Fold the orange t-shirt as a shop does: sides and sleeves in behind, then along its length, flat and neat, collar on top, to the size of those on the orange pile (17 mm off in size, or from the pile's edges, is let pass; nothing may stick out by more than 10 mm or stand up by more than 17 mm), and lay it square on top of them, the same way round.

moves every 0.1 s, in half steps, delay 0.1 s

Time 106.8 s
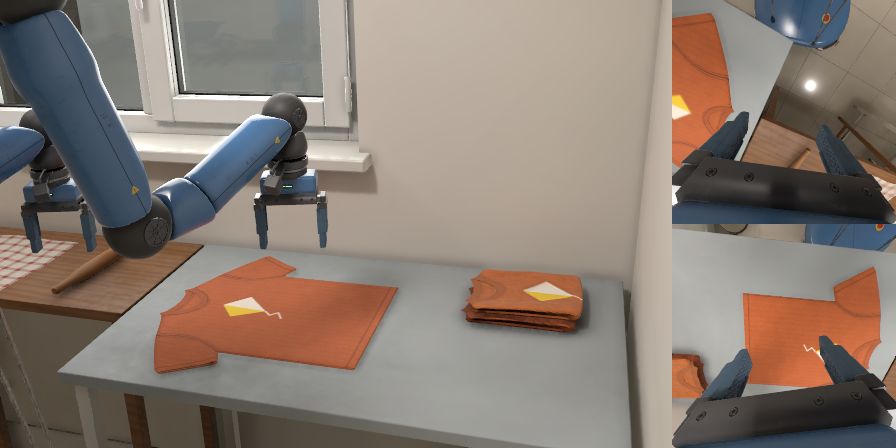C522 R476638558500600500400500503094e426603502 L367644578500600500400500503094e321600514

hold
B500497498
B500491494
B500482489
B500473484
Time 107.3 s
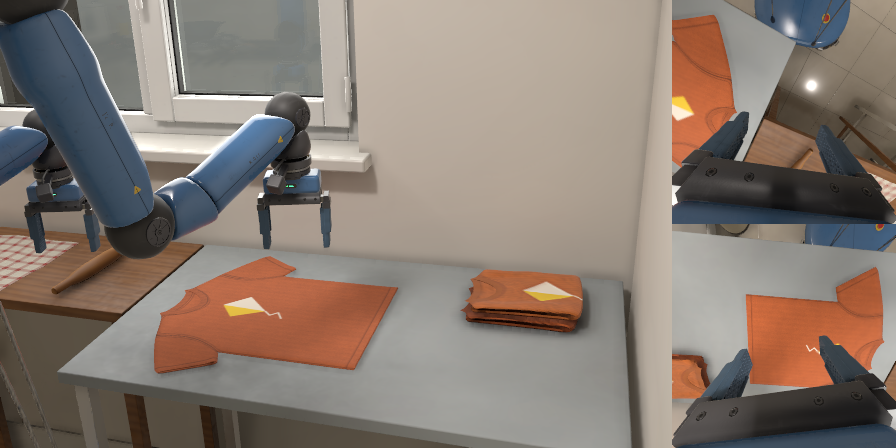C522 R481637556501600500400501505094e430603500 L371643577501600500400501505094e326600514

B500464478
B500458474
B500453471
B500450469
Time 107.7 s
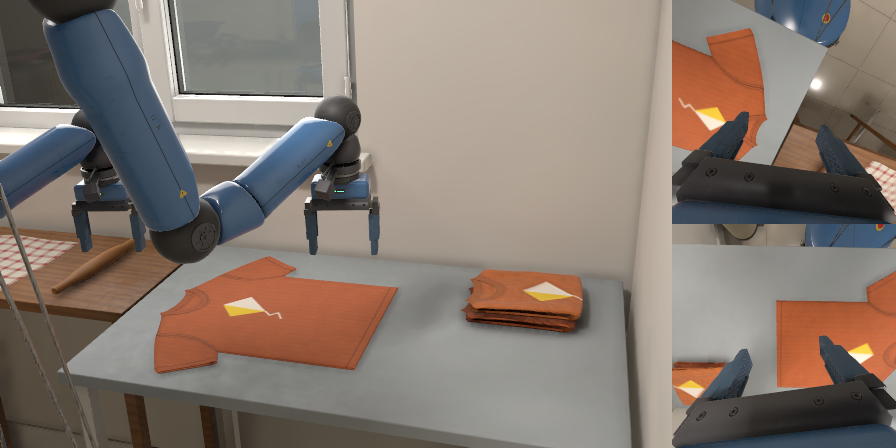C522 R507638545500600500401500512094e451603493 L399644575500600500401500512094e348600515

B499449468
R498498499 B499450468
B499451469
B500454471
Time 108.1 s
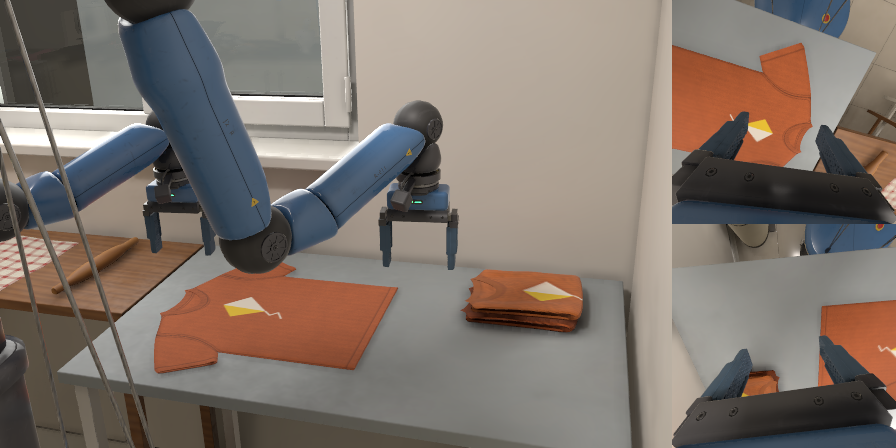C522 R536638529500600500402500522094e476603482 L432644568500600500402500522094e375600514

B500458474
B500464478
B500472483
B500481488
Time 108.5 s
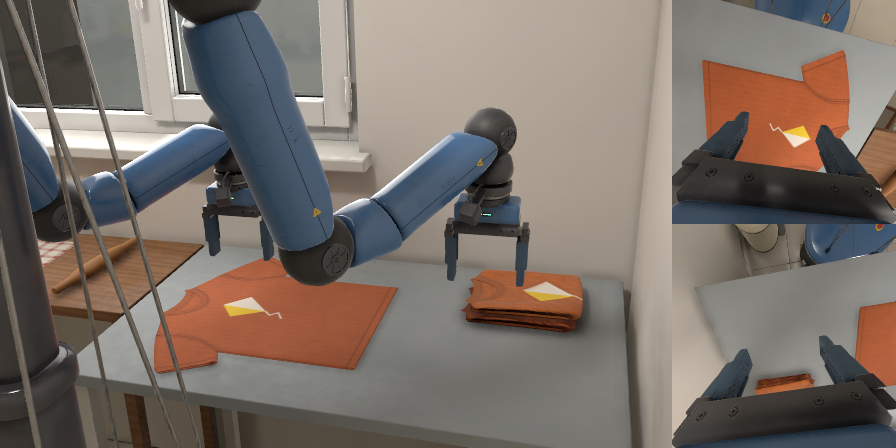C522 R558638515500600500404500529094e493603473 L456644562499600500404499529094e395600512

B500490493
B502497498
B507498500
B515495500
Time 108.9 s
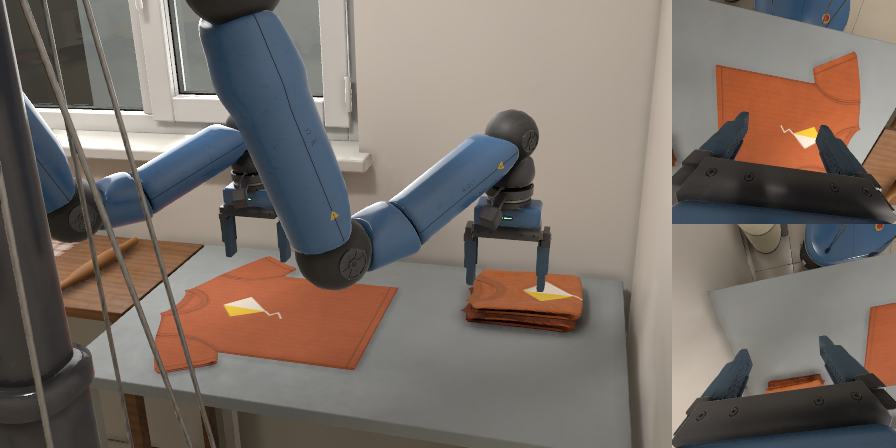C522 R560637513500600500405500530094e496603472 L460643561500600500405500530094e399600512

B523492500
B528490500
B530489499
B530489499
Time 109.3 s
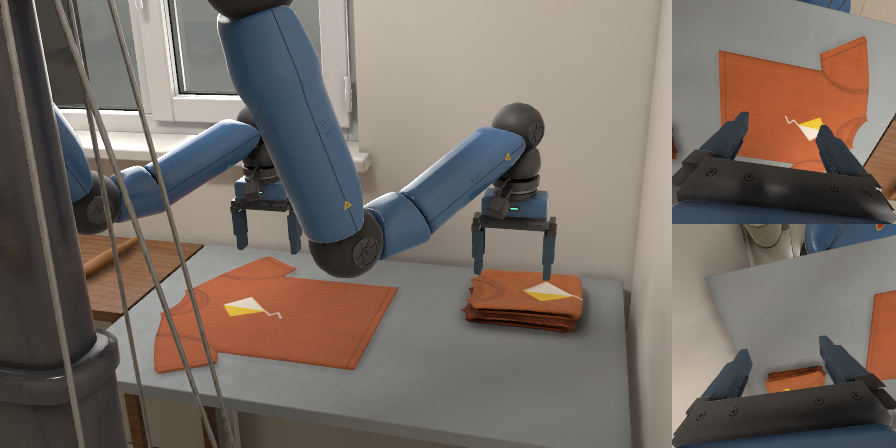C522 R568638523500600500405500530094e503603482 L467644571500600500405500530094e406600522

B526491500
B520493500
B513496500
hold
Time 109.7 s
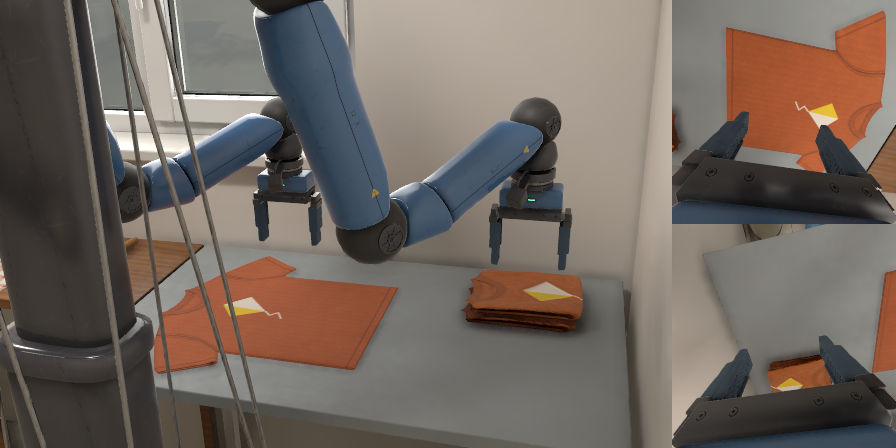C522 R574638532500600500405500530094e510603490 L474644580500600500405500530094e412600530

hold
hold
hold
hold
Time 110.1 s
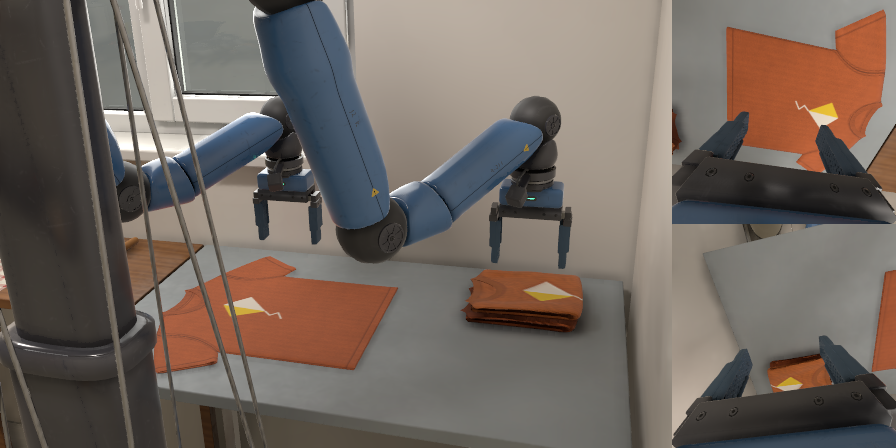C522 R573638530500600500405500530094e509603490 L473643579500600500405500530094e412600530

hold
R490504515500492500500 L493504512500508500500
R478506526500484500495 L482504519500516500495
R470508530500478500500 L475504521500522500500
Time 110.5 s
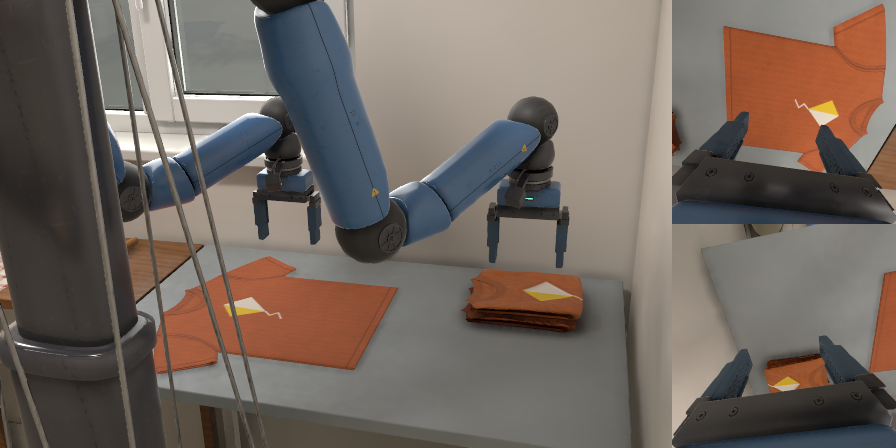C522 R572639534500600500403500524094e508603490 L472644582500600500407500536094e411600531

R469508531500476500491 L471504523500524500491
R468508536500476500500 L471506525500526500500
R467510540500474500497 L471508528500526500497
R464512543500470500500 L470508530500528500500
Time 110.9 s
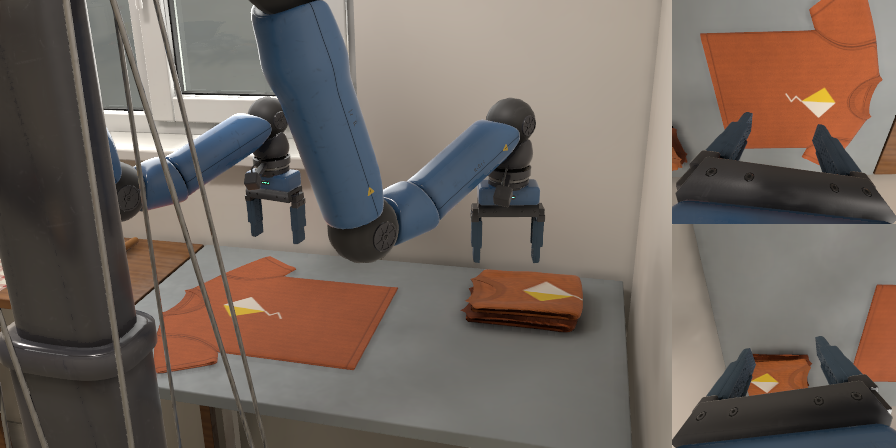C522 R564641542500600500400500505082e506604492 L465645587500600500415500553082e409600532

R463512545500470500496 L469508531500530500496
R459510546502470501500 L465508533500532500500
R457510548502468501496 L463508535502532501495
R456512549500466500500 L463508535502532501500
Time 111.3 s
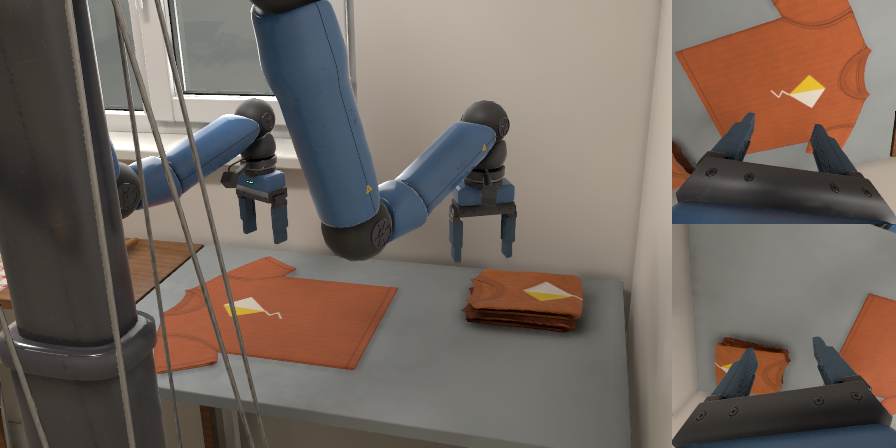C522 R555643552500600500402500481074e504604494 L458647594500600500430500572073e407600534

R456512549500466500495 L462508536500534500496
R456514552502466501500 L461508538500536500500
R455514554502464501496 L461508538500536500496
R454512553500464500500 L462508536500534500500
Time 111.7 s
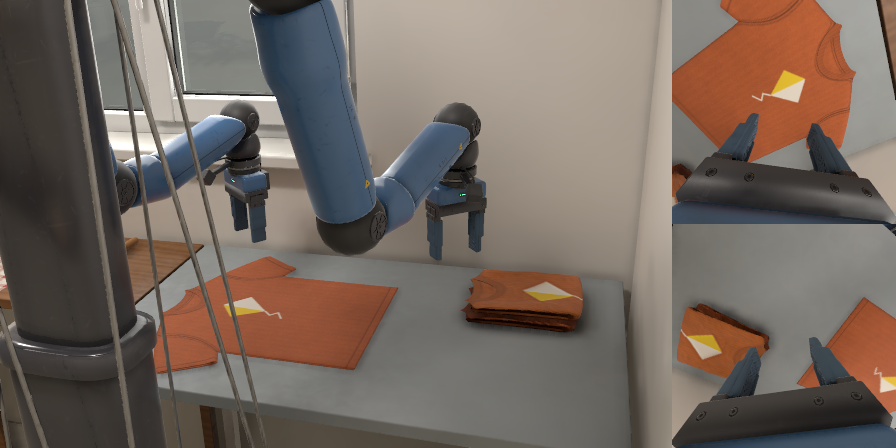C522 R546647564500600500410500456065e502603498 L449649603500600499452500588065e404600537

R455512551500464500496 L462508536500534500495
R455514551500466500500 L462508536502536501500
R455512551502466501495 L462508536502536501496
R458512551502466501500 L462508536500534500500
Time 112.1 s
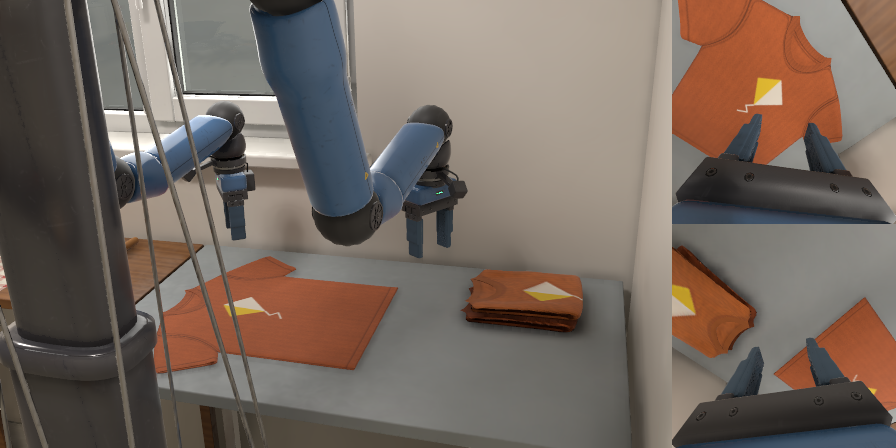C522 R536649575500600499425500433056e501601504 L441651611500600500477500597056e402599541

R459512549500468500497 L465508536500532500497
R459510546500468500500 L466506534500532500500
R461510543502470501496 L467506530500530500496
R464510543502472501500 L469506528503528500500
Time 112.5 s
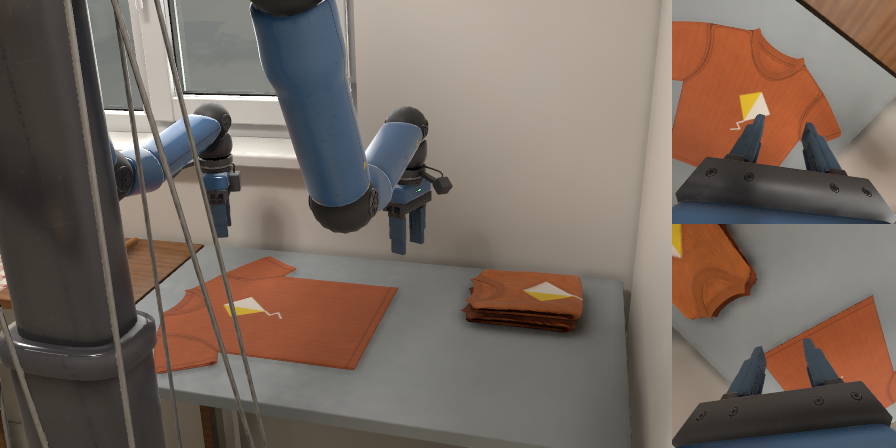C522 R527652586500600499444499417049e500599511 L433653618500600499501501600049e401597546

R464510540500472500500 L471506528503528500497
R466508537500474500500 L473506527500526500500
R471508535502476501495 L474506525500524500500
R474508531502478501500 L475506524500522500500
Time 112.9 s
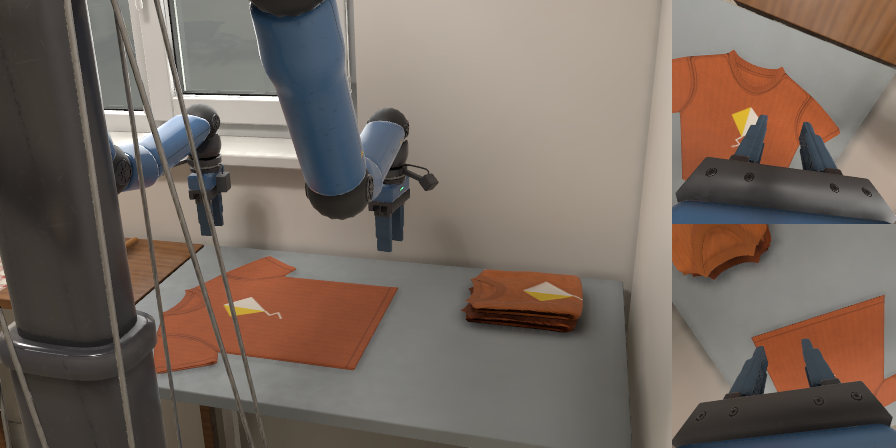C522 R519654594500600499461499408044e498596518 L427655624500600500522500598046e399596549

R475506526501482498500 L479504519500518500500
R486504514500490500500 L488502511500510500500
R496500505 L497500503502504501497
hold
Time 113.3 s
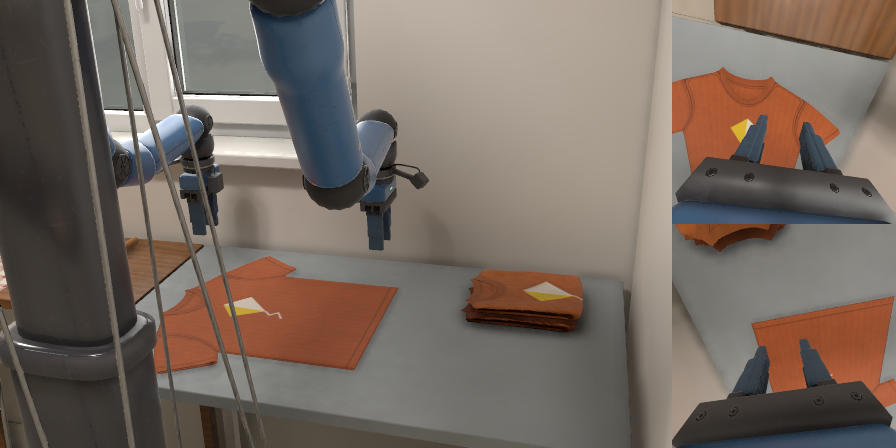C522 R516656598500600499470499405044e498595521 L424656627500600500530500595046e399595552

hold
hold
hold
hold
hold
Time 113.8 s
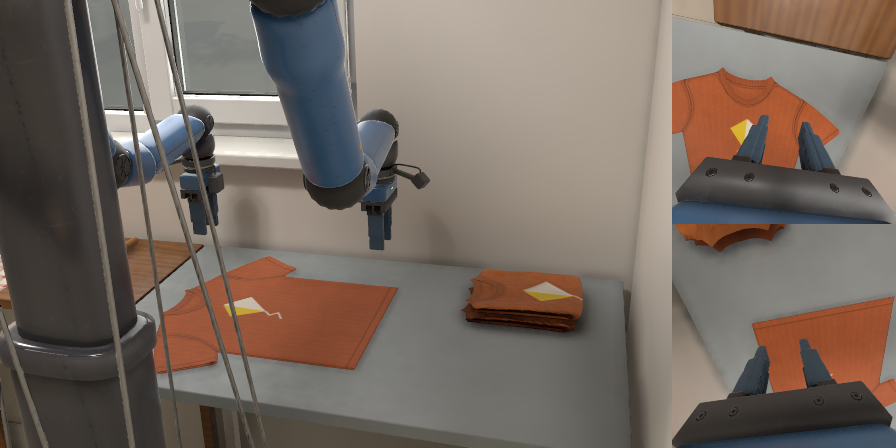C522 R516655598500600499470499405044e498595520 L424655627500600500530500595043e399595551

hold
hold
R500500497 L500498497
hold
R498498499
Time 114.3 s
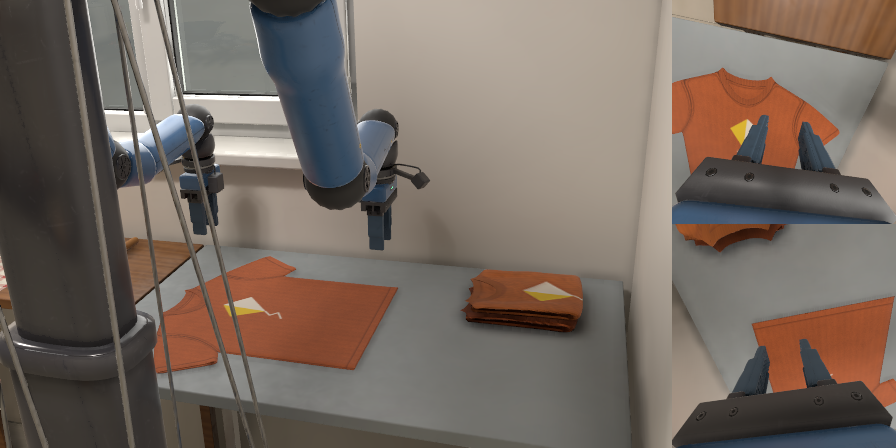C522 R516656598500600499470499405044e498595520 L424655627500600500530500595043e399595551

hold
hold
R500502500
R500508500e500510500 L500508500e500508500
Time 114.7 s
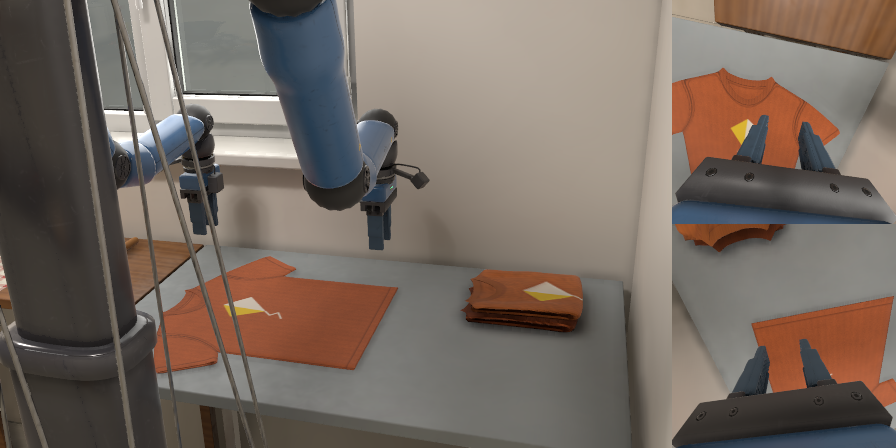C522 R516655598500600499470499405044e498595520 L424655627500600500530500595043e399595551

R500522500e498524499 L500522500e500522500
R500536500e498536499 L500536500e500536500
R500548500e500542500 L500548500e500540500
R500550500e500542500 L500550500e500542500
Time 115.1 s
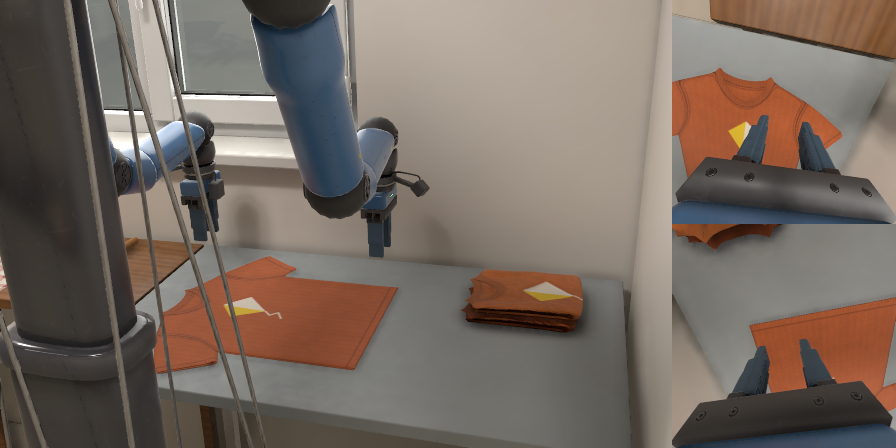C522 R516662598500600499470499405044e498602520 L424662627500600500530500595043e399602551

R500546500e500542500 L500546500e500542500
R500542500e500542500 L498542499e500542500
R500538500e498542499 L500538497e500542500
R500538500e498542499 L501538498e500540500
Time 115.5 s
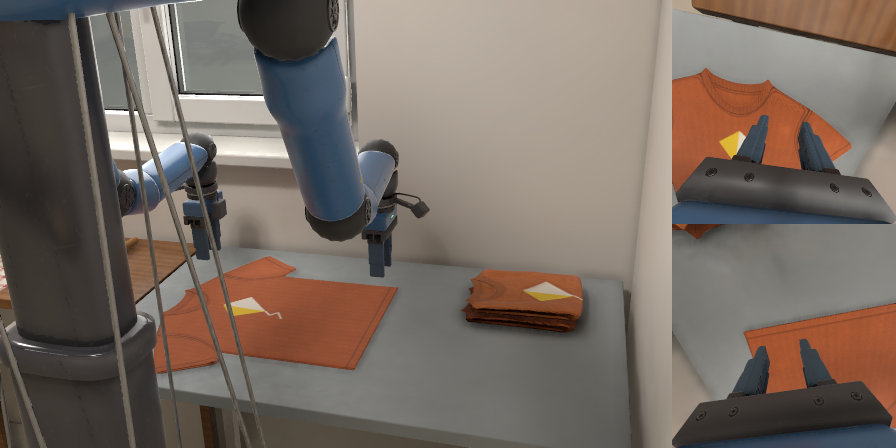C522 R516672598500600499470499405044e498611520 L424672627500600500530500595043e399611551

R501538498e500542497 L500538500e500540500
R500534500e500542497 L500532500e500540500
R500522500e498536499 L500520500e500534500
hold
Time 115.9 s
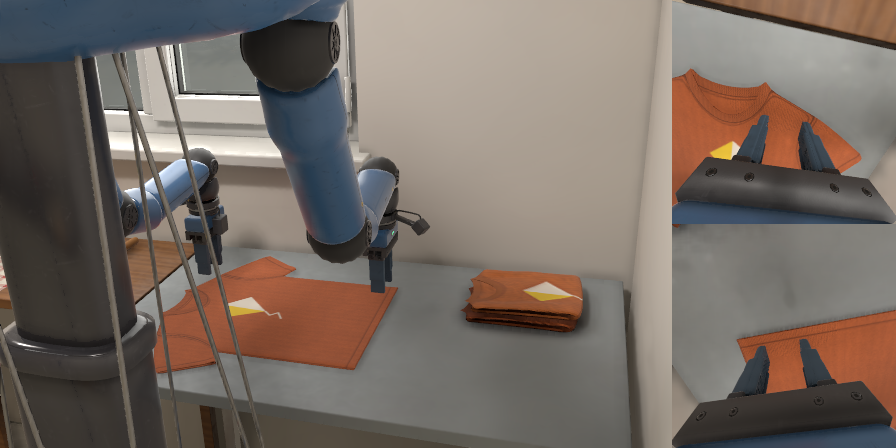C522 R516680598500600499470499405044e498620520 L424680627500600500530500595043e399620551

hold
hold
hold
hold
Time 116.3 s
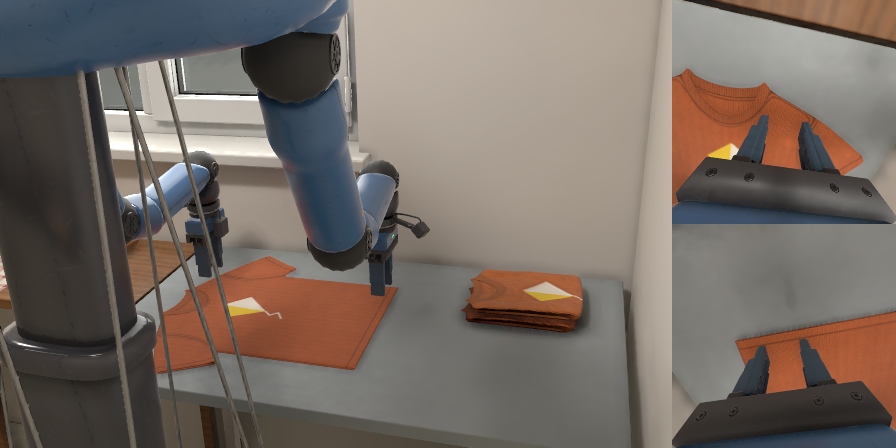C522 R516680598500600500470499405044e498620520 L424680627500600500530500595043e399620551

R500506500 L498508499
R498514499 L498516499
R498518499501500498500 L497522500
R500520497 L497522500
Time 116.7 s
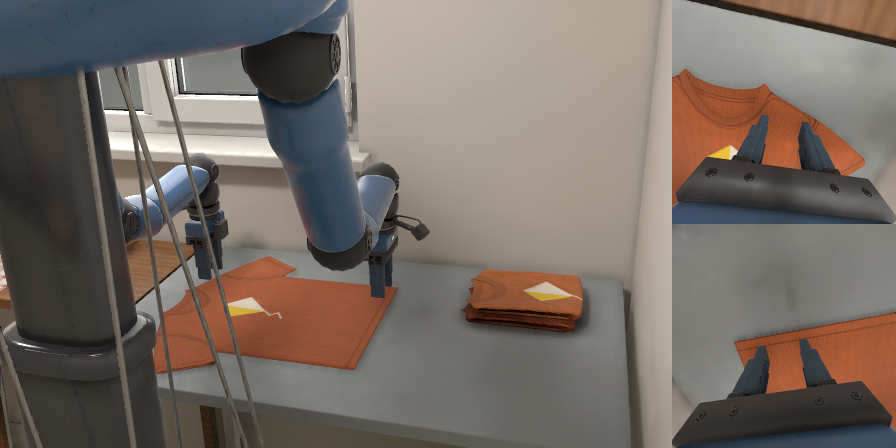C522 R516682598500600500470500405044e498620520 L424683627500600500530500595043e399620551

R501520498 L498520499
R500516500 L498516499498500499500
R500508500
L500502500
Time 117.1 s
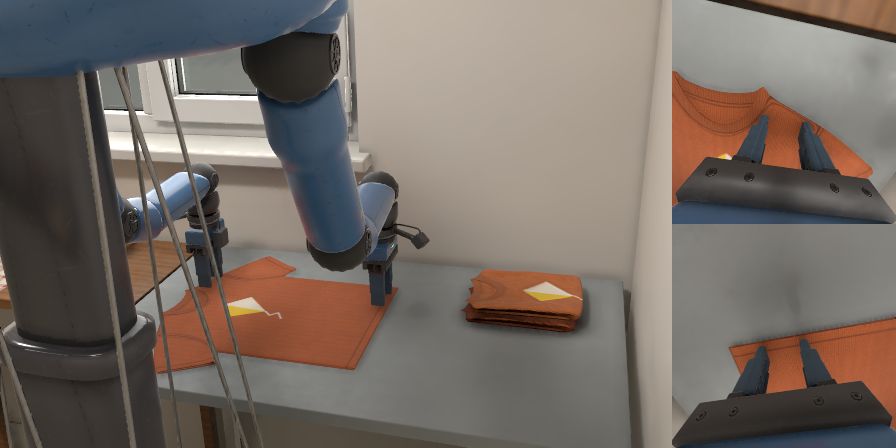C522 R516686598500600500470500405044e497620520 L424687627500600499530501595043e398620551

hold
hold
R500500500
R500502500 L500502500
R500504500 L500504500
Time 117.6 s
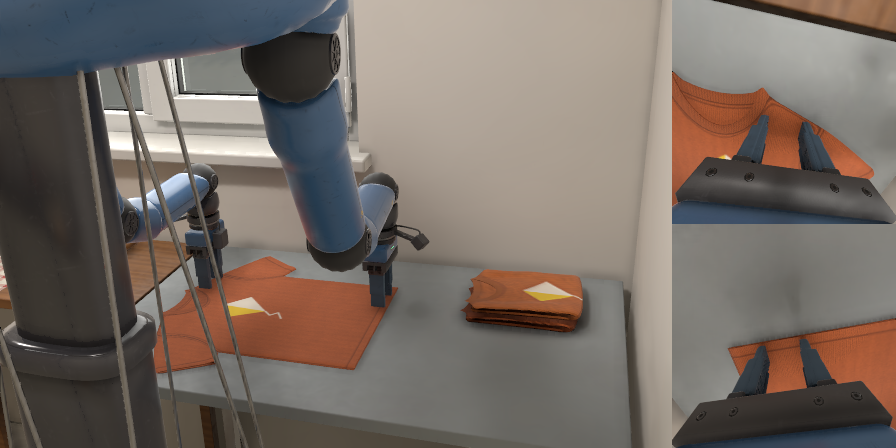C522 R516687597500600500470500405044e498620520 L424687627500600499530500595043e399620551

R500506500 L500506500
R500506500
R500506500 L500504500
R500506500 L500506500
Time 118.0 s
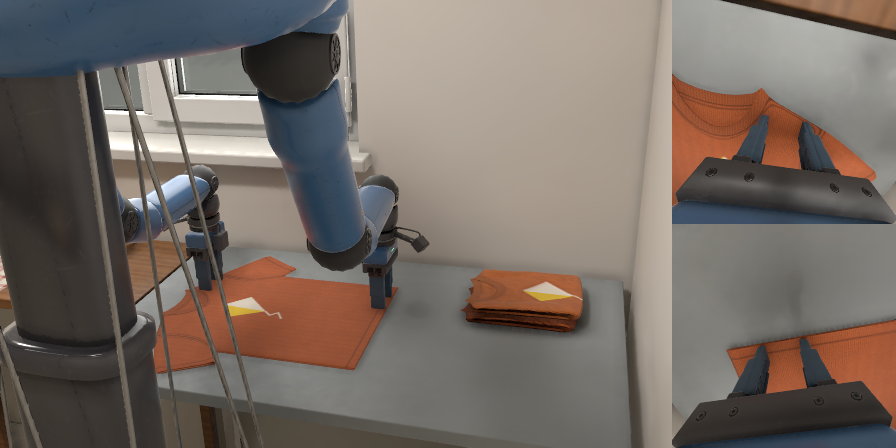C522 R516688598500600500470500405044e498620520 L424688627500600499530501595043e399620552

R498506499 L500506500
R498506499 L500506500
L500508500
R500506500
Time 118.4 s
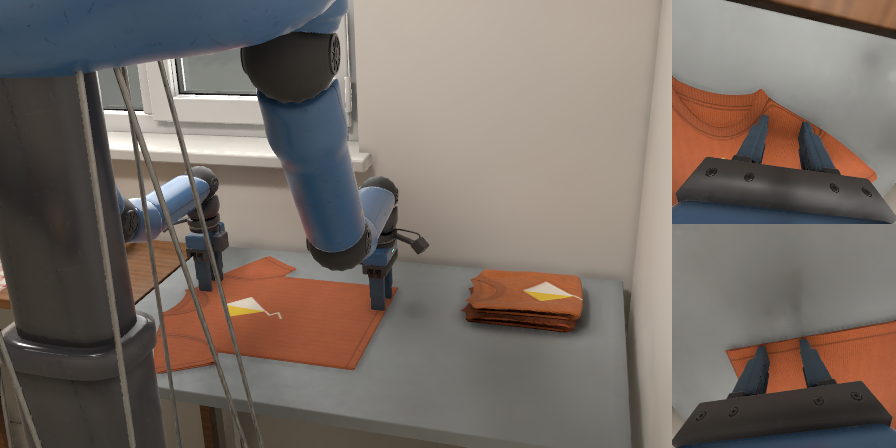C522 R516688597501600500470500405044e498620520 L424688627500600500530500595043e399620552

hold
hold
R500506500500498500494 L500508500500500500495
hold
hold
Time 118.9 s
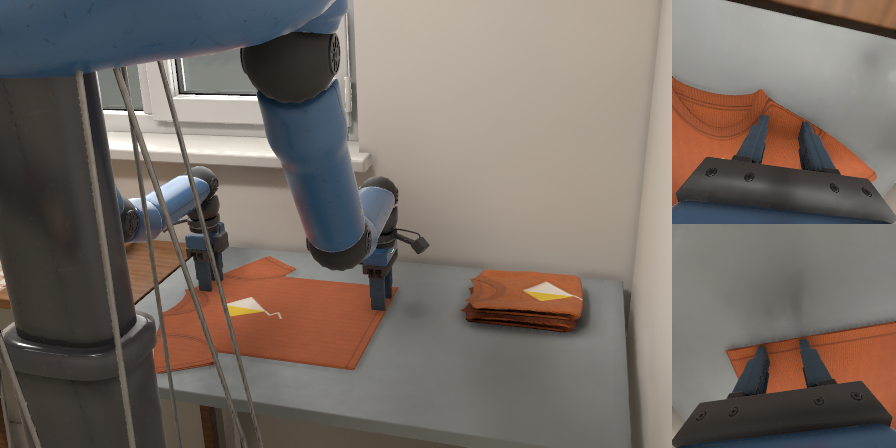C522 R516688598501600500470501405044e498620520 L424688627500600500530500595038e399620552

L498506499500500500497
hold
L500508500
R498506499500500500494 L500508500499500502496
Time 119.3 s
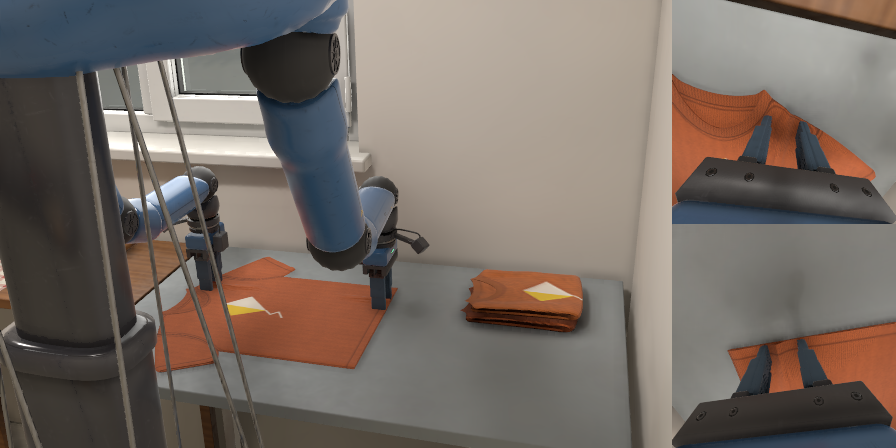C522 R516688598501600500470500405038e498620520 L424688627501600500530500595035e399620552

hold
R500506500499500502497
hold
R500506500500500500496 L498508499500500500494
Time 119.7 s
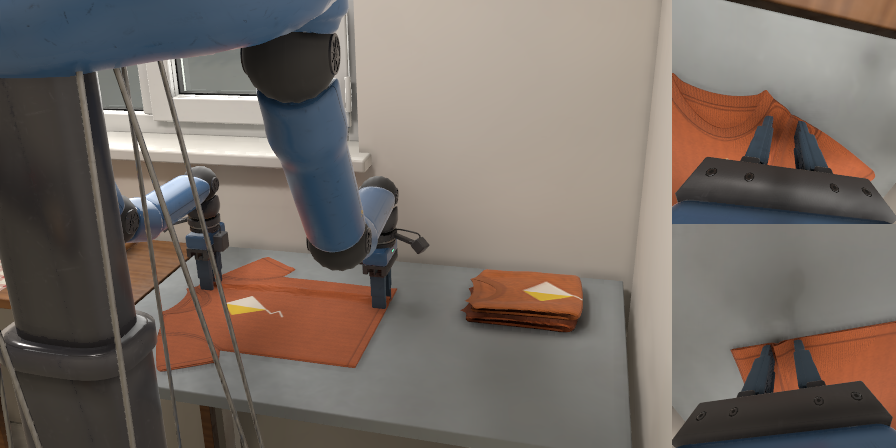C522 R516688598500600500470500405029e498620521 L424688627500600500530500595031e399620552

hold
L498508499500500500497
L498506499
hold
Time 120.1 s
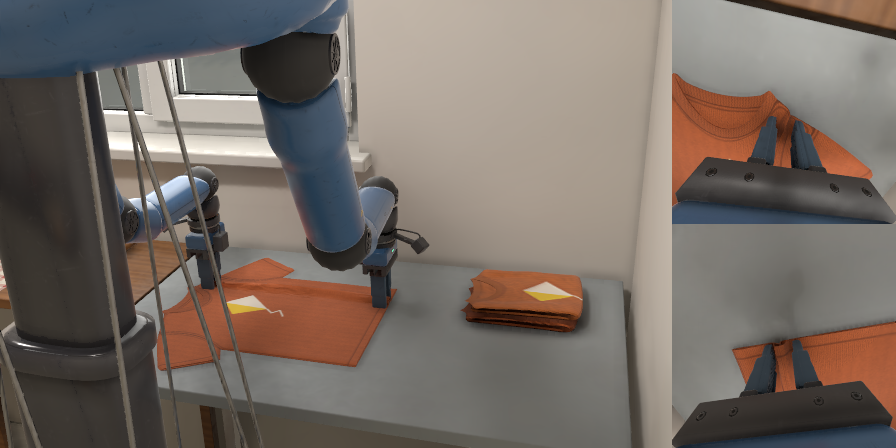C522 R516688598500600500470501405025e498620520 L424688627500600500530500595023e399620552

R501508498
hold
hold
L500506500499500502503
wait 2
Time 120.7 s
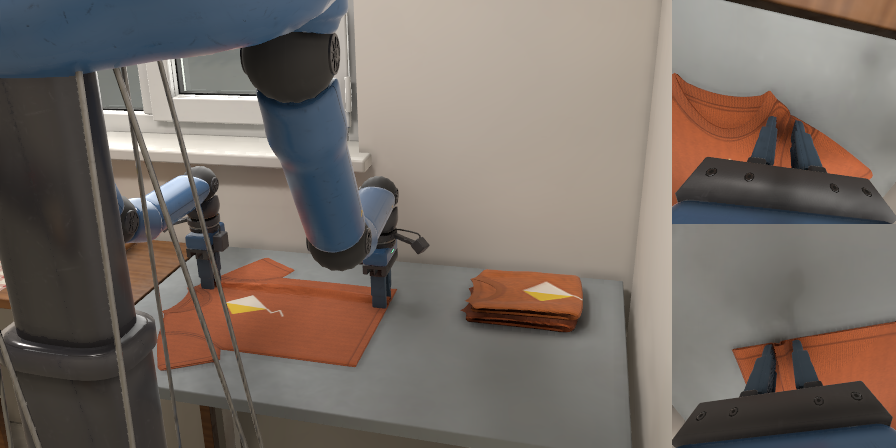C522 R516688598500600501470501405025e498620520 L424688627500600500530500595023e399620552

hold
hold
L498508499500500500497
hold
L498506499
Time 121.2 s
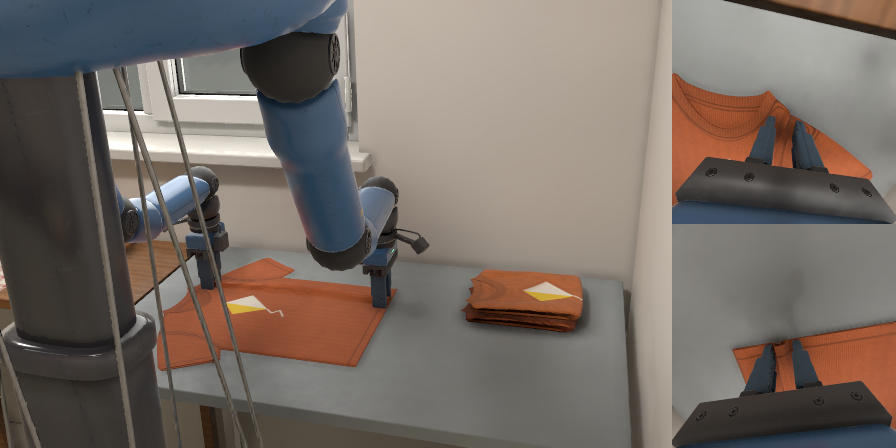C522 R516688598500600501470501405025e498620520 L424688627500600500530500595026e399620552

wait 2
L500508500
hold
L500506500
L500506500500500500503
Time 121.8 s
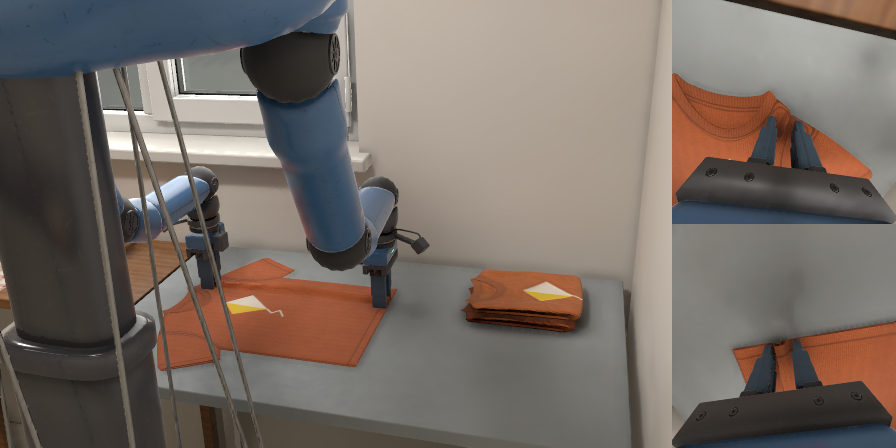C522 R516688598500600501470501405025e498620520 L424688627500600500530500595023e399620552

hold
hold
hold
L498508499499500502497
hold
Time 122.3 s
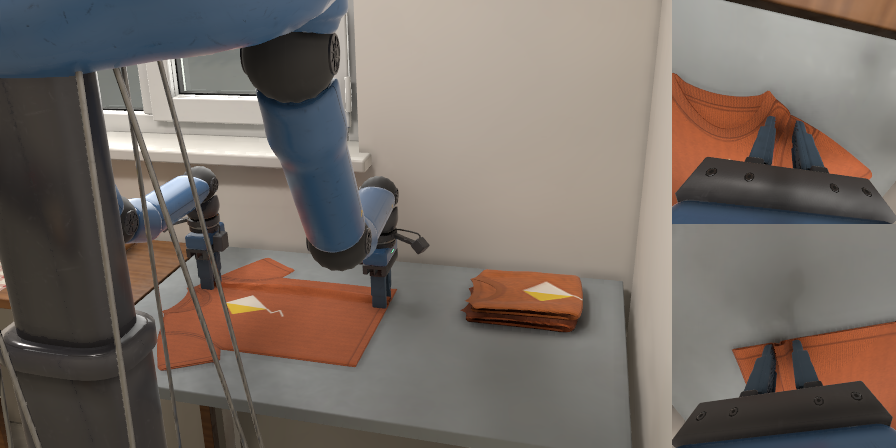C522 R516688598500600501470501405025e498620520 L424688627500600500530500595026e399620552

L500506500
L500506500500500500496
hold
L498506499500500500503
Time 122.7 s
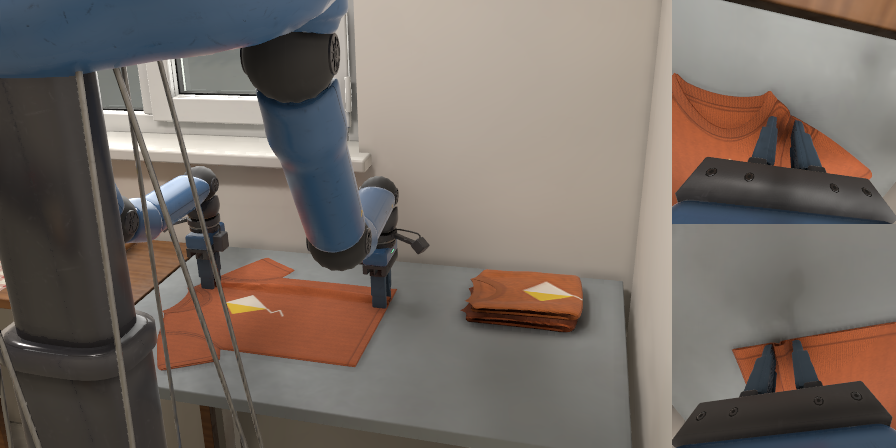C522 R516688598500600501470501405025e498620520 L424688627500600500530500595022e399620552

hold
hold
hold
hold
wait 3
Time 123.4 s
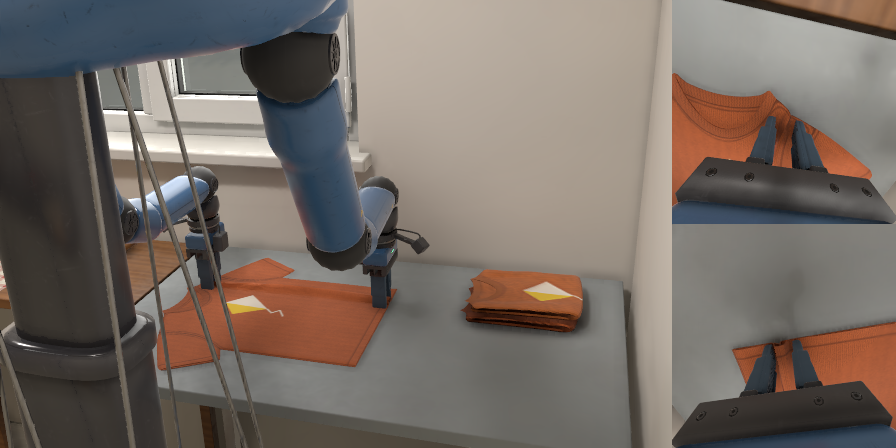C522 R516688598500600501470501405025e498620520 L424688627500600500530500595025e399620552

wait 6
L500504500
hold
L500506500
hold
hold
hold
R498508499500500500494 L498506499500500500494
hold
R501508498499500502494
hold
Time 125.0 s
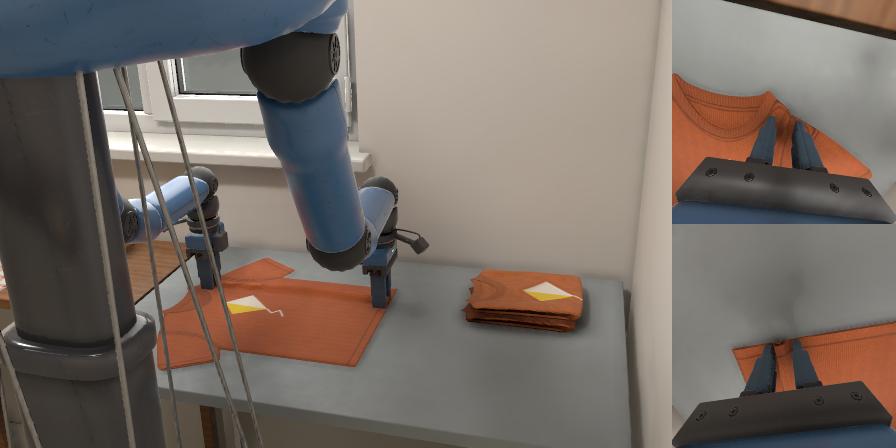C522 R516688598500600501470501405021e498620520 L424688627500600500530500595025e399620552

R498508499500500500497 L501504498
hold
R501506498 L500506500
R501506498
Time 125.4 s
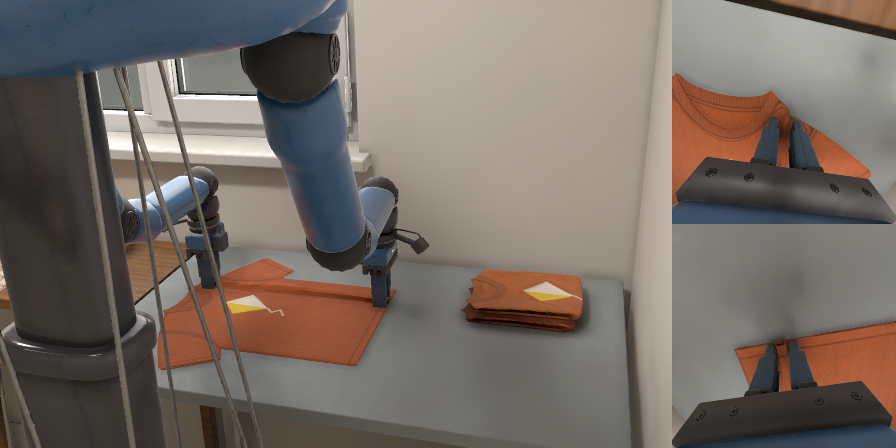C522 R516688598500600501470501405017e498620520 L424688627500600500530500595019e399620551

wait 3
R498508499
L500508500
L500506500
R501508498497500500503
hold
R500508497500500500500
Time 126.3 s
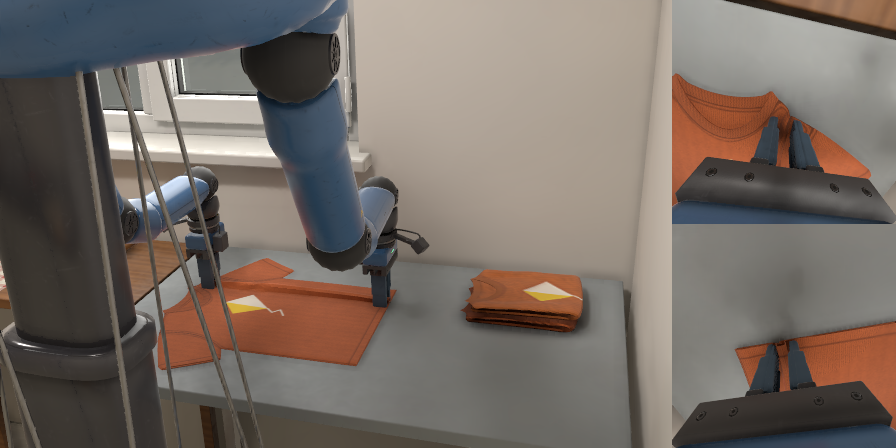C522 R516688598500600500470500405018e498620521 L424688627500600500530500595019e399620552

R500508497500500500497
hold
hold
hold
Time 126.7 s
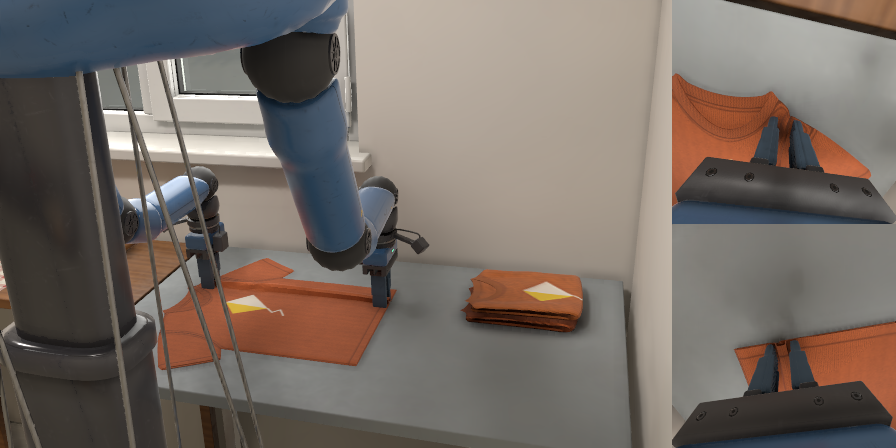C522 R516688598501600500470501405017e498620520 L424688627500600500530500595019e399620552

L500504500
hold
hold
L500506500
hold
hold
L500504500
hold
hold
L500506500
hold
hold
L500504500
hold
hold
L500506500
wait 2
L500504500
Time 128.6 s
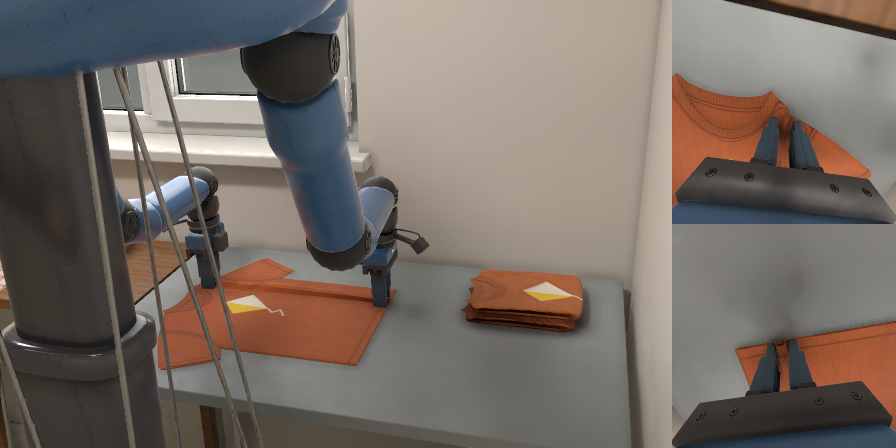C522 R516688598501600500470501405017e498620520 L424688627500600500530500595019e399620552

hold
L500506500
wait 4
L500504500
hold
L500506500
hold
R500510500500500500496 L500504500499500502494
hold
R500508497499500502496 L500506500500500500494
hold
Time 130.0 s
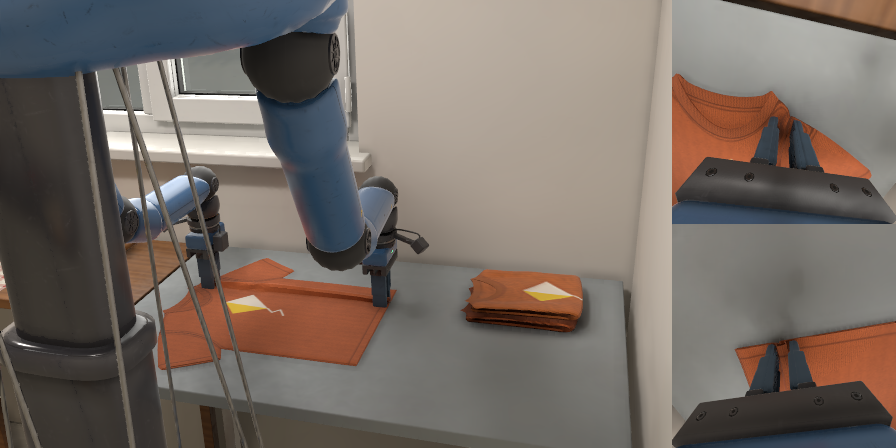C522 R516688598501600501470501405015e498620520 L424688627500600500530500595017e399620552

R501508498500500500497 L500506500500500500497
hold
R498506499499500502497 L500508500500500500497
hold
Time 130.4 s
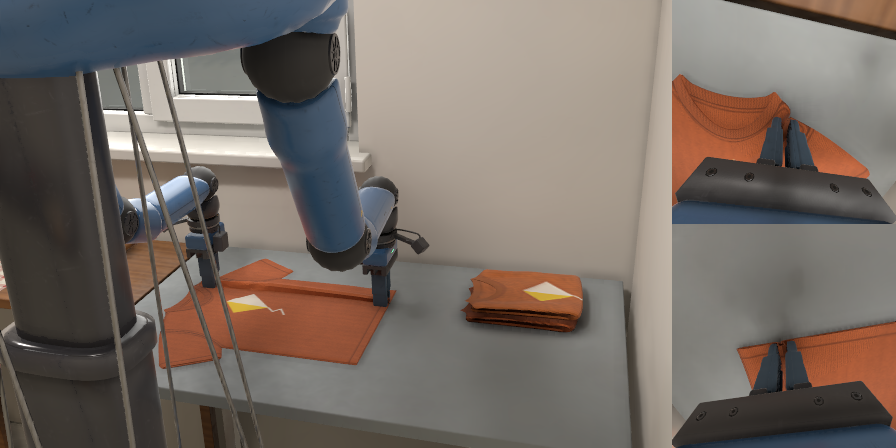C522 R516688598500600501470501405008e498620520 L424688627500600500530500595006e399620552

R500508500500500500497 L500506500
hold
L500506500499500502495
L500508500
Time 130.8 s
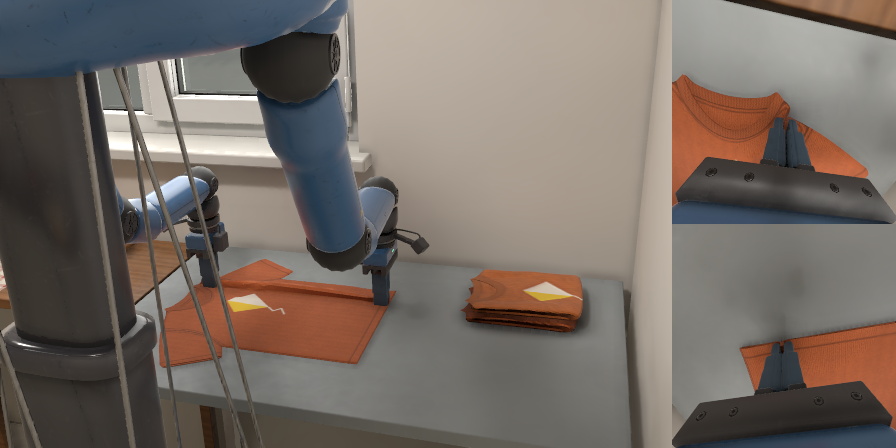C522 R516688598500600501470501405004e498620520 L424688627500600500530500595004e399620552

hold
hold
L500506500
hold
L500508500
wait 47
R501506498497500500500 L498506499
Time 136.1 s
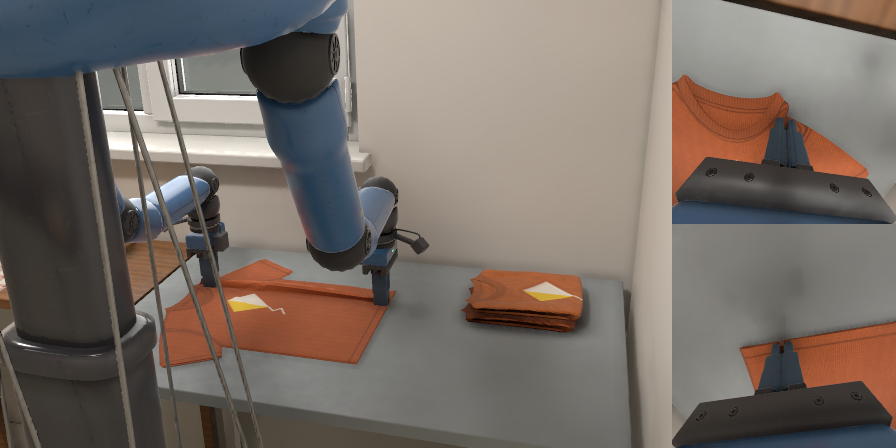C522 R516688598500600501470501405004e498620520 L424688627500600500530500595004e399620552

R503502497 L497502500
R503498497 L497498500498498499500
R501494496499500502500 L497492500
R498482493 L497482495503500500500
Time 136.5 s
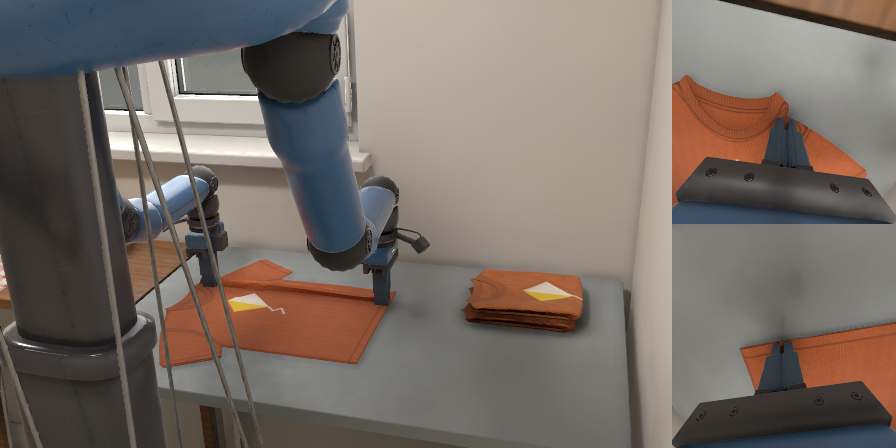C522 R516688597500600499470499405004e498620520 L423688627500600499530501595004e398620552

R496470489 L495470488
R496464486503500500500 L494466485503500500500
R496466483504500498500 L494466485
R495468481504500498500 L494468479503500500500
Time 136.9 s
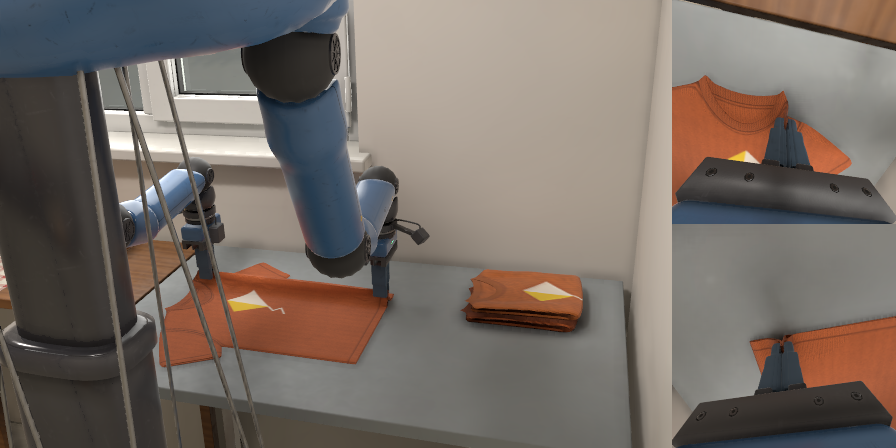C522 R516681594500600501470501405004e497622516 L422681624501600502530498595004e397622547

R492468475504500498500 L492468475504500498500
R491468474504500498500 L492468472505500497500
R490470471506500499500 L492468472507500498500
R492470470507500498500 L490470471507500498500
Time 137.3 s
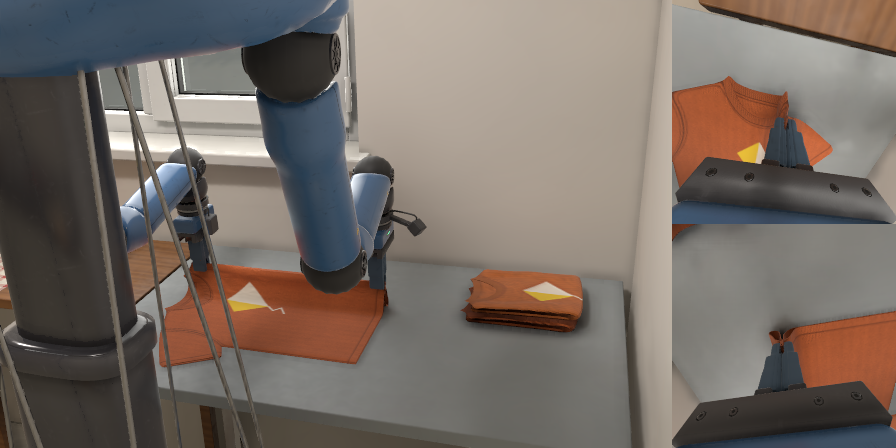C522 R514674589501600505470505405004e495626509 L421673618502600506530494595004e394626540

R492468472505500497500 L490470471506500499500
R492468472504500498500 L490470471504500498500
R492470472506500499500 L491468474505500497500
R492470472507500498500 L491468474507500498500
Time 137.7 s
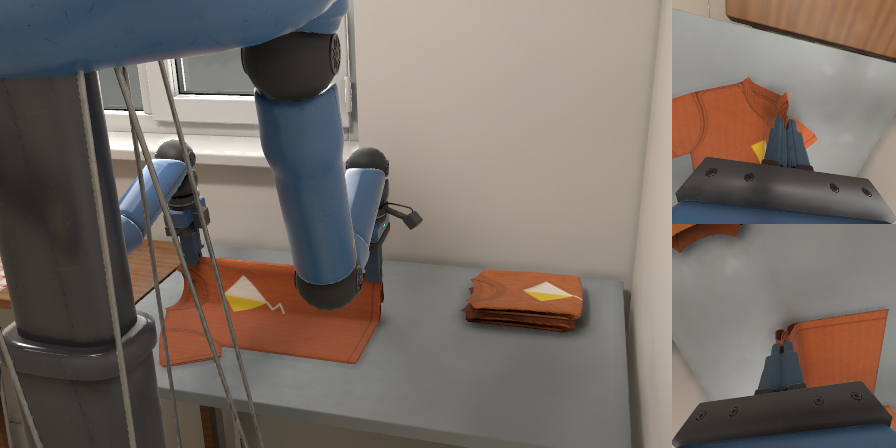C522 R512667583503599510470510405004e493628501 L418667612504599510530489595004e392629532

R492468472505500497500 L492470472506500499500
R492470472505500497500 L492472472506500499500
R492474472507500498500 L490474471507500498500
R492476472507500498500 L490476471508500496500
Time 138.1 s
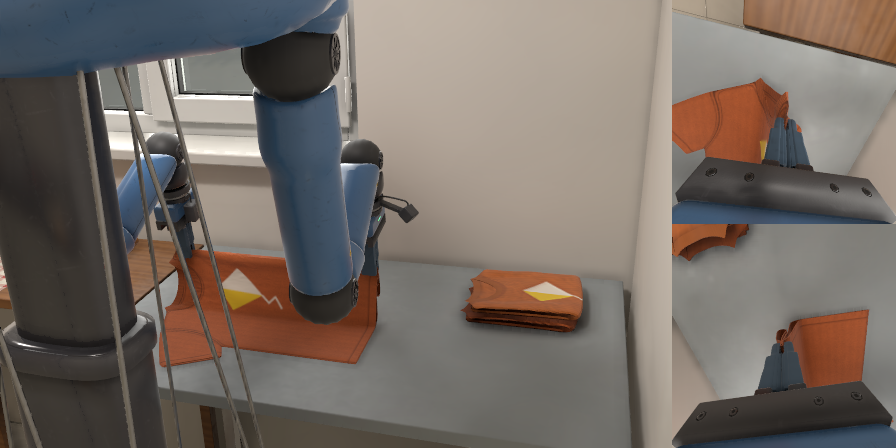C522 R510660577505599515470516406004e491630495 L417660606505599515530484594004e390630526

R492476472507500498500 L492476472508500496500
R492476472507500498500 L492476472507500498500
R492476472507500498500 L492476472507500498500
R490476471508500496500 L491474474507500498500
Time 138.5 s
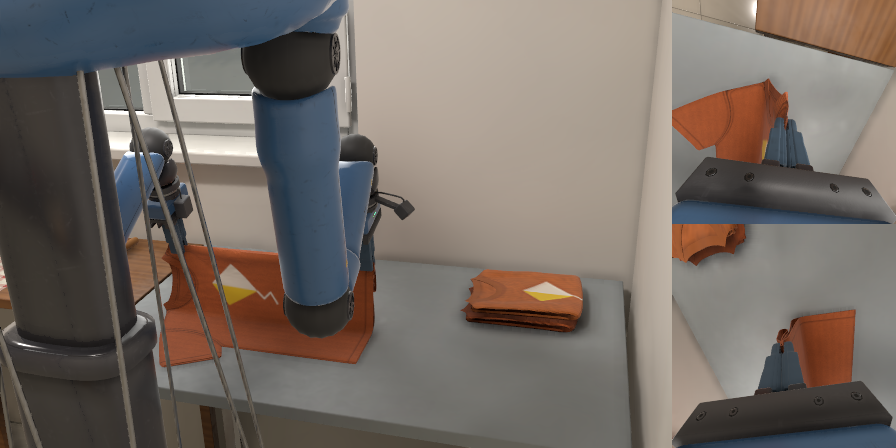C522 R508655570506598521471522407004e489631488 L415655600507597521529477593004e388632519

R492474472508500496500 L490474471507500498500
R492474472507500498500 L490476471508500499500
R491476474507500498500 L491476474508500499500
R493482481506500499500 L493482481507500498500
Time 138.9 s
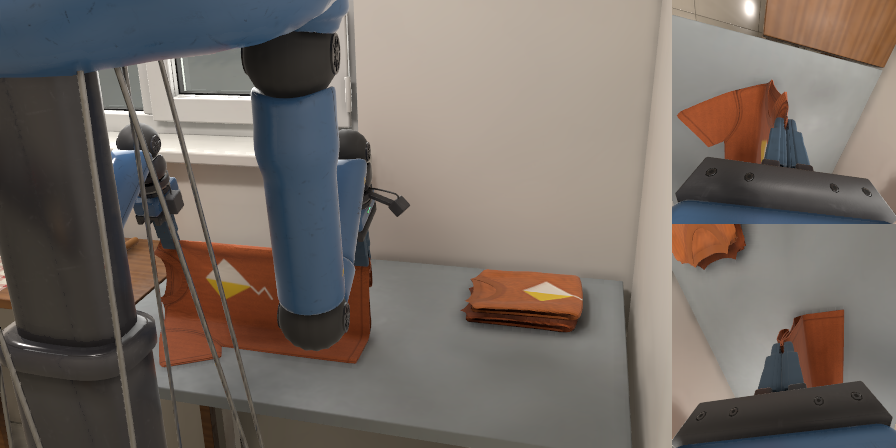C522 R506649564509596527471528408004e488632481 L413649594509596527529472591004e385632512

R497486487504500498500 L496488489
R499488492 L499490492501500498500
R496490492503500500500 L496488492503500500500
R496490492503500500500 L496488492504500498500
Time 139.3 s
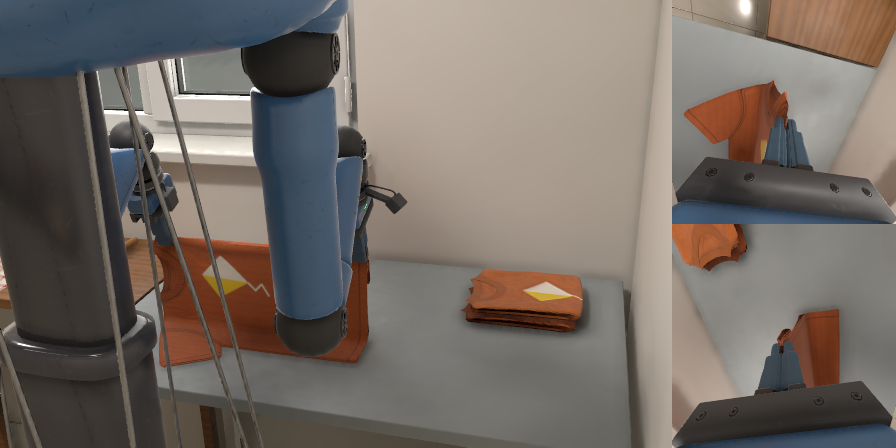C522 R505646562509595529471531409004e487632478 L412647591510595529529469591004e385632509

R498490490503500500500 L498490490
R498492493 L498492493
hold
hold
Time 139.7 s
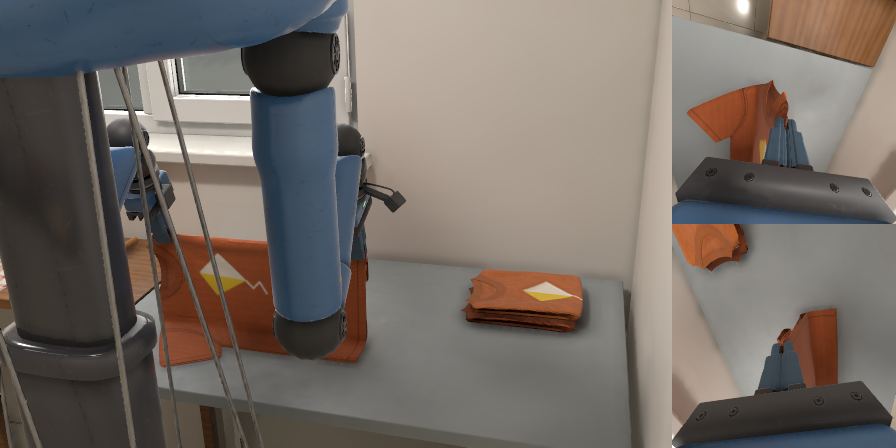C522 R505645561509595530471532410004e487632477 L411645590510595530528468590004e384632508

hold
hold
hold
hold
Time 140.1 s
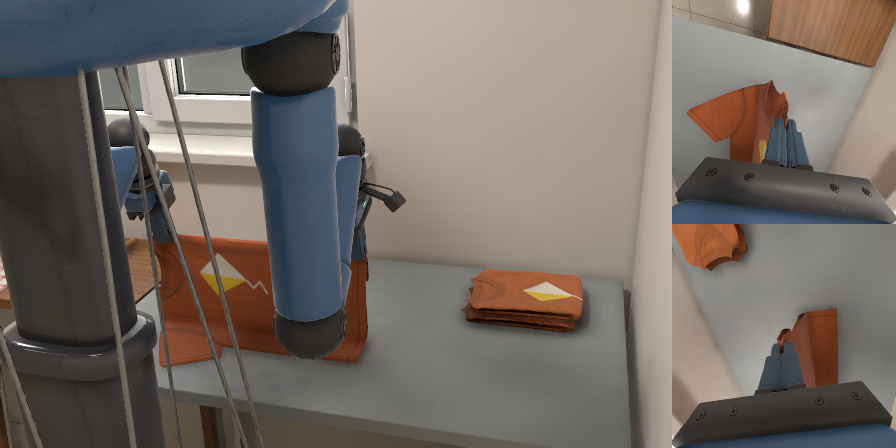C522 R505645561509595530471532410004e487632477 L411645590510595530528468590004e384632508

hold
hold
hold
hold
hold
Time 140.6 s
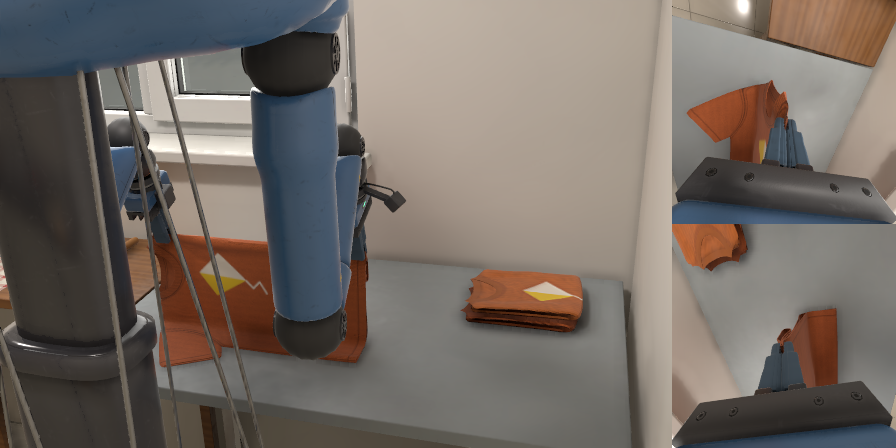C522 R505645561509595530471532410004e487632477 L411645590510595530528468590004e384632508

hold
hold
R504508508497500500500 L502508510499500502500
R507518516494500501500 L506518518495500503500
R508522522492500501500 L506522521492500504500
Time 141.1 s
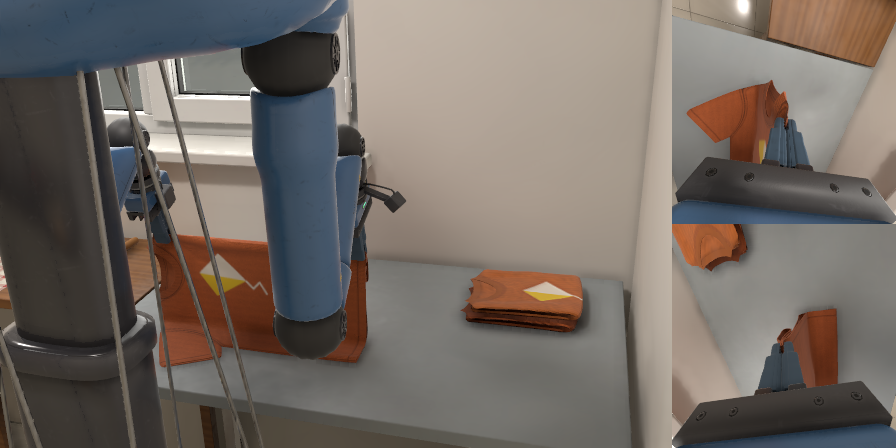C522 R505646562509595529471530409004e488632479 L412646591510595529529469591004e385632510

R506522521490500502500 L506522521492500504500
R507522519492500504500 L506520521492500504500
R506522518493500502500 L506520521493500502500
R507520519493500502500 L505522519493500502500
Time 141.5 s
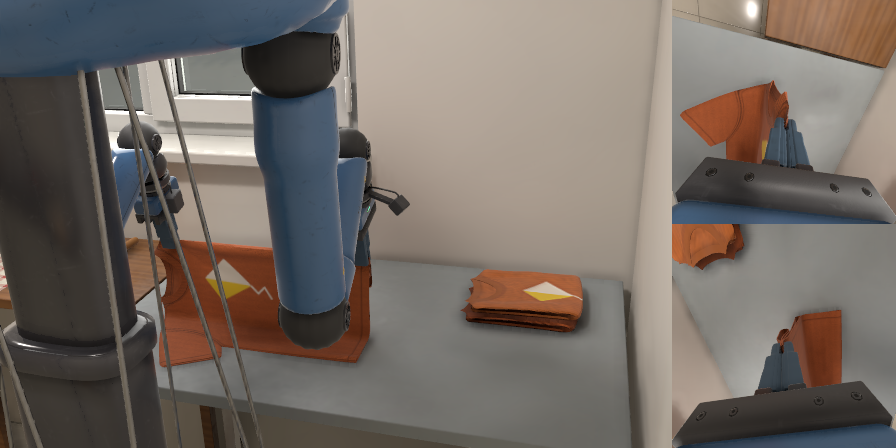C522 R507651566507597522471523407004e489632485 L413651596507597523529476593004e387632516

R507522519490500502500 L506522521492500504500
R506522521490500502500 L506522521491500505500
R508524522490500502500 L505522522492498504500
R508524522490500502500 L505524522490498502500
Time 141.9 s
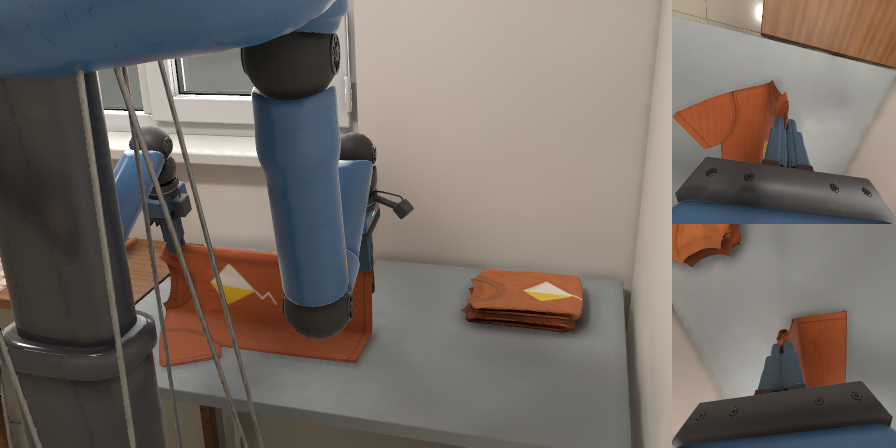C522 R508656571505599515470516406004e490631491 L415656601504599516530483594004e389631523

R506522521490500502500 L506524521490500502500
R506522521492500504500 L506522521490500502500
R506522521492500504500 L506522521492500504500
R507522519490500502500 L506522521492500504500
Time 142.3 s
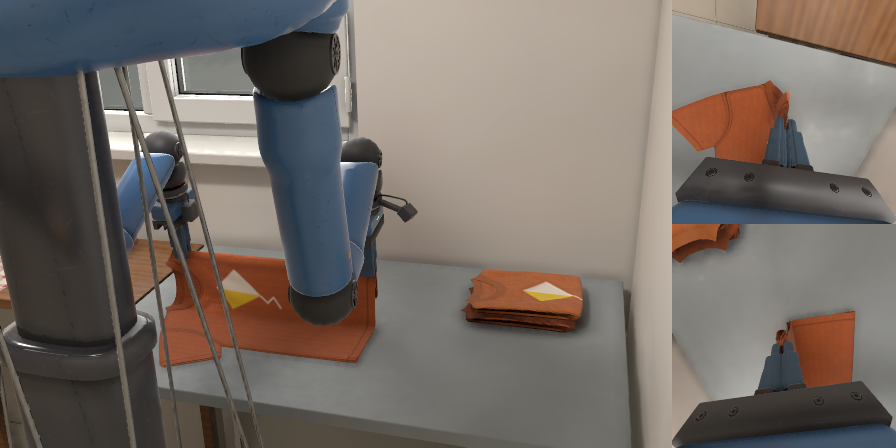C522 R510662576503600508470509405004e492629498 L416662606503600509530491595004e391629529

R507522519490500502500 L506522521490500502500
R506522521490500502500 L506522521489500504500
R506524521490500502500 L506522521491500505500
R506522521492500504500 L506522521492500504500
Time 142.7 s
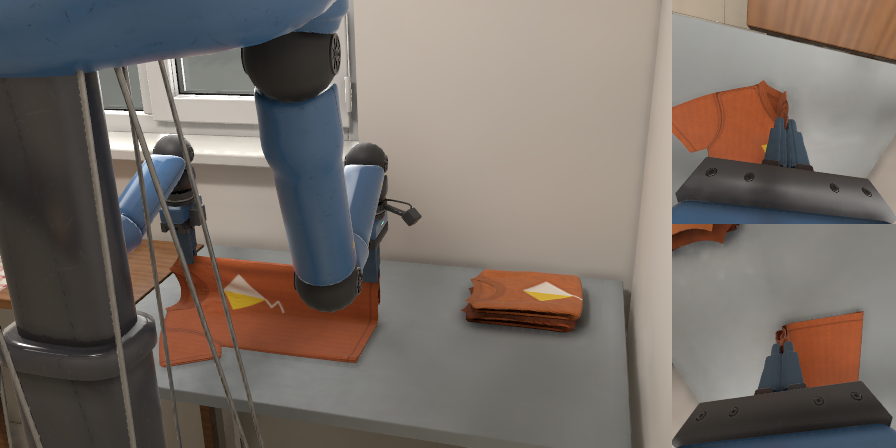C522 R511667580501600500470501405004e494627505 L418667610500600501530499595004e394627537

R507522519492500504500 L506522521490500502500
R507522519490500502500 L506522521490500502500
R507522519490500502500 L505522519490500502500
R506518521493500502500 L505518519492500504500
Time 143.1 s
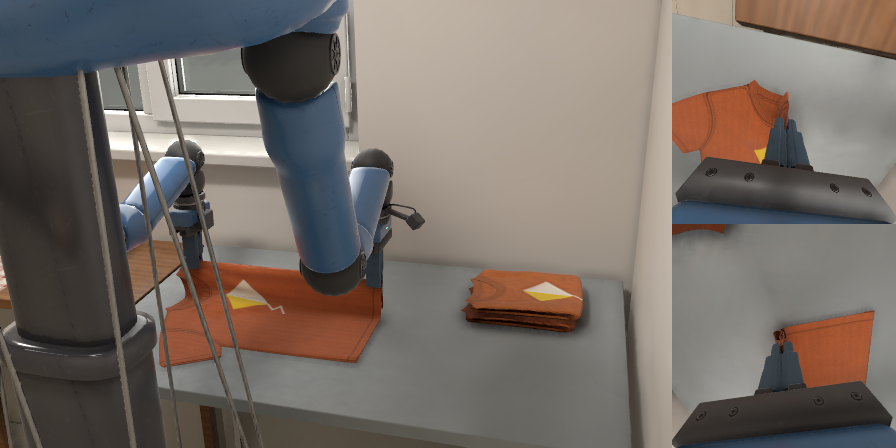C522 R513672585498600493470493405004e496624513 L419672615498600494530507595004e396624544

R506516521493500502500 L507516519493500502500
R506514518493500502500 L507514519493500502500
R506514518493500502500 L505512519493500502500
R507514519493500502500 L505514519493500502500
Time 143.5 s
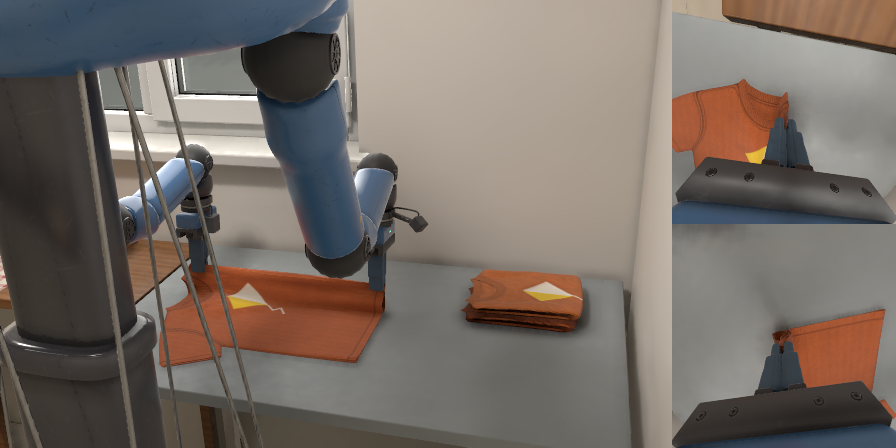C522 R514676589496599487470487405004e498620520 L420676619496599488530513595004e398620551

R507512519493500502500 L506514518493500502500
R506512518494500501500 L506514518496500502500
R506514518497500500500 L506514518499500502500
R506514518497500500500 L504512517497500500500
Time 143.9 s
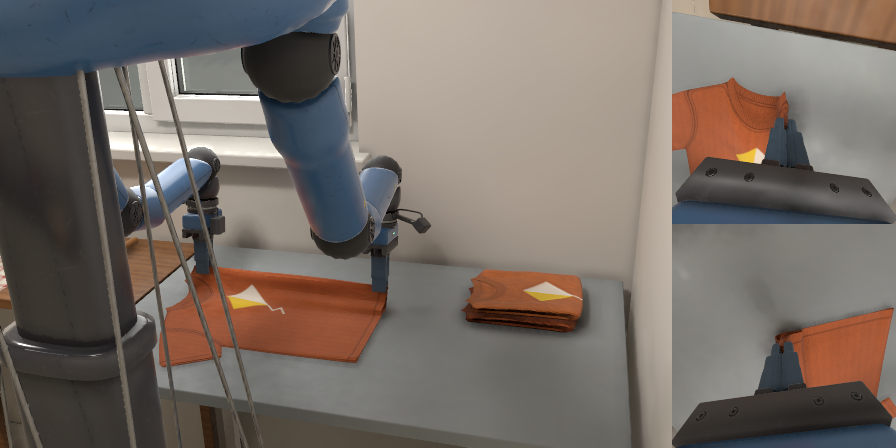C522 R515679594495598482471482406004e500615527 L422680623494598483529518594004e400616558

R506514518 L504512517497500500500
R504514517499500502500 L506514518497500500500
R504514517499500502500 L506514518499500502500
R506510515 L503510515499500502500
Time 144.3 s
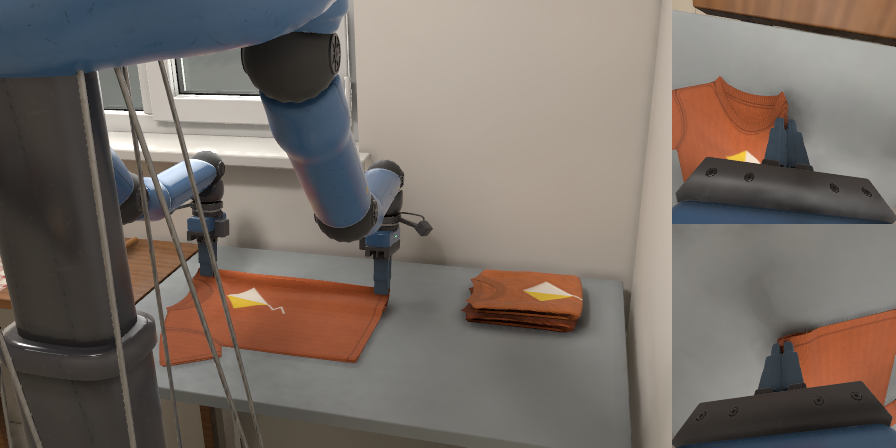C522 R516683597494598481471480407004e501610533 L423683627494598481529520594004e402611564

R504508511498500499500 L504508511
R504506508 L502506510
R502506510500500500500 L502506510
R504506511 L502506510
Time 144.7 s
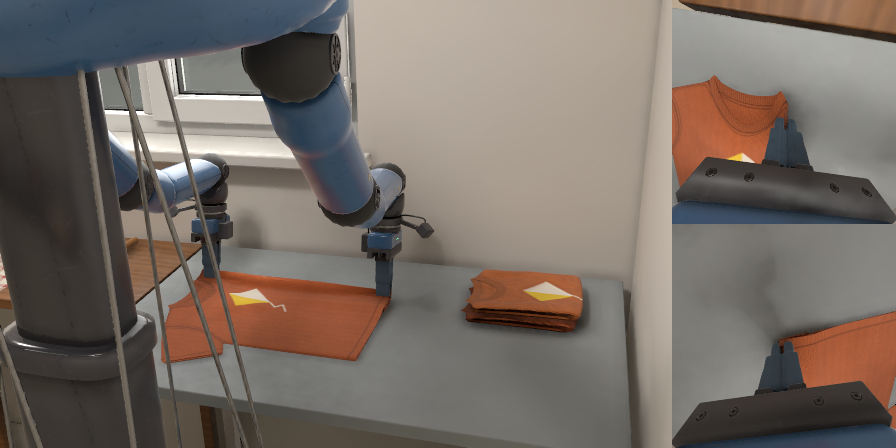C522 R517685600494598480471479407004e502606537 L424685630494598481529520593004e404607568

R504506511 L502506510
R502504507 L502504507
R502502501
hold
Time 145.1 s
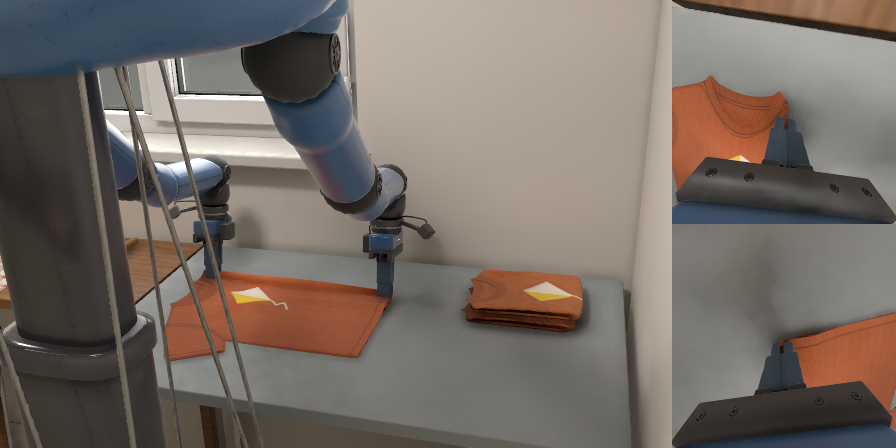C522 R518686602494598480471479407004e503604540 L424686632494598481529520593004e404604570

hold
hold
R500498503500500500540 L500500500499500502540
R501496506502500501500 L502500501497500500500
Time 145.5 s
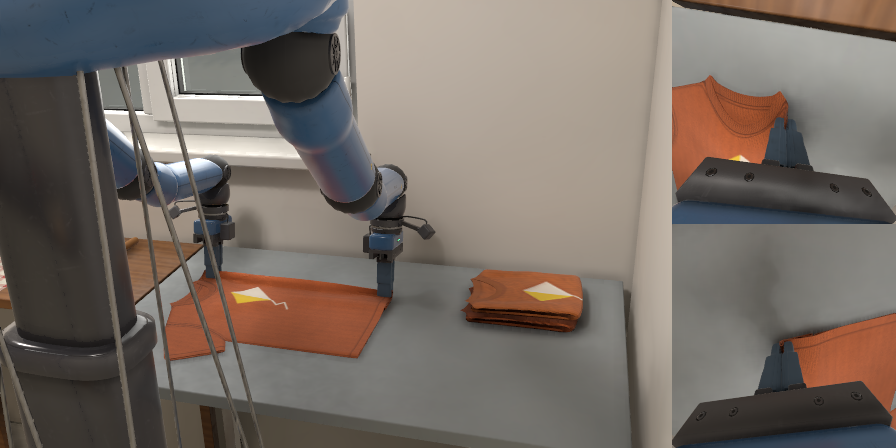C522 R518686602494598480471479407004e503603540 L424686632494598481529520594004e405604571

R501496506 L502498504
R502498504 L502496507501500498500
R502498504501500498500
R502496504504500498500 L502498504503500500500
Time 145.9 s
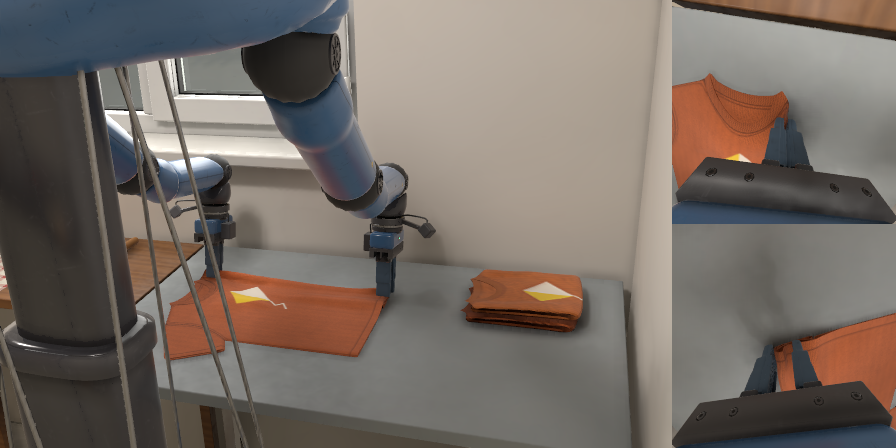C522 R518686603494598481471480407039e503603541 L425686633494598480529520593004e405603572

R502494504 L502496504
R502494504 L502492504503500500500
R501492506503500500500 L502492507
R501490506 L502492504503500500500
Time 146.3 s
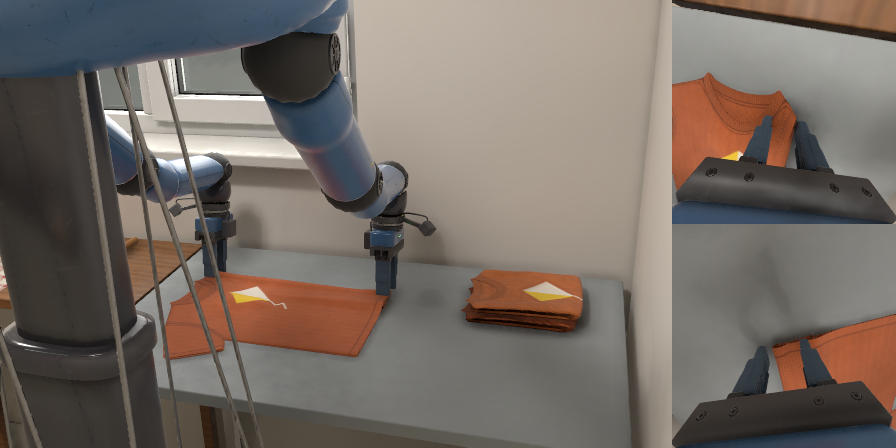C522 R519684604494598483471482406044e503604540 L425685634494598482529519594044e405603572

R500480503504500498500 L500478503504500498500
R502466501507500498500 L500466500505502497500
R498460496507500498500 L500458500507500498500
R500462497505500497500 L500462497507500498500
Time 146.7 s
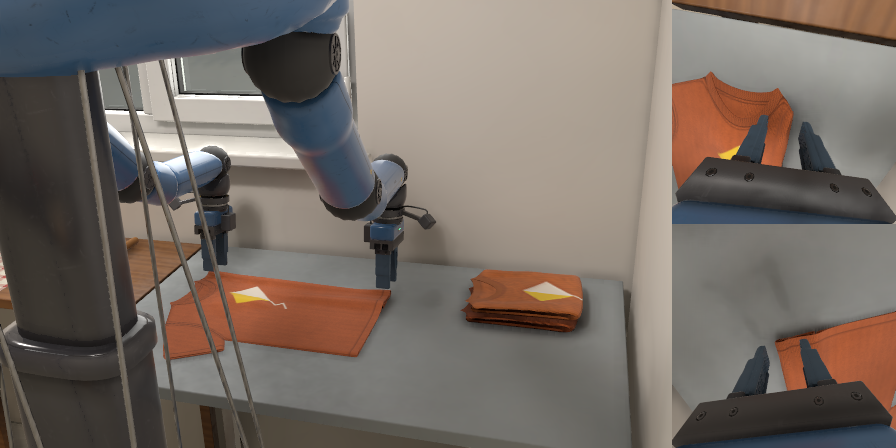C522 R519679605495599487470486405044e502608535 L425679635496599486530515594044e403608567

R500478500 L500478497
R500494500
R500500500
hold
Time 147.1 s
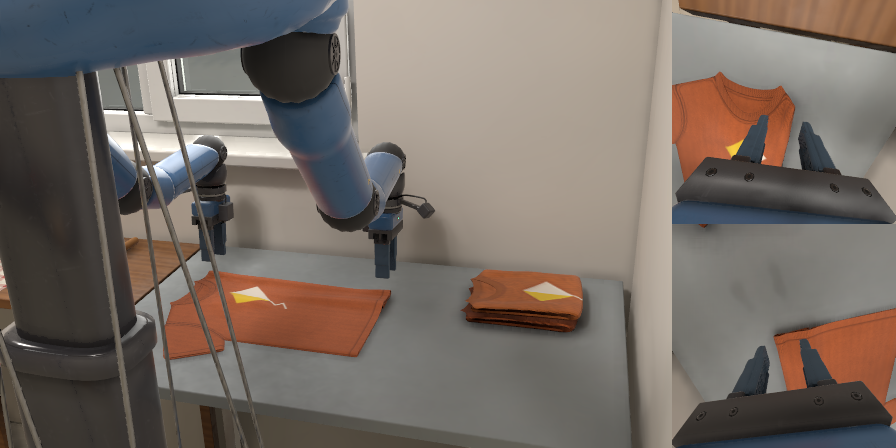C522 R519675605497599488470488405044e502609534 L425675634496599488530512595044e403609565

L500498500
hold
hold
L500498500
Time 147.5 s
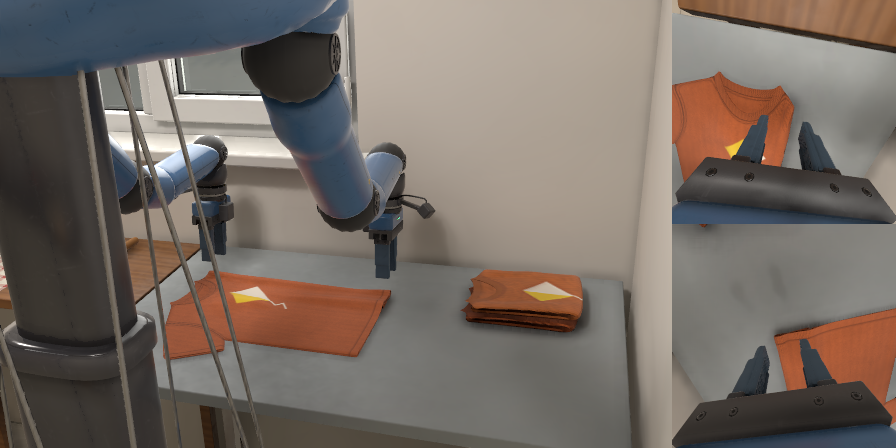C522 R519675605497599488470488405044e502609534 L425675634496599488530512595044e403609566

hold
hold
hold
R493484484503502500500 L495484481503500500500
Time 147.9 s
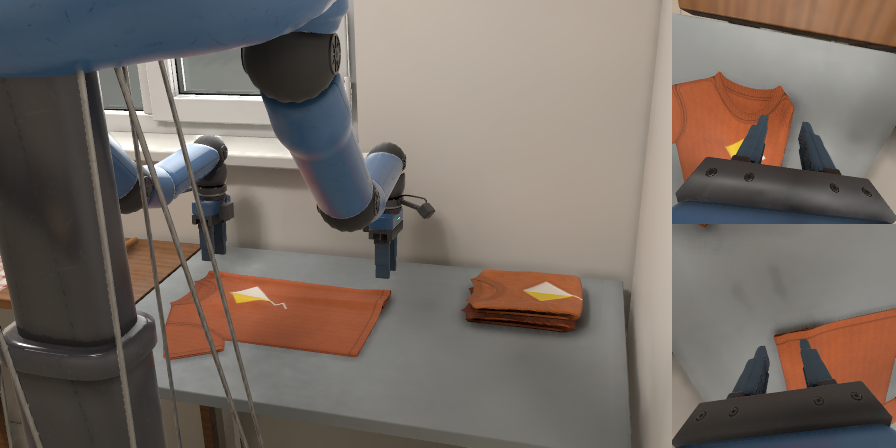C522 R519675605497599488470488405044e502609534 L425675634496599488530513595044e403609566

R487468466506502499500 L491468464506500499500
R485460456508500499500 L489462454507500498500
R483462455507500498500 L489464454507500498500
R483474452506500499500 L487474450507500498500
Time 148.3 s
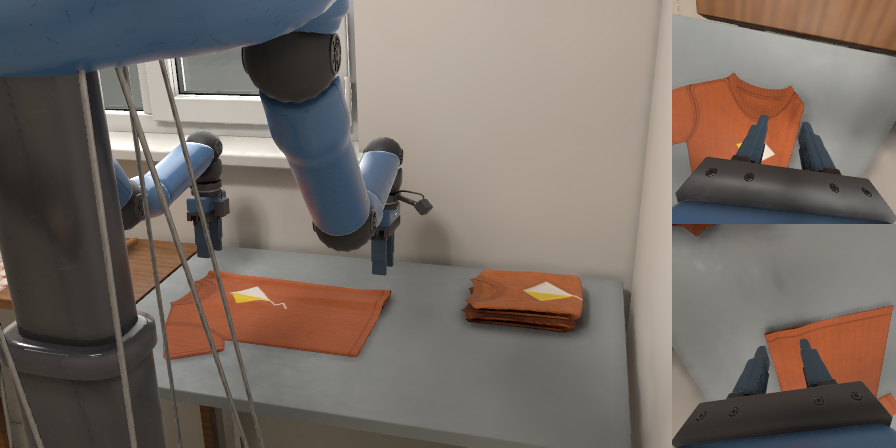C522 R516668598497600493469493405044e498618523 L423669627497600492530508595044e400618555

R482488446506500499500 L484486445507500498500
R482492443504500498500 L482492443504500498500
R482492443504500498500 L482492443504500498500
R483490442504500498500 L482492441504500498500
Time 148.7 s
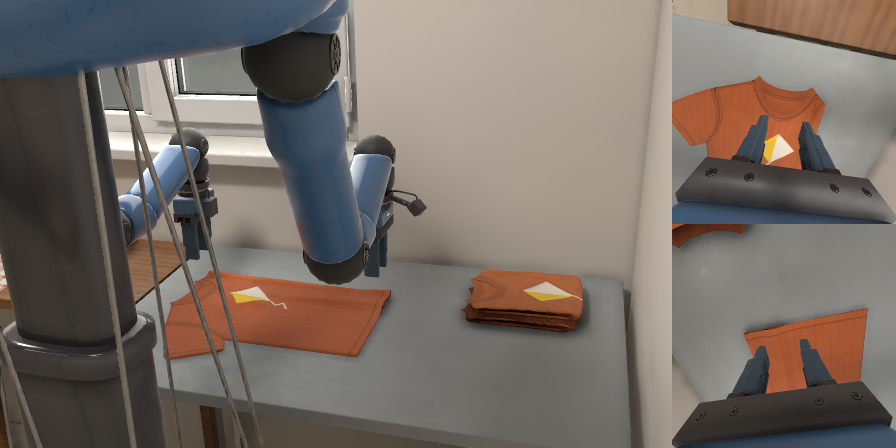C522 R512665586499600497469497405044e495625510 L420665615499600497530503595044e395625541

R482492441504500498500 L482492441504500498500
R483498449 L484498450503500500500
R486506457 L486506457
R487508463500500500500 L488508461
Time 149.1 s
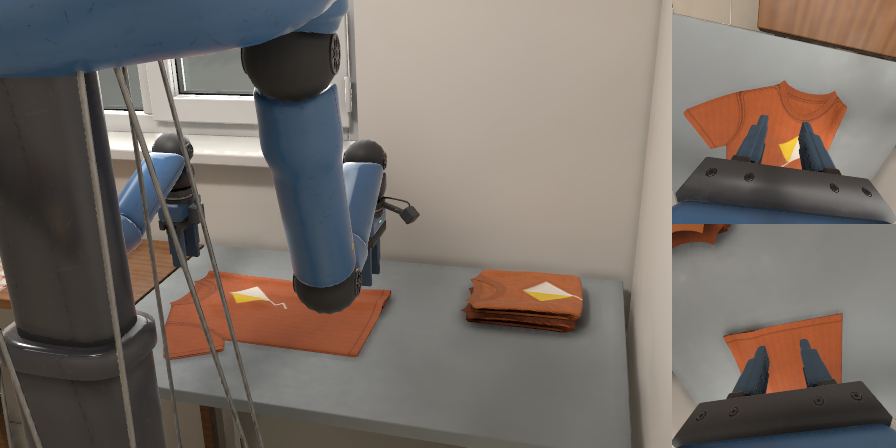C522 R508664574500600500469500405044e492629498 L416664603500600501530499595044e391629530

R487508463 L488508461
R488508461 L488508461
R489506463 L489506463
R494504476 L494502476
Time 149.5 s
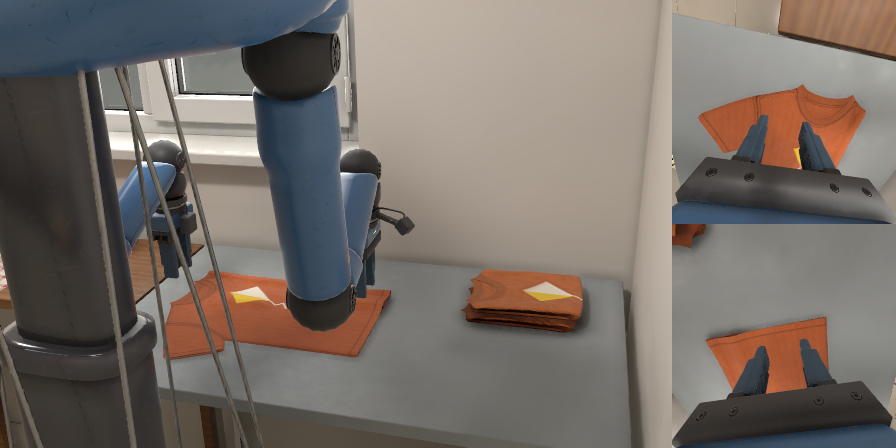C522 R506666566500600500469500405044e490631490 L414666595500600500530500595044e389631521

hold
R499500502
R500500503 L500502503
hold
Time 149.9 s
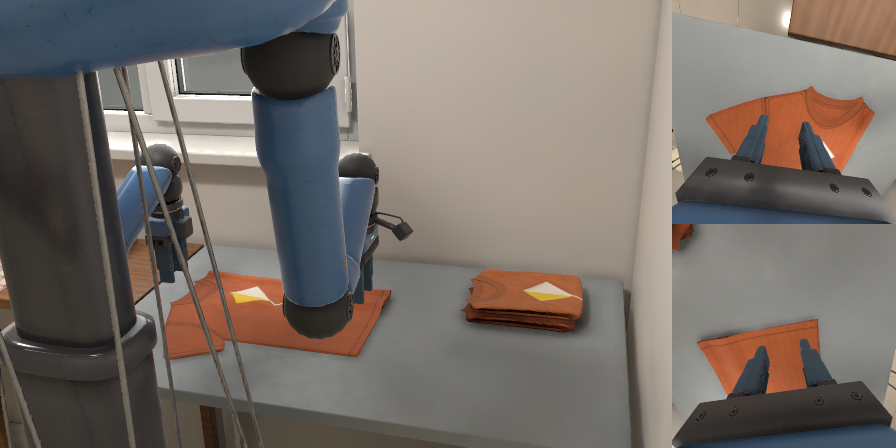C522 R505666564500600500469500405044e490631489 L413666593500600500530500595044e388631521

hold
hold
L498500499
hold
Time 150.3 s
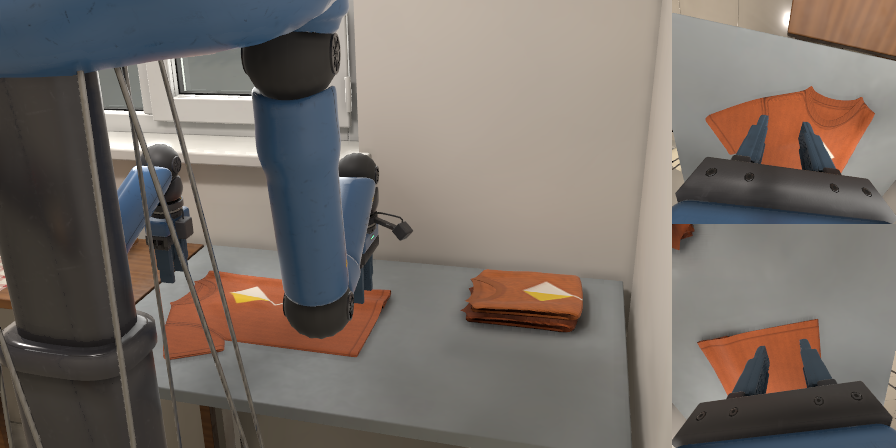C522 R505666564500600500469500405044e490631489 L413666593500600500530500595044e388631521

hold
hold
L500500500
R498506499 L500506500
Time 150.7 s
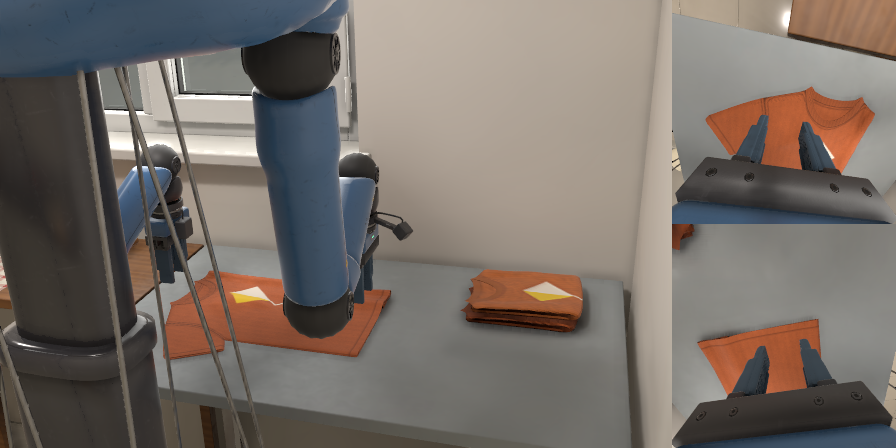C522 R505666564500600500469500405044e490631489 L413667593500600500530500595044e388631521

R498518499 L500518500
R497530500 L500530500
R499536502 L500536500
R499540502 L498540499
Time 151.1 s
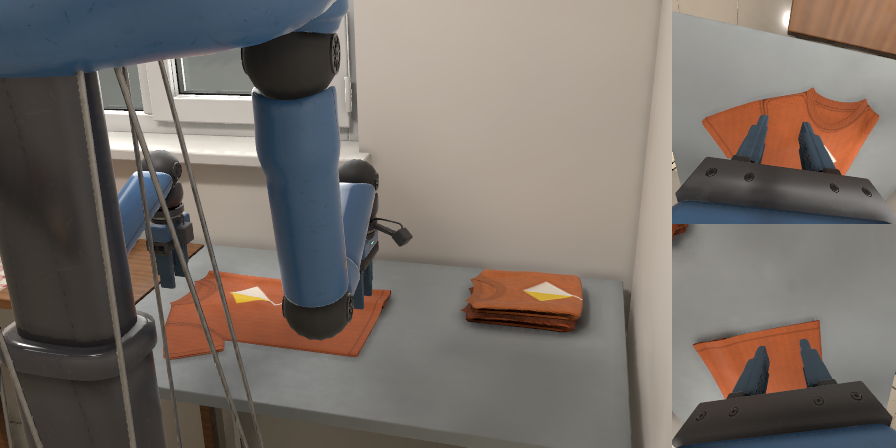C522 R505671564500600500469500405044e489631488 L413671593500600500530500595044e388632519

R497542500 L497542500
R497542500 L499542502
R497542500 L500540500
R497538500 L500538500
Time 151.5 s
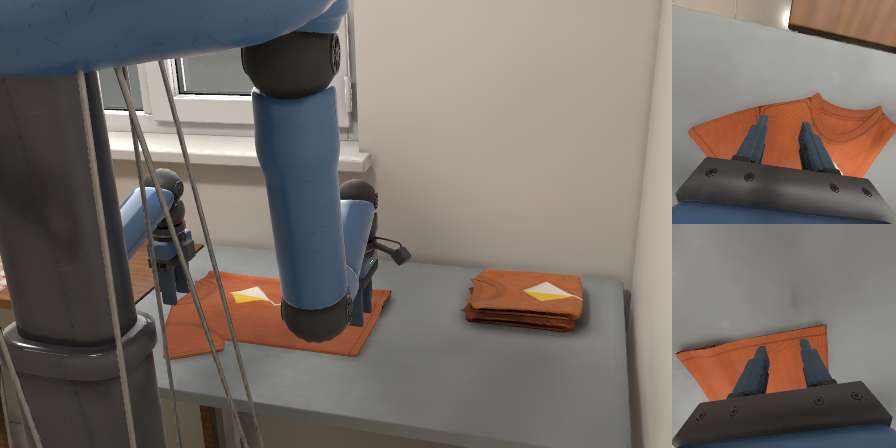C522 R504681564500600500469500405044e489632486 L413681593500600500530500595044e387632518

R497532500 L500532500
R499522502 L498522499
hold
hold
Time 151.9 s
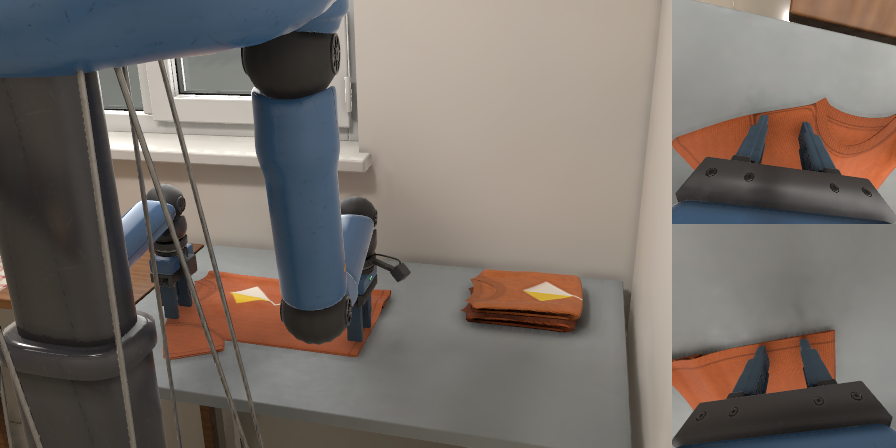C522 R504687564500600500469500405044e489632486 L412687593500600500530500595044e387632517

hold
R500500500500498500500 L500502500
R500502500 L500504500
R500504500 L500506500
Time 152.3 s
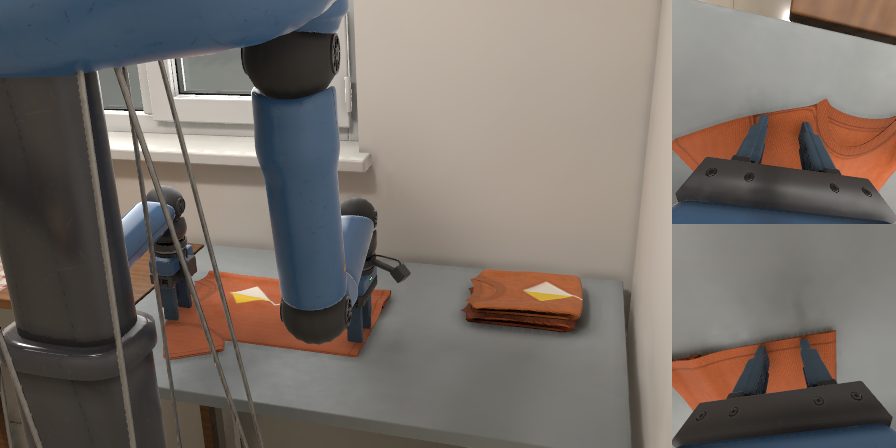C522 R504687564500600500470500405044e489632486 L412687593500600500530500595044e387632517

L500506500
R498504499 L500506500
R498504499 L500504500
R500506500 L500504500
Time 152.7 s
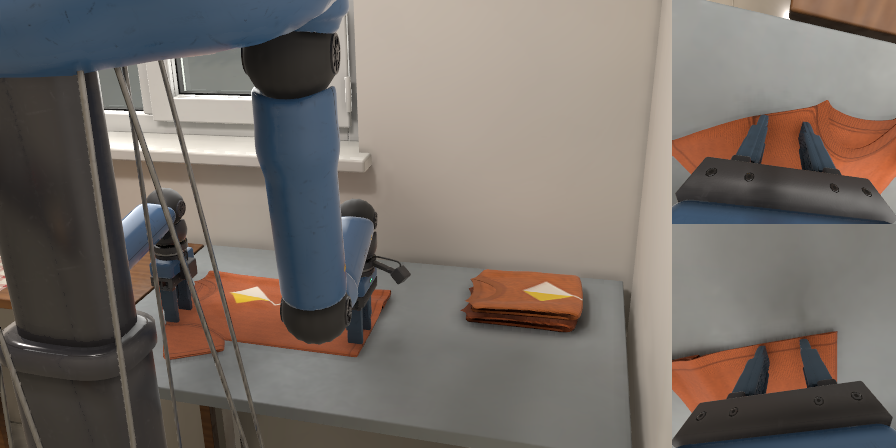C522 R504688564500600500470500405044e489632486 L412688593500600500530500595044e387632517

R500506500
R500508500
hold
hold
hold
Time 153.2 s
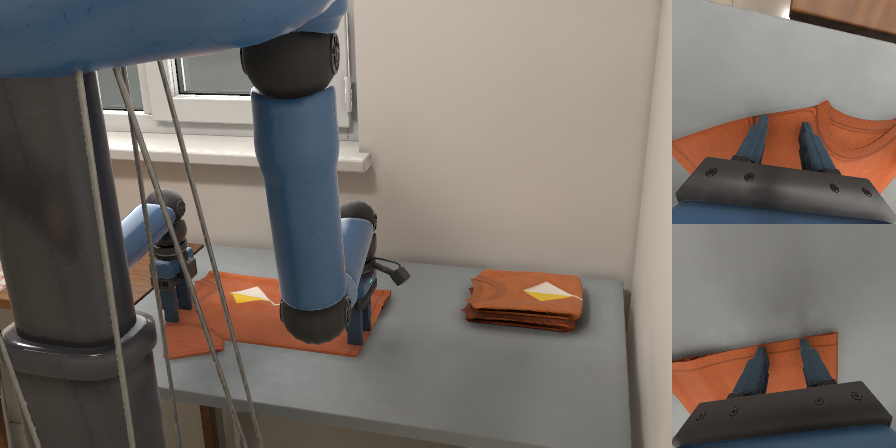C522 R504688564500600500470500405044e489632486 L412688593500600500530500595044e387632517

R500506500500500500490 L500504500498500499491
hold
hold
hold
R500504500
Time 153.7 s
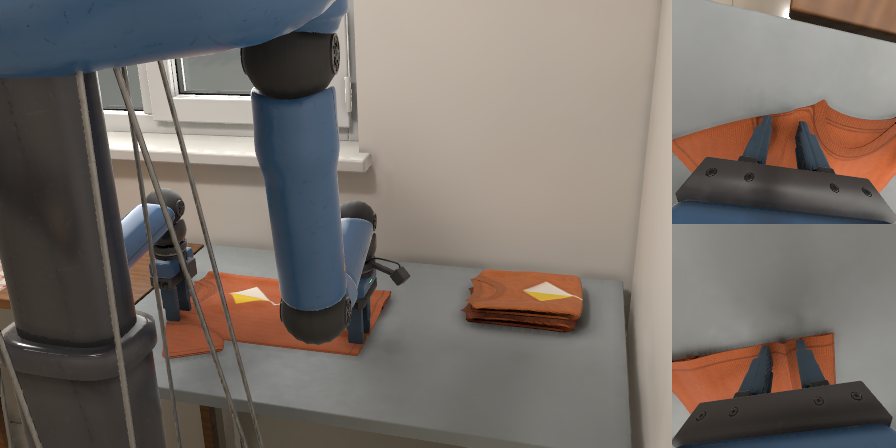C522 R504688564500600500470500405034e489632486 L412688593501600500530500595035e387632517

hold
R500506500500500500492 L500504500500500500491
hold
hold
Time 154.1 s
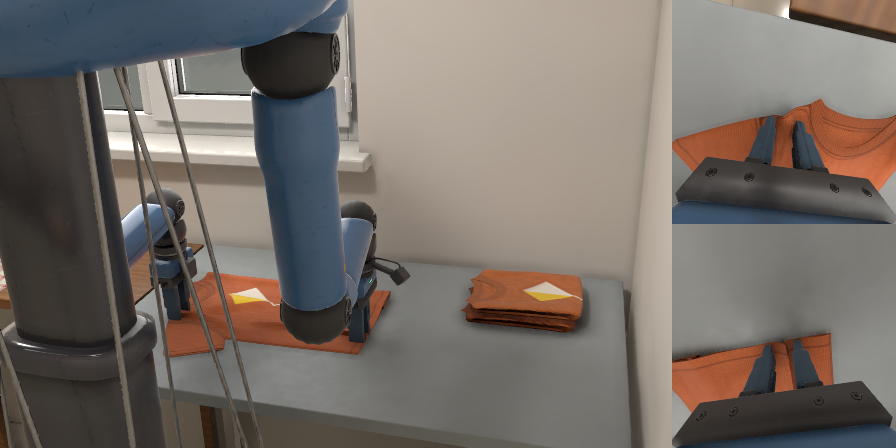C522 R504688564500600500470500405026e489632486 L412688593501600500530499595026e387632517

hold
R500506500500500500490 L500506500499500502491
hold
L498504499
hold
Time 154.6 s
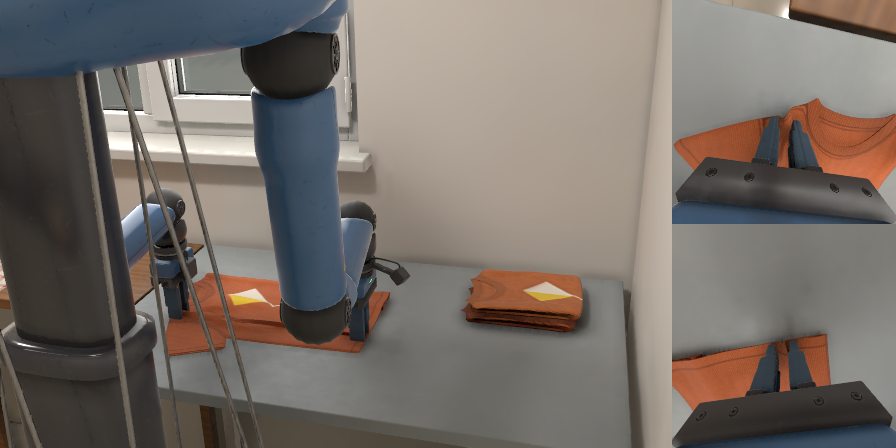C522 R504688564500600501470501405017e489632486 L412688593500600500530500595018e387632518

R500504500499500502493 L500504500500500500492
hold
R500504500500500500497 L498506499500500500497
hold
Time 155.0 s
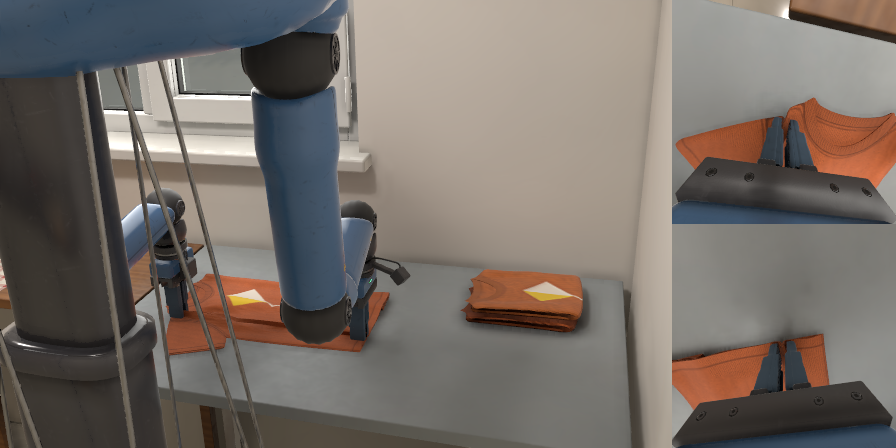C522 R504688564500600500470500405006e489632486 L412688593500600501530499595006e387632517

R500506500500500500495 L498504499
hold
R500504500
hold
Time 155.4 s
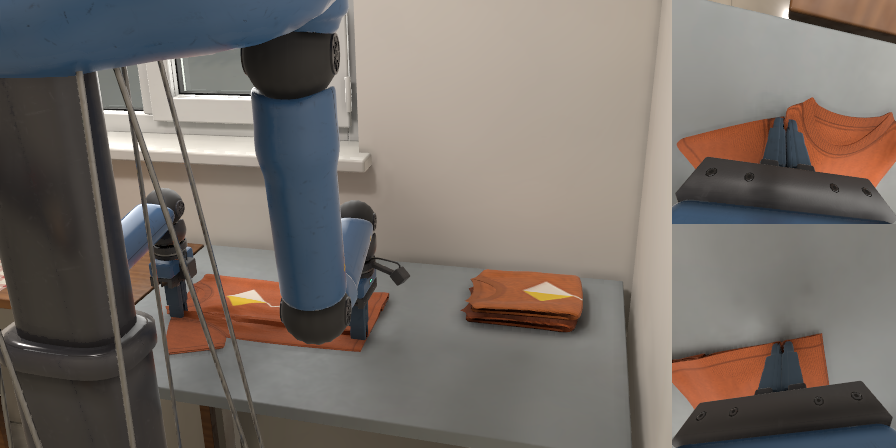C522 R504688564500600500470500405004e489632486 L412688593501600501530499595006e387632517

hold
hold
hold
hold
hold
R500506500
hold
R500504500
hold
hold
hold
hold
hold
R500506500
hold
R500504500
hold
hold
hold
hold
hold
R500506500
hold
R500504500
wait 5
R500506500
hold
R500504500
hold
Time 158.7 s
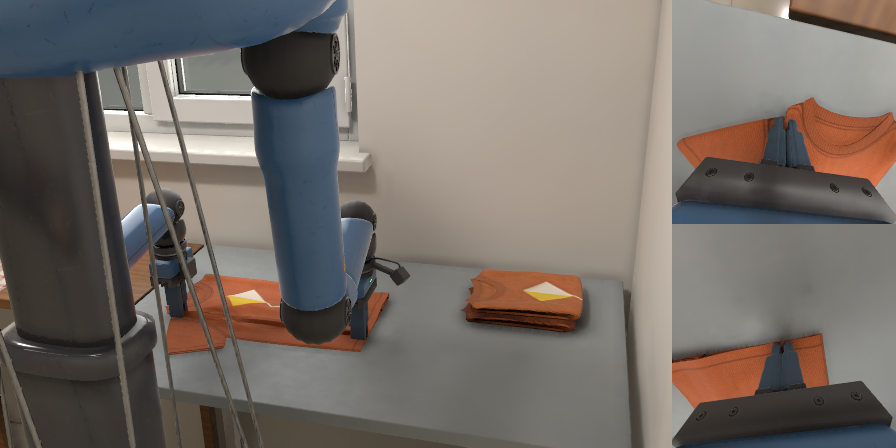C522 R504688564500600500470500405004e489632486 L412688593501600501530499595006e387632517

hold
hold
hold
hold
R500506500
hold
R500504500
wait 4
R500506500
hold
hold
hold
R501500498 L498498499499500502500
R501494498 L498492499
R501490498 L499488502499500502500
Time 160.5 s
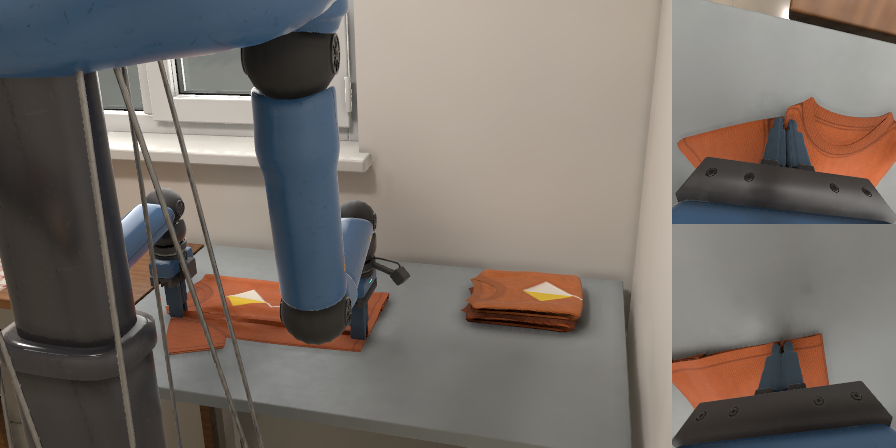C522 R504688564500600500470500405004e489632486 L412688593500600500530500595006e387632517

R503486500500502500500 L499486502
R502480504 L499480504
R504474508 L501476508
R504474511501500498500 L504474511501500498500
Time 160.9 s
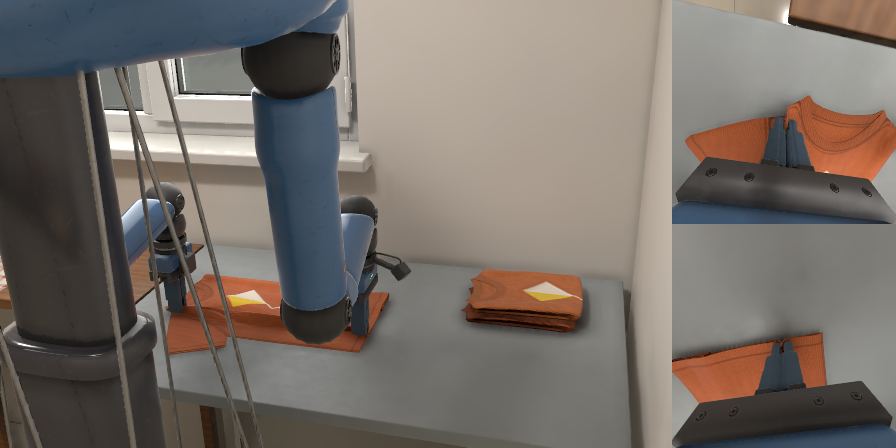C522 R504684565500600500469500405004e489632487 L412684594500600500530500595006e388632519

R504474511503500500500 L504474511
R506474515 L504474517503500500500
R506474521501500498500 L508472522
R506474524501500498500 L509472523
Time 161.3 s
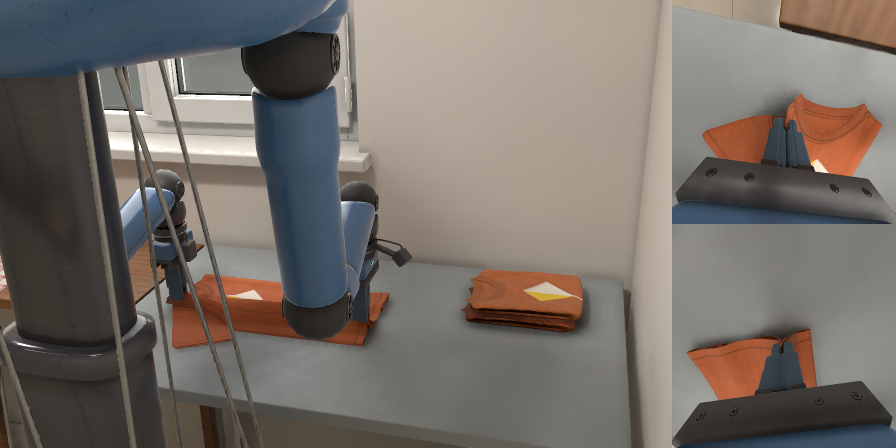C522 R505678568500600502469502405004e490631490 L413678597500600501530498595006e389631522

R508472525 L508474525
R508472525503500500500 L506474524503500500500
R508474522 L506474524
R508474522 L506474524
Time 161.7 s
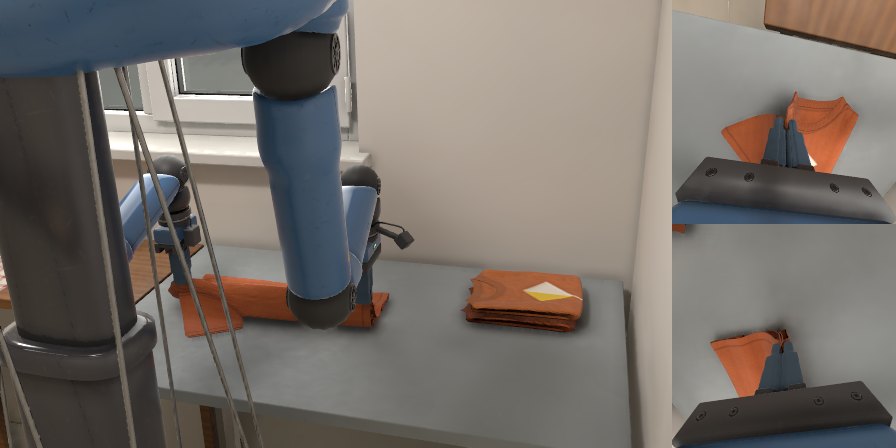C522 R507673573501600503469503405004e491630495 L415672603501600503530497595006e390630527

R508472522501500498500 L506472524501500498500
R508472525 L506472524
R508472525503500500500 L506472524503500500500
R509474523503500500500 L508474525
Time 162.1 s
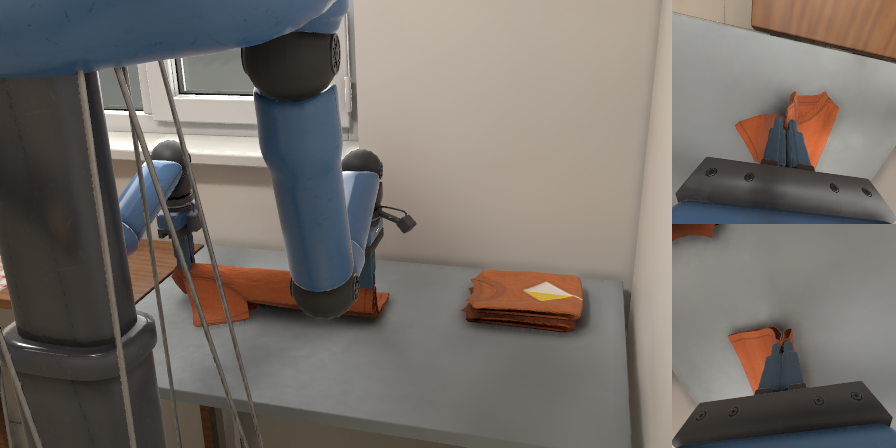C522 R509666579501600504469504405004e492628501 L416666608501600504530496595006e392628533

R509474523504498498500 L508474525503500500500
R508474525 L508474525503500500500
R506474524503500500500 L508474525503500500500
R508472525 L508474525503500500500
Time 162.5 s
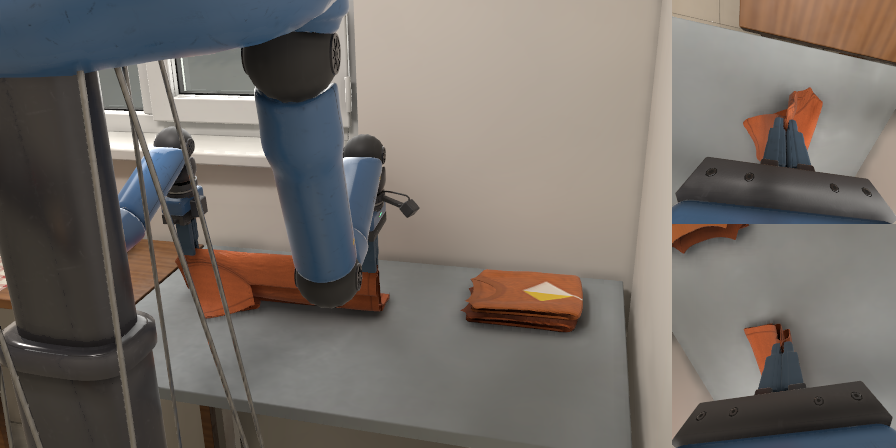C522 R511661584502600506470507405004e494627507 L418661613501600506530494595006e394626539

R508474525504500498500 L508474525503500500500
R508474525 L508472525504500498500
R508474525 L506474524
R508472525503500500500 L506474524503500500500
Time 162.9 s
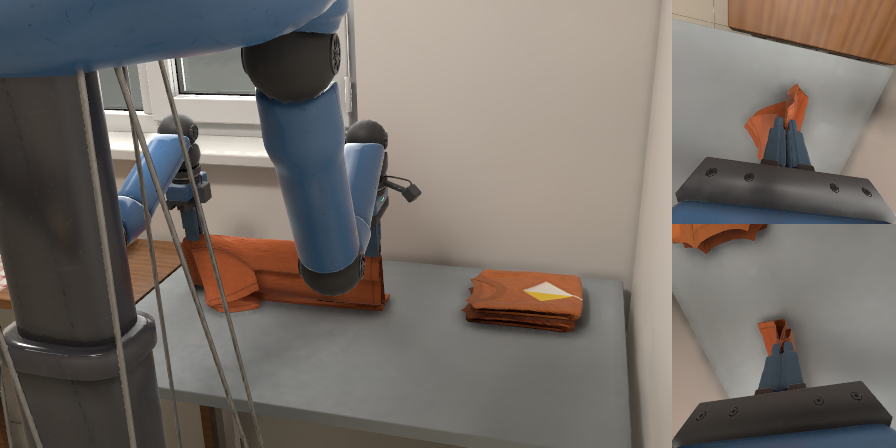C522 R512655590502600508470509405004e495624512 L420655619502600508530492595006e396624544

R506474524504500498500 L506474524503500500500
R506480518 L507478519
R505484512503500500500 L504484514504500498500
R505486512504500498500 L504486511
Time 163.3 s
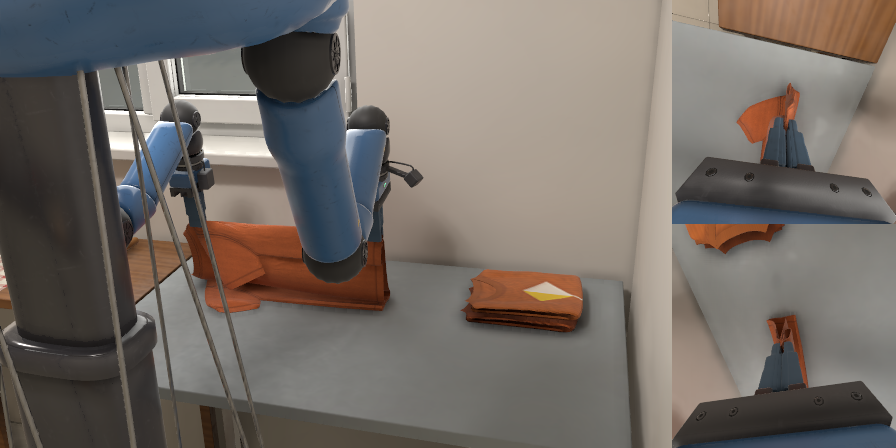C522 R514650594503599510470511405004e496622516 L422650624503600510530490595006e397622548

R504486511 L504488511
R504486511503500500500 L504488511503500500500
R504488511503500500500 L503488513504500498500
R502492507 L502490507
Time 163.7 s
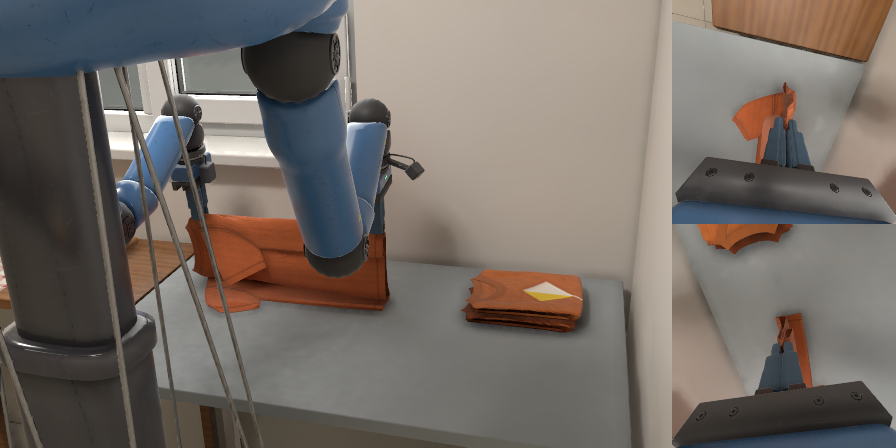C522 R515647597504599513470513405004e497621518 L422648626503599512530488595006e398621550

L500496503
hold
hold
hold
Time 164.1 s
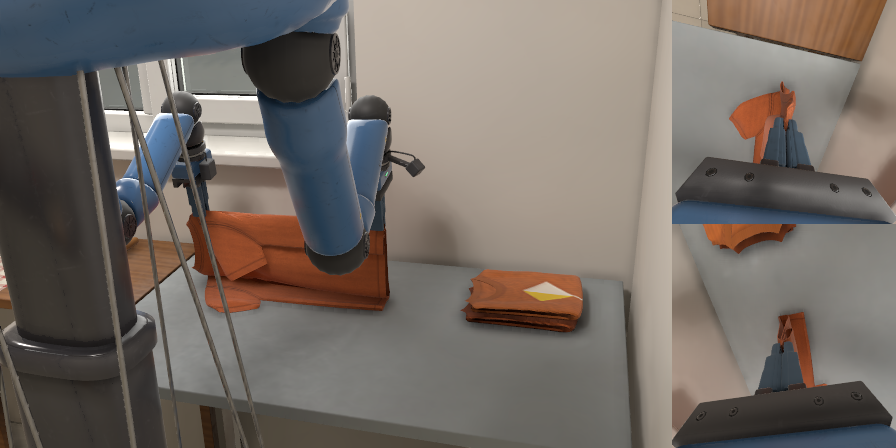C522 R515647597504599513470513406004e497621519 L423647627504599513530487594006e398621550

hold
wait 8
R502502507501500498500 L502502507
R506506515 L504506514
R506508518 L506508515
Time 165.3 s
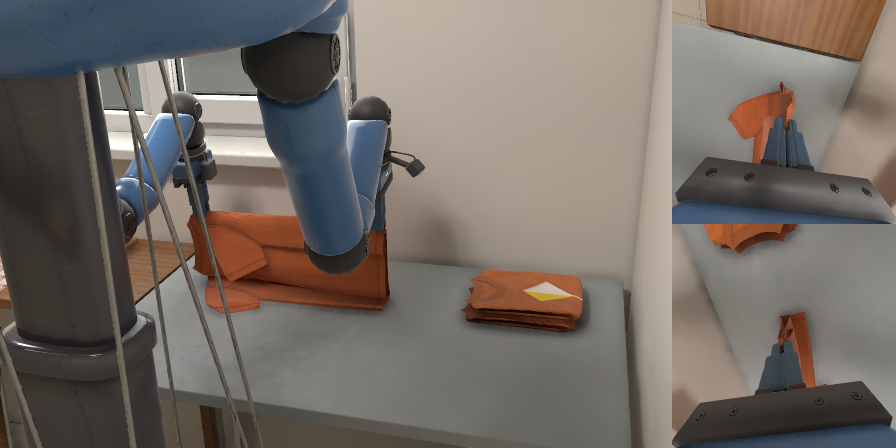C522 R515647599504599513470514406004e497620520 L423647628504599513530487594006e398620551

R506510518 L504508514
R504510511503502500500 L502510510503500500500
R503512503 L500512503
R500514497504500498500 L498514499503500500500
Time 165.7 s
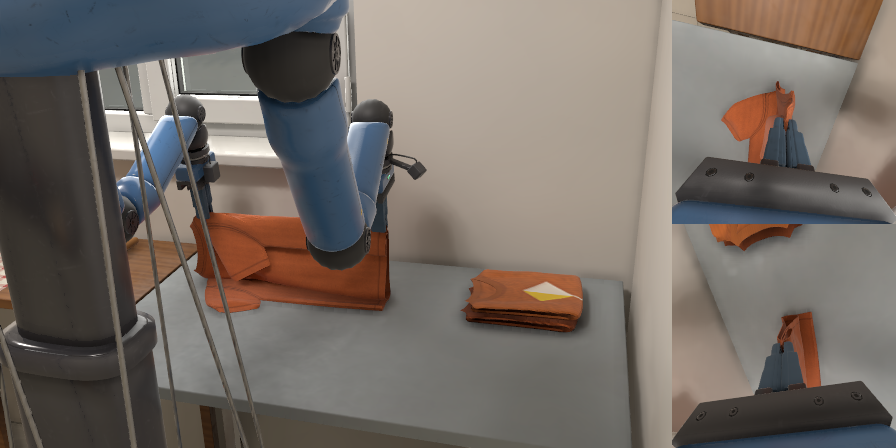C522 R516650602504599514469515406004e497620520 L424650631504599513530486594006e398620551

R498514496 L500514497504500498500
R496512489504500498500 L496512489504498498500
R494512482507500498500 L493510481507498498500
R492510478508500496500 L492510478508500499500
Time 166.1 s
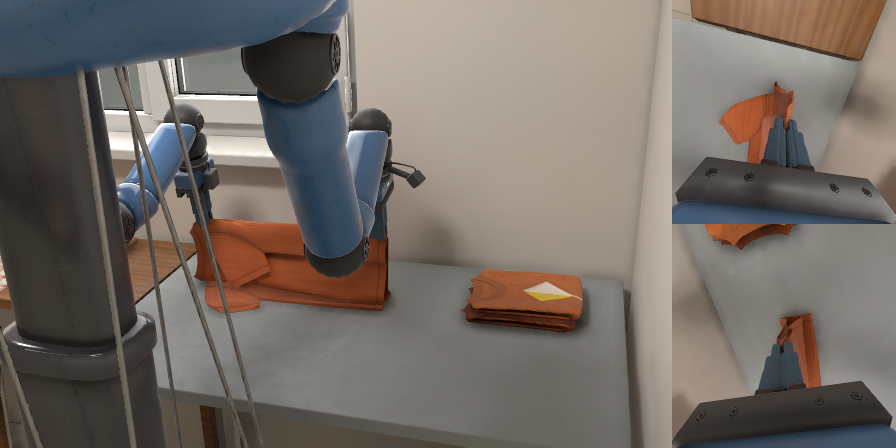C522 R516653600506598518470519406004e496623516 L423653629505598517529482594006e397623547

R492510475507500498500 L492510475507500498500
R492510475507500498500 L492508475507500498500
R494510476507500498500 L492510475507500498500
R494514476508500496500 L494516476508500496500
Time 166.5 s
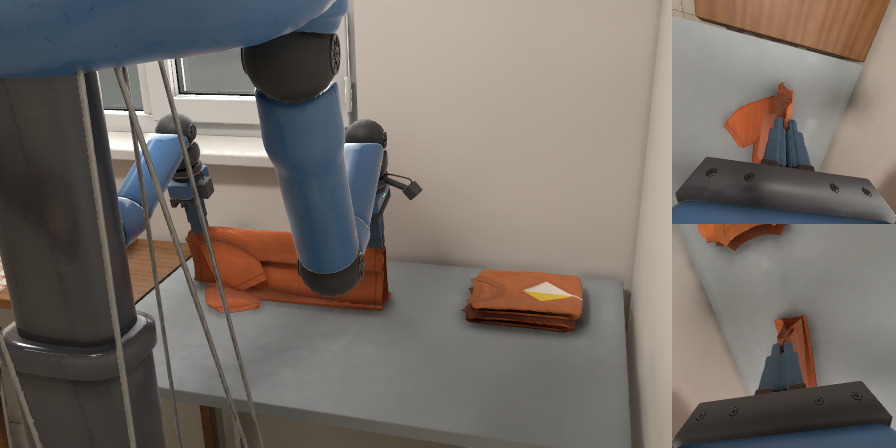C522 R514655594507597523470524408004e494626507 L421655623507597522529477593006e394626539

R492520475508500496500 L494520476508500496500
R491522474508500496500 L492520475510500498500
R492520475510500498500 L491520474510500498500
R493520474510500498500 L491522474508500496500
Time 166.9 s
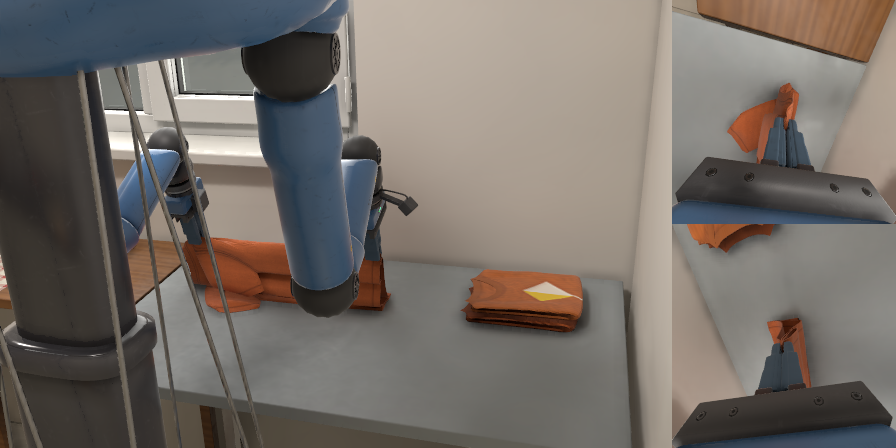C522 R512660589510595529471531409004e491630497 L420660618509595529528469591005e391630529

R493522474508500496500 L492522475507500498500
R492522478508500496500 L494522476508500499500
R494522479507500498500 L494522479510500498500
R495522481507500498500 L493522481508500496500
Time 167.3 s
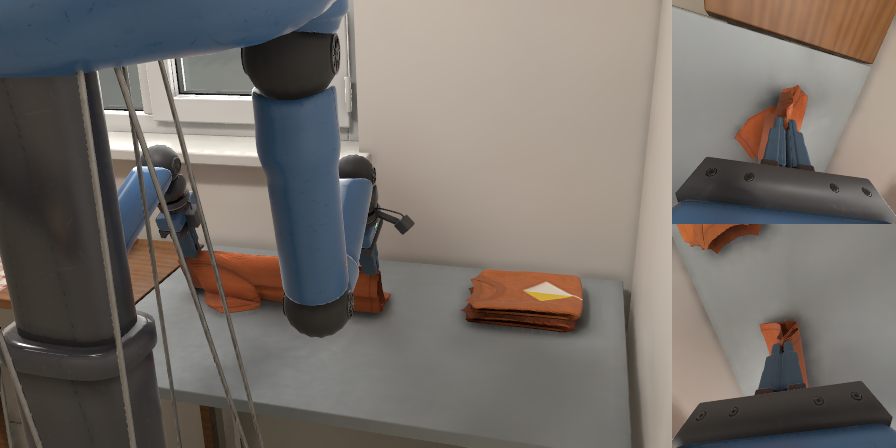C522 R511665584512593535472537411004e489632487 L418665613511593535528463589005e388632519

R494522482510500498500 L493522481507500498500
R493524481510500498500 L494522479507500498500
R494524479508500496500 L494522479508500496500
R494522479508500496500 L493522481510500498500
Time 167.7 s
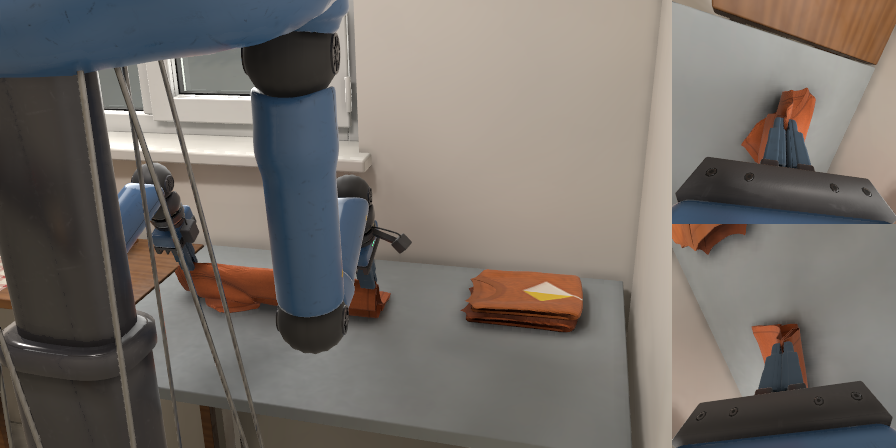C522 R509670580513590541472543414004e487632478 L417670608513591540527458587005e385632510

R493522481507500498500 L493522481508500499500
R494522482507500498500 L495524481507500498500
R495522481508500496500 L495522481507500498500
R494518479508500496500 L494518479507500498500
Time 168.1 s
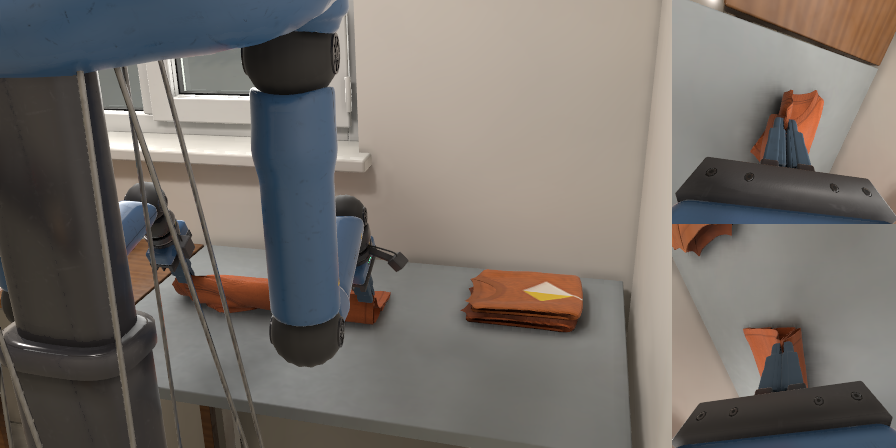C522 R508675575515588546473548417004e486632470 L416675604514588546526452584005e382632502

R492514478508500499500 L492514478508500496500
R492512478508500499500 L492512478508500496500
R495512478508500496500 L492510478507500498500
R494512479508500496500 L494510479507500498500
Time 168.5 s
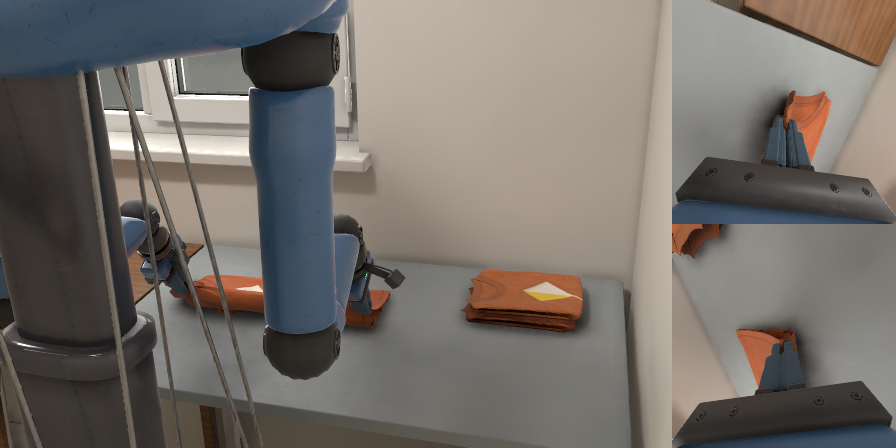C522 R506678570517584551474554420004e485631461 L414678599516585550525447581005e380631494

R494510479507500498500 L494512479507500498500
R494510479507500498500 L494512479508500499500
R494510482507500498500 L493512481508500499500
R494512482507500498500 L493512481507500498500
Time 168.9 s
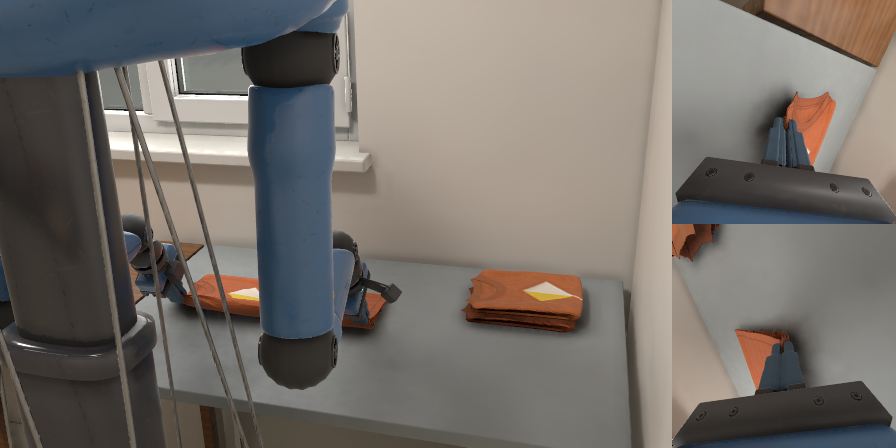C522 R505681566518581555475558423004e484630454 L413680595517582555525442578005e377630487

R494512482507500498500 L494512482507500498500
R494512482508500496500 L496510483508500496500
R494512482508500496500 L494510482508500496500
R496510483507500498500 L494510485
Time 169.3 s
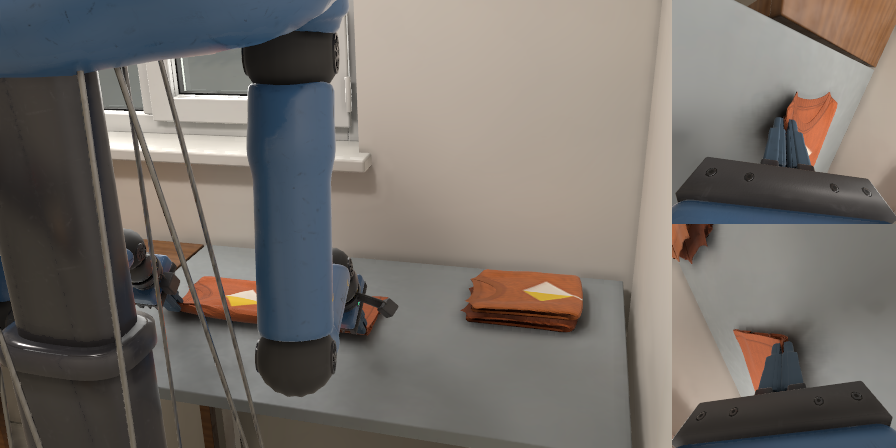C522 R504683562520578560476563426004e484628448 L411683591519578560523437574005e375628481

R497506487506500499500 L497508487504500498500
R496506492504500498500 L498506490504500498500
R496508492504500498500 L498506490506500499500
R496508489504500498500 L496506492506500499500
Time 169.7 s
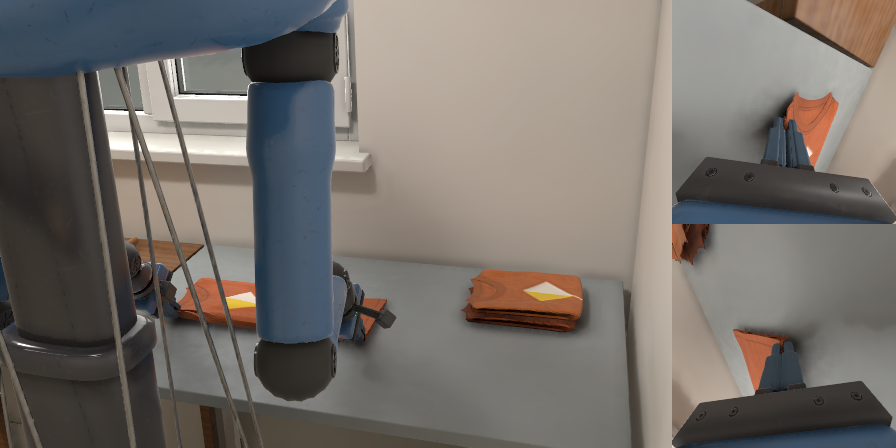C522 R503685560520575563477566428004e485627445 L411685589519576563523435572005e374626478

R498506490504500498500 L496506489
R499502494 L498504493501500498500
hold
hold
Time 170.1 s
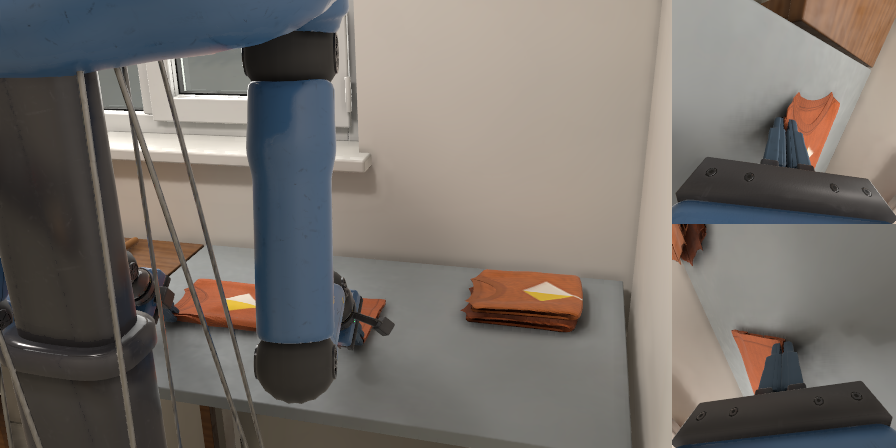C522 R502686558521574564477567430004e485626443 L410686587520574564522433571005e373626476

R500500500
hold
hold
hold
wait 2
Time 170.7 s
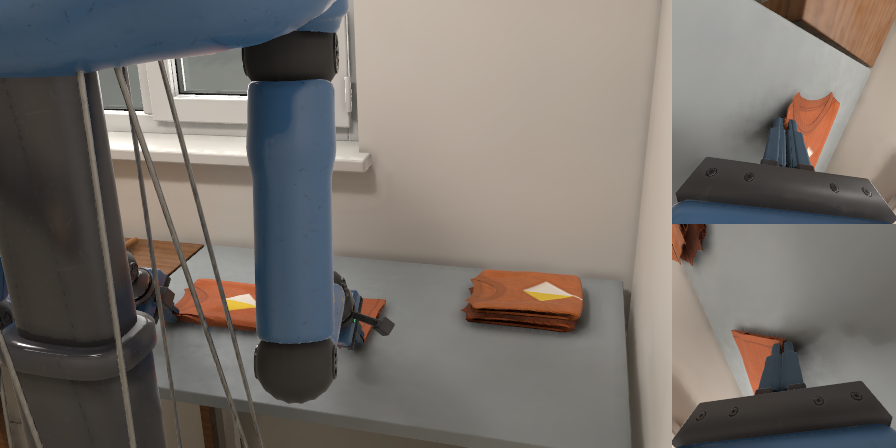C522 R502686559521574564477567429004e485626443 L410686587520574564522433571005e373626476

hold
R500498497500500500518 L498498499502500501516
R500496497 L498498499502502501500
R498496496500498500500 L497498497
R499496494 L498496496
R499496494 L498496496
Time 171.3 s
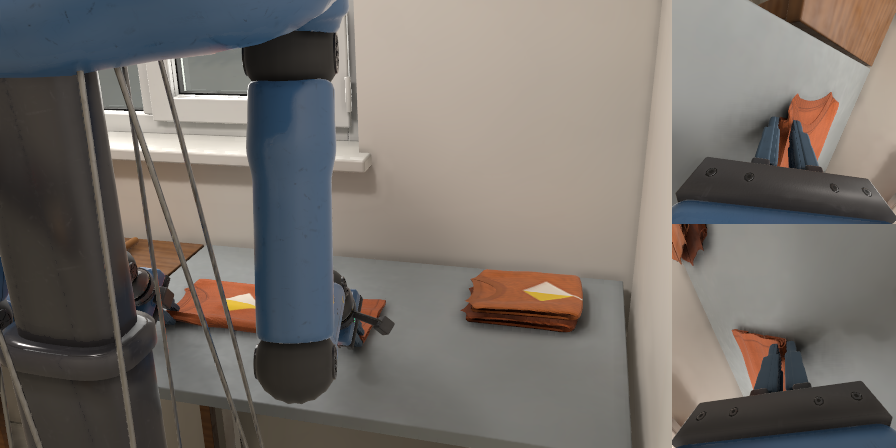C522 R502685558520574564478567429022e484626442 L410685587520574564523433570021e373625475

R498496496 L498496493
R496494492 L496494489
R496492486 L496494486
R494492482 L496494483
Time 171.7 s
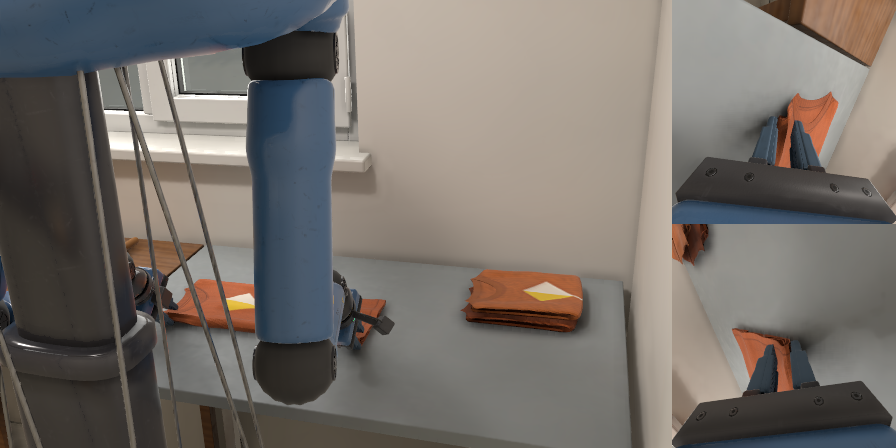C522 R502684556520574564478567429022e485625440 L409684585520574564523433571021e372624473

R494494482 L494492482
R496492483 L494492482
R496490483499500502514 L496492483500500500514
R494482485495500503500 L494482485494500501500
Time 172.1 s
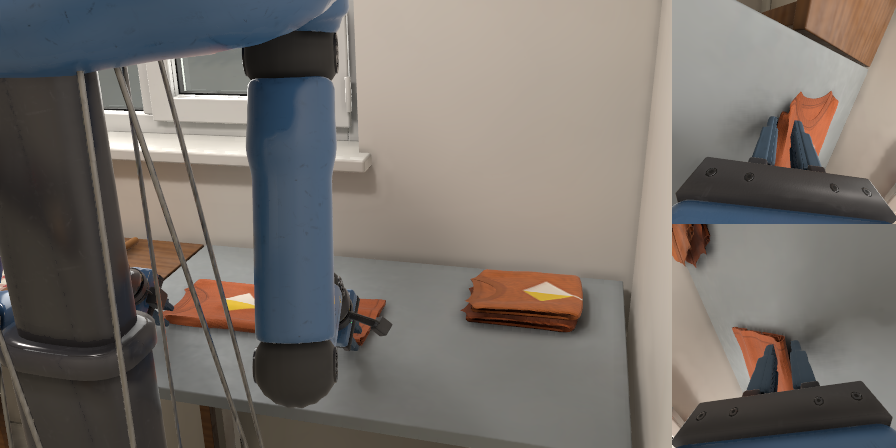C522 R501683552520574564478567429022e485623436 L408683581520574564523433570021e371623469

R495472488490500502528 L496472486489500504528
R496470486487500503500 L497468487486500504500
R496468489486500504500 L496468489486500504500
R498468496485500506500 L498468496486500504500
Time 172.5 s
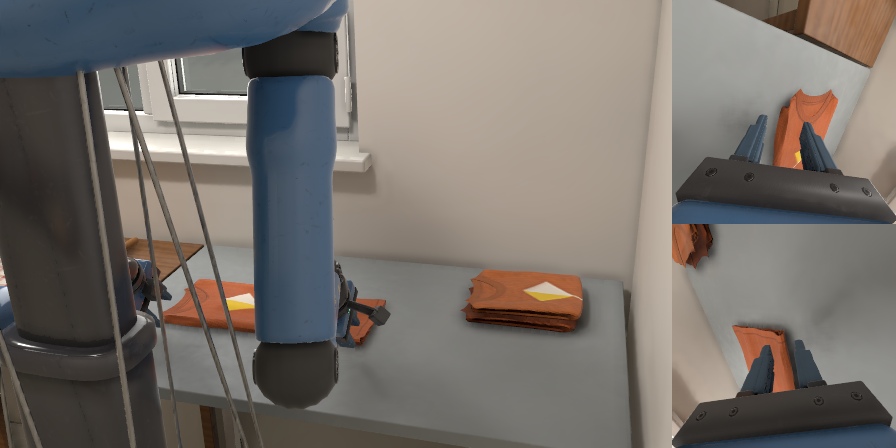C522 R499677549518579558476561424045e485623436 L407677578518580558524439576049e371622469

R502470504485500506500 L502470504485500506500
R504470508483500504500 L502470510485500506500
R504470508483500504500 L502470510483500504500
R501470508485500506500 L502470507483500504500
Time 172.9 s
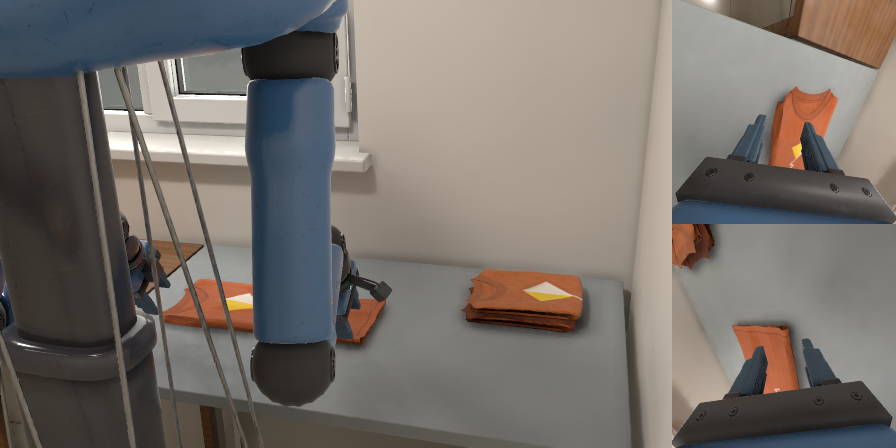C522 R500670550515586548474551418050e484626443 L407670579515586549527449582049e374626476

R502472507485500506500 L502472507485500506500
R502482504490500502500 L502482504
L502494501496500502500
hold
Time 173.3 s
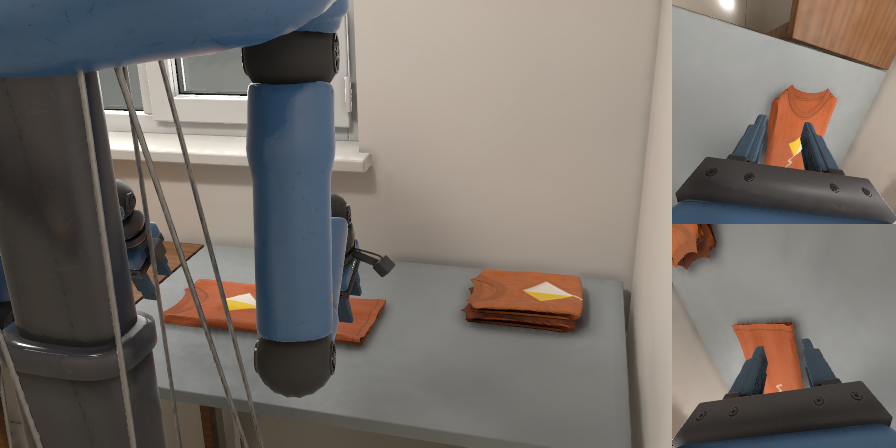C522 R500665551513591541473542414050e484628449 L408665580513590541528457586049e375628482

hold
R500508503492502504488 L502508501492500501488
R502516507482502506475 L505518504483500504475
R504520511479500506500 L508522509479498506500
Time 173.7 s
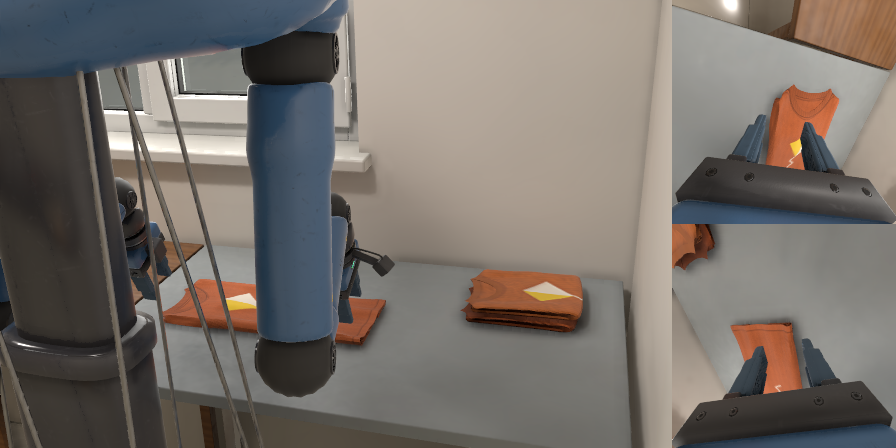C522 R500666551512592537472538412050e484630454 L408666580512592536528462588049e377629486

R501520511478500508463 L508520509478498508463
R501520508478500508500 L506520508479500506500
R502518507479500506463 L506520505479500506460
R502518507479500506500 L505518504479500506500
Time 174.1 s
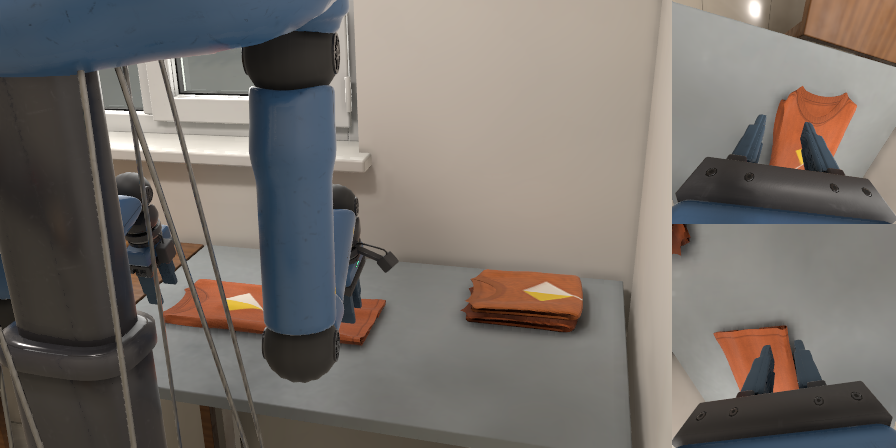C522 R501671553506598521470522407016e485632465 L410671582507597521529478593049e380632497

R502518507481500507500 L506518505481500505460
R501520506485500506500 L503520505485500506468
R500520503489500504500 L502520504489500504500
R500520503492500504500 L502520501490500502500
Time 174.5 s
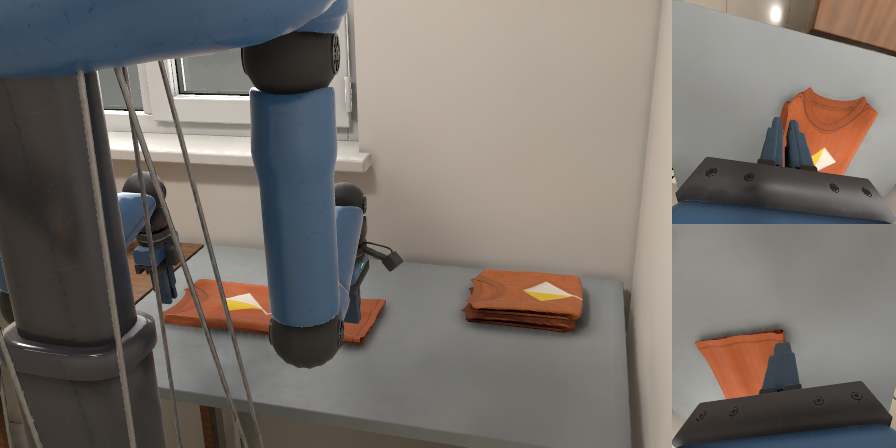C522 R501675555502600508470508405000e487632473 L411676583502600508530491595000e383632505

R502520501493500502500 L502520501492500504500
R502520501492500501500 L500520503493500502500
R500520503492500501500 L500520503493500502500
R500518503496500502500 L500518503494500501500
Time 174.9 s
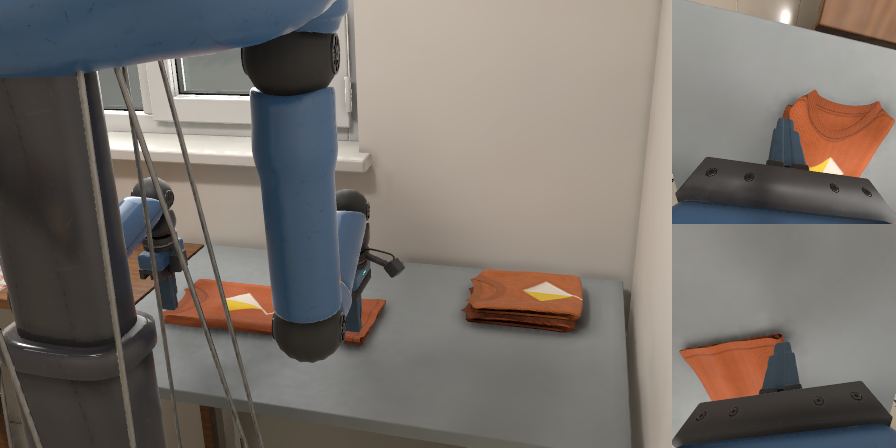C522 R501680555500600501469502405000e487632477 L411680584501600502530498595000e384632508

R500516500499500502500 L500514500
R500514500 L498514499
R498514499 L501514498
R498514499 L501514498
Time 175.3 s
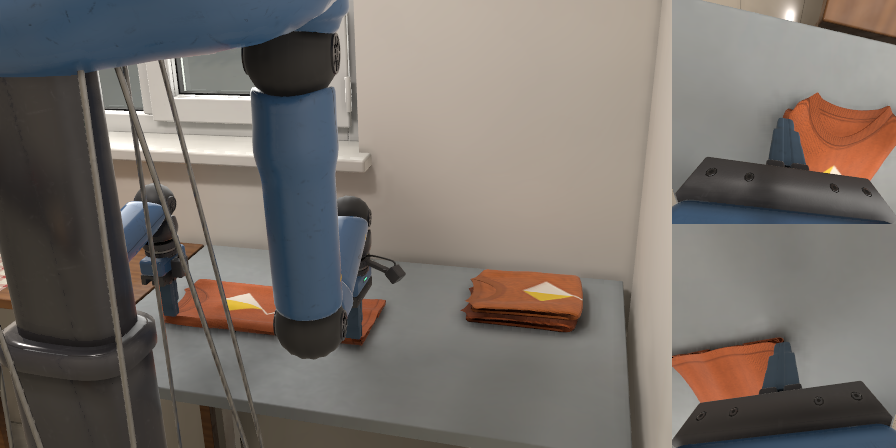C522 R501684555500600500469500405000e487632477 L411684584501600500530500595000e384632509

R500514500 L500514500
R502510501 L499512502
R500508500 L500508500
R500506500 L501506498
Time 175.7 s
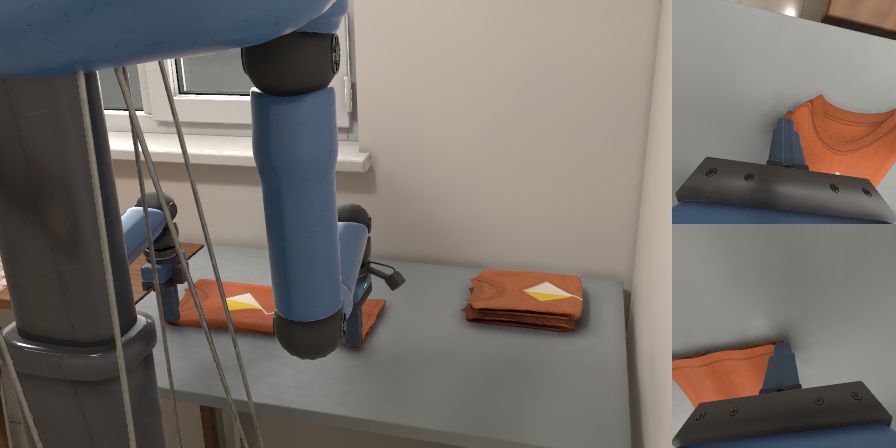C522 R501686555500600500469500405000e487632477 L411687584501600500530500595000e384632508

R500506500 L500506500
R500506500 L500506500
R500506500 L500506500
hold
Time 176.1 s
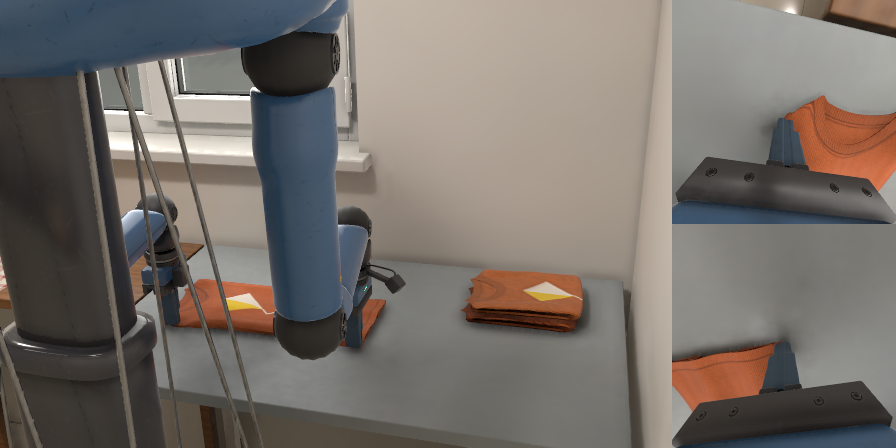C522 R501688555500600500469500405000e487632477 L411688584501600500530500595000e384632508

hold
hold
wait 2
R500496500 L500496500499500502500
R500488500 L500488500
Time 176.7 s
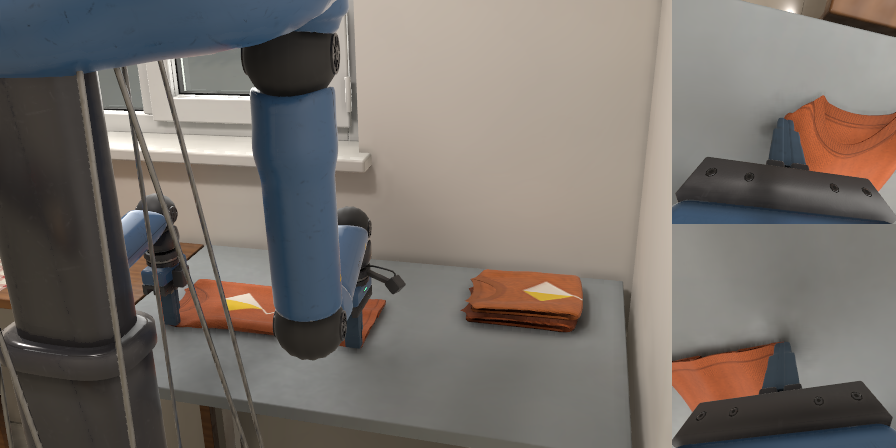C522 R501688555500600500469500405000e487632477 L411688584501600500530500595000e384632509

R500484500 L500484503
R500480503 L500480503
R500470503501500498500 L502468504503500500500
R502458504504500498500 L503458505506500499500
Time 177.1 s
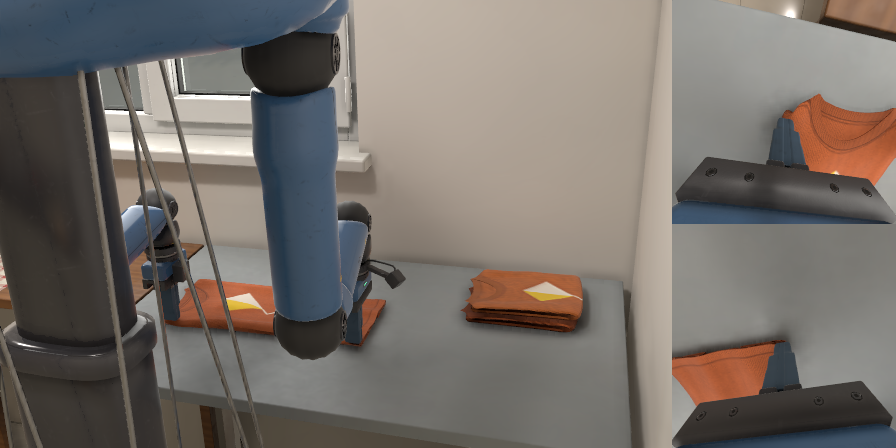C522 R501684556500600500469500405000e487632477 L411684584500600500530500595000e385632509

R502454507507500498500 L502456504507500498500
R502458507507500498500 L501458506507500498500
R500476503 L500474503
R500492500
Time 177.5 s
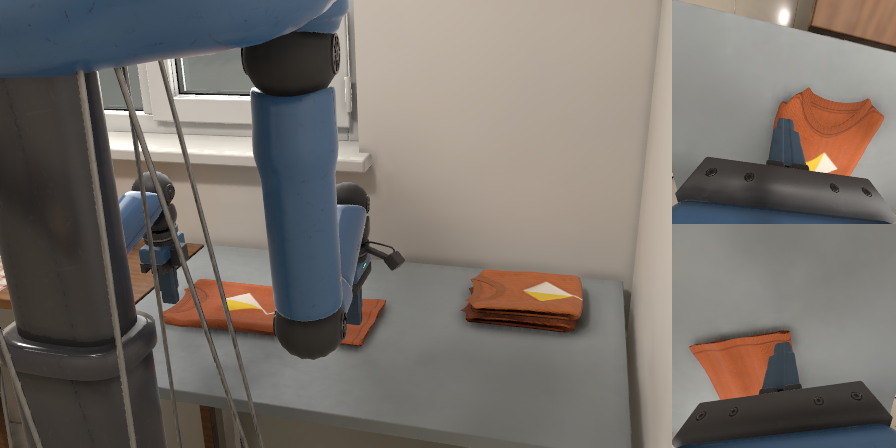C522 R502675557501600505469505405000e487632477 L412675586501600505530495595000e384632509

L500500500
hold
hold
hold
R500500500 B495501500
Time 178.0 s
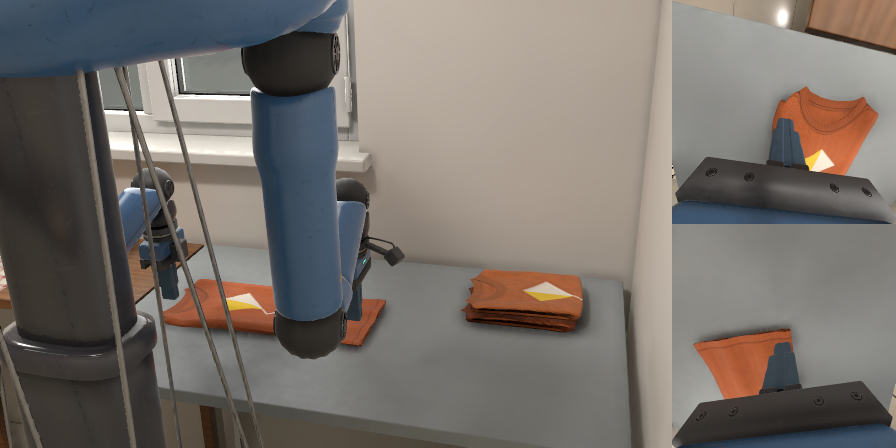C522 R502674557501600505469505405000e487632477 L412674586501600505530495595000e384632509

B484505500
B469510499
L495496493 B457513499
B451514500
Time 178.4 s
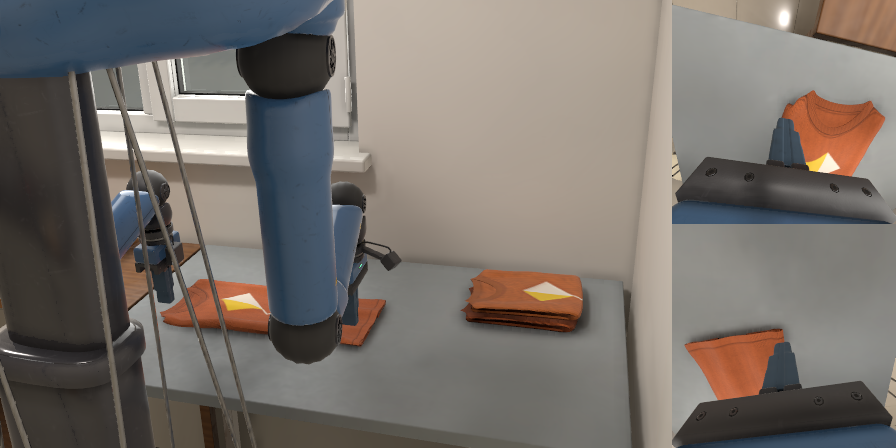C522 R497675550501600504469504405000e480632467 L407675579501600504530496595000e378632499

B454513500
B465511499
B482506499
B496503498
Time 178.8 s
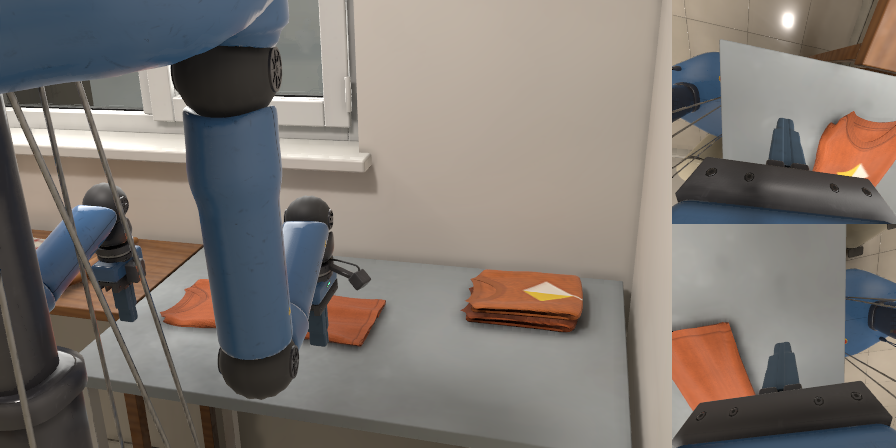C522 R485673532502600506469506405000e471632453 L395674560502600506530494595000e368632485

B500504491
B495511479
B489518468
B484524459
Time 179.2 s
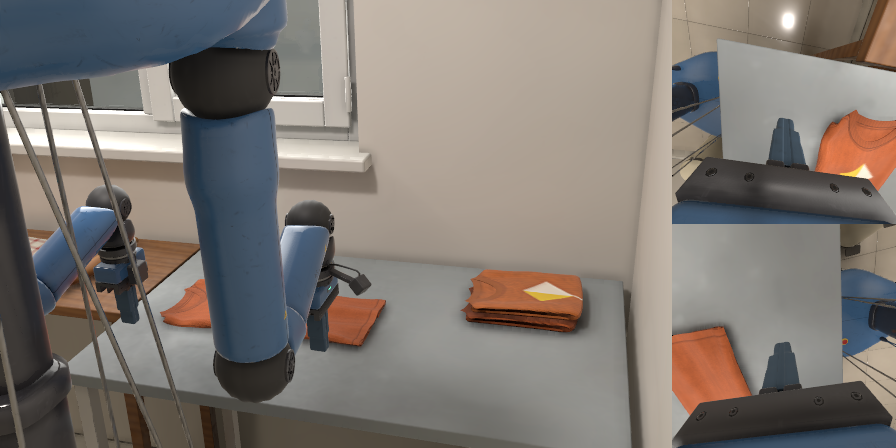C522 R487675531501600504465504406000e466632449 L398675564501600504534496594000e366632487

B481529451
B479534443
B478538436
B477541431
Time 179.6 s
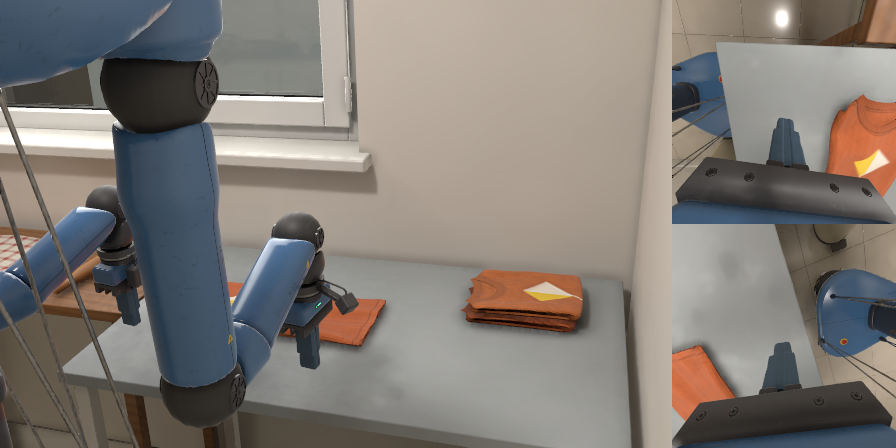C522 R482674513502600504451505413000e449632437 L400674560502600505549495587000e356632491

B477542428
B476543425
B476543425
B476543427
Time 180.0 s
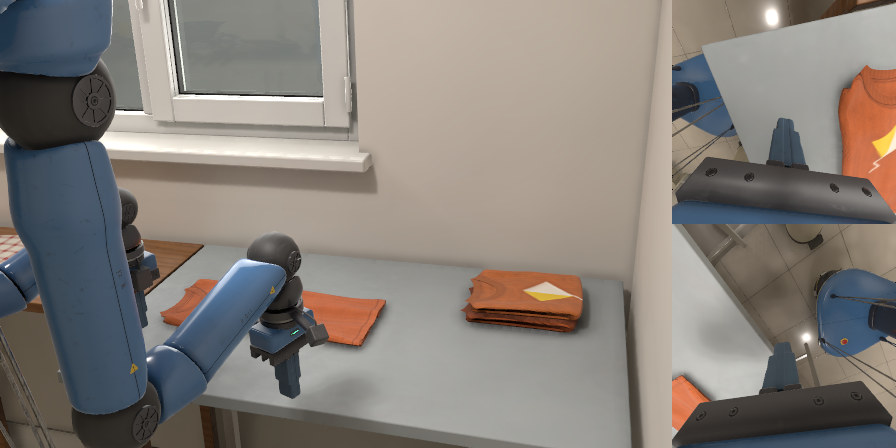C522 R473674493503600504432505426000e424632426 L404674557503600504567495574000e346632500

B477541430
B478538435
B480534441
B482530448
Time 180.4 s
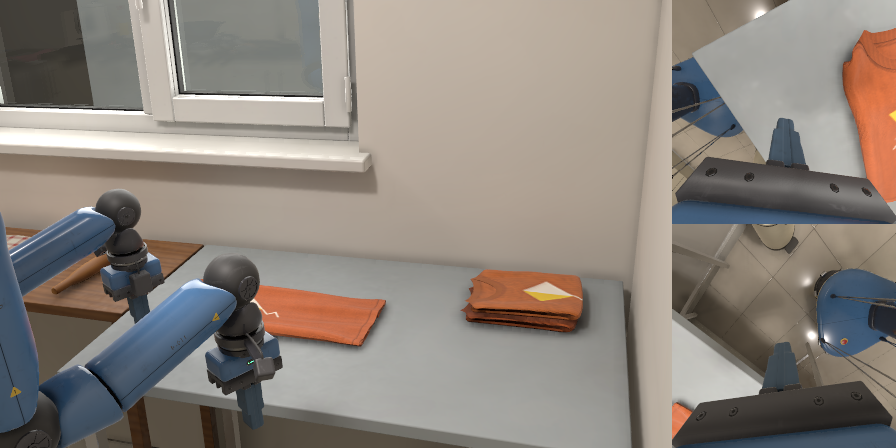C522 R461674477504600503419505442000e399632421 L406674553504600503581495558000e338632509

B485524457
B488519466
B492513476
B496507487
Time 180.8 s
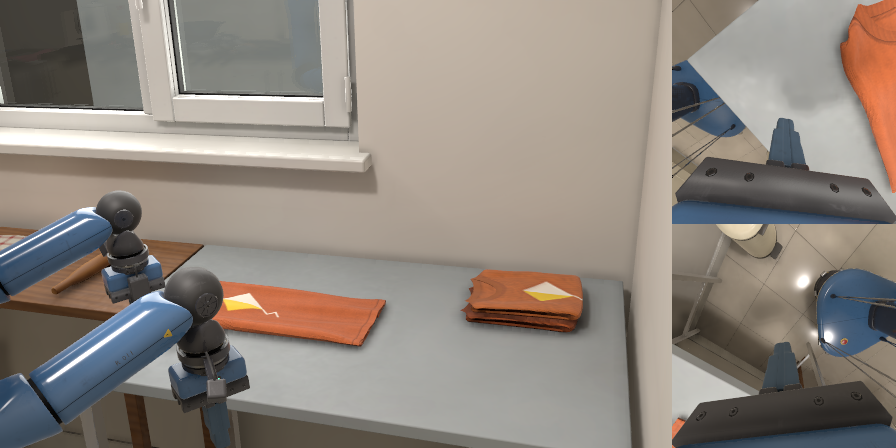C522 R452674468504600502412505453000e386632420 L407674551504600503588495548000e335632515

hold
hold
hold
hold
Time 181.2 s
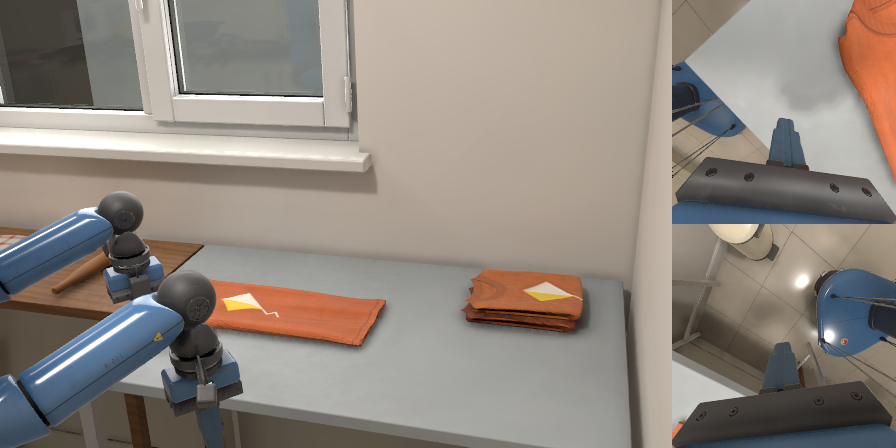C522 R452674467504600502411505454000e385632420 L408674551504600503588495547000e335632515

hold
hold
hold
hold
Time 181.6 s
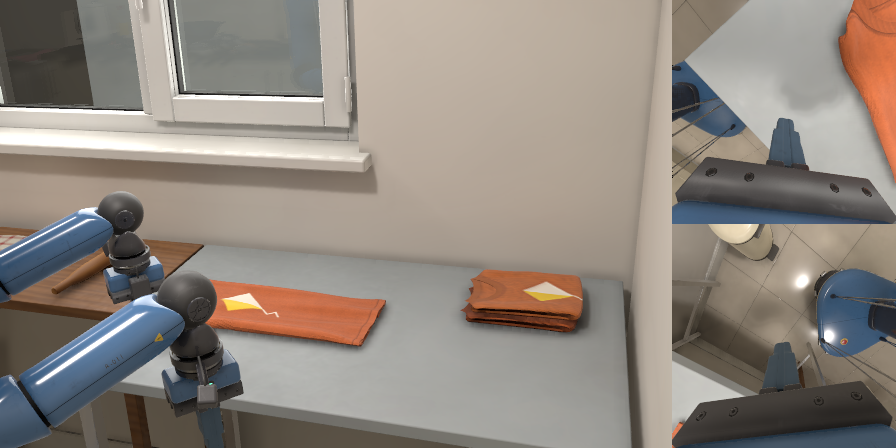C522 R452674467504600502411505454000e385632420 L408674551504600503588495547000e335632515

hold
R502492520503504500510 L511492509502504501510
R502484541506508502508 L522484521502508501508
R503482552507510501500 L528482529503510500500
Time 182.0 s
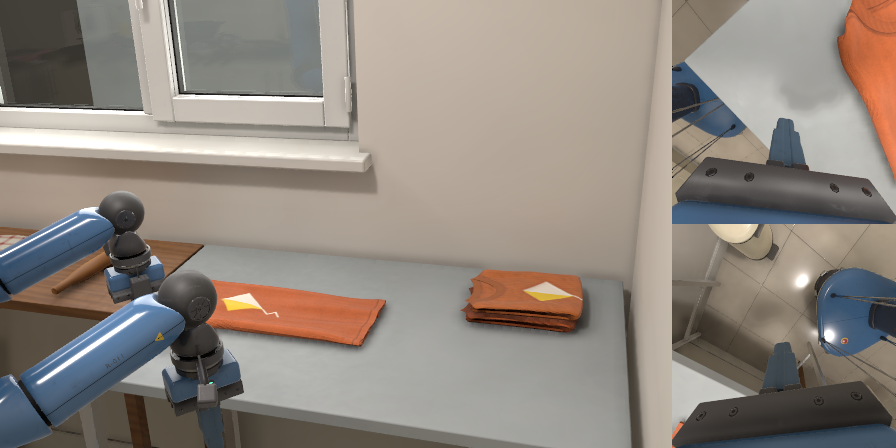C522 R452673470504600504410506456000e388632422 L409673552504600503589495545000e338632517

R502482557507512501509 L533482530503512500505
R504478561509512502500 L534478531504514501500
R504476564510512503506 L536476532504514501506
R503474568512514502500 L539474535504514501500
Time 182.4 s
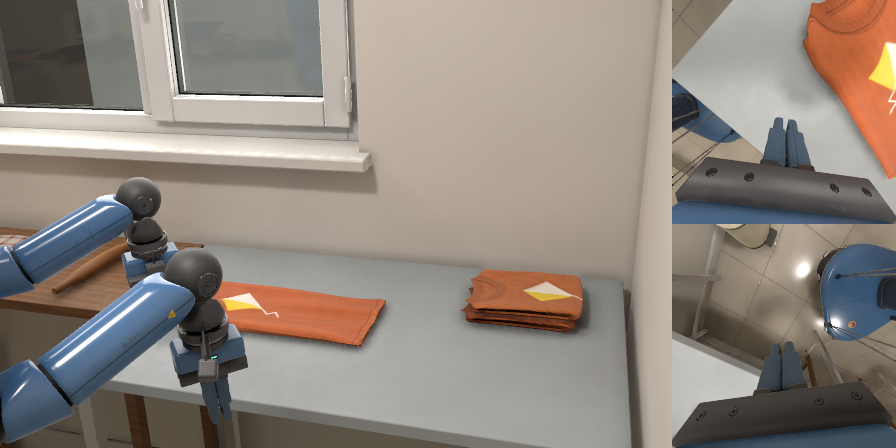C522 R453669483504599509407507464006e393631427 L416669559504600505593494536013e346631521

R502472572510516501510 L542472537503516503504
R504472576512516502500 L542472540503516503500
R506472580512516502505 L544472541504516501504
R506470580512516502500 L544470541504516501500
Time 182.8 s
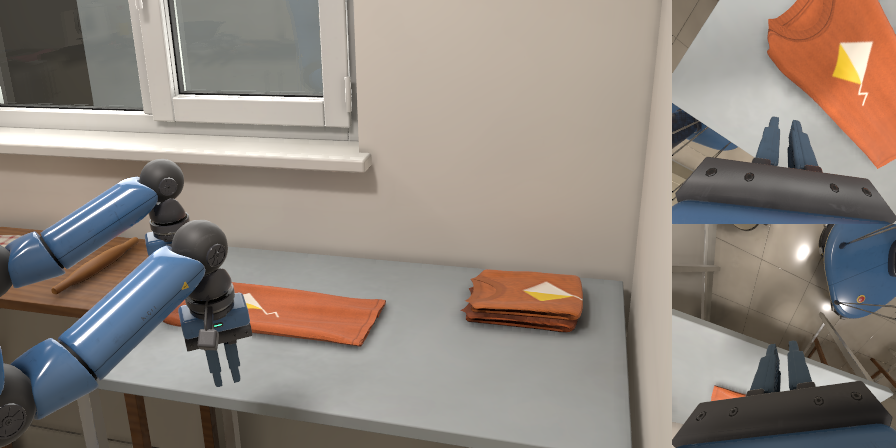C522 R454663499504598517403508476021e399630436 L426663567503600508597495524021e358628528

R505470582513516503504 L546470541504518501504
R505470585513516503500 L548468543506518499500
R505468585512518502504 L547468544507518501505
R505468585512518502500 L547468544506518502500
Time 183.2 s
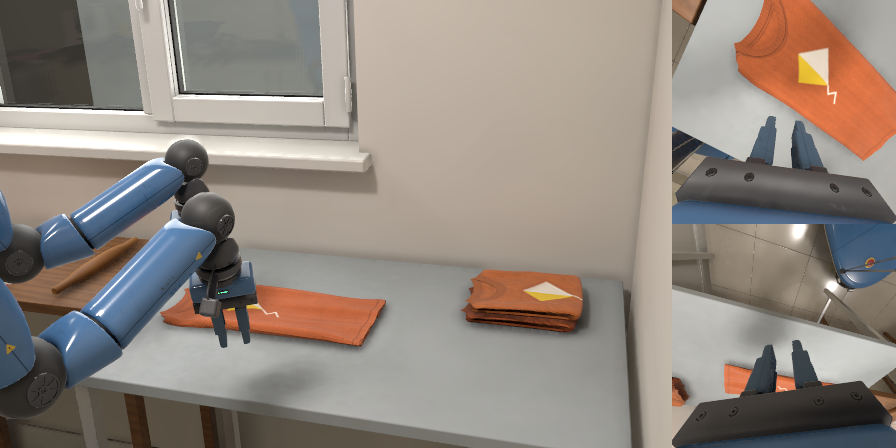C522 R455656518505597525401508489029e405626446 L436656577504599511599495511029e369623534

R505468585514516502505 L547468544504518501504
R505468585514516502500 L547470544504518501500
R505468582512518502504 L548470543504518501504
R505470582512518502500 L546468541504516501500
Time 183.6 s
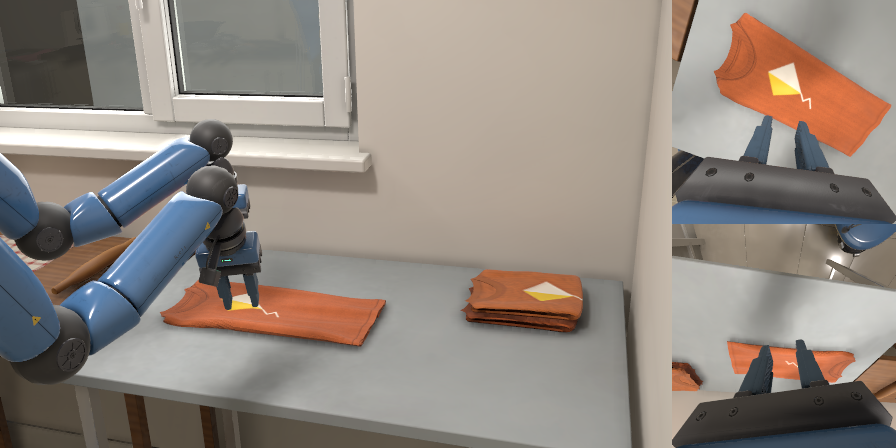C522 R456650536507594533400507504038e409620457 L447650586504599514600497497038e380615541

R504470579512516502503 L542470540506516499504
R504472576512514502500 L540472539506516499500
R505472572512514502504 L540472536504516501503
R503474568512514502500 L540472536504516501500
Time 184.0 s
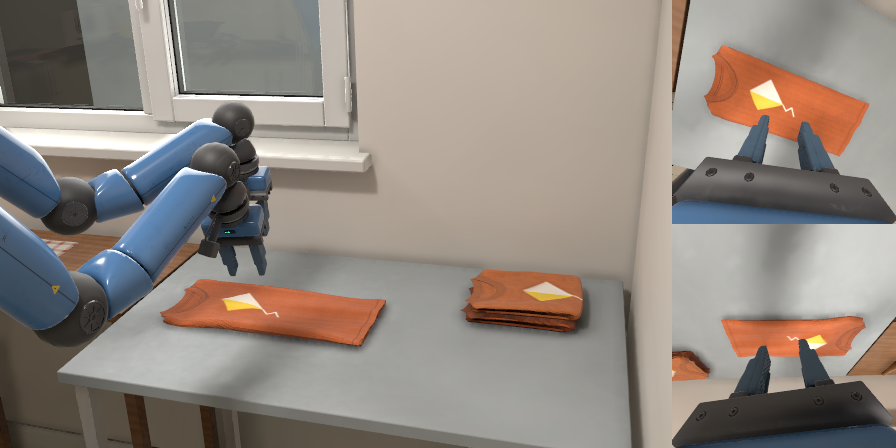C522 R457644554510591539401504516045e412614467 L456643595505599516599498484045e388607547

R503476565510514501503 L537476534504514501503
R504476561510512501500 L534478531504512501500
R502478557510512501500 L531478528503512500500
R502480551507510501500 L528480526503510500500
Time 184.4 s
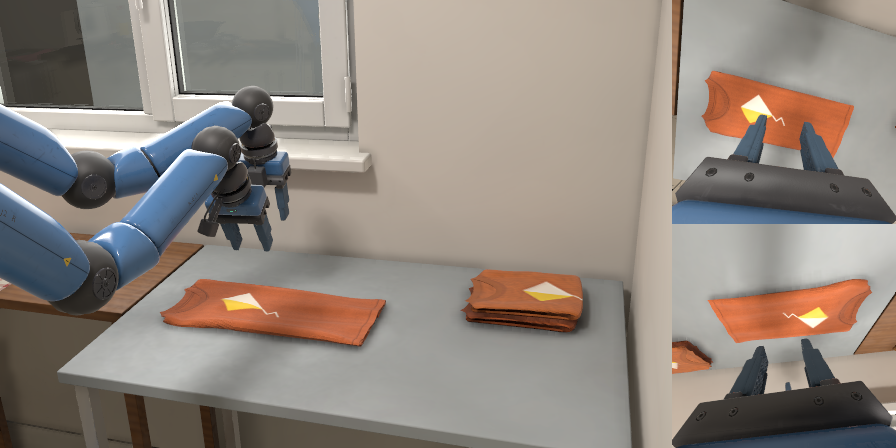C522 R458638568514588545404502526048e414607475 L464638603505598518597500474047e395597552

R501482545507508501500 L525482523503510500500
R502488525504506501500 L513488513
R501496506502502501503 L505496504501502498503
hold
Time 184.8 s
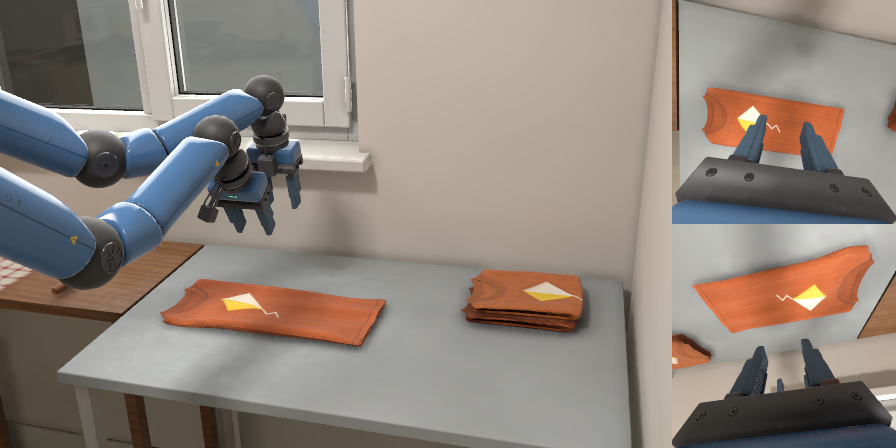C522 R458635576515587547405500532048e414603479 L468636607506598519595500468047e398593554

L500498497
hold
hold
hold
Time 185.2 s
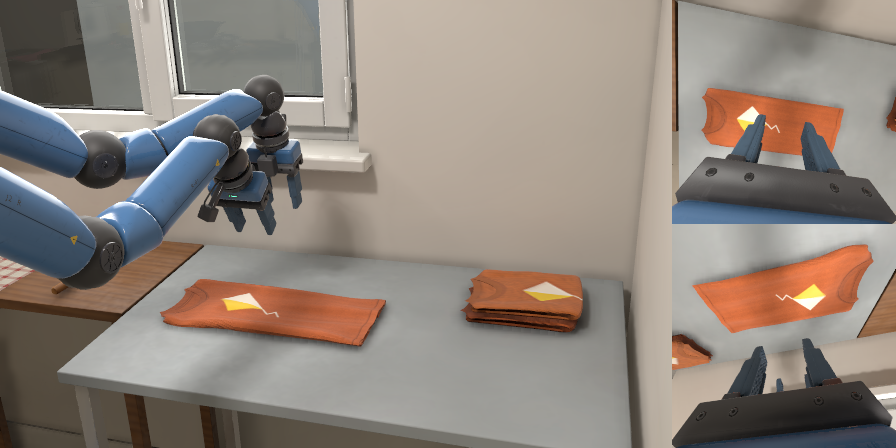C522 R458635576515587548405499531051e414603479 L469635606507598520595500468050e397593554

hold
hold
hold
L500498500
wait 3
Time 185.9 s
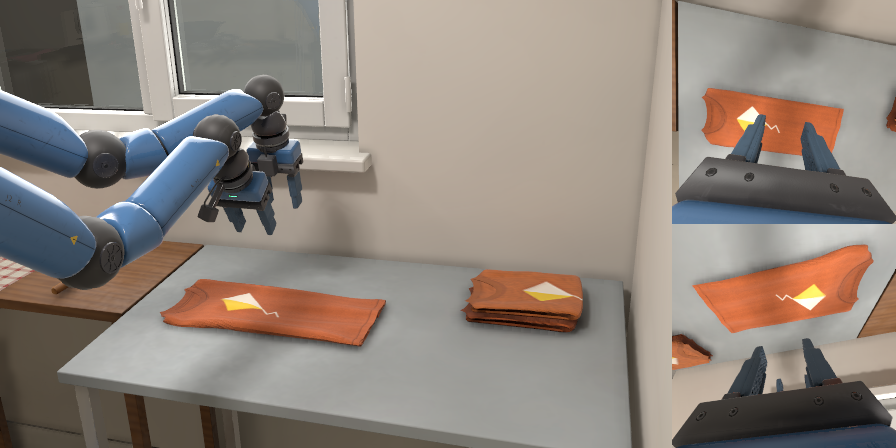C522 R458635576515587548405499531051e414603479 L469635607507598520595500468050e398593554

R500502500 L501502498
R500510500e499512502 L501510498e503508500
R500522500e499526502 L500524500e502522501
R500536500e497538500 L500536500e502536501
R500544500e498544499 L500546500e500540500
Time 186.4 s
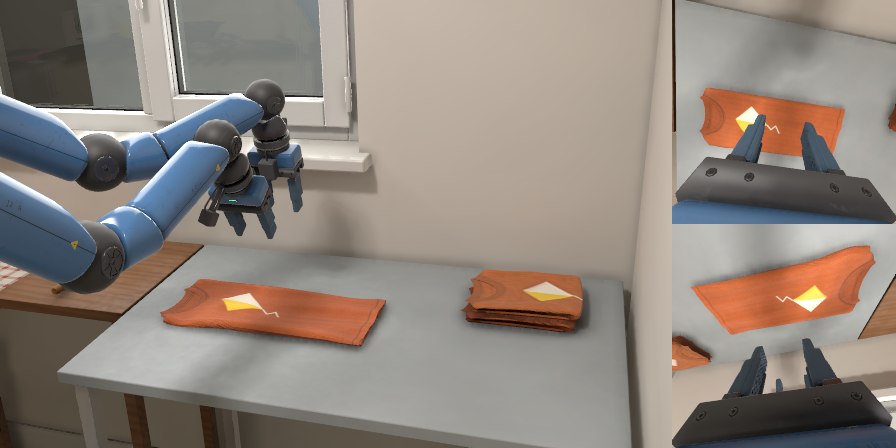C522 R458639576515587548405499531051e414608479 L469639606507598520595500468050e398598554

R500550500e497544497 L500550500e500542500
R500546500e498542499 L500544500e500540500
R498540499e498540499 L498538499e500540500
R498536499e498540499 L498538499e500538500
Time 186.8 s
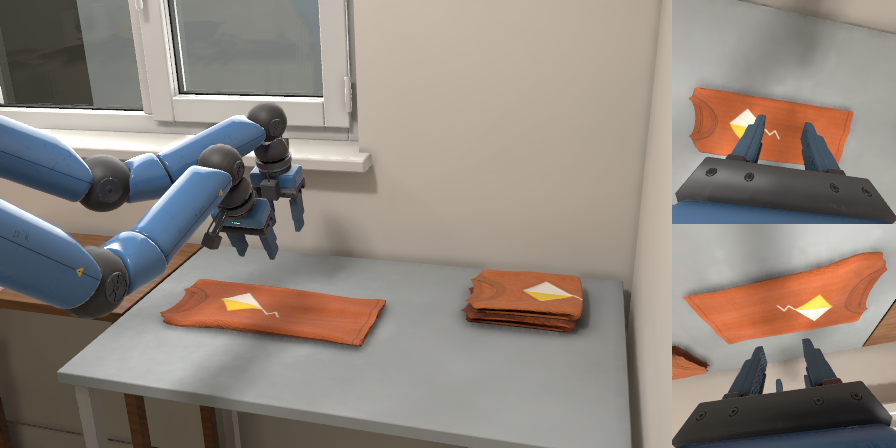C522 R458650576515587547405499531051e414618478 L469650607507598520595500468050e398607554

R500534500e499538502 L498538499e502538501
R500536500e499540502 L500538500e502538501
R500540500e499540502 L500538500e502538501
R500540500e498540499 L500538500e502538501
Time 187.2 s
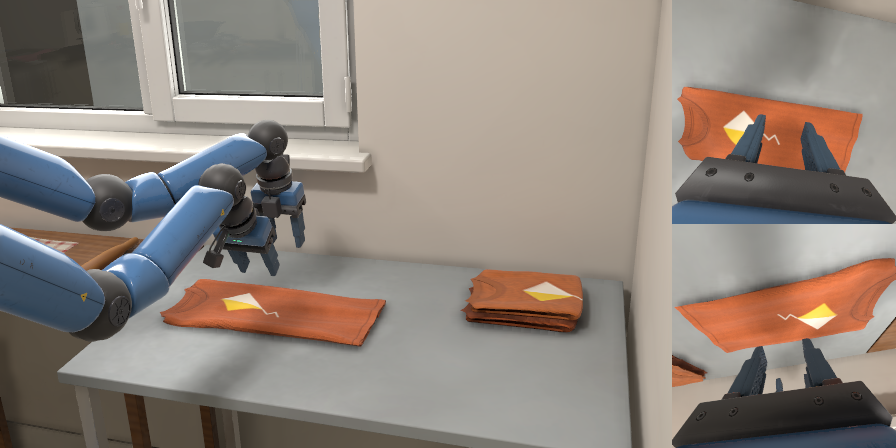C522 R458659576515587548405499531051e414626478 L469659607507598520595500468050e398616554

R500536500e499540502 L500538500e502538501
R500538500e499542502 L498538499e502540501
R500538500e499542502 L498538499e500540500
R500538500e498540499 L500538500e500538500
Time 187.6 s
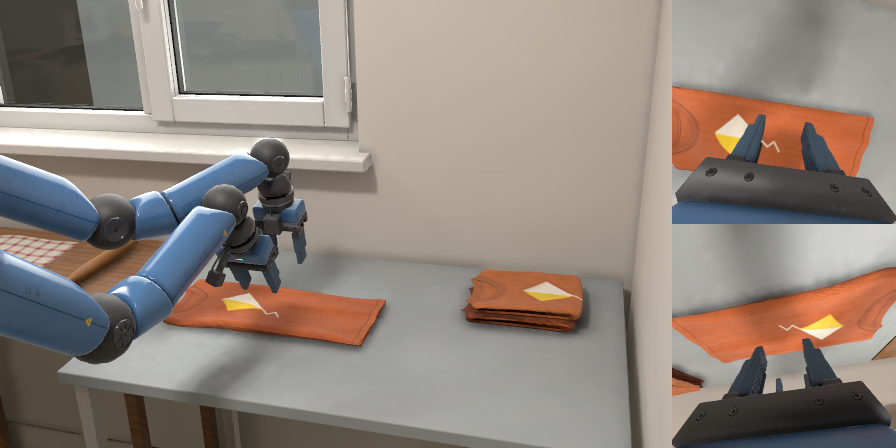C522 R458668576515587548405499531051e414635478 L469667606507598520595500468050e397625554

R500538500e498540499 L500538500e502536501
R498532499e499538502 L500530500e502536501
R498520499e500532503 L498520499e502530501
Re500516503 Le502516501
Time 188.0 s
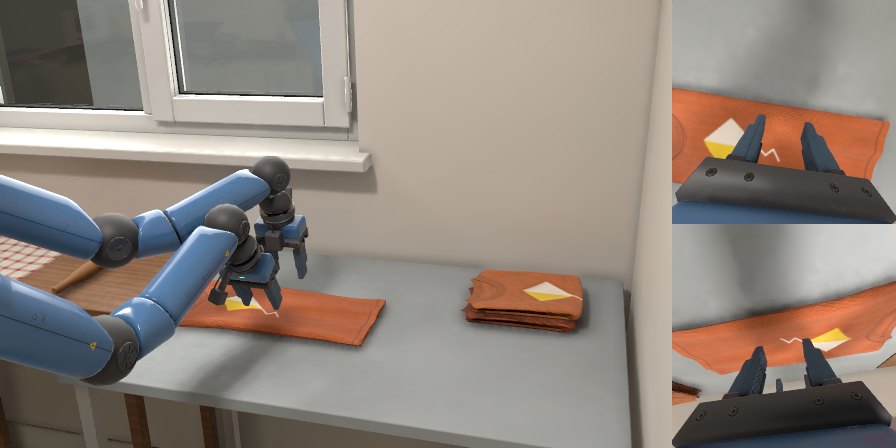C522 R458675576515587548405499531051e414643478 L469675607507598520595500468050e398632554

hold
L500498500
hold
R500502500
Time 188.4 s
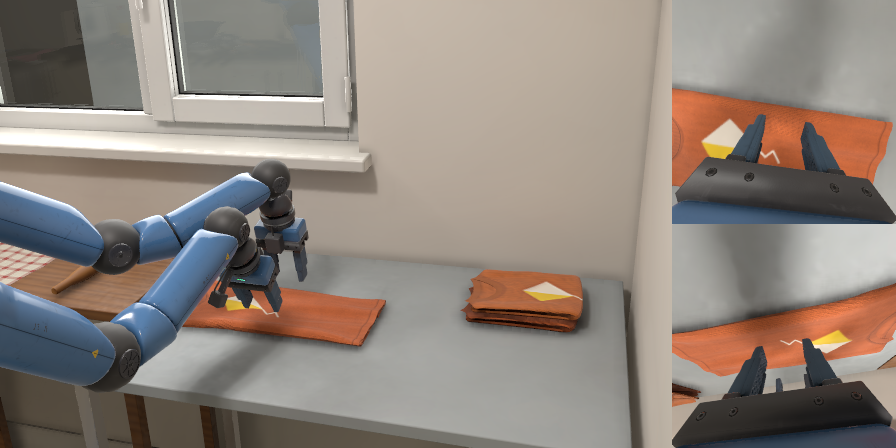C522 R458675576515587548405499531051e414643479 L469675607507598520595500468050e398633554

R499504502 L497502500
R495510503 L492512504
R489518504500500497500 L488522505
R486522504 L485526506499498502500
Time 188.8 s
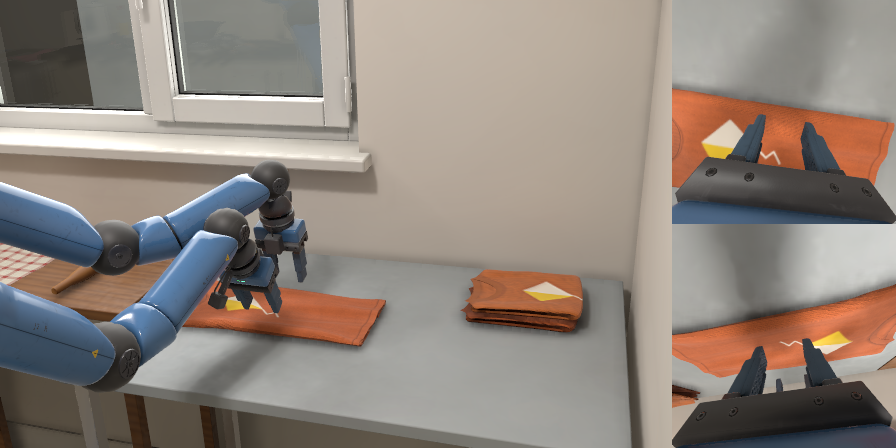C522 R458677576515587547405500531051e413644479 L468677607507598520595500468050e396634554

R486522504 L485524506
R493518502 L492518504502500501500
R499516502 L499516502
R500516500 L500516500
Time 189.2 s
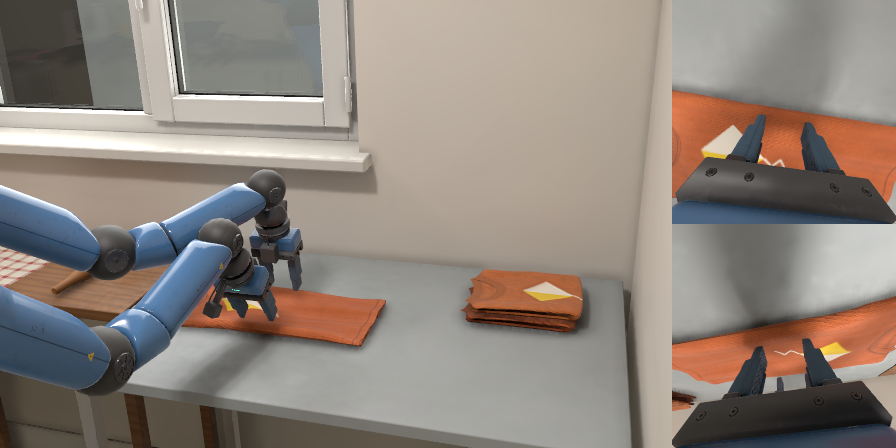C522 R456681577516587547405501531051e412645478 L466682608506598520595501469050e395636554

R500518500 L499518502
R500518500 L499518502
R499514502 L499514502
hold
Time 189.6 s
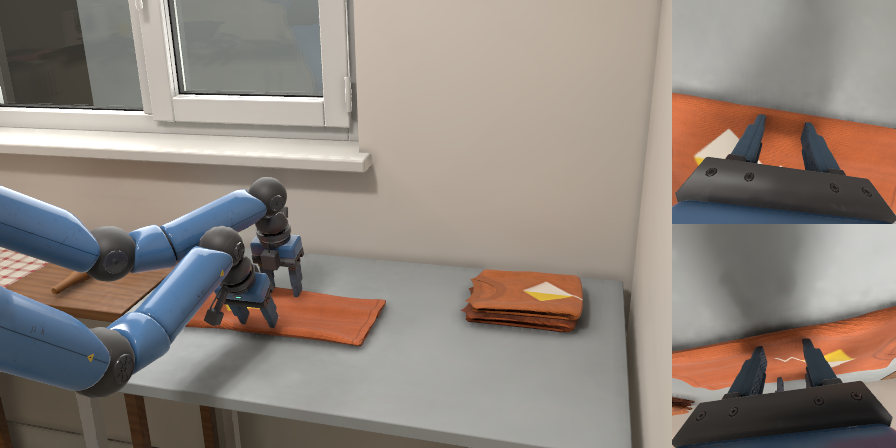C522 R456685577516587547405501531051e412645478 L465686608506598520595501469050e395636554

R500502500 L498502499
hold
hold
hold
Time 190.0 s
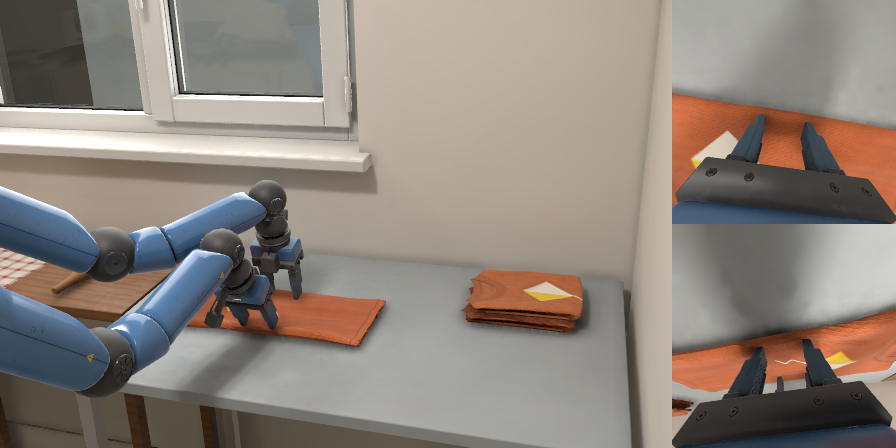C522 R456686577516586548405501531051e412645478 L465686608506598520595501469050e395636554

hold
R500502500 L500502500
R500504500 L500504500
L502504501
L502504501
L499504502
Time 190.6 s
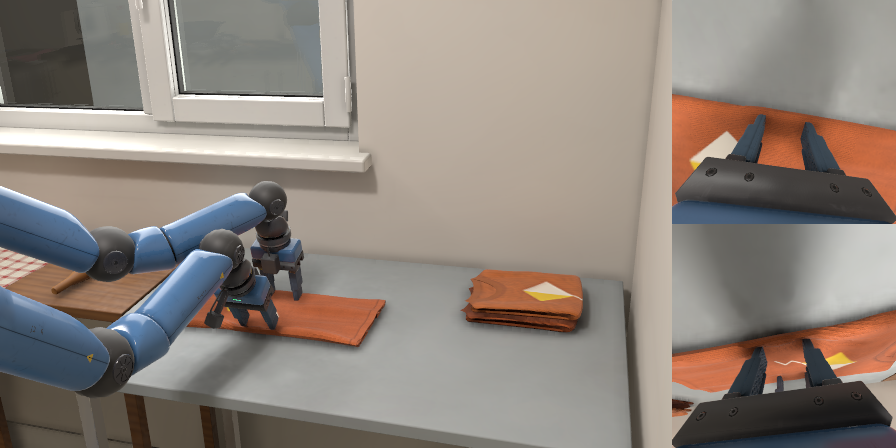C522 R456686577516586548405501531051e412645478 L465687608506598520595501469050e395636554

R502504501 L499506502
hold
hold
R502504501 L502508501
hold
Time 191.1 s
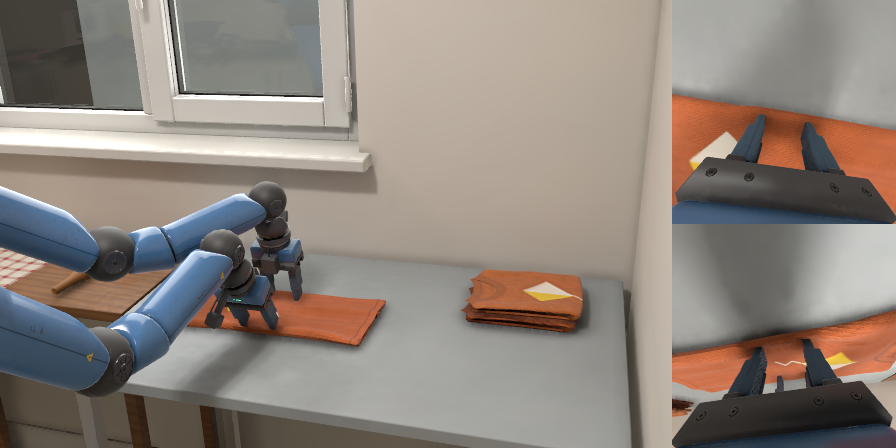C522 R456686577516586548405501531051e412645478 L465687608506598520595501469050e395636554

hold
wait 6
R502504501500502500490 L499508502500500500490
hold
hold
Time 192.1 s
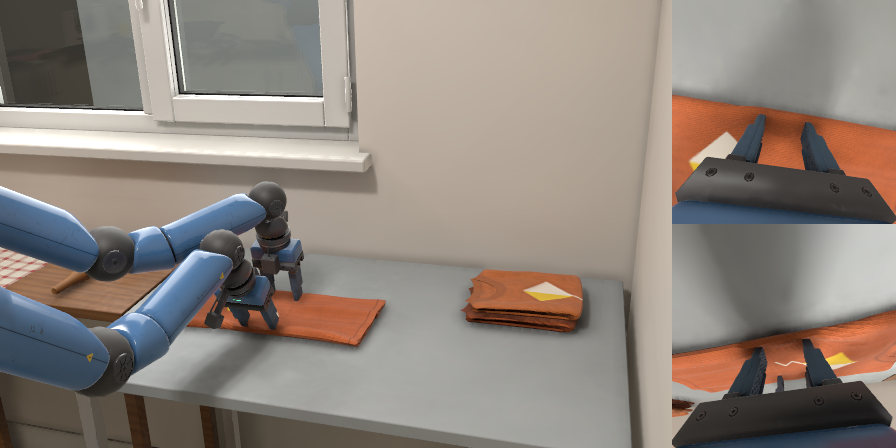C522 R456686578517586548405501532051e412645478 L465687608506598520595500469050e395636554

R502506501
hold
R500504500
R500504500499500502490 L500508500500500500490
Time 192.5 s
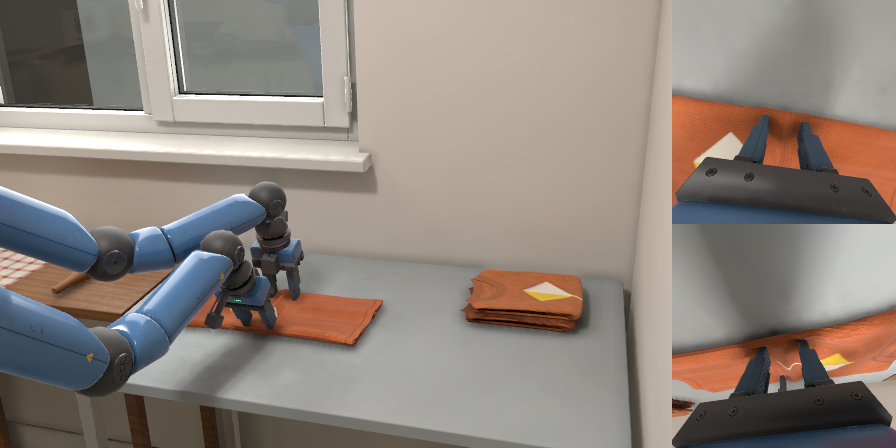C522 R456686578517586548405500532041e412645478 L465687609506598520595500469041e395636554

R500506503
hold
R502504501498498499497 L499510502499500502500
R502506501498498499490
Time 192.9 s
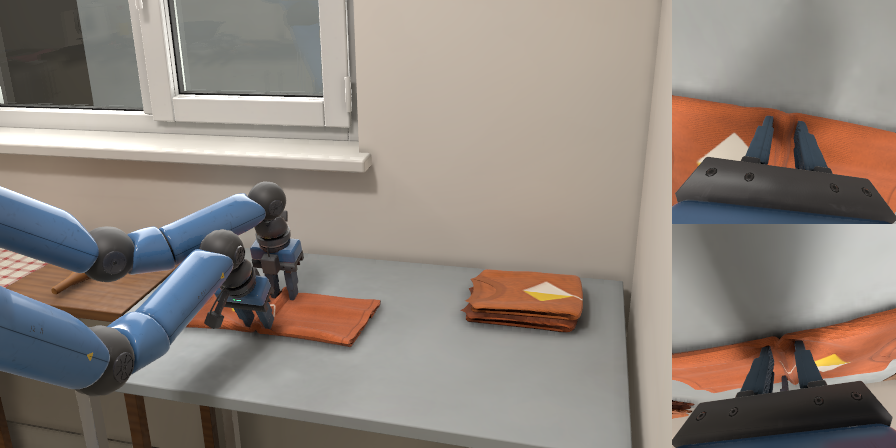C522 R456686578516586547405500532028e412645478 L465687609506598520595500469031e395636554

R502506501500500500500 L499508502
R500506500500500500509
hold
L500508500
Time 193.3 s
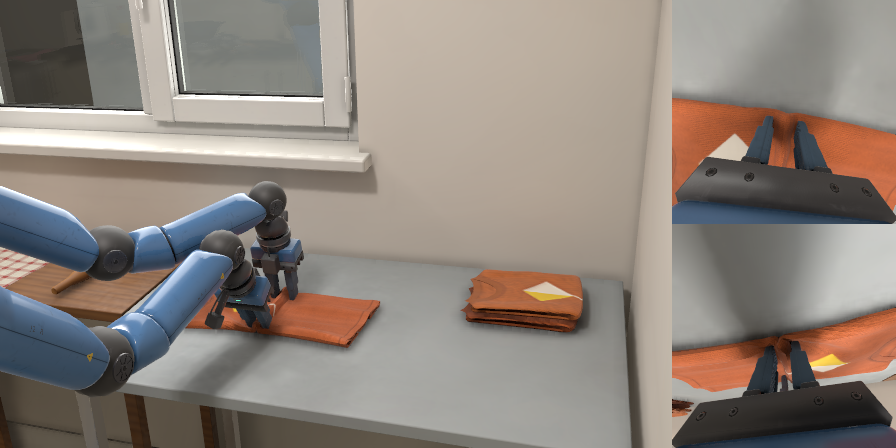C522 R456686578516586548405501532021e412645478 L465687609506598520595500469031e395636554

hold
hold
hold
R502506501499500502490 L499506502500500500490
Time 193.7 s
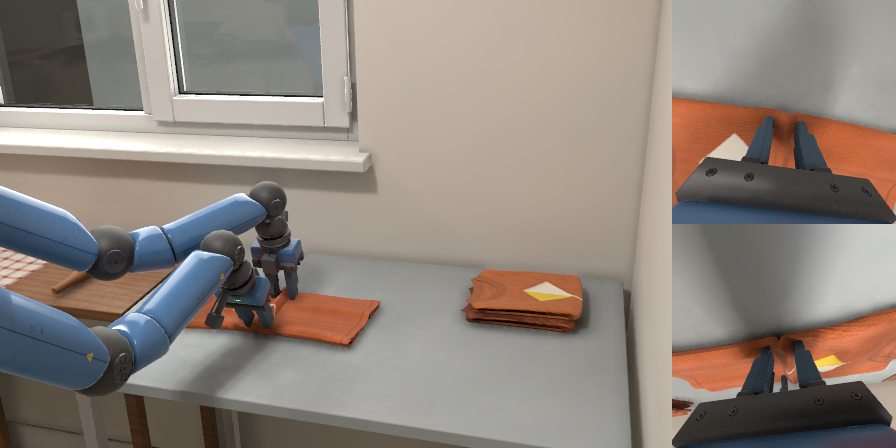C522 R456686578517586548405501532030e412645478 L465687609506598520595500469031e395636554

hold
L500508500
hold
R502508501
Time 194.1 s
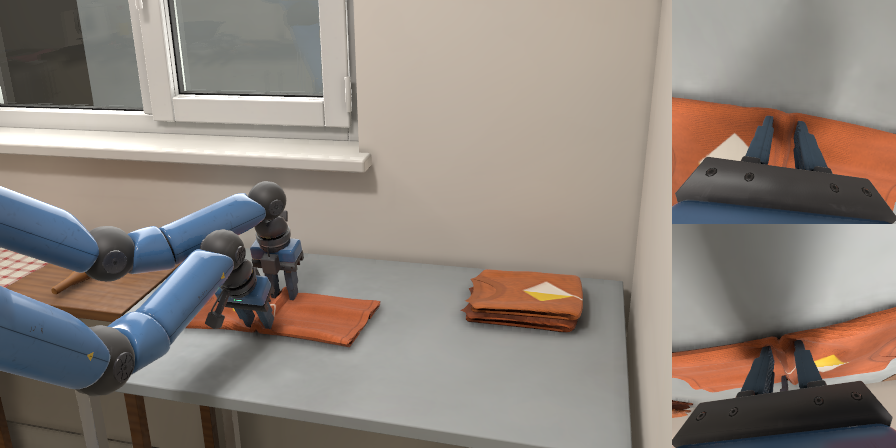C522 R456686578516586548405500531021e412645478 L465687609507598520595500469021e395636554

L499508502500500500497
hold
hold
R500506500500500500490 L502510501499500502492
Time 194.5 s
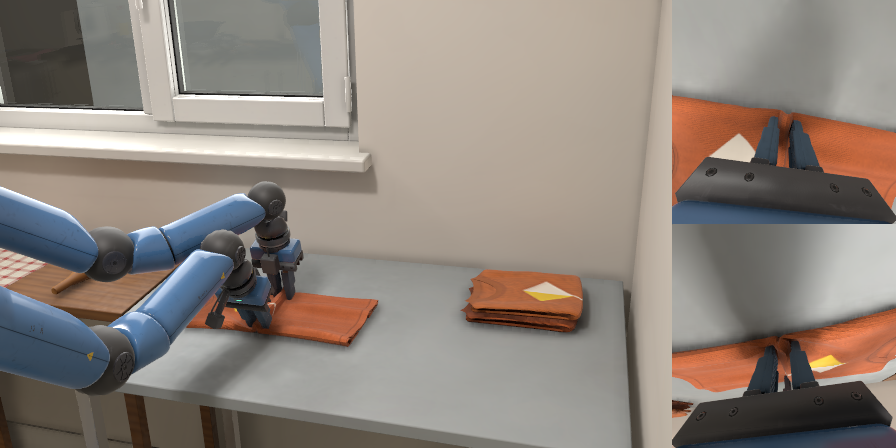C522 R456686578516586548405500532021e412644478 L465687609507598520595500469019e395636554

hold
R500508503 L500508500
hold
R500508500497500500494 L499508502500500500494
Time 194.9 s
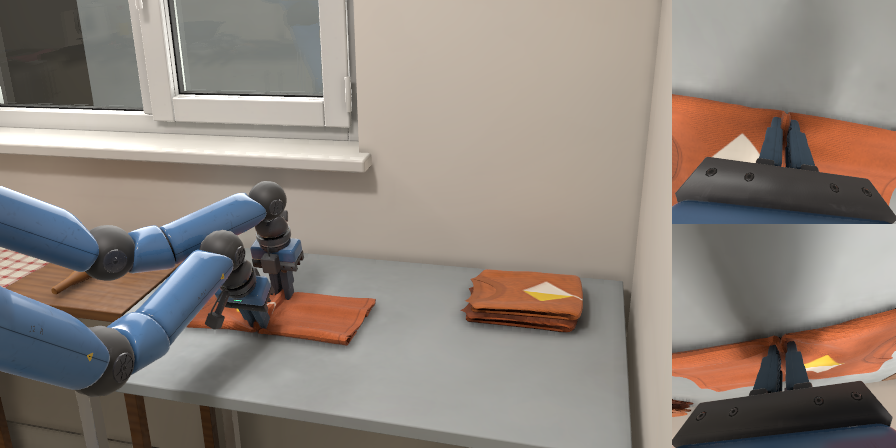C522 R456686578516586548405500532012e412645478 L466687609506598520595500469011e395636554

R500508500497500500494 L499510502500500500494
hold
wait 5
R500500500 L500504500
R501494498499500502500 L500496500500500503500
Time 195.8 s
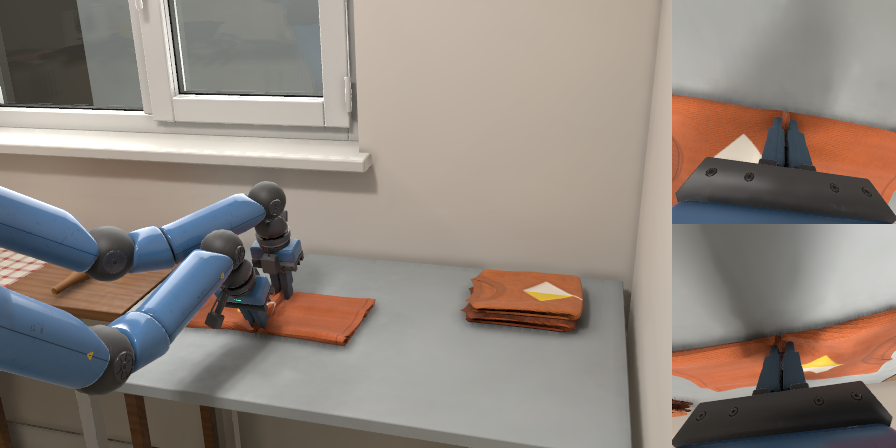C522 R456686578516586548405501531007e412644479 L465687609507598520595500469008e395636554

R500490500 L500492500
R500484500 L500486500
R500476500502500501500 L498476499501498498500
R500470500 L498470499
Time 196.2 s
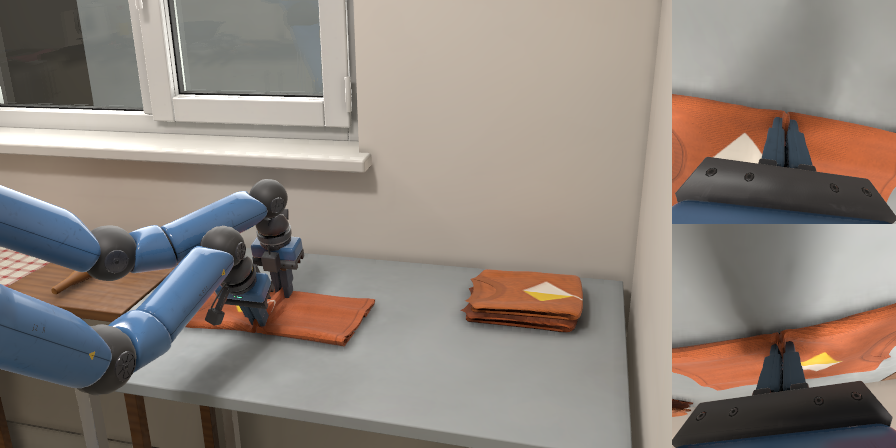C522 R456684578516587547405500531007e413644479 L466685609506598520595501469008e395636554

R500470500502500501500 L500472500500500497500
R500472500502500501500 L500472500501500496500
R501472498 L500472500501500496500
R498470499503500500500 L500472497500500497500
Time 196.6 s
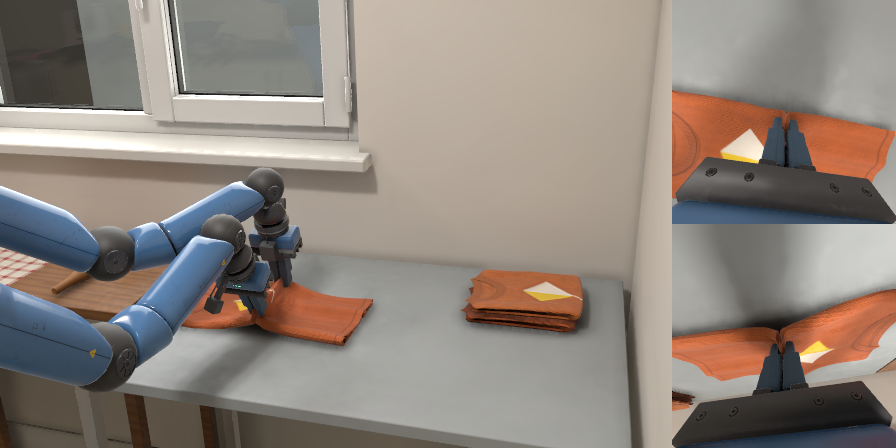C522 R456677578515586548405499531007e413643479 L465679609508598521595498470008e395637554

R498472499 L500470500499500494500
R500472497500500497500 L498472499499500492500
R500472500 L498474499501500490500
R498474499500500497500 L498472499501500490500
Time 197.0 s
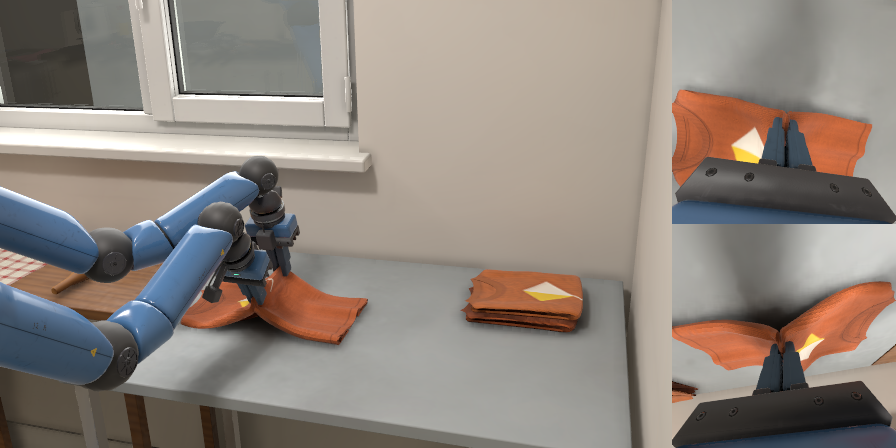C522 R456671578516586549405499531007e413643480 L465673608513597520595493469008e393638554

R498474499499500494500 L501472498499500492500
R498472499 L501472498499500492500
R498472499500500497500 L498472499501500490500
R501472498501500496500 L498474499501500490500
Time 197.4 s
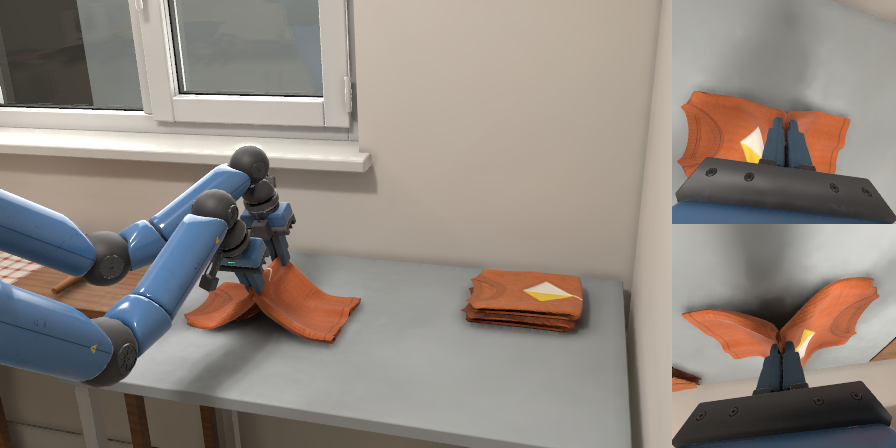C522 R456665577518585549405502531007e413642481 L465666608520596520594487469008e392639554

R500472500499500494500 L500474497499500492500
R498472499 L501472498499498492500
R498470499499500494500 L500472500499498489500
R500472497498500493500 L500472500499500489500
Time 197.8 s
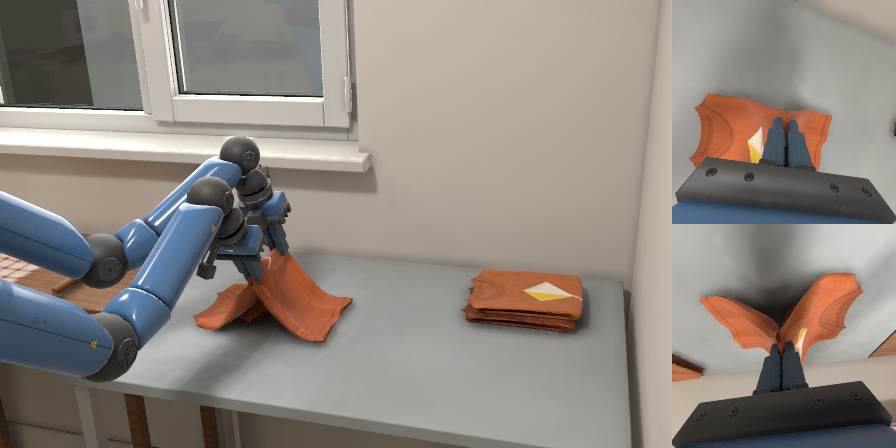C522 R456659577521585549405505531007e413641482 L466660608527594520593480470008e391640555

R498472499499500492500 L498472499498500490500
R500472500501500493500 L500472497498500490500
R501474498501500493500 L501472498499500489500
R501472498499500492500 L501474498499500489500
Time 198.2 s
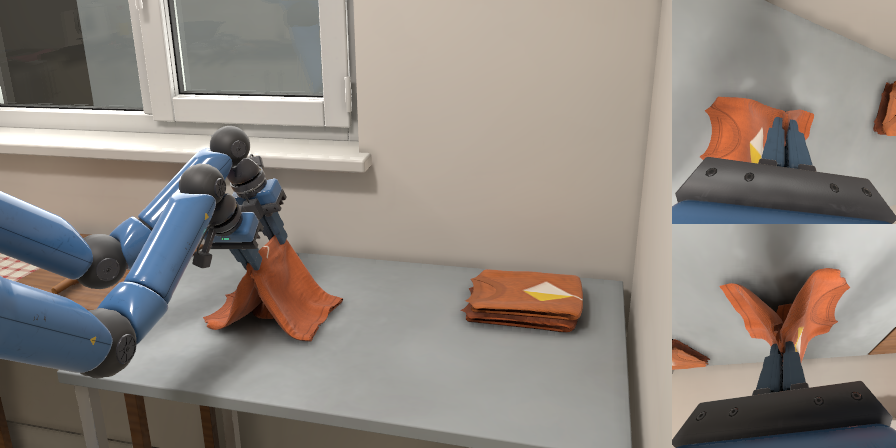C522 R456653577525584549405511531007e412640483 L465654608534592519591472470008e389640556

R498472499499500492500 L498474499498500490500
R498472499498500493500 L498472499498500490500
R498472499498500493500 L500472500499498489500
R500472500501500493500 L501472498499498489500
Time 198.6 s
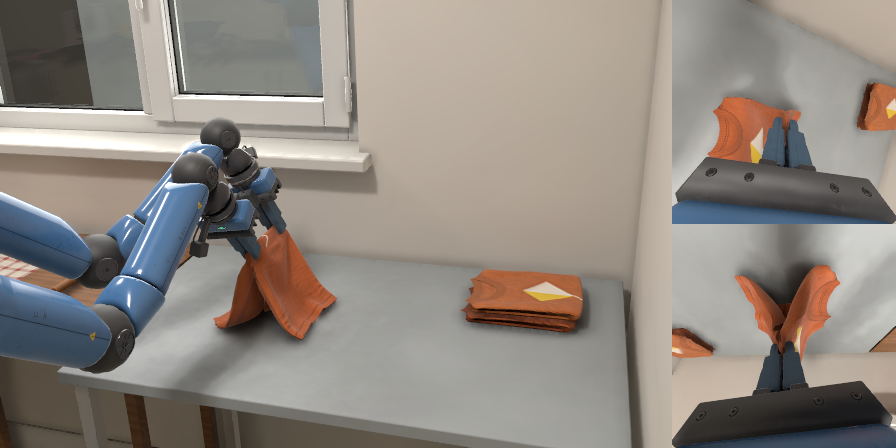C522 R456647577530583548406517531007e411638485 L465648607541589518589465471008e388641557

R501474498501500493500 L501474498499500492500
R501472498498500493500 L501472498499500492500
R498472499498500493500 L500472500499500492500
R498472499498500493500 L498472499499500492500
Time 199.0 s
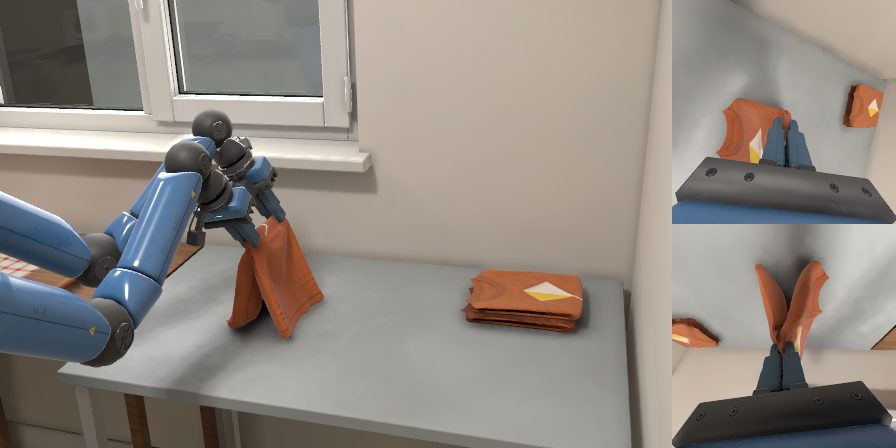C522 R456641577534581547407521530007e411637487 L466643607547586518587459472008e388640558

R500474497498500493500 L500474497498498490500
R501472498499500492500 L501474498498498490500
R501474498499500492500 L501472498499500492500
R500474500498500493500 L501472498499500492500
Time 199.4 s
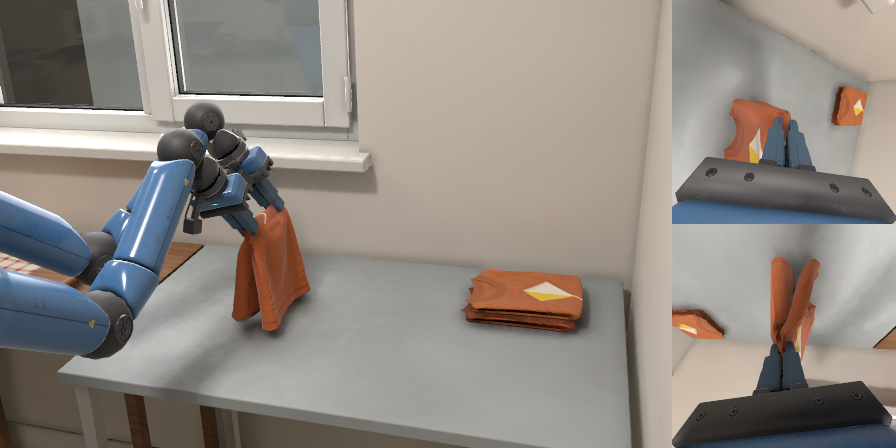C522 R456635576539579547409527530007e410635488 L466637607553583517584452473008e388640559

R500472500498500493500 L500474500499500492500
R500472497499500494500 L500472500499500492500
R500472497499500494500 L501472498499498492500
R501474498498500493500 L500474497498498493500
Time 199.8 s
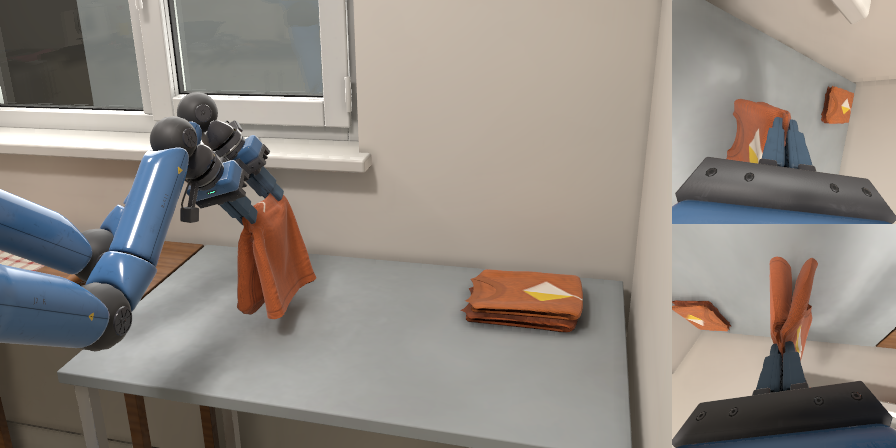C522 R456630576542578546410531530007e410632490 L466631607558580517581447474008e388639560

R500484500 L498484499498500496500
hold
hold
hold
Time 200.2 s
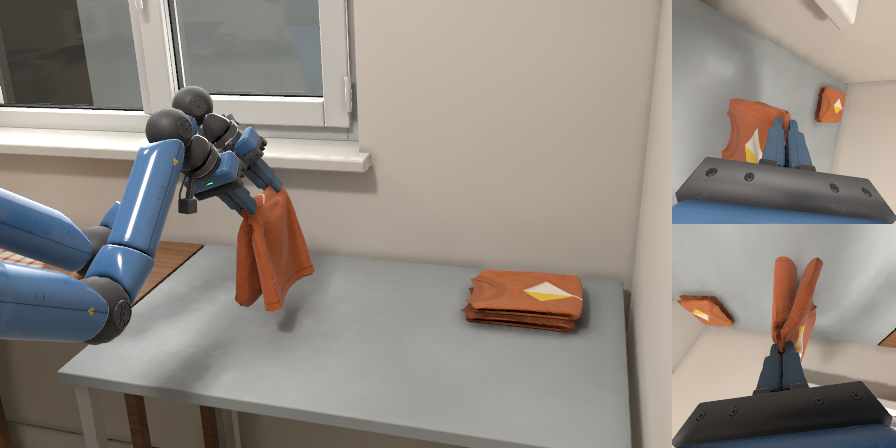C522 R456627576544577545411534529007e409631491 L466628607560579516580445474008e388638560

hold
hold
hold
hold
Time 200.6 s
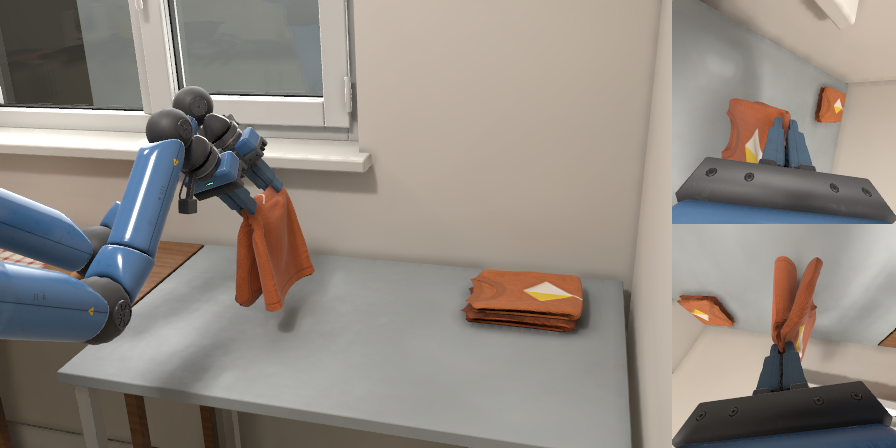C522 R456627576544577545411534529007e409631491 L466628607559579516580445474008e388638560

hold
hold
hold
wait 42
B504497500
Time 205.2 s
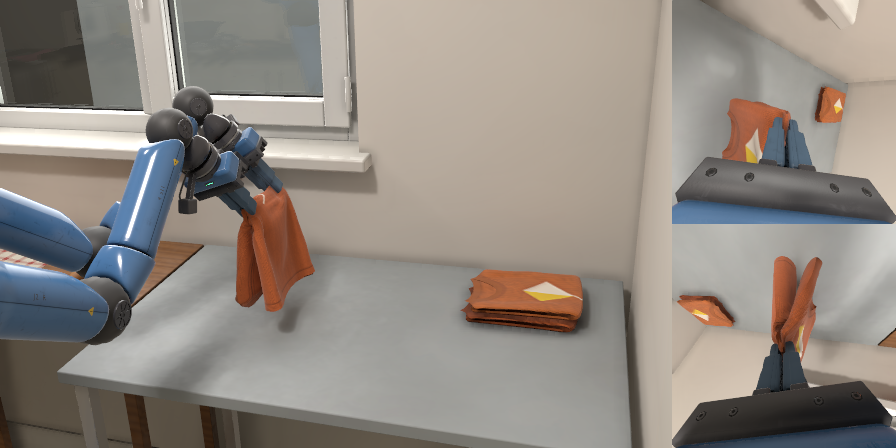C522 R456627576544577545411534529007e409631491 L466628607559579516580445474008e388638560

B510492500
L504500498 B516486500
L508502496500500500500 B521481500
B525478500
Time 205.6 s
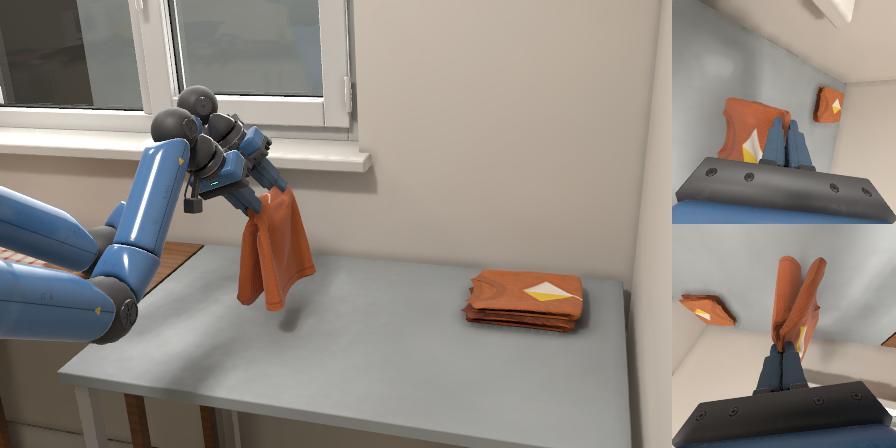C522 R462627575545577545411534529007e417631489 L472628605560579516579445474008e396639559

B528475500
B530474500
B530475500
B528476500
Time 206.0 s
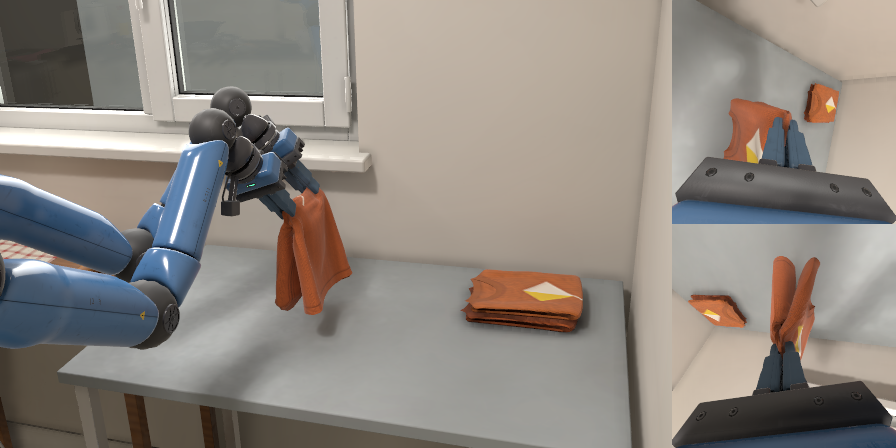C522 R479627571544577545411534529007e434631485 L489628601560579516579445474008e413639555

L499500502 B525478500
B522481500
B517486500
B511490500
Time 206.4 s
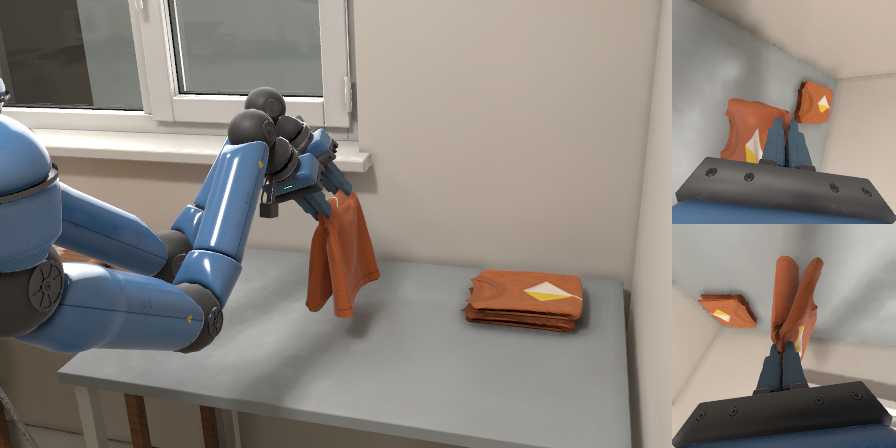C522 R493627568544578545411534529007e447631482 L503628598560579516580445474008e425639552

hold
B502499500
B505501500
B511500501
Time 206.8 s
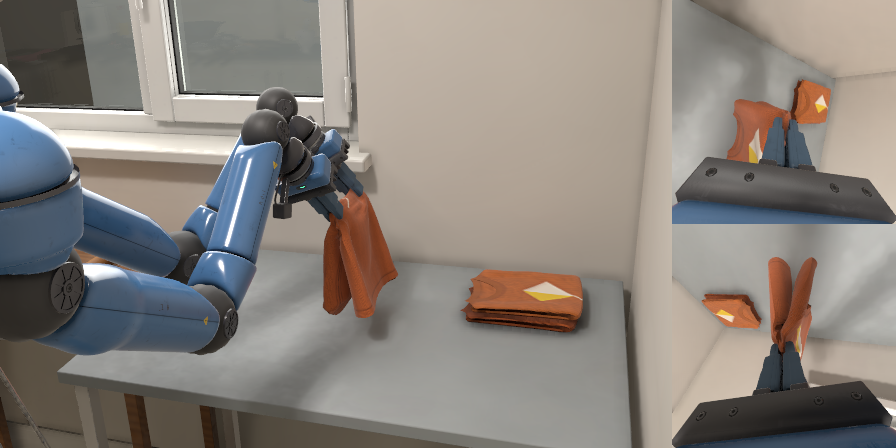C522 R495627567544577545411534529007e449631482 L505628598560579516579445474008e428639552

B516499500
B521499500
B525499500
B527499500
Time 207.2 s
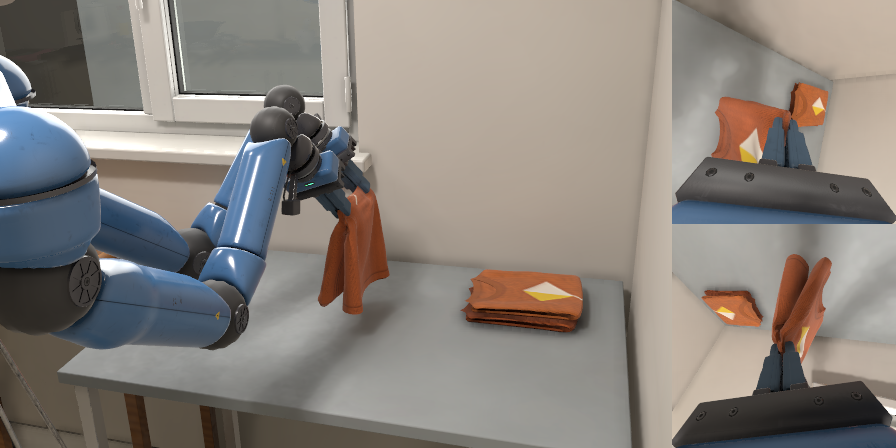C522 R502627571544577545411534529007e457631486 L512628601560579516580445474008e435639556

B529499500
B530499501
B531499501
R501500498 B532499500
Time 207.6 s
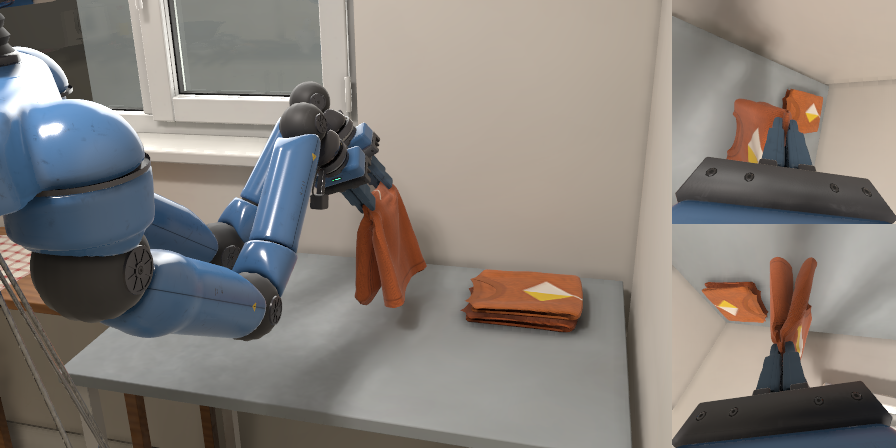C522 R513627577544577545411534529007e469631492 L523628607560579516580445475008e447639561

B532499500
B530499500
B528499500
B525499500
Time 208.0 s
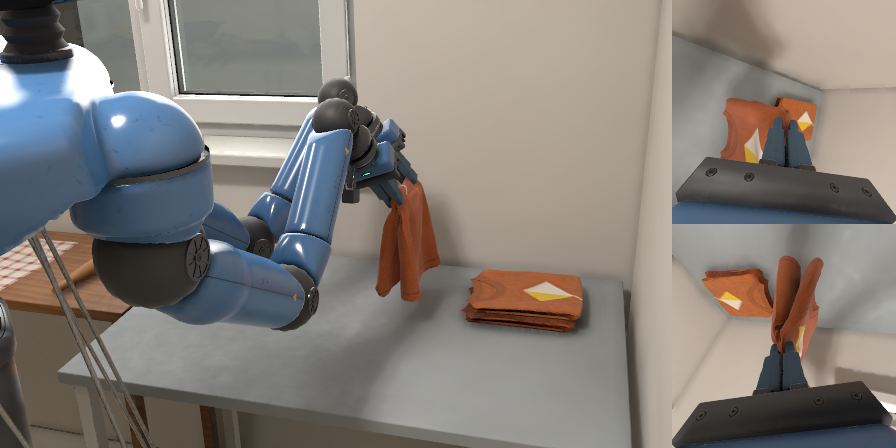C522 R526627583544578545411534529007e481632498 L536629613560579516580445475008e459639567

B522499501
B518499500
B514499500
B510500500
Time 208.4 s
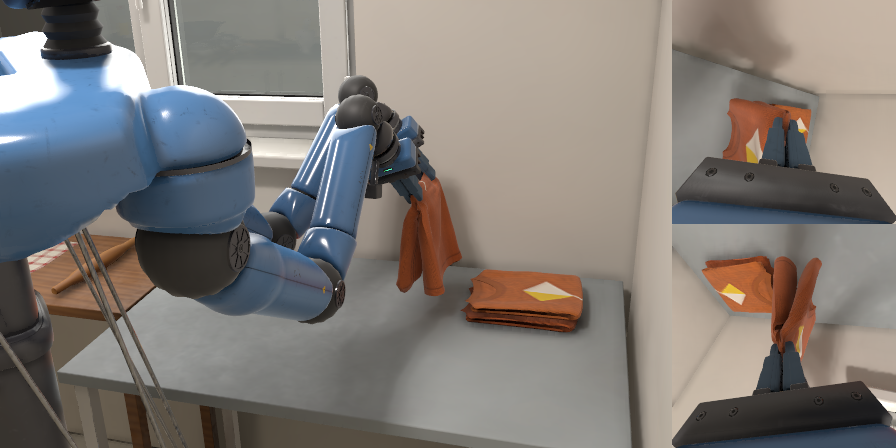C522 R535627587544578545411534529007e488632501 L544629617560579516580445475008e467639571

hold
hold
hold
hold
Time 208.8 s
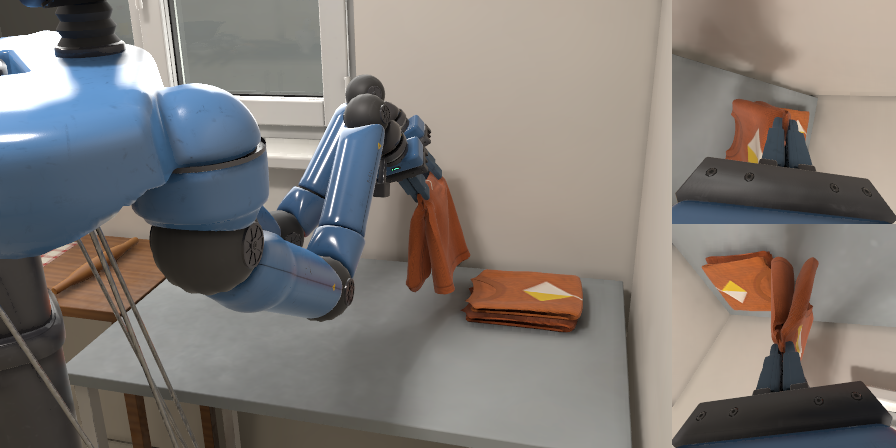C522 R536627588544578545411534529007e489632502 L546629618560579516580445475008e467639572

hold
hold
hold
hold
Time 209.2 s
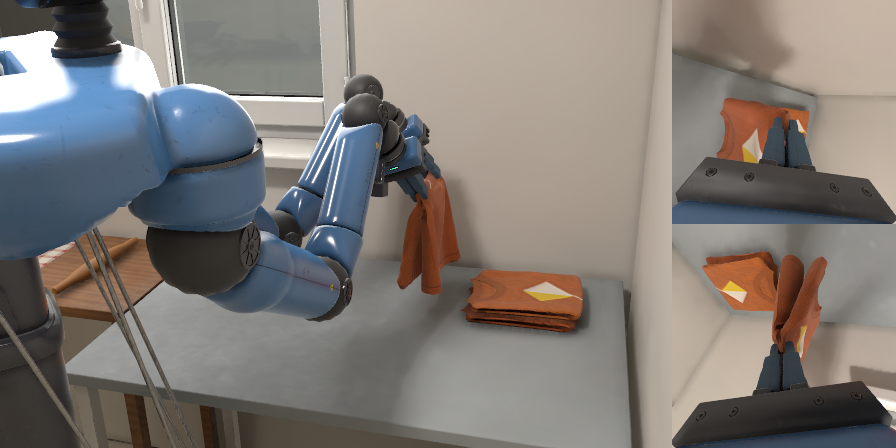C522 R536627587544577545411534529007e489632502 L546628618560579517580445475008e468639572

hold
hold
hold
hold
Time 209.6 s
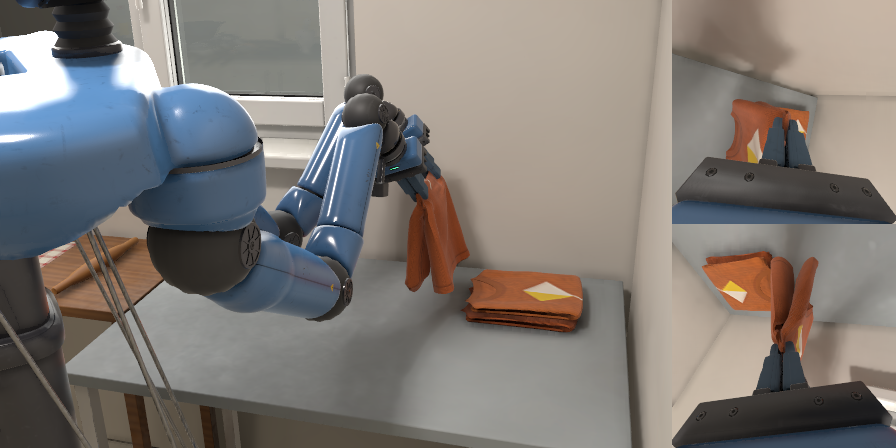C522 R536627587544577545411534529007e489632502 L546628618560579517580445475008e468639572

hold
hold
hold
hold
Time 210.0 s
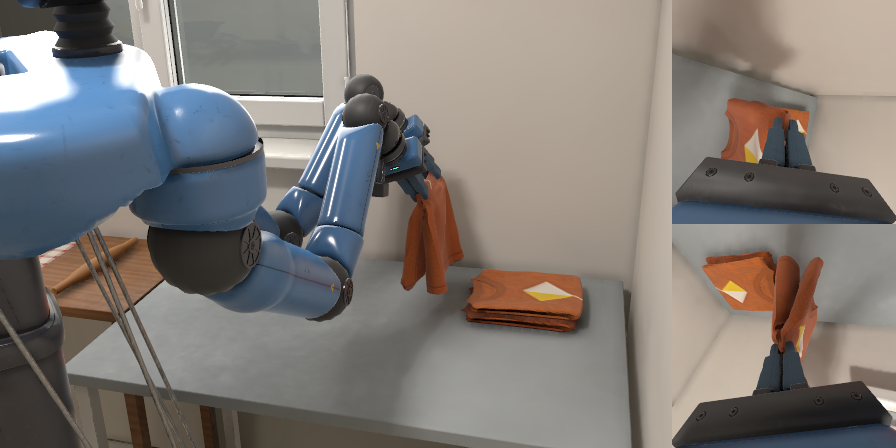C522 R536627587544577545411534529007e489632502 L546628618560579517580445475008e468639572

hold
hold
hold
hold
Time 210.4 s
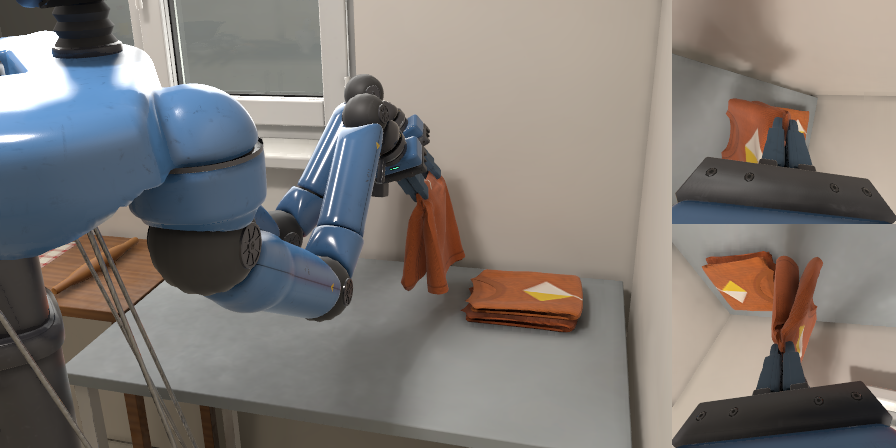C522 R536627587544577545411534529007e489632502 L546628618560579517580445475008e468639572

hold
hold
hold
hold
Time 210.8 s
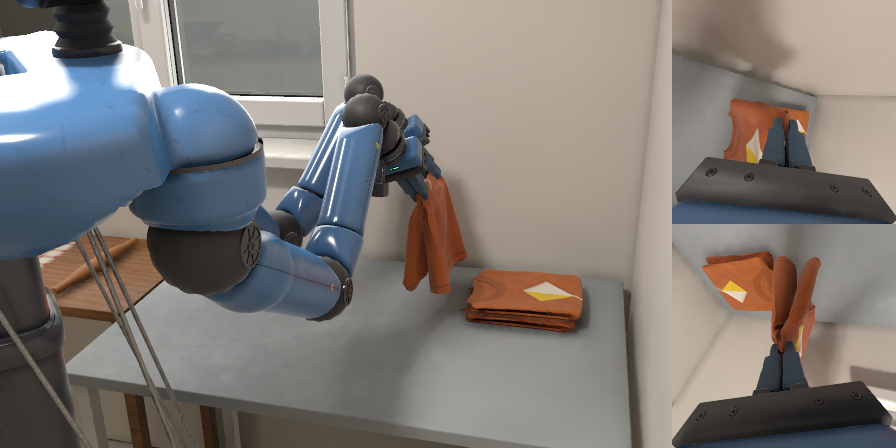C522 R536627587544577545411534529007e489632502 L546628618560579517580445475008e468639572

R507500498501498498500 L507500498502498501500
R515502497500498497500 L513500497502498504500
R521504494500498497500 L517500496502498504500
R521504494500496497500 L517502496502498504500
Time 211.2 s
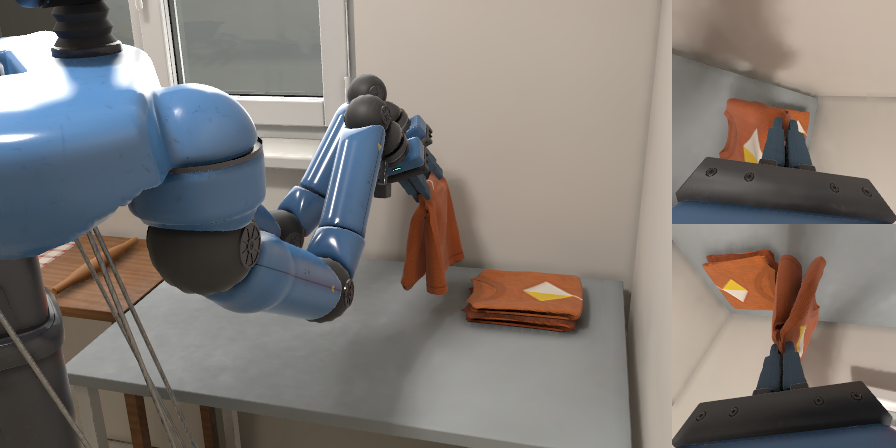C522 R538627587544577546411535528007e491632501 L547629618558580518581447475008e469637571

R518508497 L517506496502498504500
R515510497 L515510497502498504500
R517512496500498500500 L515512497502498504500
R517512496 L517512496502498504500
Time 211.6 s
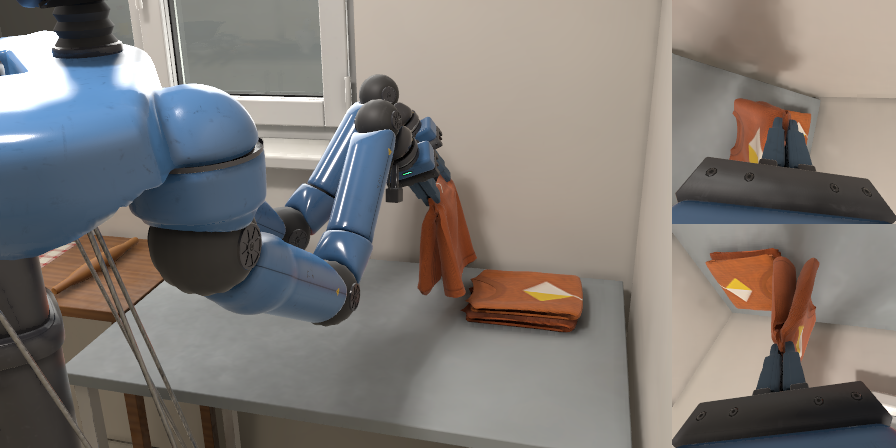C522 R542629586544577547410536526007e493633500 L551631617555581520583450476008e472636569

R517510496 L514510496
R514508496 L513508497500500503500
R511506496 L513506497
R511506496 L511504496502500501500
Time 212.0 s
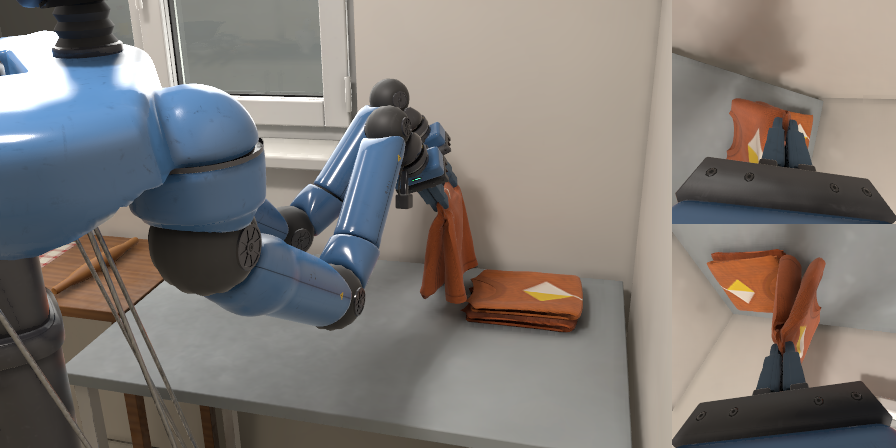C522 R546632585544577547410535526007e494634499 L554633616552583520585453476008e474635568

R508504496 L507502498
hold
hold
hold
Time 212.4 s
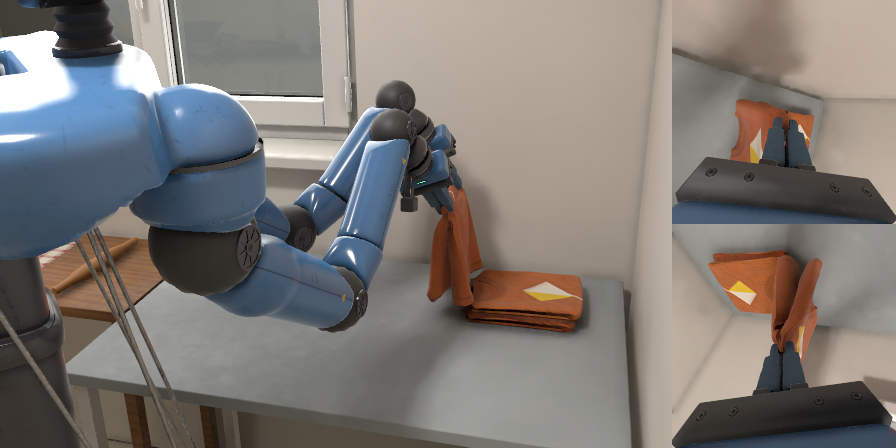C522 R547633585544577547410535526007e495634498 L556634616552583521585453475008e474635568

hold
hold
R500498500500498500500
hold
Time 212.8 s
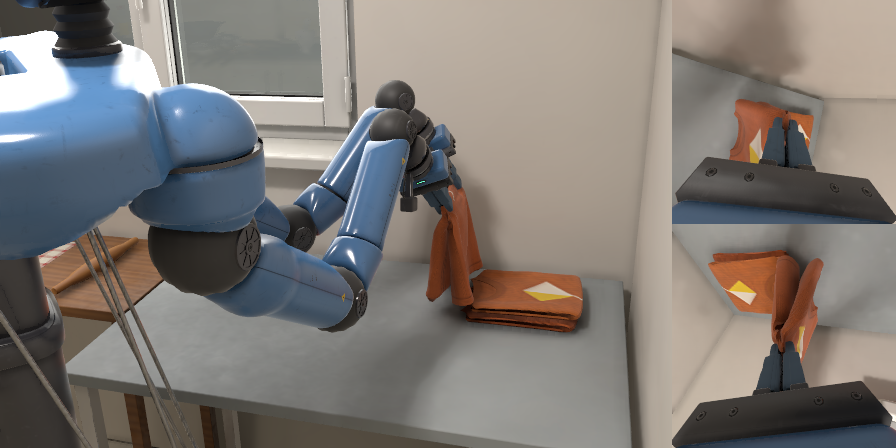C522 R547633585544577547410536526007e495634498 L556634616552583521585453475008e474635568

hold
hold
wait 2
R498498499501500498500 L498498499496500502500
R498494499 L498494499493502502500
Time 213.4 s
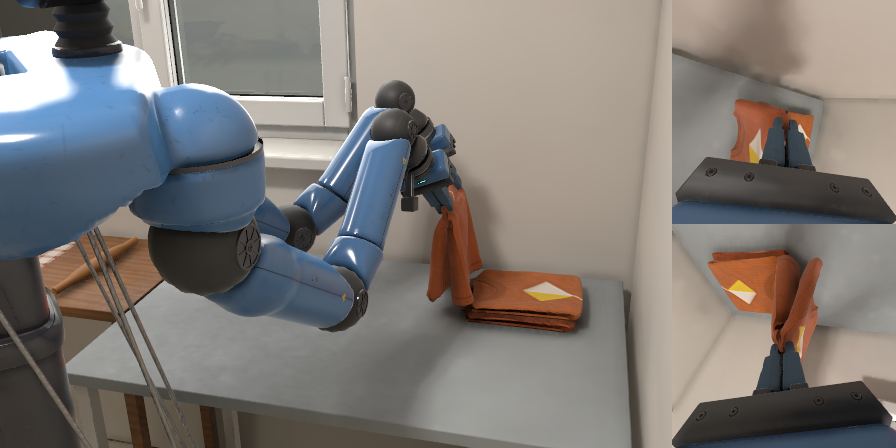C522 R547632585543577547410535525007e495634498 L556634616552583521585453476008e474634568

R500494500503498497500 L500492500492504504500
R500494500 L498494499492504504500
R498494499503498500500 L498494499492504504500
R498492499503498500500 L498496499492504504500
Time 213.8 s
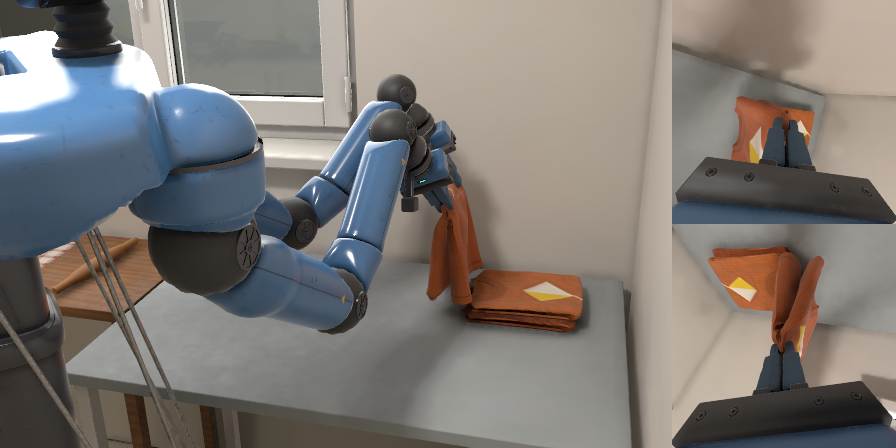C522 R547631585544575549410536525007e495635498 L555632616550585514585454476008e475631571

R498496499504498498500 L500496497492504504500
L500498500495504503500
L500498500495504503500
R500498500503500500500 L498498499492504504500
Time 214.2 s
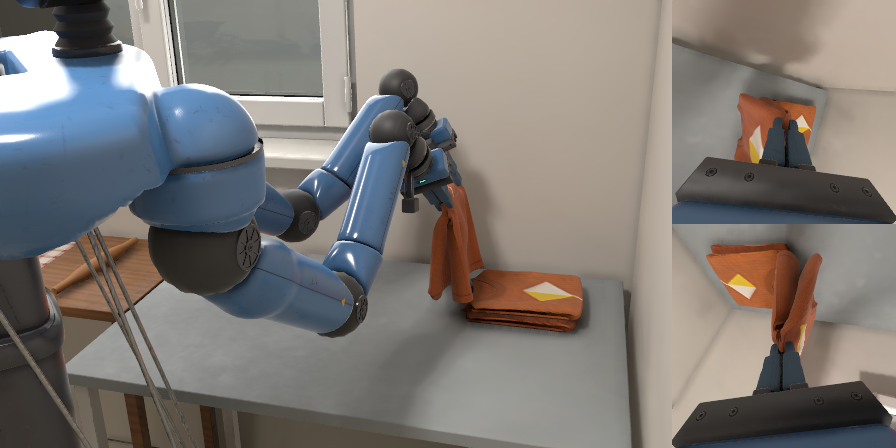C522 R547631585544574551410536525007e494636497 L556632616548587508586455476008e476628573

R501498498504498498500 L498498499492504504500
R500500497 L498500499492504504500
hold
hold
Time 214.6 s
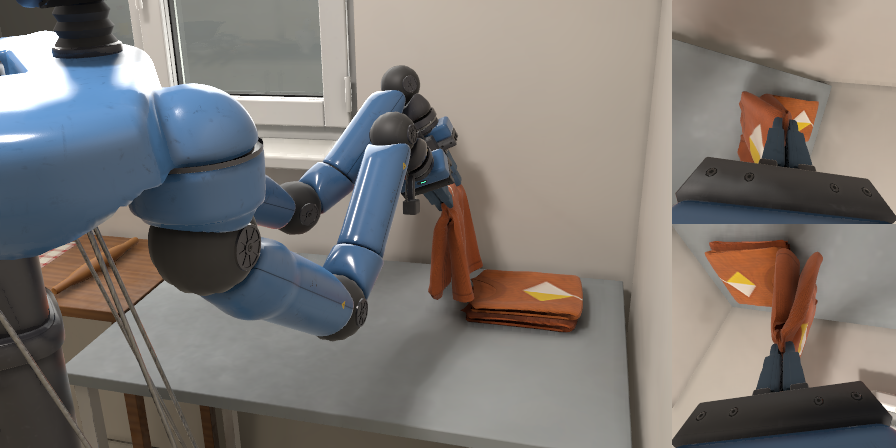C522 R547631585544573553410536525007e494637496 L555632616545589501587456476008e477625575

hold
hold
hold
hold
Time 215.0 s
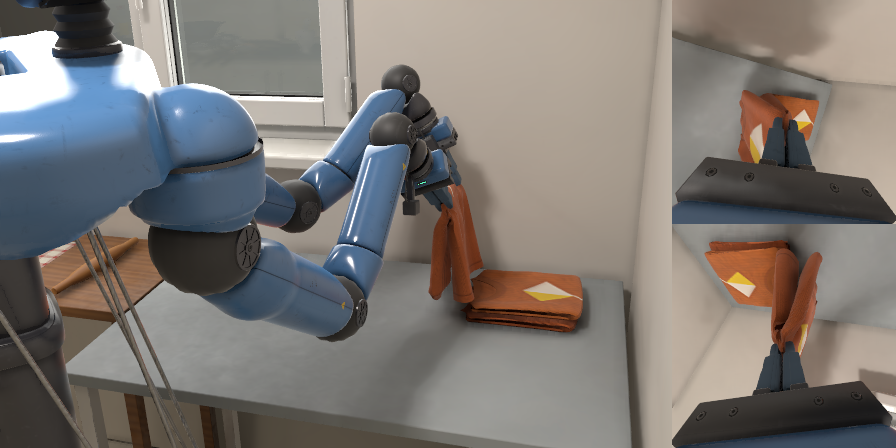C522 R547631585544573553410536525007e494637496 L555632616546589501587456476008e477625575

hold
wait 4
R497504500 L500504500
R496510502500502500500 L497508500503498500500
R496512502499502502500 L497512500
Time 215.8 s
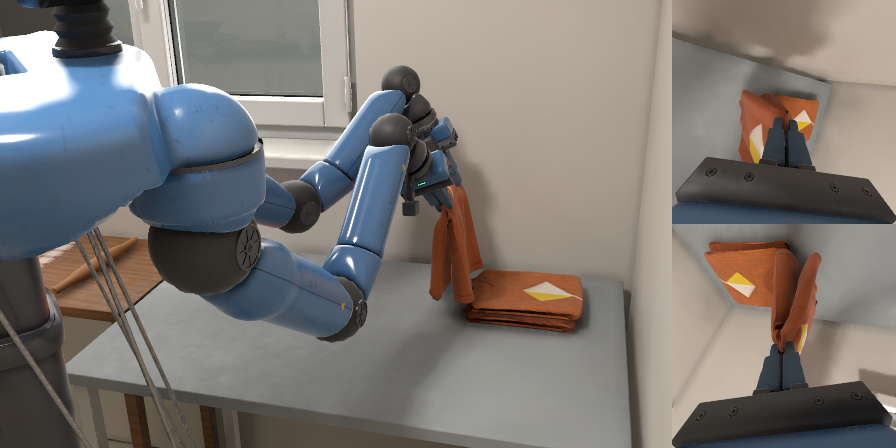C522 R546632585544573553410536525007e494637496 L555633616546589502587456476008e476626574

R497510500499502502500 L498510499503500500500
R507506495 L507508498501500498500
R516502493 L518502494
R525498492502500501500 L525500492
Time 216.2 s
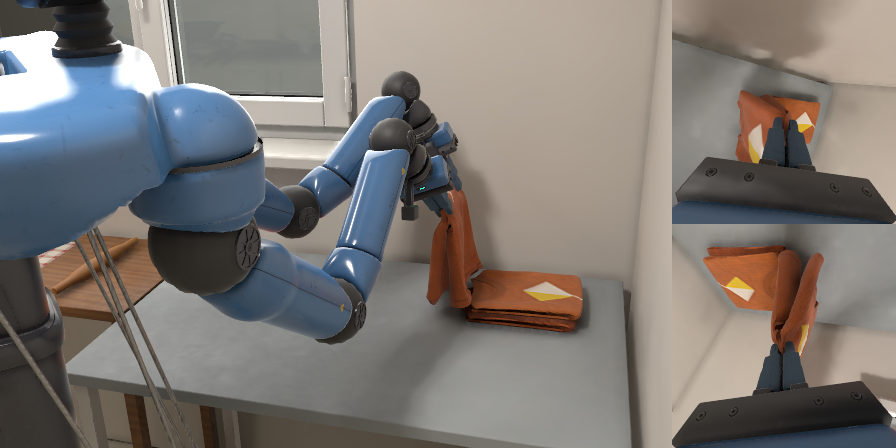C522 R548634585544573552410536526007e495638495 L557635615546589503586456476008e477627573

R525498492 L525500492
R525500492 L522500492500500497500
R524500494 L524498494
R524500494499500502500 L524500494
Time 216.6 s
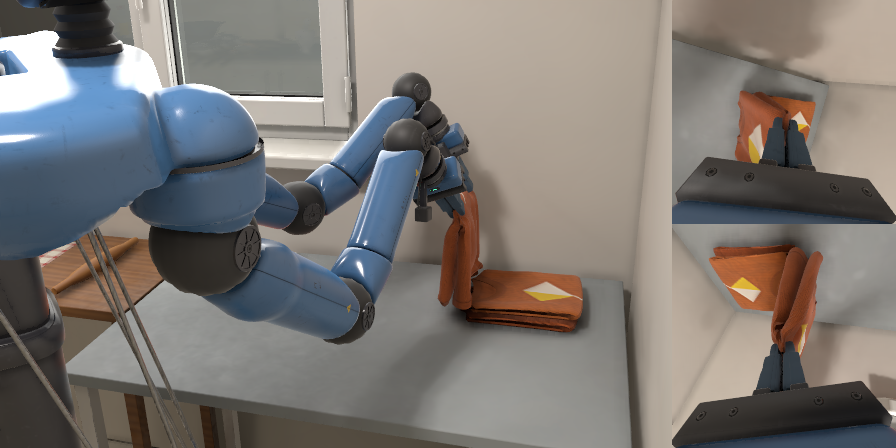C522 R553634583544573552410535526007e498637494 L562635614547588503586455476008e479625572

R523500491 L522500492
R523502491 L522502492
R525506492502500501500 L524504494500498497500
R524506494 L525504492
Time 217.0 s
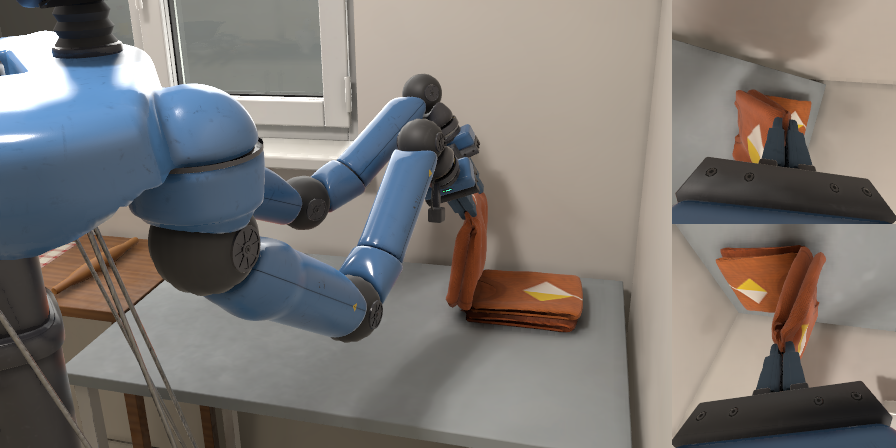C522 R559635581543574552410534526007e501636493 L568636612548588503586454476008e481622571

R524506494499500502500 L525506492500500497500
R524504494 L524506494
R525504492 L524506494500500497500
R524506494499500502500 L524504494498500496500
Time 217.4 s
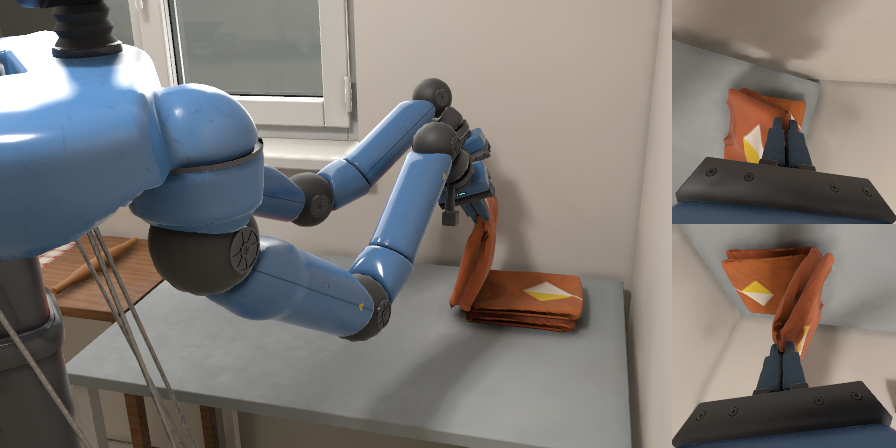C522 R564636580542575552409533526007e504635493 L573637611549587503585453476008e483620570

R524506494 L524504494
R522508492 L521508494500500497500
R518510494502500501500 L518510494501500496500
R517512496 L518512494501498496500
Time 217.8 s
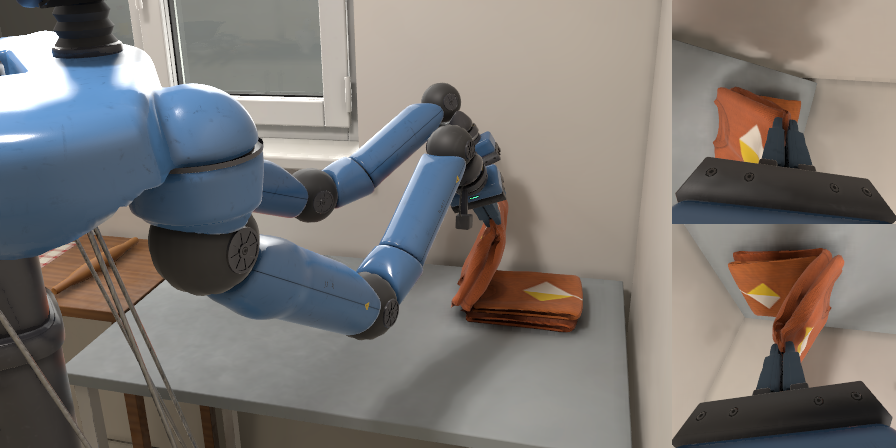C522 R569638579541575552409532526007e506634492 L578639610551586503584451476008e484618569

R518512494 L518512494500498497500
R518512494 L518510497501500496500
R515512494500500503500 L515510497501500496500
R508508496 L508506496
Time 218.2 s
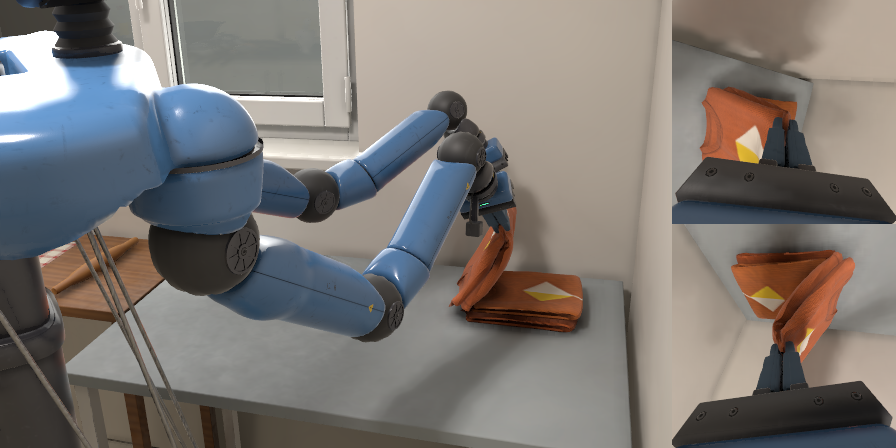C522 R573641578540576552408531526007e508634490 L582642609553584503583449477008e485618568

hold
L500498500
hold
R500498500
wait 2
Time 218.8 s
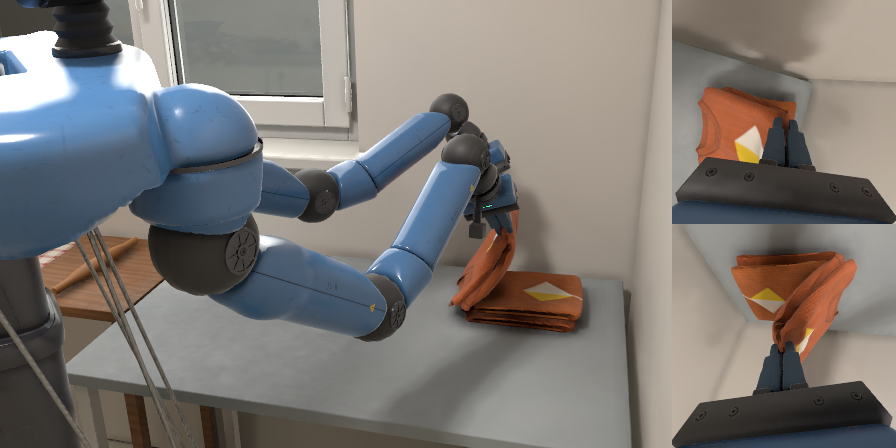C522 R574641578540576552408530526007e508634490 L582642609554584503582449477008e485618568

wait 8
R497498500 L497498500
R492498504 L492498504500498500500 B501500498
R486500507500498500500 L485500508 B503500495
R480500512500496500500 L476500514500496500500 B505501491
R473500517500496500500 L469500518500494500500 B506501489
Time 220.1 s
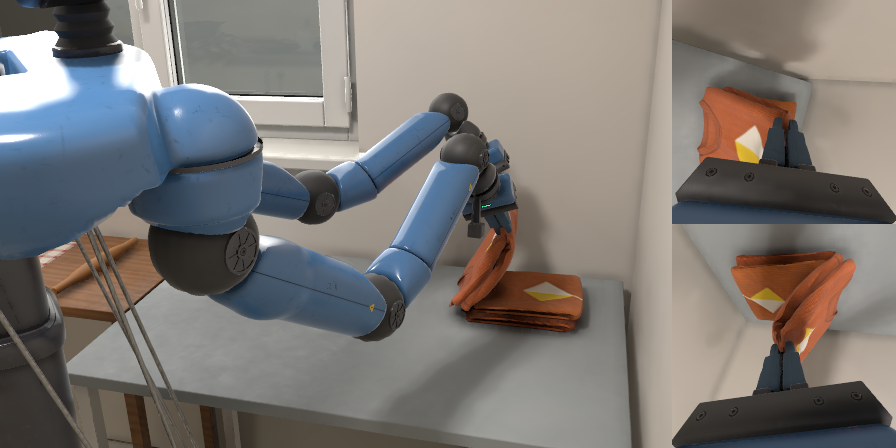C522 R573641578540576552408530526007e508634490 L582642609554584503583449477008e486620568

R468500520500494500500 L462502523500494500500 B507501487
R462500523500494500500 L455500525498494499500 B508501484
R457498527500492500500 L449498527498494499500 B509501482
R453498528500492500500 L444500529500492500500 B510501481
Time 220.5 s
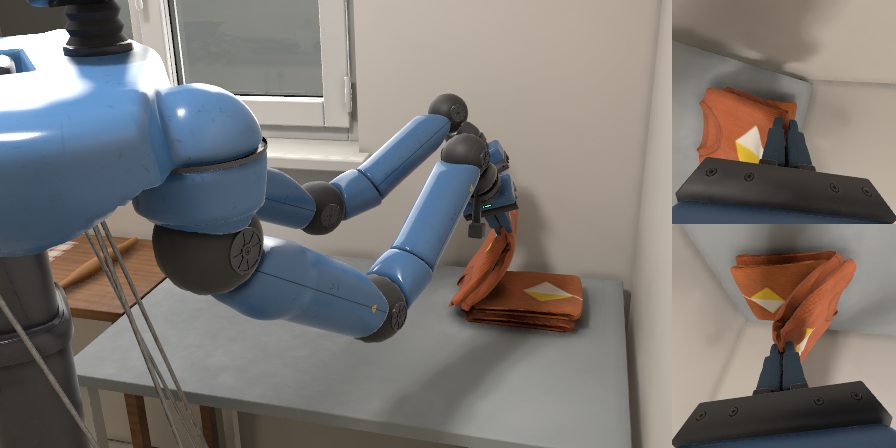C522 R573641578540576551408530526007e509635490 L582642609554584503582448477008e488627569

R450500529500492500500 L442500532500492500500 B511501479
R446500530500492500500 L441500534500492500500 B512502478
R448498532500490500500 L438500534500490500500 B512502478
R446498533500490500500 L436500533499490502500 B512501478
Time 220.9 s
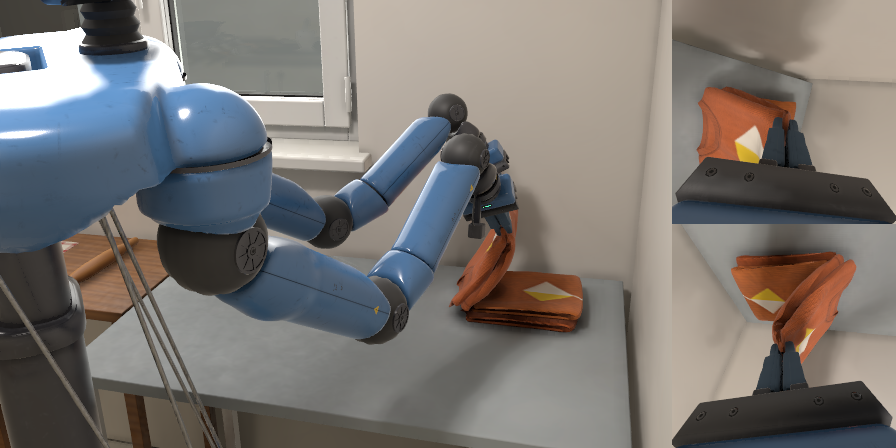C522 R573641578540576551408530526007e510635491 L582642609554584503582448477008e492634571

R445498532500490500500 L438498534499492502500 B512501478
R449498527501492498500 L439498533500492500500 B511501478
R451500527500492500500 L443500531500492500500 B511501479
R454500527500492500500 L447500529500492500500 B510501481
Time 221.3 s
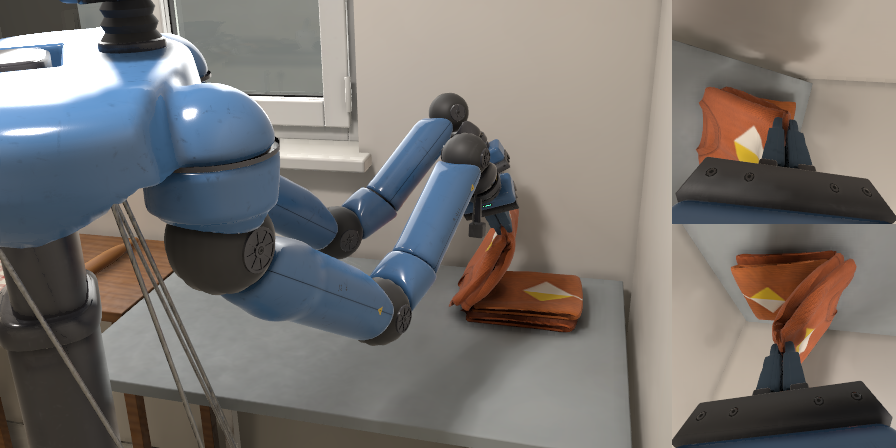C522 R574641578540576552409531526007e510636490 L582642609554584503582448477008e496640571

R461498525500494500500 L451498527500492500500 B509502483
R464500522500494500500 L457500524500494500500 B508501485
R469498518500494500500 L465498520500496500500 B507501488
R476498514500496500500 L473498514500496500500 B505501490
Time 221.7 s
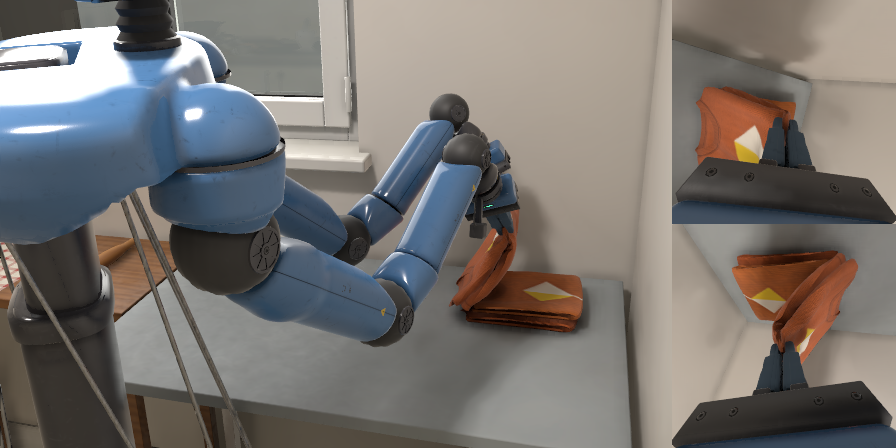C522 R574641578540576551408531526007e511636490 L583642609554584503582448477008e499643572

R482498509 L481498510 B503501493
R489500504500498500500 L488500505 B502500496
hold
hold
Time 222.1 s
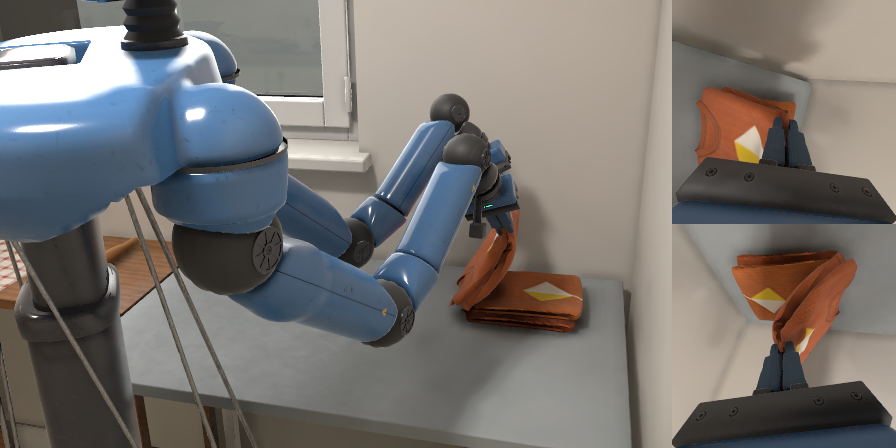C522 R574641578540576552408531526007e511636490 L583643609554584503582448477008e500644572

hold
hold
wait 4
R507502498503500500500 L508504496499500502500
R515506494506498499500 L515508494497502503500
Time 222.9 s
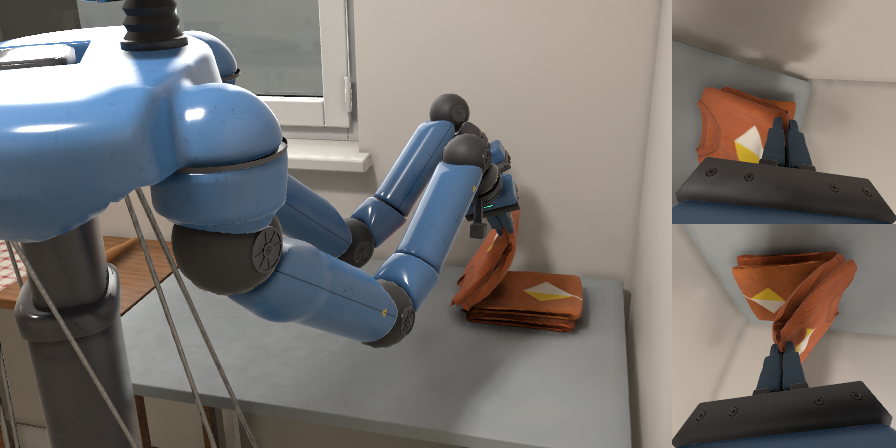C522 R574641578540576552408530526007e511637490 L583643609554584503582448477008e501644572

R520510491507498498500 L519508493
R522510492507498498500 L520508491499502504500
R519508493508498499500 L520510491499502504500
R519508493508500499500 L521510494497502503500
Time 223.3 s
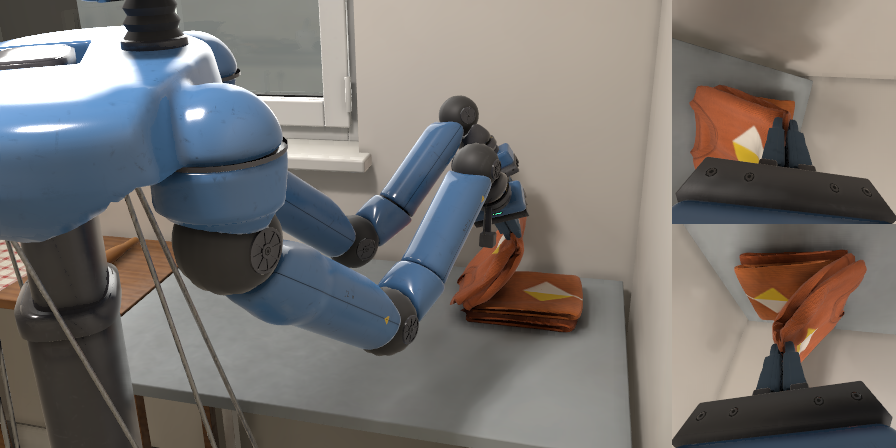C522 R578644576539573556408530526007e513639486 L587645607551586501584451476008e503641572

R522512492506500499500 L521512494
R525516492504498501500 L522514492500500503500
R525518492503498503500 L525518492
R523518491503500503500 L525518492503500503500
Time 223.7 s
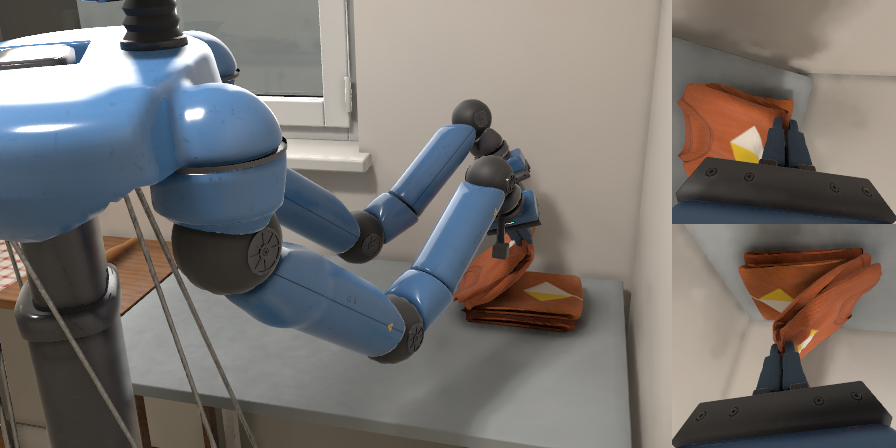C522 R583647575539570560408528527007e515640484 L592648605549587500585453476008e506639571

R523516491504500501500 L525518492
R525518492504498501500 L525516492500500503500
R522518492 L521518494500498503500
R519518493502500501500 L518518494503498503500
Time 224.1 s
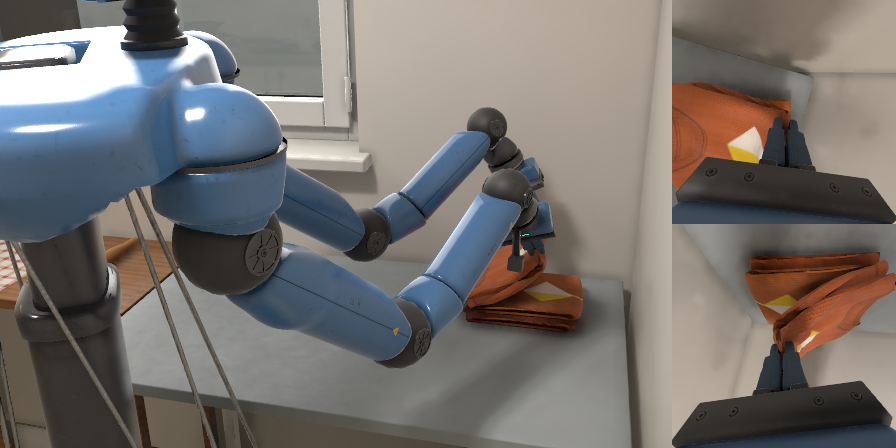C522 R589651573537569562407526527007e517640481 L598652604547588501586455475008e508638569

R515518494 L516518493503500503500
R515518494500500503500 L515516494503500503500
R517518496 L517518496
R518518494 L517518496503498503500
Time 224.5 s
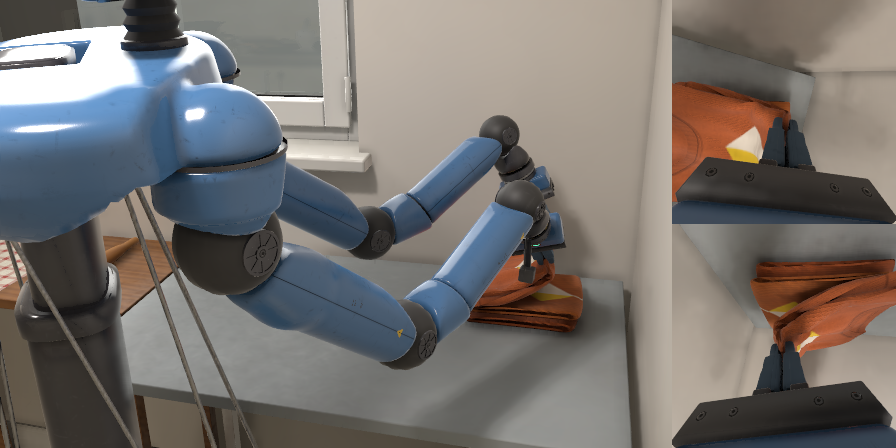C522 R593655572536570562407524527007e519639481 L602656603545589503587457475008e510637568

R518518494502500501500 L517518496
R515518494 L516518493503500503500
R515518494 L518518494503500503500
R516518493500500503500 L517518496503498503500
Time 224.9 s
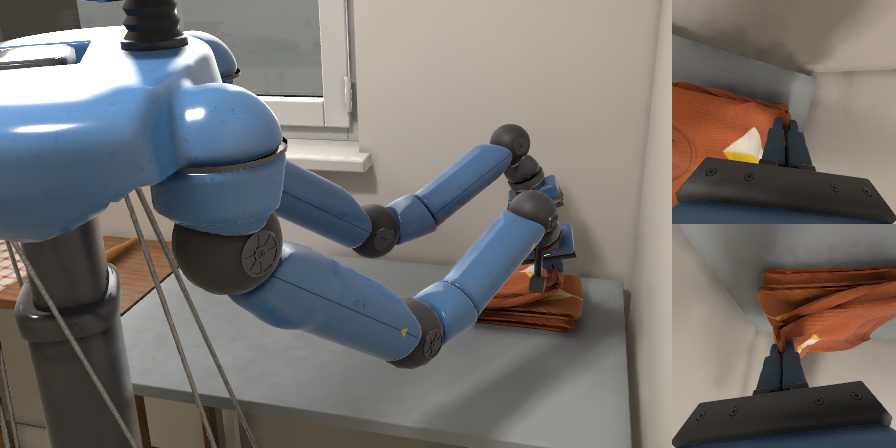C522 R596660571535570562407523527007e521639480 L605661601543590505588460474008e512635566

R515518494 L514518496503498503500
R511518496499502502500 L511518496503500503500
R510518498497502503500 L511518496503500503500
R511518496 L511518496505498504500
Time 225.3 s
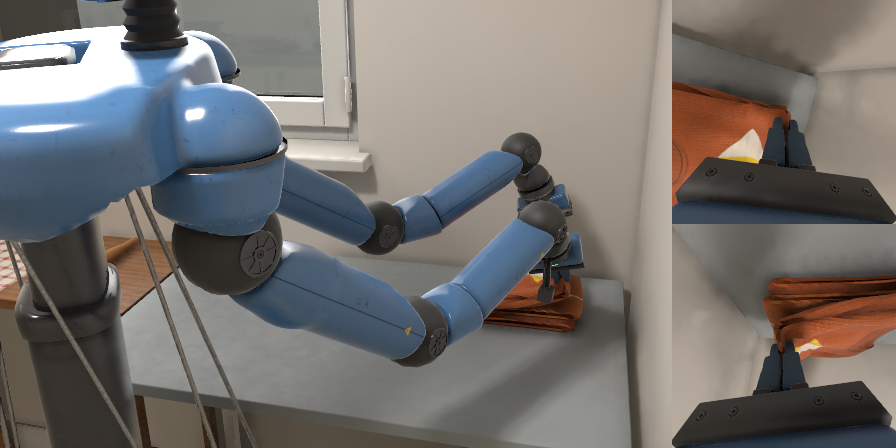C522 R600664570534571562406522527007e523637479 L609665601541591507589462474008e514633565

R511518496499500502500 L511518496506498502500
R511520496497500503500 L511518496504498501500
R511518496499500504500 L511518496503498503500
R509516495 L510516498503498503500
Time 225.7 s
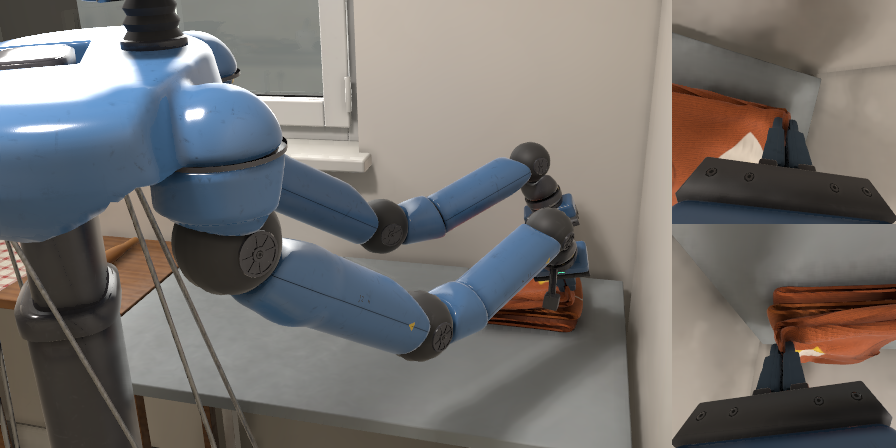C522 R602669569533572561406520527007e525635480 L611670600539591511590465474008e516631564

R505510497 L504510498
hold
L500500500
hold
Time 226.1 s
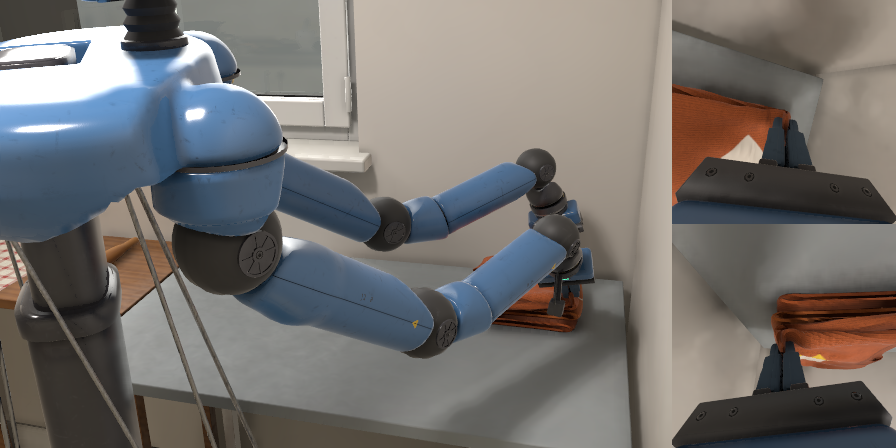C522 R603670569532572561406519527007e525635479 L612671599538592512590466474008e516631563

R500500500
hold
hold
R503500500
hold
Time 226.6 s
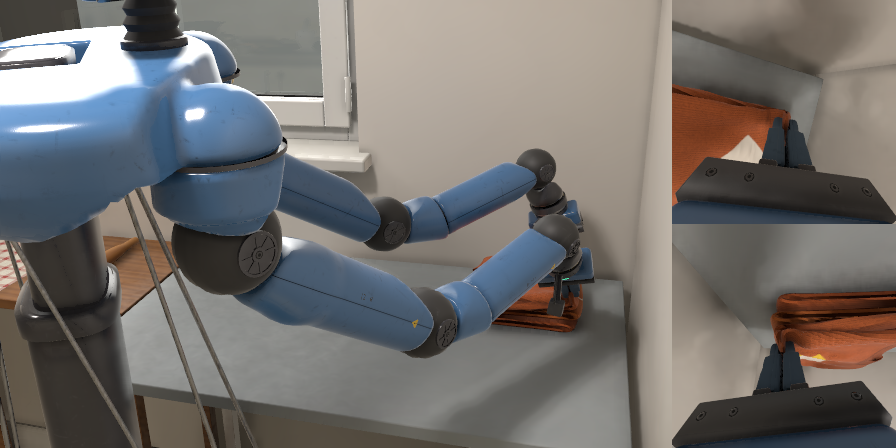C522 R603670569532572561406519527007e525635480 L612671599538592512590466474008e516631563

hold
hold
R500498500
hold
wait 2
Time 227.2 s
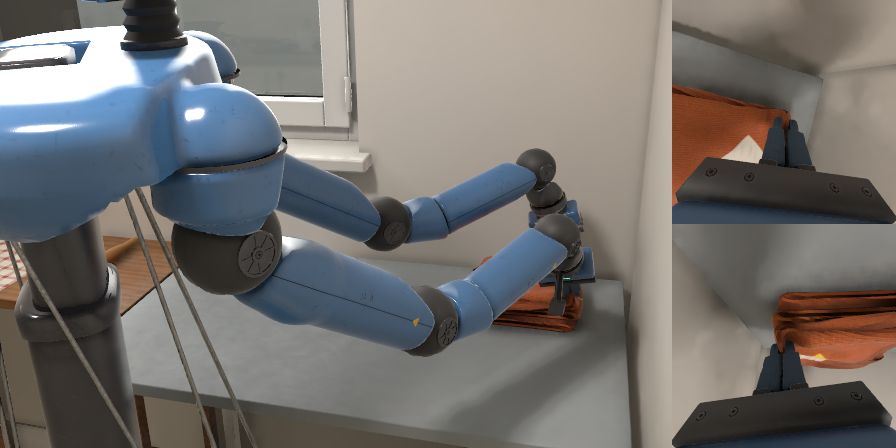C522 R604670569532573561406519527007e525634480 L612671599538592512590466474008e516631563

R500500500
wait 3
R501502498494502501500 L501502498502500501500
R503506497490502502500 L503506497503500503500
R503506497489502501500 L504506495503500503500
R504506495489504501500 L505506497503500503500
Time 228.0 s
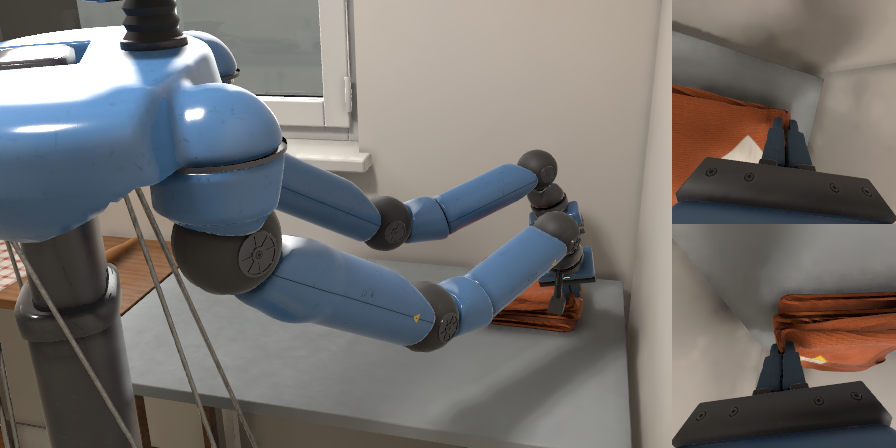C522 R604671568532576557406519527007e526632481 L613672599537592513591467474008e517630563

R504508495487504503500 L505508497503500503500
R503508497489502501500 L503508497503500503500
R503508497492502501500 L503506497503500503500
R504508495493502499500 L503506497
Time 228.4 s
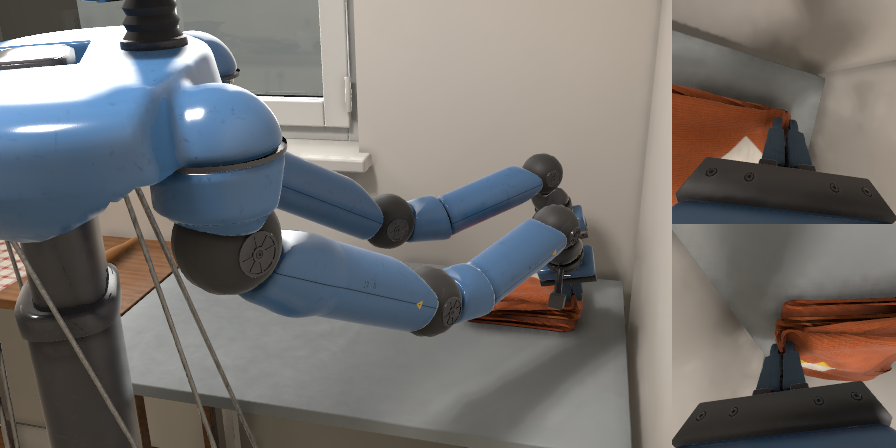C522 R605673568532580550406521527007e527628484 L614674599536592516591469473008e518629562

R505506497 L504508495503498503500
R505508497496500499500 L504510498
hold
R501506498
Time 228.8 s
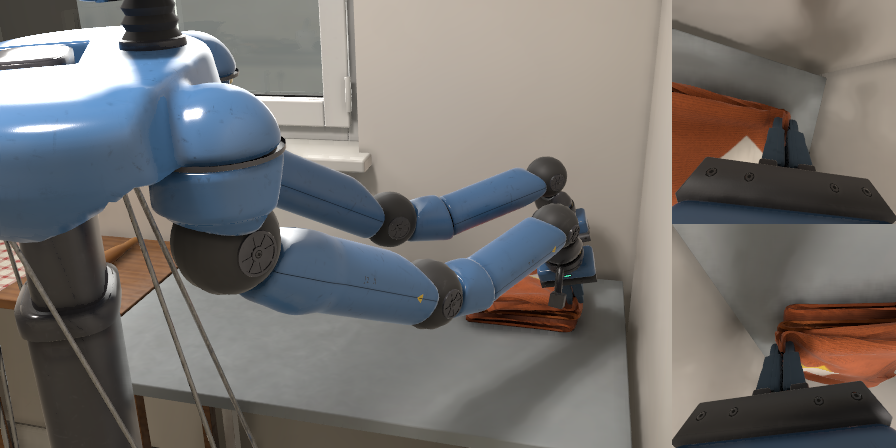C522 R605674567533582547406522527007e528626485 L614675598534592517592471473008e519628561

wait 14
L501506498
hold
hold
hold
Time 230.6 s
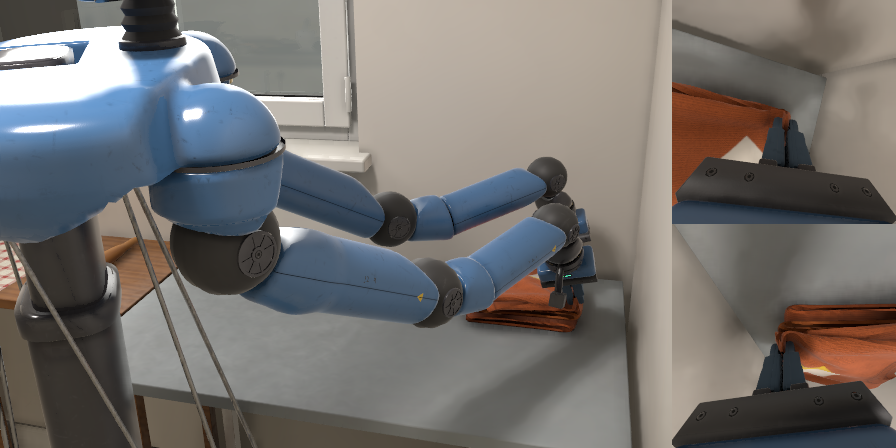C522 R605674567533582547406523527007e528626485 L614675598534592517592471473008e519628561

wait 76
R501504498 L503504500
R501496498e502488501 L503496500e500490500
R501484498e502476501 L501484498e500478500
R500468500e500462500 L500468500e500466500
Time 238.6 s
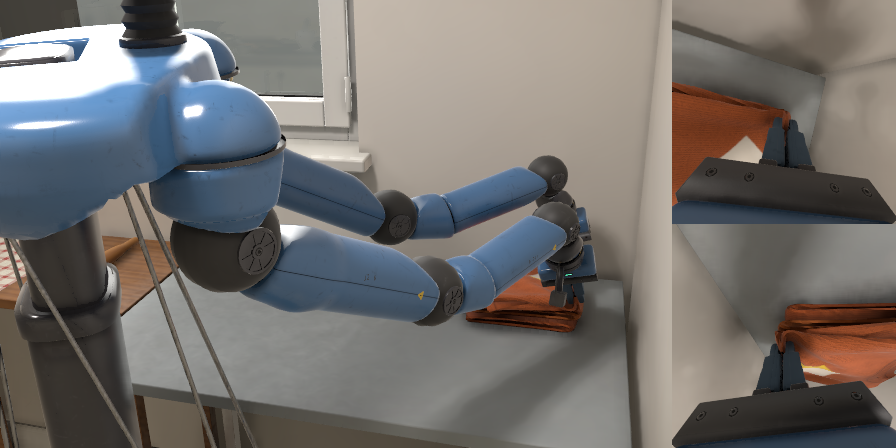C522 R606672567533582547406522527007e528624485 L614673598534592517592471473007e519626561

R500456500e500456500 L500454500e500458500
R497444500e502456501 L500444500e502454501
R498446499e500458500 L500448500e502456501
R500452500e500458500 L500452500e500458500
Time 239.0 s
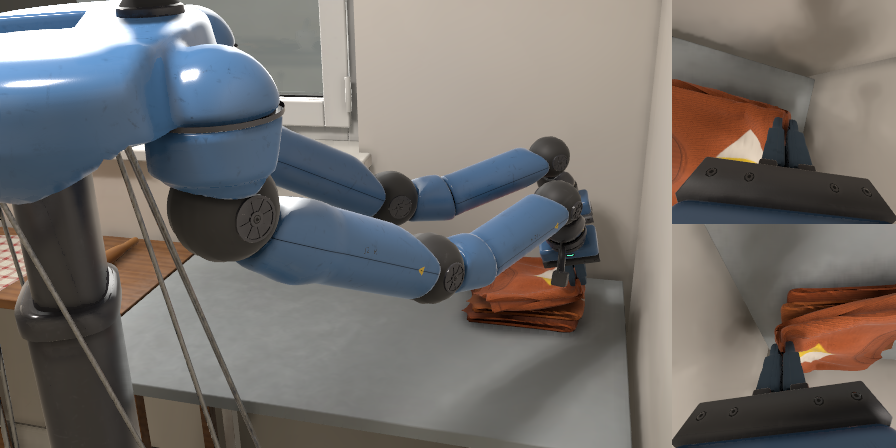C522 R605661567533582547406522527007e528615485 L615662598534592517592471473007e519616561

R500460500e500458500 L500460500e500460500
R500458500e500458500 L500458500e500460500
R500460500e500458500 L498460499e500460500
R500460500e500458500 L498460499e500460500
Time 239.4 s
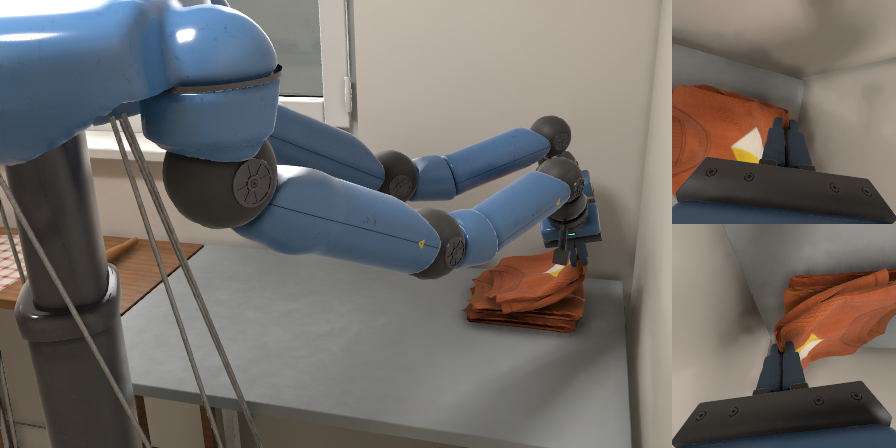C522 R606652567533582547406522527007e528605485 L615653598534592517592471473007e519607561

R498458499e500458500 L497458500e500460500
R498454499e500458500 L500456500e500458500
R500456500e500458500 L500458500e500458500
R500462500e500458500 L500460500e500460500
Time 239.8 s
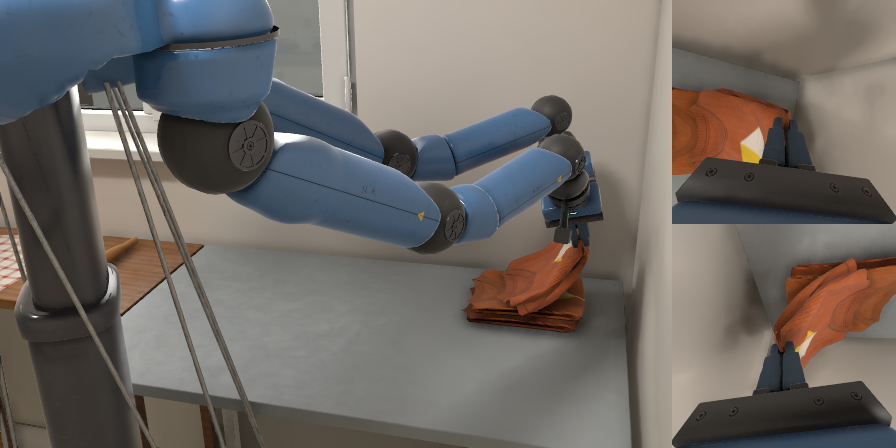C522 R606642567533582547406522527007e528596485 L614644598534592517592471473007e519598561

R500460500e500458500 L500460500e500460500
R498462499e500460500 L500462500e500460500
R498470499e500460500 L498470499e498462499
R498486499e500474500 L498484499e498476499
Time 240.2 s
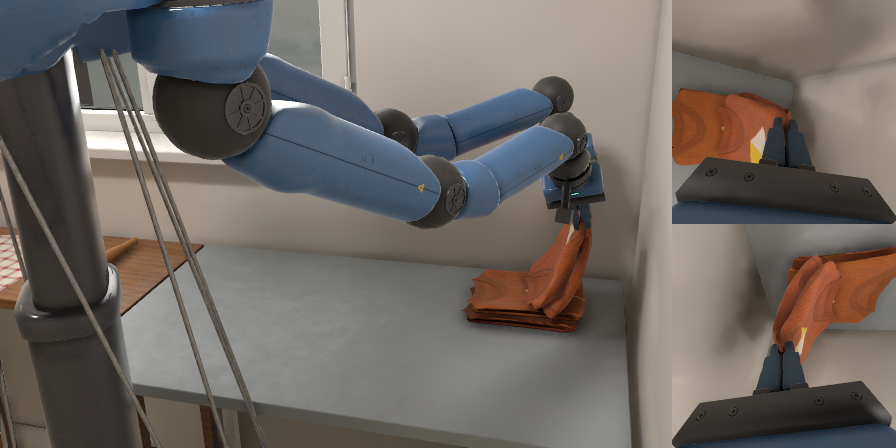C522 R606635567533582547406522527007e528587485 L614636598534592517592471473007e519589561

hold
R500500500
hold
hold
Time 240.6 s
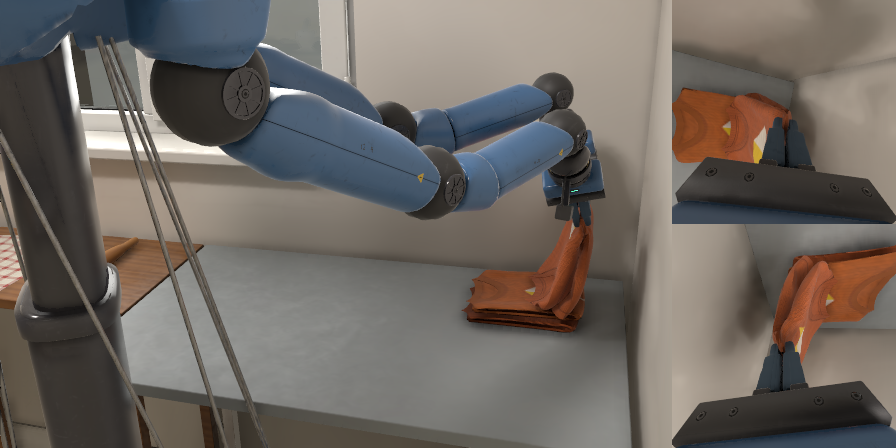C522 R606635567533582547406522527007e528586485 L615636598534592517592471473007e519588561

hold
hold
hold
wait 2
R489488491500504503500 L493488489499504502500
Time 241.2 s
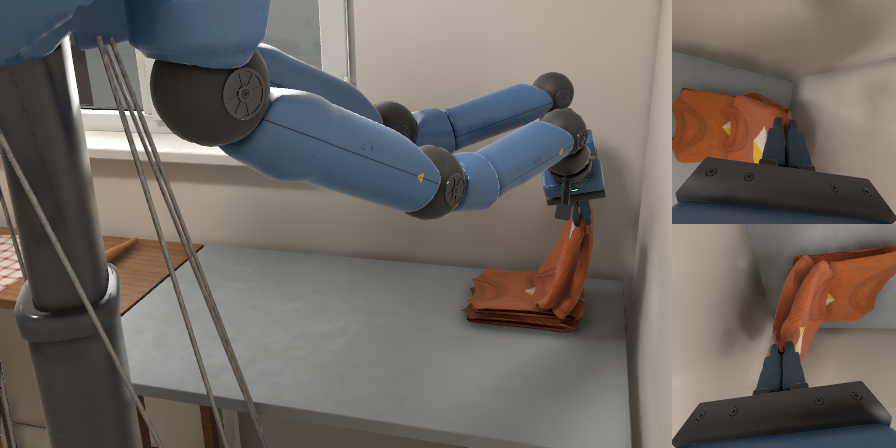C522 R606634567533582547406522527007e528586485 L614636598534592517592471473007e519588561

R478476482500508503500 L487476478499508502500
R475474477502510501500 L485472474499510502500
R475472477502510501500 L485474472499510502500
R475474477502508504500 L486472473499510502500
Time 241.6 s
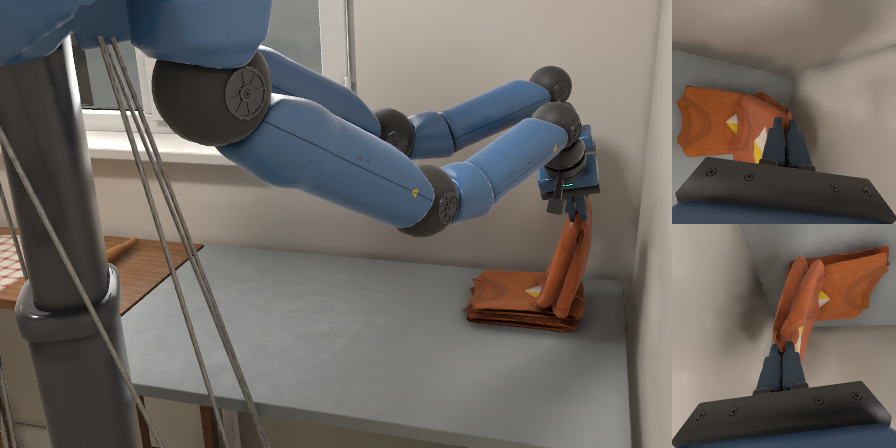C522 R602630563535582545408521533007e524594481 L612631594534593514590471468007e517592559

R477474478502508504500 L486474476497510503500
R478474479500508503500 L486474476497510503500
R475476477500510503500 L486476473497510503500
R467486465502514504500 L481486458499512504500
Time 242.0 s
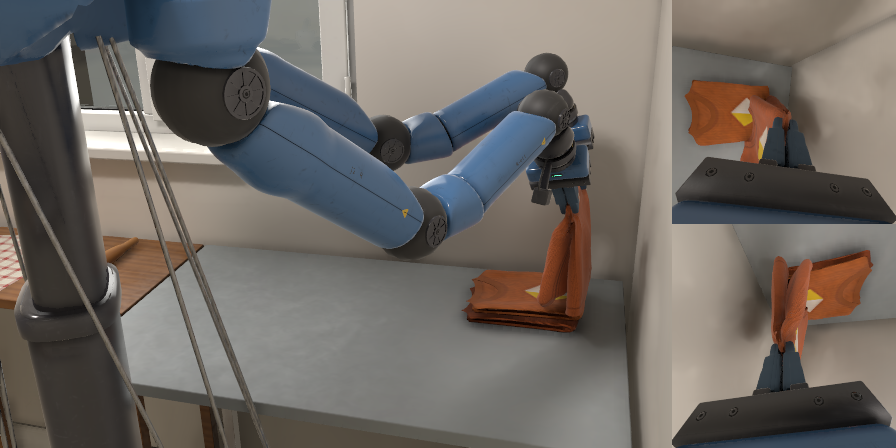C522 R596624558536583544410518539007e520600479 L609625588534593510588472462007e516594558

R460494451505516504500 L473494441500516503500
R455498444503518503500 L471498434500520503500
R456500443503518503500 L471498434499520504500
R457500446503518505500 L474500434499518504500
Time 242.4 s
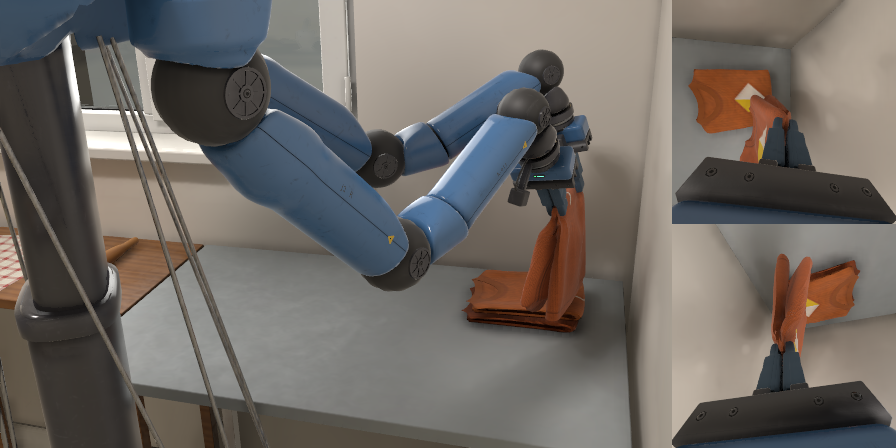C522 R587623548539582541415515550007e512610472 L604624575533594506583474451007e513600552

R457500446503518505500 L473500436499518504500
R457500449503518503500 L473500436499520504500
R457502449503518503500 L473500436497520503500
R459504453503518503500 L475502440500518503500
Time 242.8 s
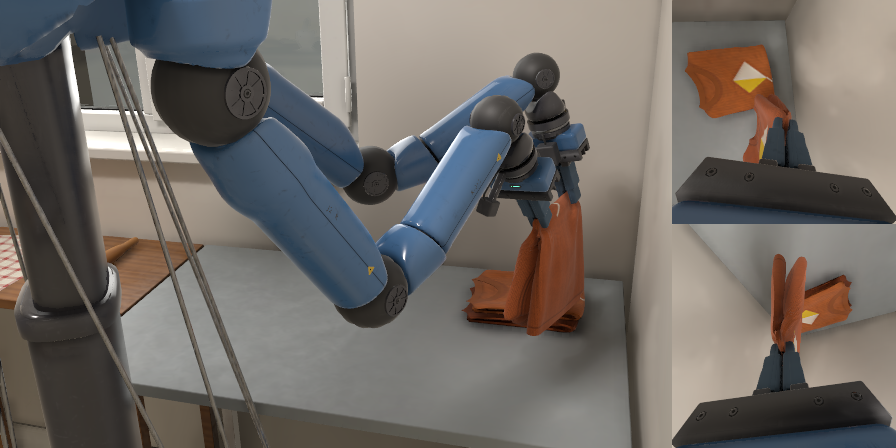C522 R578623536542582538422511562007e504618465 L598624561531595501576476440007e509605547

R461506457503516503500 L475506445500516503500
R462508461503516503500 L474508447500516503500
R464508462503516503500 L475510448500516503500
R465508461503516503500 L475508448500516503500
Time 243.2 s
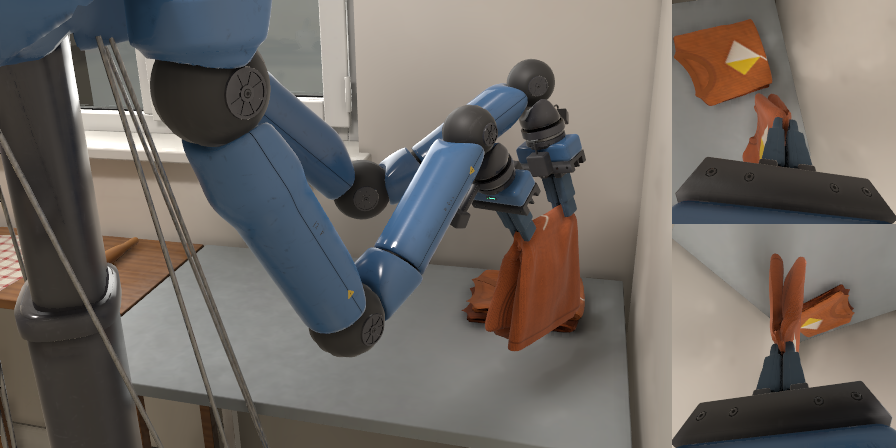C522 R569625527545582535430508571007e497624458 L592626549529596497568478430007e506609542

R462508461505516504500 L474508447500516503500
R462508461505516504500 L475508448500516503500
R465508463503514503500 L476508451500516503500
R478504476502510501500 L486502470502510501500
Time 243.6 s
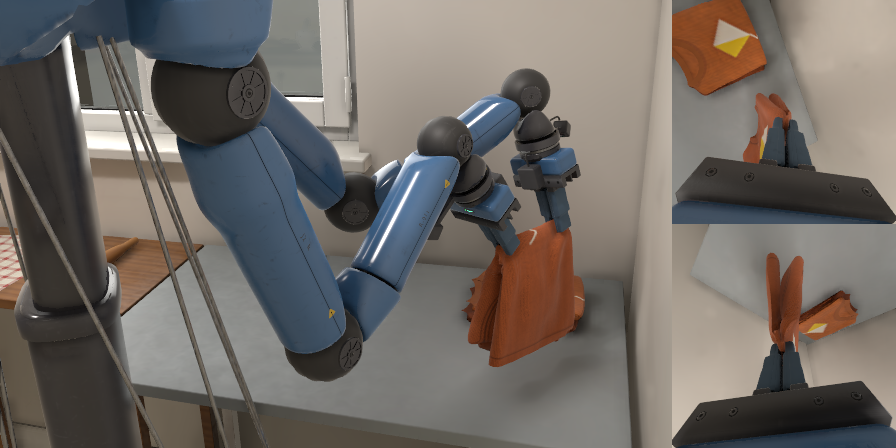C522 R561626518547582532439504579007e490627452 L587628537526596494560479423007e502612537

L495500491
hold
hold
hold
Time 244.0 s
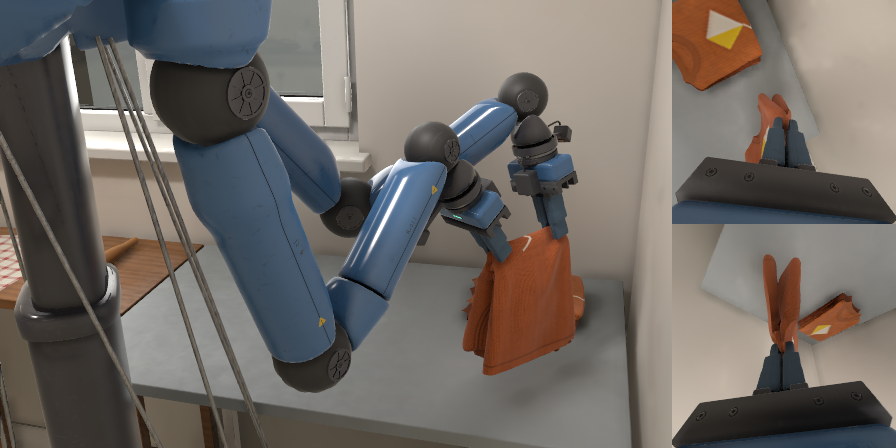C522 R559627516548582531442504581007e489628451 L585628535526596494558480421007e502613536

hold
hold
R498500499 L500500500500502500500
L500500500
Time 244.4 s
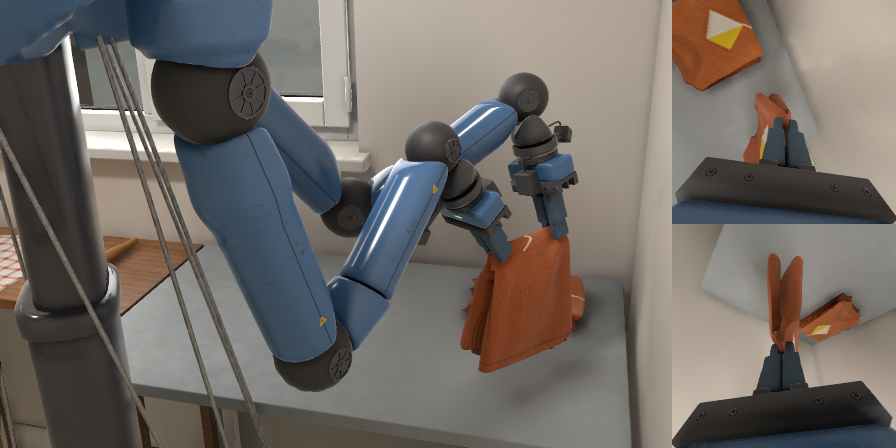C522 R559627516548582531442504581007e489628451 L585628535526596494558480421007e502613537

hold
hold
hold
R498498499
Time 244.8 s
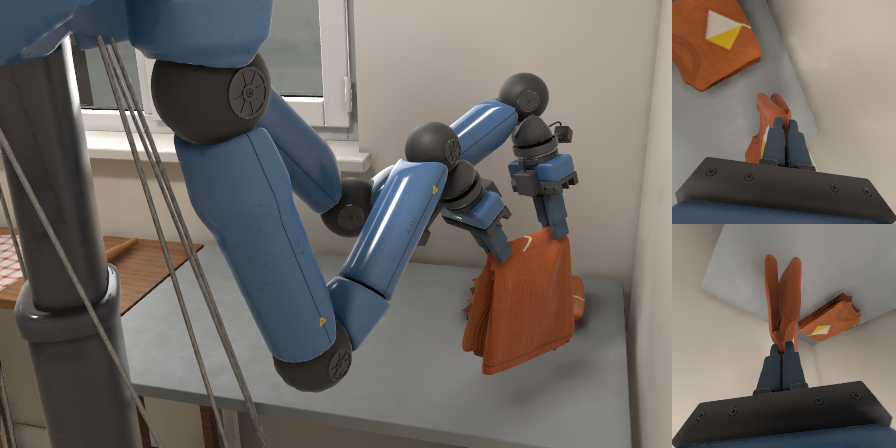C522 R559627516548582531442504581007e489628451 L586628535526596494557480420007e502613537

hold
B499500501
B495498510
B489496526
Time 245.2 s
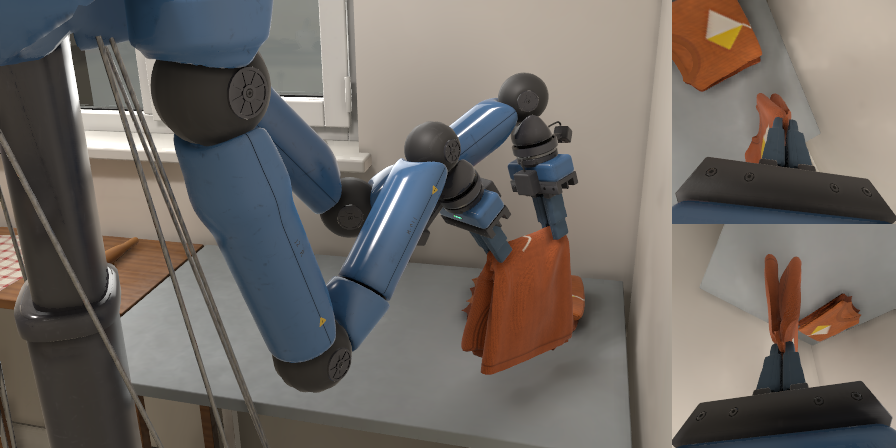C522 R559627517548582532441503580007e489628451 L585628536526596494558480421007e501613537

B482493543
B476490556
B472488563
B471488565
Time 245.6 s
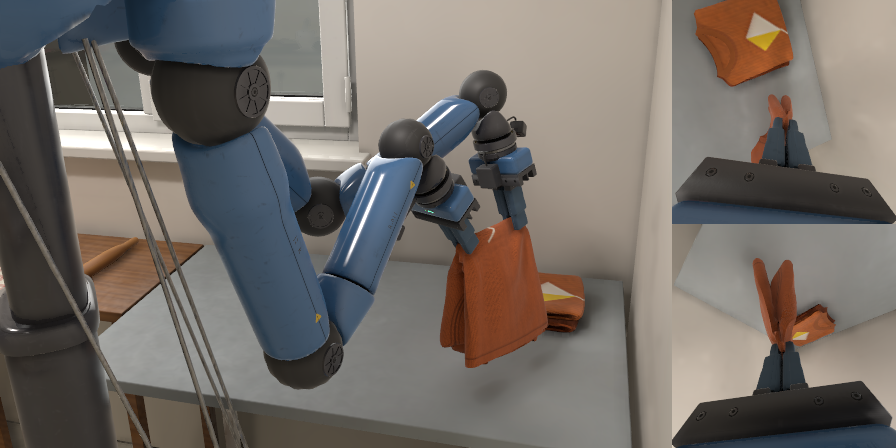C522 R542627529542582539429504570007e484628453 L565628552526596498570480431007e482613540

B472489562
B476491555
B482493543
B490495527
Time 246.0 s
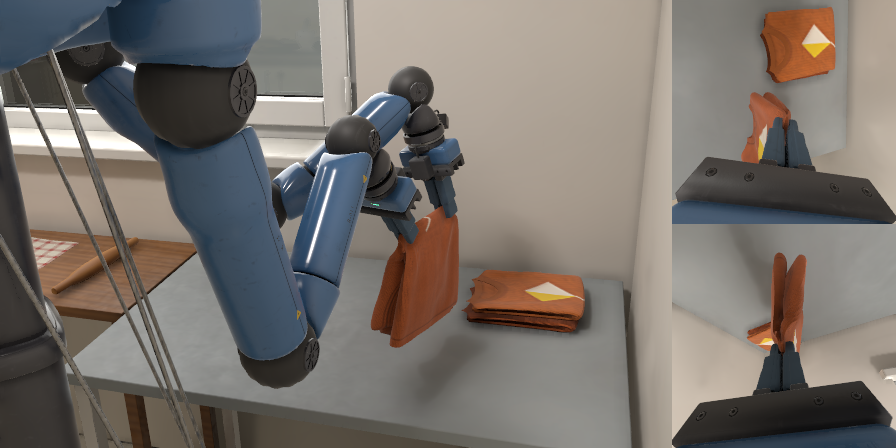C522 R522626538535582545418504557007e478628454 L541628565527596503580479444007e462613539

B496498511
B500500508
B500499518
B499497533
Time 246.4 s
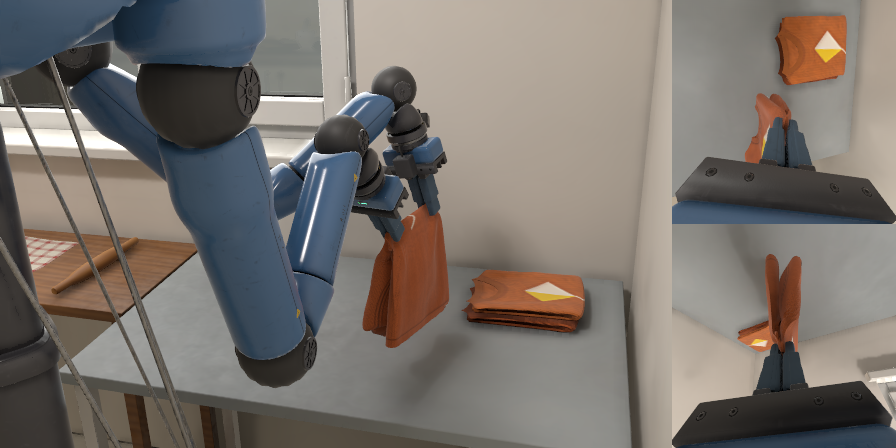C522 R519627542533582547416503553007e478628455 L537628569526596504583480447007e458613540

B498495545
B497495555
B497494562
B497493568
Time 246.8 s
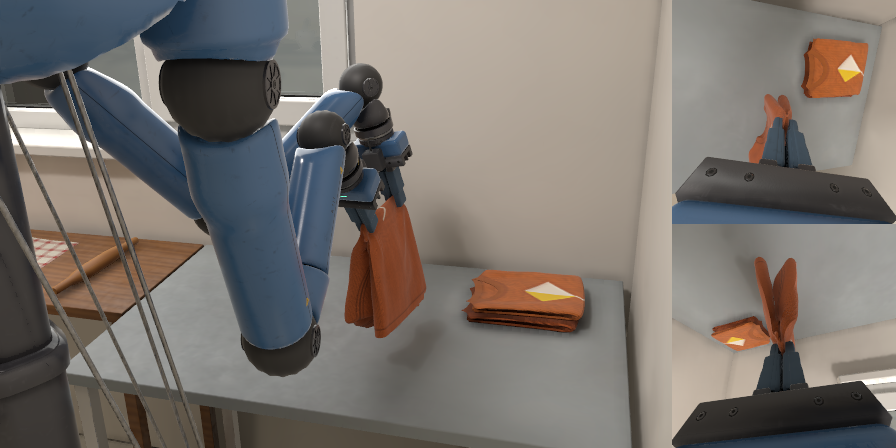C522 R505627554525582552408504539007e479628462 L518628584525596508590480461007e445613542

B498493573
L500500500500498500500 B498493575
B498493574
B497493571
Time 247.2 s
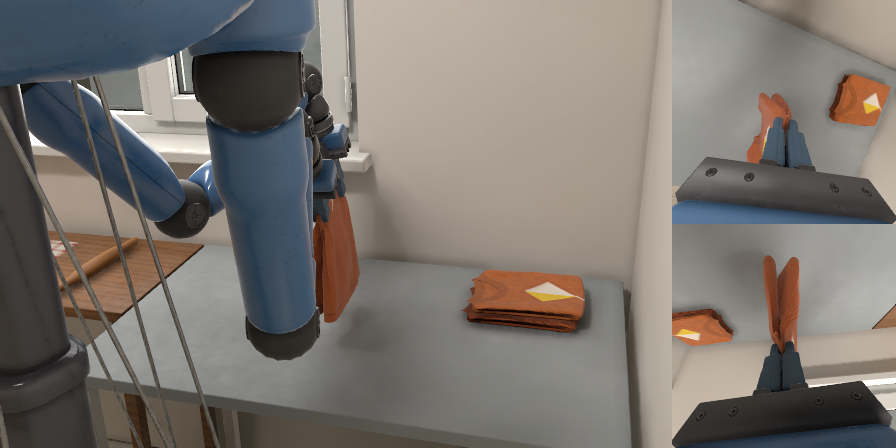C522 R483627568513582556402504517007e478628472 L489628600523596514597480483007e428613542

B497494566
L501498498 B498494558
B499495549
B499496538
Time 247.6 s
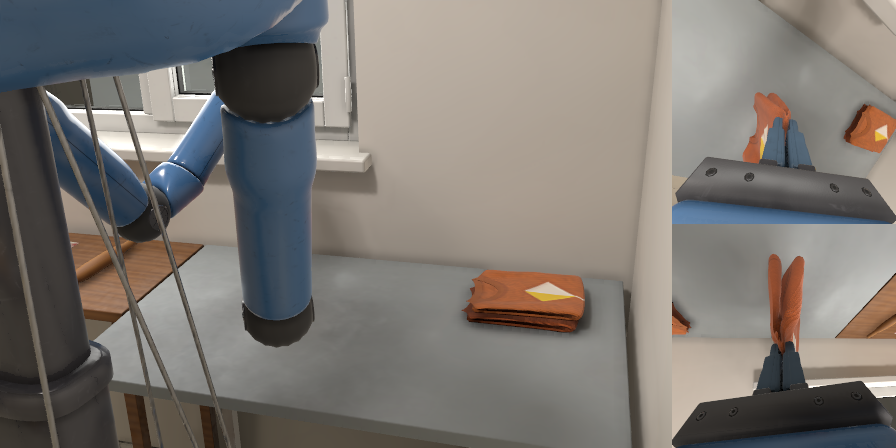C522 R464627575503582557400504499006e476628480 L463628607520596518598479501007e414613540

B499498526
B499499513
hold
hold
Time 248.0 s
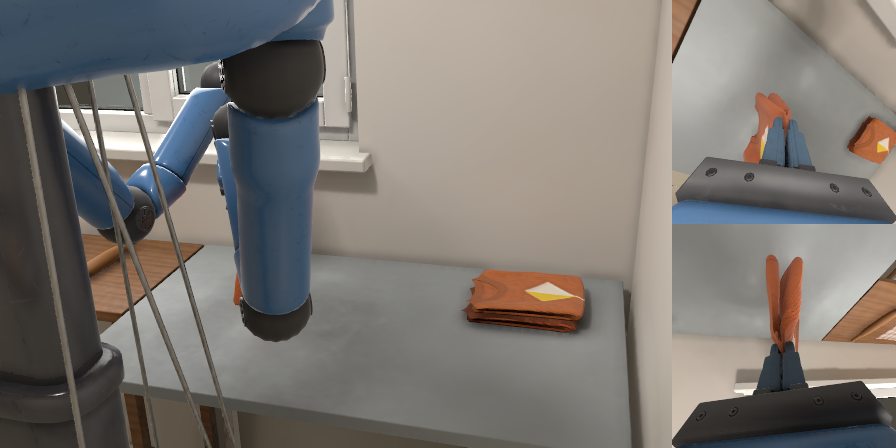C522 R458627576500582557400504494006e475628482 L456628608519596519598480506007e410613538

hold
hold
hold
hold
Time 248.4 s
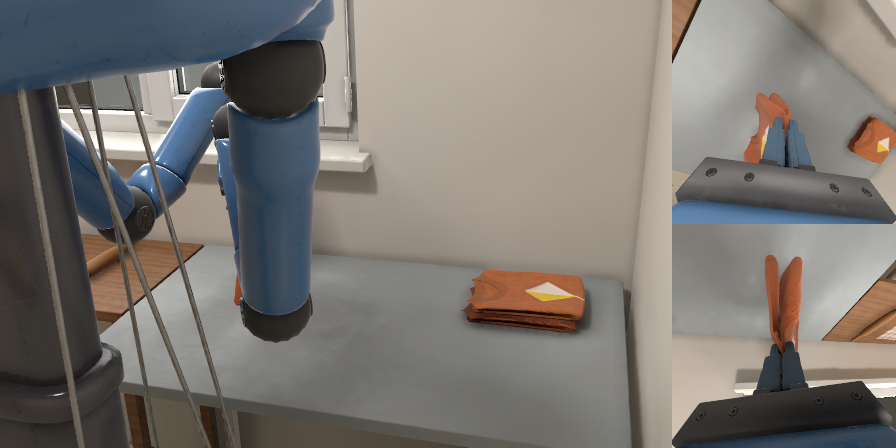C522 R458627576500582557400504494006e475628482 L456628608519596519598480506007e410613539

hold
hold
hold
hold
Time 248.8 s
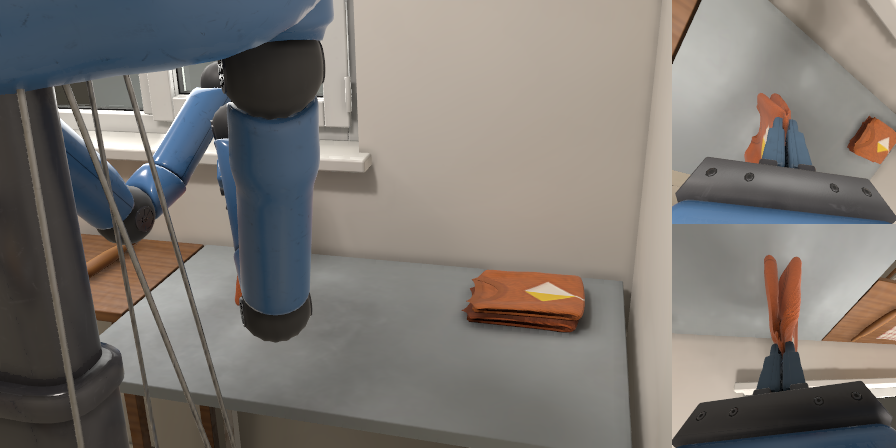C522 R458627576500582557400504494006e475628482 L456628608519596519598480506007e410613539

hold
hold
hold
R506502492499506492500 L513502490499506492500
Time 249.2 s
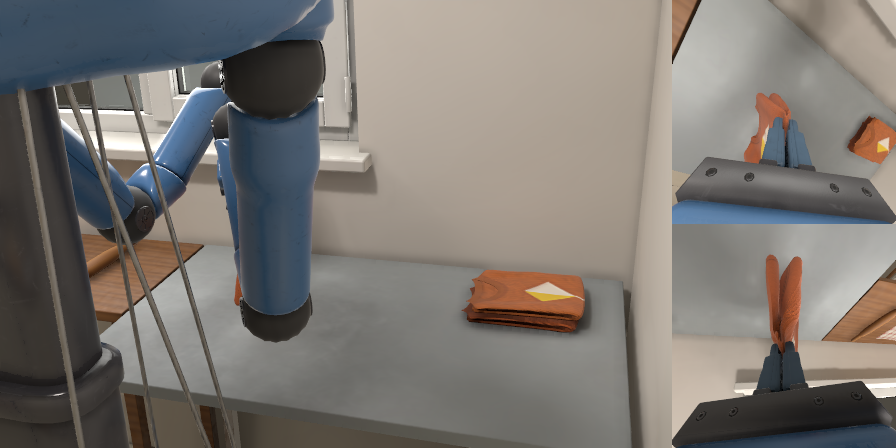C522 R458627576500582557400504494006e475628482 L456628608519596519598480506007e410613539

R514506483497512485500 L527506483497512485500
R517508480497512482500 L531506479497512482500
R515506482497512482500 L531506479498512480500
R515508482497514482500 L531506479498514480500
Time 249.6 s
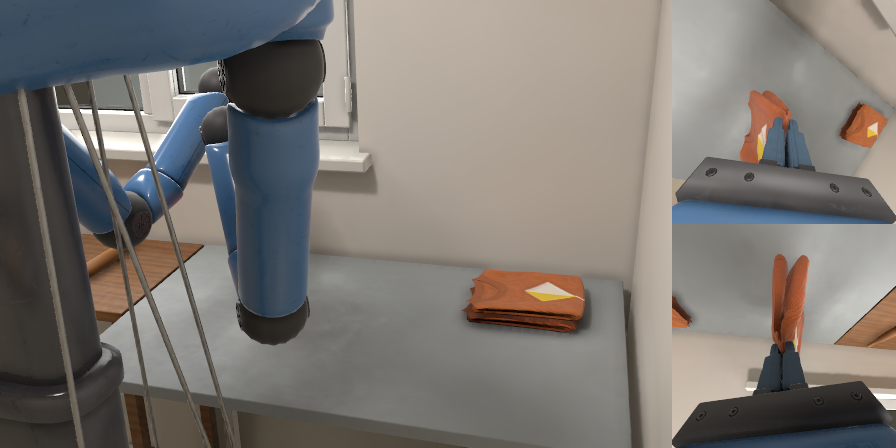C522 R462628572515582555401516503006e474628480 L463630604533593515594467498007e408615536

R517508480497514482500 L531506482497514482500
R515508482497514482500 L531506482497514482500
R517508483497514482500 L531508479497514482500
R517508483495514481500 L531508479498512480500
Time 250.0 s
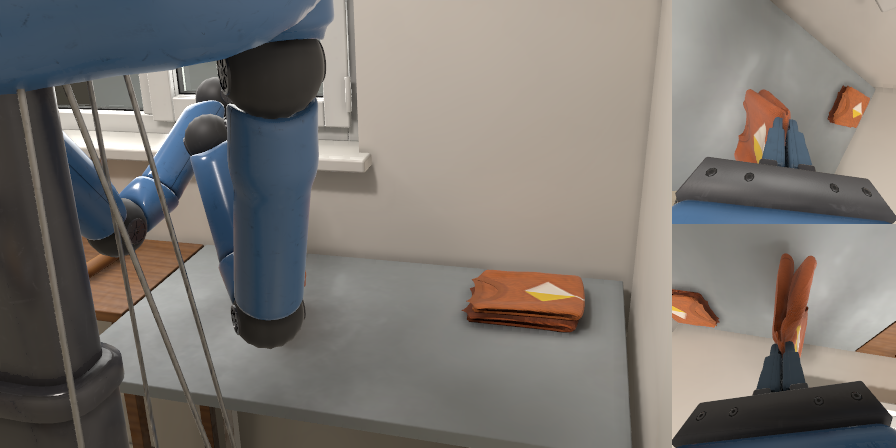C522 R465630568532580551405530513006e473629478 L470631600546588508588455488007e407617534

R515506482497512482500 L531506482498512480500
R515506482497512482500 L531506482497514482500
R518508481496514483500 L531508479497514482500
R523510482497512487500 L534510481499510486500
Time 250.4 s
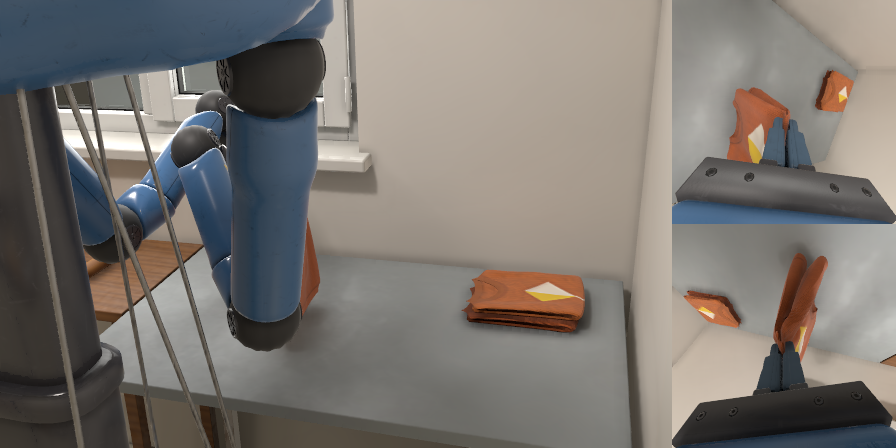C522 R469632564547576544412542521006e472629477 L476633595559581501580443481007e405618532

R527514483498508493500 L535512483499508492500
R531514484498506496500 L538514480499506494500
R533514483498506496500 L539514481498506496500
R533514483499506494500 L538514482498506496500
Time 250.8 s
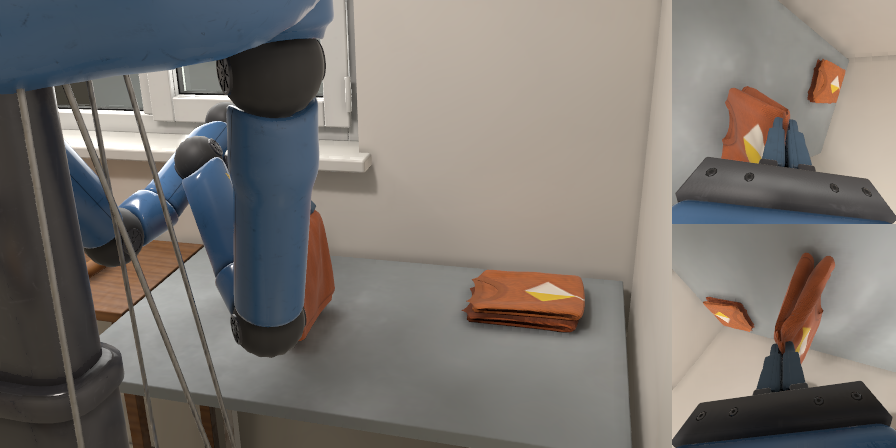C522 R475635561553575541415547525006e474630474 L485636592562578498576439478007e407619530

R531514484499506494500 L535512483499506494500
R531514484 L534512484
R533512486 L536512485
R534510484500500497500 L536510485500500497500
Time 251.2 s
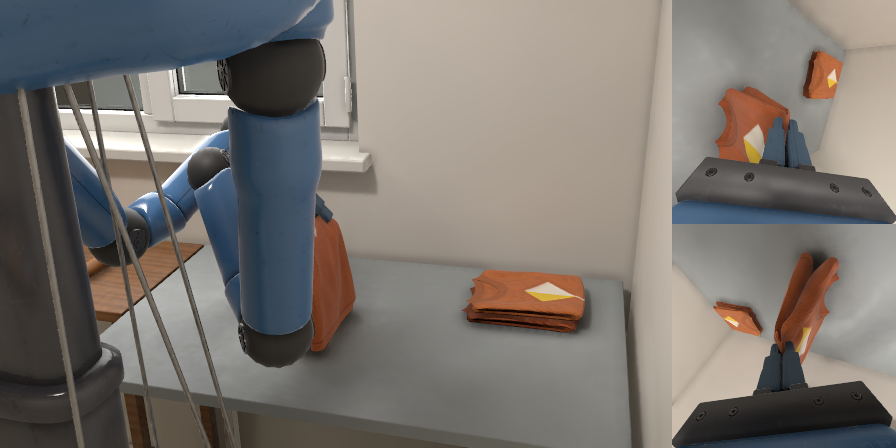C522 R483638558556573539417549527006e477631469 L493639588564577496574437476007e410618529

R536510485 L536508485
R534510487 L534510484
R531510487 L531510487
R519506490498500499500 L519506493498500499500
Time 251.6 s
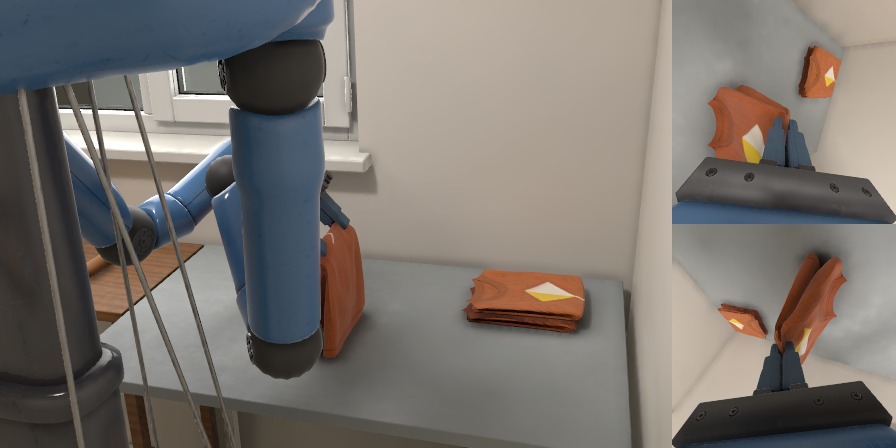C522 R490641555556573539417549527006e480632463 L500642585565576495573436476007e413618528

hold
hold
R499498502
hold
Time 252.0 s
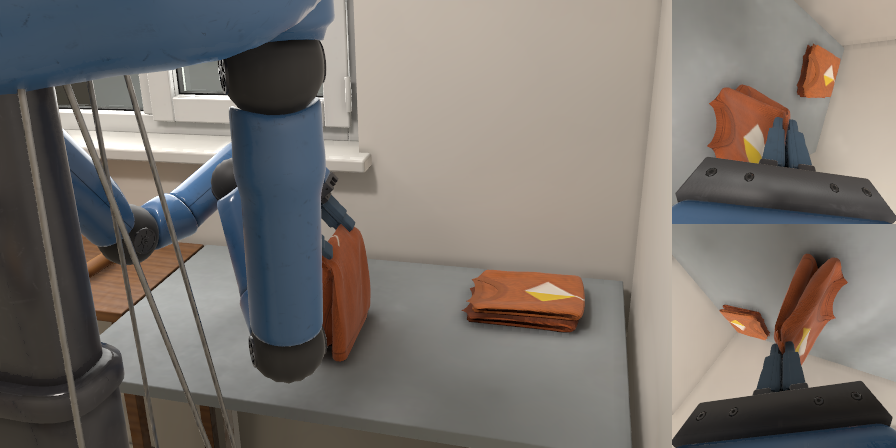C522 R491641554557573538418550527006e480632463 L501642585565576495573436477007e413617528

hold
hold
hold
hold
hold
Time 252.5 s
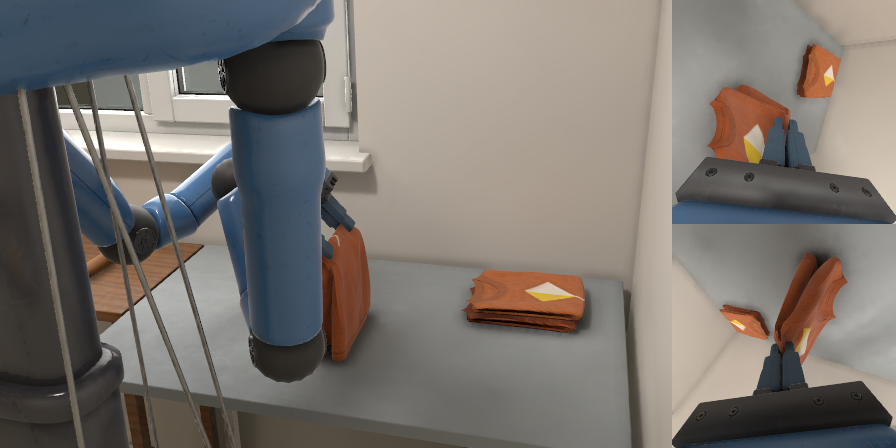C522 R491641554557573538418550527006e480632463 L501642585565576495573436477007e413617528

hold
R493502502505500509500 L493500502504502508500
R485502506507500519500 L486502504507502519500
R482502506508500522500 L483502504509500523500
R482504506508500522500 L482504506508500522500
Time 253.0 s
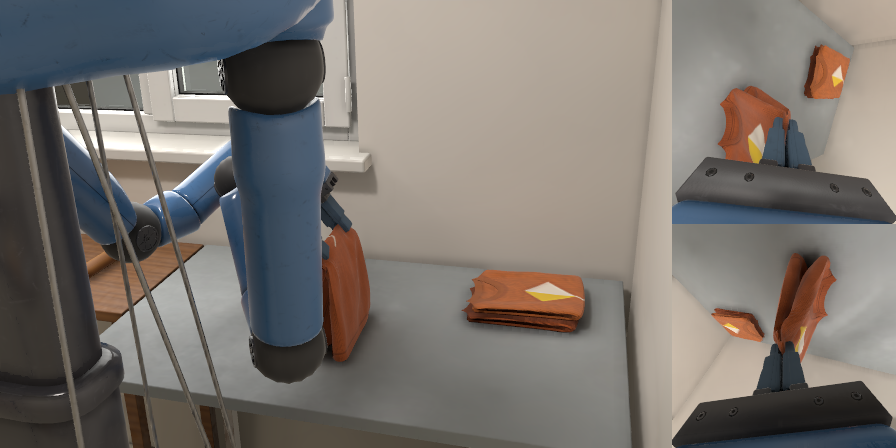C522 R488641555548577542413539529006e481632462 L499643585556583498580446473007e415616529

R483504504508500525500 L482504506508500522500
R482504506508500525500 L482504506508500522500
R483506504508500522500 L485506506508500522500
R487510503507500519500 L486508504508500522500
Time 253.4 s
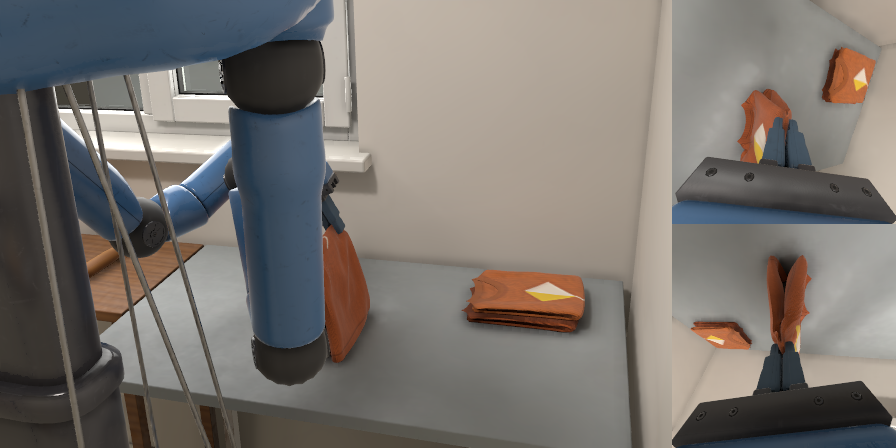C522 R485643556534582546407521531006e482632461 L495644587541591503587461471007e418614530

R487510503507500519500 L487510503506500521500
R487510503506500521500 L489510504506502521500
R489510504506500521500 L489510504508500522500
R489510504507500519500 L489508504507500519500
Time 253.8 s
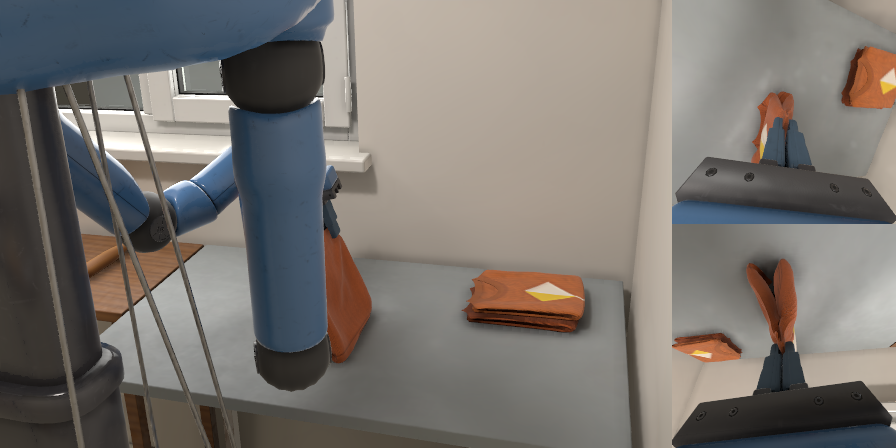C522 R482645557522584551405505532006e482632457 L492646588526596508592477469007e422612530

R492504501504500511500 L492506501504500511500
R497500500
hold
hold
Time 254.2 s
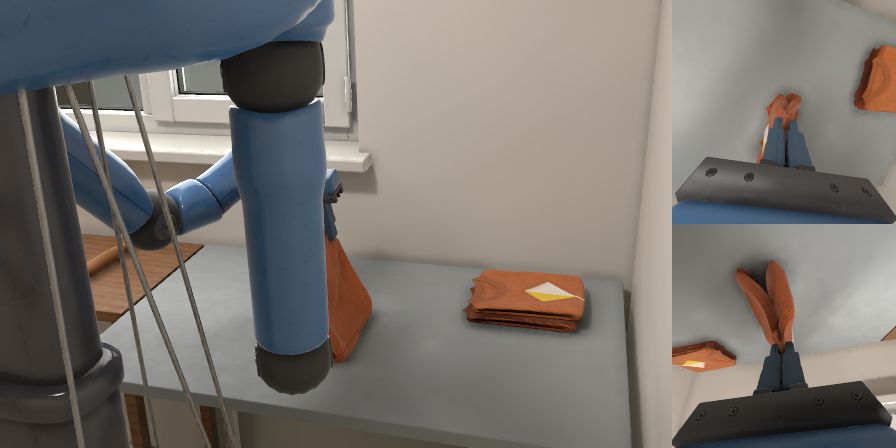C522 R481646558517584552405500532006e483632456 L491647588522597510593482469007e423612529

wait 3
L500498500
hold
R508502496500500497500 L508502496500500497500
R523506491496500492500 L525506492498500490500
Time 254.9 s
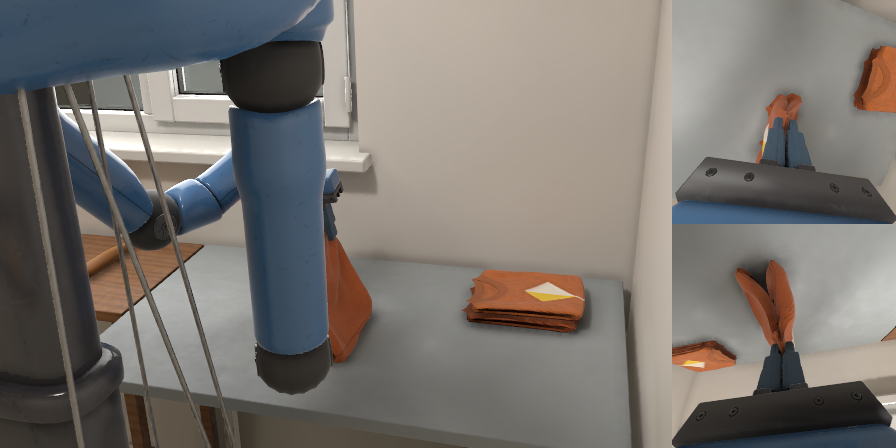C522 R482646557518584552405501531006e483632456 L492647588523597509593481469007e423612529

R533508488494500485500 L535508490497500485500
R537508487494500482500 L537508487496500483500
R537508487494500482500 L537508487494500482500
R537508487493500484500 L536508488494498482500
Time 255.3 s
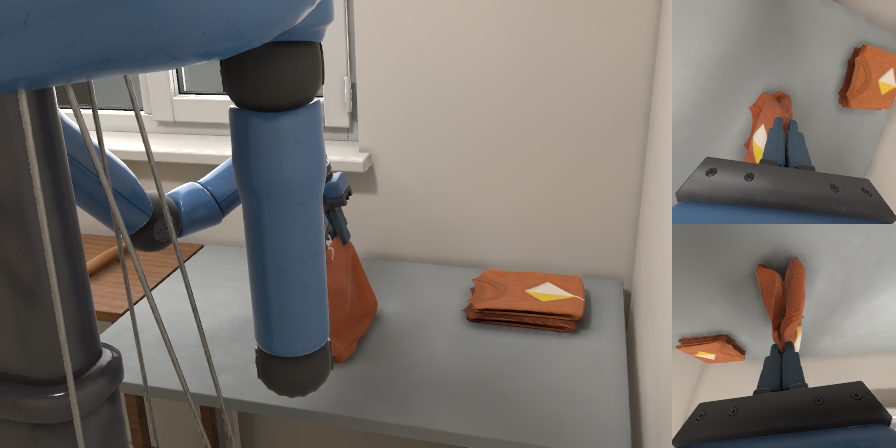C522 R490648555528583548406514531006e483632454 L500649585534594506590469470007e423612529

R537516487494500485500 L537516487497498485500
R540528486497500487500 L541528485500500487500
R543536483499500489500 L543534483502498491500
R543536483499500492500 L541536485502498491500
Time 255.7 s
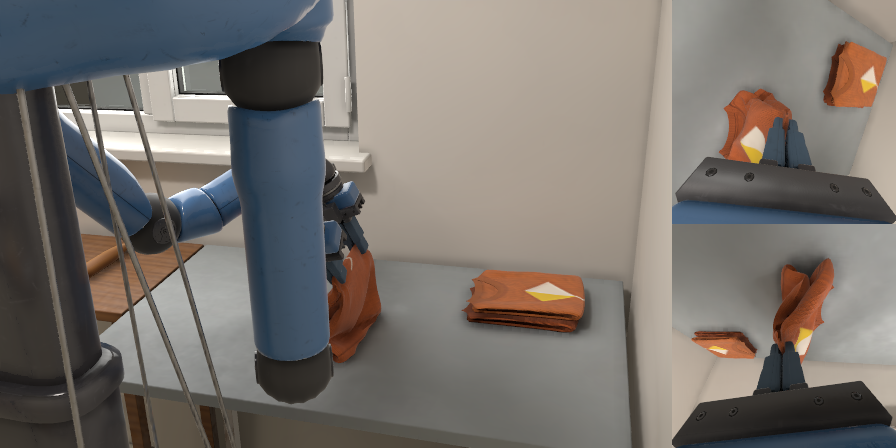C522 R498654552536581546408524530006e483632449 L509655582543590506587460471007e424613527

R543536483499500492500 L543536483502498491500
R541536485498500490500 L541536485502498491500
R540538484499500492500 L540536486502498491500
R537536487499500494500 L536536485502498491500
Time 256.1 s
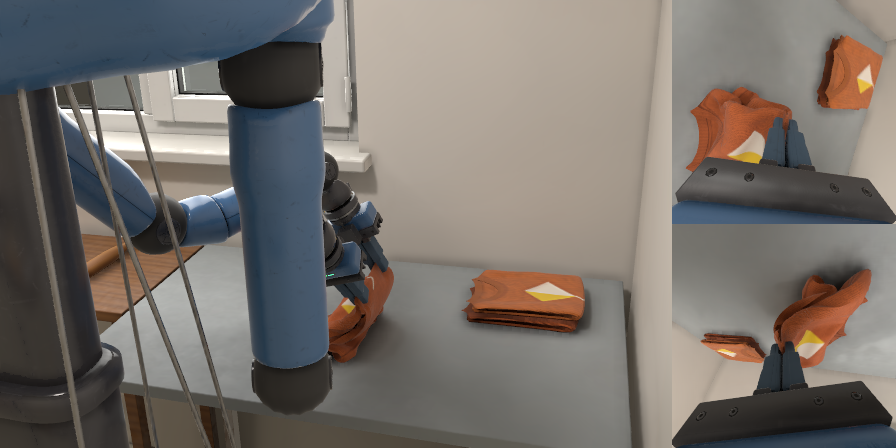C522 R508662548541579545409530530006e483631443 L518663579548587508585455472007e426612525

R536534485501500496500 L534534487504498493500
R534534487501500496500 L536534485505496494500
R533536486 L536534485505496494500
R534534487501500496500 L534534487504498493500
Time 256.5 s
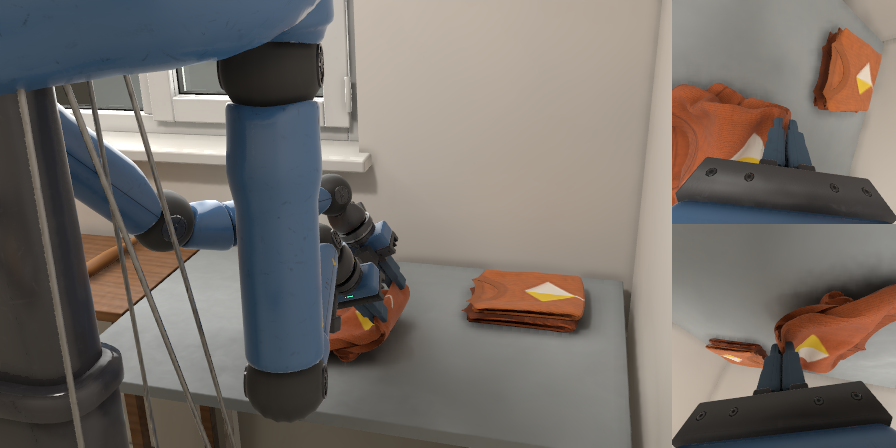C522 R515670545543578545410532530006e481631440 L526671576552585511584452473007e430610524

R531532487 L530532489504498493500
R526528488 L526528491
R523524491 L523524491503498497500
R523524491 L525522492501498496500
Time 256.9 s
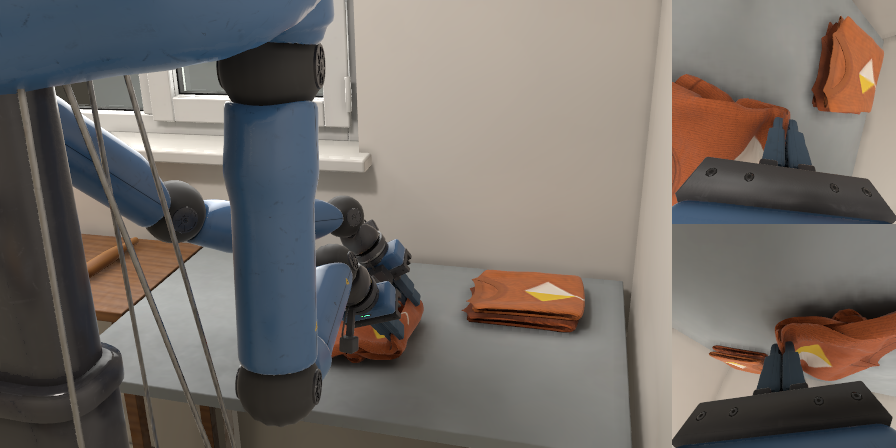C522 R522677543544577546411534530006e479630438 L532678574555582514582450473007e435606524

R519518493 L516518493
L508506496
hold
L498500499
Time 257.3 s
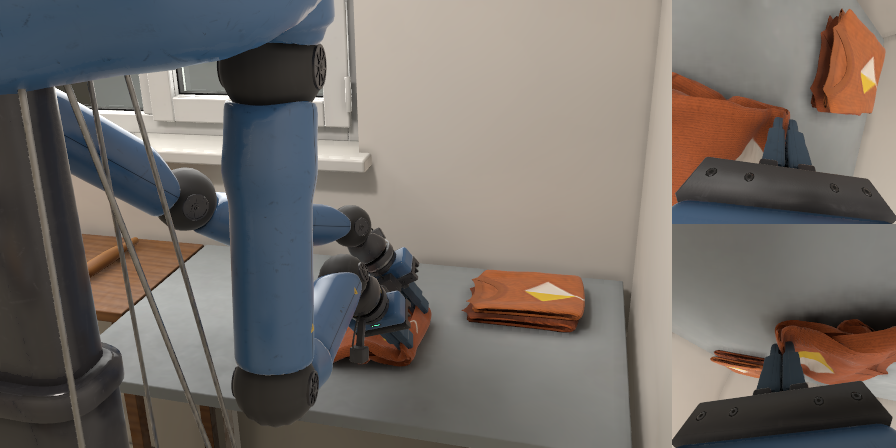C522 R524679542544577546411534530006e478630438 L535680573556582514582449473007e438602525

hold
hold
R500500500
hold
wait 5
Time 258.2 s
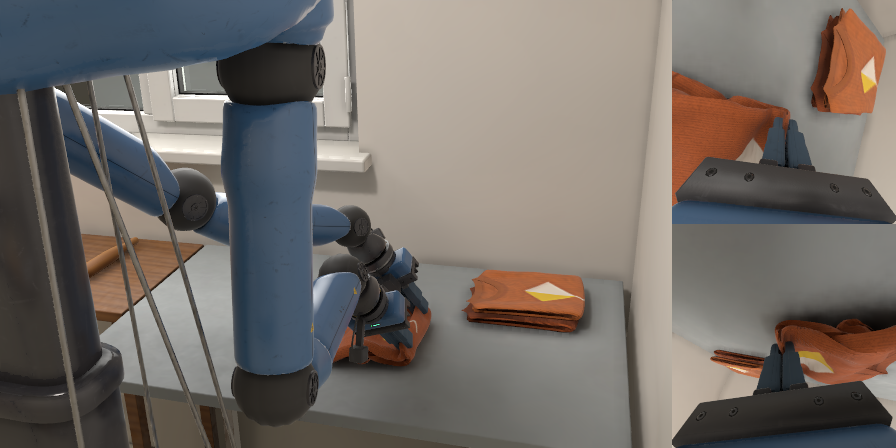C522 R524679542544577546411534530006e479630438 L534680573556582514582449473007e438603525

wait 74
R501498498498498499507 L501498498501500498506
R503496497498498499520 L503496500501500498520
R504496498 L504496498
R503496500500500500527 L504496498500500500533
R503496500 L503496497
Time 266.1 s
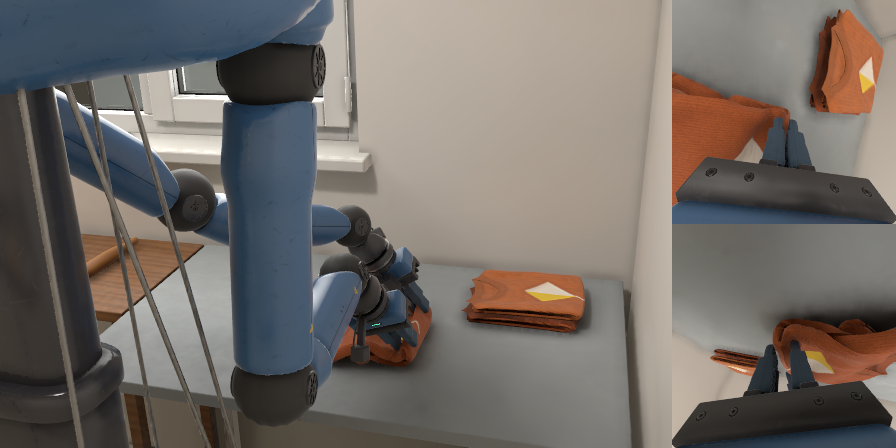C522 R525679542544577546411534529033e478630438 L535679572556581514581449473017e438603525

R504494498 L501494498500500500517
R498480499501500506500 L497482500499500504500
R493466499503500513500 L492466501498502509500
R490460499503502515500 L490458499499502510500
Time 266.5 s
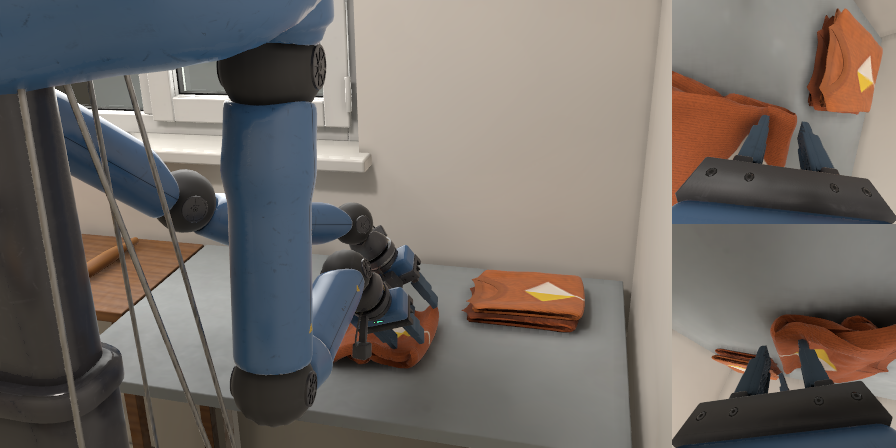C522 R525675542542578546410531529040e478630438 L535676572554583514583451473041e437604524

R490460499501502514504 L492460501501502511503
R490460502501500514500 L492460501500502513500
R494462501501498514500 L490462499498500512500
R510474491495490509500 L477472494494490510500
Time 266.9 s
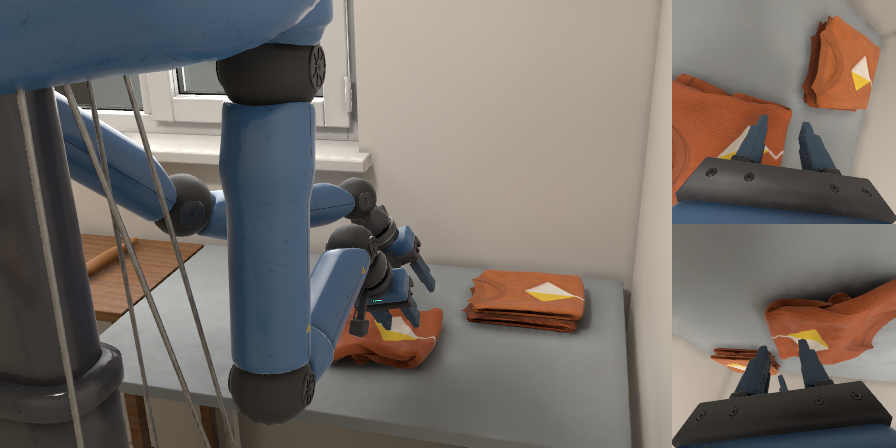C522 R523667542533582547407520530040e477631440 L533667572547587513586458472044e437604524

R525486479489478501500 L462484486490478509500
R530490476487474500500 L454490483488472508500
R532490477487474500500 L452490483489472507500
R533492476487472497500 L454490483489472507500
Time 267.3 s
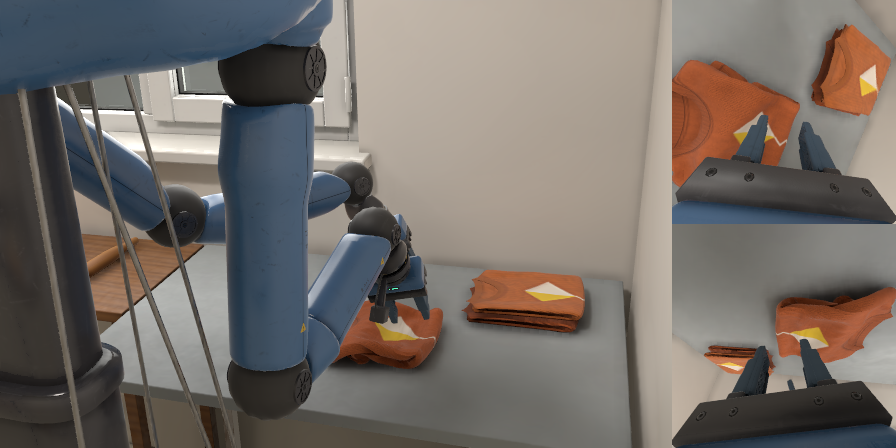C522 R528663537524586545403520513044e476631444 L524664569539591513592462490044e432610520

R533492476487472497500 L456492484488472508500
R532492477486474498500 L456492484486472507500
R532492477486474498500 L454492483488472508500
R533492476487472497500 L454490483488472508500
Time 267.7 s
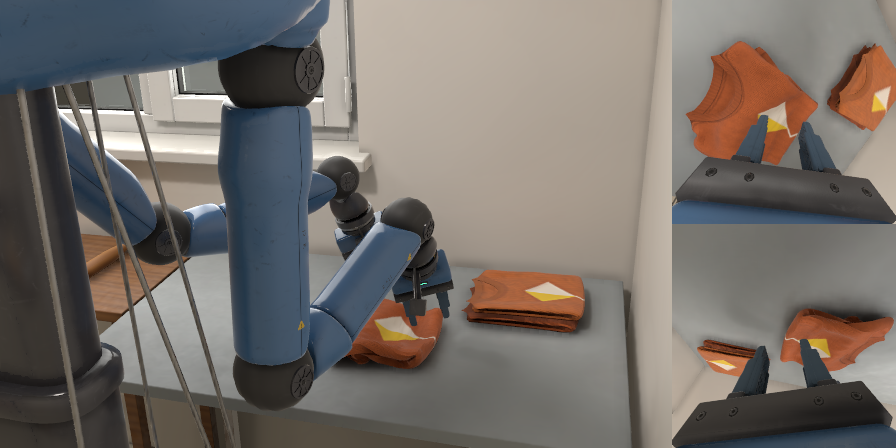C522 R535661532516590540403521491044e479632450 L514662566531594512593467513044e427615517

R532492477487472497500 L456492484488472508500
R523496485487470494500 L464500481489470507500
R514500493488468493500 L474510475492466506500
R508502496490468494500 L478514474493466505500
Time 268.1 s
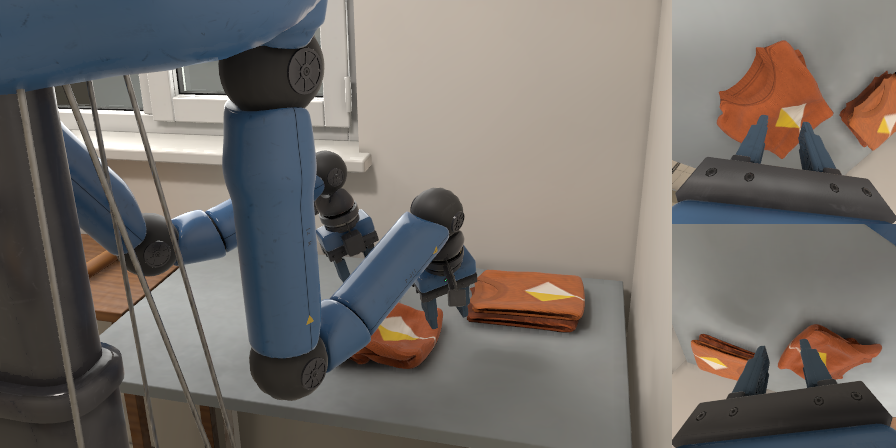C522 R541660528510593534408523467044e483632455 L506661562524597511589474537044e423618515

R510500498491466492500 L478514474493466505500
R508500496489466491500 L478514474493466505500
R508500496490466494500 L476516472495466506500
R510502498490466494500 L476514472495466506500
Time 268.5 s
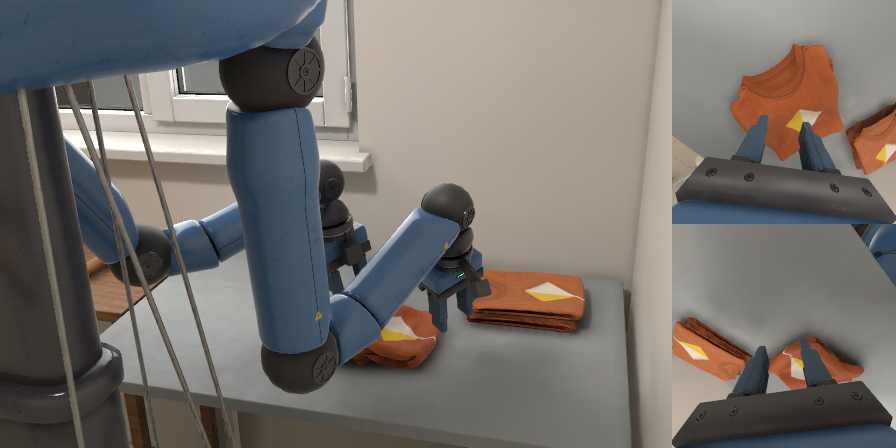C522 R543661528507595529422524443044e486632458 L500664556517598512577479560044e421620511

R510502498491466492500 L476514472493466505500
R508500496491466492500 L478514474493466505500
R508500496490466494500 L478514474493466505500
R510502498490466494500 L478516474493466505500
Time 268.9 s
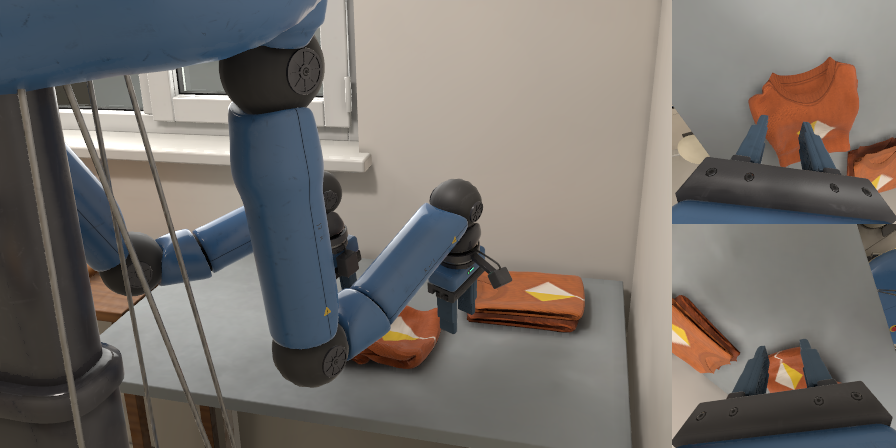C522 R545661527505597524441522422044e489632461 L495668550510599511559485579044e418622508

R508502496491466492500 L478514474493464505500
R508500496491466492500 L478514474493464505500
R508500496491470492500 L478514476493468505500
R504500498494482495500 L486508486496482505500
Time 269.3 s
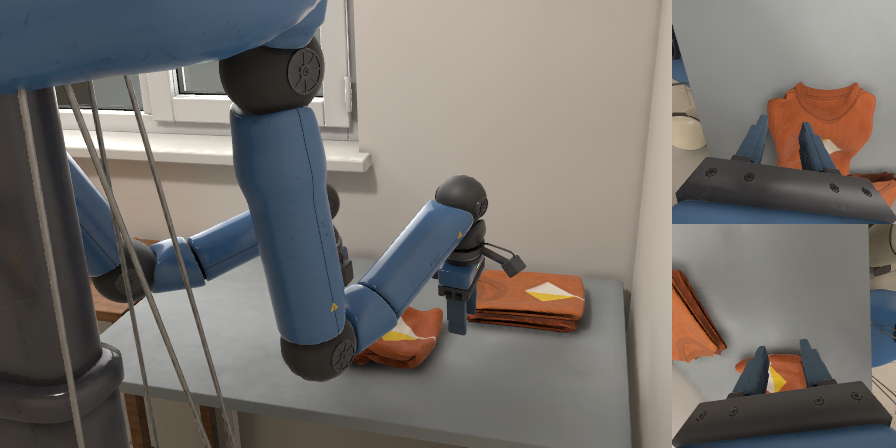C522 R547661526505598518464518408044e491631463 L490671544504600508536491593044e416624506

L497500495499494502500
hold
R500500500500500500500
L500502500
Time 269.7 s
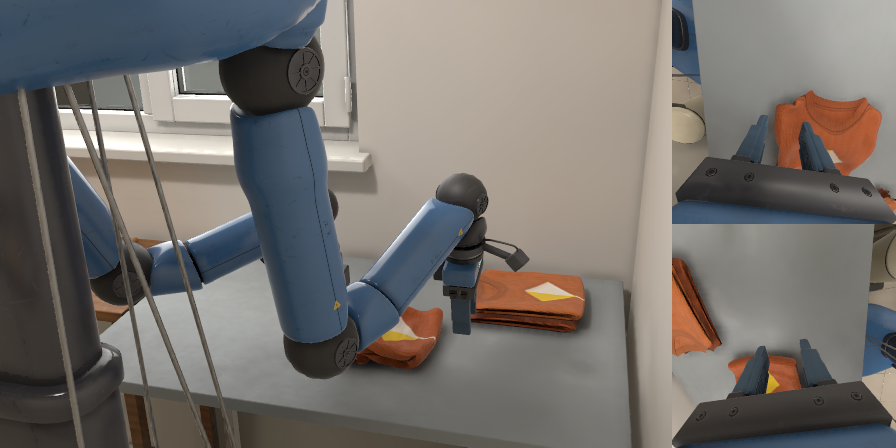C522 R547661526506599516469517406044e491631463 L489672543502600507531493595044e416624506

L500516497497500500500
L501530496494500501500
L501536496493500502500
L501536496495502503500
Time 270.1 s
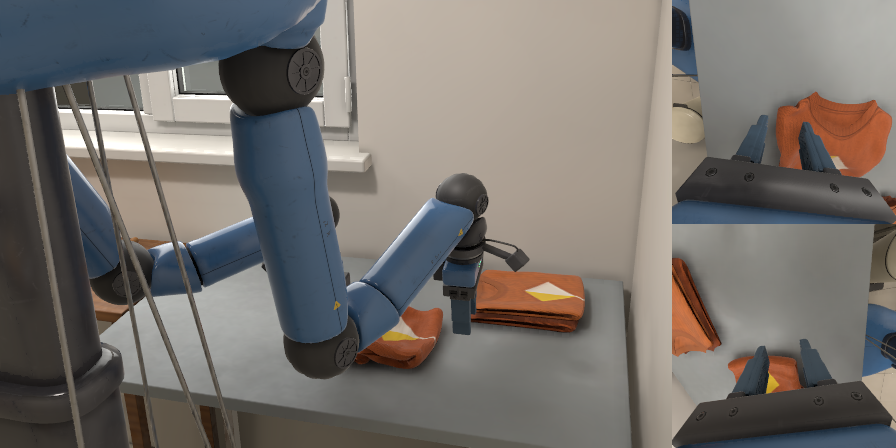C522 R547661526506599516469517406044e491631463 L489677542501600503531496595044e416623507

L503536497496502502500
L501536496494500501500
L500530497
L500522500
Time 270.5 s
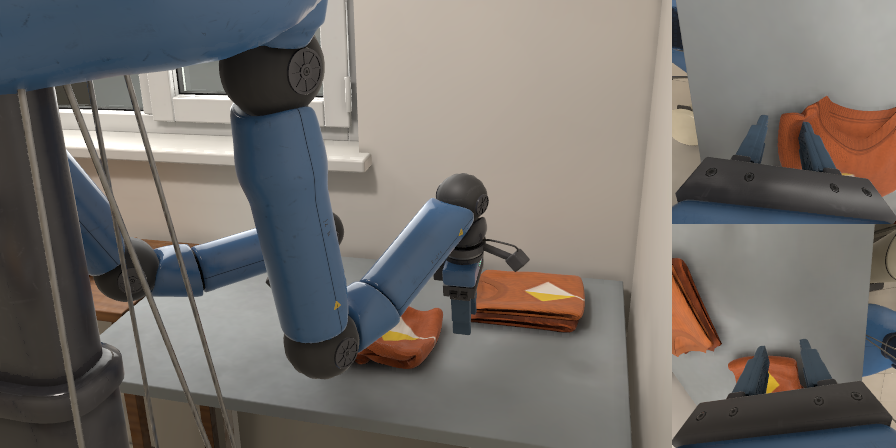C522 R547661526506599516469517406044e491631463 L490685541500600500532500595044e417623507

L500512500
hold
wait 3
L498502499
hold
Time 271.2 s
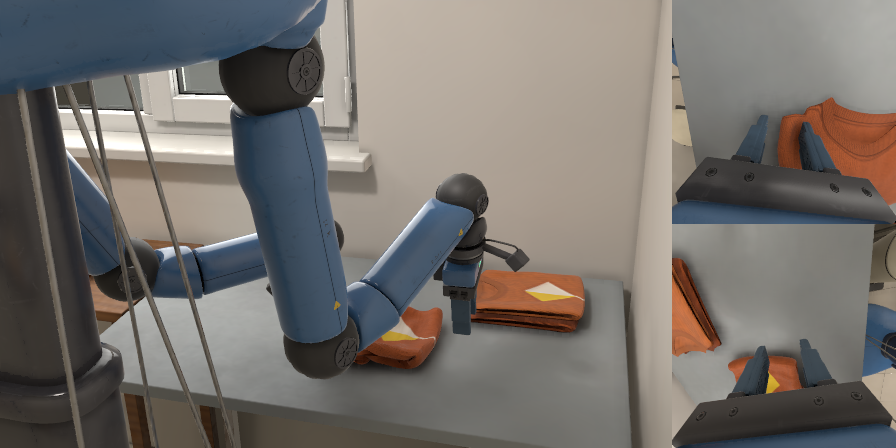C522 R547661526506599516469517406044e491631463 L490687541500600500532500595044e417623507

L500502500
L500502500
L500502500
L500504500
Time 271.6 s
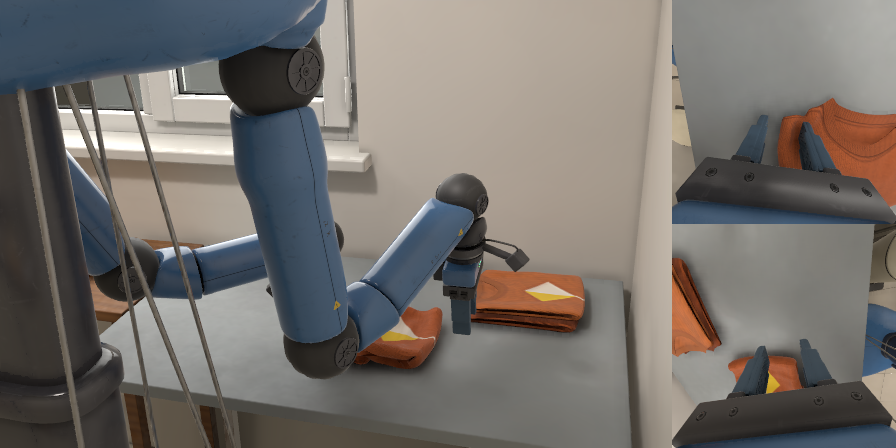C522 R547661526506599516469517406044e491631463 L490687541500600500532500595044e417623507

L500504500
L500504500
hold
hold
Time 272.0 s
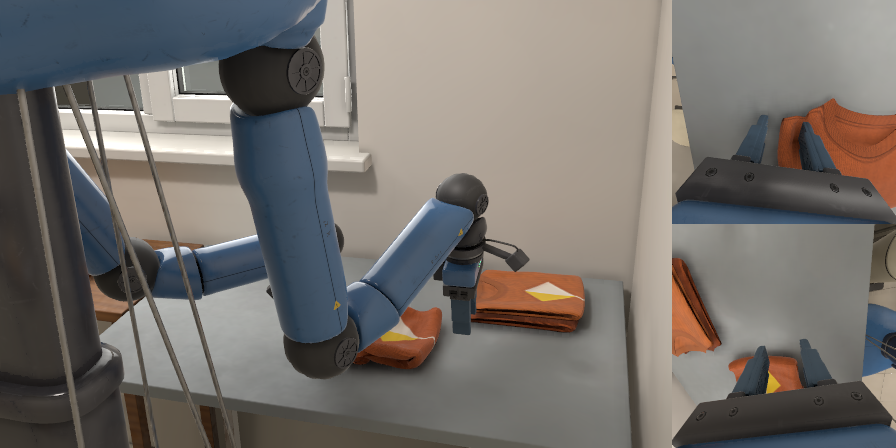C522 R547661526506599516469517406044e491631463 L490688541501600500532500595044e417623507

hold
hold
L500502500499500502491
hold
L500502500500500500500
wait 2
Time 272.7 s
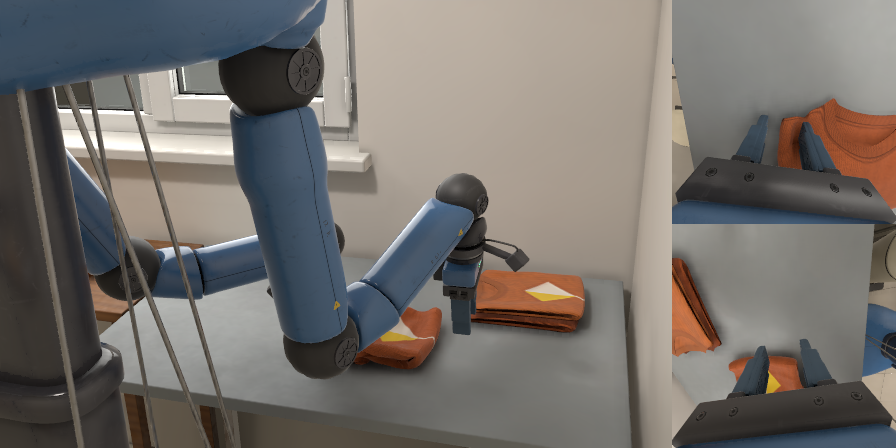C522 R547661526506599516469517406044e491631463 L490688541500600500532500595044e418623507

hold
L498502499
L498504499
L498504499499500502491
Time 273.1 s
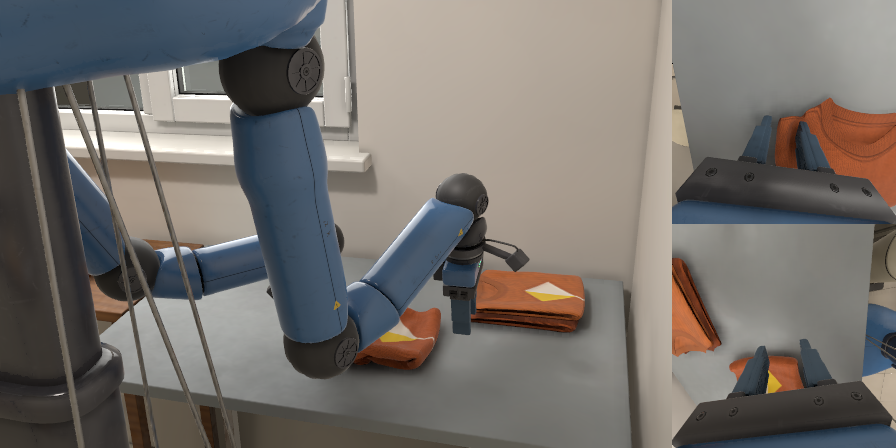C522 R547661526506599516469517406044e491631463 L490688541501600500532500595035e418623507

hold
L498504499
hold
L498506499500500500490
hold
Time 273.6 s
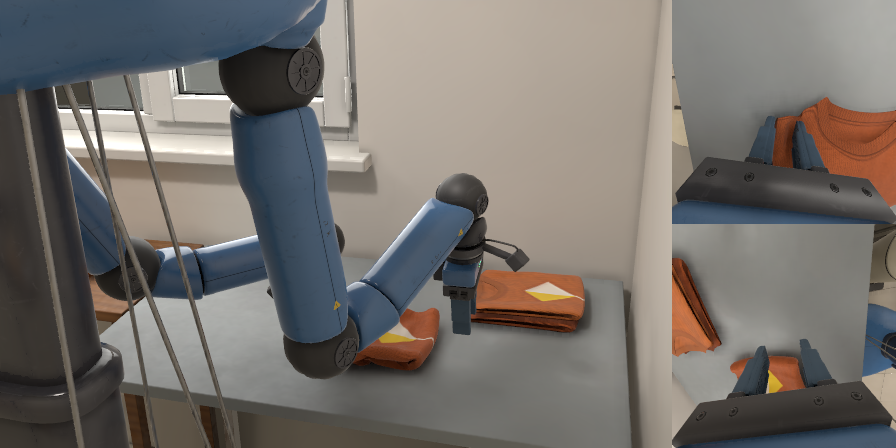C522 R547661526506599516469517406044e491631463 L490688541501600500532499595017e418623507

hold
hold
L498506499499500502493
hold
L497506497499500502497
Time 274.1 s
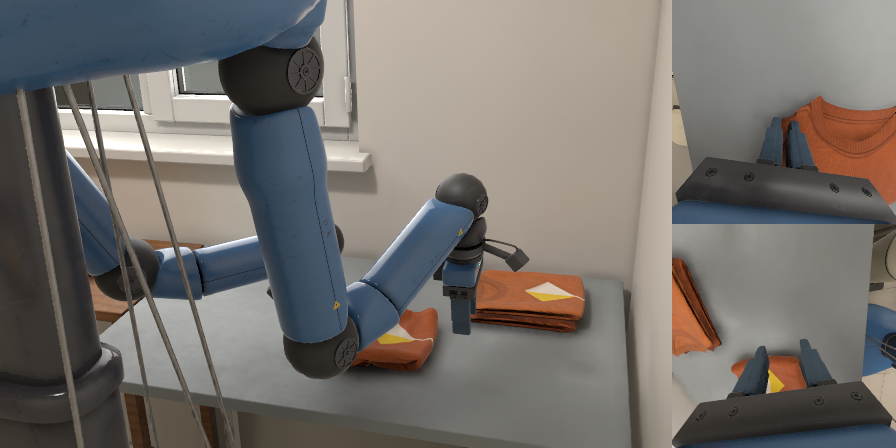C522 R547661526506599516469517406044e491631463 L490688541501600501531499595010e418623507

hold
hold
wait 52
L489488504502500501500
L480476509503500500500
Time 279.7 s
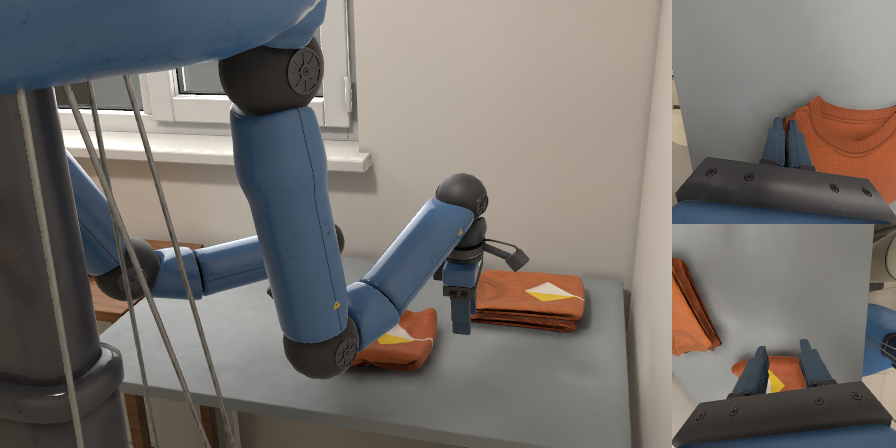C522 R547661526506599516469517406044e491631463 L490688541501600501531499595007e417623507

L477470512504500498495
R500498500 L477466512506500499500
L477464512506500499500
L477464512506500499500
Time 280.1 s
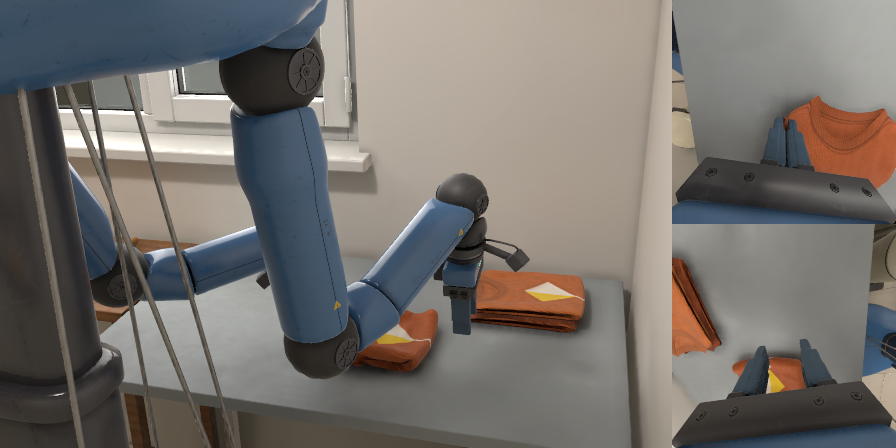C522 R548661526506599516469517406044e491631464 L485681544501600504531496595006e412625506

L467468517505500497500
L459470521505500494500
L457470524505500494500
L455470525507500495500
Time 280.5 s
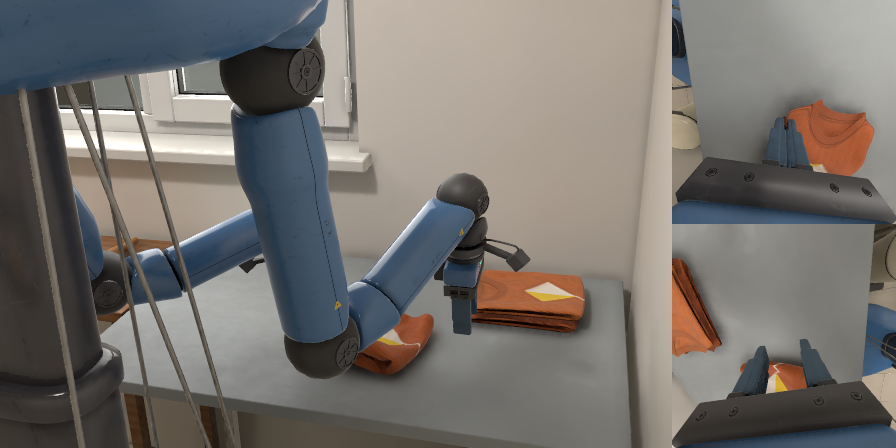C522 R548661526506599516469517406044e491631464 L477674548505600508531491595004e405628504

L454472524507500495500
L455472523505500494500
L458470522505500494500
L457470524505500494500
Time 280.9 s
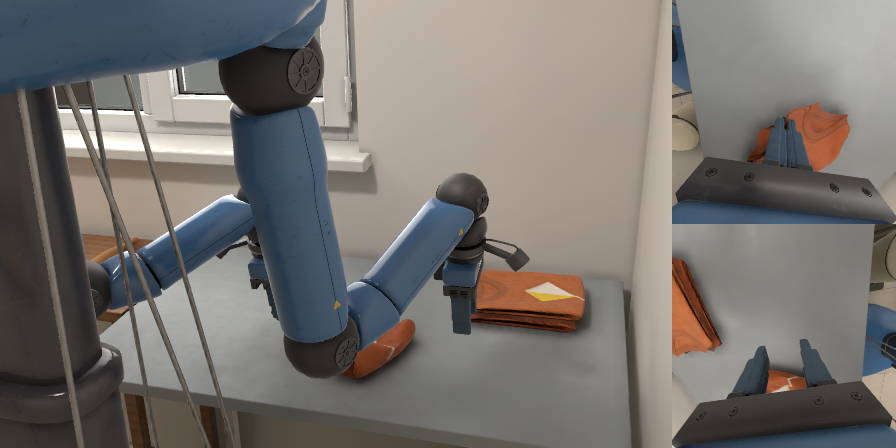C522 R548661526506599516469517406044e491631464 L467667553510599512531485594004e398630502

L454472524505500494500
L454472524507498495500
L454482521504498495500
L452490520503500497500
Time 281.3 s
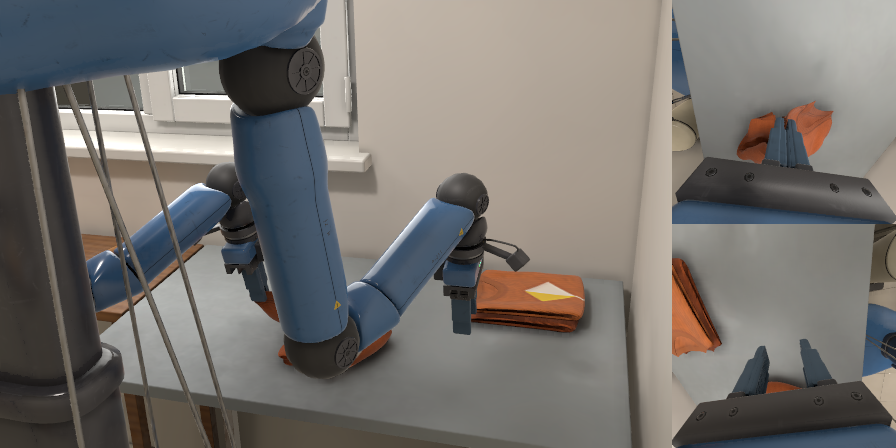C522 R548661526506599516469517406044e491631464 L458661559514598516529480594004e392631500

L451496519503500497500
L449496517
L448496519500500497500
L449494520501500496500
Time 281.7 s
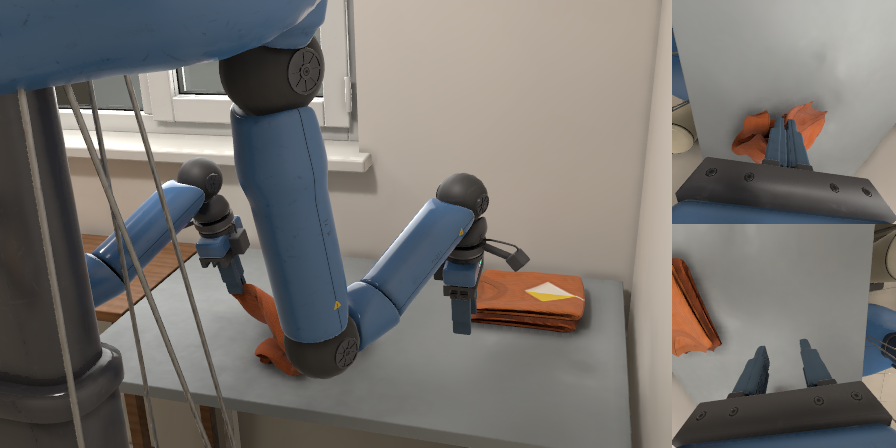C522 R548661526506599516469517406044e491631464 L446660563516597517529479593004e387632497

L449494520
L451494519501500498500
L449496517501500498500
L451498519501498498500
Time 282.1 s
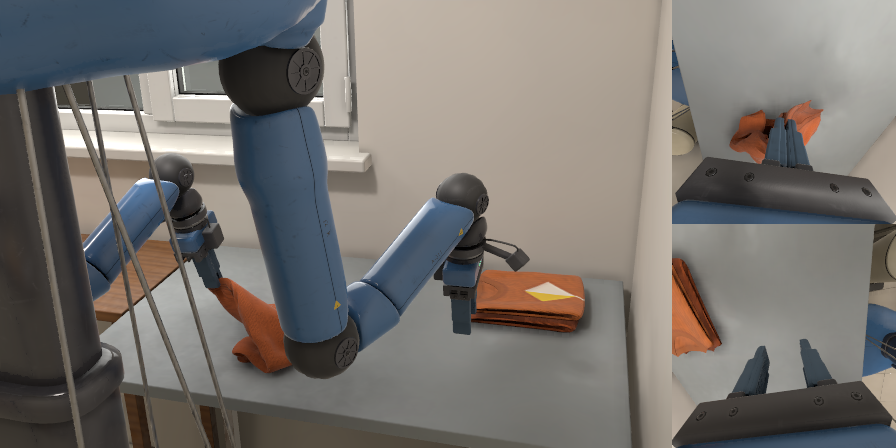C522 R548661526506599516469517406044e491631464 L435659567519597517528478593004e383632494

L454506514
L455516510500500503500
L455520507
L456520505500500503500
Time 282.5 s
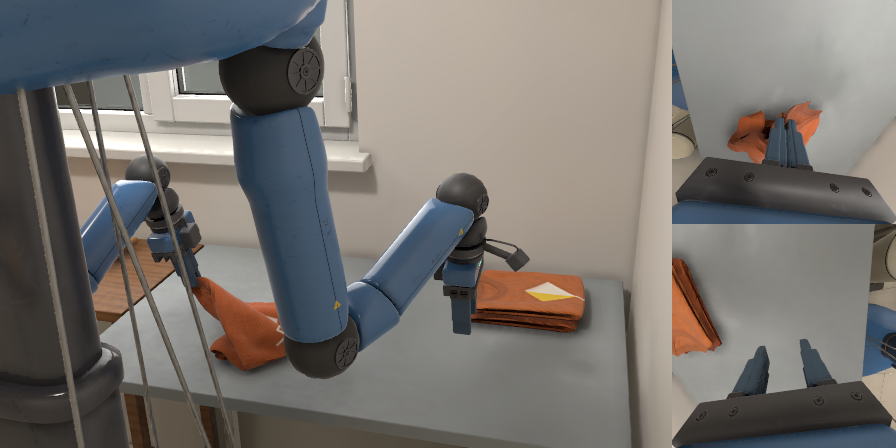C522 R548661526506599516469517406044e491631464 L425661570519597518528478593004e382632492

L458518507499500504500
L458518507
L457520508500500503500
L457520508499500504500
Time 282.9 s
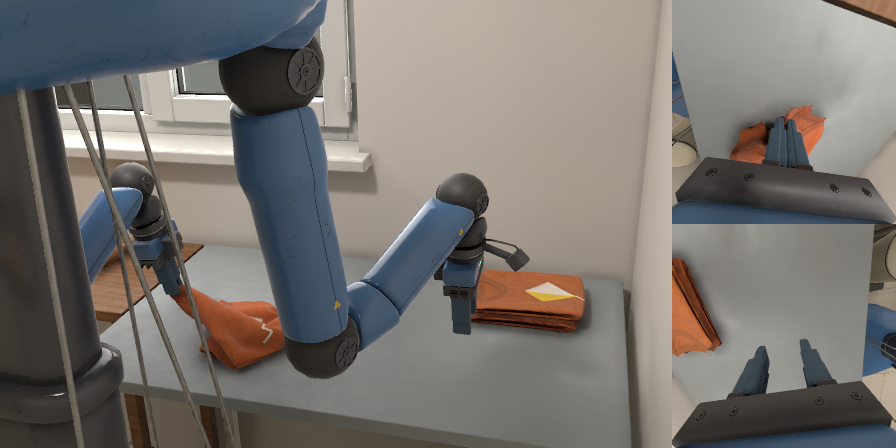C522 R548661526506599516469517406044e491631464 L415665571517597517529479593004e381632489

L458520507499500504500
L461518506
L475510502500500503500
hold
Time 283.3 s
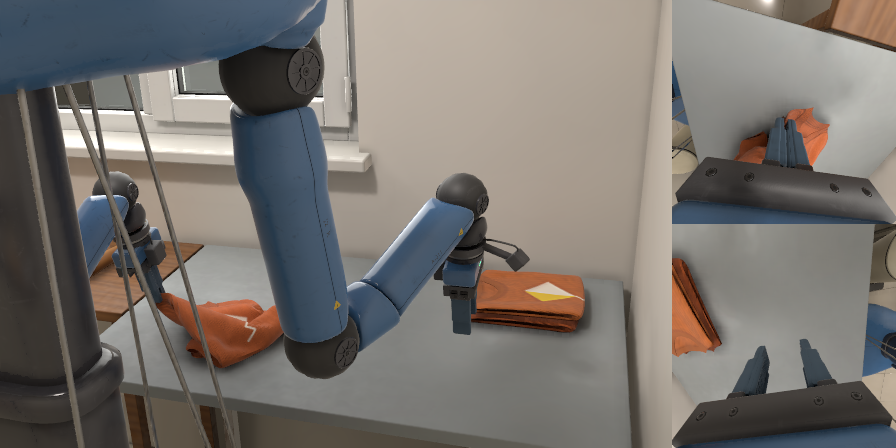C522 R548661526506599516469517406044e491631464 L407669573515598516529480593004e380632488

L500500500
hold
hold
hold
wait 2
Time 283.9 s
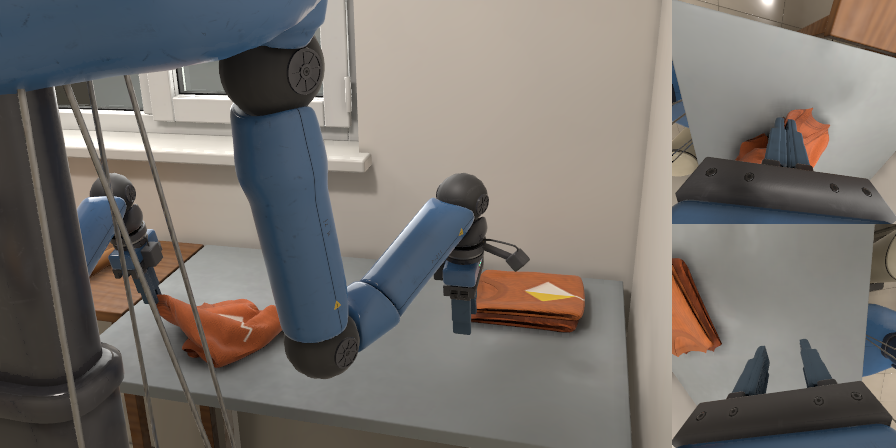C522 R548661526506599516469517406044e491631464 L406669573514598516530480593004e381632488

hold
L522474505507508504500
L541450510513518506500
L549442513516522506500
L551442514516522506500
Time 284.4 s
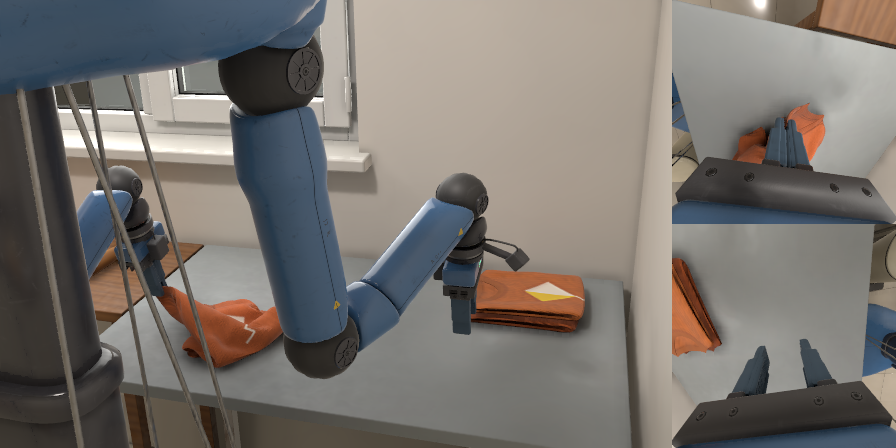C522 R548661526506599516469517406044e491631464 L412663574513597521538475589004e381632491

L548440514518520507500
L548440514518520507500
L548442511515522507500
L549442513515522507500
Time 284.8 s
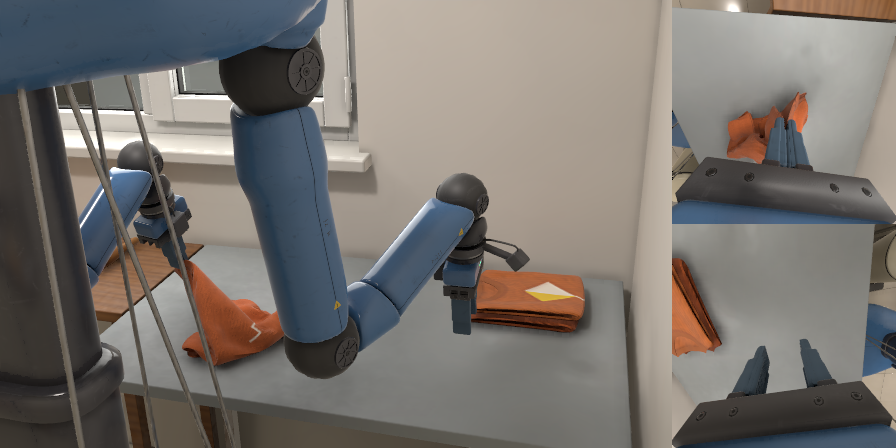C522 R548661526506599516469517406044e491631464 L423650577511594532553467578004e385632497

L549444513515522507500
L547446513515522507500
L547448513516522508500
L548448511516524508500
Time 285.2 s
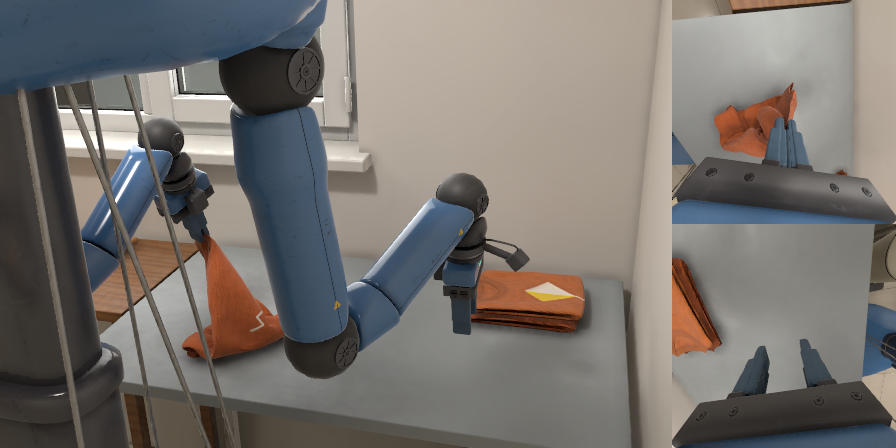C522 R548661526506599516469517406044e491631464 L434637580512591540567463564004e391631504

L548446511516524508500
L548446511515524507500
L548448511514524509500
L547448513515522510500
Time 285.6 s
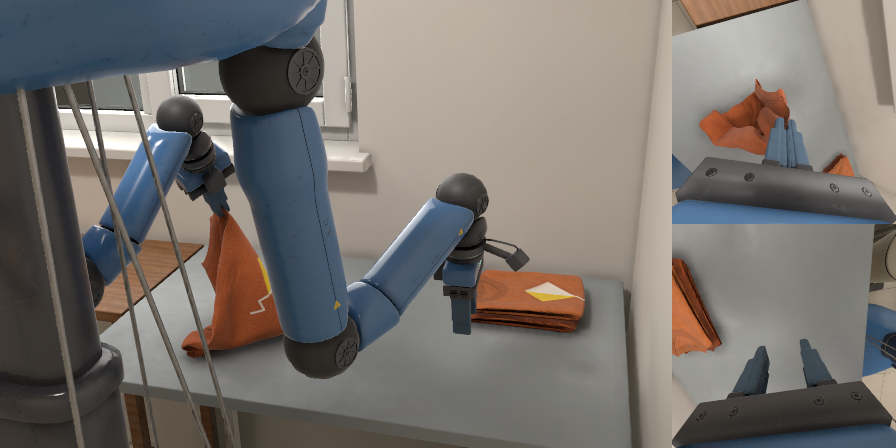C522 R548661526506599516469517406044e491631464 L444626583514586549580461546004e398628510

L547446513516522508500
L546446510516524508500
L546446510516524508500
L545448512515522507500
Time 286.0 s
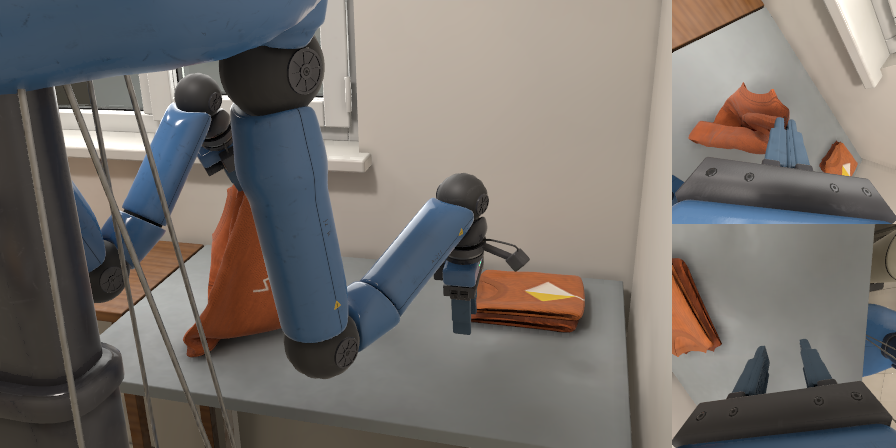C522 R548661526506599516469517406044e491631464 L455614585517581556589463526004e407625515

L545450509514520509500
L543452505514516512500
L541454503514516512500
L541456503514516512500
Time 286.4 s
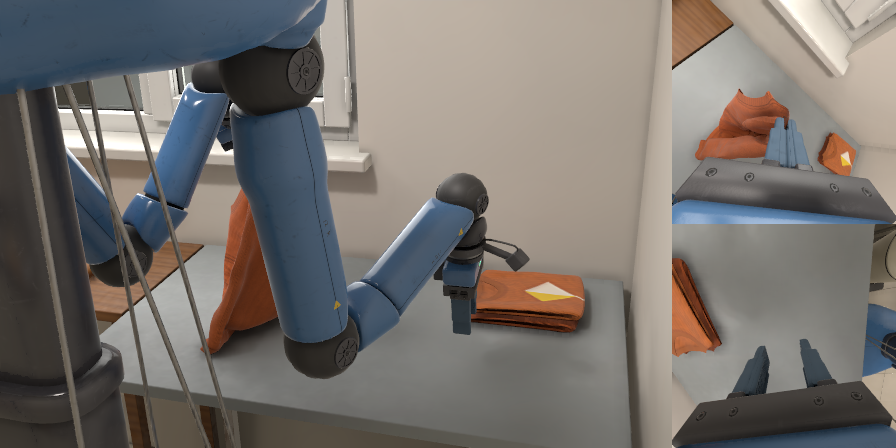C522 R548661526506599516469517406044e491631464 L465603587519576562594468510004e416620519

L540454502514514512500
L541454501514516512500
L543454502514516512500
L541454503514514512500
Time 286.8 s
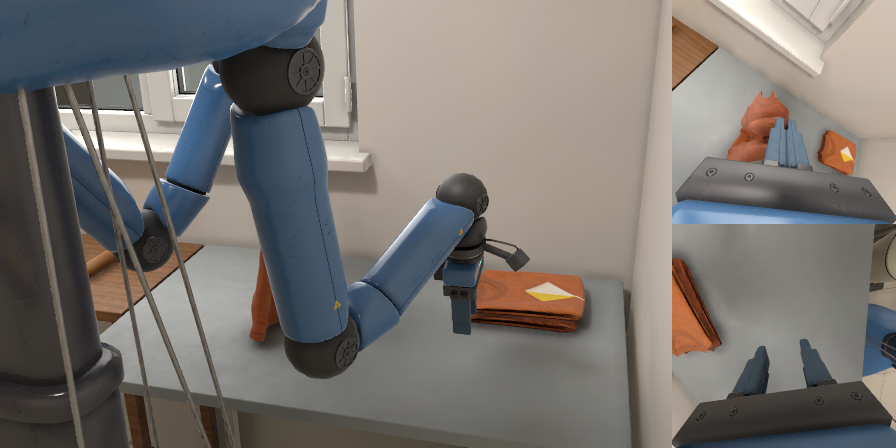C522 R548661526506599516469517406044e491631464 L474593588520571567597477495004e424615521

L541454503512516510500
L541454503512516510500
L541454503514516512500
L540454502514516512500
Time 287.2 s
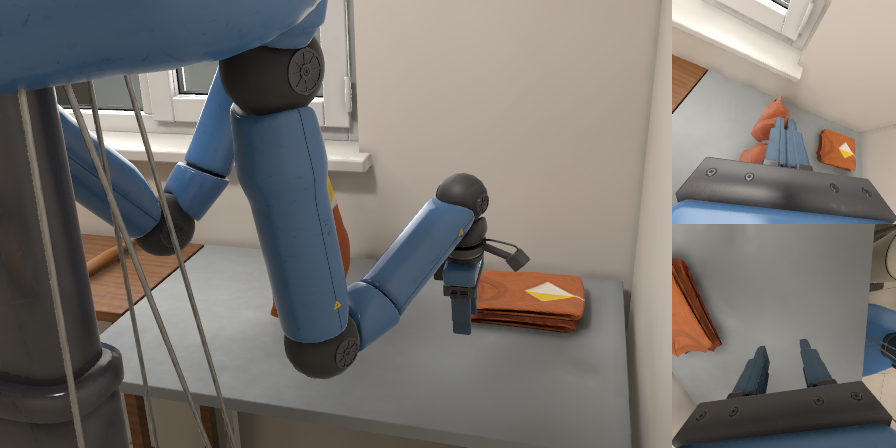C522 R548661526506599516469517406044e491631464 L483583588522567571597486482004e432609522

L540454502514514512500
L538456501512514510500
L523472501508510506500
L507490501
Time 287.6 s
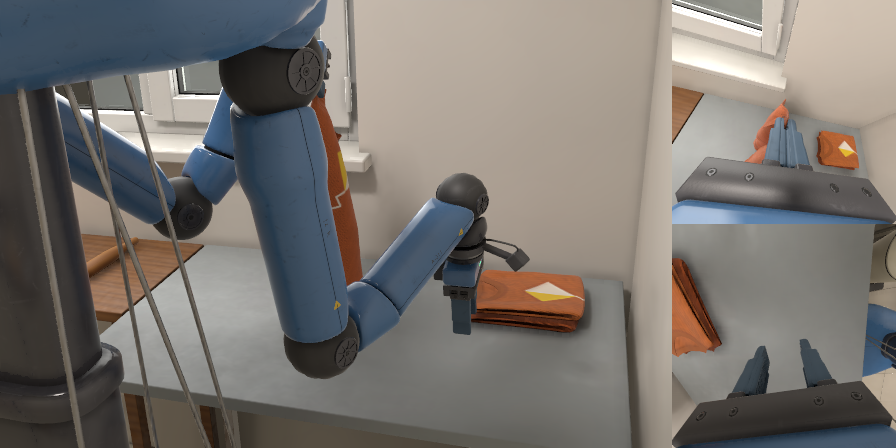C522 R548661526506599516469517406044e491631464 L492574589525562575596497471004e438604523

hold
hold
hold
hold
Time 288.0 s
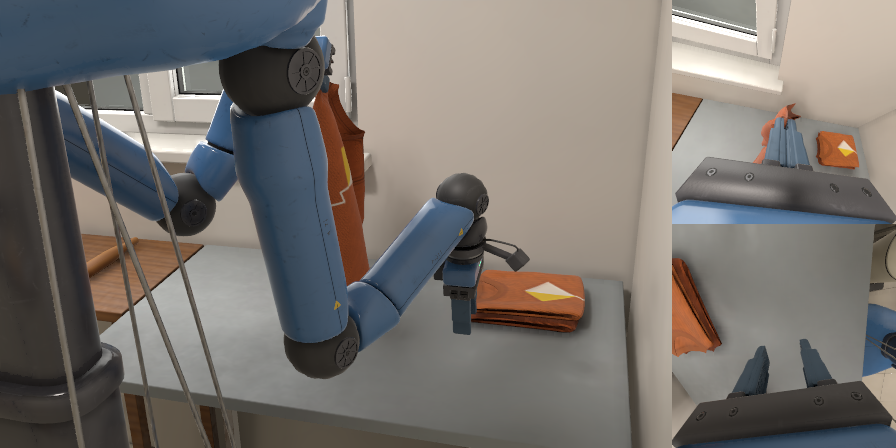C522 R548661526506599516469517406044e491631464 L492574589525561575596497471004e438604523

hold
hold
hold
hold
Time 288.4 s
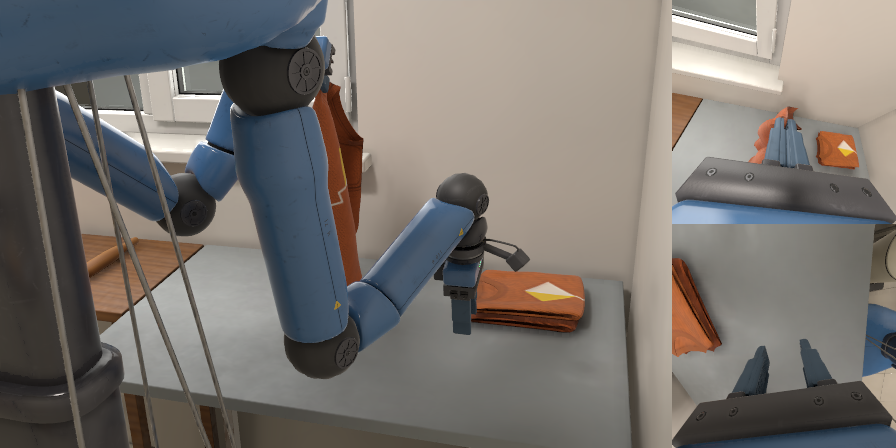C522 R548661526506599516469517406044e491631464 L492574589525561575596497471004e438604523

hold
hold
hold
hold
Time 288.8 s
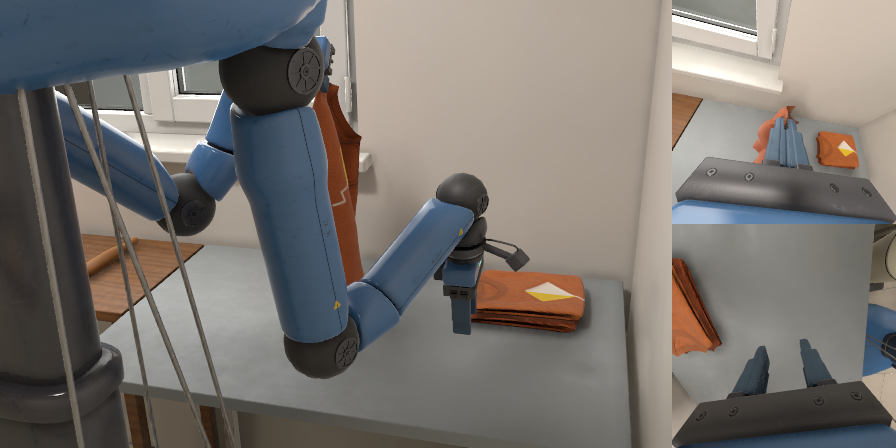C522 R548661526506599516469517406044e491631464 L492574589525561575596497471004e438604523

hold
hold
hold
hold
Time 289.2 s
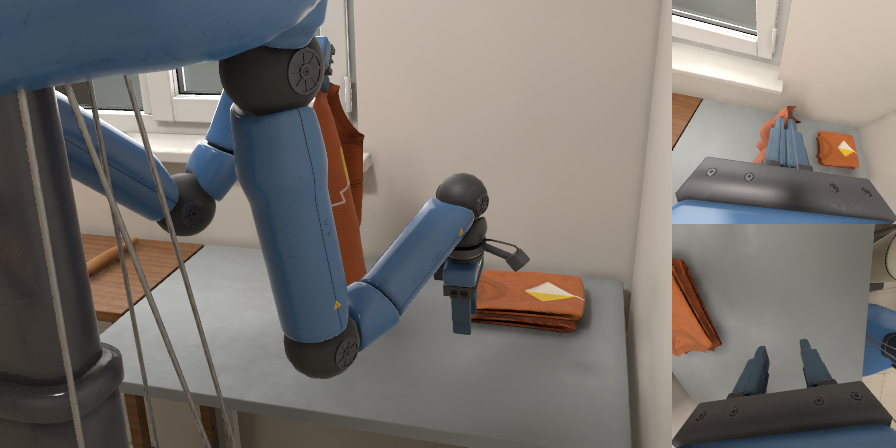C522 R548661526506599516469517406044e491631464 L492574589525561575596497471004e438604523

hold
hold
hold
hold
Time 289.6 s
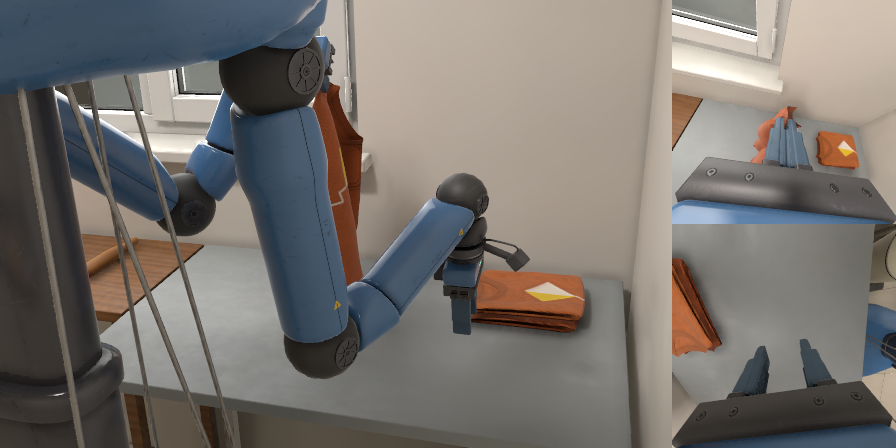C522 R548661526506599516469517406044e491631464 L492574589525561575596497471004e438604523

hold
hold
hold
hold
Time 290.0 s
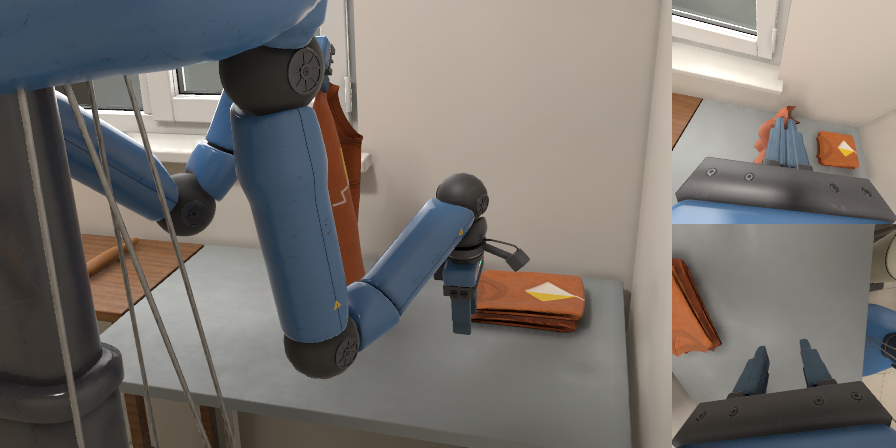C522 R548661526506599516469517406044e491631464 L492574589525561575596497471004e438604523

hold
hold
hold
hold
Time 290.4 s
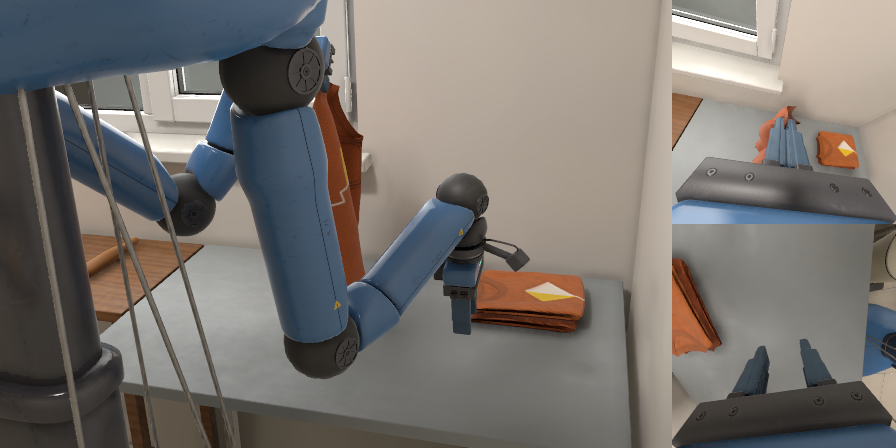C522 R548661526506599516469517406044e491631464 L492574589525561575596497471004e438604523

hold
hold
L518494510496492492500
L535488521494486485500
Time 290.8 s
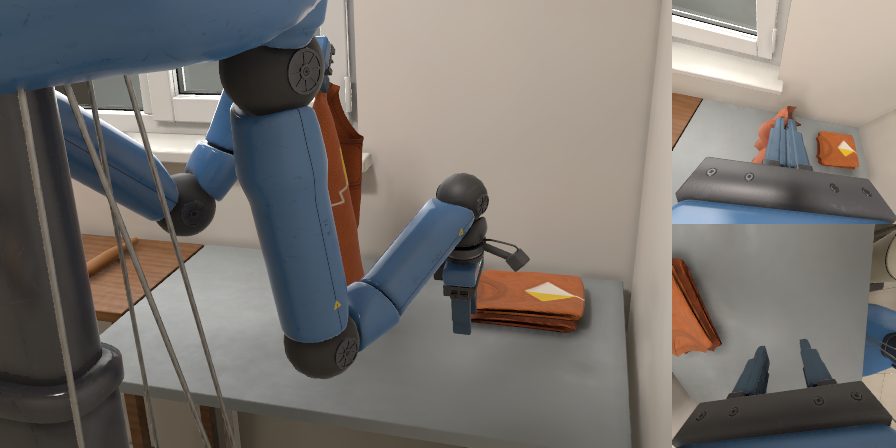C522 R548661526506599516469517406044e491631464 L492574589525561575596496471004e439603523

L542486525491484482500
L544486526491484482500
L541486526493484481500
L539486525493484481500
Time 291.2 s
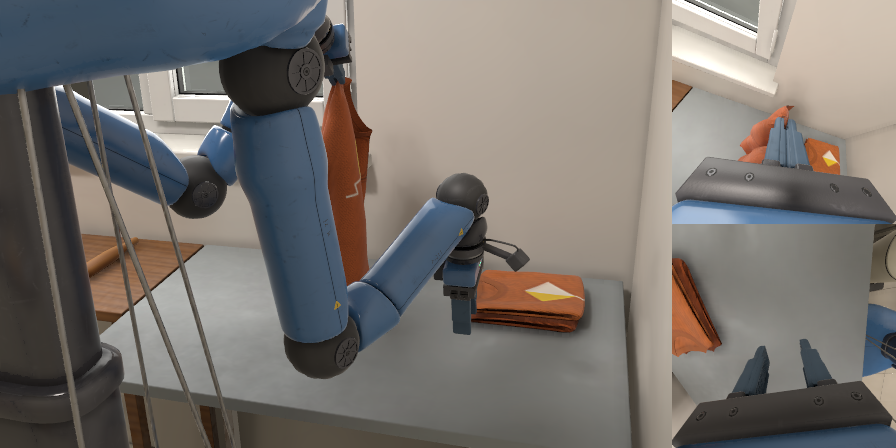C522 R548661526506599516469517406044e491631463 L502571595523563574597482485004e445595527

L540484523493484481500
L535488521491486482500
L509506510492488485500
L481524497493488486500
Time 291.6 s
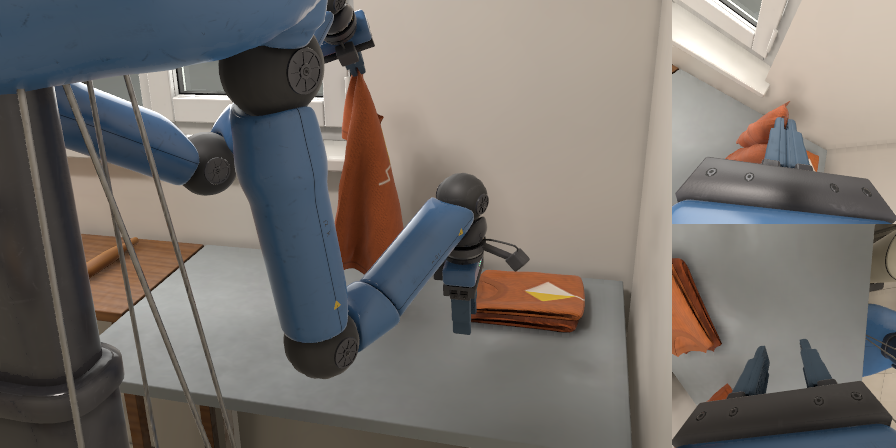C522 R548661526506599516469517406044e491631463 L509568600523565573595468498004e448589530

L467532493492490488500
L462534492492490491500
L458542488491492495500
L452552483491494498500
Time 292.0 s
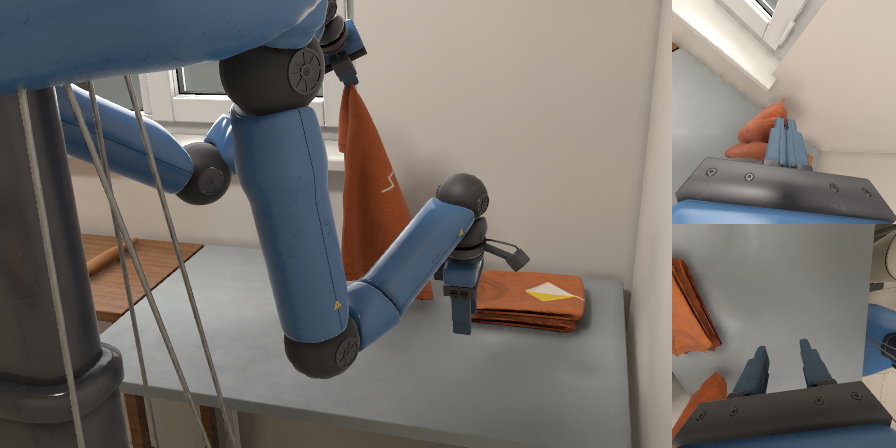C522 R547661526506599516469517406044e491631464 L502576599523567571592461507004e442597528

L447556482490496499500
L446556484490496499500
L446554484490496499500
L446556484489496501500
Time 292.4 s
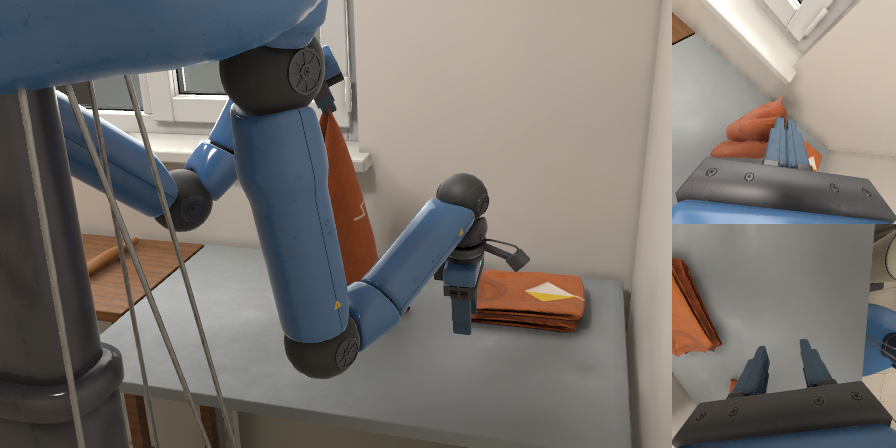C522 R548661526506599516469517406044e491631464 L491588595522572566591461513004e433607526

L446556484490494499500
L447556482490494499500
L447556482490496499500
L446554484490496499500
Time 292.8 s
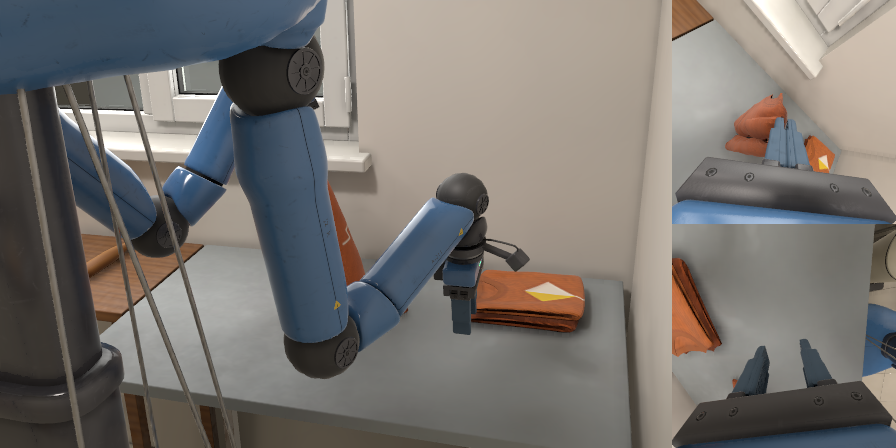C522 R548661526506599516469517406044e491631464 L479601591520577561591462519004e423616522

L446554484490496499500
L448556485490496499500
L449556483489496501500
L447556482489494501500
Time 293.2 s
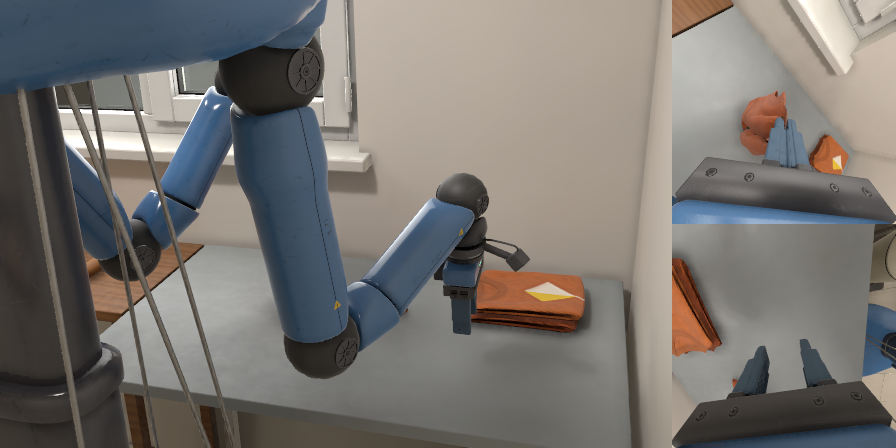C522 R548661526506599516469517406044e491631464 L467613588518581556590463524004e412622517

L444556482488492498500
L443558484488488498500
L443558484486486498500
L442556483486486498500
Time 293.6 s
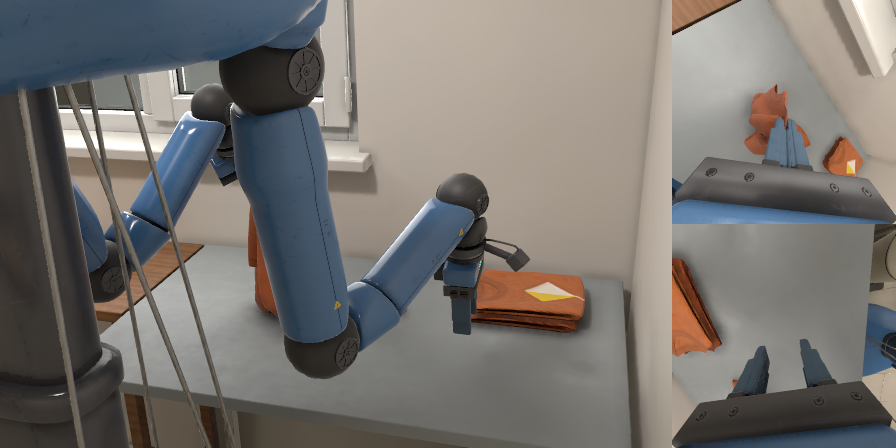C522 R548661526506599516469517406044e491631464 L455626584515585550587465534004e401627511

L443556481487486497500
L444558482487486497500
L444558482486486498500
L442556483486486498500
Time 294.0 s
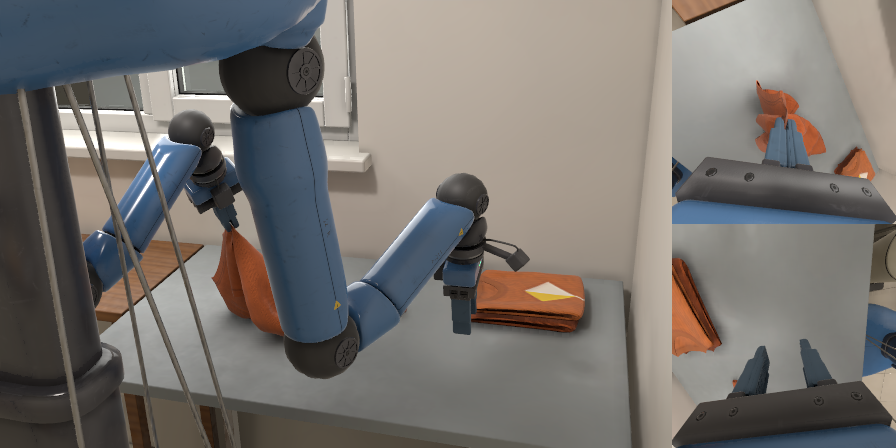C522 R548661526506599516469517406044e491631464 L442639580513590542582467546003e392631503

L442556483487486497500
L443558484487486497500
L443558484486486498500
L444556482487484500500
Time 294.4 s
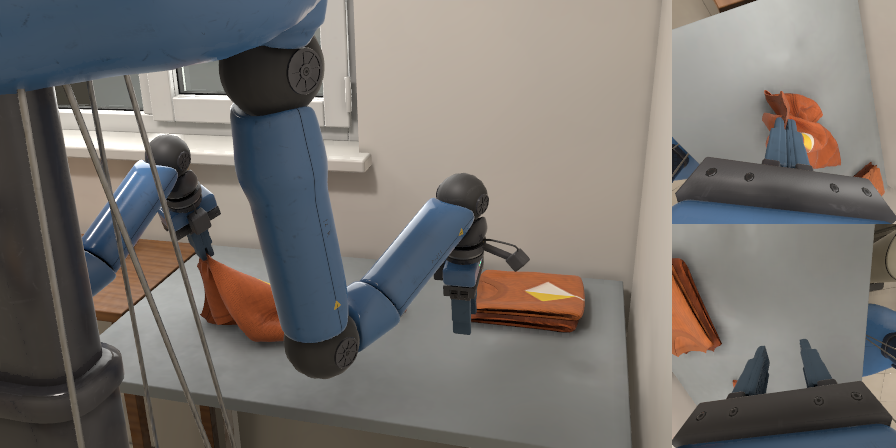C522 R548661526506599516469517406044e491631464 L430652576511594533576471558003e384632496

L453548484488482498500
L461540488491480498500
L466534490493478496500
L466534490491478498500
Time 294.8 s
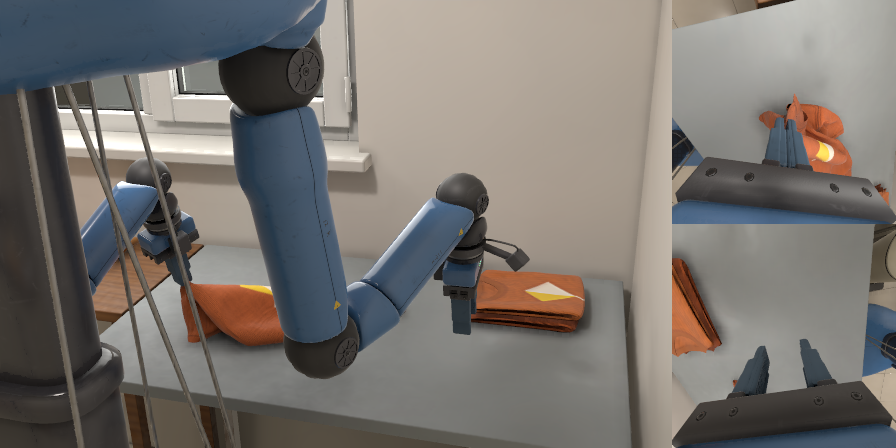C522 R548661526506599516469517406044e491631464 L420662573508596527567475570003e381632490

L465536489491478498500
L465536489493478496500
L465536489493478496500
L466534490491478498500
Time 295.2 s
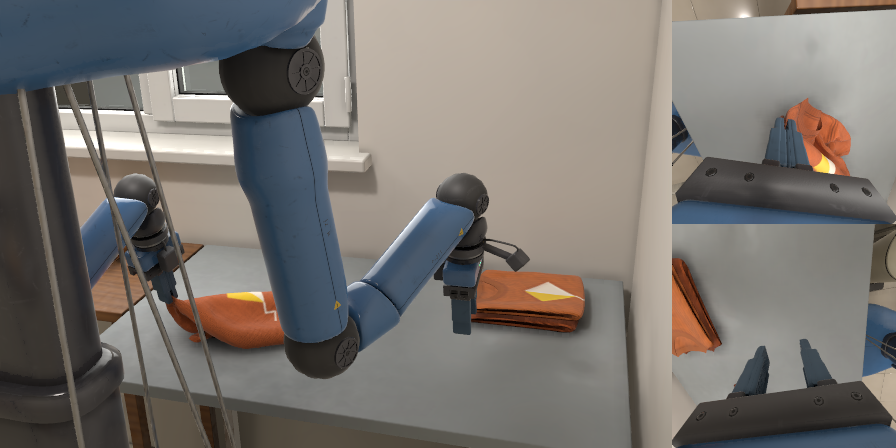C522 R548661526506599516469517406044e491631464 L412670571507597522553478582003e379632486

L466534490491478498500
L469532490491478498500
L480520493
L494506498500496500500
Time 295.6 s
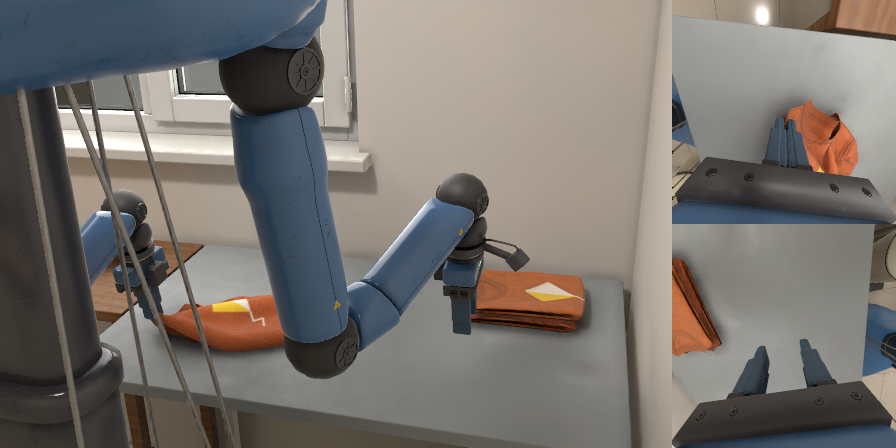C522 R548661526506599516469517406044e491631464 L405678569505598516539483590003e379632484

hold
L500498500500500500500
hold
hold
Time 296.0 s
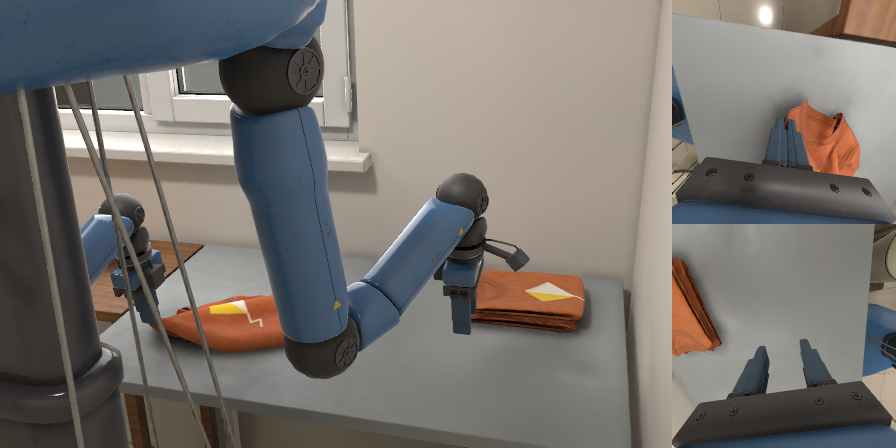C522 R548661526506599516469517406044e491631464 L405678569505598517539483590003e379632483

hold
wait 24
R497500503500498500500
R484500516500494500500
R469500531497490500500
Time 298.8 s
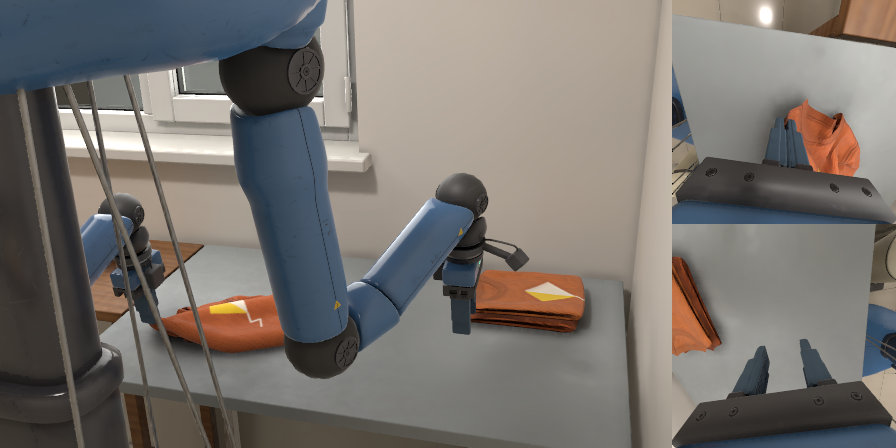C522 R546661528505599516471517406044e491631464 L405678569505598517539482590003e379632484

R457500545496488499500
R451502553496486499500
R447502557497482500500
R444500560497482500500
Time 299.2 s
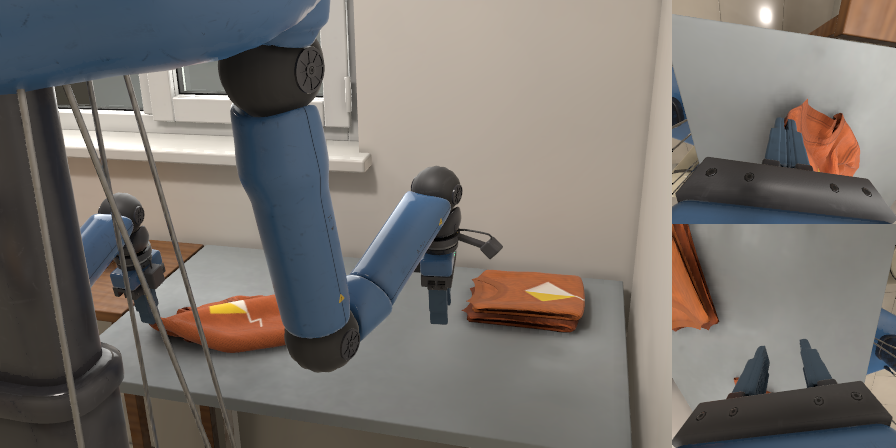C522 R536662539504599514482514403044e492631468 L405678569505598517539483590003e379632484

R442500564494482501500
R439500564494480501500
R439502564496480499500
R440502562496482499500
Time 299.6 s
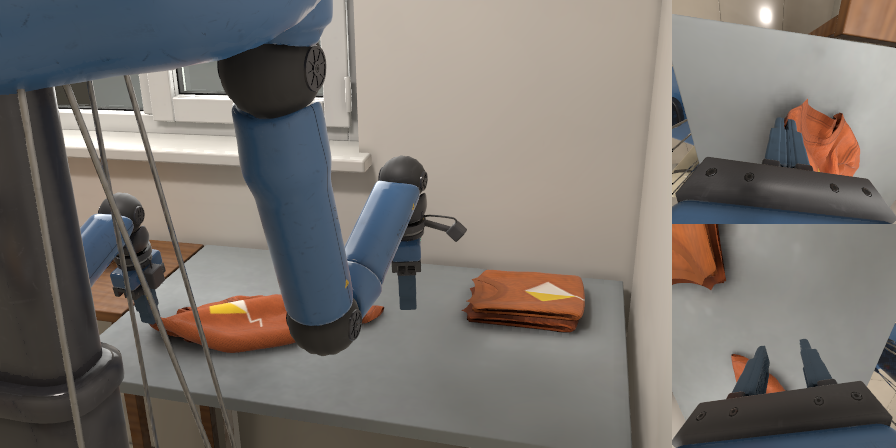C522 R523662553503599510497510401044e492629477 L405678569505598517539483590003e379632484

R446500559497484500500
R451500553497484500500
R456500547497486500500
R462500539497488500500
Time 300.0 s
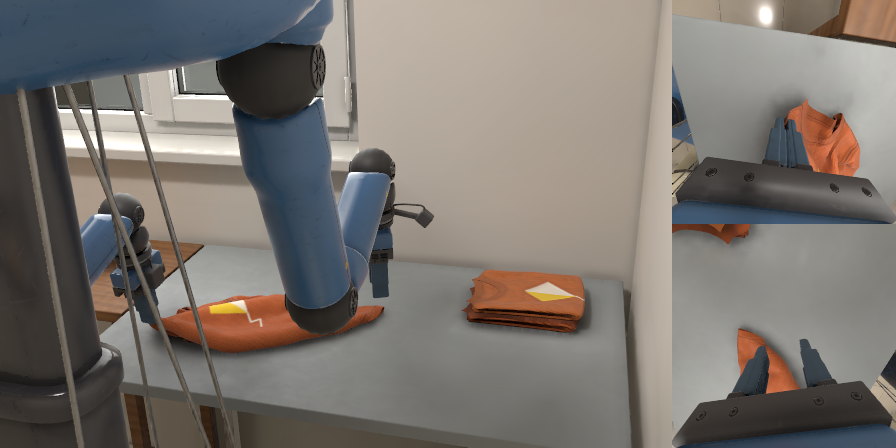C522 R511663565503600507509507401044e491626486 L405678569505598517539483590003e379632484

R479500522
hold
hold
hold
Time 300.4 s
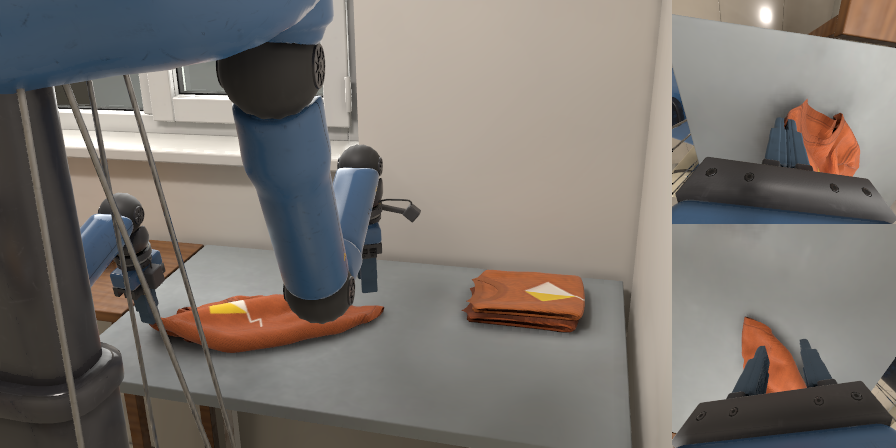C522 R509663568502600506511506401044e490625489 L405678569505598517539483590003e379632484

hold
hold
hold
hold
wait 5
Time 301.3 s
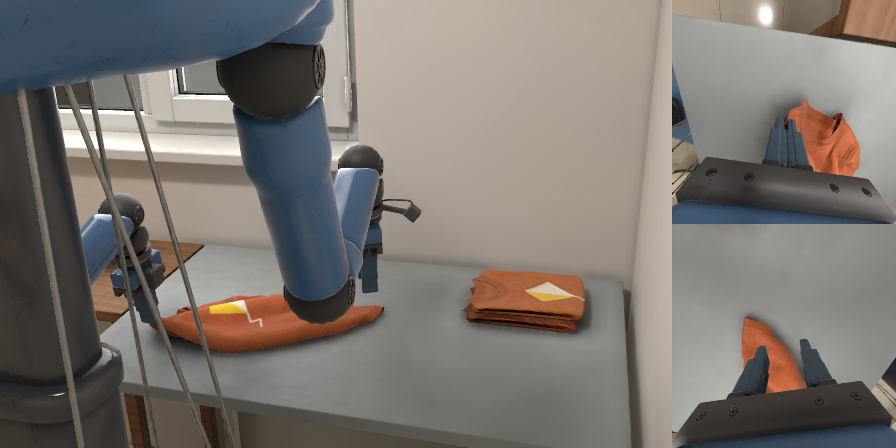C522 R509663568502600507511506401044e490625489 L405678569505598517539483590003e379632484

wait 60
R499500504 L500502500500500500510
R499502507502502501497 L498502499500500500516
R501504508502504501500 L500502497
R502504507500504500500 L500504497500500500518
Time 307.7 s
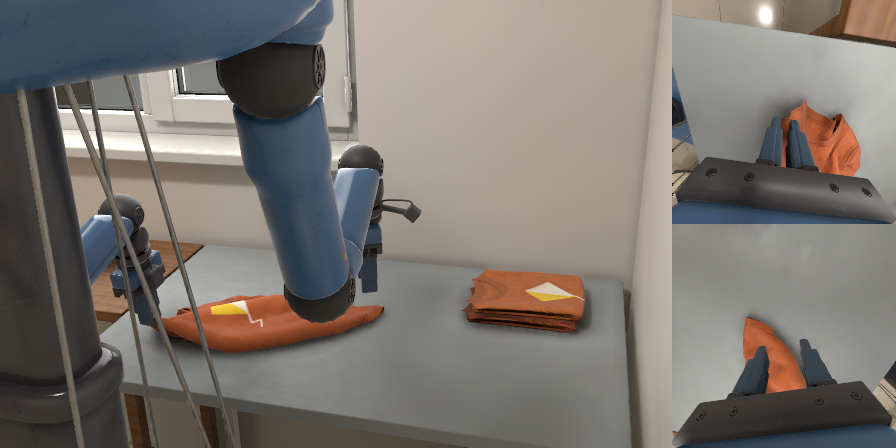C522 R509663569502600507510507401044e491625489 L405678569505598517539482590019e379632483

R501502508500504500500
R501502508500504500497 L500500500498500499503
R501504511499506502500 L505488507497502500500
R501508514499508502500 L511474515499504502503
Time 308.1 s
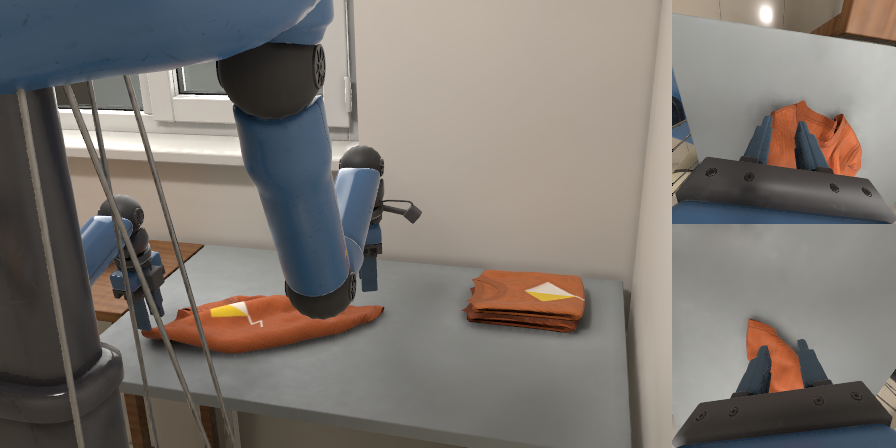C522 R509664571502600506506506400038e491624491 L405678569505599516540483590033e379632484

R500508516499510502500 L516466518499504502500
R500506516499510502500 L514466517496504502504
R500506516499508502500 L513466519496504502500
R500508516500508500497 L516468518497506500500
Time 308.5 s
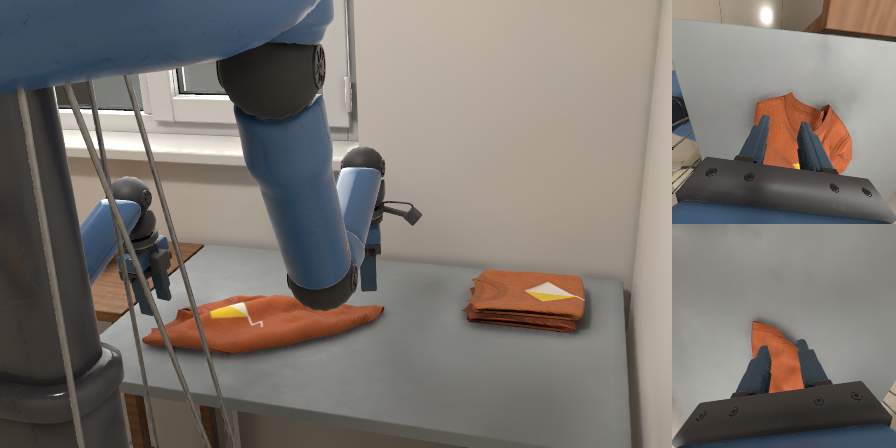C522 R509666575501600505499505400038e492622495 L409670573505599514543486589040e381632492

R500508516500510500500 L529484527497510503500
R500510516499512502500 L542500537497512503500
R500512516499512502500 L545508543496514502500
R502514517497512500500 L547510544496514502500
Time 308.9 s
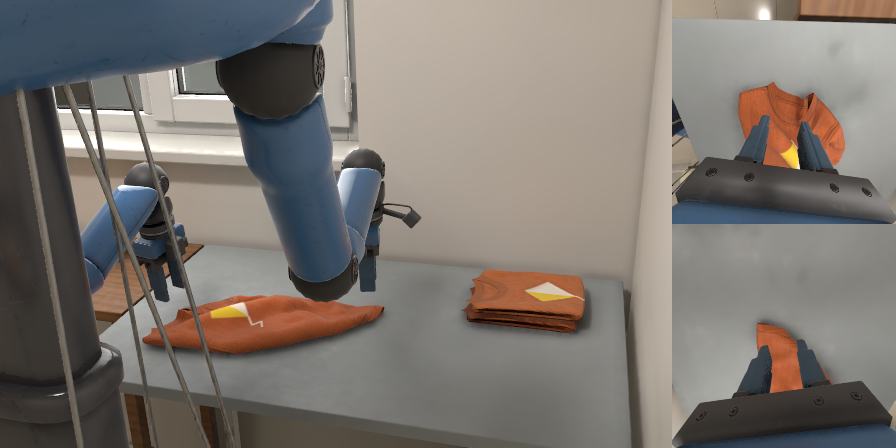C522 R509668578501600504491504401035e492621498 L416669581504599511551489585040e386631502

R500514516497512500500 L546510541496514502500
R500512516499512502500 L546508541496514502500
R500510516499512502500 L546506541497514503500
R500512516497512500500 L546508541497514503500
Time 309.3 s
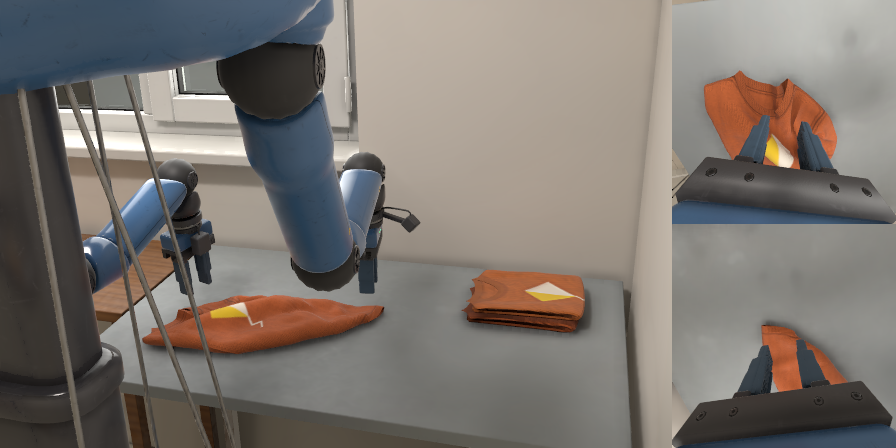C522 R509671582500600502481502402035e493618502 L427671590503600507560493580040e392628515

R502512517499512502497 L546508541496514502500
R500512516499512502500 L546508541496514502500
R500512516499512502500 L546508541496514502500
R500512516497512500500 L543508539499514502500
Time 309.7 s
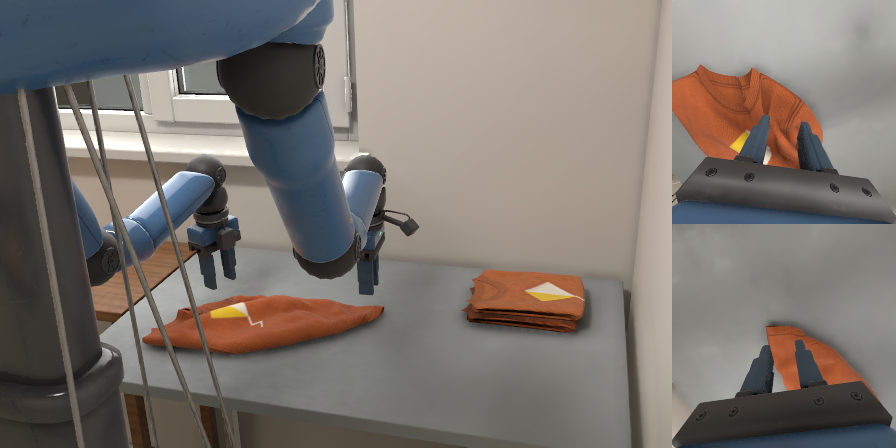C522 R509674585500600501472501404032e493615507 L437673599501600503568497573040e400622527

L526504525
L508500506500502500500
L498498499
hold
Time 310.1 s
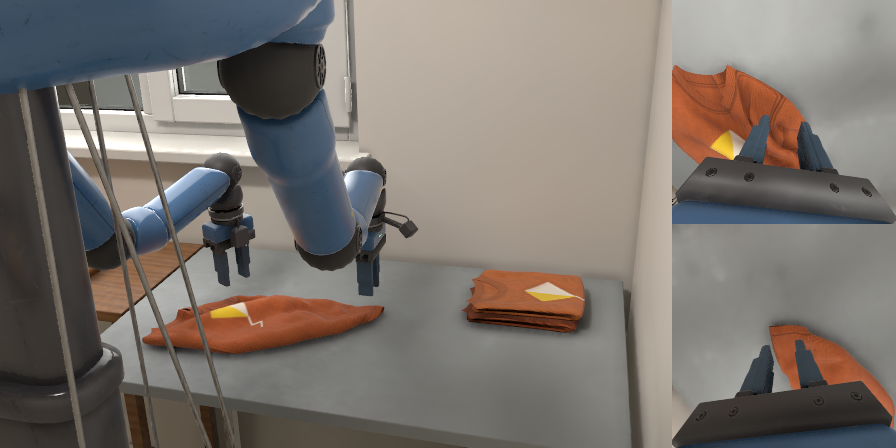C522 R509675587500600500469500405032e494614508 L441674602501600503571497570040e402620530

hold
hold
R502502501
R500502503 L500500500
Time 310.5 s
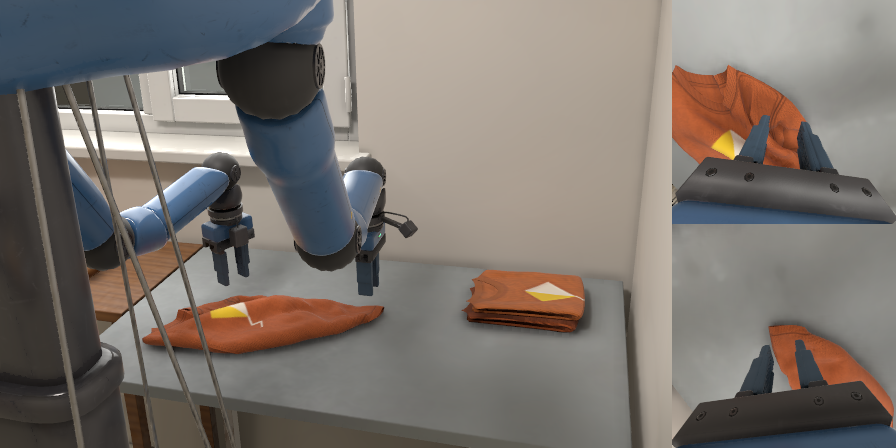C522 R510675587500600500469500405032e494614508 L441674602501600503571497570040e402620530

L500500500
hold
hold
R501512498 L498514499
R501524498 L497526497497500500500
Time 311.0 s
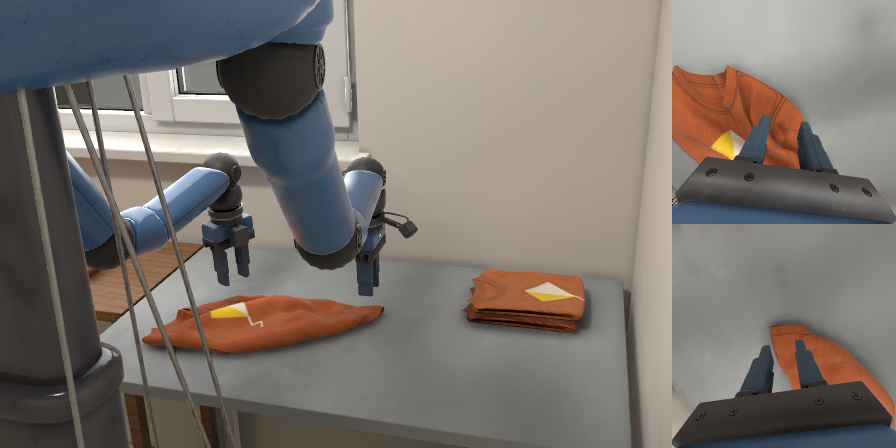C522 R509676587500600500469500405032e494614509 L441674603501600503571497570040e402620530

R501528498500502500500 L495532496
R501526498 L496530499497500500497
R501526498 L495532496
R501526498 L495530496497502500500
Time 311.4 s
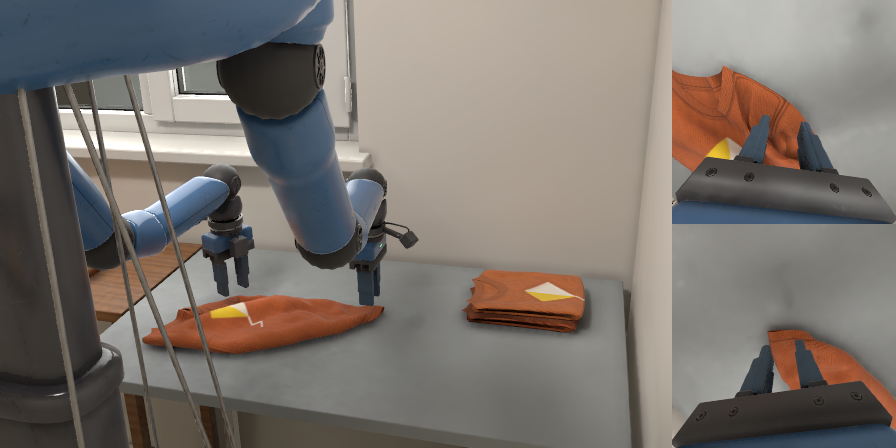C522 R510682586500600500469500405032e494614509 L440681602501600501571499571040e402620531

R500526500 L497528497
R500522500 L500522500500500500500
R500512500 L500512500
hold
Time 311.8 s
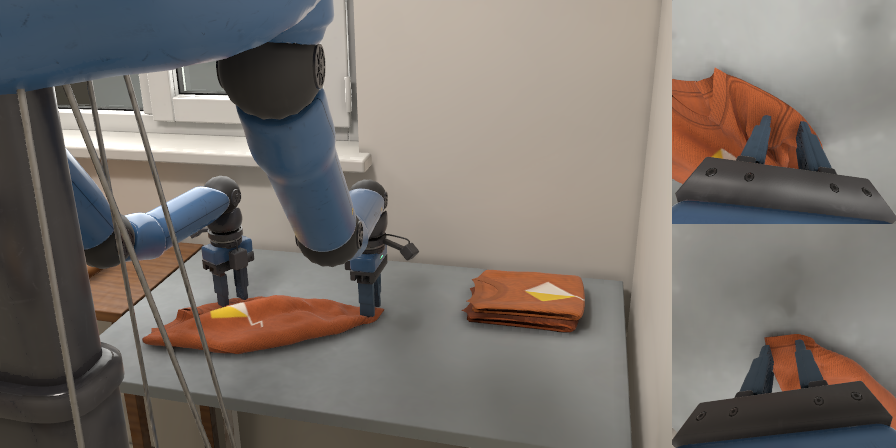C522 R510687587500600500469500405032e494613510 L439687602500600500571500570037e402620531

hold
hold
hold
R498500499
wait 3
L501500498
R500502500 L500502500
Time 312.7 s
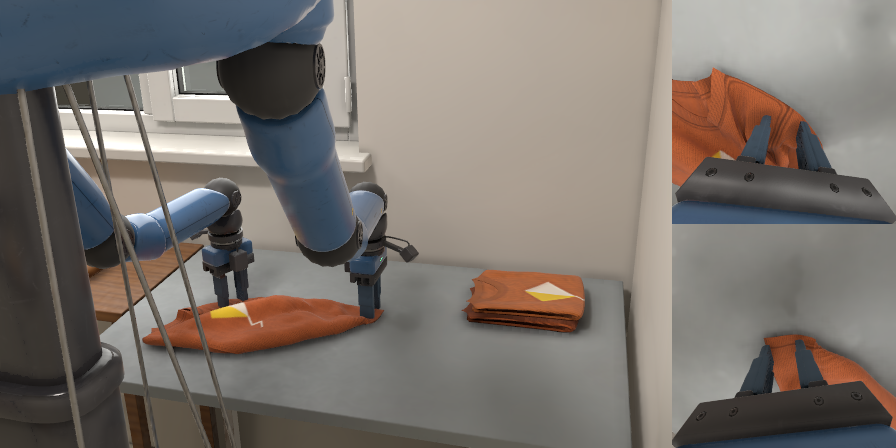C522 R510687586500600500469500405032e494613510 L439687602500600500571500570037e402620531

R500506500 L500504500
R500508500 L500504500
R500506500 L500506500
R498506499
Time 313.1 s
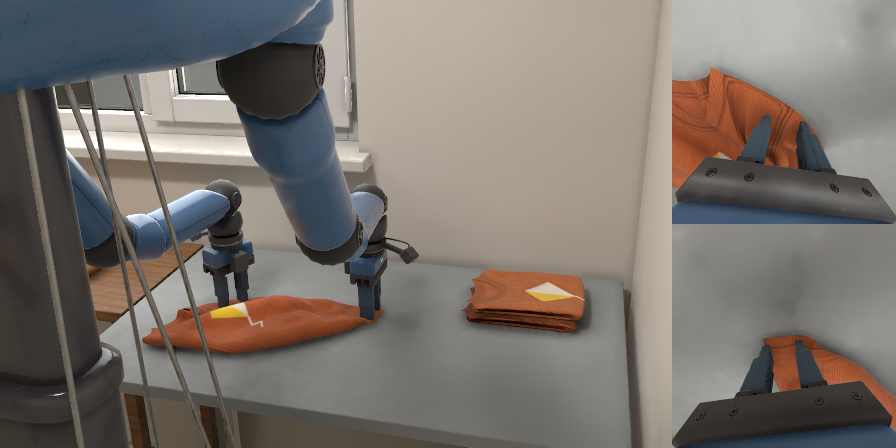C522 R510688586500600500469500405032e494613510 L439688602500600500571500570037e402619531

hold
L500504500
R500508500 L500506500
L500508500
R500508500503500500497
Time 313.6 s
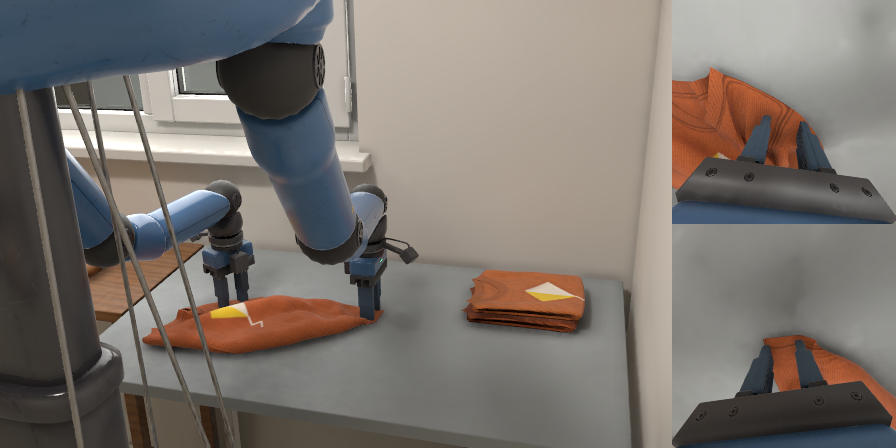C522 R510688586500600500469500405032e494612510 L439688602500600500571500570037e402619532

R500508500503500500490
R500508500500500500490
R500508500500502500490
R500508500500502500505
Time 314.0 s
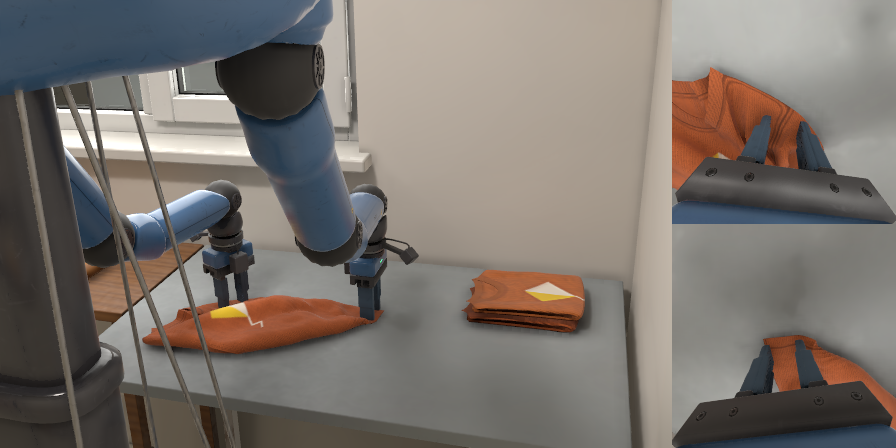C522 R510688586500600500469500405024e494613510 L439688602500600500571500570037e403619532

R500508500500500500509
hold
hold
hold
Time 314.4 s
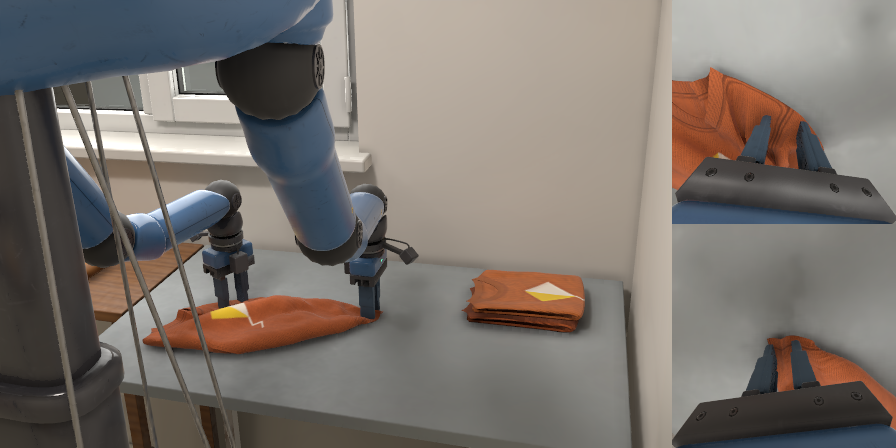C522 R510688587500600501468501405031e494613510 L439688602500600500571500570037e403619532

R500508497
hold
hold
R500508497500500500494 L500508500500500500493
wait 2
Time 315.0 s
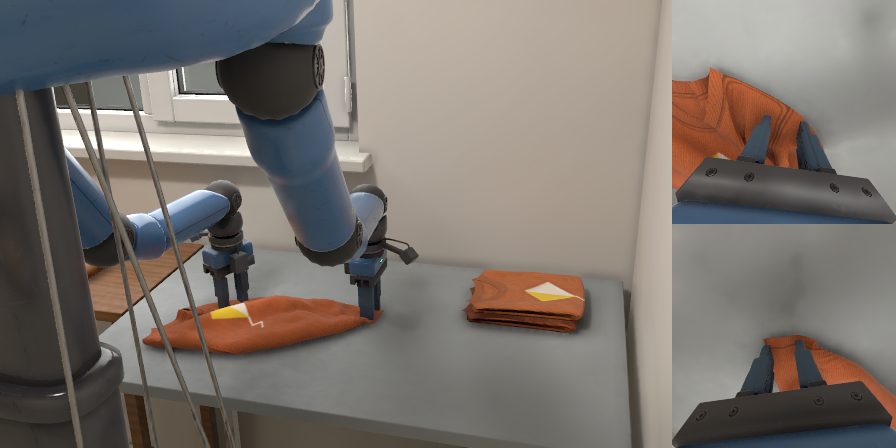C522 R510688586500600501468501405031e494613510 L439688602500600500571500570035e403619532

hold
R500508500500500500494 L500508500500500500492
hold
hold
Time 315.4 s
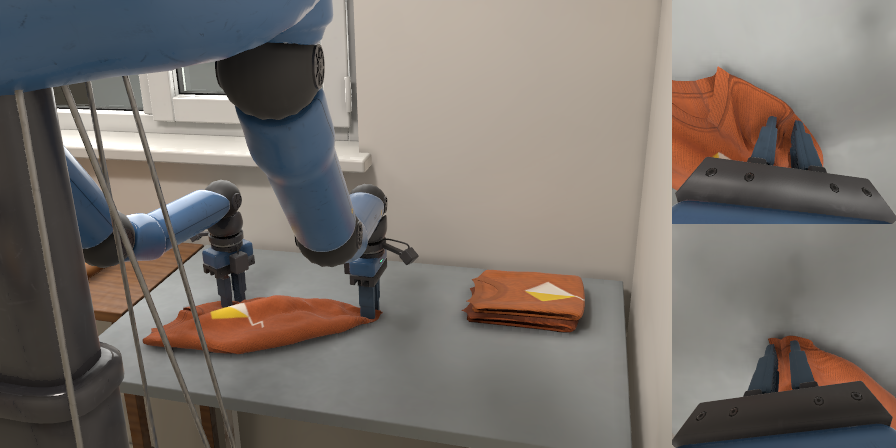C522 R510688586500600500468500405020e494613510 L439688602500600500571499570023e403619532

hold
hold
R502506501
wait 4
R500508500
L500510500
R502506501500500500493 L500510500500500500492
hold
R502508501 L500508500
hold
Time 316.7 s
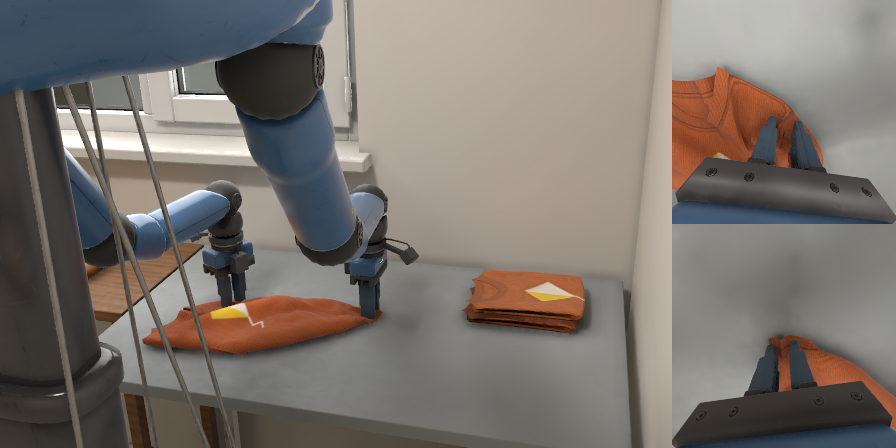C522 R510688586499600500468500405013e494613510 L439688602500600501571499570023e403619531

R500508500
hold
R500508500500500500495 L498510499499500502494
hold
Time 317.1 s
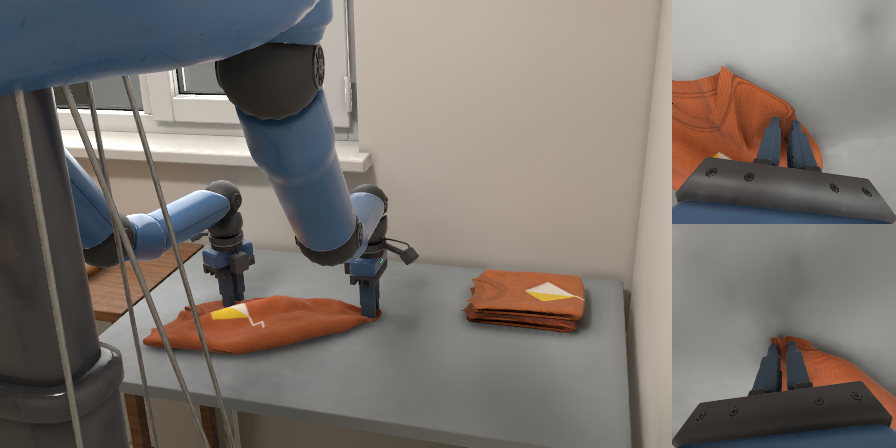C522 R510688586499600500468500405007e494613510 L439688602500600500571500570009e403619532

L500508500500500500497
hold
R500506500500500500495 L498510499
hold
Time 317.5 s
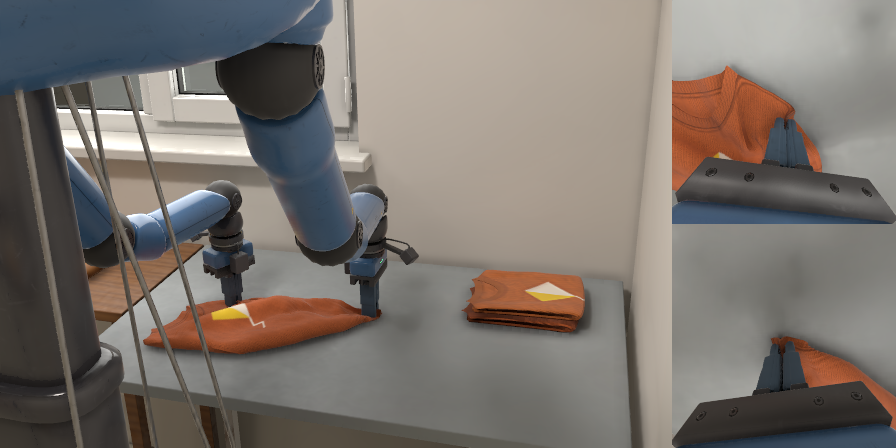C522 R510688586499600500468500405004e494613510 L439688602500600501571499570004e403619531

R500508500
hold
L498508499
hold
hold
L500510497
hold
hold
hold
L498508499
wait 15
R500506500
hold
R500508500
hold
hold
hold
hold
hold
hold
hold
hold
hold
hold
R500506500
hold
R500508500
hold
hold
hold
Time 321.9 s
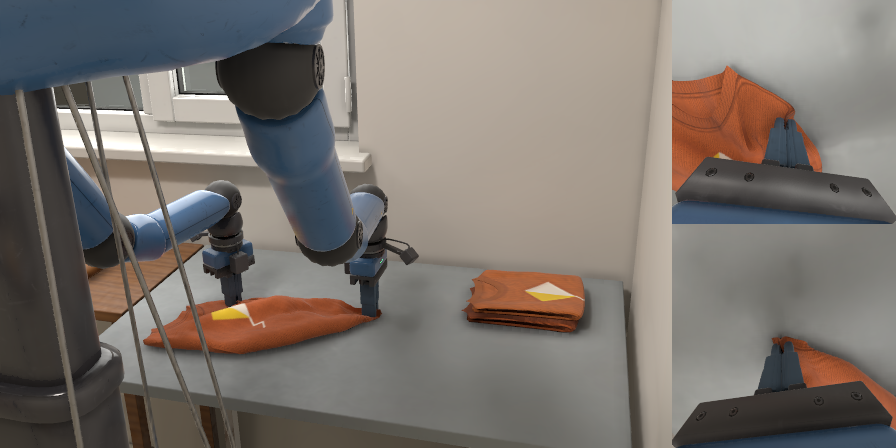C522 R510688586499600500468500405004e494613510 L439688602500600501571499570004e402619531

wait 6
R507486495503500497500 L497488497500496500500
R510464491505498497500 L495466496501490498500
R513450487505498497500 L497450497504488498500
R513446485504500498500 L495446493504490498500
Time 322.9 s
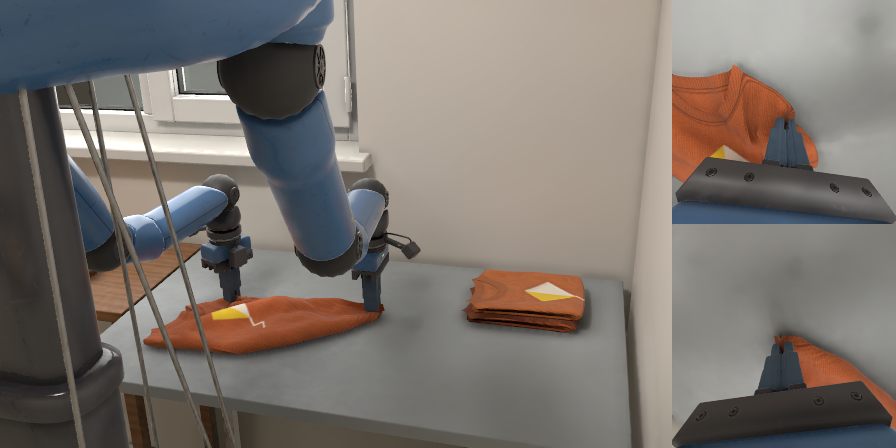C522 R512682585501600503469504405004e494617505 L439682601501600502567497574004e401621529

R511448483504500498500 L495448493504490498500
R512448486507500498500 L495448496507488498500
R516444484510500498500 L501444496508486496500
R518436478512500495500 L505436491511486493500
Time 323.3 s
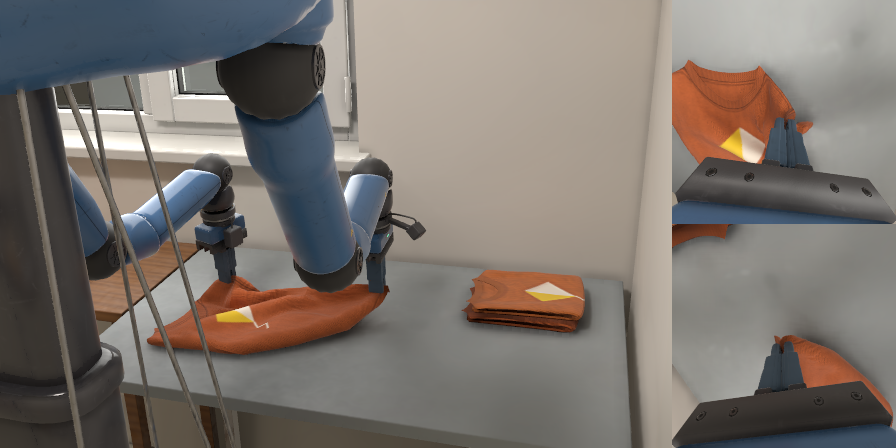C522 R515670581503600509469509405004e494620499 L438670600503600508560492580004e400623526

R518434476515498494500 L506432490514486493500
R518434476515498494500 L505432488514484493500
R518432476515500494500 L505432488515484492500
R516432477514500496500 L506434490514484493500
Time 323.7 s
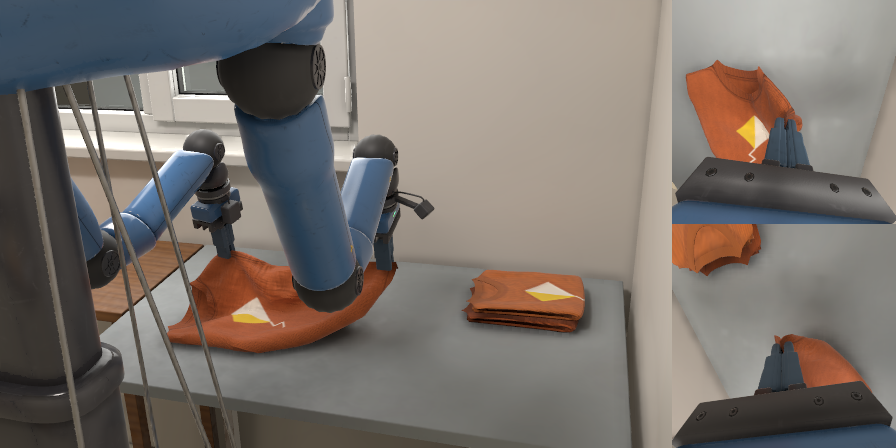C522 R518654576507598521470522407004e493624491 L439655598507598519549480585004e398625521

R516434477514500496500 L506434492514484493500
R518434478515500494500 L506434492514486493500
R517434486515500494500 L508434496515490492500
R515432494518500494500 L512434502516492490500
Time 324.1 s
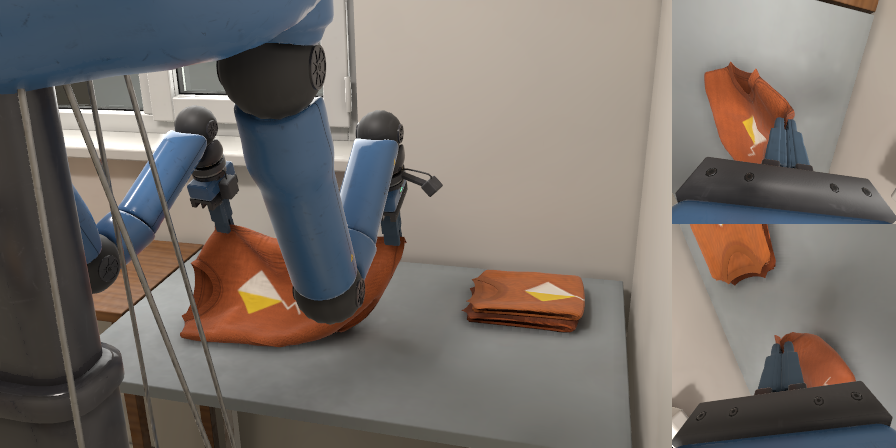C522 R522640571511594531471533410004e494625488 L441640596511595531539467586004e399625520

R514432499518500494500 L512434505518492491500
R514434499518500494500 L513432506518494491500
R514434499518500494500 L513432506518494491500
R514432499518500494500 L513432506518494491500
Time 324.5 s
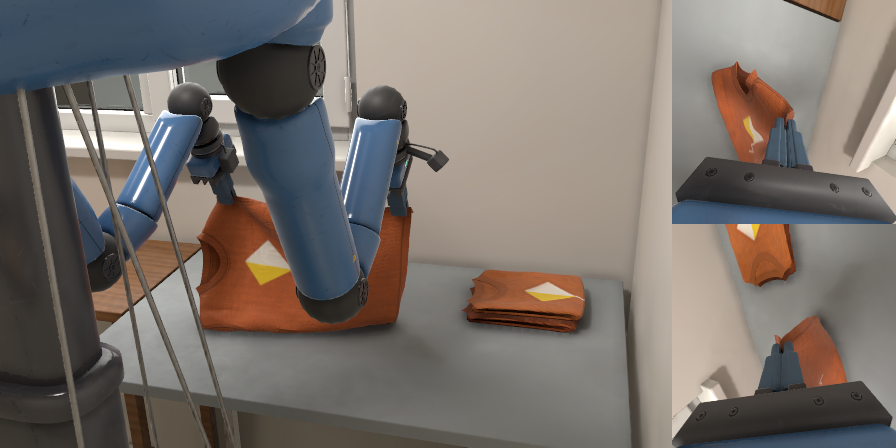C522 R525625571515588544473547416004e495625488 L444625597515589544532454583004e401624521

R514432499519500493500 L515432504518494491500
R516434500518500494500 L513434506516494493500
R513440506515500494500 L514440509514498493500
R513446513513500497500 L513446516509500495500
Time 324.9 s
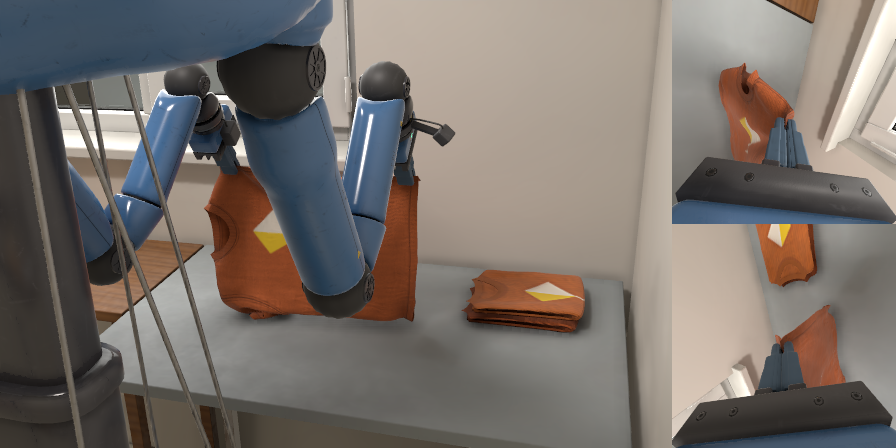C522 R528610571519581555475558423004e498623491 L447611599518582555526442577004e405622524

R514448517510500498500 L513450519508500496500
R514450517510500498500 L513450519510500498500
R513450516511500496500 L512450517511500496500
R513448516511500496500 L513448516511500496500
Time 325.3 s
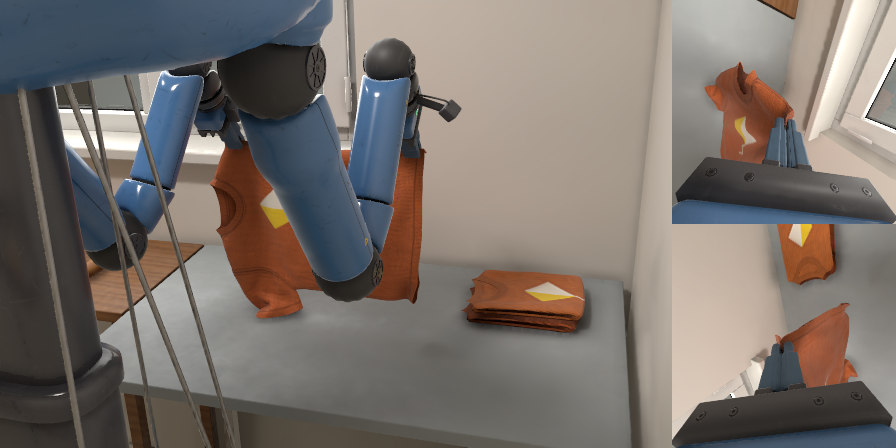C522 R531599575520576561477565427004e501620497 L450600603520577560524436573004e409618529

R513448516511500496500 L511448515510500498500
R513452513508500496500 L511452515510500498500
R508470509505500497500 L508472509
L503492503
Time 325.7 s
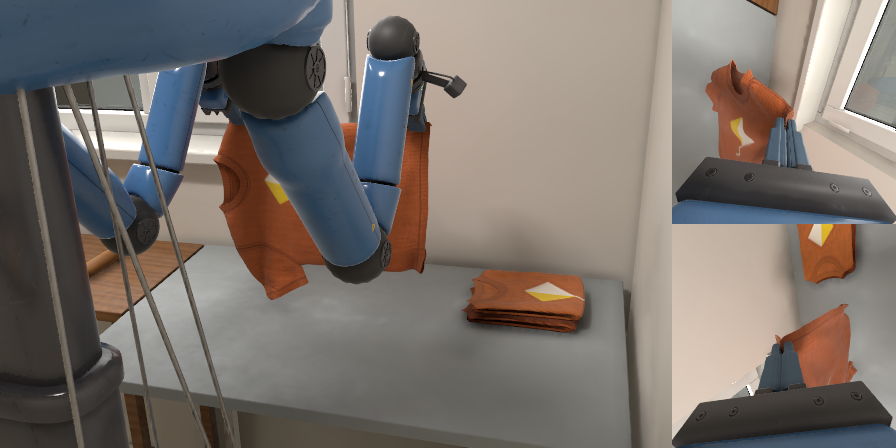C522 R534590578522572566478569431004e504616502 L452590606522573565523431569004e413615533

L500498500
hold
hold
hold
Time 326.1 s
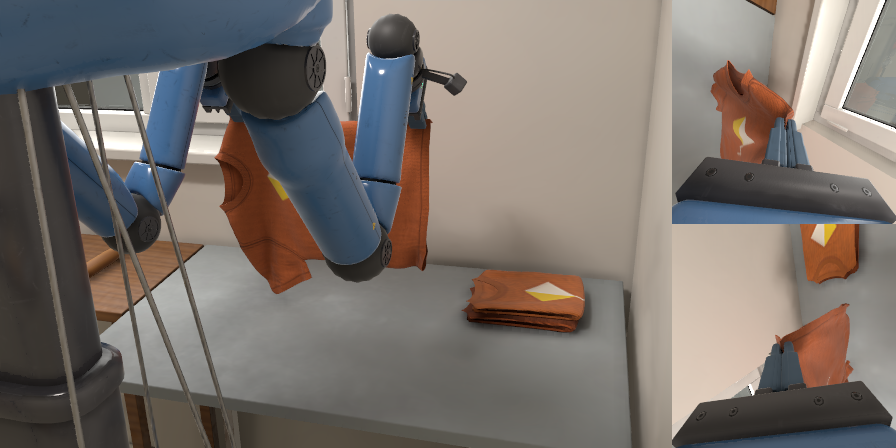C522 R534590578522572566478570431004e504616502 L452590606522573565523431569004e413615533

hold
hold
hold
hold
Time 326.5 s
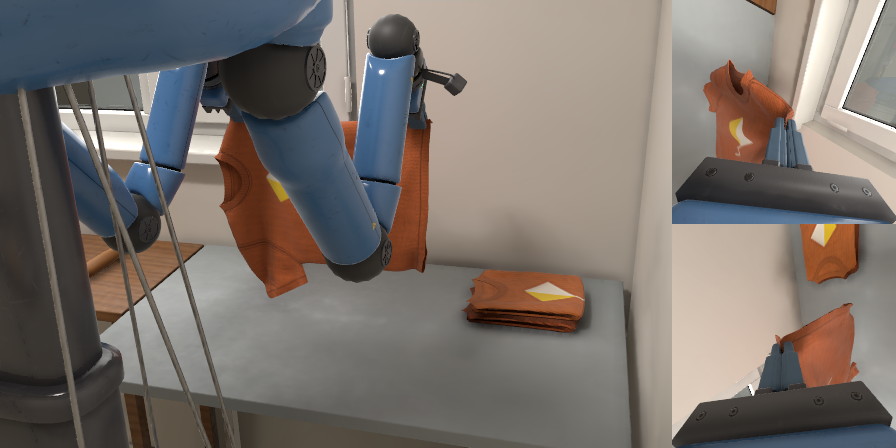C522 R534590578522572566478569431004e504616502 L452590606522573565523431569004e413615533

hold
hold
hold
hold
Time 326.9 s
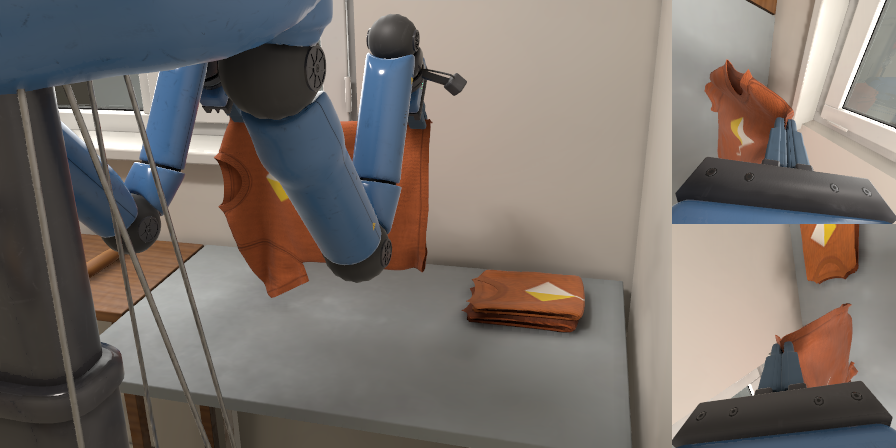C522 R534590578522572566478569431004e504616502 L452590606522573565523431569004e413615533

hold
hold
hold
hold
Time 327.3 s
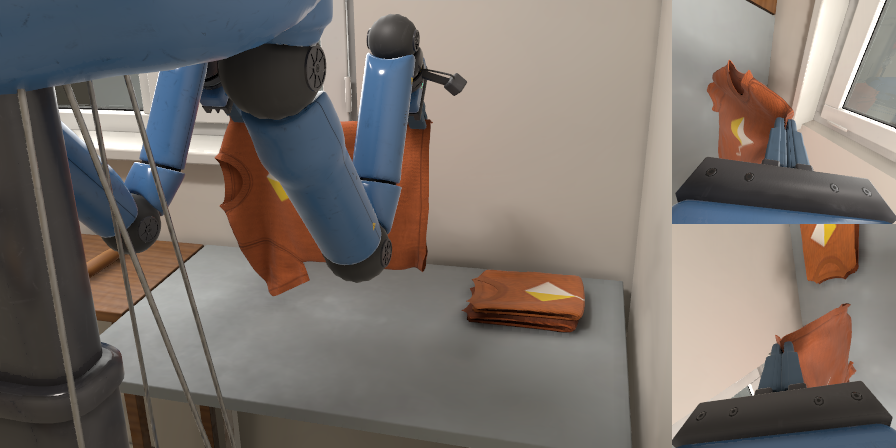C522 R534590578522572566478569431004e504616502 L452590606522573565523431569004e413615533

hold
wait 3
L498500499
R500500500
Re496494489 L500500500e494496492
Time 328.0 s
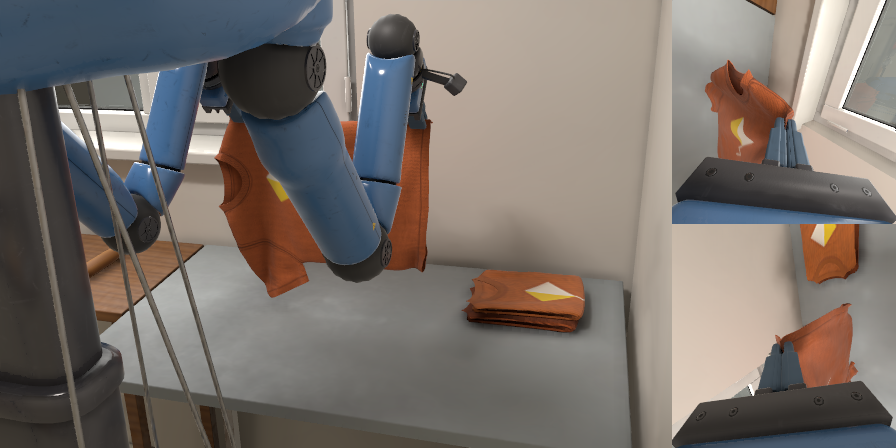C522 R534590578522572566478569431004e504616502 L452590606522573565523431569004e413615533

Re493490484 L500500500e490490487
Re491488480 Le487488484
R500502497e491488477 Le487488481
Re489484475 Le485484480
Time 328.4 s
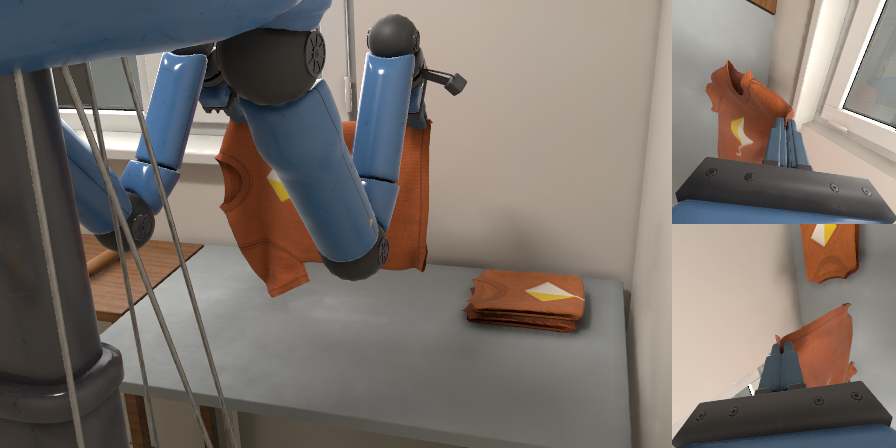C522 R534590578522572566478569431004e502613498 L452590606522573565523431569004e411612530

Re489480473 Le482480477
Re487478471 Le481478476
Re487476471 Le482476475
Re487474471 Le481476476
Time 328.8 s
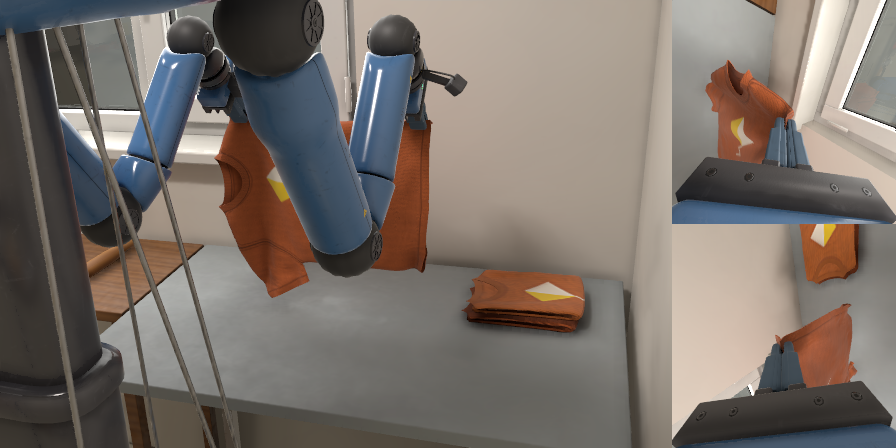C522 R534590578522572566478569431004e500609492 L452590606522573565523431569004e407607525

Re487474471 Le482474477
Re488472474 Le482474477
R500498500e488472474 Le484472479
Re489472475 Le485474480
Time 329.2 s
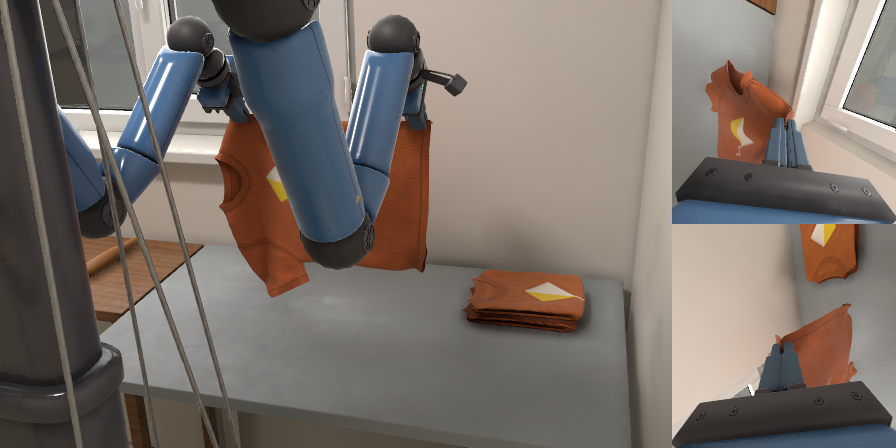C522 R534590578522572566478569431004e497602486 L452590606522573565523431569004e404601520

Re491476480 Le487476481
Re491478482 Le489480485
Re493482486 Le492482488
R500498500e496486489 L500498500e494486492
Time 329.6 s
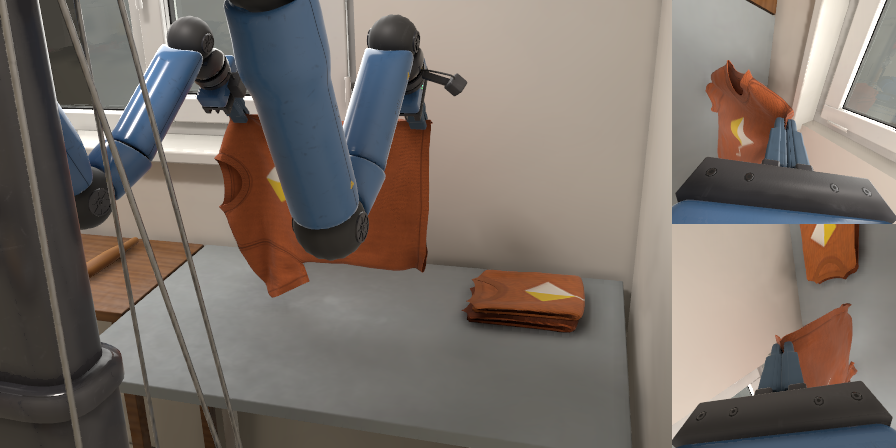C522 R534590578522572566478569431004e495597482 L452590606522573565523431569004e401596517

Re498490493 Le497490495
hold
hold
hold
hold
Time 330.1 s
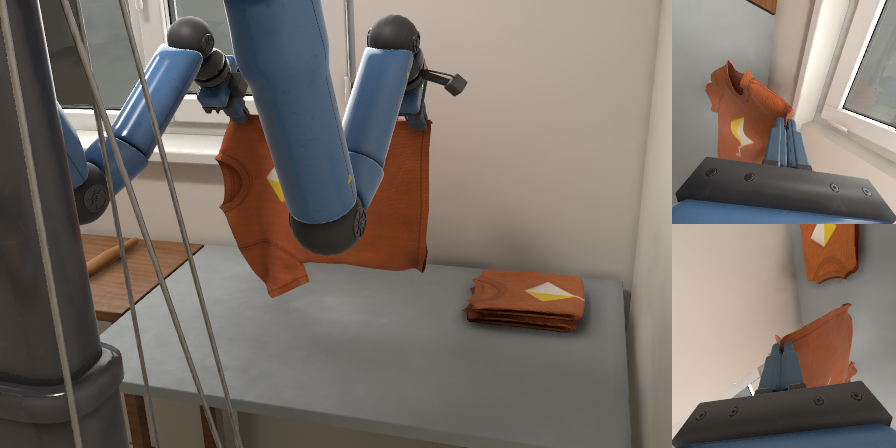C522 R534590578522572566478569431004e495596482 L452590606522573565523431569004e401595516

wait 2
R498498499
R498498493 L498498493
R492500472499500502500 L490500471497500500500
R486502452496500502500 L484502450
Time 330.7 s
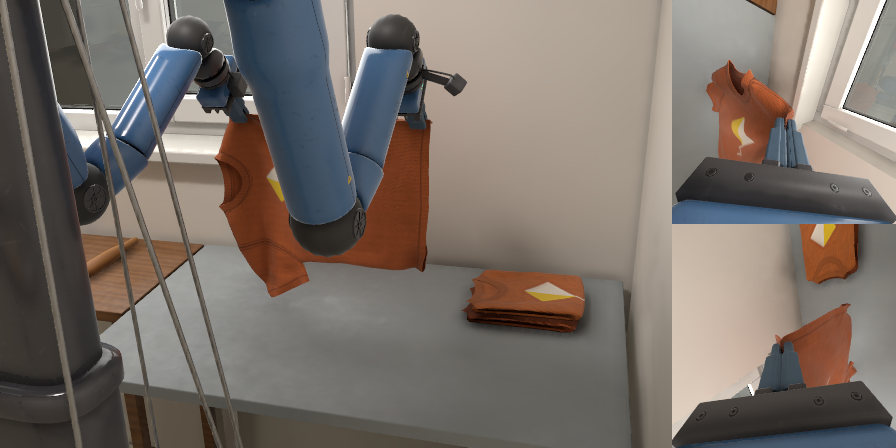C522 R533590576522572566478569431004e494597480 L451591604522573564523432570004e400596515

R481502442496500502500 L481500442496500502500
R479502441495502503500 L479500441496500502500
R481502442495502503500 L481502442496500502500
R484502445495500503500 L481502442494500501500
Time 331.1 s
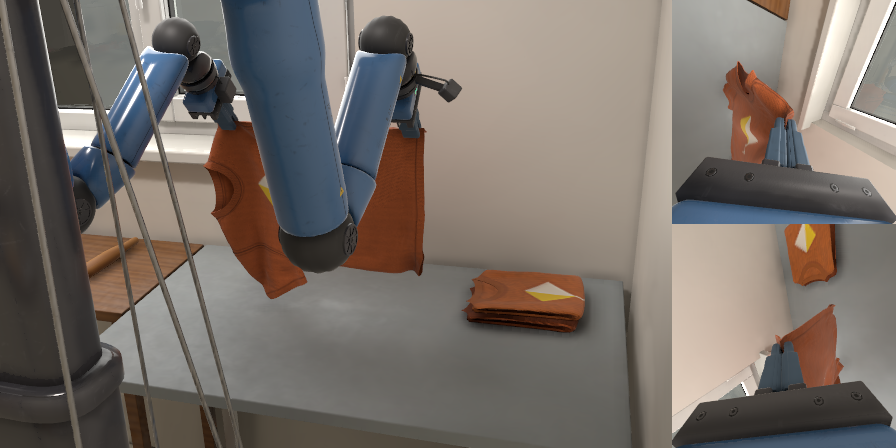C522 R529591563521575563476566429004e491599472 L447591591521575563524434571004e395598507

R484504445496500502500 L482502443494500501500
R484504445494500501500 L482504443495500503500
R482504443493500502500 L482502443495498503500
R481506445493500502500 L482504443493500502500
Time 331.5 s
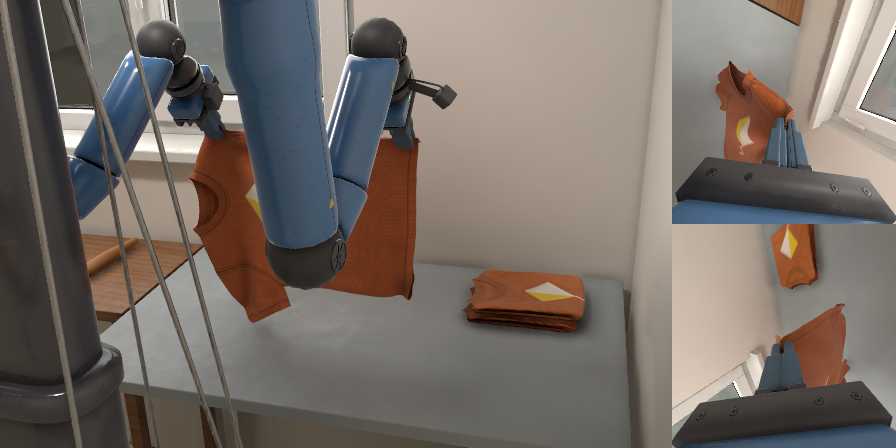C522 R525592551520578559475563426004e487600464 L443592578519578560524437574004e391600501

R483520449491500505500 L482520446490500502500
R484536453485500506500 L483536452486500504500
R486542454483500504500 L485542456483500504500
R486542454485500506500 L486542454482500506500
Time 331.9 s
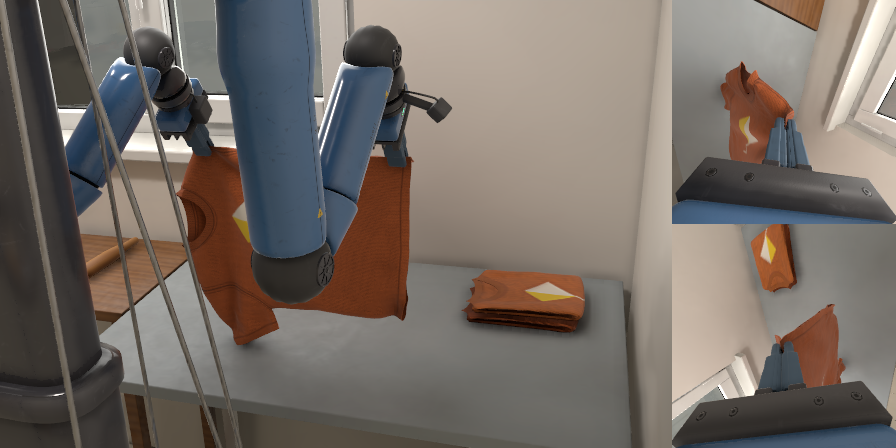C522 R522598540517584552473554420004e483601456 L439598567518584552526445580004e385601494

R484542453485500506500 L486542454484500507500
R485540456483500504500 L486540454485500506500
R485532462486500504500 L488532461486500504500
R488524467489500504500 L490524468489500504500
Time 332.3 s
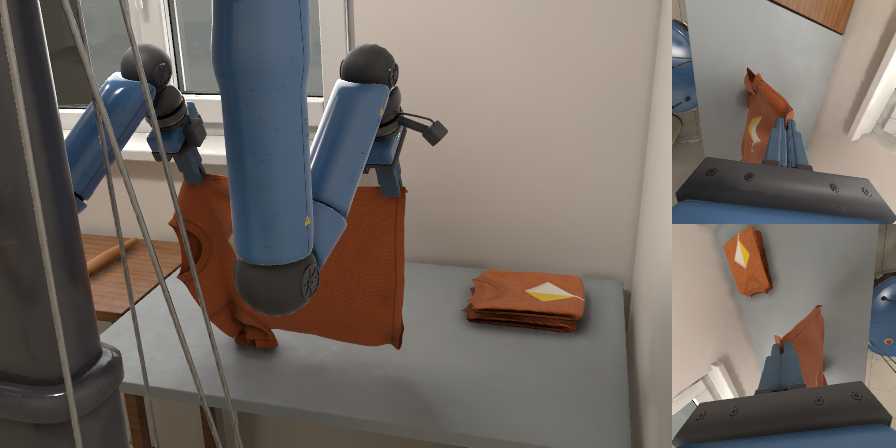C522 R518607530514590542472544415004e479601448 L436607557514590542528456585004e380601489

R492522472489500504500 L490522471490500502500
R492522472489500504500 L489522473489500504500
R490522471489500504500 L491522474489500504500
R492520475489500504500 L494522476490500502500
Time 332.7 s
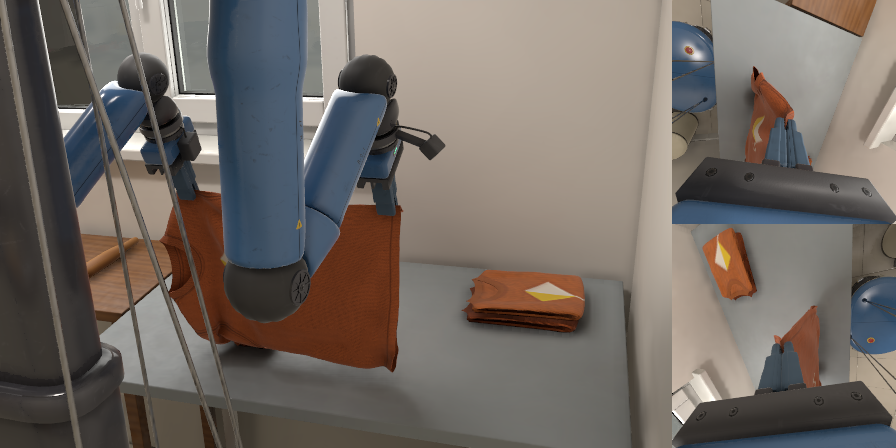C522 R516612524511593535470537412004e477600444 L434612551511593535529463588004e377601487

R499518494493500502500 L498518493493500502500
R504514514494500501500 L503514513493500502500
R506512524494500501500 L508512522
R508516528495500503500 L509516526496500502500
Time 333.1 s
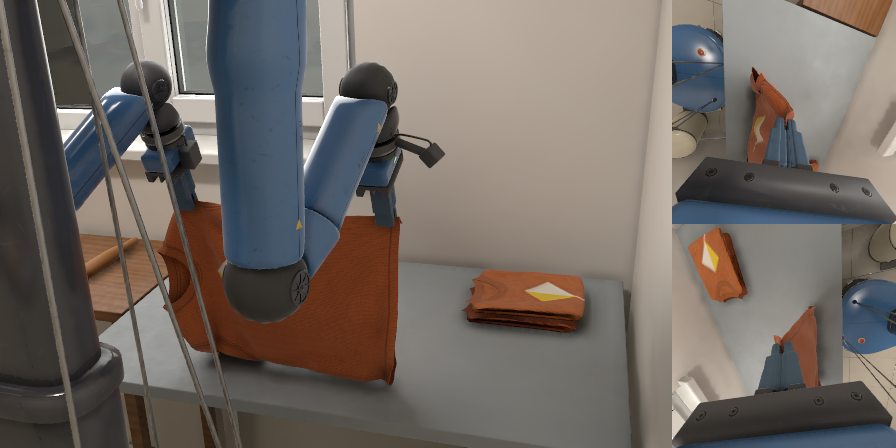C522 R517615525510595530470532410004e479601447 L434615552510595530529468590004e379601488

R512528533495500503500 L512528533493500502500
R513538537493500502500 L514538540492500504500
R514542540490500502500 L514540543492500504500
R514542543490500502500 L514542543492500501500
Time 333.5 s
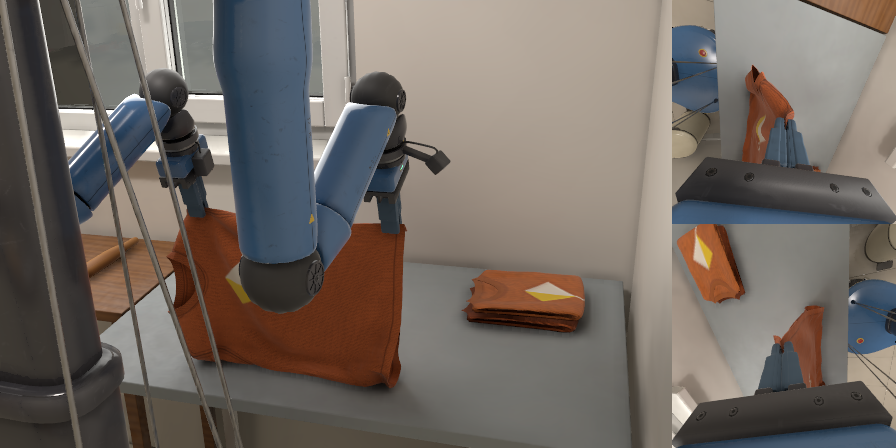C522 R519623533508597525469526408004e483601454 L437623561508597525530474592004e384601493

R514542543493500502500 L514542543492500501500
R514542543493500502500 L514542543493500502500
R514540540493500502500 L512540539495500503500
R512536539496500502500 L512538536496500502500
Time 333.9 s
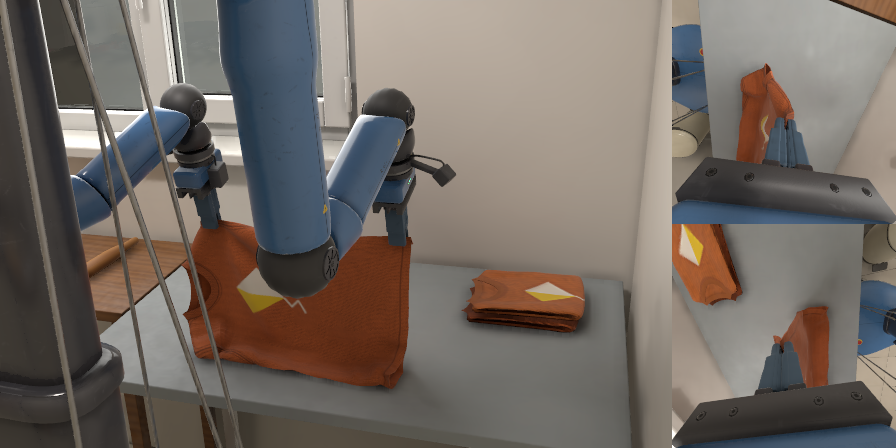C522 R523633543506598519469520407004e487601463 L440633570506598519531480593003e389600500

R512536536496500502500 L512536536497500500500
R512536536 L512536536496500502500
R512536536497500500500 L512536536496500502500
R511536537496500502500 L512536539497500500500
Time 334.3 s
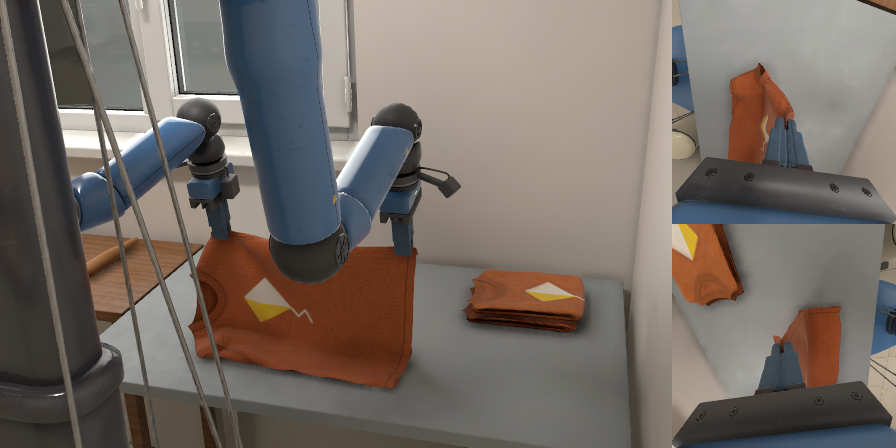C522 R525641551505599516469517406004e490599470 L443641578505599515531484594003e393599506

R512536539496500502500 L512536539497500500500
R512532533496500502500 L512532533496500502500
R506518518 L506518518
R502504504
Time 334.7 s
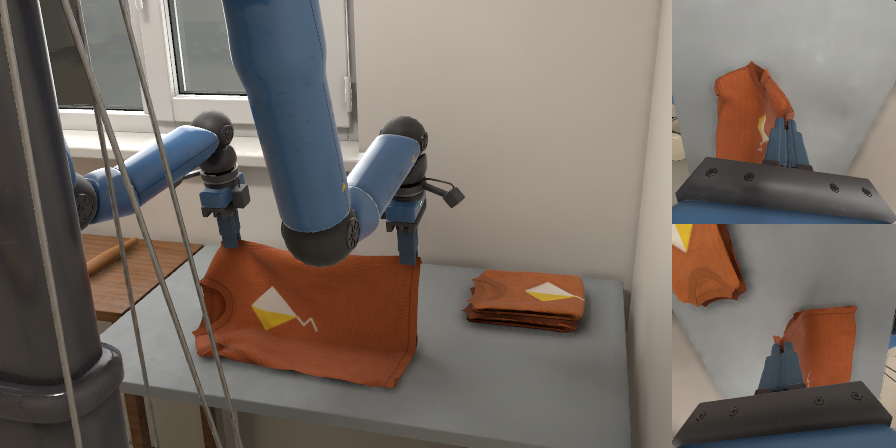C522 R527648558504599513469514406004e493598477 L445648585504599513531487594003e397597512

R500498497
hold
hold
hold
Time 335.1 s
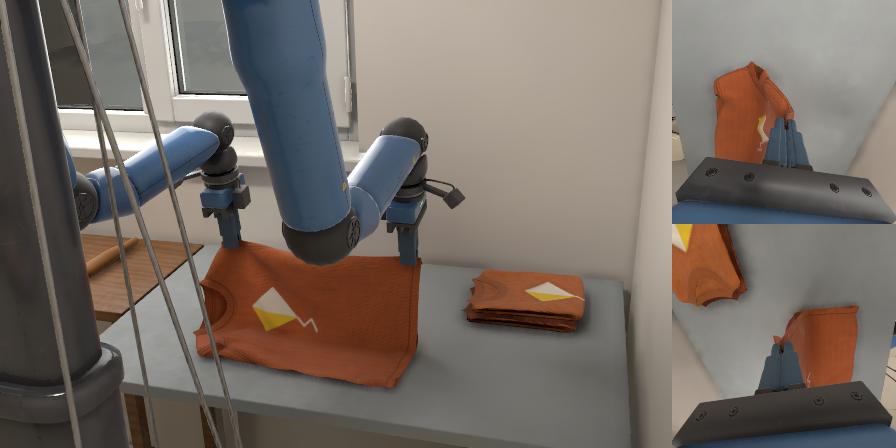C522 R527648558504599514469514406004e493598477 L445648585504599513531486594003e397597512

hold
hold
L500500500
hold
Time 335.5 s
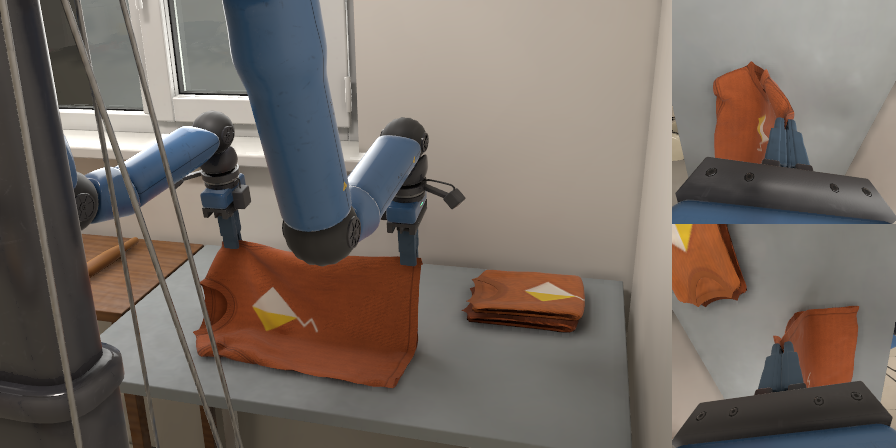C522 R527648558504599513469514406004e493598477 L445648585504599513531486594003e397597512

hold
hold
hold
hold
L500498500
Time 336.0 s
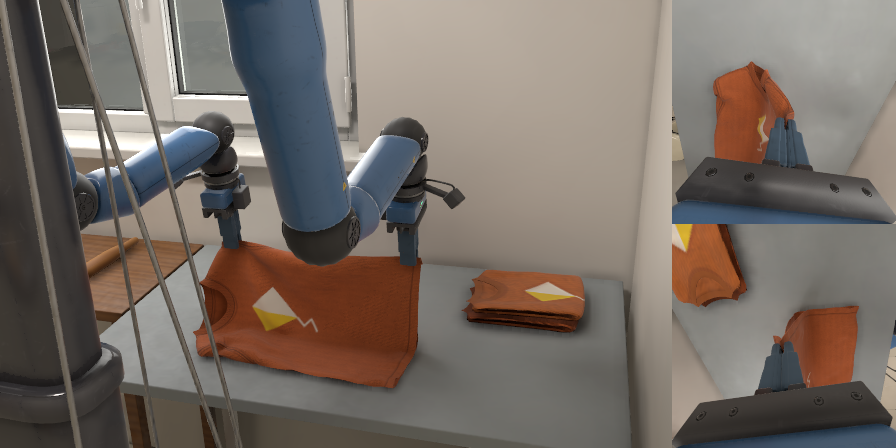C522 R527648558504599513469514406004e493598477 L445648585504599513531486594003e397597512

hold
R500498500e500510500 Le500510500
Re500520503 L500498500e502520501
Re502526504 Le500526503
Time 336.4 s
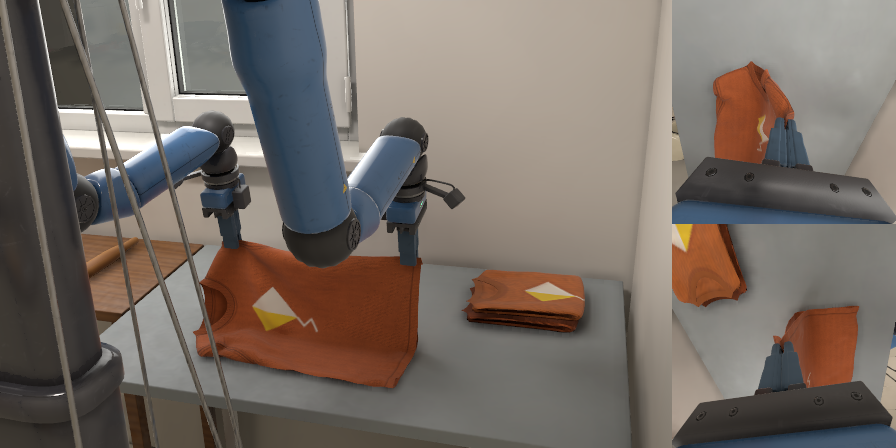C522 R527648558504599513469514406004e493600477 L445648585504599513531486594003e397599512

Re502528504 Le502528504
R500498500e503532505 Le503532505
Re502536507 Le503536505
Re504538508 Le505538507
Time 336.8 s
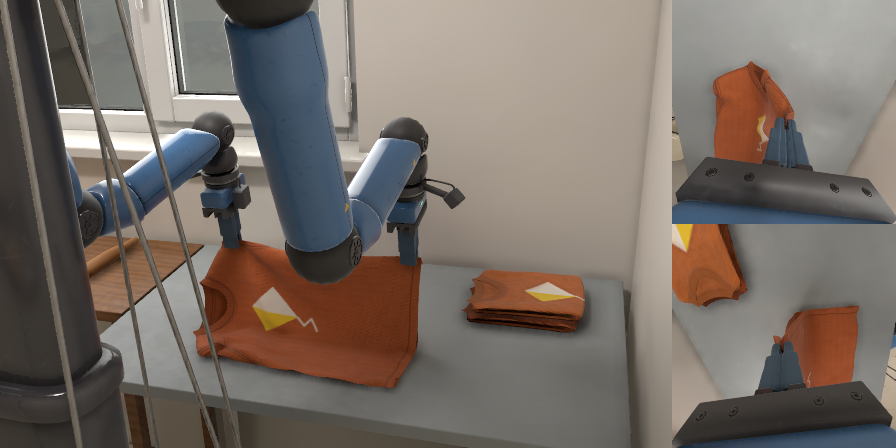C522 R527648558504599514469514406004e493607479 L445648585504599513531486594003e397606513

Re505538509 Le505538507
Re504536511 Le506536508
Re504536511 Le505536509
Re505534512 Le505534509
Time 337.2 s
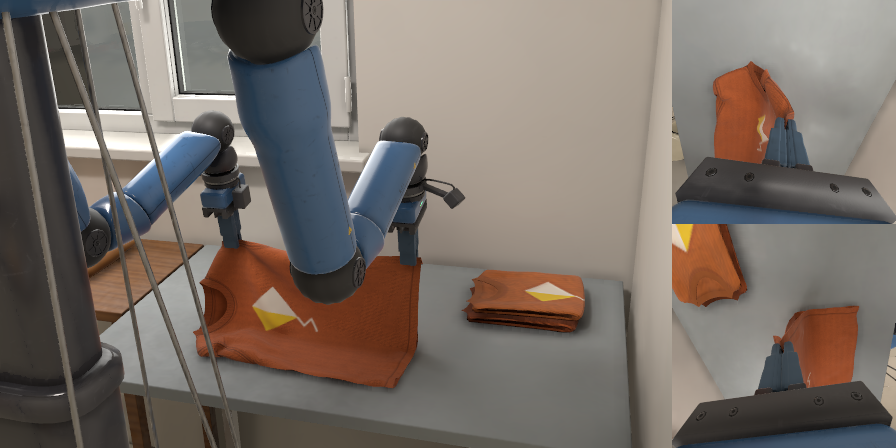C522 R527648558504599514469514406004e494615481 L445648585504599513531486594003e399614515

Re504532511 Le505532509
Re505528509 L500500500e506528508
R500500500e504522508 Le505522507
Re502516507 Le503516505
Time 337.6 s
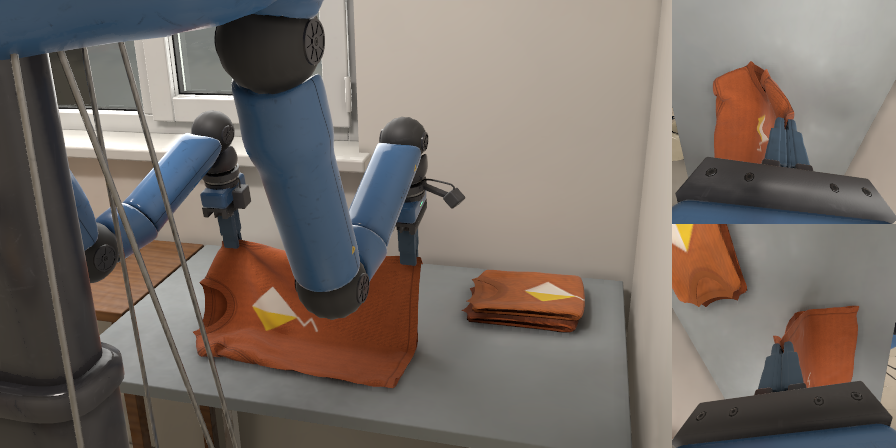C522 R527648558504599513469514406004e495621483 L445648585504599513531486594003e400620517

R500502500 L500500500
Re502506501 Le502506501
hold
hold
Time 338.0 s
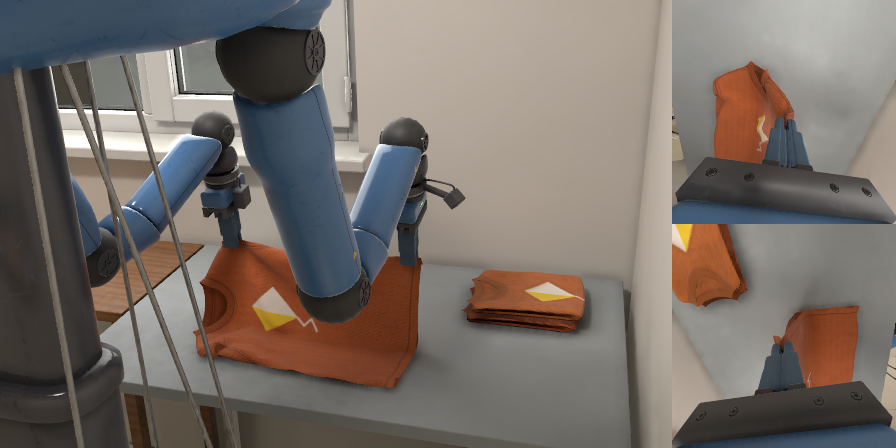C522 R527648558504599513469514406004e496623483 L445648585504599513531486594003e400622518

hold
hold
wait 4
R506516515 L506516515
R511532530497500500500 L510534532497500500500
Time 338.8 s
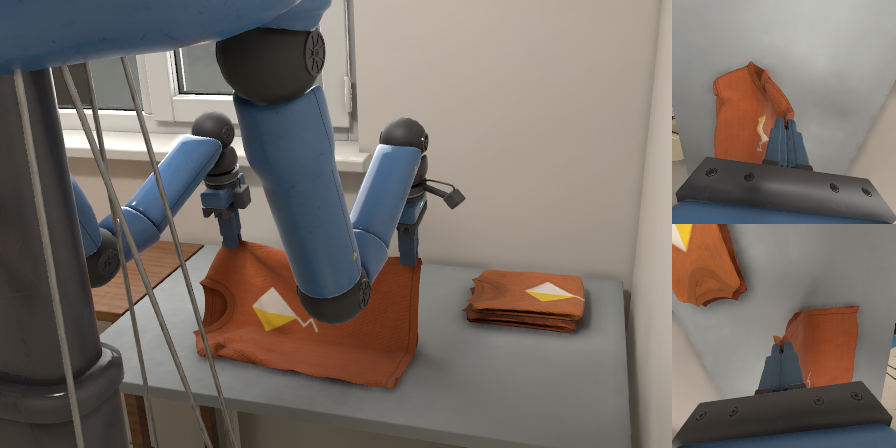C522 R528649559504599513469514406004e496622484 L446649586504599513531486594003e401622518

R513540537 L512542539
R514540540498500499500 L514540540
R512538539498500499500 L512538539499500502500
R512536536497500500500 L512538536
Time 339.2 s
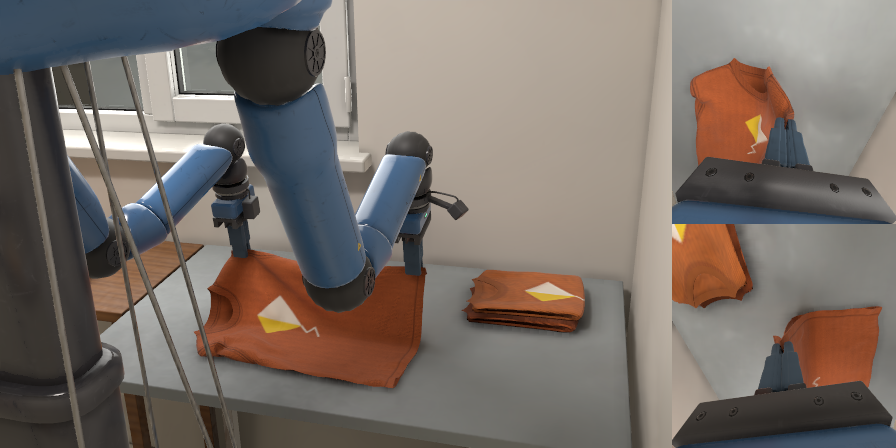C522 R531658568504599511469512406004e498620490 L449658595503599511531489594003e403619524

R512538536 L510538535498500499500
R512538536 L512538536498500499500
R512536536500500500500 L512538536
R512536536 L512536536
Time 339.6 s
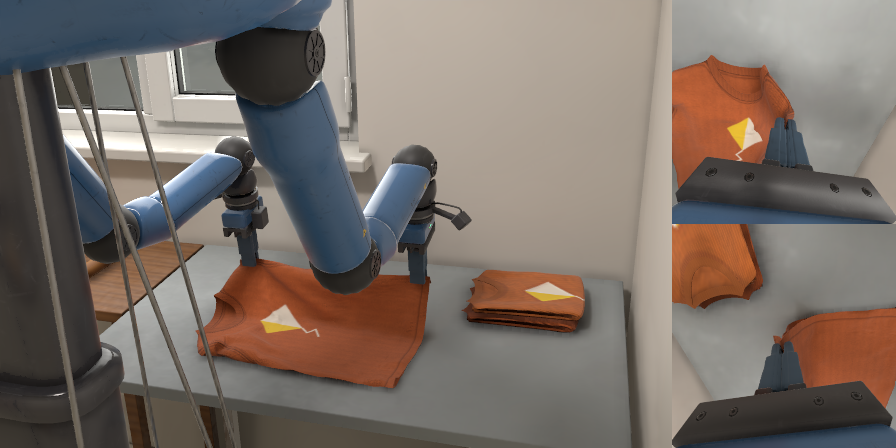C522 R534667576503599510469510406004e501616497 L451667603503599510531490595003e406615530

R512536536 L512534536
R512536536 L512536536
R512536536 L512536536
R512534533 L510536535
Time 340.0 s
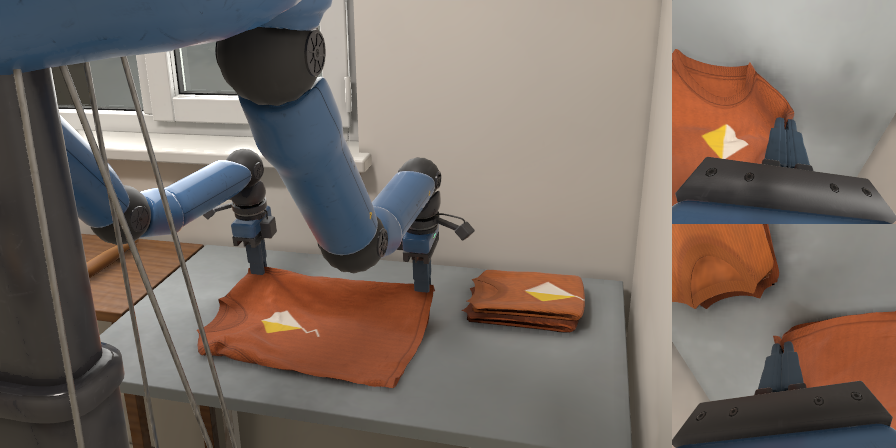C522 R536675584503599510469510406004e504611504 L454675611503599510531490595003e410609537

R510532529 L510534529
R509532526 L509532526
R508532525 L508530525
R508528522 L508528522
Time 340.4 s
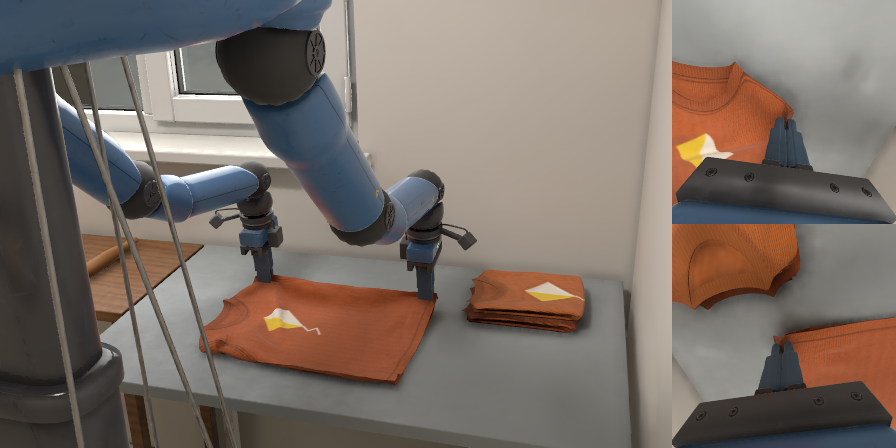C522 R538683590503599510469510406004e507603513 L456683617504599510531490595003e414601546

R504516514 L505516512
R502504504 L500504503
L498500499
hold
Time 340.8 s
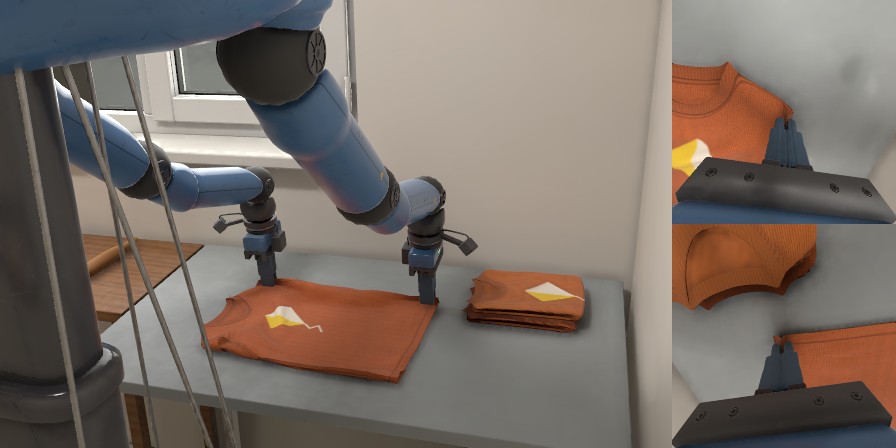C522 R539685592503599510469510406004e508600516 L456685619504599510531489595003e416597549

hold
hold
hold
hold
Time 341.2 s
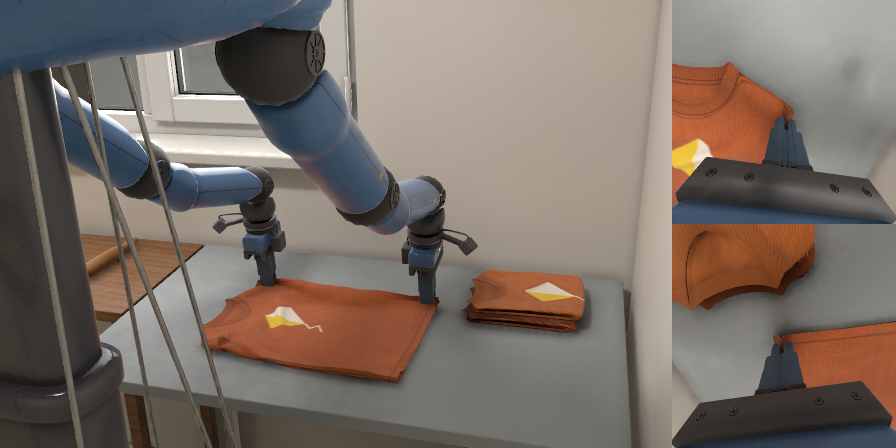C522 R539685592503599510469511406004e508600516 L456685619504599510531489595003e416597549

hold
hold
R500498500500500500510 L500500500500500500506
R502500501500500500516 L500500503500502500516
R500500503
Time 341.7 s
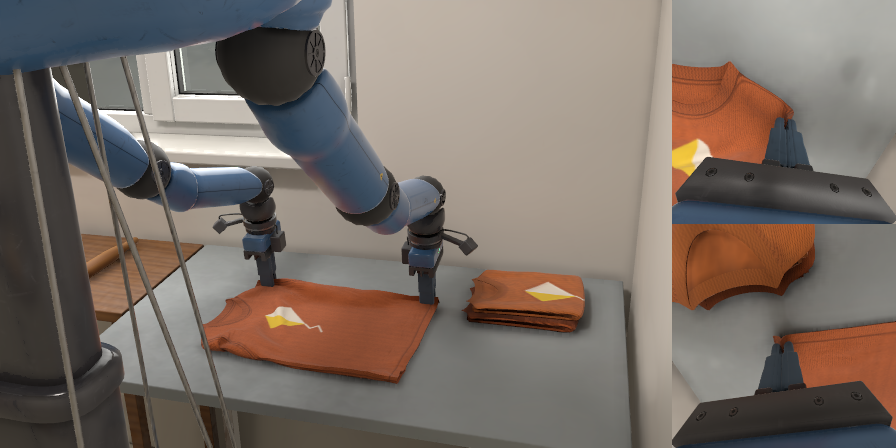C522 R539685592503599510469511406004e508599516 L456685619504599510531489594003e416596550

R500500503500500500526 L500498503500500500526
R500500503 L500498503
R502496501500500500509 L500496503499500502509
R498486496499500502500 L498486499
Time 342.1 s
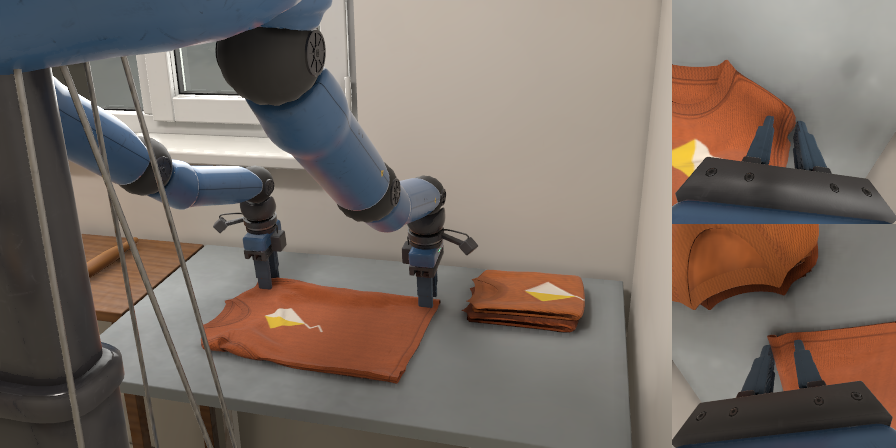C522 R539685592503599510469511406033e509598517 L456685620503599510532490594034e417594551

R498476490497500500504 L494474495499500502503
R496470489497500500500 L492472491497500500500
R496468489497500500503 L492470494497500500504
R496470489496500502500 L492470494497500500500
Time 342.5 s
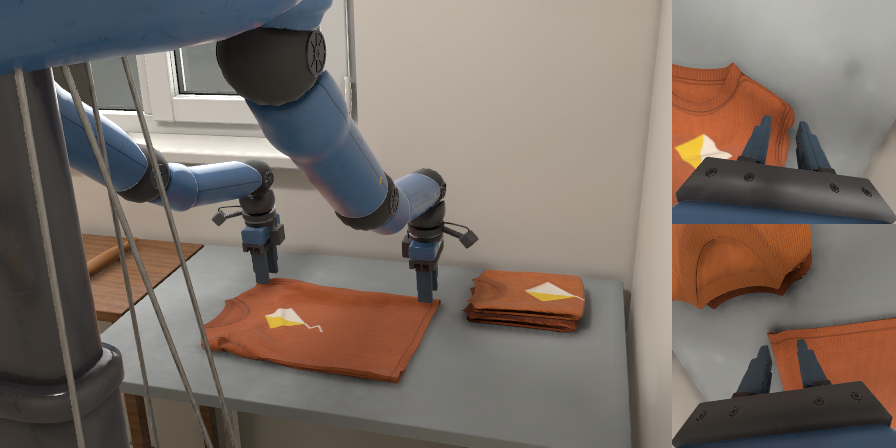C522 R539680591503600508469509405040e507603514 L456680619503600508532491594040e415600547

R496472489 L490472494496500502500
R493482481496500502500 L483482489496500502500
R489494473493500502500 L478492482495500503500
R487496471493500502500 L475496480493500502500
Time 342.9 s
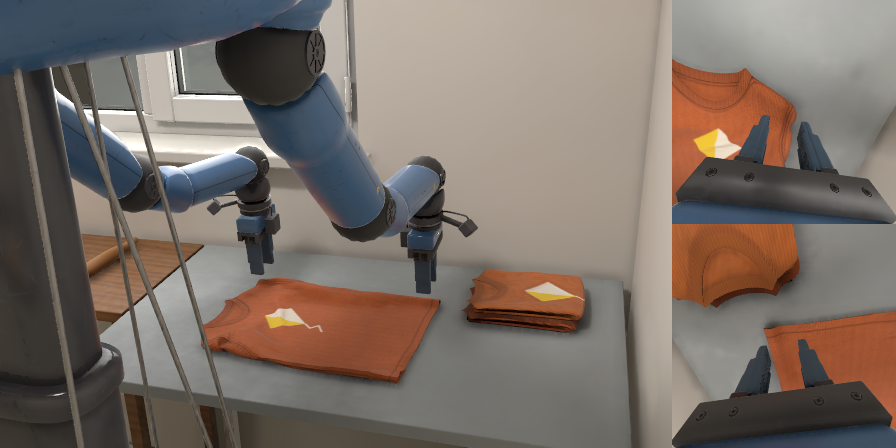C522 R537675587502600505469506405040e506606510 L452675617502600505532494595040e412603545

R489496470494500501500 L473496480494500501500
R489496470496500502500 L474496478496500502500
R489496473495500503500 L477496481495500503500
R494498482 L486498488
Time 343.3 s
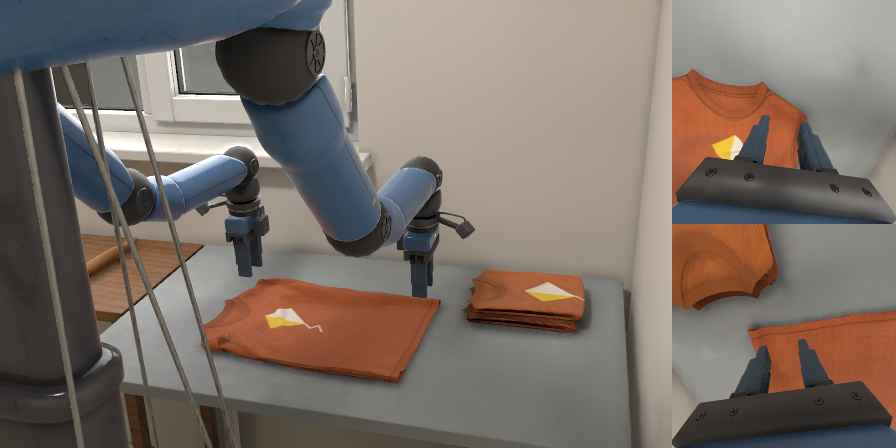C522 R535674581501600501469502405040e504610506 L447674612500600501532499595040e409607541

L495500496
R500500500
hold
hold
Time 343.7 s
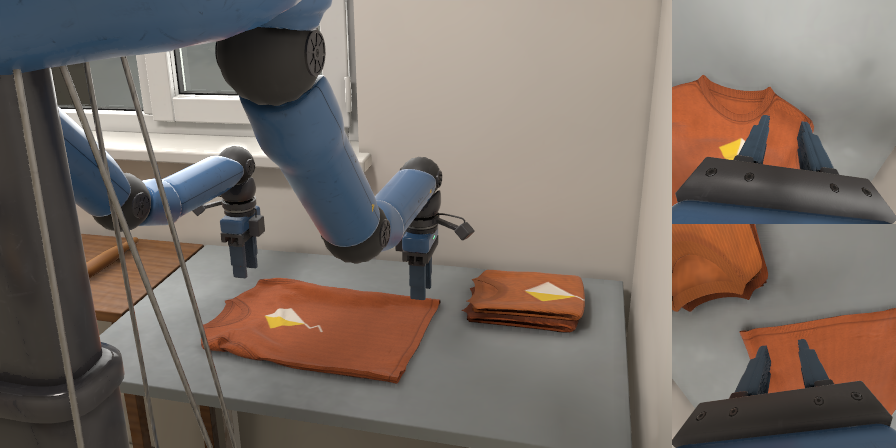C522 R534674579500600500469500405040e504610505 L446674611500600500532500595040e408608541

hold
R498512499 L498512499
R497526497 L498526499
R497532497 L498532499
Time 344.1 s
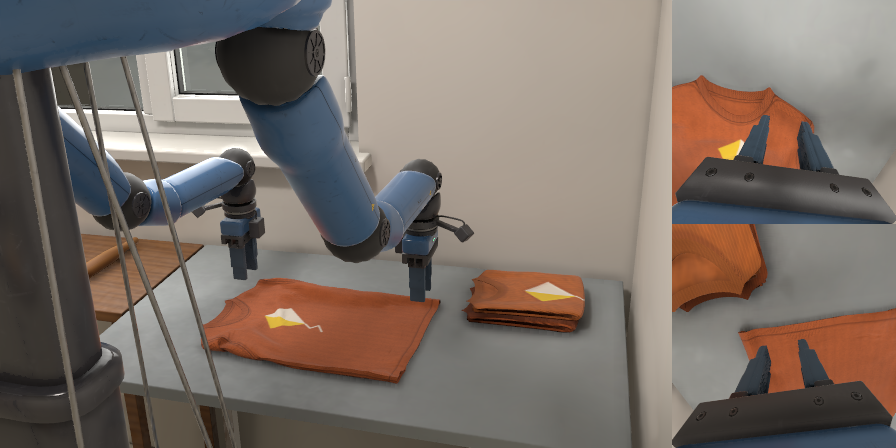C522 R534677579500600500469500405040e504610506 L446677611500600500532500595040e408608541

R497532497 L500530500498498499500
R498532499 L500530500
R498530499 L500530500
R498526499498500499500 L498528499
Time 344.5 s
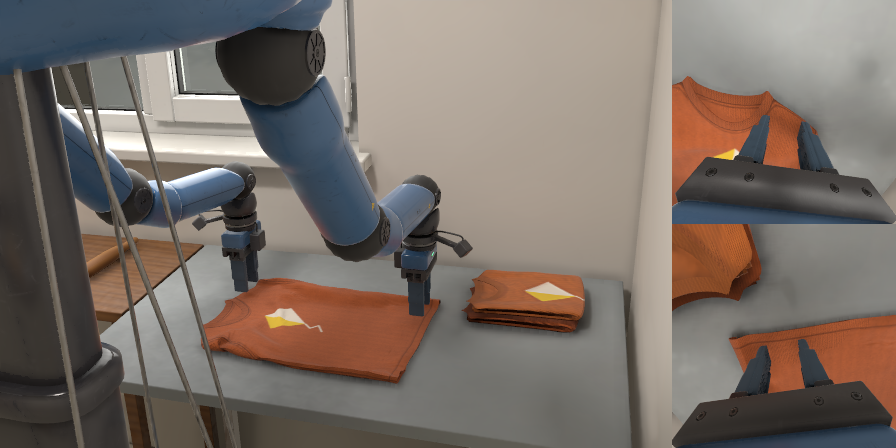C522 R534684579500600500469500405040e504610506 L445684611500600499531501595040e409606543

R498522499 L498522499
L500512500
hold
R501500498
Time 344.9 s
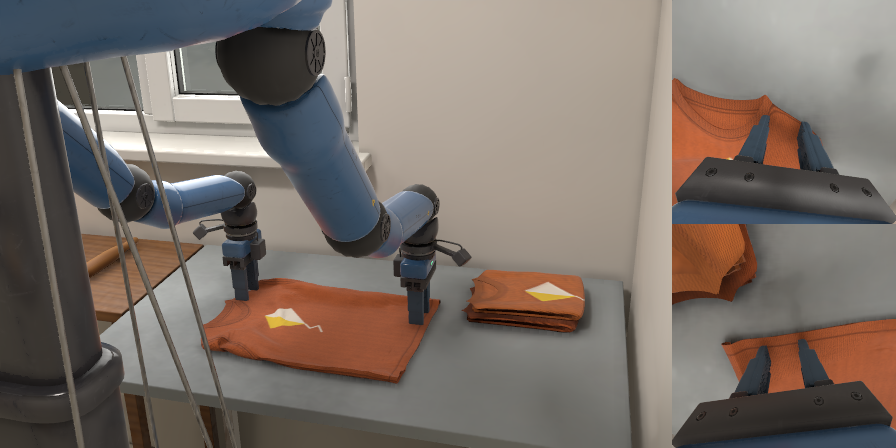C522 R533687579500600499469499405040e504609507 L445687611500600499531500595040e409605544

hold
hold
hold
R500500500 L498502499
R498504499
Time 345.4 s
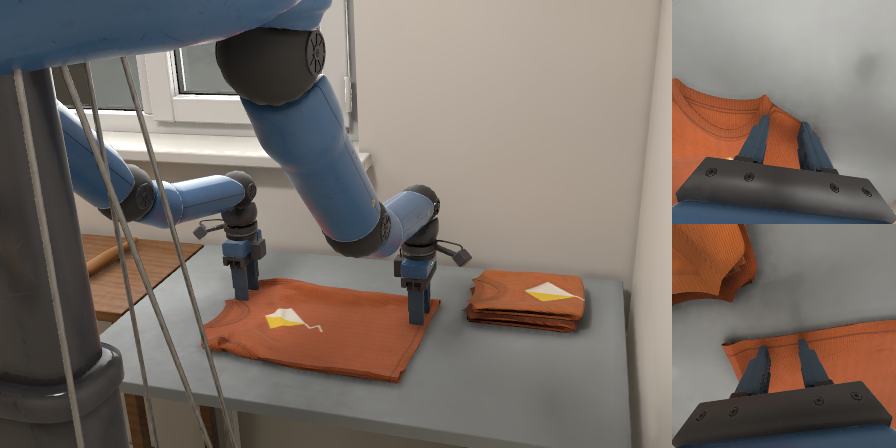C522 R534687579500600499469499405040e504609507 L445687611500600500531500595040e409605544

R498506499 L500502500
R498506499 L500502500
R500506500 L500502500
L500504500
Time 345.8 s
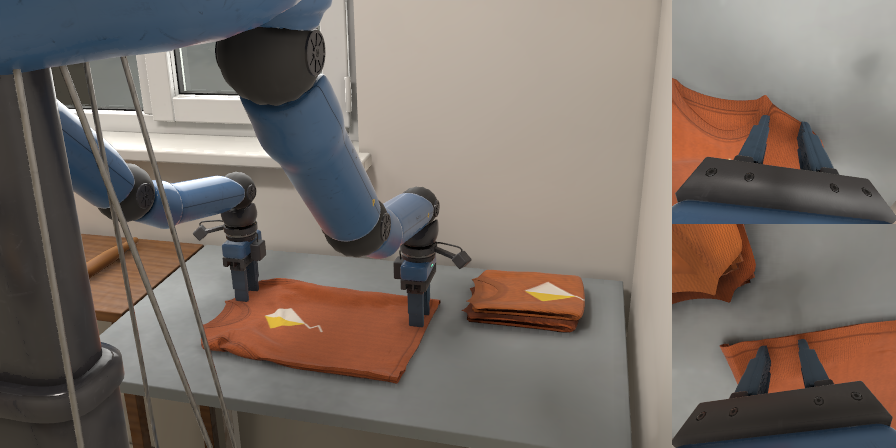C522 R534688579500600499469500405040e504608508 L445688611500600499531500595040e410605544

L500504500
hold
L500504500
R500506500
hold
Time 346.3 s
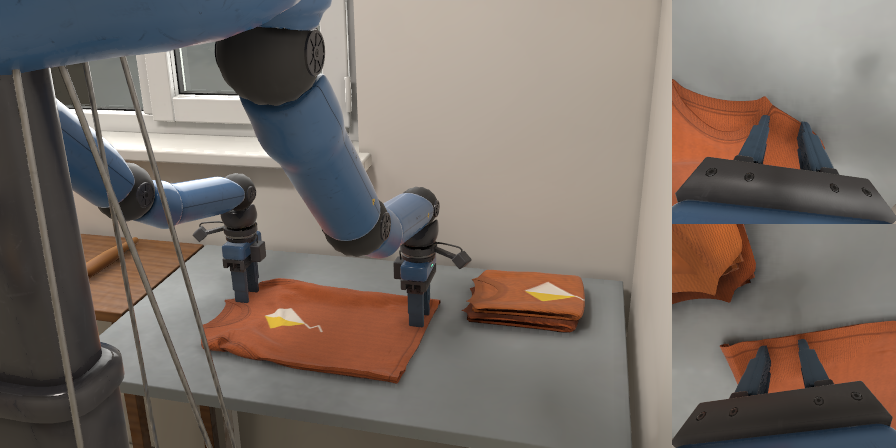C522 R534688579500600499469500405040e504608508 L445688611500600500531500595040e410604544

L500504500
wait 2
R500506500500500500492 L500504500500500500492
hold
L500506500500500500492
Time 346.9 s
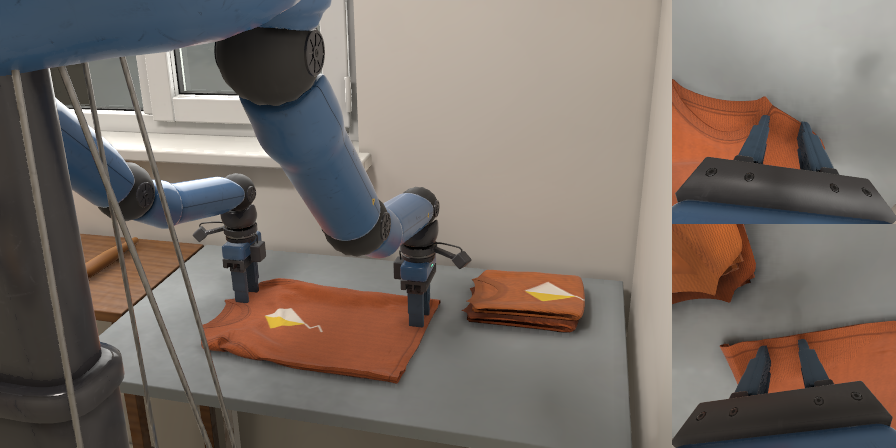C522 R534688579501600500469500405039e504608508 L445688611500600500531500595036e410605544

hold
L500506500500500500497
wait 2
L500506500500500500509
hold
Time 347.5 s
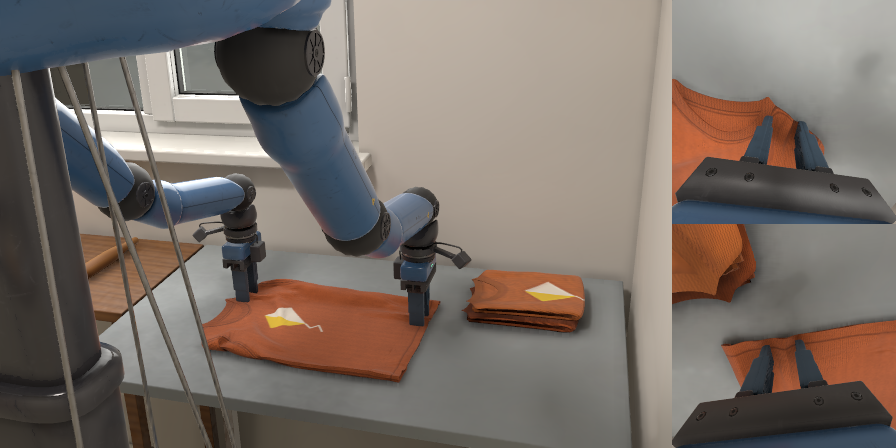C522 R534688579501600500469500405032e504608508 L445688611500600500531500595030e410605544

hold
R500506500500500500492 L500506500500500500494
hold
hold
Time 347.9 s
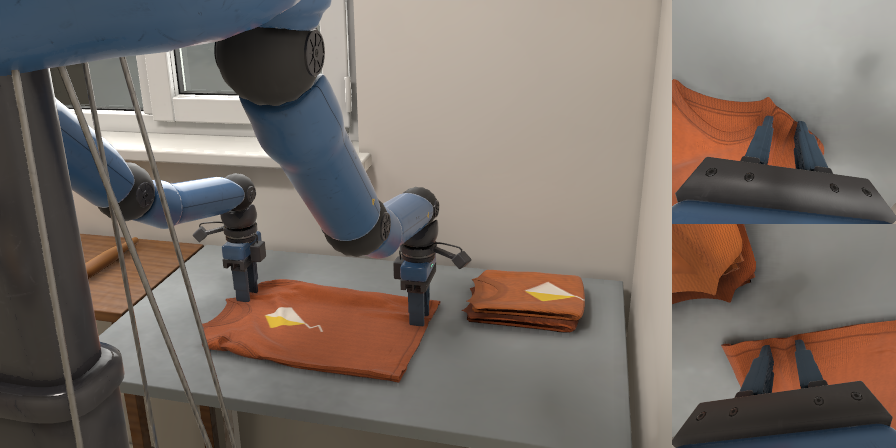C522 R534688579501600500469500405032e504608508 L445688611501600500531500595031e410605544

hold
hold
hold
R500506500499500502492 L500506500499500502492
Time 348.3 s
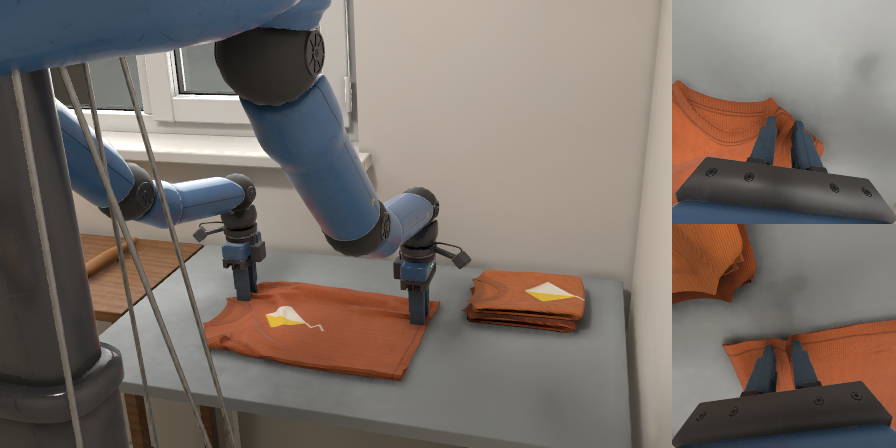C522 R534688579501600500469500405024e504608508 L445688611501600500531500595024e410605544

hold
R501506498500500500497
hold
R498506499500500500495 L500506500500500500493
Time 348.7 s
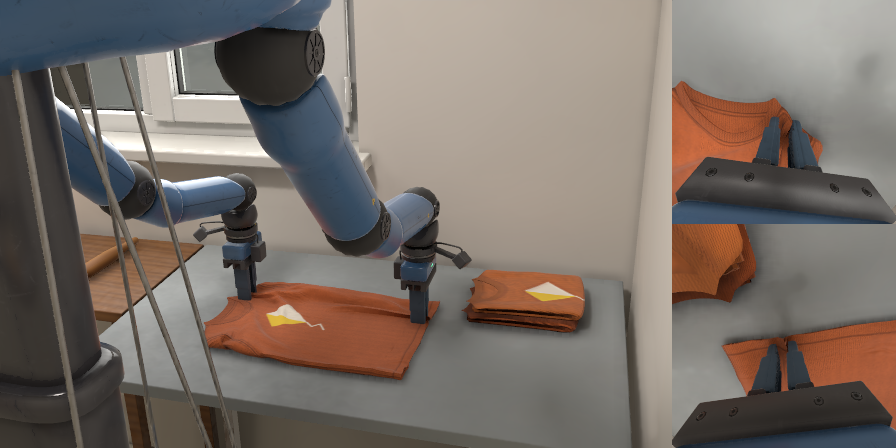C522 R534688579500600500469500405014e504608508 L445688611500600499531501595016e410604545

hold
R500508500 L500504500500500500497
hold
R501506498499500502495 L500506500
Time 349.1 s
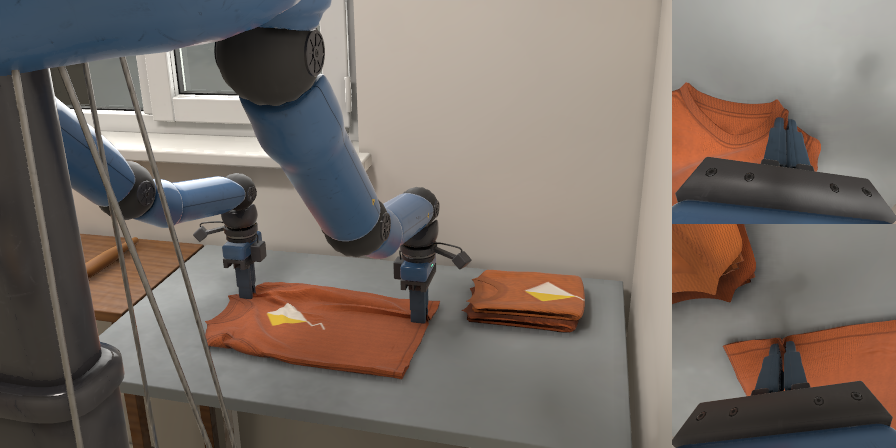C522 R533688579501600500469500405009e504608508 L445688611500600500531500595005e410604545

hold
hold
R498508499
hold
R500506500
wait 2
R498508499 L498504499
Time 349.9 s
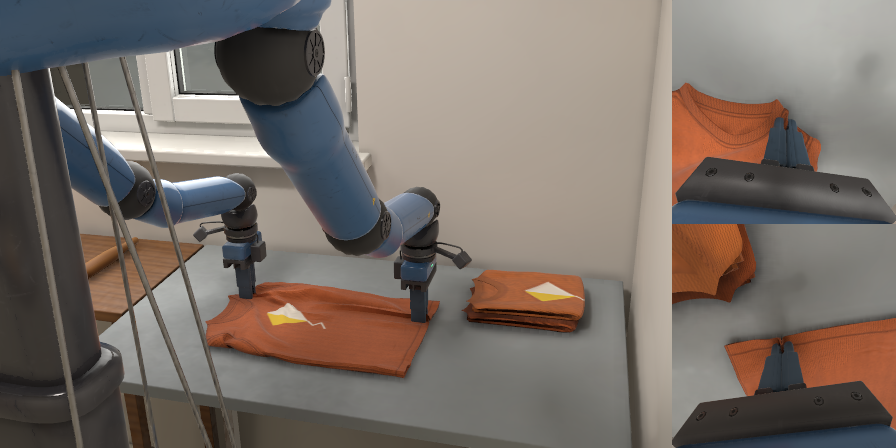C522 R534688579500600500469500405004e504608508 L445688611500600500531500595005e410604545

hold
R501508498500500500500 L500506500
hold
R498506499
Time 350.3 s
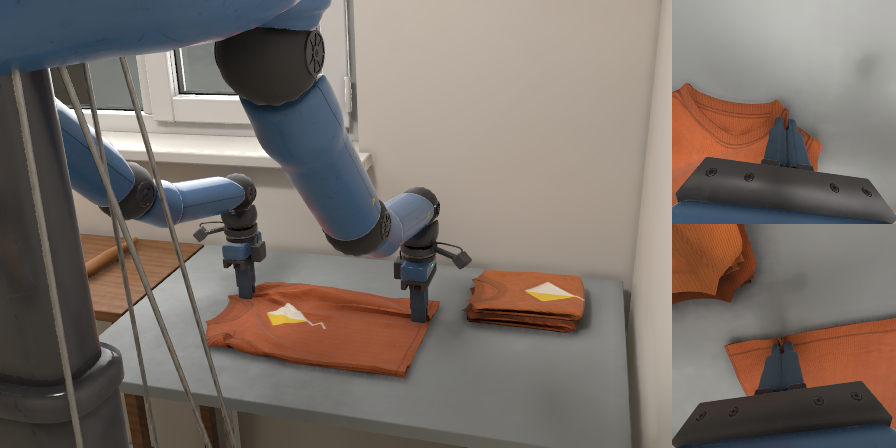C522 R534688579500600500469500405004e504608508 L445688611500600500531500595005e410604545

hold
R500508500
hold
hold
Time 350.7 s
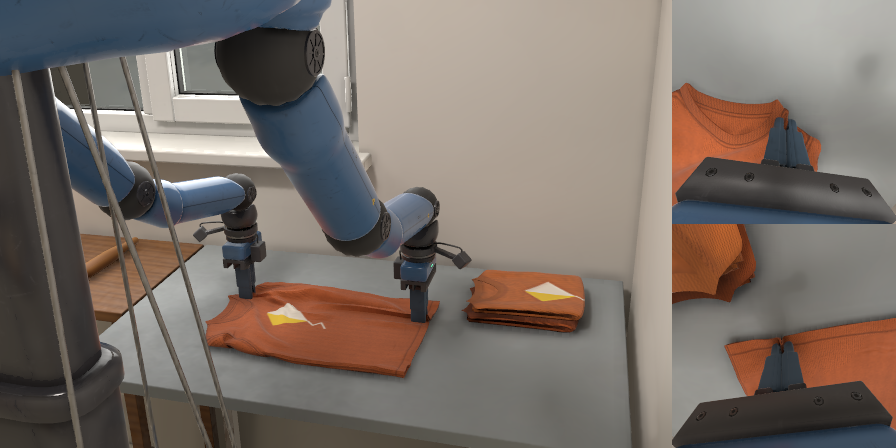C522 R533688579500600500469500405004e504608508 L445688611500600500531500595005e410604545

R501510498
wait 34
R498494490 L496492492
R498478480 L491476482
R498466477 L491464480502502501495
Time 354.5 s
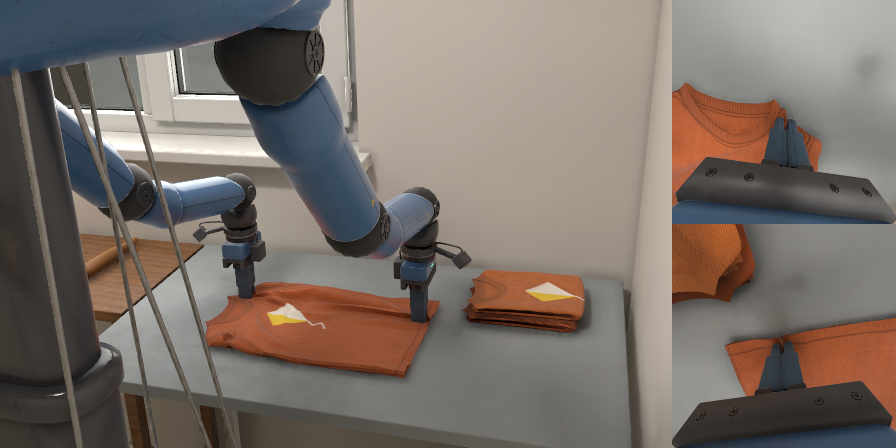C522 R533687577500600500469500405004e503611504 L445687610500600499531501595004e408608541

R495460475 L489460475
R492460470503500500500 L487460469503500500500
R490460465504500498500 L488462464504500498500
R487460463507500498500 L488462464505500497500
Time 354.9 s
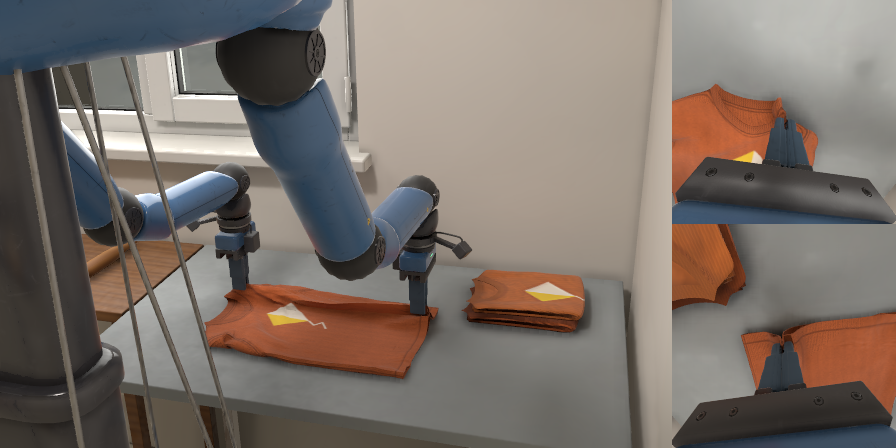C522 R532679571500600501468501405004e500617496 L442678604500600502532498595003e404615532

R487462463507500498500 L487462463507500498500
R488462461504500498500 L488462461506500499500
R488460461504500498500 L488460461506500499500
R487462463507500498500 L487460463507500498500
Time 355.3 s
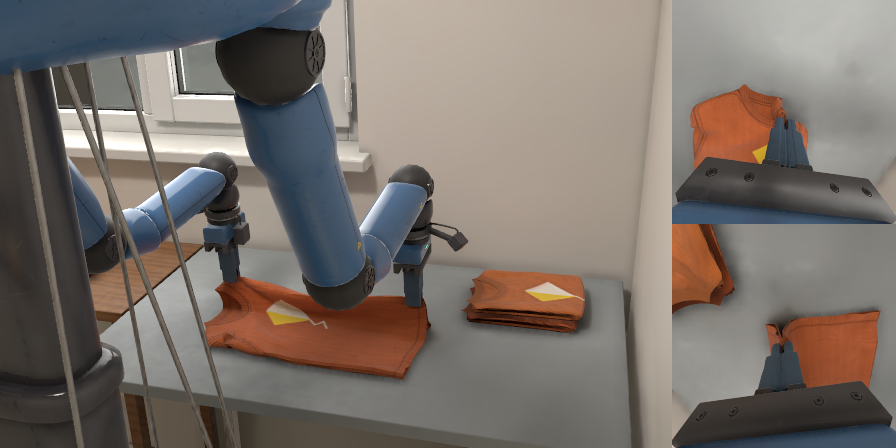C522 R529670563502600506469506405004e496622486 L440670596502600507532493595003e399621522

R487462463507500498500 L487462463505500497500
R488462461507500498500 L488462461507500498500
R489462463510500498500 L488462461510500498500
R489464463511500496500 L487464463511500496500
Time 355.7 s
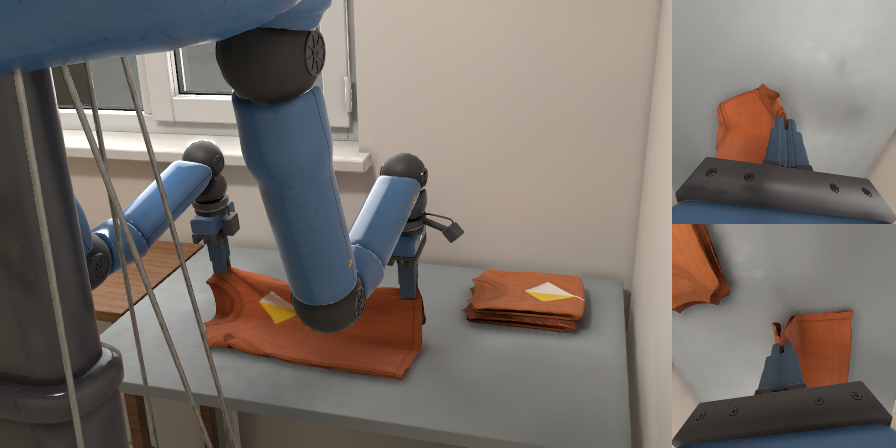C522 R526661555504599512469513406004e492625476 L437661587504599513532487594003e395624513

R488464461511500496500 L488464464511500496500
R487462463511500496500 L489462463510500498500
R488462464510500498500 L488462461510500498500
R488462464510500498500 L487464463509500495500
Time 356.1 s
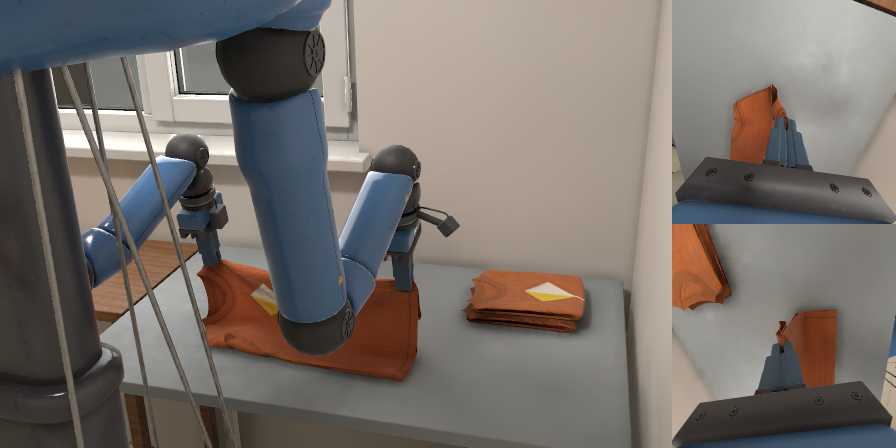C522 R524653546507598521469522407004e488627467 L434652579506598521531478593003e390627504

R487466466508500496500 L488466467509500495500
R492480478505500497500 L492478478
R498494493
hold
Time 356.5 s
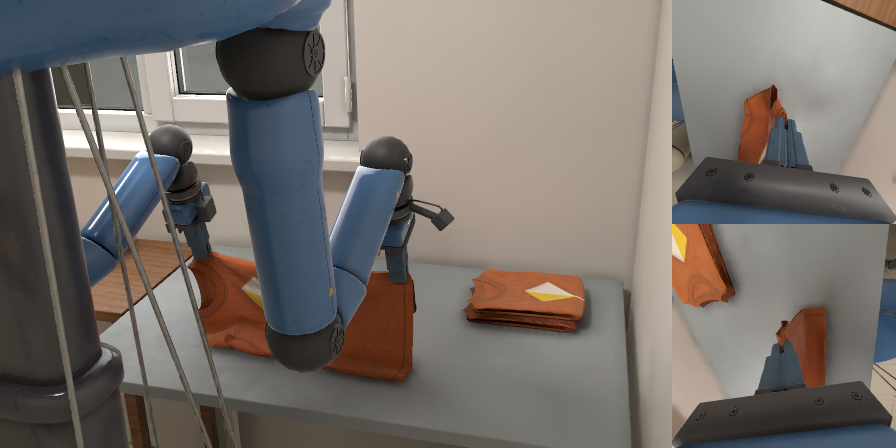C522 R522647540509596526470527409004e486628462 L432647573509596526531473591003e387628500

hold
hold
hold
hold
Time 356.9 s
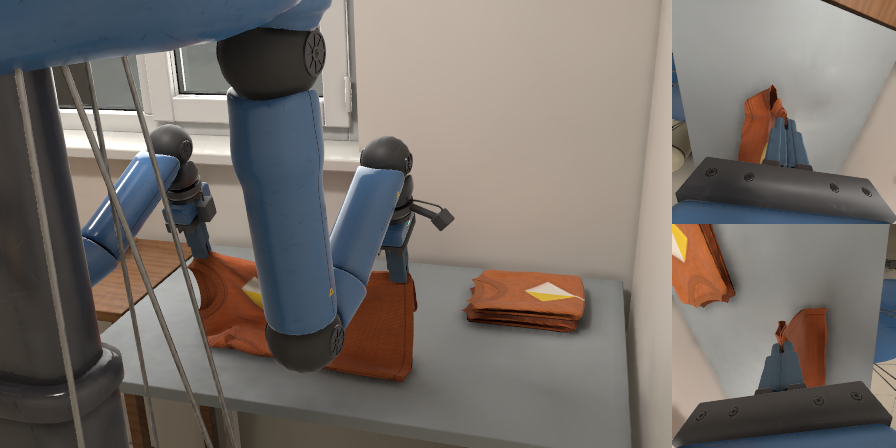C522 R522647541509596526470527409004e486628462 L432647573509596525531473591003e388628500

hold
hold
hold
hold
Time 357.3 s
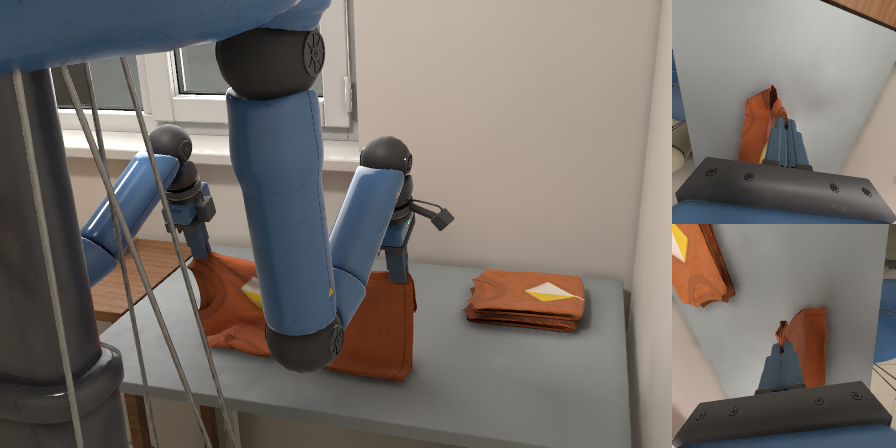C522 R522647541509596526470527409004e486628462 L432647573509596526531473591003e388628500

hold
hold
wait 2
R500504497499500502500 L500506497500498500500
R500510497 L500512497499498502500
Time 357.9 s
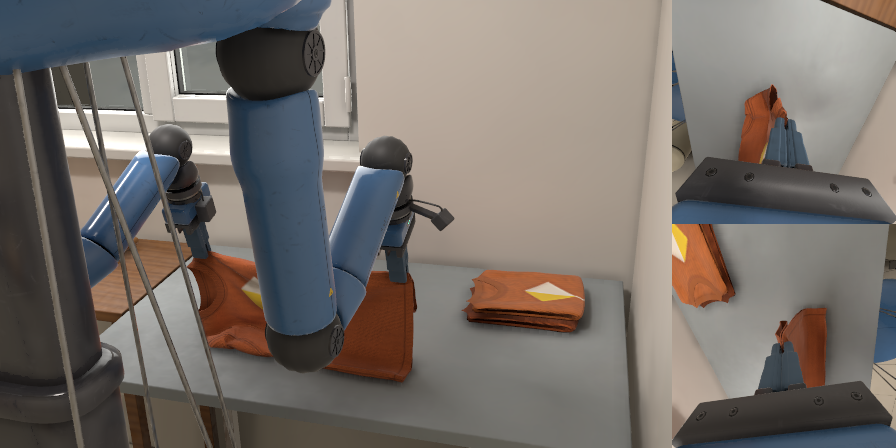C522 R522647541508596525470527409004e486628462 L432647573509596525530473592003e387628499

R502514507496500502500 L504516508497500503500
R506516518493500502500 L506514521496500502500
R508516525493500502500 L508514525493500502500
R509518526493500502500 L508518528493500502500
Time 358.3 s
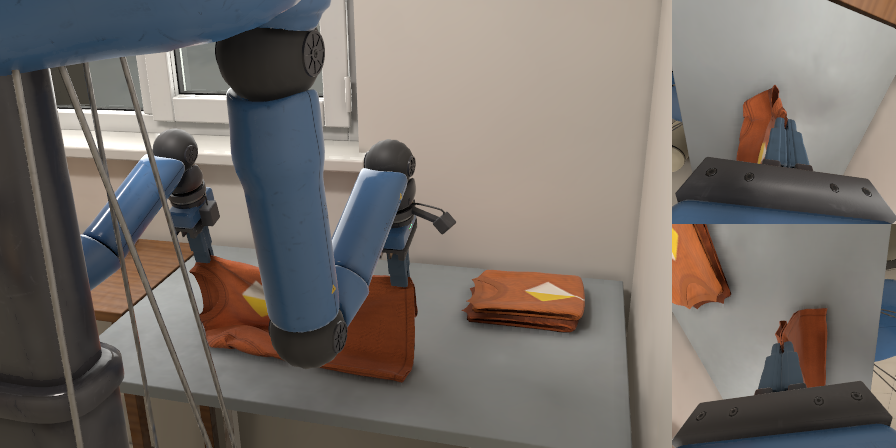C522 R523651544507598521469522407004e488627466 L433651576507597522530477592003e389627503

R510522529493500502500 L508524530493500502500
R510528532493500502500 L510528532493500502500
R510532535493500502500 L512532533493500502500
R510532535493500502500 L510532535492500504500
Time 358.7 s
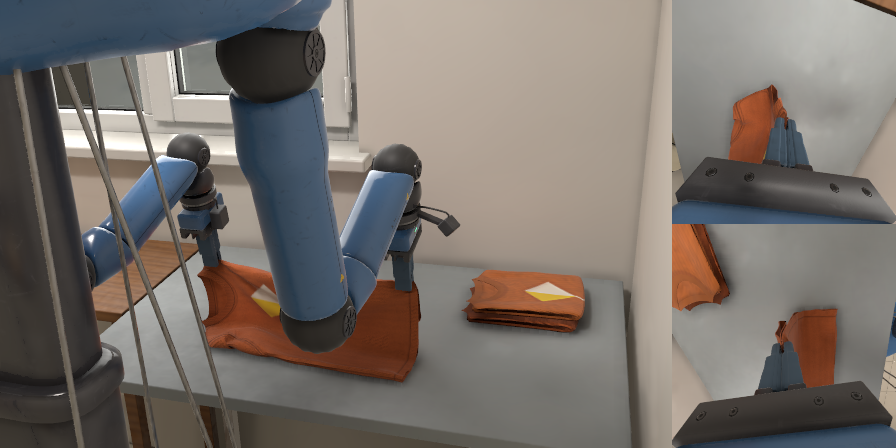C522 R525657551505599515469516406004e491626473 L436657583505599516531483594003e393625510

R510532535492500504500 L510532535492500504500
R513532534492500504500 L512532536492500501500
R513532534493500502500 L512532536492500501500
R512532533493500502500 L512532533492500504500
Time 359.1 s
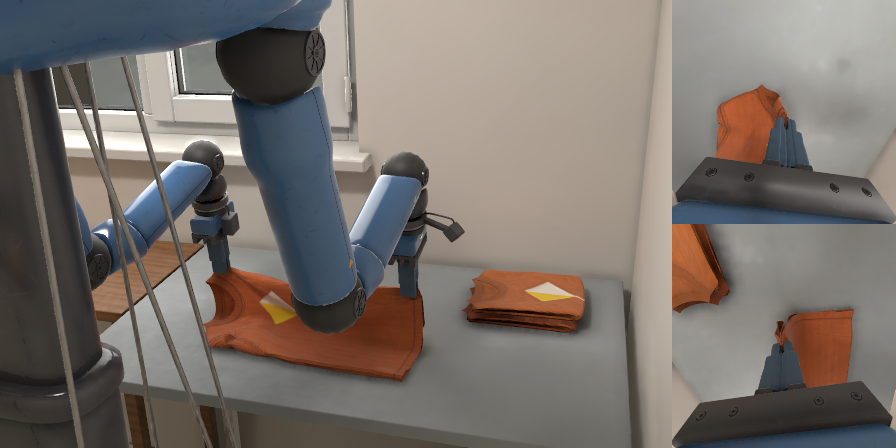C522 R528665558503600509469509406004e495623482 L438665592503600509531490595003e397622518

R510532535493500502500 L510532532495500503500
R510530535494500501500 L510530535496500502500
R512530533497500500500 L512528536497500500500
R512530536497500500500 L512528536497500500500
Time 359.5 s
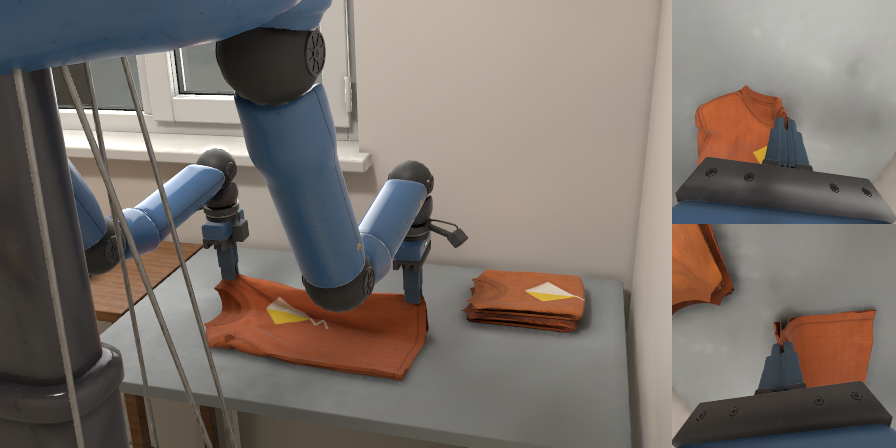C522 R530672566501600504469505405004e498620490 L441672599501600505531495595003e401618526

R510530535496500502500 L510530535496500502500
R510528535496500502500 L510530535496498502500
R512530536496500502500 L510530535496498502500
R512530533 L512528533497500500500
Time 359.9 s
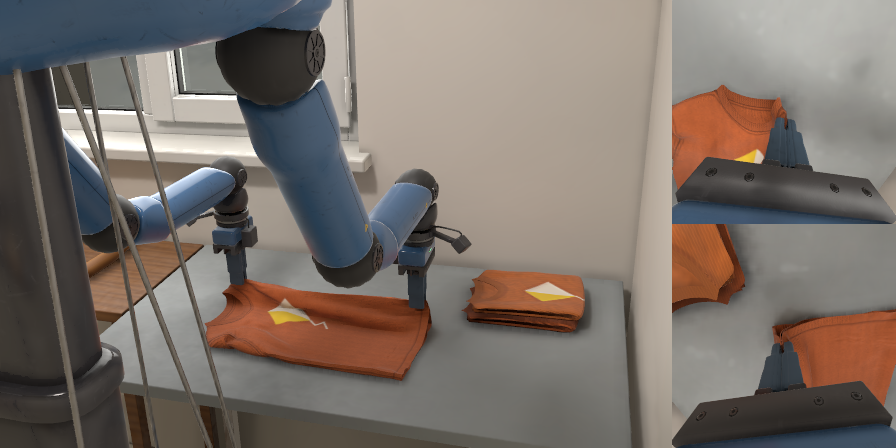C522 R533679574500600501469501405004e502614500 L443679607500600501531499595003e406612536

R508522528 L508522528
R506514521500500500500 L506516521500500500500
R506512518 L506512518
R506512518 L507512519
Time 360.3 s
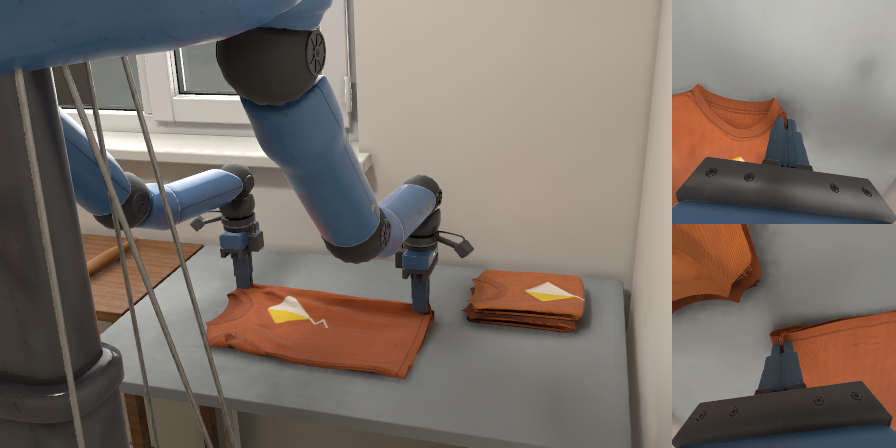C522 R534683579500600500469500405004e504609507 L445683612500600501531499595003e409606543

R507512519 L507512519
R506512518 L506512518
R504508511
L500500503
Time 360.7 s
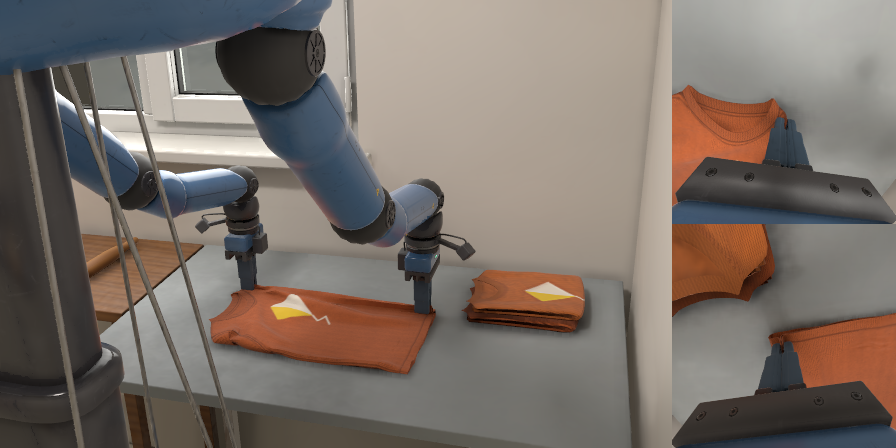C522 R536686583500600500469500405004e506604512 L446686616500600501531499595003e411601548

hold
hold
hold
hold
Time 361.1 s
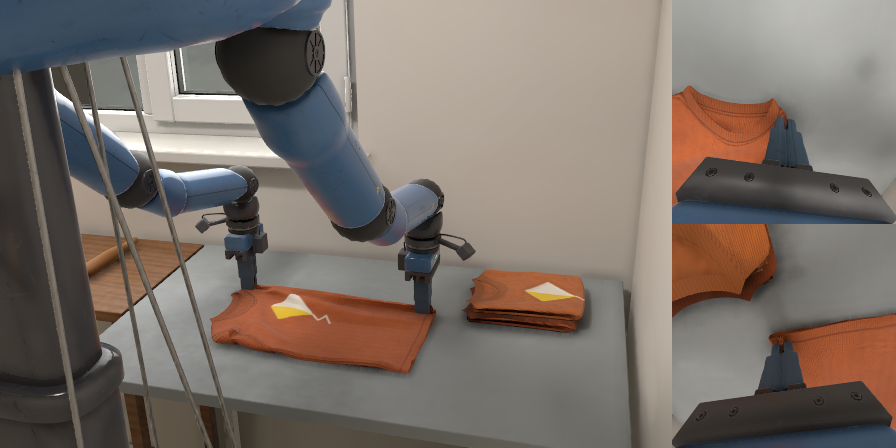C522 R536686583500600500469500405004e506604512 L446685616500600501531499595003e411601548

hold
R494482482 L494484482
R488464464 L488466464
R486456454 L486458454497500500500
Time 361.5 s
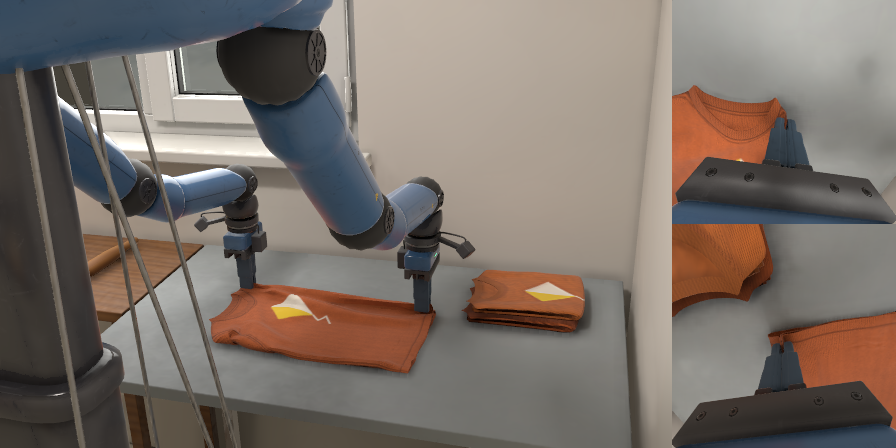C522 R535682580500600501469500405004e504610506 L445682613500600501531499595003e408607542

R486454454 L486454454
R486458457497500500500 L486458457
R486462460 L488462459497502500500
R488472464496500502500 L489472463
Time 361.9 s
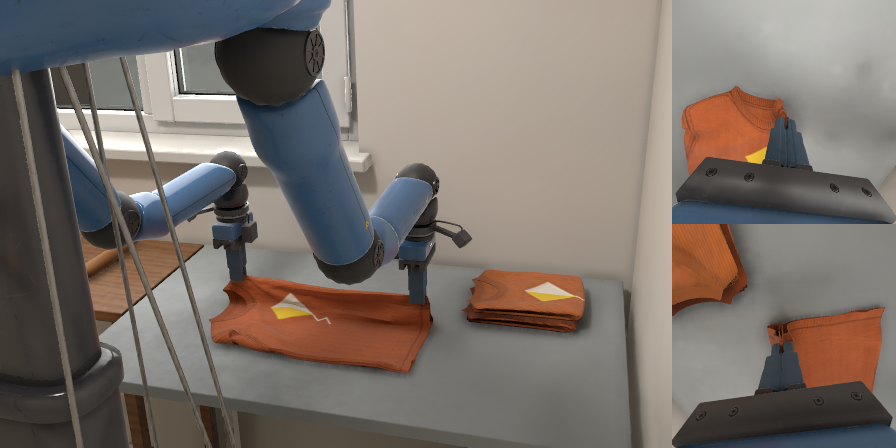C522 R532673570500600500468500405004e500616496 L442673603500600500532500595003e404614533

R490482468493500502500 L488480467494500501500
R490484468493500502500 L488484467493500502500
R490484468493500502500 L489484470493500502500
R490484468493500502500 L490486468493500502500
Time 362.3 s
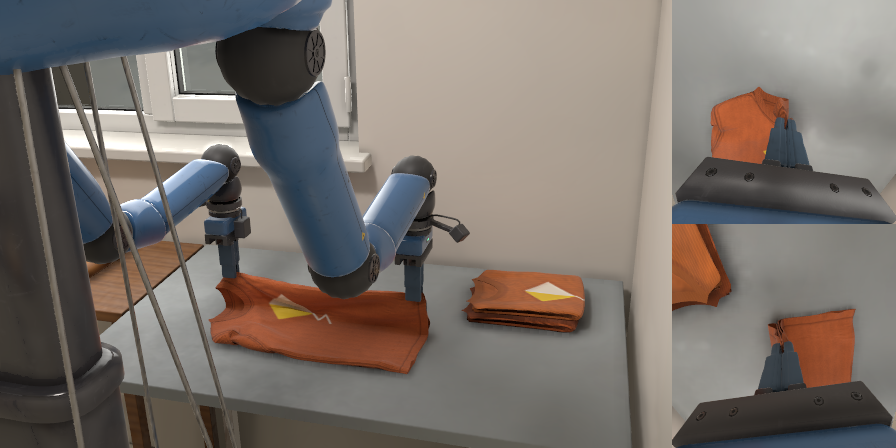C522 R529669563499600496468495405004e499619492 L440669596499600496532504595003e402617528

R490486471494500501500 L490488471493500502500
R493500481496500502500 L494500479495500503500
R496512489 L496512489
R498518493497500500500 L498516493497500500500
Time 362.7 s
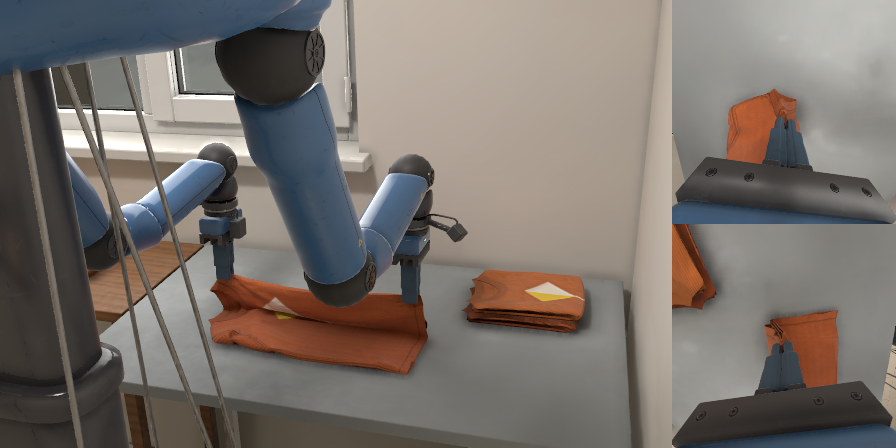C522 R528668558497600493469492405004e498620490 L438669591497600493532508595003e401618526

R498518496497500500500 L498516496497500500500
R504516508 L501516508
R508514522 L506516521
R508514528 L510514529
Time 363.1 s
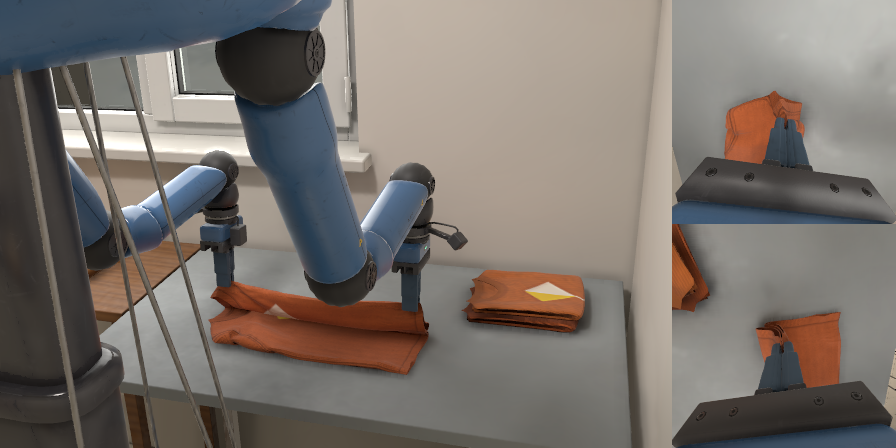C522 R528672560497600491468491406004e499619492 L439672593497600491532509594003e402617528

R508514528 L510514529
R510514529 L508514528
R508514528 L508514528
R508516528 L510516529
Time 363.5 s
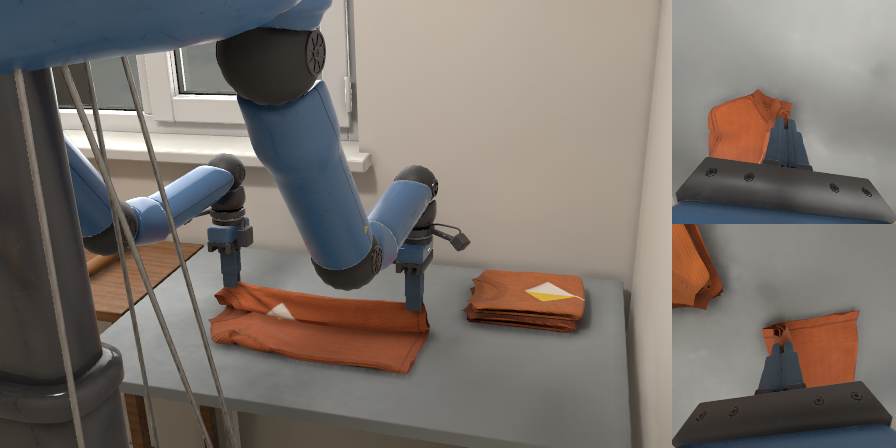C522 R530676566497600491469491406004e501616498 L441676599497600491532509594003e404614534

R511518530503500500500 L510516532503500500500
R512518533504500498500 L510518532504500498500
R510518532504500498500 L510518532
R510518532 L511518530503500500500
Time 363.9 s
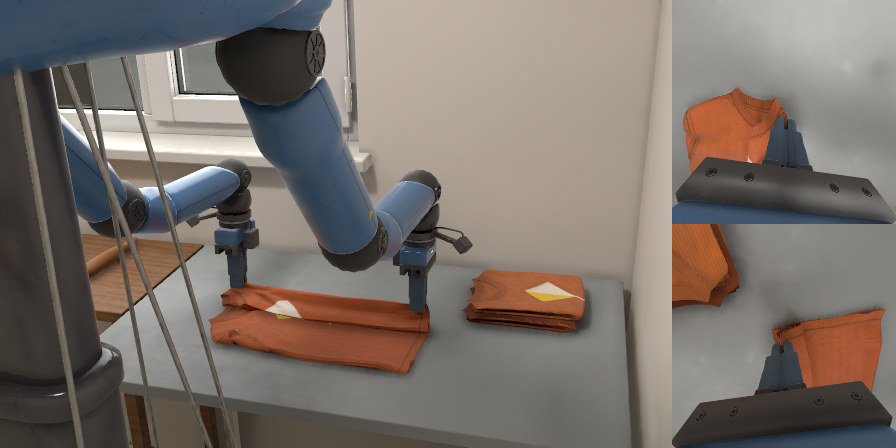C522 R533680573498600493469493405004e503611504 L443680606498600493532508595003e407608541

R510518532504500498500 L511518530504500498500
R509514526504500498500 L509516526504500498500
R507510519504500498500 L508510522504500498500
R506508518506500499500 L507508519506500499500
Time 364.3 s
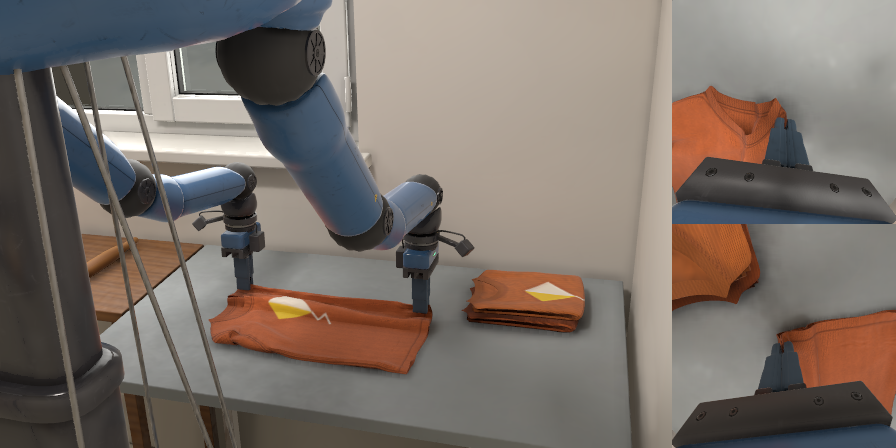C522 R535683579499600496469495405004e506606510 L445684612499600495532505595003e410602547

R506510518506500499500 L506510518506500499500
R507510519504500498500 L507510519504500498500
R506508518504500498500 L506508518504500498500
R503504513 L504504511
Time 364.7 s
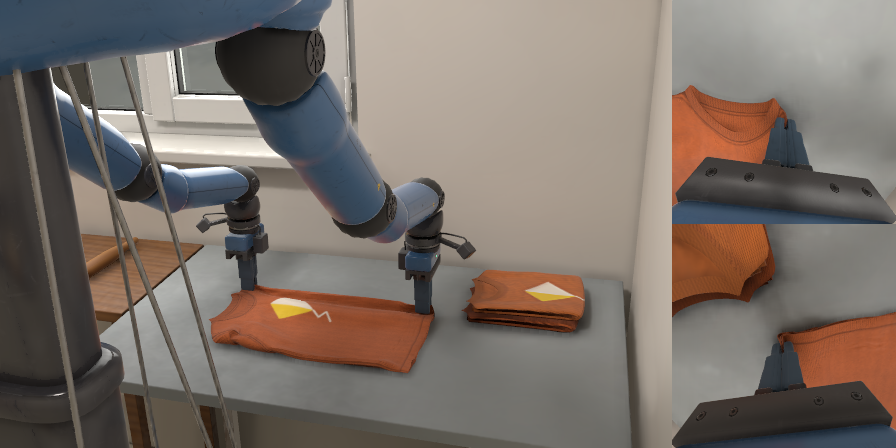C522 R536686583500600499469499405004e507602514 L447686616500600499532501595003e413597551

hold
hold
hold
hold
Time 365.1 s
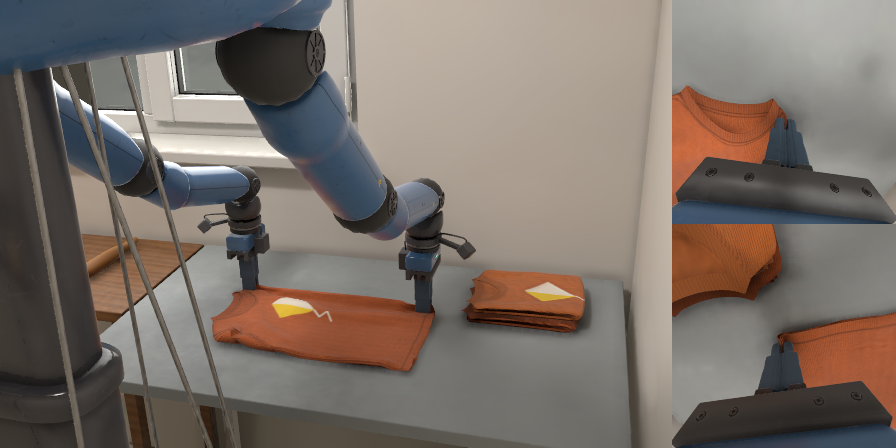C522 R536686584500600499469499405004e507602514 L447686617500600499532501595003e413597551

hold
R502500501501500498510 L499498502501498498510
R500498503503500500515 L500496503501498498515
R500496503 L500496503
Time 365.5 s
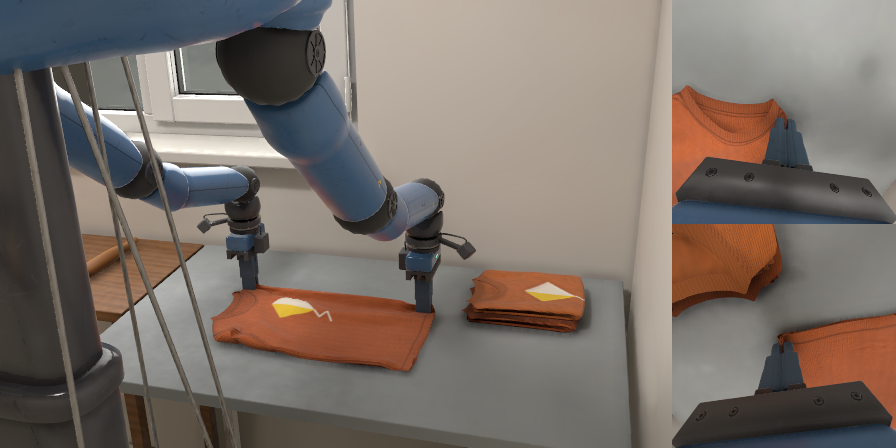C522 R536686584500600500469500405007e507603514 L447686617500600500531500595003e412598551

R502496501501500498521 L500494503503500500525
R502496501501500498500 L500496503
R500494503503500500504 L502496501501500498506
R500484500 L498482499
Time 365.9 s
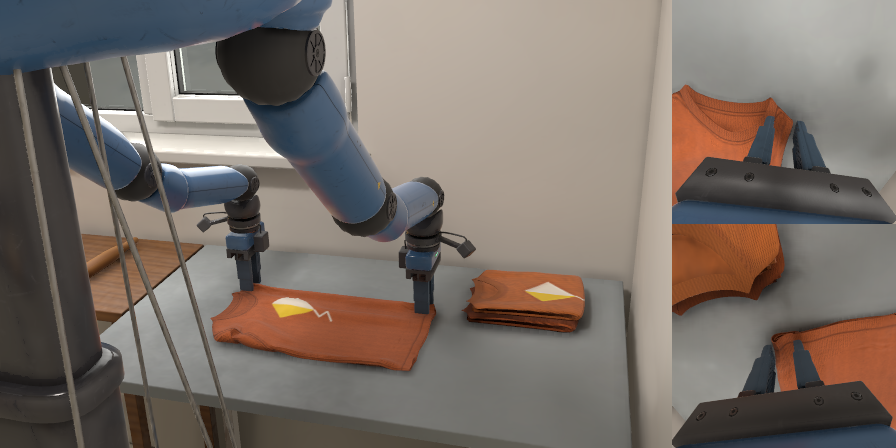C522 R537685585501600502469502405032e507603513 L447685618501600501531498595032e412598550

R498474493500500500504 L496472492500500500504
R496466492 L498466490
R498464493500500500504 L498466490500500500504
R498466493 L496466492
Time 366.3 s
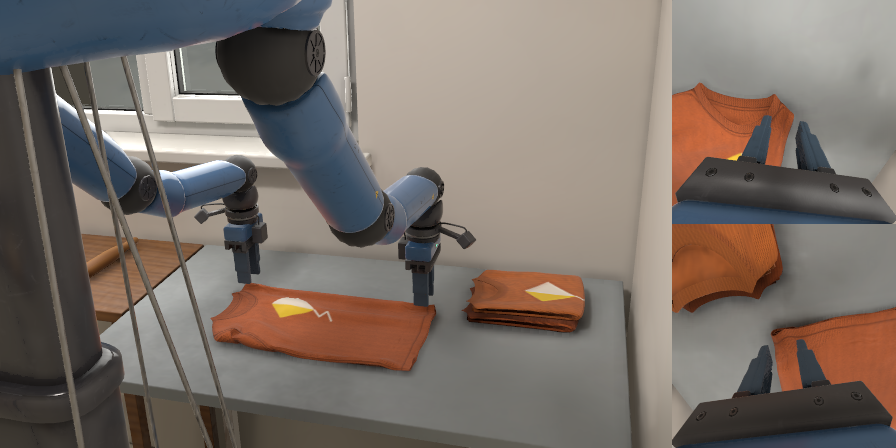C522 R536678584501600502469502405040e505607509 L446678616501600502531498595040e410604546

R498470490 L495470488
R490482471 L490482468
R483492452 L485494443
R481496442 L481496432
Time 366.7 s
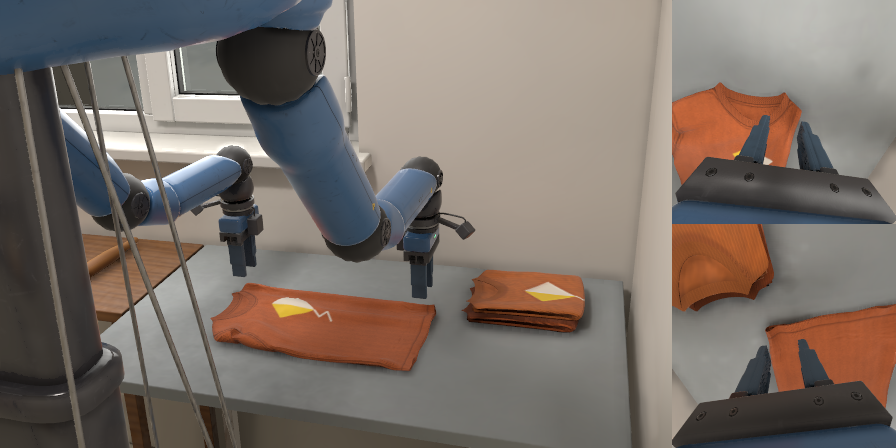C522 R534674578501600502469502405040e503612503 L444674609501600501531498595040e406611537

R481496442497500500500 L480496431
R481498442 L481498432499500502500
R481500442 L481500435
R482500443 L481500435497500500500
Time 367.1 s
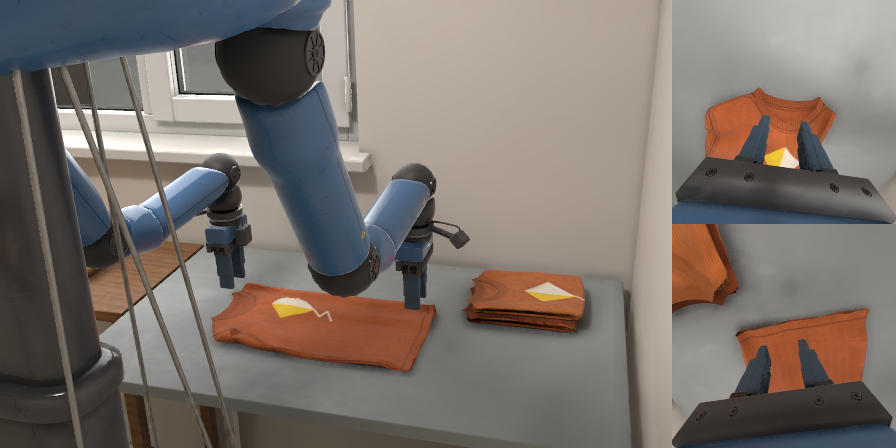C522 R530673565501600501468501405040e498619491 L440673594501600501531499595040e400620524

R481498445 L481498432
R479498444499500502500 L481498432
R482498446 L482498438
R490498468 L489498463
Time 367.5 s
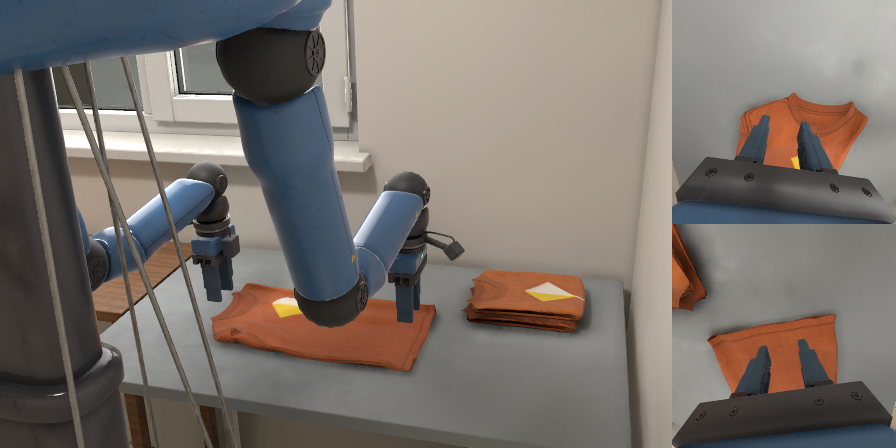C522 R526673553500600501469501405040e494624480 L436673580501600501531499595040e394625512

R498500490 L496500489
R500502500
L500502503
hold
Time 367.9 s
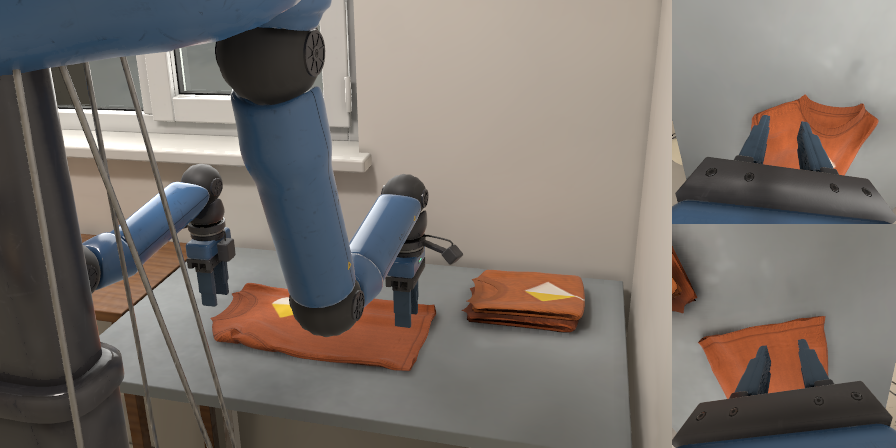C522 R525673552500600501468501405040e493625478 L435673578501600500531500595040e393625511

hold
L500498497
L500498497
hold
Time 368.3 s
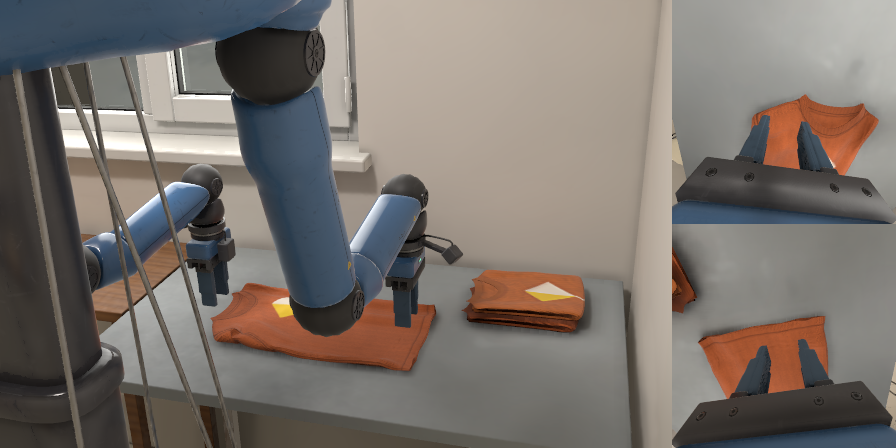C522 R525673551500600501468501405040e493625479 L435673578501600500531499595040e393625510

hold
R502514501 L500516500499500502500
R503530500 L501530498
R503536500 L501536498
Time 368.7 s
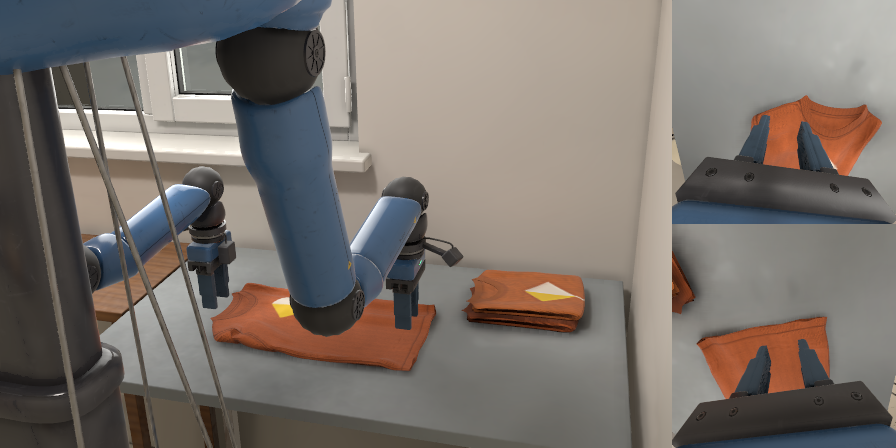C522 R526676552500600500469500405040e493625479 L435676578500600500531500595040e394625510

R502534501498500499500 L501536498
R502534501 L501536498
R502534501 L500534500
R501530498 L500530500
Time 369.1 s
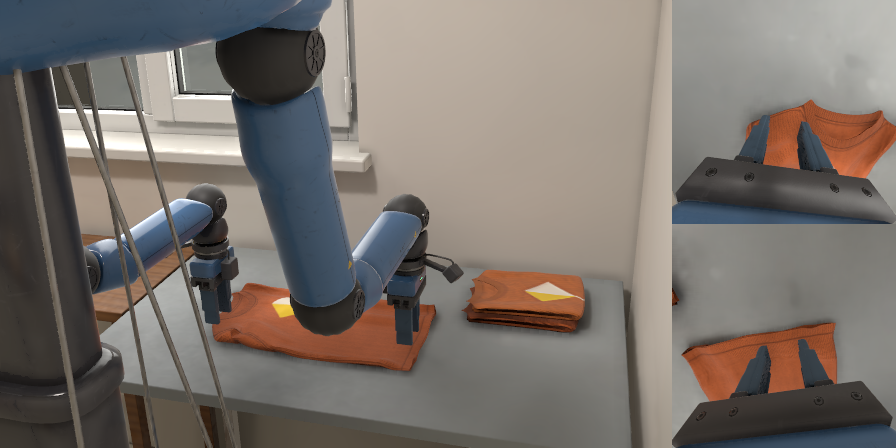C522 R526684552501600500469500405040e493624479 L436684578500600500531500595040e393625510

R501524498 L500524500
L500512500
R500502500
L500500500
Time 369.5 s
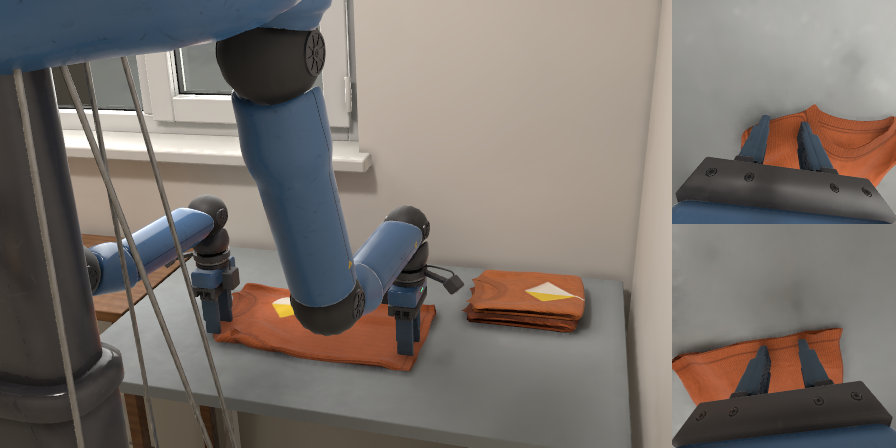C522 R526687552501600500469500405040e493624479 L436688578500600500531500595040e393625510

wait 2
R500502500 L500500500
R500504500 L500502500
R500506500 L500506500
R500506500 L500506500
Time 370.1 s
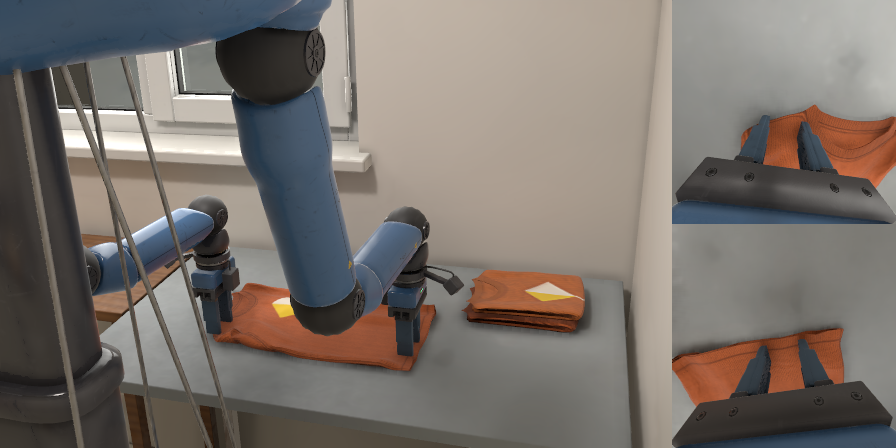C522 R526688552501600500469500405040e494624479 L436688578500600500531500595040e394625510

R498506499 L500504500
hold
R500506500 L500504500
L500506500
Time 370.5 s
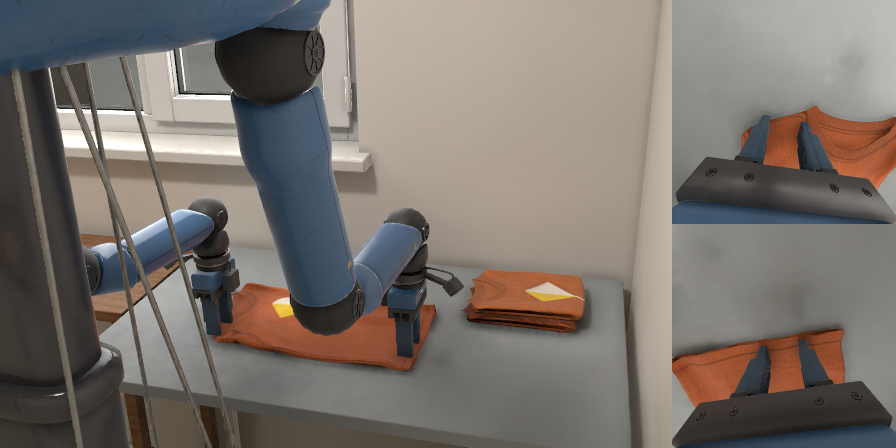C522 R526688552501600500469500405040e494624479 L436688578500600500531500595040e394625510

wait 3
R500508500499500502492 L500506500499500502492
hold
R498506499
hold
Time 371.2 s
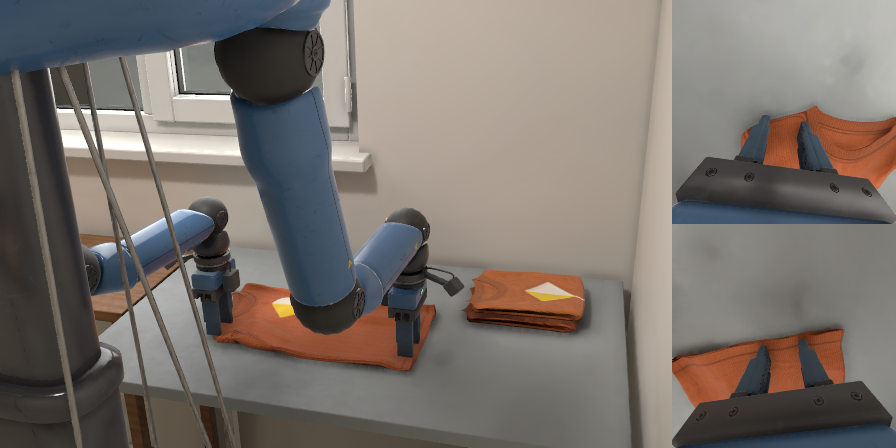C522 R526688552500600500469500405040e494624479 L436688578500600500531500595040e394625511

hold
hold
hold
hold
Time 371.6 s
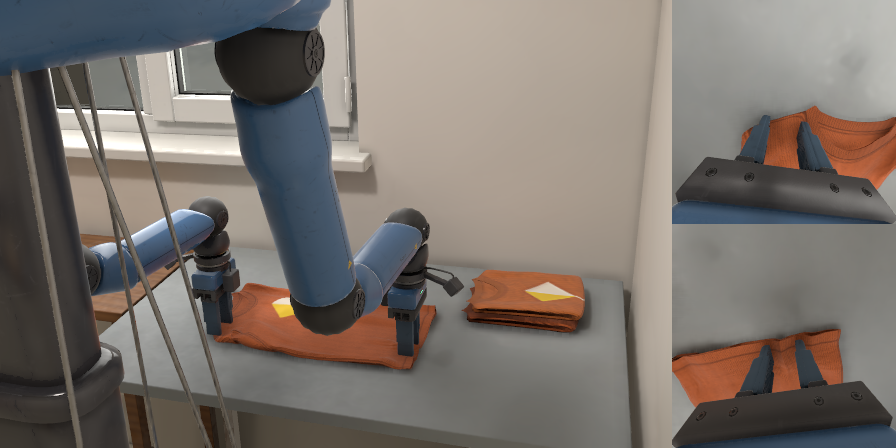C522 R526688552500600500468500405032e494624479 L436688578500600500531500595032e394625511

hold
hold
R500508500500500500492 L498508499500500500492
L498506499
R500506500
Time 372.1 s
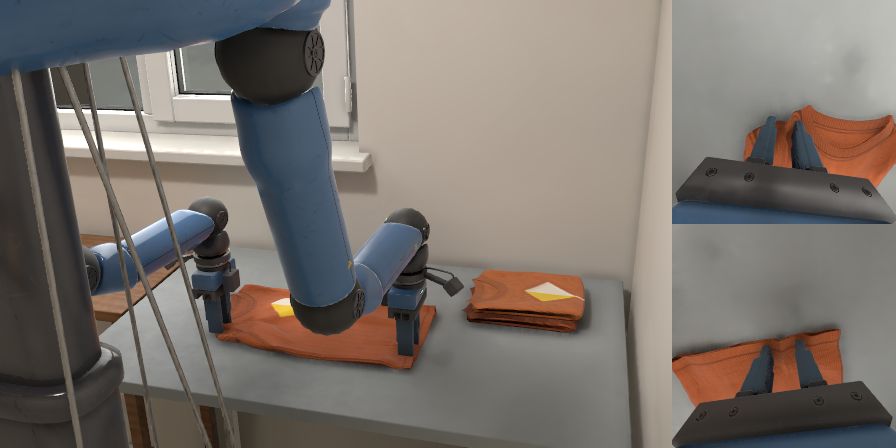C522 R526688552501600500468500405032e494624479 L436688578500600500531499595024e394625510

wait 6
L498504499
hold
hold
L498506499
hold
hold
R498508499
hold
hold
hold
hold
R500506497
hold
hold
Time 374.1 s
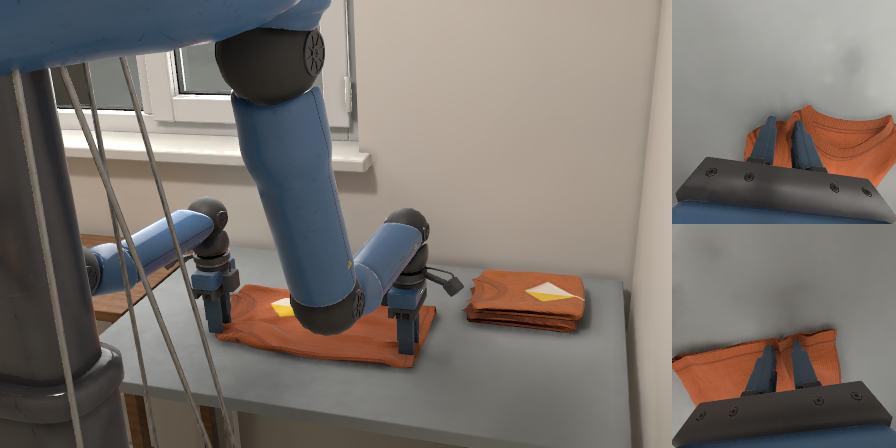C522 R526688552501600500468500405024e494624479 L436688578500600500531500595024e393625510

R498508499
hold
R498506499
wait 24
R500508500499500502492 L498506499499500502492
hold
R498506499
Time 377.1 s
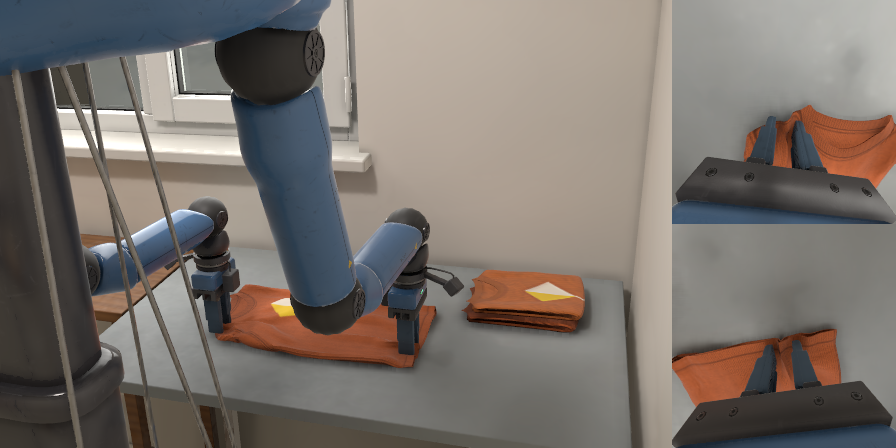C522 R526688552500600500468500405024e494624479 L436688578500600500531500595019e394625510

hold
L500506500499500502497
R501506498500500500497
hold
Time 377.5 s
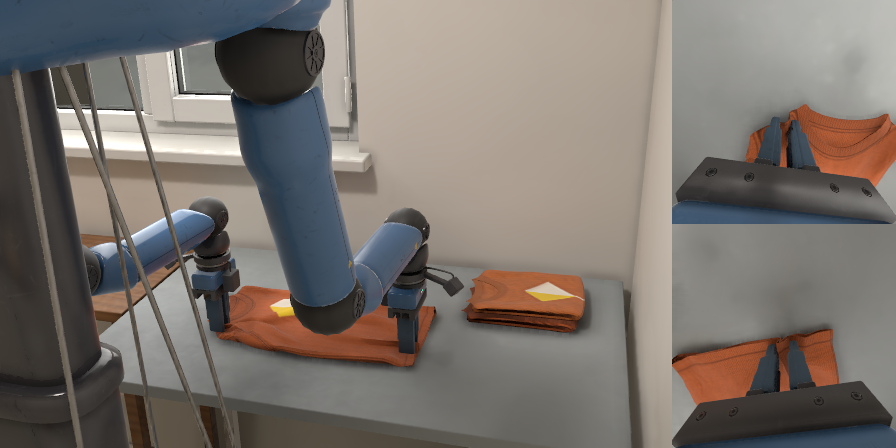C522 R526688552500600500469500405014e494624479 L436688578500600500531500595014e394625511

hold
R498508499499500502495 L498506499500500500495
hold
hold
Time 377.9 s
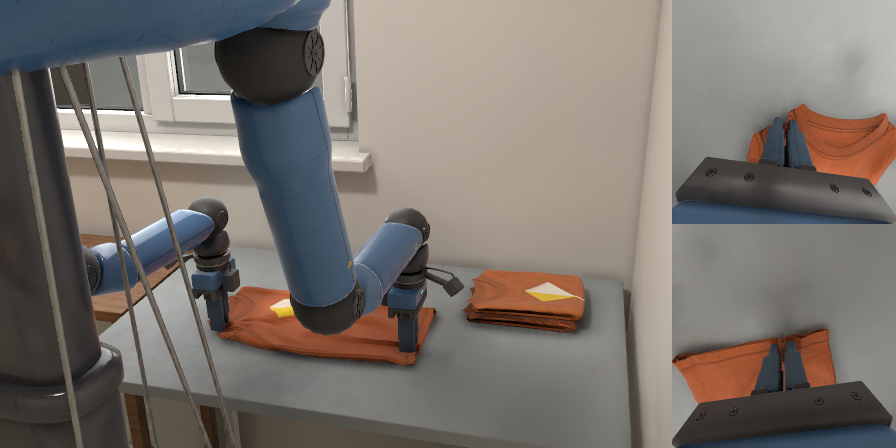C522 R526688552500600500469500405010e494624479 L436688578500600500531500595008e394625510

R500506500
R500506500500500500495 L498508499499500502495
R500508497500500500495
R500508497
L498506499
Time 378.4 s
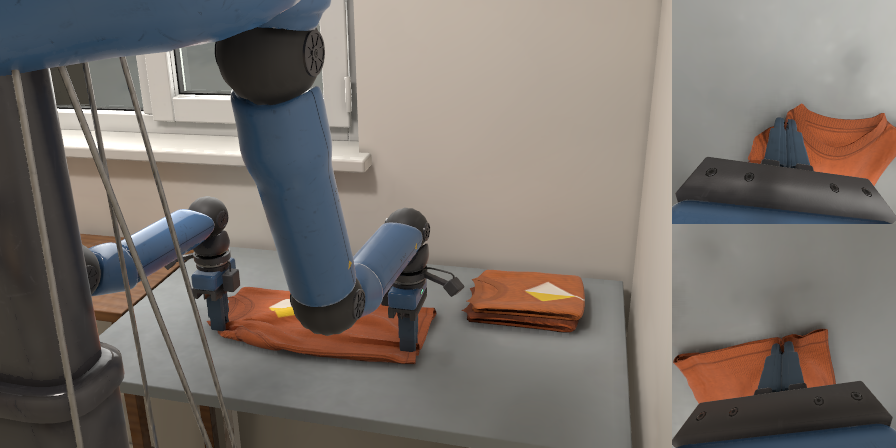C522 R526688552500600501469501405004e494624479 L436688578500600500531500595004e394625510

hold
R500508497497500500490
hold
hold
hold
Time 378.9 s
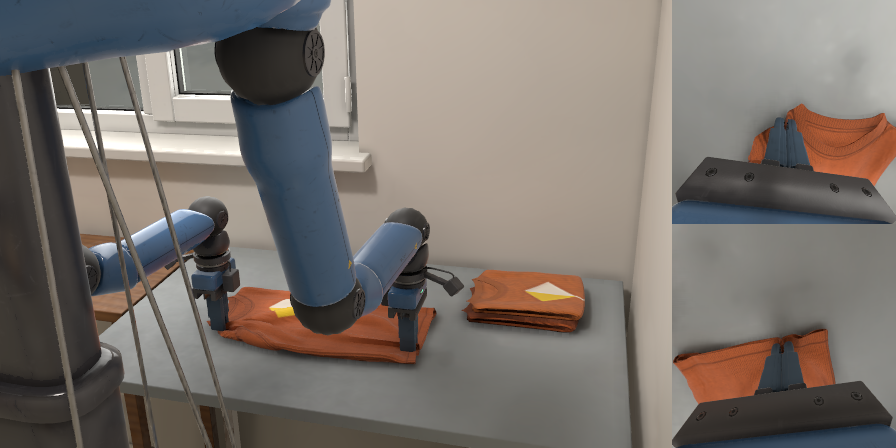C522 R526688552501600500469500405004e494624479 L436688578500600500531500595004e394625510

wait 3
R503496505502500501500 L502492507500500500500
R507484514503500500500 L504478517501500498500
R510474519504500498500 L506470524504500498500
R509470518506500499500 L505466525504502498500
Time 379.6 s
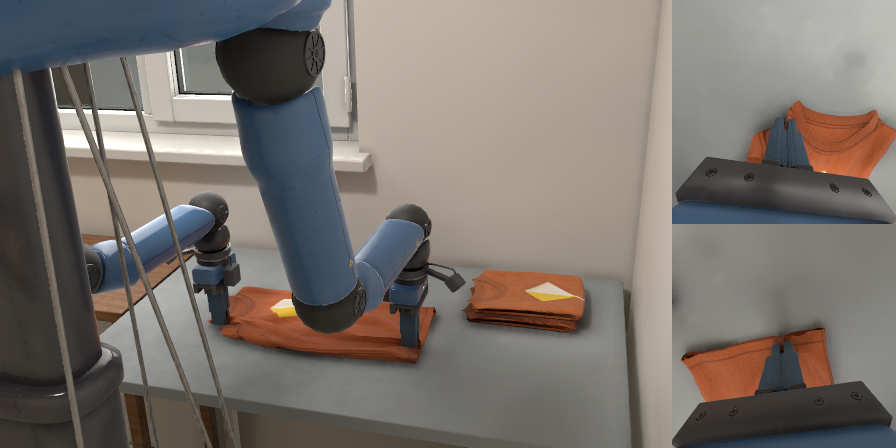C522 R527685554501600502469502405004e494624480 L437685581501600502531498595004e394625512

R509468523506500499500 L507462526507502498500
R510466529507500498500 L508460530507500498500
R510464529508500496500 L512458533507500498500
R510464529508500496500 L512458536507500498500
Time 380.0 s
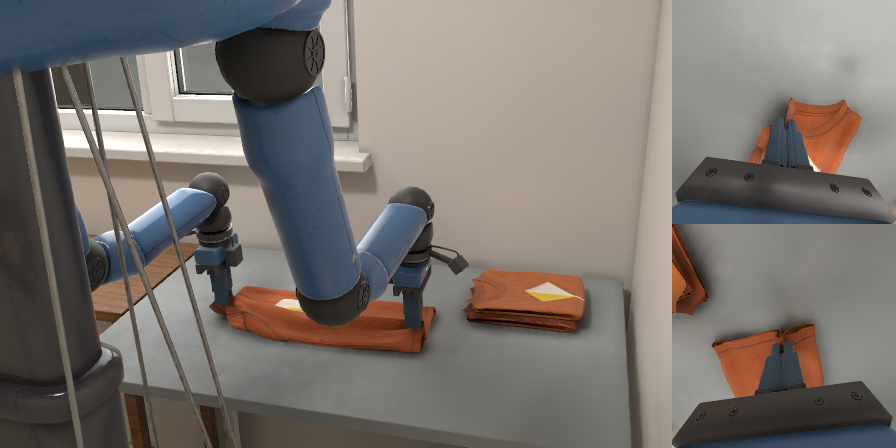C522 R530678560502600507469507405004e496623483 L438676588502600506532493595004e396623516

R510466532507500498500 L510460535508500496500
R510466532507500498500 L510458535508500496500
R511464530508500496500 L512458533508500499500
R510464529508500496500 L512458533508500499500
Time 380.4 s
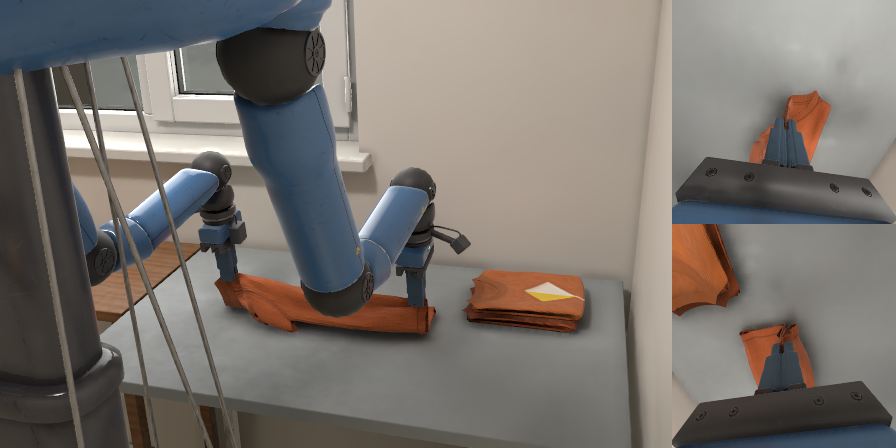C522 R532670567504599513469513406004e497621487 L441667595504599512532487594004e399621520

R508466528507500498500 L510460532508500496500
R508468528508500499500 L508460530508500496500
R508468525510500498500 L508462528508500496500
R508466525508500496500 L509460526508500496500
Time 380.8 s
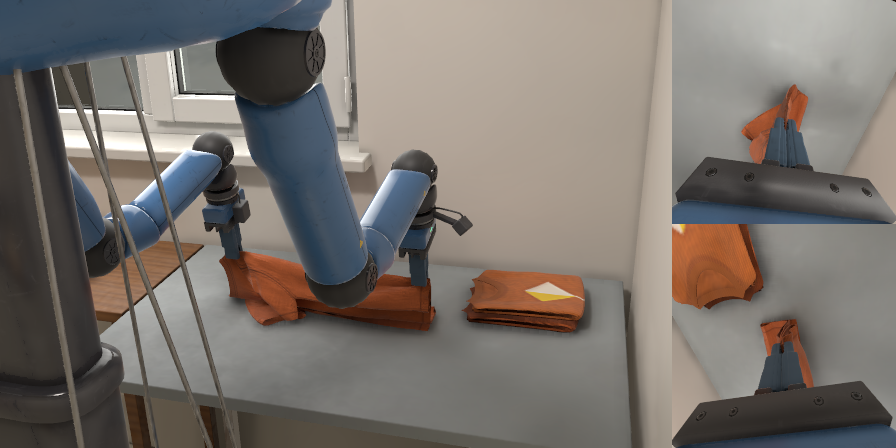C522 R534663573506598519469519407004e498620490 L443658602506598518531481593004e401619524

R508466525508500496500 L509460526507500498500
R508468525508500496500 L508462528507500498500
R508468525507500498500 L510460529507500498500
R506468524507500498500 L509464526507500498500
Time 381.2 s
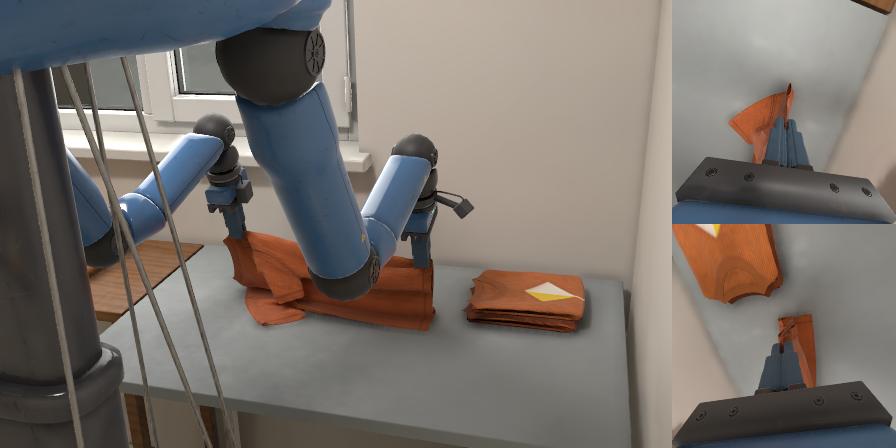C522 R535655579508597524470525408004e500618493 L445649608508597523531475592004e403617528

R504482514 L506476515506500499500
R502494504
L500498500501500498500
hold
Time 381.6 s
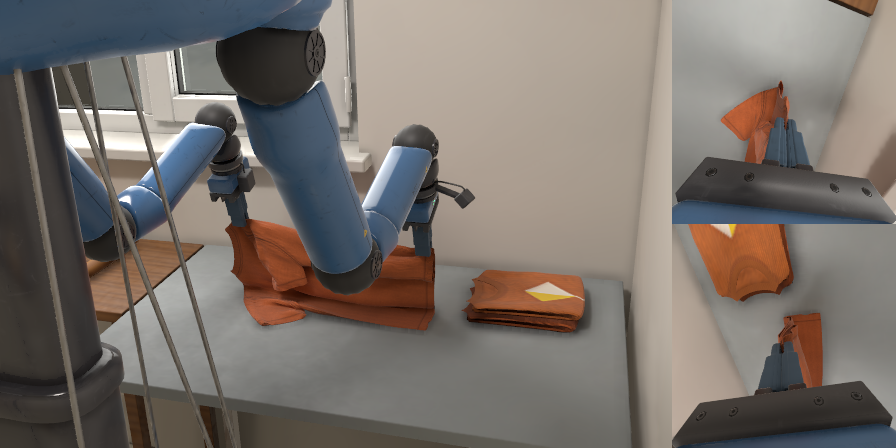C522 R536653581508596526470527409004e500617495 L446646610509596526531473591004e403616530

hold
hold
hold
hold
hold
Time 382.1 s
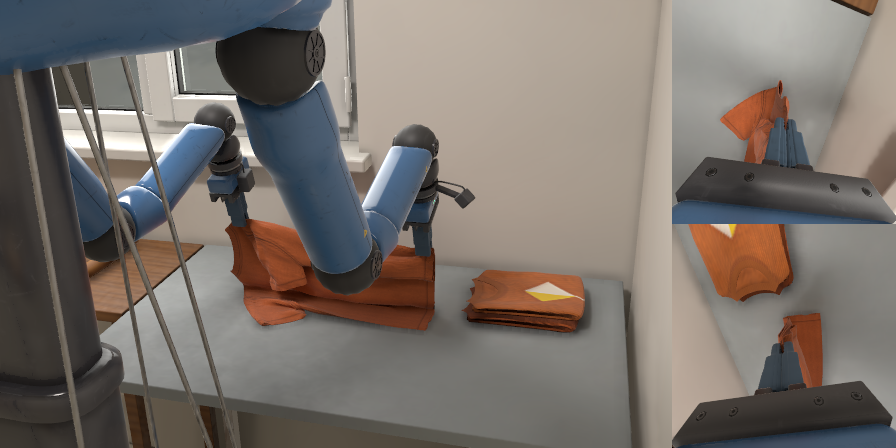C522 R536653580508596526470527409004e500617495 L446646610509596526531473591004e403616530

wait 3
R502518504503500500500 L500516497
R502536510504500498500 L498534496
R502542510507500498500 L497542495501498498500
R501542508507500498500 L498540493
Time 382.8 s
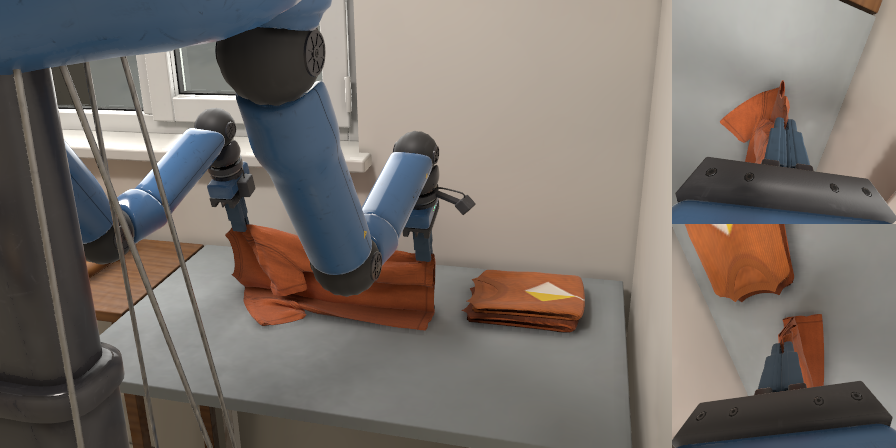C522 R536658582509596527470529409004e500618494 L446651610509596526530473591004e402617528

R499540502505500497500 L496538486
R498534496505500497500 L492538478
R496534492506500499500 L492538472
R496532489506500499500 L490538471
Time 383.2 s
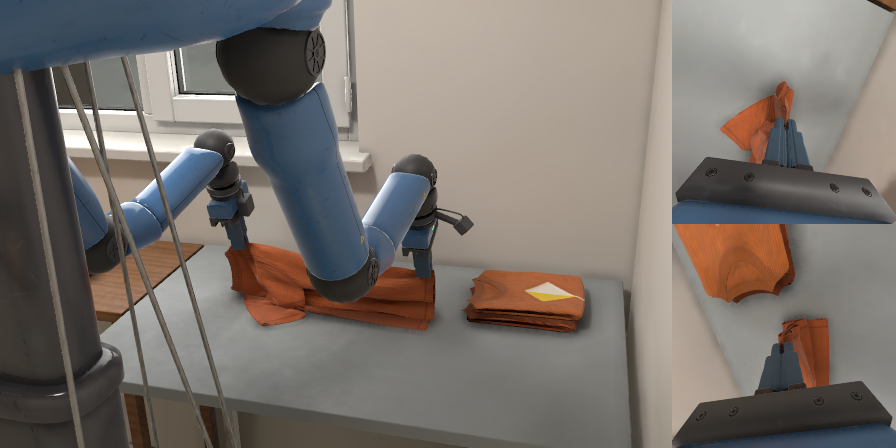C522 R536667582510594531471533410004e498620490 L445660606509596526530472591004e400620522

R494526482 L490534471502500501500
R492518472 L490528471
R491516467 L490524471501500498500
R490516465 L490524471501500498500
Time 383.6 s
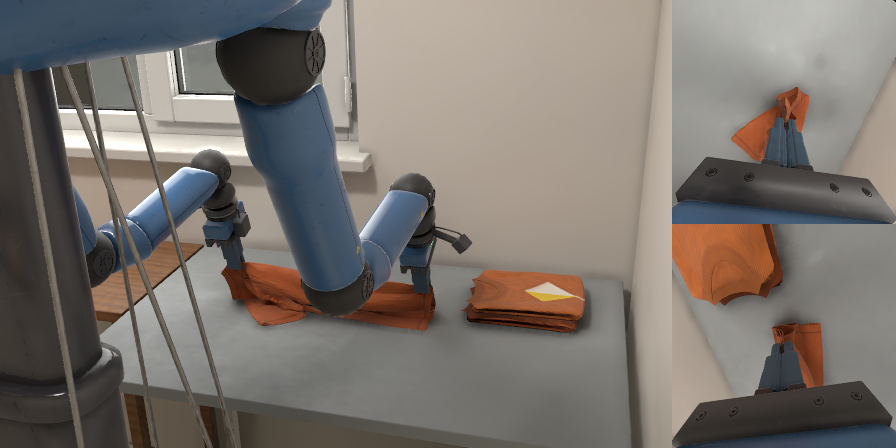C522 R535672577511594533471535411004e496623484 L443667600509596527530472591004e396623516

R490516468 L490524471
R490516468 L490524471503500500500
R490516465 L492524470
R488516464 L492524470503500500500
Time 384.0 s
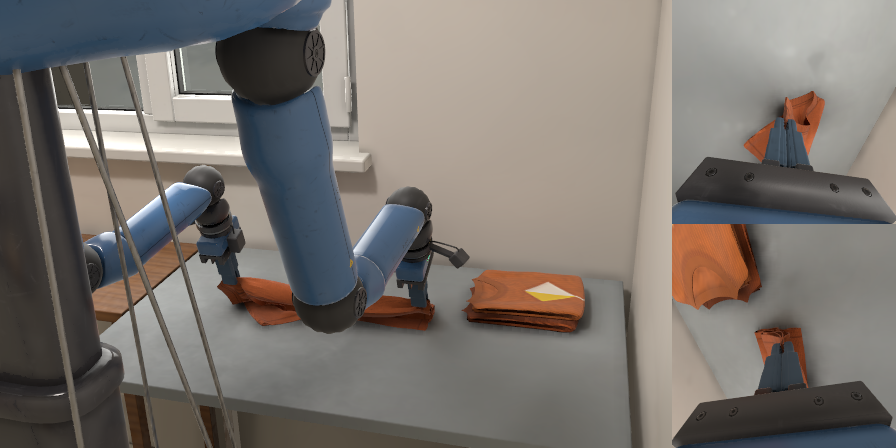C522 R533676570511594533471535411004e493625477 L440673594509596528530470591004e393626509

R488518464 L489524470504500498500
R488518464 L489524470
R488516464 L490522468503500500500
R490516465 L490522471503500500500
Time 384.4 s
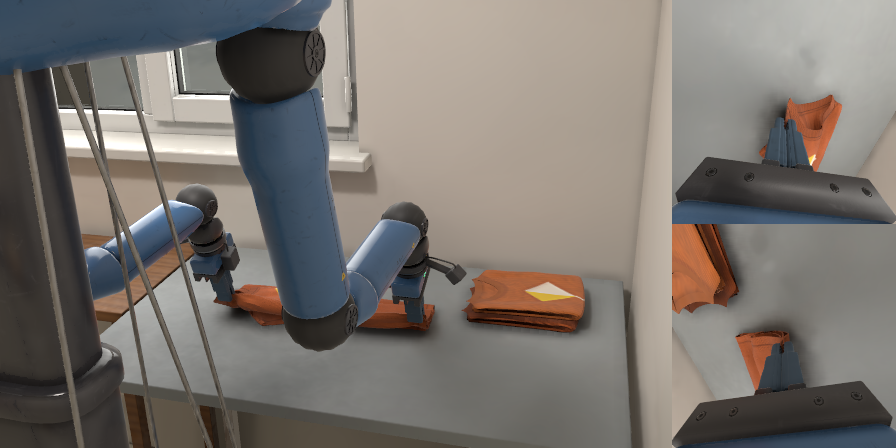C522 R530680562511594533471535411004e490627469 L438678587510595530529468590004e388627501

R492514470 L492520475
R493512474 L494516479501500498500
R494512476 L494514479
R491510477 L494514479503500500500
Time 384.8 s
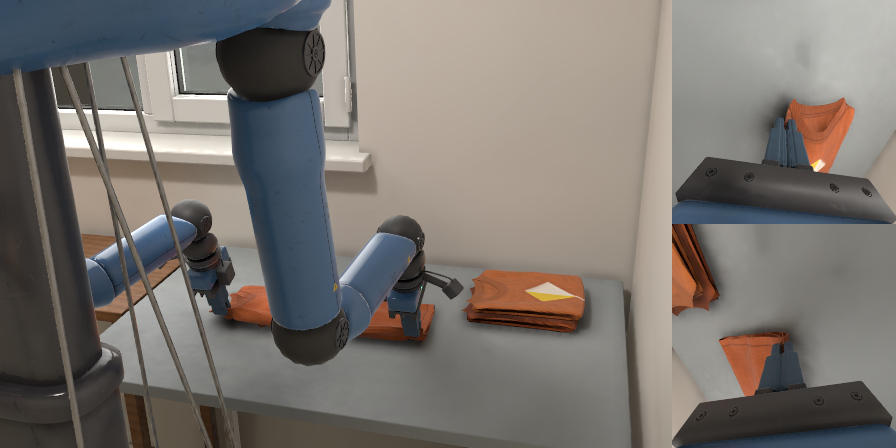C522 R528683556511594533471535411004e487628464 L436682581511594531529467590004e385628496

R491510477 L493514481
R492510478 L494514482
R496506486 L496506489501500498500
L498502496
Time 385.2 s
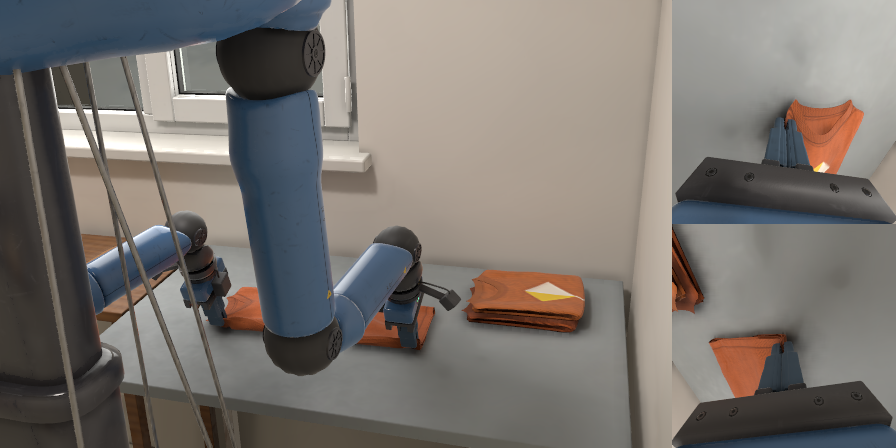C522 R526685551511594533471535411004e485628459 L435685578511594532529466589004e383628493

hold
hold
hold
hold
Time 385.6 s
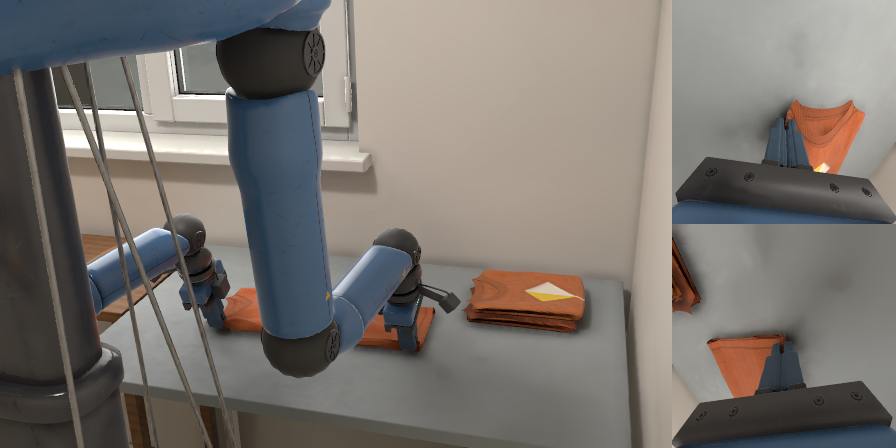C522 R526686551511594533471535411004e485628459 L435685577511594533529466589004e383628493

R504486514498500499500 L504486514499500502500
R511476527497500500500 L510472529496500502500
R513472534 L510468535495500503500
R512472536497500500500 L512468536495502503500
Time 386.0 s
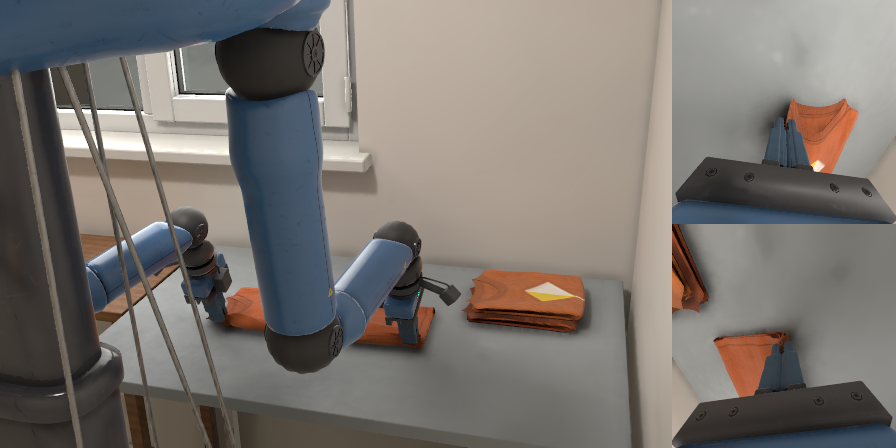C522 R528682554511594532471534410004e488628465 L436681581510595531529467590004e386628498

R513468537 L512462539
R512462539 L514454543
R512460539 L515452544
R514460540 L515452544499498502500
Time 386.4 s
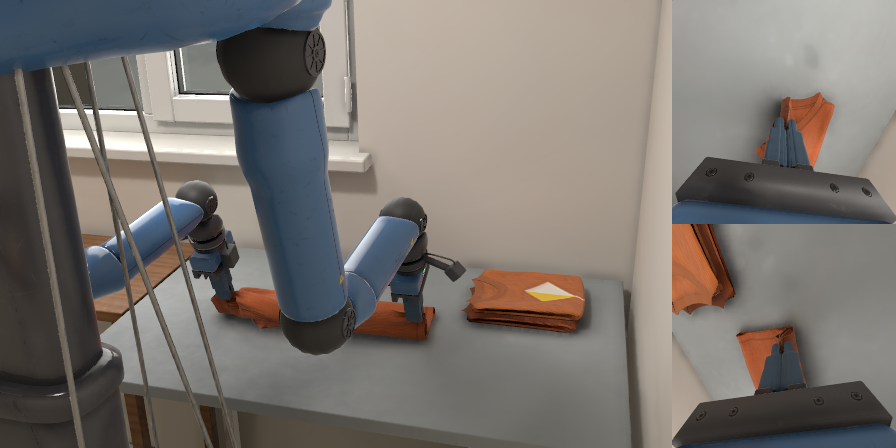C522 R531675563511595531471532410004e492626474 L439673590509595529530469590004e392626508

R512460541 L514452546
R512460541 L514452546498500499500
R512464536 L514458540
R510468529 L512462533
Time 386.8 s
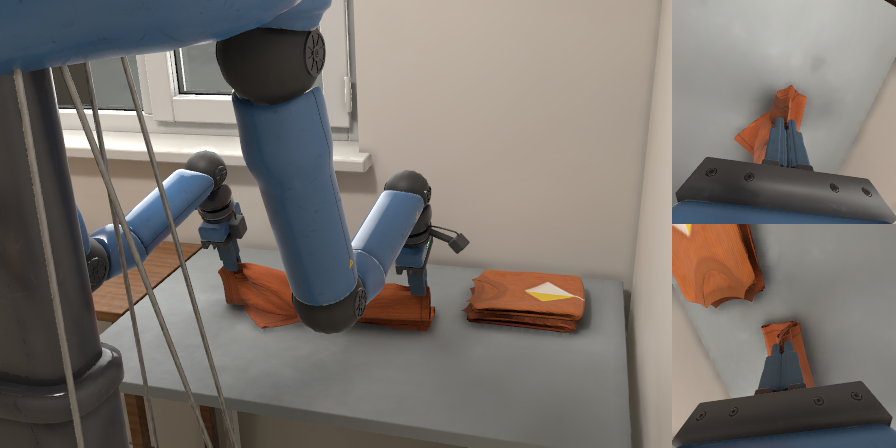C522 R534666572511595531471532410004e495623483 L443662600509596528530471591004e397622518

R508470528503500500500 L508464530
R508470528 L510464532503500500500
R508470528 L510464532
R510470529 L510464532
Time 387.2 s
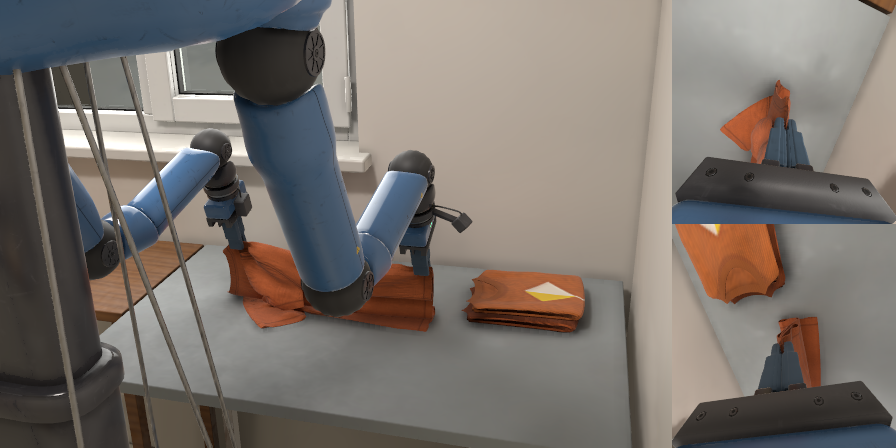C522 R535660578511594532471533410004e498620489 L445655607509595529530470591004e401619525

R510470529 L510464532
R509472526503500500500 L510468529503500500500
R504482514 L506478518
R500492503
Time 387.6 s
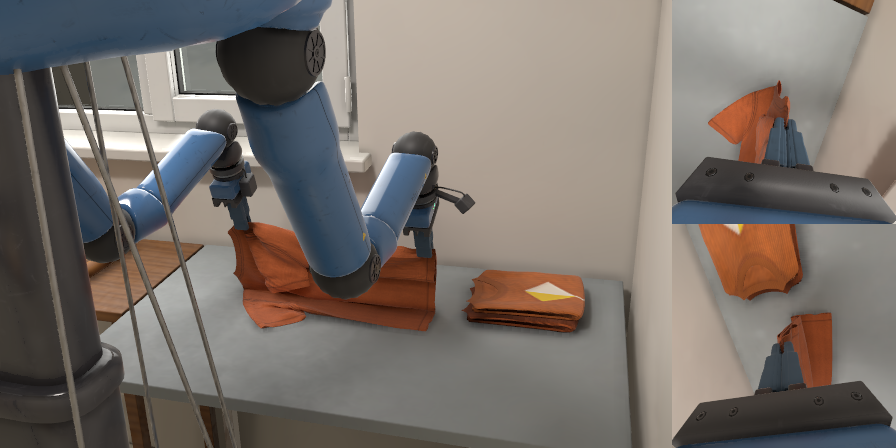C522 R537654584511594532471534411004e500618494 L447648614509595529530469590004e404616530

hold
hold
R500500500
hold
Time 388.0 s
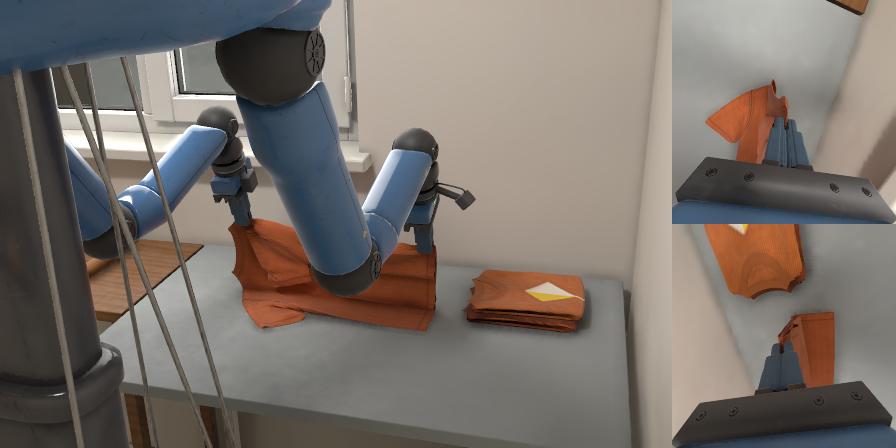C522 R537653584511594533471534411004e500618494 L447647614509595530530469590004e404616530

hold
hold
hold
hold
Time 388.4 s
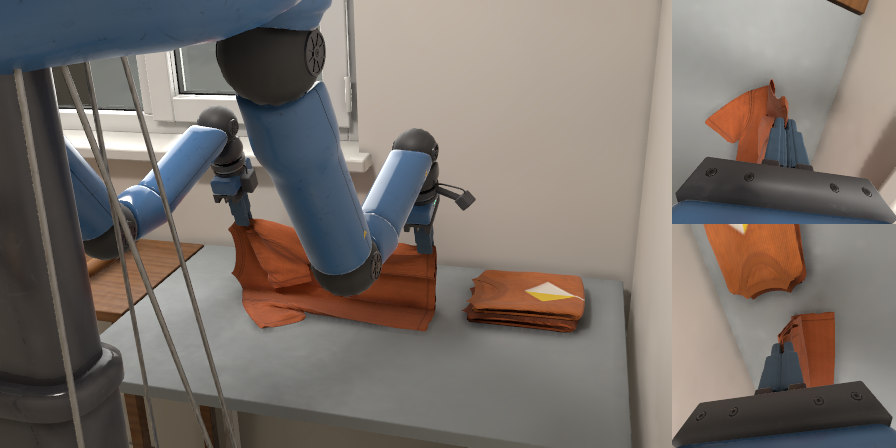C522 R537653584511594533471534411004e500618494 L447647614509595530530469590004e404616530

hold
hold
hold
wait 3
R500516503 L500512500
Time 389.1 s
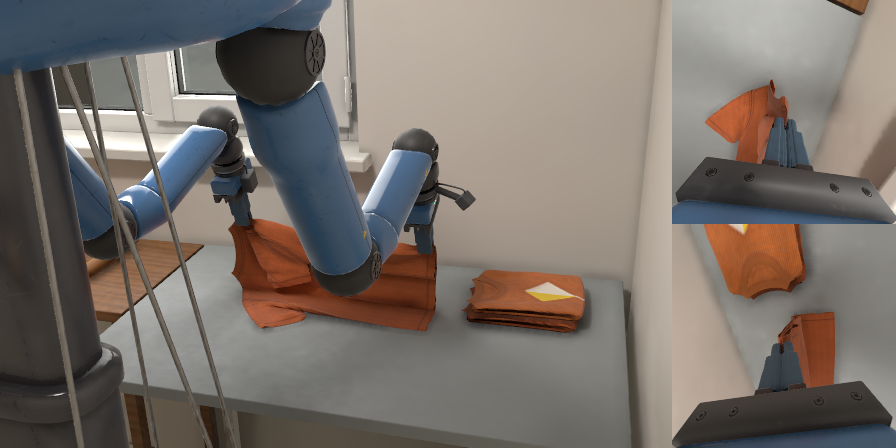C522 R537653584511594533471534411004e500618494 L447647614509595530530469590004e404616530

R502532507 L501524498
R502538507 L501528498498500499500
R502538507 L500528497
R500538500 L494534485
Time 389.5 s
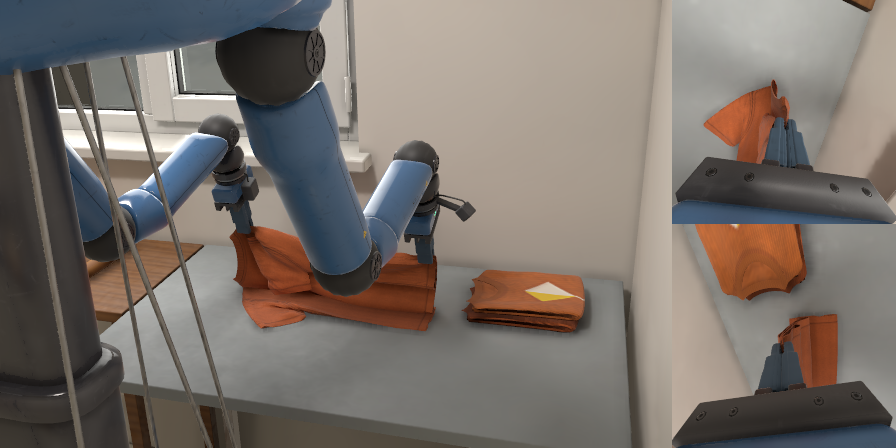C522 R538662586511594532471534411004e500618494 L447653614510595529530470591004e403616529

R497536495 L491540474
R496534492 L488540467
R496532489 L488540467
R494528482 L488536467
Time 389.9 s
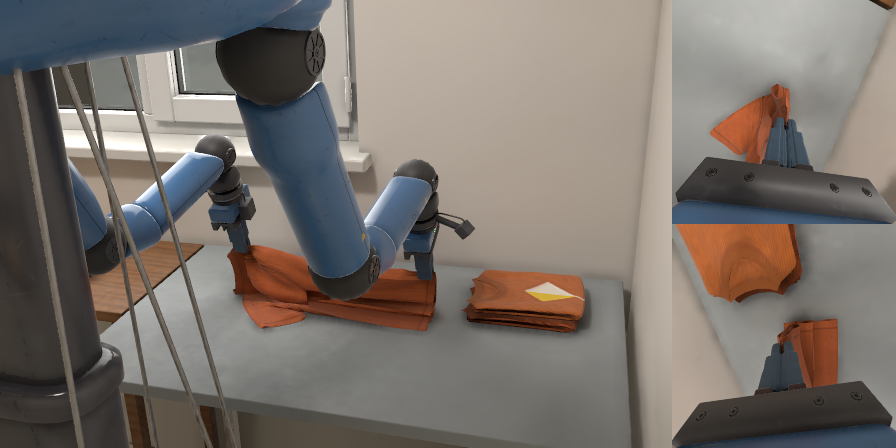C522 R537669584511594533471534411004e499619492 L445662607510595529530469590004e400620522

R492520475 L490530468
R490514471 L490526468
R490514471 L488526467
R490514471 L488526467
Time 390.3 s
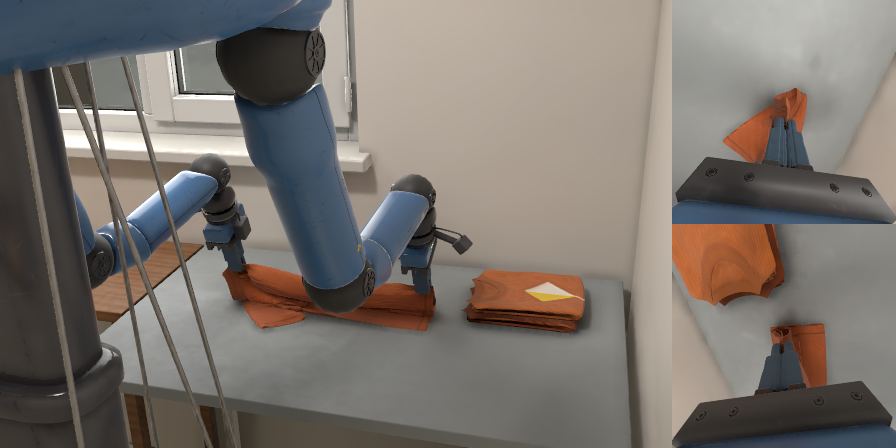C522 R535674579511594533471534411004e497622486 L443669600510595529530469590004e396623515

R490514471 L490526468
R490516471 L490526471
R492518470 L490524471
R492518470 L490524471503500500500
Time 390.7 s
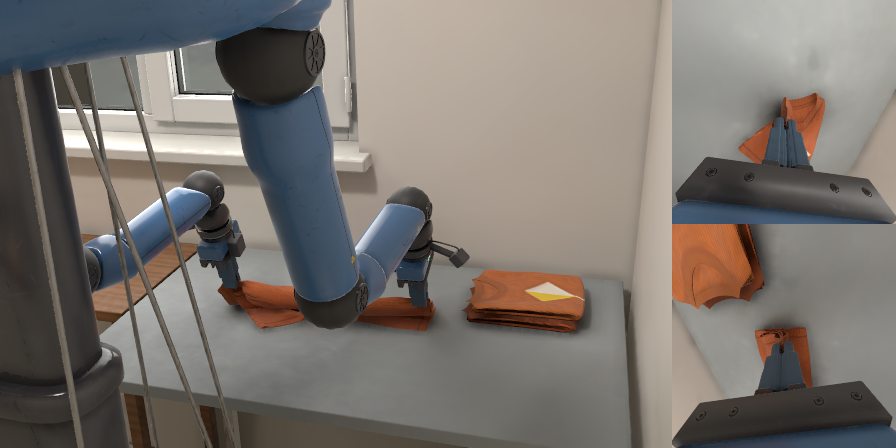C522 R533677572511594533471534411004e494624480 L441674594510595529530469590004e393626509

R490518468 L490524471
R490516468 L490522471
R490516471 L492522472501500498500
R492516475 L492520475
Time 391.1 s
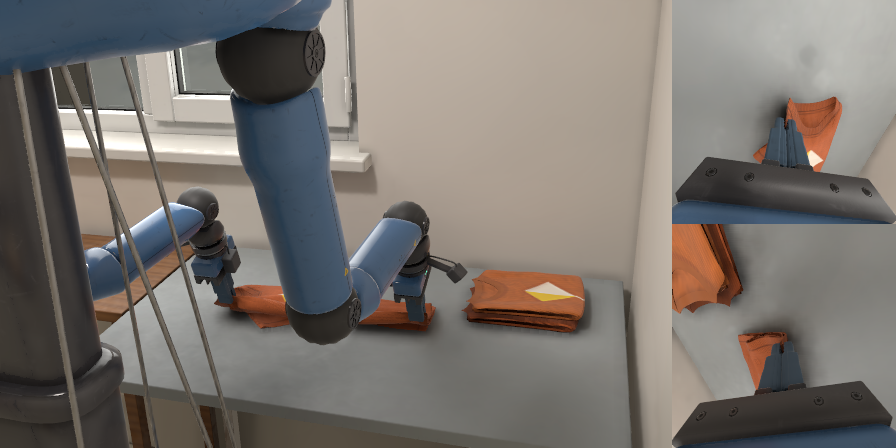C522 R531681565511594533471534411004e491626473 L439680587510595530530468590004e389627503

R494512479 L493516481
R494510482 L494514482503500500500
R493510481 L494514482
R494512479 L496512483
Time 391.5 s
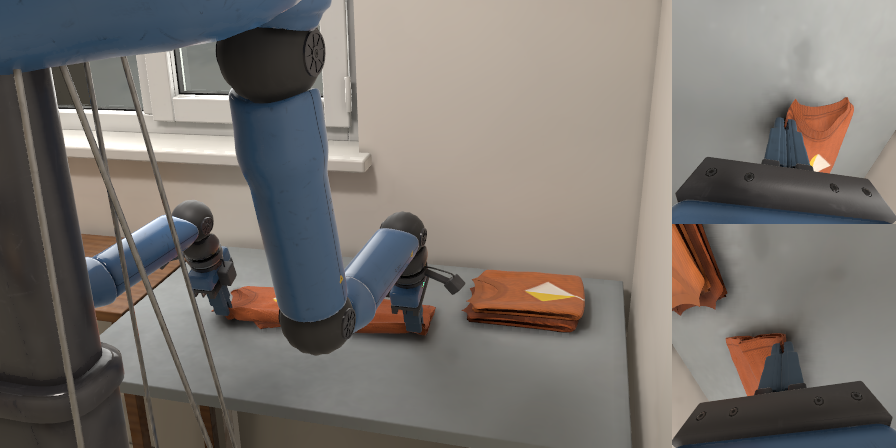C522 R529684561511594533471534411004e490627469 L437683583511594532530467590004e386628498

R494510482 L494512485
R496506489 L496508489
hold
hold
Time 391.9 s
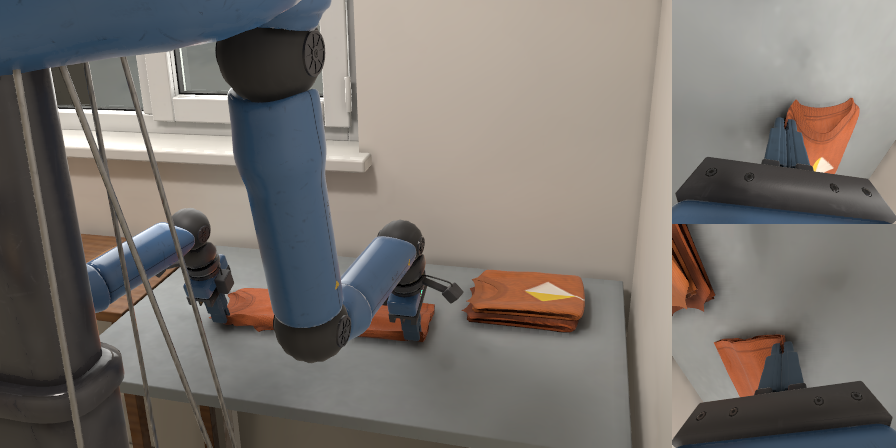C522 R529685558511594533471534411004e488627467 L436685581511594532529466590004e385628496

hold
hold
hold
R498500496 L498500499
R498500493 L498500496
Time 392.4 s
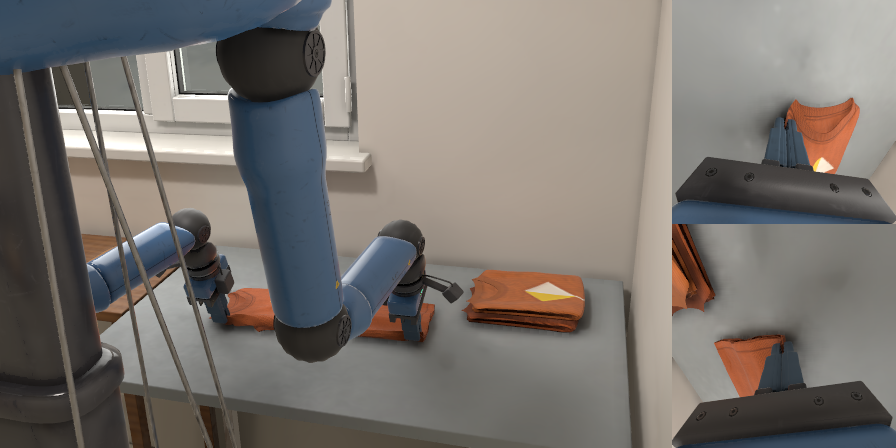C522 R529685558511594533471534411004e488627467 L436685581511594532529467590004e385628496

R496500492 L498500496
R496500492500502500510 L498500496501500498510
hold
R500500497
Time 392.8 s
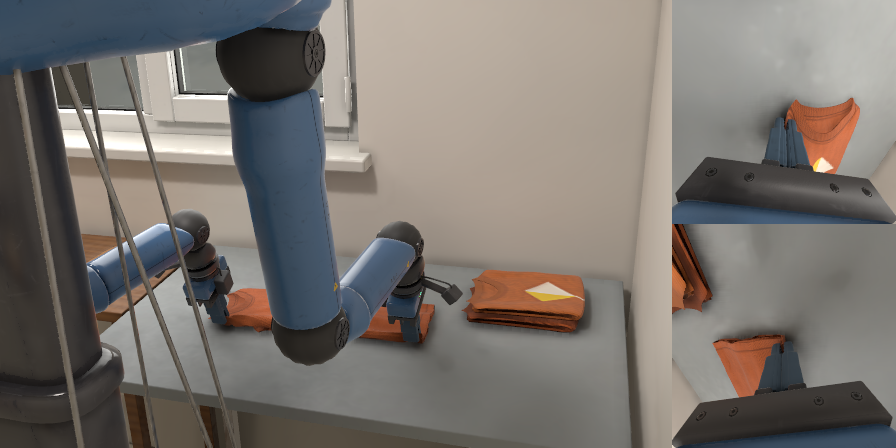C522 R528685557511594532470534411004e488628465 L436685580511594532529466589004e384628495

L500500500
hold
hold
R500500500500500500508 L501500498500500500508
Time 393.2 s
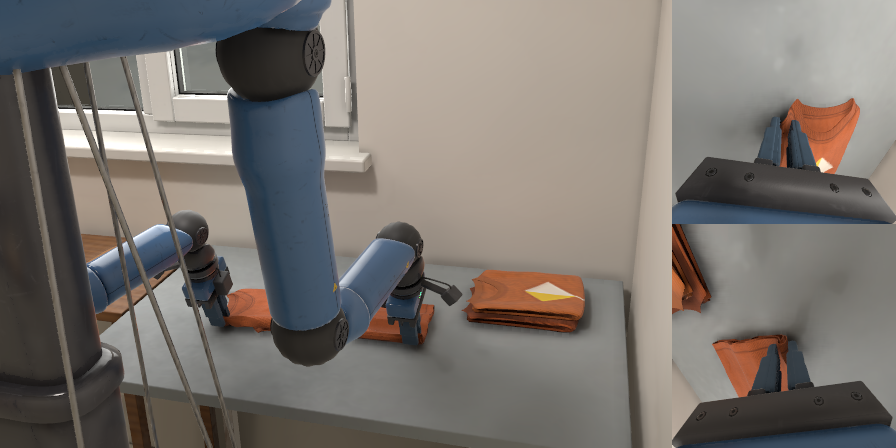C522 R528685557511594533470534411014e488628465 L436685580511594532529466589014e384628495

R498498496 L499498494
R498496493500500500508 L496496492500500500508
R498494490 L496494492
R496492489500500500505 L498492490500500500505
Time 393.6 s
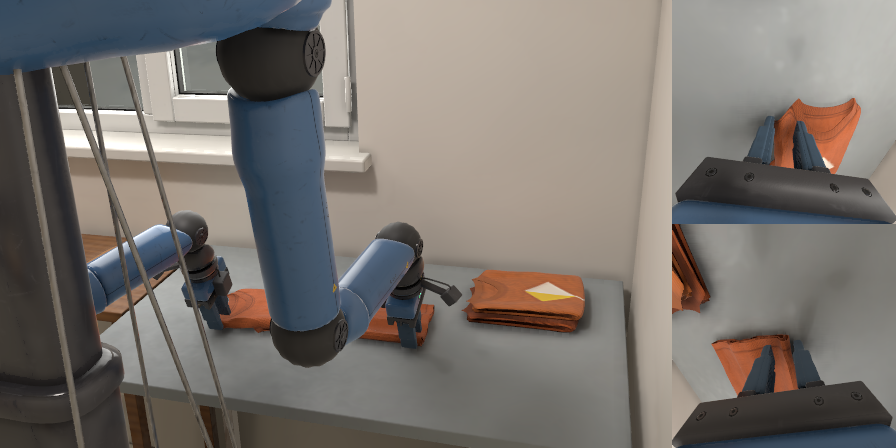C522 R528685556511594532470534411030e487628464 L436685579511594532529466589030e384628494

R496480492 L498478490
R495464496500500500505 L499464492500500500505
R494458495 L501460493
R493460496 L505460494500502503500
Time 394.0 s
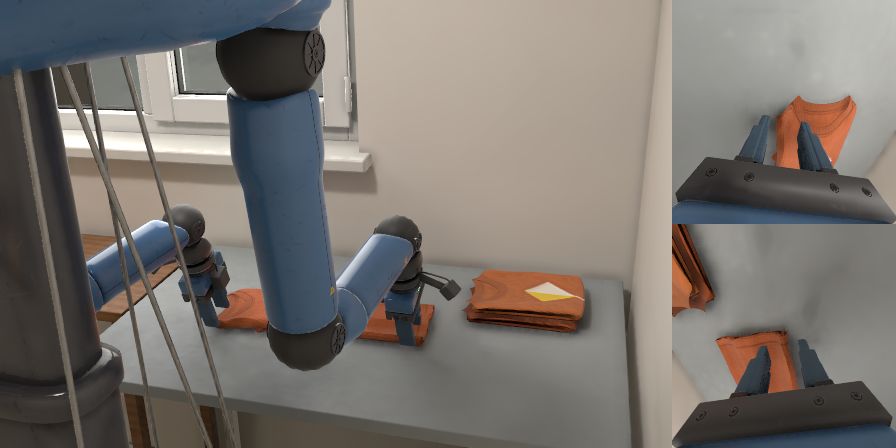C522 R527679554511594533470534411040e486628462 L435679577511594532529466589040e383628493

R487468503503510505500 L516468503499512504500
R482478509506520508500 L525478510499520504500
R488490505505516507500 L518490510499516504500
R496498502502506504503 L507498504499506502503
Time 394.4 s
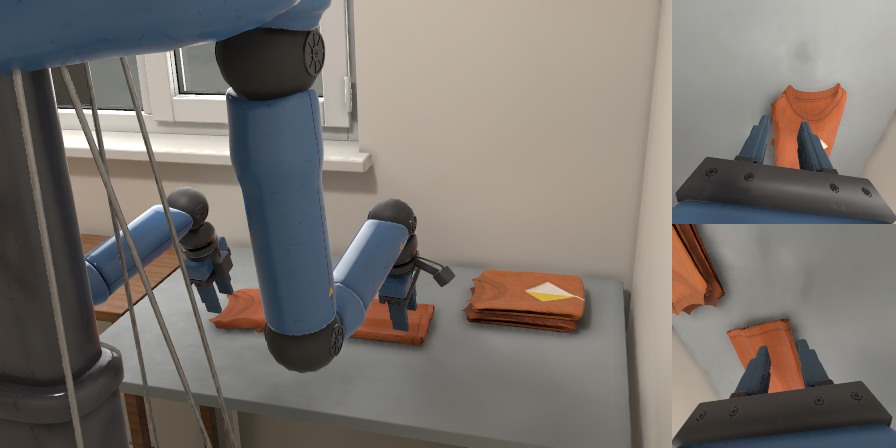C522 R524673555511593534461536415040e486628462 L439673578512594531539467586040e385628496

hold
hold
hold
hold
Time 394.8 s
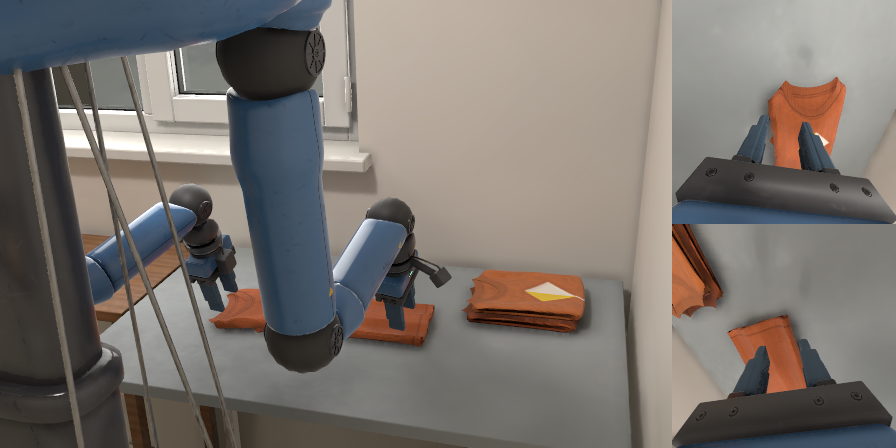C522 R524673555510593534460535416043e486628462 L439673578512595530540468586043e386628496

hold
hold
hold
L499500502
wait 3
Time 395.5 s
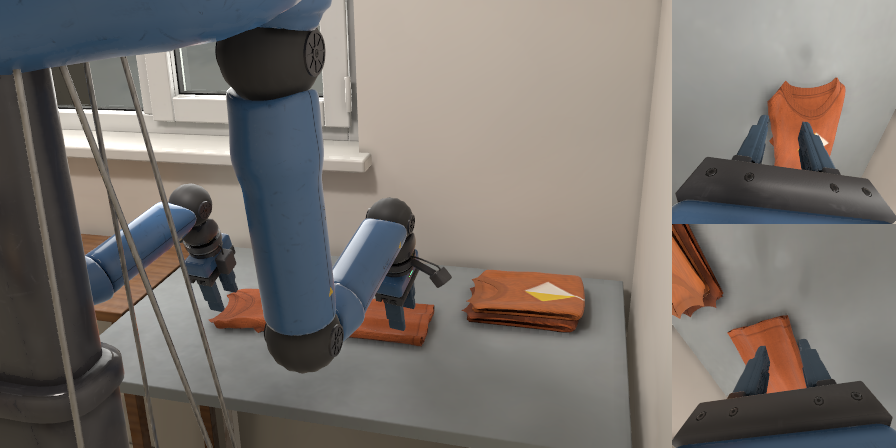C522 R524673555510593534460535416043e486628462 L439673578512595530540468586043e386628497

R489492504505510504500 L515490504500512503500
R481484507508522509504 L529482512499524507504
R477480509509526510500 L534480515499528507500
R477482509508526512506 L533484514499528507506
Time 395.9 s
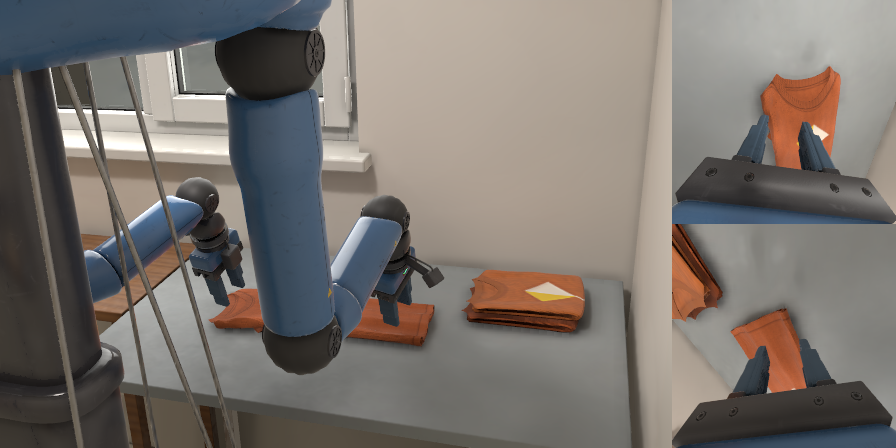C522 R520670556510592538447537424046e485628461 L444670580512595528553470579043e389627501

R477482509508528512500 L533482514499528507500
R477482509508528512500 L533482514498528506508
R477482509508526512500 L533482514498528506500
R477482509510526513500 L533482514499528507500
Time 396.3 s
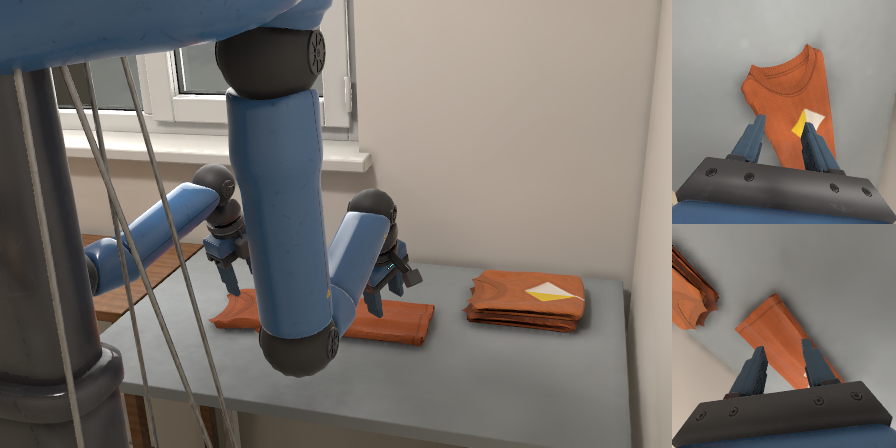C522 R515667558510591541429535439049e484628459 L451667584513596524570474566051e395625508

R475488511510526513500 L536488517501528506500
R474494512508526515503 L536494517499530504500
R473498514507526516500 L534496518500530503500
R471498513509526518500 L536496519500530503500
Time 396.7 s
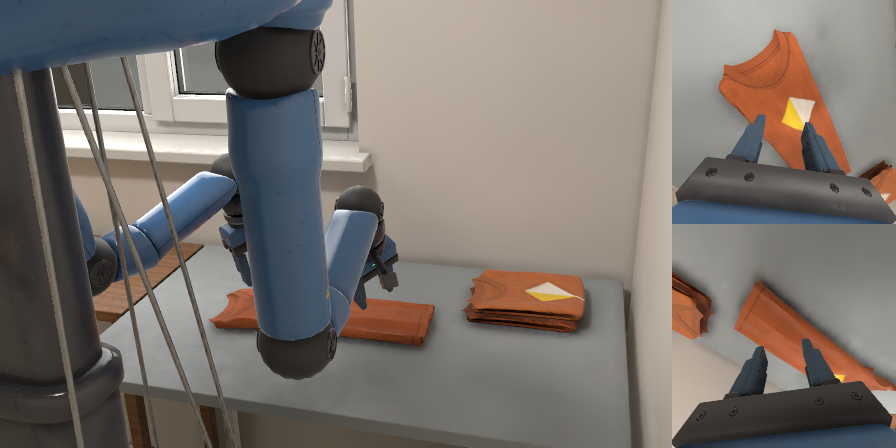C522 R510665561509589545415530457049e484628459 L459665587514597521584477549051e401623514

R471496513509526518500 L537496518500530503500
R474496512507526516500 L537496518502530504500
R474496512507526516500 L537496518502530504500
R473498511509528518500 L537496518500530503500
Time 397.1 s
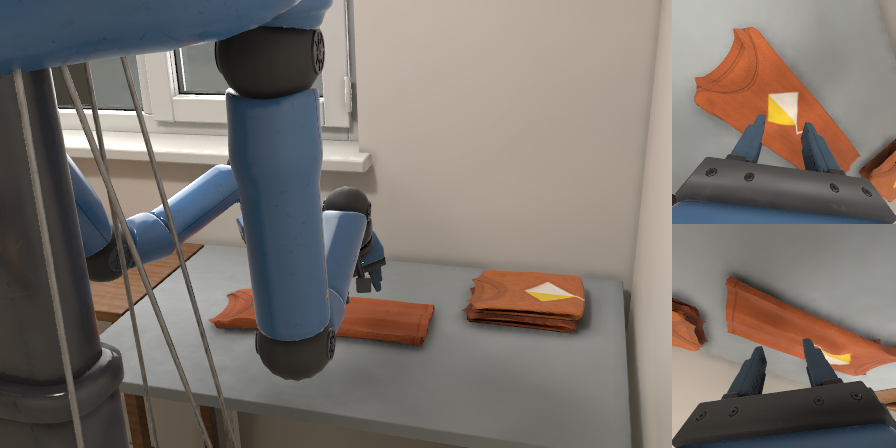C522 R504664564507587549405520477052e484628458 L468664592516597518594479528051e407619521

R471498513509526518500 L537496518500530503500
R473496514507526516500 L537496518500530503500
R474496512507526516500 L537496518500528503500
R474496512509526518500 L537496518500528503500
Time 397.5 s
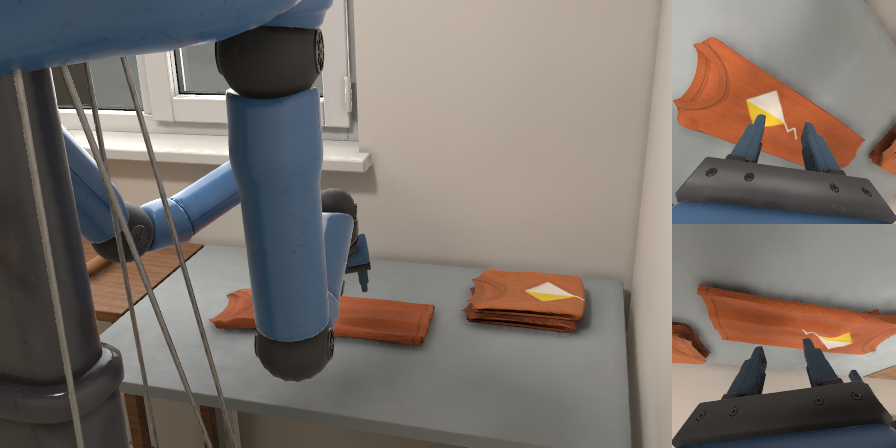C522 R498663567507585553400508499052e483628458 L476664596517598514598482506051e413614527

R473498511509526518500 L537496518500530503500
R471498513507526516500 L537496518500530503500
R474496512507526516500 L536494517502530504500
R474496512508526515500 L533494517502528504500
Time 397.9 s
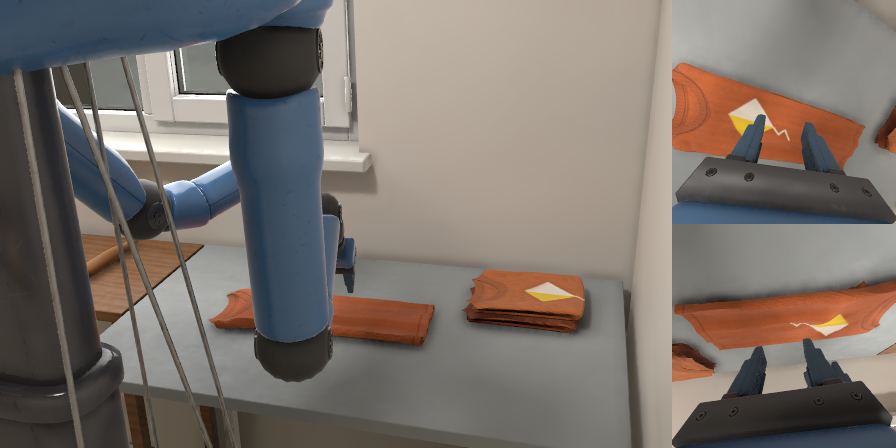C522 R492663569507582557402495519052e483628457 L484663599517598510597485483051e420607534

R484498507505516509500 L521498509502518501500
hold
L500498500
hold
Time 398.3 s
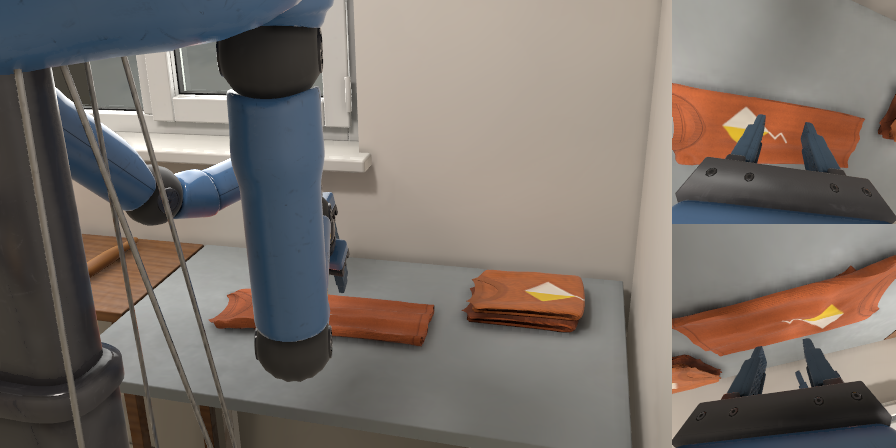C522 R490663570508581558404491526052e483628457 L487663601517598509596486475051e423604536

hold
L497500500
R496500502 L496500502500498500500 B500500498
R493500502500498500500 L493500502 B500500496
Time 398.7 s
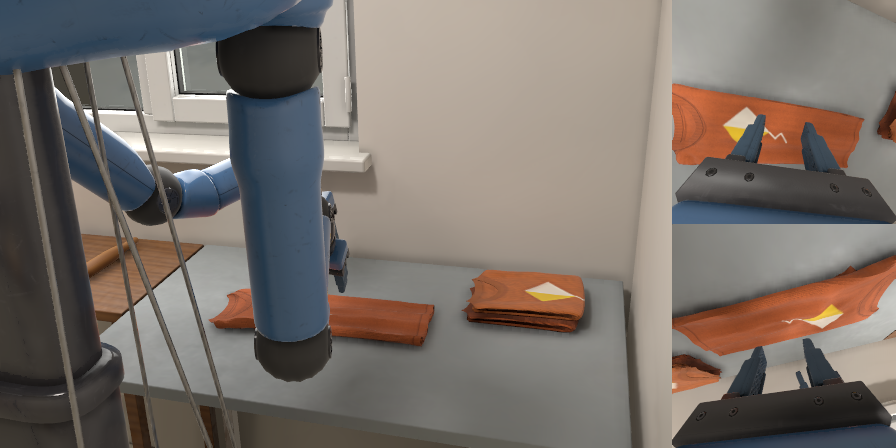C522 R490663570508581558404491526052e483628457 L487663601517598510596485475051e423604536

R492498504 L490500502500498500500 B500501495
R491498505500496500500 L487500503500498500500 B501501494
R488500505 L485500506500496500500 B501501492
R486500507500496500500 L481500507500496500500 B501501490
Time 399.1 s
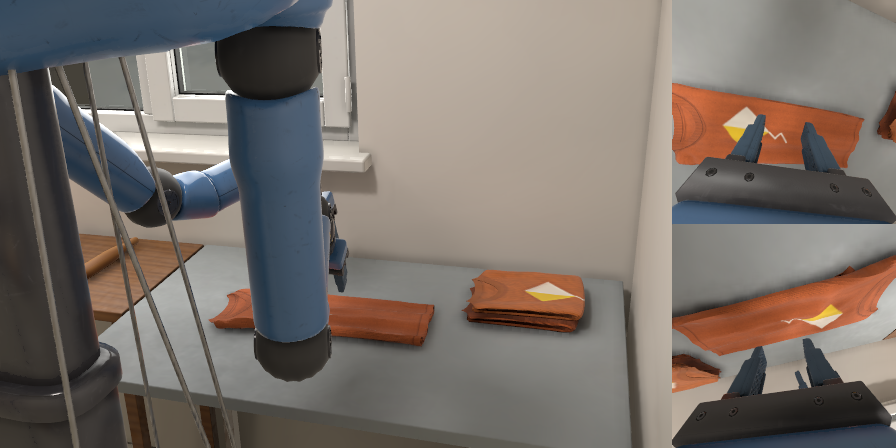C522 R489663571508581558404491526052e483628458 L487662601517598510596485475051e423605536

R486500507500496500500 L479500506500496500500 B500501489
R482500506500496500500 L478500508500496500500 B500501489
R479500506500494500500 L475498508500494500500 B501501488
R478498511500494500500 L472498508500494500500 B501502486
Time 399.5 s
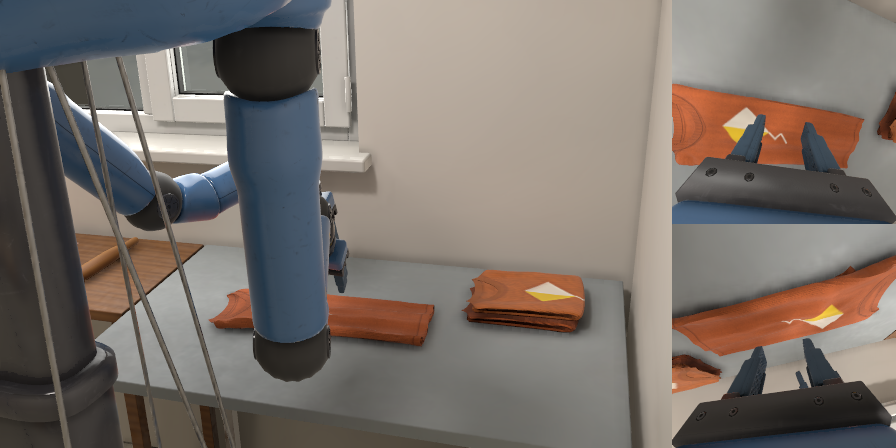C522 R489663570507581558404491526052e482628457 L487662601517598510596485476051e422607537

R477498512500494500500 L471500510500494500500 B501502484
R477500512500494500500 L468502510500494500500 B501502483
R474500512500492500500 L467500512500492500500 B501502482
R473500511500492500500 L464500512500492500500 B501502482
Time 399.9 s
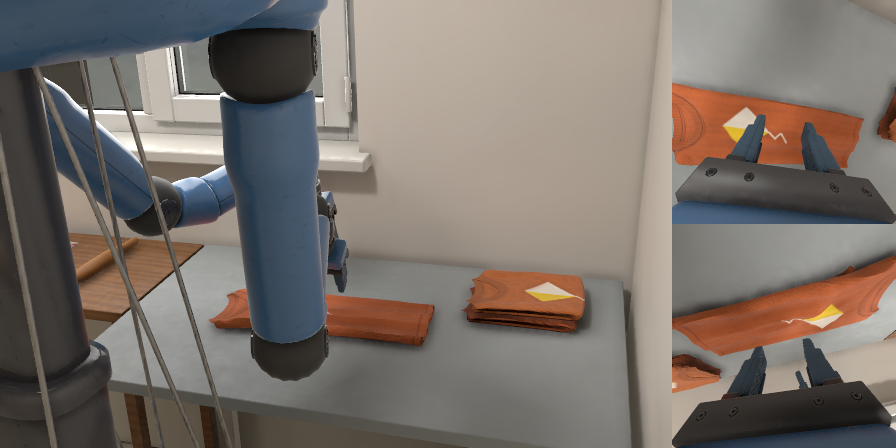C522 R490663571508581558404491526052e482628458 L487663601518598510596485476051e422609537

R470498511500492500500 L464498512500492500500 B501502481
R470498514500492500500 L461498512500492500500 B501502480
R470500514500492500500 L459500512499492502500 B501502479
R467500514502492501500 L460500514500492500500 B502502478
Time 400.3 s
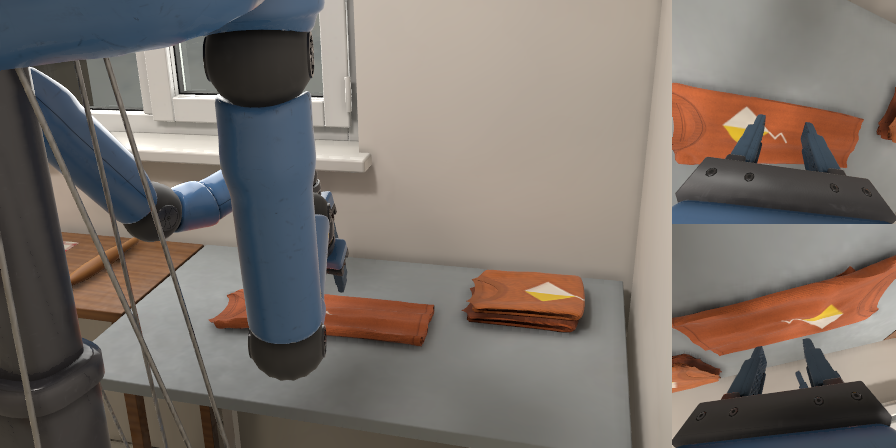C522 R489663570508581558404491526052e481628458 L486663601517598509596485476051e422612537

R467500514502490501500 L457500514500492500500 B502502477
R466500516500490500500 L457500514500490500500 B501502477
R466498516500490500500 L456500515500490500500 B501502477
R464498515500490500500 L454500514500490500500 B501503477
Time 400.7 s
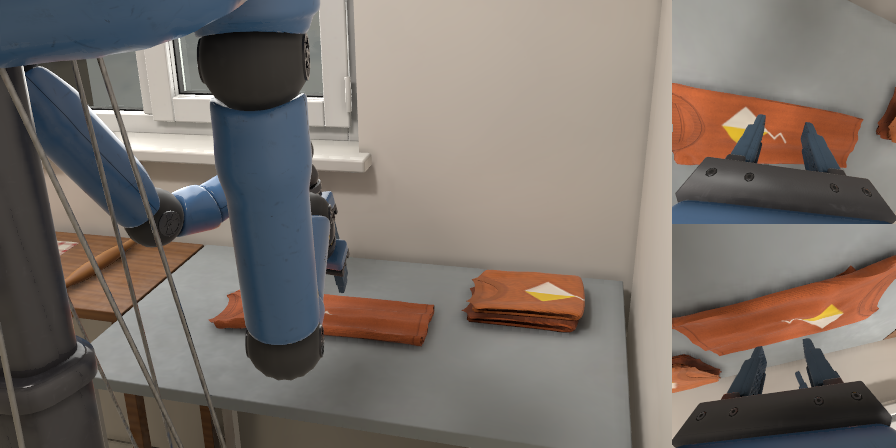C522 R490663570508581558404491526052e480627457 L487663601518598509596485476051e422615538

R464500515500490500500 L454498514500490500500 B502503476
R465500517500490500500 L453500516499490502500 B502503476
R465500517499490502500 L455500517500490500500 B502502476
R466500516499492502500 L454500514502492501500 B501502476
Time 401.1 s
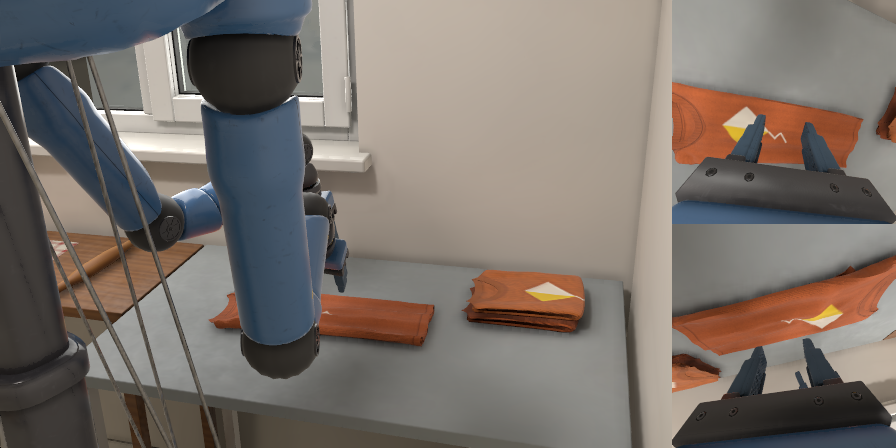C522 R490663571507581558404491525052e479627458 L487663601518598509596485476051e422617539

R464498515500490500500 L454500514502492501500 B501502475
R463498513500490500500 L454498514500490500500 B501503475
R464498515500490500500 L454500514500490500500 B501503476
R465500517500490500500 L455500517500490500500 B502503477
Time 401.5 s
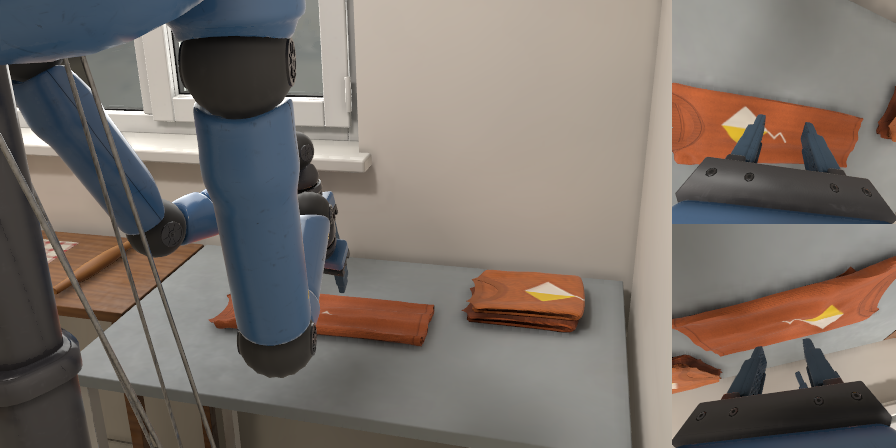C522 R490663570508581558404491526052e477626457 L487662601518598510596485475051e422619538

R465500517500490500500 L456500515499490502500 B502502477
R469500516500492500500 L457500514499492502500 B502502478
R470500514502492501500 L459500512500492500500 B501502478
R469498513502492501500 L460500511500492500500 B501502478
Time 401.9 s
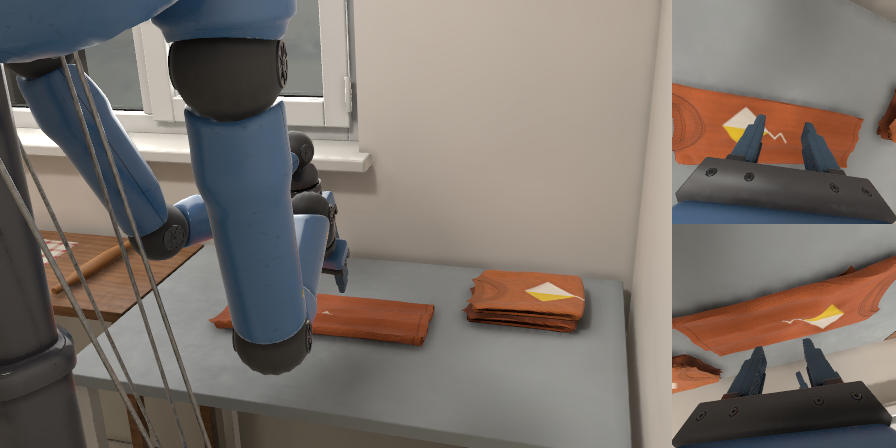C522 R490663570507581558404490526052e476626458 L487663601518598509596485475051e422621539

R469498513500492500500 L461498512500492500500 B501502479
R469498513500492500500 L461498512500492500500 B501502480
R471500513500492500500 L463500513500492500500 B501502481
R474500512500492500500 L467500512502492501500 B501502482
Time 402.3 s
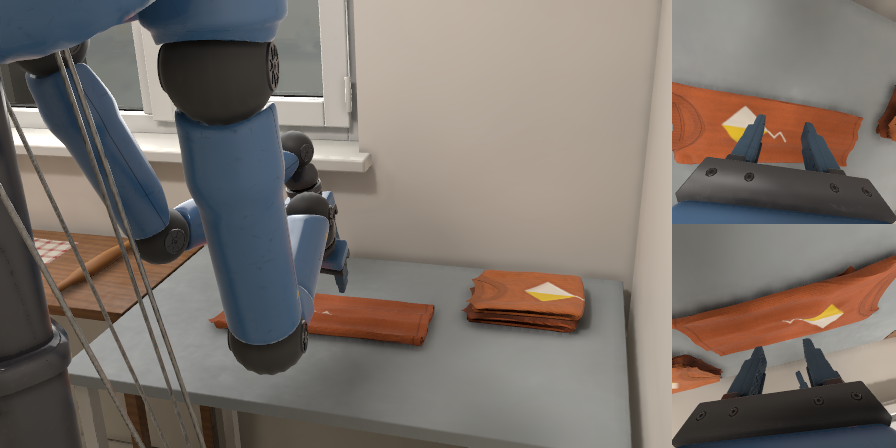C522 R490663570508581558404490526052e475625457 L487662601518598509596485475051e423622539

R475500511500492500500 L468500510502492501500 B501502483
R478500511500494500500 L471500510500494500500 B501502484
R478498511500494500500 L473498511500494500500 B501502485
R478498511500494500500 L474500509 B501502487
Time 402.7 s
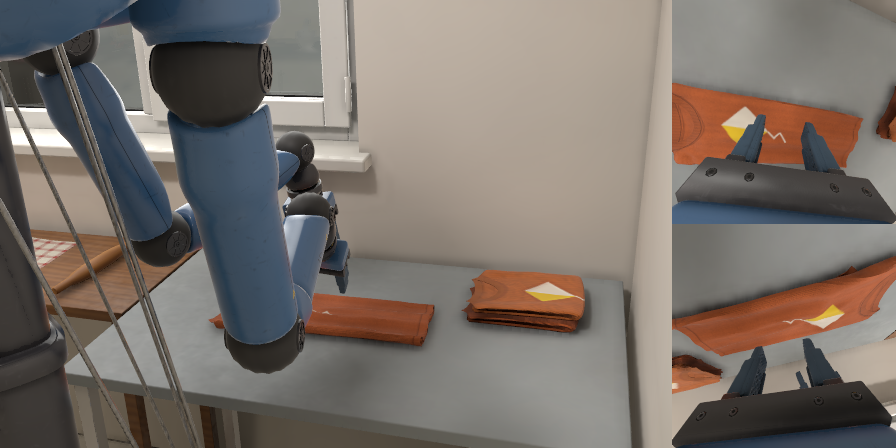C522 R490663570508581558404491526052e474625458 L487662601518598509596485475051e424623539

R481500507500496500500 L475502508500496500500 B501501488
R484500507500496500500 L479500506500494500500 B501501489
R488500505500496500500 L482498506 B500501490
R489498504500496500500 L485498506500498500500 B500501491
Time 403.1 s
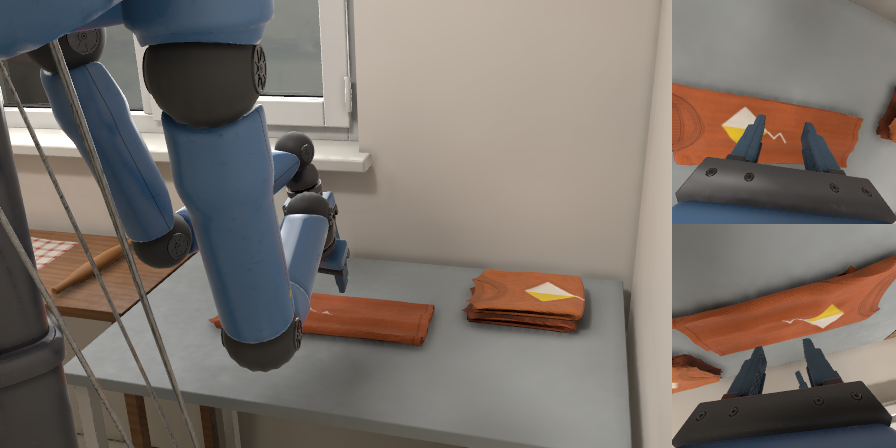C522 R490663570508581558404491526052e473624458 L487663601518598509596485475051e424624538

R489498504 L486500504500498500500 B500501493
R491498505500498500500 L490500502500498500500 B501501494
R493500505 L492500504500498500500 B501500496
L493500502 B500500497
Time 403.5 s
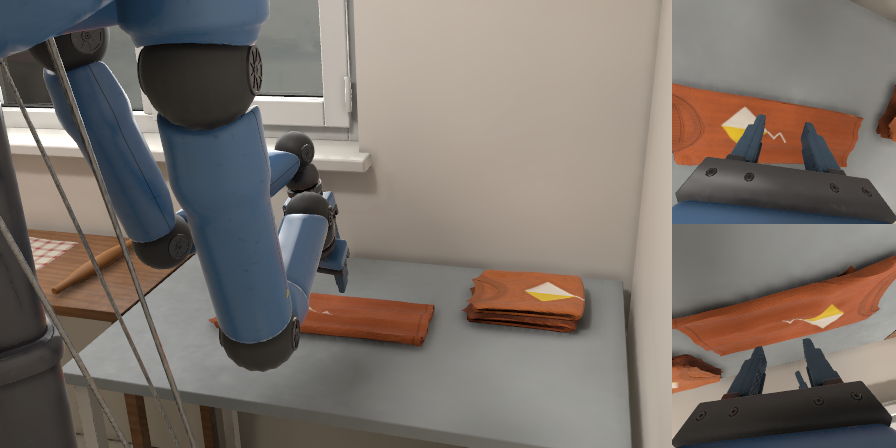C522 R490663570508581558404491526052e473624458 L487663601518598509596485475051e424624538

R500500500
R493498502500498500500 L492498501500498500500 B500500498
R486498504500496500500 L485498503500496500500 B501501495
R483500504500494500500 L479500503500496500500 B502502491
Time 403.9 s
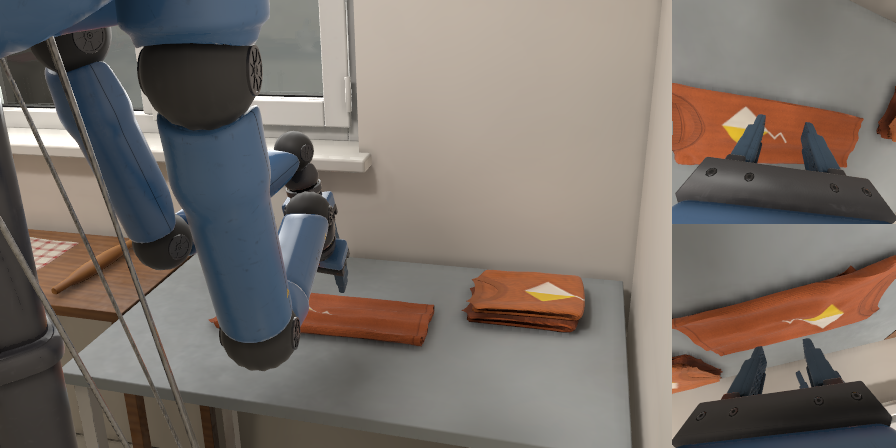C522 R490663570508581558404491526052e472624458 L486662601518598509596485476051e424625538

R478502505500494500500 L475500505500494500500 B503503487
R474500507500494500500 L468500507500492500500 B504503484
R471500507500494500500 L464500506500492500500 B504504481
R471500507500492500500 L462500505500494500500 B504504480
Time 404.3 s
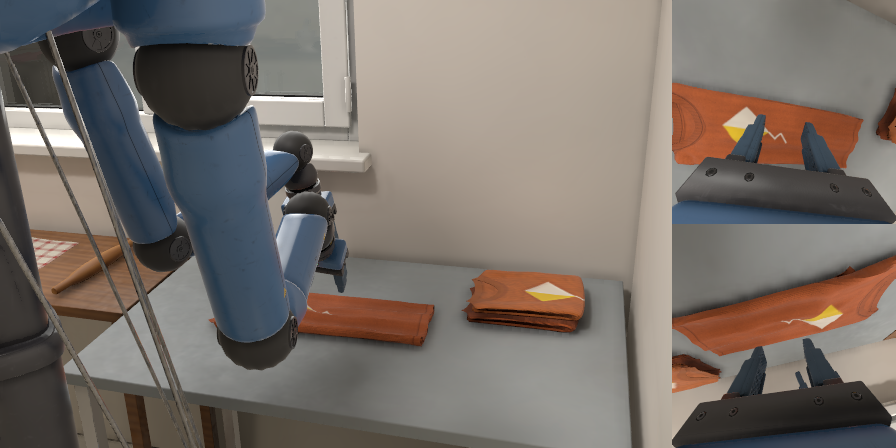C522 R490663571508581558404491526052e472624458 L487663601518598509596485476051e424626538

R469498506500492500500 L461500506500494500500 B504504481
R472498505502492501500 L462500505500492500500 B503503483
R475500505502494501500 L471498504502494501500 B503503485
R482500503500496500500 L477498502500496503500 B502503488
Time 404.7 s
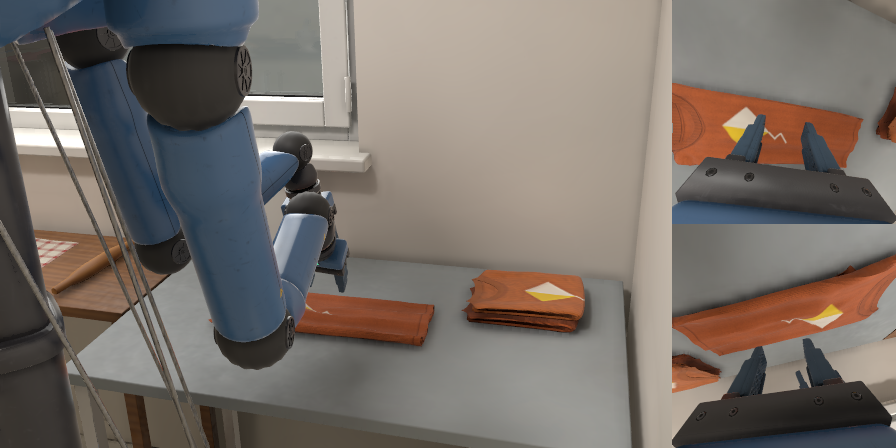C522 R490663570507581558404490526052e471624458 L487663601518598510596485475051e425627538

R490498502 L486500501 B501502492
R496500502500498500500 L493500502500498500500
hold
hold
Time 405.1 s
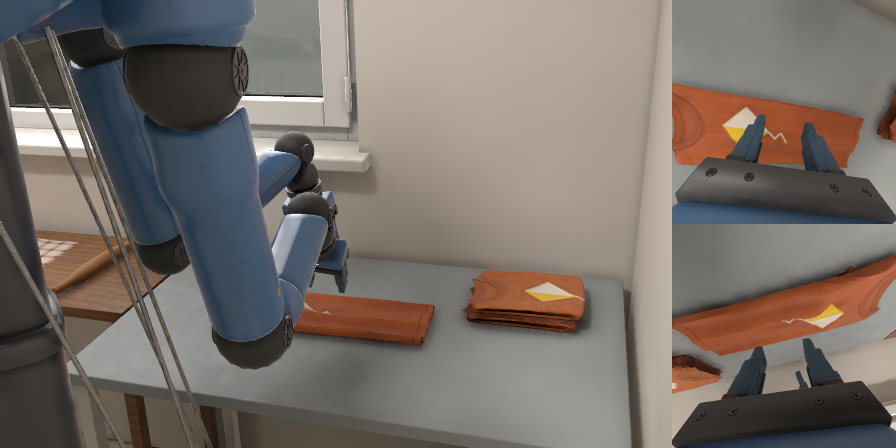C522 R490663571507581558404490526052e470624458 L487663601517598509596485476051e425627538

L501500498
hold
hold
hold
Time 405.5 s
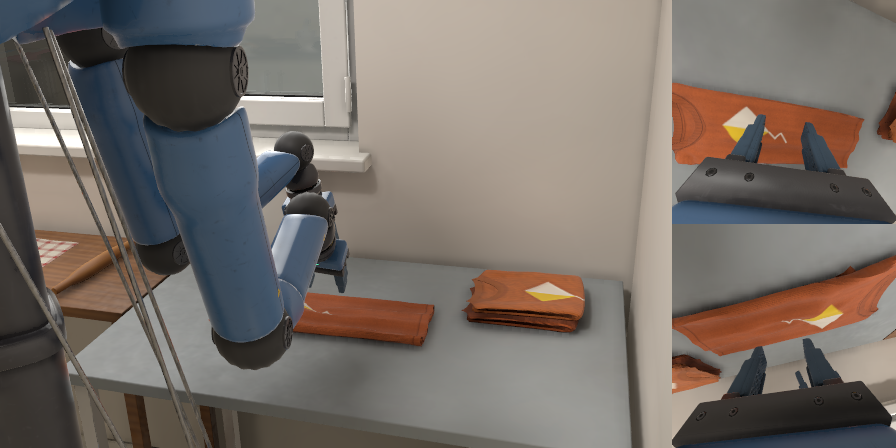C522 R490663570507581558404490526052e470624458 L487663601517598509596485476051e425627538

R493512502498500499500 L504514498503500503500
R488524505498500496500 L508526499505500504500
R486530507 L511532499505500507500
R488528505500500497500 L511532499505500507500
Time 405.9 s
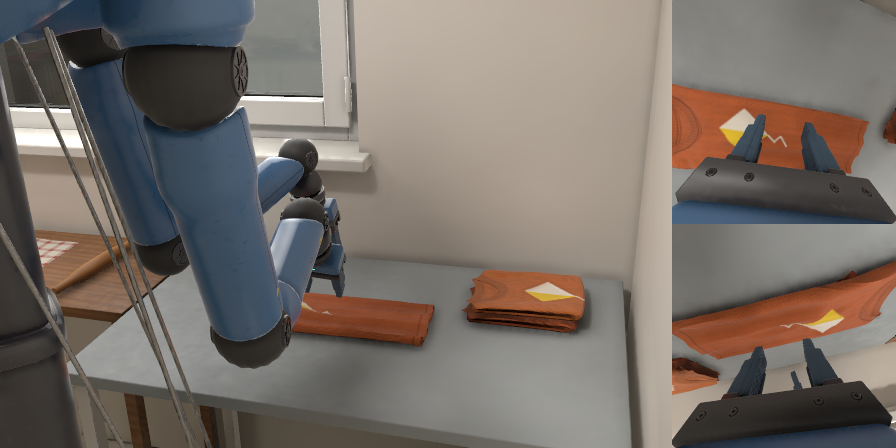C522 R488667571509581558404492526052e470623459 L488668601514598512596489475051e426627537

R488528505498500496500 L510532498506502505500
R488528505498500496500 L510530498506502505500
R486528507498500496500 L510532498505500507500
R488528505 L511530499505500507500
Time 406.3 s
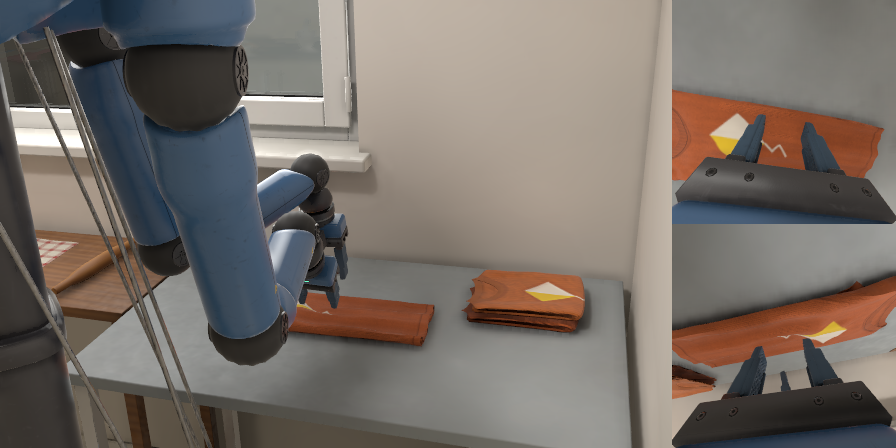C522 R485674573511582556403496526052e469623460 L491675600509598516596495474051e427627537

R495524503500500497500 L506524499505500504500
R497520500 L501520498
R498518499498500499500 L498518499502500501500
R500518500500500497500 L500518500500500503500
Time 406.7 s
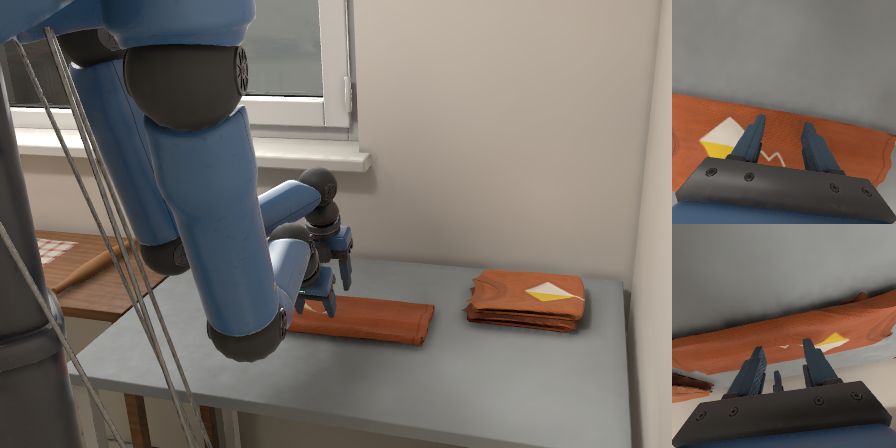C522 R484679573513582556403497526052e468623461 L491680600507598518597498474051e427627537

R500518500500500497500 L500518500
R500518500 L500518500500500503500
R500518500498500499500 L498518499
R500516500500500497500 L500516500
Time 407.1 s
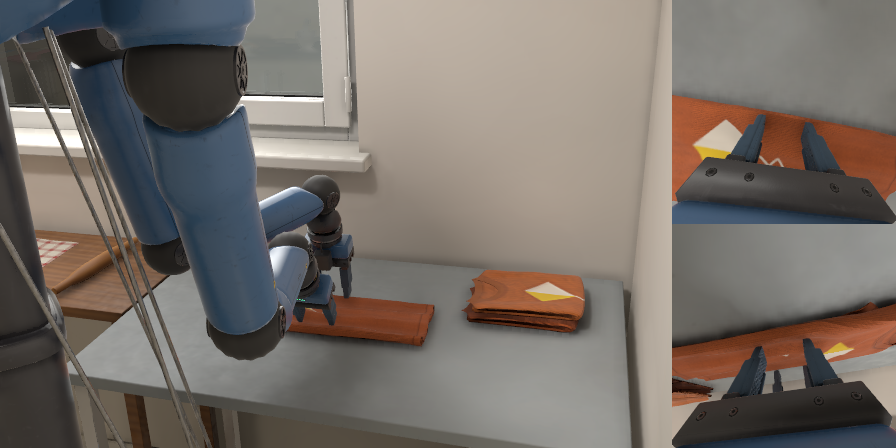C522 R484683573514582555403499526052e468622462 L491684600505598518597500474051e428626537

R500510500500500497497
L500502500
hold
R498498499500500500509
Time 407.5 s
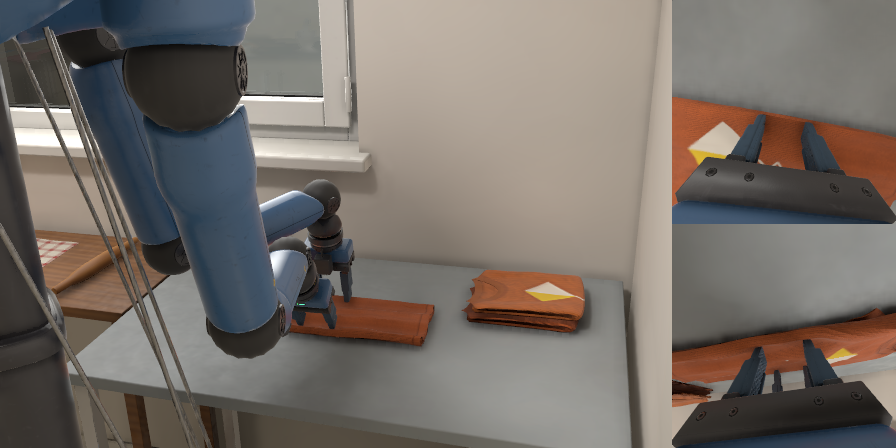C522 R484684573515582555403500526052e468622462 L491685600505598518597500474051e428626537

hold
R500500500
hold
hold
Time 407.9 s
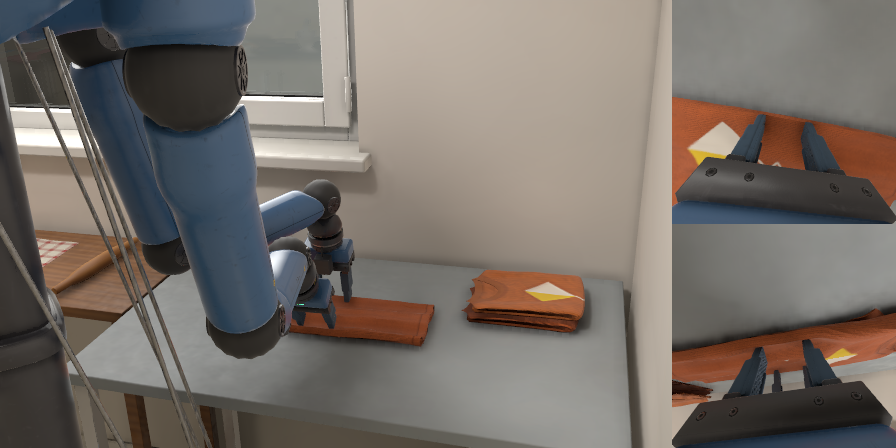C522 R484684573515582555403500526051e468622462 L491685600505598518597500474051e428626537

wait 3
R500502500 L500504500
R502504501 L500506500
L500506500
R500502503 L500504500
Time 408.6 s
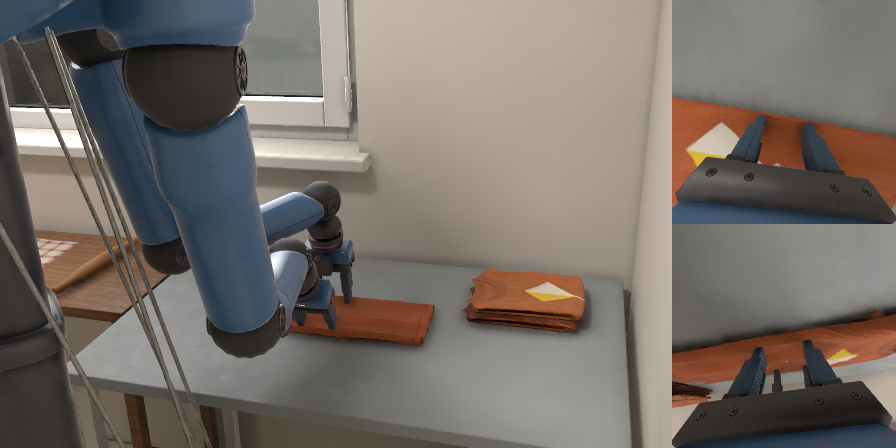C522 R484685574515582555403500526051e468622463 L491686600505598518597500474051e428626537

L499504502
L499504502
R502502501 L500502500
R500504503
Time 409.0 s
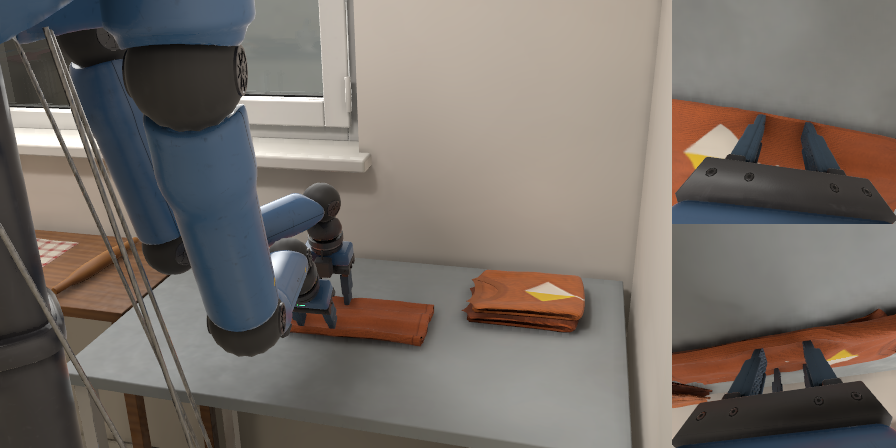C522 R484685574515582555403500526051e468622463 L491687601505598518597500474051e428626537

R500504503 L500502500
L502504501
R502502501
hold
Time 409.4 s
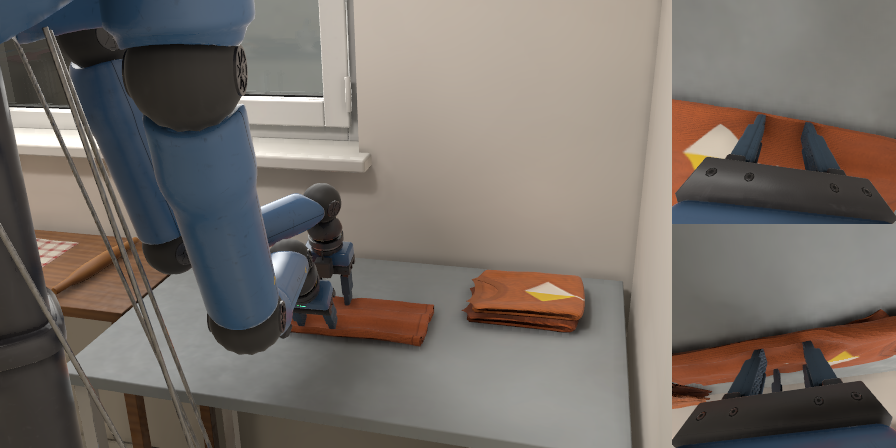C522 R484686574515582555403500526051e468622464 L492687601505598518597500474051e428626537

hold
R500502500 L500504500
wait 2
R500504503
R500504503500500500490 L499504502500500500490
hold
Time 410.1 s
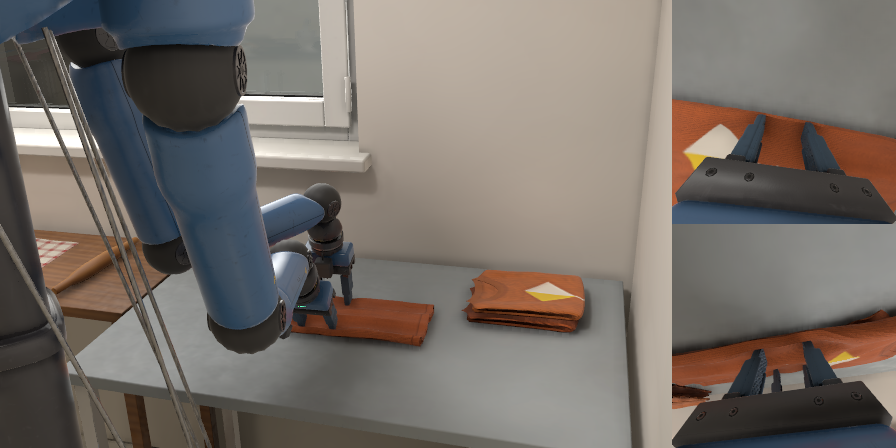C522 R484686575515582556403500526051e468621464 L491687601505598518597500474051e428626537

L500506500
hold
hold
R502504501
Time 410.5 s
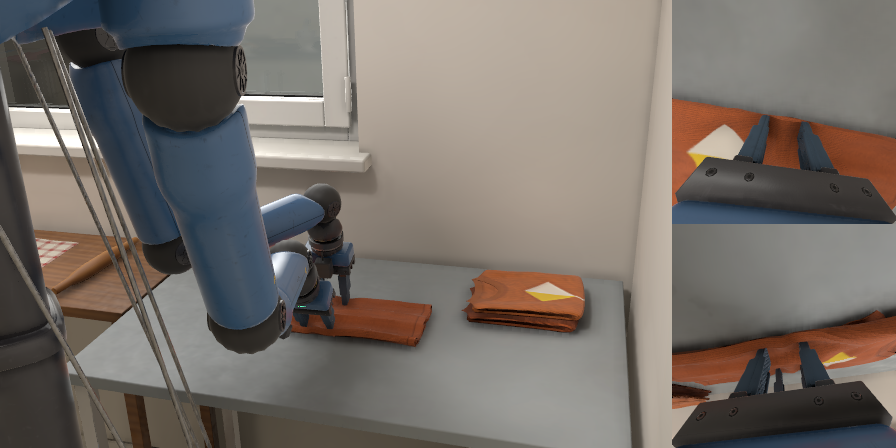C522 R484686575515582556403500526041e468622464 L491687601505598518597500474041e428626537

hold
hold
hold
hold
hold
R502506501
hold
R500504500
hold
hold
R502506501
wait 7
R502508501
hold
R500506500 L500508503
hold
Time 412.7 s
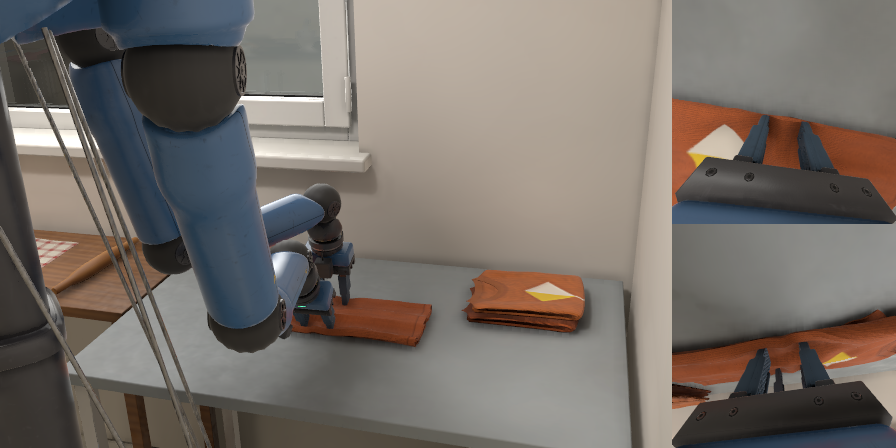C522 R484686575515582556403500526041e468621465 L492687601505598518597500474041e428626538

R502508501 L500506500
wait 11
L499508502
hold
hold
L500506500
hold
hold
L500508500
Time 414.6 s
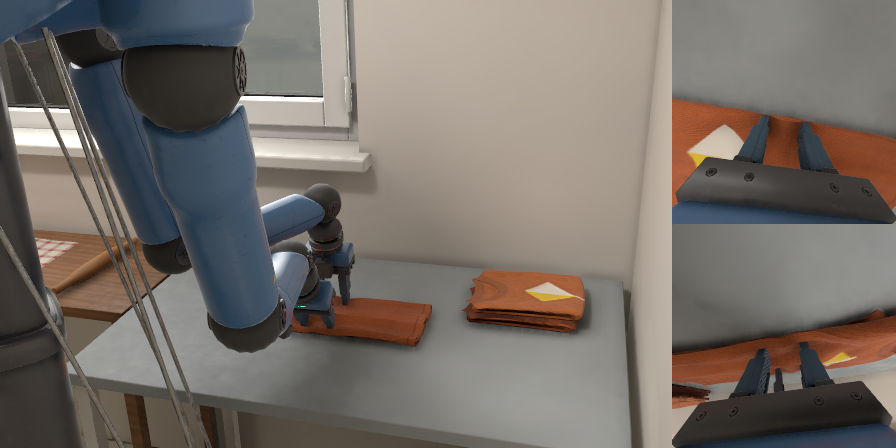C522 R484686575515581556403500526041e468621465 L492687601505598518597500474041e428626538

hold
hold
L499506502
R502508501499500502490 L499506502500500500490
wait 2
L500508500
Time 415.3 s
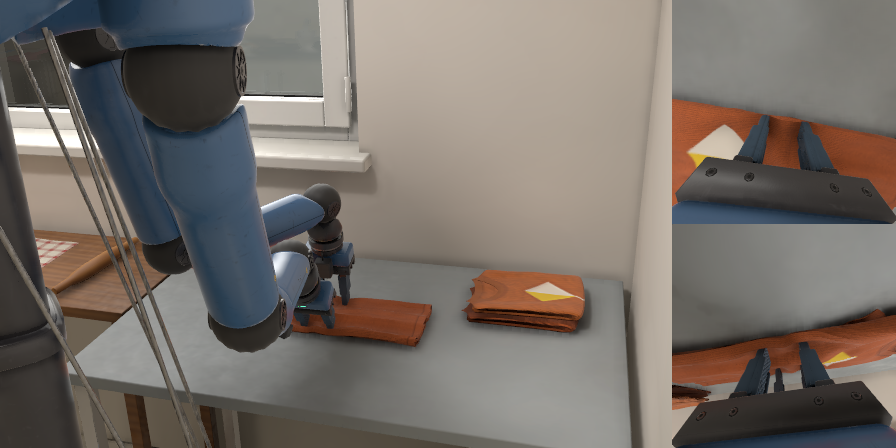C522 R485686575515582556403500526035e468621465 L491687601505598519597500474036e428626537

hold
R501508498497500500497 L500506500499500502497
hold
hold
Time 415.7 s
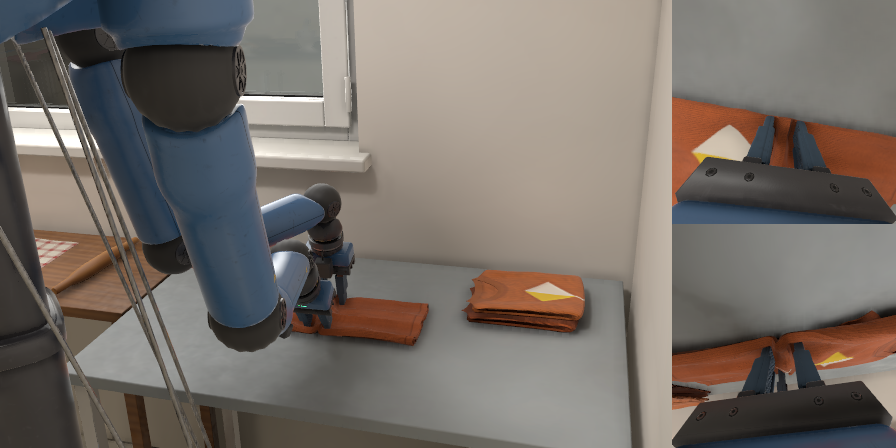C522 R485686575515582556403500526029e468621465 L491687601505598518597500474029e429626538

R500508500500500500492 L500508500500500500492
hold
R501508498497500500497 L500506500500500500497
hold
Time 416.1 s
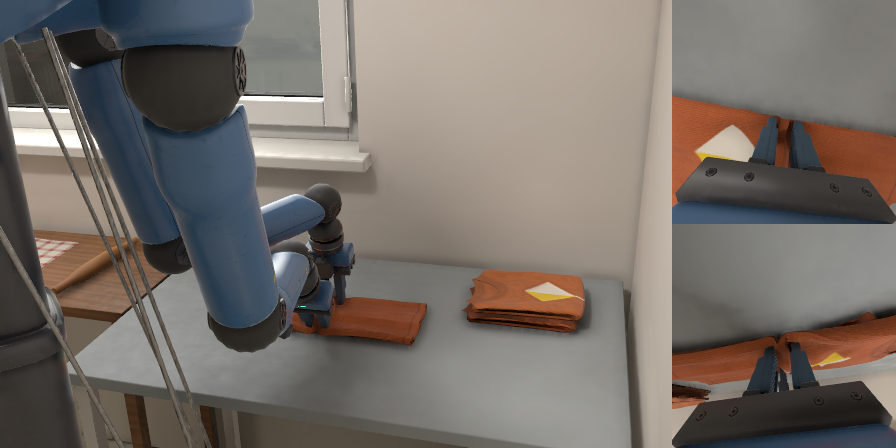C522 R485686575515582556403500526019e468621465 L492687601505598519597500474019e429626538

R500508500499500502490 L499508502500500500490
hold
L500506500
hold
R500508497498500499495 L499506502500500500495
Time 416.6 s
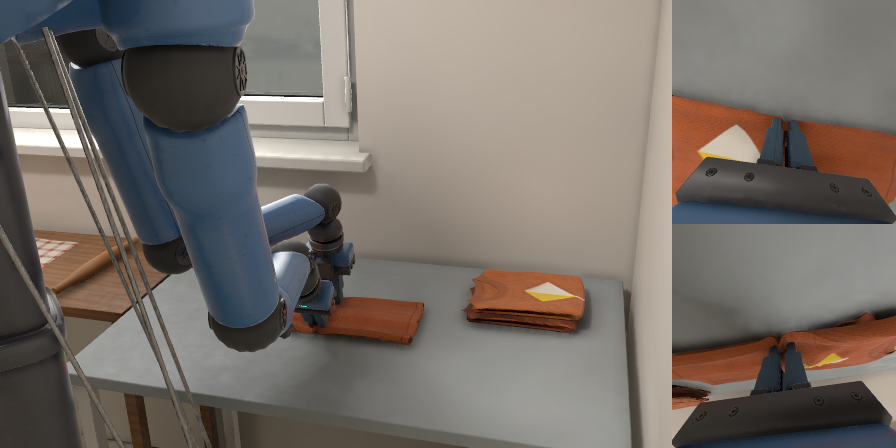C522 R485686575514582556403499526010e468621465 L492687601505598519597500474010e428626538

R500508497498500499495 L499506502500500500495
L500508500
hold
hold
R500508500
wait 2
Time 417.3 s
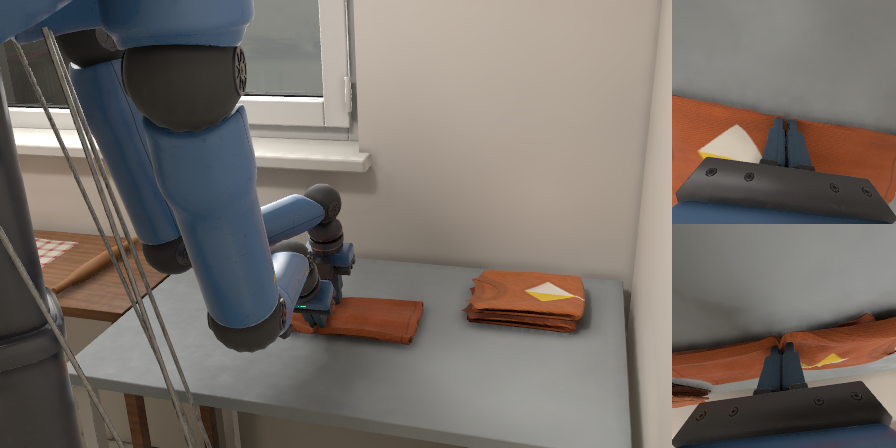C522 R485686575515581556403500526006e468621465 L492687601505598519597500474007e428626537

R500500497497500503500 L499498502
R499492494499502504500 L499490502498500499500
R499484494 L500484503
R499480494500500503500 L500480500500502497500
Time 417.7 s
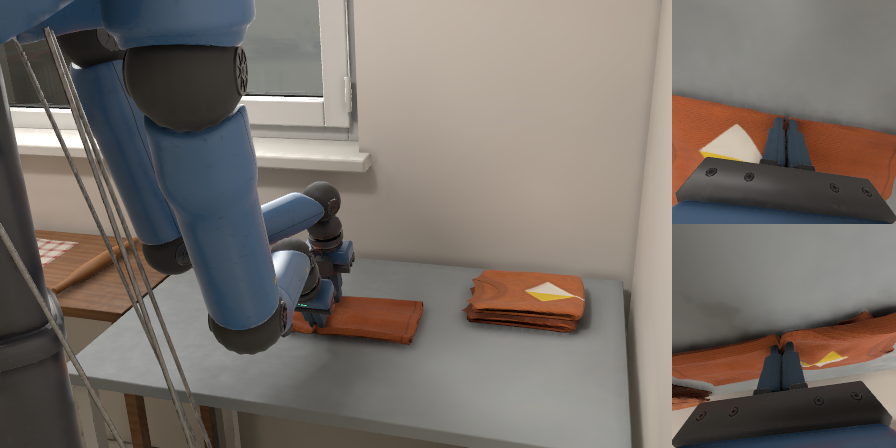C522 R485684574514582556404498526006e468622463 L492685601506598518597499474007e428627537

R498480493499500504500 L500478500500502497500
R498478496 L500478500500500497500
R500474497500500503500 L502474501498500496500
R500468500 L502468501497500495500
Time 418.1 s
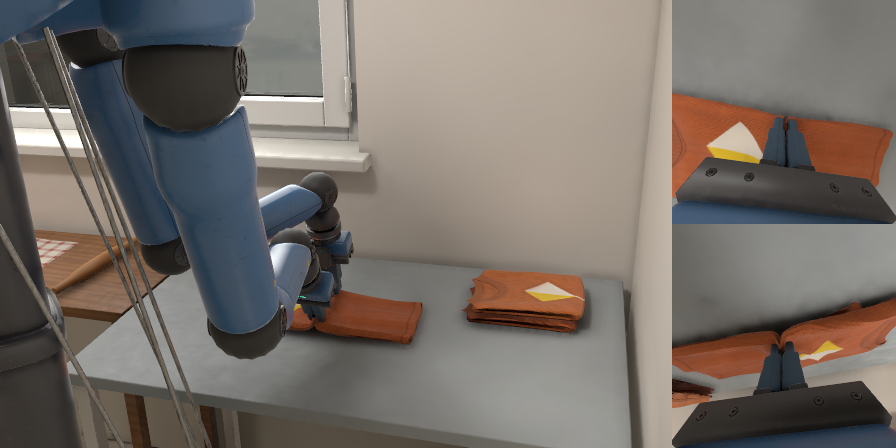C522 R484679573512582555404496526006e468622462 L492680601509598517596496474007e427627537

R500464500 L502464501498500496500
R500462500 L500462500499500494500
R500464500 L498462499498500493500
R500464500 L500464500
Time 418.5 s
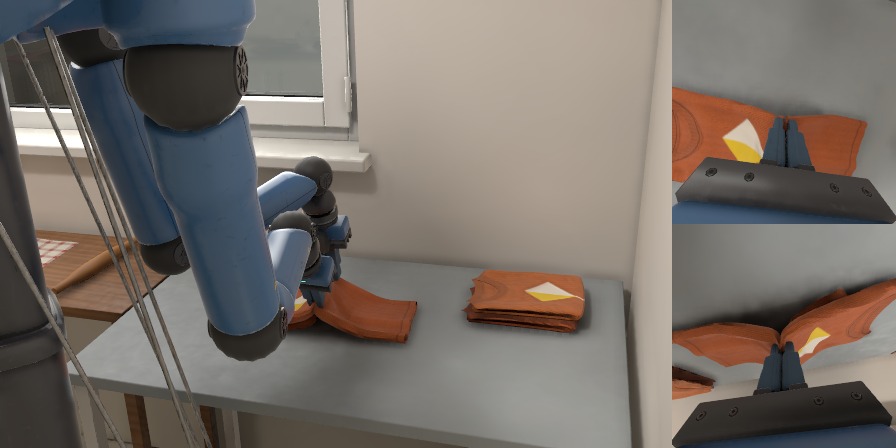C522 R484671573512582556404496526006e468623461 L492672601513598516596491474007e427627537

R500462500500500503500 L503464500498500496500
R500464500 L503464500498500493500
R503464500 L500464500498500493500
R503460500 L500462500498500493500
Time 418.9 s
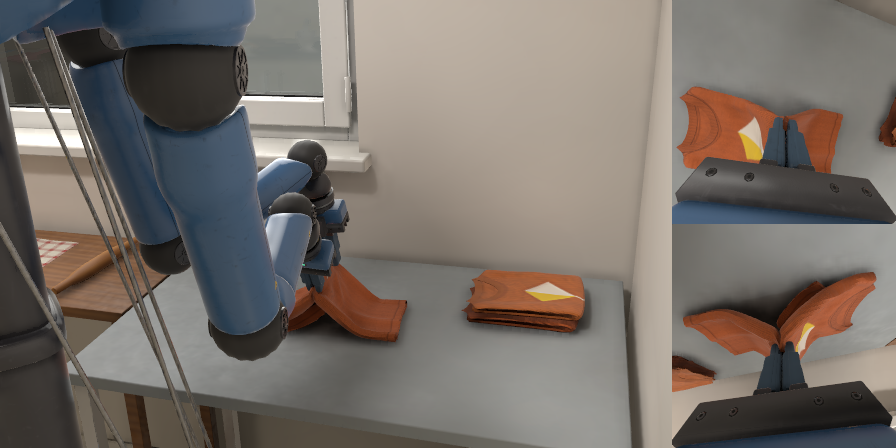C522 R485663573510582556404494526006e469622462 L492664601517597515596487474007e427627538

R503460500 L503460500498500493500
R502460501500502497500 L503460500498500493500
R503460503 L503460500498500493500
R503460503 L503460503498500493500
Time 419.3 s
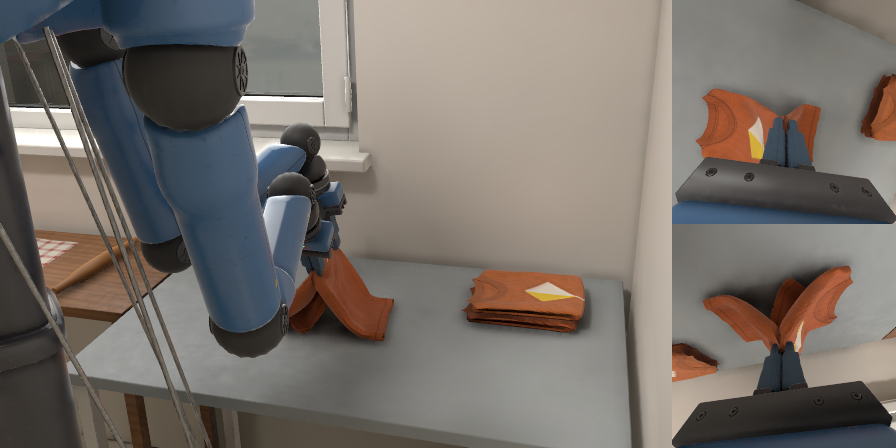C522 R485654574512582555404496527006e469622463 L493655601522597513595482474007e428626539

R503460500 L504460501498502493500
R503462500498500499500 L503462500498502493500
R506464499498500496500 L504462501498500493500
R507464501 L507464501498498493500
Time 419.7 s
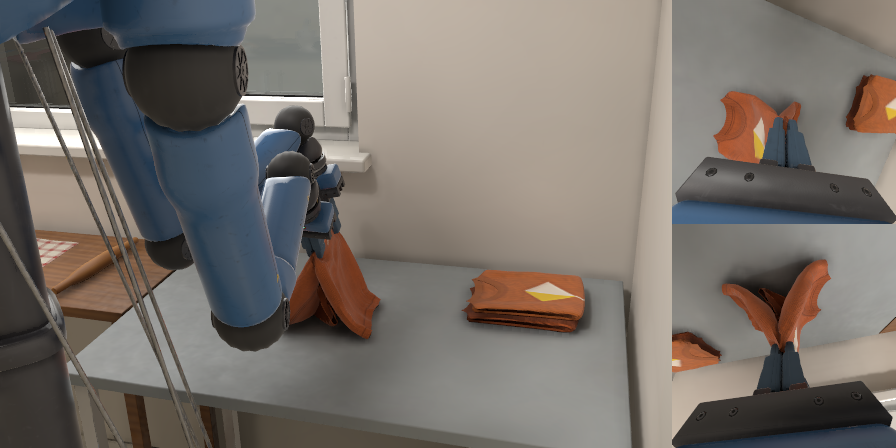C522 R486646574513583555404497527006e469621466 L493647601527595512594476474007e429626541

R507466501500500497500 L508466499498500493500
R507466501498500496500 L508466499498500493500
R507466501498500496500 L507466501498500493500
R509466502499500494500 L507466501498500493500
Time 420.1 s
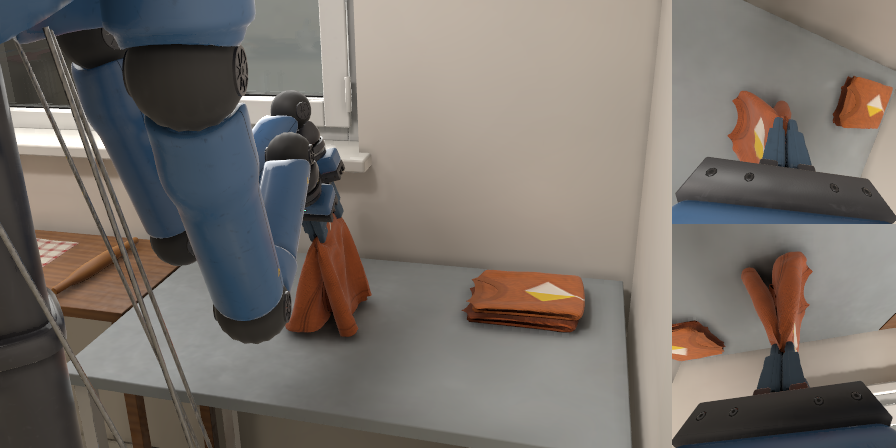C522 R488638574515583554404500527006e470620468 L495639601532594510592471475007e431625544

R510466501499500494500 L507466501498500493500
R508468499498500496500 L510468501498500493500
R514472502498500496500 L514472502
R520476504498500496500 L519478503498500496500
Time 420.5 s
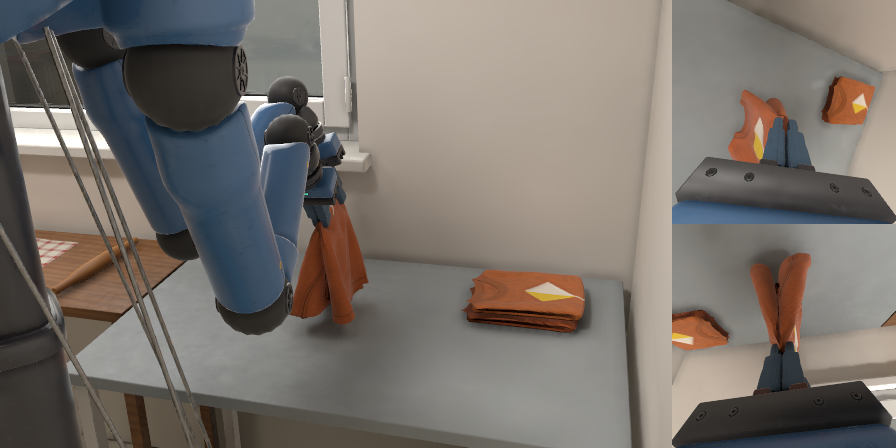C522 R490631574518582554404504527006e470618472 L497632602536593510591467475006e433624547

R522480505498500496500 L522480505498500496500
R522482505499500494500 L522482505498500496500
R520482504499500494500 L522480505
R519482503498500496500 L519482503500502497500
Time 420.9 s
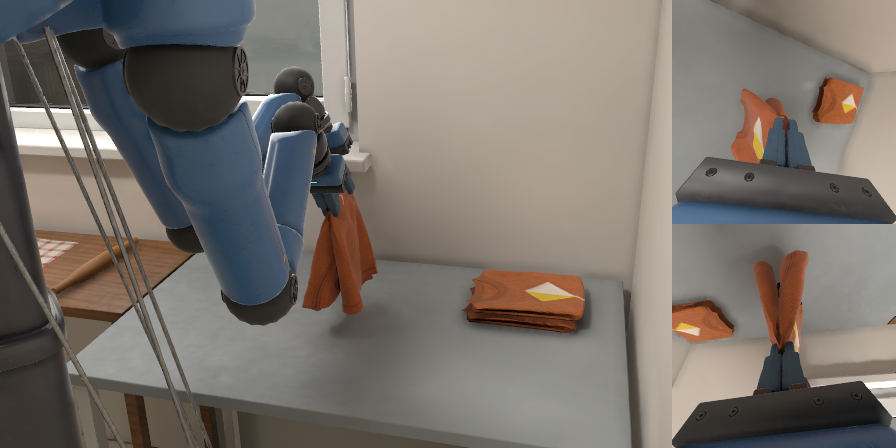C522 R495627575521582553404507527006e472616474 L502628603539592508590464476006e437622550

R512488502 L513488500
L504496501500500497500
hold
hold
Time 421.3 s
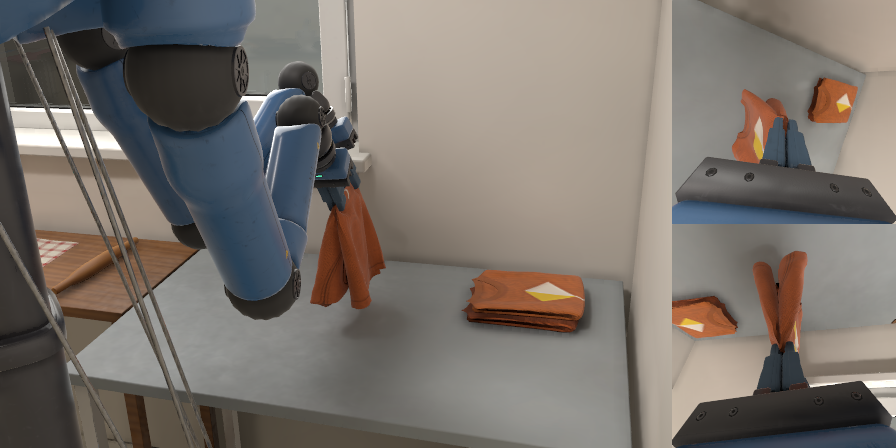C522 R497626576522582552404508527006e472616476 L504627603540591508589463475006e438621551

hold
hold
hold
hold
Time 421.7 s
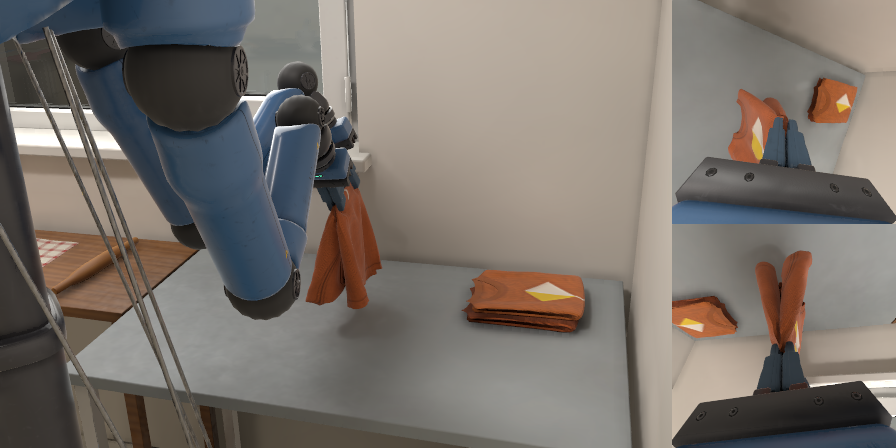C522 R497626576522582552404508527006e472616476 L504627603540591508589463475006e438621551

hold
hold
hold
hold
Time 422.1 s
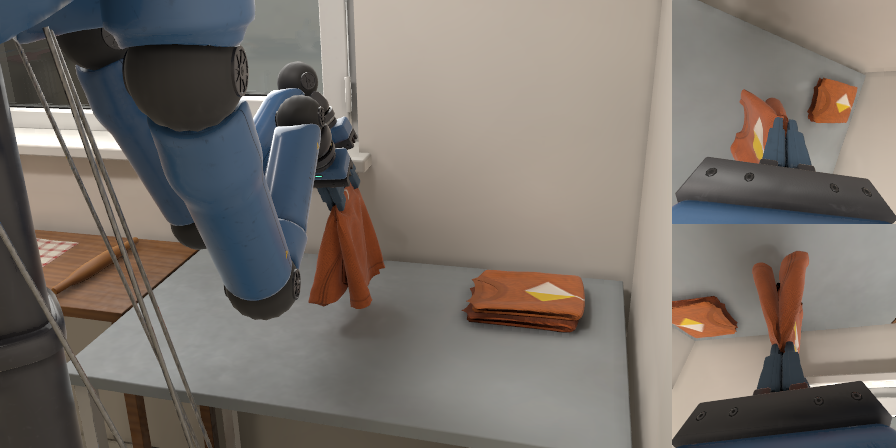C522 R496626576522582552404508527006e472616476 L504627603540591508589463475006e438621551

hold
hold
hold
hold
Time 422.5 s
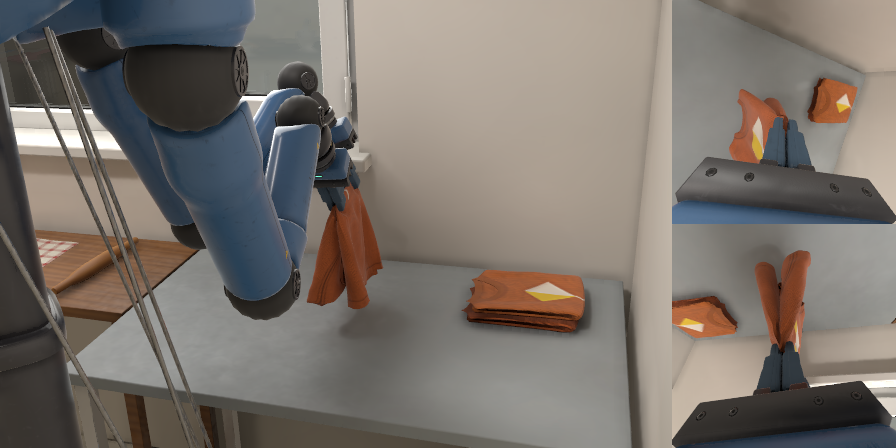C522 R497626576522582552404508527006e472616476 L504627603540591508589463475006e438621551

hold
hold
R513496506500500497500 L513496503
R525494510499500494500 L526494509
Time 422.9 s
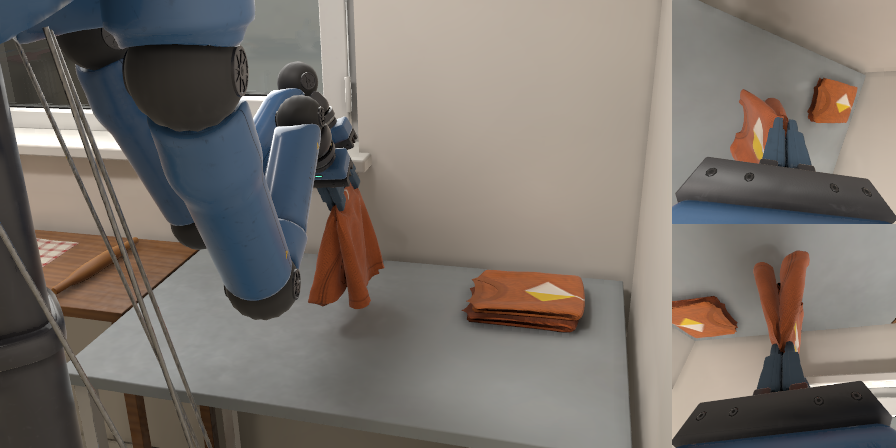C522 R498626576522582552404509527006e473615476 L505627603540591508589463475006e438621552

R531492513499500494500 L531494513
R531492513499500494500 L531494513500500497500
R529492512499500492500 L532492511
R531492510499500492500 L531492510
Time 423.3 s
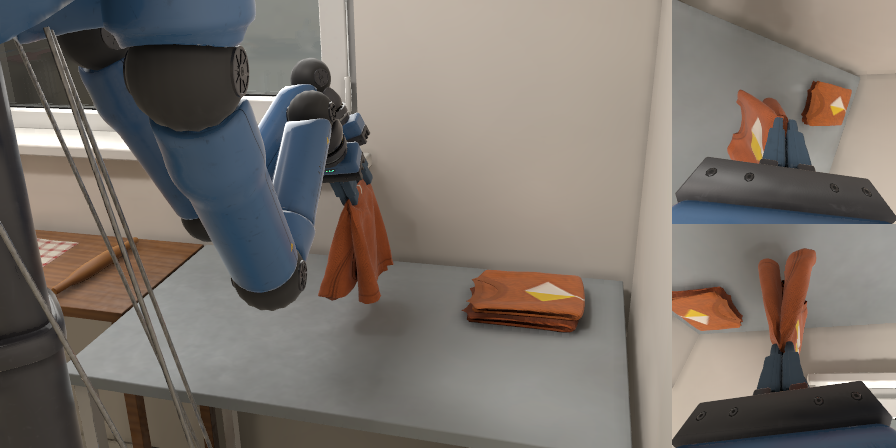C522 R504624579526581552405514526006e475613479 L512625606541591508589462475006e443619555

R529492512499500494500 L528492510
R529492512499500494500 L529492512500500497500
R535496511499500494500 L537496512
R541500513499500494500 L541500513
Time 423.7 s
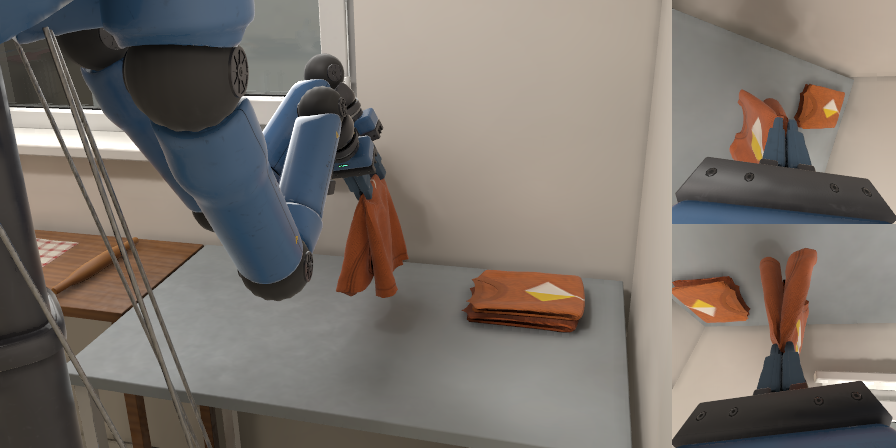C522 R511623581530581551405518526006e477611482 L519624609542590508589461475006e447616558

R544500513499502494500 L544500513
R544500513499502494500 L544500513
R544498513498500496500 L543498515
R541498513498500496500 L543498515
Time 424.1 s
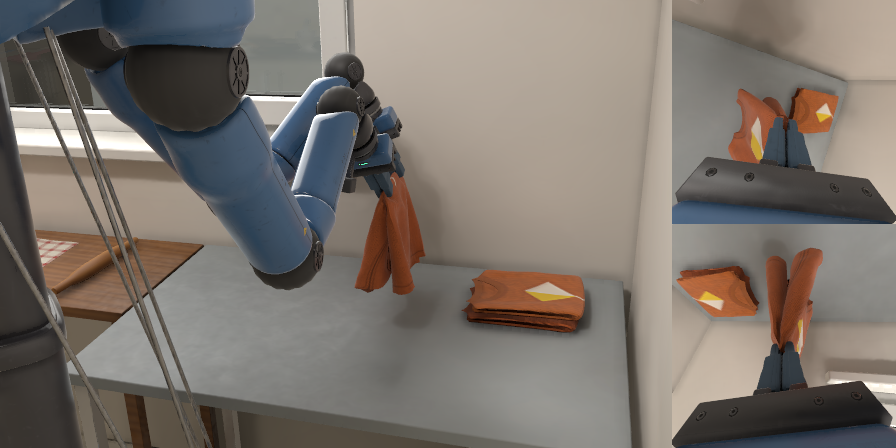C522 R521623585533580550406522527006e481608485 L529624612542590508589461475006e453612561

R542500512499500494500 L542500512
R541500510 L539500512
R533502507500500497500 L534500510
R526502503 L526502503502500501500
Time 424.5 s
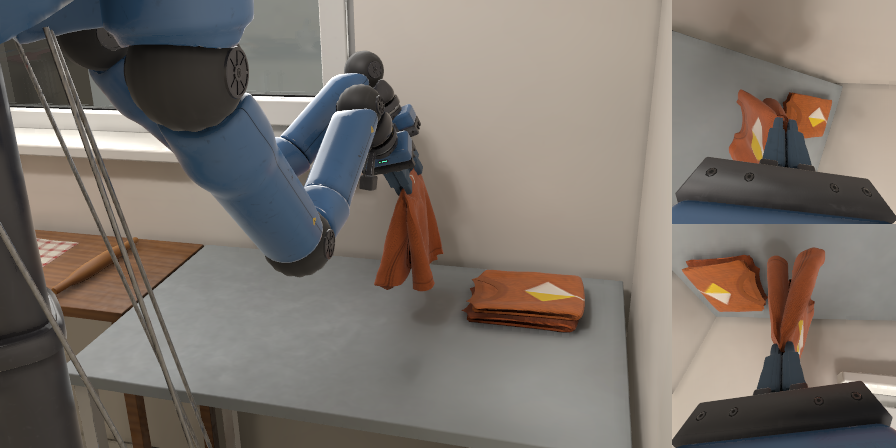C522 R530624587535579550407524526006e485605487 L538625615542590508589461475006e459607563

R522502502 L523504501
R522502502 L520504501
R522504502500500497500 L522502502
R522502502 L522502502
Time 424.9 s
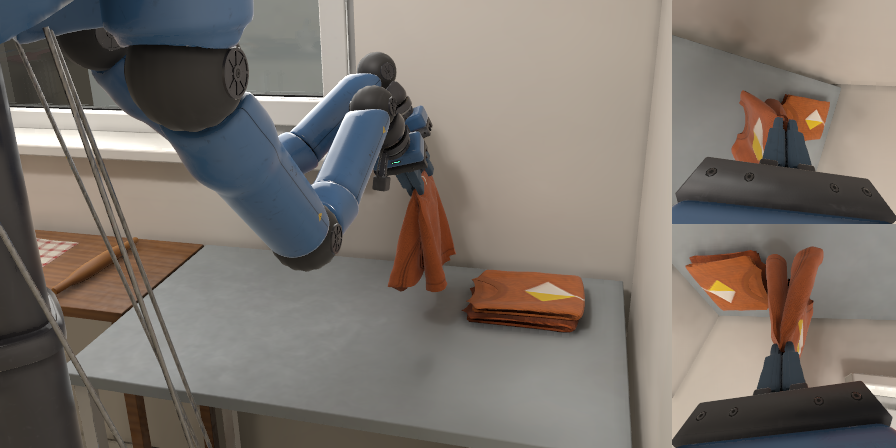C522 R535624588536579550407525526006e487604488 L543626615541591508589462475006e462605564

R522504502 L522504502
R520504501 L522504502
R522502502 L522502502502500501500
R520502501498502499500 L520502501
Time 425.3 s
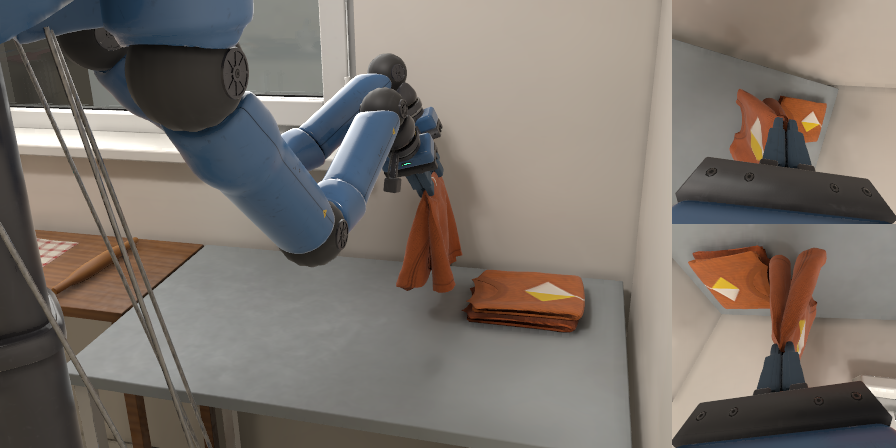C522 R540625588536579550407526526006e489603489 L547627616541591509589462475006e465602565

R513502500 L513500500
R503500500
hold
hold
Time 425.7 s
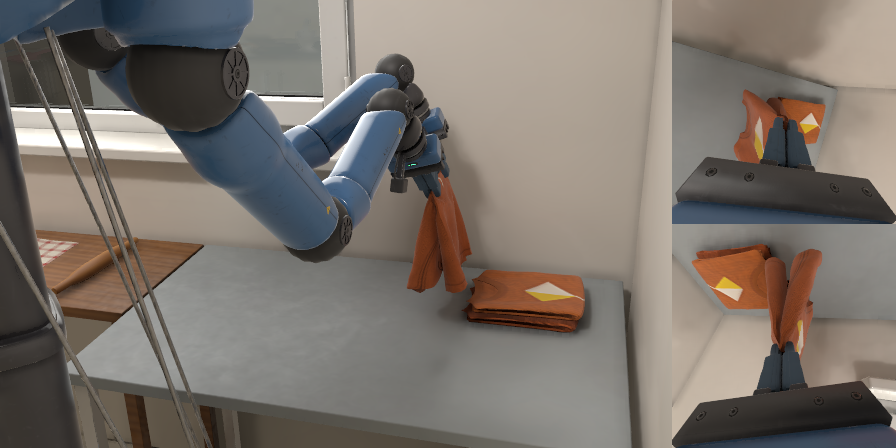C522 R542626589537579549407526527006e490602489 L549627616541591509589463475006e466601565

hold
hold
L500500500
hold
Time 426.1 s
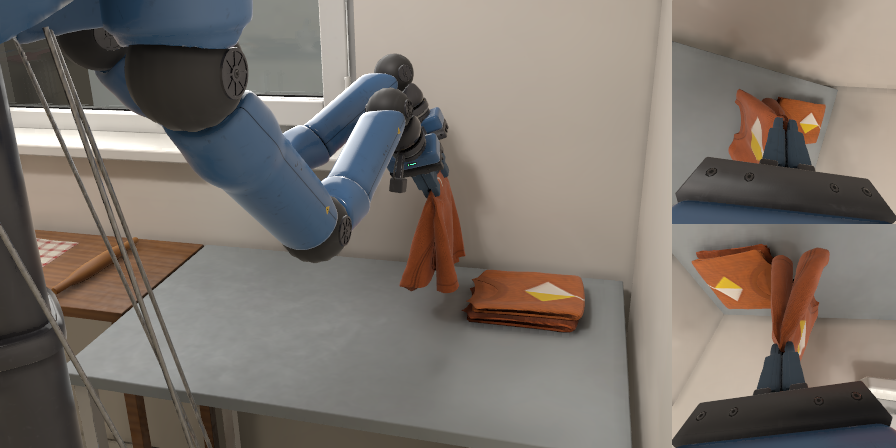C522 R541626589537579549407526527006e490602489 L549627616541591509589463475006e466601565

hold
hold
hold
hold
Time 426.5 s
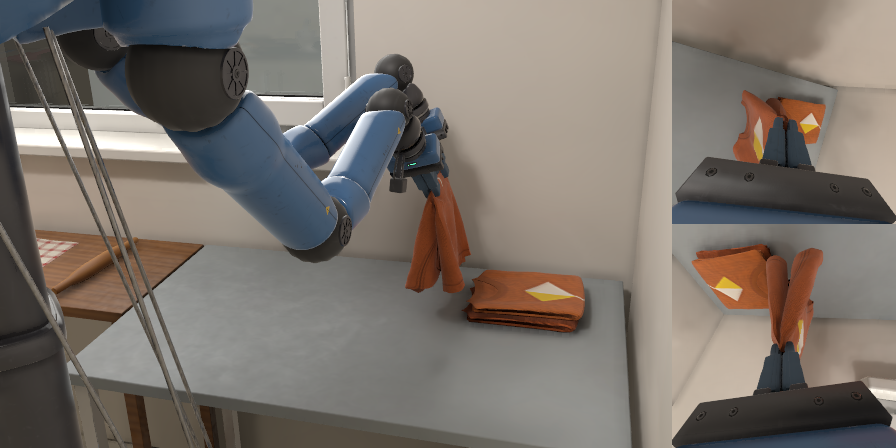C522 R541626589537579549407526527006e490602489 L549627616541591509589463475006e466601565

hold
hold
hold
hold
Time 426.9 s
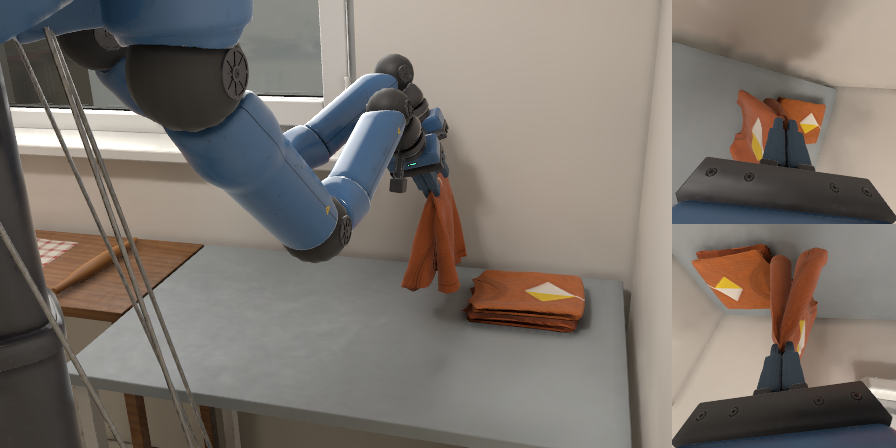C522 R541626589537579549407526527006e490602489 L549627616541591509589463475006e466601565

hold
hold
R504506498 L504506498498502499500
R508514499500498497500 L510512498
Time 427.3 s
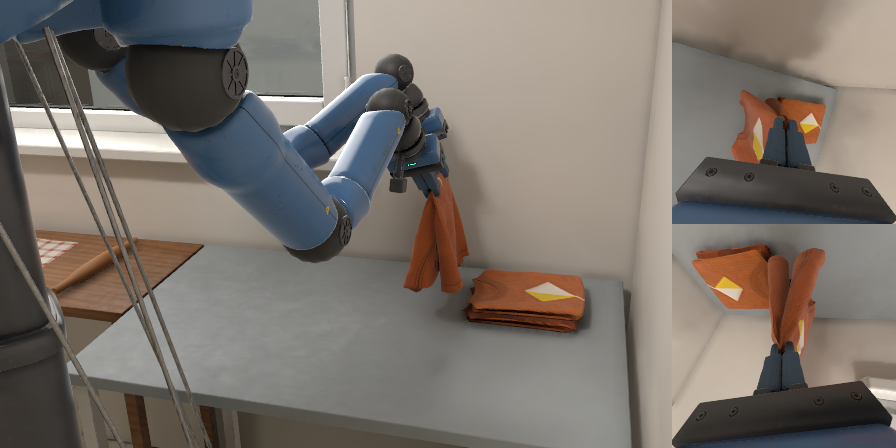C522 R542626588537579549407526527006e490602489 L549628616541591508589462475006e466601565

R511516499 L511516499500500497500
R513516497500500497500 L511516499498500496500
R511516496500500497500 L510516498
R511516496500500497500 L513512497500500497500
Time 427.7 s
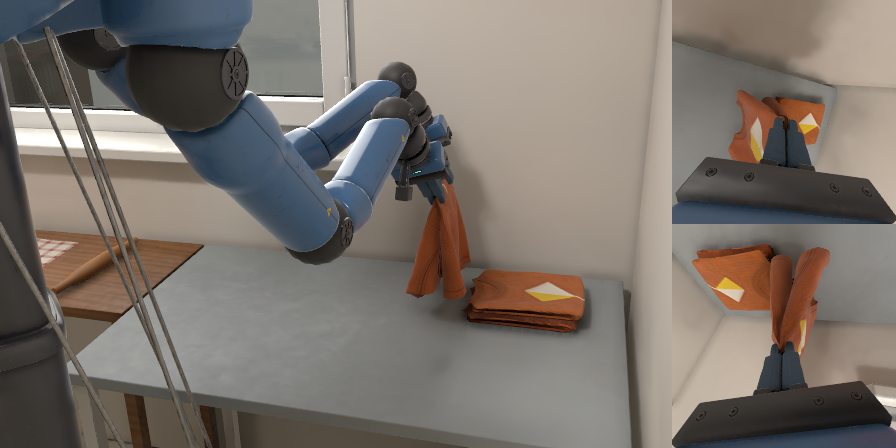C522 R544630588538578549408528526006e491602488 L552632616542590507588460475006e466601565

R517512496500500497500 L518510494500500497500
R524508494500500497500 L522508492498500496500
R525506492500500497490 L525506492
R525506492 L525506492500500497500
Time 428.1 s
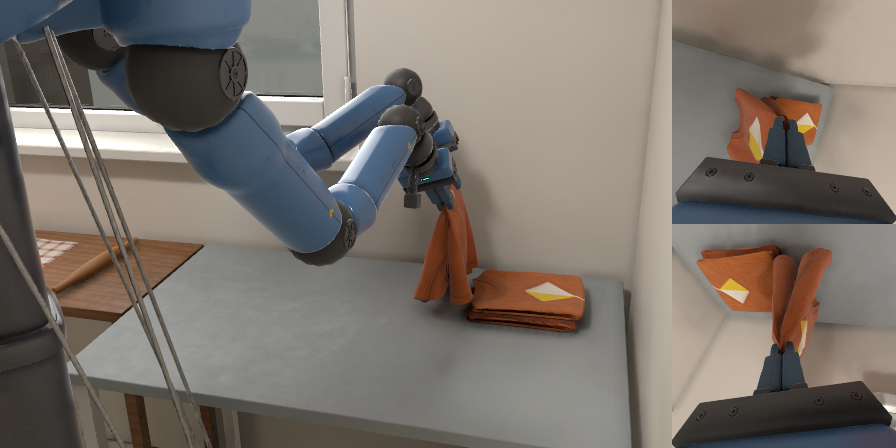C522 R549632587539578549408530526006e492602487 L557634614544589506587458475006e468600564

R526506491 L526506491501500496500
R526506491498500499500 L526506491498500496500
R528506492500500497500 L529506490498500496500
R530508492500500497500 L530508492
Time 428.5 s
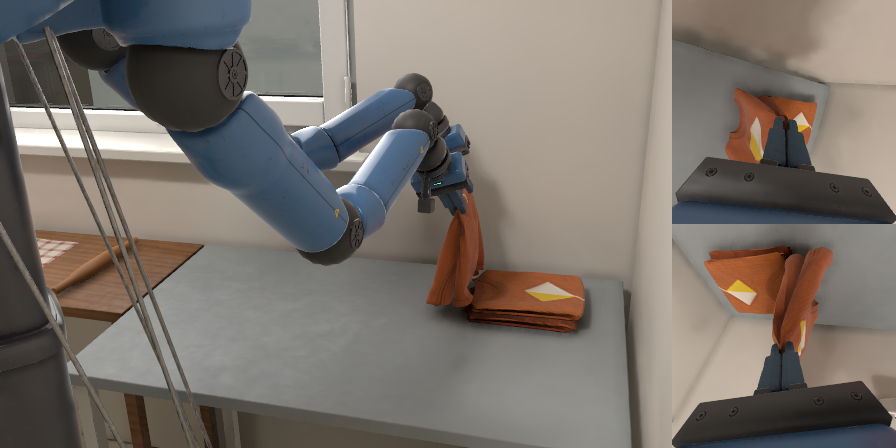C522 R555634585540578549408531526005e495602487 L563635612547588506586456475006e471597564

R532510490 L532508490500500497500
R532508490500500497500 L532508490500500497500
R533508488 L532508490498500496500
R532508490 L530508492
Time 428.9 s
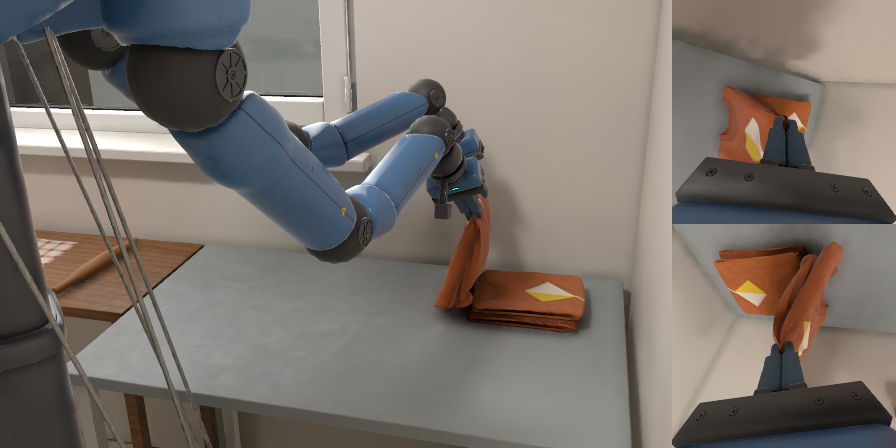C522 R562636583541577548409532526005e498601486 L570638610548587505585454476006e475594564

R528508492 L528508492500500497500
R524508494500502497500 L522508492501500496500
R521508494 L519508493
R519508493 L521508494500500497500
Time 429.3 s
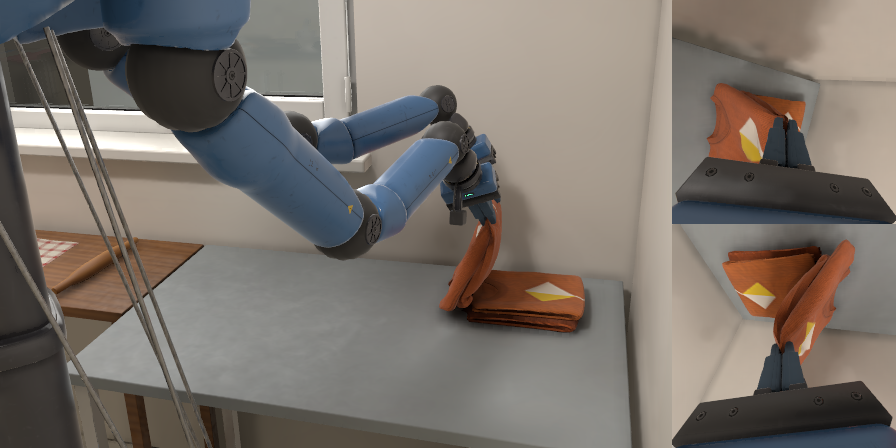C522 R568639582542577548409533526005e500600486 L575640609550586505585452476006e478590564

R519508493498500499500 L521508494
R522508492 L521508494500500497500
R522508492 L524508494
R521508494 L521508494500500497500
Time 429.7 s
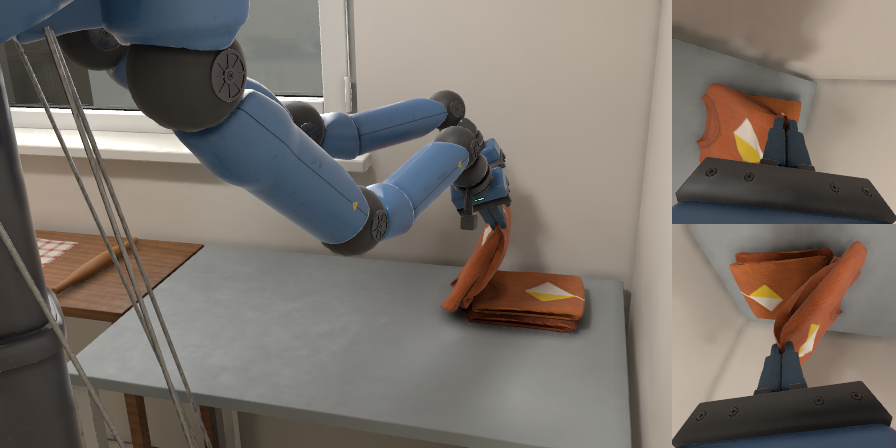C522 R573641580542577548409534526005e503598486 L580642607551586505584451476006e481585564

R513504497500500497500 L511502496
hold
hold
L498498499
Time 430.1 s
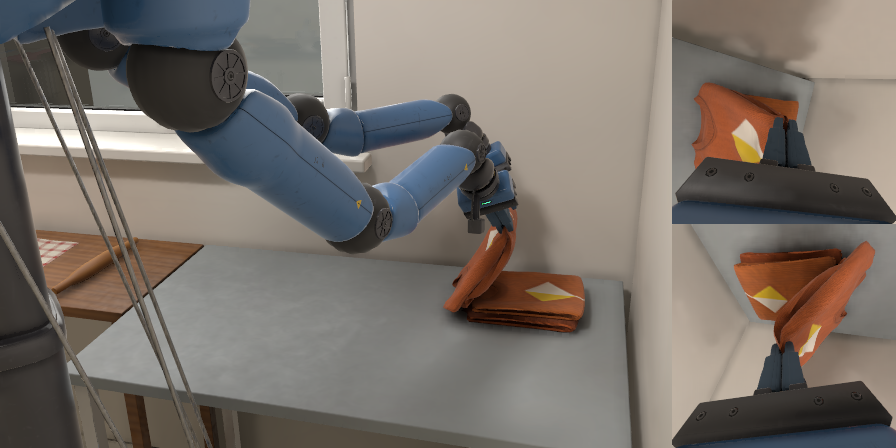C522 R574641580543577548410535526005e503598486 L582643607552585505583450476006e482584564

hold
hold
hold
R497500500500498500500 L496500502
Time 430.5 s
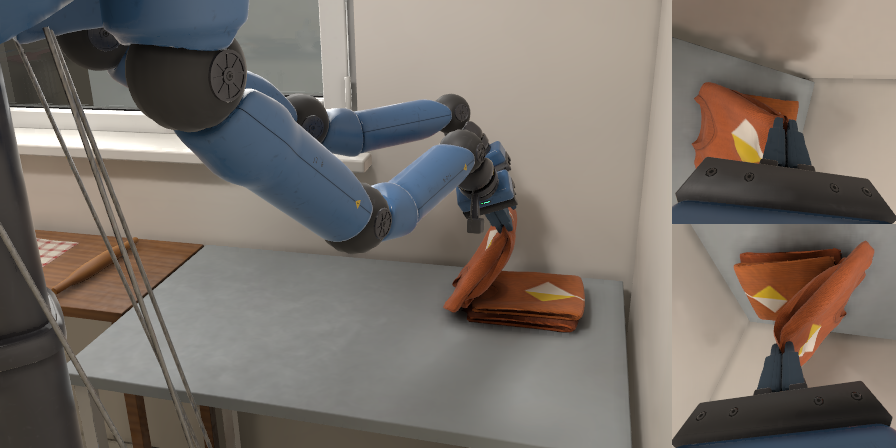C522 R574641580543577547410535526005e503598486 L582643607552585505583450476006e482584564

R492498504 L491498505 B501500497
R485498508500498500500 L484498510498498499500 B503500494
R478498513500496500500 L476500514498496499500 B504501491
R473500519500496500500 L469502518500494500500 B506501488
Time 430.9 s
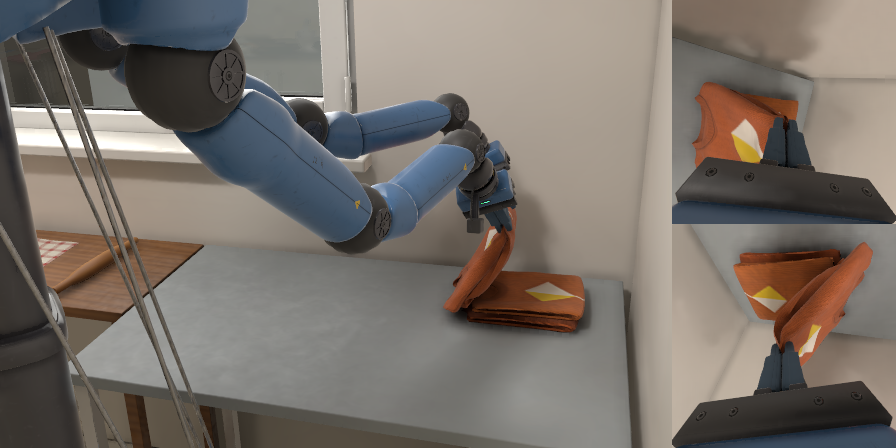C522 R574641580543577548410534525005e504598486 L581642607553585504583450476006e482588564

R468500523500494500500 L461500525500494500500 B507501485
R461500525500492500500 L456500528500494500500 B508501484
R457500527500492500500 L450500529500492500500 B508502482
R453498528500492500500 L446498530500492500500 B509502480
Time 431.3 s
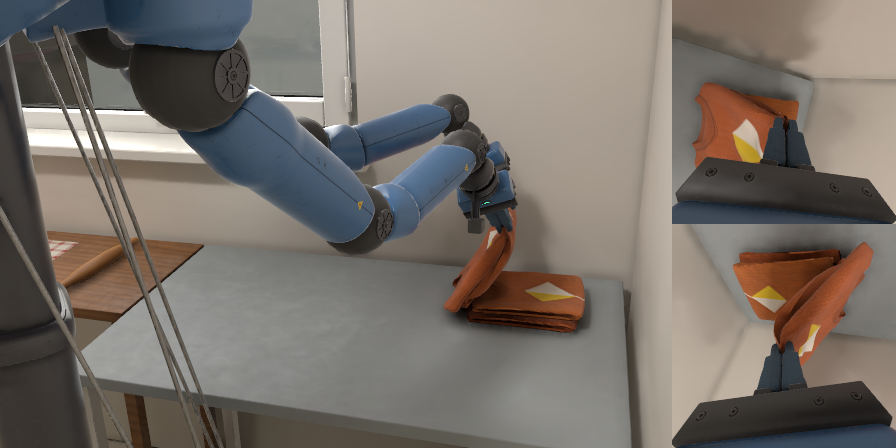C522 R574641580542577548409534525005e504598486 L582643607552585505583450476006e482596564

R450498532500492500500 L443500534500492500500 B510501479
R449500533500492500500 L442500535500492500500 B510501478
R450500532500492500500 L441500534500492500500 B510502478
R449500530500490500500 L442500532500490500500 B510502478
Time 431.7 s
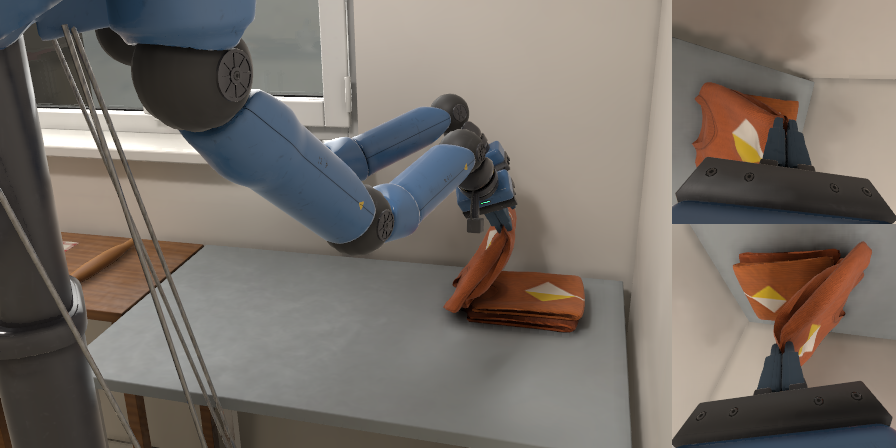C522 R574641580543577548410534526005e504599486 L582643607553585504583450476006e483603563

R448498532501490498500 L441500534500490500500 B510501478
R452498530501492498500 L445500532500492500500 B510501479
R457500527500492500500 L450498529500494500500 B509502481
R461500525500494500500 L454500527500494500500 B508502483
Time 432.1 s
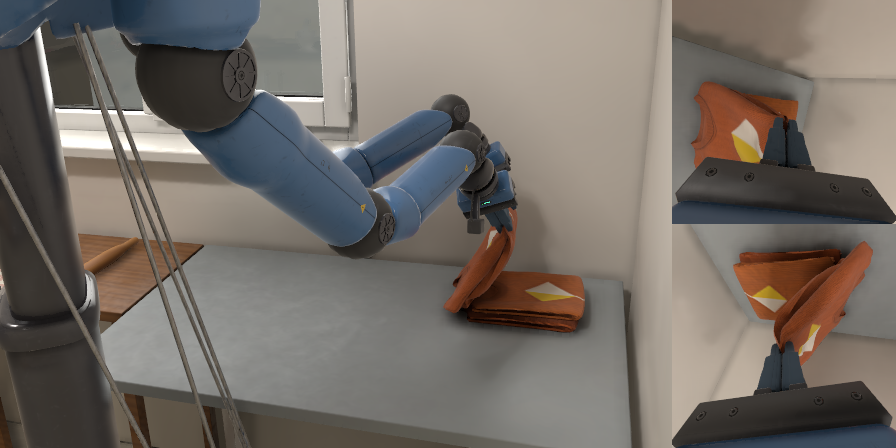C522 R574641580543577548410534526005e505599485 L582642607553585504583450476006e485609563

R462498523500494500500 L458500525500494500500 B507501484
R469498518500494500500 L464498522500494500500 B506501487
R476498514 L473498514500496500500 B505501490
R484498510500498500500 L481498510 B504500492
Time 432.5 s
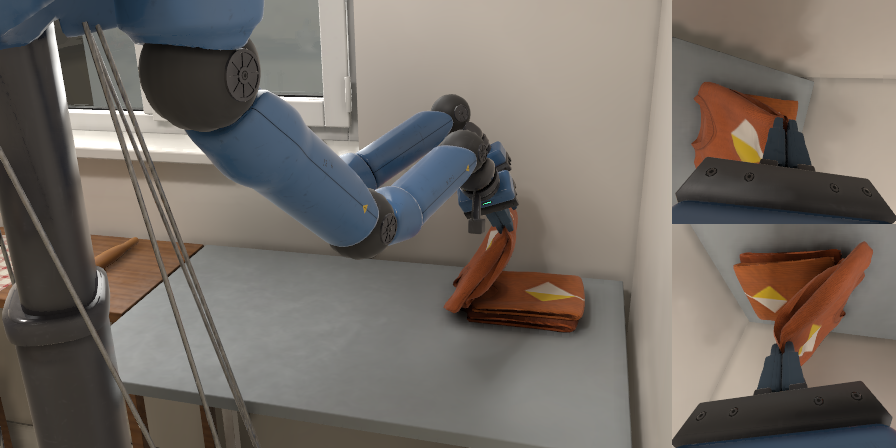C522 R574641580542577548410534526005e505599485 L582643607553585504583450476006e486612562

R489498507 L488500505500498500500 B502500495
hold
L497498500
hold
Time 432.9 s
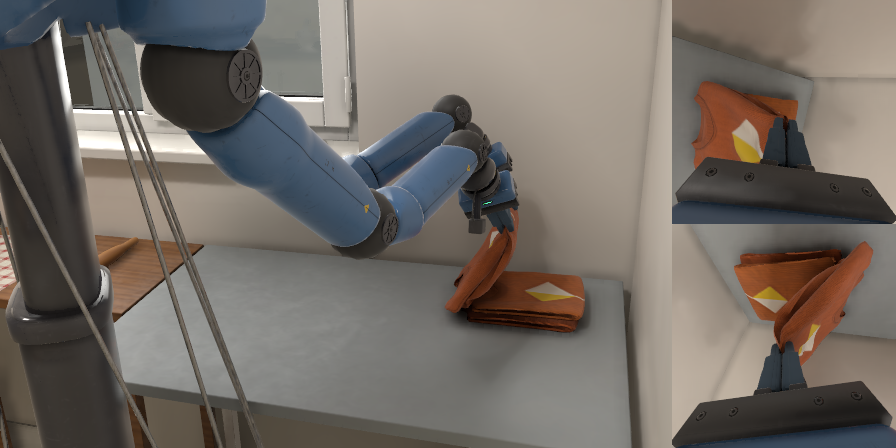C522 R574641579543577548410534526005e505599485 L582643606552585504583450476006e486612562

hold
hold
hold
hold
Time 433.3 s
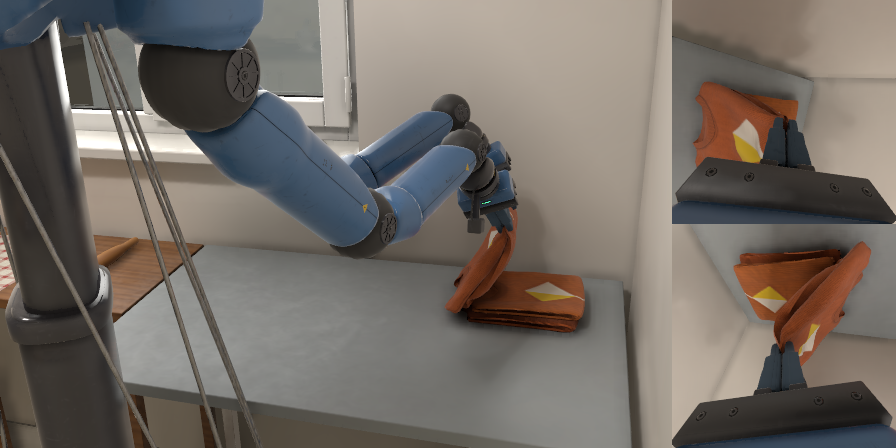C522 R574641579543577548410534526005e505599485 L582643607552585504583450476006e486612562

hold
R490488502503500500500 L490488502499500502500
R481478505506498499500 L481478505
R476476504506498499500 L478474505497502503500
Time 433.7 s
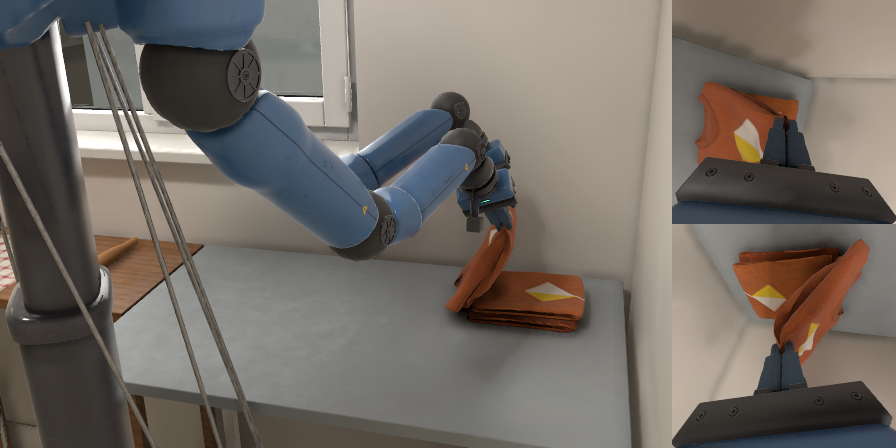C522 R573639580542576550409533526005e504601484 L580640607552585504584451476006e486612562

R476476504506498499500 L478476505499502504500
R478476505506498499500 L479474506499502504500
R481476505506498499500 L478476505
R476478506506498499500 L476476506497502503500
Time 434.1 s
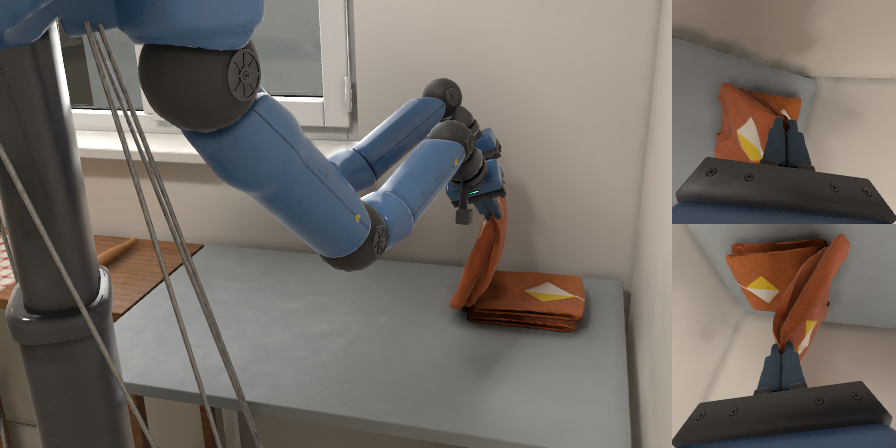C522 R568634581542574553409532526005e501603483 L575635608549587502585453476006e485612564

R471480507507498498500 L471480507
R470480508508498499500 L470480508497502503500
R470480508508498499500 L468480507497502503500
R470480508507496501500 L470478508497502503500
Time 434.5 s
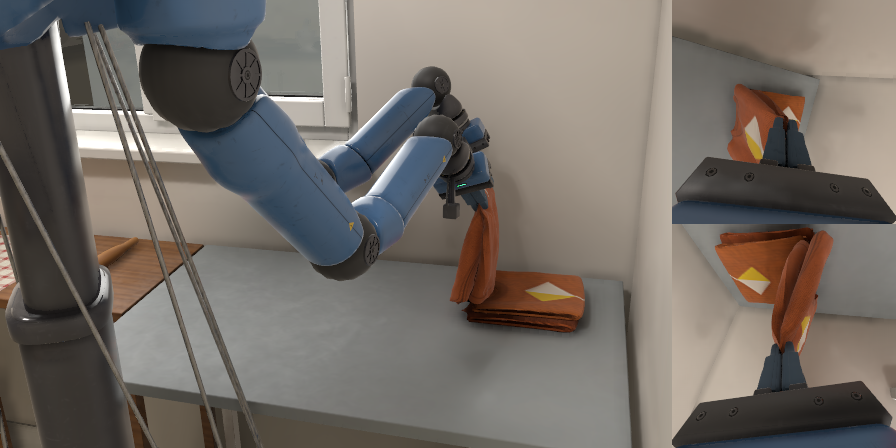C522 R561630583541570558409531527005e498606481 L569631610547588500585454475006e484612566

R470480508507496501500 L470480508497502503500
R470480508508498499500 L471480510497502503500
R471482507508498499500 L472482508497502503500
R474488507507498501500 L474488507
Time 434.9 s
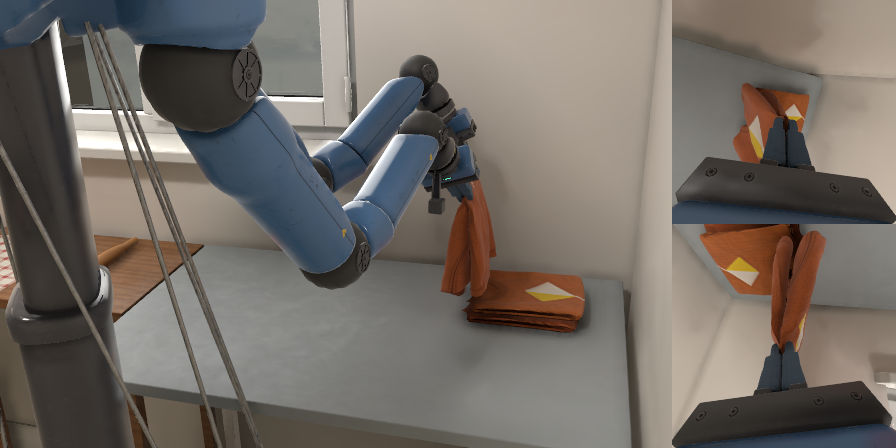C522 R555625585540567563408530526005e495608480 L563626612545589498586456475006e482612568

R474494507 L475496505499500502500
R476498506504500501500 L476500504
R478498505504498501500 L476498506500500503500
R478498505504498501500 L476498506
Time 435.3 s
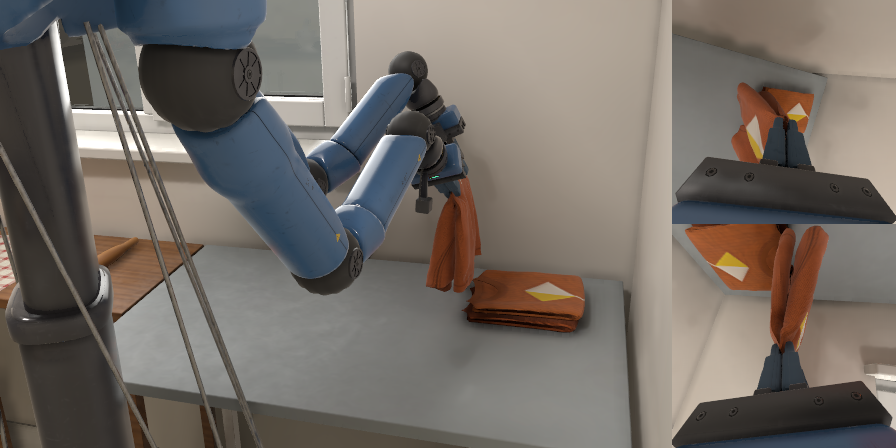C522 R549625586538565566408528527005e493610479 L557626613544590497587457475006e480613568

R478498505 L478498505
R476500506503500500500 L478498505
R476498506504498501500 L476498506499500502500
R478498505504498501500 L476498506
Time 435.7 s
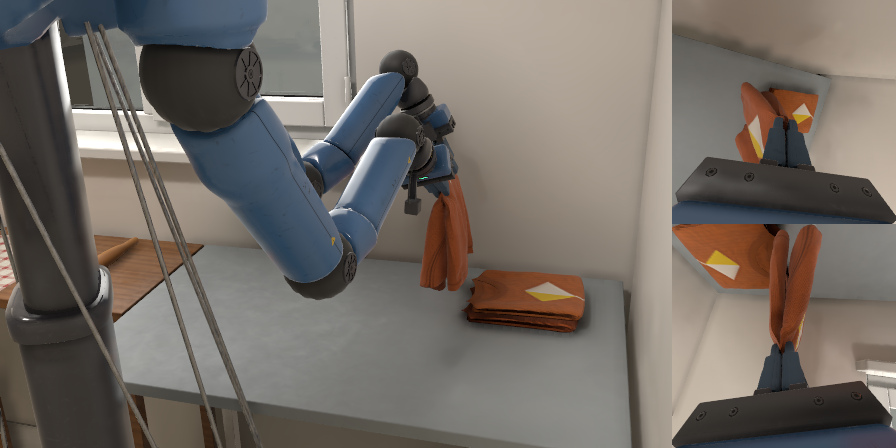C522 R544625587537563568407526527005e491611478 L552626615543590497587457475006e478614568

R478498505504500501500 L481498505499502502500
R485498503503500500500 L487498503
hold
R501500498
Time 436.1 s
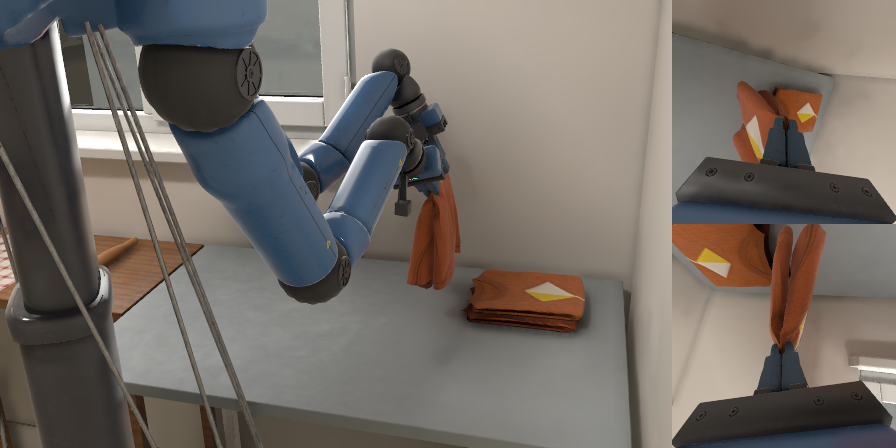C522 R541624588537562569407526527005e489612477 L549625616543590496587458475006e477614569

hold
hold
hold
hold
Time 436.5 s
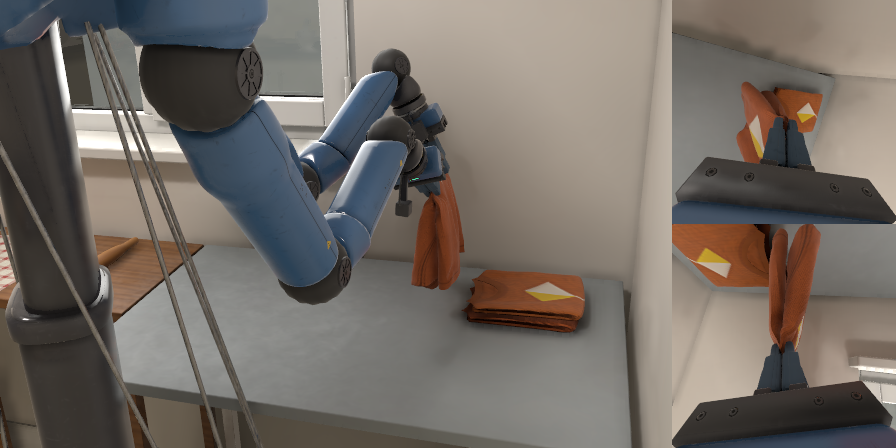C522 R541625588537562569407526527005e489612477 L549625616543590496587458475006e477614569

hold
hold
hold
hold
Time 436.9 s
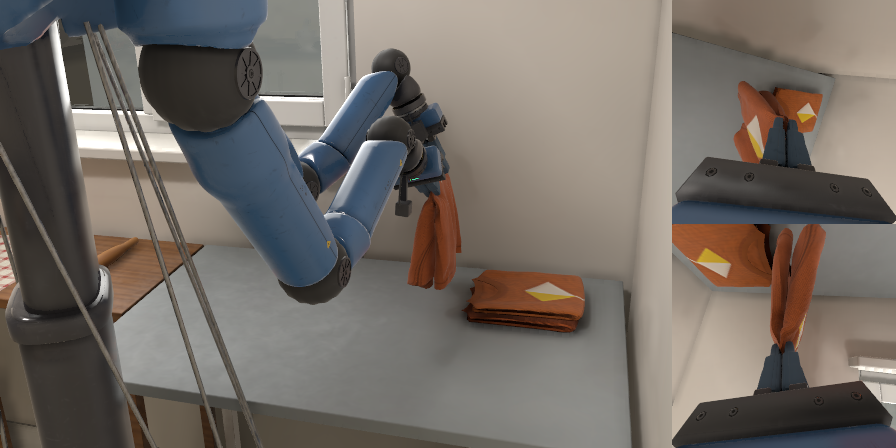C522 R541625588537562569407526527005e489612477 L549625616543590496587458475006e477614569

hold
L498500499
hold
hold
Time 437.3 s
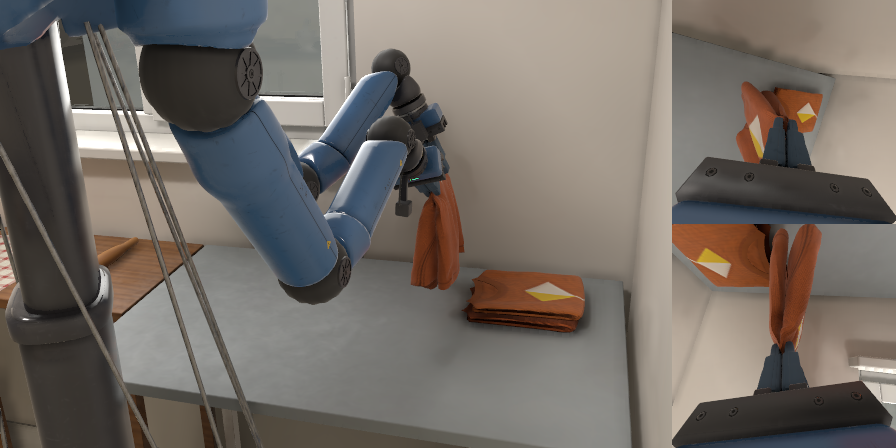C522 R541625588537562569407526527005e489612477 L549626615543590496587458475006e477614569

hold
hold
hold
hold
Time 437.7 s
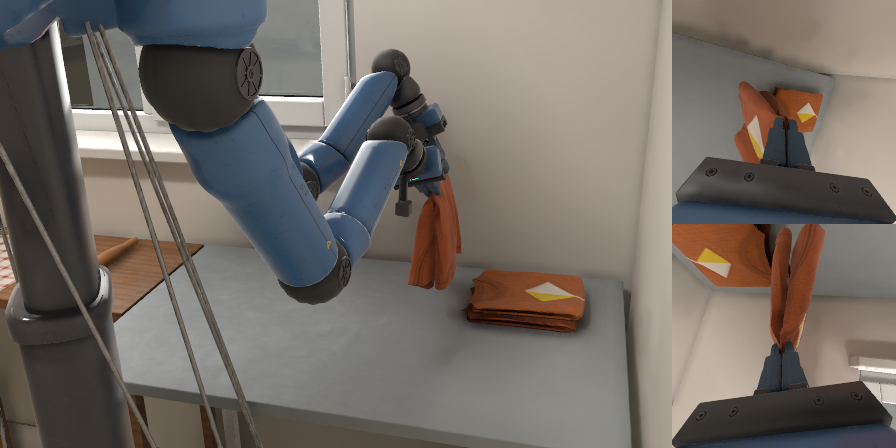C522 R541625588537562569407526527005e489612477 L549626615543590496587458475006e477614569

hold
hold
hold
R508506496 L510506498
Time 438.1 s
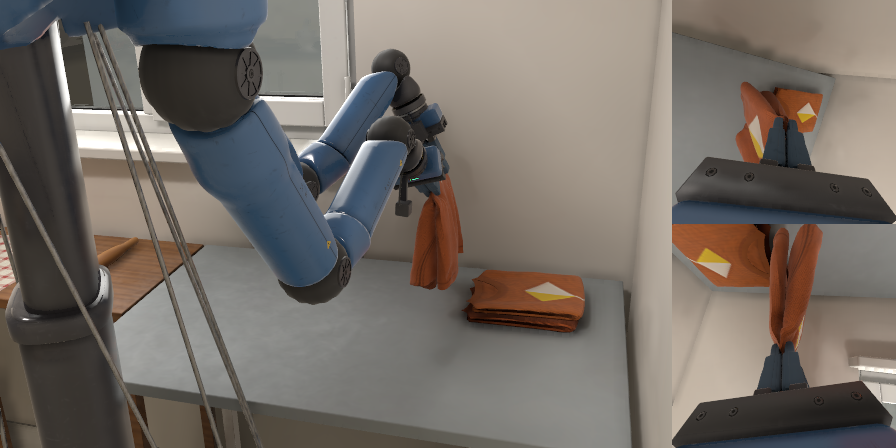C522 R541625588537562569407526527005e489612477 L549626615543590496587458475006e477614569

R517512496 L517514496500500497500
R521516497500500497500 L519516495
R519516495 L521516494
R521514494 L521514494500498497500
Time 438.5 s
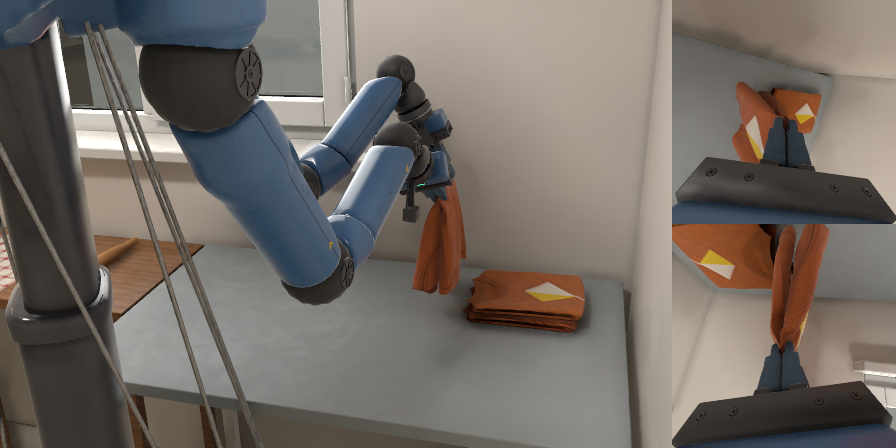C522 R545628587538562569407527527005e490612477 L553629615543590496587457475006e477614568

R521514494 L519514495
R522512492500500497500 L521514494
R524512494 L525510492
R525512492 L526510491
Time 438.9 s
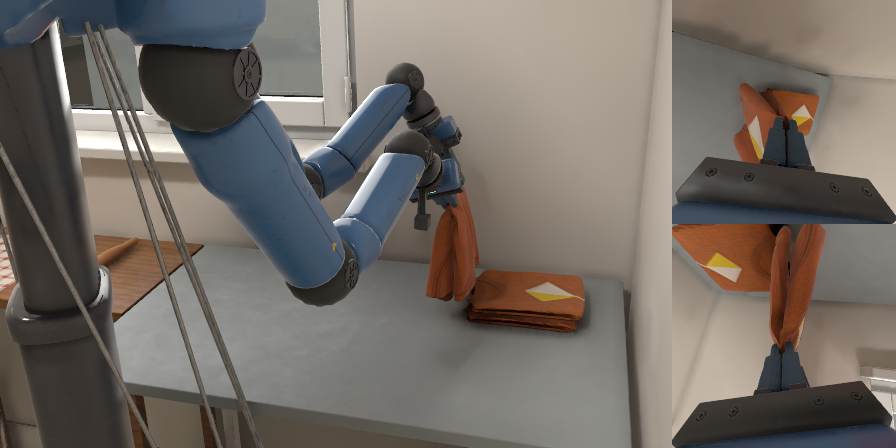C522 R550631586538562569408528526005e492612476 L558632613544590496586456475006e479614567

R526510491 L526510493
R529506490 L528508492
R532504490 L532504490
R532504490 L532504490
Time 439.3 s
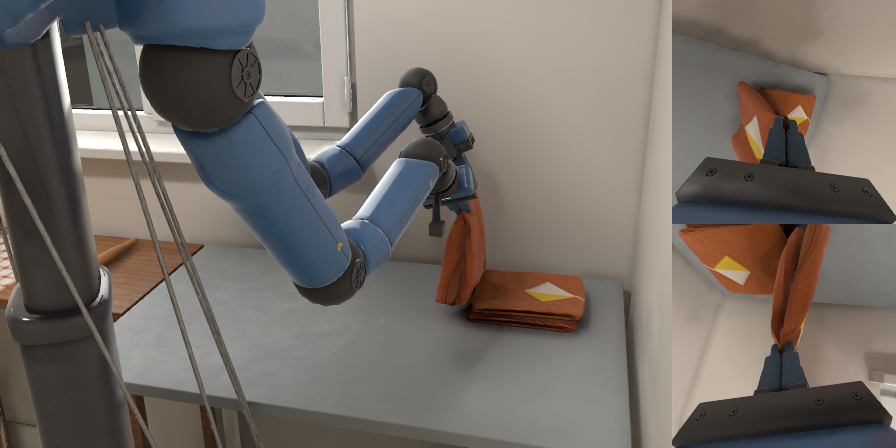C522 R557633584538561569408528526005e495611475 L565634611544590497586456476006e482613566

R532506490 L532504490
R532506490 L532504490
R532504490 L532506490
R533508488 L532506490
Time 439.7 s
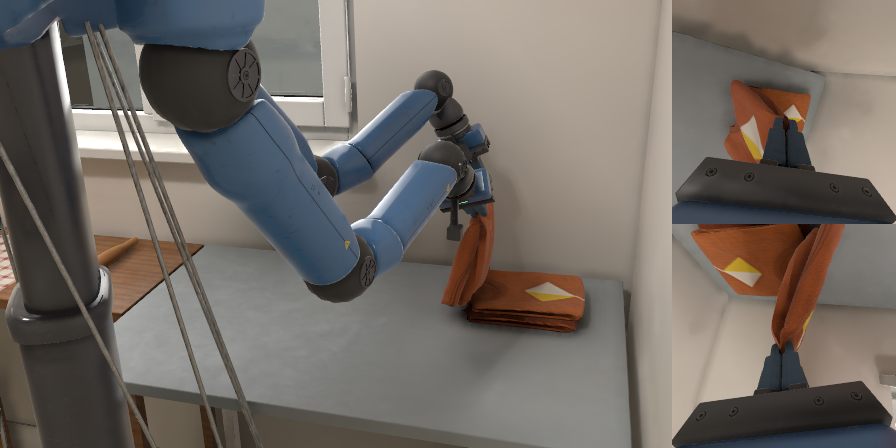C522 R564634582538562569408528526005e498610475 L572635609544590496586456476006e486611566

R532508490 L530508492
R532510490 L532510490
R532510490500502500500 L532510490
R532510490 L532510490
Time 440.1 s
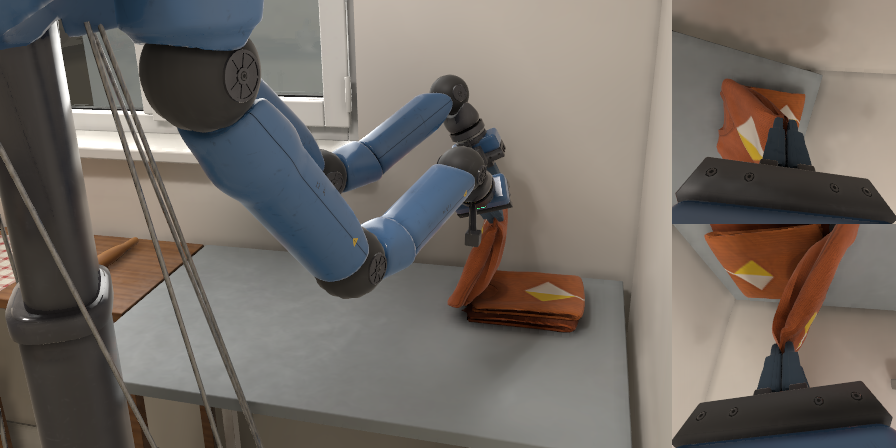C522 R571637580539562569408528527005e502608475 L579638607544590497586456475006e490608566

R532510490 L532510490
R528512492 L528510492
R522512492 L522512495
R520512491 L521514494
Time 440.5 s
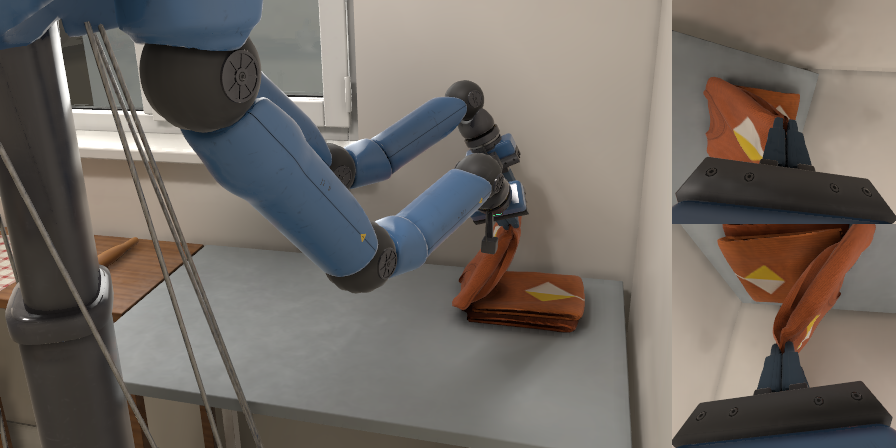C522 R578639578539562569408528527005e505607475 L585641605544590496587456476006e493606566

R519514493 L521512494
R521514494 L519512493
R524512494 L521514494
R522514492 L521514494
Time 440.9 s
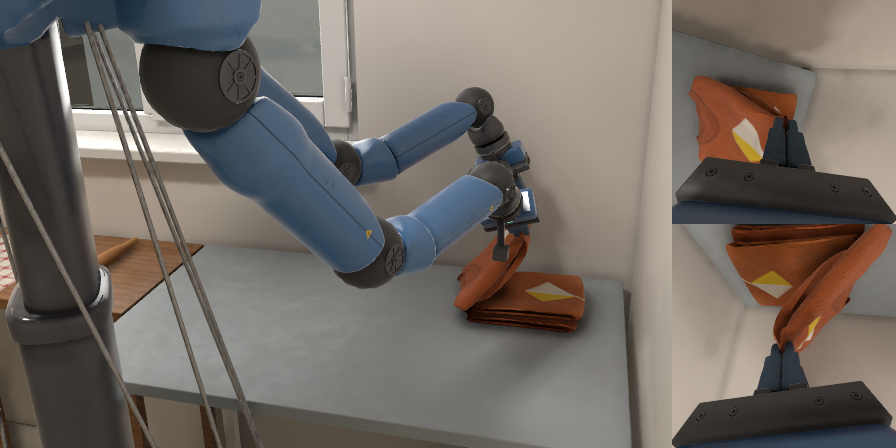C522 R582643577539562569408528527005e508605475 L590644604544590497586456476006e496604566

R518514494 L519512493
R511508496 L512506495
hold
hold
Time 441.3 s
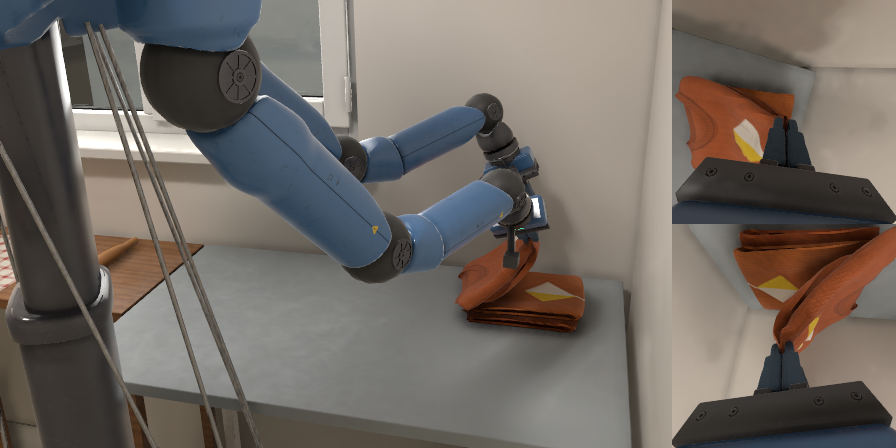C522 R585645576539562569408528527005e509604476 L593646603544590497586456475006e498602566

hold
hold
L500500500
hold
hold
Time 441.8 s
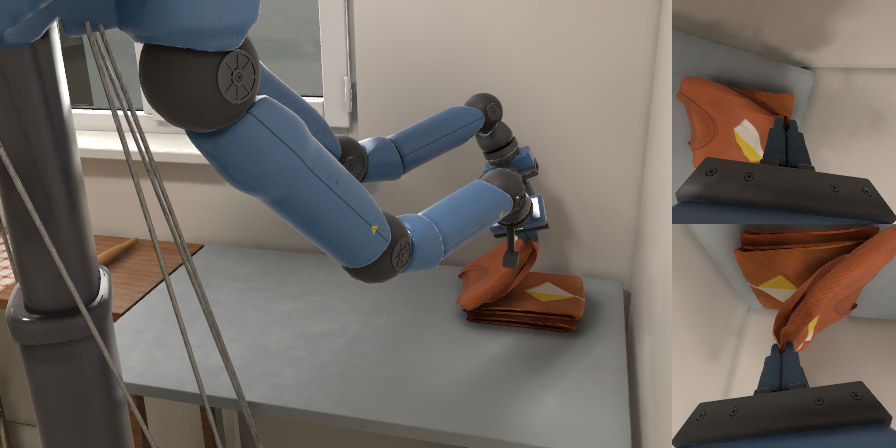C522 R585645576539562569408528527005e509604476 L593646603545589497586456476006e498602566

hold
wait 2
R489482501 L489484504501500498500
R478466505497500500500 L478468505500500497500
R472460505496500499500 L472462505500500497500
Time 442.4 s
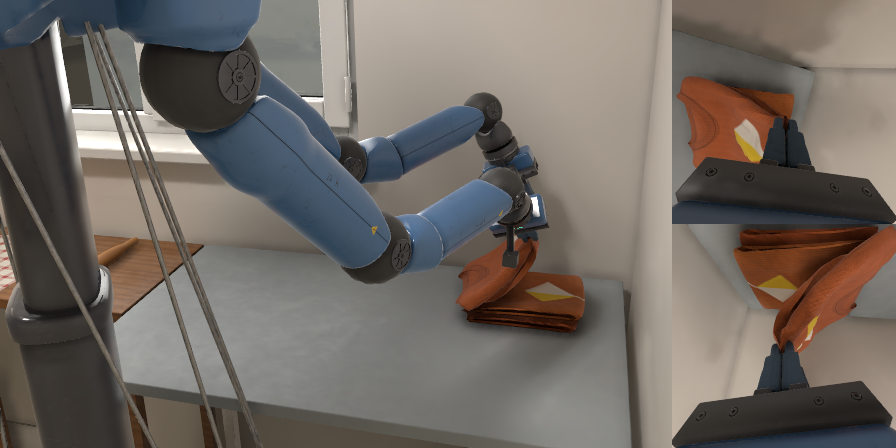C522 R584642576539562568408528527005e508605476 L591643604545589497586456475006e496604566

R472462505496500499500 L472460505501500496500
R474462507 L474462507
R476462506497500500500 L475464505500500497500
R480462502494500501500 L480464502497500497500
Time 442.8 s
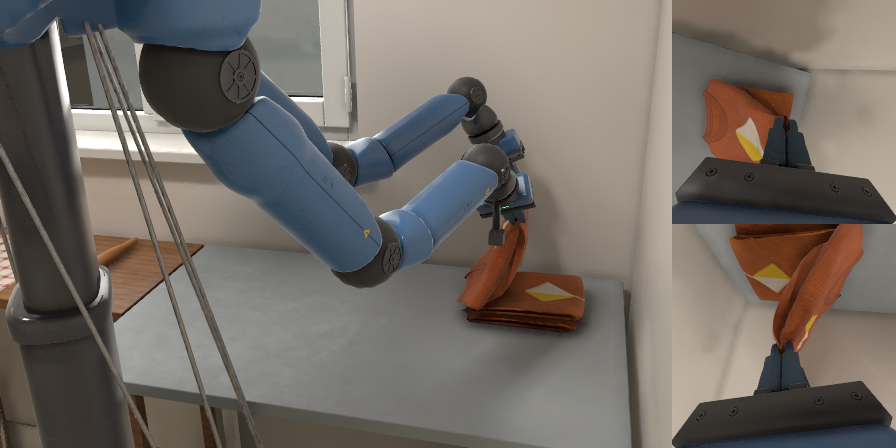C522 R578634577539564567408529526005e505606476 L585635605547588497585453475006e493606566

R486460498492500501500 L486464498497498497500
R487458497492500501500 L487464497497498497500
R487458497492500501500 L485464496496498499500
R487460497490500499500 L485464496496498499500
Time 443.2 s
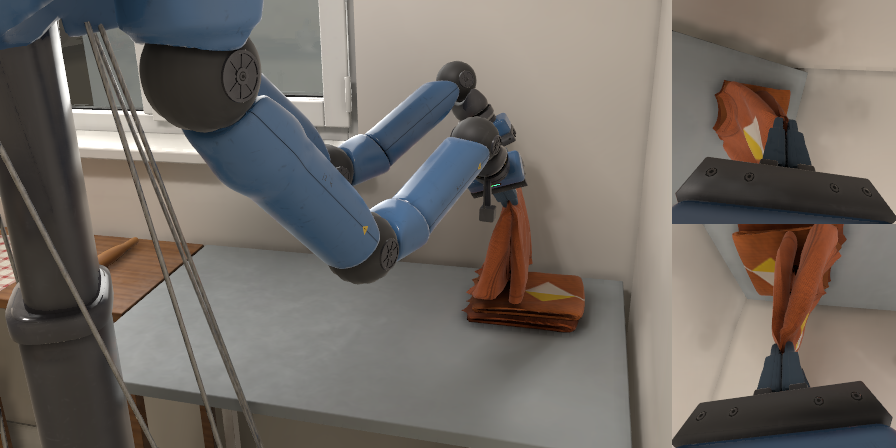C522 R574625577538568563408530525005e505604479 L582627605549587496584451477006e492607566

R490462494490500499500 L487466494494498498500
R496472483490498502500 L492480485493496499500
R502486473490496502500 L499494473492494501500
R506492468490496502500 L503500466492496501500
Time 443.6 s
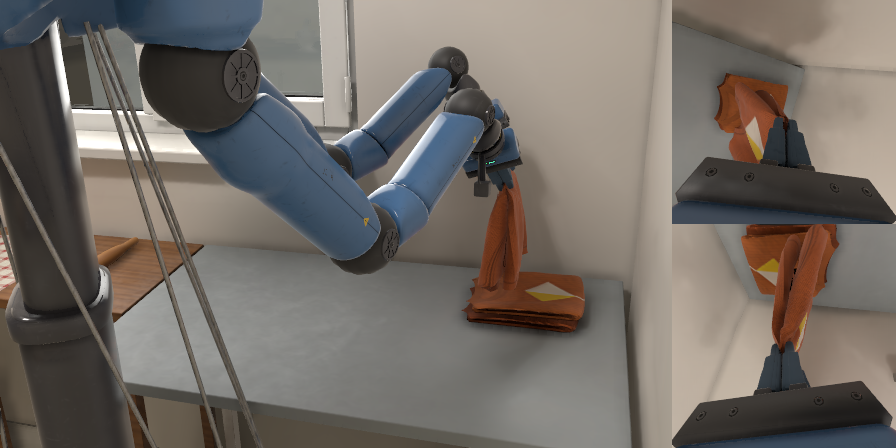C522 R573618575537573558407531521005e506603480 L580622602550586493585450482006e491607566

R507494467489496501500 L501502464492496501500
R507490467489496501500 L500500466492494501500
R506490468489496501500 L500500469492494501500
R504492470490496502500 L500500469492496501500
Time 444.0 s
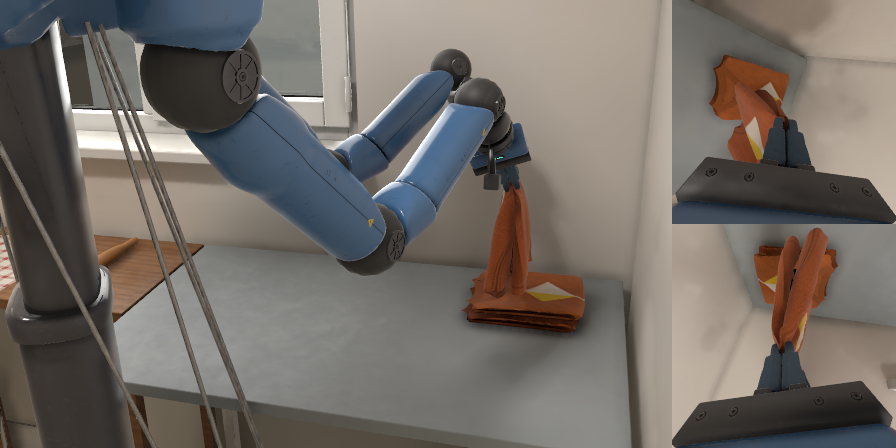C522 R574617567535577553406531516005e508602479 L580622595550586490586450489006e491609563

R504492470489496504500 L501500467492496501500
R506492468487496503500 L501500467492494501500
R507492467489496501500 L501502467492494501500
R508496465490496502500 L502504463492496501500
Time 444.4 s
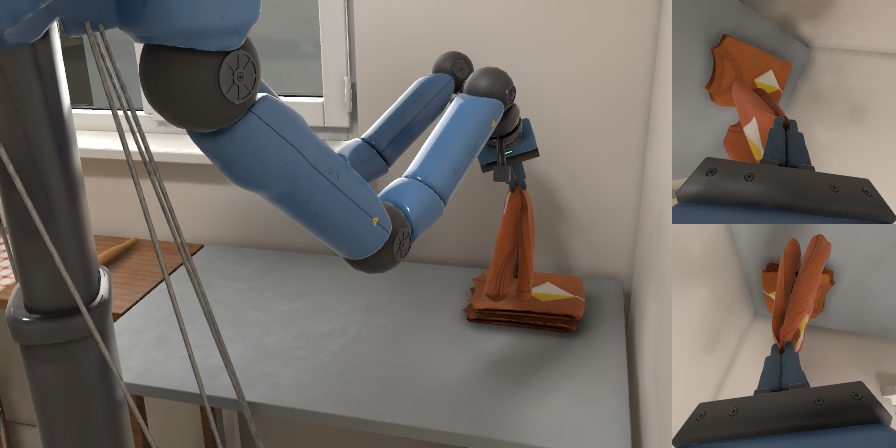C522 R575615561532582547405530511005e510602478 L580622588549586486586450495006e490610561

R509498464489496501500 L505508460490496502500
R512500461489496501500 L508512460489496501500
R512502461489496501500 L508512460489496501500
R512502463489496501500 L508510460490496502500
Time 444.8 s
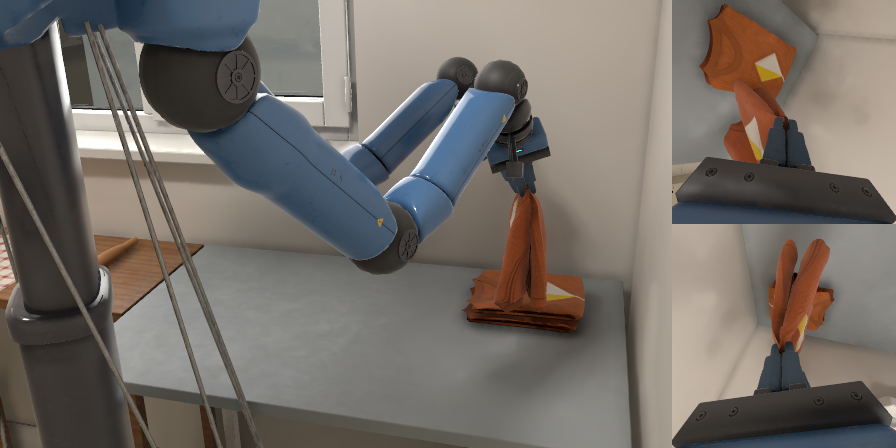C522 R578615552529586541405530505005e513602476 L582625579549585481587451502006e490612558

R514502462487496503500 L509510458492496501500
R512500461487494503500 L506510458490494499500
R509502464489494501500 L505510460489494501500
R507504472492496501500 L505510473492496501500
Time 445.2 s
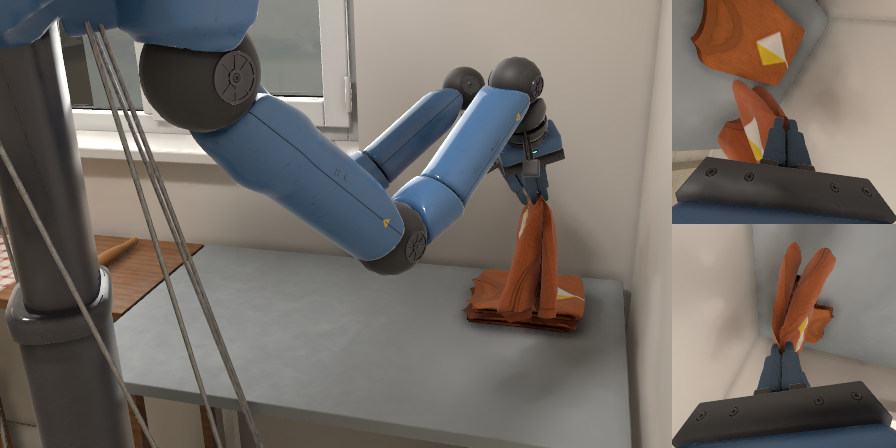C522 R581615544526590535404529499005e515601474 L583627570549584477587452509006e489613554

R504506483494498501500 L504510483494498501500
R503506490496498499500 L502510486
R503506490 L500510487497498500500
R503506487497498500500 L500510487496498499500
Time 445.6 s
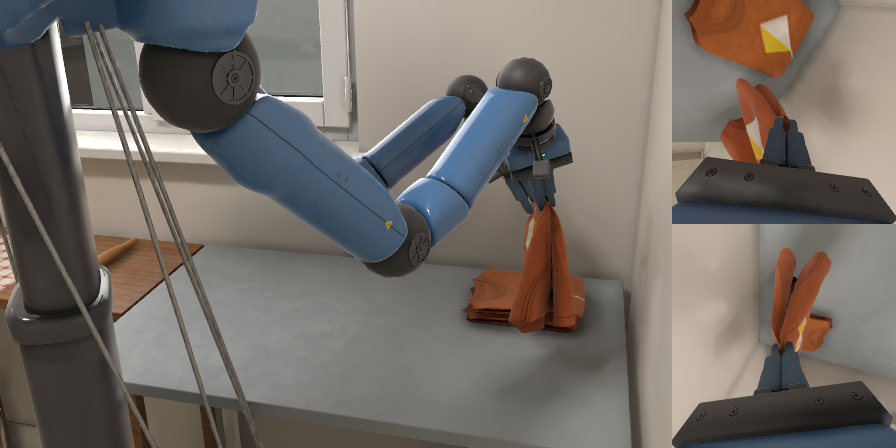C522 R582617540526591531404528496005e515601473 L584629566549584475587453512006e488614553

R503506487496498502500 L502510486496498499500
R503506487494498501500 L502508486497498500500
R503506487 L502508486496498502500
R503508487497498500500 L500510487
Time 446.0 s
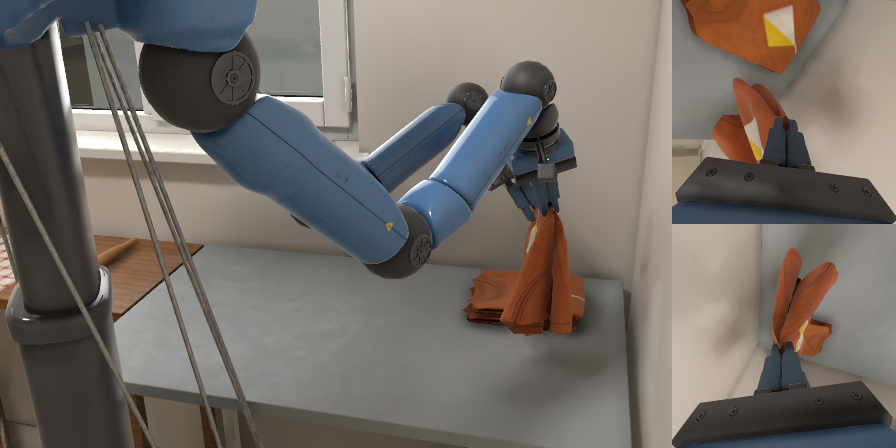C522 R583618537525592529404528494005e516602472 L585632563549583473587453514006e487615552

R502506488497498500500 L500510487497498500500
R501502493
L500500497
hold
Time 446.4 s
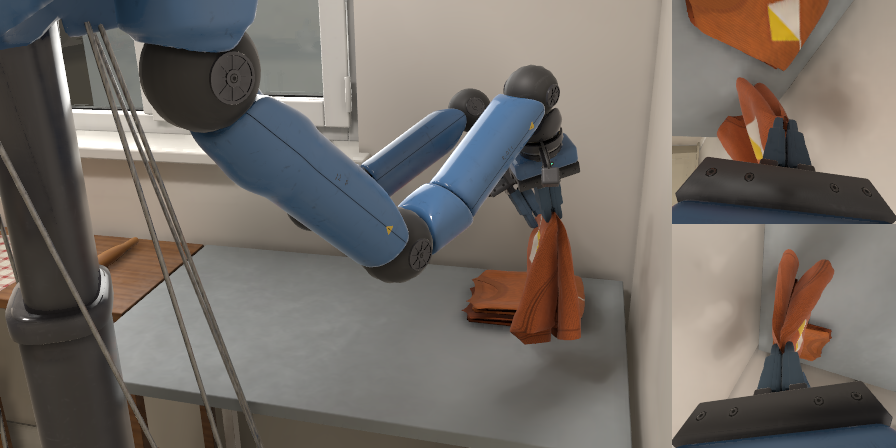C522 R583620535525593528404528493005e516602472 L585633561549583472587454516006e487615551

hold
hold
hold
hold
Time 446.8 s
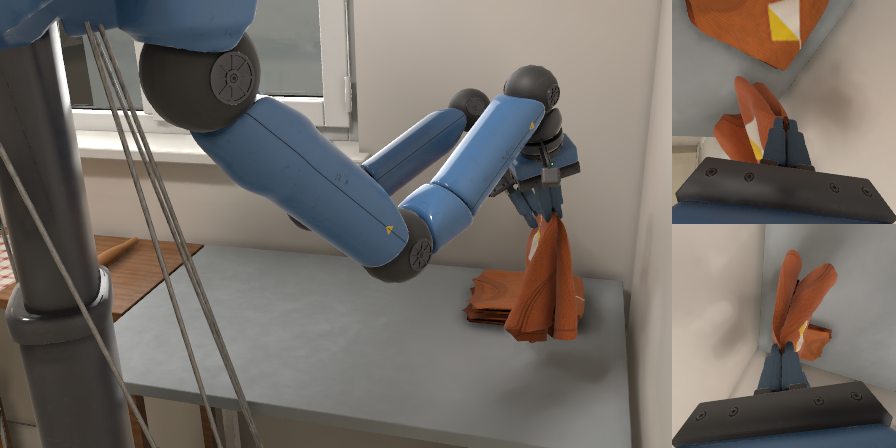C522 R583620535525593528404528493005e516602472 L585633561549583472587454516006e487615551

hold
hold
hold
hold
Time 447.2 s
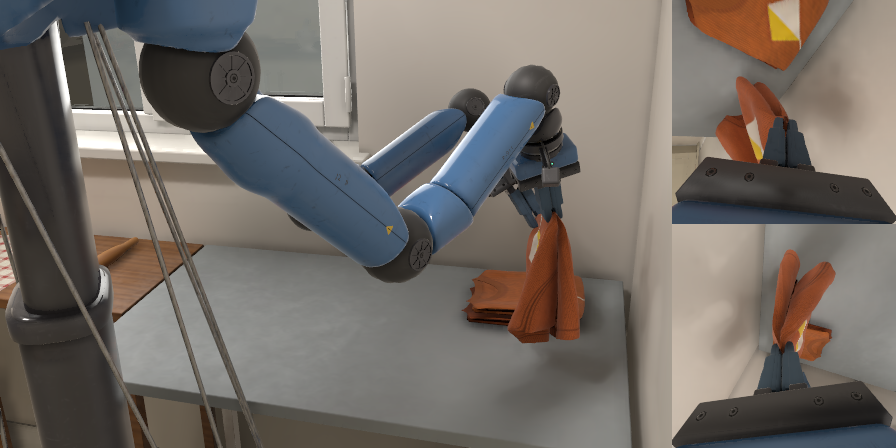C522 R583620535525593528404528493005e516602472 L585633561549583472587454516006e487615551

R500500500
hold
R496500499 L496500499
R474502491506496499500 L472496493506498499500
R453506482513494497500 L448494488513494500500
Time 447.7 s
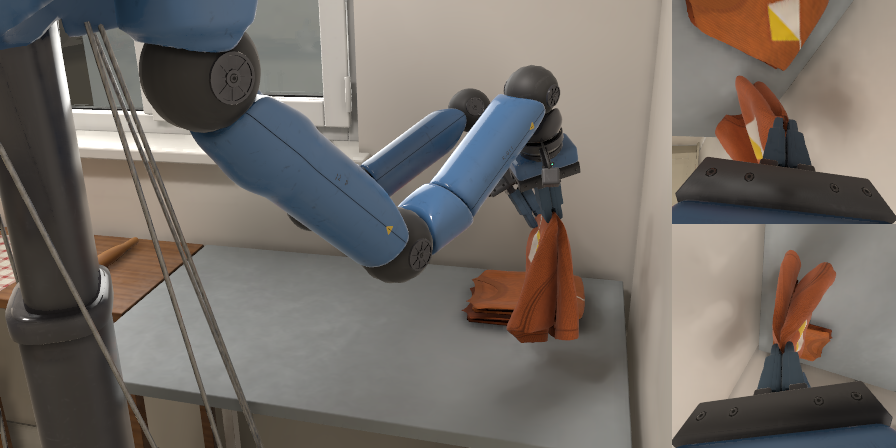C522 R582620535525593529404528493005e514604470 L584633561549583473587454516006e485616550

R441508477515492497500 L436492483514494502500
R440506476516492500500 L434490482516494503500
R441506477516492500500 L436492483516494503500
R444508480516492500500 L438494484516494503500
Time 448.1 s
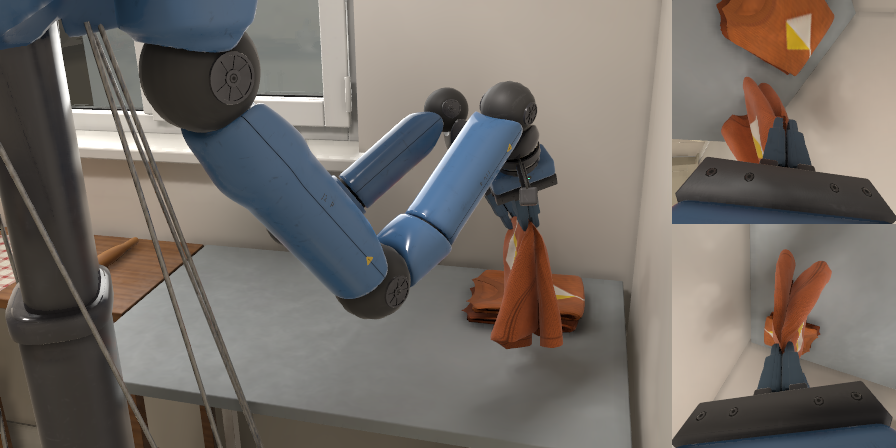C522 R570621530524588540405530491005e504614461 L570632557549586485587453515006e474622544

R444510482514492499500 L438496484514494502500
R443510481514492499500 L438496484514494502500
R444510480513492500500 L440496484513494503500
R449508481512494502500 L443498484510494503500
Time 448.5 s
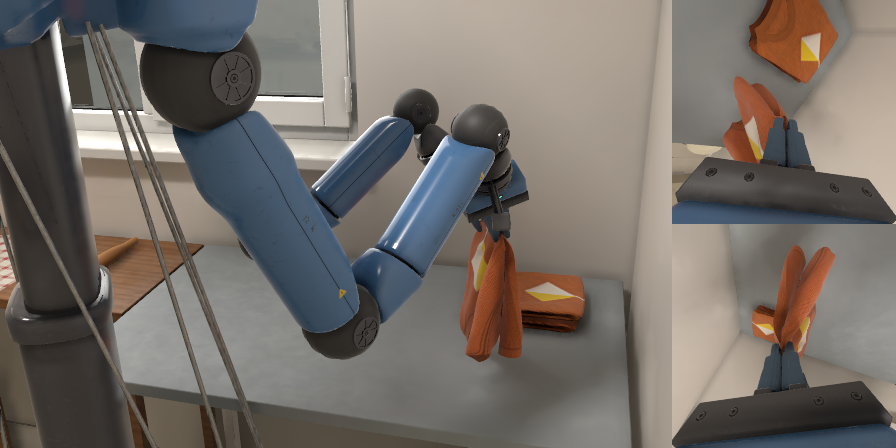C522 R557624526522583551406532489005e494622452 L556631554549587497587452513006e463626539

R450510482510494503500 L444500482509494505500
R450510482509494502500 L444500482509494505500
R452510483510492501500 L446502484509494505500
R450510482512492502500 L444502482509494505500
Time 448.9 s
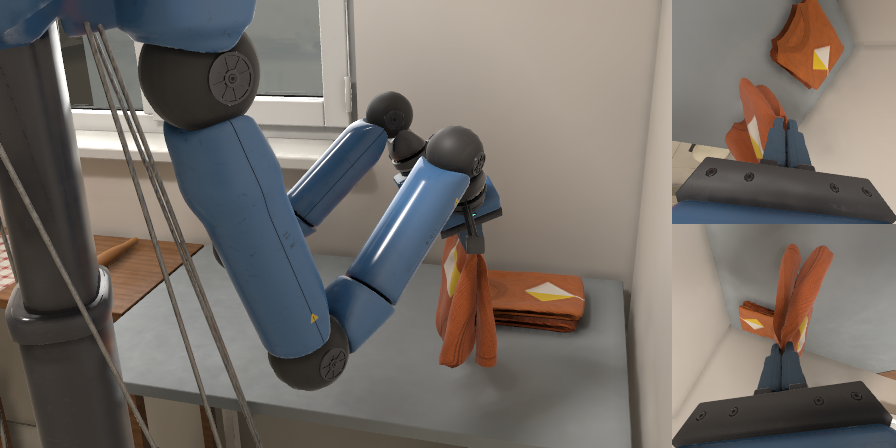C522 R546626522519579559406532488005e485626443 L544631550546589506588454514006e453628536

R451510480510494503500 L444500482509494505500
R450510482509494502500 L444500482510494503500
R449510483509492502500 L444500482510494503500
R453510484509494502500 L448500485509494505500
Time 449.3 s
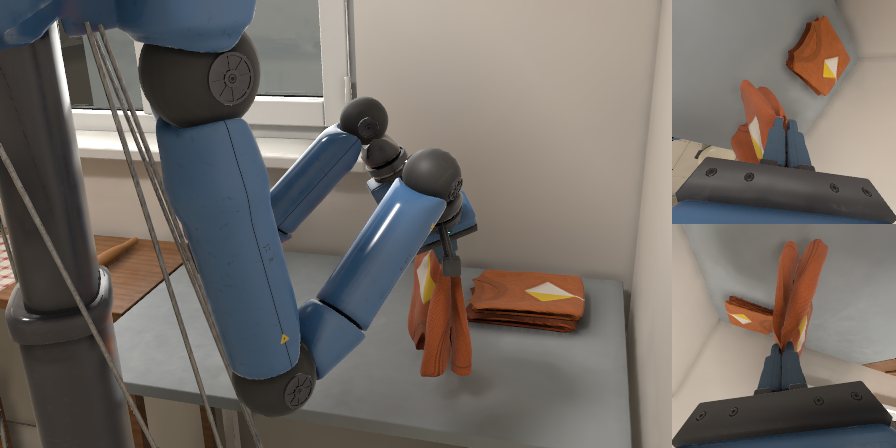C522 R535628518515574565406531485005e475628435 L532631546543589515588455514006e443628534

R471512488507494501500 L465506492505494504500
R490514497 L485512496503496503500
R500516500502496501500 L496514499
R500516500 L497514500500498503500
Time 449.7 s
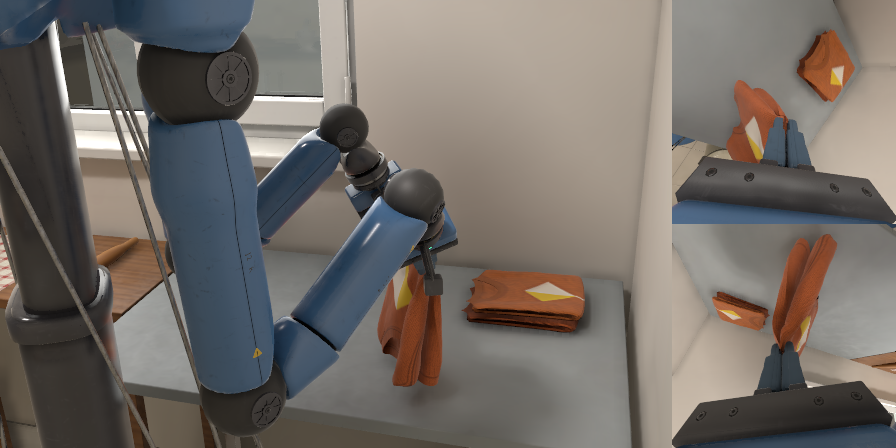C522 R530631516512571569407531483005e470628431 L525632544540589520589456515006e437628534

R498514499502498501500 L496512499500496503500
R498512499 L494512498
R501516498500498500500 L500514500500498500500
R504520501 L507518501
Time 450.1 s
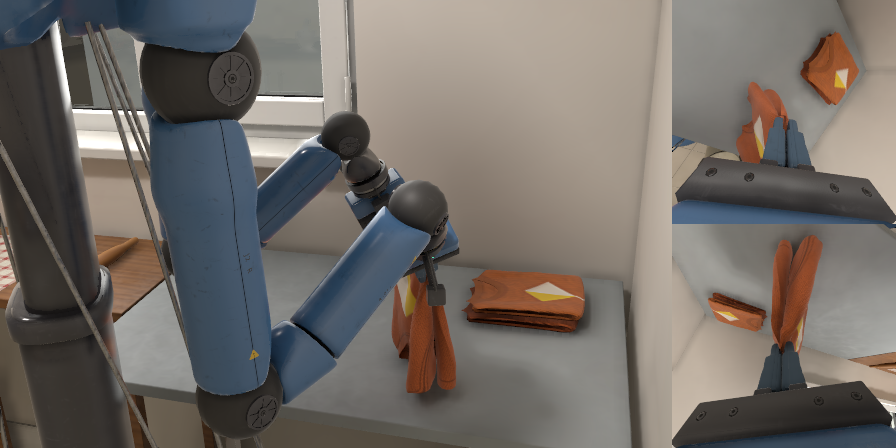C522 R530634516510571570407531482005e469628430 L524635544539590521589458517006e436628534

R509520502 L509520502
R512520502 L509520502
R512520502 L509520502
R510518503 L512518502
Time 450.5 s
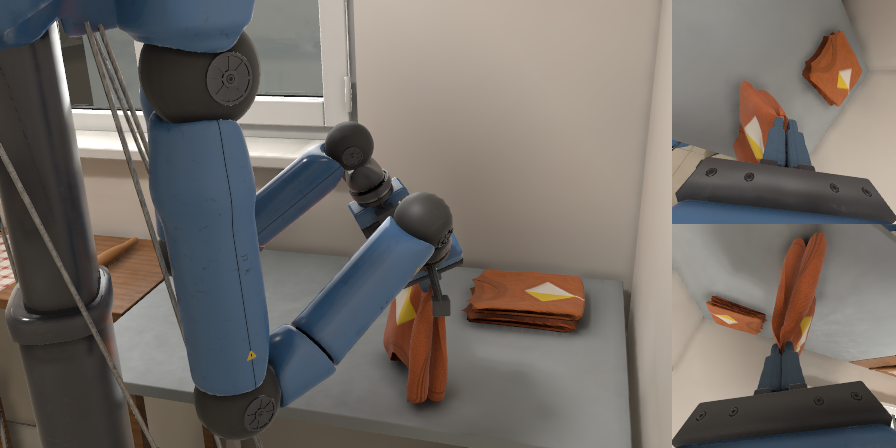C522 R532639516510571570407530482005e469628430 L526640545539590521589458517006e435628534

R516514503 L519516503
R525512505 L527512505500500503500
R532512506 L529512506
R532512506 L530512507
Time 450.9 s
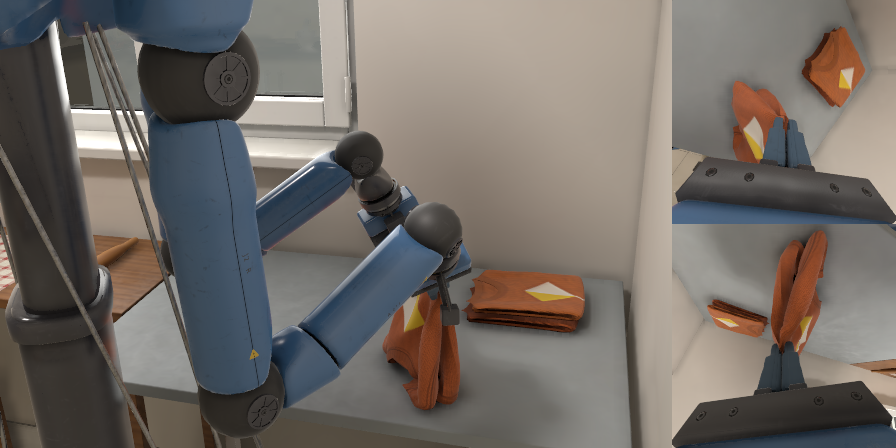C522 R536642517510571570407531482005e472628432 L531643545538590521589459517006e439628534

R529510506 L529510506499500502500
R529508506 L529508506
R527510505 L529508506
R529510506 L529508506500500503500
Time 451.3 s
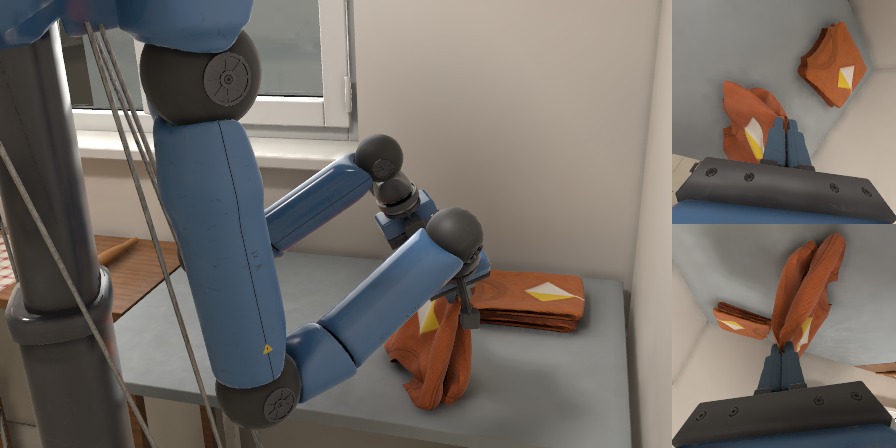C522 R543645519510571570407530482005e476628434 L538646547537591521590460517006e445628534

R529508506 L530508504
R530508504 L530510504
R530510504 L529510506499500502500
R529512506 L526512506
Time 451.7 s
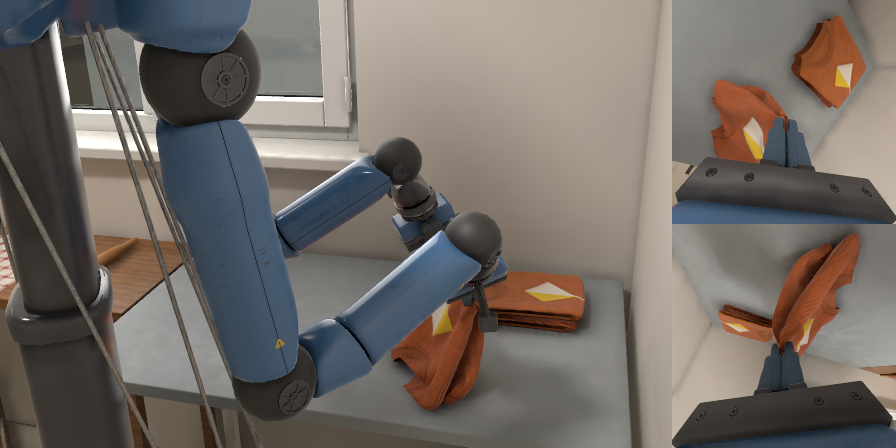C522 R550647520510571570407530482005e480627437 L544648548535591520591461517006e452628534

R529512506 L527512505500498503500
R527512505 L529512506
R529512506 L530512504499500502500
R527512505 L527512505497500503500
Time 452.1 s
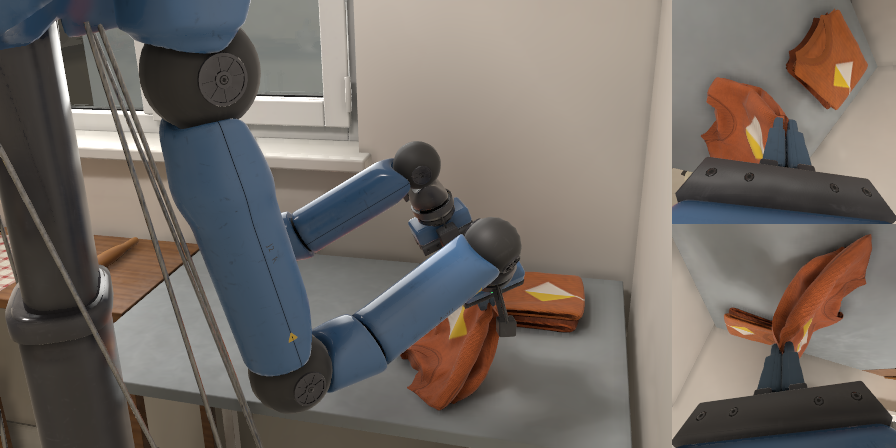C522 R556650521509571570407530482005e485626439 L551651549533592521591463518006e458627535

R516506503 L516506503
R504502501 L504500501500500500500
hold
hold
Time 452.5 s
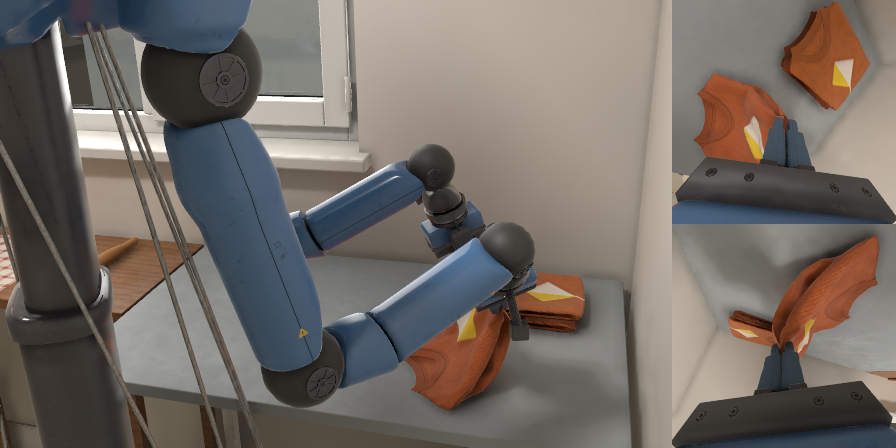C522 R559651522510571570407531482005e487626440 L554652550532593520592464518006e460627535

hold
hold
hold
R514510502 L513510503500500503500
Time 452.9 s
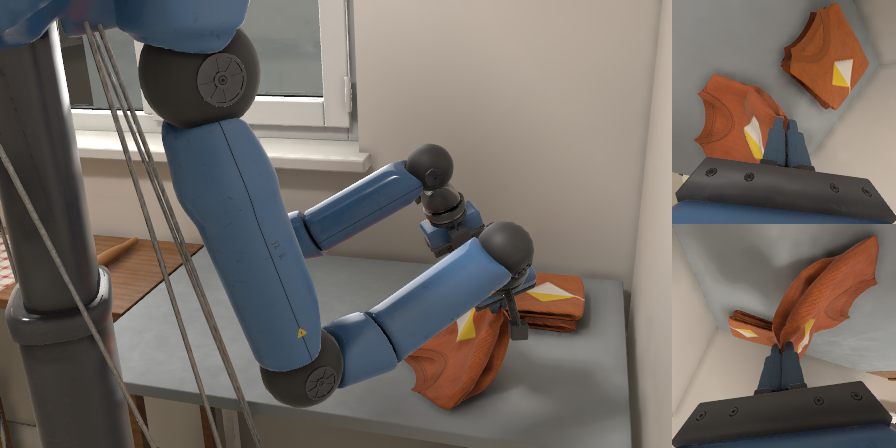C522 R559651522510571570407531482005e486626440 L554652550532592520592464518006e460627535

R527520505 L529520506501500506500
R533524507500498503500 L536524507499500507500
R535524505 L536524507499500507500
R535524505500500503500 L533524507501500506500
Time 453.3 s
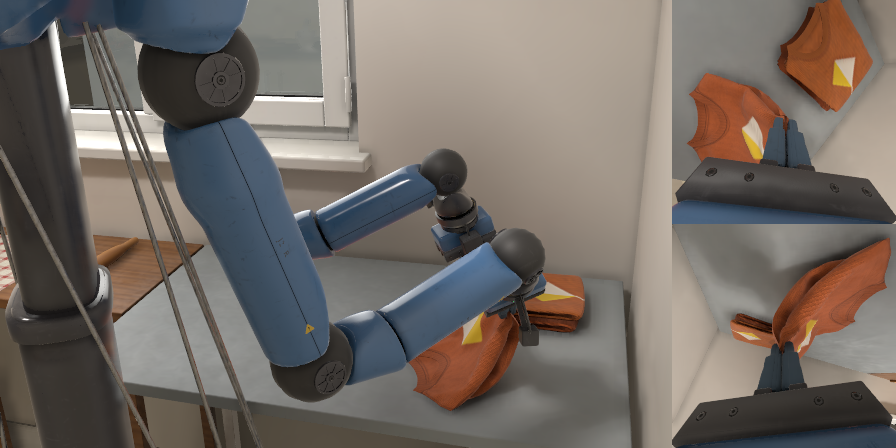C522 R565655523508571570406529481005e492624443 L560657551528594520593468518006e468625535

R532524506 L530524507499500504500
R527522505500500503500 L525522505498500506500
R522520505 L522520502498500506500
R520520504500500503500 L520520504499500504500
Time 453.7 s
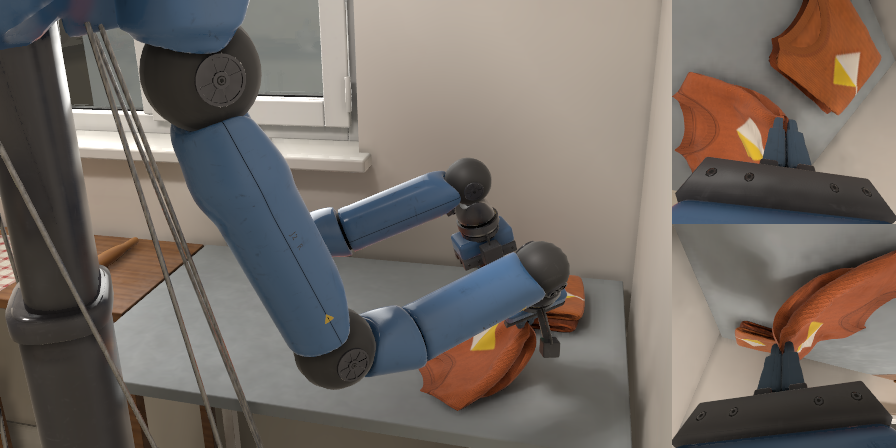C522 R572661524507571570406527481005e498622445 L566662552524595519594473518006e475622536

R520522504500500503500 L520522504501500506500
R520522504500500503500 L520522504499500507500
R520520504500500503500 L520520504498500506500
R514518502500498503500 L516516503499500504500
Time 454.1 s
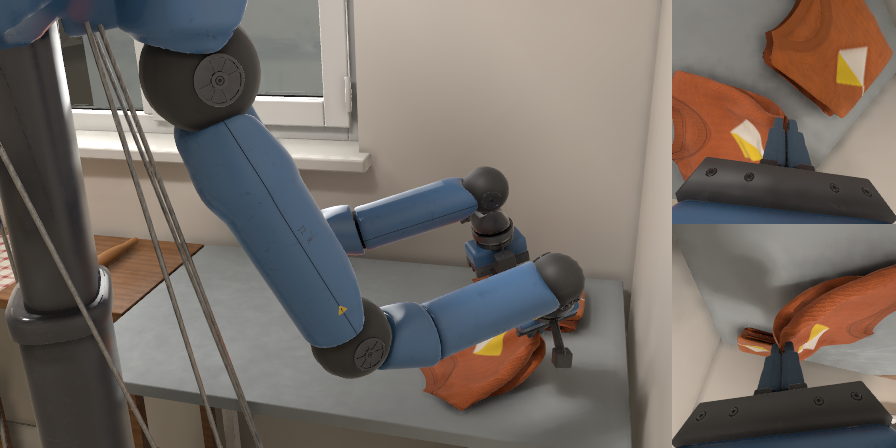C522 R576666525505571570405525481005e503619447 L571667553520596518596477518006e481620537

R510514501 L509514502
R507510501502500501500 L507510501500500503500
R509510502 L506510502
R509512502502500501500 L509512502499500502500
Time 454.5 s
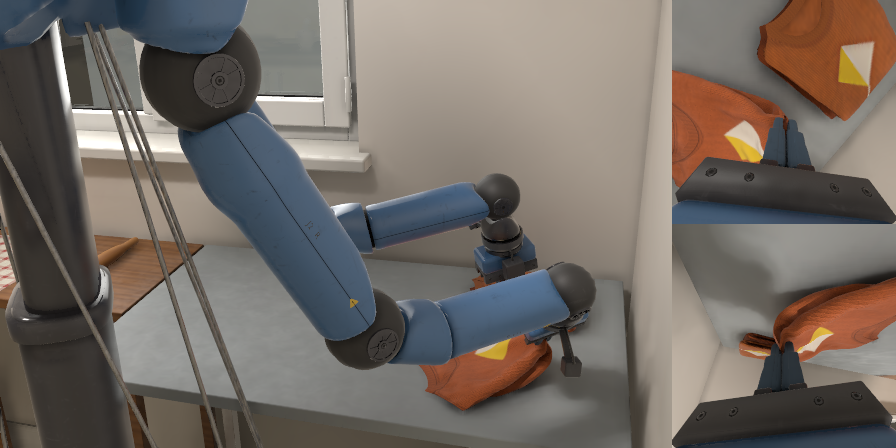C522 R579669526504570571405524481005e506618448 L573670553517597518596480518006e484618537

R507512501 L509512502499500502500
hold
hold
R500498500
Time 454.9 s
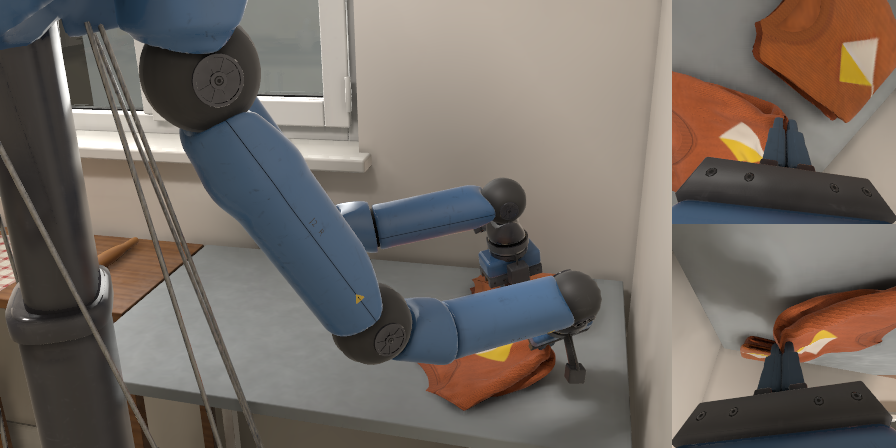C522 R580671526503570571405523481005e507617449 L575672554516597517596481518006e485618537

hold
L500500500
hold
R500500500500500503525 L500500500499500502524
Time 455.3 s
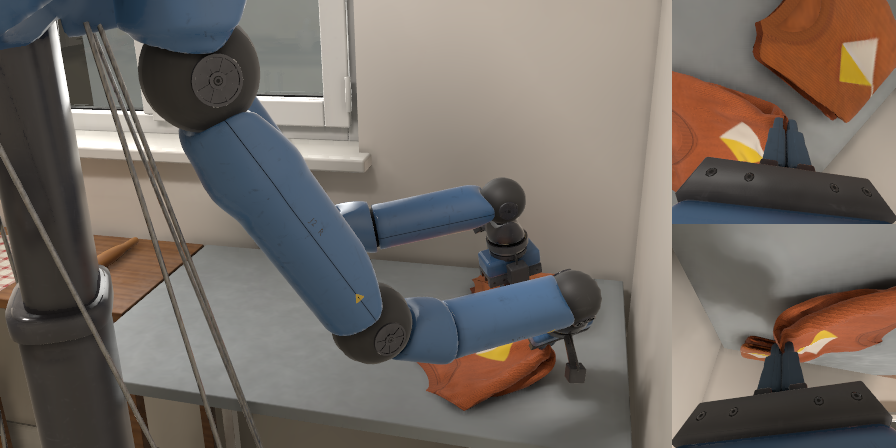C522 R580671526503570571405524481005e507617449 L574672554516597517596481518006e485618537

hold
hold
hold
hold
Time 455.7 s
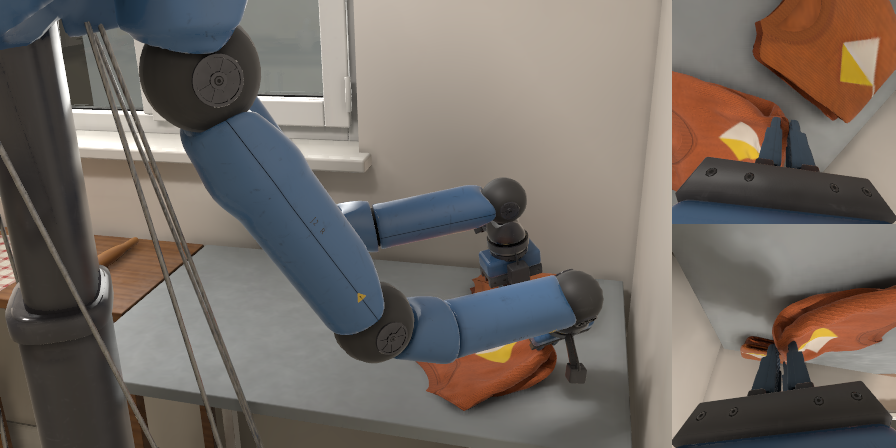C522 R580671526503570571404522481028e508617449 L574672554516597517596481518026e485618537

hold
R498498499500500500504 L500496500500500500504
R497486495 L503484500
R495474491500500500504 L506472499501500498504
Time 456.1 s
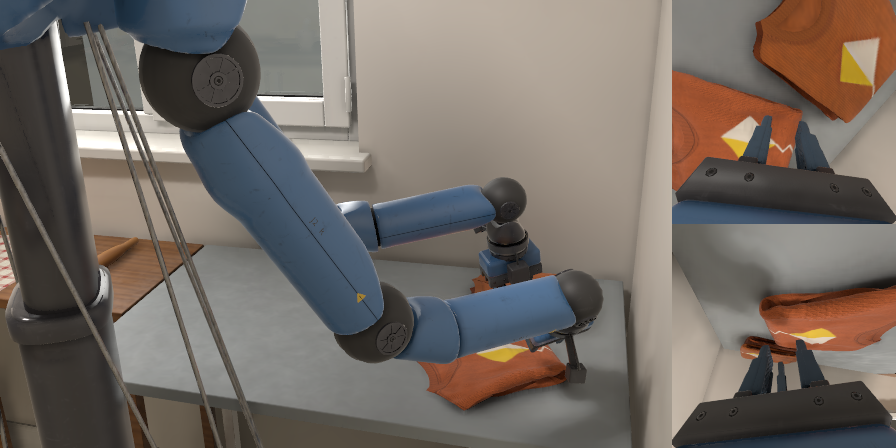C522 R580671526502570571404522481034e507617448 L574672554516597517597481518034e486617537

R495468488 L507466501
R493468486500500500504 L506464502502500501504
R493468486 L504466501
R493468486498500499500 L503470500500498500500
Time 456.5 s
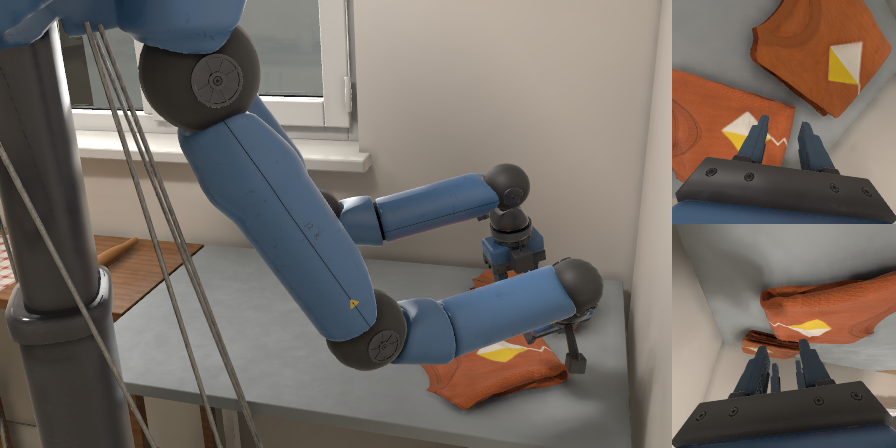C522 R578664523503570571404522482042e505619446 L576664554516597518596481518042e488616537

R488474474493502499500 L492480491496486499500
R478484461487504500500 L478490482493474499500
R473486454486504501500 L474494478493470499500
R473486457485504503500 L475496477494472501500
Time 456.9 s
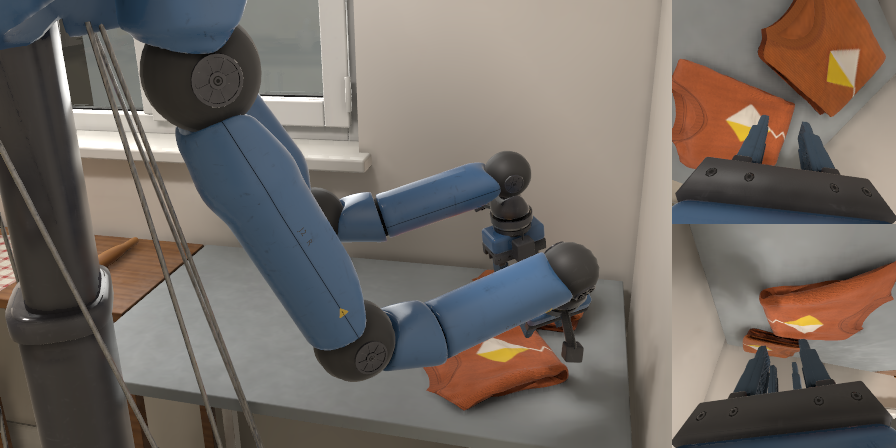C522 R575659516504575566404522482042e499622443 L573661552514598516593481531042e486617537

R485492474 L486498486496482502500
R495498493497500500500 L497500495
hold
hold
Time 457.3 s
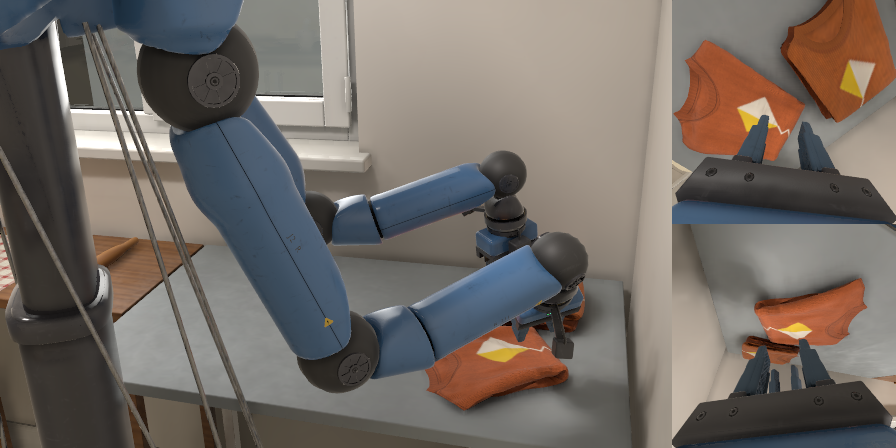C522 R572657511505578562404520482042e497623442 L571660549512598516589483542042e486618536

hold
hold
L497498500
hold
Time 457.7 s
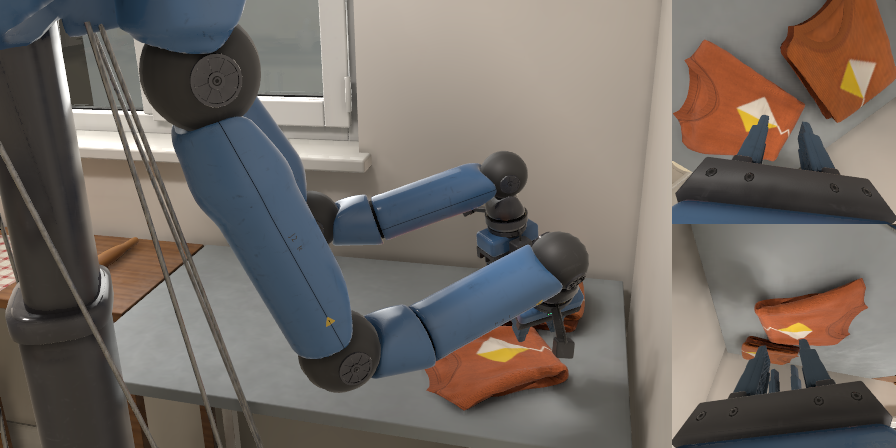C522 R572657512505578562404520482042e497622442 L571660549512598515589483542042e486618536

hold
hold
R494502501496508505500 L487496510
R487504500494516508500 L473494519501502498500
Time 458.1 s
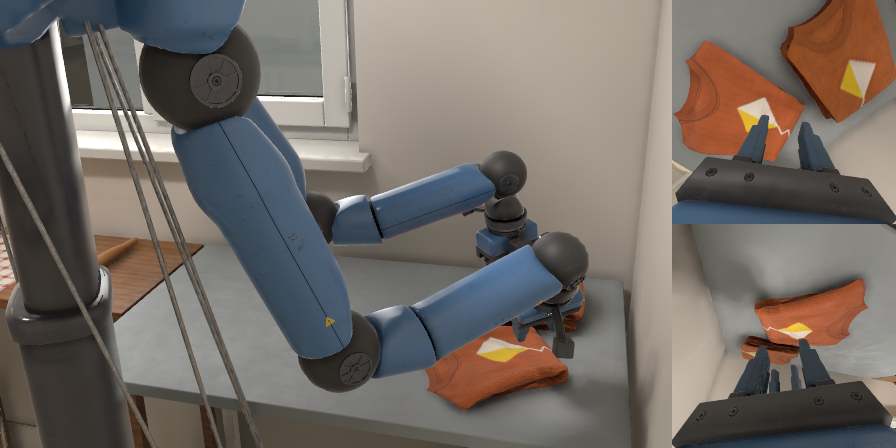C522 R572658512505579561403518484042e497623442 L570660550512598515589483542042e485618536

R482504500492520509500 L467496524
R480504499491524511500 L464494525501502498500
R479504501490526512500 L461494528503502500500
R477508499491526514500 L460494529503502500500
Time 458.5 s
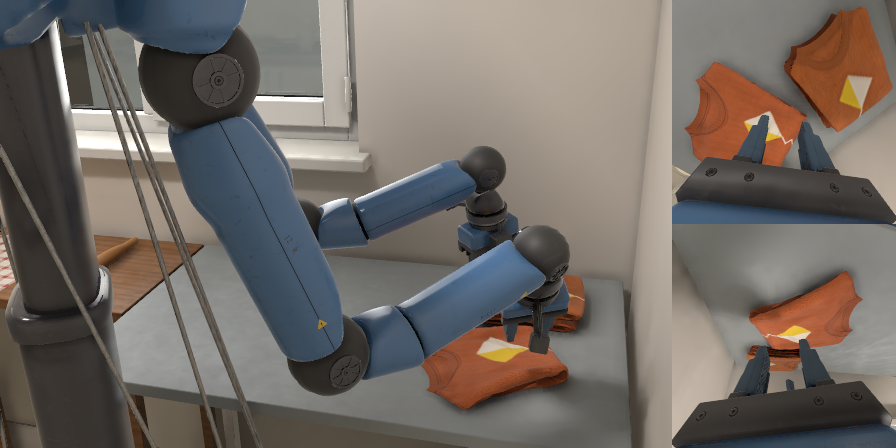C522 R568659512509583554400510501042e493624443 L562659556513598517590481540042e477621538

R477508499490528515500 L459494534503504500500
R477508499487530515500 L456494534503504500500
R473508501487530515500 L452492536503502500500
R472508500489532517500 L451492537504502498500
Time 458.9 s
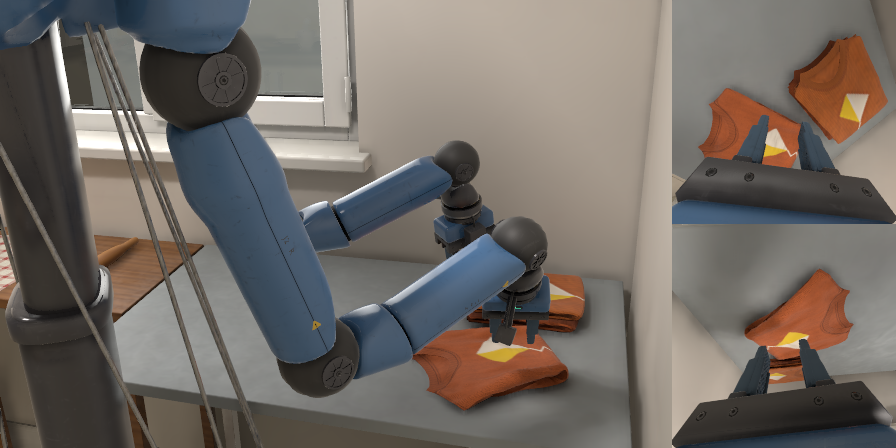C522 R563661511510589545403499523042e490624443 L552657563514597518591480537042e469624539

R474508499489532517500 L450492539504504498500
R474508499487530515500 L450492539503504500500
R474508499488530514500 L448492540503504500500
R476508501490530515500 L447494539503504500500
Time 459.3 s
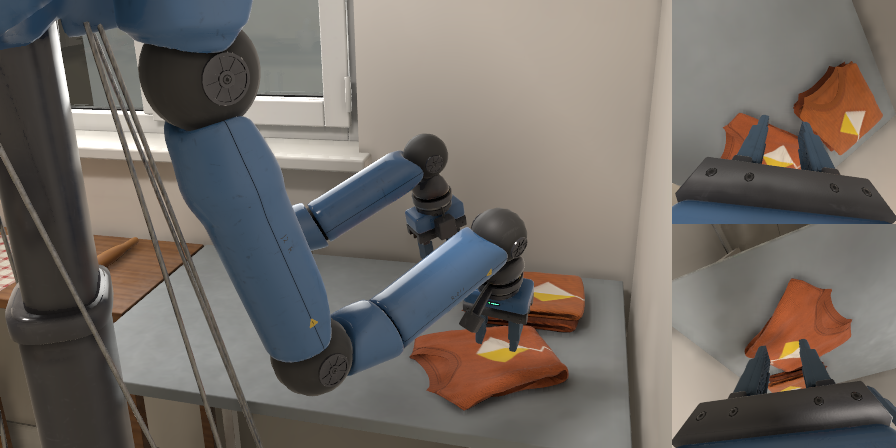C522 R557663511509593535411491546042e489625444 L541656572516597520591478534042e460626539

R477508499490530515500 L445492540504504498500
R477506499488528514500 L447492542506504499500
R479506501490526512500 L447492542
R482506500493522512500 L445492540503502500500
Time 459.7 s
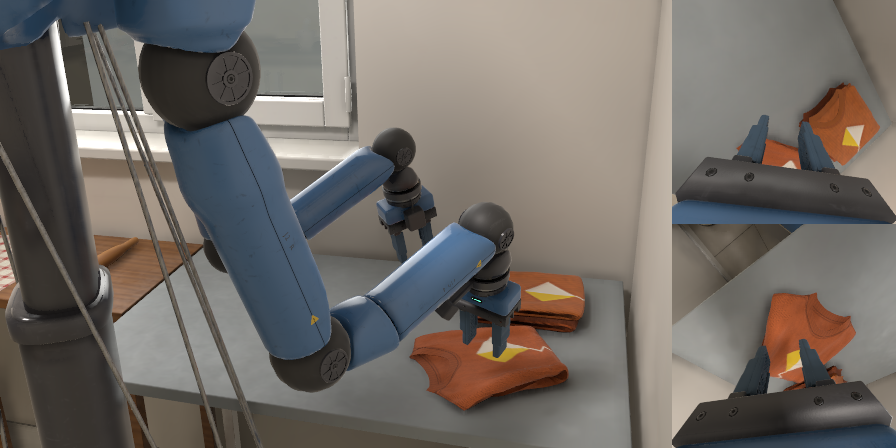C522 R552664511505597526425487565042e489624446 L529654581517596522592477531042e452628538

R483504499493520512500 L447492539504504498500
R484504500492520509500 L450492539504504498500
R486510501492520506500 L450492539503504500500
R486514501492520504500 L451492537503502500500
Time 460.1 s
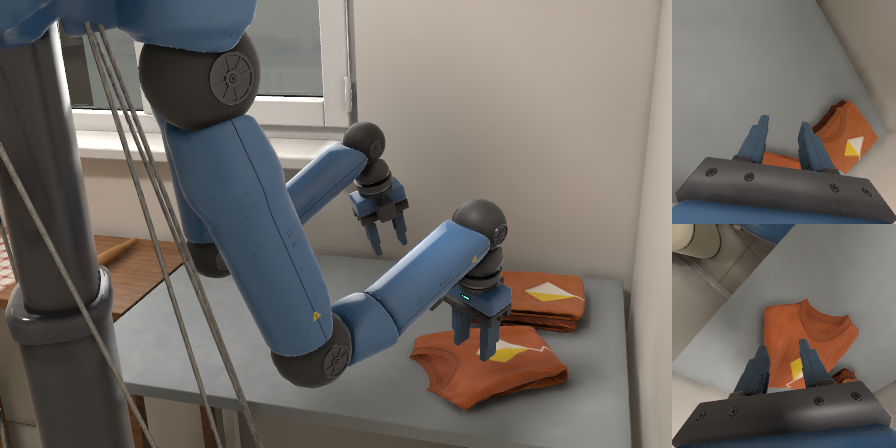C522 R548666511502598519437486576042e489624448 L518652590519595523593475528042e445628536

R484518500490524502500 L452494536503502500500
R482520500489528504500 L455492535504504501500
R480522502489530504500 L457494532
R480524502489532504500 L460494529503502500500
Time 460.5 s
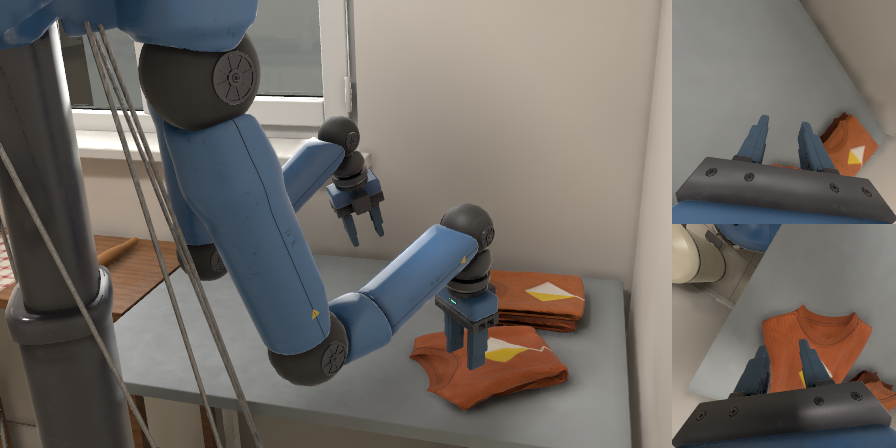C522 R545670512503599511454492589042e488624449 L508651597520595525593474525042e442628534

R479524501488532505500 L461494528504502498500
R482520500488530505500 L464494527
R483518502490526502500 L468494526503502500500
R486516501493520502500 L472496521
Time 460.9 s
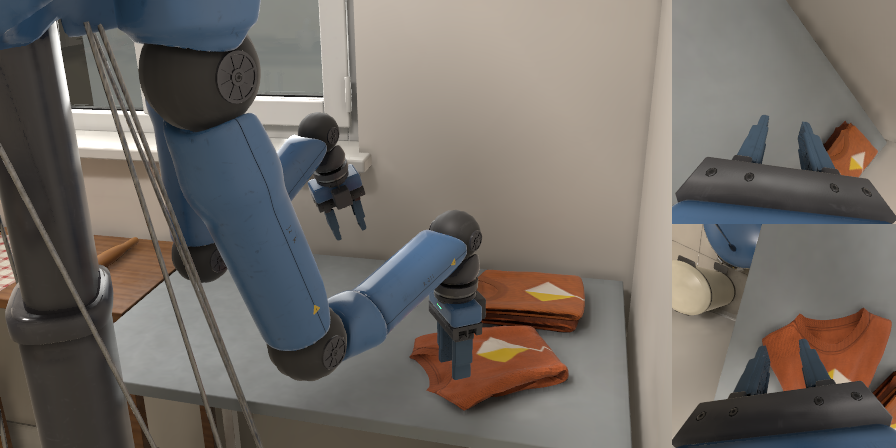C522 R540675512501600502476499597042e487624451 L500649603521594527593473523042e441628532

R493510499496512502500 L483498512
R497502500
hold
hold
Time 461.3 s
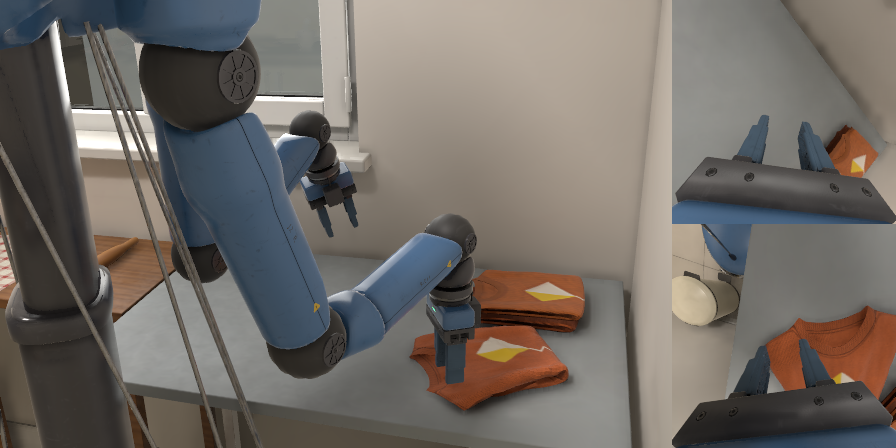C522 R539677512500600500481500598042e487623452 L497649605521594527593473523042e441628532

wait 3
L502500501
hold
L500500500
hold
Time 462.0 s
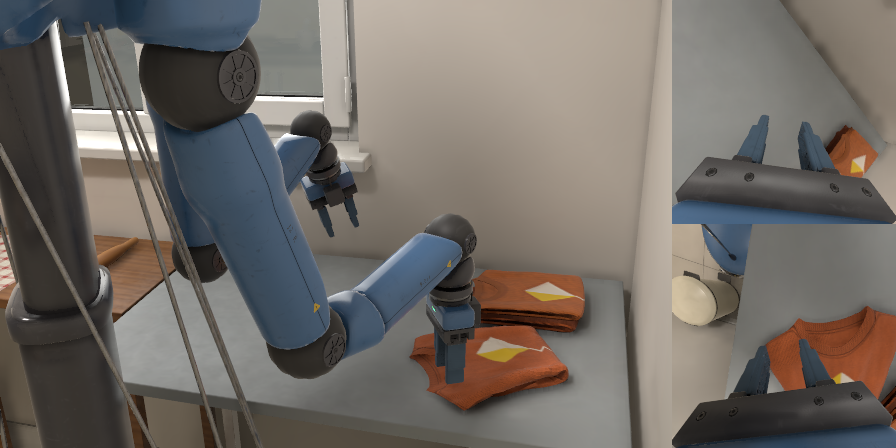C522 R539677512500600500481500598042e487623451 L498649605521594527594473523042e441628532

hold
R500510500
R500524500
R497532500
R499534502
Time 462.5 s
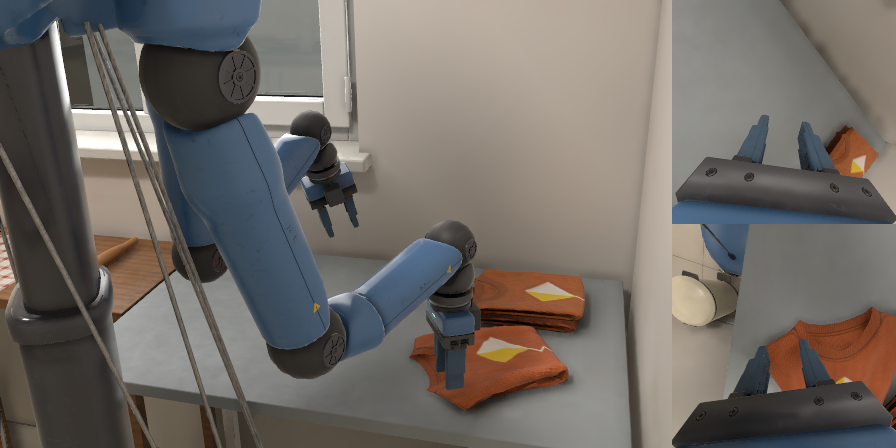C522 R539681512500600500481500598042e487623451 L498649605521594527593473523042e441628532

R499532502
R499526502
R500514500
hold
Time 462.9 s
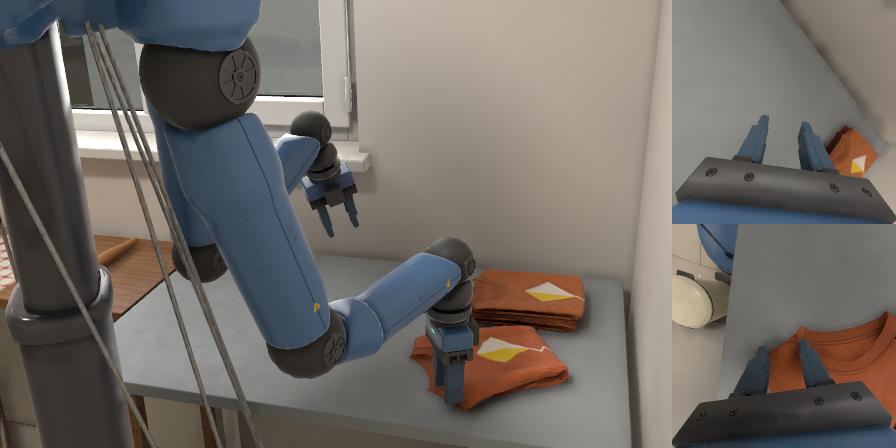C522 R539687512500600500481500598042e487623452 L498649605521594527594473523042e441628532

hold
hold
R500502500
R500504500
R500504500
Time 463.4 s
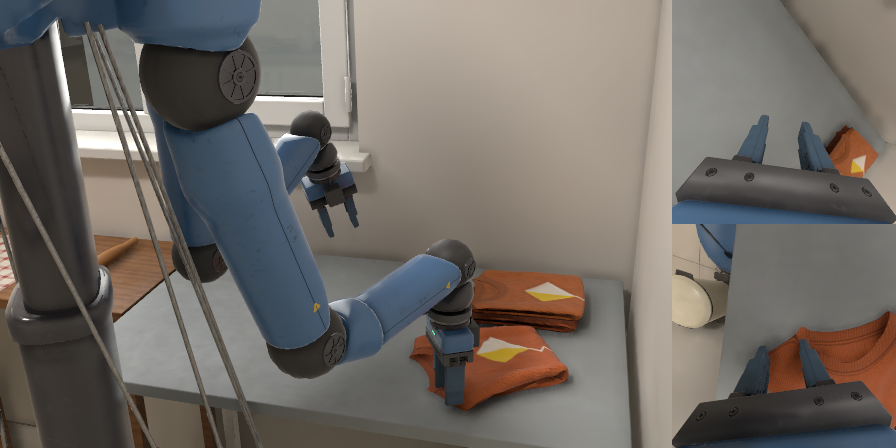C522 R539687512500600500481500598042e487623452 L498649605521594527594473523042e441628532

R498506499
R498506499
R500506500
R500506500
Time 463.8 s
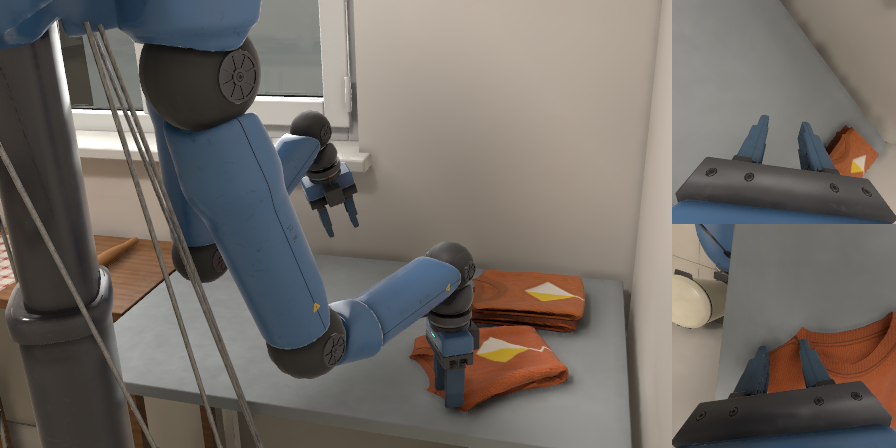C522 R539688512500600500481500598042e487623452 L498649605521594527593473523042e441628532

R498506499
hold
R498506499499500502500
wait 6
R498506499499500502492
hold
hold
hold
hold
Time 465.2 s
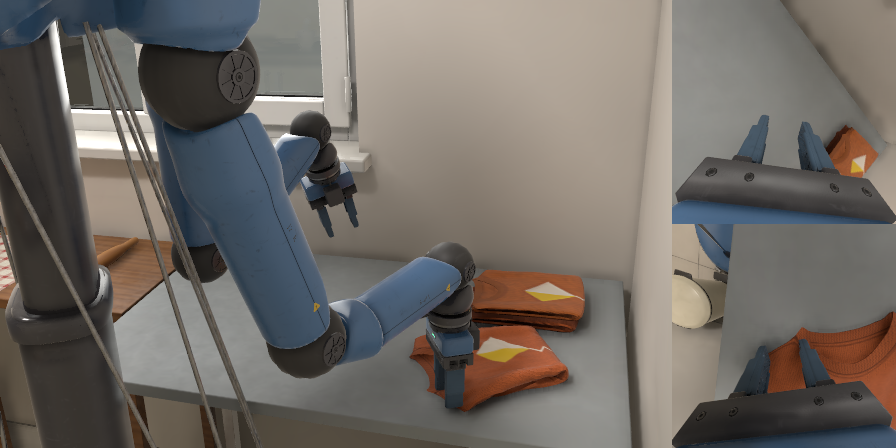C522 R539688512500600500481500598042e487623452 L498649605521594527593473523042e441628532

hold
hold
R498506499499500502497
hold
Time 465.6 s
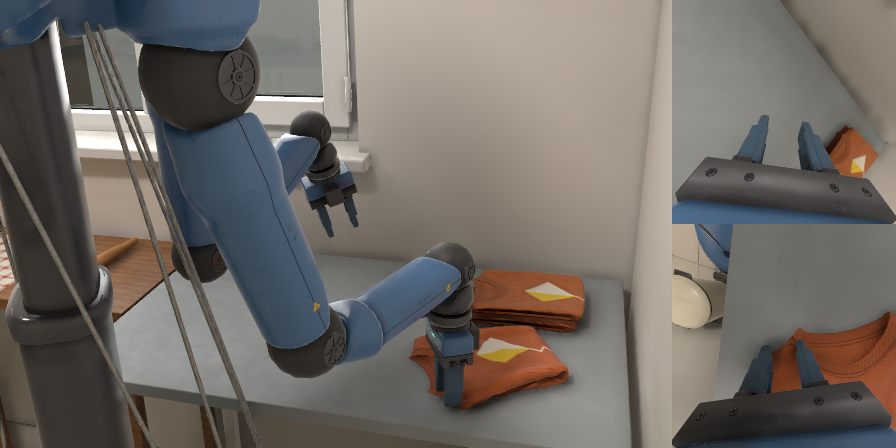C522 R539688513500600500481500598031e488623452 L498649605521594527593473523042e441628532

hold
R500506497499500502494
hold
hold
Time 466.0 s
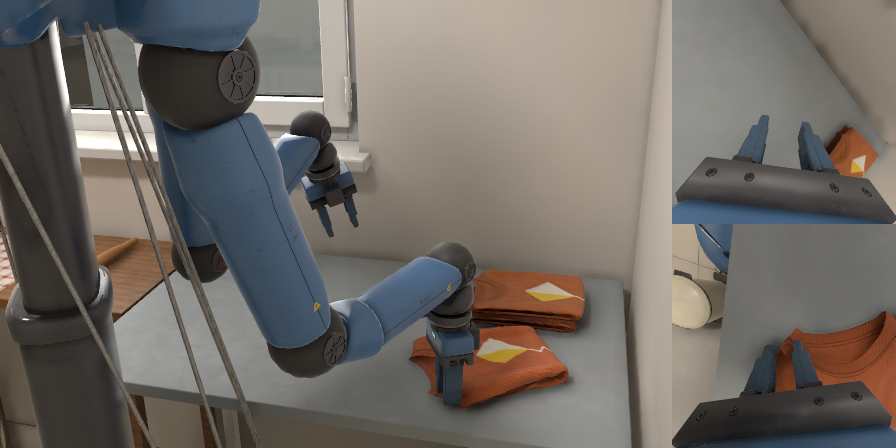C522 R539688513500600500481500598026e488623452 L498649605521594527593473523042e441628532

hold
R498506499500500500490
hold
R500506497
hold
R500506497499500502493
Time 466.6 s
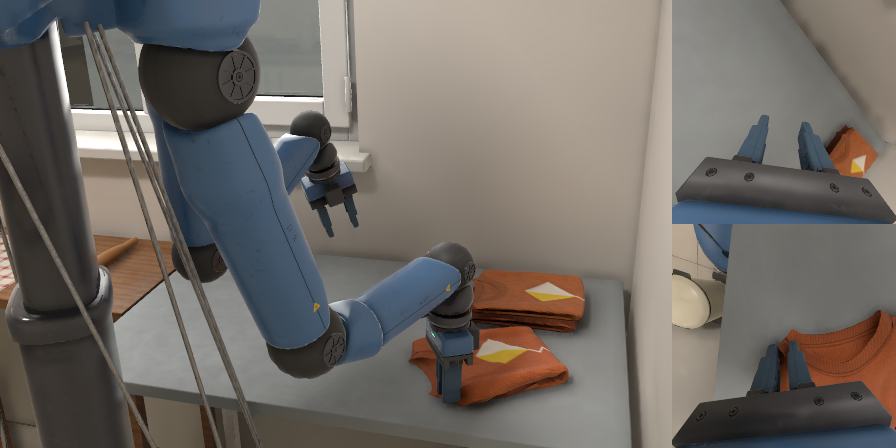C522 R539688513500600501481499598016e487623452 L498649605521594527593473523042e441628532

hold
hold
hold
R500508497497500500495
R500508497497500500495
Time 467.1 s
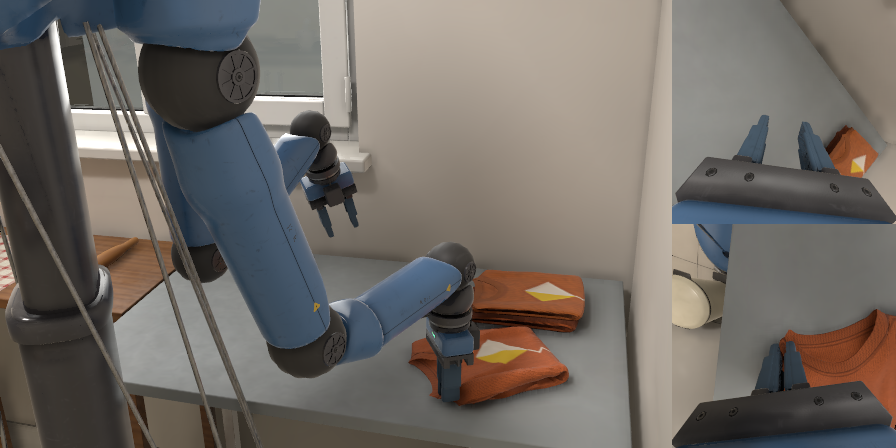C522 R539688513500600501481499598004e488623452 L498649605521594527593473523042e441628532

hold
R500506497
hold
R498506499499500502490
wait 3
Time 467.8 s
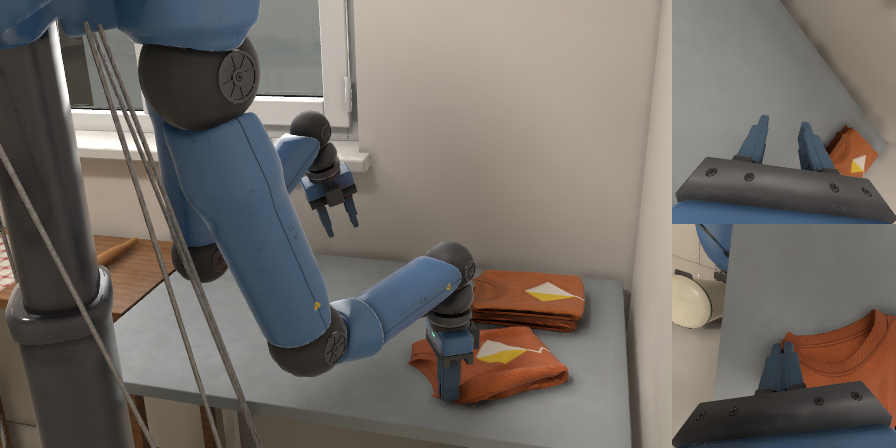C522 R539688513500600500481500598004e488623452 L498649605521594527593473523042e441628532

hold
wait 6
R499470504503500497500
R499440507507500495500
R501426511507500495500
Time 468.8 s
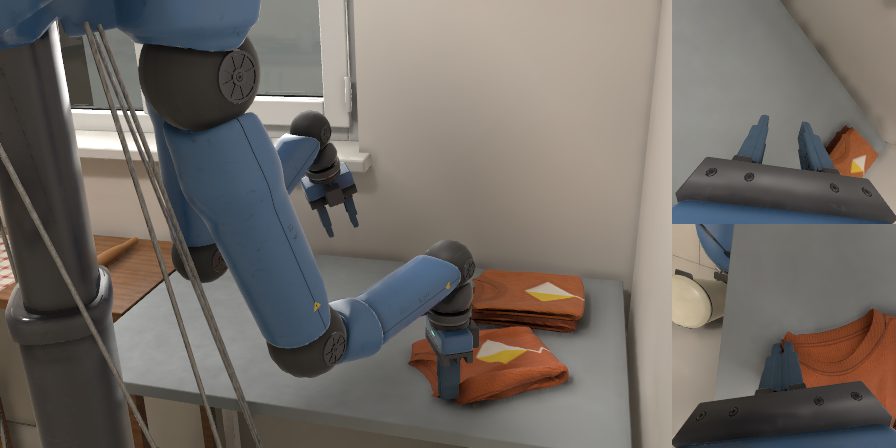C522 R539683513502600501481499598004e487624451 L498649605521594527594473523042e441628532

R501424511505500494500
R500422513505500494500
R500422513505500494500
R501422514506500492500
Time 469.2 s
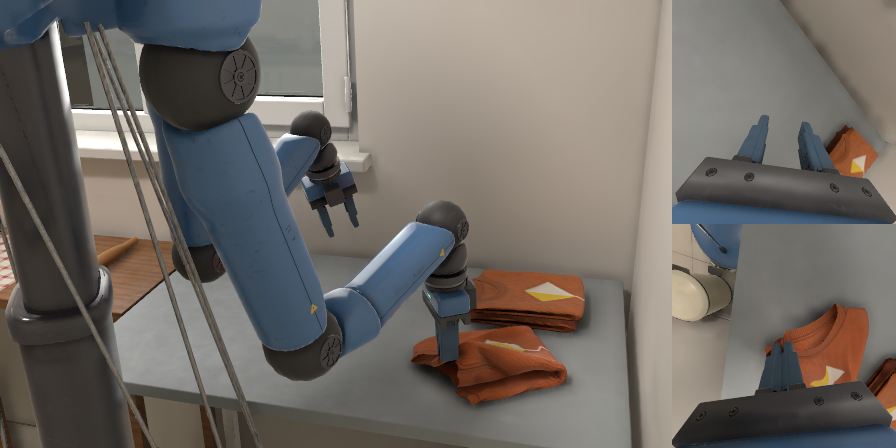C522 R539667516506600506481495598004e486624452 L498649605521594527593473523042e441628532

R500424513506498492500
R497432516508490491500
R493438520507482488500
R491442524509478486500
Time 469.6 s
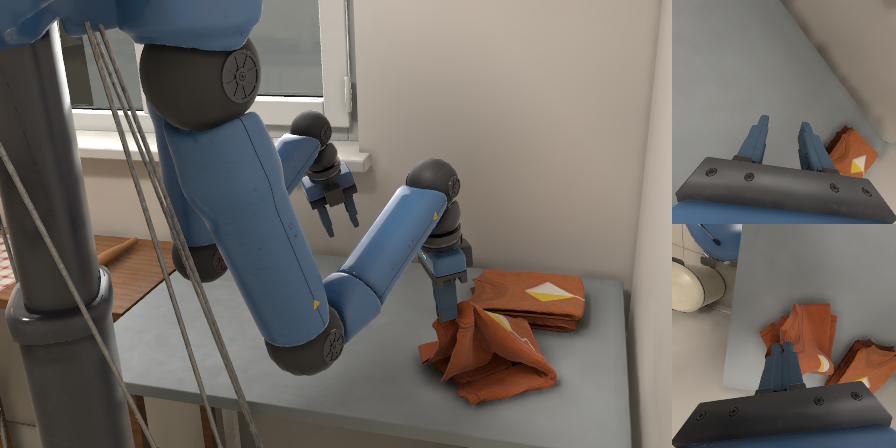C522 R539651519513598512476491597003e487623454 L498649605521594527594473523042e441628532

R490442525509478486500
R491442524509478486500
R492442525510478485500
R492444522510478485500
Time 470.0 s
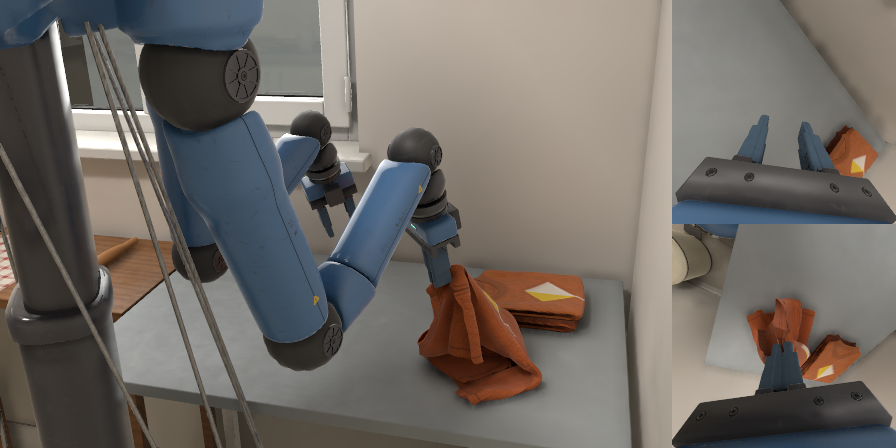C522 R537638525520596521459489590003e486623456 L498649605521594527594473523042e441628532

R492442522509478486500
R491442524510478488500
R491442524510478488500
R491442524510478485500
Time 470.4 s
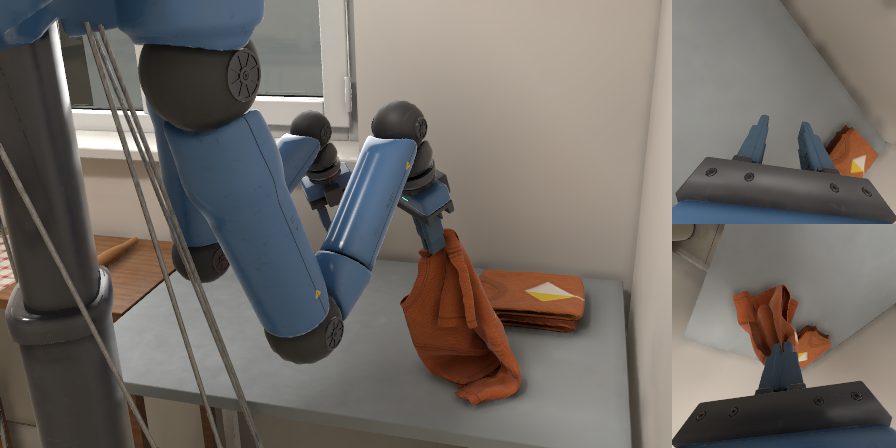C522 R535625530526591532443487581003e487621459 L498649605521594527594473523042e441628532

R491442524510480485500
R491442524509480486500
R492444522507478485500
R494452516504478483500
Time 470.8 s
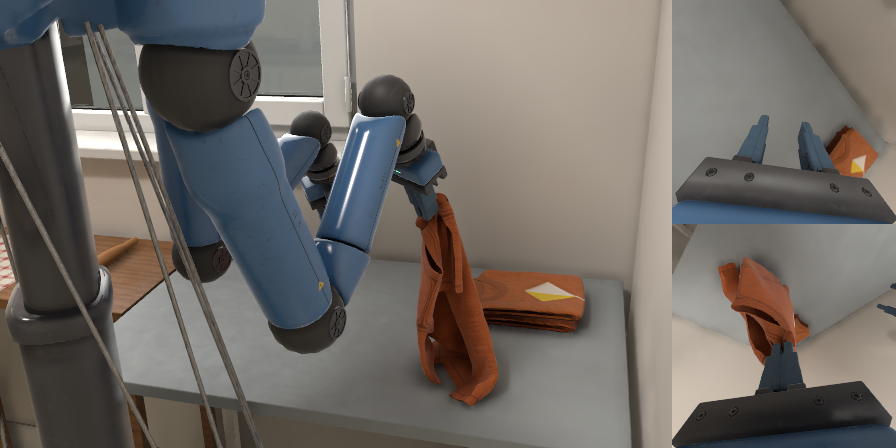C522 R533612535530585543429490570003e488620463 L498649605521594527594473523042e441628532

R495460512501478480500
R497466510498476477500
R497466510496478476500
R497466510498478477500
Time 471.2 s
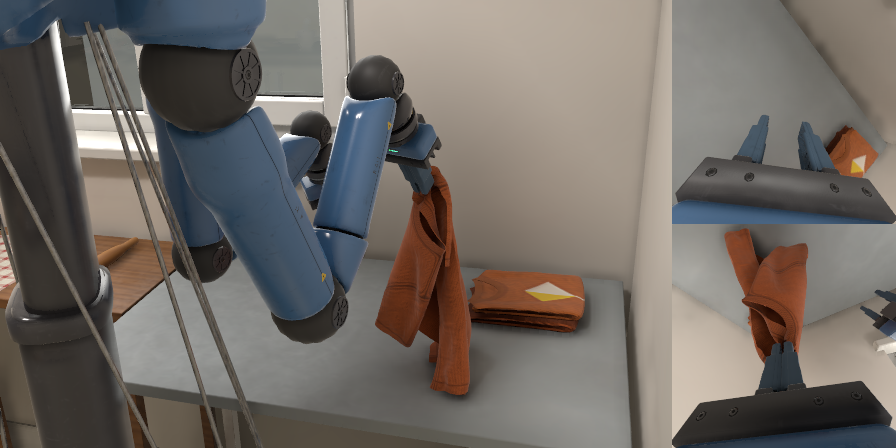C522 R532604538535580548417502556003e488618466 L498649605521594527594473523042e441628532

R495466512497478479500
R497466510497478479500
R497466510498478477500
R497466510498478477500
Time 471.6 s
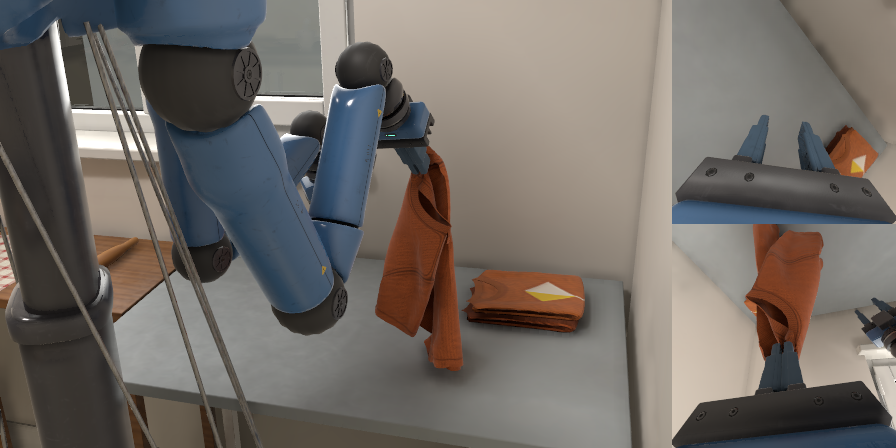C522 R531596540539575553411517542003e488617468 L498649605521594527594473523042e441628532

R495466509495478478500
R495464509495478478500
R497466510498478477500
R497466510498478477500
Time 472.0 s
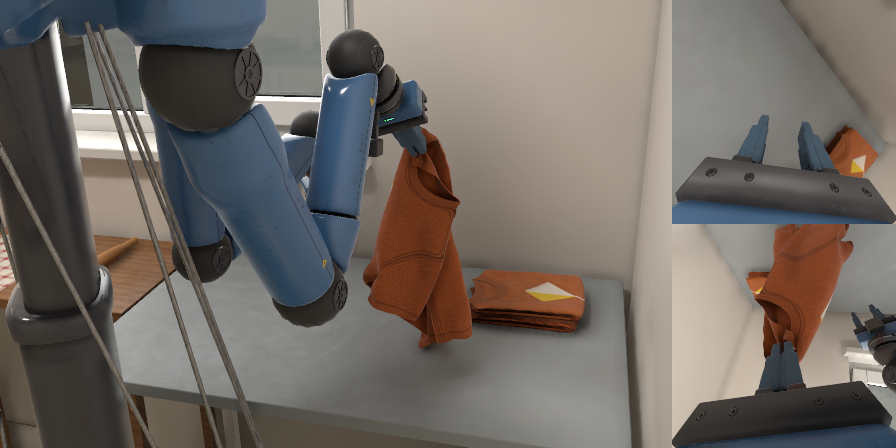C522 R530589542542570557409534526003e488616471 L498649605521594527594473523042e441628532

R497466510498478477500
R497466510497478479500
R495466509497478479500
R495464509498478477500
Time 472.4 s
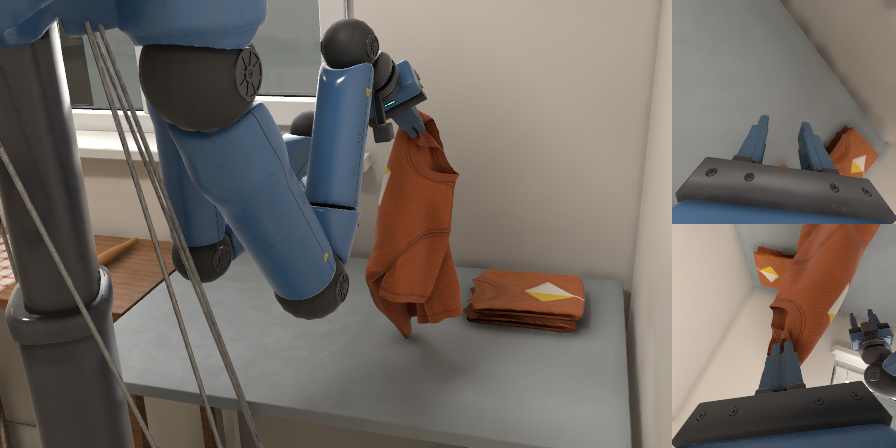C522 R530581545543564563413549510003e489614474 L498649605521594527594473523042e441628532

R497464510498478477500
R497466510498478477500
R497466510498478477500
R497466510497478479500
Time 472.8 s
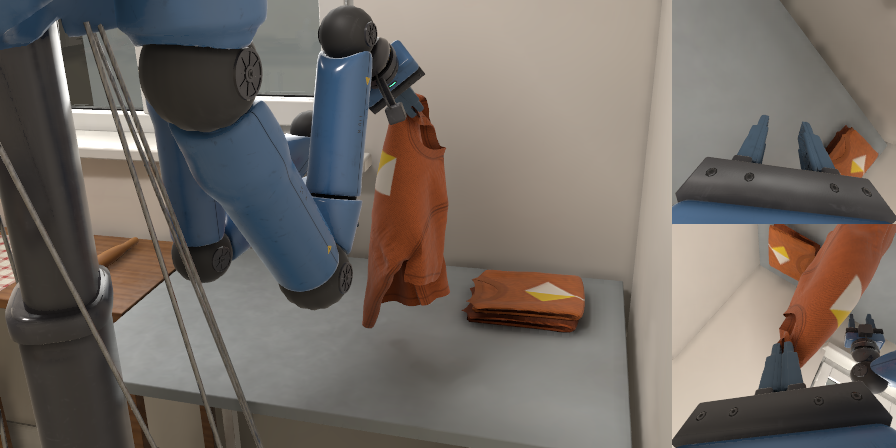C522 R529574547543558569423563495003e490612476 L498649605521594527594473523042e441628532

R497466510497478479500
R497466510498478477500
R495464509498478477500
R495464509497478479500
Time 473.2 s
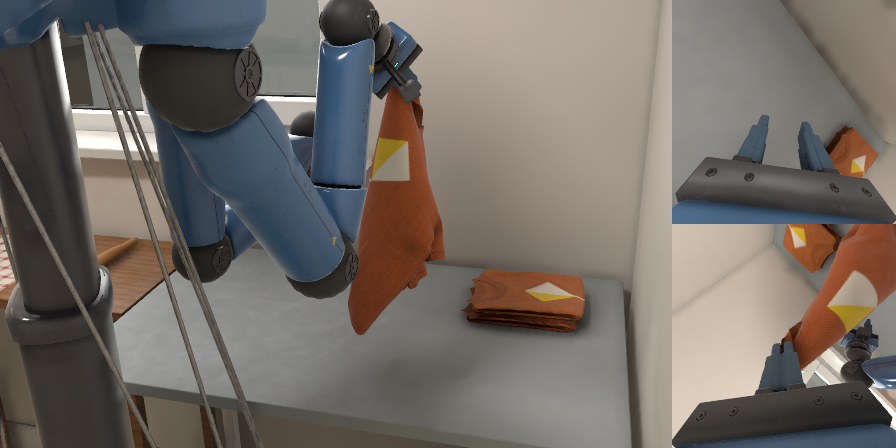C522 R528566549540553575437575481003e493609479 L498649605521594527594473523042e441628532

R495468509497478479500
R498482506497486487500
hold
hold
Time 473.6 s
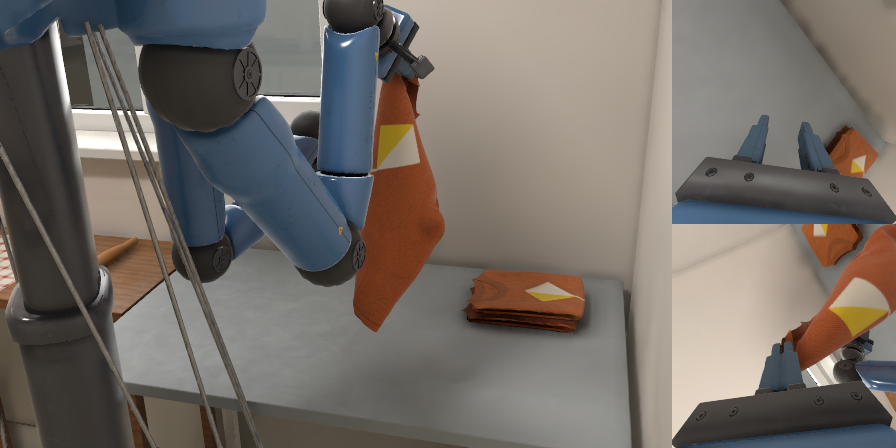C522 R528561551536550579449581472003e495607481 L498649605521594527594473523042e441628532

hold
hold
hold
hold
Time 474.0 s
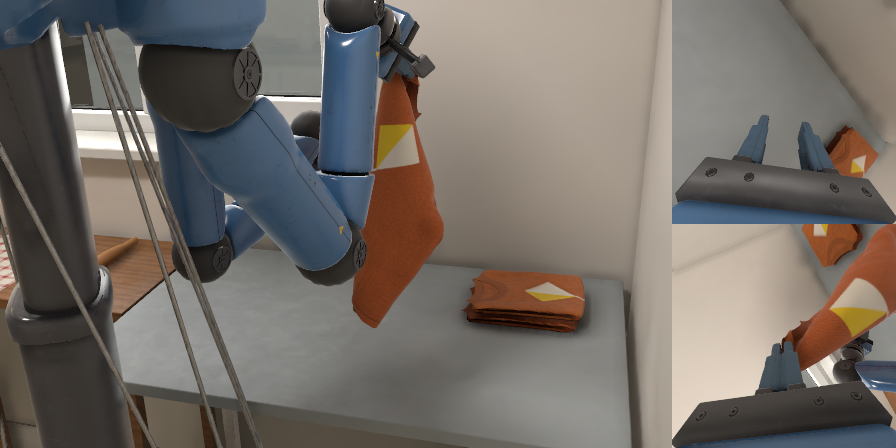C522 R528561551536550579448581472003e495607481 L498649605521594527594473523042e441628532

R500498500
hold
hold
hold
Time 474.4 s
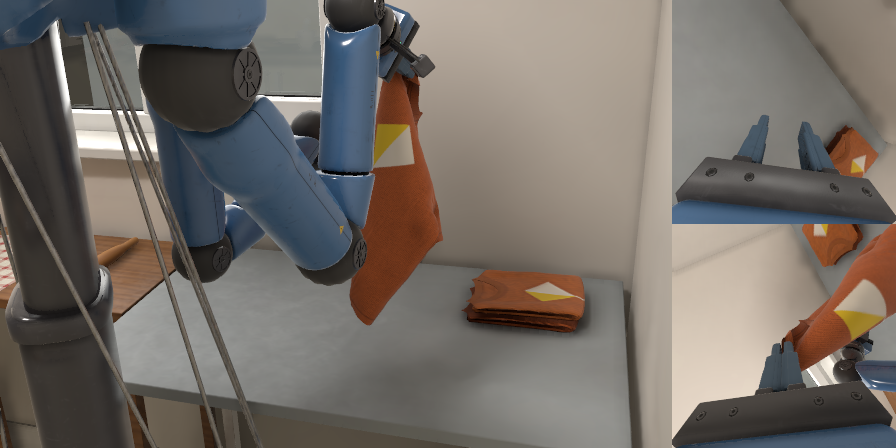C522 R528561551536550579448581472003e495607482 L498649605521594527594473523042e441628532

hold
hold
hold
hold
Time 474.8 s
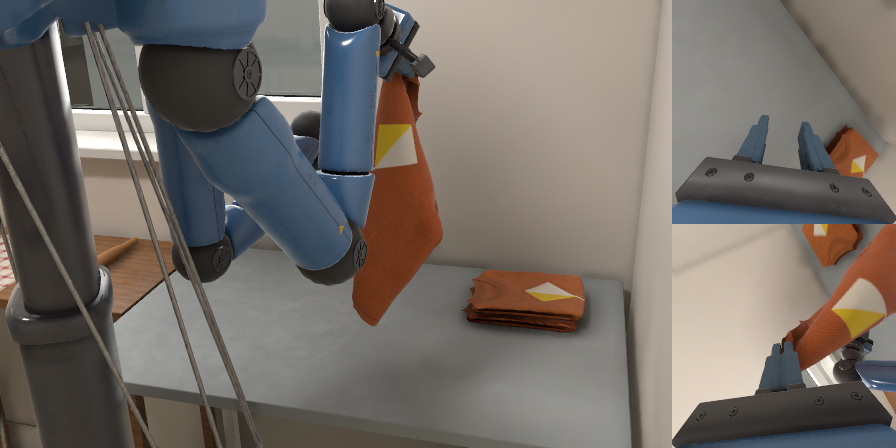C522 R528561551536550579448581472003e495607482 L498649605521594527594473523042e441628532

hold
hold
B497499507
B490497523
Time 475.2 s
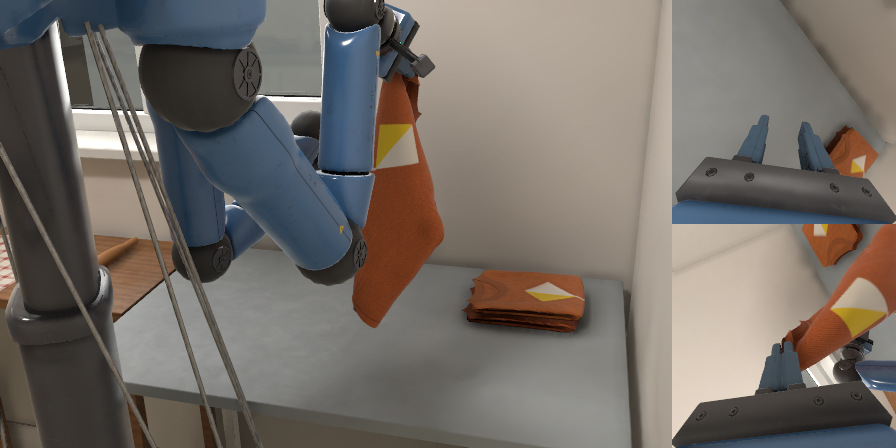C522 R528561551536550579448581472003e494607482 L497649605521594527593473523042e440628532

B483495541
B477493554
B473491560
B473491561
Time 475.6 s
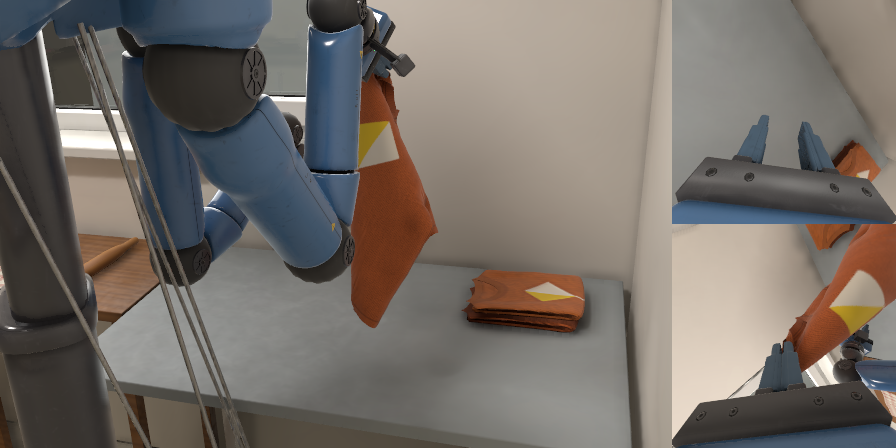C522 R510561558525550583452581465003e485607485 L473650608517594529590473535042e424628527

B476492556
B482494545
R510502501500500500500 B489496528
B496498512
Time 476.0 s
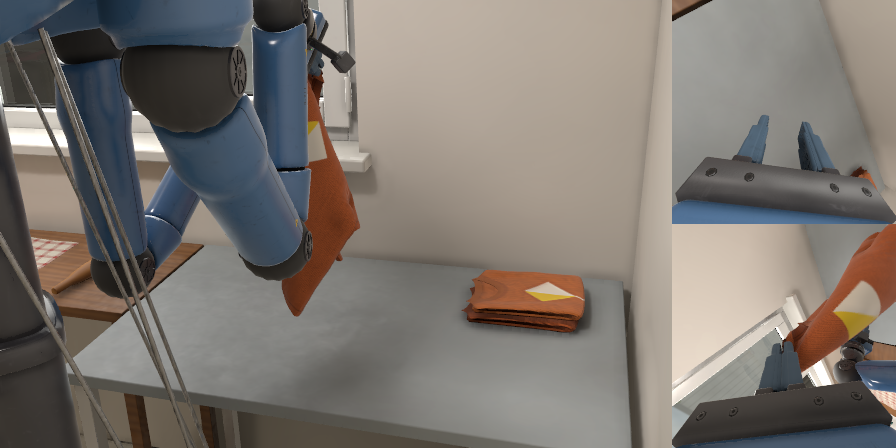C522 R487560562512550586459581459003e475607487 L443649605513594532583472548042e410628519

B501499508
B502498517
B502495531
B501493543
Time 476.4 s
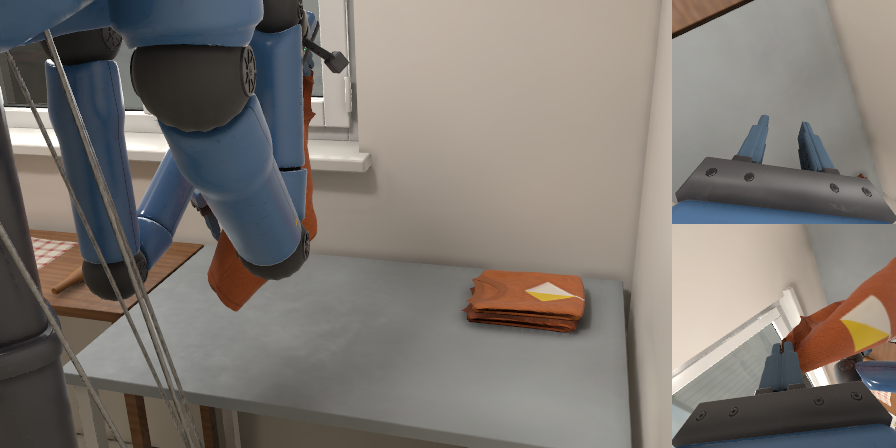C522 R484561565508550586461581457003e475607489 L438650606511594532581473552042e408628518

B502492552
B502492561
B503491567
B503490572
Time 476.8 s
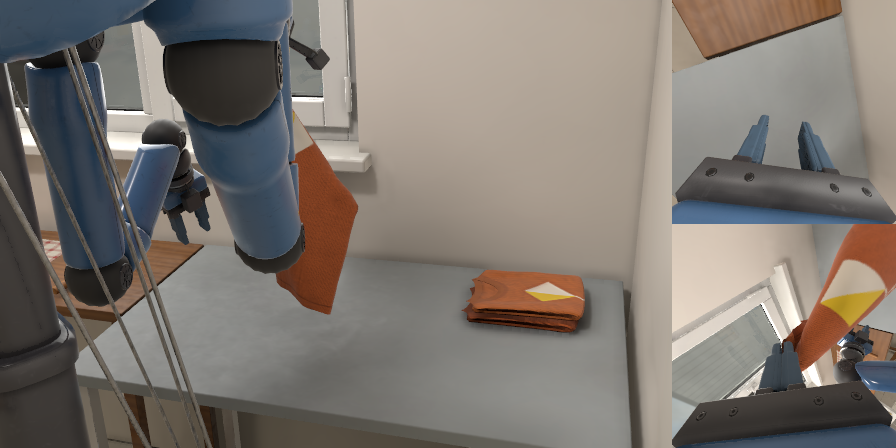C522 R468561571494550586469581451003e473607496 L416649604505594534571473565042e401628512

B504489575
B504489576
B504489575
B504489571
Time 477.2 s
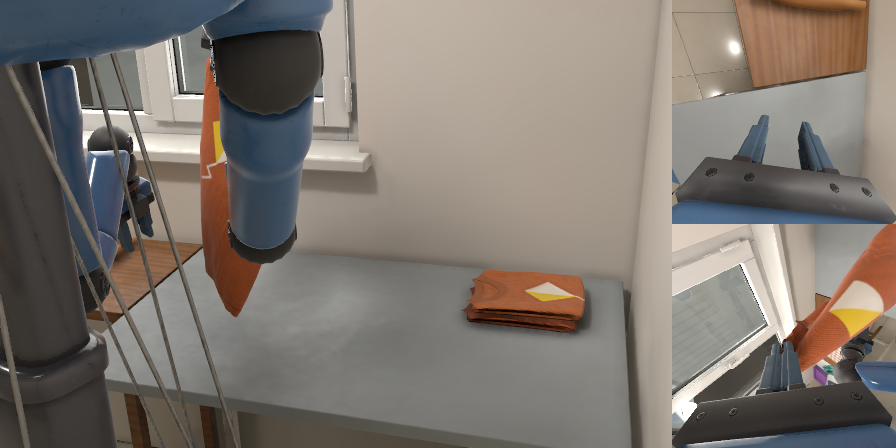C522 R447561577474550583481581445003e469607504 L388649597497594534554473580042e395628503

B503490565
B503492558
B502494549
B502495538
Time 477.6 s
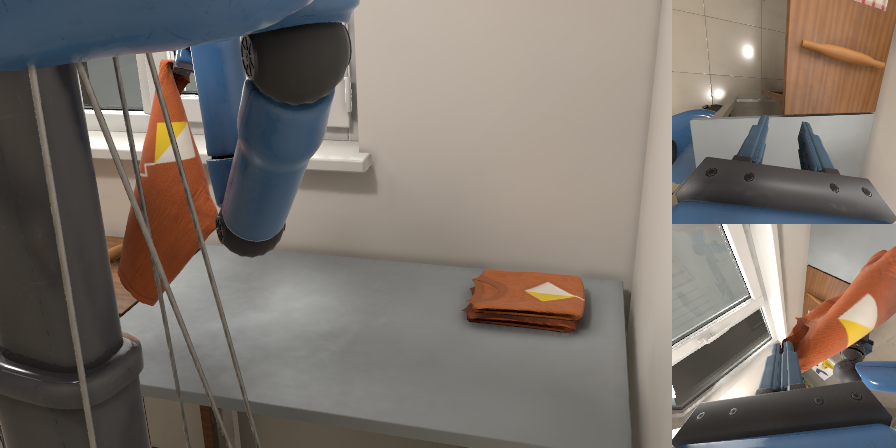C522 R429561577459550576492581442003e464607509 L367649585491594533538473589042e392628495

B501496527
B501497515
hold
hold
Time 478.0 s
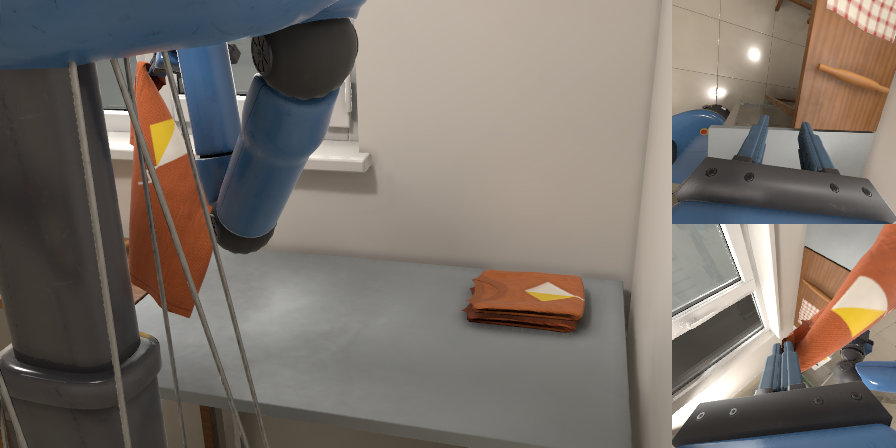C522 R422561576454550573496581442003e462607511 L360649580489594532531473591042e391628493

hold
hold
hold
hold
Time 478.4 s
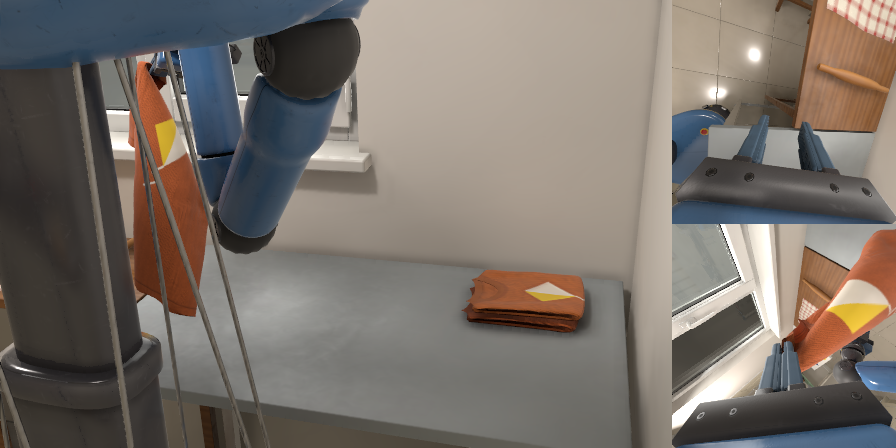C522 R422561576454550573496581442003e463607511 L360649580489594532531473591042e391628493

hold
hold
hold
hold
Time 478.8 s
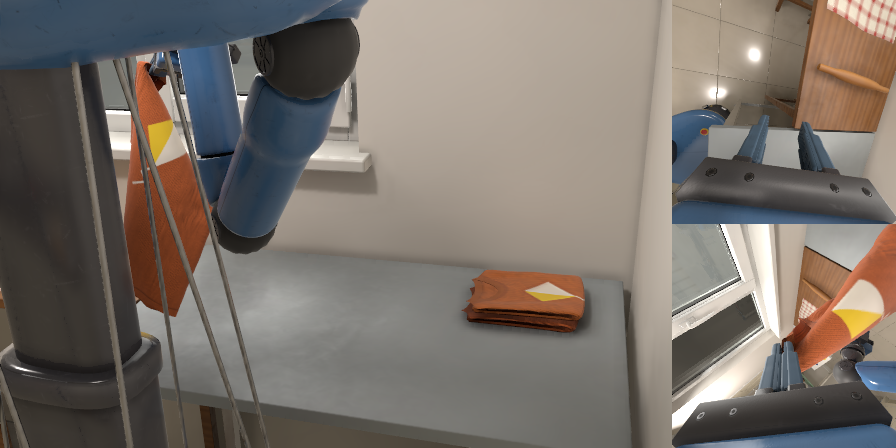C522 R422561576454550573496581442003e463607511 L360649580489594532531473591042e391628493

hold
hold
hold
hold
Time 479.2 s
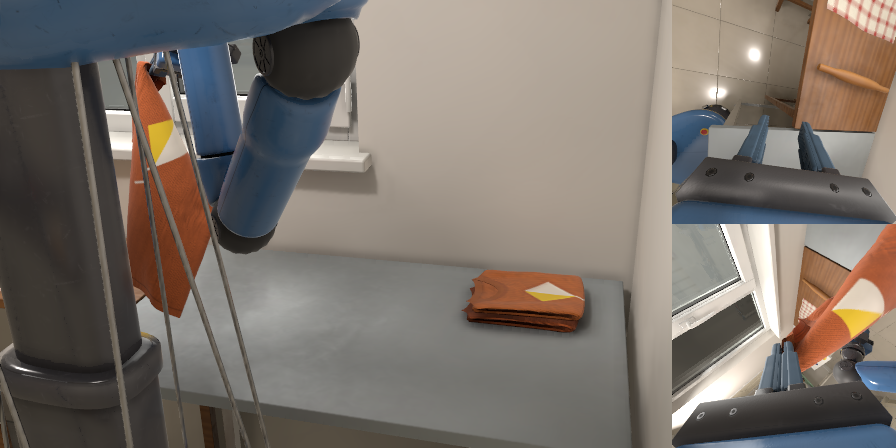C522 R422561576454550573496581442003e463607511 L360649580489594532531473591042e391628493

hold
hold
hold
hold
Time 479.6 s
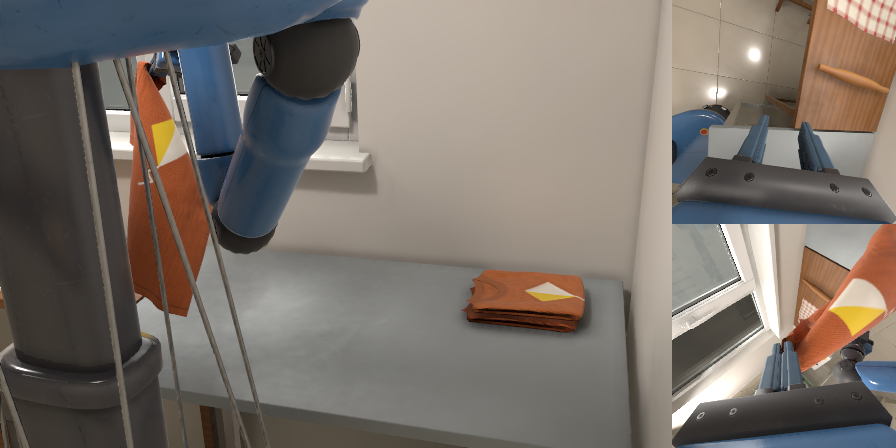C522 R422561576454550573496581442003e463607511 L360649580489594532531473591042e391628493

hold
hold
hold
hold
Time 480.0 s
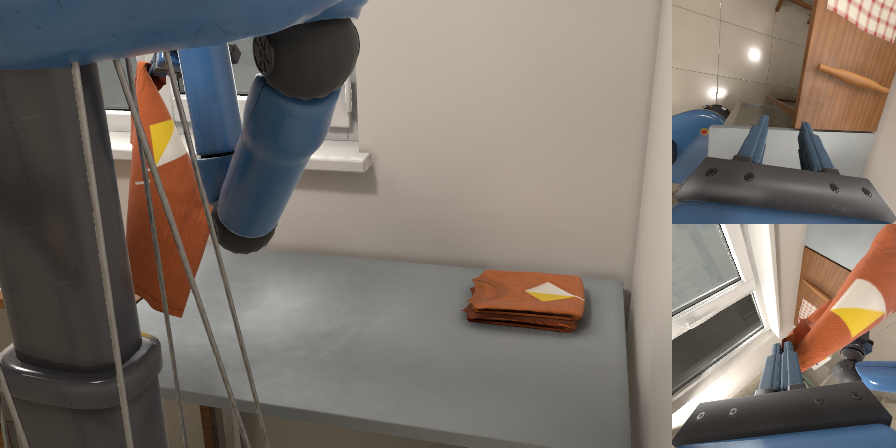C522 R422561576454550573496581442003e463607511 L360649580489594532531473591042e391628493

hold
hold
hold
hold
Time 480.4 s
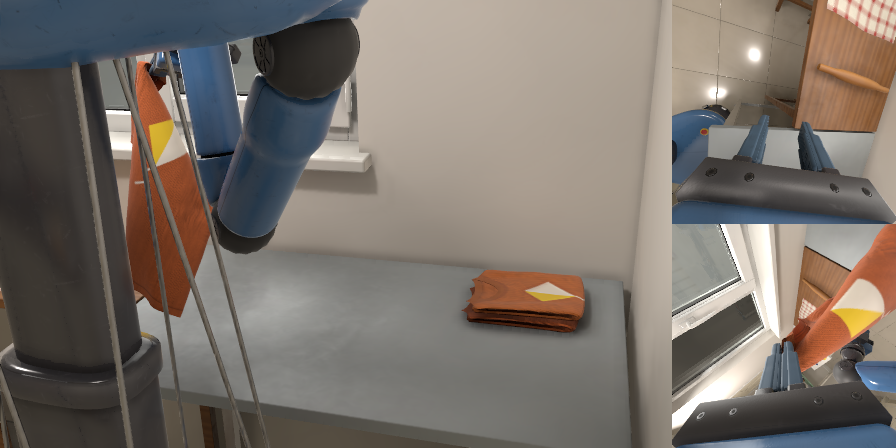C522 R422561576454550573496581442003e463607511 L360649580489594532531473591042e391628493

hold
hold
hold
hold
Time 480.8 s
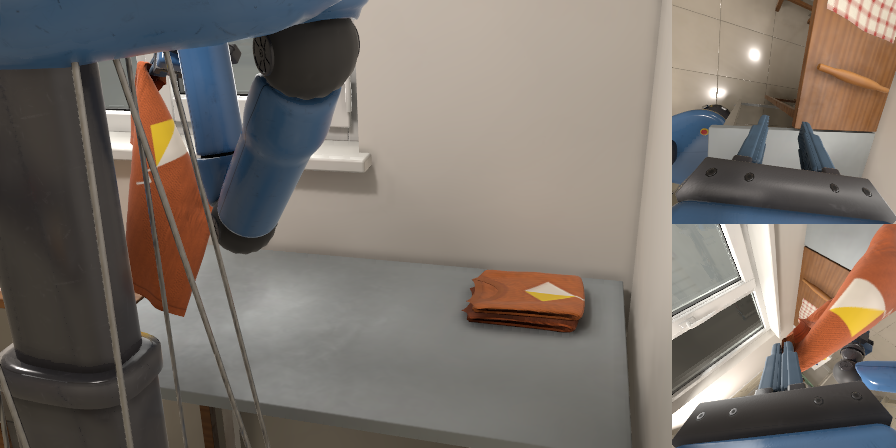C522 R422561576454550573496581442003e463607511 L360649580489594532531473591042e391628493

hold
hold
hold
hold
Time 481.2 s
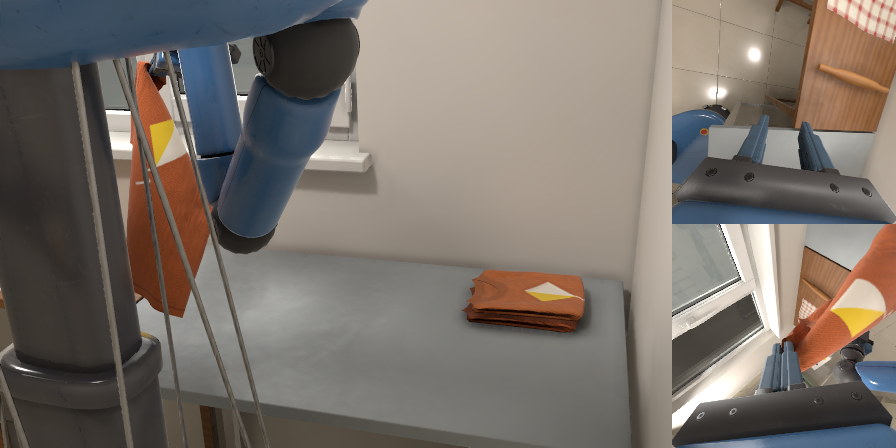C522 R422561576454550573496581442003e463607511 L360649580489594532531473591042e391628493

hold
hold
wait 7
R497502519498500499500
R494506539497500497500
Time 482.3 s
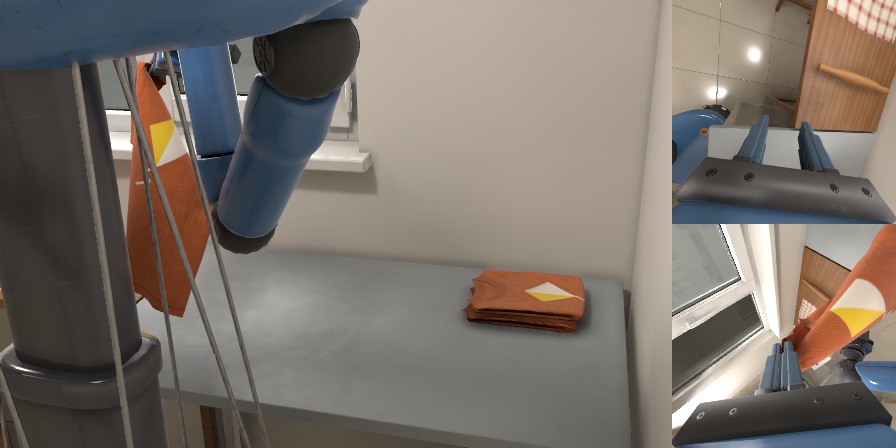C522 R422561578454550573496581441003e463607512 L360649580489594532531473591042e391628493

R492508548497500497500
R495510543497500497500
R511524525
R526536503501500498500
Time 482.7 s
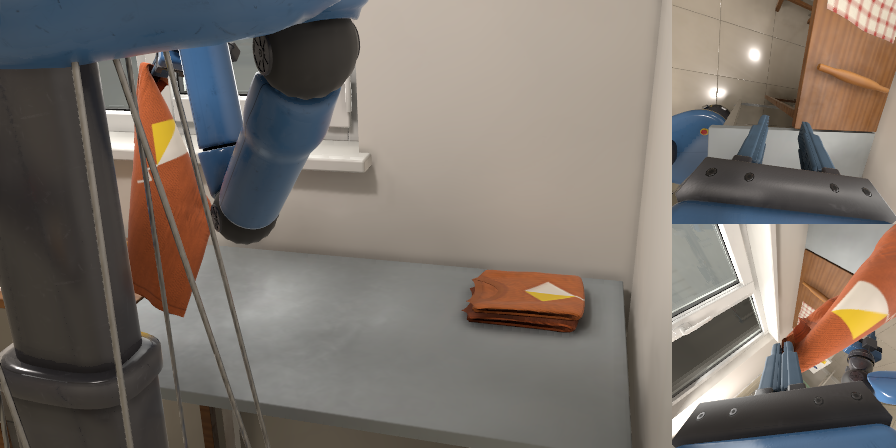C522 R421564586455553572498580439003e464605514 L360649580489594532531473591042e391628493

R535544493
R537544489501498498500
R543550486500498497500
R548554480498500496500
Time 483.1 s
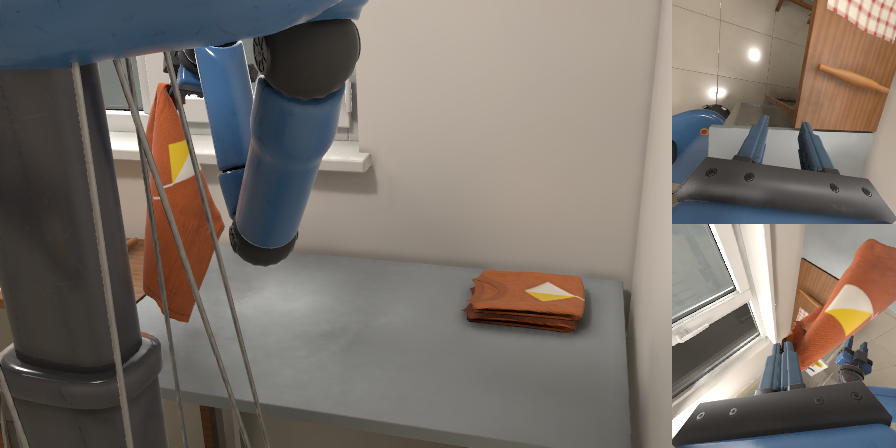C522 R430575584455553572499580440003e472613506 L360649580489594532531473591042e391628493

R550556477498500496500
R552556475498498496500
R552556475
R552554475497498497500
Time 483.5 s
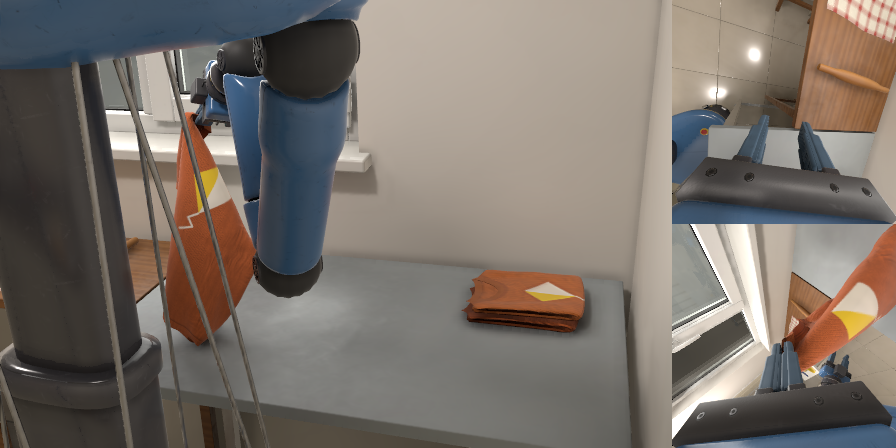C522 R441587579456555571502580439003e481621495 L360649580489594532531473591042e391628493

R552556475
R550556477498500496500
R550556477498500496500
R552556475498498496500
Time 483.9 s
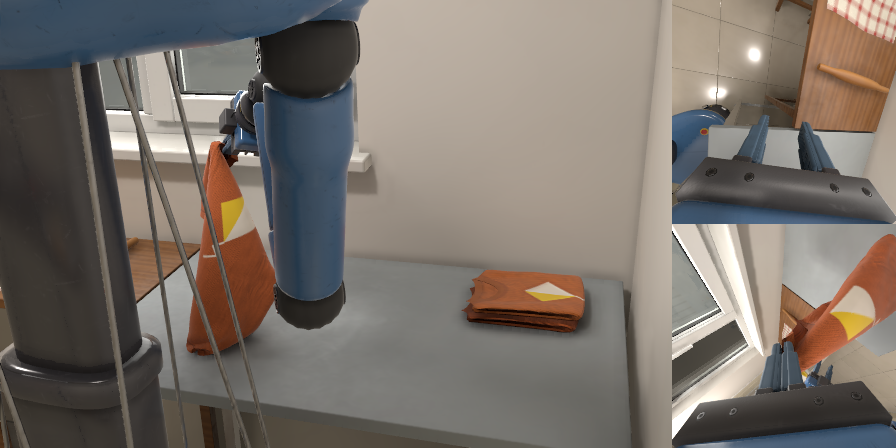C522 R453600574457557570504578438003e488626481 L360649580489594532531473591042e391628493

R552556475498498496500
R550556477
R550556477497500497500
R552556475498500496500 L503500500
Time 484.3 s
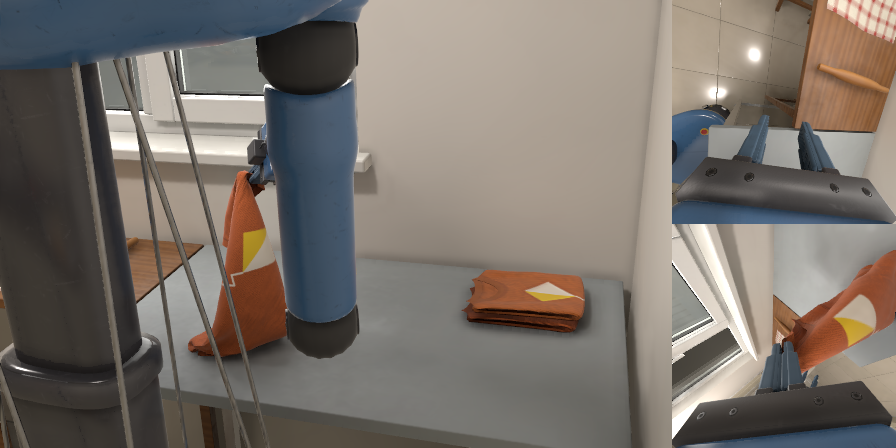C522 R464612569457559568506577437003e492628467 L360649580489594532531473591042e391628493

R553556477498498496500 L516504500498500499500
R552556478498498496500 L530506499495500496500
R550556477 L537506497494500498500
R552556475498500496500 L538506498494500498500
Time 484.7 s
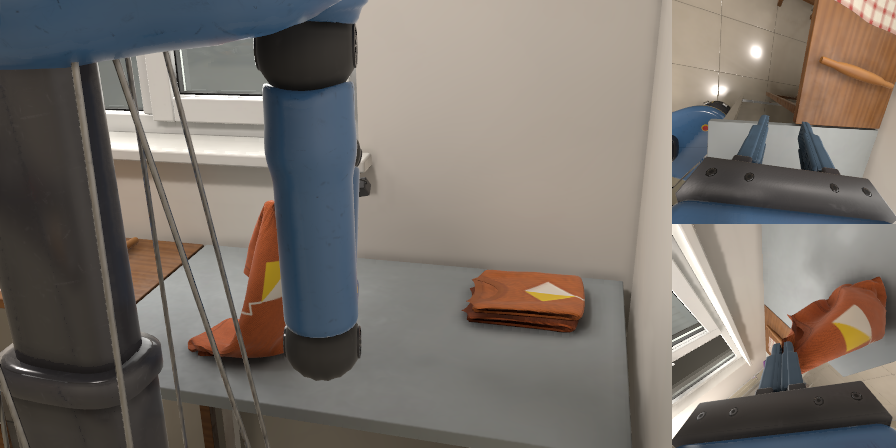C522 R476625564458560567509577436003e492628455 L366650580490595530531475592042e391628493

R549554476497500495500 L538508498495502496500
R548552477497500495500 L537508499495502496500
R548550477497500495500 L537508499494500495500
R546550476497500495500 L537506499494500495500
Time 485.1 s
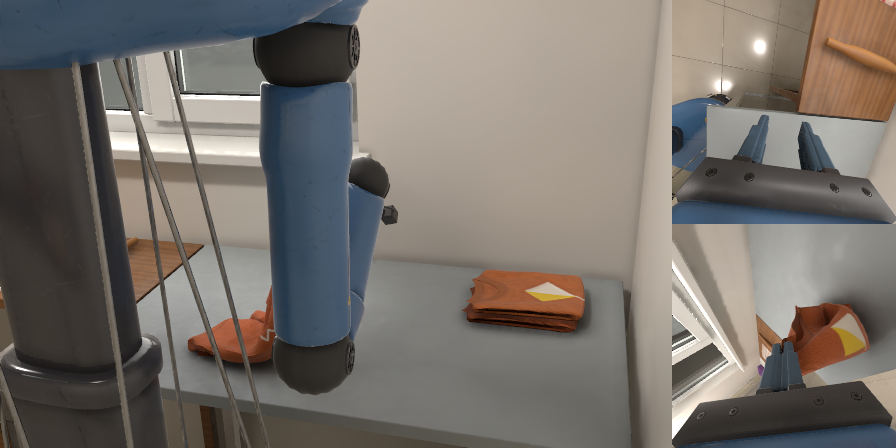C522 R486636558460563566511575435003e489627448 L374652579493596526531478592042e391628493

R548550477497500495500 L538506498495502496500
R549550476495500493500 L538508498495502496500
R549548476495500493500 L537508497495500496500
R546550476497500495500 L537508497495500496500
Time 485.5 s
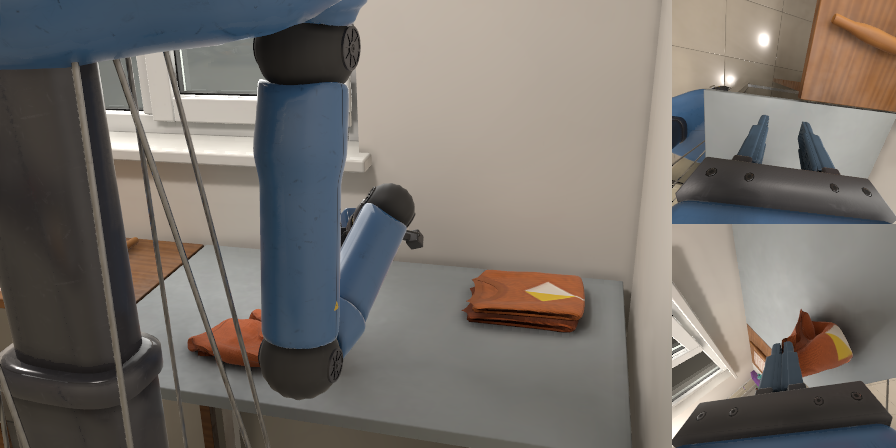C522 R497647553462567564514573433003e485627445 L382654579495597522531480593042e391628493

R546550476497500495500 L538508498493500496500
R548550477497500495500 L537508499493500496500
R549550478497500495500 L537506499495502496500
R548548477497500495500 L538506498495502496500
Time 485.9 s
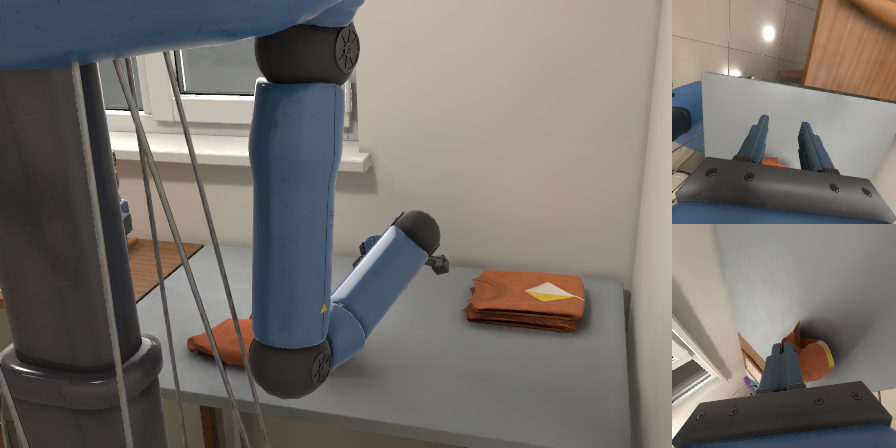C522 R508659548464569563517571432003e482627446 L391656579498598518531484594042e390628494

R546548476497500495500 L538508498494500495500
R548550477495500493500 L537508497494500495503
R548550477495500493500 L535506498495500496500
R549550476497500495500 L537508499495500496500
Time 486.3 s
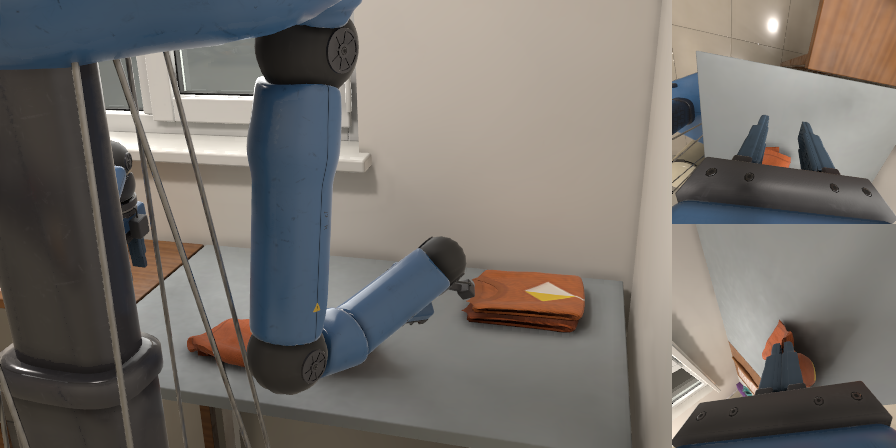C522 R518670543467572561520569430003e482627450 L399657578501599513531487594042e391628496

R549550476497500495500 L538508498495502496500
R544546479497500495500 L535506498495502496500
R527528486498500496500 L521504499497500497500
hold
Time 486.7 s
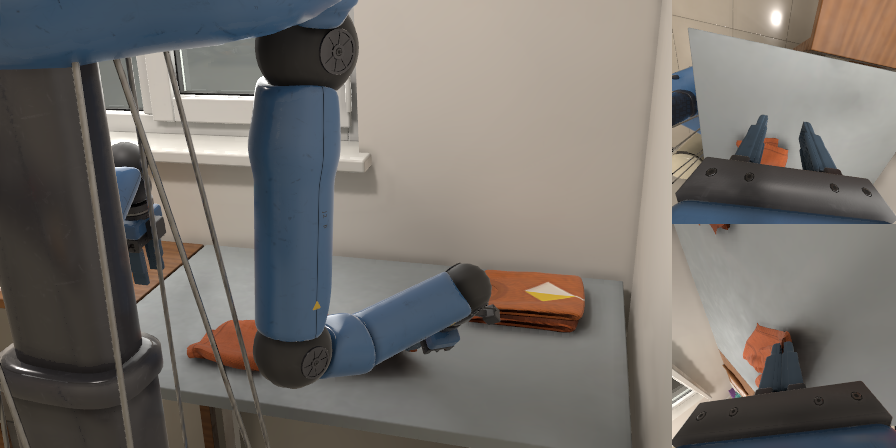C522 R527679538469574560522567429003e483627453 L406659578503599510531489594045e391628498

hold
L498498499
hold
hold
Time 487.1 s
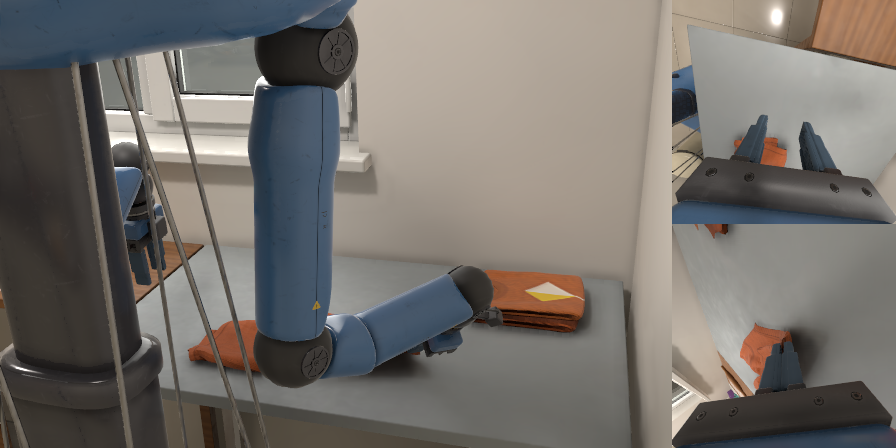C522 R527679538469574560522567429003e483627453 L406659578503599510531489595045e391628498

R500500500 L517508501
L537518502
L549522504
L556526505501500498497
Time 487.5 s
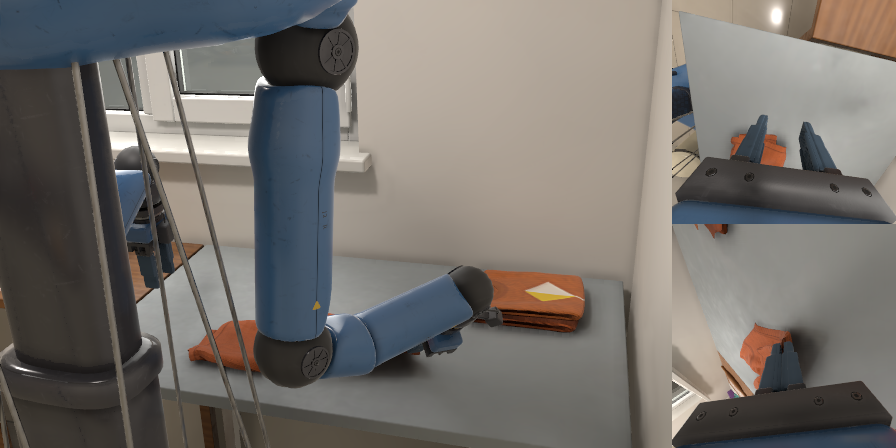C522 R527679538469574560522567429003e483627453 L413662578503599510531489595045e391628499

L561528504
L564530504501500498500
L566530505
L566530505503500500500
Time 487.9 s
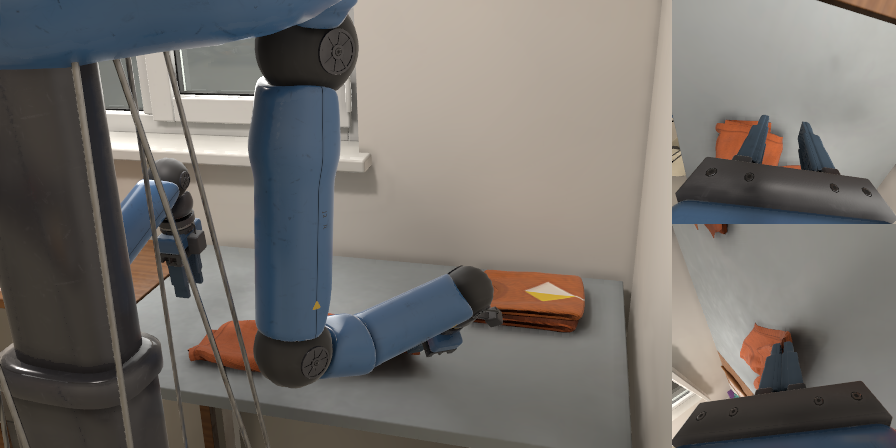C522 R527679538469574560522567429003e483627453 L427669579503599511531488594042e393628502

L561528504
L557526503503500497500
L551524504
L541520503
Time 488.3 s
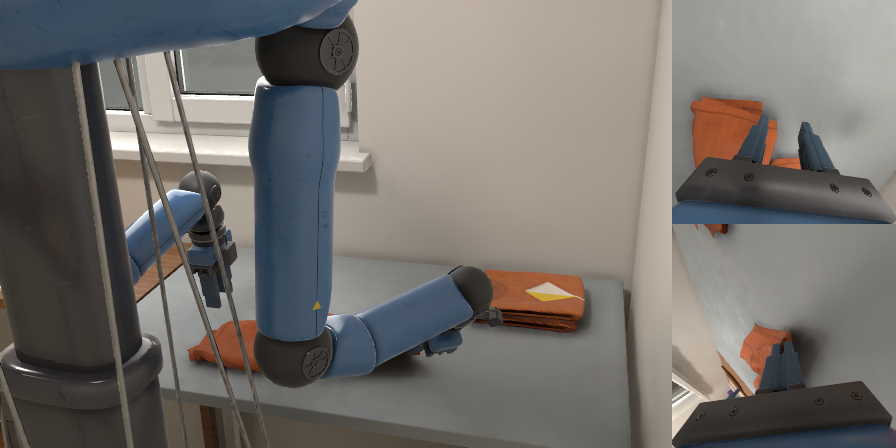C522 R527679538469574560522567429003e483627453 L439675580504599513530487594042e396628505

L524510502
hold
hold
hold
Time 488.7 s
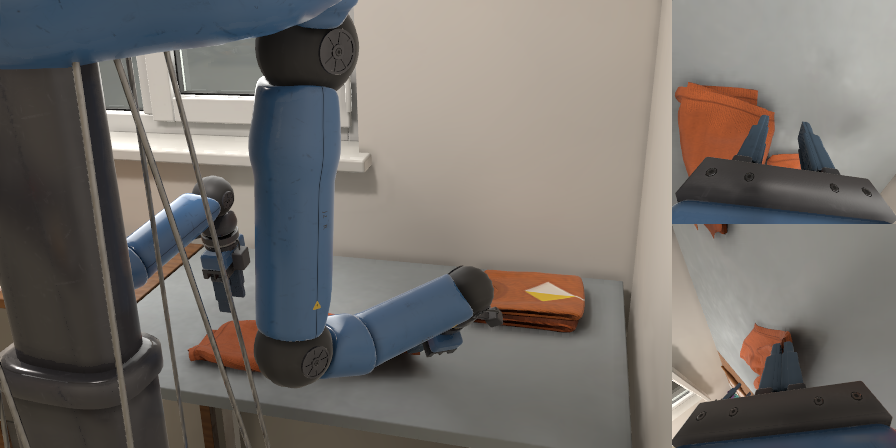C522 R527679538469574560522567429003e483627453 L443677581504599513530487594042e397627506

L503510497496500502497
L508524491492502504494
L510532488489502504500
L510534488489500504492
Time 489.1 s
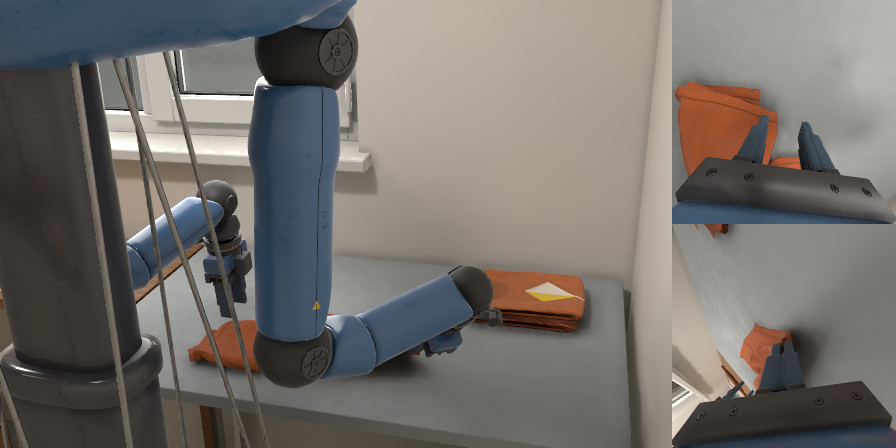C522 R527679538469574560522567429003e483627453 L444681579502600507531492595036e399627508

L510532488489500504500
L509528489489500504500
L505516494
L500504497
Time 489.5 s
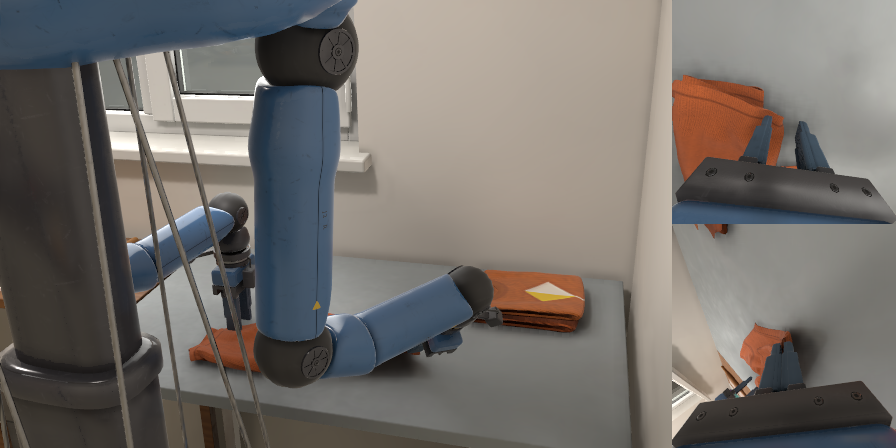C522 R527679538469574560522567429003e483627453 L446687577500600500531500595034e401626511

hold
hold
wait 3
L500502500
L500506500
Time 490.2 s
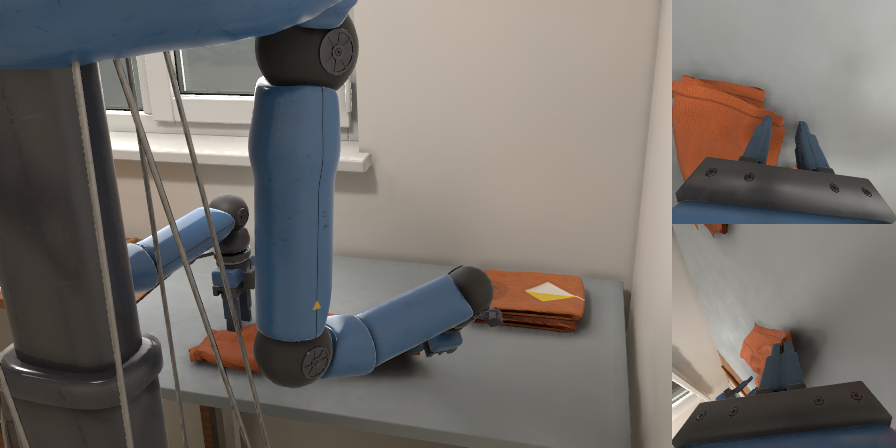C522 R527679538469574560522567429003e483627453 L446687577500600500531500595034e401626511

L500506500
L500506500
hold
hold
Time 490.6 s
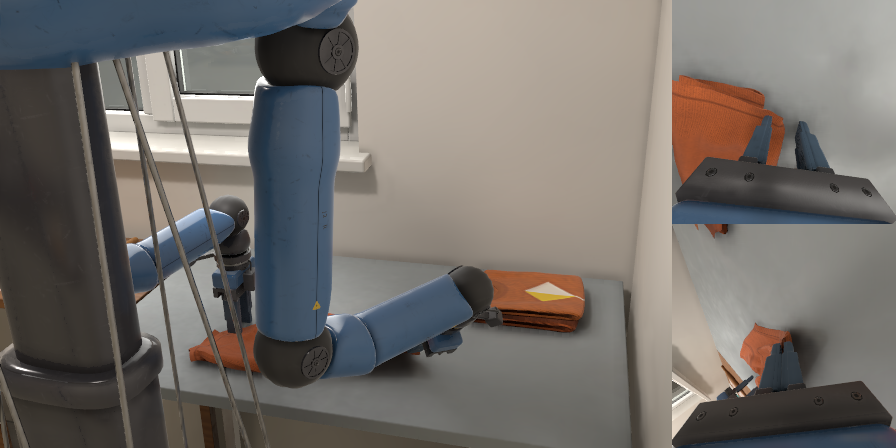C522 R527679538469574560522567429003e483627453 L446688577500600500531500595034e401626511

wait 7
L500504500500500500493
hold
hold
hold
L500504500501500498493
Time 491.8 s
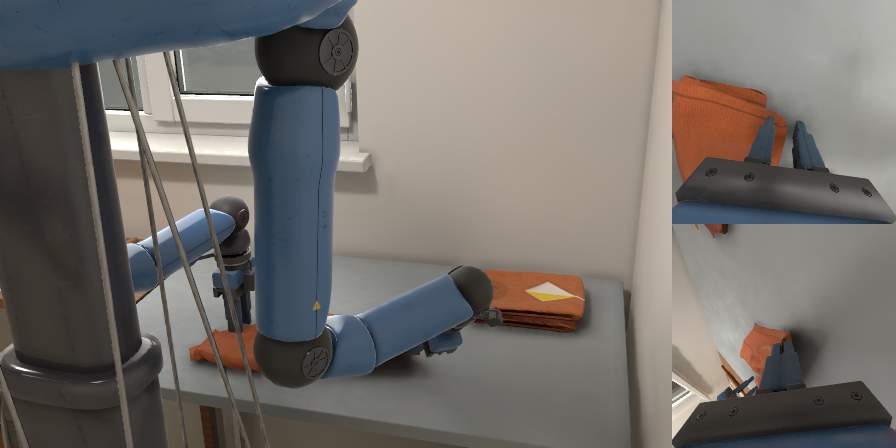C522 R527679538469574560522567429003e483627453 L446688577500600500531500595027e401626511

hold
hold
hold
L499504502502500501493
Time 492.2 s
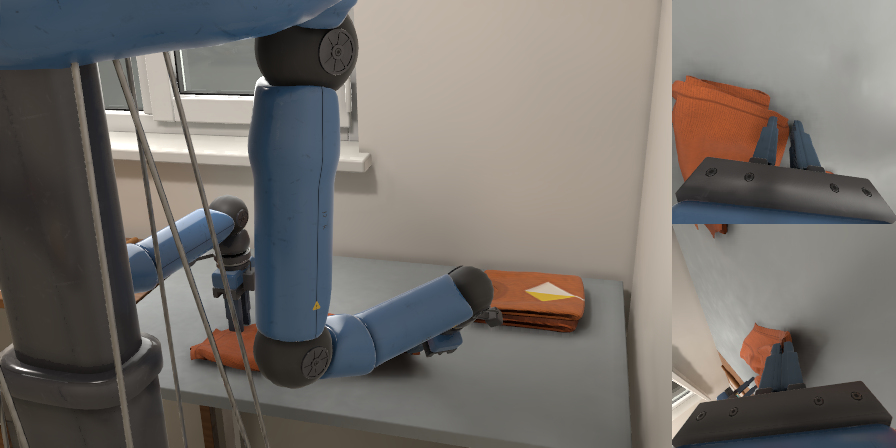C522 R527679538469574560522567429003e483627453 L446688577500600500532500595021e401626511

hold
L500502500500500500500
L500504500
L500504500500500500495
L500504500
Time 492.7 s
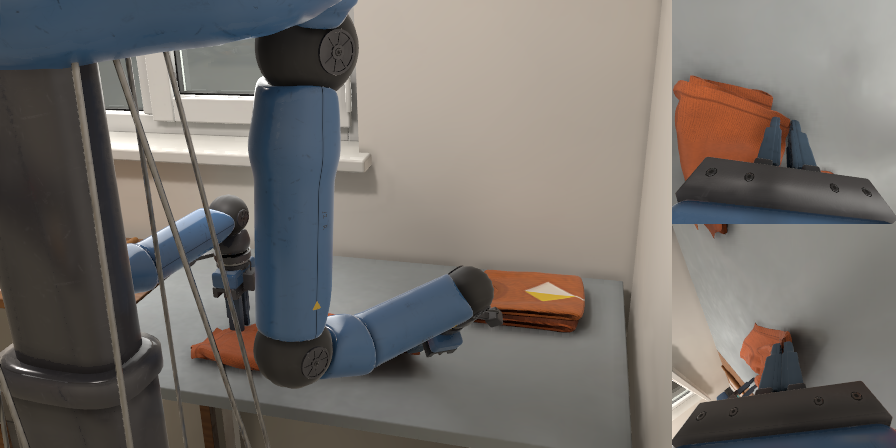C522 R527679538469574560522567429003e483627453 L446688577500600500532500595009e401626511

L500504500500500500497
L499504502
hold
hold
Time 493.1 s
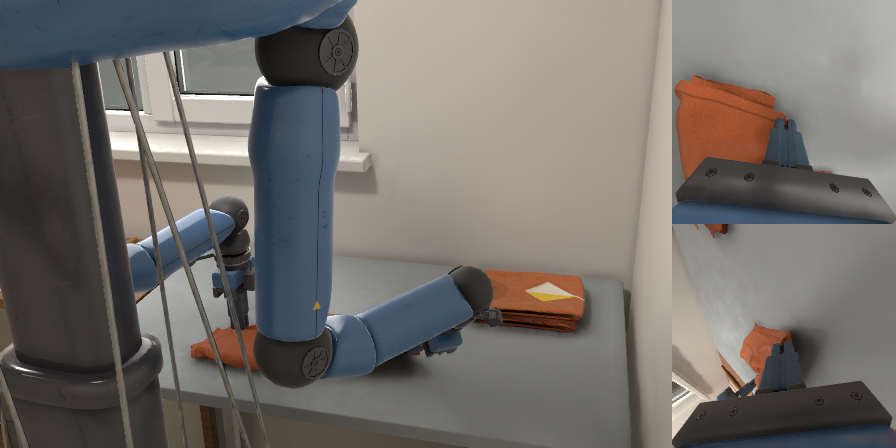C522 R527679538469574560522567429003e483627453 L446688577500600500532500595003e401626511

L500506500
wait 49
R502496507494504498500 L502490507503500500500
R504492514487510497500 L504474517504498498500
R504488517483514496500 L506460524506498499500
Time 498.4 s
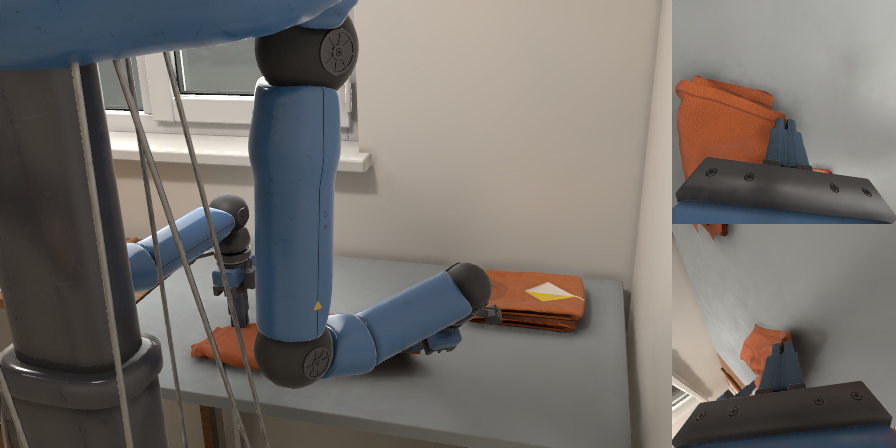C522 R527678540472577558520563425003e484628453 L446685579501600501531499595003e401626511

R504486517481516497500 L505452525506500499500
R504486517483514499500 L506454524504500498495
R506490515484512497500 L506462521504500498500
R506494518485514496500 L506480524
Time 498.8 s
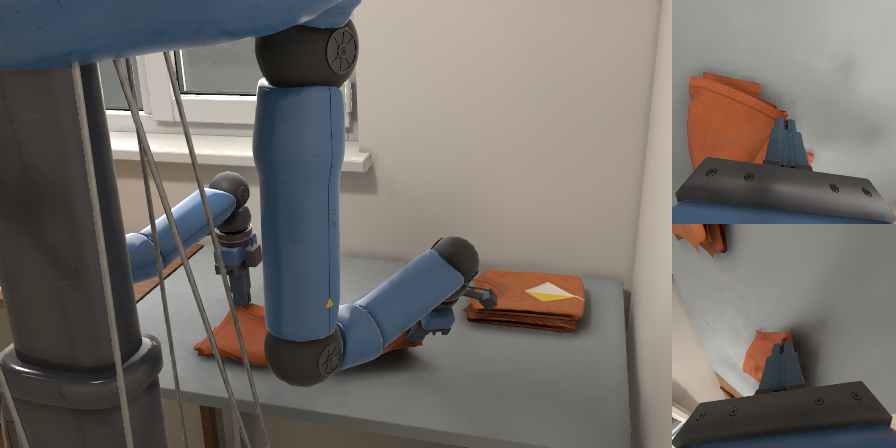C522 R528675543480585550513552416003e487628455 L448676584502600505531495595002e403625514

R506498521485516496500 L507496532503500500500
R507500526483518496500 L509506539504500498500
R508500530480520496500 L511506543504500498500
R510500532480520496500 L511506543504500498500
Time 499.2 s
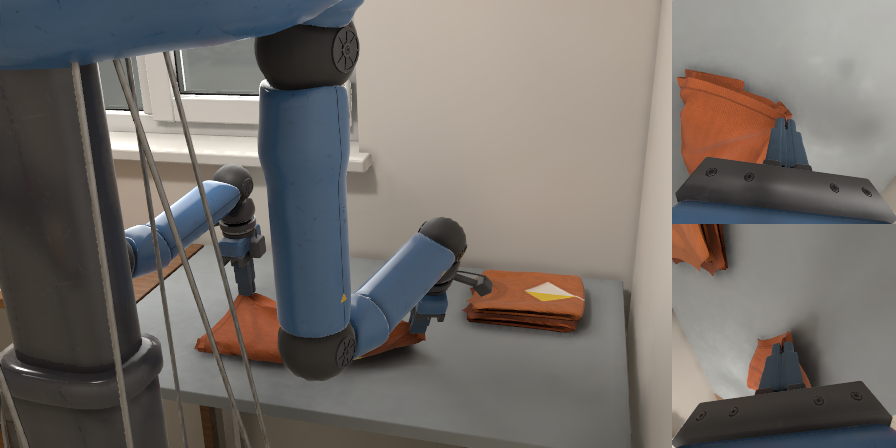C522 R530675549489591540502541409003e492628460 L450676592502600507531493595002e406624520

R511500530480520496500 L513506544506500499500
R508500525481518495500 L511504540
R506500524484516494500 L509504533504500498500
R505502519486516498500 L507512526
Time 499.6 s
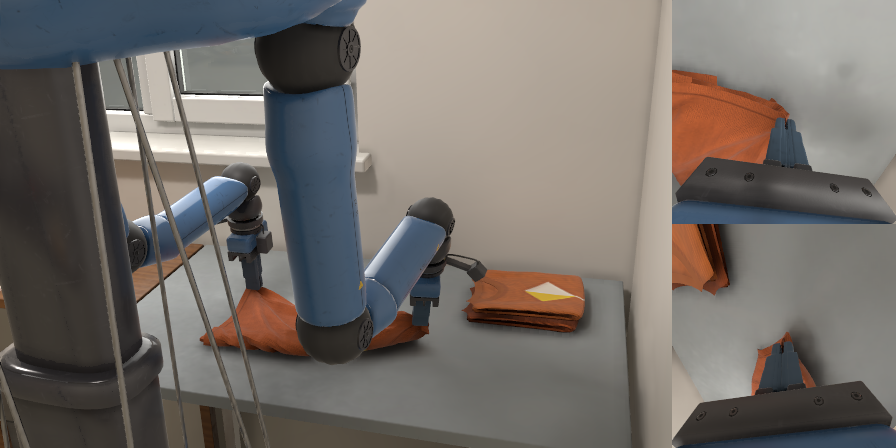C522 R532675555497596528490528404003e497628468 L452677601503599510531490595002e409621526

R504504517486516498500 L506520524503500500500
R506506518484518497500 L507526526504500498500
R507508519483520496500 L507528529504500498500
R507508519484520497500 L507526526
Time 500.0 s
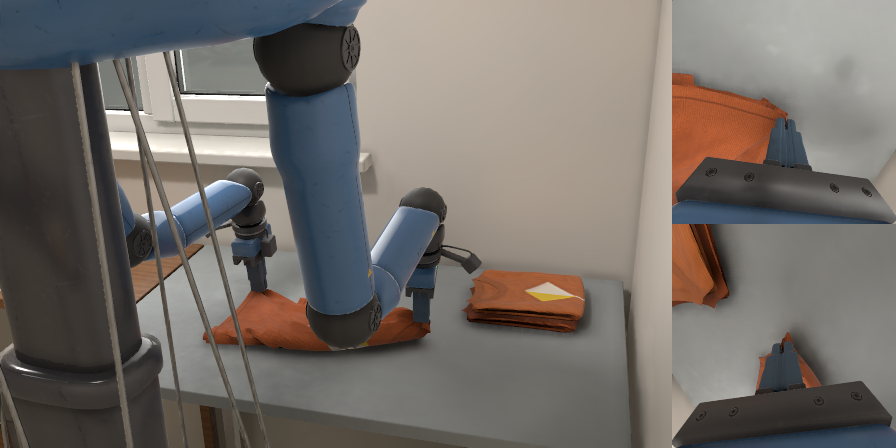C522 R533677559502599516477516404003e500626477 L453683606504599512531487594002e411619530

R504506517486518498500 L505522522503500500500
L503512513
L500504503
R500498497500500500500
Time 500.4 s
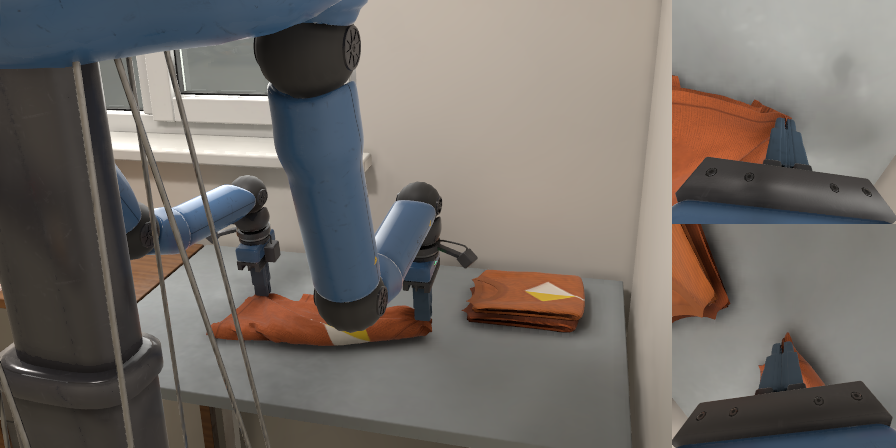C522 R534678562504599510470510405003e501625482 L454686610504599513531486594002e412617533

hold
R500500500
hold
hold
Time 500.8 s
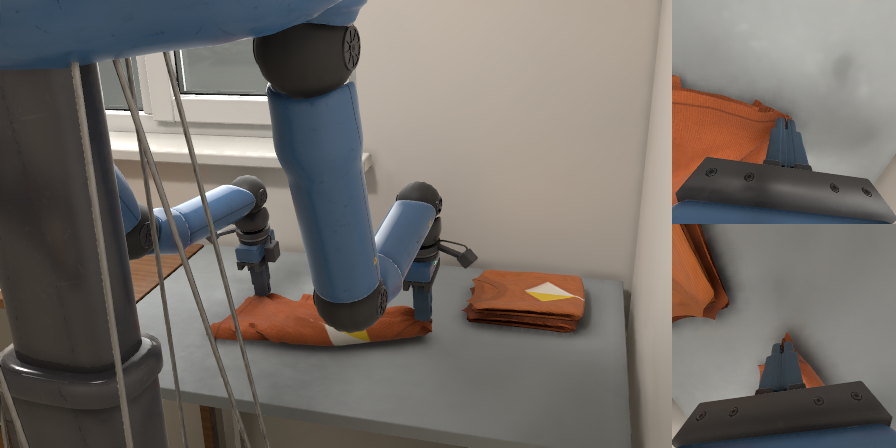C522 R534678561504599510470510405003e501625482 L454686609504599513531486594002e412617533

hold
hold
hold
hold
hold
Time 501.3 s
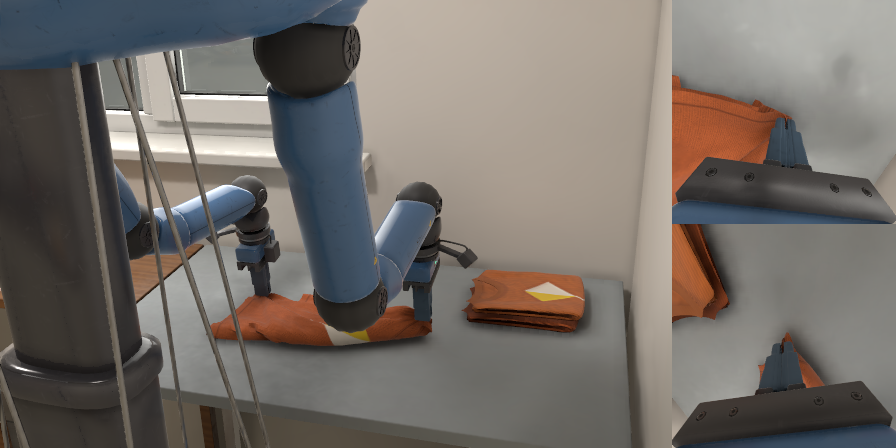C522 R534678561504599510470510405003e501625482 L454686609504599513531486594002e412617533

hold
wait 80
L500482500
L501462498501498498500
L500456497
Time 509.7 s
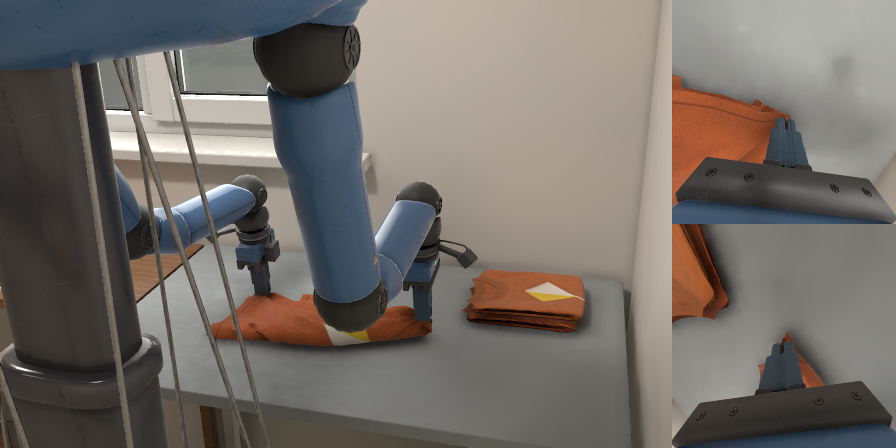C522 R534678561504599510470510405003e501625482 L454683609504599514531486594002e412618532

L499458494
L499460492
L497462487
L496464486
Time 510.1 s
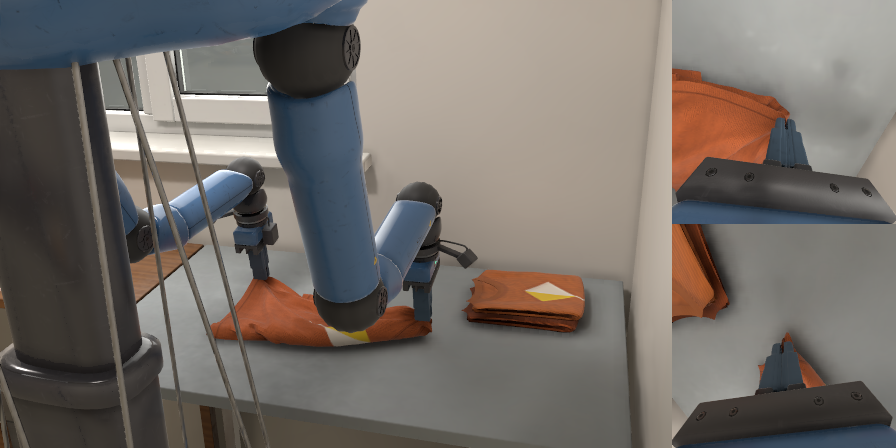C522 R534678561504599510470510405003e501625482 L454674608505599514530485594002e411619530

L496468483
L492488475
L491510467
L489518463
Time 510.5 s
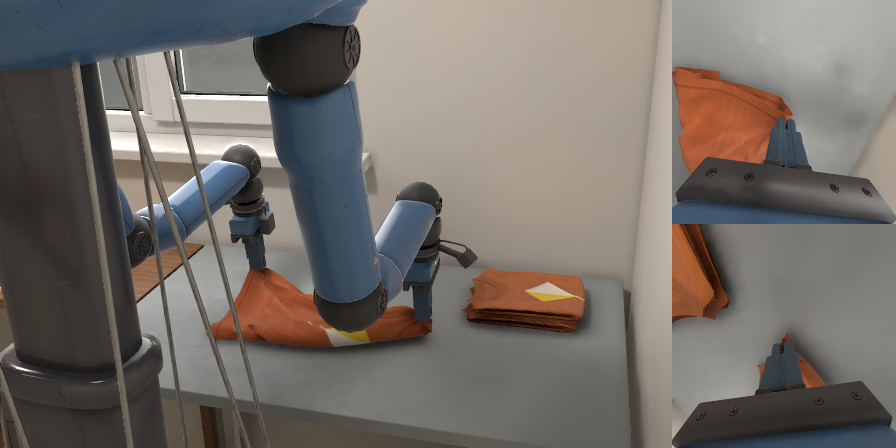C522 R534678561504599510470510405003e501625482 L453670603504599514530486594002e409621526

L489520463
L488528464497500500500
L488534467496500502500
L490536468496500502500
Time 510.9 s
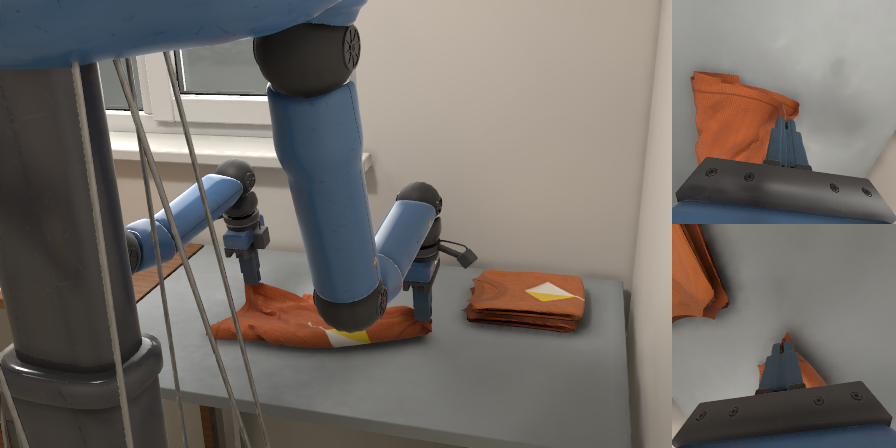C522 R534678561504599510470511405003e501625482 L450675595504599513530487594002e406624520

L490538468496500502500
L492534472496500502500
L494526476496500502500
L497514487
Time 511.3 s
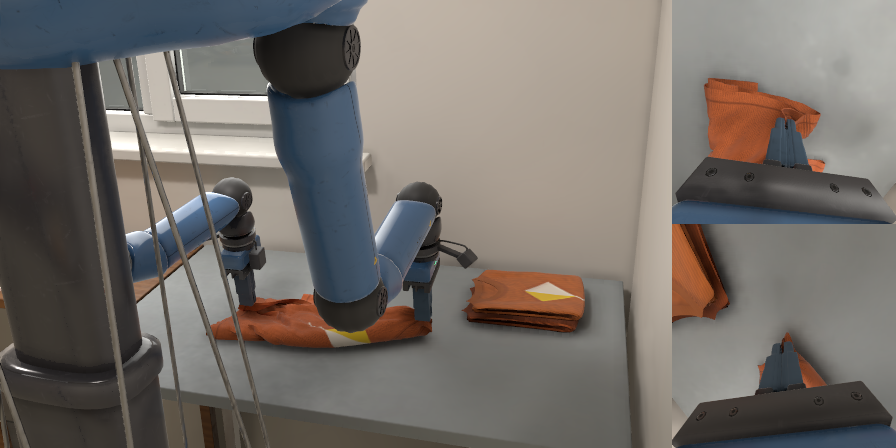C522 R534678561504599510470510405003e501625482 L448683589503600509530490595002e403625516

hold
hold
hold
hold
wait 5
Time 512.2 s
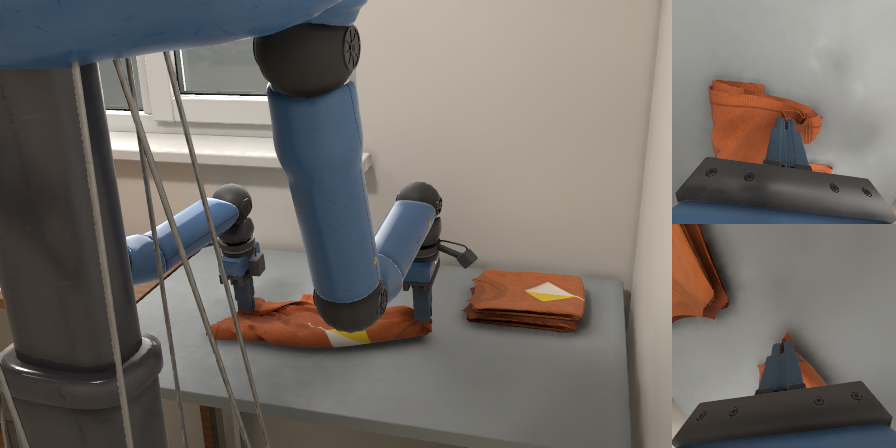C522 R534678561504599510470510405003e501625482 L448684588502600509530491595002e403625516

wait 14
L500500500500500500510
L500500500500500500508
hold
hold
L498498499500500500509
hold
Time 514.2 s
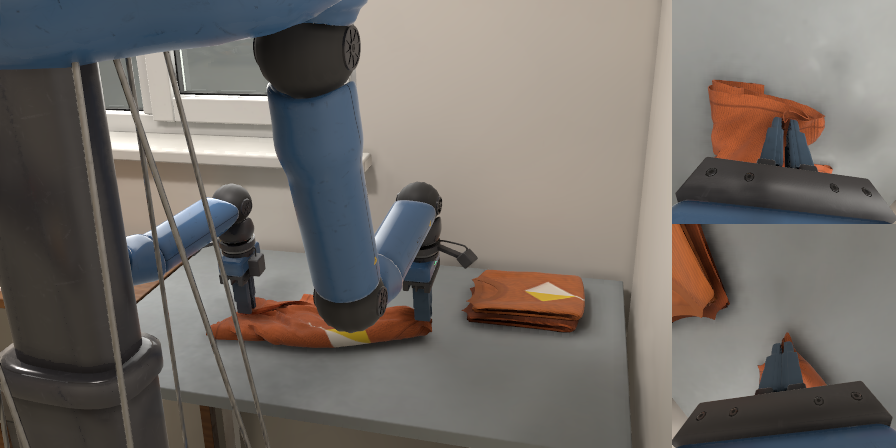C522 R534678561504599510470510405003e501625482 L448684588502600509530491595010e403625515

L500500500
hold
hold
hold
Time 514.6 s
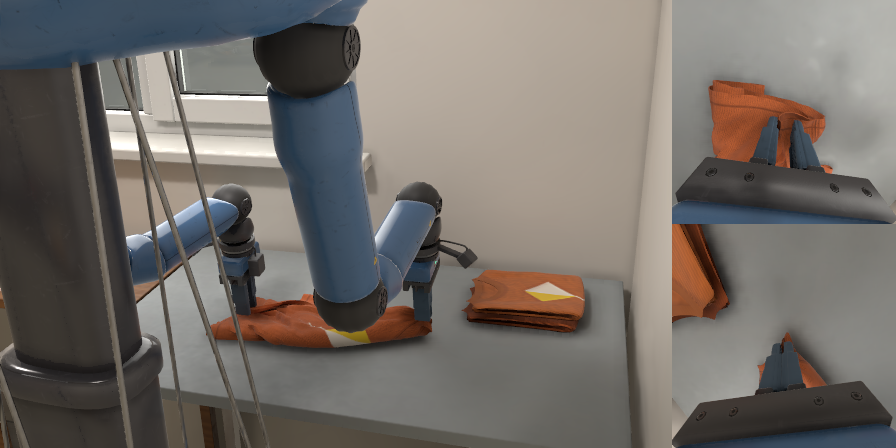C522 R534678561504599510470510405003e501625482 L448684588502600509530491595020e403625516

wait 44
L500496500498500499511
L500484500
L499472502498500499522
L499466502497502500500
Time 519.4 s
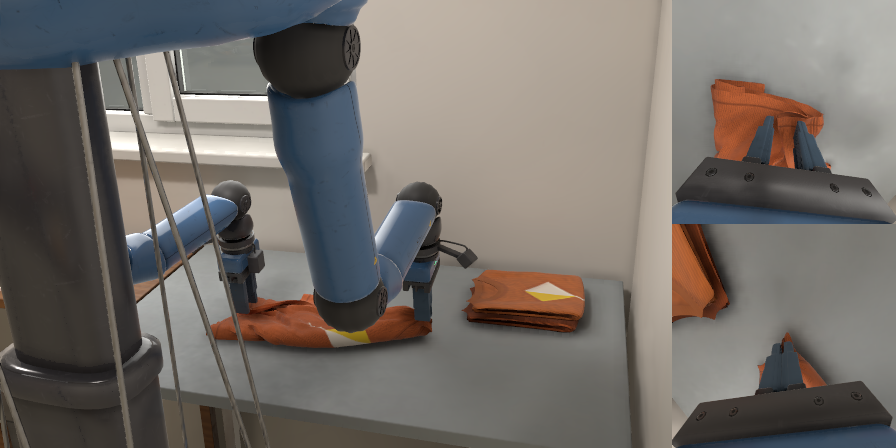C522 R534678561504599510470510405003e501625482 L448681588503600508530492595043e403625516

L501466506
L506478515496500502500
L509490526
L511496530497500500500
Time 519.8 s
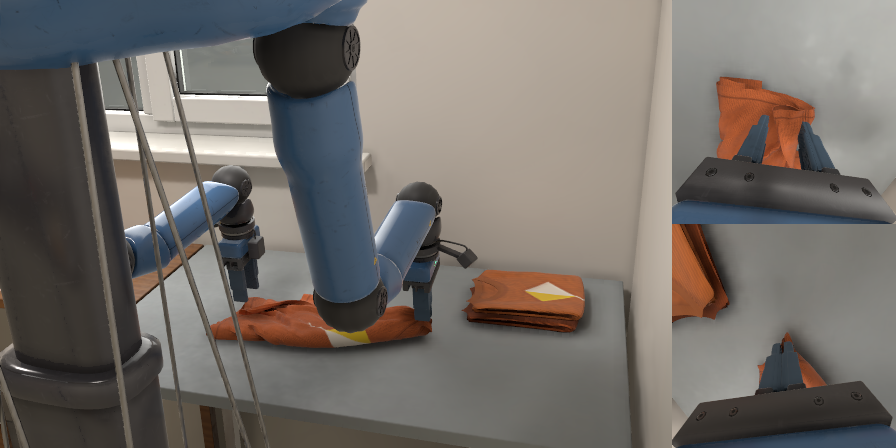C522 R534678561504599510470511405003e501625482 L449676591502600505531494595042e406623520

L511496530497500500500
L511496530
L511496527499500502500
L507496516
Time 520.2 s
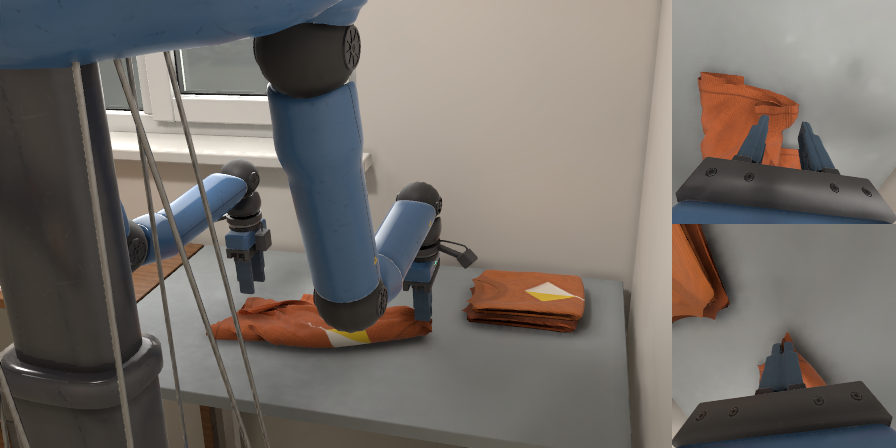C522 R534678561504599510470510405003e501625482 L452675598502600504531496595042e409620527

hold
hold
L502514501497500500500
L502528504496500502495
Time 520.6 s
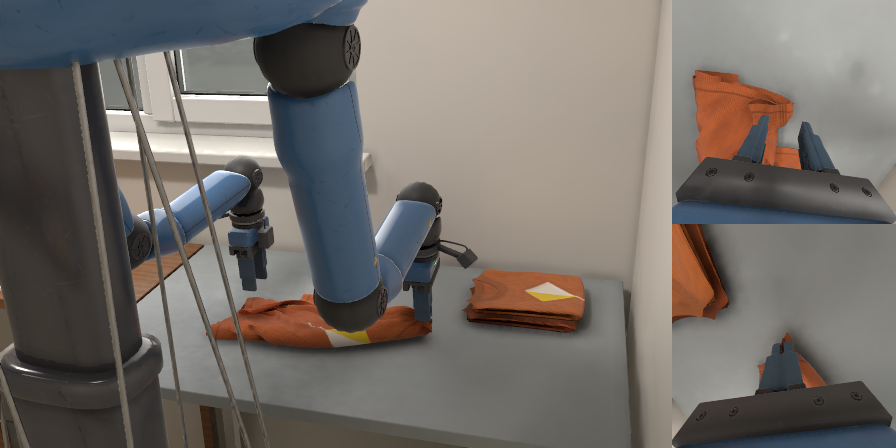C522 R534678561504599510470511405003e501625482 L452676599501600503531497595042e410620529

L502536507496500502500
L501540508496500502492
L501538508496500502500
L502530507496500502500
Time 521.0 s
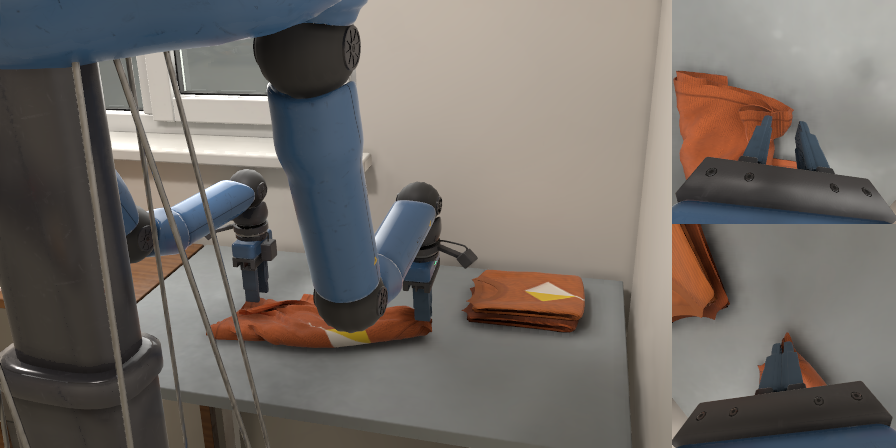C522 R534678561504599510470510405003e501625482 L452685601500600499531501595034e412618532

L500516503
hold
hold
hold
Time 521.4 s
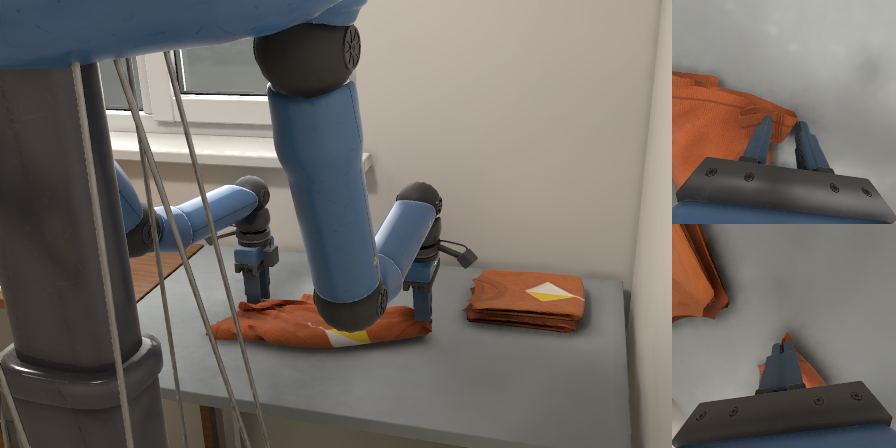C522 R534678561504599510470510405003e501625482 L452687601499600498531502595034e413617534

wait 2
L500502500
L500504500
L500506500
L500506500
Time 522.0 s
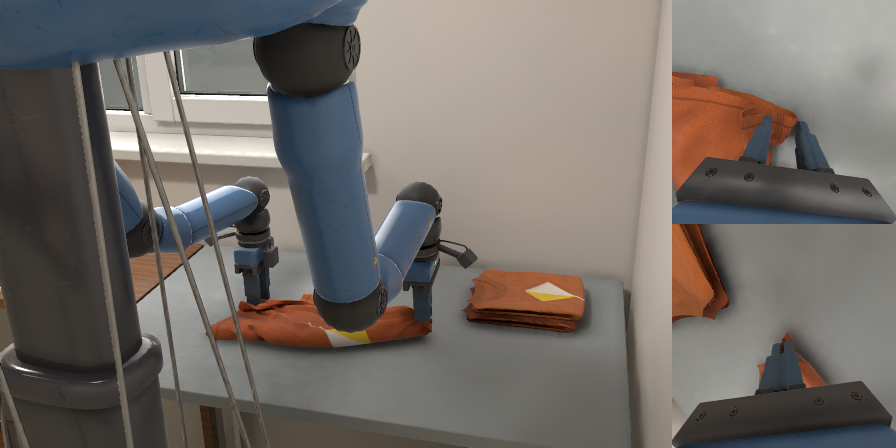C522 R534678561504599510470510405003e501625482 L453688601499600498531502595034e413617534

L501506498
L500506497
hold
hold
L500506500
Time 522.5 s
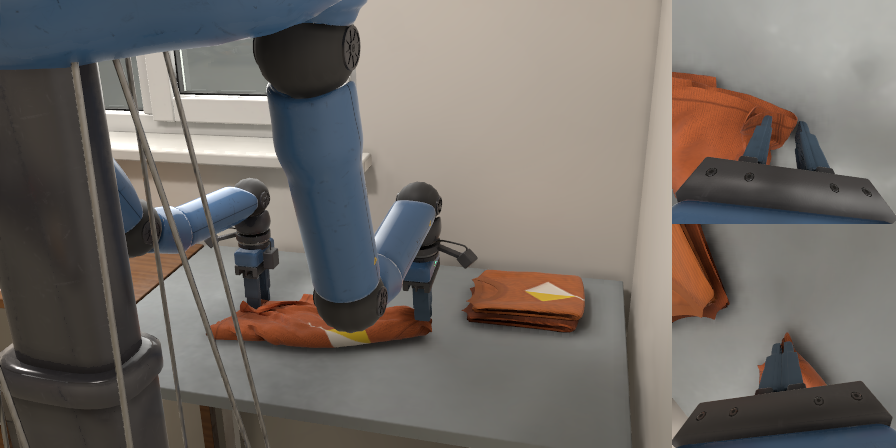C522 R534678561504599510470511405003e501625482 L453688601499600498531502595034e413617534

hold
hold
hold
hold
L498506499501500498493
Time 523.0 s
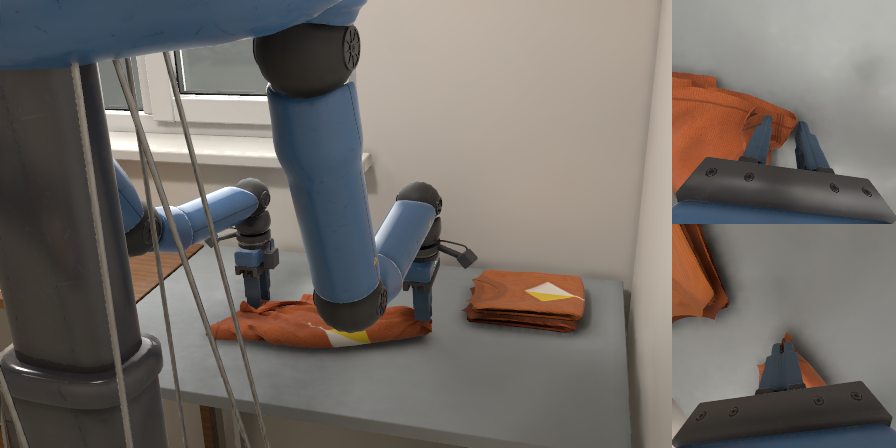C522 R534678561504599510470511405003e501625482 L453688601499600498531502595034e413616534

hold
hold
hold
hold
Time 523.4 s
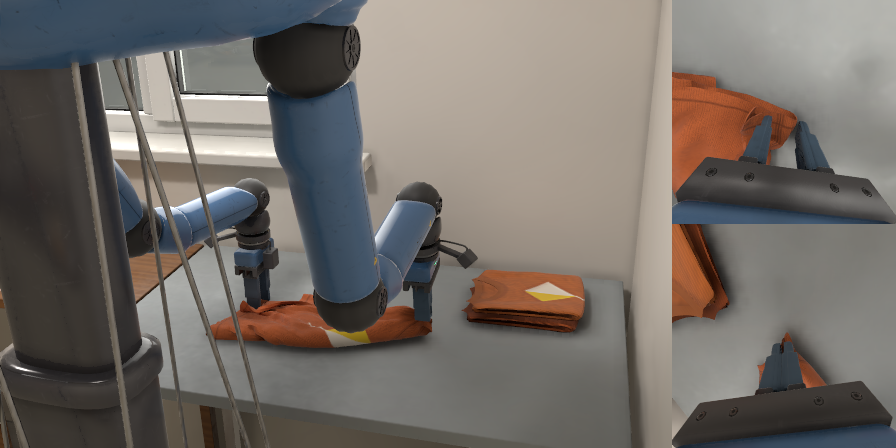C522 R534678561504599510470511405003e501625482 L452688601499600498531502595028e413617534

L500506500500500500497
hold
hold
L500504500501500498495
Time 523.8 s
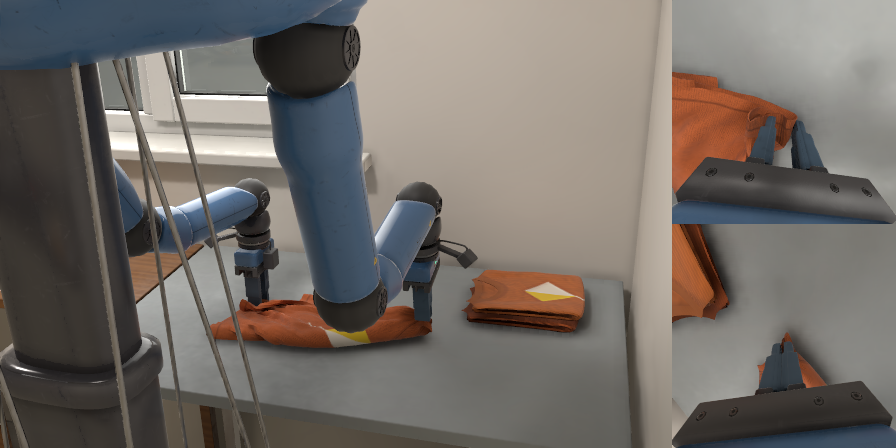C522 R534678561504599510470511405003e501625482 L452688601499600498531502595025e413616534

hold
L500506500500500500493
hold
hold
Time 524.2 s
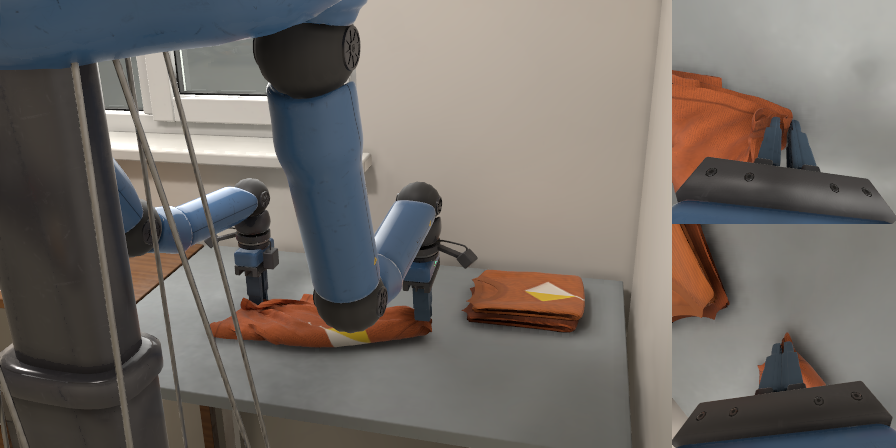C522 R534678561504599510470511405003e501625482 L452688601499600498531503595014e413616534

hold
L500506500501500498495
hold
L500506500500500500497
hold
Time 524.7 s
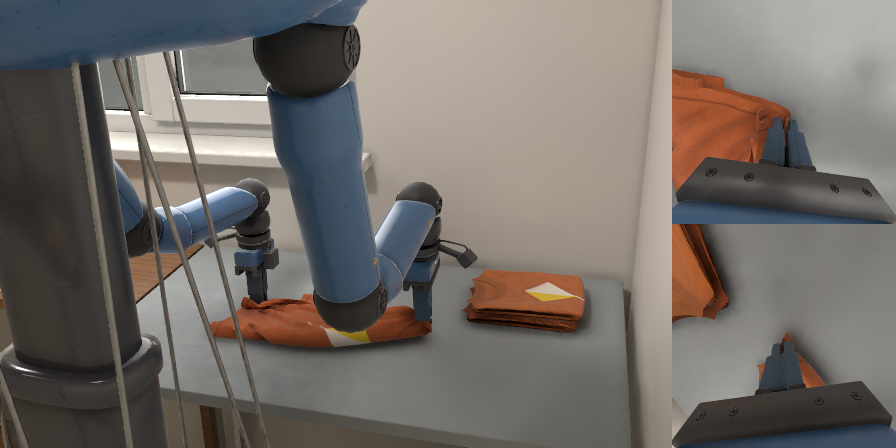C522 R534678561504599510470511405003e501625482 L453688601499600498531502595003e413616534

hold
L500504500
hold
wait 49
R499496504 L498490506504500498500
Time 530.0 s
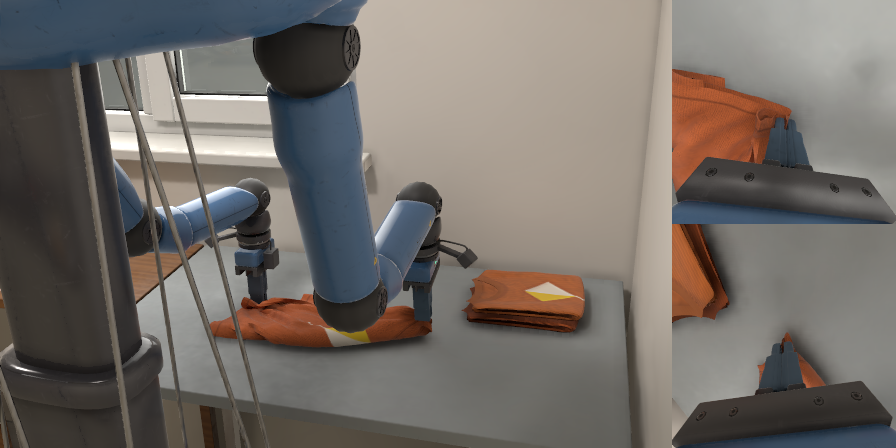C522 R534678561504599510470511405003e501625482 L453688601499600498531502595003e413616534

R498492509 L494472510505500497500
R497488510 L493458515508500496500
R498486509499502502500 L494450516508500496500
R498486509 L494452513508500496500
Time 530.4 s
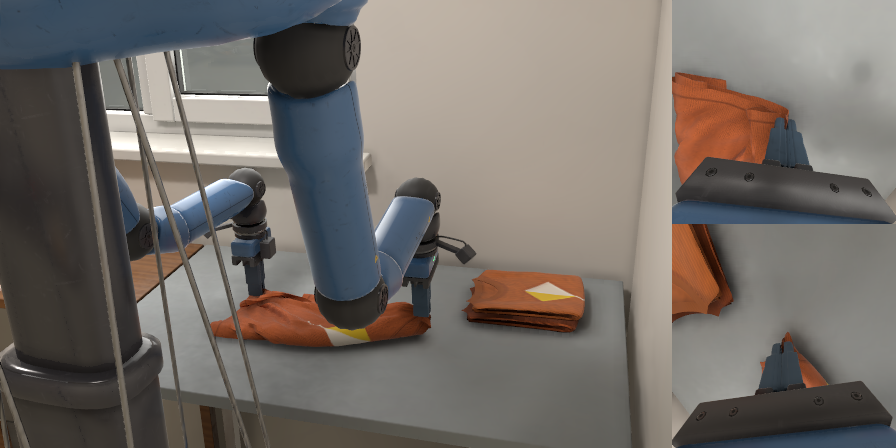C522 R533675563504599509469510405003e502625484 L451680604502600503531496595003e411618532

R498488509502500501500 L494460513508500496500
R498492512 L495474519510500498500
R499492517503500500500 L497482529510500498500
R498492522 L495484535511500496500
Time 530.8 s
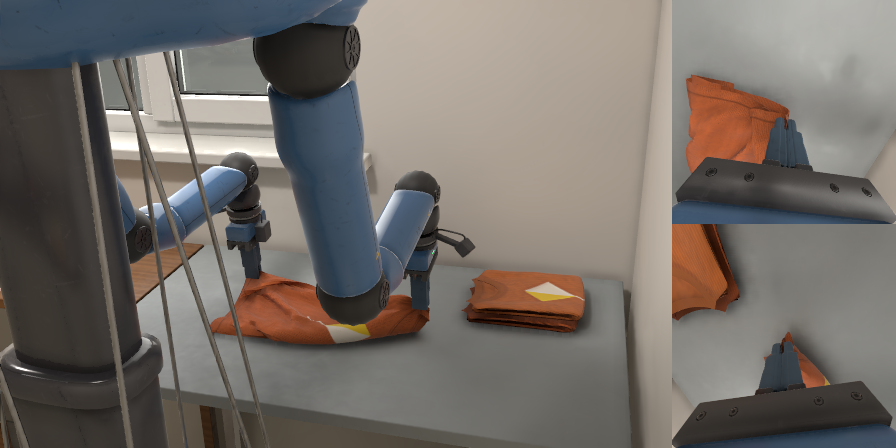C522 R533673566503599511469511405003e502624486 L450673608504599510531489594003e410618532

R499492523503500500500 L494482539514500496500
R499492520504500498500 L493484536514500496500
R499494517 L496488530511500496500
R499500517501502498500 L497504529508500496500
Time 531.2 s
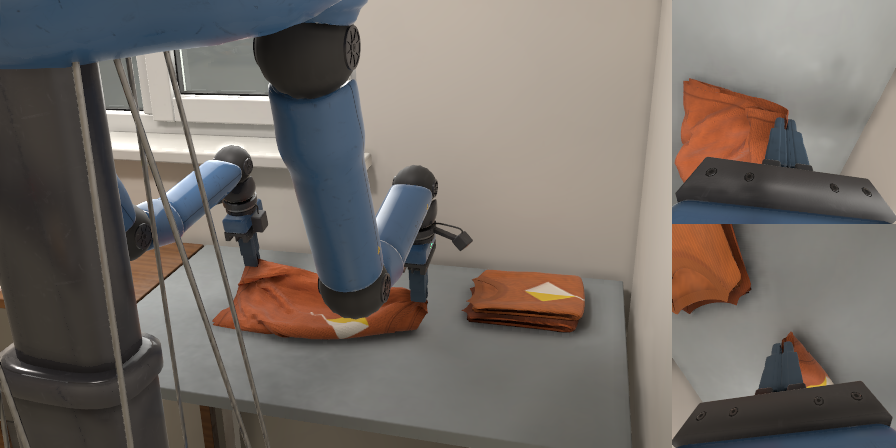C522 R533672571504599513470513406003e503623489 L449670616507598519530479593003e409618533

R500510518503502500500 L497522531507500498500
R501516521504500498500 L499534538508498499500
R499516523504500498500 L499538541510500498500
R501516521503500500500 L498536537508500496500
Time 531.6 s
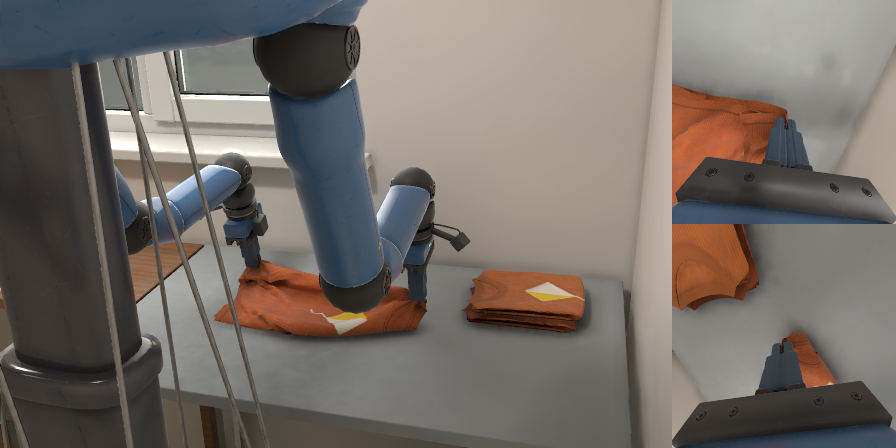C522 R533675575505599515469516406003e503622491 L449677624508596525530474592003e410616537

R500514518503500500500 L497530531507500498500
R500510513 L499524523506500499500
R499510504 L500522516504500498500
R499510504 L501520511
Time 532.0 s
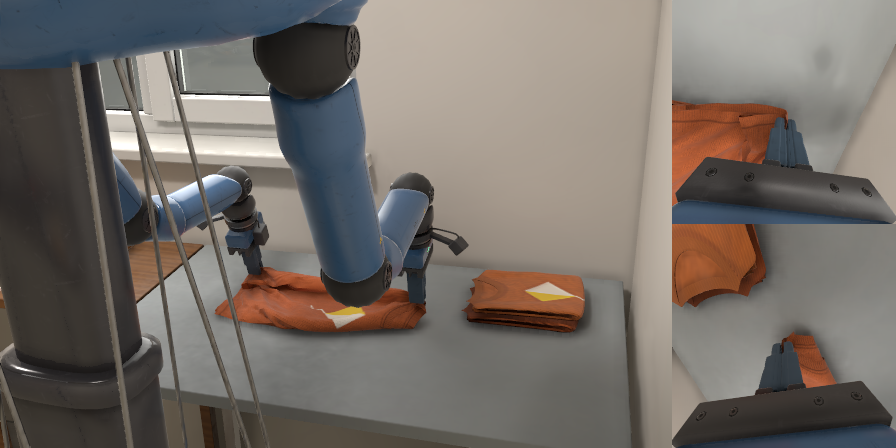C522 R533678578505599516469517406003e504622493 L449683630510595529529470591003e411614541

R499510504 L501520508503500500500
R500506503 L501512506
hold
hold
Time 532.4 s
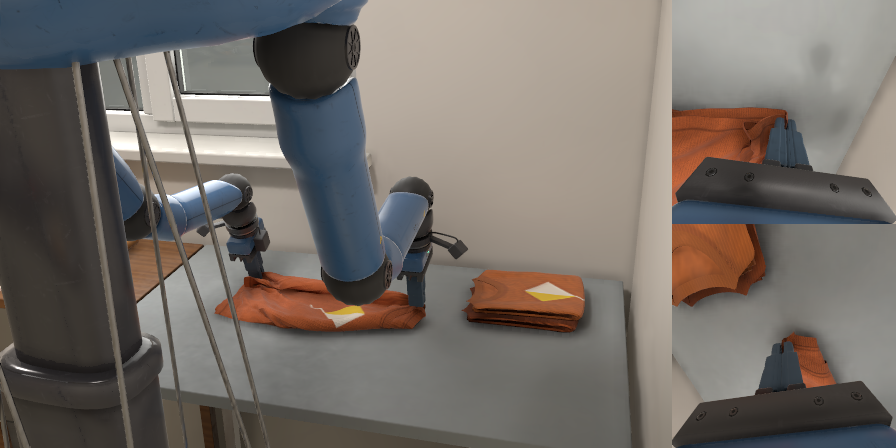C522 R533679579505599516469517406003e504621494 L449686631510595530529469590003e411613542

hold
hold
R498490496501500498500 L498480490501500498500
R496480492504500498500 L494458479503500500500
R496472486504500498500 L490444471504500498500
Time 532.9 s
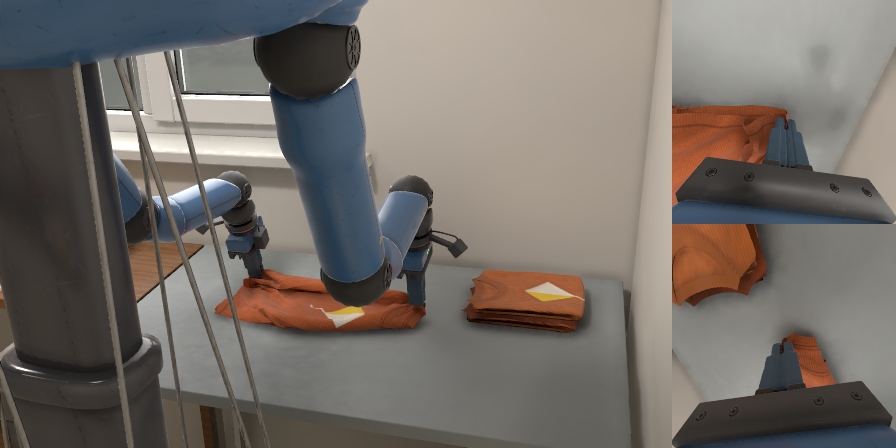C522 R532677578506598518469519407003e503622492 L448682629510595531529468590003e410615538

R497470485504500498500 L488438467504500498500
R496468486506500499500 L488436464506500499500
R496470486506500499500 L490438465506500499500
R499474489504500498500 L489444470
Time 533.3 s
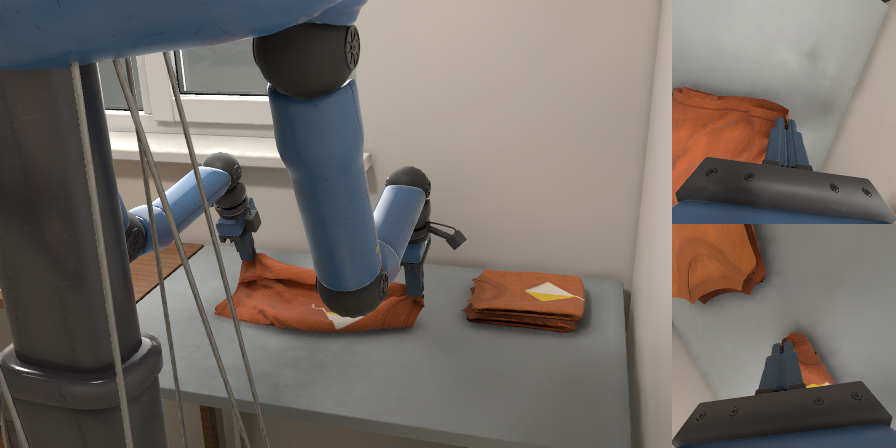C522 R531670575507597522470523407003e502624488 L446668621511593535529464589003e406621529

R496478489503500500500 L491452474503500500500
R495478488504500498500 L491460477504500498500
R496476483504500498500 L489464473504500498500
R494474479504500498500 L488460467507500498500
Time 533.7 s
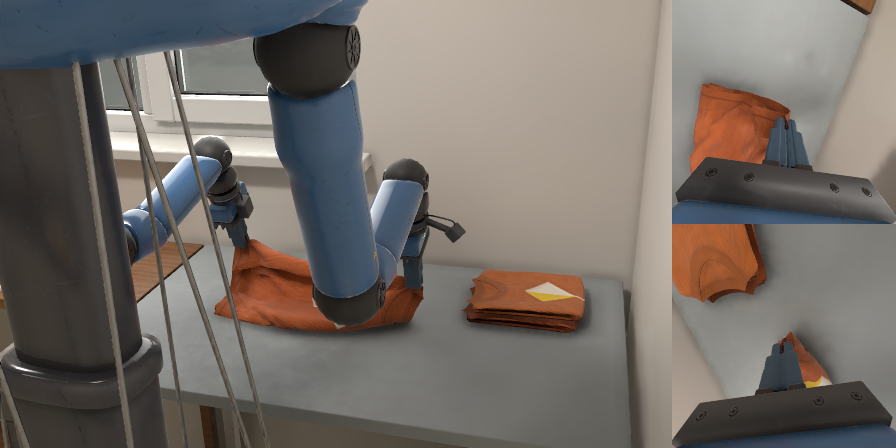C522 R531665572508597525470526408003e500625484 L444658616512592537528461588003e403623523

R494472476504500498500 L488458464507500498500
R492470475504500498500 L488452461507500498500
R492466472506500499500 L486448457508500496500
R492464472507500498500 L485448456508500496500
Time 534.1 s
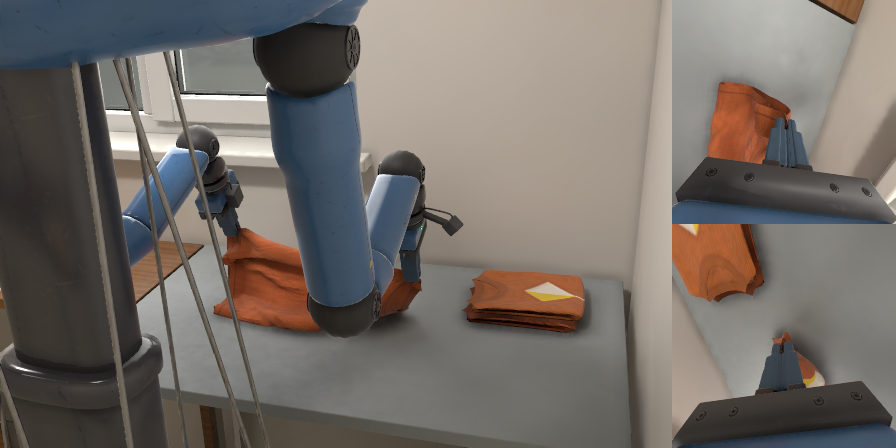C522 R529659567509595528471530409003e499626478 L441648607514589543528455585003e400626515

R490462471507500498500 L484446453510500498500
R490462471507500498500 L484444453510500498500
R492462470507502498500 L483444455507500498500
R493464471 L485446456507500498500
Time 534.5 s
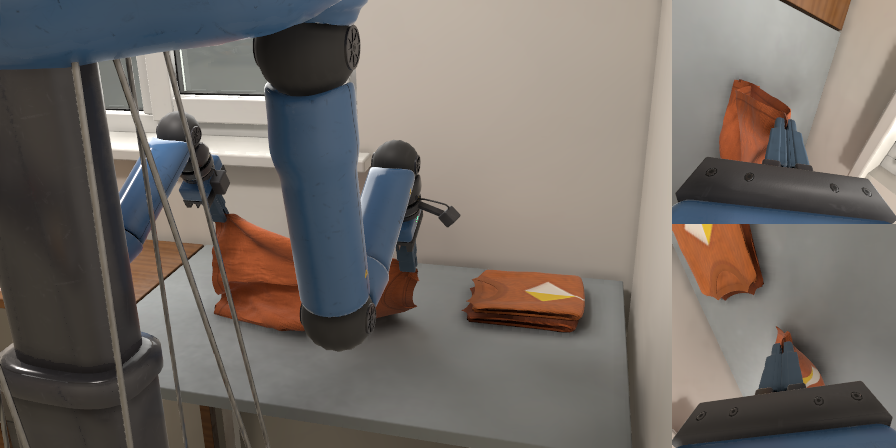C522 R527650560511594534471535411003e496627472 L437635596516586549527449582003e397627508

R493466474504500498500 L486448457508500496500
R494468476507500498500 L486452460508500496500
R494470476507500498500 L488456464507500498500
R494474479 L488462467506500499500
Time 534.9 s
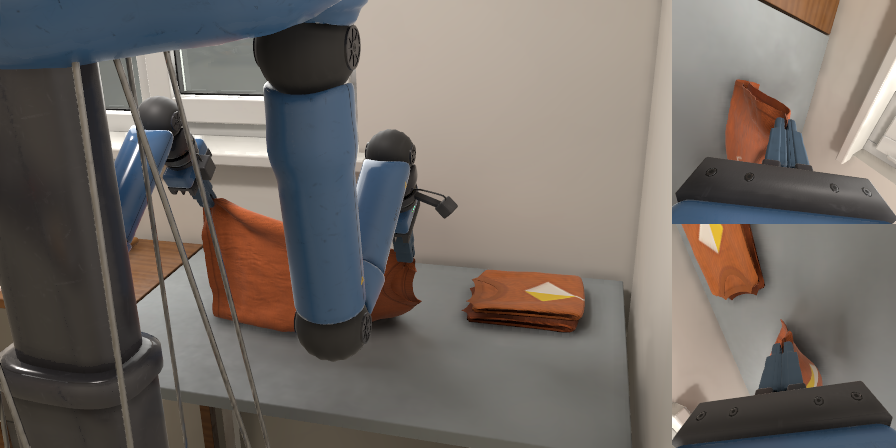C522 R525643555512592537471539413003e495628467 L434625587518582554525443578003e394628502

R494478482503500500500 L491466474506500499500
R498488490 L494480485
R500496497
hold
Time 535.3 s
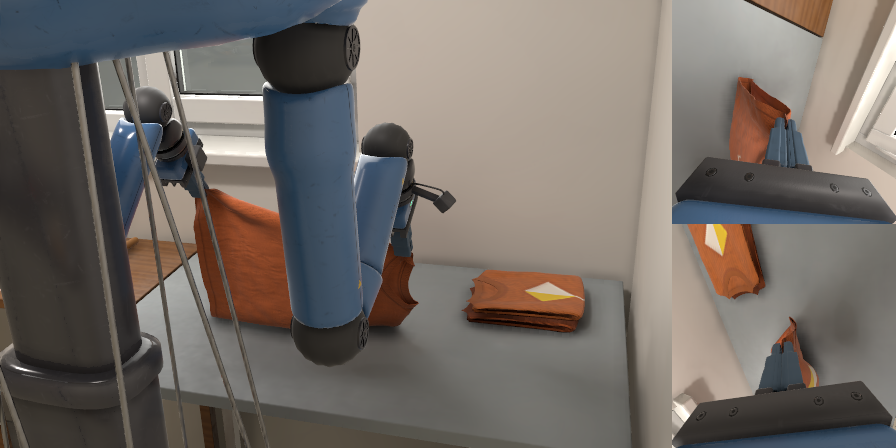C522 R525640552512591539472540413003e494628466 L433620584518581556525441577003e394628501

hold
hold
hold
hold
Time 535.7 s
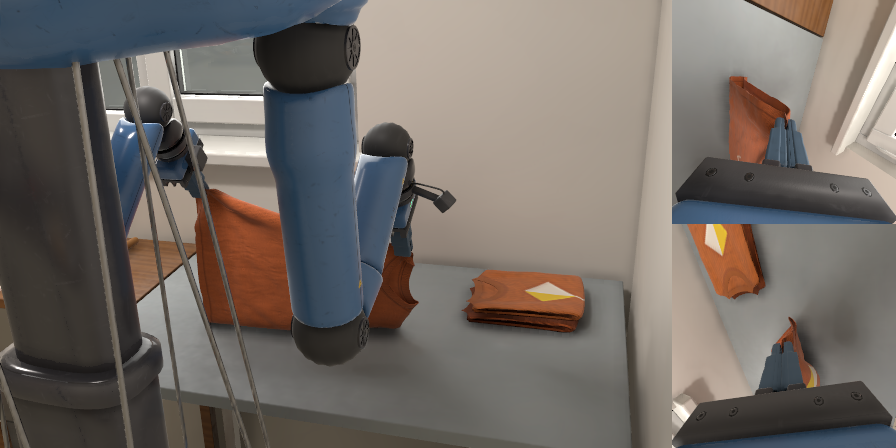C522 R525640552512591538472540413003e494628466 L433620584518581556525441577003e394628501

hold
hold
hold
R500500500
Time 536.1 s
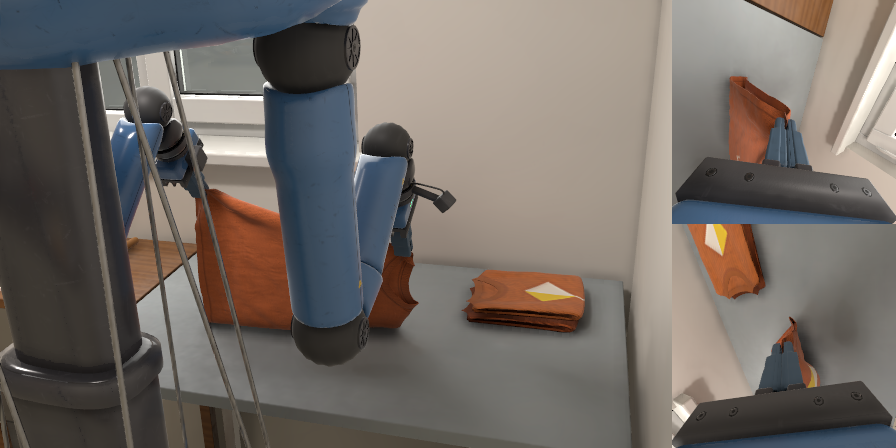C522 R525640552512591538472540413003e494628466 L433620584518581556525441577003e394628501

hold
hold
hold
hold
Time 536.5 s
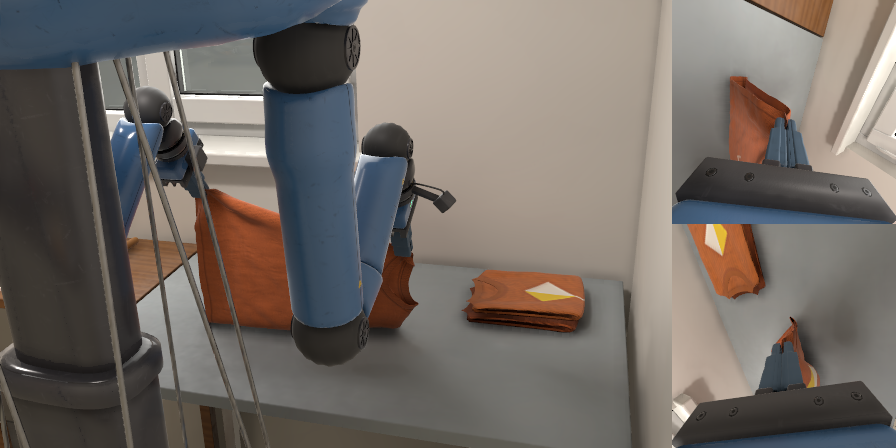C522 R525640552512591539472540413003e494628466 L433620584518581556525441577003e394628501

hold
hold
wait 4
R502508510 L504514514497500500500
R507518519497500500500 L510532529496500502500
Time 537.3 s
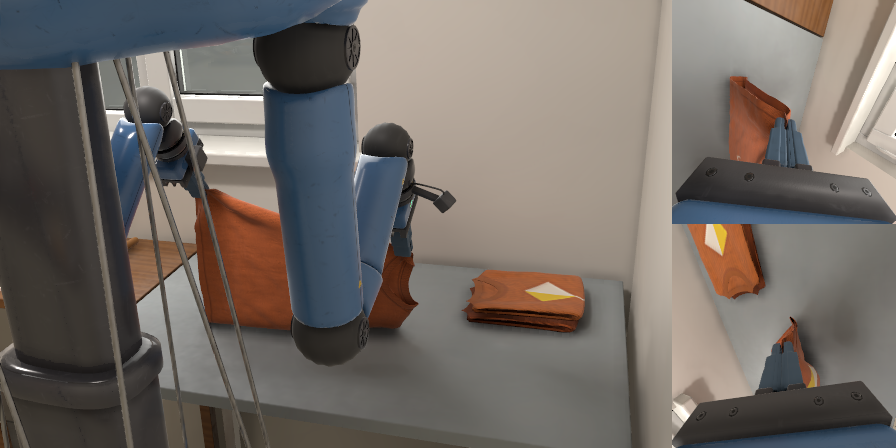C522 R525640553512591539472540413003e494628466 L433620584518581555525442577003e394628502

R509524526 L514542540494498501500
R510528529497500500500 L516546547493498502500
R510530532496500502500 L516552550493500502500
R510532535494500501500 L516554552493500502500
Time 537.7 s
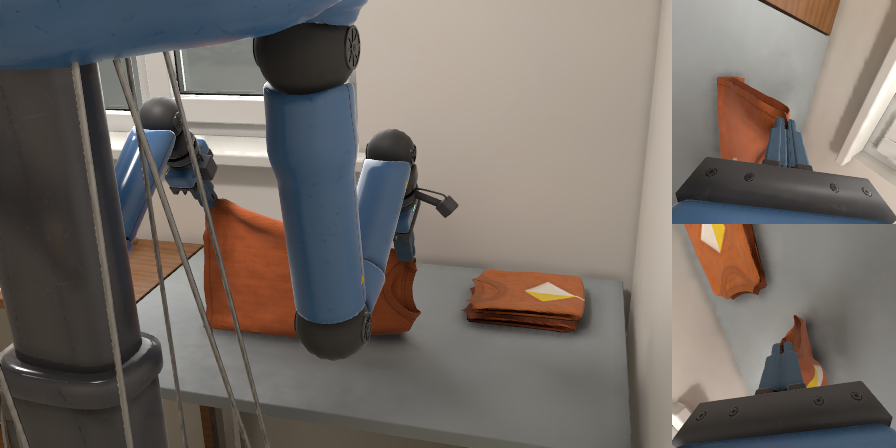C522 R527646558512593536471538412003e496628471 L436630593517584551526446580003e396627507

R512532536494500501500 L516554552492500504500
R512534533496500502500 L517554551492500504500
R510532532496500502500 L516552550493500502500
R510528529 L516548547493500502500
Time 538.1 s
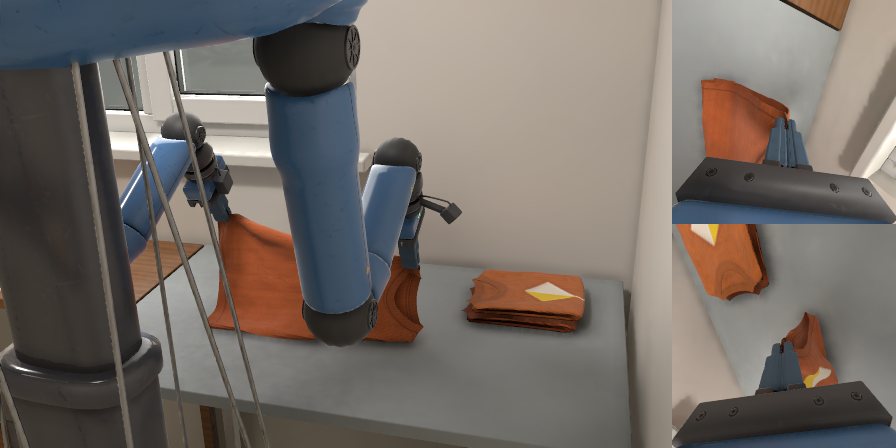C522 R529654566511594532471534410003e498626478 L440643605515588546527452584003e400626515

R509524526497500500500 L514542540493500502500
R508520522497500500500 L513536534494500501500
R506520521497500500500 L510536532497500500500
R506522521496500502500 L510538532499500502500
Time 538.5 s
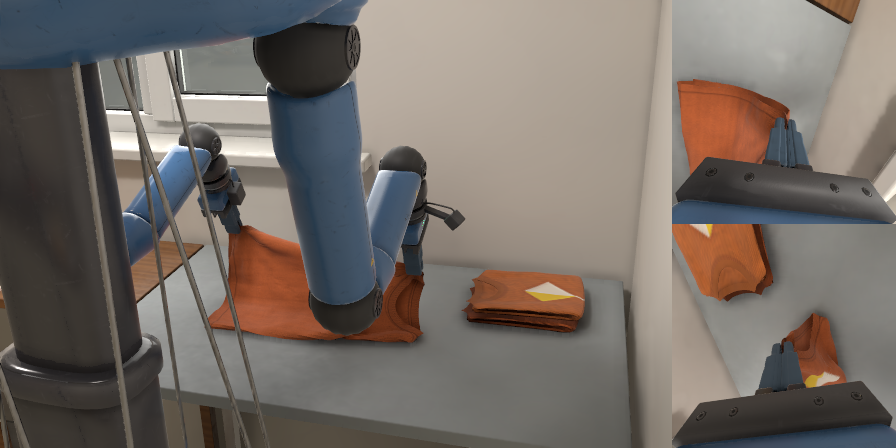C522 R531659572510595529471531409003e500625483 L443652614514590541527456586003e403624521

R506526524 L512542536497500500500
R510530529496502502500 L514550543497500500500
R511532530496502502500 L516556547496500502500
R510532532496500502500 L514558548
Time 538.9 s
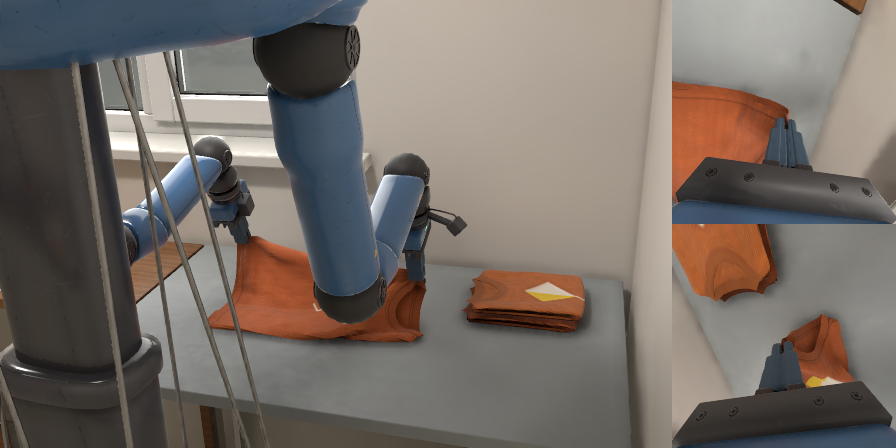C522 R533666578509596526470528409003e502623489 L446663622513591539528459587003e406620529

R510532529496500502500 L513556547497500500500
R510530529496500502500 L513552544497500500500
R508526525496500502500 L512544539497500500500
R506522521497500500500 L512538533499500502500
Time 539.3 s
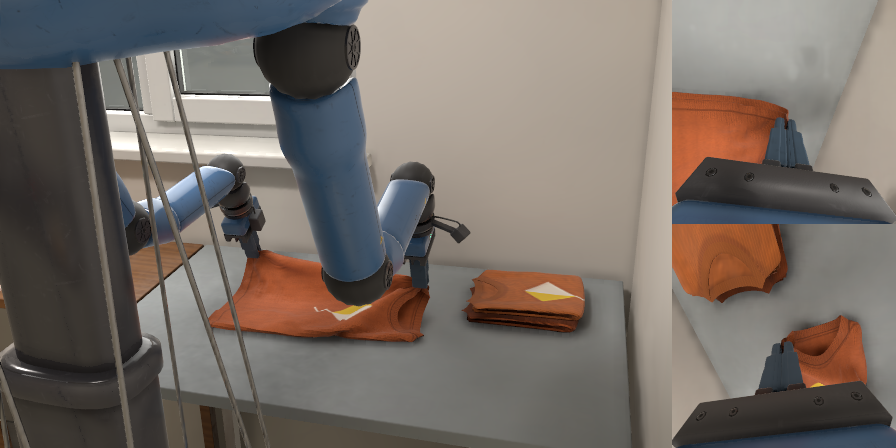C522 R535673584508597523470524408003e505620496 L449675633512592536528462588003e410614540

R506520515 L508532522499500502500
R504516511 L505528512
R502514507 L502526510
R502512507500500500500 L502522510
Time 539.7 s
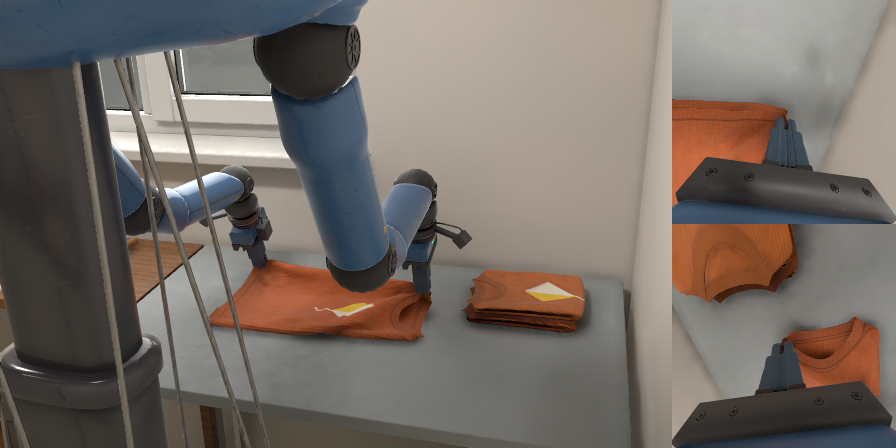C522 R536677588508597522470523407003e506619499 L451683637512593535528463588003e413610546

R502508504 L501514506
hold
hold
hold
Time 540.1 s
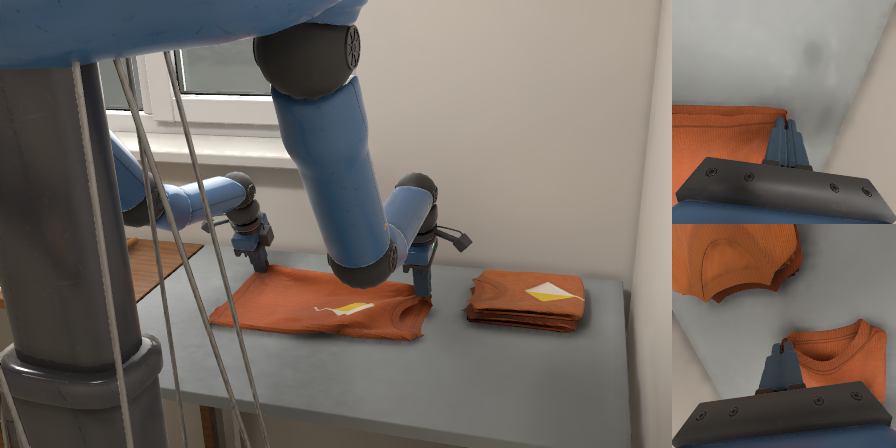C522 R537679589508597522470523407003e506618500 L451685639512593536528463588003e413609547

hold
hold
L500502500500500500507
L502502501500500500517
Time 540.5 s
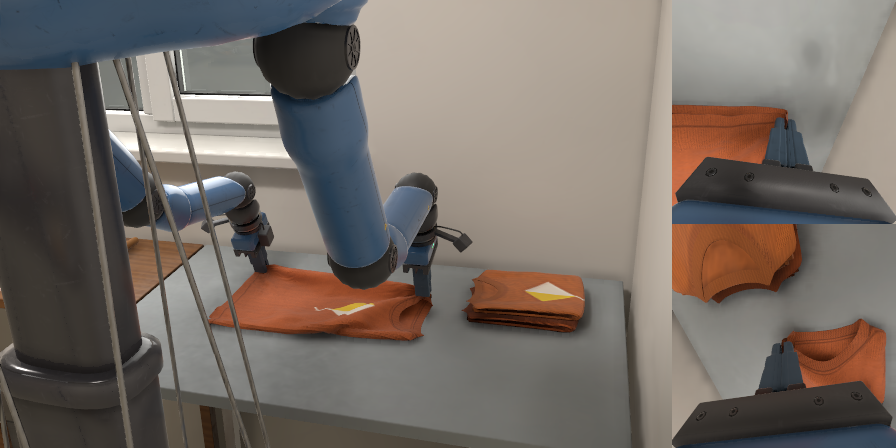C522 R537679589508597522470523407003e506618500 L451685638512593536528463588003e413609547

L500502503
L500498503500500500526
L500484500499500502500
L500470497496500502509
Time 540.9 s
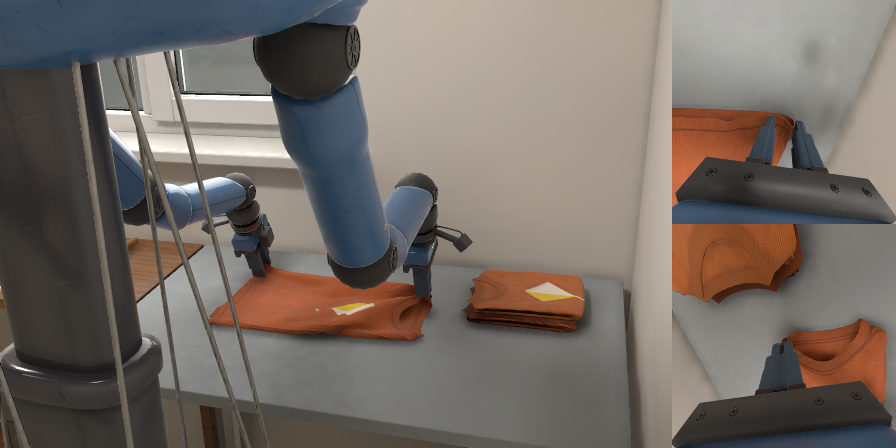C522 R537679589508597522470523407003e506618500 L451685639512593535528463588030e413608548

L499464494496500502500
L499466492496500502500
L494478476492500504500
L491490461486500504504
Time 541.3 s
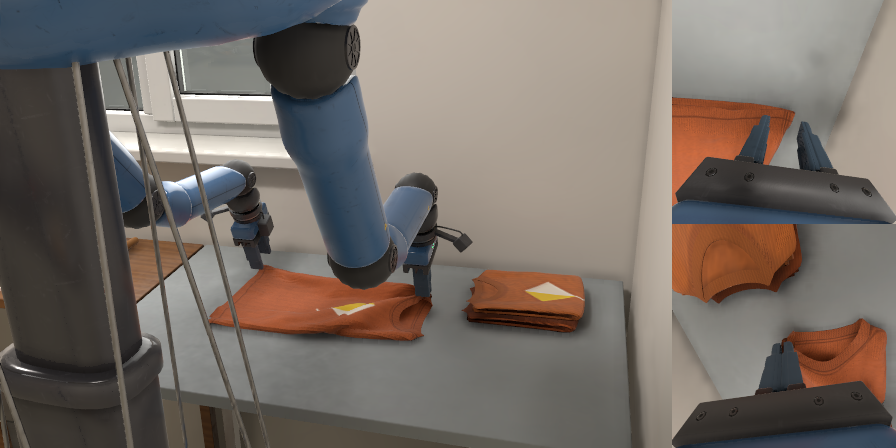C522 R537679589508597522470523407003e506618500 L451678637510594532529466590040e413610546

L489494454486500504500
L488496451486500504500
L488496451485500506500
L487496456486500504500
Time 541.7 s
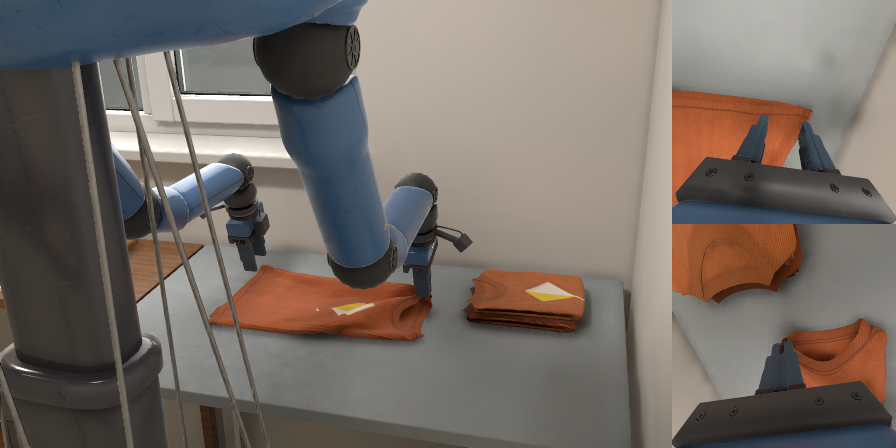C522 R537679589508597522470523407003e506618500 L448677627507597522530477593044e411613541

L492498472490500502500
L496500489496500502503
hold
hold
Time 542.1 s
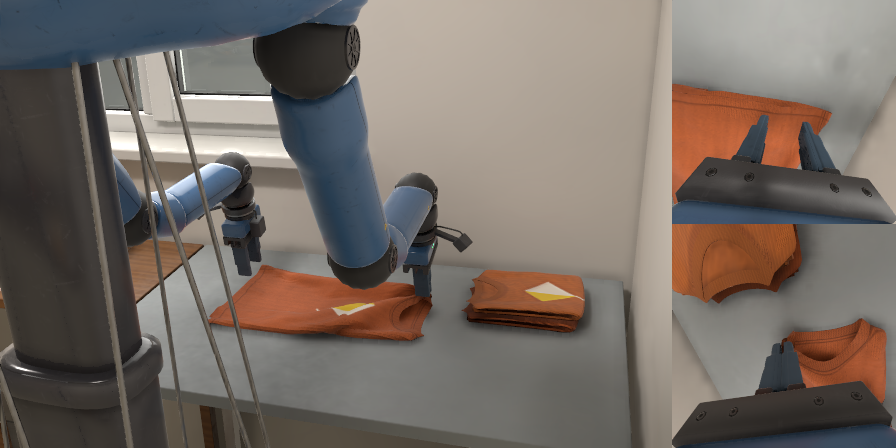C522 R537679589508597522470523407003e506618500 L447676622505598517530483594044e411614540

hold
hold
hold
L505502507490500502500
L508502512481500505500
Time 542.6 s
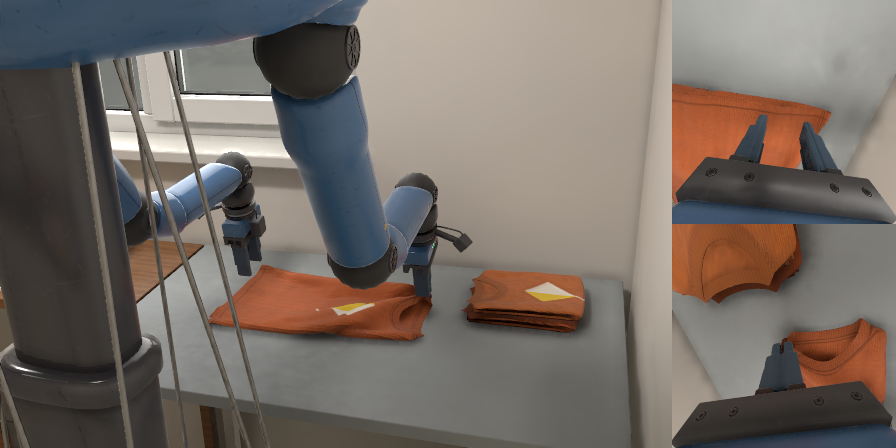C522 R537679588508597522470523407003e506618500 L447677622505599516530484594047e412613542

L508502515479502506500
L508502512479502506500
hold
hold
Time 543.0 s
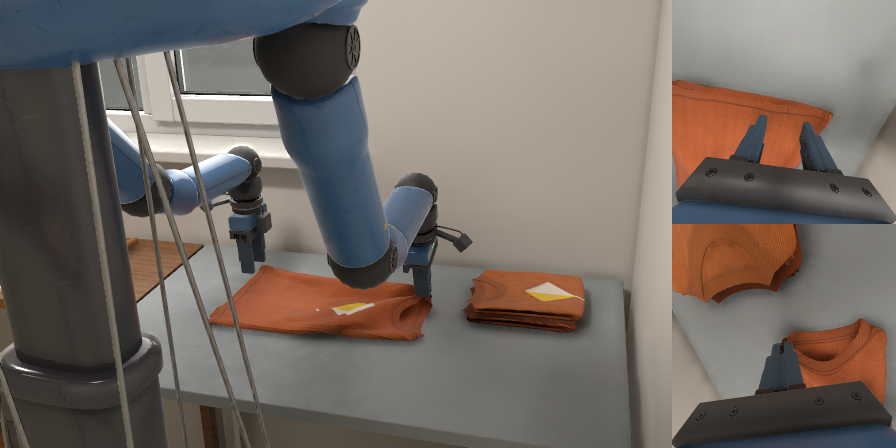C522 R537679589508597522470523407003e506618500 L449677625501600500531499595047e416602553

R500498497 L498498496500500500500
hold
L500500500
hold
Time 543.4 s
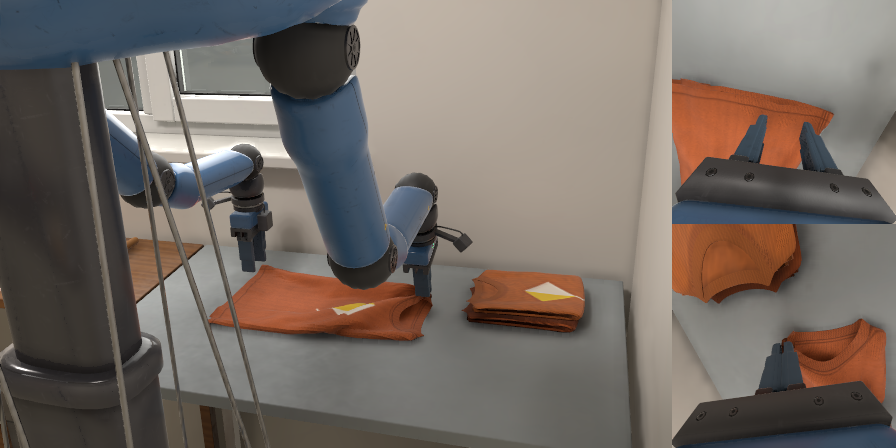C522 R537679588508597522470523407003e506618500 L449677625501600500531500595047e416603553

hold
L500502500
Re500510500 L500510500e502510501
R498496499e500522500 L500518500e502522501
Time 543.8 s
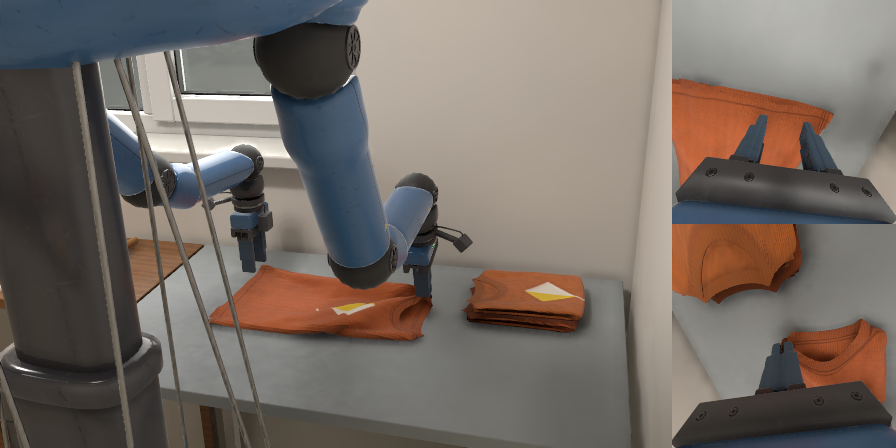C522 R537679588508597522470523407003e506619500 L449678625500600500531500595047e416603554

R500498500e500530500 L500526500e500530500
Re500532503 L500530500e500532500
Re500530503 L500530500e500532500
Re500526503 L500524500e500526500
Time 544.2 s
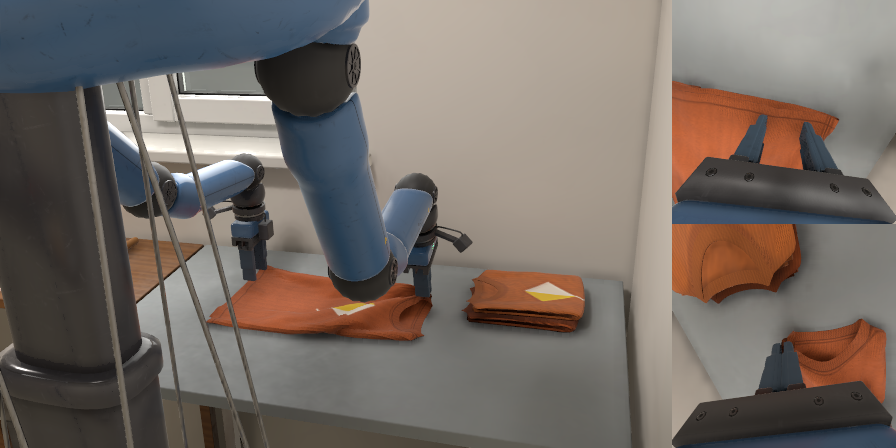C522 R537679588508597522470523407003e506626500 L449684625500600500531500595047e416610553

R498500499 L501516498e500518500
Le500508500
L498502499
hold
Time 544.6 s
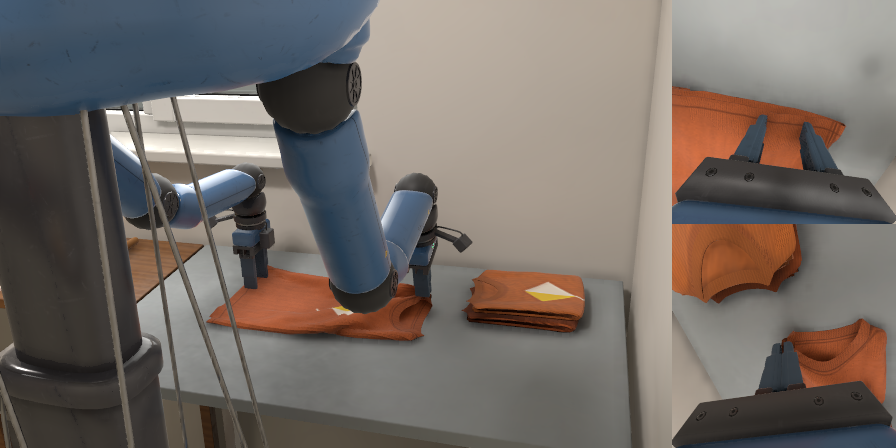C522 R537679588508597522470523407003e506628500 L449687625501600500531500595047e416612553

R500500500
hold
hold
L500502500
L500504500
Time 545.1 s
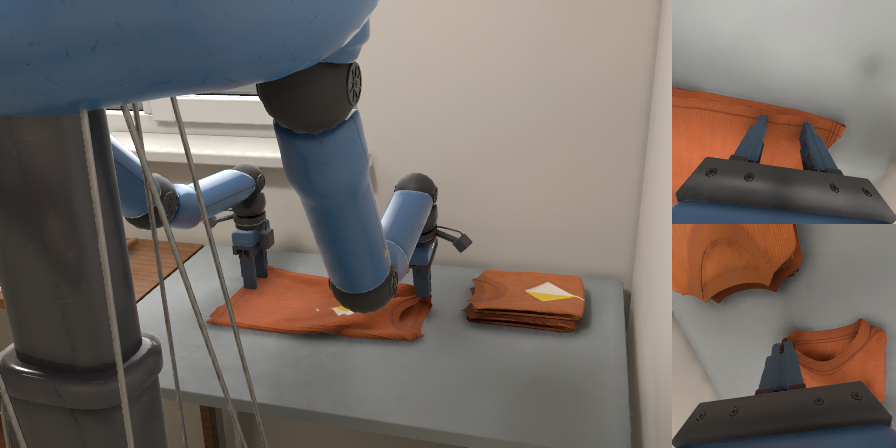C522 R537679588508597522470523407003e506628500 L449687625500600500531500595047e416612553

L500504500
L501504498500500500497
L501504498
L500502500
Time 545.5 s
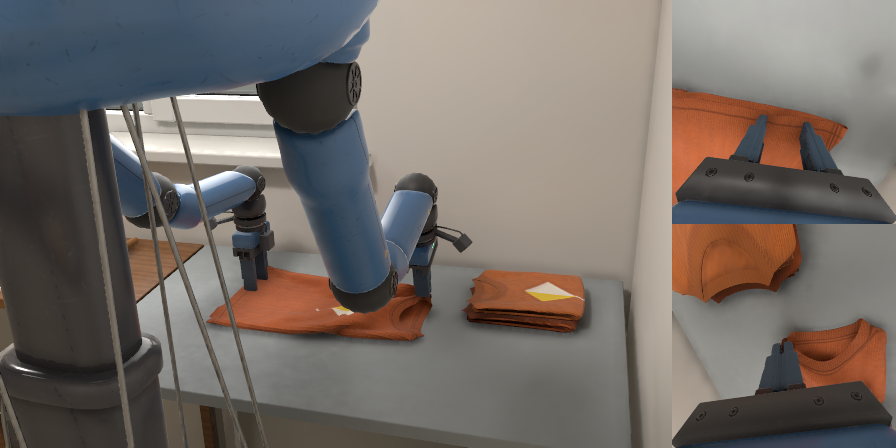C522 R536679588508597522470523407003e506628500 L449688625500600500531500595047e417612554

L500502500500500500509
L500504500
hold
L498504499
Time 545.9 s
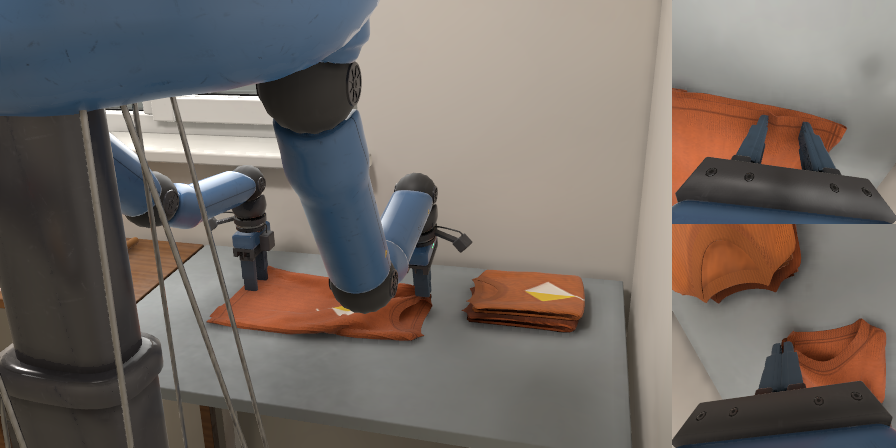C522 R536679588508597522470523407003e506628500 L449688625500600500531500595046e417612554

hold
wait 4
L500506500
hold
hold
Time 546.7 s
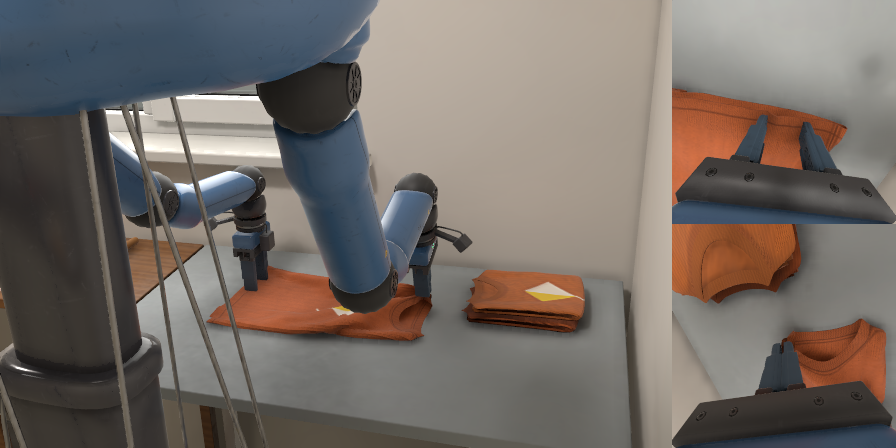C522 R536679588508597522470523407003e506628500 L449688625500600500531500595046e417611554

L498506499500500500490
L498504499
hold
L498506499
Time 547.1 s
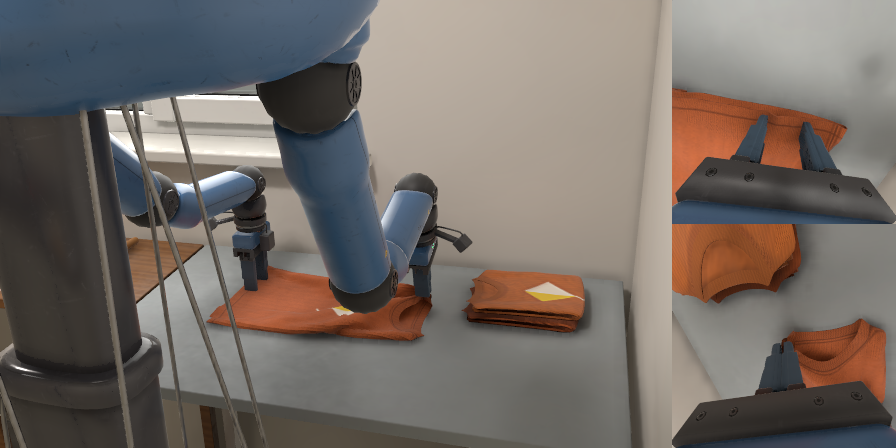C522 R537679588508597522470523407003e506628500 L449688625500600500531500595036e417612554

hold
hold
L498504499500500500492
hold
hold
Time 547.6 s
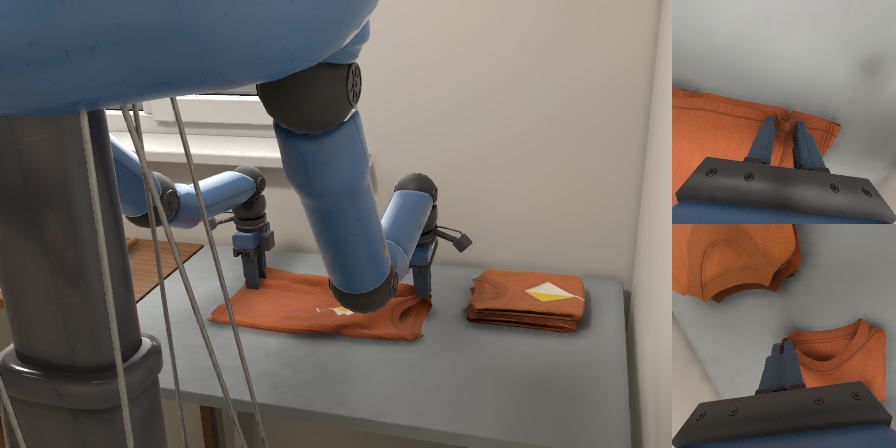C522 R536679588508597522470523407003e506628500 L449688625500600501531499595028e417612554

L500506497
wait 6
L498504499
hold
L500506500
hold
hold
hold
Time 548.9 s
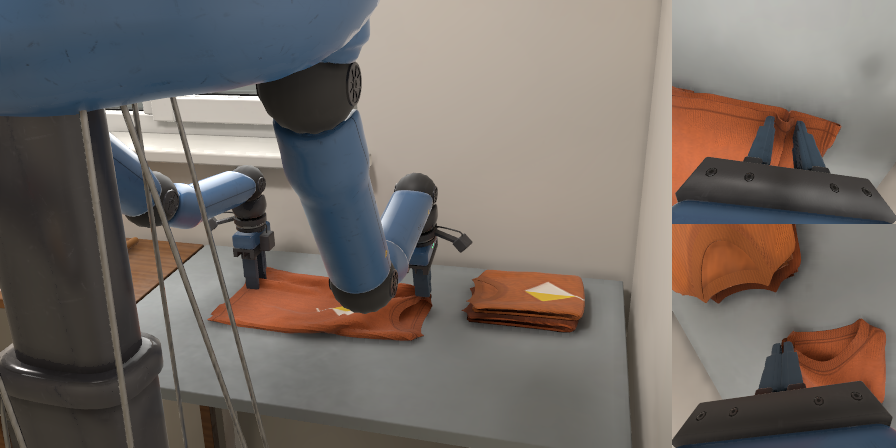C522 R536679588508597522470523407003e506628500 L449688625500600500531499595028e417612554

hold
hold
L498504499
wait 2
L498506499
hold
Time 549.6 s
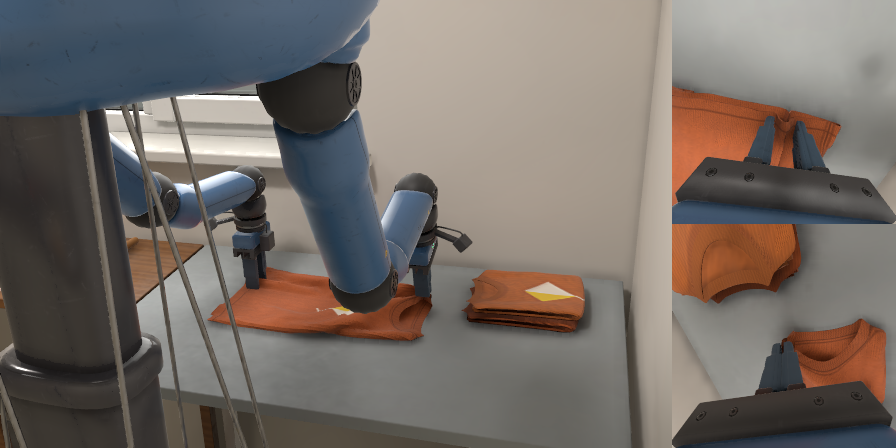C522 R537679588508597522470523407003e506628500 L449688625500600501531499595028e417612554

hold
hold
L498504499
hold
hold
L500506497
hold
hold
hold
hold
L498506499
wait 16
L498504499499500502490
hold
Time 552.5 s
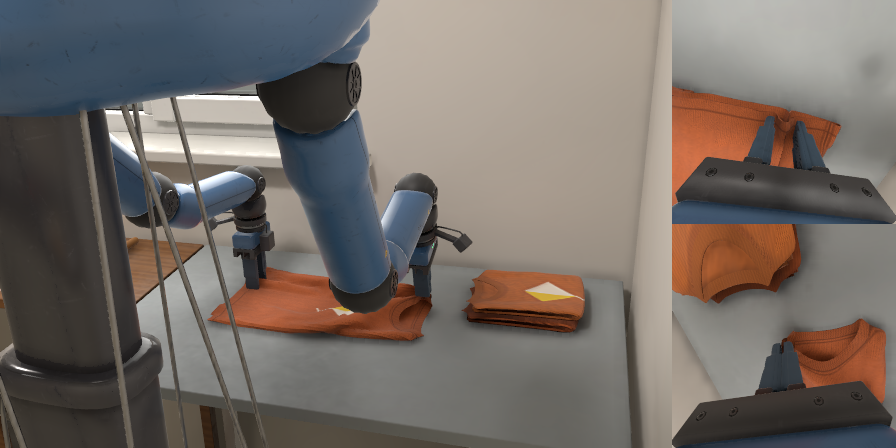C522 R537679588508597522470523407003e506628500 L449688625500600500531500595028e417612554

L498506499
hold
L498506499
hold
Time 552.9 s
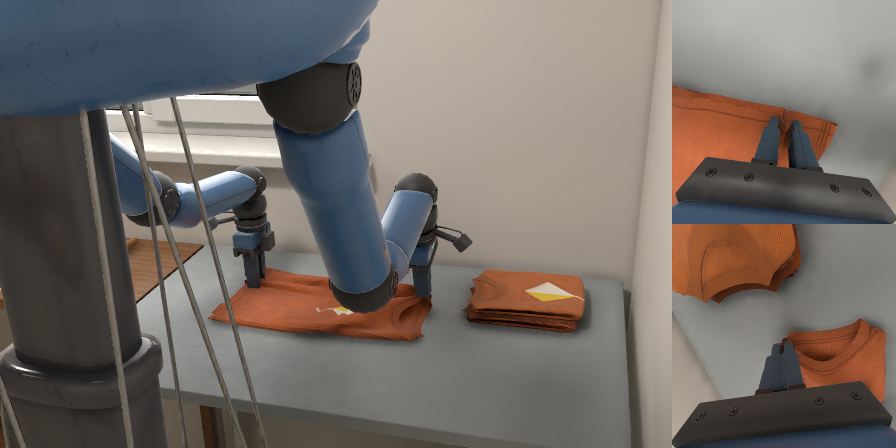C522 R537679588508597522470523407003e506628500 L449688625500600500531500595018e417611554

L500508497498500499491
hold
L498506499
hold
L498506499500500500495
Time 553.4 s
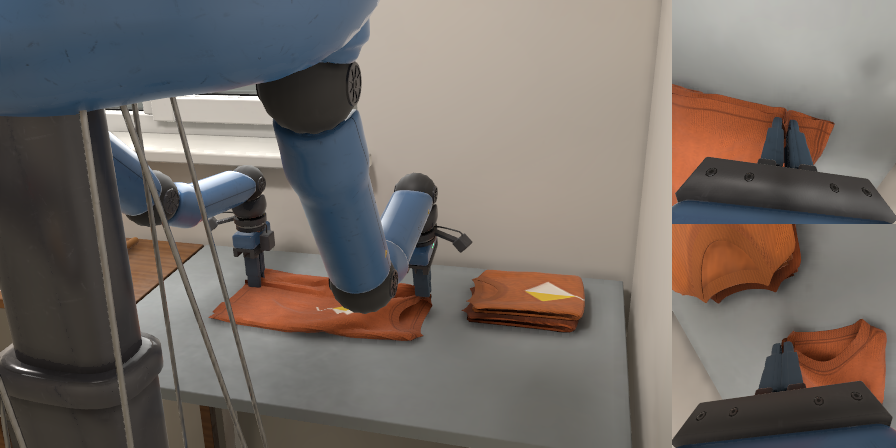C522 R536679588508597522470523407003e506628500 L449688625500600500531500595009e417611554

L498506499500500500495
hold
hold
L498508499
L498508499500500500490
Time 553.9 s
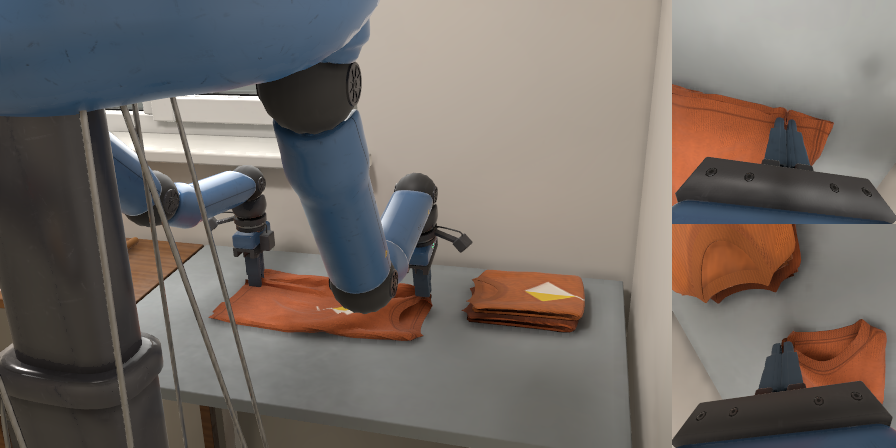C522 R537679588508597522470523407003e506628500 L449688625500600500531500595004e417611554

hold
hold
R502488504 L497490497503500500500
R502476507 L497470495506500499500
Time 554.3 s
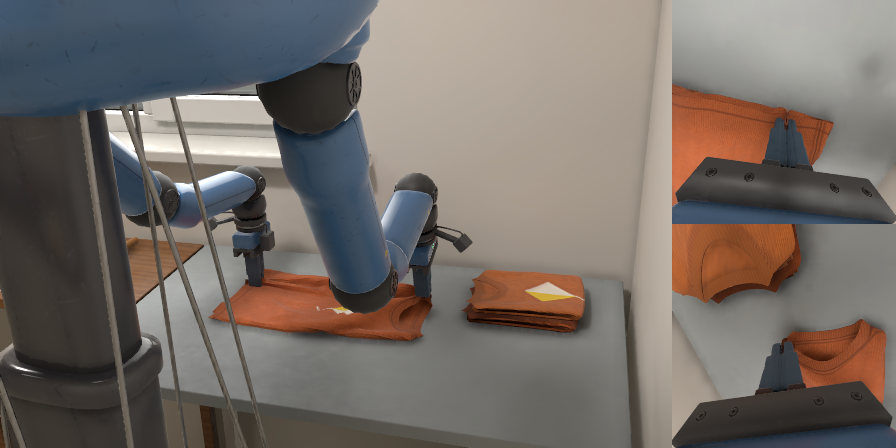C522 R537679588508597522470523407003e506628500 L449688625501600501531499595003e416613553

R504466508 L497454495507500498500
R502462507 L495444496508498496500
R504458508 L494440495510498498500
R502460507502500501500 L494442495510500498500
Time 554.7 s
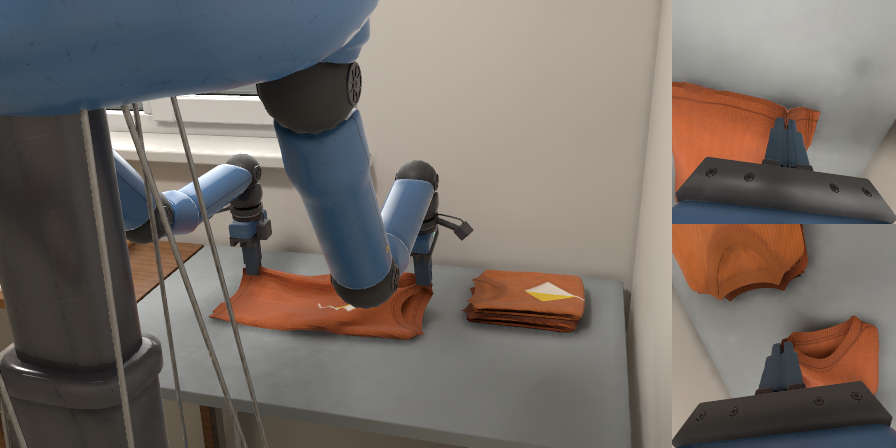C522 R537671590508597522470523407003e507626503 L448678624502600507531493595003e413619547

R502466507 L495450496508500496500
R504470508501500498500 L498458499507500498500
R504466508504500498500 L502460501510500498500
R506460508510500498500 L503456505513500497500
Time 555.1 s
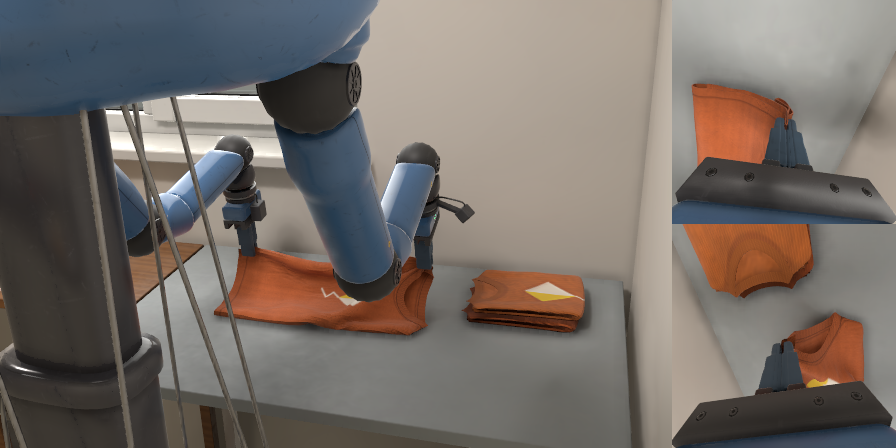C522 R538664592508597523470524408003e508625505 L447667624504599513531486594003e412621543

R509454508511500496500 L505450507515500494500
R508448509511500496500 L508444506518500494500
R508442512514500496500 L506438508518500494500
R510438513517500496500 L507434511521500494500
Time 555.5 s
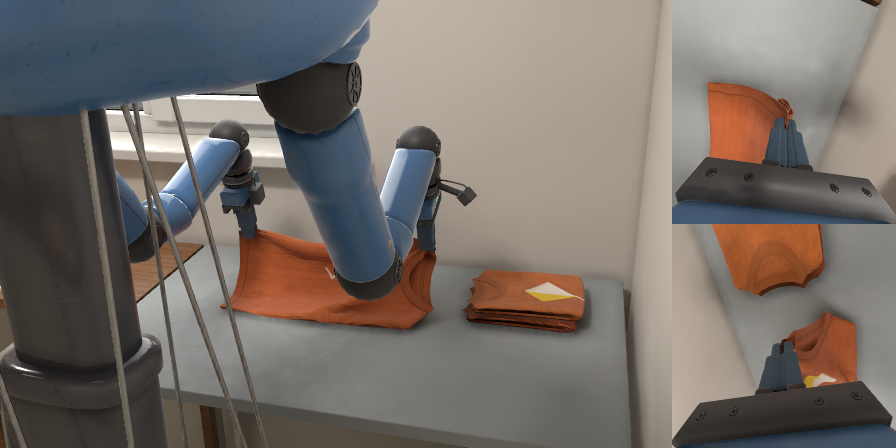C522 R539653594510594531471533410003e508625505 L449655625508596525530473592003e412623541

R513438513517500496500 L508432509521500494500
R513438513515502494500 L508432509521500494500
R511440512515502494500 L508436509519500493500
R508442512514500496500 L506442508518500494500
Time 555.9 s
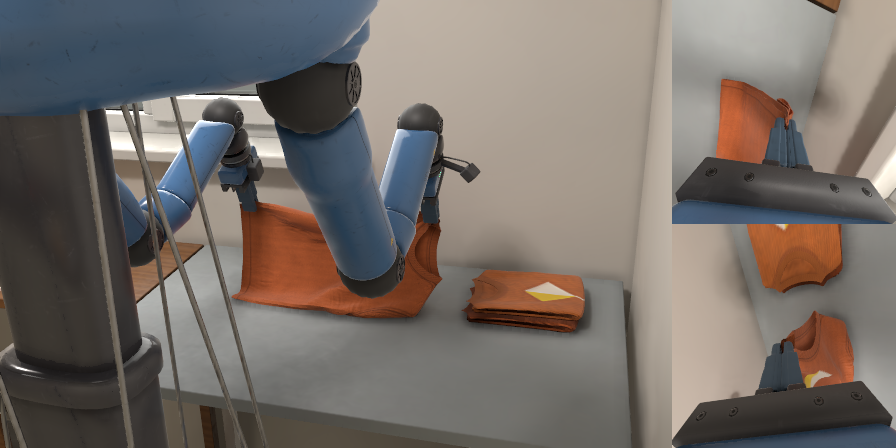C522 R542639597514589542472545415003e509624506 L450640627513591540528458586003e412624540

R507450511511500496500 L506448508517500496500
R508458509511500496500 L508454506515500494500
R512462507511500496500 L509460508512500495500
R515462507511500496500 L514462509511500496500
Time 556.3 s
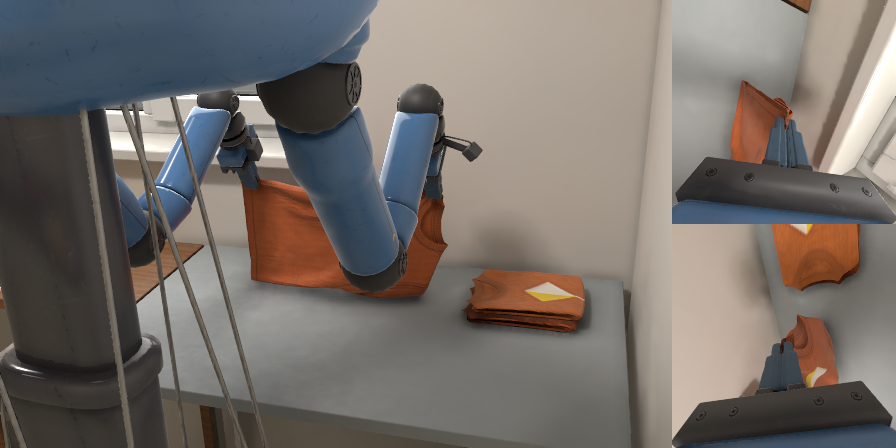C522 R544629599517585550474553419003e511623508 L452630629516585550526447581003e413623540

R518458510513500497500 L519458508513500497500
R522452511514500496500 L524454509514500496500
R527448512515500494500 L525448510515500494500
R527444512515500494500 L525442513515500494500
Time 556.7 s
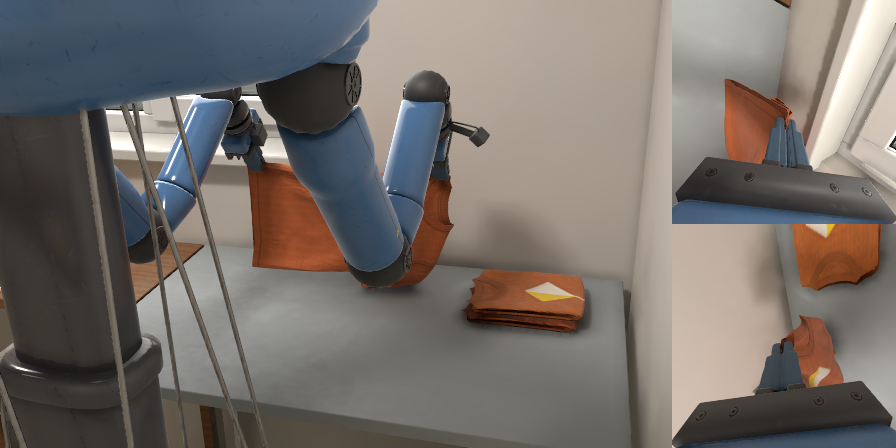C522 R548619602519579558475561425003e513621509 L456620631519579558524439576003e415622541

R527442512515500494500 L525442513517500496500
R527444512517500496500 L525444513517500496500
R525446510517500496500 L524448512515500494500
R524450509514500496500 L522450511514500496500
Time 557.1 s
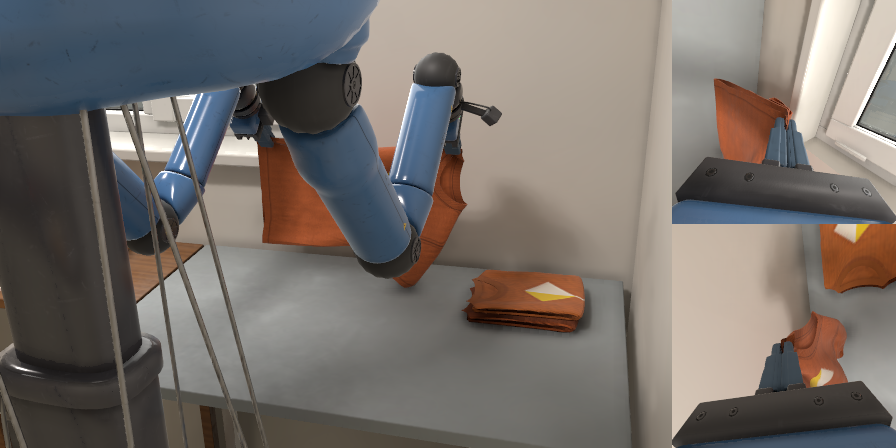C522 R554607604522571567478570432003e517618512 L462608634521571567522430568003e419619544

R521456509511500496500 L521456509514500496500
R516464508511500496500 L518462507511500496500
R509480505 L509478505
L502492501
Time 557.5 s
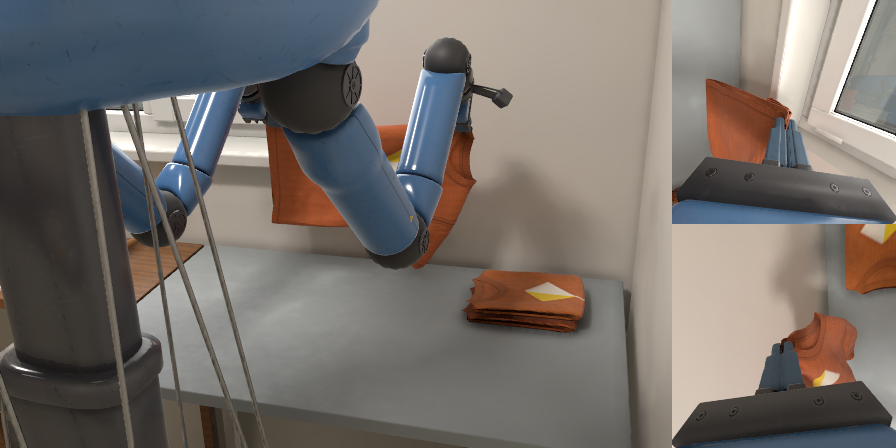C522 R558598606523565572480576438003e519616513 L466599636523565572520424562003e422616545

R500498500
hold
hold
hold
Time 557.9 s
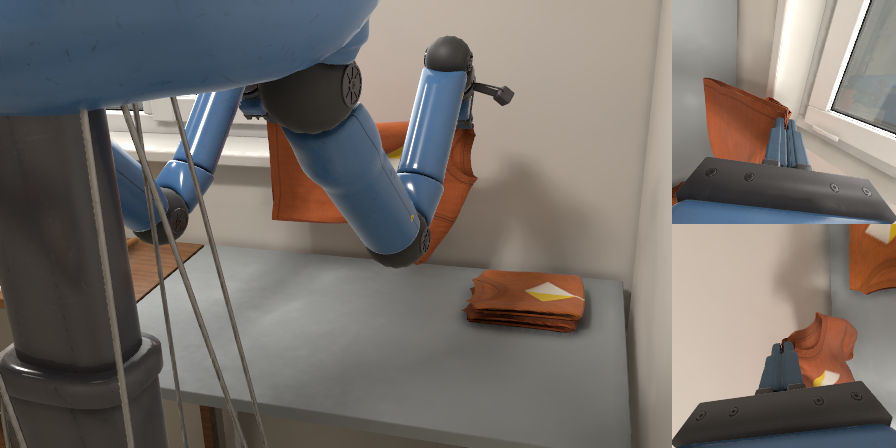C522 R559598606523565573480576438003e519616513 L466599636523565572520424562003e422616545

hold
hold
hold
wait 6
R494510482497500500500 L496510483497500500500
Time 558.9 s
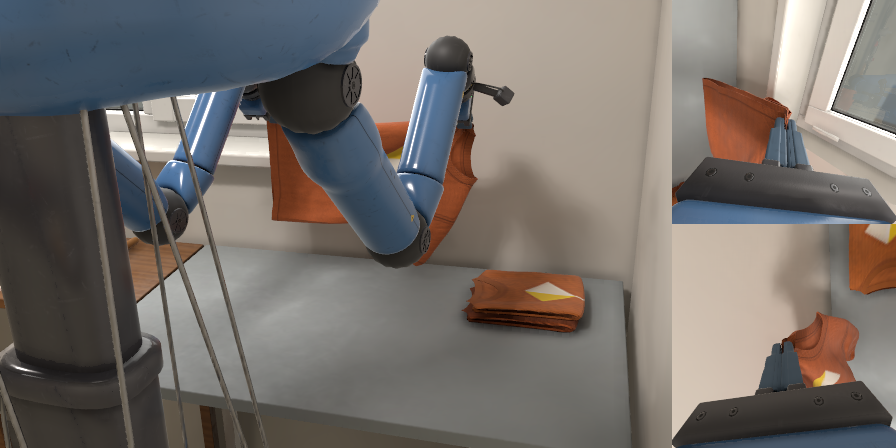C522 R559598606523565573480576438003e519616513 L466599636523565572520424562003e422616545

R490522465494500501500 L488522467496500502500
R488528459493500502500 L486526460493500502500
R486526460493500502500 L488524459493500502500
R486526460493500502500 L489524460493500502500
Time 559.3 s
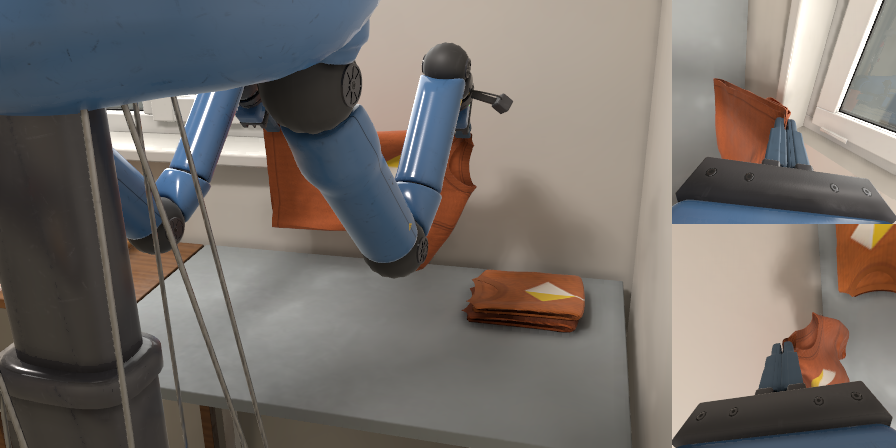C522 R556603599523568570479573435003e517621508 L464603629523568570521427565003e420621540

R488528461493502502500 L488526461493500502500
R487528463492502504500 L487526463493500502500
R487528463492500504500 L487526463493500502500
R488528461493500502500 L487530463492500504500
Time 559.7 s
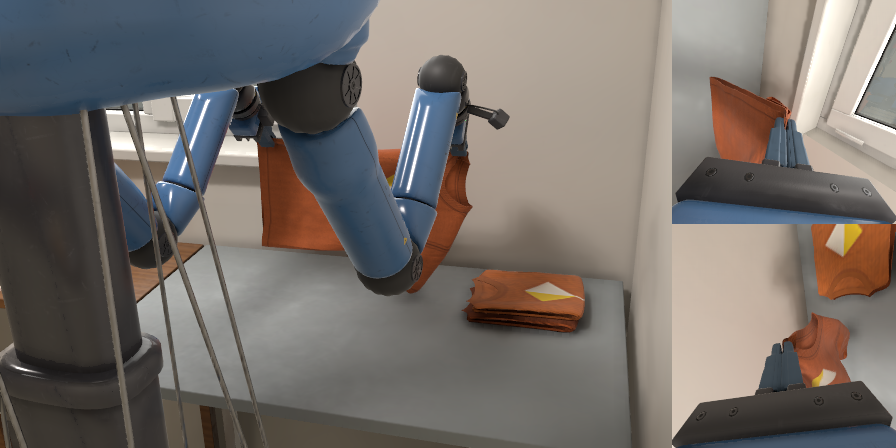C522 R553609591522572566477569431003e515625503 L461609621522572566522430568003e417625535

R488530461493500502500 L488532461492500504500
R488534461492500504500 L488532461493500502500
R487534463492500504500 L487532463493500502500
R487534463493500502500 L487534463492500504500
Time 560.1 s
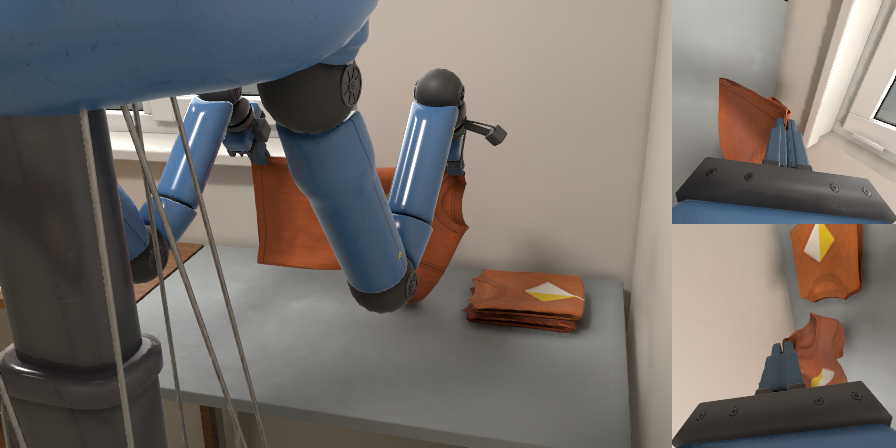C522 R551616583520576562476565428003e512629496 L459616613520576562523435572003e414629529

R488532461493500502500 L489534463490500502500
R488532461492500504500 L489532463492500501500
R487532463490500502500 L487532463493500502500
R488532464492500501500 L488532464492500504500
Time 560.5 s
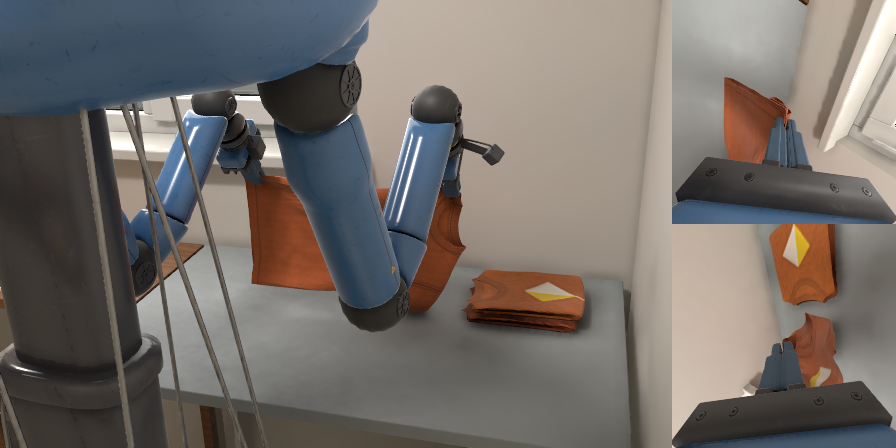C522 R548624574519580557475560424003e508632489 L456624604519580557524440576003e410632522

R488532467493500502500 L488532467492500504500
R490532468492500504500 L490532468492500504500
R490530468492500504500 L490530468492500504500
R490530468493500502500 L490530468492500501500
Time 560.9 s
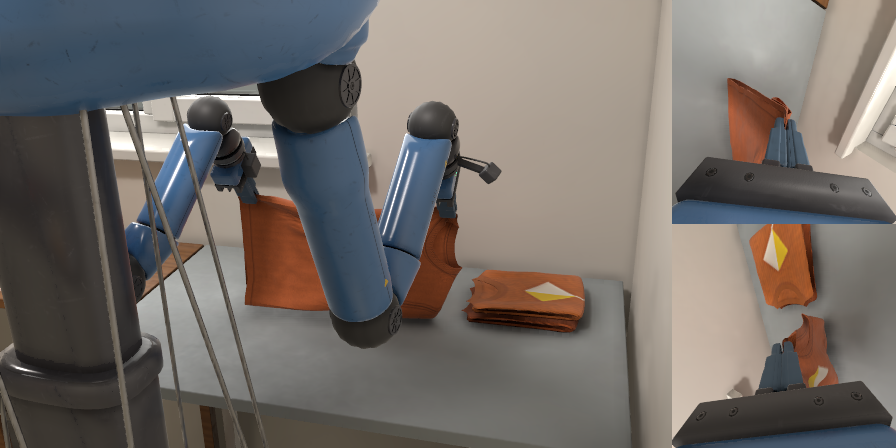C522 R546631567517584552474555421003e505634483 L454631597517583552526445579003e407634517

R490530468493500502500 L488530467492500501500
R490530468492500504500 L488530467492500504500
R490528468492500504500 L490528468492500504500
R493518481 L494518482
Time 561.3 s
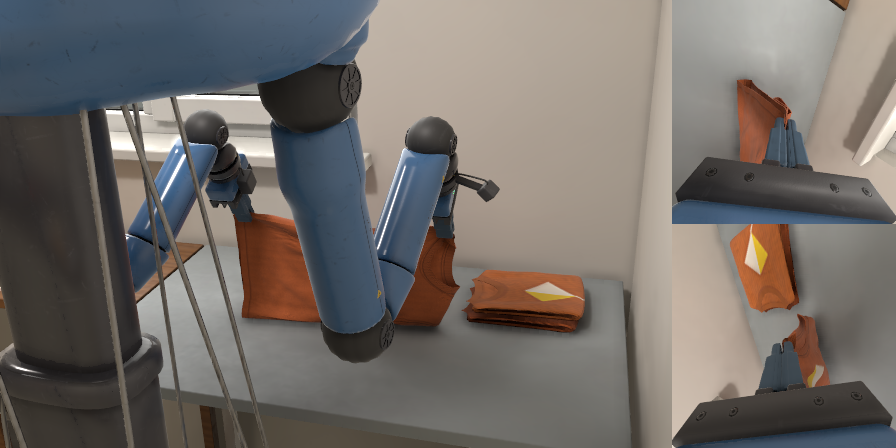C522 R543638560515587548473550418003e502636477 L451638590515587547527450582003e403636512

hold
R500500500
hold
hold
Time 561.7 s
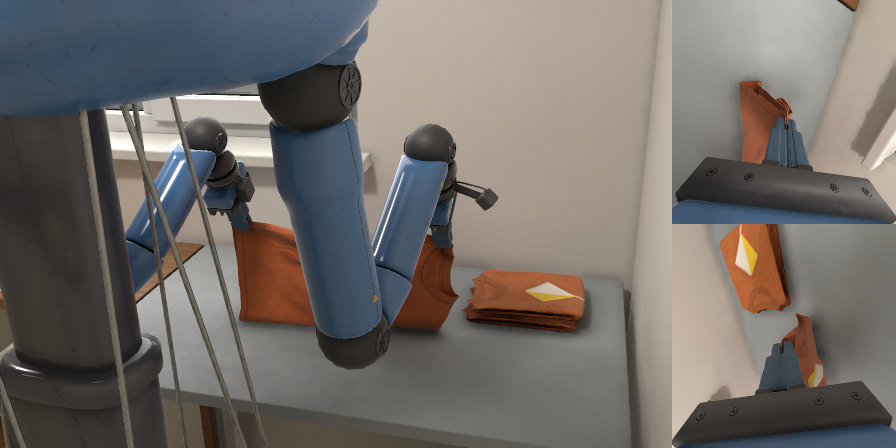C522 R543639558515587547473549417003e502636476 L451639588515587546527451583003e403636511

hold
hold
hold
hold
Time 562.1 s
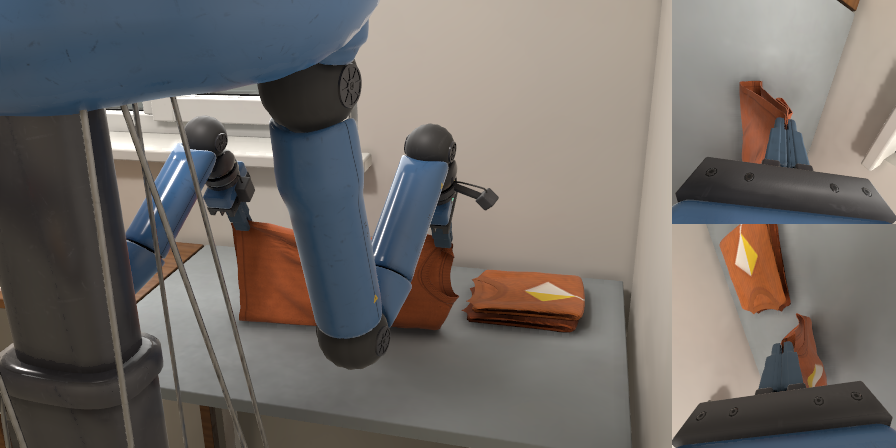C522 R543639558515587547473549417003e502636476 L451639588515587546527451583003e403636511

hold
hold
hold
hold
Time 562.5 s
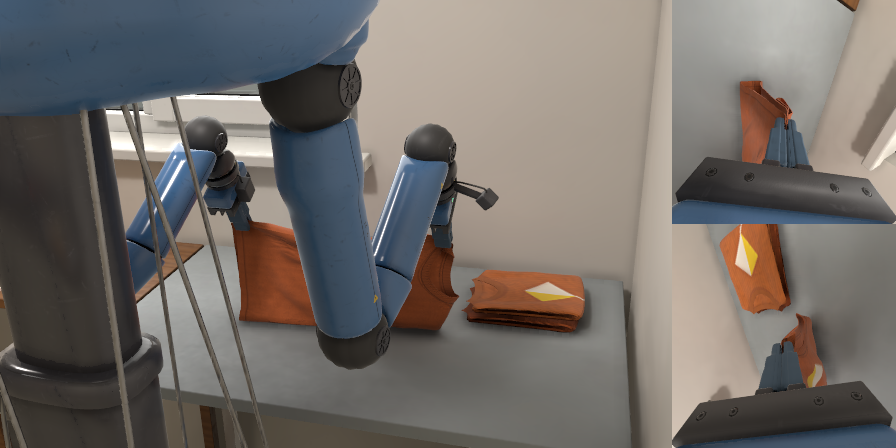C522 R543639558515587547473549417003e502636476 L451639589515587546527451583003e403636511

hold
hold
hold
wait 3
R497512485494500501500 L496512483496500502500
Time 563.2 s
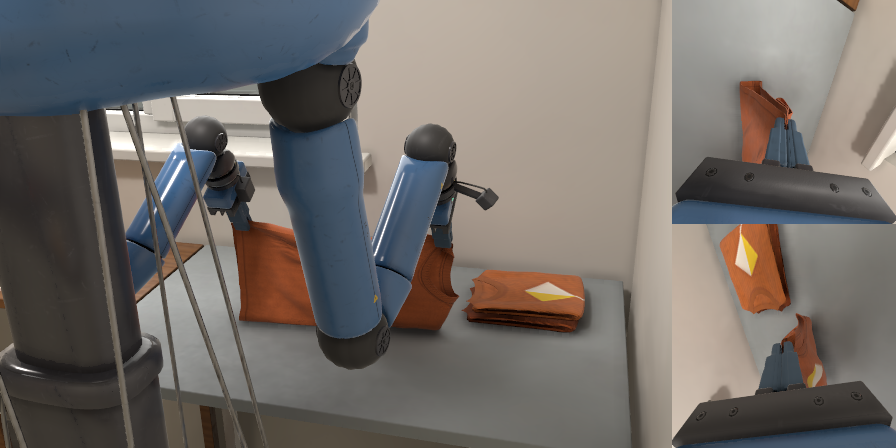C522 R543639558515587547473549417003e502636476 L451639589515587546527451583003e403636511

R492526470490500502500 L490526468490500502500
R488530464489500504500 L488530464489500504500
R488528464489500504500 L487528463489500504500
R488530464487500503500 L488530464489500504500
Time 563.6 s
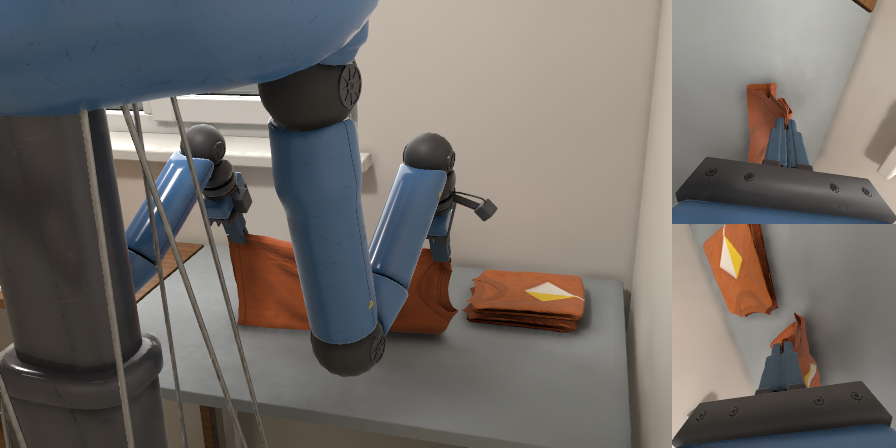C522 R541645551513591540472542414003e499637472 L448645581513591540528458586003e399637507

R490530465487498503500 L488530464488500505500
R490530465488498505500 L488530467488500505500
R491530464488500505500 L488530467487500503500
R488532464489500504500 L490530465487498503500
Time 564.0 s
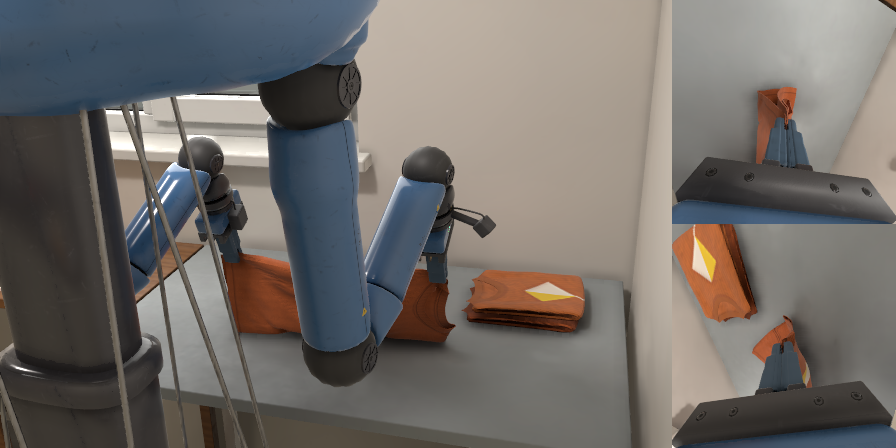C522 R538652544510594531471533410003e496638467 L446652574510594532529467590003e396638502

R488530467487500503500 L487530466489498504500
R488530467487500503500 L488530467489500504500
R490530468489500504500 L490530468489500504500
R490530468489500504500 L490530468489500504500
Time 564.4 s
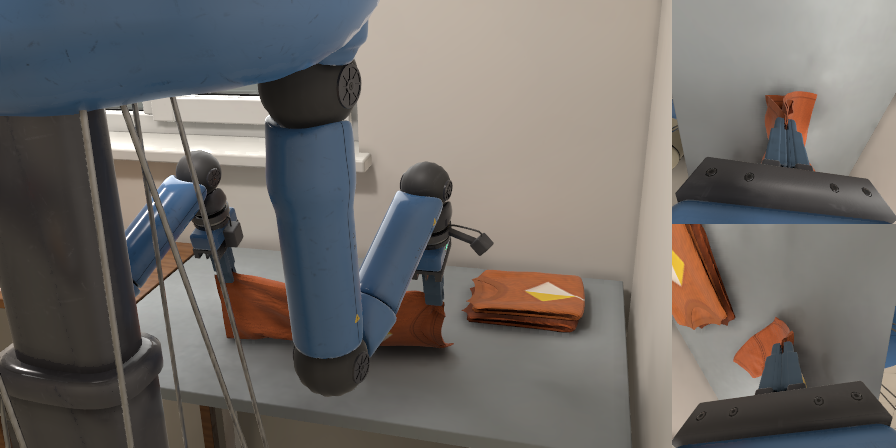C522 R536659536508597523471525408003e493638462 L444659566507597524529475592003e393638498

R490530468489500504500 L488530467489500504500
R490530465489500504500 L490530468489500504500
R490528468490500502500 L492528470490500502500
R494516482493500502500 L493518481493500502500
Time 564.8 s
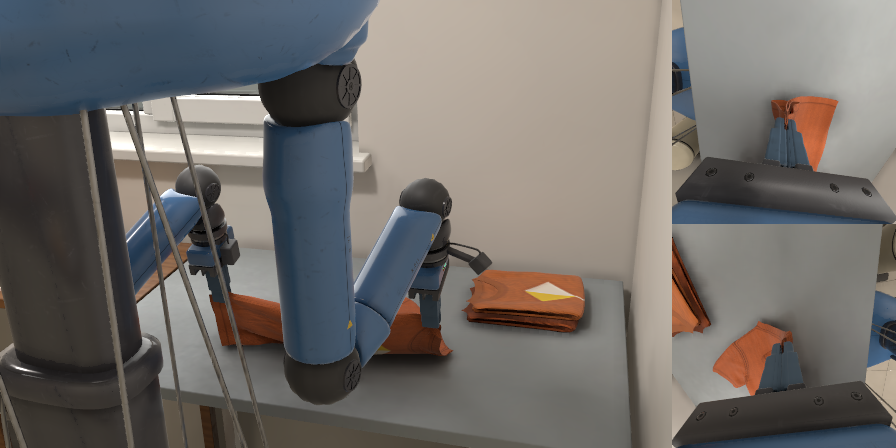C522 R534666529505599516470517406003e491638458 L441666559505599516530483594003e390638495

R499504494
L500500500
hold
hold
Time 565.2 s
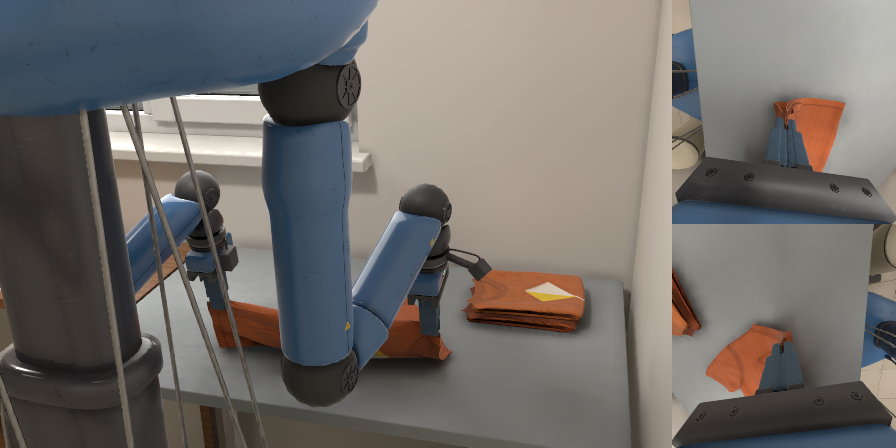C522 R534666529505599514470515406003e491638458 L441666559504599515530485594003e389638494

hold
hold
hold
hold
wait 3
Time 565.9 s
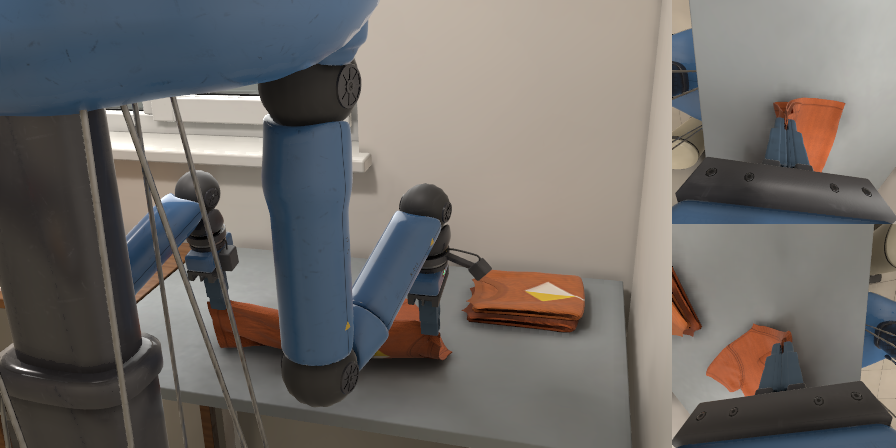C522 R534666529505599515470515406003e491638458 L441666559504599515530484594003e389638494

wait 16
R498502499 L500502497
R495512491 L496512489
R493522481500502500500 L492522478501502498500
R489530473 L490528468
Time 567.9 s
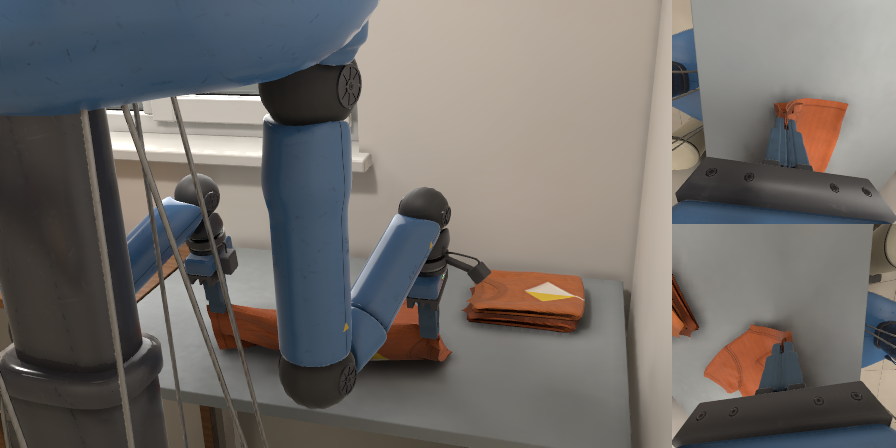C522 R533669527505599514469515406003e489638455 L440669556505599515531484594003e387638492

R489532470 L488532464501500498500
R489532473 L488532467501500498500
R491528477501500498500 L490528471
R493526481504500498500 L491524477504500498500
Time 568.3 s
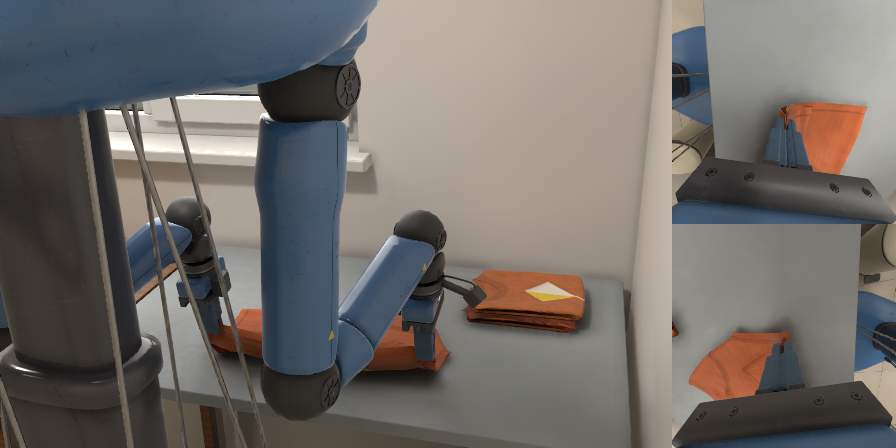C522 R530676521505599515469516406003e484637448 L438676549506598516531483594003e380637485

R494524482506500499500 L492524478510500498500
R494526479507500498500 L492526475512500495500
R492528475508500496500 L491528474512500495500
R492526478507500498500 L492526475511500496500
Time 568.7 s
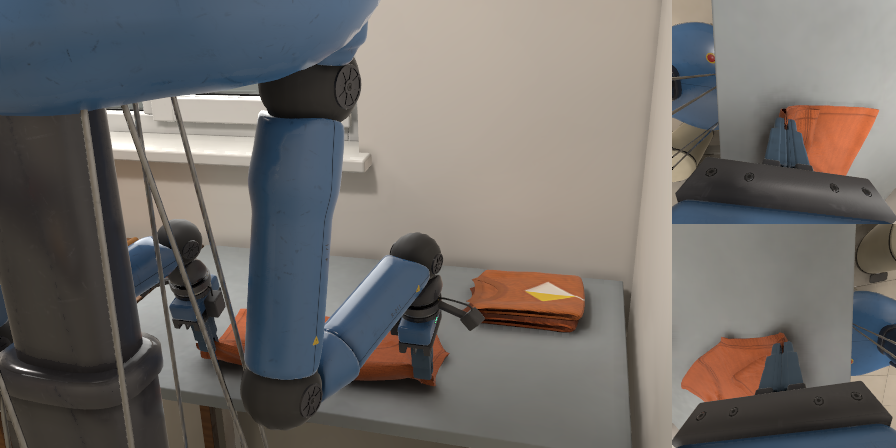C522 R529682516507598520470521407003e478635441 L436682544508597524530474592003e370634479

R494522482507500498500 L494522479511500496500
R496512492 L496514489
R500504497
L500500500
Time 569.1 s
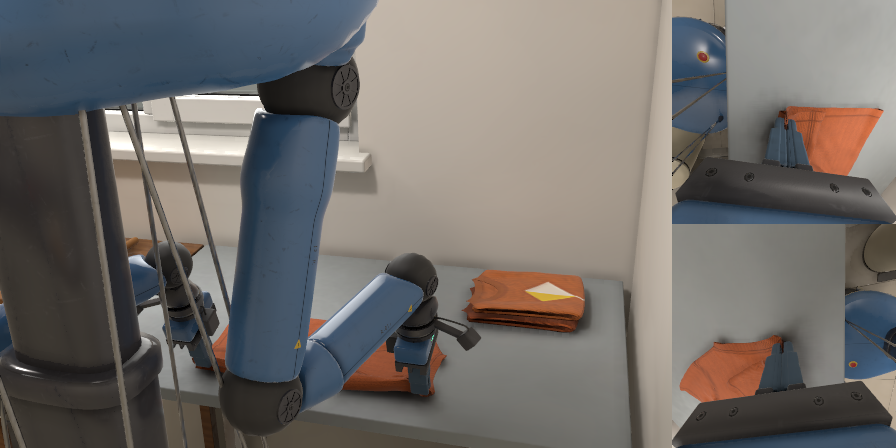C522 R528685514508597524470525408003e474633437 L435685541510595529529469590003e365632477

hold
hold
R500498500500500500510 L500498500502500501510
R500500500500500500506 L500498500502500501505
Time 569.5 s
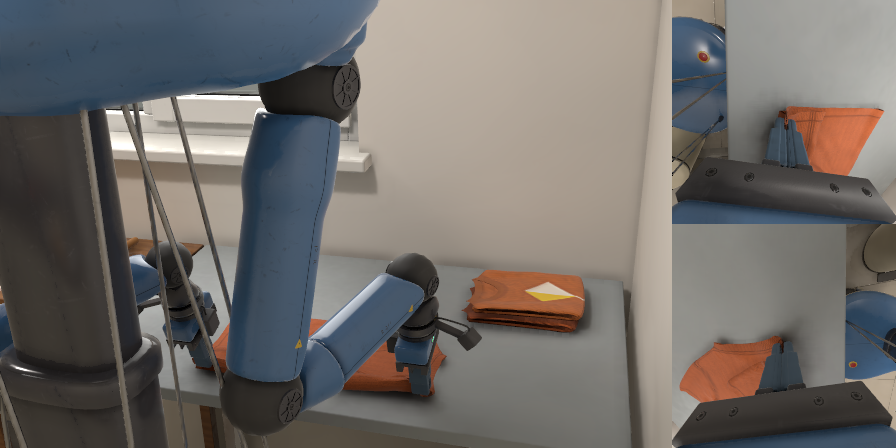C522 R528685514508597523470525408003e474633438 L435685541510595530530469590003e365632477

R500500500
hold
hold
hold
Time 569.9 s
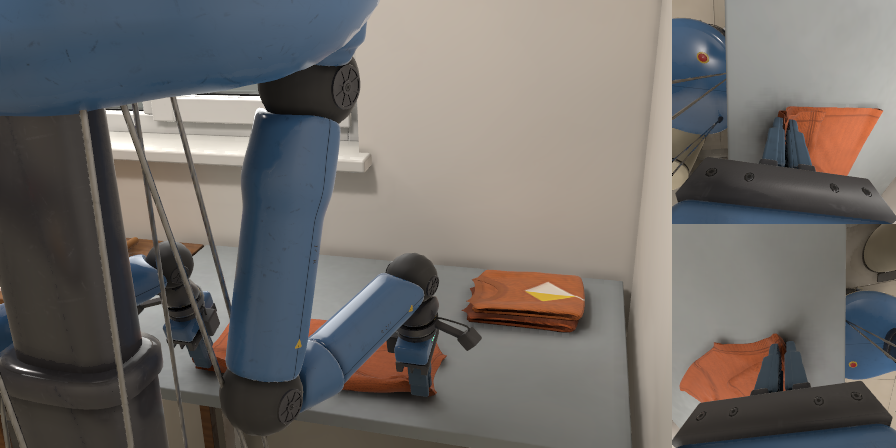C522 R528685514508597523470525408009e474633438 L435685541509595530530469590007e365632477

R500500500500500500497
hold
R500500500500500500512 L500500500500500500509
hold
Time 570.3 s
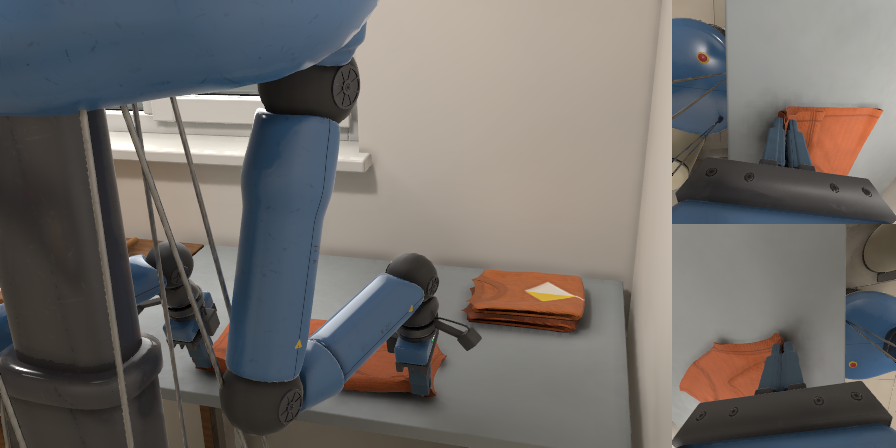C522 R528685514508597523470525408004e474633438 L435685541510595530530469590007e365632477

hold
hold
hold
hold
R498496499497500500506 L500498500500500500506
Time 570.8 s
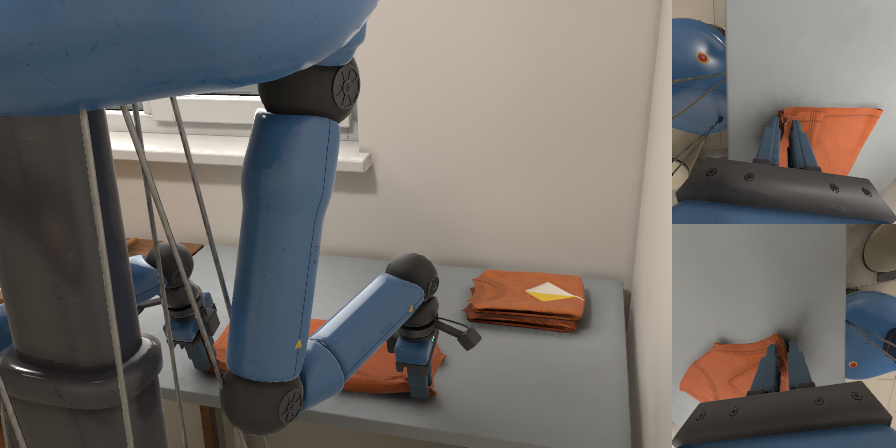C522 R528685514508597523470525408016e474633438 L435685541510595530530469590016e365632477

R498486496496500502500 L499486494
R498474493493500502504 L496474489498500499504
R498470493492500504500 L496470492494500501500
R500470497492500504504 L498470496492500504504
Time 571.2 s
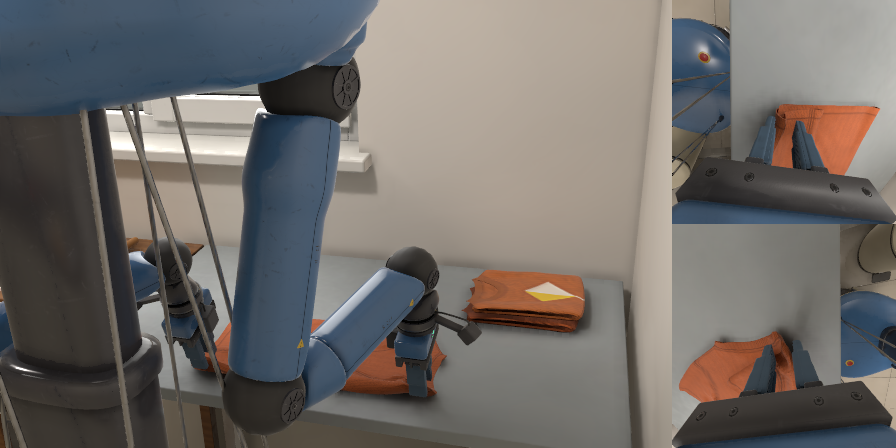C522 R528681513507598520470521407026e476634439 L435681540510595529530470591026e364632477

R500470500493500502500 L500470497491500505500
R501470508493500502500 L500472503489500504500
R501476537 L507478526489500504500
R502482569496500502505 L513484550492500504503
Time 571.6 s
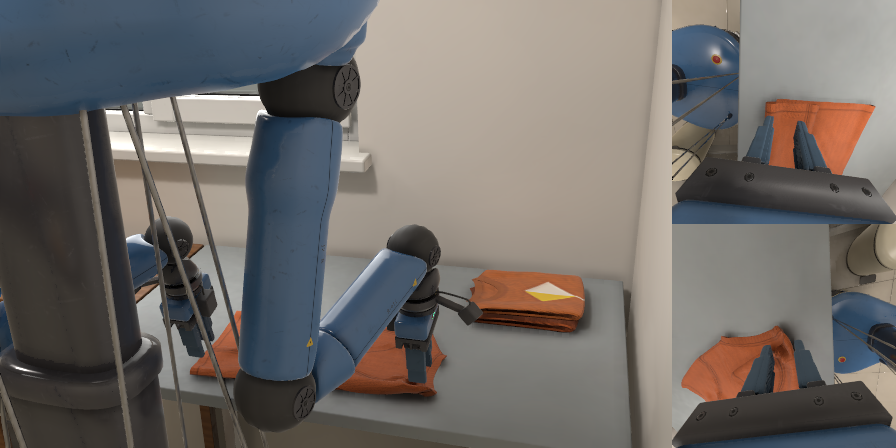C522 R528675514505599515469515406030e481636444 L435675540507597521530477593030e371635480

R504486586496500502500 L517486561492500504500
R503486591496500502500 L517486564493500502500
R501484589 L517486561493500502500
R501482587497500500505 L515486560492500504503
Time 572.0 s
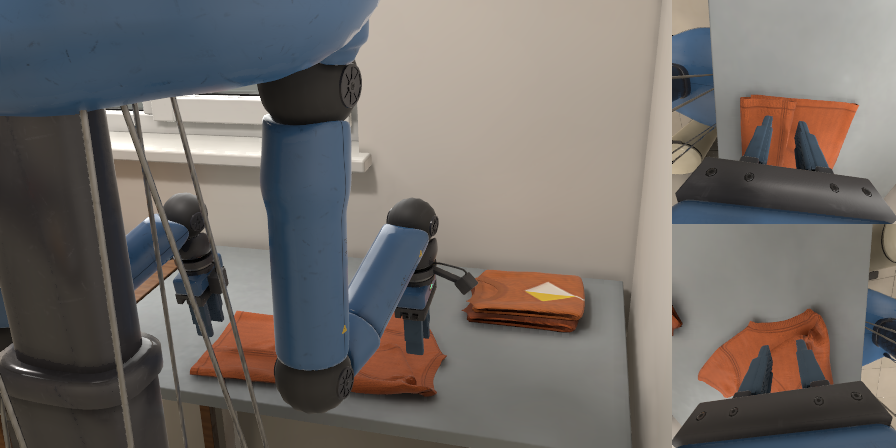C522 R528671533504599512469512406035e493638461 L438672553505599516531484594033e385638489

R502482585497500500500 L515484560493500502500
R502484585497500503500 L515486560495500503500
R498494584497500503500 L513494553495500503500
R492504582 L511502543
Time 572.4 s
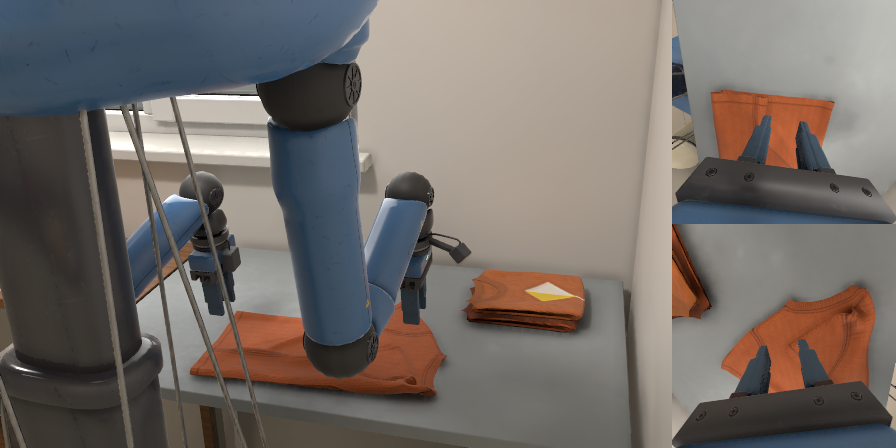C522 R529668552503600509469510405040e500636479 L442669567503599510531489594036e395638502

R490508578497500500500 L509506536497500500500
R490506578 L509504536497500500500
R490506580499500502500 L508504538497500500500
R490508580499500502500 L511504537
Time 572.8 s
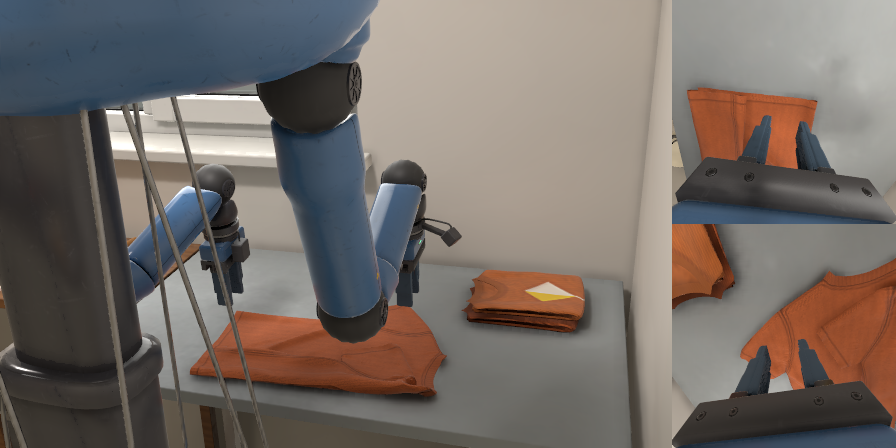C522 R527670570502600507469507405040e503631494 L444670575502600507531492595036e400637509

R490508580497500500500 L511506537499500502500
R491506573497500500500 L509504536497500503500
R494502545 L505502522
R500500513
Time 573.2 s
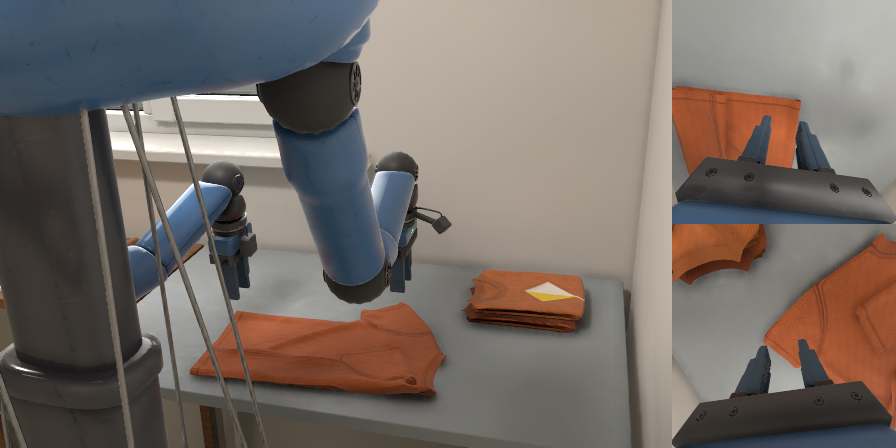C522 R525672586502600504469504405040e504624508 L446671583501600505532495595036e404635516

hold
hold
hold
hold
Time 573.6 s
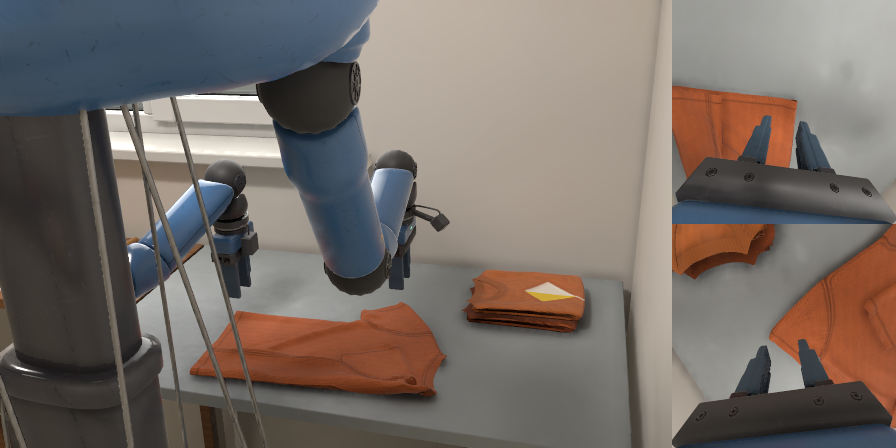C522 R525672587502600505469505405040e504624507 L446671583501600506532494595036e404635516

R500502503
hold
hold
hold
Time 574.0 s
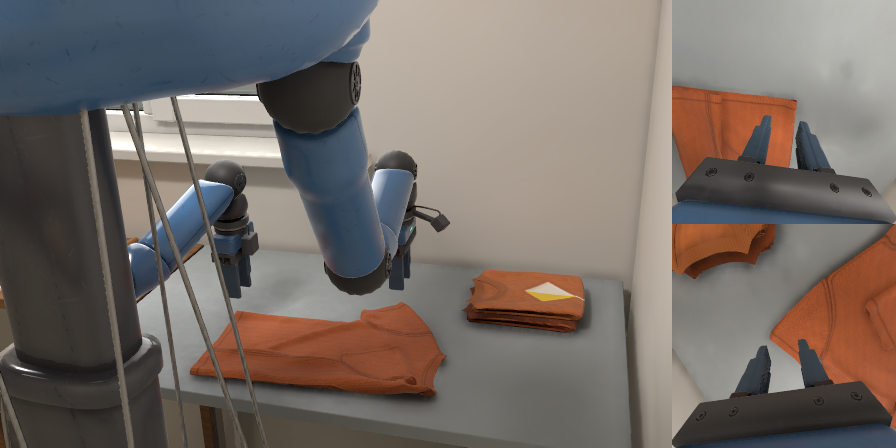C522 R525672587502600504469505405040e504624508 L446671583501600506532494595036e404635516

R500510500499498502500 L500512503498498499500
R499524502499496502497 L503526505497496500497
R499534502497494500500 L504534508496494502500
R497538500497494500500 L504538508497494500500
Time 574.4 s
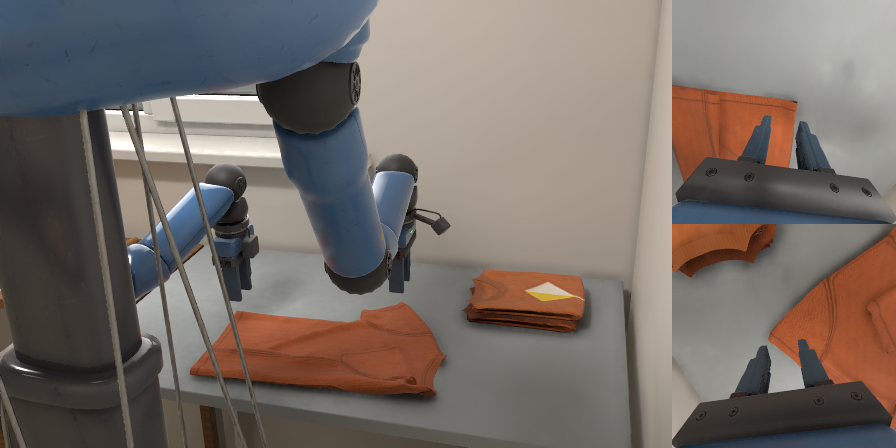C522 R525675587501600504471504404040e504624508 L446675584501600504530496595036e404635516

R499538502497496500500 L504540508496494499500
R497538500496496502500 L504540508496494499497
R497534500497494503500 L502534507497496500500
R499528502499496502500 L502528504497496500500
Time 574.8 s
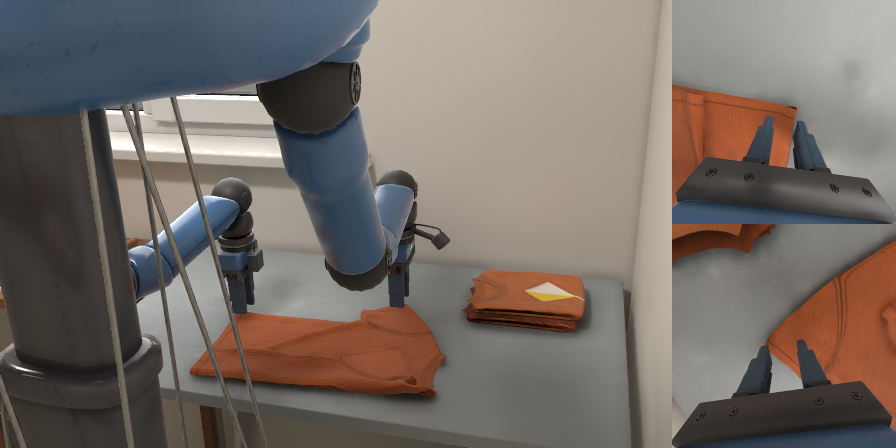C522 R524684587500600501474500403037e505623510 L447684586501600501525499597030e405634518

R499514502500498500500 L502516504
hold
R498500499
hold
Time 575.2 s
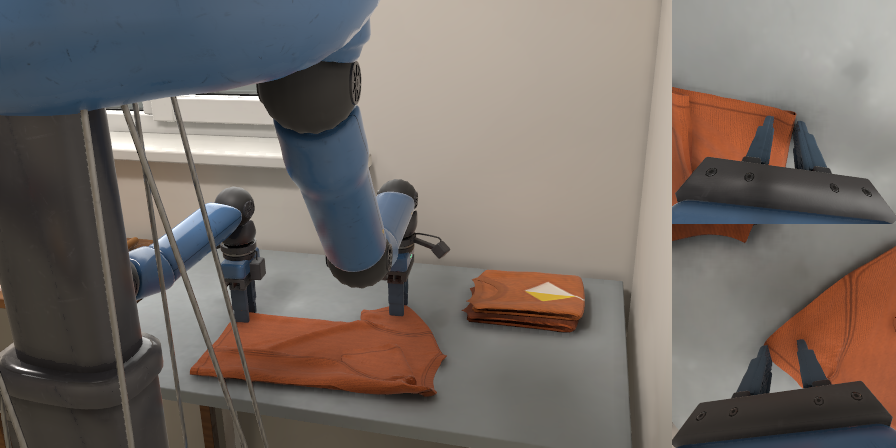C522 R524687588499600500476500403037e505623510 L448687587501600500524500597030e405634519

hold
hold
hold
R500498500
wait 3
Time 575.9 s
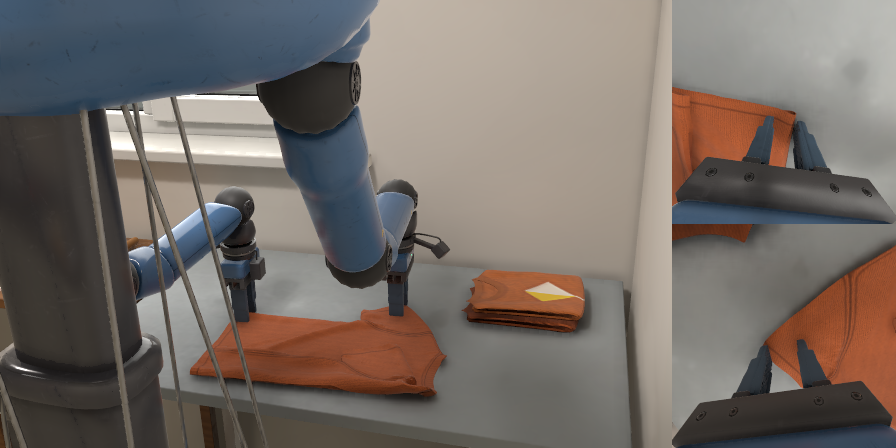C522 R524687588500600500476500403037e505623510 L447687587501600500524500597030e405634519

R500500500 L500502500
R500504500 L500504500
R500506500 L498504499
R500506500 L500504497
R500506500500500500497 L501506498
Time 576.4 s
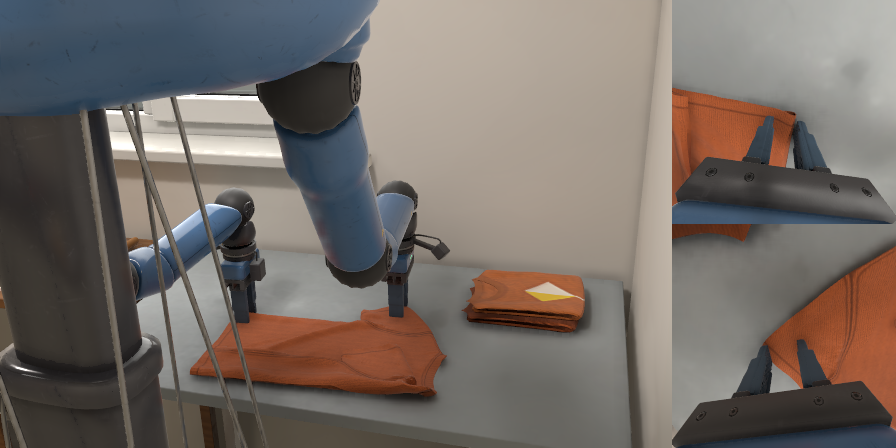C522 R524688588499600500476500403037e505622510 L447688586501600500524500597030e405634519

R500508497 L500506500
R500510497 L500506500
R500512497500500500496
R500510500
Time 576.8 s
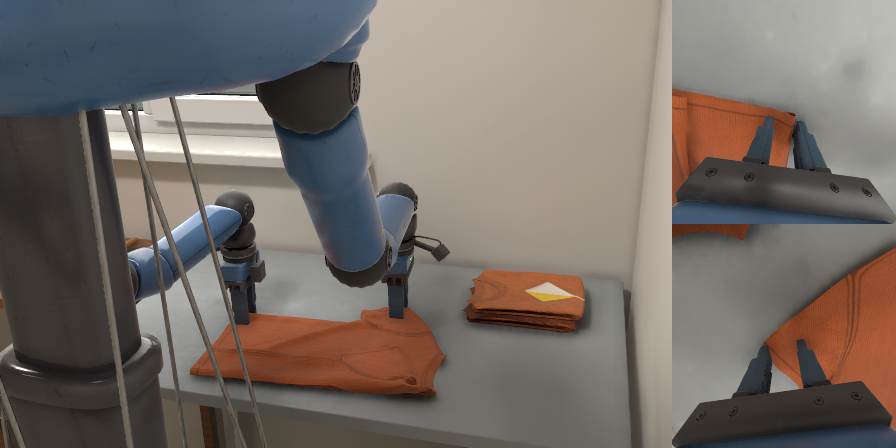C522 R524688588500600501476501403033e505622510 L447688586501600500524500597030e405634519

R500510500497500500503
hold
R500510497500500500500
hold
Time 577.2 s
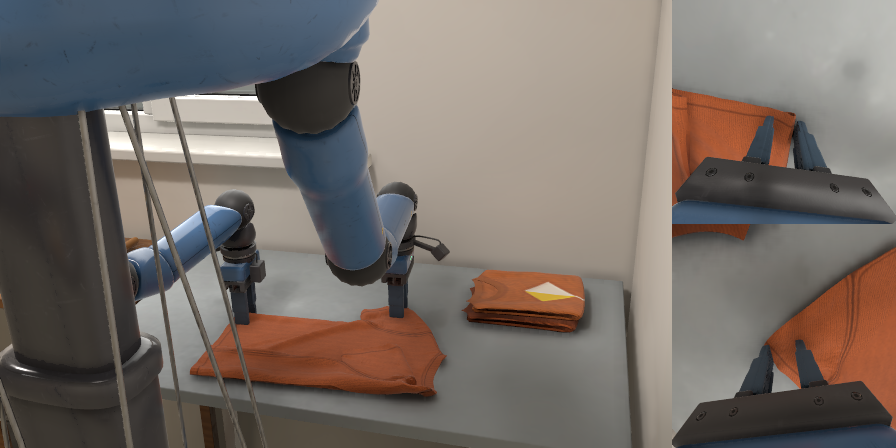C522 R524688588500600500476500403036e505622510 L447688586501600500524500597030e405634519

R500510497
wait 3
L500504500
R500508497
R500508497500500500493 L500506500500500500494
hold
hold
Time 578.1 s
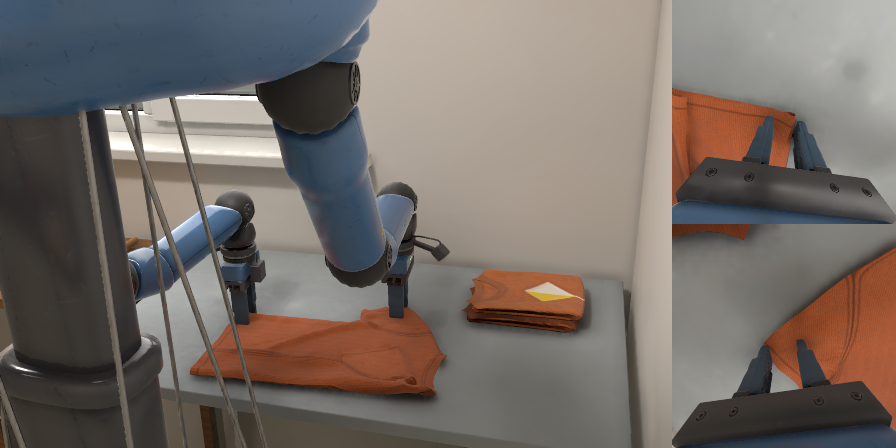C522 R524688588500600501476501403036e505623510 L447688586501600500524500597030e405634519

hold
hold
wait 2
R500506497 L500504500
hold
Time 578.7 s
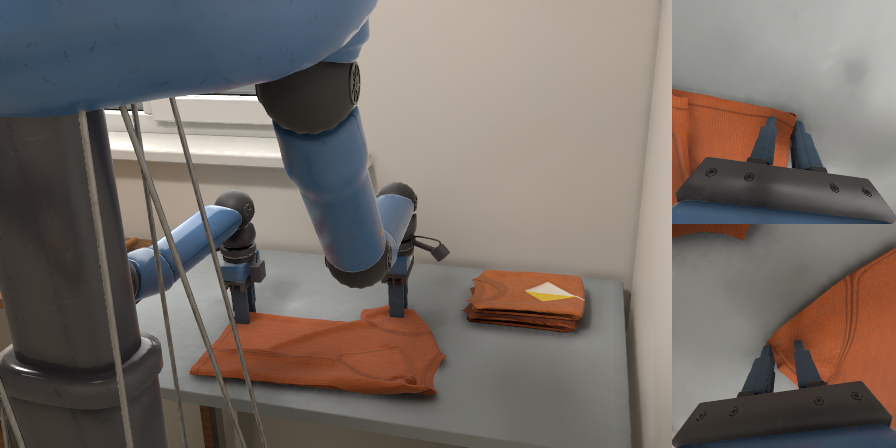C522 R524688588500600501476501403029e505623510 L447688586501600500524500597024e405634519

hold
R500508500
hold
hold
L500506503
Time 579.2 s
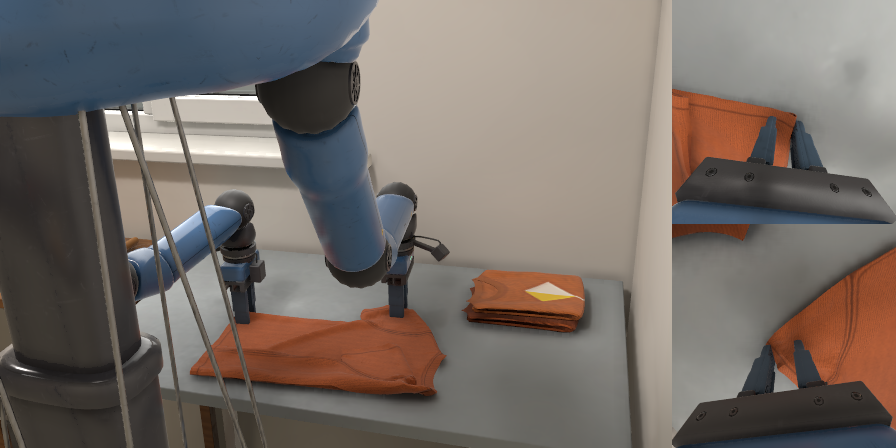C522 R524688588500600501476501403029e505622510 L447688586501600500524500597024e405634519

hold
L500506500
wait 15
R498510499
hold
R501508498
hold
hold
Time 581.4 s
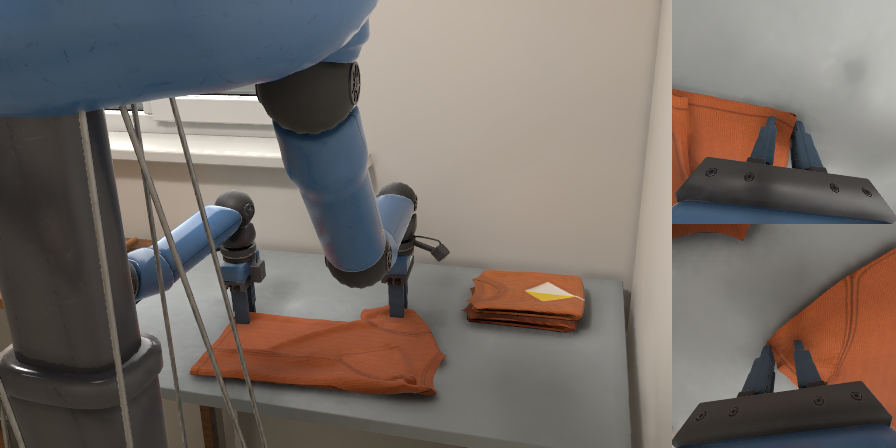C522 R524688588500600501476501403029e505622510 L447688586501600500524500597024e405634519

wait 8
R498510499
hold
R501508498
hold
hold
hold
R498510499497500500493 L500504500500500500494
hold
R501508498 L499506502
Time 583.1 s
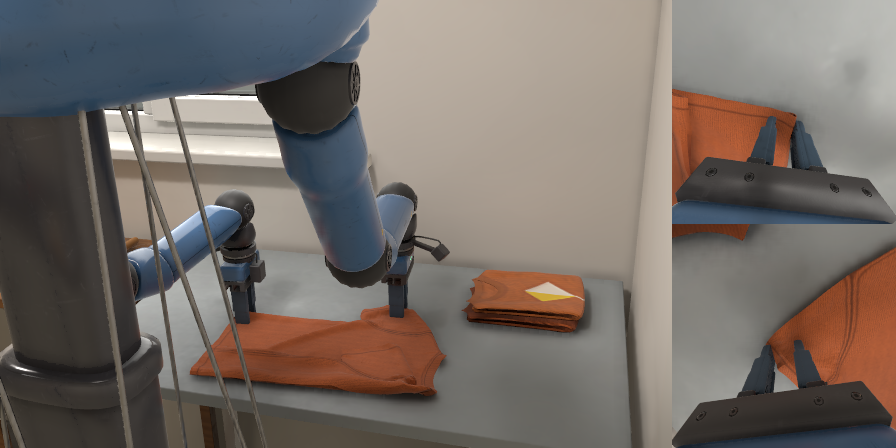C522 R524688588500600500476500403029e505622511 L447688586501600500524500597024e405634519

hold
R498508499500500500500 L502506501
R498508499500500500497
hold
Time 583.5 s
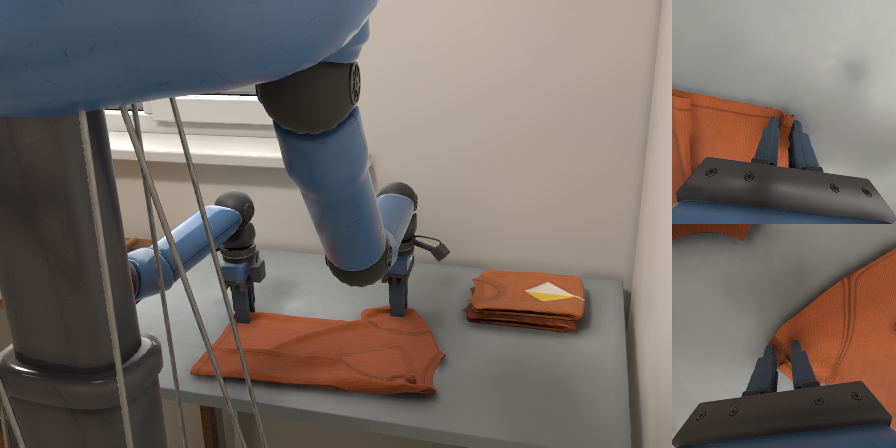C522 R524688588500600501476501403020e505622510 L448688586501600500524500597018e405634519

hold
R500508497499500502495 L500506500500500500494
hold
R501508498500500500497
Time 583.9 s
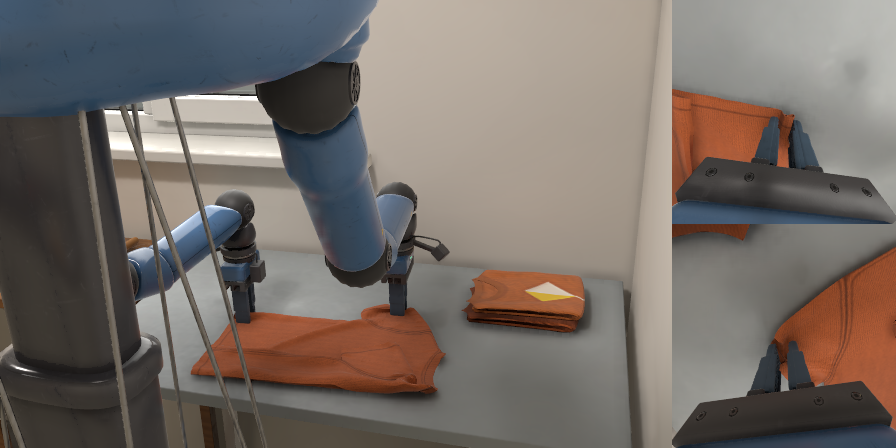C522 R524688588500600501476501403015e505622510 L447688586501600500524500597018e405634519

hold
hold
hold
R498508499497500500496 L499506502500500500496
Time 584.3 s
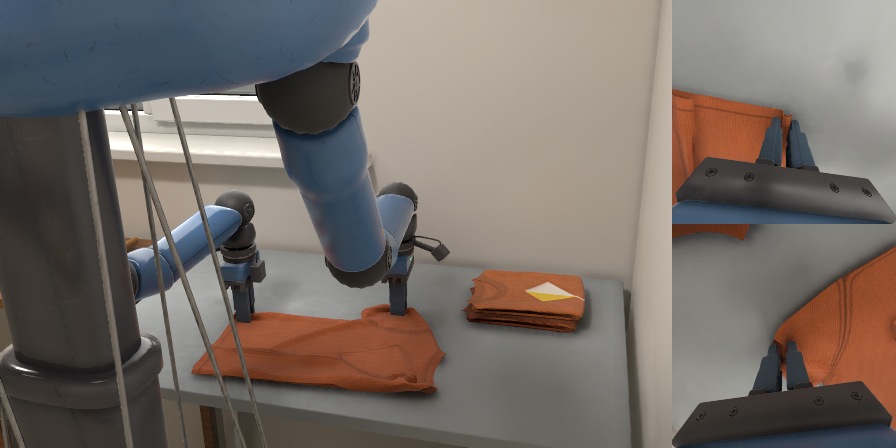C522 R524688588500600501476501403013e505622510 L447688586501600500524500597012e405634519

hold
hold
R500506497
R500508497500500500495 L500506500500500500495
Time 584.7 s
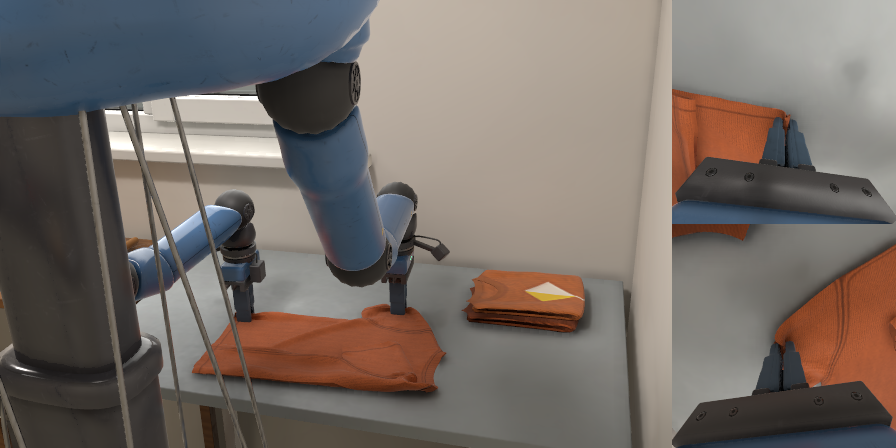C522 R524688588500600500476500403008e505622510 L447688586501600500524500597007e405634519

hold
hold
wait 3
R500496497500500500500 L500500500504500501500
R498482496503498500500 L500496500508500499500
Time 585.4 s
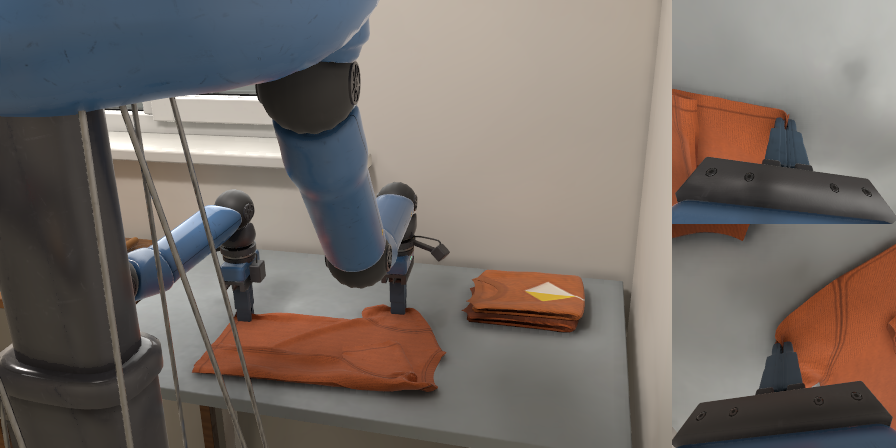C522 R524688587500600501476501403002e505623510 L447688586501600500524500597003e405634518

R498470493507498498500 L498490499511500499500
R497464487507500498500 L497486495511500499500
R495464481507500498500 L499486492510500498500
R494464476507500498500 L498486490510500498500
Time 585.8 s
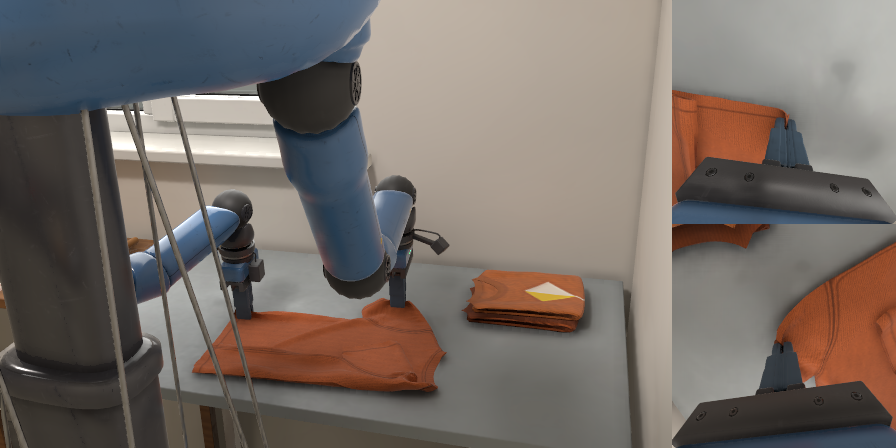C522 R524682586501600505477505403002e503627504 L447686586501600508524492597003e403635514

R492464472507500498500 L498486490511500496500
R493466468506500499500 L497486487511500496500
R491468461506500499500 L496486486510500498500
R489468454507500498500 L496488483510500498500
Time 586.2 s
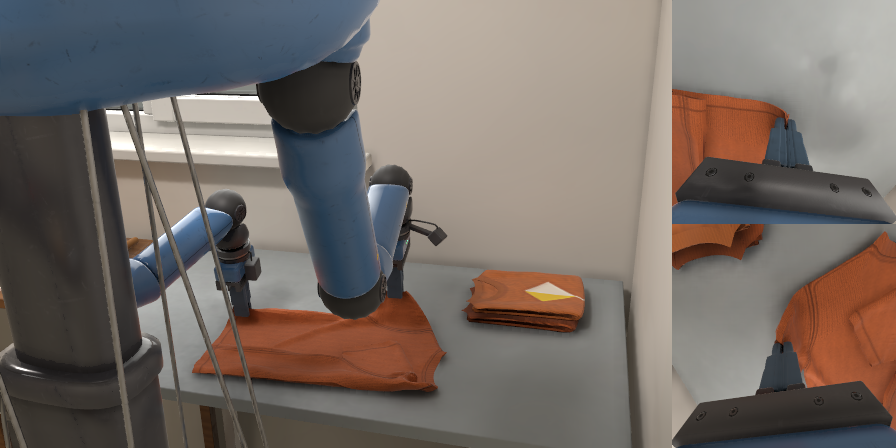C522 R522674579502599511477511403002e501631495 L447683583504599516524484596003e399637508

R487472447507500498500 L495488481510500498500
R486476444506500499500 L495488481510500498500
R486482442506500499500 L495492478510500498500
R485486440507500498500 L495494478510500498500
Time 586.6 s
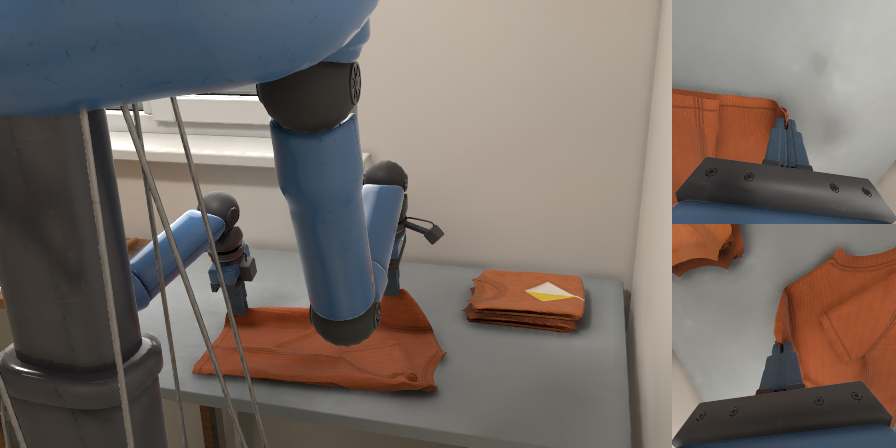C522 R519668567504599516477517404002e498635482 L446680579506597523523476594003e395638501

R486492439505500497500 L495496478510500498500
R486498439506500499500 L494496476510500498500
R485504440506500499500 L495498478511500496500
R485510443507500498500 L495500481513500497500
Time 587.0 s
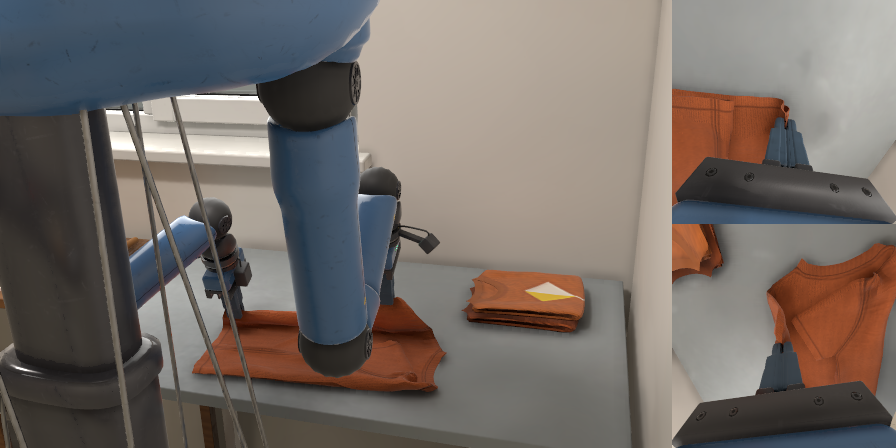C522 R516666554505598521477522405002e494638467 L445679574507595530523469592003e390638494

R488514449507500498500 L494504482511500499500
R490518453507500498500 L496506483510500498500
R491522458507500498500 L497506485510500498500
R491526464507500498500 L497506487511502496500
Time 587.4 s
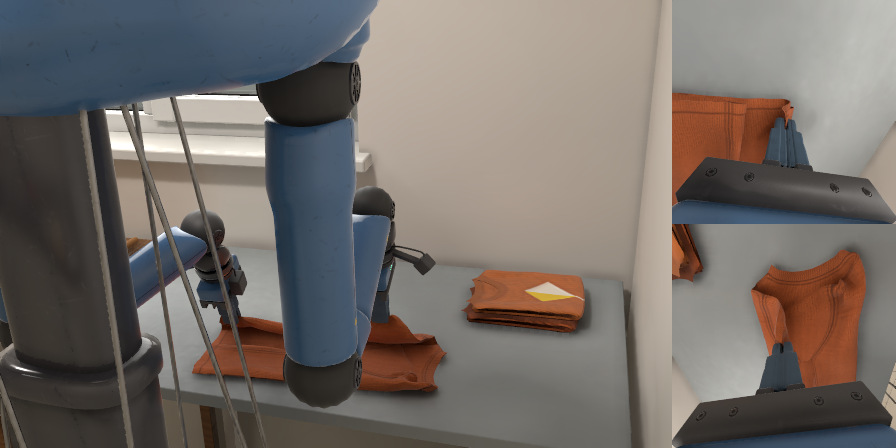C522 R513670543506596526478527406002e490638452 L443680570509592538522461589003e384638489

R492530470507500498500 L496508489511500496500
R494530476507500498500 L498510490510500498500
R495530481507500498500 L498510493510500498500
R496532486507500498500 L498512496510500498500
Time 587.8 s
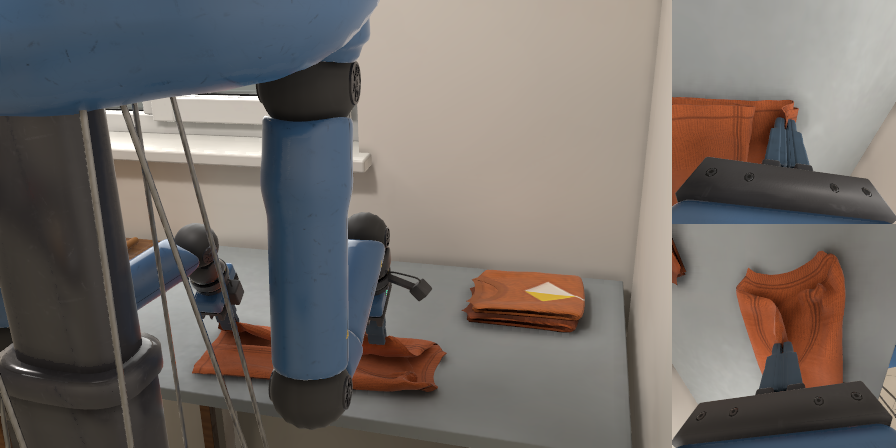C522 R511676536508595531478532408002e488636441 L443682568511589545522454586003e380637485

R499530492508500499500 L500512497510500498500
R499526494 L500510497510500498500
R500516497503500500500 L500504500507500498500
R500506500
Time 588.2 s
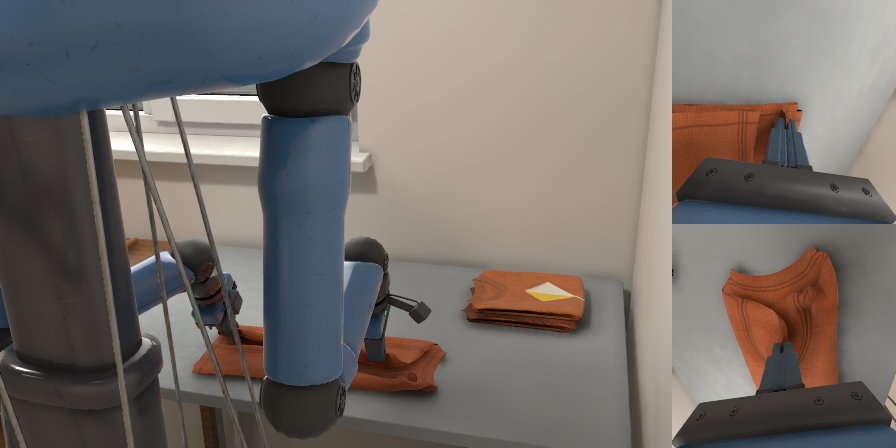C522 R511682535508593535478536409002e486635437 L443685567512585551521447582003e377636483

L500500500
hold
hold
hold
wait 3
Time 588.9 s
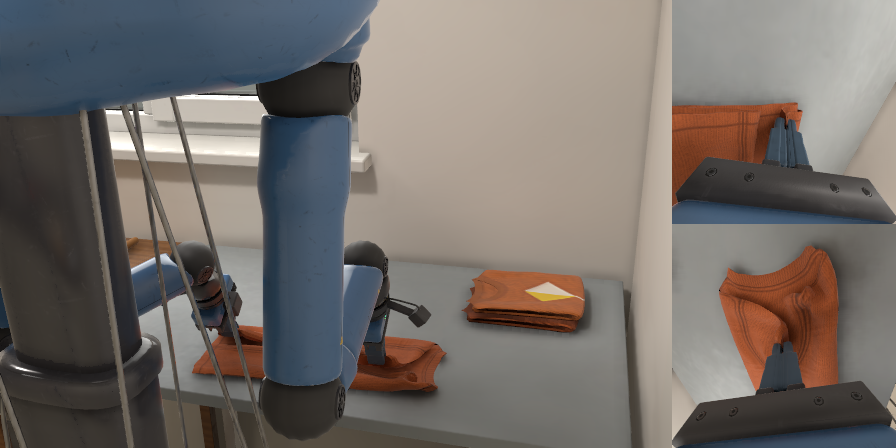C522 R511683535508593535478536409002e486635437 L443685567512585551520447582003e377636483

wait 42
R498500496 L500500497
R498500490500500500510 L498500496500500500510
R498500493501500498506 L498500496500500500505
hold
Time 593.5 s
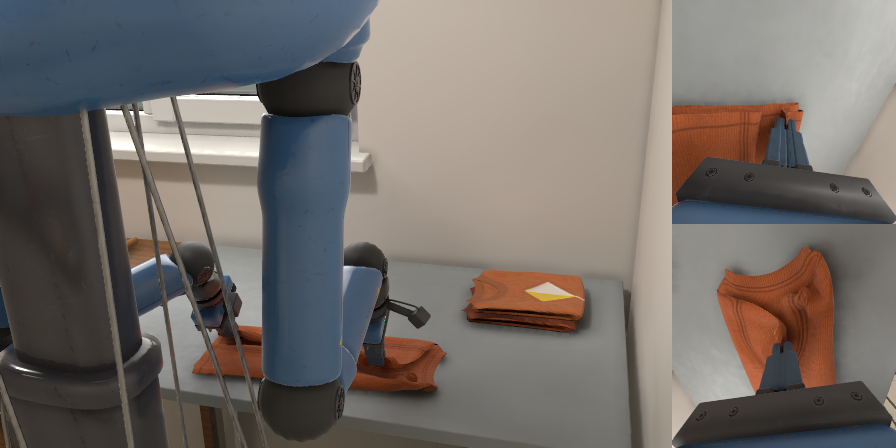C522 R511683533509593536478537410002e486634435 L443685567512585551521447582010e376636483

hold
hold
hold
R500500500500500500507 L500500500500500500507
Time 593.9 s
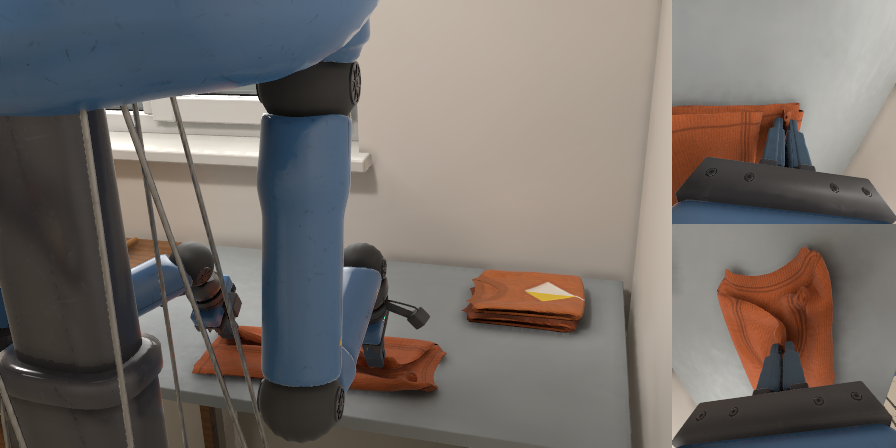C522 R511683534509593536479537410007e486634435 L443685567512585551521447582007e376636482

hold
hold
hold
hold
hold
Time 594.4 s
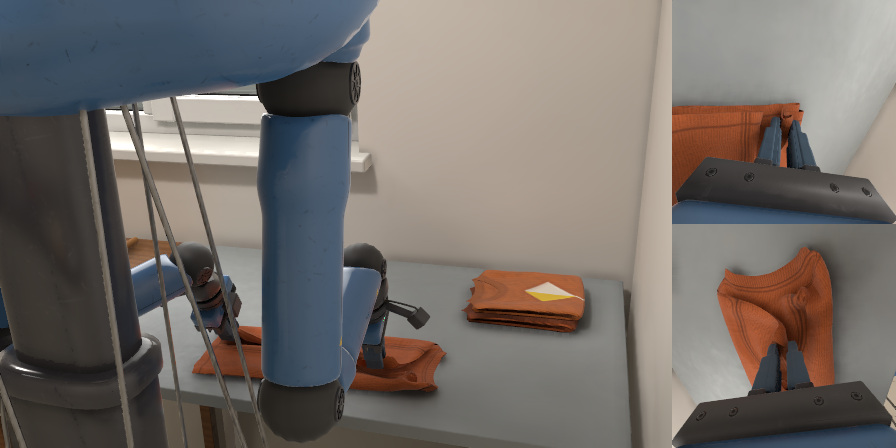C522 R511683533509593536479537410014e486634435 L443685567512585551521447582014e376636482

R498496499500500500508 L498498499500500500508
R498486493 L498488493
R497478487500500500506 L497476487500500500506
R497472487 L496470486
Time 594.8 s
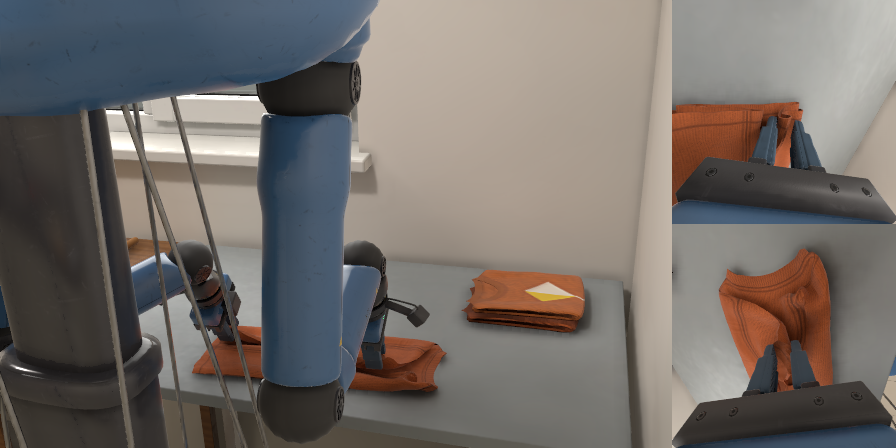C522 R510680532509593536479537410028e486634434 L442682565512585551521447582028e375636482

R497470487499500502506 L497468487500500500506
R498468490 L499468489
R498468493500502500504 L498470490499502502504
R494470501496508502500 L498474499490510502500
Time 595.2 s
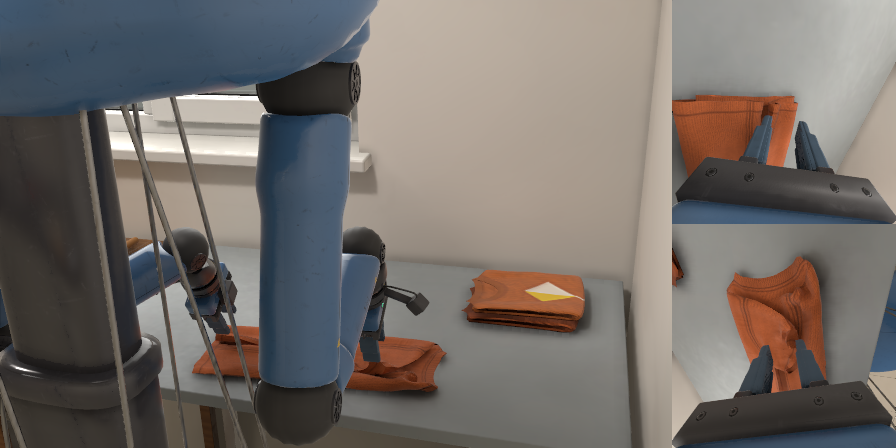C522 R510673530509593536478537410038e485633433 L442675563512585551521447582038e374635481

R492472506491512505504 L501476508482518506504
R492472509488514505500 L503478513478520508500
R492474509489514504500 L504480511479520506500
R495484506493508502500 L504486508487514503500
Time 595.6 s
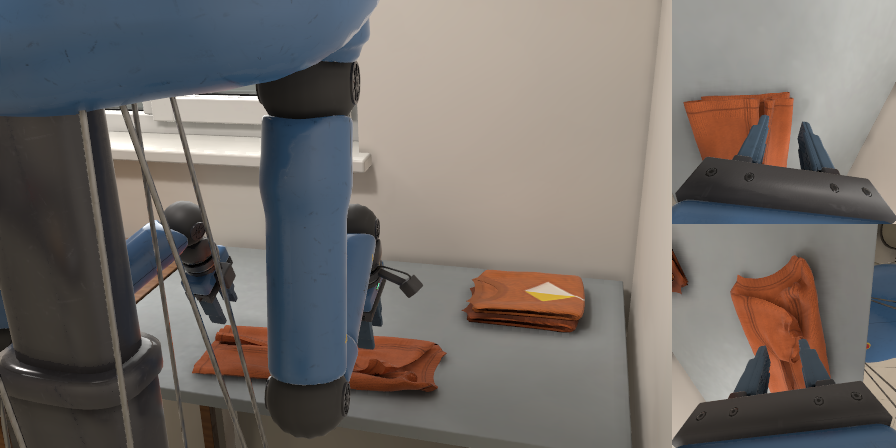C522 R508667531509596528468529410042e489636440 L442670564515592536535461585042e382637486

R499494502 L500494503
R498498499
hold
R502502501499500502492 L500502500499500502491
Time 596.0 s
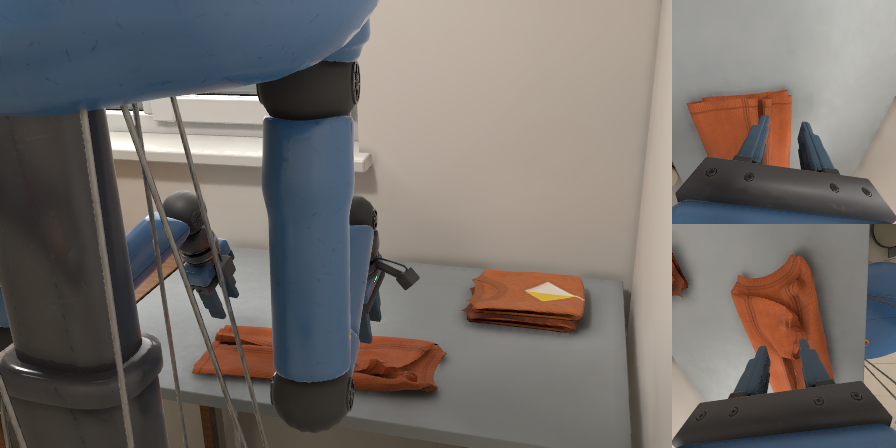C522 R508666532509596527467528410042e489636442 L442670565516593534537463585042e383637487

R507514511493498502500 L501514508491498505500
R511526522486498504483 L502526517482494509483
R514532527485498506500 L502530520478494511500
R514532527485496506491 L502532517477494509474
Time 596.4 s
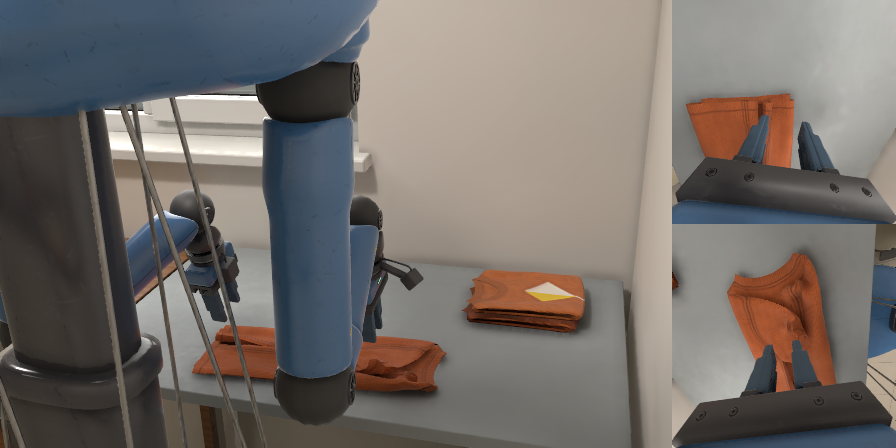C522 R510671535506598519467520408025e490637450 L442674568509597524537474589030e389638493

R514530524483496504500 L500530516477494509500
R513528522483496504500 L500528516480494509500
R508530512486498504500 L499528510484494507500
R502532501489500504500 L498528499485494506500
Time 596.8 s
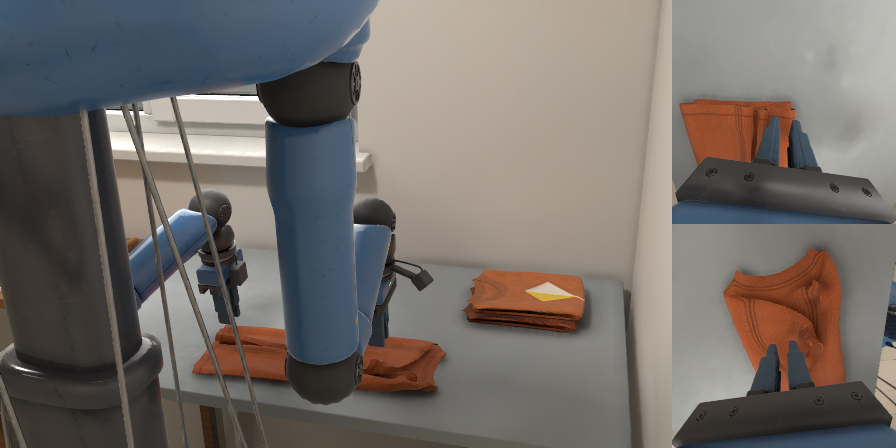C522 R512678540502600507469507405015e492638460 L442681571502600509533491594016e395638502

R500534497490500502500 L498526496486496504500
R499530494490500502500 L497522495489496504497
R496518486 L495514488493498502497
R494506479499500502500 L494506482497500500508
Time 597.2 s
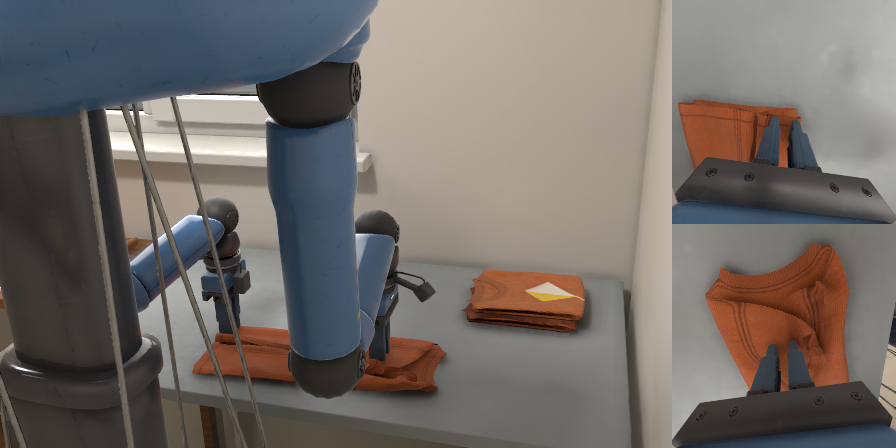C522 R512684538500600500469500405015e493638462 L442686569500600500531500595013e396637504

R492500475 L494500479
R492498472 L494500476
R492500472 L494500476
R492502472 L494500479
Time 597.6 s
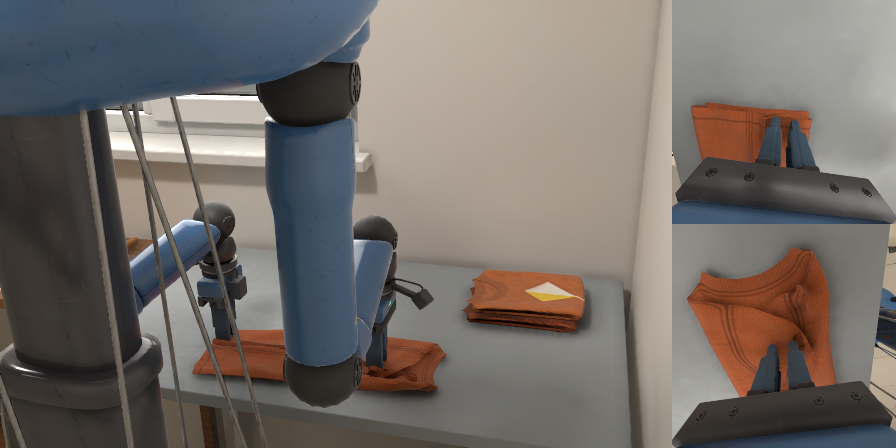C522 R510685533500600500469500405015e491638456 L440686564500600500531500595014e394638500

R494502476500500500497 L494500479
R492502478 L495500481
R494502476 L495500481
R494502476500500500508 L496500483
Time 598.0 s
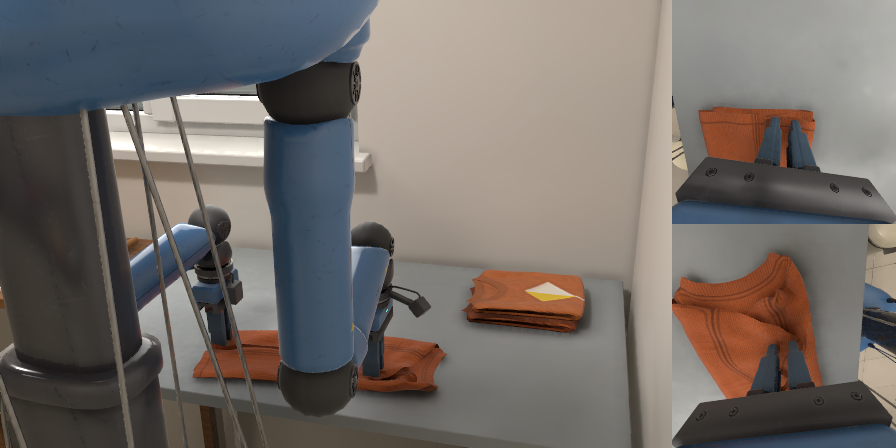C522 R509685527500600500469500405015e490637450 L439686560500600500531500595014e391638497

R494502476 L494500482
R492498478500500500510 L494496482500500500508
R487478487504500498500 L496480486503500500500
R484458497508500496518 L497464487507500498516
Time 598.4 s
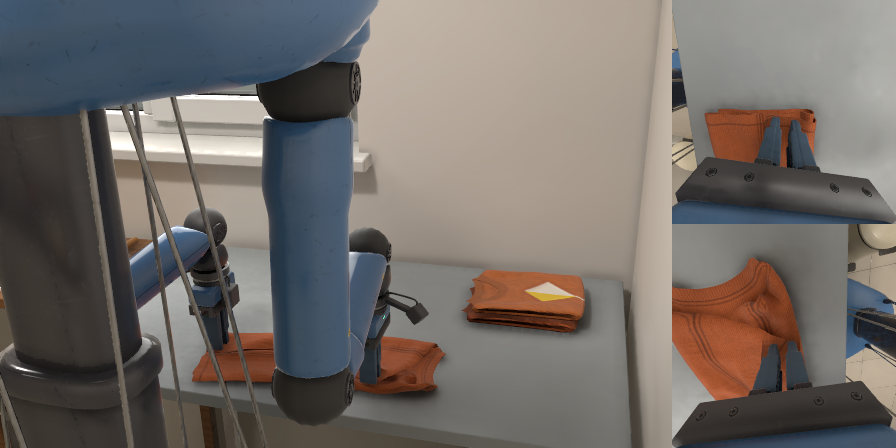C522 R507683523500600502469502405022e489637445 L438685557500600501531499595014e389638494

R483448502510500498500 L495456488507500498500
R483450502510500498500 L496458489504500498500
R489470501 L499474494
hold
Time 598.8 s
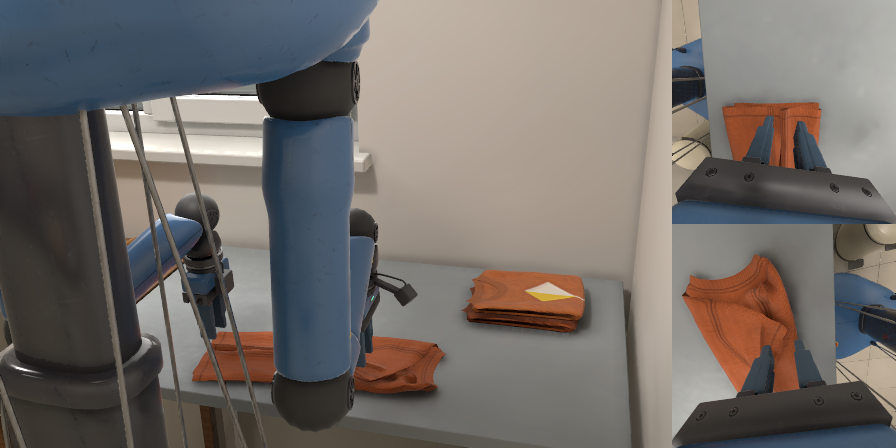C522 R504674523502600508469509405030e489636443 L437676554501600505531495595030e388638492

R502500501500500500500 L500500500500500500500
hold
R499500502 L499500502
R486500507502506501500 L499498507501506498500
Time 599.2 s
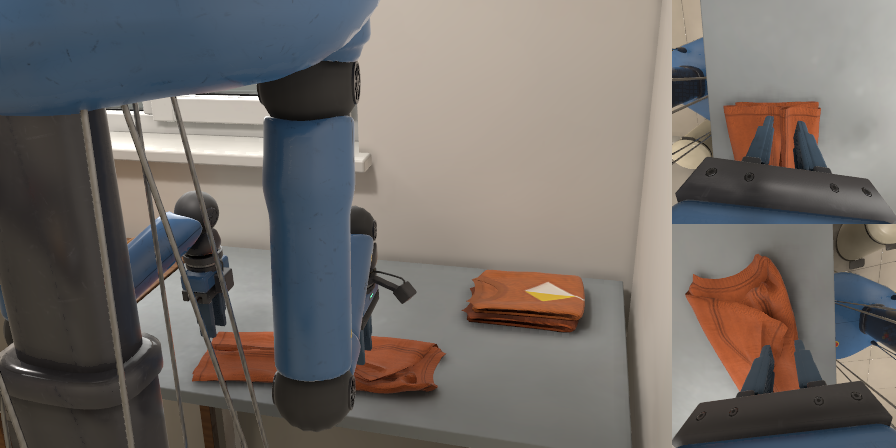C522 R504674524502600508469509405030e489636443 L437676555501600505531495595030e387638492

R473498514506512502500 L498498514501512498500
R465498520506516502500 L499498517501516498500
R462500523505516504500 L499498520500518497503
R458500525506518505500 L499498523500520497500
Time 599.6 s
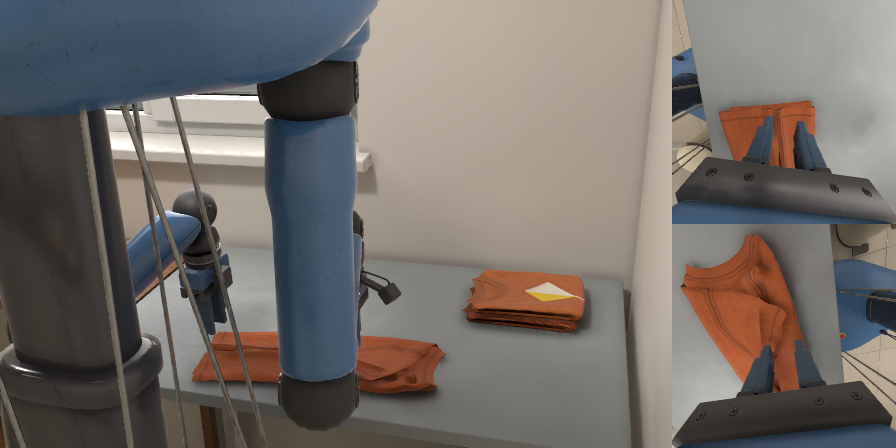C522 R497674528502599512459511410030e492637444 L437676558504600505542494591030e389638493

R455498525508520506503 L498496524501522498500
R453498526509522505500 L498496524501522498500
R450498529509522505500 L498498524501522496500
R449498530508522506500 L498498527501524496500
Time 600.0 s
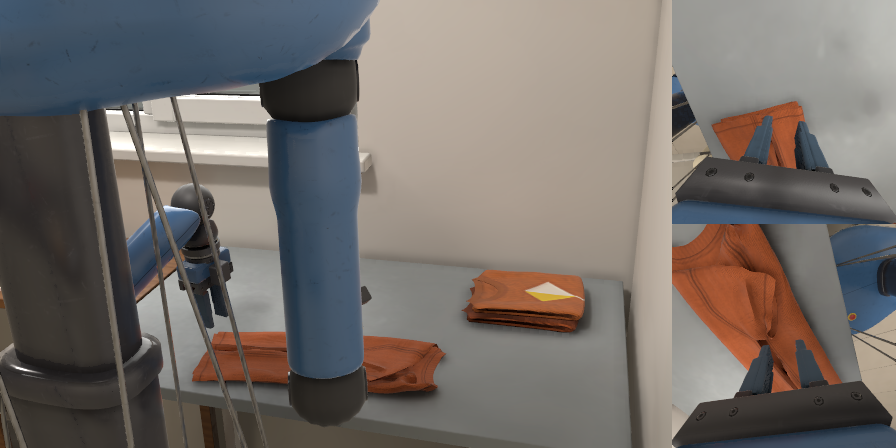C522 R486674534501598518444515418033e494637447 L437676563507600505556492582033e391638496

R446498530508524506500 L497496529500526497500
R445498532510524506500 L497496529500526497500
R443498534510524506500 L497496529503526497503
R445498532509524508503 L497496529503526497500
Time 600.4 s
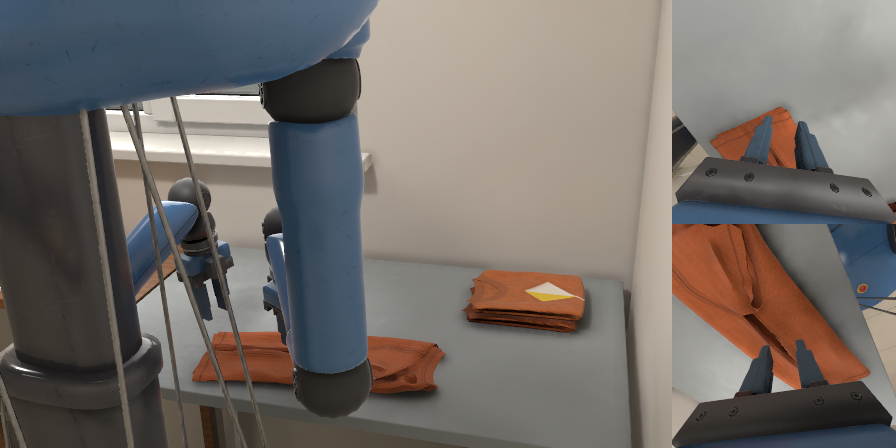C522 R474673541500597524430518431033e495638452 L436675570510599503571491569033e393638500

R443498531509524508500 L500496528501526496504
R445498532508524506500 L498498527500526497500
R445498532508524506504 L497498529500526497505
R448498532509524505500 L497496529501526496500
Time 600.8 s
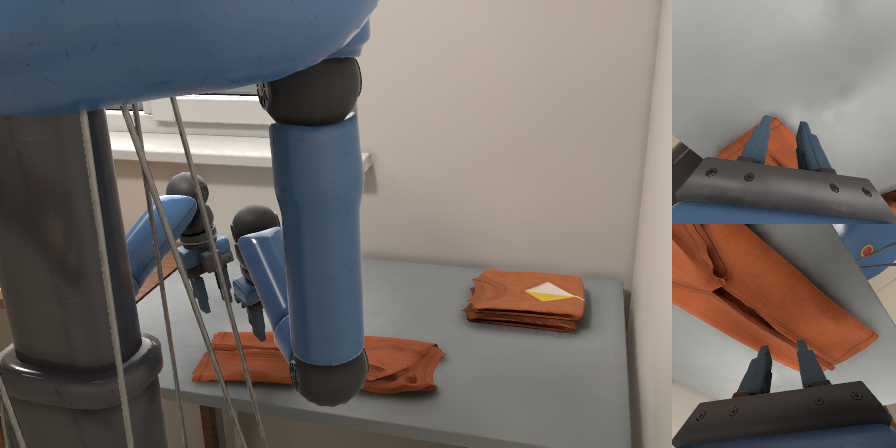C522 R462673548501595530417518447037e493638460 L436674576513599501584488554038e395637506

R449498530509522505500 L498496527503524497500
R451498527508520506500 L498496524501522498500
R454498524508520506500 L499496523500522497500
R457498524506520505500 L498498522500520497500
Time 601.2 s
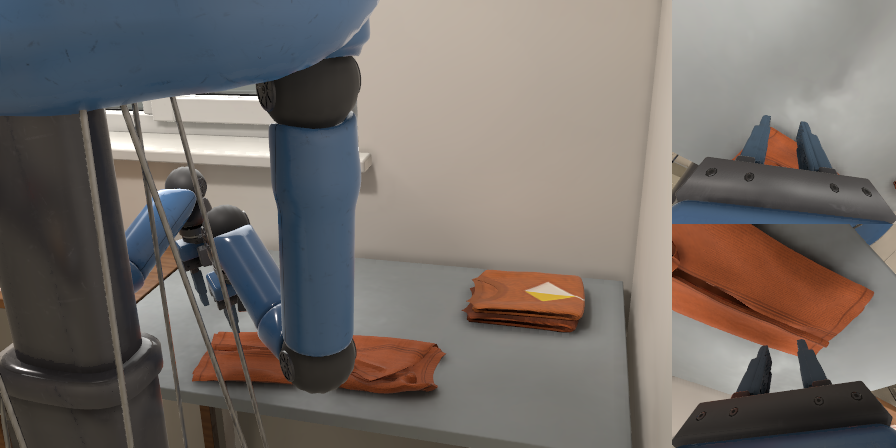C522 R451673554503593536409517462037e489638467 L435674582515599499592486538038e397637511

R461498522507518504503 L497498519501518498503
R465498520507514504500 L499498517501516498500
R470498517505512504500 L498498514501514498500
R484498510503508503500 L499498510501508498500
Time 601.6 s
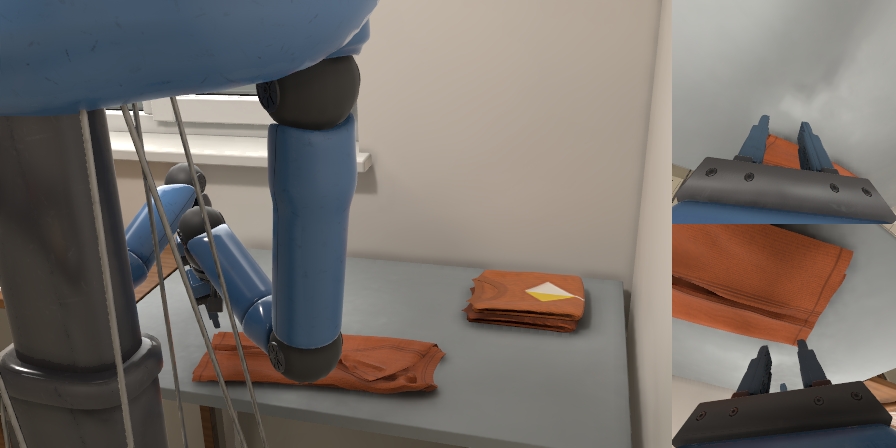C522 R443673559505592540405516475037e485637472 L435673586517599498595485526041e398636515

hold
hold
hold
hold
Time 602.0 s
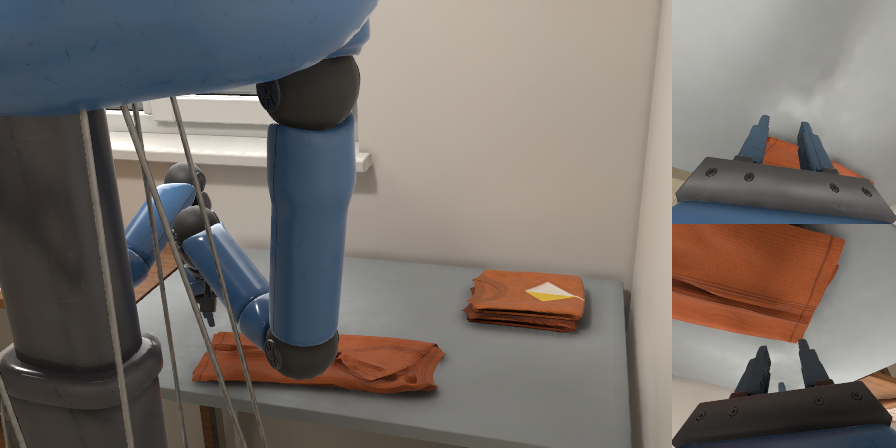C522 R442672559505591540404516476040e484637472 L435673586517599498596484525041e398636515

hold
B498502497
B494507489
L498498499 B488514477
B481521465
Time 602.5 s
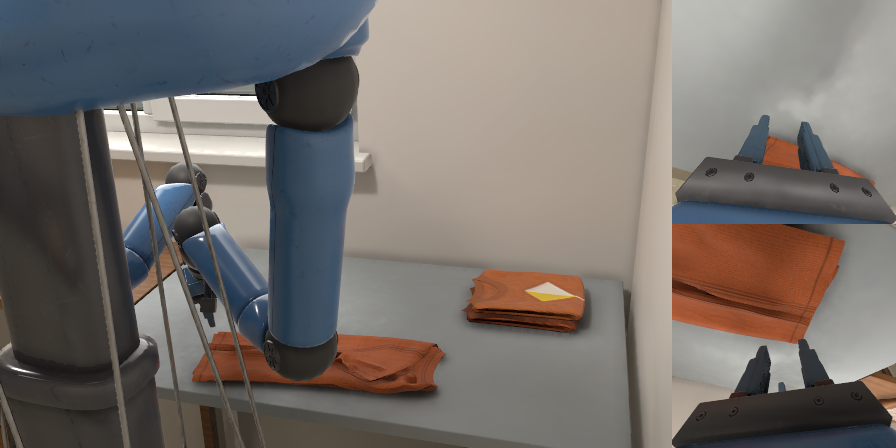C522 R443673558506591540404516478040e481637469 L436674586517599497596484522041e396636515

R494498498 B476527455
B472531448
B470534444
B470535442
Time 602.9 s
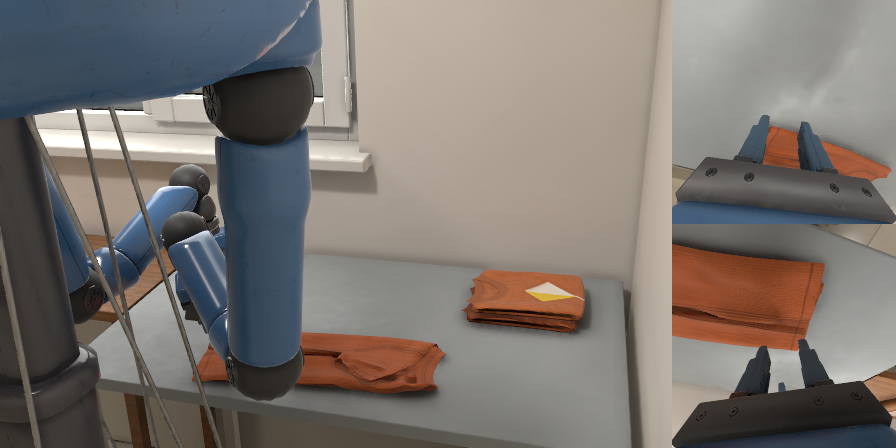C522 R441672550512591539402516492040e466637455 L438673578516599495598484508041e389636514

B471535443
B473532446
B476528453
B480523461
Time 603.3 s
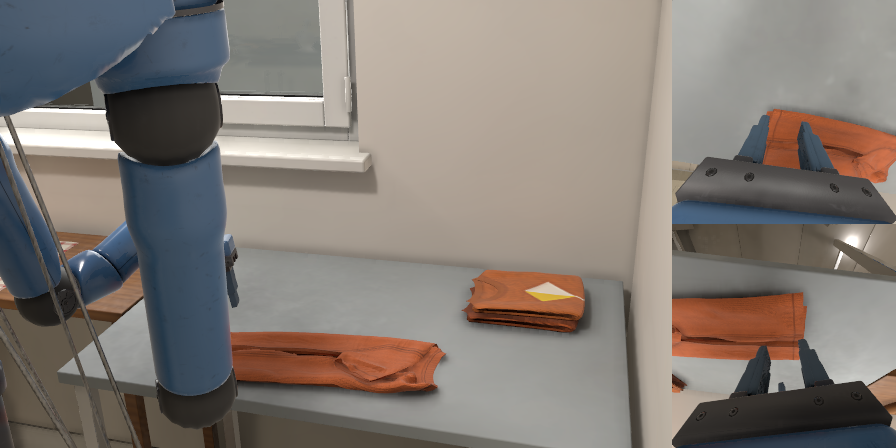C522 R438672541518591536402516509040e447637444 L440673569515599492598484492041e381636514

B485517472
B491509484
hold
hold
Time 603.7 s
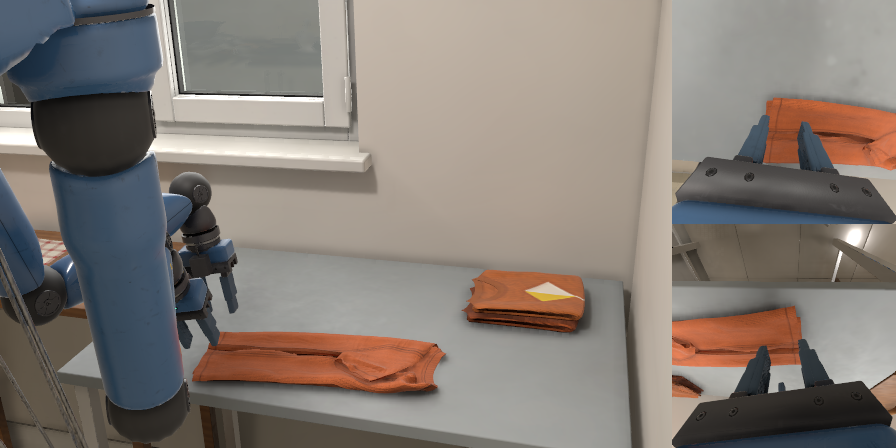C522 R435672537521591535403516516040e440637441 L439673565515599491597484484041e378636515

R503516500497500503500 L503516500500500503500 B500500500
R497532500495500506500 L500534497501500506500
R493542499495500506500 L494542495501500506500
R493544499495500506500 L491546495501500506500
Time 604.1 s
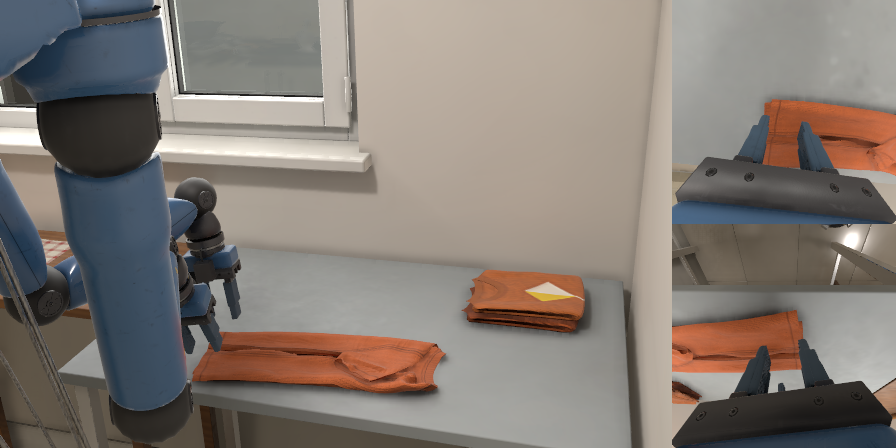C522 R436677537518593533402514516040e440637441 L440678565512599491598487484041e378636514

R496542499494500508500 L495544496501500506500
R497536500496500507500 L500536497501500506500
R500522500497500503500 L501520498
hold
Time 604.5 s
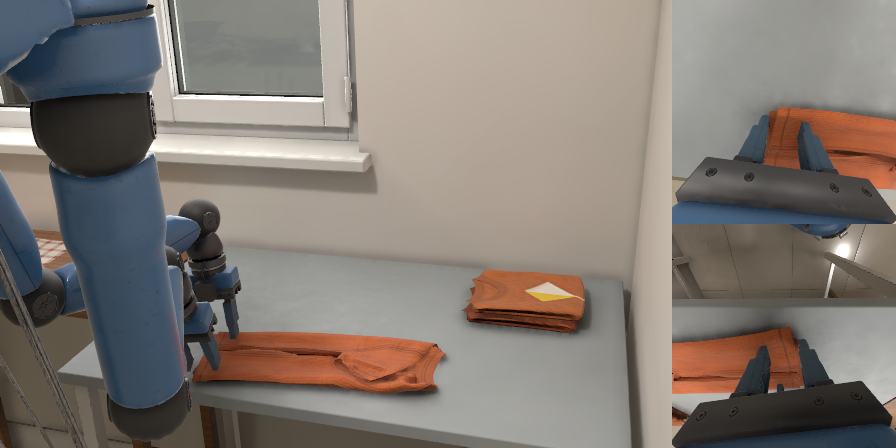C522 R435686537514595529402510515040e440637442 L439687564508599491598491484041e377636513

L497500500500500500497
hold
L500498500
L501498498500500500509
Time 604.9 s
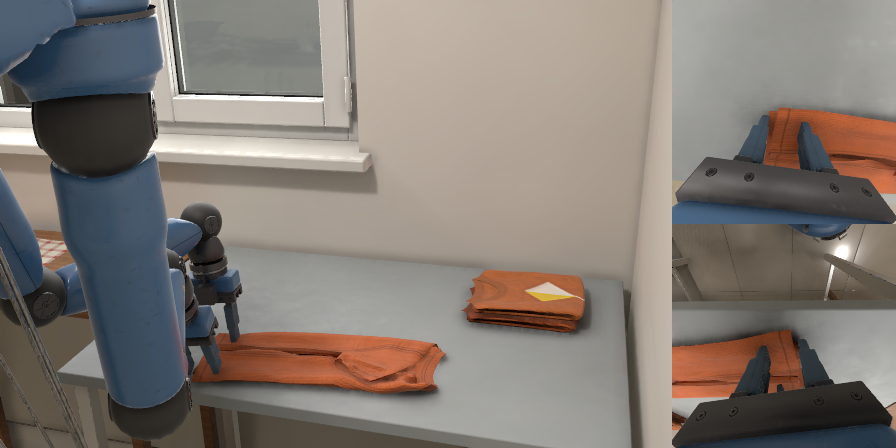C522 R435686537514595529402510515040e440637442 L439687564508599492598491484041e377636514

hold
L500500500
hold
hold
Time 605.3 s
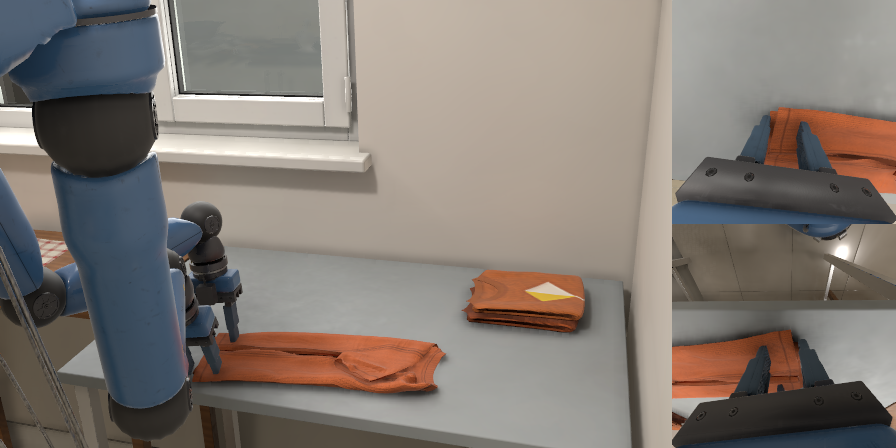C522 R435686537514595529402510515040e440637442 L439687564508599492598491484040e377636514

hold
hold
L500502500
R500502500 L500504500
R502506501 L500504500
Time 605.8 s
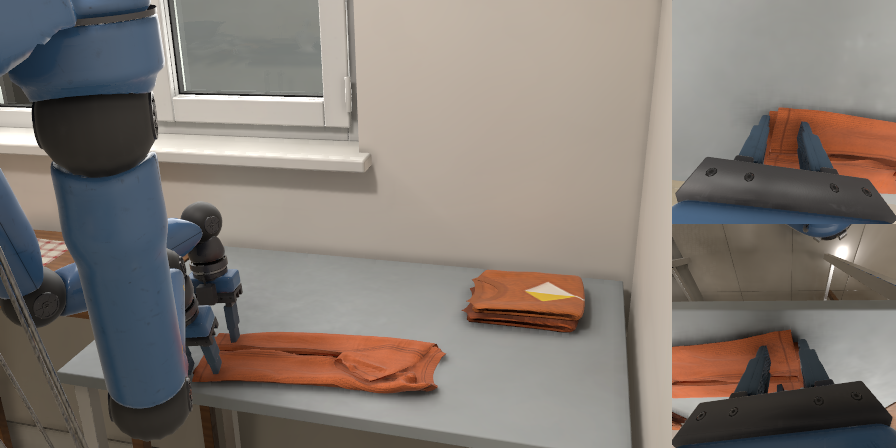C522 R435686537514595529402510515040e440637442 L439688564508599492598491484040e377636514

R502506501 L500504500
R500504503
R500506503
R502506501 L500504500
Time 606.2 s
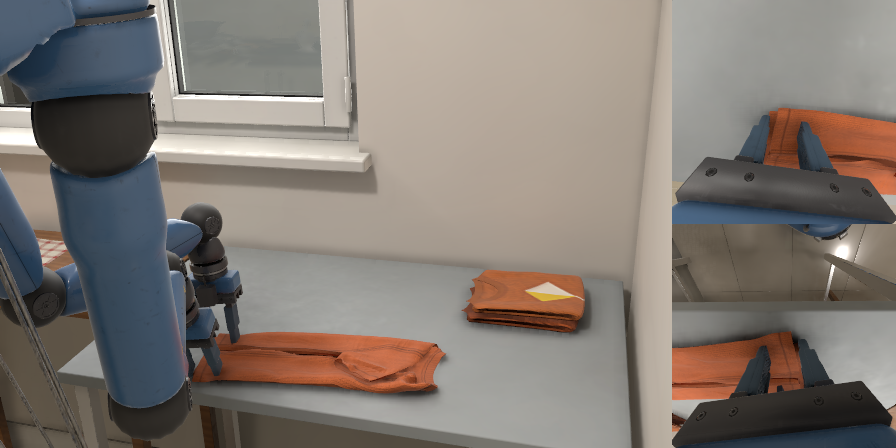C522 R435687538514595529402510515040e440637442 L439688564508599492598491484040e377636514

hold
L500506500
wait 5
L500504500
hold
R502506501500502500492 L500506500498500499492
hold
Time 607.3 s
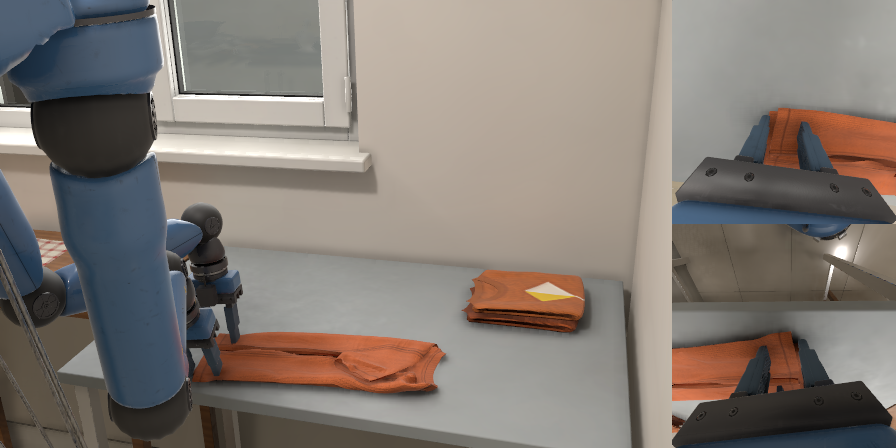C522 R435687538513595529402509516040e440637442 L439688564508599492598491484040e377636514

hold
L500504500
hold
R503506503500500497497 L500506500
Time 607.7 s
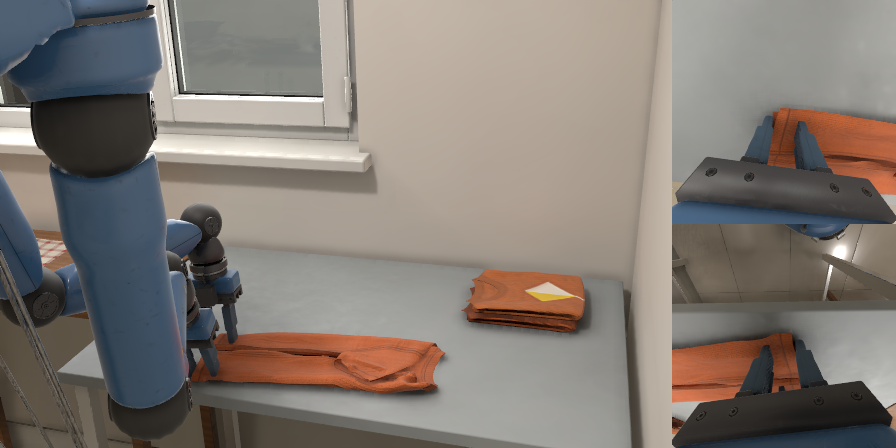C522 R435687538513595529402508516032e440637442 L439688564508599492598491484032e377636514

hold
hold
R503504503500500500494 L500504500500500500492
hold
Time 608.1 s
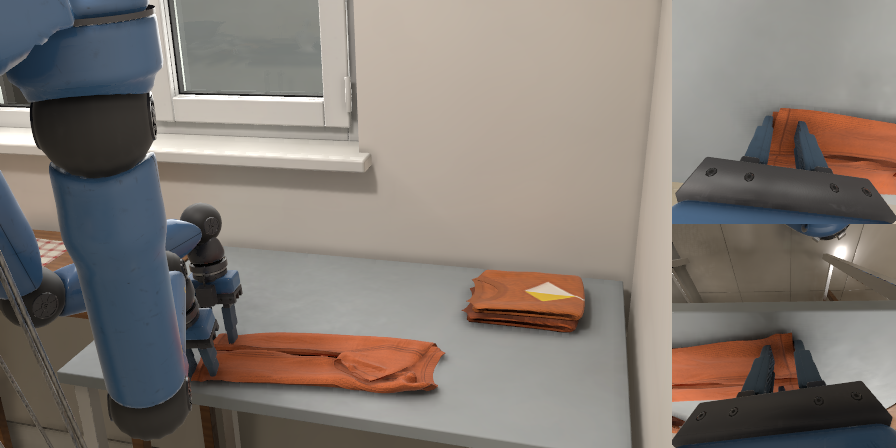C522 R435687538513595529402509515024e440637442 L439688564508599492598491484032e377636513

R503506503
L500506500
hold
L500504500
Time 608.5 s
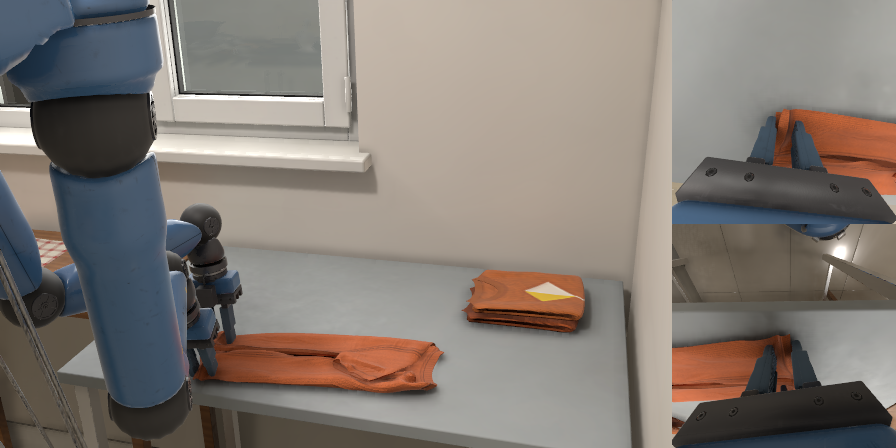C522 R435687538513595529402508515024e440637442 L439688564508599492598491484024e377636513

R502506501500500497492 L500504500499500502492
hold
hold
hold
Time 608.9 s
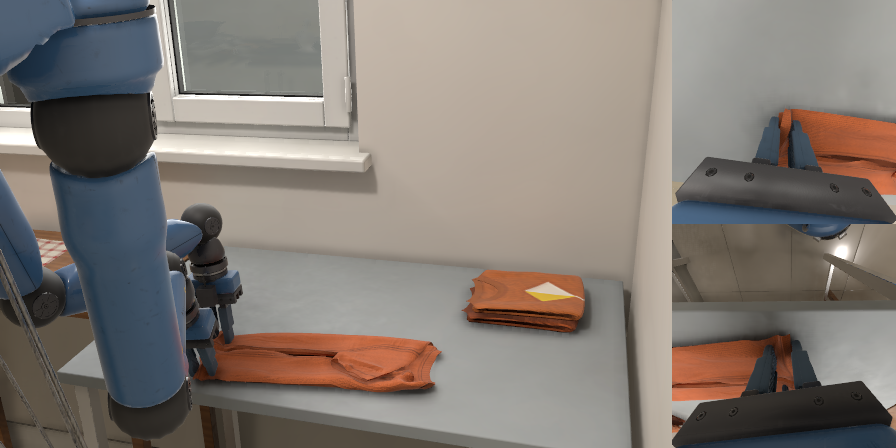C522 R435687538513595529402509515024e440637442 L439688564508599492598491484017e377636513

L500506500
hold
R503506500500500500493 L500506500500500500491
hold
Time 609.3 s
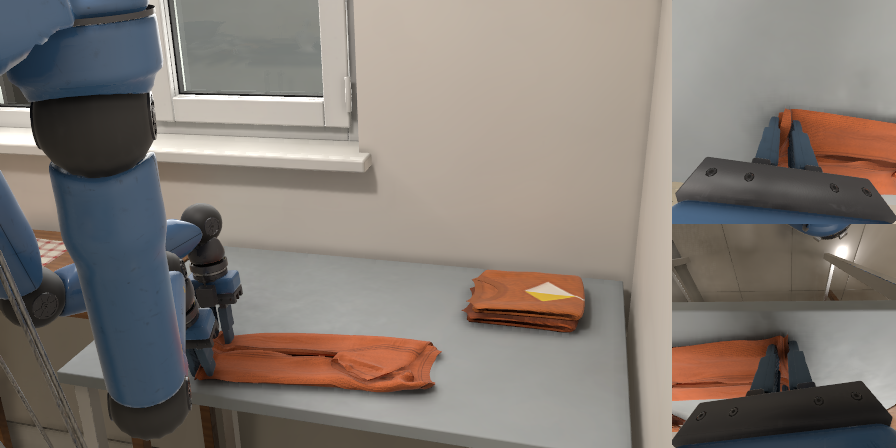C522 R435687538514595529402510515010e440637442 L439688564508599492598491484017e377636513

R502506501 L500504500
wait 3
R500508500500500500495 L500506500
R500508500500500500495
R502506501499500502495
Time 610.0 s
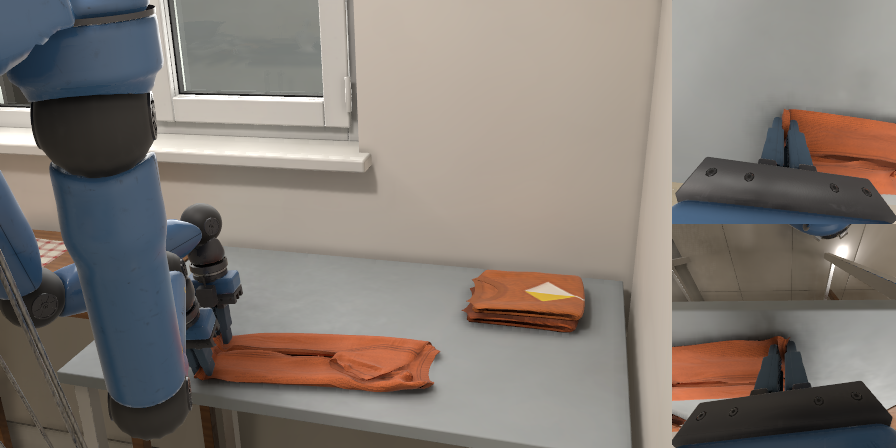C522 R435687538514595529402510515010e440637442 L439688564508599492598491484009e377636513

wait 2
R500506500
hold
L499504502
R500506500500500500500
L500506500
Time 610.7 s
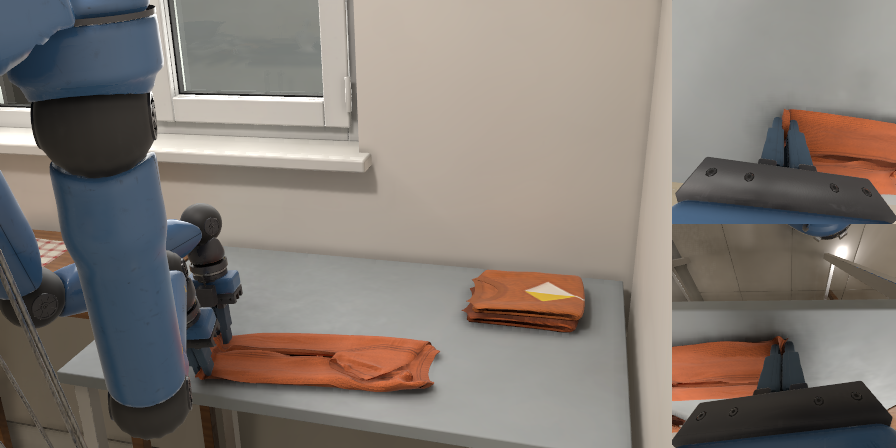C522 R435687538514595529402510515006e440637443 L439688564508599492598491484009e377636513

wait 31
R500508500
hold
R500506500
hold
hold
hold
hold
hold
hold
hold
hold
R503492500500500497500 L502490501498500499500
R506476499 L504476501498500496500
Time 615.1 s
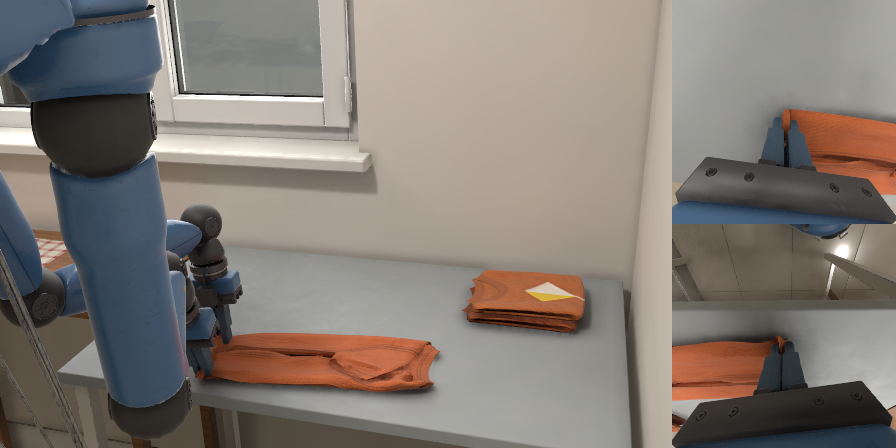C522 R435687538515595529402511515006e440637442 L439687564509599492598490484008e377636513

R507466501501502496490 L507468501498500493500
R506464499502502494500 L508466499498500493500
R504464498501500493500 L506466499498500496500
R506464499499500494500 L508466499498502496500
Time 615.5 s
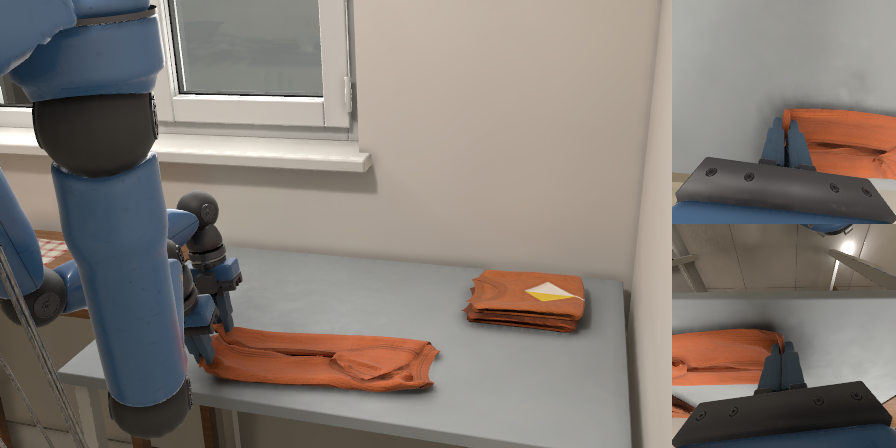C522 R437679538519594530402514516005e440637443 L441680564513599490598486484008e378636514

R516464500501500493500 L517466498499502494500
R524464499502502491500 L523466498499500492500
R527464496504502493500 L527462496499500492500
R527462496504500493500 L527462496501502493500
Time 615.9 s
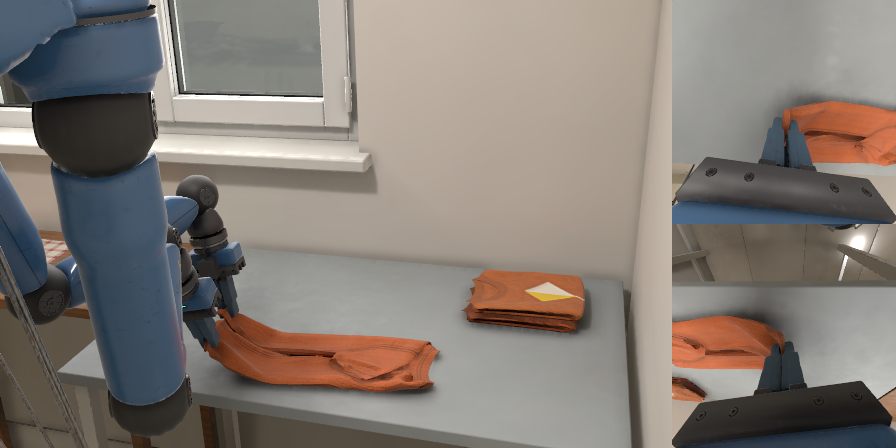C522 R441671538524592531403519517005e440637443 L445672564518598490597480484008e379635516

R527462496502500491500 L528462497501502493500
R527464496502502491500 L529464496499502492500
R532466496501502490500 L535466495501502490500
R542468493499502489500 L542468493501500490500
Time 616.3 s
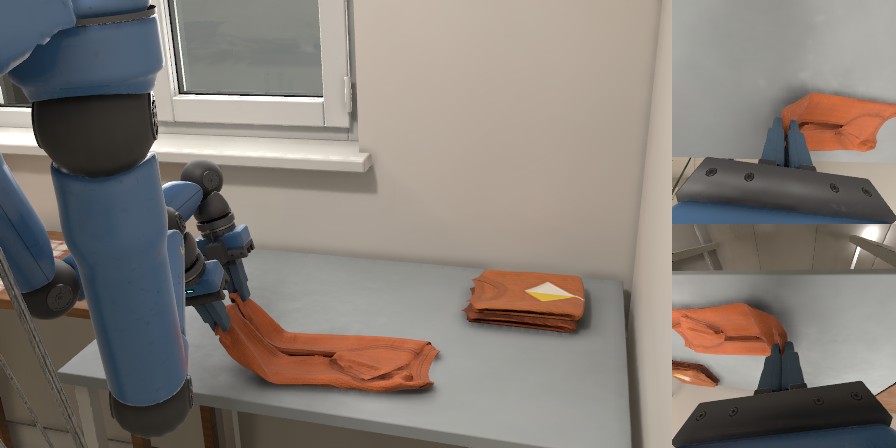C522 R447663537530590532405525518005e440637443 L452664563524597490595474482008e383634518

R545470493499502489500 L546470492499500489500
R545470493499502489500 L548470493499500489500
R545470493498502490500 L545470493499502489500
R545472493496502489500 L546470492499502489500
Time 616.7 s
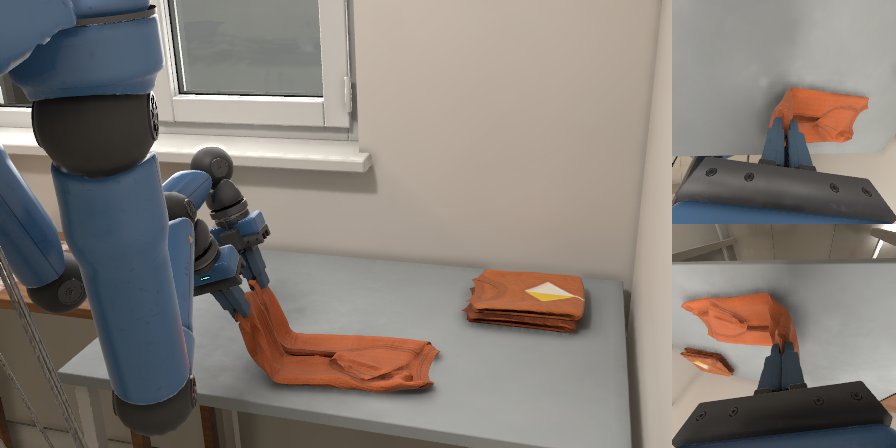C522 R457656535537588531407532519005e441636444 L462657561532594489593467482008e387633520

R550478493498502490500 L550478493499500492500
R556484489496502492500 L557486491499500492500
R559490489495502493500 L561488489501502493500
R560490490497502495500 L561488489499502494500
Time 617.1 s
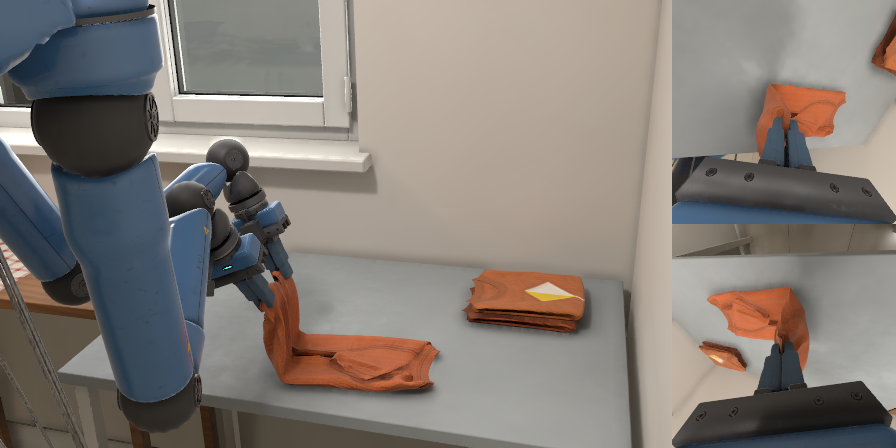C522 R469653533542586527410538519005e443636445 L475653559537592489590461481008e393630522

R560488490497502495500 L560488490499500494500
R559490489497504495500 L559488489501500493500
R554498488497504497500 L555496491501500496500
R552506491497502500500 L555506491502502501500
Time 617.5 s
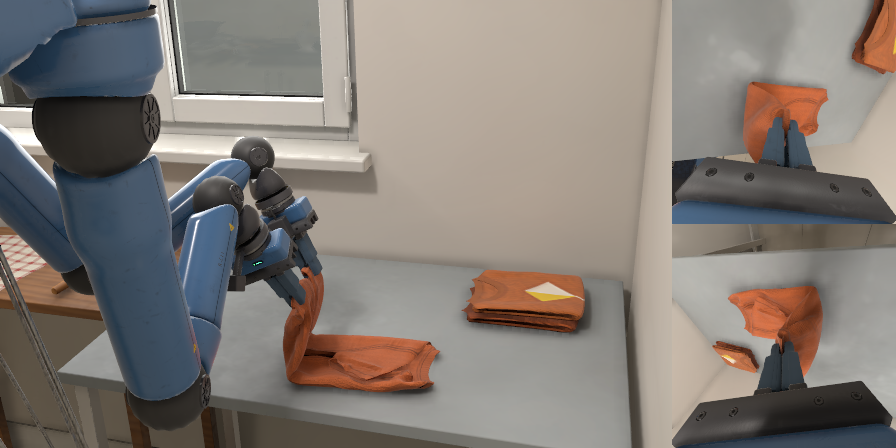C522 R482651531545586524411541520005e445636446 L488652557541591489589458481008e401627523

R552510491497502503500 L555510491502502504500
R552510491498504506500 L553510489502502504500
R552510491499504504500 L552510491502502504500
R549510491499502504500 L550510493502502504500
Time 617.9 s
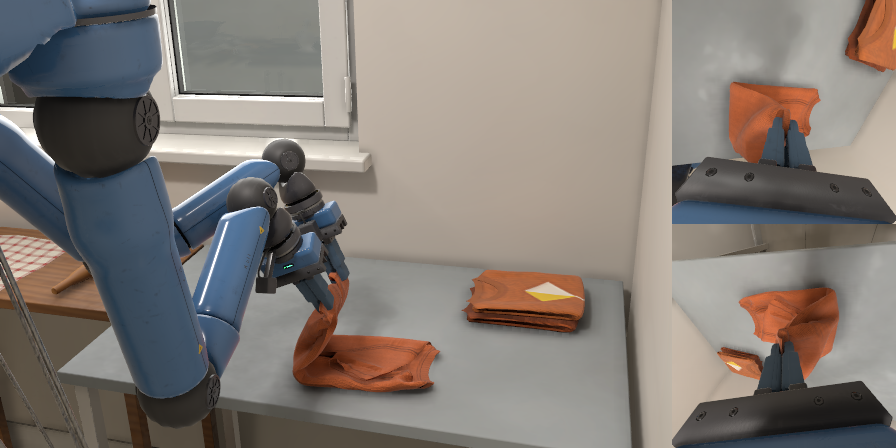C522 R494653529543588522410538521005e448636447 L500654555537592489590462479008e410621525

R540514492499502504500 L542512493499500504500
R532514493502502504500 L534514494499500504500
R528514495502502504500 L531514494500502503500
R528514495 L531512494500504503500
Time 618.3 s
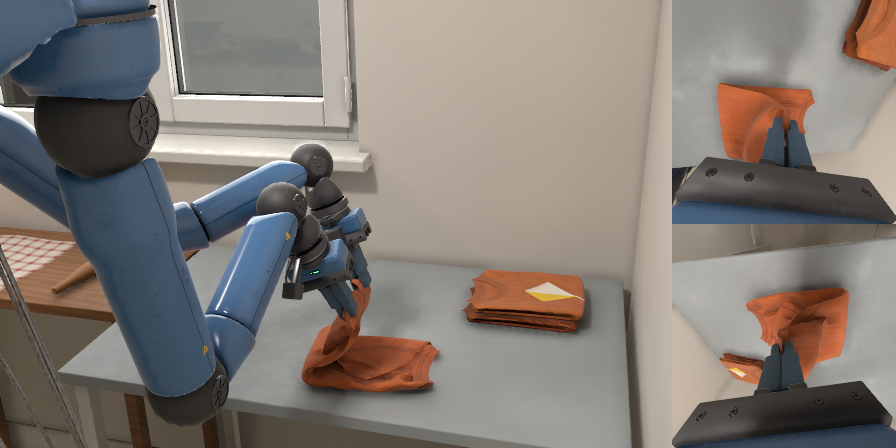C522 R502657527539589522409535522005e451636447 L508657553534593488591464478008e417615526

R529514496500502503500 L528512495501502506500
R527512496502502504500 L528512495
R517508496 L517508496500502503500
hold
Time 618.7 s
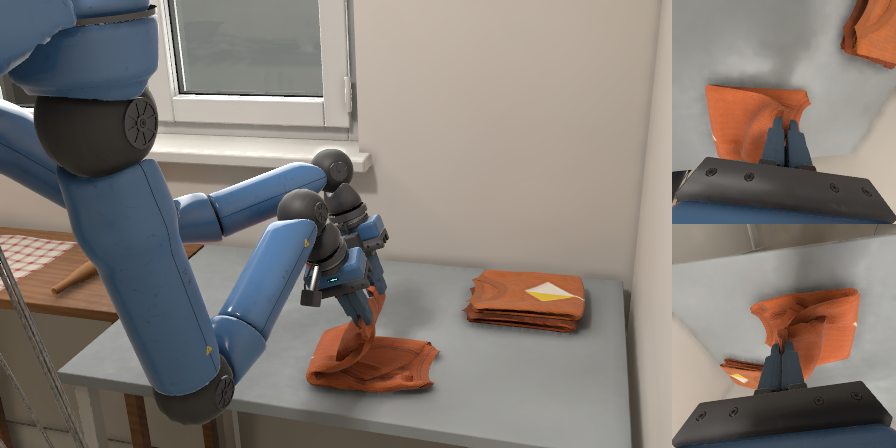C522 R507659527537590522408532524005e452635447 L514660552530595488592468477008e423610527

hold
hold
hold
hold
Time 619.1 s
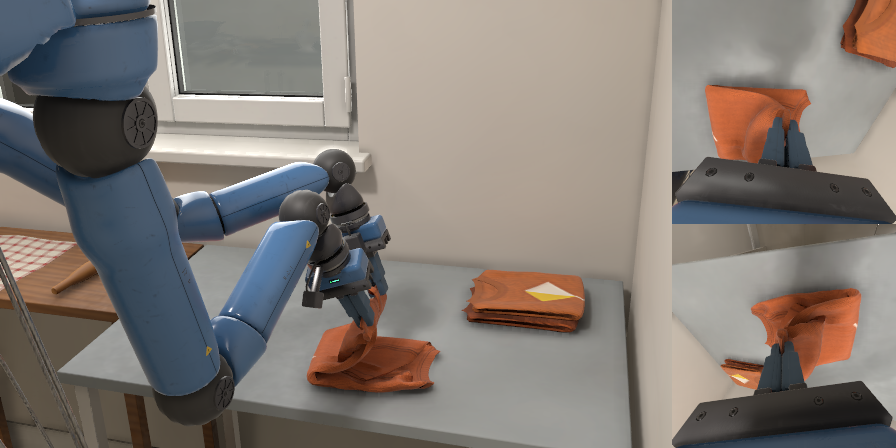C522 R507659526538590522408533524005e452635447 L513660552530595488592468476008e423610527

hold
L500500500
R496498502 L495500503500498500500 B501500498
R488498505500498500500 L486500507 B503498496
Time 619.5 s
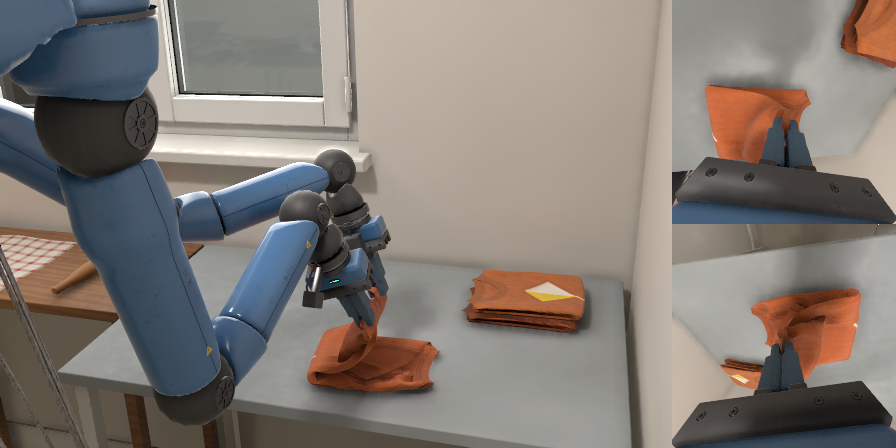C522 R507659526538590522408533524005e452635447 L514660552530595488592468477008e423610527

R478500511500496500500 L475500511500496500500 B505497492
R471502513500496500500 L469500513500496500500 B507496489
R466500516500494500500 L463500516500494500500 B509495486
R461500519500494500500 L454500521500494500500 B511493484
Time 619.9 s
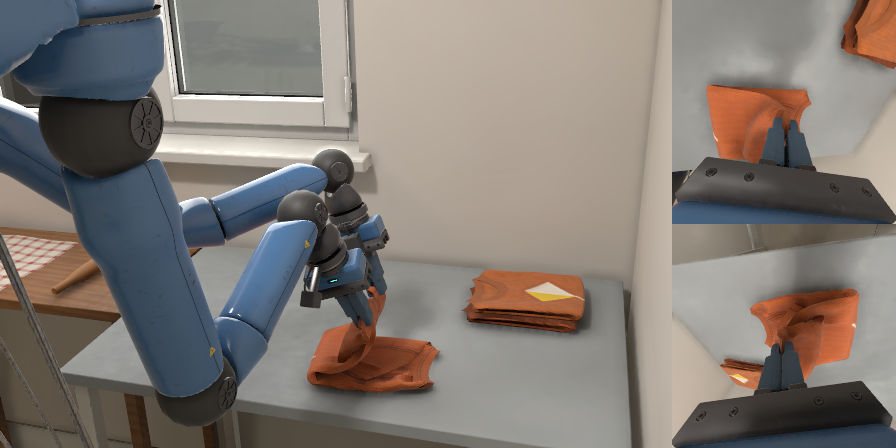C522 R507659527538590522408533523005e454636446 L513660553531594488592467477008e423615527

R455500520500494500500 L448502522500494500500 B512492482
R452500520499492502500 L445500522500492500500 B512492481
R452500520500492503500 L445500522500492500500 B512493481
R454500521502492501500 L447500523500492500500 B512493481
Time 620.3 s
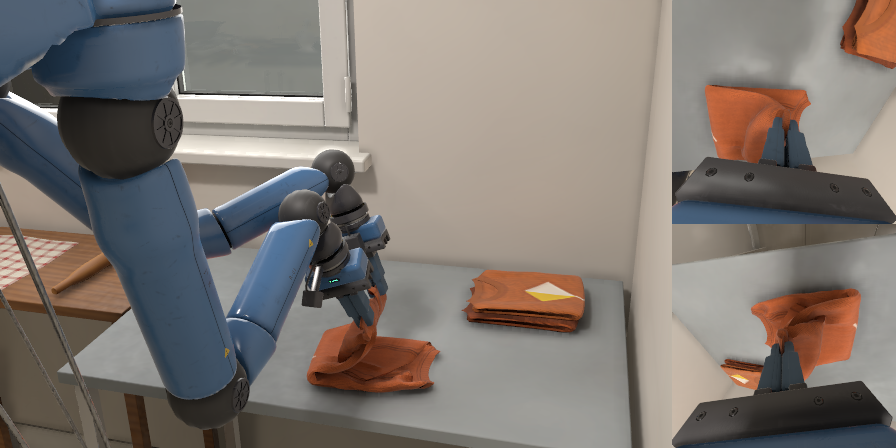C522 R507659526537590522408532524005e458636444 L514660552531594488592467477008e424622526

R454498521501492498500 L448500522500494500500 B512493482
R458498519500494500500 L452500520500494500500 B511493483
R464500515500496500500 L460500516499494502500 B509494486
R471500513500496500500 L467500514 B507496489
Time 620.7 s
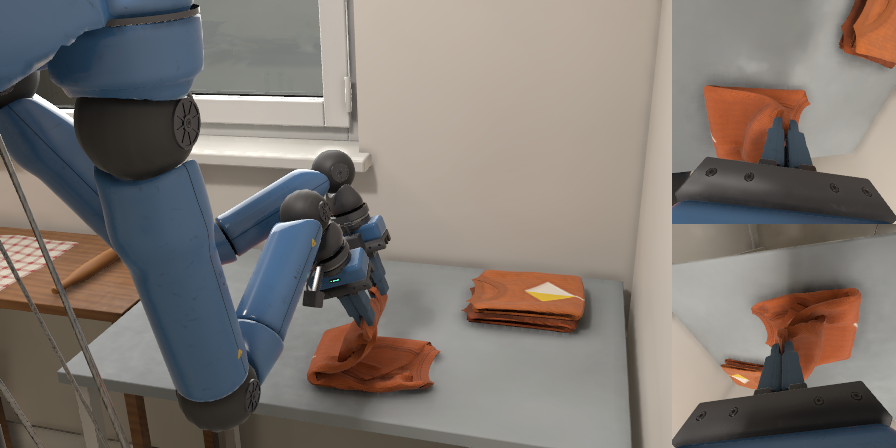C522 R508659526538590522409532524005e461636443 L514660552531594488592467477008e426626526

R480498509500496500500 L475498508500498500500 B506497492
R485498506 L485498506 B504498495
R490500502 L489498504500498500500 B501499498
R492500501500498500500 L489498501 B501501498
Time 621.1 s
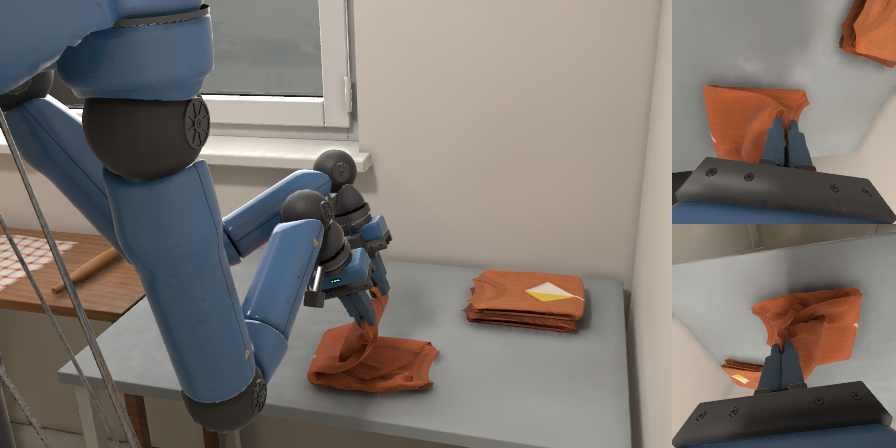C522 R508660527537590522408532524005e462636443 L514660552531594488592467477008e427627526

R487498500 L484500500502498501500 B503501495
R484498500500498500500 L482500500500496500500 B506501492
R480500502500496500500 L479500503500496500500 B508501490
R477502502500496500500 L473502504500496500500 B510502488
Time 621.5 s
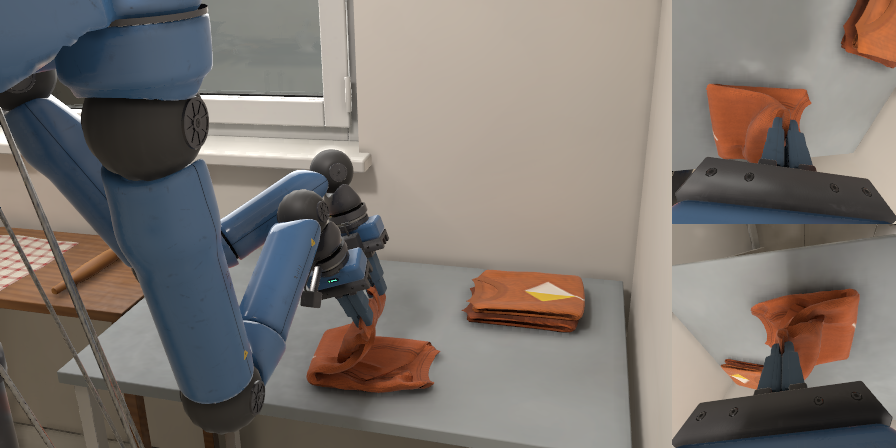C522 R507659526538590522408532524005e462636443 L513660552531594488592467477008e427629526

R473502501500494500500 L466502503500494500500 B512502486
R466500503500494500500 L461500504500494500500 B513503484
R463498503500494500500 L458500504500494500500 B514503483
R462500502500492500500 L455500504500492500500 B514503482
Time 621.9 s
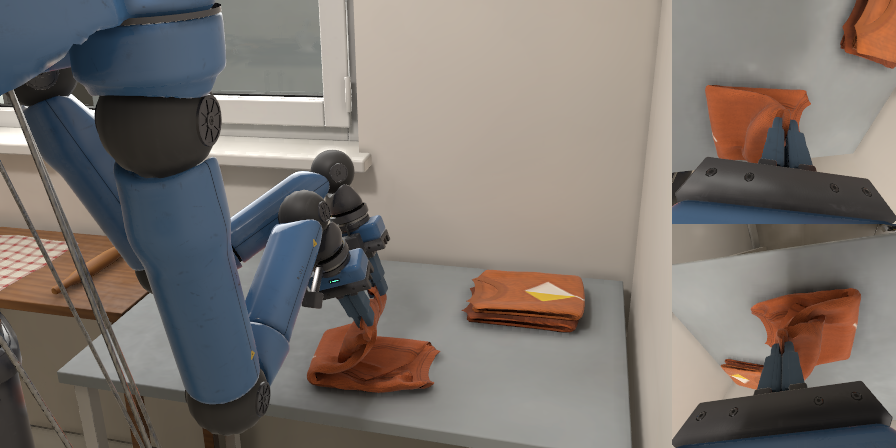C522 R507659527538590522409533524005e464636443 L513660552531594488591467477008e427632528

R462500502500492500500 L455500504499492502500 B515502482
R462500502500492500500 L456500503499492502500 B515503481
R463500501499492502500 L456500503500494500500 B515503481
R465500502499494502500 L458500504500494500500 B514503482
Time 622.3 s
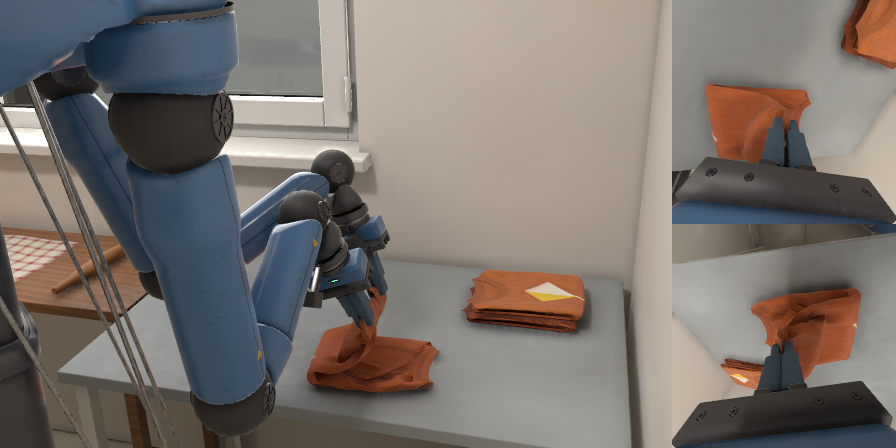C522 R507659526537590522408532523005e465637442 L514660552531594488592467477008e428635529

R465498502500494500500 L461498504500494500500 B513502484
R467498502500494500500 L465498502502494501500 B512502485
R473500501500496500500 L467500502502494501500 B511502487
R479500501500496500500 L473500501500496500500 B509502489
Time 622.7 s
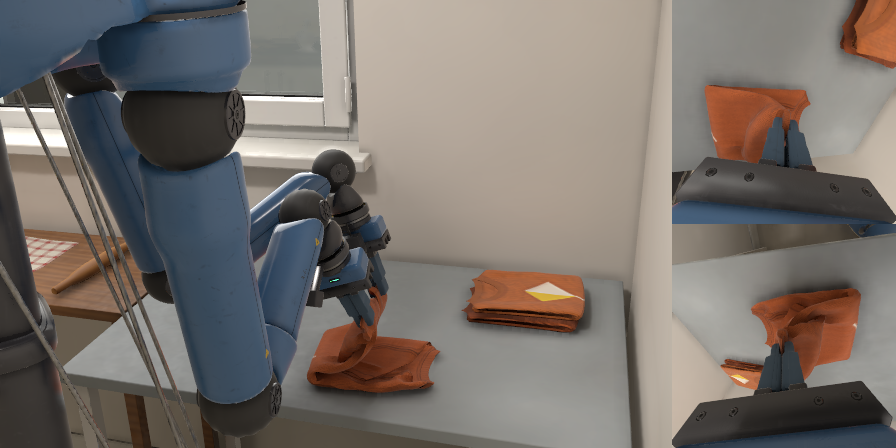C522 R507659527538590521408532524005e467637442 L514660552531594488592467477008e428636531

R483500502 L480500502 B506501492
R487500500500498500500 L486498501500498500500 B504501494
R493498499
hold
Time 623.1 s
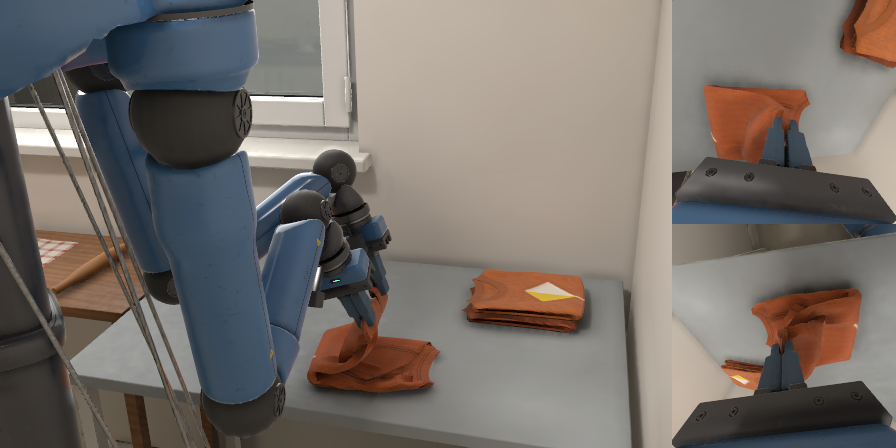C522 R507660526537590521408532524005e468637442 L514660552531594488592467477008e429637531

hold
hold
R500500500 L500500500
hold
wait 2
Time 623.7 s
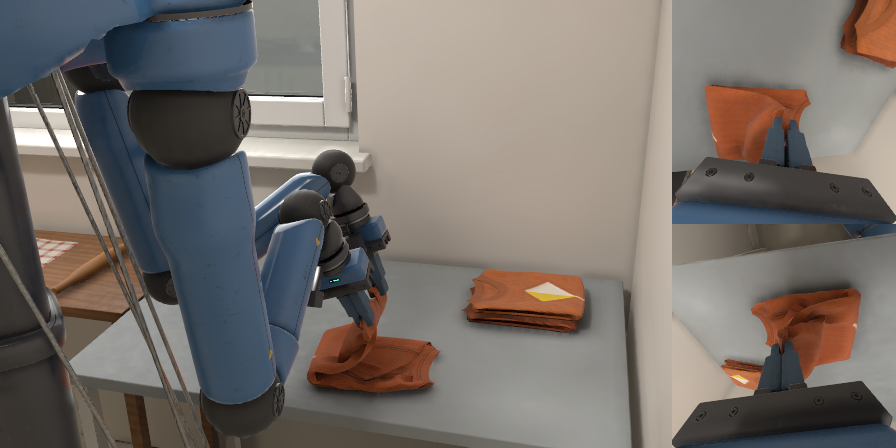C522 R507659526537590521408532524005e468637442 L514660552531594488592467477008e428637531

R510508498501500506500 L508508496501500506500
R521518494503498513500 L519518495503498513500
R528524492504498517500 L526526493503498518500
R530526492505498519500 L529528493503498518500
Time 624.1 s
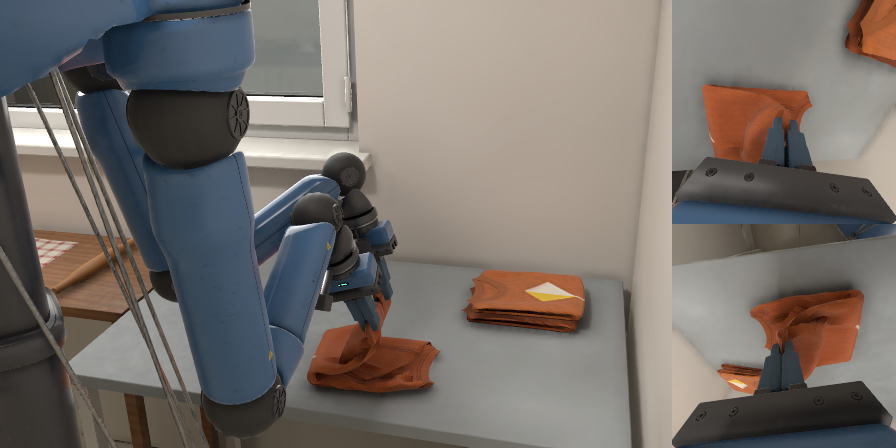C522 R511663525530593523406525523005e469637441 L517664551523597490594475477008e434636532

R528524495503498518500 L526526493503498518500
R522520495503498515500 L522522495503498515500
R517520496503498513500 L517520496504498514500
R515522497503498513500 L514522496504498514500
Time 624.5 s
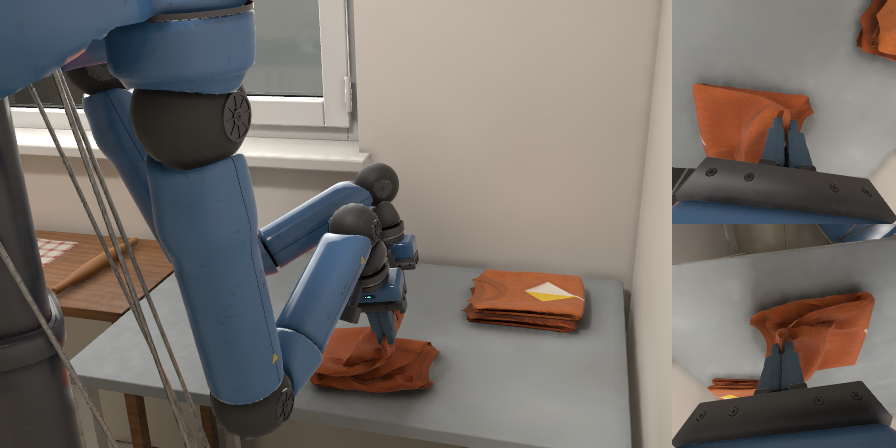C522 R516668524518595526403512522005e471637442 L522669550510599492597488478008e443633533

R517526496503498515500 L514526496503498515500
R518530494502500517500 L515528497503498515500
R517528496502500517500 L515526497504498514500
R513524497501498514500 L513524497503500513500
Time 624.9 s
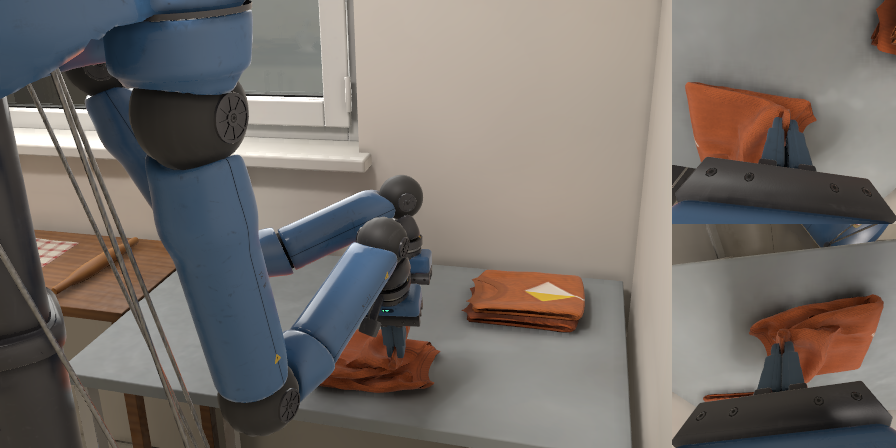C522 R520674523506596527402500521005e473637443 L526675549499600495598500479008e450631534

R510518498501498511500 L507520498503500513500
R507514498501500511500 L504514498502500510500
R504516498501500511500 L507514498502500510500
R504518498501500511500 L506518499504500511500
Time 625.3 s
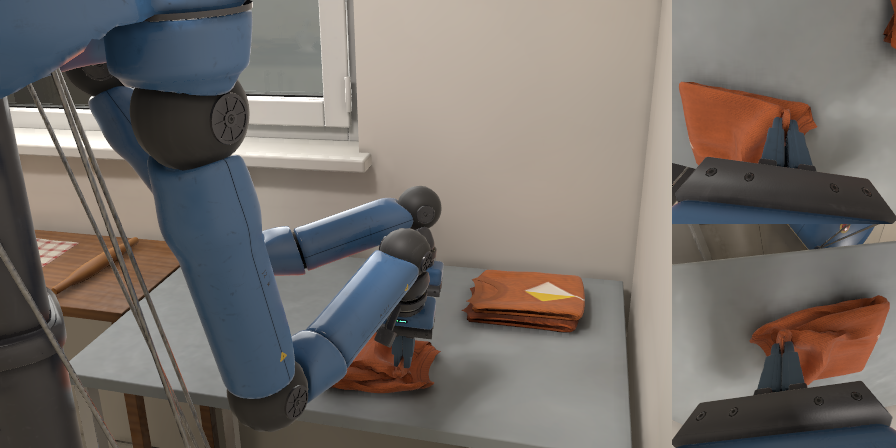C522 R522678523497596528403491521005e476636444 L527679549490599497597509479008e455628534

R504516498501500511500 L506516499502500510500
R506514499499500510500 L504514498501500508500
R503508500501500506500 L503508500501500506500
L500502500
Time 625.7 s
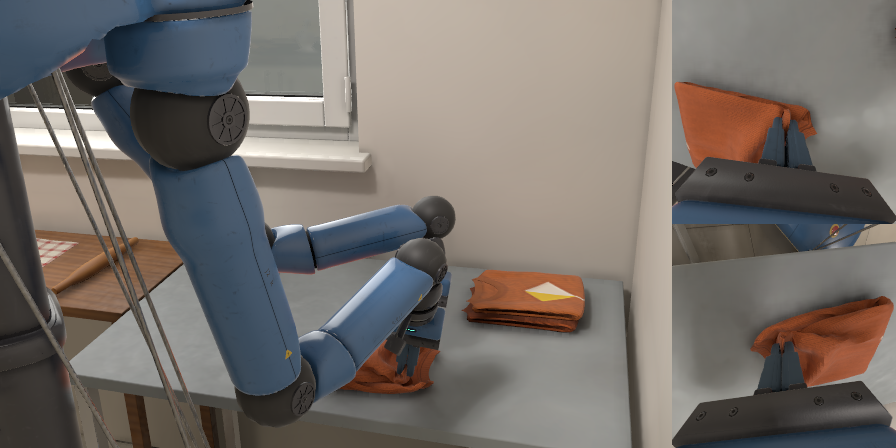C522 R523681523491595528403484520005e478636445 L528683549484599498597516479008e459626534

hold
hold
hold
R497502500499500502500 L497500500502500501500
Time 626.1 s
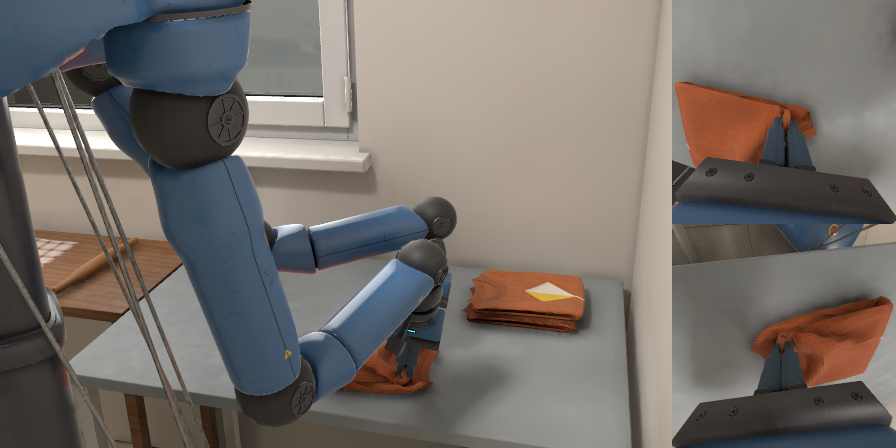C522 R523681523491595529403484520005e477636445 L528682549484599498597515479008e459626534

R494502501500500503500 L493502502
R492502501500500503500 L492502501500500503500
R490502499500500503510 L490502499500500503503
R494500501499500502506
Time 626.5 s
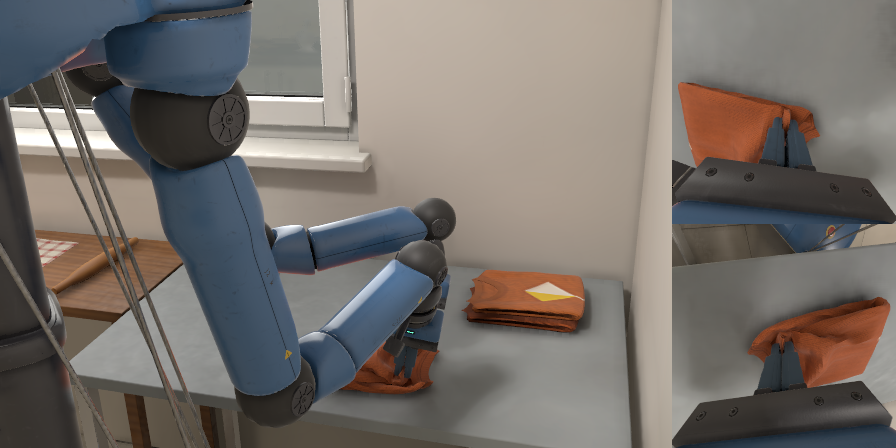C522 R521682523489595529404483520005e477636445 L526683549482598499596517480008e459626534

R497500500 L497500500
hold
R500500500
L500500500
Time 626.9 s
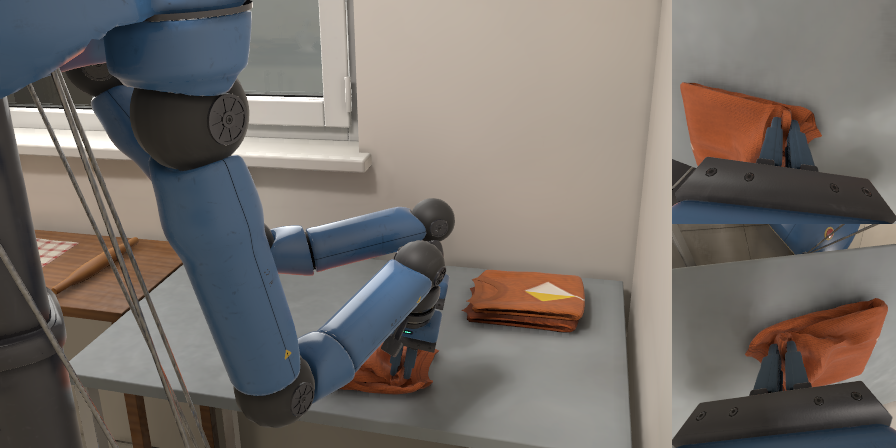C522 R521682523489595528404483521011e477636445 L526683549482598499596517479011e458627534

R500500500500500500511 L500500500500500500511
hold
hold
hold
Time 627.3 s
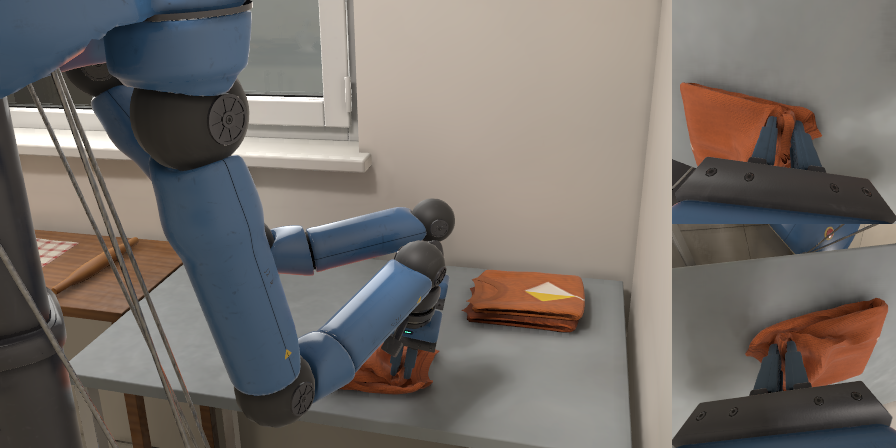C522 R521682523489595528404483521022e477636445 L526683549482598499596517479022e459627534

hold
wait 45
R500498500500500500505 L500498500500500500505
R503490500501500498500 L503492500500500497500
R506484499501500496510 L506484499500500497510
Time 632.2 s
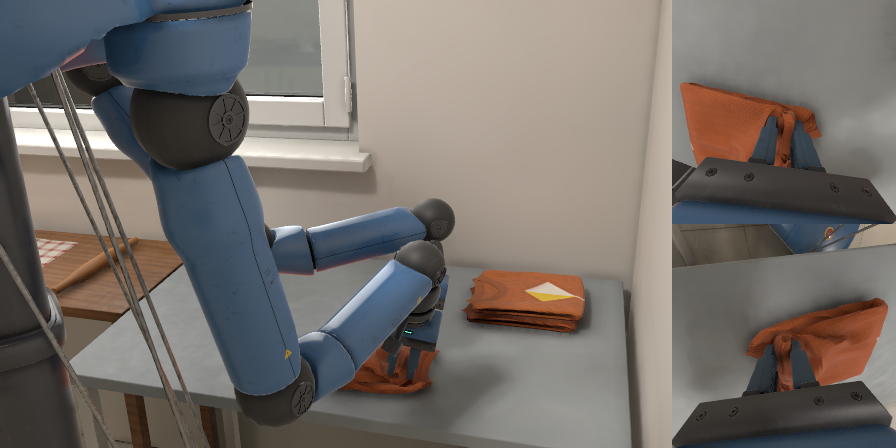C522 R521681523489595528404483521022e477636445 L527682549483598499596517479027e458627534

R507482498499500494500 L504482498498500496500
R506480499498500496514 L507480498499500494504
R504478498498500493500 L504478498499498492500
R504476498497500487504 L504476498497500487504
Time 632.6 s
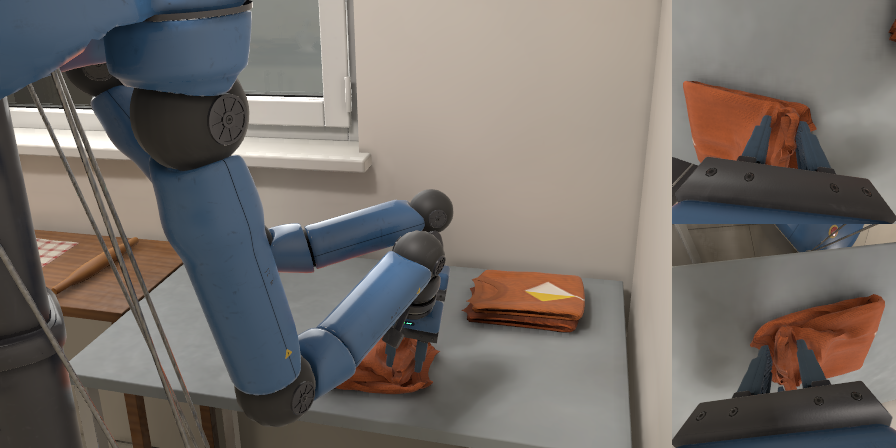C522 R522677523494596528403488521036e477636445 L528678549487599498597512480036e457627534

R503474500497500487500 L503474500497500487500
R503474500497500487500 L501476498497500487500
R501484498 L501486498
hold
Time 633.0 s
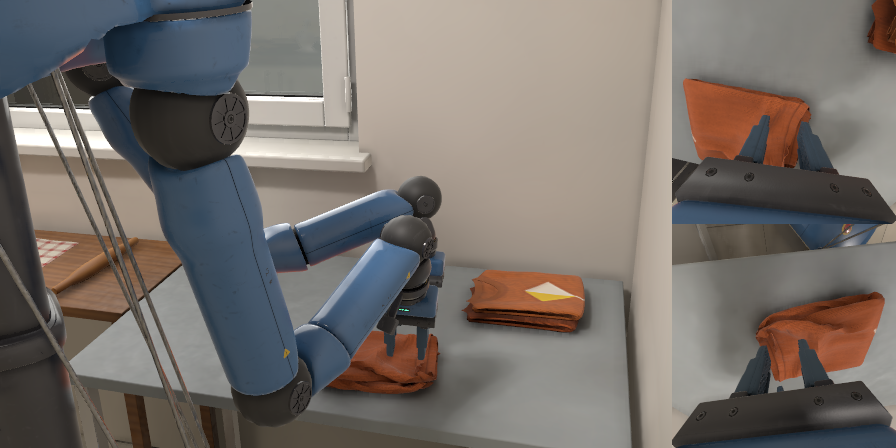C522 R523672523502597526402496521040e476636445 L528673549496600496598503479040e454629534

hold
hold
hold
R508508496499500504500 L507508498500500503500
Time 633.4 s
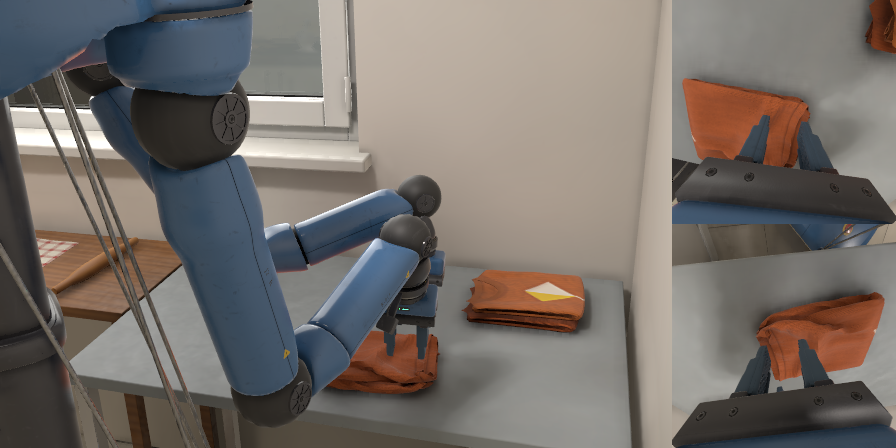C522 R523672523501597526402496521040e476636445 L529673549495600496598504479040e454629534

R516518493499500510503 L515516494502500507503
R520522491498498514500 L522520492504500508500
R519522490497498513500 L522522492504500508500
R514520493499500507500 L514520496
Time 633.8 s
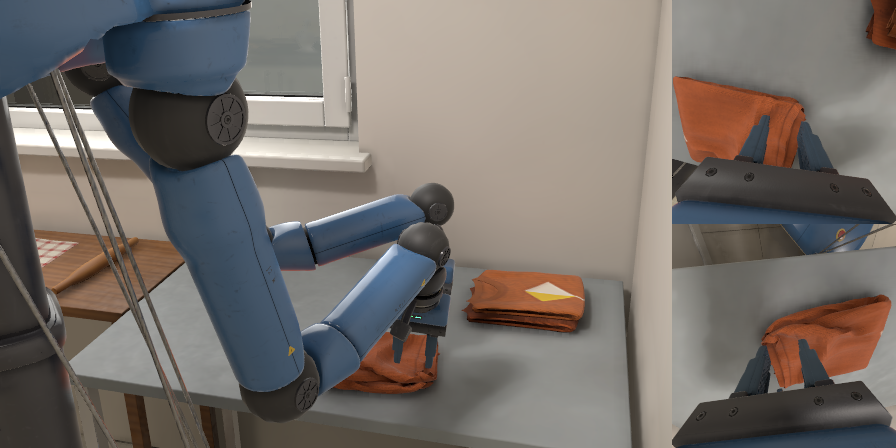C522 R527677521493597524403487520043e480635447 L533678547490599498597510480043e460626534

R504520498500500503500 L504518498502500501500
R498520499499500502500 L498520499502500501500
R498520499499500502500 L498522499
R500520500499500502500 L500522500
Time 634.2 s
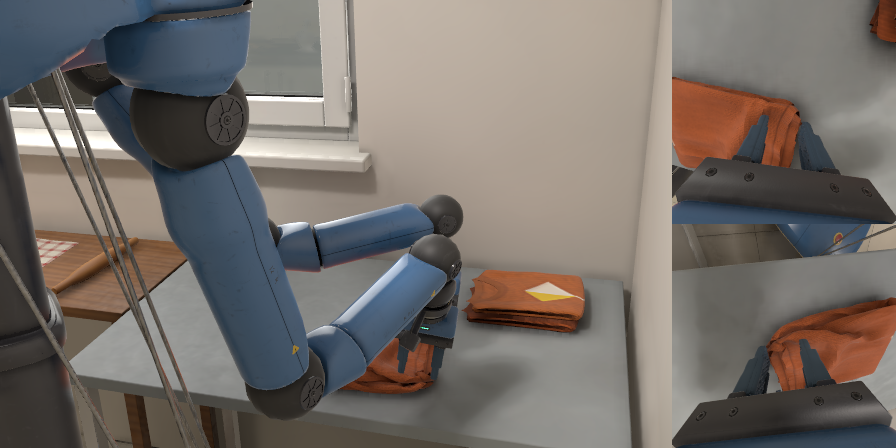C522 R527681520491597524403485520043e480635447 L533682547488599499597511480043e461625533

R501518498499500502500 L500518500500500503500
R501510498 L500510500
R500504500
hold
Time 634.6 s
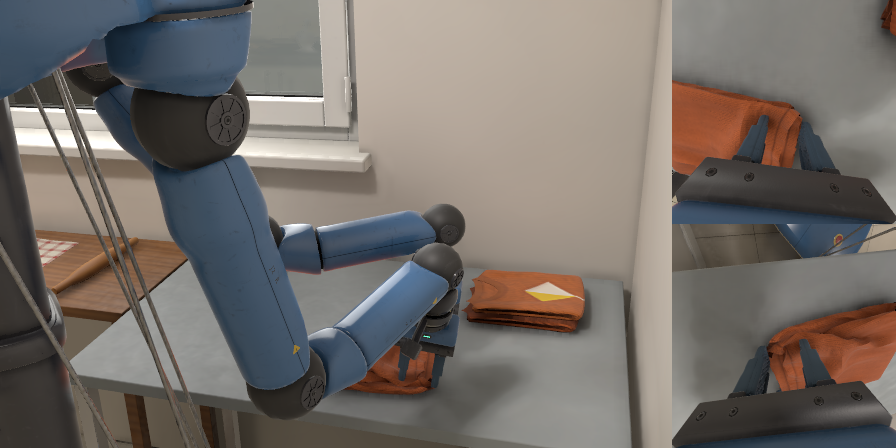C522 R528684520490597523403485520043e481635447 L533685547487599499597513480043e462624534

hold
hold
R500502500 L500502500
R500504500 L500504500
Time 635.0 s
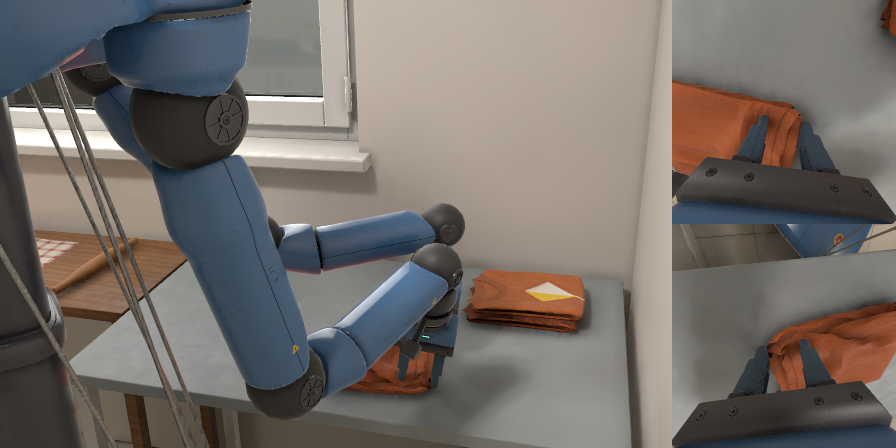C522 R528684520490597523403485520043e481635447 L533685547487599499597512480043e462624534

R499506502 L498504499
R499506502 L498502499
R499506502 L498504499
R499506502 L500506500
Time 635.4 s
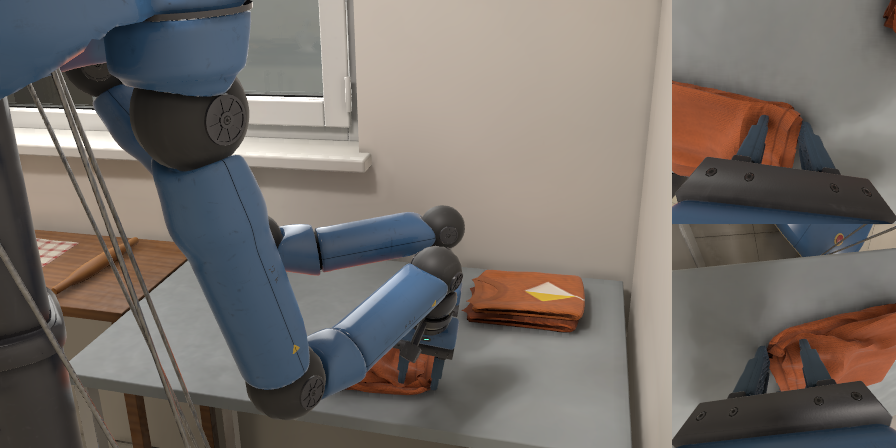C522 R528686521490597523403485520043e480635447 L533686547487599499597512480043e462625533

R499506502 L499508502
R499504502 L497508500
R499504502 L498508499
R499506502
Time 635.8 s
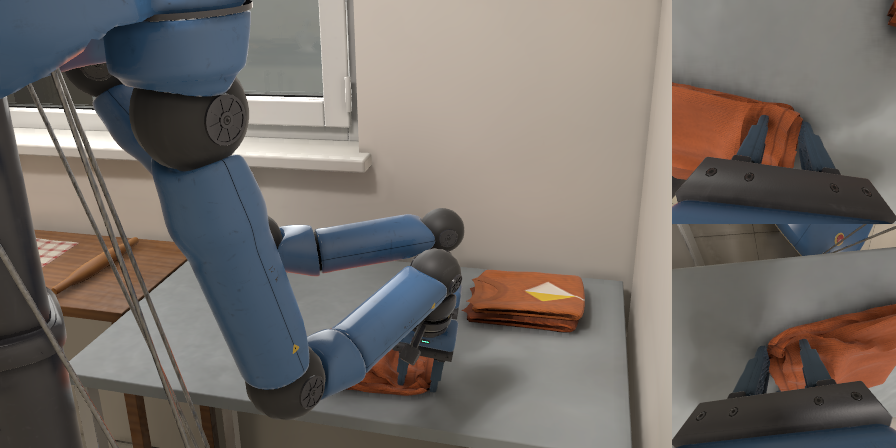C522 R527687521490597523403485520043e480635447 L533687547487599499597512480043e462625534

R500506503
R500506503
hold
hold
hold
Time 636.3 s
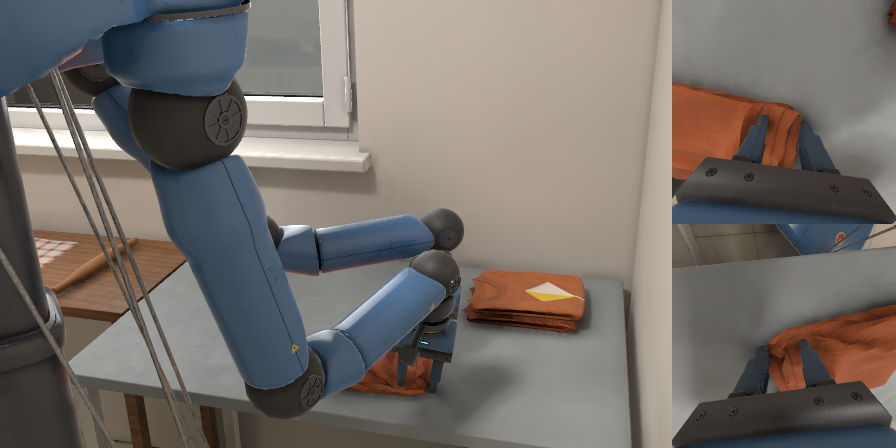C522 R527687521490597523403485521043e480635448 L533687547487599499597512480043e462625533

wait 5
L497508500
hold
R500506503502500501492 L497508500500500500491
hold
hold
hold
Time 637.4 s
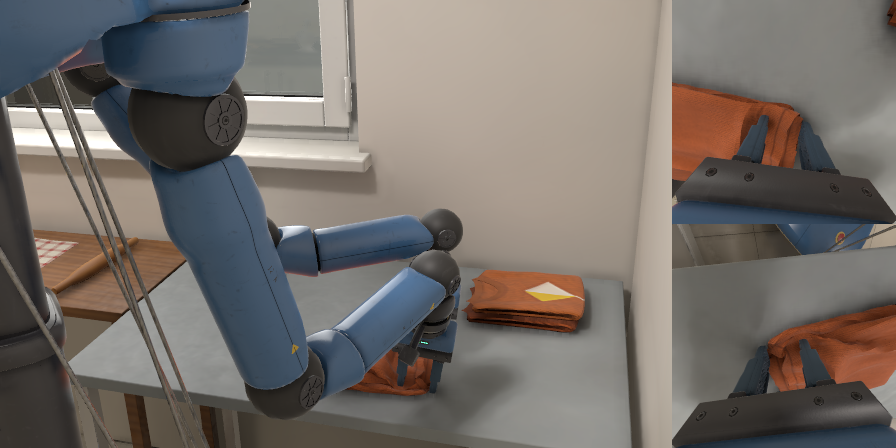C522 R527687521490597524403485521043e480635447 L533687547488599499597511480037e462625533

hold
R500506500499498502497
hold
R499506502500500500500 L500510500
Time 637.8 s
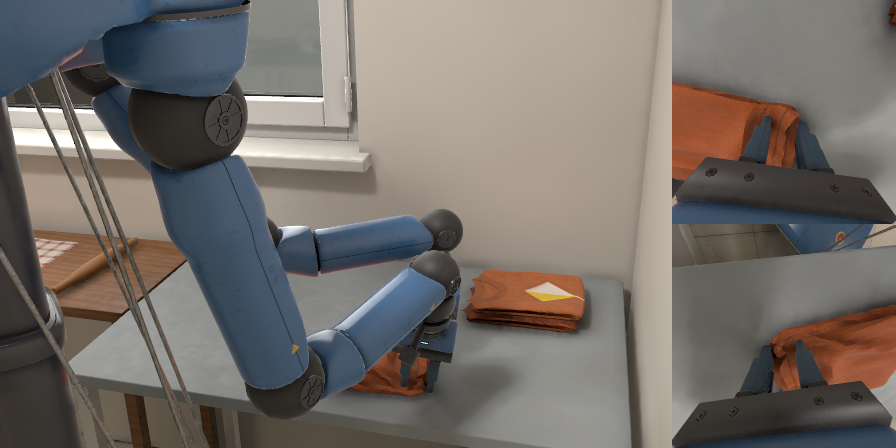C522 R527687521490597523403485520032e481635448 L533687547488599499597512480035e462625533

R499508502500500500494 L500510500499500502490
L499508502
R502506501502500501497 L499508502
hold
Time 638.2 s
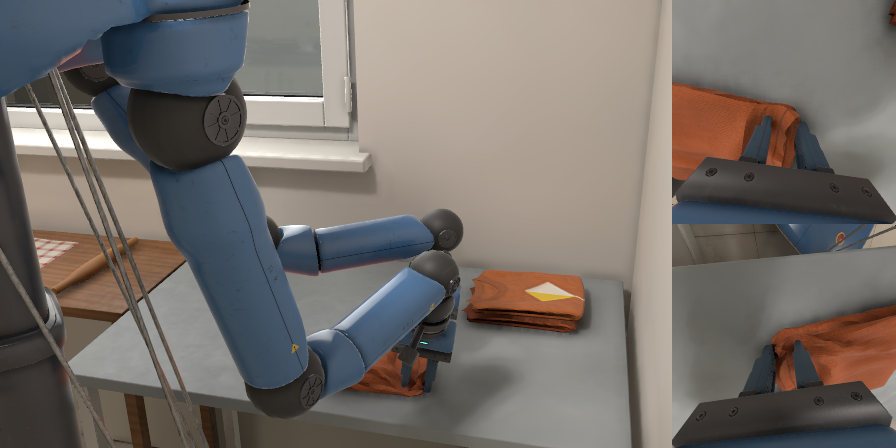C522 R527687521490597523403485520025e481635448 L533687547488599499597512480034e462625534

hold
R500508500
hold
hold
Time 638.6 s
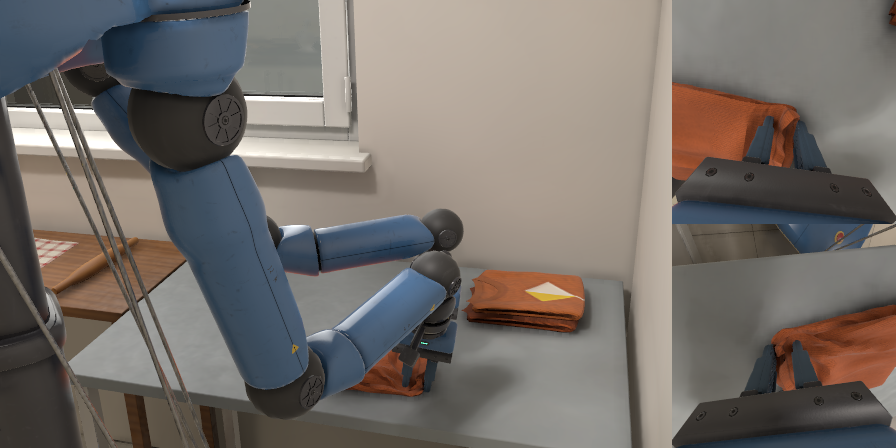C522 R527687521490596524403485520025e481635447 L533687547487599499597512480025e462625534

R500508500497500500492 L500508500500500500492
hold
R500510500
hold
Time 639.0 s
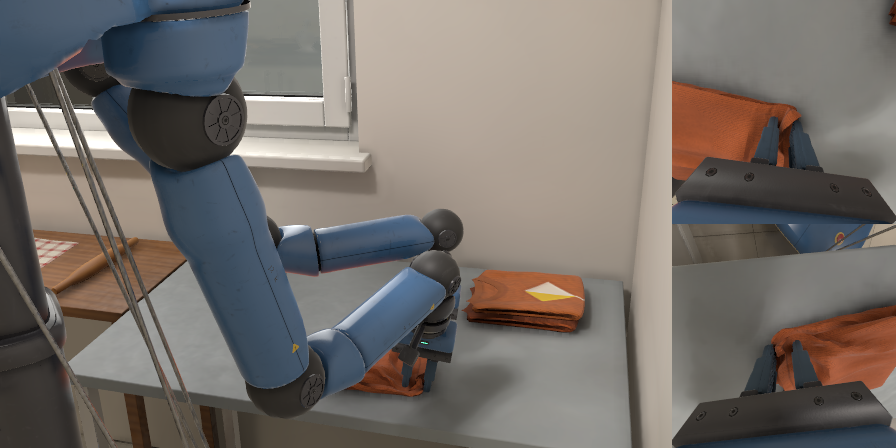C522 R527687521490597523403485520025e481635448 L533687547488599499597512480019e462625534

hold
R503508500500500500500
R503508500500500500491 L500508500500502500491
R501510498
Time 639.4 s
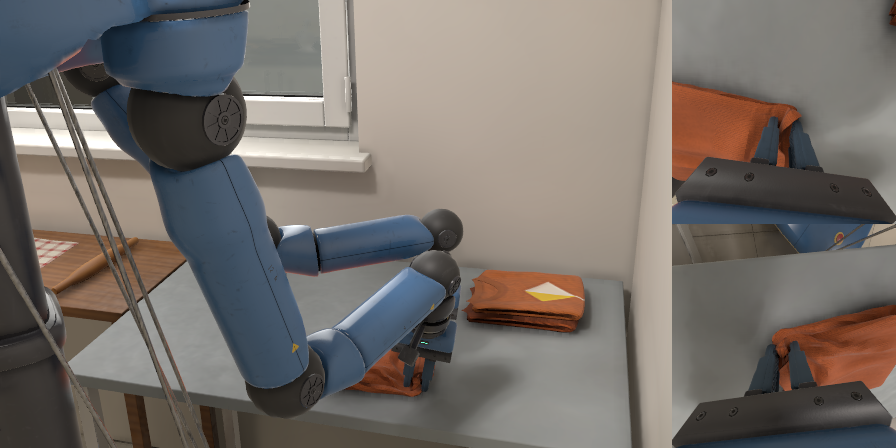C522 R527687522490597524403485520013e481635448 L533687547488599499597512480019e462625533

L500510500
R501508498
R501508498498500499497 L500508500
hold
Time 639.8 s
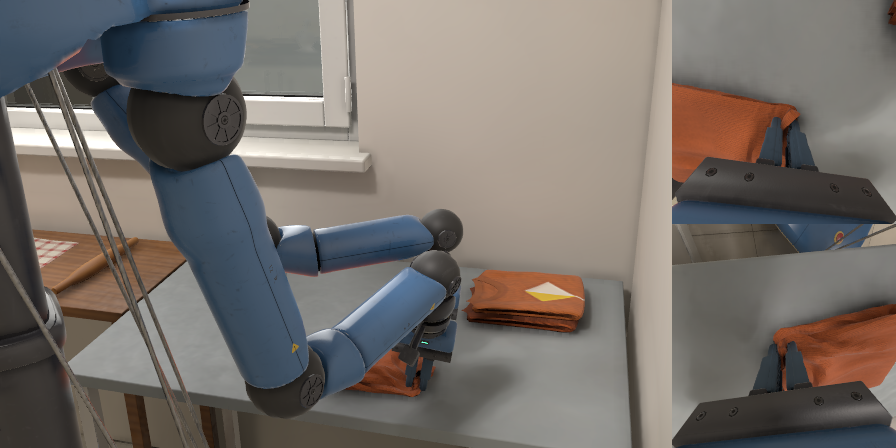C522 R527687522490597524403485520011e481635448 L533687547488599499597512479011e462625533

R501510498499500502494 L500508500499500502494
R501508498499500502494 L500506500499500502494
L499508502
R500508497498500499500
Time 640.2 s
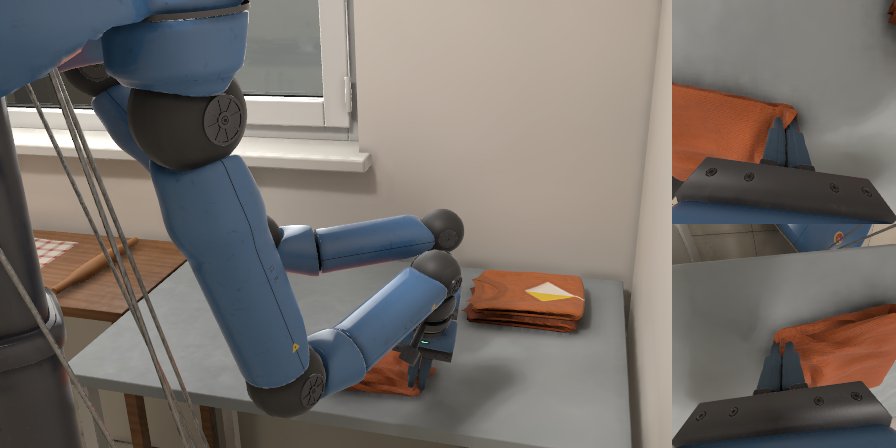C522 R527687522489597524403484520006e481635448 L533687547487599499597512479006e462624534

R500508497
hold
hold
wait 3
R498500499 L497498500
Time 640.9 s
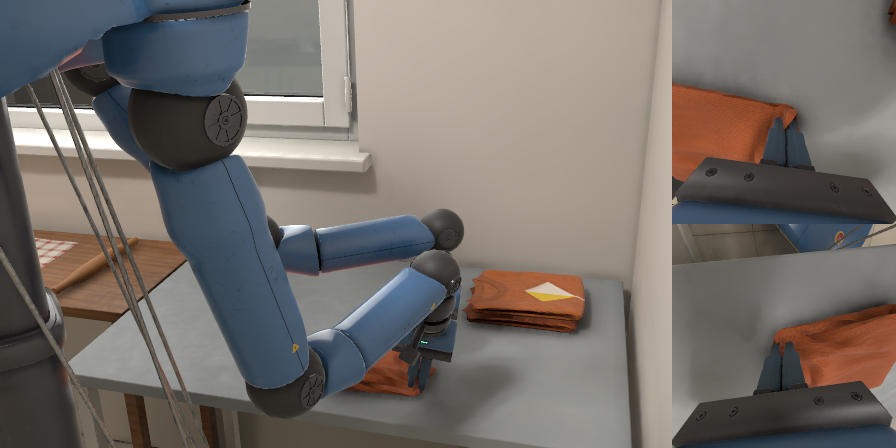C522 R527687522490597524403485520006e481635448 L533687547487599499597512479006e462624534

R496490499 L493488502
R494482501 L493482502
R492476501 L492476501
R492476501 L492474501
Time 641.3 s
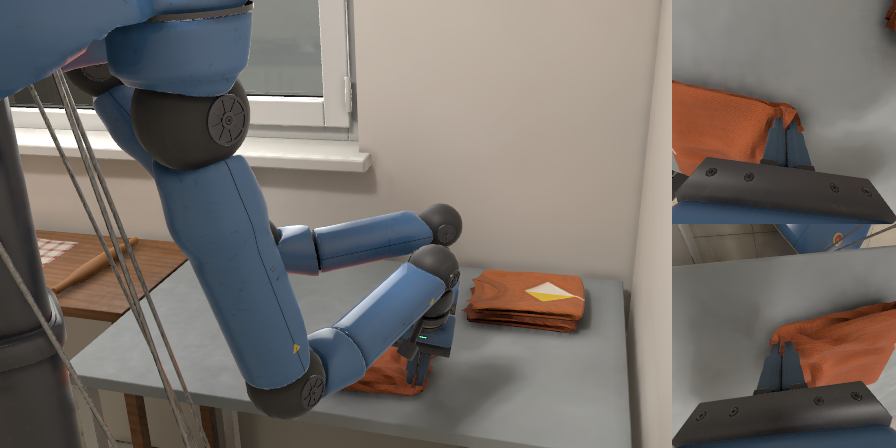C522 R526684522490597523403485520006e480635448 L532684547487599499597512479006e460626533

R494480501 L494478501
R497488500 L497488500
R500496500
hold
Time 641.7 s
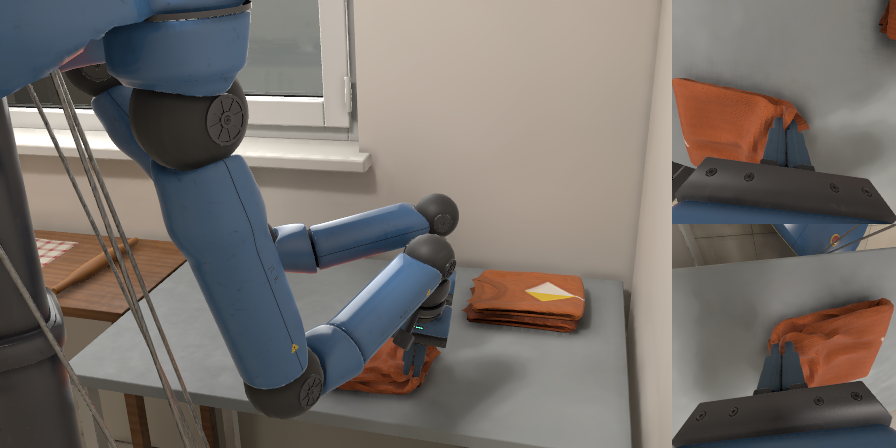C522 R525681522490597523403485520006e480635448 L531681547487599499597512479006e460626533

hold
hold
R500502500500500500508 L500502500501500498508
R500504500 L500504500
R500504500 L500504500
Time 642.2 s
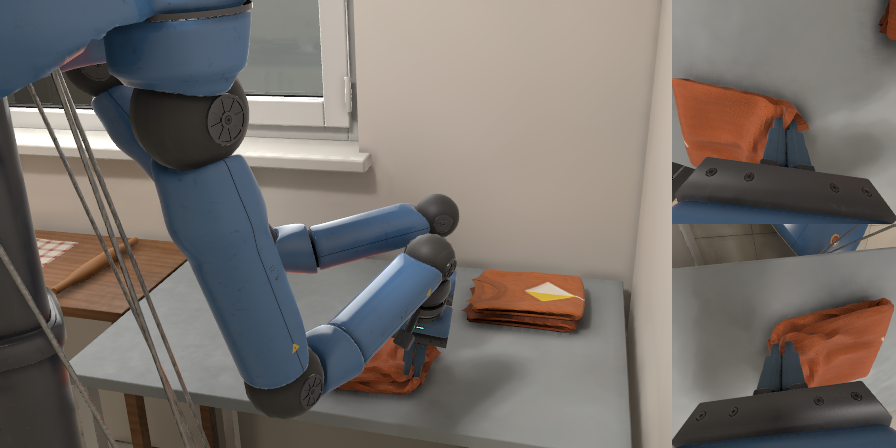C522 R525681522490597523403485520006e480635448 L531681547488599499597512479006e459626533

hold
hold
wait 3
R500500500500500500493 L500500500500500500493
R500500500500500500493 L500500500500500500493
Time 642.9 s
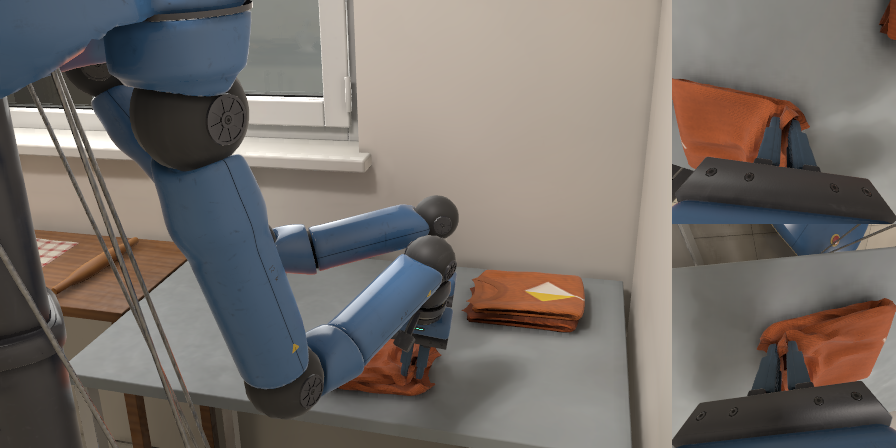C522 R525681522490597523403485520014e480635448 L531681547488599499597512479014e460626533

R500500500500500500493 L500500500500500500493
hold
hold
hold
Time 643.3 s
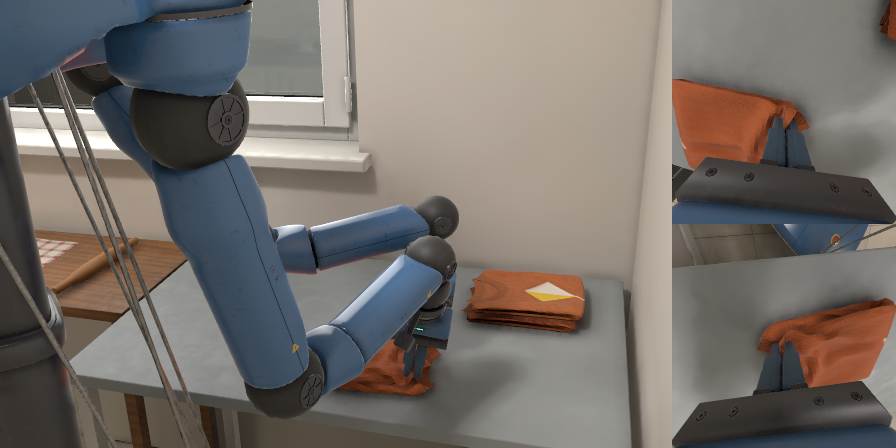C522 R525682522490597523403485520006e480635448 L531681547488599499597512479007e460626533

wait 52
R494492501500500497500 L494492501498500499500
R489482501501500493500 L487486503497500495500
R485478503502500491500 L483482504498500490500
R482476503501500490500 L482478503499498492500
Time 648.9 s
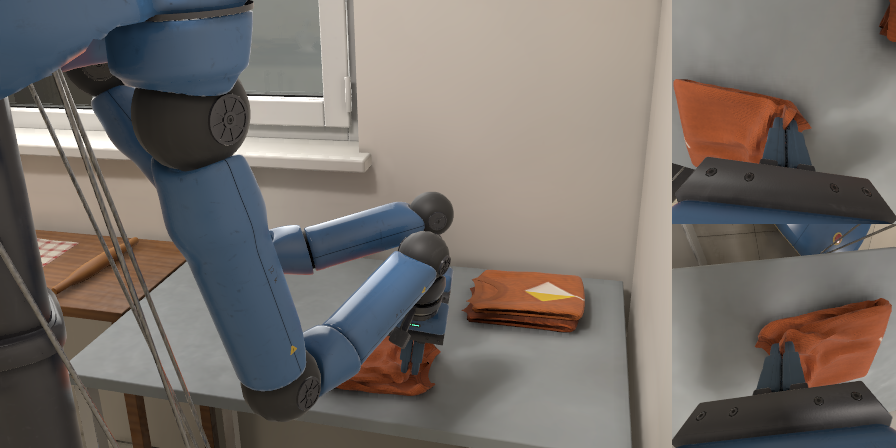C522 R523679522494597524403489520006e478636446 L529679548492600498597508479007e456628533

R482474503501500490500 L482478503498498493500
R482476503501500490500 L485478503498500490500
R486480501501502490500 L485482503499500492500
R487482503501500493500 L487484503499500494500
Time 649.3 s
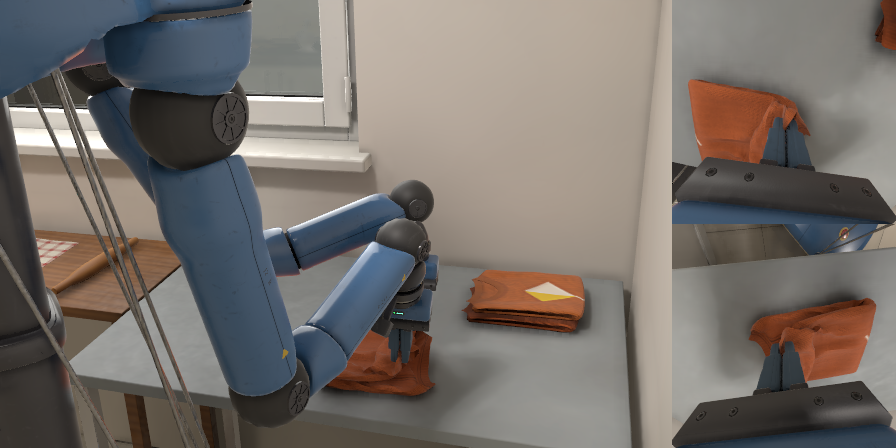C522 R520673523502597524402497521006e475636445 L525674548498600497598501480007e450631533

R493488502 L493490502
hold
hold
hold
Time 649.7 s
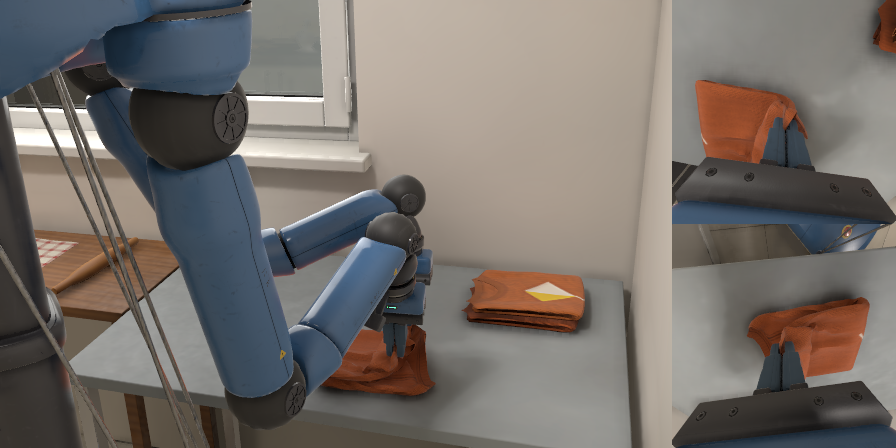C522 R519672523503597524402498520006e475636445 L524673549499600497598500480007e449631533

hold
hold
hold
L500500500498500499508
hold
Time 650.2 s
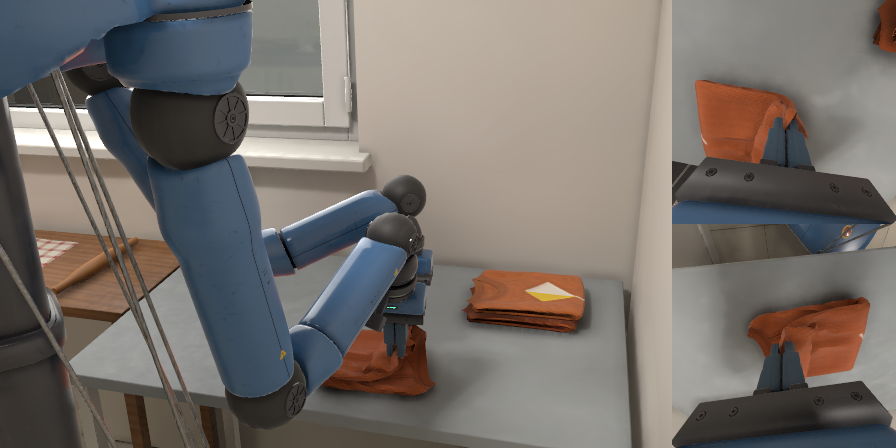C522 R519672523503597524402498520006e475636445 L524673549499600496598500480007e449631533

L500500500500500500500
hold
hold
hold
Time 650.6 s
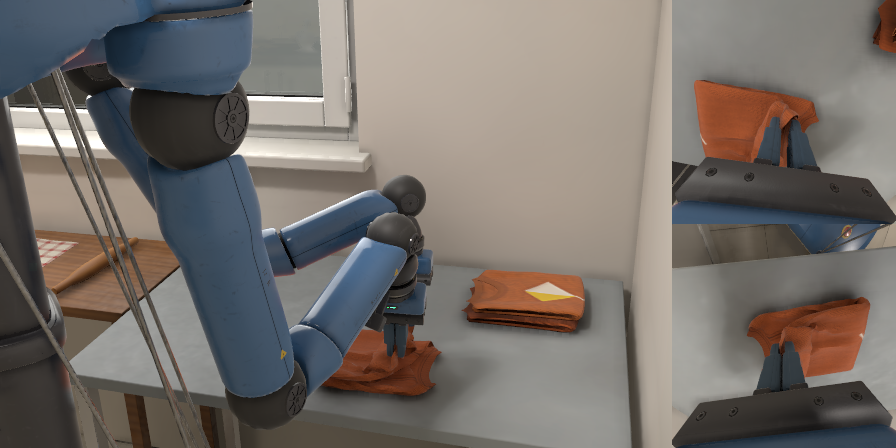C522 R519672523503597524402498520006e475636445 L524673549499600496598500480015e449631533

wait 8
L498500499500500500493
L498500499500500500493
L500498500500500500493
hold
L500500500500500500495
hold
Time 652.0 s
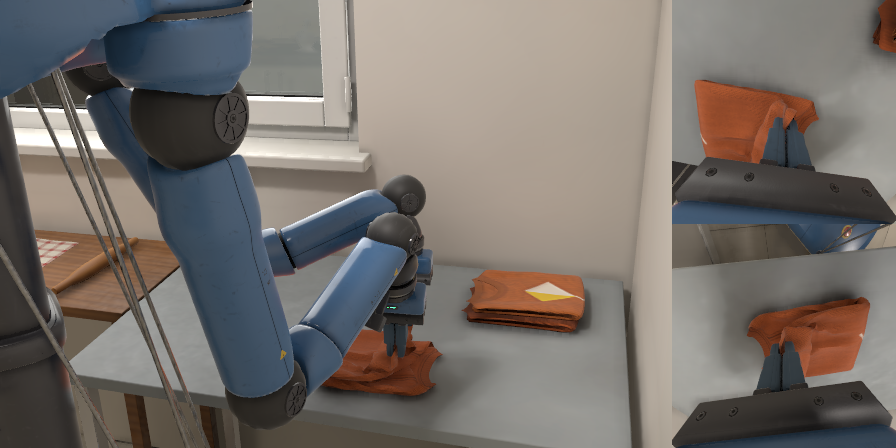C522 R519672523503597524402498520006e475636445 L524673549499600496598500480005e449631533

hold
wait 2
L500498500500500500490
hold
hold
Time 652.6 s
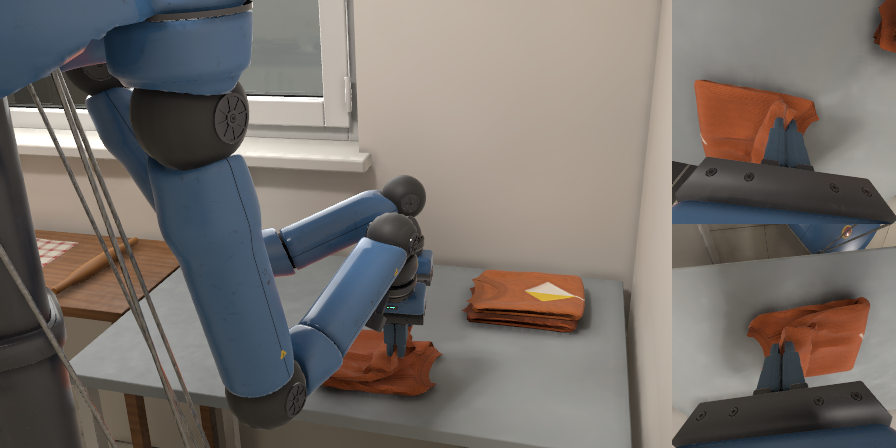C522 R519672523503597524402498520006e475636445 L524673549499600496598500480005e449631533

hold
hold
R492496501501502496500 L490496502500500497500
R482492503501502493500 L483494504
R479490503501500493500 L479492503499500494500
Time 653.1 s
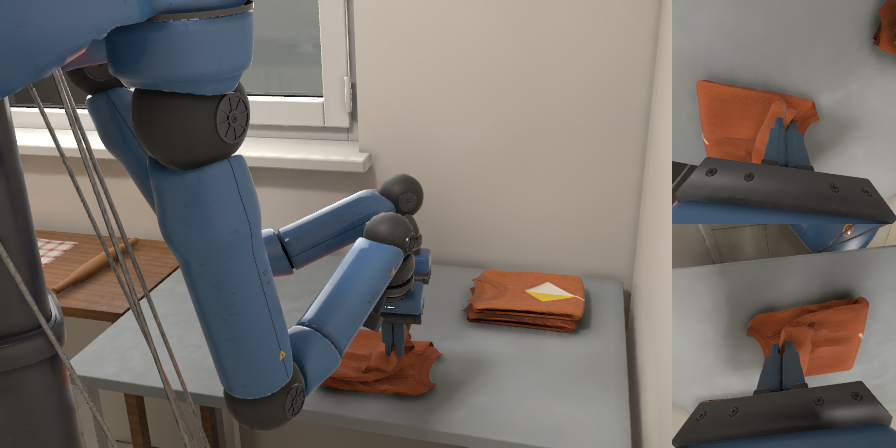C522 R517671523505597525402500521006e473637444 L523673549500600496598499480005e447632533

R481490505501500493500 L481490505
R481492505501500493500 L481492505500500497500
R481492505501500496500 L481492505498500496500
R482492503501500496500 L481492505499500494500
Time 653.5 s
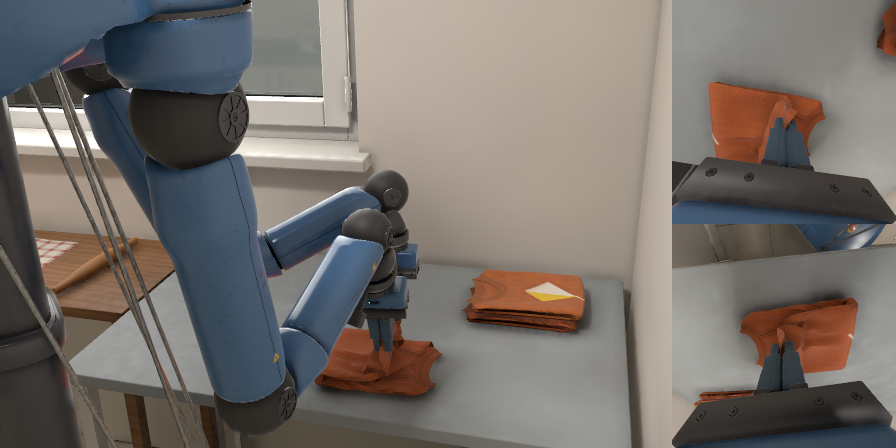C522 R513669524510596525402505521006e471637442 L518671550504600495598495480005e442634532

R482492503499500494500 L482492503
R487494503501500496500 L489494501500502497500
hold
L500500500500500500500
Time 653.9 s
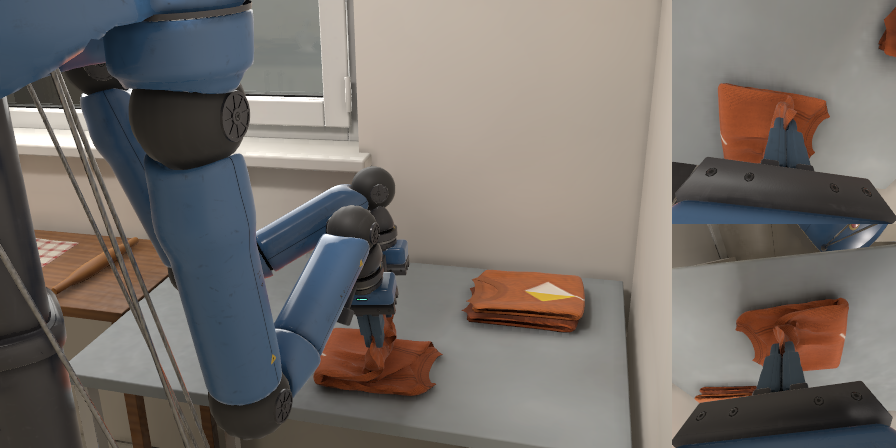C522 R510668525513596526403507521006e470637441 L516669550506600495597493479005e439635532

hold
hold
L500498500
R498490499e500490500 L500490500e500490500
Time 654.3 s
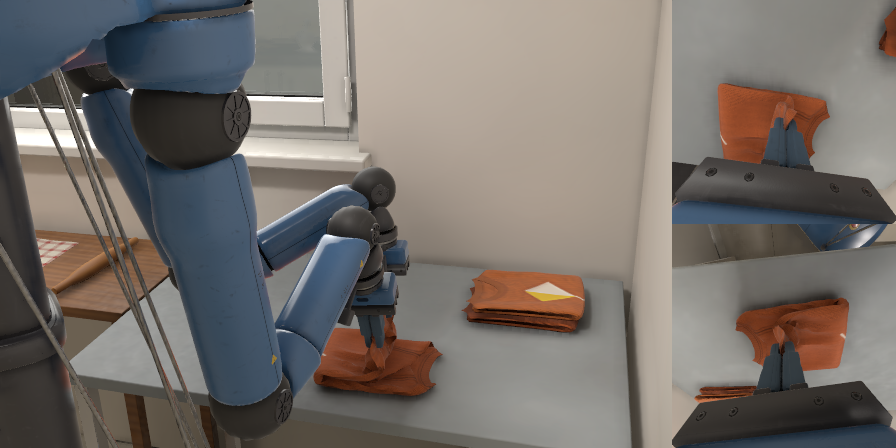C522 R510668525513596526403507521006e470637441 L516670550506600495598493479005e439635532

R498474499e500474500 L500474500e500474500
R500458500e502462501 L500458500e500462500
R500450500e502458504 L500450500e502458501
R500450500e502458504 L500450500e502458501
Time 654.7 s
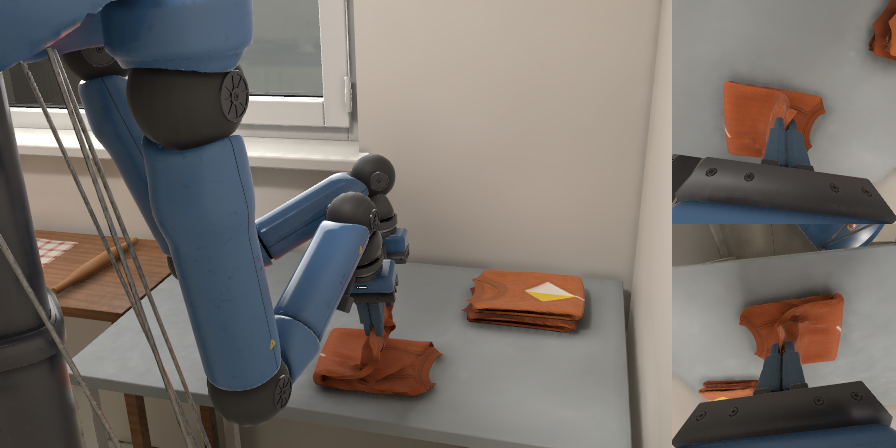C522 R510660525513596526403507521006e470630441 L516661551506600495598493479005e439627532

R500456500e502458501 L500456500e500458500
R500460500e500458500 L500460500e500460500
R500470500e500460497 L500470500e497460500
R500484500e498472496 L500484500e496474499
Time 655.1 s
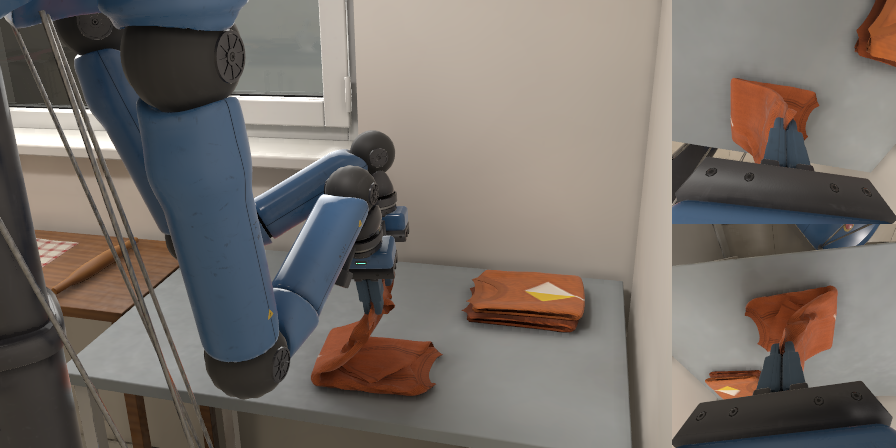C522 R510651525513596526403507521006e470621441 L516652551506600495598493479005e439618532

hold
hold
hold
hold
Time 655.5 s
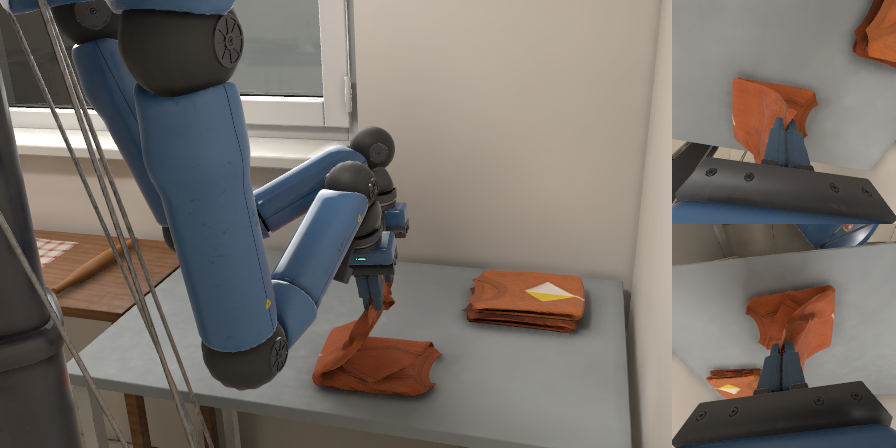C522 R510651525513596526403507521006e470620441 L516652551506600495598493479005e439617532

hold
hold
R489494501500500497500 L489494501500500497500
R479488503499500494500 L479488503498500496500
R473486504501500493500 L475488505497500495500
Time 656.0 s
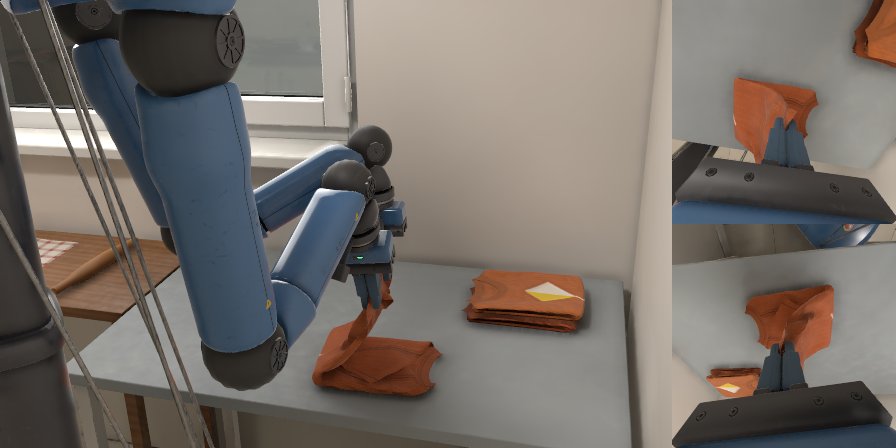C522 R508650525515596526403509521006e470620441 L514651551508600495597491479005e437618532

R473488504502498494500 L472488505497500495500
R475488505502498494500 L472488505499500494500
R476488506501500496500 L475488505499500494500
R476488506501500496500 L478488505497500495500
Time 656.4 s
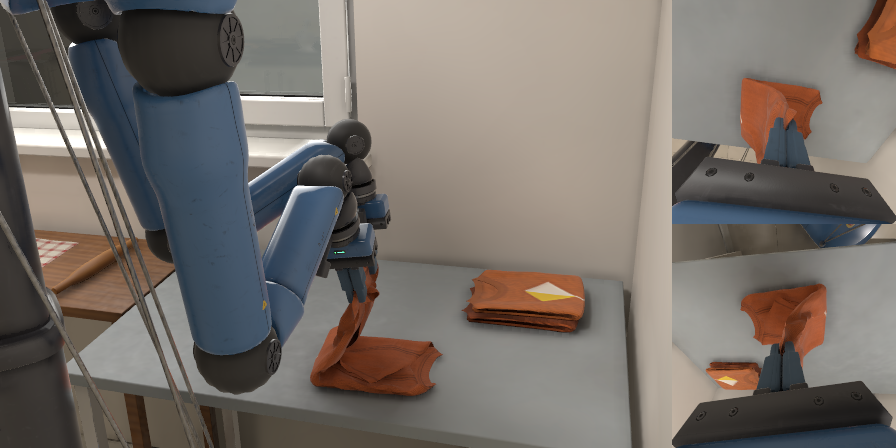C522 R503647526519594527403513520006e468620440 L508648552512599493597487479005e431619531

R475488505502500494500 L478488505497500495500
R475488505502498494500 L475488505498500496500
R475488505501498496500 L473488504498500496500
R477492502500500497500 L476492504
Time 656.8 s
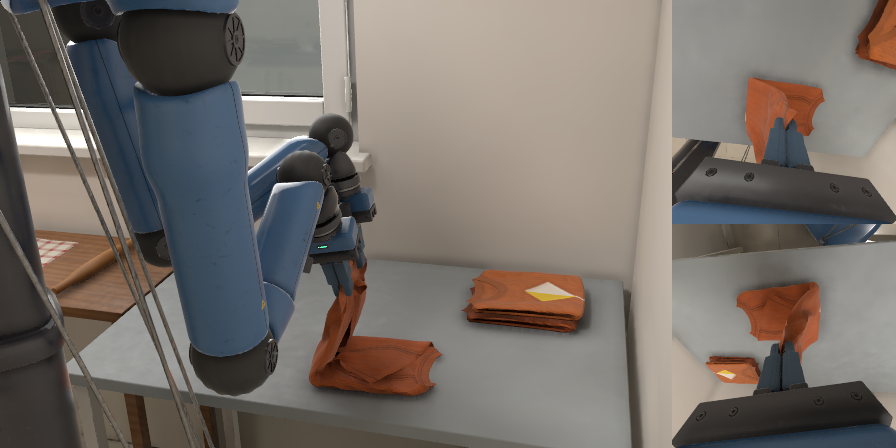C522 R497645528522593528403517520006e467620439 L503646553516598491596483480005e426620530

R479494503501500498500 L479496503
R481496505 L481496505
R481498505 L481498505
R479498503 L481498505
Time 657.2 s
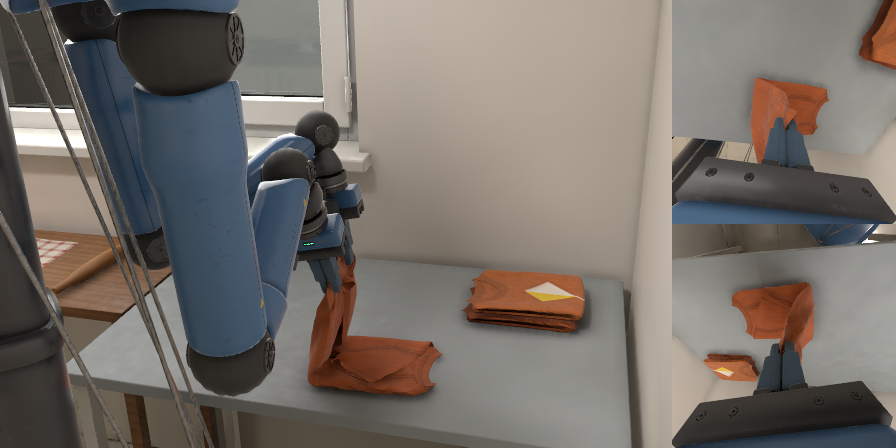C522 R493644528523593529404517520006e466620439 L498645554516598491596483480005e423620529

R479498503 L481498505
R479496503 L479498503
R479496503503500500500 L479498503
R481496505 L482498503
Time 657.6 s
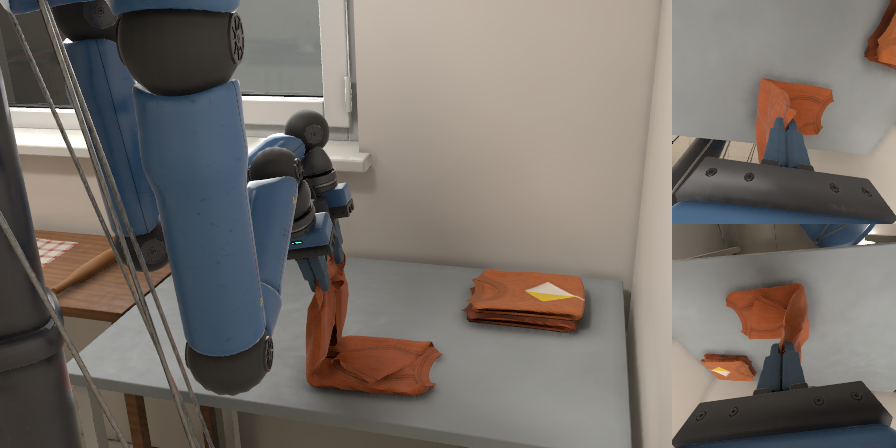C522 R488643529523593530404517520006e466620439 L494645555516598491596483480005e419620527

R482498503 L483498504
L487500503501500498500
R497500500
hold
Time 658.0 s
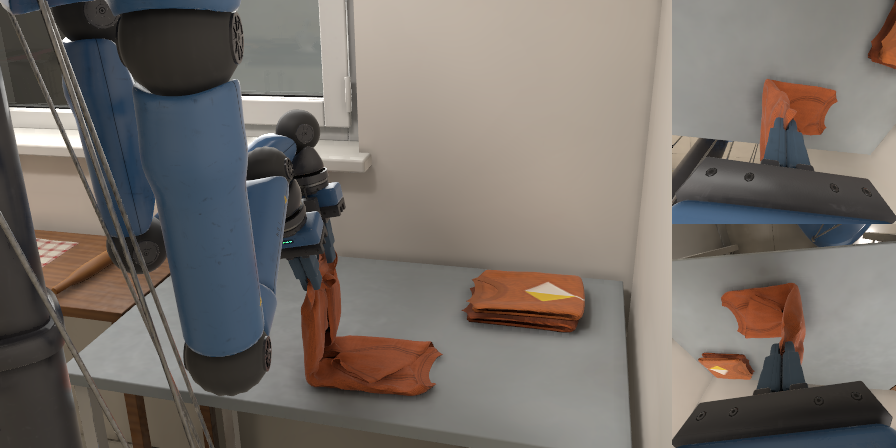C522 R486643530523593530404517520006e466620439 L491645556517598492596482480005e417621526

hold
hold
hold
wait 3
R493508502502500501500 L496506502500500503500
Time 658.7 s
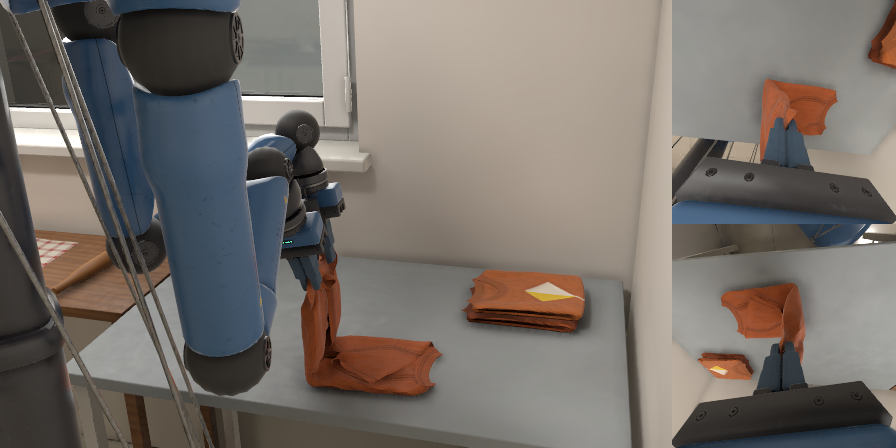C522 R486643530523593530404517520006e466620439 L491645556516598492596482480005e417621526

R487516503505502504500 L492514504501502506500
R486518501503502505500 L489518504501502506500
R486518501503500505500 L486516504501502506500
R486518504506500505500 L486516504502502507500
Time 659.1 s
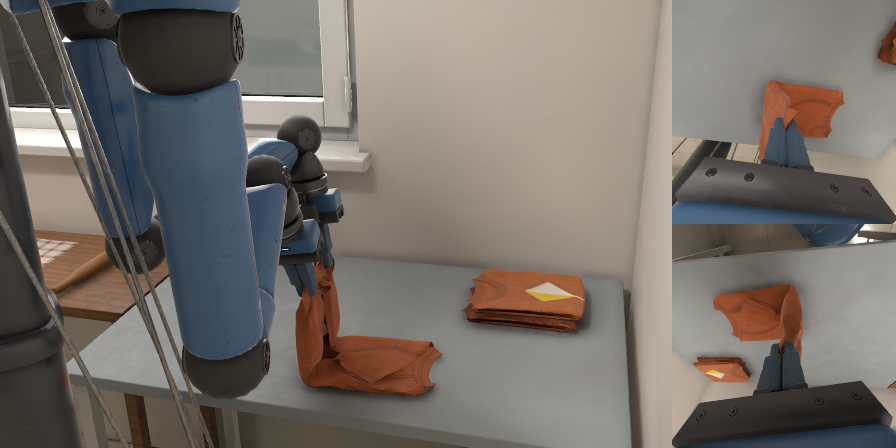C522 R483647530520593532403513521006e465620437 L489648556512599492597486478005e417621526

R487518503506502505500 L489516504502500507500
R497516500 L497514500501500506500
R506514499500500503500 L507514498
R510514498 L510514498
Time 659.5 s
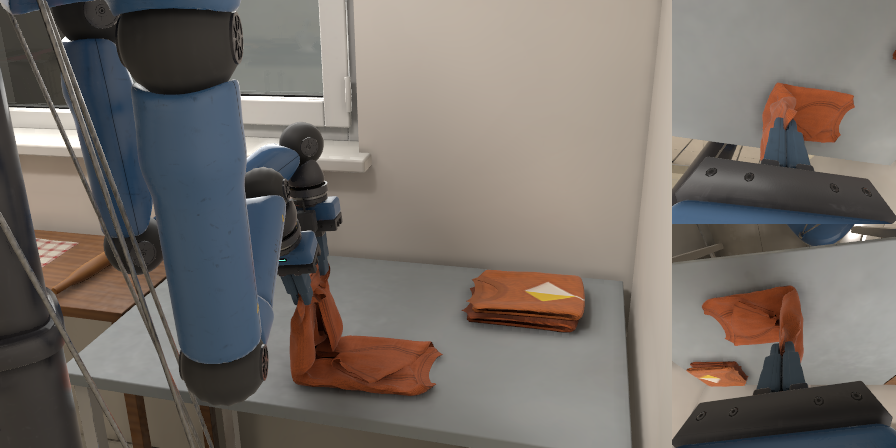C522 R482651531518592534403510522006e465620435 L488652557508599492597491478005e417621526

R510514498 L510514498
R508514496502500501500 L510514498502500501500
R511514496 L510514498
R517512496499500502500 L517512496500500503500
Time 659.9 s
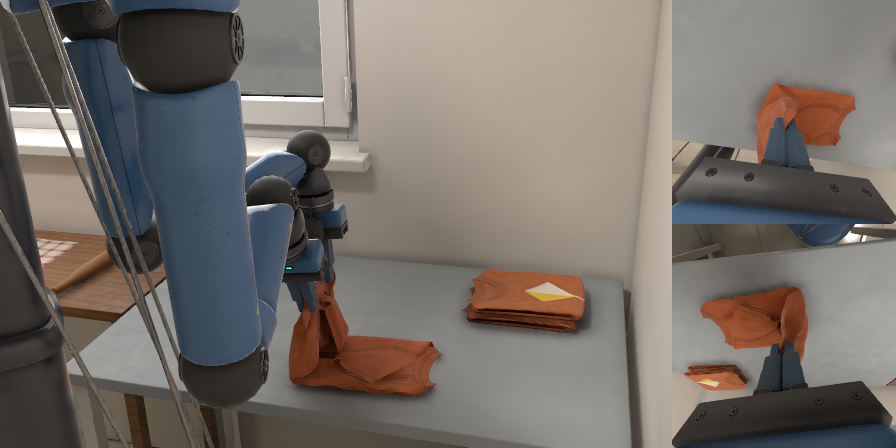C522 R484654530517592535403509522006e465621433 L490655556507599493597491478005e418621527

R524512494497500503500 L524512494
R529512493497500503500 L528510495
R529512493497500503500 L529510493502500501500
R526510493497500503500 L528510492500500503500
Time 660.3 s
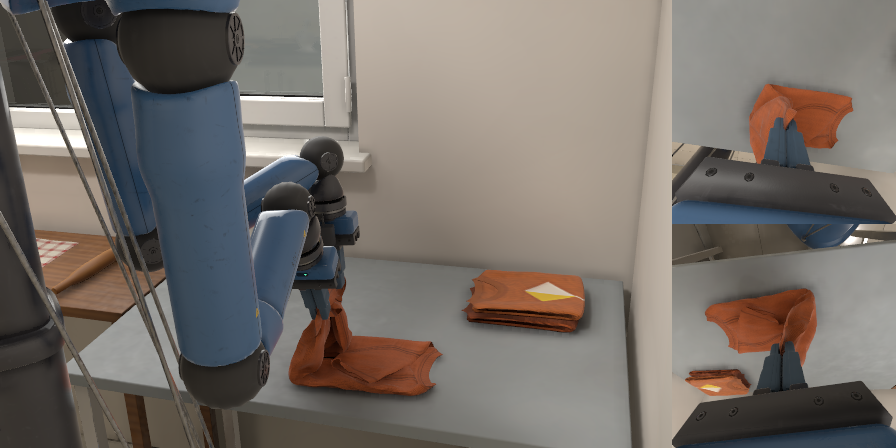C522 R490657529514593533403507522006e465621433 L496658555505600493597493478005e422620528

R526508493497500503500 L526510493
R526510493496500502500 L526510493502500501500
R526512493496502502500 L526512493500500503500
R528514495497502503500 L528514495500500503500
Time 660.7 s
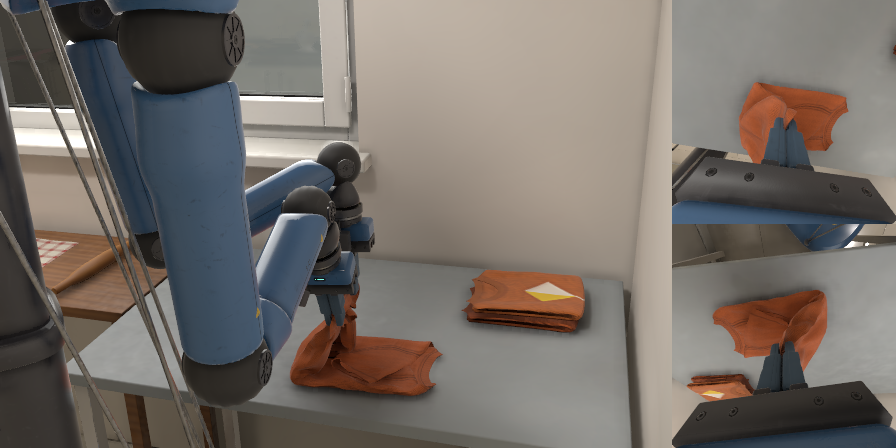C522 R496660527513594530403506522006e466620434 L502660553503600493597495478005e427620530

R528516495498500506500 L528518495502500504500
R528518495499500507500 L528520495503500505500
R526518493498500506500 L526520493503500505500
R528518492498500506500 L526518493502500504500
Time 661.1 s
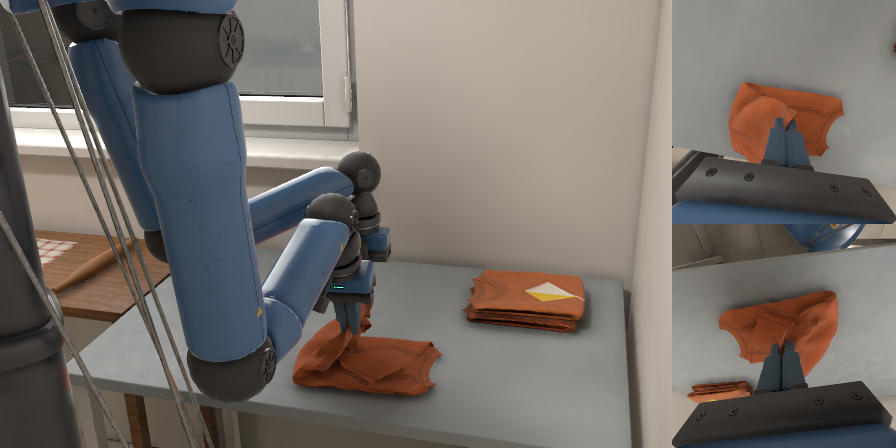C522 R502664526508595529403501522006e467620436 L508665552499600495598499478005e433619531

R528520495498500506500 L526518493502500504500
R528520495499500504500 L529518493503500505500
R525516495499500504500 L526518493503500505500
R517510496 L515510497
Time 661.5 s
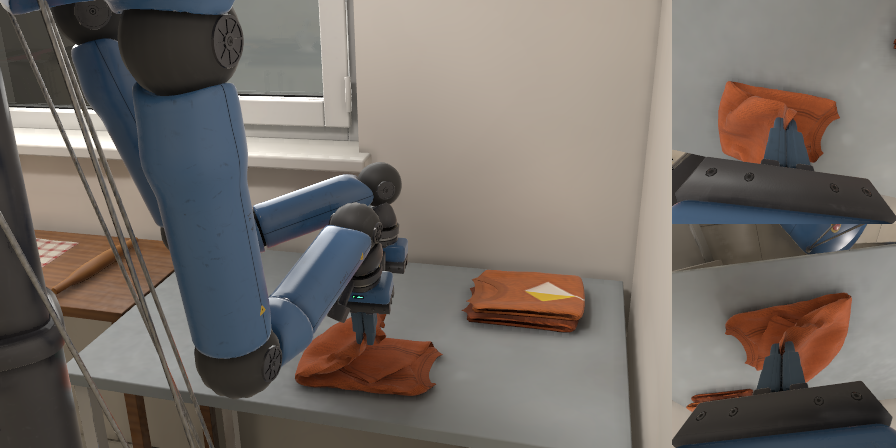C522 R508668525504596528403498522006e469620438 L514669550495600497597504478005e440617532

R504502498499500502500
hold
hold
hold
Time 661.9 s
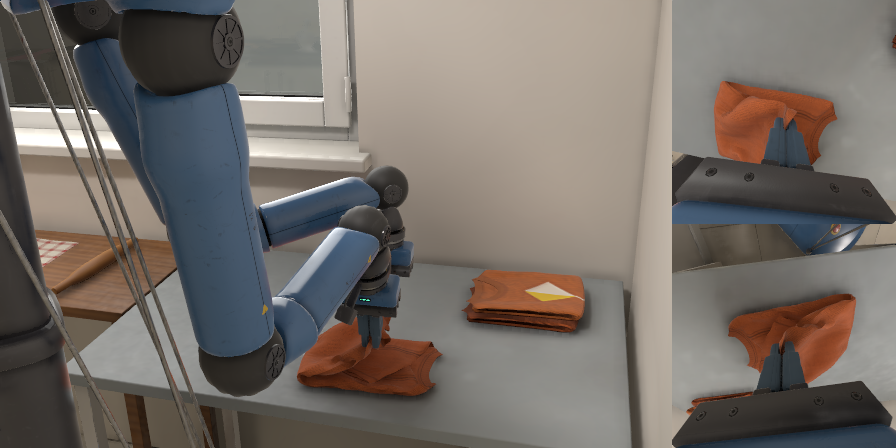C522 R509668525503596527403497522006e469620438 L515669551496600497597504478005e440617532

hold
hold
hold
R500500500
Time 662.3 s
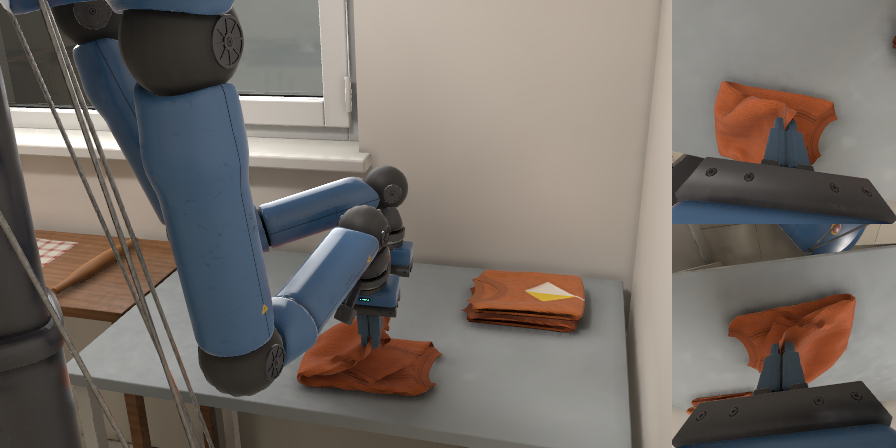C522 R509668525503596527403497522006e469620438 L515669551496600497597504478005e440617532

hold
hold
R508506496500500503500 L507508498500502503500
R517514496499500507500 L515516497501502506500
R521518497499500507500 L521518497502500507500
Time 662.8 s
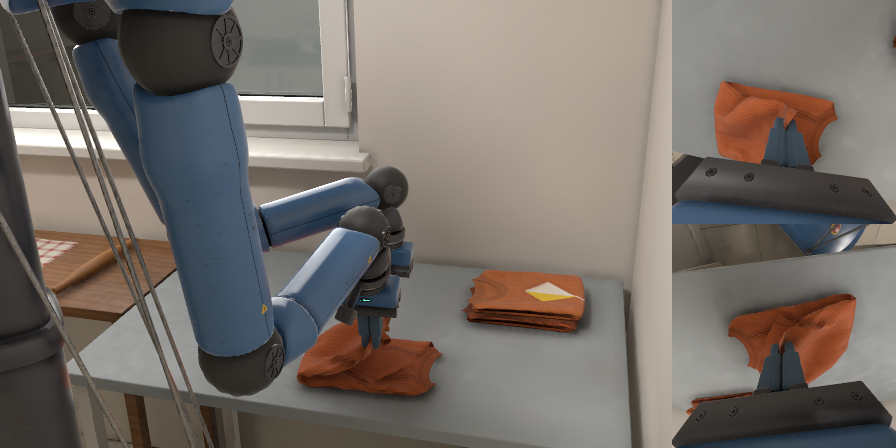C522 R510669524502596527403496522006e470620439 L516670550494600497597505477005e443616532

R520516498499500507500 L521516497502500507500
R518516497499500507500 L519516495501500506500
R517516496499500507500 L517516496502500504500
R514514496499500504500 L513514497502500504500
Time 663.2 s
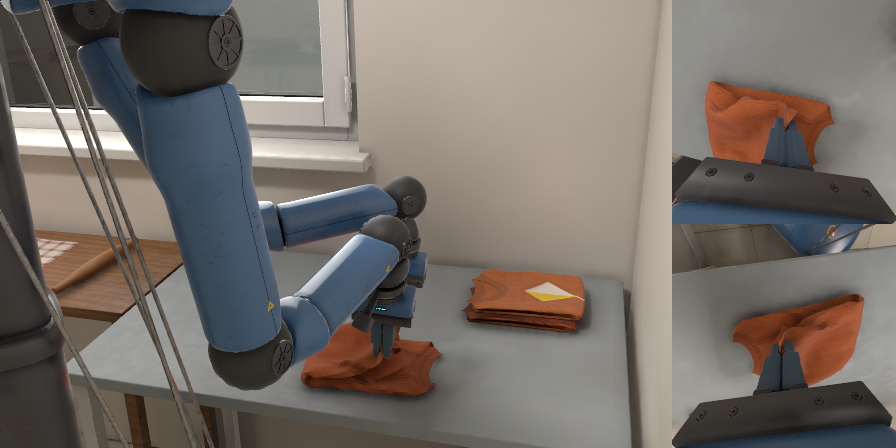C522 R514673524496596527403490522006e473619442 L520674549489599498597510478005e449614533

R510514498497500503500 L510514498
R510514498 L510512498500500503500
R510512498500500503500 L507512498
R510512498500500503500 L508512499500500503500
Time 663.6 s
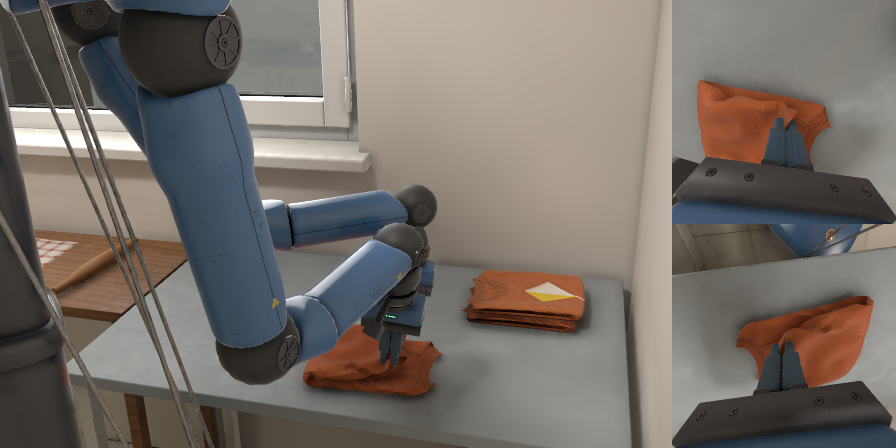C522 R517677523494597525403488522006e474619443 L523677549487599499597513478005e453612533

R507512498499500504500 L510512498
R504506498 L504506498502500501500
hold
R498500499
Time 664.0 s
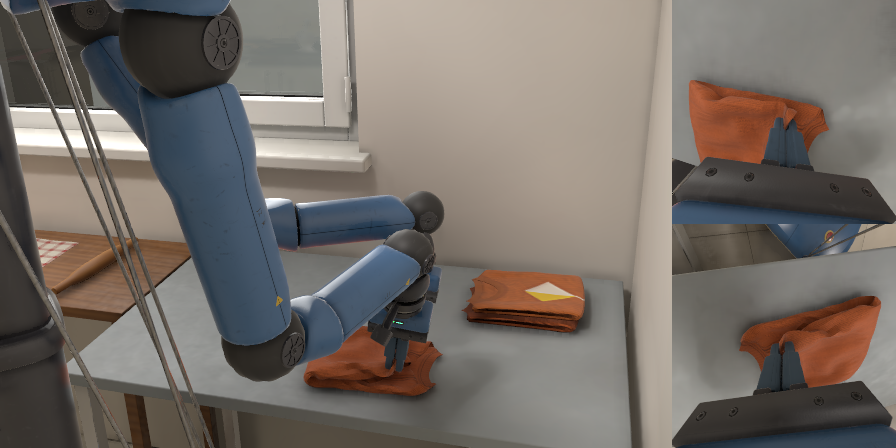C522 R518679523491596525404485522006e475619444 L524680549486599499597514478005e454611533

hold
L500500500
hold
R503500500 L503500500500502503500
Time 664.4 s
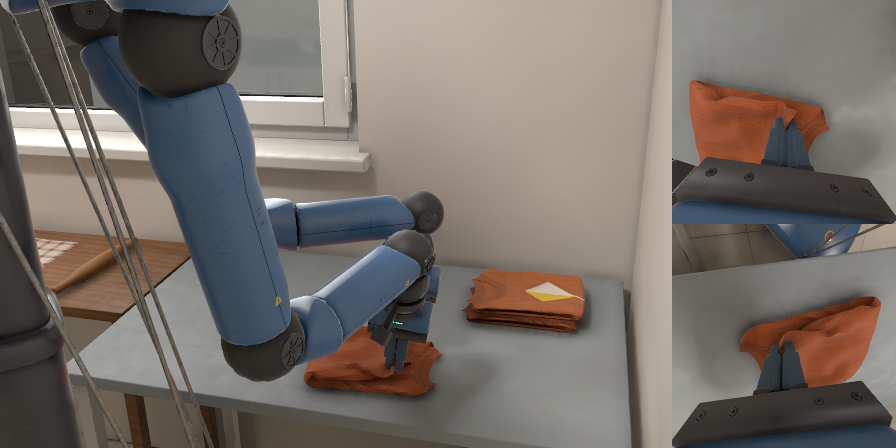C522 R518679523491596525404486522006e475619444 L524680549486599499597514478005e454611533

R504500498500502500500 L507502498
R506502499 L510502498502502501500
R506502499 L508502499502502501500
R506502499500502503500 L507502498
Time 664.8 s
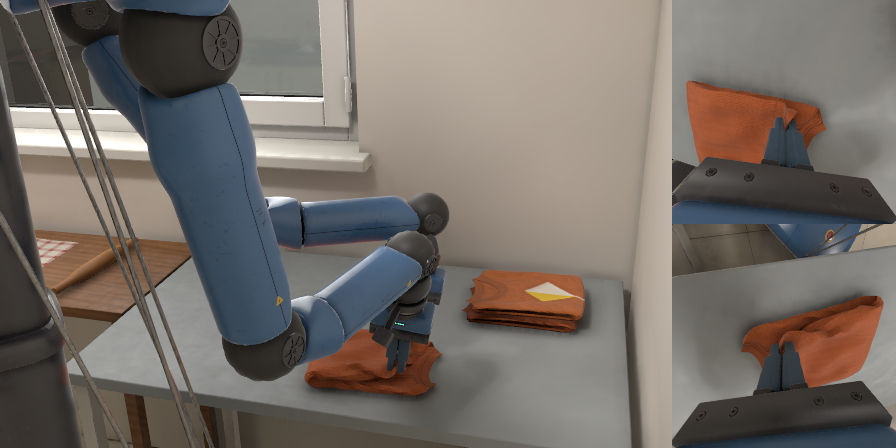C522 R519679523492596525404486523006e476619444 L526680548484599500596515476005e457610533

R506502499 L508502499499502502500
R506500499500502500500 L507502501
L503502500502502501500
hold
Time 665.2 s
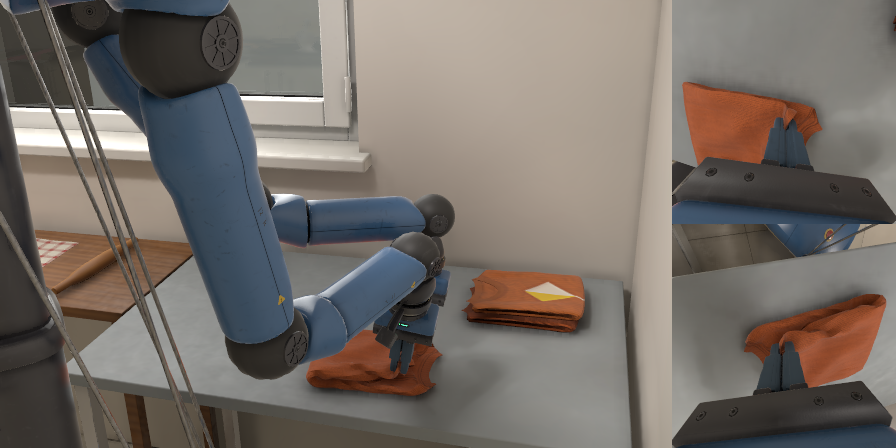C522 R520679522491596525404485525006e476619444 L527681548483599500595516475005e459609533

R498500499
hold
hold
R500502500 L500502500
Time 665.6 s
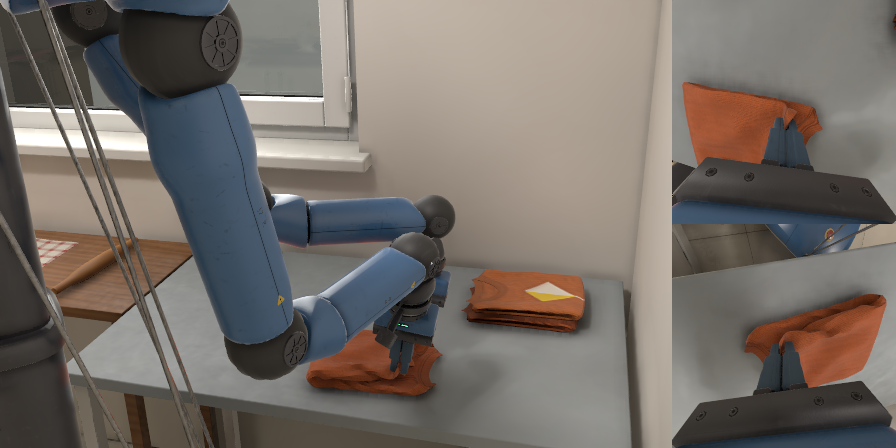C522 R520679522491596526404485525006e476619444 L527681548483599501595516475005e459609533

R500506500 L499506502498500499500
R500508500 L499506502
R499506502502500501505 L498506499500498500510
L498504499500498500504
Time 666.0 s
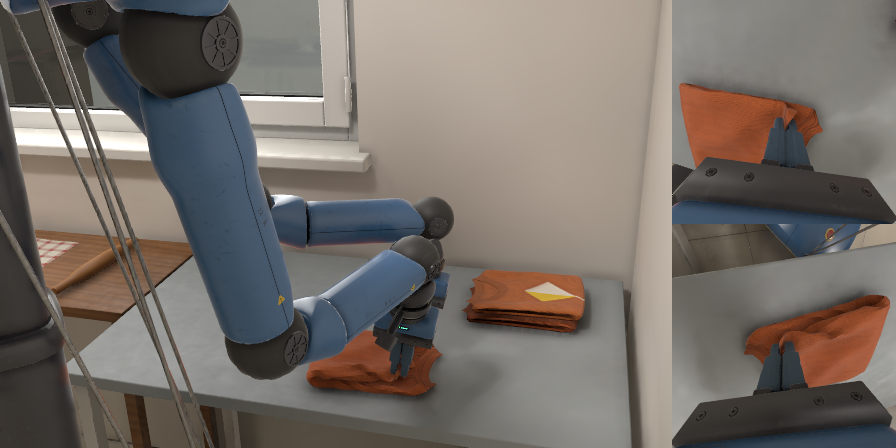C522 R520681523491596526404484525006e476619444 L527682548484599500596516476005e459609534

R500500500500500500508 L500500500500500500510
hold
R500500500
hold
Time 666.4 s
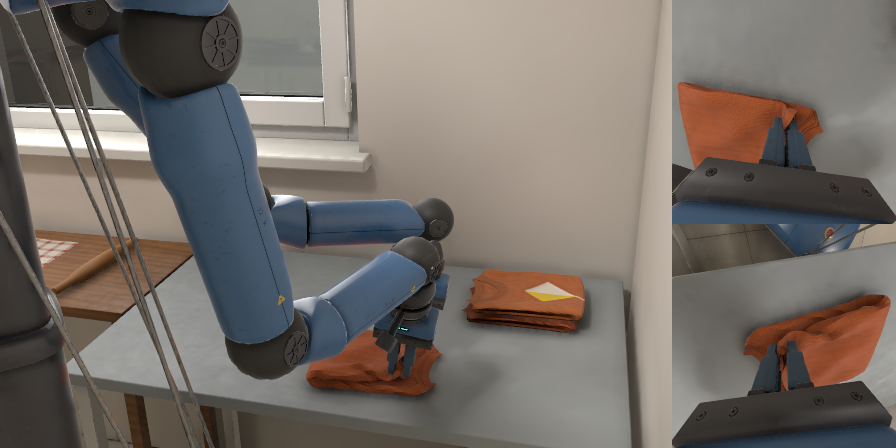C522 R520681523491596526404484525014e476619444 L527682548484599500596516476008e459609534

hold
hold
hold
hold
R500500500500500500508 L500500500500500500507
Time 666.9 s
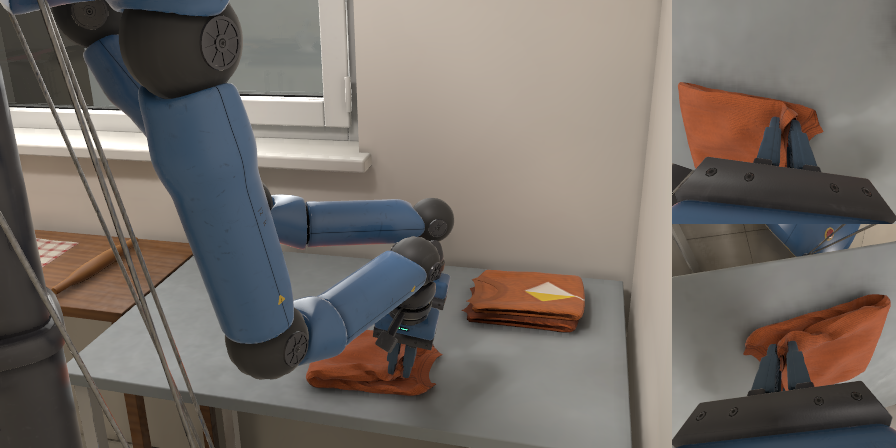C522 R520681523491596526404484525014e476619444 L527682548484599500596516476015e459609534

hold
hold
hold
hold
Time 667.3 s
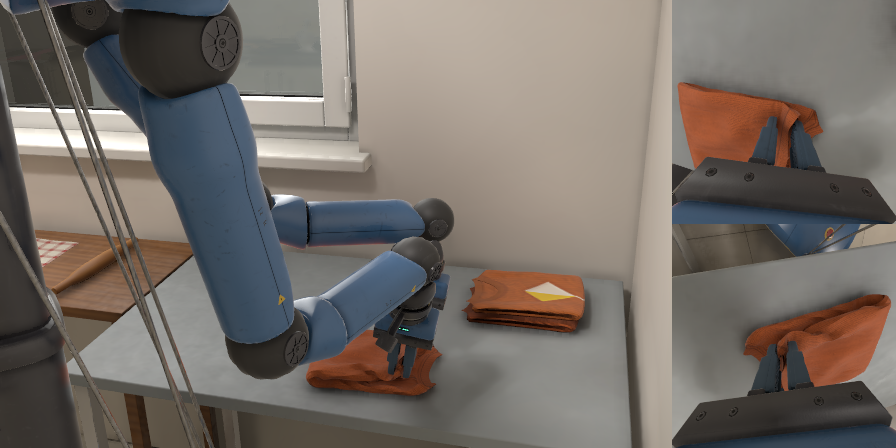C522 R520681523491596526404484525022e476619445 L527682548484599500596516476022e459609534

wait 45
R500500500500500500505 L500498500500500500506
R504498498 L503498500
R507496498499500502511 L507498498500500500511
R510496498499498502500 L507498498500498500500
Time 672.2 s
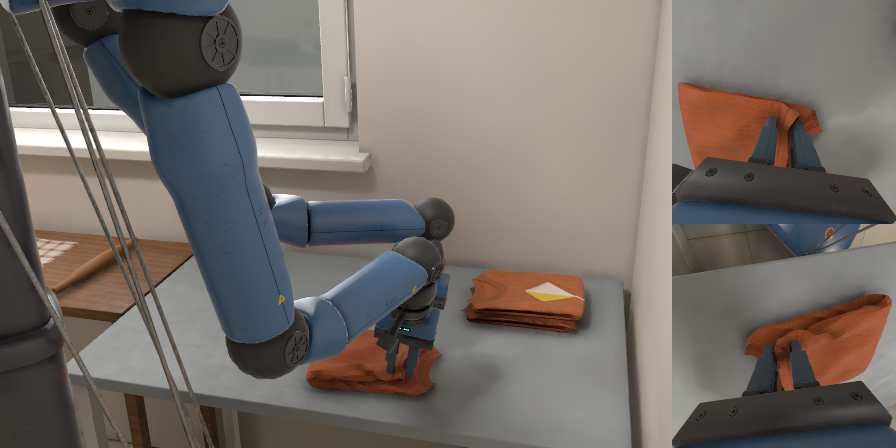C522 R521681522490596526404484525033e477618445 L527682548484599500596516476033e460608534

R510498498499498502505 L507496498502498501506
R507498498 L507496498
R507498498499498502506 L508496496500500500505
R508498496 L507498498499498502500
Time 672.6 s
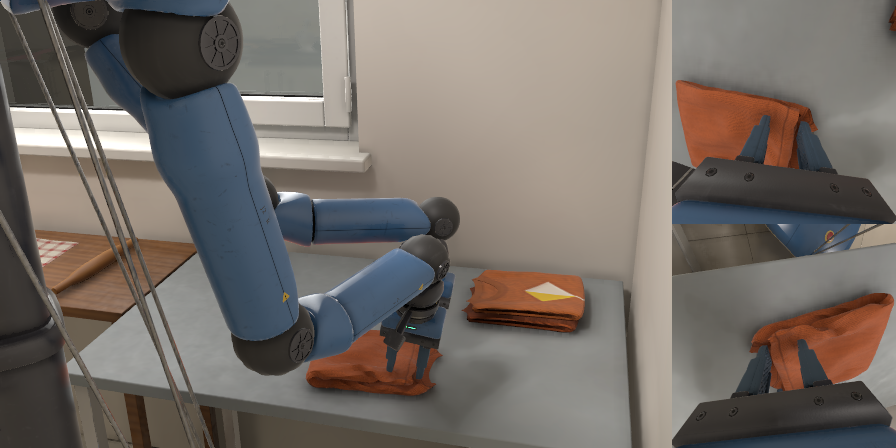C522 R523680522489596525404483523044e478618446 L529681548483599501596516476044e462607534

R507496498 L507498498
R506498499
hold
hold
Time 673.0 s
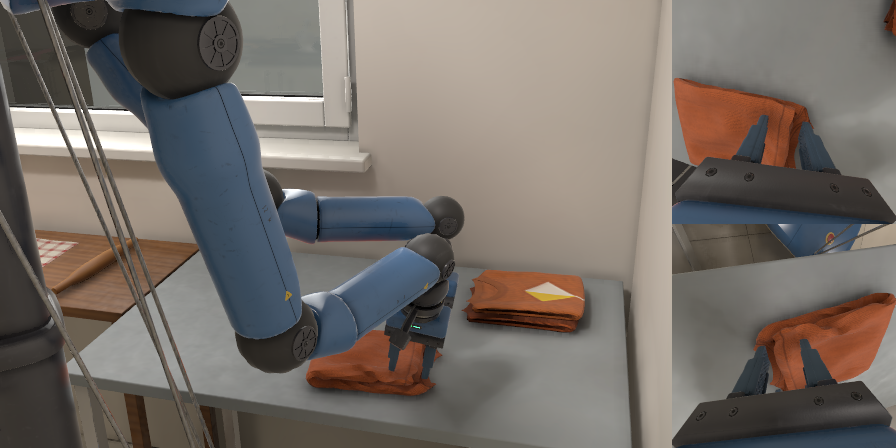C522 R524680522489596524404483523044e479618447 L530681547483598500596517477044e464606534

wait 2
R498498499 L500498500
Re500508500 Le498508499
R500498500e502518501 L500498500e496520499
Re502526501 Le494530498
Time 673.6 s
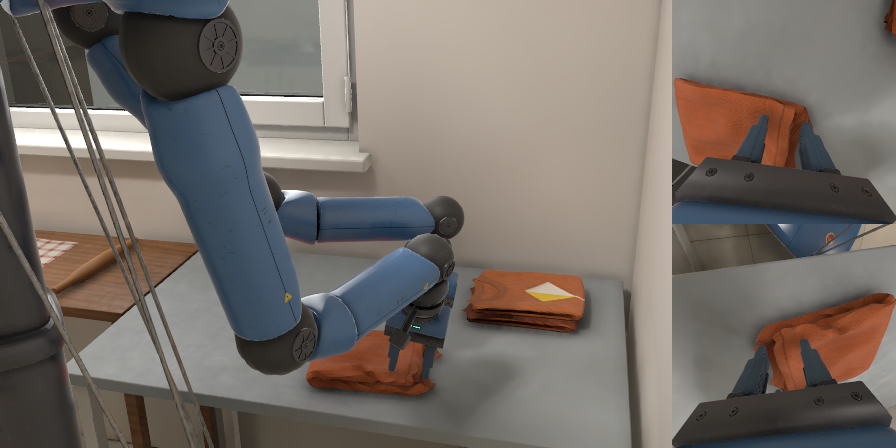C522 R524680521489596524404483523044e479620446 L530681547483598500596517477044e463608534

Re502530501 Le496534499
Re502534501 Le496538499
Re502536501 Le496540499
Re503538503 Le498540499
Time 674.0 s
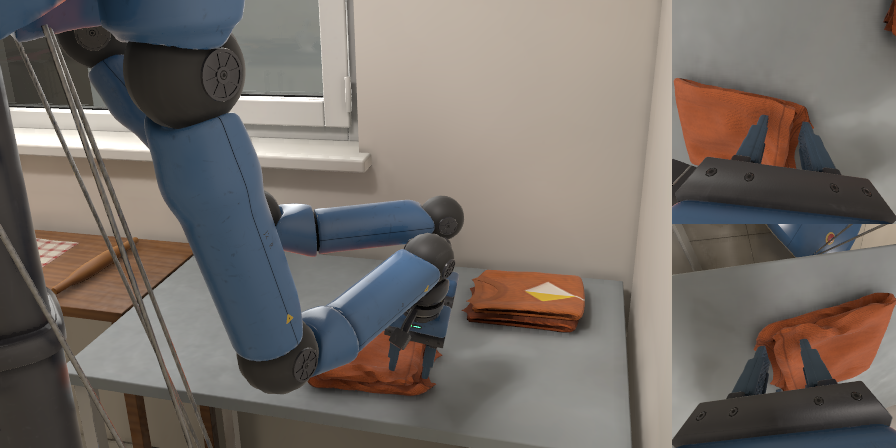C522 R524680521489596524404483523044e479627446 L530681547483599500596517477044e462616533

Re505534504 Le500536500
Re505530504 L500500500e500532500
R500500500e503524503 Le500526500
Re503518503
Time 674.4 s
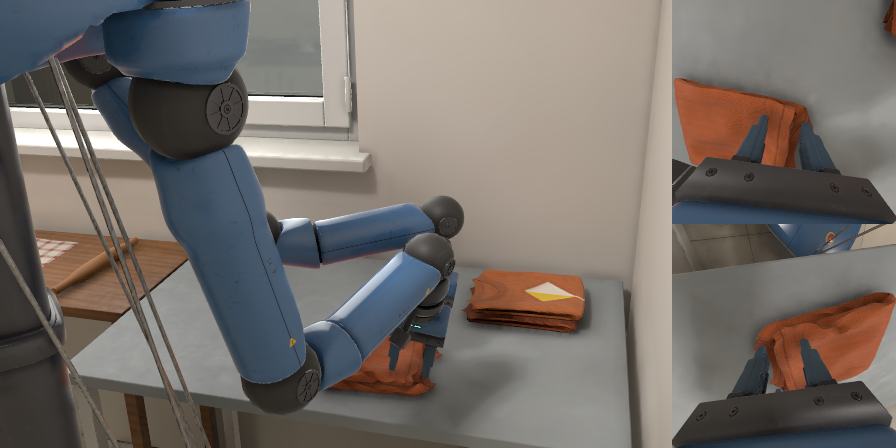C522 R524680522489596524404483523044e479634447 L530681548483598500596517477044e462624533

hold
hold
hold
hold
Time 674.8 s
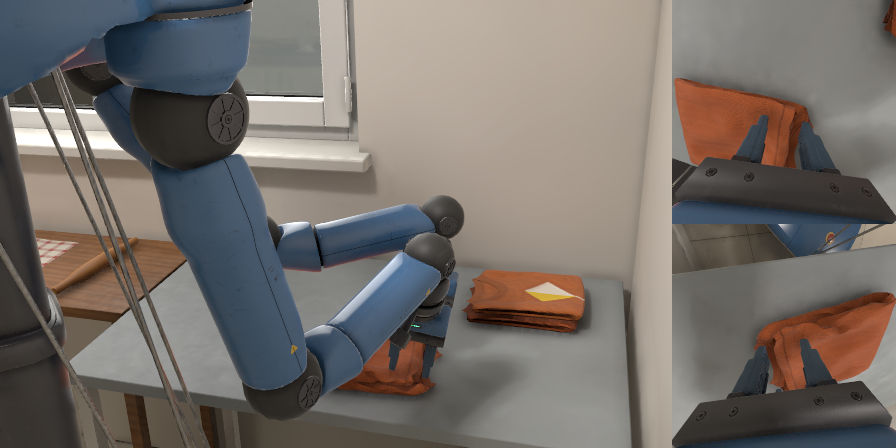C522 R524680522489596524404483523044e480635447 L530681548483598500596517477044e462625533

hold
R500506500500498503500 L500506500502500501500
R501510498501498506500 L501510498500498503500
R501510498501500506500 L501510498
R501512498501500506497 L501508498500500503500
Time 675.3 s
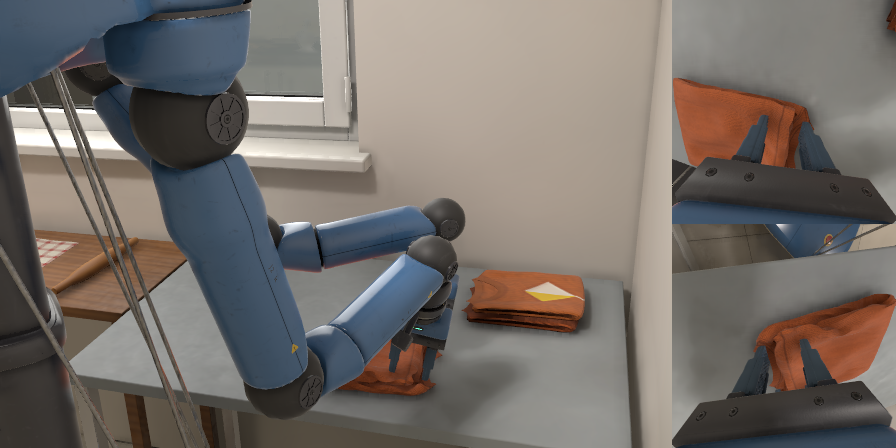C522 R524681521486596524405480522044e480635447 L530682547481598500596518478044e463624534

R503512500501498506497 L501510498500500503500
R503510500499498504500 L501510498500498503497
R503510500499498504500 L501510498
R501510498501498506500 L501508498
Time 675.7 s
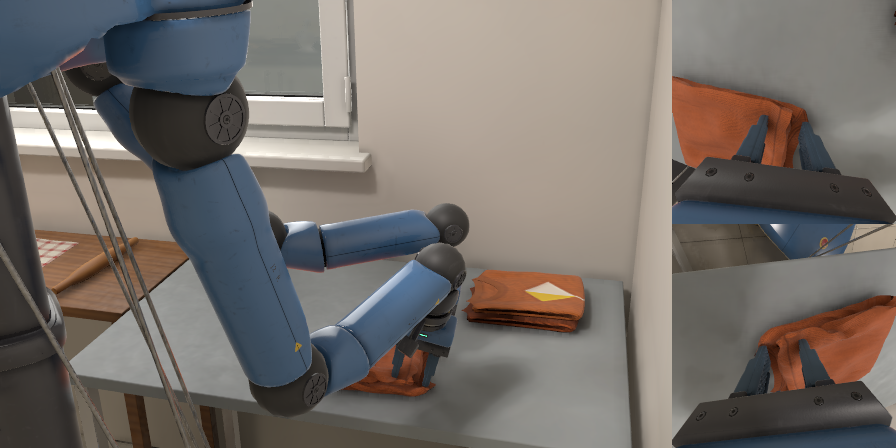C522 R525684521482595524405477521041e482634448 L531685547479598500596520479043e464623534

L500504497499500502500
hold
L500500500
hold
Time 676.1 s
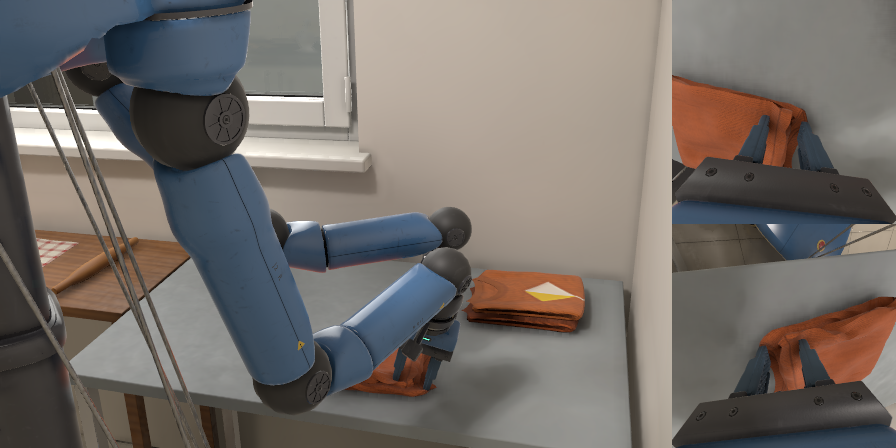C522 R525685521480595524406474520041e482634449 L531686547478598499595521479041e465623534

R500500500
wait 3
R499502502 L500502500
R499506502 L497504500
R499506502 L497504500
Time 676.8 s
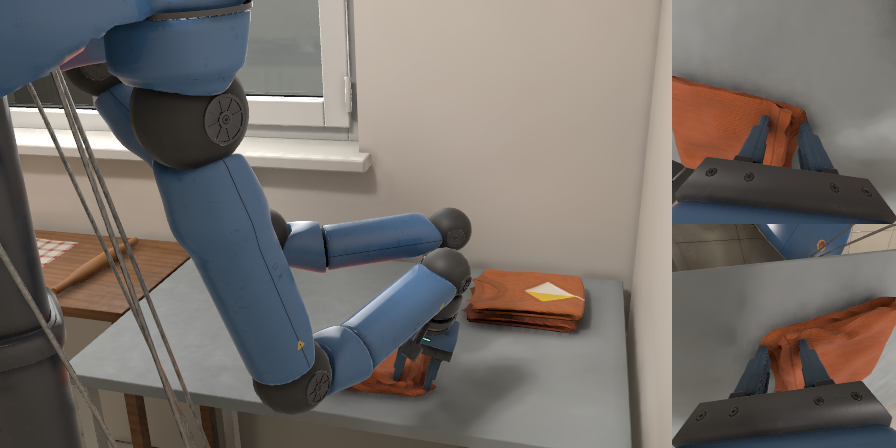C522 R525686521480595524406474521041e482634449 L531686547478598499595521479041e465623534

R499504502 L500504500
R499504502 L500504500
R497506500
R497506500
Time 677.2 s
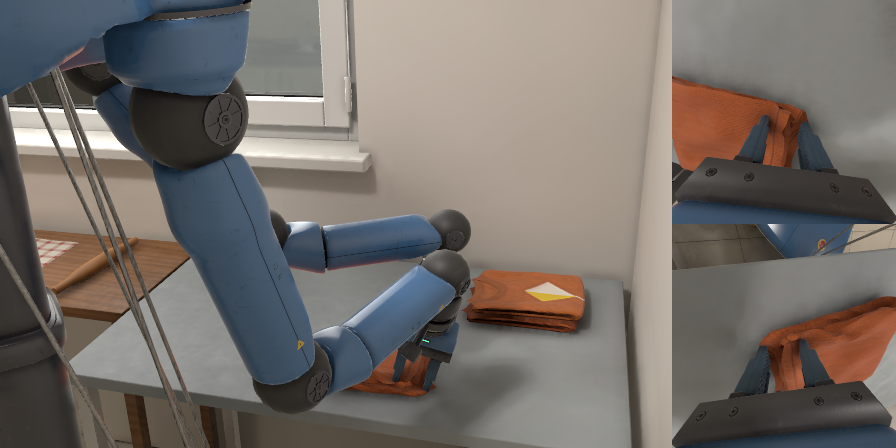C522 R525686522480595524405475521041e482634449 L530687547478598499595521479041e465623534

L500504500
R497506500499500502500 L497508500
L497508500
hold
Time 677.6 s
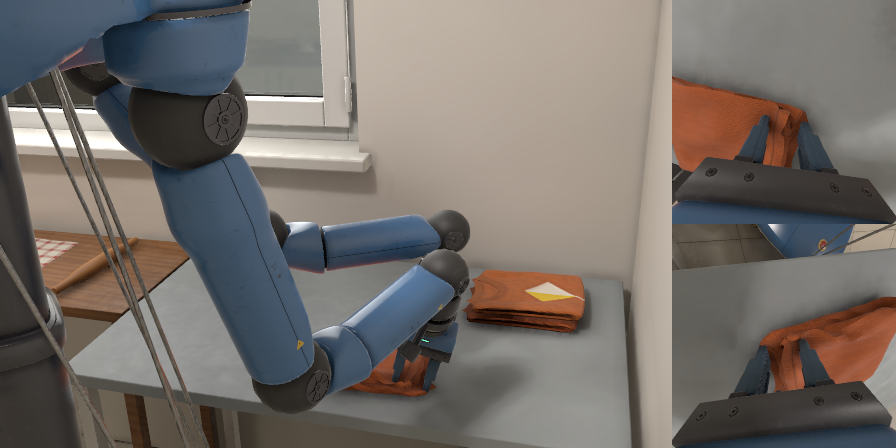C522 R525686522480595524405475521041e482634449 L531687547479598499596520479040e464623534

hold
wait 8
R497506500500500503497 L497506500500500503497
R497506500501500506500 L494506501502500504500
R496506502502500507493 L494508501502500507494
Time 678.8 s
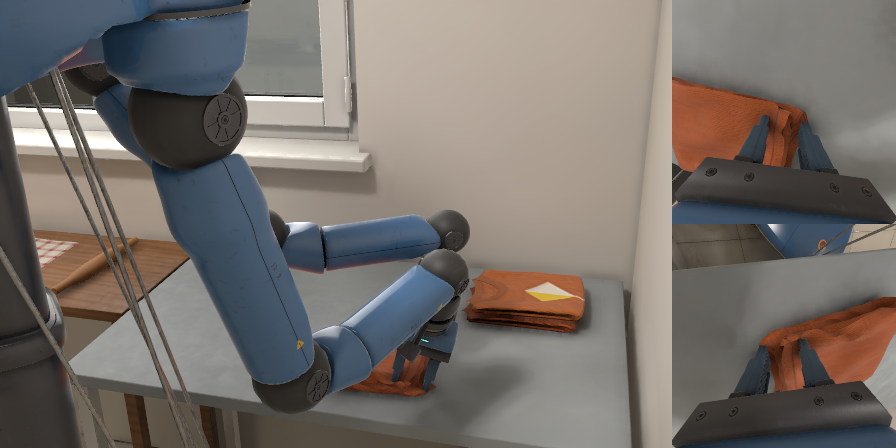C522 R524686522479595524406474521038e483634449 L530687547479598500595521479041e465623534

R494504501502500507500 L493508502
R494506501502500507497 L493506502502500507494
R494506501501500508500 L493506502501500508500
R494506501501500508497 L493506502501500508497
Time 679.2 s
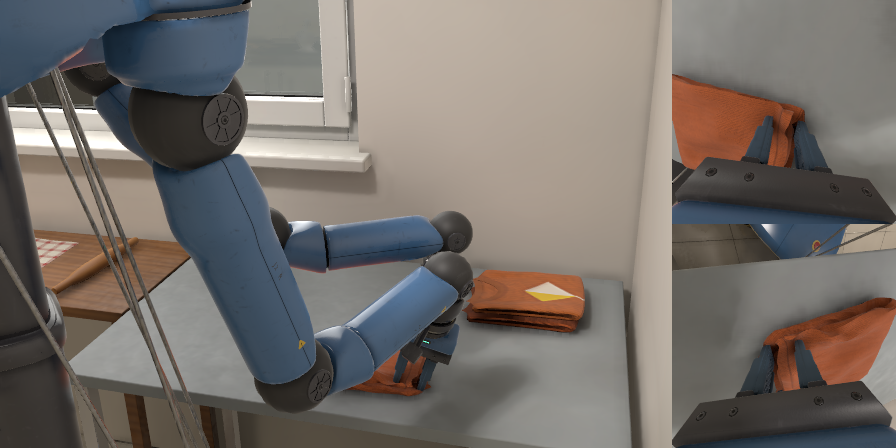C522 R524686522475594525407470520031e483634449 L530687547475597501595525479031e466622534

R496506502501500508500 L493506502502500507500
R494504501502500510497 L492506501502500507496
R494506501502500510500 L492506501502498510500
R494504501501500508500 L493504502501498508500
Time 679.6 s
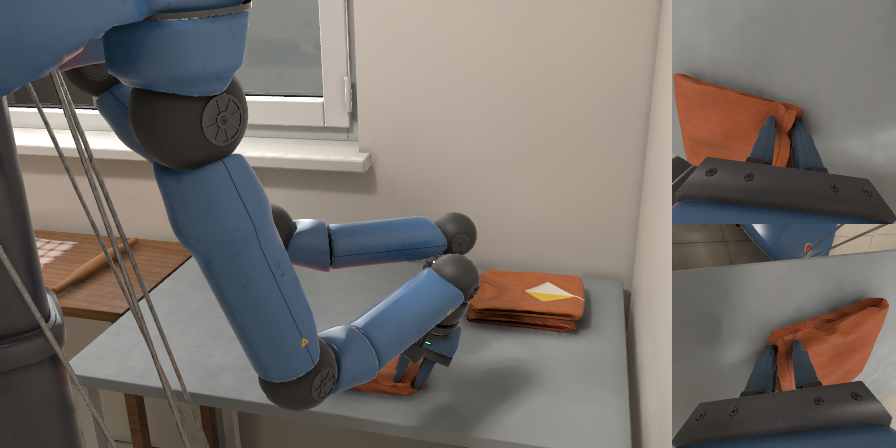C522 R523686522470592526409464520025e485633450 L529687547470596502593529480025e468620534

R497506500 L496506502501500506500
hold
R497506500
hold
hold
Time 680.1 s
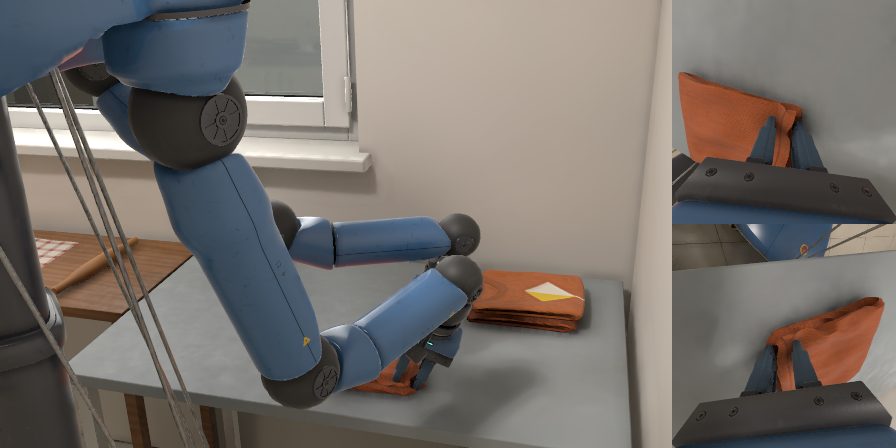C522 R523686522468591526409463520025e485633450 L529687547469595502593531480025e469619534

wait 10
R497508500500500503497 L496504502500500503497
R496506502501500508500 L496506502502500507500
R494506501502500510494 L495506503502500510504
R494508501502500507500 L493504502501500511500
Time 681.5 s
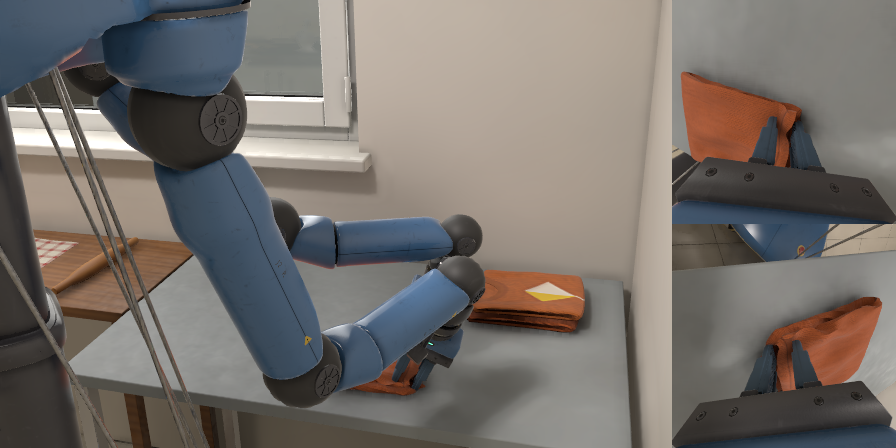C522 R522686522465590527411459519021e486633450 L528687547465594503592535480019e471618534

R496508499500500503494 L493504502502500510496
R497506500 L493506502
R496504502500500500495 L493506502500500503495
R494506501
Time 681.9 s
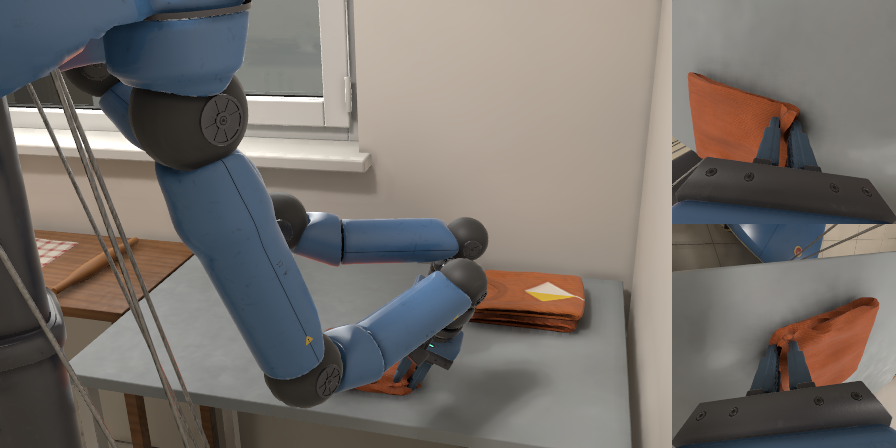C522 R522686522464589527411458519011e486633450 L528687547462592503590538480012e473617534

R496504502500500503494 L494504501500500500494
R497504500500500503494 L494506501500500500494
R500504500
R500506500 L499506502
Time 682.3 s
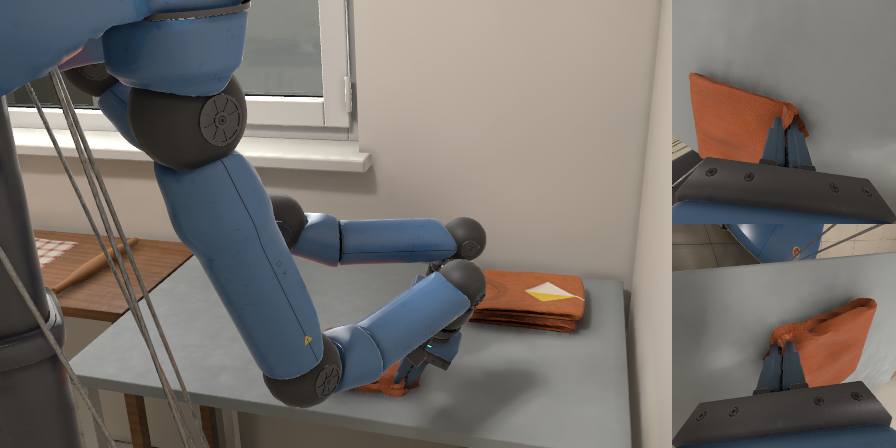C522 R521686522463589527411457519007e486633450 L527687547461592503590538480007e472617534

hold
hold
R499506502
hold
R500506500
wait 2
R500500500499502494500 L499502502498500496500
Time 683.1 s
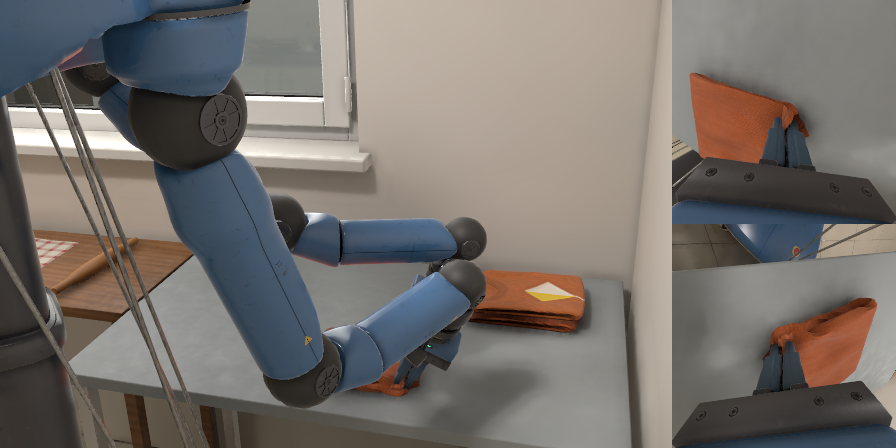C522 R521686522463589527412457519007e486633450 L527687547461592503590539480007e472617534

R500494500498502490500 L499496502498500493500
R499490502496502489500 L499492502498500490500
R500486500497502487500 L499490502498500490500
R500484500499500489500 L499488502498502490500
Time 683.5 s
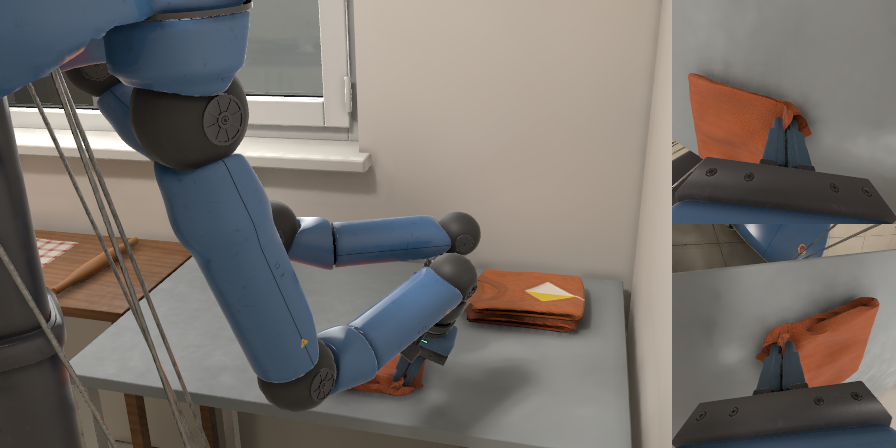C522 R521684522471592526409465521006e483634449 L527685548467594502592533480006e468621534

R500486500499500489500 L499488502498502490500
R498486499498500490500 L499486502498500490500
R498486499498502490500 L497486500498500490500
R500486500499502489500 L498486499498500490500
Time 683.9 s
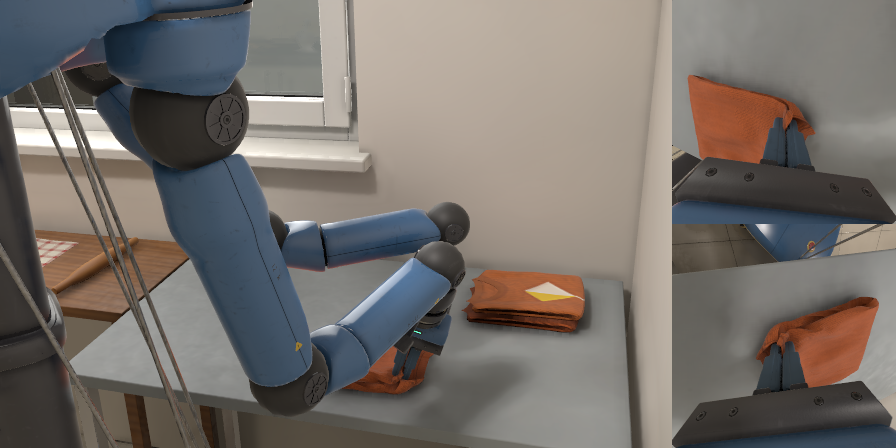C522 R521681522478594525406473522006e481635448 L527682548474597500594525478006e463624534

R499486502499500489500 L498488499499500492500
R500484500499500489500 L500488500499500492500
R498486499498500490500 L499488502498500493500
R498492499 L499492502498500496500
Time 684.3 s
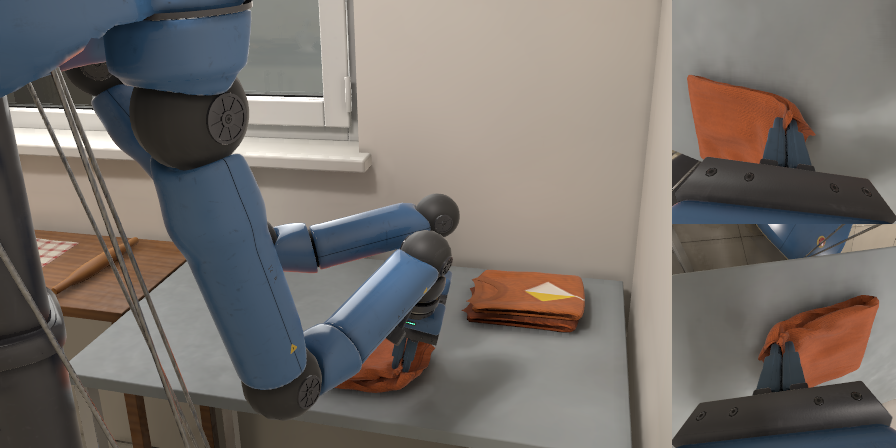C522 R521678522486596524404481522006e479635447 L526679548481598499596519478006e459626534

hold
hold
hold
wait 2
R497492500499500494500 L497492500499500494500
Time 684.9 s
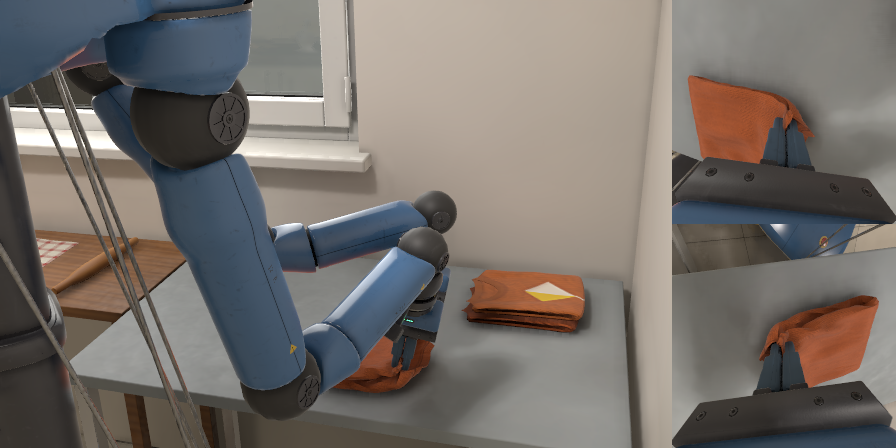C522 R521678522486596524404481522006e479635447 L526679548481598499596518478006e459626534

R496486502501500490500 L494484501498500490500
R494482501501500490500 L494482501498500490500
R494482501499502489500 L494482501498500490500
R493484502499500489500 L494484501498500490500
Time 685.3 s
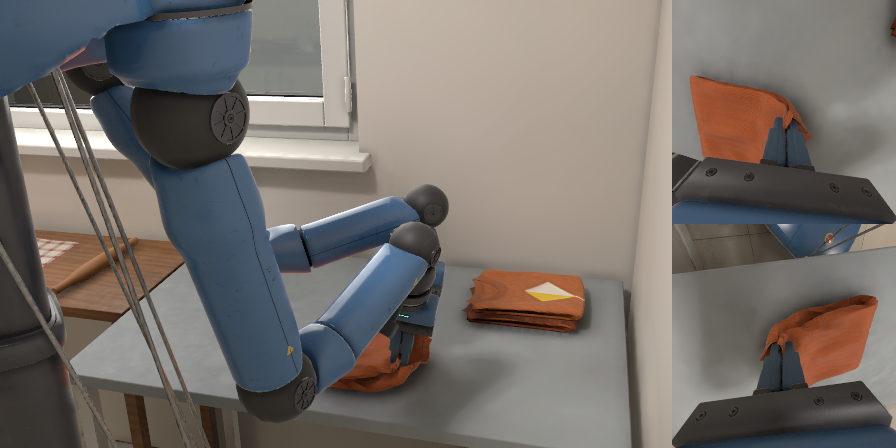C522 R520675523493597524403487522006e477636446 L525676548487599497597512478006e455628533

R494484501501500490500 L494484501498500490500
R494482501501500490500 L494484501498500490500
R494482501499500489500 L496484502498500490500
R494484501499500489500 L494484501498500490500
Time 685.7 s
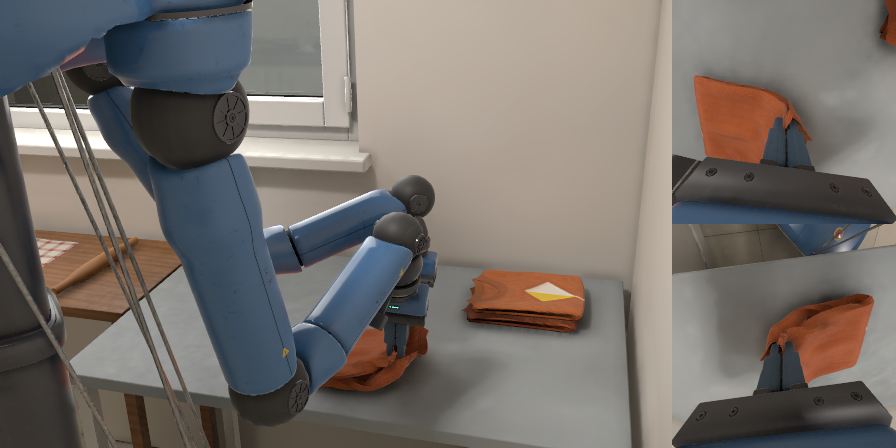C522 R519671523501597524403495523006e475636445 L524672548495600496597504478006e450630533

R493484502501500490500 L494484501498500490500
R494482501501500490500 L494482501498500490500
R494482501499500489500 L494482501498500490500
R494484501499500489500 L494484501498500490500
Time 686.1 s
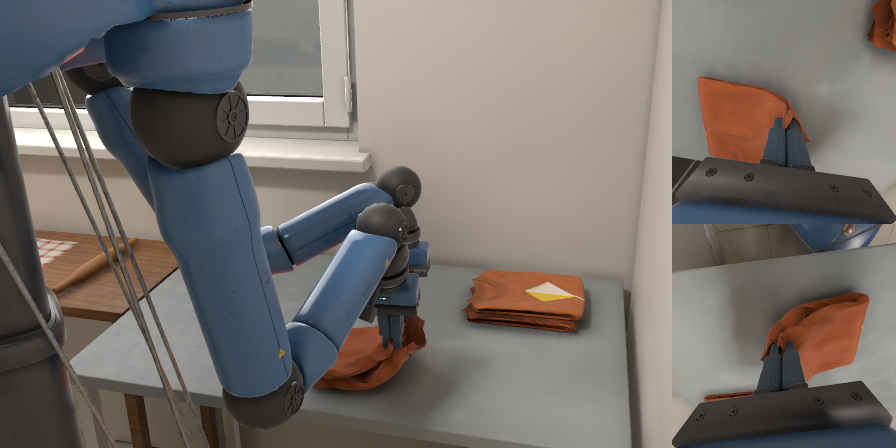C522 R517667523509597524403503523006e473636444 L523668548502600494597496478006e446632533

R494484501501500490500 L494484501499500492500
L496490502499500494500
hold
R500500500
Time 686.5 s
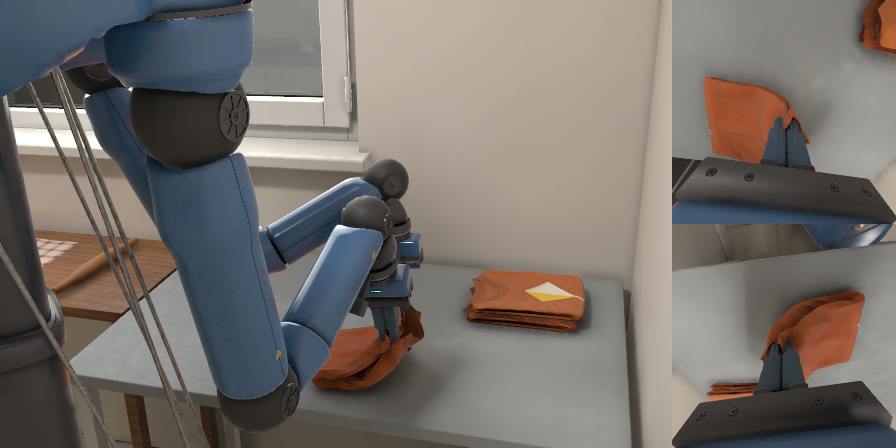C522 R516665523514596524403509523006e472636444 L522666549508599493597491478006e444633533

hold
hold
hold
R496490502499500494500 L496490502498500496500
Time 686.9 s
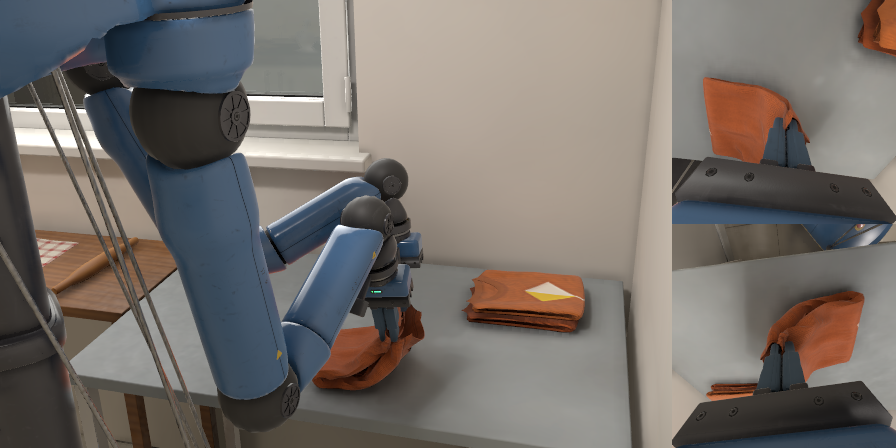C522 R516665523514596524403508523006e472636444 L522666549508599493597491478006e444633533

R492480504499500492500 L493482502498500493500
R490478502498500490500 L492478504499500492500
R492478504498500490500 L492478504499500492500
R492478504501498490500 L492480504498500490500
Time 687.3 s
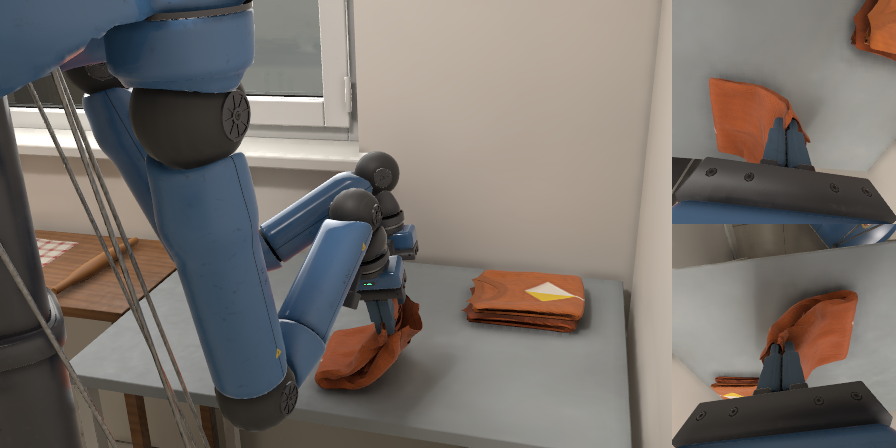C522 R515661524521595522404515523006e472636444 L521661549514599492596485478006e442634533

R492478504501498490500 L492480504498500490500
R492480504499500492500 L492478504499500492500
R491478505499500492500 L492478504498500493500
R492478504498500490500 L492480504496500492500
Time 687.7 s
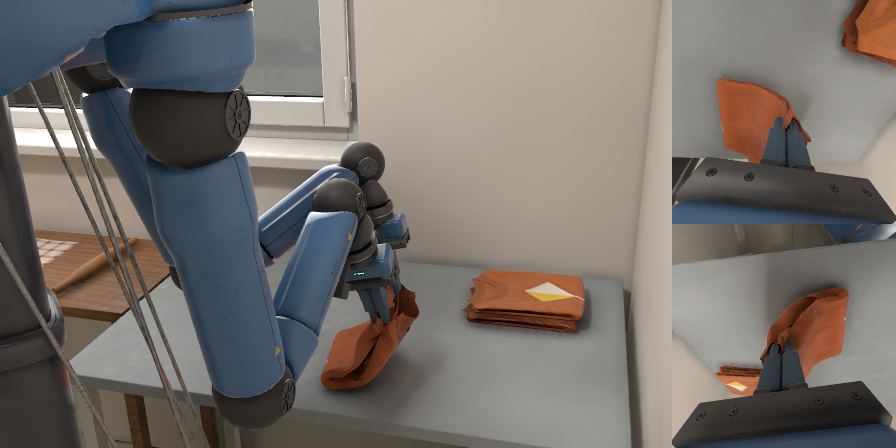C522 R513656525527594523405522522006e471636445 L519657550520597490595478478006e439634533

R492478504498500490500 L492480504498500490500
R492478504501500490500 L492478504499500492500
R492480504501498490500 L492478504499500492500
R495482503499498492500 L493482505498500493500
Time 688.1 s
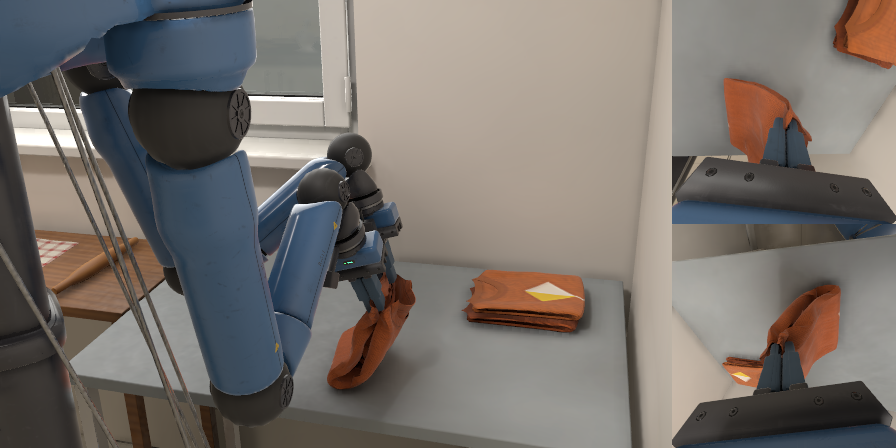C522 R511651526534591522407529521006e470636446 L517652551527596489593471478006e436635533

R498484506499500494500 L498486506498500493500
R499486507499500494500 L501486508499500494500
R501486508501500493500 L501486508499500494500
R499484507501500493500 L501484506499500494500
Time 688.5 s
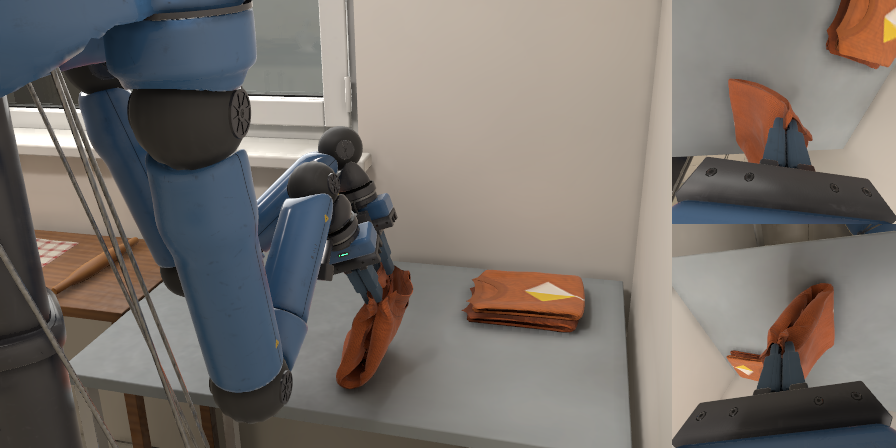C522 R511648527538590522408534521006e470636448 L517649553531594488592467479006e435635534

R499484507499500494500 L501484506499500494500
R499484507499498494500 L499484507501500493500
R499486507501498493500 L499486507499500492500
R498486506501500493500 L499486507498500493500
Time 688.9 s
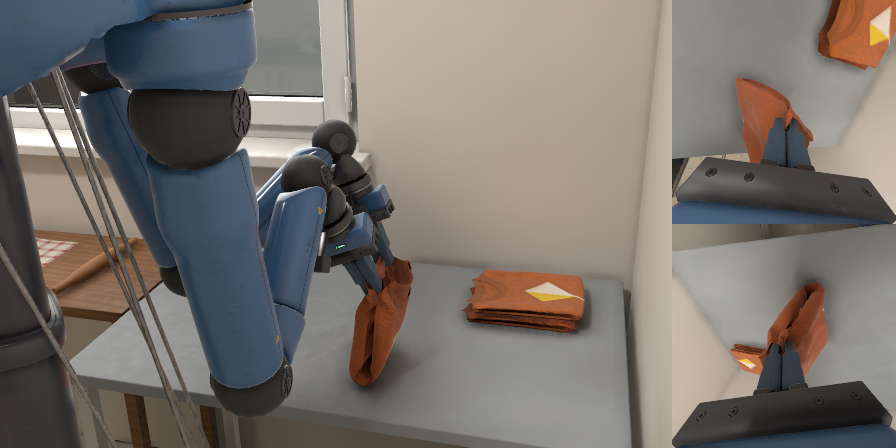C522 R511645529542588523410538520006e470635450 L517646554536592488590462479006e435635534

R498486506499500494500 L499486507499500494500
R501484506499500494500 L499486507499500494500
R502486507499500494500 L499486507499498494500
R504486508499498494500 L504486508499498494500
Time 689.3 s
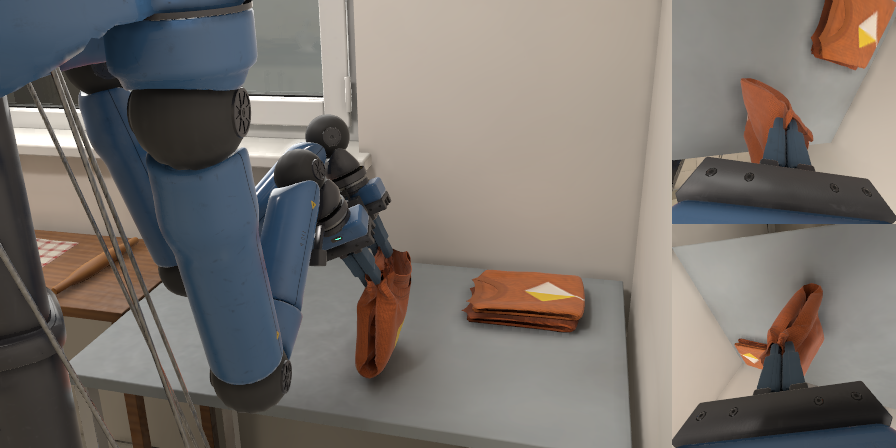C522 R511642530546586522412542520006e470635452 L517643556540591487589458480006e434635535

R508488509501498496500 L508488509
R511490512501498496500 L512490510500500497500
R512490510 L512490510500498497500
R511490509500500497500 L509490510503498497500
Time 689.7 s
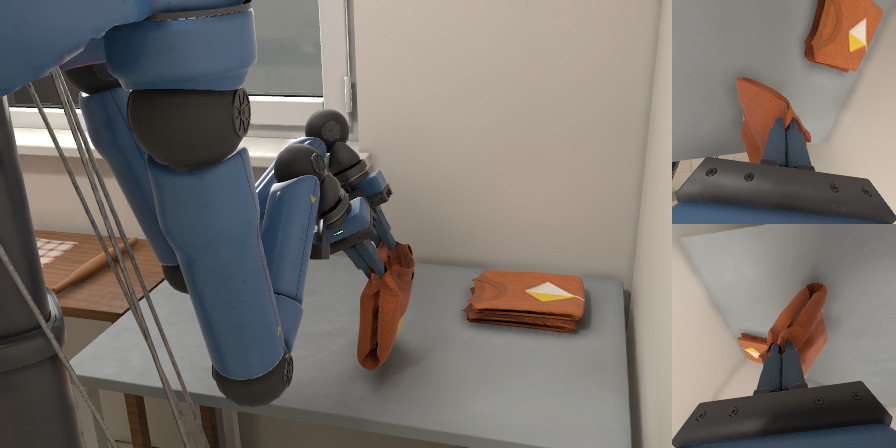C522 R513639533548585523412544519006e470634454 L519640558542590487588456480006e436635536

R511490509500498497500 L509490510503498497500
R509488510501498496500 L509488510500498497500
R509488510 L511488512500498497500
R512490510500500497500 L511490512501500496500
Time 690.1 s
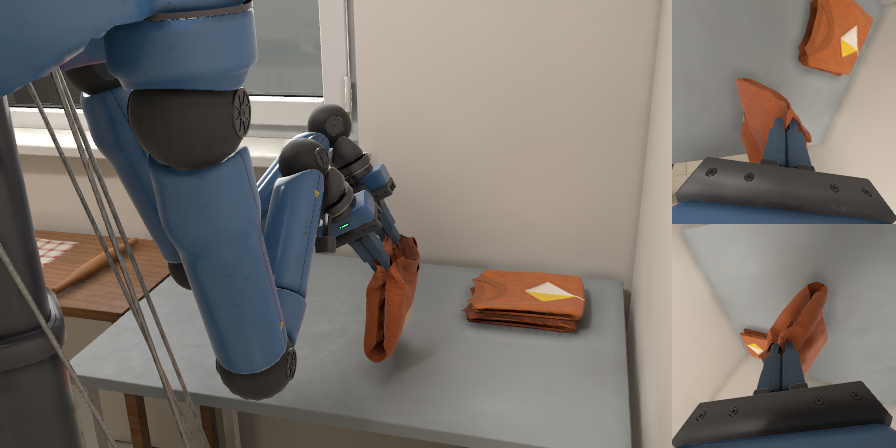C522 R515637535550583524413546519006e471633457 L521638560544589488587454481006e439634537

R511490509500498497500 L509492510
R506494505 L506494505
L502496501500498500500
hold
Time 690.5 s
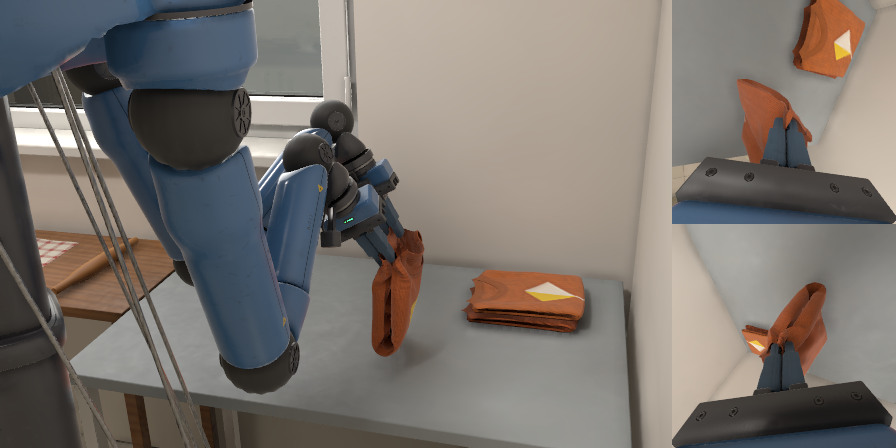C522 R517636536550583524414547518006e472633458 L522637562545588489587453481006e440633538

hold
hold
hold
hold
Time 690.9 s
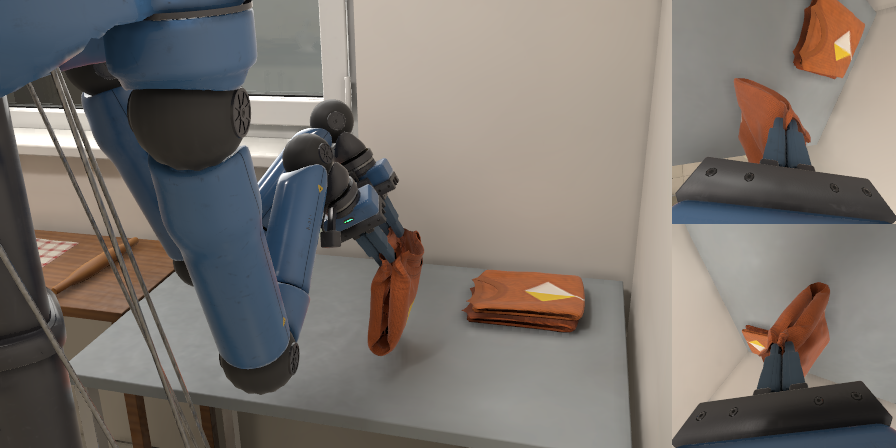C522 R517636536550583524414547518006e472633458 L522637562545588489587453482006e440633538

hold
hold
hold
hold
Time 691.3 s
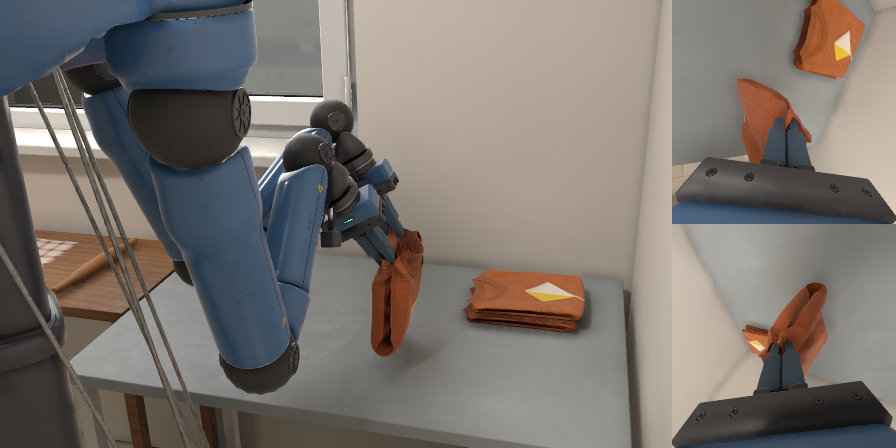C522 R517636536550583524414547518006e472633458 L522637562545588489587453482006e440633538

hold
R500498500
hold
hold
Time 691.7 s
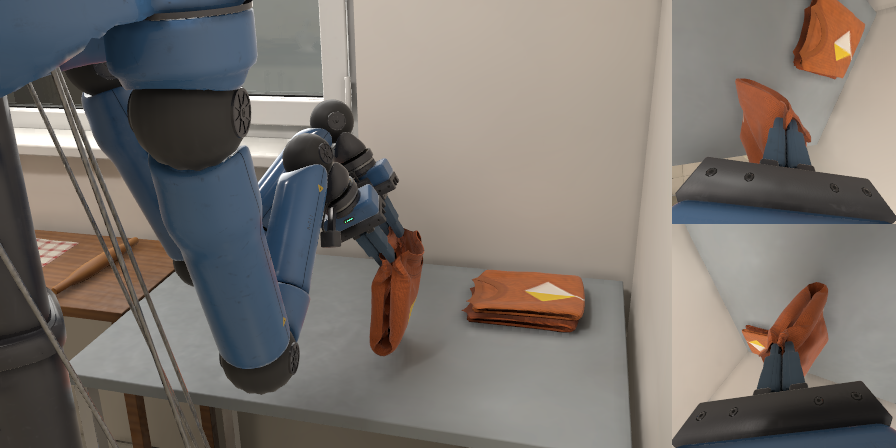C522 R517636536550583524414547518006e472633458 L522637562545588489587453482006e440633538

hold
hold
hold
hold
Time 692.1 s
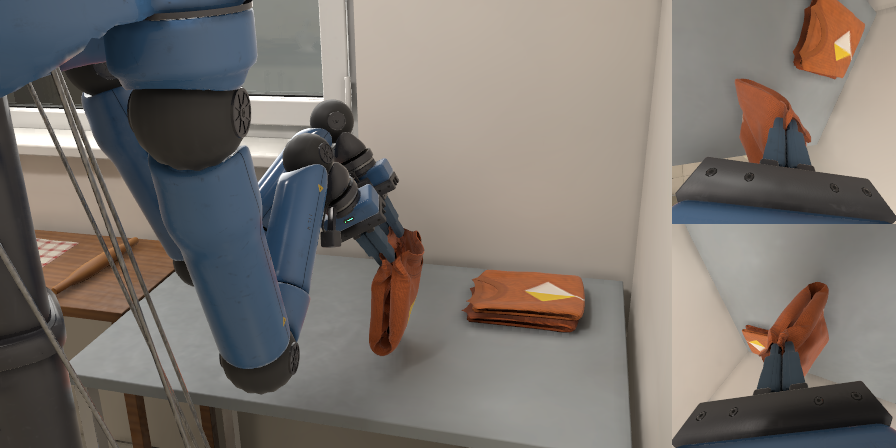C522 R517636536550583524414547518006e472633458 L522637562545588489587453482006e440633538

R503498505 L505498504
R509496510 L509496510
R513494513500498500500 L511496515501498498500
R514494514 L513496516
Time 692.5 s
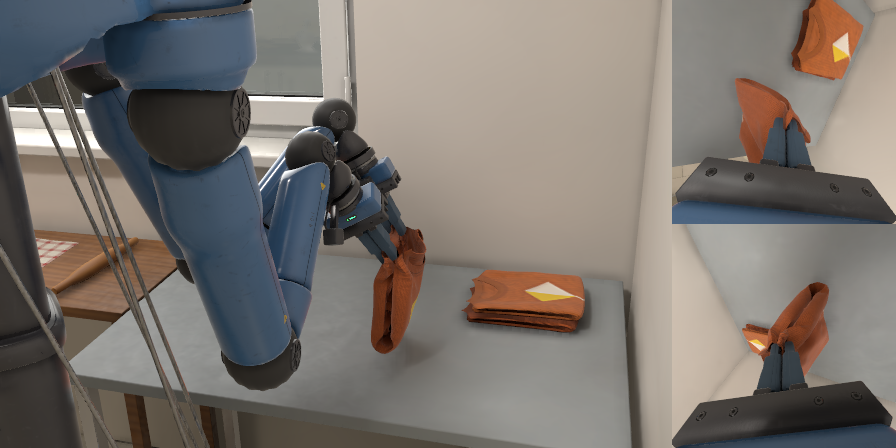C522 R519635538550583524414547517006e473632460 L524636563546588489587453482006e441633539

R516494516501498498500 L514494517
R516494516 L514494517501498498500
R517494517 L513494519501496498500
R517494520500498500500 L515494520
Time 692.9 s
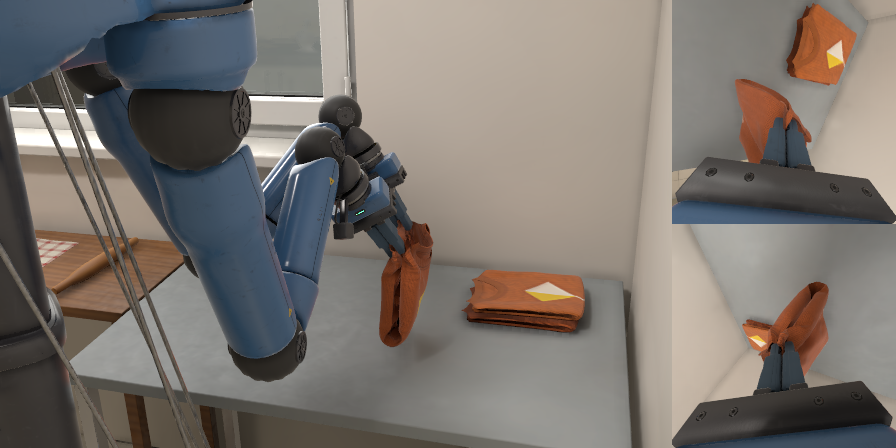C522 R522634542550583525414548517006e474631464 L527635567546588491586453483006e444631542

R516492521 L517492520503498500500
R519492521503498500500 L519492521503498500500
R522492521503496500500 L519492521501496498500
R520492519 L518494523
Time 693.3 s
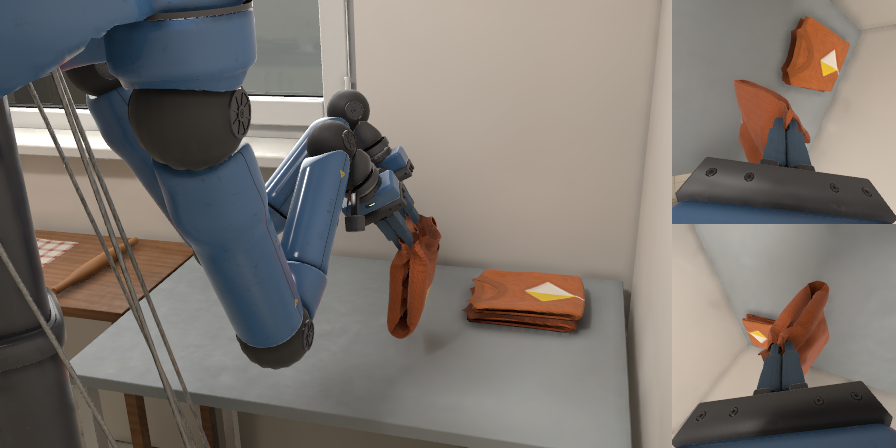C522 R527633547550582527413547515006e477629468 L531634572547588492587453484006e448629544

R519492521500498500500 L519492524501498498500
R519492524500498500500 L519492524503496500500
R520492522501498498500 L519492524
R520490522501498498500 L520492522
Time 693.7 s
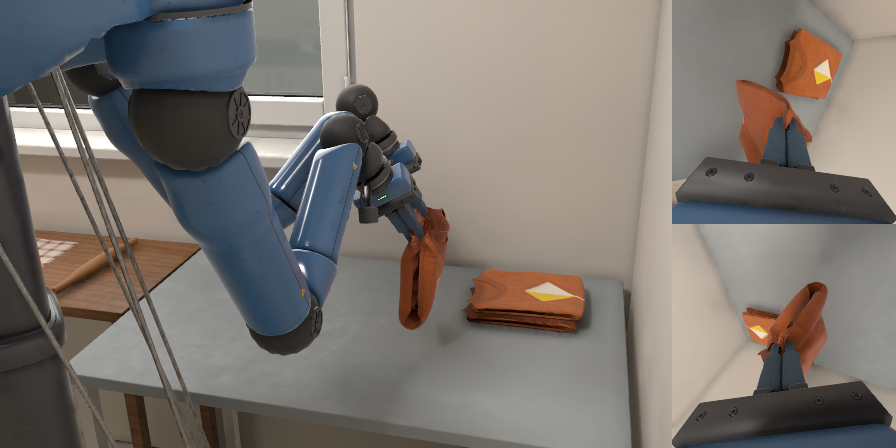C522 R531631552549582528413547514006e480626472 L536632577547588494587453486006e452627547

R520492522 L518492523501496498500
R520492522502496501500 L518492523
R519492521 L518492523503498500500
R520490519501498498500 L519492521503498500500
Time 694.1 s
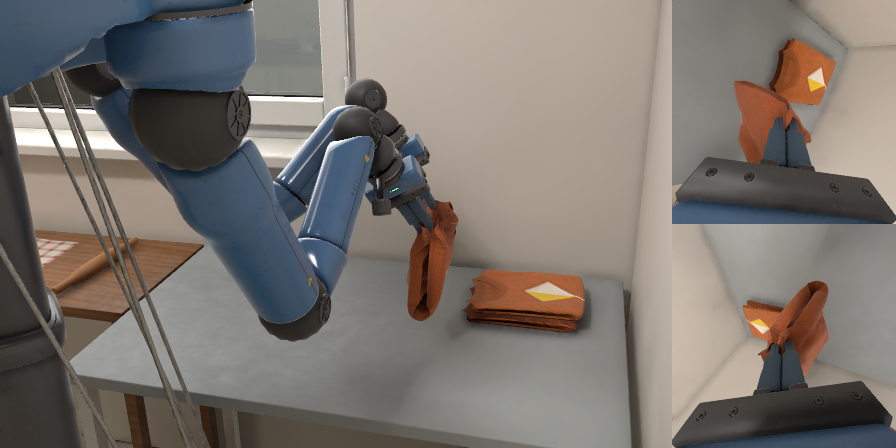C522 R536630557548583529412547513006e483623476 L540631582547588496587453487006e456624550

R520492519501498498500 L517494520501496498500
R517494520 L516492518
R516494518501498498500 L513494519500498500500
R514492517 L513494519502498501500
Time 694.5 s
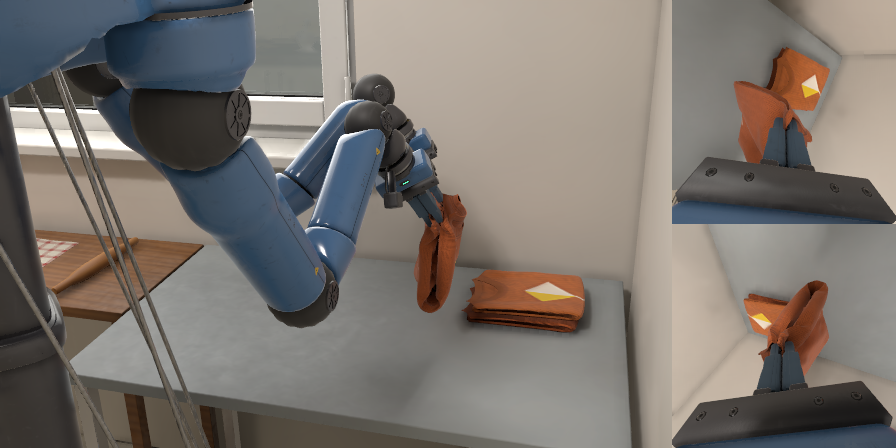C522 R540628561549582531413547512006e485620479 L543630587547588497587453488006e459622553

R514494514500498500500 L514494517503498500500
R514494514 L514494514501498498500
R513494513500498500500 L511494515501498498500
R511494512 L510496513
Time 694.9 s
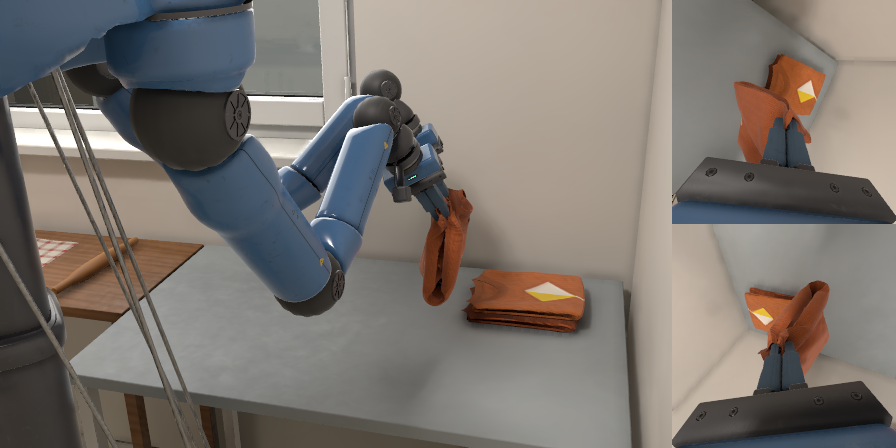C522 R543627565548582531412547511006e487618482 L546629590548588499587453489006e461619555

hold
L502498501500498500500
hold
hold
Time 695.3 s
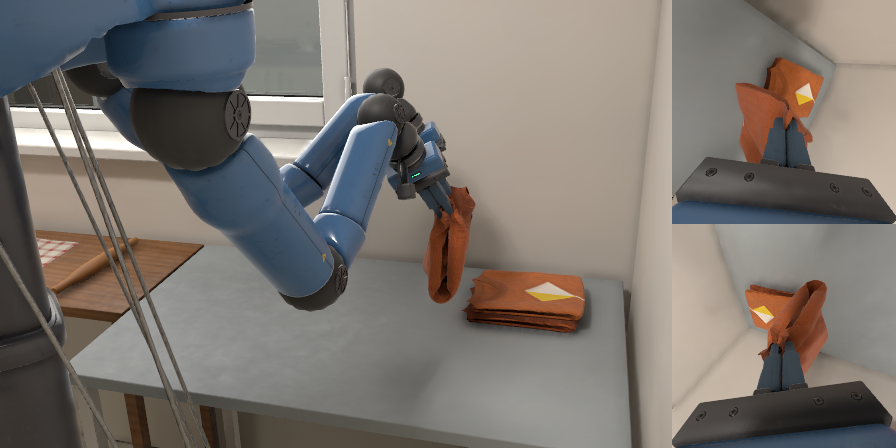C522 R544627566548582531412547511006e488617483 L547628591548588499587453490006e462619555

hold
hold
hold
hold
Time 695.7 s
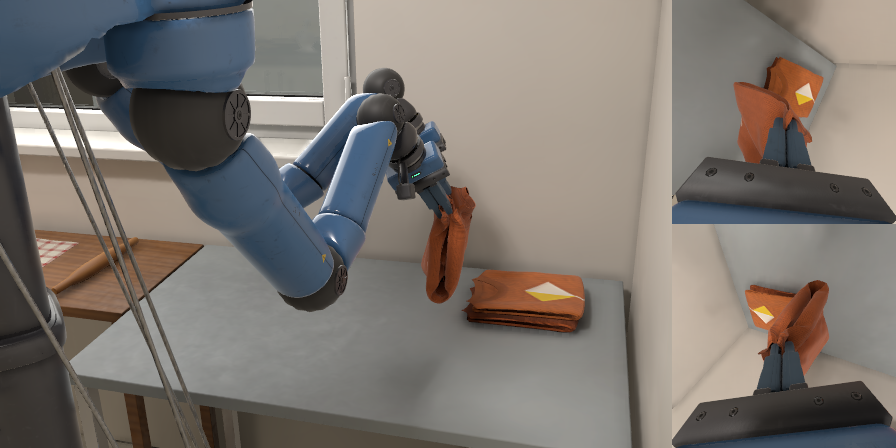C522 R544627566548582531412547511006e488617483 L547628591548588499587453490006e462619555

hold
R500498500
hold
hold
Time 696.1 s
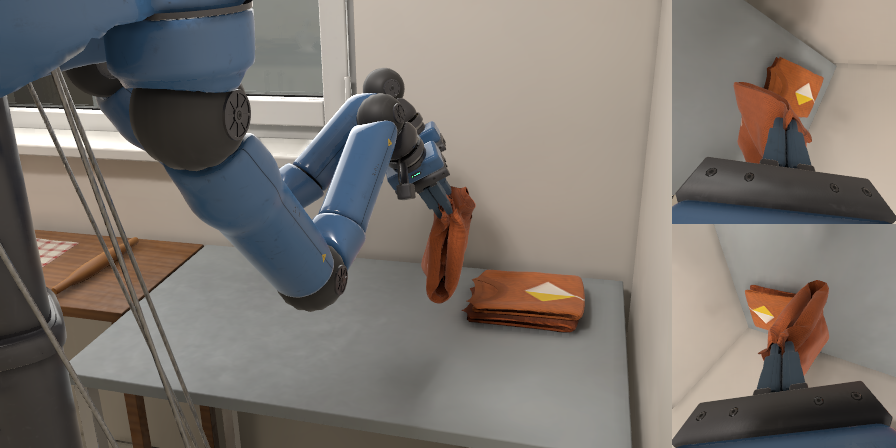C522 R544627566548582531412547511006e488617483 L547628591548588499587453490006e462619555

hold
hold
hold
B501500498
B505501488
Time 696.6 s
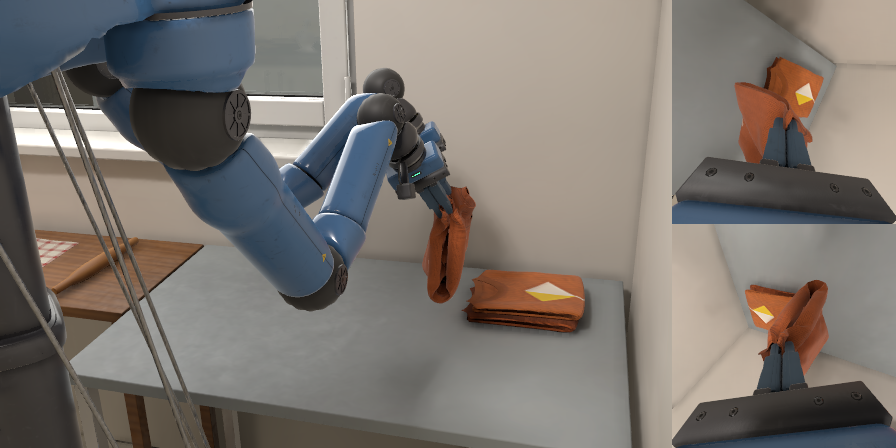C522 R544627566548582531412547511006e488617483 L547628591548588499587453490006e462619555

B513501473
B520502459
R507504501502500501500 B525502451
B526502448
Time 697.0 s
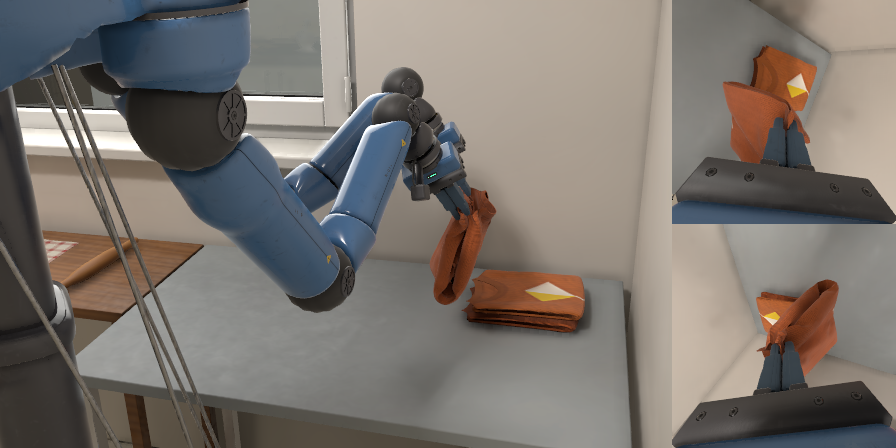C522 R557626557551582527414547519006e496617479 L563628582548588495586452481006e478619554

B524502452
B518502461
B511501476
B503500491
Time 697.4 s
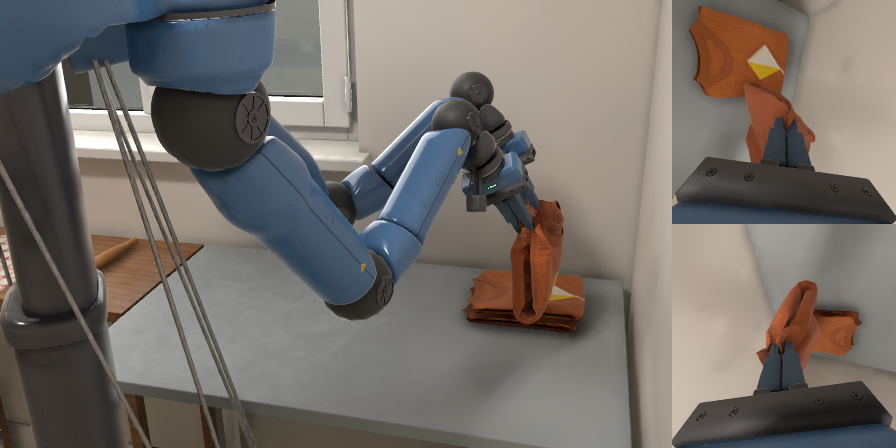C522 R578628543553582520417546531006e504617475 L587629567546588488583453470006e496619551

L492494501
hold
hold
hold
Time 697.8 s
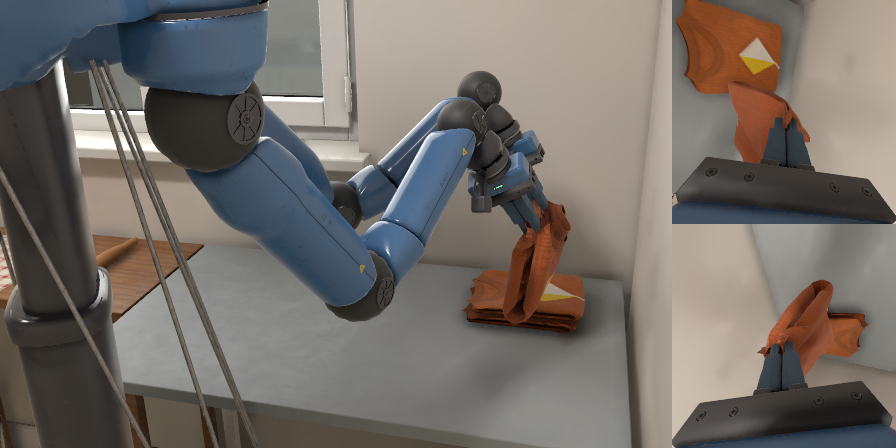C522 R577627542554582520417547531006e503617475 L586628566546588488583452470006e495619551

R504502498
hold
hold
hold
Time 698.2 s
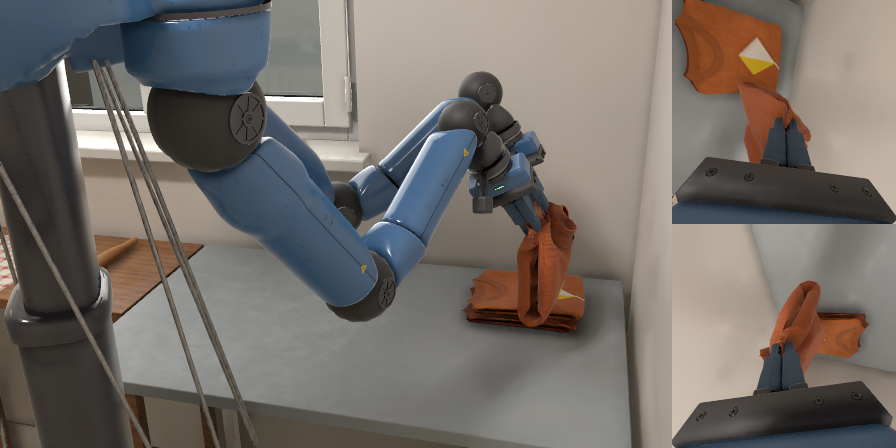C522 R578627542554582520417547531006e504617474 L587629566546588488583453470006e495619551

hold
hold
hold
hold
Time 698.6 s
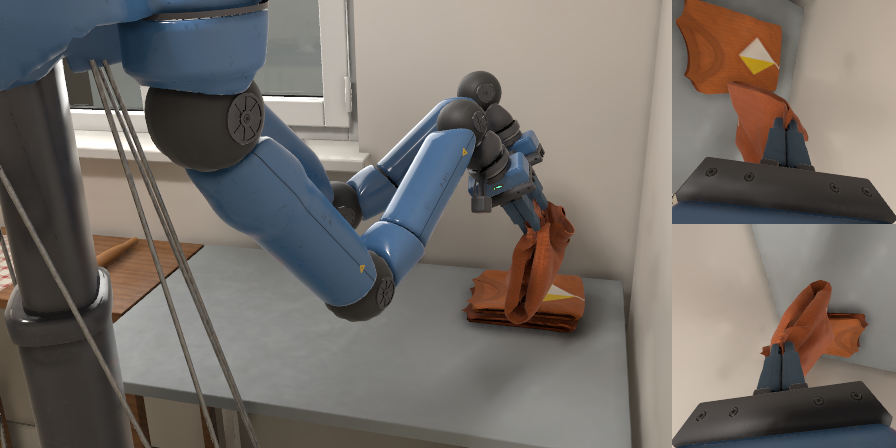C522 R578627542554582520417547531006e504617475 L587628566546588488583453470006e495619551

hold
hold
hold
hold
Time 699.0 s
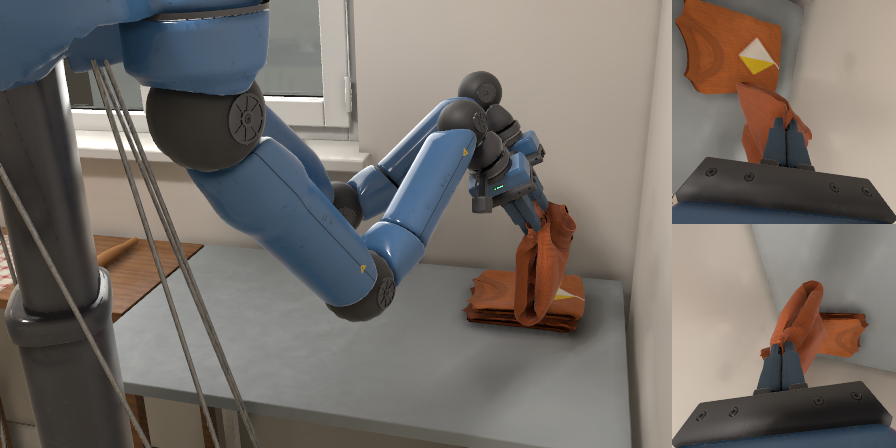C522 R578627542554582520417547531006e504617475 L587628566546588488583453470006e495619551

hold
hold
hold
hold
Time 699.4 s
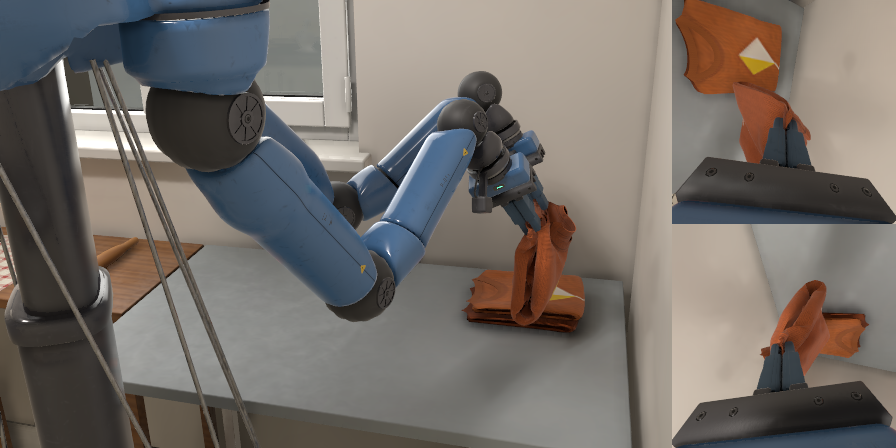C522 R578627542554582520417547531006e504617475 L587628566546588488583453470006e495619551

hold
hold
hold
hold
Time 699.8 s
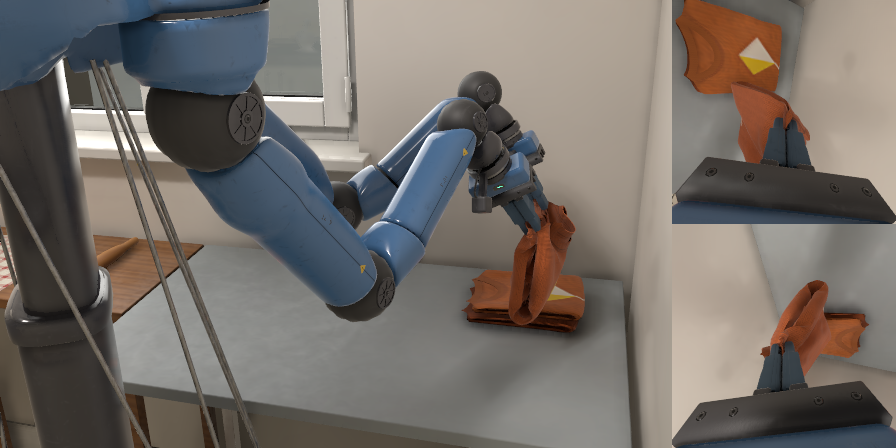C522 R578627542554582520417547531006e504617475 L587628566546588488583453470006e495619551

hold
hold
hold
hold
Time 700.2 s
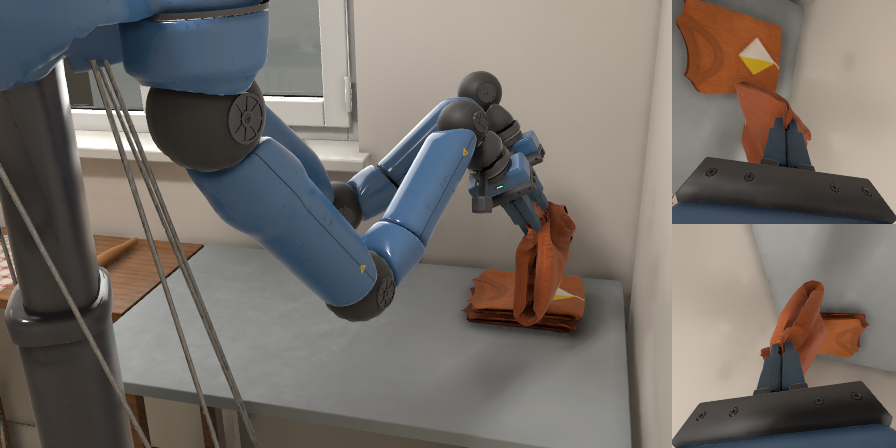C522 R578627542554582520417547531006e504617475 L587628566546588488583453470006e495619551

hold
hold
R505500507 L505500507
R510500513 L510500513501498498500
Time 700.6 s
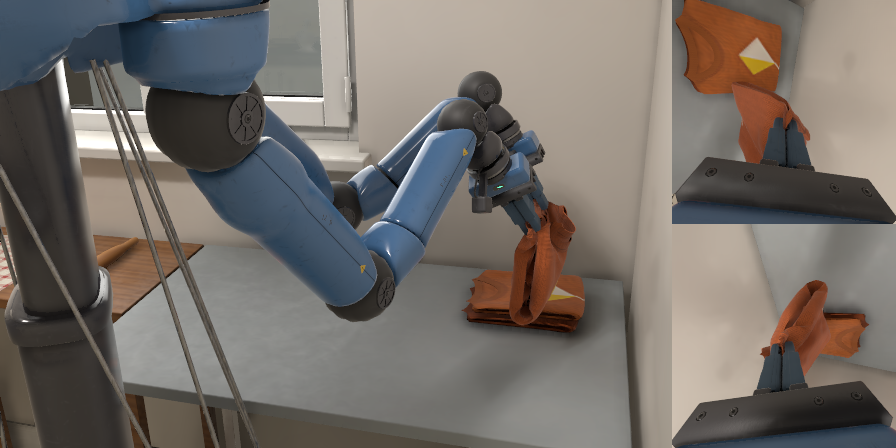C522 R578627542554582520417547531006e504617475 L587628566546588488583453470006e496619551

R514498517500498497500 L513498519
R516498518 L515498520500498497500
R517498520500498497500 L515498520500498497500
R516498521500498497500 L515498523501498498500
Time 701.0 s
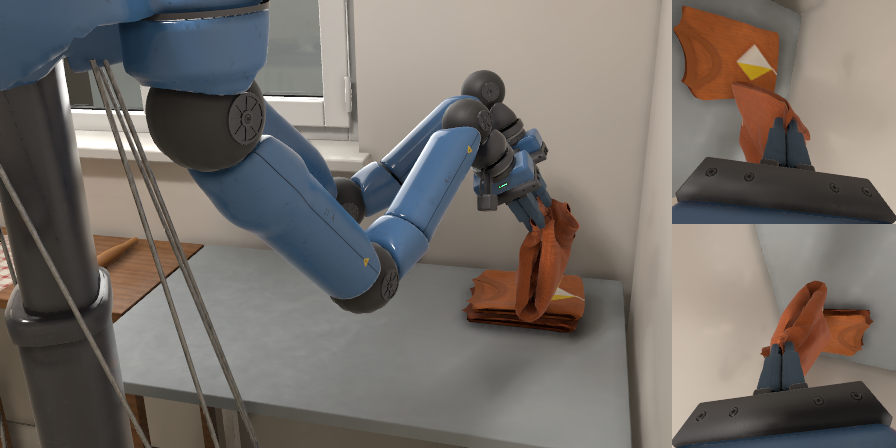C522 R581627546555581520418548530006e506614477 L590628570547587489582452471006e497617553

R518498523500496497500 L518498525501498498500
R519498524 L518500525500496497500
R522498524501498498500 L519498527501496496500
R522498526500498497500 L519498527
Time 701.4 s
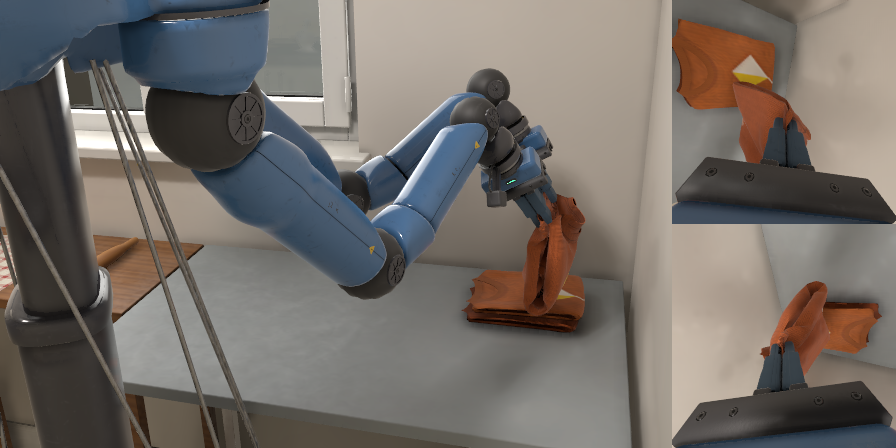C522 R585627552555581521418549528006e509610481 L594628576549587490582451473006e500614556

R521498525500496497500 L519500527500498497500
R521498525 L519498527500496497500
R521498525501498496500 L518498525503496497500
R519498524501498496500 L518498525
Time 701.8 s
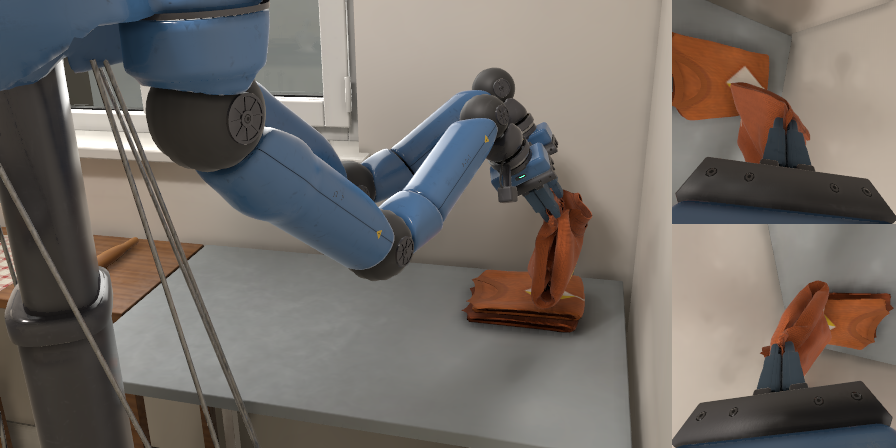C522 R590627557556580522418551526006e511605484 L598628582551586492582449474006e502611558

R518498523500496497500 L518498525500498497500
R519498521 L516498524500496497500
R517498520500498497500 L516498521
R516498518 L515498520501498498500
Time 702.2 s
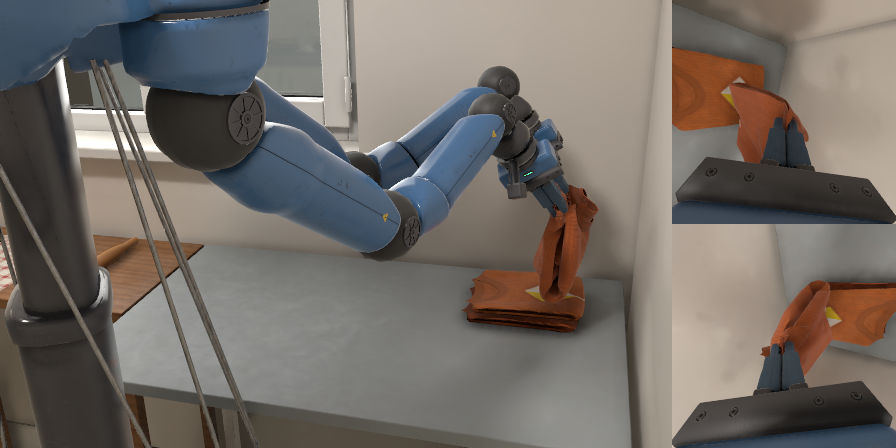C522 R595627562557579523418552525006e514599488 L602628587552585493582448476006e504608561

R513498516501498498500 L512498517500498497500
R511498515501498498500 L510498516500498497500
R506498508
hold
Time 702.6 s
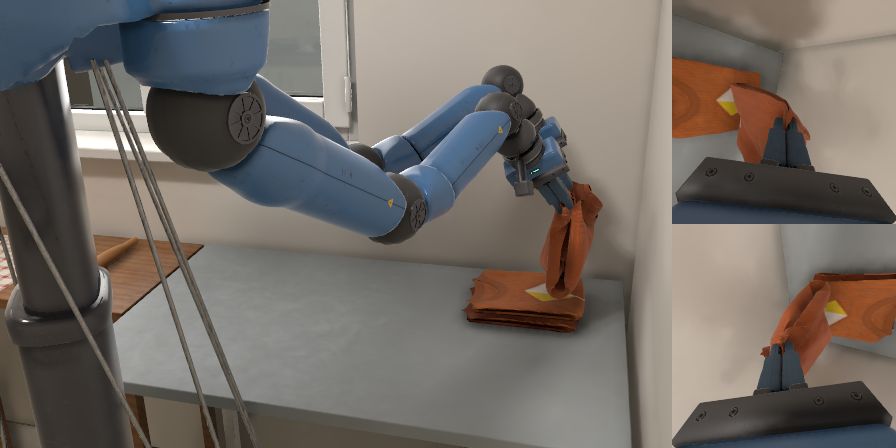C522 R598627566558578524419553524006e516595490 L605628591553585493582447477006e506605563

hold
hold
hold
hold
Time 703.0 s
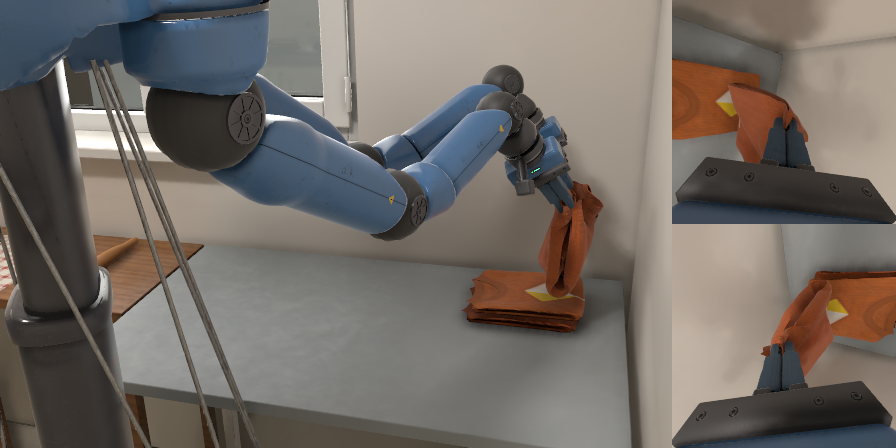C522 R598627566558578524419553524006e516595490 L605628591553584494581447477006e506606563

L501500498
hold
hold
hold
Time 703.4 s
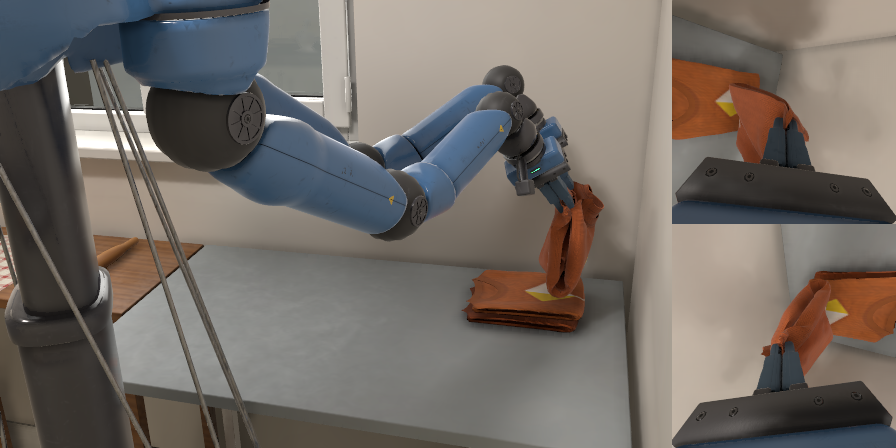C522 R598627566558578524419553524006e516595490 L605628591553584494581447477006e506606563

hold
L500498500
hold
L500498500
Re502506501 Le502506501
Re502512504 Le504512501
R500496500e502518504 L500496500e506516502
Re502520504 Le507518504
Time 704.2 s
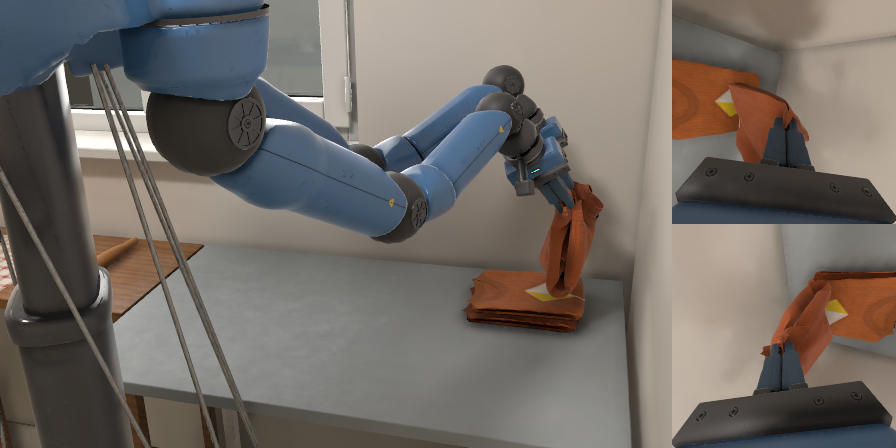C522 R598627566558578524419553524006e516598490 L605628591553584494581447477006e507608563

Re503522505 Le507520504
Re503524505 Le509522505
Re503526505 Le509524505
Re505526507 Le512524505
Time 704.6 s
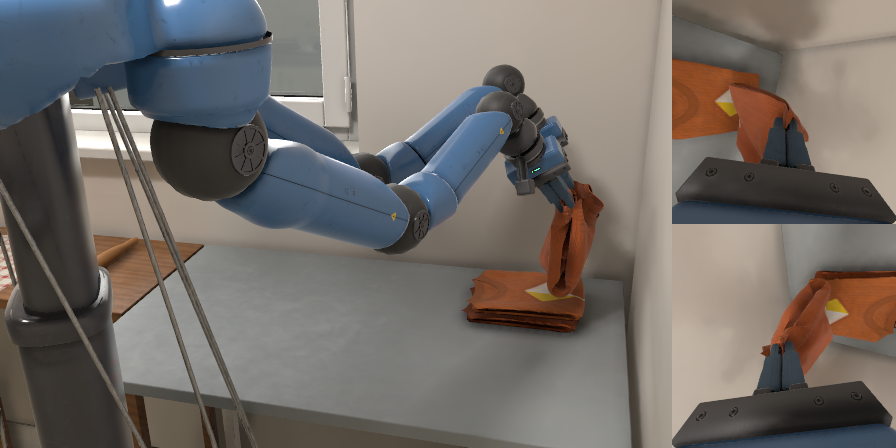C522 R598627566558578524419553524006e517603491 L605628591553584494581447476006e508612564

Re505526507 Le512524505
Re505526507 Le512524505
Re505524507 Le512524505
Re505524507 Le512522505
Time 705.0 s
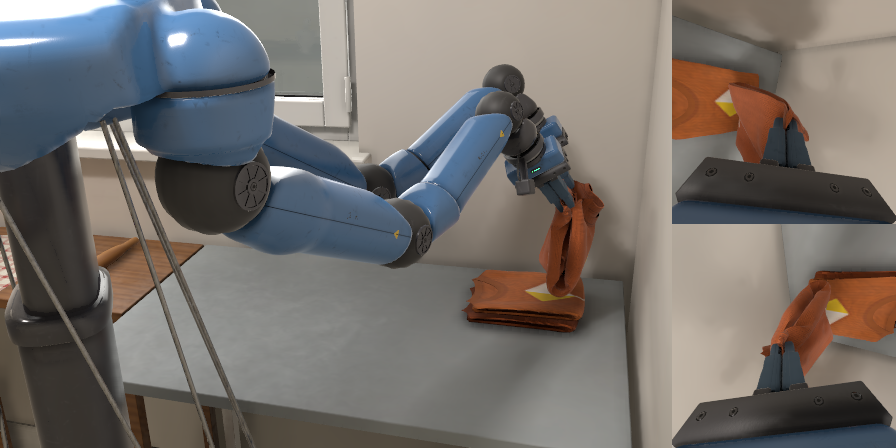C522 R598627566558578524419553524006e518609492 L605628591553584494581447477006e511618565

R498498499e505522507 Le512520505
Re505520507 L498500499e509518505
Re503516505 Le509516505
Re503514505 Le507514504
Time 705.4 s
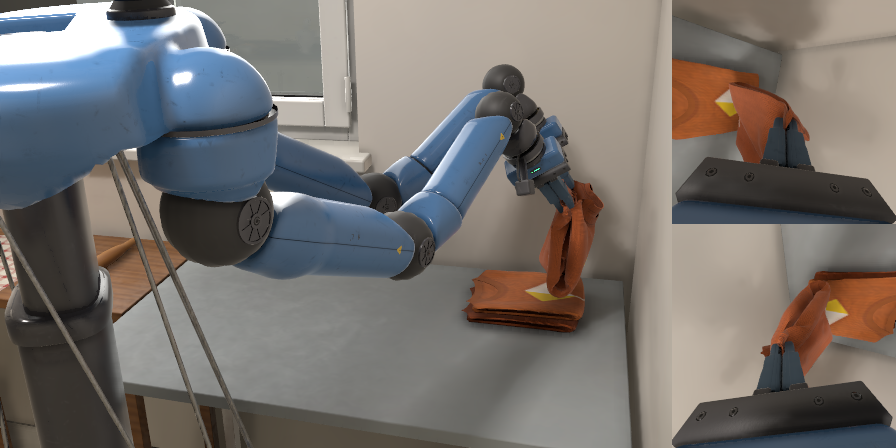C522 R598627566558578524419553524006e519613494 L605628591553584494581447477006e513622566

Re502512504 L500500500e506512502
R500500500 Le504508501
R500500500
hold
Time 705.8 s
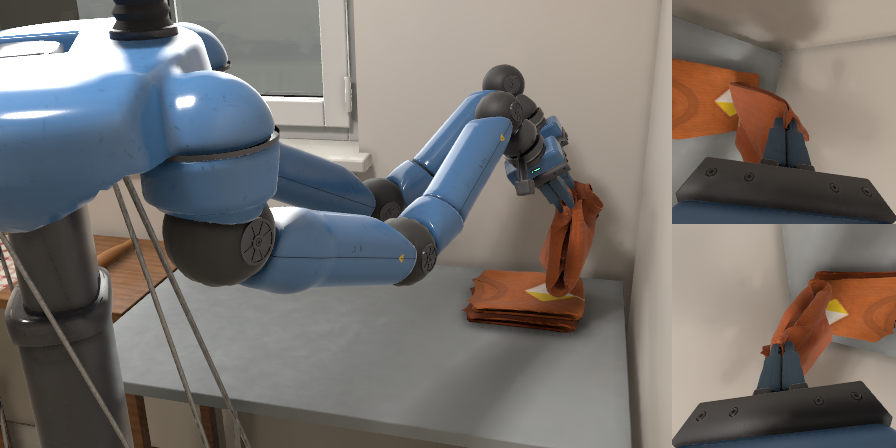C522 R598627566558578524419553524006e520615495 L605628591553584494581447477006e514623567

hold
hold
hold
hold
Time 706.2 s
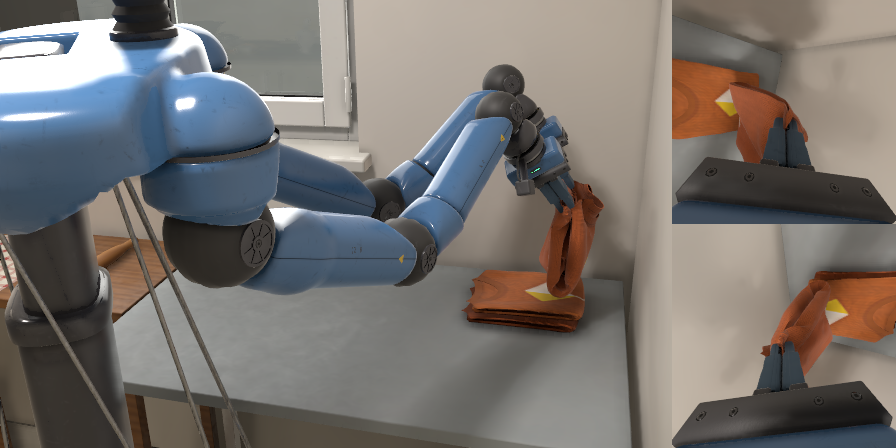C522 R598627566558578524419553524006e520615494 L605628591553584494581447477006e514623567

hold
R504500501 L504502501
R509500502500500497500 L509502502500500497500
R513502500 L513502503
R514502502498500496500 L516502503501500496500
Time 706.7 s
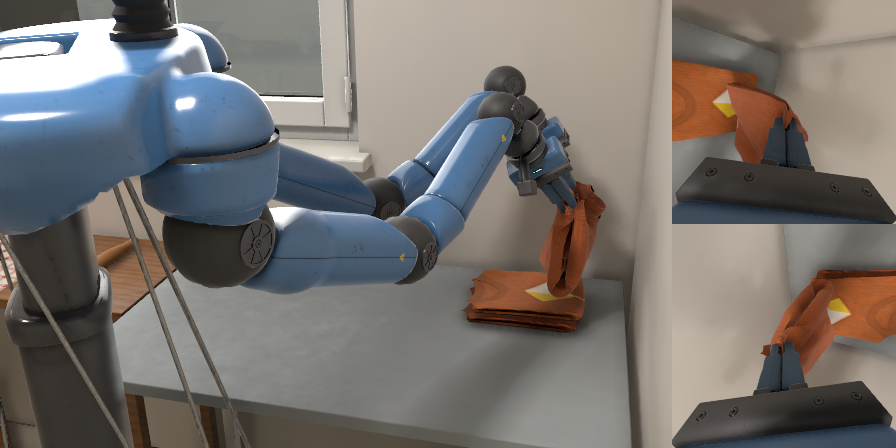C522 R600627566559577524419554524006e520614494 L607628591554584493581446477006e515623567

R517502501 L517502501501500496500
R517502501499498494500 L516502503499498494500
R519502503 L517502504
R517502504501500496500 L520502504500500497500
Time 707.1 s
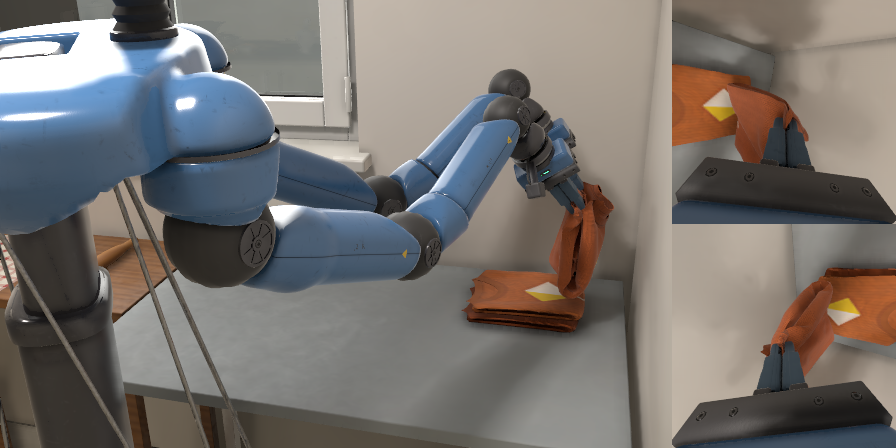C522 R604628567561576524421557523006e521612495 L611629592557582494579444477006e515622567

R519500503499500494500 L520502504499500494500
R519504503 L519504503
R519504503500500497500 L519504503501500496500
R517502501499500494500 L519500503499500494500
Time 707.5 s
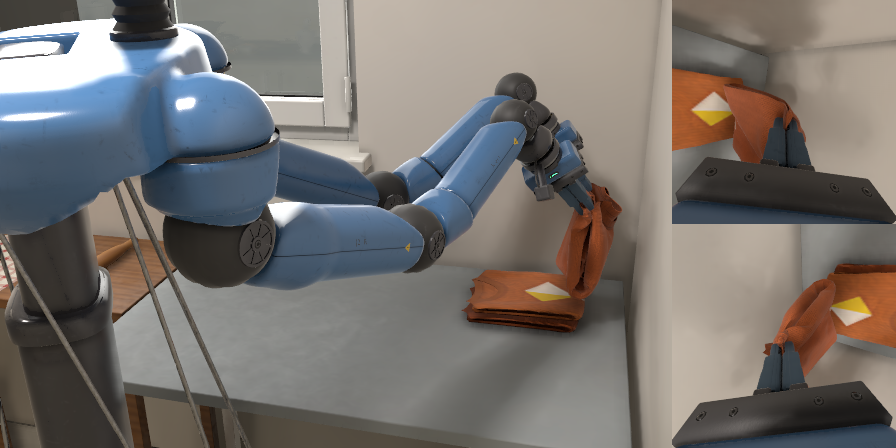C522 R608629568563574523422559522006e523609495 L615630593559580493578441477006e516620567

R517502501 L516502503
R514500502500498497500 L515502504501500496500
R513500500500498497500 L514502502501500496500
R512500502500500497500 L512502502
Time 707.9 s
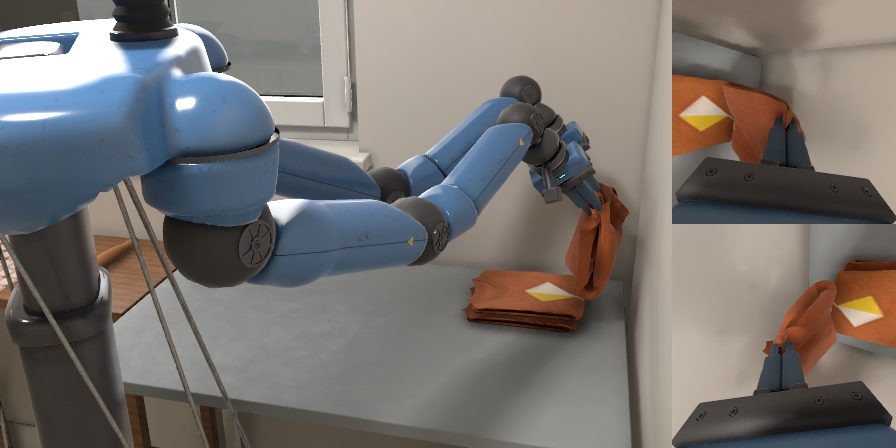C522 R612630568565573524424561521006e524607495 L619631593561579493576439477006e517618567

L506500502500498497500
R500500500
L498498499500500500500
hold
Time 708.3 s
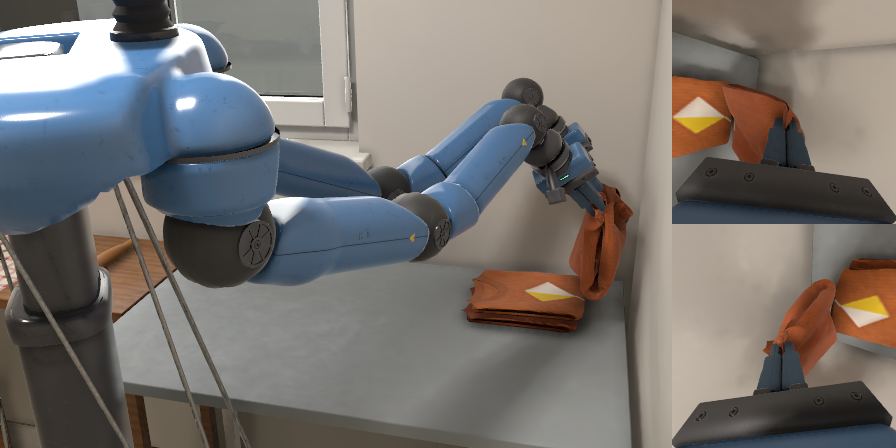C522 R613630568565572523424561522006e524606495 L620631593562578493576438478006e517618567

hold
L500500500
hold
hold
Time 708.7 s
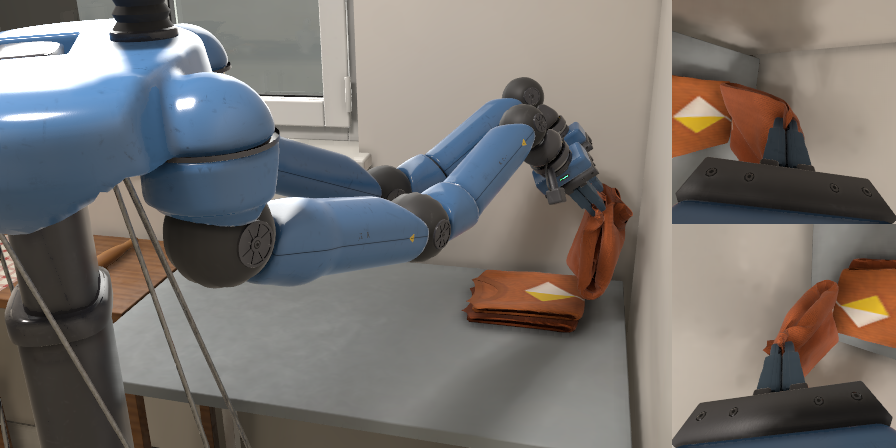C522 R613630568565572523424561522006e524606495 L620631593562578493576438478006e517618567

hold
hold
hold
hold
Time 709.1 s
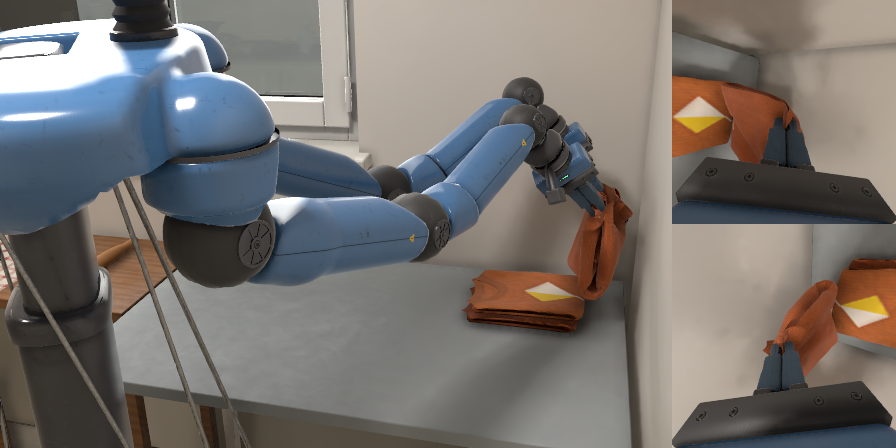C522 R612630568565572523424561522006e524606495 L620631593562578493576438478006e517618567

hold
hold
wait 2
R503500500500502497500 L503502500500502497500
R506504499499504494500 L508504499498504496500
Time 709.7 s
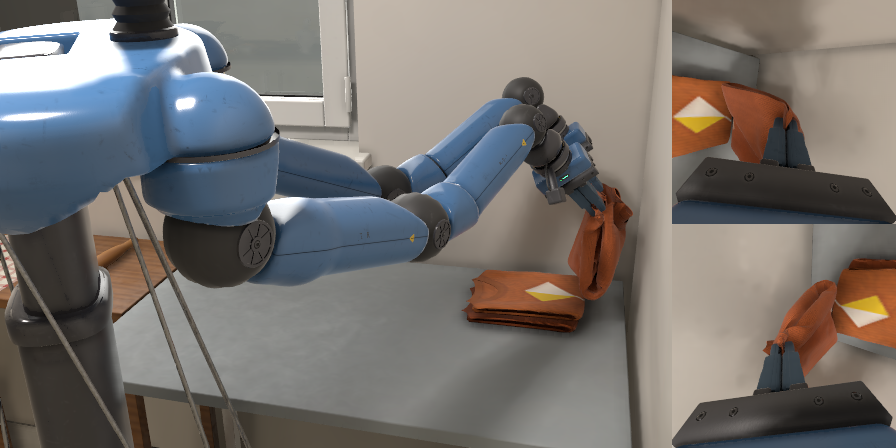C522 R613630568565572523424562522006e524606495 L620631593562578493575438478006e517618567

R507504498499504494500 L511506499498504496500
R507506498499504494500 L511504496498504496500
R507504498499504494500 L511506496499504494500
R505504497501504496500 L510506498499504494500
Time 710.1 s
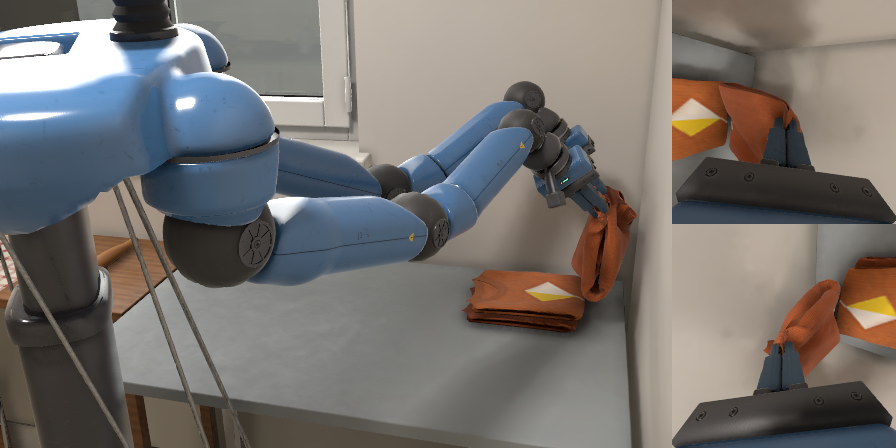C522 R614631568569569521428565524006e524606495 L622632593564576490573436476006e517617567

R507504498501504496500 L510506498498504496500
R507506498499504494500 L510504498498504496500
R501506498 L506506499
R497508500 L500510500
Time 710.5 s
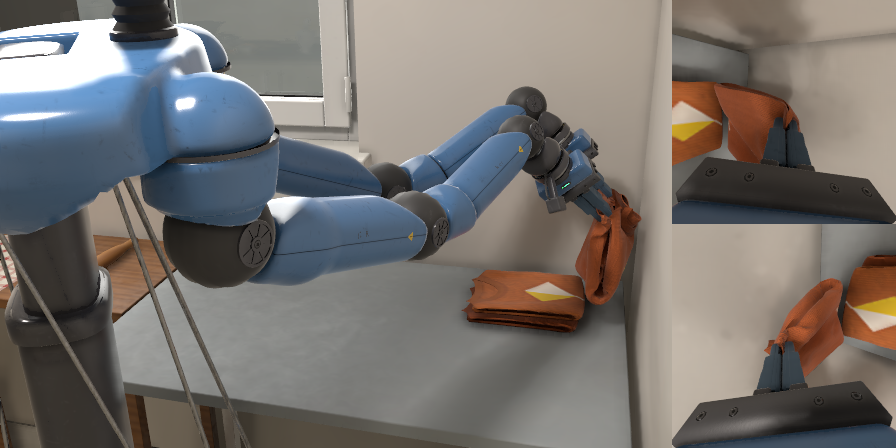C522 R616633568572567519430567526006e524606496 L625634592566574487570433475006e517617568

R496508502 L496510499
R494510501 L494508501
R496510499 L496508502
R497508500 L496510502
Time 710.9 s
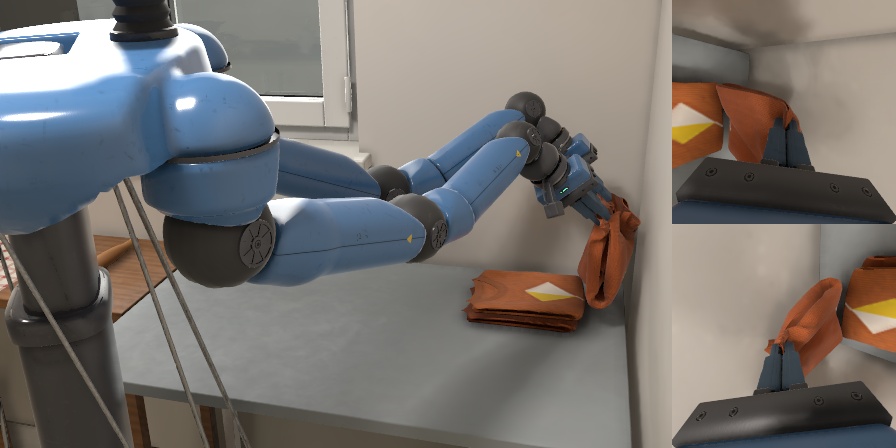C522 R615635568572567519430567526006e523607495 L624636593566574487570433475006e517618568

R496508502 L497510500
R494508501 L494508501
R490506502 L490506502
R485506503500498500500 L486506504
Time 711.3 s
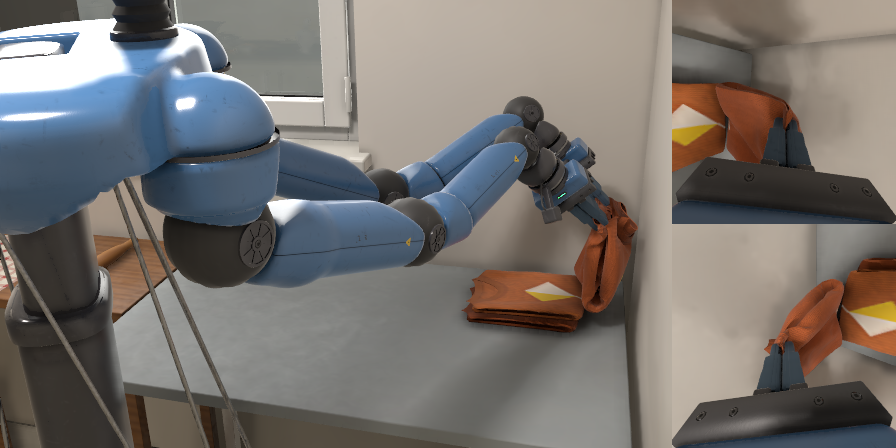C522 R614637568572567519430567526006e522608495 L623638593566574487570433475006e515620568

R483504504 L483504504500498500500
R483504504500498500500 L481504505
R483504504 L482504506501498498500
R485506503500498500500 L482506506
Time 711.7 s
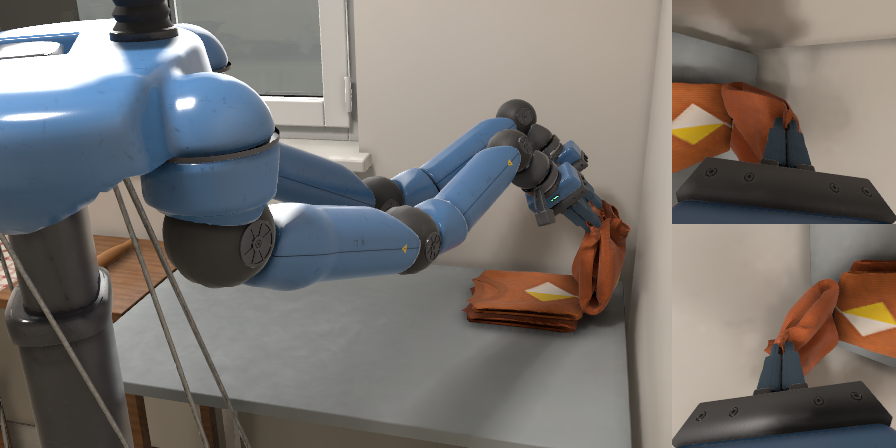C522 R611638569571567520430567525006e520612495 L619639594566574488570433475006e513625568

R485504503 L483506504500498500500
R485504503500498500500 L483504504
R485504503 L483506504500498500500
R485504503500498500500 L483504504
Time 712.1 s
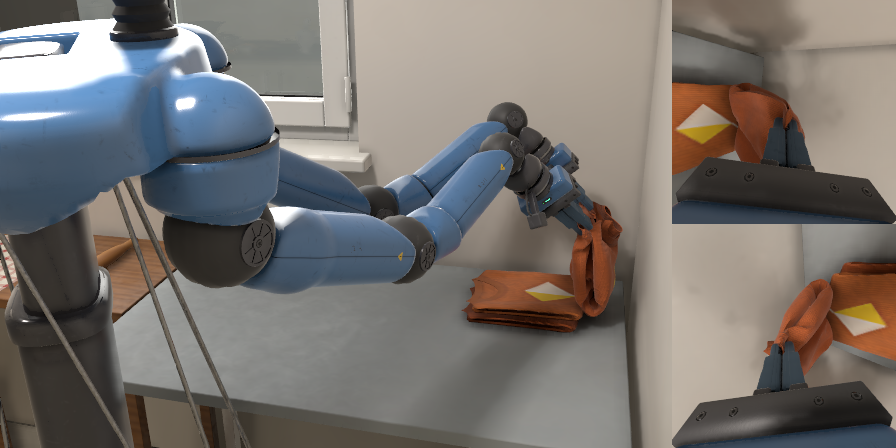C522 R608640570571567521429567524006e518615495 L616641595566574489570433476006e510628568

R490502502 L490502502500498500500
R496500502
hold
hold
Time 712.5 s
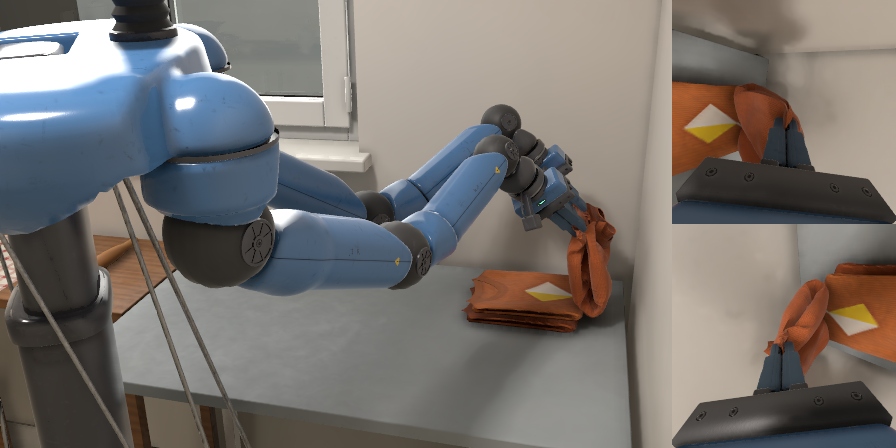C522 R606640571571567521429567523006e518616495 L614642596567574490571433477006e510629568

hold
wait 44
R492504501 L490504502
R485508503500498497500 L483508504
R481510505 L479508506
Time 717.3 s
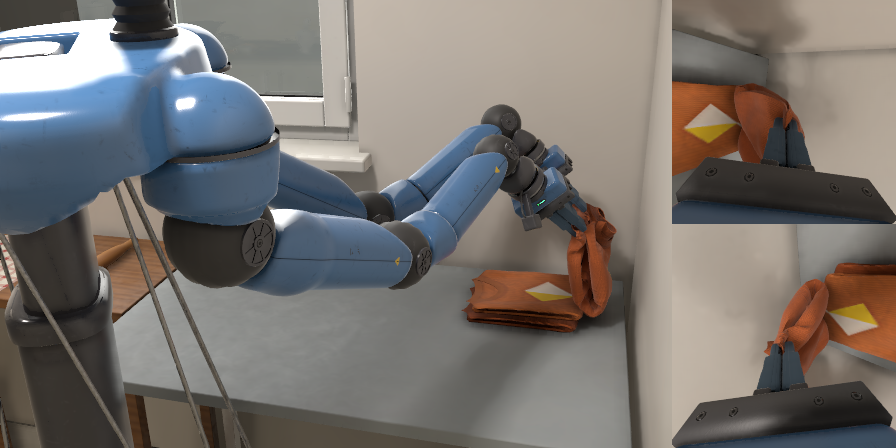C522 R605641571571567521429567523006e517618495 L613642596566574489571433477006e508631568

R481508505 L479508506
R479508503 L481510505
R481508505 L481510505500498500500
R481508505500498500500 L481510505
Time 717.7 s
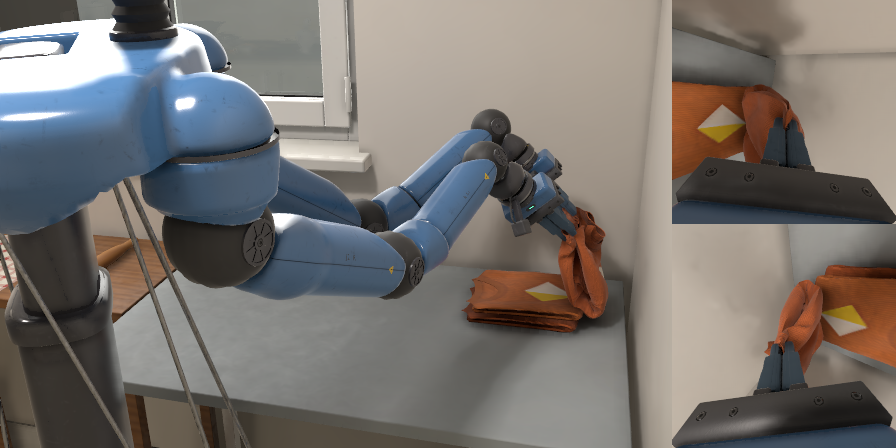C522 R601643572571567522430567523006e514621495 L608644597567574490571433477006e505635568

R482508503 L482508506
R482510503 L481508505
R482510503 L481510505
R481510505 L482510506
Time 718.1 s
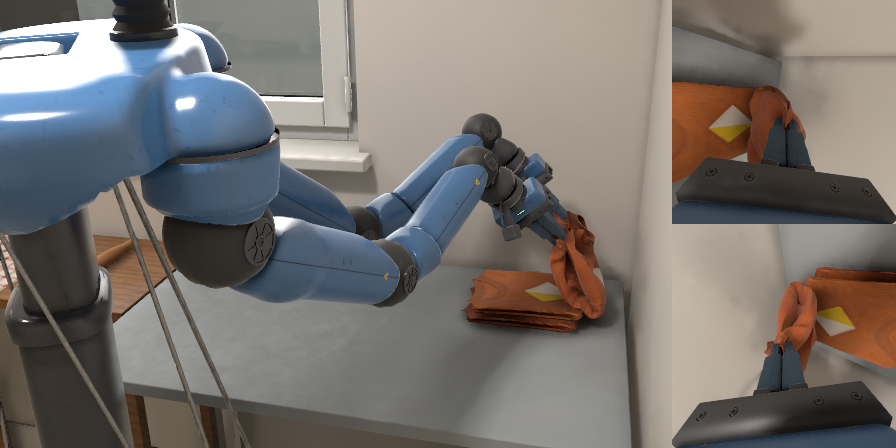C522 R597646573571567522429567522006e512624494 L604647598567574490571433478006e502638568

R481512505500498500500 L482514506
R483514504499498502500 L482514503
R485514503 L482512503500498500500
R482512503 L483514504499498502500
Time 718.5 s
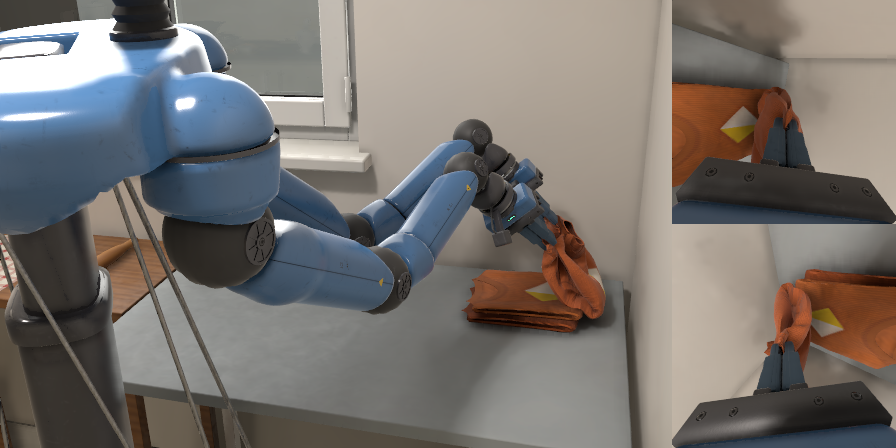C522 R593649574570567523429567521006e510626494 L600650599567574490571433478006e499641567

R482514503 L483514504
R483514504502500501500 L482514506
R482514503502498501500 L481514505
R482512503 L483512504
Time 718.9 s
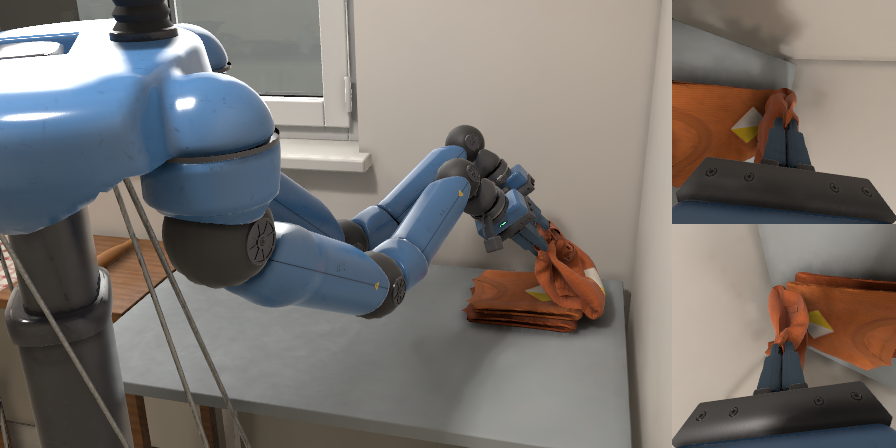C522 R589652575570568523428566521006e508628494 L596653600566574490572433479006e496644567

R482512503 L483512504500500503500
R483514504 L483514504
R483514504 L483512504
L489508504
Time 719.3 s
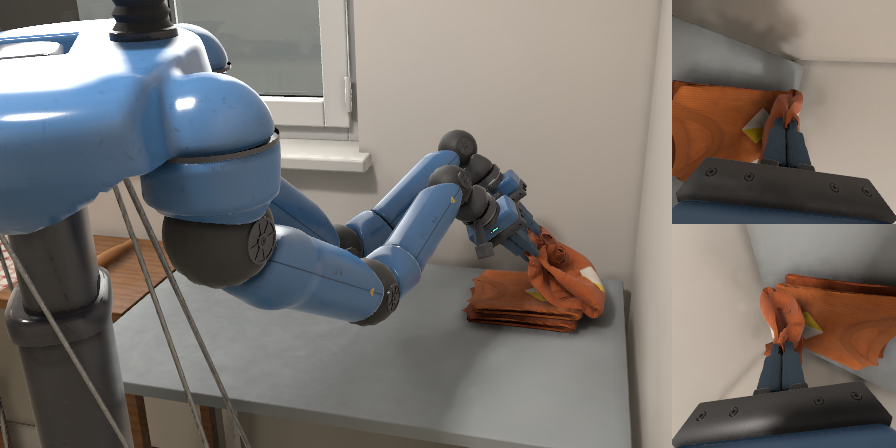C522 R585655576570568524428566521006e505630494 L593656601565575490572434479006e494646567

hold
hold
hold
hold
hold
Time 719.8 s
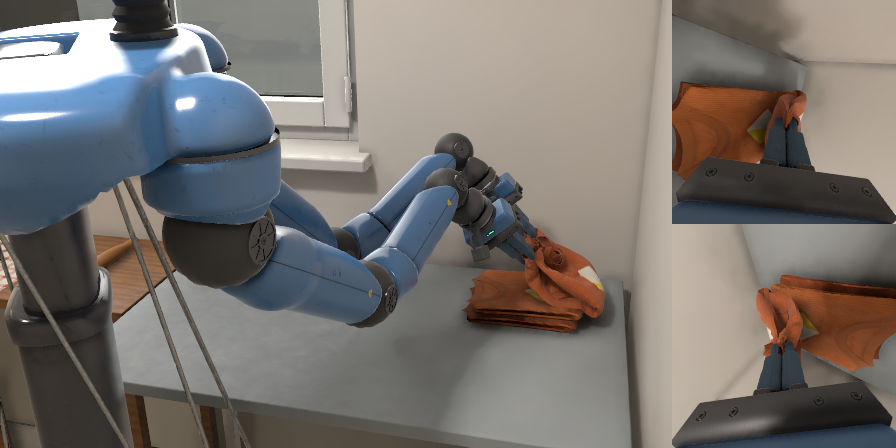C522 R585656576570568524428566521006e505630494 L592657601565575490572434479006e493646567

hold
hold
R498500499
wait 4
L498500499
R492504501500500503500 L493506499
R485510503 L487512503
R483514504 L483514504499500502500
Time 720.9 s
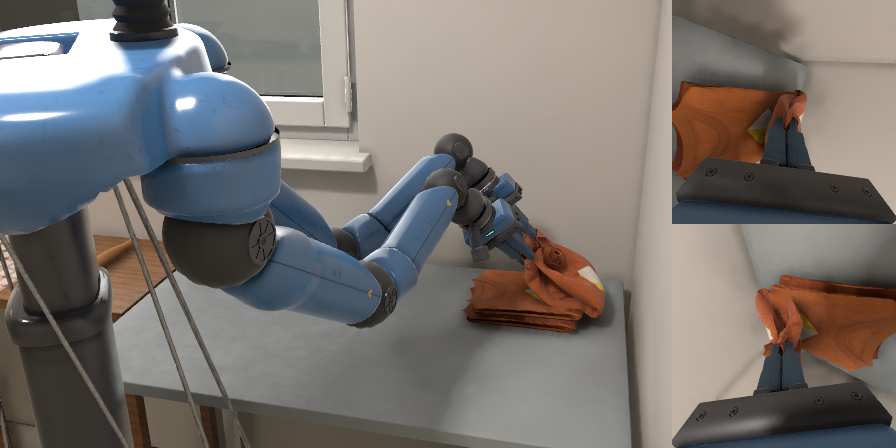C522 R584656576569569524427565521006e505631494 L591658601565575490572435479006e492647566

R485514503500498500500 L483514504
R483514502 L485514503
R483514502 L483514502
R483514504502500501500 L483514504
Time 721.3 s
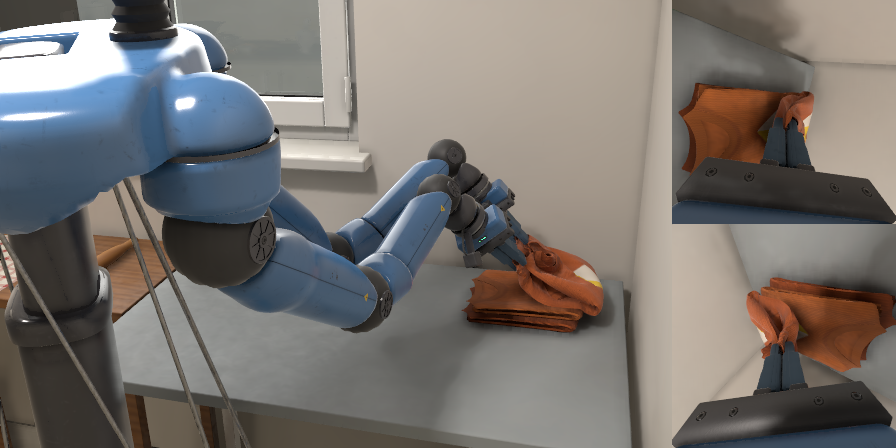C522 R580660577568569524427565520006e503633493 L587661602565576490573435479006e489649566

R483514504 L483514504499498502500
R482514503500498503500 L485514503
R485514503 L485514503
R487514503 L487512503
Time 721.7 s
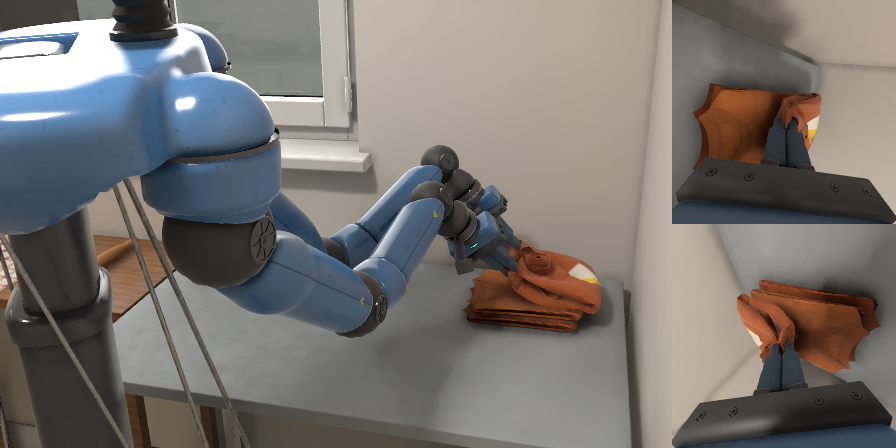C522 R576663578567570525426564520006e501634493 L584664603564576490574435480006e486651565

R489512501 L489512501
R490510499 L490512502500500503500
R492510501502500501500 L490512502
R490512502 L492512501
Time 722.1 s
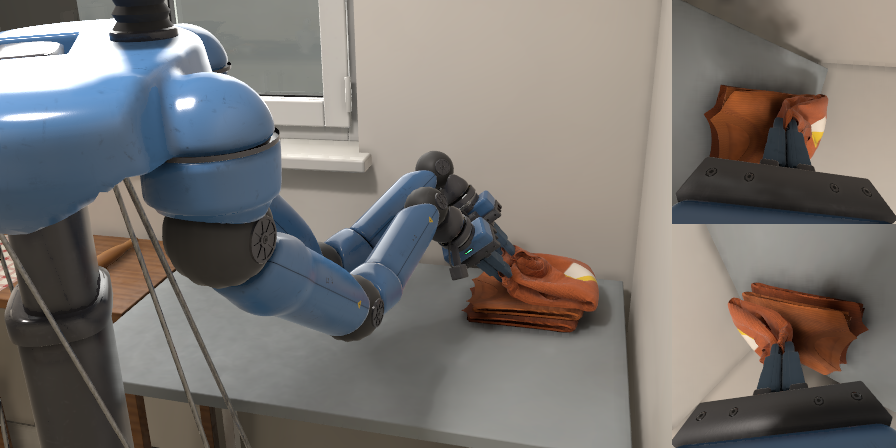C522 R574666578567570525426564520006e500635492 L581667604563577490574436480006e485652565

R490512502 L492512501
R489512501499498502500 L490512502
R490512499 L490512502
R492512501 L492512501502498501500
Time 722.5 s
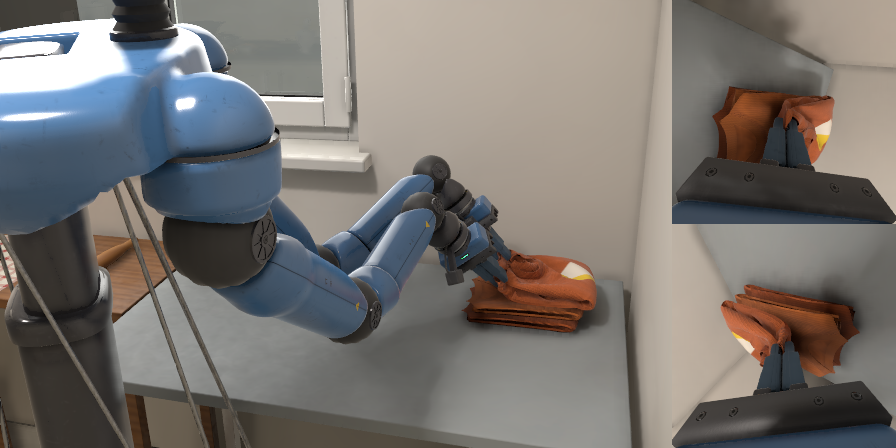C522 R572669579566571526425563520006e499636492 L579670604563577490574436480006e483654564

R492510501 L492510501
R494506501 L494506501
hold
hold
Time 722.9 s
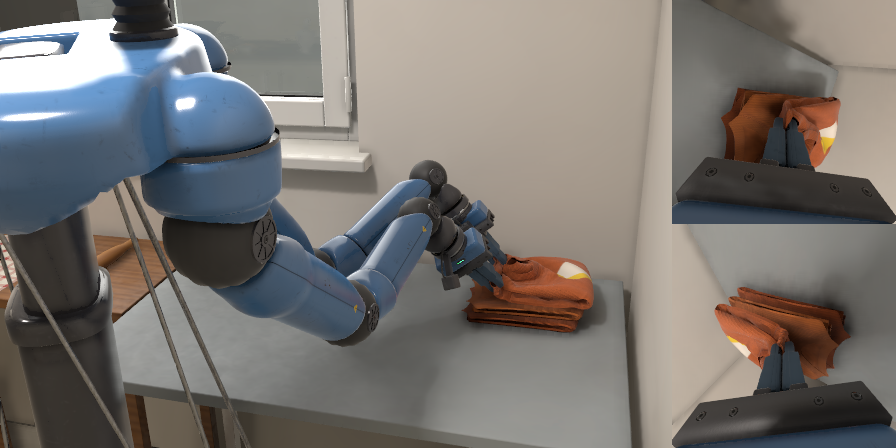C522 R571671579566571526425563520006e498636492 L578672604563577491575437480006e482654564

hold
hold
hold
R498498499
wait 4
R498500499502500501500 L498502499
R497502497 L497504497499500502500
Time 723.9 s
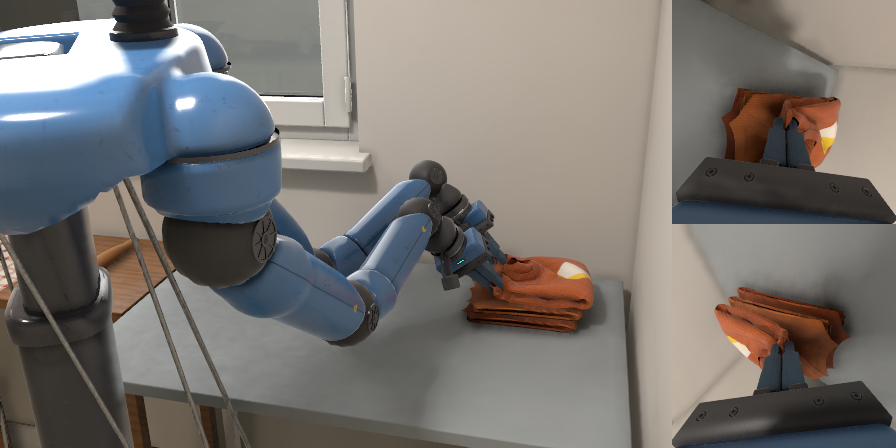C522 R571671579566571526425562520006e498637492 L578672604563577491575437480006e482655563

R497504497 L496506499500500503500
R496504499502500501500 L496504499
R496504499 L496506499500502503500
R496504499 L496504499
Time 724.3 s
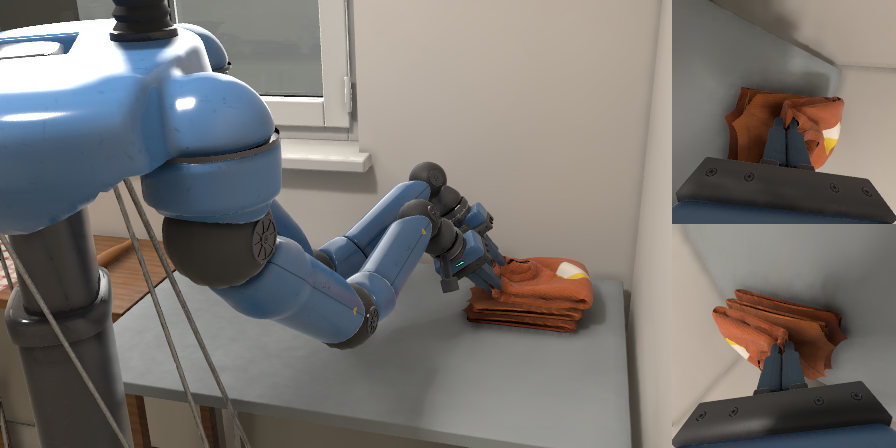C522 R570672579565571527424562521006e498637491 L577673604561579490576438480006e482655563

L498502499
R498500499
L498500499
hold
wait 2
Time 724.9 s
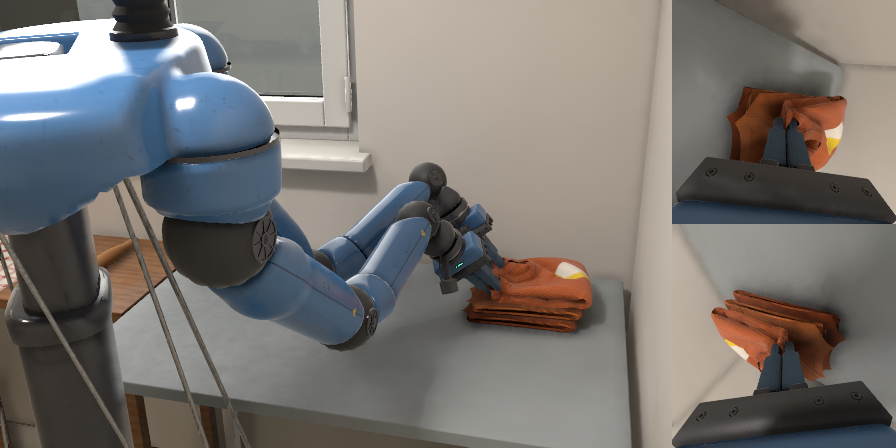C522 R570672579565571527424562521006e498638491 L577674604561579490576439479006e482655563

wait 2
R497498500500500500505 L499498502500500500505
R494496501500500500506 L496496502500500500506
R494496501 L494496501
R494496501499500502512 L494496501501498498507
L496494502
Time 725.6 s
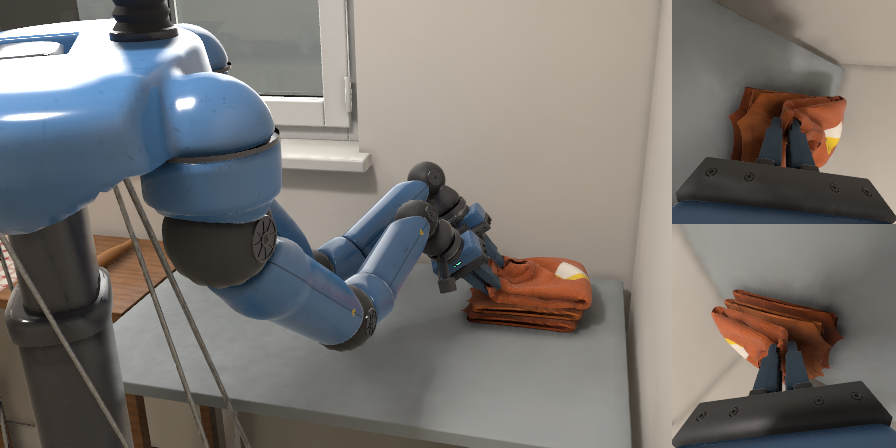C522 R569672579565572526424561520018e498638491 L576673604561579490576438480018e481655563

R497496500 L496494502
R497498500
R497498500 L497498500
R493496502 L493496502502500501500
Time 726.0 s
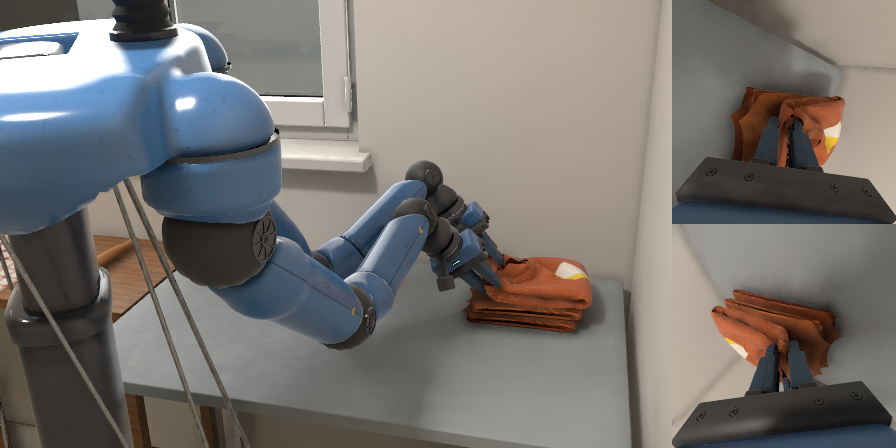C522 R568671579564572526424561520018e497638491 L575673604561578491576438480018e481655563

R487494503502500501500 L487494503500500503500
R486494504502500504500 L487494503500500503500
R486494504 L487494503500500503500
R487494503 L486494504500500503500
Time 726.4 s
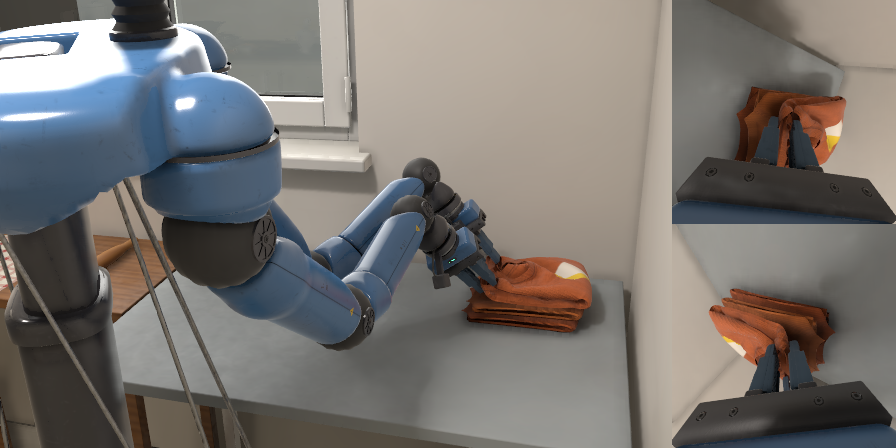C522 R566670580563573527422560521018e497638491 L572671605560580491577440479018e480655563

R487494503500500503500 L486494504500500503500
R487494503 L487494503502500504500
R486492504500500503500 L487494503
R486494504 L487494503
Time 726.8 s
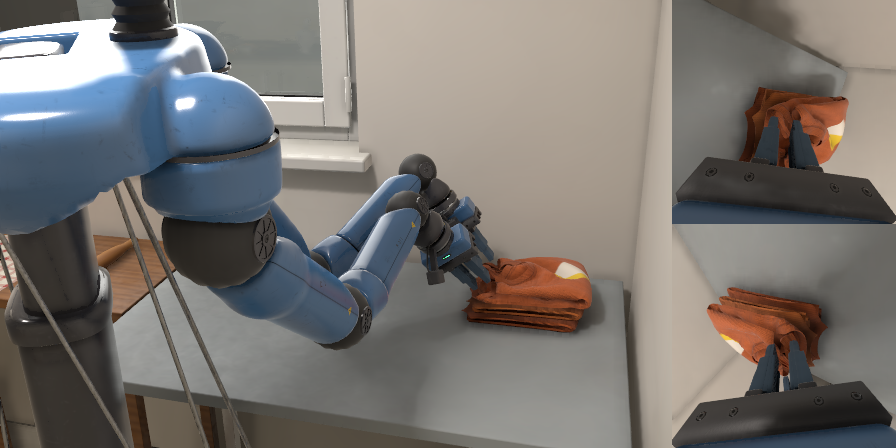C522 R563669580562574527421558521018e496638492 L570670606558581492579442479018e480656564

R487492503502500504503 L487494503500500503503
R487492503 L487490503502500504500
R490490502502500504506 L489488504502500504506
R490486502501500506500 L490488502501500506500
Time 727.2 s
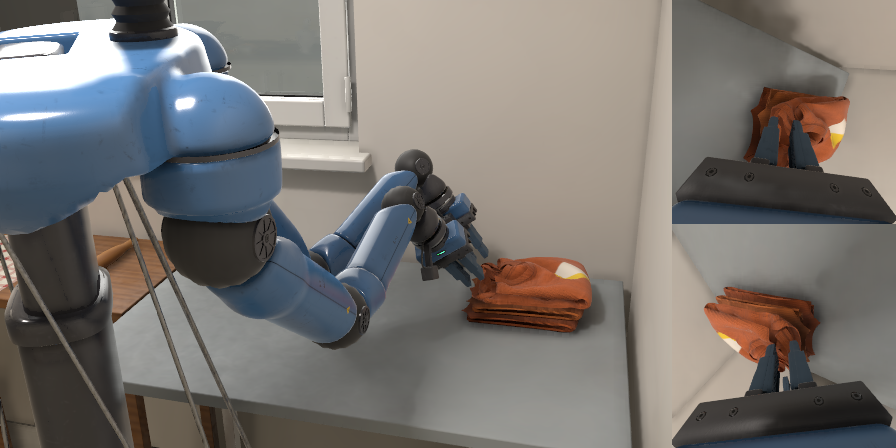C522 R560667581560575528420556521020e495638492 L567668606556583493580444478024e479655564

R490486502501500506507 L490486502502500507500
R489488504502500507500 L490486502502500507503
R490486502503500505503 L490486502501500506506
R490486502502502504500 L490488502501500506500
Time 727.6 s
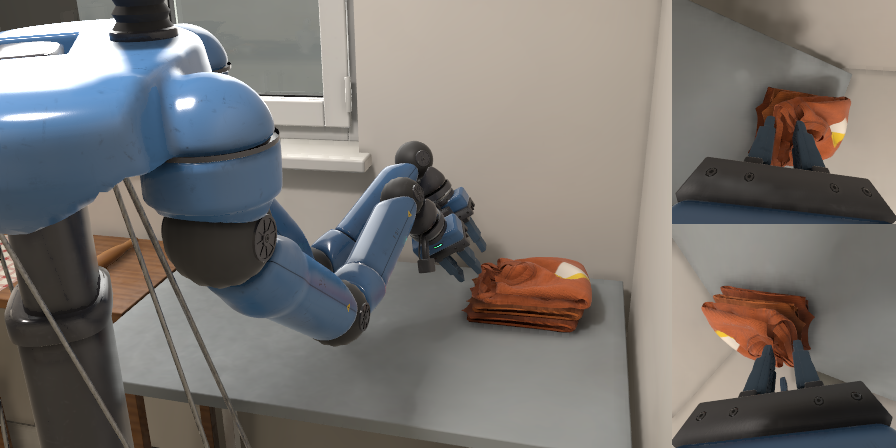C522 R558664582556577529417552522030e495637493 L565666607552585493582448478030e481654565

R490488502501500506500 L490488502502500504500
hold
hold
R498500499
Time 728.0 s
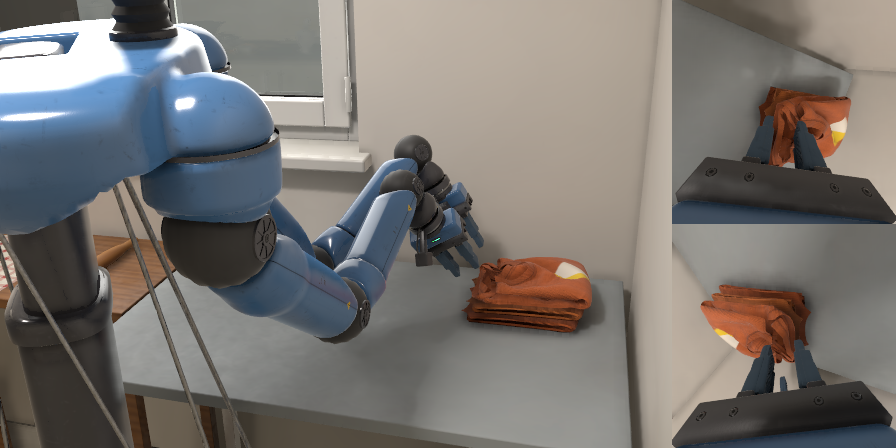C522 R557663582554579529416550522030e495636493 L564664607551586494583450478030e481654566

L500498500
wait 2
R504498498500502503503 L503498500502500504503
R507496498501502506507 L507496501502500507507
R511494496499500507500 L511494499502500507500
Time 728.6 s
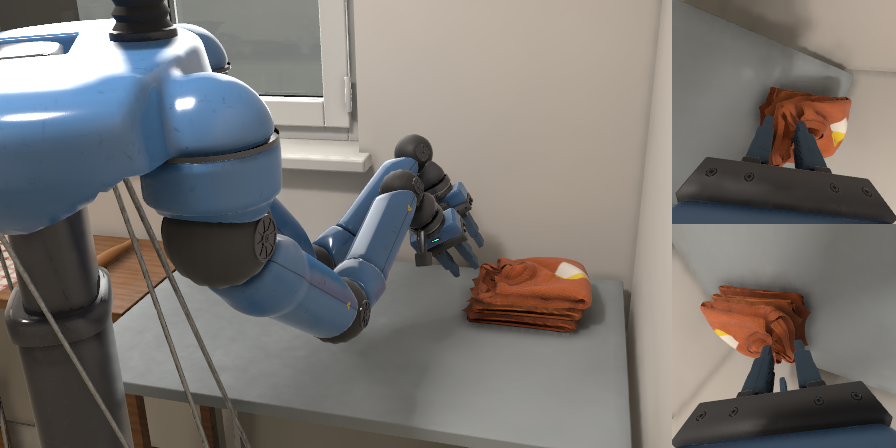C522 R557663582554580529416548523030e496635494 L564664607549587495584451477030e483653566

R514492496499500507512 L511494499501500508512
R514490496499502510500 L513492500501500508500
R511492496499502510505 L513492500502500510505
R511492496499502510500 L516492500502500510500
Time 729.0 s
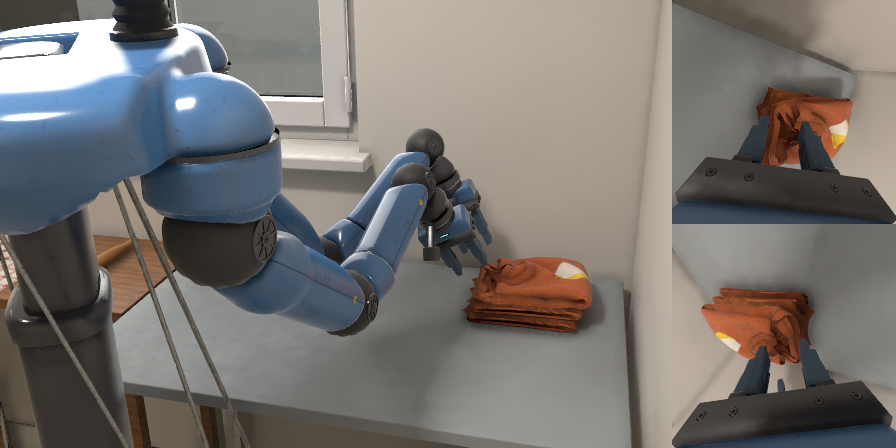C522 R560661581548583528413543524047e500632495 L567662608543590496587457477047e488649568

R515490494499502510506 L516492500502502510505
R515490494498502512500 L514490502504500511500
R512492495498502512505 L516490500504500511505
R514492496499502510500 L514492499502500510500
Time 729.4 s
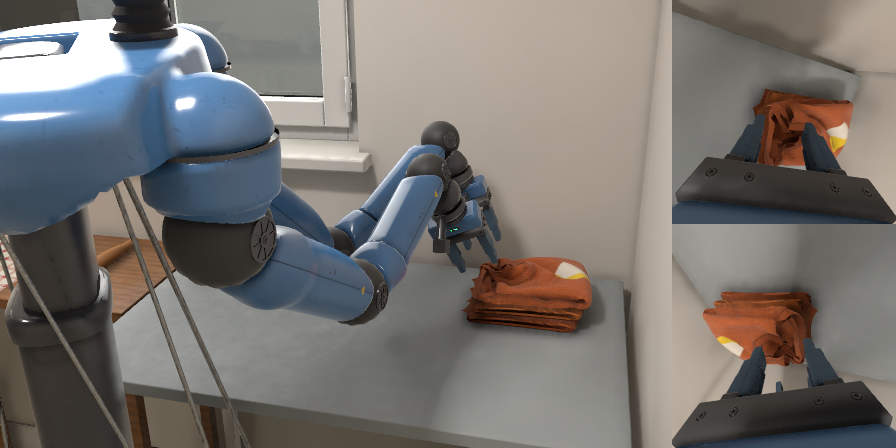C522 R563659580542587526410536524058e504628496 L570661608536593498590465476057e493645569

R512494495499500510504 L513492500504500508504
R511490496501500508500 L513492500502500507500
R511492496499502507503 L513492500502500507503
R509494495499502507500 L511494499502500507500
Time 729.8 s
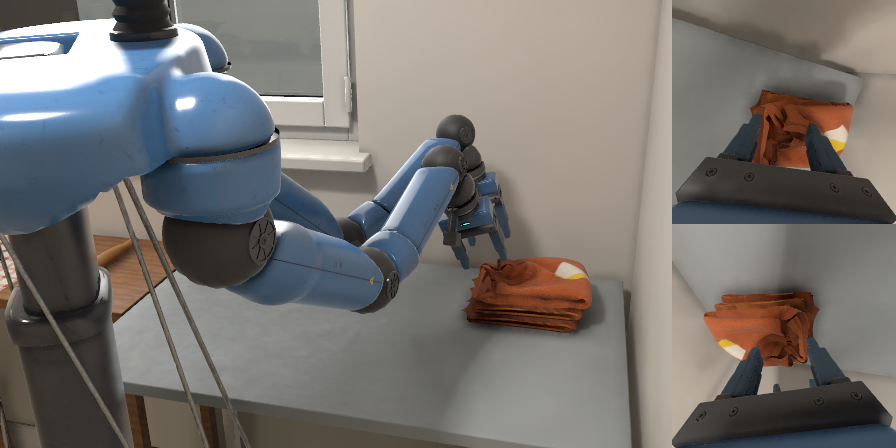C522 R566658579536590526408530525065e507625497 L573659608530595499592471475064e498641569

R508494496499502507500 L508494499502500507500
R504498498499500504500
hold
L500498500
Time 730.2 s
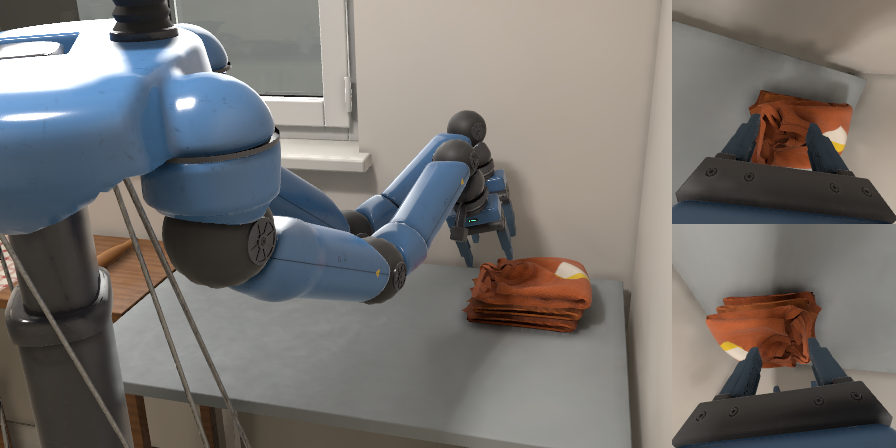C522 R567657579532591525407526525065e509622497 L575658608526597500593475475064e500639569

hold
hold
hold
R501502498500500497497 L501502498498500496500
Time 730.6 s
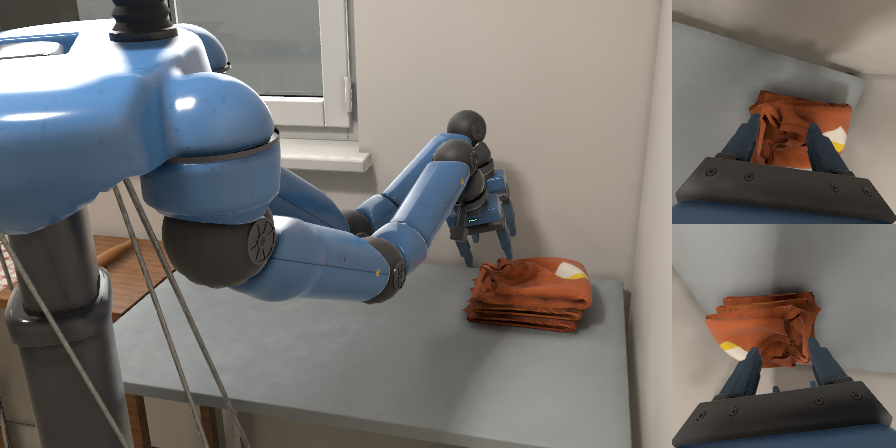C522 R567657579532591525407526525065e509623497 L575658608526597500593475475064e500639569

R502506501499500492500 L501506498496500492495
R503508503499500489500 L501508498495502491500
R503508503499498489500 L501508498496502489492
R503510503500498487500 L503508497496500489500
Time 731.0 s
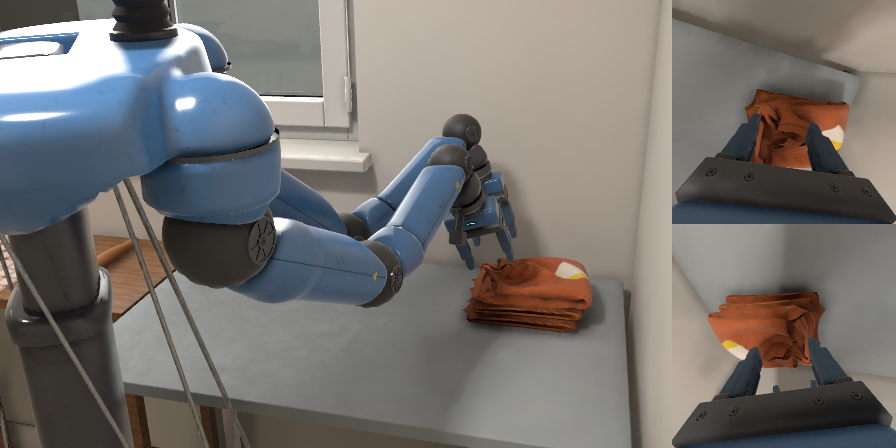C522 R568659579538589525409533525062e507624497 L575660607533594497591468475064e497641570

R503510503499498486491 L504508495495500488500
R503510503499498486500 L505510497493502486496
R503512503499500486496 L505510497494502485492
R503512503498500483500 L504510498494502485500
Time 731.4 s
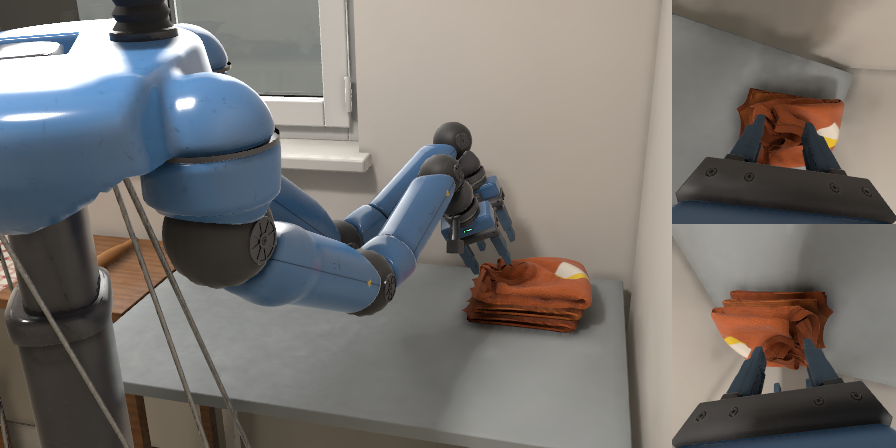C522 R569662580547585524412542524049e504628496 L577662607542590493587458476048e494644569

R505512504498498483496 L503512497493500486496
R506512502499498486500 L504510495493500486500
R504512501499498486496 L504510495494502485497
R503510503500498484500 L504510498496502486500
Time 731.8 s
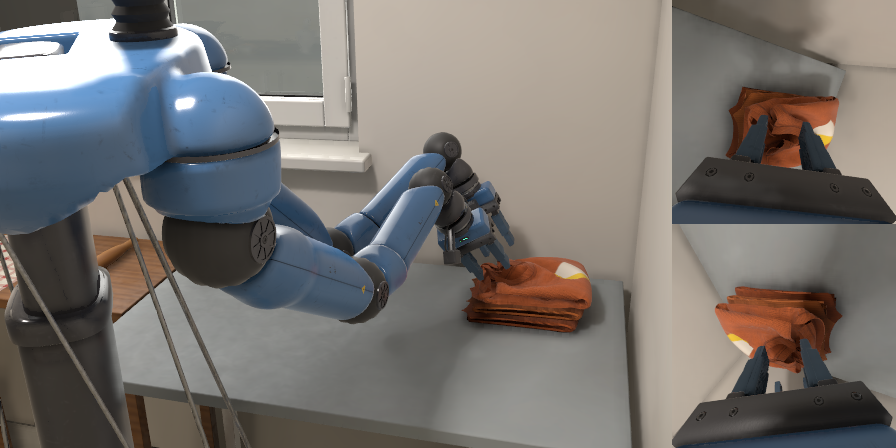C522 R570664580557579524418553522041e502630495 L578665606551585488582447477041e489648569

R503510503499498486497 L504510498495500488497
R503510503499500486500 L504508495495500488500
R503510503500500487500 L503508497495500488500
R502508501499500489500 L503508497496500489500
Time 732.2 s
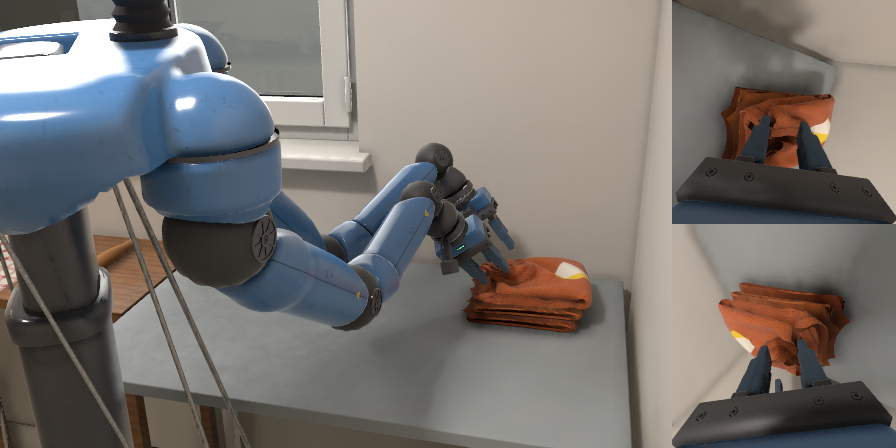C522 R571667581565572524424561521038e499632495 L578667605559579485577439479038e486650568

R503506500499498492500 L503506497496502492500
hold
R500500500500500500497 L500500500500500497497
R500500500
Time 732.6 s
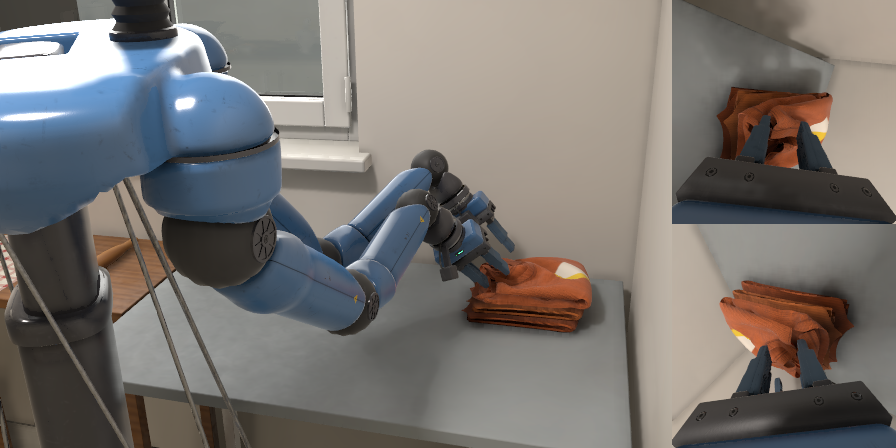C522 R571668581567570524426564520038e499633494 L579668605562576483574435480038e485651567

hold
hold
hold
hold
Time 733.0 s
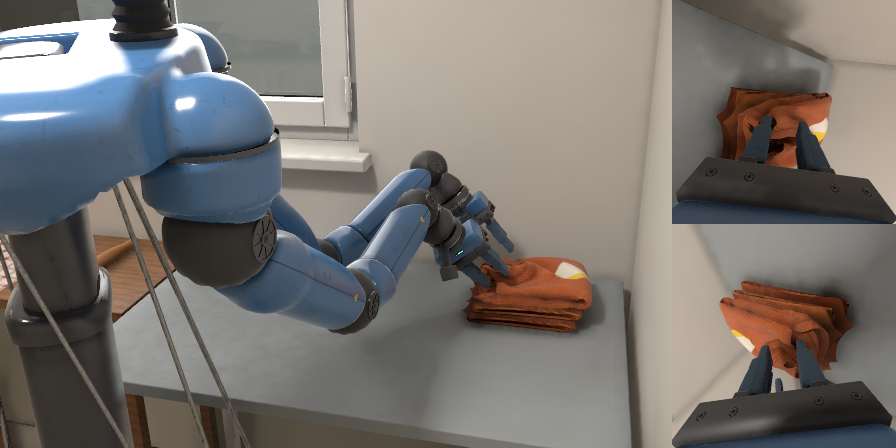C522 R571668581567570524426564520035e499633494 L579668605562576483574435480035e484651567

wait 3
R503502500 L503502500
R507506501 L507506498
R507508501500500497500 L508508496500500503500
R507508501 L505508497
R507506501500500500500 L505508497500500500500
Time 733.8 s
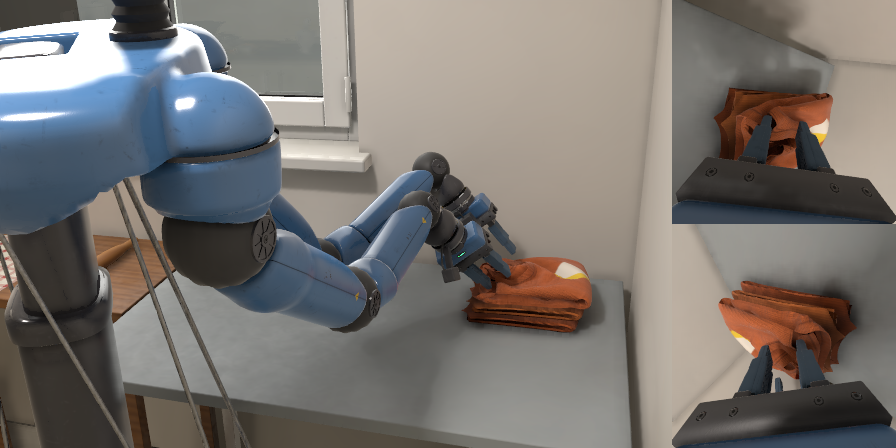C522 R572669581568570524426565520035e499632495 L580669605562577483574436480035e485651567

R507506501 L507508498
R507506501 L507508498
R507506501 L507506498
R507508501 L507508498
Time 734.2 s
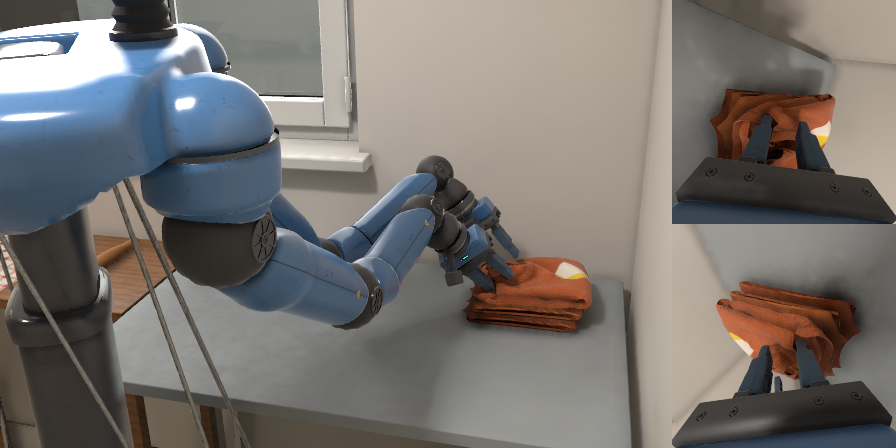C522 R574670582567570524426564520035e500631495 L581671604562577483574436480035e486651567

R507508501 L507506498
L504504498
hold
hold
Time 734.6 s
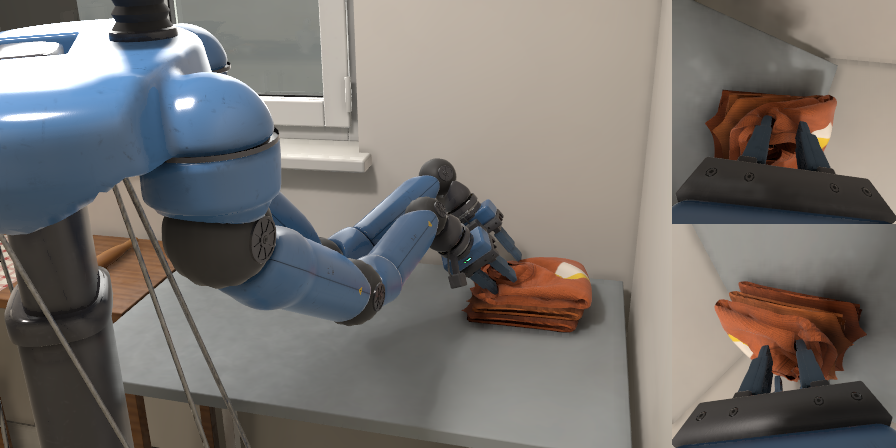C522 R575672582567570524426564520034e501630496 L583672604562577483574436480035e486651567

hold
R500502500
hold
L502502501
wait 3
R499504502500500500497 L500502500500500500496
R497504500500500500493 L497504500500500500492
R496506502
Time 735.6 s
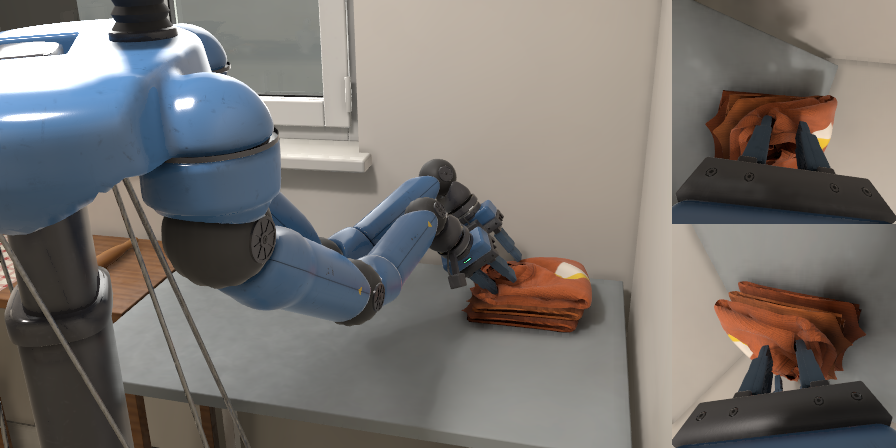C522 R575672582568570524426565520034e501630496 L582672604562577483574436480035e486651567

R496508502500500500489 L497504500500500500490
R496508502 L496506502
R493510502499500502485 L497504503500500500494
R493510502 L497504503
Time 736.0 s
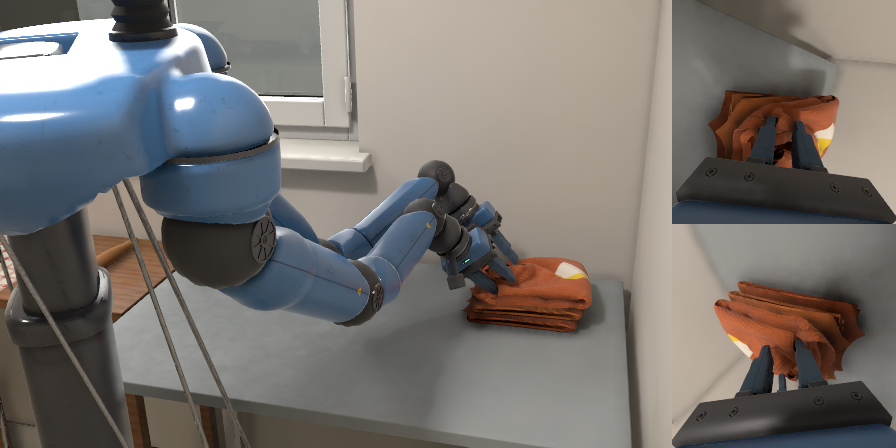C522 R574673582568570524426565520019e500631496 L582673604562577483574436480019e485651567

R499504502500500500496 L496504502500500500496
R497504500
R497504500500500500495 L497502500500500500495
R497506500 L497504500
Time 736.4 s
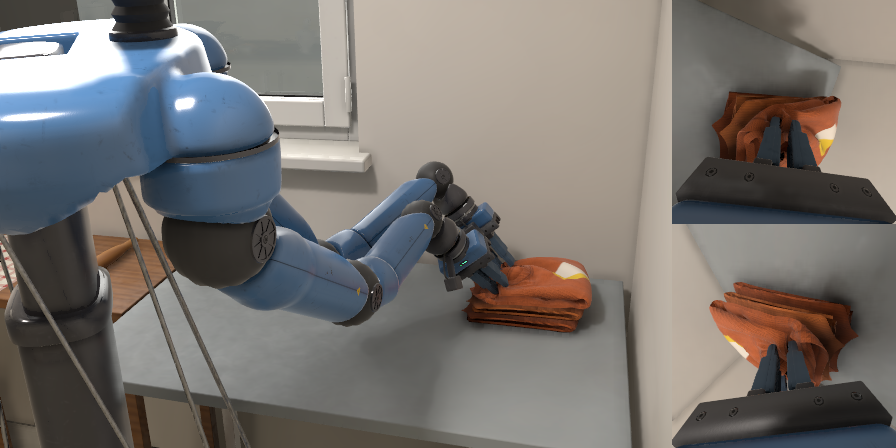C522 R573674582568570524426565520009e500631496 L581674604562577483574436480010e485652567

R496504502500500500497 L496504502500500500497
R496504502 L496502502
R497504500500500500495 L497502500500500500495
R497504500 L497502500
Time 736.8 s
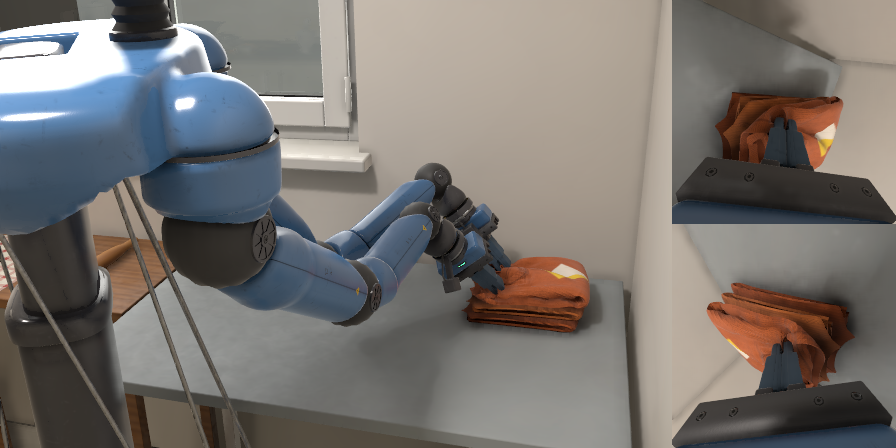C522 R573674583568570524426565520002e500631496 L580674604562577483574436480003e484652566

R496504502 L496504502
hold
hold
hold
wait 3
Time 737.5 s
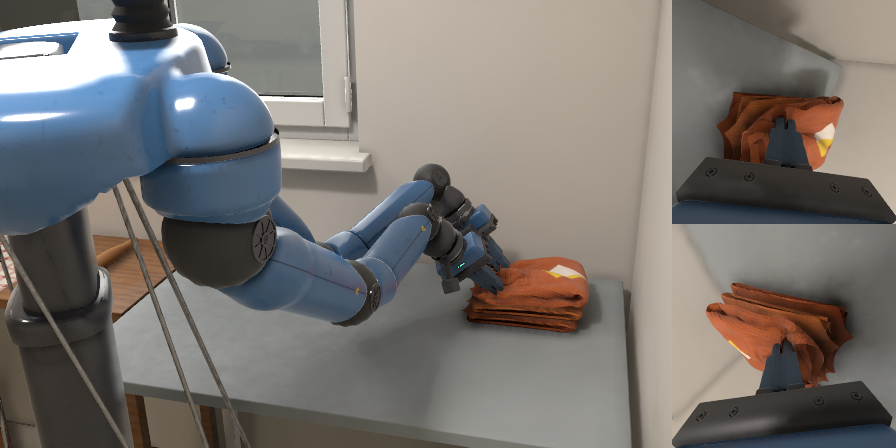C522 R572674583568569524427565520002e499631496 L580675605562576483574436480003e484652566

hold
R497500500 L496498502
R494496501 L496494502502498501500
R493492499 L496492502
R494490498 L496490502
R496488499 L496488502
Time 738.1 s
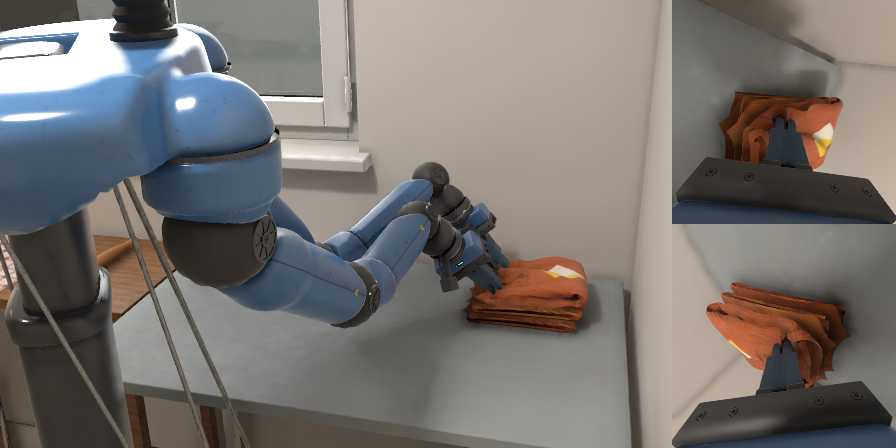C522 R571673583568570524426565520002e499632496 L579674605562577484574436480003e484652566

R496488499 L496488502
R496488499500500503500 L496490502
R496490499 L496490502503498500500
R496490499 L496492505
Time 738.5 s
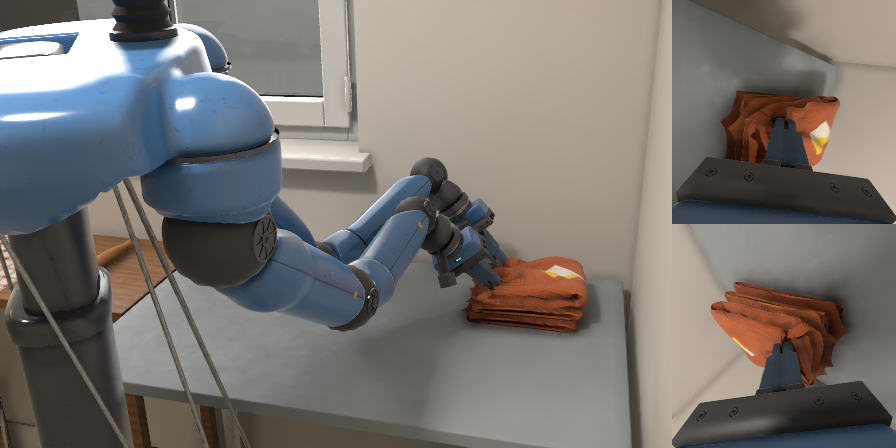C522 R570671582567571524425564520002e499632495 L578671606562577485574436480003e483652566

R494494495498502499500 L495494503
R492496494 L493494505501498498500
R492496494497502500500 L495496506
R492494494 L495496506503498500500
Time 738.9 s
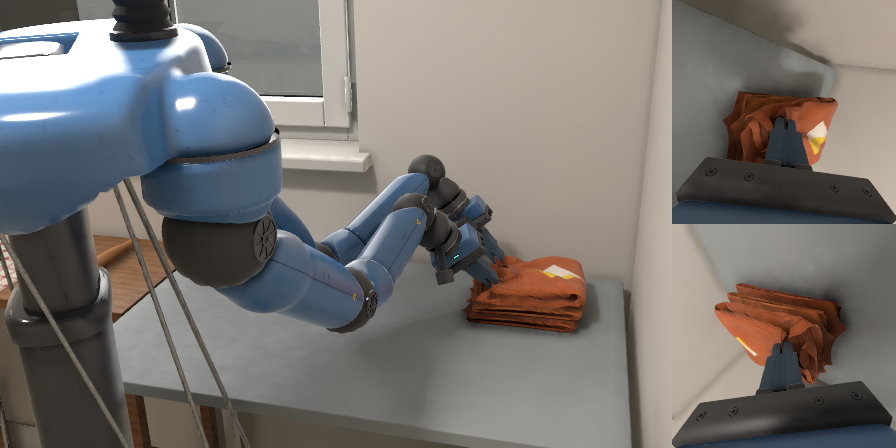C522 R569670581567571523426564520002e498633495 L577670607563577487574436480003e483653566

R494494495 L495496506503498500500
R494496495497502500500 L493496505503498500500
R492496494 L492494506503498500500
R492496494 L492494506503498500500
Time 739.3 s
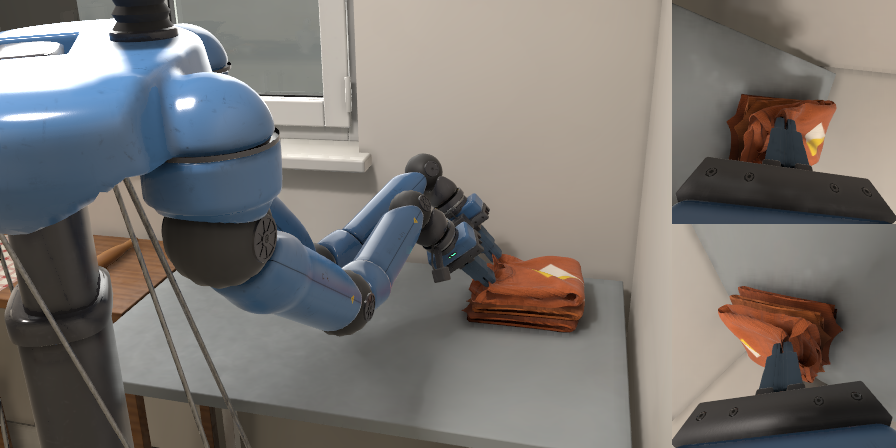C522 R568669580567571521426564520002e497634495 L576669608563577489574436480003e482653566

R492496494499502502500 L495496506503498500500
R494494495 L495496506503498500500
R494494495 L495494506501498498500
L496496502501498498500
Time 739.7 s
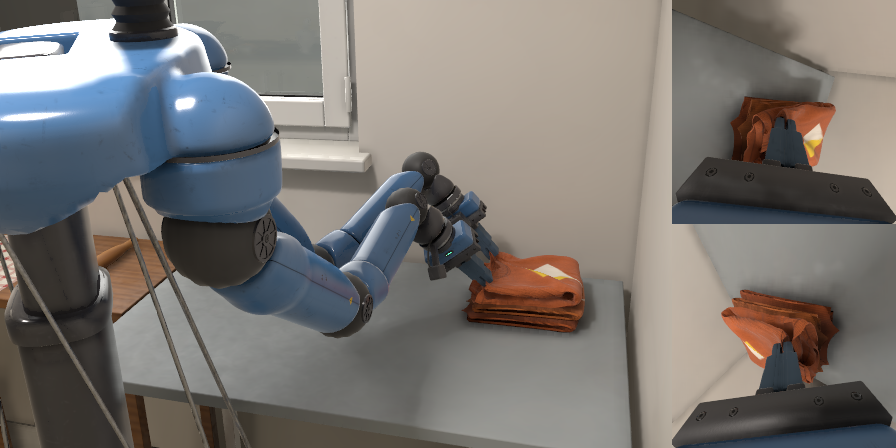C522 R566668579567572520426564520002e496635494 L575668609563577491575436480003e481654566

R498498499498502499500
L500500500
hold
hold
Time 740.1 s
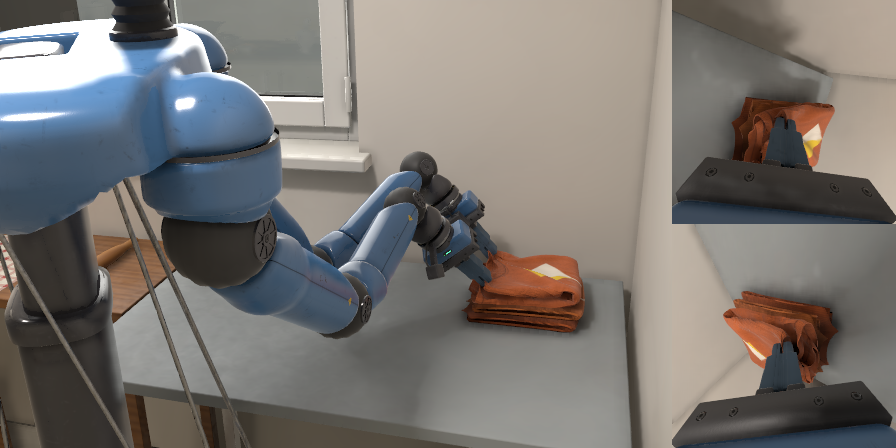C522 R566668579567572519426564520002e496635494 L574668609564577492574436480003e481654566

hold
hold
hold
L500498500
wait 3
R501502498 L500502500
R503506497 L501506498
R503508497499500502500 L503508500
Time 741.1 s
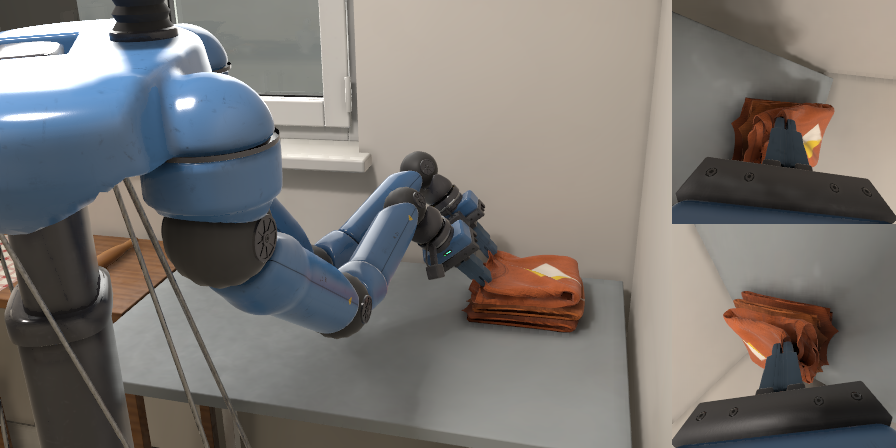C522 R566668579567572519426564520002e496635494 L574668610564577492574436481003e481654566

R504510495 L503508500
R504510495 L504510498501500498500
R502510494 L504510498
R502508494 L506510499
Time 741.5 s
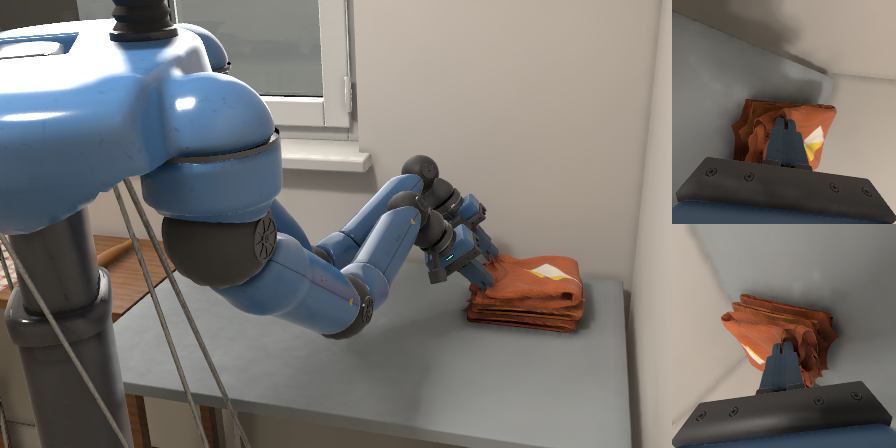C522 R567670578567572518426564520002e496635494 L575671609564576492574436480003e481654565

R504508495498500499500 L504510498
R503510497 L503508500503500500500
R503508497 L503508500
hold
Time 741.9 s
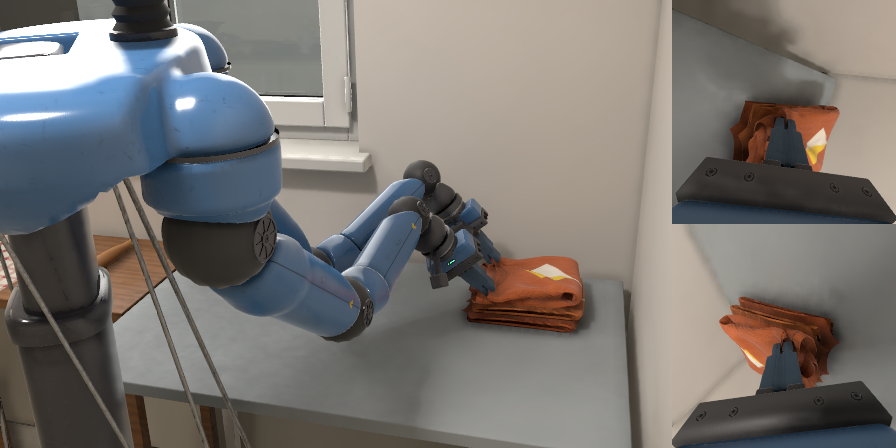C522 R567672577567572518426564520002e497636493 L576673609564576493574436479003e481655565

hold
hold
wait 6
R500500500500500500510 L500500500500500500510
R501498498500500500506 L503498500500500500506
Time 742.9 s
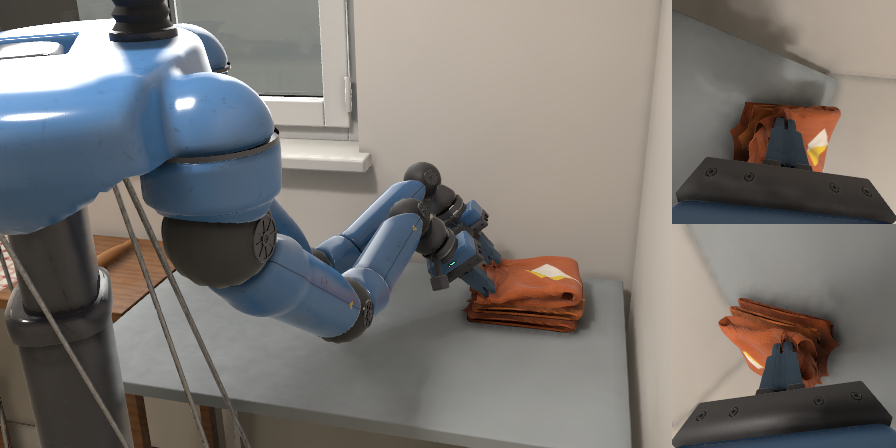C522 R568673577567572518426564520002e497636493 L576673609564576493574436479003e481655565

R504496498500502500511 L506496499500498500511
R504494498 L507496498
R506494499500500500518 L505494497500500500513
R506494499 L504494498
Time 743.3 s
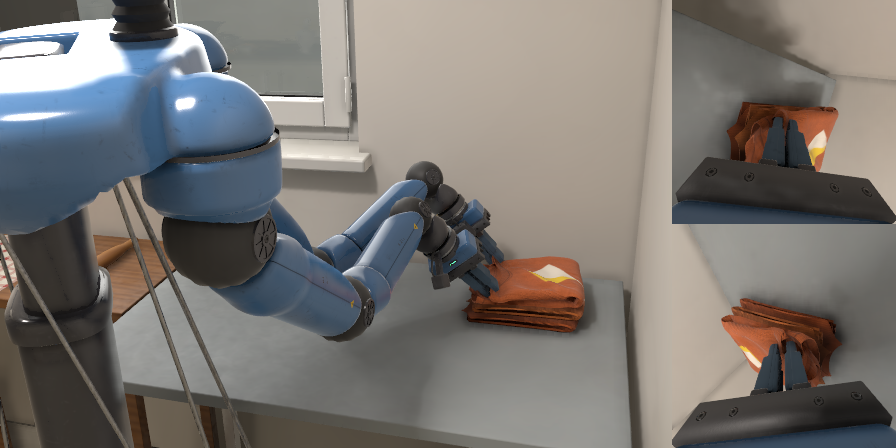C522 R569672577567572517426564520018e497635493 L578672609564576494574436480007e482654565

L504494498
R497496500500500503500 L500496500
R490494502 L492496504500498503500
R489494504500500503500 L488494505502498504500
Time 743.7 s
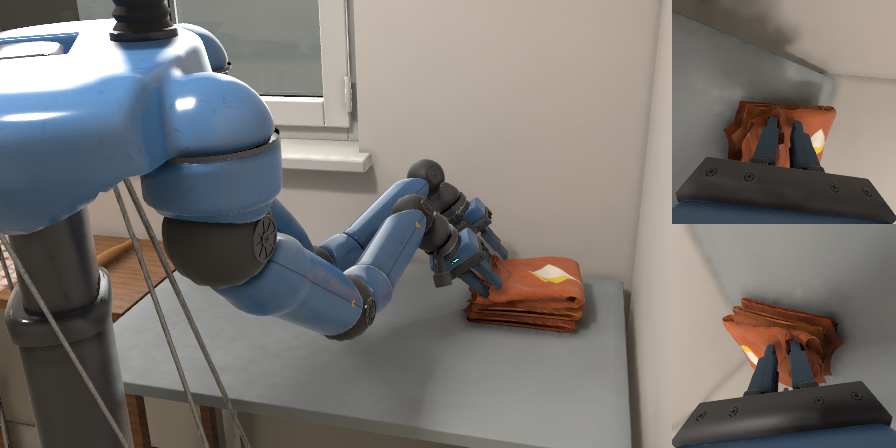C522 R568671577566573517425563520020e497635494 L577672609564577494575437480020e482654565

R489494504502500504500 L489494504
R489494504 L487496503502500504500
R489496504503500503500 L487496503
R489496504 L489494504503500503500
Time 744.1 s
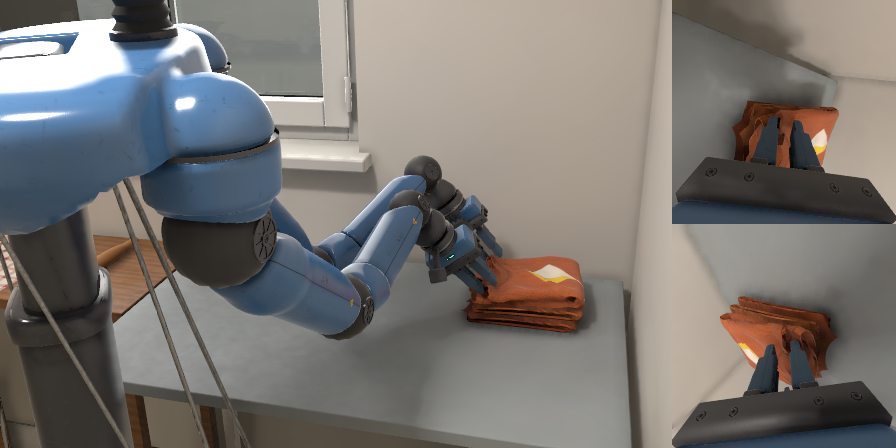C522 R566670578564574519424561521020e497635494 L575670610562579495576439480020e481654565

R489494504502500504500 L489494504502500504500
R489494504502498504500 L490494502
R490494502502498504503 L490494502502498504503
R490492502502500504500 L490492502503498505500
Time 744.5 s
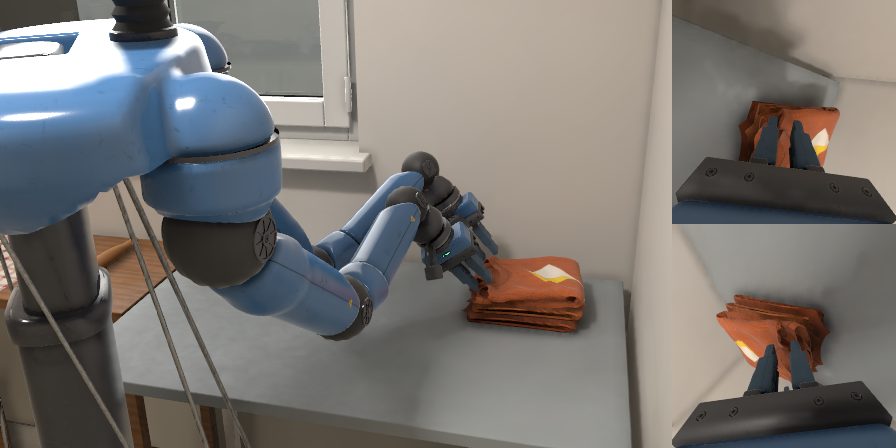C522 R563669579562576520422559521020e496635494 L572669611560580497578441479020e481654565

R493486502503500505505 L495486503503500505505
R496484502502500507500 L496484502502500507500
R496484502502500507500 L494484501502500507500
R496484502502498507500 L494484501503500505500
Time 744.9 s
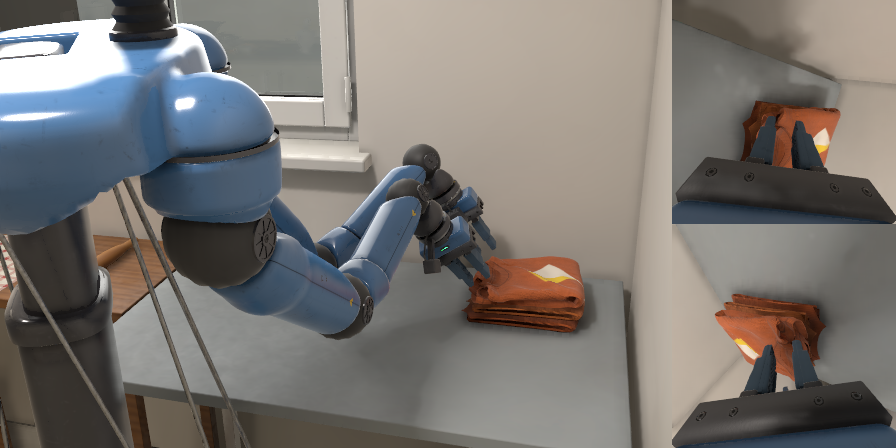C522 R562666579559578521419555522025e497635494 L571666611556583498581445478025e483653566

R496484502503498505505 L496484502503500505505
R494484501503500505500 L496484502502500507500
R494486501502500507500 L496486502502498507500
L497492500
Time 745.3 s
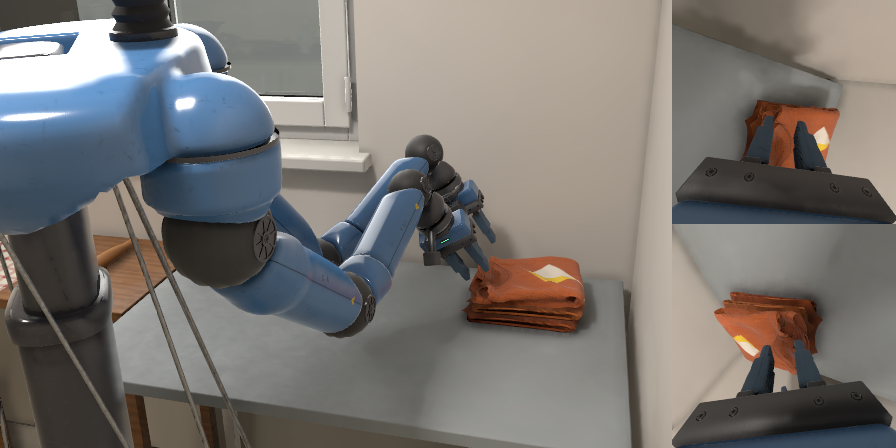C522 R561663579555580524416550523030e498634494 L570663612552586500584450478030e485651567

hold
hold
hold
R503496500500500503505 L501496498500502503505
R506492499501500506511 L504494495501502506511
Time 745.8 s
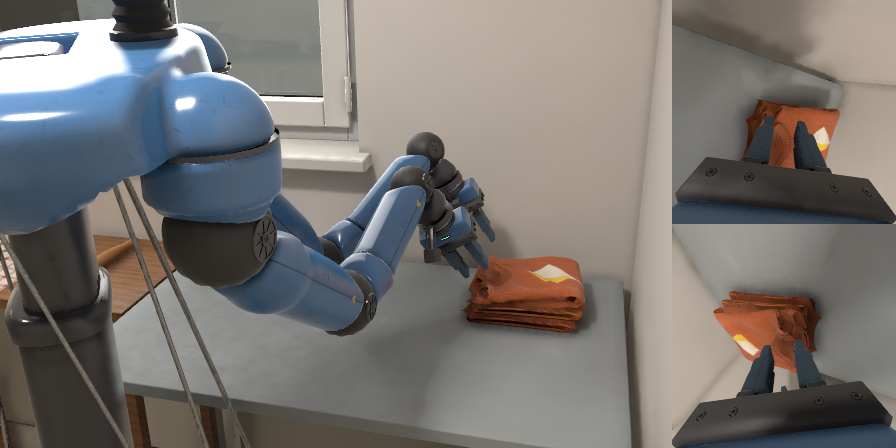C522 R561662579554581524416549523030e498633495 L570663612551586500584451478030e486650568

R507490498501500508500 L507492495501500508500
R510492498502502510519 L509492495502500510519
R511490499502502510500 L508492494501500511500
R510490498501500511516 L508490494501502511508
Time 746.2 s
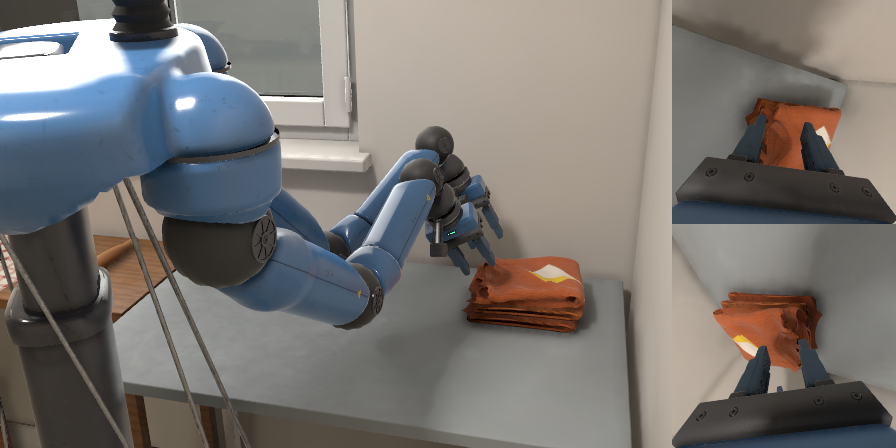C522 R563660579548584524413543524049e501631495 L572661610544590501587457477049e490647568

R510490498501500511500 L508490494501502511500
R511488499503500513509 L511488493501500511509
R513488497503502513500 L509490495503500513500
R511488496501502511507 L509490495503502513507
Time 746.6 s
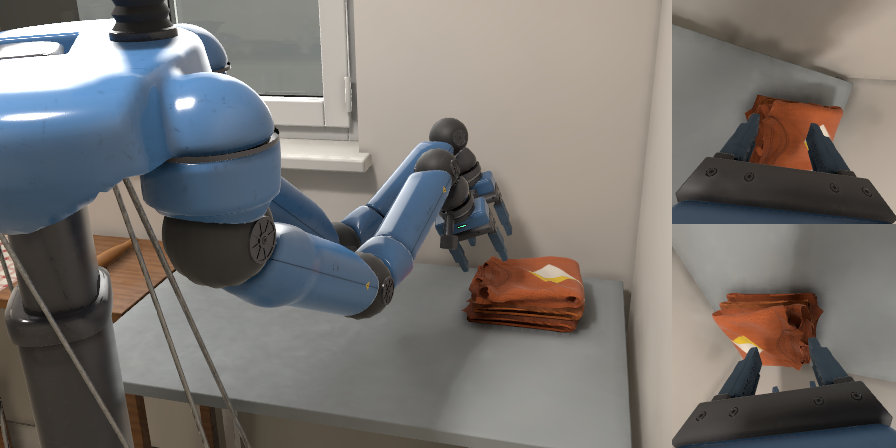C522 R566658579540588525409534525066e505627496 L574659609536593502591465476066e495643569

R510488498501500511500 L508490494500502513500
R510490498501500511507 L508488494501500511507
R511490499501500511500 L508490494502500510500
R510492498501500511505 L508492494502502510505
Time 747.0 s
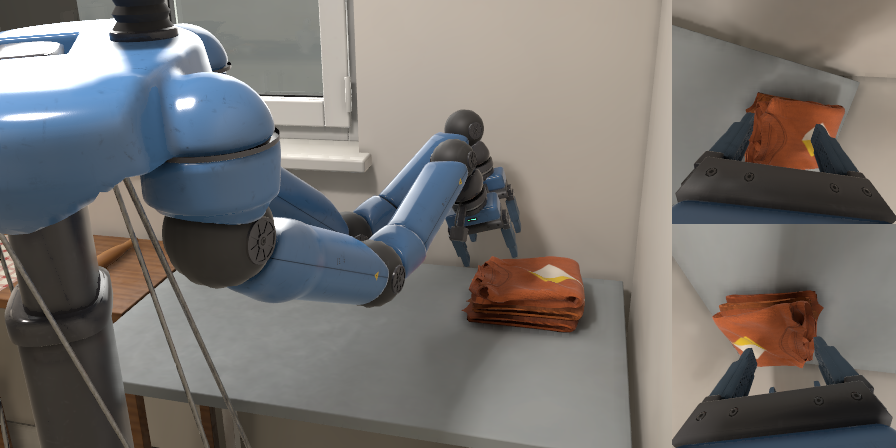C522 R568656578533591526407526525080e509622497 L576657608528596503593474475080e500639569

R508490499501500508500 L507492495501502508500
R506494499502500507500 L505494497501500508500
R503494500
L501496498
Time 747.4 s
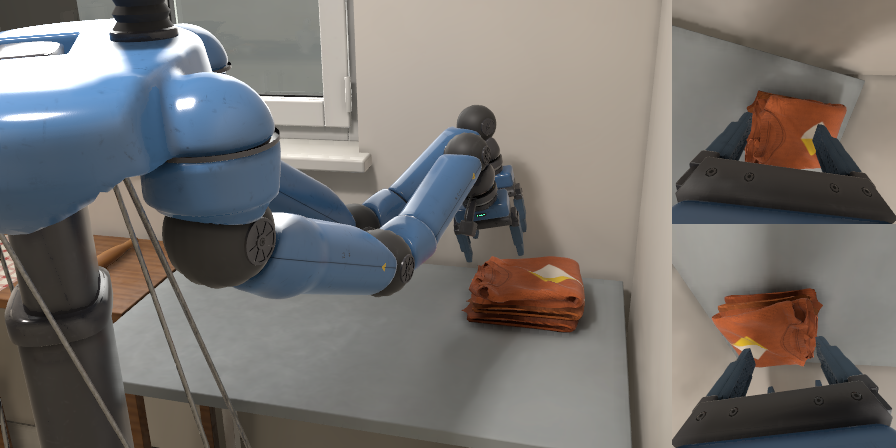C522 R570655578528592527406521526085e512620497 L577656607522597503594479474085e503635569

hold
hold
R508498496500502500494 L506498499500500500494
R518496494502500501487 L514496499502500501487
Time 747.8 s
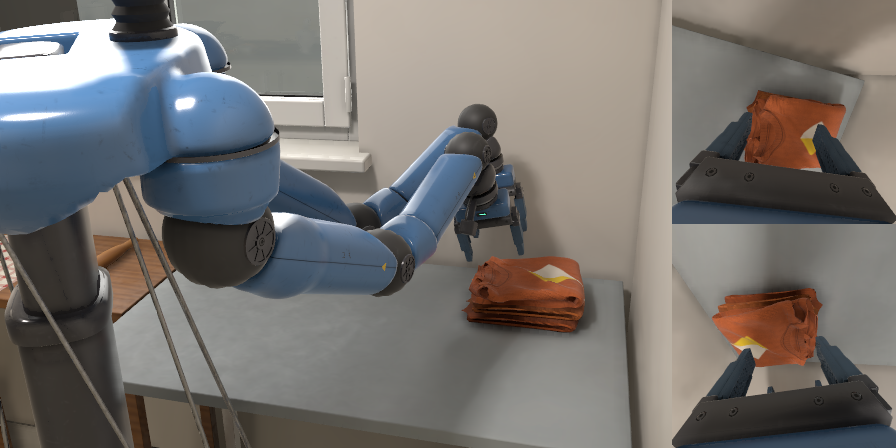C522 R570654578528592527406521526085e512619497 L578655607522597503594479474085e504635569

R525494492503500500500 L519492495503500503500
R529494490503500500481 L522490495504500501478
R530492492503500500500 L522492495504500501500
R532492490504500501491 L524490496504500501479
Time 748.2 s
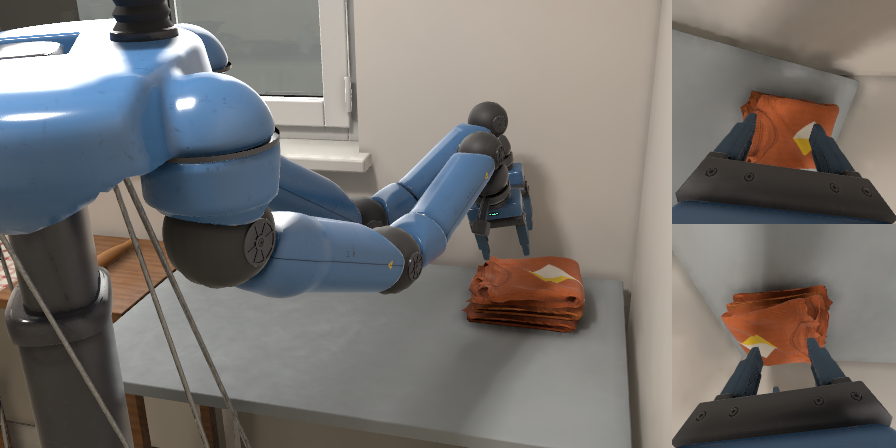C522 R576653576528592528406520526063e516618496 L583654606521598506595481474063e507632568

R532492490506500499500 L527490496503500503500
R536490488506500499490 L528490495503500503490
R536490488 L528488495506500502500
R536490488503500500491 L528490495506500502491
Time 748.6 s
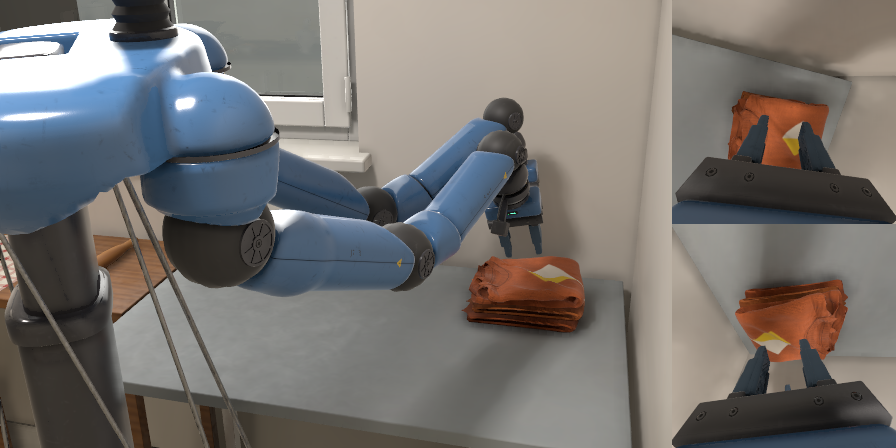C522 R584651574527591532406519527043e520615494 L589652605519598509595484473043e512626567

R536492488506500499500 L528490495504500501500
R535490490506500499491 L527488496504500501491
R535492490 L527490496503500503500
R532492490503500500492 L525490495503500503493
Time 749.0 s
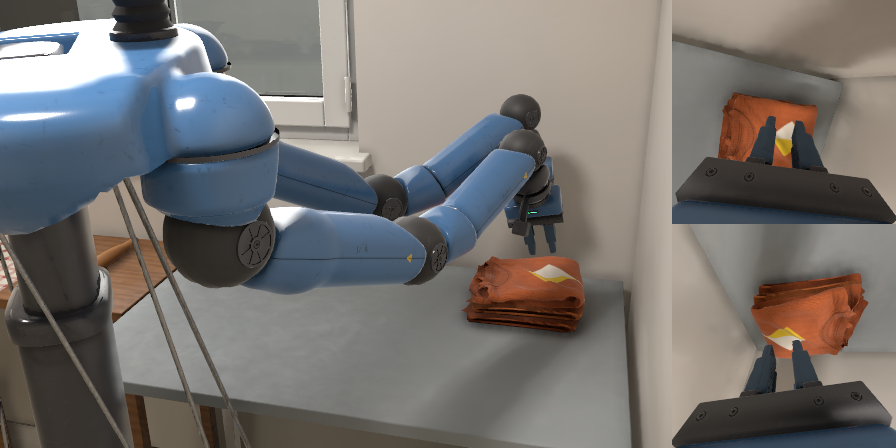C522 R592650572528590534406518528025e524612492 L595650604517598512595487473025e516620566

R532492490504500501500 L522490495504500501500
R529494490504500501495 L522492495504500501494
R524492494 L519492495504500501500
R519494493503500500500 L515494497
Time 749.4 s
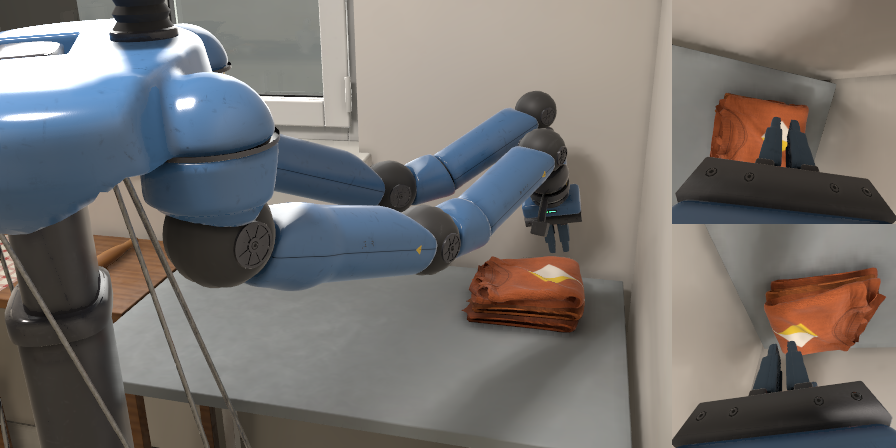C522 R598648570527589537406517528012e528608491 L600648603516598515595489472012e520614565

R511496496 L508494499502500501500
hold
L500498500
hold
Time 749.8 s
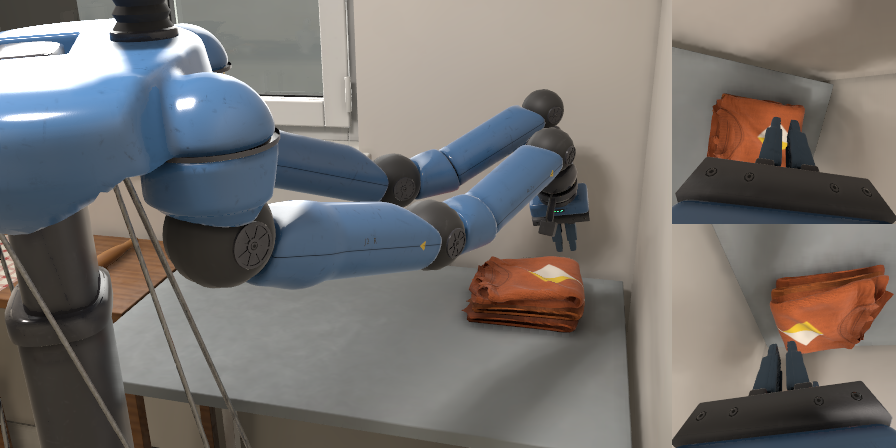C522 R600648569527589538406517528012e529607490 L601648603515598515595490472012e521612565

R498500499
R498508499e500514500 L500508500e500514500
R500524500e500528500 L500524500e500528500
R500540500e500540500 L500540500e500542500
R500548500e498546499 L500550500e498546499
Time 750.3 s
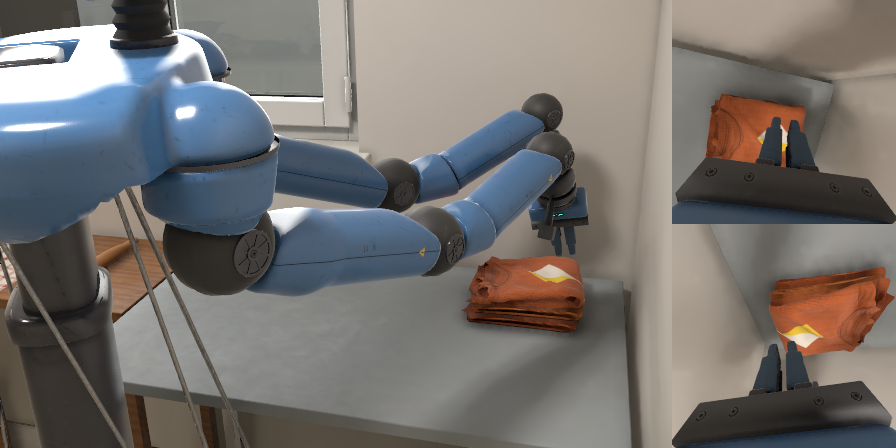C522 R600652569527589538406517528012e529613490 L601651603515598515595489472012e521617565

R500552500e498546499 L500552500e498548499
R500546500e500544500 L500546500e498546499
R498542499e500544500 L498542499e500544500
R498530499e500540500 L498532499e500540500
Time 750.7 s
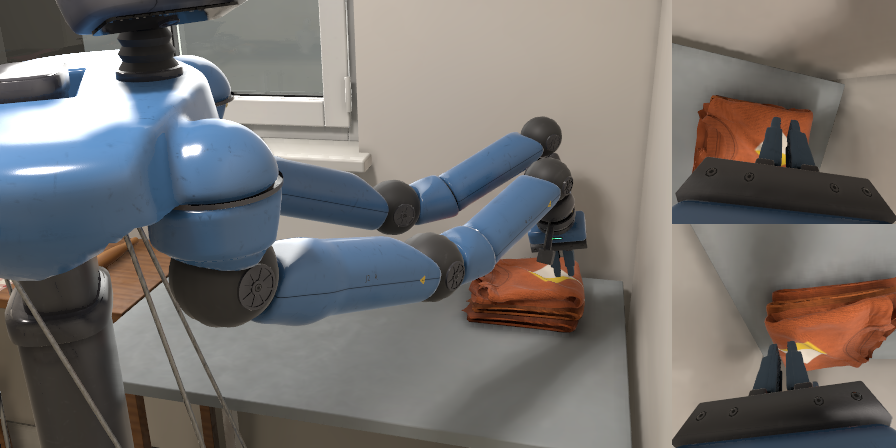C522 R600663569527589538406517528012e529623490 L601663603515598515595489472012e521628565

R500516500e500526500 L500516500e500522500
L500502500
hold
hold
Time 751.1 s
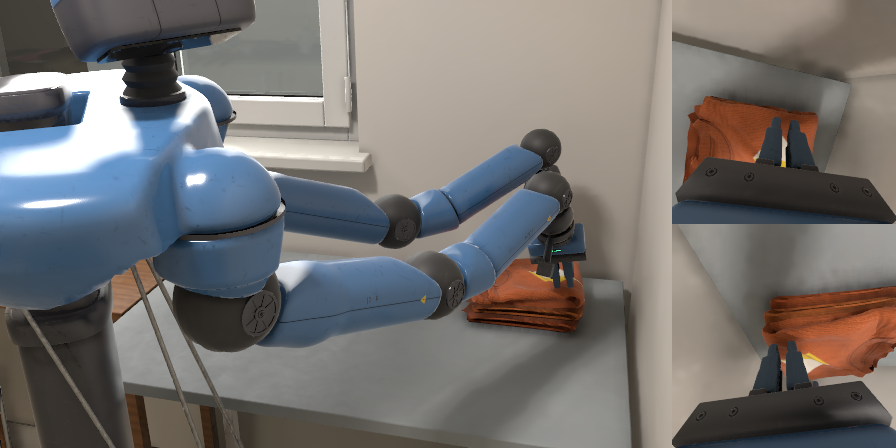C522 R600666569527589538406517528012e529626490 L601666603515598515595489472012e521631565

hold
hold
R500504500 L500504500
R498506499 L500506500
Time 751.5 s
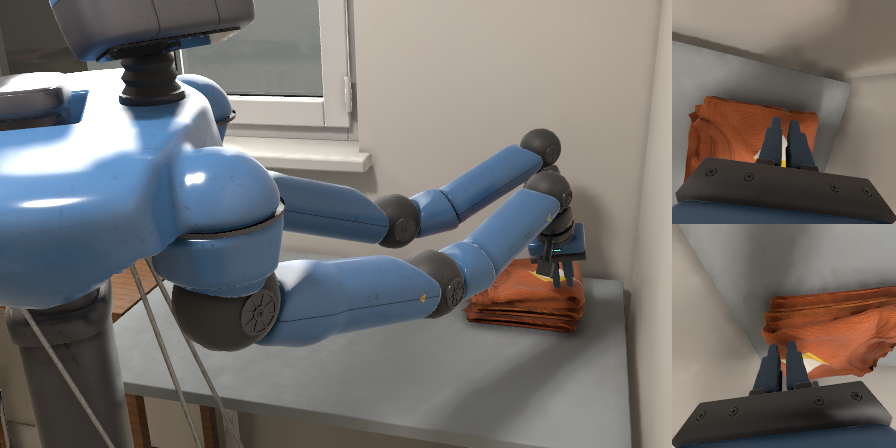C522 R600666569527589538406517528012e529626490 L601666603515598515595490472012e521631565

R498508499 L498508499
R500508500 L498510499
R500510500 L500512500
R500510500 L500512500
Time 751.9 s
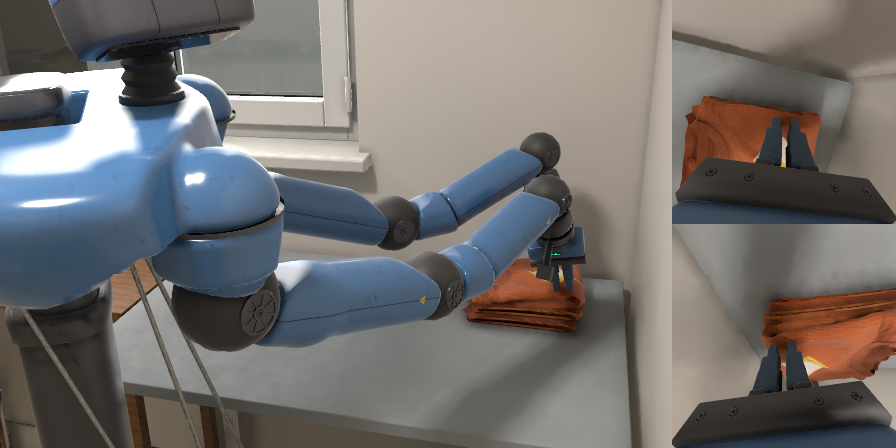C522 R600668569527589538406517528012e529626490 L601669603515598515595489472012e521632565

R498510499 L500510500
R498508499 L498510499
R499508502500498497500 L498510499
R499510502 L500510500
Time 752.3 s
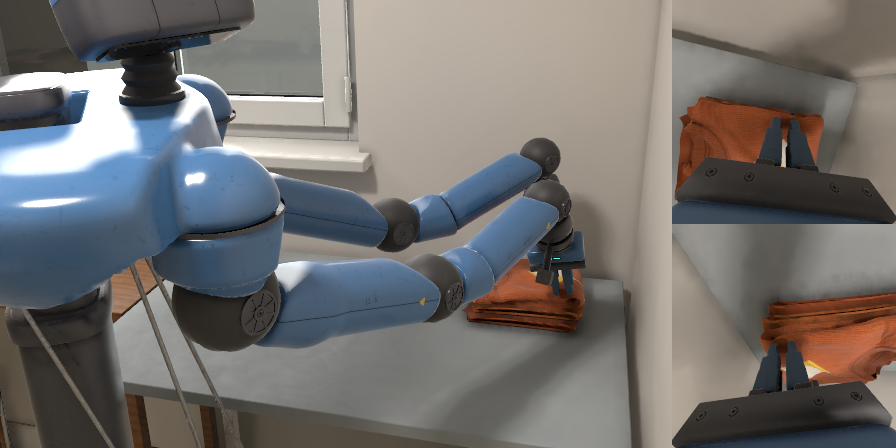C522 R600670569528588538406518528012e528627490 L601671603515598515595490472012e520633565

R500510500500500500500 L500510500
R500510500 L500510500
R500508500 L500510500
R498508499 L500510500
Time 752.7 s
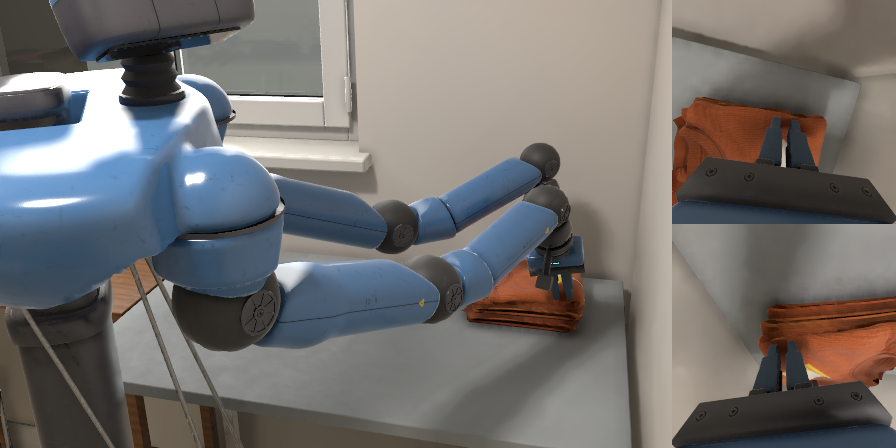C522 R600673569528589538406518528012e528628490 L601673603515598515595490472012e520633565

R498508499 L497510500
R500510500 L497510500
L500508500
hold
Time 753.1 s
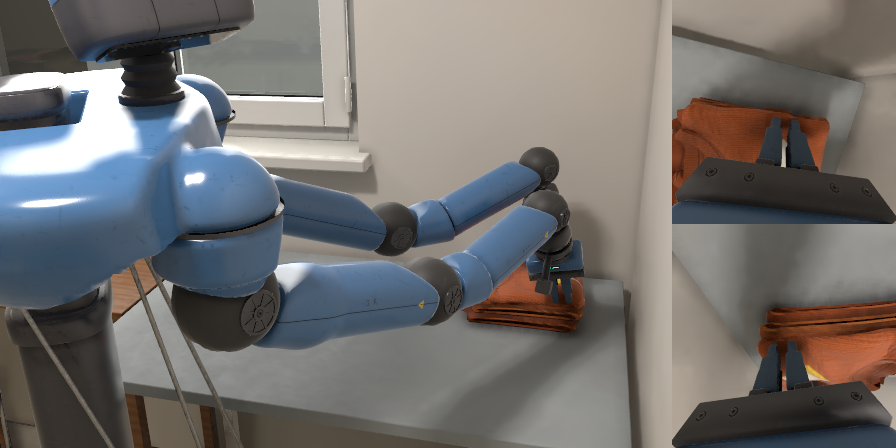C522 R600674569528588538406518528012e528628490 L601675603515598515595489472012e519634565

R500500500
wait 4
R500494500 L500494500
R500486500 L500486500
R502482501500498500500 L502482501
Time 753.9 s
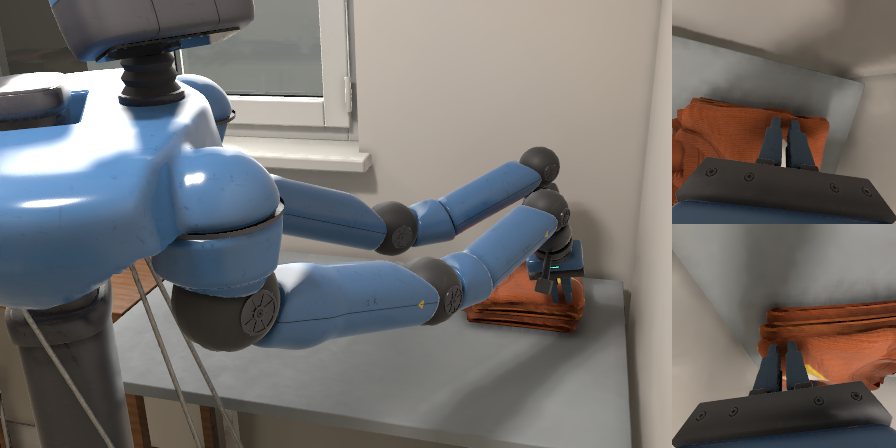C522 R600673569527589538405518528012e528628490 L601674603515598515595490472012e520634565

R500482500 L503480500
R500482500 L501478498500498500500
R500484500 L501480498
R500482500 L500480500
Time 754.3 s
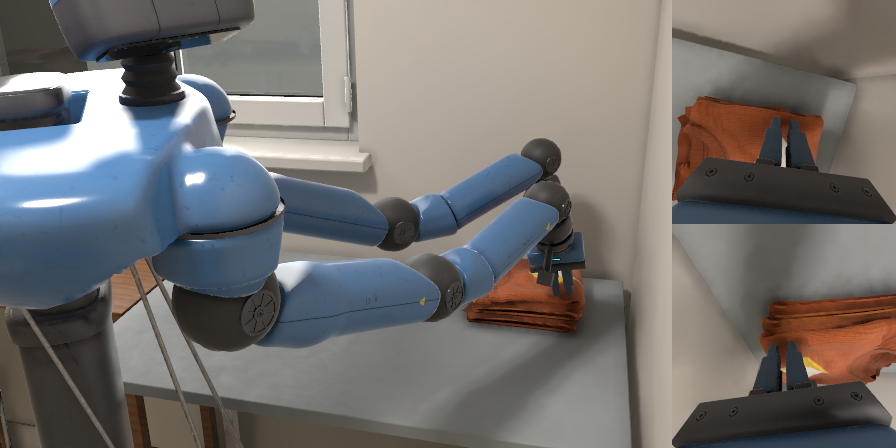C522 R600669569527589538405518527012e529626490 L601670603515598515596490473012e521631565

R499482502500500500514 L500480500500500500515
R499480502 L507480498
R497482500499500502529 L509482495501500498529
R497482497 L511484493500500497500
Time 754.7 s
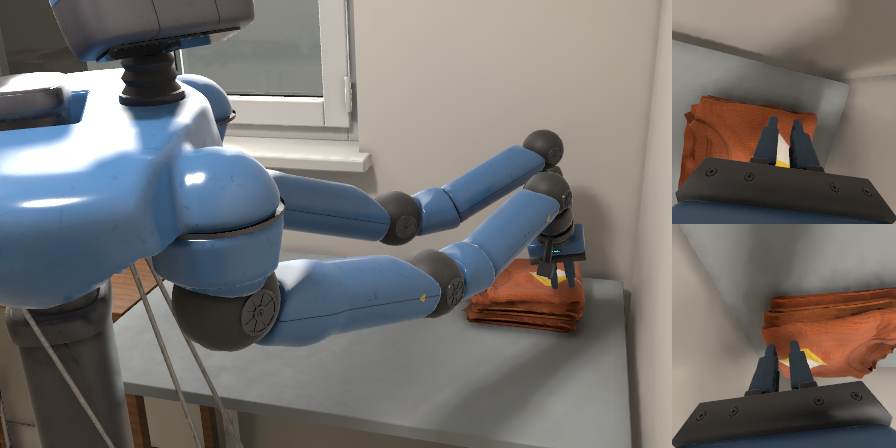C522 R600666570527589537405517527033e529625491 L603666603515598516596489473034e522629565

R496482499497500500523 L512484495500500497521
R497484500 L512482495
R497484500497502500515 L511482493498500499516
R497484500 L509482495
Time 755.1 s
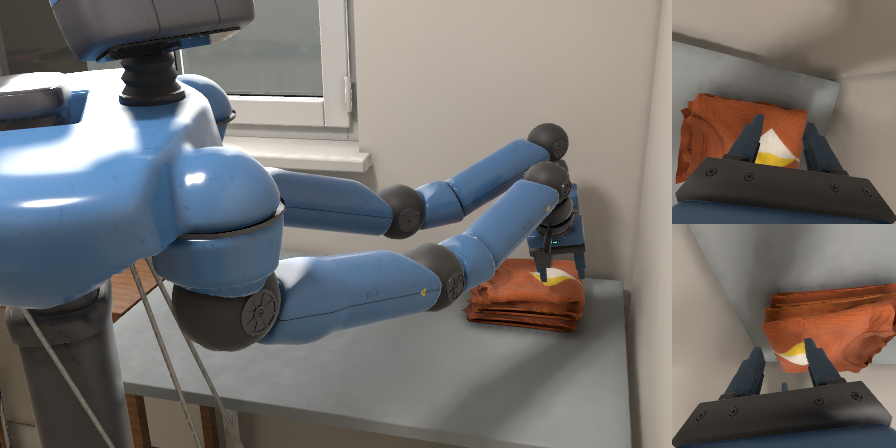C522 R599662569527590536405518527069e529623491 L605662602517597515595488473069e523625564

R497482500500500500515 L511480496500500497516
R497482497499500502500 L512482495
R497484497 L509484495
L505490497
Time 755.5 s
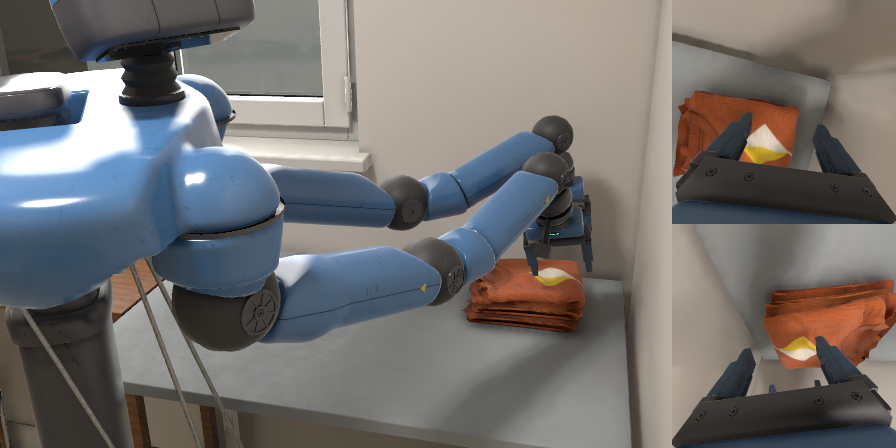C522 R599658569526590535405517527084e529621492 L608658601518597515595487473085e525621564

R500496500
R500498500
hold
R497500500498500499495 L497498500500500497495
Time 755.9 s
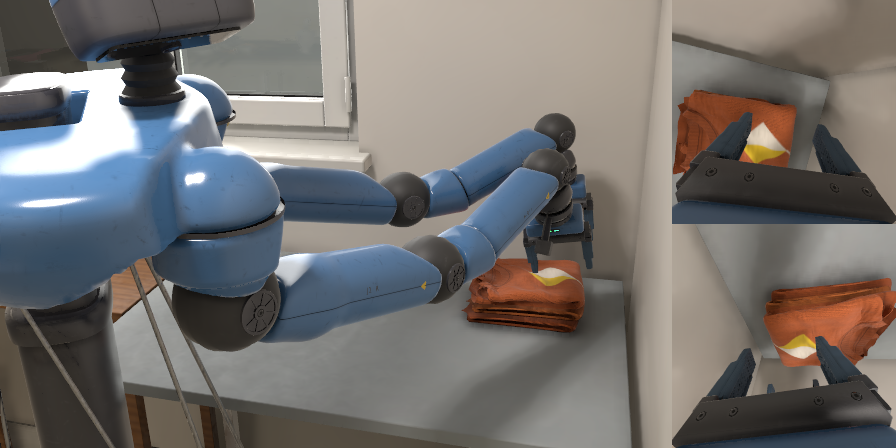C522 R599658569526590535405517527084e529621492 L608658601518597515595487473085e525620564

R486500501497500495500 L486500504498500493500
R472502503498500490490 L471502510495500491490
R466504506496500489500 L464504509493500489500
R466502506496500489495 L464502509495500488491
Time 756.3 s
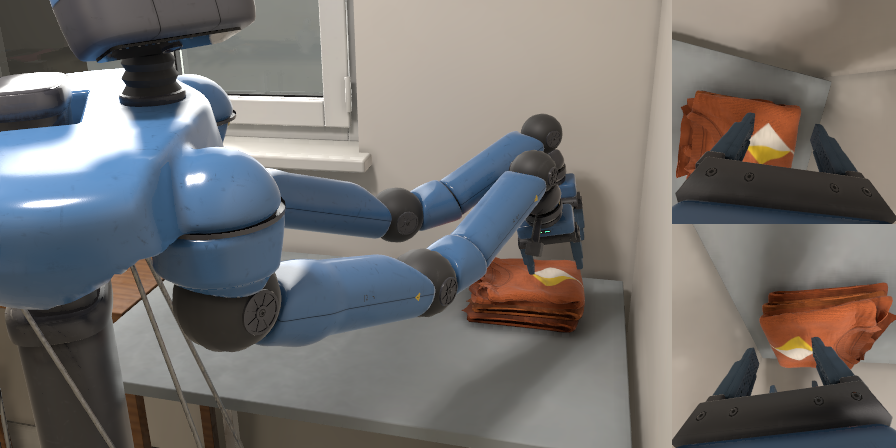C522 R594658570531589533406523527074e525628493 L603658602524596512594480474075e520631566

R466502503496500489500 L464502509495500488500
R466504503495500488495 L465504507495500488495
R469504503493500489500 L465504507495500488500
R468502504495500491495 L465504507493502489495
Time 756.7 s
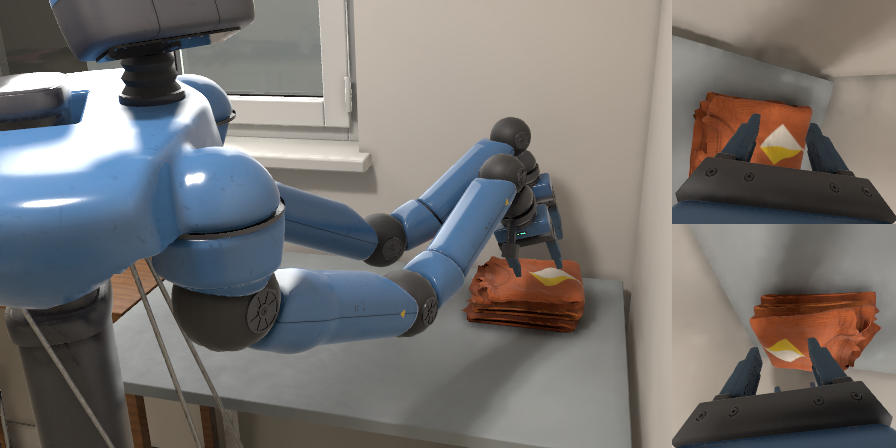C522 R587659571539587529409532525064e518636494 L595659604534594508592469474064e513643568

R468502504496500489500 L465502510493500489500
R468504504496500489495 L467502509495500488495
R466504503496500489500 L464502509495500488500
R466502503496500489495 L465502507495500488495
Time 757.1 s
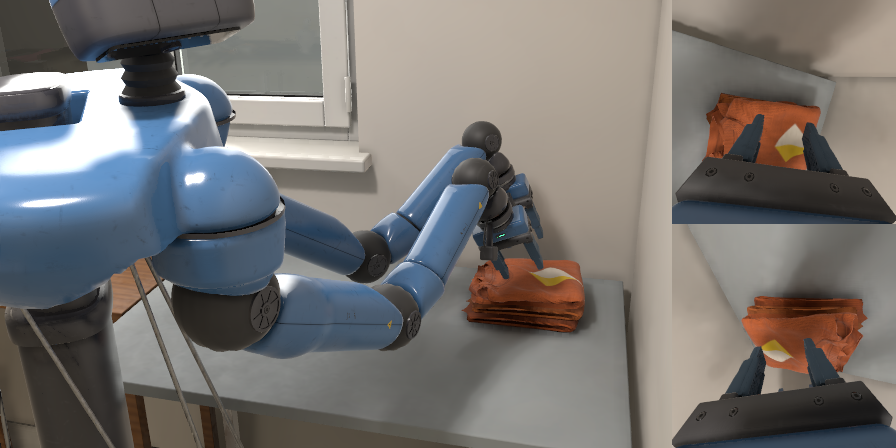C522 R579660572546585527412540524055e512642495 L588660606542591504588460476054e506651570

R468502504496500489500 L467504509495500488500
R471504504495500488500 L467504509495500488500
R476506504496500489500 L475508508495500491500
R483510504495500491495 L482510506496502492495
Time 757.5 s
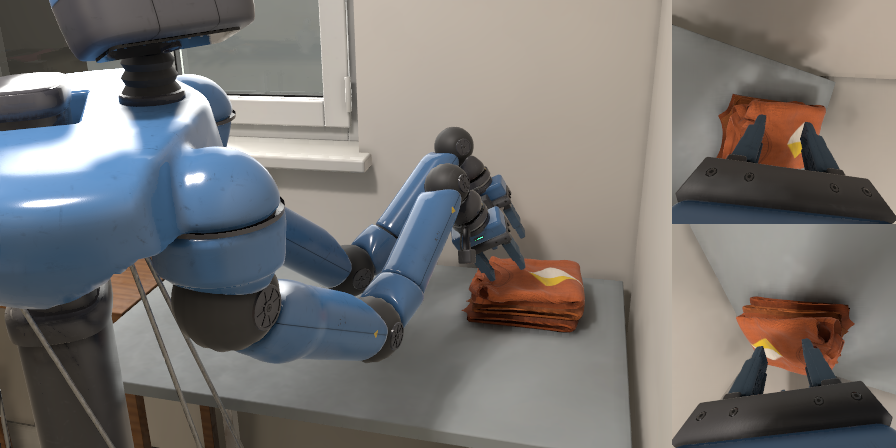C522 R573661573553581524416549523050e506647495 L581661608550586501584451478049e498658571

R486512504495500491500 L487512503496502489500
R488512505496500489497 L488512505496500489497
R488512505498500490500 L488510505498500490500
R486510504498500490497 L486510504496500489497
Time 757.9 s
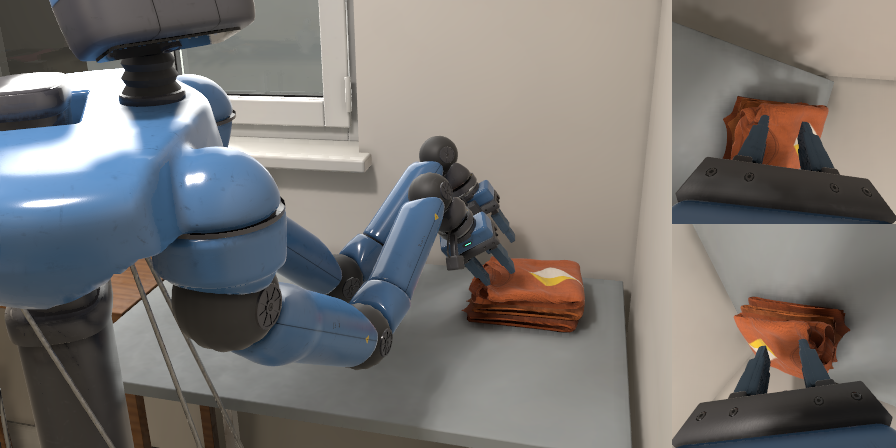C522 R570664574559577522420556521042e502649495 L578664609557582498580444478042e493662571

R486510504496502489500 L486512504496500489500
R485512506496502489497 L486512504498500490497
R486512504496500489500 L486512504496502492500
R489510504498500490500 L488510505495500491500
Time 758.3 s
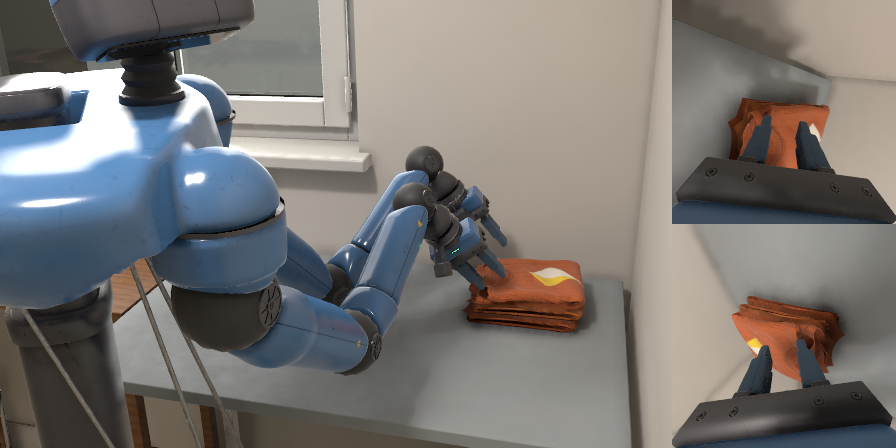C522 R567666575566573519425563520036e498651495 L575666610563578496575438479036e488667570

R492504504 L493506502498500493500
R497502500498500499500
hold
hold
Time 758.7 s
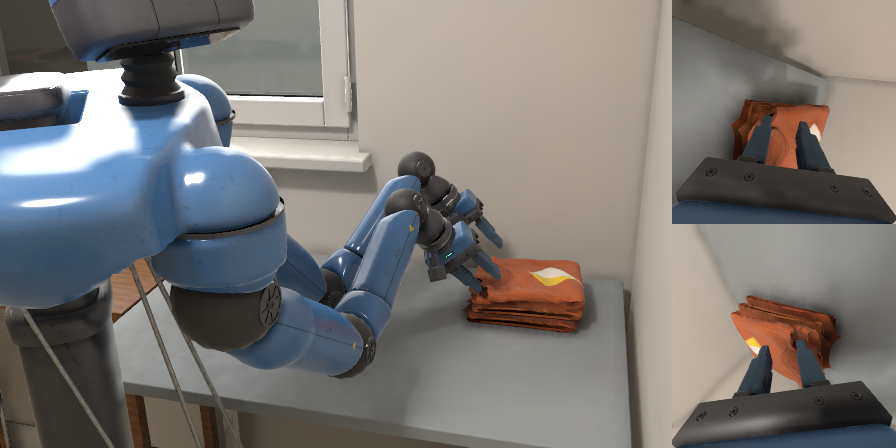C522 R566667575567571519426565520036e497652495 L574667610565576495573435480036e486668570

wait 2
R500502500 L500502500
R504504501 L503506500
R506508502 L506508499
R506508502 L506508499
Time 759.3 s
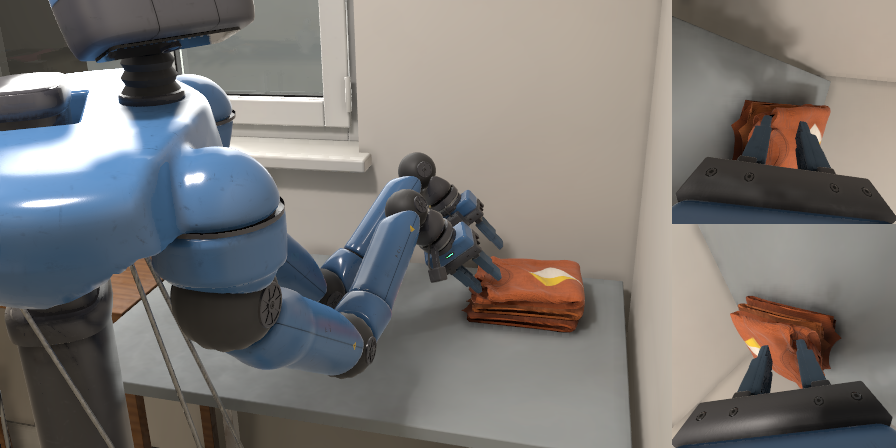C522 R567668576567571519426565520036e497652495 L575668610565576495574435480036e486668570

R506508502 L506508499
R506506502 L506508499
R504506501 L504510501499500502500
R504508501 L504510501
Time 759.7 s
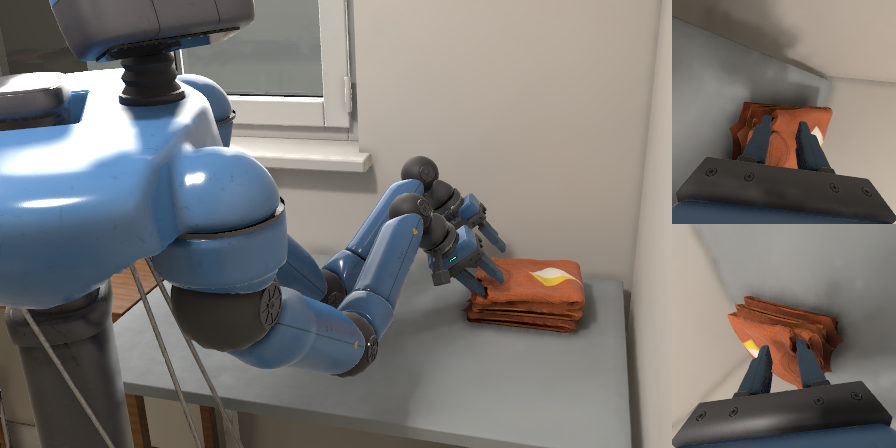C522 R568670576567571519426565520036e498651495 L576670610565576495574435480036e486668570

R506508502 L507508501
R507506501 L507504498
R508502499 L508502496
R510502498 L508502496
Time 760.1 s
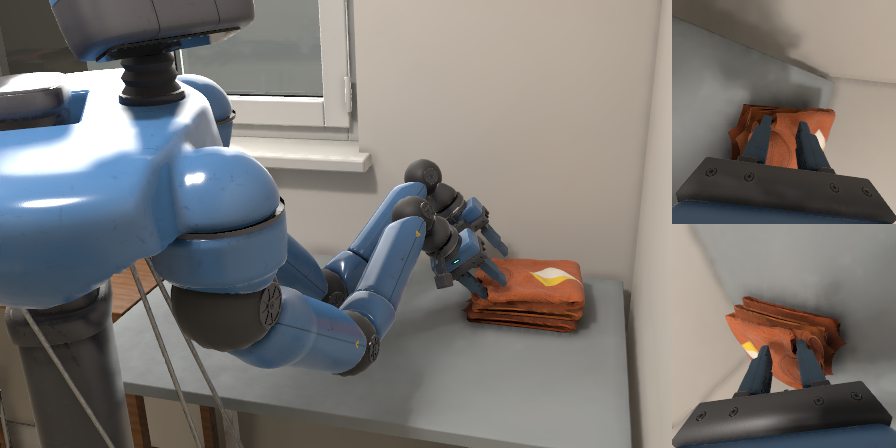C522 R570671576567571519426565520036e499651495 L577672610565576495574436480036e487668569

R508502499 L508502496
hold
hold
L500500500
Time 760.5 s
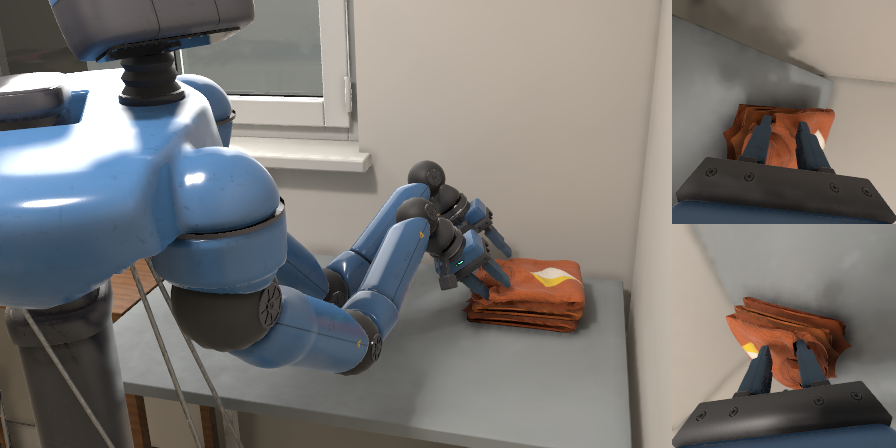C522 R571672576567571519426565520036e499651495 L579672610565576495574436480036e487668569

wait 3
R500502500502500501496 L500500500500500500496
R497502500502500501492 L497502500500500500492
R497502500 L497504500
R497502500500500500492 L497504500501500498492
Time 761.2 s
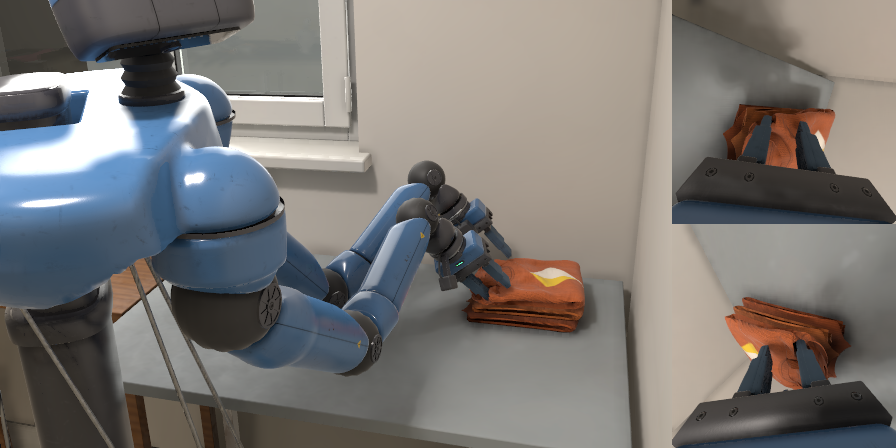C522 R571672576567572519426564520027e499651495 L578673610565576495574436480027e487668569

R497502500 L497502500
R496502502500500500496 L496502502500500500496
R496502502 L496502502
R496502502500502500496 L497502500502500501496
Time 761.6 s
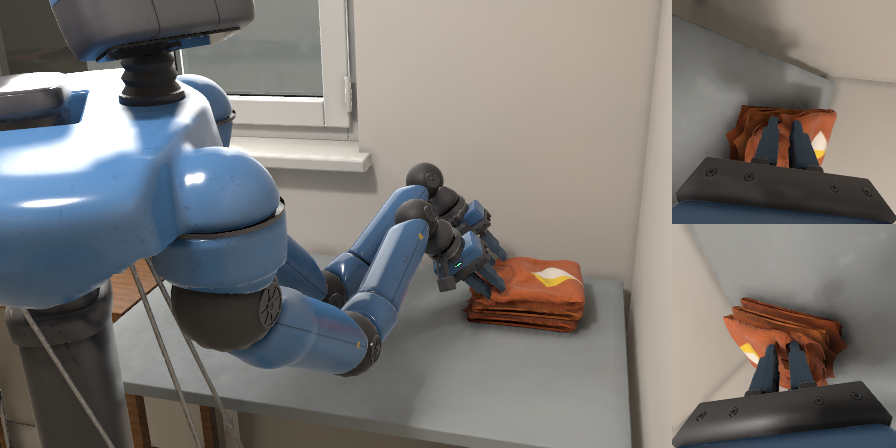C522 R570673577567572519426564520019e499651495 L578673610565576495574436480019e486668569

R496502499 L497502500
R496502499500500500496 L497502500500500500496
R497502500 L496502499
R496502502500500500497 L497502500500500500497
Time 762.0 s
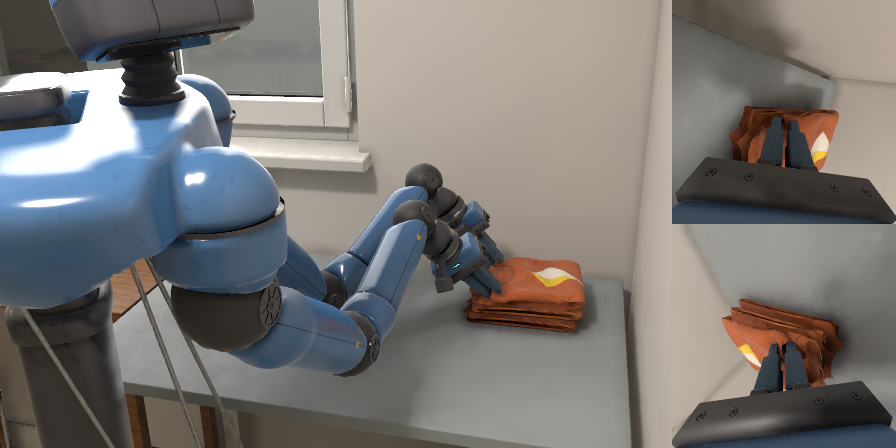C522 R569673577567572519426564520011e498651495 L577674610565576495574436480011e486669569

R496502502 L497502500
R497502500500500500495 L496502502500500500495
R497502500 L496502502
R497502500 L497502500
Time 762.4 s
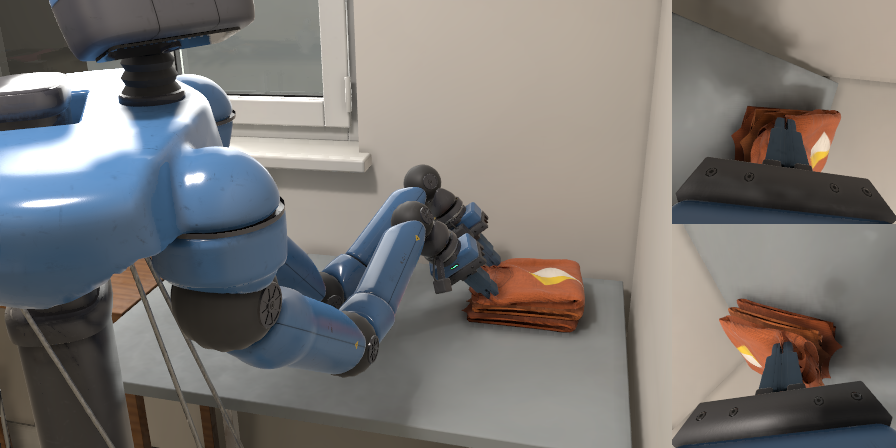C522 R569674577567572519426564521003e498651495 L576674611565576495574436480002e485669569

R497502500 L497502500
hold
hold
hold
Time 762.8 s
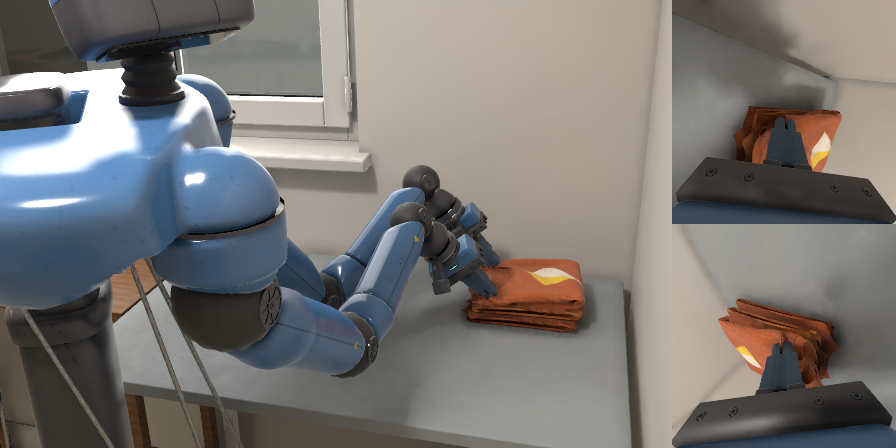C522 R568674577567572519426564521003e498652495 L576675611565576495574436480002e485669568

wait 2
R497496500 L497498500
R496492502 L496494502
R496488502 L496490502
R496488502 L496488502
R494488501 L494488501
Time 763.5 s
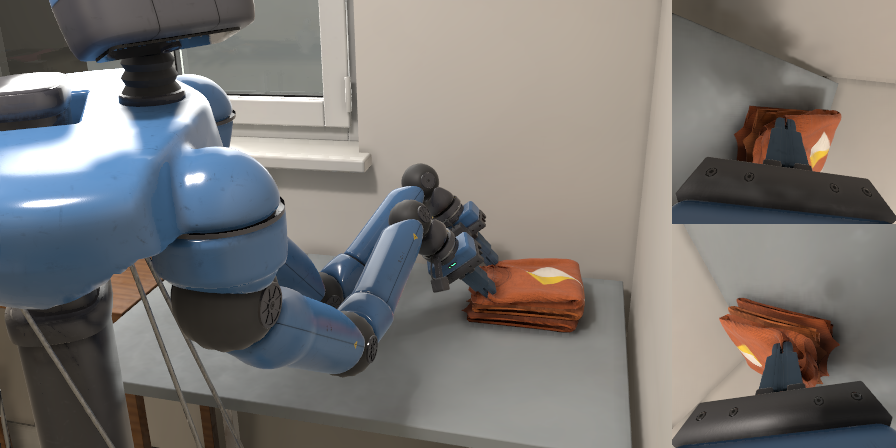C522 R568673577567572519426564521002e498651495 L575673611564576495574436480002e485669569

R494490501501498498500 L494490501
R494492501 L496492502
R493496502500500500500 L496496502
R493498502 L493498502
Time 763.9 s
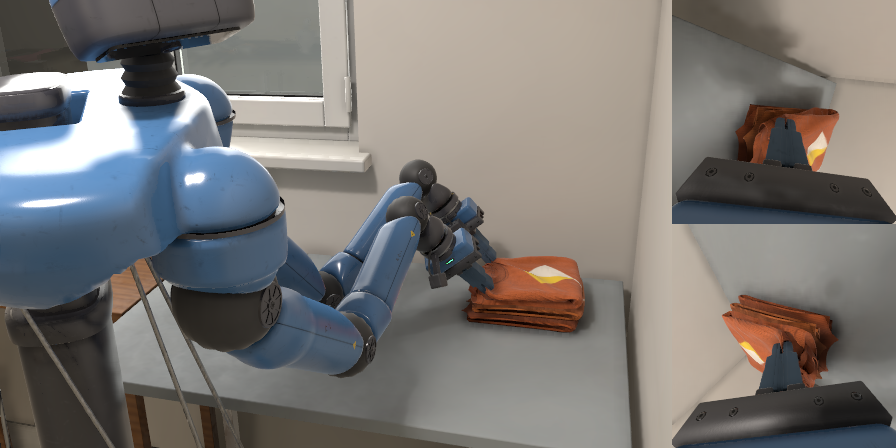C522 R566671578567571520426564520002e497651495 L574672611565576495574436480002e485669569

R490498502 L492498501
R490498502 L494498501
R492498501 L494498501
R492498501 L493498502
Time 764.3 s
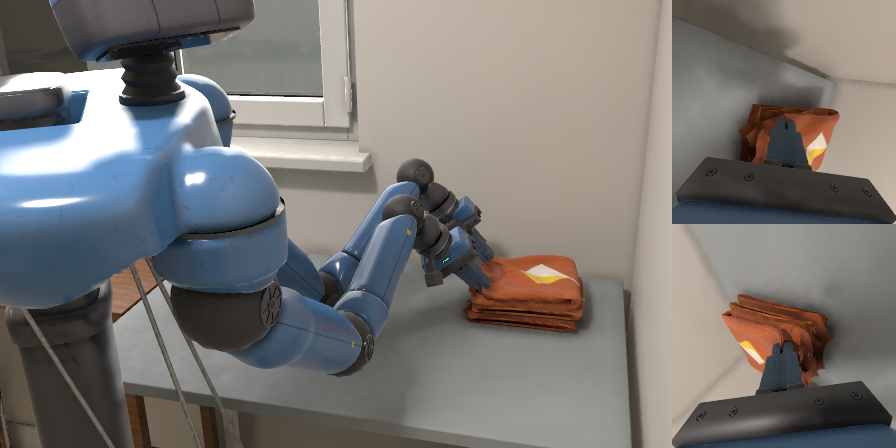C522 R565671578567571519426564520002e496652496 L573671611565576495574436480002e484669569

R490498502 L493498502
R490498502 L493498502
R493498502 L494498501
hold
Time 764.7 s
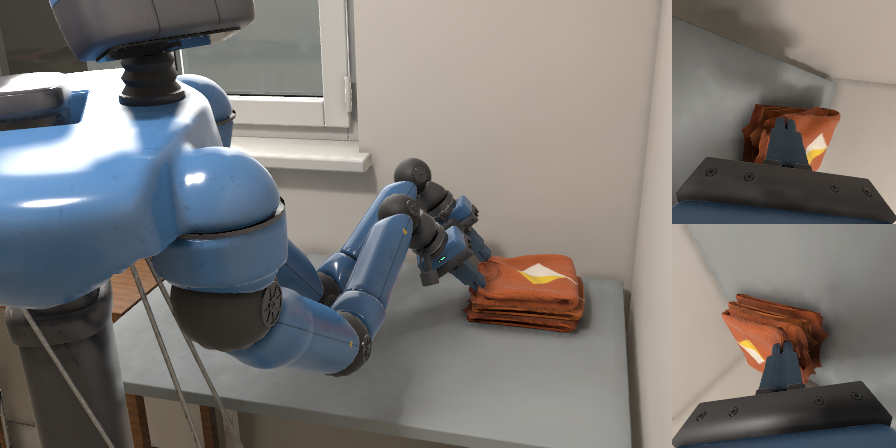C522 R563670579567571519426564520002e495652496 L571671612565576495574436480002e483670570

hold
R498500499
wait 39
R500502500 L500500500
R500504500 L500504500
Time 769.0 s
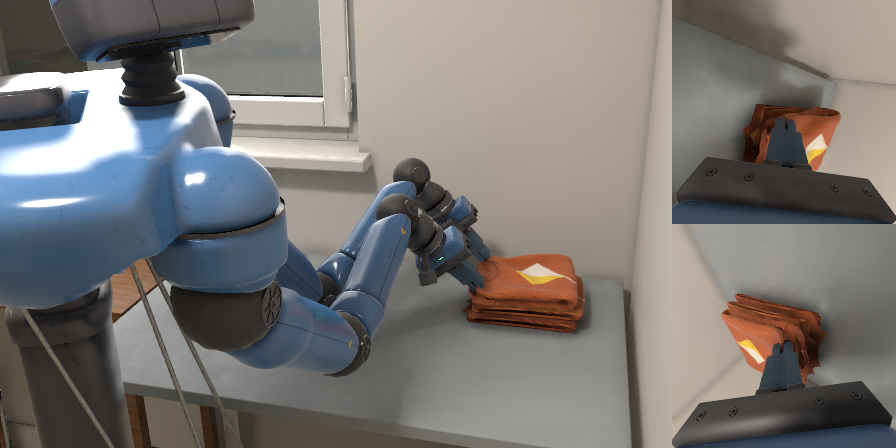C522 R562670579567571519426564520002e495652496 L571671612565576495574436480002e483670570

R498506499 L500506500
R497506500 L500506500
R497506500 L500506500
R498508499 L500506500
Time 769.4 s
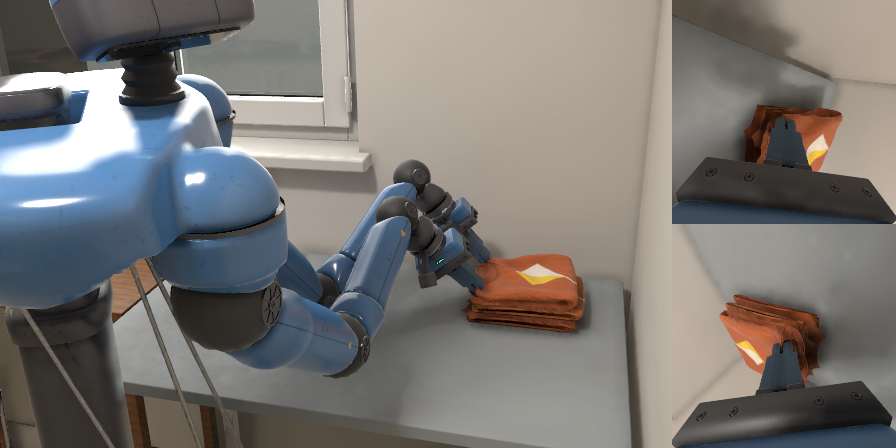C522 R562672579567571519426564520002e495652496 L571672612565576495574436480002e483670569

R498508499 L500504500
R498504499 L501504498
R498502499
hold
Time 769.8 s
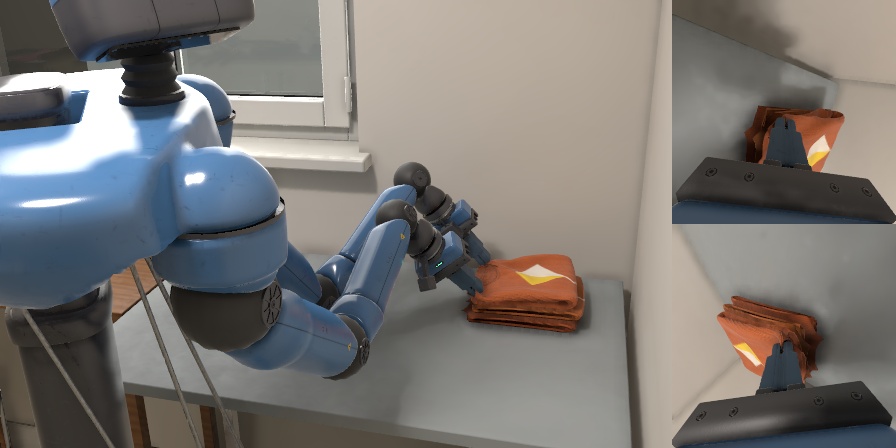C522 R562673578567571519426564520002e495653495 L572674612565576495574436480002e483670569

hold
hold
R503496500498500499510 L501498498501500498510
R504494501500500500511 L504496498501500498511
R506496499 L504496498
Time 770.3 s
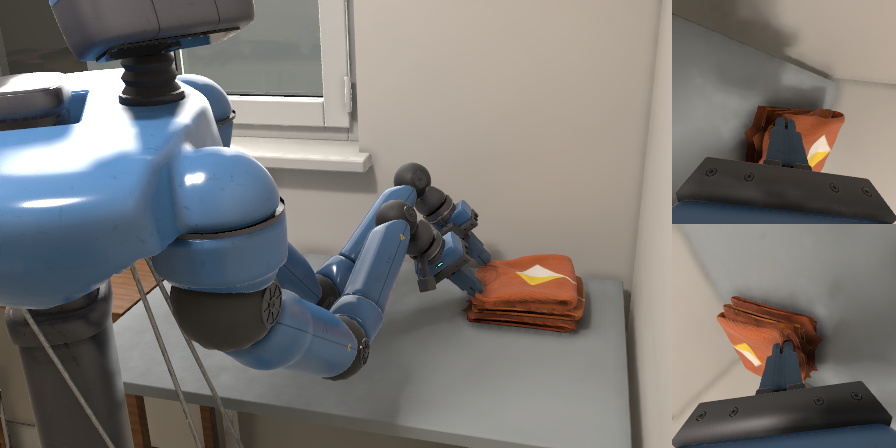C522 R562673579568571519426565520002e495652496 L572674612565576496574436480002e483670569

R507496498500498500517 L506494499500500500516
R504494498 L504496498
R503494500 L504496498
R499494502503500503500 L497494500500500503500
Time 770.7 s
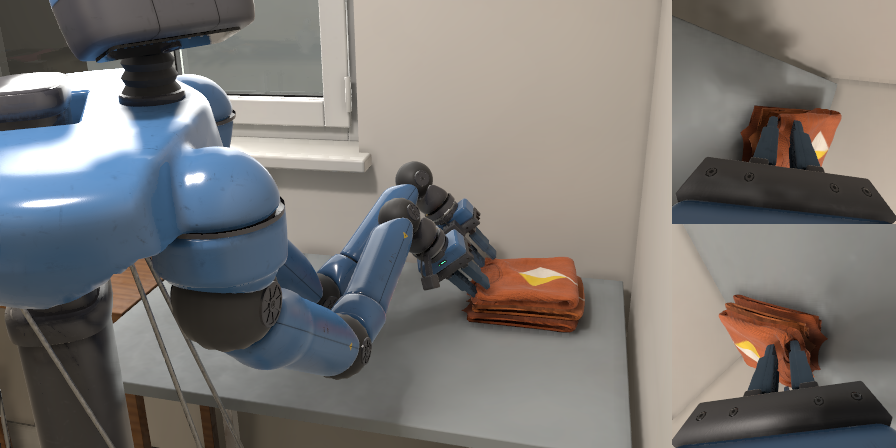C522 R563672578567571520426564519019e496652495 L573673611565576496574436480020e484670569

R493492502505498504500 L493490502
R490490502505498504500 L490490502502500504500
R487490503505498504500 L489490504503500505500
R487490503503498505500 L489490504503498505500
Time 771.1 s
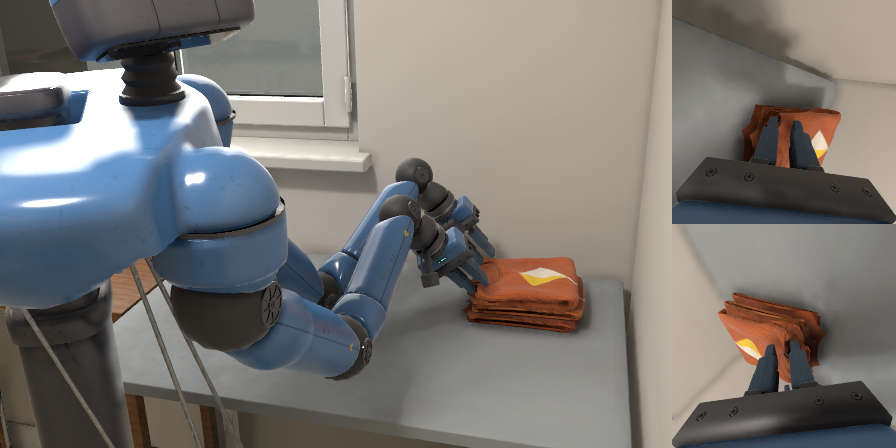C522 R562670579565572523424562521019e495653495 L571671612563578496576438479020e484669570

R489492504503498505500 L489490504503498505500
R491490505505498504500 L490490502501500506500
R490490502505498504505 L490490502501500506505
R493488502503498505500 L493488502502500507500
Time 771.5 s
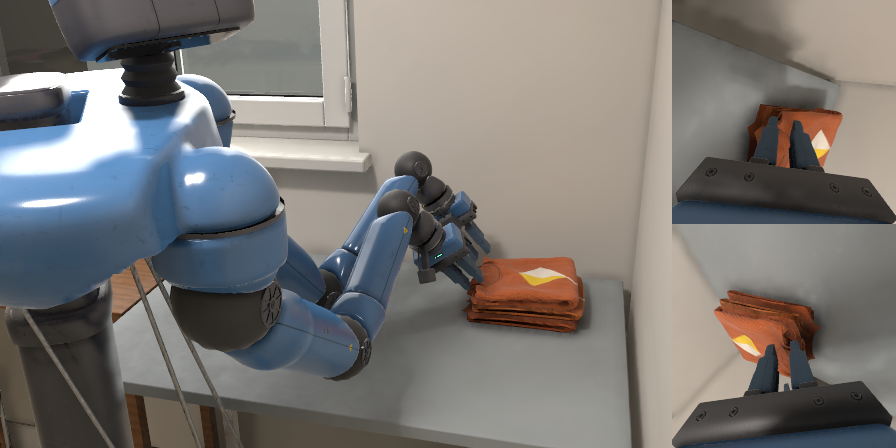C522 R560668580562574526422559521019e495653495 L569669613560580498578441479020e485668571

R499486502502500507510 L499484502503500505510
R503482500502500507500 L501484498503498505500
R500484500502500507505 L501484498502498507515
R500484500502500507500 L500484500502500507500
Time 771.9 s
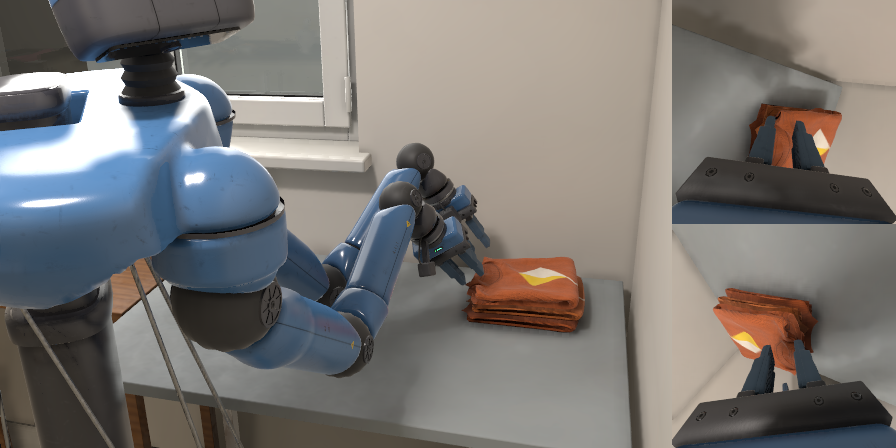C522 R559665580558576528419554522034e497651496 L569666613556583500581446478035e488665572

R500482500502500507505 L500484500503500505505
R501482498501500506500 L500484500503500505500
R503486497501500506508 L501484498502500507508
R513488497501500508500 L511486496504500508500
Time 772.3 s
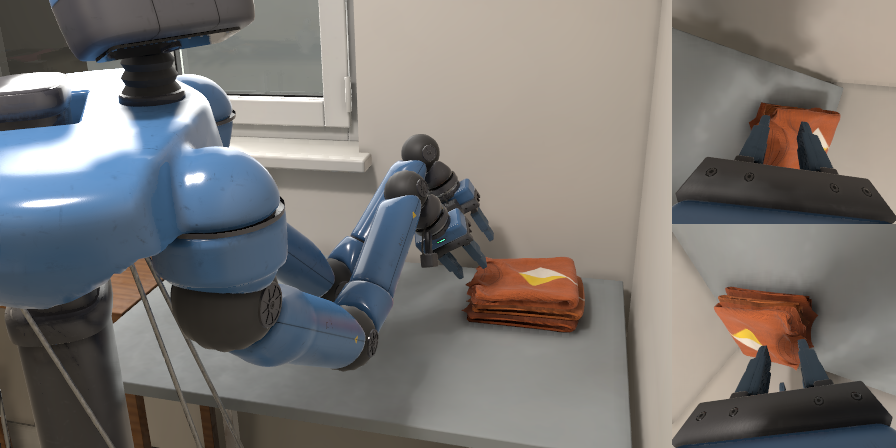C522 R559662580555579528416550522046e499649497 L569662613552585502583450477046e491663573

R522490495501502508507 L522490492504500508507
R526492493501502508500 L525492489504500508500
R528494492501502508507 L525492489504500508507
R526490493501502508500 L526490491502500507500
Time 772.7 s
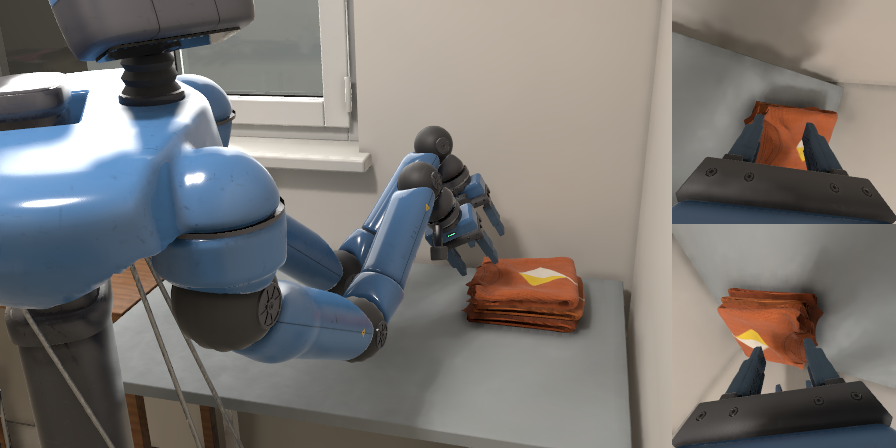C522 R564660579550582528413544523060e503645497 L573660611546589504586456476061e497659572

R526490493501502508507 L525490489502500507507
R528490492501500508500 L523490491504500508500
R528492492501500508507 L525490489504500508507
R528492492501502508500 L526490491504500508500
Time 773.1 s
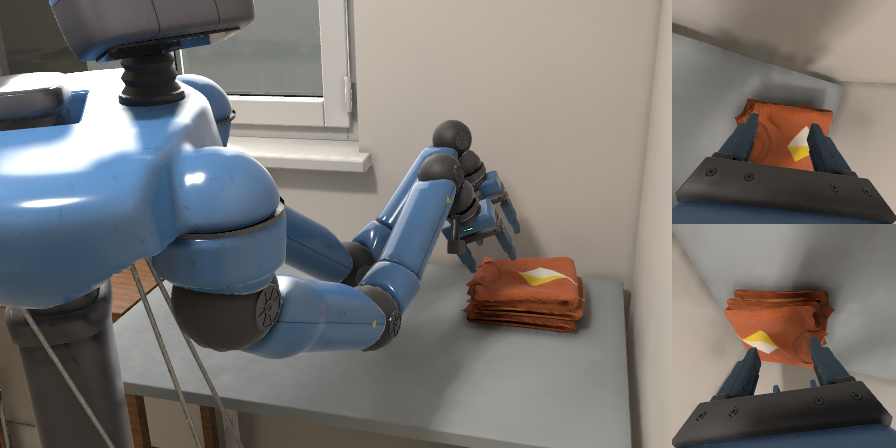C522 R570658577544585528411538524074e509641497 L579658609541591506589462475075e503654571

R526492493501502508507 L526492491504500508507
R526492493501502508500 L525490489502502507500
R526490493501502508508 L523490491502502507507
R526490493501500508500 L523490491504500508500
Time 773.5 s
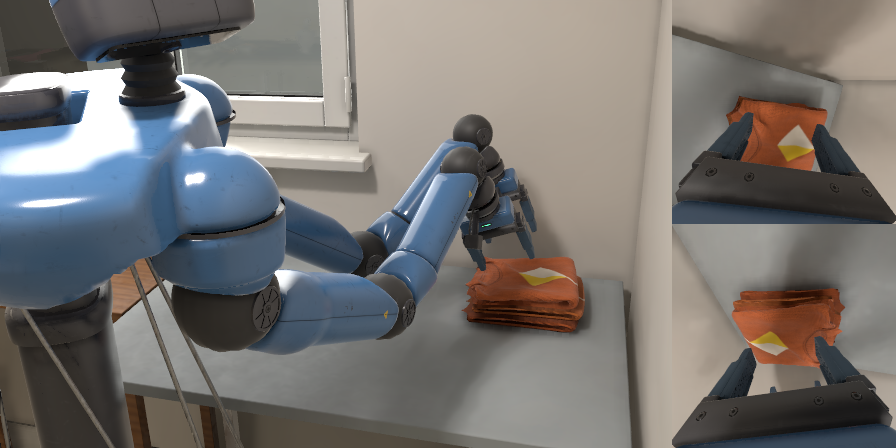C522 R576656576539588528409532526089e514635497 L585657607535593508591468474088e508648570

R524492494501500508500 L523490491504500508500
R515496494 L515494492
L504498498
R499498502
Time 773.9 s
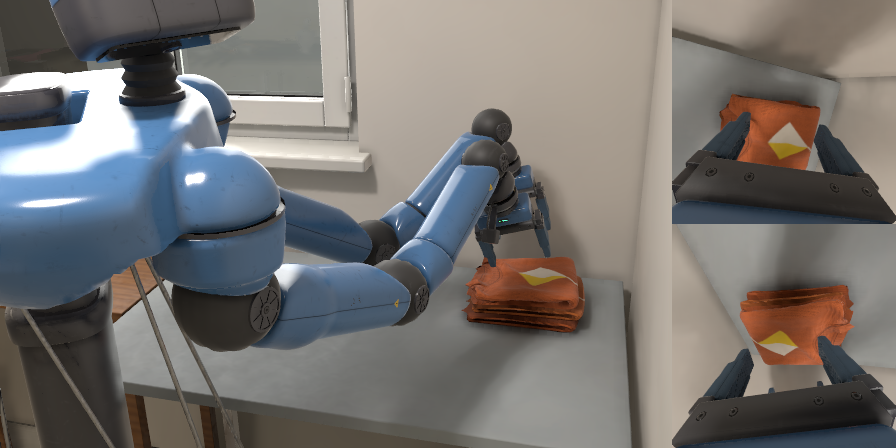C522 R581655574535589528408528526090e517632497 L589655605531595509592473473089e512644569

hold
R500500500 L500500500
R507506501503500503500 L507506498502500501500
R513512503505500504500 L513512497502500504500
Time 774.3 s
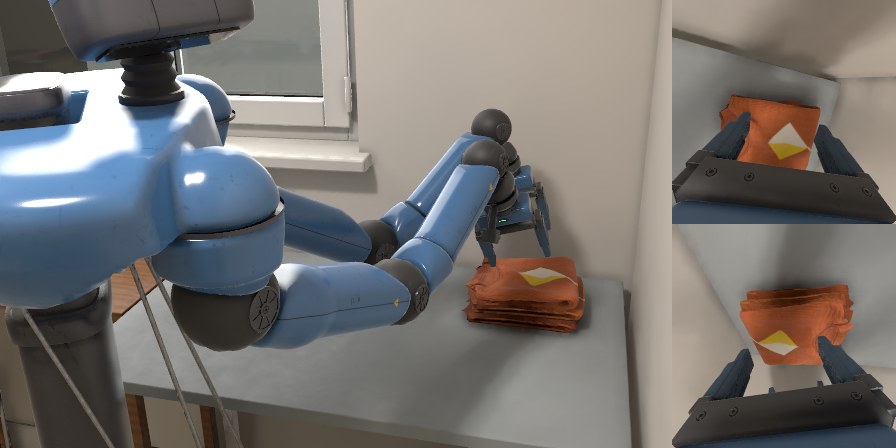C522 R581655575535589529408528526090e518632497 L589656606531595509592472473089e512644569

R516514506507500504500 L514514496502500504500
R516514506507500504500 L514514496502498504500
R517514504505498504500 L513516497503498505500
R516512506505498504500 L513514497503500505500
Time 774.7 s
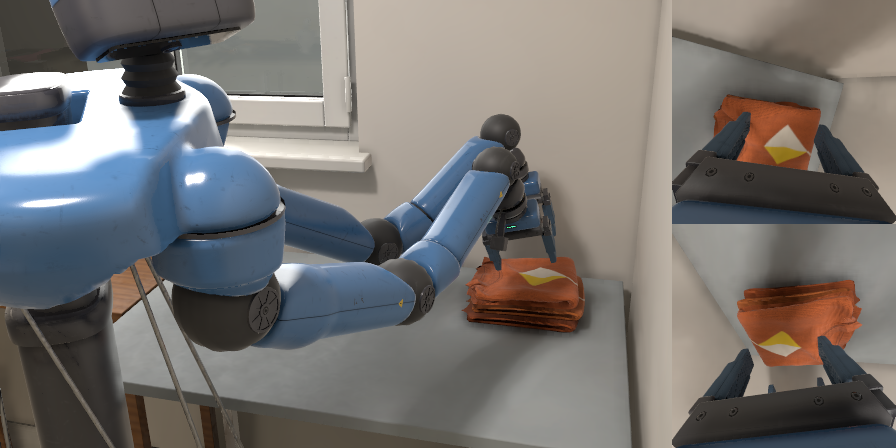C522 R584659576532589533407524527090e520630496 L592659605528595511593476473089e514642568

R515512504507500504500 L513516497502500504500
R515514504507500504500 L515514497502500504500
R516516506507498504500 L515514497502500504500
R516514506506498502500 L514514496502500504500
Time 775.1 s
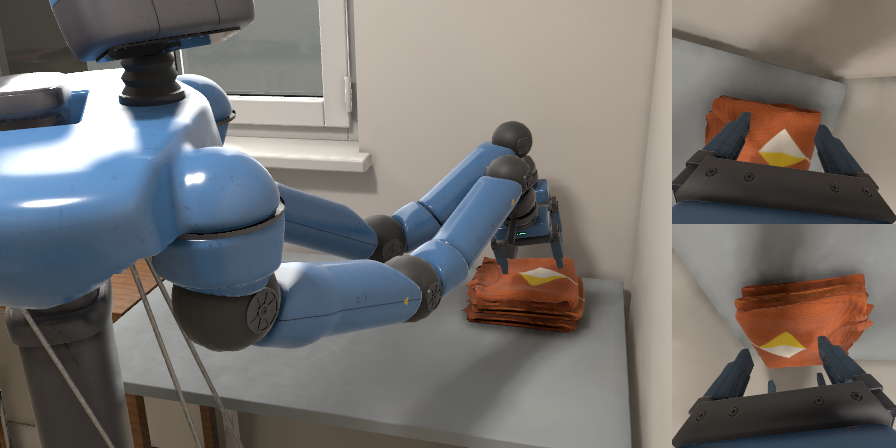C522 R588662577529588537406519528090e522629495 L595662604524596512594480473089e516640567

R517512504505500504500 L513516497503500505500
R515512504506500505500 L513514497503500505500
R509512502 L508512499
R502510501 L503510500
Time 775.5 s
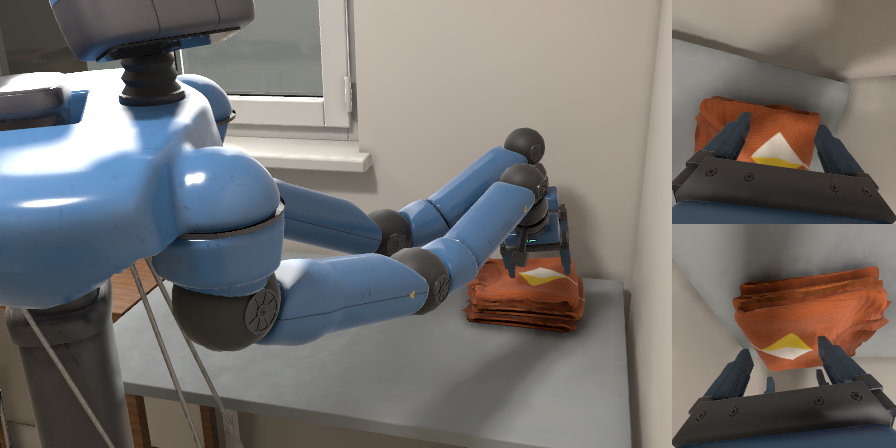C522 R591665578526587541405515528090e525626494 L598666604520597514595484472089e517637566

R499508502 L500510500
R499510502 L498510499
R500510500 L498512499
R498510499 L500510500
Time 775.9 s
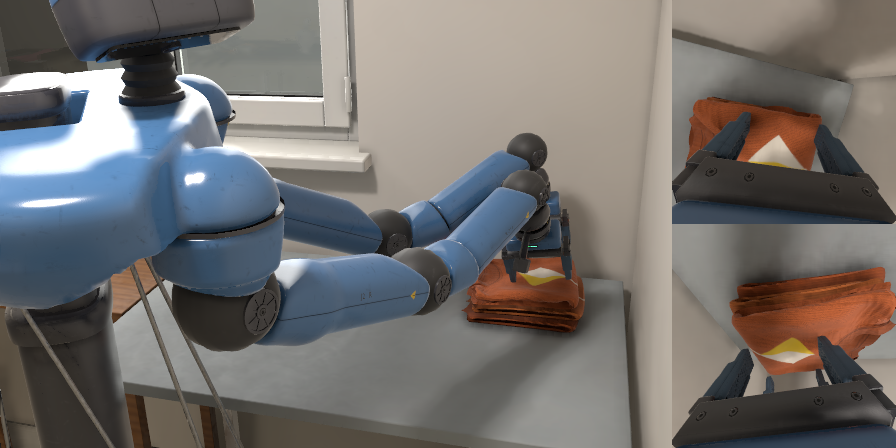C522 R591667579526587541405515528090e525626494 L598668604520597514595484473089e517638565

R498510499 L500510500
R500510500 L500510500
R500510500 L498510499
R500510500 L500510500
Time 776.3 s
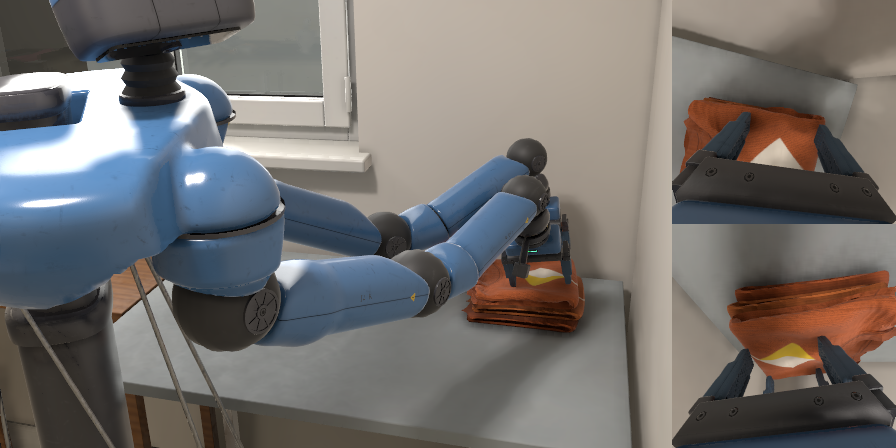C522 R591670578526587541405515528090e525627494 L598671604520597514595484472089e516639565

R498510499 L500510500
R498510499 L500510500
R500508500500500503500 L498508499500500503500
R500506500502500507500 L498506499502500507500
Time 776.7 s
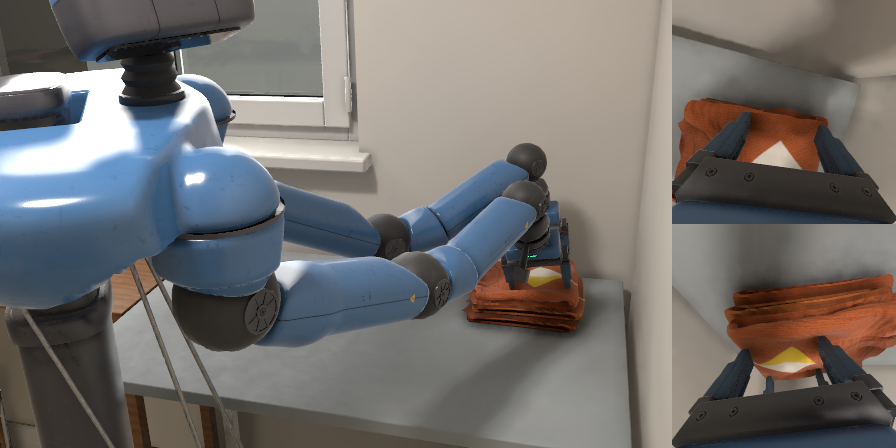C522 R591672578526587541405515528090e525627494 L598673604520597514595484472089e516639565

R501504498502500507500 L500506500502500507500
R501504498502500507500 L500504500502500507500
R500504500504500508500 L500504500501500508500
R500504500504500508500 L500506500501498508500
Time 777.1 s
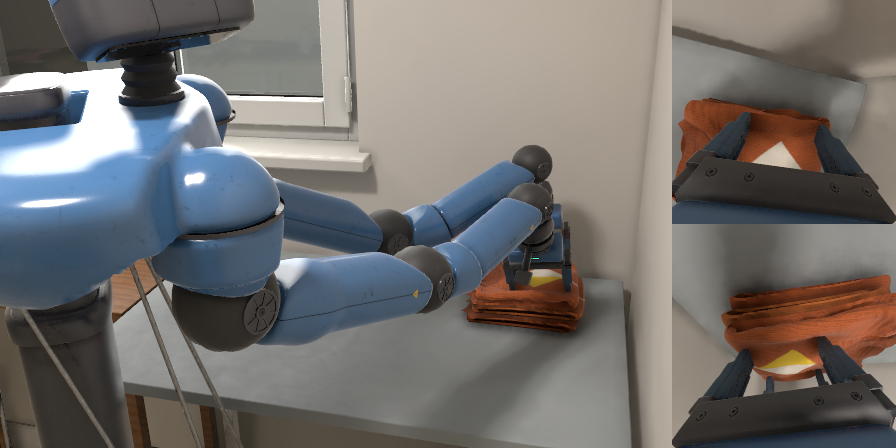C522 R592673578521588543404509528090e527624493 L598674604514598516596490472089e519636565

R500504500502500507500 L500506500502498507500
R500504500502500507500 L500506500504500508500
R500506500501500508500 L500506500504500508500
R500506500501500508500 L500506500502500507500
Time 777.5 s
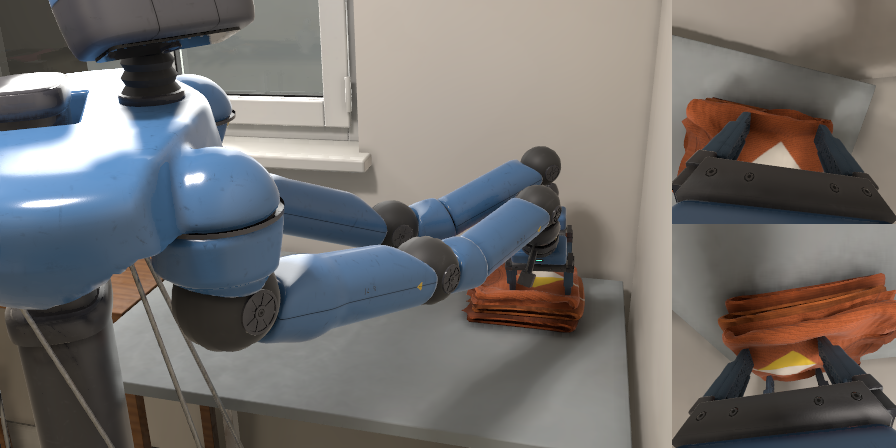C522 R592674578516588545404503528090e529618493 L598675604508598518596497473089e521632564

hold
hold
hold
hold
hold
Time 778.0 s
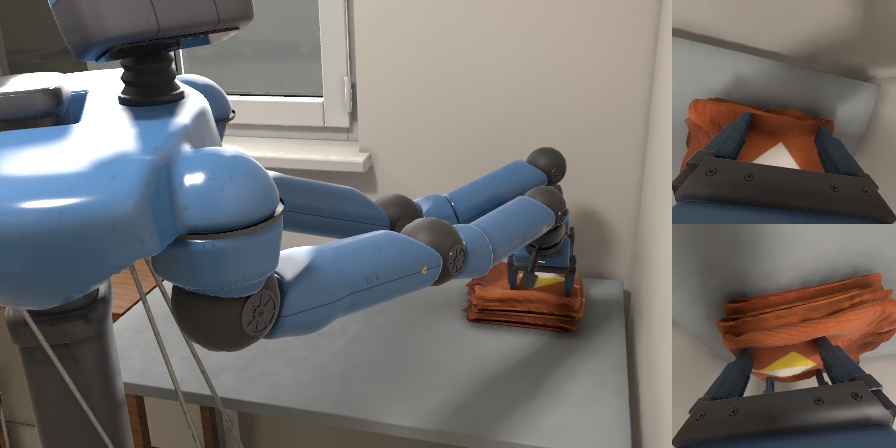C522 R592674578513588545404500528090e530615494 L598675604506598518596499473089e521630564

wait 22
R500494500500500497500 L498494499498500499500
R498484499499500494500 L500486497498500496500
R498482496499498494500 L500482497499500494500
R500480497498498496500 L500478497499500494500
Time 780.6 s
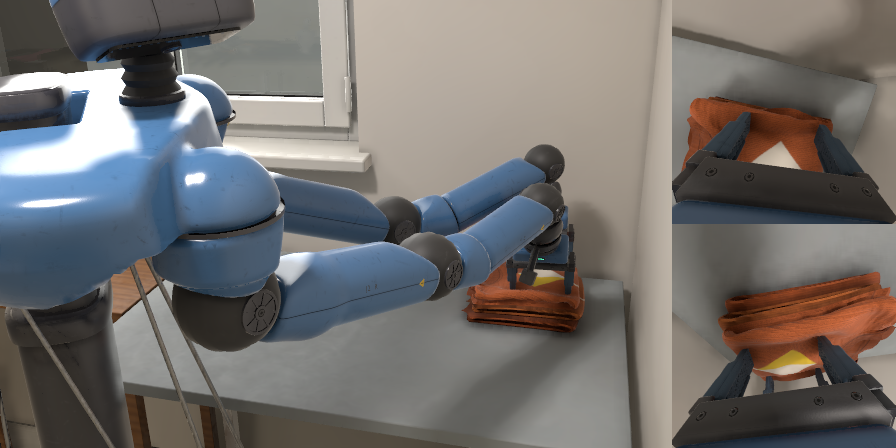C522 R591672578515588545404503528090e528622493 L598673604508598518596497473089e521632564

R500478497497500495500 L500476497499502494500
R497478497498500493500 L497478497498502496500
R497480497499500494500 L497478497497500495500
R500480497499500494500 L498480496497500495500
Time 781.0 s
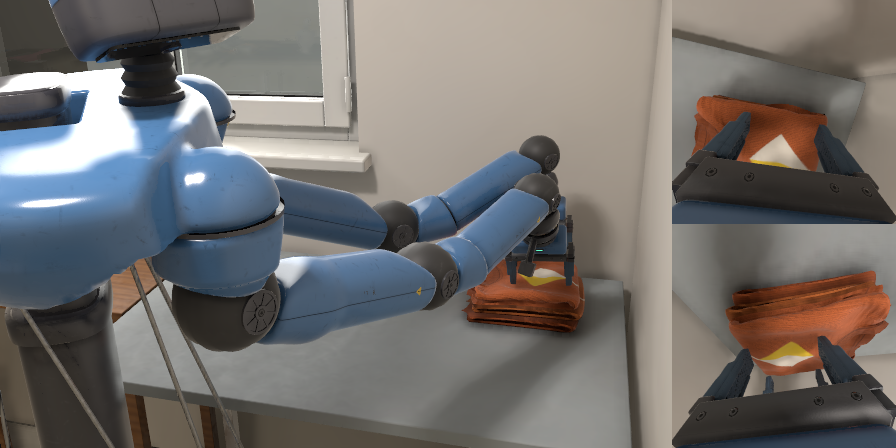C522 R591667577519588544404507527090e527625493 L598668603512598516596493472089e520634564

R498488493498500496500 L498488490498500496500
R495496488498500496500 L497496482495500496500
R494498485499500494500 L495500478494500498500
R494500485498500496500 L495500478494500498500
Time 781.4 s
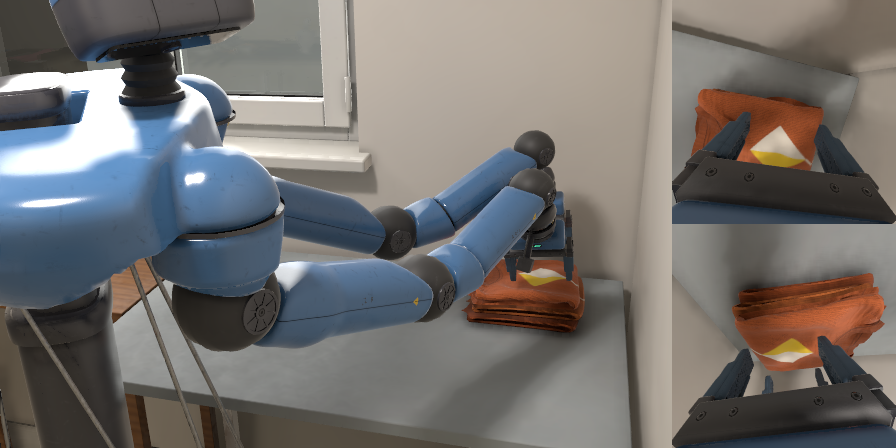C522 R591665575522588543404511527090e525630491 L597667600515598513595489472089e519636564

R494500485498500496500 L495500478494500498500
R494498485498500496500 L495500478494502498500
R494500485498500496500 L495500478495502496500
R495498488499500494500 L495500481495500496500
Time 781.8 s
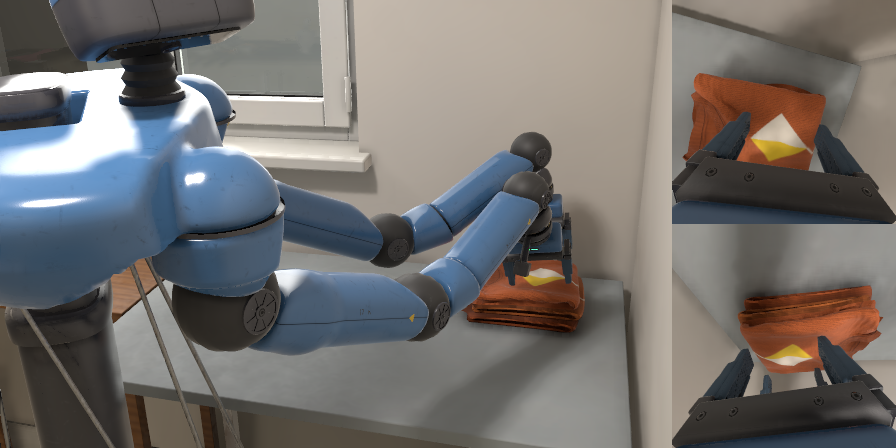C522 R590665572525587542405514527090e524636490 L596666595517598509595486472089e517640562

R496506492 L497506487
R500510497 L498510496
R500514500 L500512500
R500514500 L502512501
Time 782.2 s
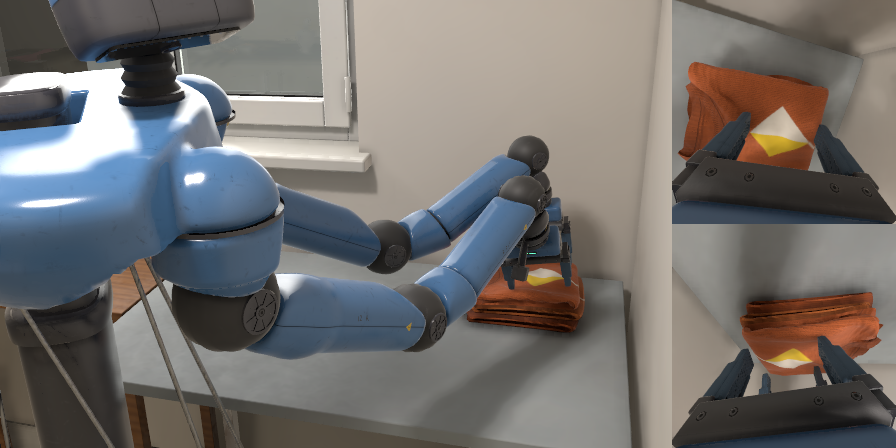C522 R589667571526587541405516527090e523638489 L596669593518598508595485472089e516642562

R500512500 L500512500
R500512500 L497512500
R500512500 L497512500
R498514499 L500512500
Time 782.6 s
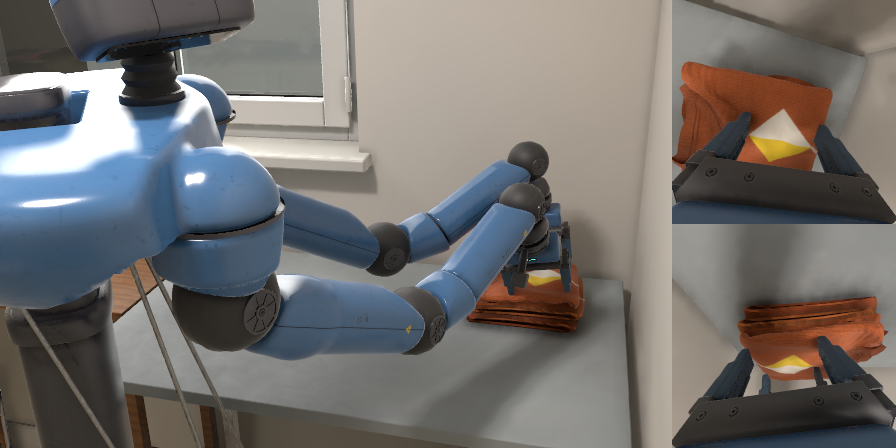C522 R589670571526587542405516527090e522639489 L596671593518598508595485472089e516643562

R498514499 L500510500
R500512500 L500510500
R500508500502500504500 L500508500500500503500
R500506500502500507500 L500506500501500506500
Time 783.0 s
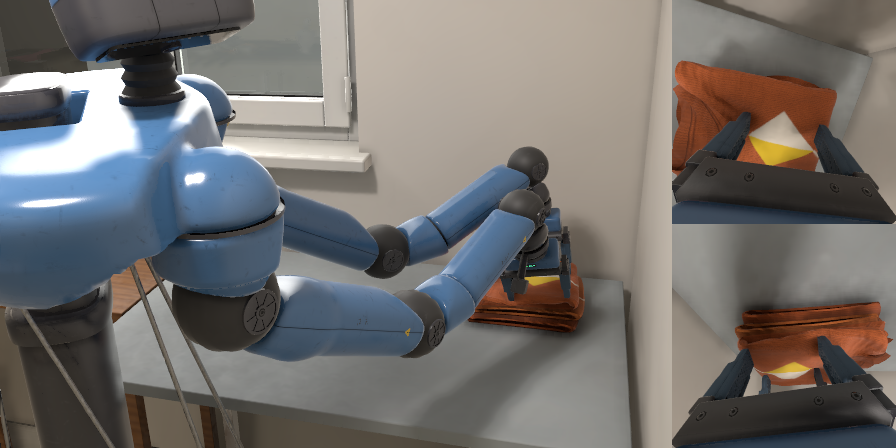C522 R589673571525587542405515527090e522640488 L596674593517598508595486473089e516643561

R500504500501500508500 L500504500502500507500
R500504500501500508500 L500506500502500507500
R500504500502500507500 L500506500502500507500
R500504500504500508500 L500504500504500508500
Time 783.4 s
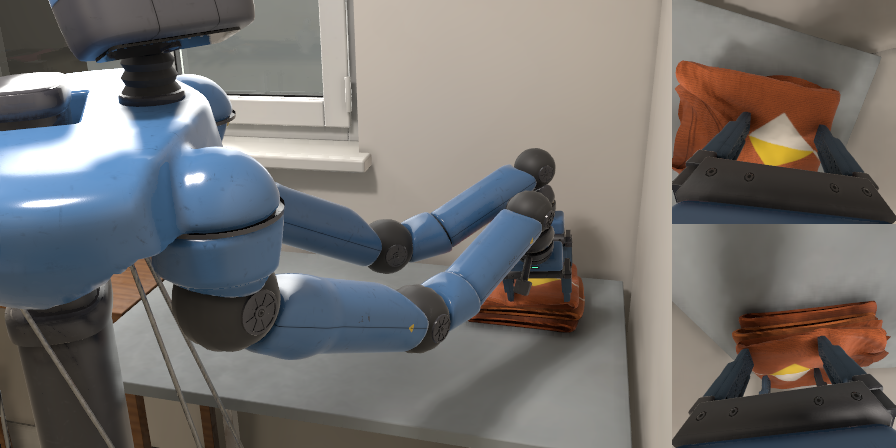C522 R589674571520588543404508528090e524638488 L596674593511599509596492472089e518640561

R501504498504500508500 L500506500504500508500
R501504498502500507500 L502506501502500507500
R500504500502500507500 L502506501502500507500
R499504502502500507500 L500506500502500507500
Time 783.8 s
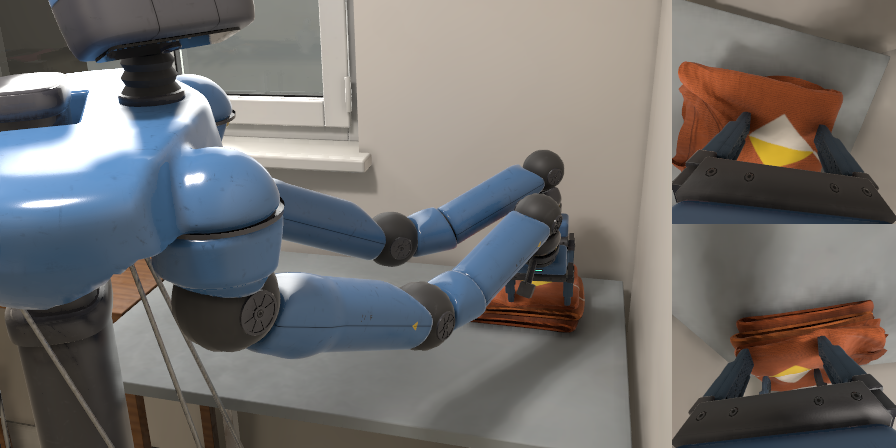C522 R589675571515588545404502528090e526636487 L596675593505599512596498472089e520636561

hold
hold
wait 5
R502502501
hold
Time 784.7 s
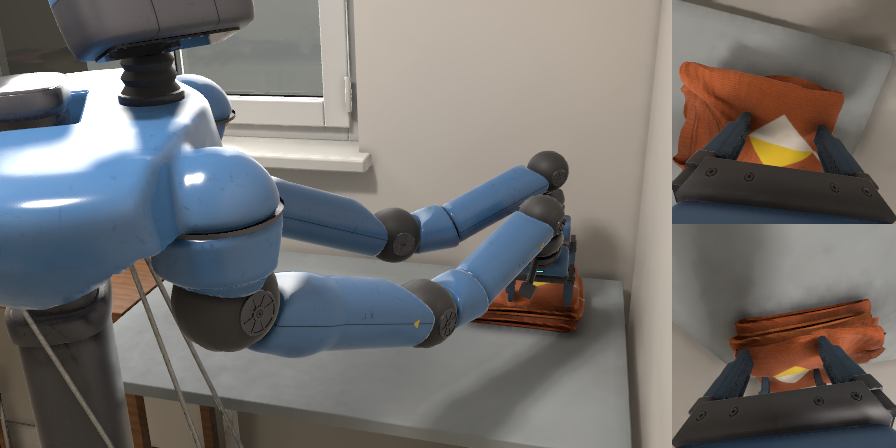C522 R589675571513588545404500528090e526635487 L596675593504599512596500472089e521635560

hold
hold
R500492500498500499500 L500494500498500499500
R500484500498500496500 L500486500498500496500
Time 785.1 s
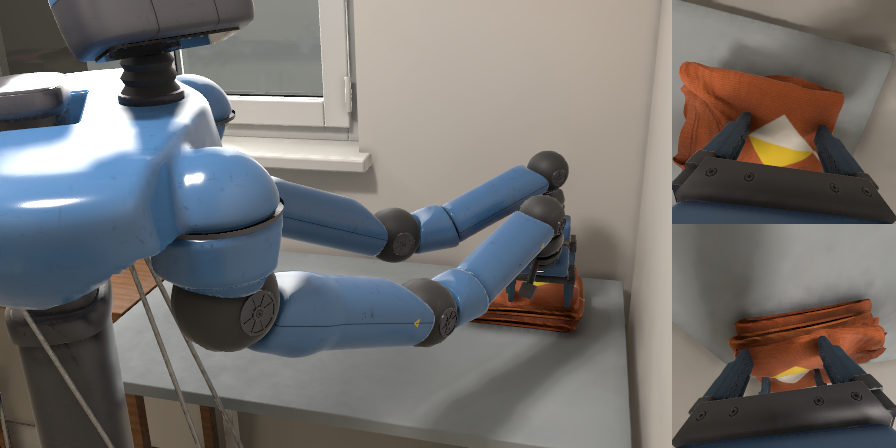C522 R589675571514588545404501528090e526635488 L596675593504599512596500472089e520635560

R500478500499500494500 L500480503498500493500
R500476500499500494500 L499478502498500493500
R500476500497500495500 L498476499497500495500
R499476502497500495500 L500478497498500496500
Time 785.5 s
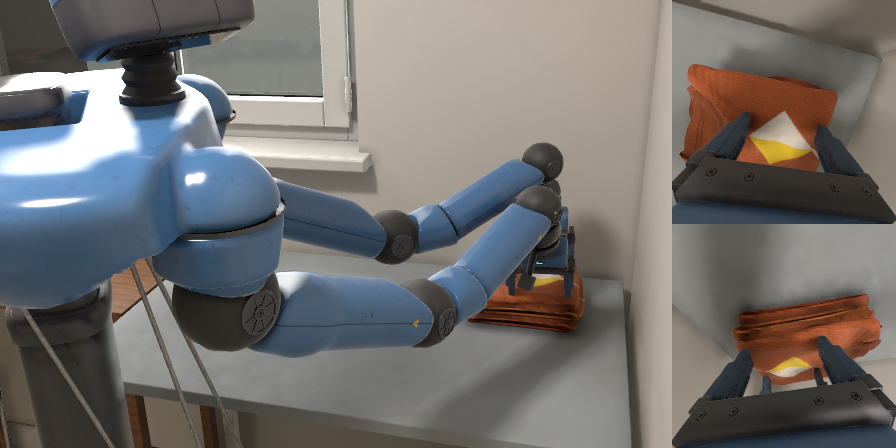C522 R589670571517588544404505528090e526635488 L596671593508599510596495472089e520637561

R499478502499500494500 L500478500499500494500
R498478499499500494500 L499478502498500493500
R492482501497500495500 L491482508498500493500
R484486507495502493500 L484486513498500493500
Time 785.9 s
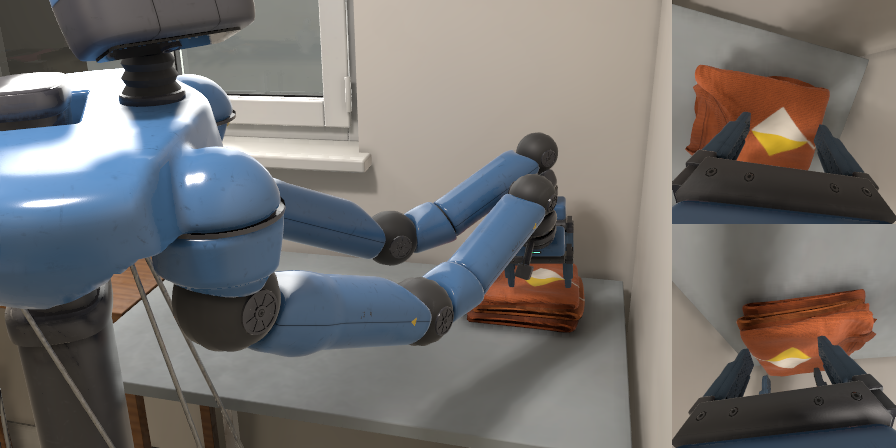C522 R589665571521588543404509528090e524635489 L595666594513599509596490472089e518638562

R480488509492502494500 L480488517498500493500
R477488509492500494500 L480488517499500492500
R480486509494500492500 L479488516499500492500
R478488508494500492500 L480486515499500492500
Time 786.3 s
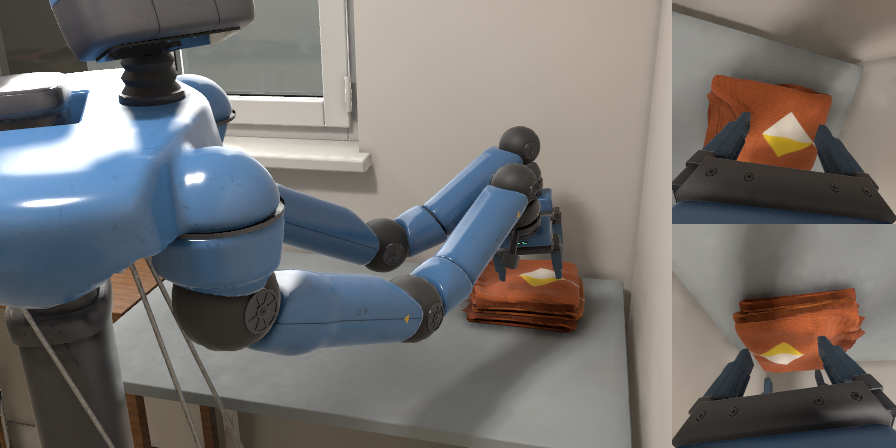C522 R584663573526589538405516528090e521636492 L591663598519598508595484472089e515643565

R479486506495502493500 L480488515499500492500
R479488506495502493500 L480488517499498492503
R480488509494500492500 L480488517498498493500
R480488509494500492500 L482488516498500493500
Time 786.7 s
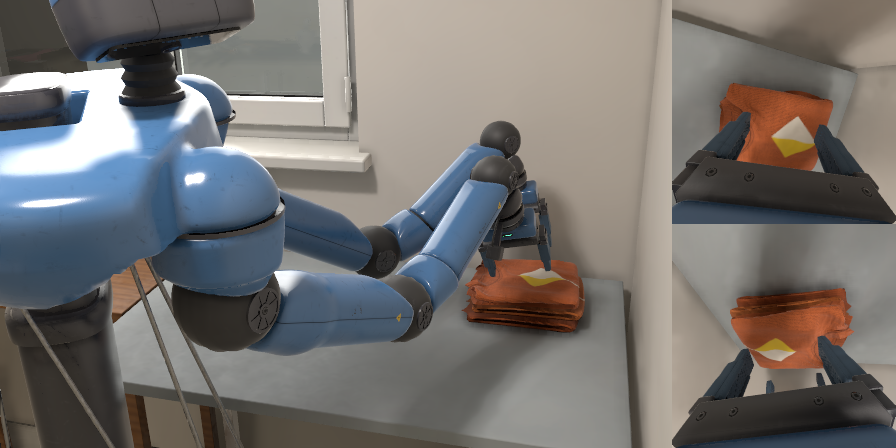C522 R579660575531589534406522527090e517637494 L587661601525596507594477473089e511646567

R480488509494500492500 L482486516499500492500
R479488506492502494503 L480486515498500490500
R478486508494502495500 L479488516498500490500
R480486509495500493500 L480488517499500492500
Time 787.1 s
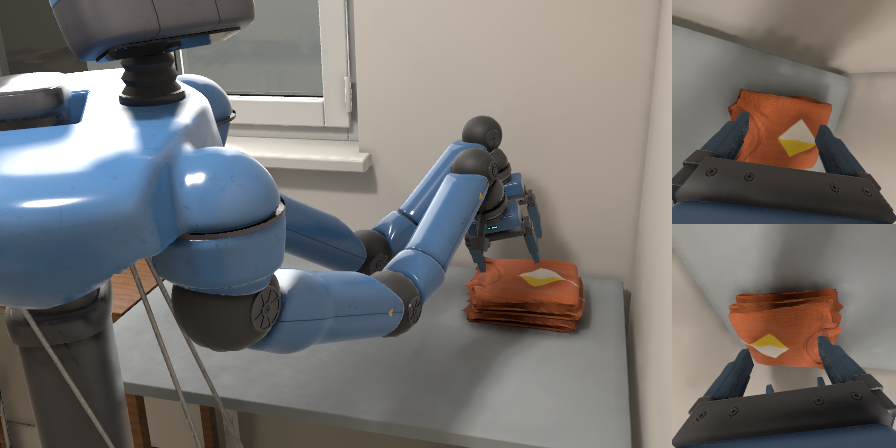C522 R575657576536589529408528527090e514636497 L582658605532595506592470474092e507649570

R480488509494500492500 L482488516498500493500
R482490506495502493500 L483488514498500493500
R487494503 L488492508
R494498501498500499500
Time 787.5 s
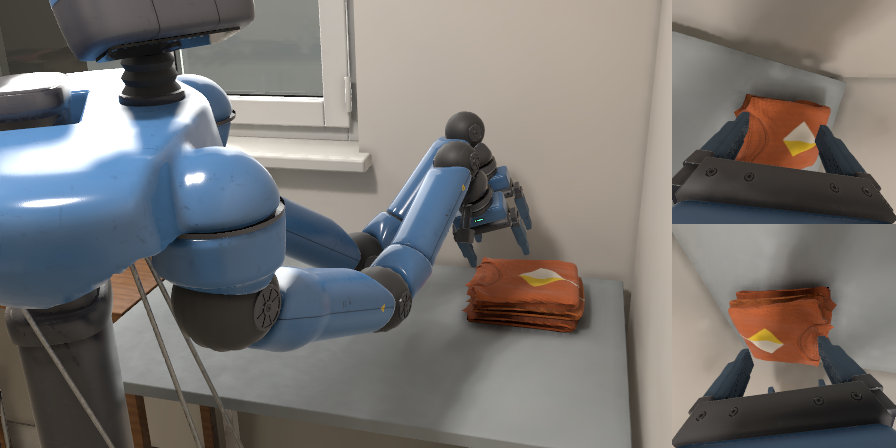C522 R571655578540588526410534527093e510636499 L579656608537593505590466474092e505651572

hold
hold
hold
hold
hold
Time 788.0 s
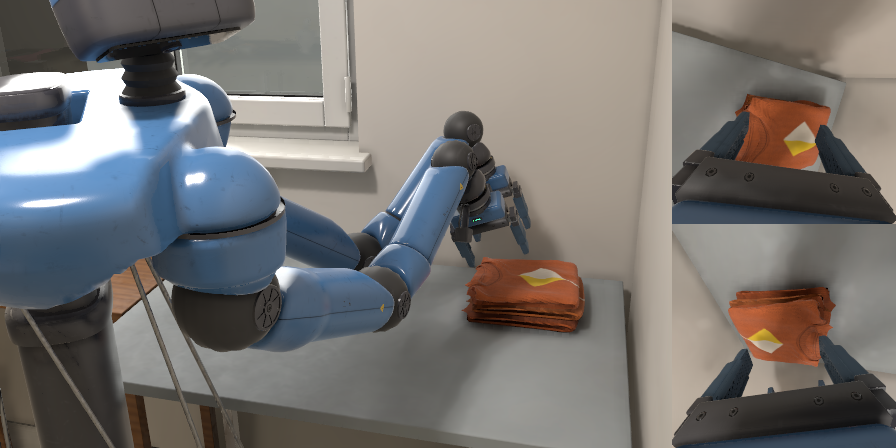C522 R571655578540588526410534526093e510635500 L579656608536593505590466474092e505651572

hold
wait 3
R508504496502500504491 L511504493500500503492
R516510493505498507481 L522510487502500507482
R519512493506498508500 L527512483504500508500
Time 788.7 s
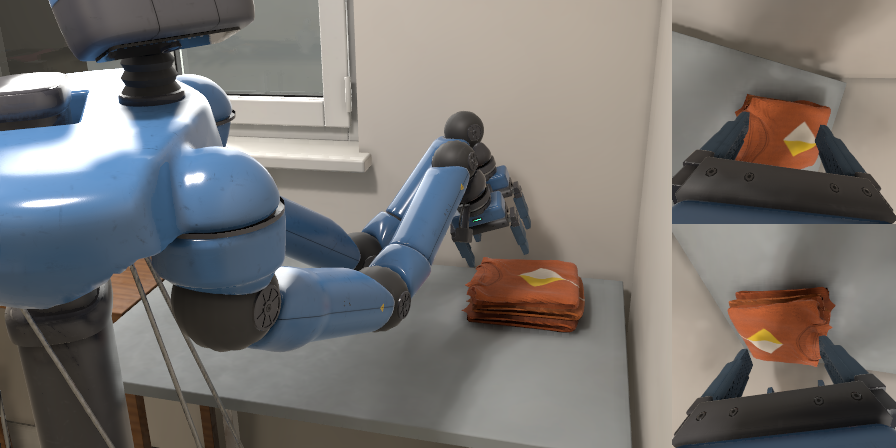C522 R572656578539588526409532526093e512636498 L580657607535594505591468474092e506650571

R516514493506500508471 L528512482504500508472
R518512491505500507500 L525512482502500510500
R516512493505500507484 L524510484501500508490
R518510494506500508500 L526510485502500507500
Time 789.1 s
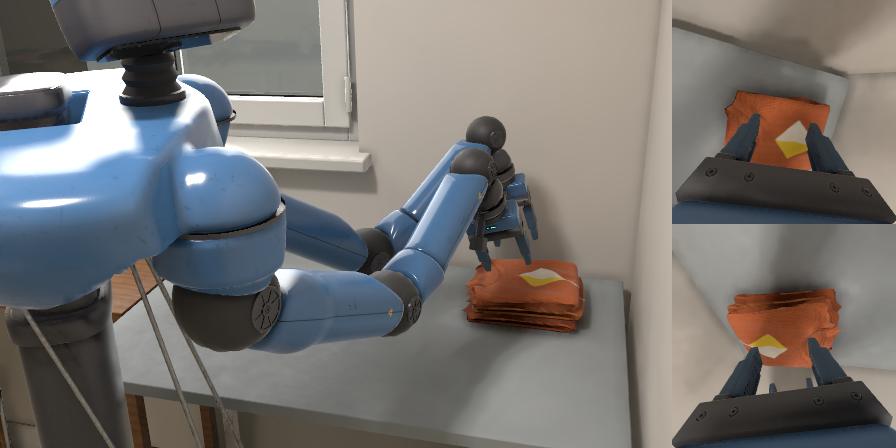C522 R576659576533589530407526527058e515636496 L586659603528596507593475473058e511646568

R518510494506498508490 L527512483504500508491
R516512493506498508500 L527512483504500508500
R518512491506500508491 L525510482501500508490
R518512494505500507500 L524510484501500508500
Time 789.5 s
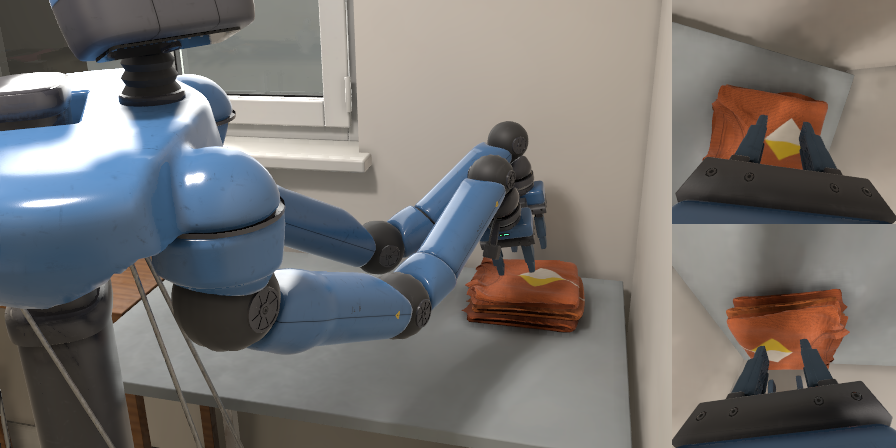C522 R580662574528590535406518528038e519636494 L592662600522597509594481473039e515641565

R518512494505498507490 L526512485504500508490
R516512493506498508500 L526512485504500508500
R518512491506500508490 L524510484502500507491
R518512491506500508500 L525510482502500507500
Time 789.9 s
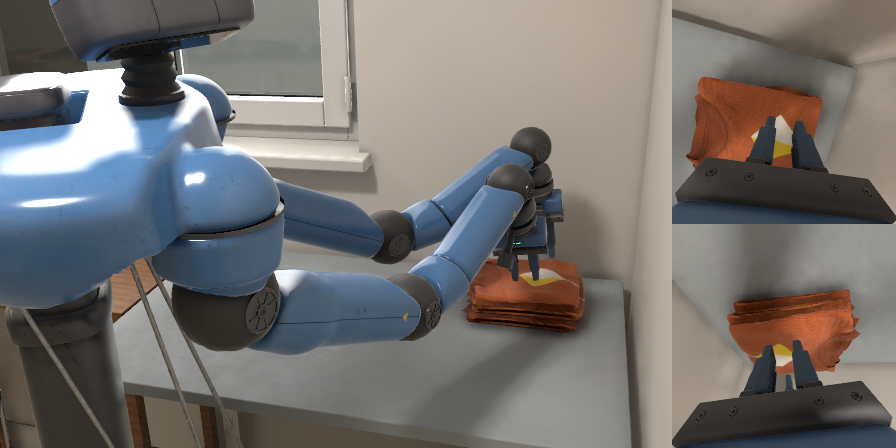C522 R584665573522589539405512527019e522635491 L598665596515598510595488473019e520635563

R515512494505500507500 L524510484504500508500
R511514496503500505500 L515512492502500507500
R504512498 L505514497
R500512500 L500514500
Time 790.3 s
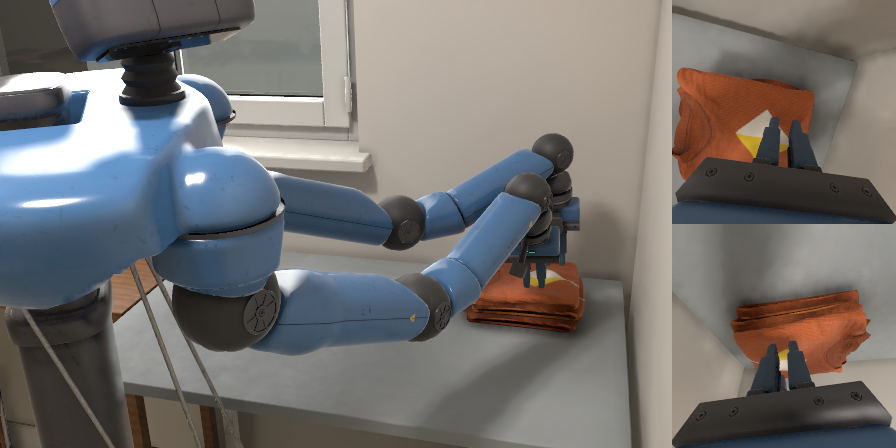C522 R587668572518589542404506528015e525635490 L602668594510599512596494472016e523629561

R499514502 L500514500500500500500
R500514500500500503500 L500514500500500503500
R498514499 L500514500
R501512498 L500512500
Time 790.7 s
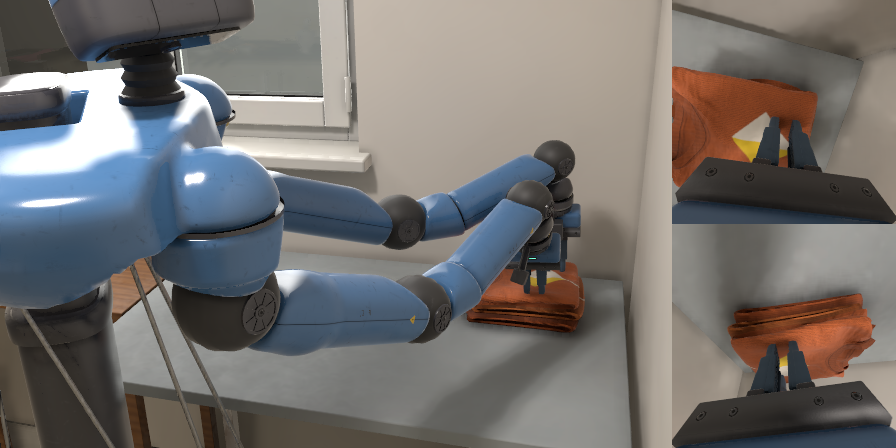C522 R587671572517589542404505528015e525635489 L602671594509599512596495472016e523629561

R500514500502500501500 L500514500502500501500
R500514500 L500514500
R500512497 L501510498
R501498496 L500498497
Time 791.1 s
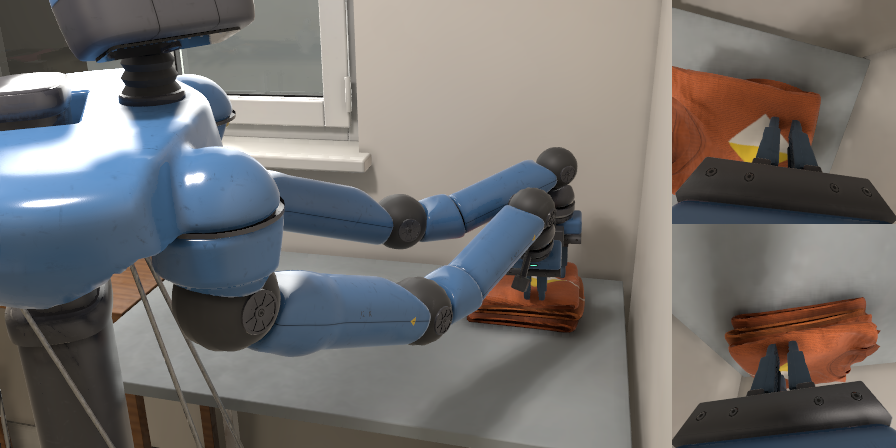C522 R587674572516589543404504528015e525636489 L603674594508599513596496472016e523629560

R499484494 L498486496
R497478495 L498480496
R497476495498500499500 L498478496
R498476496 L498476496
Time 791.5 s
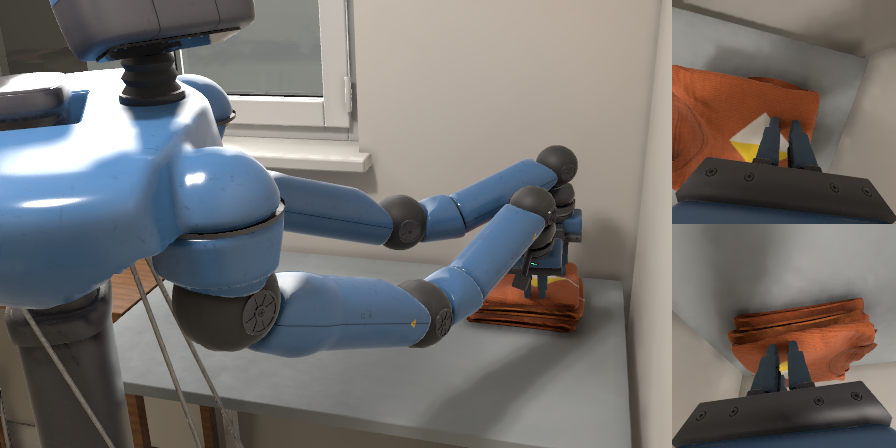C522 R587671571516589542404504528015e524636489 L602671593508599513596496472016e523629560

R498476496 L498478496
R498486496 L500486497
L498494499
hold
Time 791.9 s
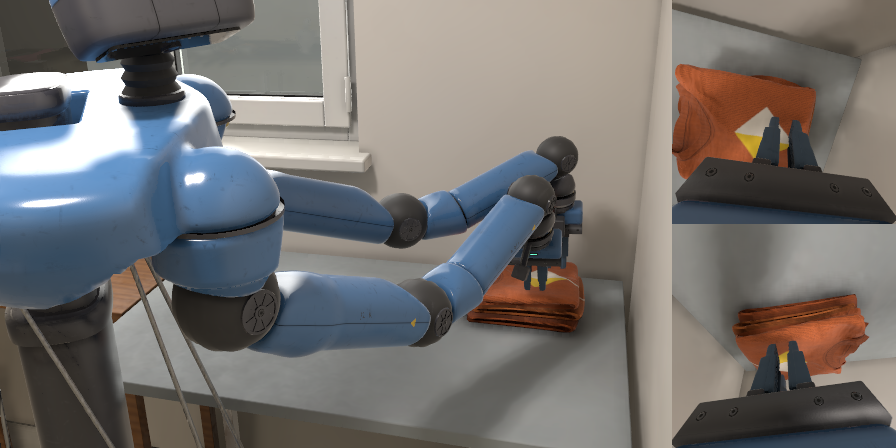C522 R587667570517589542404505528015e525636489 L602668592508599513596496472016e524629560

hold
R494490485499500494525 L496500489497500503500
R490482471499500492540 L494500476495500503500
R487482466498500493540 L493498471493502502500
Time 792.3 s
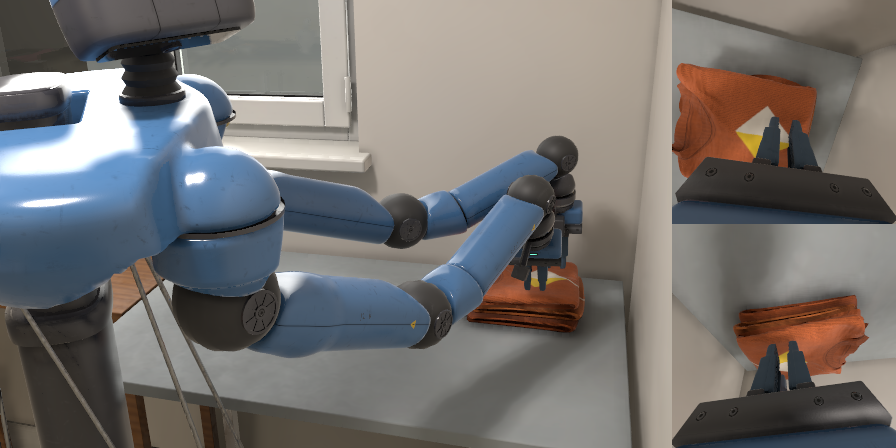C522 R586666568519589542404507528015e523640487 L602668591507599511596497472016e524629559

R488482464498500493540 L493500471493502502500
R487482466498500493540 L492500472495500503500
R487484469498500493540 L492502475495500503500
R492488478497500495540 L497504485
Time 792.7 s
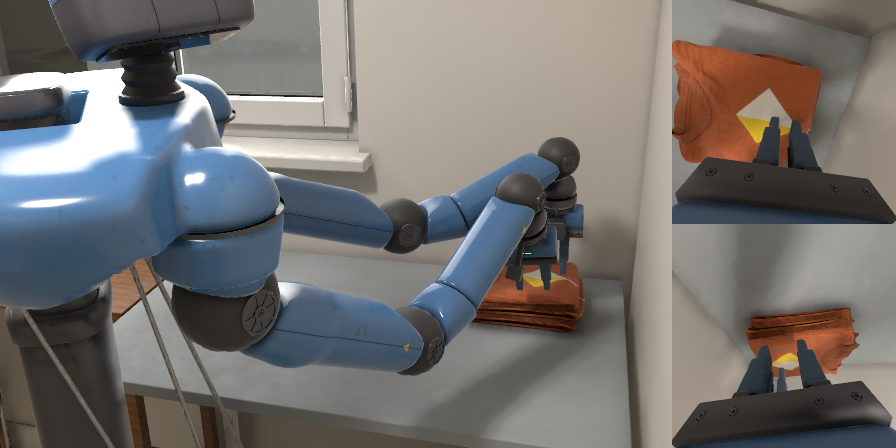C522 R583662560524588541405513528051e520647484 L600668584505600507596497472016e523631558

R496494486497500497534 L499510494
R496496492 L498512499
R496496492498500499500 L498514499
R496494492 L500512500
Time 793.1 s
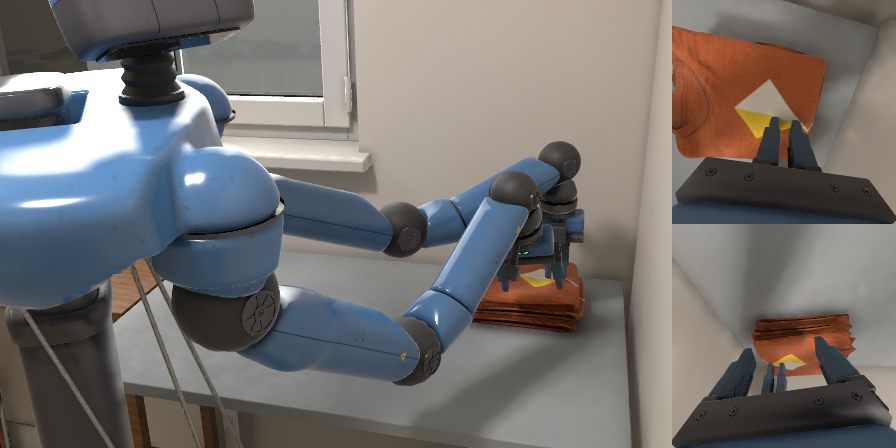C522 R582661557526588539405515527090e520649483 L600670583505600506596497472016e523632557

R496494492498500499500 L498512499
R498494490 L498512499
R496496492498500499500 L498514499
R496496492 L500512500
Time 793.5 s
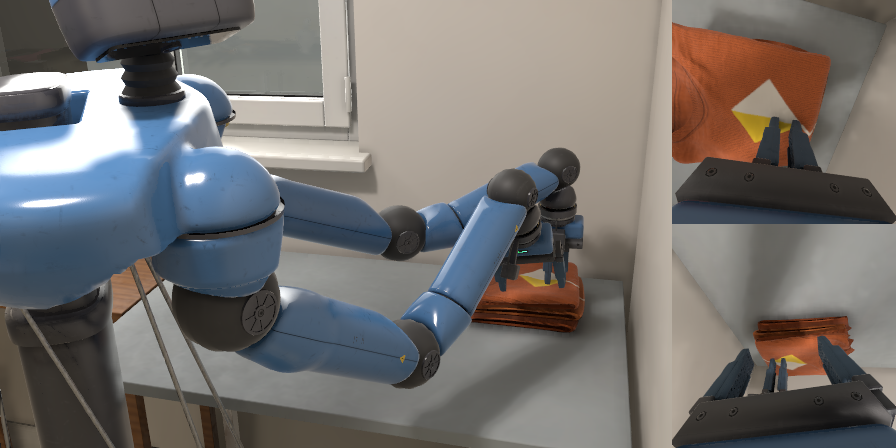C522 R582660555527588539405517527090e519649483 L600673583505600506596497472016e522634557

R496494492498500499500 L500510500
L499496502
L499484502501500498500
L500476503
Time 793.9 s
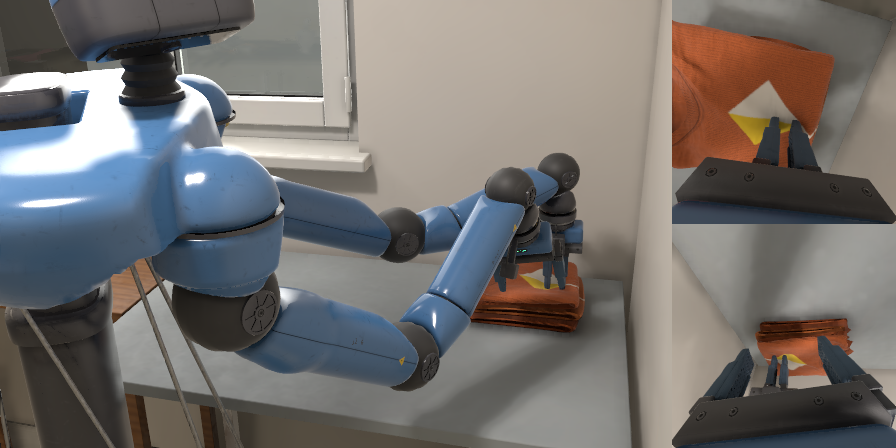C522 R581659554527588538405518527090e519650482 L600674583505600506596497472016e522634557

L500476503500500497500
L499474504
L497478503501500498500
L499486502
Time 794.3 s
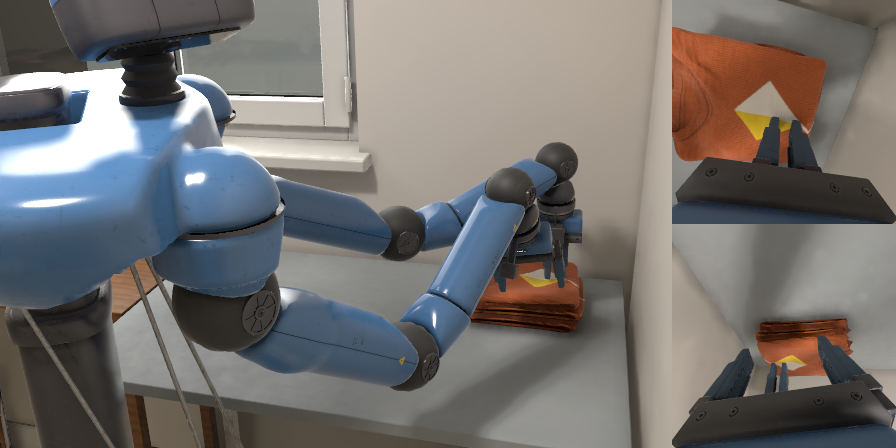C522 R581659554527588538405518527090e519650482 L600669584506600506596496472016e523633557

L500494500
hold
L500500500
hold
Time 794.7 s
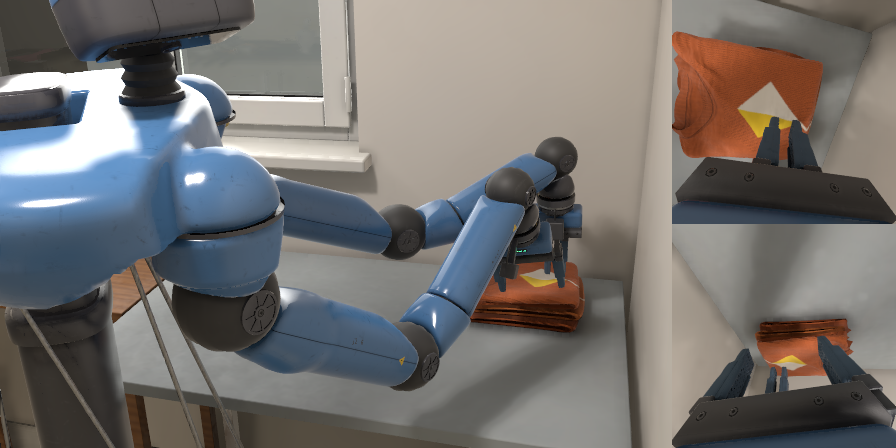C522 R581659554527588538405518527090e519650482 L600668584507600507596495472016e523633557

hold
L498498514505498497500
L498496530509498495500
L501496537512500495500
L501496537512500495500
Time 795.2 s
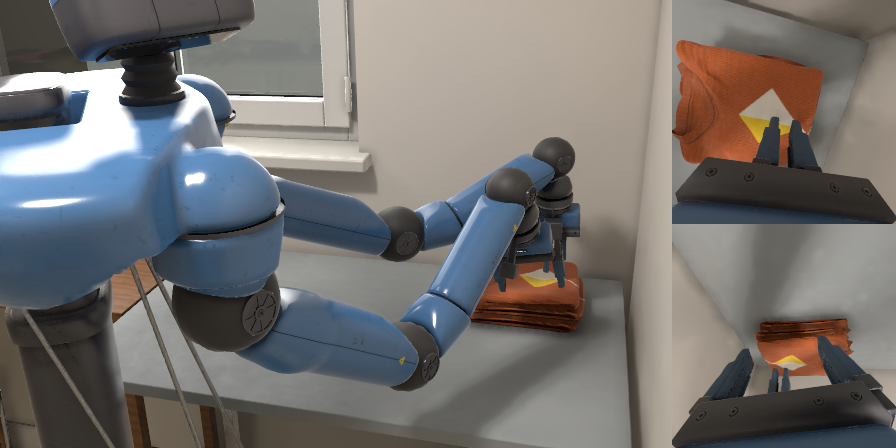C522 R581659554527588538405518527090e519650482 L599667588509599511596494472016e522634558

L500498534512498495500
L499498536512498495500
L499496536512500495500
L499496536512500495500
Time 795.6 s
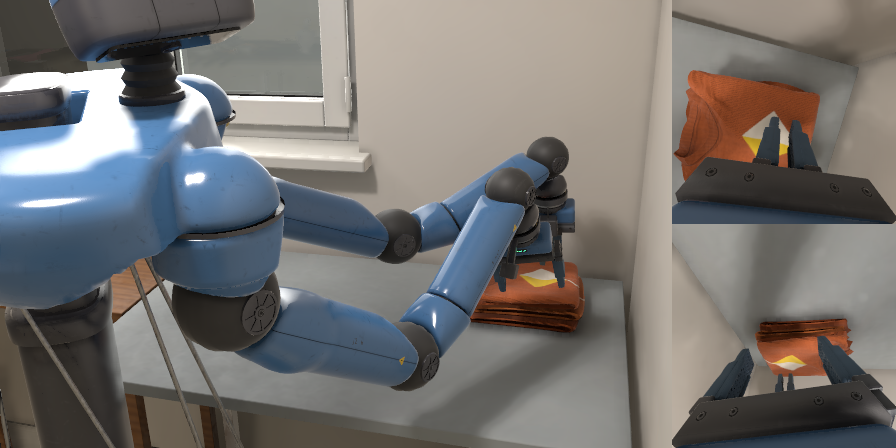C522 R581659554527588538405518527090e519650482 L600667596513597521596493473016e520636560

L499496536512498495500
L500496534512498495500
L500496534512498495500
L500498534512500495500
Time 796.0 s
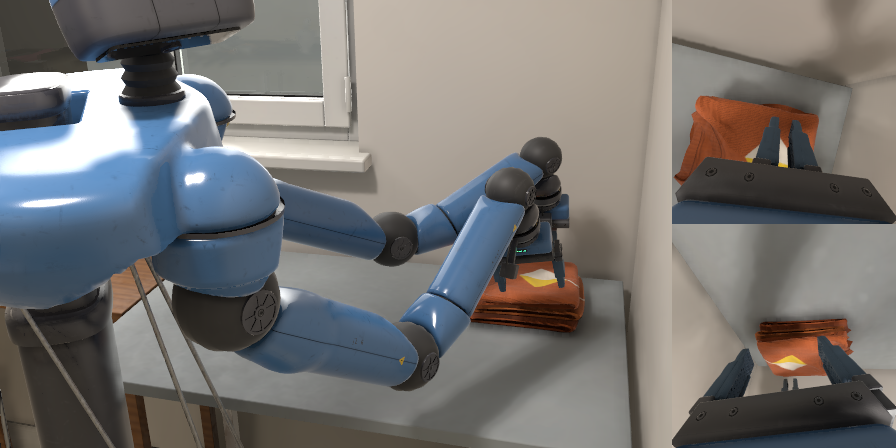C522 R581659554527588538405518527090e519650482 L600666604516594530596492473016e519638561

L503502528511500496500
L505506519507498498500
L504506517504498498500
L504506517505500497500
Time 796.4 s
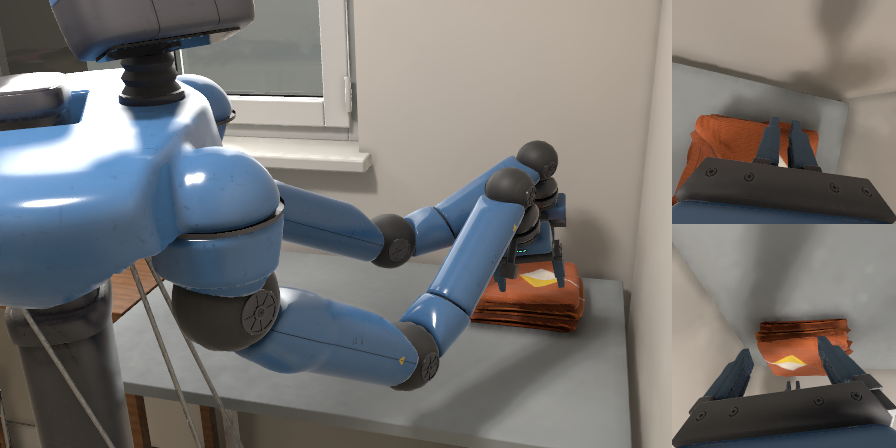C522 R581659554527588538405518527090e519650482 L600667610518592536596491473016e518638562

L504508517507500498500
L506508515506500499500
L507506516506500499500
L506506515505500497500
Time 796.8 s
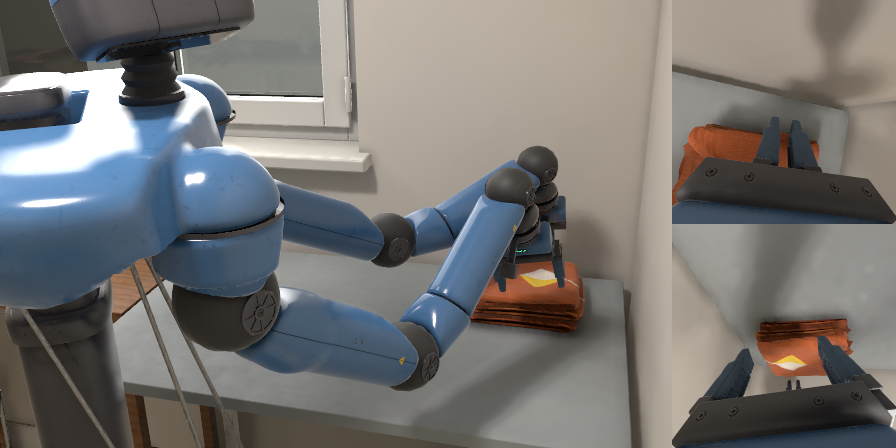C522 R581659554527588538405518527090e519650482 L602669613519590540596491473016e519638562

L502512510
L500514503
L500514500
L500514500
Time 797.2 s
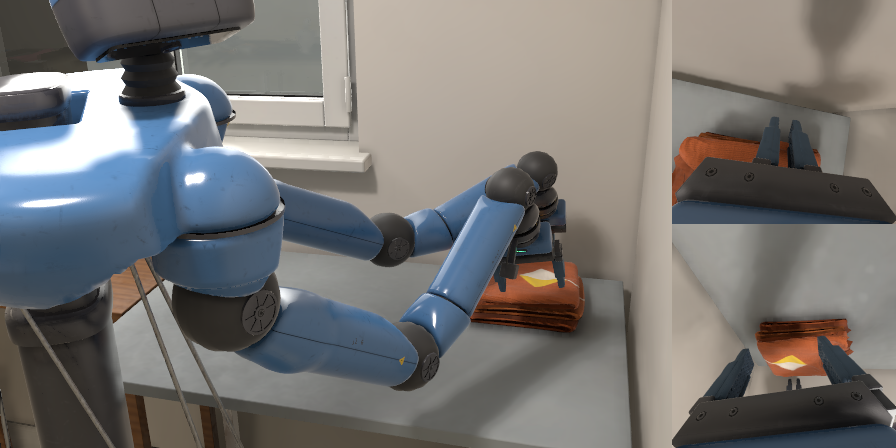C522 R581659554527588538405518527090e519650482 L602671615520589541596491473016e518639562

L500514500
L500516500
L500516500
L499514502
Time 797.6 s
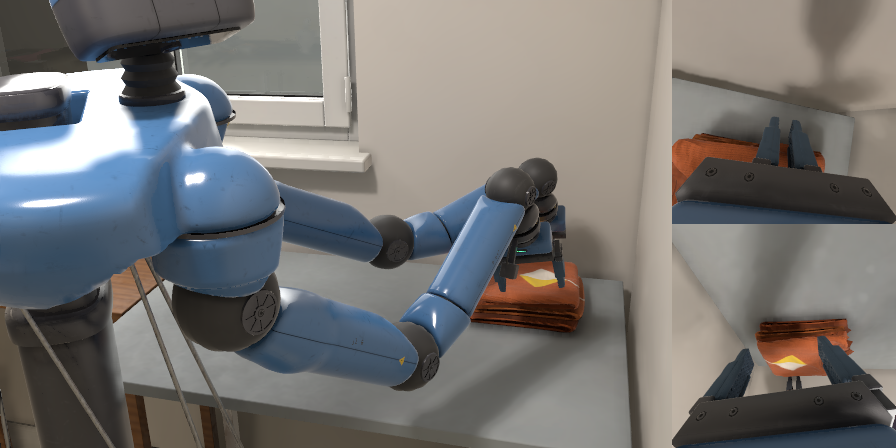C522 R581659554527588538405518527090e519650482 L602675615520589541596491472016e517640562

hold
L500502500
hold
hold
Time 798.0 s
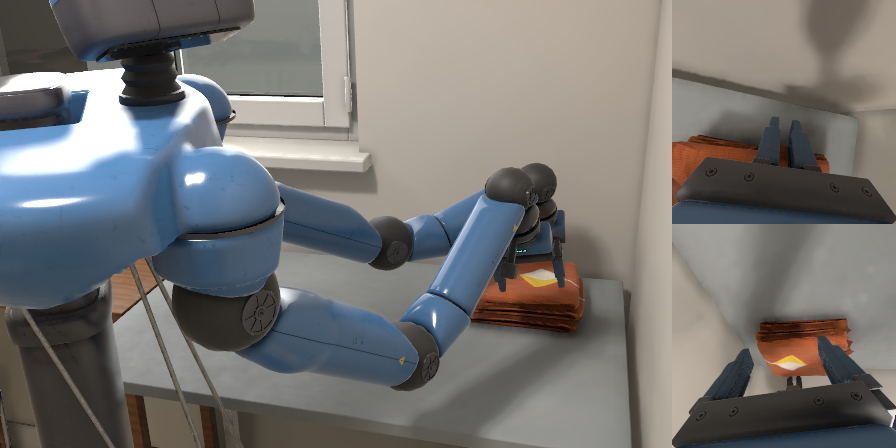C522 R581659554527588538405518527090e519650482 L602677616521589541596491472016e517640562

L498498496
L498498493
L496500492502500501500
L498498493
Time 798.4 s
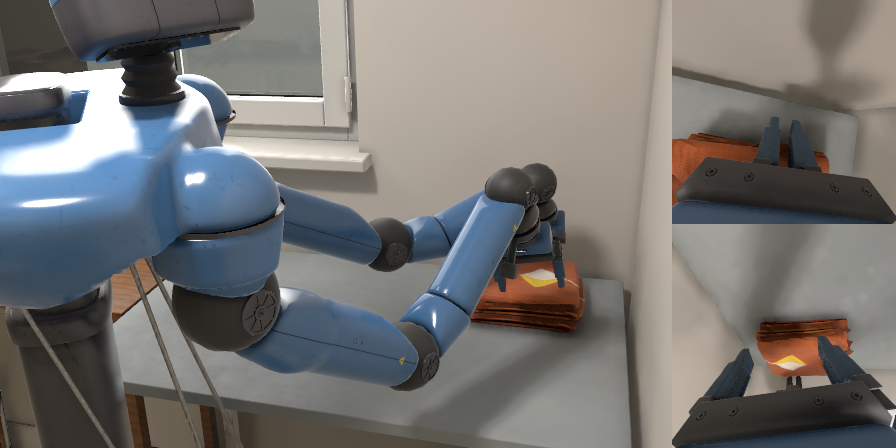C522 R581659554527588538405518527090e519650482 L602677614520589542596491472016e517641562

L498498493
L498498493
L496500492
L496498492
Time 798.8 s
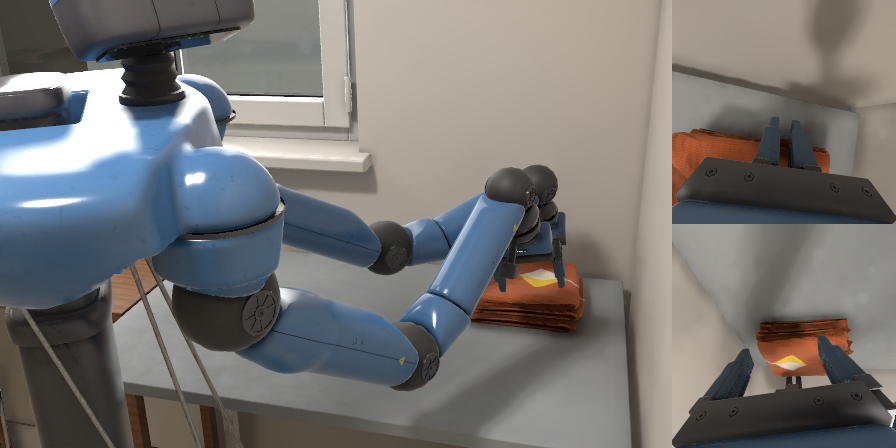C522 R581659554527588538405518527090e519650482 L602676613520589542596491472016e517642561

L498500493
L498500493
L496500492
L496498492
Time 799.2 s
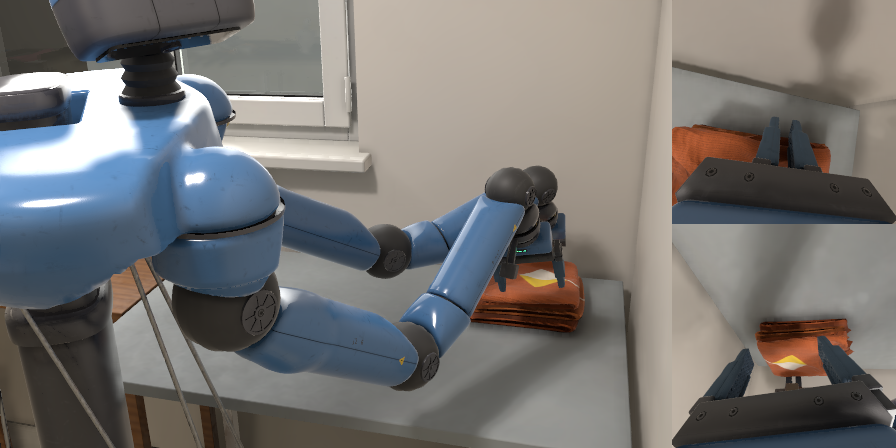C522 R581659554527588538405518527090e519650482 L601677611520589542596491472016e516643560

hold
hold
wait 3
L502498504
L504498508499500502500
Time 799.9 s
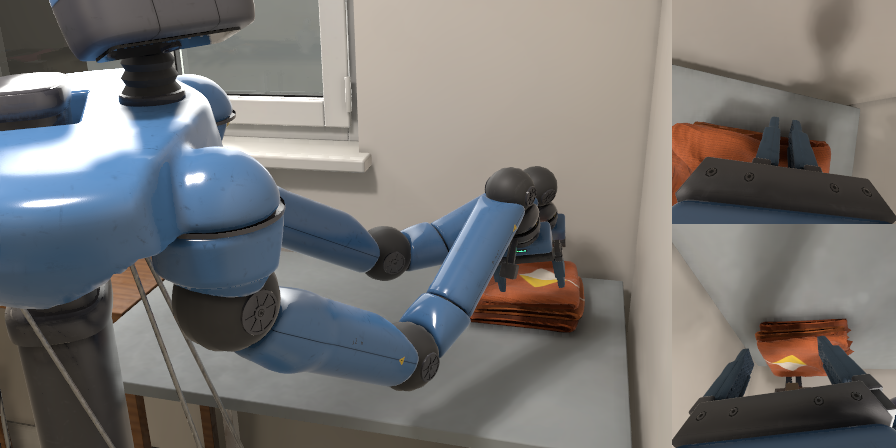C522 R581659554527588538405518527090e519650482 L601676611520589542596491472016e516643560

L502496510
L502496510
L502498510
L502494510500500500515
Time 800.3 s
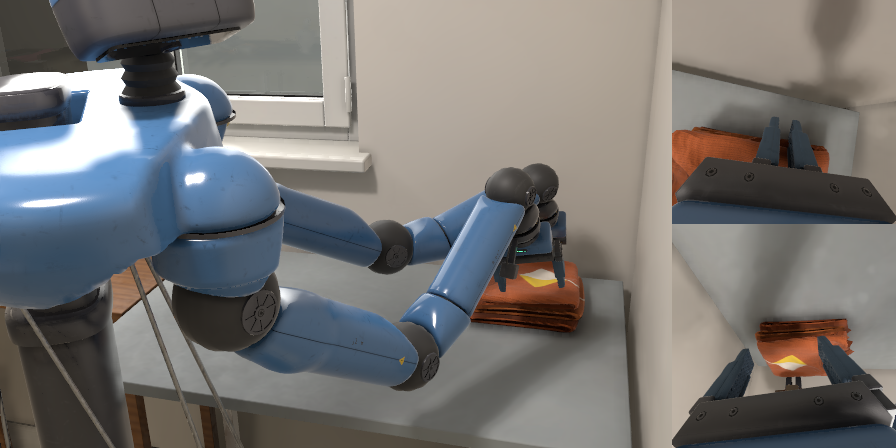C522 R581659554527588538405518527090e519650482 L602676613519589541596492472016e517641561

L502490504
L500484500498500499529
L498482496497500500500
L497480497499500502540
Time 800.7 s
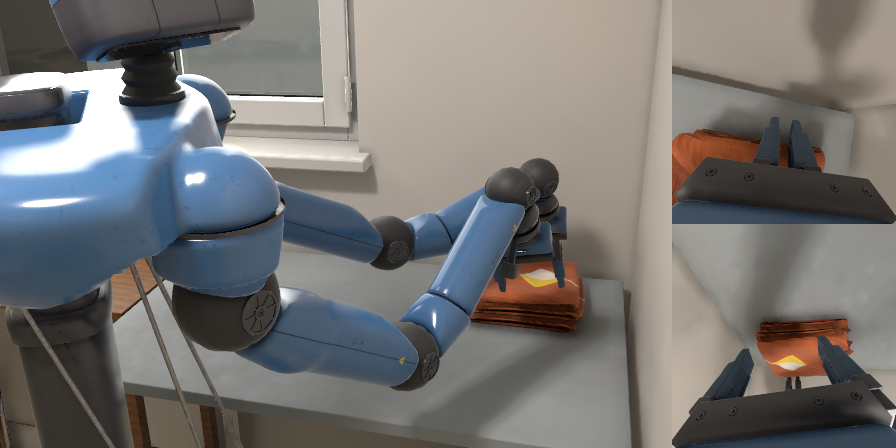C522 R581659554527588538405518527090e519650482 L602673613519589540596492473028e518639562

L500480497499500502532
L500482497497500500532
L498482499
L498482499499500502518
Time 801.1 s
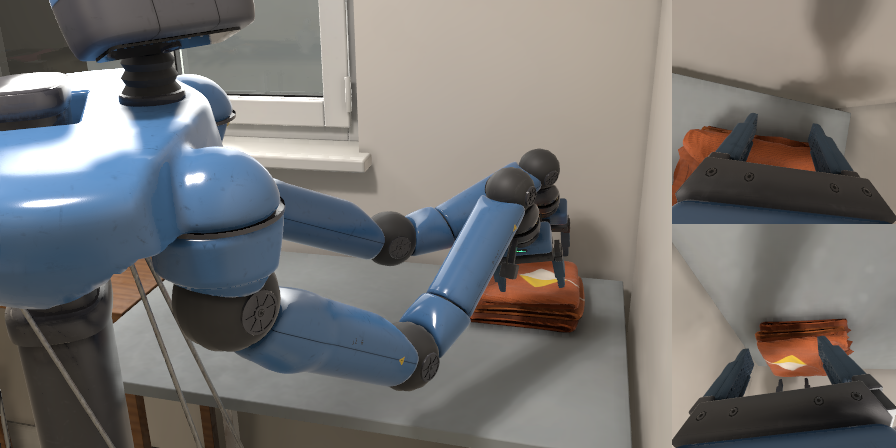C522 R581659554527588538405518527090e519650482 L602669613519590539596492473075e519637562

L500480497
L500482497498500499500
L498488499498500499500
hold
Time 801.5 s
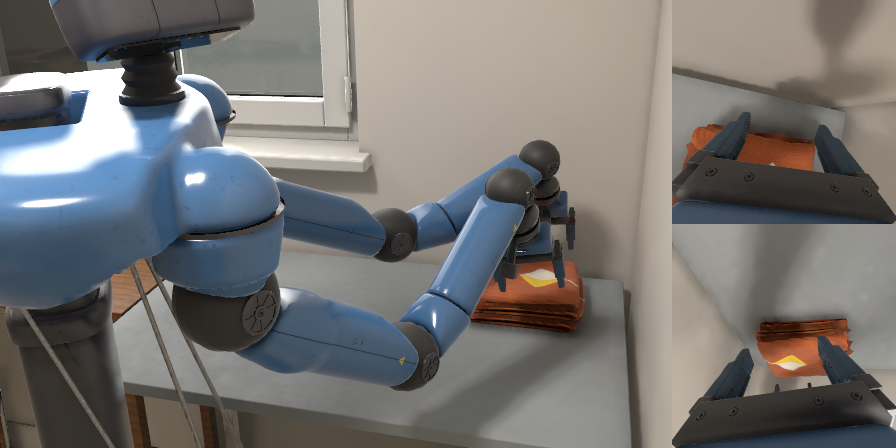C522 R581659554527588538405518527090e519650482 L602666613519590538596492473090e519636563

hold
L500500500
L501500498500500500488
L505500494497500500500
L510500488494502501476
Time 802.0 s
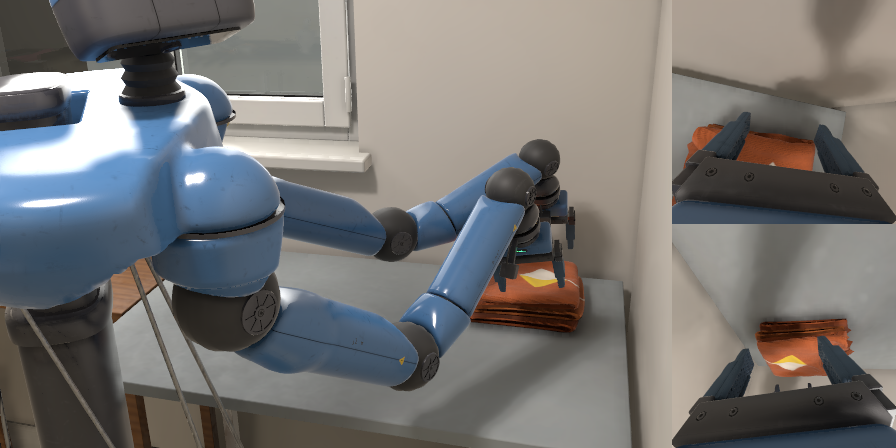C522 R581659554527588538405518527090e519650482 L602666612519591537596492473082e520635563

L511500483493502499500
L511502483493500499486
L513502485494500498500
L513502485494502498488
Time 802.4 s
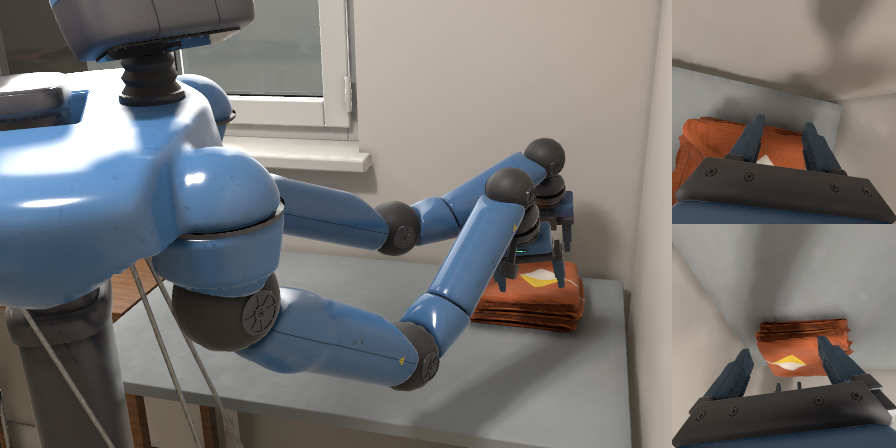C522 R581659554527588538405518527090e519650482 L605666609519592533596490473053e521632562

L513502485493502499500
L513500485493500499488
L511500483493500499500
L511502483493502499487
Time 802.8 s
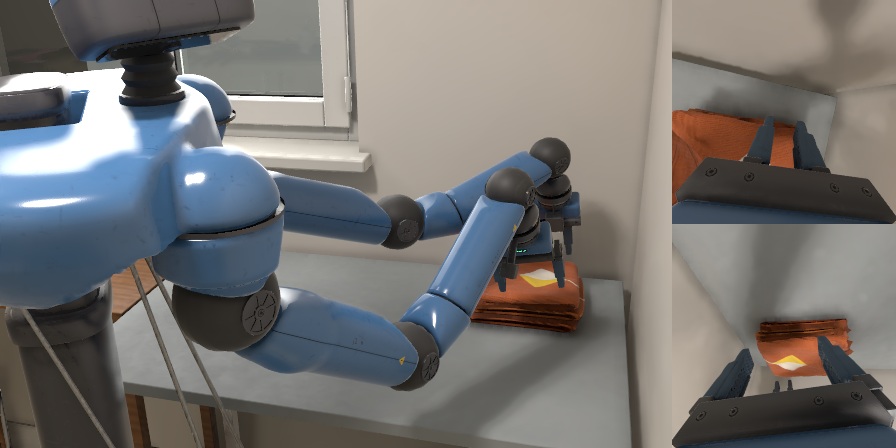C522 R581659554527588538405518527090e519650482 L608667605520594528595488473029e523629562

L511502483493502499500
L513500485494500498491
L513500485494500498500
L510502485493502499500
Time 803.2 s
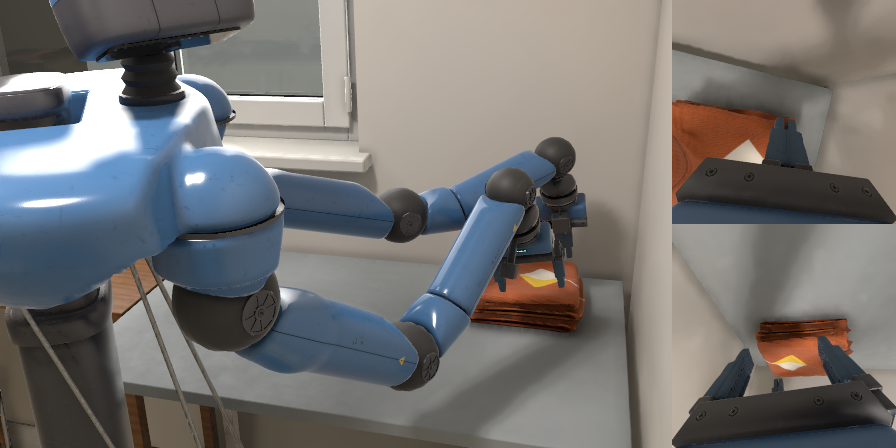C522 R581659554527588538405518527090e519650482 L611667602521595523595485473003e524626562

L506506492
L503512497
L500514500
L500514500
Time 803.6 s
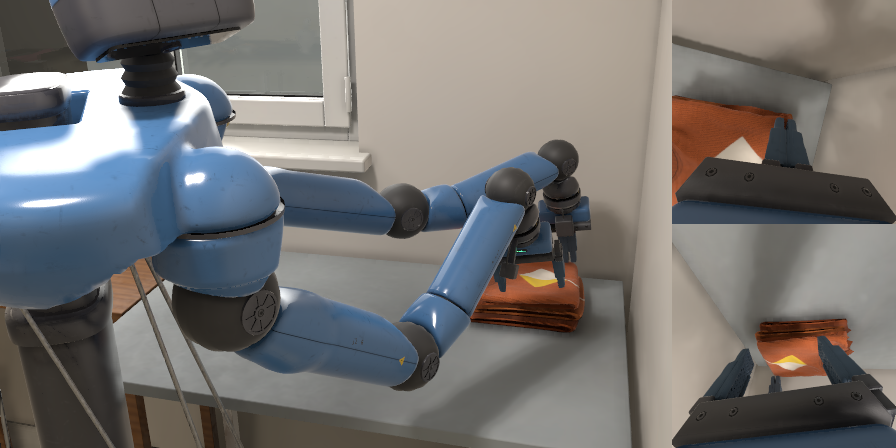C522 R581659554527588538405518527090e519650482 L611670601522595521595485472003e524625562

L500514500
L500514500
L500514500
L500512500
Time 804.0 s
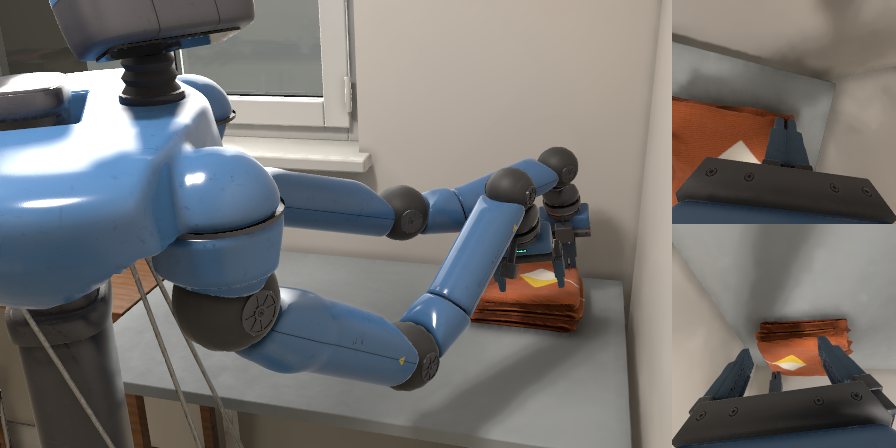C522 R581659554527588538405518527090e519650482 L612673601522595521595485472003e524626562

L498514499
L501514498
hold
L504504498
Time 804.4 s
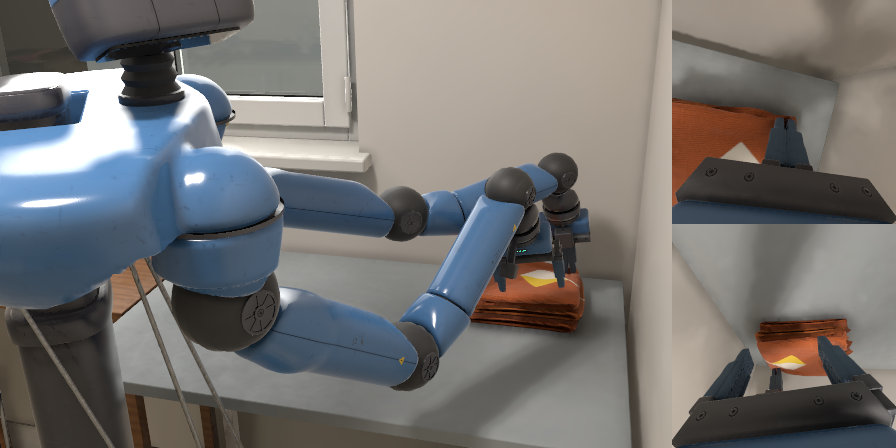C522 R581659554527588538405518527090e519650482 L612675601522595521595485472003e524626562

hold
L504504498
L505504497
L507504498
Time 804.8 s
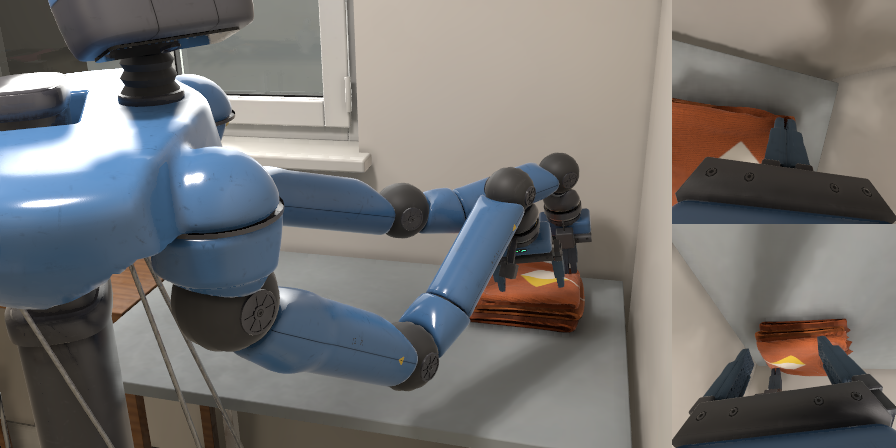C522 R581659554527588538405518527090e519650483 L612675601521595521595485472004e525624562

L507504498
L505502497
L504494498
L500486500
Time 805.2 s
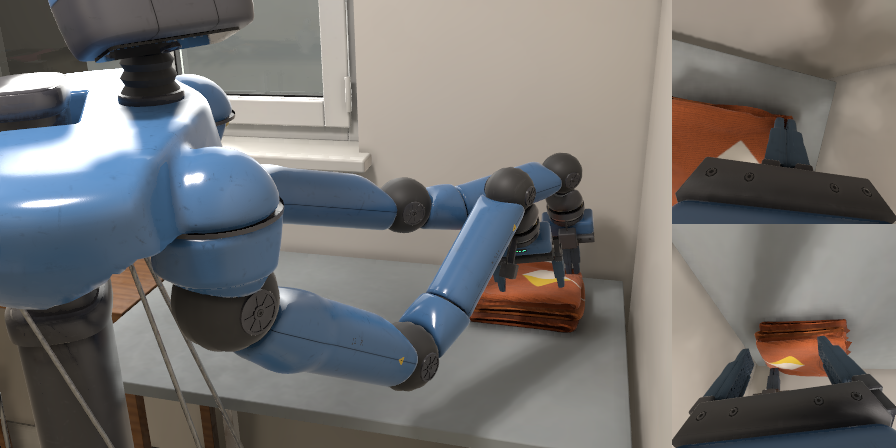C522 R581659554527588538405518527090e519650482 L613675600521595521595485472004e525622562

L500480500
L499478502
L499476502
L499478502
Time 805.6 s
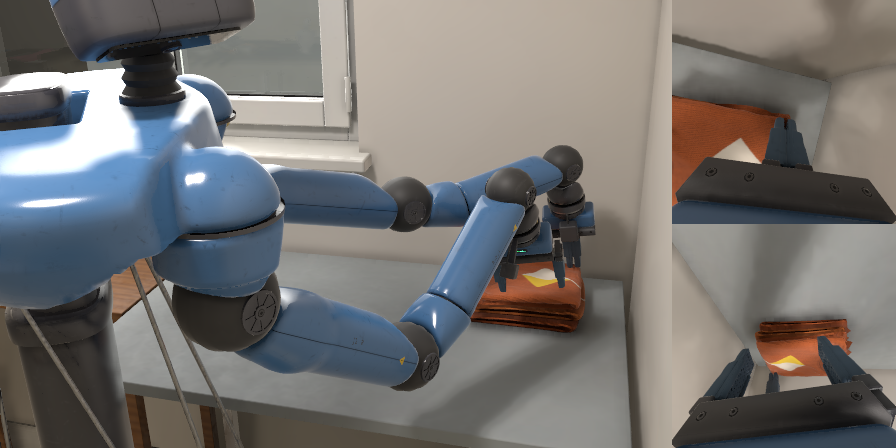C522 R581659554527588538405518527090e519650482 L613670600522595521595485472003e525621562

L500486500
hold
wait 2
R498498499 L498498499
R498490499e498492499 L498490499e500490500
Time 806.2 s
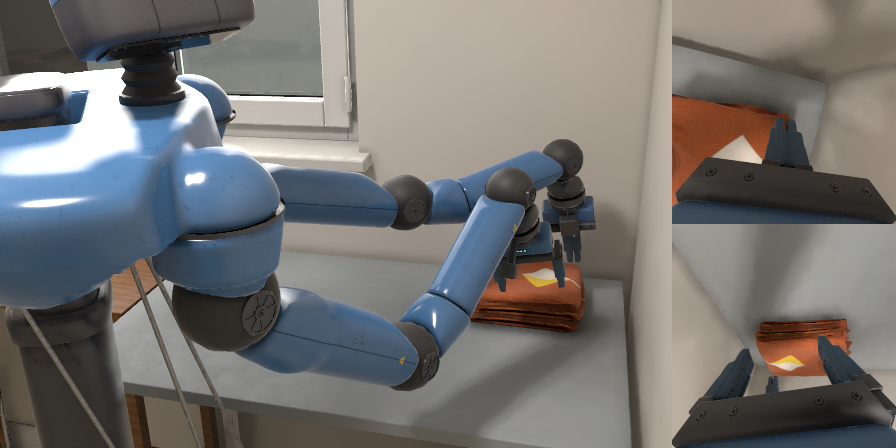C522 R581659554527588538405518527090e519650482 L613668600522595521595485472003e526621562

R500474500e498476499 L500474500e500472500
R500458500e500462500 L500456500e500460500
R498450499e502456501 L498450499e500458500
R498448499e502456501 L498450499e500456500
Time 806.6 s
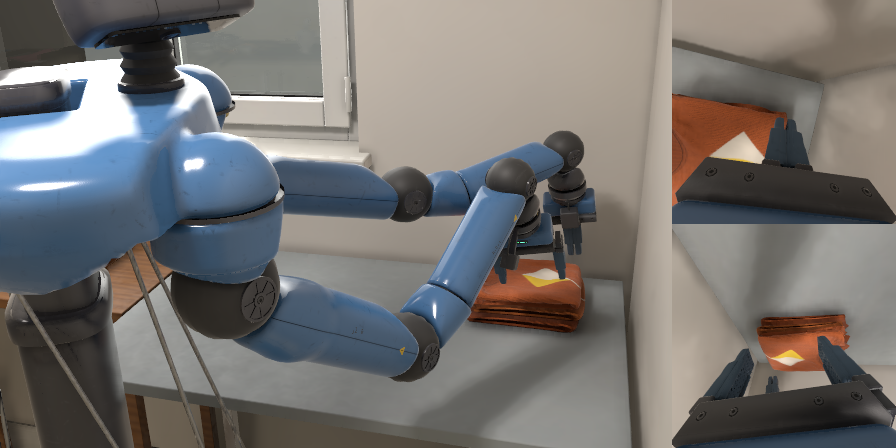C522 R581652554527588538405518527090e520642483 L613662600522595521595485472003e526613562

R500456500e500458500 L500456500e500458500
R500470500e497466497 L500468500e500462500
R500486500e495480496 Le499478502
hold
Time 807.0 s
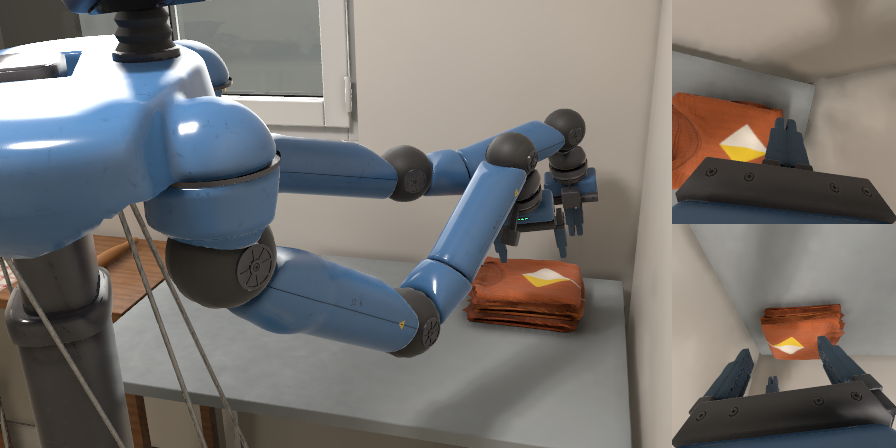C522 R581644554527588538405518527090e519635482 L613653600522595521595485472003e526606562

hold
hold
hold
L493496496498500499508
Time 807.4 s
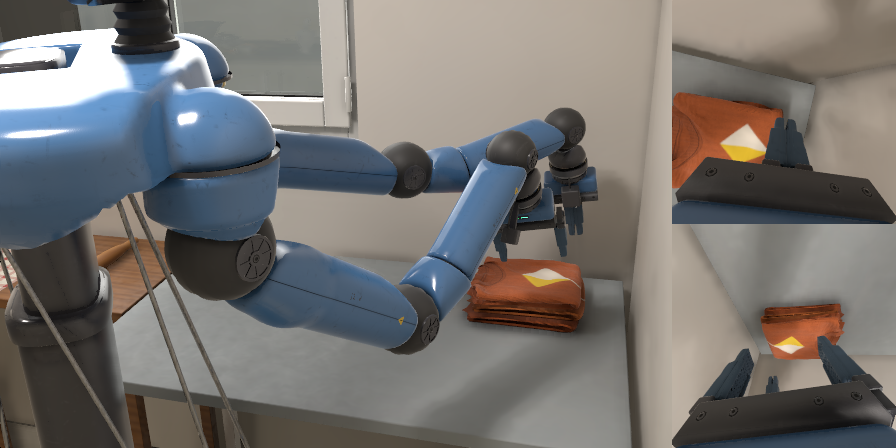C522 R581644554527588538405518527090e519635482 L613654600522595521595485472003e526606562

L485496493496500499517
L479500491496500499500
L478498489496500499527
L477498486496500499500
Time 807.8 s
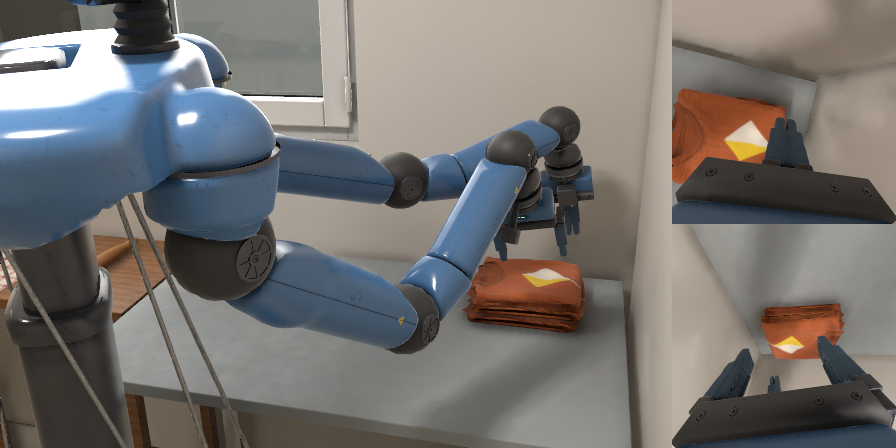C522 R581644554527588538405518527090e519635482 L610653599522596518595483473014e523614562

L476498485494502498521
L472500484494502498500
L470498486494500498512
L472498484493500499500
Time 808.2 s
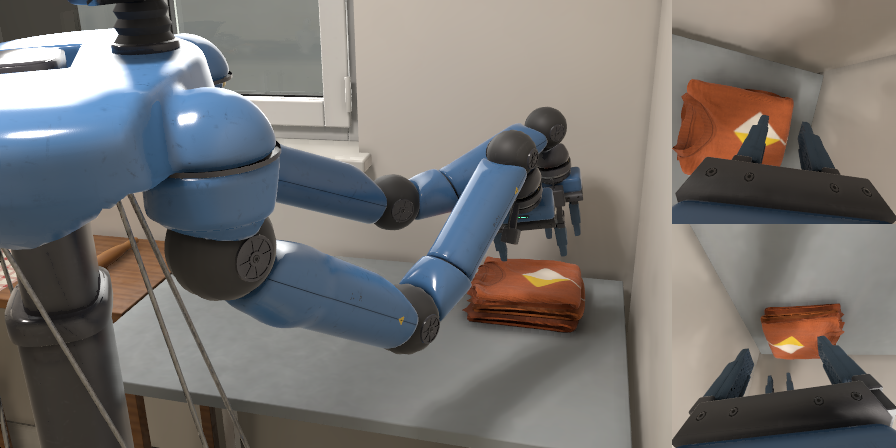C522 R581644554527588538405518527090e519635482 L604653595524596514594480472049e519624561

L472498484493502499512
L473498485493502499500
L473498485494500498511
L473498485494500498500
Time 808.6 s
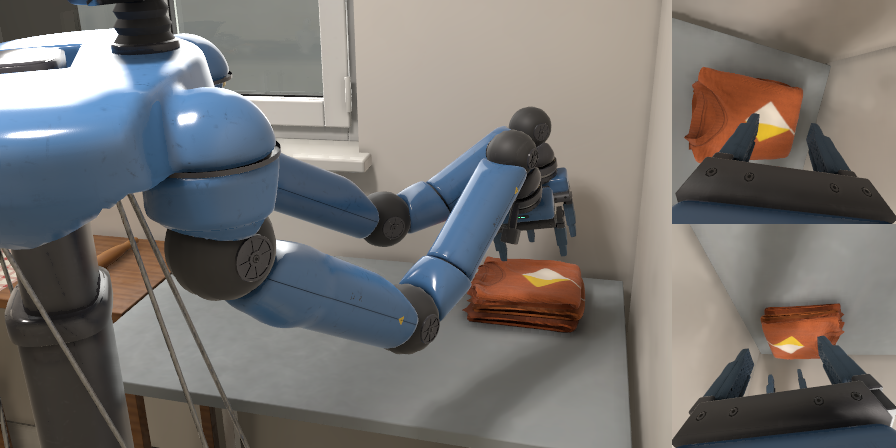C522 R581644554527588538405518527090e519635482 L598653592526596509594478473073e515630561

L475498487494502498508
L476498488496502499500
L479500488494500501508
L481498489494500501500
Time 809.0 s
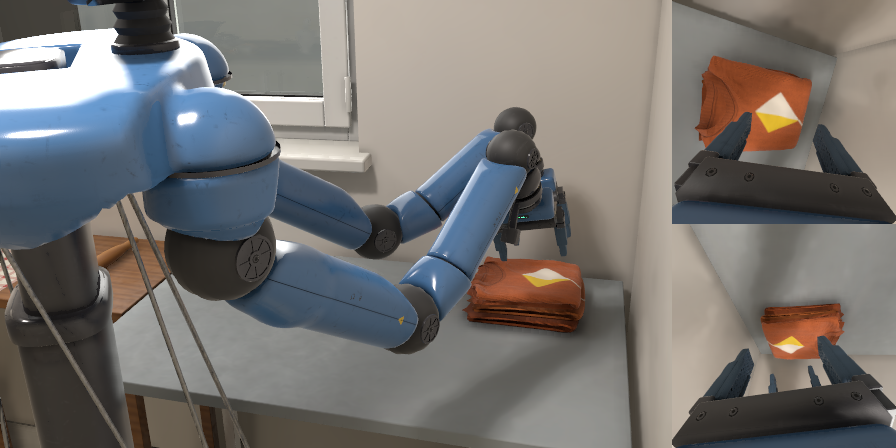C522 R581644554527588538405518527090e519635482 L593653589527596505593475473093e512635560

L484500492496500499500
L490500494
hold
hold
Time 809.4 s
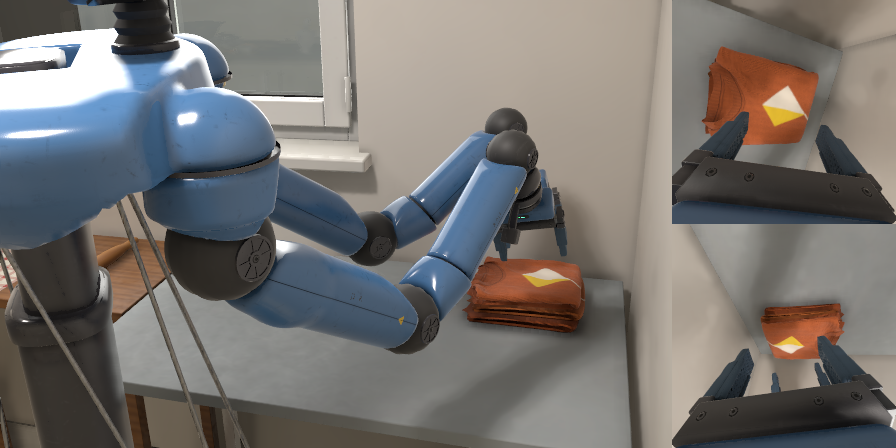C522 R581644554527588538405518527090e519635482 L590652588528596503593474474094e510637560

hold
R500496500 L500494500
R500486500e498488499 L500484500e500486500
R498472499e498472499 L500470500e500470500
R498458499e498460499 L500458500e500460500
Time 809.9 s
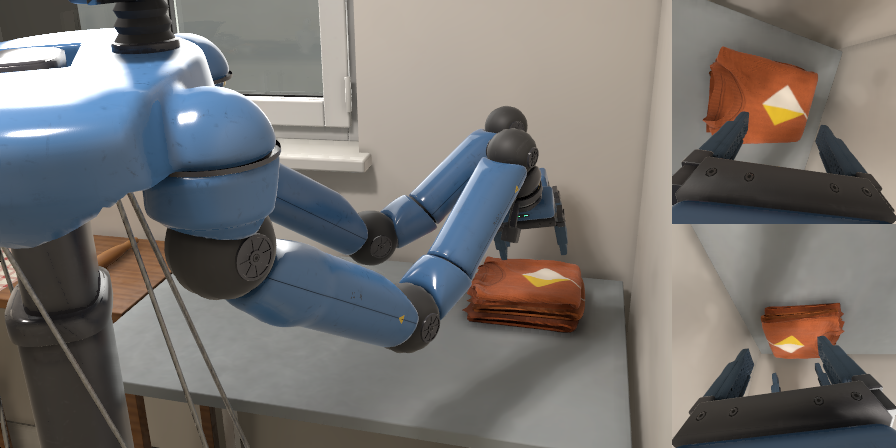C522 R581642554527588538405518527090e519632482 L590650588528596503593474474094e510633560

R498448499e502456501 L498450499e502456501
R500448500e502456501 L498450499e502456501
R500454500e502458501 L500454500e502456501
R500458500e500460500 L500458500e500458500
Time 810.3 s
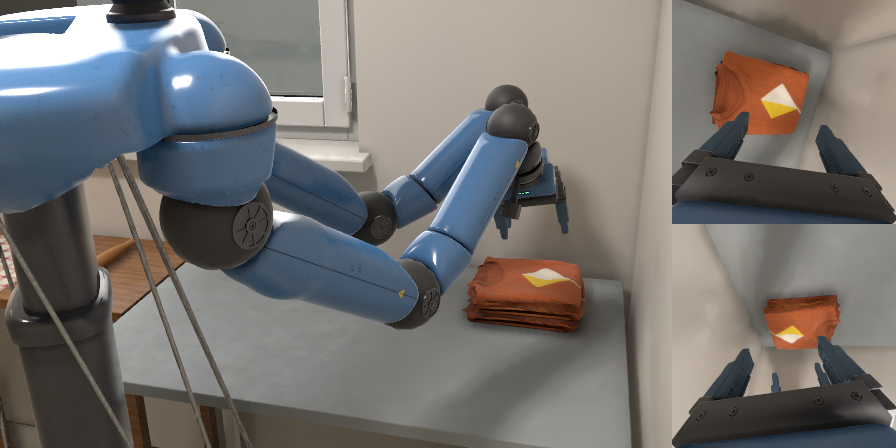C522 R581631554527588538405518527090e520622483 L590640588528596503593474474094e511624560

R500460500e498462499 L500460500e500460500
R500462500e498462499 L500462500e500462500
R500462500e498462499 L498462499e500462500
R500460500e498462499 L498460499e500462500
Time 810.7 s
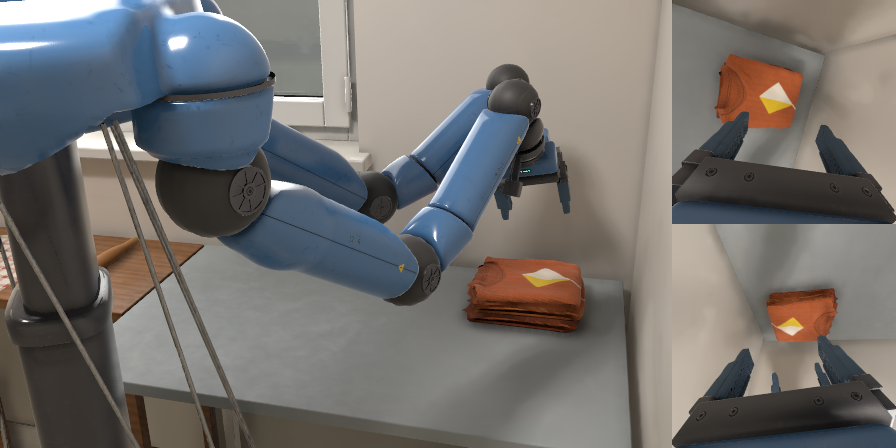C522 R581622554527588538405518527090e520613483 L590631588528596503593474474094e511615560

R498460499e498462499 L500460500e500462500
R498466499e497464497 L500466500e497462500
R500478500e495472496 L500476500e496470499
R500490500e497486497 Le496486499
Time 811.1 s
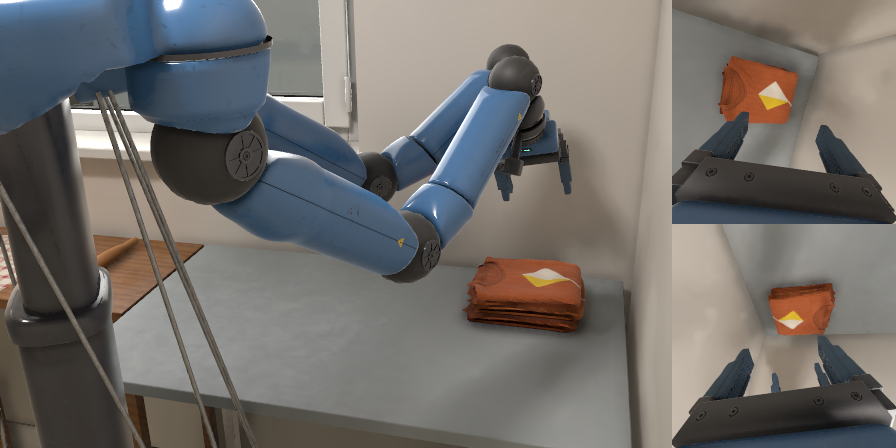C522 R581614554527588538405518527090e519605482 L590623588528596503593474474094e510607560

hold
hold
hold
hold
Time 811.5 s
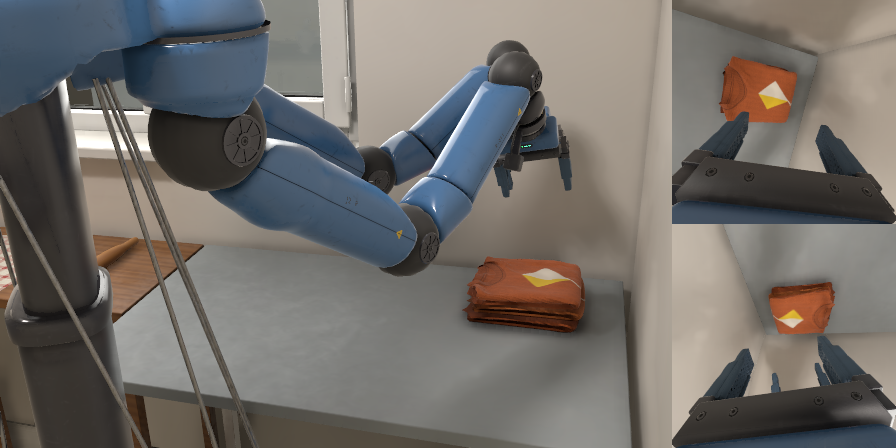C522 R581614554527588538405518527090e519605482 L590623588528596503593474474094e510607560

hold
hold
hold
hold
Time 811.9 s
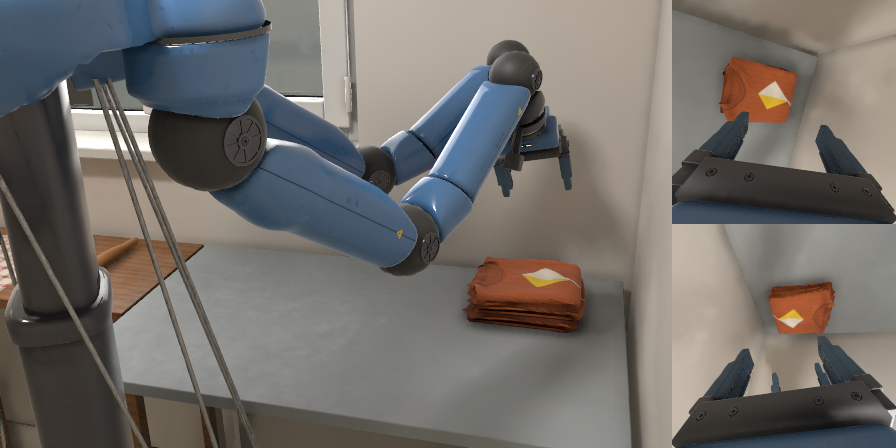C522 R581614554527588538405518527090e519605482 L590622588528596503593474474094e510607560

hold
hold
hold
hold
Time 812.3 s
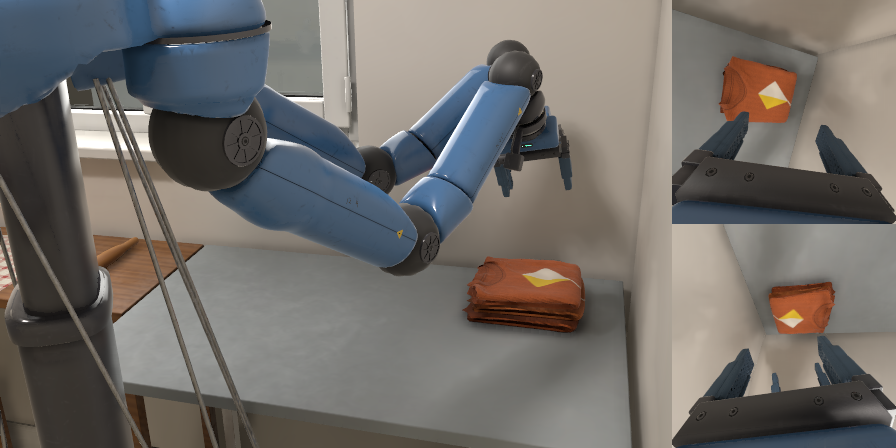C522 R581614554527588538405518527090e519605482 L590623588528596503593474474094e510607560

done
